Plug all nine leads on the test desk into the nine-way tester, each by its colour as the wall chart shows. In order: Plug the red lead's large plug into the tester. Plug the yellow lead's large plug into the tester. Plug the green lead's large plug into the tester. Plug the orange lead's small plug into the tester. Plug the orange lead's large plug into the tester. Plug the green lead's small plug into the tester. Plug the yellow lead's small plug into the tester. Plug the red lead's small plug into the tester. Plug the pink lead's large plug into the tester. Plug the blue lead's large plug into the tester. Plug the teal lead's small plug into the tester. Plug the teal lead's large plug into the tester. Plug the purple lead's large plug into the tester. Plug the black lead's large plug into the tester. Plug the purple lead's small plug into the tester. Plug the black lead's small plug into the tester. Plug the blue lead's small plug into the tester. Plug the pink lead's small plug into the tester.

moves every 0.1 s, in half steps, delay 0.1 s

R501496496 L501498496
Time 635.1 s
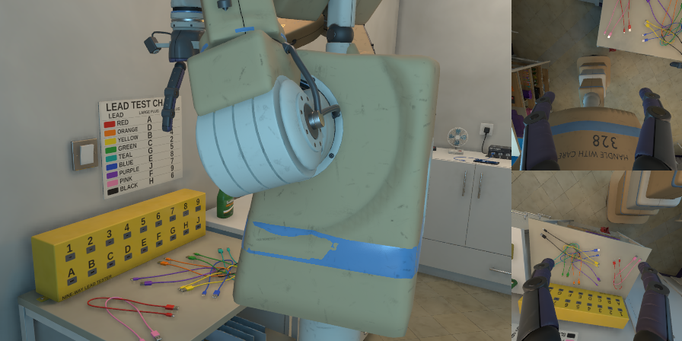C513 R498563530500600500465500406126t500426646i500574647e547468541 L472522454500600500535500593126t500575646i500426647e489452390

B500498500
B498492500
R503498499 B497485500
B496478500
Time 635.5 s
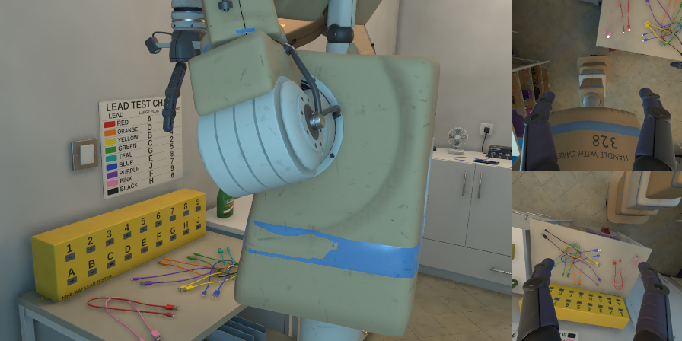C513 R499563531500600500465500406126t500426646i500574647e548468542 L473522455500600500535500594126t500575646i500426647e490452391

B494470500
B492464500
B492460500
B491455500
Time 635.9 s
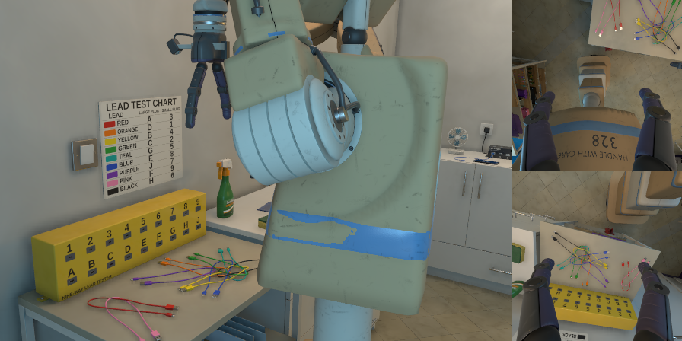C513 R507563544500600500465500407126t500426646i500574647e555468553 L481522468500600500535500593126t500575646i500426647e497452402

B490451500
B490448500
B490448500
B490450500
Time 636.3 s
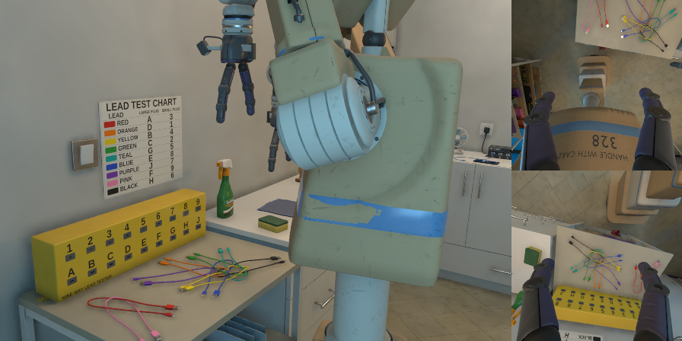C513 R519563563500600500465500406126t500426646i500574647e566468571 L493522487500600500535500594126t500575646i500426647e508452421

B490450500
B490453500
B491457500
B492461500
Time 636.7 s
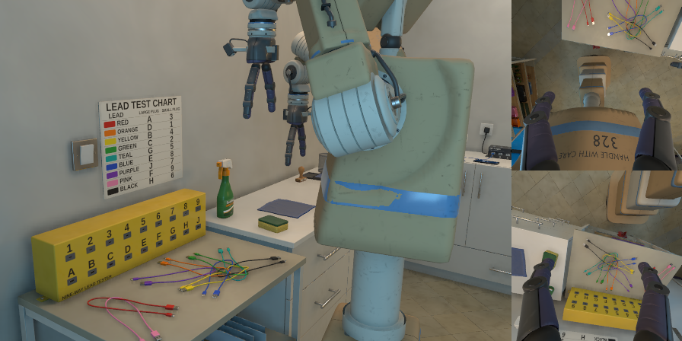C513 R530563581500600500465500406126t500426646i500574647e577468590 L504522504500600500535500593126t500575646i500426647e519452439

B494468500
B495474500
B496482500
B498489500
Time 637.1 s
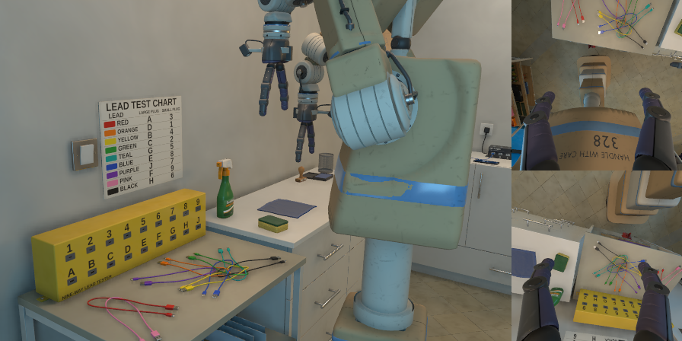C513 R537563593500600500465500406126t500426646i500574647e585468602 L511522516500600500535500593126t500575646i500426647e527452451

B499496501
B500499506
B501499513
B501498520
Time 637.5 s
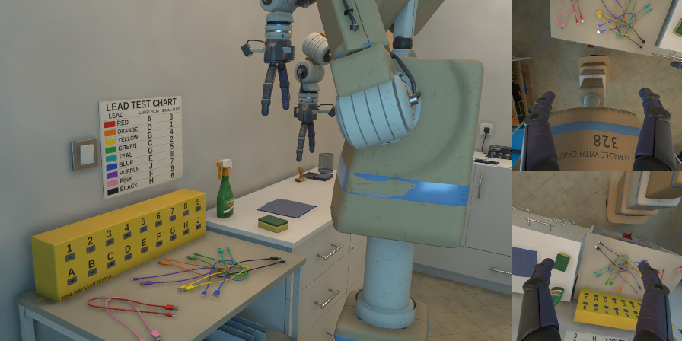C513 R537563593500600500466500406126t500426646i500574647e586468605 L512522516500600500534500594126t500575646i500426647e529452453

B501498528
B502497536
B502496543
B502496549
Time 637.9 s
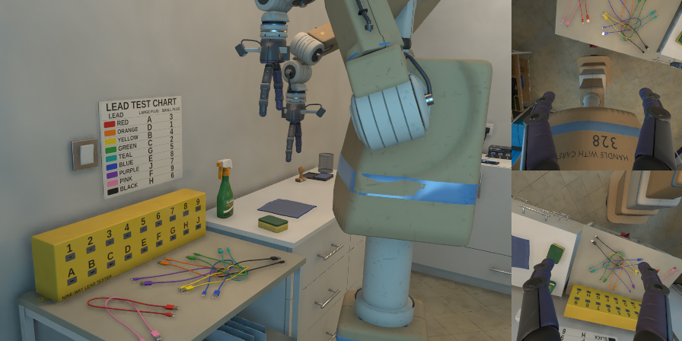C513 R527563591500600500475500403126t500426646i500574647e576468607 L509522513500600500525500597126t500575646i500426647e531452452

B502495556
B503494561
B503494566
B503493571
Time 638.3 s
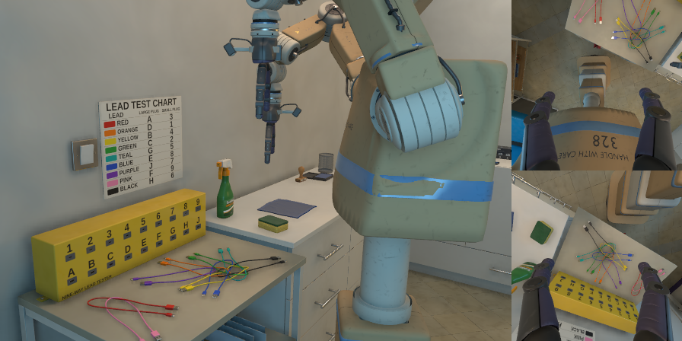C513 R508563584500600500492500400126t500426646i500574647e554468608 L504522503500600500508500600126t500575646i500426647e537452447

B503493575
B503493577
B504493579
B504492582
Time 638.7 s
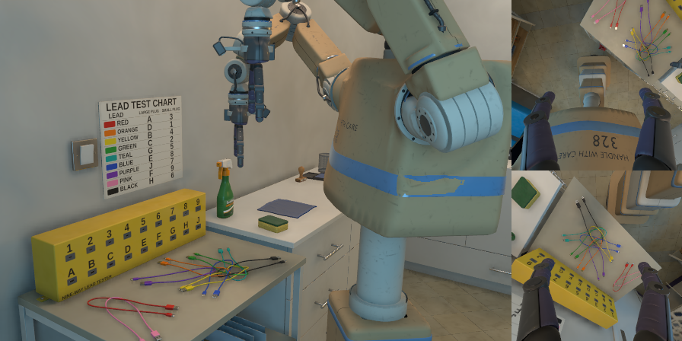C513 R486563570500600500515500401126t500426646i500574647e526468604 L500522490500600500485500599126t500575646i500426647e545452443

B504492583
B504492581
B504492583
B503493581
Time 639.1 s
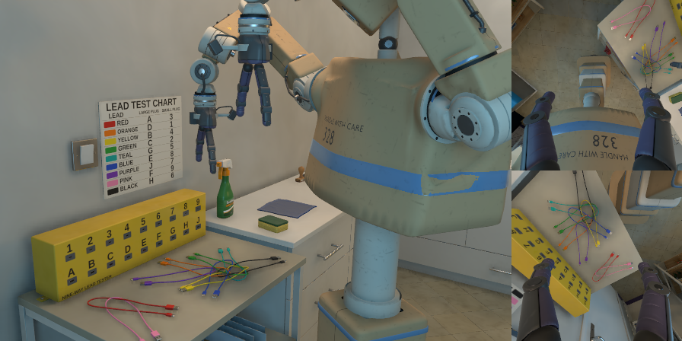C513 R465563549500600500539500408126t500426646i500574647e496468592 L499522475500600500461500592126t500575646i500426647e554452441

B503493578
B503493575
B503493571
B503494567
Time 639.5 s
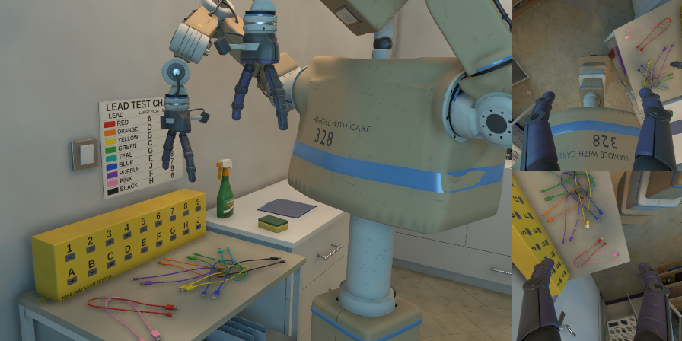C513 R452563525500600500560500420126t500426646i500574647e472468574 L503522462500600500440500580126t500575646i500426647e564452441

B503494561
B503494556
B502495550
B502496544
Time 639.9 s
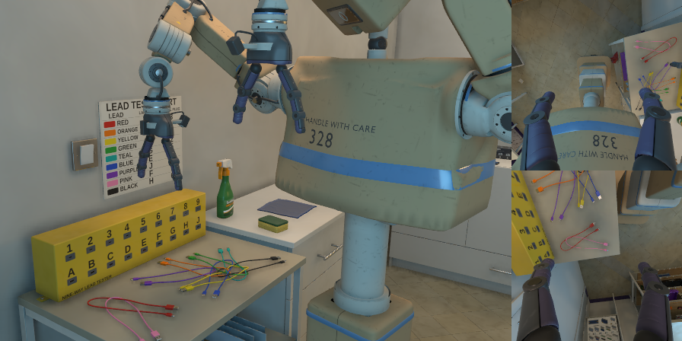C513 R446563505500600500573500432126t500426646i500574647e455468556 L507522452500600500427500568126t500575646i500426647e571452443

B502497536
B501498529
B500498521
B500498514
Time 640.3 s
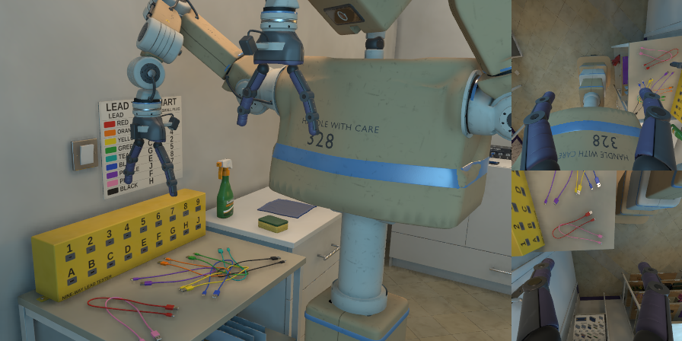C513 R444563493500600500580500440126t500426646i500574647e447468543 L510522446500600500420500560126t500575646i500426647e576452445

B501499507
hold
hold
hold
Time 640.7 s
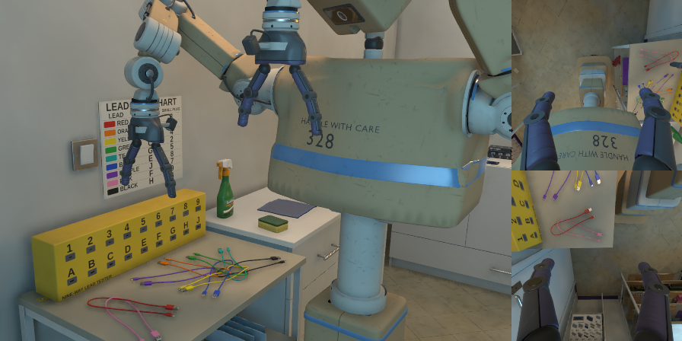C513 R443563491500600500581500442126t500426646i500574647e446468540 L510522446500600500419500558126t500575646i500426647e576452445

hold
hold
hold
hold
hold
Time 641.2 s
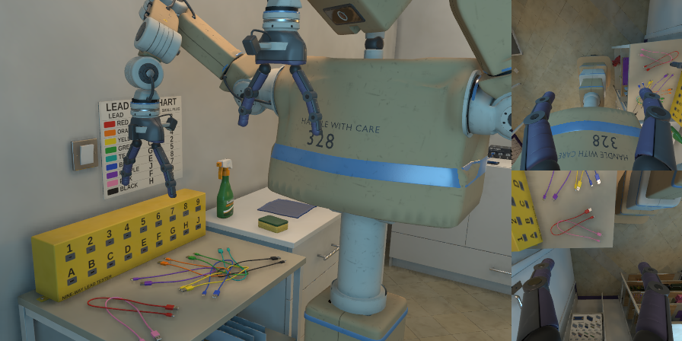C513 R444563491500600500581500441126t500426646i500574647e446468541 L511522446500600500419500559126t500575646i500426647e576452445

hold
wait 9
R499498504499498502500
R488498510497496501500
R479500518495494502500e500506523
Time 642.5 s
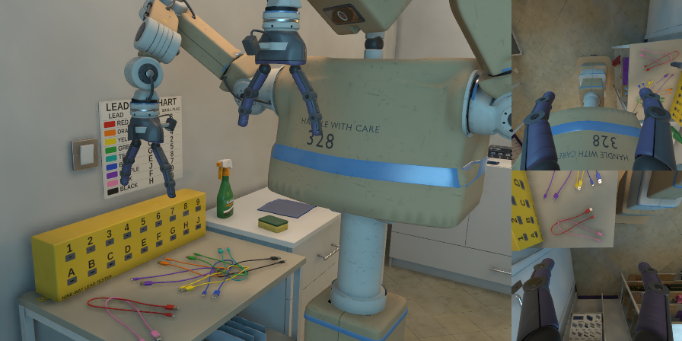C513 R443563491500600500582500442126t500426646i500574647e446468541 L511522446500600500419500559126t500575646i500426647e576452445

R470502525494490504500e502506530
R464504534494486504500e501512539
R457510542494482504500e502518548
R456518550493478506500e502524552
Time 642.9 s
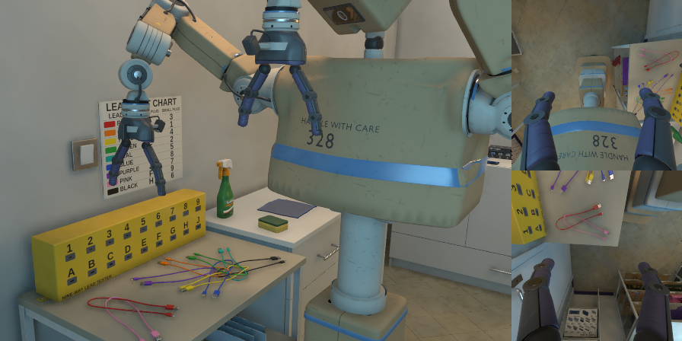C513 R435564497498600495587499450126t500426646i500574647e446470549 L511522446500600500419500559126t500575646i500426647e576452445

R461526554493476506500e501530556
R466536558493472506500e500538558
R474546559494466504500
R484556556497460503500
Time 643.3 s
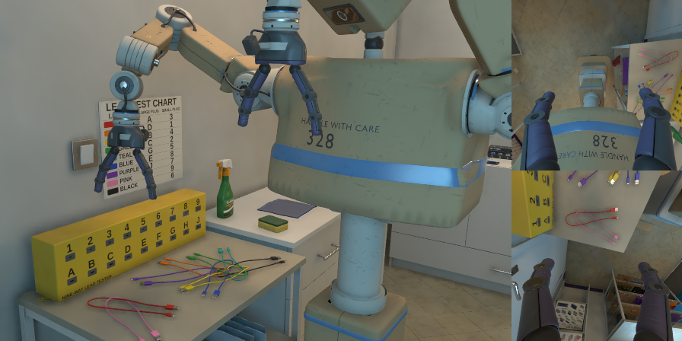C513 R426572509497599489595499469126t500426646i500574647e446477562 L510522446500600500419500559126t500575646i500426647e576452445

R496568552497456503500e496560545
R509576546497450503500e495572543
R519580535497446501500e493572531
R531582526499442502500e491572520
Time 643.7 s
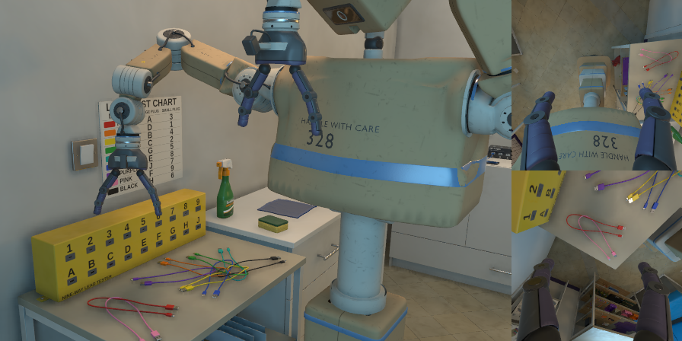C513 R425588520501599485600499504126t500426646i500574647e446490572 L510522446500600500419500559126t500575646i500426647e576452445

R538584518499438502500e489572513
R541580511500436500500e486566503
R543572505500436500500e484560490
R544566503499436502500e487552489
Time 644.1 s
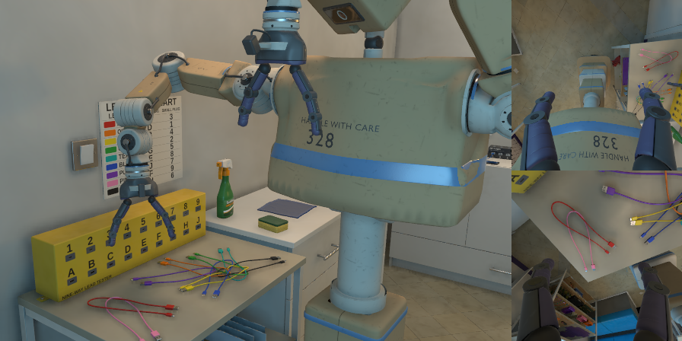C513 R433607523509599486587499549126t500426646i500574647e443505575 L511522446500600500419500559126t500575646i500426647e576452445

R540554502499442502500e488546485 Le495508507
R535544502500446500500
R528536500499450502500
R523530500501460503500
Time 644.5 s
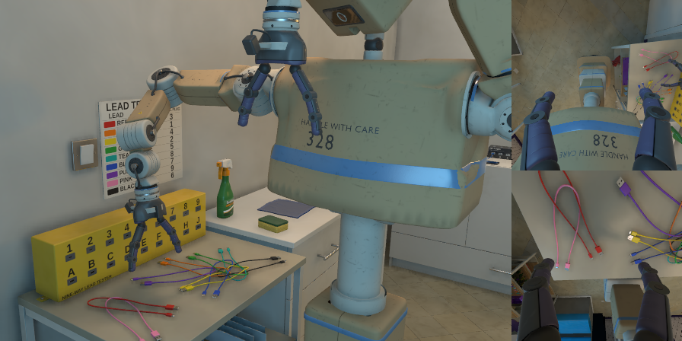C513 R440619523514599490558500582126t500426646i500574647e441515572 L511522446500600500419500559126t500575646i500426647e577453445

R519522501501468503500
R512512502500478500500
R508504503500488500500
hold
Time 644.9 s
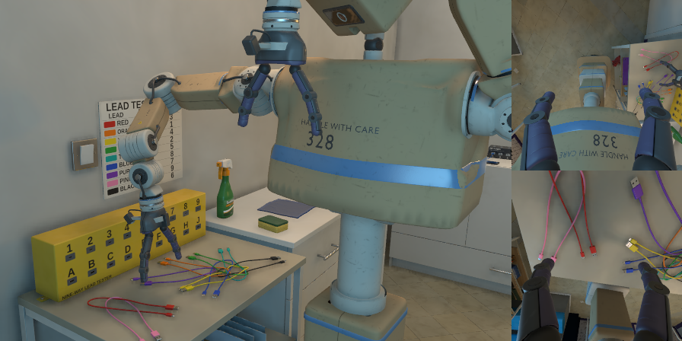C513 R443624524515599494539500592126t500426646i500574647e439520569 L510522446500600500419500559126t500575646i500426647e576453445

hold
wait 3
R504494500
hold
hold
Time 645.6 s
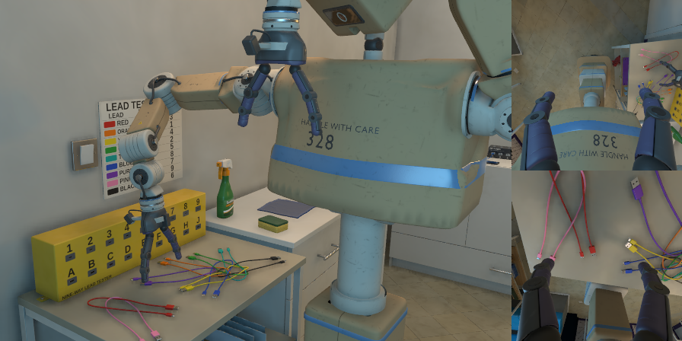C513 R443624524515599494538500592126t500426646i500574647e439520569 L510522446500600500419500559126t500575646i500426647e576453445

hold
R501516496500492500500t500512500i500488500
R501538492500484500500
R499552487499476502500t500511500i500489500
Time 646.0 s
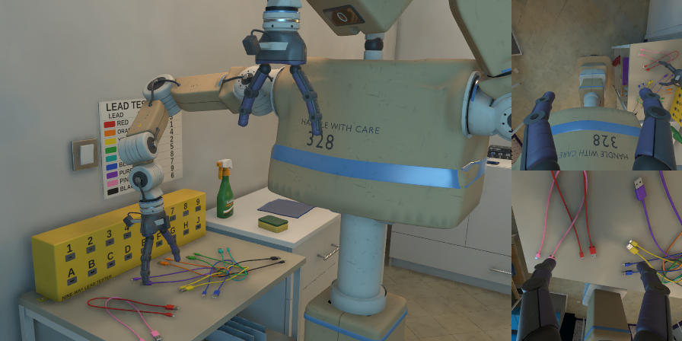C513 R443626523515599495534500594119t500432647i500568647e439521568 L511522446500600500419500559126t500575646i500426647e576453445

R497556484501472503500t500507499i500490499
R499550487501476503500t500506500i500489500
R500538489499482502500t500505500i500489500
R502520494t500506500i500488500
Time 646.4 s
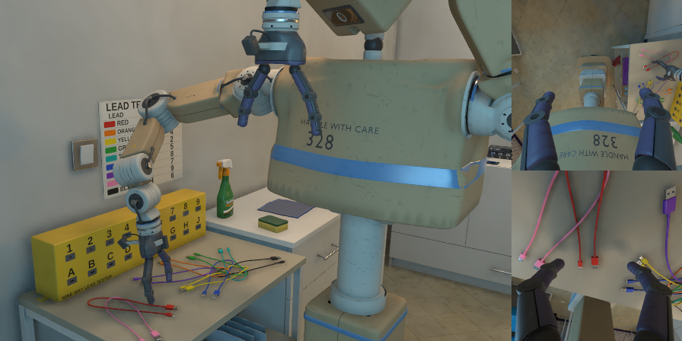C513 R442638520516599498517500599095t500442646i500554647e437531562 L510522446500600500419500559126t500575646i500426647e576453445

Rt500507500i500489496
Rt500508500i500489492
R502498501t500508500i500487485
R502498501t500508497i500488487
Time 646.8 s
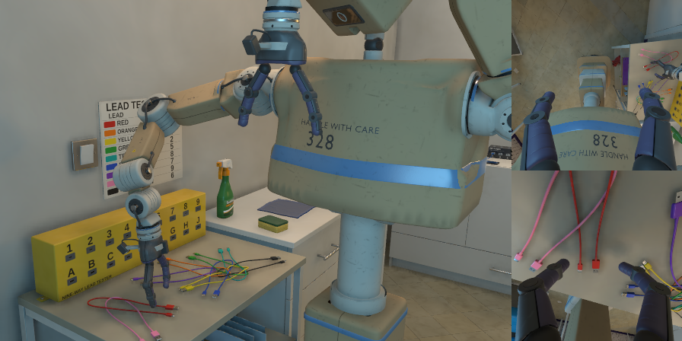C513 R442640520515599498514500599072t500450646i500540642e437533560 L511522446500600500419500559126t500575646i500426647e577452445

Rt500508494i500489491
Rt500508491i500490497
Rt500511488i500489499
Rt500511489i500495500
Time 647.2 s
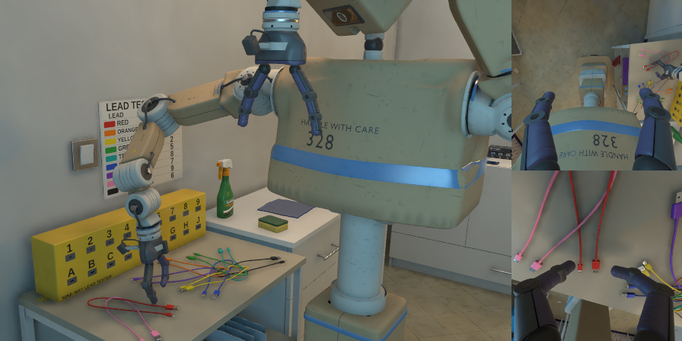C513 R442640520515599498515500599048t500461639i500526631e437533560 L510522446500600500419500559126t500575646i500426647e576453445

Rt500509493i500495500
Rt500506497i500497500
Rt500505499
Rt500505500
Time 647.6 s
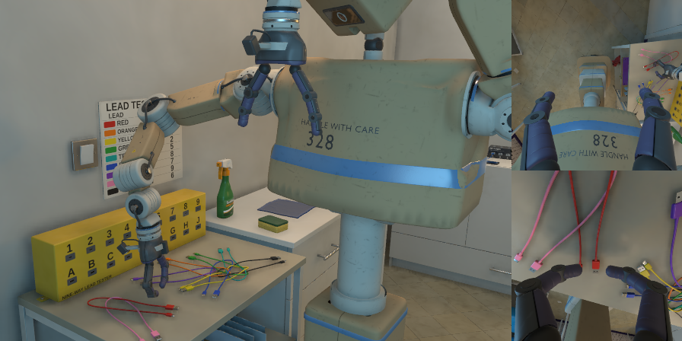C513 R442640520515599498515500599031t500472630i500520631e437533560 L511522446500600500419500559126t500575646i500426647e577453445

Rt500511500i500495500
R506512500500498500500t500512500i500495500
R509528499i500495500
R511534498500498500500t500498499i500497499
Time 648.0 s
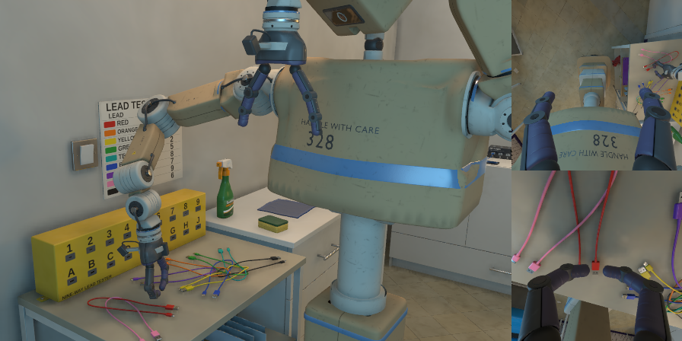C513 R443643520515599498514500599015t500484630i500515631e437534560 L511522446500600500419500559126t500575646i500426647e577453445

R511534500500498500500t500502497i500489494
R509528499t500498500i500498500
R506520500t500505498i500492496
Rt500502502i500504503
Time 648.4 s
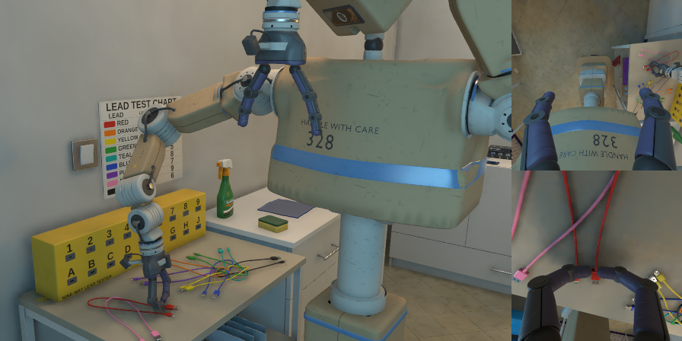C513 R444650519516599498513500599008t500485629i500509628e438540557 L510522446500600500419500559126t500575646i500426647e577453445

R504500501
hold
hold
R503498499
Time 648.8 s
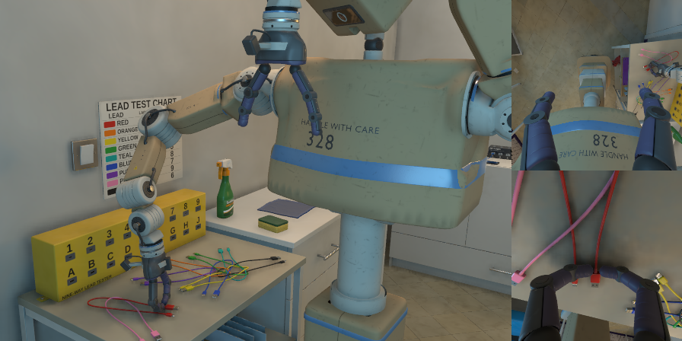C513 R444651519516599498513500599008t500487630i500512630e438540557 L511522446500600500419500559126t500575646i500426647e577453445

R503500499
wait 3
R504498501
R504500501
hold
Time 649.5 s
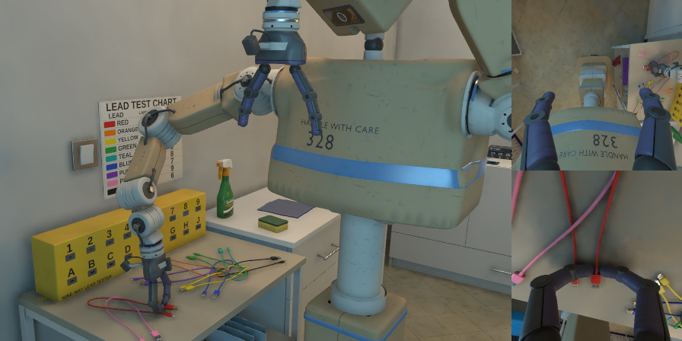C513 R444652519516599498513500599009t500487630i500512630e438541556 L511522446500600500419500559126t500575646i500426647e576453445

hold
Rt500505500i500495500
hold
hold
Rt500503500i500495500
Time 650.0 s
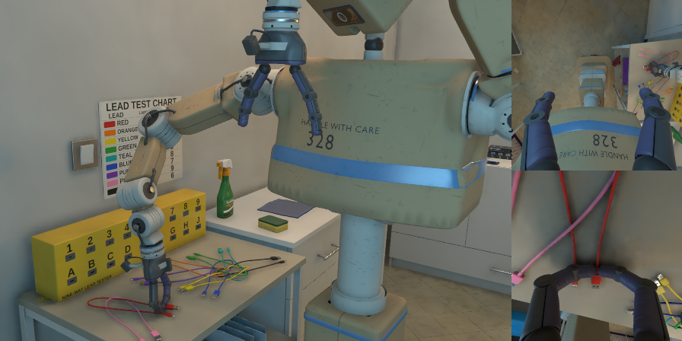C513 R444652519516599498513500599001t500491630i500509630e439541556 L511522446500600500419500559126t500575646i500426647e576453445

Rt500501499i500496498
Rt500502498i500495497
Rt500503498i500495497
R500490500
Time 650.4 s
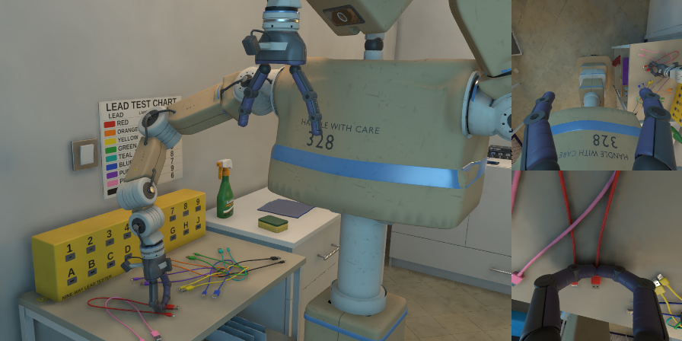C513 R444652519516599498513500599000t500492629i500507630e439541556 L511522446500600500419500559126t500575646i500426647e576453445

R500482500
R500478500
R500478500
R499478502
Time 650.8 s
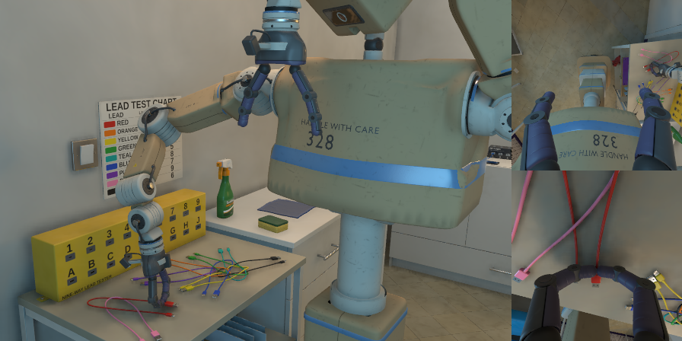C513 R444649519515599498513500599000t500492629i500508630e438539557 L510522446500600500419500559126t500575646i500426647e576453445

R499480502
R500486500
hold
hold
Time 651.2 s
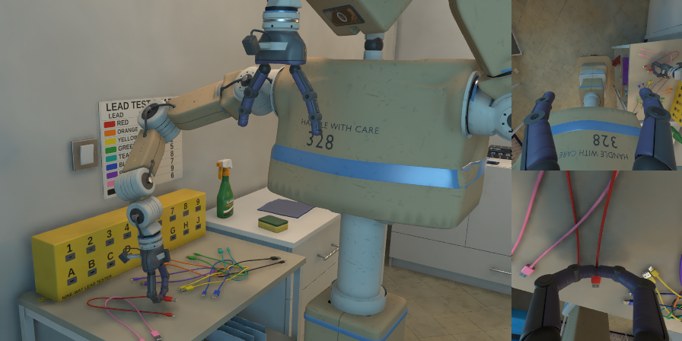C513 R443646519516599498513500599000t500492629i500508630e438537558 L511522446500600500419500559126t500575646i500426647e576453445

hold
R502474501
R497450501500502500500
R493430502501518498500
R489414502499536497500
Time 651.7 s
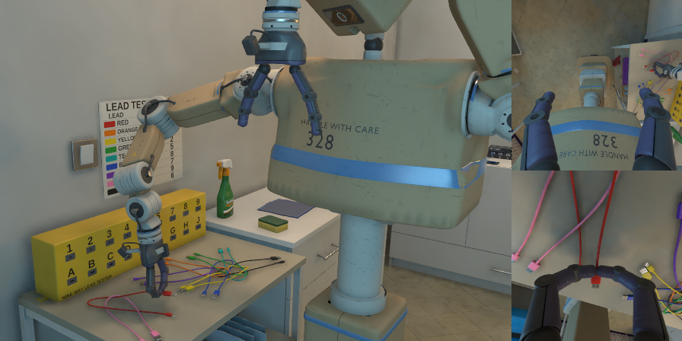C513 R442641520515599498513500599000t500492629i500508630e437534560 L510522446500600500419500559126t500575646i500426647e576453445

R480404501498552495500
R473398503495564490500
R473400505495570483500
R475404504495574479500
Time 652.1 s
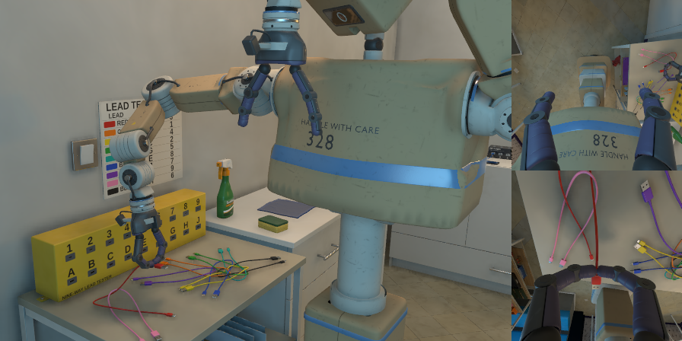C513 R438621520517598490548501588000t500492629i500508630e439520568 L511522446500600500419500559126t500575646i500426647e576453445

R476408502497576473500
R478412502500578470500
R482414502503578469500
R484414503504576465500e516484521
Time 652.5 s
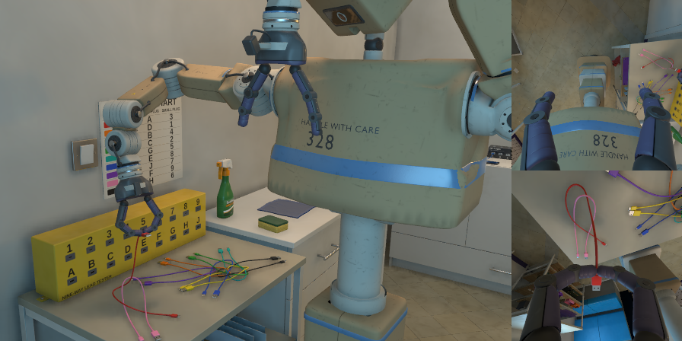C513 R432601520524594477587489548000t500492629i500508630e444508575 L511522446500600500419500559126t500575646i500426647e576453445

R487416501507574462500
R487416501510574461500
R491418501513572458500e499486497
R494418500517572455500e494476487
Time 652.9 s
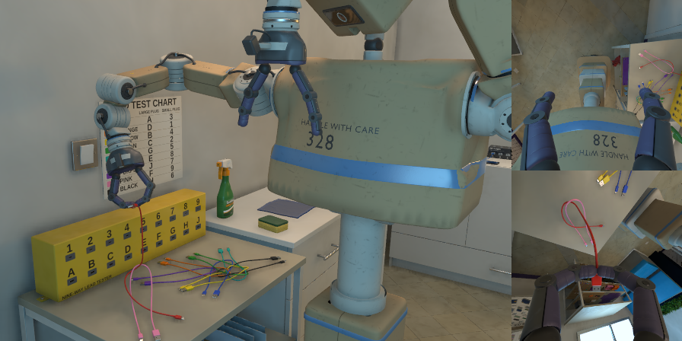C513 R429583520531588466593464494000t500492629i500507630e447505579 L511522446500600500419500559126t500575646i500426647e577453445

R496420500521568454500e489472479
R496418500524566453500e489460472
R498418499525564454500e492438463
R500418500530562453500e499420455
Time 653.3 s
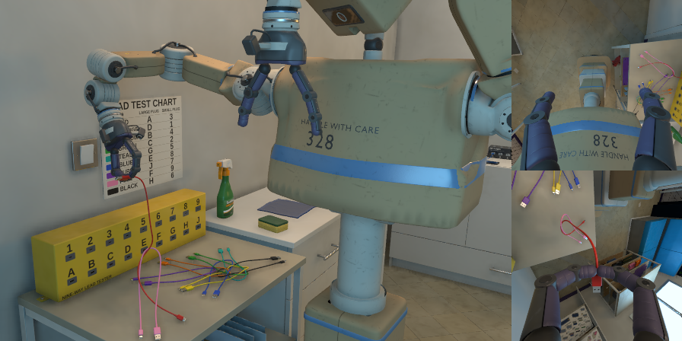C513 R427565521540582460561443444000t500492630i500507630e446497576 L510522446500600500419500559126t500575646i500426647e577453445

R506414502532560454500e505410446
R513412505533558457500e514410445
R531418514538556461500e531420462
R550428525542556462500e544432484
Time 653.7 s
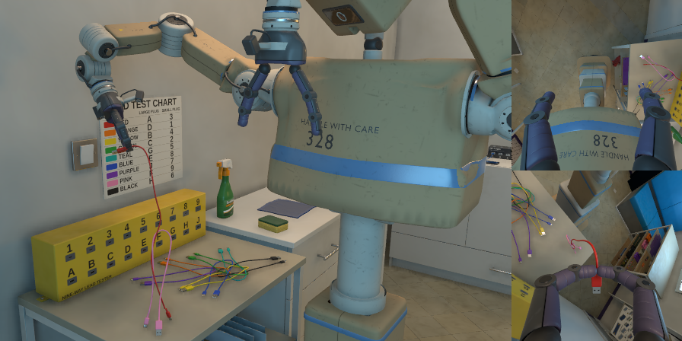C513 R427547521548578459508449414000t500492630i500507630e448478566 L510522446500600500419500559126t500575646i500426647e577452445

R570452534538550467500e551456517
R580472538534544472500e556474538
R579488540532540476500e557486542
R574496536527532480500e551490536
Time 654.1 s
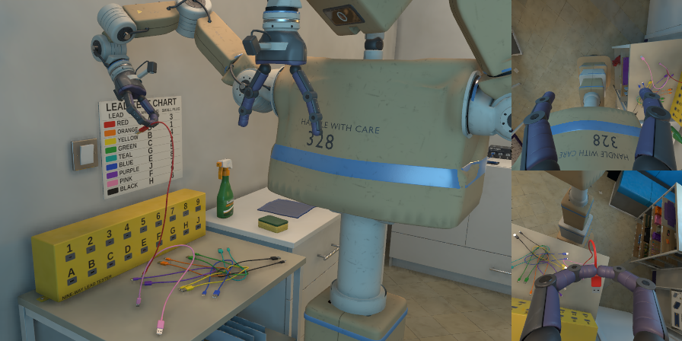C513 R440536528551577462464479409000t500492630i500507630e460468570 L511522446500600500419500559126t500575646i500426647e576452445

R561500527518522485500e539496527
R548500520512516490500
R530500511508508495500
hold
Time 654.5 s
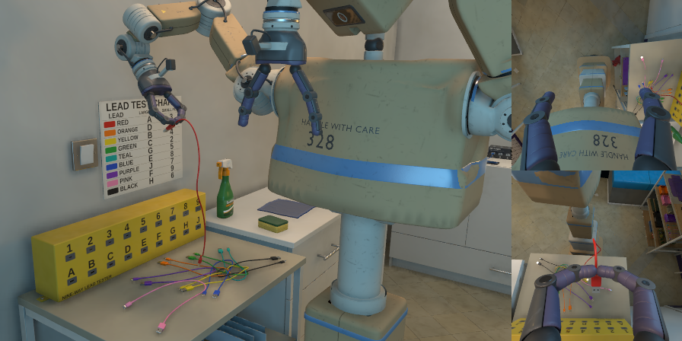C513 R453536534552577463445498417000t500492630i500507630e471468579 L511522446500600500419500559126t500575646i500426647e576453445

hold
hold
hold
hold
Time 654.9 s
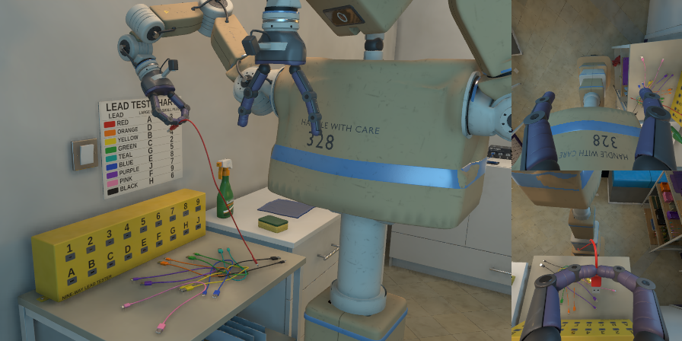C513 R454536534553577464444500417000t500492630i500507630e471467579 L510522446500600500419500559126t500575646i500426647e576453445

R506496500
hold
hold
hold
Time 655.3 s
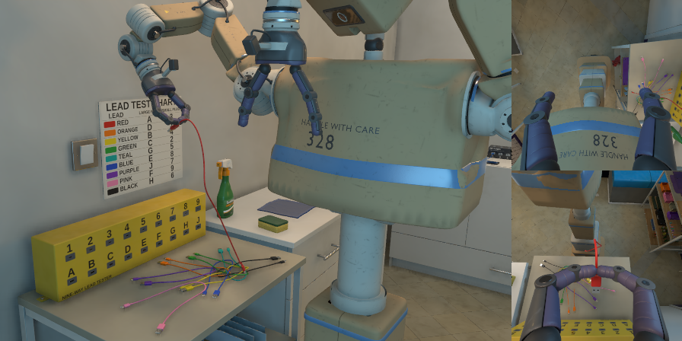C513 R454536534553577464444499417000t500492630i500507630e471467579 L511522446500600500419500559126t500575646i500426647e576453445

hold
hold
hold
hold
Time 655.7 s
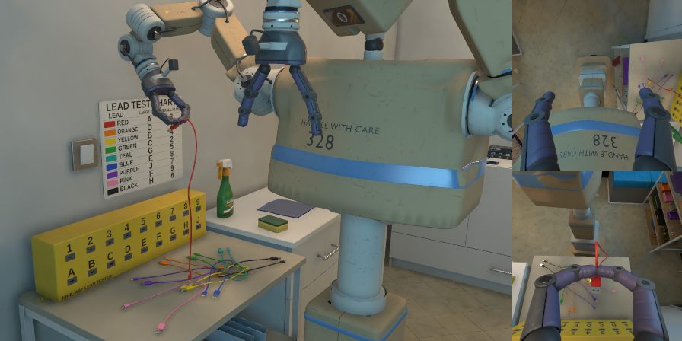C513 R454536534553577464444499417000t500492630i500507630e471467579 L510522446500600500419500559126t500575646i500426647e576453445

hold
hold
hold
hold
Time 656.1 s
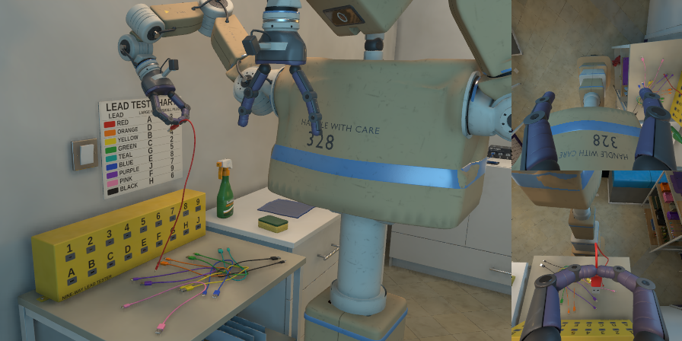C513 R454536534553577464444499417000t500492630i500507630e471467579 L511522446500600500419500559126t500575646i500426647e576453445

hold
hold
hold
R493516502
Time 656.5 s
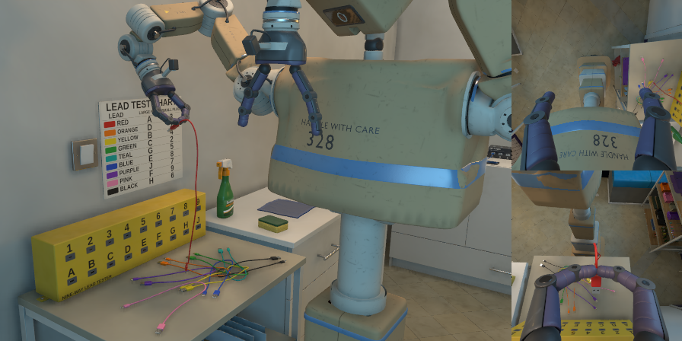C513 R454536534553577464444499417000t500492630i500507630e471467579 L511522446500600500419500559126t500575646i500426647e576453445

R479536505
R464554504501500503500
R456568503504500508500
R451578499509500512500
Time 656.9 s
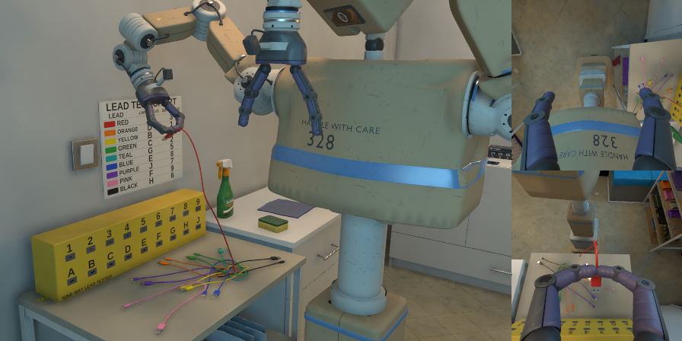C513 R449544535553577464445499417000t500492630i500507630e465471578 L511522446500600500419500559126t500575646i500426647e576453445

R446588495511500517500
R445596488515500523500
R445598482516500527500
R446598478517502530500
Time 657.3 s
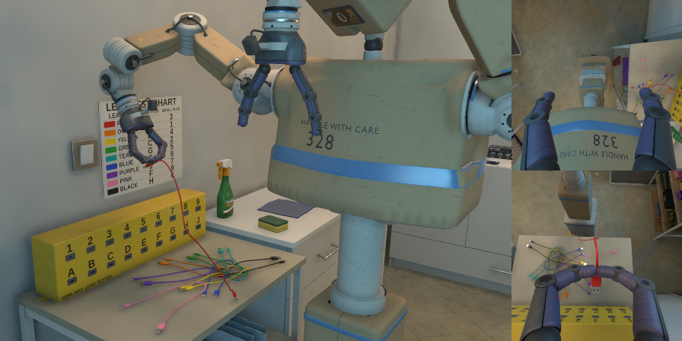C513 R436563534545585471445500416000t500492630i500507630e454481577 L510522446500600500419500559126t500575646i500426647e577453445

R447598476518502532500
R448598474520500533500
R451596471520500533500i500495497
R453594470518500532500t500503498i500494497
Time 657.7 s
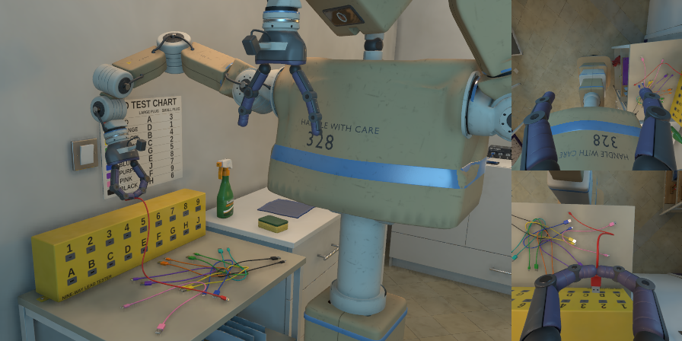C513 R424586530526595483445500416000t500492630i500507630e445494573 L511522446500600500419500559126t500575646i500426647e577453445

R454588475517502530500t500504498i500493497
R457590478516502527500t500505497i500492496e485664471
R458598474516502525500i500492495e492636452
R458594470515500523500t500506496i500491494e489588438
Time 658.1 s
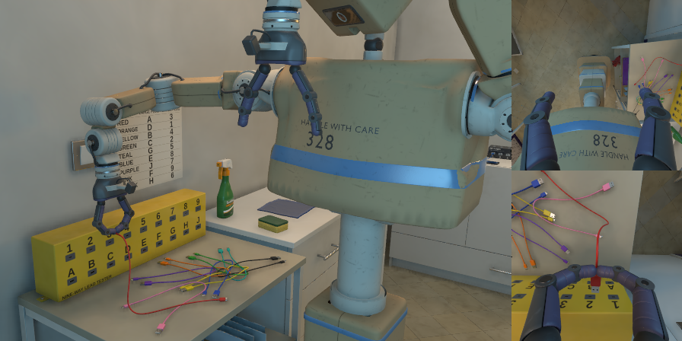C513 R413607525507600495444500417000t500492630i500506630e439523568 L510522446500600500419500559126t500575646i500426647e577452445

R459590472512498519500t500507496i500490494e490558441
R461582484507498515500i500489494e496546452
R467574498504500512500t500508495i500489493e501542462
R472562511i500488492
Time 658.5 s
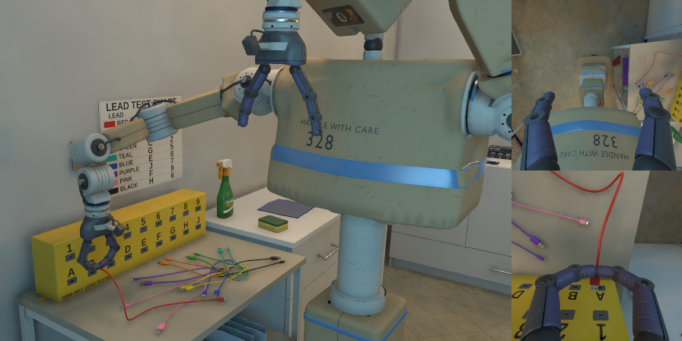C513 R403628519496600503445500416000t500492630i500506630e437538555 L510522445500600500419500559126t500575646i500426647e577452445

R477546515t500509494i500487491
R480528514i500486491
R481512512t500510493i500485490
R488502509
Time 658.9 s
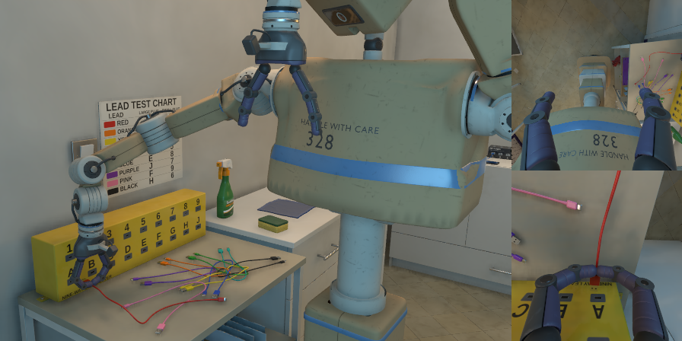C513 R397640522493600504445500417000t500492630i500506630e438544550 L510522446500600500419500559126t500575646i500426647e577452445

R498498506
R501496503501500503500t500508495i500488492
hold
R504496500
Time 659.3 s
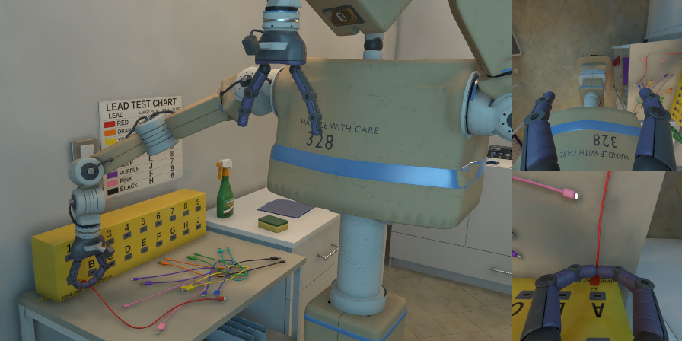C513 R395640523492600504445499417000t500492630i500506630e438544549 L511522446500600500419500559126t500575646i500426647e577452445

hold
hold
hold
hold
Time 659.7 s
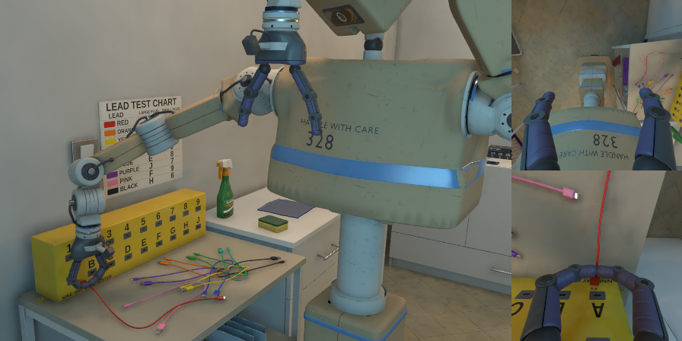C513 R395640523492600505445499417000t500492630i500506630e438544550 L510522446500600500419500559126t500575646i500426647e577452445

hold
hold
hold
hold
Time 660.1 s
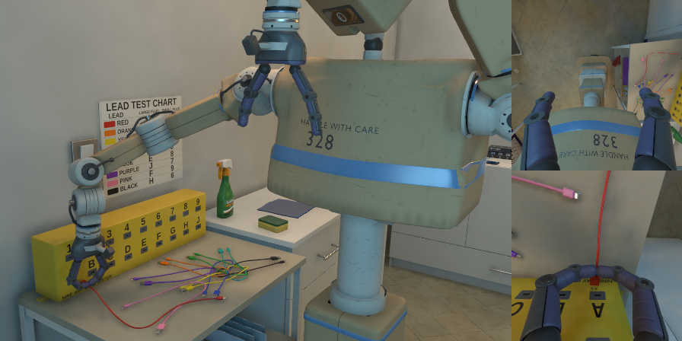C513 R395640523492600505445499417000t500492630i500506630e438544550 L510522446500600500419500559126t500575646i500426647e577452445

hold
hold
hold
hold
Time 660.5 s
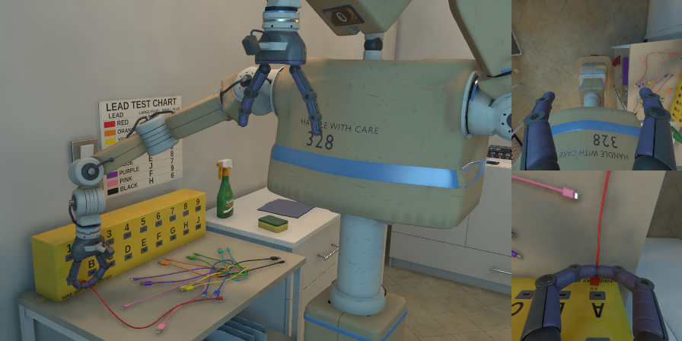C513 R395640523492600505445499417000t500492630i500506630e438544550 L510522446500600500419500559126t500575646i500426647e577452445

hold
hold
hold
R499496502499498497500
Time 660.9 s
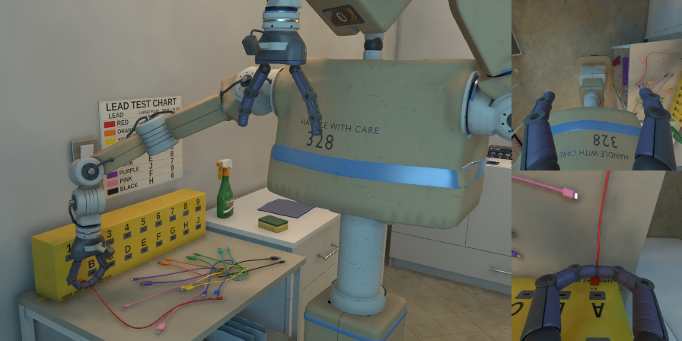C513 R395640523492600505445499417000t500492630i500506630e438544550 L510522446500600500419500559126t500575646i500426647e577452445

R495496502498494495500
R495496502498492495500
R495496502499494497500
R494496504499494497500
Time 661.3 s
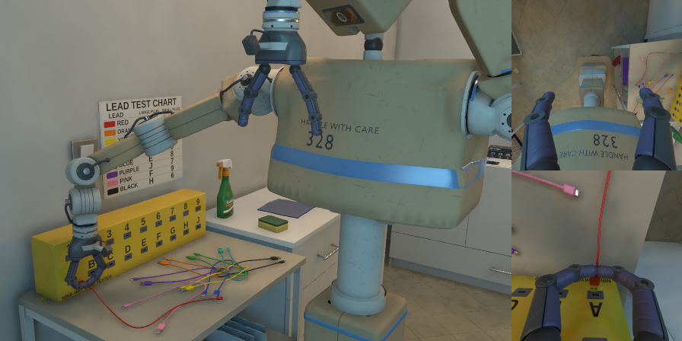C513 R394641523495600503448500415000t500492630i500506630e437544547 L510522446500600500419500559126t500575646i500426647e577452445

R496496505498494495500
R499496502499496497500
hold
hold
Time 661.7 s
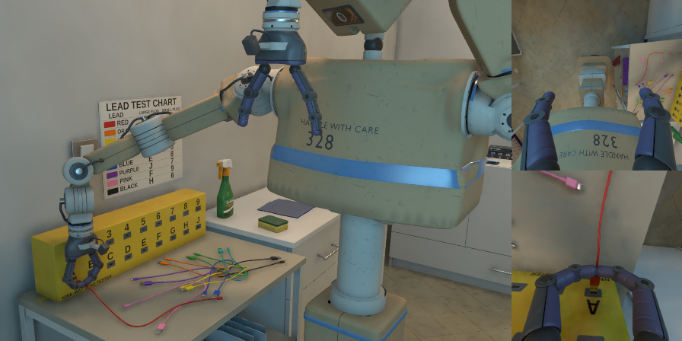C513 R392641524498600502451500413000t500492630i500506630e436544543 L510522446500600500419500559126t500575646i500426647e577452445

hold
hold
R504494501
hold
hold
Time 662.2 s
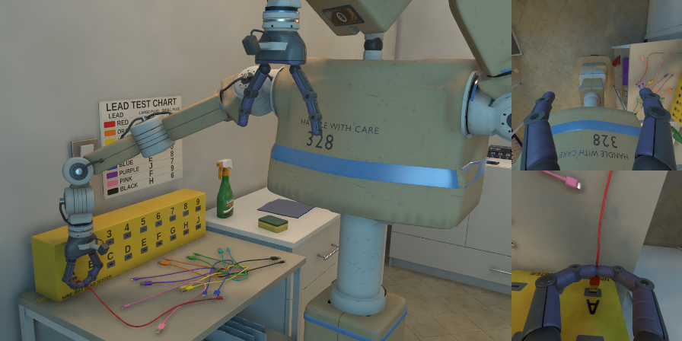C513 R392641524497600502451500413000t500492630i500506630e436544543 L510522446500600500419500559126t500575646i500426647e577452445

R506494500
hold
hold
R502498505
R500498506499500502500
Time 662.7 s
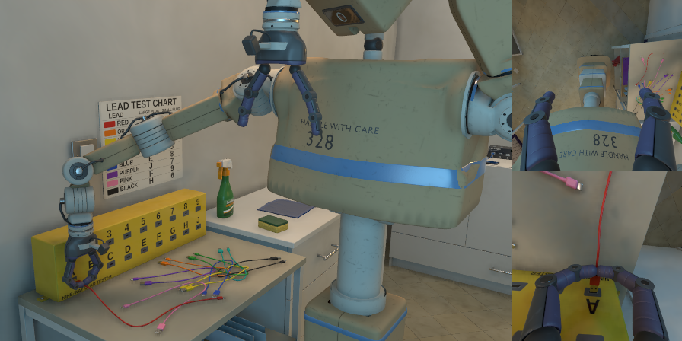C513 R392640524497600502451500413000t500492630i500506630e436544543 L510522446500600500419500559126t500575646i500426647e577452445

R498498506
R500498504
R501500503
R501498503
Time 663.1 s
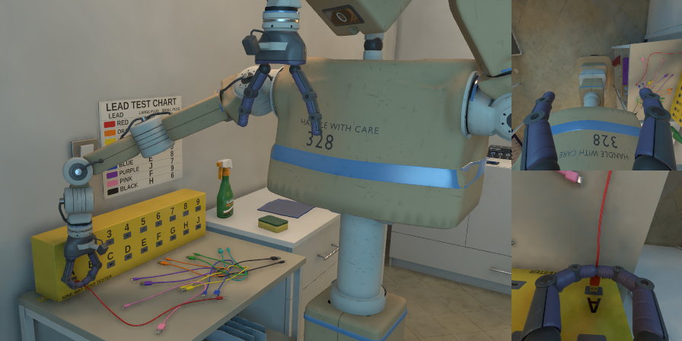C513 R391641525497600502451500413000t500492630i500506630e436544543 L510522446500600500419500559126t500575646i500426647e577452445

R500496504
R500496504
R500494504
R500494504
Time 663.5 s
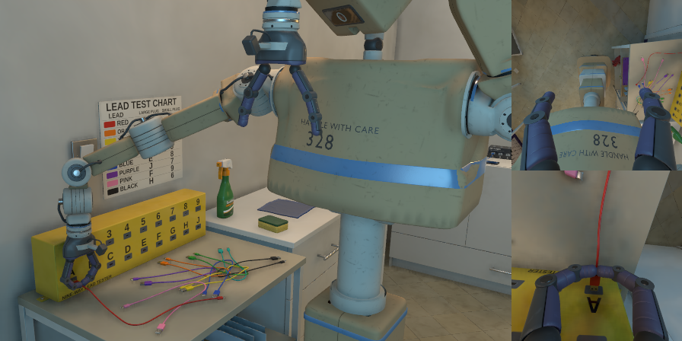C513 R390642526497600501451500413000t500492630i500506630e436544541 L511522446500600500419500559126t500575646i500426647e577452445

R500494504t500510493i500485490
Rt500511492i500483488
Rt500513491i500480486
Rt500515489i500478483
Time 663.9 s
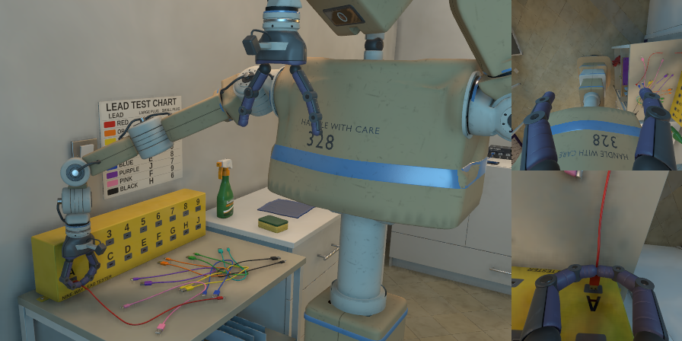C513 R389642526497600501452500412000t500492630i500506630e436544540 L511522446500600500419500559126t500575646i500426647e577453446

R508500503498500499500t500517487i500475480
R520510503497500490500e498502454
R509496503495500490500t500516488i500476481e494496417
R487476501t500513491i500480486e496492435
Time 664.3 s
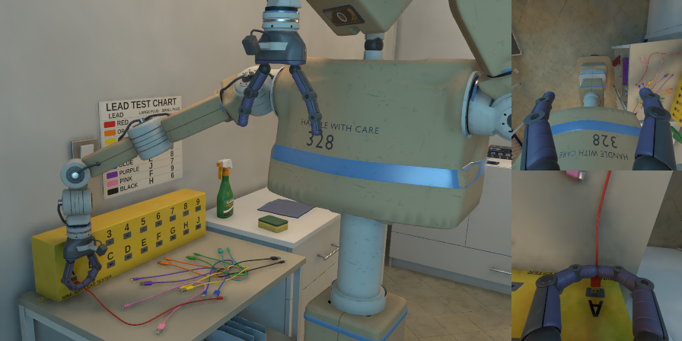C513 R391644526501600500452501412000t500493630i500507630e436545536 L510522446500600500419500559126t500575646i500426647e576453446

R486480503t500511492i500482488e498494471
R491490514501502503500t500513490i500479485e500500494
R489494519t500515489i500477483e502502494
R484496520t500514490i500480485
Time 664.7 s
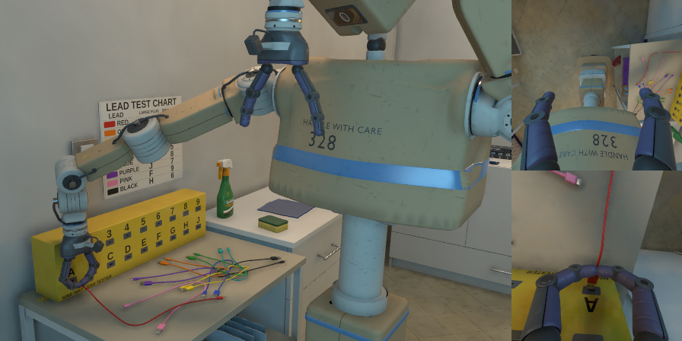C513 R390641525503600498451500413000t500493631i500506631e435544527 L511522445500600500419500558126t500575646i500426647e576453446

R482494521t500512491i500482487
Rt500513491e494492515
Rt500511492i500484489
Rt500508494i500488492
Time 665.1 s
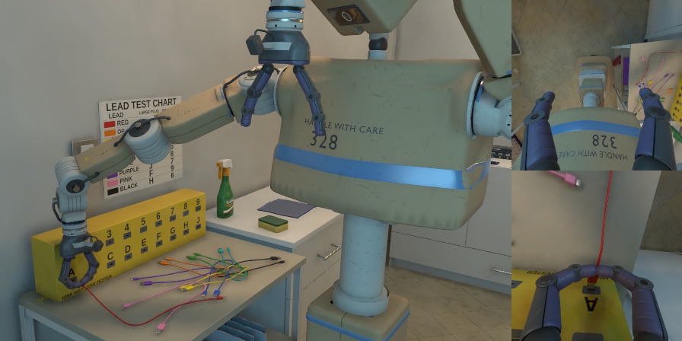C513 R390641525503600498451500413000t500492631i500506631e435544527 L512522445500600500419500559126t500575646i500426647e576453446

Rt500506496i500492495
Rt500505497i500494496
R486496520t500505497
R489496517
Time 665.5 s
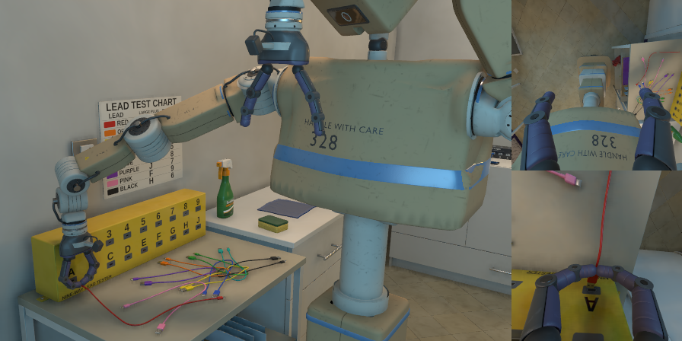C513 R390641525503600498451500413000t500492631i500506631e435544527 L512522445500600500419500559126t500575646i500426647e576453446

R493498514
R496496511
R501496509e498494518
R504494506e498496516
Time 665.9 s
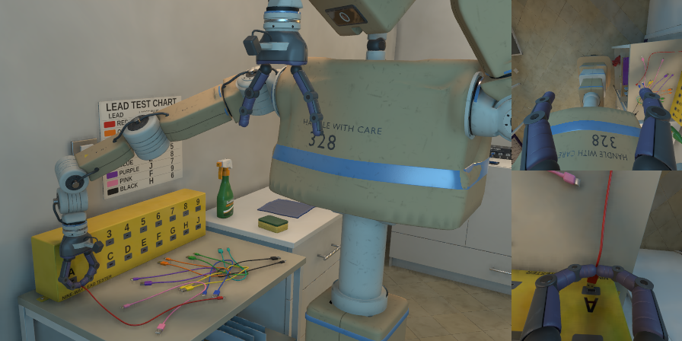C513 R390641524502600498451500413000t500492631i500506631e434542531 L511522445500600500419500559126t500575646i500426647e576453446

R508494503
R511494500
R514492497
R517488495
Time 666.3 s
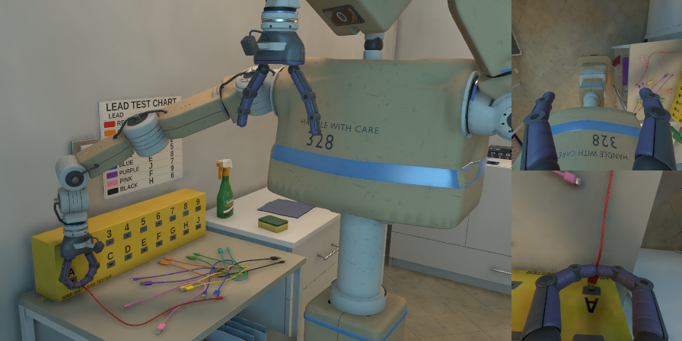C513 R390641524502600499451499413000t500492631i500506631e434541535 L510522446500600500419500559126t500575646i500426647e576453446

hold
R509492499
hold
Rt500505497i500493496
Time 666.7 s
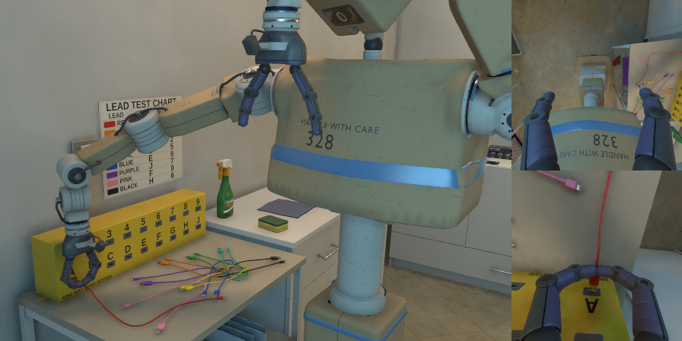C513 R391640524502600499451500413000t500492631i500506631e434540539 L511522446500600500419500559126t500575646i500426647e577452445

R506496500500498500500t500506496i500492495
R508500501508496501500
R510502502519494501500t500507496i500490494
R510500502517496500500
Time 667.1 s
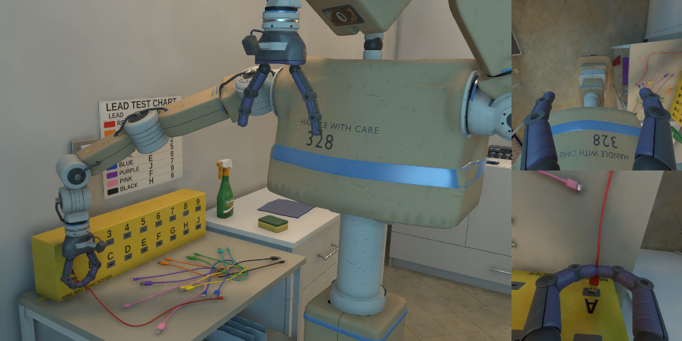C513 R392641524502600501452502412000t500492631i500506631e434540537 L510522446500600500419500559126t500575646i500426647e577452445

R506496500t500508495i500489493
Ri500488492
Rt500509494i500487492
Ri500486491
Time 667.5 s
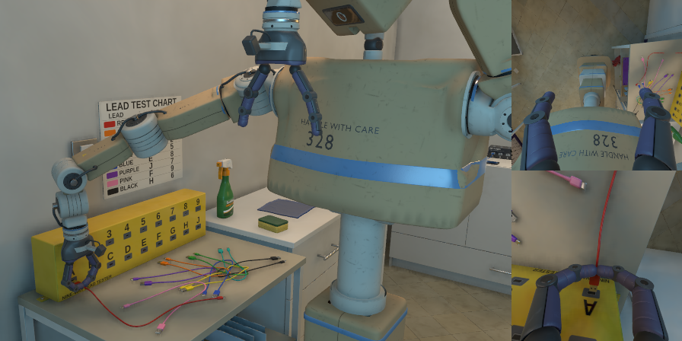C513 R392641524502600508454508412000t500492631i500506631e434541532 L510522446500600500419500559126t500575646i500426647e577452445

hold
R508494501
hold
hold
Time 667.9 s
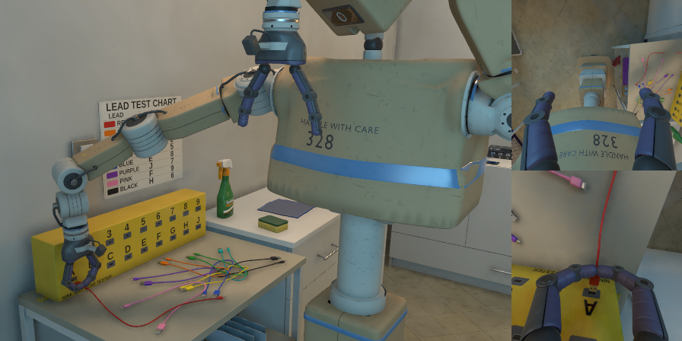C513 R392641524502600508454508412000t500492631i500506631e434541532 L510522446500600500419500559126t500575646i500426647e577452445

hold
R506496502502502501500
R503496503
R503494503502502501500
R502494505502502501500
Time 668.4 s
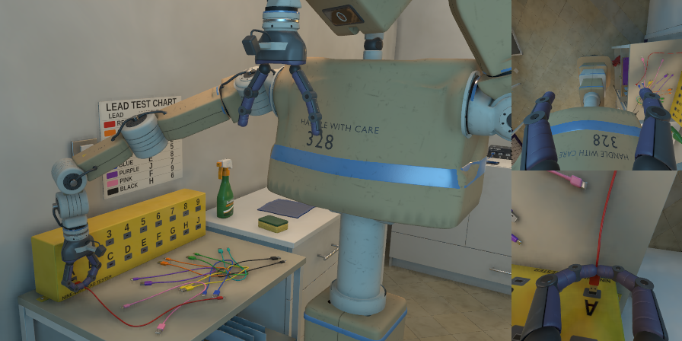C513 R392641524502600509453509412000t500492631i500506631e434542531 L510522446500600500419500559126t500575646i500426647e577452445

R502498505
R503498503
R503498503
R502498505
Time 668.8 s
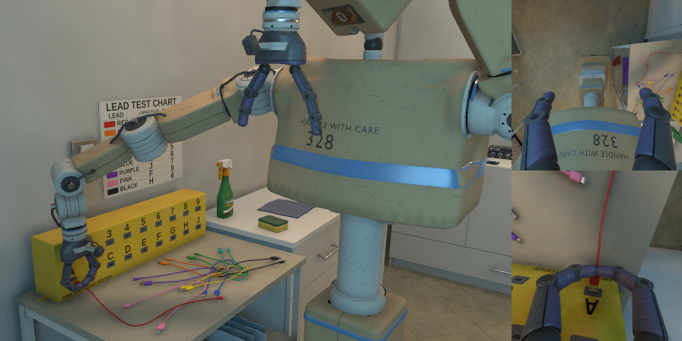C513 R391642525502599510452510413000t500492631i500506631e435543527 L510522446500600500419500559126t500575646i500426647e577452445

R500496504
R500494504t500510493i500485490
R500492506t500512492i500483488
R498492510t500513490i500480486
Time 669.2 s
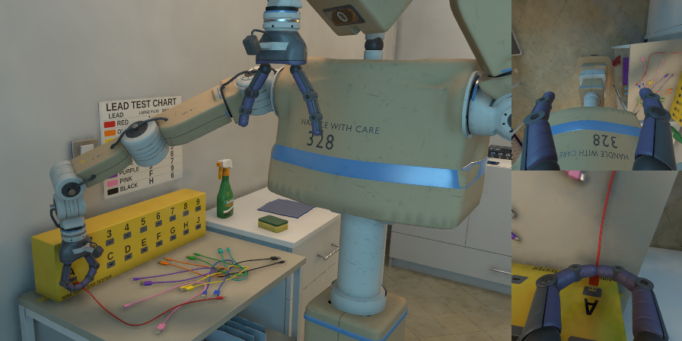C513 R390642525502599510453510412000t500492631i500506631e436545522 L511522446500600500419500559126t500575646i500426647e577452445

Rt500515488i500478483
Rt500516487i500476481
Rt500518485i500474478
hold
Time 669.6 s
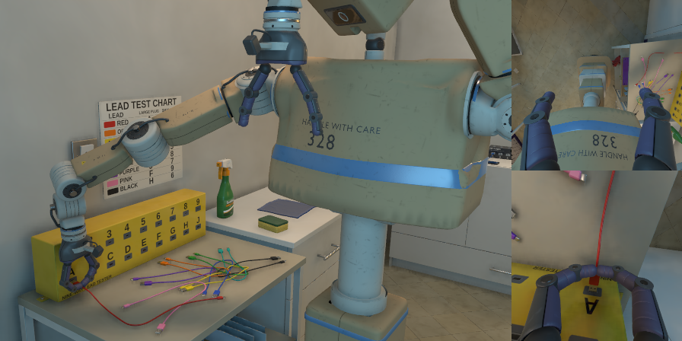C513 R390642525502600510453510412000t500493631i500506631e436545522 L511522446500600500419500559126t500575646i500426647e576453446

R499494508
R502494507501502503500
R505494504e493490519
R508494503e490486528
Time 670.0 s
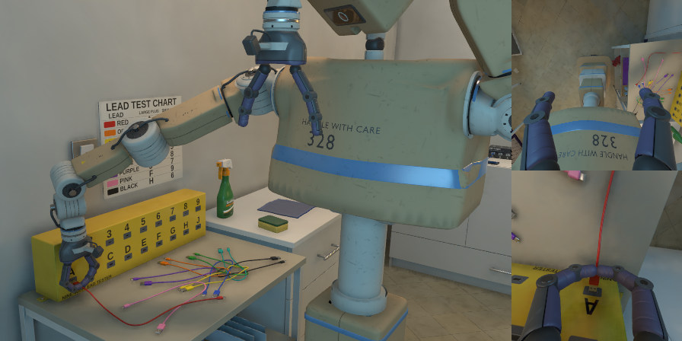C513 R390642525502599510452510413000t500493631i500506631e436545522 L511522446500600500419500559126t500575646i500426647e576453446

R511494500e492488529
R516490497e492490529
R517486494t500515489i500478483
R514486497t500511492i500483488
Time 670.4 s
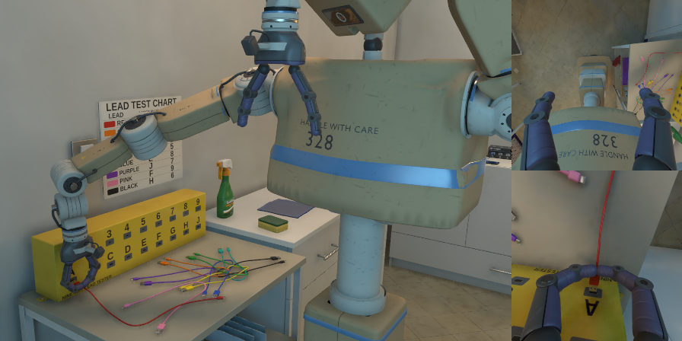C513 R391642525501599510452510413000t500493631i500506631e434542529 L510522446500600500419500559126t500575646i500426647e576453446

Rt500509494i500486491
hold
Ri500487492
R506496502498498499500t500506496i500491495
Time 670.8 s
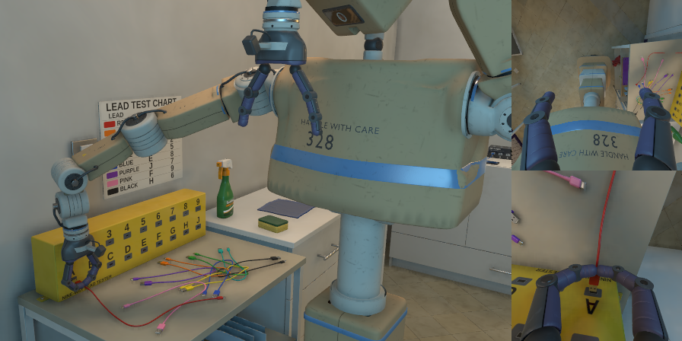C513 R392641524501599510452510413000t500493631i500506631e434541532 L511522446500600500419500559126t500575646i500426647e577452445

R503496503498494499500t500504497i500494496
R500496504498492499500
R500496504t500505496i500493495
R500498504t500506496i500492495
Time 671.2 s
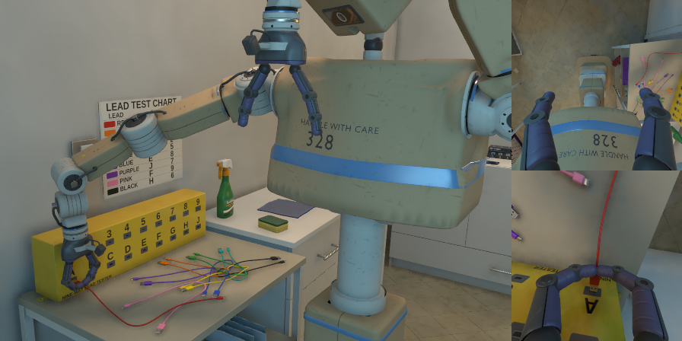C513 R391641525502600509455509411000t500492631i500506631e434541531 L511522446500600500419500559126t500575646i500426647e577452445

R502498505i500491495
R503498503i500490494
R503498503t500507495
R500494504t500508495i500489493
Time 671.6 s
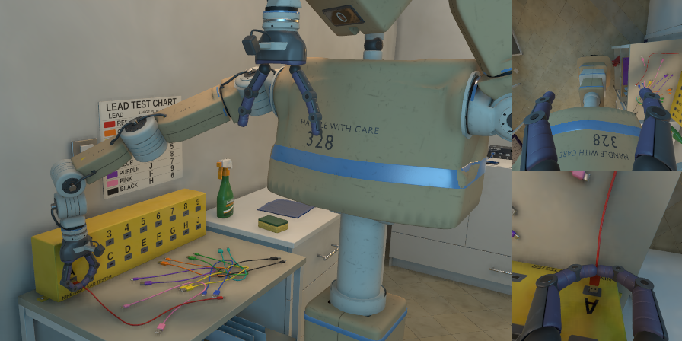C513 R390642525502600509456509411000t500492631i500506631e435543527 L511522446500600500419500559126t500575646i500426647e577452445

R500492506499500502500i500488492
R497492508t500509494i500487492
Ri500486491
Rt500510493
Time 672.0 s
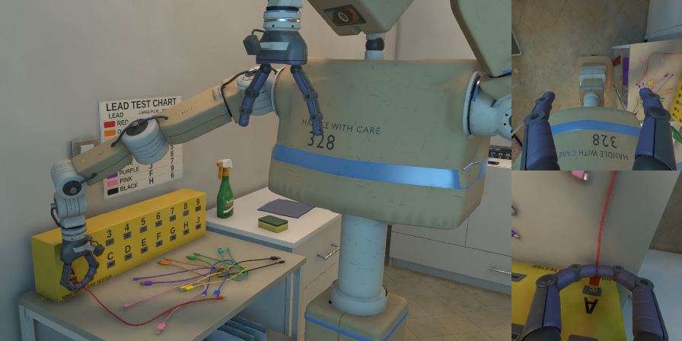C513 R390642525502600508456508411000t500492631i500506631e436544524 L511522446500600500419500559126t500575646i500426647e576453446

Ri500485490
Ri500484489
R499494508t500511492
R502496507t500512492i500483488
R505494504
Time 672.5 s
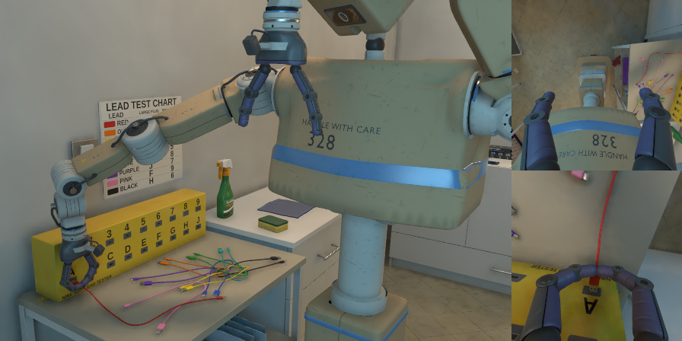C513 R390642525502600508456508411000t500492631i500506631e436544524 L511522446500600500419500559126t500575646i500426647e576453446

R508494501t500513491i500482487e492490523
R511494498i500481486e494490521
R515492495e495488519
R517488494t500513490i500480485e494488521
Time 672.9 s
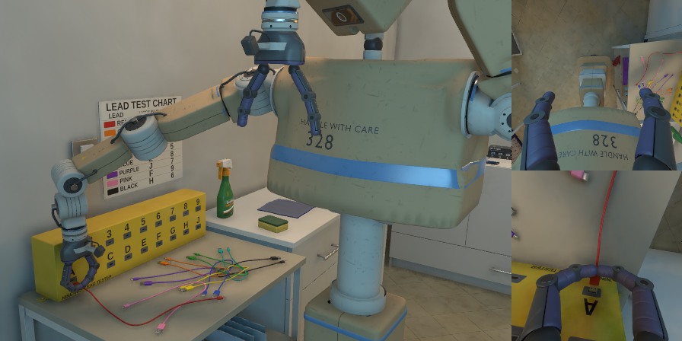C513 R391642525501600509455508411000t500493631i500507631e434542529 L510522446500600500419500559126t500575646i500426647e576453446

Rt500510493i500485490
R509492499t500509494i500486491
hold
R506494502
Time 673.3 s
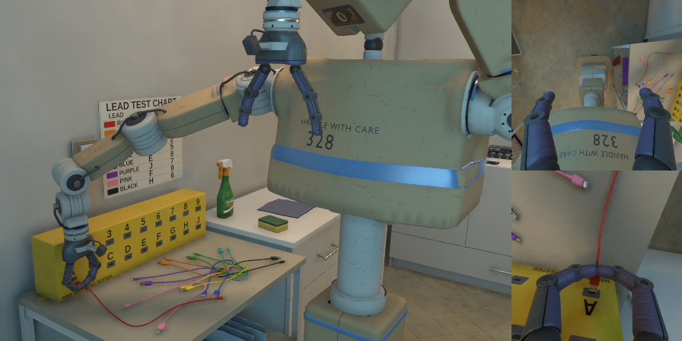C513 R392641524501600509456508411000t500493631i500506631e434540532 L511522446500600500419500559126t500575646i500426647e577452445

hold
hold
R505498504503502497500
R502498507505506498500
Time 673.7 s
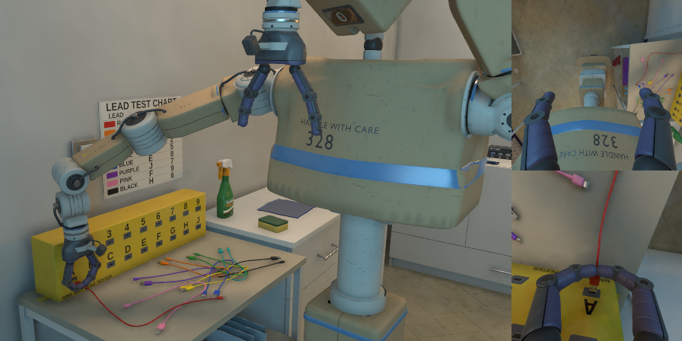C513 R392641525502600509455509411000t500493631i500506631e434540533 L510522446500600500419500559126t500575646i500426647e577452445

R500496504t500510493i500485490
R502496505t500509494i500486491
R502498505
R503498503
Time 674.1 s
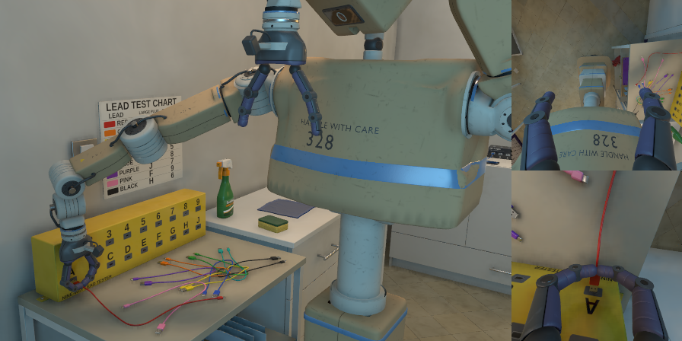C513 R390642526503599511453511412000t500493631i500506631e435543525 L510522446500600500419500559126t500575646i500426647e577452445

R501494503
R500494504502500501500t500510493i500485490
R499494508t500512491i500482487
R497492509t500513490i500480485
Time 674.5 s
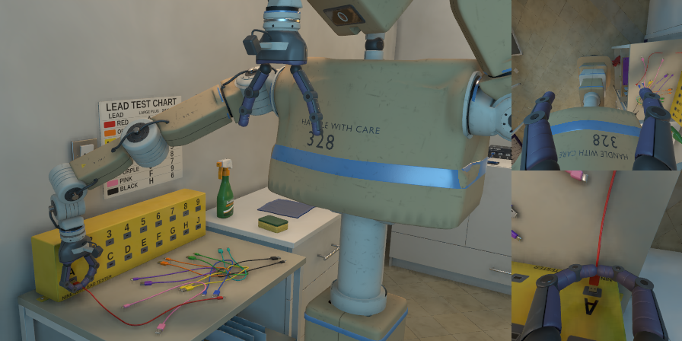C513 R390642525504599511454512412000t500493631i500506631e437545521 L511522446500600500419500559126t500575646i500426647e577452445

Rt500515488i500478483
Rt500517487i500476481
Rt500518485i500474478
hold
hold
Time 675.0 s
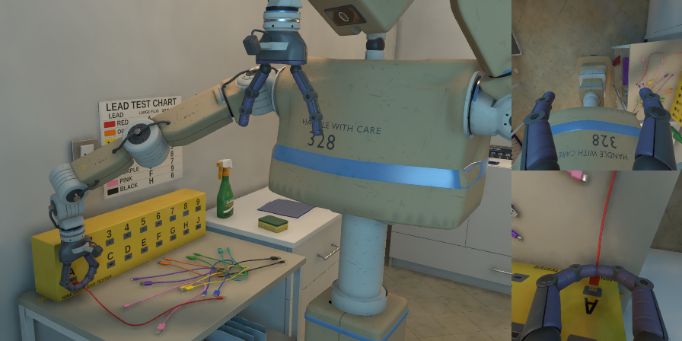C513 R390642525504599511454511412000t500493631i500506631e437545521 L511522446500600500419500559126t500575646i500426647e576453446

R502494507
R505494504e493488514
R508494503e490484522
R511492500e490484522
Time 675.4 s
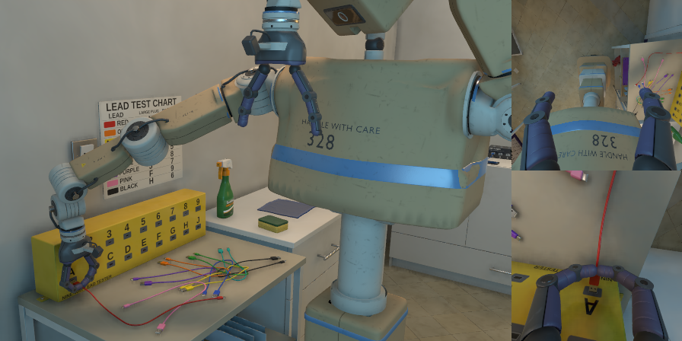C513 R390642525503599511453511412000t500493631i500507631e436544522 L510522446500600500419500559126t500575646i500426647e576453446

R514490497
R517486494t500517487i500475480
Rt500513490i500480485
Rt500510493i500485490
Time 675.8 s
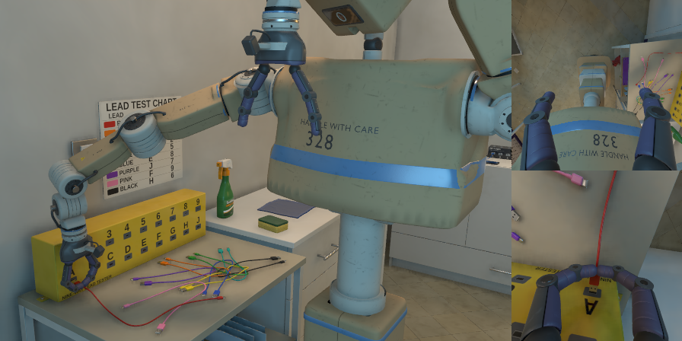C513 R391641525503599511453511412000t500493631i500507631e434540528 L510522446500600500419500559126t500575646i500426647e577452445

R508494501t500509494i500486491
hold
hold
R503494503
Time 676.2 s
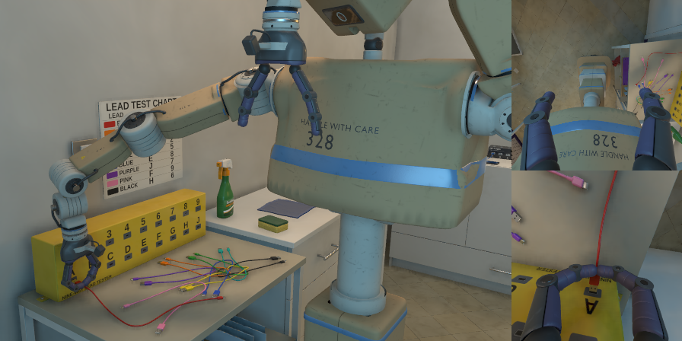C513 R392641524503599511453511412000t500493631i500506631e434540529 L510522446500600500419500559126t500575646i500426647e577452445

R500494504500498500500
R500496504
R502498505
R503498503
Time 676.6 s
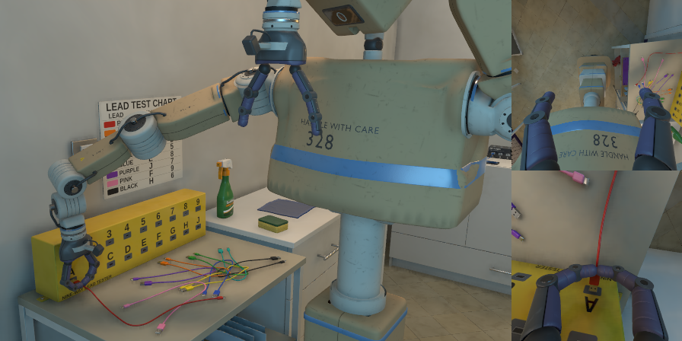C513 R391641525503599511454512412000t500493631i500506631e434541526 L511522446500600500419500559126t500575646i500426647e577452445

R503498503
R502496505
R502496505
R500494504
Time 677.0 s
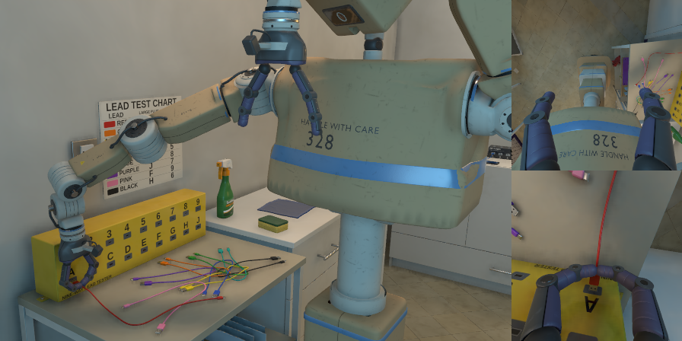C513 R390642526503599511454512412000t500493631i500506631e435543523 L511522446500600500419500559126t500575646i500426647e577452445

R500492504t500510493i500485490
Rt500512491i500482487
R502494505t500514490i500480485
Rt500515488i500478483
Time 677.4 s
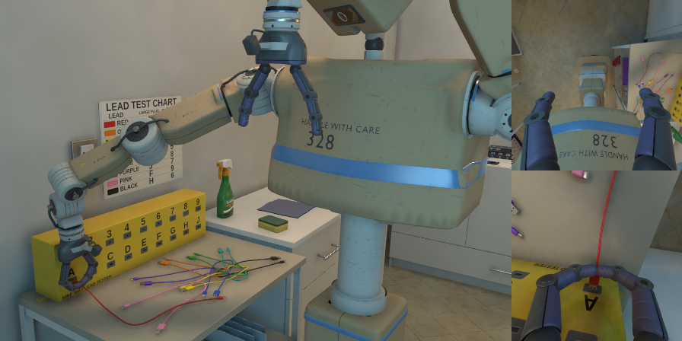C513 R390642526504599511454512412000t500493631i500506631e436544522 L511522446500600500419500559126t500575646i500426647e576452446

Rt500517487i500476480
R502494505t500518485i500474478
R499492504496500494500
R499490504490500486500
R503488503494498487500
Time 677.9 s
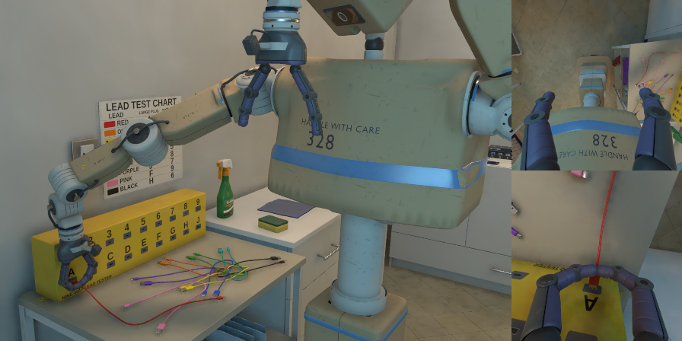C513 R389642526505599510454511412000t500493631i500507631e437545521 L511522446500600500419500559126t500575646i500426647e576453446

R502492505
R498496506
R497494508
R494494511
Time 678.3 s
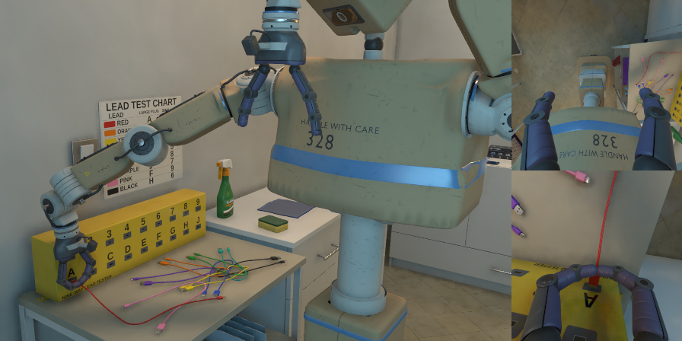C513 R389641526512599508455512411000t500493631i500507631e437547522 L511522446500600500419500559126t500575646i500426647e576452446

R491494512
R492494510499500502500
hold
hold
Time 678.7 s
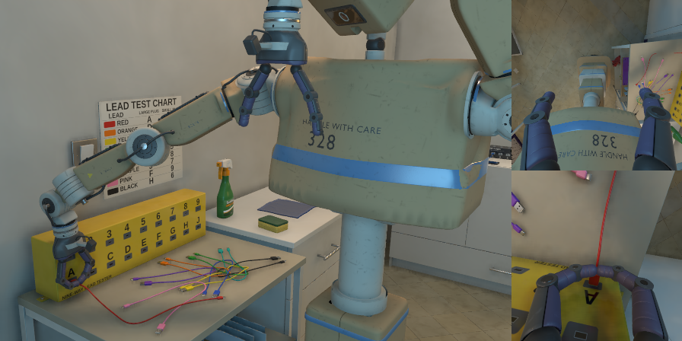C513 R388641527511599507455512411000t500493631i500507631e438548523 L511522446500600500419500559126t500575646i500426647e576453446

R500494506
hold
R503494503
R509494499
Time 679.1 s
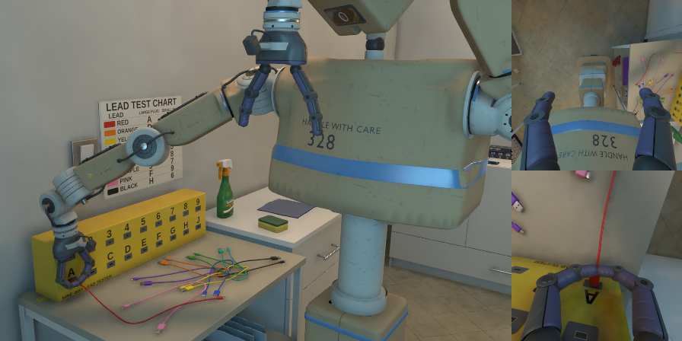C513 R388641527511599507455511411000t500493631i500507631e438548523 L511522446500600500419500559126t500575646i500426647e576453446

hold
hold
R509494499
hold
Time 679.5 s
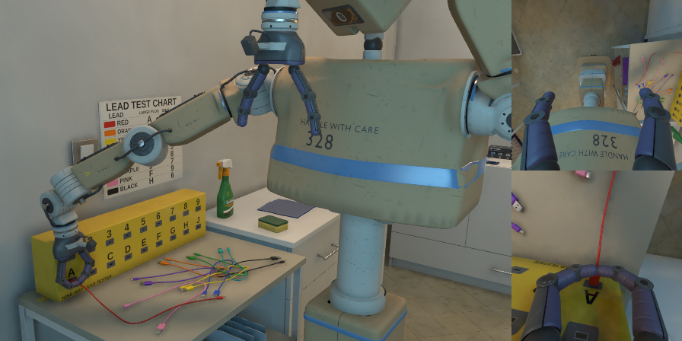C513 R388641527511599507455511411000t500493631i500507631e437547522 L510522446500600500419500559126t500575646i500426647e576452445

Rt500516487i500476481
Rt500512490i500482486
Rt500502496i500495495
Rt500495499i500505499
Rt500494499i500507499
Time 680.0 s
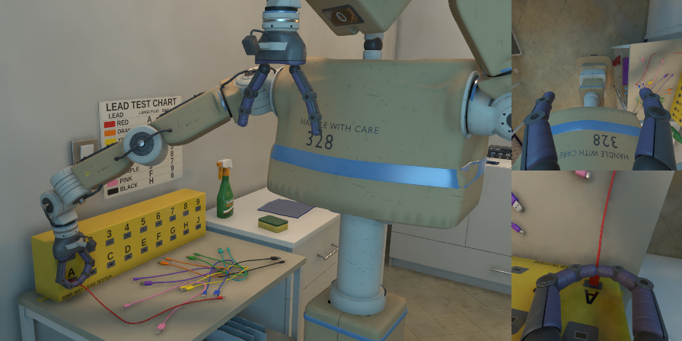C513 R388641527511599507455511411000t500492631i500506631e437547522 L510522446500600500419500559126t500575646i500426647e577452445

Rt500494500i500508501
Rt500497500i500504501
hold
Rt500501500
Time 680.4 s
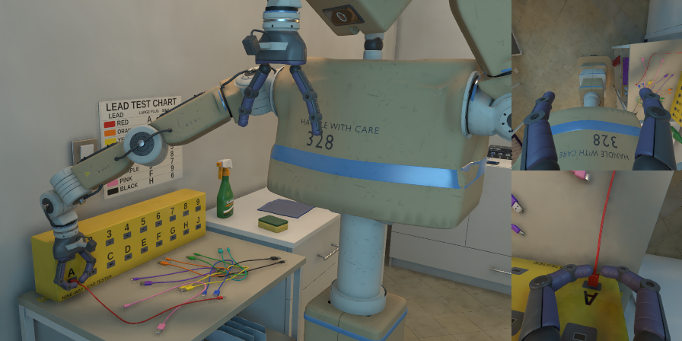C513 R388641526511599507455511411010t500486630i500513631e437547522 L511522446500600500419500559126t500575646i500426647e577452445

Re497494503
Re491486507
Re488478509
R515482501e486468510
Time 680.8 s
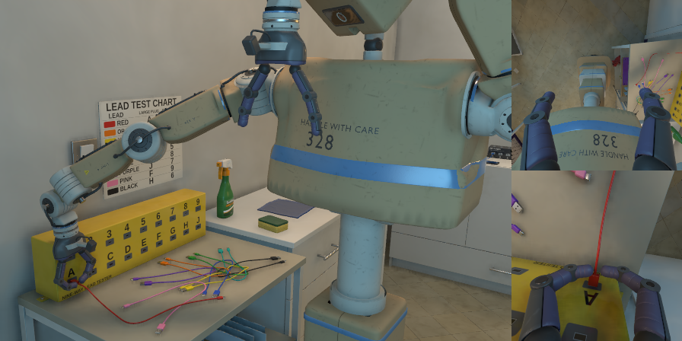C513 R388641527511599507455511411009t500487630i500513631e436545523 L510522446500600500419500559126t500575646i500426647e577453445

R527468501500502500500e480454520
R549466507e476438559
R568468517
R580474527
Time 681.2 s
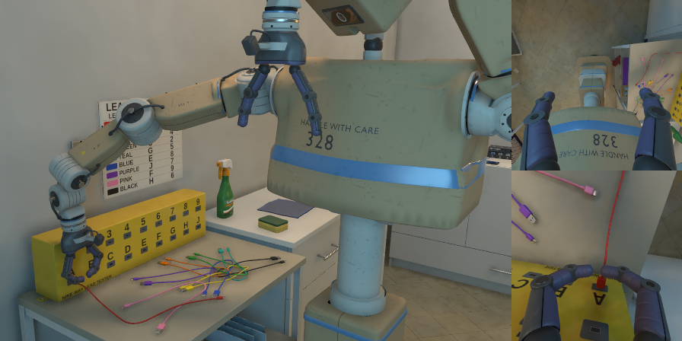C513 R394636527510599507454511412009t500487630i500513631e432534531 L510522446500600500419500559126t500575646i500426647e577452445

R587486536
R585492535
R576496532
R564498530
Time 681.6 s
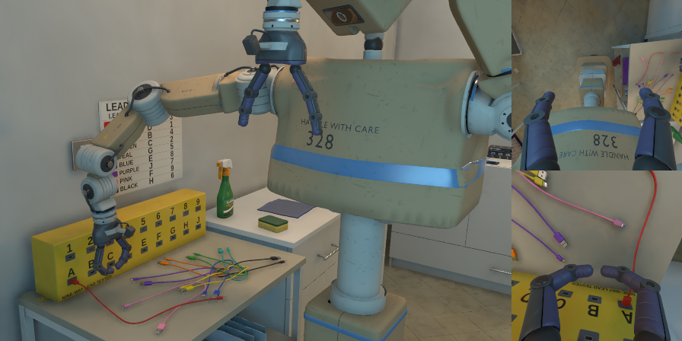C513 R412634534510599507455511411009t500487630i500513631e433525553 L511522446500600500419500559126t500575646i500426647e577452445

R554496526
R546496521
R537498516
R522498510
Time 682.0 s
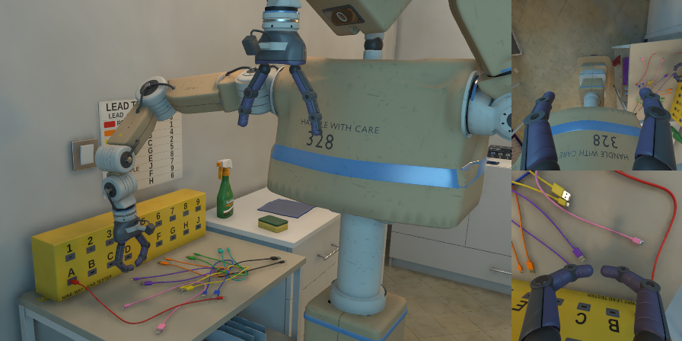C513 R422634539511599507455511412009t500487630i500513631e436522562 L510522446500600500419500559126t500575646i500426647e576452445

hold
R504496501500498500500
hold
hold
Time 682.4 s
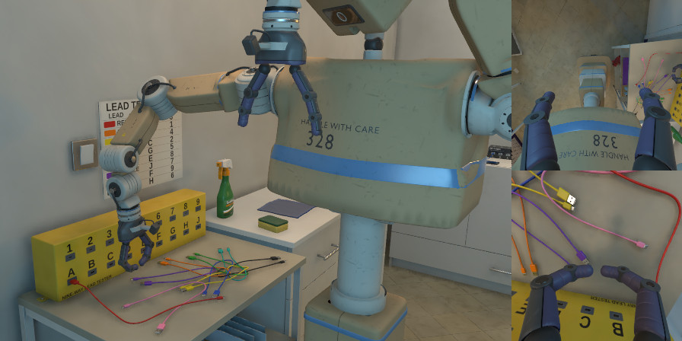C513 R424634540511599507455511411009t500487630i500513631e437522564 L510522446500600500419500559126t500575646i500426647e576452445

hold
hold
R500498500
R498498499
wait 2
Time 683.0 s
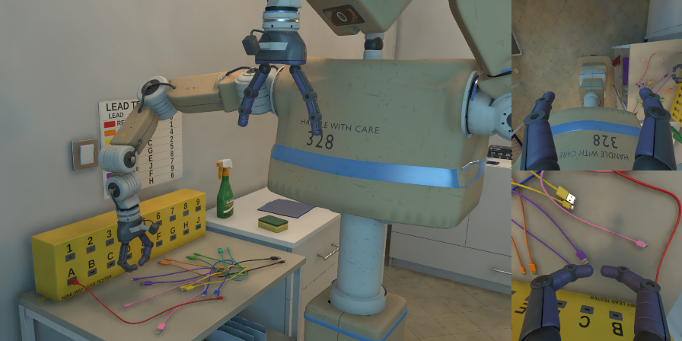C513 R423634540511599507455511411009t500487630i500513631e436522563 L511522446500600500419500559126t500575646i500426647e577452445

hold
B505500500
B514501500
B523502500
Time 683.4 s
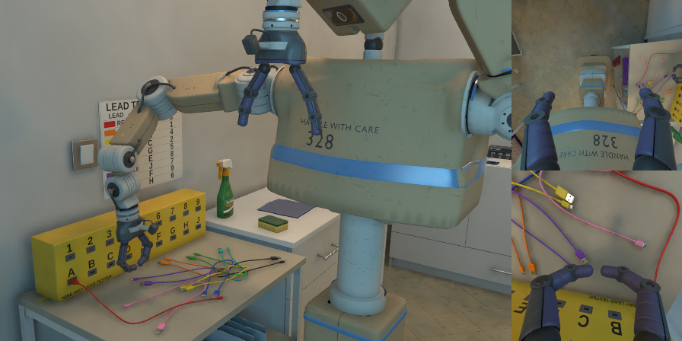C513 R423634539511599507455511411009t500487630i500513631e436522563 L510522445500600500419500559126t500575646i500426647e576452445

B530502500
B535502500
B536502500
B531502500
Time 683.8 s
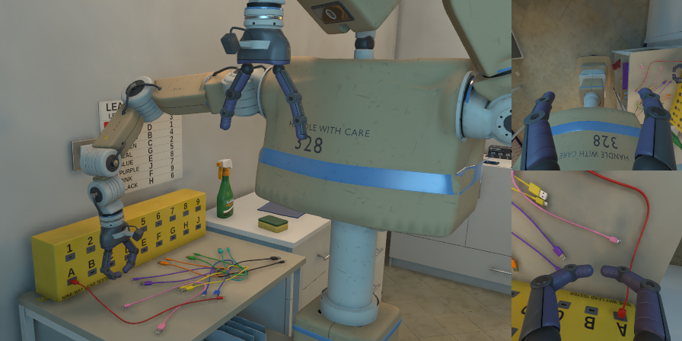C513 R415634527511599507455511411009t500487630i500513631e429522552 L502522432500600500419500559126t500575646i500426647e569452434

B523502500
B514501500
hold
hold
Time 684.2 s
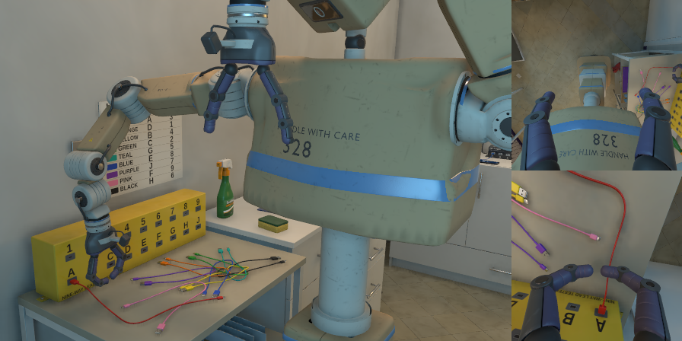C513 R411634520511599507455511411009t500487630i500513631e424522544 L498522425500600500419500559126t500575646i500426647e565452426

hold
hold
hold
hold
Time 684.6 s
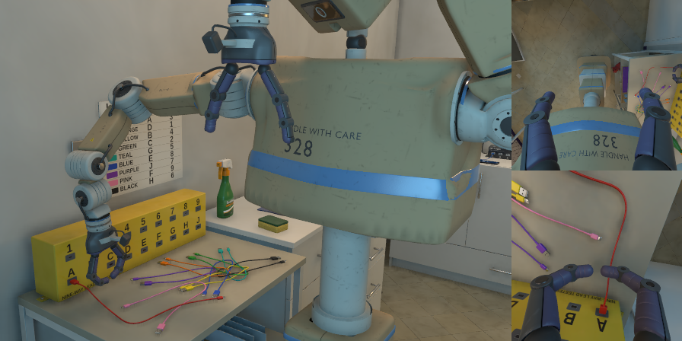C513 R411634520511599507455511411009t500487630i500513631e424522543 L498522426500600500419500559126t500575646i500426647e564452425

hold
hold
hold
hold
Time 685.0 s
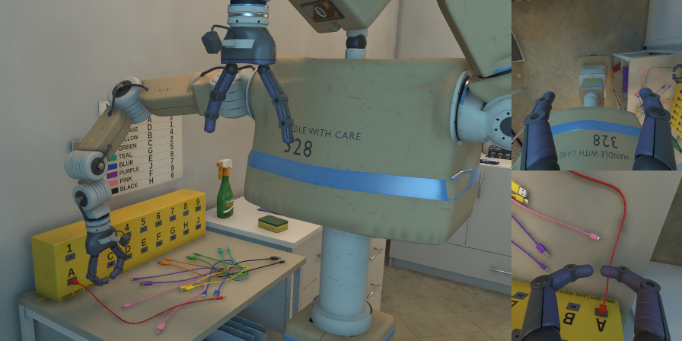C513 R411634520511599507455511411009t500487630i500513631e424522543 L498522426500600500419500559126t500575646i500426647e564452425

R521496512
R542496526
R560498539
R575500551
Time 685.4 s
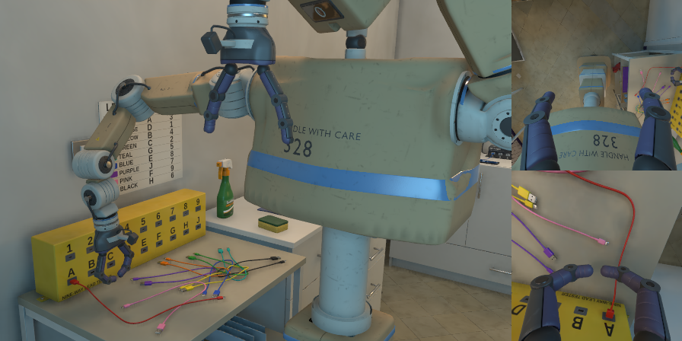C513 R416634524511599507455511411009t500487630i500513631e425521546 L498522426500600500419500559126t500575646i500426647e564452425

R589502560
R598502564
R600502564
R599502566
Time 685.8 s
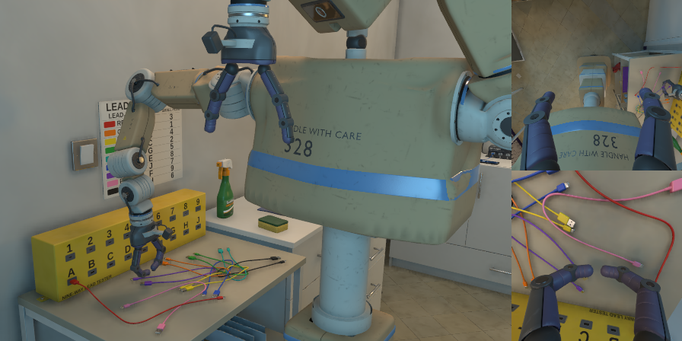C513 R436635537510599508455511411009t500487630i500513631e431517556 L498522426500600500419500559126t500575646i500426647e564452425

R601502567499508504500
R598502564499516508500e500492500 Le497502503
R599502562500522513500e485516484
R597502561499526515500
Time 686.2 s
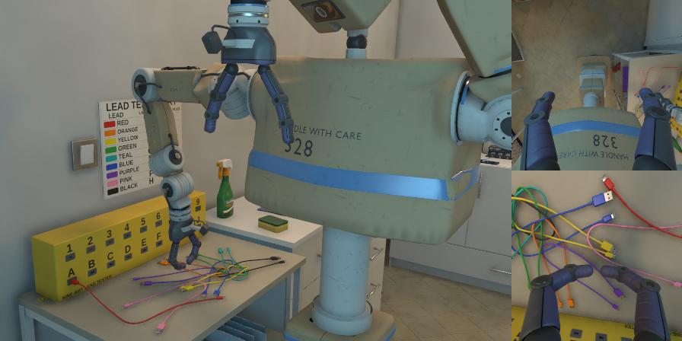C513 R457637551507599507448510415009t500487630i500513631e434514560 L498522426500600500419500559126t500575646i500426647e564452425

R595502565501530515500e496586482
R595502565503530516500e522608499
R603504568505532517500e554618522
R597504561505528517500e578600537
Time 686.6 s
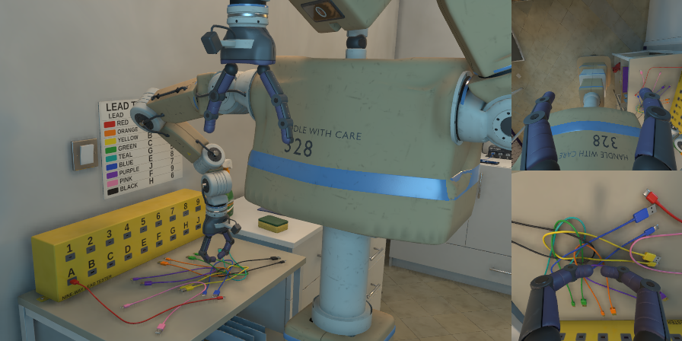C513 R477638565499600509430506429009t500487630i500513631e434530556 L498522425500600500419500559126t500575646i500426647e564452425

R578506548501520513500e579566540
R570508543503516510500e574544538
R552512532502510507500e560528528
R539512523502506505500e544520518
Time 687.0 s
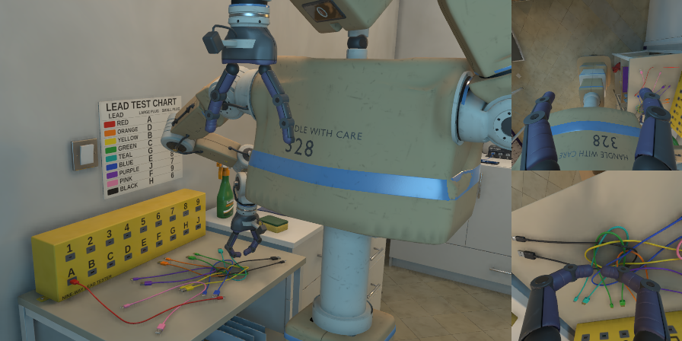C513 R493639576492599512420501440009t500487630i500513631e450546565 L498522426500600500419500559126t500575646i500426647e564453425

R522508510501504503500
hold
R503498499
hold
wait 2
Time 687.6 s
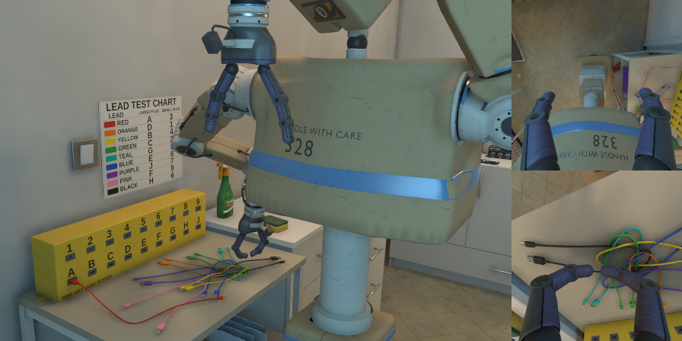C513 R497641578491599513419500442009t500487630i500513631e456548567 L498522426500600500419500559126t500575646i500426647e564453425

hold
R501498498
hold
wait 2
R501514503498500499500t500498500i500502500
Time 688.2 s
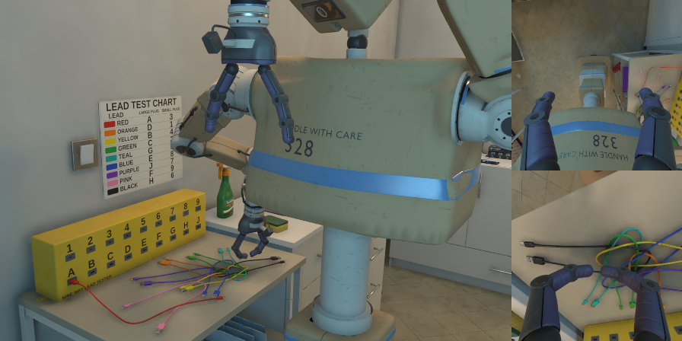C513 R497641578491599513419500442009t500487630i500513631e456548567 L498522426500600500419500559126t500575646i500426647e564453425

R500530506495500496500
R499536508495500496500
R498534506497500497500
R499528502
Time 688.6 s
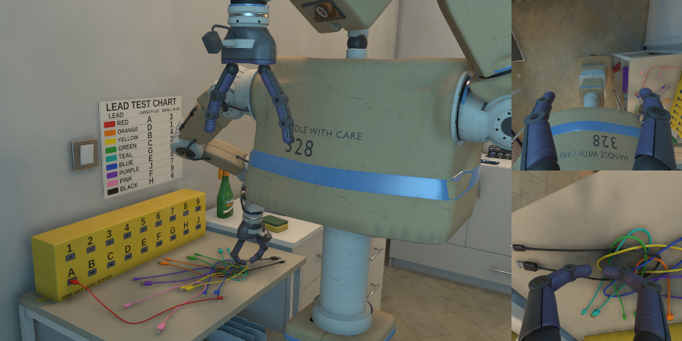C513 R496648579493599509419500441013t500485630i500514631e456550566 L498522426500600500419500559126t500575646i500426647e564453425

R499518502
R500508500500500500500
hold
R502502501i500502502
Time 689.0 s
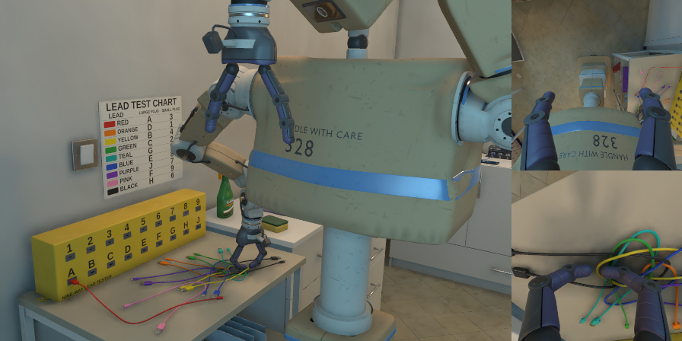C513 R496651580493599509419500442011t500485630i500513629e456551565 L498522426500600500419500559126t500575646i500426647e564453425

Ri500502503
hold
Rt500505500i500498503
Ri500497502
Rt500505500i500497502
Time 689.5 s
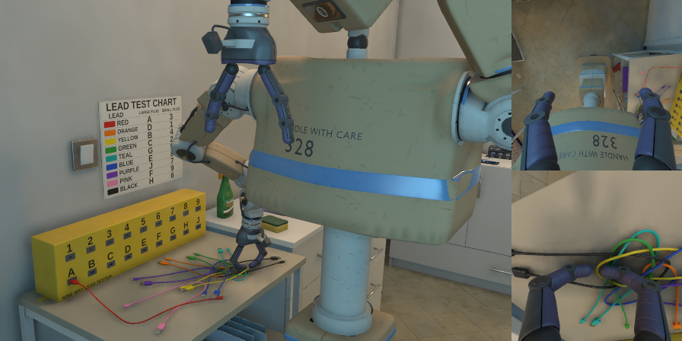C513 R496652580493599509419500442010t500486630i500513629e456551565 L498522426500600500419500559126t500575646i500426647e563453425

Rt500504500i500496501
Rt500503500
Rt500503500i500496501
Rt500504500i500502501
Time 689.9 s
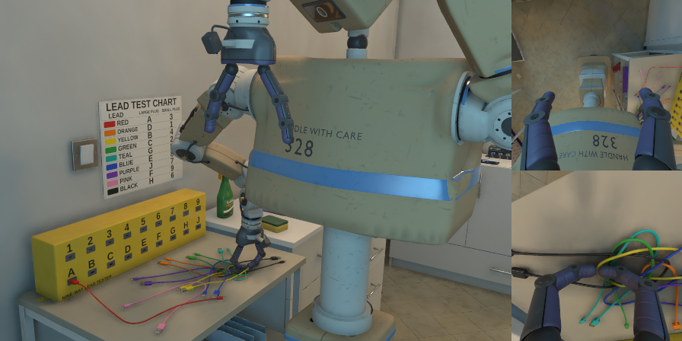C513 R495652580493599509419500442001t500492630i500509630e456551565 L498522426500600500419500559126t500575646i500426647e563453425

hold
Rt500504500
Rt500504500
Rt500504500
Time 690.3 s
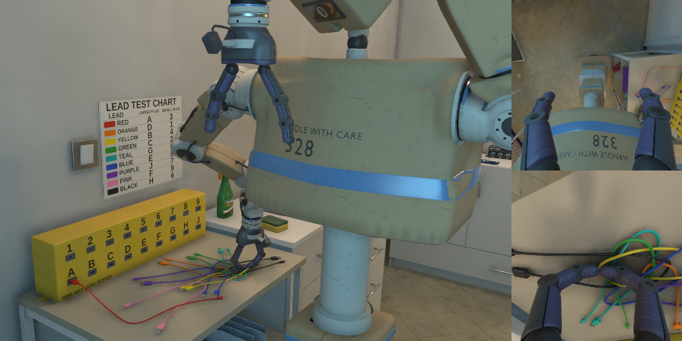C513 R496652580493599509419500442000t500495630i500511630e456551565 L498522426500600500419500559126t500575646i500426647e564453425

Rt500502498i500497499
Rt500508493i500486492
Rt500513489i500477485
Rt500515487i500475483
hold
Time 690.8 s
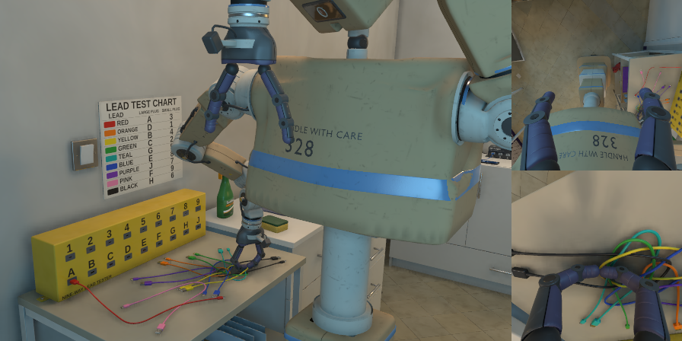C513 R496652580493599509419500442000t500496629i500511629e456551565 L498522426500600500419500559126t500575646i500426647e564453425

R503496499
R504484500
R504466501
R502446505498500499500t500516487
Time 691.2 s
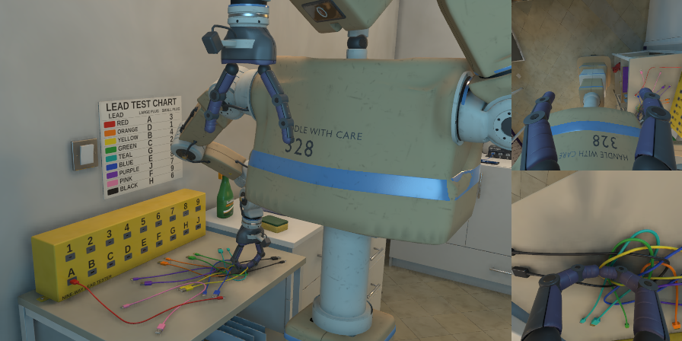C513 R496651580494599509419500441000t500496630i500510629e456551566 L498522426500600500419500559126t500575646i500426647e564453425

R504430506t500514489i500478486
R502418507499500497500t500516487i500476483
R501410509500500496500e476442514
R499406508499500491500e471430511
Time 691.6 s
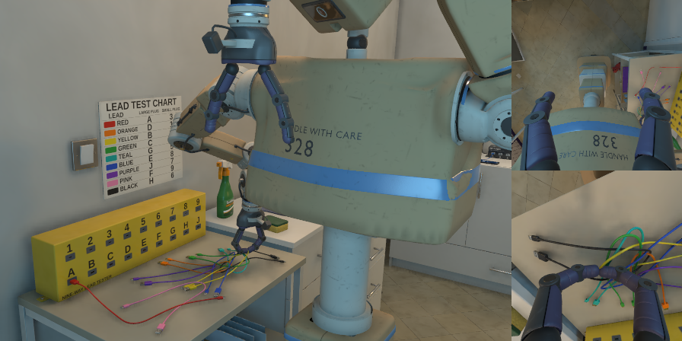C513 R496636581495600509419501442000t500496630i500510629e453543568 L498522426500600500419500559126t500575646i500426647e564453425

R497404509500500489500e460432498
R495406507499500485500
R495406507498500482500
R497404508498500478500
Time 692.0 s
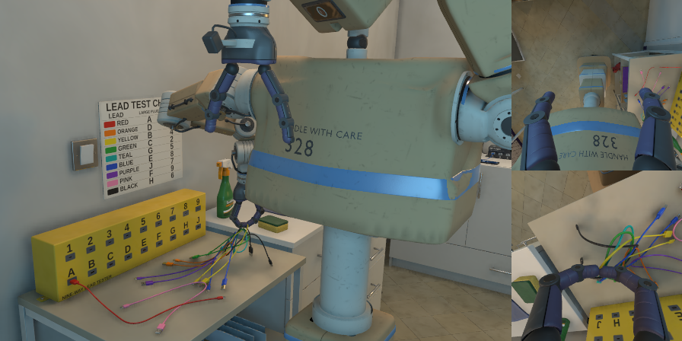C513 R495616583504599509419509442000t500496630i500510629e445529568 L498522426500600500419500559126t500575646i500426647e564452425

R497402509499500474500
R497404509498500470500
R497404509497500467500
R498406510500500466500
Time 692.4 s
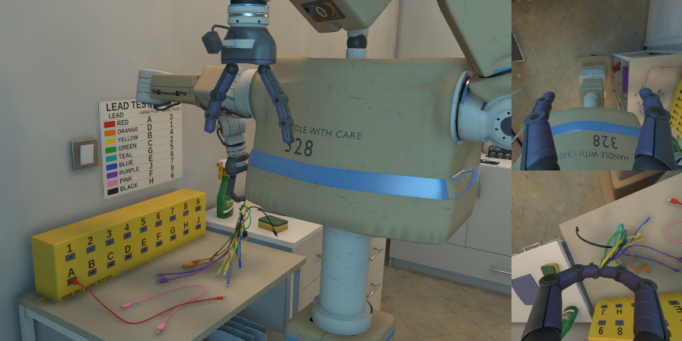C513 R494596585523597509422523441000t500496630i500510629e433513558 L498522426500600500419500559126t500575646i500426647e564452425

R498408510499500461500e462428422
R497418509499500463500e475434429
R497426509500502466500e482446438
R499440508500502470500e489466453
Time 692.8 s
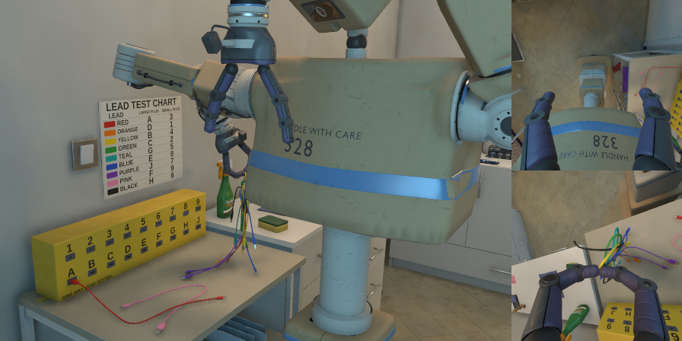C513 R493577587547588509431542441000t500496630i500510629e425498543 L498522426500600500419500559126t500575646i500426647e564452425

R500452506500500477500e493476466
R500474504499500485500e498488482
R503490503
Rt500517486
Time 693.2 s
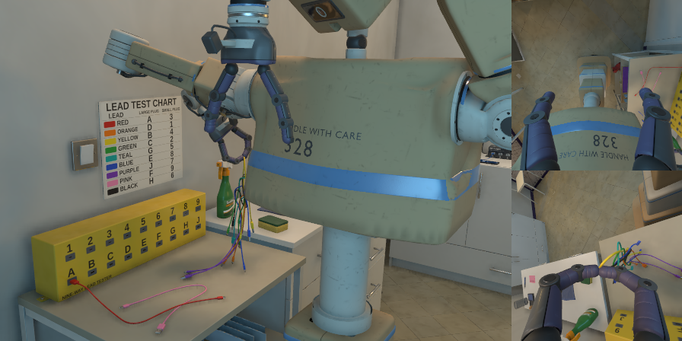C513 R493567588561579509439553442000t500496630i500510629e423493535 L498522426500600500419500559126t500575646i500426647e564452425

hold
hold
hold
R504498500
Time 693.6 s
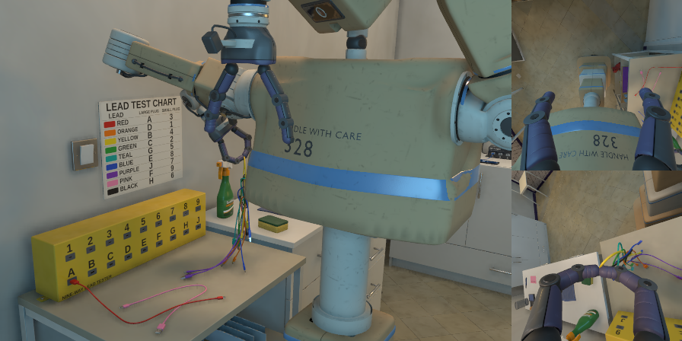C513 R493567588561578508439554442000t500496630i500510629e423493535 L498522426500600500419500559126t500575646i500426647e564453425

hold
hold
R506498502
hold
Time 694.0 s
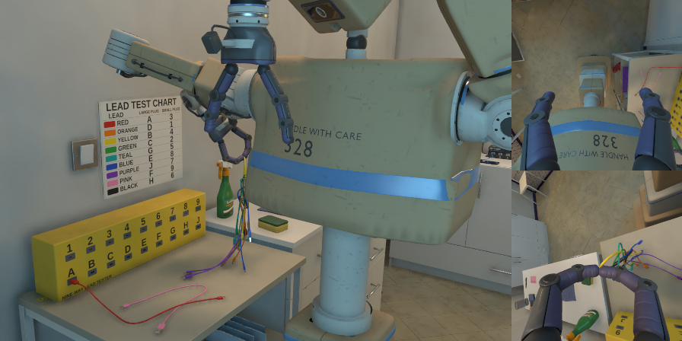C513 R493567588561578508439554442000t500496630i500510629e423493535 L498522426500600500419500559126t500575646i500426647e564453425

hold
hold
hold
hold
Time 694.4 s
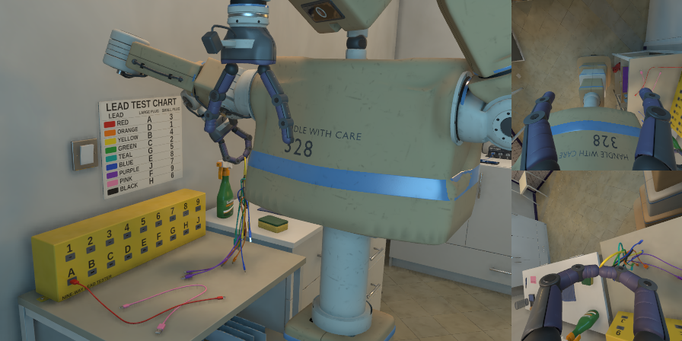C513 R493567588561578508439554442000t500496630i500510629e423493536 L498522426500600500419500559126t500575646i500426647e564453425

hold
hold
hold
hold
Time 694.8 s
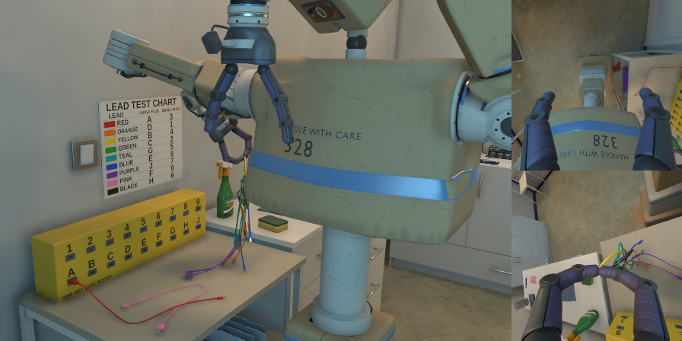C513 R493567588561578508439554442000t500496630i500510629e423493536 L498522426500600500419500559126t500575646i500426647e564453425

hold
R503488499
R503440499
R504406500
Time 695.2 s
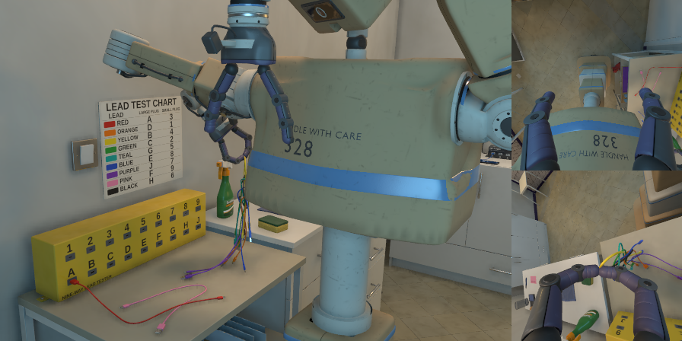C513 R493567588561578508439554442000t500496630i500510629e423493535 L498522426500600500419500559126t500575646i500426647e564453425

R504478500
R504562501
R503512503
R503434503
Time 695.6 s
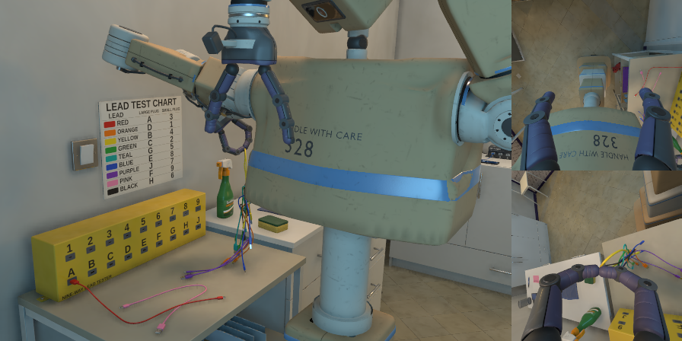C513 R493563588561579508439554442000t500496630i500510629e424492534 L498522425500600500419500559126t500575646i500426647e564453425

R505482498t500515487i500477484
R506560496t500516487e498526518
R504510501t500517486i500476482
R501434503
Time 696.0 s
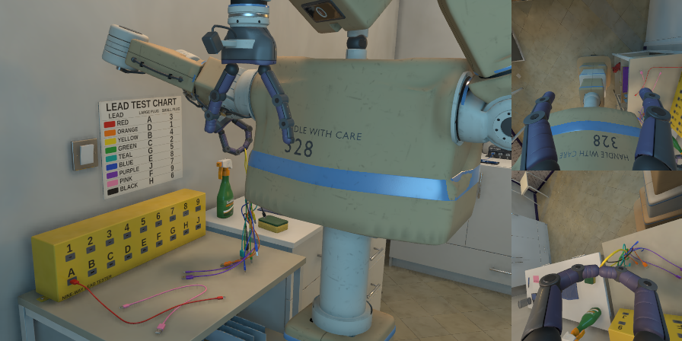C513 R494563587561578508439554442000t500496630i500510629e423492534 L498522425500600500419500559126t500575646i500426647e564452425

R503484499t500515487i500477484
R505560498t500516487i500476483
R506514502t500517486i500475482e506490507
R503436503
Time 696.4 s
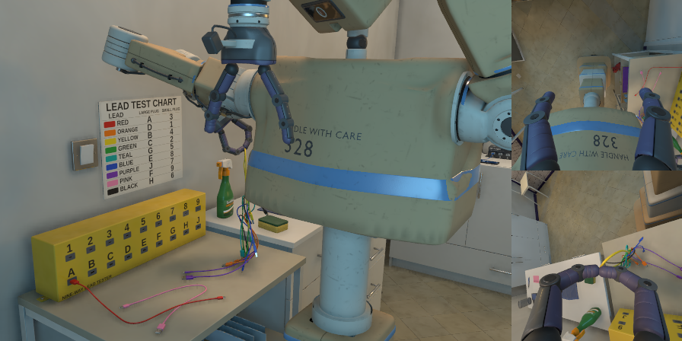C513 R494563588561578508439554442000t500496630i500510630e423492534 L498522425500600500419500559126t500575646i500426647e564452425

R503482499t500516487i500477484
R505558498i500476483
R504514500i500477484
R501436503i500476483
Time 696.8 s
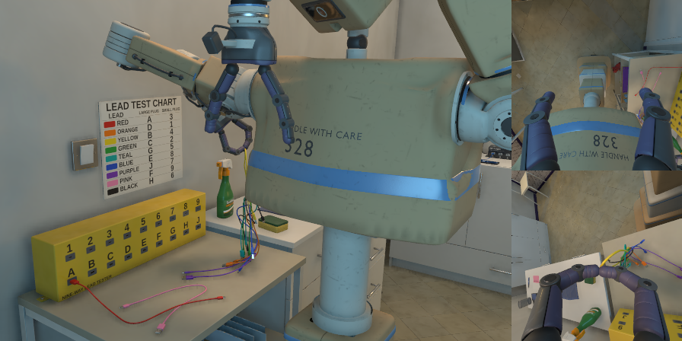C513 R494563588561578508439554442000t500496631i500510630e424490534 L498522425500600500419500559126t500575646i500426647e564452425

R503484499i500477484
R505570498i500476482
R504568500t500517486i500475482
R501528503
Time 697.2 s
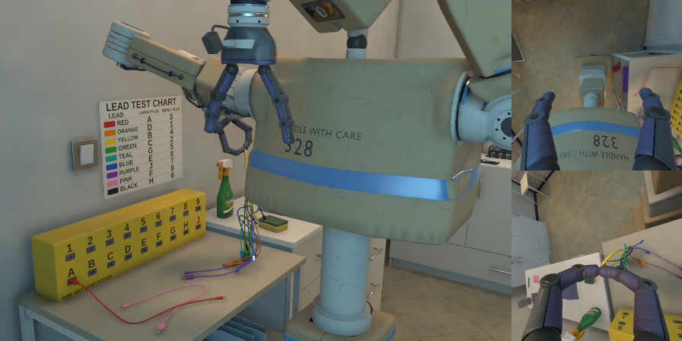C513 R494564588561578508439554442000t500496631i500510630e424490535 L498522425500600500419500559126t500575646i500426647e564452425

hold
Rt500514489i500479486
R505496498t500511492i500484491
Rt500508494i500487493
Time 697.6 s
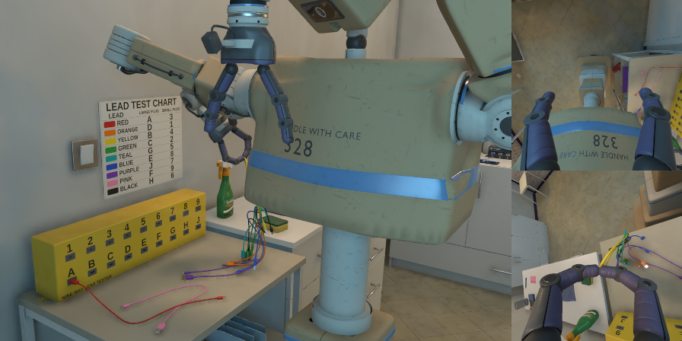C513 R493568588561578508439554442000t500496631i500510630e424491536 L498522426500600500419500559126t500575646i500426647e564452425

hold
Rt500509493
hold
hold
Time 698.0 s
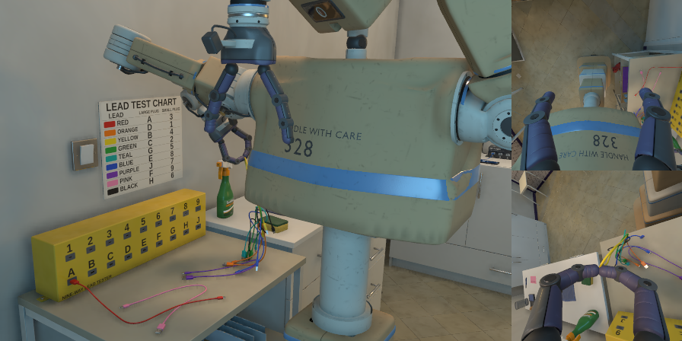C513 R493567588561578508439554442000t500496631i500510631e424491536 L498522426500600500419500559126t500575646i500426647e564452425

hold
hold
hold
hold
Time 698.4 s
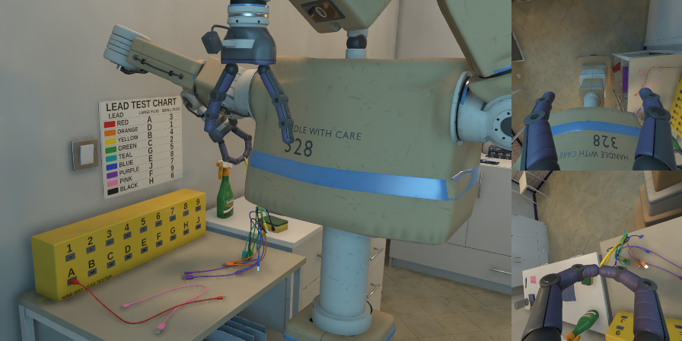C513 R493567588561578508439554442000t500496631i500510631e424491536 L498522426500600500419500559126t500575646i500426647e564452425

hold
hold
hold
hold
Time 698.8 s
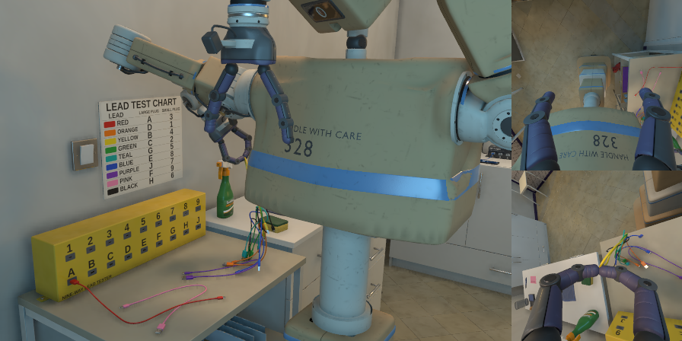C513 R493567588561578508439554442000t500496631i500510631e424491536 L498522426500600500419500559126t500575646i500426647e564452425

hold
hold
R490486509
R473474520
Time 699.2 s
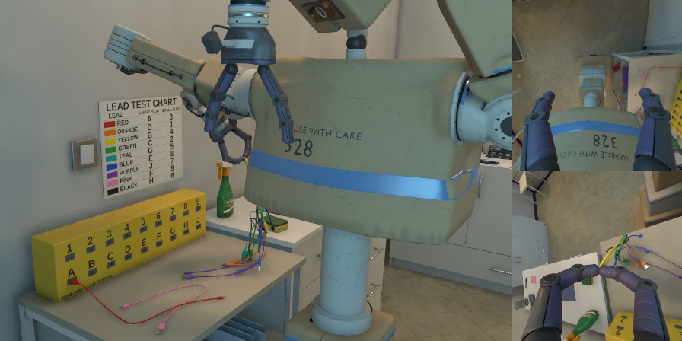C513 R493567588561578508439554442000t500496631i500510631e424491536 L498522426500600500419500559126t500575646i500426647e564452425

R460468528
R451462535e503490499
R446460538501500503500e505492504
R446462538t500511491i500484490e510484508
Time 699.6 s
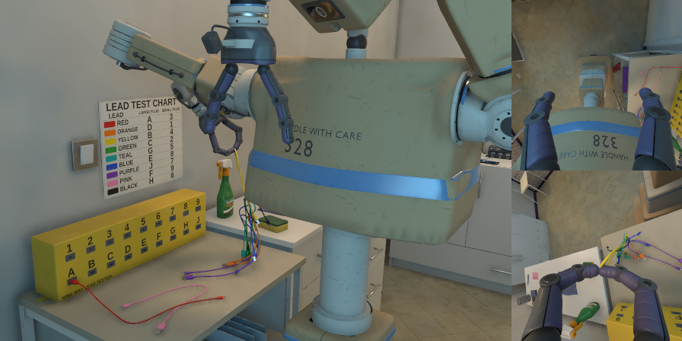C513 R484561593561578508439554442000t500496631i500510631e425488534 L498522426500600500419500559126t500575646i500426647e564452425

R449468535500498504500t500512490i500482488
R454472532502498505500t500512491i500483489
R462478527502500505500t500509493i500487492
R473482520502500505500t500510492i500486491
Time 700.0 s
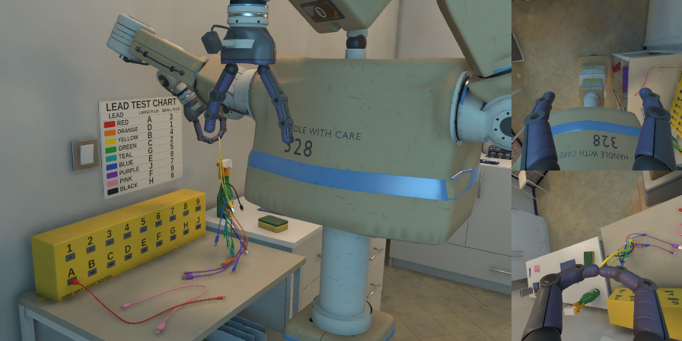C513 R472554601560580510438553442000t500496631i500510631e427484536 L498522426500600500419500559126t500575646i500426647e564452425

R490490511t500512491i500483489
R499496504t500513489i500481487
Rt500515488i500479485
Rt500516487i500476483
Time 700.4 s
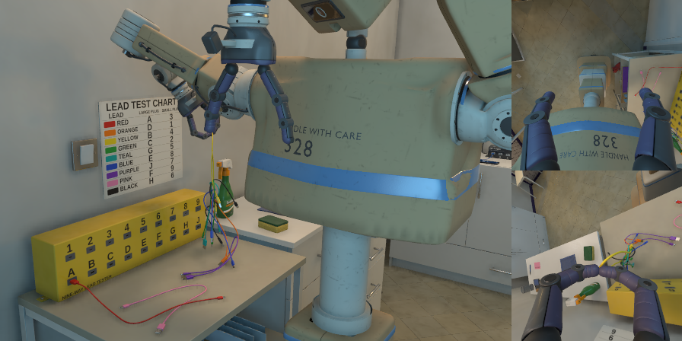C513 R468552604558581511437552442000t500496631i500510631e429482537 L498522426500600500419500559126t500575646i500426647e564452425

Rt500517485i500475481
hold
hold
Rt500517485
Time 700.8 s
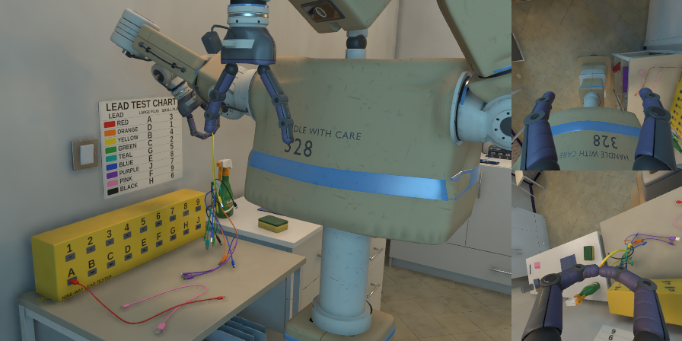C513 R468552604558581511437552442000t500496631i500510630e429482537 L498522426500600500419500559126t500575646i500426647e564452425

hold
hold
hold
hold
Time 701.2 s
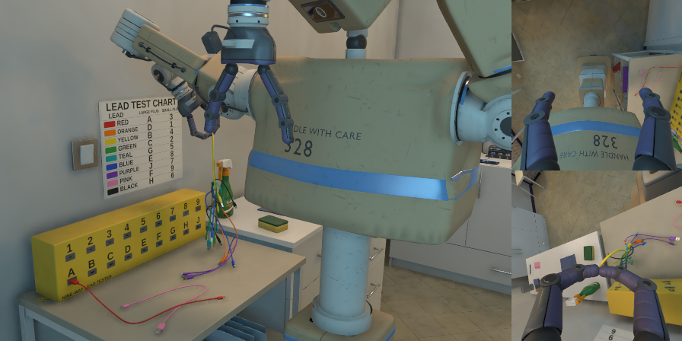C513 R468552604558581511437552442000t500496631i500510630e429482537 L498522426500600500419500559126t500575646i500426647e564452425

hold
hold
hold
hold
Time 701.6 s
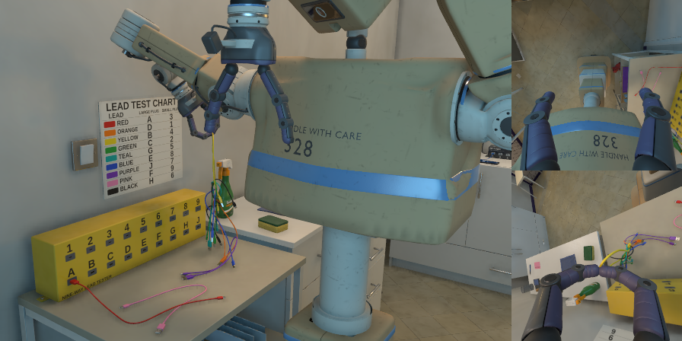C513 R468552604558581511437552442000t500496631i500510630e429482537 L498522426500600500419500559126t500575646i500426647e564452425

hold
hold
hold
hold
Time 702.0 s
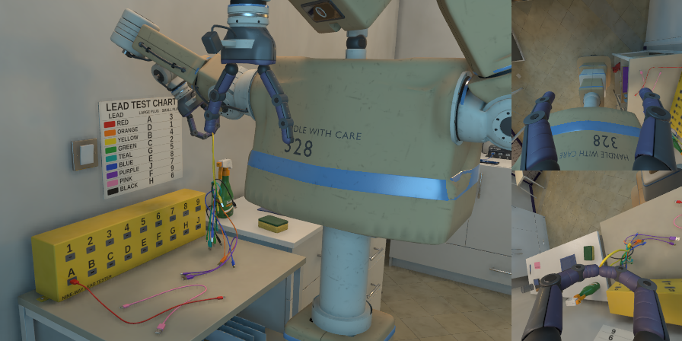C513 R468552604558581511437552442000t500496631i500510630e429482537 L498522426500600500419500559126t500575646i500426647e564452425

R505432498
R508390495
R511480493
R510580495500500500500e476548513
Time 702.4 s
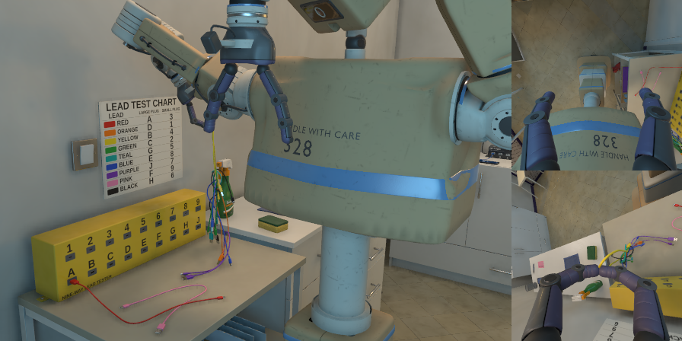C513 R468541603558581511437552442000t500496631i500510630e431476535 L498522426500600500419500559126t500575646i500426647e564452425

R507526498e488524504
R505436498e511474487
R509490493e500496496
R514578490e479542510
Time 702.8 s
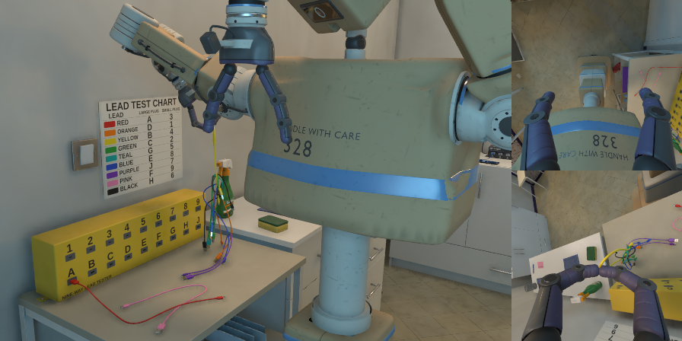C513 R469543603558581511438553442000t500496631i500510630e430478534 L497522426501600500419501559126t500575646i500426647e564453425

R511522493t500516486i500476483e492516504
R505434498t500517486i500476482e512470490
R506488496t500518485i500475481e501496496
R511578493e483542511
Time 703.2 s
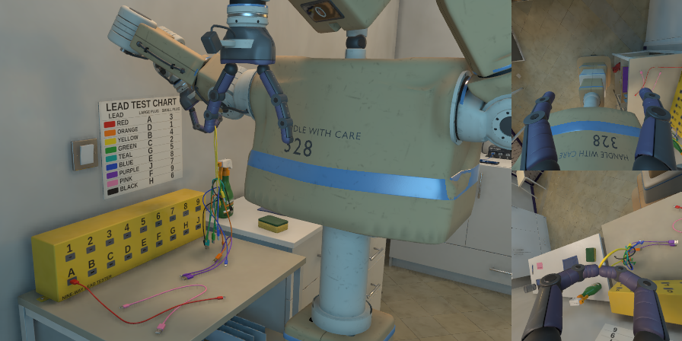C513 R470545601558581511438553442000t500496631i500510630e429479534 L498522426500600500419500559126t500575646i500426647e564452425

R510524495t500516486i500476482
R508434496t500517486i500475482
R509490493t500517485i500474481
R512578491t500516486i500476482
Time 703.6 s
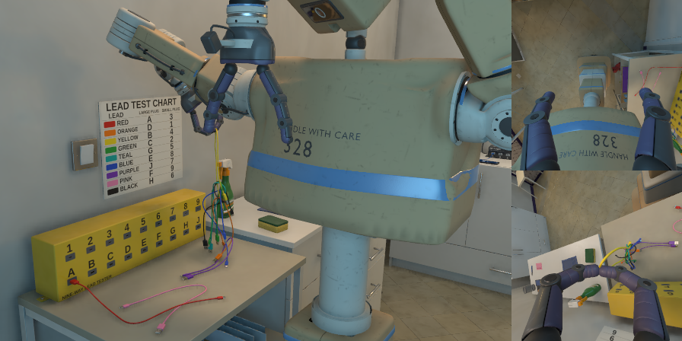C513 R471546600558581511438553442000t500497631i500510630e428480533 L497522426500600500419500559126t500575646i500426647e564453425

R510524495t500515488i500478485
R505436498t500515487i500477484e507478488
R507492494t500515488i500478485e497504497
R511578493t500515487i500477484e484540513
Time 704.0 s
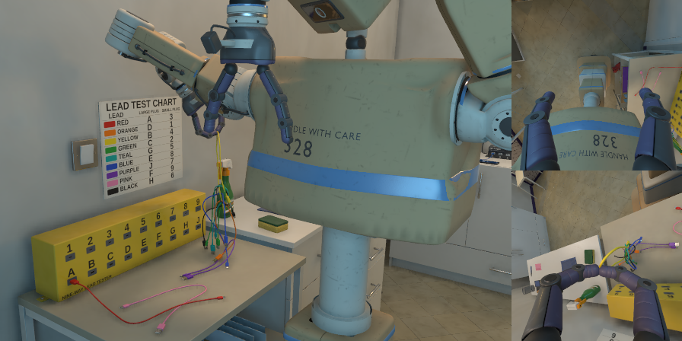C513 R472548599558581511437553442000t500497631i500510630e427482532 L498522426500600500419500559126t500575646i500426647e564453425

R510520495i500478485e494514504
R507434498i500477484
R508490495i500478485
R511588493i500477484
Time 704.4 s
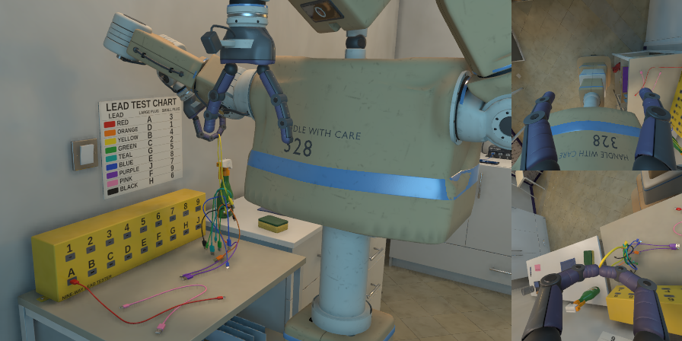C513 R473550598558581511438552442000t500497631i500510630e426483532 L498522426500600500419500559126t500575646i500426647e564452425

R508586496i500478485
R502534501i500477484
R503504499t500517485i500475481
R505498498t500514489i500479486
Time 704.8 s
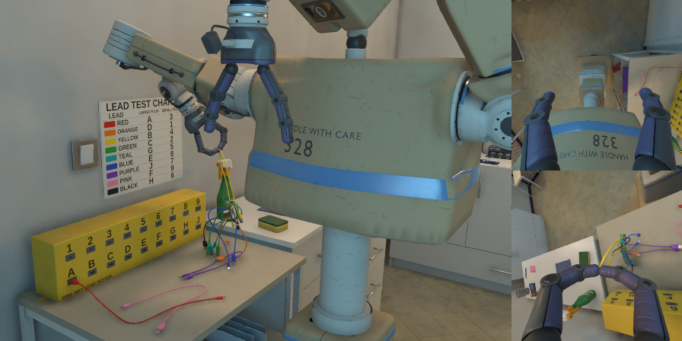C513 R474564597558581511438553442000t500497631i500510630e425488534 L498522426500600500419500559126t500575646i500426647e564452425

Rt500510492i500484491
Rt500509493i500487492
hold
hold
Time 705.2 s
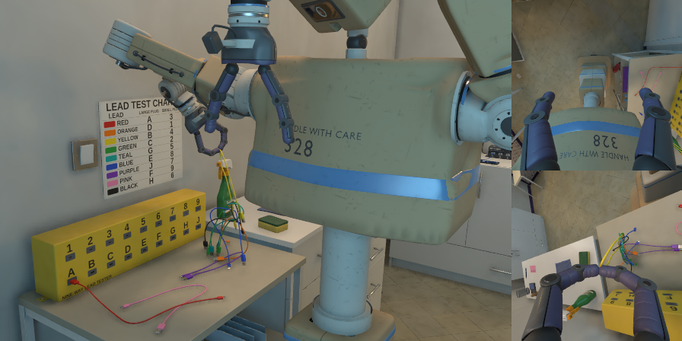C513 R474564597558581511437552442000t500496631i500510631e425488534 L498522425500600500419500559126t500575646i500426647e564452425

hold
hold
R504496500
hold
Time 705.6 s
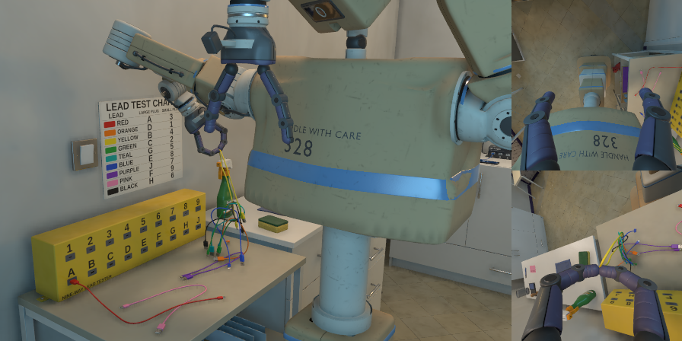C513 R474564597558581511437552442000t500496631i500510631e425488534 L498522426500600500419500559126t500575646i500426647e564452425

hold
hold
hold
hold
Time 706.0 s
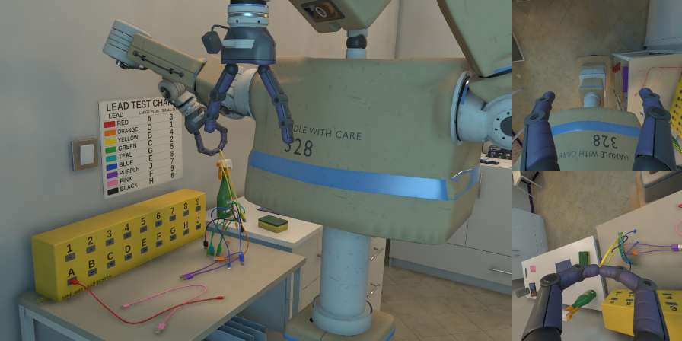C513 R474564597558581511437552442000t500496631i500510631e425488534 L498522426500600500419500559126t500575646i500426647e564452425

hold
hold
hold
hold
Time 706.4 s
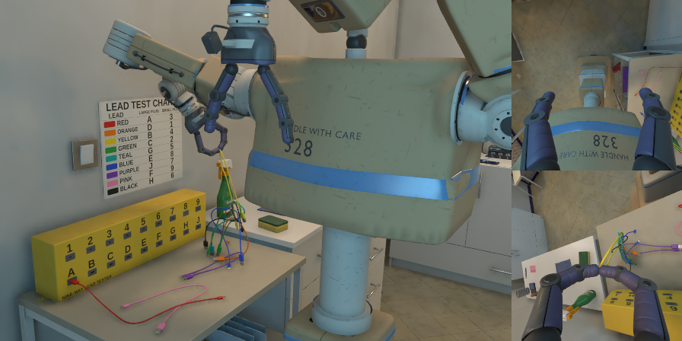C513 R474564597558581511437552442000t500496631i500510631e425488534 L498522426500600500419500559126t500575646i500426647e564452425

hold
hold
hold
R495482496508498503500
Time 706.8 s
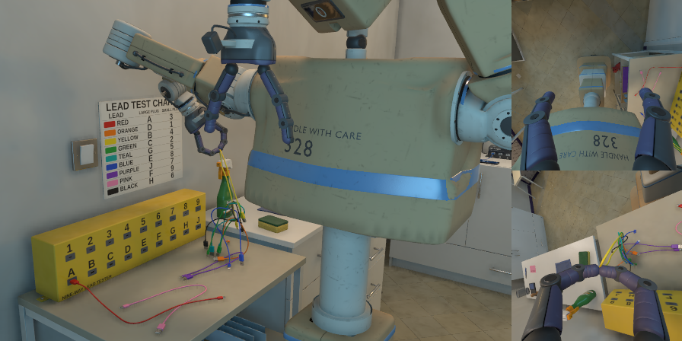C513 R474564597558581511437552442000t500496631i500510631e425488534 L498522426500600500419500559126t500575646i500426647e564452425

R486464491516494504500
R481456487524492505500
R478456485530490505500e494480417
R476466483535488504500e499482410
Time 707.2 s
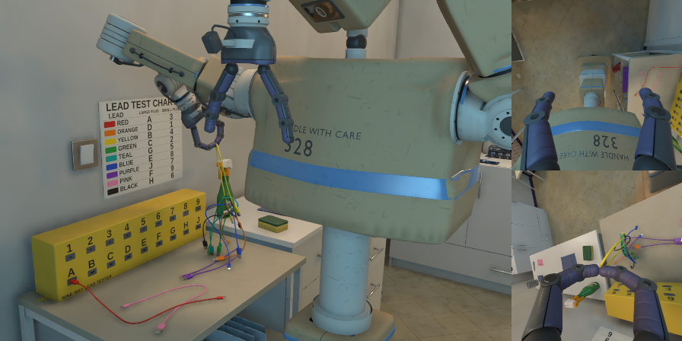C513 R471558596555581522438557446000t500496631i500510631e423485524 L498522426500600500419500559126t500575646i500426647e564452425

R480458486535488504500e507476411
R488374493523492502500e529452421
R498310499t500512491i500483489e528460453
R506450500t500513489i500480487e489520494
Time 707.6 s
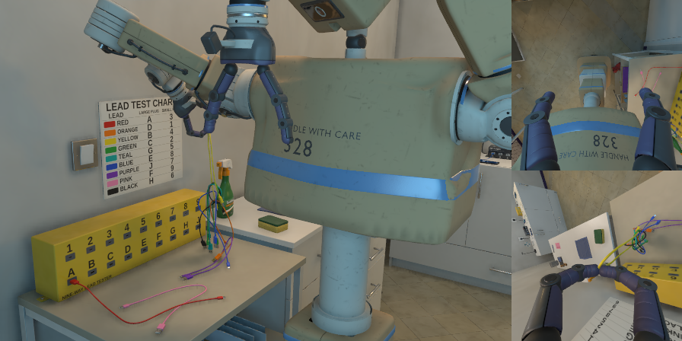C513 R465542593550574545440567455000t500496631i500510631e426478505 L498522426501600500419500559126t500575646i500426647e564452425

R508624503t500515487i500478484e459572525
R502544505t500516486i500476482
R499372502t500518484i500474480
R508454495
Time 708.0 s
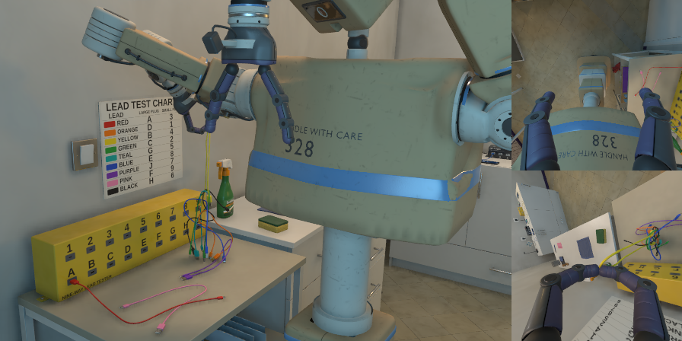C513 R465542594551574545441567456000t500497631i500510631e424483505 L497522426500600500419500559126t500575646i500426647e564453426

R515618495e471554521
R506544502e483530511
R498380506e524458486
R502452501e509480493
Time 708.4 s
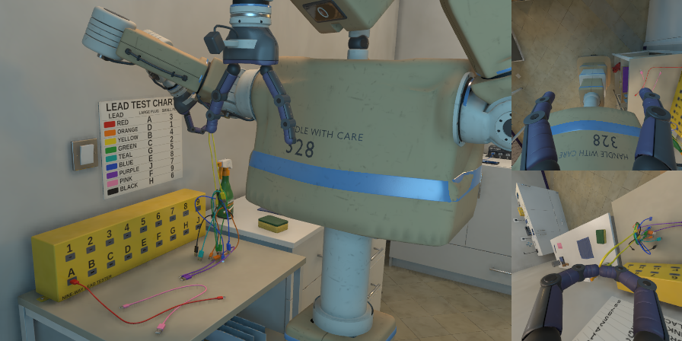C513 R466542593551574545441567456000t500497631i500509631e423483505 L498522426500600500419500559126t500575646i500426647e564453425

R512620496e473550520
R506542500e486522508
R501372503e526452482
R505452498e509482493
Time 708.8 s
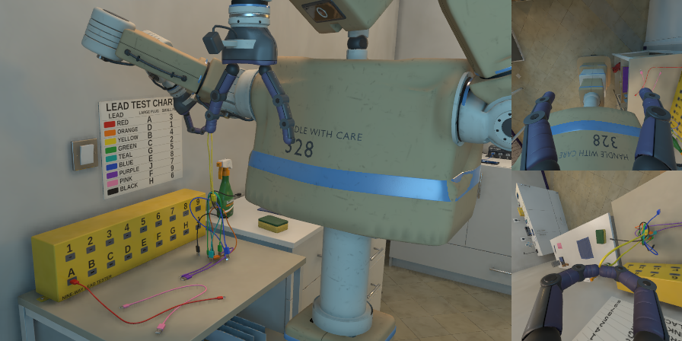C513 R466542594551574544441567456000t500497631i500509631e423483505 L498522426500600500419500559126t500575646i500426647e564453425

R510622497e473552520
R503540503e489520507
R499374502e525452484
R505450498e509480493
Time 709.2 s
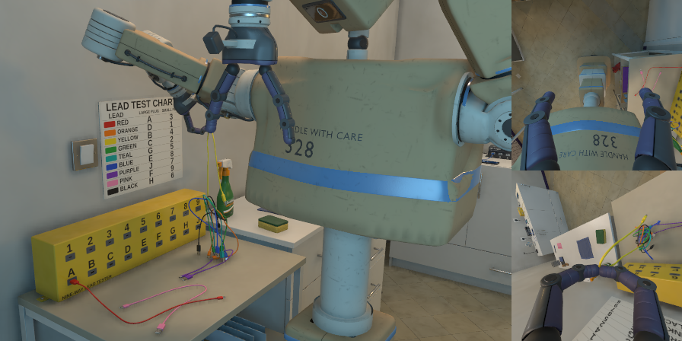C513 R466542594551574544441567456000t500497631i500509631e423484505 L498522426500600500419500559126t500575646i500426647e564453425

R511634498e470556523
R506648500e470564525
R502562501
hold
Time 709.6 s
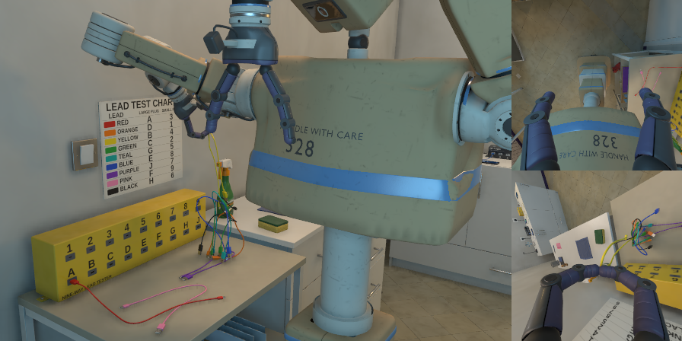C513 R466551593551574544441567456000t500497631i500509630e421487507 L498522426500600500419500559126t500575646i500426647e564452425

Rt500517486i500476482
Rt500513489i500480487
Rt500510492i500485491
Rt500509493i500487492
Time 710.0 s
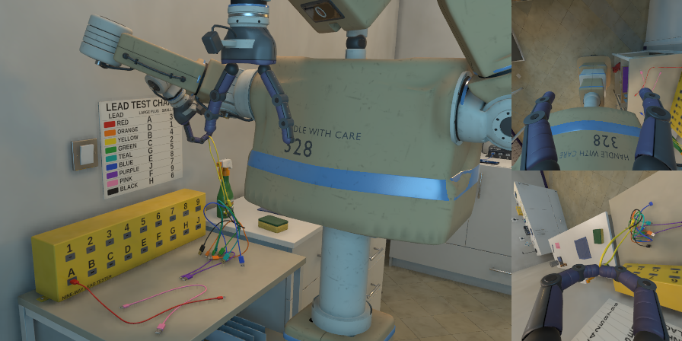C513 R466552593550574544441567455000t500497631i500509631e421488507 L498522425500600500419500559126t500575646i500426647e564452425

hold
hold
hold
hold
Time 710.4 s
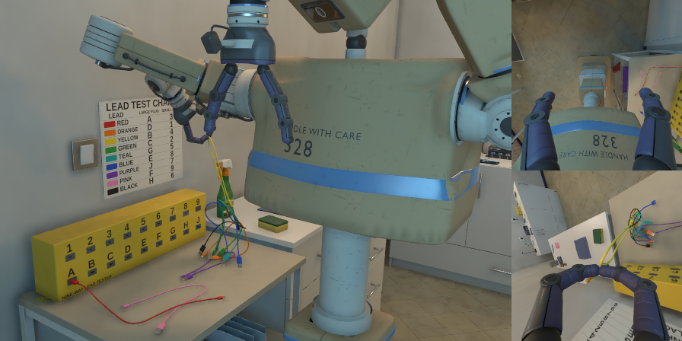C513 R466553593550574544441567455000t500497631i500509631e421488507 L498522426500600500419500559126t500575646i500426647e564452425

hold
hold
hold
hold
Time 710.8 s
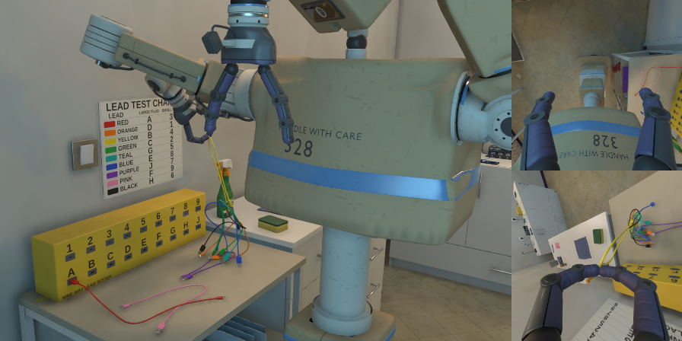C513 R466552593550574544441567455000t500497631i500509631e421488507 L498522426500600500419500559126t500575646i500426647e564452425

hold
hold
hold
hold
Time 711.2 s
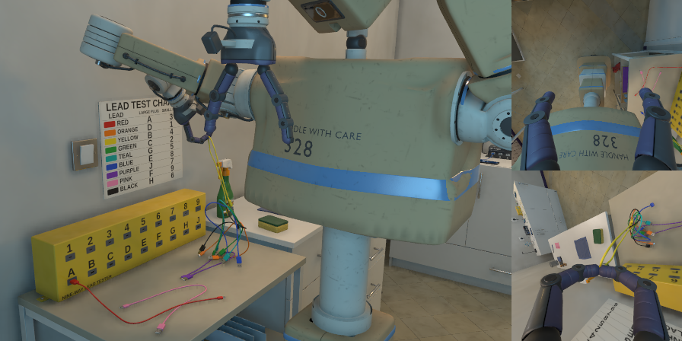C513 R466552593550574544441567455000t500497631i500509631e421488507 L498522426500600500419500559126t500575646i500426647e564452425

hold
hold
R508382503
R516304504e537426475
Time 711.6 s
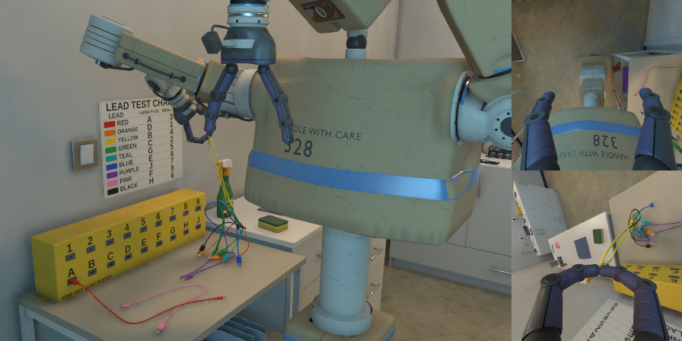C513 R466552593550574544441567455000t500497631i500509631e421488507 L498522426500600500419500559126t500575646i500426647e564452425

R524446498t500511491i500484490e507484498
R523632502t500513489i500480487e472550530
R517558506t500515487i500478484e495508513
R515382506t500517486i500476482
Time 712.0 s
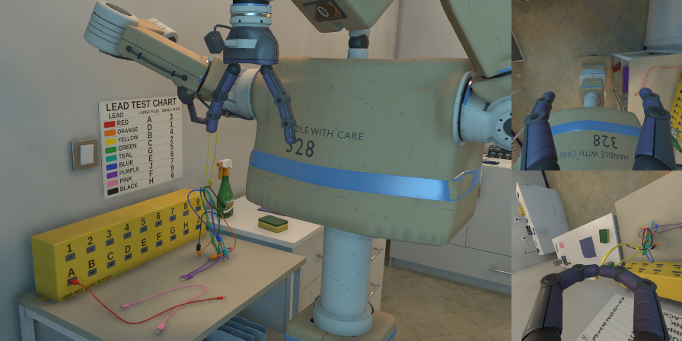C513 R469544593550574544440567455000t500497631i500509631e423484507 L499522425500600500419500559126t500575646i500426647e564452425

R522424498t500518485i500474480
R529606496
R523582502e476538525
R515396506e518470485
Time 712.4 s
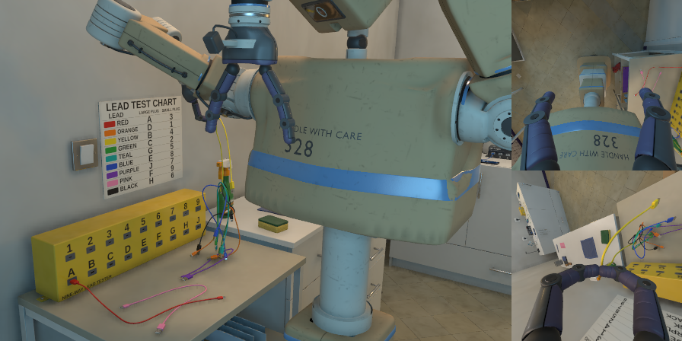C513 R473543594550574544440567455000t500497631i500509631e425480508 L499522425500600500419500559126t500575646i500426647e564452425

R516412502e517470487
R527596497t500516486i500476482
R523604500e480532531
R516426504t500517485i500475481
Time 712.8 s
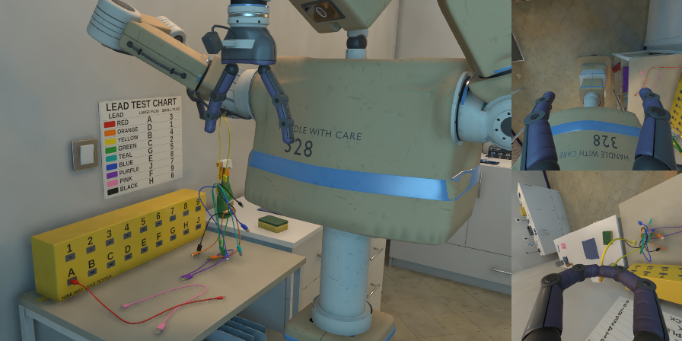C513 R476543594550574544440567455000t500497631i500509631e424481510 L498522425500600500419500559126t500575646i500426647e564452425

R516388502
R525554496
R522662499
R510614502
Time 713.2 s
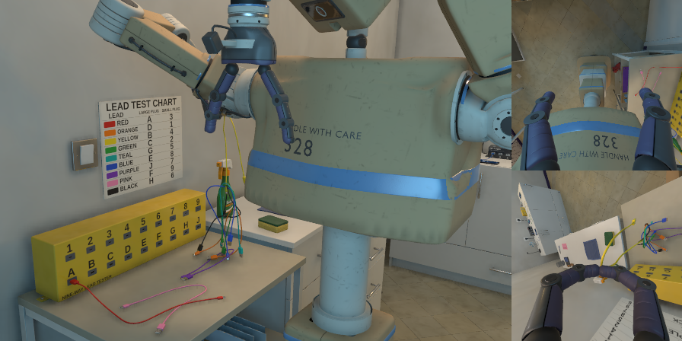C513 R479540595550574544440567455000t500497631i500509631e426478511 L498522425500600500419500559126t500575646i500426647e564452425

R502534501t500518484i500474480
Rt500517485i500475481
Rt500514489i500479486
Rt500510492i500484491
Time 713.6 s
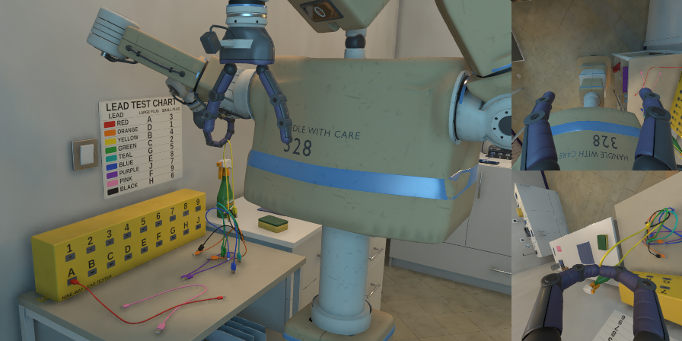C513 R480555595551574544441567455000t500497631i500509631e423483515 L498522426500600500419500559126t500575646i500426647e564452425

Rt500509493i500486492
R500498504
hold
R504498501
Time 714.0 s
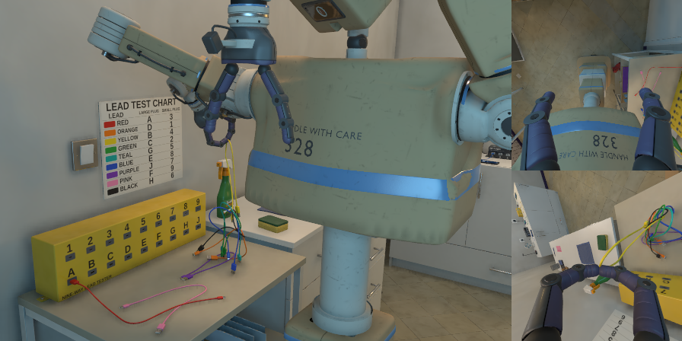C513 R480555595550574544441567455000t500497632i500509631e423483515 L498522426500600500419500559126t500575646i500426647e564452425

hold
hold
hold
hold
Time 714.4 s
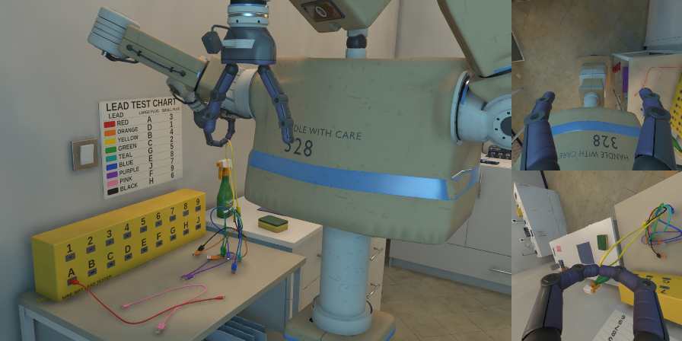C513 R480555595550574544441567455000t500497632i500509631e423483515 L498522426500600500419500559126t500575646i500426647e564452425

hold
hold
hold
hold
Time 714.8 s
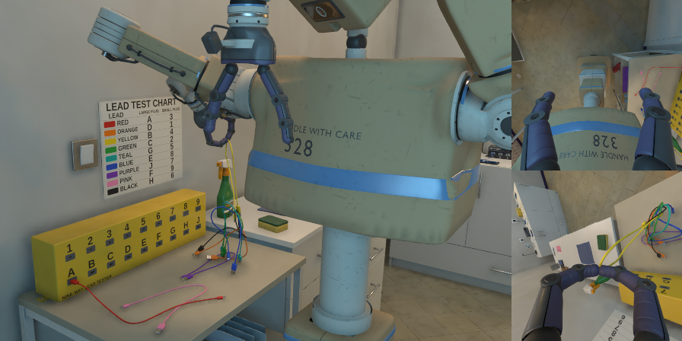C513 R480555595550574544441567455000t500497632i500509631e423483515 L498522426500600500419500559126t500575646i500426647e564452425

hold
hold
hold
hold
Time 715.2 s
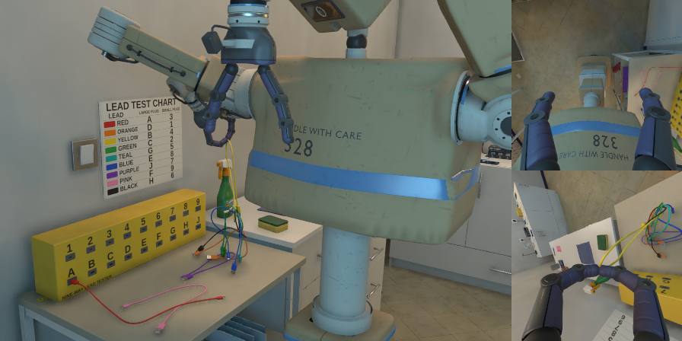C513 R480555595550574544441567455000t500497632i500509631e423483515 L498522426500600500419500559126t500575646i500426647e564452425

hold
hold
hold
hold
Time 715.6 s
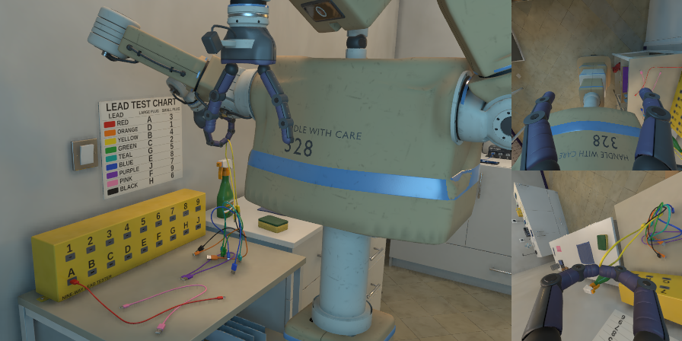C513 R480555595550574544441567455000t500497632i500509631e423483515 L498522426500600500419500559126t500575646i500426647e564452425

hold
hold
R507510492498500499500
R513526483494502500500
R515536476492504499500e506490513
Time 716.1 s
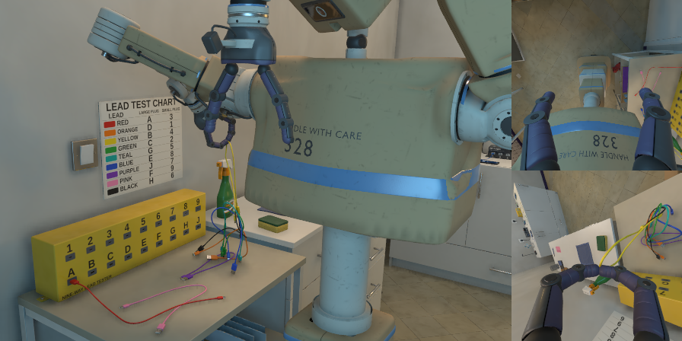C513 R480557594551575543441567455000t500497632i500509631e423484515 L498522426500600500419500559126t500575646i500426647e564452425

R517542472490504498500e506488517
R517544472490502498500e500504517
R517546472490502498500
R515546471492504499500
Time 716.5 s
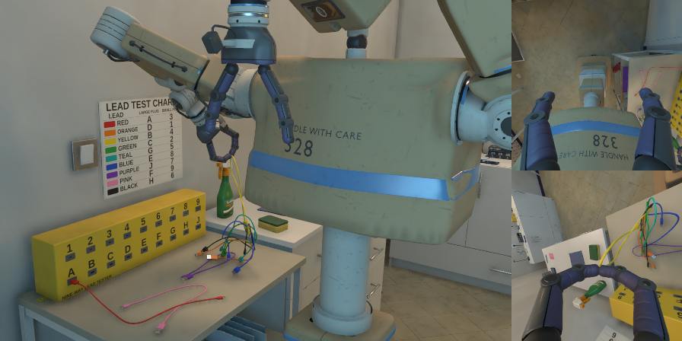C513 R483567587553577537440564451000t500497632i500509631e424483519 L498522426500600500419500559126t500575646i500426647e564452425

R515546471492504499500e501508526
R516544474492502499500e505502532
R515542476493502502500
R511534481495502502500
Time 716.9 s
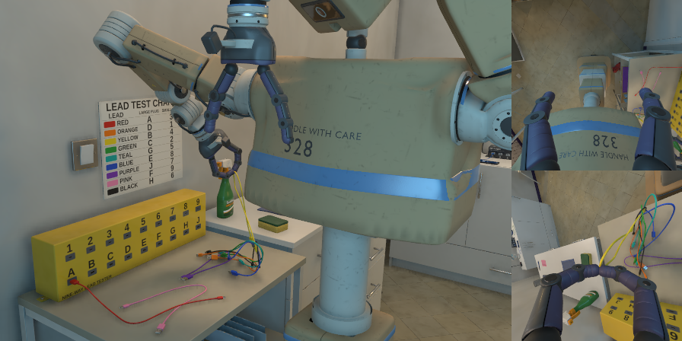C513 R486578581554578531440561449000t500497632i500509631e423485525 L498522426500600500419500559126t500575646i500426647e564452425

R509524486496502500500
R507512492
hold
hold
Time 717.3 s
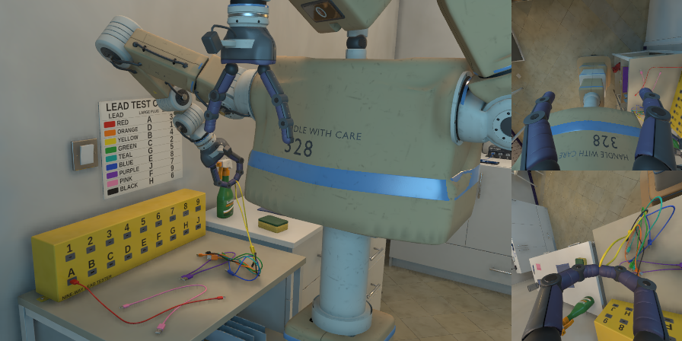C513 R487582578554579528439560448000t500497632i500509631e423487528 L498522426500600500419500559126t500575646i500426647e564452425

hold
hold
hold
hold
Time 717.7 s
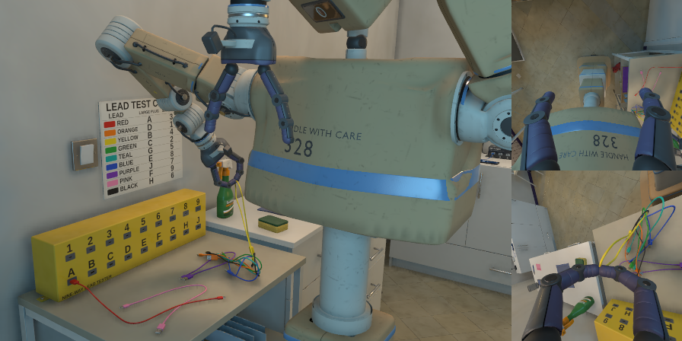C513 R487582578554579528439560448000t500497632i500509631e423487528 L498522426500600500419500559126t500575646i500426647e564452425

hold
hold
hold
hold
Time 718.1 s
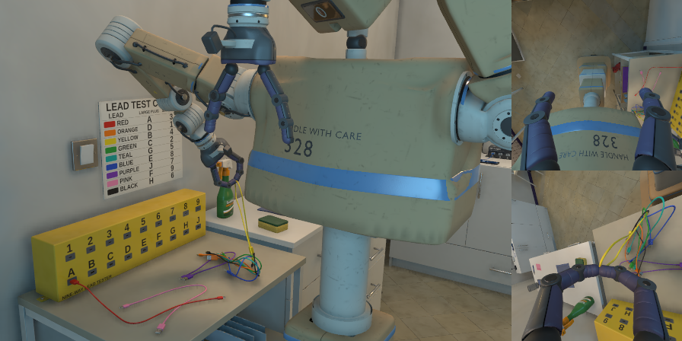C513 R487582578554579528439560448000t500497632i500509631e423487528 L498522426500600500419500559126t500575646i500426647e564452425

hold
hold
hold
hold
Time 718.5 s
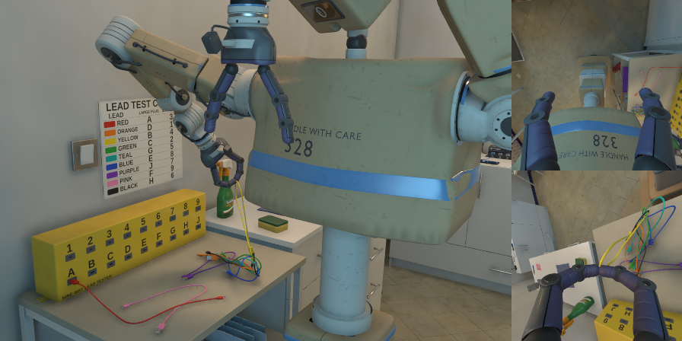C513 R487582578554579528439560448000t500497632i500509631e423487528 L498522426500600500419500559126t500575646i500426647e564452425

hold
hold
hold
hold
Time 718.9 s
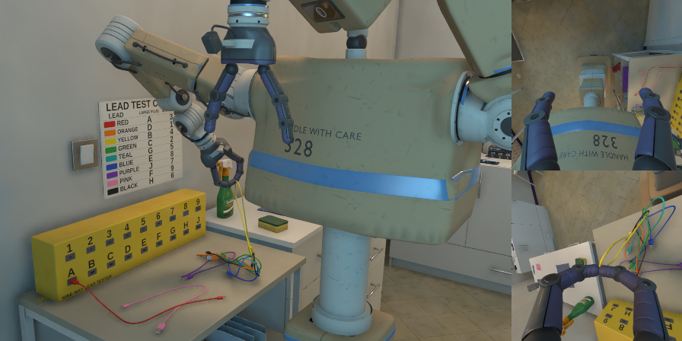C513 R487582578554579528439560448000t500497632i500509631e423487528 L498522426500600500419500559126t500575646i500426647e564452425

hold
hold
hold
hold
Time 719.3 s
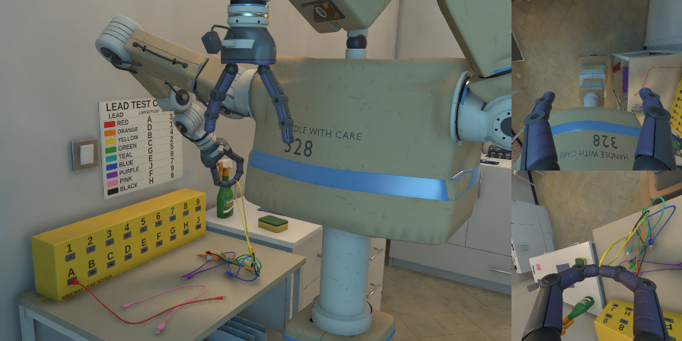C513 R487582578554579528439560448000t500497632i500509631e423487528 L498522426500600500419500559126t500575646i500426647e564452425

hold
hold
hold
hold
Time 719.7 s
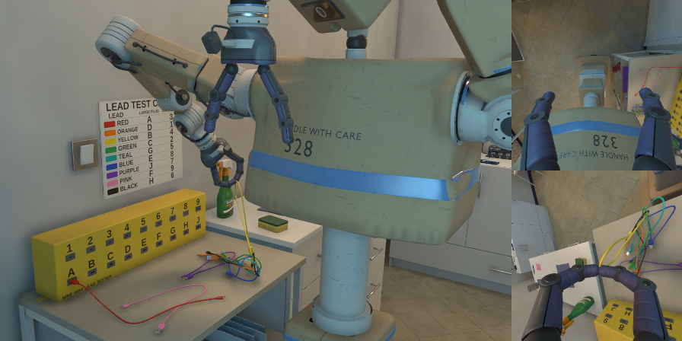C513 R487582578554579528439560448000t500497632i500509631e423487528 L498522426500600500419500559126t500575646i500426647e564452425

hold
hold
hold
hold
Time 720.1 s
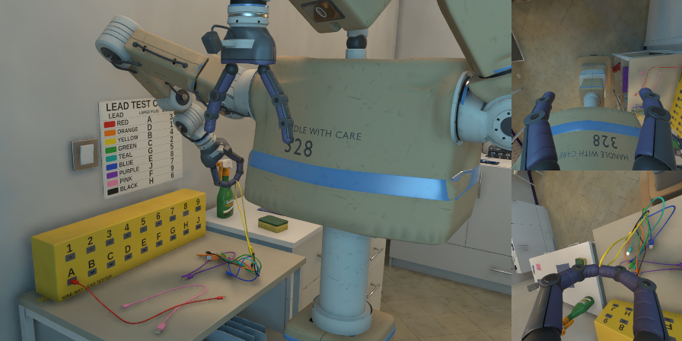C513 R487582578554579528439560448000t500497632i500509631e423487528 L498522426500600500419500559126t500575646i500426647e564452425

hold
hold
hold
hold
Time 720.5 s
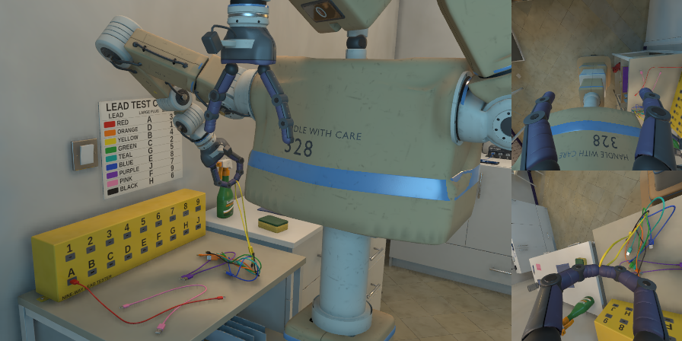C513 R487582578554579528439560448000t500497632i500509631e423487528 L498522426500600500419500559126t500575646i500426647e564452425

hold
hold
hold
hold
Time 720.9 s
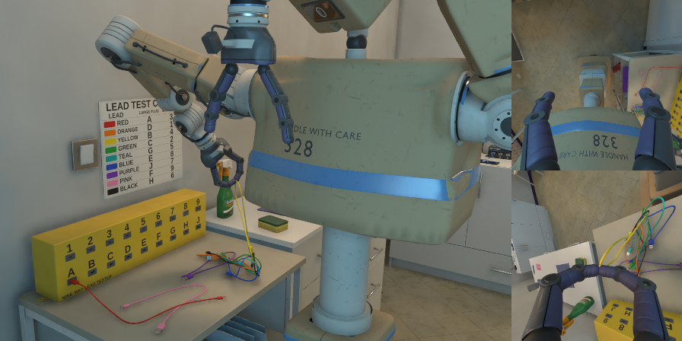C513 R487582578554579528439560448000t500497632i500509631e423487528 L498522426500600500419500559126t500575646i500426647e564452425

hold
hold
hold
hold
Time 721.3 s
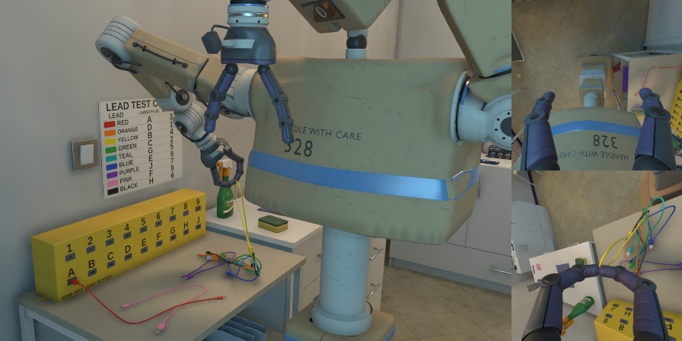C513 R487582578554579528439560448000t500497632i500509631e423487528 L498522426500600500419500559126t500575646i500426647e564452425

hold
R517504513498500495500
R532510529495500492500
R546516543491500490500
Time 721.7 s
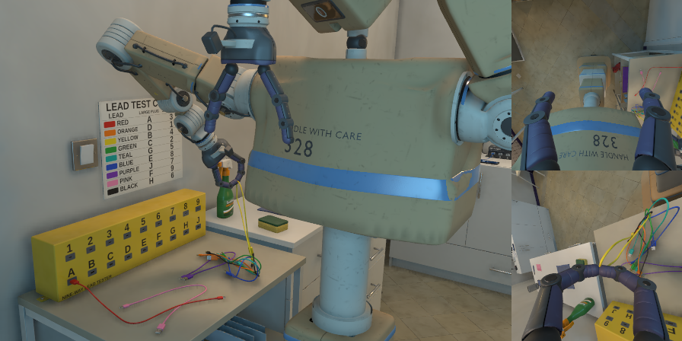C513 R489583580556578527441561447000t500497632i500509631e423489530 L498522425500600500419500559126t500575646i500426647e564452425

R556520550489498490500
R563522559489494490500
R567526561488492493500t500511491i500484490
R562540552487490500500t500513489i500481487
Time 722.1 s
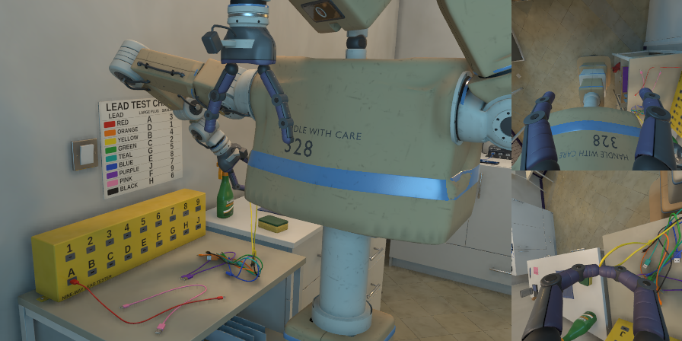C513 R501588592562576522447560441000t500497632i500509631e425500544 L498522426500600500419500559126t500575646i500426647e564452425

R552556543485486505500t500515488i500479485
R520568527480480514500t500516486i500477483
R487572512474474525500t500517485i500475481
R464566504470466529500t500518484i500474480
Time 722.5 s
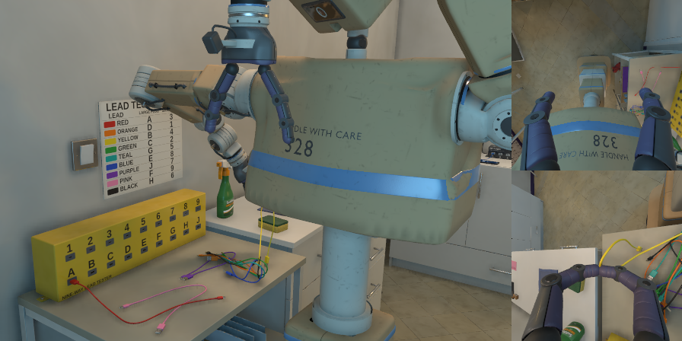C513 R508602600554582517451548427000t500497631i500509631e432514557 L498522426500600500419500559126t500575646i500426647e564452425

R457556501469458533500
R452550502470450536500
R454546502472446535500
R457546501478442532500
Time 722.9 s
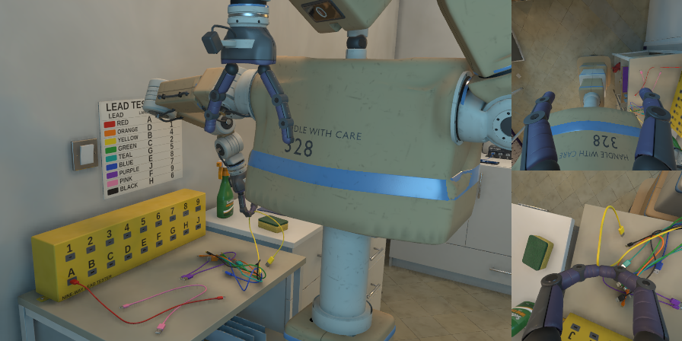C513 R498615600529595510472518406000t500498631i500509630e439522564 L498522426500600500419500559126t500575646i500426647e564452425

R456548503480440531500
R454548502481438527500
R455548501484434522500
R460544500487432519500
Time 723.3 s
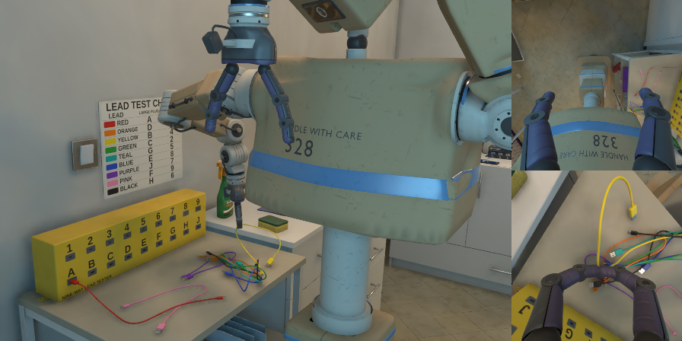C513 R487627601506600502516501401000t500498631i500509630e447530569 L498522426500600500419500559126t500575646i500426647e564453425

R461542501489432517500
R461544501492434516500
R461544501495438513500
R461542501498452510500
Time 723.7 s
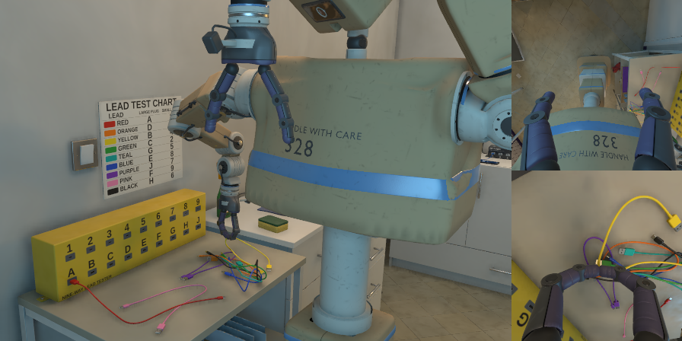C513 R478637601496600494562498422000t500498631i500509630e453536571 L498522426500600500419500559126t500575646i500426647e564453425

R466542500500464506500
R475534499501480503500
R483524500502490501500
R494512500t500516486i500476482
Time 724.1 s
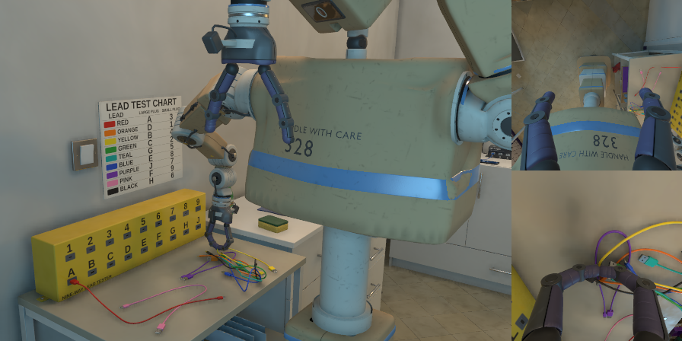C513 R471646601494599491579500439000t500498631i500509630e456541571 L498522426500600500419500559126t500575646i500426647e564453425

R500502500t500513490i500481487
Rt500510493i500486492
Rt500509493i500487492
hold
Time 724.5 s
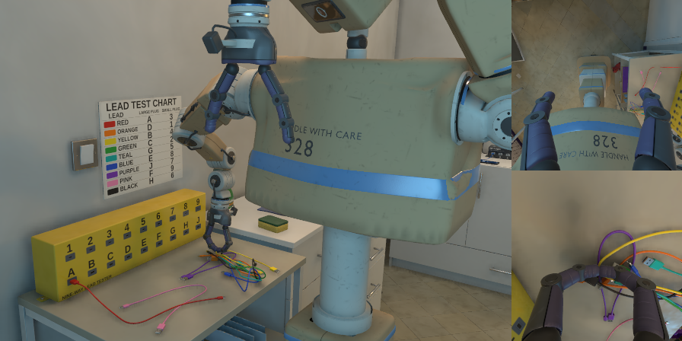C513 R470647601494599492580500439000t500497631i500509631e456542571 L498522426500600500419500559126t500575646i500426647e564452425

hold
R501496498
R500496496
hold
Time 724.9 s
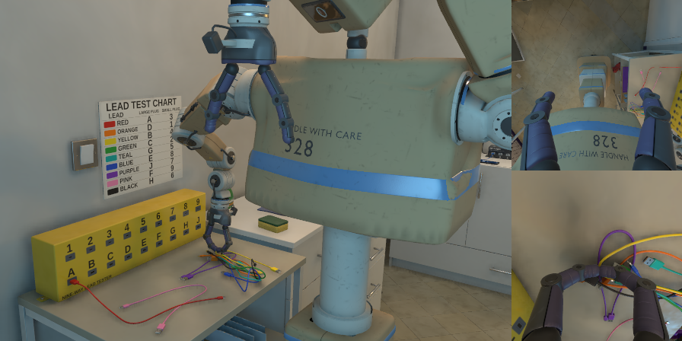C513 R470647601494599492580500439000t500497631i500509631e456542571 L498522426500600500419500559126t500575646i500426647e564452425

hold
R503496499
hold
hold
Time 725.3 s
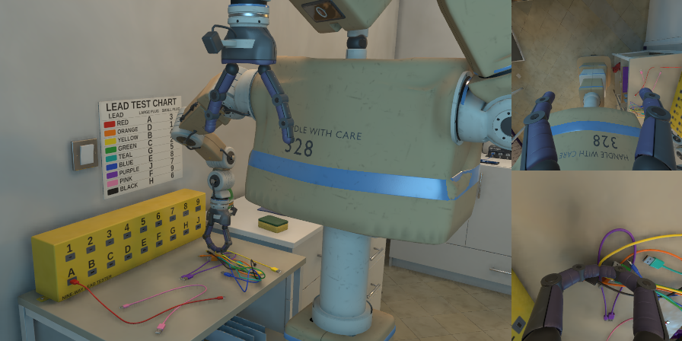C513 R470647601494599492580500439000t500497631i500509631e456542570 L498522426500600500419500559126t500575646i500426647e564452425

hold
Rt500505495i500490494
Rt500495497i500498497
Rt500489499i500505499
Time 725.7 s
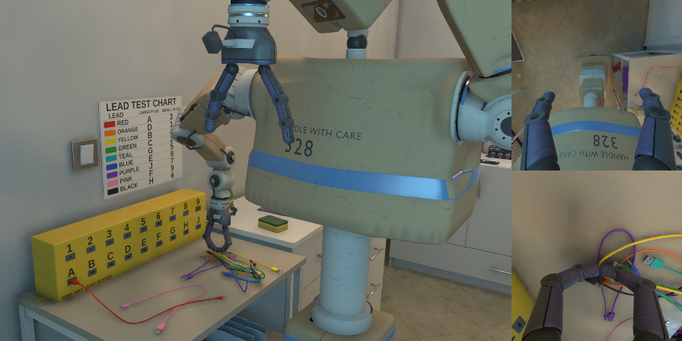C513 R470647601494599492580500439000t500497631i500509631e456542570 L498522426500600500419500559126t500575646i500426647e564452425

Rt500488499i500507500
Rt500490500i500507501
Rt500496500i500504501
Ri500501500
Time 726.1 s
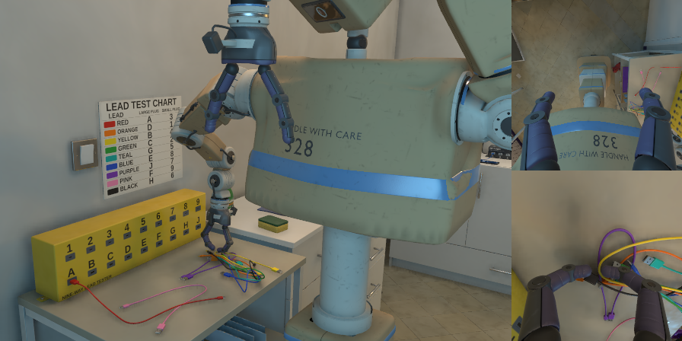C513 R470647601494599492580500439014t500484630i500515630e456542570 L498522426500600500419500559126t500575646i500426647e564452425

R503494499t500501500
R503478499
R503458499
R501440498
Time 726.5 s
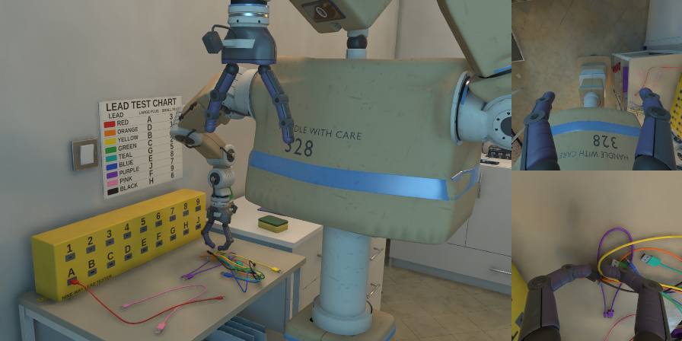C513 R470644601494599492579500439014t500484630i500515630e455541570 L498522426500600500419500559126t500575646i500426647e564452425

R503424499
R503414497
R503414497
R503424499
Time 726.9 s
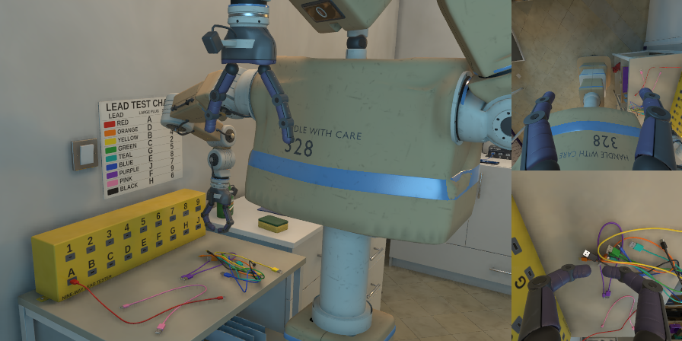C513 R470628601494600493579501439014t500484630i500515630e449532570 L498522426500600500419500559126t500575646i500426647e564452425

R503434499
R503448499
R504460500
R504476500
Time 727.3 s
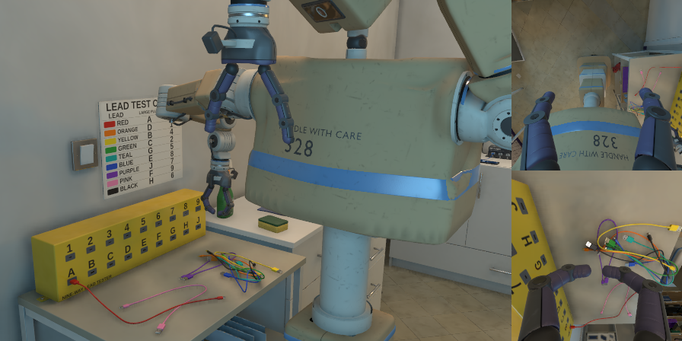C513 R470615600494600493579500439014t500484630i500515630e445526569 L498522426500600500419500559126t500575646i500426647e564452425

R503490499
hold
hold
hold
R496496488t500497500i500503500
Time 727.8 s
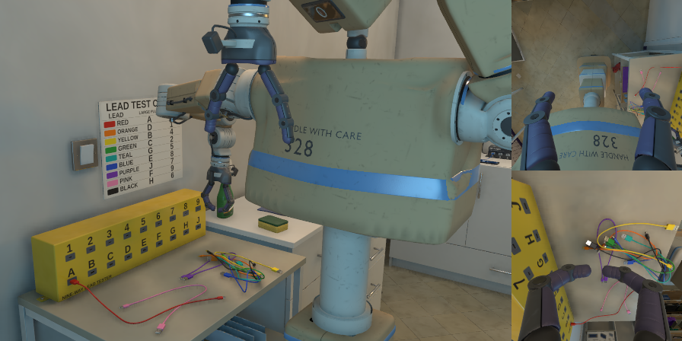C513 R470613600494599492580500439014t500484630i500515630e445525569 L498522426500600500419500559126t500575646i500426647e564452425

R487496476
R486496474i500503500
R487496476
R495496485
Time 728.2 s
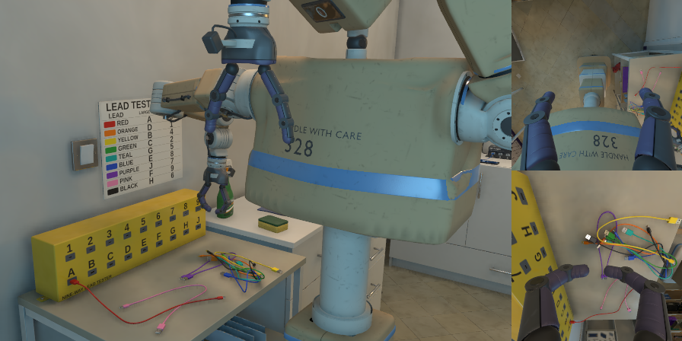C513 R468613596494599492579500439020t500481630i500518630e442523567 L498522426500600500419500559126t500575646i500426647e564452425

hold
hold
R502498501
B499500500
B490499500
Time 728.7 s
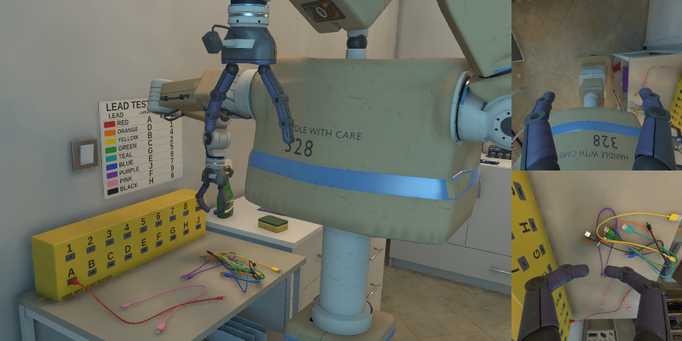C513 R467613595494599492580500439020t500481630i500518630e440522565 L498522426500600500419500559126t500575646i500426647e564452425

B475498500
B462498500
B456498500
B460498500
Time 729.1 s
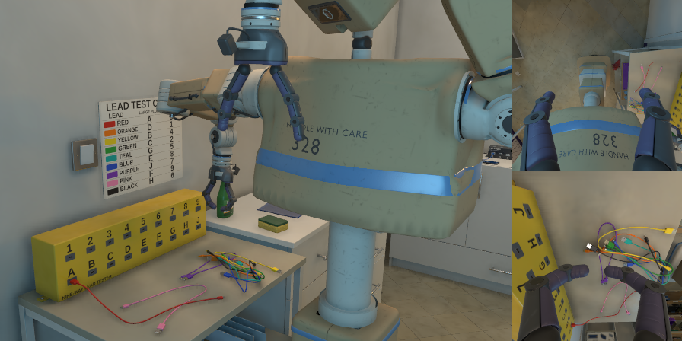C513 R473613605494599492580500439020t500481630i500518630e446523574 L504522436500600500419500559126t500575646i500426647e570452434

B472498500
hold
hold
hold
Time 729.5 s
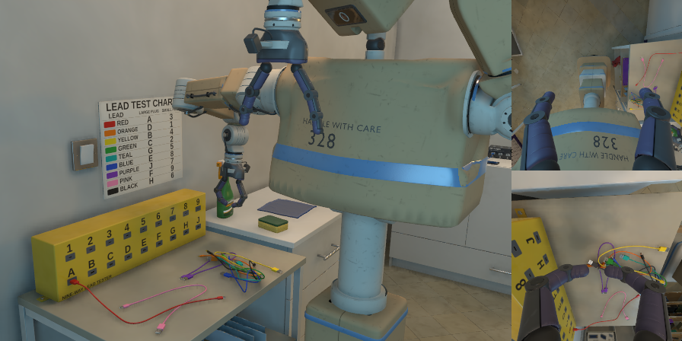C513 R479613614494599492580500439020t500481630i500518630e452522584 L510522445500600500419500559126t500575646i500426647e575453444

hold
hold
hold
hold
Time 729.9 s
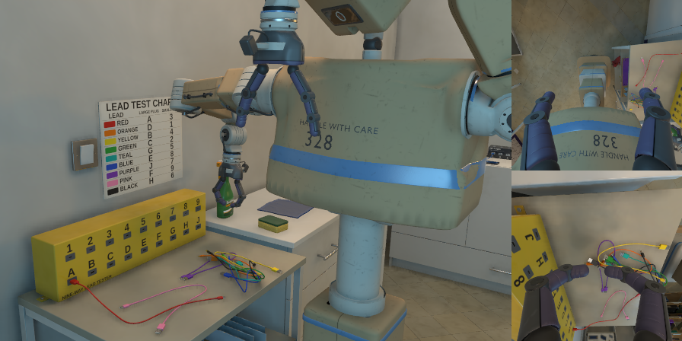C513 R479613614494599492579500439020t500481630i500518630e452522584 L510522444500600500419500559126t500575646i500426647e576452444

hold
hold
hold
R514506490500492500500
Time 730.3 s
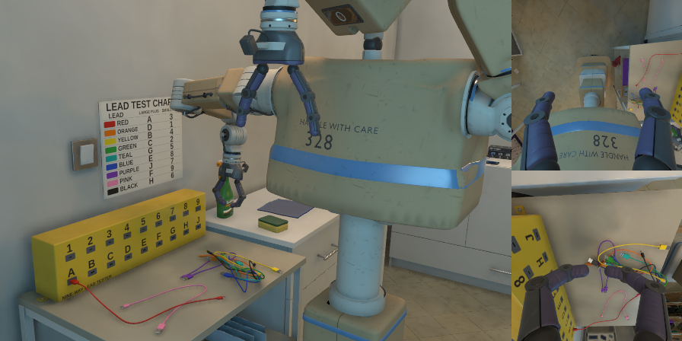C513 R478613613494599492580500439020t500481630i500518630e452522584 L510522444500600500419500559126t500575646i500426647e575452444

R527516480500482500500
R534522470499472502500
R541528464497460501500
R545534459497448501500
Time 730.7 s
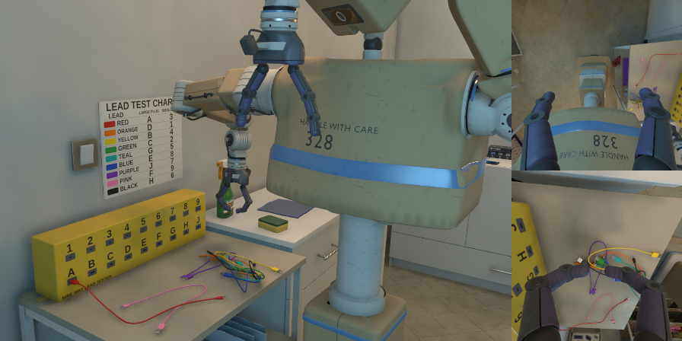C513 R484617609495599491588500453020t500481630i500518630e453524584 L510522444500600500419500559126t500575646i500426647e575452444

R548536456498438499500
R548536456498432499500
R549538454498426499500
R549538454498424499500
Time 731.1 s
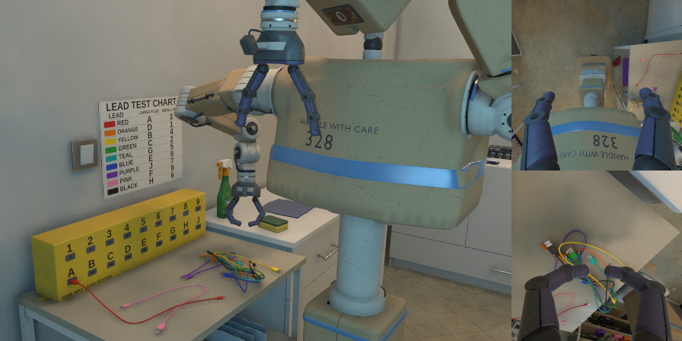C513 R494626599500599488600500499020t500481630i500518630e455529585 L510522444500600500419500559126t500575646i500426647e575452444

R549538454496426499500
R548536456496432499500
R547532460498440499500
R542528462501450498500
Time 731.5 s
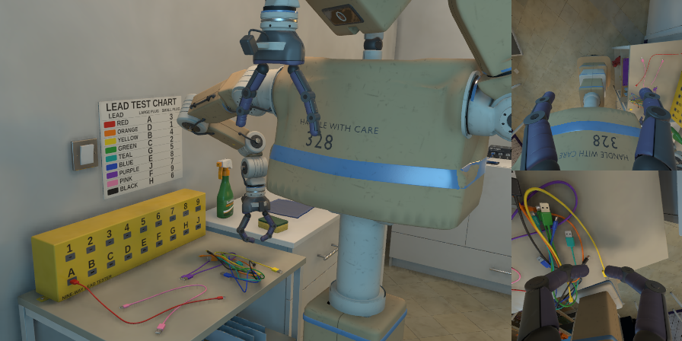C513 R504635589507599487586500551020t500481630i500518630e458534585 L510522444500600500419500559126t500575646i500426647e575453444

R537524464501462498500
R532520471498472499500
R527514478498480499500
R516506487500490500500
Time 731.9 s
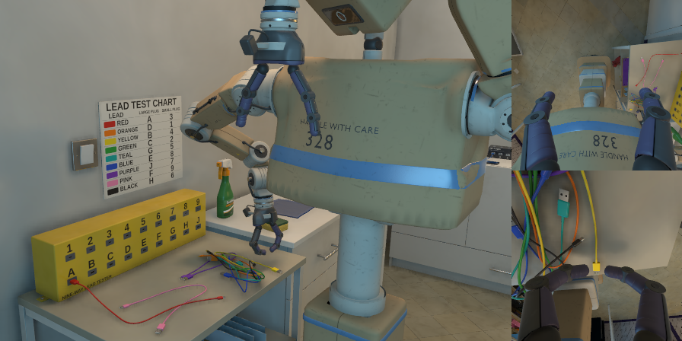C513 R512640582511599489570500572020t500481630i500518630e460540585 L510522444500600500419500559126t500575646i500426647e575453444

hold
hold
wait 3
R503498503
hold
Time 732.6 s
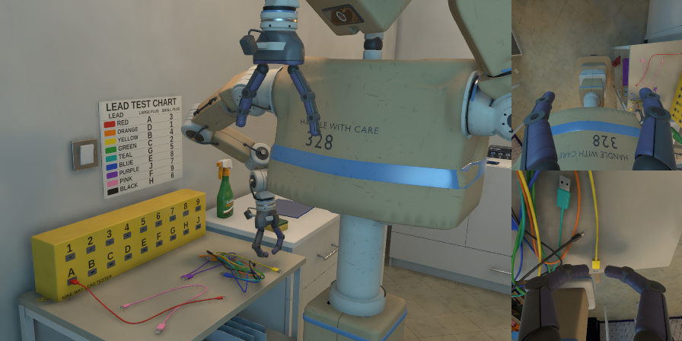C513 R513641581511599489568500574020t500481630i500518630e461542585 L510522444500600500419500559126t500575646i500426647e575453444

hold
hold
R507514492500498500500
R512530485
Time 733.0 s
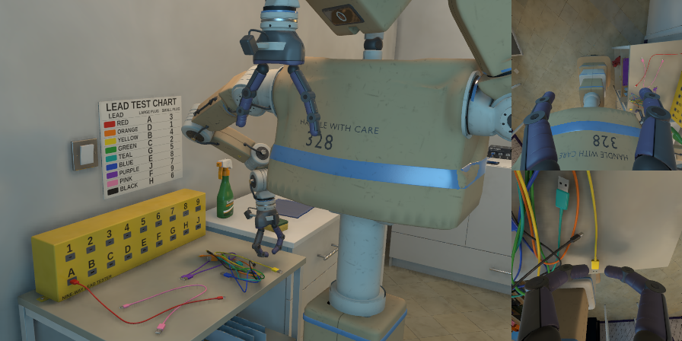C513 R513641582511599489568500574020t500481630i500518630e461542585 L510522444500600500419500559126t500575646i500426647e575453444

R514536486
R513534488
R510528491501498498500
R504520495e500516489
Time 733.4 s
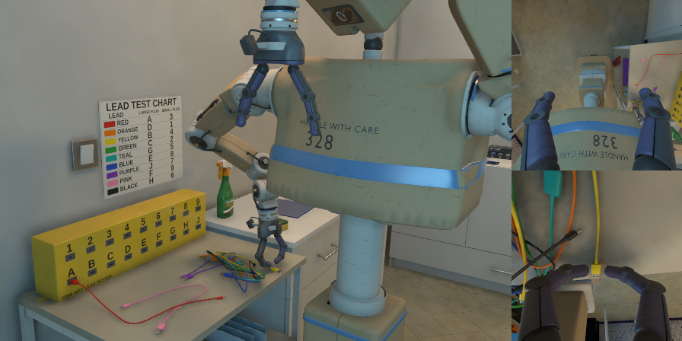C513 R515649579511599489567500574020t500481630i500518630e464547584 L510522444500600500419500559126t500575646i500426647e575453444

R503508499
hold
R503500499
Rt500499501
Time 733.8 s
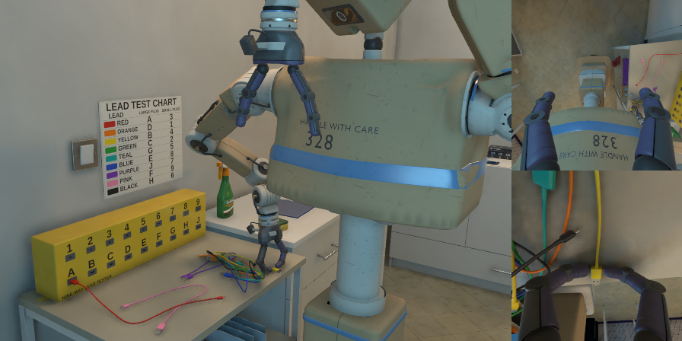C513 R516652578512599490566499575020t500482629i500518630e464549583 L510522444500600500419500559126t500575646i500426647e575453444

Rt500505501i500496501
hold
Ri500496501
Rt500500501
Rt500504497i500491495
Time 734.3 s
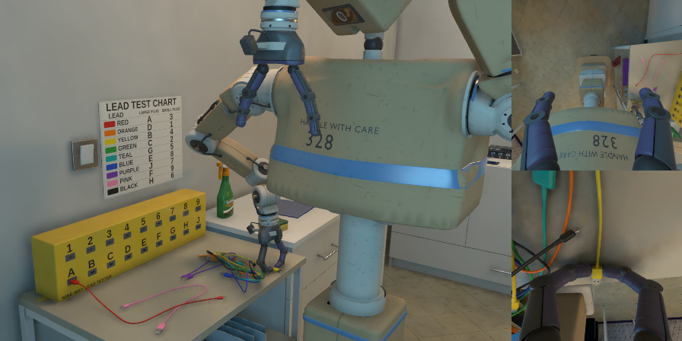C513 R516652578512599490566499575013t500486630i500515630e464549583 L510522444500600500419500559126t500575646i500426647e575453444

Rt500510493i500482489
R503498499t500515489i500476482
R503490499t500514491i500477484
R504482500i500477485
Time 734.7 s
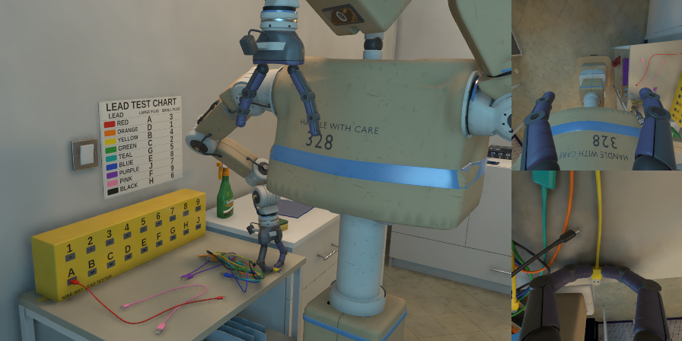C513 R516652578512599490566499575010t500487629i500514629e464549583 L510522444500600500419500559126t500575646i500426647e575453444

R505480498t500511494i500482490
R505480498t500507496i500487494
R505478498i500488494
R503480497
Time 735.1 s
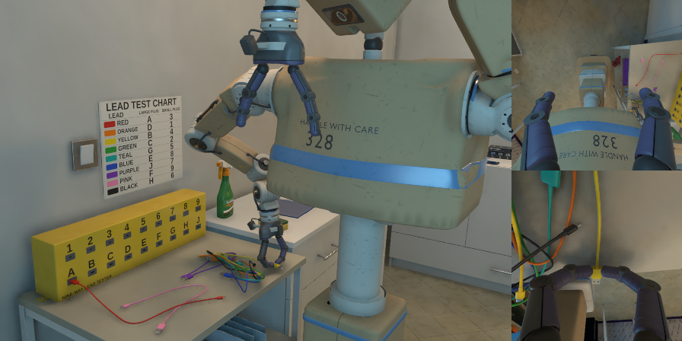C513 R517648578512599490566499575010t500487629i500513630e464548583 L510522444500600500419500559126t500575646i500426647e575453444

R503488497
hold
hold
R499478502
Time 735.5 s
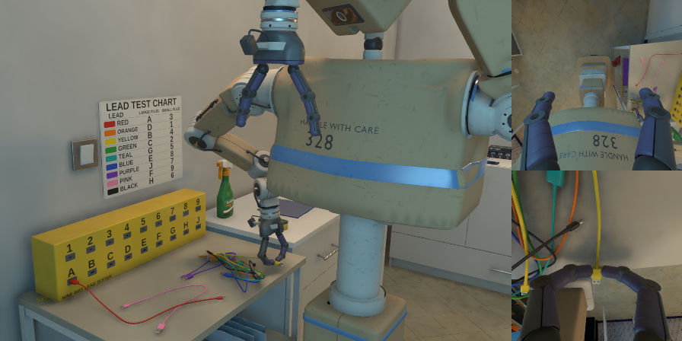C513 R517646577512599490566499575010t500487629i500513630e463546584 L510522444500600500419500559126t500575646i500426647e575453444

R494454504499502502500
R484436509500512500500
R476424513499524497500t500508496i500486492
R466412517499536491500t500510494i500483490
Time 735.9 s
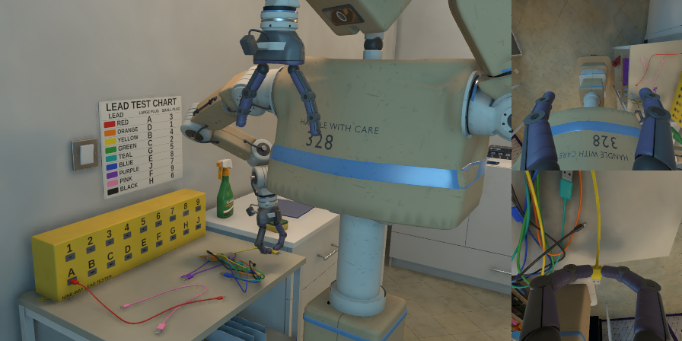C513 R514635579512599489571499570010t500487629i500513630e460541585 L510522444500600500419500559126t500575646i500426647e575453444

R454408521499544485500t500512493i500481488
R446408525498552476500t500513492i500479486
R445408527499558468500t500515490i500476483
R450412526504558461500
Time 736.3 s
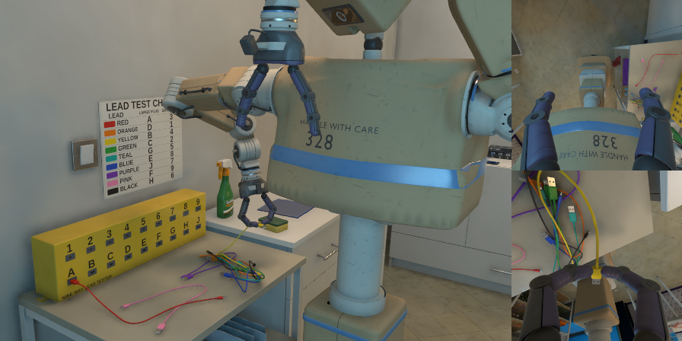C513 R503616583521596484590488542010t500487629i500513630e448522580 L510522444500600500419500559126t500575646i500426647e575453444

R453414523508558456500t500517489i500474482
R458416523512558451500
R463418520515554448500
R467420520520552446500
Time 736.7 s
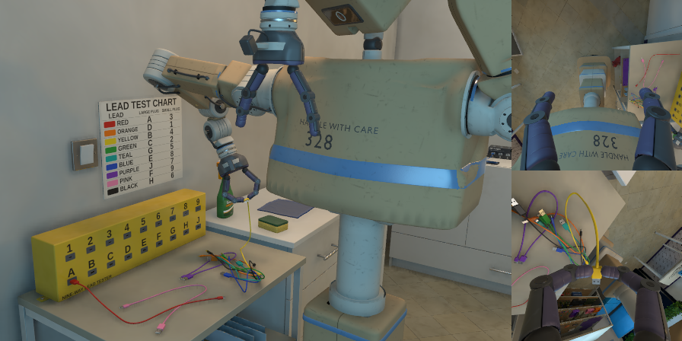C513 R493598588543587477590456500009t500487630i500513630e439504568 L510522444500600500419500559126t500575646i500426647e575452444

R470422517525550443500
R473420516528546442500
R476418513532542441500
R481416512538538442500
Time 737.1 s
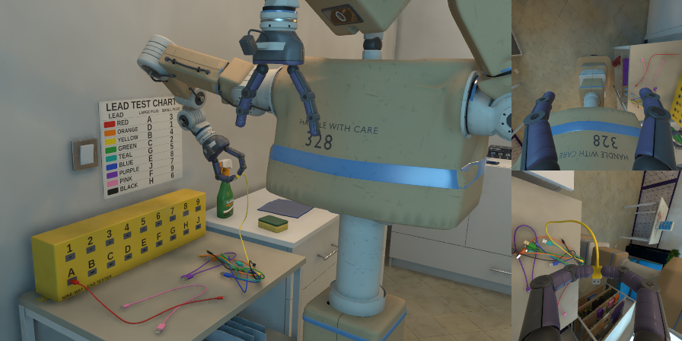C513 R487580591566569472558429461009t500487630i500513631e438496562 L510522444500600500419500559126t500575646i500426647e575452444

R484416509540536442500
R486416508544532444500
R487412506550528446500
R483410494553524454500
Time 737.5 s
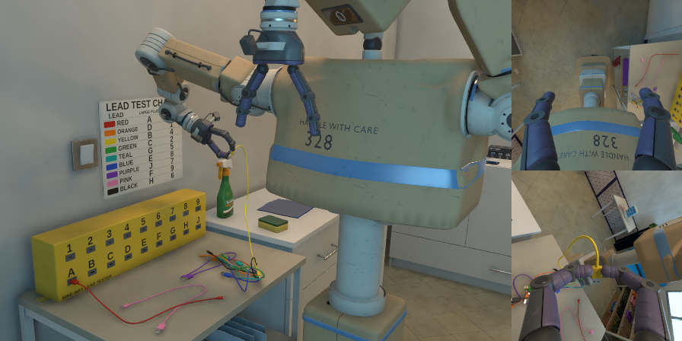C513 R484562593584547472514432428010t500487630i500513631e438492559 L510522444500600500419500559126t500575646i500426647e576452444

R475410480556522459500
R466424458557520466500
R460442436561518473500
R454464417561516480500
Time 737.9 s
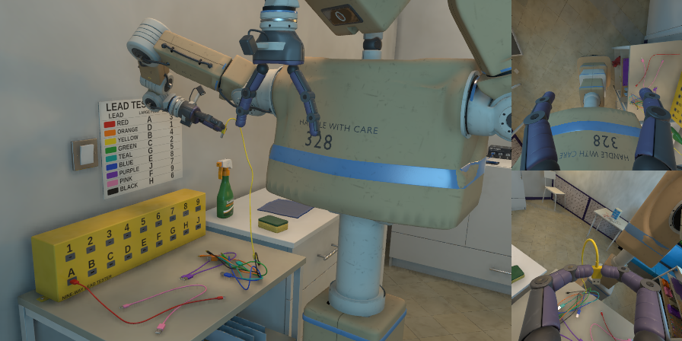C513 R477544586590534475486469406010t500487630i500513631e436487548 L510522444500600500419500559126t500575646i500426647e576452444

R455484409555516484500
R456494411550514486500
R458498418543512488500
R463498427535512492500
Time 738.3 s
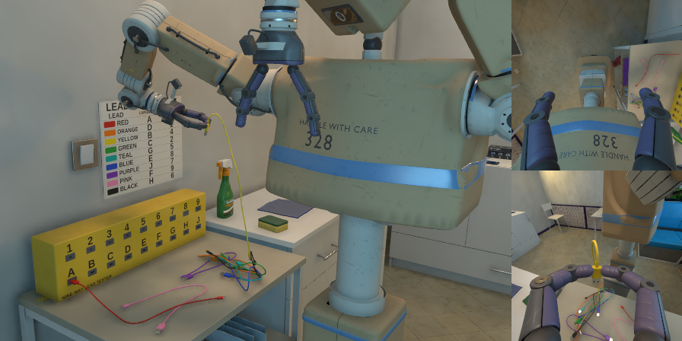C513 R466541567592533480475511404010t500487630i500513631e438478534 L510522444500600500419500559126t500575646i500426647e576452444

R468498435528510493500
R474498448521508495500
R480498461514506497500
R491496478
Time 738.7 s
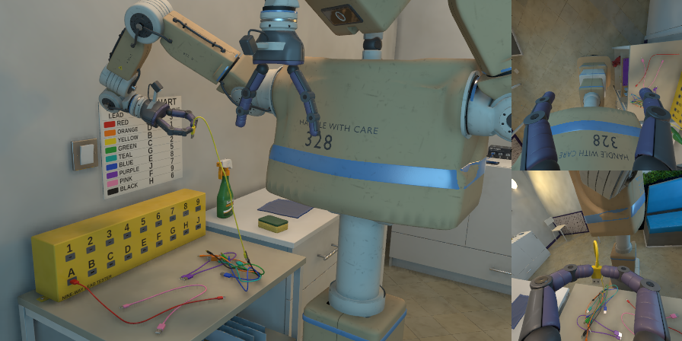C513 R459541554593532481471531409010t500487630i500513631e440474531 L510522444500600500419500559126t500575646i500426647e576452444

Rt500515490i500476482
R504498500t500511493i500480487
Rt500508496i500486492
Rt500507496i500487492
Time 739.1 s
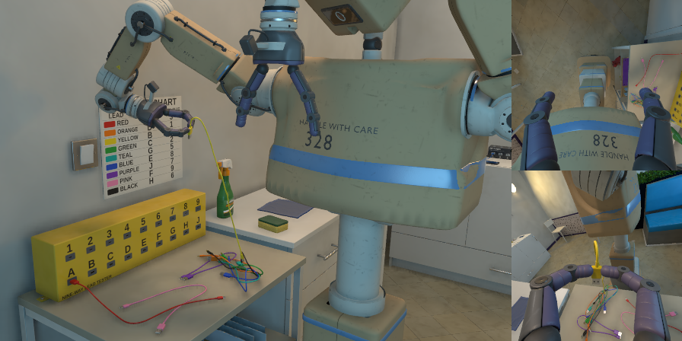C513 R459541552593532481470532410010t500487630i500513631e440474531 L510522444500600500419500559126t500575646i500426647e576452444

hold
hold
hold
hold
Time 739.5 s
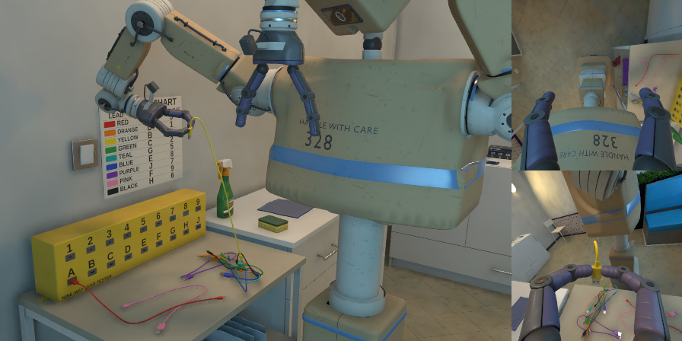C513 R458541552593532481470532410010t500487630i500513631e440474532 L510522444500600500419500559126t500575646i500426647e576452444

hold
R504496501502500501500
hold
hold
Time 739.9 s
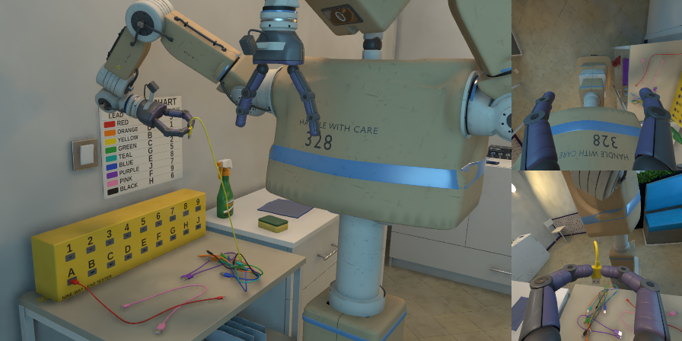C513 R458541552593532481470532410010t500487630i500513631e440474531 L510522444500600500419500559126t500575646i500426647e576452444

hold
hold
hold
R496494488497506503500
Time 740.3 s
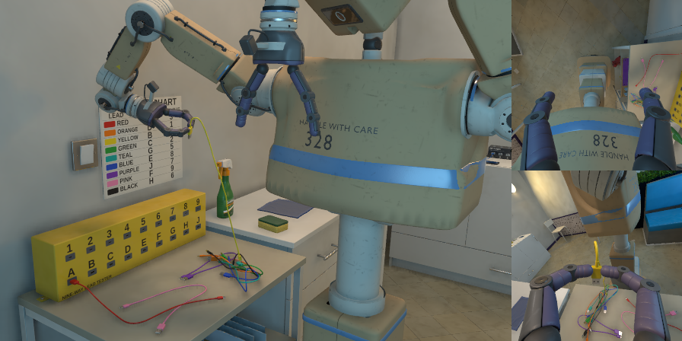C513 R458541552593532481470532410010t500487630i500513631e440474531 L510522444500600500419500559126t500575646i500426647e576452444

R487490476493512508500
R483488470491520512500
R483488466488526515500
R483486466488526515500
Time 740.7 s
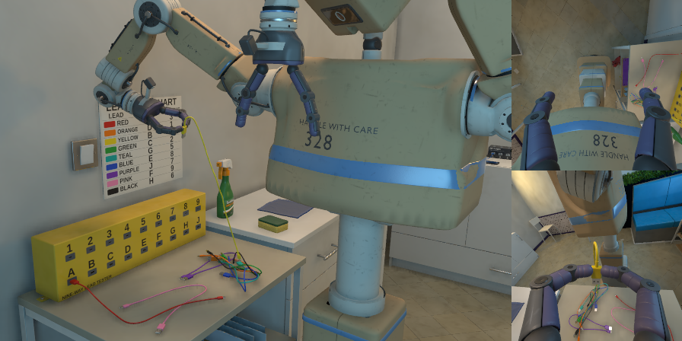C513 R455540546588537469458525413010t500487630i500513631e443470538 L510522444500600500419500559126t500575646i500426647e576452444

R484486469490524516500
R486488469493520512500
R488490474495514509500
R495492485
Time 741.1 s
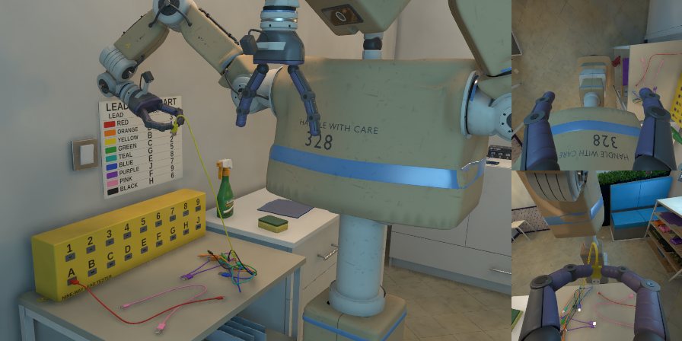C513 R450538539577543453443515419010t500487630i500513631e451467554 L510522444500600500419500559126t500575646i500426647e576452444

hold
R504498500500502500500
hold
hold
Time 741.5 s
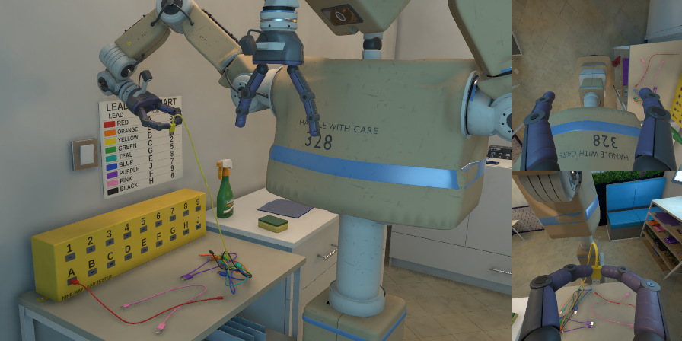C513 R449538537576543451441514421010t500487630i500513631e452467557 L509522444500600500419500559126t500575646i500426647e576452444

R504496501
hold
hold
hold
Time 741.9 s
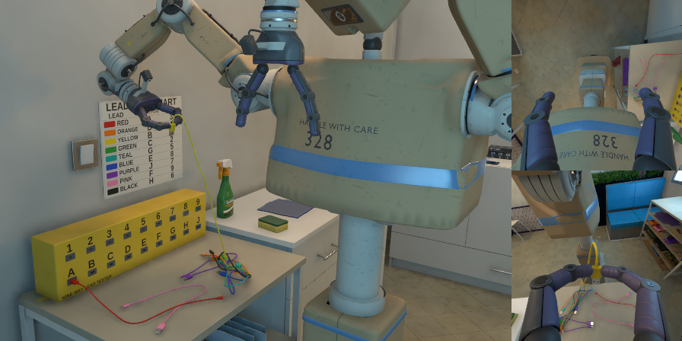C513 R449537538576543451441514421010t500487630i500513631e452467557 L510522444500600500419500559126t500575646i500426647e576452444

hold
hold
hold
hold
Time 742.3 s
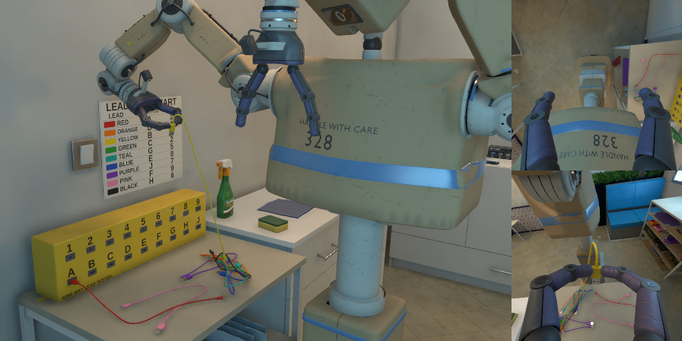C513 R449537538576543451441514421010t500487630i500513631e452467557 L510522444500600500419500559126t500575646i500426647e576452444

hold
hold
hold
hold
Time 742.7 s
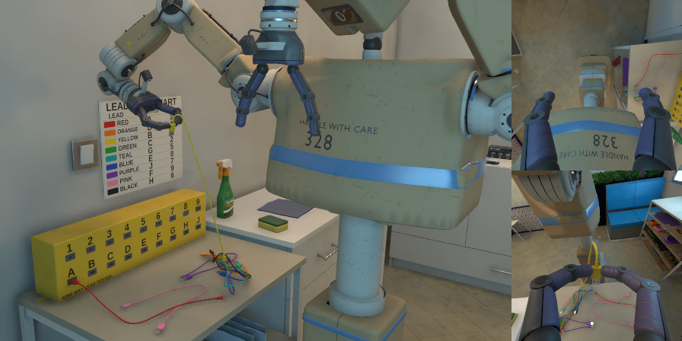C513 R449537538576543451441514421010t500487630i500513631e452467557 L510522444500600500419500559126t500575646i500426647e576452444

hold
hold
hold
hold
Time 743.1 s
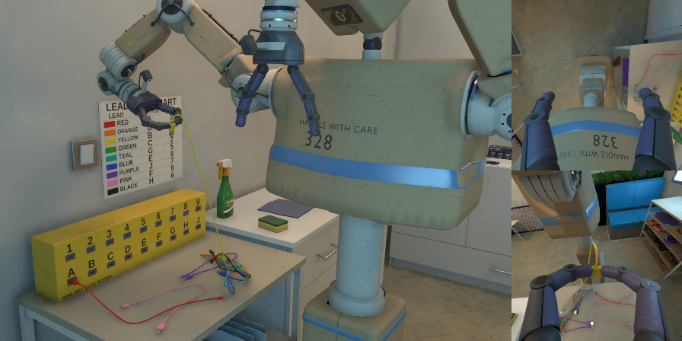C513 R449537538576543451441514421010t500487630i500513631e452467557 L510522444500600500419500559126t500575646i500426647e576452444

hold
hold
hold
hold
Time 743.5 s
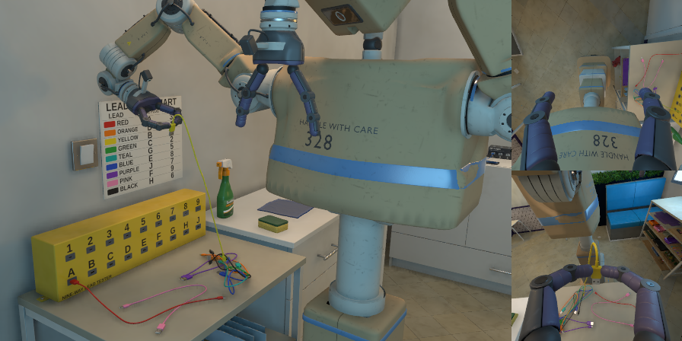C513 R449537538576543451441514421010t500487630i500513631e452467557 L510522444500600500419500559126t500575646i500426647e576452444

hold
hold
hold
hold
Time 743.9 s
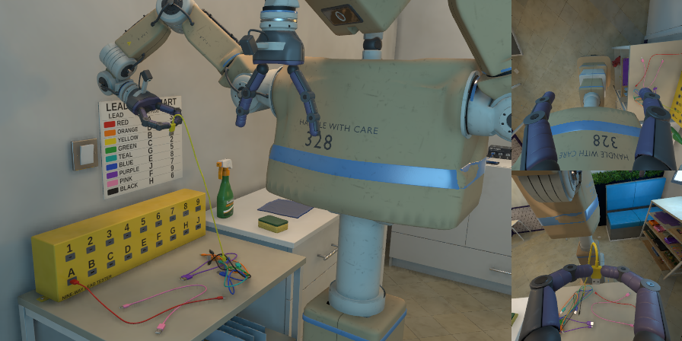C513 R449537538576543451441514421010t500487630i500513631e452467557 L510522444500600500419500559126t500575646i500426647e576452444

hold
hold
hold
hold
Re491504490
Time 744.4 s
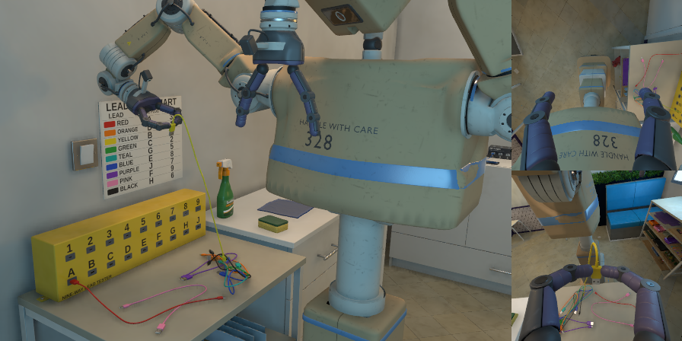C513 R449537538576543451441514421010t500487630i500513631e452467557 L510522444500600500419500559126t500575646i500426647e576452444

R503504497e484510490
R497522486499500502500e482524504
R489542477500500504500
R485558471503498510500t500508495i500486491
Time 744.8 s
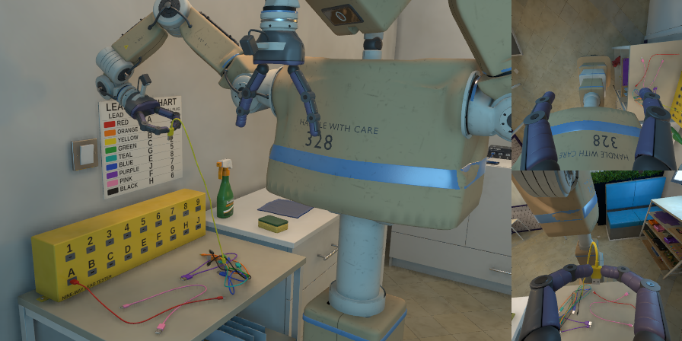C513 R448541536576544451441513420010t500487630i500513631e450469557 L510522444500600500419500559126t500575646i500426647e576452444

R479574465507498515500t500510494i500483490
R472588460511498523500t500512492i500481487
R466592464514498533500t500514491i500479485
R462594471517498540500t500515490i500476483
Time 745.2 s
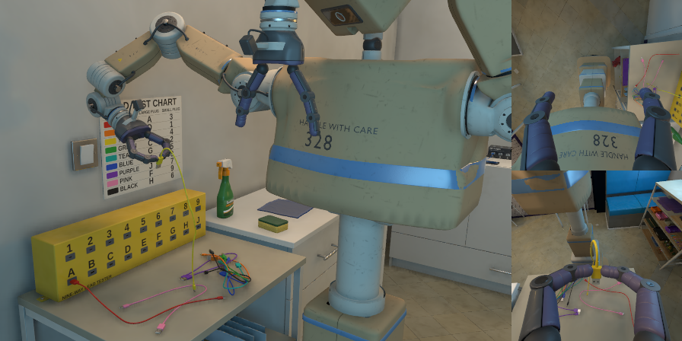C513 R442559528571556456442510420010t500487630i500513630e445482564 L509522444500600500419500559126t500575646i500426647e576452444

R460598477520498546500t500517489i500474481
R458596487522496551500e493528508
R455598494526496552500e491522501
R457596501526498552500
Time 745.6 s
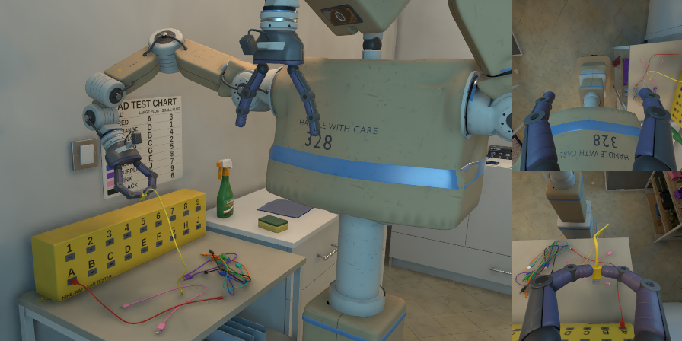C513 R432582524549581469442503419009t500487630i500513631e443491568 L510522444500600500419500559126t500575646i500426647e576452444

R457596506526498550500
R457600512528496551500
R460598517528496546500
R459602519525496541500
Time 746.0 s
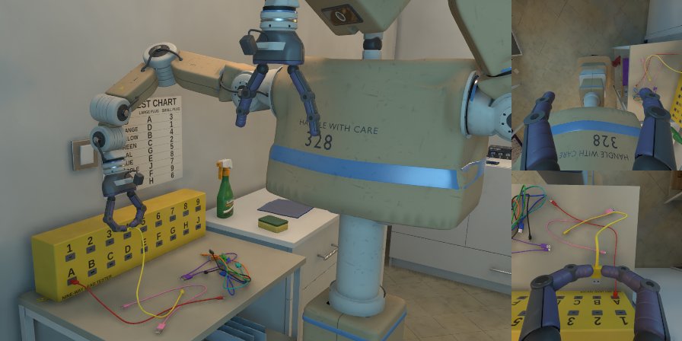C513 R421605526518598487444499417009t500487630i500513631e439500567 L510522444500600500419500559126t500575646i500426647e576452444

R458598523523498536500
R459594530519498528500
R460586532514498520500
R461572530509498512500
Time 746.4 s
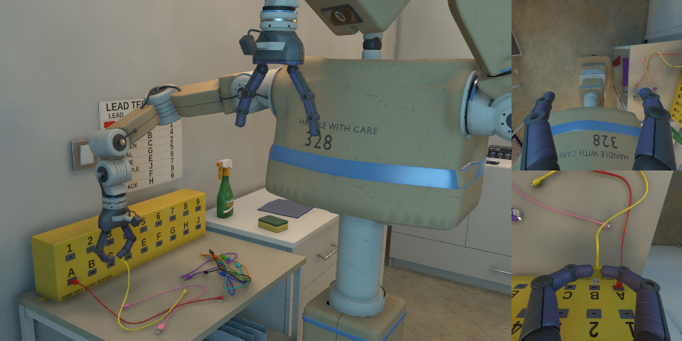C513 R411627531496600501446499416009t500487630i500513631e440527568 L509522444500600500419500559126t500575646i500426647e576452444

R462556529504498508500
R462542527
R468528522
R474516518501500503500
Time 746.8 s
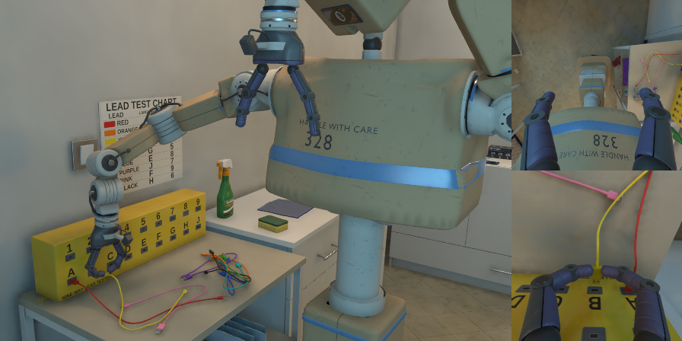C513 R402639537493600504446499416009t500487630i500513631e441539565 L510522444500600500419500559126t500575646i500426647e576452444

R484504515
Rt500514491i500477484
R501496503t500510493i500482488
Rt500507496i500487492
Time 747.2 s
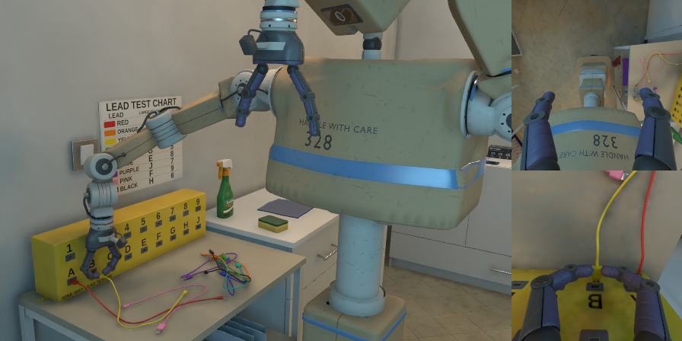C513 R398641539492600504446499416009t500487630i500513631e441542562 L510522444500600500419500559126t500575646i500426647e576452444

hold
hold
hold
hold
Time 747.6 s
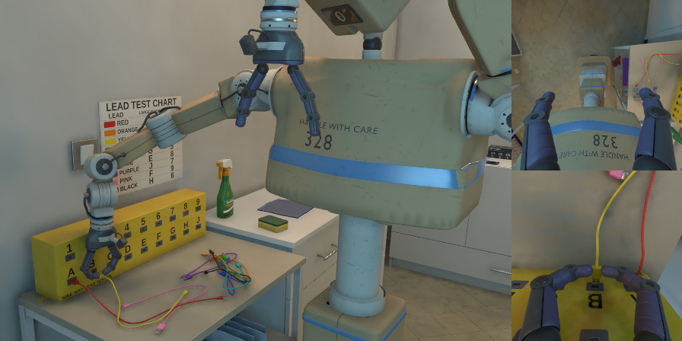C513 R398641539492600504446499416010t500487630i500513631e441542562 L510522444500600500419500559126t500575646i500426647e576452444

R506494502
hold
hold
hold
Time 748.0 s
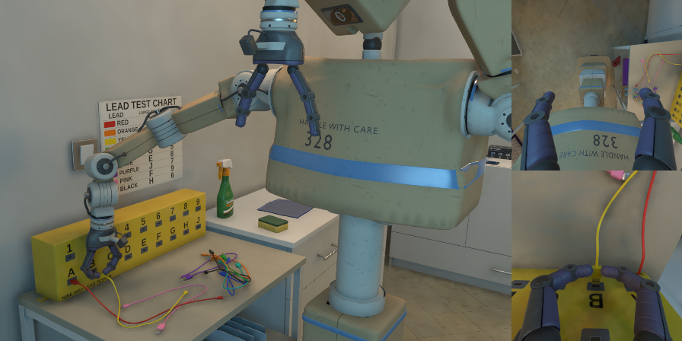C513 R398641539492600504446499416010t500487630i500513631e441541563 L510522444500600500419500559126t500575646i500426647e576452444

hold
hold
hold
hold
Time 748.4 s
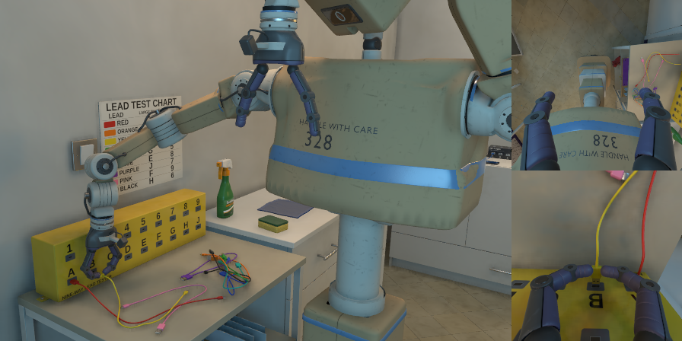C513 R398641539492600504446499416010t500487630i500513631e441541563 L510522444500600500419500559126t500575646i500426647e576452444

hold
hold
hold
hold
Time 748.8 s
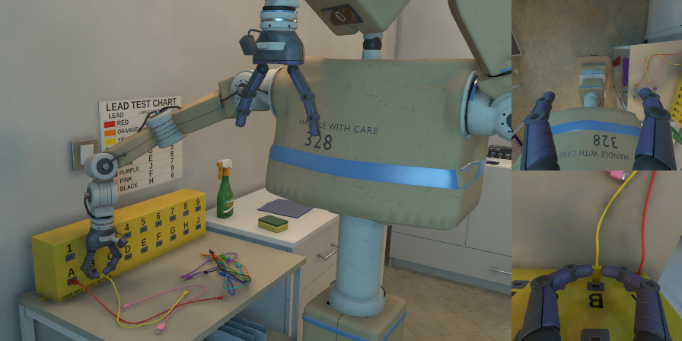C513 R398641539492600504446499416010t500487630i500513631e441541563 L510522444500600500419500559126t500575646i500426647e576452444

hold
hold
hold
hold
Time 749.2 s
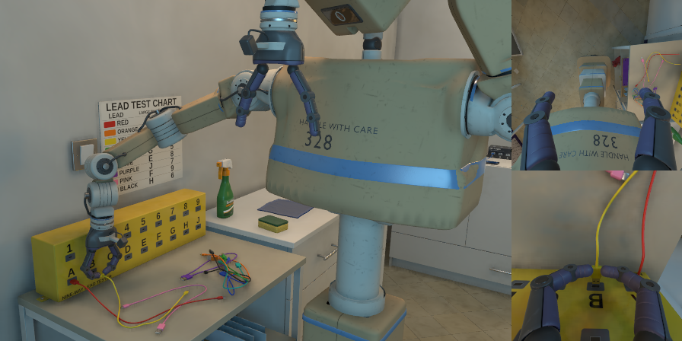C513 R398641539492600504446499416010t500487630i500513631e441541563 L510522444500600500419500559126t500575646i500426647e576452444

R501496503504500501500
R499496504505500504500
R497496503505500504500
R498498506505500504500
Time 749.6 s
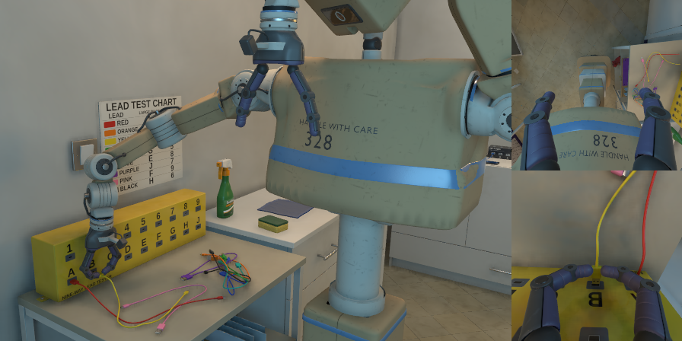C513 R398641540490599507446500416010t500487630i500513631e441542562 L510522444500600500419500559126t500575646i500426647e576452444

R500498504
R499498504
R499500504
R499500504
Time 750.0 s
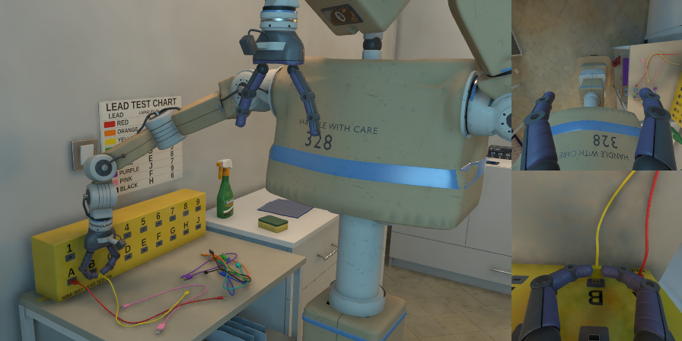C513 R396641541489599508446501416010t500487630i500513631e441542562 L510522444500600500419500559126t500575646i500426647e576452444

hold
R499496504
R497496503
R496496505t500509494i500486491
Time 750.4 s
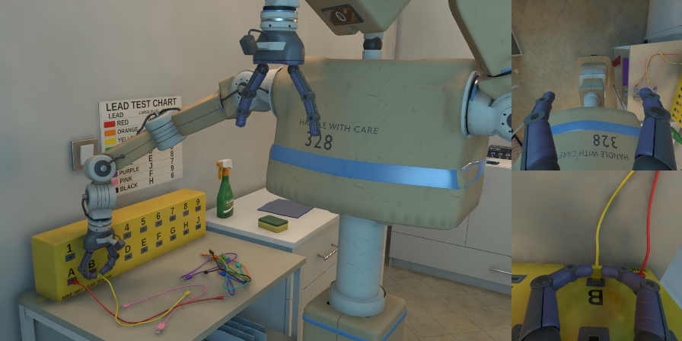C513 R396641541489599508446501416010t500487630i500513631e441543561 L510522444500600500419500559126t500575646i500426647e576452444

Rt500510493i500483489
Rt500512492i500481487
Rt500514491i500479485
Rt500515490i500476483
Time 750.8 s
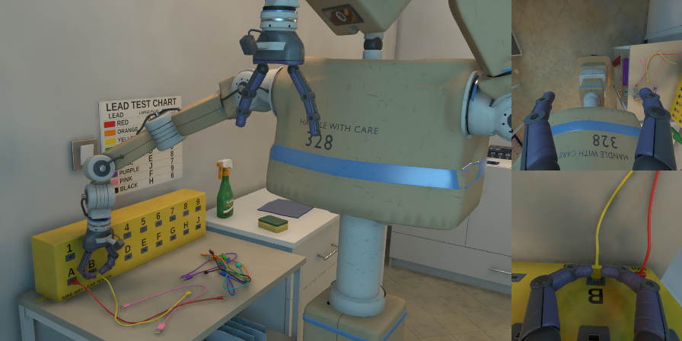C513 R395641541489599508446501416010t500487630i500513631e441543561 L510522444500600500419500559126t500575646i500426647e575452444

Rt500517488i500474481
R499494504499500497500
R496494505496500492500
R493496506
R491496507
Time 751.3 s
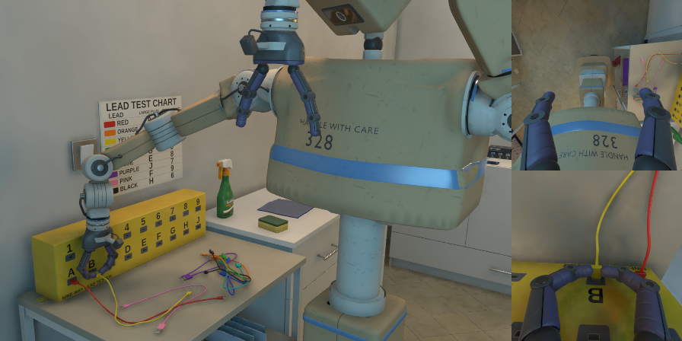C513 R395641541492599507446502416010t500487630i500513631e441543559 L510522444500600500419500559126t500575646i500426647e575452444

R488496510
R485496512
hold
hold
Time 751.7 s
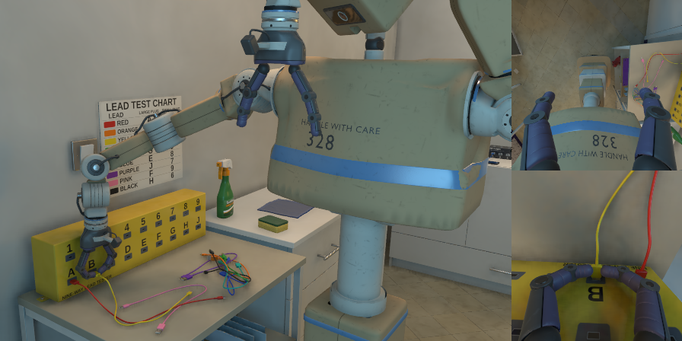C513 R394641542494600506447502415010t500487630i500513630e440544557 L510522444500600500419500559126t500575646i500426647e575453444

hold
hold
R493496506
Rt500516489i500475483
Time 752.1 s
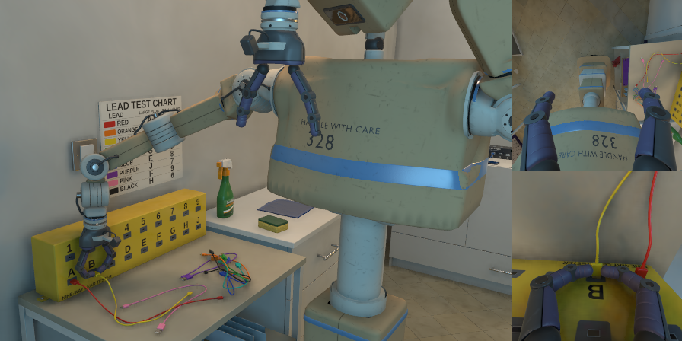C513 R394641542493600506447502415010t500487630i500513630e440544557 L510522444500600500419500559126t500575646i500426647e575453444

R497496503t500508495i500487493
R502496501t500499500i500499500
R507498498t500498500i500502500
R510498495499500502500t500496500i500505500
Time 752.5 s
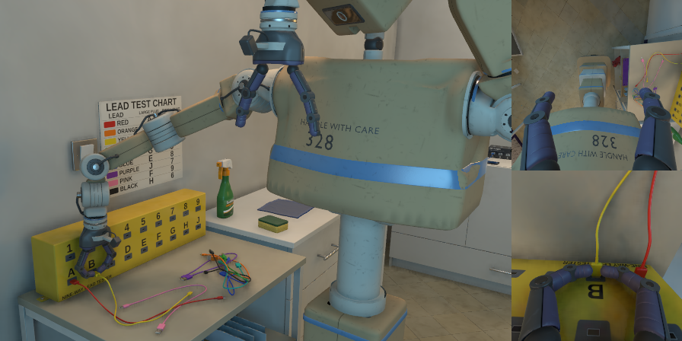C513 R394641542493600507446502416010t500486630i500513631e440544558 L509522444500600500419500559126t500575646i500426647e575453444

R515496495499500502500
R515494493499500504500t500497500i500503500
R515494495500500504500t500499500
R517496495
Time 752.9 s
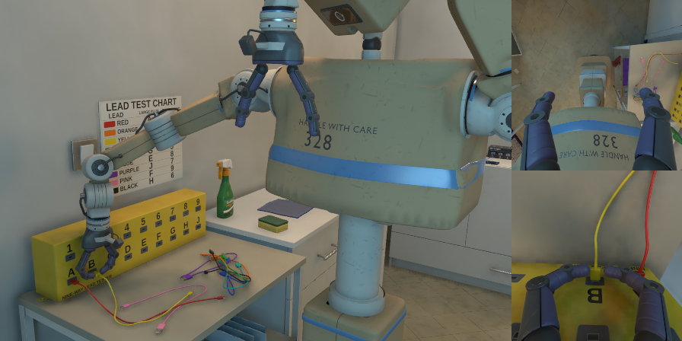C513 R395641541491599506446500416019t500482630i500517631e441543561 L509522444500600500419500559126t500575646i500426647e576452444

R512496496499500502500
hold
hold
hold
Rt500506500i500495500
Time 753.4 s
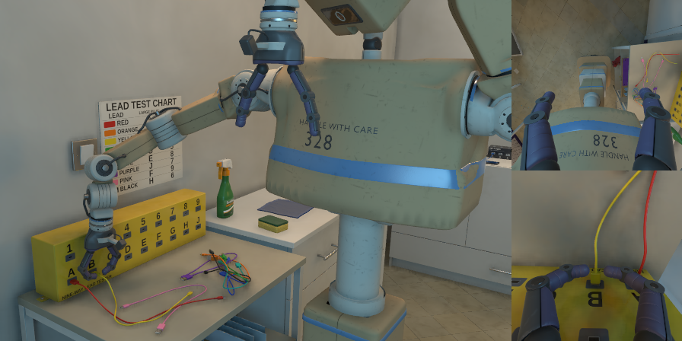C513 R397641540490599506446500416019t500482630i500517631e441542562 L509522444500600500419500559126t500575646i500426647e576452444

hold
Ri500495500
Rt500503500i500495500
Rt500503500i500495500
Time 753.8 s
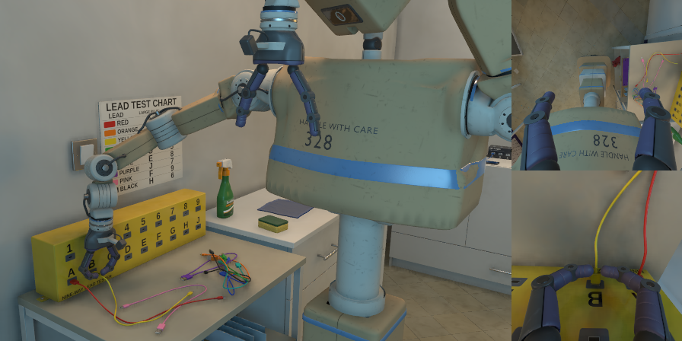C513 R397641540490599506446500416008t500487630i500513631e441542562 L510522444500600500419500559126t500575646i500426647e576452444

Rt500503500i500495500
Rt500504500i500495500
Rt500504500i500495500
Rt500504500
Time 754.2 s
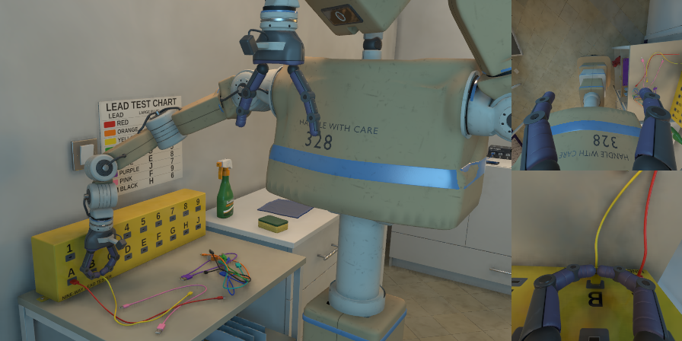C513 R397641540490599506446500416000t500491630i500507631e441542562 L510522444500600500419500559126t500575646i500426647e576452444

Rt500500499i500499499
Rt500506495i500488492
Rt500512490i500480484
Rt500517487i500475479
Rt500516488i500476481
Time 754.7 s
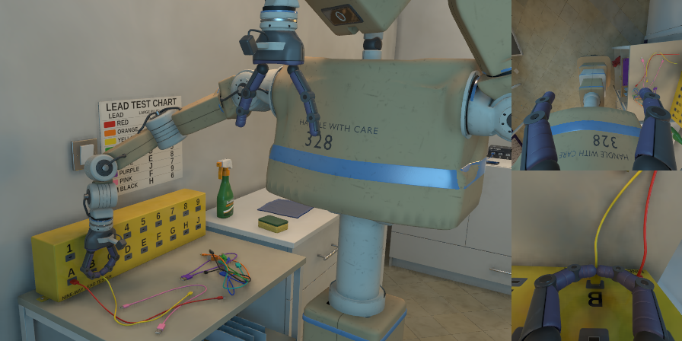C513 R397641540490599506446500416000t500492630i500507631e441542562 L510522444500600500419500559126t500575646i500426647e576452444

Rt500512491i500481486
Rt500509494i500486491
hold
Rt500511493i500483488
R499496502t500510493i500484489
R497496503t500511493i500483488
R493496506t500513491i500480486
R490496509t500514490i500478484
R488496509t500516488i500476481
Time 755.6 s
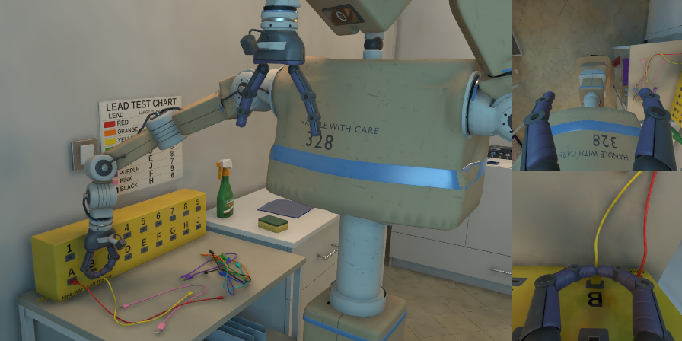C513 R397641540490599506446500416000t500492630i500507631e441542561 L510522444500600500419500559126t500575646i500426647e576452444

R488496509t500517486i500474478
hold
Rt500517487
hold
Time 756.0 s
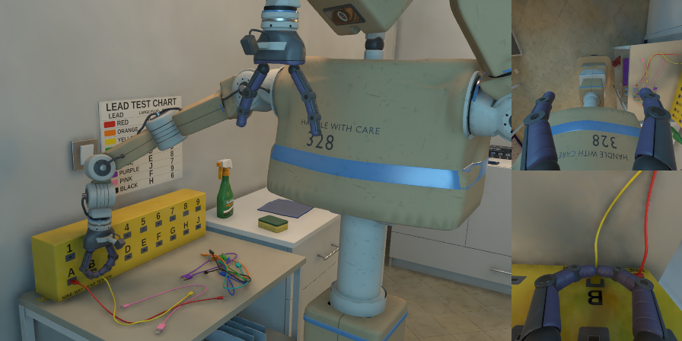C513 R396641540490599506447500415000t500492630i500506631e441543561 L510522444500600500419500559126t500575646i500426647e575453444

hold
R493496506
R499496504
R502496501
R505496498
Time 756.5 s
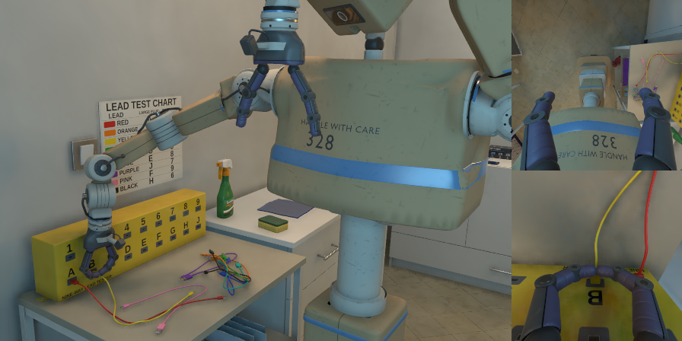C513 R396641540490599506446500416000t500492630i500507631e441543561 L510522444500600500419500559126t500575646i500426647e575453444

hold
hold
Ri500474479
Rt500512491i500481485
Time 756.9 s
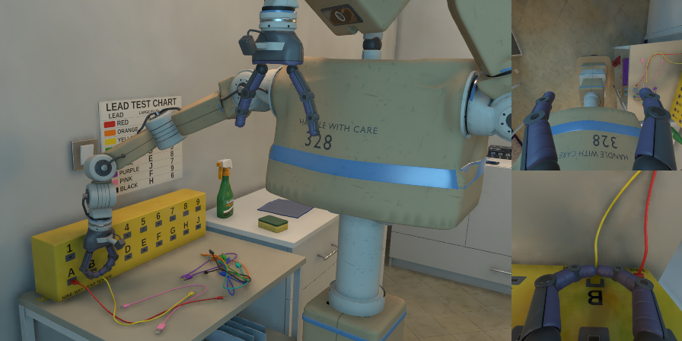C513 R396641540490599506446500416000t500492630i500506631e441542562 L509522444500600500419500559126t500575646i500426647e575452444

Rt500503496i500494494
Rt500496499i500505499
Rt500495500i500507500
R506496500t500495501i500508501
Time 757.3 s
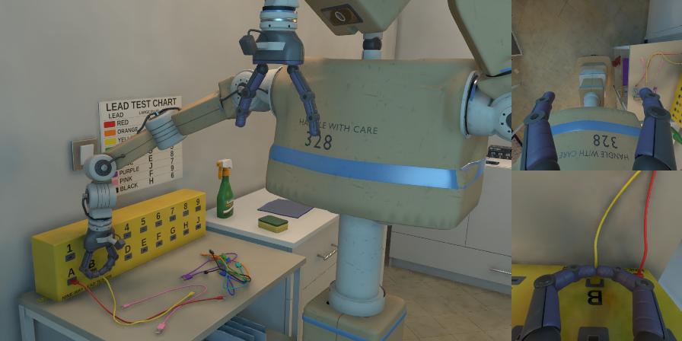C513 R396641540490599506446500416000t500491629i500506630e441542562 L509522444500600500419500559126t500575646i500426647e576452444

Rt500498501i500504501
hold
R506494502
R513478499
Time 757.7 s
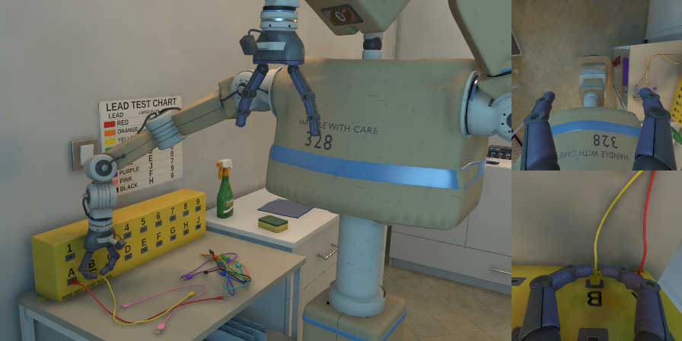C513 R396641540490599506446500416010t500487630i500513631e441542562 L510522444500600500419500559126t500575646i500426647e576452444

R525462496
R545456499499490502500
R566456507499478502500
R582462513500468500500
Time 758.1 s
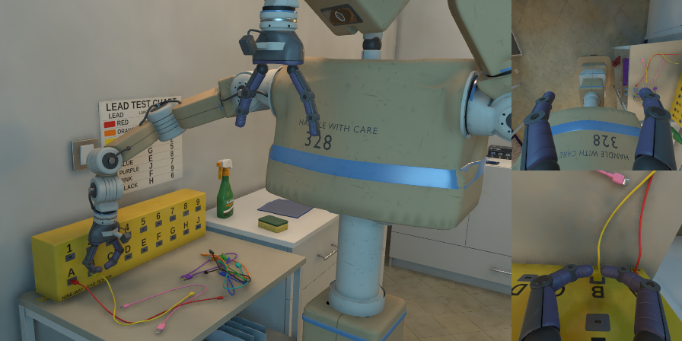C513 R401635540488599506449499414010t500487630i500513631e441535567 L509522444500600500419500559126t500575646i500426647e576452444

R596468516501458498500
R606468518499450497500e478382462
R612466520499442497500e488412464
R607466522498440499500e495436473
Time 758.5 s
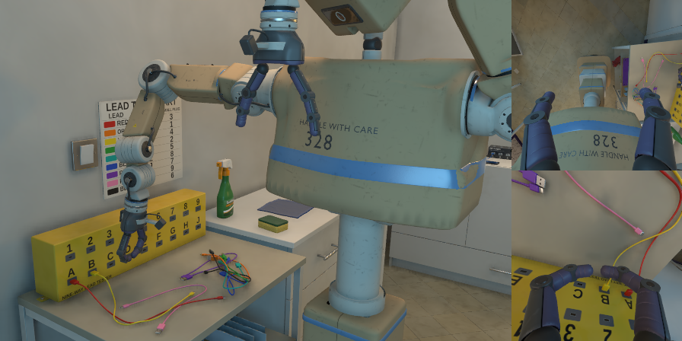C513 R421628543487599503477500403009t500487630i500513631e437509565 L510522444500600500419500559126t500575646i500426647e576453444

R604470525498438499500
R604476525500434500500
R602482523499434502500
R601488520497434501500
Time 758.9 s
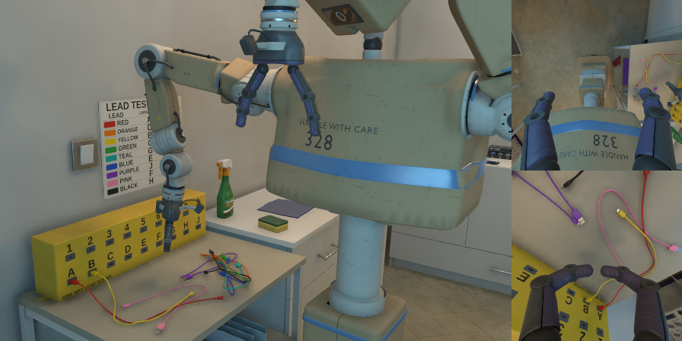C513 R444622548487599497524500403009t500487630i500513631e437499561 L510522444500600500419500559126t500575646i500426647e576452444

R605492522497432501500
R605496522497434501500
R605498522499434502500
R607500522499436504500
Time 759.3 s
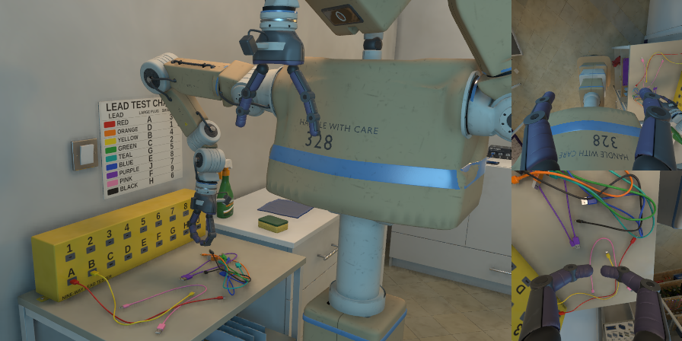C513 R466621552490599490567499426009t500487630i500513631e439508568 L510522444500600500419500559126t500575646i500426647e575452444

R603504521499440504500
R593518519499448502500
R581534517499454502500
R560544511499464502500
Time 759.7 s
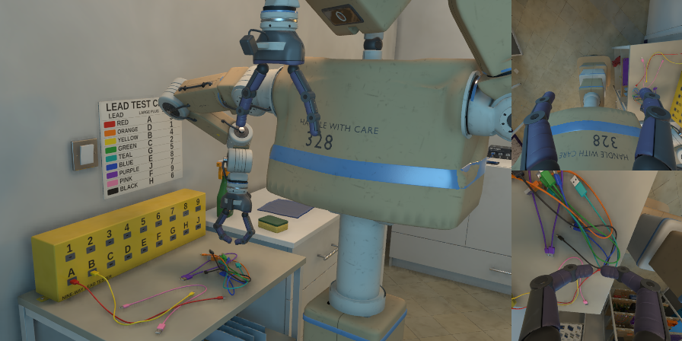C513 R488623557495599486593500462009t500487630i500513631e449526580 L510522444500600500419500559126t500575646i500426647e575453444

R544550508499472502500
R530548505500480500500
R520538503500486500500
R510518502500492500500
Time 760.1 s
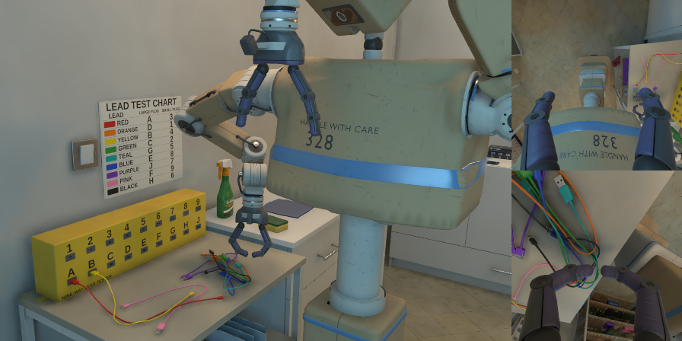C513 R498634559497599485599500484009t500487630i500513631e457537584 L510522444500600500419500559126t500575646i500426647e575453444

hold
hold
R502508494503516499500
R502520488507532498500
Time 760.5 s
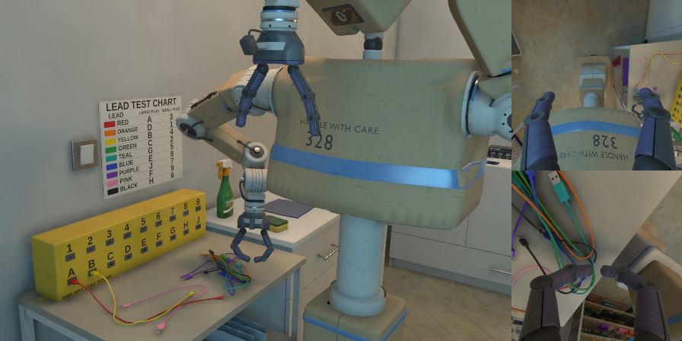C513 R499637559498599484599500487009t500487630i500513631e458539584 L510522444500600500419500559126t500575646i500426647e575453444

R500522487508536496500
R500518489505530498500
R500510494504518500500
R501502496
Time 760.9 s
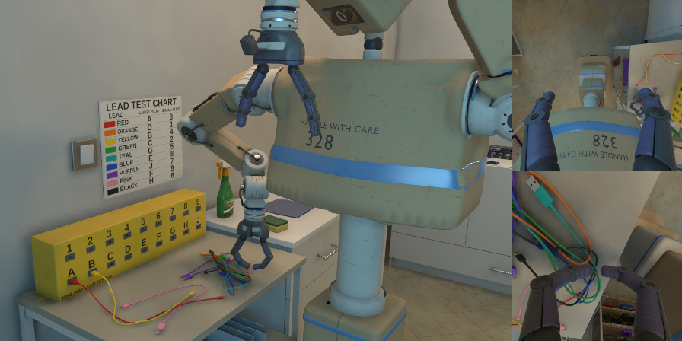C513 R499641557496599489593499464009t500487630i500513631e459542583 L510522444500600500419500559126t500575646i500426647e575453444

hold
hold
R500498504500484500500
R499500508500468500500
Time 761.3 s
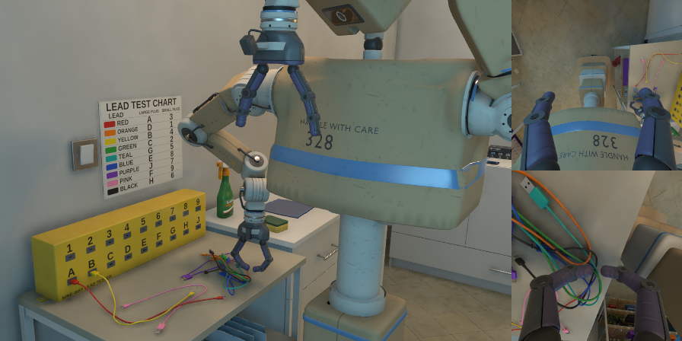C513 R499642556496599491592500462009t500487630i500513631e459543583 L510522444500600500419500559126t500575646i500426647e575453444

R497500509500452500500
R497500509500440500500
R496502511500430500500
R496502511500422500500
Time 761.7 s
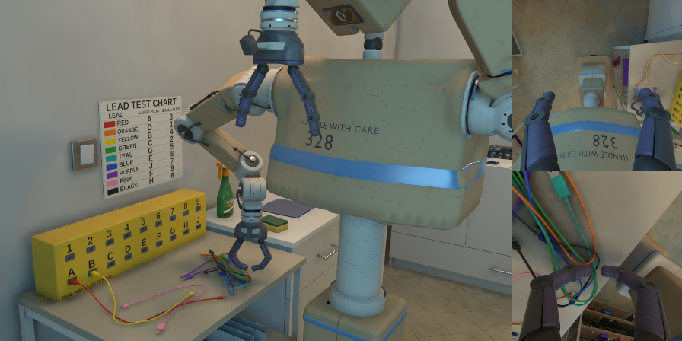C513 R498643558499599490600500495009t500487630i500513631e456541582 L510522444500600500419500559126t500575646i500426647e575453444

R496500511501422498500
R497500509501422498500
R497500509500430500500
R496502511500434500500
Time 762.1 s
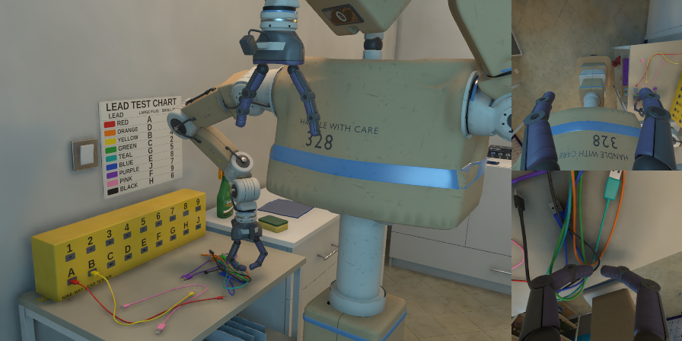C513 R497644560506599491586499551009t500487630i500513631e452537580 L510522444500600500419500559126t500575646i500426647e575453444

R497502509500448500500
R497500508500462500500
R500498504500480500500
hold
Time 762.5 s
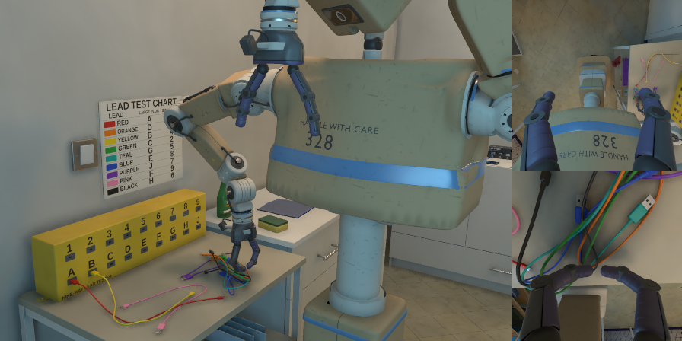C513 R495644563509599494558500581009t500487630i500513631e450535579 L510522444500600500419500559126t500575646i500426647e575453444

hold
hold
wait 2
R503500499
hold
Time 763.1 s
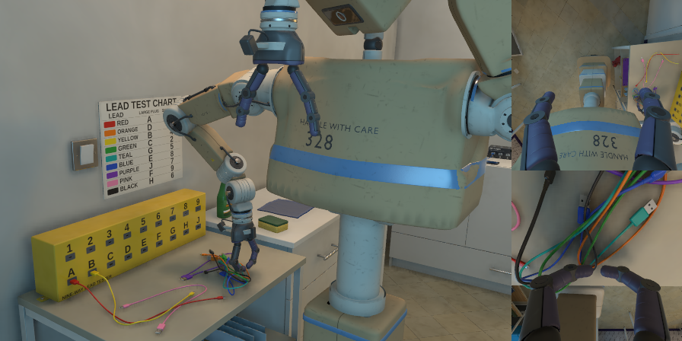C513 R495644563509599495556500583009t500487630i500513631e450535578 L510522444500600500419500559126t500575646i500426647e575453444

R502498501
hold
hold
R504508500500498500500
R507520498
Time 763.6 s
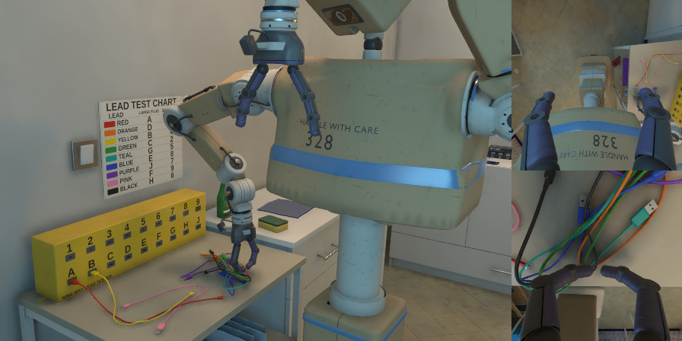C513 R495645563509599495556499583009t500487630i500513631e450535578 L510522444500600500419500559126t500575646i500426647e575453444

R507522498500498500500
R507520498
R503510499
hold
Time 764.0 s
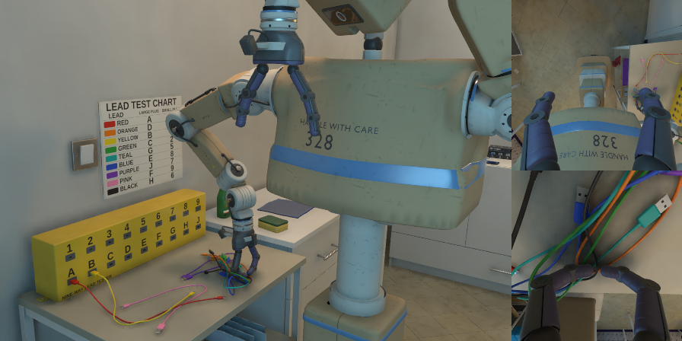C513 R496650562509599495555500583009t500487630i500513631e452539578 L510522444500600500419500559126t500575646i500426647e575453444

hold
hold
hold
hold
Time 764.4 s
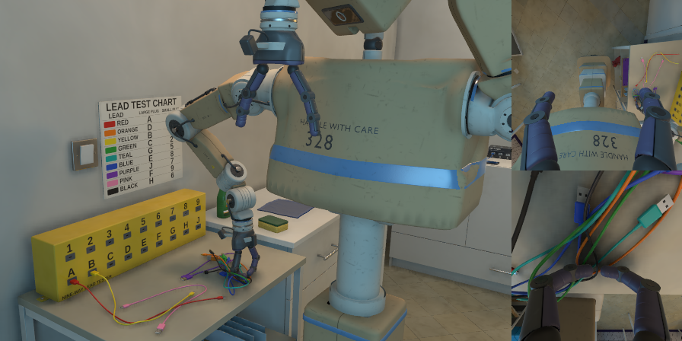C513 R496650562509599495555499583009t500487630i500513631e452539578 L510522444500600500419500559126t500575646i500426647e575453444

hold
Rt500506500i500495500
hold
Ri500495500
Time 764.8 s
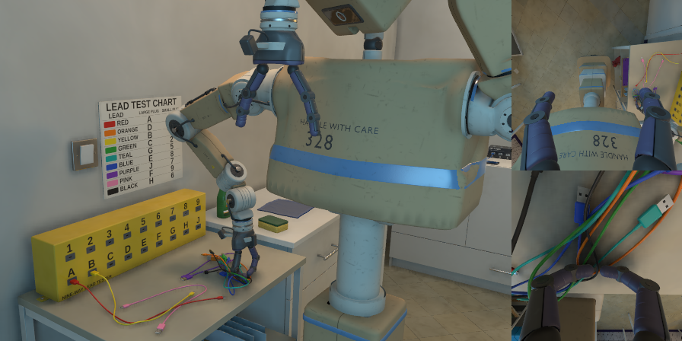C513 R496650562509599495555499583005t500489630i500511631e452539578 L510522444500600500419500559126t500575646i500426647e575453444

Rt500504500i500495500
Rt500504500i500495500
Rt500504500i500495500
Rt500505499i500494499
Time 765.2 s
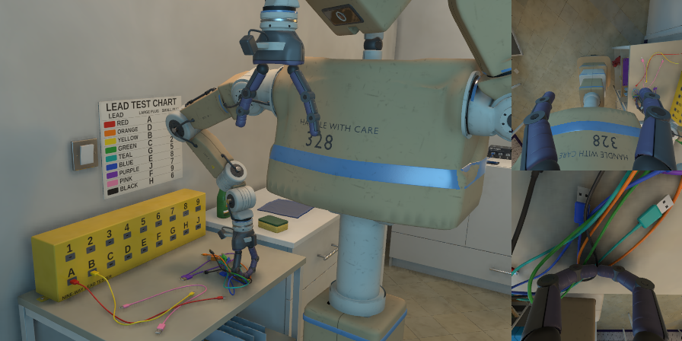C513 R496650562509599495555499583000t500494631i500507632e452539578 L510522444500600500419500559126t500575646i500426647e575453444

R502490501t500501498i500497498
R502480501t500508494i500488492
R502474501t500514488i500478483
R499474502t500519484i500472476
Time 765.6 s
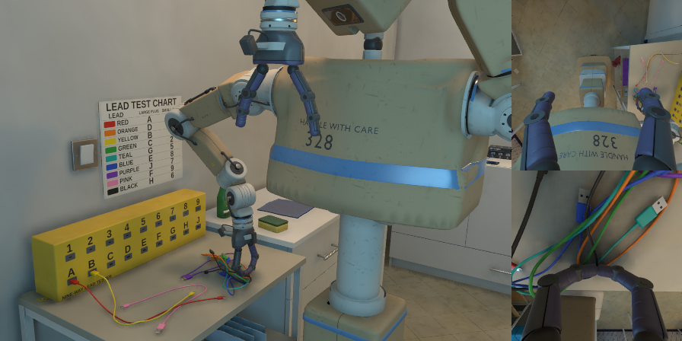C513 R496647562509599495555499583000t500494631i500506632e451538578 L510522444500600500419500559126t500575646i500426647e575453444

R501474503
R501474503t500518485i500475478
R502482501i500475479
Rt500517487
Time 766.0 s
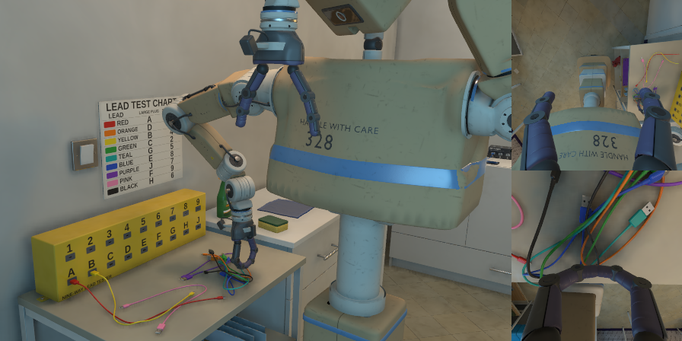C513 R495642562509599495555499583000t500496630i500504630e450534578 L510522444500600500419500559126t500575646i500426647e575453444

hold
Rt500509493i500485490
Rt500509493i500485490
Ri500484489
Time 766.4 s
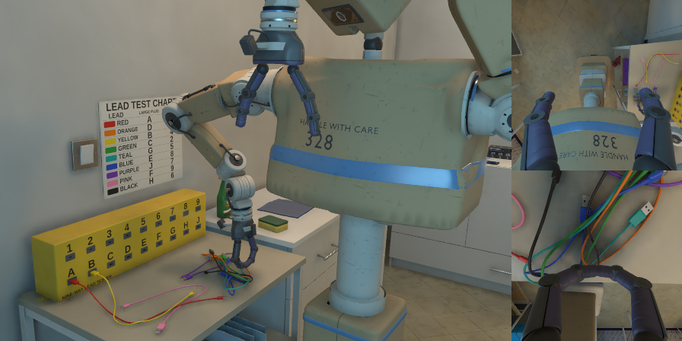C513 R495642563509599495555499583000t500495630i500505631e450534578 L510522444500600500419500559126t500575646i500426647e575453444

Ri500485489
Rt500507494i500489492
Rt500503496i500494495
Rt500500498i500498498
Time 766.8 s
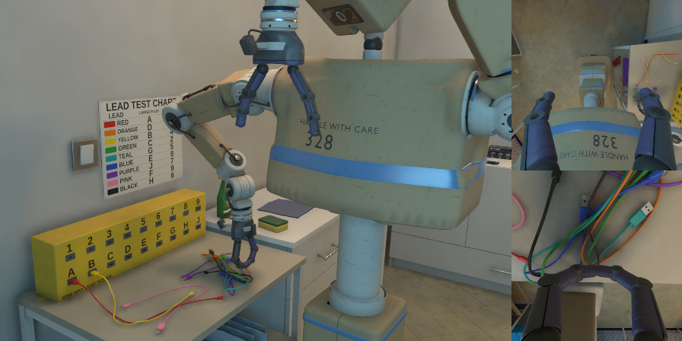C513 R495642562509599495555499583000t500494630i500505631e450534578 L510522444500600500419500559126t500575646i500426647e575453444

R502500501t500499499i500500499
R504512500t500496500i500504500
R504522500498498499500t500492500i500509500
R504526500t500491500i500511500
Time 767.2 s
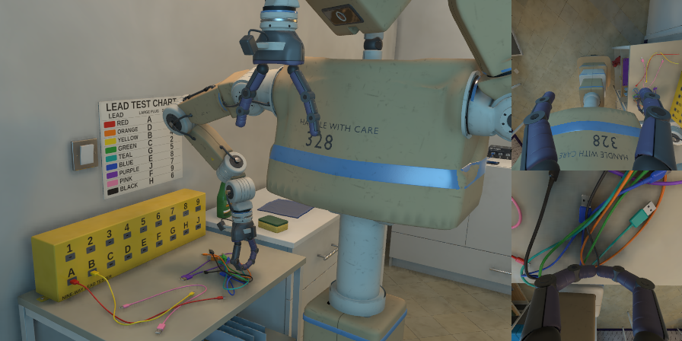C513 R496644562509599494555500584000t500491630i500507630e450535578 L510522444500600500419500559126t500575646i500426647e575453444

R504526500i500508500
R504522500t500498500i500503500
R504516500
R503508499
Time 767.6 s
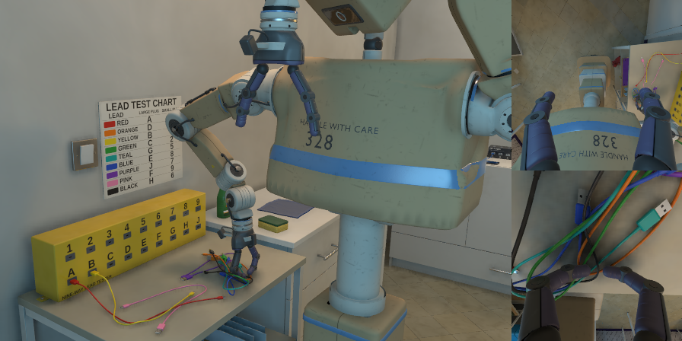C513 R496650562510599494554500584016t500483630i500516630e452539578 L510522444500600500419500559126t500575646i500426647e575453444

R503500499t500501500i500499500
Rt500502500
Rt500502501
Rt500502501i500499501
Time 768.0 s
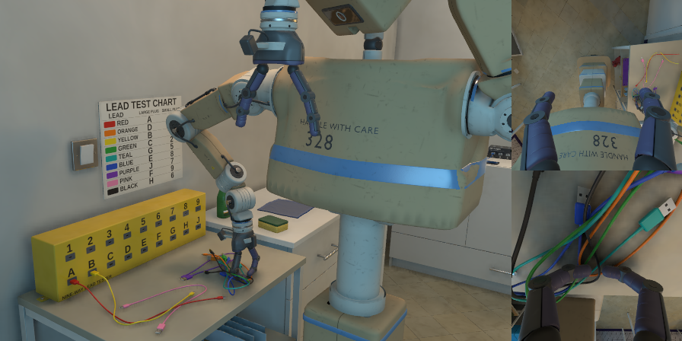C513 R496651562510599494554500584013t500485630i500515630e452540578 L510522444500600500419500559126t500575646i500426647e575453444

hold
Rt500502500i500499500
Rt500503500i500497500
Rt500505500i500495500
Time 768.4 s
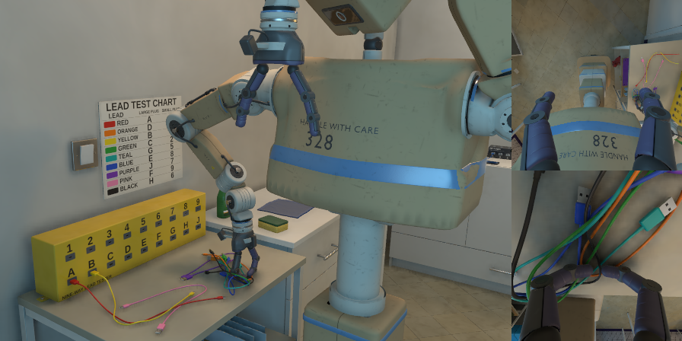C513 R496651562510599494554500584011t500487630i500514631e452540578 L510522444500600500419500559126t500575646i500426647e575453444

R503498503i500495500
Rt500504500i500495500
R504498501t500504500i500495500
R504498500t500504500i500495500
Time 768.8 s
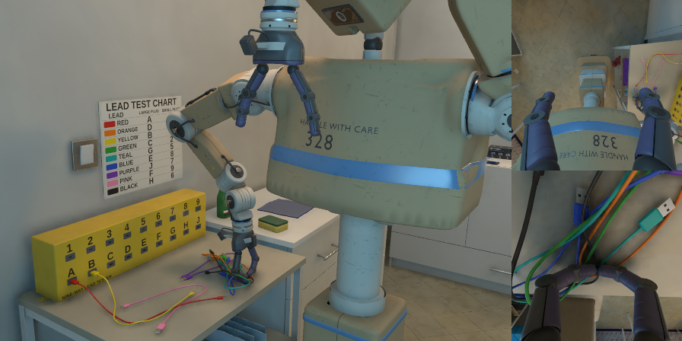C513 R496651563510599494554500584001t500492630i500509631e452540578 L510522444500600500419500559126t500575646i500426647e575453444

Rt500504500i500494500
R503492499t500505499i500494499
R502482501t500502498i500496498
R501474503t500510492i500485489
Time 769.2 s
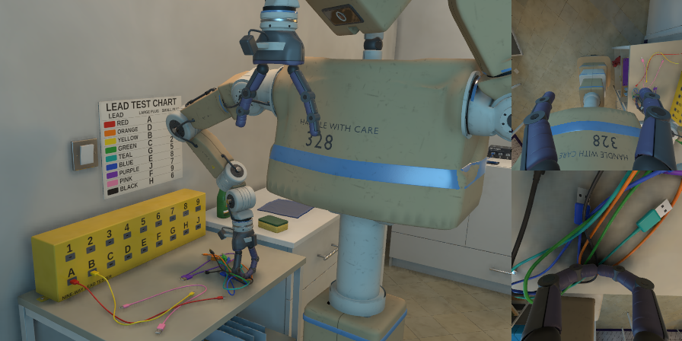C513 R496650562510599494554500584000t500494632i500508633e452539578 L510522444500600500419500559126t500575646i500426647e575453444

R499472502t500516487i500476481
R499472502t500519484i500472476
R502472501i500472477
R502480501
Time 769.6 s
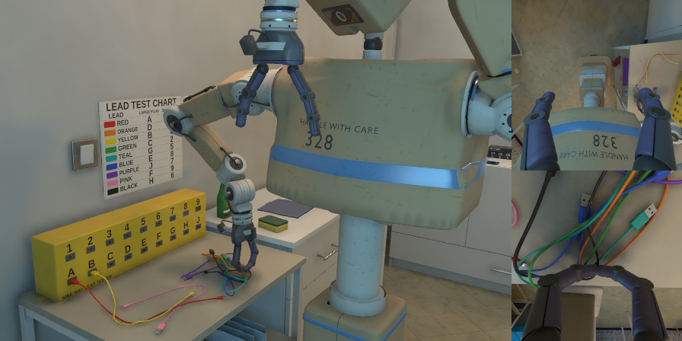C513 R496644563510599494554500584000t500494631i500507631e450535579 L510522444500600500419500559126t500575646i500426647e575453444

hold
hold
hold
hold
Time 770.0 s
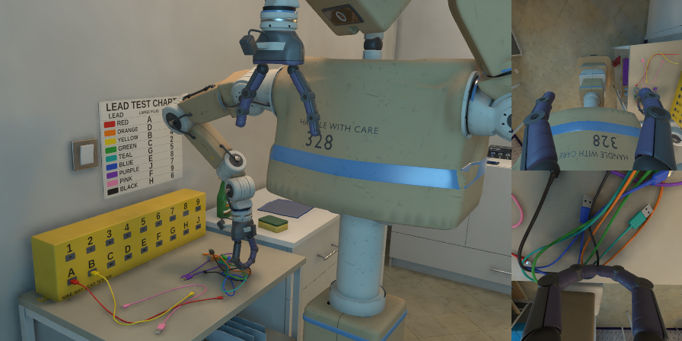C513 R495643563510599494554500584000t500494631i500507631e450534579 L510522444500600500419500559126t500575646i500426647e575453444

R502496501
hold
hold
hold
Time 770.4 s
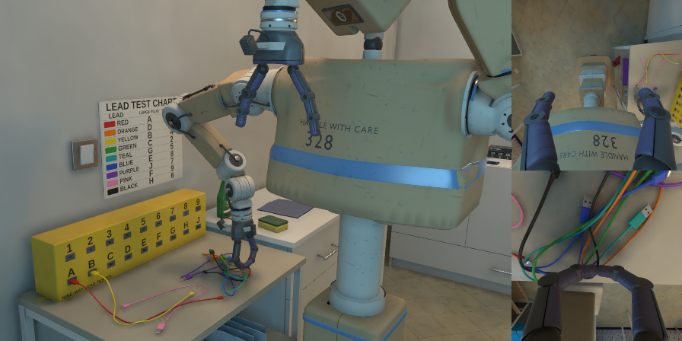C513 R495643563510599494554500584000t500494631i500507631e450534579 L510522444500600500419500559126t500575646i500426647e575453444

hold
hold
R502494501
R500478504
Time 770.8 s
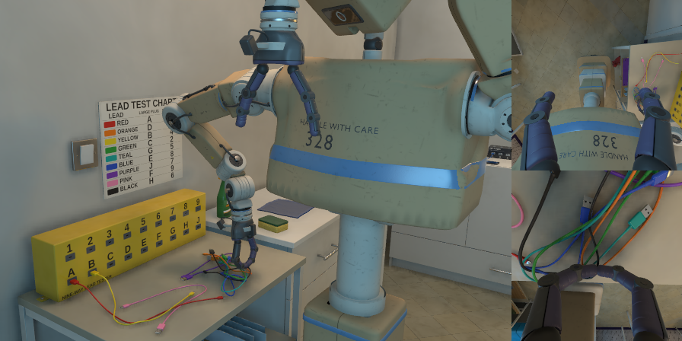C513 R495643563510599494554500584000t500494631i500507631e450534579 L510522444500600500419500559126t500575646i500426647e575453444

R496458511498502499500
R489438517497502497500
R481422523496500494500
R476414532495500492500
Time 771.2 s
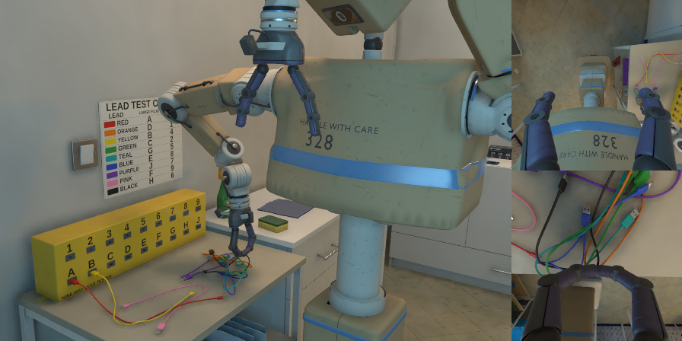C513 R493632566511599493555500584000t500494631i500507631e447526578 L510522444500600500419500559126t500575646i500426647e575453444

R471408538493500491500
R470406540493500491500
R468406541493500491500
R468406541491500488500i500473478e488422451
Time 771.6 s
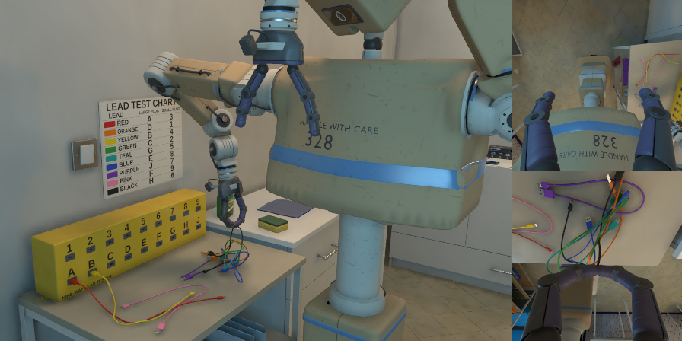C513 R486613574518598489555500584000t500494631i500506631e440506570 L510522444500600500419500559126t500575646i500426647e575453444

R470408540491500488500
R474406537491500488500
R477400534492500486500
R481398527490500486500
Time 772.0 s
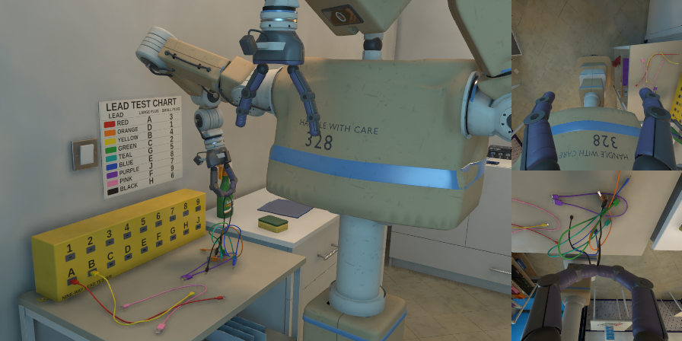C513 R479592582526595484555499584000t500494631i500506631e438491559 L510522444500600500419500559126t500575646i500426647e575453444

R485398522490500486500
R491400518490502486500
R492402516490502486500
R494414515490500486500
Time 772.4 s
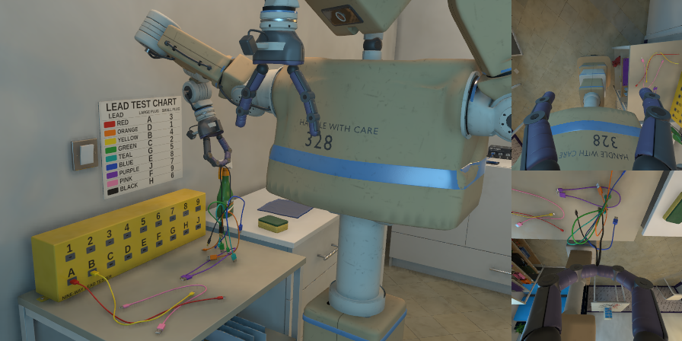C513 R476571586535591478555499583000t500494631i500506631e439481552 L510522444500600500419500559126t500575646i500426647e575453444

R495426513491500488500
R498444510493500491500
R500458506495500492500
R501476503
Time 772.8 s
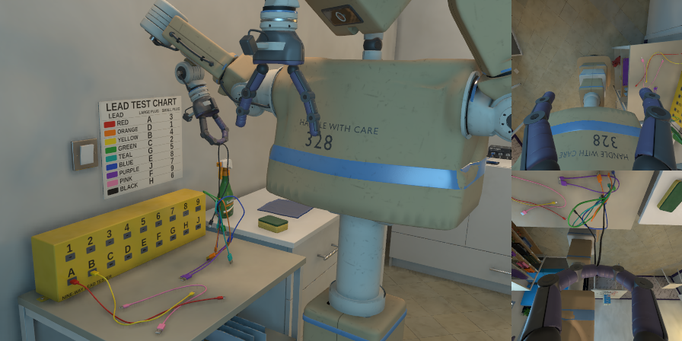C513 R474556588542587473555499584000t500494631i500506631e443475552 L510522444500600500419500559126t500575646i500426647e576453444

hold
hold
hold
hold
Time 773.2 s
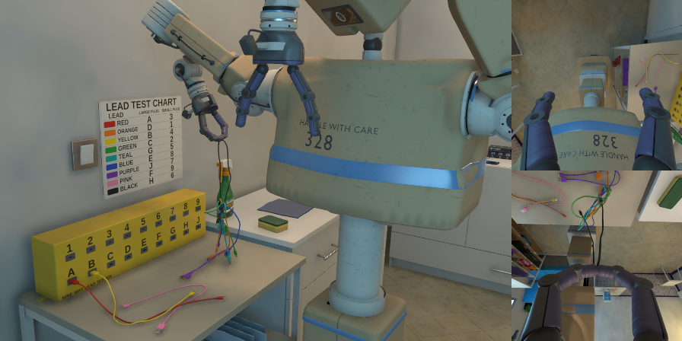C513 R474555588544586473555499584000t500494631i500506631e444473552 L510522444500600500419500559126t500575646i500426647e575453444

hold
hold
hold
hold
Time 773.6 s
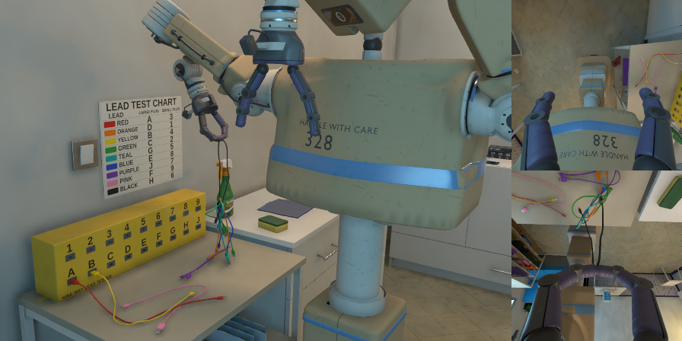C513 R474555588544586473555499584000t500494631i500506631e444473552 L510522444500600500419500559126t500575646i500426647e576453444

hold
hold
hold
hold
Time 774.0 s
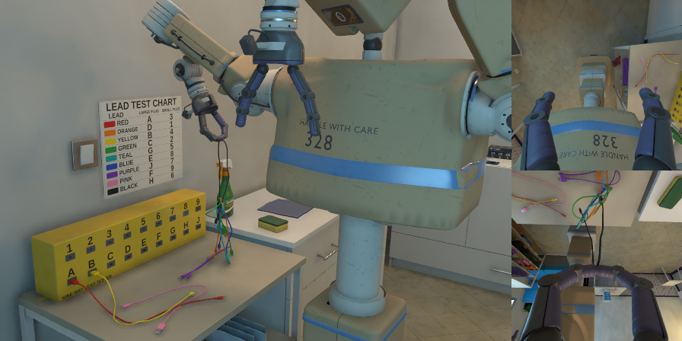C513 R474555588544586473555499584000t500494631i500506631e444473552 L510522444500600500419500559126t500575646i500426647e576453444

hold
hold
hold
hold
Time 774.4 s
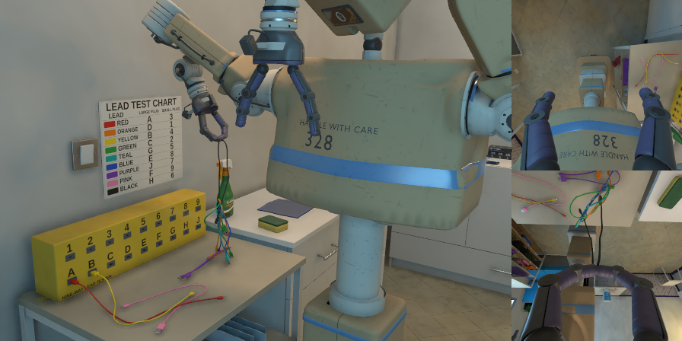C513 R474555588544586473555499584000t500494631i500506631e444473552 L510522444500600500419500559126t500575646i500426647e576453444

hold
hold
hold
hold
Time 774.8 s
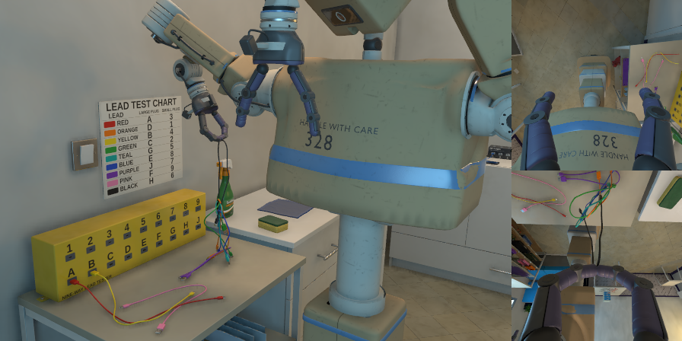C513 R474555588544586473555499584000t500494631i500506631e444473552 L510522444500600500419500559126t500575646i500426647e576453444

hold
hold
hold
hold
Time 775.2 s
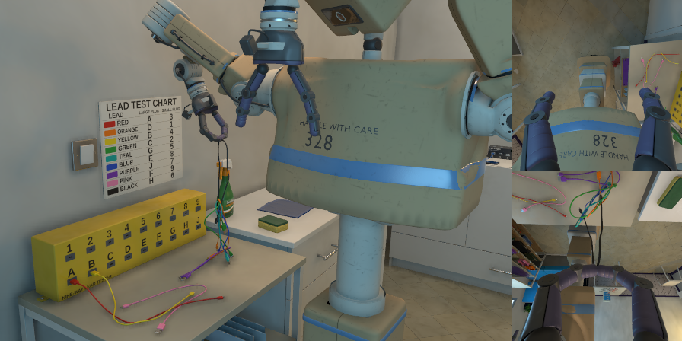C513 R474555588544586473555499584000t500494631i500506631e444473552 L510522444500600500419500559126t500575646i500426647e576453444

hold
hold
hold
hold
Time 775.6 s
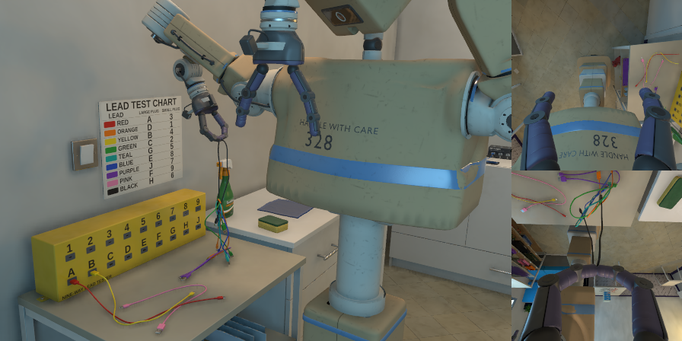C513 R474555588544586473555499584000t500494631i500506631e444473552 L510522444500600500419500559126t500575646i500426647e576453444

hold
hold
hold
hold
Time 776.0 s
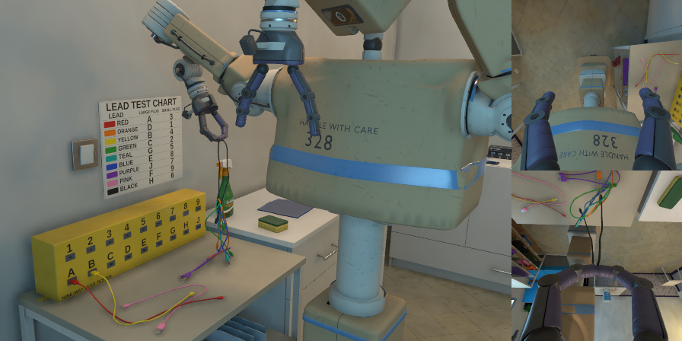C513 R474555588544586473555499584000t500494631i500506631e444473552 L510522444500600500419500559126t500575646i500426647e576453444

hold
hold
hold
hold
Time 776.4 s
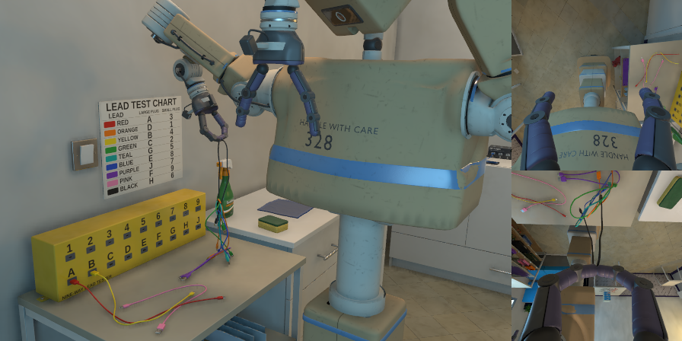C513 R474555588544586473555499584000t500494631i500506631e444473552 L510522444500600500419500559126t500575646i500426647e576453444

hold
hold
hold
hold
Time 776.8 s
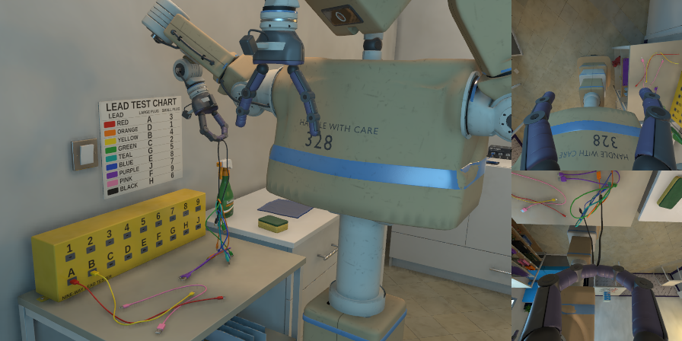C513 R474555588544586473555499584000t500494631i500506631e444473552 L510522444500600500419500559126t500575646i500426647e576453444

hold
hold
hold
hold
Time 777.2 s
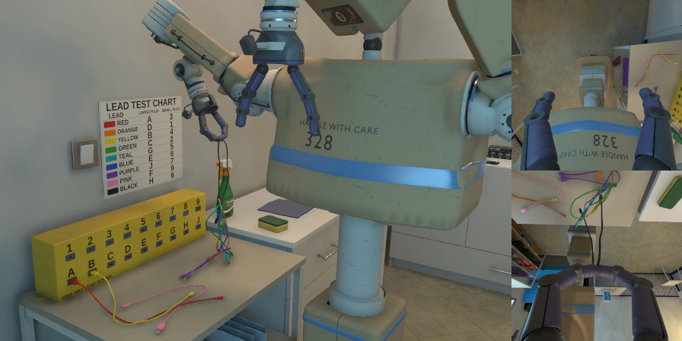C513 R474555588544586473555499584000t500494631i500506631e444473552 L510522444500600500419500559126t500575646i500426647e576453444

hold
hold
hold
R504574501
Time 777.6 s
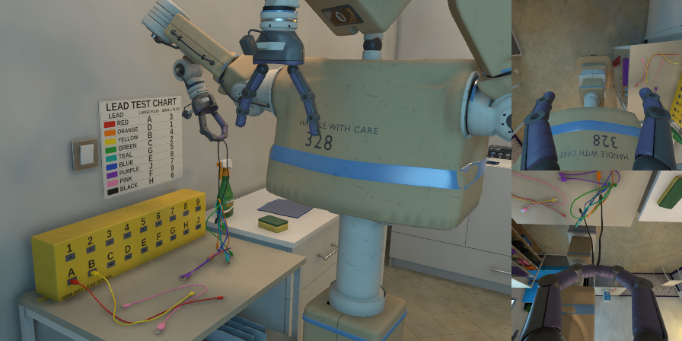C513 R474555588544586473555499584000t500494631i500506631e444473552 L510522444500600500419500559126t500575646i500426647e576453444

R504628501
R504524501e490522509
R502414501
R506476496
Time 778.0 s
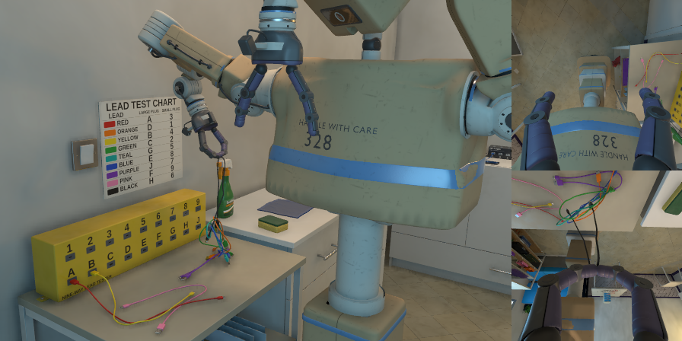C513 R474564589544585472555499584000t500494631i500506631e441481556 L509522445500600500419501559126t500575646i500426647e575453444

R508578495
R504518501
R500416504
R504480500
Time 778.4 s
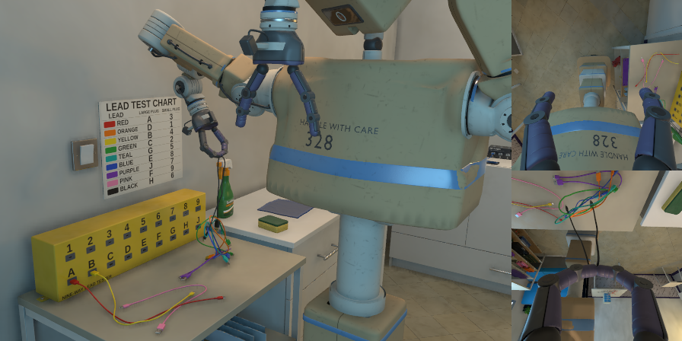C513 R474564588544586473555499584000t500494631i500506631e441481555 L509522444500600500419500559126t500575646i500426647e575453444

R508580496
R504514500
R501402503
R505402498
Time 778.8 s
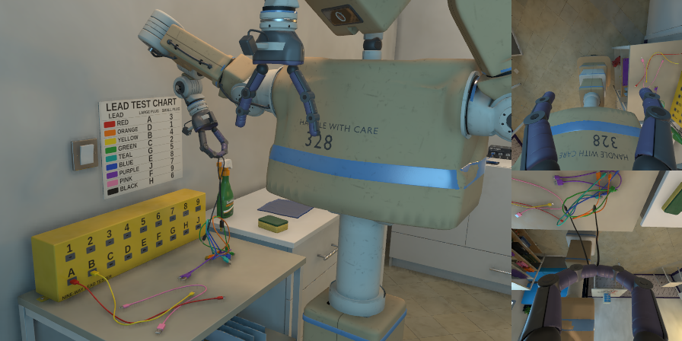C513 R474564588544586473555499584000t500494631i500506631e441481555 L509522444500600500419500559126t500575646i500426647e575453444

R510458495
hold
R501498503
hold
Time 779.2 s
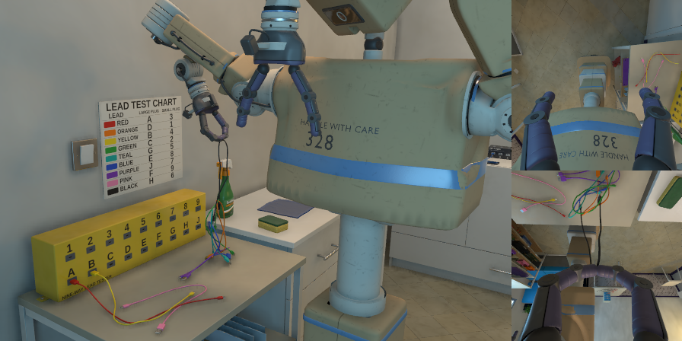C513 R475555588543586473555499584000t500494631i500506631e444474552 L510522444500600500419500559126t500575646i500426647e576452444

hold
hold
hold
R504496500
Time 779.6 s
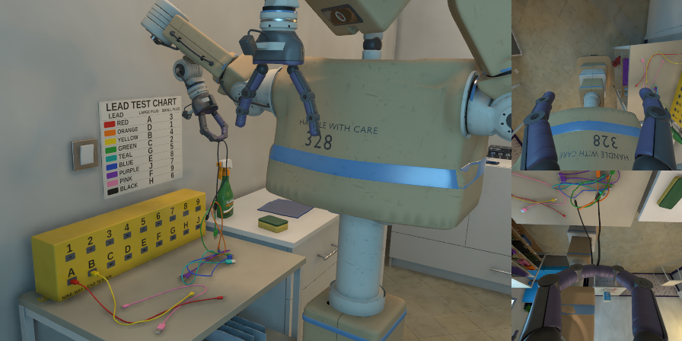C513 R474555588544586473555499584000t500494631i500506631e444474552 L510522444500600500419500559126t500575646i500426647e576452444

hold
hold
hold
hold
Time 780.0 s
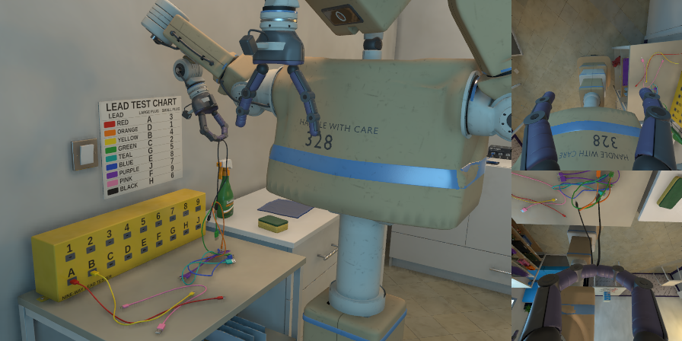C513 R474555588544586473555499584000t500494631i500506631e444474552 L510522444500600500419500559126t500575646i500426647e575452444

hold
hold
hold
hold
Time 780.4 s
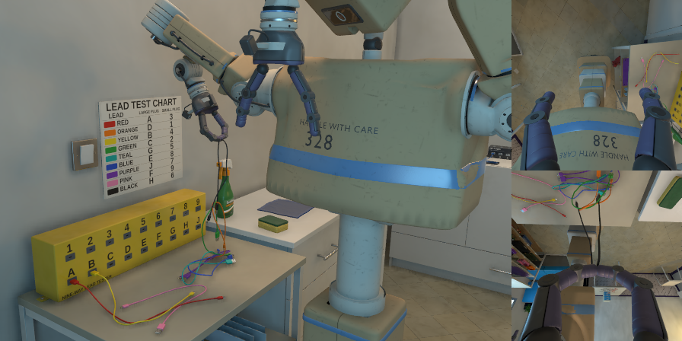C513 R474555588544586473555499584000t500494631i500506631e444474552 L510522444500600500419500559126t500575646i500426647e575452444

hold
hold
hold
hold
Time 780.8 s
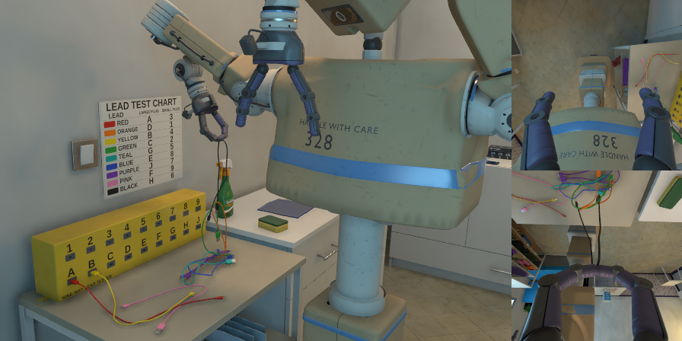C513 R474555588544586473555499584000t500494631i500506631e444474552 L510522444500600500419500559126t500575646i500426647e575452444

hold
hold
hold
hold
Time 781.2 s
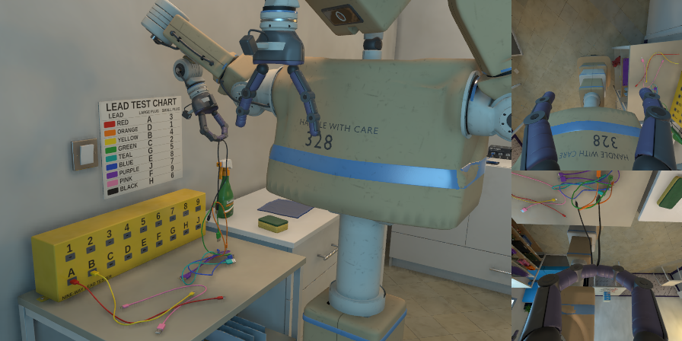C513 R474555588544586473555499584000t500494631i500506631e444474552 L510522444500600500419500559126t500575646i500426647e575452444

hold
hold
hold
hold
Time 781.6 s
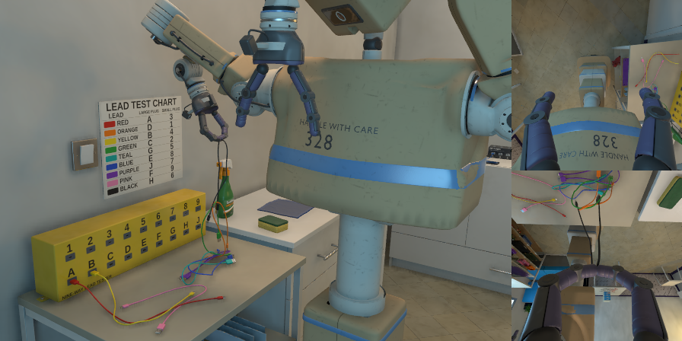C513 R474555588544586473555499584000t500494631i500506631e444474552 L510522444500600500419500559126t500575646i500426647e575452444

hold
hold
hold
hold
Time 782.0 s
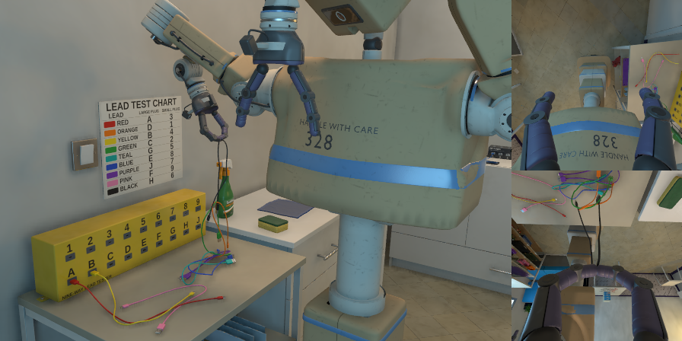C513 R474555588544586473555499584000t500494631i500506631e444474552 L510522444500600500419500559126t500575646i500426647e575452444

hold
R504514500
R502594501
R502648501
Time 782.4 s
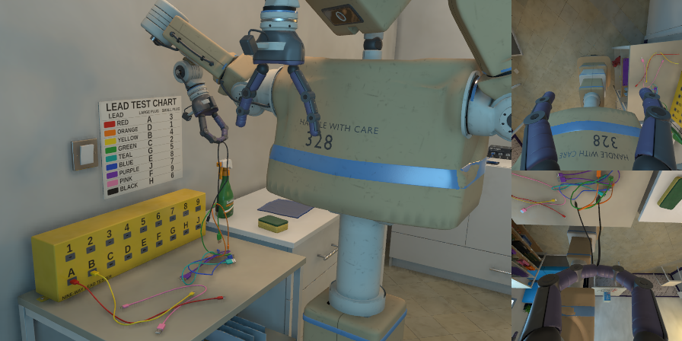C513 R474559588543586473555499584000t500494631i500506631e444475552 L510522444500600500419500559126t500575646i500426647e575452444

R504526501e491524507
R504394501
R506472496
R510600495
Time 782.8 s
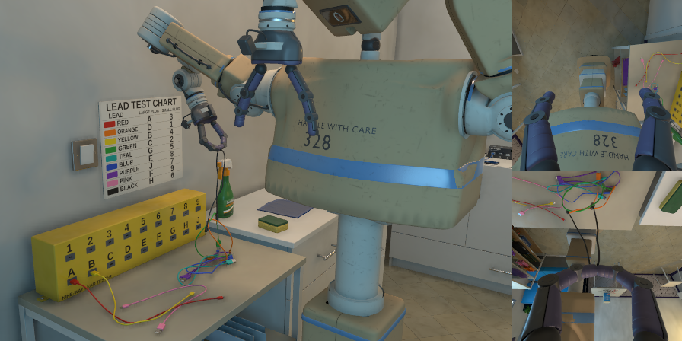C513 R474561589543586473554499584000t500494631i500506631e441479553 L509522444500600500419500559126t500575646i500426647e576453444

R503524503
R498398506
R503474499
R510600495
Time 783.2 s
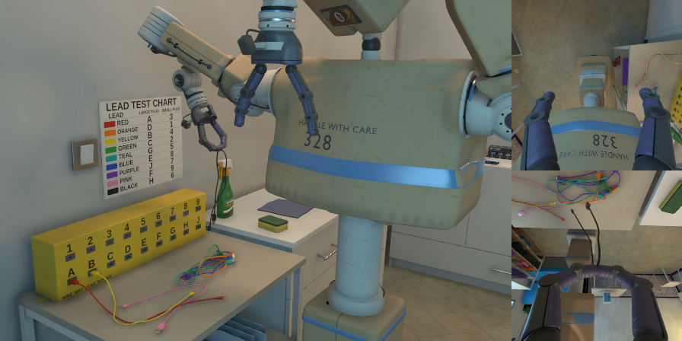C513 R473561589543586473554499584000t500494631i500506631e442479554 L509522445500600500419501559126t500575646i500426647e575453444

R506518500
R501378503
R505376498
R510448495
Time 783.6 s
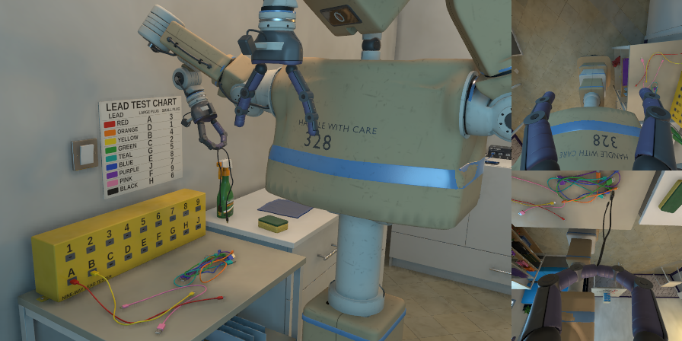C513 R474557588543586473554499584000t500494631i500506631e442478553 L509522445501600500419500559126t500575646i500426647e576453444

Re501504509
hold
hold
hold
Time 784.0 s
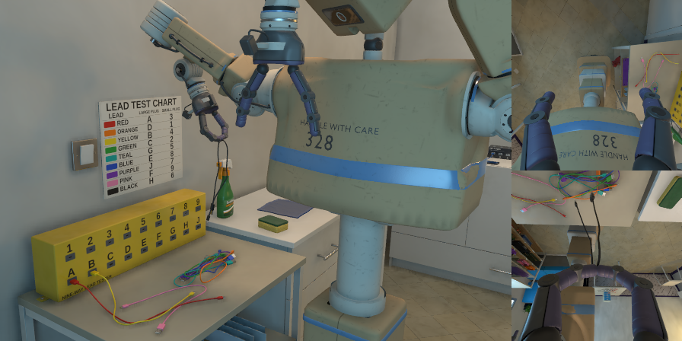C513 R474555588544586473555499584000t500494631i500506631e443476552 L509522444500600500419500559126t500575646i500426647e575453444

hold
hold
R505496498
R504496500
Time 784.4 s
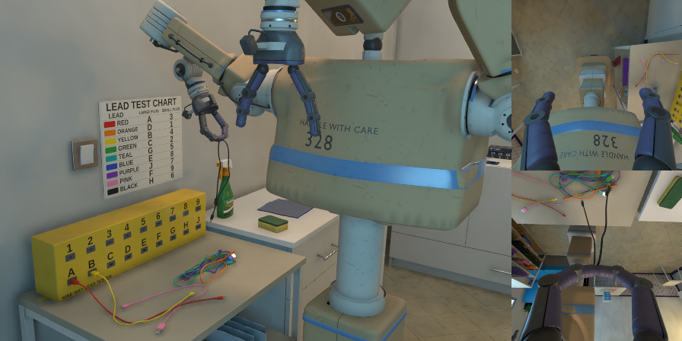C513 R474555588543586473555499584000t500494631i500506631e443475552 L510522444500600500419500559126t500575646i500426647e576453444

hold
hold
hold
hold
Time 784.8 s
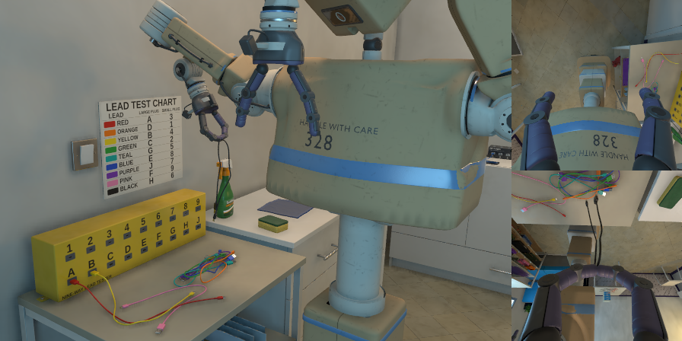C513 R474555588544586473555499584000t500494631i500506631e443475552 L510522444500600500419500559126t500575646i500426647e575453444

hold
hold
hold
hold
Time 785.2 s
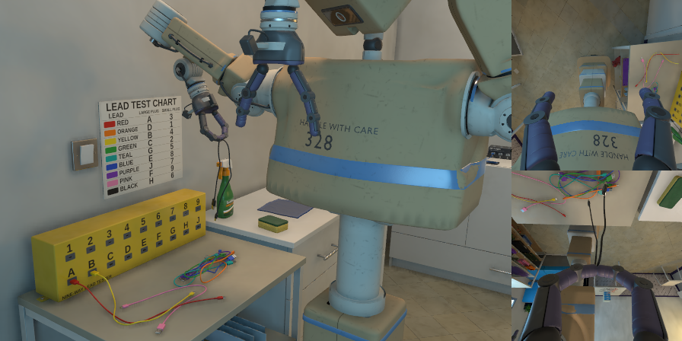C513 R474555588544586473555499584000t500494631i500506631e443475552 L510522444500600500419500559126t500575646i500426647e576453444

hold
hold
hold
hold
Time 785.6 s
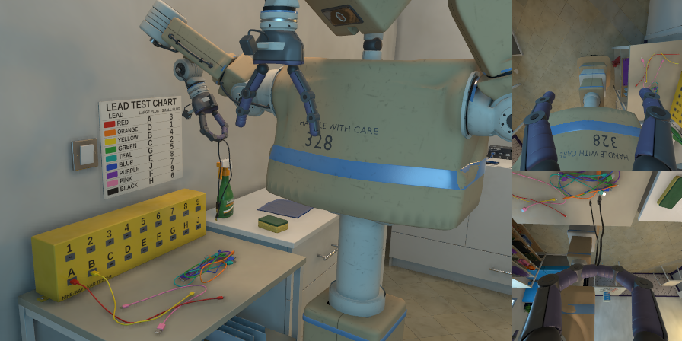C513 R474555588544586473555499584000t500494631i500506631e443475552 L510522444500600500419500559126t500575646i500426647e576453444

hold
hold
hold
hold
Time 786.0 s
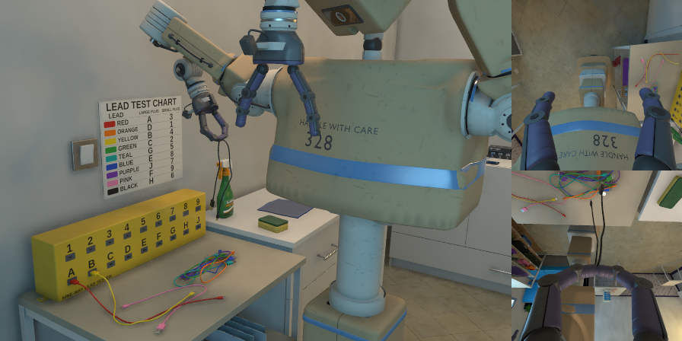C513 R474555588544586473555499584000t500494631i500506631e443475552 L510522444500600500419500559126t500575646i500426647e576453444

hold
hold
hold
hold
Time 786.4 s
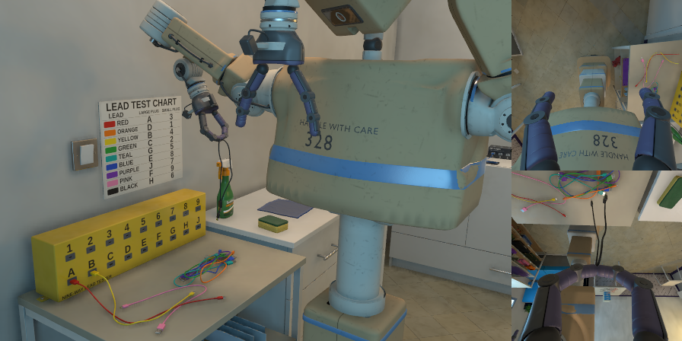C513 R474555588544586473555499584000t500494631i500506631e443475552 L510522444500600500419500559126t500575646i500426647e576453444

hold
hold
hold
hold
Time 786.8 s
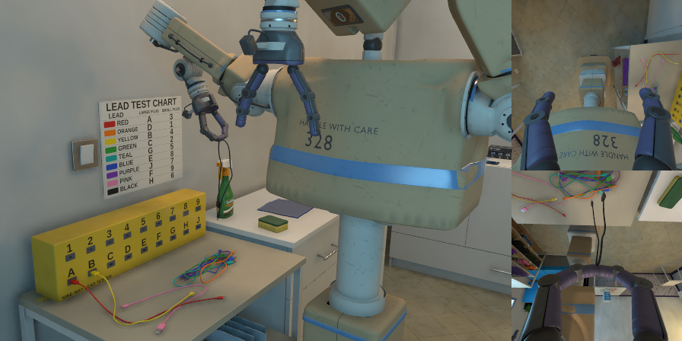C513 R474555588544586473555499584000t500494631i500506631e443475552 L510522444500600500419500559126t500575646i500426647e576453444

hold
hold
hold
hold
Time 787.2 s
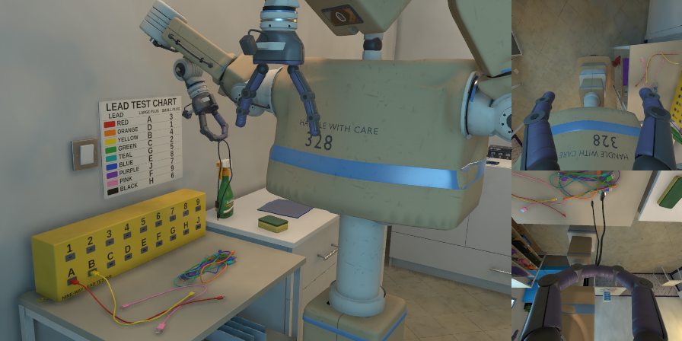C513 R474555588544586473555499584000t500494631i500506631e443475552 L510522444500600500419500559126t500575646i500426647e576453444

hold
hold
hold
hold
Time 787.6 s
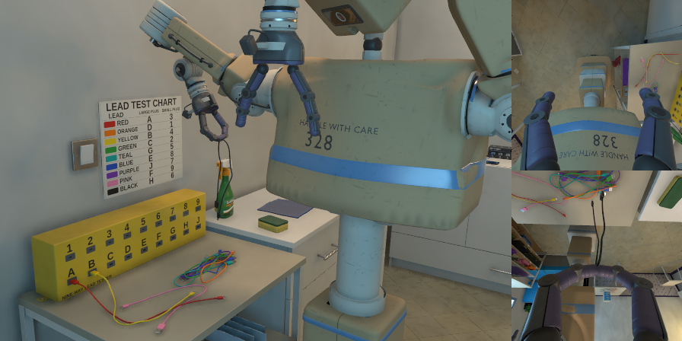C513 R474555588544586473555499584000t500494631i500506631e443475552 L510522444500600500419500559126t500575646i500426647e576453444

hold
R509512486496502494500
R517528472491502488500
R521542459491502484500
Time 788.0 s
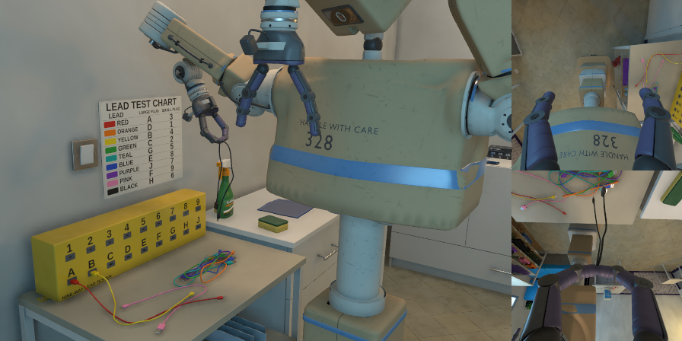C513 R475557585546584470555499583000t500494631i500506631e442476552 L510522444500600500419500559126t500575646i500426647e576453444

R523552449490502481500
R528558442490502481500
R532562437492502482500
R532564435496502488500
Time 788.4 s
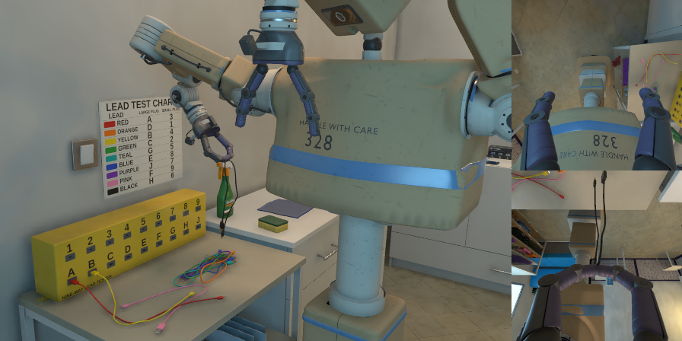C513 R481569574557574463556498583000t500494631i500506632e437485550 L509522444500600500419500559126t500575646i500426647e575453444

R533564440496502492500e490522498
R541566458500502496500e499522521
R549570482
R553564517504502506500
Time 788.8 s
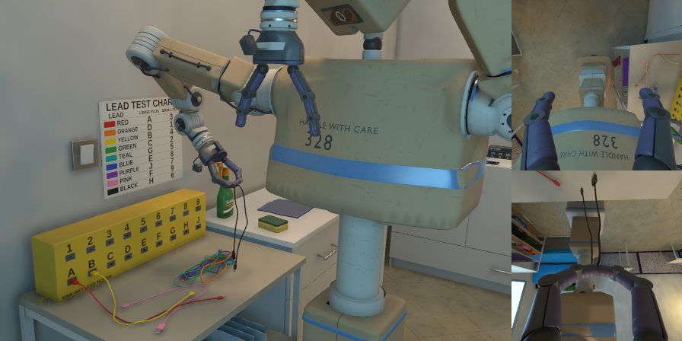C513 R489584562560569461558496581000t500494631i500506632e434491550 L510522444500600500419500559126t500575646i500426647e576452444

R555554548509502512500
R558548562512500515500
R556546561513500517500
R553550560514500520500
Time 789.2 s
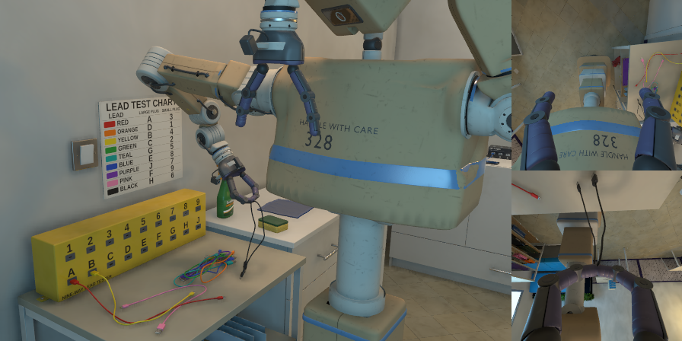C513 R500597573554576464559496581000t500494631i500506632e437503563 L510522444500600500419500559126t500575646i500426647e576452444

R553554558516500521500
R553560558517500523500
R550562557518500526500
R545568551518500526500
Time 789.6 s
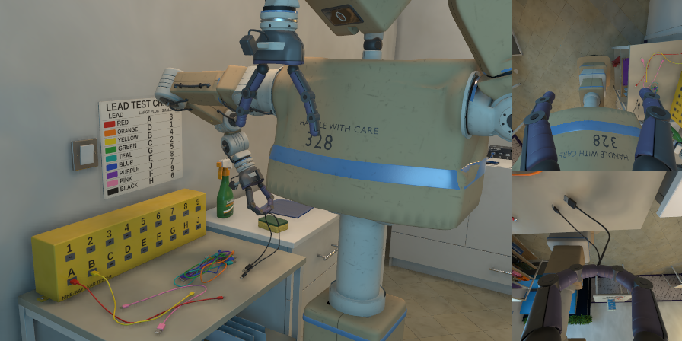C513 R511611585541587472560497580000t500494631i500506632e444516576 L510522444500600500419500559126t500575646i500426647e575453444

R540574542518500528500
R534580534519500528500
R530582528519500528500
R523582523516500525500
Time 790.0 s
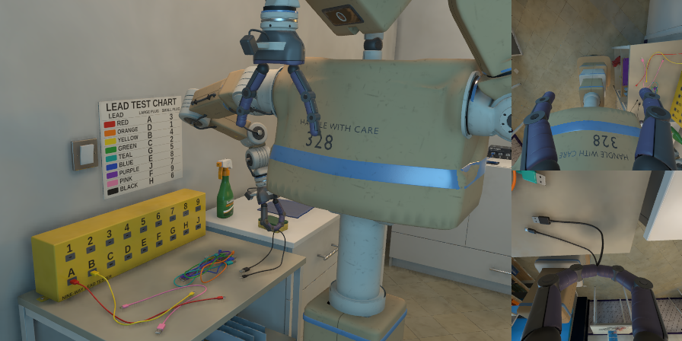C513 R518628595523596484561499579000t500494631i500506631e458531587 L510522444500600500419500559126t500575646i500426647e575453444

R517576517512500519500e556558510
R511566510510500514500
R506556507509498510500
R505542504506498507500
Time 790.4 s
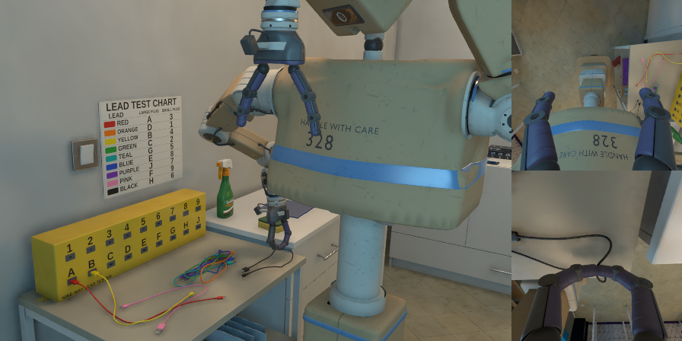C513 R522644599511599491561500579000t500494631i500506631e472543591 L510522444500600500419500559126t500575646i500426647e575453444

R504532501503500503500
R502516501
R500502500502500501500
hold
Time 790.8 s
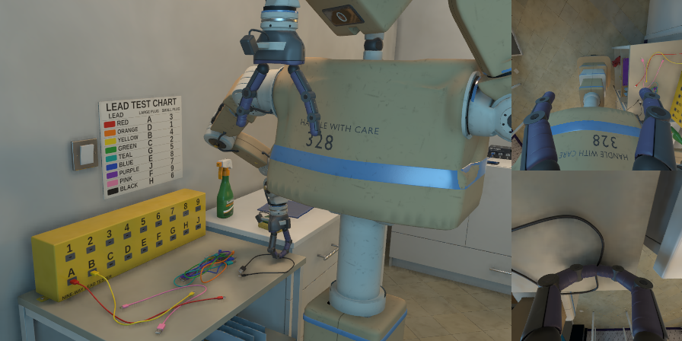C513 R522650599509599493561500579000t500494631i500506631e476547591 L510522444500600500419500559126t500575646i500426647e575453444

hold
R503498499
hold
hold
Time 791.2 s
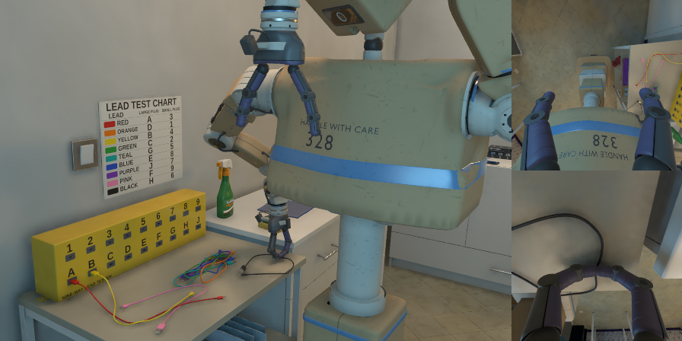C513 R522650599508599494561500579000t500494631i500506631e476547591 L510522444500600500419500559126t500575646i500426647e575453444

hold
hold
hold
hold
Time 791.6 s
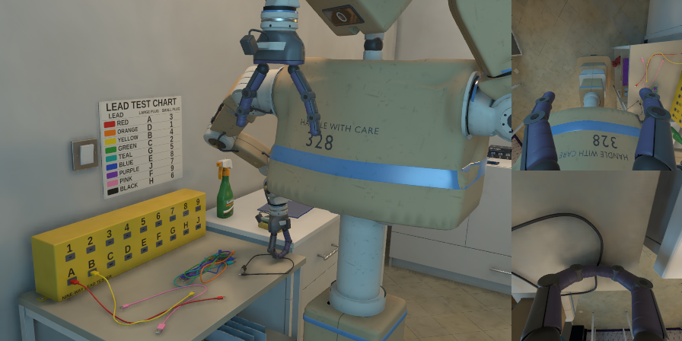C513 R522650599508599494561500580000t500494631i500506631e476547591 L510522444500600500419500559126t500575646i500426647e575453444

hold
hold
hold
hold
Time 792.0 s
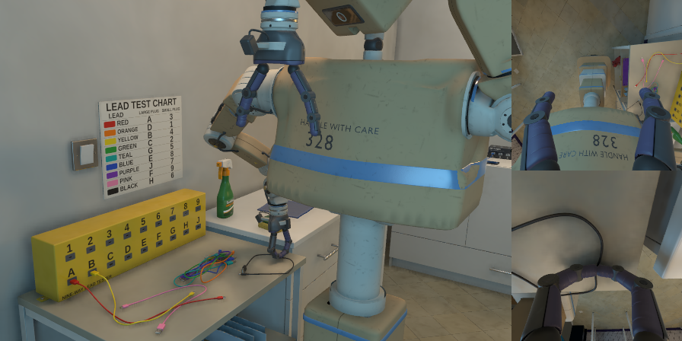C513 R522650599508599494561500580000t500494631i500506631e476547591 L510522444500600500419500559126t500575646i500426647e575453444

hold
hold
hold
hold
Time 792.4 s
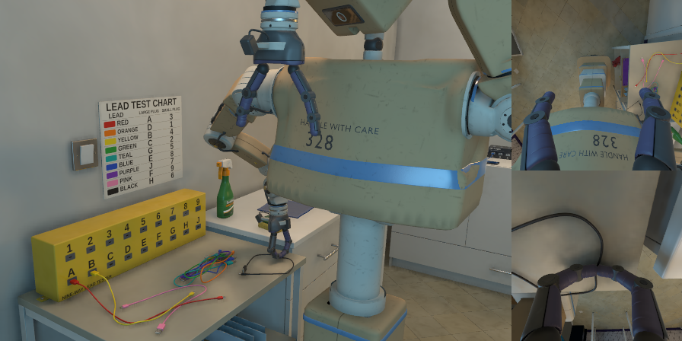C513 R522650599508599494561500580000t500494631i500506631e476547591 L510522444500600500419500559126t500575646i500426647e575453444

hold
hold
hold
hold
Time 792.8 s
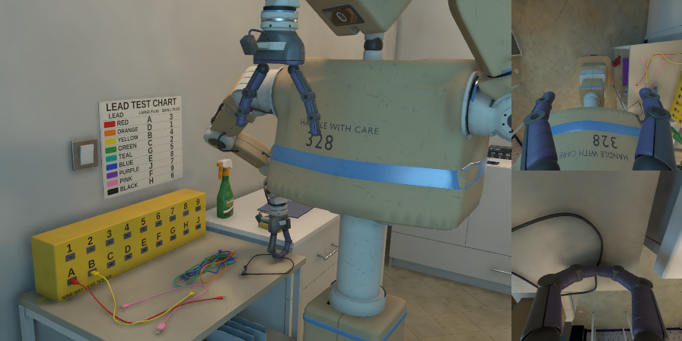C513 R522650599508599494561500580000t500494631i500506631e476547591 L510522444500600500419500559126t500575646i500426647e575453444

Rt500518486i500475479
Rt500509491i500485487
Rt500495497i500502496
Rt500487500i500512499
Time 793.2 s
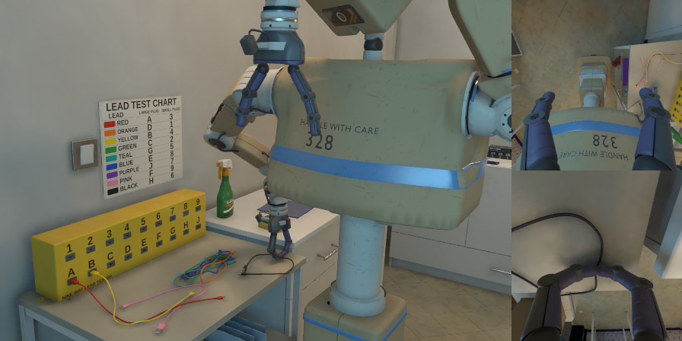C513 R522650599508599494561500580000t500494631i500506631e476547591 L510522444500600500419500559126t500575646i500426647e575453444

Rt500487500i500513500
hold
Rt500497500i500505501
hold
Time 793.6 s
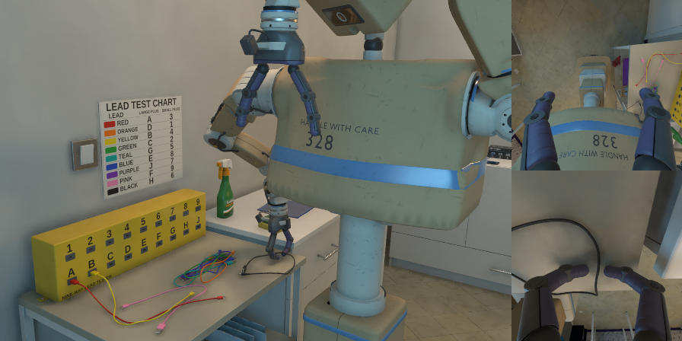C513 R522650599508599494561500580021t500480630i500518631e476547591 L510522444500600500419500559126t500575646i500426647e575453444

hold
hold
R500492500
R498472499
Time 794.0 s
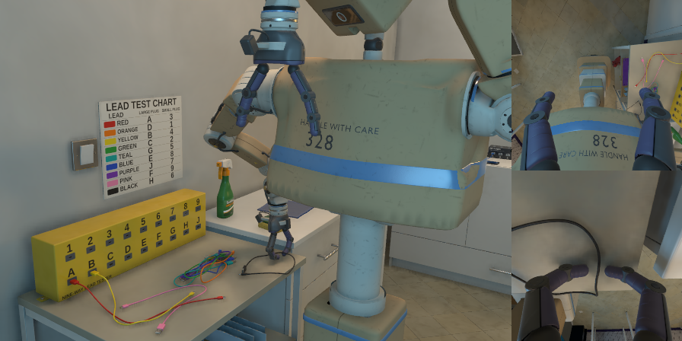C513 R522650599508599493561500579021t500481630i500519631e476547591 L510522444500600500419500559126t500575646i500426647e575453444

R490456498
R464452493
R439454492
R422468491500504500500
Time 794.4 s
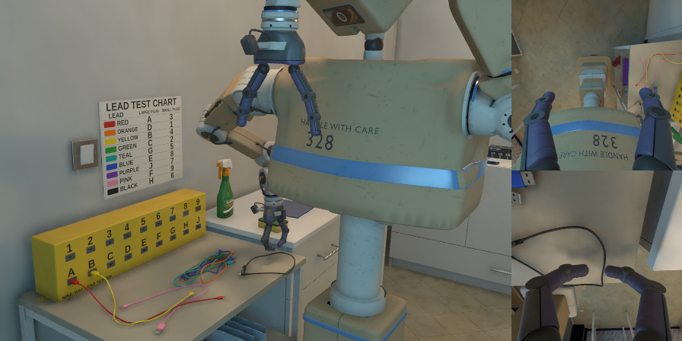C513 R516641599508599494561500580021t500481630i500519631e470542590 L510522444500600500419500559126t500575646i500426647e575453444

R425482490498512499500
R450490492498526499500
R475494497500544500500
R485496499499562502500
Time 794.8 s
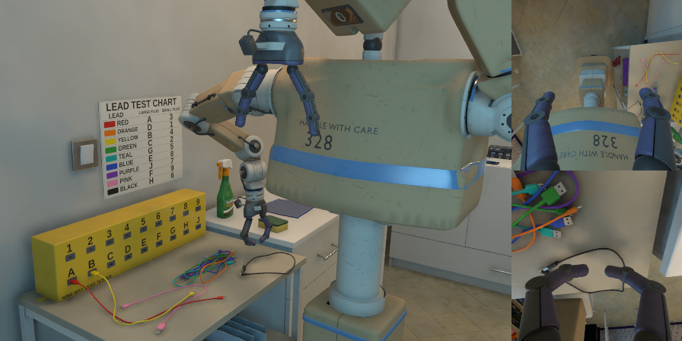C513 R503638597508599493571499570021t500481630i500519631e459534587 L509522444500600500419500559126t500575646i500426647e575453444

R485496499497576501500
R485496499498582499500
R484496498500586500500
R484494498499588502500
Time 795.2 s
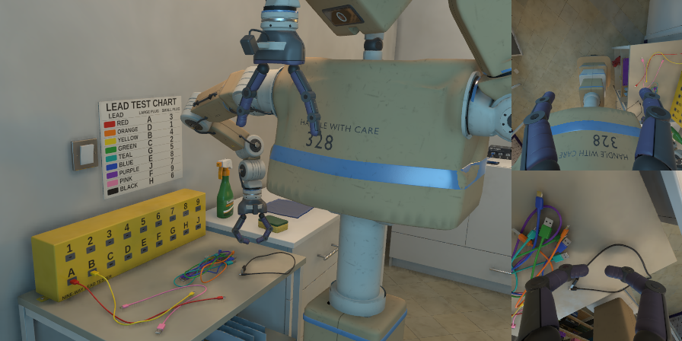C513 R499638597503599489598500520021t500481630i500519631e460534588 L510522444500600500419500559126t500575646i500426647e575453444

R486494497497590501500
R488496498498588499500
R488496498500588500500
R488496498499588502500e501506498
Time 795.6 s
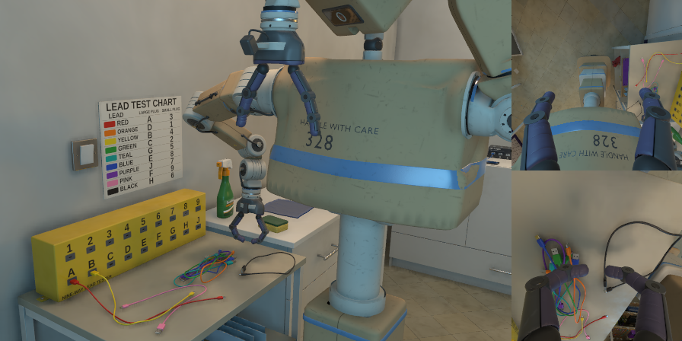C513 R495637597495599489589499454021t500481630i500519631e461533589 L510522444500600500419500559126t500575646i500426647e575453444

R488496498499588502500e498508495
R487496495499588502500e495502496
R489496496499588502500
R488496498499588502500
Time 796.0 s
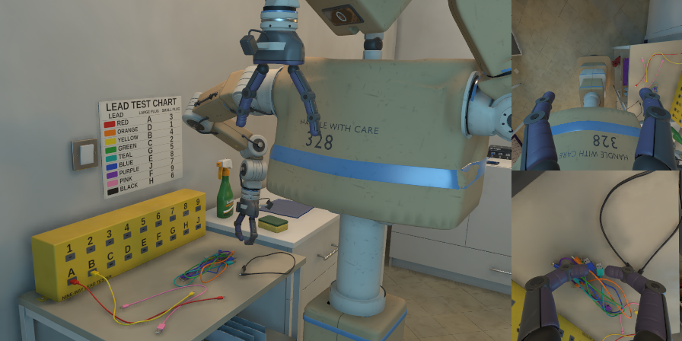C513 R492637596488599495540500409021t500481630i500519631e461534588 L510522444500600500419500559126t500575646i500426647e575453444

R488496498500586500500
R486496497500588500500
R487496495499590502500
R485498494501588503500
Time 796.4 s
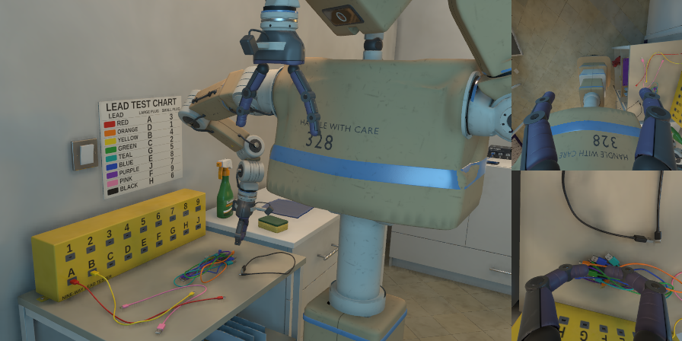C513 R488637596487599503476500403021t500481630i500519631e459532587 L510522444500600500419500559126t500575646i500426647e575453444

R486498497502588501500
R484498496500588500500
R484498496500588500500
R484498498500586500500
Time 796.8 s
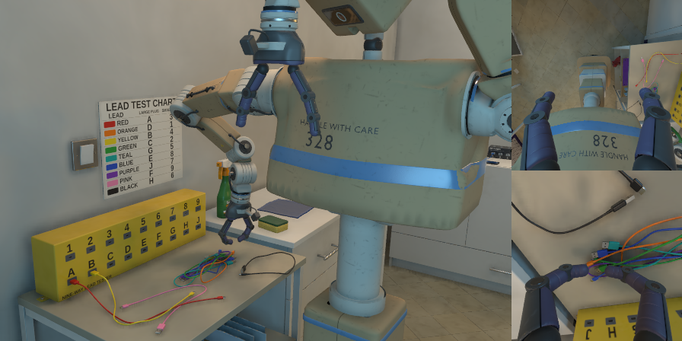C513 R485637595491599512420500439021t500481630i500519631e454529584 L510522444500600500419500559126t500575646i500426647e575453444

R482498498500586500500
R482500498502578501500
R484502498503566499500
R484504498500550500500
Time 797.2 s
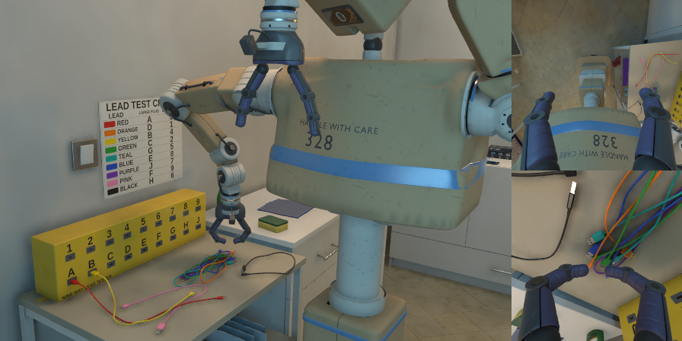C513 R481637595499599515400500496021t500481630i500519631e448524579 L510522444500600500419500559126t500575646i500426647e575453444

R482506498500536500500
R476512495
R475516497500504500500
R485510499
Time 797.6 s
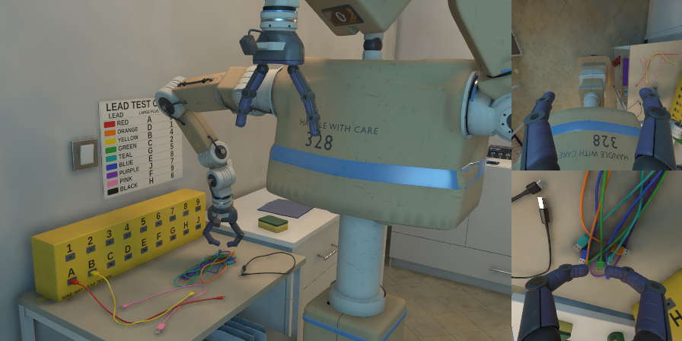C513 R476640594502599515402500517021t500481630i500519631e445522577 L510522444500600500419500559126t500575646i500426647e575453444

hold
hold
hold
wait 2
R501498503
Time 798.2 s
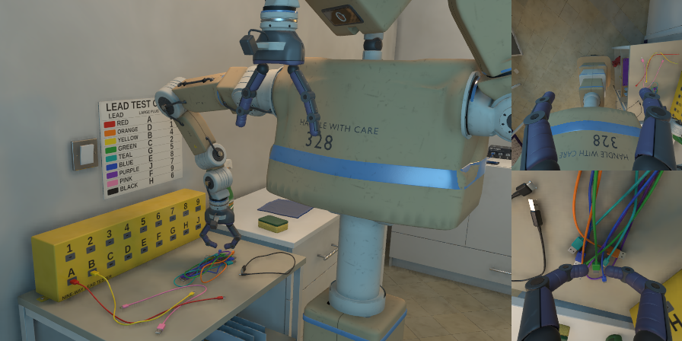C513 R474641594503599515402500518021t500481630i500519631e445523577 L510522444500600500419500559126t500575646i500426647e575453444

hold
R504498501
hold
hold
R504508508487498501500t500506500i500495500
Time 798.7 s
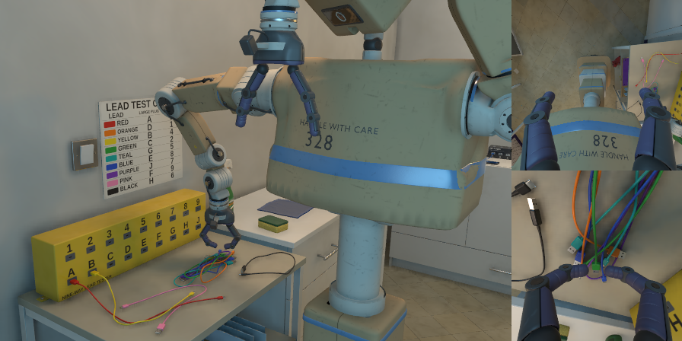C513 R474641594503599515402500518021t500481630i500519631e445523577 L510522444500600500419500559126t500575646i500426647e575453444

R506518513473496505500
R506522513466496507500i500495500
R505522510468496505500t500502498i500494497
R505522504482498504500t500501500i500498500
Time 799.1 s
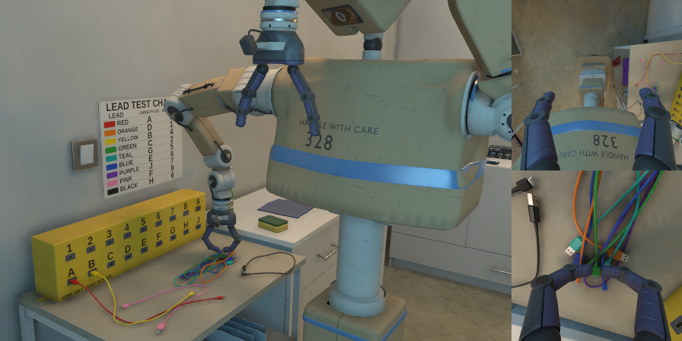C513 R475646596500600496401500515011t500486630i500514631e450527581 L510522444500600500419500559126t500575646i500426647e575453444

R504518500t500502498i500494497
R501510496t500498501i500501501
Rt500499500
Rt500499501i500504502
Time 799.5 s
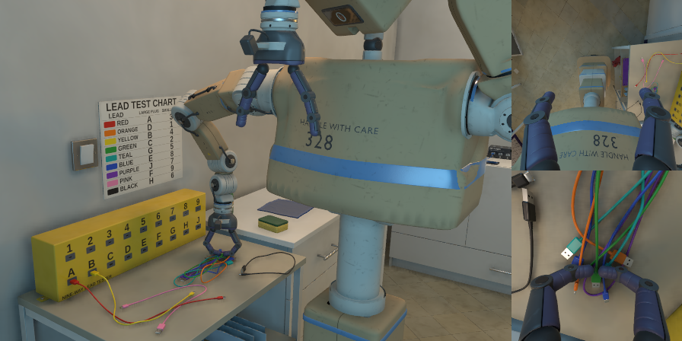C513 R475649596499600491401500515007t500487629i500510629e455532584 L510522444500600500419500559126t500575646i500426647e575453444

Ri500503502
Ri500503502
hold
hold
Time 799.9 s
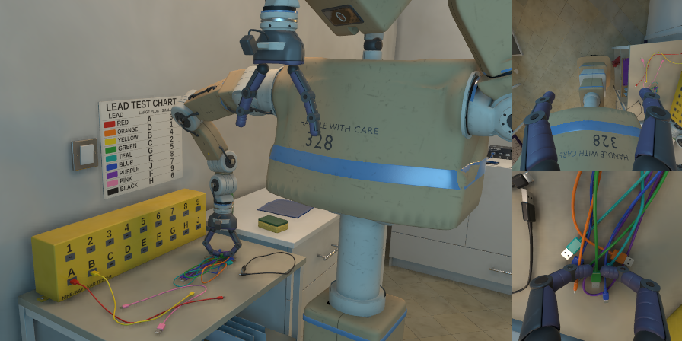C513 R475649596499600491401500515009t500487630i500513630e455532584 L510522444500600500419500559126t500575646i500426647e575453444

hold
R502498501
hold
hold
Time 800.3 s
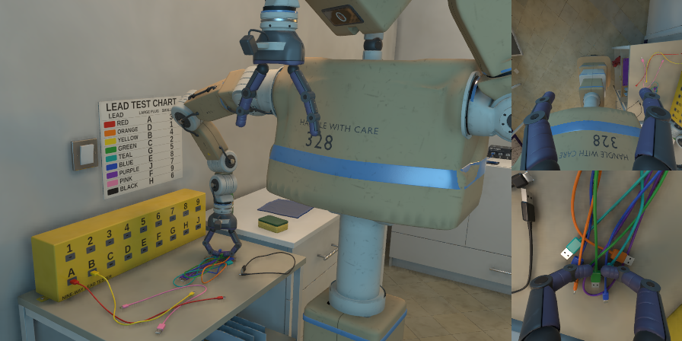C513 R475649596499600491401500515010t500487630i500513631e455532584 L510522444500600500419500559126t500575646i500426647e575453444

hold
Ri500501501
hold
Rt500505500i500495500
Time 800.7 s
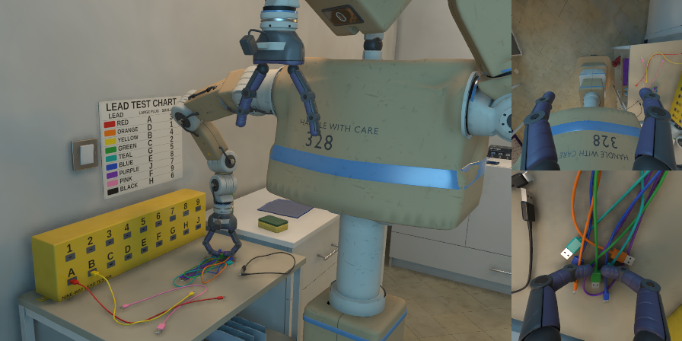C513 R475649596499600491401500515010t500487630i500513631e455532584 L510522444500600500419500559126t500575646i500426647e575453444

hold
Ri500494499
Rt500504500i500495500
Ri500495500
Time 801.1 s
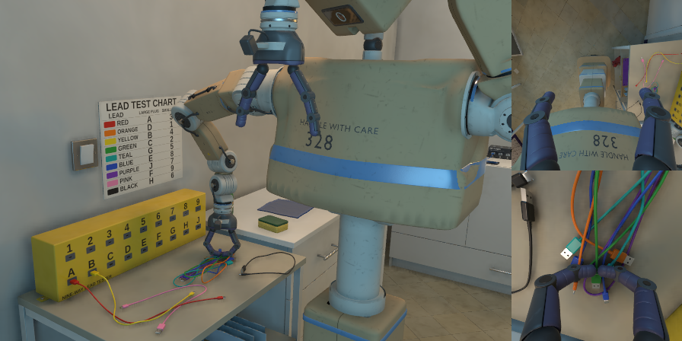C513 R475649596499600491401500515000t500491630i500508631e455532584 L510522444500600500419500559126t500575646i500426647e575453444

Rt500501500i500498500
Rt500505497i500491495
Rt500511492i500482487
Rt500517486i500474478
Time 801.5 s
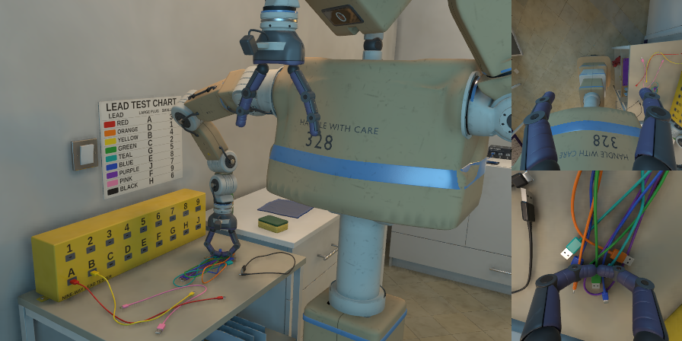C513 R475649596499600491401500515000t500492631i500507632e455532584 L510522444500600500419500559126t500575646i500426647e575453444

Ri500473478
R503494499t500517486
R502488501
R504482501t500518486
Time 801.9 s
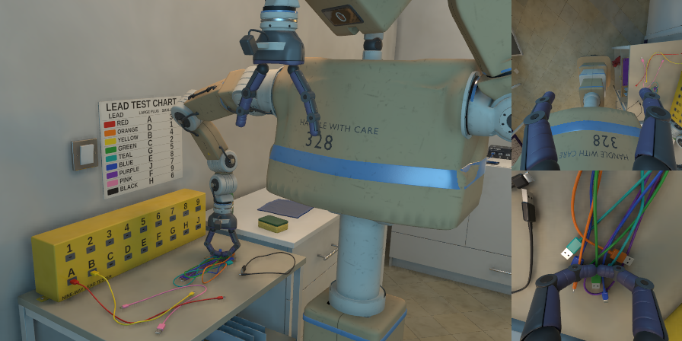C513 R475649596499600491401500515000t500492631i500507632e455532584 L510522444500600500419500559126t500575646i500426647e575453444

R504478501i500473477
R503478503
R503478503
R502480501
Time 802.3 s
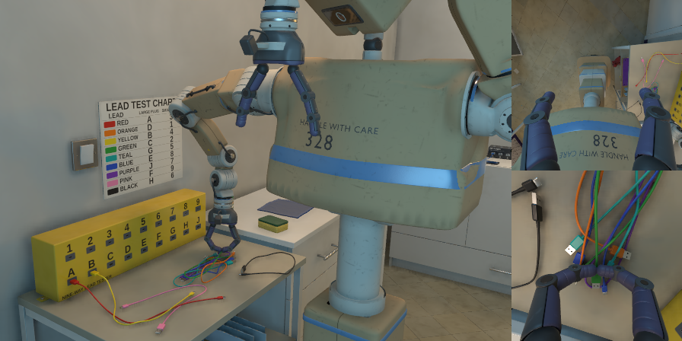C513 R475645597499600491401500515000t500492631i500507632e453529584 L510522444500600500419500559126t500575646i500426647e575453444

hold
hold
hold
R503476499
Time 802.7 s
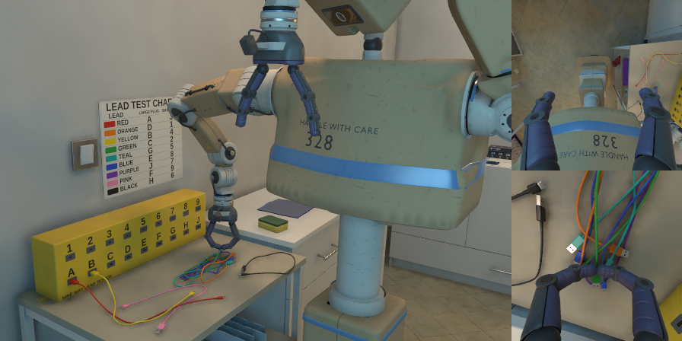C513 R475643597499600491401500515000t500492631i500507632e452528583 L510522444500600500419500559126t500575646i500426647e575453444

R501454496500498500500
R501436492500490500500
R500420487500480500500
R498404482502466501500
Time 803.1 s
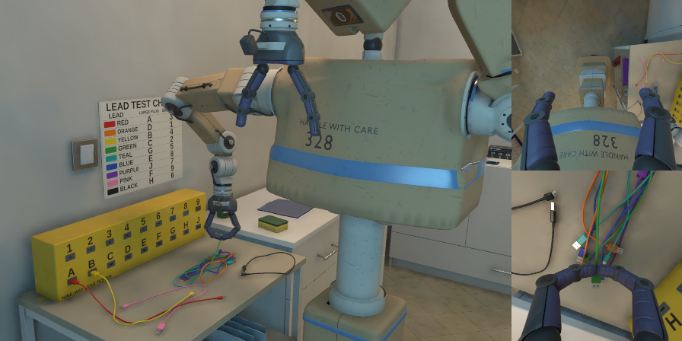C513 R475632596499600491400500510000t500492631i500507632e448523580 L510522444500600500419500559126t500575646i500426647e575453444

R499396480503454499500e462438454 Le495502502
R497392480497446497500e467430452
R497392480488442491500e477436453
R497394484476440485500e484440458
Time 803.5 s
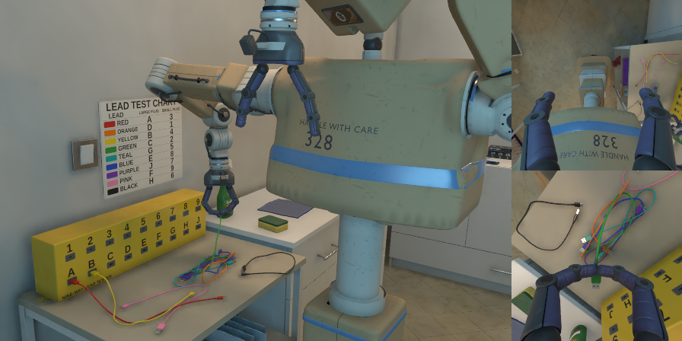C513 R474610591504600492403502475000t500492631i500507632e440510570 L510522444500600500419500559126t500575646i500426647e575453444

R496400488465442481500
R496406492456448480500e500472489
R498408493451452478500e511478510
R501420496452462480500e519484528
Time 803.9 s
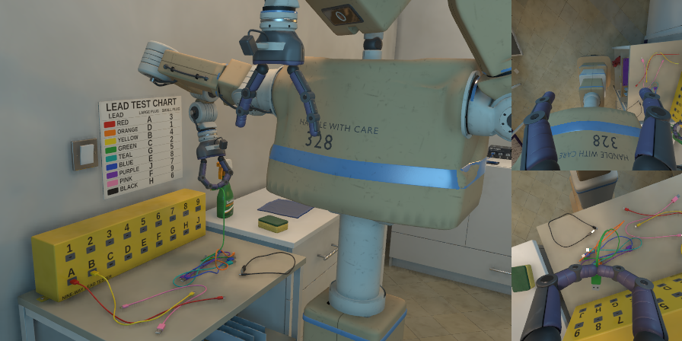C513 R472589588525593472422502437000t500493631i500507632e437499563 L510522444500600500419500559126t500575646i500426647e575453444

R503436499459474485500e527490542
R503442497461480486500e535488549
R503446497465484485500e546476553
R504454500471488485500e562460557
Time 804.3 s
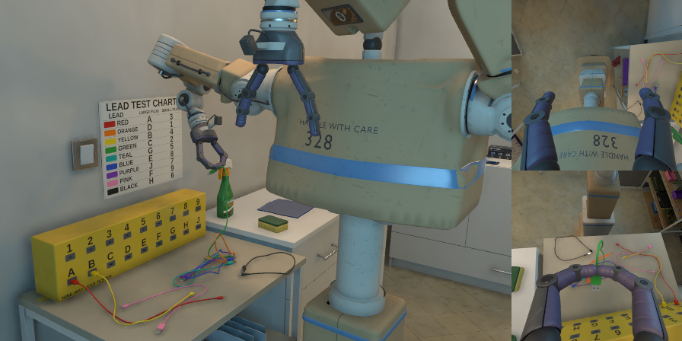C513 R472574587542578453436489424000t500493631i500507632e443495570 L510522444500600500419500559126t500575646i500426647e575452444

R505458498474492484500e578452561
R505456498474494484500e584464563
R503450497473496481500e584482561
R501428496467496473500e589498560
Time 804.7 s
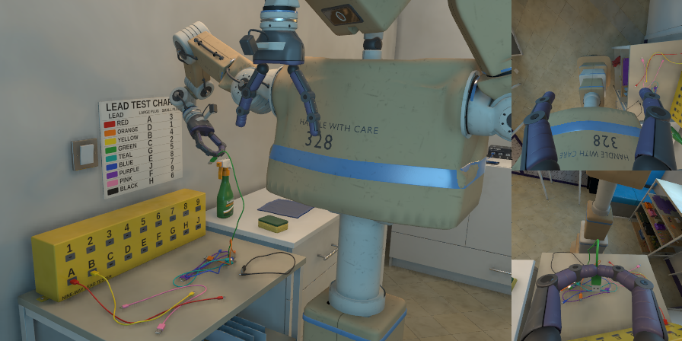C513 R472564587553562442438481424000t500493631i500507632e457485582 L510522444500600500419500559126t500575646i500426647e575452443

R499406491465498468500e570502543
R496408477471500474500e529486508
R490418462479500482500e480462467
R483430447488500487500e451448437
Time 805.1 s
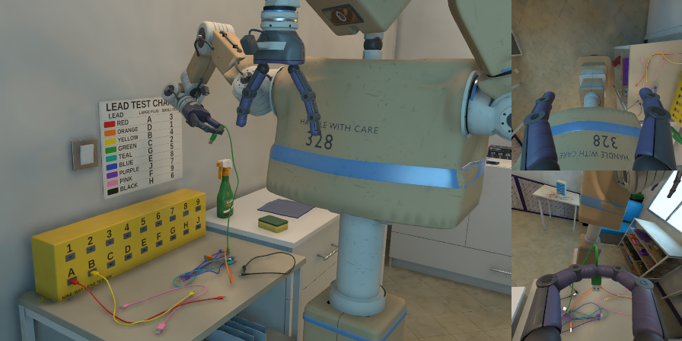C513 R472546583563536431435476428000t500493631i500507632e471482589 L510522445500600500419500559126t500575646i500426647e575453444

R476450427494500493500e468454448
R474470420497500497500
R479486429
R483494441
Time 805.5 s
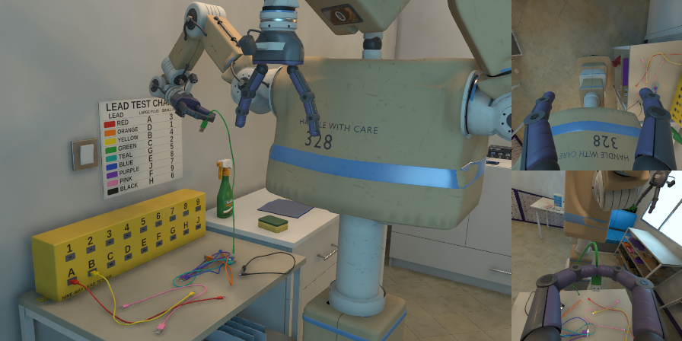C513 R466536568565530430434477429000t500493631i500507632e466471578 L509522444500600500419500559126t500575646i500426647e575452444

R486498450
R491500467
R497498484
hold
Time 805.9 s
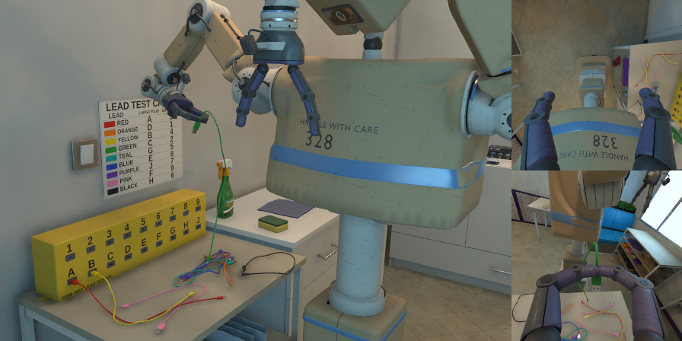C513 R463536559565530430434477429000t500493631i500507632e468470578 L510522444500600500419500559126t500575646i500426647e575452444

hold
R504498501
hold
hold
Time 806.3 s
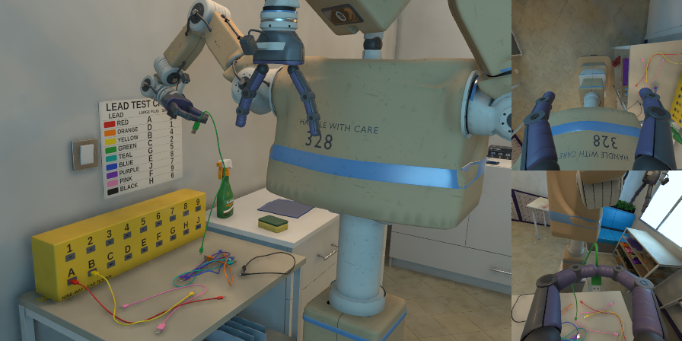C513 R463536559564530430433477429000t500493631i500507632e468470578 L510522444500600500419500559126t500575646i500426647e575452444

hold
hold
hold
hold
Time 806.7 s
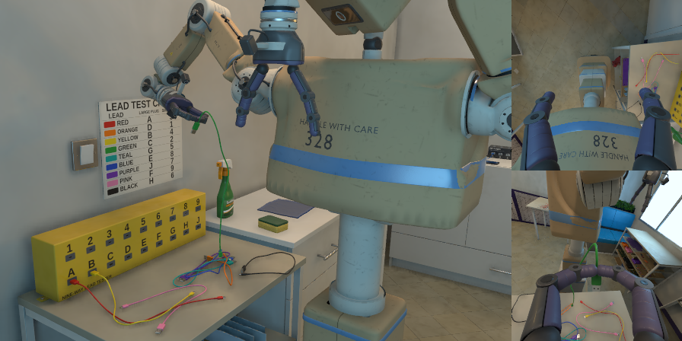C513 R463536559564530430433477429000t500493631i500507632e468470578 L510522444500600500419500559126t500575646i500426647e575452444

hold
hold
hold
hold
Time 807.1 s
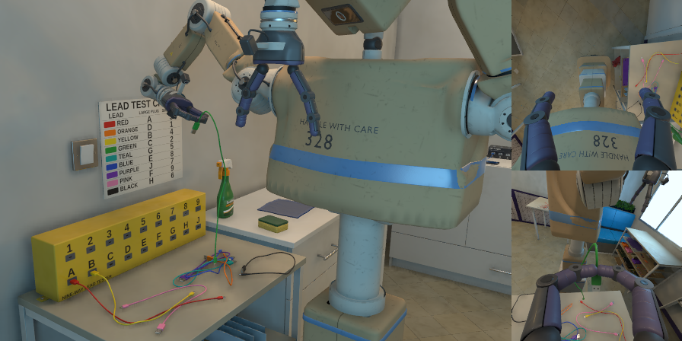C513 R463536559564530430433477429000t500493631i500507632e468470579 L510522444500600500419500559126t500575646i500426647e575452444

hold
hold
hold
hold
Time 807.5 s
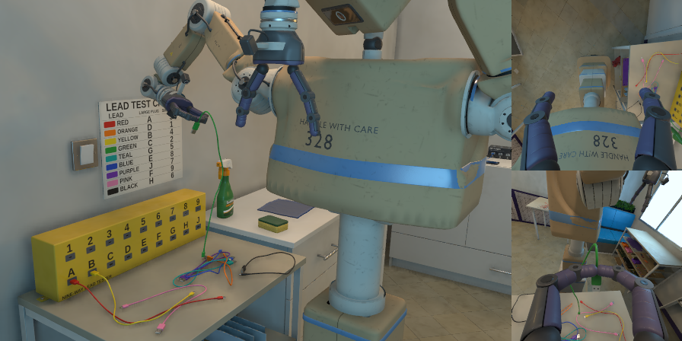C513 R463536559564530430433477429000t500493631i500507632e468470579 L510522444500600500419500559126t500575646i500426647e575452444

hold
hold
hold
hold
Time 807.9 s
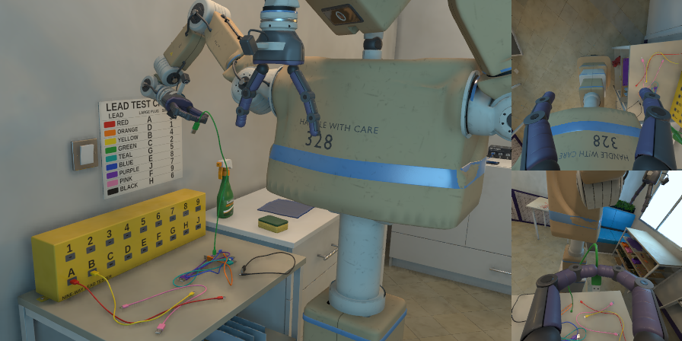C513 R463536559564530430433477429000t500493631i500507632e468470579 L510522444500600500419500559126t500575646i500426647e575452444

hold
hold
hold
hold
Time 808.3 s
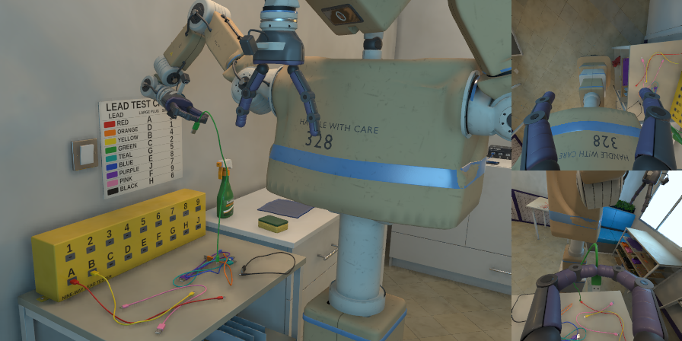C513 R463536559564530430433477429000t500493631i500507632e468470579 L510522444500600500419500559126t500575646i500426647e575452444

hold
hold
hold
hold
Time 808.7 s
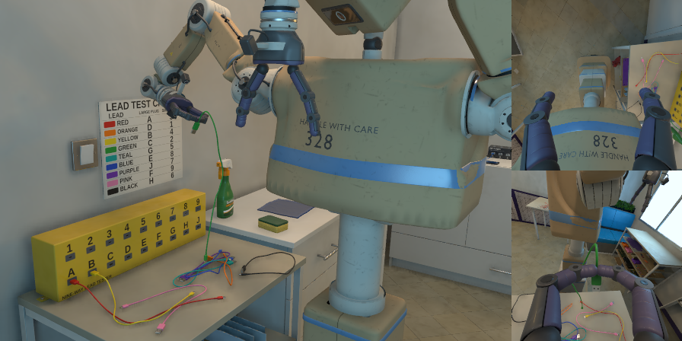C513 R463536559564530430433477429000t500493631i500507632e468470579 L510522444500600500419500559126t500575646i500426647e575452444

hold
hold
hold
hold
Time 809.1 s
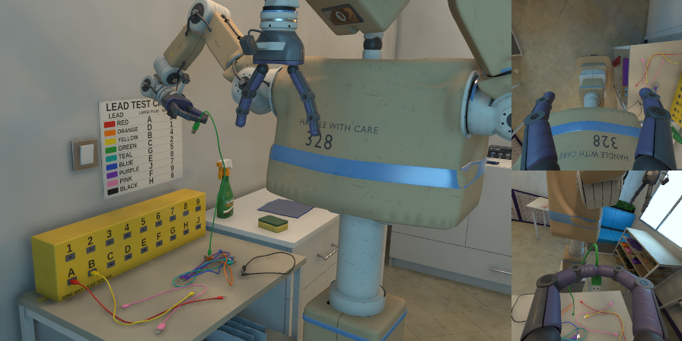C513 R463536559564530430433477429000t500493631i500507632e468470579 L510522444500600500419500559126t500575646i500426647e575452444

hold
hold
hold
hold
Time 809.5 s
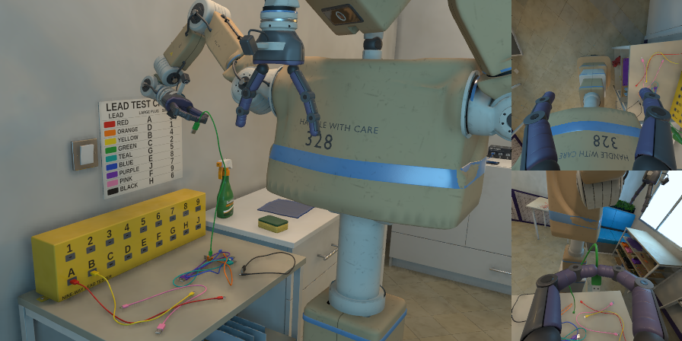C513 R463536559564530430433477429000t500493631i500507632e468470579 L510522444500600500419500559126t500575646i500426647e575452444

hold
hold
hold
hold
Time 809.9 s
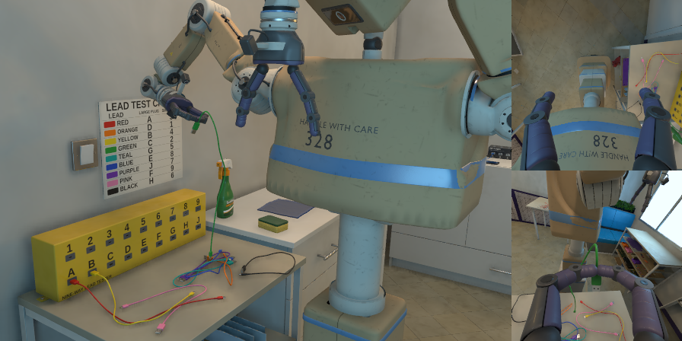C513 R463536559564530430433477429000t500493631i500507632e468470579 L510522444500600500419500559126t500575646i500426647e575452444

hold
hold
hold
hold
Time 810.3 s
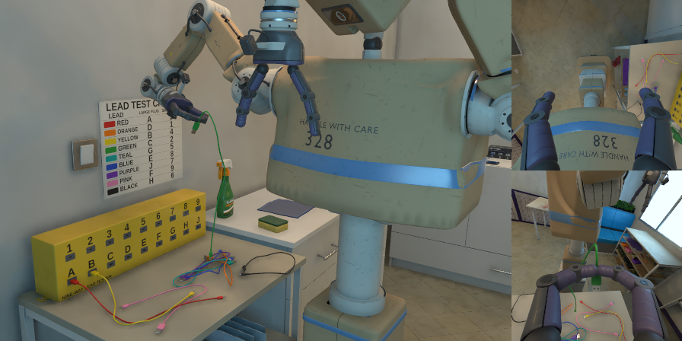C513 R463536559564530430433477429000t500493631i500507632e468470579 L510522444500600500419500559126t500575646i500426647e575452444

hold
hold
hold
hold
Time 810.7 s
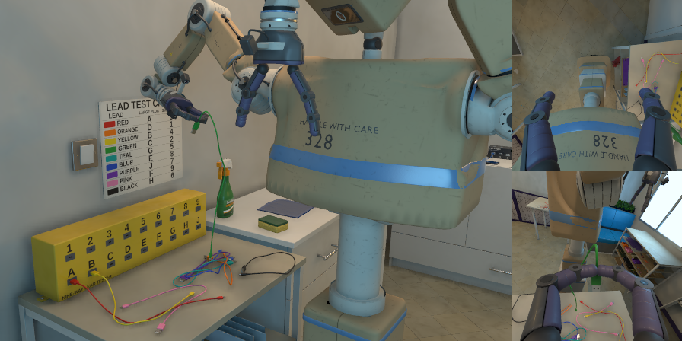C513 R463536559564530430433477429000t500493631i500507632e468470579 L510522444500600500419500559126t500575646i500426647e575452444

hold
hold
hold
hold
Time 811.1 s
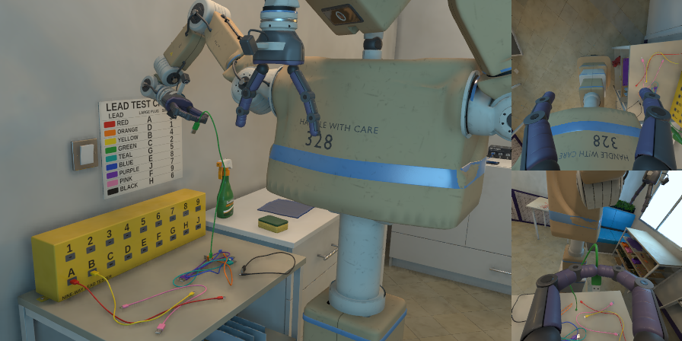C513 R463536559564530430433477429000t500493631i500507632e468470579 L510522444500600500419500559126t500575646i500426647e575452444

hold
hold
hold
hold
hold
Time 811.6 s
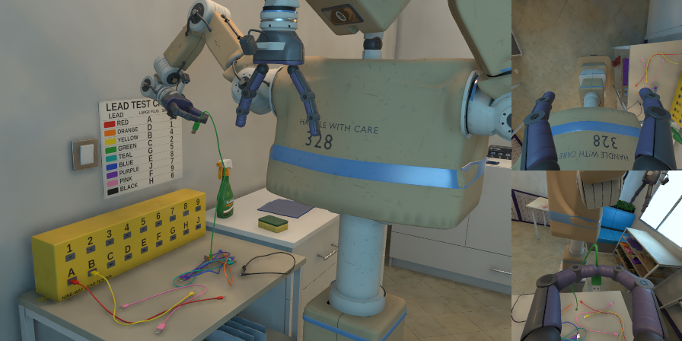C513 R463536559564530430433477429000t500493631i500507632e468470579 L510522444500600500419500559126t500575646i500426647e575452444

R504500500
R505518491
R509538482501500503500
R510558474506500507500
R510570467513500511500
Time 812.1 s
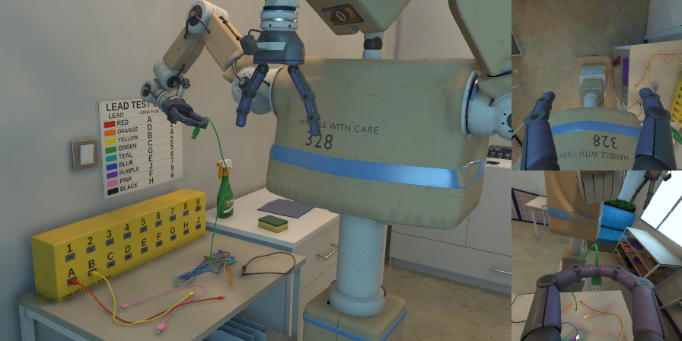C513 R463541556564531430434476429000t500493631i500507632e467471579 L510522444500600500419500559126t500575646i500426647e575452444

R505584457519500518500
R500590449523500523500
R492590442529500530500
R482586440533500533500e475494470
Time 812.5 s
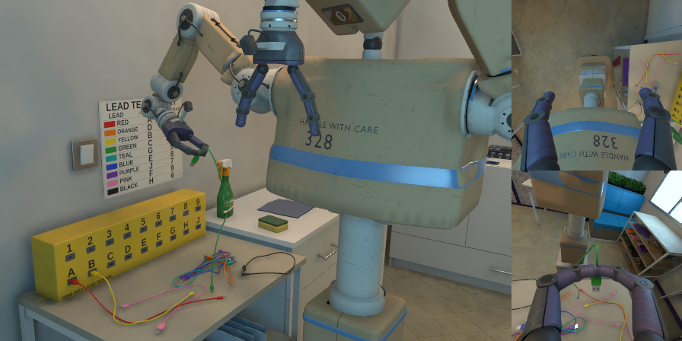C513 R464560547560546435437478426000t500493631i500507632e461473576 L510522444500600500419500559126t500575646i500426647e575452444

R472588443536502535500e470498466
R465584451537502537500e472504471
R454584462539502540500
R448584472539502538500
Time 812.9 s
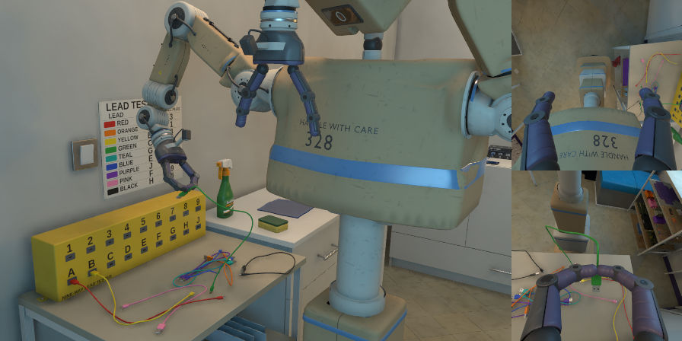C513 R457581535546574451442483421000t500493631i500507632e454474569 L510522444500600500419500559126t500575646i500426647e575453444

R444586484539502538500
R440586495537500537500
R435584510534500536500
R432582524531500533500
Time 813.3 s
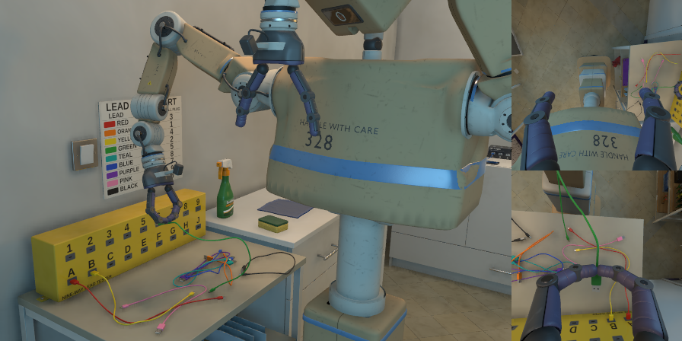C513 R444601531523594474445491417000t500493631i500507632e445482564 L510522444500600500419500559126t500575646i500426647e575453444

R431578537526500527500
R432574547521502523500
R435572549518502520500
R442570543514500514500
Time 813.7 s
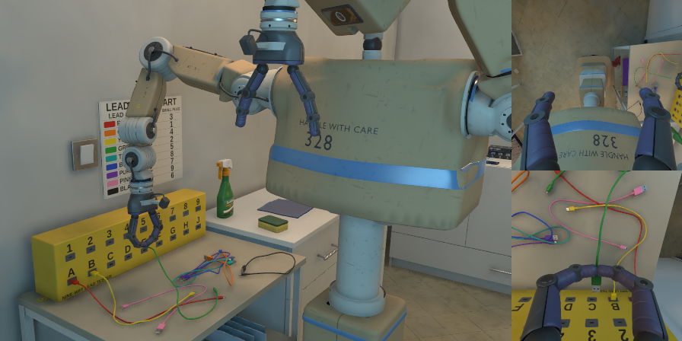C513 R428620539504600493446496416000t500493631i500507632e438499565 L510522444500600500419500559126t500575646i500426647e576452444

R450564537509500510500
R460560532506500507500
R469550527
R473538520503502503500
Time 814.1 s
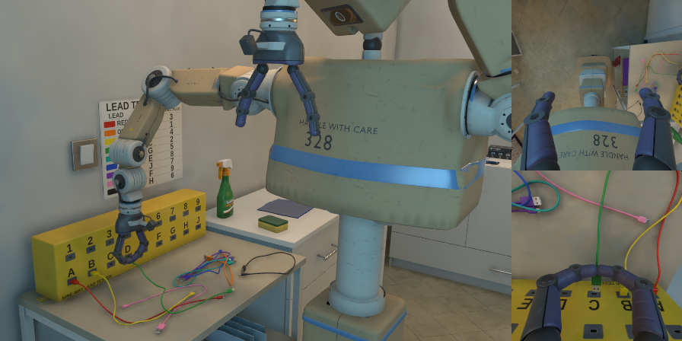C513 R416635547498600500447499415000t500493631i500507632e439518569 L510522444500600500419500559126t500575646i500426647e576452444

R477524517
R483508513
R493500508
hold
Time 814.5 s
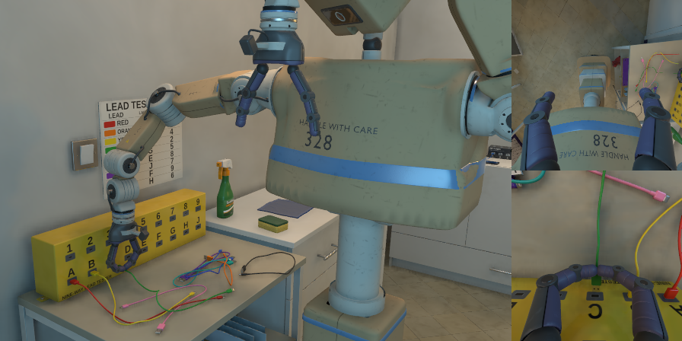C513 R410641551497600501446499416000t500493631i500507632e441527570 L510522444500600500419500559126t500575646i500426647e576452444

hold
R504496501
hold
hold
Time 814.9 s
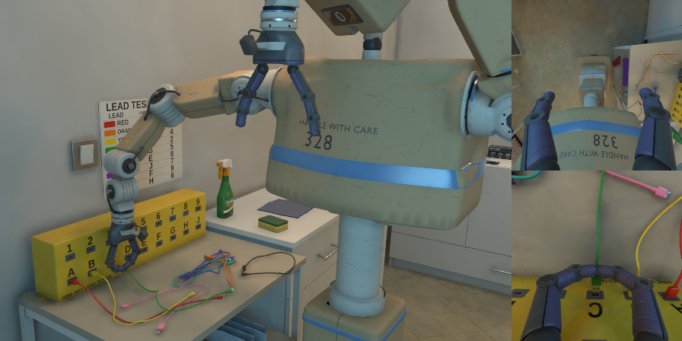C513 R410641551496600501446499416000t500493631i500507632e441528570 L510522444500600500419500559126t500575646i500426647e576452444

hold
hold
hold
hold
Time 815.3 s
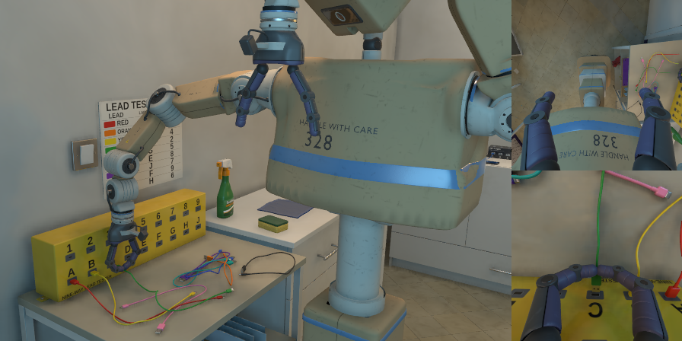C513 R410641551496600501446499416000t500493631i500507632e441528570 L510522444500600500419500559126t500575646i500426647e576452444

hold
hold
hold
hold
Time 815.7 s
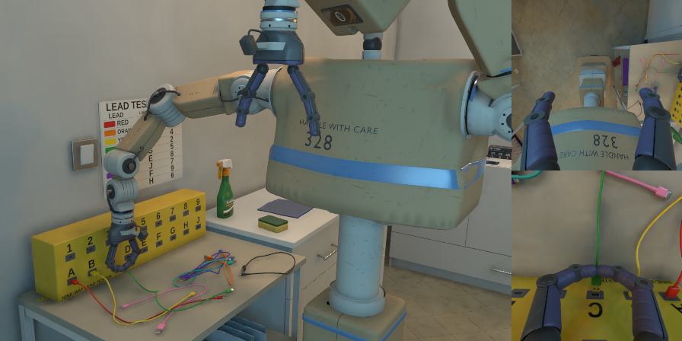C513 R410641551496600501446499416000t500493631i500507632e441527570 L510522444500600500419500559126t500575646i500426647e576452444

hold
hold
hold
hold
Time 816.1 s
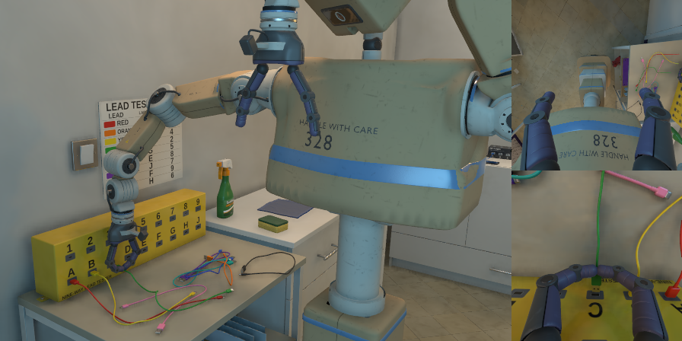C513 R410641551496600501446499416000t500493631i500507632e441527570 L510522444500600500419500559126t500575646i500426647e576452444

hold
hold
hold
hold
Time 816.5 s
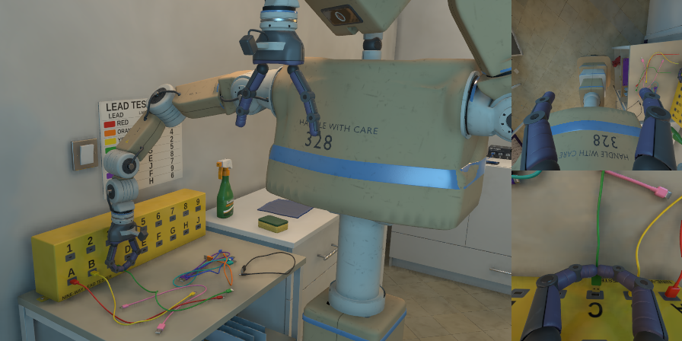C513 R410641551496600501446499416000t500493631i500507632e441527570 L510522444500600500419500559126t500575646i500426647e576452444

hold
R498496506505500498500
R497496508509500493500
R501496503507500494500
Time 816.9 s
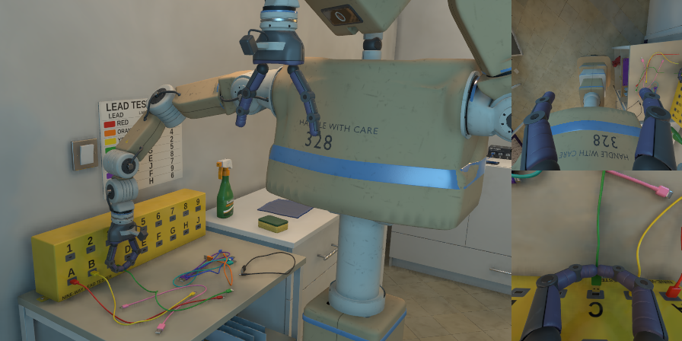C513 R409641551497600503446501416000t500493631i500507632e441529570 L510522444500600500419500559126t500575646i500426647e576452444

hold
R504494501502500501500
hold
R502496501
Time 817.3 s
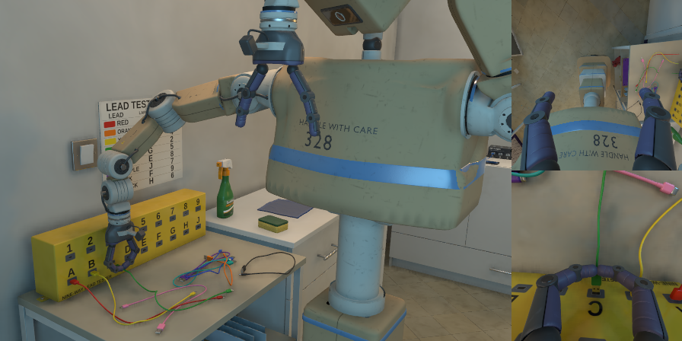C513 R409641552500600506446505416000t500493631i500507632e441531569 L510522444500600500419500559126t500575646i500426647e576452444

R499496502
R499496504502502501500
R499498504
R499500504
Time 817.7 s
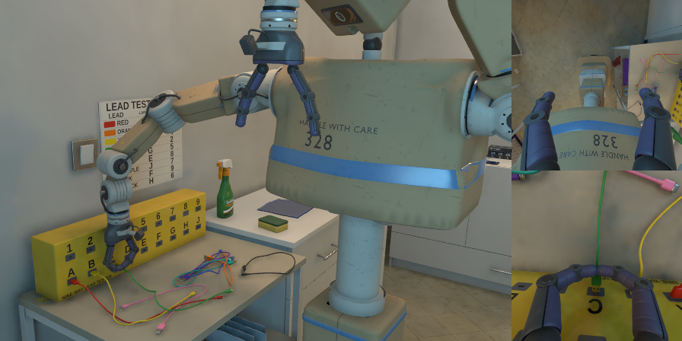C513 R408641552500600507446505416000t500493631i500507632e441532568 L510522444500600500419500559126t500575646i500426647e576452444

R499500504
R499500504
R499498504
R499496504
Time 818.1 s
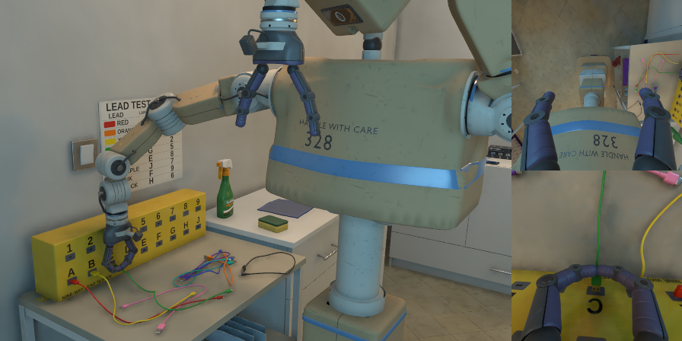C513 R407642553500600507446506416000t500493631i500507632e441533568 L510522444500600500419500559126t500575646i500426647e576452444

R498494506
R498494506
hold
hold
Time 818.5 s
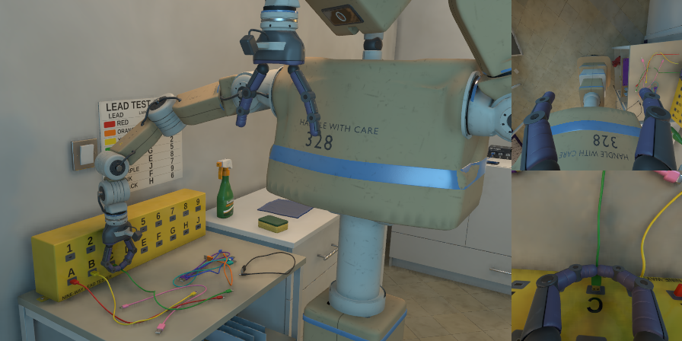C513 R407642553500600507446506416000t500493631i500507632e441534568 L510522444500600500419500559126t500575646i500426647e575453444

hold
hold
hold
R496490505495500490500
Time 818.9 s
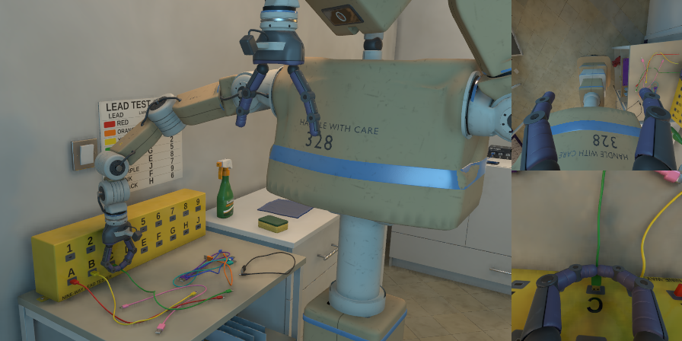C513 R407642553500600507446506416000t500493631i500507632e441534567 L510522444500600500419500559126t500575646i500426647e575453444

R496486505488500481500
R499490504490500486500
hold
R496494505
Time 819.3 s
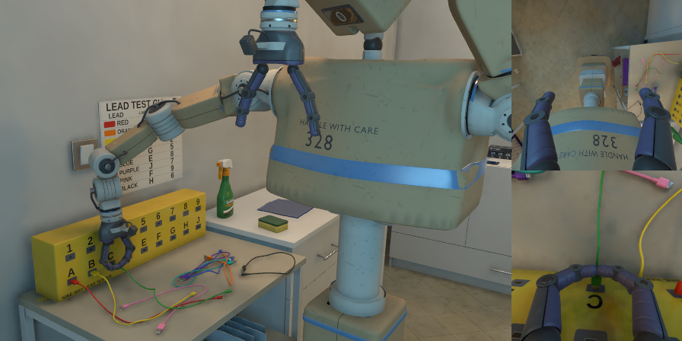C513 R406641553510600501446506416000t500493631i500507632e440537564 L509522444500600500419500559126t500575646i500426647e575453444

R493494506499500502500
R492494510
R490494511
hold
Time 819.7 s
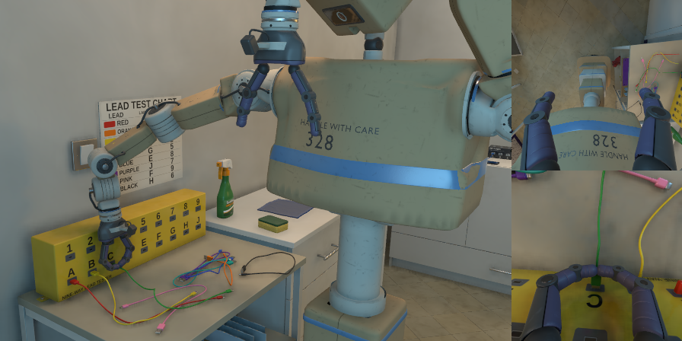C513 R406641553510599500447505416000t500493631i500507632e440538563 L510522444500600500419500559126t500575646i500426647e575453444

hold
hold
hold
R501494503
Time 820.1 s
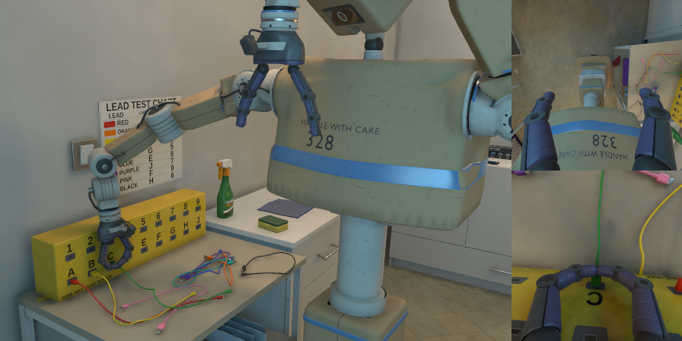C513 R405641554509600501446505416000t500493631i500507632e440538563 L510522444500600500419500559126t500575646i500426647e575453444

R504494500
R507494498
hold
hold
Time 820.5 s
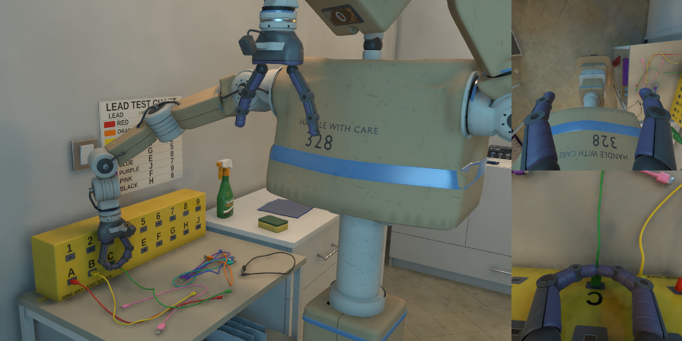C513 R405641554509600501446505416000t500493631i500507632e440537564 L509522444500600500419500559126t500575646i500426647e575453444

R504498501505500510500
R504500501510500521500
R503498503507500515500
hold
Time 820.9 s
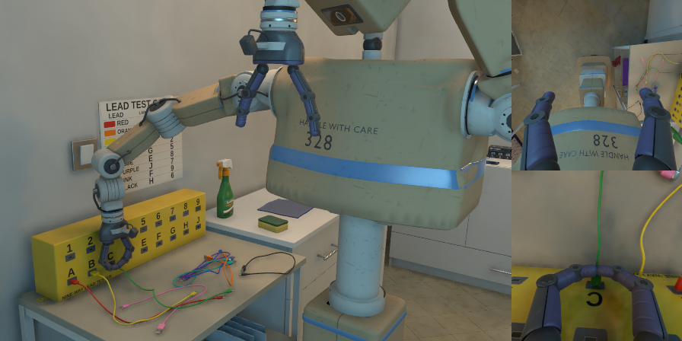C513 R405641554501600505446504416000t500493631i500507632e441534567 L510522444500600500419500559126t500575646i500426647e576452444

R497498503
R493496506
R490496509
R490496511
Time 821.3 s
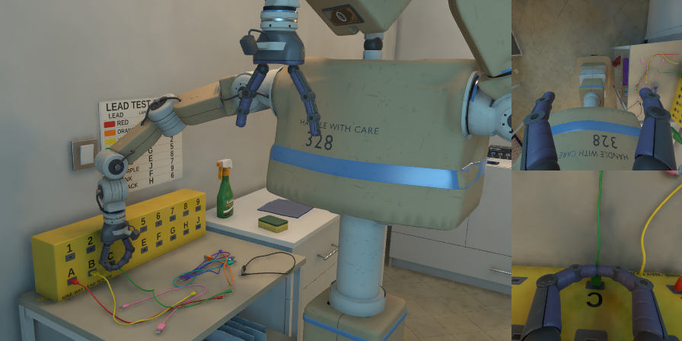C513 R405642554499600505446504416000t500493631i500507632e441534568 L510522444500600500419500559126t500575646i500426647e575453444

R488494510
hold
hold
hold
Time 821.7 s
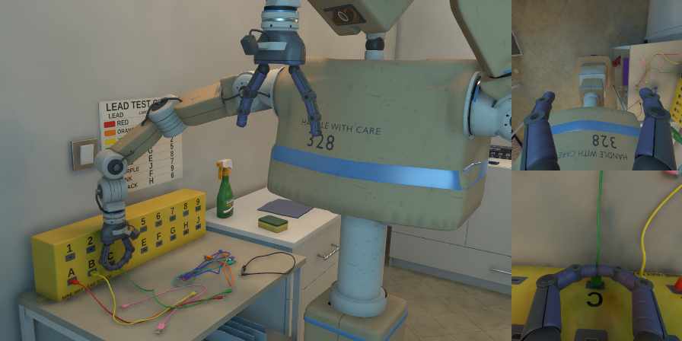C513 R405642554500600505446504416000t500493631i500507632e441535567 L510522444500600500419500559126t500575646i500426647e575453444

R493494508
R496494505
R502496501
R504496500
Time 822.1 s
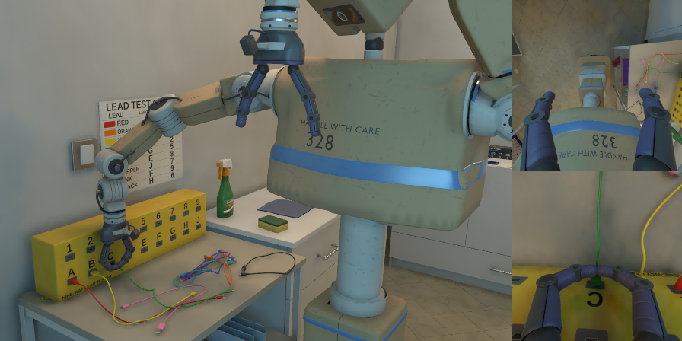C513 R405642554499600505446504416000t500493631i500507632e441534568 L510522444500600500419500559126t500575646i500426647e575453444

R507496498
hold
hold
hold
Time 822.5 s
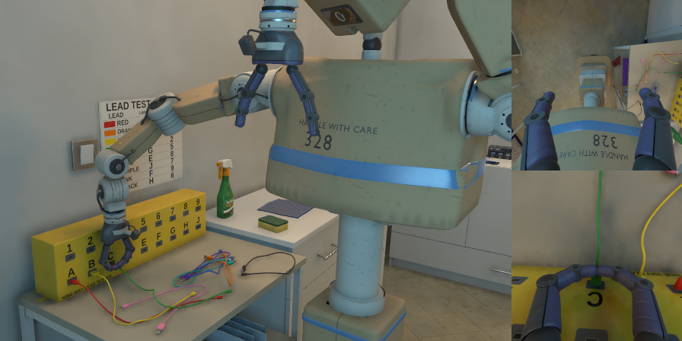C513 R405641554499600506446504416000t500493631i500507632e441533568 L509522444500600500419500559126t500575646i500426647e575453444

Ri500473477
Rt500511490i500481484
Rt500498498i500497494
Rt500489499i500510498
R506496500t500488500i500513499
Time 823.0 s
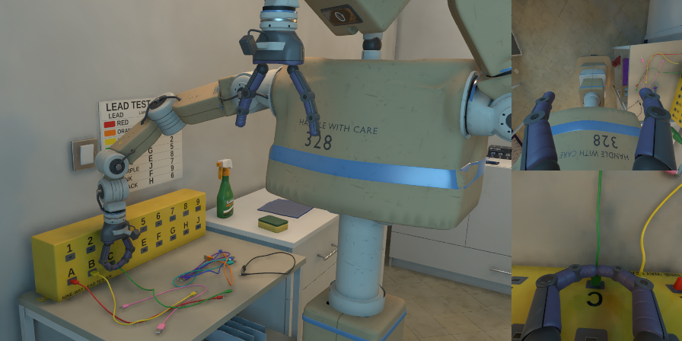C513 R405641554499600506446504416000t500492630i500506631e441533568 L510522444500600500419500559126t500575646i500426647e576452444

Rt500489501i500514501
Rt500496500i500507501
Ri500502501
R504494501t500501500
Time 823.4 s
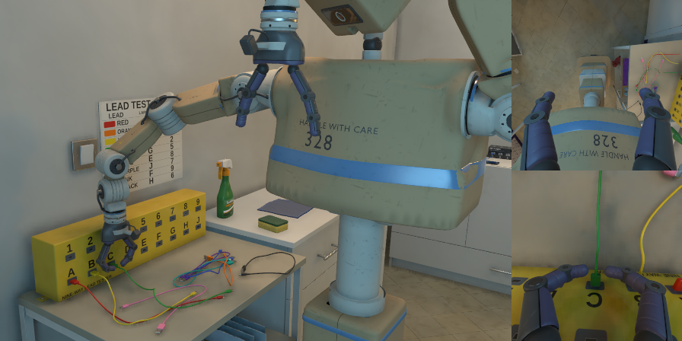C513 R405641554499600506446504416022t500480630i500519630e441533568 L510522444500600500419500559126t500575646i500426647e576452444

R515478499
R529462502500502500500
R550462516499508502500
R572472531499514502500
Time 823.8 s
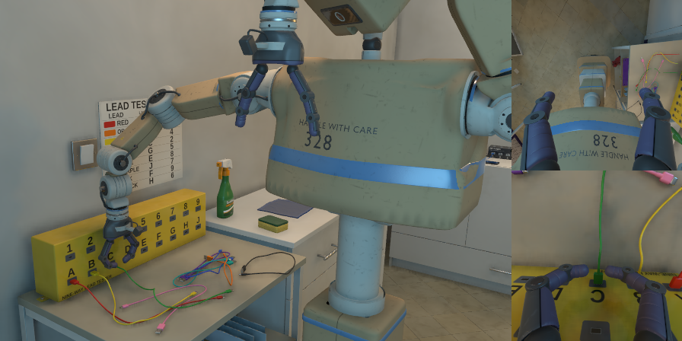C513 R408638554499600506445504416021t500481630i500519631e441526570 L509522444500600500419500559126t500575646i500426647e576452444

R592484545501520503500
R601488556500528504500
R599490560500534504500
R599492560500536504500
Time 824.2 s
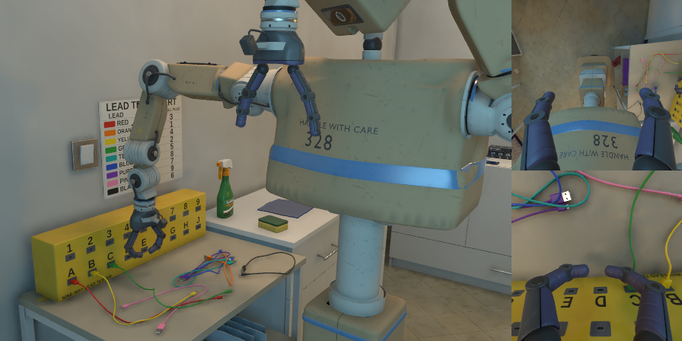C513 R426634563497600507433503426021t500481630i500519631e438509566 L510522444500600500419500559126t500575646i500426647e576453444

R601494561502538505500
R602494563504540506500
R601494561504538506500
R598494557502534505500
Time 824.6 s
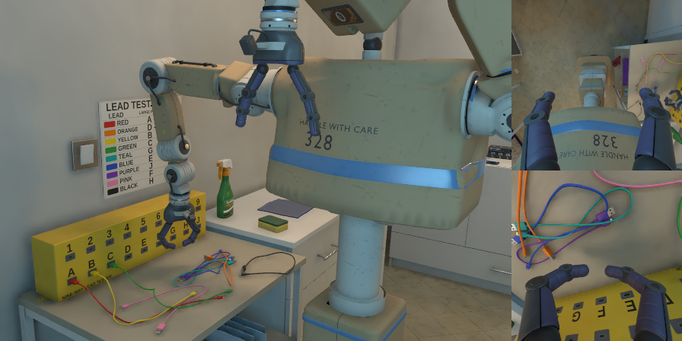C513 R448633577495599511414502449021t500481630i500519631e438508567 L510522444500600500419500559126t500575646i500426647e575453444

R593498555503528503500
R585504553503522503500
R575516547503516503500
R559528537501510503500
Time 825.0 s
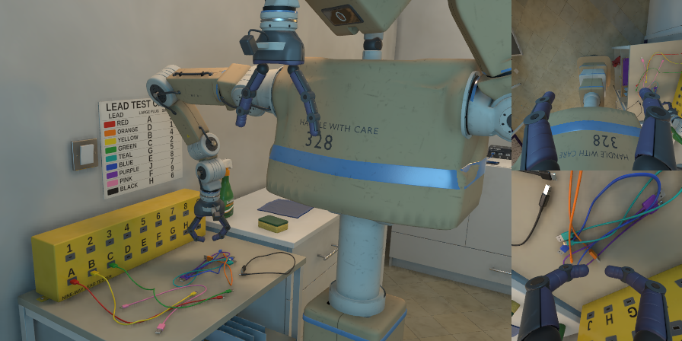C513 R468633589496599514405500469021t500481630i500519631e442516573 L510522444500600500419500559126t500575646i500426647e575453444

R542532524
R529530515500502500500
R514516507
R506504500
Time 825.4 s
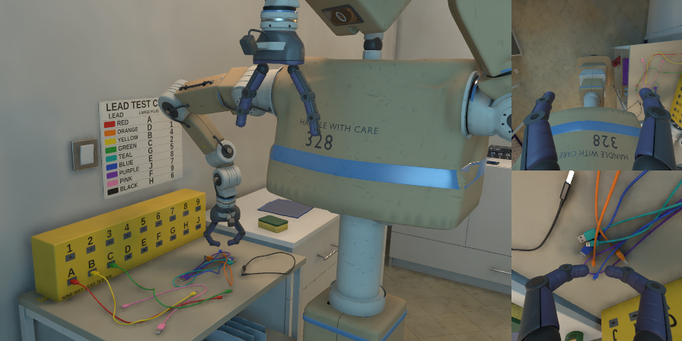C513 R477640595496599515403500474021t500481630i500519631e448525579 L510522444500600500419500559126t500575646i500426647e575453444

hold
hold
hold
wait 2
R500496500
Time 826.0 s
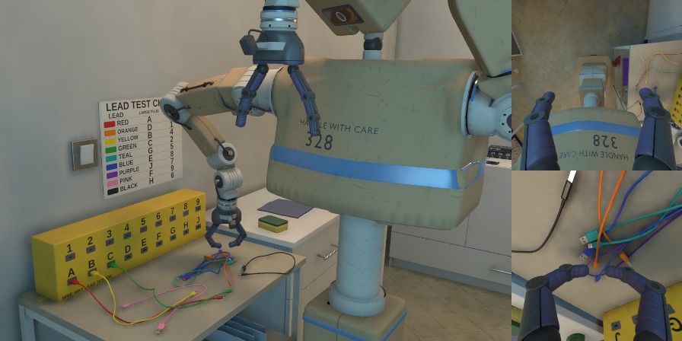C513 R478641595496599515403500474021t500481630i500519631e448526579 L510522444500600500419500559126t500575646i500426647e575453444

hold
R502498501
hold
hold
R505510504497502514500t500504500i500495500
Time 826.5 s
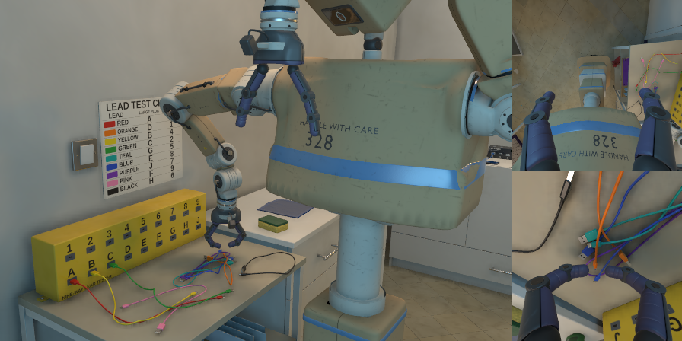C513 R477641595496599515403500474021t500481630i500519631e448526579 L510522444500600500419500559126t500575646i500426647e575453444

R508524507494506528500
R509528510493508531500t500504500i500495500
R507528509494506528500t500502498i500495497
R502526507496504518500t500501500i500499500
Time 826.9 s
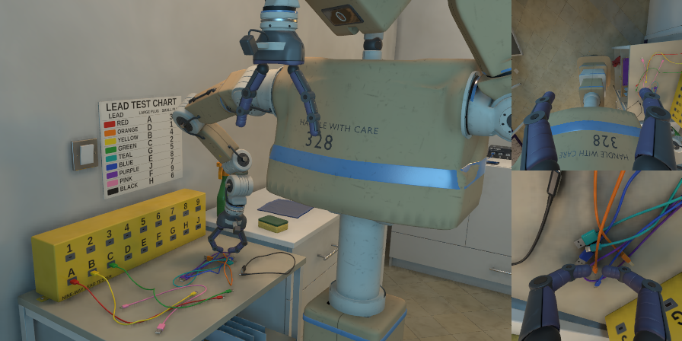C513 R478646597479597512404482479012t500485630i500514631e456534584 L510522444500600500419500559126t500575646i500426647e575453444

R497520503t500502499i500494498
R498510499501500503500t500498501i500501501
Rt500500501i500496498
Rt500497504i500503501
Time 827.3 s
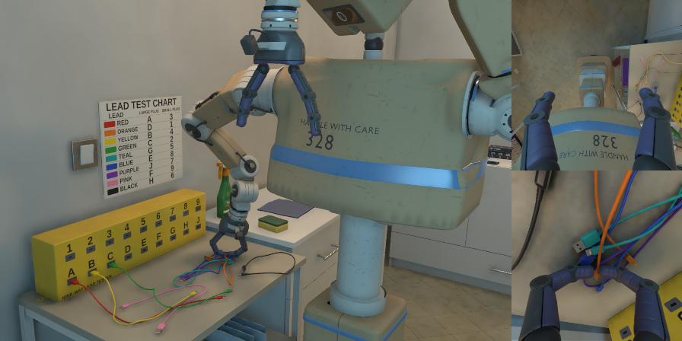C513 R477650598474596511405477480006t500488626i500511630e461539586 L510522444500600500419500559126t500575646i500426647e575453444

Rt500497505
Rt500501505i500497502
R500506500t500502504i500496501
R498508499t500502503
R497508497499500502500t500501503i500495500
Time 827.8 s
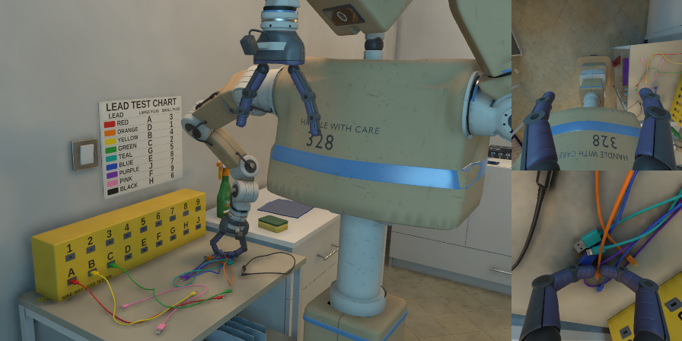C513 R478650598474596511405477480002t500492627i500510631e461539586 L510522444500600500419500559126t500575646i500426647e575453444

Rt500499501i500495497
R497506497t500499501i500494496
R499504497t500500501i500494496
R501494496
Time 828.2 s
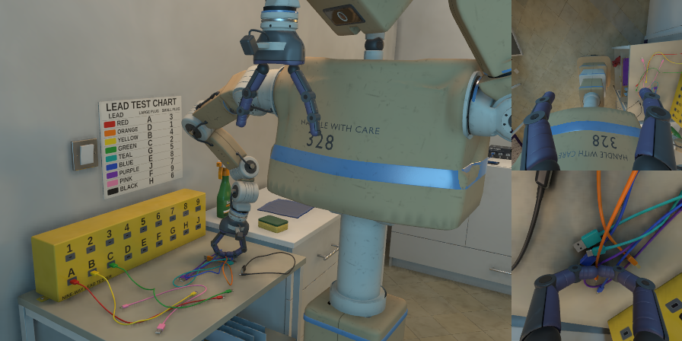C513 R477650598474596511405477480000t500493626i500507630e461540586 L510522444500600500419500559126t500575646i500426647e575453444

R504484495
R508478496i500495497
R507476498t500502500i500494497
R509478499i500493496
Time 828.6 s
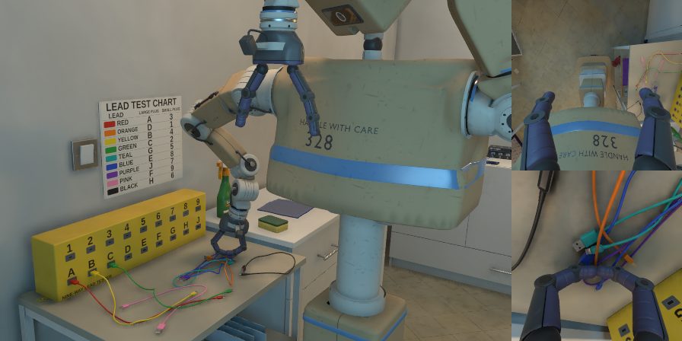C513 R478648597474596511405477480000t500493628i500506630e461539586 L509522444500600500419500559126t500575646i500426647e575453444

R507480498t500503499i500492495
R505488498t500504499i500491495
Ri500491494
Rt500503499i500493496
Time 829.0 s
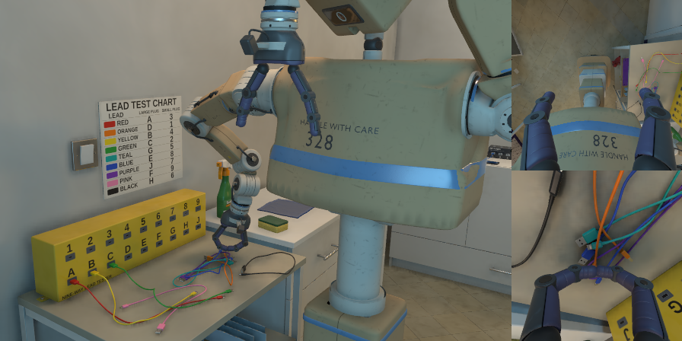C513 R478645597474596511405476480000t500493628i500505630e460537587 L510522444500600500419500559126t500575646i500426647e575453444

Rt500499501i500499499
hold
hold
hold
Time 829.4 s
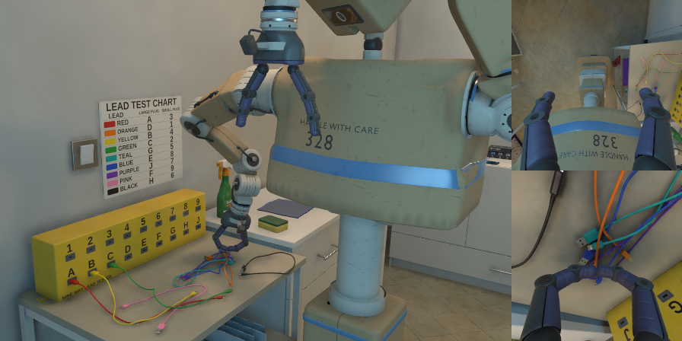C513 R479645597474596511405476480000t500492629i500506631e460537587 L510522444500600500419500559126t500575646i500426647e575453444

R498506499499500491500
R492514497500502483500t500498500i500501499
R492518499500504477500t500495501i500506500
R494518500500504472500t500493501i500509500
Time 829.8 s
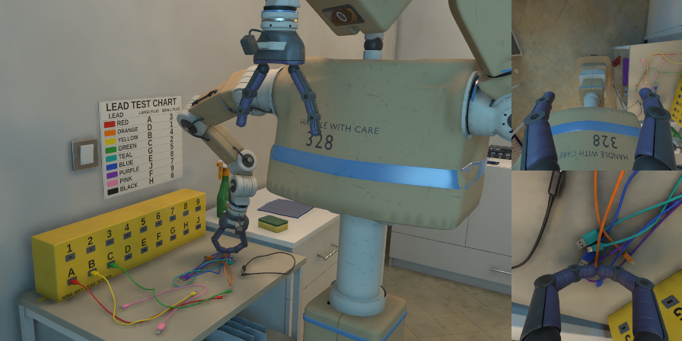C513 R478647597480597511404482480000t500492629i500506631e457536585 L510522444500600500419500559126t500575646i500426647e575453444

R496516500498502476500
R499512502501502481500
R501506503502502490500i500502500
Rt500497503
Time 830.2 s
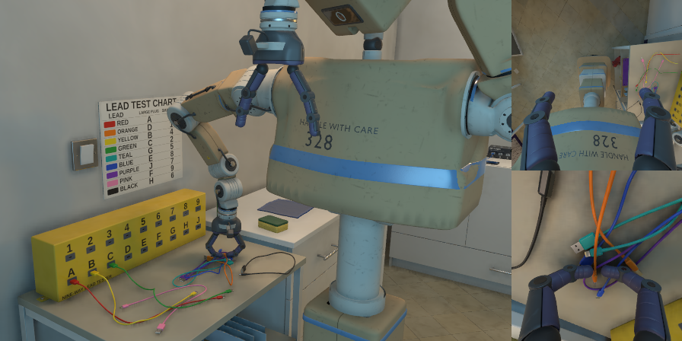C513 R477650597496599510402498482011t500487628i500514630e452533581 L510522444500600500419500559126t500575646i500426647e575453444

hold
Rt500497504
Rt500496504
Rt500496505
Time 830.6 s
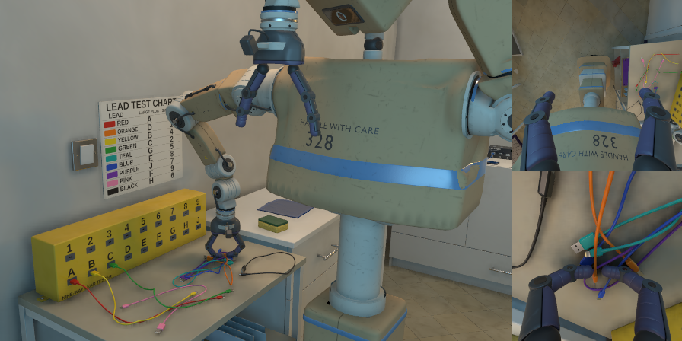C513 R477650597498599511401500483011t500487628i500515630e452532581 L510522444500600500419500559126t500575646i500426647e575453444

Rt500495505
Rt500496505i500499500
Rt500502503i500495500
Rt500503502
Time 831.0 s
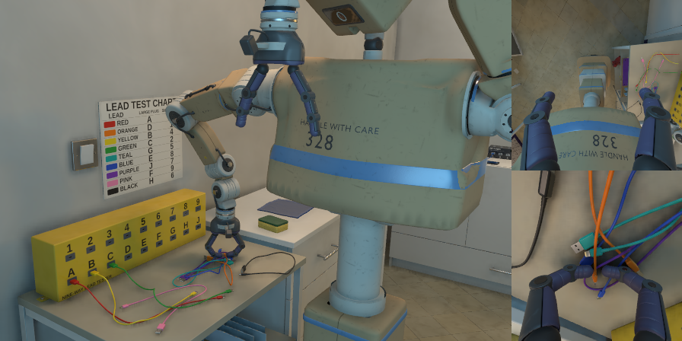C513 R477650597498599511401500483011t500487628i500515630e451532581 L510522444500600500419500559126t500575646i500426647e575453444

Ri500495500
R498504499499500502500t500502502i500495500
Ri500495500
Rt500501502i500495500
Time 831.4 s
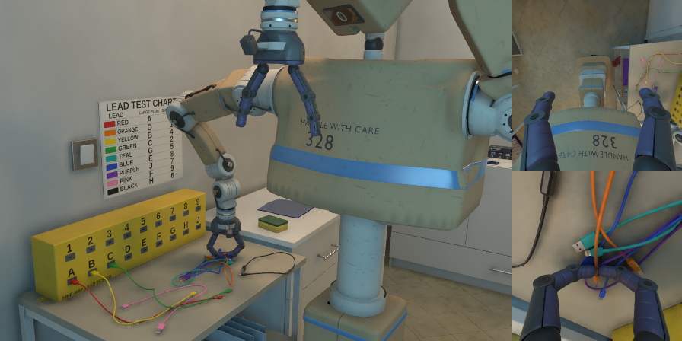C513 R478650597499599511401501483002t500491628i500509630e452532581 L510522444500600500419500559126t500575646i500426647e575453444

Rt500497502i500495500
Rt500501500i500493496
Rt500508495i500484488
Rt500515491i500476480
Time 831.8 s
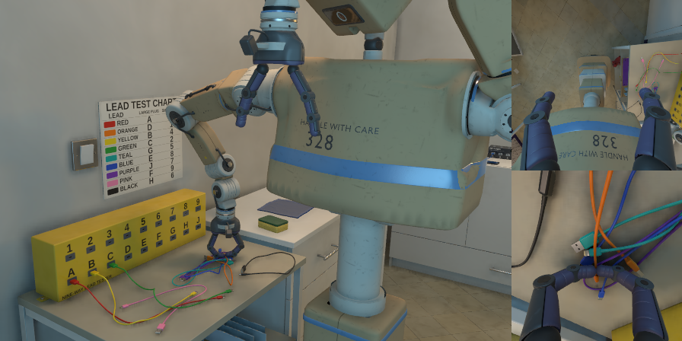C513 R477650597499599511401500483000t500491628i500506631e452532581 L510522444500600500419500559126t500575646i500426647e575453444

Ri500476479
Rt500515491
Ri500475480
hold
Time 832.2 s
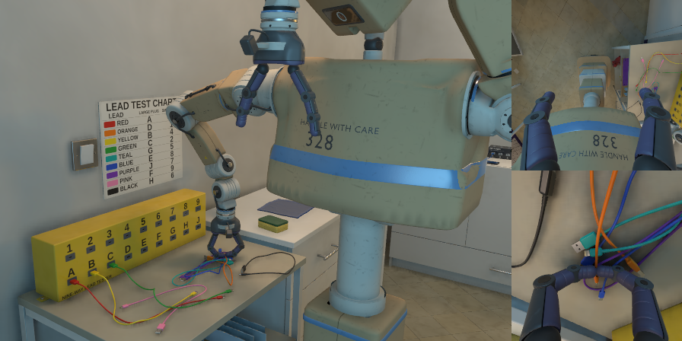C513 R477650597499599511401500483000t500492628i500506630e452532581 L510522444500600500419500559126t500575646i500426647e575453444

R499498497
R499488497
R500480500t500516490i500475479
R502474501t500513492i500478483
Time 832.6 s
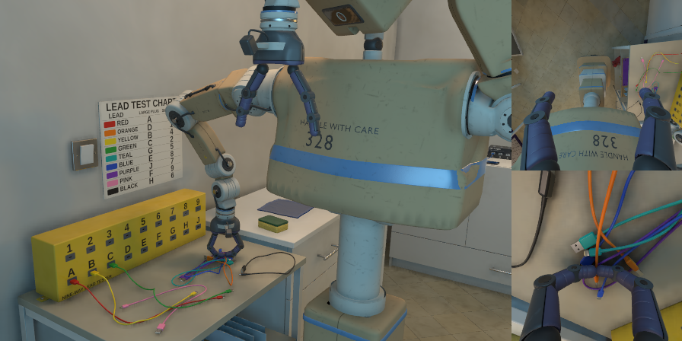C513 R477650597498599510401500483000t500492628i500506631e451531581 L510522444500600500419500559126t500575646i500426647e575453444

R504474500t500509495i500483488
R504474501t500507496i500486490
R502480501
hold
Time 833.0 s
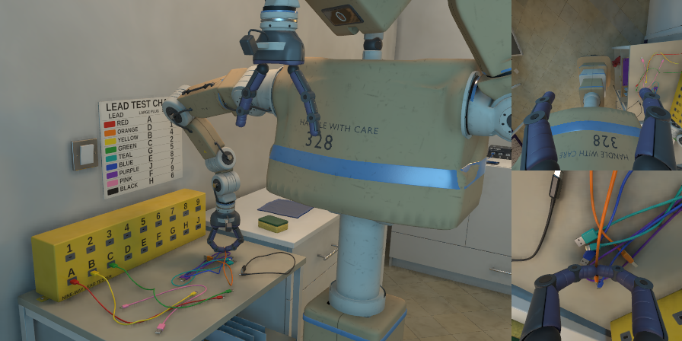C513 R477645597498599511401500483000t500492629i500506632e449528580 L510522444500600500419500559126t500575646i500426647e575453444

hold
R504494500
R505476498500496500500
R505456493500490500500
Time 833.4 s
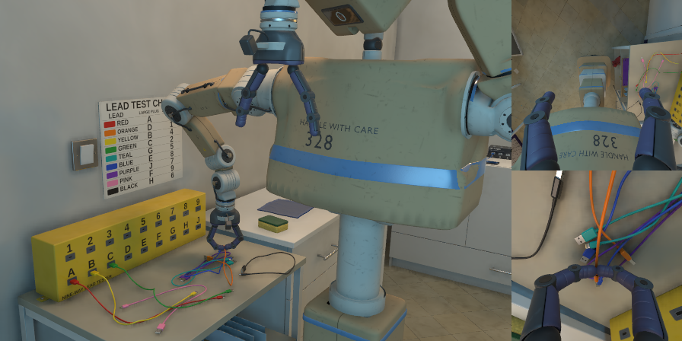C513 R477643597498599511401500483000t500492629i500506632e449527580 L510522444500600500419500559126t500575646i500426647e575453444

R502434488499486497500
R501418485498482495500t500509495i500483488
R501404481491476488500t500511493i500481485
R499392478487472478500t500512492i500478483
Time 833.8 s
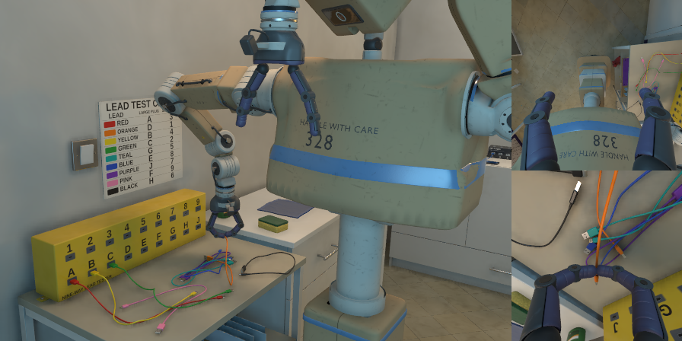C513 R477630594499599510404502473000t500492629i500506632e444518576 L510522444500600500419500559126t500575646i500426647e575453444

R498392478480472467500t500514491i500476481
R496392475475474459500t500515489i500474478e473414424
R494390475470476453500t500516488i500473477e484420428
R494392476470480453500e490442435
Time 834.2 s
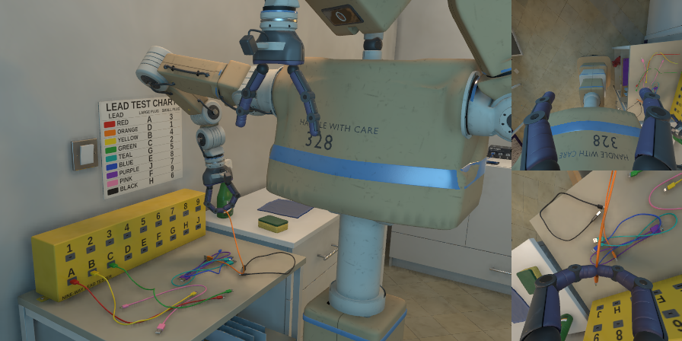C513 R476607589520598499414517453000t500492629i500506632e436500560 L510522444500600500419500559126t500575646i500426647e575453444

R492392476472486454500t500517488
R491390473475492457500
R489386472477494458500
R488386470477496458500t500517487i500473477
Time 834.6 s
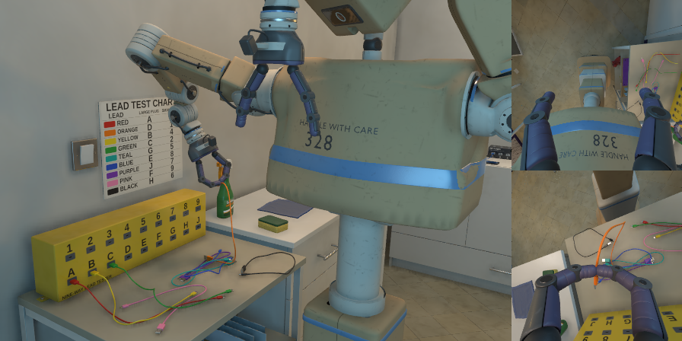C513 R475583582551584485428533439000t500493630i500505632e435489547 L510522444500600500419500559126t500575646i500426647e575453444

R486388469478498460500
R486390469480498461500
R487400472481500463500
R488410474484500469500
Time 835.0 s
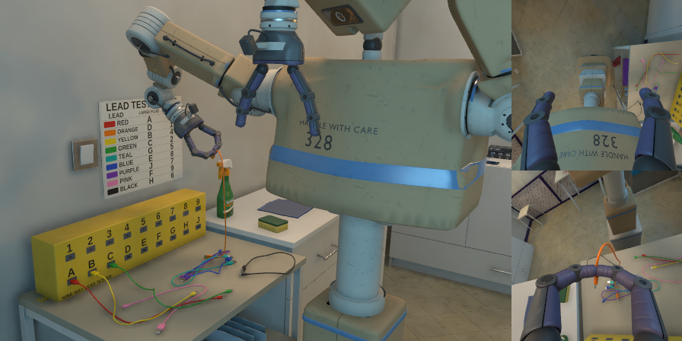C513 R472559575574563476441542431000t500493630i500505632e438480542 L510522444500600500419500559126t500575646i500426647e575453444

R490420479487500472500
R492432482487500476500e533470544
R495446485490502479500e531476543
R498458489493502485500e524484534
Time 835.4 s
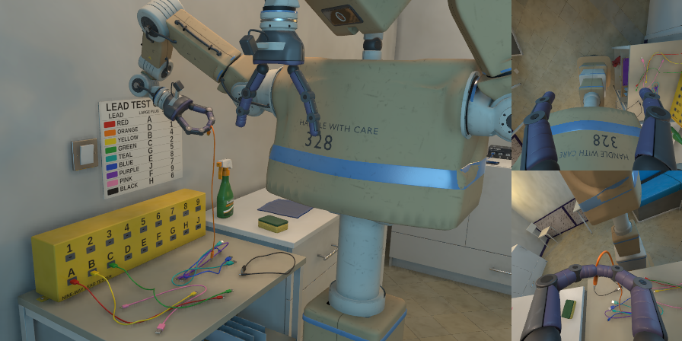C513 R469542570584545471450546426000t500493630i500505632e444471547 L510522444500600500419500559126t500575646i500426647e575453444

R500476494e515494523
Rt500514490i500477482e505500515
R504498500501500498500t500512492i500480485
Rt500508495i500485490
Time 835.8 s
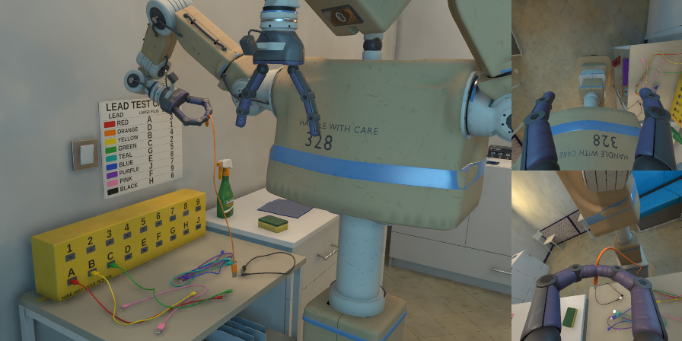C513 R468536568587538469453547425000t500493630i500505632e448468551 L510522444500600500419500559126t500575646i500426647e575453444

hold
R506496502t500509494
hold
hold
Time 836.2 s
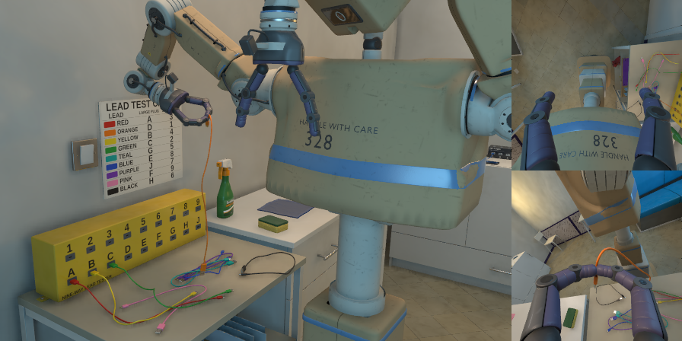C513 R468536568587538469453547425000t500493631i500505632e447469551 L510522444500600500419500559126t500575646i500426647e575452444

hold
hold
hold
hold
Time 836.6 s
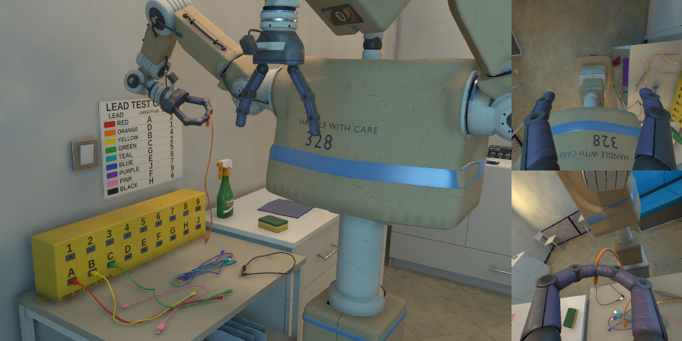C513 R468536568587538469453547426000t500493631i500505633e447469551 L510522444500600500419500559126t500575646i500426647e575452444

hold
hold
hold
hold
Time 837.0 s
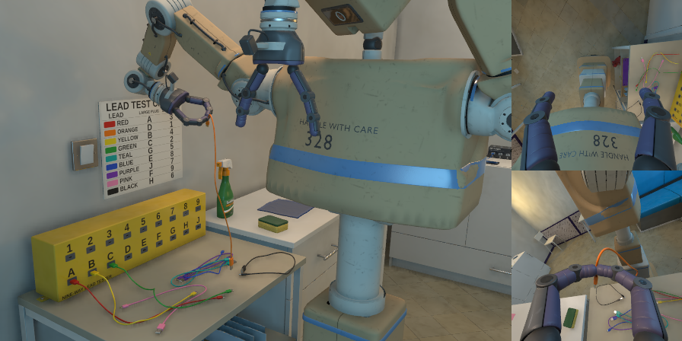C513 R468536568587538469453547425000t500493631i500505633e447469551 L510522444500600500419500559126t500575646i500426647e575452444

hold
hold
hold
hold
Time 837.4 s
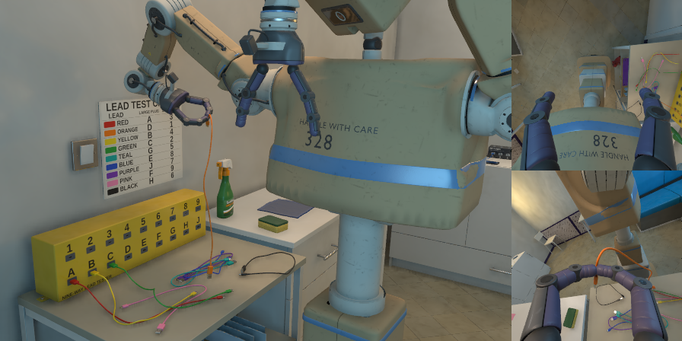C513 R468536568587538469453547426000t500493631i500505633e447469551 L510522444500600500419500559126t500575646i500426647e575452444

hold
hold
hold
hold
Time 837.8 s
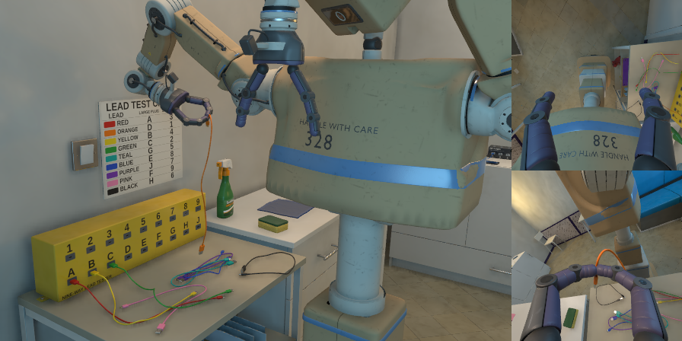C513 R468536568587538469453547426000t500493631i500505633e447469551 L510522444500600500419500559126t500575646i500426647e575452444

hold
hold
hold
hold
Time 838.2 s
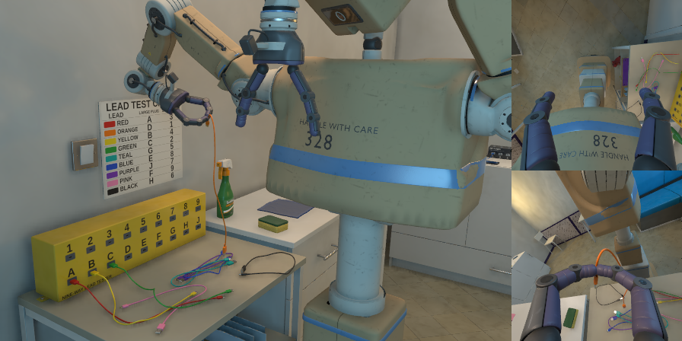C513 R468536568587538469453547426000t500493631i500505633e447469551 L510522444500600500419500559126t500575646i500426647e575452444

hold
hold
hold
hold
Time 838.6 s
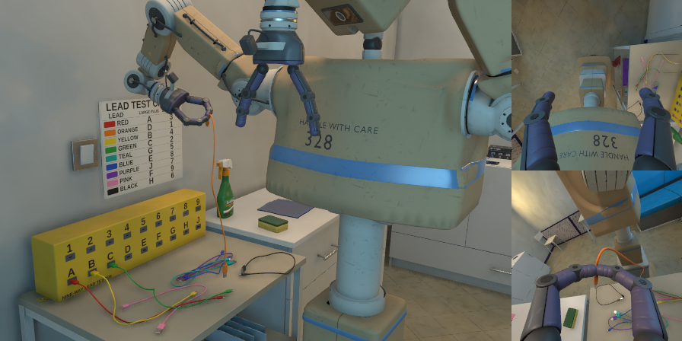C513 R468536568587538469453547426000t500493630i500506633e447469551 L510522444500600500419500559126t500575646i500426647e575452444

hold
hold
hold
hold
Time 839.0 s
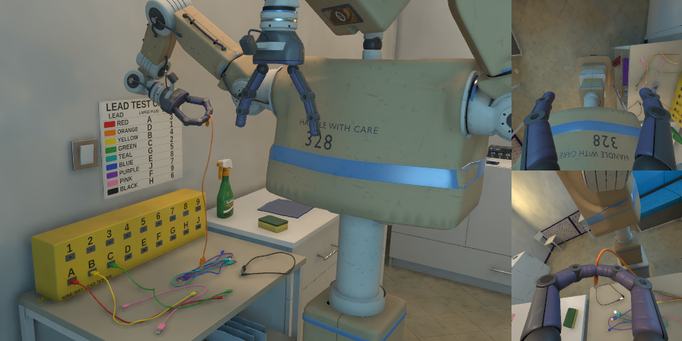C513 R468536568587538469453547426000t500493630i500506633e447469551 L510522444500600500419500559126t500575646i500426647e575452444

hold
hold
hold
hold
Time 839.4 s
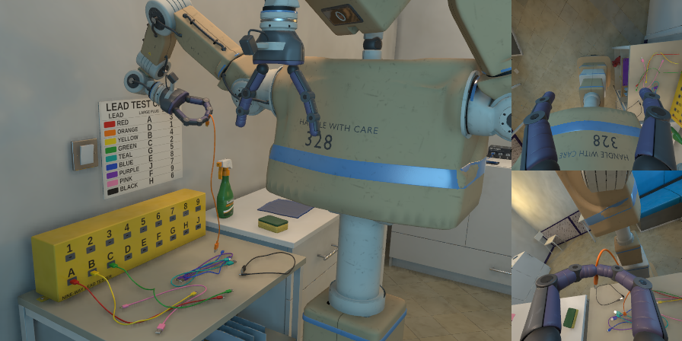C513 R468536568587538469453547426000t500493630i500506633e447469551 L510522444500600500419500559126t500575646i500426647e575452444

hold
hold
hold
hold
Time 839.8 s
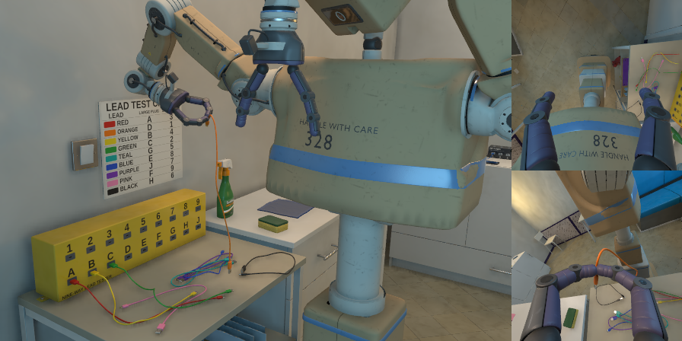C513 R468536568587538469453547426000t500493630i500506633e447469551 L510522444500600500419500559126t500575646i500426647e575452444

hold
hold
hold
hold
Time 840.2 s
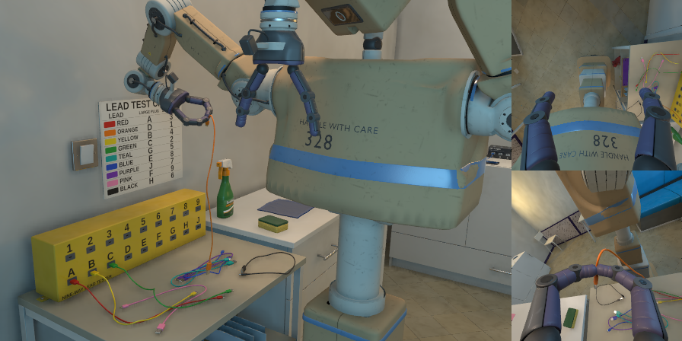C513 R468536568587538469453547426000t500493630i500506633e447469551 L510522444500600500419500559126t500575646i500426647e575452444

hold
hold
Ri500484488
hold
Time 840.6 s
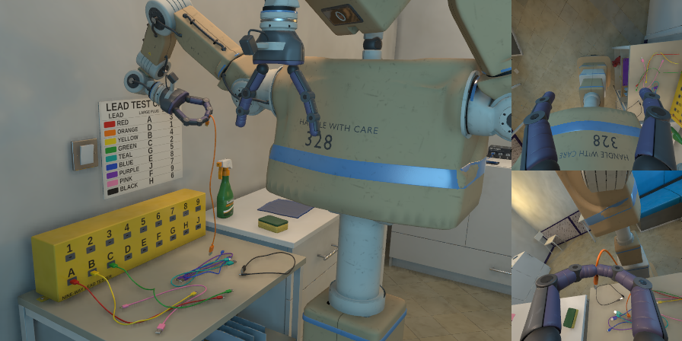C513 R468536568587538469453547426000t500493630i500506633e447469551 L510522444500600500419500559126t500575646i500426647e575452444

hold
hold
hold
hold
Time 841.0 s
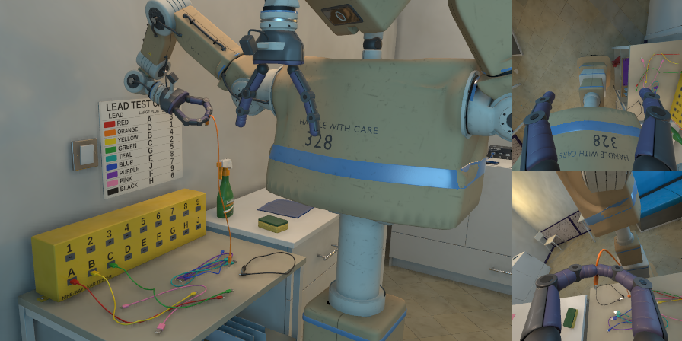C513 R468536568587538469453547426000t500493630i500506633e447469551 L510522444500600500419500559126t500575646i500426647e575452444

hold
hold
hold
hold
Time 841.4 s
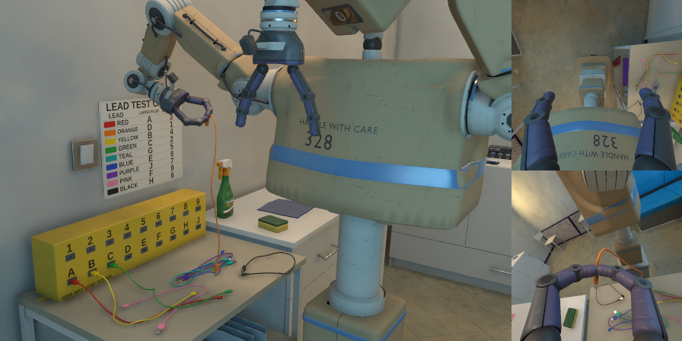C513 R468536568587538469453547426000t500493630i500506633e447469551 L510522444500600500419500559126t500575646i500426647e575452444

hold
hold
hold
hold
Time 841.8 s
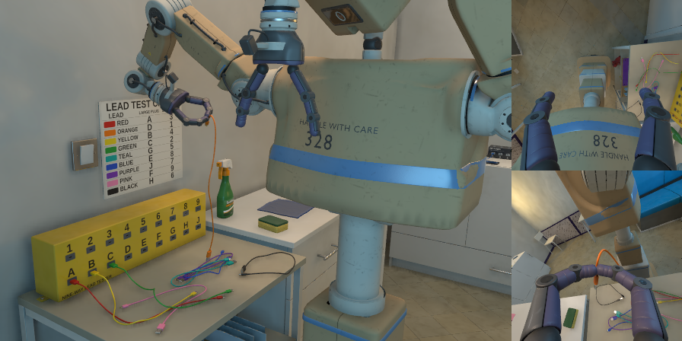C513 R468536568587538469453547426000t500493630i500506633e447469551 L510522444500600500419500559126t500575646i500426647e575452444

hold
hold
hold
hold
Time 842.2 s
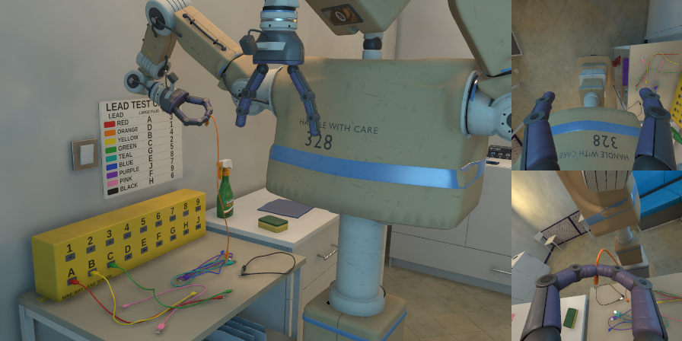C513 R468536568587538469453547426000t500493630i500506633e447469551 L510522444500600500419500559126t500575646i500426647e575452444

hold
hold
hold
hold
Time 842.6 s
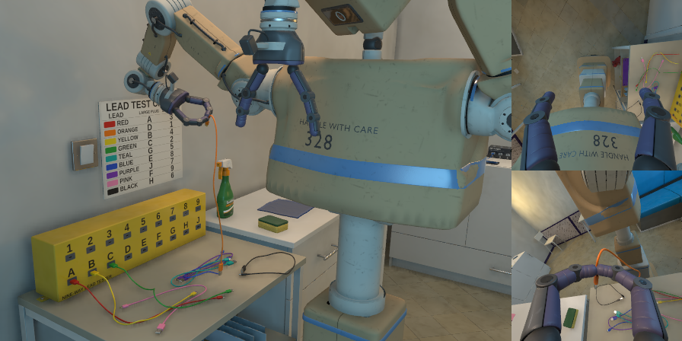C513 R468536568587538469453547426000t500493630i500506633e447469551 L510522444500600500419500559126t500575646i500426647e575452444

hold
hold
hold
hold
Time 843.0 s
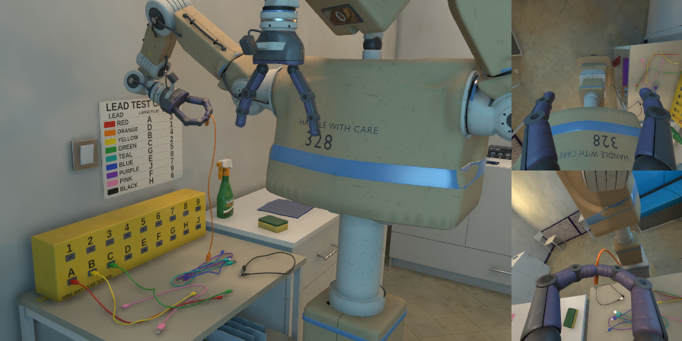C513 R468536568587538469453547426000t500493630i500506633e447469551 L510522444500600500419500559126t500575646i500426647e575452444

hold
hold
hold
hold
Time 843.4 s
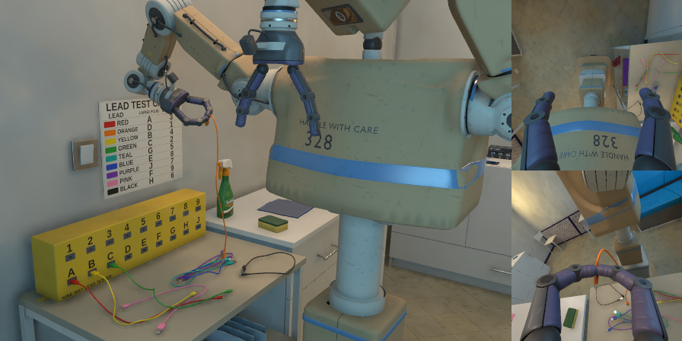C513 R468536568587538469453547426000t500493630i500506633e447469551 L510522444500600500419500559126t500575646i500426647e575452444

hold
hold
hold
hold
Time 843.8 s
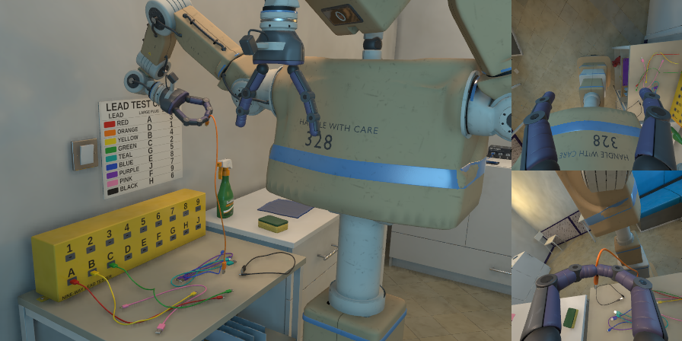C513 R468536568587538469453547426000t500493630i500506633e447469551 L510522444500600500419500559126t500575646i500426647e575452444

hold
hold
hold
hold
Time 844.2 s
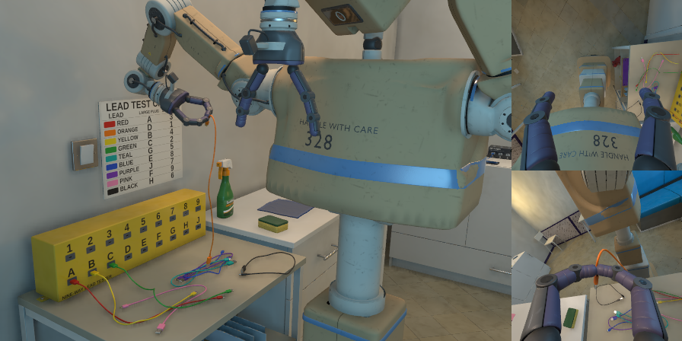C513 R468536568587538469453547426000t500493630i500506633e447469551 L510522444500600500419500559126t500575646i500426647e575452444

hold
hold
hold
hold
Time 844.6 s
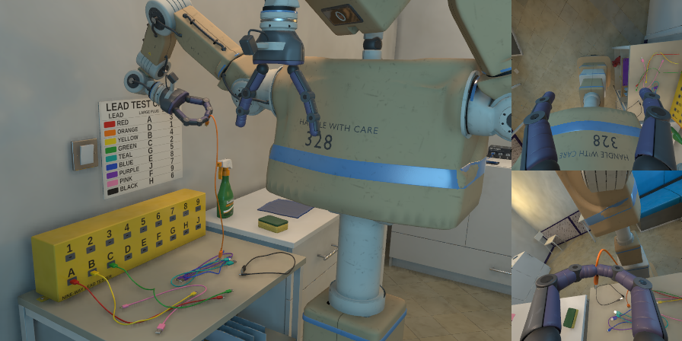C513 R468536568587538469453547426000t500493630i500506633e447469551 L510522444500600500419500559126t500575646i500426647e575452444

hold
hold
hold
hold
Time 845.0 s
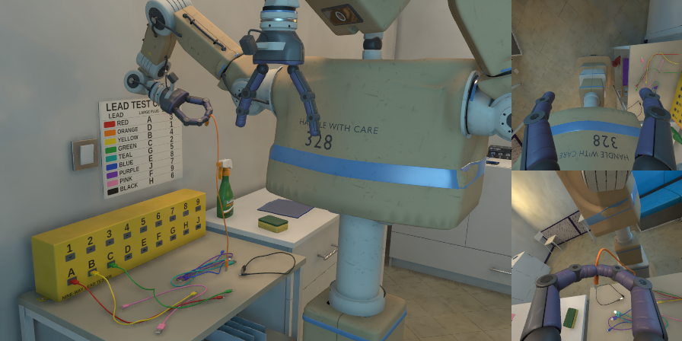C513 R468536568587538469453547426000t500493630i500506633e447469551 L510522444500600500419500559126t500575646i500426647e575452444

hold
hold
hold
hold
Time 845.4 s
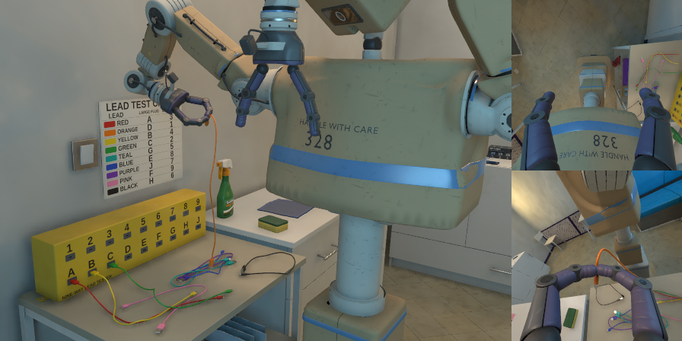C513 R468536568587538469453547426000t500493630i500506633e447469551 L510522444500600500419500559126t500575646i500426647e575452444

hold
hold
hold
hold
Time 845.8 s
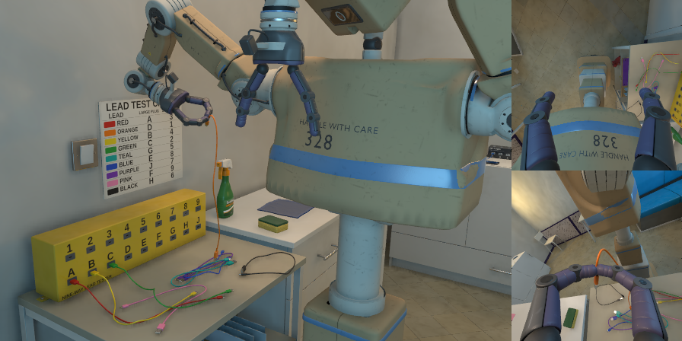C513 R468536568587538469453547426000t500493630i500506633e447469551 L510522444500600500419500559126t500575646i500426647e575452444

hold
hold
hold
hold
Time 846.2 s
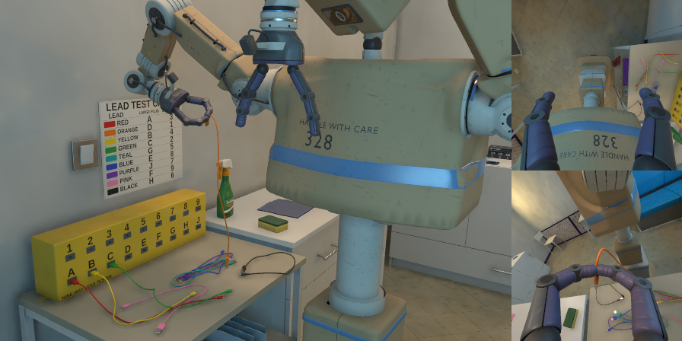C513 R468536568587538469453547426000t500493630i500506633e447469551 L510522444500600500419500559126t500575646i500426647e575452444

hold
hold
hold
hold
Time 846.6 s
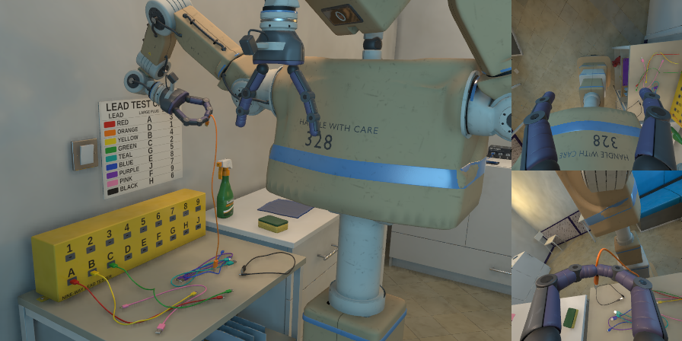C513 R468536568587538469453547426000t500493630i500506633e447469551 L510522444500600500419500559126t500575646i500426647e575452444

hold
hold
hold
hold
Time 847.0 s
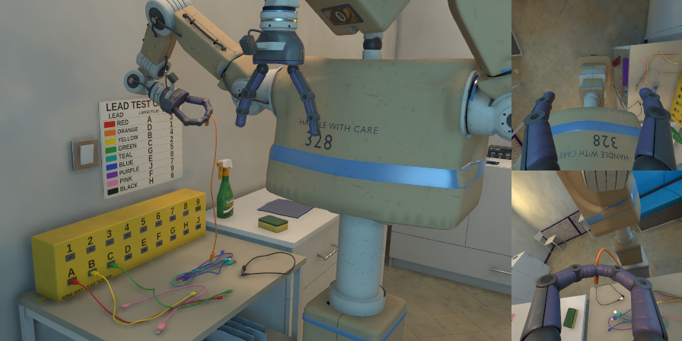C513 R468536568587538469453547426000t500493630i500506633e447469551 L510522444500600500419500559126t500575646i500426647e575452444

hold
hold
hold
hold
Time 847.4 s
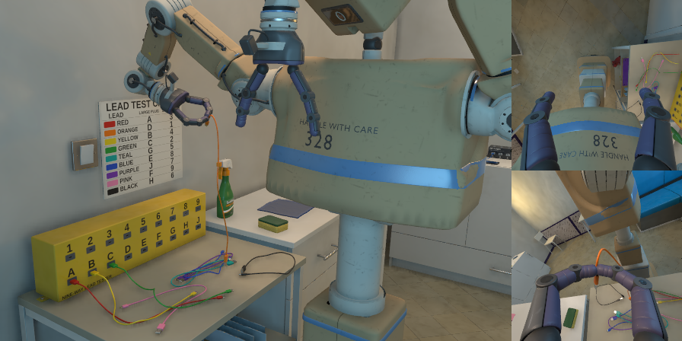C513 R468536568587538469453547426000t500493630i500506633e447469551 L510522444500600500419500559126t500575646i500426647e575452444

hold
hold
hold
hold
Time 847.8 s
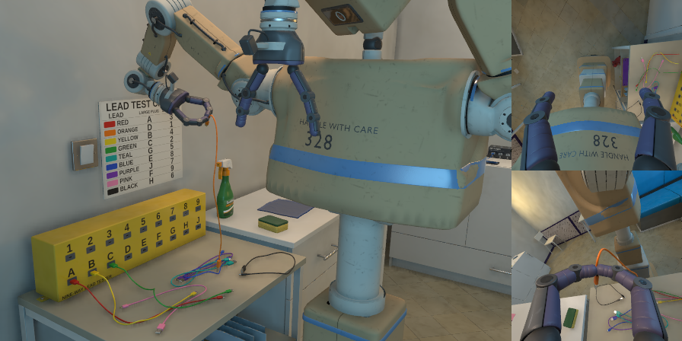C513 R468536568587538469453547426000t500493630i500506633e447469551 L510522444500600500419500559126t500575646i500426647e575452444

hold
hold
hold
hold
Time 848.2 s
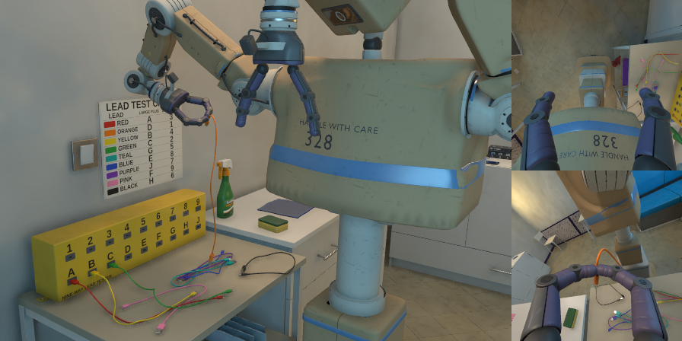C513 R468536568587538469453547426000t500493630i500506633e447469551 L510522444500600500419500559126t500575646i500426647e575452444

hold
hold
hold
hold
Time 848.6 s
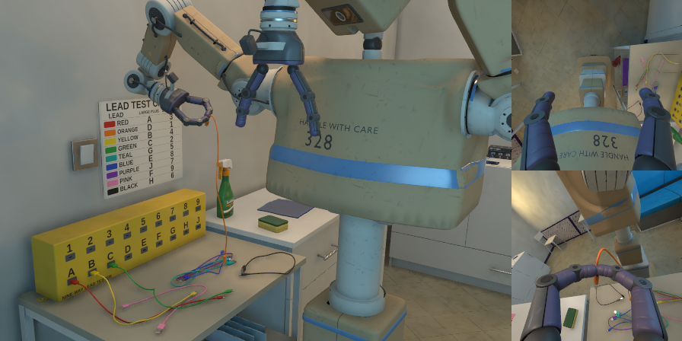C513 R468536568587538469453547426000t500493630i500506633e447469551 L510522444500600500419500559126t500575646i500426647e575452444

hold
hold
hold
hold
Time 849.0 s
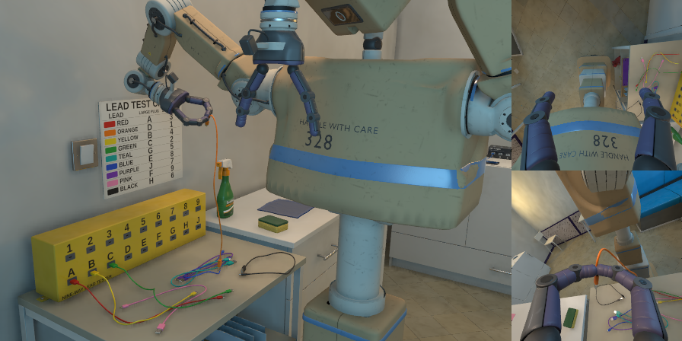C513 R468536568587538469453547426000t500493630i500506633e447469551 L510522444500600500419500559126t500575646i500426647e575452444

hold
hold
hold
hold
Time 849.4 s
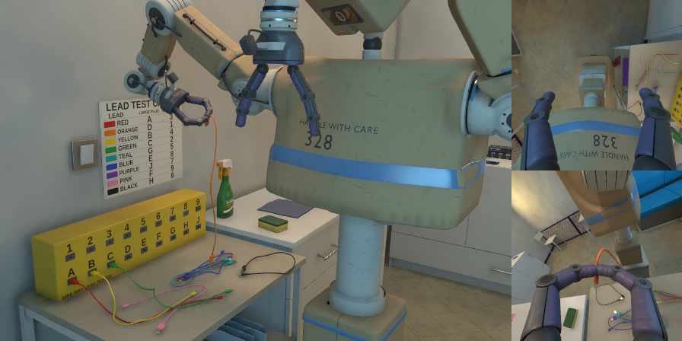C513 R468536568587538469453547426000t500493630i500506633e447469551 L510522444500600500419500559126t500575646i500426647e575452444

hold
hold
hold
hold
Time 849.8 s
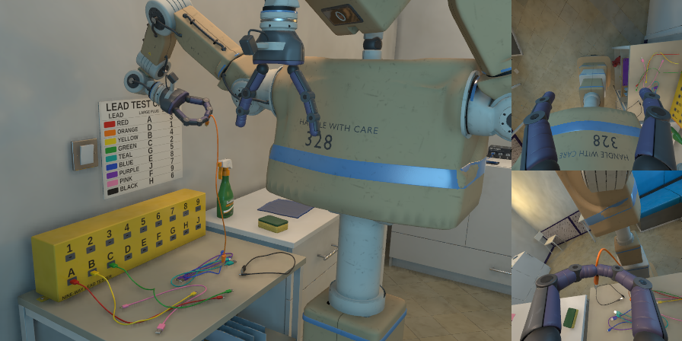C513 R468536568587538469453547426000t500493630i500506633e447469551 L510522444500600500419500559126t500575646i500426647e575452444

hold
hold
hold
hold
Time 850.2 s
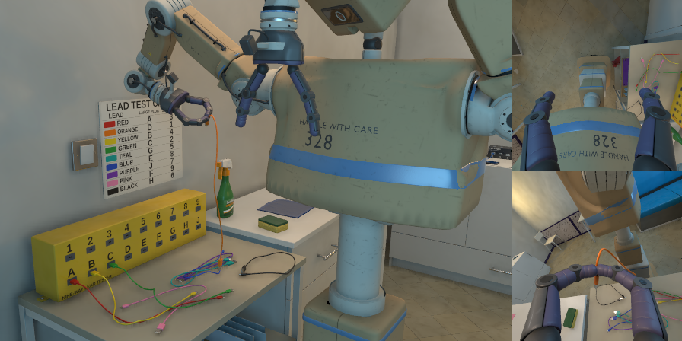C513 R468536568587538469453547426000t500493630i500506633e447469551 L510522444500600500419500559126t500575646i500426647e575452444

hold
hold
hold
hold
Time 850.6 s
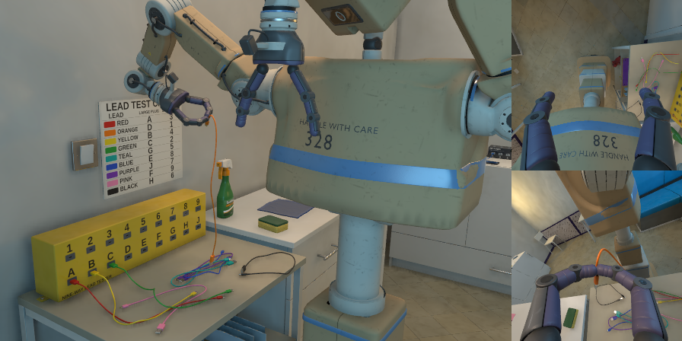C513 R468536568587538469453547426000t500493630i500506633e447469551 L510522444500600500419500559126t500575646i500426647e575452444

hold
hold
hold
hold
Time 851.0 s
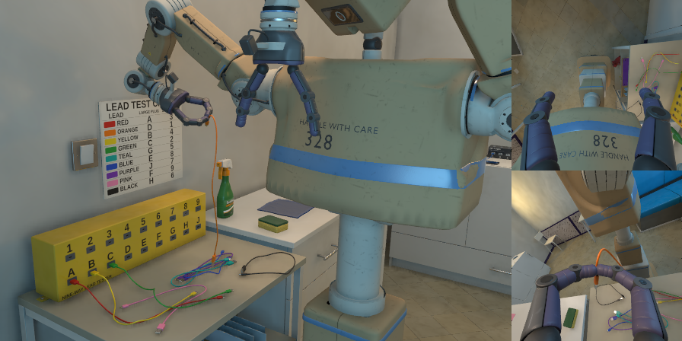C513 R468536568587538469453547426000t500493630i500506633e447469551 L510522444500600500419500559126t500575646i500426647e575452444

hold
hold
hold
hold
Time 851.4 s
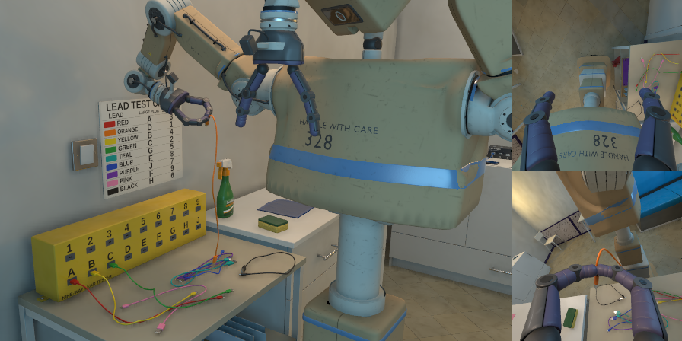C513 R468536568587538469453547426000t500493630i500506633e447469551 L510522444500600500419500559126t500575646i500426647e575452444

hold
hold
hold
hold
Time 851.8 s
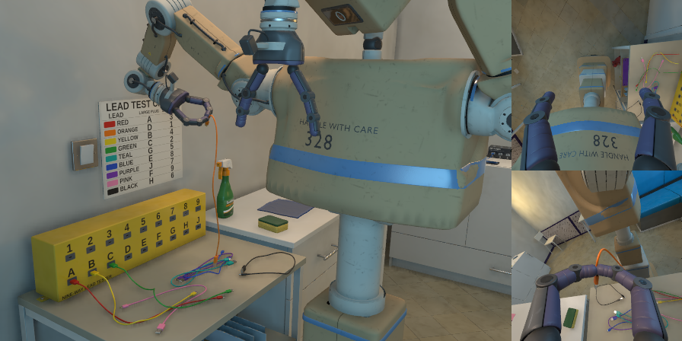C513 R468536568587538469453547426000t500493630i500506633e447469551 L510522444500600500419500559126t500575646i500426647e575452444

hold
hold
hold
hold
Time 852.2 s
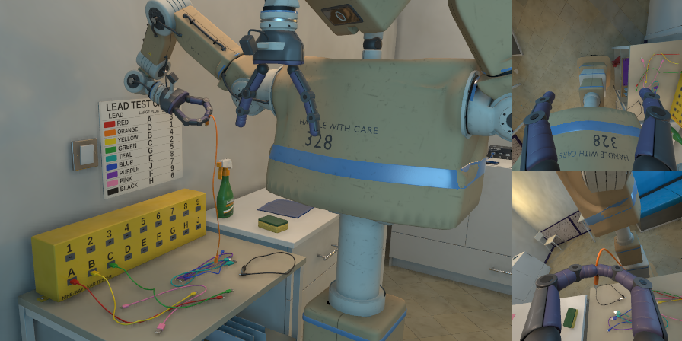C513 R468536568587538469453547426000t500493630i500506633e447469551 L510522444500600500419500559126t500575646i500426647e575452444

hold
hold
hold
R514516509497498503500
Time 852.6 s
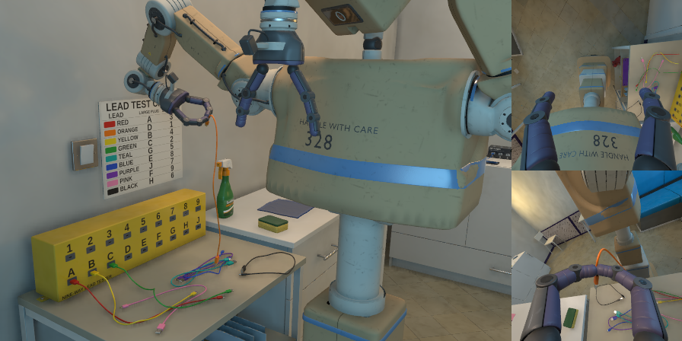C513 R468536568587538469453547426000t500493630i500506633e447469551 L510522444500600500419500559126t500575646i500426647e575452444

R524538517495496507500
R521560518494494511500
R512576515490492516500t500510493i500481486
R488588498487490523500t500512492i500479483
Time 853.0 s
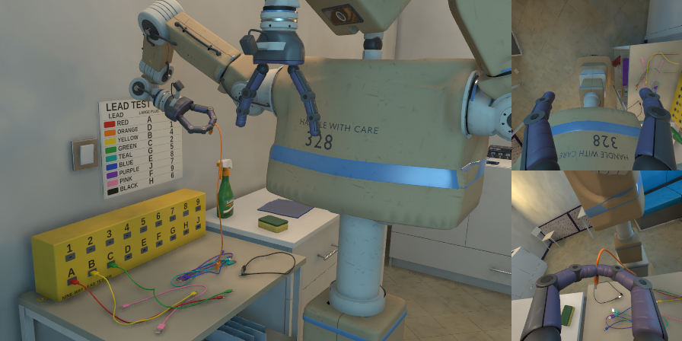C513 R471544571586541470453543423000t500493630i500506633e442475549 L510522444500600500419500559126t500575646i500426647e575452444

R466592477485486531500t500514491i500477481
R458590457485484535500t500515489i500475478e479534477
R464584442486482538500t500516488i500473476
R470580431486482539500t500517487i500471474
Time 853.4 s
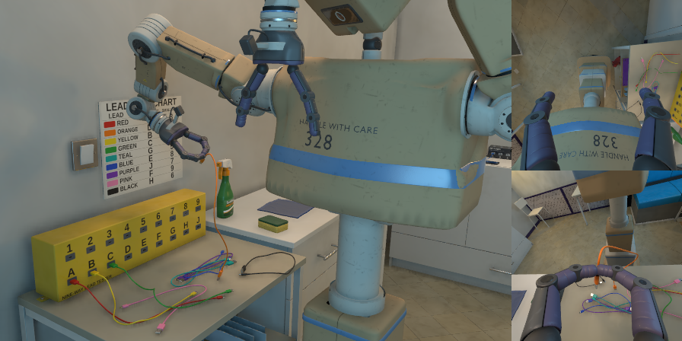C513 R464565567580554473454525414000t500493630i500506633e436485547 L510522444500600500419500559126t500575646i500426647e576453444

R474580426487482540500e490502445
R474580431496486539500e501486462
R472584437507492539500e507480481
R467584445517502540500e508482496
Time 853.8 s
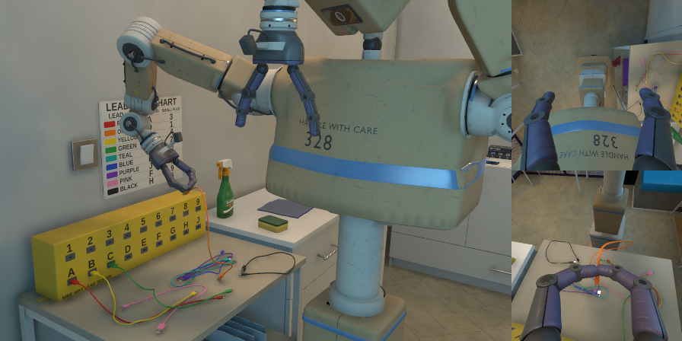C513 R457584551566572478462506408000t500494630i500506633e433486535 L510522444500600500419500559126t500575646i500426647e576452444

R462586454525510541500t500515489i500473477e504492508
R460590468527516542500t500513490i500476480e496512516
R461592484529520543500t500512492i500479484e488534515
R463594503530528545500i500479483e485550524
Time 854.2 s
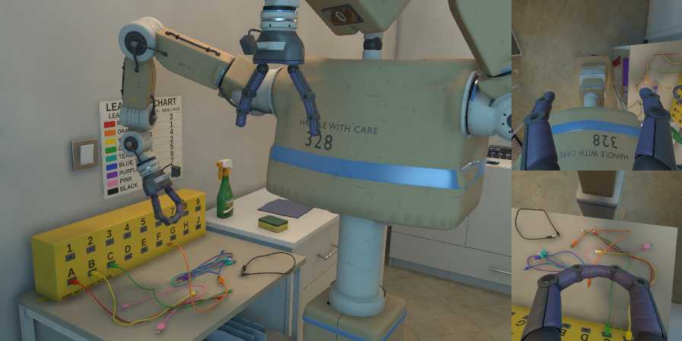C513 R448605541541590488455508411000t500495629i500503631e434486537 L510522444500600500419500559126t500575646i500426647e576453444

R467590520530536547500t500513491i500478482e488564551
R472588535525538543500t500506496i500490492e495580577
R475588546520538537500t500507496i500488491e510596602
R476578553513532528500t500509494i500485488e528598615
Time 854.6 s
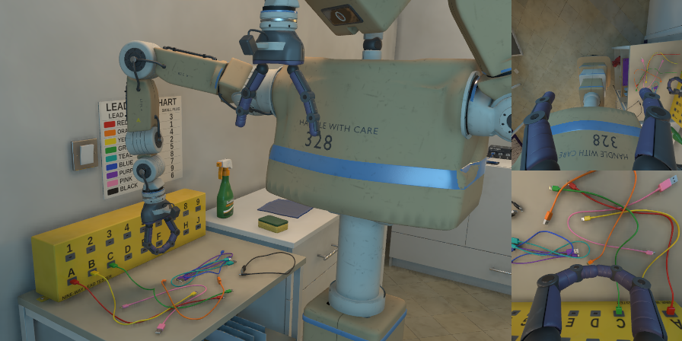C513 R439626545510599502433508426000t500495629i500504632e431500548 L510522444500600500419500559126t500575646i500426647e576452444

R481566557508526520500i500484487e547592611
R490554552504520512500t500506496i500489491e548576584
R495546543504514508500t500502498i500494494e539562555
R496532533502510505500t500499500i500498497
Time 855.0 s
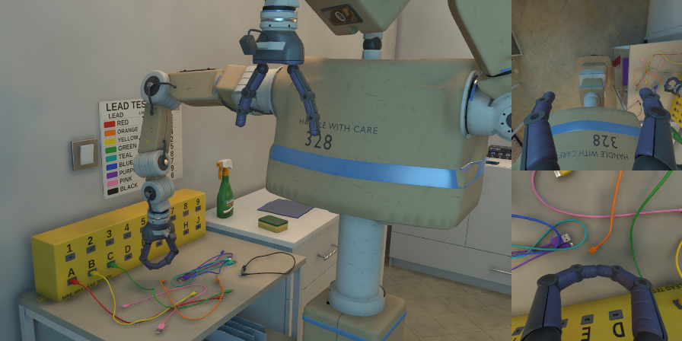C513 R434642556496600508419501442000t500495629i500505632e439519569 L510522444500600500419500559126t500575646i500426647e576452444

R499522525501506503500
R501510515t500499500
R502502505500502500500i500497498
hold
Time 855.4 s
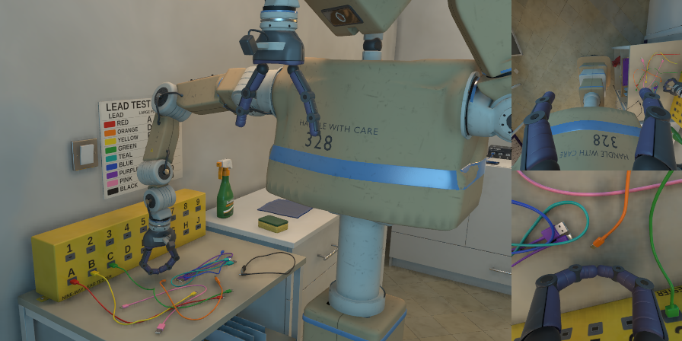C513 R432648561495599509416500445000t500493629i500506631e444526574 L510522444500600500419500559126t500575646i500426647e576453444

hold
hold
hold
hold
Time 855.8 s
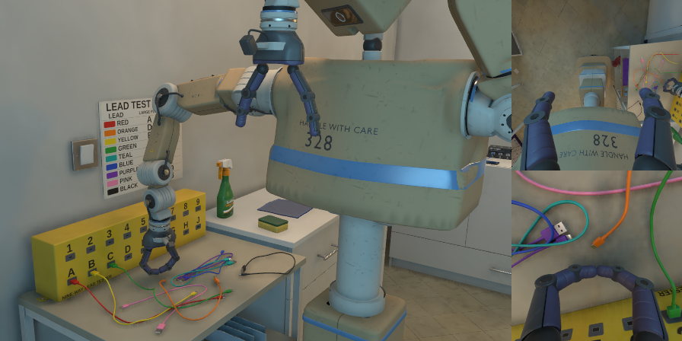C513 R432648561495599509416500446000t500493628i500506631e444526575 L510522444500600500419500559126t500575646i500426647e576453444

hold
hold
hold
hold
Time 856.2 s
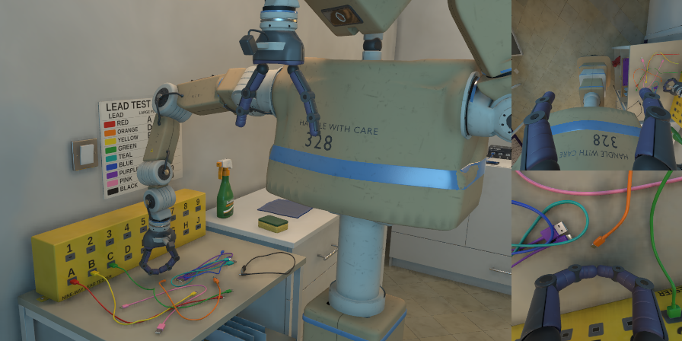C513 R432648561495599509416500446000t500493628i500506631e444526575 L510522444500600500419500559126t500575646i500426647e576453444

hold
hold
hold
hold
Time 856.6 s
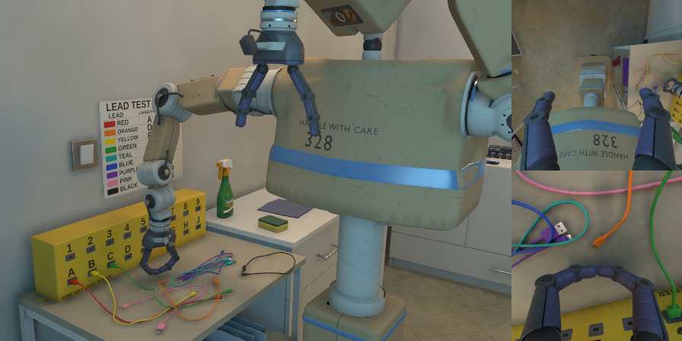C513 R432648561495599509416500446000t500493628i500506631e444526574 L510522444500600500419500559126t500575646i500426647e576453444

hold
Ri500497498
hold
hold
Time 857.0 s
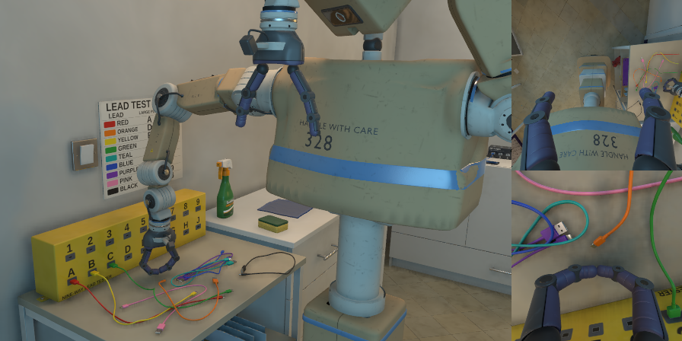C513 R432648561495599509416500446000t500493628i500506631e444526574 L510522444500600500419500559126t500575646i500426647e576453444

hold
hold
Rt500501500
hold
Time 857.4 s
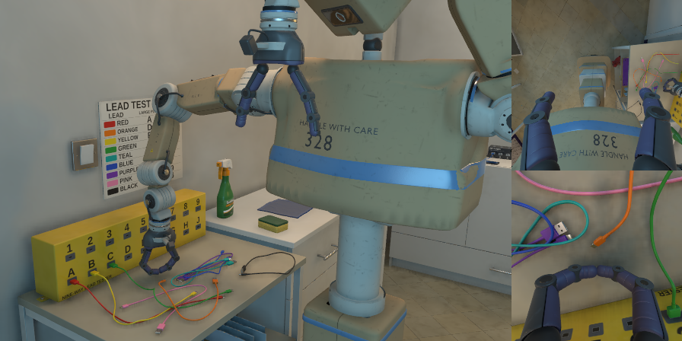C513 R432648561495599509416500446000t500493628i500506631e444526574 L510522444500600500419500559126t500575646i500426647e576453444

hold
hold
hold
hold
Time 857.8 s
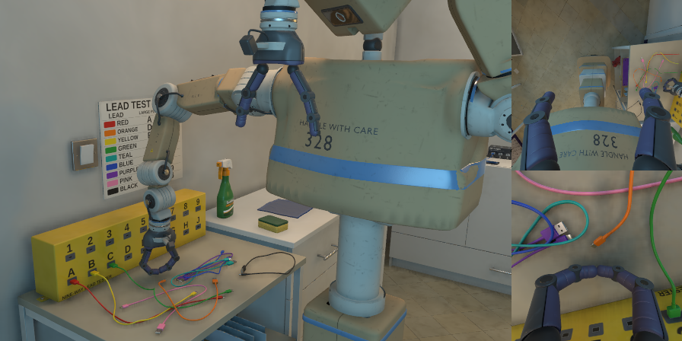C513 R432648561495599509416500446000t500493628i500506631e444526574 L510522444500600500419500559126t500575646i500426647e576453444

hold
R502474501t500499500i500499498
R503456499t500494501i500505499
R506452496500508500500t500487502i500512500e463444456
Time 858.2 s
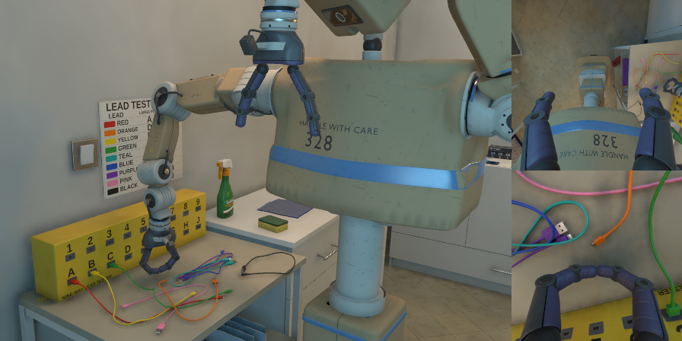C513 R432646561495599509416500446000t500493628i500506631e442523573 L510522444500600500419500559126t500575646i500426647e576453444

R505456493501518503500t500487501i500513500
R503466492501534503500t500492501
R505480491502550501500
R505484487504564501500
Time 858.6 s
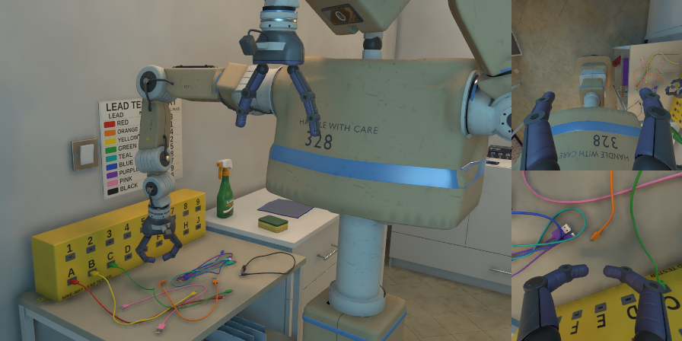C513 R433638560495599510409500459022t500480630i500518631e436513564 L510522444500600500419500559126t500575646i500426647e575452444

R506486485506568500500t500501500
R508488484504562500500i500499500
R509494482504548500500i500499500
R511506470502530501500t500501500
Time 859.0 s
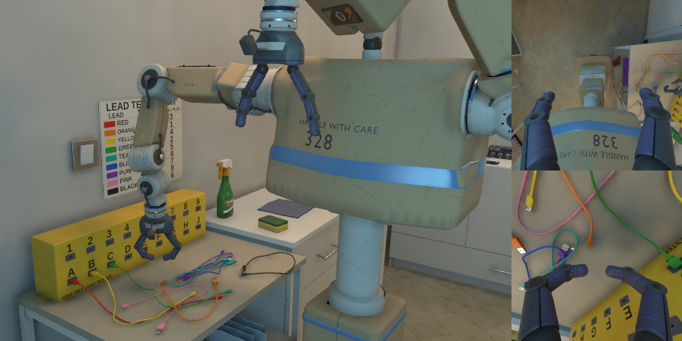C513 R434636557501599514400500505023t500480630i500520631e437513565 L510522444500600500419500559126t500575646i500426647e575452444

R513514464502512501500i500499500
R512520468500504500500e546596543
R512524474
R509514486
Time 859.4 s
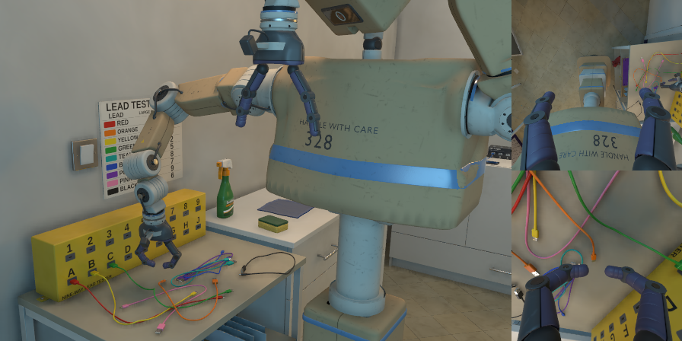C513 R435639550503599515402500519021t500481630i500519630e444529574 L510522444500600500419500559126t500575646i500426647e575452444

hold
hold
hold
R504508508485500499500t500505500i500495500
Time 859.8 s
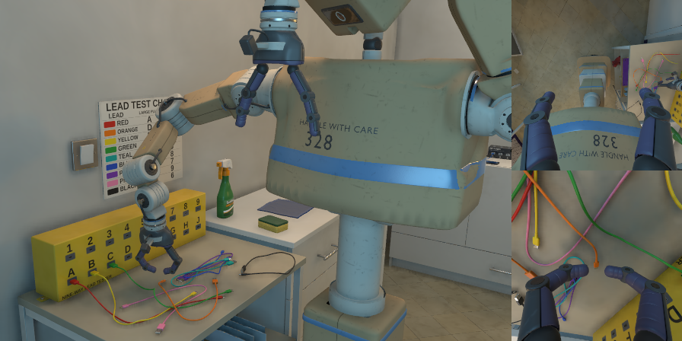C513 R436641548503599515402500519021t500481630i500518630e446534574 L510522444500600500419500559126t500575646i500426647e575452444

R505518515470500495500
R503522514462498494500
R501522509463498497500t500502498i500495497
R500520506477500500500t500501500i500499500
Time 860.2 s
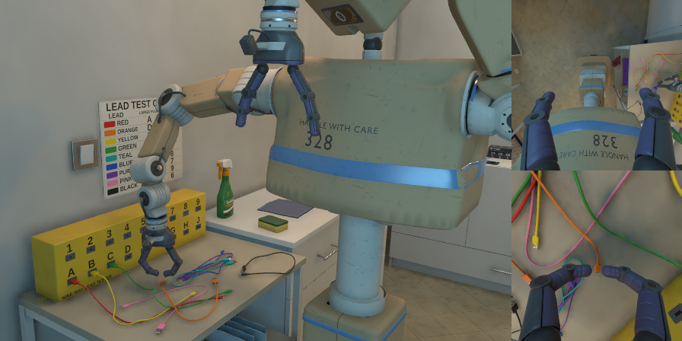C513 R437645550506600498402507519012t500485630i500514630e446527576 L510522444500600500419500559126t500575646i500426647e575452444

R504520501t500501498i500495498
R505512498t500498501i500501502
Rt500500501
R502496501500498500500
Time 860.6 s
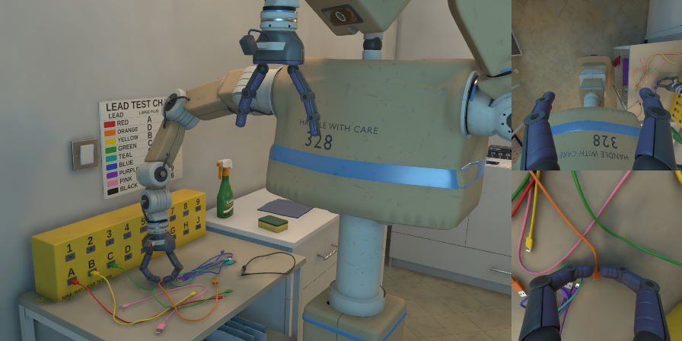C513 R437650550507599488402509518008t500486629i500511629e449531579 L510522444500600500419500559126t500575646i500426647e575453444

hold
Ri500501500
R504496501
hold
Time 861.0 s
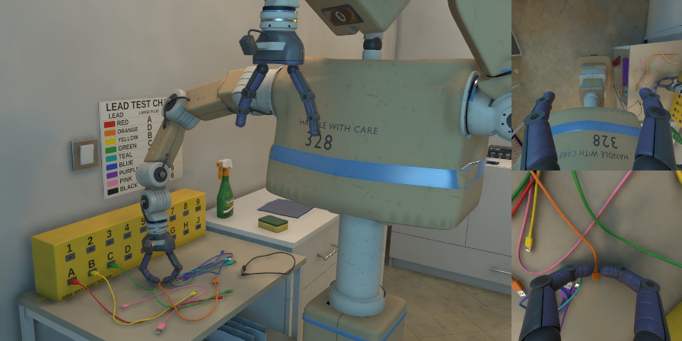C513 R437650550507599488402509517010t500486630i500513631e449531579 L510522444500600500419500559126t500575646i500426647e575453444

R504496501
hold
hold
R504494501498504499500
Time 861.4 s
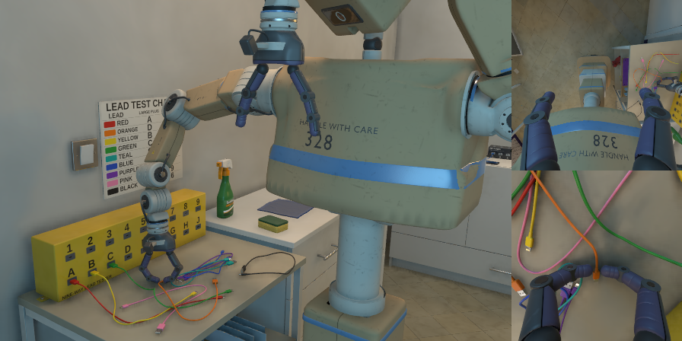C513 R437650550507599488402509517010t500486630i500513631e449531579 L510522444500600500419500559126t500575646i500426647e575453444

R504494501496506499500
hold
hold
hold
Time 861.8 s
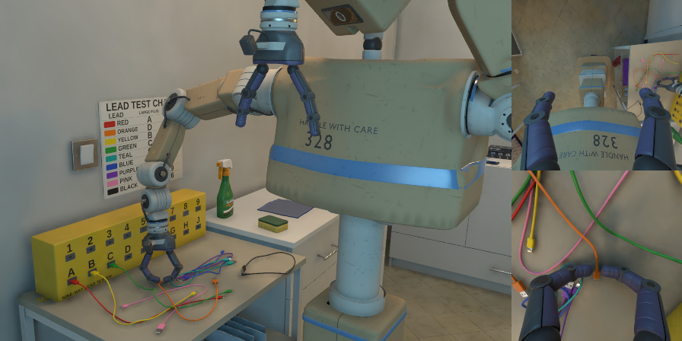C513 R437649550507599486402510520010t500486630i500513631e450531580 L510522444500600500419500559126t500575646i500426647e575453444

R501486503
R501480503503502499500
R504492501
R505508498e504518500
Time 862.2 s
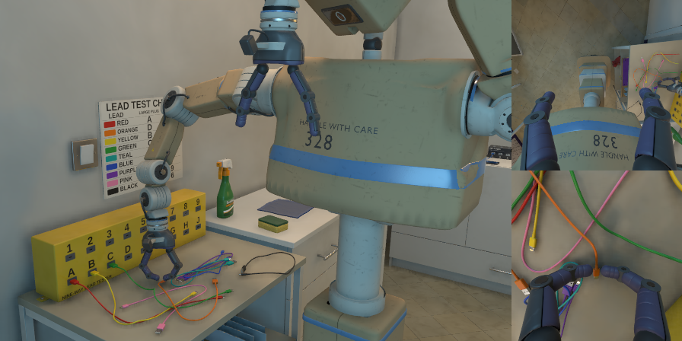C513 R437648550508599487403510520010t500486630i500513631e448528579 L510522444500600500419500559126t500575646i500426647e575453444

R505510498e504516500
hold
hold
hold
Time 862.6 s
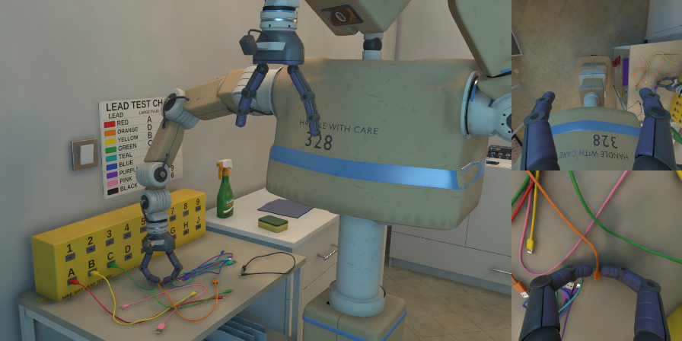C513 R437650550508599487403511521010t500486630i500513631e449531579 L510522444500600500419500559126t500575646i500426647e575453444

Rt500505500i500495500
hold
Rt500505500i500495500
Rt500500499i500498499
Rt500506495i500489493
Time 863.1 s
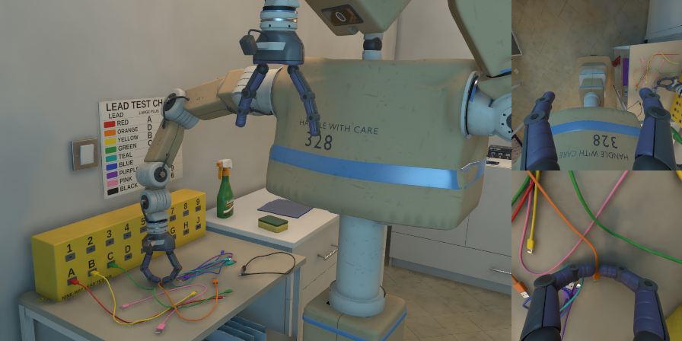C513 R437650550508599487403511521002t500491631i500510631e449531579 L510522444500600500419500559126t500575646i500426647e575453444

Rt500512491i500481486
Rt500516488i500476481
Ri500476482
hold
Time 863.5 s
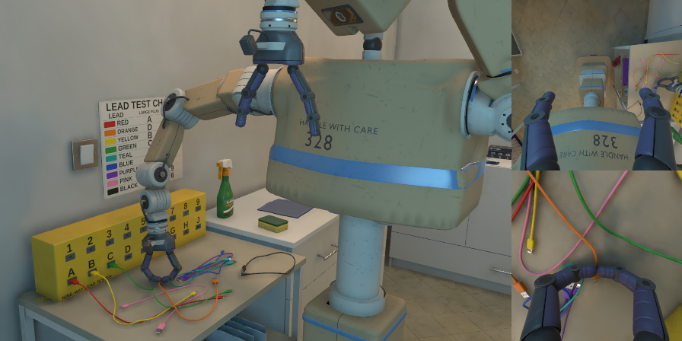C513 R437650550508599487403511521000t500492629i500508630e449531579 L510522444500600500419500559126t500575646i500426647e575453444

Rt500516488
R501492503i500476481
R501484503
R501478503
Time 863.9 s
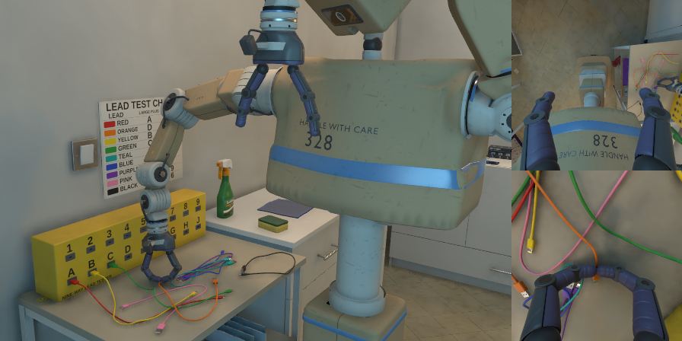C513 R437649550508599487403511521000t500492630i500507630e449530579 L510522444500600500419500559126t500575646i500426647e575453444

R501476503e488474493
R498480499e520504520
R498480499e568550553
R504480506e577560552
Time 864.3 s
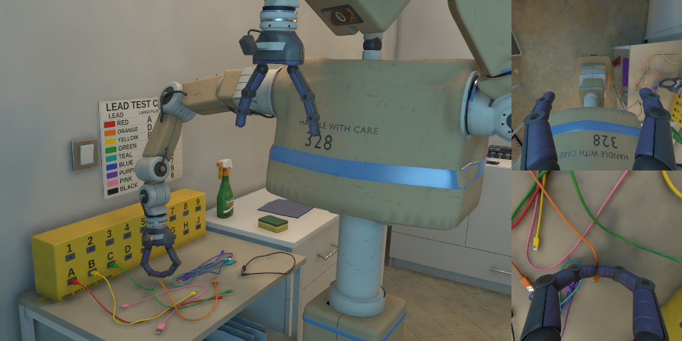C513 R436646550508599487403510521000t500492630i500507630e448527580 L509522444500600500419500559126t500575646i500426647e575453444

R510488508e541536521
hold
hold
R501496498
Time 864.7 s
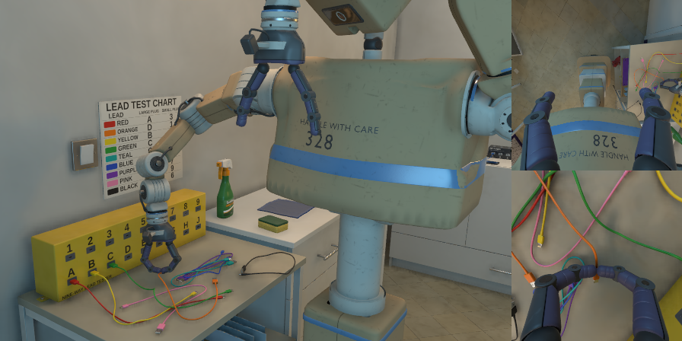C513 R437643551508599487403510520000t500492630i500507630e459535586 L510522444500600500419500559126t500575646i500426647e575452444

hold
R504486500
R504468500e511496510
R504458501e519502513
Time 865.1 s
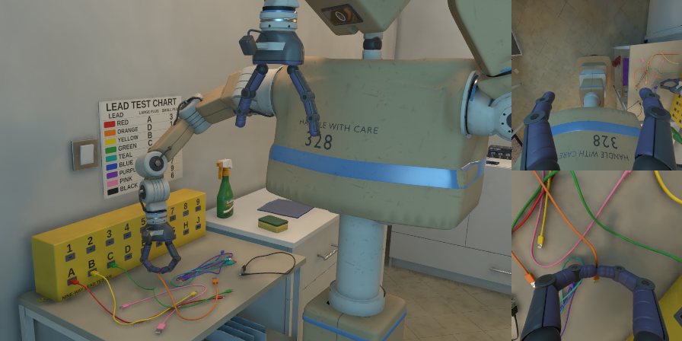C513 R436642551508599487403510521000t500492630i500507630e459534587 L510522444500600500419500559126t500575646i500426647e575452444

R504458501e519506511
R504470501e512504507
R502484501e504502501
hold
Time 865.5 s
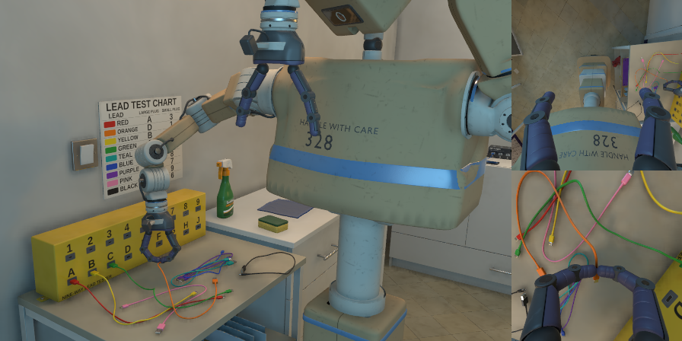C513 R437635551508599487403510521000t500492630i500507630e464534590 L510522444500600500419500559126t500575646i500426647e575453444

hold
hold
R504492500e504506500 L506492502
R504478500e518514498 L504480501e498484506
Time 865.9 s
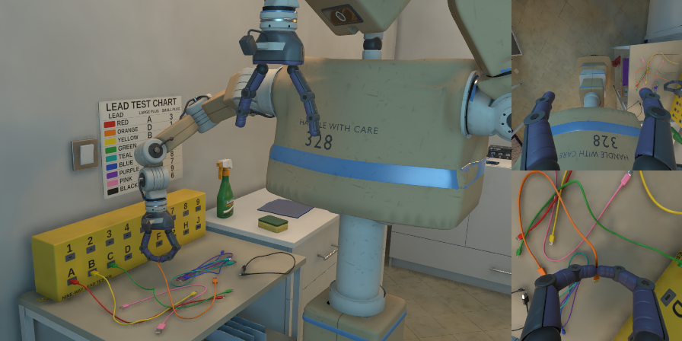C513 R436635551508599487403511521000t500492630i500507630e464534590 L510522444500600500419500559126t500575646i500426647e575453444

R502464501e523510496 L504464500e496468505
R504456501e519498494 L506456500e497460503
R504458500e514490492 L504460500e497462503
R503468499e509494493 L504470500e495470502
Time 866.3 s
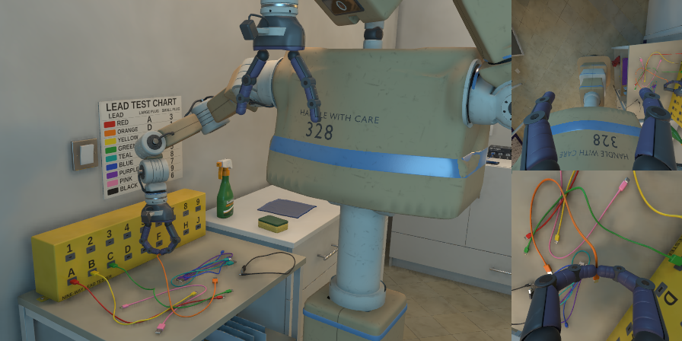C513 R436628551508599487403510521000t500492630i500507630e468536590 L510515444500600500419500559126t500575646i500426647e576446444

Re505504493 L504486501
hold
hold
hold
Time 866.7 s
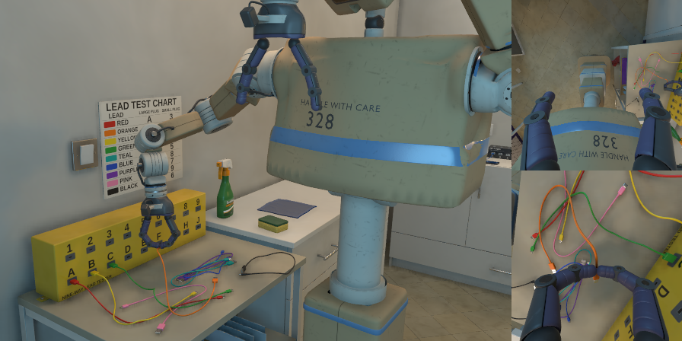C513 R436625551508599487403511520000t500492630i500507630e470536589 L510512444500600500419500559126t500575646i500426647e576442444

R503496499
R488496487e474494488
R472494473500498500500e454484481
R462492465501488503500e448484474 L503498499
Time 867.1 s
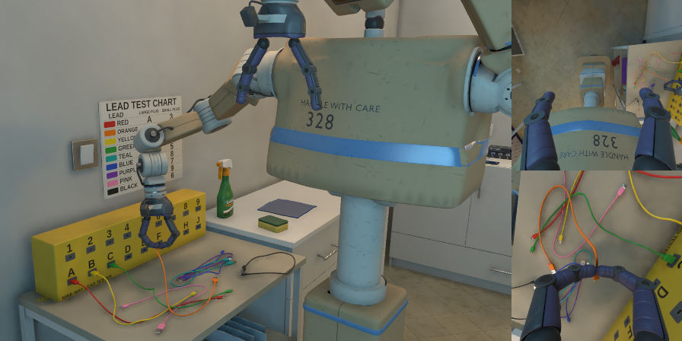C513 R435624549508599487403510521000t500492630i500507630e468535588 L510512444500600500419500559126t500575646i500426647e576442444

R456492463504478508500e451488471
R453488459503462516500
R452484457503448520500
R455484456502440524500
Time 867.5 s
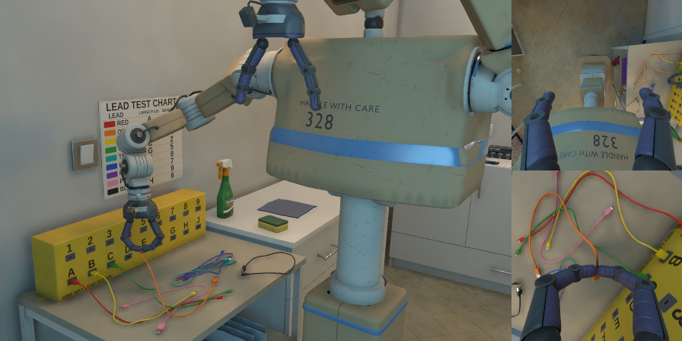C513 R425623541504599490400504504000t500492630i500507630e457532582 L509512444500600500419500559126t500575646i500426647e576442444

R452484457499434527500
R452484457495432526500
R449482458492430527500
R449484460489434524500
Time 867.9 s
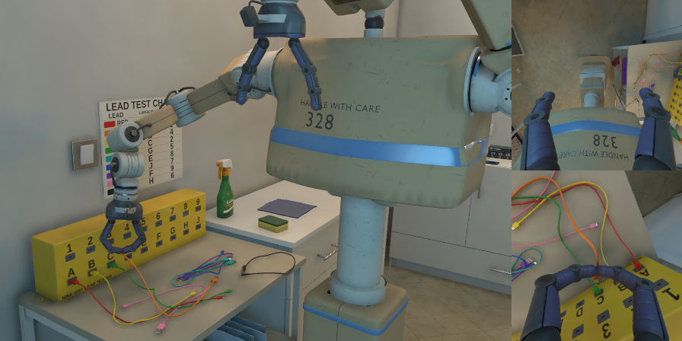C513 R413621531491599488411486456000t500492630i500507630e451529578 L510512444500600500419500559126t500575646i500426647e576442444

R449488464486440520500
R449494471487452517500
R452500480491464512500
R456508499495482507500
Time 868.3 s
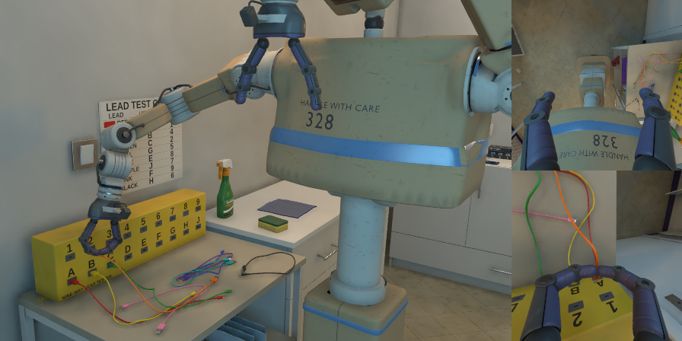C513 R401619523484595474442470424000t500492630i500507630e448527575 L510512444500600500419500559126t500575646i500426647e576442444

R460518515
R472516519
R482506515
R493500508500500500500
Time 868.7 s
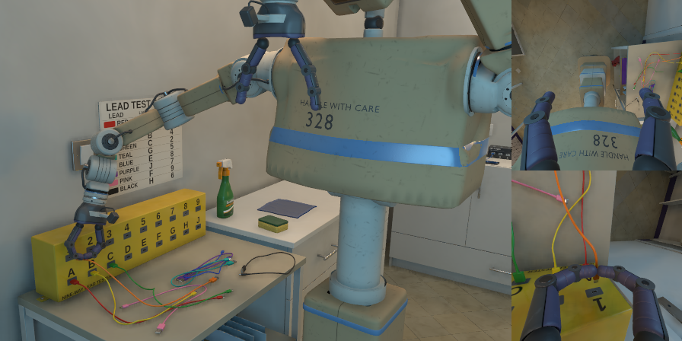C513 R392623524484594471449467421000t500492630i500507630e445530569 L509512444500600500419500559126t500575646i500426647e576442444

hold
hold
R504494501
hold
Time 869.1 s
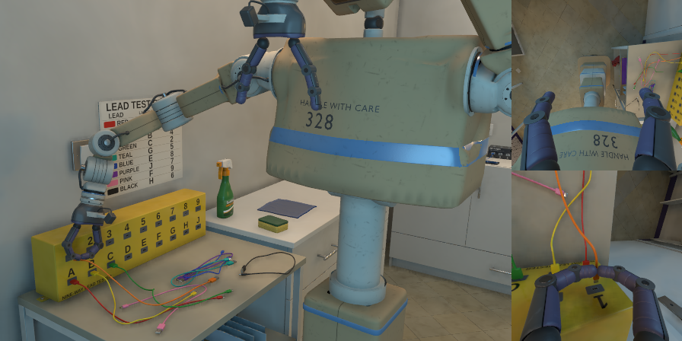C513 R390623525484594471449467421000t500492630i500507630e445531568 L510512444500600500419500559126t500575646i500426647e576442444

hold
R504494501
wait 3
R506496502503504514500
R505496504508508524500
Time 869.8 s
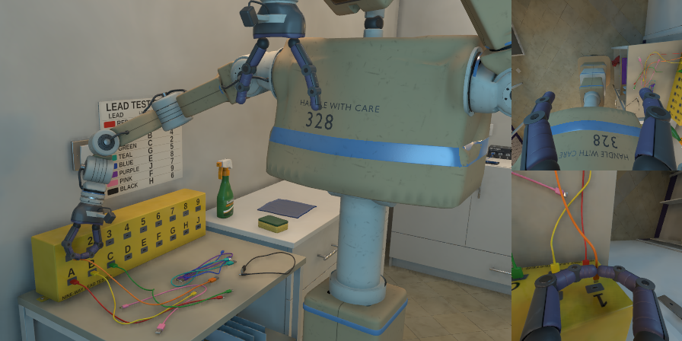C513 R390623525484594471449467421000t500492630i500507630e444531568 L510512444500600500419500559126t500575646i500426647e576442444

R508494503506506517500
R504494501502502507500
R502496501
hold
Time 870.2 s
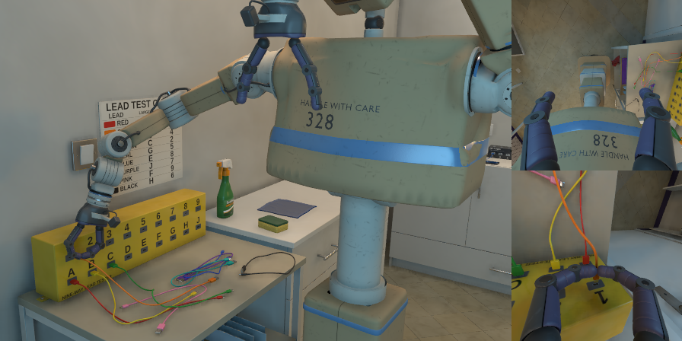C513 R390623526472593475450464421000t500492630i500507630e447530573 L510512444500600500419500559126t500575646i500426647e576442444

hold
hold
R506496500
R506496500
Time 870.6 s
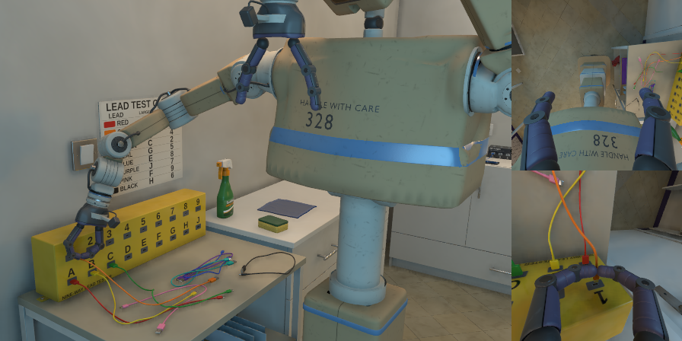C513 R390623526472593475450464421000t500492630i500507630e447530573 L509512444500600500419500559126t500575646i500426647e576442444

hold
hold
R501496503498502499500
R500496504497502497500
R498496506
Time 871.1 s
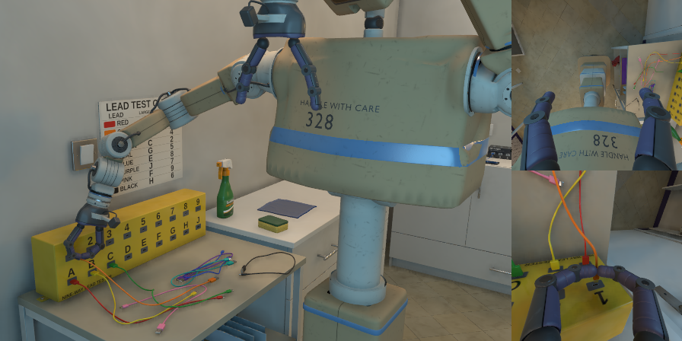C513 R390623526472593475450464422000t500492630i500507630e448530573 L510512444500600500419500559126t500575646i500426647e576442444

R496496505499500497500
R499498504
R499498504
R499498504
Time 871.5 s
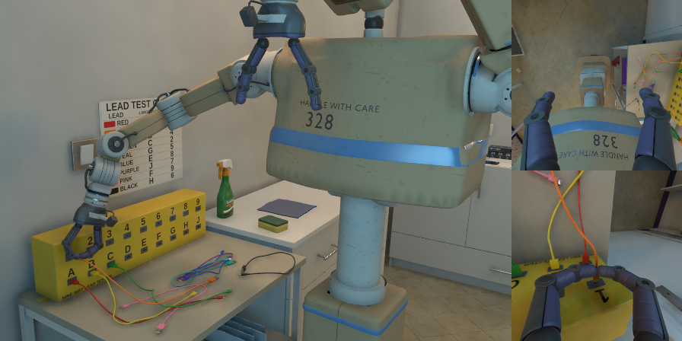C513 R389623527474593473449464422000t500492630i500507630e447530572 L509512444500600500419500559126t500575646i500426647e576442444

R499498502
R499496502
R499496504
hold
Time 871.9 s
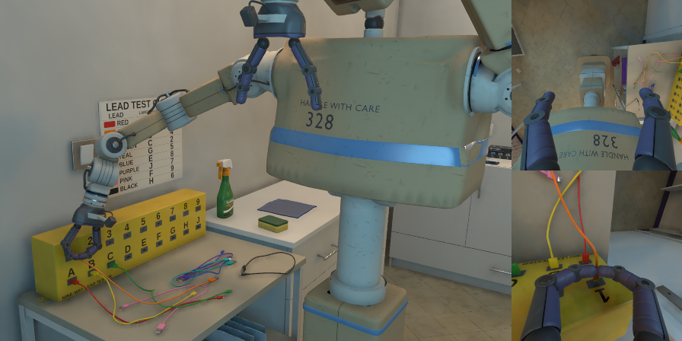C513 R388624527475593474449464422000t500492630i500507630e447531571 L510512444500600500419500559126t500575646i500426647e576442444

R500496504
hold
hold
R500496504495500502500
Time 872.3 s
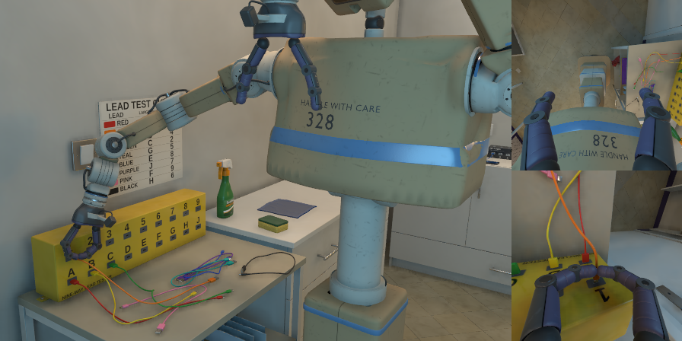C513 R388624527475593473449464422000t500492630i500507630e446531571 L510512444500600500419500559126t500575646i500426647e576442444

R500496506494500504500
R497496508503502499500
R495496507511502493500
R493496506508500496500
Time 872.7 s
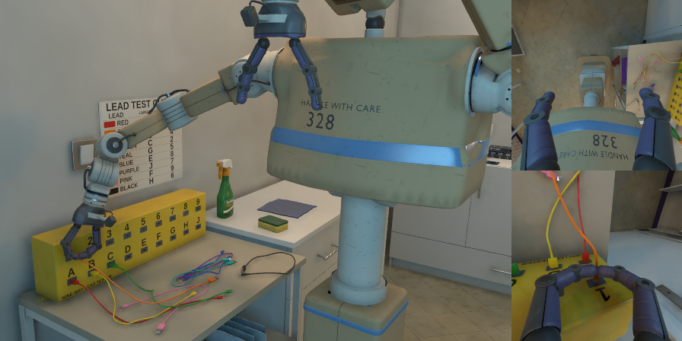C513 R387624527475593473448464422000t500492630i500508630e447531571 L510512444500600500419500559126t500575646i500426647e576442444

R492496510499500502500
R491494512496502505500
R489494513
hold
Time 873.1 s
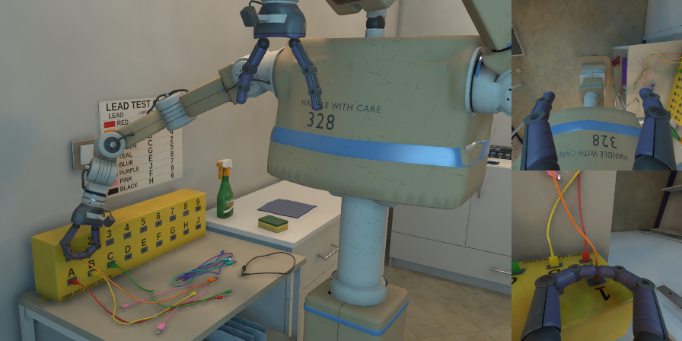C513 R387624528475593473448464422000t500492630i500508630e446531570 L510512444500600500419500559126t500575646i500426647e576442444

R493496508500500500500
hold
hold
R498496506
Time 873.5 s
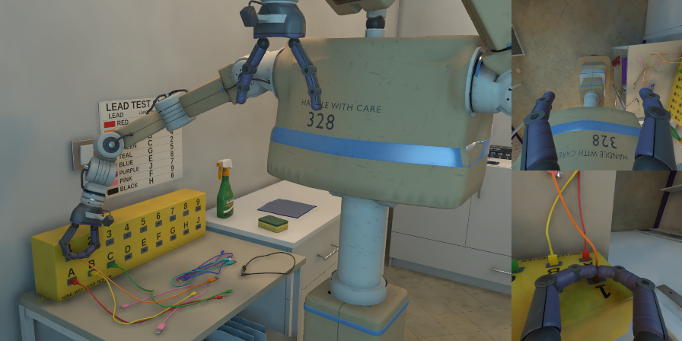C513 R386624528475593473448464422000t500492630i500508630e446531570 L510512444500600500419500559126t500575646i500426647e575442444

R501496503
R504496501
R506496500
hold
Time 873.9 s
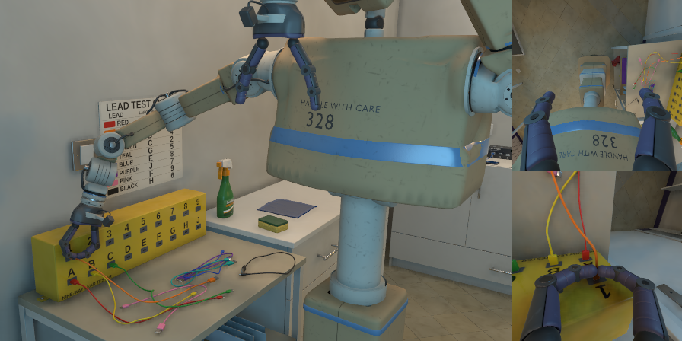C513 R386624528475593473448464422000t500492630i500508630e446531570 L509512444500600500419500559126t500575646i500426647e575442444

hold
R506496500t500513491i500480486
Rt500505497i500492496
Rt500499500i500501500
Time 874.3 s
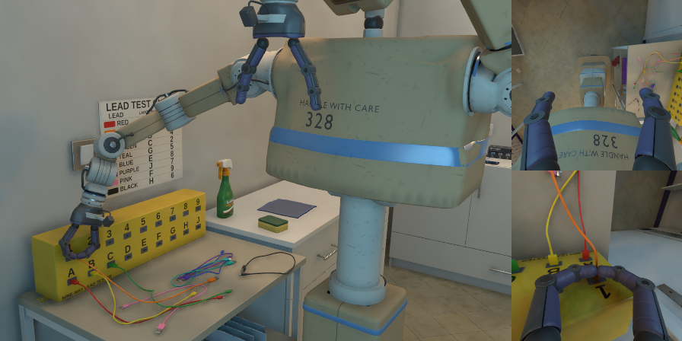C513 R386624528475593474448464422000t500492630i500507630e446531570 L509512444500600500419500559126t500575646i500426647e576442444

Rt500496500i500503500
Rt500494500i500506500
Rt500489500i500511500
Rt500492500i500509500
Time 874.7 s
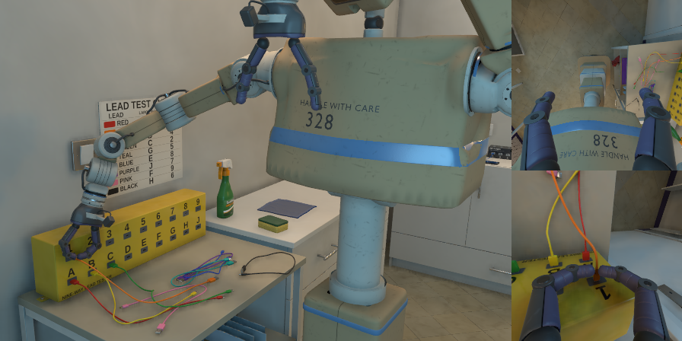C513 R387624528475593474448464422007t500488630i500511631e446531570 L510512444500600500419500559126t500575646i500426647e576442444

hold
hold
hold
R506492500
R515478499
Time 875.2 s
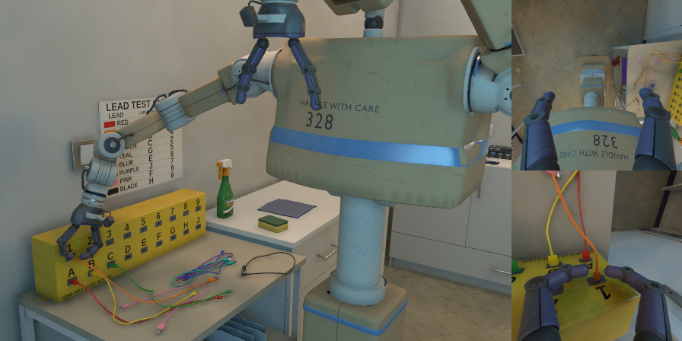C513 R386624528475593473448464422021t500481630i500518631e446531570 L509512444500600500419500559126t500575646i500426647e576442444

R529466498500502500500
R552468504503508499500
R574478512505516498500
R590490520506526496500
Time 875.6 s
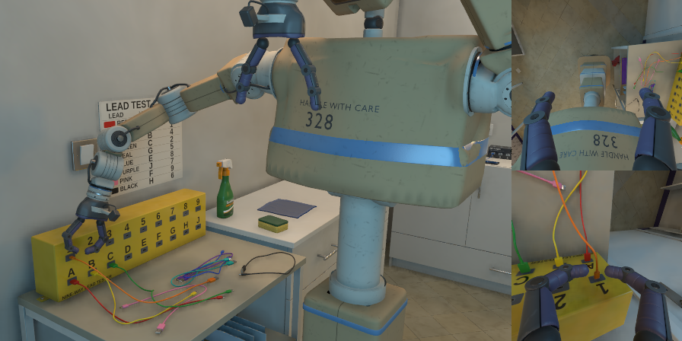C513 R392619528474593475446465424021t500481630i500519631e448525576 L509512444500600500419500559126t500575646i500426647e576442444

R598498530508534495500
R601504533511540493500
R605508532512546491500
R603512532510548489500
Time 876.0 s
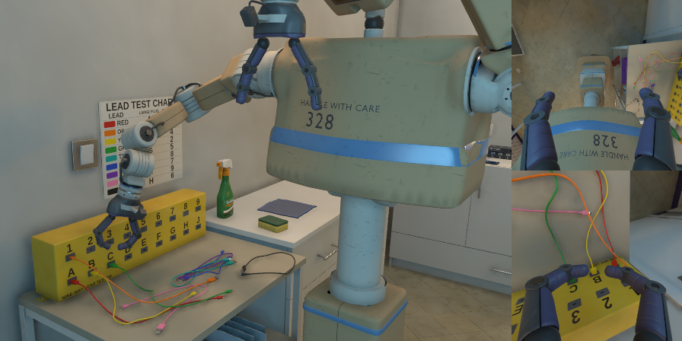C513 R412619534473596488428471437021t500481630i500519631e457527584 L510512444500600500419500559126t500575646i500426647e576442444

R602516531511552487500
R599524532512552485500
R601528533510552484500
R597530531507550486500
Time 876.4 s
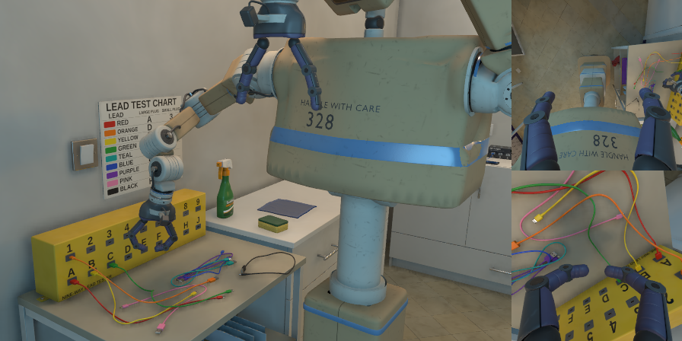C513 R434623541480598504407483467021t500481630i500519631e462531586 L510512444500600500419500559126t500575646i500426647e576442444

R597532531506550485500
R588532528506542485500
R580534527503536486500
R566536522502528490500
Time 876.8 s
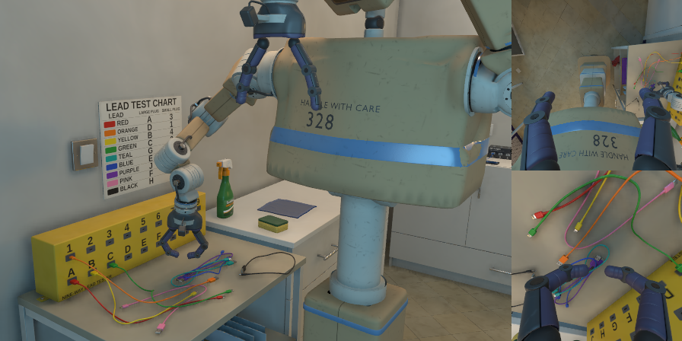C513 R455630548494599514400494501021t500481630i500519631e467537586 L510512444500600500419500559126t500575646i500426647e576442444

R553536517500520494500
R542534513500516496500
R529528508501510498500e521510501
R518514504501504498500
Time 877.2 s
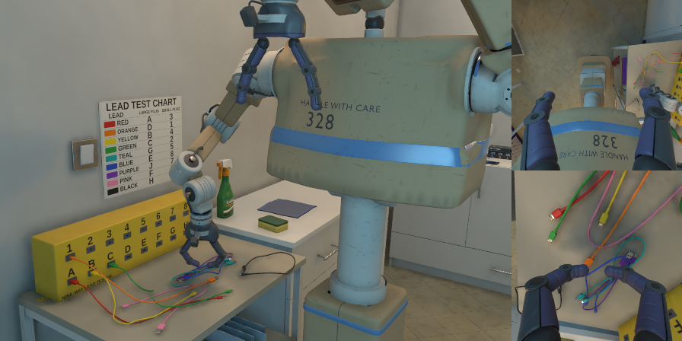C513 R466639552502599515402499519021t500481630i500519631e477542588 L510512444500600500419500559126t500575646i500426647e576442444

R506502502
hold
hold
hold
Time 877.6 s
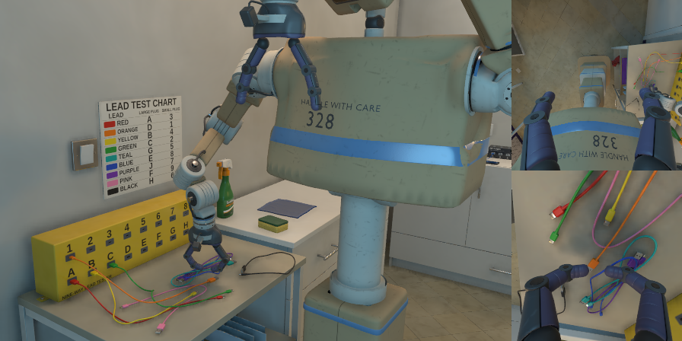C513 R468641553504599515402500521021t500481630i500519631e478542588 L510512444500600500419500559126t500575646i500426647e576442444

hold
hold
R501498498
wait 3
R501514503500506500500t500503499i500498499
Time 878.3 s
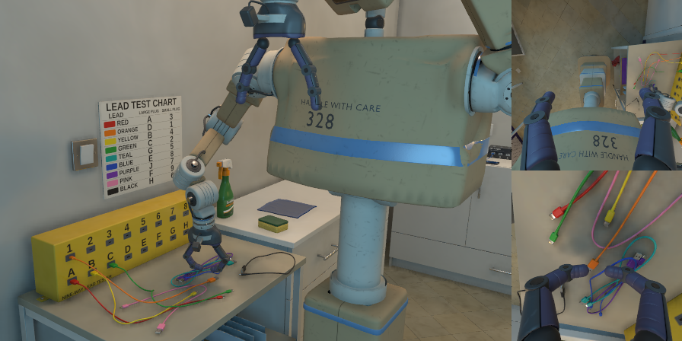C513 R468641553504599515402500521021t500481630i500519631e477542588 L510512444500600500419500559126t500575646i500426647e576442444

R500530506500510500500t500507497i500490496
R500534506501508503500t500503499i500497499
R500534506501506503500t500507497i500489495
R502526505t500499501i500499501
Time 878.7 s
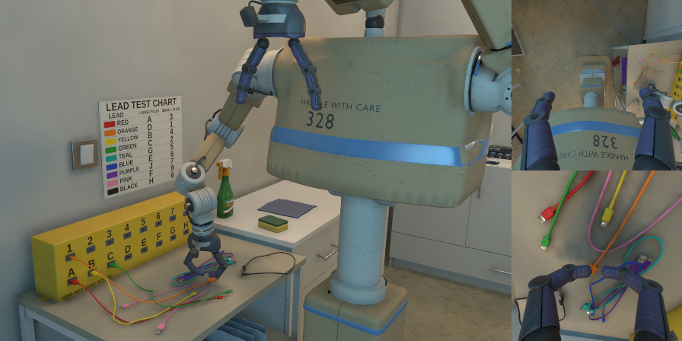C513 R468647554504599515403500526010t500486628i500513628e479545586 L510512444500600500419500559126t500575646i500426647e576442444

R503518503t500504499i500492497
Rt500498503i500504504
R501502503t500497505i500504503
Rt500495505
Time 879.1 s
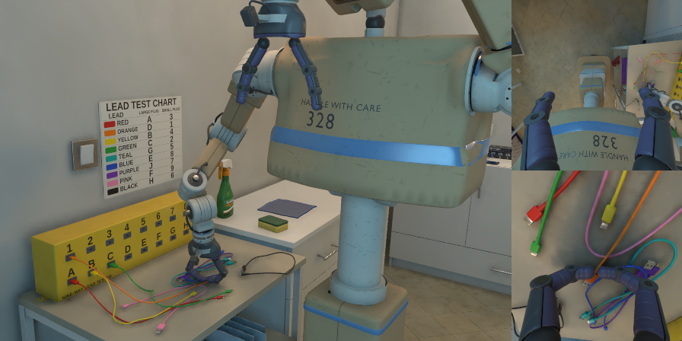C513 R468651554504599515404500527002t500489626i500508627e481547585 L510512444500600500419500559126t500575646i500426647e576442444

Rt500494506
Rt500494506
Rt500494507
Rt500494507
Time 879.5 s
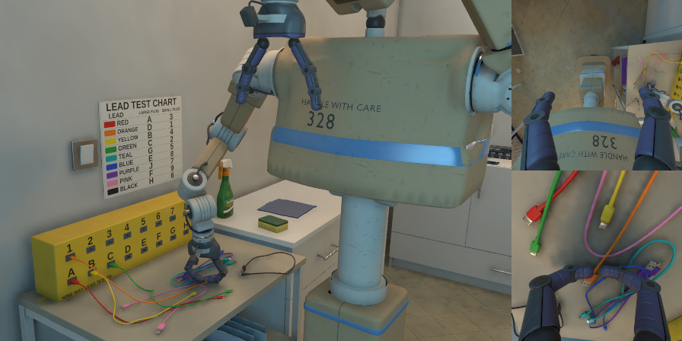C513 R468651554504599515404500527009t500488627i500513630e481547586 L510512444500600500419500559126t500575646i500426647e575442444

Rt500493508
hold
Rt500492508
Rt500492508
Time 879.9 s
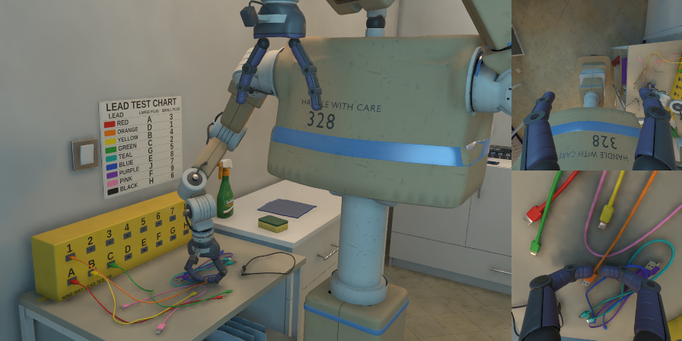C513 R467651554504599515404500527009t500488628i500513630e481547586 L510512444500600500419500559126t500575646i500426647e575442444

Rt500491508
Rt500491508
R506504502t500484508i500507500
R507490505t500482508
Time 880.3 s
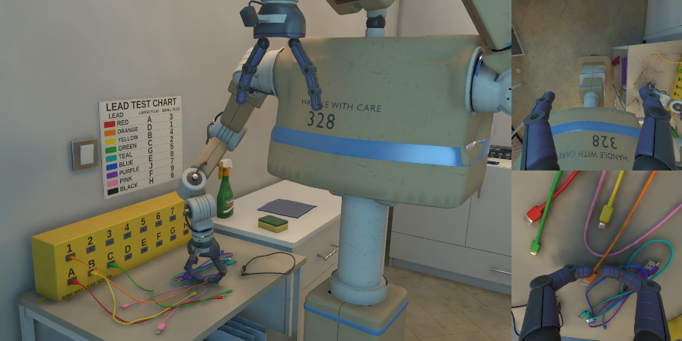C513 R467651554504599515404500527009t500487629i500513630e480547586 L510512444500600500419500559126t500575646i500426647e575442444

R512484509500498500500t500482507
R516494510t500496500i500502500
R517504513t500507495
R512512509t500509495
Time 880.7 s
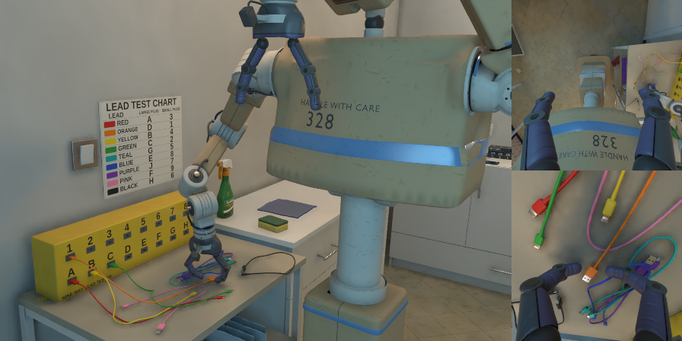C513 R469649556504599515403500526033t500470636i500520631e481545587 L509512444500600500419500559126t500575646i500426647e576442444

R505512504
Rt500503498
Rt500499499
R502500501t500500499i500496499
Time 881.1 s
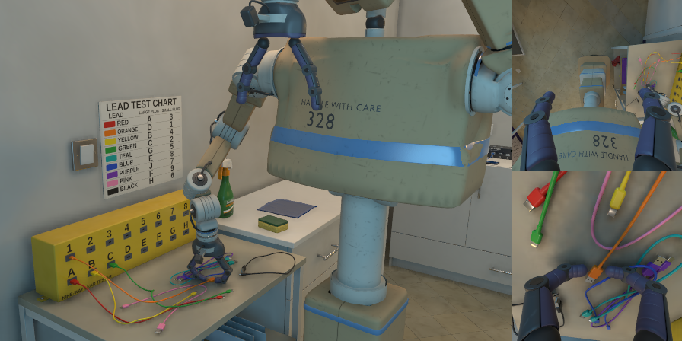C513 R470652557504599515403500526024t500479630i500520630e483546587 L510512444500600500419500559126t500575646i500426647e576442444

Rt500502499i500493498
Rt500503499i500493498
hold
Rt500499502i500506502
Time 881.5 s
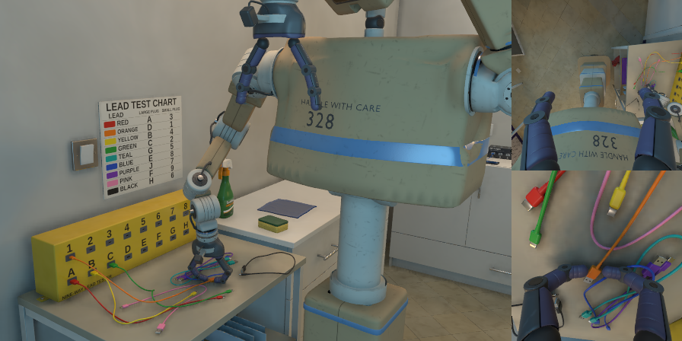C513 R470652557504599515403500526017t500481629i500514629e483546587 L510512444500600500419500559126t500575646i500426647e576442444

Ri500508503
Rt500498502i500509503
R502498501i500505502
hold
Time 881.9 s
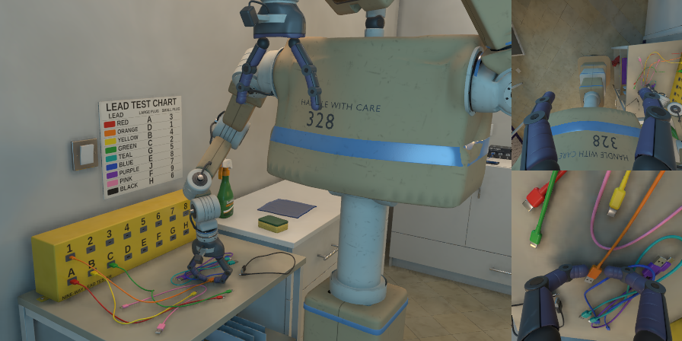C513 R470652557504599515403500526021t500481629i500519630e483546587 L510512444500600500419500559126t500575646i500426647e576442444

Ri500503501
Rt500505501i500497501
Ri500496501
hold
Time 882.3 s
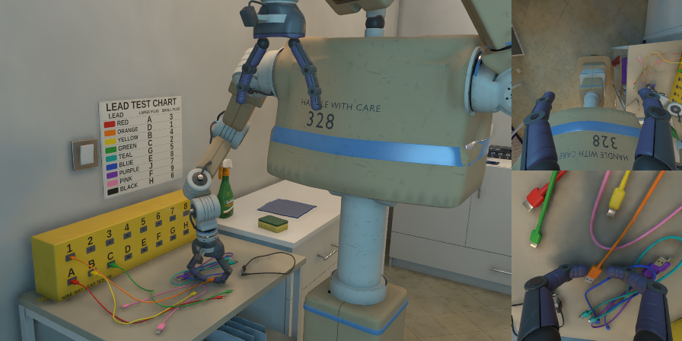C513 R470652557504599515403500526023t500481630i500520630e483546587 L510512444500600500419500559126t500575646i500426647e575442444

Rt500503500i500495500
Rt500502498i500494497
Rt500508494i500484491
Rt500515490i500476484
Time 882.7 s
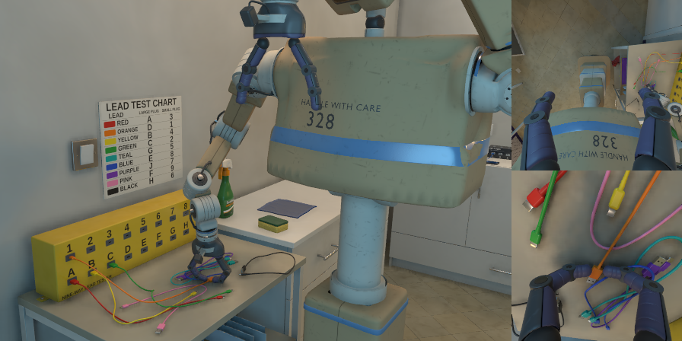C513 R470652557504599515403500526014t500485630i500516630e483546587 L510512444500600500419500559126t500575646i500426647e575442444

Rt500514491i500478486
R504496501t500511494i500483491
R504488501t500507496i500488494
R504482501i500488494
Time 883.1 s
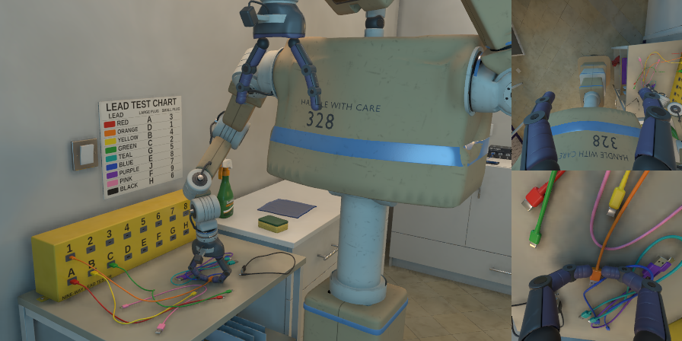C513 R470652557504599515403500526011t500486629i500514629e483546587 L510512444500600500419500559126t500575646i500426647e576442444

R505480504t500508496
R507480505
R506478502
R505480504
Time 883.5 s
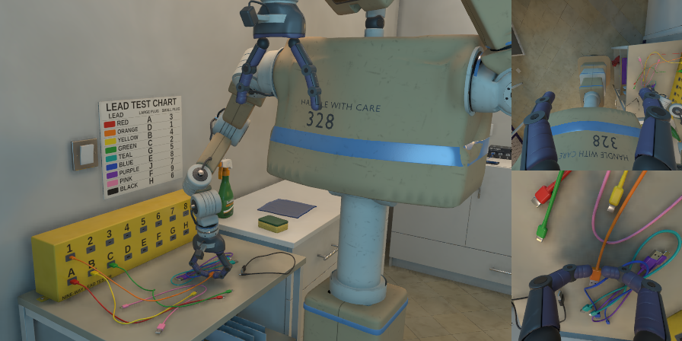C513 R471648558504599515403500526011t500486629i500514630e483543589 L510512444500600500419500559126t500575646i500426647e576442444

hold
hold
R502494501
R491480501498494499500
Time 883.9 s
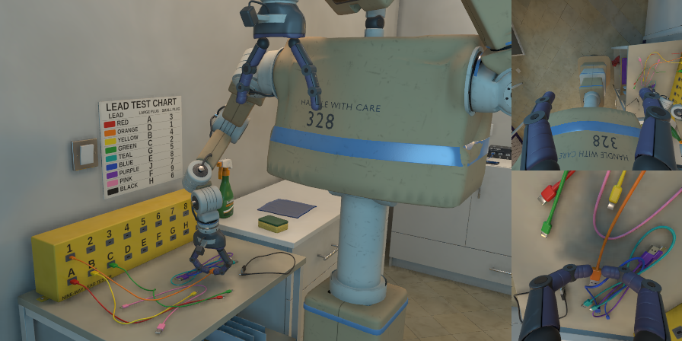C513 R471646558504599515403500526011t500486629i500514630e482542590 L510512444500600500419500559126t500575646i500426647e576442444

R480466501498486499500
R468456501498474499500
R458452504498460499500
R445456503499444497500t500510495i500485492
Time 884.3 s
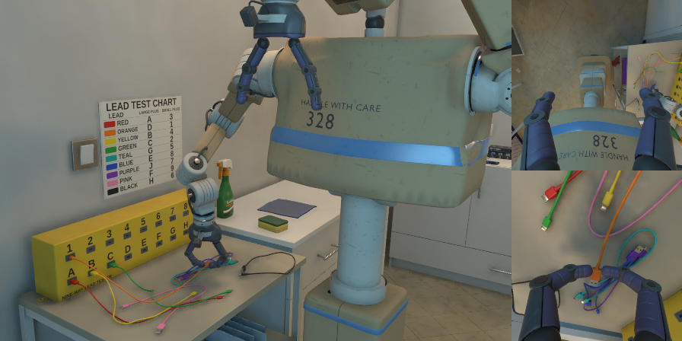C513 R466640558503599514401500515011t500486630i500514630e477537591 L510512444500600500419500559126t500575646i500426647e576442444

R433464503497432497500t500509495i500486492
R428476504498430495500i500485492e472480496
R426486505500428496500t500511493i500482489e500512496
R425494507500426496500t500513492i500480487e495518490
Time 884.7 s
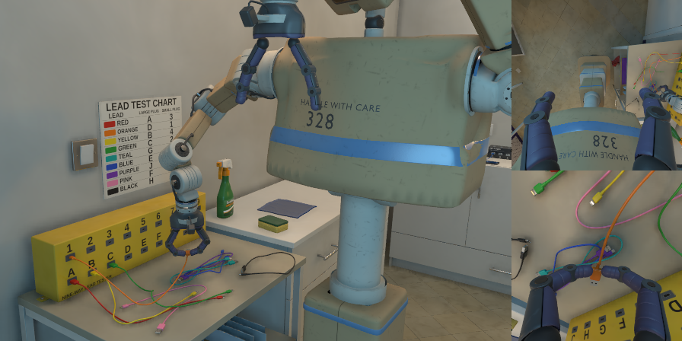C513 R452633559499599513405503468011t500487630i500514630e468529591 L509512444500600500419500559126t500575646i500426647e576442444

R427502507500426496500t500514490i500478485e471498485
R423506506501430498500t500516489i500475483e454486479
R425508507501438498500i500474482
R435512510501452498500t500516489
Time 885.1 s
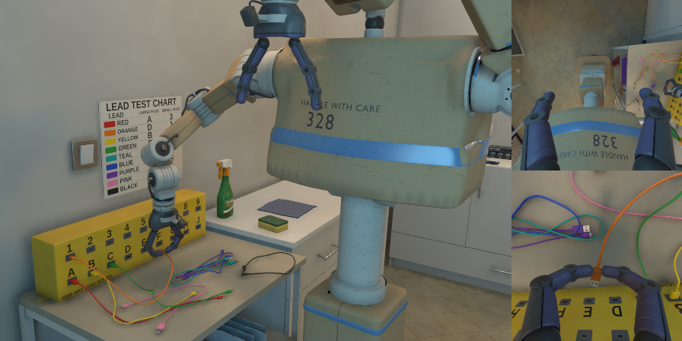C513 R434633560496599511436505423010t500487629i500514630e463529587 L510512444500600500419500559126t500575646i500426647e576442444

R444516513500466500500
R453522519502482501500
R465524521
R472518518499500502500
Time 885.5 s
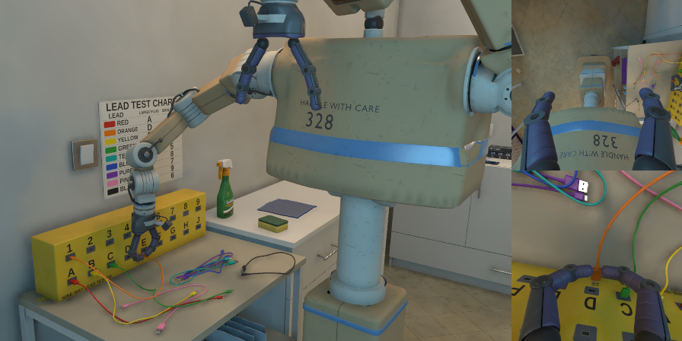C513 R421638563495599510459507409010t500487630i500513630e456530581 L509512444500600500419500559126t500575646i500426647e576442444

R482508515499500502500
R492500510
hold
hold
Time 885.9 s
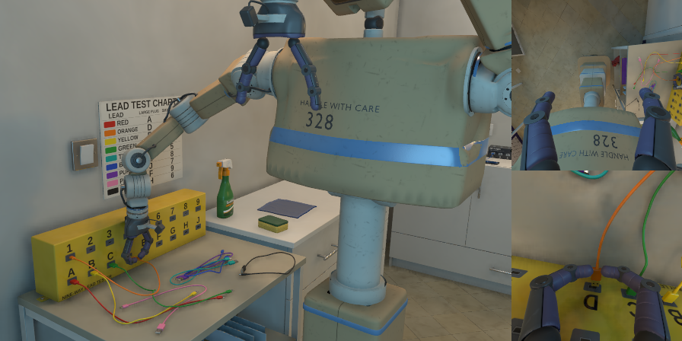C513 R416641566494599510459507409010t500487630i500513630e455533579 L509512444500600500419500559126t500575646i500426647e576442444

hold
R504496500496512500500
R504494500490522498500
R504494500492516499500
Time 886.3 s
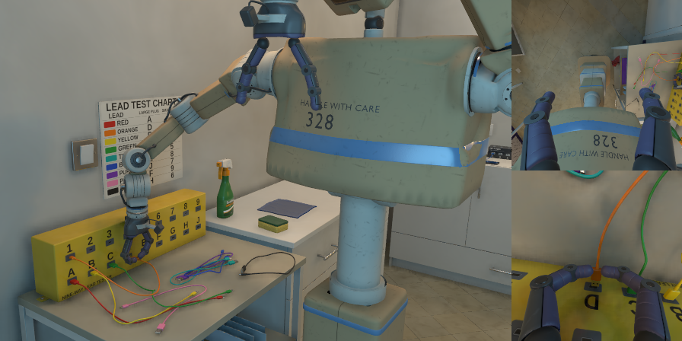C513 R416641566495600508454505411010t500487630i500513630e455533579 L510512444500600500419500559126t500575646i500426647e576442444

hold
hold
R504496501500500500500
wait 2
R499496502500502500500
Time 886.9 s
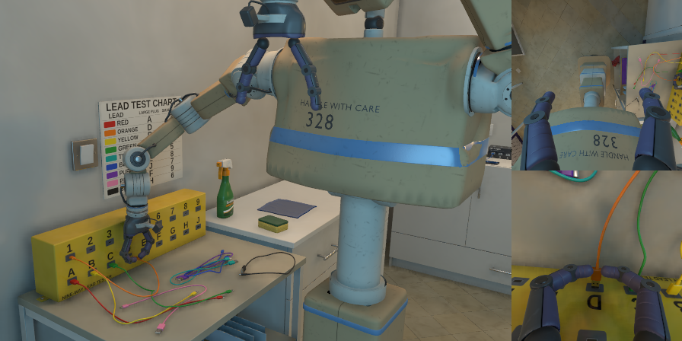C513 R416641566495600506450503414010t500487630i500513630e456533580 L510512444500600500419500559126t500575646i500426647e576442444

R496498505
R496498505
R499498504
R499500504
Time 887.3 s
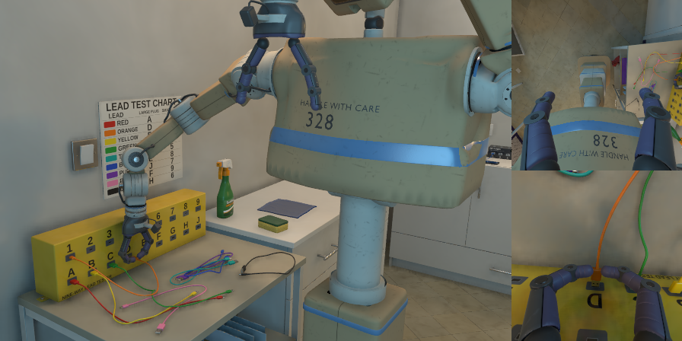C513 R415641567496600506449503414010t500487630i500513630e455534579 L509512444500600500419500559126t500575646i500426647e576442444

R499500504
hold
R499496504
R498496506
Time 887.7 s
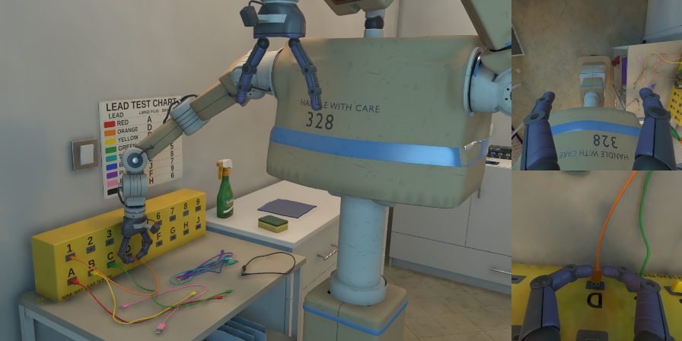C513 R414642568496600506449503414010t500487629i500513630e455534578 L510512444500600500419500559126t500575646i500426647e576442444

R498494506
R499494504
R499496502502500501500
R499496502
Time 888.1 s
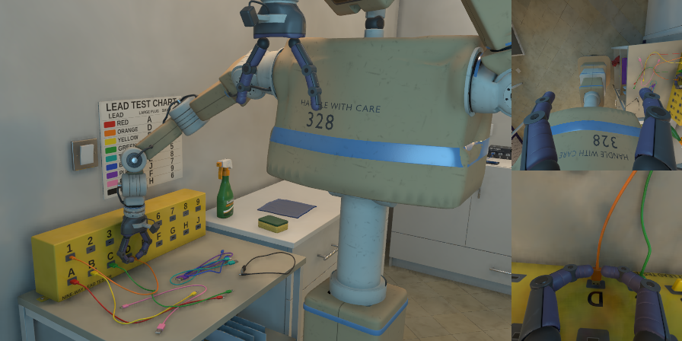C513 R414642568496600506449503414010t500487629i500513630e455534578 L510512444500600500419500559126t500575646i500426647e576442444

hold
hold
R499494504
R496496505
R493496508
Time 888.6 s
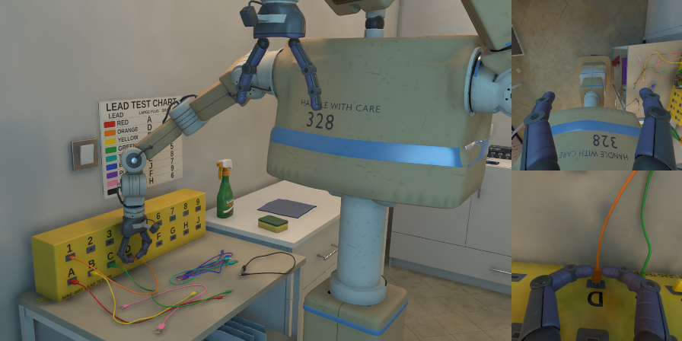C513 R413642568496600506449503414010t500487629i500513630e454535578 L510512444500600500419500559126t500575646i500426647e576442444

R493496508
R491494507
R488494509
hold
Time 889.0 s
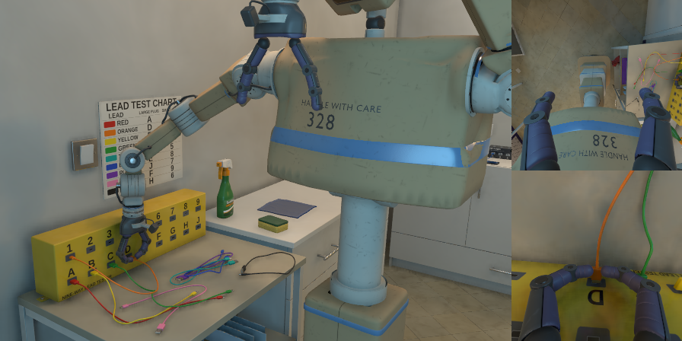C513 R413642569496600506449503414010t500487630i500513630e454535577 L510512444500600500419500559126t500575646i500426647e576442444

R491494507
hold
hold
R491496507
R488496509500500500500
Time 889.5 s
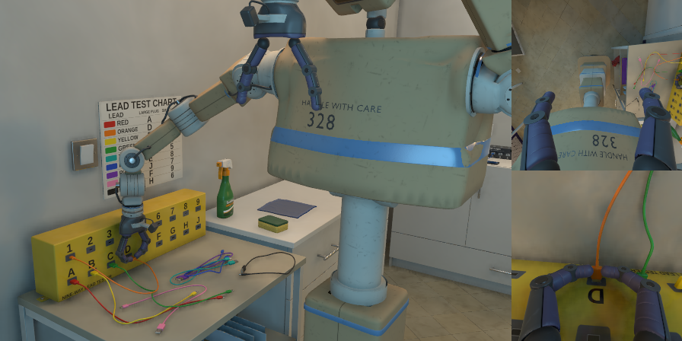C513 R412642569496600506449503414010t500487629i500513630e454535576 L510512444500600500419500559126t500575646i500426647e575442444

R485496512
R485496512
hold
hold
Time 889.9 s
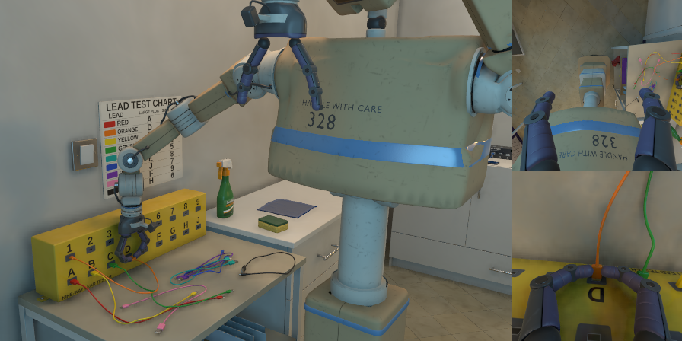C513 R411642569497600506450503414010t500487629i500514630e453536575 L510512444500600500419500559126t500575646i500426647e575443444

R496496505t500512492i500480487
R504496501500502500500t500504498i500492497
R507496498499502502500t500499500i500501500
R512496496500502504500t500497500i500503500
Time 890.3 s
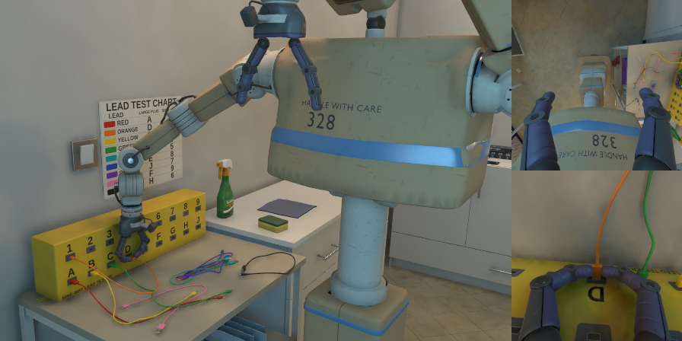C513 R412642569497600506449503414010t500487629i500513630e453535576 L510512444500600500419500559126t500575646i500426647e575443444

R514494492502504507500t500496500i500504500
R516494491500504506500
R514494492500502506500
R513494494500502506500
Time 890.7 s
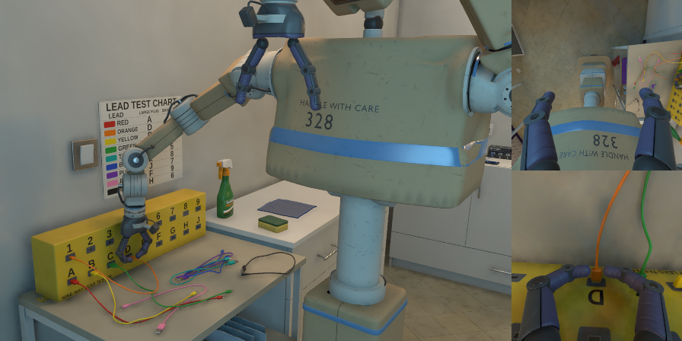C513 R413642568493600506447502415017t500483629i500517630e456534579 L509512444500600500419500559126t500575646i500426647e576442444

R510494497500502504500
Rt500499501
hold
hold
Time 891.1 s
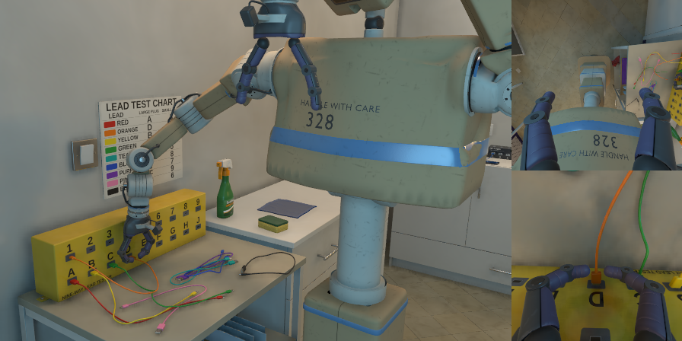C513 R414641567490599507446500416019t500482630i500518631e457534581 L510512444500600500419500559126t500575646i500426647e576442444

Rt500506500i500495500
R504496500t500506500
Ri500495500
Rt500503500i500495500
Rt500503500i500495500
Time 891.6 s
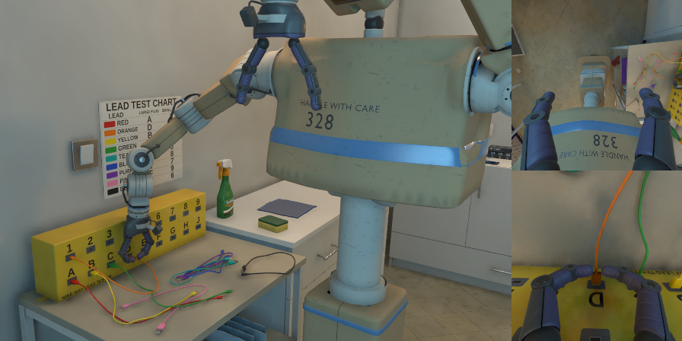C513 R414641567490599507446500416010t500487630i500513631e457534581 L510512444500600500419500559126t500575646i500426647e576442444

Rt500503500i500495500
Rt500504500i500495500
Rt500504500i500495500
Rt500504500
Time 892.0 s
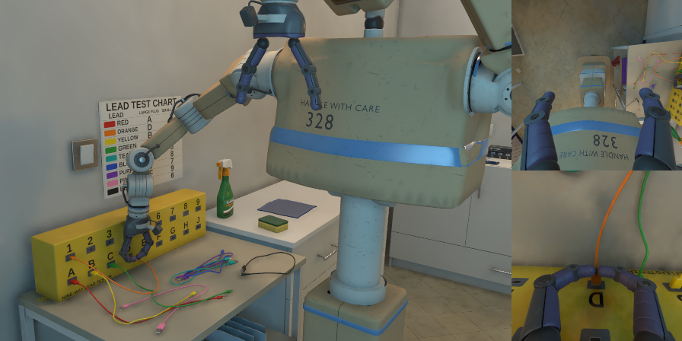C513 R414641567490599507446500416001t500490630i500508631e457534581 L510512444500600500419500559126t500575646i500426647e576442444

Rt500503498i500494497
Rt500504497i500493496
hold
Ri500492495
Rt500505497
Ri500491494
R502496501t500506496i500490494
R499496502i500489494
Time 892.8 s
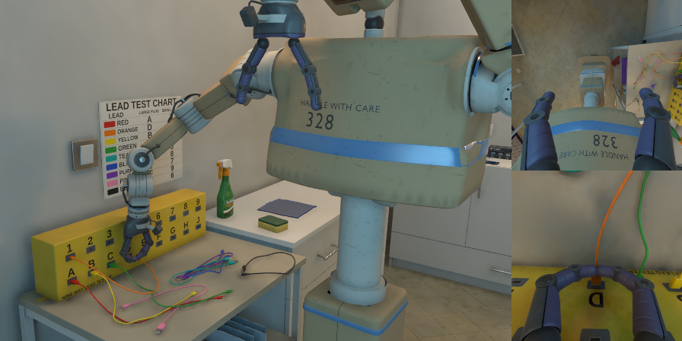C513 R414641567490599507446500416000t500492631i500507631e457534581 L510512444500600500419500559126t500575646i500426647e576442444

R496496505i500488493
R493496508t500507495i500488492
R490496509t500508495i500487492
R488496510t500508494i500486491
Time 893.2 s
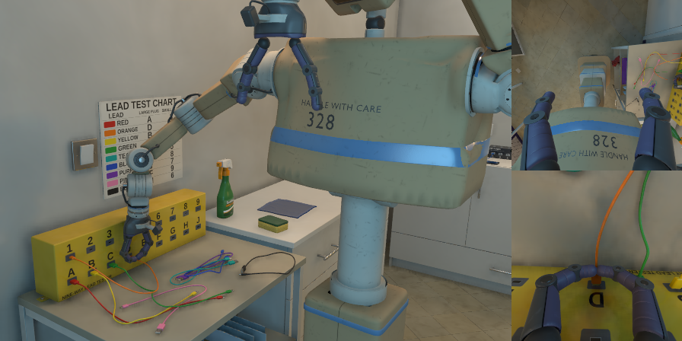C513 R414641567491599506446500416000t500492630i500507631e457534581 L510512444500600500419500559126t500575646i500426647e576442444

R483496511t500509494
Ri500485490
Ri500484489
Rt500510493
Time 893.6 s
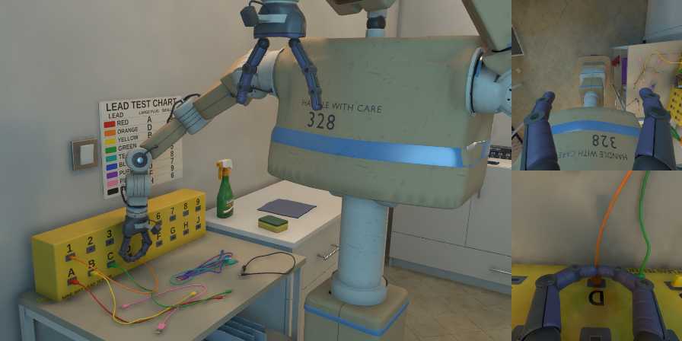C513 R413641568491599506446500416000t500492630i500507631e457534580 L510512444500600500419500559126t500575646i500426647e575443444

Ri500483488
Rt500511492i500482487
R495496507
R499496504t500512492i500480486
R502496501
R506496500t500513491i500479485
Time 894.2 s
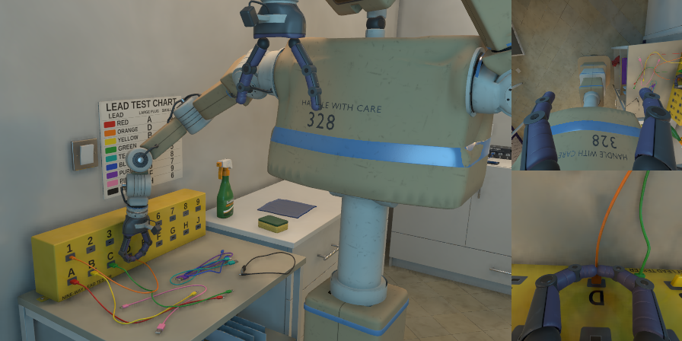C513 R413641568490599507446500416000t500492630i500507631e457534580 L510512444500600500419500559126t500575646i500426647e575443444

hold
Rt500514490i500478483
R506496500t500514489i500477482
Rt500512492i500480486
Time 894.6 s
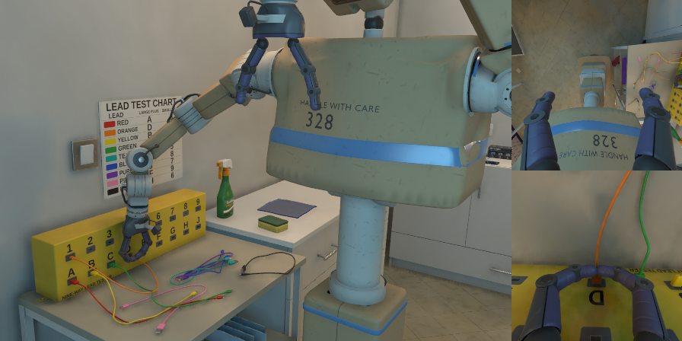C513 R414641568490599507446500416000t500493630i500507632e457534581 L509512444500600500419500559126t500575646i500426647e576442444

Rt500510493i500483488
Rt500505495i500489492
Rt500496498i500502497
Rt500489501i500510499
Rt500488502i500513500
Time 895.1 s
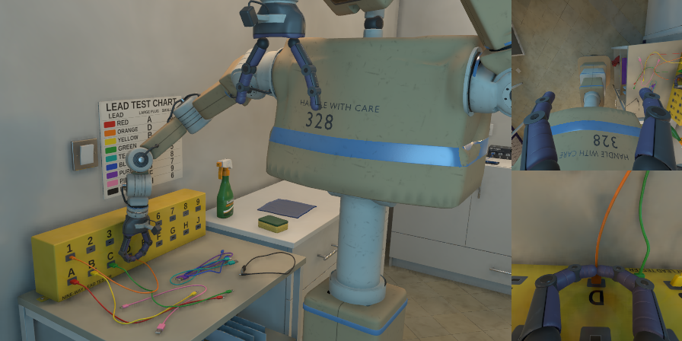C513 R414641568490599507446500416000t500492630i500507631e457534581 L509512444500600500419500559126t500575646i500426647e576442444

Rt500491501
Rt500497499i500505500
Rt500500499i500501500
R505494498
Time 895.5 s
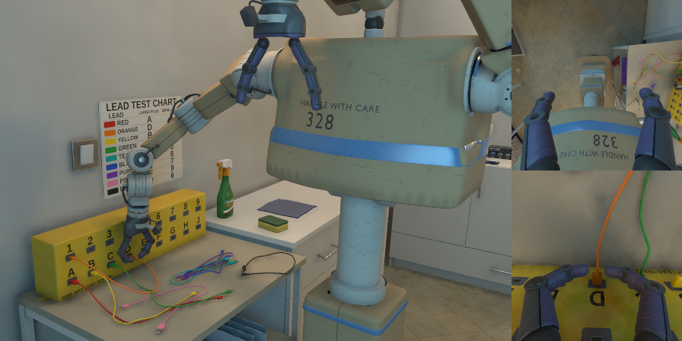C513 R414641568490599507446500416022t500480630i500519631e457534581 L510512444500600500419500559126t500575646i500426647e576442444

R513478494
R526462488500502500500
R544458480500512500500
R559458473500522500500
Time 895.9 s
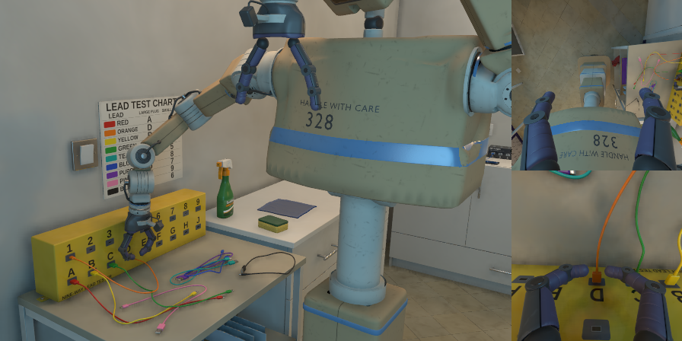C513 R416638566490599507446500416021t500481630i500519631e458530583 L509512444500600500419500559126t500575646i500426647e576442444

R574462466500534500500e536502524
R584464463500544500500e544522518
R592468459502552501500
R594476458502558501500e513518500
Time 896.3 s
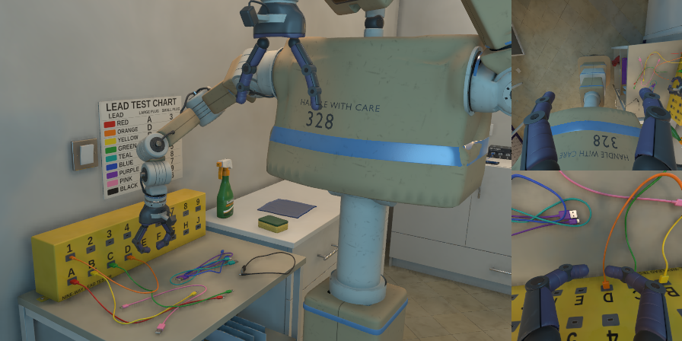C513 R431629560492599509427500431021t500481630i500519631e466530589 L510512444500600500419500559126t500575646i500426647e576442444

R595492456502562501500e497518490
R595506456500564500500e480516478
R593520455501564498500e471520470
R591532461501562498500e483536466
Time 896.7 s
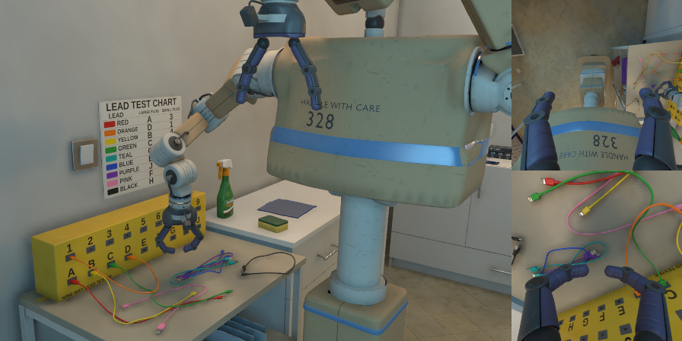C513 R452628550495599513404500470021t500481630i500519631e466534587 L510512444500600500419500559126t500575646i500426647e576442444

R587534461503558499500e497548469
R581532466501548498500e515552471
R570528470500538500500e543558482
R561524473500530500500e579568487
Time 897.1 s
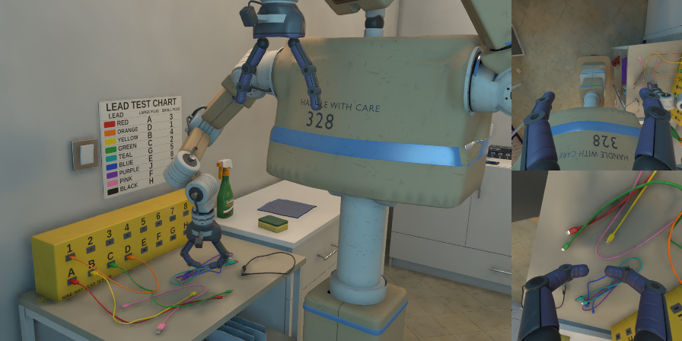C513 R470635542502599515401500512021t500481630i500519631e466544580 L509512444500600500419500559126t500575646i500426647e576442444

R551520478500520500500e583560488
R540516485500514500500e562540489
R522508491500508500500e530520494
Re510506497
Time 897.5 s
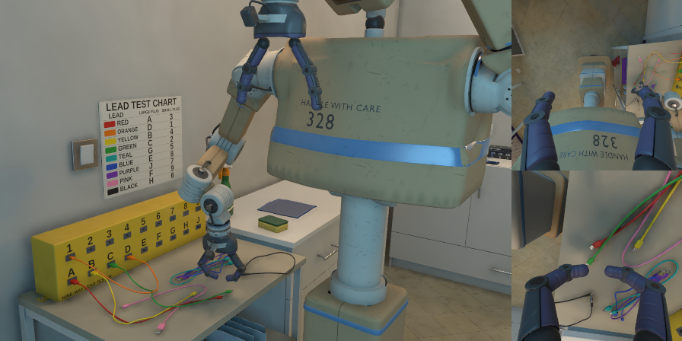C513 R481641537505599515404500529021t500481630i500518631e481556577 L510512444500600500419500559126t500575646i500426647e576442444

hold
hold
R502514505500502500500t500505500i500495500
R504530508500506500500t500505498i500493497
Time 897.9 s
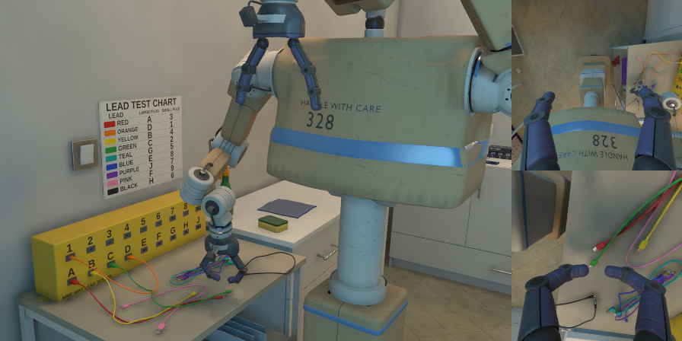C513 R481641537505599515405500530021t500481630i500518631e482557577 L509512444500600500419500559126t500575646i500426647e575442444

R503536510499508502500t500504500i500496500
R503536510499506502500t500504498i500493497
R504528508t500500501i500500501
R503518503t500502499i500494498
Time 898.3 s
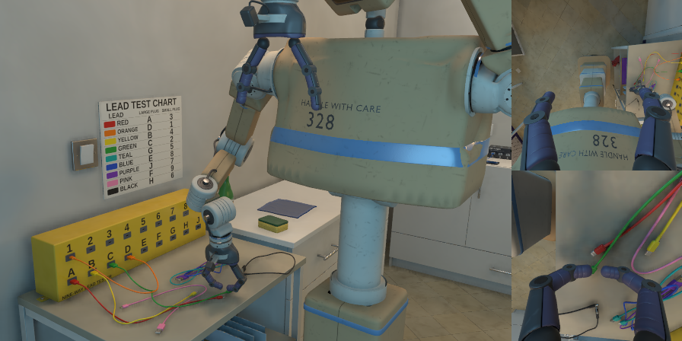C513 R482649539506599515406500535010t500486629i500513629e486557579 L510512444500600500419500559126t500575646i500426647e576442444

Rt500499501i500503502
R499502502t500497504
hold
Rt500496506i500502501
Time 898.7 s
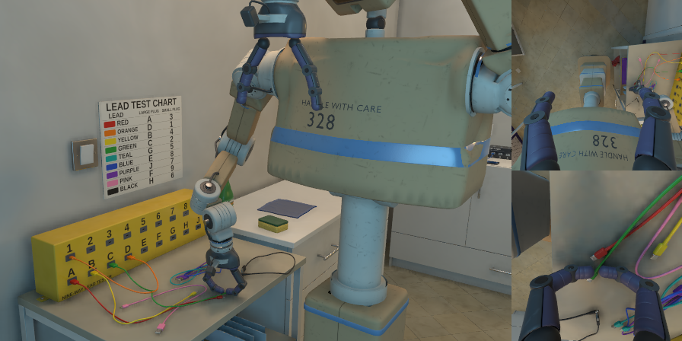C513 R482651539506599515406500535007t500488627i500512630e486556579 L510512444500600500419500559126t500575646i500426647e575442444

Rt500496506
Rt500495506
Rt500495506
Rt500494507
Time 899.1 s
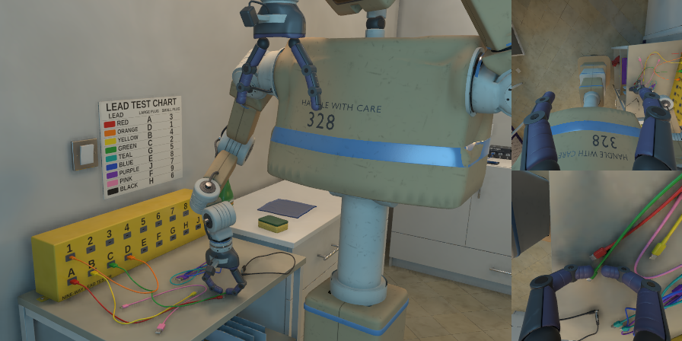C513 R482651539506599515406500535009t500488628i500514631e486556579 L510512444500600500419500559126t500575646i500426647e575443444

hold
Rt500493507
Rt500493507
hold
Rt500500504i500495500
Rt500502502
Ri500495500
R501504503t500501502i500495500
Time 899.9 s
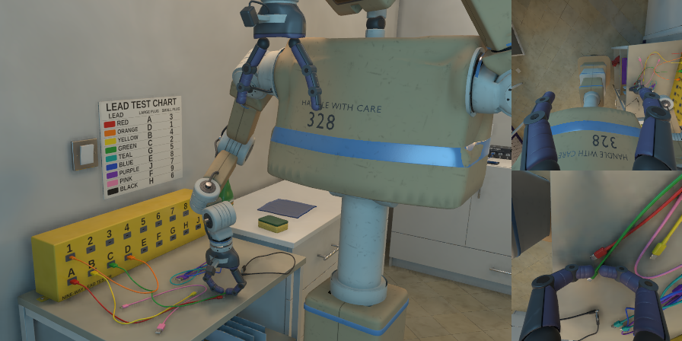C513 R482651539506599515406500535004t500490628i500510631e486556579 L510512444500600500419500559126t500575646i500426647e575443444

Rt500501503i500495500
Ri500494500
Rt500501503i500499499
Rt500501503
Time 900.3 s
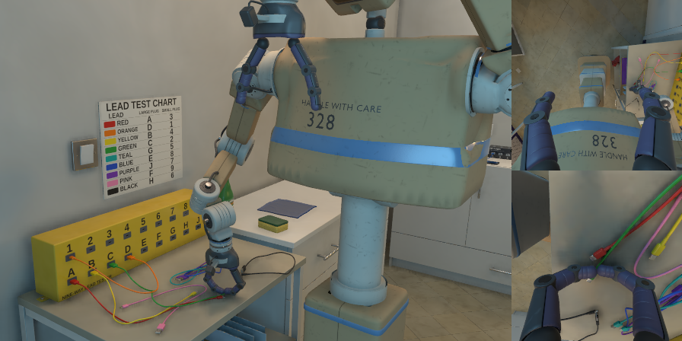C513 R482651539506599515406500535000t500492627i500508632e486556579 L509512444500600500419500559126t500575646i500426647e575443444

Rt500501503
Rt500501503
hold
Rt500501503
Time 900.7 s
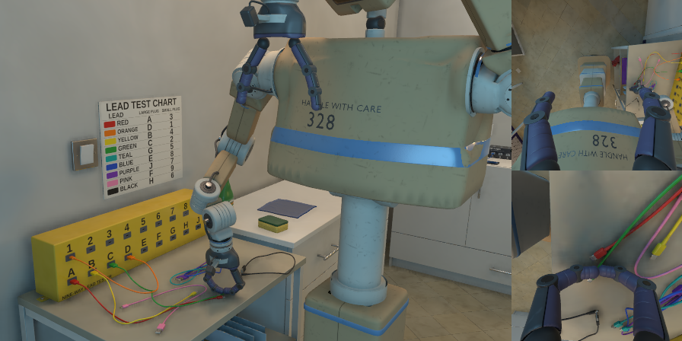C513 R482651539506599515406500535000t500496627i500509631e486556579 L510512444500600500419500559126t500575646i500426647e575443444

Rt500496503
Rt500502500i500488493
Rt500508495i500479485
Rt500512493i500475480
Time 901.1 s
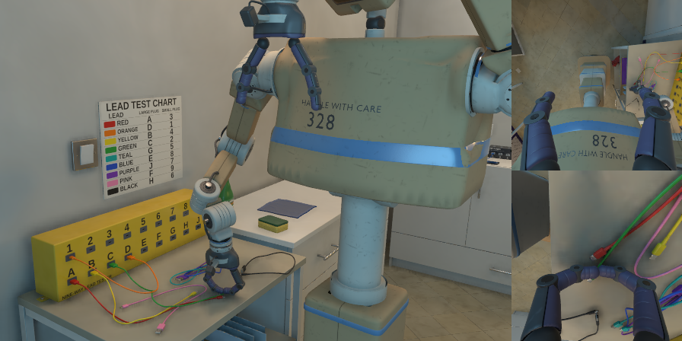C513 R482651539506599515406500535000t500496626i500508631e486556579 L510512444500600500419500559126t500575646i500426647e575443444

Rt500512493i500475480
Rt500512492
hold
R503492499
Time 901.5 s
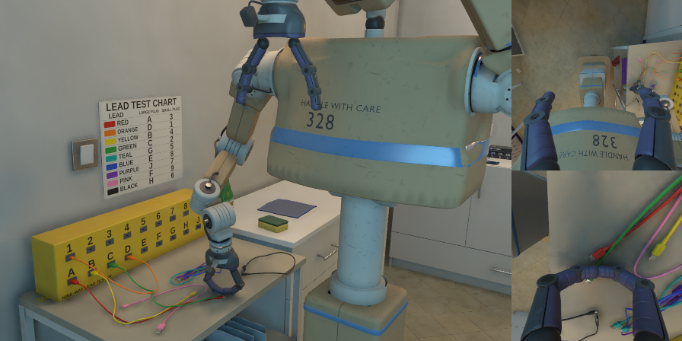C513 R482652539506599515406500535000t500496627i500507630e486556579 L510512444500600500419500559126t500575646i500426647e575442444

R503484499
R503478499t500513491i500476481
R503478497
R501480496
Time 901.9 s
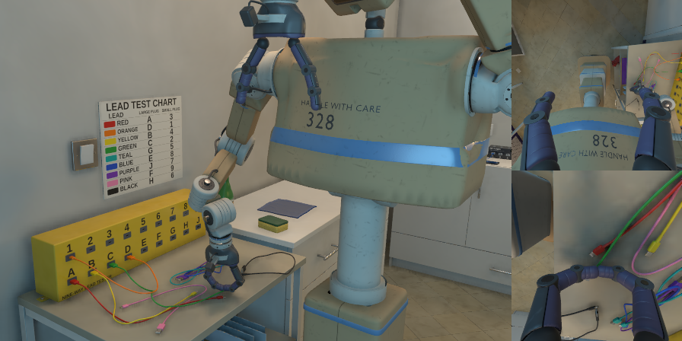C513 R482649539506599515406500535000t500496627i500506630e487556580 L510512444500600500419500559126t500575646i500426647e576442444

R501482496i500475480
R503488499
R502494501
Rt500514490
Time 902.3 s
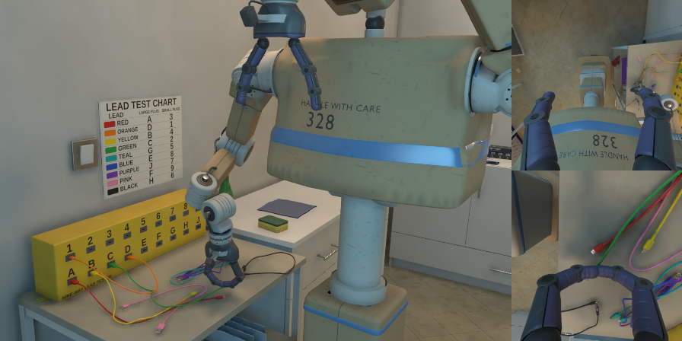C513 R481646538505599515406500535000t500496628i500506630e486557579 L510512444500600500419500559126t500575646i500426647e576442444

hold
Ri500476480
Rt500507494i500484487
Rt500496500i500499496
Rt500489502i500509500
Rt500487503i500511500
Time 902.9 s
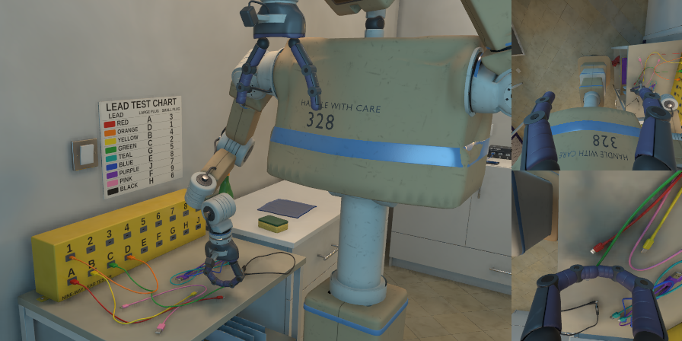C513 R481646539506599515406500535000t500495627i500506630e486557579 L510512444500600500419500559126t500575646i500426647e576442444

Rt500491503
Ri500505501
hold
hold
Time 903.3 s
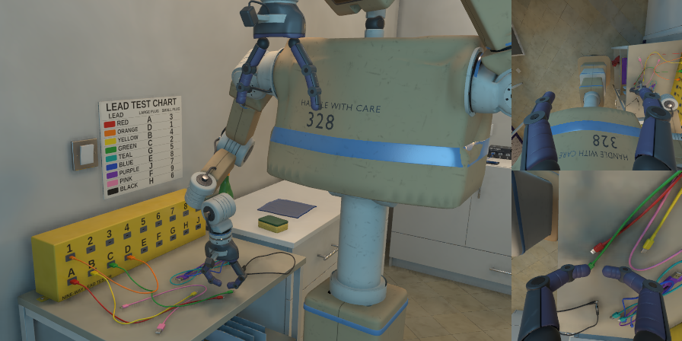C513 R481646539506599515406500535016t500483630i500516630e486557579 L510512444500600500419500559126t500575646i500426647e576442444

hold
hold
R504512500500506500500t500501499
R508526501500510500500
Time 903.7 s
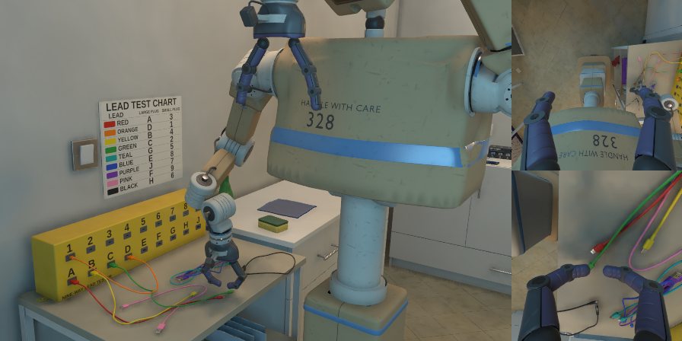C513 R481646538506599515406500535017t500483631i500516631e486557579 L510512444500600500419500559126t500575646i500426647e576442444

R508526501
R506520502499502502500
R504510501
hold
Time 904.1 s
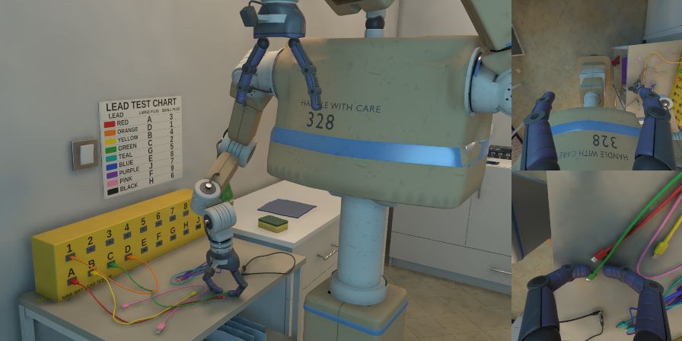C513 R482652539506599515408500539015t500484629i500516630e488557579 L510512444500600500419500559126t500575646i500426647e576442444

R504498501500500500500t500499501
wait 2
Rt500504501i500496501
hold
Ri500496501
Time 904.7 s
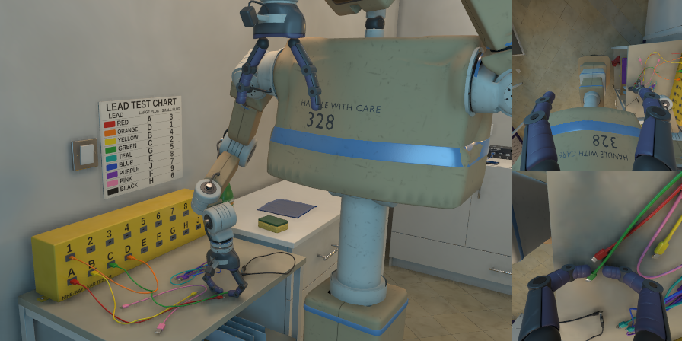C513 R482652539506599514408500539012t500486629i500514630e488557579 L510512444500600500419500559126t500575646i500426647e575442444

Rt500503501i500496501
Rt500503501i500496501
Ri500495500
Rt500503500i500495500
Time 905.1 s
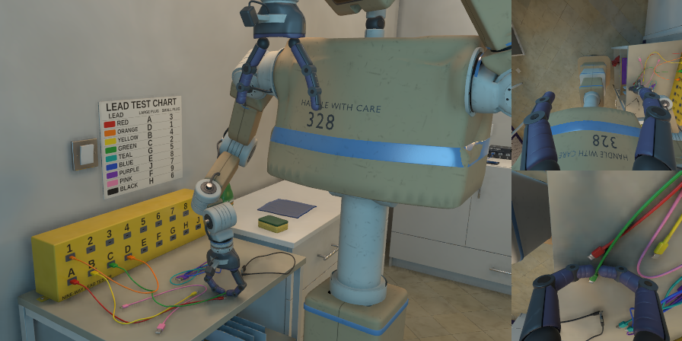C513 R482652539506599514408500539003t500490630i500510630e488557579 L510512444500600500419500559126t500575646i500426647e575442444

Rt500503500i500495500
Rt500499500i500495500
Rt500502499i500495498
Rt500503498i500495497
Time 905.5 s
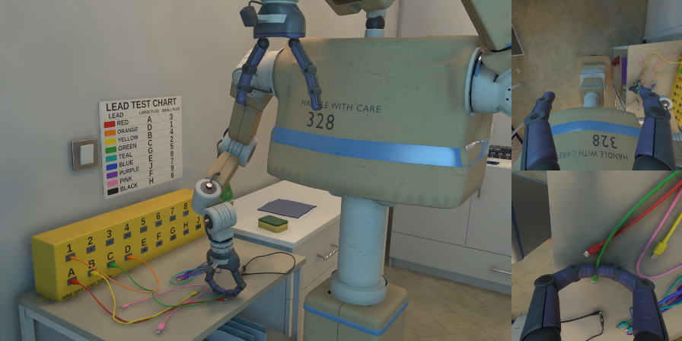C513 R482652539506599514408500539000t500491630i500507631e488557579 L510512444500600500419500559126t500575646i500426647e575442444

R503492499
R503484499
R503480499
R501478498
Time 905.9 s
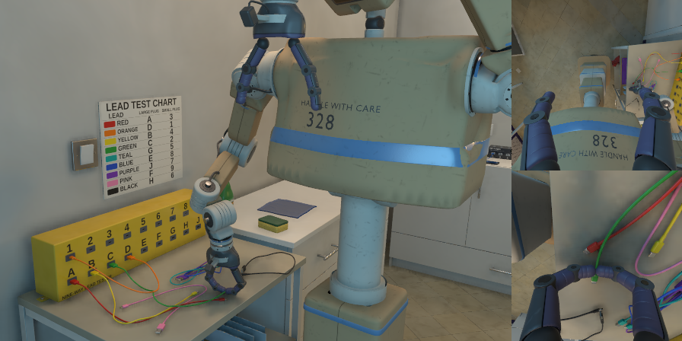C513 R482650538506599514408500539000t500491630i500506630e488557579 L510512444500600500419500559126t500575646i500426647e575442444

R501478496
R501480496
R502488501
hold
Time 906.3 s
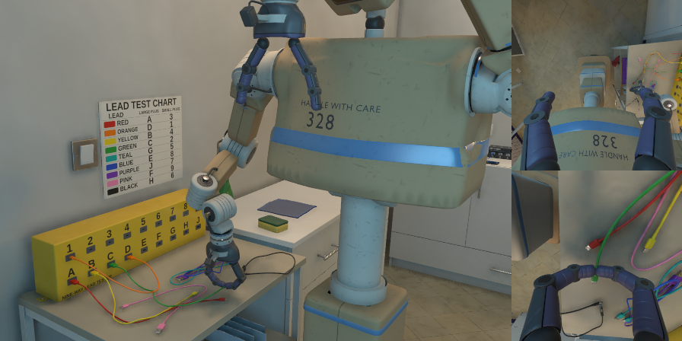C513 R482646538506599514408500539000t500491630i500506630e488558578 L510512444500600500419500559126t500575646i500426647e576442444

R502498501
hold
R500496500
R487486500500494500500
R471478498499486502500
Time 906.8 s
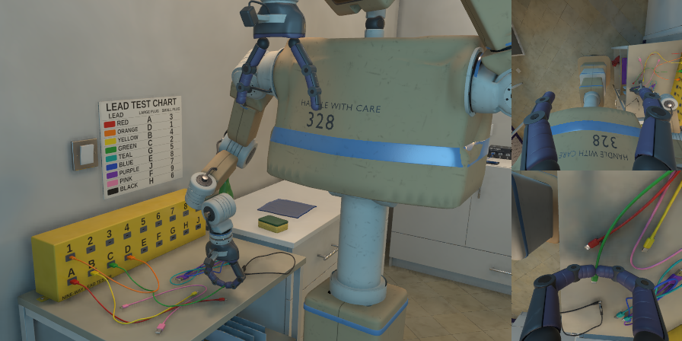C513 R482645538506599515408500539000t500491630i500506630e488558578 L510512444500600500419500559126t500575646i500426647e576442444

R459472496497472501500e441480499
R452468497496458500500e414458507
R446466497494442500500e417448510
R443466498492434499500e438446513
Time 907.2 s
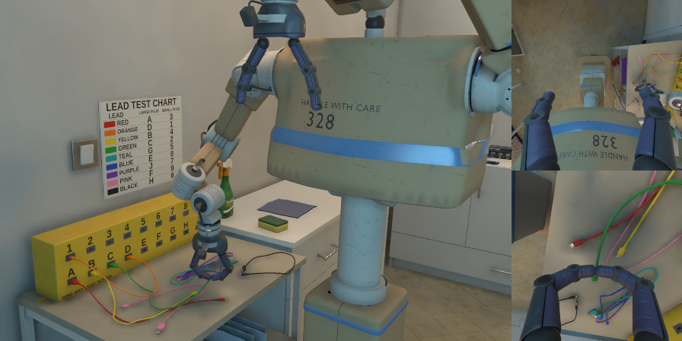C513 R471640537501599513401500514000t500491630i500506630e476553578 L509512444500600500419500559126t500575646i500426647e575442444

R441468498492428499500e451446518
R439470497490424498500
R439472497491424497500
R437472496491424497500
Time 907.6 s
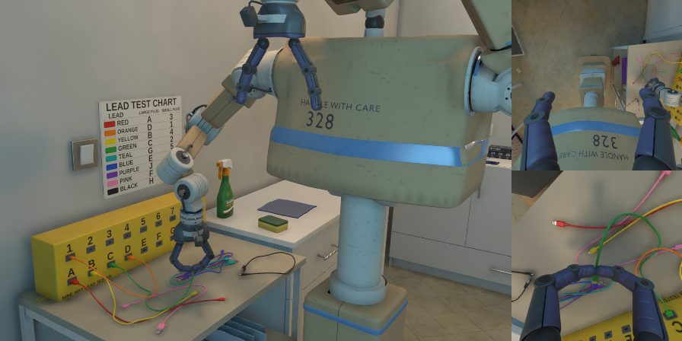C513 R458633536497600506409500459000t500491630i500506630e464542581 L510512444500600500419500559126t500575646i500426647e576442444

R437474496492428497500
R433476497493432495500
R437476496495444496500
R439476497495458496500
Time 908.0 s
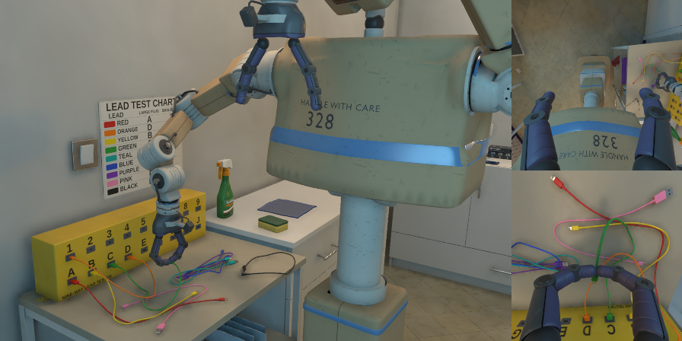C513 R443629535499600499441499419000t500491630i500506630e455531581 L509512444500600500419500559126t500575646i500426647e576442444

R427474497497476497500
R410468495
R404466495500498500500
R403470498
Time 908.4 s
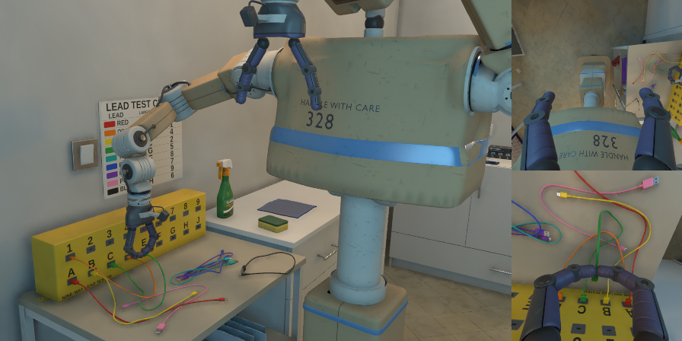C513 R425623534502600498455499411000t500491630i500506630e448525576 L510512444500600500419500559126t500575646i500426647e576442444

R409478503501500503500
R423490508
R441506515
R461516520
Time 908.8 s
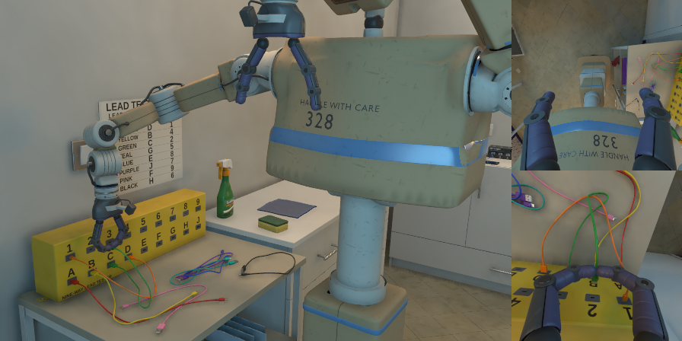C513 R405620535501600497455498411000t500491630i500506630e442526568 L509512444500600500419500559126t500575646i500426647e576442444

R472514519
R482508515
R493502508
hold
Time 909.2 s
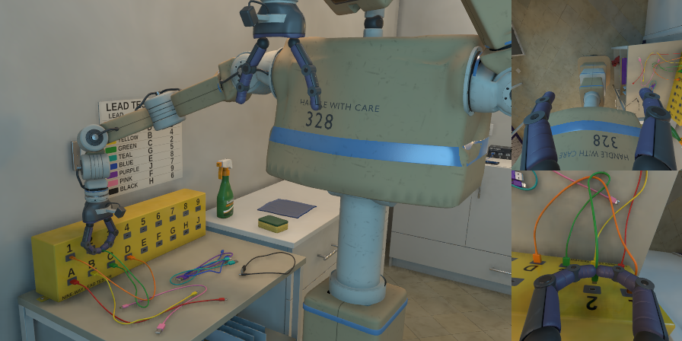C513 R399624539501600498455499411000t500491630i500506630e441530562 L509512444500600500419500559126t500575646i500426647e576442444

R504496501
hold
R504496501501500503500
R506496502507502511500
R506494502512504519500
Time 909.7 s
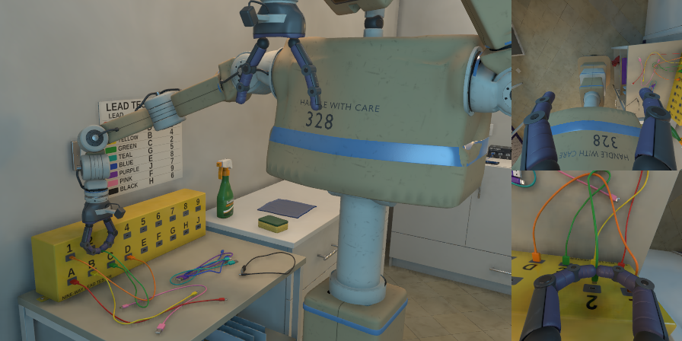C513 R398624539499600499455499411000t500491630i500506630e441530562 L509512444500600500419500559126t500575646i500426647e576442444

R508494501513504524500
R506496500510504525500
R506496500507502515500
hold
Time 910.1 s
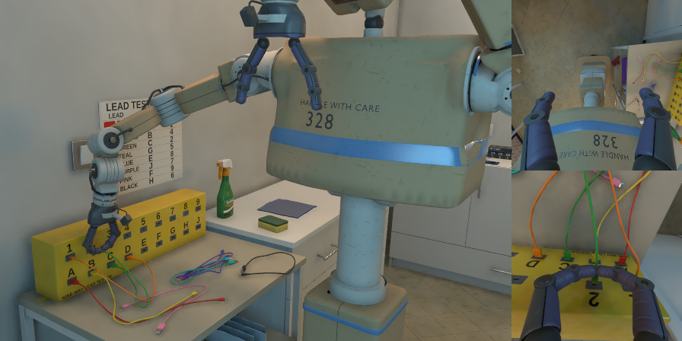C513 R399624539483598508453499412000t500491630i500506630e443528568 L510512444500600500419500559126t500575646i500426647e576442444

hold
hold
R501496503493500489500
R499496504487500478500
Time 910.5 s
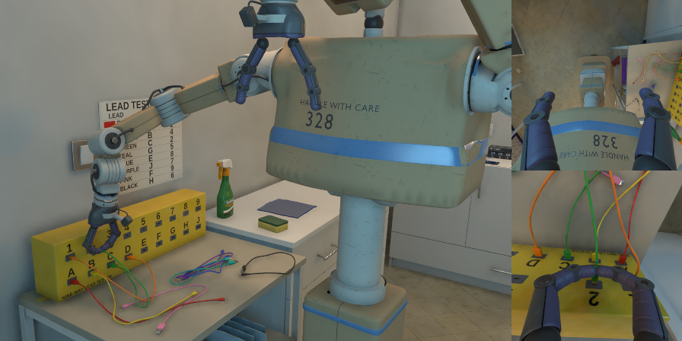C513 R399624539484598508453499412000t500491630i500506630e443528568 L509512444500600500419500559126t500575646i500426647e576442444

R499496504484500475500
R501496503485500477500
R504496501490500486500
R504496500
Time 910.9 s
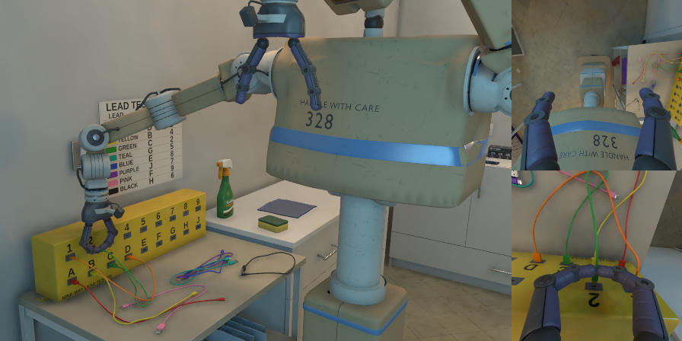C513 R398624539501600497452498412000t500491630i500506630e441530563 L509512444500600500419500559126t500575646i500426647e576442444

hold
hold
hold
hold
R506496500
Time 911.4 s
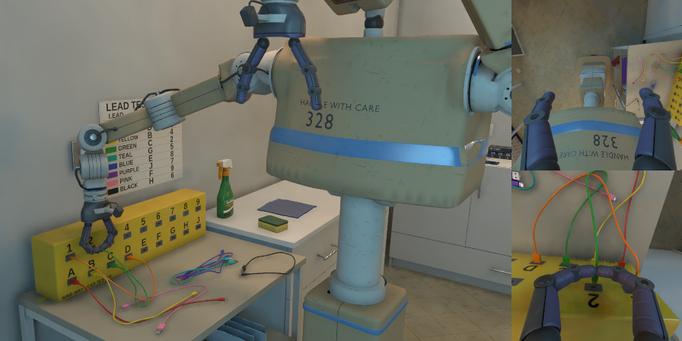C513 R398624539502600496452498412000t500491630i500506630e441530562 L510512444500600500419500559126t500575646i500426647e576442444

hold
R506494502
hold
hold
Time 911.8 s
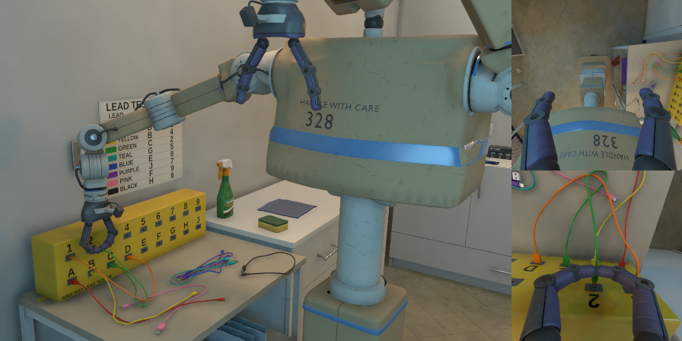C513 R398623539502600497452498412000t500491630i500506630e441530562 L510512444500600500419500559126t500575646i500426647e576442444

hold
R504496501503500503500
R504496501505500504500
R504496501506500507500
R502496501506500507500
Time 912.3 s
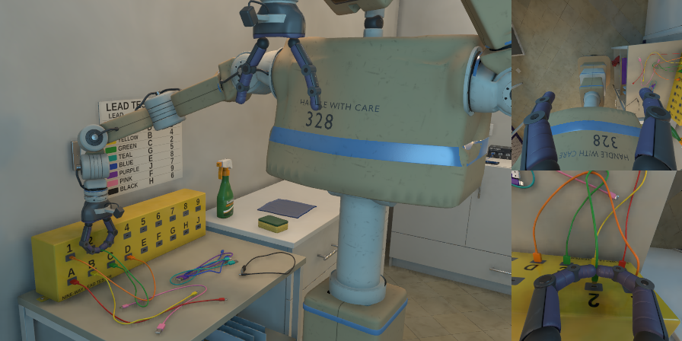C513 R398624539500600498452499412000t500491630i500506630e441530562 L509512444500600500419500559126t500575646i500426647e576442444

R501496503
R500500504
R500500504
R499498502
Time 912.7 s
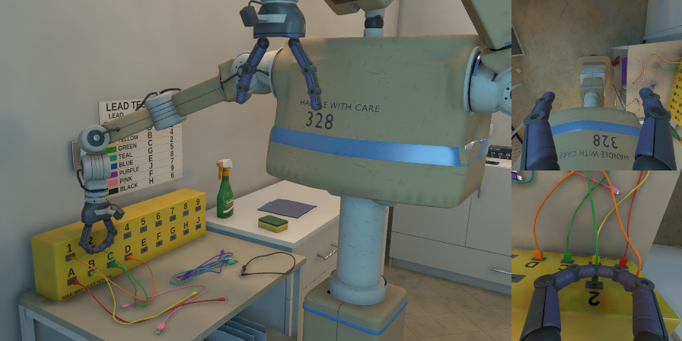C513 R397624540497600501452500412000t500491630i500506630e441530563 L510512444500600500419500559126t500575646i500426647e576442444

R499496504
R498496506
hold
hold
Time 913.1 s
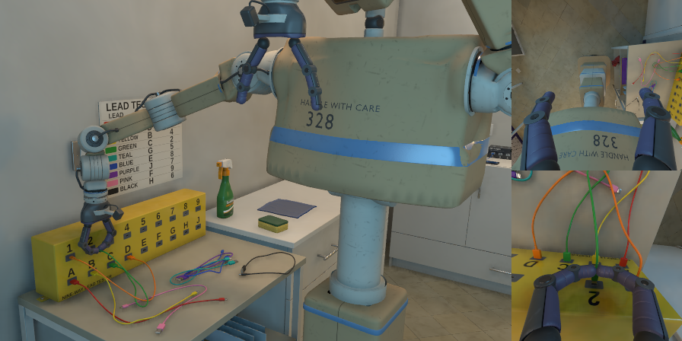C513 R397624540498600501452500412000t500491630i500506630e441530562 L510512444500600500419500559126t500575646i500426647e576442444

hold
hold
Ri500495497
Rt500504498i500494497
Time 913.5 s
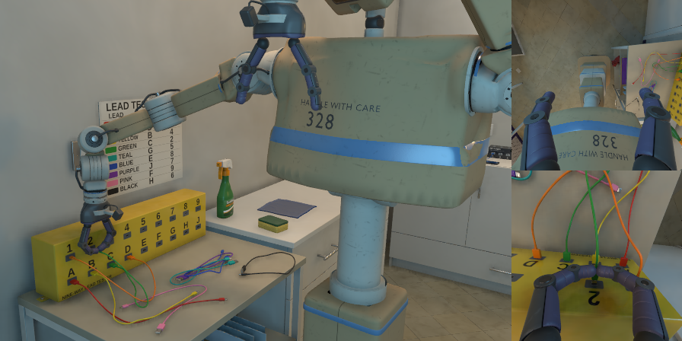C513 R396624540498600501452500412000t500491630i500506630e441531562 L509512444500600500419500559126t500575646i500426647e576442444

R504494501i500493496
R509494499
R514492497t500505497i500492495
R517486494t500506497i500491495
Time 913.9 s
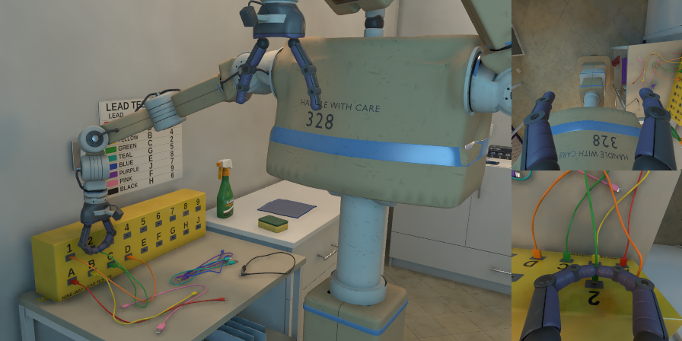C513 R397624540497600501452500412000t500491630i500506630e441530562 L509512444500600500419500559126t500575646i500426647e576442444

R513486494t500507496i500490494
R510490497i500489494
Rt500508495i500488493
R504496501i500487492
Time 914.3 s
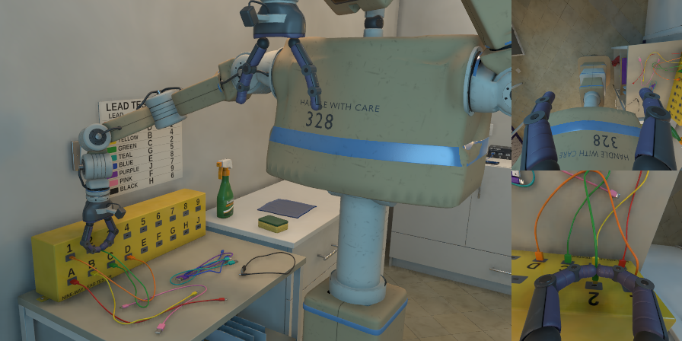C513 R399623539497600501452500412000t500491630i500506631e441529564 L510512444500600500419500559126t500575646i500426647e576442444

hold
R504498501501502503500
R501500503505508504500
R501500503507510505500
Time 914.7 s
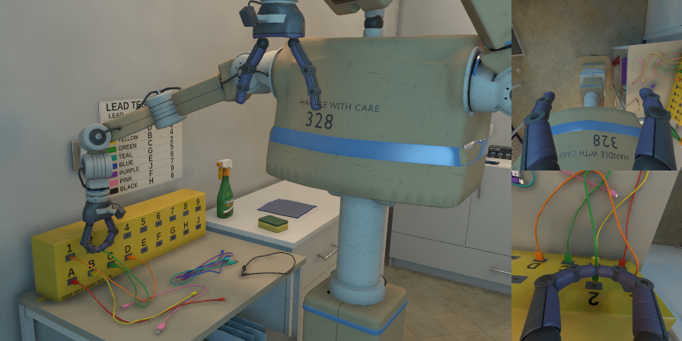C513 R398623539497600502452500412000t500491630i500506631e441529564 L509512444500600500419500559126t500575646i500426647e576442444

hold
hold
hold
R501498503499500497500
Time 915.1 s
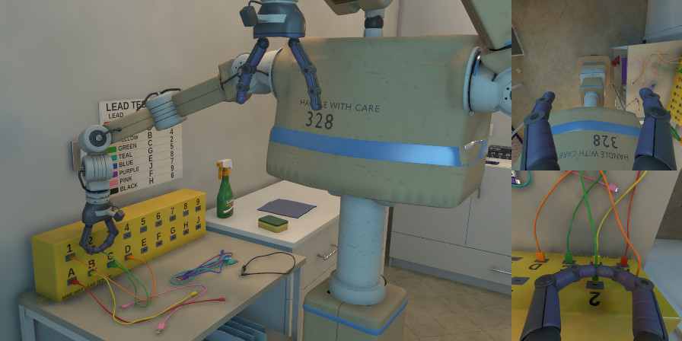C513 R398623539495600505448501415000t500491630i500506631e441530563 L510512444500600500419500559126t500575646i500426647e576442444

R499498504498500495500
R499498504
R499500504
R500500504
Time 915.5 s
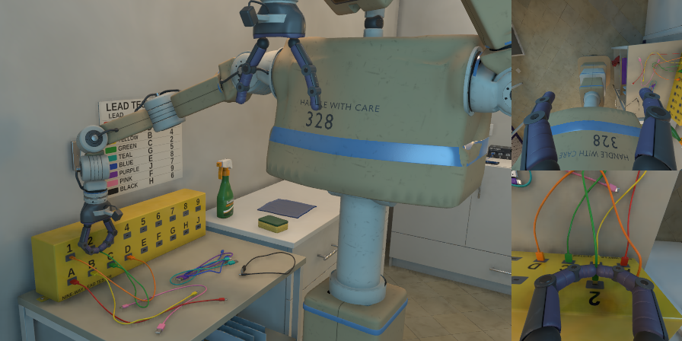C513 R397624540498600504448502415000t500491630i500506631e441531561 L509512444500600500419500559126t500575646i500426647e576442444

R500498504
R499498504
R499496504t500510493i500485489
Rt500512492i500482487
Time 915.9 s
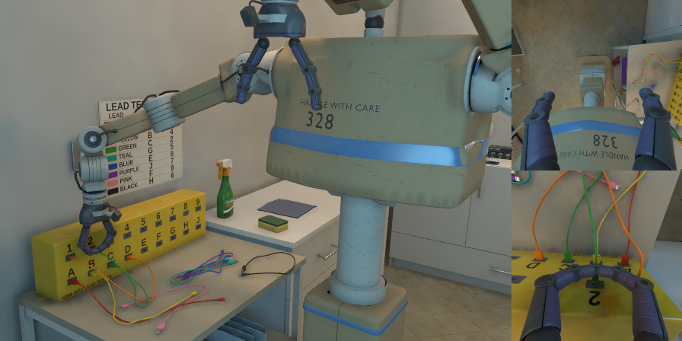C513 R396625540498600504448502415000t500491630i500506631e440531560 L510512444500600500419500559126t500575646i500426647e576442444

R499496504t500513490i500480485
R499496504t500515489i500478483
Rt500516488i500476481
Rt500517487i500475479
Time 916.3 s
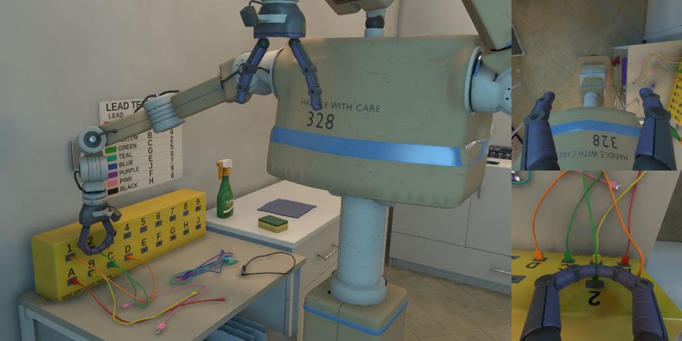C513 R396624540498600504448502415000t500492630i500506631e440531560 L510512444500600500419500559126t500575646i500426647e576442444

hold
R499494504499500502500
R498494506494500504500
R498496506493500506500
R496496505503500499500
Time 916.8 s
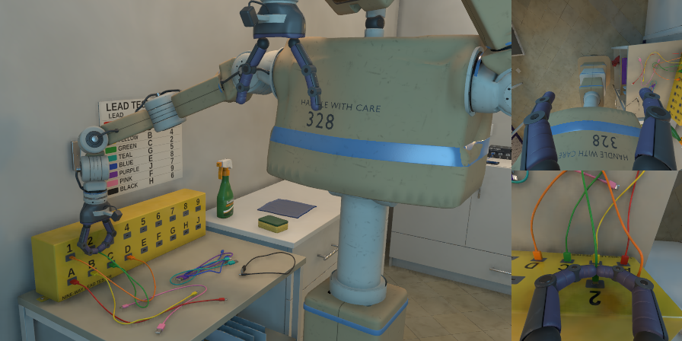C513 R396625541496600501448499414000t500492630i500506631e441531562 L510512444500600500419500559126t500575646i500426647e576442444

R496494505511500493500
R494494504507500498500
R496494505499500504500
hold
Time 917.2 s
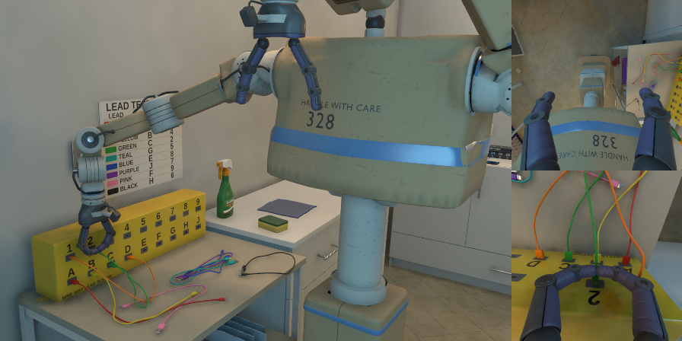C513 R396625541498600505448503414000t500492630i500506631e440532559 L509512444500600500419500559126t500575646i500426647e576442444

R495494507
hold
hold
R499494504499500502500
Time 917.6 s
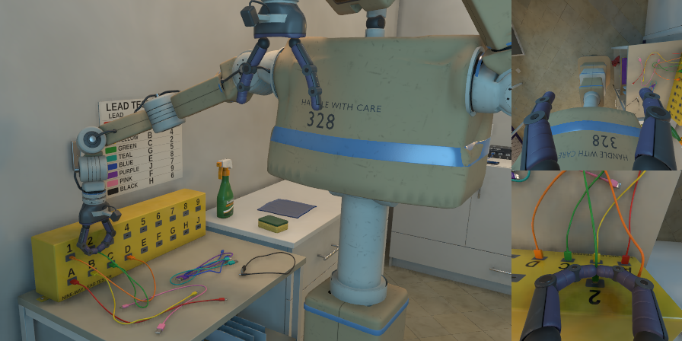C513 R396625541497600504448502414000t500492630i500506631e440531560 L510512444500600500419500559126t500575646i500426647e576442444

hold
R496494505
R493494508
R490494509
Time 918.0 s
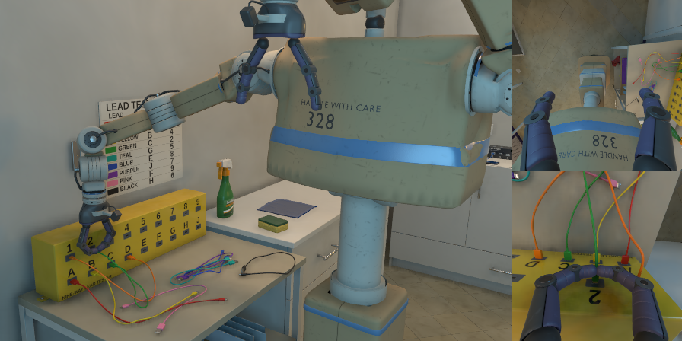C513 R396624541497600503449501414000t500492630i500506631e440531560 L510512444500600500419500559126t500575646i500426647e575442444

R488494510
R491496507
hold
hold
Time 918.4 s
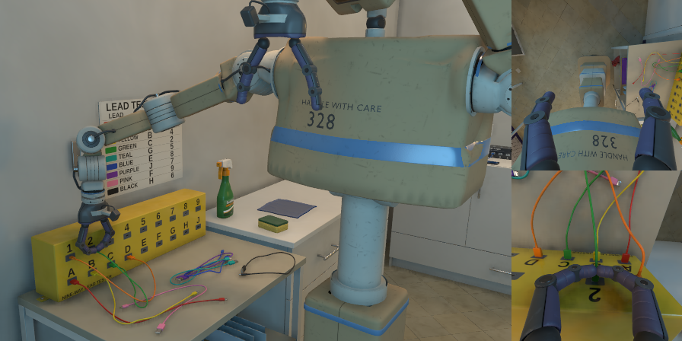C513 R395624541497600503449501414000t500492630i500506631e440531559 L510512444500600500419500559126t500575646i500426647e575442444

hold
R496496505
R501496503
R504496501
R507496498
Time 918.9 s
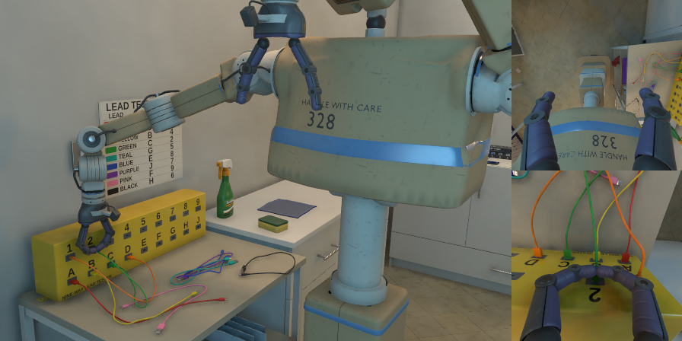C513 R395624541497600504448501414000t500492630i500506631e440531560 L510512444500600500419500559126t500575646i500426647e575442444

hold
hold
hold
Rt500511491i500482486
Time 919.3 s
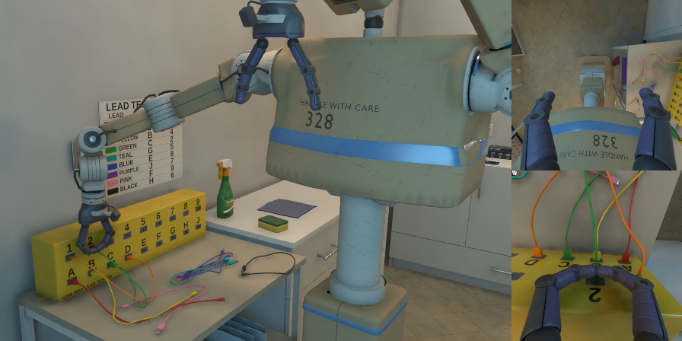C513 R395624541497600504448501414000t500492630i500506631e440531561 L509512444500600500419500559126t500575646i500426647e576442444

Rt500499498i500498495
Rt500490500i500511500
Rt500489500i500513500
Rt500490501i500514502
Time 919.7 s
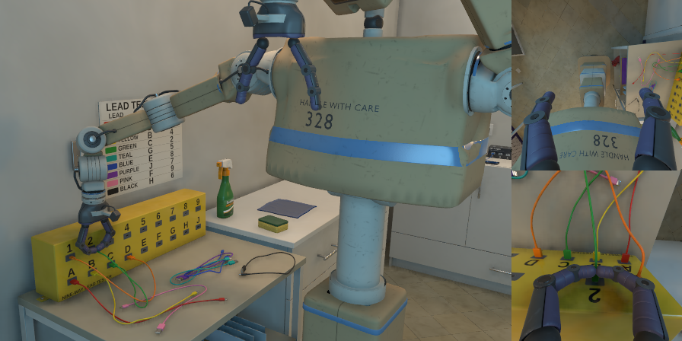C513 R395625541497600503448501414000t500490629i500507629e440531561 L509512444500600500419500559126t500575646i500426647e576442444

Rt500496500i500507501
Ri500502500
R506494500
R517480495
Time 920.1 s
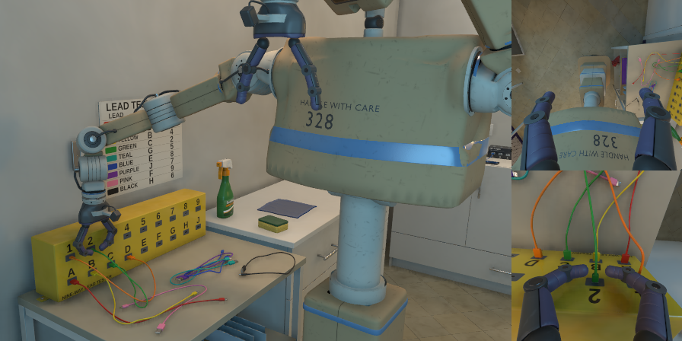C513 R395625541497600503448501414022t500480630i500519631e440531561 L510512444500600500419500559126t500575646i500426647e576442444

R531466492500502500500
R555468490500510500500
R576480490501522503500
R593494490501536503500
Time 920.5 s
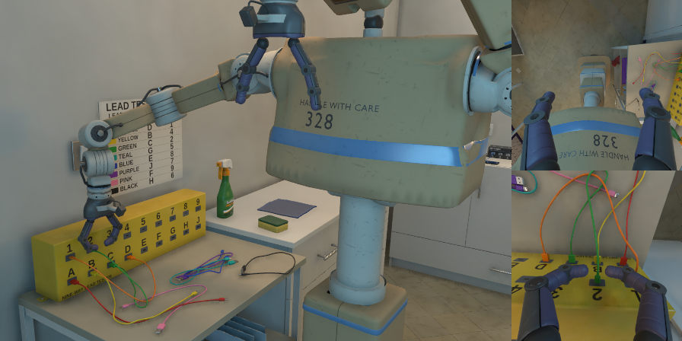C513 R401620539497600504446501416022t500480630i500519630e442526566 L509512444500600500419500559126t500575646i500426647e576442444

R604504489501546503500
R606514490503554503500
R604524489503560503500
R602534490503562503500e521546501
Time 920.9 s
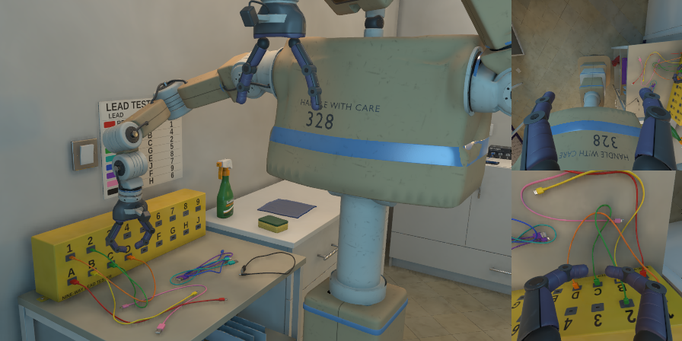C513 R423621537495600507421501438022t500480630i500519630e446524573 L510512444500600500419500559126t500575646i500426647e576442444

R602542490506562502500e514546490
R593542490506558502500e520556486
R583540490504550501500e522554487
R573542493504540501500e520546486
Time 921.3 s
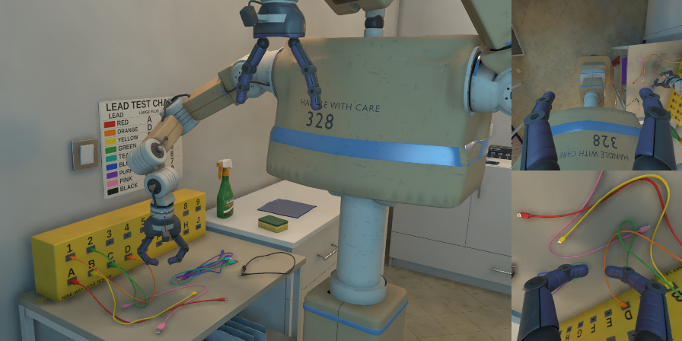C513 R444630535497599513402500479022t500480630i500519630e450536572 L510512444500600500419500559126t500575646i500426647e576442444

R562540495504532501500
R548534496502522501500
R536526496500514500500
R520514499
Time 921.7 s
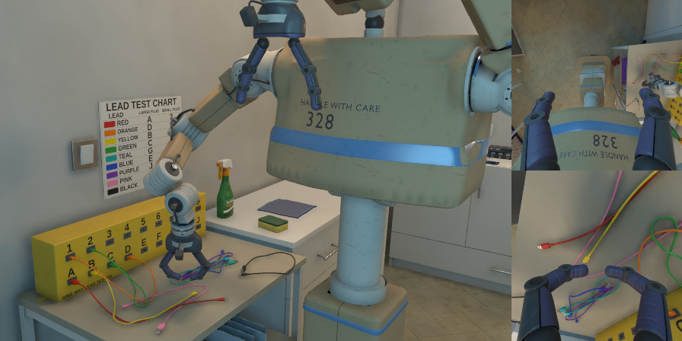C513 R457639533500599515400499504022t500480630i500519630e456545570 L510512444500600500419500559126t500575646i500426647e576442444

R508502501500502500500
hold
R503496499
R503498499500502500500t500506500i500495500
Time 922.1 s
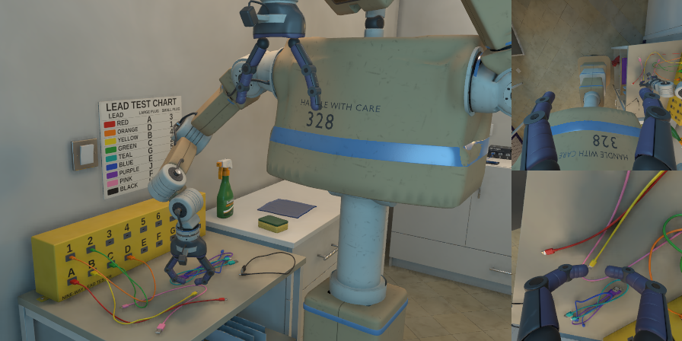C513 R459642533501599515400499508022t500480630i500519630e457547570 L510512444500600500419500559126t500575646i500426647e576442444

R501508503500514500500
R498520506500526500500
R498526506500530500500t500500499i500498499
R498526506500528500500t500504497i500491495
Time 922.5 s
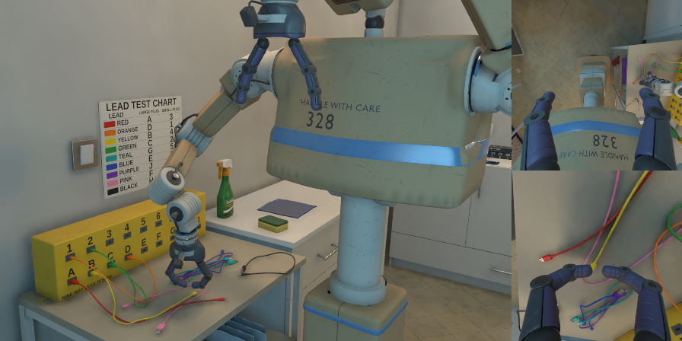C513 R459645534503599515402500521012t500486630i500515630e458548570 L510512444500600500419500559126t500575646i500426647e576442444

R500524506500516500500t500499500i500497499
R502522505t500504498i500492496
R503516503t500499501i500501501
R499508504t500504499i500495499
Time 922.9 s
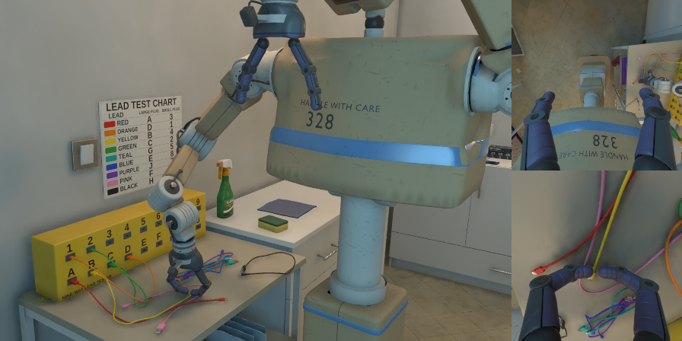C513 R459651535505599515405500530004t500488628i500508627e461551569 L510512444500600500419500559126t500575646i500426647e576442444

Rt500499502i500505503
R502498501t500499502i500504503
hold
Rt500498502
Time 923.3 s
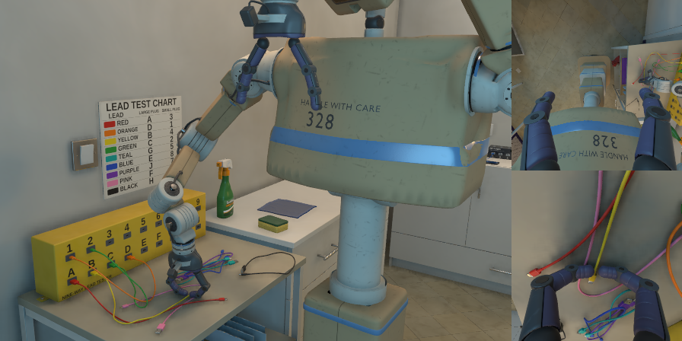C513 R458652535505599515405500530006t500488629i500511630e461551569 L510512444500600500419500559126t500575646i500426647e576442444

Rt500504502i500496501
Rt500504501
Rt500504500i500495500
Rt500504500i500495500
Rt500504500i500495500
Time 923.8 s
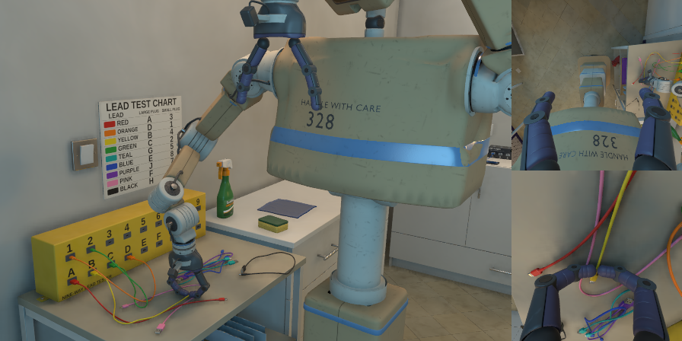C513 R458652535505599515405500530000t500492630i500508631e461551569 L510512444500600500419500559126t500575646i500426647e576442444

Rt500499500i500495500
Rt500503498i500494497
Ri500493496
hold
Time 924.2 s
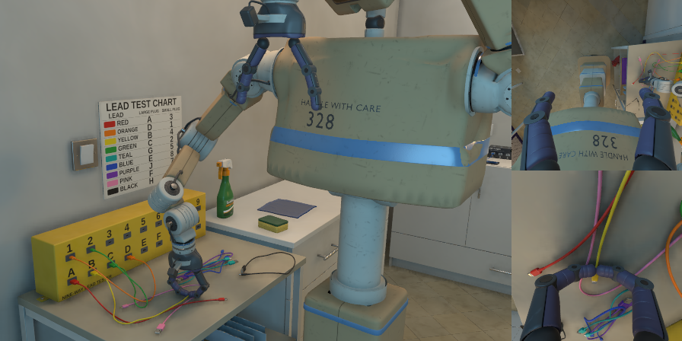C513 R458651535505599515405500530000t500491630i500506631e461551569 L510512444500600500419500559126t500575646i500426647e576442444

R503492499
R503484499
R503480499
R503478499
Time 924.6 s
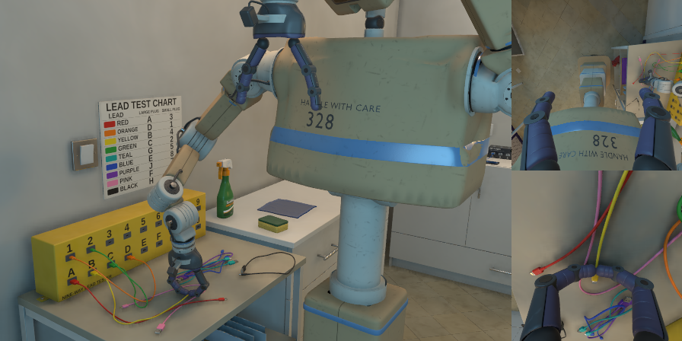C513 R458650535505599515405500530000t500492630i500506631e460550569 L509512444500600500419500559126t500575646i500426647e576442444

R501478498
R501480496
R501486498
hold
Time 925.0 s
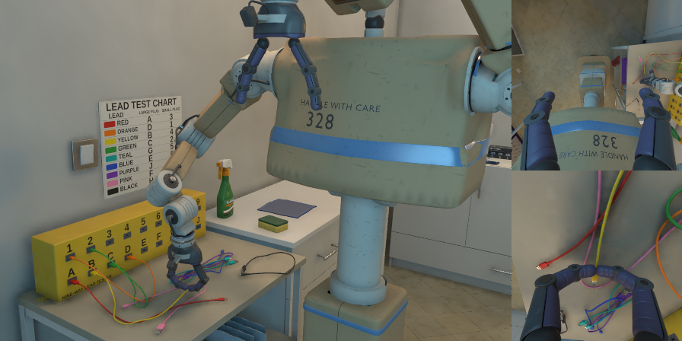C513 R458646534505599515405500530000t500492630i500506631e459549570 L510512444500600500419500559126t500575646i500426647e576442444

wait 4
R503498499
hold
R503498499
hold
hold
R496482505498492499500
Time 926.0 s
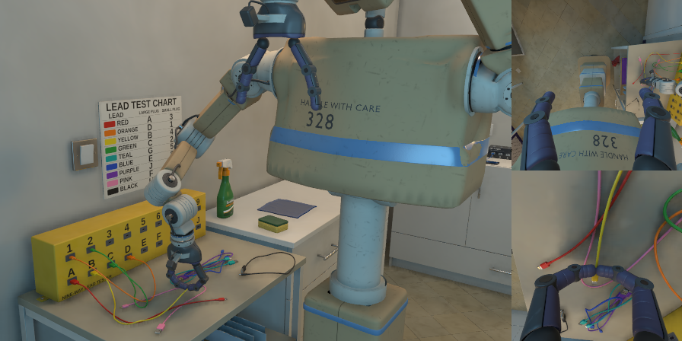C513 R458646534505599515405500530000t500492630i500506631e459549569 L510512444500600500419500559126t500575646i500426647e576442444

R489468513497482501500
R485462518496464500500
R480460518494448500500
R477460521491436501500
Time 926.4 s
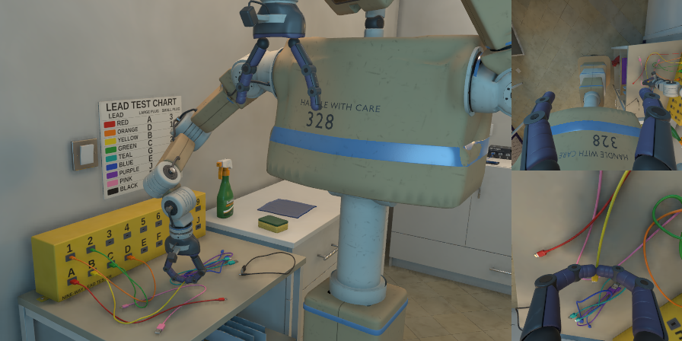C513 R455641536502599514401500515000t500492630i500506631e456543573 L510512444500600500419500559126t500575646i500426647e576442444

R474460525490424498500
R473464526491420497500
R469466527491420497500
R470468525489422494500
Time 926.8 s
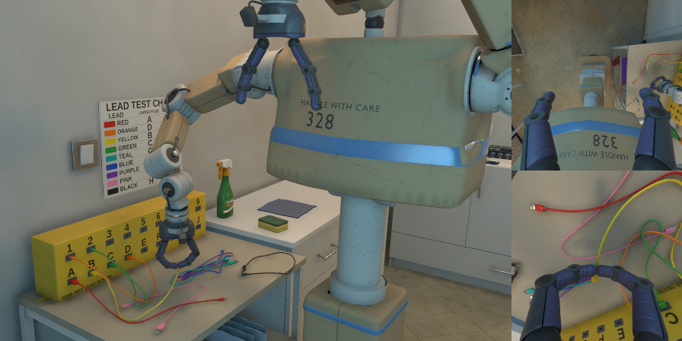C513 R449633541498600507407501462000t500492630i500506631e449525577 L510512444500600500419500559126t500575646i500426647e576442444

R470470525490426492500e436394430 Le495504502
R468472524494438493500
R459472532495452496500
R452470544497472497500
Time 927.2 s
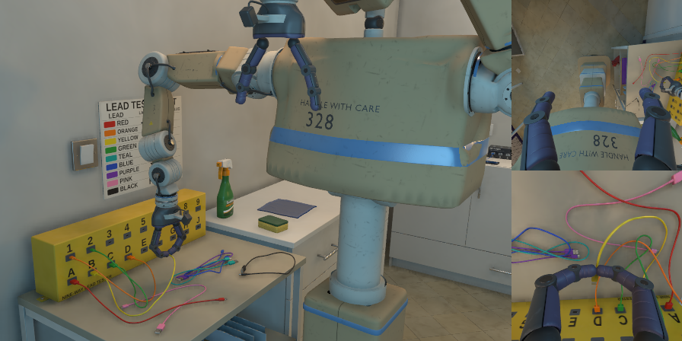C513 R441627547501600501441501419000t500492630i500506631e437503565 L509512444500600500419500559126t500575646i500426647e576442444

R438464554
R430468557
R434482552
R446502542
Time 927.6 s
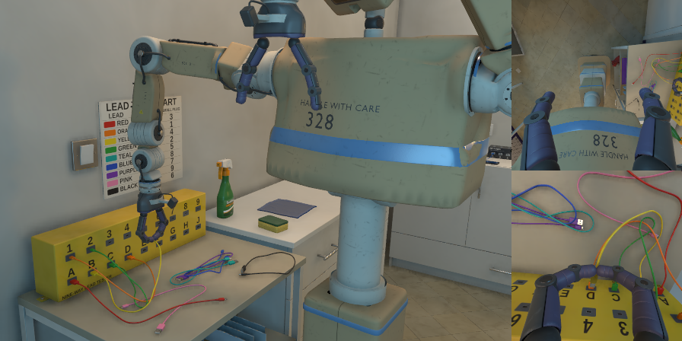C513 R428621557502600499452501413000t500492630i500506631e434494559 L510512444500600500419500559126t500575646i500426647e576442444

R459516532
R470514523
R479506516
R488500509
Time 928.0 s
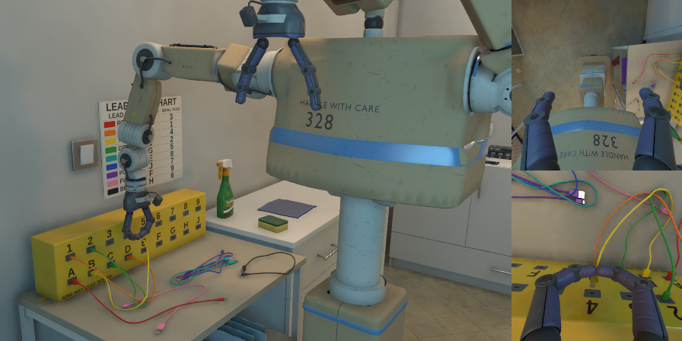C513 R418623565503600499451501413000t500492630i500506631e435499562 L509512444500600500419500559126t500575646i500426647e576442444

hold
hold
hold
hold
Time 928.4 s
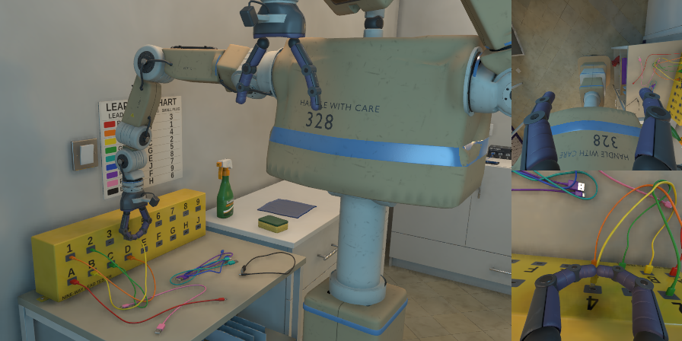C513 R416624566502600499451501413000t500492630i500506631e436500563 L510512444500600500419500559126t500575646i500426647e576442444

hold
R504494501
hold
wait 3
R506496502495492502500
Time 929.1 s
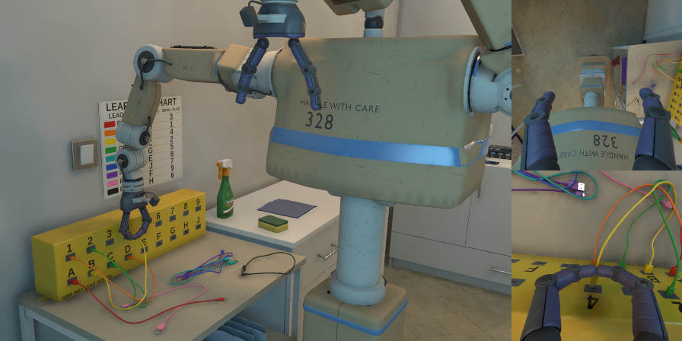C513 R416624566502600499451501413000t500492630i500506631e436500563 L510512444500600500419500559126t500575646i500426647e576442444

R508496503492484505500
R506496502489484507500
R506496502489486507500
R506496502492490504500
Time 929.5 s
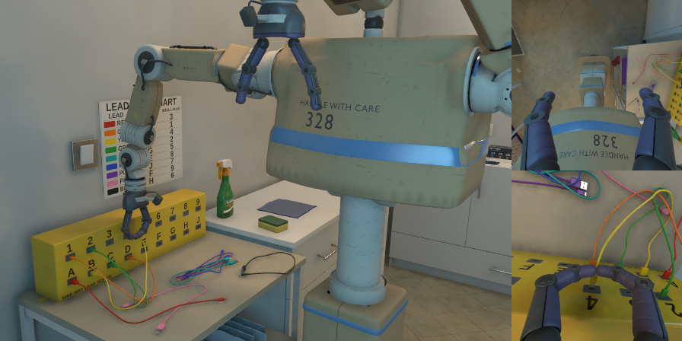C513 R416624566500600494459495409000t500492630i500506631e436499563 L510512444500600500419500559126t500575646i500426647e576442444

hold
hold
hold
hold
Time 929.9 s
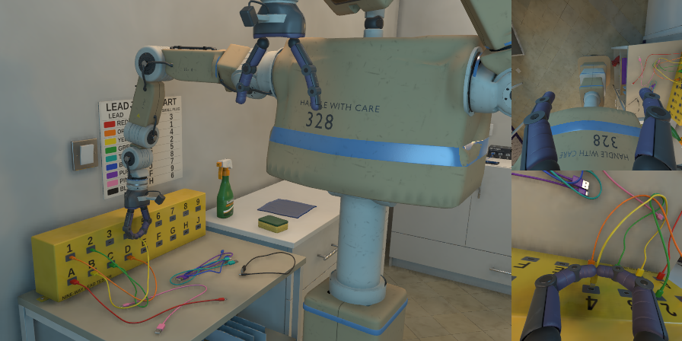C513 R416624566498600491463491407000t500492630i500506631e436500564 L510512444500600500419500559126t500575646i500426647e576442444

hold
R499498504502502501500
R496498505
R498498506500502500500
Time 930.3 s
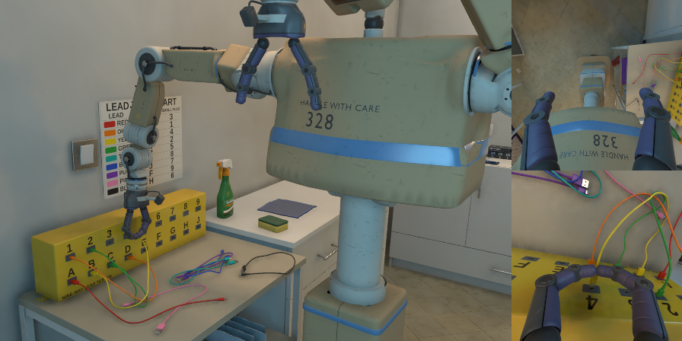C513 R416624566498600492462492408000t500492630i500506631e436500564 L510512444500600500419500559126t500575646i500426647e576442444

R499498504
R497500501
R499500502
R499496504
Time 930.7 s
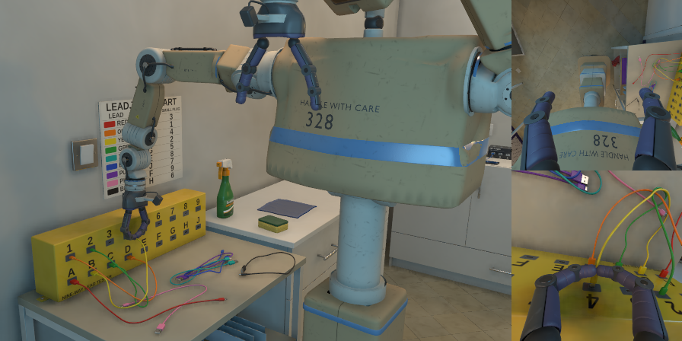C513 R415625567498600491462491408000t500492630i500506631e437501565 L510512444500600500419500559126t500575646i500426647e576442444

R498494506
hold
Rt500505497i500493496
Ri500492495
Rt500506496
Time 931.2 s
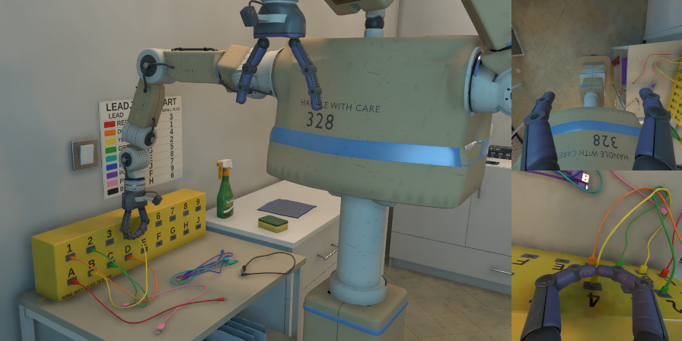C513 R414624567498600491462491408000t500492630i500506631e437501565 L510512444500600500419500559126t500575646i500426647e576442444

Ri500491494
Rt500507496i500490494
R499492502t500507495i500489493
R499492502497500503500t500508495i500488492
R497494503494500504500
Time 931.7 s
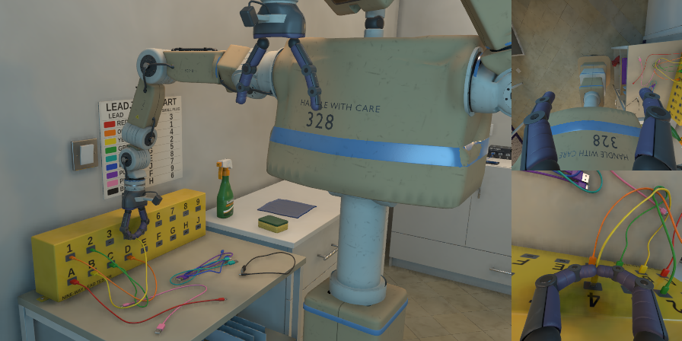C513 R414624567499600491462491408000t500492630i500506631e437501565 L510512444500600500419500559126t500575646i500426647e576442444

R496496505503500499500t500509494i500487491
R494496504511500493500i500486491
R492494504507500498500t500510494i500485490
R492494505499500504500t500510493i500484489
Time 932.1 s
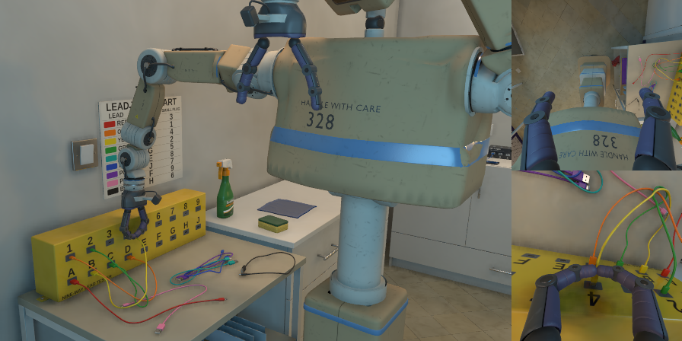C513 R414624567500600493462493408000t500492630i500506631e437502565 L510512444500600500419500559126t500575646i500426647e576442444

R493494506496500505500t500511493
Rt500511492i500483488
Ri500482487
Rt500512491i500481486
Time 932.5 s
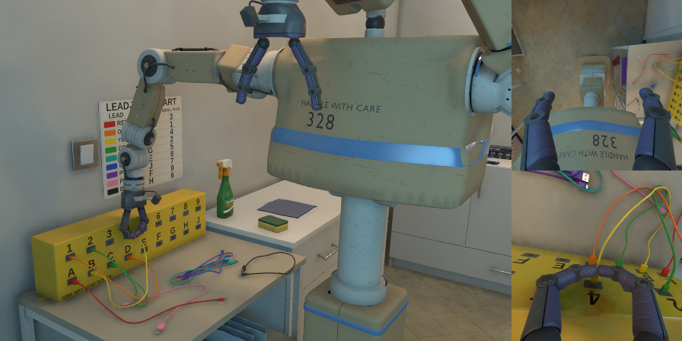C513 R414624568499600491461492408000t500493631i500507631e437502565 L510512444500600500419500559126t500575646i500426647e575442444

hold
Rt500513490i500480485
hold
R497494503t500514490i500478484
R494494504
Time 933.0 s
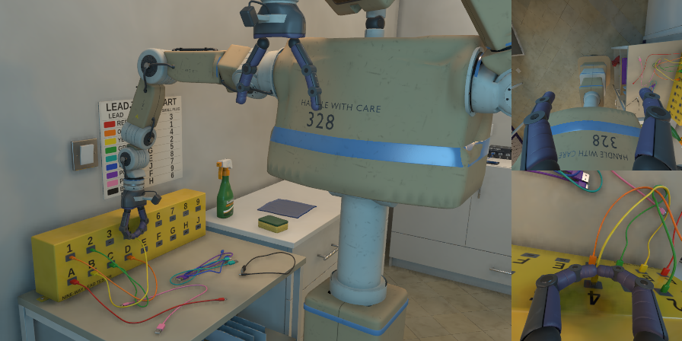C513 R414624568499600491461492408000t500493631i500507631e437502565 L510512444500600500419500559126t500575646i500426647e575442444

R492494505t500515489i500477482
R488494509
R486494510499500502500t500516488i500475481
R484494509
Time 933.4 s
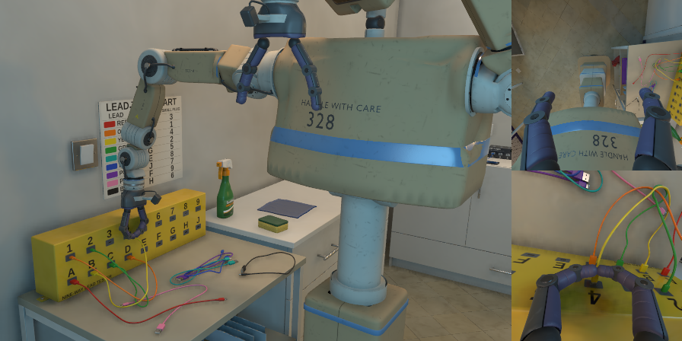C513 R414624568499600491461491408000t500493631i500507632e437502566 L510512444500600500419500559126t500575646i500426647e575442444

R489496507t500516487i500474479
hold
Rt500517486i500473478
hold
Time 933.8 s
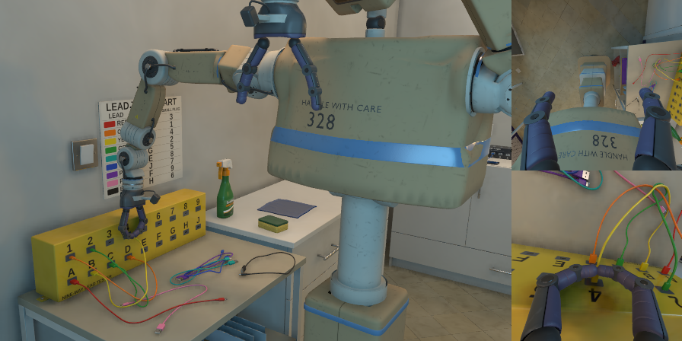C513 R413624568499600491461491408000t500493631i500507632e437503566 L510512444500600500419500559126t500575646i500426647e575442444

R493494506
R497496503
R499496502
R504496500
hold
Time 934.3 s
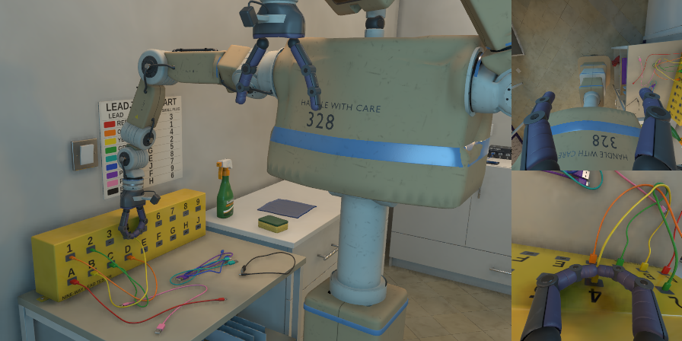C513 R413624568499600491461491408000t500493631i500507632e437502566 L509512444500600500419500559126t500575646i500426647e575442444

R504496500
hold
hold
Rt500515489i500477482
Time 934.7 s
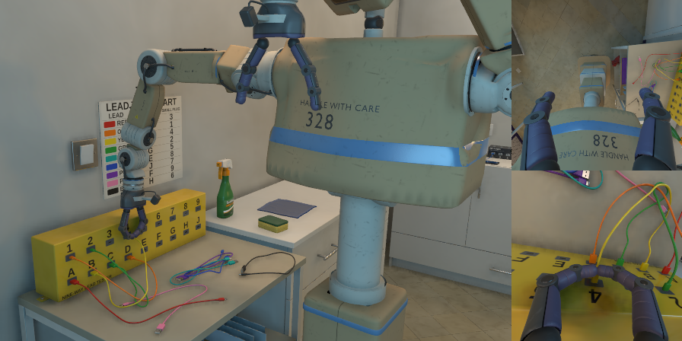C513 R413624568498600491461491408000t500493631i500507632e437502566 L510512444500600500419500559126t500575646i500426647e576442444

Rt500512490i500479484
Rt500503495i500491492
R504496500t500492499i500506498
Rt500488500i500512499
Rt500487501i500514500
Rt500493500i500510501
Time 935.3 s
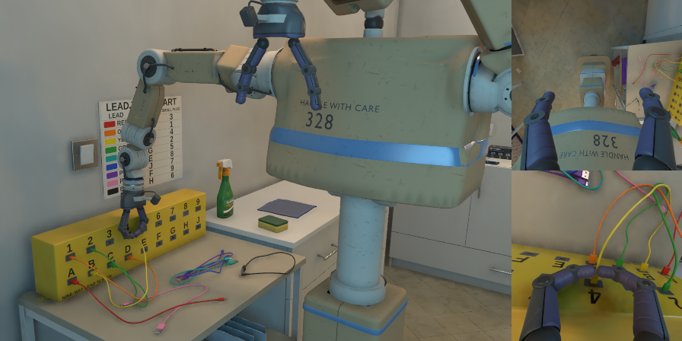C513 R413624568498600491461491408006t500487630i500510629e437502566 L510512444500600500419500559126t500575646i500426647e576442444

Rt500498500i500504501
Rt500501500
R510486495i500499500
R519472490i500499500
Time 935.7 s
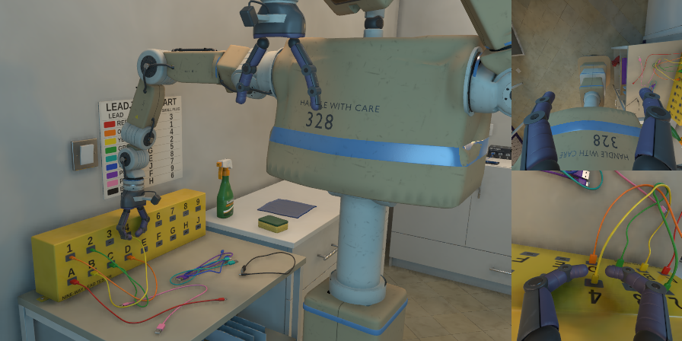C513 R413624568498600491461491408022t500480630i500519631e437502566 L510512444500600500419500559126t500575646i500426647e576442444

R537470480e488466470
R559478466
R576494455
R585508448
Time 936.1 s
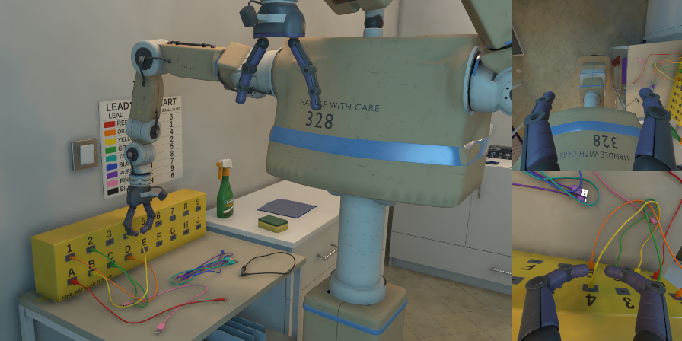C513 R421620563498600491461491408021t500481630i500519631e435495560 L510512444500600500419500559126t500575646i500426647e576442444

R589516450501498498500
R579518452500494500500
R563516461500482500500
R546512474500466500500
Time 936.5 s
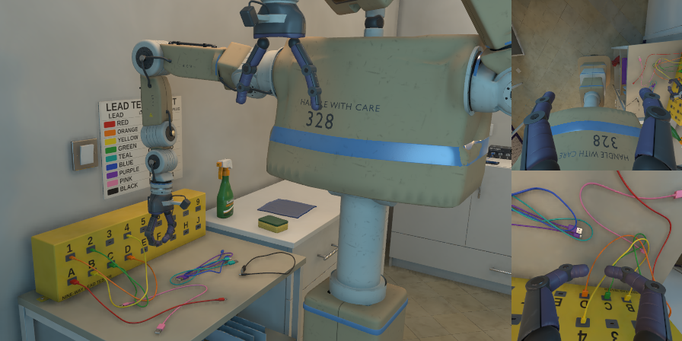C513 R438623553498600491463491407021t500481630i500518631e435497562 L510512444500600500419500559126t500575646i500426647e576442444

R532508482502448501500
R530508481503434503500
R533510480502422505500e502524511
R532510482500418504500
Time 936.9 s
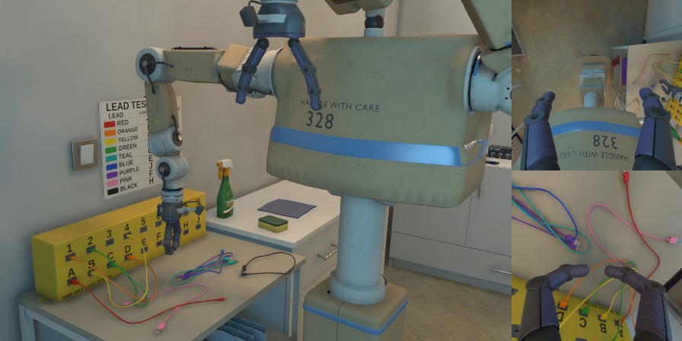C513 R446626547500600493500493400021t500481630i500518631e437502565 L509512444500600500419500559126t500575646i500426647e576442444

R530510483500416504500
R527510484500414504500
R528510487500412504500
R526508486499414504500
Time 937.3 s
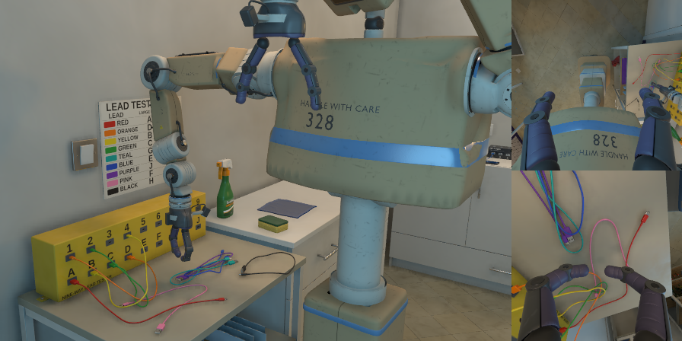C513 R452629544501600493560494420021t500481630i500518631e439508569 L510512444500600500419500559126t500575646i500426647e576442444

R527508484497412503500
R525510484496414505500
R526510486496414505500
R526510488497412503500
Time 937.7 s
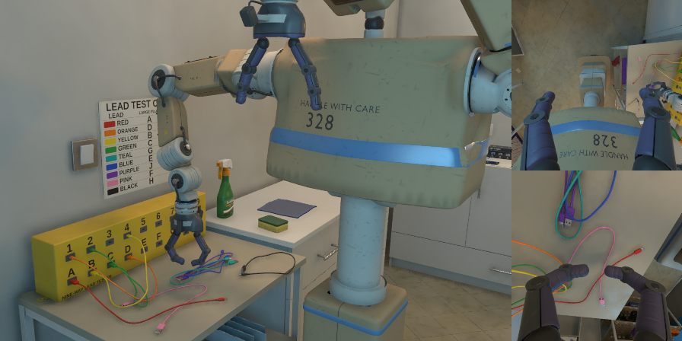C513 R457632540503600493596495473021t500481630i500518631e443514573 L510512444500600500419500559126t500575646i500426647e576442444

R526510486496414500500
R524510486496414500500
R524510486496414500500
R527510484496414500500
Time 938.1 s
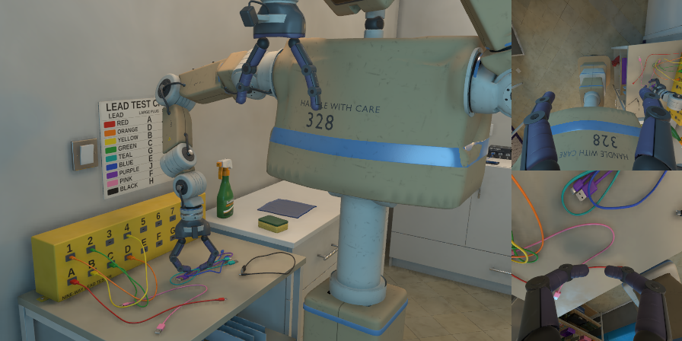C513 R463635537507599492593497538021t500481630i500518631e446521576 L510512444500600500419500559126t500575646i500426647e576442444

R530510483496414499500
R530512483496414499500
R530512481494420498500
R530512481497428497500
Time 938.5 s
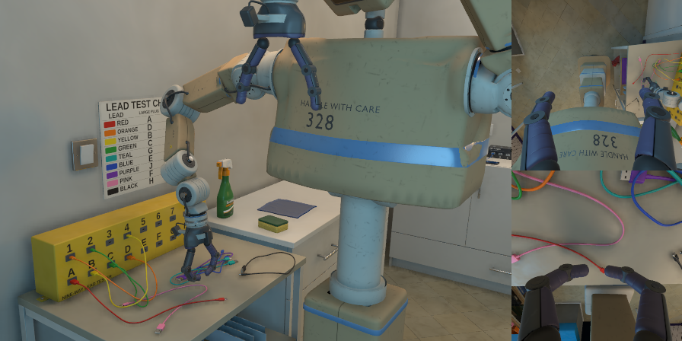C513 R468638534511599495551498586021t500481630i500518631e449529576 L510512444500600500419500559126t500575646i500426647e576442444

R527512484499440497500
R524510486499454497500
R519506490499470497500
R510500495500488500500
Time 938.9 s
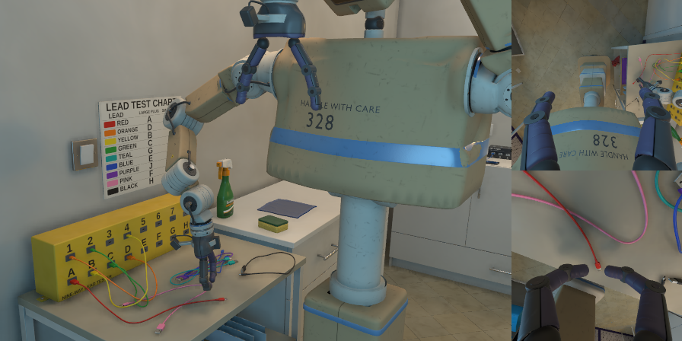C513 R474641530515599499507500600021t500481630i500518631e451537573 L510512444500600500419500559126t500575646i500426647e576443444

R504498500
hold
hold
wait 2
R502498501
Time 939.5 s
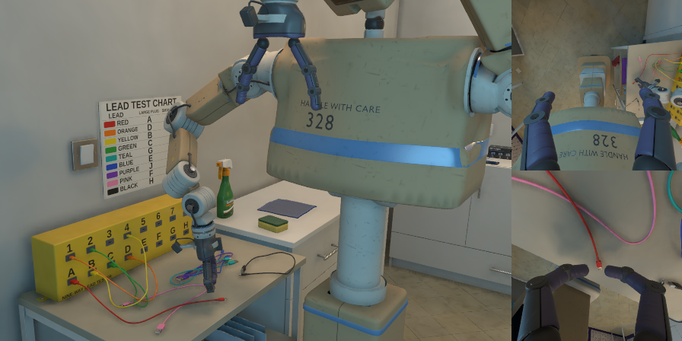C513 R475642529515599500501500600021t500481630i500518631e452539572 L510512444500600500419500559126t500575646i500426647e576443444

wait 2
R506512502500486500500t500505500i500495500
R510526502500470500500
R511532500500466500500i500495500
R510530502500472500500t500500499i500498499
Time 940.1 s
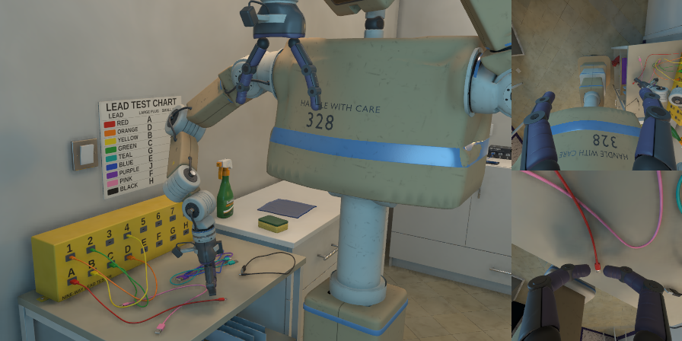C513 R475645530515599502490500600014t500484630i500515631e453542571 L510512444500600500419500559126t500575646i500426647e576443444

R508528501500484500500t500503497i500492496
R508522503t500500499i500497498
R506512502t500504498i500493496
Rt500499501i500501501
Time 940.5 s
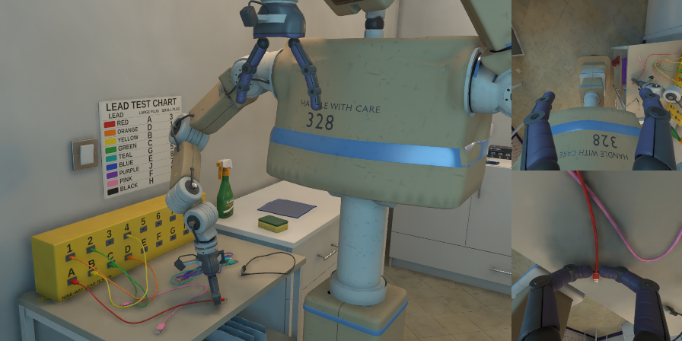C513 R477652530516599504477500597006t500487628i500510628e456547569 L510512444500600500419500559126t500575646i500426647e576443444

Rt500500502i500503503
hold
Ri500503502
R503500499t500499502i500503501
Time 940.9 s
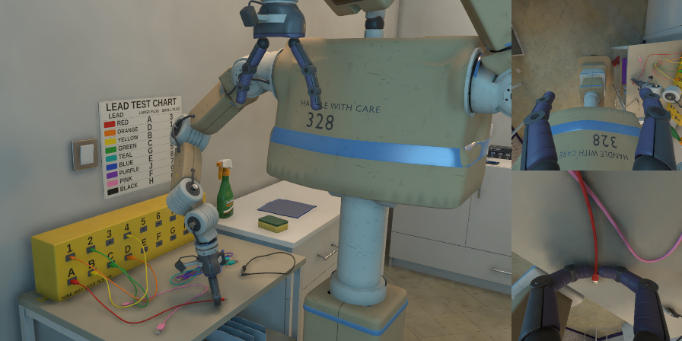C513 R477652530515599504477500597006t500488629i500510630e456547569 L510512444500600500419500559126t500575646i500426647e576443444

R503502499t500498502i500503501
R502502501i500503502
Rt500497503i500503502
hold
Rt500496504
Rt500502502i500498502
Rt500503501i500497501
Rt500503501i500496501
Rt500503501i500496501
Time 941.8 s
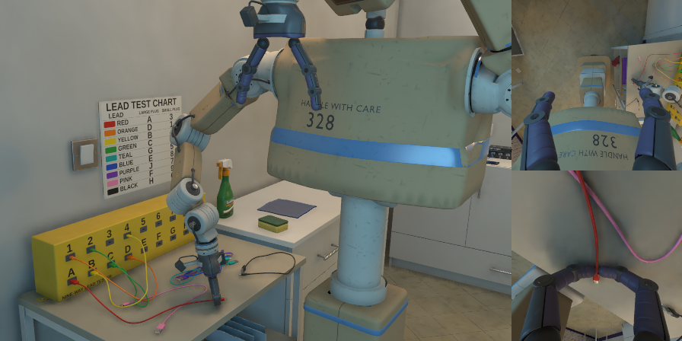C513 R477652530515599504477500597002t500491629i500510630e456547569 L510512444500600500419500559126t500575646i500426647e575443444

Rt500503501i500496501
Rt500501499i500496498
Rt500501499i500495498
R502496501t500502499
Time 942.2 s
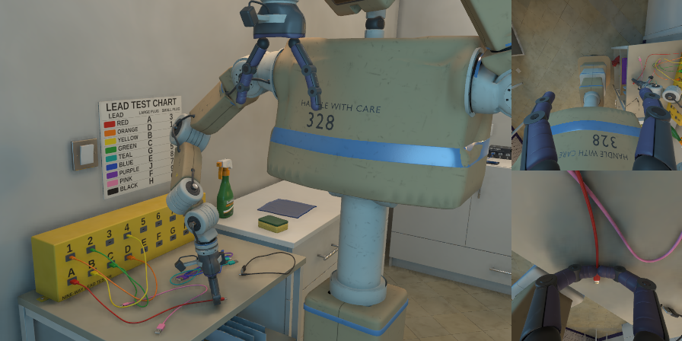C513 R477652530515599504477500597000t500492629i500508630e456547569 L510512444500600500419500559126t500575646i500426647e575443444

R501486498
R501480498t500503499i500495498
R500478500t500504498i500493497
R500478500i500493496
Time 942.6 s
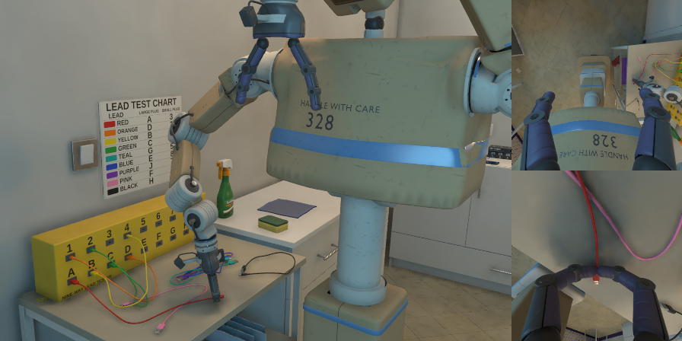C513 R476649530515599504477500597000t500492630i500507630e455545569 L509512444500600500419500559126t500575646i500426647e576443444

R500480500t500505497i500492495
R500486500t500506496i500491494
Ri500490494
Rt500507496i500489494
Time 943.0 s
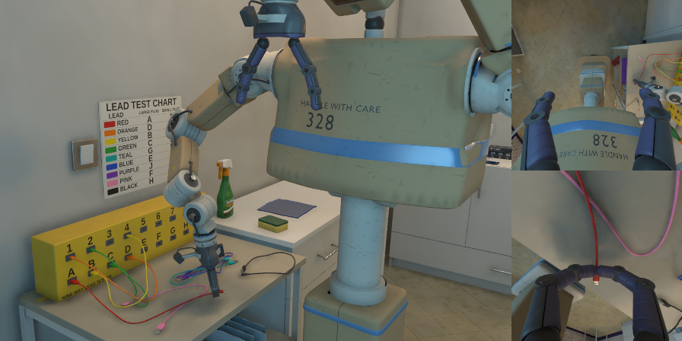C513 R476646530515599504477500597000t500492630i500507630e453543570 L510512444500600500419500559126t500575646i500426647e576443444

hold
R502496501t500508495i500488492
R495484502500506500500
R485472505500516500500
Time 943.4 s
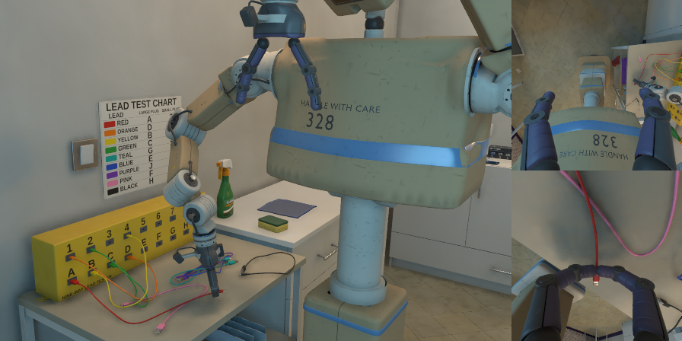C513 R476646530515599504478500597000t500492630i500507631e453543570 L510512444500600500419500559126t500575646i500426647e576443444

R478466509499530502500
R473462509499546502500
R471460511501560503500
R468460512501572503500
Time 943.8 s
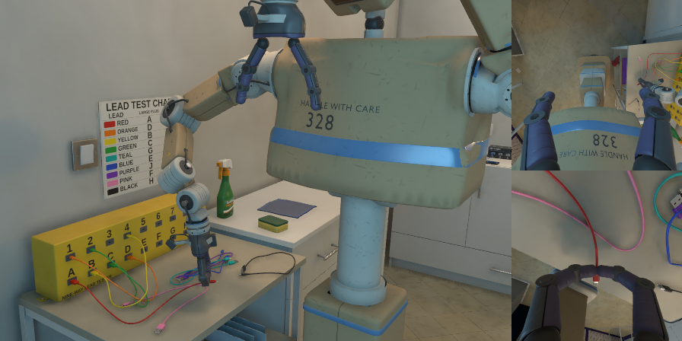C513 R470639531515599500505500600000t500492630i500507631e449535572 L510512444500600500419500559126t500575646i500426647e576443444

R466464511500578504500t500510494i500485490
R466466511500580504500t500512492i500482487
R468470512501578503500i500481486
R468474512504578501500t500513491i500480486
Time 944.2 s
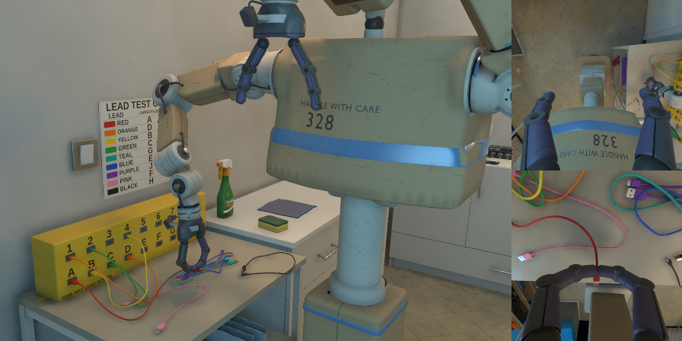C513 R462631534510599493560499580000t500493630i500507631e444521574 L510512444500600500419500559126t500575646i500426647e576442444

R467478509504578501500i500479485
R467480509503580503500t500514490i500479484
R468482512504580501500i500478483
R468482512502580501500t500515489i500477483
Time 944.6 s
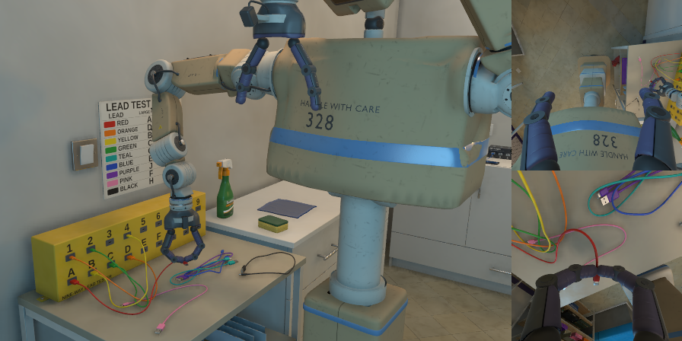C513 R454627536504600492595499532000t500493630i500507631e440511571 L509512444500600500419500559126t500575646i500426647e576442444

R468484512502578501500
R466486511504578500500t500515488i500476481
R466488511504578500500
R466488511503580499500t500516487i500475479
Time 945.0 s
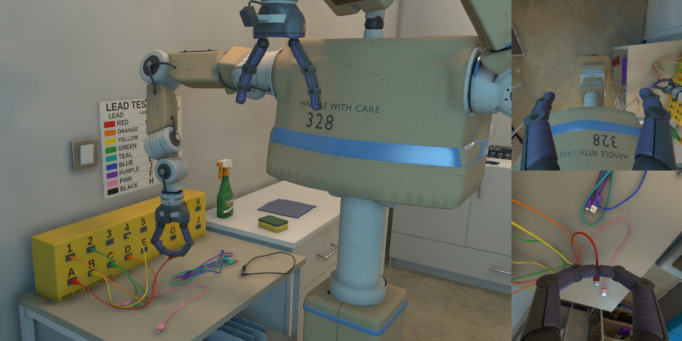C513 R446625538500600493597498474000t500493630i500507631e438504568 L510512444500600500419500559126t500575646i500426647e576442444

R466488511503580499500
R466488511503578497500
R464488512501578496500
R464488512501578498500
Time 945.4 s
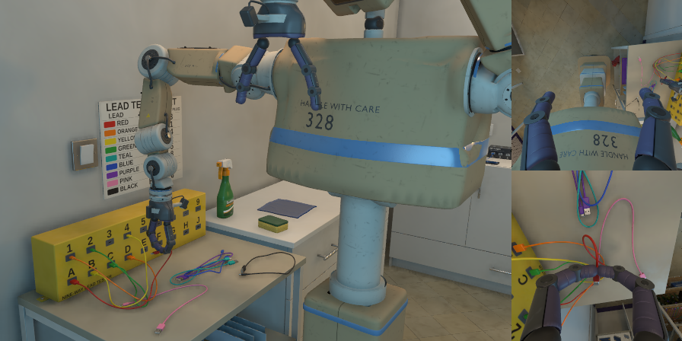C513 R438623541499600496565498424000t500493630i500507631e437501566 L510512444500600500419500559126t500575646i500426647e576442444

R462488511501580496500
R460488511501578496500
R457488514501578496500
R456488516499576497500
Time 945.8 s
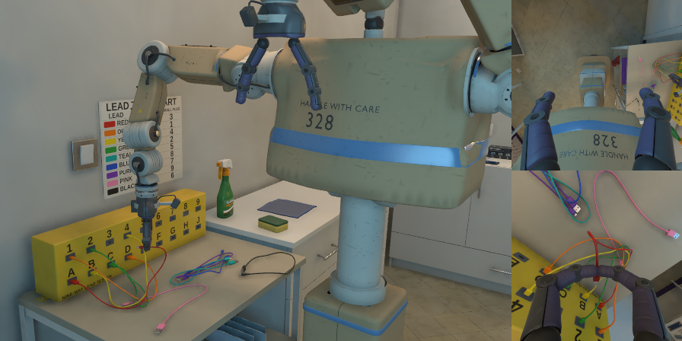C513 R428621543500600498511498401000t500493630i500507631e437499566 L510512444500600500419500559126t500575646i500426647e576442444

R453488517498574499500
R455492518499566497500
R460496517499554497500
R464502517500540500500
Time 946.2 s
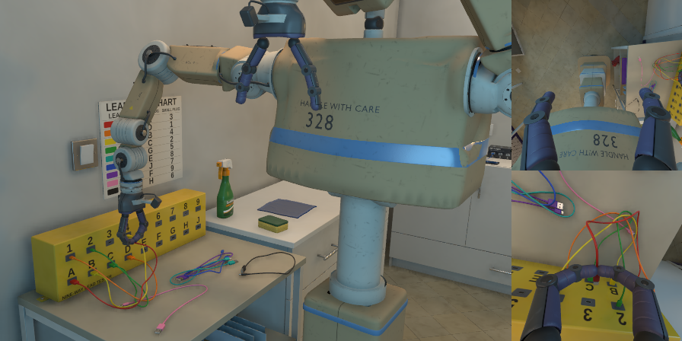C513 R418619547500600497458497409000t500493630i500507631e438499566 L510512444500600500419500559126t500575646i500426647e576442444

R465512519500520500500t500516488i500475481
R465518521499506502500t500512491i500480486
R471514521t500509494i500485491
R481506517t500508494i500486491
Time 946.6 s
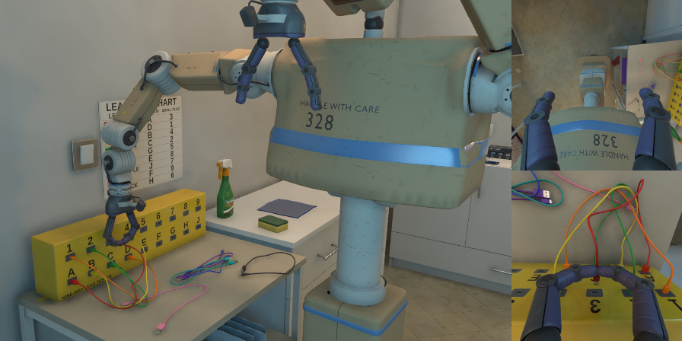C513 R409623551500600496446497416000t500493630i500507631e439506568 L509512444500600500419500559126t500575646i500426647e576442444

R493500508
R501496503
hold
hold
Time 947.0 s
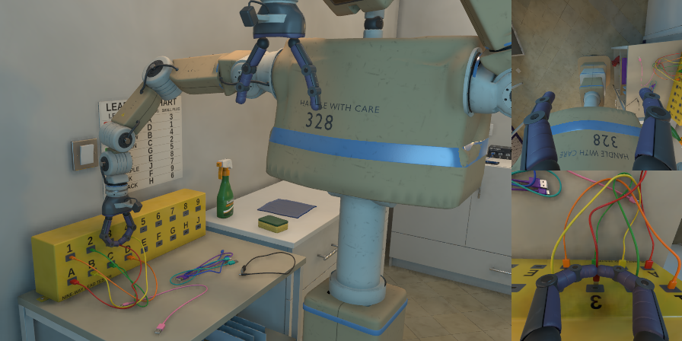C513 R407624553500600496446497416000t500493630i500507631e439509569 L510512444500600500419500559126t500575646i500426647e576442444

hold
hold
R504494501500500500500
R506494500
hold
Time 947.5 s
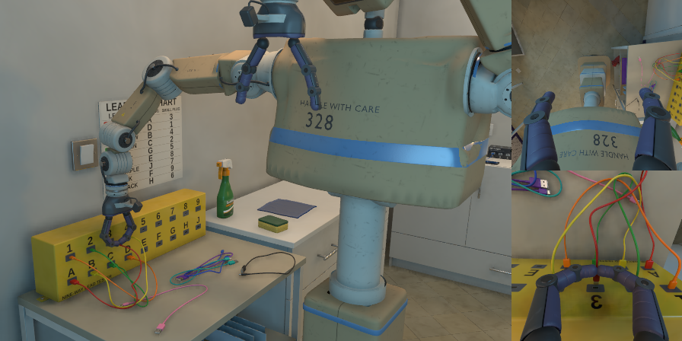C513 R407624553500600496446497416000t500493630i500507631e439509569 L509512444500600500419500559126t500575646i500426647e576442444

hold
hold
R500494504
R498494506
R499496504499500502500
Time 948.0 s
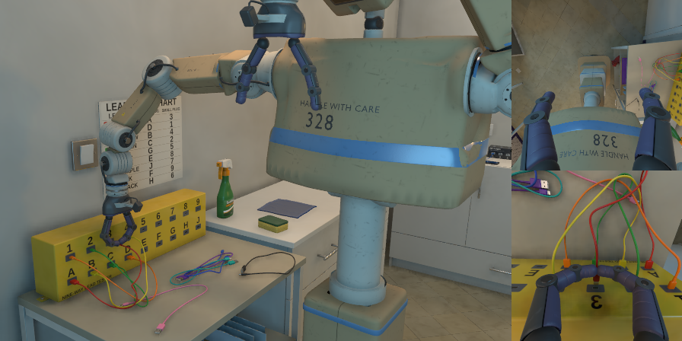C513 R407624553500600496446497416000t500493630i500507631e439509569 L510512444500600500419500559126t500575646i500426647e576442444

R500496504
R500496504
R500498504
R500498504
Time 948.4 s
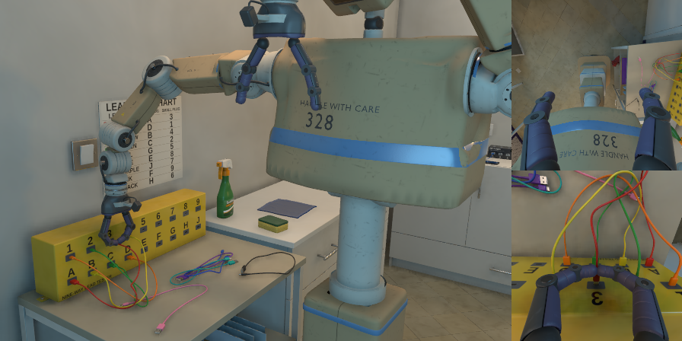C513 R406624554499600496446496416000t500493630i500507631e439509569 L510512444500600500419500559126t500575646i500426647e576442444

R499498504
R499498504499502502500
R498496506t500510493i500484489
Rt500512492i500481487
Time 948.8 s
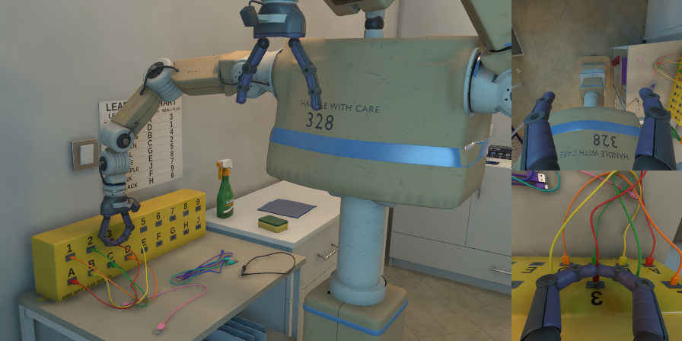C513 R405624554499600496446496416000t500493630i500507631e440510569 L510512444500600500419500559126t500575646i500426647e576442444

Rt500514490i500479484
Rt500515489i500477482
Rt500517487i500475479
R498494506t500517486i500474478
R497494508497500503500
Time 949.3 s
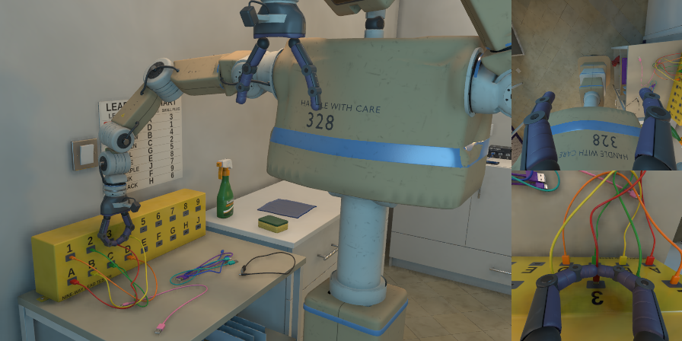C513 R405624554499600495446496416000t500493630i500507631e440510569 L510512444500600500419500559126t500575646i500426647e576443444

R495494507494500504500
R493494508503500499500
R493494508513500494500e509548503
R493496508507500498500e507534505
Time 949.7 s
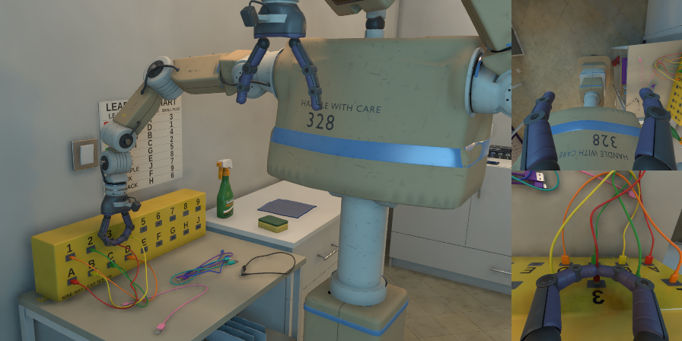C513 R405624554499600494446495416000t500493630i500507631e440510570 L510512444500600500419500559126t500575646i500426647e576443444

R494494511497500503500
R491494512
R487494512
hold
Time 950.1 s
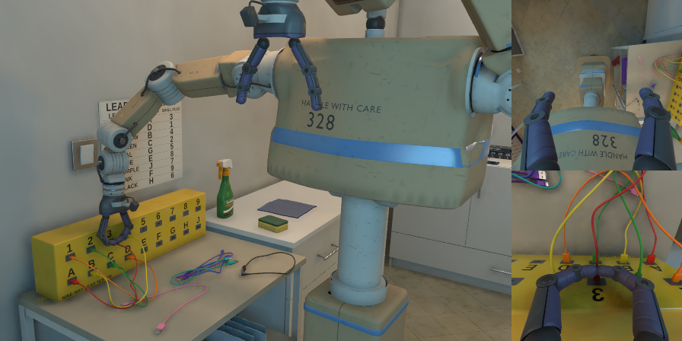C513 R404624555500600495446496416000t500493630i500507631e440513570 L510512444500600500419500559126t500575646i500426647e575443444

hold
hold
hold
R495494507
R500494504
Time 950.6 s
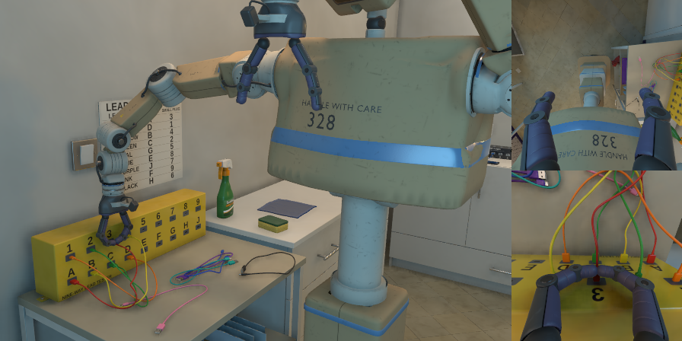C513 R404624555500600495446496416000t500493630i500507631e441514570 L510512444500600500419500559126t500575646i500426647e575443444

R503494503
R506496500
hold
R506494500
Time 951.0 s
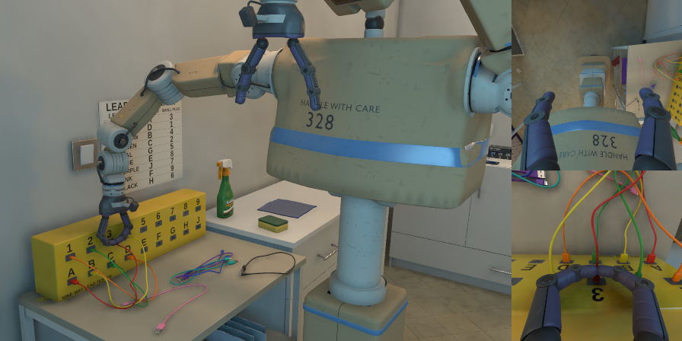C513 R404624555499600496446496416000t500493630i500507631e440512570 L509512444500600500419500559126t500575646i500426647e575443444

hold
Rt500516488i500475481
Rt500513491i500480486
Rt500509494i500485490
Ri500486491
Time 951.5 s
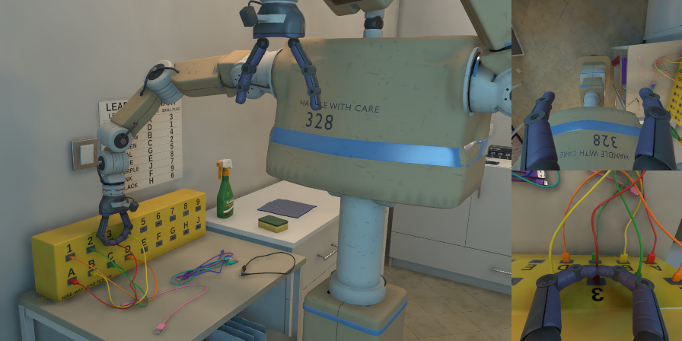C513 R404624555499600496446496416000t500493630i500507631e440512570 L509512444500600500419500559126t500575646i500426647e576442444

R508494501
Ri500485490
Rt500511492i500482488
Rt500513490i500480485
Rt500514489i500478483
Rt500512491i500480485
Rt500503495i500492492
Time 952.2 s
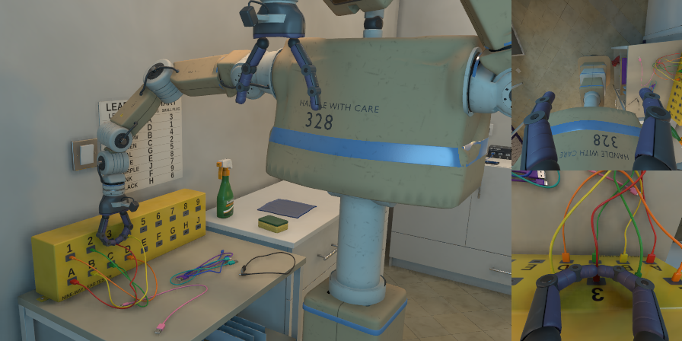C513 R404624555499600496446496416000t500493630i500507631e440511570 L509512444500600500419500559126t500575646i500426647e576442444

Rt500492499i500506498
Rt500488501i500511499
Rt500487503i500513501
Rt500493501i500509502
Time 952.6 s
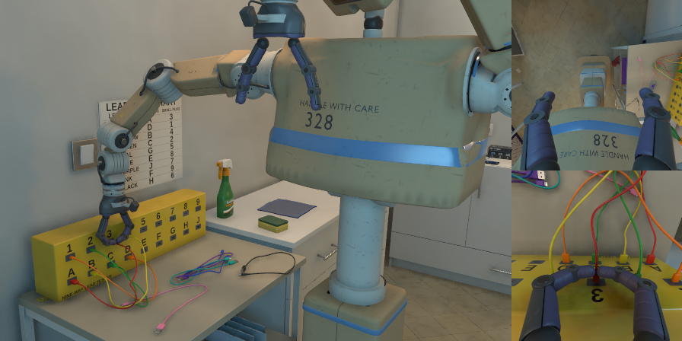C513 R404624555499600495446496416007t500487629i500510629e440511570 L510512444500600500419500559126t500575646i500426647e576442444

Ri500504501
Rt500501499i500501500
hold
hold
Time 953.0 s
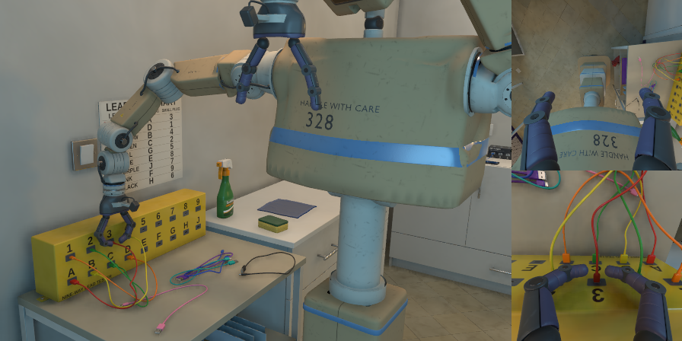C513 R404624555499600496446496416022t500480630i500519631e440511570 L509512444500600500419500559126t500575646i500426647e576442444

R510486497
R519470488
R536466471
R552476451
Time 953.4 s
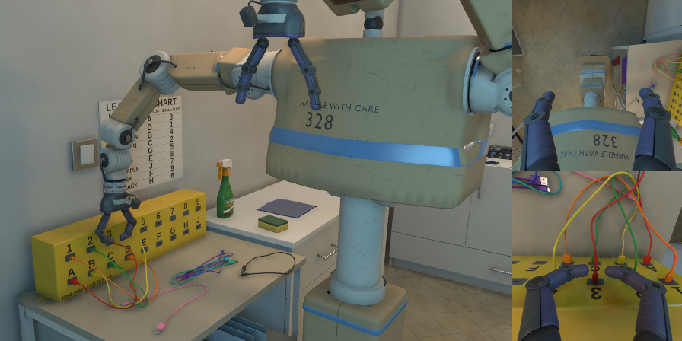C513 R406621553499600496446496416021t500481630i500519630e438506568 L509512444500600500419500559126t500575646i500426647e576442444

R561492433
R569508421
R568514420500496500500
R558516434500490500500
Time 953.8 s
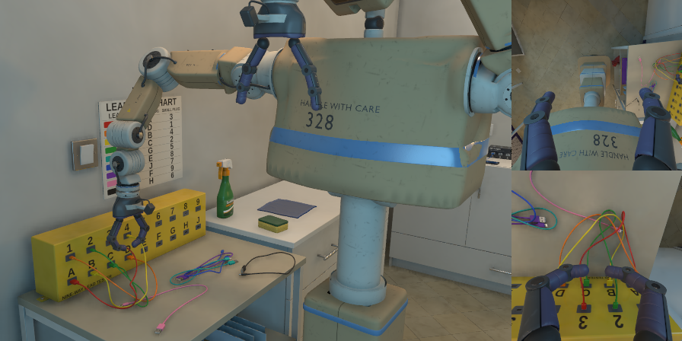C513 R420621537499600496446496416021t500481630i500519630e438503567 L510512444500600500419500559126t500575646i500426647e576442444

R548516445502476501500
R541516453503458503500
R537516458502440505500
R537520458502424505500
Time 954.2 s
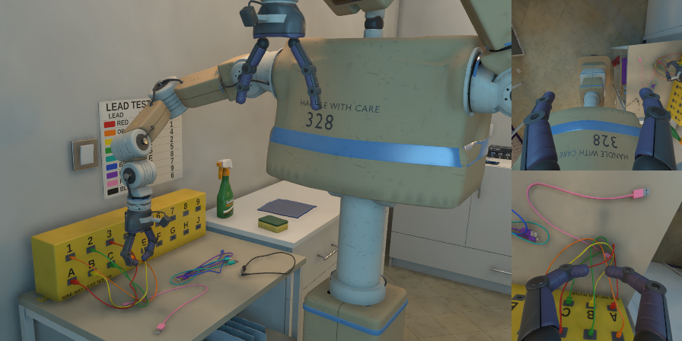C513 R429625525498600497468496405021t500481630i500519630e443522570 L510512444500600500419500559126t500575646i500426647e576442444

R537522458502418507500
R536522460501414509500
R533522463501414509500
R533524463499412508500
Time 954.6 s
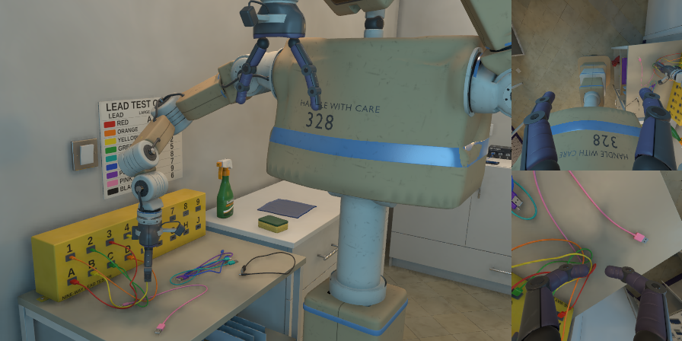C513 R436631516495600496530498405021t500481630i500519630e445533567 L510512444500600500419500559126t500575646i500426647e576442444

R535522464497414508500
R535522464495416509500
R533522463493422506500
R532520465494432504500
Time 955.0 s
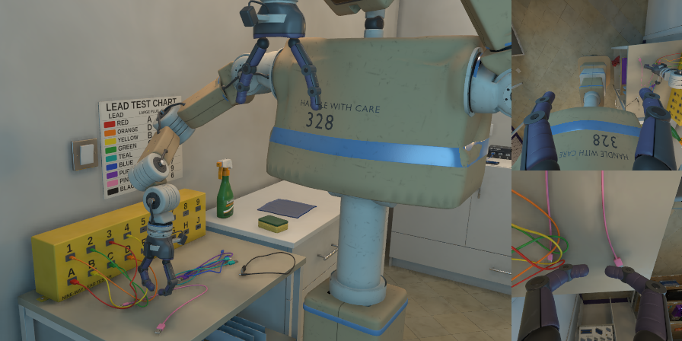C513 R443636508494599490581499442021t500481630i500519630e447539564 L510512444500600500419500559126t500575646i500426647e576442444

R529518466496444505500
R523514472497462503500
R520508482497476501500
hold
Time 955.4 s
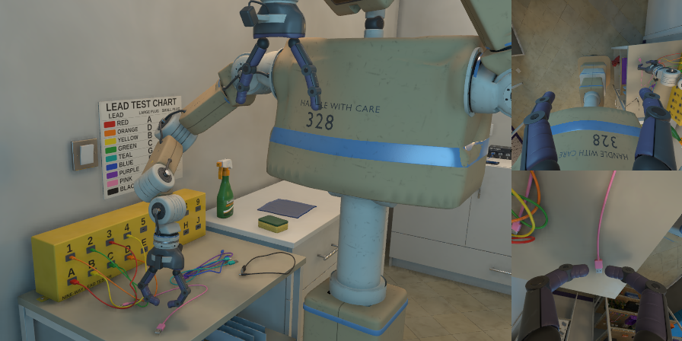C513 R448641501497599485597500476021t500481630i500519630e448545561 L510512444500600500419500559126t500575646i500426647e576442444

R504498500
R502498501500500500500
hold
R501506496500498500500
R499520491500494500500
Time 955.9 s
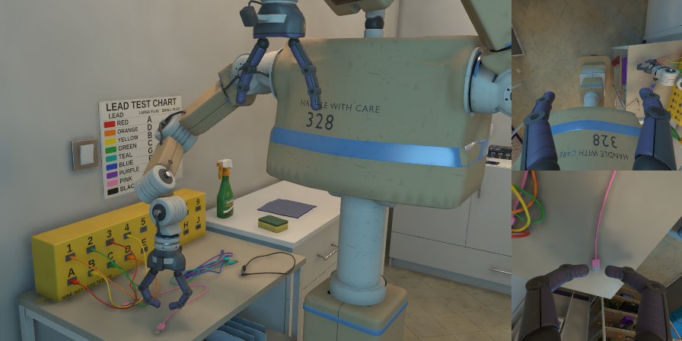C513 R449641500497599485598500478021t500481630i500519630e448545560 L510512444500600500419500559126t500575646i500426647e576442444

R499532487500492500500
R499536485499494502500
R500532489499496502500
R500524496
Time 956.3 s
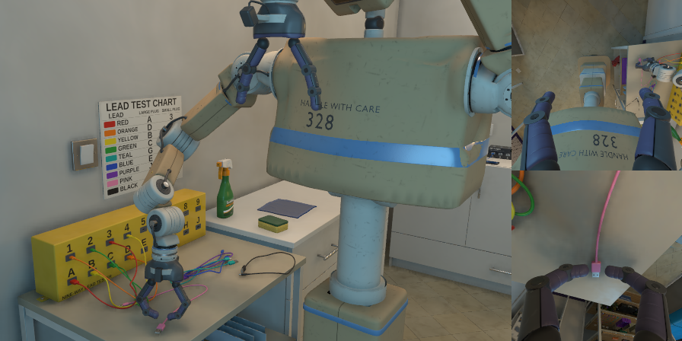C513 R448648498498599485598500483021t500481630i500519630e450550557 L510512444500600500419500559126t500575646i500426647e576442444

R501514498
R503504499
Ri500500501
Ri500500501
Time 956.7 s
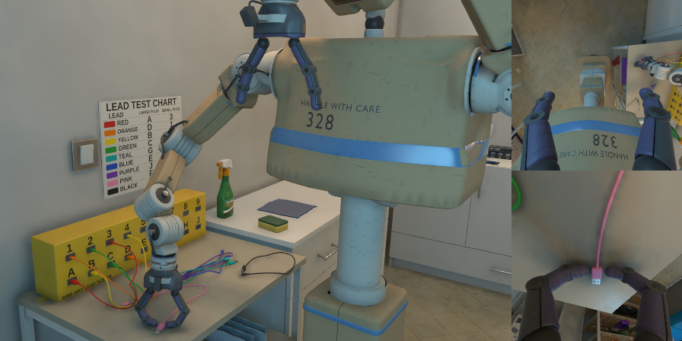C513 R448652497497599485599500484020t500482629i500519630e452552555 L510512444500600500419500559126t500575646i500426647e576442444

Rt500499501
Rt500504501i500496501
hold
Ri500496501
Rt500503500i500496500
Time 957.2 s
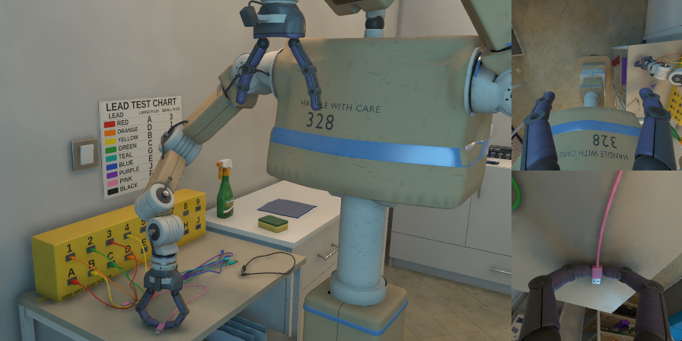C513 R448652497497599485599500484014t500485630i500515630e452552555 L510512444500600500419500559126t500575646i500426647e576442444

Rt500501499i500496498
Rt500507495i500486492
Rt500513491i500478485
Rt500514490i500477484
R504494501t500515491i500476484
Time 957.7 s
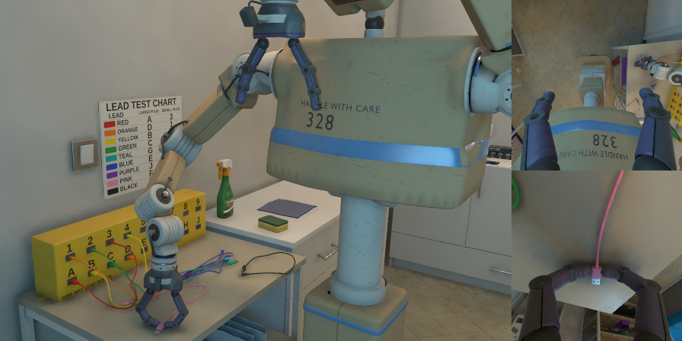C513 R448652497497599485599500484010t500486629i500513629e452552555 L509512444500600500419500559126t500575646i500426647e576442444

R503486499t500512493i500480488
R501480496t500509495i500485492
R501478496t500506497i500489494
R501478496
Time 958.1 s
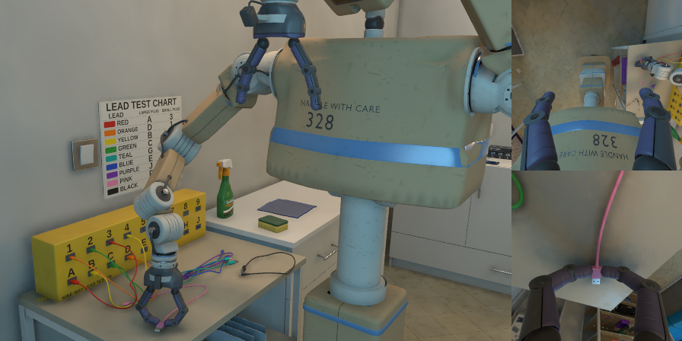C513 R448650496497599484599500484010t500486629i500513630e451551555 L510512444500600500419500559126t500575646i500426647e576442444

R501478496
R501484498
R503490499
hold
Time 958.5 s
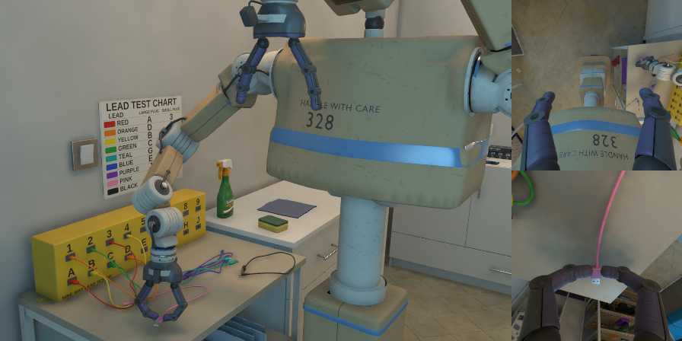C513 R447646496497599484599500483010t500486629i500513630e450550555 L510512444500600500419500559126t500575646i500426647e576442444

hold
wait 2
R502498501
R500500500t500508497i500488494
hold
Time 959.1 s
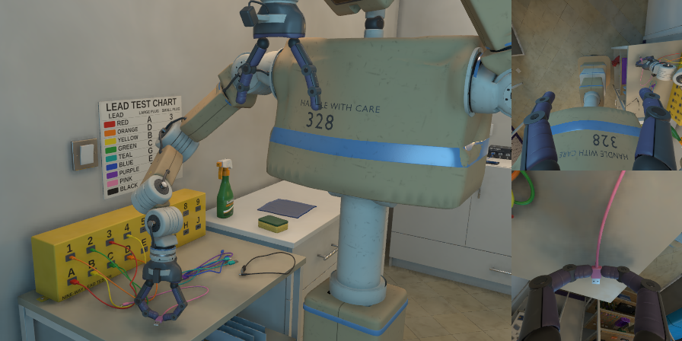C513 R447646496497599485599500484010t500486629i500513630e450550555 L510512444500600500419500559126t500575646i500426647e576442444

hold
hold
R504476506
R504454512500502500500
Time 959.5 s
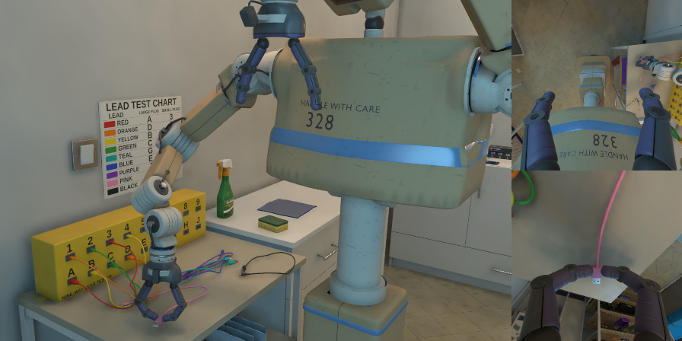C513 R447646496498599485599500484010t500487630i500513630e450550555 L510512444500600500419500559126t500575646i500426647e576442444

R504436518500508500500t500508495i500486492
R505422527499516497500t500510494i500483490
R506412543498526493500t500511493i500481488
R507406556496532488500t500513492i500478486
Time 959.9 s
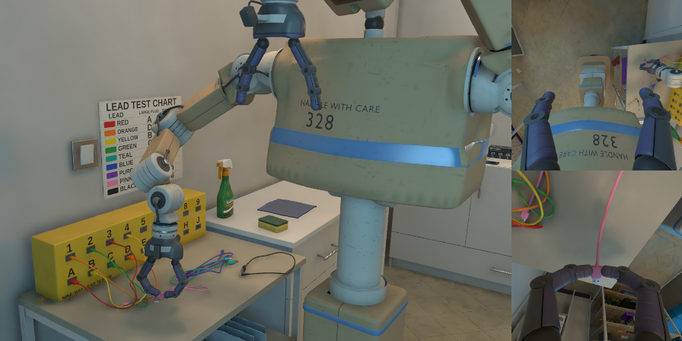C513 R448631501497599484597499475010t500487630i500513630e446541561 L510512444500600500419500559126t500575646i500426647e576442444

R506404564494538483500t500514490i500476483
R508408565494542476500t500516489i500474481
R510406559492544469500
R510402555492546463500
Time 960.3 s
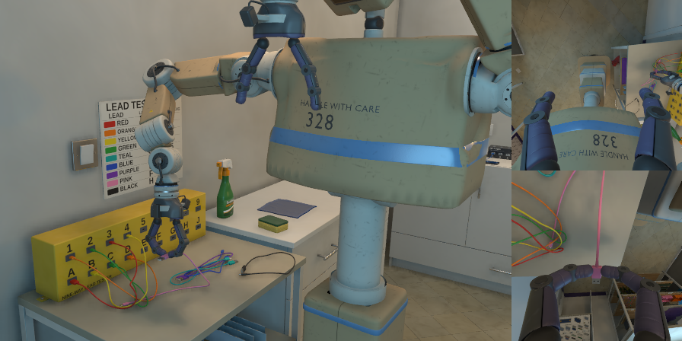C513 R449612515505598480584485448010t500487630i500513630e439511569 L509512444500600500419500559126t500575646i500426647e576442444

R503402550492548459500
R500402547492548457500
R501398545494548453500
R503402539497544450500
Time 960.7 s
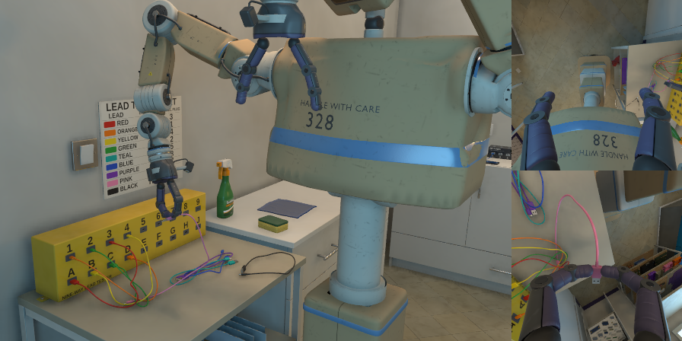C513 R450591525525592470552461424010t500487630i500513630e442474562 L510512444500600500419500559126t500575646i500426647e576442444

R501400532500542447500
R499396525504542444500
R501398522507538445500
R501396520512534445500
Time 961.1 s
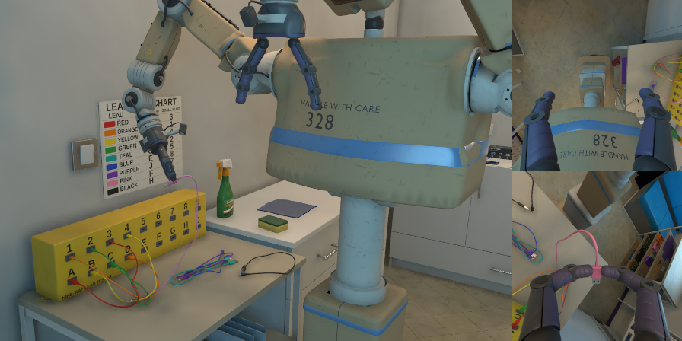C513 R451569531547579460507451413009t500487630i500513630e451462564 L509512444500600500419500559126t500575646i500426647e576442444

R500392511515532448500
R495390502518532451500
R486402476521528459500
R473416445525524467500
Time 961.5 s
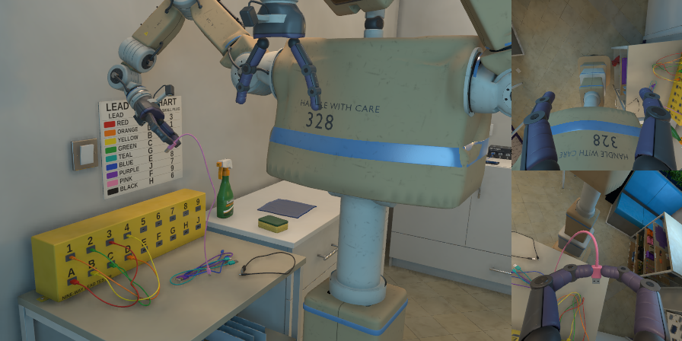C513 R450546532563564456470468410009t500487630i500513630e458457566 L510512444500600500419500559126t500575646i500426647e576442444

R466446426524522475500
R465474417520518480500
R467488422516516485500
R473494435512514490500
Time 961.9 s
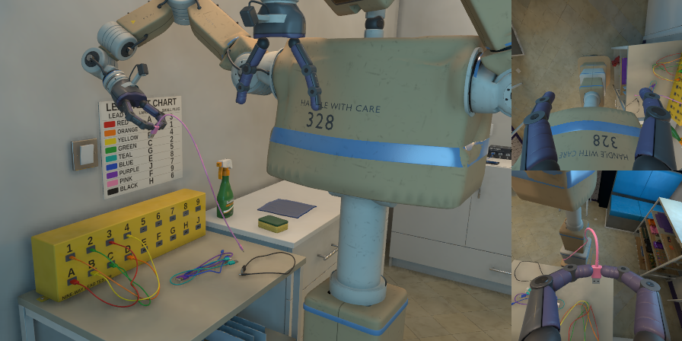C513 R442536516568560458453491412010t500487630i500513630e454460565 L509512444500600500419500559126t500575646i500426647e576442444

R479496446509510493500
R486496457506508496500
R493496474
R498496493498502499500t500515489i500476483
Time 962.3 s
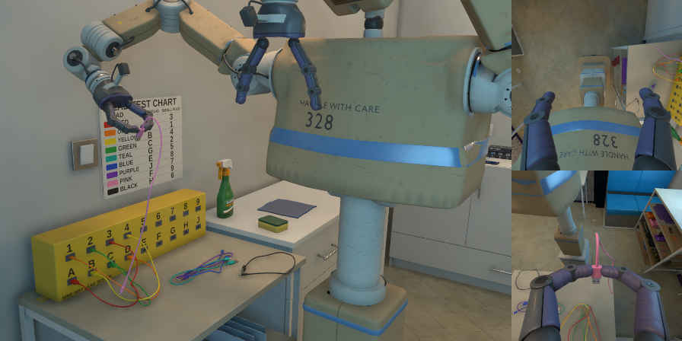C513 R438536505568560458447500415010t500487630i500513630e447465561 L510512444500600500419500559126t500575646i500426647e576442444

Rt500512492i500481487
R504498501t500508495i500486492
Rt500507496i500487493
hold
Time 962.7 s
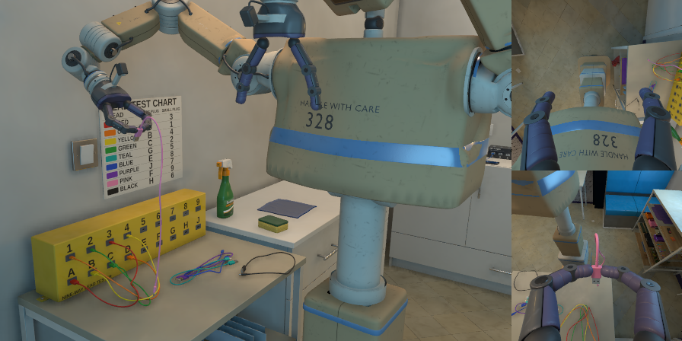C513 R437536505568559457447500415010t500487630i500513630e446466561 L510512444500600500419500559126t500575646i500426647e576442444

Rt500507495
hold
hold
hold
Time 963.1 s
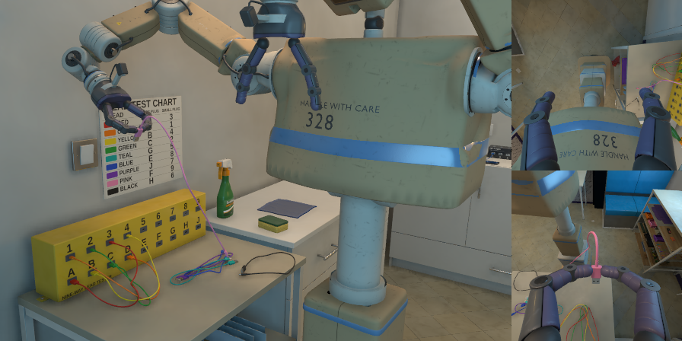C513 R437536505568559457447500415010t500486630i500513630e446466561 L510512444500600500419500559126t500575646i500426647e576442444

hold
hold
hold
hold
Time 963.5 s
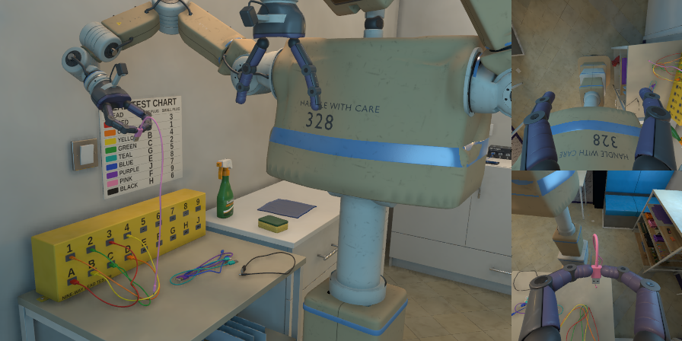C513 R437536505568559457447500415010t500486630i500513630e446466561 L510512444500600500419500559126t500575646i500426647e576442444

hold
hold
hold
hold
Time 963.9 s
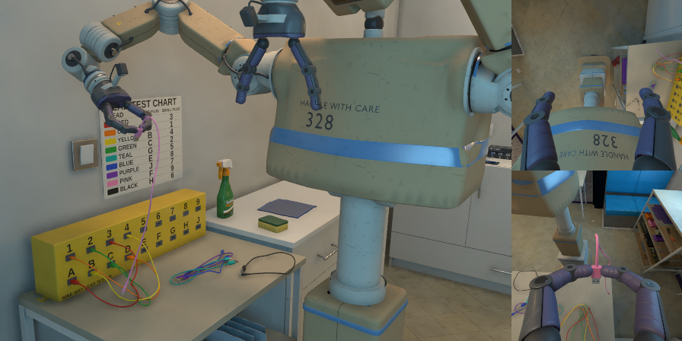C513 R437536505568559457447500415010t500486630i500513630e446466561 L510512444500600500419500559126t500575646i500426647e576442444

hold
hold
hold
hold
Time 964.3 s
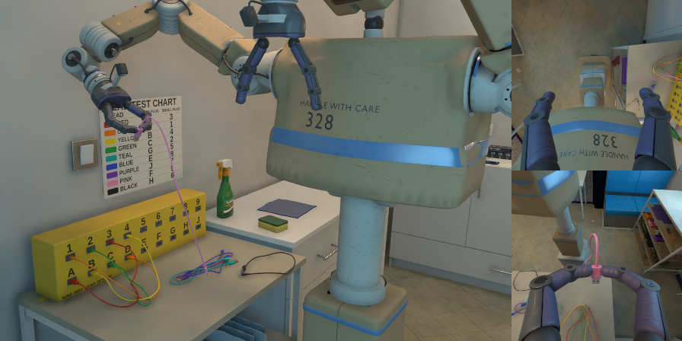C513 R437536505568559457447500415010t500486630i500513630e446466561 L510512444500600500419500559126t500575646i500426647e576442444

hold
hold
hold
hold
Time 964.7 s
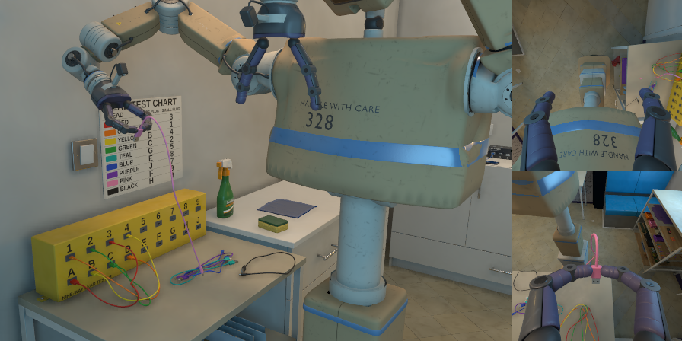C513 R437536505568559457447500415010t500486630i500513630e446466561 L510512444500600500419500559126t500575646i500426647e576442444

hold
hold
hold
hold
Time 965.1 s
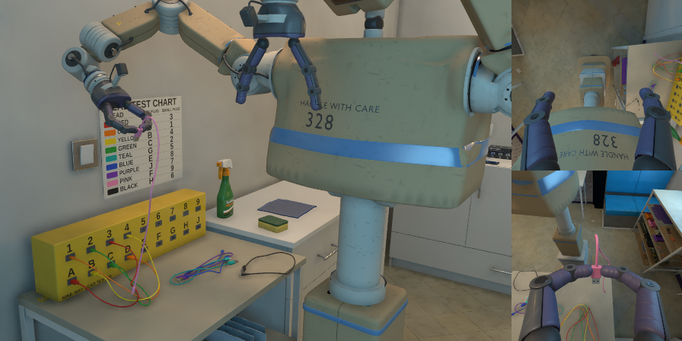C513 R437536505568559457447500415010t500486630i500513630e446466561 L510512444500600500419500559126t500575646i500426647e576442444

hold
hold
hold
hold
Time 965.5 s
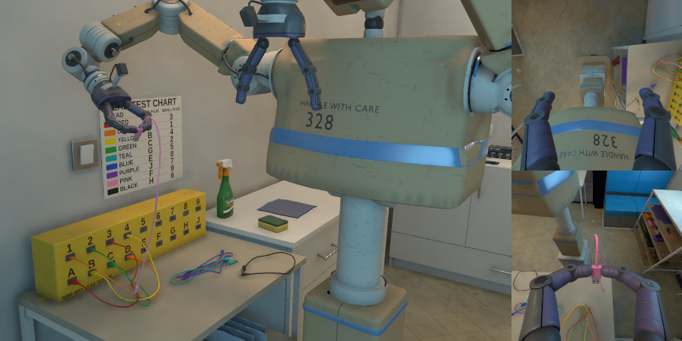C513 R437536505568559457447500415010t500486630i500513630e446466561 L510512444500600500419500559126t500575646i500426647e576442444

hold
hold
hold
hold
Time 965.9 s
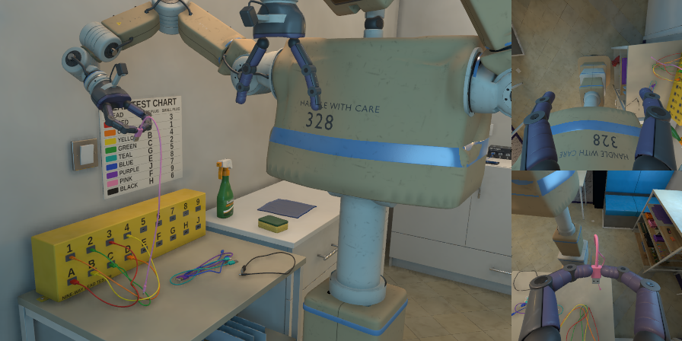C513 R437536505568559457447500415010t500486630i500513630e446466561 L510512444500600500419500559126t500575646i500426647e576442444

hold
hold
hold
hold
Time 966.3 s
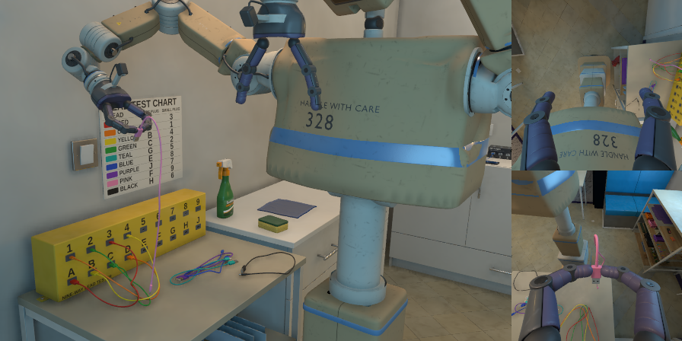C513 R437536505568559457447500415010t500486630i500513630e446466561 L510512444500600500419500559126t500575646i500426647e576442444

hold
hold
hold
hold
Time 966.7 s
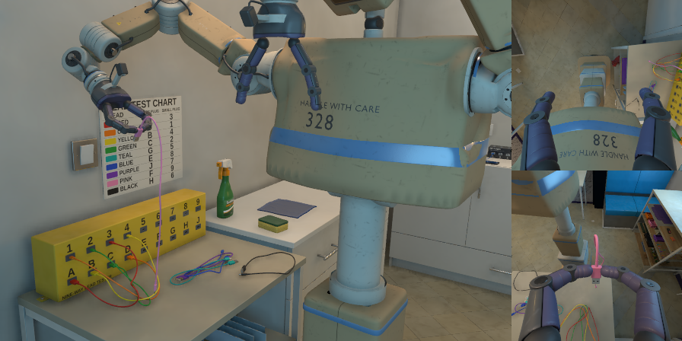C513 R437536505568559457447500415010t500486630i500513630e446466561 L510512444500600500419500559126t500575646i500426647e576442444

hold
hold
hold
hold
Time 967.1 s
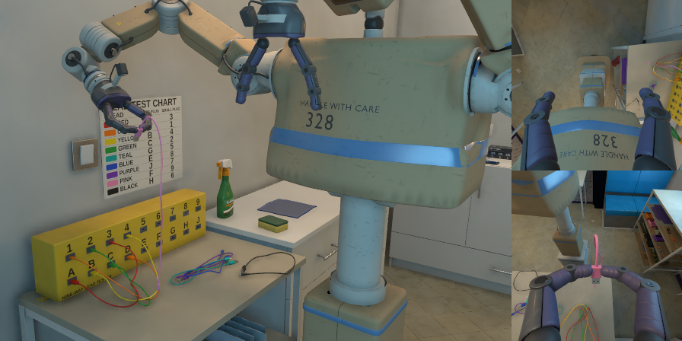C513 R437536505568559457447500415010t500486630i500513630e446466561 L510512444500600500419500559126t500575646i500426647e576442444

hold
hold
hold
hold
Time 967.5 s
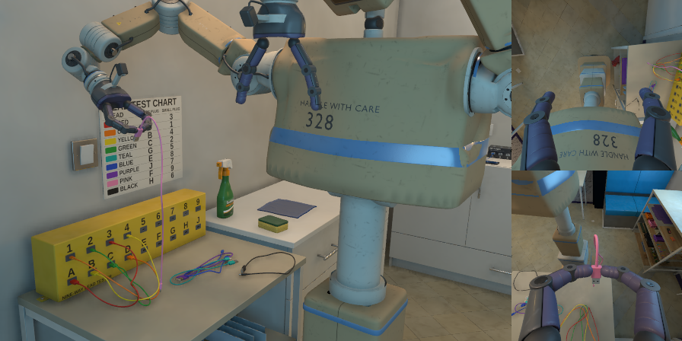C513 R437536505568559457447500415010t500486630i500513630e446466561 L510512444500600500419500559126t500575646i500426647e576442444

hold
hold
hold
hold
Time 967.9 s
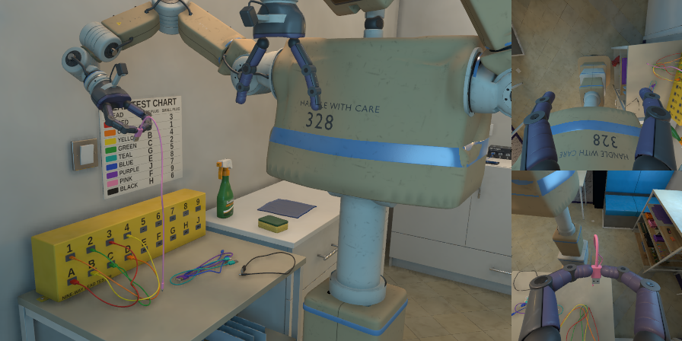C513 R437536505568559457447500415010t500486630i500513630e446466561 L510512444500600500419500559126t500575646i500426647e576442444

hold
hold
hold
hold
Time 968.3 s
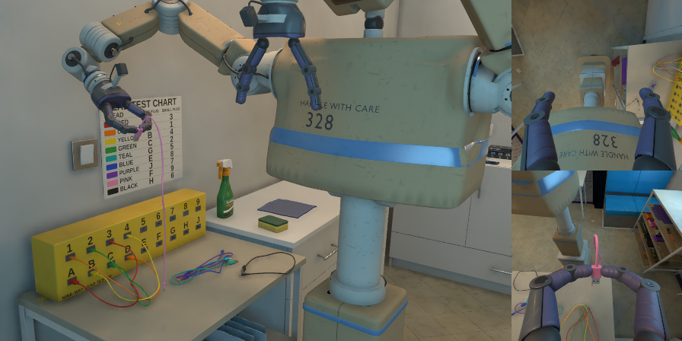C513 R437536505568559457447500415010t500486630i500513630e446466561 L510512444500600500419500559126t500575646i500426647e576442444

hold
hold
hold
hold
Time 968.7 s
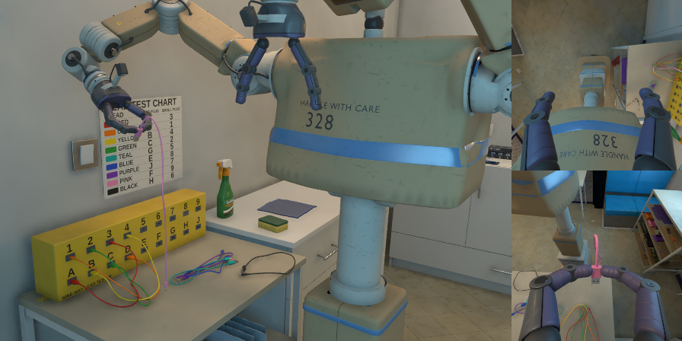C513 R437536505568559457447500415010t500486630i500513630e446466561 L510512444500600500419500559126t500575646i500426647e576442444

hold
hold
hold
hold
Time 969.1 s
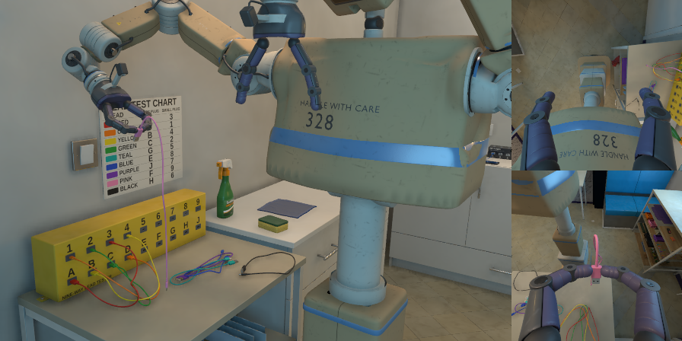C513 R437536505568559457447500415010t500486630i500513630e446466561 L510512444500600500419500559126t500575646i500426647e576442444

hold
hold
hold
hold
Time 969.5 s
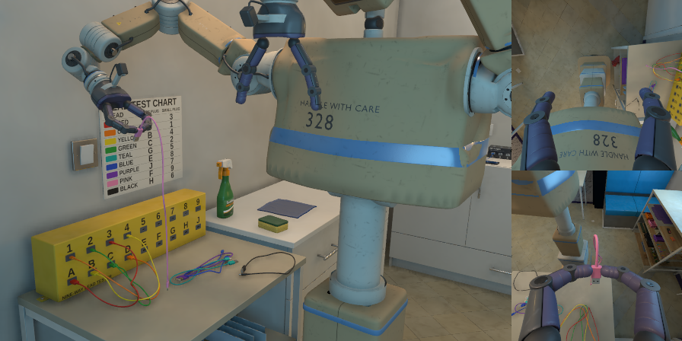C513 R437536505568559457447500415010t500486630i500513630e446466561 L510512444500600500419500559126t500575646i500426647e576442444

hold
R497518503502500501500
R489542507503500503500
R478560513504500508500
R469572521507500511500t500508496i500486491
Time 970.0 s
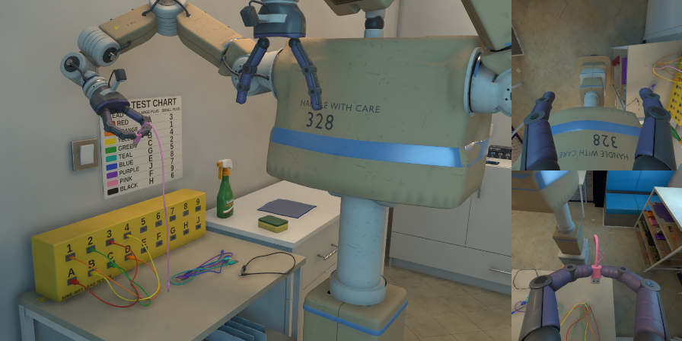C513 R436541505568560458447500415010t500486630i500513630e444468559 L510512444500600500419500559126t500575646i500426647e576442444

R458578534509500516500t500510494i500483489
R447582545511500521500t500512493i500481487
R443578558514500524500t500513492i500479485
R445570569514502524500t500515491i500477483
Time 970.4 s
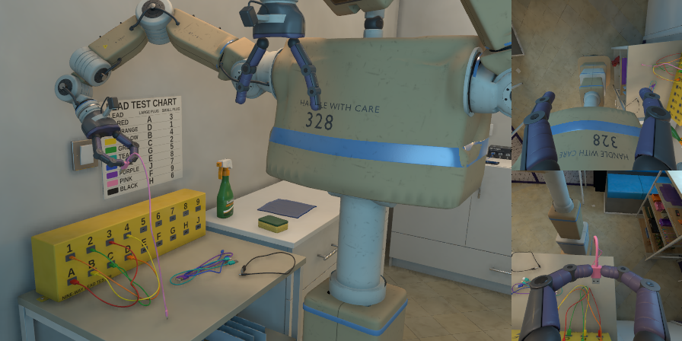C513 R425559512561570462447500415010t500486630i500513630e438474553 L509512444500600500419500559126t500575646i500426647e576442444

R458566580516502525500t500516489i500475480
R473568590518500528500
R492564597518500528500t500517489i500474480e501506513
R506562600518500528500
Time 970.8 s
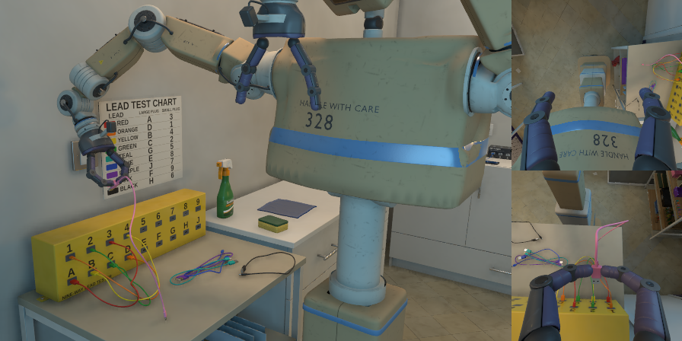C513 R415576530547583470447500415010t500487630i500513630e436479552 L509512444500600500419500559126t500575646i500426647e576442444

R515562599518500528500
R522562596518500528500
R529564594518500528500
R538568593518500528500e506516525
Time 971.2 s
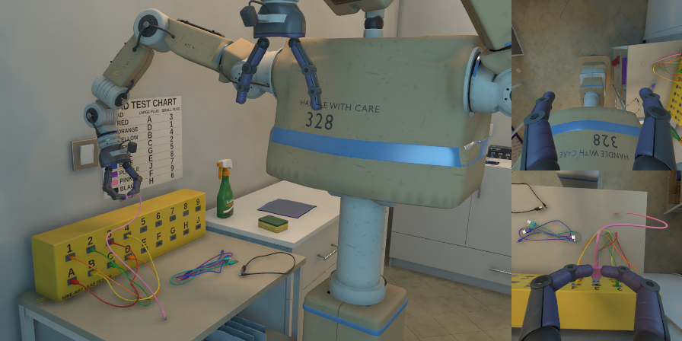C513 R416591552530594481447500415009t500487630i500513630e438479558 L510512444500600500419500559126t500575646i500426647e576442444

R545568587516500525500
R553570583516500525500
R555574578516500525500
R557578572517500523500
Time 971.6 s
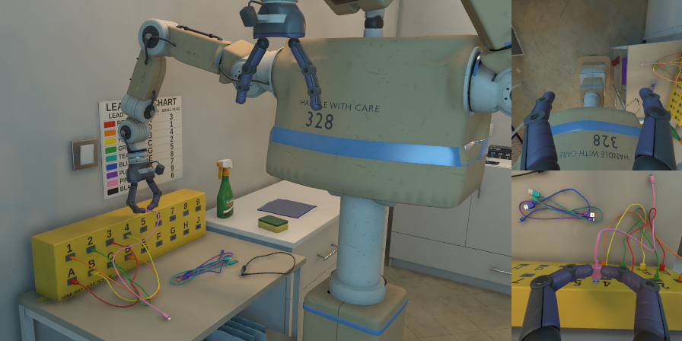C513 R424607571512599493447500415009t500487630i500513630e439484564 L510512444500600500419500559126t500575646i500426647e576442444

R556580563514500520500
R549578552511500517500
R538576542508500514500
R522570532505500508500
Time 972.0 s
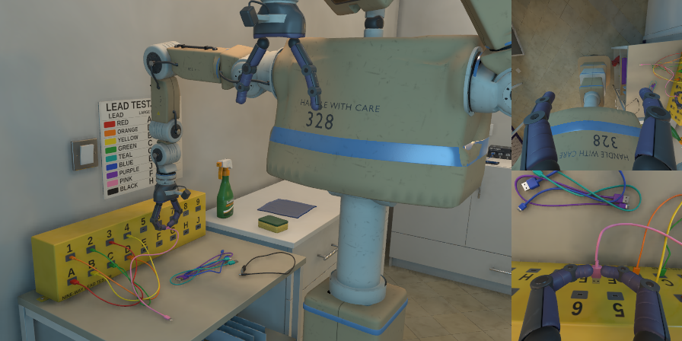C513 R435625586497600502447501415009t500487630i500513630e440499571 L510512444500600500419500559126t500575646i500426647e576442444

R504560525
R487546517
R480526514
R481512512
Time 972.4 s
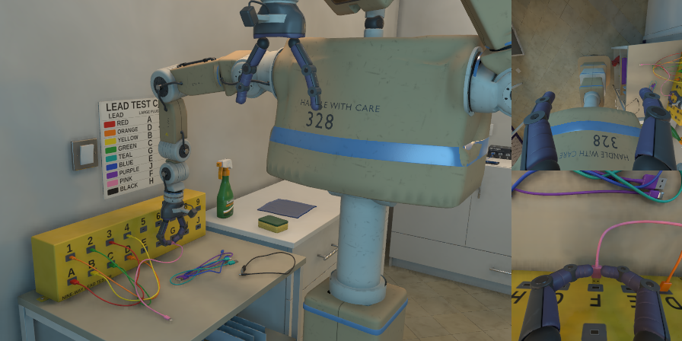C513 R436638592494600505447501415009t500487630i500513630e444513575 L510512444500600500419500559126t500575646i500426647e576442444

R489502507t500516489i500475482
Rt500512492i500480487
Rt500508495i500485491
Ri500486492
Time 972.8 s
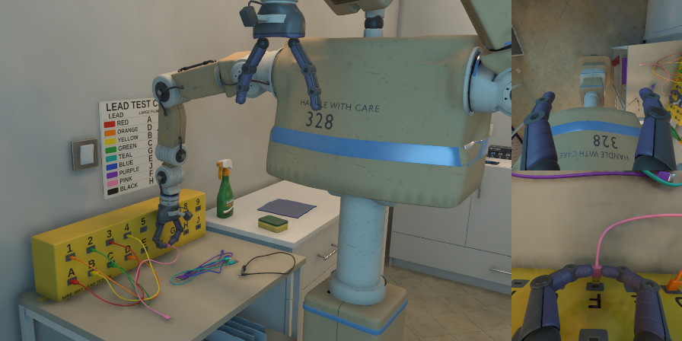C513 R433641593494600505447501415009t500487630i500513630e444516575 L510512444500600500419500559126t500575646i500426647e576442444

hold
hold
hold
hold
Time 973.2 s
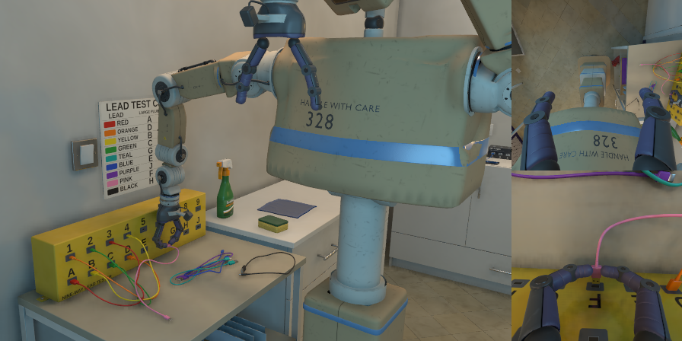C513 R433641593494600505447501415010t500487630i500513631e444516575 L510512444500600500419500559126t500575646i500426647e576442444

hold
hold
R501496503501500503500
R499496504500500504500
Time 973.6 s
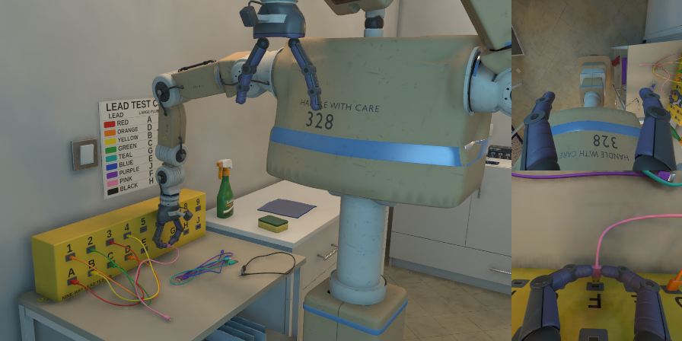C513 R433641593494600505447501415010t500487630i500513631e444516575 L510512444500600500419500559126t500575646i500426647e576442444

R499496504500500504500
R499498504
R499498504499498502500
R497498503
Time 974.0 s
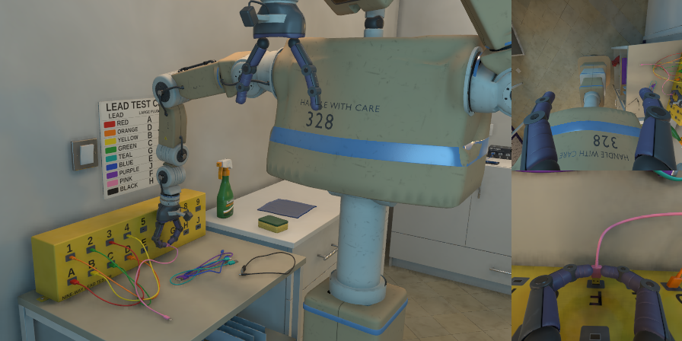C513 R432641594491599505447500415010t500487630i500513631e444516575 L510512444500600500419500559126t500575646i500426647e576442444

R497500503
R499500502
R499500502
R499498504
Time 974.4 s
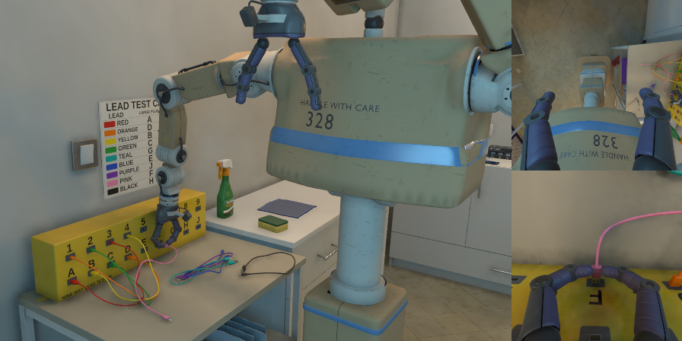C513 R431641595491599505447499415010t500487630i500513631e445517575 L510512444500600500419500559126t500575646i500426647e576442444

R496496505
R496496505t500510495i500483490
Rt500509495i500485490
Rt500511494i500482489
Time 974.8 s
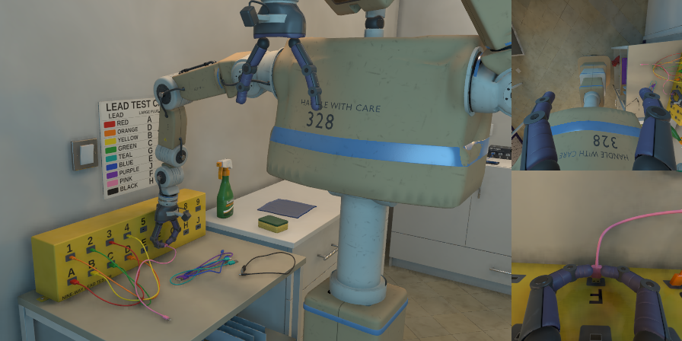C513 R430641595491599505447499415010t500487630i500513631e445518575 L510512444500600500419500559126t500575646i500426647e576442444

Rt500512493i500480487
Rt500514491i500478484
Rt500516489i500474481
R499496504497500503500t500517489i500473480
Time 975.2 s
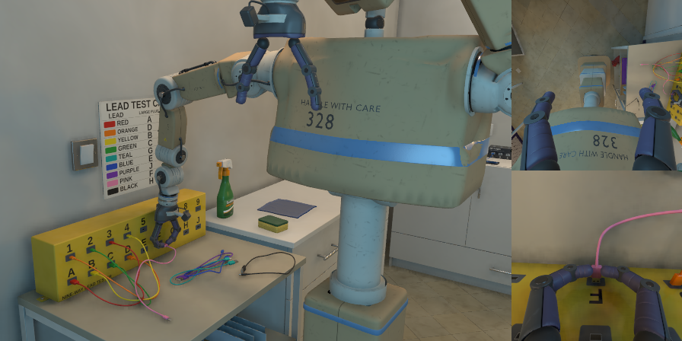C513 R430641595491599505447499415010t500487630i500513631e445518575 L510512444500600500419500559126t500575646i500426647e576442444

R498496506493500506500
R496496505502500501500
R493496506513500494500
R492496505508500496500
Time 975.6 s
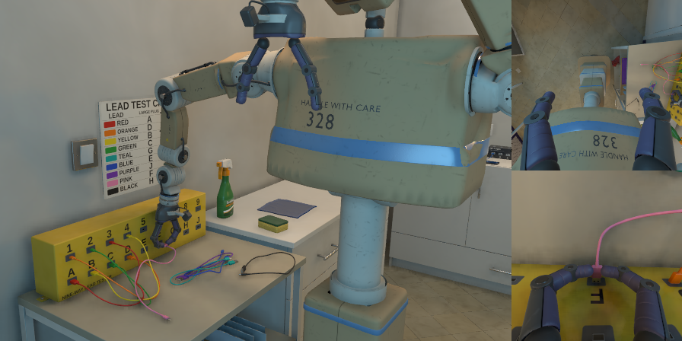C513 R430641595490599504447498415009t500487630i500513631e445518575 L510512444500600500419500559126t500575646i500426647e576442444

R493496506497500503500
R490496509
R490496511
hold
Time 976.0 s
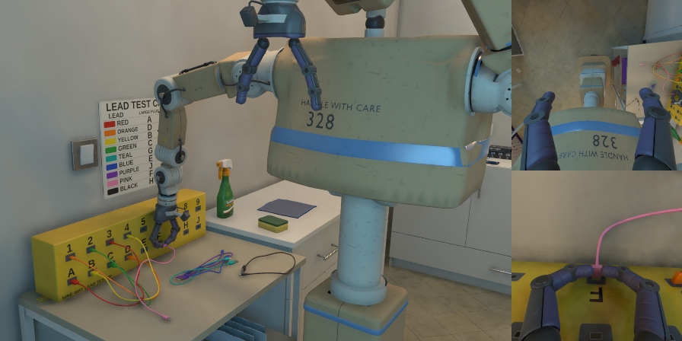C513 R429641596491599505447499415009t500487630i500513631e445518575 L510512444500600500419500559126t500575646i500426647e575442444

R488496509
hold
hold
hold
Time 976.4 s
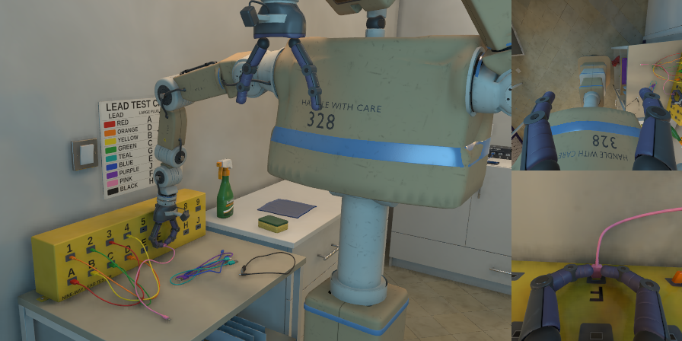C513 R429641596491599505447499415009t500487630i500513631e445519575 L510512444500600500419500559126t500575646i500426647e575442444

R493494506
R499494504
hold
R496496505500500500500
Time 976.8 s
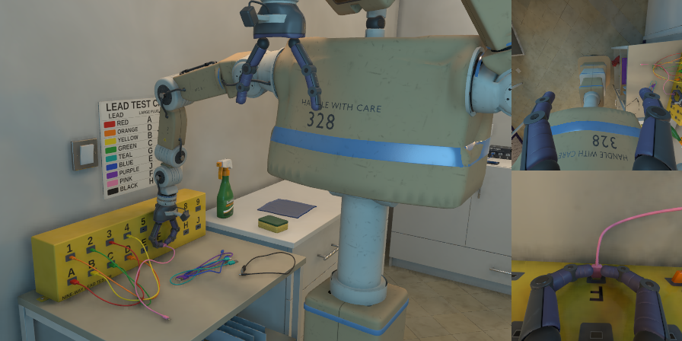C513 R429641596491599505447499415009t500487630i500513631e445518575 L509512444500600500419500559126t500575646i500426647e575442444

R493496506
R490494509
R485494512
R483496513
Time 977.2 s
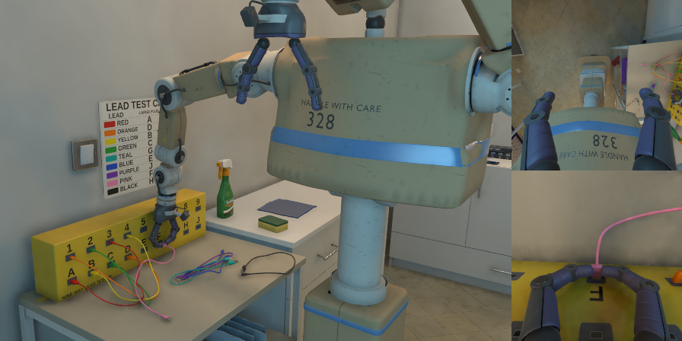C513 R429641596491600504447499415009t500487630i500513631e445518575 L510512444500600500419500559126t500575646i500426647e575442444

hold
R490496509
hold
hold
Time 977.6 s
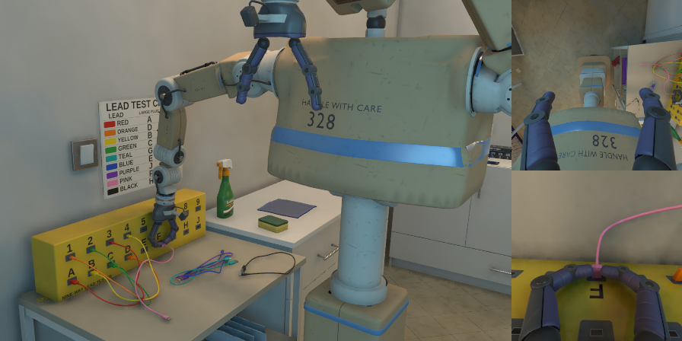C513 R428641597492600504447499415009t500487630i500513631e445519575 L510512444500600500419500559126t500575646i500426647e575442444

R493496506
R499496504
R502496501
R504496500
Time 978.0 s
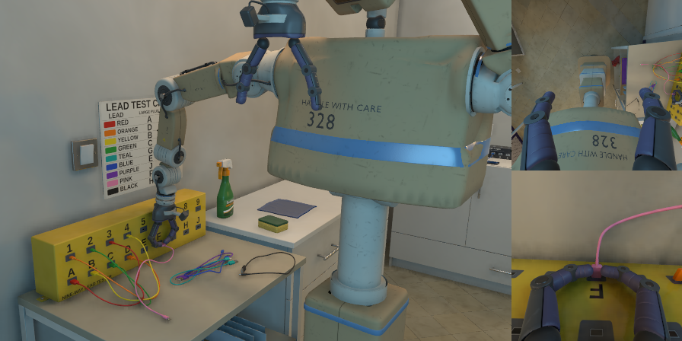C513 R428641597491599505447499415009t500487630i500513631e445519575 L510512444500600500419500559126t500575646i500426647e575442444

R507498498
hold
hold
hold
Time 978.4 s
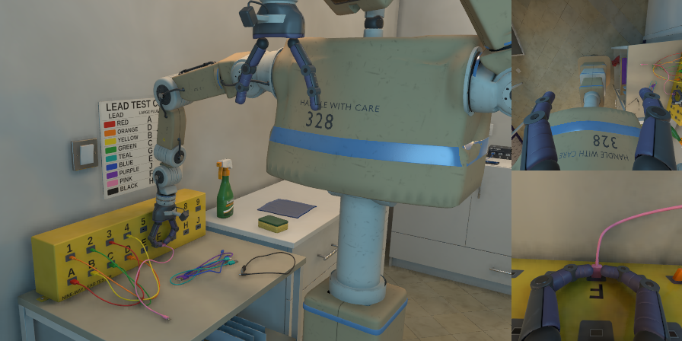C513 R428641597490599505447499415009t500487630i500513631e445518575 L509512444500600500419500559126t500575646i500426647e576442444

Rt500513491i500479486
Rt500505497i500492496
R507494498t500499500i500500501
R514480497i500500501
R525462494i500499500
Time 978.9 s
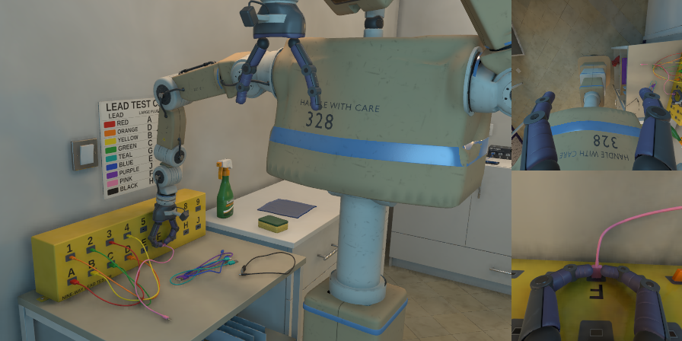C513 R428641596491599505447499415010t500486630i500513631e445518575 L510512444500600500419500559126t500575646i500426647e576442444

R539448497i500500499
R554440503t500501500i500500499
R570436513i500500499
R583438518
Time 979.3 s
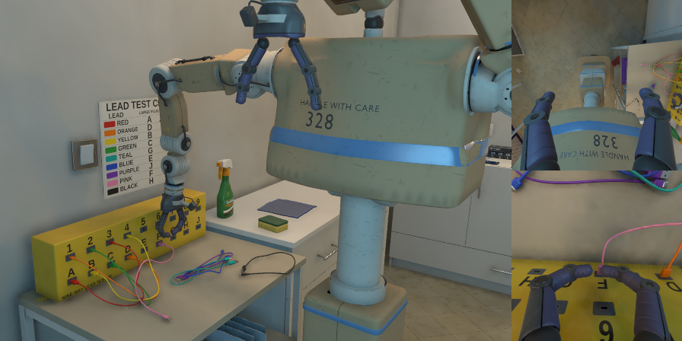C513 R436631596491599505447500415010t500486630i500513631e442508574 L510512444500600500419500559126t500575646i500426647e576442444

R596450523499494502500
R602470525500488504500
R606498526502484505500
R602522525502480505500
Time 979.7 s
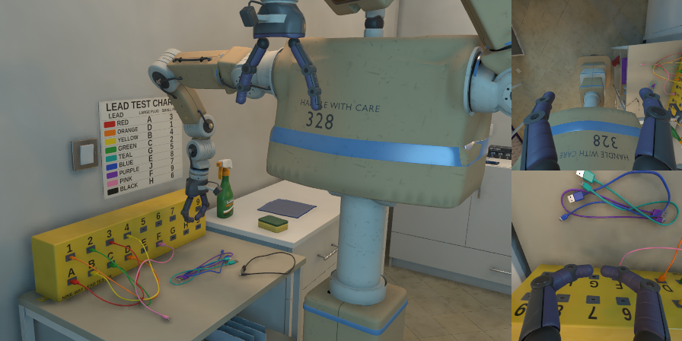C513 R456621600489599506451500413009t500487630i500513631e443505574 L510512444500600500419500559126t500575646i500426647e576442444

R585542518500482504500
R571556515500486504500
R552560510
R534556506
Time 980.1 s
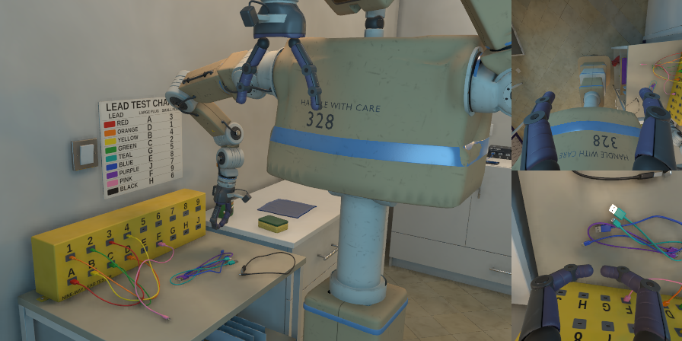C513 R474630605485599505462499407009t500487630i500513631e453521582 L510512444500600500419500559126t500575646i500426647e576442444

R522548504
R516536502
R510518502
R504504500
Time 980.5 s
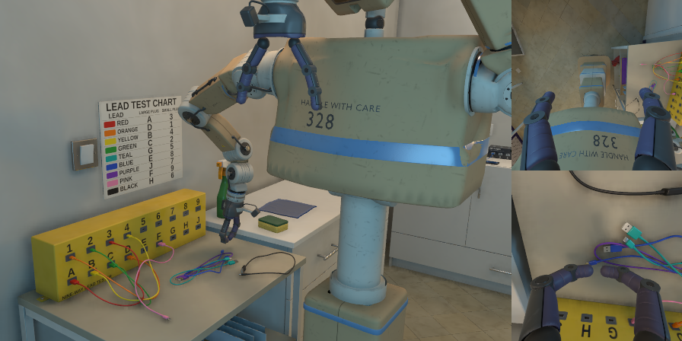C513 R479641606485599505463499407009t500487630i500513631e460530585 L510512444500600500419500559126t500575646i500426647e576442444

hold
hold
R499510502501500498500
R497524503501500496500
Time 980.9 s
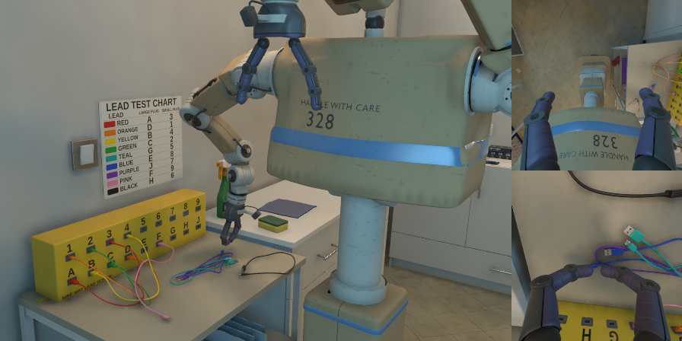C513 R480642606485599505463499407009t500487630i500513631e460531585 L510512444500600500419500559126t500575646i500426647e576442444

R494532504500500496500
R494534504498500493500
R495528502
R496522500500500496500
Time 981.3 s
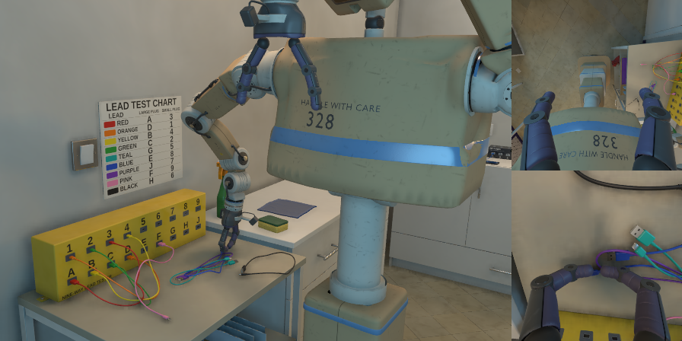C513 R479649607489599505463500407009t500487630i500513631e462534584 L510512444500600500419500559126t500575646i500426647e576442444

R500510500
hold
hold
hold
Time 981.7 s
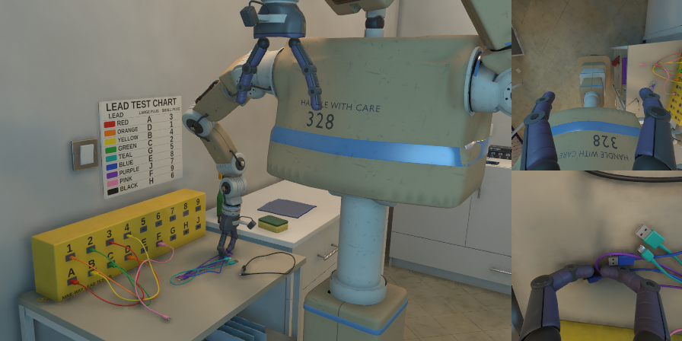C513 R478652607491599504463501407008t500488630i500512630e462536584 L510512444500600500419500559126t500575646i500426647e576442444

Rt500499501i500500501
hold
hold
hold
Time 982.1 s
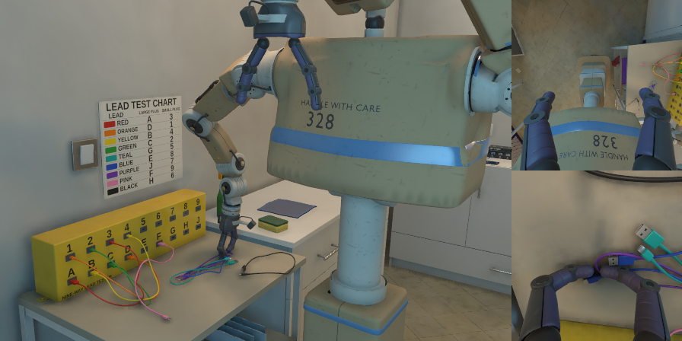C513 R478652607491599504463501407008t500487630i500512630e462536584 L510512444500600500419500559126t500575646i500426647e576442444

Rt500499501
Rt500502501i500497501
Rt500504501i500495501
hold
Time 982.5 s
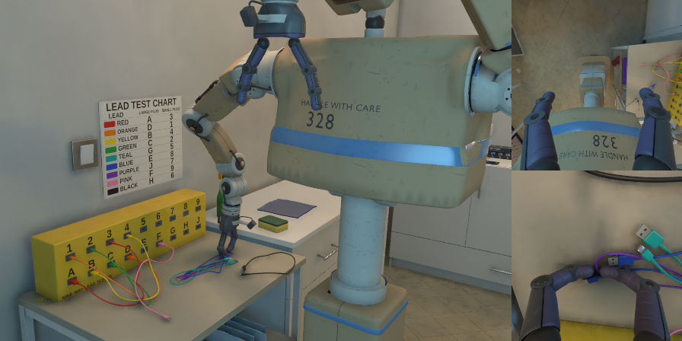C513 R478652607491599504463501407008t500488630i500512630e462536584 L510512444500600500419500559126t500575646i500426647e575442444

Rt500504500i500495500
Rt500503500i500495500
Rt500504500i500495500
Rt500504500i500495500
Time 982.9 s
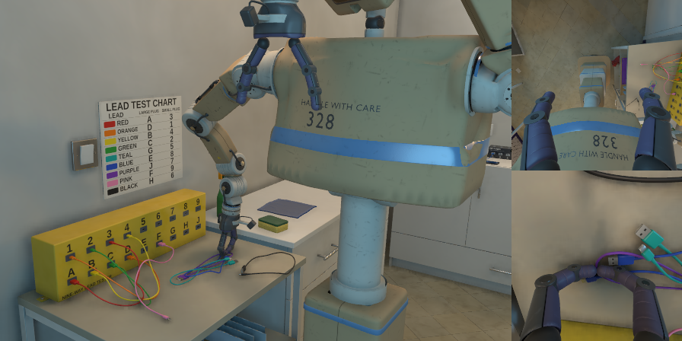C513 R478652607491599504463501407000t500492630i500507631e462536584 L510512444500600500419500559126t500575646i500426647e575442444

Rt500504497i500492495
Rt500511492i500482487
Rt500517486i500474478
Ri500474479
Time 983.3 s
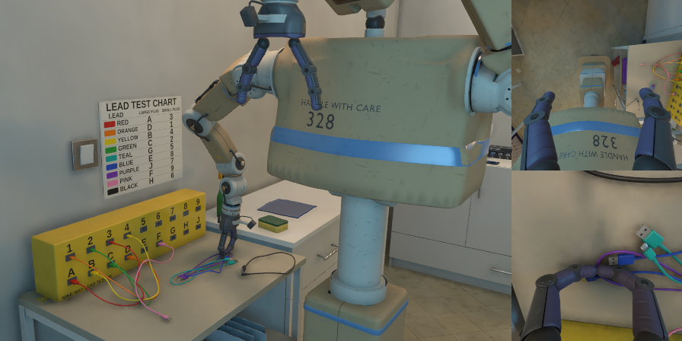C513 R478652607491599504463501407000t500492630i500507631e462536584 L510512444500600500419500559126t500575646i500426647e575442444

hold
hold
R503488499
R501472496
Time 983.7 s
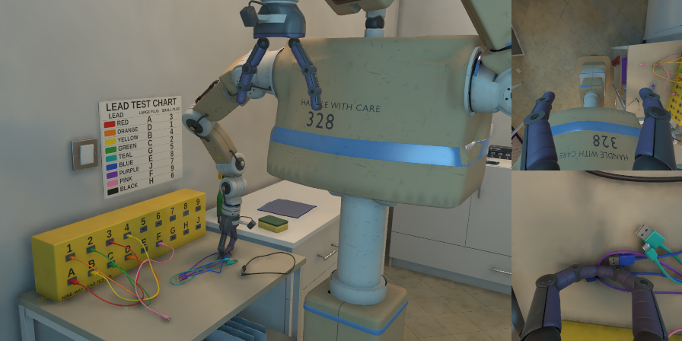C513 R478652607491599504463501407000t500493630i500506630e462536584 L510512444500600500419500559126t500575646i500426647e575442444

R500452494
R496438492
R488430491
R481426493
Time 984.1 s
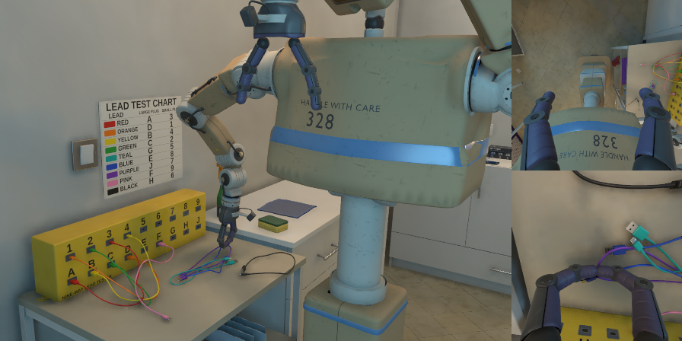C513 R477643606491599505463501407000t500493630i500506630e457529583 L510512444500600500419500559126t500575646i500426647e576442444

R467442503
R455466513
R454486520t500516488i500476481
R461496518t500513491i500480486
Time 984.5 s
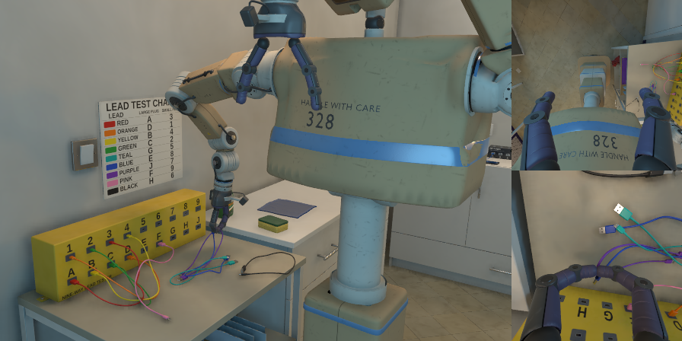C513 R470631606491599505463501407000t500493630i500506630e451519581 L510512444500600500419500559126t500575646i500426647e576442444

R477500511t500509494i500485491
R492498504t500508495i500487492
hold
hold
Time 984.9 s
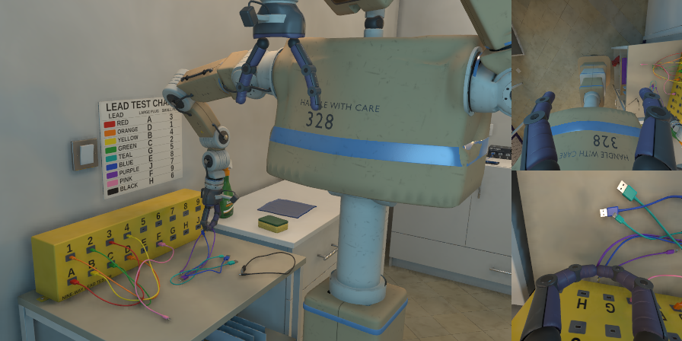C513 R464631609491599504463501407000t500493630i500506631e450518581 L510512444500600500419500559126t500575646i500426647e576442444

hold
hold
hold
hold
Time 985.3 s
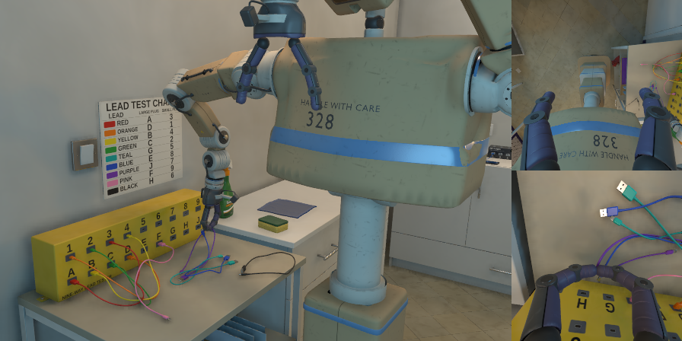C513 R464631609491599504463501407000t500493630i500506631e450518581 L510512444500600500419500559126t500575646i500426647e576442444

hold
R489484502
R473478505
R471504509
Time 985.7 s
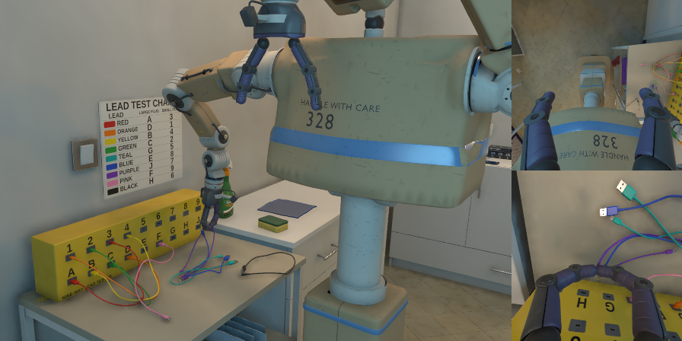C513 R463630609491599504463501407000t500493630i500506631e449516580 L510512444500600500419500559126t500575646i500426647e576442444

R476536513
R489558513t500509493i500485490
R502568511t500511492i500483488
R509560510t500513491i500480486
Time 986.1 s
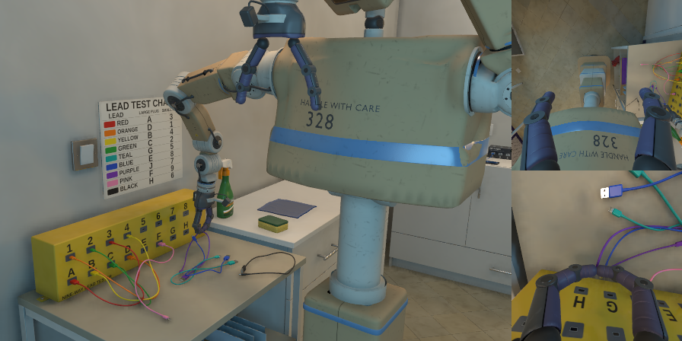C513 R457637612491600504463500407000t500493630i500506631e451521581 L509512444500600500419500559126t500575646i500426647e576442444

R511550506t500514489i500478483
R511538506t500516488i500476481
R509526503t500517486i500474478
R506512502t500516488i500476481
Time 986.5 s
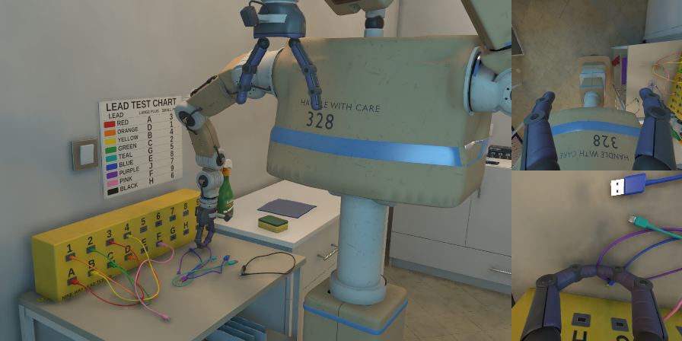C513 R459649614491600504463500407000t500493630i500506631e458532583 L510512444500600500419500559126t500575646i500426647e576442444

Rt500513491i500480486
Rt500509494i500486491
hold
hold
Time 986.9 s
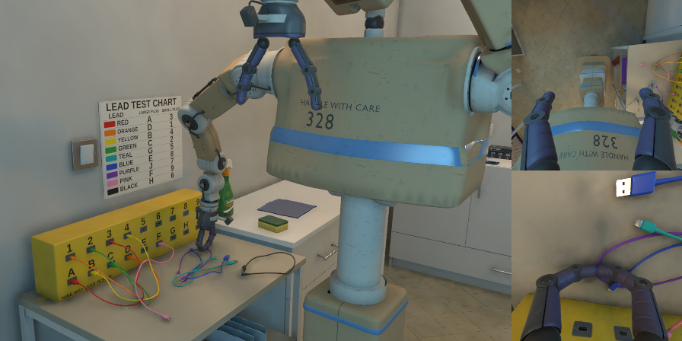C513 R459651614491599504463501407000t500493631i500506631e460533583 L510512444500600500419500559126t500575646i500426647e576442444

hold
hold
R501496498
hold
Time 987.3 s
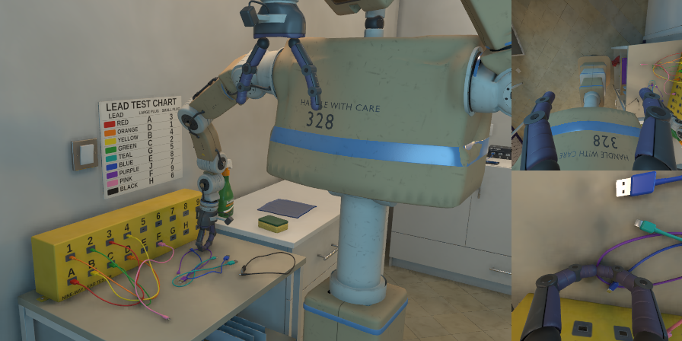C513 R459651614491599504463501407000t500493631i500506631e460533583 L510512444500600500419500559126t500575646i500426647e576442444

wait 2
Rt500507495i500488492
Rt500500497i500498496
Rt500491499i500509498
Rt500489500i500513499
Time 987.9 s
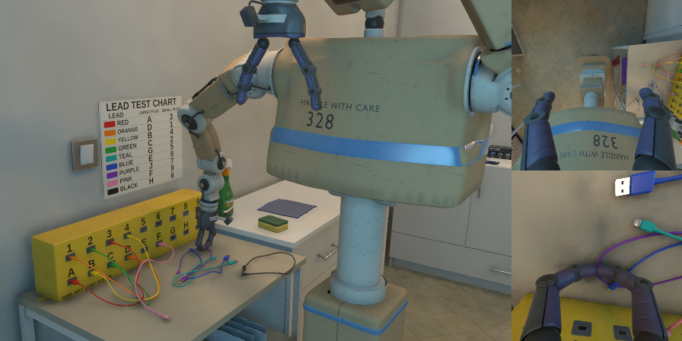C513 R459651614491599504463501407000t500492631i500506631e459533583 L510512444500600500419500559126t500575646i500426647e576442444

Rt500489501i500513501
Rt500495500i500508501
Ri500503501
hold
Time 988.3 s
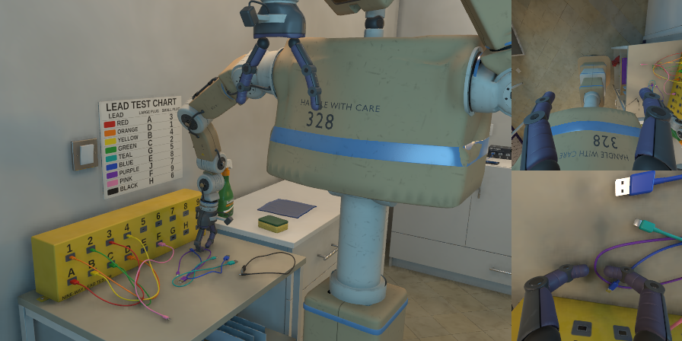C513 R459651614491599504463501407021t500481630i500518630e459533583 L510512444500600500419500559126t500575646i500426647e576442444

R503486499
R503466499
R503448497500504500500
R507438494500510500500
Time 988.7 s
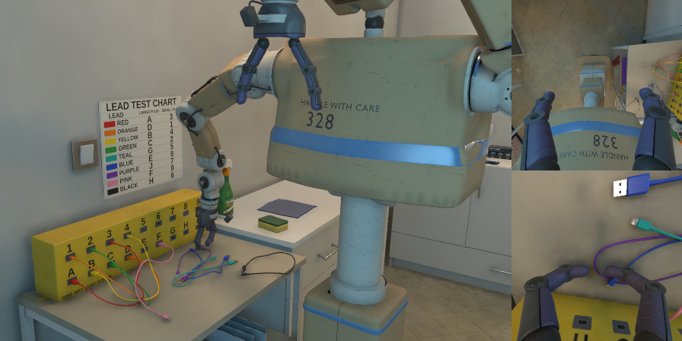C513 R459648614491599504463501407022t500481630i500519631e458530583 L510512444500600500419500559126t500575646i500426647e576442444

R510436489499524502500
R514438486499542502500
R518442479499558502500
R522442474501572503500
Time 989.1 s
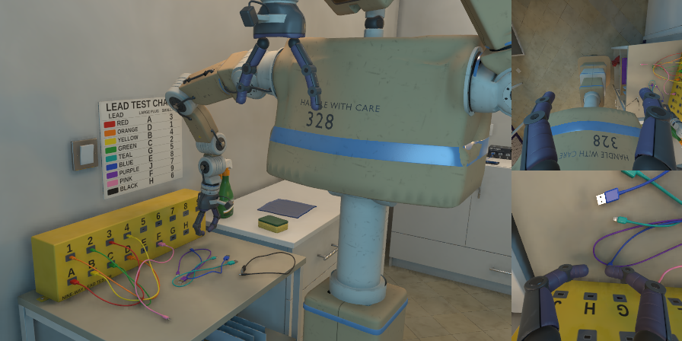C513 R461635612491599507446501416022t500481630i500519631e451519581 L510512444500600500419500559126t500575646i500426647e576442444

R527446467501582503500
R532456459501586503500
R536478456502584501500
R536508456502582501500
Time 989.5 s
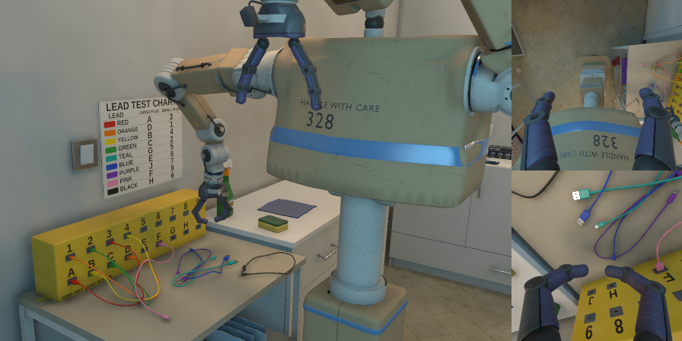C513 R466624605494599513408500460022t500481630i500519631e444509576 L510512444500600500419500559126t500575646i500426647e576442444

R532530460500572500500
R528540465500560500500
R522544474502540501500
R522548476502522501500
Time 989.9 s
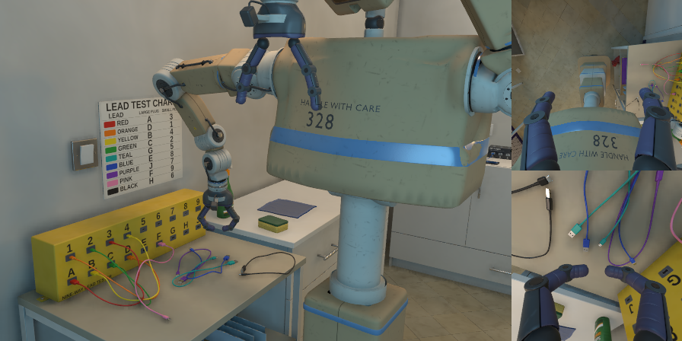C513 R473629596502599515401500514022t500481630i500519631e445511576 L510512444500600500419500559126t500575646i500426647e576442444

R518546479500508500500
R515542482
R511530487e507530498
hold
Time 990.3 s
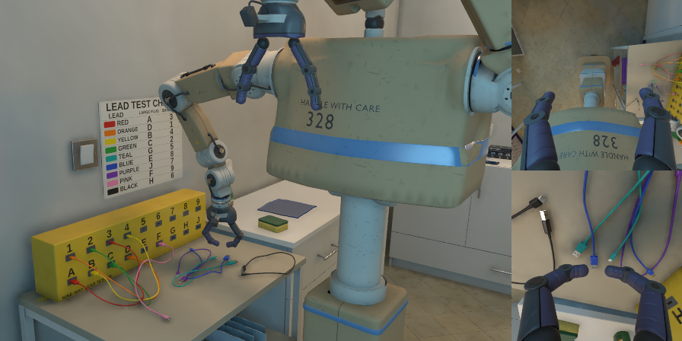C513 R476640591503599515403499524022t500481630i500519631e448520578 L510512444500600500419500559126t500575646i500426647e576442444

R503500499
hold
hold
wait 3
R504498501
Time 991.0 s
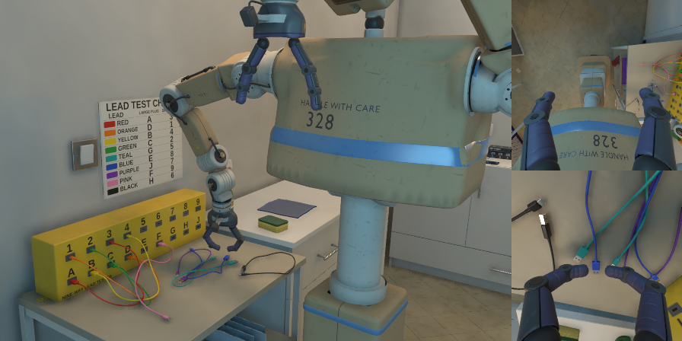C513 R477642591503599515403499524022t500481630i500519631e448522578 L510512444500600500419500559126t500575646i500426647e576442444

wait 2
R502496501
R503498503
R505512510500498500500
R506526517501496498500
R508532518501494498500
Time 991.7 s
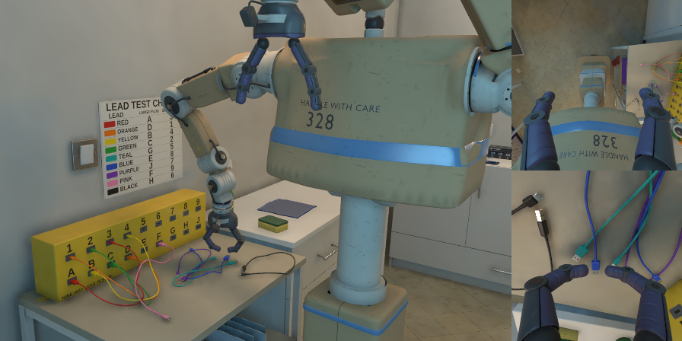C513 R477644592503599515403500523022t500481630i500519631e449523578 L510512444500600500419500559126t500575646i500426647e576442444

R507534515
R505528510
R504520506
R504510501
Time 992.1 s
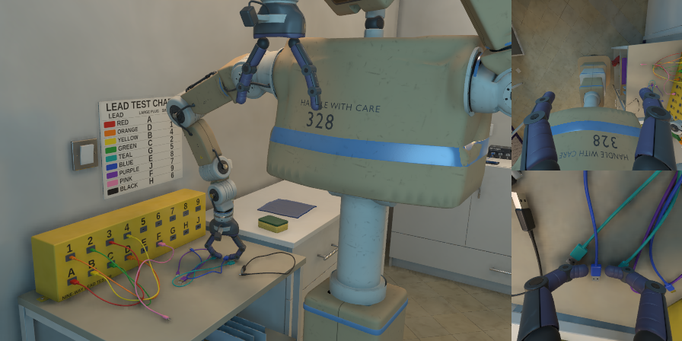C513 R478651595504599515402500520021t500481630i500519631e453529579 L510512444500600500419500559126t500575646i500426647e576442444

hold
hold
R502502501
hold
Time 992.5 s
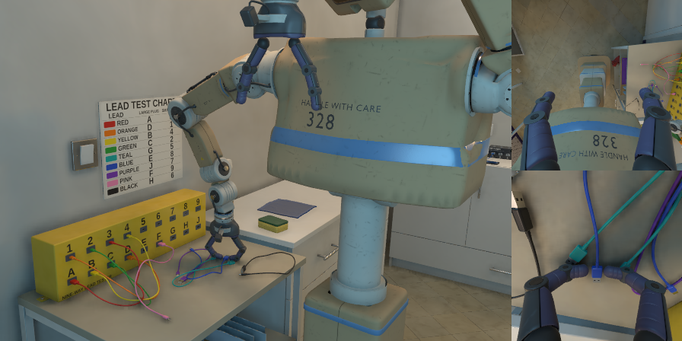C513 R478651595503599516402500520020t500481630i500517629e453531579 L510512444500600500419500559126t500575646i500426647e575442444

Ri500502502
hold
Ri500503503
hold
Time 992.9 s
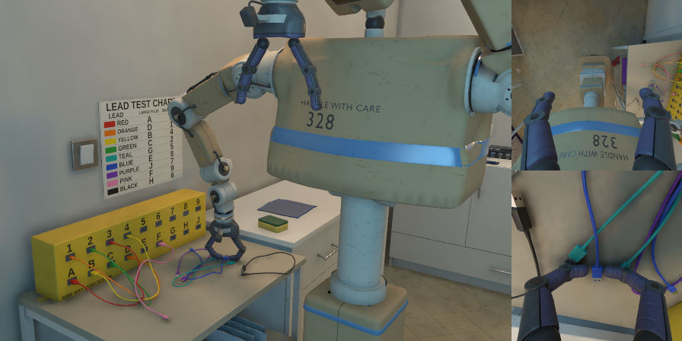C513 R478652595503599516402500520020t500481630i500517630e453531579 L510512444500600500419500559126t500575646i500426647e575442444

hold
hold
hold
Rt500504501i500498502
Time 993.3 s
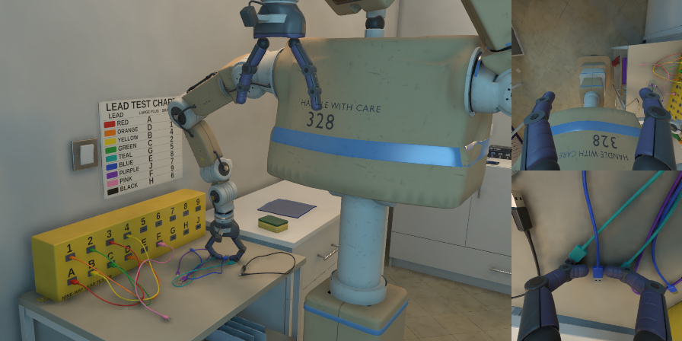C513 R478652595503599516402500520021t500481630i500518630e453531579 L510512444500600500419500559126t500575646i500426647e575442444

Rt500505501i500496501
Rt500505500i500495500
Rt500504500i500495500
Rt500500499i500497499
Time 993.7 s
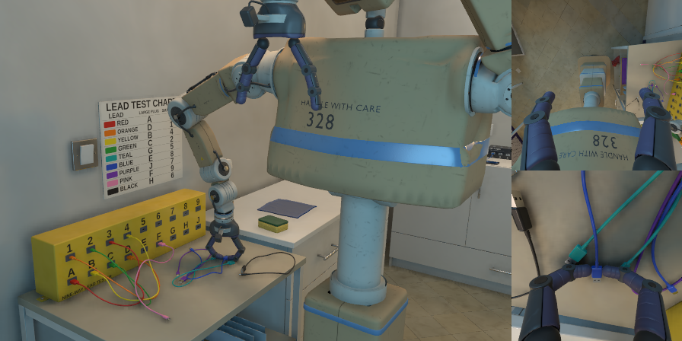C513 R478652595503599516402500520013t500485630i500515631e453531579 L510512444500600500419500559126t500575646i500426647e575442444

Rt500506495i500488493
Rt500512491i500479486
Rt500516489i500476483
Rt500514491i500477484
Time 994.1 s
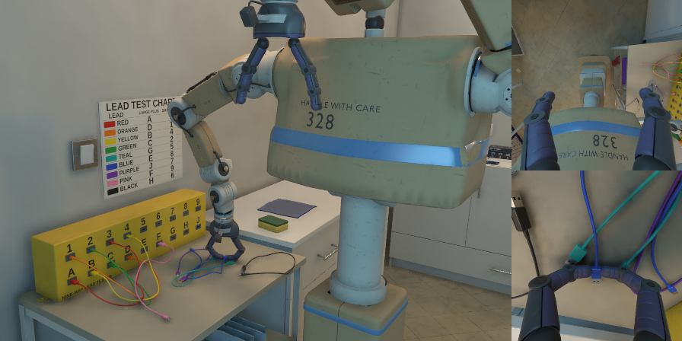C513 R478652595503599516402500520010t500486629i500513629e453531579 L510512444500600500419500559126t500575646i500426647e575442444

Rt500516491i500476484
hold
R504496501
R503486503
R503480503500498500500
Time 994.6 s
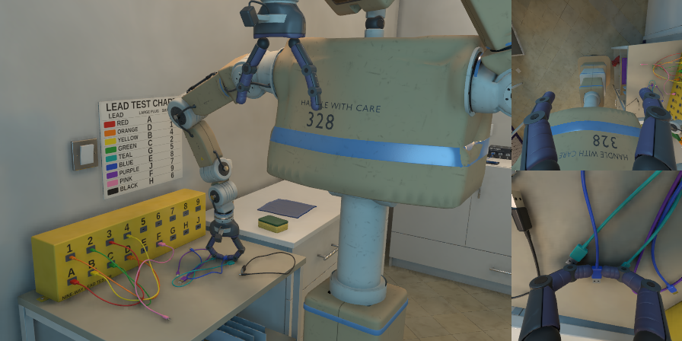C513 R478651595503599516402500520010t500487629i500513630e453530579 L510512444500600500419500559126t500575646i500426647e575442444

R503478503
R505478504500500500500
R505480504t500515490i500475482
R503486503
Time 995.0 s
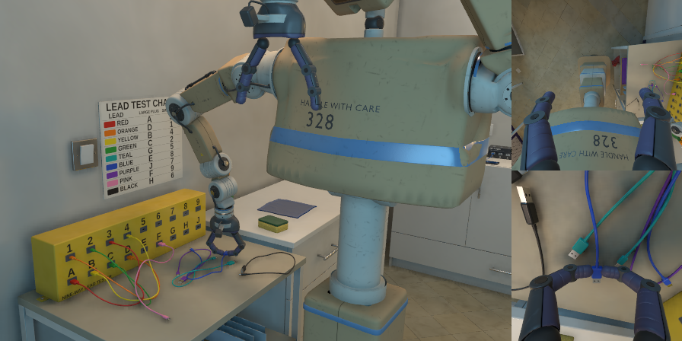C513 R478648596503599516402500520010t500487629i500513630e452527579 L510512444500600500419500559126t500575646i500426647e576442444

hold
R502496501
hold
hold
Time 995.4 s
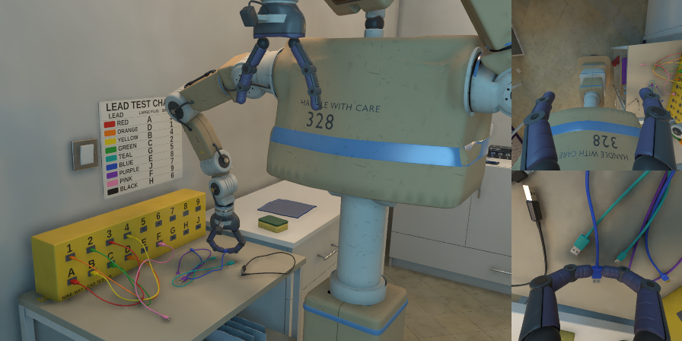C513 R478646597503599516402500520010t500487629i500513630e451526579 L510512444500600500419500559126t500575646i500426647e576442444

hold
hold
hold
hold
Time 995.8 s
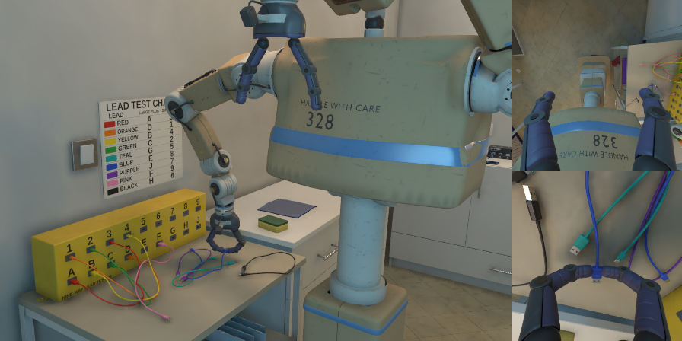C513 R478646597503599516402500520010t500487629i500513630e451526579 L510512444500600500419500559126t500575646i500426647e576442444

R505478498496498499500
R508454496492494497500
R507434494496490494500
R507418492499486491500
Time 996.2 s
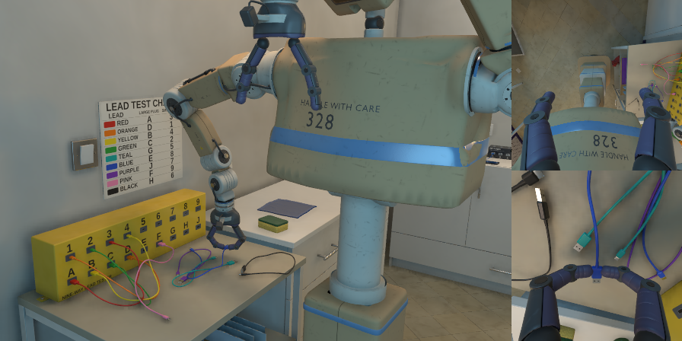C513 R479642596504599513402502518010t500487629i500513630e450523579 L510512444500600500419500559126t500575646i500426647e576442444

R510402489499480487500
R511392487494476483500
R512388485487474478500
R512386485484470475500
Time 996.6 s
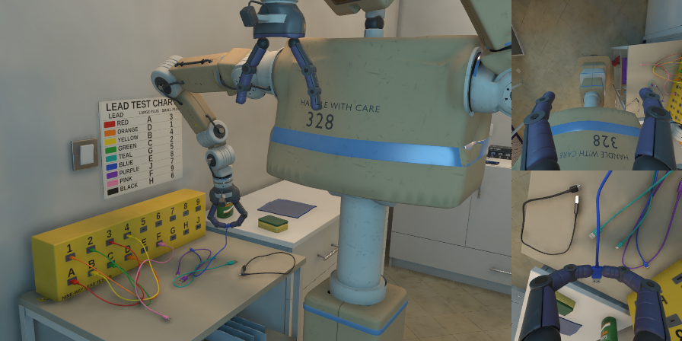C513 R481621594512598513401511503010t500487629i500513630e443506574 L510512444500600500419500559126t500575646i500426647e576442444

R512384485478468473500
R513384488474468473500
R514382490469468474500
R514386490467468475500
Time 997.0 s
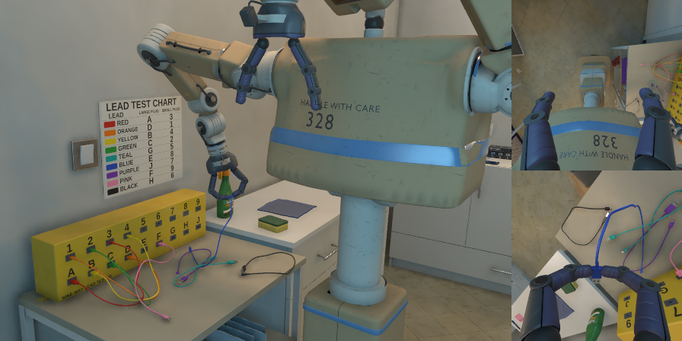C513 R483596590528596503407528478010t500487629i500513630e437487562 L509512444500600500419500559126t500575646i500426647e576442444

R514386492462466475500
R512388496460468475500
R513386499458470476500
R514390497455472477500
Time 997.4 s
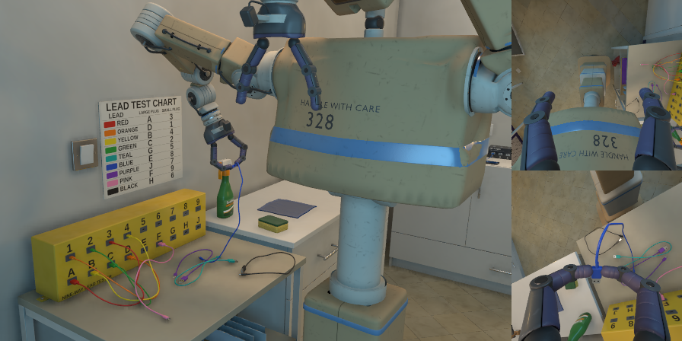C513 R485572588546588489422534448010t500487629i500513630e437476552 L510512444500600500419500559126t500575646i500426647e576442444

R511398498456478480500
R511406500462482482500
R511414500465486485500
R509424499466488488500
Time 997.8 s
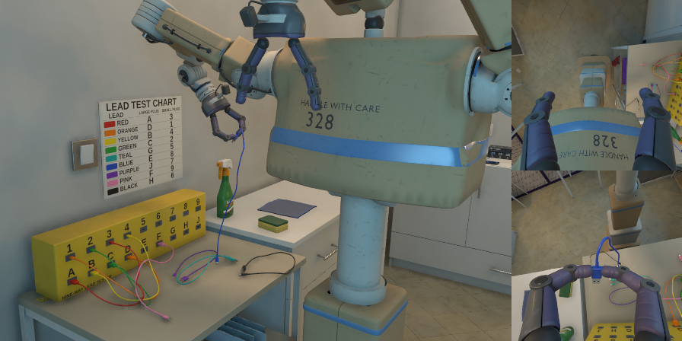C513 R487550587561575474437525426009t500487629i500513630e439472550 L510512444500600500419500559126t500575646i500426647e576442444

R508440501472492490500
R508454501479494492500
R506474500488498493500
R504488500495500496500
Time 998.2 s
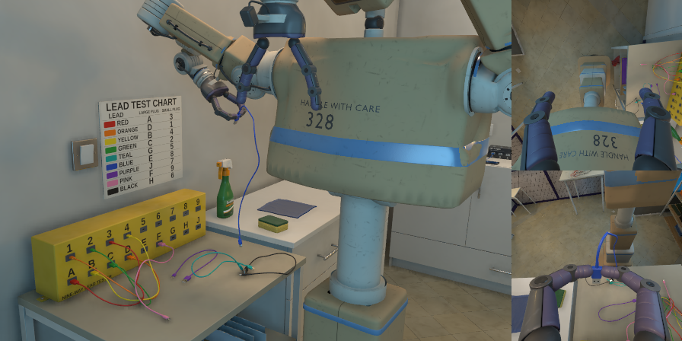C513 R488536586568565465444513418009t500487629i500513630e442468553 L510512444500600500419500559126t500575646i500426647e576442444

hold
hold
hold
hold
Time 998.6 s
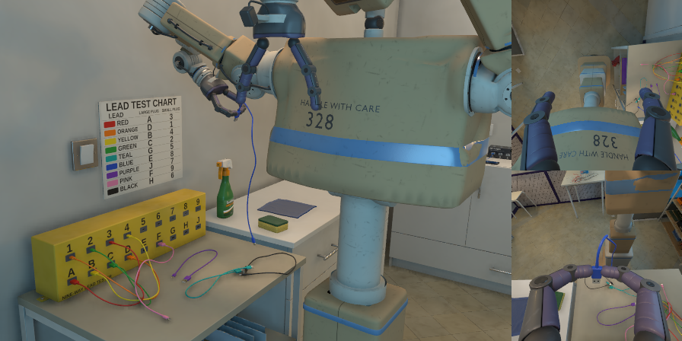C513 R488535586569563463444513418010t500487629i500513630e442468553 L509512444500600500419500559126t500575646i500426647e576442444

R506500500
hold
hold
hold
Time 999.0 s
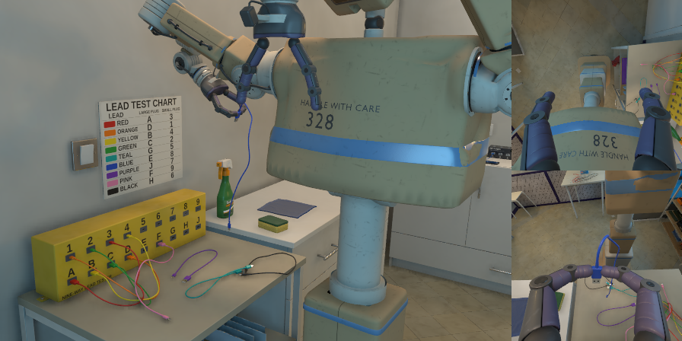C513 R488535586569563463444513418010t500487629i500513630e442468554 L510512444500600500419500559126t500575646i500426647e576442444

hold
hold
hold
hold
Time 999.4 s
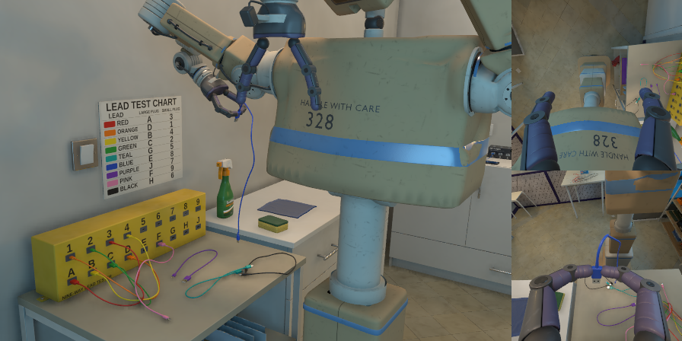C513 R488535586569563463444513418010t500487629i500513630e442468554 L510512444500600500419500559126t500575646i500426647e576442444

hold
hold
hold
hold
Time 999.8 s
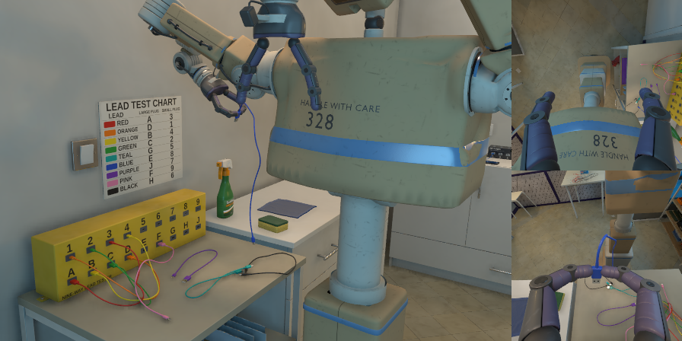C513 R488535586569563463444513418010t500487629i500513630e442468554 L510512444500600500419500559126t500575646i500426647e576442444

hold
hold
hold
hold
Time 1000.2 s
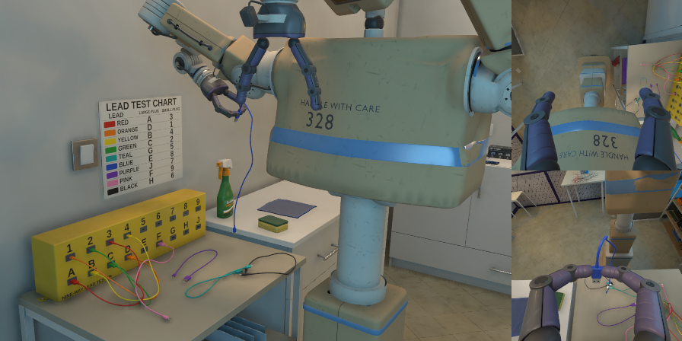C513 R488535586569563463444513418010t500487629i500513630e442468554 L510512444500600500419500559126t500575646i500426647e576442444

hold
hold
hold
hold
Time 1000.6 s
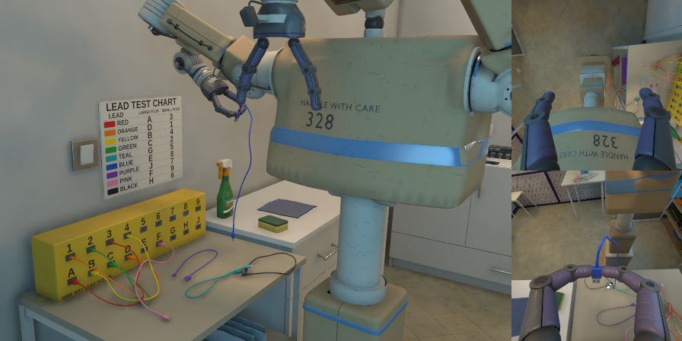C513 R488535586569563463444513418010t500487629i500513630e442468554 L510512444500600500419500559126t500575646i500426647e576442444

hold
hold
hold
hold
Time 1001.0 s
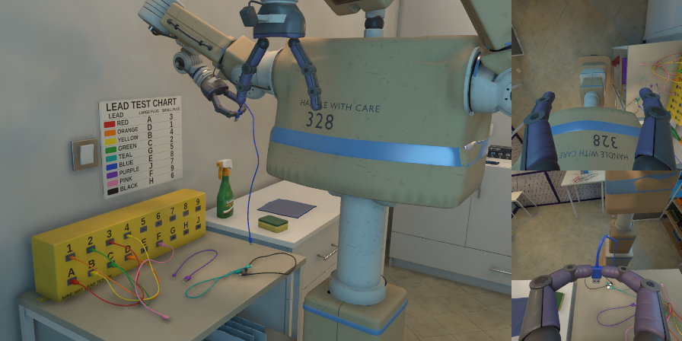C513 R488535586569563463444513418010t500487629i500513630e442468554 L510512444500600500419500559126t500575646i500426647e576442444

hold
hold
hold
hold
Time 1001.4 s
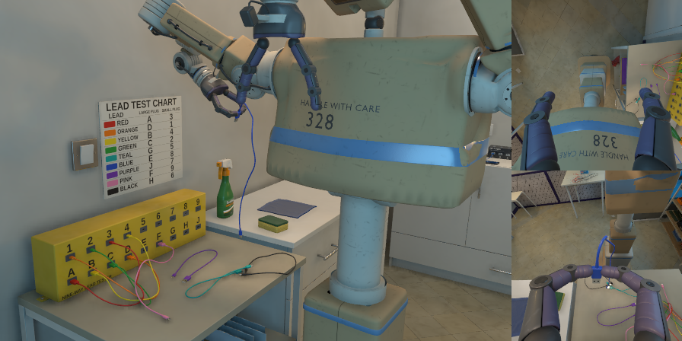C513 R488535586569563463444513418010t500487629i500513630e442468554 L510512444500600500419500559126t500575646i500426647e576442444

hold
hold
hold
hold
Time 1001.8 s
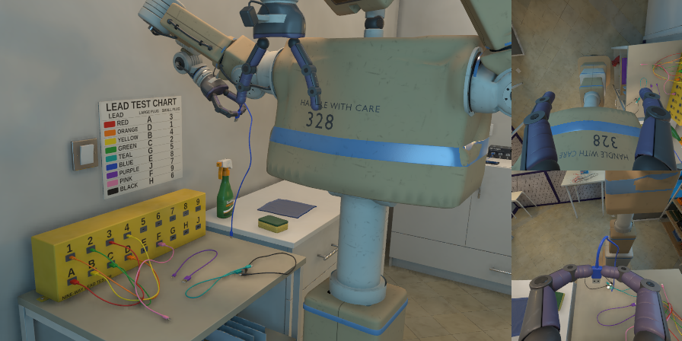C513 R488535586569563463444513418010t500487629i500513630e442468554 L510512444500600500419500559126t500575646i500426647e576442444

hold
hold
hold
hold
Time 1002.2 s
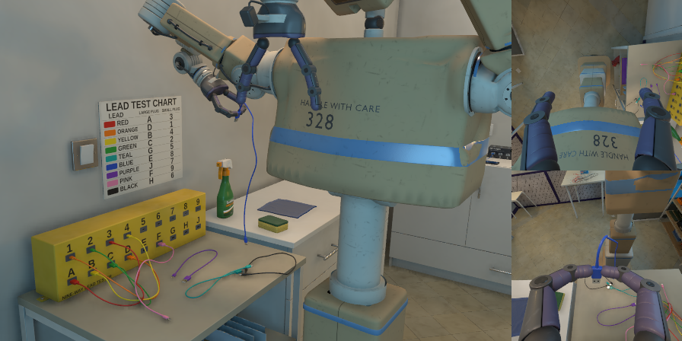C513 R488535586569563463444513418010t500487629i500513630e442468554 L510512444500600500419500559126t500575646i500426647e576442444

hold
hold
hold
hold
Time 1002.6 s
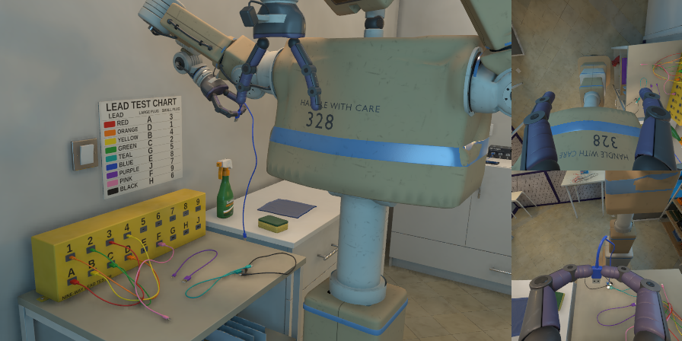C513 R488535586569563463444513418010t500487629i500513630e442468554 L510512444500600500419500559126t500575646i500426647e576442444

hold
hold
hold
hold
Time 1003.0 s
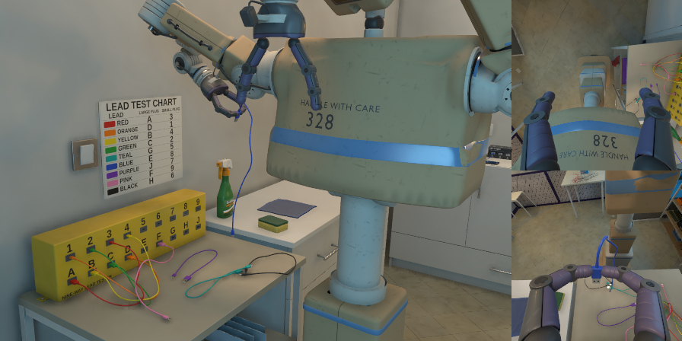C513 R488535586569563463444513418010t500487629i500513630e442468554 L510512444500600500419500559126t500575646i500426647e576442444

Rt500515491i500475481
hold
hold
hold
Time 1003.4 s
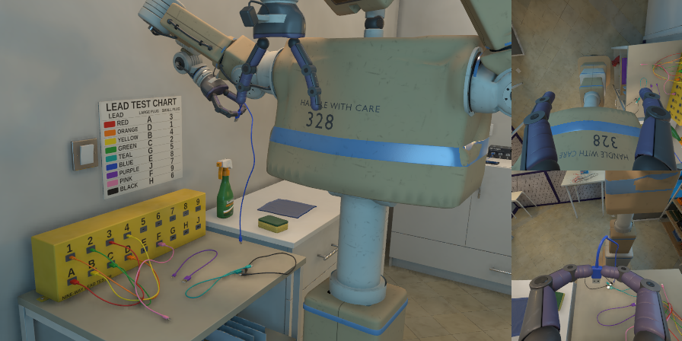C513 R488535586569563463444513418010t500487629i500513630e442468554 L510512444500600500419500559126t500575646i500426647e576442444

hold
hold
hold
hold
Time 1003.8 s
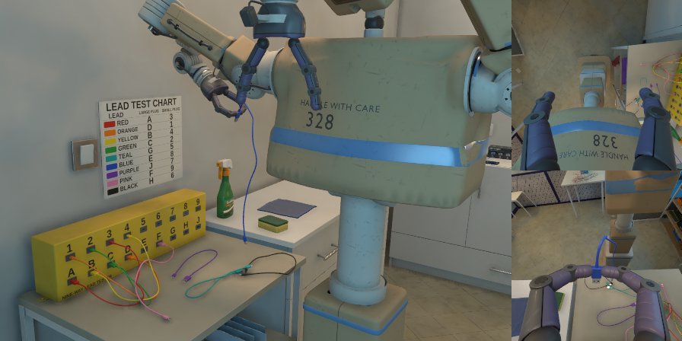C513 R488535586569563463444513418010t500487629i500513630e442468554 L510512444500600500419500559126t500575646i500426647e576442444

hold
hold
hold
hold
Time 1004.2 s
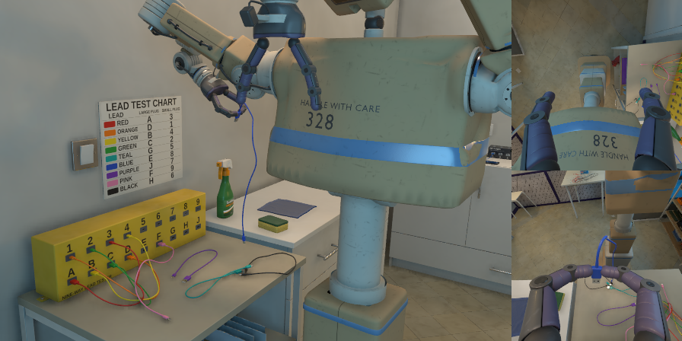C513 R488535586569563463444513418010t500487629i500513630e442468554 L510512444500600500419500559126t500575646i500426647e576442444

hold
hold
hold
hold
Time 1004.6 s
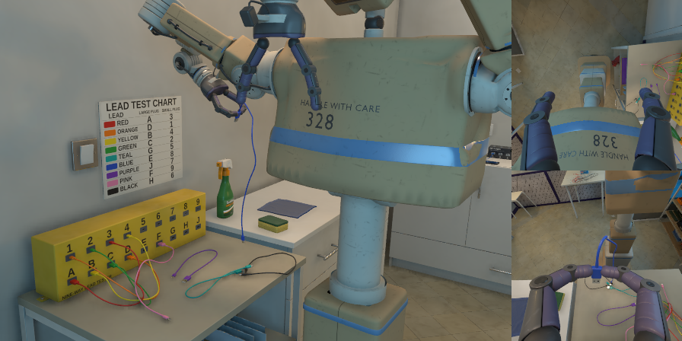C513 R488535586569563463444513418010t500487629i500513630e442468554 L510512444500600500419500559126t500575646i500426647e576442444

hold
hold
hold
hold
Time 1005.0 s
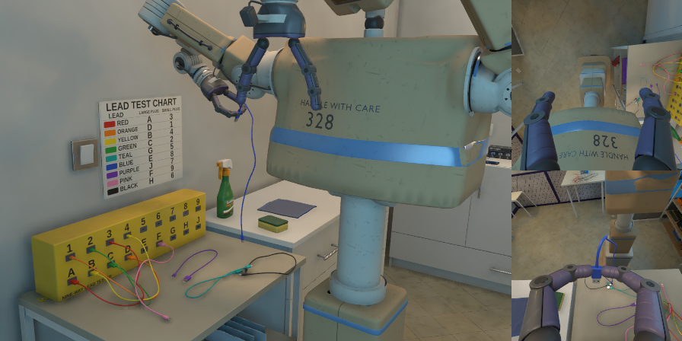C513 R488535586569563463444513418010t500487629i500513630e442468554 L510512444500600500419500559126t500575646i500426647e576442444

hold
hold
hold
hold
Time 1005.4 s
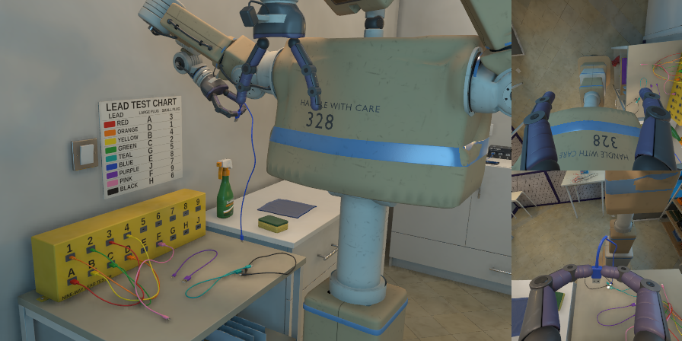C513 R488535586569563463444513418010t500487629i500513630e442468554 L510512444500600500419500559126t500575646i500426647e576442444

hold
hold
hold
R495496483497498497500
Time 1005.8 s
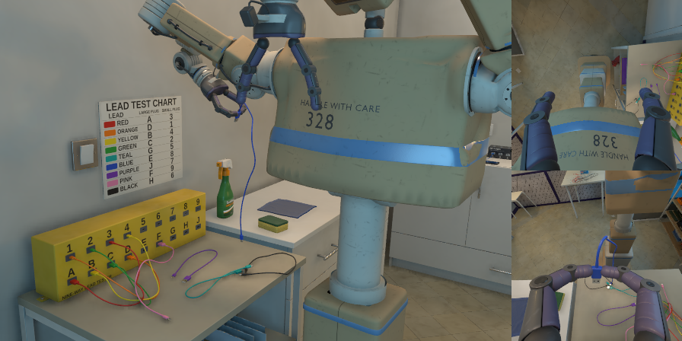C513 R488535586569563463444513418010t500487629i500513630e442468554 L510512444500600500419500559126t500575646i500426647e576442444

R486494463495494492500
R477492447492494486500
R469492433491494484500
R462492422487494484500
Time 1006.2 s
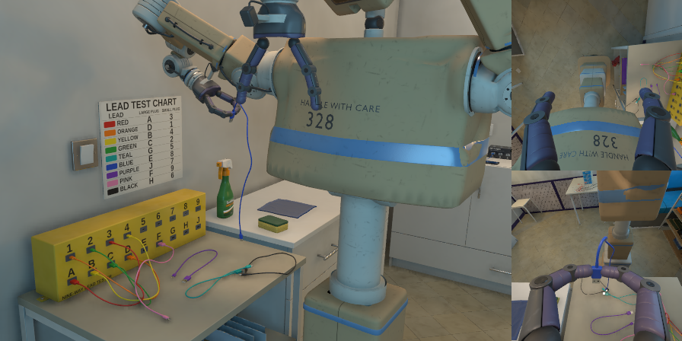C513 R484534577575555464449513415010t500487629i500513630e440468547 L509512444500600500419500559126t500575646i500426647e576442444

R460492413483494487500
R461494413484496492500
R462496412484498496500
R460496411485500501500
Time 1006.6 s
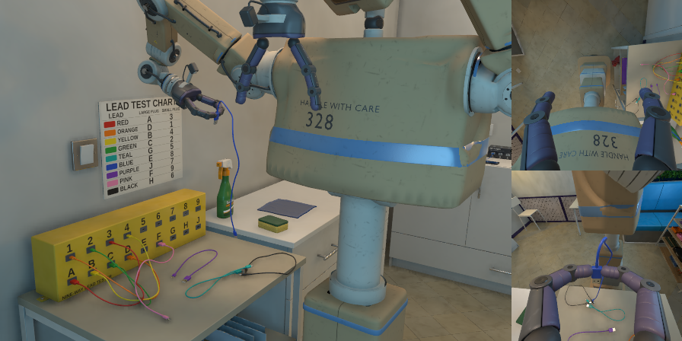C513 R474533558581544463455509411010t500487629i500513630e444460542 L510512444500600500419500559126t500575646i500426647e576442444

R459496408483502505500
R461500409480504508500e537498584
R461502409479506511500e523518581
R463502416478508513500e513528569
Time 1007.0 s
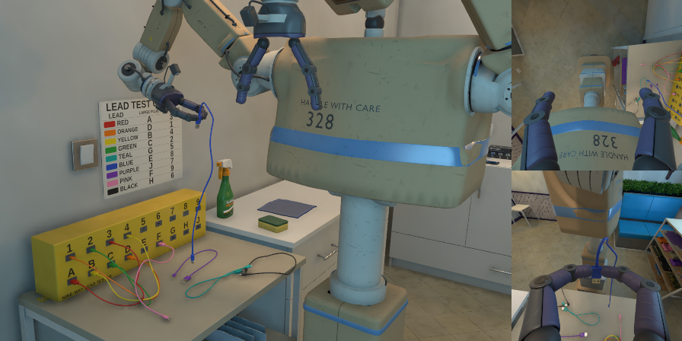C513 R465533538580542458455496411010t500487629i500513630e453454554 L510512444500600500419500559126t500575646i500426647e576442444

R465502421478510513500e505532557
R472502432478510513500
R478500443481510512500
R482500455483510511500
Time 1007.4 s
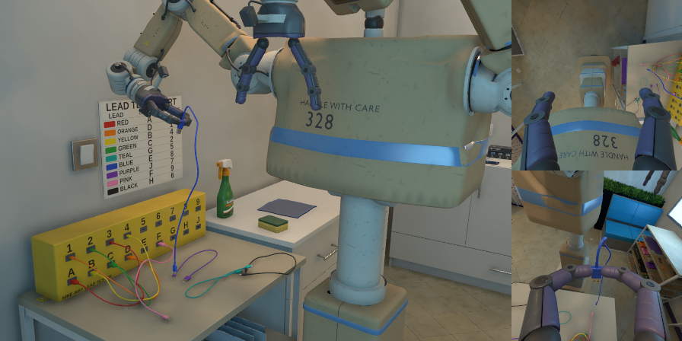C513 R457534522574542448452479415010t500487630i500513630e454459564 L509512444500600500419500559126t500575646i500426647e576442444

R486500467486508508500
R494500481
R500498494
hold
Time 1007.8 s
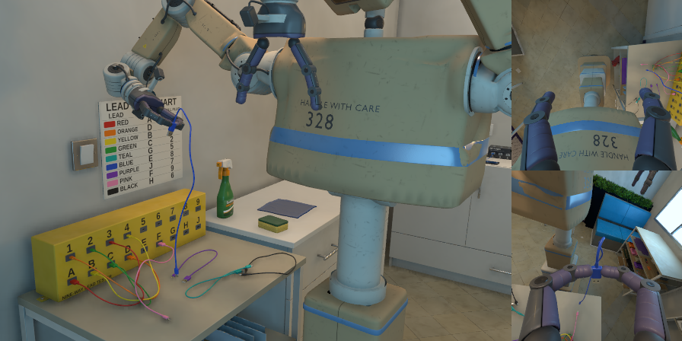C513 R454535516571541442450471418010t500487630i500513630e454462567 L510512444500600500419500559126t500575646i500426647e576442444

hold
hold
hold
hold
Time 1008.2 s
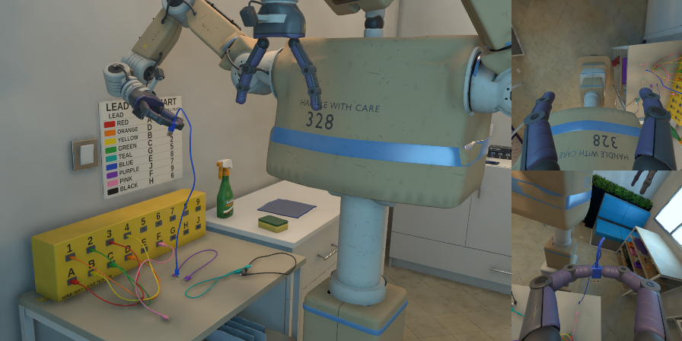C513 R454534516570541442450471419010t500487630i500513630e454462567 L510512444500600500419500559126t500575646i500426647e576442444

hold
hold
R502520501501500503500
R499546504502500505500
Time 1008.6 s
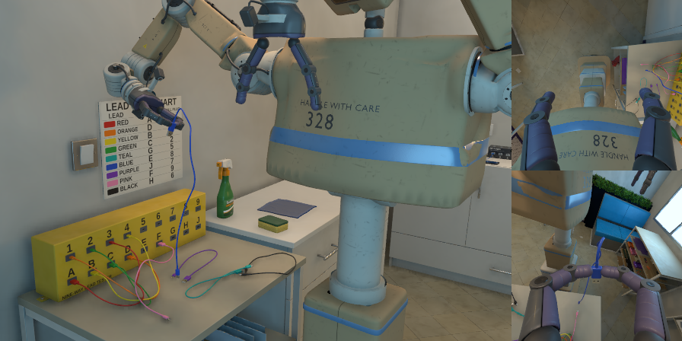C513 R454535516570541442450471419010t500487630i500513630e454462568 L510512444500600500419500559126t500575646i500426647e576442444

R491568507505502510500
R483582513511502517500
R470590523517504523500e460518451
R455590535521506531500
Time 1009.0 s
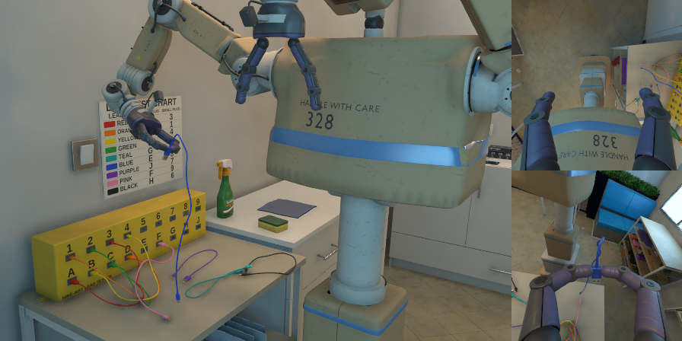C513 R450552518566550444451471418010t500487629i500513630e447466561 L509512444500600500419500559126t500575646i500426647e576442444

R443584545524508534500
R436576553526508535500
R432572558527508536500
R432570558527508538500
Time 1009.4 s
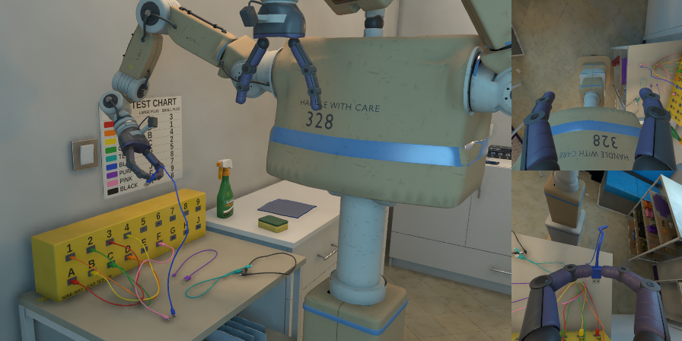C513 R436571528548573451453474415010t500487629i500513630e441470554 L510512444500600500419500559126t500575646i500426647e576442444

R432570558527508538500e482524480
R436568559527510538500e483526483
R447570568529512538500
R465574579530512539500
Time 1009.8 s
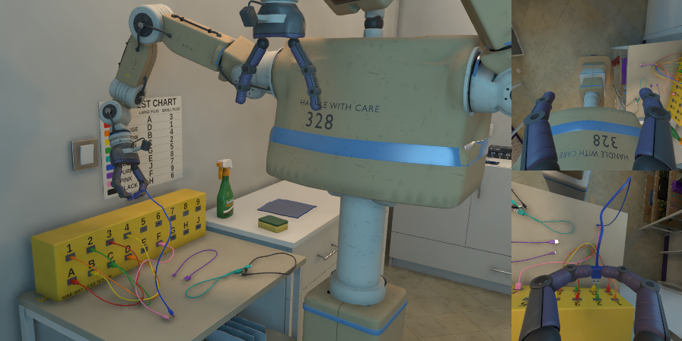C513 R420588542524591465454478414009t500487629i500513630e437475551 L509512444500600500419500559126t500575646i500426647e576442444

R496570586529512536500
R522570591528512534500
R537574586529512532500e494546523
R543580580532514529500
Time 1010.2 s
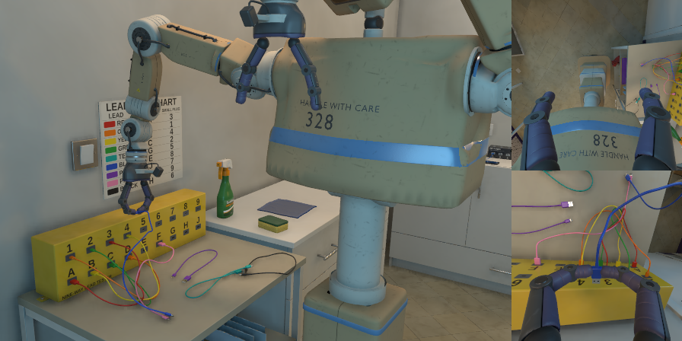C513 R419605561498599484452485414009t500487629i500513630e435482554 L510512444500600500419500559126t500575646i500426647e576442444

R540586564533514527500
R536590547530512522500
R528584534524508515500
R517580523517506511500
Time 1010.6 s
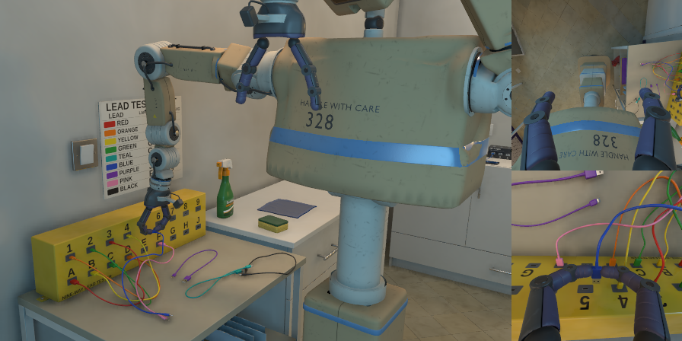C513 R426625575480598507447495416009t500487629i500512629e436497563 L509512444500600500419500559126t500575646i500426647e576442444

R504566512
R497552509503502503500
R490532509
R486514510
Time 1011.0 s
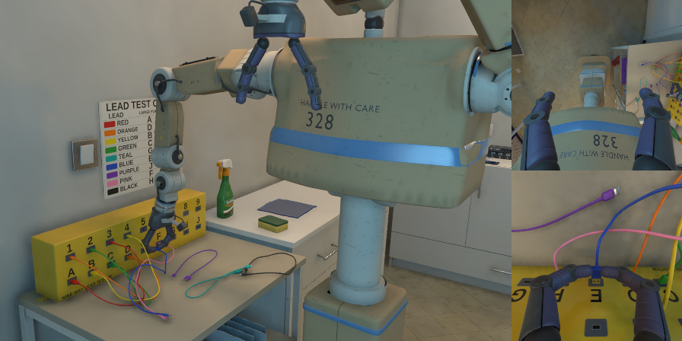C513 R426639579477596513445498416009t500487630i500512629e443513574 L510512444500600500419500559126t500575646i500426647e576442444

R492502505
hold
hold
hold
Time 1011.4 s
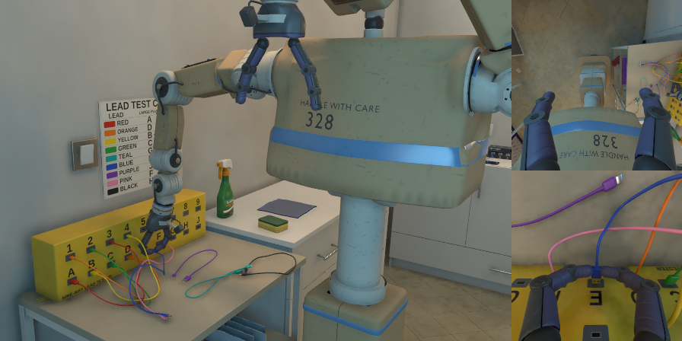C513 R424641580477596513445498416009t500487630i500513630e444516575 L509512444500600500419500559126t500575646i500426647e576442444

hold
R502496501
R500496500
hold
hold
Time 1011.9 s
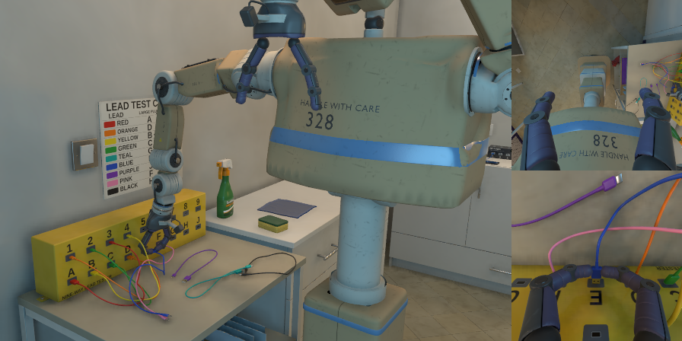C513 R424640580477596513445498417009t500486630i500513630e444516575 L510512444500600500419500559126t500575646i500426647e576442444

hold
R504496501496500492500
R503496503495498485500
R501496503495498490500
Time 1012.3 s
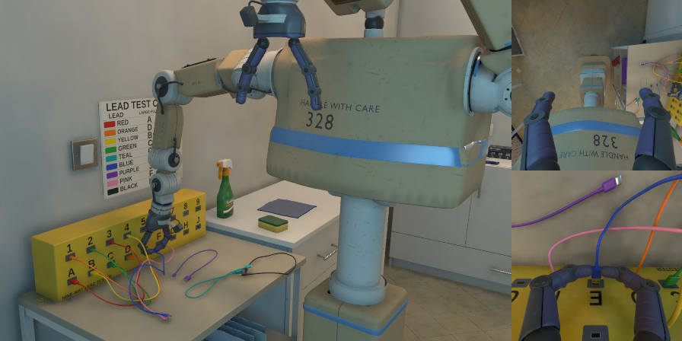C513 R424640580480597511445499416009t500486630i500513630e444516575 L510512444500600500419500559126t500575646i500426647e576442444

hold
hold
hold
hold
R499496502
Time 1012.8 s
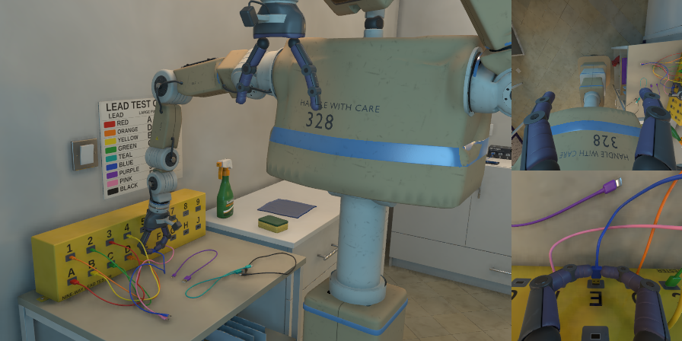C513 R424640580483598510446499416010t500486630i500513630e444515575 L510512444500600500419500559126t500575646i500426647e576442444

R496498505501500498500
R496500505
R496500505
R499500504
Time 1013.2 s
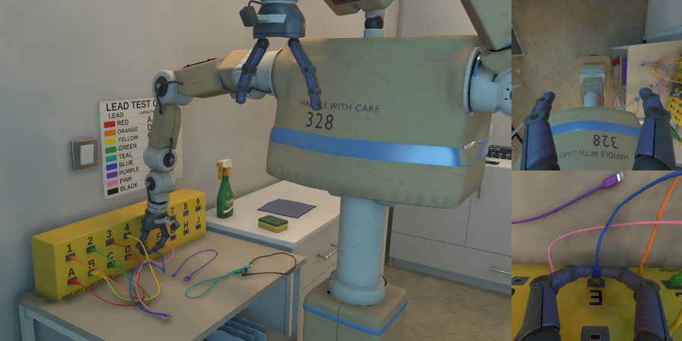C513 R423641581484598510446500416010t500486630i500513630e444516575 L509512444500600500419500559126t500575646i500426647e576442444

R499500502
R497498501
R497496503
R499496504
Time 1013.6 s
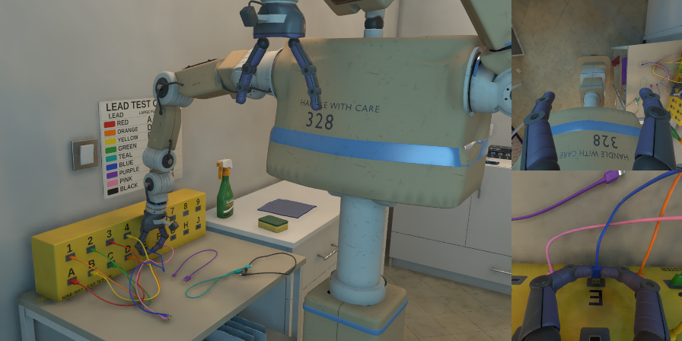C513 R422641581484598510446500416010t500486630i500513630e445517575 L510512444500600500419500559126t500575646i500426647e576442444

R499496504
hold
hold
R499496504497500503500
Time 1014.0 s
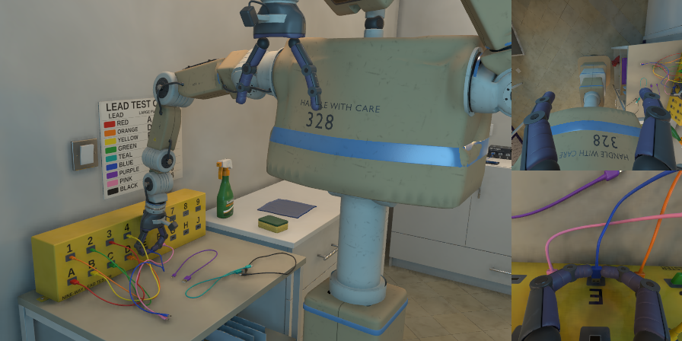C513 R421642582484598510446500416010t500486630i500513630e445517575 L510512444500600500419500559126t500575646i500426647e576442444

R498496506494500504500
R496496505503500499500
R496496505512500491500
R493494506508500496500
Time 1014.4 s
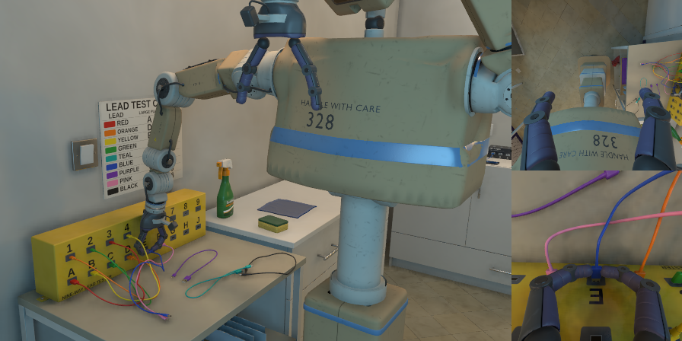C513 R421642582485598510446500416010t500486630i500513630e445517575 L510512444500600500419500559126t500575646i500426647e576442444

R491494507499500504500
R490494509
R490494509
R490494509499500502500
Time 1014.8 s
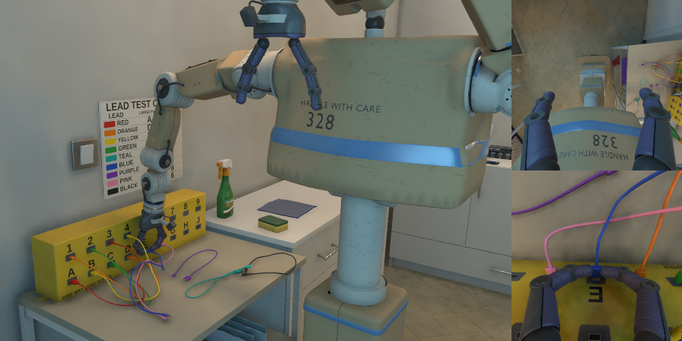C513 R420642582485598510446501416010t500486630i500513630e445518575 L510512444500600500419500559126t500575646i500426647e576442444

hold
hold
hold
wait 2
R491496507502500501500t500515489i500476482
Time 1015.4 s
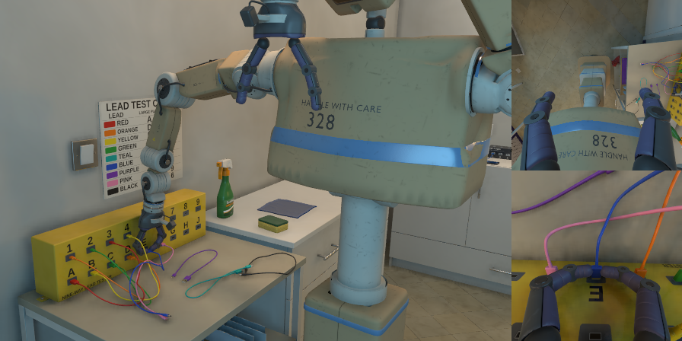C513 R420641583485598510445500416010t500486630i500513630e445518575 L510512444500600500419500559126t500575646i500426647e575443444

R490496509503500499500
R486494510
R484494513
hold
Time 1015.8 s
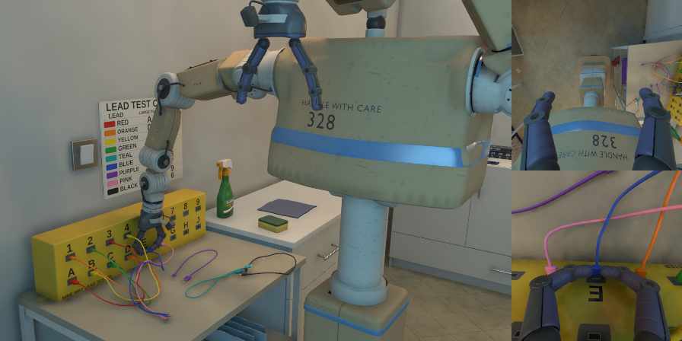C513 R420642583487599510445501416010t500486629i500513630e445518575 L510512444500600500419500559126t500575646i500426647e575443444

R488496510
hold
R491494507
hold
R493494506
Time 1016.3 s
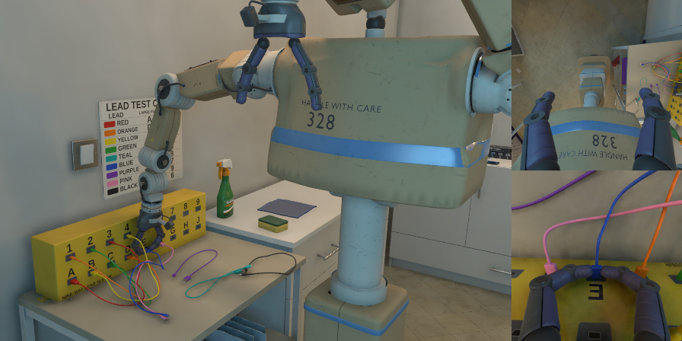C513 R419642583486599510446501416010t500486629i500513630e445519575 L510512444500600500419500559126t500575646i500426647e575443444

R499496504
R502496501
R504496500
hold
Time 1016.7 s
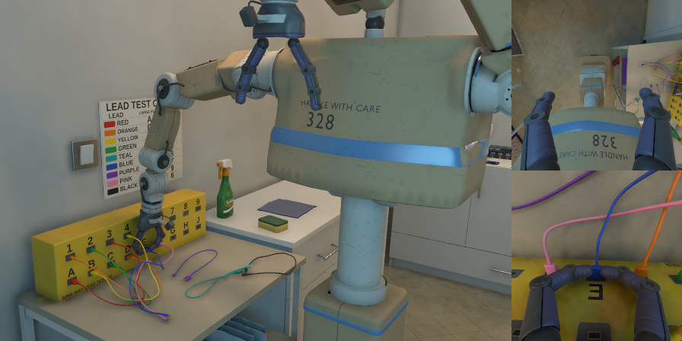C513 R419642583486598511445501416010t500486629i500513630e445518575 L509512444500600500419500559126t500575646i500426647e575443444

R506496500
hold
R504496500
Rt500512493i500480488
Rt500504498i500493497
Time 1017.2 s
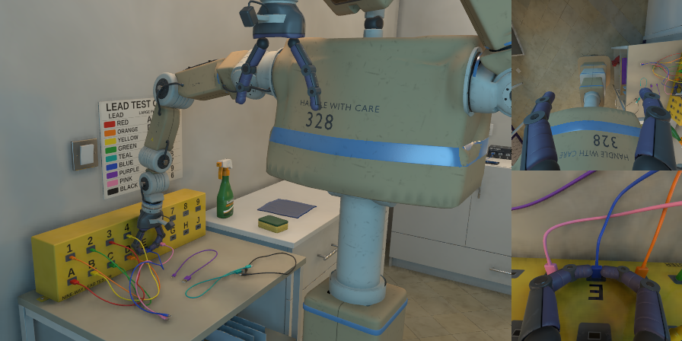C513 R419642583486598511446501416010t500486629i500513630e445518575 L509512444500600500419500559126t500575646i500426647e576442444

Rt500499500i500501500
Rt500497500i500503500
Rt500496500i500503500
hold
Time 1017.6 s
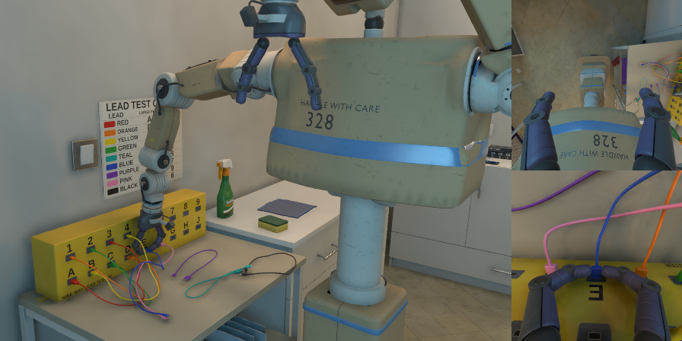C513 R419642583486598511445501416013t500485630i500514630e445518575 L510512444500600500419500559126t500575646i500426647e576442444

hold
Ri500502500
R507496498
R517488494
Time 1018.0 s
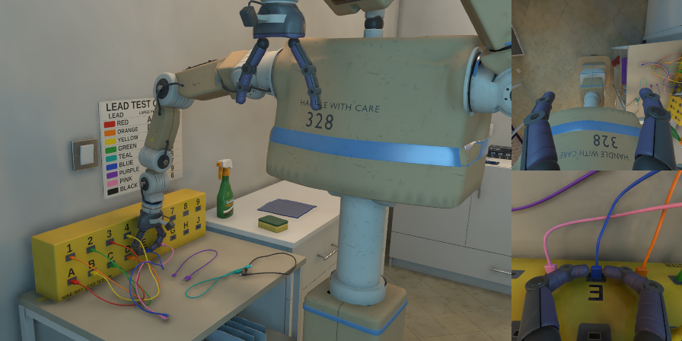C513 R419642583486598511445501416018t500482630i500517630e445518575 L510512444500600500419500559126t500575646i500426647e576442444

R532480488500498500500
R540470485500494500500
R543464486500486500500
R545466489498472499500
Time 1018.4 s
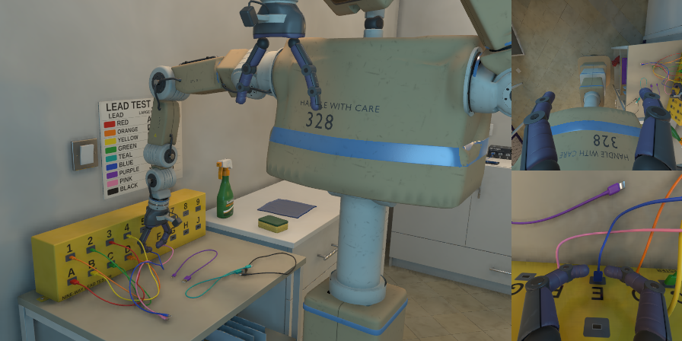C513 R426637580485598511448502414019t500482630i500518630e443513573 L510512444500600500419500559126t500575646i500426647e576442444

R545472489497454501500
R548476490499436502500
R555478490499424502500
R557482489497412501500
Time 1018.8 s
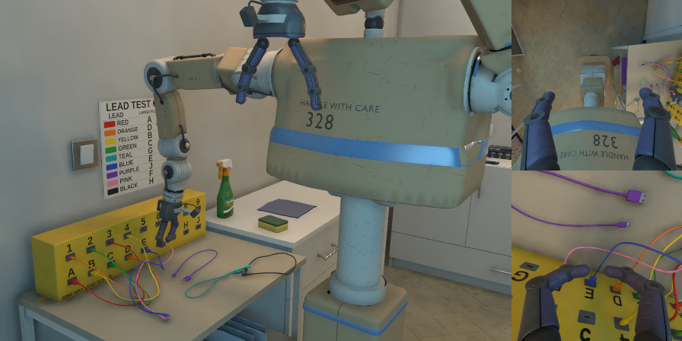C513 R435632578482598504486501401019t500482630i500518630e440507570 L510512444500600500419500559126t500575646i500426647e576442444

R557486489497406501500
R555490490497404503500
R553492490497400503500
R552496491497400501500
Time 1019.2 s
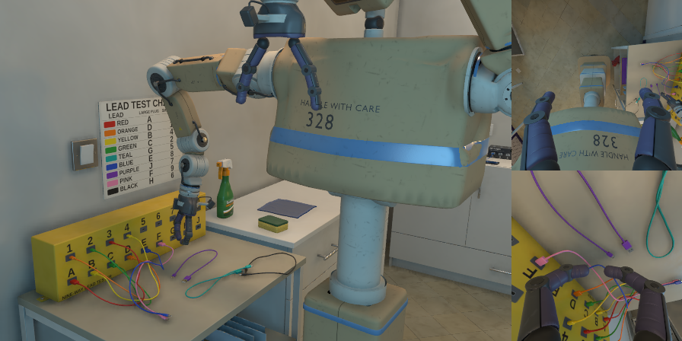C513 R447629575484598490554500416019t500482630i500518630e441508572 L510512444500600500419500559126t500575646i500426647e576442444

R551496493497402501500
R550498493496400500500
R548500492496402499500
R549500495498400499500
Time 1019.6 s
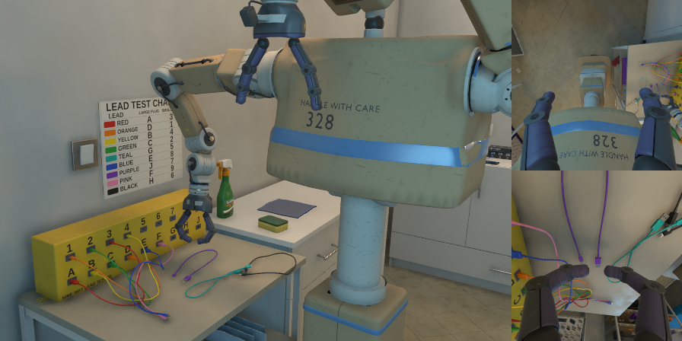C513 R458629573496598479597499475019t500482630i500518630e443510575 L510512444500600500419500559126t500575646i500426647e576442444

R551500495498400499500
R551502495496400499500
R551504495497402497500
R553508496499402497500
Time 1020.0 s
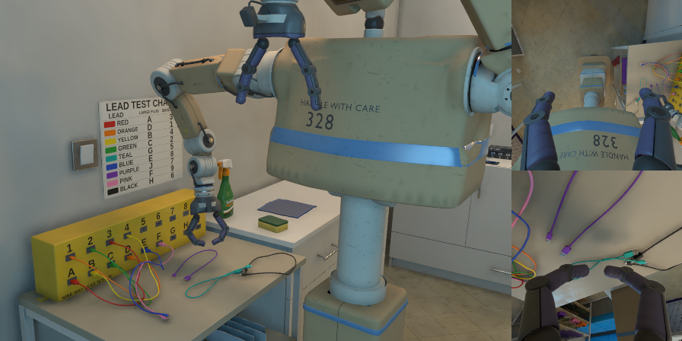C513 R469630572512597480588499547019t500482630i500518630e443510575 L510512444500600500419500559126t500575646i500426647e576442444

R554508498501404498500
R556508499501408498500
R556510499499414497500
R552512498499426497500
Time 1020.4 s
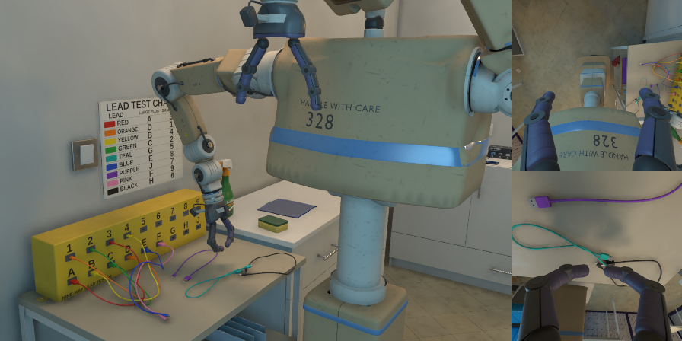C513 R481633571524597493535498594019t500482630i500518630e444512575 L510512444500600500419500559126t500575646i500426647e576442444

R546514498501440498500
R537516497503454499500
R530514498501468498500
R520506499500482500500
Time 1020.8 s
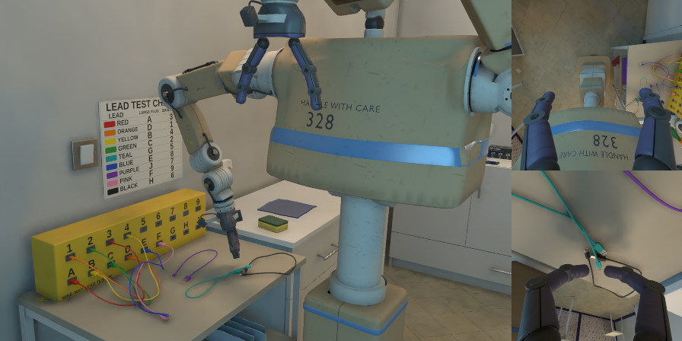C513 R490637571526597504494498600019t500482630i500518630e447518578 L510512444500600500419500559126t500575646i500426647e576442444

hold
hold
hold
R506514500500494500500t500502500i500498499
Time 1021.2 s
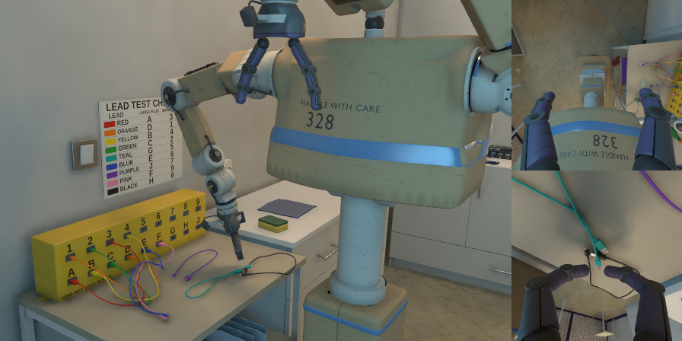C513 R491637571525597505489497599019t500482630i500518630e449520579 L510512444500600500419500559126t500575646i500426647e576442444

R512530502501488498500t500506498i500492496
R516536504501488498500t500502499i500497499e516538502
R514536503498490499500t500506497i500491496e516534502
R510528502t500500501i500500501
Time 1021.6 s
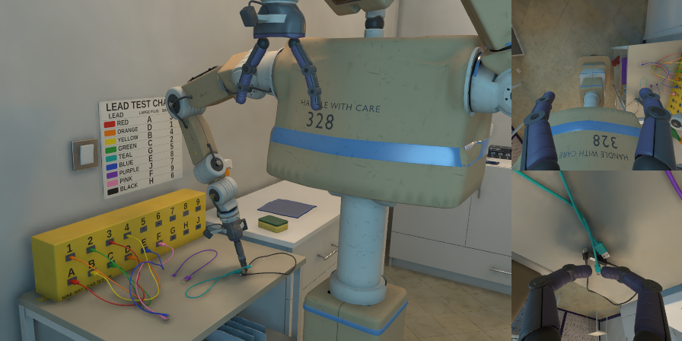C513 R493644571526596507482498598011t500485629i500513628e452525580 L510512444500600500419500559126t500575646i500426647e576442444

R508518503t500504499i500493498
R504508501t500498502i500504503
hold
Ri500505503
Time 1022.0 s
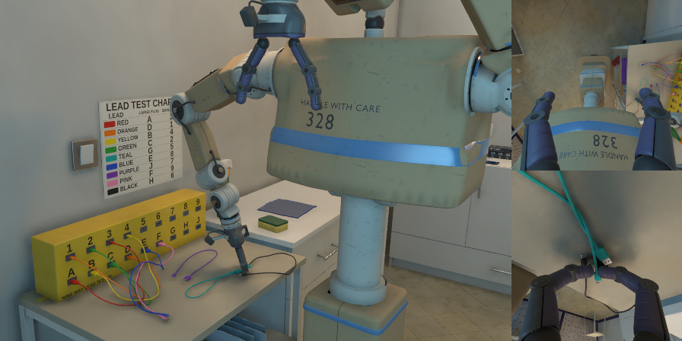C513 R494648572526596507480499598006t500487629i500510628e454530580 L510512444500600500419500559126t500575646i500426647e576442444

Rt500499501
hold
hold
hold
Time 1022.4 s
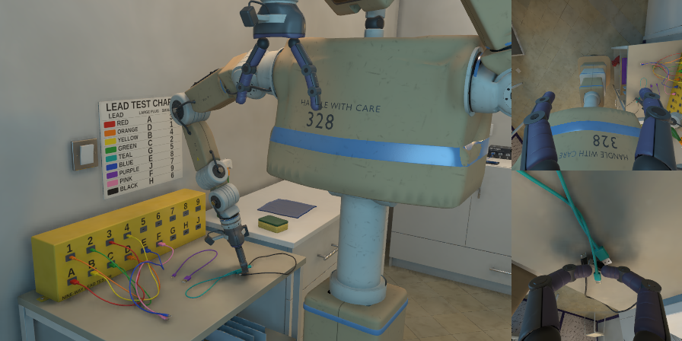C513 R494648572526596507480498598012t500486630i500514630e454530580 L510512444500600500419500559126t500575646i500426647e576442444

Rt500505500i500495500
hold
Rt500505500
Rt500504500i500495500
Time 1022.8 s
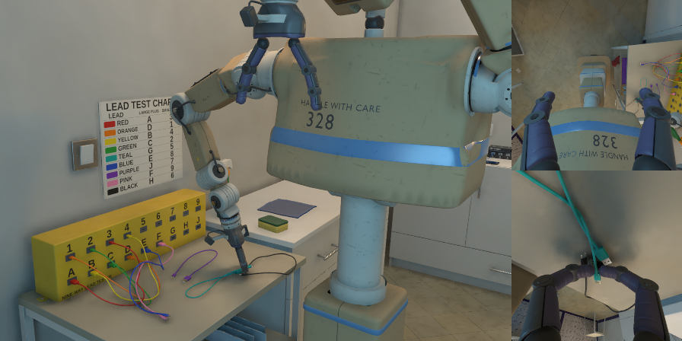C513 R494648572526596507480498598004t500490630i500510630e454530580 L510512444500600500419500559126t500575646i500426647e576442444

R504498500t500503500i500495500
Rt500504500i500495500
Rt500502498i500496498
Rt500503498i500494497
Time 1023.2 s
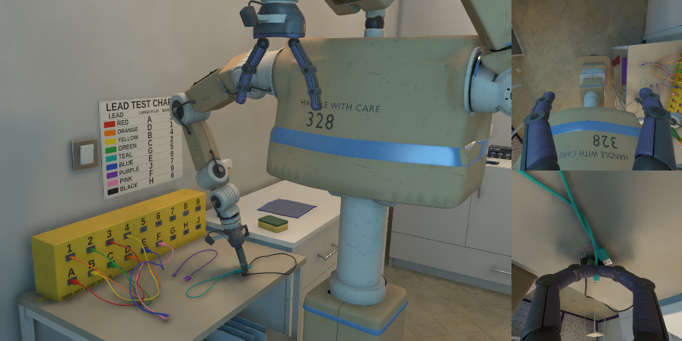C513 R494648572526596507480498598000t500492631i500507631e454529580 L510512444500600500419500559126t500575646i500426647e576442444

R502496501
R500488500t500504498
R498480499i500493496
R496478499
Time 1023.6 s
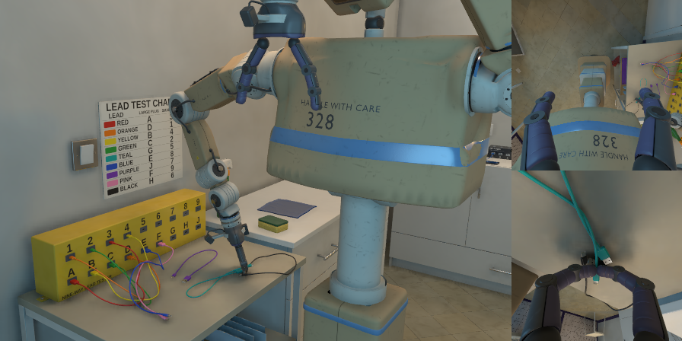C513 R494646572526596507480498598000t500492630i500507631e454529580 L510512444500600500419500559126t500575646i500426647e576442444

R497480497t500505497i500491495
R498480499
R500484500t500506496i500490494
R502490501t500507495i500489493
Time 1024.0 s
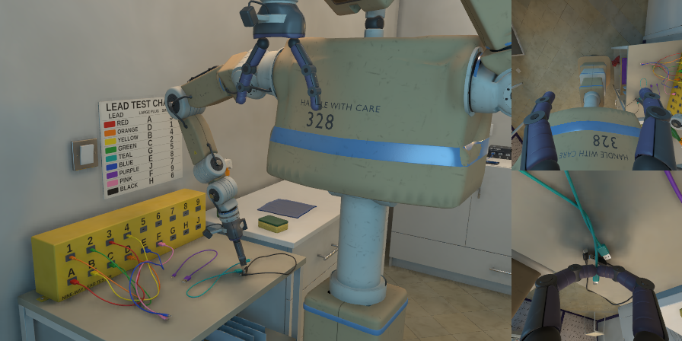C513 R493642571526596507480498598000t500492630i500507631e451525580 L510512444500600500419500559126t500575646i500426647e576442444

R502496501
Rt500508495i500487492
hold
Rt500509494i500486491
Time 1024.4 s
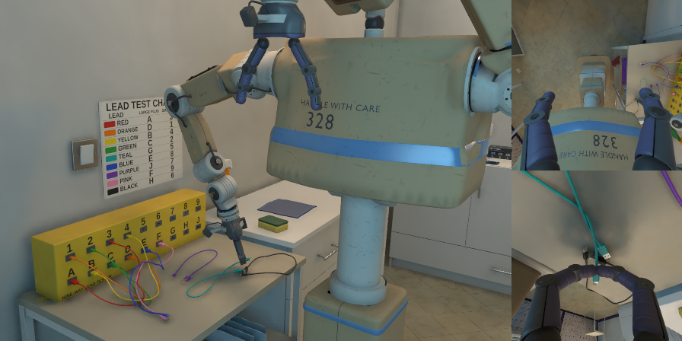C513 R492642571526596507480498598000t500492630i500507631e451524579 L510512444500600500419500559126t500575646i500426647e576442444

R503490491
R505478474t500510493i500485489
R503462458
R498446446t500511492i500483488
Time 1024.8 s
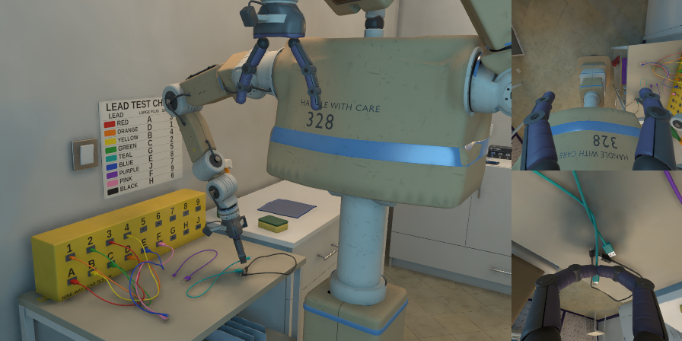C513 R493639568526596507480498598000t500492630i500507631e450523579 L510512444500600500419500559126t500575646i500426647e576442444

R483432443
R459420455t500512492i500482487
R436416477
R420422496t500513491i500480486
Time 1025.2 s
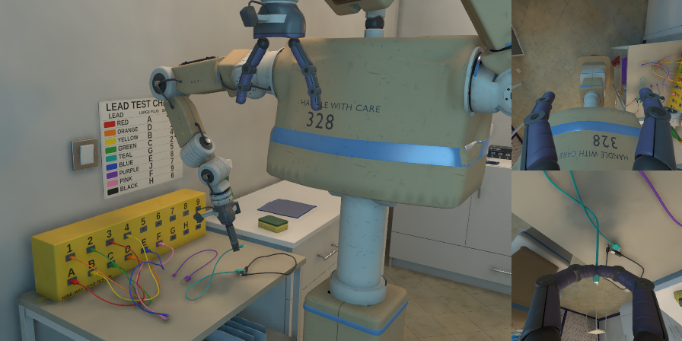C513 R486624557525596507480498598000t500493630i500507631e443513573 L510512444500600500419500559126t500575646i500426647e576442444

R423436508500506500500
R438452511500516500500t500514490i500479484
R454468509499532502500
R460474509499550504500t500515489i500477483
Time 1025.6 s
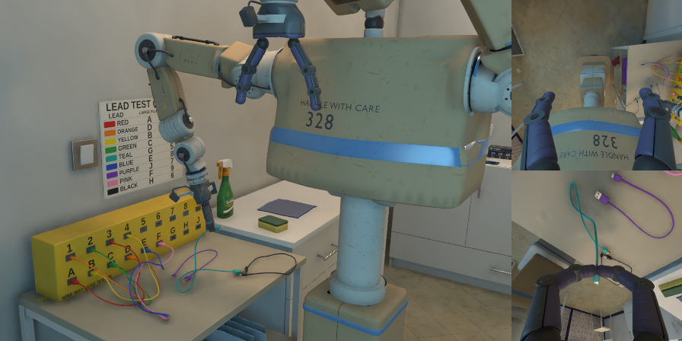C513 R470612558526597505489498599000t500493630i500507631e437492563 L509512444500600500419500559126t500575646i500426647e576442444

R464474510496568505500
R462474510497582508500t500515488i500476481
R462476510499592508500
R465478508501594509500t500516488i500475480
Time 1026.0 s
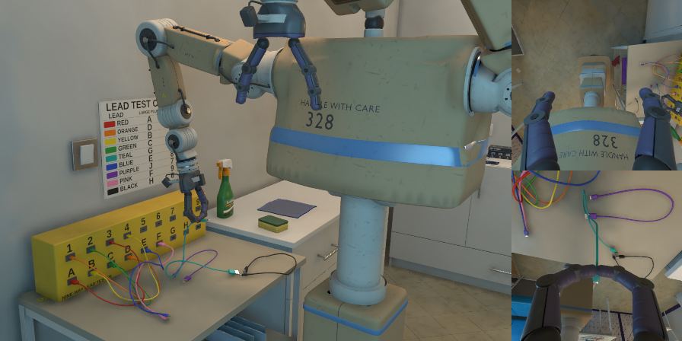C513 R461607560520597491542500591000t500493630i500507631e438483561 L510512444500600500419500559126t500575646i500426647e576442444

R468480507501594509500t500517487i500474479
R468482505503596510500
R468484505504596508500
R469484503506596507500
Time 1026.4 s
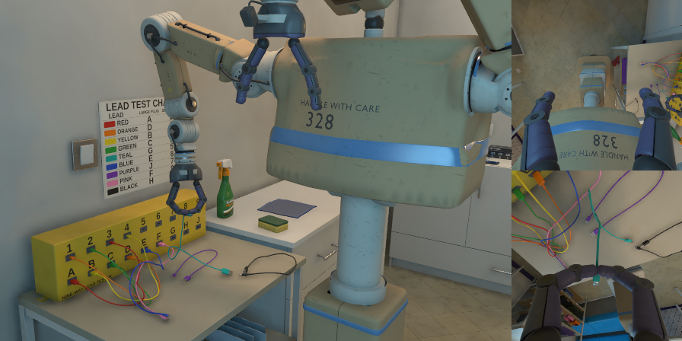C513 R453603561504599484591503541000t500493630i500507631e441479563 L510512444500600500419500559126t500575646i500426647e576442444

R470486506507594505500
R470490506507594505500
R469494508508594503500
R469498510508594501500e494494487
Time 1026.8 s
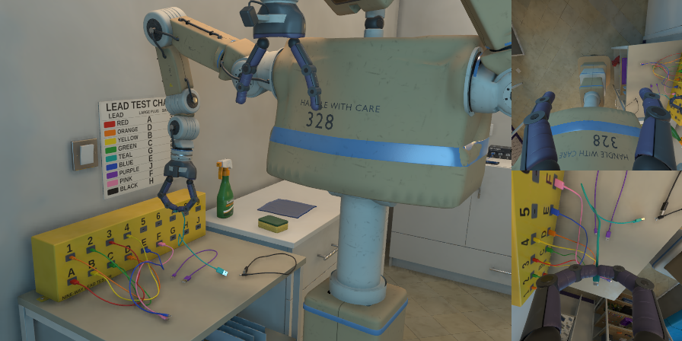C513 R445601562491599491595506470000t500493630i500507631e442476564 L510512444500600500419500559126t500575646i500426647e576442444

R470504512509594499500
R471510515509596499500
R477518517508596496500
R482524519508596496500
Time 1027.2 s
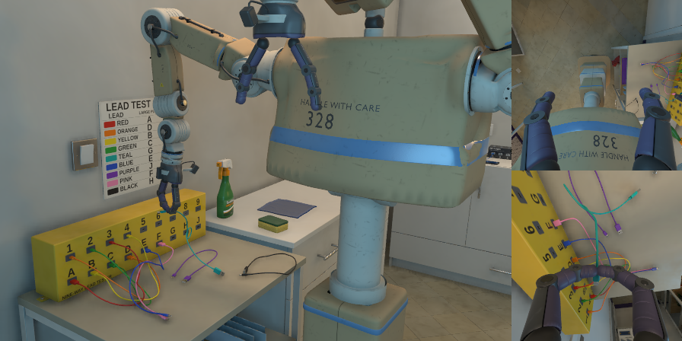C513 R438603565490599504553509416000t500493630i500507631e441476562 L509512444500600500419500559126t500575646i500426647e576442444

R485530522507596494500
R490534522505594493500
R490536522505588493500
R490534522504576495500
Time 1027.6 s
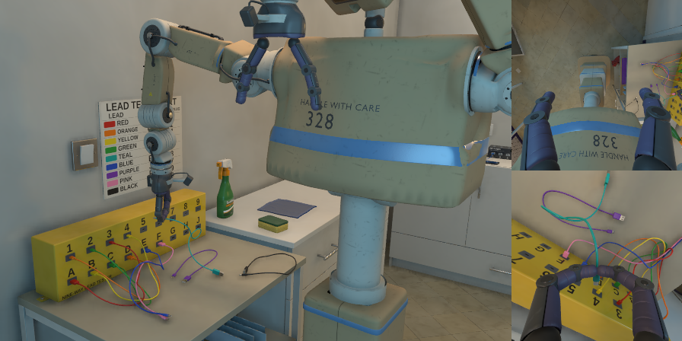C513 R435611570501599511486512402000t500493630i500507631e440484565 L510512444500600500419500559126t500575646i500426647e576442444

R489532524501560496500
R488530521501542498500
R482528521501526498500
R472528524
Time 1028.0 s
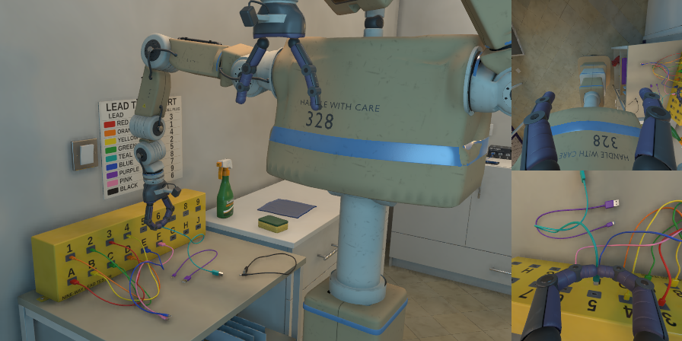C513 R431619575509599511448514415000t500493630i500507631e439493568 L510512444500600500419500559126t500575646i500426647e576442444

R470524523
R475512521
R484502513
R494498504
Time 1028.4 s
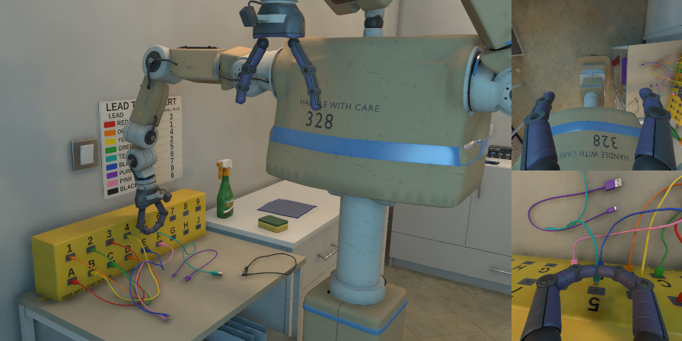C513 R425623580510599510446514417000t500493630i500507631e440500570 L509512444500600500419500559126t500575646i500426647e576442444

hold
hold
hold
hold
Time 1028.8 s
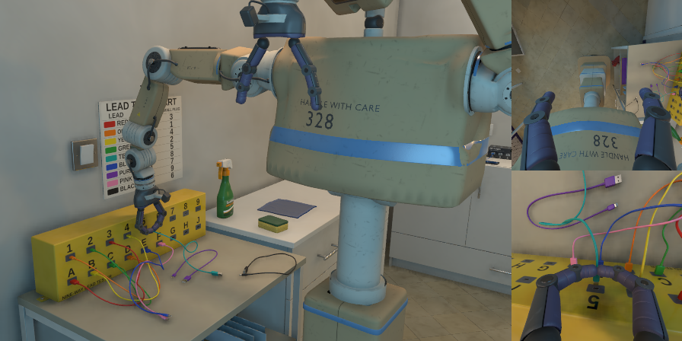C513 R425623580510599510446514417000t500493630i500507631e440501570 L510512444500600500419500559126t500575646i500426647e576442444

hold
hold
hold
hold
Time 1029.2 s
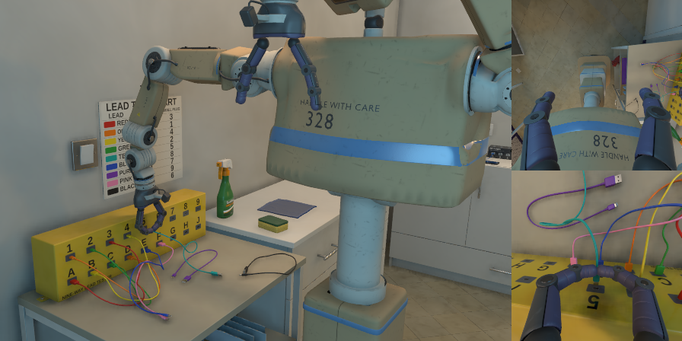C513 R425624580509599510447514417000t500493630i500507631e440501570 L510512444500600500419500559126t500575646i500426647e576442444

hold
hold
hold
hold
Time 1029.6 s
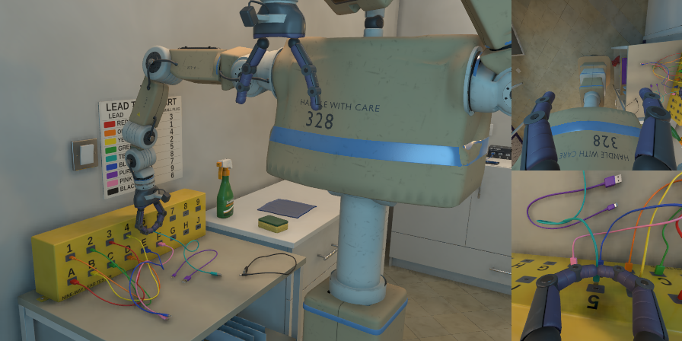C513 R425623580509599510447514417000t500493630i500507631e440501570 L510512444500600500419500559126t500575646i500426647e576442444

hold
hold
hold
hold
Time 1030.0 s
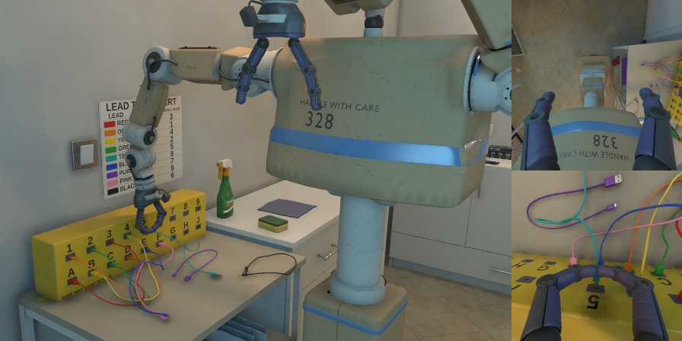C513 R425623580509599510447514417000t500493630i500507631e440501570 L510512444500600500419500559126t500575646i500426647e576442444

hold
hold
hold
hold
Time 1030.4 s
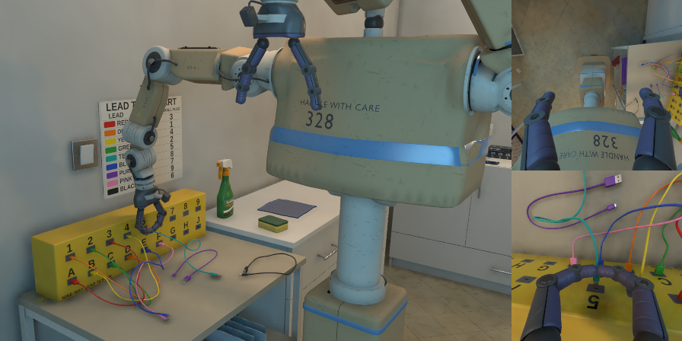C513 R425623580509599510447514417000t500493630i500507631e440501570 L510512444500600500419500559126t500575646i500426647e576442444

hold
hold
hold
hold
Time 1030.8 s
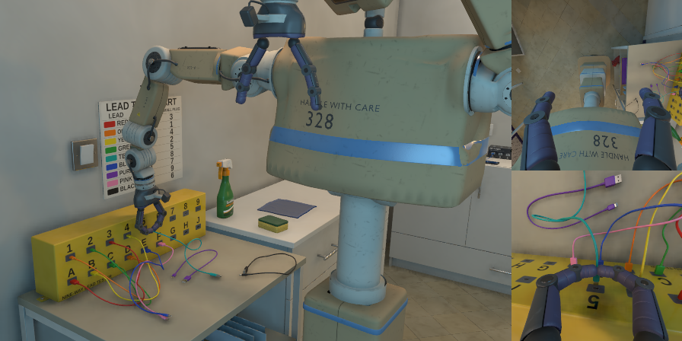C513 R425623580509599510447514417000t500493630i500507631e440501570 L510512444500600500419500559126t500575646i500426647e576442444

hold
hold
hold
hold
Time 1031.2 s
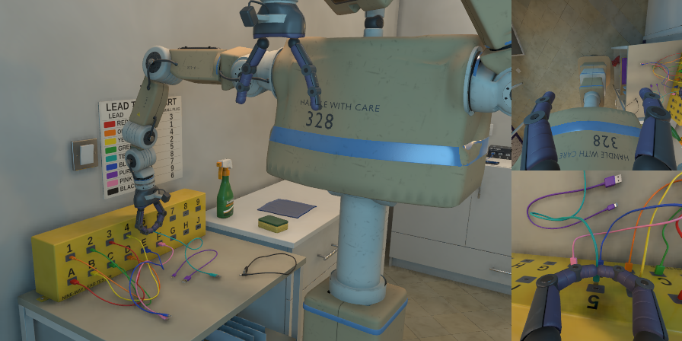C513 R425623580509599510447514417000t500493630i500507631e440501570 L510512444500600500419500559126t500575646i500426647e576442444

hold
hold
hold
hold
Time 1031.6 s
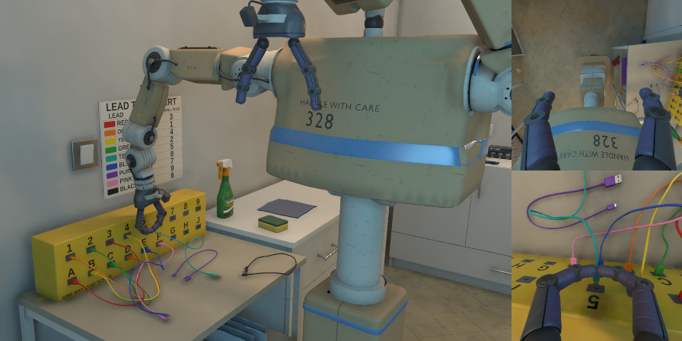C513 R425623580509599510447514417000t500493630i500507631e440501570 L510512444500600500419500559126t500575646i500426647e576442444

hold
hold
hold
hold
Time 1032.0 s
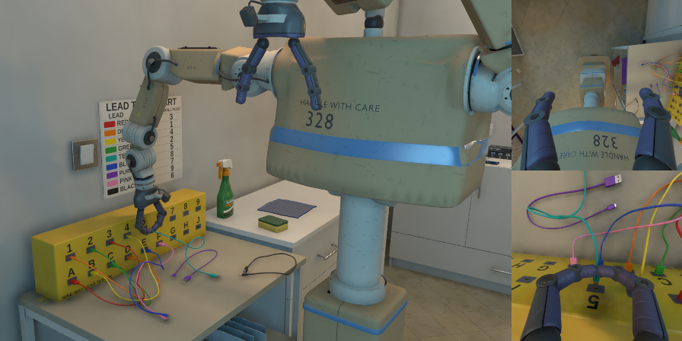C513 R425623580509599510447514417000t500493630i500507631e440501570 L510512444500600500419500559126t500575646i500426647e576442444

hold
hold
hold
hold
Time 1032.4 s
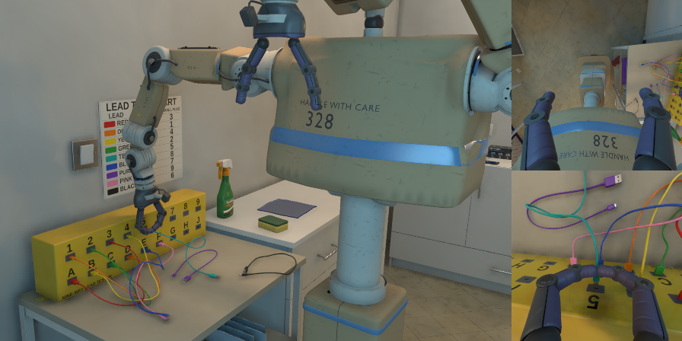C513 R425623580509599510447514417000t500493630i500507631e440501570 L510512444500600500419500559126t500575646i500426647e576442444

hold
hold
hold
hold
R501498503499500502500
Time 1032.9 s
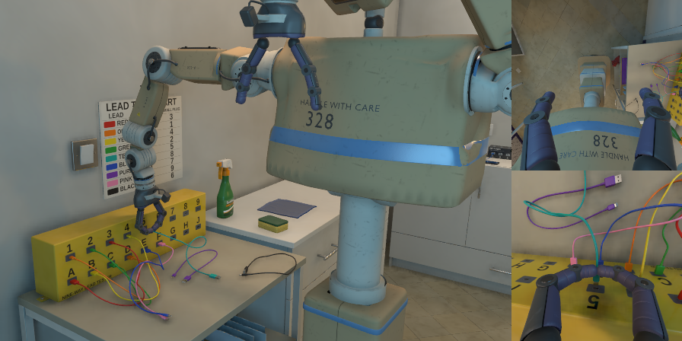C513 R425623580509599510447514417000t500493630i500507631e440501570 L510512444500600500419500559126t500575646i500426647e576442444

R499498504499500504500
R499498504498500506500
R499496504500500506500
R499498504
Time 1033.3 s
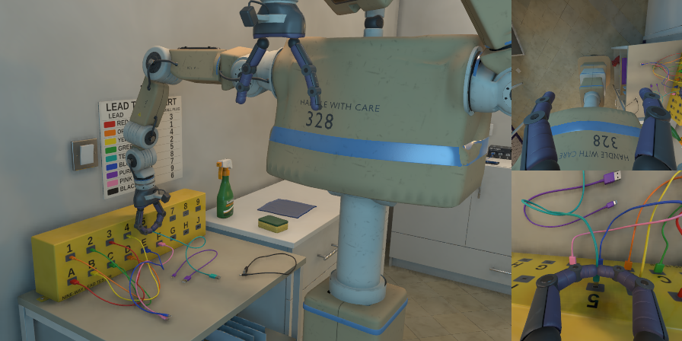C513 R424624580507599510446512417000t500493630i500507631e440501570 L510512444500600500419500559126t500575646i500426647e576442444

R499500504
R499500504
R499500504
R499498504
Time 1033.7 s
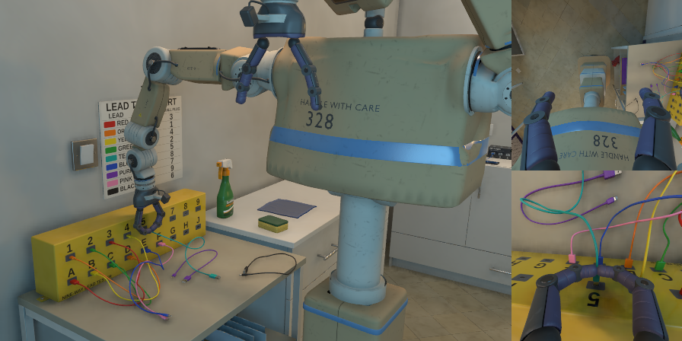C513 R423624581506599510446511417000t500493630i500507631e440501570 L510512444500600500419500559126t500575646i500426647e576442444

R499496504
R499496504
R499496504
hold
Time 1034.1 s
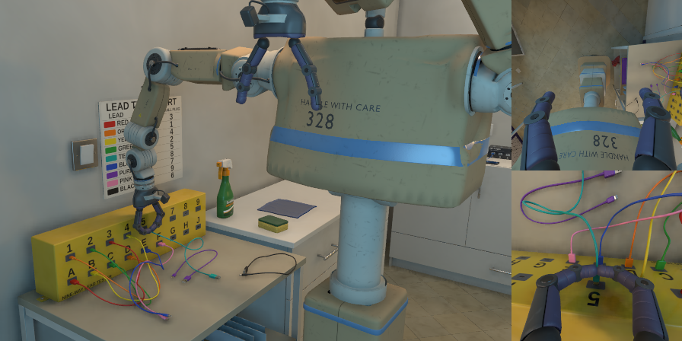C513 R422624581506599510446511417000t500493630i500507631e440502570 L510512444500600500419500559126t500575646i500426647e576442444

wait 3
R499494504499500502500
R497494503494500504500
R496496505494500504500
R495496507503500499500
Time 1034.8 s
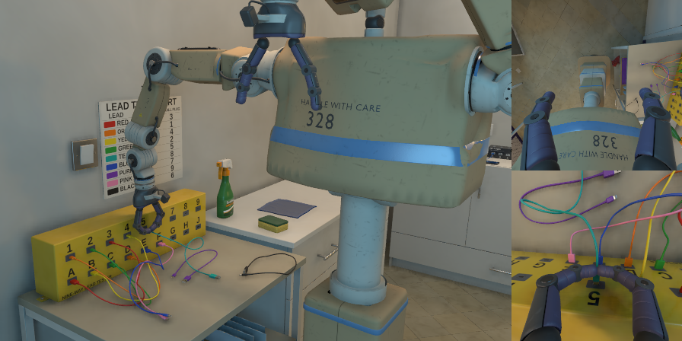C513 R422624581505600508446509416000t500493630i500507631e440501570 L510512444500600500419500559126t500575646i500426647e576442444

R493496506513500494500
R492494505507500498500
R492494505497500503500
hold
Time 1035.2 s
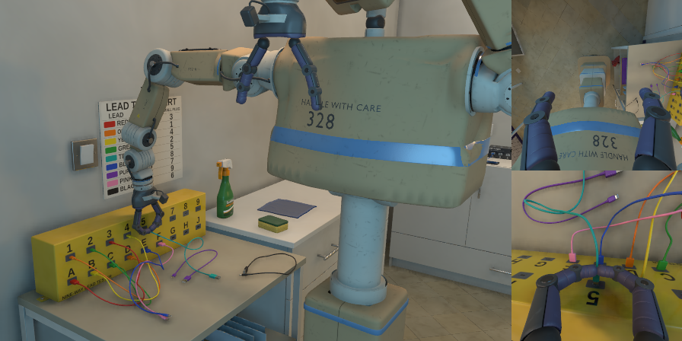C513 R422624581507599511446513417000t500493630i500507631e440503570 L510512444500600500419500559126t500575646i500426647e575442444

hold
hold
hold
R496494505
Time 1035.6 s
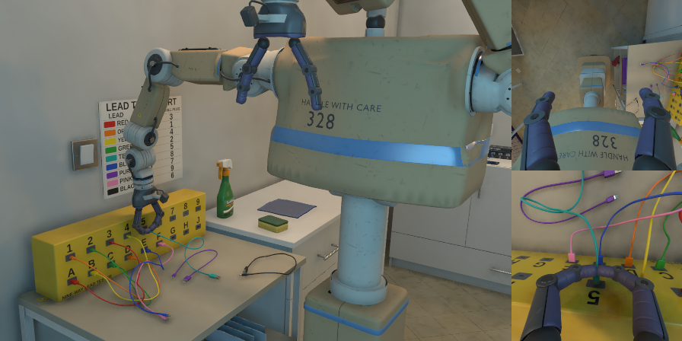C513 R422624581507599509446511417000t500493630i500507631e440502570 L510512444500600500419500559126t500575646i500426647e575442444

hold
R493494506500500500500
R490494509
R488494510
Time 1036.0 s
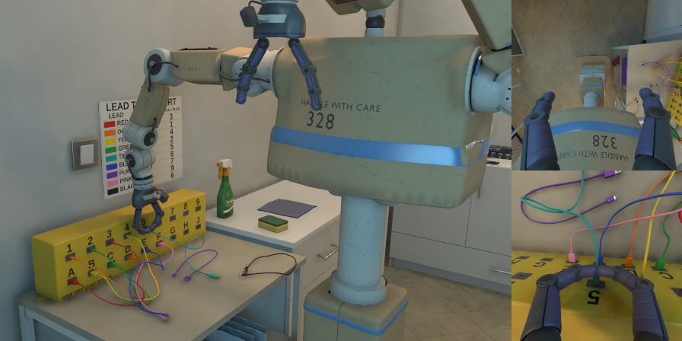C513 R422624581507599509446511417000t500493630i500507631e440502570 L510512444500600500419500559126t500575646i500426647e575442444

R485496512
R485496512
hold
hold
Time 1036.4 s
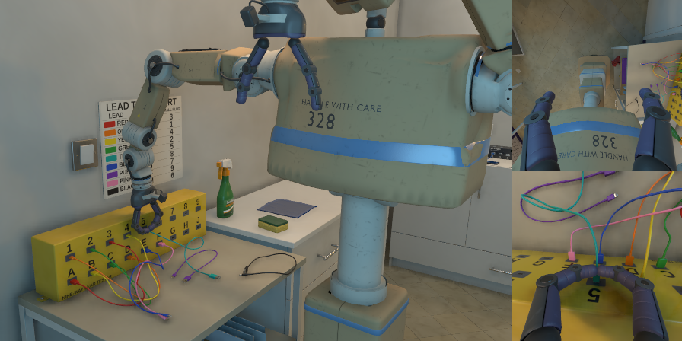C513 R421624582508599509446511417000t500493630i500507631e440503570 L510512444500600500419500559126t500575646i500426647e575442444

hold
R491494507
R493494506
R499496504
R502496501
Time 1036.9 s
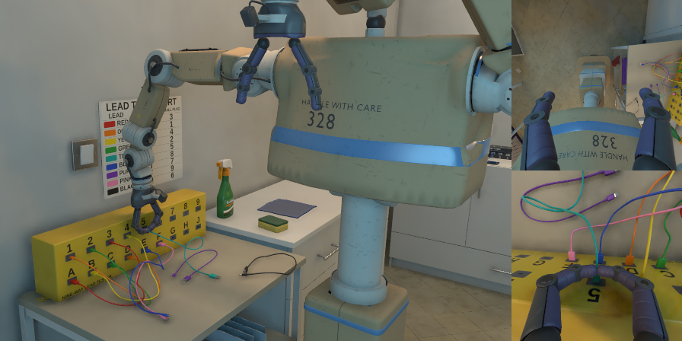C513 R421624582507599509446511417000t500493630i500507631e440503570 L510512444500600500419500559126t500575646i500426647e575442444

R504498500
hold
R504496500
hold
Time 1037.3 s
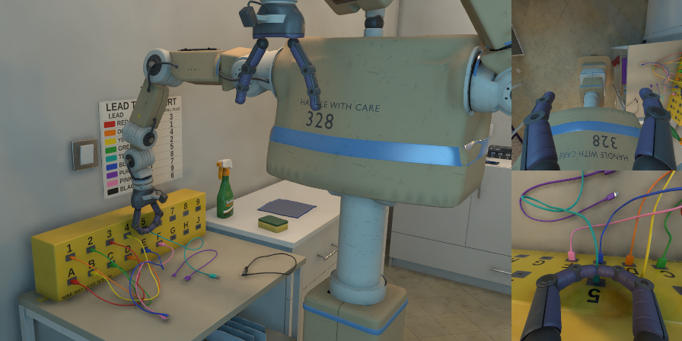C513 R421625582507599509446511417000t500493630i500507631e440502570 L509512444500600500419500559126t500575646i500426647e575442444

hold
hold
hold
R506498500
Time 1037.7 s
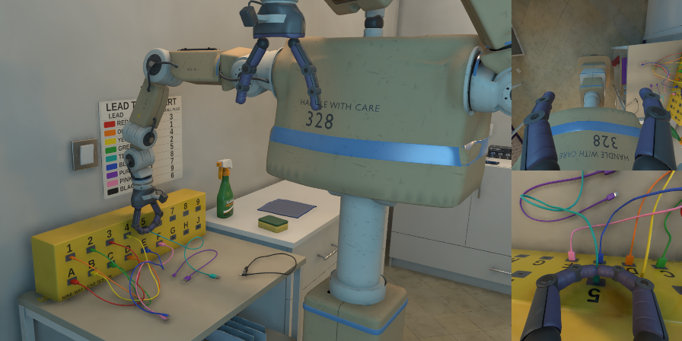C513 R421624582506599509446511417000t500493630i500507631e440502570 L509512444500600500419500559126t500575646i500426647e576442444

hold
R507498498
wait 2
Rt500515488i500476481
Rt500505494i500489490
Rt500493499i500505498
Rt500488500i500511499
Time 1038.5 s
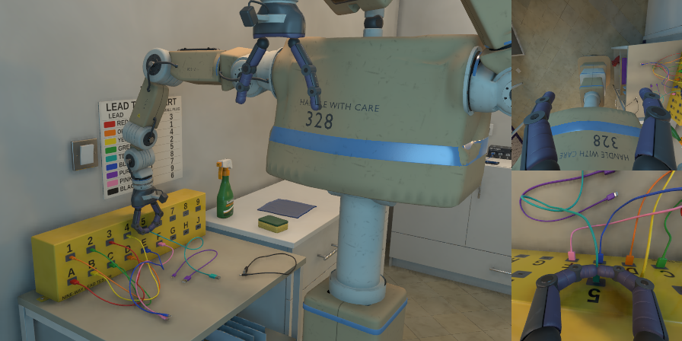C513 R421624582506599509446511417000t500493630i500507631e440502570 L509512444500600500419500559126t500575646i500426647e576442444

Rt500487502i500514501
R504496501t500492501i500510502
Rt500498500i500504501
hold
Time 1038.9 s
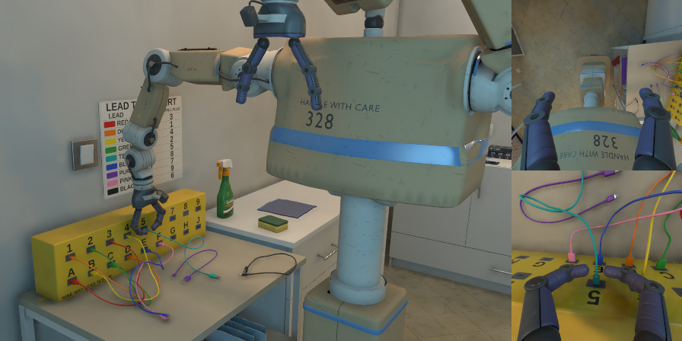C513 R422625582507599509446511417021t500480631i500518630e440502570 L510512444500600500419500559126t500575646i500426647e576442444

R510488497
R520470492
R528464487499492502500
R535470487499476502500
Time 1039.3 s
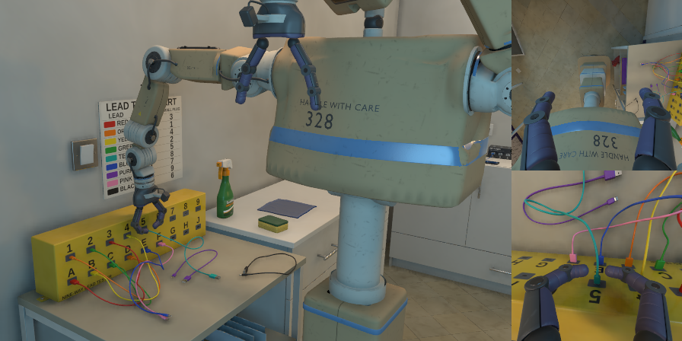C513 R423622581506599509446511417022t500481630i500519631e440499570 L509512444500600500419500559126t500575646i500426647e576442444

R541482487499456502500
R548490486499438504500
R550494484499426504500
R552498485499416504500
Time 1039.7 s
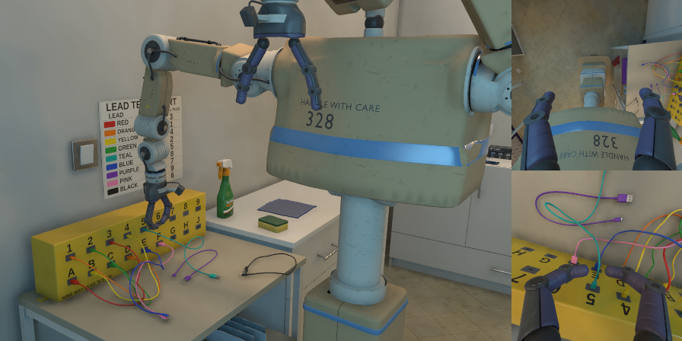C513 R431618578501599510474510404022t500481630i500519631e439492568 L510512444500600500419500559126t500575646i500426647e576442444

R552502485496410505500
R549506488494410504500
R547510489495408502500
R542512490495410502500
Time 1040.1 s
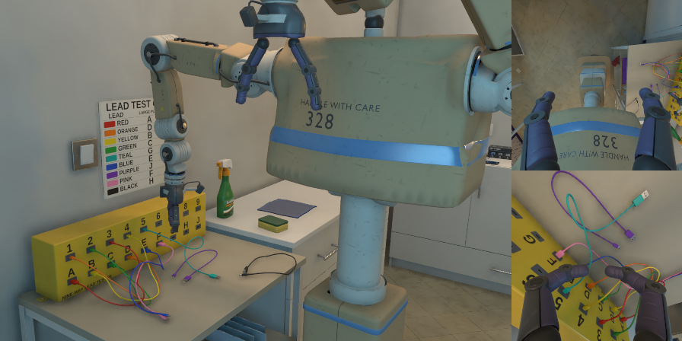C513 R442619575493600506538508408022t500481630i500519631e439493568 L510512444500600500419500559126t500575646i500426647e576442444

R542514490493408502500
R538516489494410500500
R538518490494410500500
R537520492494410500500
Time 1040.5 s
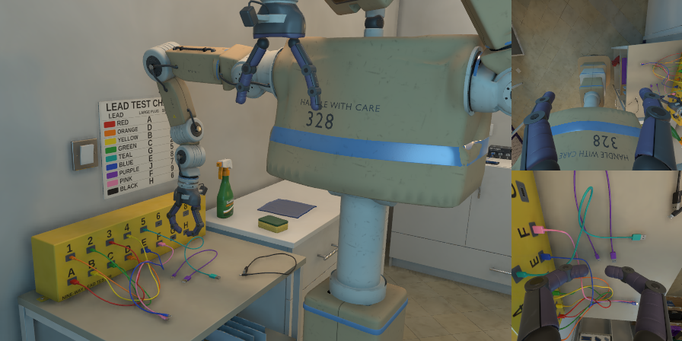C513 R450623572492600496588505453022t500481630i500519631e440499570 L510512444500600500419500559126t500575646i500426647e576442444

R535522492494410498500
R534526489497408497500
R534528489497410497500
R533532491497412497500
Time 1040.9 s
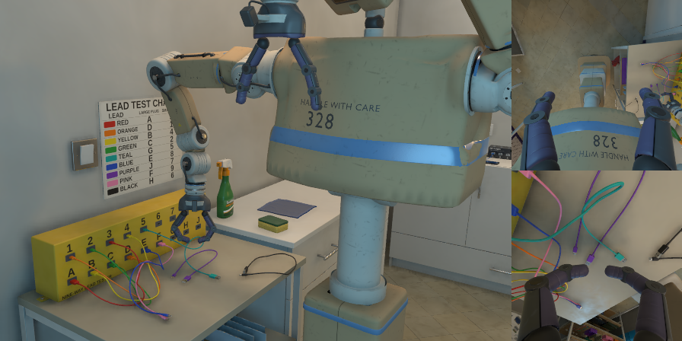C513 R457629570499599489598503520022t500481630i500519631e442505573 L510512444500600500419500559126t500575646i500426647e576442444

R531534490498418495500
R527536491500428496500
R522534493499442497500
R517530494501454498500
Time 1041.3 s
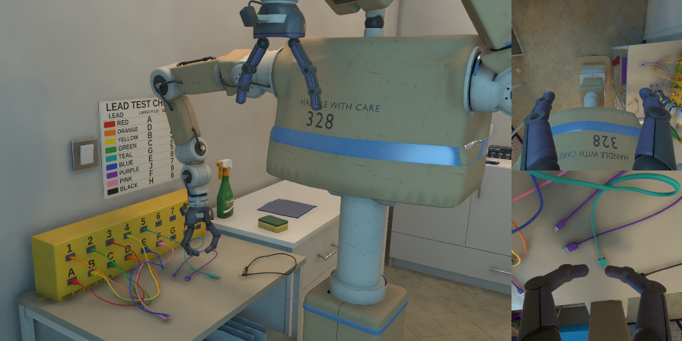C513 R464637568510599489569501573022t500481630i500519631e443512574 L510512444500600500419500559126t500575646i500426647e576442444

R514518497501472498500
R507506498500488500500
hold
hold
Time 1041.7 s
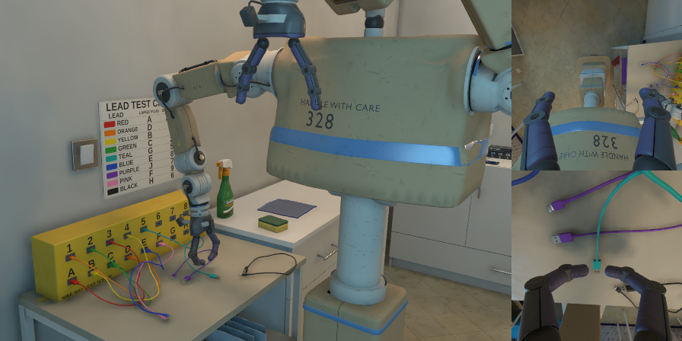C513 R466642567513599492550501587022t500481630i500519631e445517575 L510512444500600500419500559126t500575646i500426647e576442444

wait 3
R502496501
hold
hold
R511514498
R517528494501498498500
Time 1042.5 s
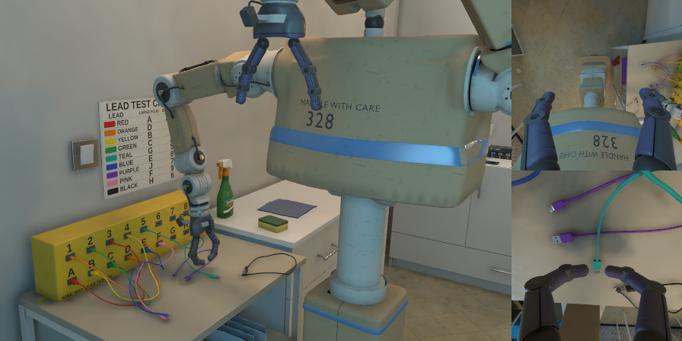C513 R466642567513599492550500587022t500481630i500519631e445517575 L510512444500600500419500559126t500575646i500426647e576442444

R518534492
R517534494
R512528496
R509520499
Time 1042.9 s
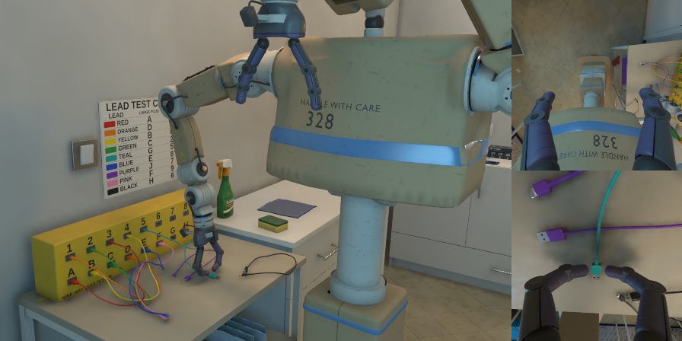C513 R470650565514599492549500587022t500481630i500519631e448525576 L510512444500600500419500559126t500575646i500426647e576442444

R504510500
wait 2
Ri500500501
Rt500506501i500496501
Rt500505501
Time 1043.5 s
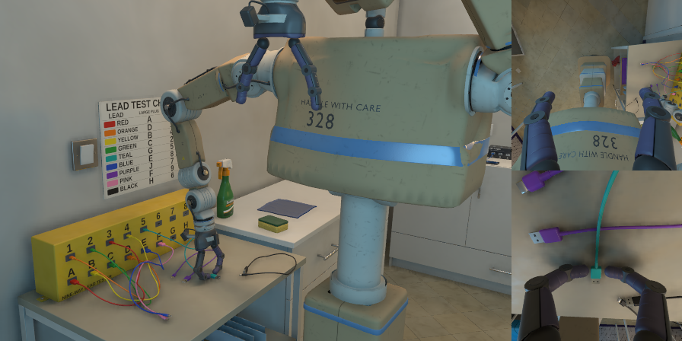C513 R470652565514599492549500587021t500481629i500519630e449527576 L510512444500600500419500559126t500575646i500426647e575442444

Ri500496501
Rt500499501i500499501
Rt500503498i500491496
Rt500510493i500482489
Rt500515490i500476483
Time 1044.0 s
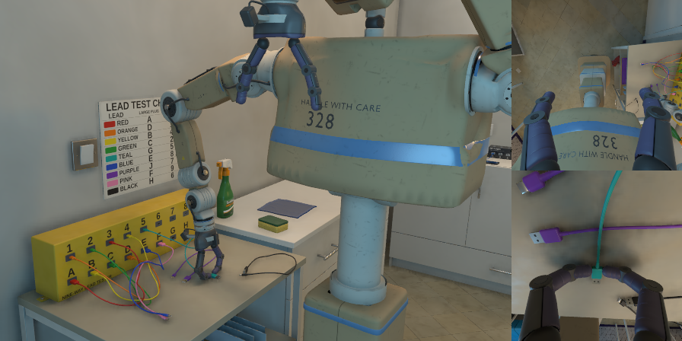C513 R470652565514599493549500587012t500486629i500515630e449527576 L510512444500600500419500559126t500575646i500426647e575442444

R504492500i500478485
R507482498t500516490i500476484
R507478498t500513493i500480488
R506478500t500509495i500485492
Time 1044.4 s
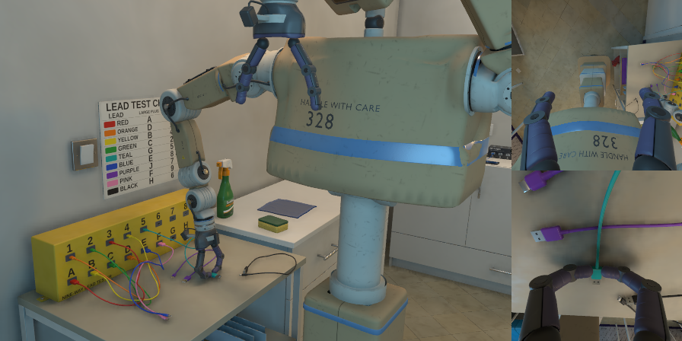C513 R471651565514599492549500587010t500487629i500514629e448526576 L509512444500600500419500559126t500575646i500426647e576442444

R507480498t500506497i500488494
R504480500
R503486499
R504494500
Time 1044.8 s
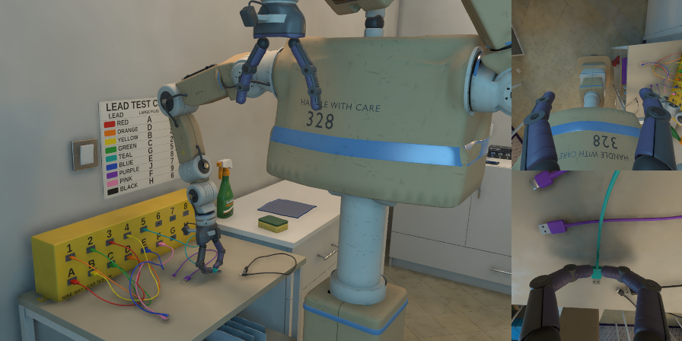C513 R471647564514599493549500587010t500487629i500514630e447523576 L510512444500600500419500559126t500575646i500426647e576442444

hold
hold
hold
R499480502500502500500
R494464504500506500500
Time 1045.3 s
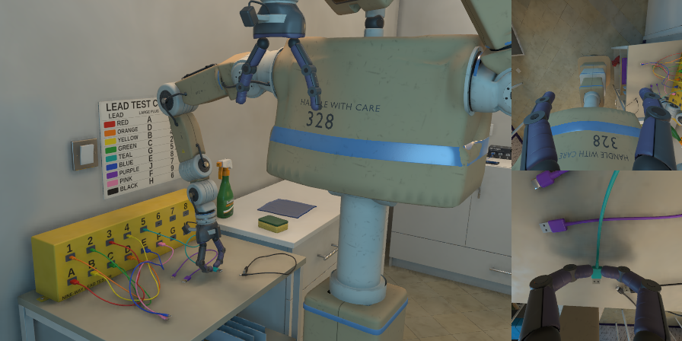C513 R471646564514599492549500587010t500487629i500513630e447523576 L510512444500600500419500559126t500575646i500426647e576442444

R493460506500522500500
R495464507500540500500
R495462509500556500500
R495460509499570502500
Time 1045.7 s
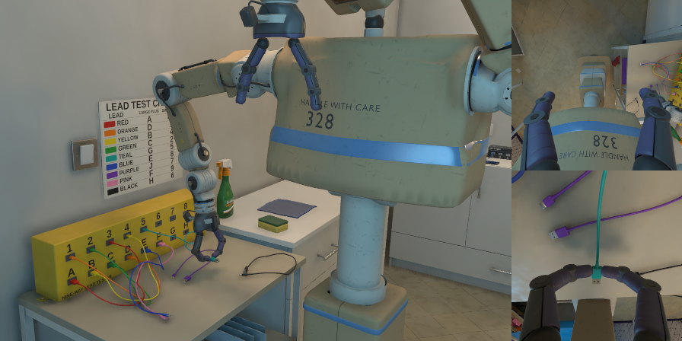C513 R469638566512599490567499574010t500487629i500513630e445515575 L510512444500600500419500559126t500575646i500426647e576442444

R494460511499580502500t500507496i500487493
R493460512500586500500t500509494i500485491
R493464512500586500500t500511493i500482489
R493466512499586502500t500512492i500480487
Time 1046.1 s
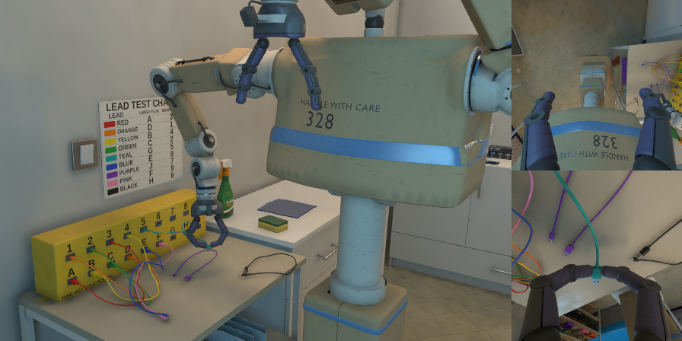C513 R467629568504599485598499522010t500487629i500513630e443509574 L510512444500600500419500559126t500575646i500426647e576442444

R495468513499586502500t500514491i500478485
R494470517500586500500t500515490i500476483
R492470516500588500500
R492472516500588500500t500516489i500475482
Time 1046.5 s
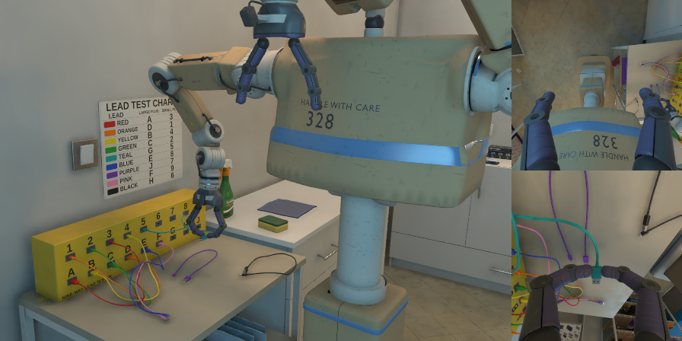C513 R465623571494599487591500458010t500487629i500513630e442506574 L510512444500600500419500559126t500575646i500426647e576442444

R492476521500588500500
R489480524500586500500
R488486527500588500500
R486492531500588500500
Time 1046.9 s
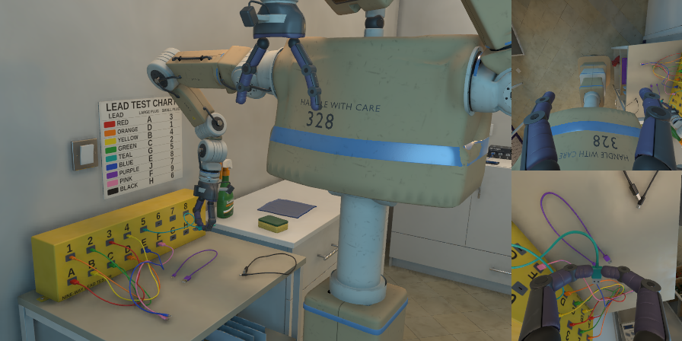C513 R462619576488599493545500411010t500487629i500513630e441504573 L510512444500600500419500559126t500575646i500426647e576442444

R486500533500586500500
R488506534500584500500
R488510534500580500500
R488514532500572500500
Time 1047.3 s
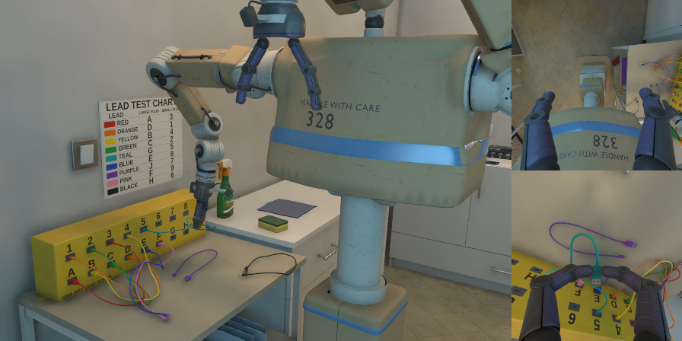C513 R458620583486599502482499402010t500487629i500513630e441502572 L510512444500600500419500559126t500575646i500426647e576442444

R490516528500556500500
R489518530502540501500
R480534548502522501500
R472552564500508500500t500515490i500476484
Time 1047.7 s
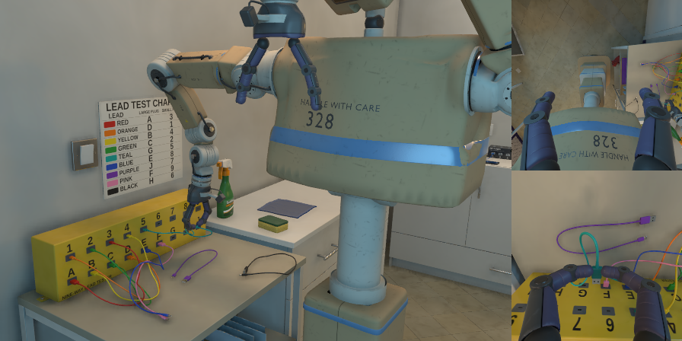C513 R455624591488599507447500415010t500487629i500513630e442504573 L510512444500600500419500559126t500575646i500426647e576442444

R468554563t500513492i500480488
R468548552t500514491i500478486
R467538537t500516489i500476483
R469530527i500475482
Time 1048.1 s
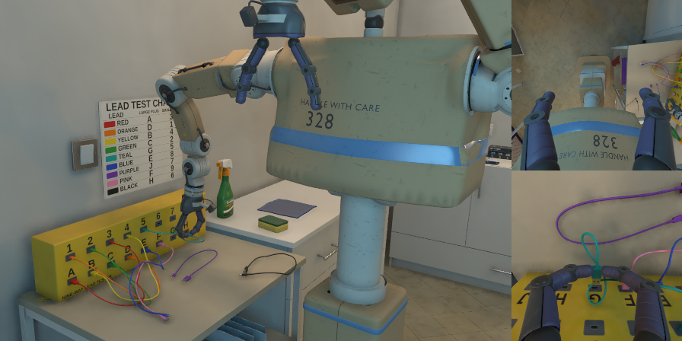C513 R447636603488599507446499416010t500487629i500513630e446514577 L509512444500600500419500559126t500575646i500426647e576442444

R474518518t500517489i500474482
R481508512
R491500507t500514491i500478486
Rt500510494i500483490
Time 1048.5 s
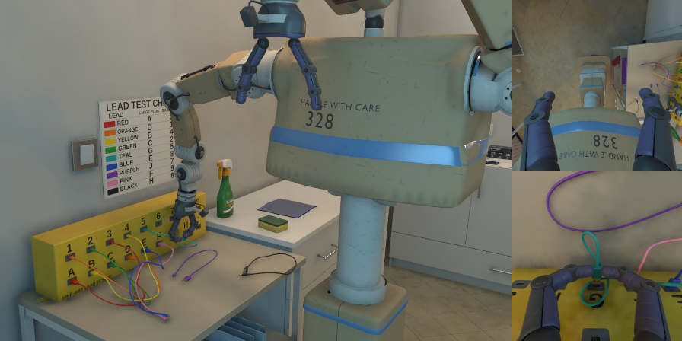C513 R441641607488599507446500416009t500487630i500513630e448520579 L510512444500600500419500559126t500575646i500426647e576442444

Rt500508496i500486493
hold
R502498501
R497498503
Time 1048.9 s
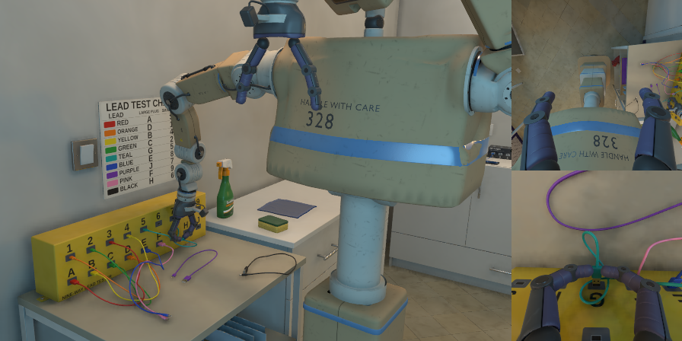C513 R441641607488599507446500416009t500487630i500513631e449520579 L510512444500600500419500559126t500575646i500426647e576442444

R494496504499500497500
R496498505
R497500503
R499500502
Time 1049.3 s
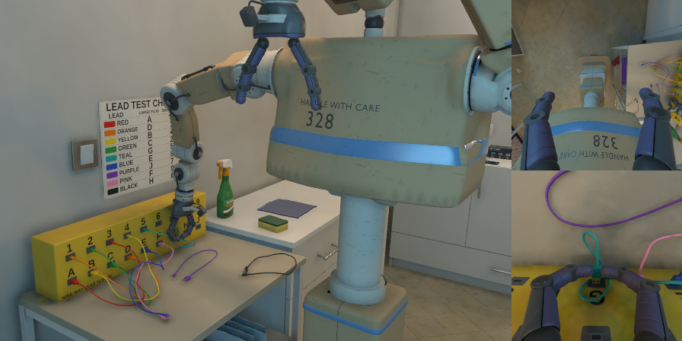C513 R440641608489599507446500416009t500487630i500513631e449520579 L509512444500600500419500559126t500575646i500426647e576442444

R499498502
R499498504
R497498503
R494496504t500509494i500485491
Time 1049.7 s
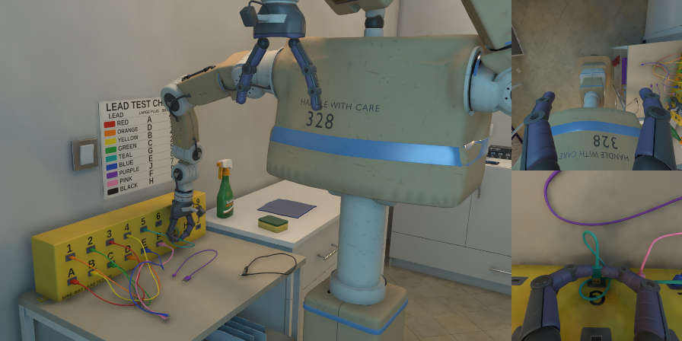C513 R439641608489599507446500416010t500487630i500513631e449521579 L510512444500600500419500559126t500575646i500426647e576442444

Rt500511493i500482489
R494496504t500513492i500480487
Rt500514491i500478485
Rt500516489i500475483
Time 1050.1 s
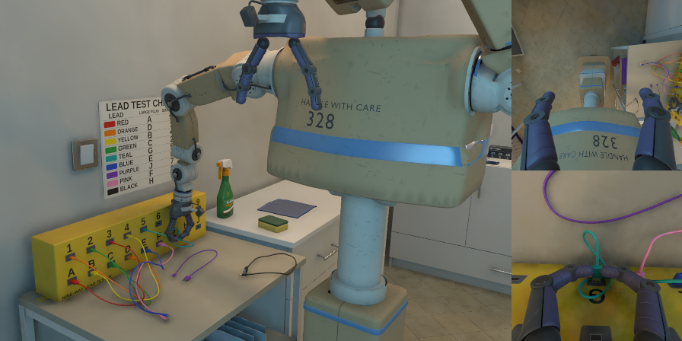C513 R439641609489599507446500416010t500487630i500513631e449521579 L510512444500600500419500559126t500575646i500426647e575442444

Rt500517488i500473481
R499496502499500502500
R499496504494500504500
R496496505494500504500
R494498504503500499500
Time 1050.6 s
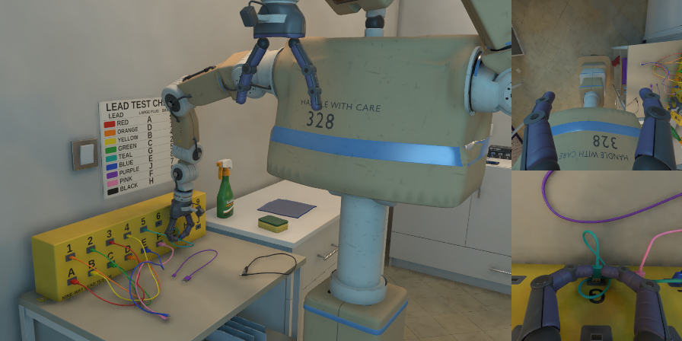C513 R439641609488599505446498416010t500487630i500513631e450522579 L510512444500600500419500559126t500575646i500426647e575442444

R494498504511500493500
R494496504508500496500
R491496507499500502500
R490496509496500505500
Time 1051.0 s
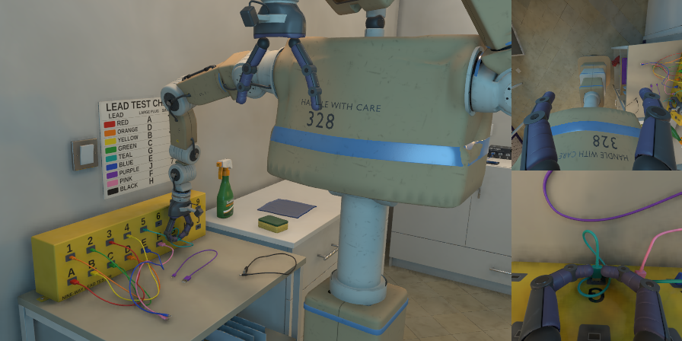C513 R438641609491599508445502416009t500487630i500513631e449521578 L510512444500600500419500559126t500575646i500426647e575442444

R488496510
R488496510
hold
hold
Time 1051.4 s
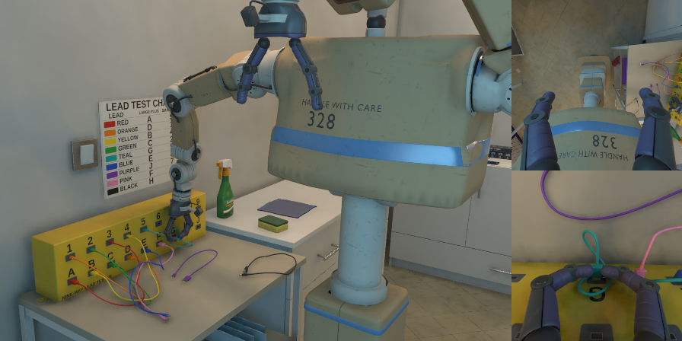C513 R438641609489599506445499416010t500487630i500513631e450522579 L510512444500600500419500559126t500575646i500426647e575442444

hold
hold
R488496509
R486496510502500501500
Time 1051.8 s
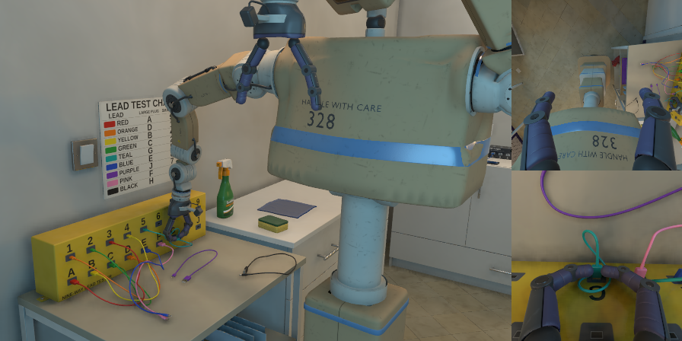C513 R437641610489599506445499416009t500487630i500513631e450522579 L510512444500600500419500559126t500575646i500426647e575442444

hold
R491496507500500500500
hold
hold
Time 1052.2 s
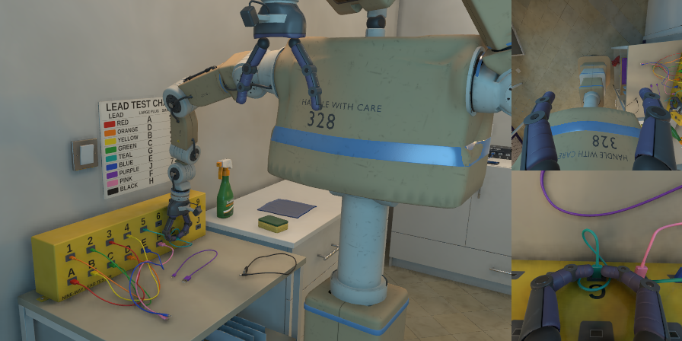C513 R437641610490599506445500416010t500487630i500513631e450522579 L510512444500600500419500559126t500575646i500426647e575442444

R488498509505500504500
R488498510509500505500
hold
hold
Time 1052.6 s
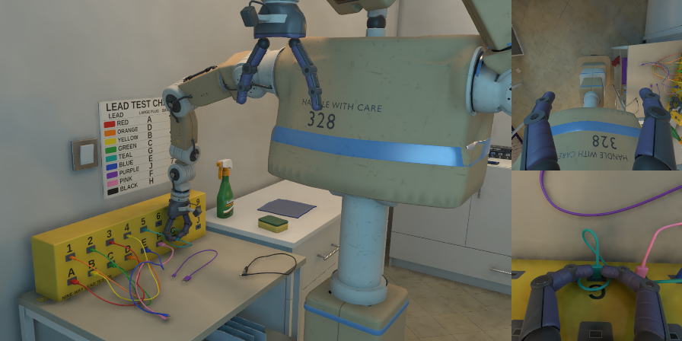C513 R437641610489599509445501417010t500487630i500513631e450522579 L510512444500600500419500559126t500575646i500426647e575442444

hold
R491498507
R496498505
R499498502501500503500
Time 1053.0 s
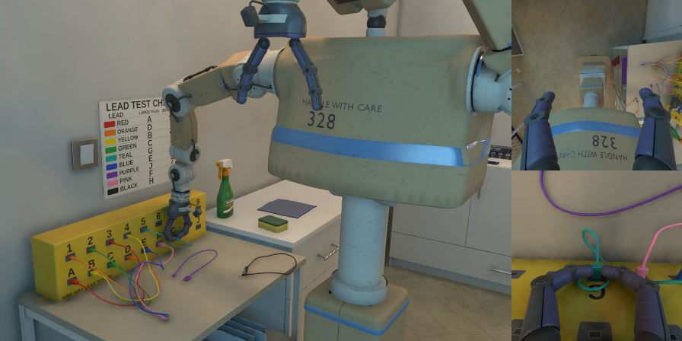C513 R437641610489599509445502416010t500487630i500513631e449522579 L510512444500600500419500559126t500575646i500426647e575442444

R504498500
hold
R504498500
hold
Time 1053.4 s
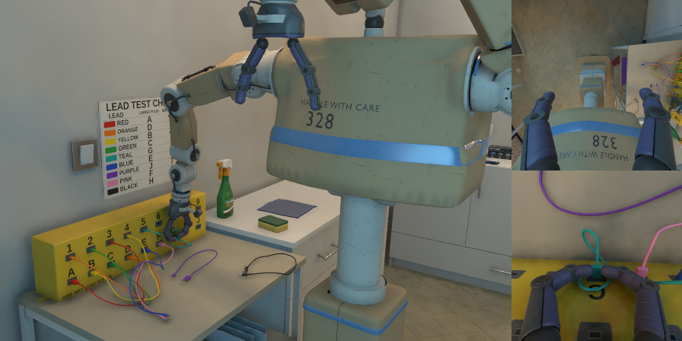C513 R437641610488599510445501416010t500487630i500513631e449521579 L509512444500600500419500559126t500575646i500426647e575442444

hold
hold
R504498500t500512491i500480486
Rt500502497i500493495
Rt500495500i500504499
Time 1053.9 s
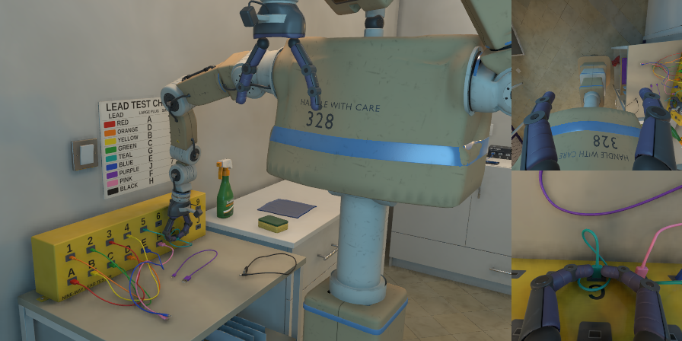C513 R437641610488599510445501416010t500487630i500513631e449521579 L510512444500600500419500559126t500575646i500426647e576442444

Rt500494501i500506500
Rt500494501i500507501
hold
R503496499t500499500i500502501
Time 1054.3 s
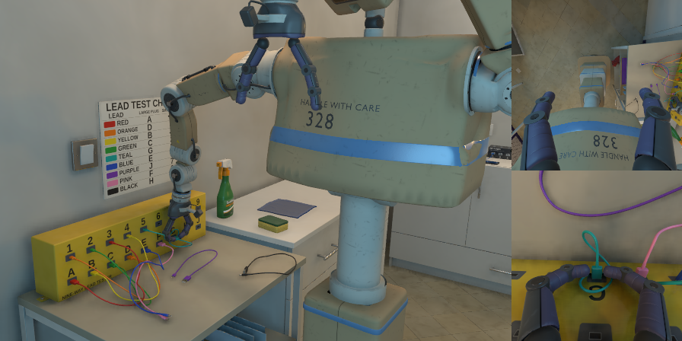C513 R437642610488599510445502416020t500481630i500518630e449521579 L510512444500600500419500559126t500575646i500426647e576442444

R505494498i500499500
R517488489t500501500i500499500
R528480482500498500500
R532468476500494500500
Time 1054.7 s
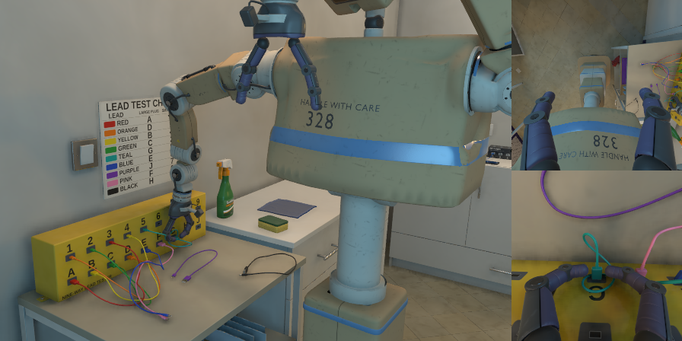C513 R438641609488599510445502416022t500480630i500519631e448520578 L510512444500600500419500559126t500575646i500426647e576442444

R530462471500486500500
R530462464498470499500
R528466459498454499500
R524472451499438502500
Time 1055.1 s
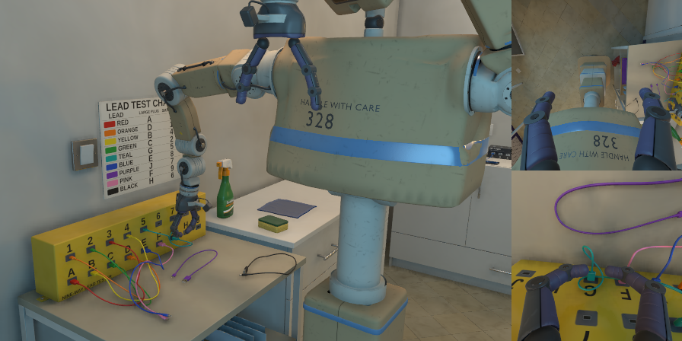C513 R444634602487599508456502410021t500481630i500519631e445513576 L510512444500600500419500559126t500575646i500426647e576442444

R523478444500424500500
R519484441498418499500
R516488438498416499500
R516492440498414499500
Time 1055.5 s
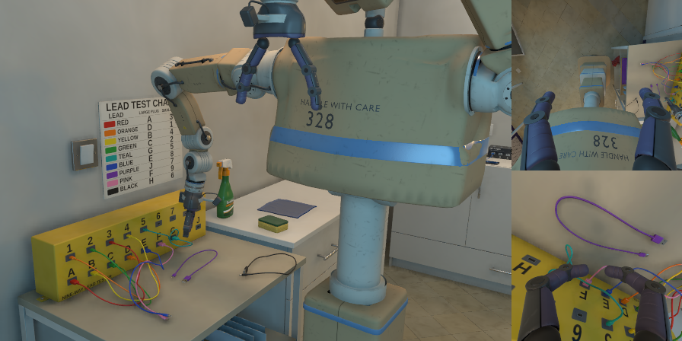C513 R449629590484599500509501400021t500481630i500519631e443509575 L510512444500600500419500559126t500575646i500426647e576442444

R516494440498416499500
R514494439498420499500
R514494439498424499500
R512494443500436500500
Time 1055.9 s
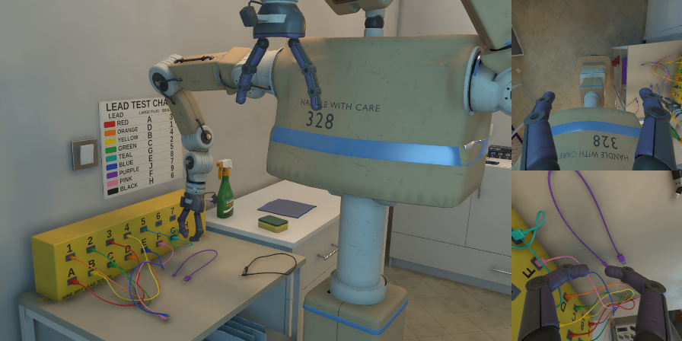C513 R452628576488599490566501425021t500481630i500519631e442507574 L510512444500600500419500559126t500575646i500426647e576442444

R512494449500448500500
R511496457498462499500
R511496466498472499500
R505496481500486500500
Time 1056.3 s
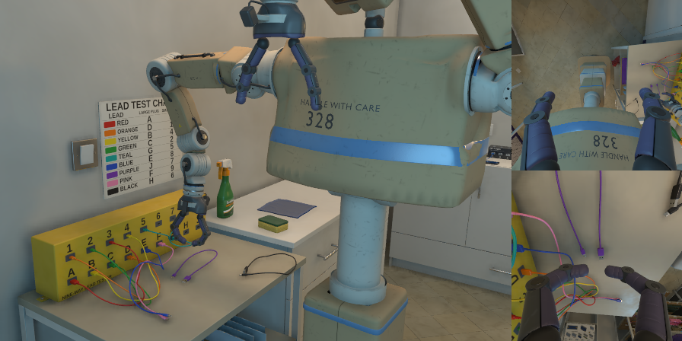C513 R454628565493599486590500457021t500481630i500519631e441505572 L510512444500600500419500559126t500575646i500426647e576442444

hold
hold
hold
R504502501e500506500 L504502500e498508506
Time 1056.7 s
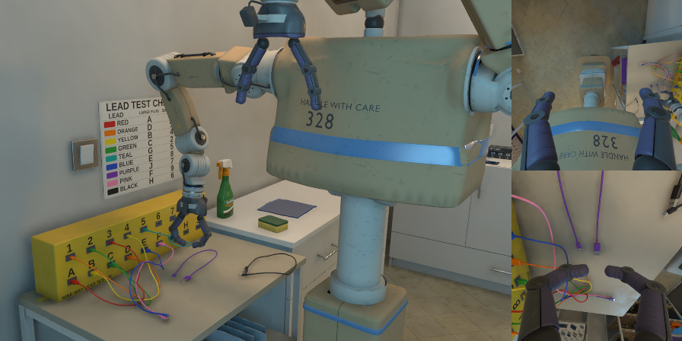C513 R454627562494599486593500463021t500481630i500519631e441505572 L510512444500600500419500559126t500575646i500426647e576442444

R504514501e500518500 L504516500e498520506
R504530500e500534500 L506532502e497536503
R504542501e502544501 L504542501e496544500
R502546501e501548503 L504546501e496544500
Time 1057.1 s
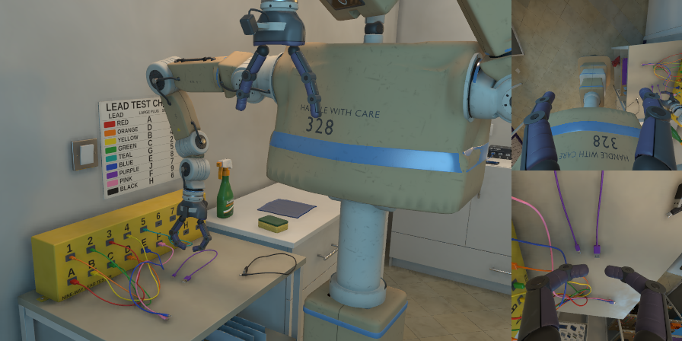C513 R454632562494599486593500463021t500481630i500519631e441509572 L510516444500600500419500558126t500575646i500426647e576446444

R502542501e502544501 L504542500e495544502
R502530501e497534497 L504532500e498542506
R503512499 L504514501e498528506
hold
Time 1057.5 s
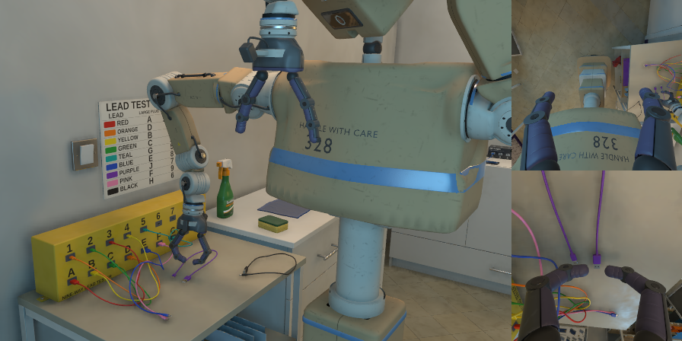C513 R454641562494599486593500463021t500481630i500519631e441518572 L509525444500600500419500559126t500575646i500426647e576455444

hold
hold
hold
R501514496500496500500
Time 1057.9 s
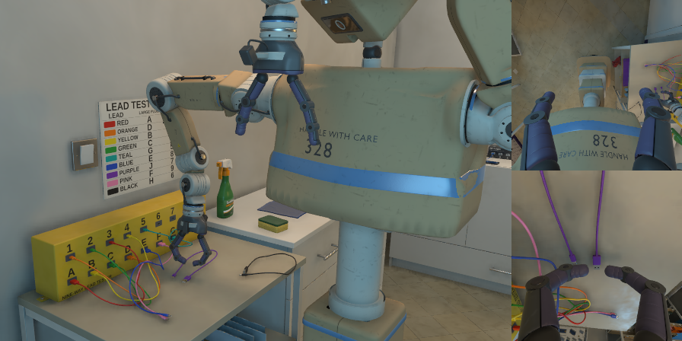C513 R454641562494599486593500463021t500481630i500519631e441519572 L509526444500600500419500559126t500575646i500426647e576456444

R500530494500492500500
R499536491500492500500
R499534491
R500528494500498500500
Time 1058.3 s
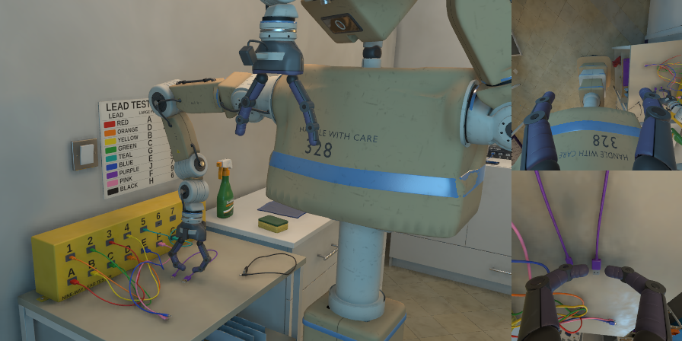C513 R454647561495599485594500467021t500481630i500519631e442524573 L509526444500600500419500559126t500575646i500426647e576456444

R501520496
R503508499
L504498500
hold
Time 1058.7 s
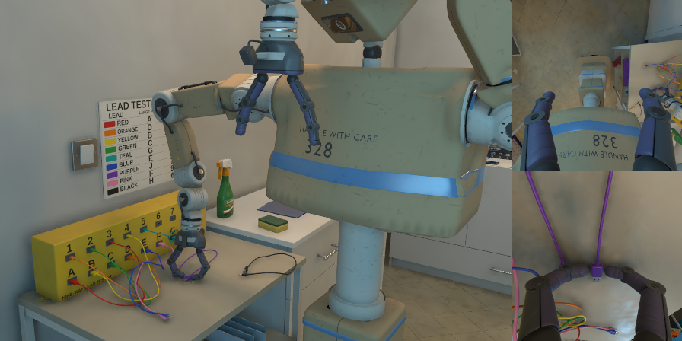C513 R453652560495599485595500468021t500481630i500518631e444528574 L510526444500600500419500559126t500575646i500426647e576456444

L504498501
Rt500505500i500495500
hold
hold
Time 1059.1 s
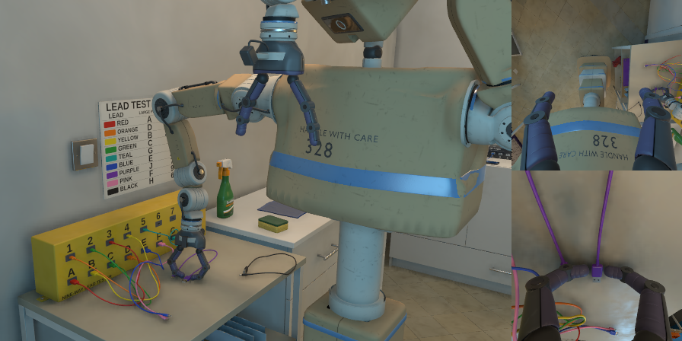C513 R453652560494599486595501468018t500482630i500517630e444528574 L510526444500600500419500559126t500575646i500426647e576456444

Rt500504500i500495500
Rt500501499i500496498
Rt500507495i500486492
Rt500513491i500478485
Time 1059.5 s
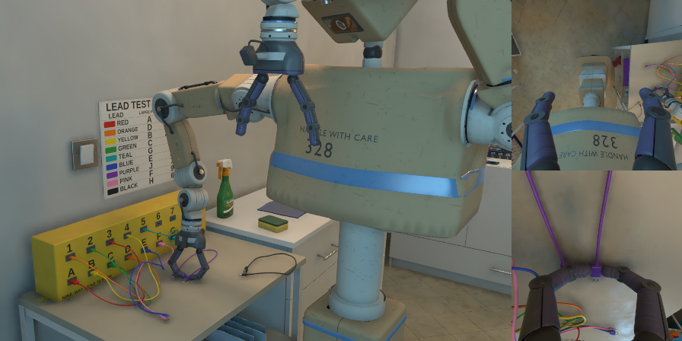C513 R453652560495599485595500468012t500485629i500513630e444528574 L510526444500600500419500559126t500575646i500426647e576456444

Rt500515491i500476483
Rt500516491i500475483
R504502501
hold
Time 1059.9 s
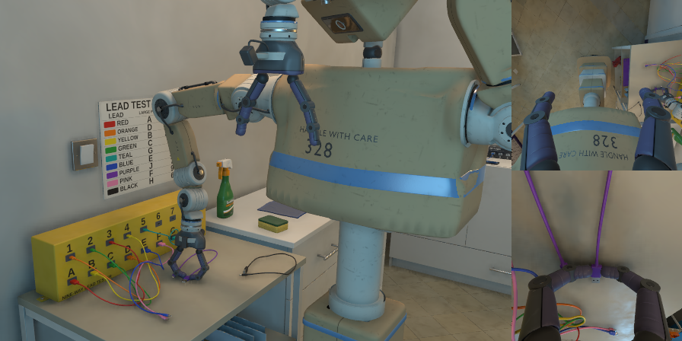C513 R453652560495599485595500468010t500486629i500513630e444528574 L510526444500600500419500559126t500575646i500426647e576456444

R503494499
R503486499
R501478496
R503476497
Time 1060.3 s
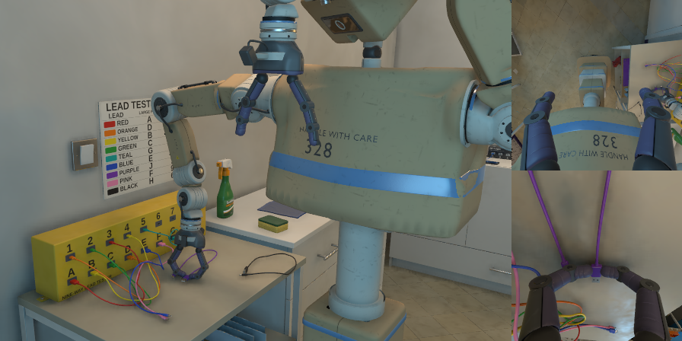C513 R453650560495599485595500468010t500486629i500513630e443527574 L509526444500600500419500559126t500575646i500426647e576456444

R501478496
R501480496
hold
hold
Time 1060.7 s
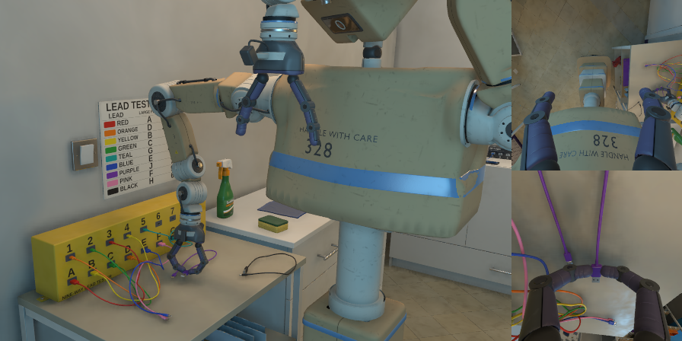C513 R453646559495599485595500468010t500486629i500513630e442523573 L510526444500600500419500559126t500575646i500426647e576456444

hold
hold
hold
hold
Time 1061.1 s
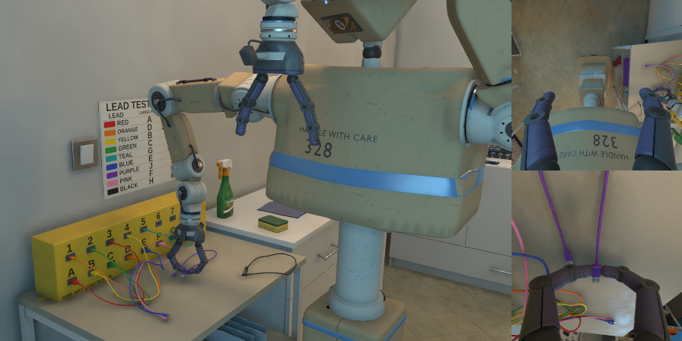C513 R453646559495599485595500468010t500486629i500513630e442523573 L510526444500600500419500559126t500575646i500426647e576456444

R517504500
R529512498
R524516498
R511518498
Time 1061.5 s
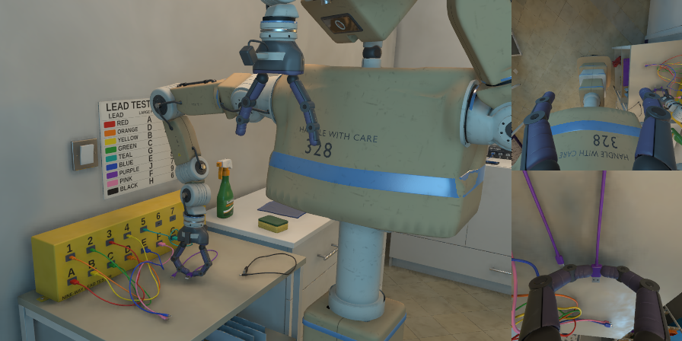C513 R456649558495599485595500468010t500486629i500513630e443525574 L510526444500600500419500559126t500575646i500426647e576456444

R504512500
hold
hold
hold
R502498501t500508495i500486491
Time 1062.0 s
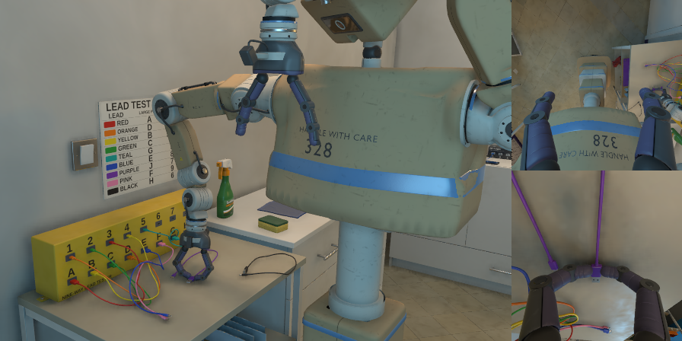C513 R457651558495599485595500468010t500486629i500513630e444528575 L510526444500600500419500559126t500575646i500426647e576456444

R502502501t500500499i500499500
Rt500498500i500502500
R503502499t500496500i500504500
hold
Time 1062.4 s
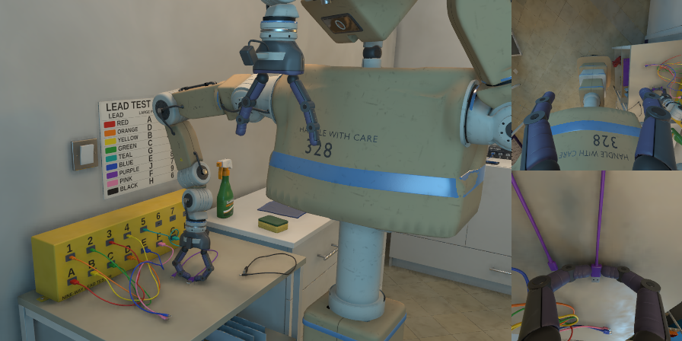C513 R457652558495599485595500468013t500484629i500514631e444529575 L510526444500600500419500559126t500575646i500426647e576456444

hold
Ri500503501
Rt500498501
Rt500505501i500497501
R504498501
Ri500496501
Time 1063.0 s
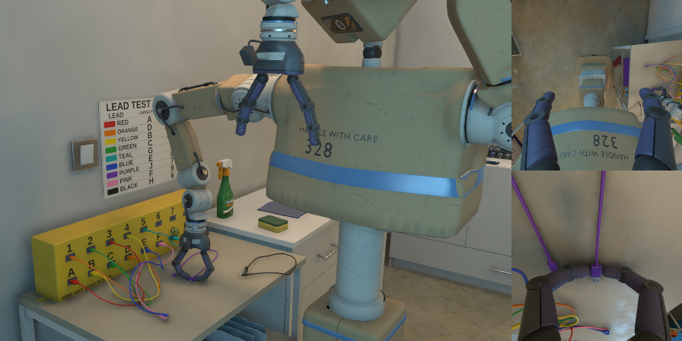C513 R457652558495599485595500468014t500484629i500515630e444529575 L510526444500600500419500559126t500575646i500426647e576456444

Rt500501499i500496498
Rt500507495i500486492
Rt500513490i500478484
Rt500515490i500476483
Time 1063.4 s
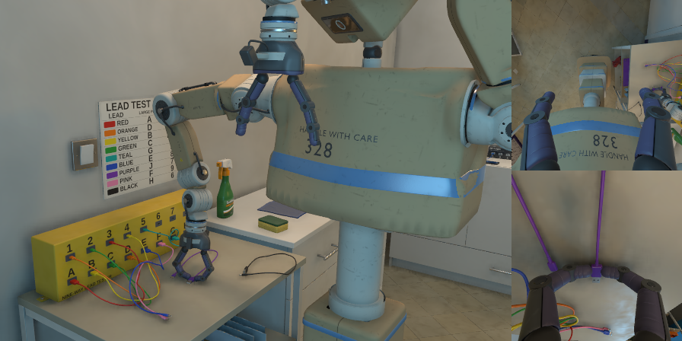C513 R457652558495599485595500468010t500486629i500513629e444529575 L510526444500600500419500559126t500575646i500426647e576456444

R503490499t500516490i500475483
R503482497
R501480496
R501480496
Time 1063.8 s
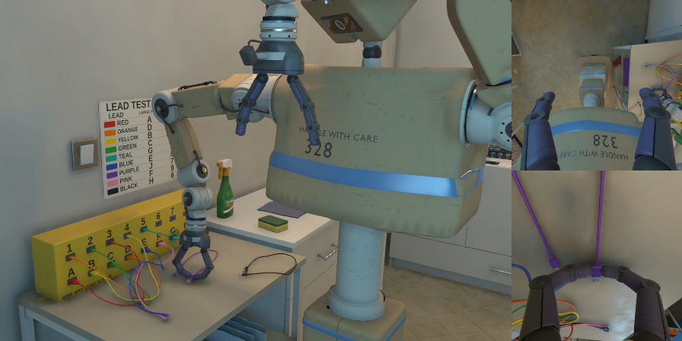C513 R457650558495599485595500468010t500486629i500513630e444527574 L510526444500600500419500559126t500575646i500426647e576456444

R501478496
R501480498
R501488498
hold
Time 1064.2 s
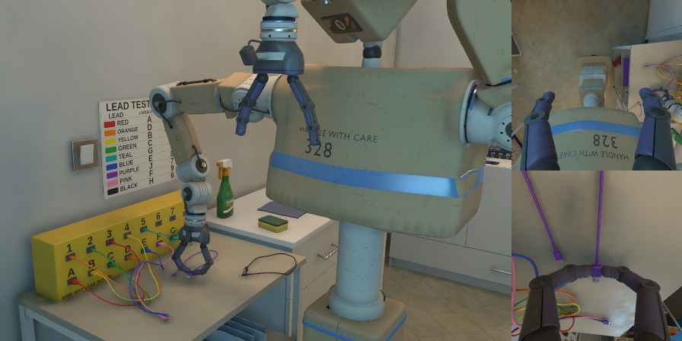C513 R457646557495599485595500468010t500486629i500513630e442524573 L510526444500600500419500559126t500575646i500426647e576456444

hold
hold
R510482514
R515466529500502500500
R520458539500514500500
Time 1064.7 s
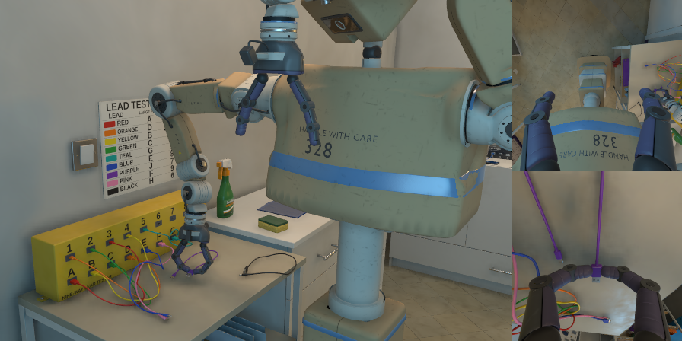C513 R457645558495599485595500468010t500486629i500513630e442523573 L510526444500600500419500559126t500575646i500426647e576456444

R523458547500530500500
R529462555500546500500
R536464564500560500500
R539470568500572500500
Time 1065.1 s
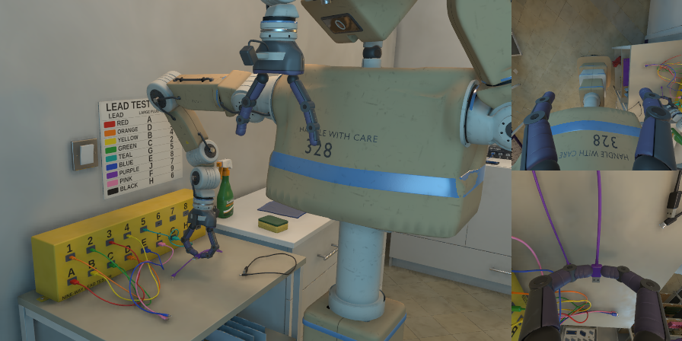C513 R462637568493599487586500449010t500486629i500513630e441518572 L510526444500600500419500559126t500575646i500426647e576456444

R539476568499576502500
R538480569499580502500
R540484572500582500500
R534488574500582500500
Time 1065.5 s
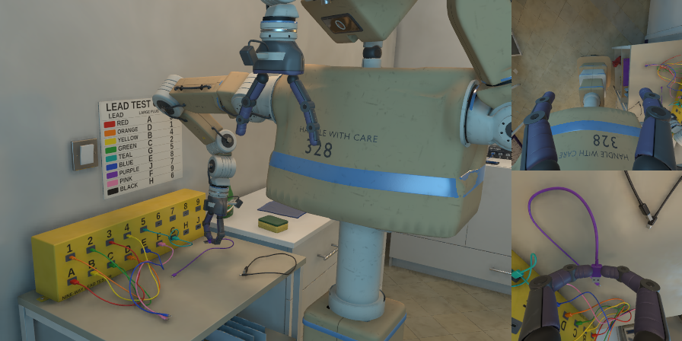C513 R469631584487599493544499410010t500486629i500513630e444522576 L510526444500600500419500559126t500575646i500426647e576456444

R528492574500582500500
R518494579500580500500
R508498582500574500500
R497502578500564500500
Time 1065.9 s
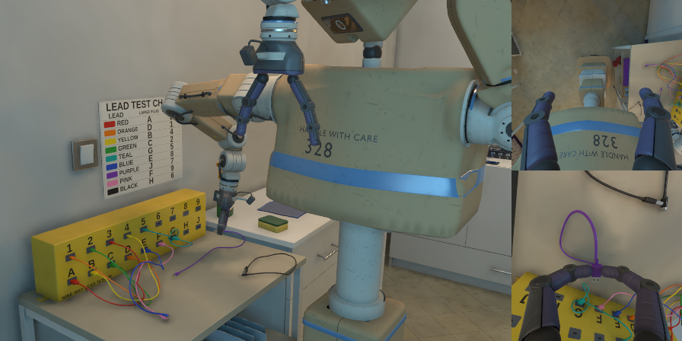C513 R475630600486599501484499401010t500486629i500513630e449526580 L510526444500600500419500559126t500575646i500426647e576456444

R486504572500550500500
R475508574502532501500
R467514577503516499500
R460520573
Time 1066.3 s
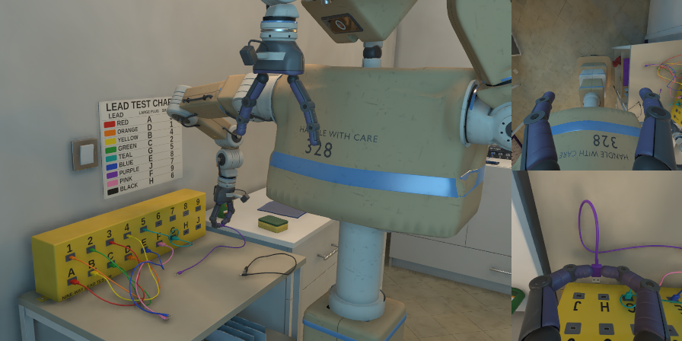C513 R471631617488599506449499414010t500486629i500513630e452529583 L510526444500600500419500559126t500575646i500426647e576456444

R459526564502502501500
R461530548
R466528530
R472520518
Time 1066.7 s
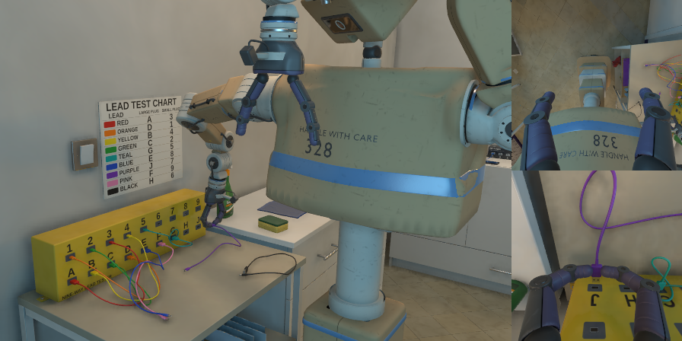C513 R462638631489599506446499416010t500486629i500513630e458534587 L510526444500600500419500559126t500575646i500426647e576456444

R479510511
R489502507
hold
hold
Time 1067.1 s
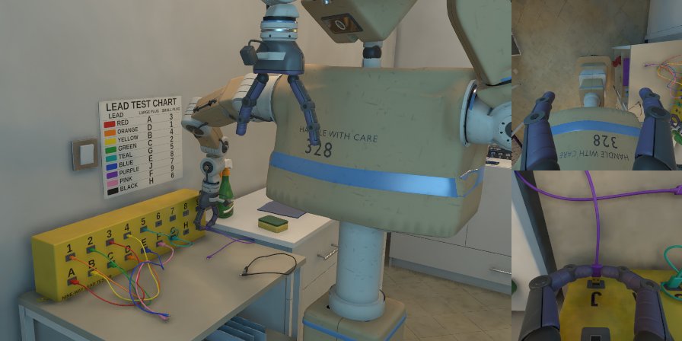C513 R457641635489599506446499416010t500486629i500513630e460537588 L510526444500600500419500559126t500575646i500426647e576456444

hold
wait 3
R501498496
hold
hold
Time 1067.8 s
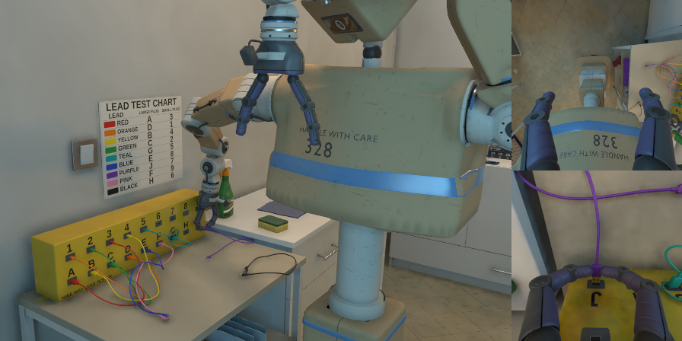C513 R457641635488599507447499415010t500486629i500513630e460537588 L510526444500600500419500559126t500575646i500426647e576456444

R503496499
hold
R499494502
R497494503500502500500
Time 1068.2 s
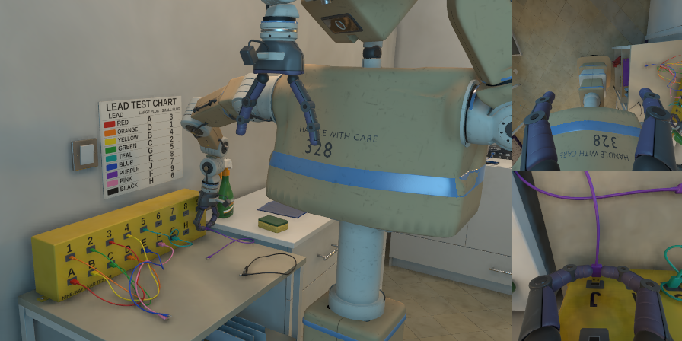C513 R457641634488599507447499415010t500486629i500513630e460537588 L510526444500600500419500559126t500575646i500426647e576456444

R497496503
R497498503
R499500502
R497500501
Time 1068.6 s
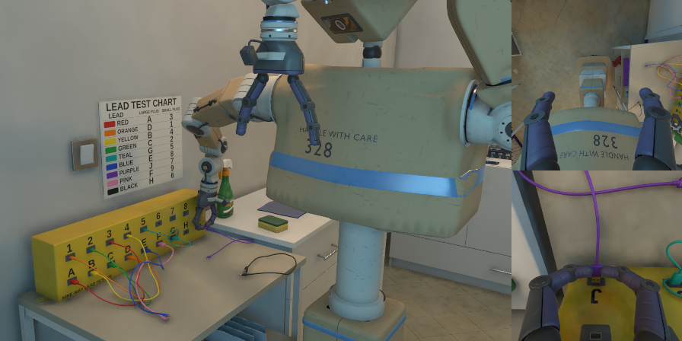C513 R456641635488599507446499416010t500486629i500513630e461537588 L510526444500600500419500559126t500575646i500426647e576456444

R497498501
R497498501
R497496503
R497496503
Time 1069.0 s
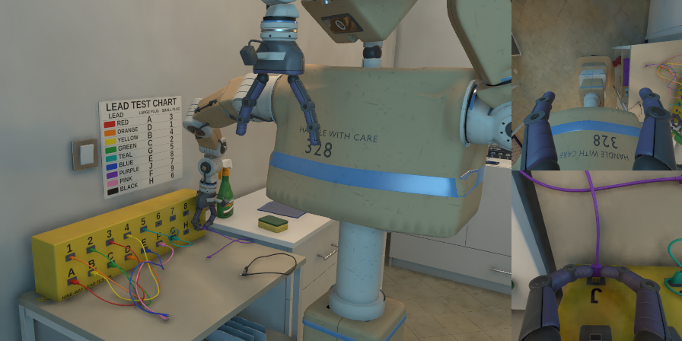C513 R455641636488599507446499416010t500486629i500513630e461538588 L510526444500600500419500559126t500575646i500426647e576456444

hold
hold
R497496503
R496496505
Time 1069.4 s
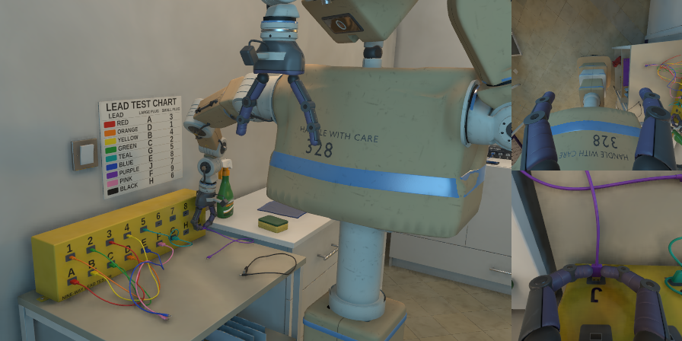C513 R455641636488599507446499416010t500486629i500513630e462538589 L510526444500600500419500559126t500575646i500426647e576456444

R493496506
R492496505
R489494507
R488494509
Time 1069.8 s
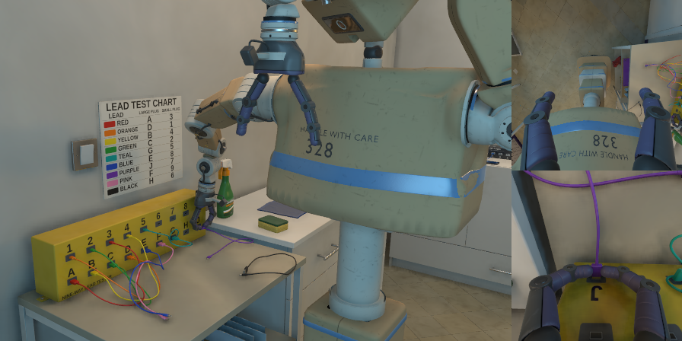C513 R454641637489599506446499416010t500486629i500513630e463538589 L510526444500600500419500559126t500575646i500426647e576456444

hold
R491496507502500501500
Rt500515490i500475481
hold
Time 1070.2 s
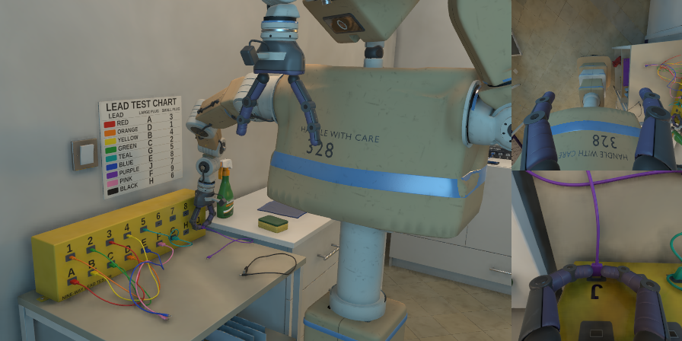C513 R454641637489599507445499416010t500487629i500513630e463539589 L510526444500600500419500559126t500575646i500426647e576456444

hold
R488496509
R485496512500500500500
R488496510
R491494507
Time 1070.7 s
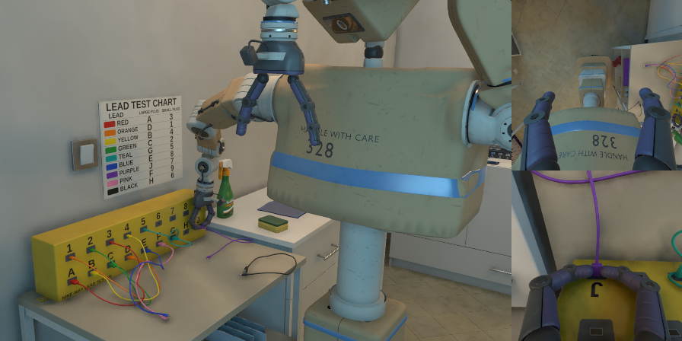C513 R453641638489599506445499416010t500487629i500513630e464539590 L510526444500600500419500559126t500575646i500426647e576456445

hold
hold
R494494504
R497494501
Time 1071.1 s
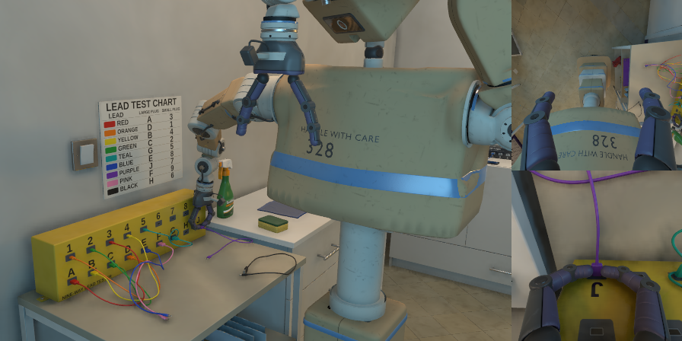C513 R453641638490599506445499416010t500487629i500513630e464540590 L510526444500600500419500559126t500575646i500426647e576456445

R502496501
R505496498
hold
hold
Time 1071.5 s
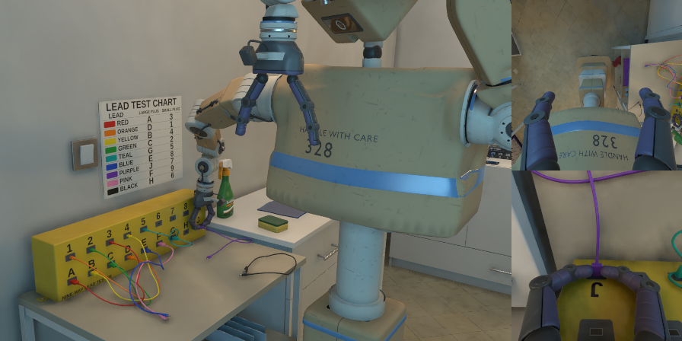C513 R453641637489599507445500416010t500486629i500513630e463539589 L510526444500600500419500559126t500575646i500426647e576456444

hold
hold
Rt500512492i500480487
Rt500504498i500493497
Rt500499500i500501500
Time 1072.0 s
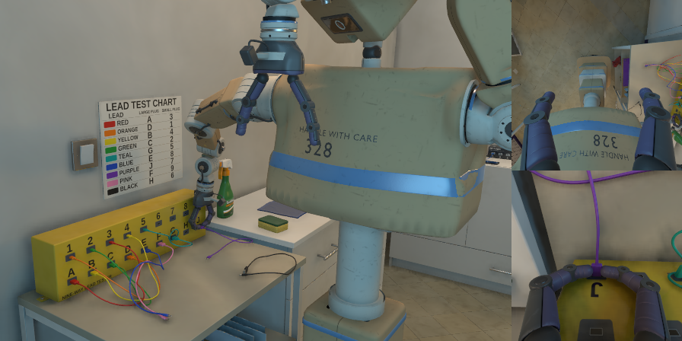C513 R453641637489599507445500416010t500486629i500513630e463538589 L510526444500600500419500559126t500575646i500426647e576456444

Rt500497500i500503500
R503496499t500494500i500505500
Rt500494500i500505499
Rt500497500i500504500
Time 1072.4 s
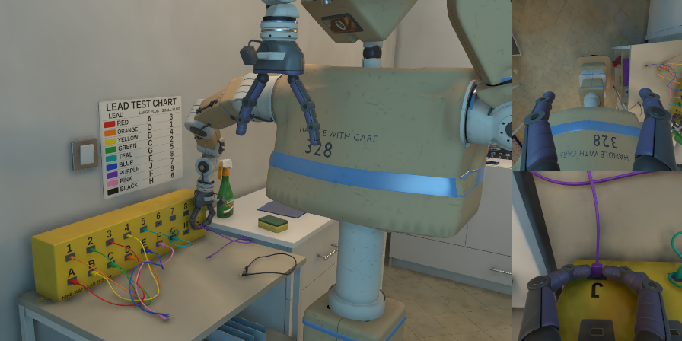C513 R453641637489599507445500416016t500483629i500516631e463538589 L510526444500600500419500559126t500575646i500426647e576456444

Ri500502500
R503496497
R515488488
R530476477
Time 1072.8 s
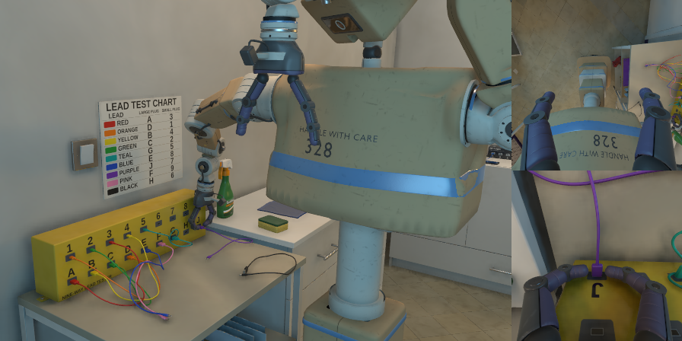C513 R453641637489599507445500416022t500480629i500519630e463538589 L510526444500600500419500559126t500575646i500426647e576456444

R536464466500494500500
R536458460500486500500
R539462451498470499500
R544470444498454499500
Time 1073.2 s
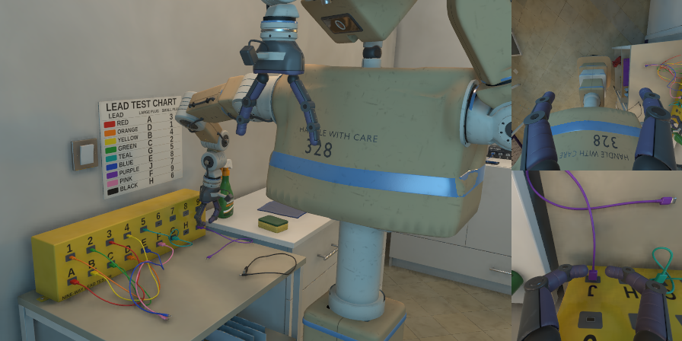C513 R460635631488599507450500414022t500480629i500519630e455532586 L510526444500600500419500559126t500575646i500426647e576456444

R547482436499438502500
R547492430499426502500
R546500427497420501500
R546504427497416501500
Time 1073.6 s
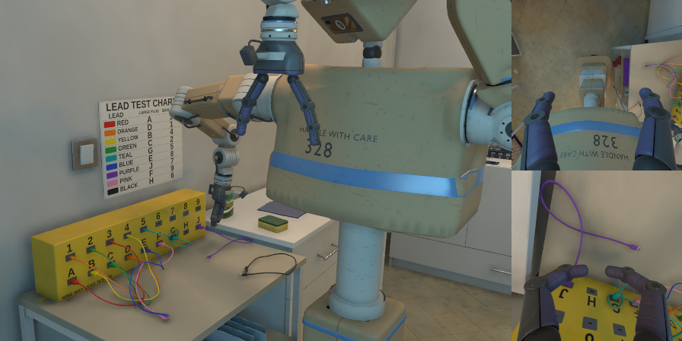C513 R469631617486599501491500400022t500480629i500519630e452529584 L510526444500600500419500559126t500575646i500426647e576456444

R545506429500414500500
R545506429500412500500
R545506429497414501500
R546508427497416501500e501518496
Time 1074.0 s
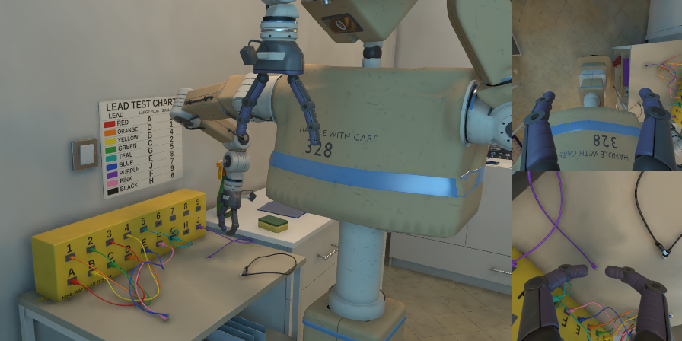C513 R479632601488599493553500415022t500480629i500519630e453530584 L510526444500600500419500559126t500575646i500426647e576456444

R544508431497428501500
R541510436497438501500
R538516444500450500500
R534520453500462500500
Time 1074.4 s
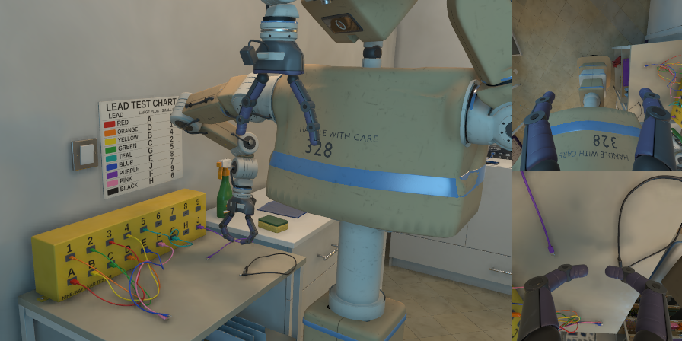C513 R488635586493599486590500456022t500480629i500519630e453534583 L510526444500600500419500559126t500575646i500426647e576456444

R527520461498478499500
R522518470498492499500
R514510484500498500500
hold
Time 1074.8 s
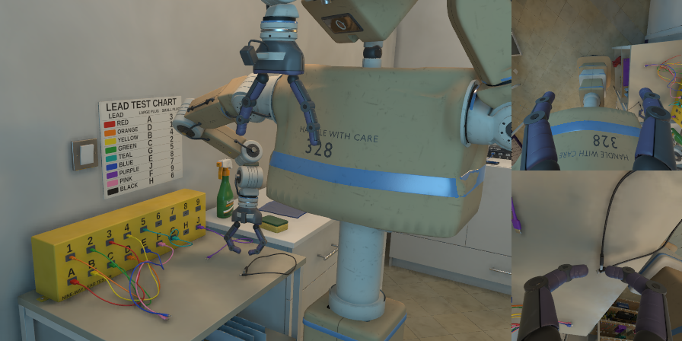C513 R494640577496599485596500473022t500480629i500519630e455538584 L510526444500600500419500559126t500575646i500426647e576456444

R503498499
hold
R503500499
R501510496500498500500
R500524494
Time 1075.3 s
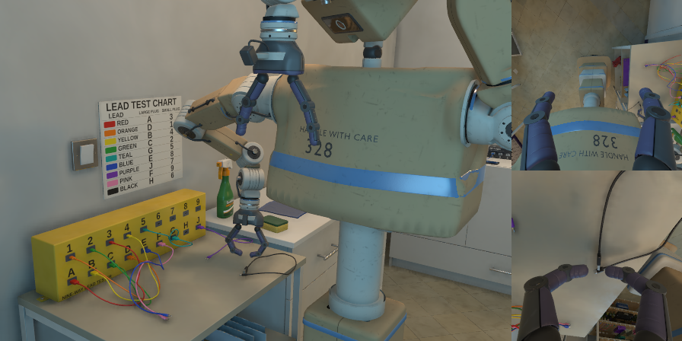C513 R495640577496599485596500473022t500480629i500519630e456539584 L510526444500600500419500559126t500575646i500426647e576456444

R499530491500498500500
R500528494
R501522496
R501516496
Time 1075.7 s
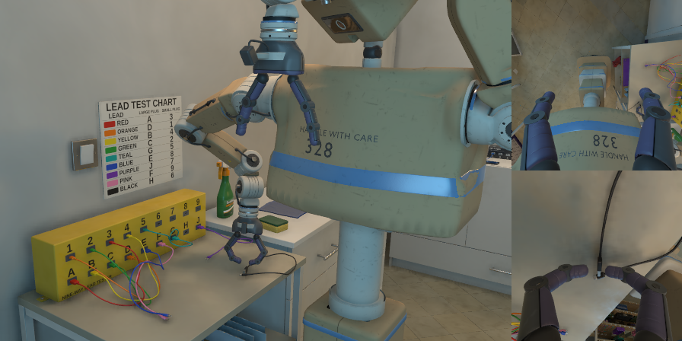C513 R494647575496599484597500475022t500480629i500519630e457542583 L510526444500600500419500559126t500575646i500426647e576456444

R498506499
R496500500
R493498502
R493498502
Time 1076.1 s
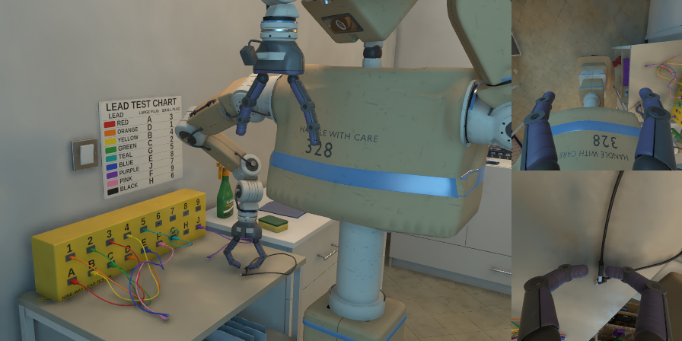C513 R493649575496599485597500474022t500480629i500519630e457543583 L510526444500600500419500559126t500575646i500426647e576456444

R495498502
R497498501
hold
R500498500
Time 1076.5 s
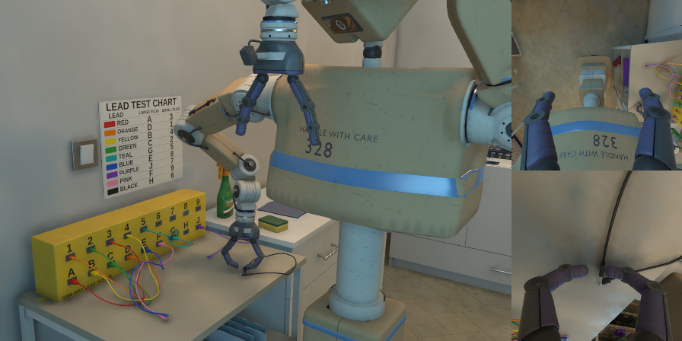C513 R492649575496599485597500475022t500480629i500519630e456543582 L510526444500600500419500559126t500575646i500426647e576456444

hold
hold
hold
R504492500
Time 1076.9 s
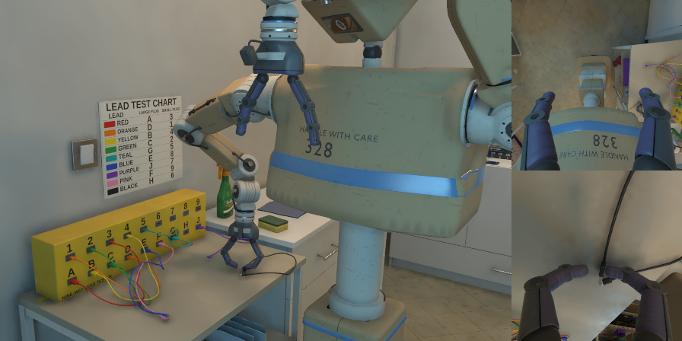C513 R491650575496599485597500475022t500480629i500519630e456542582 L510526444500600500419500559126t500575646i500426647e576456444

R506488500
R504486501
R500486500
R493490502
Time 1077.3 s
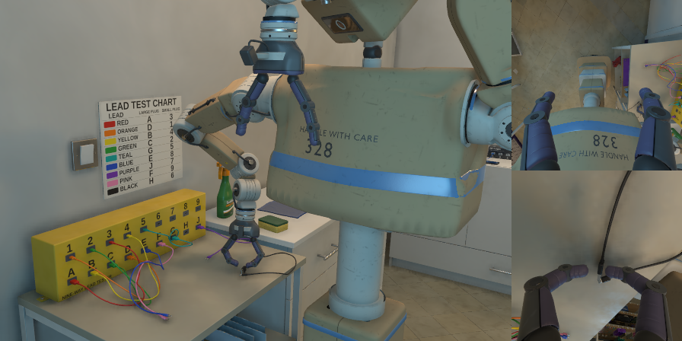C513 R492648575496599485597500474022t500480629i500519630e456542583 L510526444500600500419500559126t500575646i500426647e576456444

R488494504
R488498504
R490500503
R496502500
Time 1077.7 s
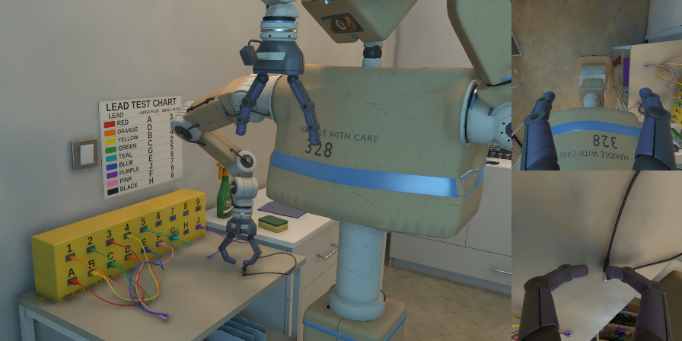C513 R489647576496599485597500475022t500480629i500519630e454540582 L510526444500600500419500559126t500575646i500426647e576456444

R498504499
R499502502
R497500503t500500501
R495498502i500500501
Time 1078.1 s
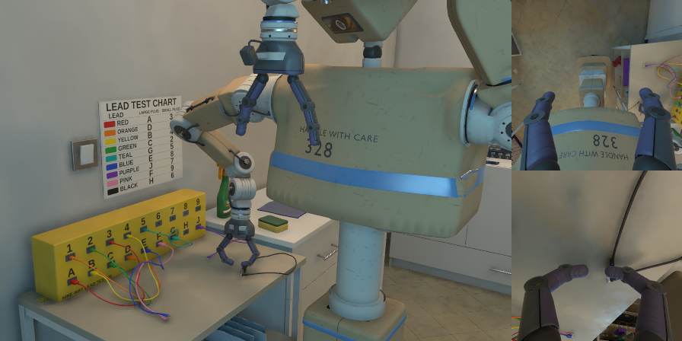C513 R488648576496599485597500474022t500480629i500519630e454540582 L510526444500600500419500559126t500575646i500426647e576456444

R495498502
R496498500
R496498500
R496500500
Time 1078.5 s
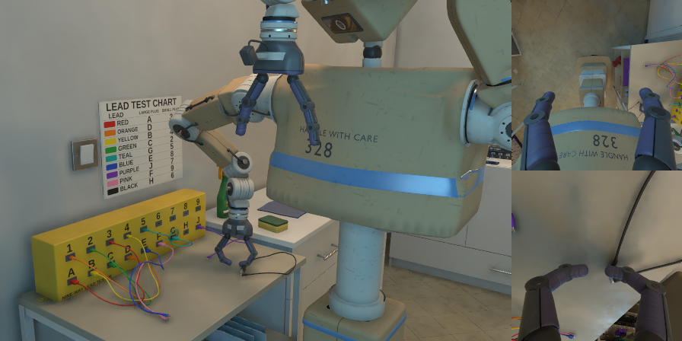C513 R486648577496599485597500475022t500480630i500519631e453539581 L510526444500600500419500559126t500575646i500426647e576456444

R497500501
hold
hold
R502496501
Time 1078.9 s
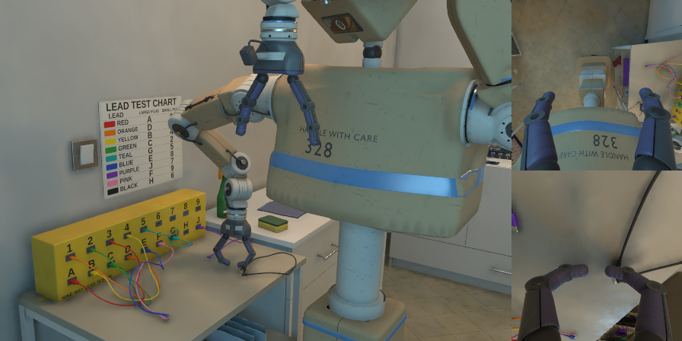C513 R485648577496599485597500474022t500480630i500519631e453539581 L510526444500600500419500559126t500575646i500426647e576456444

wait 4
R504498501
hold
hold
hold
R503494499
R505490498
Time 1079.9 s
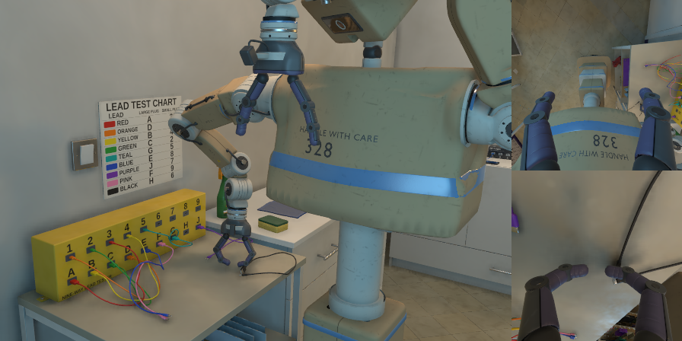C513 R485648577496599485597500474022t500480630i500519631e453539581 L510526444500600500419500559126t500575646i500426647e576456444

R511490498
R518494496
R518496496
R516498497
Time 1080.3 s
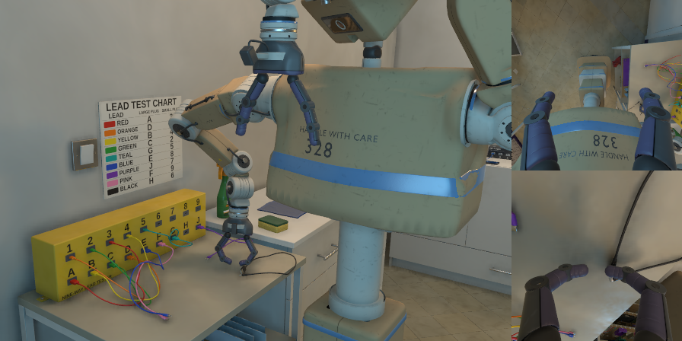C513 R487647576496599485597500475022t500480630i500519631e453539582 L510526444500600500419500559126t500575646i500426647e576456444

R510502497
R504504500
R498504499
R494504500
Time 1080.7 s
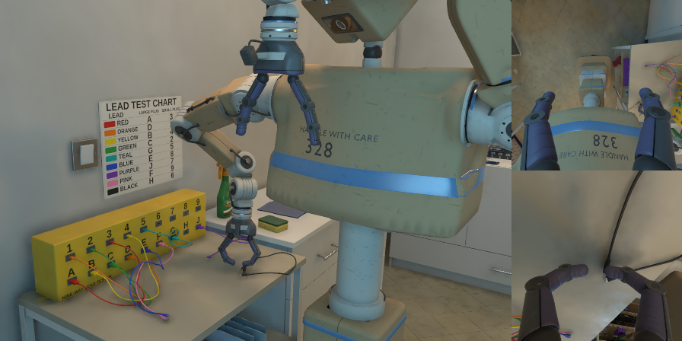C513 R489648576496599485597500474022t500480630i500518630e454540582 L510526444500600500419500559126t500575646i500426647e576456444

R491504501
R493506502i500503502
R496506500i500504503
R497504501500500500500i500502501
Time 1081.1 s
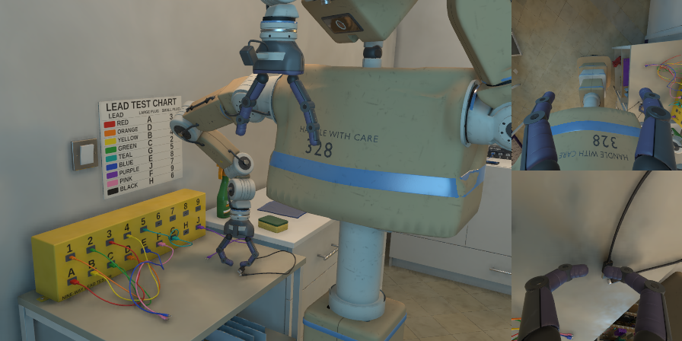C513 R488649576496599485597500475021t500480630i500518630e454540582 L510526444500600500419500559126t500575646i500426647e576456444

R497502501
hold
R500500500i500499500
hold
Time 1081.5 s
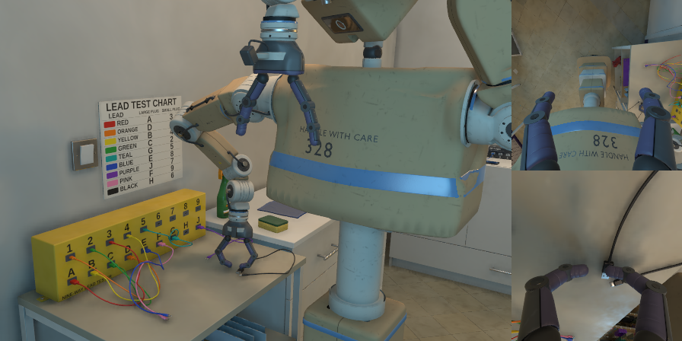C513 R487650577496599485597500475022t500480630i500519631e454540582 L510526444500600500419500559126t500575646i500426647e576456444

R503492499
R503488499
R504490500
hold
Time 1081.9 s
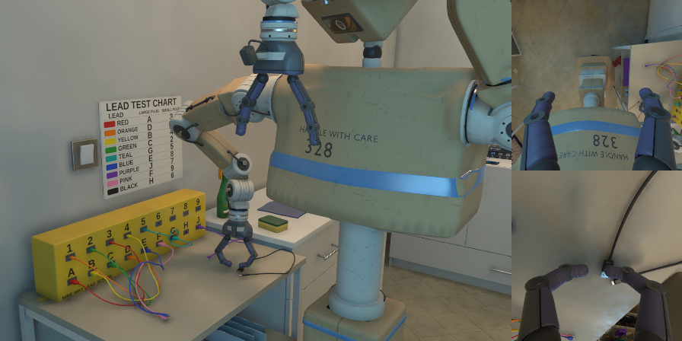C513 R487649576496599485597500475022t500480630i500519631e453539581 L510526444500600500419500559126t500575646i500426647e576456444

hold
hold
hold
hold
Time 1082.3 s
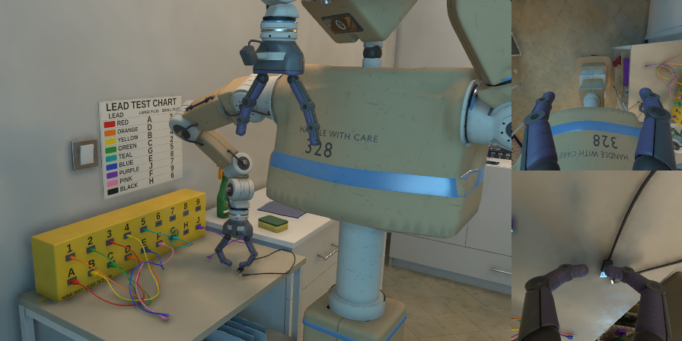C513 R487648576496599485597500475022t500480630i500519631e453539582 L510526444500600500419500559126t500575646i500426647e576456444

hold
hold
hold
hold
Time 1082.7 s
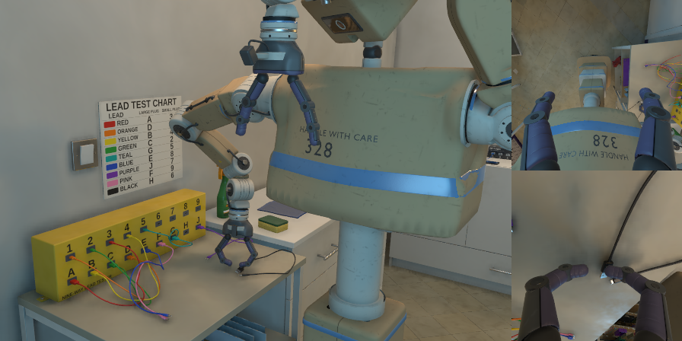C513 R487648576496599485597500475022t500480630i500519631e453539582 L510526444500600500419500559126t500575646i500426647e576456444

R507494498500506500500
R513492499500514500500
R516492497500518500500
R516496497499518502500
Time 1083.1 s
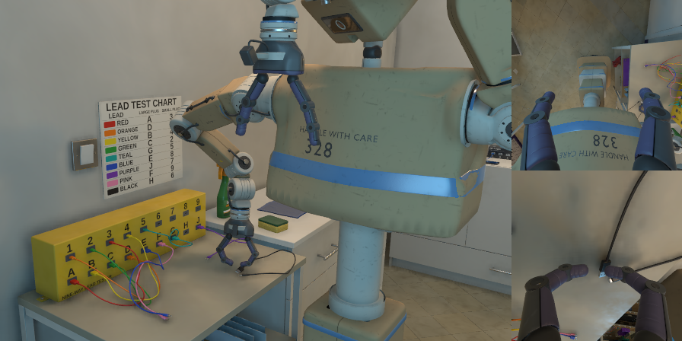C513 R488648576496599485595499470022t500480630i500519631e454540582 L510526444500600500419500559126t500575646i500426647e576456444

R516498497499516502500
R516498497500514500500
hold
hold
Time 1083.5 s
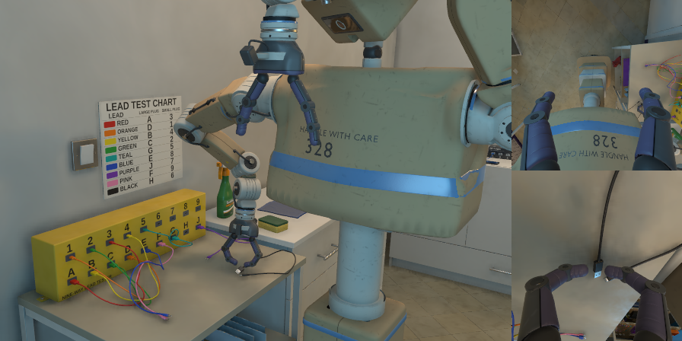C513 R491648576494599486591500458022t500480630i500519631e456542583 L510526444500600500419500559126t500575646i500426647e576456444

hold
hold
hold
hold
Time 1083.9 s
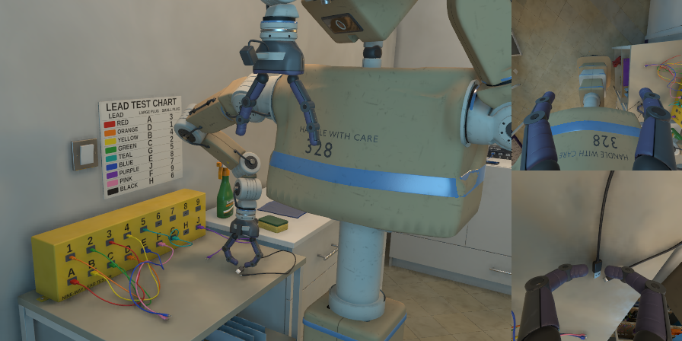C513 R491648576494599486590500457022t500480630i500519631e456542583 L510526444500600500419500559126t500575646i500426647e576456444

hold
hold
hold
hold
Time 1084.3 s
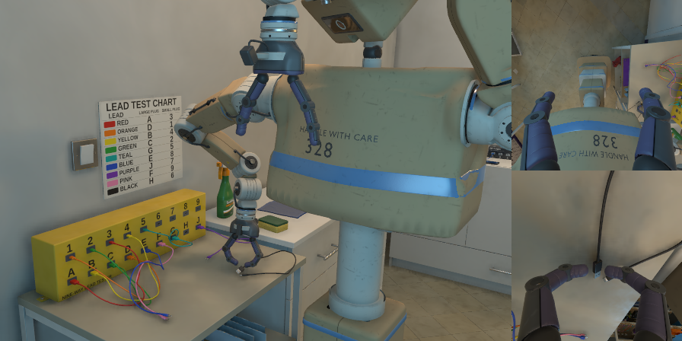C513 R491648576494599486591500457022t500480630i500519631e456542583 L510526444500600500419500559126t500575646i500426647e576456444

hold
hold
R503496499500502500500
hold
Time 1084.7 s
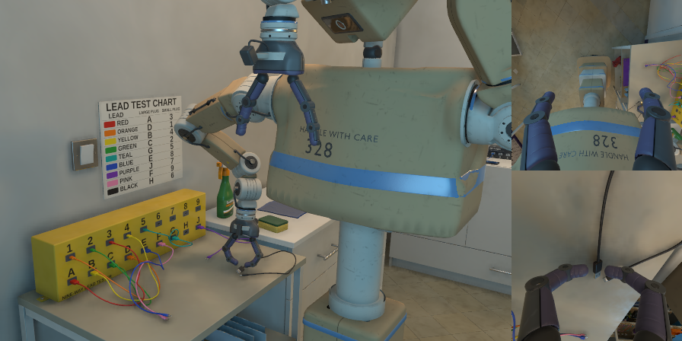C513 R491648576494599486591500457022t500480630i500519631e456542583 L510526444500600500419500559126t500575646i500426647e576456444

hold
hold
hold
hold
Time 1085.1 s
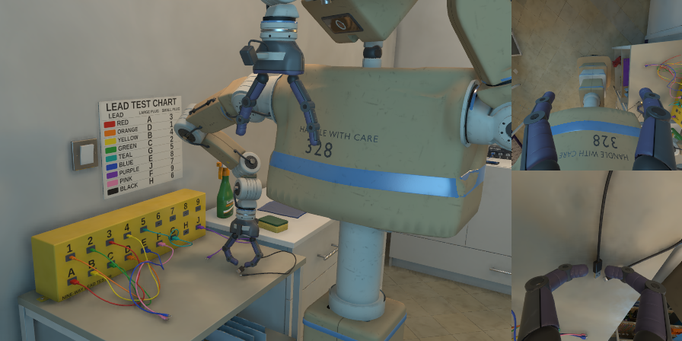C513 R491647575494599486590500457022t500480630i500519631e456542583 L510526444500600500419500559126t500575646i500426647e576456444

hold
hold
R504502500506500513500t500501500i500499500
R507506498510500525500t500502499i500497499
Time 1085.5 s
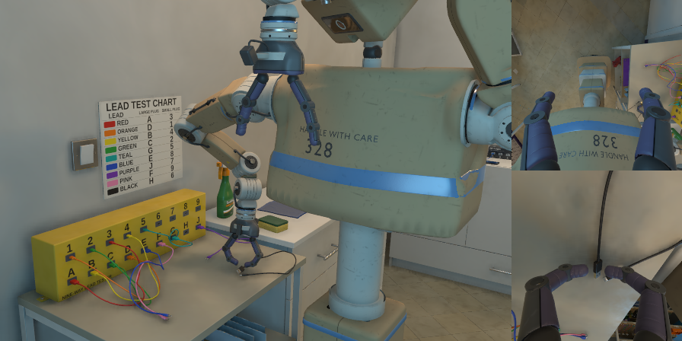C513 R491647575494599486590500457022t500480630i500519631e456542583 L510526444500600500419500559126t500575646i500426647e576456444

R509504499512500530500t500501500i500499500
R509504499515502529500
R504508500513502524500
R500508500508500518500
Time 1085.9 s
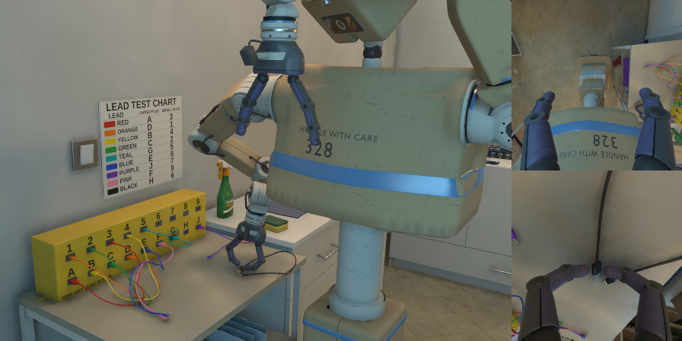C513 R492649575475597494588520457019t500482630i500517630e468551586 L510526444500600500419500559126t500575646i500426647e576456444

R499504502505500510500
hold
hold
Rt500505500i500496501
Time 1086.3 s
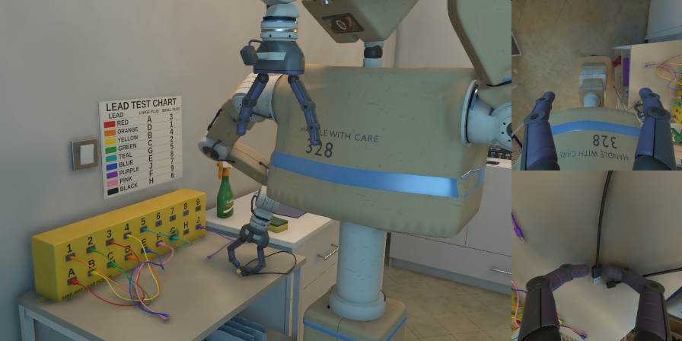C513 R491650575468595498586529458019t500481630i500517630e473555587 L510526444500600500419500559126t500575646i500426647e576456444

hold
Ri500495500
Rt500503500i500495500
Rt500500499i500498499
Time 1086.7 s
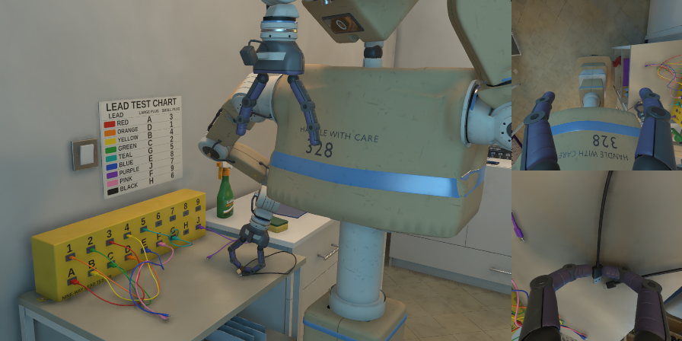C513 R492650576468595498586529458012t500486630i500514631e473555587 L510526444500600500419500559126t500575646i500426647e576456444

Rt500502498i500495497
R501500498500500500500e500494504
R501502498495500492500t500503498i500494497e482478504
R498502499490500481500t500504498i500494497
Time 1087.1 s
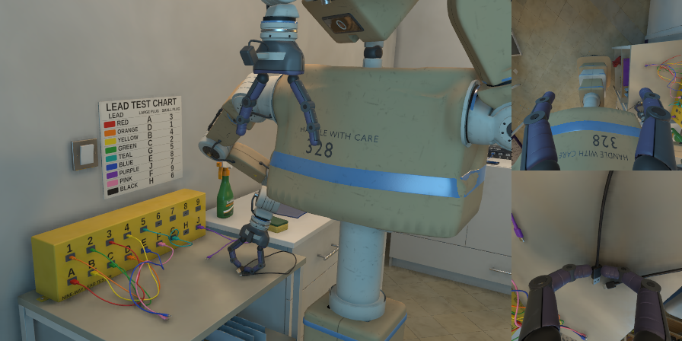C513 R492650576468595498586528458011t500485630i500513630e473554587 L510526444500600500419500559126t500575646i500426647e576456444

R498504499487500476500t500505498i500493497
R500504500488500474500
R500504500490500475500
R500506500491500478500
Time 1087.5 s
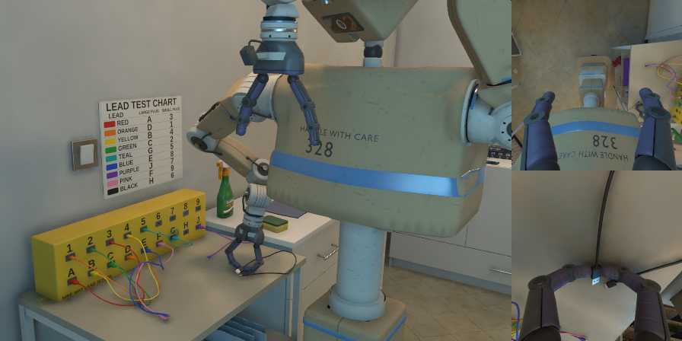C513 R491651575483598490589511457011t500485629i500513629e463547586 L510526444500600500419500559126t500575646i500426647e576456444

R500506500494500487500
R502504501
hold
hold
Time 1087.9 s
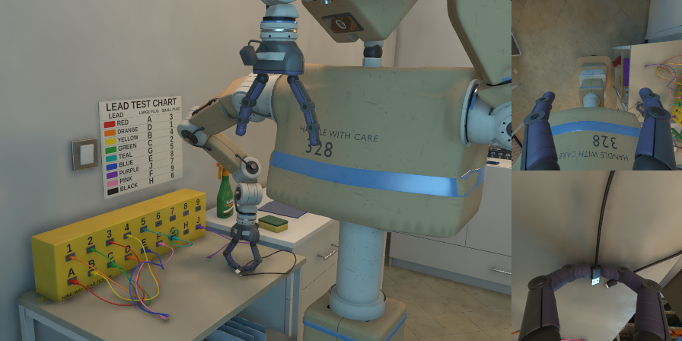C513 R491651575493599486590500456011t500485629i500513628e459543584 L510526444500600500419500559126t500575646i500426647e576456444

R503502499t500504498i500495499
R503500499t500501500i500498500
R503498499t500499500i500501500
Rt500497500i500503500
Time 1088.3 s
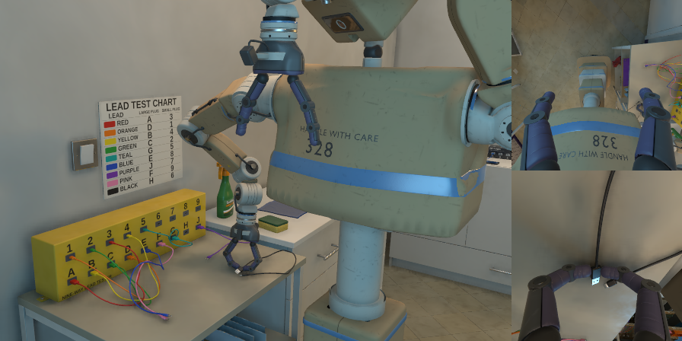C513 R491651575493599486590500457011t500485629i500513629e458543584 L510526444500600500419500559126t500575646i500426647e576456444

R503494499t500497500
R503486499
R504482501i500502501
R502484501i500503501
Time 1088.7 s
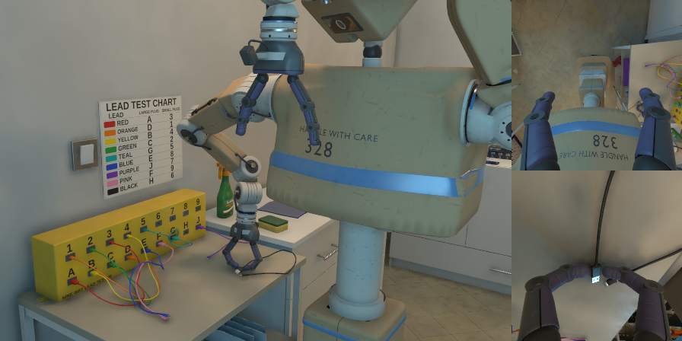C513 R491650575493599486590500456017t500482630i500515629e458543584 L510526444500600500419500559126t500575646i500426647e576456444

hold
Ri500502501
hold
hold
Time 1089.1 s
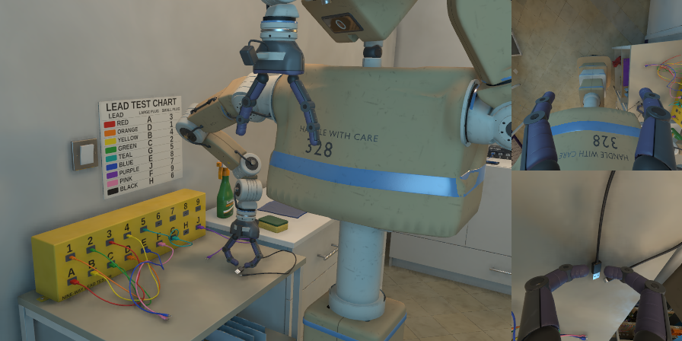C513 R491648575493599486590500457020t500481630i500518630e458541584 L510526444500600500419500559126t500575646i500426647e576456444

hold
hold
hold
hold
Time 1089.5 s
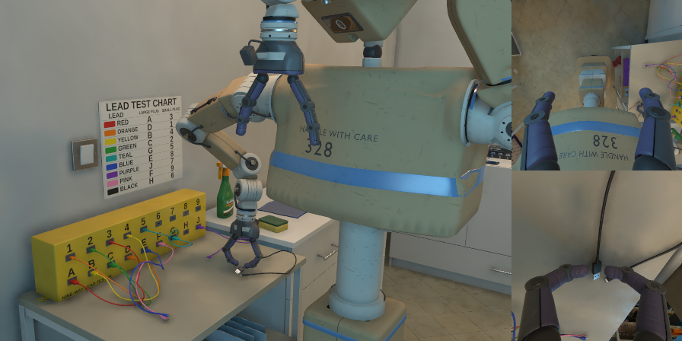C513 R491648575493599486590500456020t500481630i500518630e458541584 L510526444500600500419500559126t500575646i500426647e576456444

hold
hold
hold
hold
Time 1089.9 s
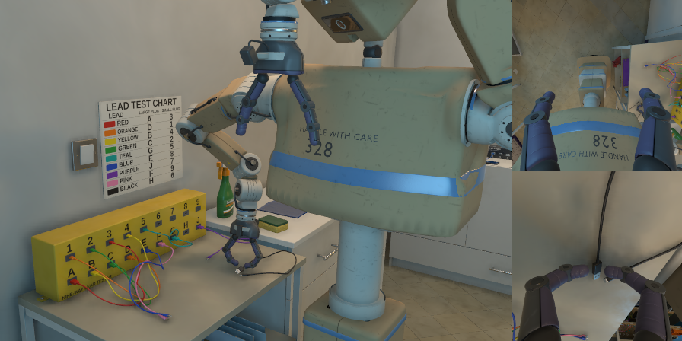C513 R491648575493599486590500456020t500481630i500518630e458542584 L510526444500600500419500559126t500575646i500426647e576456444

hold
hold
hold
hold
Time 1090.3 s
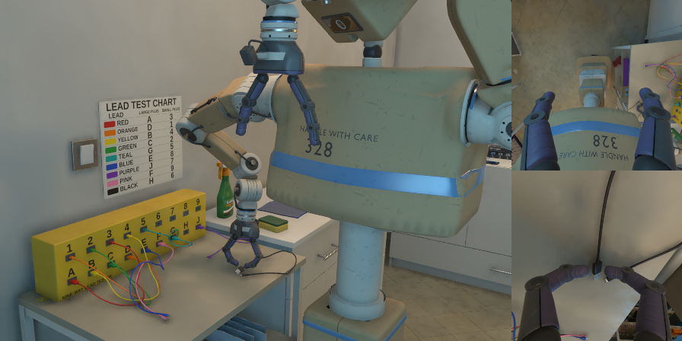C513 R491648575493599486590500456020t500481630i500518630e458542584 L510526444500600500419500559126t500575646i500426647e576456444

hold
hold
R508498496500504500500t500501500
R511498493501506498500t500503499i500496498
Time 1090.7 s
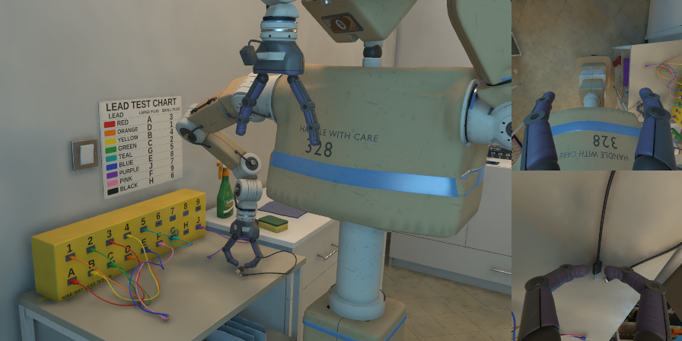C513 R491648575493599486590500456020t500481630i500518630e458542584 L510526444500600500419500559126t500575646i500426647e576456444

R508500495t500503500i500498500
R503502499t500503499i500495498
R502504501t500506497i500491496
R503504499t500505498i500492497
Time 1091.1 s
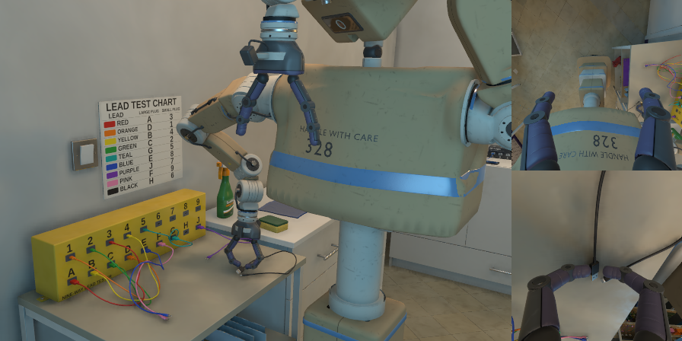C513 R492649575493599486589500454015t500484629i500515630e458542584 L510526444500600500419500559126t500575646i500426647e576456444

R503504499t500504499i500493498
R502502501t500496503i500506504
R502502501t500495503i500508505
R504504501i500509504
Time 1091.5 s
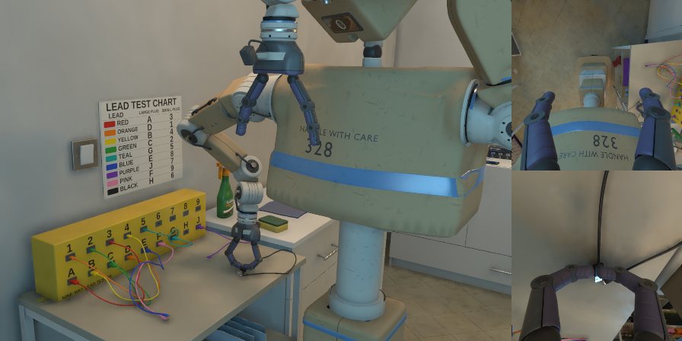C513 R492650574493599486589500454003t500488628i500508627e458543584 L510526444500600500419500559126t500575646i500426647e576456444

R504504500i500507504
R504506500i500508504
R503506499i500509506
R502506501i500510507
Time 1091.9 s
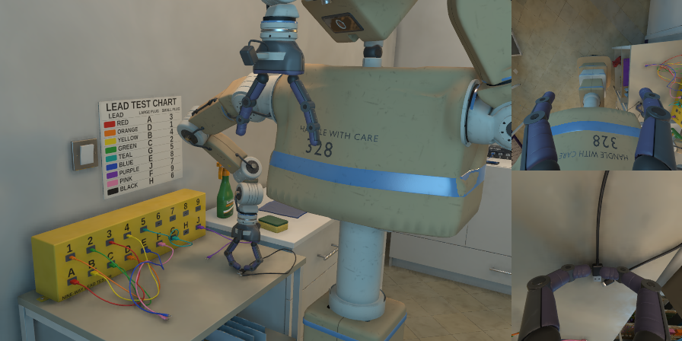C513 R492651574494599486589499454011t500484630i500512627e459543584 L510526444500600500419500559126t500575646i500426647e576456444

R502506501i500511508
R502506501499500502500i500511508
Ri500512509
Ri500513509
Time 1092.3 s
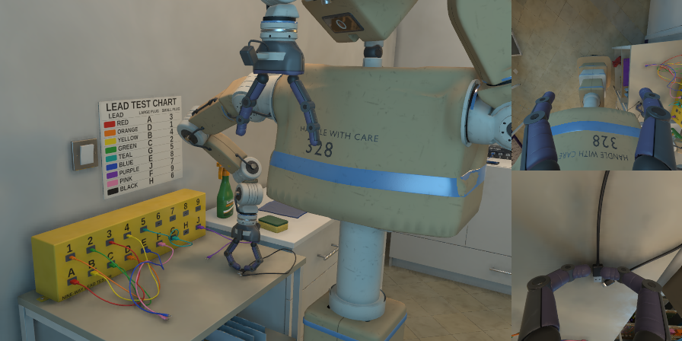C513 R492651575493599486589499454012t500483630i500513627e459543584 L510526444500600500419500559126t500575646i500426647e576456444

Ri500513510
Ri500514511
Ri500514511
Ri500515511
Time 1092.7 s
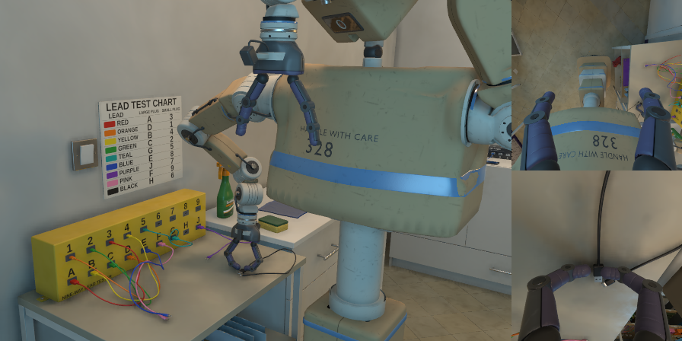C513 R492651575493599486589499454013t500483630i500513627e459543584 L510526444500600500419500559126t500575646i500426647e576456444

Ri500516511
Ri500516511
Ri500517512
R505508498
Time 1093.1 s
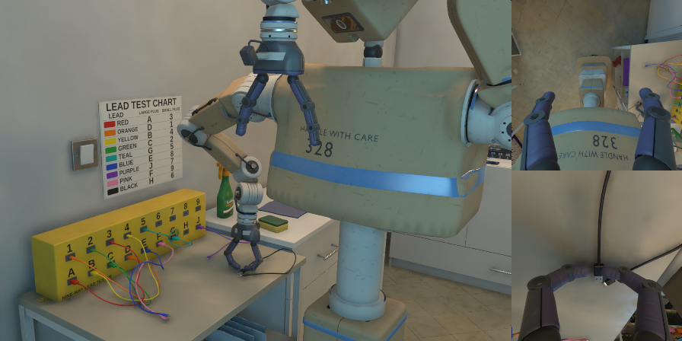C513 R492651575493599486589499454013t500483630i500514628e458543584 L510526444500600500419500559126t500575646i500426647e576456444

Ri500518512
hold
Ri500519512
Ri500519511
Ri500520511
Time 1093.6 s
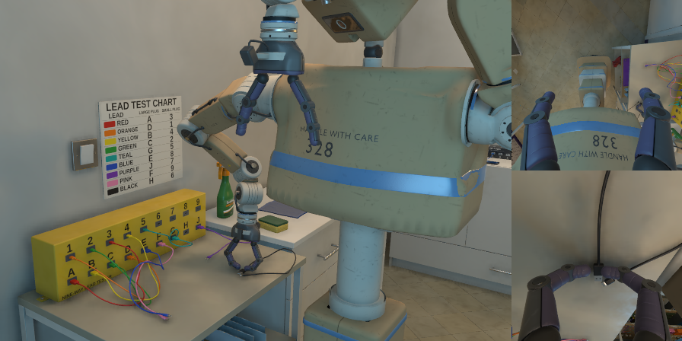C513 R492650575494599486589499454014t500483630i500514629e458543584 L510526444500600500419500559126t500575646i500426647e576456444

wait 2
R505508498i500520511
R508508496i500521511
hold
R508510496
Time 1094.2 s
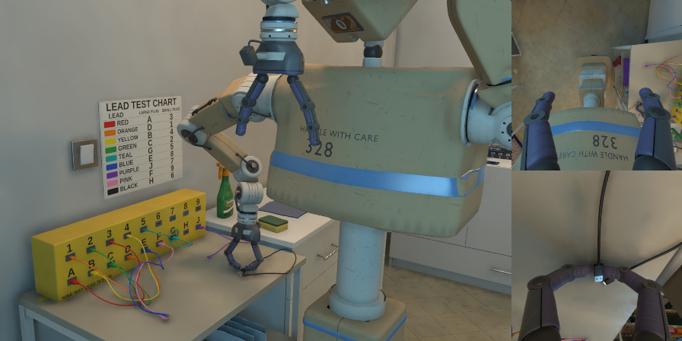C513 R493650575494599486589499454019t500483630i500519633e458543584 L510526444500600500419500559126t500575646i500426647e576456444

R506506496i500506504
Ri500504503
R505506498i500504503
Ri500503503
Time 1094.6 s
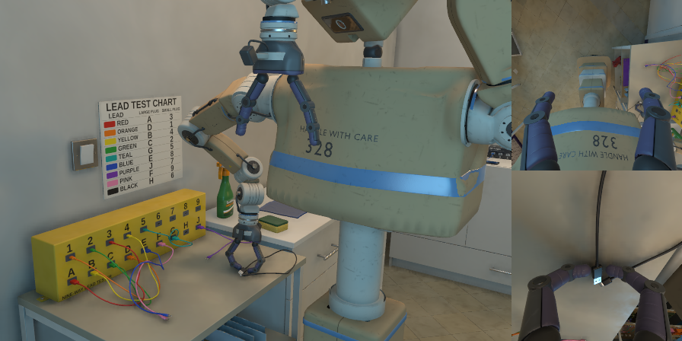C513 R493651574494599486589499454020t500483630i500520633e459544584 L510526444500600500419500559126t500575646i500426647e576456444

R503504499i500503503
Ri500502502
hold
Ri500501502
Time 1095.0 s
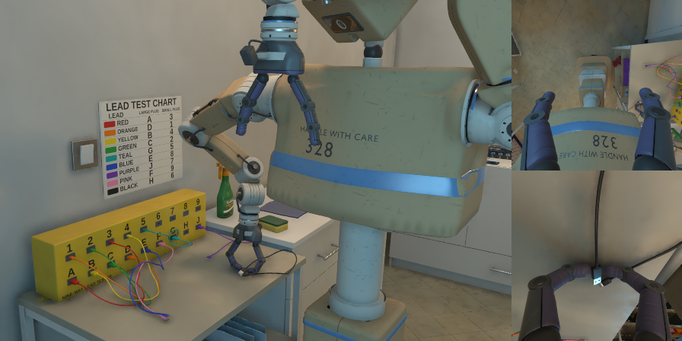C513 R494651574494599486589499454019t500483630i500519633e459544584 L510526444500600500419500559126t500575646i500426647e576456444

Ri500501502
Ri500500501
hold
Rt500504500i500494500
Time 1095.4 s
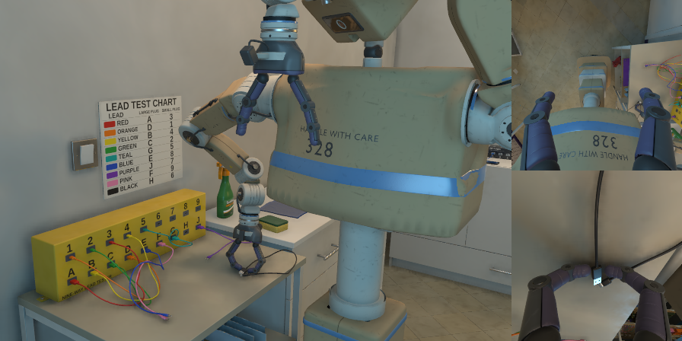C513 R494651574494599486589499454018t500484630i500519632e459544584 L510526444500600500419500559126t500575646i500426647e576456444

Ri500493499
Rt500504500
Rt500500499i500498499
Rt500502498i500494497
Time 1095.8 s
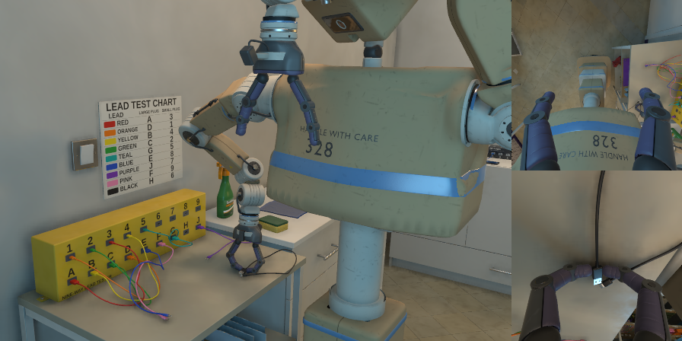C513 R493651574493599486589499454012t500486631i500515631e460544584 L510526444500600500419500559126t500575646i500426647e576456444

Rt500504496i500490494
R502500501498500499500t500505496
R500500500498500495500t500506497
R499498502497500490500i500491496
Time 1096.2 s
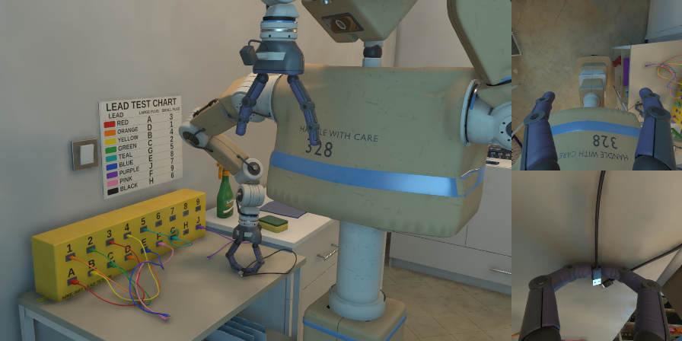C513 R493652574494599485589498454011t500486629i500514629e460544584 L510526444500600500419500559126t500575646i500426647e576456444

hold
hold
R503498499498500499500
hold
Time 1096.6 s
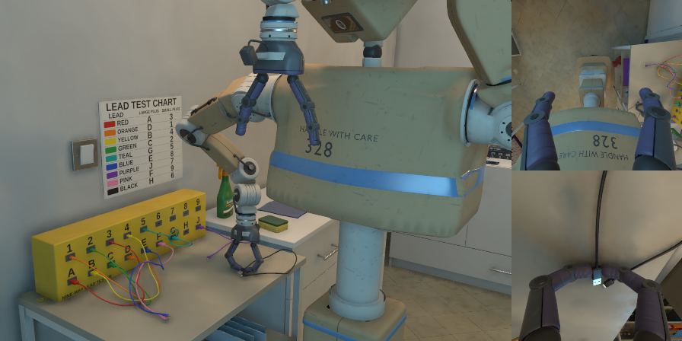C513 R493652574498599484589495454011t500486629i500514630e458543584 L510526444500600500419500559126t500575646i500426647e576456444

hold
R502500501t500507496i500488494
R502498501t500512493i500480489
R503490499t500515491i500476484
R501484498t500515490i500476484
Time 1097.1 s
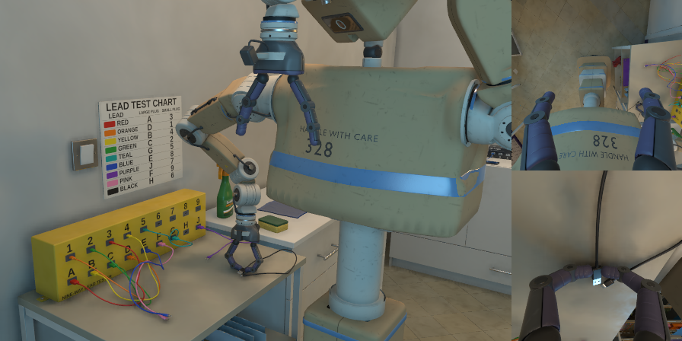C513 R493652574498599483589494454009t500487629i500513630e458543584 L510526444500600500419500559126t500575646i500426647e576456444

R501480498t500516491i500475483
R501478496t500511495i500475482
R501478496t500506498i500480485
R501480498t500502501i500484489
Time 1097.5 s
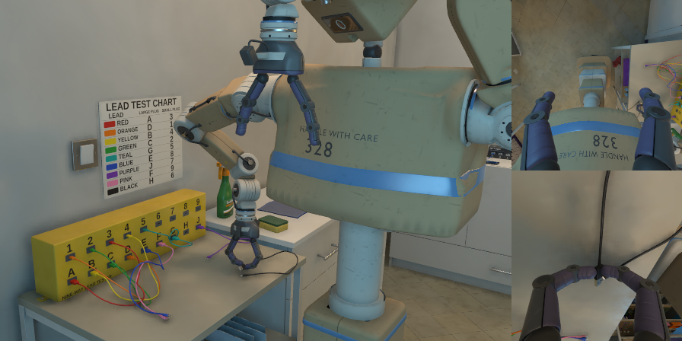C513 R493648573498599483589494454006t500491627i500514633e456540583 L510526444500600500419500559126t500575646i500426647e576456444

R503486499i500485489
Rt500502500
Ri500486489
hold
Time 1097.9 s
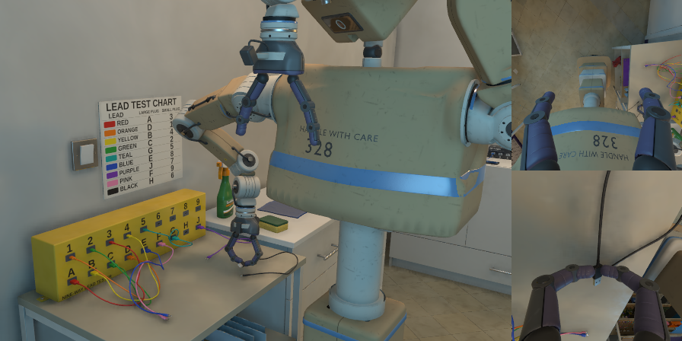C513 R493646573498599483589494454007t500489628i500513632e455539583 L510526444500600500419500559126t500575646i500426647e576456444

hold
hold
hold
hold
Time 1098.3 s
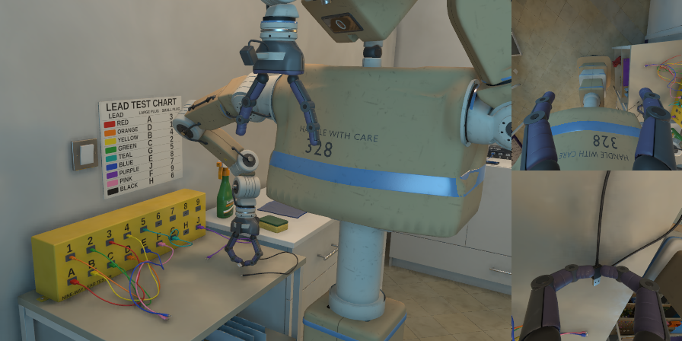C513 R493646573498599483589494454007t500489628i500512631e455539583 L510526444500600500419500559126t500575646i500426647e576456444

hold
hold
hold
hold
R503476503502504494500
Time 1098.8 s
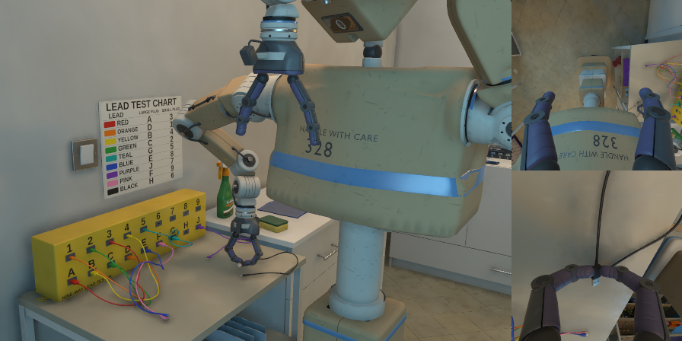C513 R493646573498599483589494454006t500489628i500512631e456539583 L510526444500600500419500559126t500575646i500426647e576456444

R502452507505510487500
R501432509505518481500
R501418509503524474500t500506498i500485489
R498402510504532467500t500508497i500483487
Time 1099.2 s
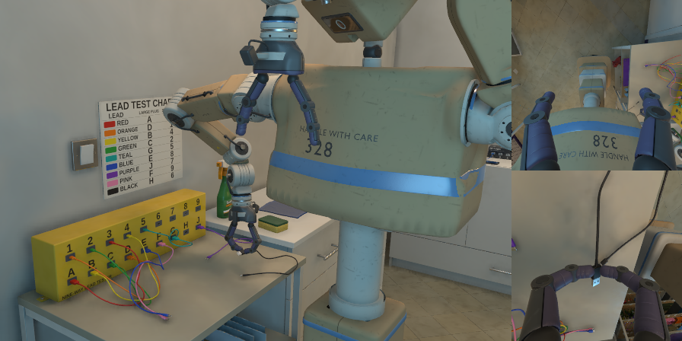C513 R493635575507599486582486445006t500489628i500512631e450531581 L510526444500600500419500559126t500575646i500426647e576456444

R497390509505538463500t500509496i500480485
R495388509505544463500t500511494i500478482
R493386506506548462500t500512493i500476480
R492384504507548458500t500513492i500475479e471426417
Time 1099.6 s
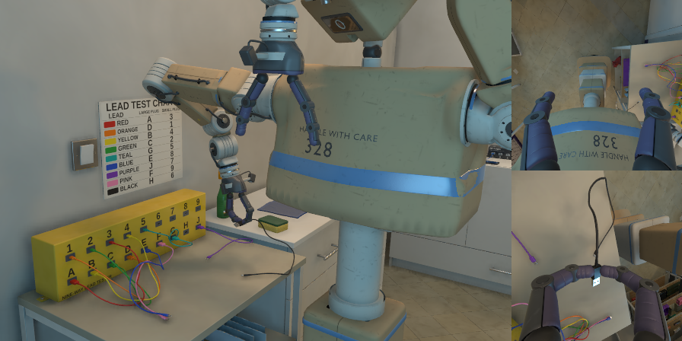C513 R492611577528595485557471423006t500489629i500512631e439510568 L510526444500600500419500559126t500575646i500426647e576456444

R489384500510548455500
R487388495510544455500
R486386493511540453500
R485390488512536451500
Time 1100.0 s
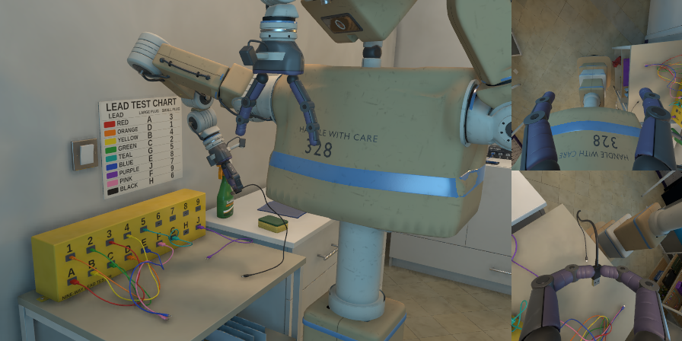C513 R489587576551583479517467407006t500489628i500512631e435495550 L510526444500600500419500559126t500575646i500426647e576456444

R484388486513534447500
R483390483512530445500e505476468
R483394481512528445500
R485398482514524445500
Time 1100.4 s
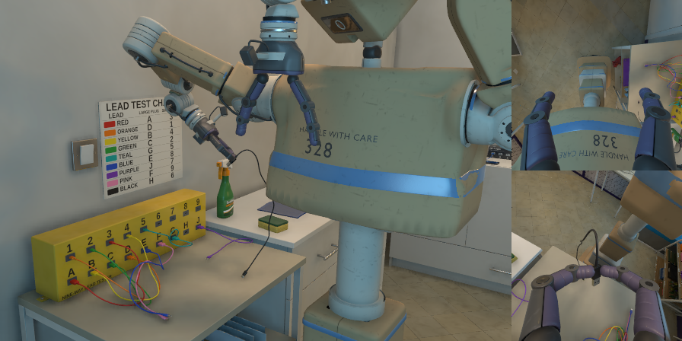C513 R485562572573562472483477404006t500489628i500512631e436487539 L510526444500600500419500559126t500575646i500426647e576456444

R487408483513518447500
R488418485509514452500
R490426488507512458500
R493442489506508466500t500512494i500474478
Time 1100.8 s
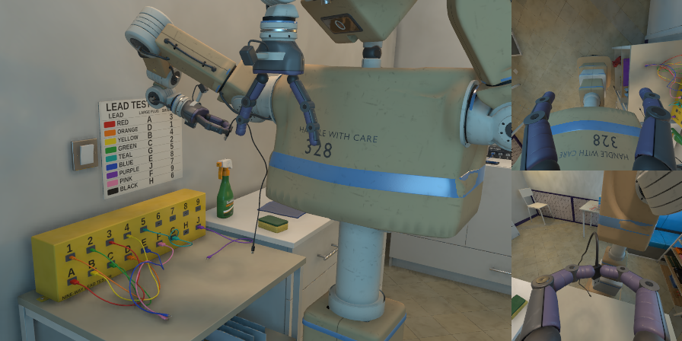C513 R482543568587536467466496406006t500489628i500512631e438481537 L510526444500600500419500559126t500575646i500426647e576456444

R496454492504506472500
R500474496502504484500
hold
R506496500499500497500t500511495i500476479
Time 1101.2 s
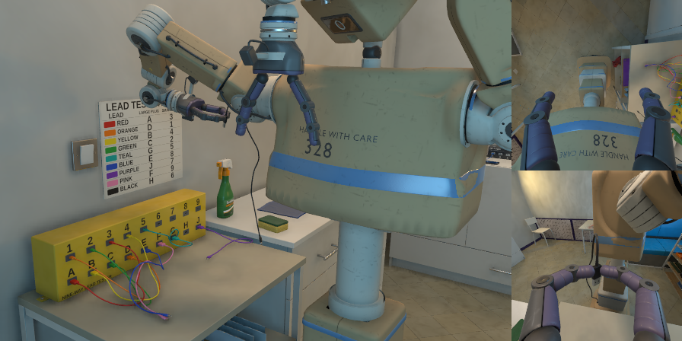C513 R480535566591523464462506408006t500489628i500512631e439480537 L510526444500600500419500559126t500575646i500426647e576456444

Rt500507497i500480483
Rt500503500i500485488
R504498501i500486488
Rt500503500
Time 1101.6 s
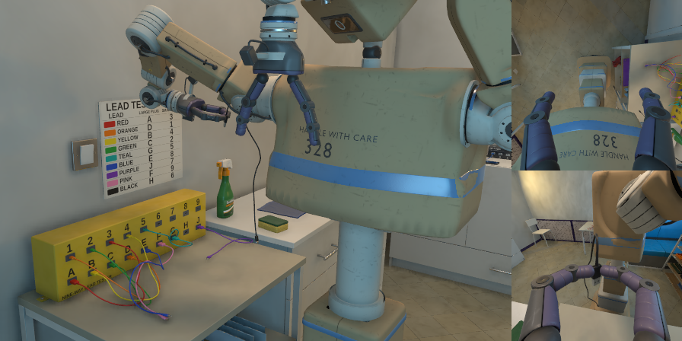C513 R481535566591522464462505408007t500488629i500512631e439481537 L510526444500600500419500559126t500575646i500426647e576456444

hold
hold
Rt500507497i500487491
hold
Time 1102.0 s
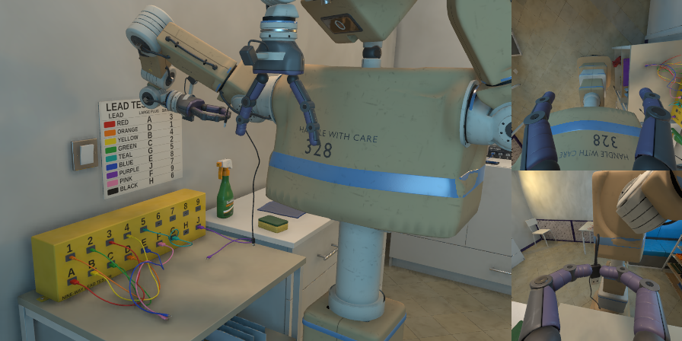C513 R481535566591522464462505408009t500486631i500512630e439481537 L510526444500600500419500559126t500575646i500426647e576456444

hold
hold
hold
hold
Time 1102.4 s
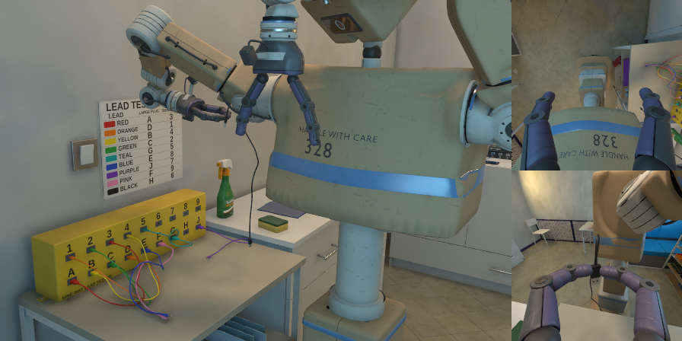C513 R481535566591522464462505408009t500486631i500512630e439481537 L510526444500600500419500559126t500575646i500426647e576456444

hold
hold
hold
hold
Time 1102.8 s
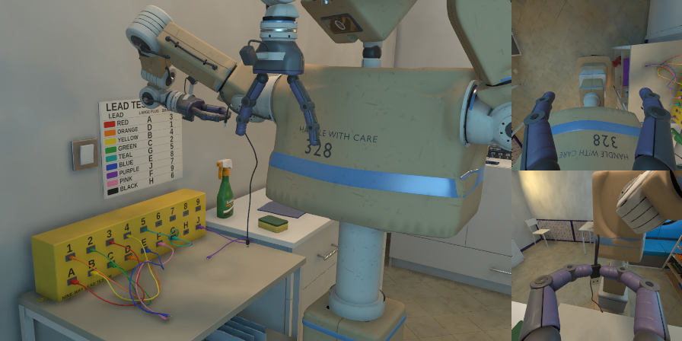C513 R481535566591522464462505408009t500486631i500512630e439481537 L510526444500600500419500559126t500575646i500426647e576456444

Rt500508496i500488492
hold
hold
hold
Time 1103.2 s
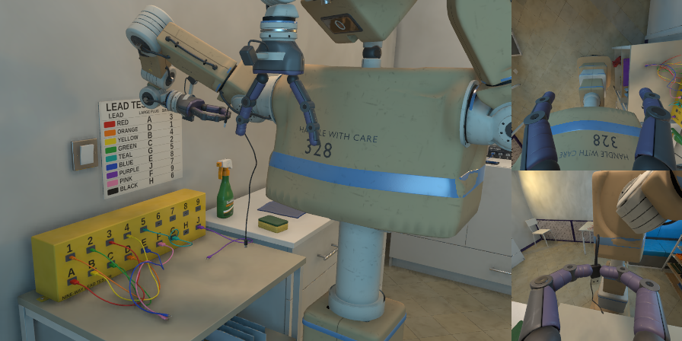C513 R481535566591522464462505408009t500486631i500512630e439481537 L510526444500600500419500559126t500575646i500426647e576456444

hold
hold
hold
hold
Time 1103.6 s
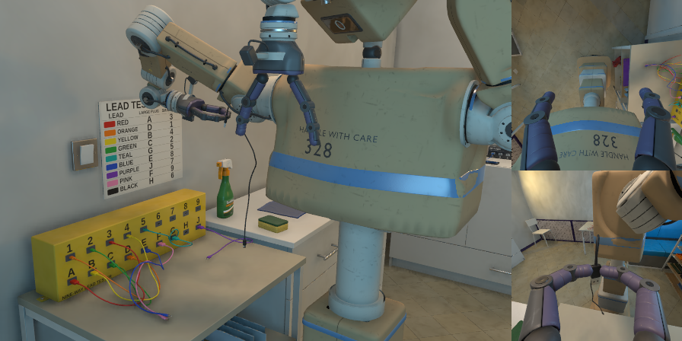C513 R481535566591522464462505408009t500486631i500512630e439481537 L510526444500600500419500559126t500575646i500426647e576456444

hold
hold
hold
hold
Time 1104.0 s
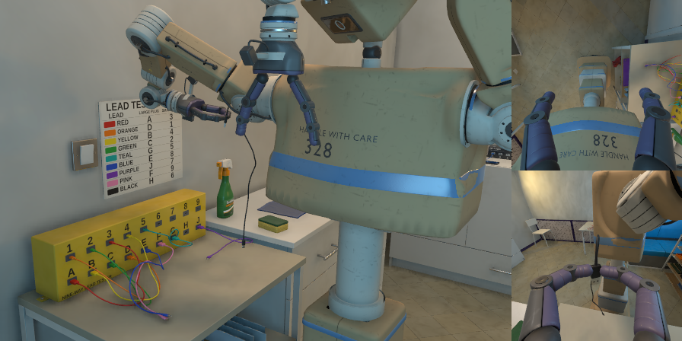C513 R481535566591522464462505408009t500486631i500512630e439481537 L510526444500600500419500559126t500575646i500426647e576456444

hold
hold
hold
hold
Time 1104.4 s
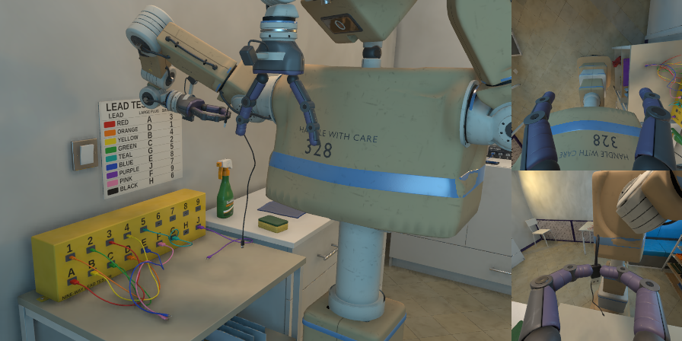C513 R481535566591522464462505408009t500486631i500512630e439481537 L510526444500600500419500559126t500575646i500426647e576456444

hold
hold
hold
Rt500508495i500489493
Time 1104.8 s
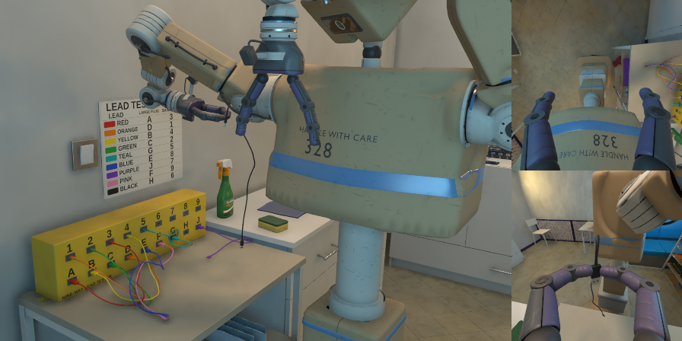C513 R481535566591522464462505408009t500486631i500512630e439481537 L510526444500600500419500559126t500575646i500426647e576456444

hold
R504498500
R493508491t500504498i500490494
R480520480t500503499i500491494
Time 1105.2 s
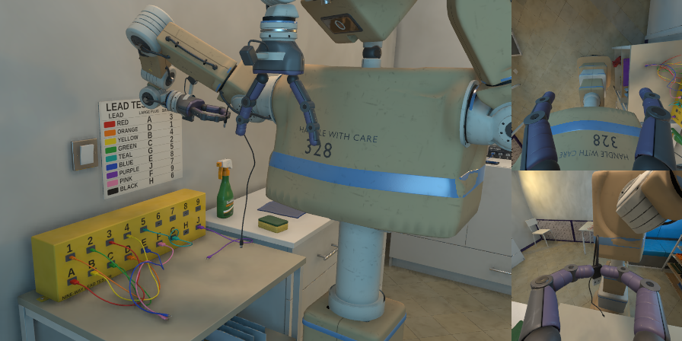C513 R480535566591522464462506408008t500488629i500513631e439481537 L510526444500600500419500559126t500575646i500426647e576456444

R465532468501500503500t500502500
R455544460504498508500
R455564466508498514500t500504499i500490493
R463582480511498521500t500505498i500489493
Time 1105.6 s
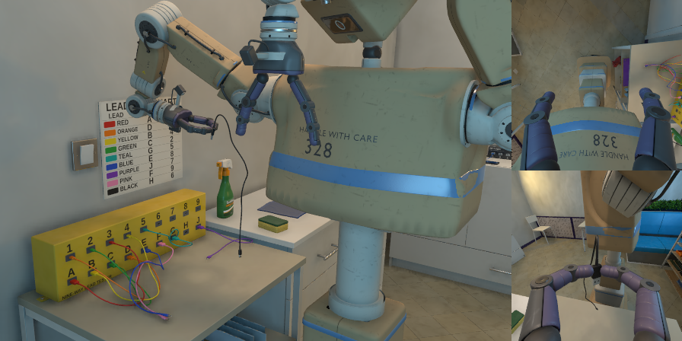C513 R471544559591525466464506407009t500487629i500513631e442476544 L510526444500600500419500559126t500575646i500426647e576456444

R494586517513496528500i500488492
R529580553516494531500t500506497
R548572573518494532500i500487491e475534480
R553568581517494536500e479534492
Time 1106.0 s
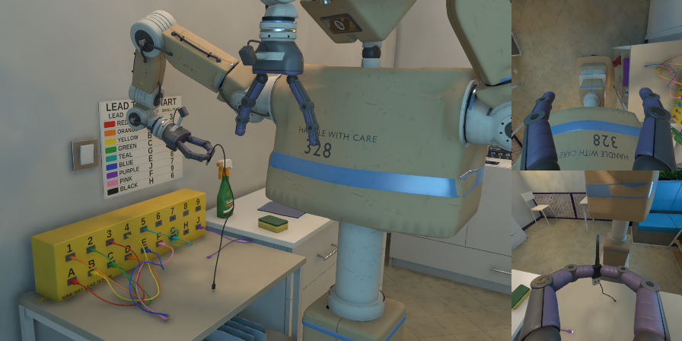C513 R471564565585545473465509407008t500488629i500513631e439482545 L509526444500600500419500559126t500575646i500426647e576456444

R552566579516492538500e488528510
R551568581518492539500e494524523
R543570580518492543500e501522539
R535574579519494547500e504526548
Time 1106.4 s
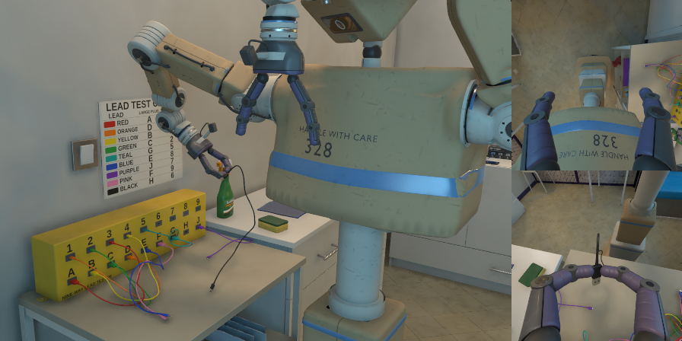C513 R481580582570569483466511406008t500488629i500513631e436489548 L510526444500600500419500559126t500575646i500426647e576456444

R523578577520494550500e511532562
R511582574519496552500e514540567
R502586571519500554500
R494588568517506553500
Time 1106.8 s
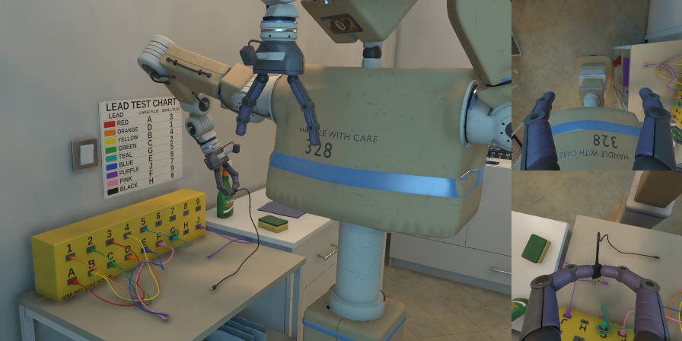C513 R484599599541591494465510407008t500488629i500513631e438496561 L510526444500600500419500559126t500575646i500426647e576456444

R480590561514512550500
R467592550512516549500
R454588532510516542500
R446580521508516531500
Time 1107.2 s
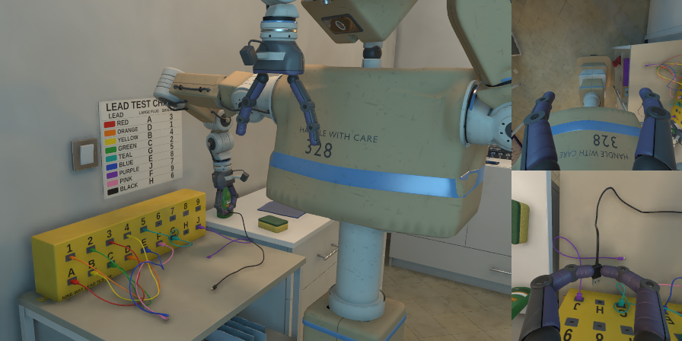C513 R477620611508600501453504412008t500488629i500513631e444516576 L510526444500600500419500559126t500575646i500426647e576456444

R443572511505512521500
R446564508503508514500
R454550509
R460536509
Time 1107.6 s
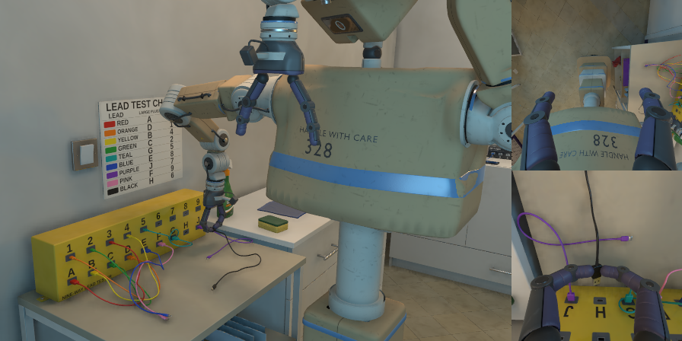C513 R465636614495600503446500416008t500488629i500513631e447528579 L510526444500600500419500559126t500575646i500426647e576456444

R467524509
R477510511
R486502508t500503500i500490493
Rt500500501i500493495
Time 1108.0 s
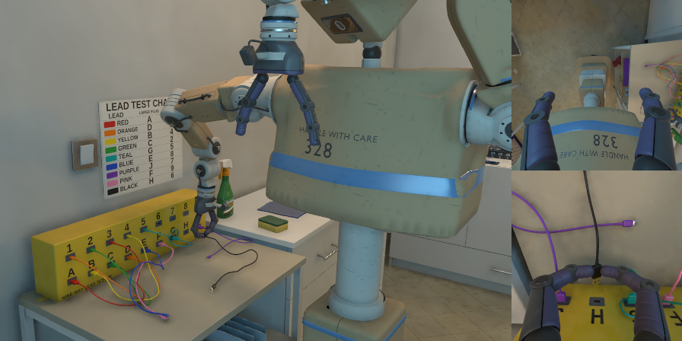C513 R458641616495600504446500416008t500488629i500513631e448531579 L510526444500600500419500559126t500575646i500426647e576456444

hold
Ri500494495
Rt500503499
hold
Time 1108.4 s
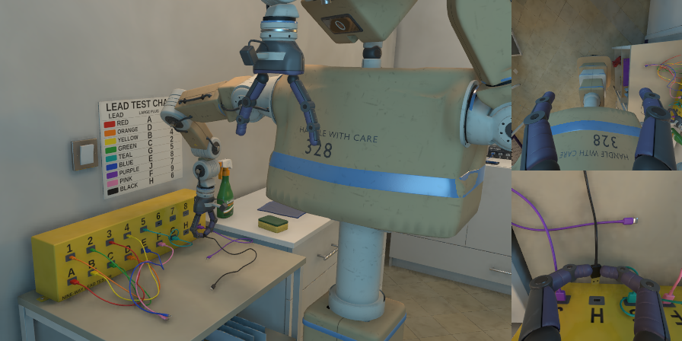C513 R458641616494600504446500416010t500486631i500512630e448531579 L510526444500600500419500559126t500575646i500426647e576456444

hold
hold
hold
hold
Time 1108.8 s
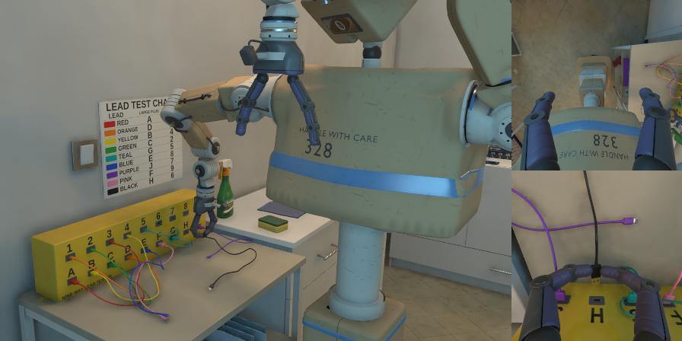C513 R458641616494600504446500416010t500486631i500512630e448531579 L510526444500600500419500559126t500575646i500426647e576456444

Rt500503498i500495497
hold
hold
hold
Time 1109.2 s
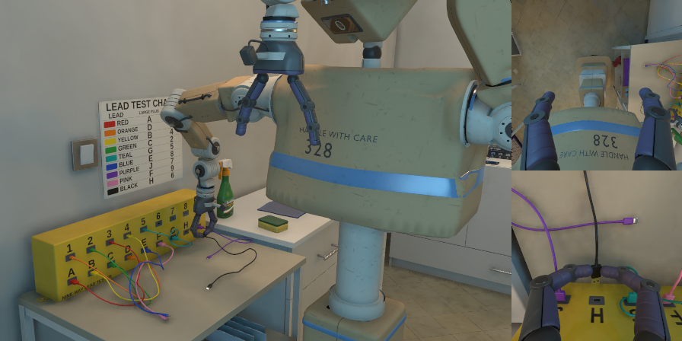C513 R458641616494600504446500416010t500486630i500513630e448531579 L510526444500600500419500559126t500575646i500426647e576456444

hold
hold
hold
hold
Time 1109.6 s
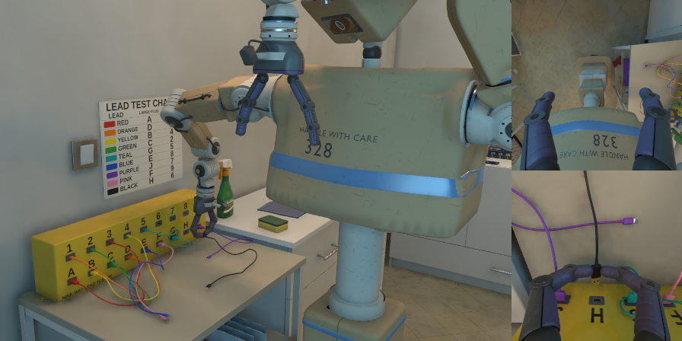C513 R458641616494600504446500416010t500486630i500513630e448531579 L510526444500600500419500559126t500575646i500426647e576456444

hold
hold
hold
hold
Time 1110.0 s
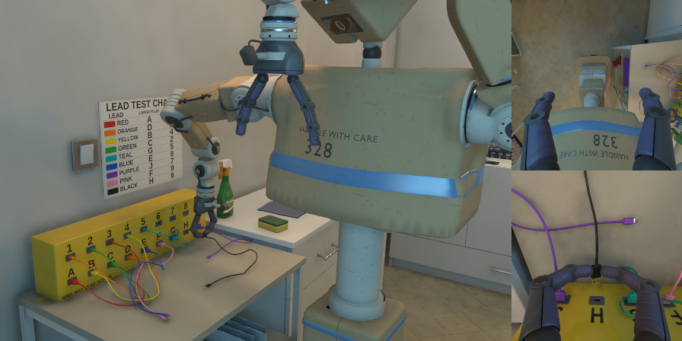C513 R458641616494600504446500416010t500486630i500513630e448531579 L510526444500600500419500559126t500575646i500426647e576456444

hold
hold
hold
hold
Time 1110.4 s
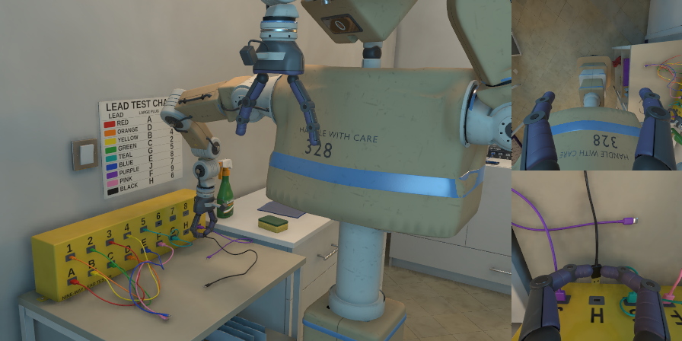C513 R458641616494600504446500416010t500486630i500513630e448531579 L510526444500600500419500559126t500575646i500426647e576456444

hold
hold
Ri500495498
hold
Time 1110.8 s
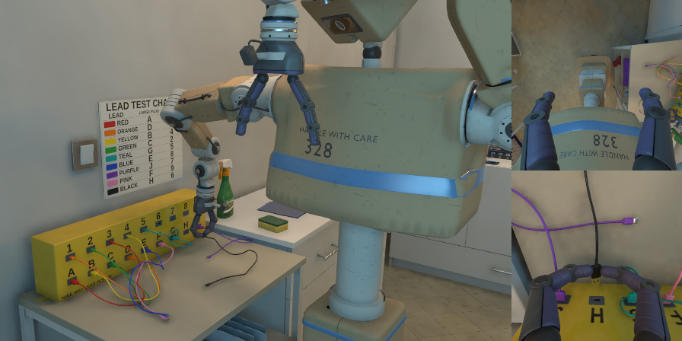C513 R458641616494600504446500416010t500486630i500513630e448531579 L510526444500600500419500559126t500575646i500426647e576456444

hold
hold
hold
hold
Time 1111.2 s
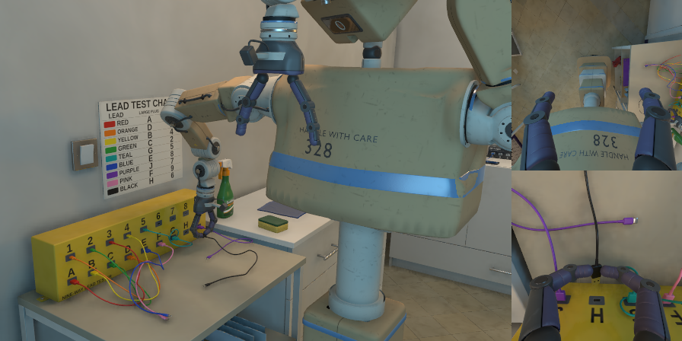C513 R458641616494600504446500416009t500487630i500513631e448531579 L510526444500600500419500559126t500575646i500426647e576456444

hold
hold
hold
R504512495501500503500
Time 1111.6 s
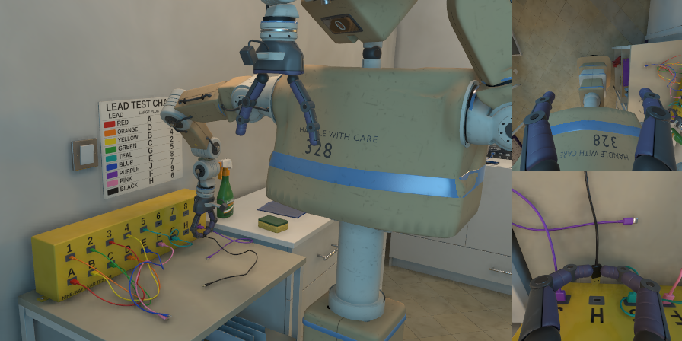C513 R458641616494600504446500416009t500487630i500513631e448531579 L510526444500600500419500559126t500575646i500426647e576456444

R507526492502500505500
R507534492504500506500
R504532495504500506500
R502526494502500505500
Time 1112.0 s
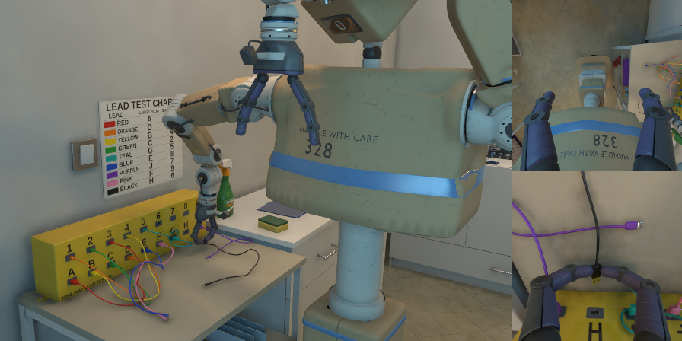C513 R458647615491599506446500416009t500487630i500513631e449535579 L510526444500600500419500559126t500575646i500426647e576456444

R503520497
hold
hold
Rt500504498i500494497
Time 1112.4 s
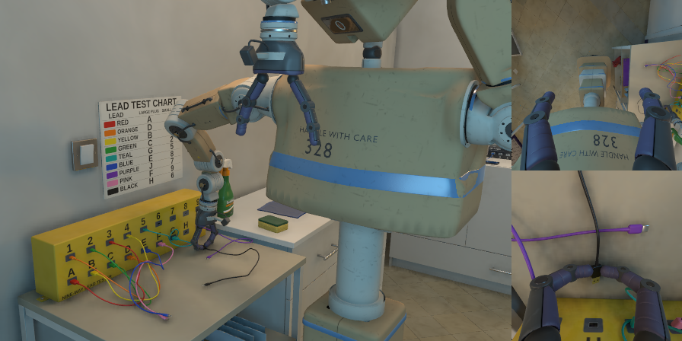C513 R458651615489599506446500416009t500487630i500513631e450538579 L510526444500600500419500559126t500575646i500426647e576456444

Rt500503499i500495498
Rt500502499i500497498
R504500501t500501500i500499500
R504502501t500499500i500501500
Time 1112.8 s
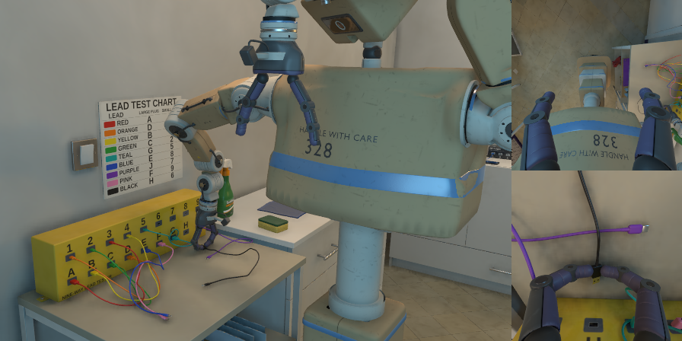C513 R458651615489599506446500416009t500487630i500513631e450538579 L510526444500600500419500559126t500575646i500426647e576456444

R503506499t500496500i500503500
R503508499t500496500i500503500
hold
Ri500502501
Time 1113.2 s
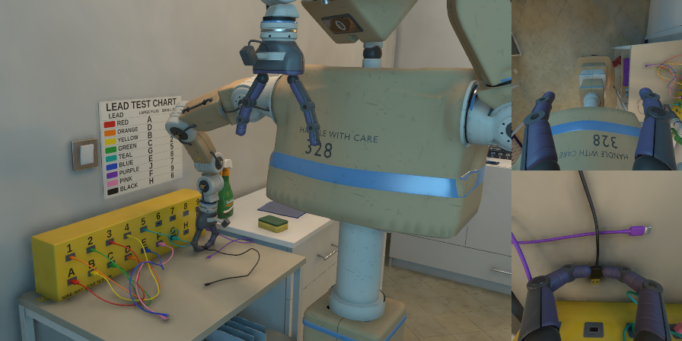C513 R458652615490599506446500416015t500484629i500515630e451539579 L510526444500600500419500559126t500575646i500426647e576456444

Rt500498501i500502501
hold
Ri500503501
hold
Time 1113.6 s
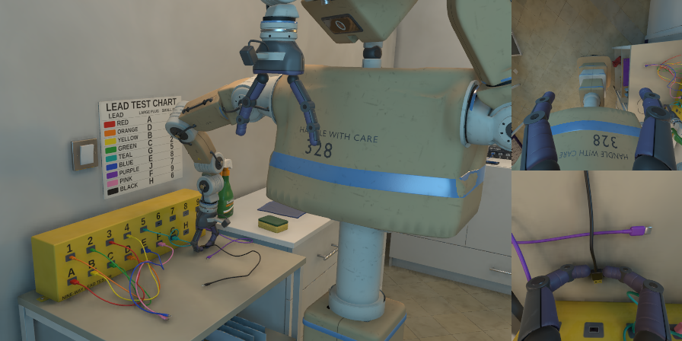C513 R458652615490599506446500416016t500483629i500516630e451539579 L510526444500600500419500559126t500575646i500426647e576456444

Ri500503502
hold
hold
Rt500498501
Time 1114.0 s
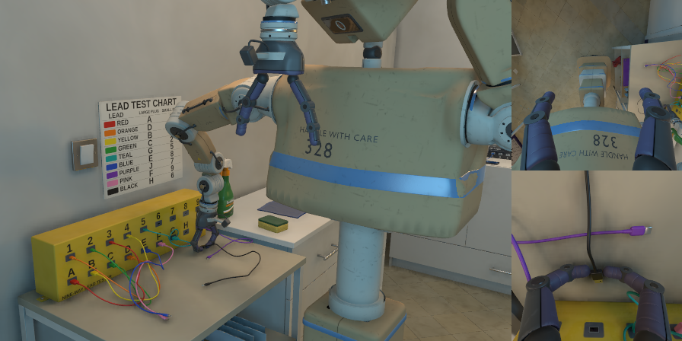C513 R458652615490599506446500416017t500483629i500517630e451539579 L510526444500600500419500559126t500575646i500426647e576456444

hold
hold
Rt500499502
Rt500498502i500504503
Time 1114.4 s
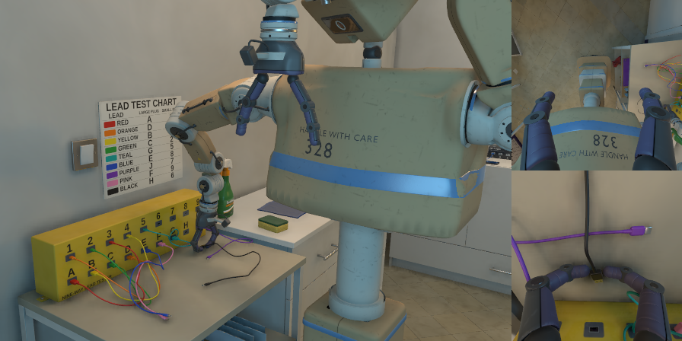C513 R458652615490599506446500416018t500482629i500517630e451539579 L510526444500600500419500559126t500575646i500426647e576456444

R500496500499492497500t500497502
R499494502498480495500i500504502
R499490502498474495500i500504502
R499488502498474495500t500500499i500503501
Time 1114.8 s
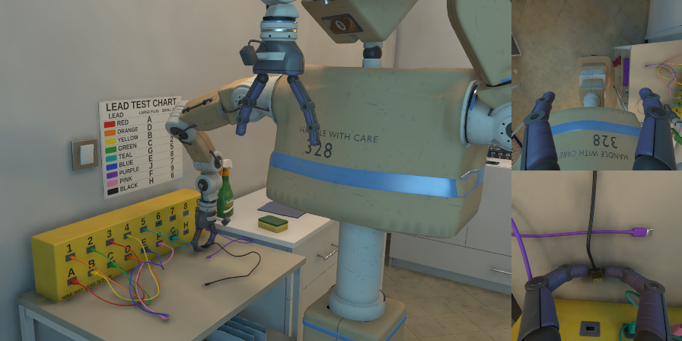C513 R458651615492600504454500411023t500480631i500519632e451539579 L510526444500600500419500559126t500575646i500426647e576456444

R499490502497482497500t500501499i500500499
R502494501498492499500i500498498
hold
Rt500501500
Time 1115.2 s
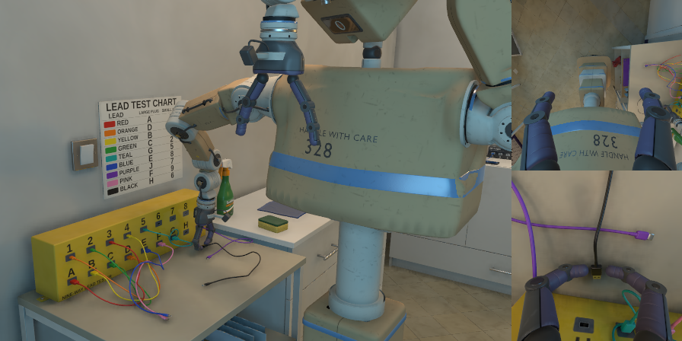C513 R458650615493600502464500407023t500480630i500520631e451539579 L510526444500600500419500559126t500575646i500426647e576456444

Rt500503500i500496500
Rt500504500i500495500
Rt500504500i500495500
Rt500503500i500495500
Rt500503500i500495500
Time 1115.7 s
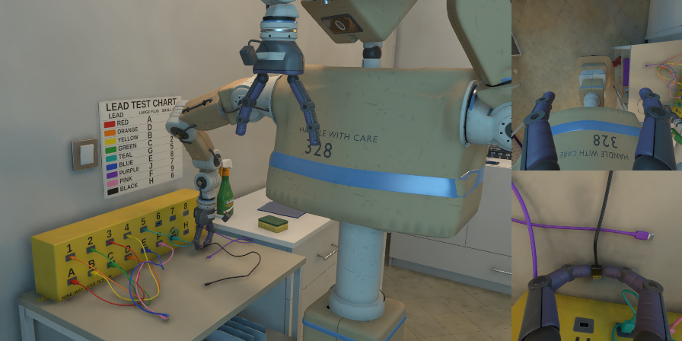C513 R458650615493600502464500407015t500484630i500515631e451539579 L510526444500600500419500559126t500575646i500426647e576456444

Rt500500499i500497498
Rt500503497i500493495
Rt500506495i500489492
Ri500490494
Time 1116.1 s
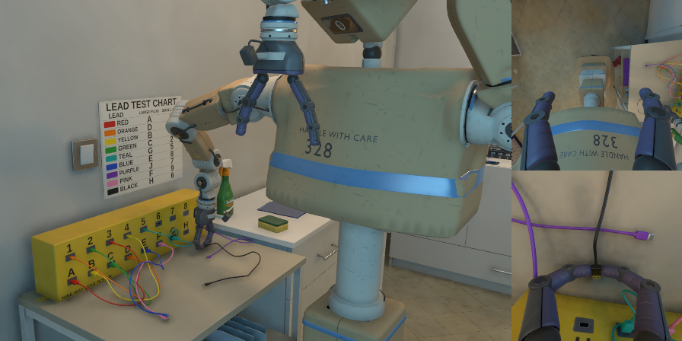C513 R458650615493600502464500407012t500484630i500513630e451539579 L510526444500600500419500559126t500575646i500426647e576456444

R503498499501500503500t500507496i500489494
R503500499502498505500t500507497
R504502500504498508500
R504504500504498508500
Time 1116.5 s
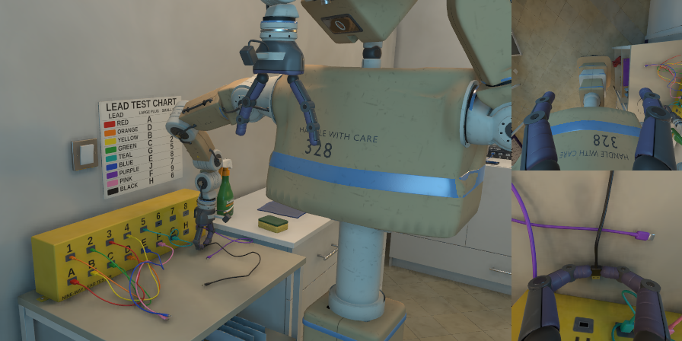C513 R458650615492600503465500406010t500485629i500512629e451539579 L510526444500600500419500559126t500575646i500426647e576456444

R504504500502498507500
R502502501502498507500
R502502501
R502500501501500503500
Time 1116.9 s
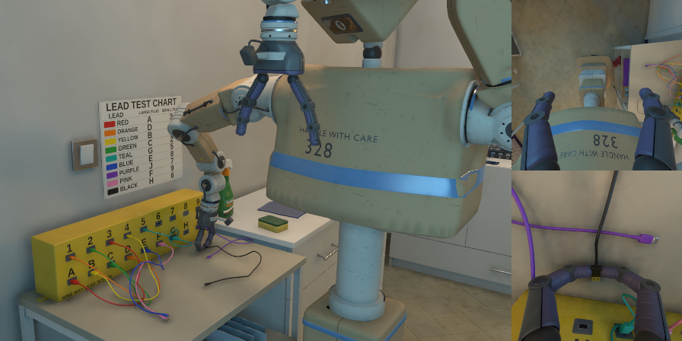C513 R458652615486599505466500406010t500486629i500513629e452541580 L510526444500600500419500559126t500575646i500426647e576456444

hold
hold
Rt500508496i500486493
R503496499t500514492i500478486
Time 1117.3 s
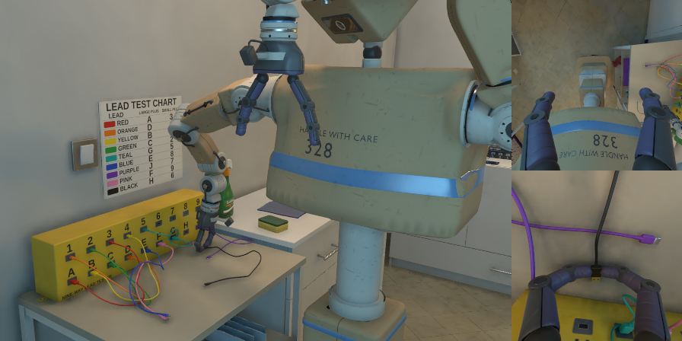C513 R458652615485599505466500406010t500486629i500513629e452541580 L510526444500600500419500559126t500575646i500426647e576456444

R503488499t500516490i500475483
R502478501
R501472503501506503500t500517490i500474482
R499470502502512507500
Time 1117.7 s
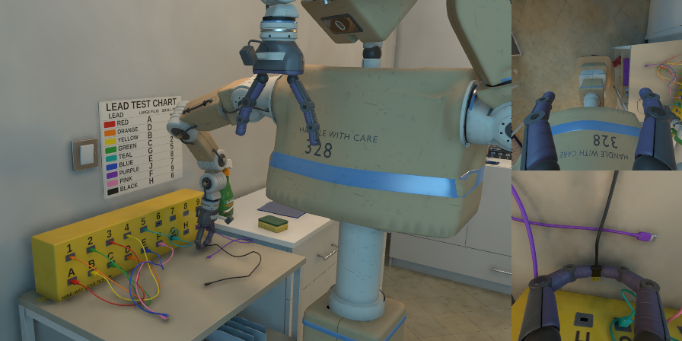C513 R458649616485599506466500406010t500486629i500512630e452539580 L510526444500600500419500559126t500575646i500426647e576456444

R497472501504516508500
R497472501504518508500
R497474503502516507500
R499476504502512507500
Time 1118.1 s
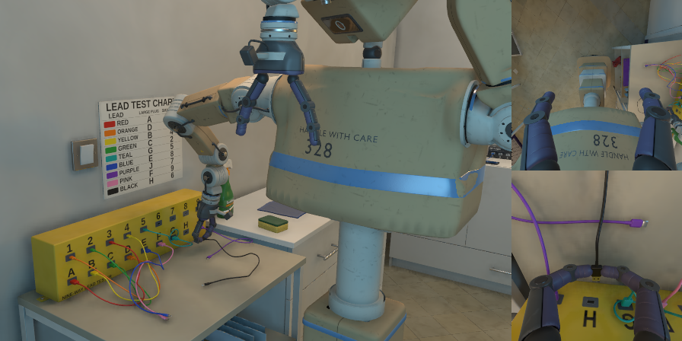C513 R457643616480598510455500411010t500486630i500513631e449535579 L510526444500600500419500559126t500575646i500426647e576456444

R499484502500506504500
hold
hold
hold
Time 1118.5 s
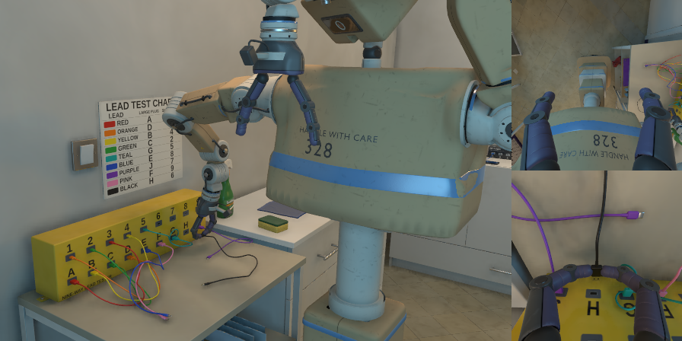C513 R456641617479597511451499413010t500486630i500513631e449533579 L510526444500600500419500559126t500575646i500426647e576456444

hold
hold
hold
hold
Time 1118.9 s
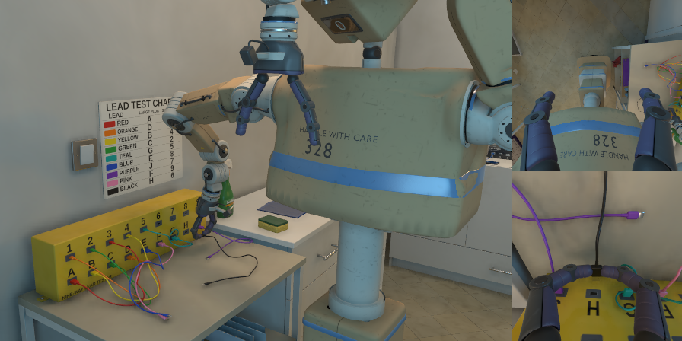C513 R456641617479597511451499413010t500486630i500513631e449533579 L510526444500600500419500559126t500575646i500426647e576456444

hold
hold
hold
hold
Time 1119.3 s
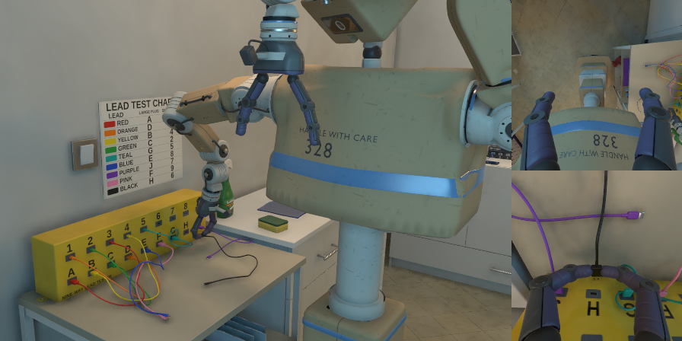C513 R456641617479597511451499413010t500486630i500513631e449533579 L510526444500600500419500559126t500575646i500426647e576456444

R493496506501504503500
R483496513502506507500
R477496515500506511500
R476496514500508513500
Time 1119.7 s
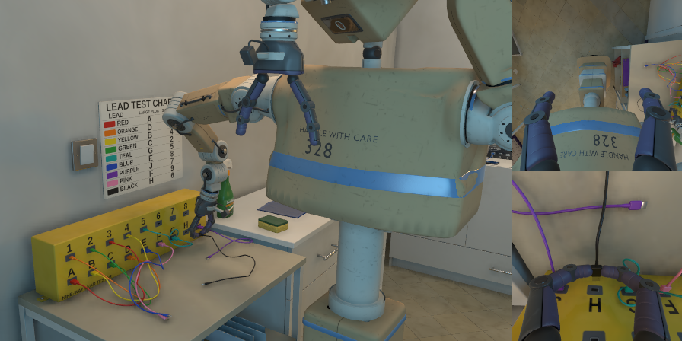C513 R453641618476596512448498414010t500486630i500513631e449533579 L510526444500600500419500559126t500575646i500426647e576456444

R480496514500506511500
R486496510502504507500
R492496505
hold
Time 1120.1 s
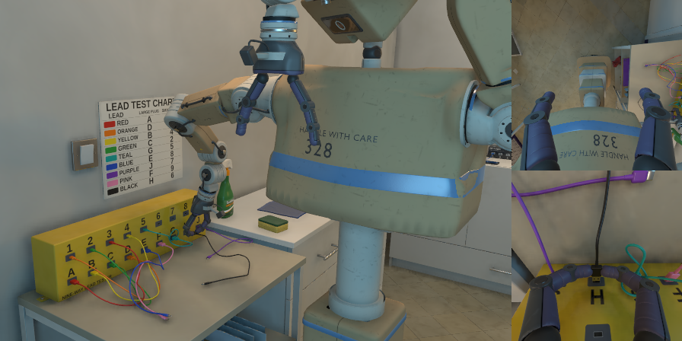C513 R449641621471595514445495416010t500486630i500513631e450534580 L510526444500600500419500559126t500575646i500426647e576456444

hold
hold
hold
R502498501501502498500
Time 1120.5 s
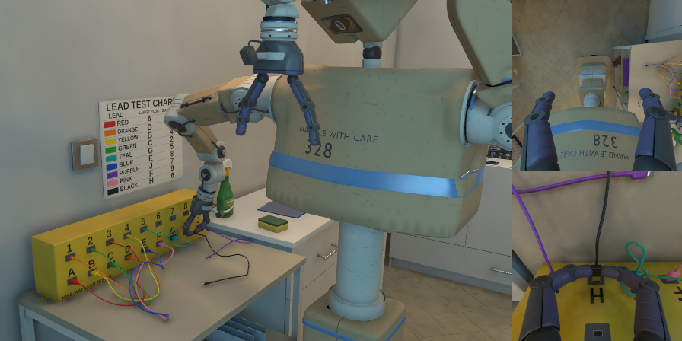C513 R448641621470594514445495416010t500486630i500513631e450534580 L510526444500600500419500559126t500575646i500426647e576456444

R499498504
R497500503503502499500
R497500501
R497500501
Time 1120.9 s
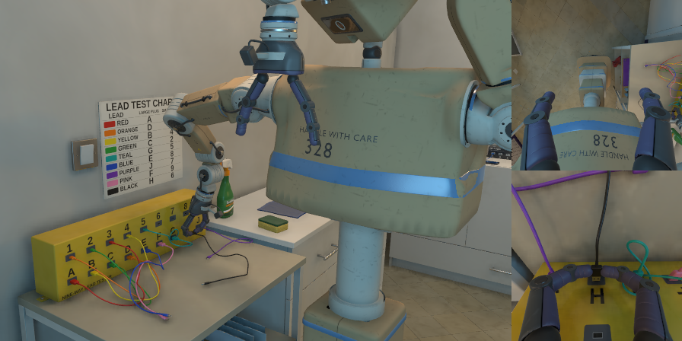C513 R447641622472595516444497417010t500486630i500513631e449534580 L510526444500600500419500559126t500575646i500426647e576456444

R499500504
R499500504
R497498503
R497496501
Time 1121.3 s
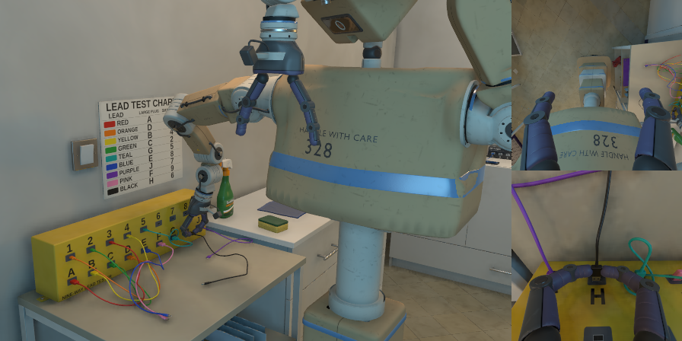C513 R447642623472595516444497417010t500486630i500513631e450534580 L510526444500600500419500559126t500575646i500426647e576456444

R495494502
hold
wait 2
R499496502
R502496501
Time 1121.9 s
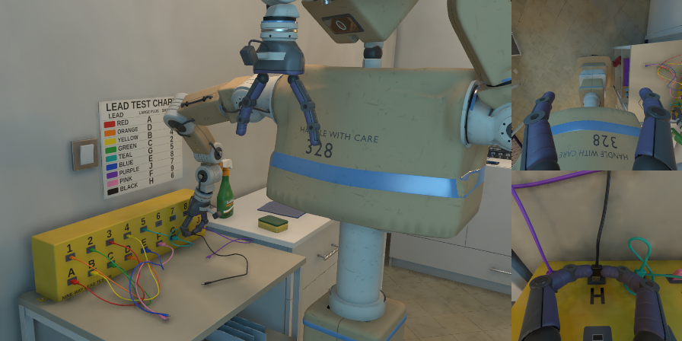C513 R447642623472595516444497417010t500486630i500513630e449534580 L510526444500600500419500559126t500575646i500426647e576456444

R505498498
R510496497
R513492494
R513488494
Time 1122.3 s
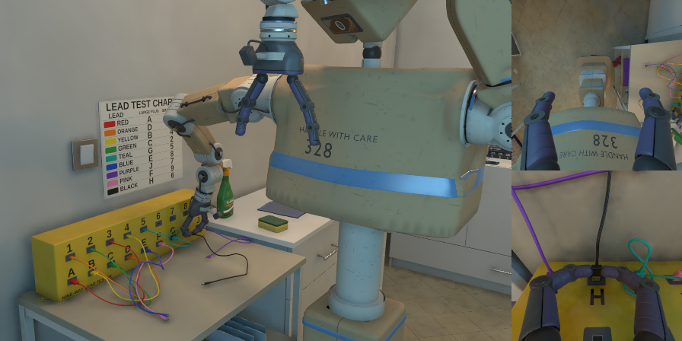C513 R447642622472595516444497417010t500486630i500513631e450534580 L509526444500600500419500559126t500575646i500426647e576456444

R508490495
hold
hold
hold
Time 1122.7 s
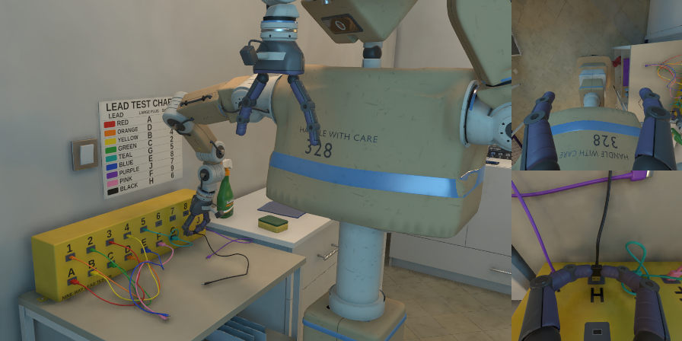C513 R448641621472595516444497417010t500486630i500513631e449533580 L510526444500600500419500559126t500575646i500426647e576456444

R499500502500498500500
R497502503501496503500
R497502503501496503500
R499500504
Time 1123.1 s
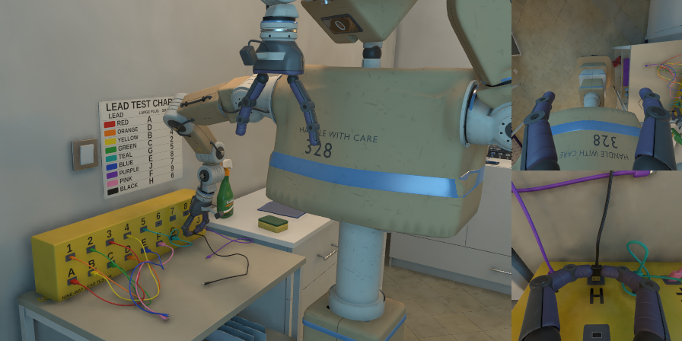C513 R448641622471594516446497416010t500486630i500513631e449534580 L510526444500600500419500559126t500575646i500426647e576456444

R499500504
R497500503
R497498503
R497496501
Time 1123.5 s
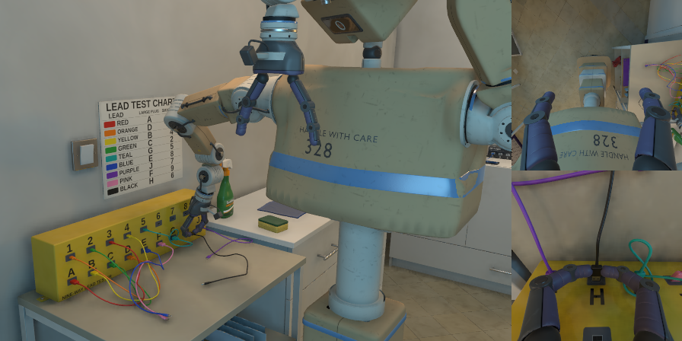C513 R447642622471594515446497416010t500486630i500513630e450535580 L510526444500600500419500559126t500575646i500426647e576456444

R497496503
R494496504
R494496504502500501500
hold
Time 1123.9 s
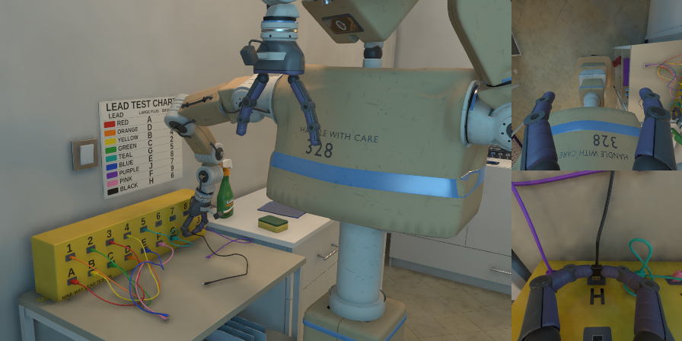C513 R447642623471594515446497416010t500486630i500513630e450535580 L510526444500600500419500559126t500575646i500426647e576456444

hold
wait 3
R497496501
R502496501
R504498500
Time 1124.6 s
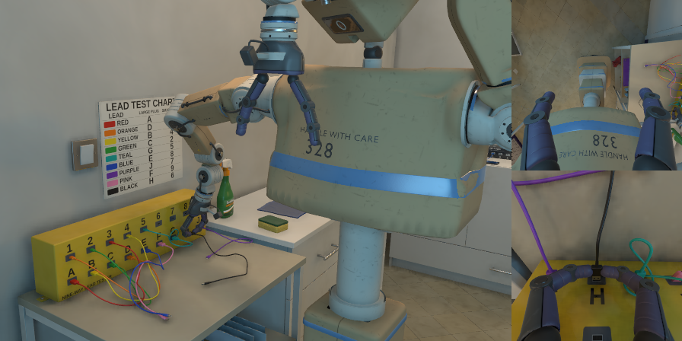C513 R447642623471594516446498416009t500487629i500513630e450535580 L510526444500600500419500559126t500575646i500426647e576456444

R508498496
R510492495
R511486493
R508488496
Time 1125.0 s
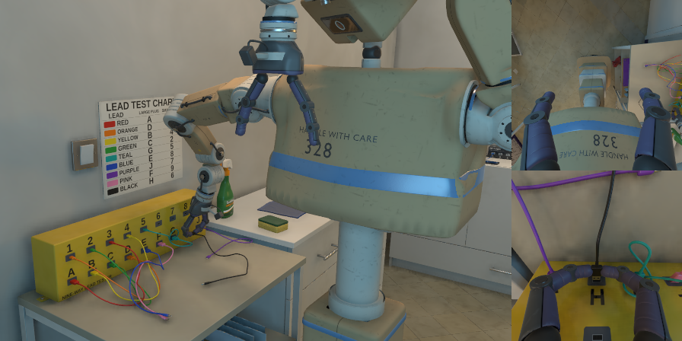C513 R448641622471594516446498416009t500487630i500513631e450534580 L510526444500600500419500559126t500575646i500426647e576456444

hold
hold
hold
R503500499502502505500
R500502500505502508500
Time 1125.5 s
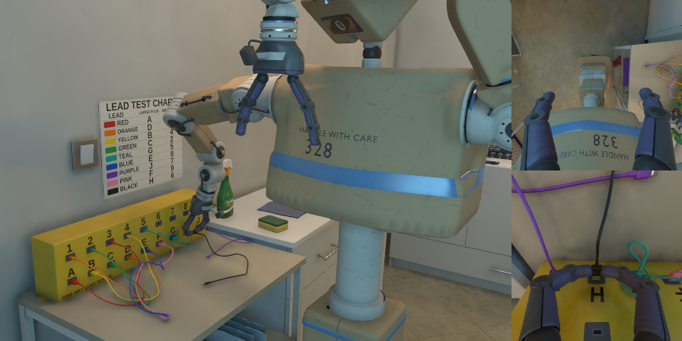C513 R448641622471594516446497416010t500487630i500513631e449534580 L510526444500600500419500559126t500575646i500426647e576456444

R497502501504502506500
R497500501
R497500501
R497500503
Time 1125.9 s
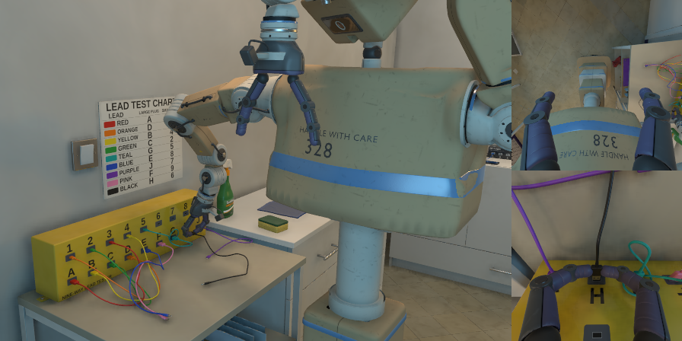C513 R447642622467593519445498417010t500487630i500513631e450535580 L510526444500600500419500559126t500575646i500426647e576456444

R497498503
R499496504
R497496503
R494496504
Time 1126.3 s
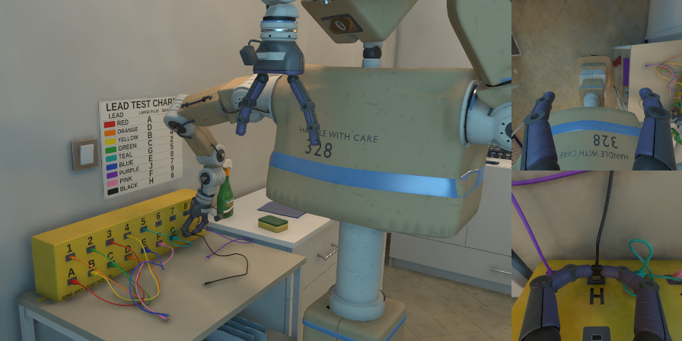C513 R447642623467593519445497417010t500487630i500513631e450535580 L510526444500600500419500559126t500575646i500426647e576456444

hold
hold
R499496504
R502496501
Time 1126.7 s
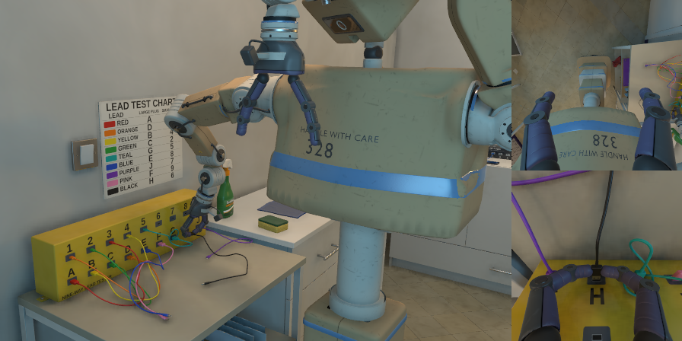C513 R446642623467593519445497417010t500487630i500513631e450535580 L510526444500600500419500559126t500575646i500426647e576456444

R505498498
R508496496
R513492494
R513486494
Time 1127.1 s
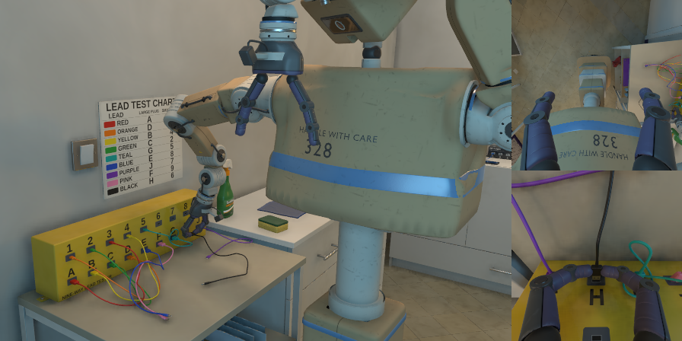C513 R447642622467593519445498417010t500487630i500513631e450535580 L509526444500600500419500559126t500575646i500426647e576456444

hold
hold
hold
R499498502499500502500
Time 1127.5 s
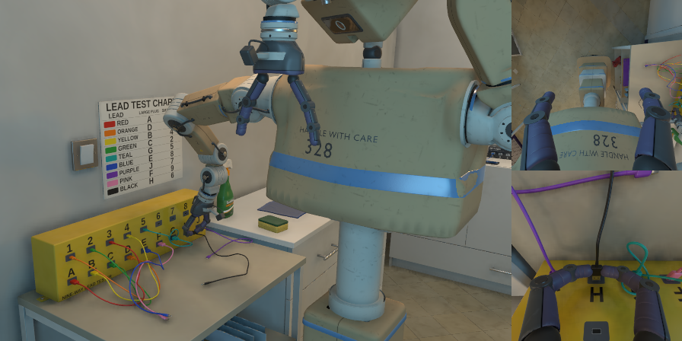C513 R448641621467592519445498417010t500487630i500513631e449534580 L510526444500600500419500559126t500575646i500426647e576456444

R499498504500500504500
R499498504
R497500501
R497502501
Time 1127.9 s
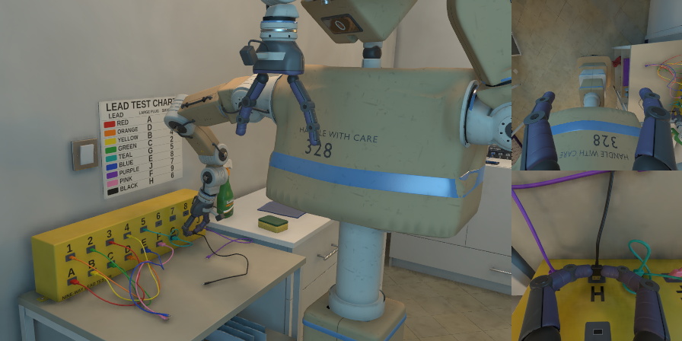C513 R447641622466592519445497417010t500487630i500513631e450535580 L510526444500600500419500559126t500575646i500426647e576456444

R497500501
R497498501
R497496503
R499496504
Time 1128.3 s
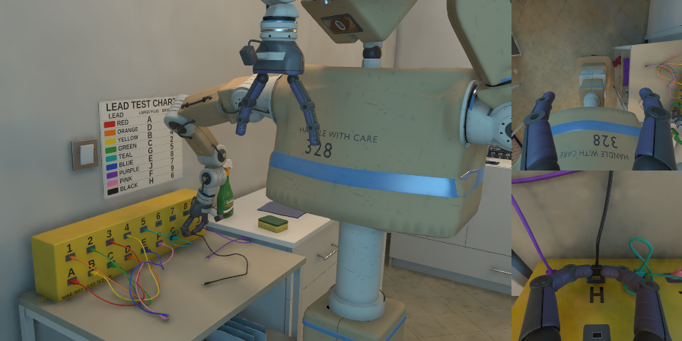C513 R446642623466592519445497417010t500487630i500513631e450535580 L510526444500600500419500559126t500575646i500426647e576456444

R499496504
hold
hold
R499496504496500505500
R496498505493500506500
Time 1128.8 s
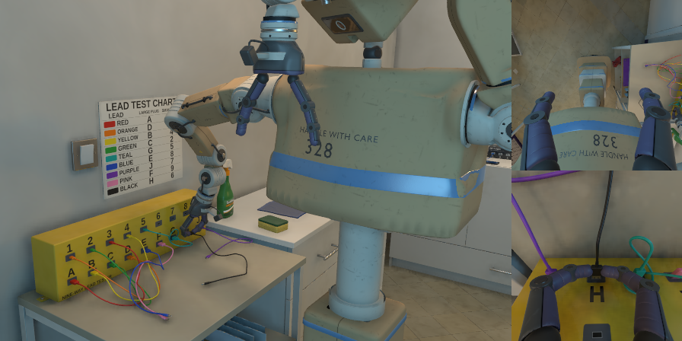C513 R446642623466592519445497417010t500487630i500513631e450535580 L510526444500600500419500559126t500575646i500426647e576456444

R496498505503500499500
R496496505512500491500
R494496504506500496500
R493496506497500503500
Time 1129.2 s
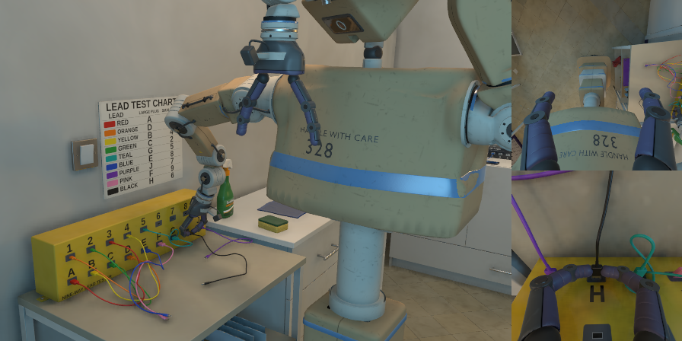C513 R445642623466592520445498417010t500487630i500513631e450535580 L510526444500600500419500559126t500575646i500426647e576456444

R491496507
R490496509
hold
R491496507
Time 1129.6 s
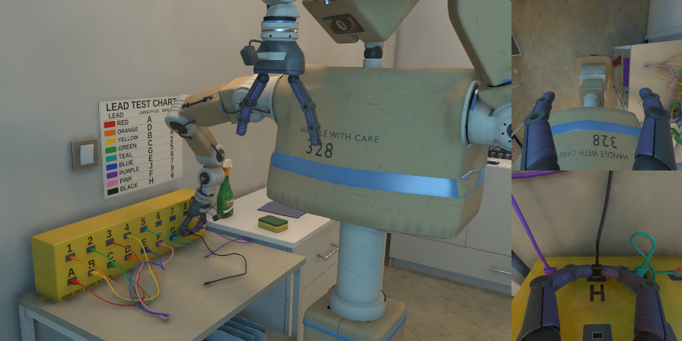C513 R445642624466592519444496417010t500487630i500513631e450535580 L510526444500600500419500559126t500575646i500426647e576456444

hold
hold
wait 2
R493496506t500515490i500475482
R499496504t500507496i500486493
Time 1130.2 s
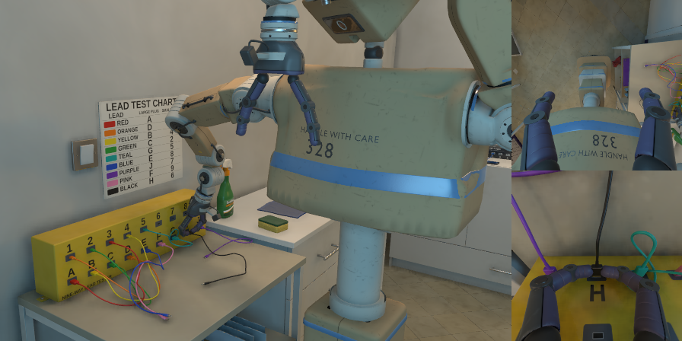C513 R445642624466592519444496417009t500487629i500513630e450535580 L510526444500600500419500559126t500575646i500426647e576456445

R503496499498500499500t500499500i500499500
R505496498496500494500t500498500i500502500
R510496497492498486500t500496500i500504500
R511496493491498484500
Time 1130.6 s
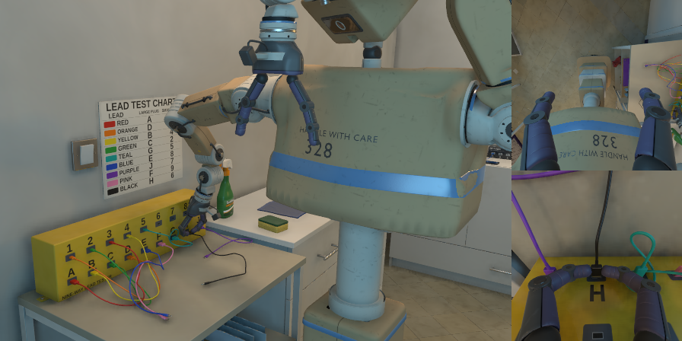C513 R445642624468593517445496417013t500485630i500514631e450535580 L509526444500600500419500559126t500575646i500426647e576456444

R511494493492498482500
R511494493494498483500i500502500
R511494493493498485500
R510496495491498484500i500501500
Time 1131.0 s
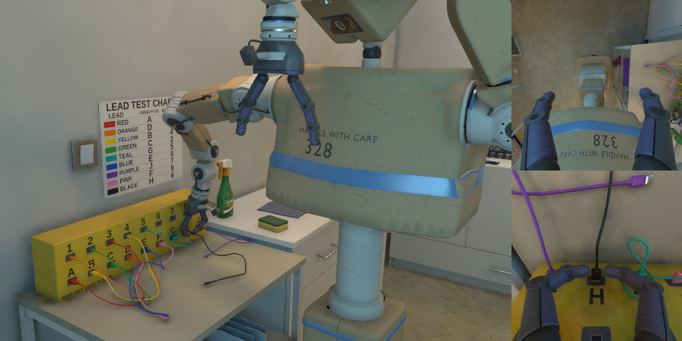C513 R447642622481597511446499416018t500482629i500517631e449533580 L510526444500600500419500559126t500575646i500426647e576456444

R510496497491498484500
R507496498495500490500
hold
hold
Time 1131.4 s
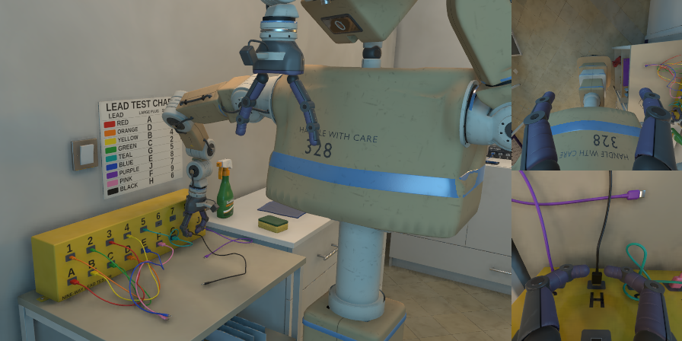C513 R449641621490599506446500416019t500482630i500518631e449532580 L510526444500600500419500559126t500575646i500426647e576456444

Rt500505501i500495500
hold
Ri500495500
R503496499t500504500i500495500
Ri500495500
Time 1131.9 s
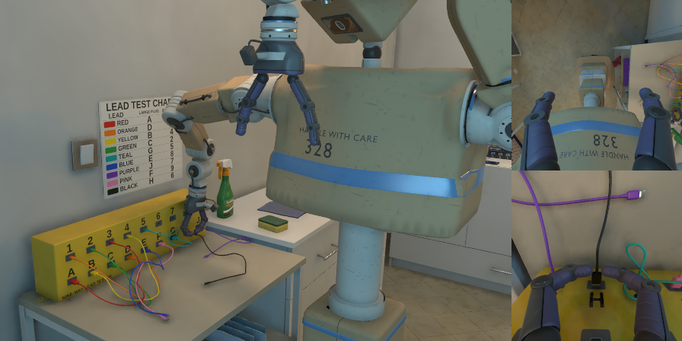C513 R449641621490599506446500416010t500486630i500513631e449532580 L510526444500600500419500559126t500575646i500426647e576456444

Rt500503500i500495500
Rt500504500i500494500
Rt500504500i500495500
Rt500504499i500499499
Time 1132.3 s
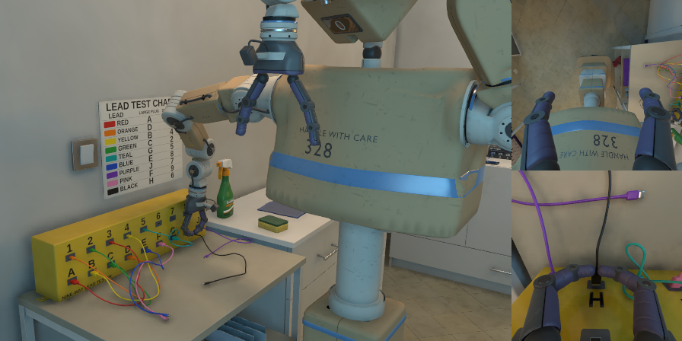C513 R449641621489599506446500416002t500490631i500508631e449532579 L510526444500600500419500559126t500575646i500426647e576456444

Rt500503498i500494497
Rt500503497i500492496
Ri500492496
hold
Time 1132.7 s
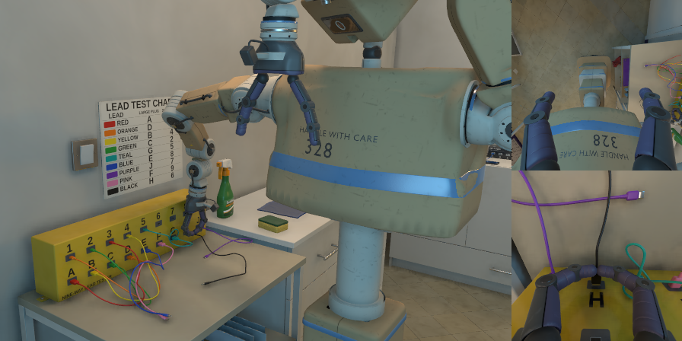C513 R449641621489599506446500416000t500492630i500507631e449532579 L510526444500600500419500559126t500575646i500426647e576456444

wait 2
R499498502
R496498505
R493496506499500502500
R491496507
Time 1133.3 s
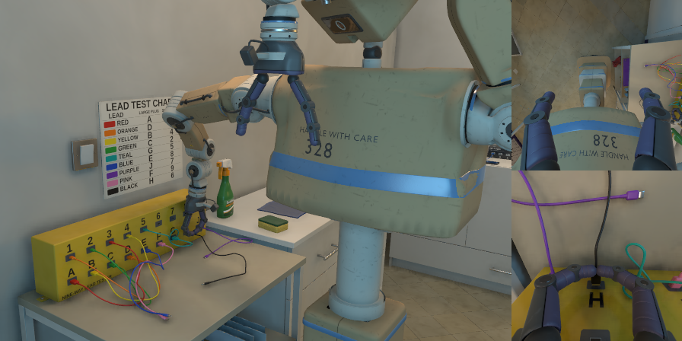C513 R449641621490599506446500416000t500491630i500507631e449532580 L510526444500600500419500559126t500575646i500426647e576456444

R488498510
R483498511
hold
hold
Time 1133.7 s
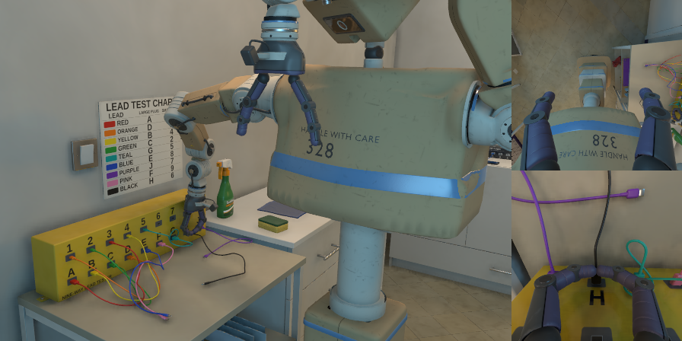C513 R448641622490599506446499416000t500491630i500507631e450533580 L510526444500600500419500559126t500575646i500426647e576456445

R491496507
hold
hold
R494496504
R499498502
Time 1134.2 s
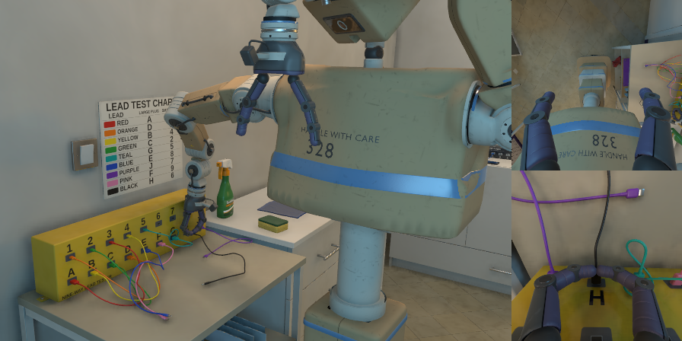C513 R448641622489599506446499416000t500491630i500507631e450533580 L510526444500600500419500559126t500575646i500426647e576456445

R502498501
R505498498
hold
hold
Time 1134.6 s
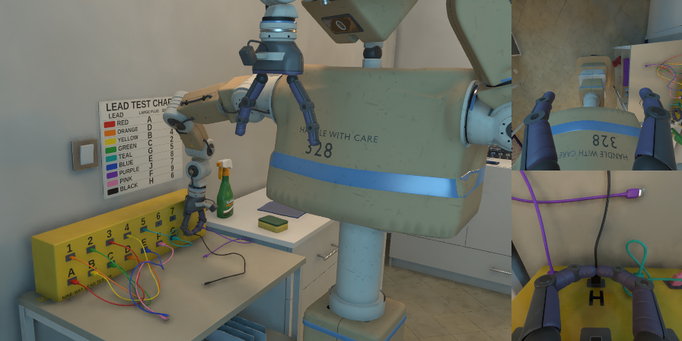C513 R448641622489599506446499416000t500491630i500506631e449533580 L509526444500600500419500559126t500575646i500426647e576456445

R504496501
R501498503503500499500
R497498503
R494498504
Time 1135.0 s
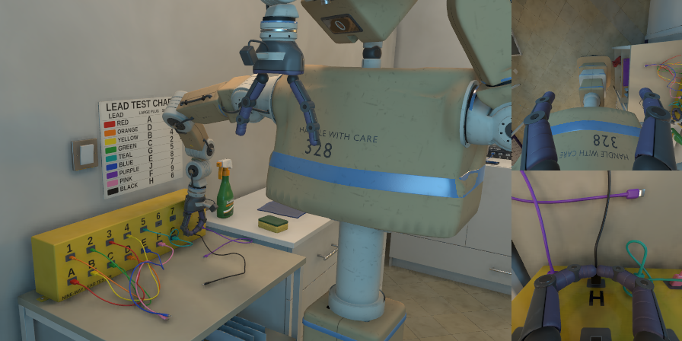C513 R448641622489599507446500416000t500491630i500506631e449532580 L510526444500600500419500559126t500575646i500426647e576456444

R491498507
R488498509
hold
hold
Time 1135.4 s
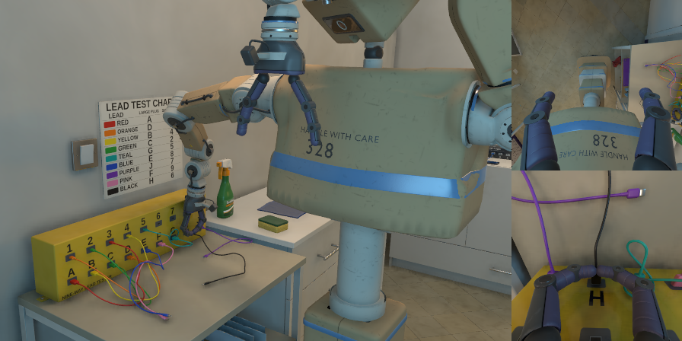C513 R448641622490599507446500416000t500491630i500506631e449533580 L510526444500600500419500559126t500575646i500426647e576456444

R488498510
hold
R486496510500500500500
hold
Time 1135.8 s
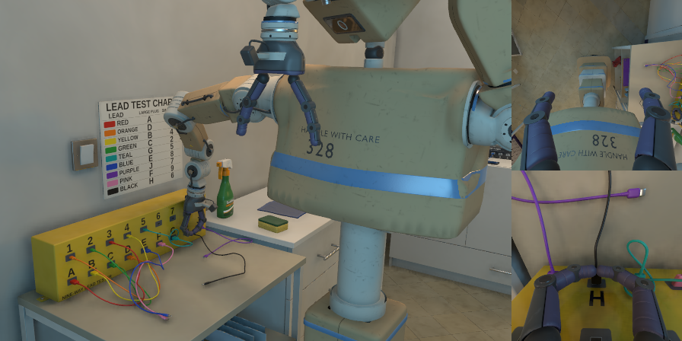C513 R448642622490599507446500416000t500491630i500507631e449533580 L510526444500600500419500559126t500575646i500426647e576456445

Rt500504498i500492496
hold
R488498510501498503500t500505497i500491495
R491498507t500506497i500490494
R496496505
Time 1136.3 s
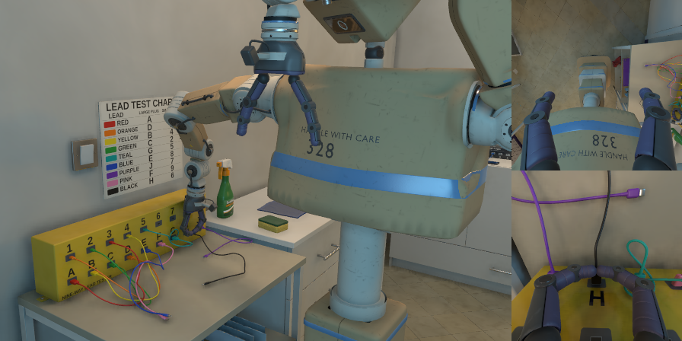C513 R448641622490599507446500416000t500492630i500507631e449533580 L510526444500600500419500559126t500575646i500426647e576456445

R502498501t500507496i500488493
R505498498
R505496498t500507496i500487492
Rt500508495i500486491
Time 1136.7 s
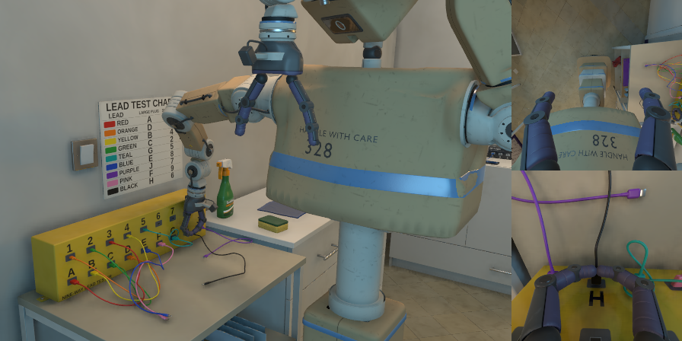C513 R448642622490599507446500416000t500492630i500507631e449532580 L509526444500600500419500559126t500575646i500426647e576456445

hold
Rt500509494i500485490
Rt500508495i500486491
R504498500t500510494i500484489
Rt500510493i500482488
R504498500499500502500t500511493
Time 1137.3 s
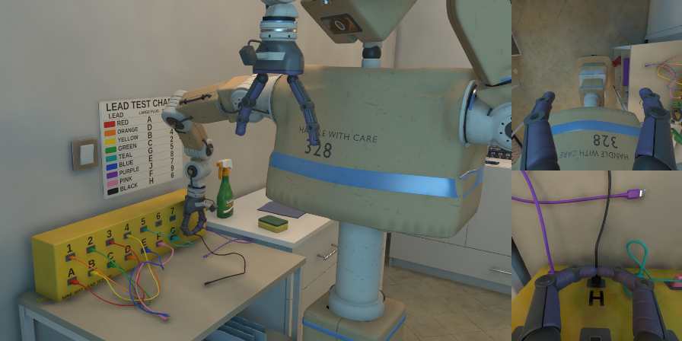C513 R448641622490599507446500416000t500492630i500507631e449532579 L510526444500600500419500559126t500575646i500426647e576456444

Ri500481487
Rt500512492i500480486
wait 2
Rt500507494i500487490
Rt500497498i500500496
Rt500490501i500510499
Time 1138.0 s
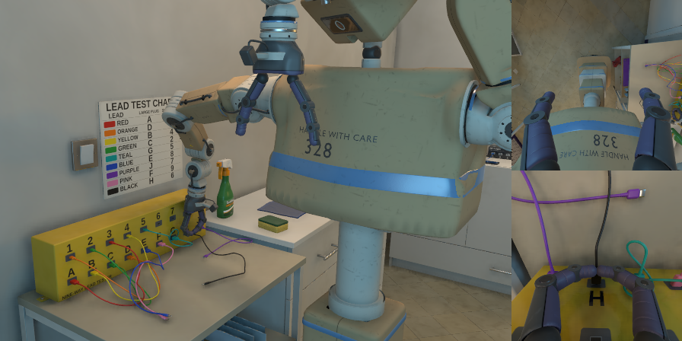C513 R448641622489599507446500416000t500492630i500507631e449532580 L510526444500600500419500559126t500575646i500426647e576456444

Rt500488502i500513500
R502496501t500491502i500513502
R500496500i500506501
Rt500500499
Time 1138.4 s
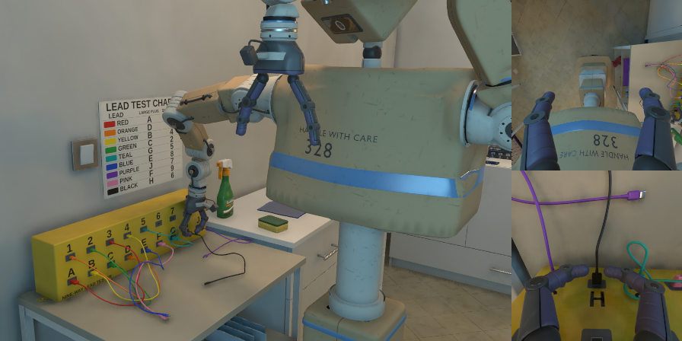C513 R448641622489599507446500416021t500481631i500519630e449532580 L510526444500600500419500559126t500575646i500426647e576456444

R503494499i500499500
R508478495
R517460489500498500500
R519456488500484500500
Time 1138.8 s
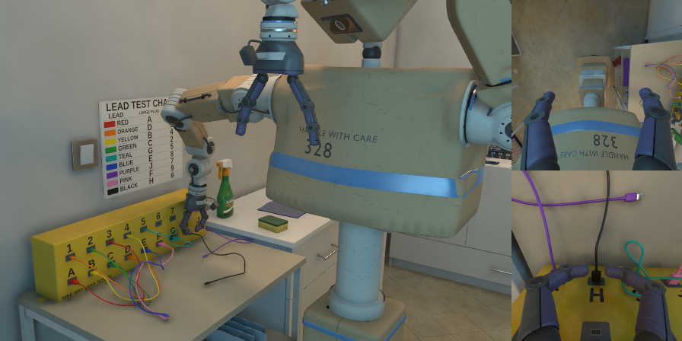C513 R449639621489599507446500416021t500481630i500519630e448531579 L510526444500600500419500559126t500575646i500426647e576456444

R517460489500468500500
R514458490500450500500
R515458488499438502500
R516454487499426502500
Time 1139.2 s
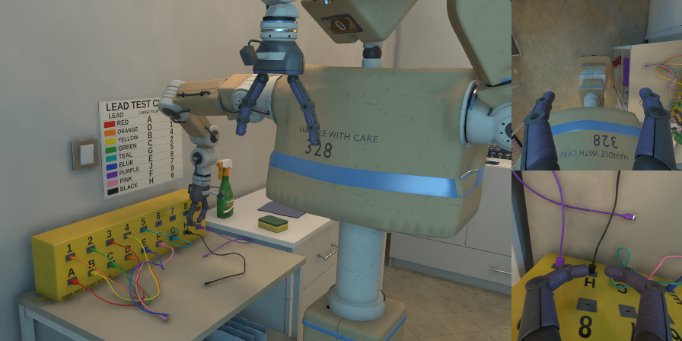C513 R452630619487599504473500404021t500481630i500518630e446525578 L510526444500600500419500559126t500575646i500426647e576456444

R518454485499418502500
R520456482499412502500
R520464480497412501500
R524480475497414501500
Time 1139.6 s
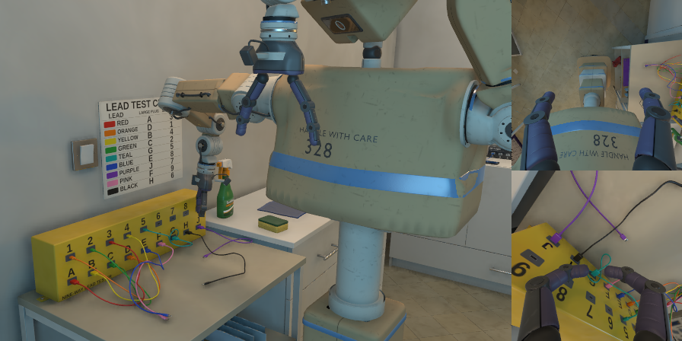C513 R455621615487599496534501406020t500481630i500518630e446522578 L510526444500600500419500559126t500575646i500426647e576456444

R527500472497418503500
R524518475499428502500
R518532481499438502500
R516542485497456501500
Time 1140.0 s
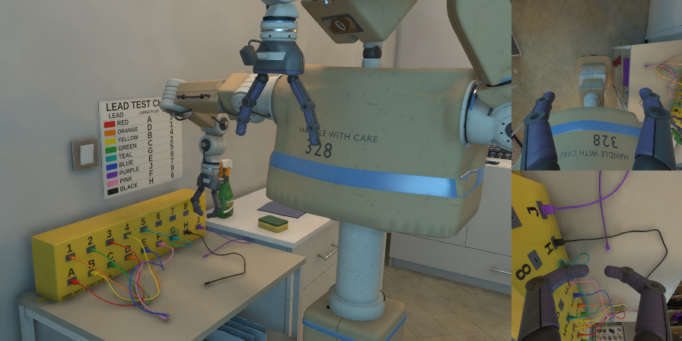C513 R460622609490599488580500440020t500481630i500518630e447523579 L510526444500600500419500559126t500575646i500426647e576456444

R514546486500474500500
R514554486500488500500
R514556486
R513550488
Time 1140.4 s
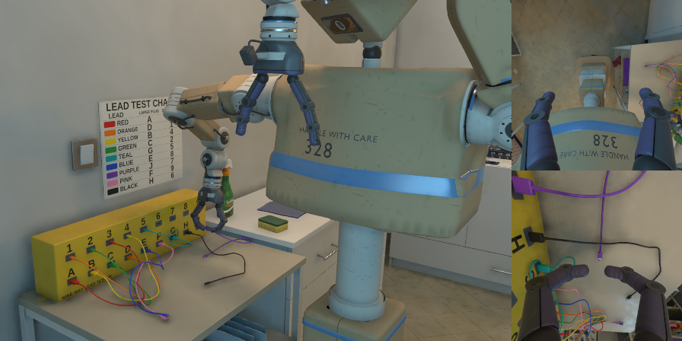C513 R463634606493599485590500456020t500481630i500518630e449529581 L510526444500600500419500559126t500575646i500426647e576456444

R510540491
R507520494
R503504497502500501500
hold
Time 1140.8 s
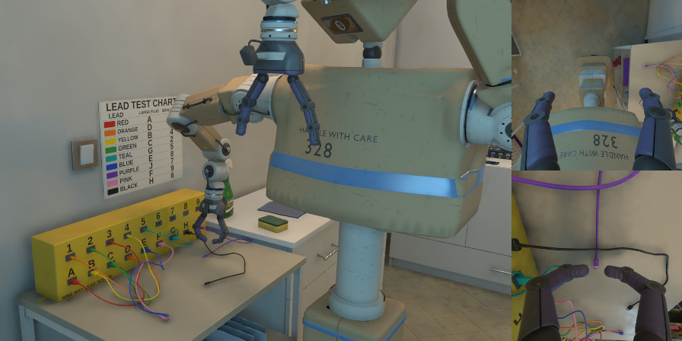C513 R464641604493599485590500455020t500481630i500518630e451535581 L510526444500600500419500559126t500575646i500426647e576456444

hold
R501512498t500504500i500495500
R500530496501498498500
R498536495t500504500
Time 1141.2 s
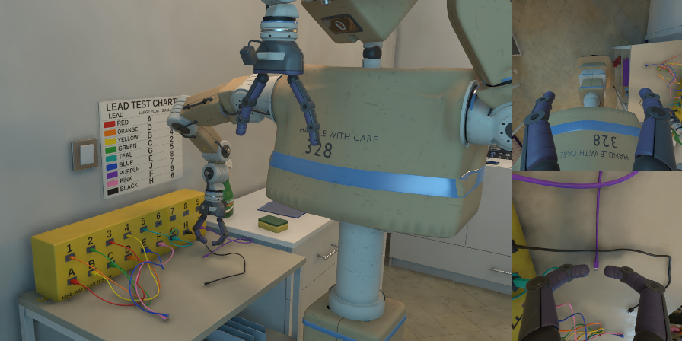C513 R464644604493599485590500456017t500483630i500516630e451535581 L510526444500600500419500559126t500575646i500426647e576456444

R498534495t500499500i500499500
R500526496t500502499i500495498
R501518496t500502500i500499500
Rt500503499i500495498
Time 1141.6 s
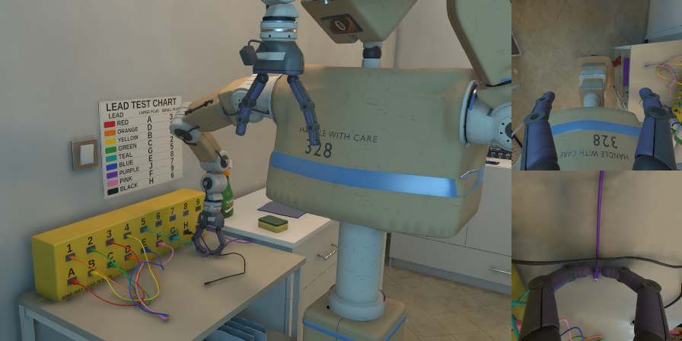C513 R463651603494599486590499456010t500485629i500512630e453540581 L510526444500600500419500559126t500575646i500426647e576456444

R503500499t500501501i500501501
R503498499t500501500i500497499
Rt500500501i500502501
Rt500504501i500496501
hold
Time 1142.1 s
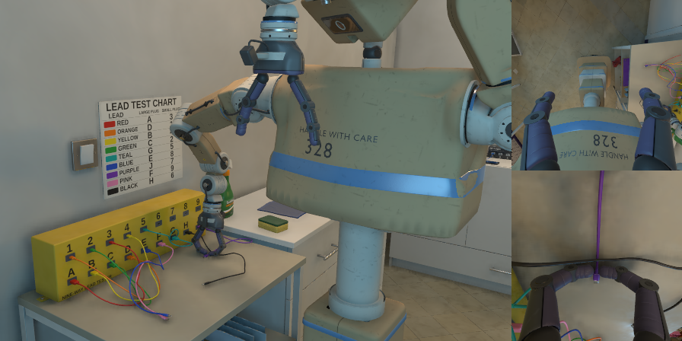C513 R463652603494599486590500456006t500488629i500511630e454541581 L510526444500600500419500559126t500575646i500426647e576456444

Rt500504501
Rt500503501i500496501
Rt500499500i500499500
Rt500502498i500495497
Ri500494497
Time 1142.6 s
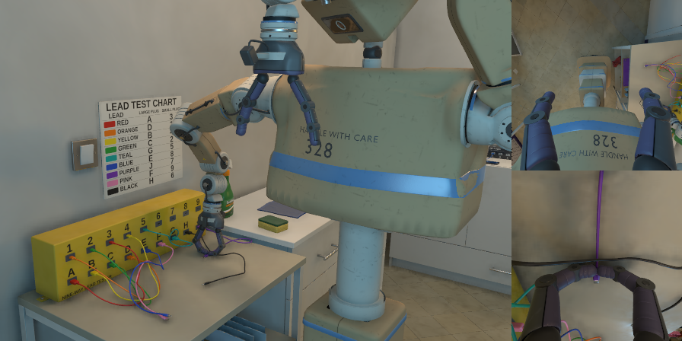C513 R463652603494599486590500456000t500492630i500507631e454541581 L510526444500600500419500559126t500575646i500426647e576456444

R502492501t500503499
R504482501t500503499
R503478503t500504498i500494496
R503476503i500493496
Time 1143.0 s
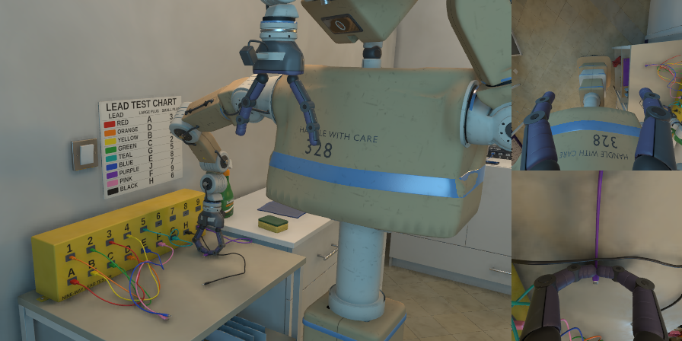C513 R463650603494599486590500456000t500491630i500507631e453540581 L510526444500600500419500559126t500575646i500426647e576456444

R504478501t500505497i500492495
R504480501i500491495
R504486501t500506496i500491494
Rt500507496i500490494
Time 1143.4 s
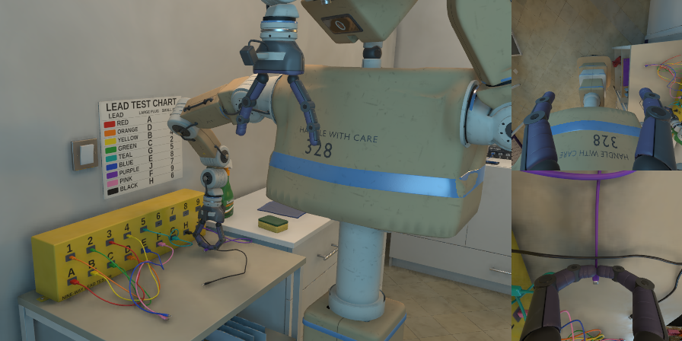C513 R463646604493599486590500456000t500491630i500507630e452537581 L510526444500600500419500559126t500575646i500426647e576456444

Ri500489493
hold
Rt500508495i500487492
hold
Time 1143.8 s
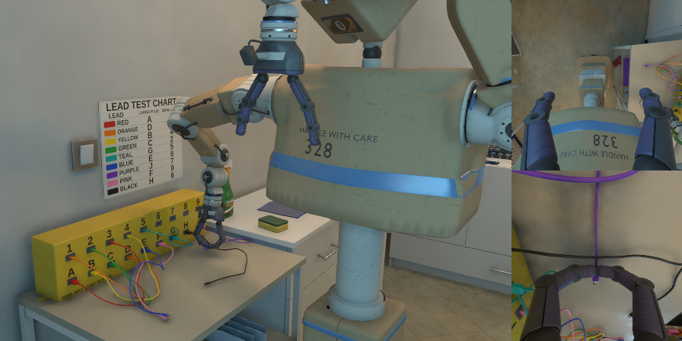C513 R464646604494599486590500456000t500492630i500507631e452537581 L510526444500600500419500559126t500575646i500426647e576456444

hold
hold
hold
hold
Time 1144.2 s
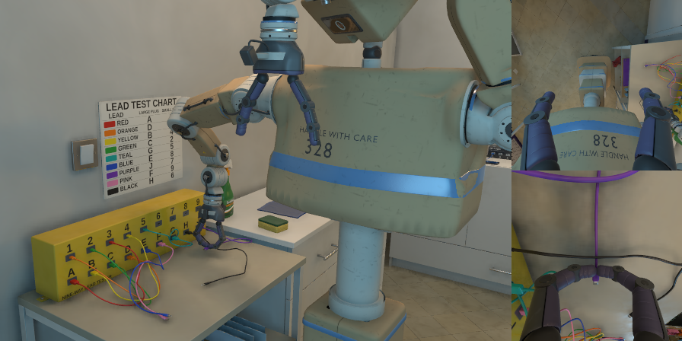C513 R464646604494599486590500456000t500492630i500506631e452537581 L510526444500600500419500559126t500575646i500426647e576456444

hold
R494490483
R483484464
R479474454500504500500
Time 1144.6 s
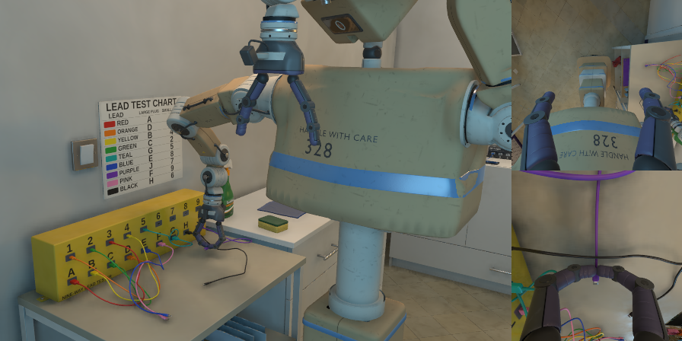C513 R463645602493599486590500456000t500492630i500506631e451535581 L510526444500600500419500559126t500575646i500426647e576456444

R479468454501510498500
R482462461503524499500
R487458472503542497500
R488452481502560494500t500509494i500486490
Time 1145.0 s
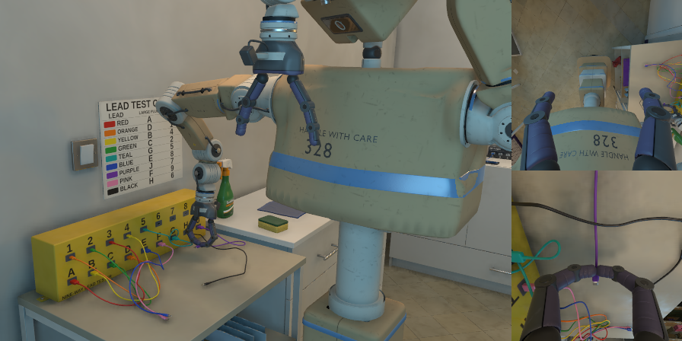C513 R458639593492599488585500448000t500492630i500506631e445525577 L510526444500600500419500559126t500575646i500426647e576456444

R491446490503570492500t500511493i500483489
R492442499503578492500t500513491i500481486
R493444506501582492500t500514490i500479484
R492450516499586491500t500516488i500476481e502448490
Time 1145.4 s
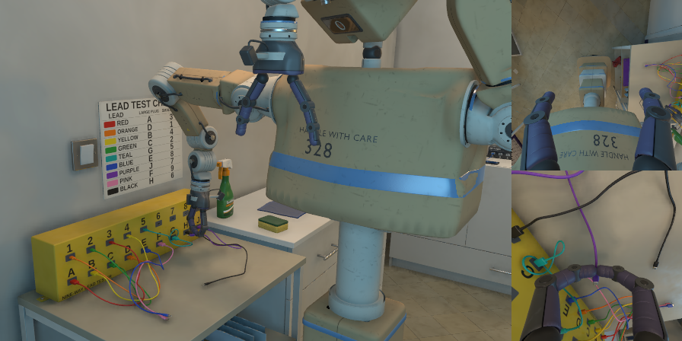C513 R455628591492600495549499413000t500492630i500506631e442511573 L510526444500600500419500559126t500575646i500426647e576456444

R488458526499584491500t500517488i500475480
R482468538497582490500t500517487i500474479
R480482544496574492500
R476496542496564492500
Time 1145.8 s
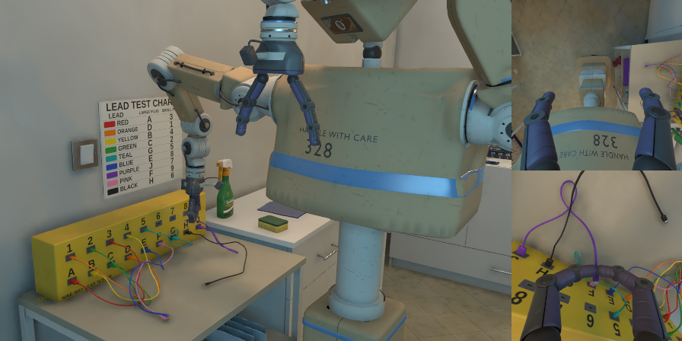C513 R452619596497600497487497401000t500492630i500507631e442502571 L510526444500600500419500559126t500575646i500426647e576456444

R472508535498552495500
R473514526499536497500
R473516520498520499500
R477512517500508500500
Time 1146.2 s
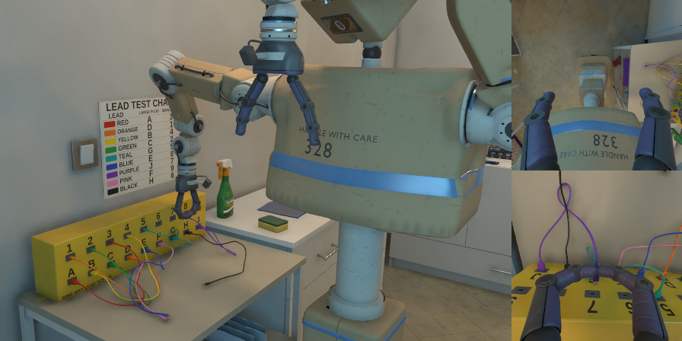C513 R446621604500600496450497414000t500492630i500507631e443506573 L510526444500600500419500559126t500575646i500426647e576456444

R483506513
R491502507
hold
R503496499
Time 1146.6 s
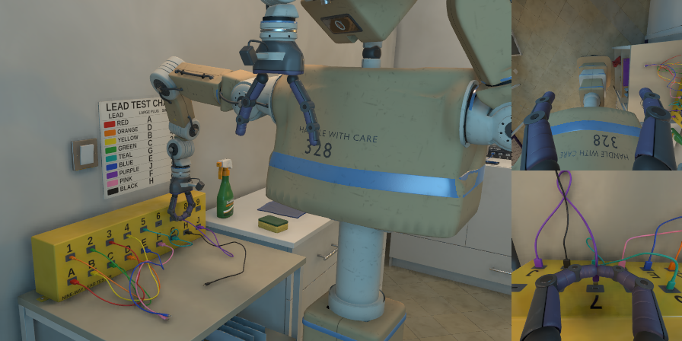C513 R442623607500600496446497416000t500492630i500507631e443509574 L510526444500600500419500559126t500575646i500426647e576456444

hold
hold
R501498503
R499498504
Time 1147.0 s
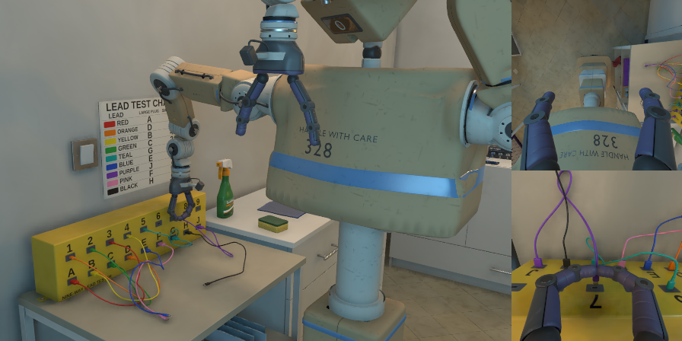C513 R441623606500600496447497416000t500492630i500507631e443509574 L510526444500600500419500559126t500575646i500426647e576456444

R497498503502502501500
R497498503
R499498502
R499500502
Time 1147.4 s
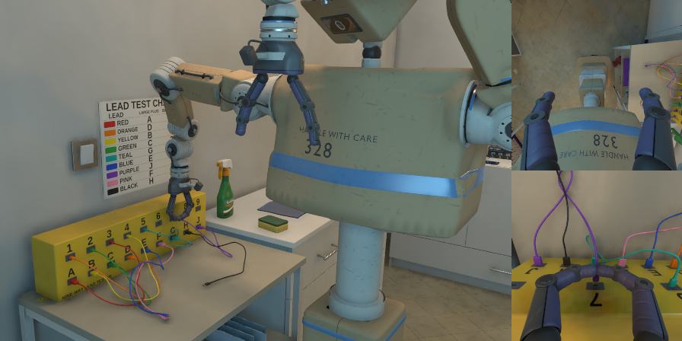C513 R440624607500600497446497416000t500492630i500507631e443509574 L510526444500600500419500559126t500575646i500426647e576456444

R499500504
R499500504
R499498504
R497496503
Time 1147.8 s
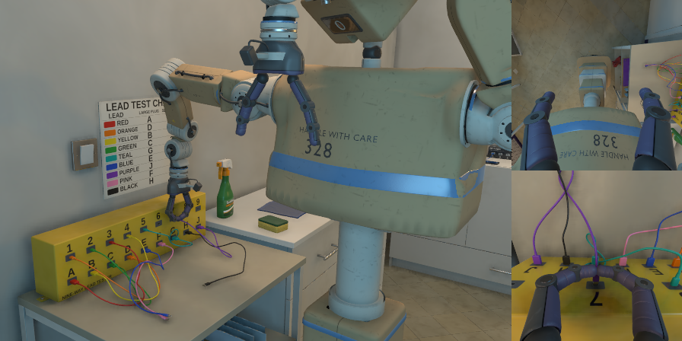C513 R440624608500600497446497416000t500492630i500507631e443510574 L510526444500600500419500559126t500575646i500426647e576456444

R497496503
hold
hold
R496496505496500505500
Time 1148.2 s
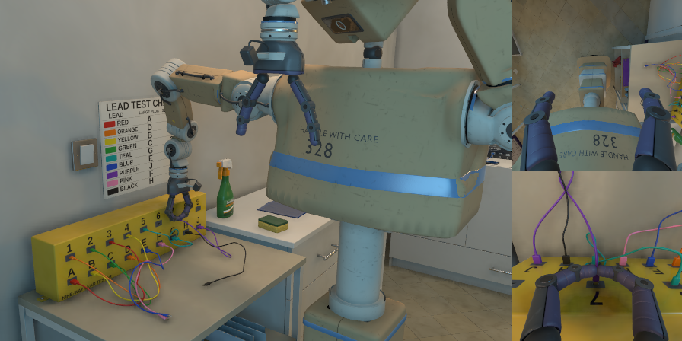C513 R439624608500600497446497416000t500492630i500507631e443511574 L510526444500600500419500559126t500575646i500426647e576456444

R495496507494500504500
R495496507503500499500
R494496504513500494500
R494494504507500498500
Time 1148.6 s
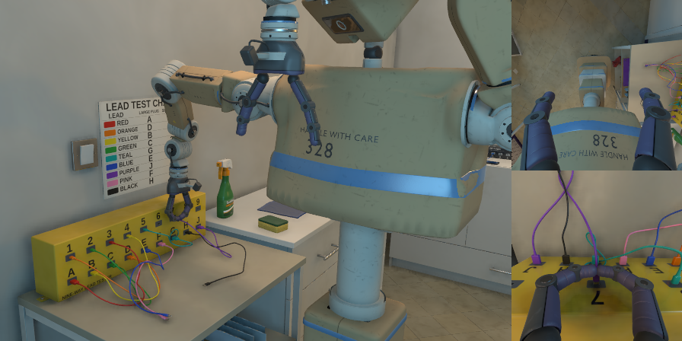C513 R439624608501600497446498416000t500492630i500507631e443512575 L510526444500600500419500559126t500575646i500426647e576456444

R494494504497500503500
hold
hold
hold
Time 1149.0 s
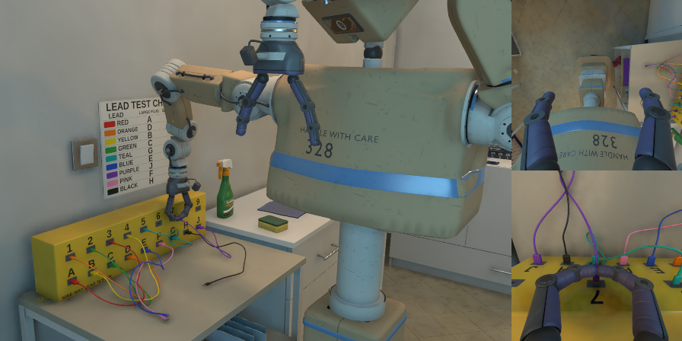C513 R439624608501600497445498416000t500492630i500507631e443511575 L510526444500600500419500559126t500575646i500426647e576456444

hold
R493494506
R491494507499500502500
R488496509
R486496510
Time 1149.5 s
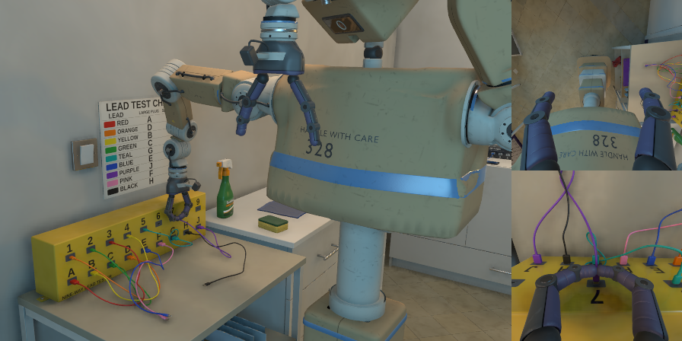C513 R439624608501600496445497416000t500492630i500507631e443511575 L510526444500600500419500559126t500575646i500426647e576456444

R486494510
hold
hold
R496496505
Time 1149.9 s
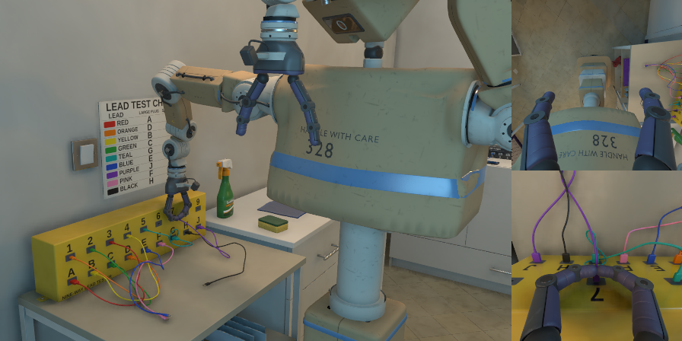C513 R438624609501600496445497416000t500492630i500507631e443512575 L510526444500600500419500559126t500575646i500426647e576456445

R499496502
R502496501
R505496498
hold
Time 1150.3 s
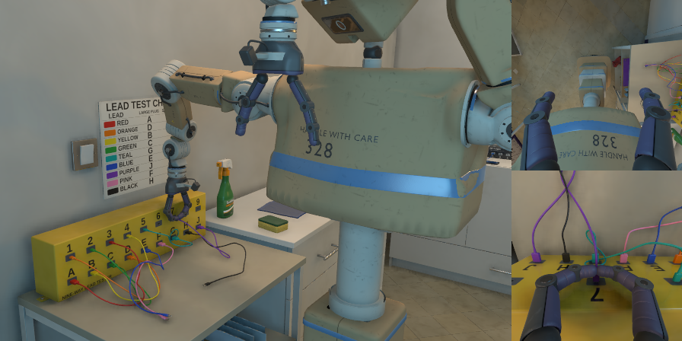C513 R438624609500600496445497416000t500492630i500507631e443511575 L509526444500600500419500559126t500575646i500426647e576456444

hold
hold
hold
Rt500515488i500477481
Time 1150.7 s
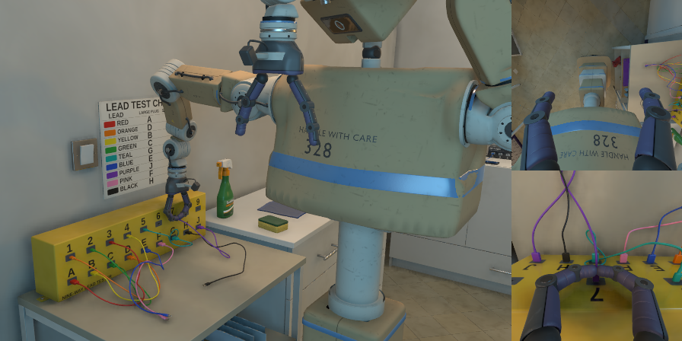C513 R438624609500600496445497416000t500492630i500507631e443511575 L510526444500600500419500559126t500575646i500426647e576456444

Rt500505495i500489491
Rt500493499i500506498
Rt500489500i500512499
R506496500t500488501i500514500
Rt500493501i500510502
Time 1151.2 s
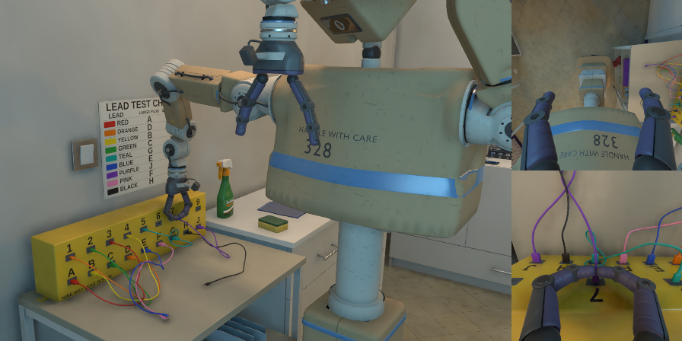C513 R438624608500600496445497416006t500487629i500510629e443511575 L510526444500600500419500559126t500575646i500426647e576456444

Rt500498500i500504501
hold
R506490496
R516474487
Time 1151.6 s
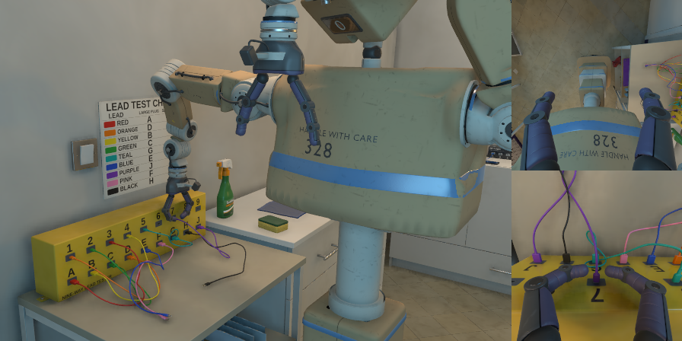C513 R439624609500600496445497416022t500481630i500519631e443511575 L510526444500600500419500559126t500575646i500426647e576456444

R527468474500494500500
R534474459501484503500
R540486444503472503500
R543496435503462503500
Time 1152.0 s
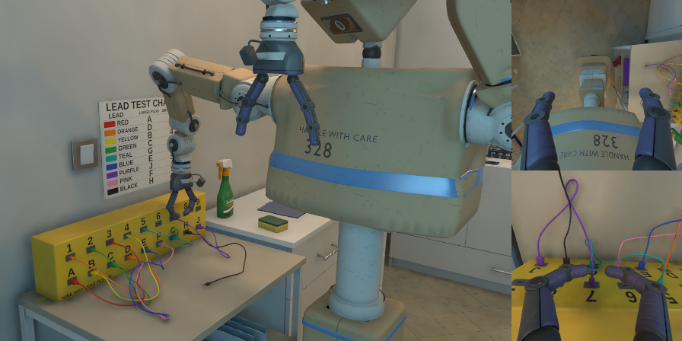C513 R443619603499600497450497413021t500481630i500519631e443503572 L510526444500600500419500559126t500575646i500426647e576456444

R547506425502450505500
R547512424502440507500
R549518424502434507500
R549526424501430509500
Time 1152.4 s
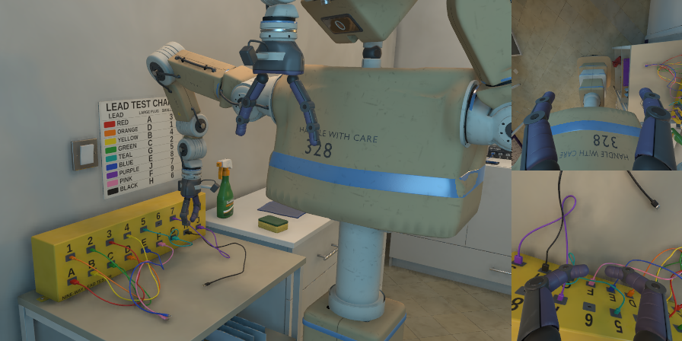C513 R452620588496600499484498401021t500481630i500519631e442500569 L510526444500600500419500559126t500575646i500426647e576456444

R546532427499432508500
R545536429499432508500
R542538432499436508500
R539538440497444508500
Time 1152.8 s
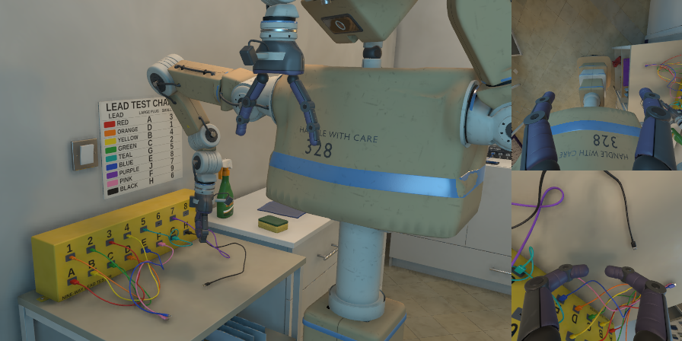C513 R462628571491600496536499407021t500481630i500519631e442509572 L510526444500600500419500559126t500575646i500426647e576456444

R535538445498452506500
R530536453498462506500
R524532464497472503500
R520530473497480503500
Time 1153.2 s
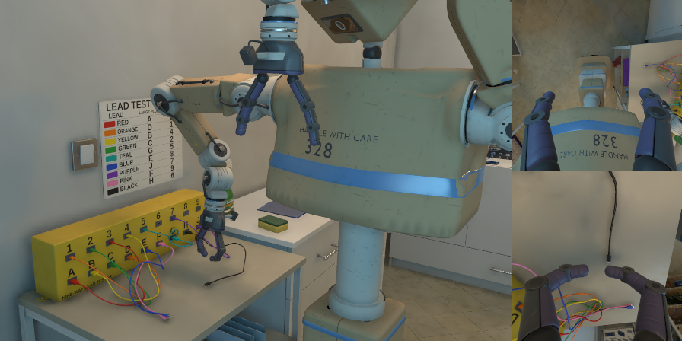C513 R469636559489599491567500426021t500481630i500519631e443523575 L510526444500600500419500559126t500575646i500426647e576456444

R515520482499488502500
hold
hold
hold
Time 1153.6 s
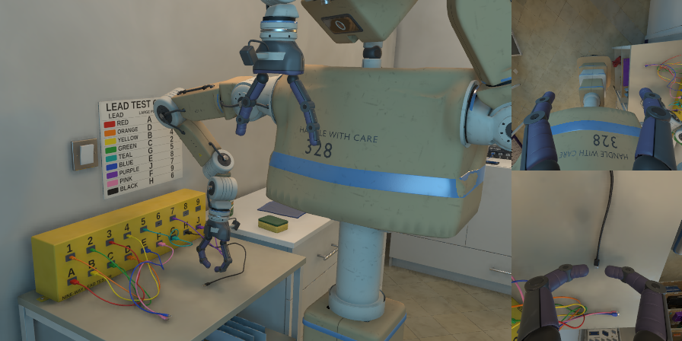C513 R471641555489599489574501433021t500481630i500519631e445529575 L510526444500600500419500559126t500575646i500426647e576456444

R501514498500504500500t500506500i500495500
R501532496498508499500
R500536496498510499500i500495500
R501534496t500500499i500498499
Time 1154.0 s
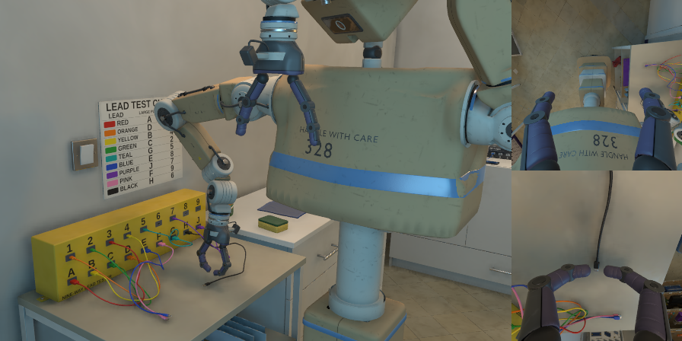C513 R471645554489599488572500431014t500485630i500516631e445532575 L510526444500600500419500559126t500575646i500426647e576456444

R501528496500504500500t500504498i500492496
R501520498t500500499i500497499
R501508498t500503498i500492496
Rt500500501i500500501
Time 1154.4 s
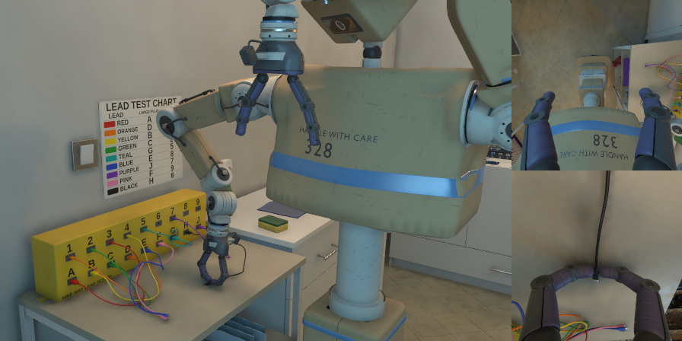C513 R471652554489599488569499428005t500488628i500510628e446538575 L510526444500600500419500559126t500575646i500426647e576456444

Rt500499502i500503502
Rt500498503
hold
Rt500497503
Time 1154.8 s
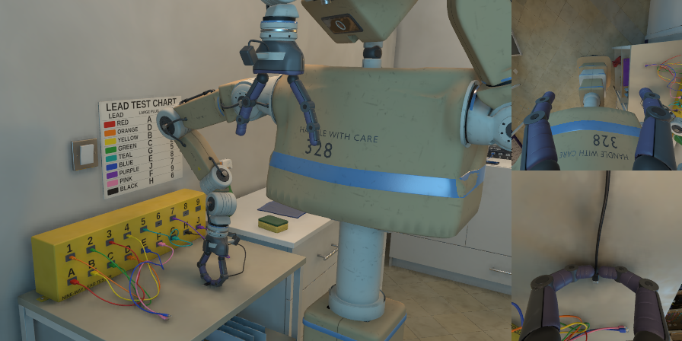C513 R471652553489599488569499428005t500489628i500510629e446538575 L510526444500600500419500559126t500575646i500426647e576456444

R502500501i500502502
R502502501i500502502
Rt500497503
Rt500496503i500503502
hold
Rt500496504i500503503
Rt500502503i500497502
Rt500503501
Rt500503501i500496501
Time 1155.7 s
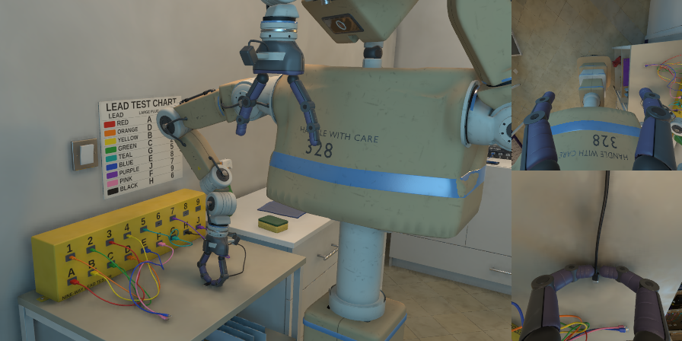C513 R471652553489599489569499428005t500489630i500511630e446538575 L510526444500600500419500559126t500575646i500426647e576456444

R502504501t500503500i500495500
Rt500503501
Rt500501499i500496498
Rt500501499i500495498
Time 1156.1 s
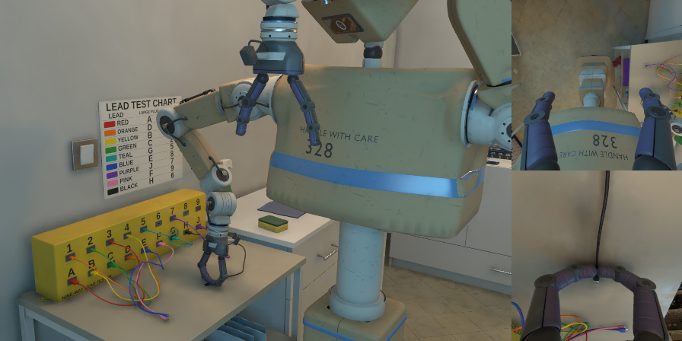C513 R471652553489599488569499428000t500492629i500508630e446538575 L510526444500600500419500559126t500575646i500426647e576456444

R503496503t500501499
R503486503
R506480502t500502499
R506478502t500503499
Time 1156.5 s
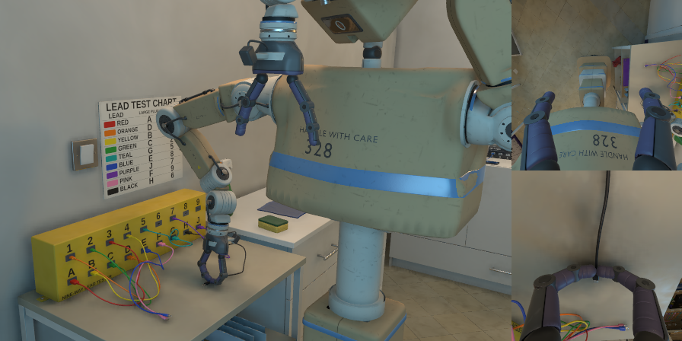C513 R471650554489599488569499428000t500491629i500507630e446537575 L509526444500600500419500559126t500575646i500426647e576456444

R506478502
R505480504
R504486501i500495498
hold
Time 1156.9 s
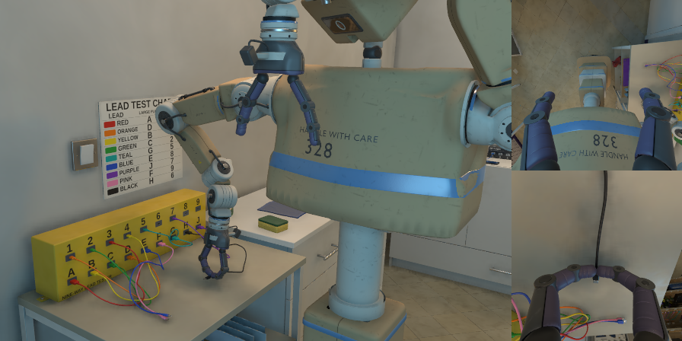C513 R471647554489599489569499428000t500491630i500507630e446534575 L510526444500600500419500559126t500575646i500426647e576456444

hold
hold
R497482509502504501500
R489464517503512499500
R482452525503524499500
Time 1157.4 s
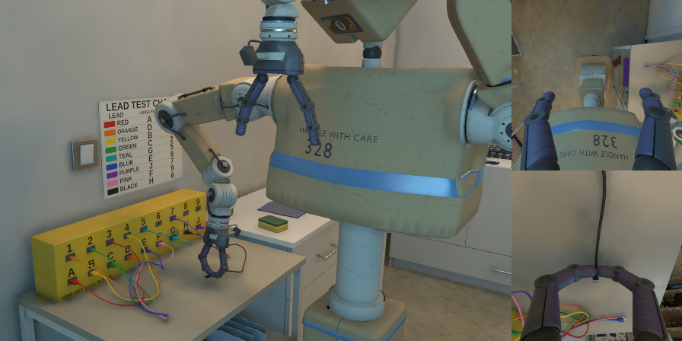C513 R471645555489599489569500427000t500491630i500507631e445532575 L510526444500600500419500559126t500575646i500426647e576456444

R476446532503538497500
R467442539506552496500
R462444546507562494500t500503498i500495497
R458452551505568493500
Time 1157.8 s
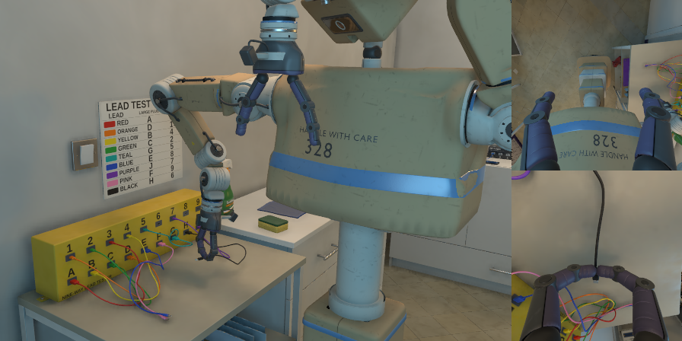C513 R465634562489599495546501411000t500491630i500507631e442517574 L510526444500600500419500559126t500575646i500426647e576456444

R455458552503570491500
R452462555504570489500
R449464558503570491500
R449470558502566490500
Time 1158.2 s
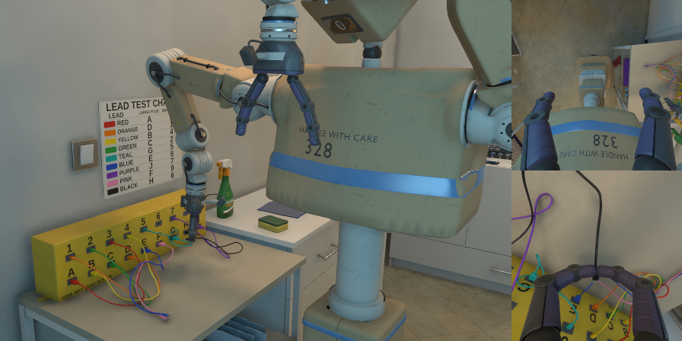C513 R454625573495600503496503400000t500491630i500507630e442501569 L510526444500600500419500559126t500575646i500426647e576456444

R451476557501558492500
R453482553500544494500
R456492545500532496500
R459506536501518498500
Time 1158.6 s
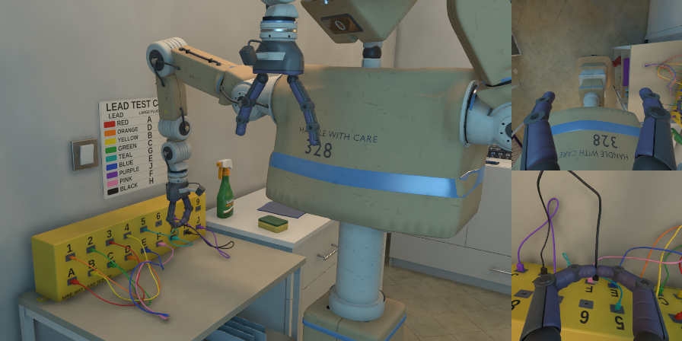C513 R443620586503600504454505411000t500491630i500507630e443495568 L510526444500600500419500559126t500575646i500426647e576456444

R464518529
R472516519
R480508514
R490500509
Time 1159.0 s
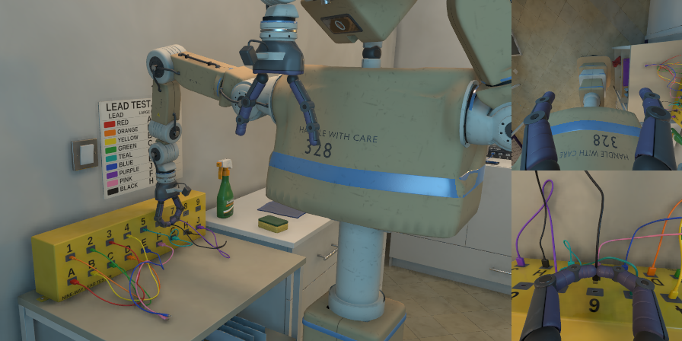C513 R435623592505600504447506415000t500491630i500507630e442500570 L510526444500600500419500559126t500575646i500426647e576456444

hold
hold
R504498500511498506500
R503498499521498512500
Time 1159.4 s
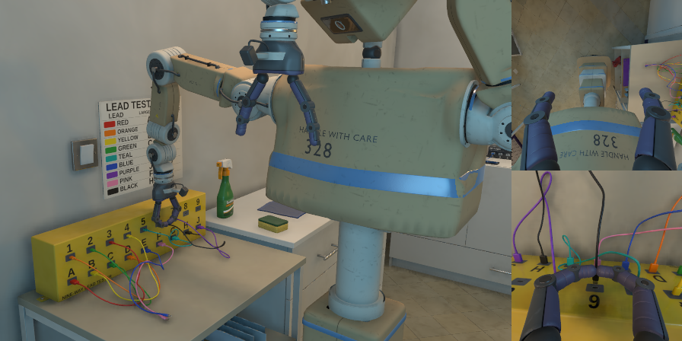C513 R433623593505600504448506415000t500491630i500507630e442501570 L510526444500600500419500559126t500575646i500426647e576456444

R503496499516500508500
hold
Rt500504498i500494497
Ri500494496
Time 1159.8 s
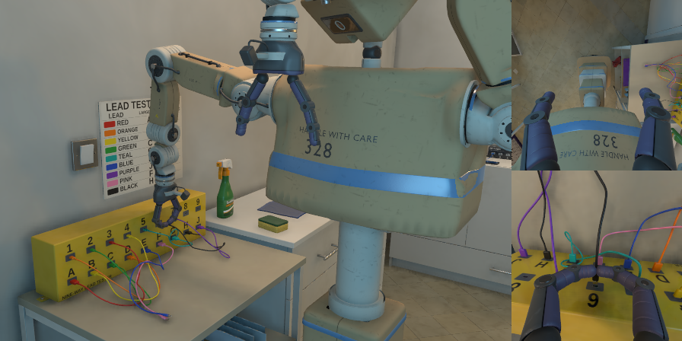C513 R433623593500599514448512416000t500491630i500507630e442499569 L510526444500600500419500559126t500575646i500426647e576456444

Ri500493496
Rt500505497i500492495
Rt500506497i500491495
R500496500501500498500t500506496i500490494
R499496504502500494500t500507496
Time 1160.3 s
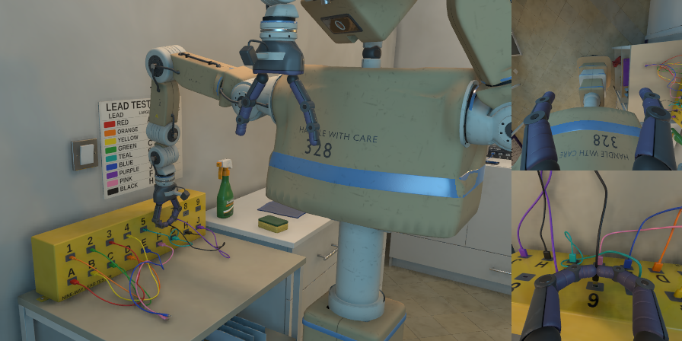C513 R433624593500599514448512416000t500492630i500507630e442499569 L510526444500600500419500559126t500575646i500426647e576456444

R497498503503500492500i500489493
R497498503505500493500t500508495i500488492
R499498502504500495500i500487492
R499500504
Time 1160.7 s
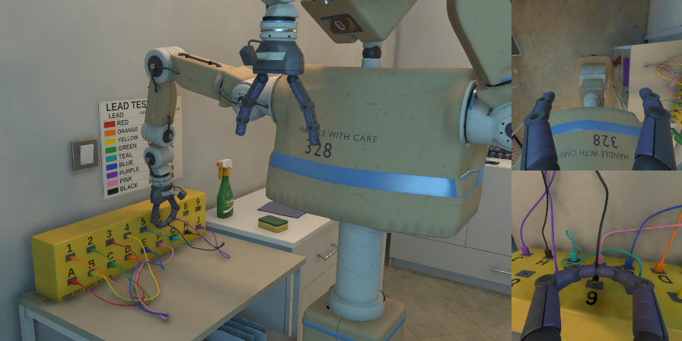C513 R432624594504599516448516416000t500492630i500507631e441500568 L510526444500600500419500559126t500575646i500426647e576456444

R499500504
R499500504
R499500504
R496498505t500509494i500486491
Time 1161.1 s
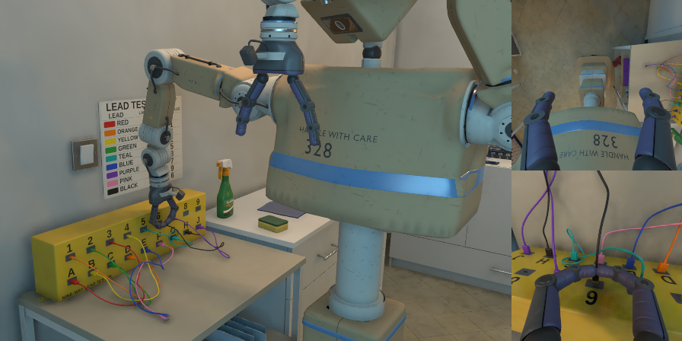C513 R431624594506598517448517416000t500492630i500506631e441501569 L510526444500600500419500559126t500575646i500426647e576456444

R496496505t500511493i500484489
Rt500512492i500482487
Ri500481487
Rt500513491i500480486
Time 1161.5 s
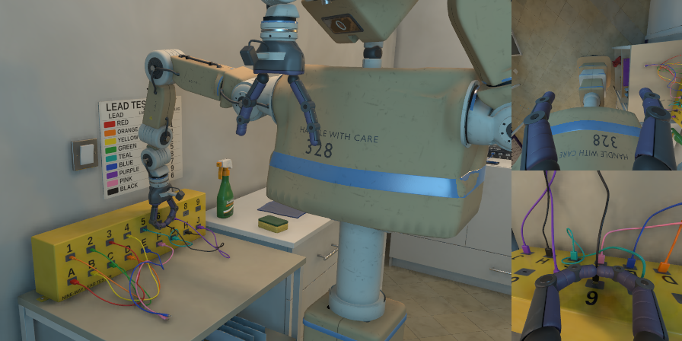C513 R431624595506598517448517416000t500492630i500507631e441502569 L510526444500600500419500559126t500575646i500426647e576456444

Ri500480485
Rt500514490i500479484
Ri500478484
R497494503500500500500t500515489i500478483
R496494505497500501500
R495496507494500504500t500516488i500476481
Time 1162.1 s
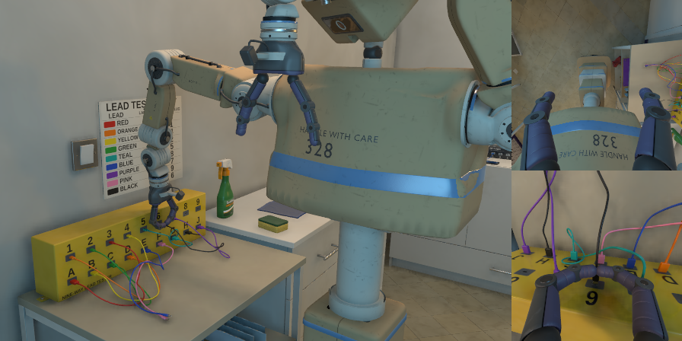C513 R431624595506598517448518416000t500492630i500506631e441502569 L510526444500600500419500559126t500575646i500426647e576456444

R495496507499500502500
R494496504510498495500
R492496505t500517487i500475479
R492494505501500503500
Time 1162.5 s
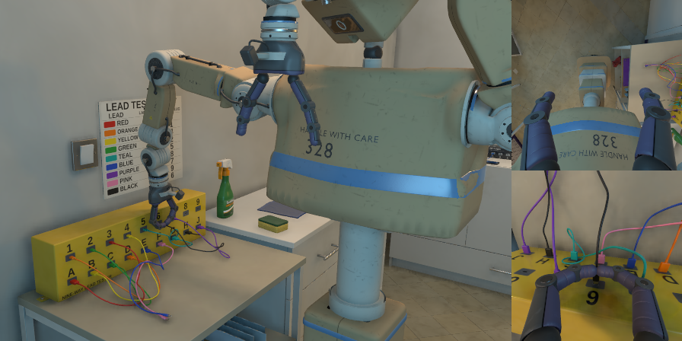C513 R431624595507598518449519416000t500492630i500507631e441502569 L510526444500600500419500559126t500575646i500426647e576456444

R492496505496500505500
hold
hold
hold
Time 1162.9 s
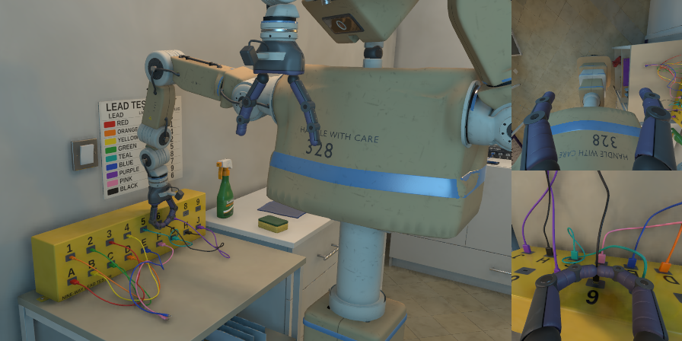C513 R431624595507598517449518416000t500493630i500507631e441502569 L510526444500600500419500559126t500575646i500426647e576456444

R494494504
hold
R492496505500500500500
R489496507
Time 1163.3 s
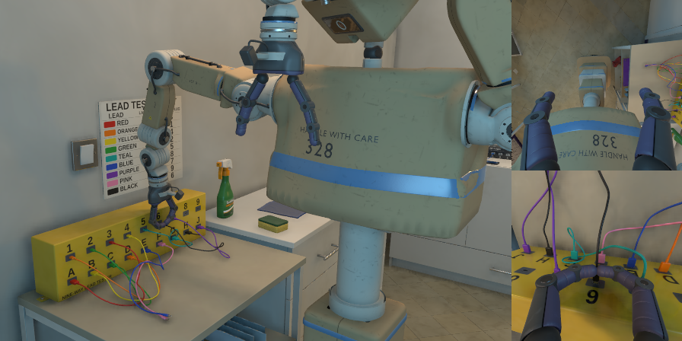C513 R431624595507598517449518416000t500493630i500507631e441502569 L510526444500600500419500559126t500575646i500426647e576456445

R486496510
R483496511
hold
hold
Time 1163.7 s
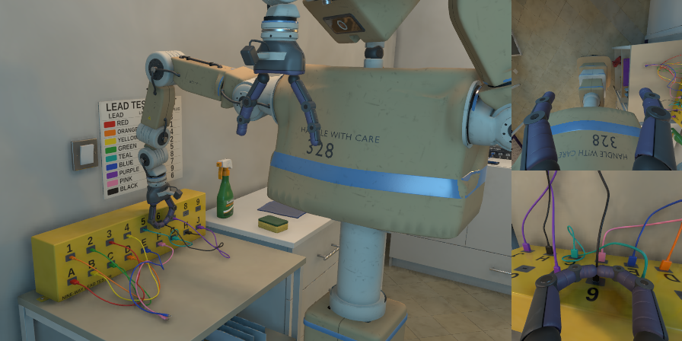C513 R430624596508598517449518416000t500493630i500507631e441503569 L510526444500600500419500559126t500575646i500426647e576456445

hold
R493496506
R497496503
R502496501
R504498500
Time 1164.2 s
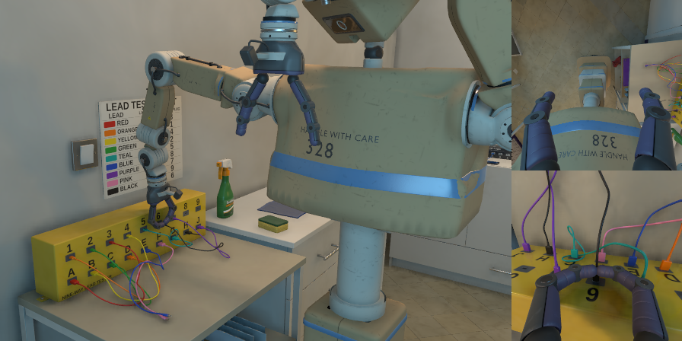C513 R430624596507598517449518416000t500493630i500507631e441503569 L510526444500600500419500559126t500575646i500426647e576456445

hold
R504496500
hold
Rt500516488i500476481
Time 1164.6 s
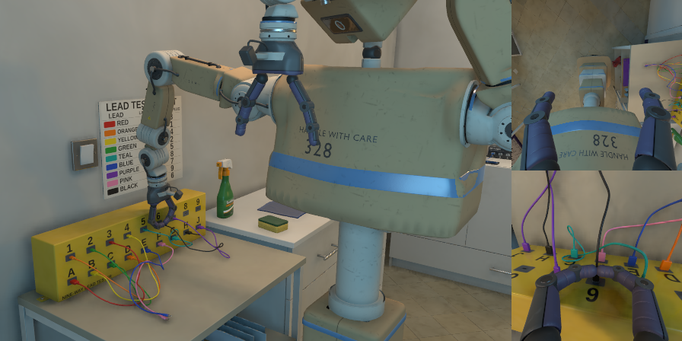C513 R430624596507598517449518416000t500493630i500507631e441502569 L509526444500600500419500559126t500575646i500426647e576456444

Rt500512491i500480486
Rt500509494i500485491
Ri500486491
R506498500t500509494
Ri500485490
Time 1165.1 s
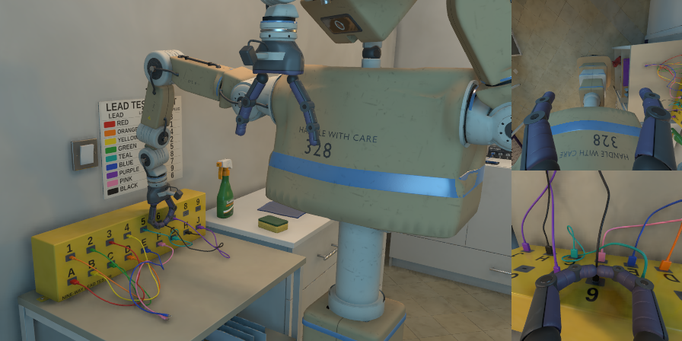C513 R430624596507598517449518416000t500492630i500507631e441502569 L510526444500600500419500559126t500575646i500426647e576456444

Rt500511492i500483488
Rt500513491i500480486
Rt500514489i500478483
Rt500512491i500481486
Rt500503496i500492493
Rt500493499i500507498
Rt500488501i500512500
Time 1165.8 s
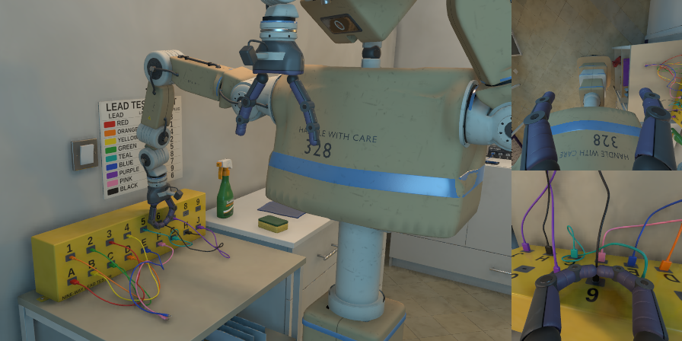C513 R430624596507598517449518416000t500492630i500506630e441502569 L510526444500600500419500559126t500575646i500426647e576456444

Rt500487502i500514501
Rt500493501i500509502
R502496501t500499499
Rt500501499i500501500
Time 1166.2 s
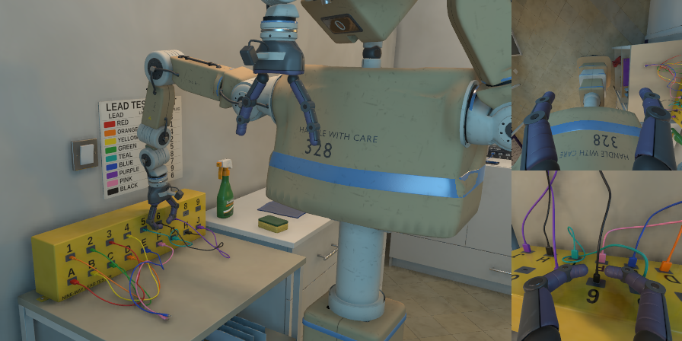C513 R430624596507598517449518416022t500480631i500519631e441502569 L510526444500600500419500559126t500575646i500426647e576456444

R507488494i500499500
R514472486
R519466473499492502500
R520474456499478502500
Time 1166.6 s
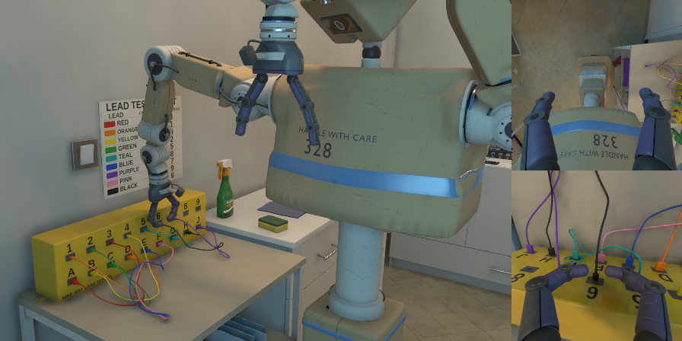C513 R432621593506598517449518416021t500481630i500518631e441499568 L510526444500600500419500559126t500575646i500426647e576456444

R517484442497462501500
R515494431497448503500
R515500425497436503500
R516502423497426503500
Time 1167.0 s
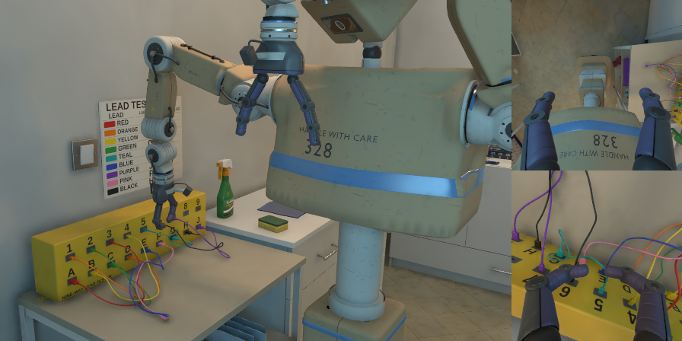C513 R435619580499599516479516403021t500481630i500518631e442493565 L510526444500600500419500559126t500575646i500426647e576456444

R513504424495420502500
R514504426495418502500
R514506428493416502500
R512508432493416502500
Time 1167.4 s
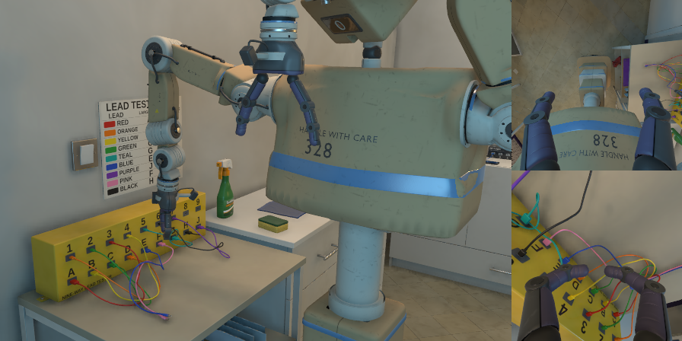C513 R437620563489599509539513409021t500481630i500518631e441494564 L510526444500600500419500559126t500575646i500426647e576456444

R511510434494416500500
R511512436494416500500
R510514438492416497500
R510516438495416496500
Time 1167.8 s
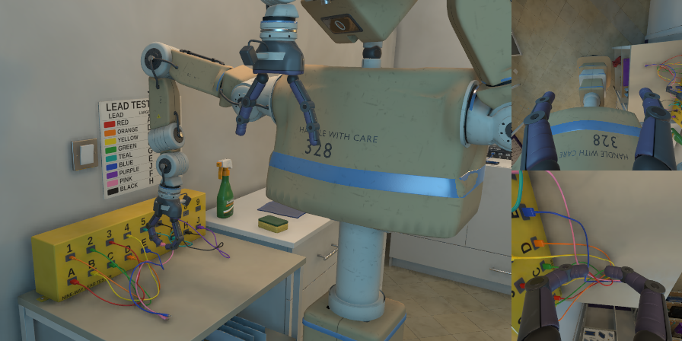C513 R439623548488599497586509450021t500481630i500518631e440498565 L510526444500600500419500559126t500575646i500426647e576456444

R510518438495416496500
R508518437495416496500
R510520433495416496500
R510522431498416495500
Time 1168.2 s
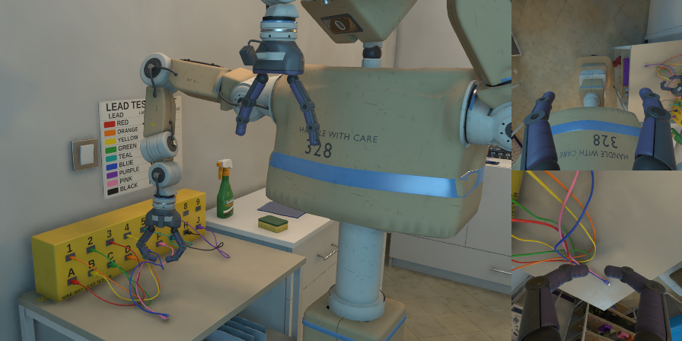C513 R440628534496599488599505511021t500481630i500518631e439506566 L510526444500600500419500559126t500575646i500426647e576456444

R509522429500420496500
R509524429500426496500
R508526437501438496500
R507530445501446496500
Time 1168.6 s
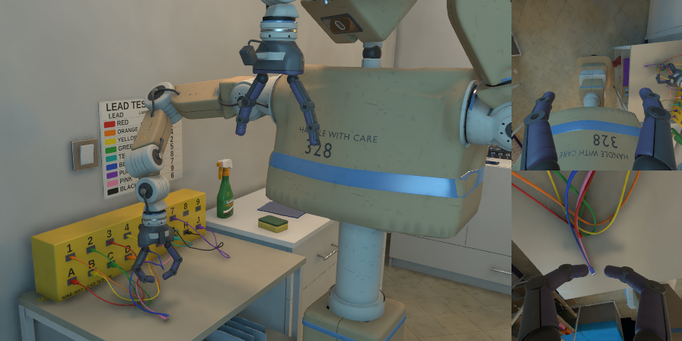C513 R442634518508599487577502564021t500481630i500518631e440526569 L510526444500600500419500559126t500575646i500426647e576456444

R509530452501456498500
R509526465502470501500
R506518477502482501500
R505506491500492500500
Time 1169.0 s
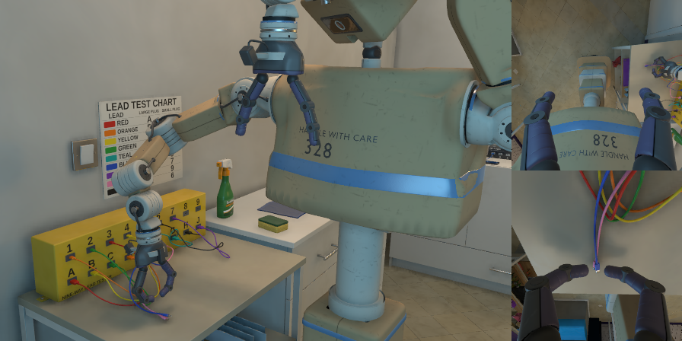C513 R443641508513599491555500583021t500481630i500518631e442546563 L510526444500600500419500559126t500575646i500426647e576456444

hold
hold
hold
hold
hold
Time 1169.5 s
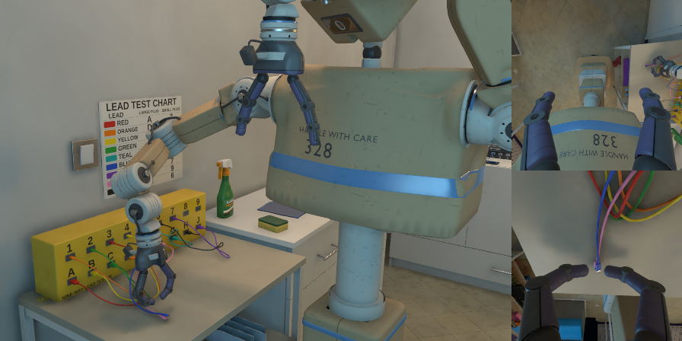C513 R443641508513599491554500584021t500481630i500518631e442548561 L510526444500600500419500559126t500575646i500426647e576456444

R500496500
hold
hold
hold
R508506503492498505500t500501500i500497499
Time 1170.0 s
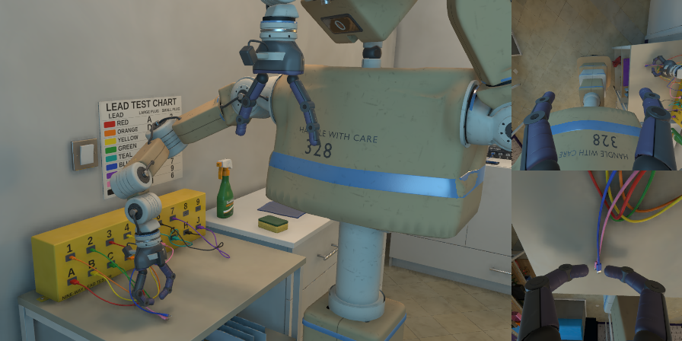C513 R443641508513599491554500584021t500481630i500518631e442548561 L510526444500600500419500559126t500575646i500426647e576456444

R511514504481494512500t500506497i500490495
R512516507471490515500t500502499i500496498
R513514505467490515500t500507497i500490495
R513516500472492513500t500499501i500500502
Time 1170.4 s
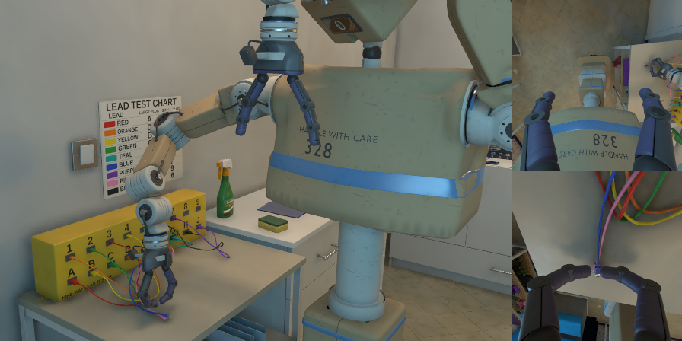C513 R444645509506597477549517586011t500484628i500512628e444544568 L510526444500600500419500559126t500575646i500426647e576456444

R509518499481494510500t500504499i500494498
R505518498490498505500t500498503i500505504
R503514497t500499502
R503506497i500506503
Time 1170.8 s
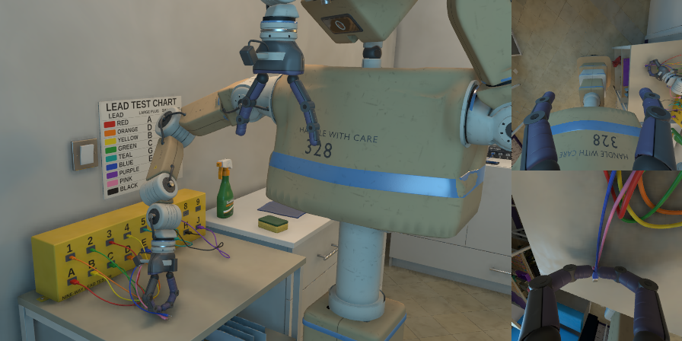C513 R445649508502594466544530585007t500486629i500510629e446543572 L510526444500600500419500559126t500575646i500426647e576456444

R503500499
hold
hold
Rt500506500i500495500
hold
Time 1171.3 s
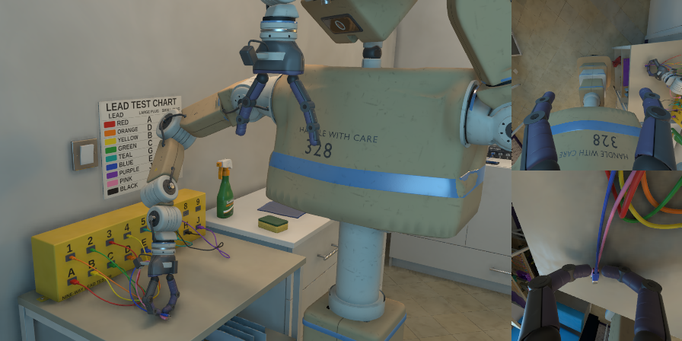C513 R445650507502594466545530584013t500485630i500514631e447544572 L510526444500600500419500559126t500575646i500426647e576456444

Ri500495500
Rt500504500i500495500
Rt500503500i500495500
Rt500504500i500495500
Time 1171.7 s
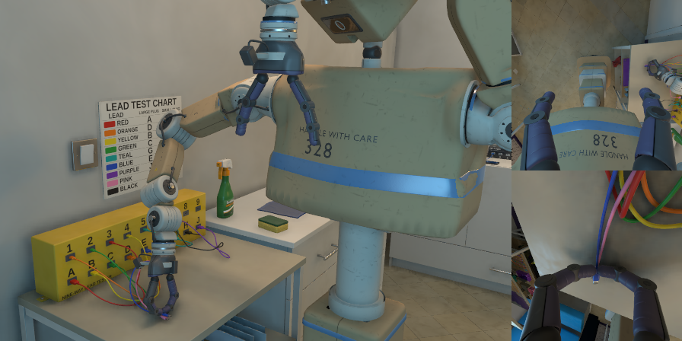C513 R445650507502594466545530584000t500492630i500508631e447544572 L510526444500600500419500559126t500575646i500426647e576456444

Rt500502498i500496497
R504488501t500504497i500493496
R504482501t500505496i500492495
R502478501i500491495
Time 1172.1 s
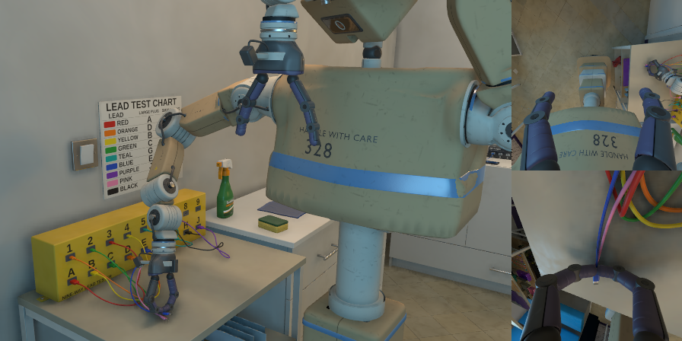C513 R445648508502594466544530584000t500492630i500507631e446544572 L510526444500600500419500559126t500575646i500426647e576456444

R503478499t500506496i500490494
R502478501i500489494
R504480501
R504486501t500507495i500488492
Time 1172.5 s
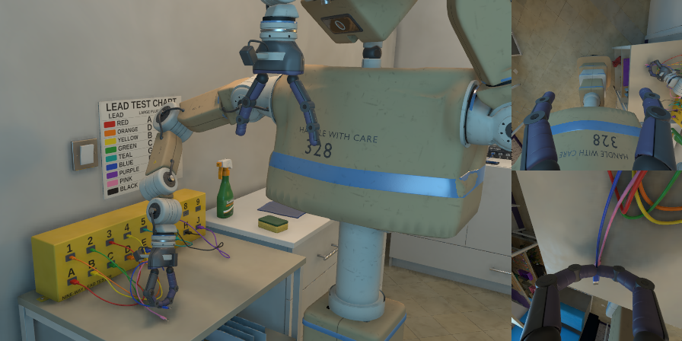C513 R445644508502594466545530584000t500492630i500507631e445539572 L510526444500600500419500559126t500575646i500426647e576456444

hold
Rt500509494i500487491
hold
Ri500485490
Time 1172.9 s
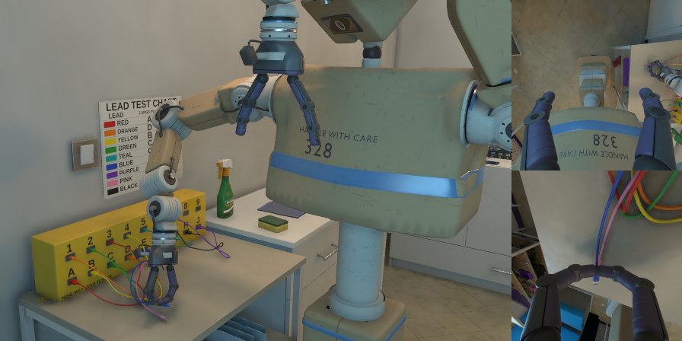C513 R446643508502594466545530584000t500492630i500507631e444538572 L510526444500600500419500559126t500575646i500426647e576456444

hold
Rt500510493i500484489
hold
Rt500511492i500482488
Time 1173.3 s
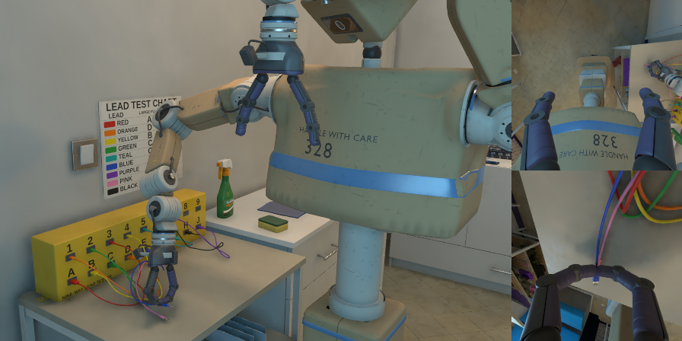C513 R446643508502594466545530584000t500492630i500507631e444538572 L510526444500600500419500559126t500575646i500426647e576456444

hold
Rt500512491i500481486
hold
Rt500513490i500480485
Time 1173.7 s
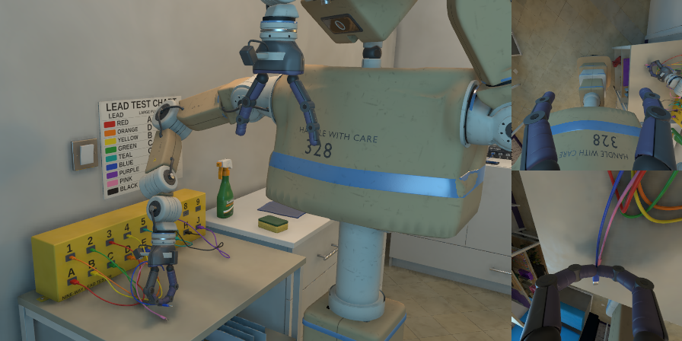C513 R446643508502594466545530584000t500492630i500507631e444538572 L510526444500600500419500559126t500575646i500426647e576456444

hold
Rt500514490i500478484
R502496501
Rt500515489i500477482 L504504501
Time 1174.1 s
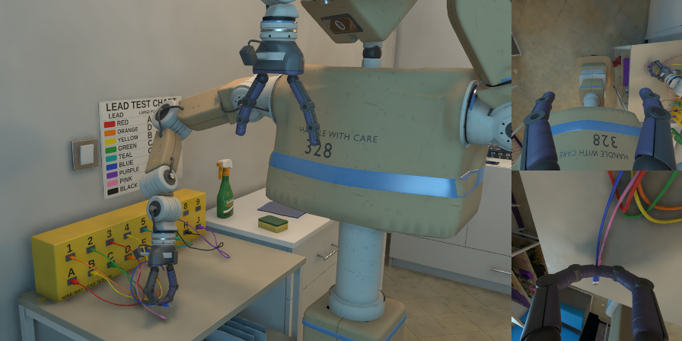C513 R446643508502594466545530584000t500492630i500507631e444538572 L510526444500600500419500559126t500575646i500426647e576456444

Re494500498 L504510501e495514502
R503496499t500516488i500476481e491498497 L504518500e495524502
Rt500517487i500475480e489496496 L504522500e495530502
R502494501e487494495 L504526501e495534502
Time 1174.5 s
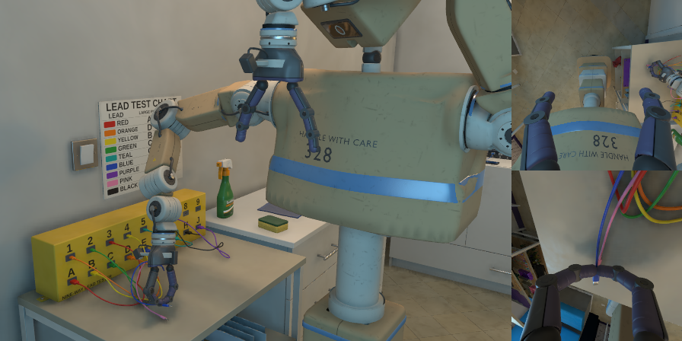C513 R445643507502594466545530584000t500493631i500507631e443538571 L510529444500600500419500559126t500575646i500426647e576458444

Ri500474478e486494493 L504532501e497538503
Rt500518486i500473478e484492490 L504534500e497540503
Re485490488 L504538500e496542500
Re487488484 L504536501e496542500
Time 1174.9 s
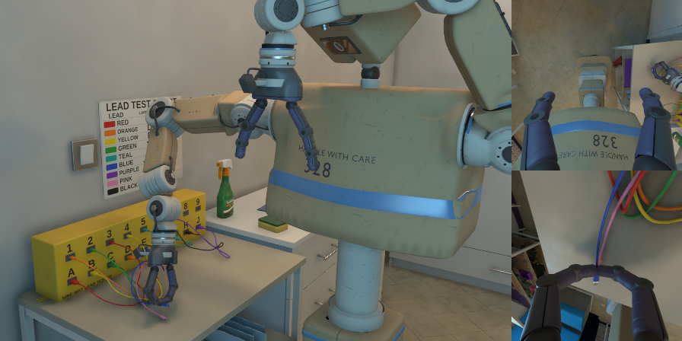C513 R445643508502594466545530584000t500493631i500507632e440536570 L510537444500600500419500558126t500575646i500426647e576466444

Re487488483 L506536502e496544500
Re490488481 L506536500e496542500
Re494488483 L504532500e495538502
R503498499e495492485 L504528501e495534502
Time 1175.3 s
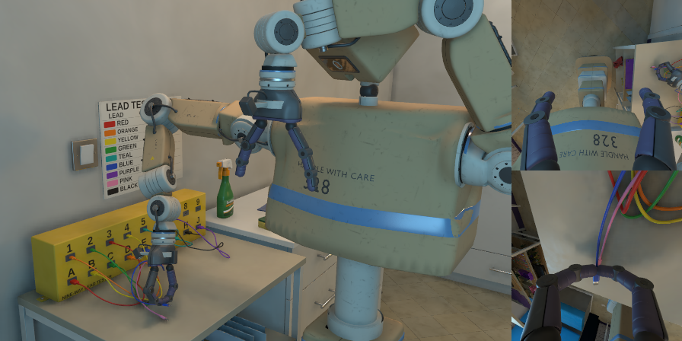C513 R445643508502594466545530584000t500493631i500507632e438533566 L510546444500600500419500559126t500575646i500426647e576475444

Re498494489 L504524501e495528502
R504498501e498496493 L504516501e495520502
R504498501e500500496 L504510501e495514502
hold
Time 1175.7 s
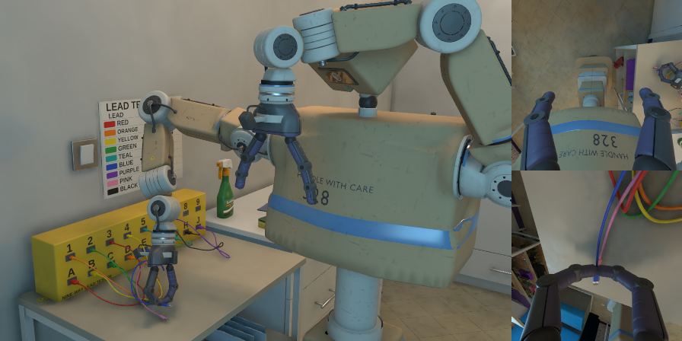C513 R445643507502594466545530584000t500493631i500507632e437531564 L510550444500600500419500559126t500575646i500426647e576480444

hold
hold
R498478506
R493458512500502500500
R493448514502510501500
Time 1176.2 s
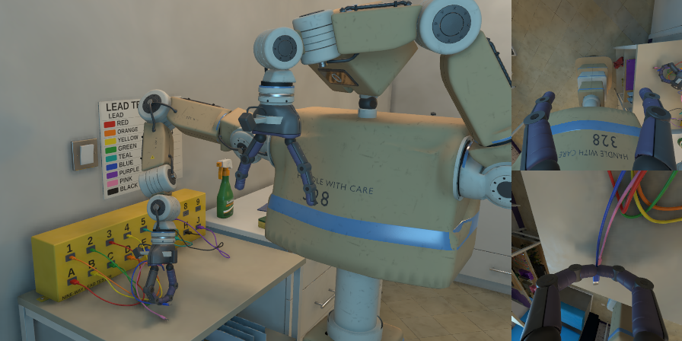C513 R445642508502594466545530584000t500493631i500507632e437528563 L509551444500600500419500559126t500575646i500426647e576481444

R491446518504522500500
R490442526507538498500
R491440537508552496500
R491440548510564495500
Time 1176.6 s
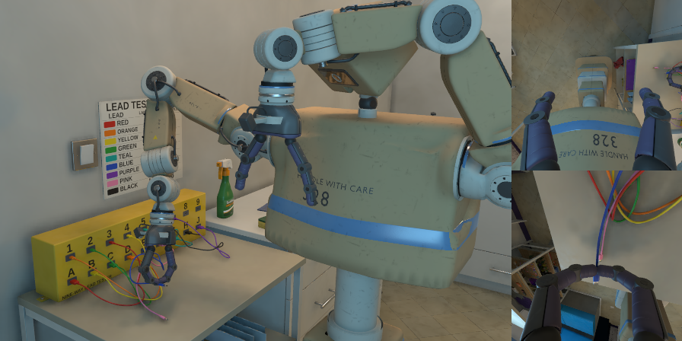C513 R442630512496595469558527576000t500493631i500507632e441513559 L510551444500600500419500559126t500575646i500426647e576481444

R491446554512574491500e542426473
R491454560510580489500e536428449 L504498500
R492462561510580489500e528442442
R494468562509582488500e533460486
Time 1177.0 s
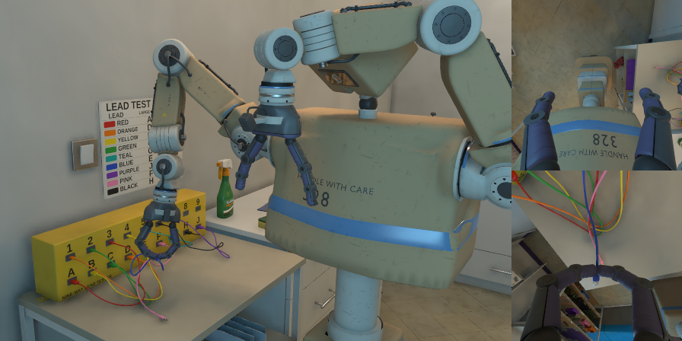C513 R439619524488597480591519537000t500493631i500507632e450496553 L510551444500600500419500559126t500575646i500426647e576481444

R496474563505582487500e539484540
R500478564503580486500e540498566
R504480565502582484500e539508574
R508482565500584483500e540512570
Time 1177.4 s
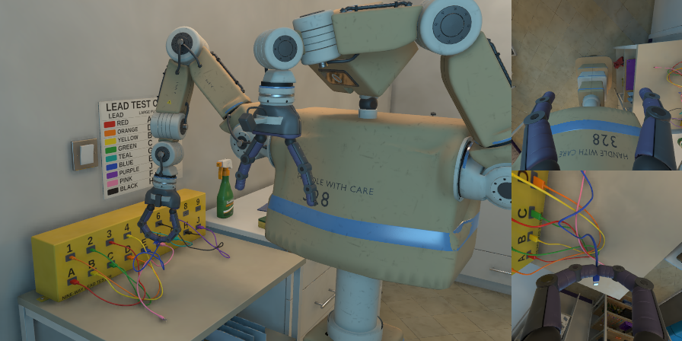C513 R438613538489599492597508477000t500493631i500507632e459490558 L510551444500600500419500559126t500575646i500426647e576481444

R513486562499582485500e534508547
R515490563497582486500e530500528
R516490566494582487500
R522492568491582488500
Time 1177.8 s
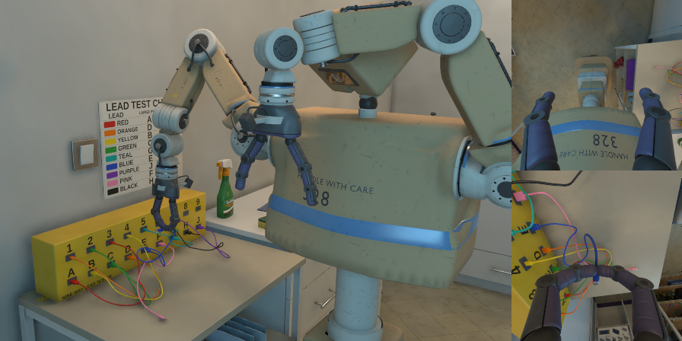C513 R440611552497600494565497424000t500493631i500507632e468491569 L510551444500600500419500559126t500575646i500426647e576481444

R526496569489582490500
R528498570488580491500e534504523
R531498571488580493500e513492499
R533498572489572496500e501492492
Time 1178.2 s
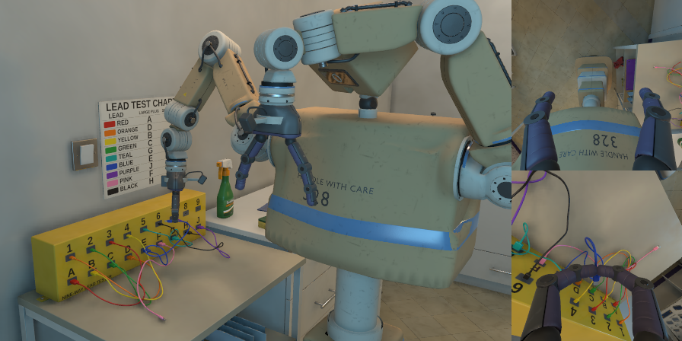C513 R445610567499599486507487401000t500493631i500507632e477491576 L510551444500600500419500559126t500575646i500426647e576481444

R531498573489566500500e508502507
R528500570491556501500e517512523
R528502568491544501500e521518529
R526506574496526500500e518526532
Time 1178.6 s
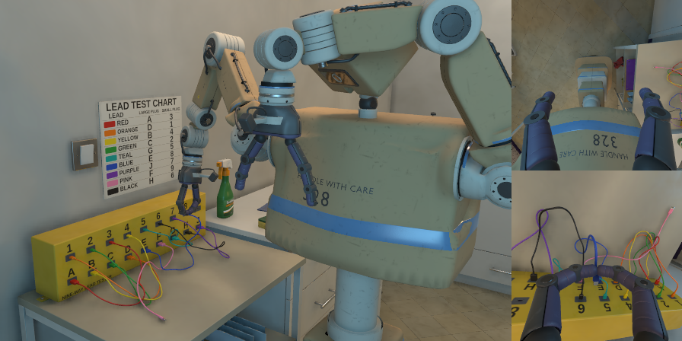C513 R451610583492598480458479412000t500493631i500507632e479491577 L510551444500600500419500559126t500575646i500426647e576481444

R526512586500510500500e514534537
R524520592e508544541
R519526592500500500500e503552544
R507528586
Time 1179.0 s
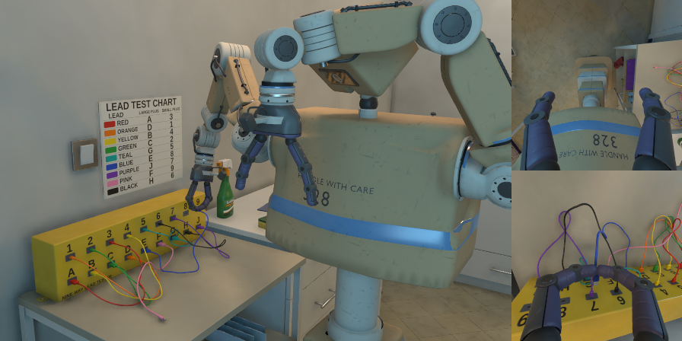C513 R456613601489597479448476418000t500493631i500507632e483498585 L510551444500600500419500559126t500575646i500426647e576481444

R495530571
R480530550
R470526529
R472516519
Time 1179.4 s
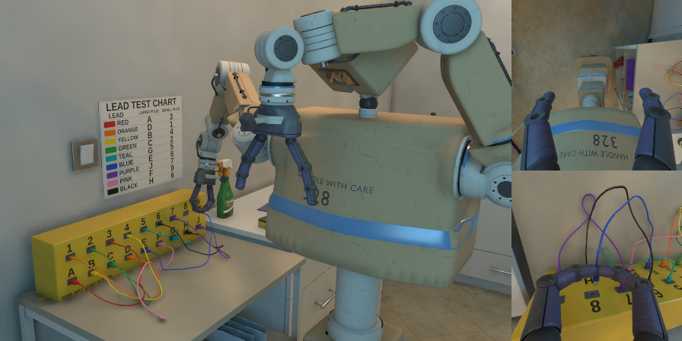C513 R455621617489597478448475418000t500493631i500507632e482510593 L510551444500600500419500559126t500575646i500426647e576481444

R478506513
R489500507
R497498501
hold
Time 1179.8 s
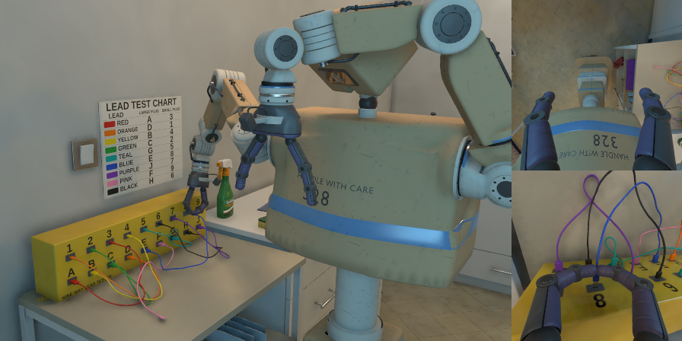C513 R450623620489597478448476418000t500493631i500507632e480515594 L510551444500600500419500559126t500575646i500426647e576481444

hold
R500498500
R497498503503500499500
R497500503
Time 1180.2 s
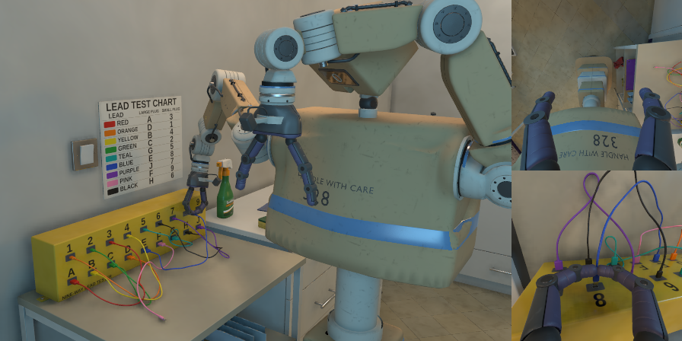C513 R449624620489597479447476418000t500493631i500507632e480515594 L510551444500600500419500559126t500575646i500426647e576481444

R497500501
R497500501
R497498501
R497498503
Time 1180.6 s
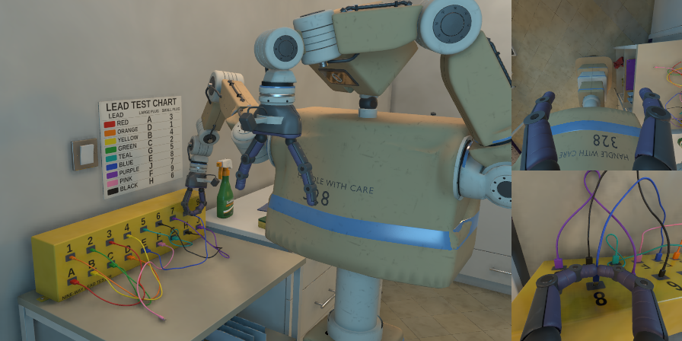C513 R448624621490597480447477418000t500493631i500507632e478516594 L510551444500600500419500559126t500575646i500426647e576481444

R497498503
hold
hold
R497496503497500503500
R494496504493500506500
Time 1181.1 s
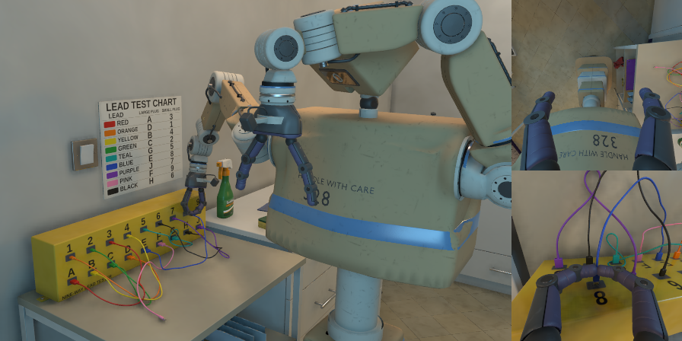C513 R448624621490597480447477418000t500493631i500507632e478516594 L510551444500600500419500559126t500575646i500426647e576481444

R494496504502500501500
R494496504513500494500
R492496504508500496500
R490496505499500502500
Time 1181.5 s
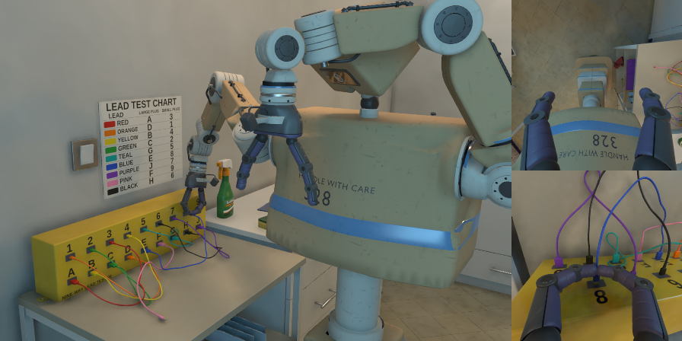C513 R448624622491598481447479418000t500493631i500507632e477516594 L510551444500600500419500559126t500575646i500426647e576481444

R488496509496500505500
R488496510
hold
R492496505
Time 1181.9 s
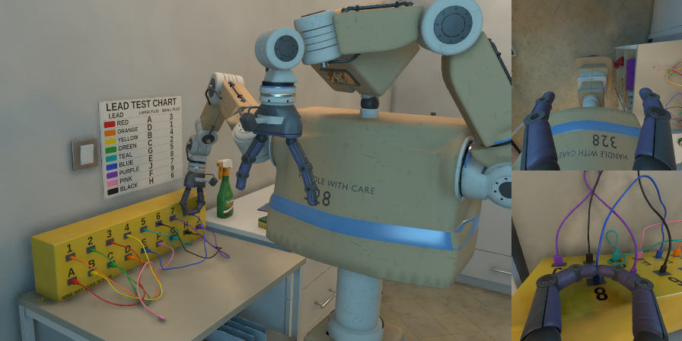C513 R447624622490597479447477418000t500493631i500507632e478518595 L510551444500600500419500559126t500575646i500426647e576481444

hold
hold
R495496502
R499496502
R503496499
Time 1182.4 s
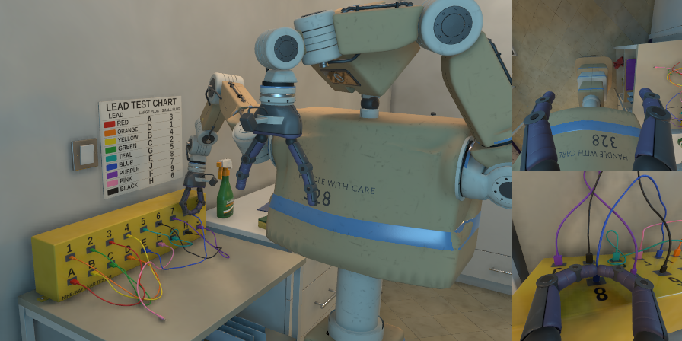C513 R447624622489597479447477418000t500493631i500507632e478518595 L510551444500600500419500559126t500575646i500426647e576481444

R505496498
hold
hold
hold
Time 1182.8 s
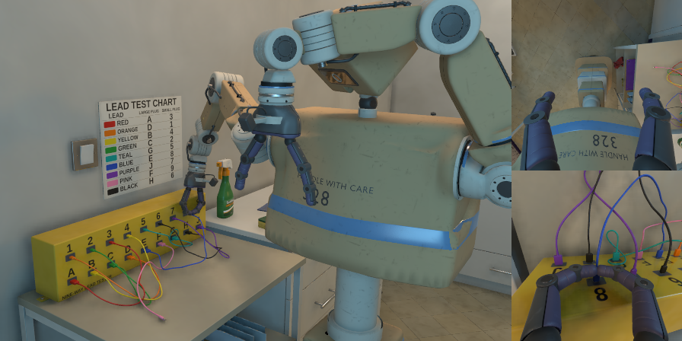C513 R447624622489597480447477418000t500493631i500507632e478517595 L509551444500600500419500559126t500575646i500426647e576481444

hold
Rt500515487i500476480
Rt500505494i500489490
Rt500493499i500505497
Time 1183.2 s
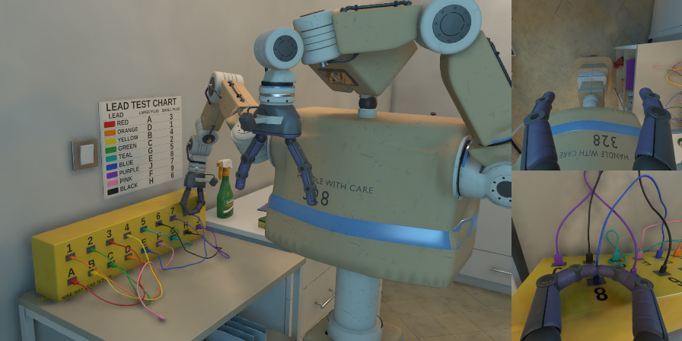C513 R447624622489597480447477418000t500493631i500507632e478517594 L510551444500600500419500559126t500575646i500426647e576481444

Rt500488501i500512499
R505496498t500487502i500514500
Rt500492501i500510502
Rt500498499i500504501
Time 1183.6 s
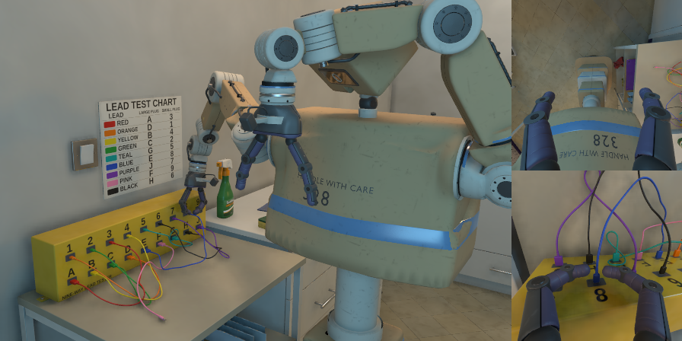C513 R447624622489597480447477418019t500481631i500517630e479516594 L510551444500600500419500559126t500575646i500426647e576481444

hold
R505490493i500499500
R512472485
R514466469500494500500
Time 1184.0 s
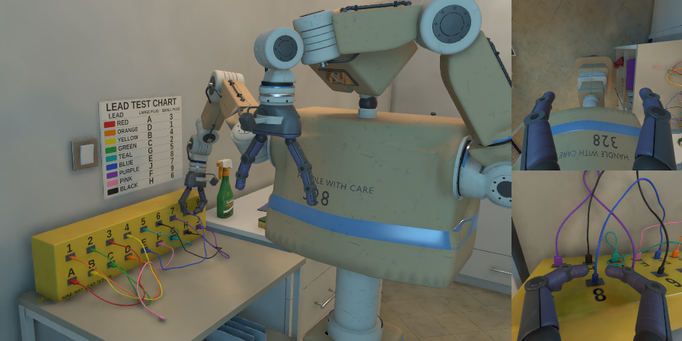C513 R448623621489597480447477418022t500481630i500519631e479516594 L510551444500600500419500559126t500575646i500426647e576481444

R510472448502482501500
R504484431503468499500
R498494418503458499500
R494502411504448501500e450472456
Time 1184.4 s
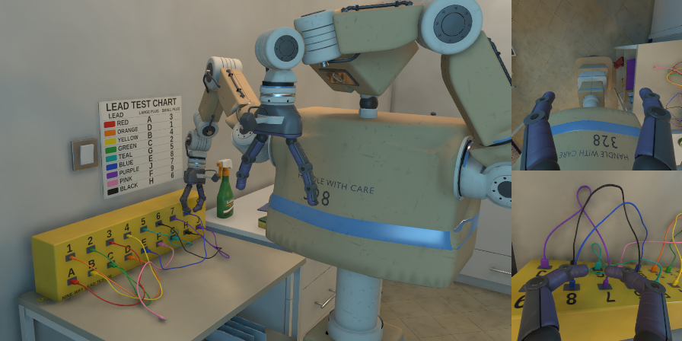C513 R449618609493598480462479410021t500481630i500518631e477506589 L510551444500600500419500559126t500575646i500426647e576481444

R494504406505438504500
R495502404505432504500
R495502404505426504500
R494504411502426505500
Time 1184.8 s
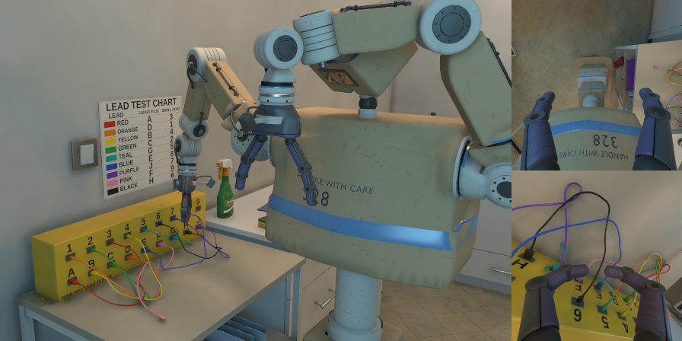C513 R447619588500599483510483402021t500481630i500518631e466500578 L510551444500600500419500559126t500575646i500426647e576481444

R496504413502426505500
R495506415502426507500
R495508415502424507500
R496510418499422508500
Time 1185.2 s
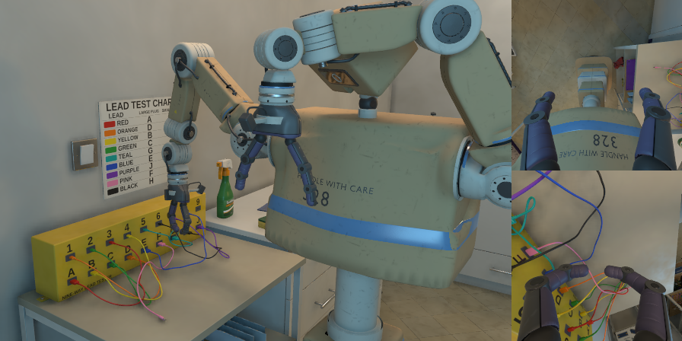C513 R446621569504599487562487422021t500481630i500518631e459497568 L510551444500600500419500559126t500575646i500426647e576481444

R496514418499422508500
R496516418499422508500
R495516420497424508500
R497516416495424507500
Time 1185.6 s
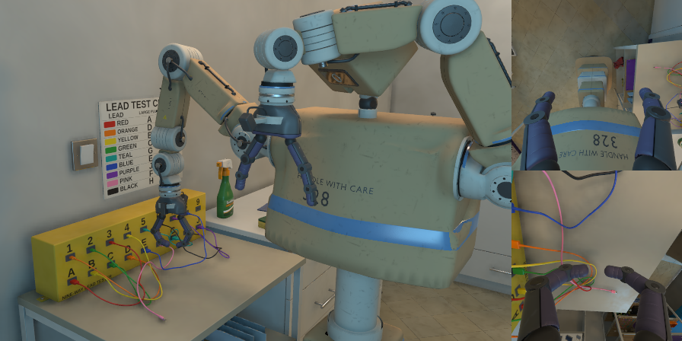C513 R444625551506599490595492471021t500481630i500518631e452499562 L510551444500600500419500559126t500575646i500426647e576481444

R497518416495426507500
R494518412495426507500
R495520409494428504500e459540468
R496520413492436504500e460542464
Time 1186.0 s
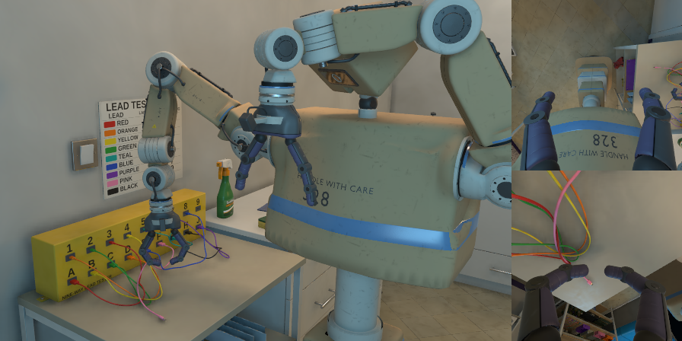C513 R443630532507599490596495528021t500481630i500518631e444505557 L510551444500600500419500559126t500575646i500426647e576481444

R495522415492440504500
R496524424495450502500
R497528437495462502500
R497528450495470502500
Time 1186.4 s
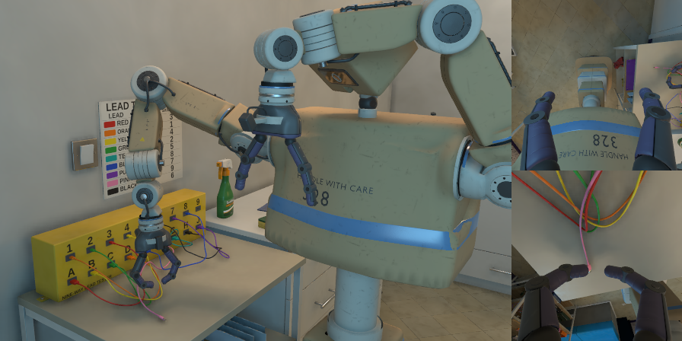C513 R442636515510599490576498565021t500481630i500518631e436515548 L510551444500600500419500559126t500575646i500426647e576480444

R499526463497478501500
R503518475497486501500
R502506490
hold
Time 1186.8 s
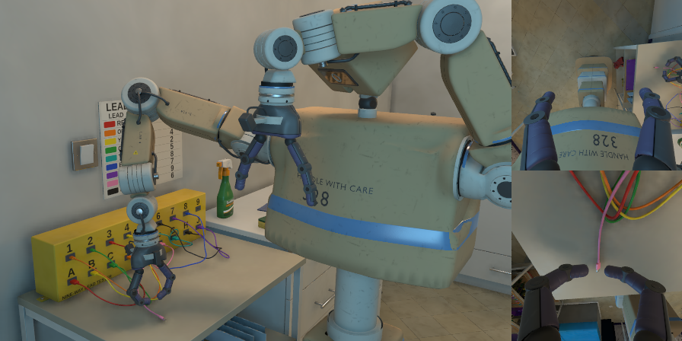C513 R441641508511599490566500575021t500481630i500518631e432522541 L510551444500600500419500559126t500575646i500426647e576480444

hold
hold
R510506502488500509500t500505500i500495500
R516518504479498518500
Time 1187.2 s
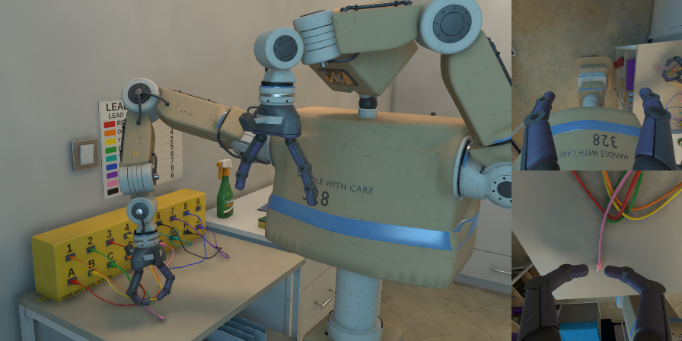C513 R441642508510599489566502575021t500481630i500518631e431522541 L510551444500600500419500559126t500575646i500426647e576480444

R518524504475498521500
R515524501477500517500t500500499i500497498
R512522496486500510500t500503498i500493496
R507520494t500499499i500498499
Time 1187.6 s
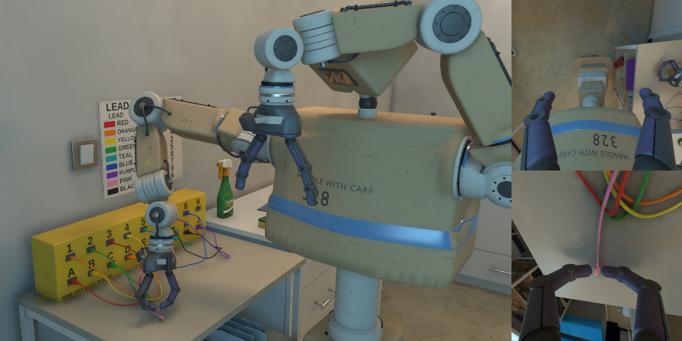C513 R443647508498596473564522574011t500485629i500513630e433531554 L510551444500600500419500559126t500575646i500426647e576481444

R503514497t500502499i500495498
R503506499t500500502i500503503
hold
Ri500504502
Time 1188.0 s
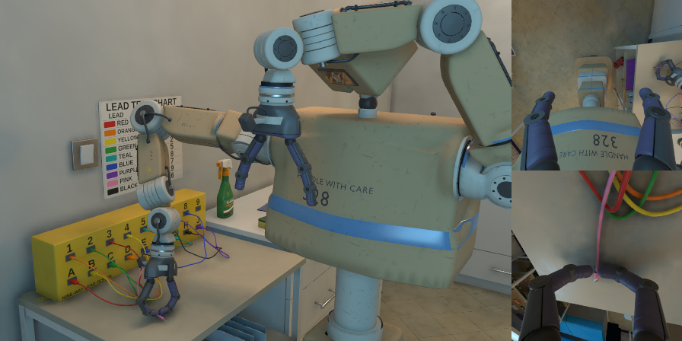C513 R444650507497596472564523573007t500486629i500510629e433537557 L510551444500600500419500559126t500575646i500426647e576481444

hold
hold
R504500501t500506500i500495500
R504502501i500495500
Ri500495500
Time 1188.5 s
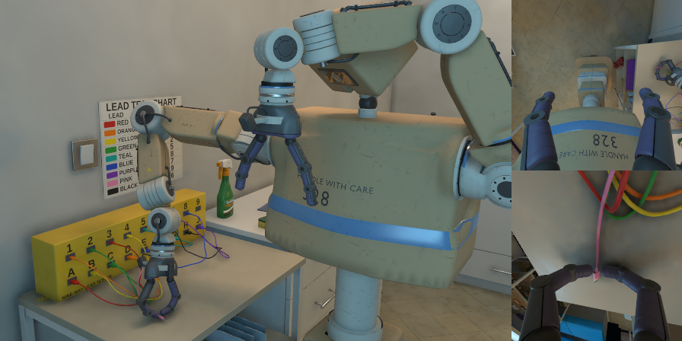C513 R444651507497596472564523573009t500487630i500513630e433537557 L510551444500600500419500559126t500575646i500426647e576481444

Rt500504499i500495500
R500498500499500502500t500504499i500495500
R500496500t500502497i500495497
R502488501t500503498i500494497
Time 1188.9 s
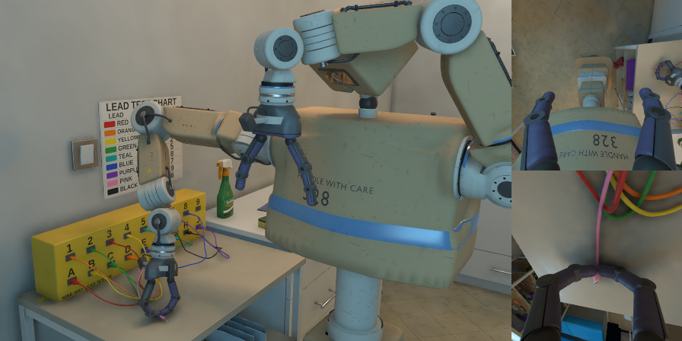C513 R444651507497596472564523573000t500492631i500508631e433537557 L510551444500600500419500559126t500575646i500426647e576481444

R503480503t500503498
R504476506t500504498i500494497
R504478506t500505497i500493496
R504478506i500492495
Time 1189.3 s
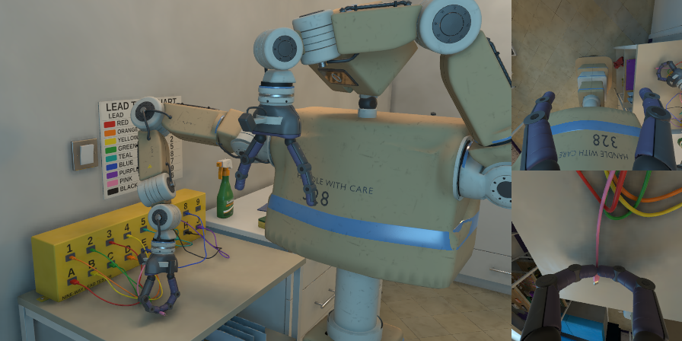C513 R444648508497596472564524573000t500493630i500508631e433534557 L510551444500600500419500559126t500575646i500426647e576481444

R502480505
R501486503t500506496i500490494
hold
Rt500507495i500489493
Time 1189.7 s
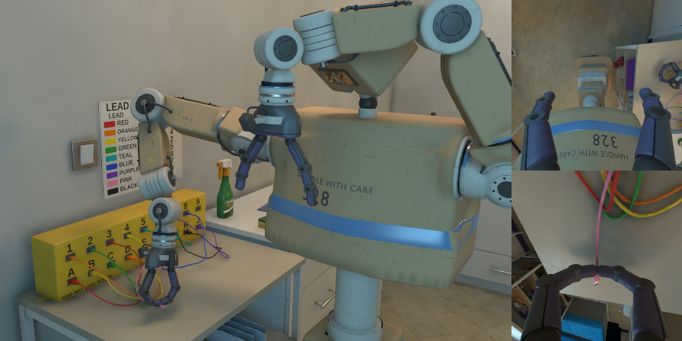C513 R444644509497596472564524573000t500493630i500507631e434529556 L510551444500600500419500559126t500575646i500426647e576481444

R504498501
Rt500508495i500487492
hold
R498486499t500509494i500486491
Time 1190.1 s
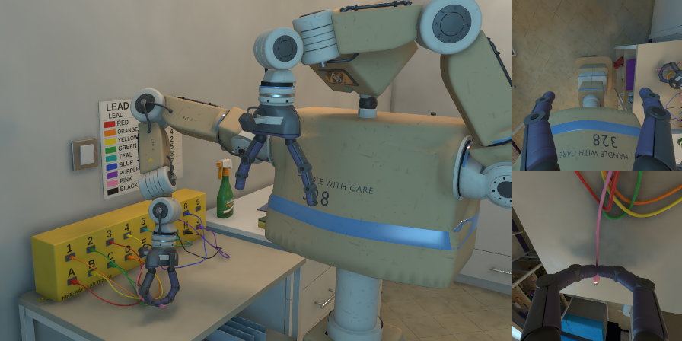C513 R444645509497596472564524573000t500493630i500507631e434529556 L510551444500600500419500559126t500575646i500426647e576481444

R489470496
R481460493500506500500t500510493i500484489
R483460494503518499500
R485464494503534497500
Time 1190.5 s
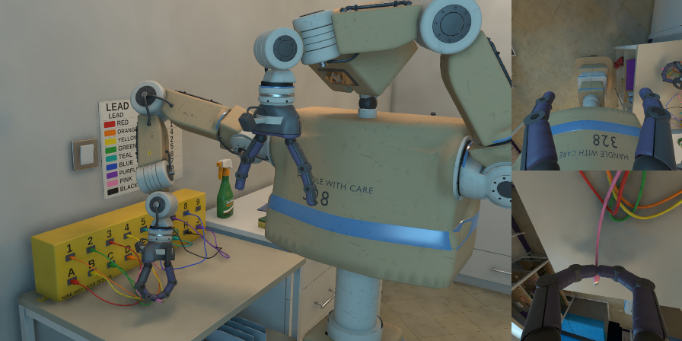C513 R441640508496596472565524572000t500493630i500507631e435523554 L510551444500600500419500559126t500575646i500426647e576481444

R485464494506550496500t500511492i500482488
R486464493506562496500e504462459
R484464490505574493500t500512491i500481486e505460451
R484470486503580491500e505466446
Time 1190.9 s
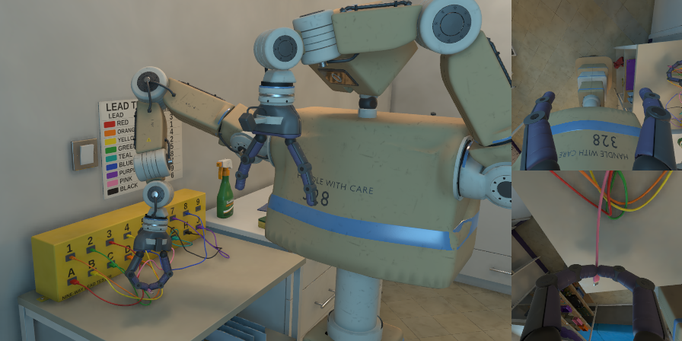C513 R437632507490597477587520546000t500493630i500507631e436514548 L510551444500600500419500559126t500575646i500426647e576481444

R483478481503582491500t500513490i500480485e503476439
R486494480503582491500e497492437
R492514482501582492500t500514490i500478484e488512446
R494526487497582490500e481534470
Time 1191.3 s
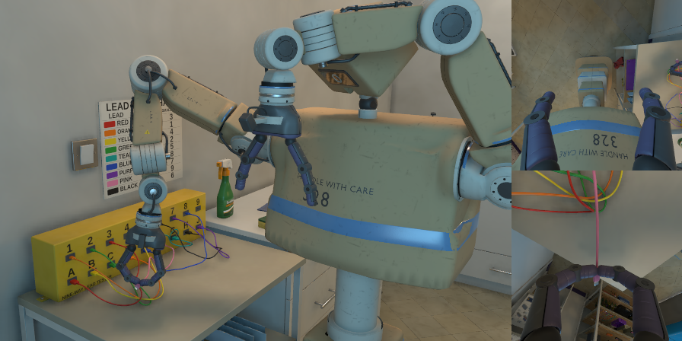C513 R433629503486598488598512488000t500493630i500507631e436509535 L510551444500600500419500559126t500575646i500426647e576481444

R496532494495582490500t500515489i500477482e481542482
R498534499496578492500e483540487
R501534503496576494500t500516488i500476481e485540488
R500534504493568495500e488536493
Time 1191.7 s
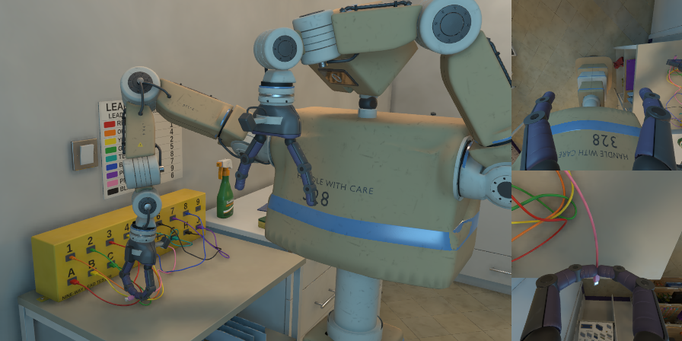C513 R431636501487599494574506433000t500493630i500507631e433516529 L510551444500600500419500559126t500575646i500426647e576481444

R500532504493556495500t500517487i500474479
R500532504497538497500
R500534504498518499500
R501534503497506501500
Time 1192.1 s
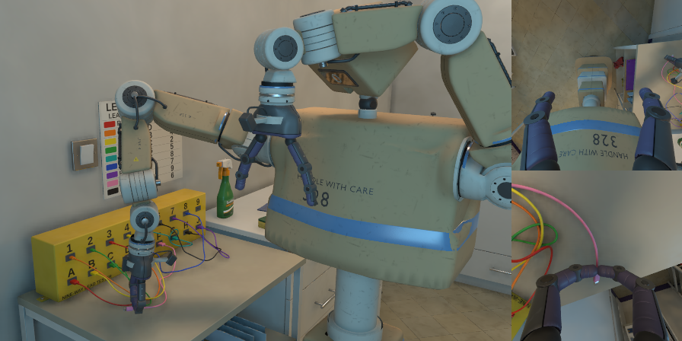C513 R431644502489599496540501409000t500493630i500508631e430524528 L510551444500600500419500559126t500575646i500426647e576481444

R501528503
R504516501
hold
hold
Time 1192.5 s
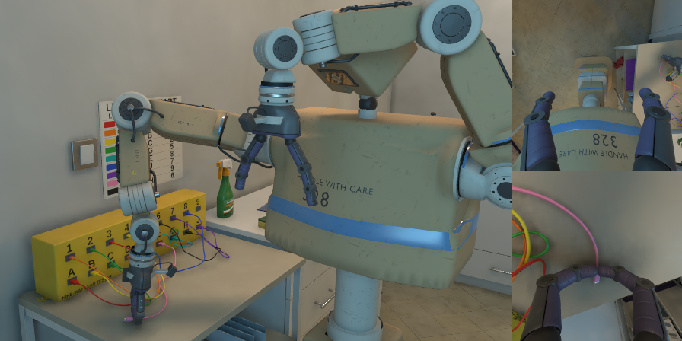C513 R431651503488599496538500407000t500493630i500508631e429529526 L510551444500600500419500559126t500575646i500426647e576481444

hold
R502498501t500515488i500476481
R502500501t500507494i500486490
R503502499t500498498i500499497
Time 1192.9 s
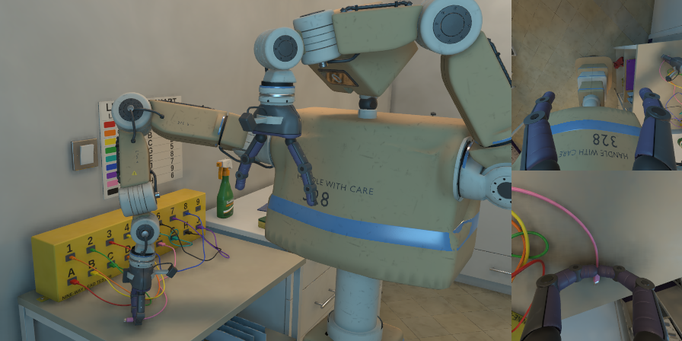C513 R431651503488599495538500407000t500493630i500508631e429530526 L510551444500600500419500559126t500575646i500426647e576481444

R503504499t500494500i500505500
Rt500494500i500506500
Rt500495501i500507501
Rt500496501i500504501
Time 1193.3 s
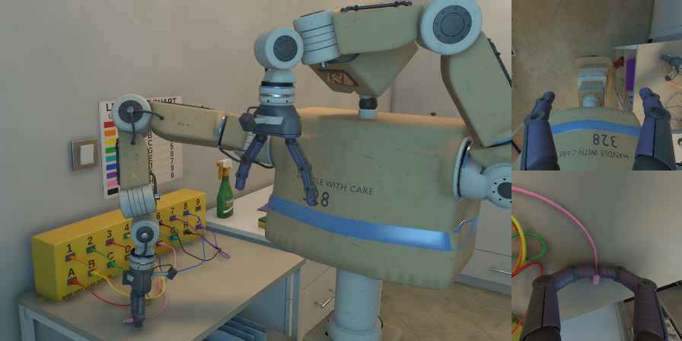C513 R431652503488599495538500408004t500489629i500510630e429531526 L510551444500600500419500559126t500575646i500426647e576481444

hold
Rt500498502
Rt500500501
Rt500503500i500497499
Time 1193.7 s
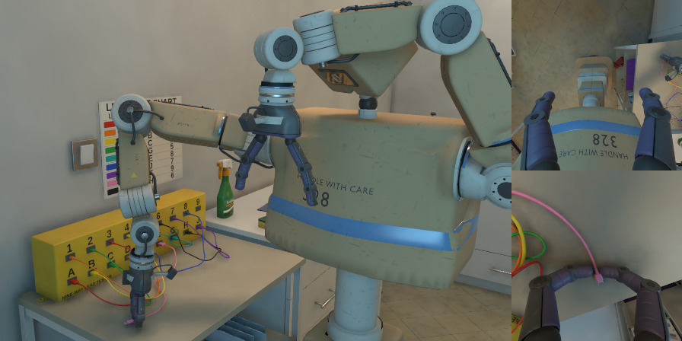C513 R431652502488599495538500408010t500486629i500513630e429530526 L510551444500600500419500559126t500575646i500426647e576481444

Rt500505498i500494497
Rt500505498i500493497
Rt500499501i500501501
Rt500497502
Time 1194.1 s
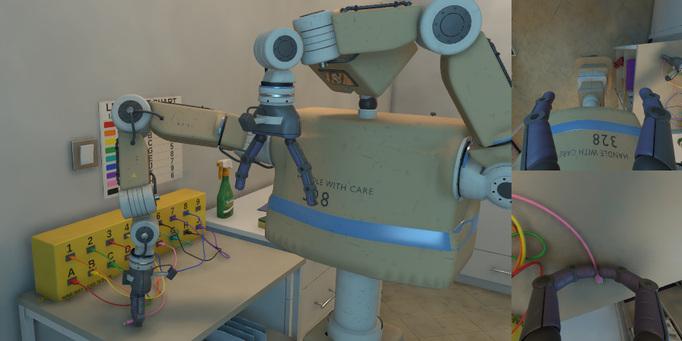C513 R431652503488599495538500407001t500490628i500508628e429531526 L510551444500600500419500559126t500575646i500426647e576481444

R504496501t500496502i500505503
hold
Ri500501501
Ri500501501
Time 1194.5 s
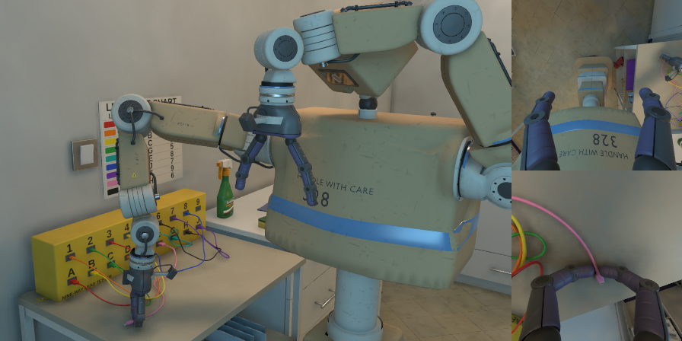C513 R431652503488599495538500408007t500488629i500511630e429530526 L510551444500600500419500559126t500575646i500426647e576481444

Rt500499502
hold
hold
hold
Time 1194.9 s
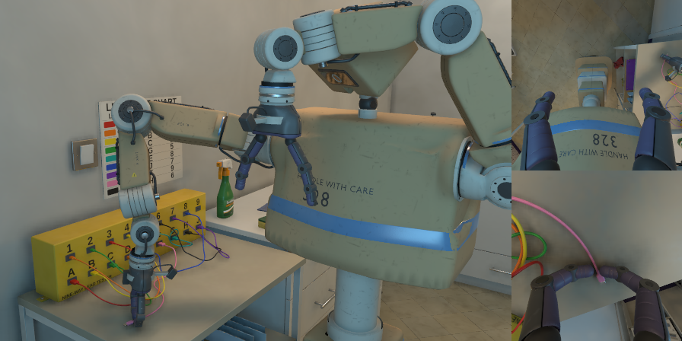C513 R431652503488599495538500408007t500488630i500512630e429530526 L510551444500600500419500559126t500575646i500426647e576481444

Rt500498501
Ri500501501
hold
hold
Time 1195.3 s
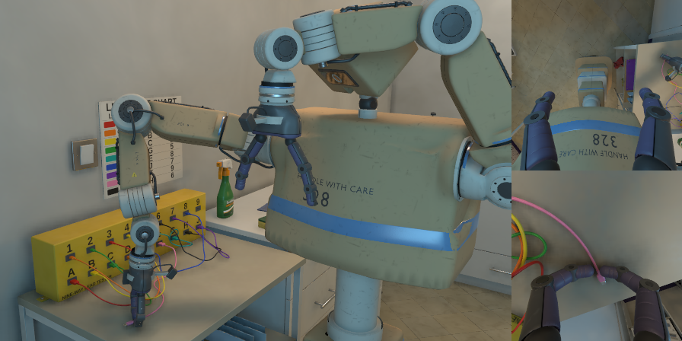C513 R431652503488599495538500407007t500488630i500512630e429530526 L510551444500600500419500559126t500575646i500426647e576481444

R502498501500484500500
R500498500500464500500t500498502i500502501
R498498499500454500500
R499498497500452500500
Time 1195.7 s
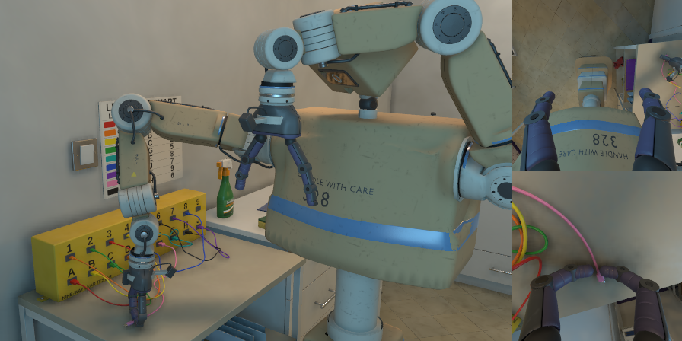C513 R431652503489599494549500413008t500487630i500512631e429530527 L510551444500600500419500559126t500575646i500426647e576481444

R501498498500468500500
R501500498t500499501
hold
hold
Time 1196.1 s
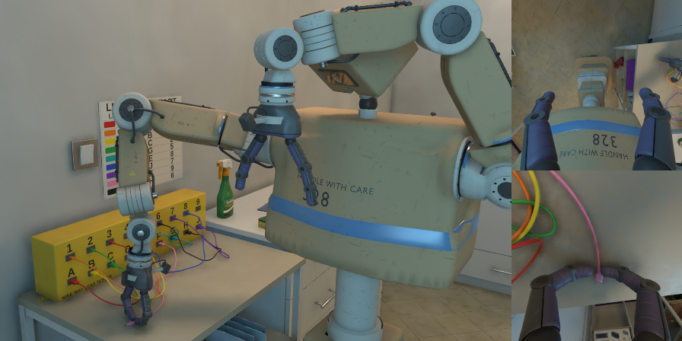C513 R430652502491599492568500427009t500487630i500513631e429530527 L510551444500600500419500559126t500575646i500426647e576481444

Rt500504500i500495500
R502500501
Rt500504500i500495500
Rt500503500i500495500
Rt500503501i500496501
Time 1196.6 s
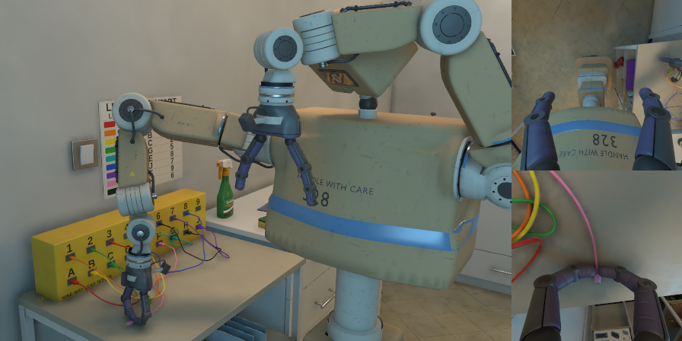C513 R430652502491599492568500427001t500491629i500508630e429530527 L510551444500600500419500559126t500575646i500426647e576481444

Rt500499500i500498499
Rt500502498i500495497
Rt500503498i500494497
R502496501
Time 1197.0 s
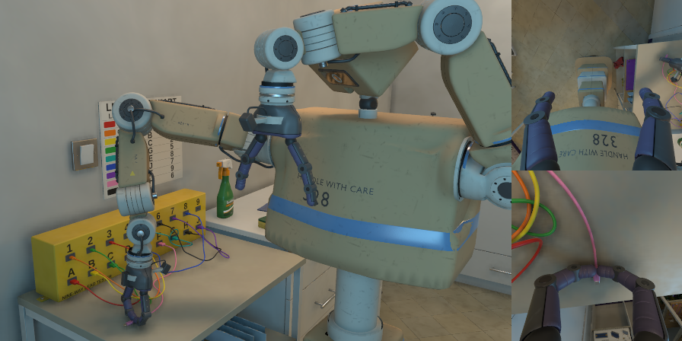C513 R430652502491599492568500427000t500491630i500507630e429530528 L510551444500600500419500559126t500575646i500426647e576481444

R504488501
R506482502
R506478502
R504478501
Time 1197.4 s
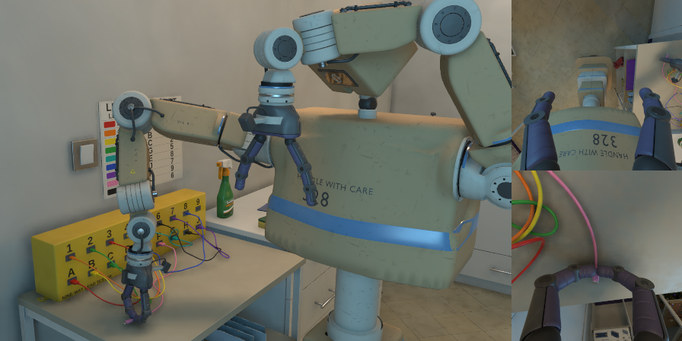C513 R431650502491599492568500427000t500491630i500507631e429528528 L510551444500600500419500559126t500575646i500426647e576481444

R504478501
R504482501
R504488501
hold
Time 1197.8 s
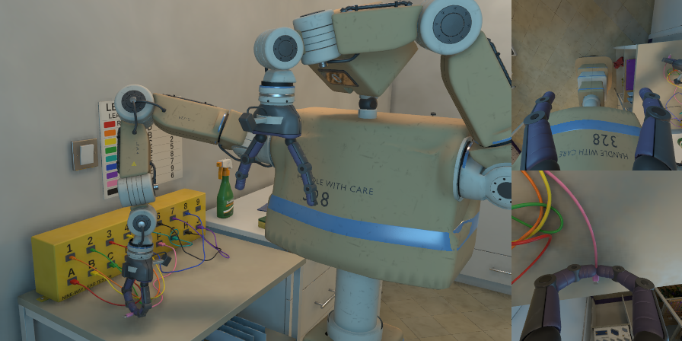C513 R431646503491599492568500427000t500491630i500506631e430525530 L510551444500600500419500559126t500575646i500426647e576481444

hold
R502478507e505482504
R498454516
R500436523500506500500
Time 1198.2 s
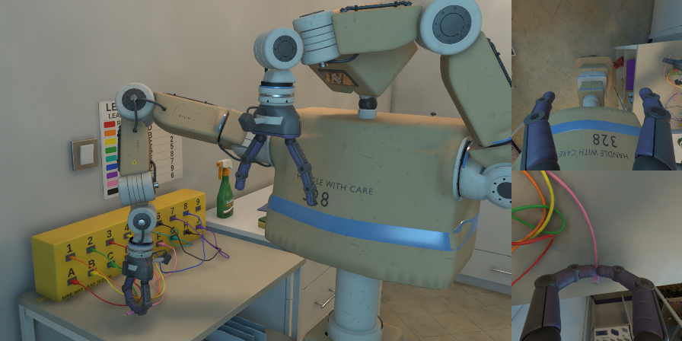C513 R431644503491599492568500427000t500491630i500506631e430523531 L510551444500600500419500559126t500575646i500426647e576481444

R502428530502516501500
R503420544503528499500
R505418555503538497500e545430551
R514428567504546495500
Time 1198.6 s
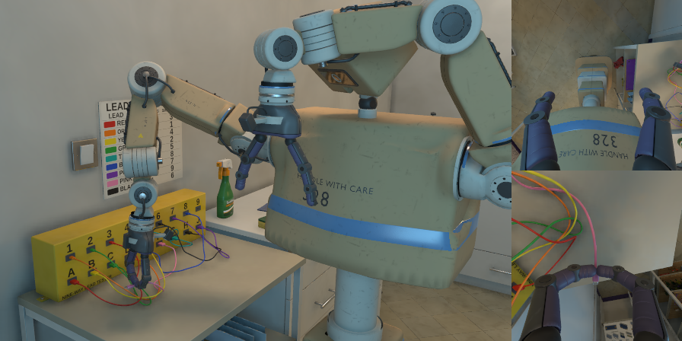C513 R430629510491599493559500419000t500491630i500506631e436511542 L510551444500600500419500559126t500575646i500426647e576481444

R520438580507552494500
R525450588505558493500
R528462593504560495500
R531472596502560494500e559476560
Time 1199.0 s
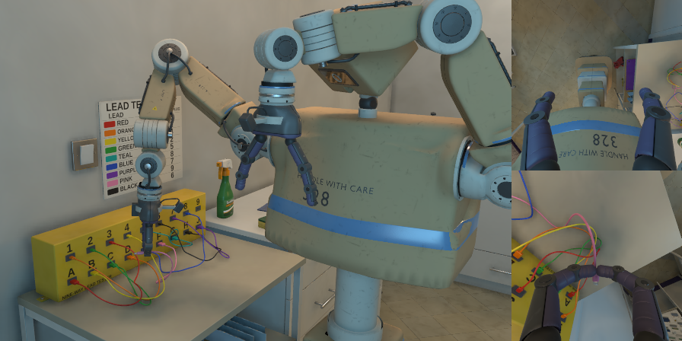C513 R434616527493600498524500403000t500491630i500506631e449498555 L510551444500600500419500559126t500575646i500426647e576481444

R534478598503560492500e560484558
R539482597503558492500e558484545
R540486595501554492500e557484536
R540490594500548494500e553488530
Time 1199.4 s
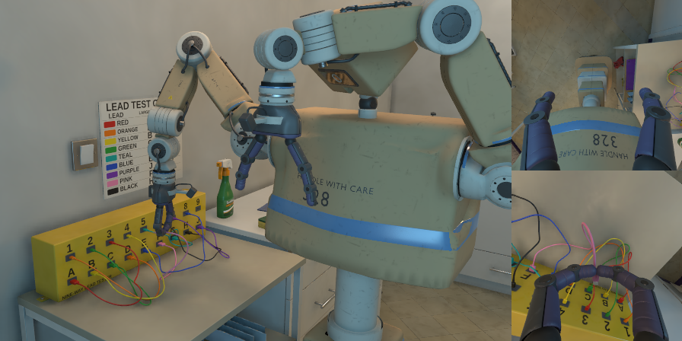C513 R441611548498600501479501402000t500491630i500506631e463492567 L510551444500600500419500559126t500575646i500426647e576481444

R539492591500540496500
R536494577501526498500
R535498568501516498500e497482473
R532500565501510498500e460476441
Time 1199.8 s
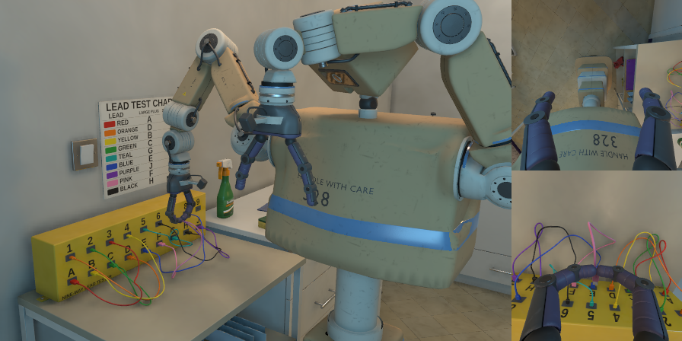C513 R449610567501600500451501413000t500491630i500506631e475490574 L510551444500600500419500559126t500575646i500426647e576481444

R535498579503506499500e479490471
R543498592e502508511
R548500603i500494496e492516516
R545504604500500500500i500495497e473526516
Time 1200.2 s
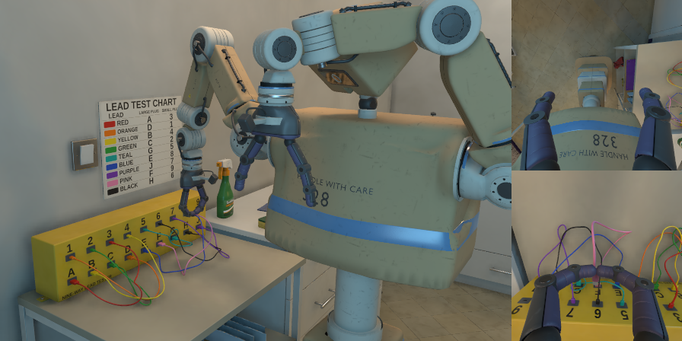C513 R457611584502600500447502415000t500491630i500506631e472488568 L509551444500600500419500559126t500575646i500426647e576481444

R540506606i500494497e476538530
R534510604t500504497i500493496e496542545
R527516606t500505497e509548557
R520522603i500492495e520552561
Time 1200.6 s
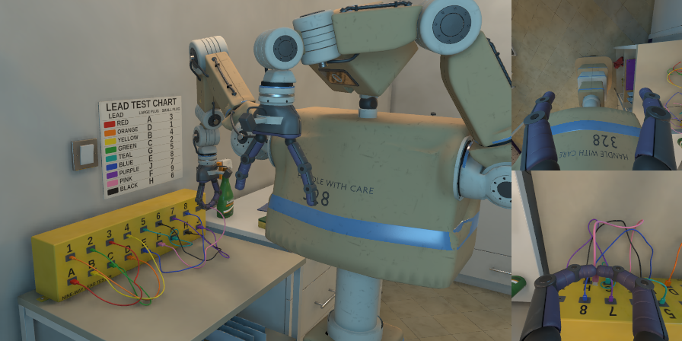C513 R465613607503600500447501415000t500491630i500506631e469495575 L510551444500600500419500559126t500575646i500426647e576481444

R507528592t500506496i500491494
R493532578i500490494
R478530554t500507496i500489493e504552536
R469526533e504540525
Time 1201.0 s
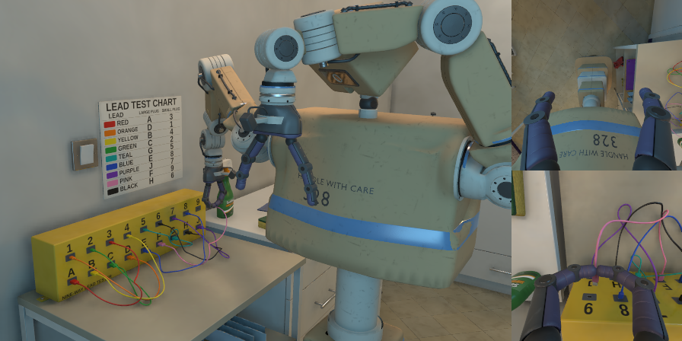C513 R466619628503600499447501415000t500492630i500506631e472507587 L510551444500600500419500559126t500575646i500426647e576481444

R469516521t500508495i500488492e500532517
R476508513i500487492e497522509
R487502506t500509494i500486491
hold
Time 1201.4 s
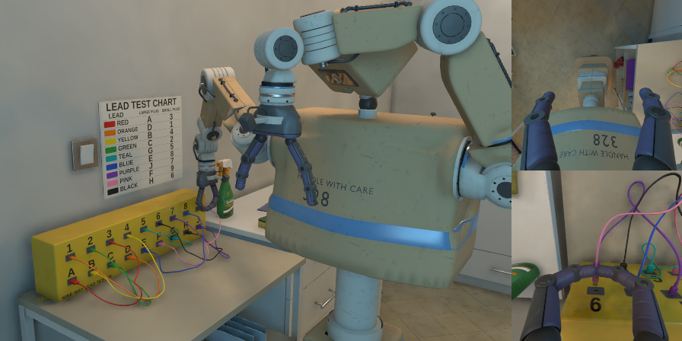C513 R460624633503600500447501415000t500492630i500506631e473513591 L510551444500600500419500559126t500575646i500426647e576481444

Rt500508495i500487492
R503496499
R503496499502500501500
R501494498507498498500
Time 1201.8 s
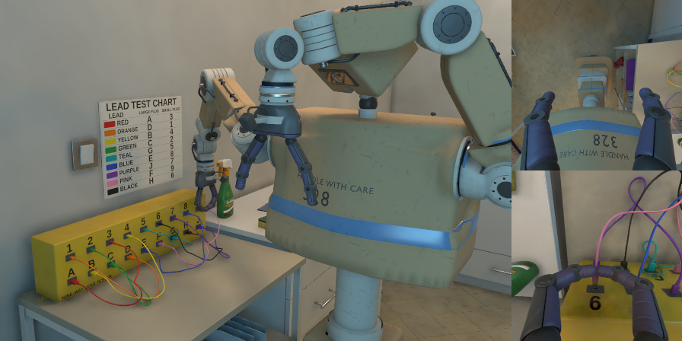C513 R459624634503600500447502415000t500492630i500506631e473514591 L510551444500600500419500559126t500575646i500426647e576481444

R501494498510498495500
R501496498
R501498498503500499500
hold
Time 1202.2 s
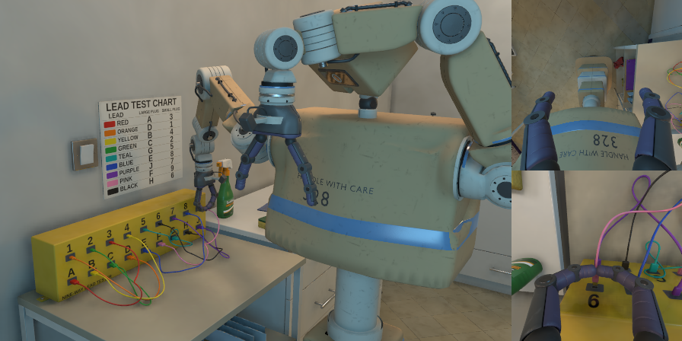C513 R458623634505600505448507415000t500492630i500506631e471512589 L510551444500600500419500559126t500575646i500426647e576481444

hold
R499498502501498498500
R497498503
R495500502501500498500
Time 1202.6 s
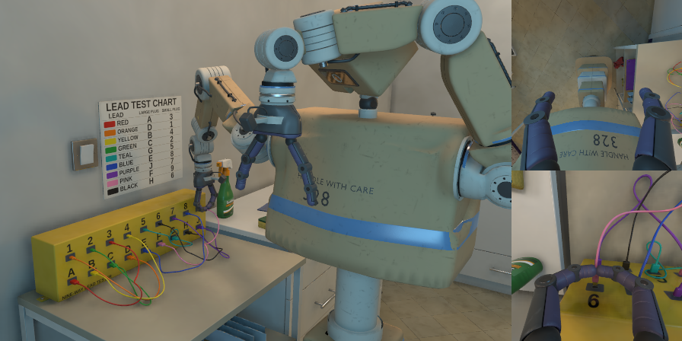C513 R458624634506600506449508415000t500492630i500506631e470512589 L510551444500600500419500559126t500575646i500426647e576481444

R497500503
R497500503
R499500502
R497498501
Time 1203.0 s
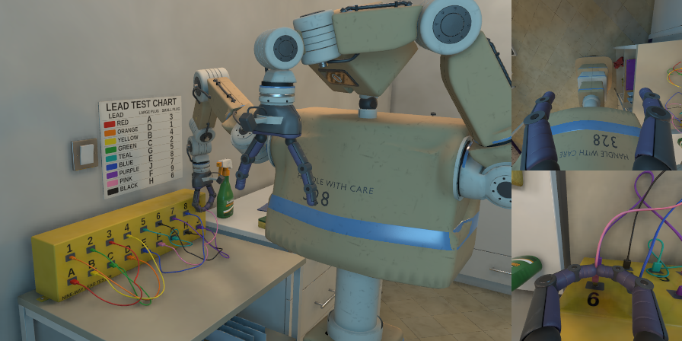C513 R457624635506600506448509415000t500492630i500506631e469514589 L510551444500600500419500559126t500575646i500426647e576481444

R497496503t500510493i500484489
R497496503t500512492i500482487
Rt500513491i500480485
Rt500515489i500477482
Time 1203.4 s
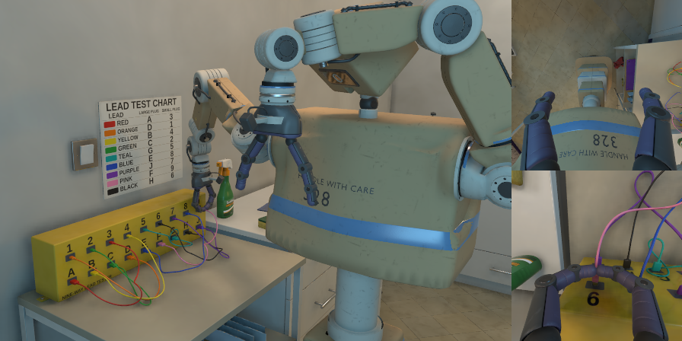C513 R457624635507600506448509415000t500492630i500506631e469514589 L510551444500600500419500559126t500575646i500426647e576481444

Rt500516488i500475480
Rt500517487i500474479
R497496503497500503500
R496494505495500502500
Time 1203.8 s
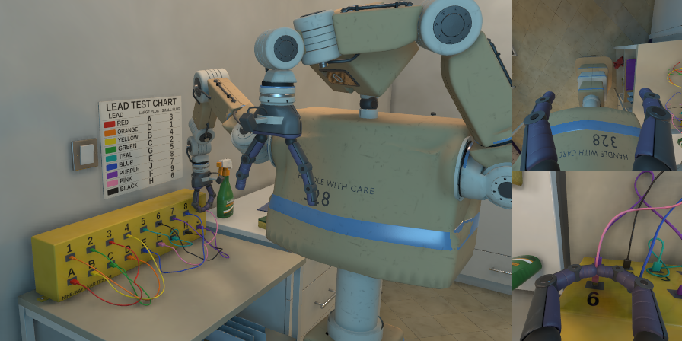C513 R457624635506600506448508415000t500492630i500506631e469514589 L510551444500600500419500559126t500575646i500426647e576481444

R494494504503500497500e497504501
R492496504513498494500e486496491
R492496504507498498500
R492496504497500503500
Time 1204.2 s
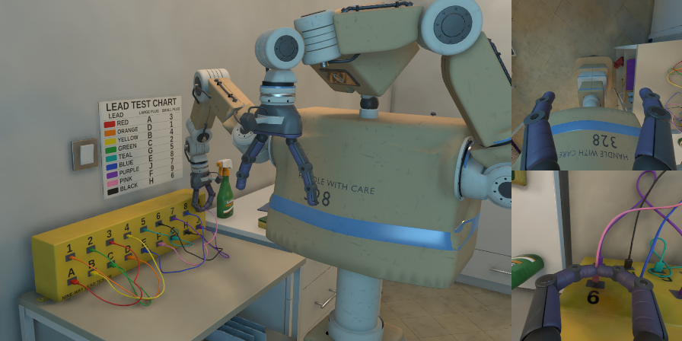C513 R457624635509599509449512415000t500492630i500506631e468514589 L510551444500600500419500559126t500575646i500426647e576481444

R494496504
hold
hold
hold
R492496504
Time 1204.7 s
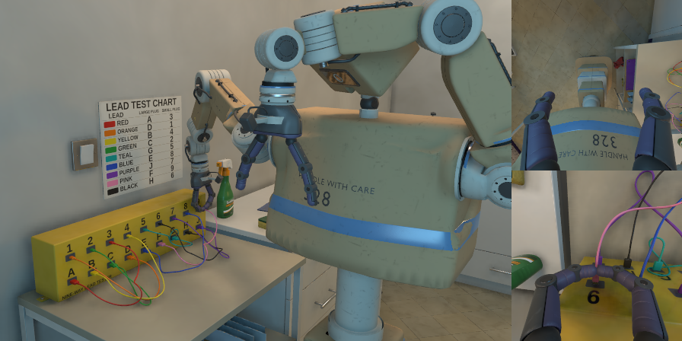C513 R456624635508599506448509415000t500492630i500506631e469515590 L510551444500600500419500559126t500575646i500426647e576481444

R492496505500500500500
R488496509
R486496510
hold
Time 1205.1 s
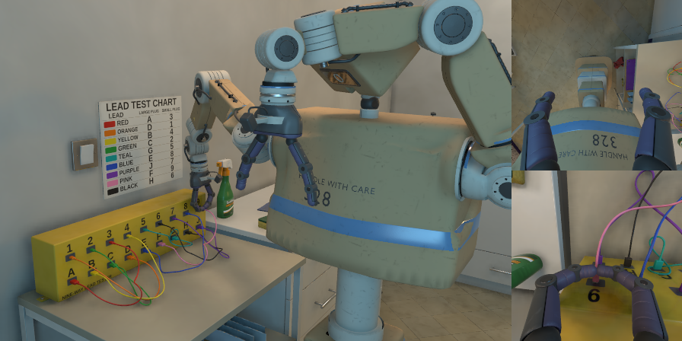C513 R456624636508599506448510415000t500492630i500506631e469516590 L510551444500600500419500559126t500575646i500426647e576481444

R492496505
hold
hold
R494496504
R499496502
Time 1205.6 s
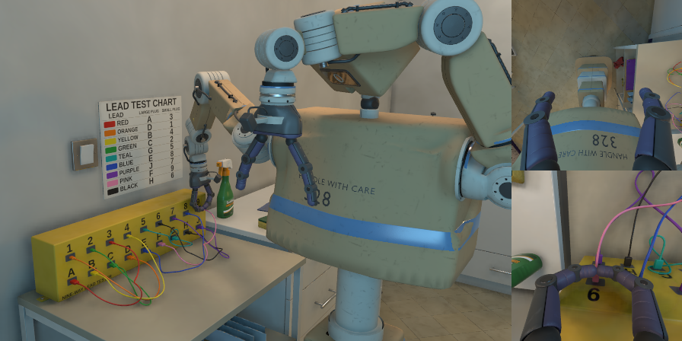C513 R456624636509599506448510415000t500492630i500506631e468516590 L510551444500600500419500559126t500575646i500426647e576481444

R503496499
R505496498
hold
Rt500516488i500475480
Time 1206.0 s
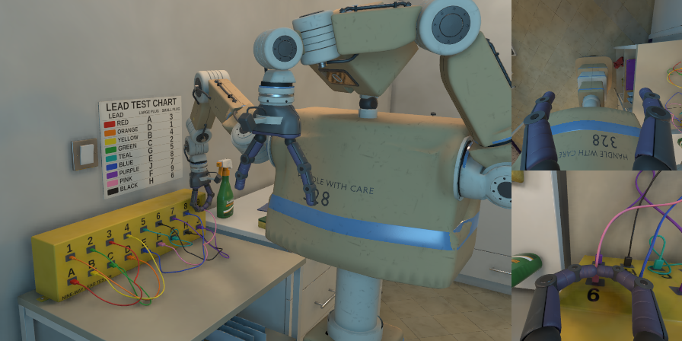C513 R456624636508599506448510415000t500492630i500506631e469515590 L509551444500600500419500559126t500575646i500426647e576481444

Rt500513491i500480485
Rt500509494i500485490
Ri500486491
Rt500504496i500493494
Rt500495499i500505498
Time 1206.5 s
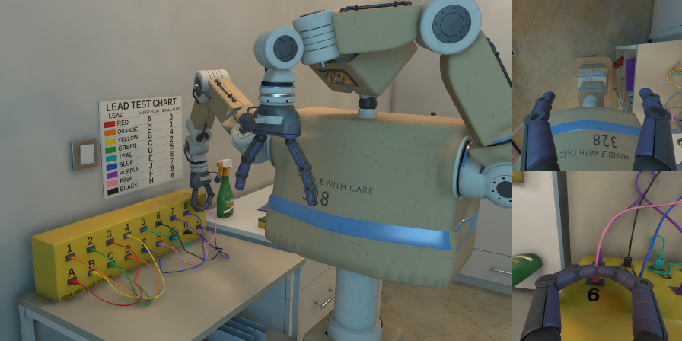C513 R456624636508599506448510415000t500492630i500506631e469515590 L510551444500600500419500559126t500575646i500426647e576481444

Rt500488499i500513499
Rt500487501i500515500
Rt500491501i500511501
Rt500497500
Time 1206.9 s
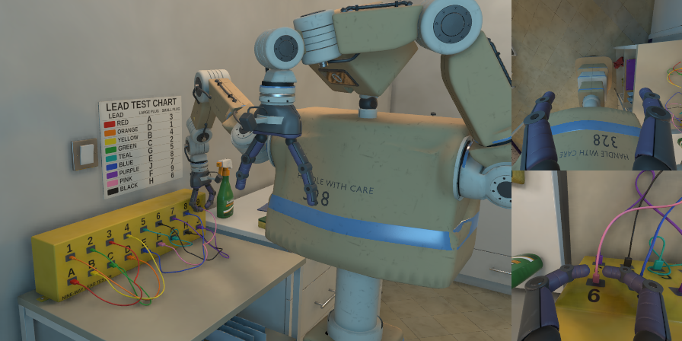C513 R456624636508599506448510415020t500481630i500518630e469515590 L510551444500600500419500559126t500575646i500426647e576481444

Ri500501500
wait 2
R503494497
R508478490
R509460480
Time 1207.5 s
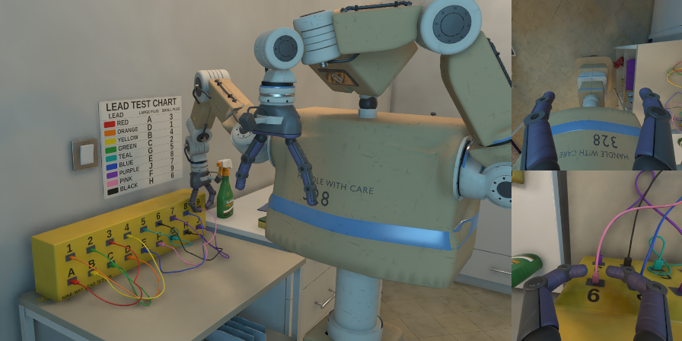C513 R456624635508599506448510415024t500479630i500520630e469514589 L510551444500600500419500559126t500575646i500426647e576481444

R502448460499500502500
R489442438500500504500
R477440419503498510500
R471442411503498516500e517430447
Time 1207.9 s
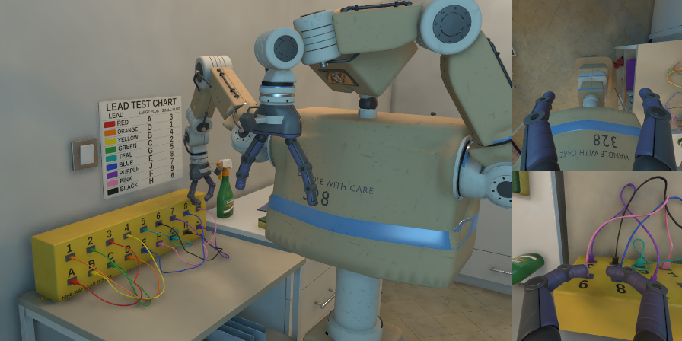C513 R455614627506600507448510415024t500479630i500520630e471503583 L510551444500600500419500559126t500575646i500426647e576481444

R467444409502500522500e506434432
R465444408504500525500e479442411
R467448411504498525500e443460388
R469454421502498522500e416490380
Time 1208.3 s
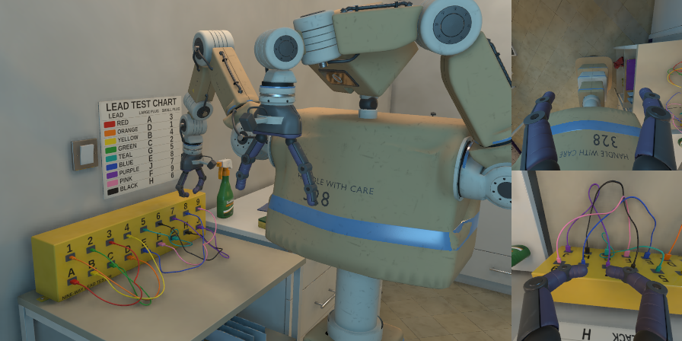C513 R448602608492599512448506415024t500479630i500520630e471487566 L510551444500600500419500559126t500575646i500426647e576481444

R475460433500500517500e415514388
R480466444500500513500e428530407
R486474457498500510500e443534428
R490480469497500508500e460532453
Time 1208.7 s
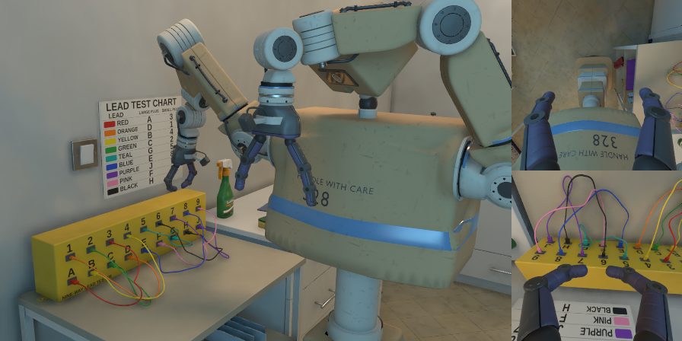C513 R441593592480597515448502415024t500479630i500520630e454488540 L509551444500600500419500559126t500575646i500426647e576481444

R495486483e478520479
hold
hold
hold
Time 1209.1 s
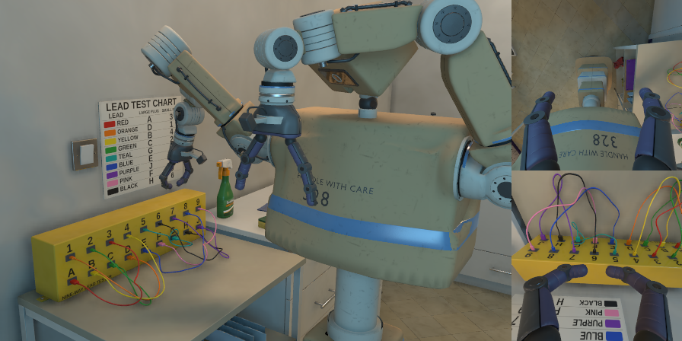C513 R439591588477596514448500415024t500479630i500520630e448492533 L510551444500600500419500559126t500575646i500426647e576481444

hold
hold
hold
hold
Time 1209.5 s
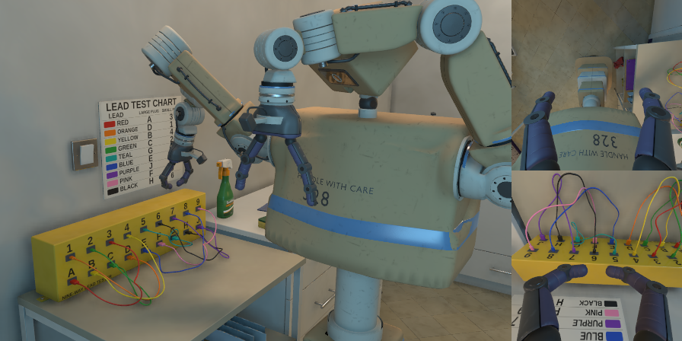C513 R439591588477596514448500415024t500479630i500520630e448492534 L510551444500600500419500559126t500575646i500426647e576481444

R504498501
hold
hold
hold
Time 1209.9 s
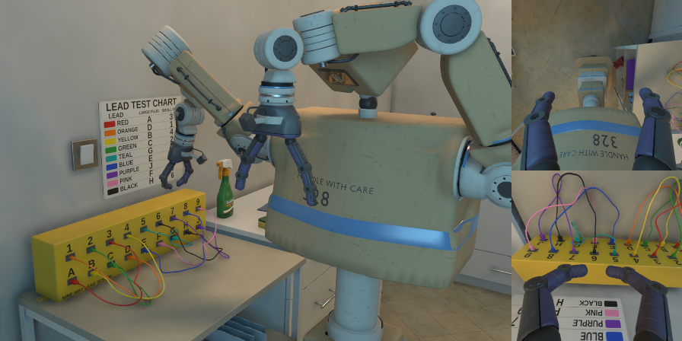C513 R439591588477596514448500415024t500479630i500520630e448492534 L510551444500600500419500559126t500575646i500426647e576481444

done
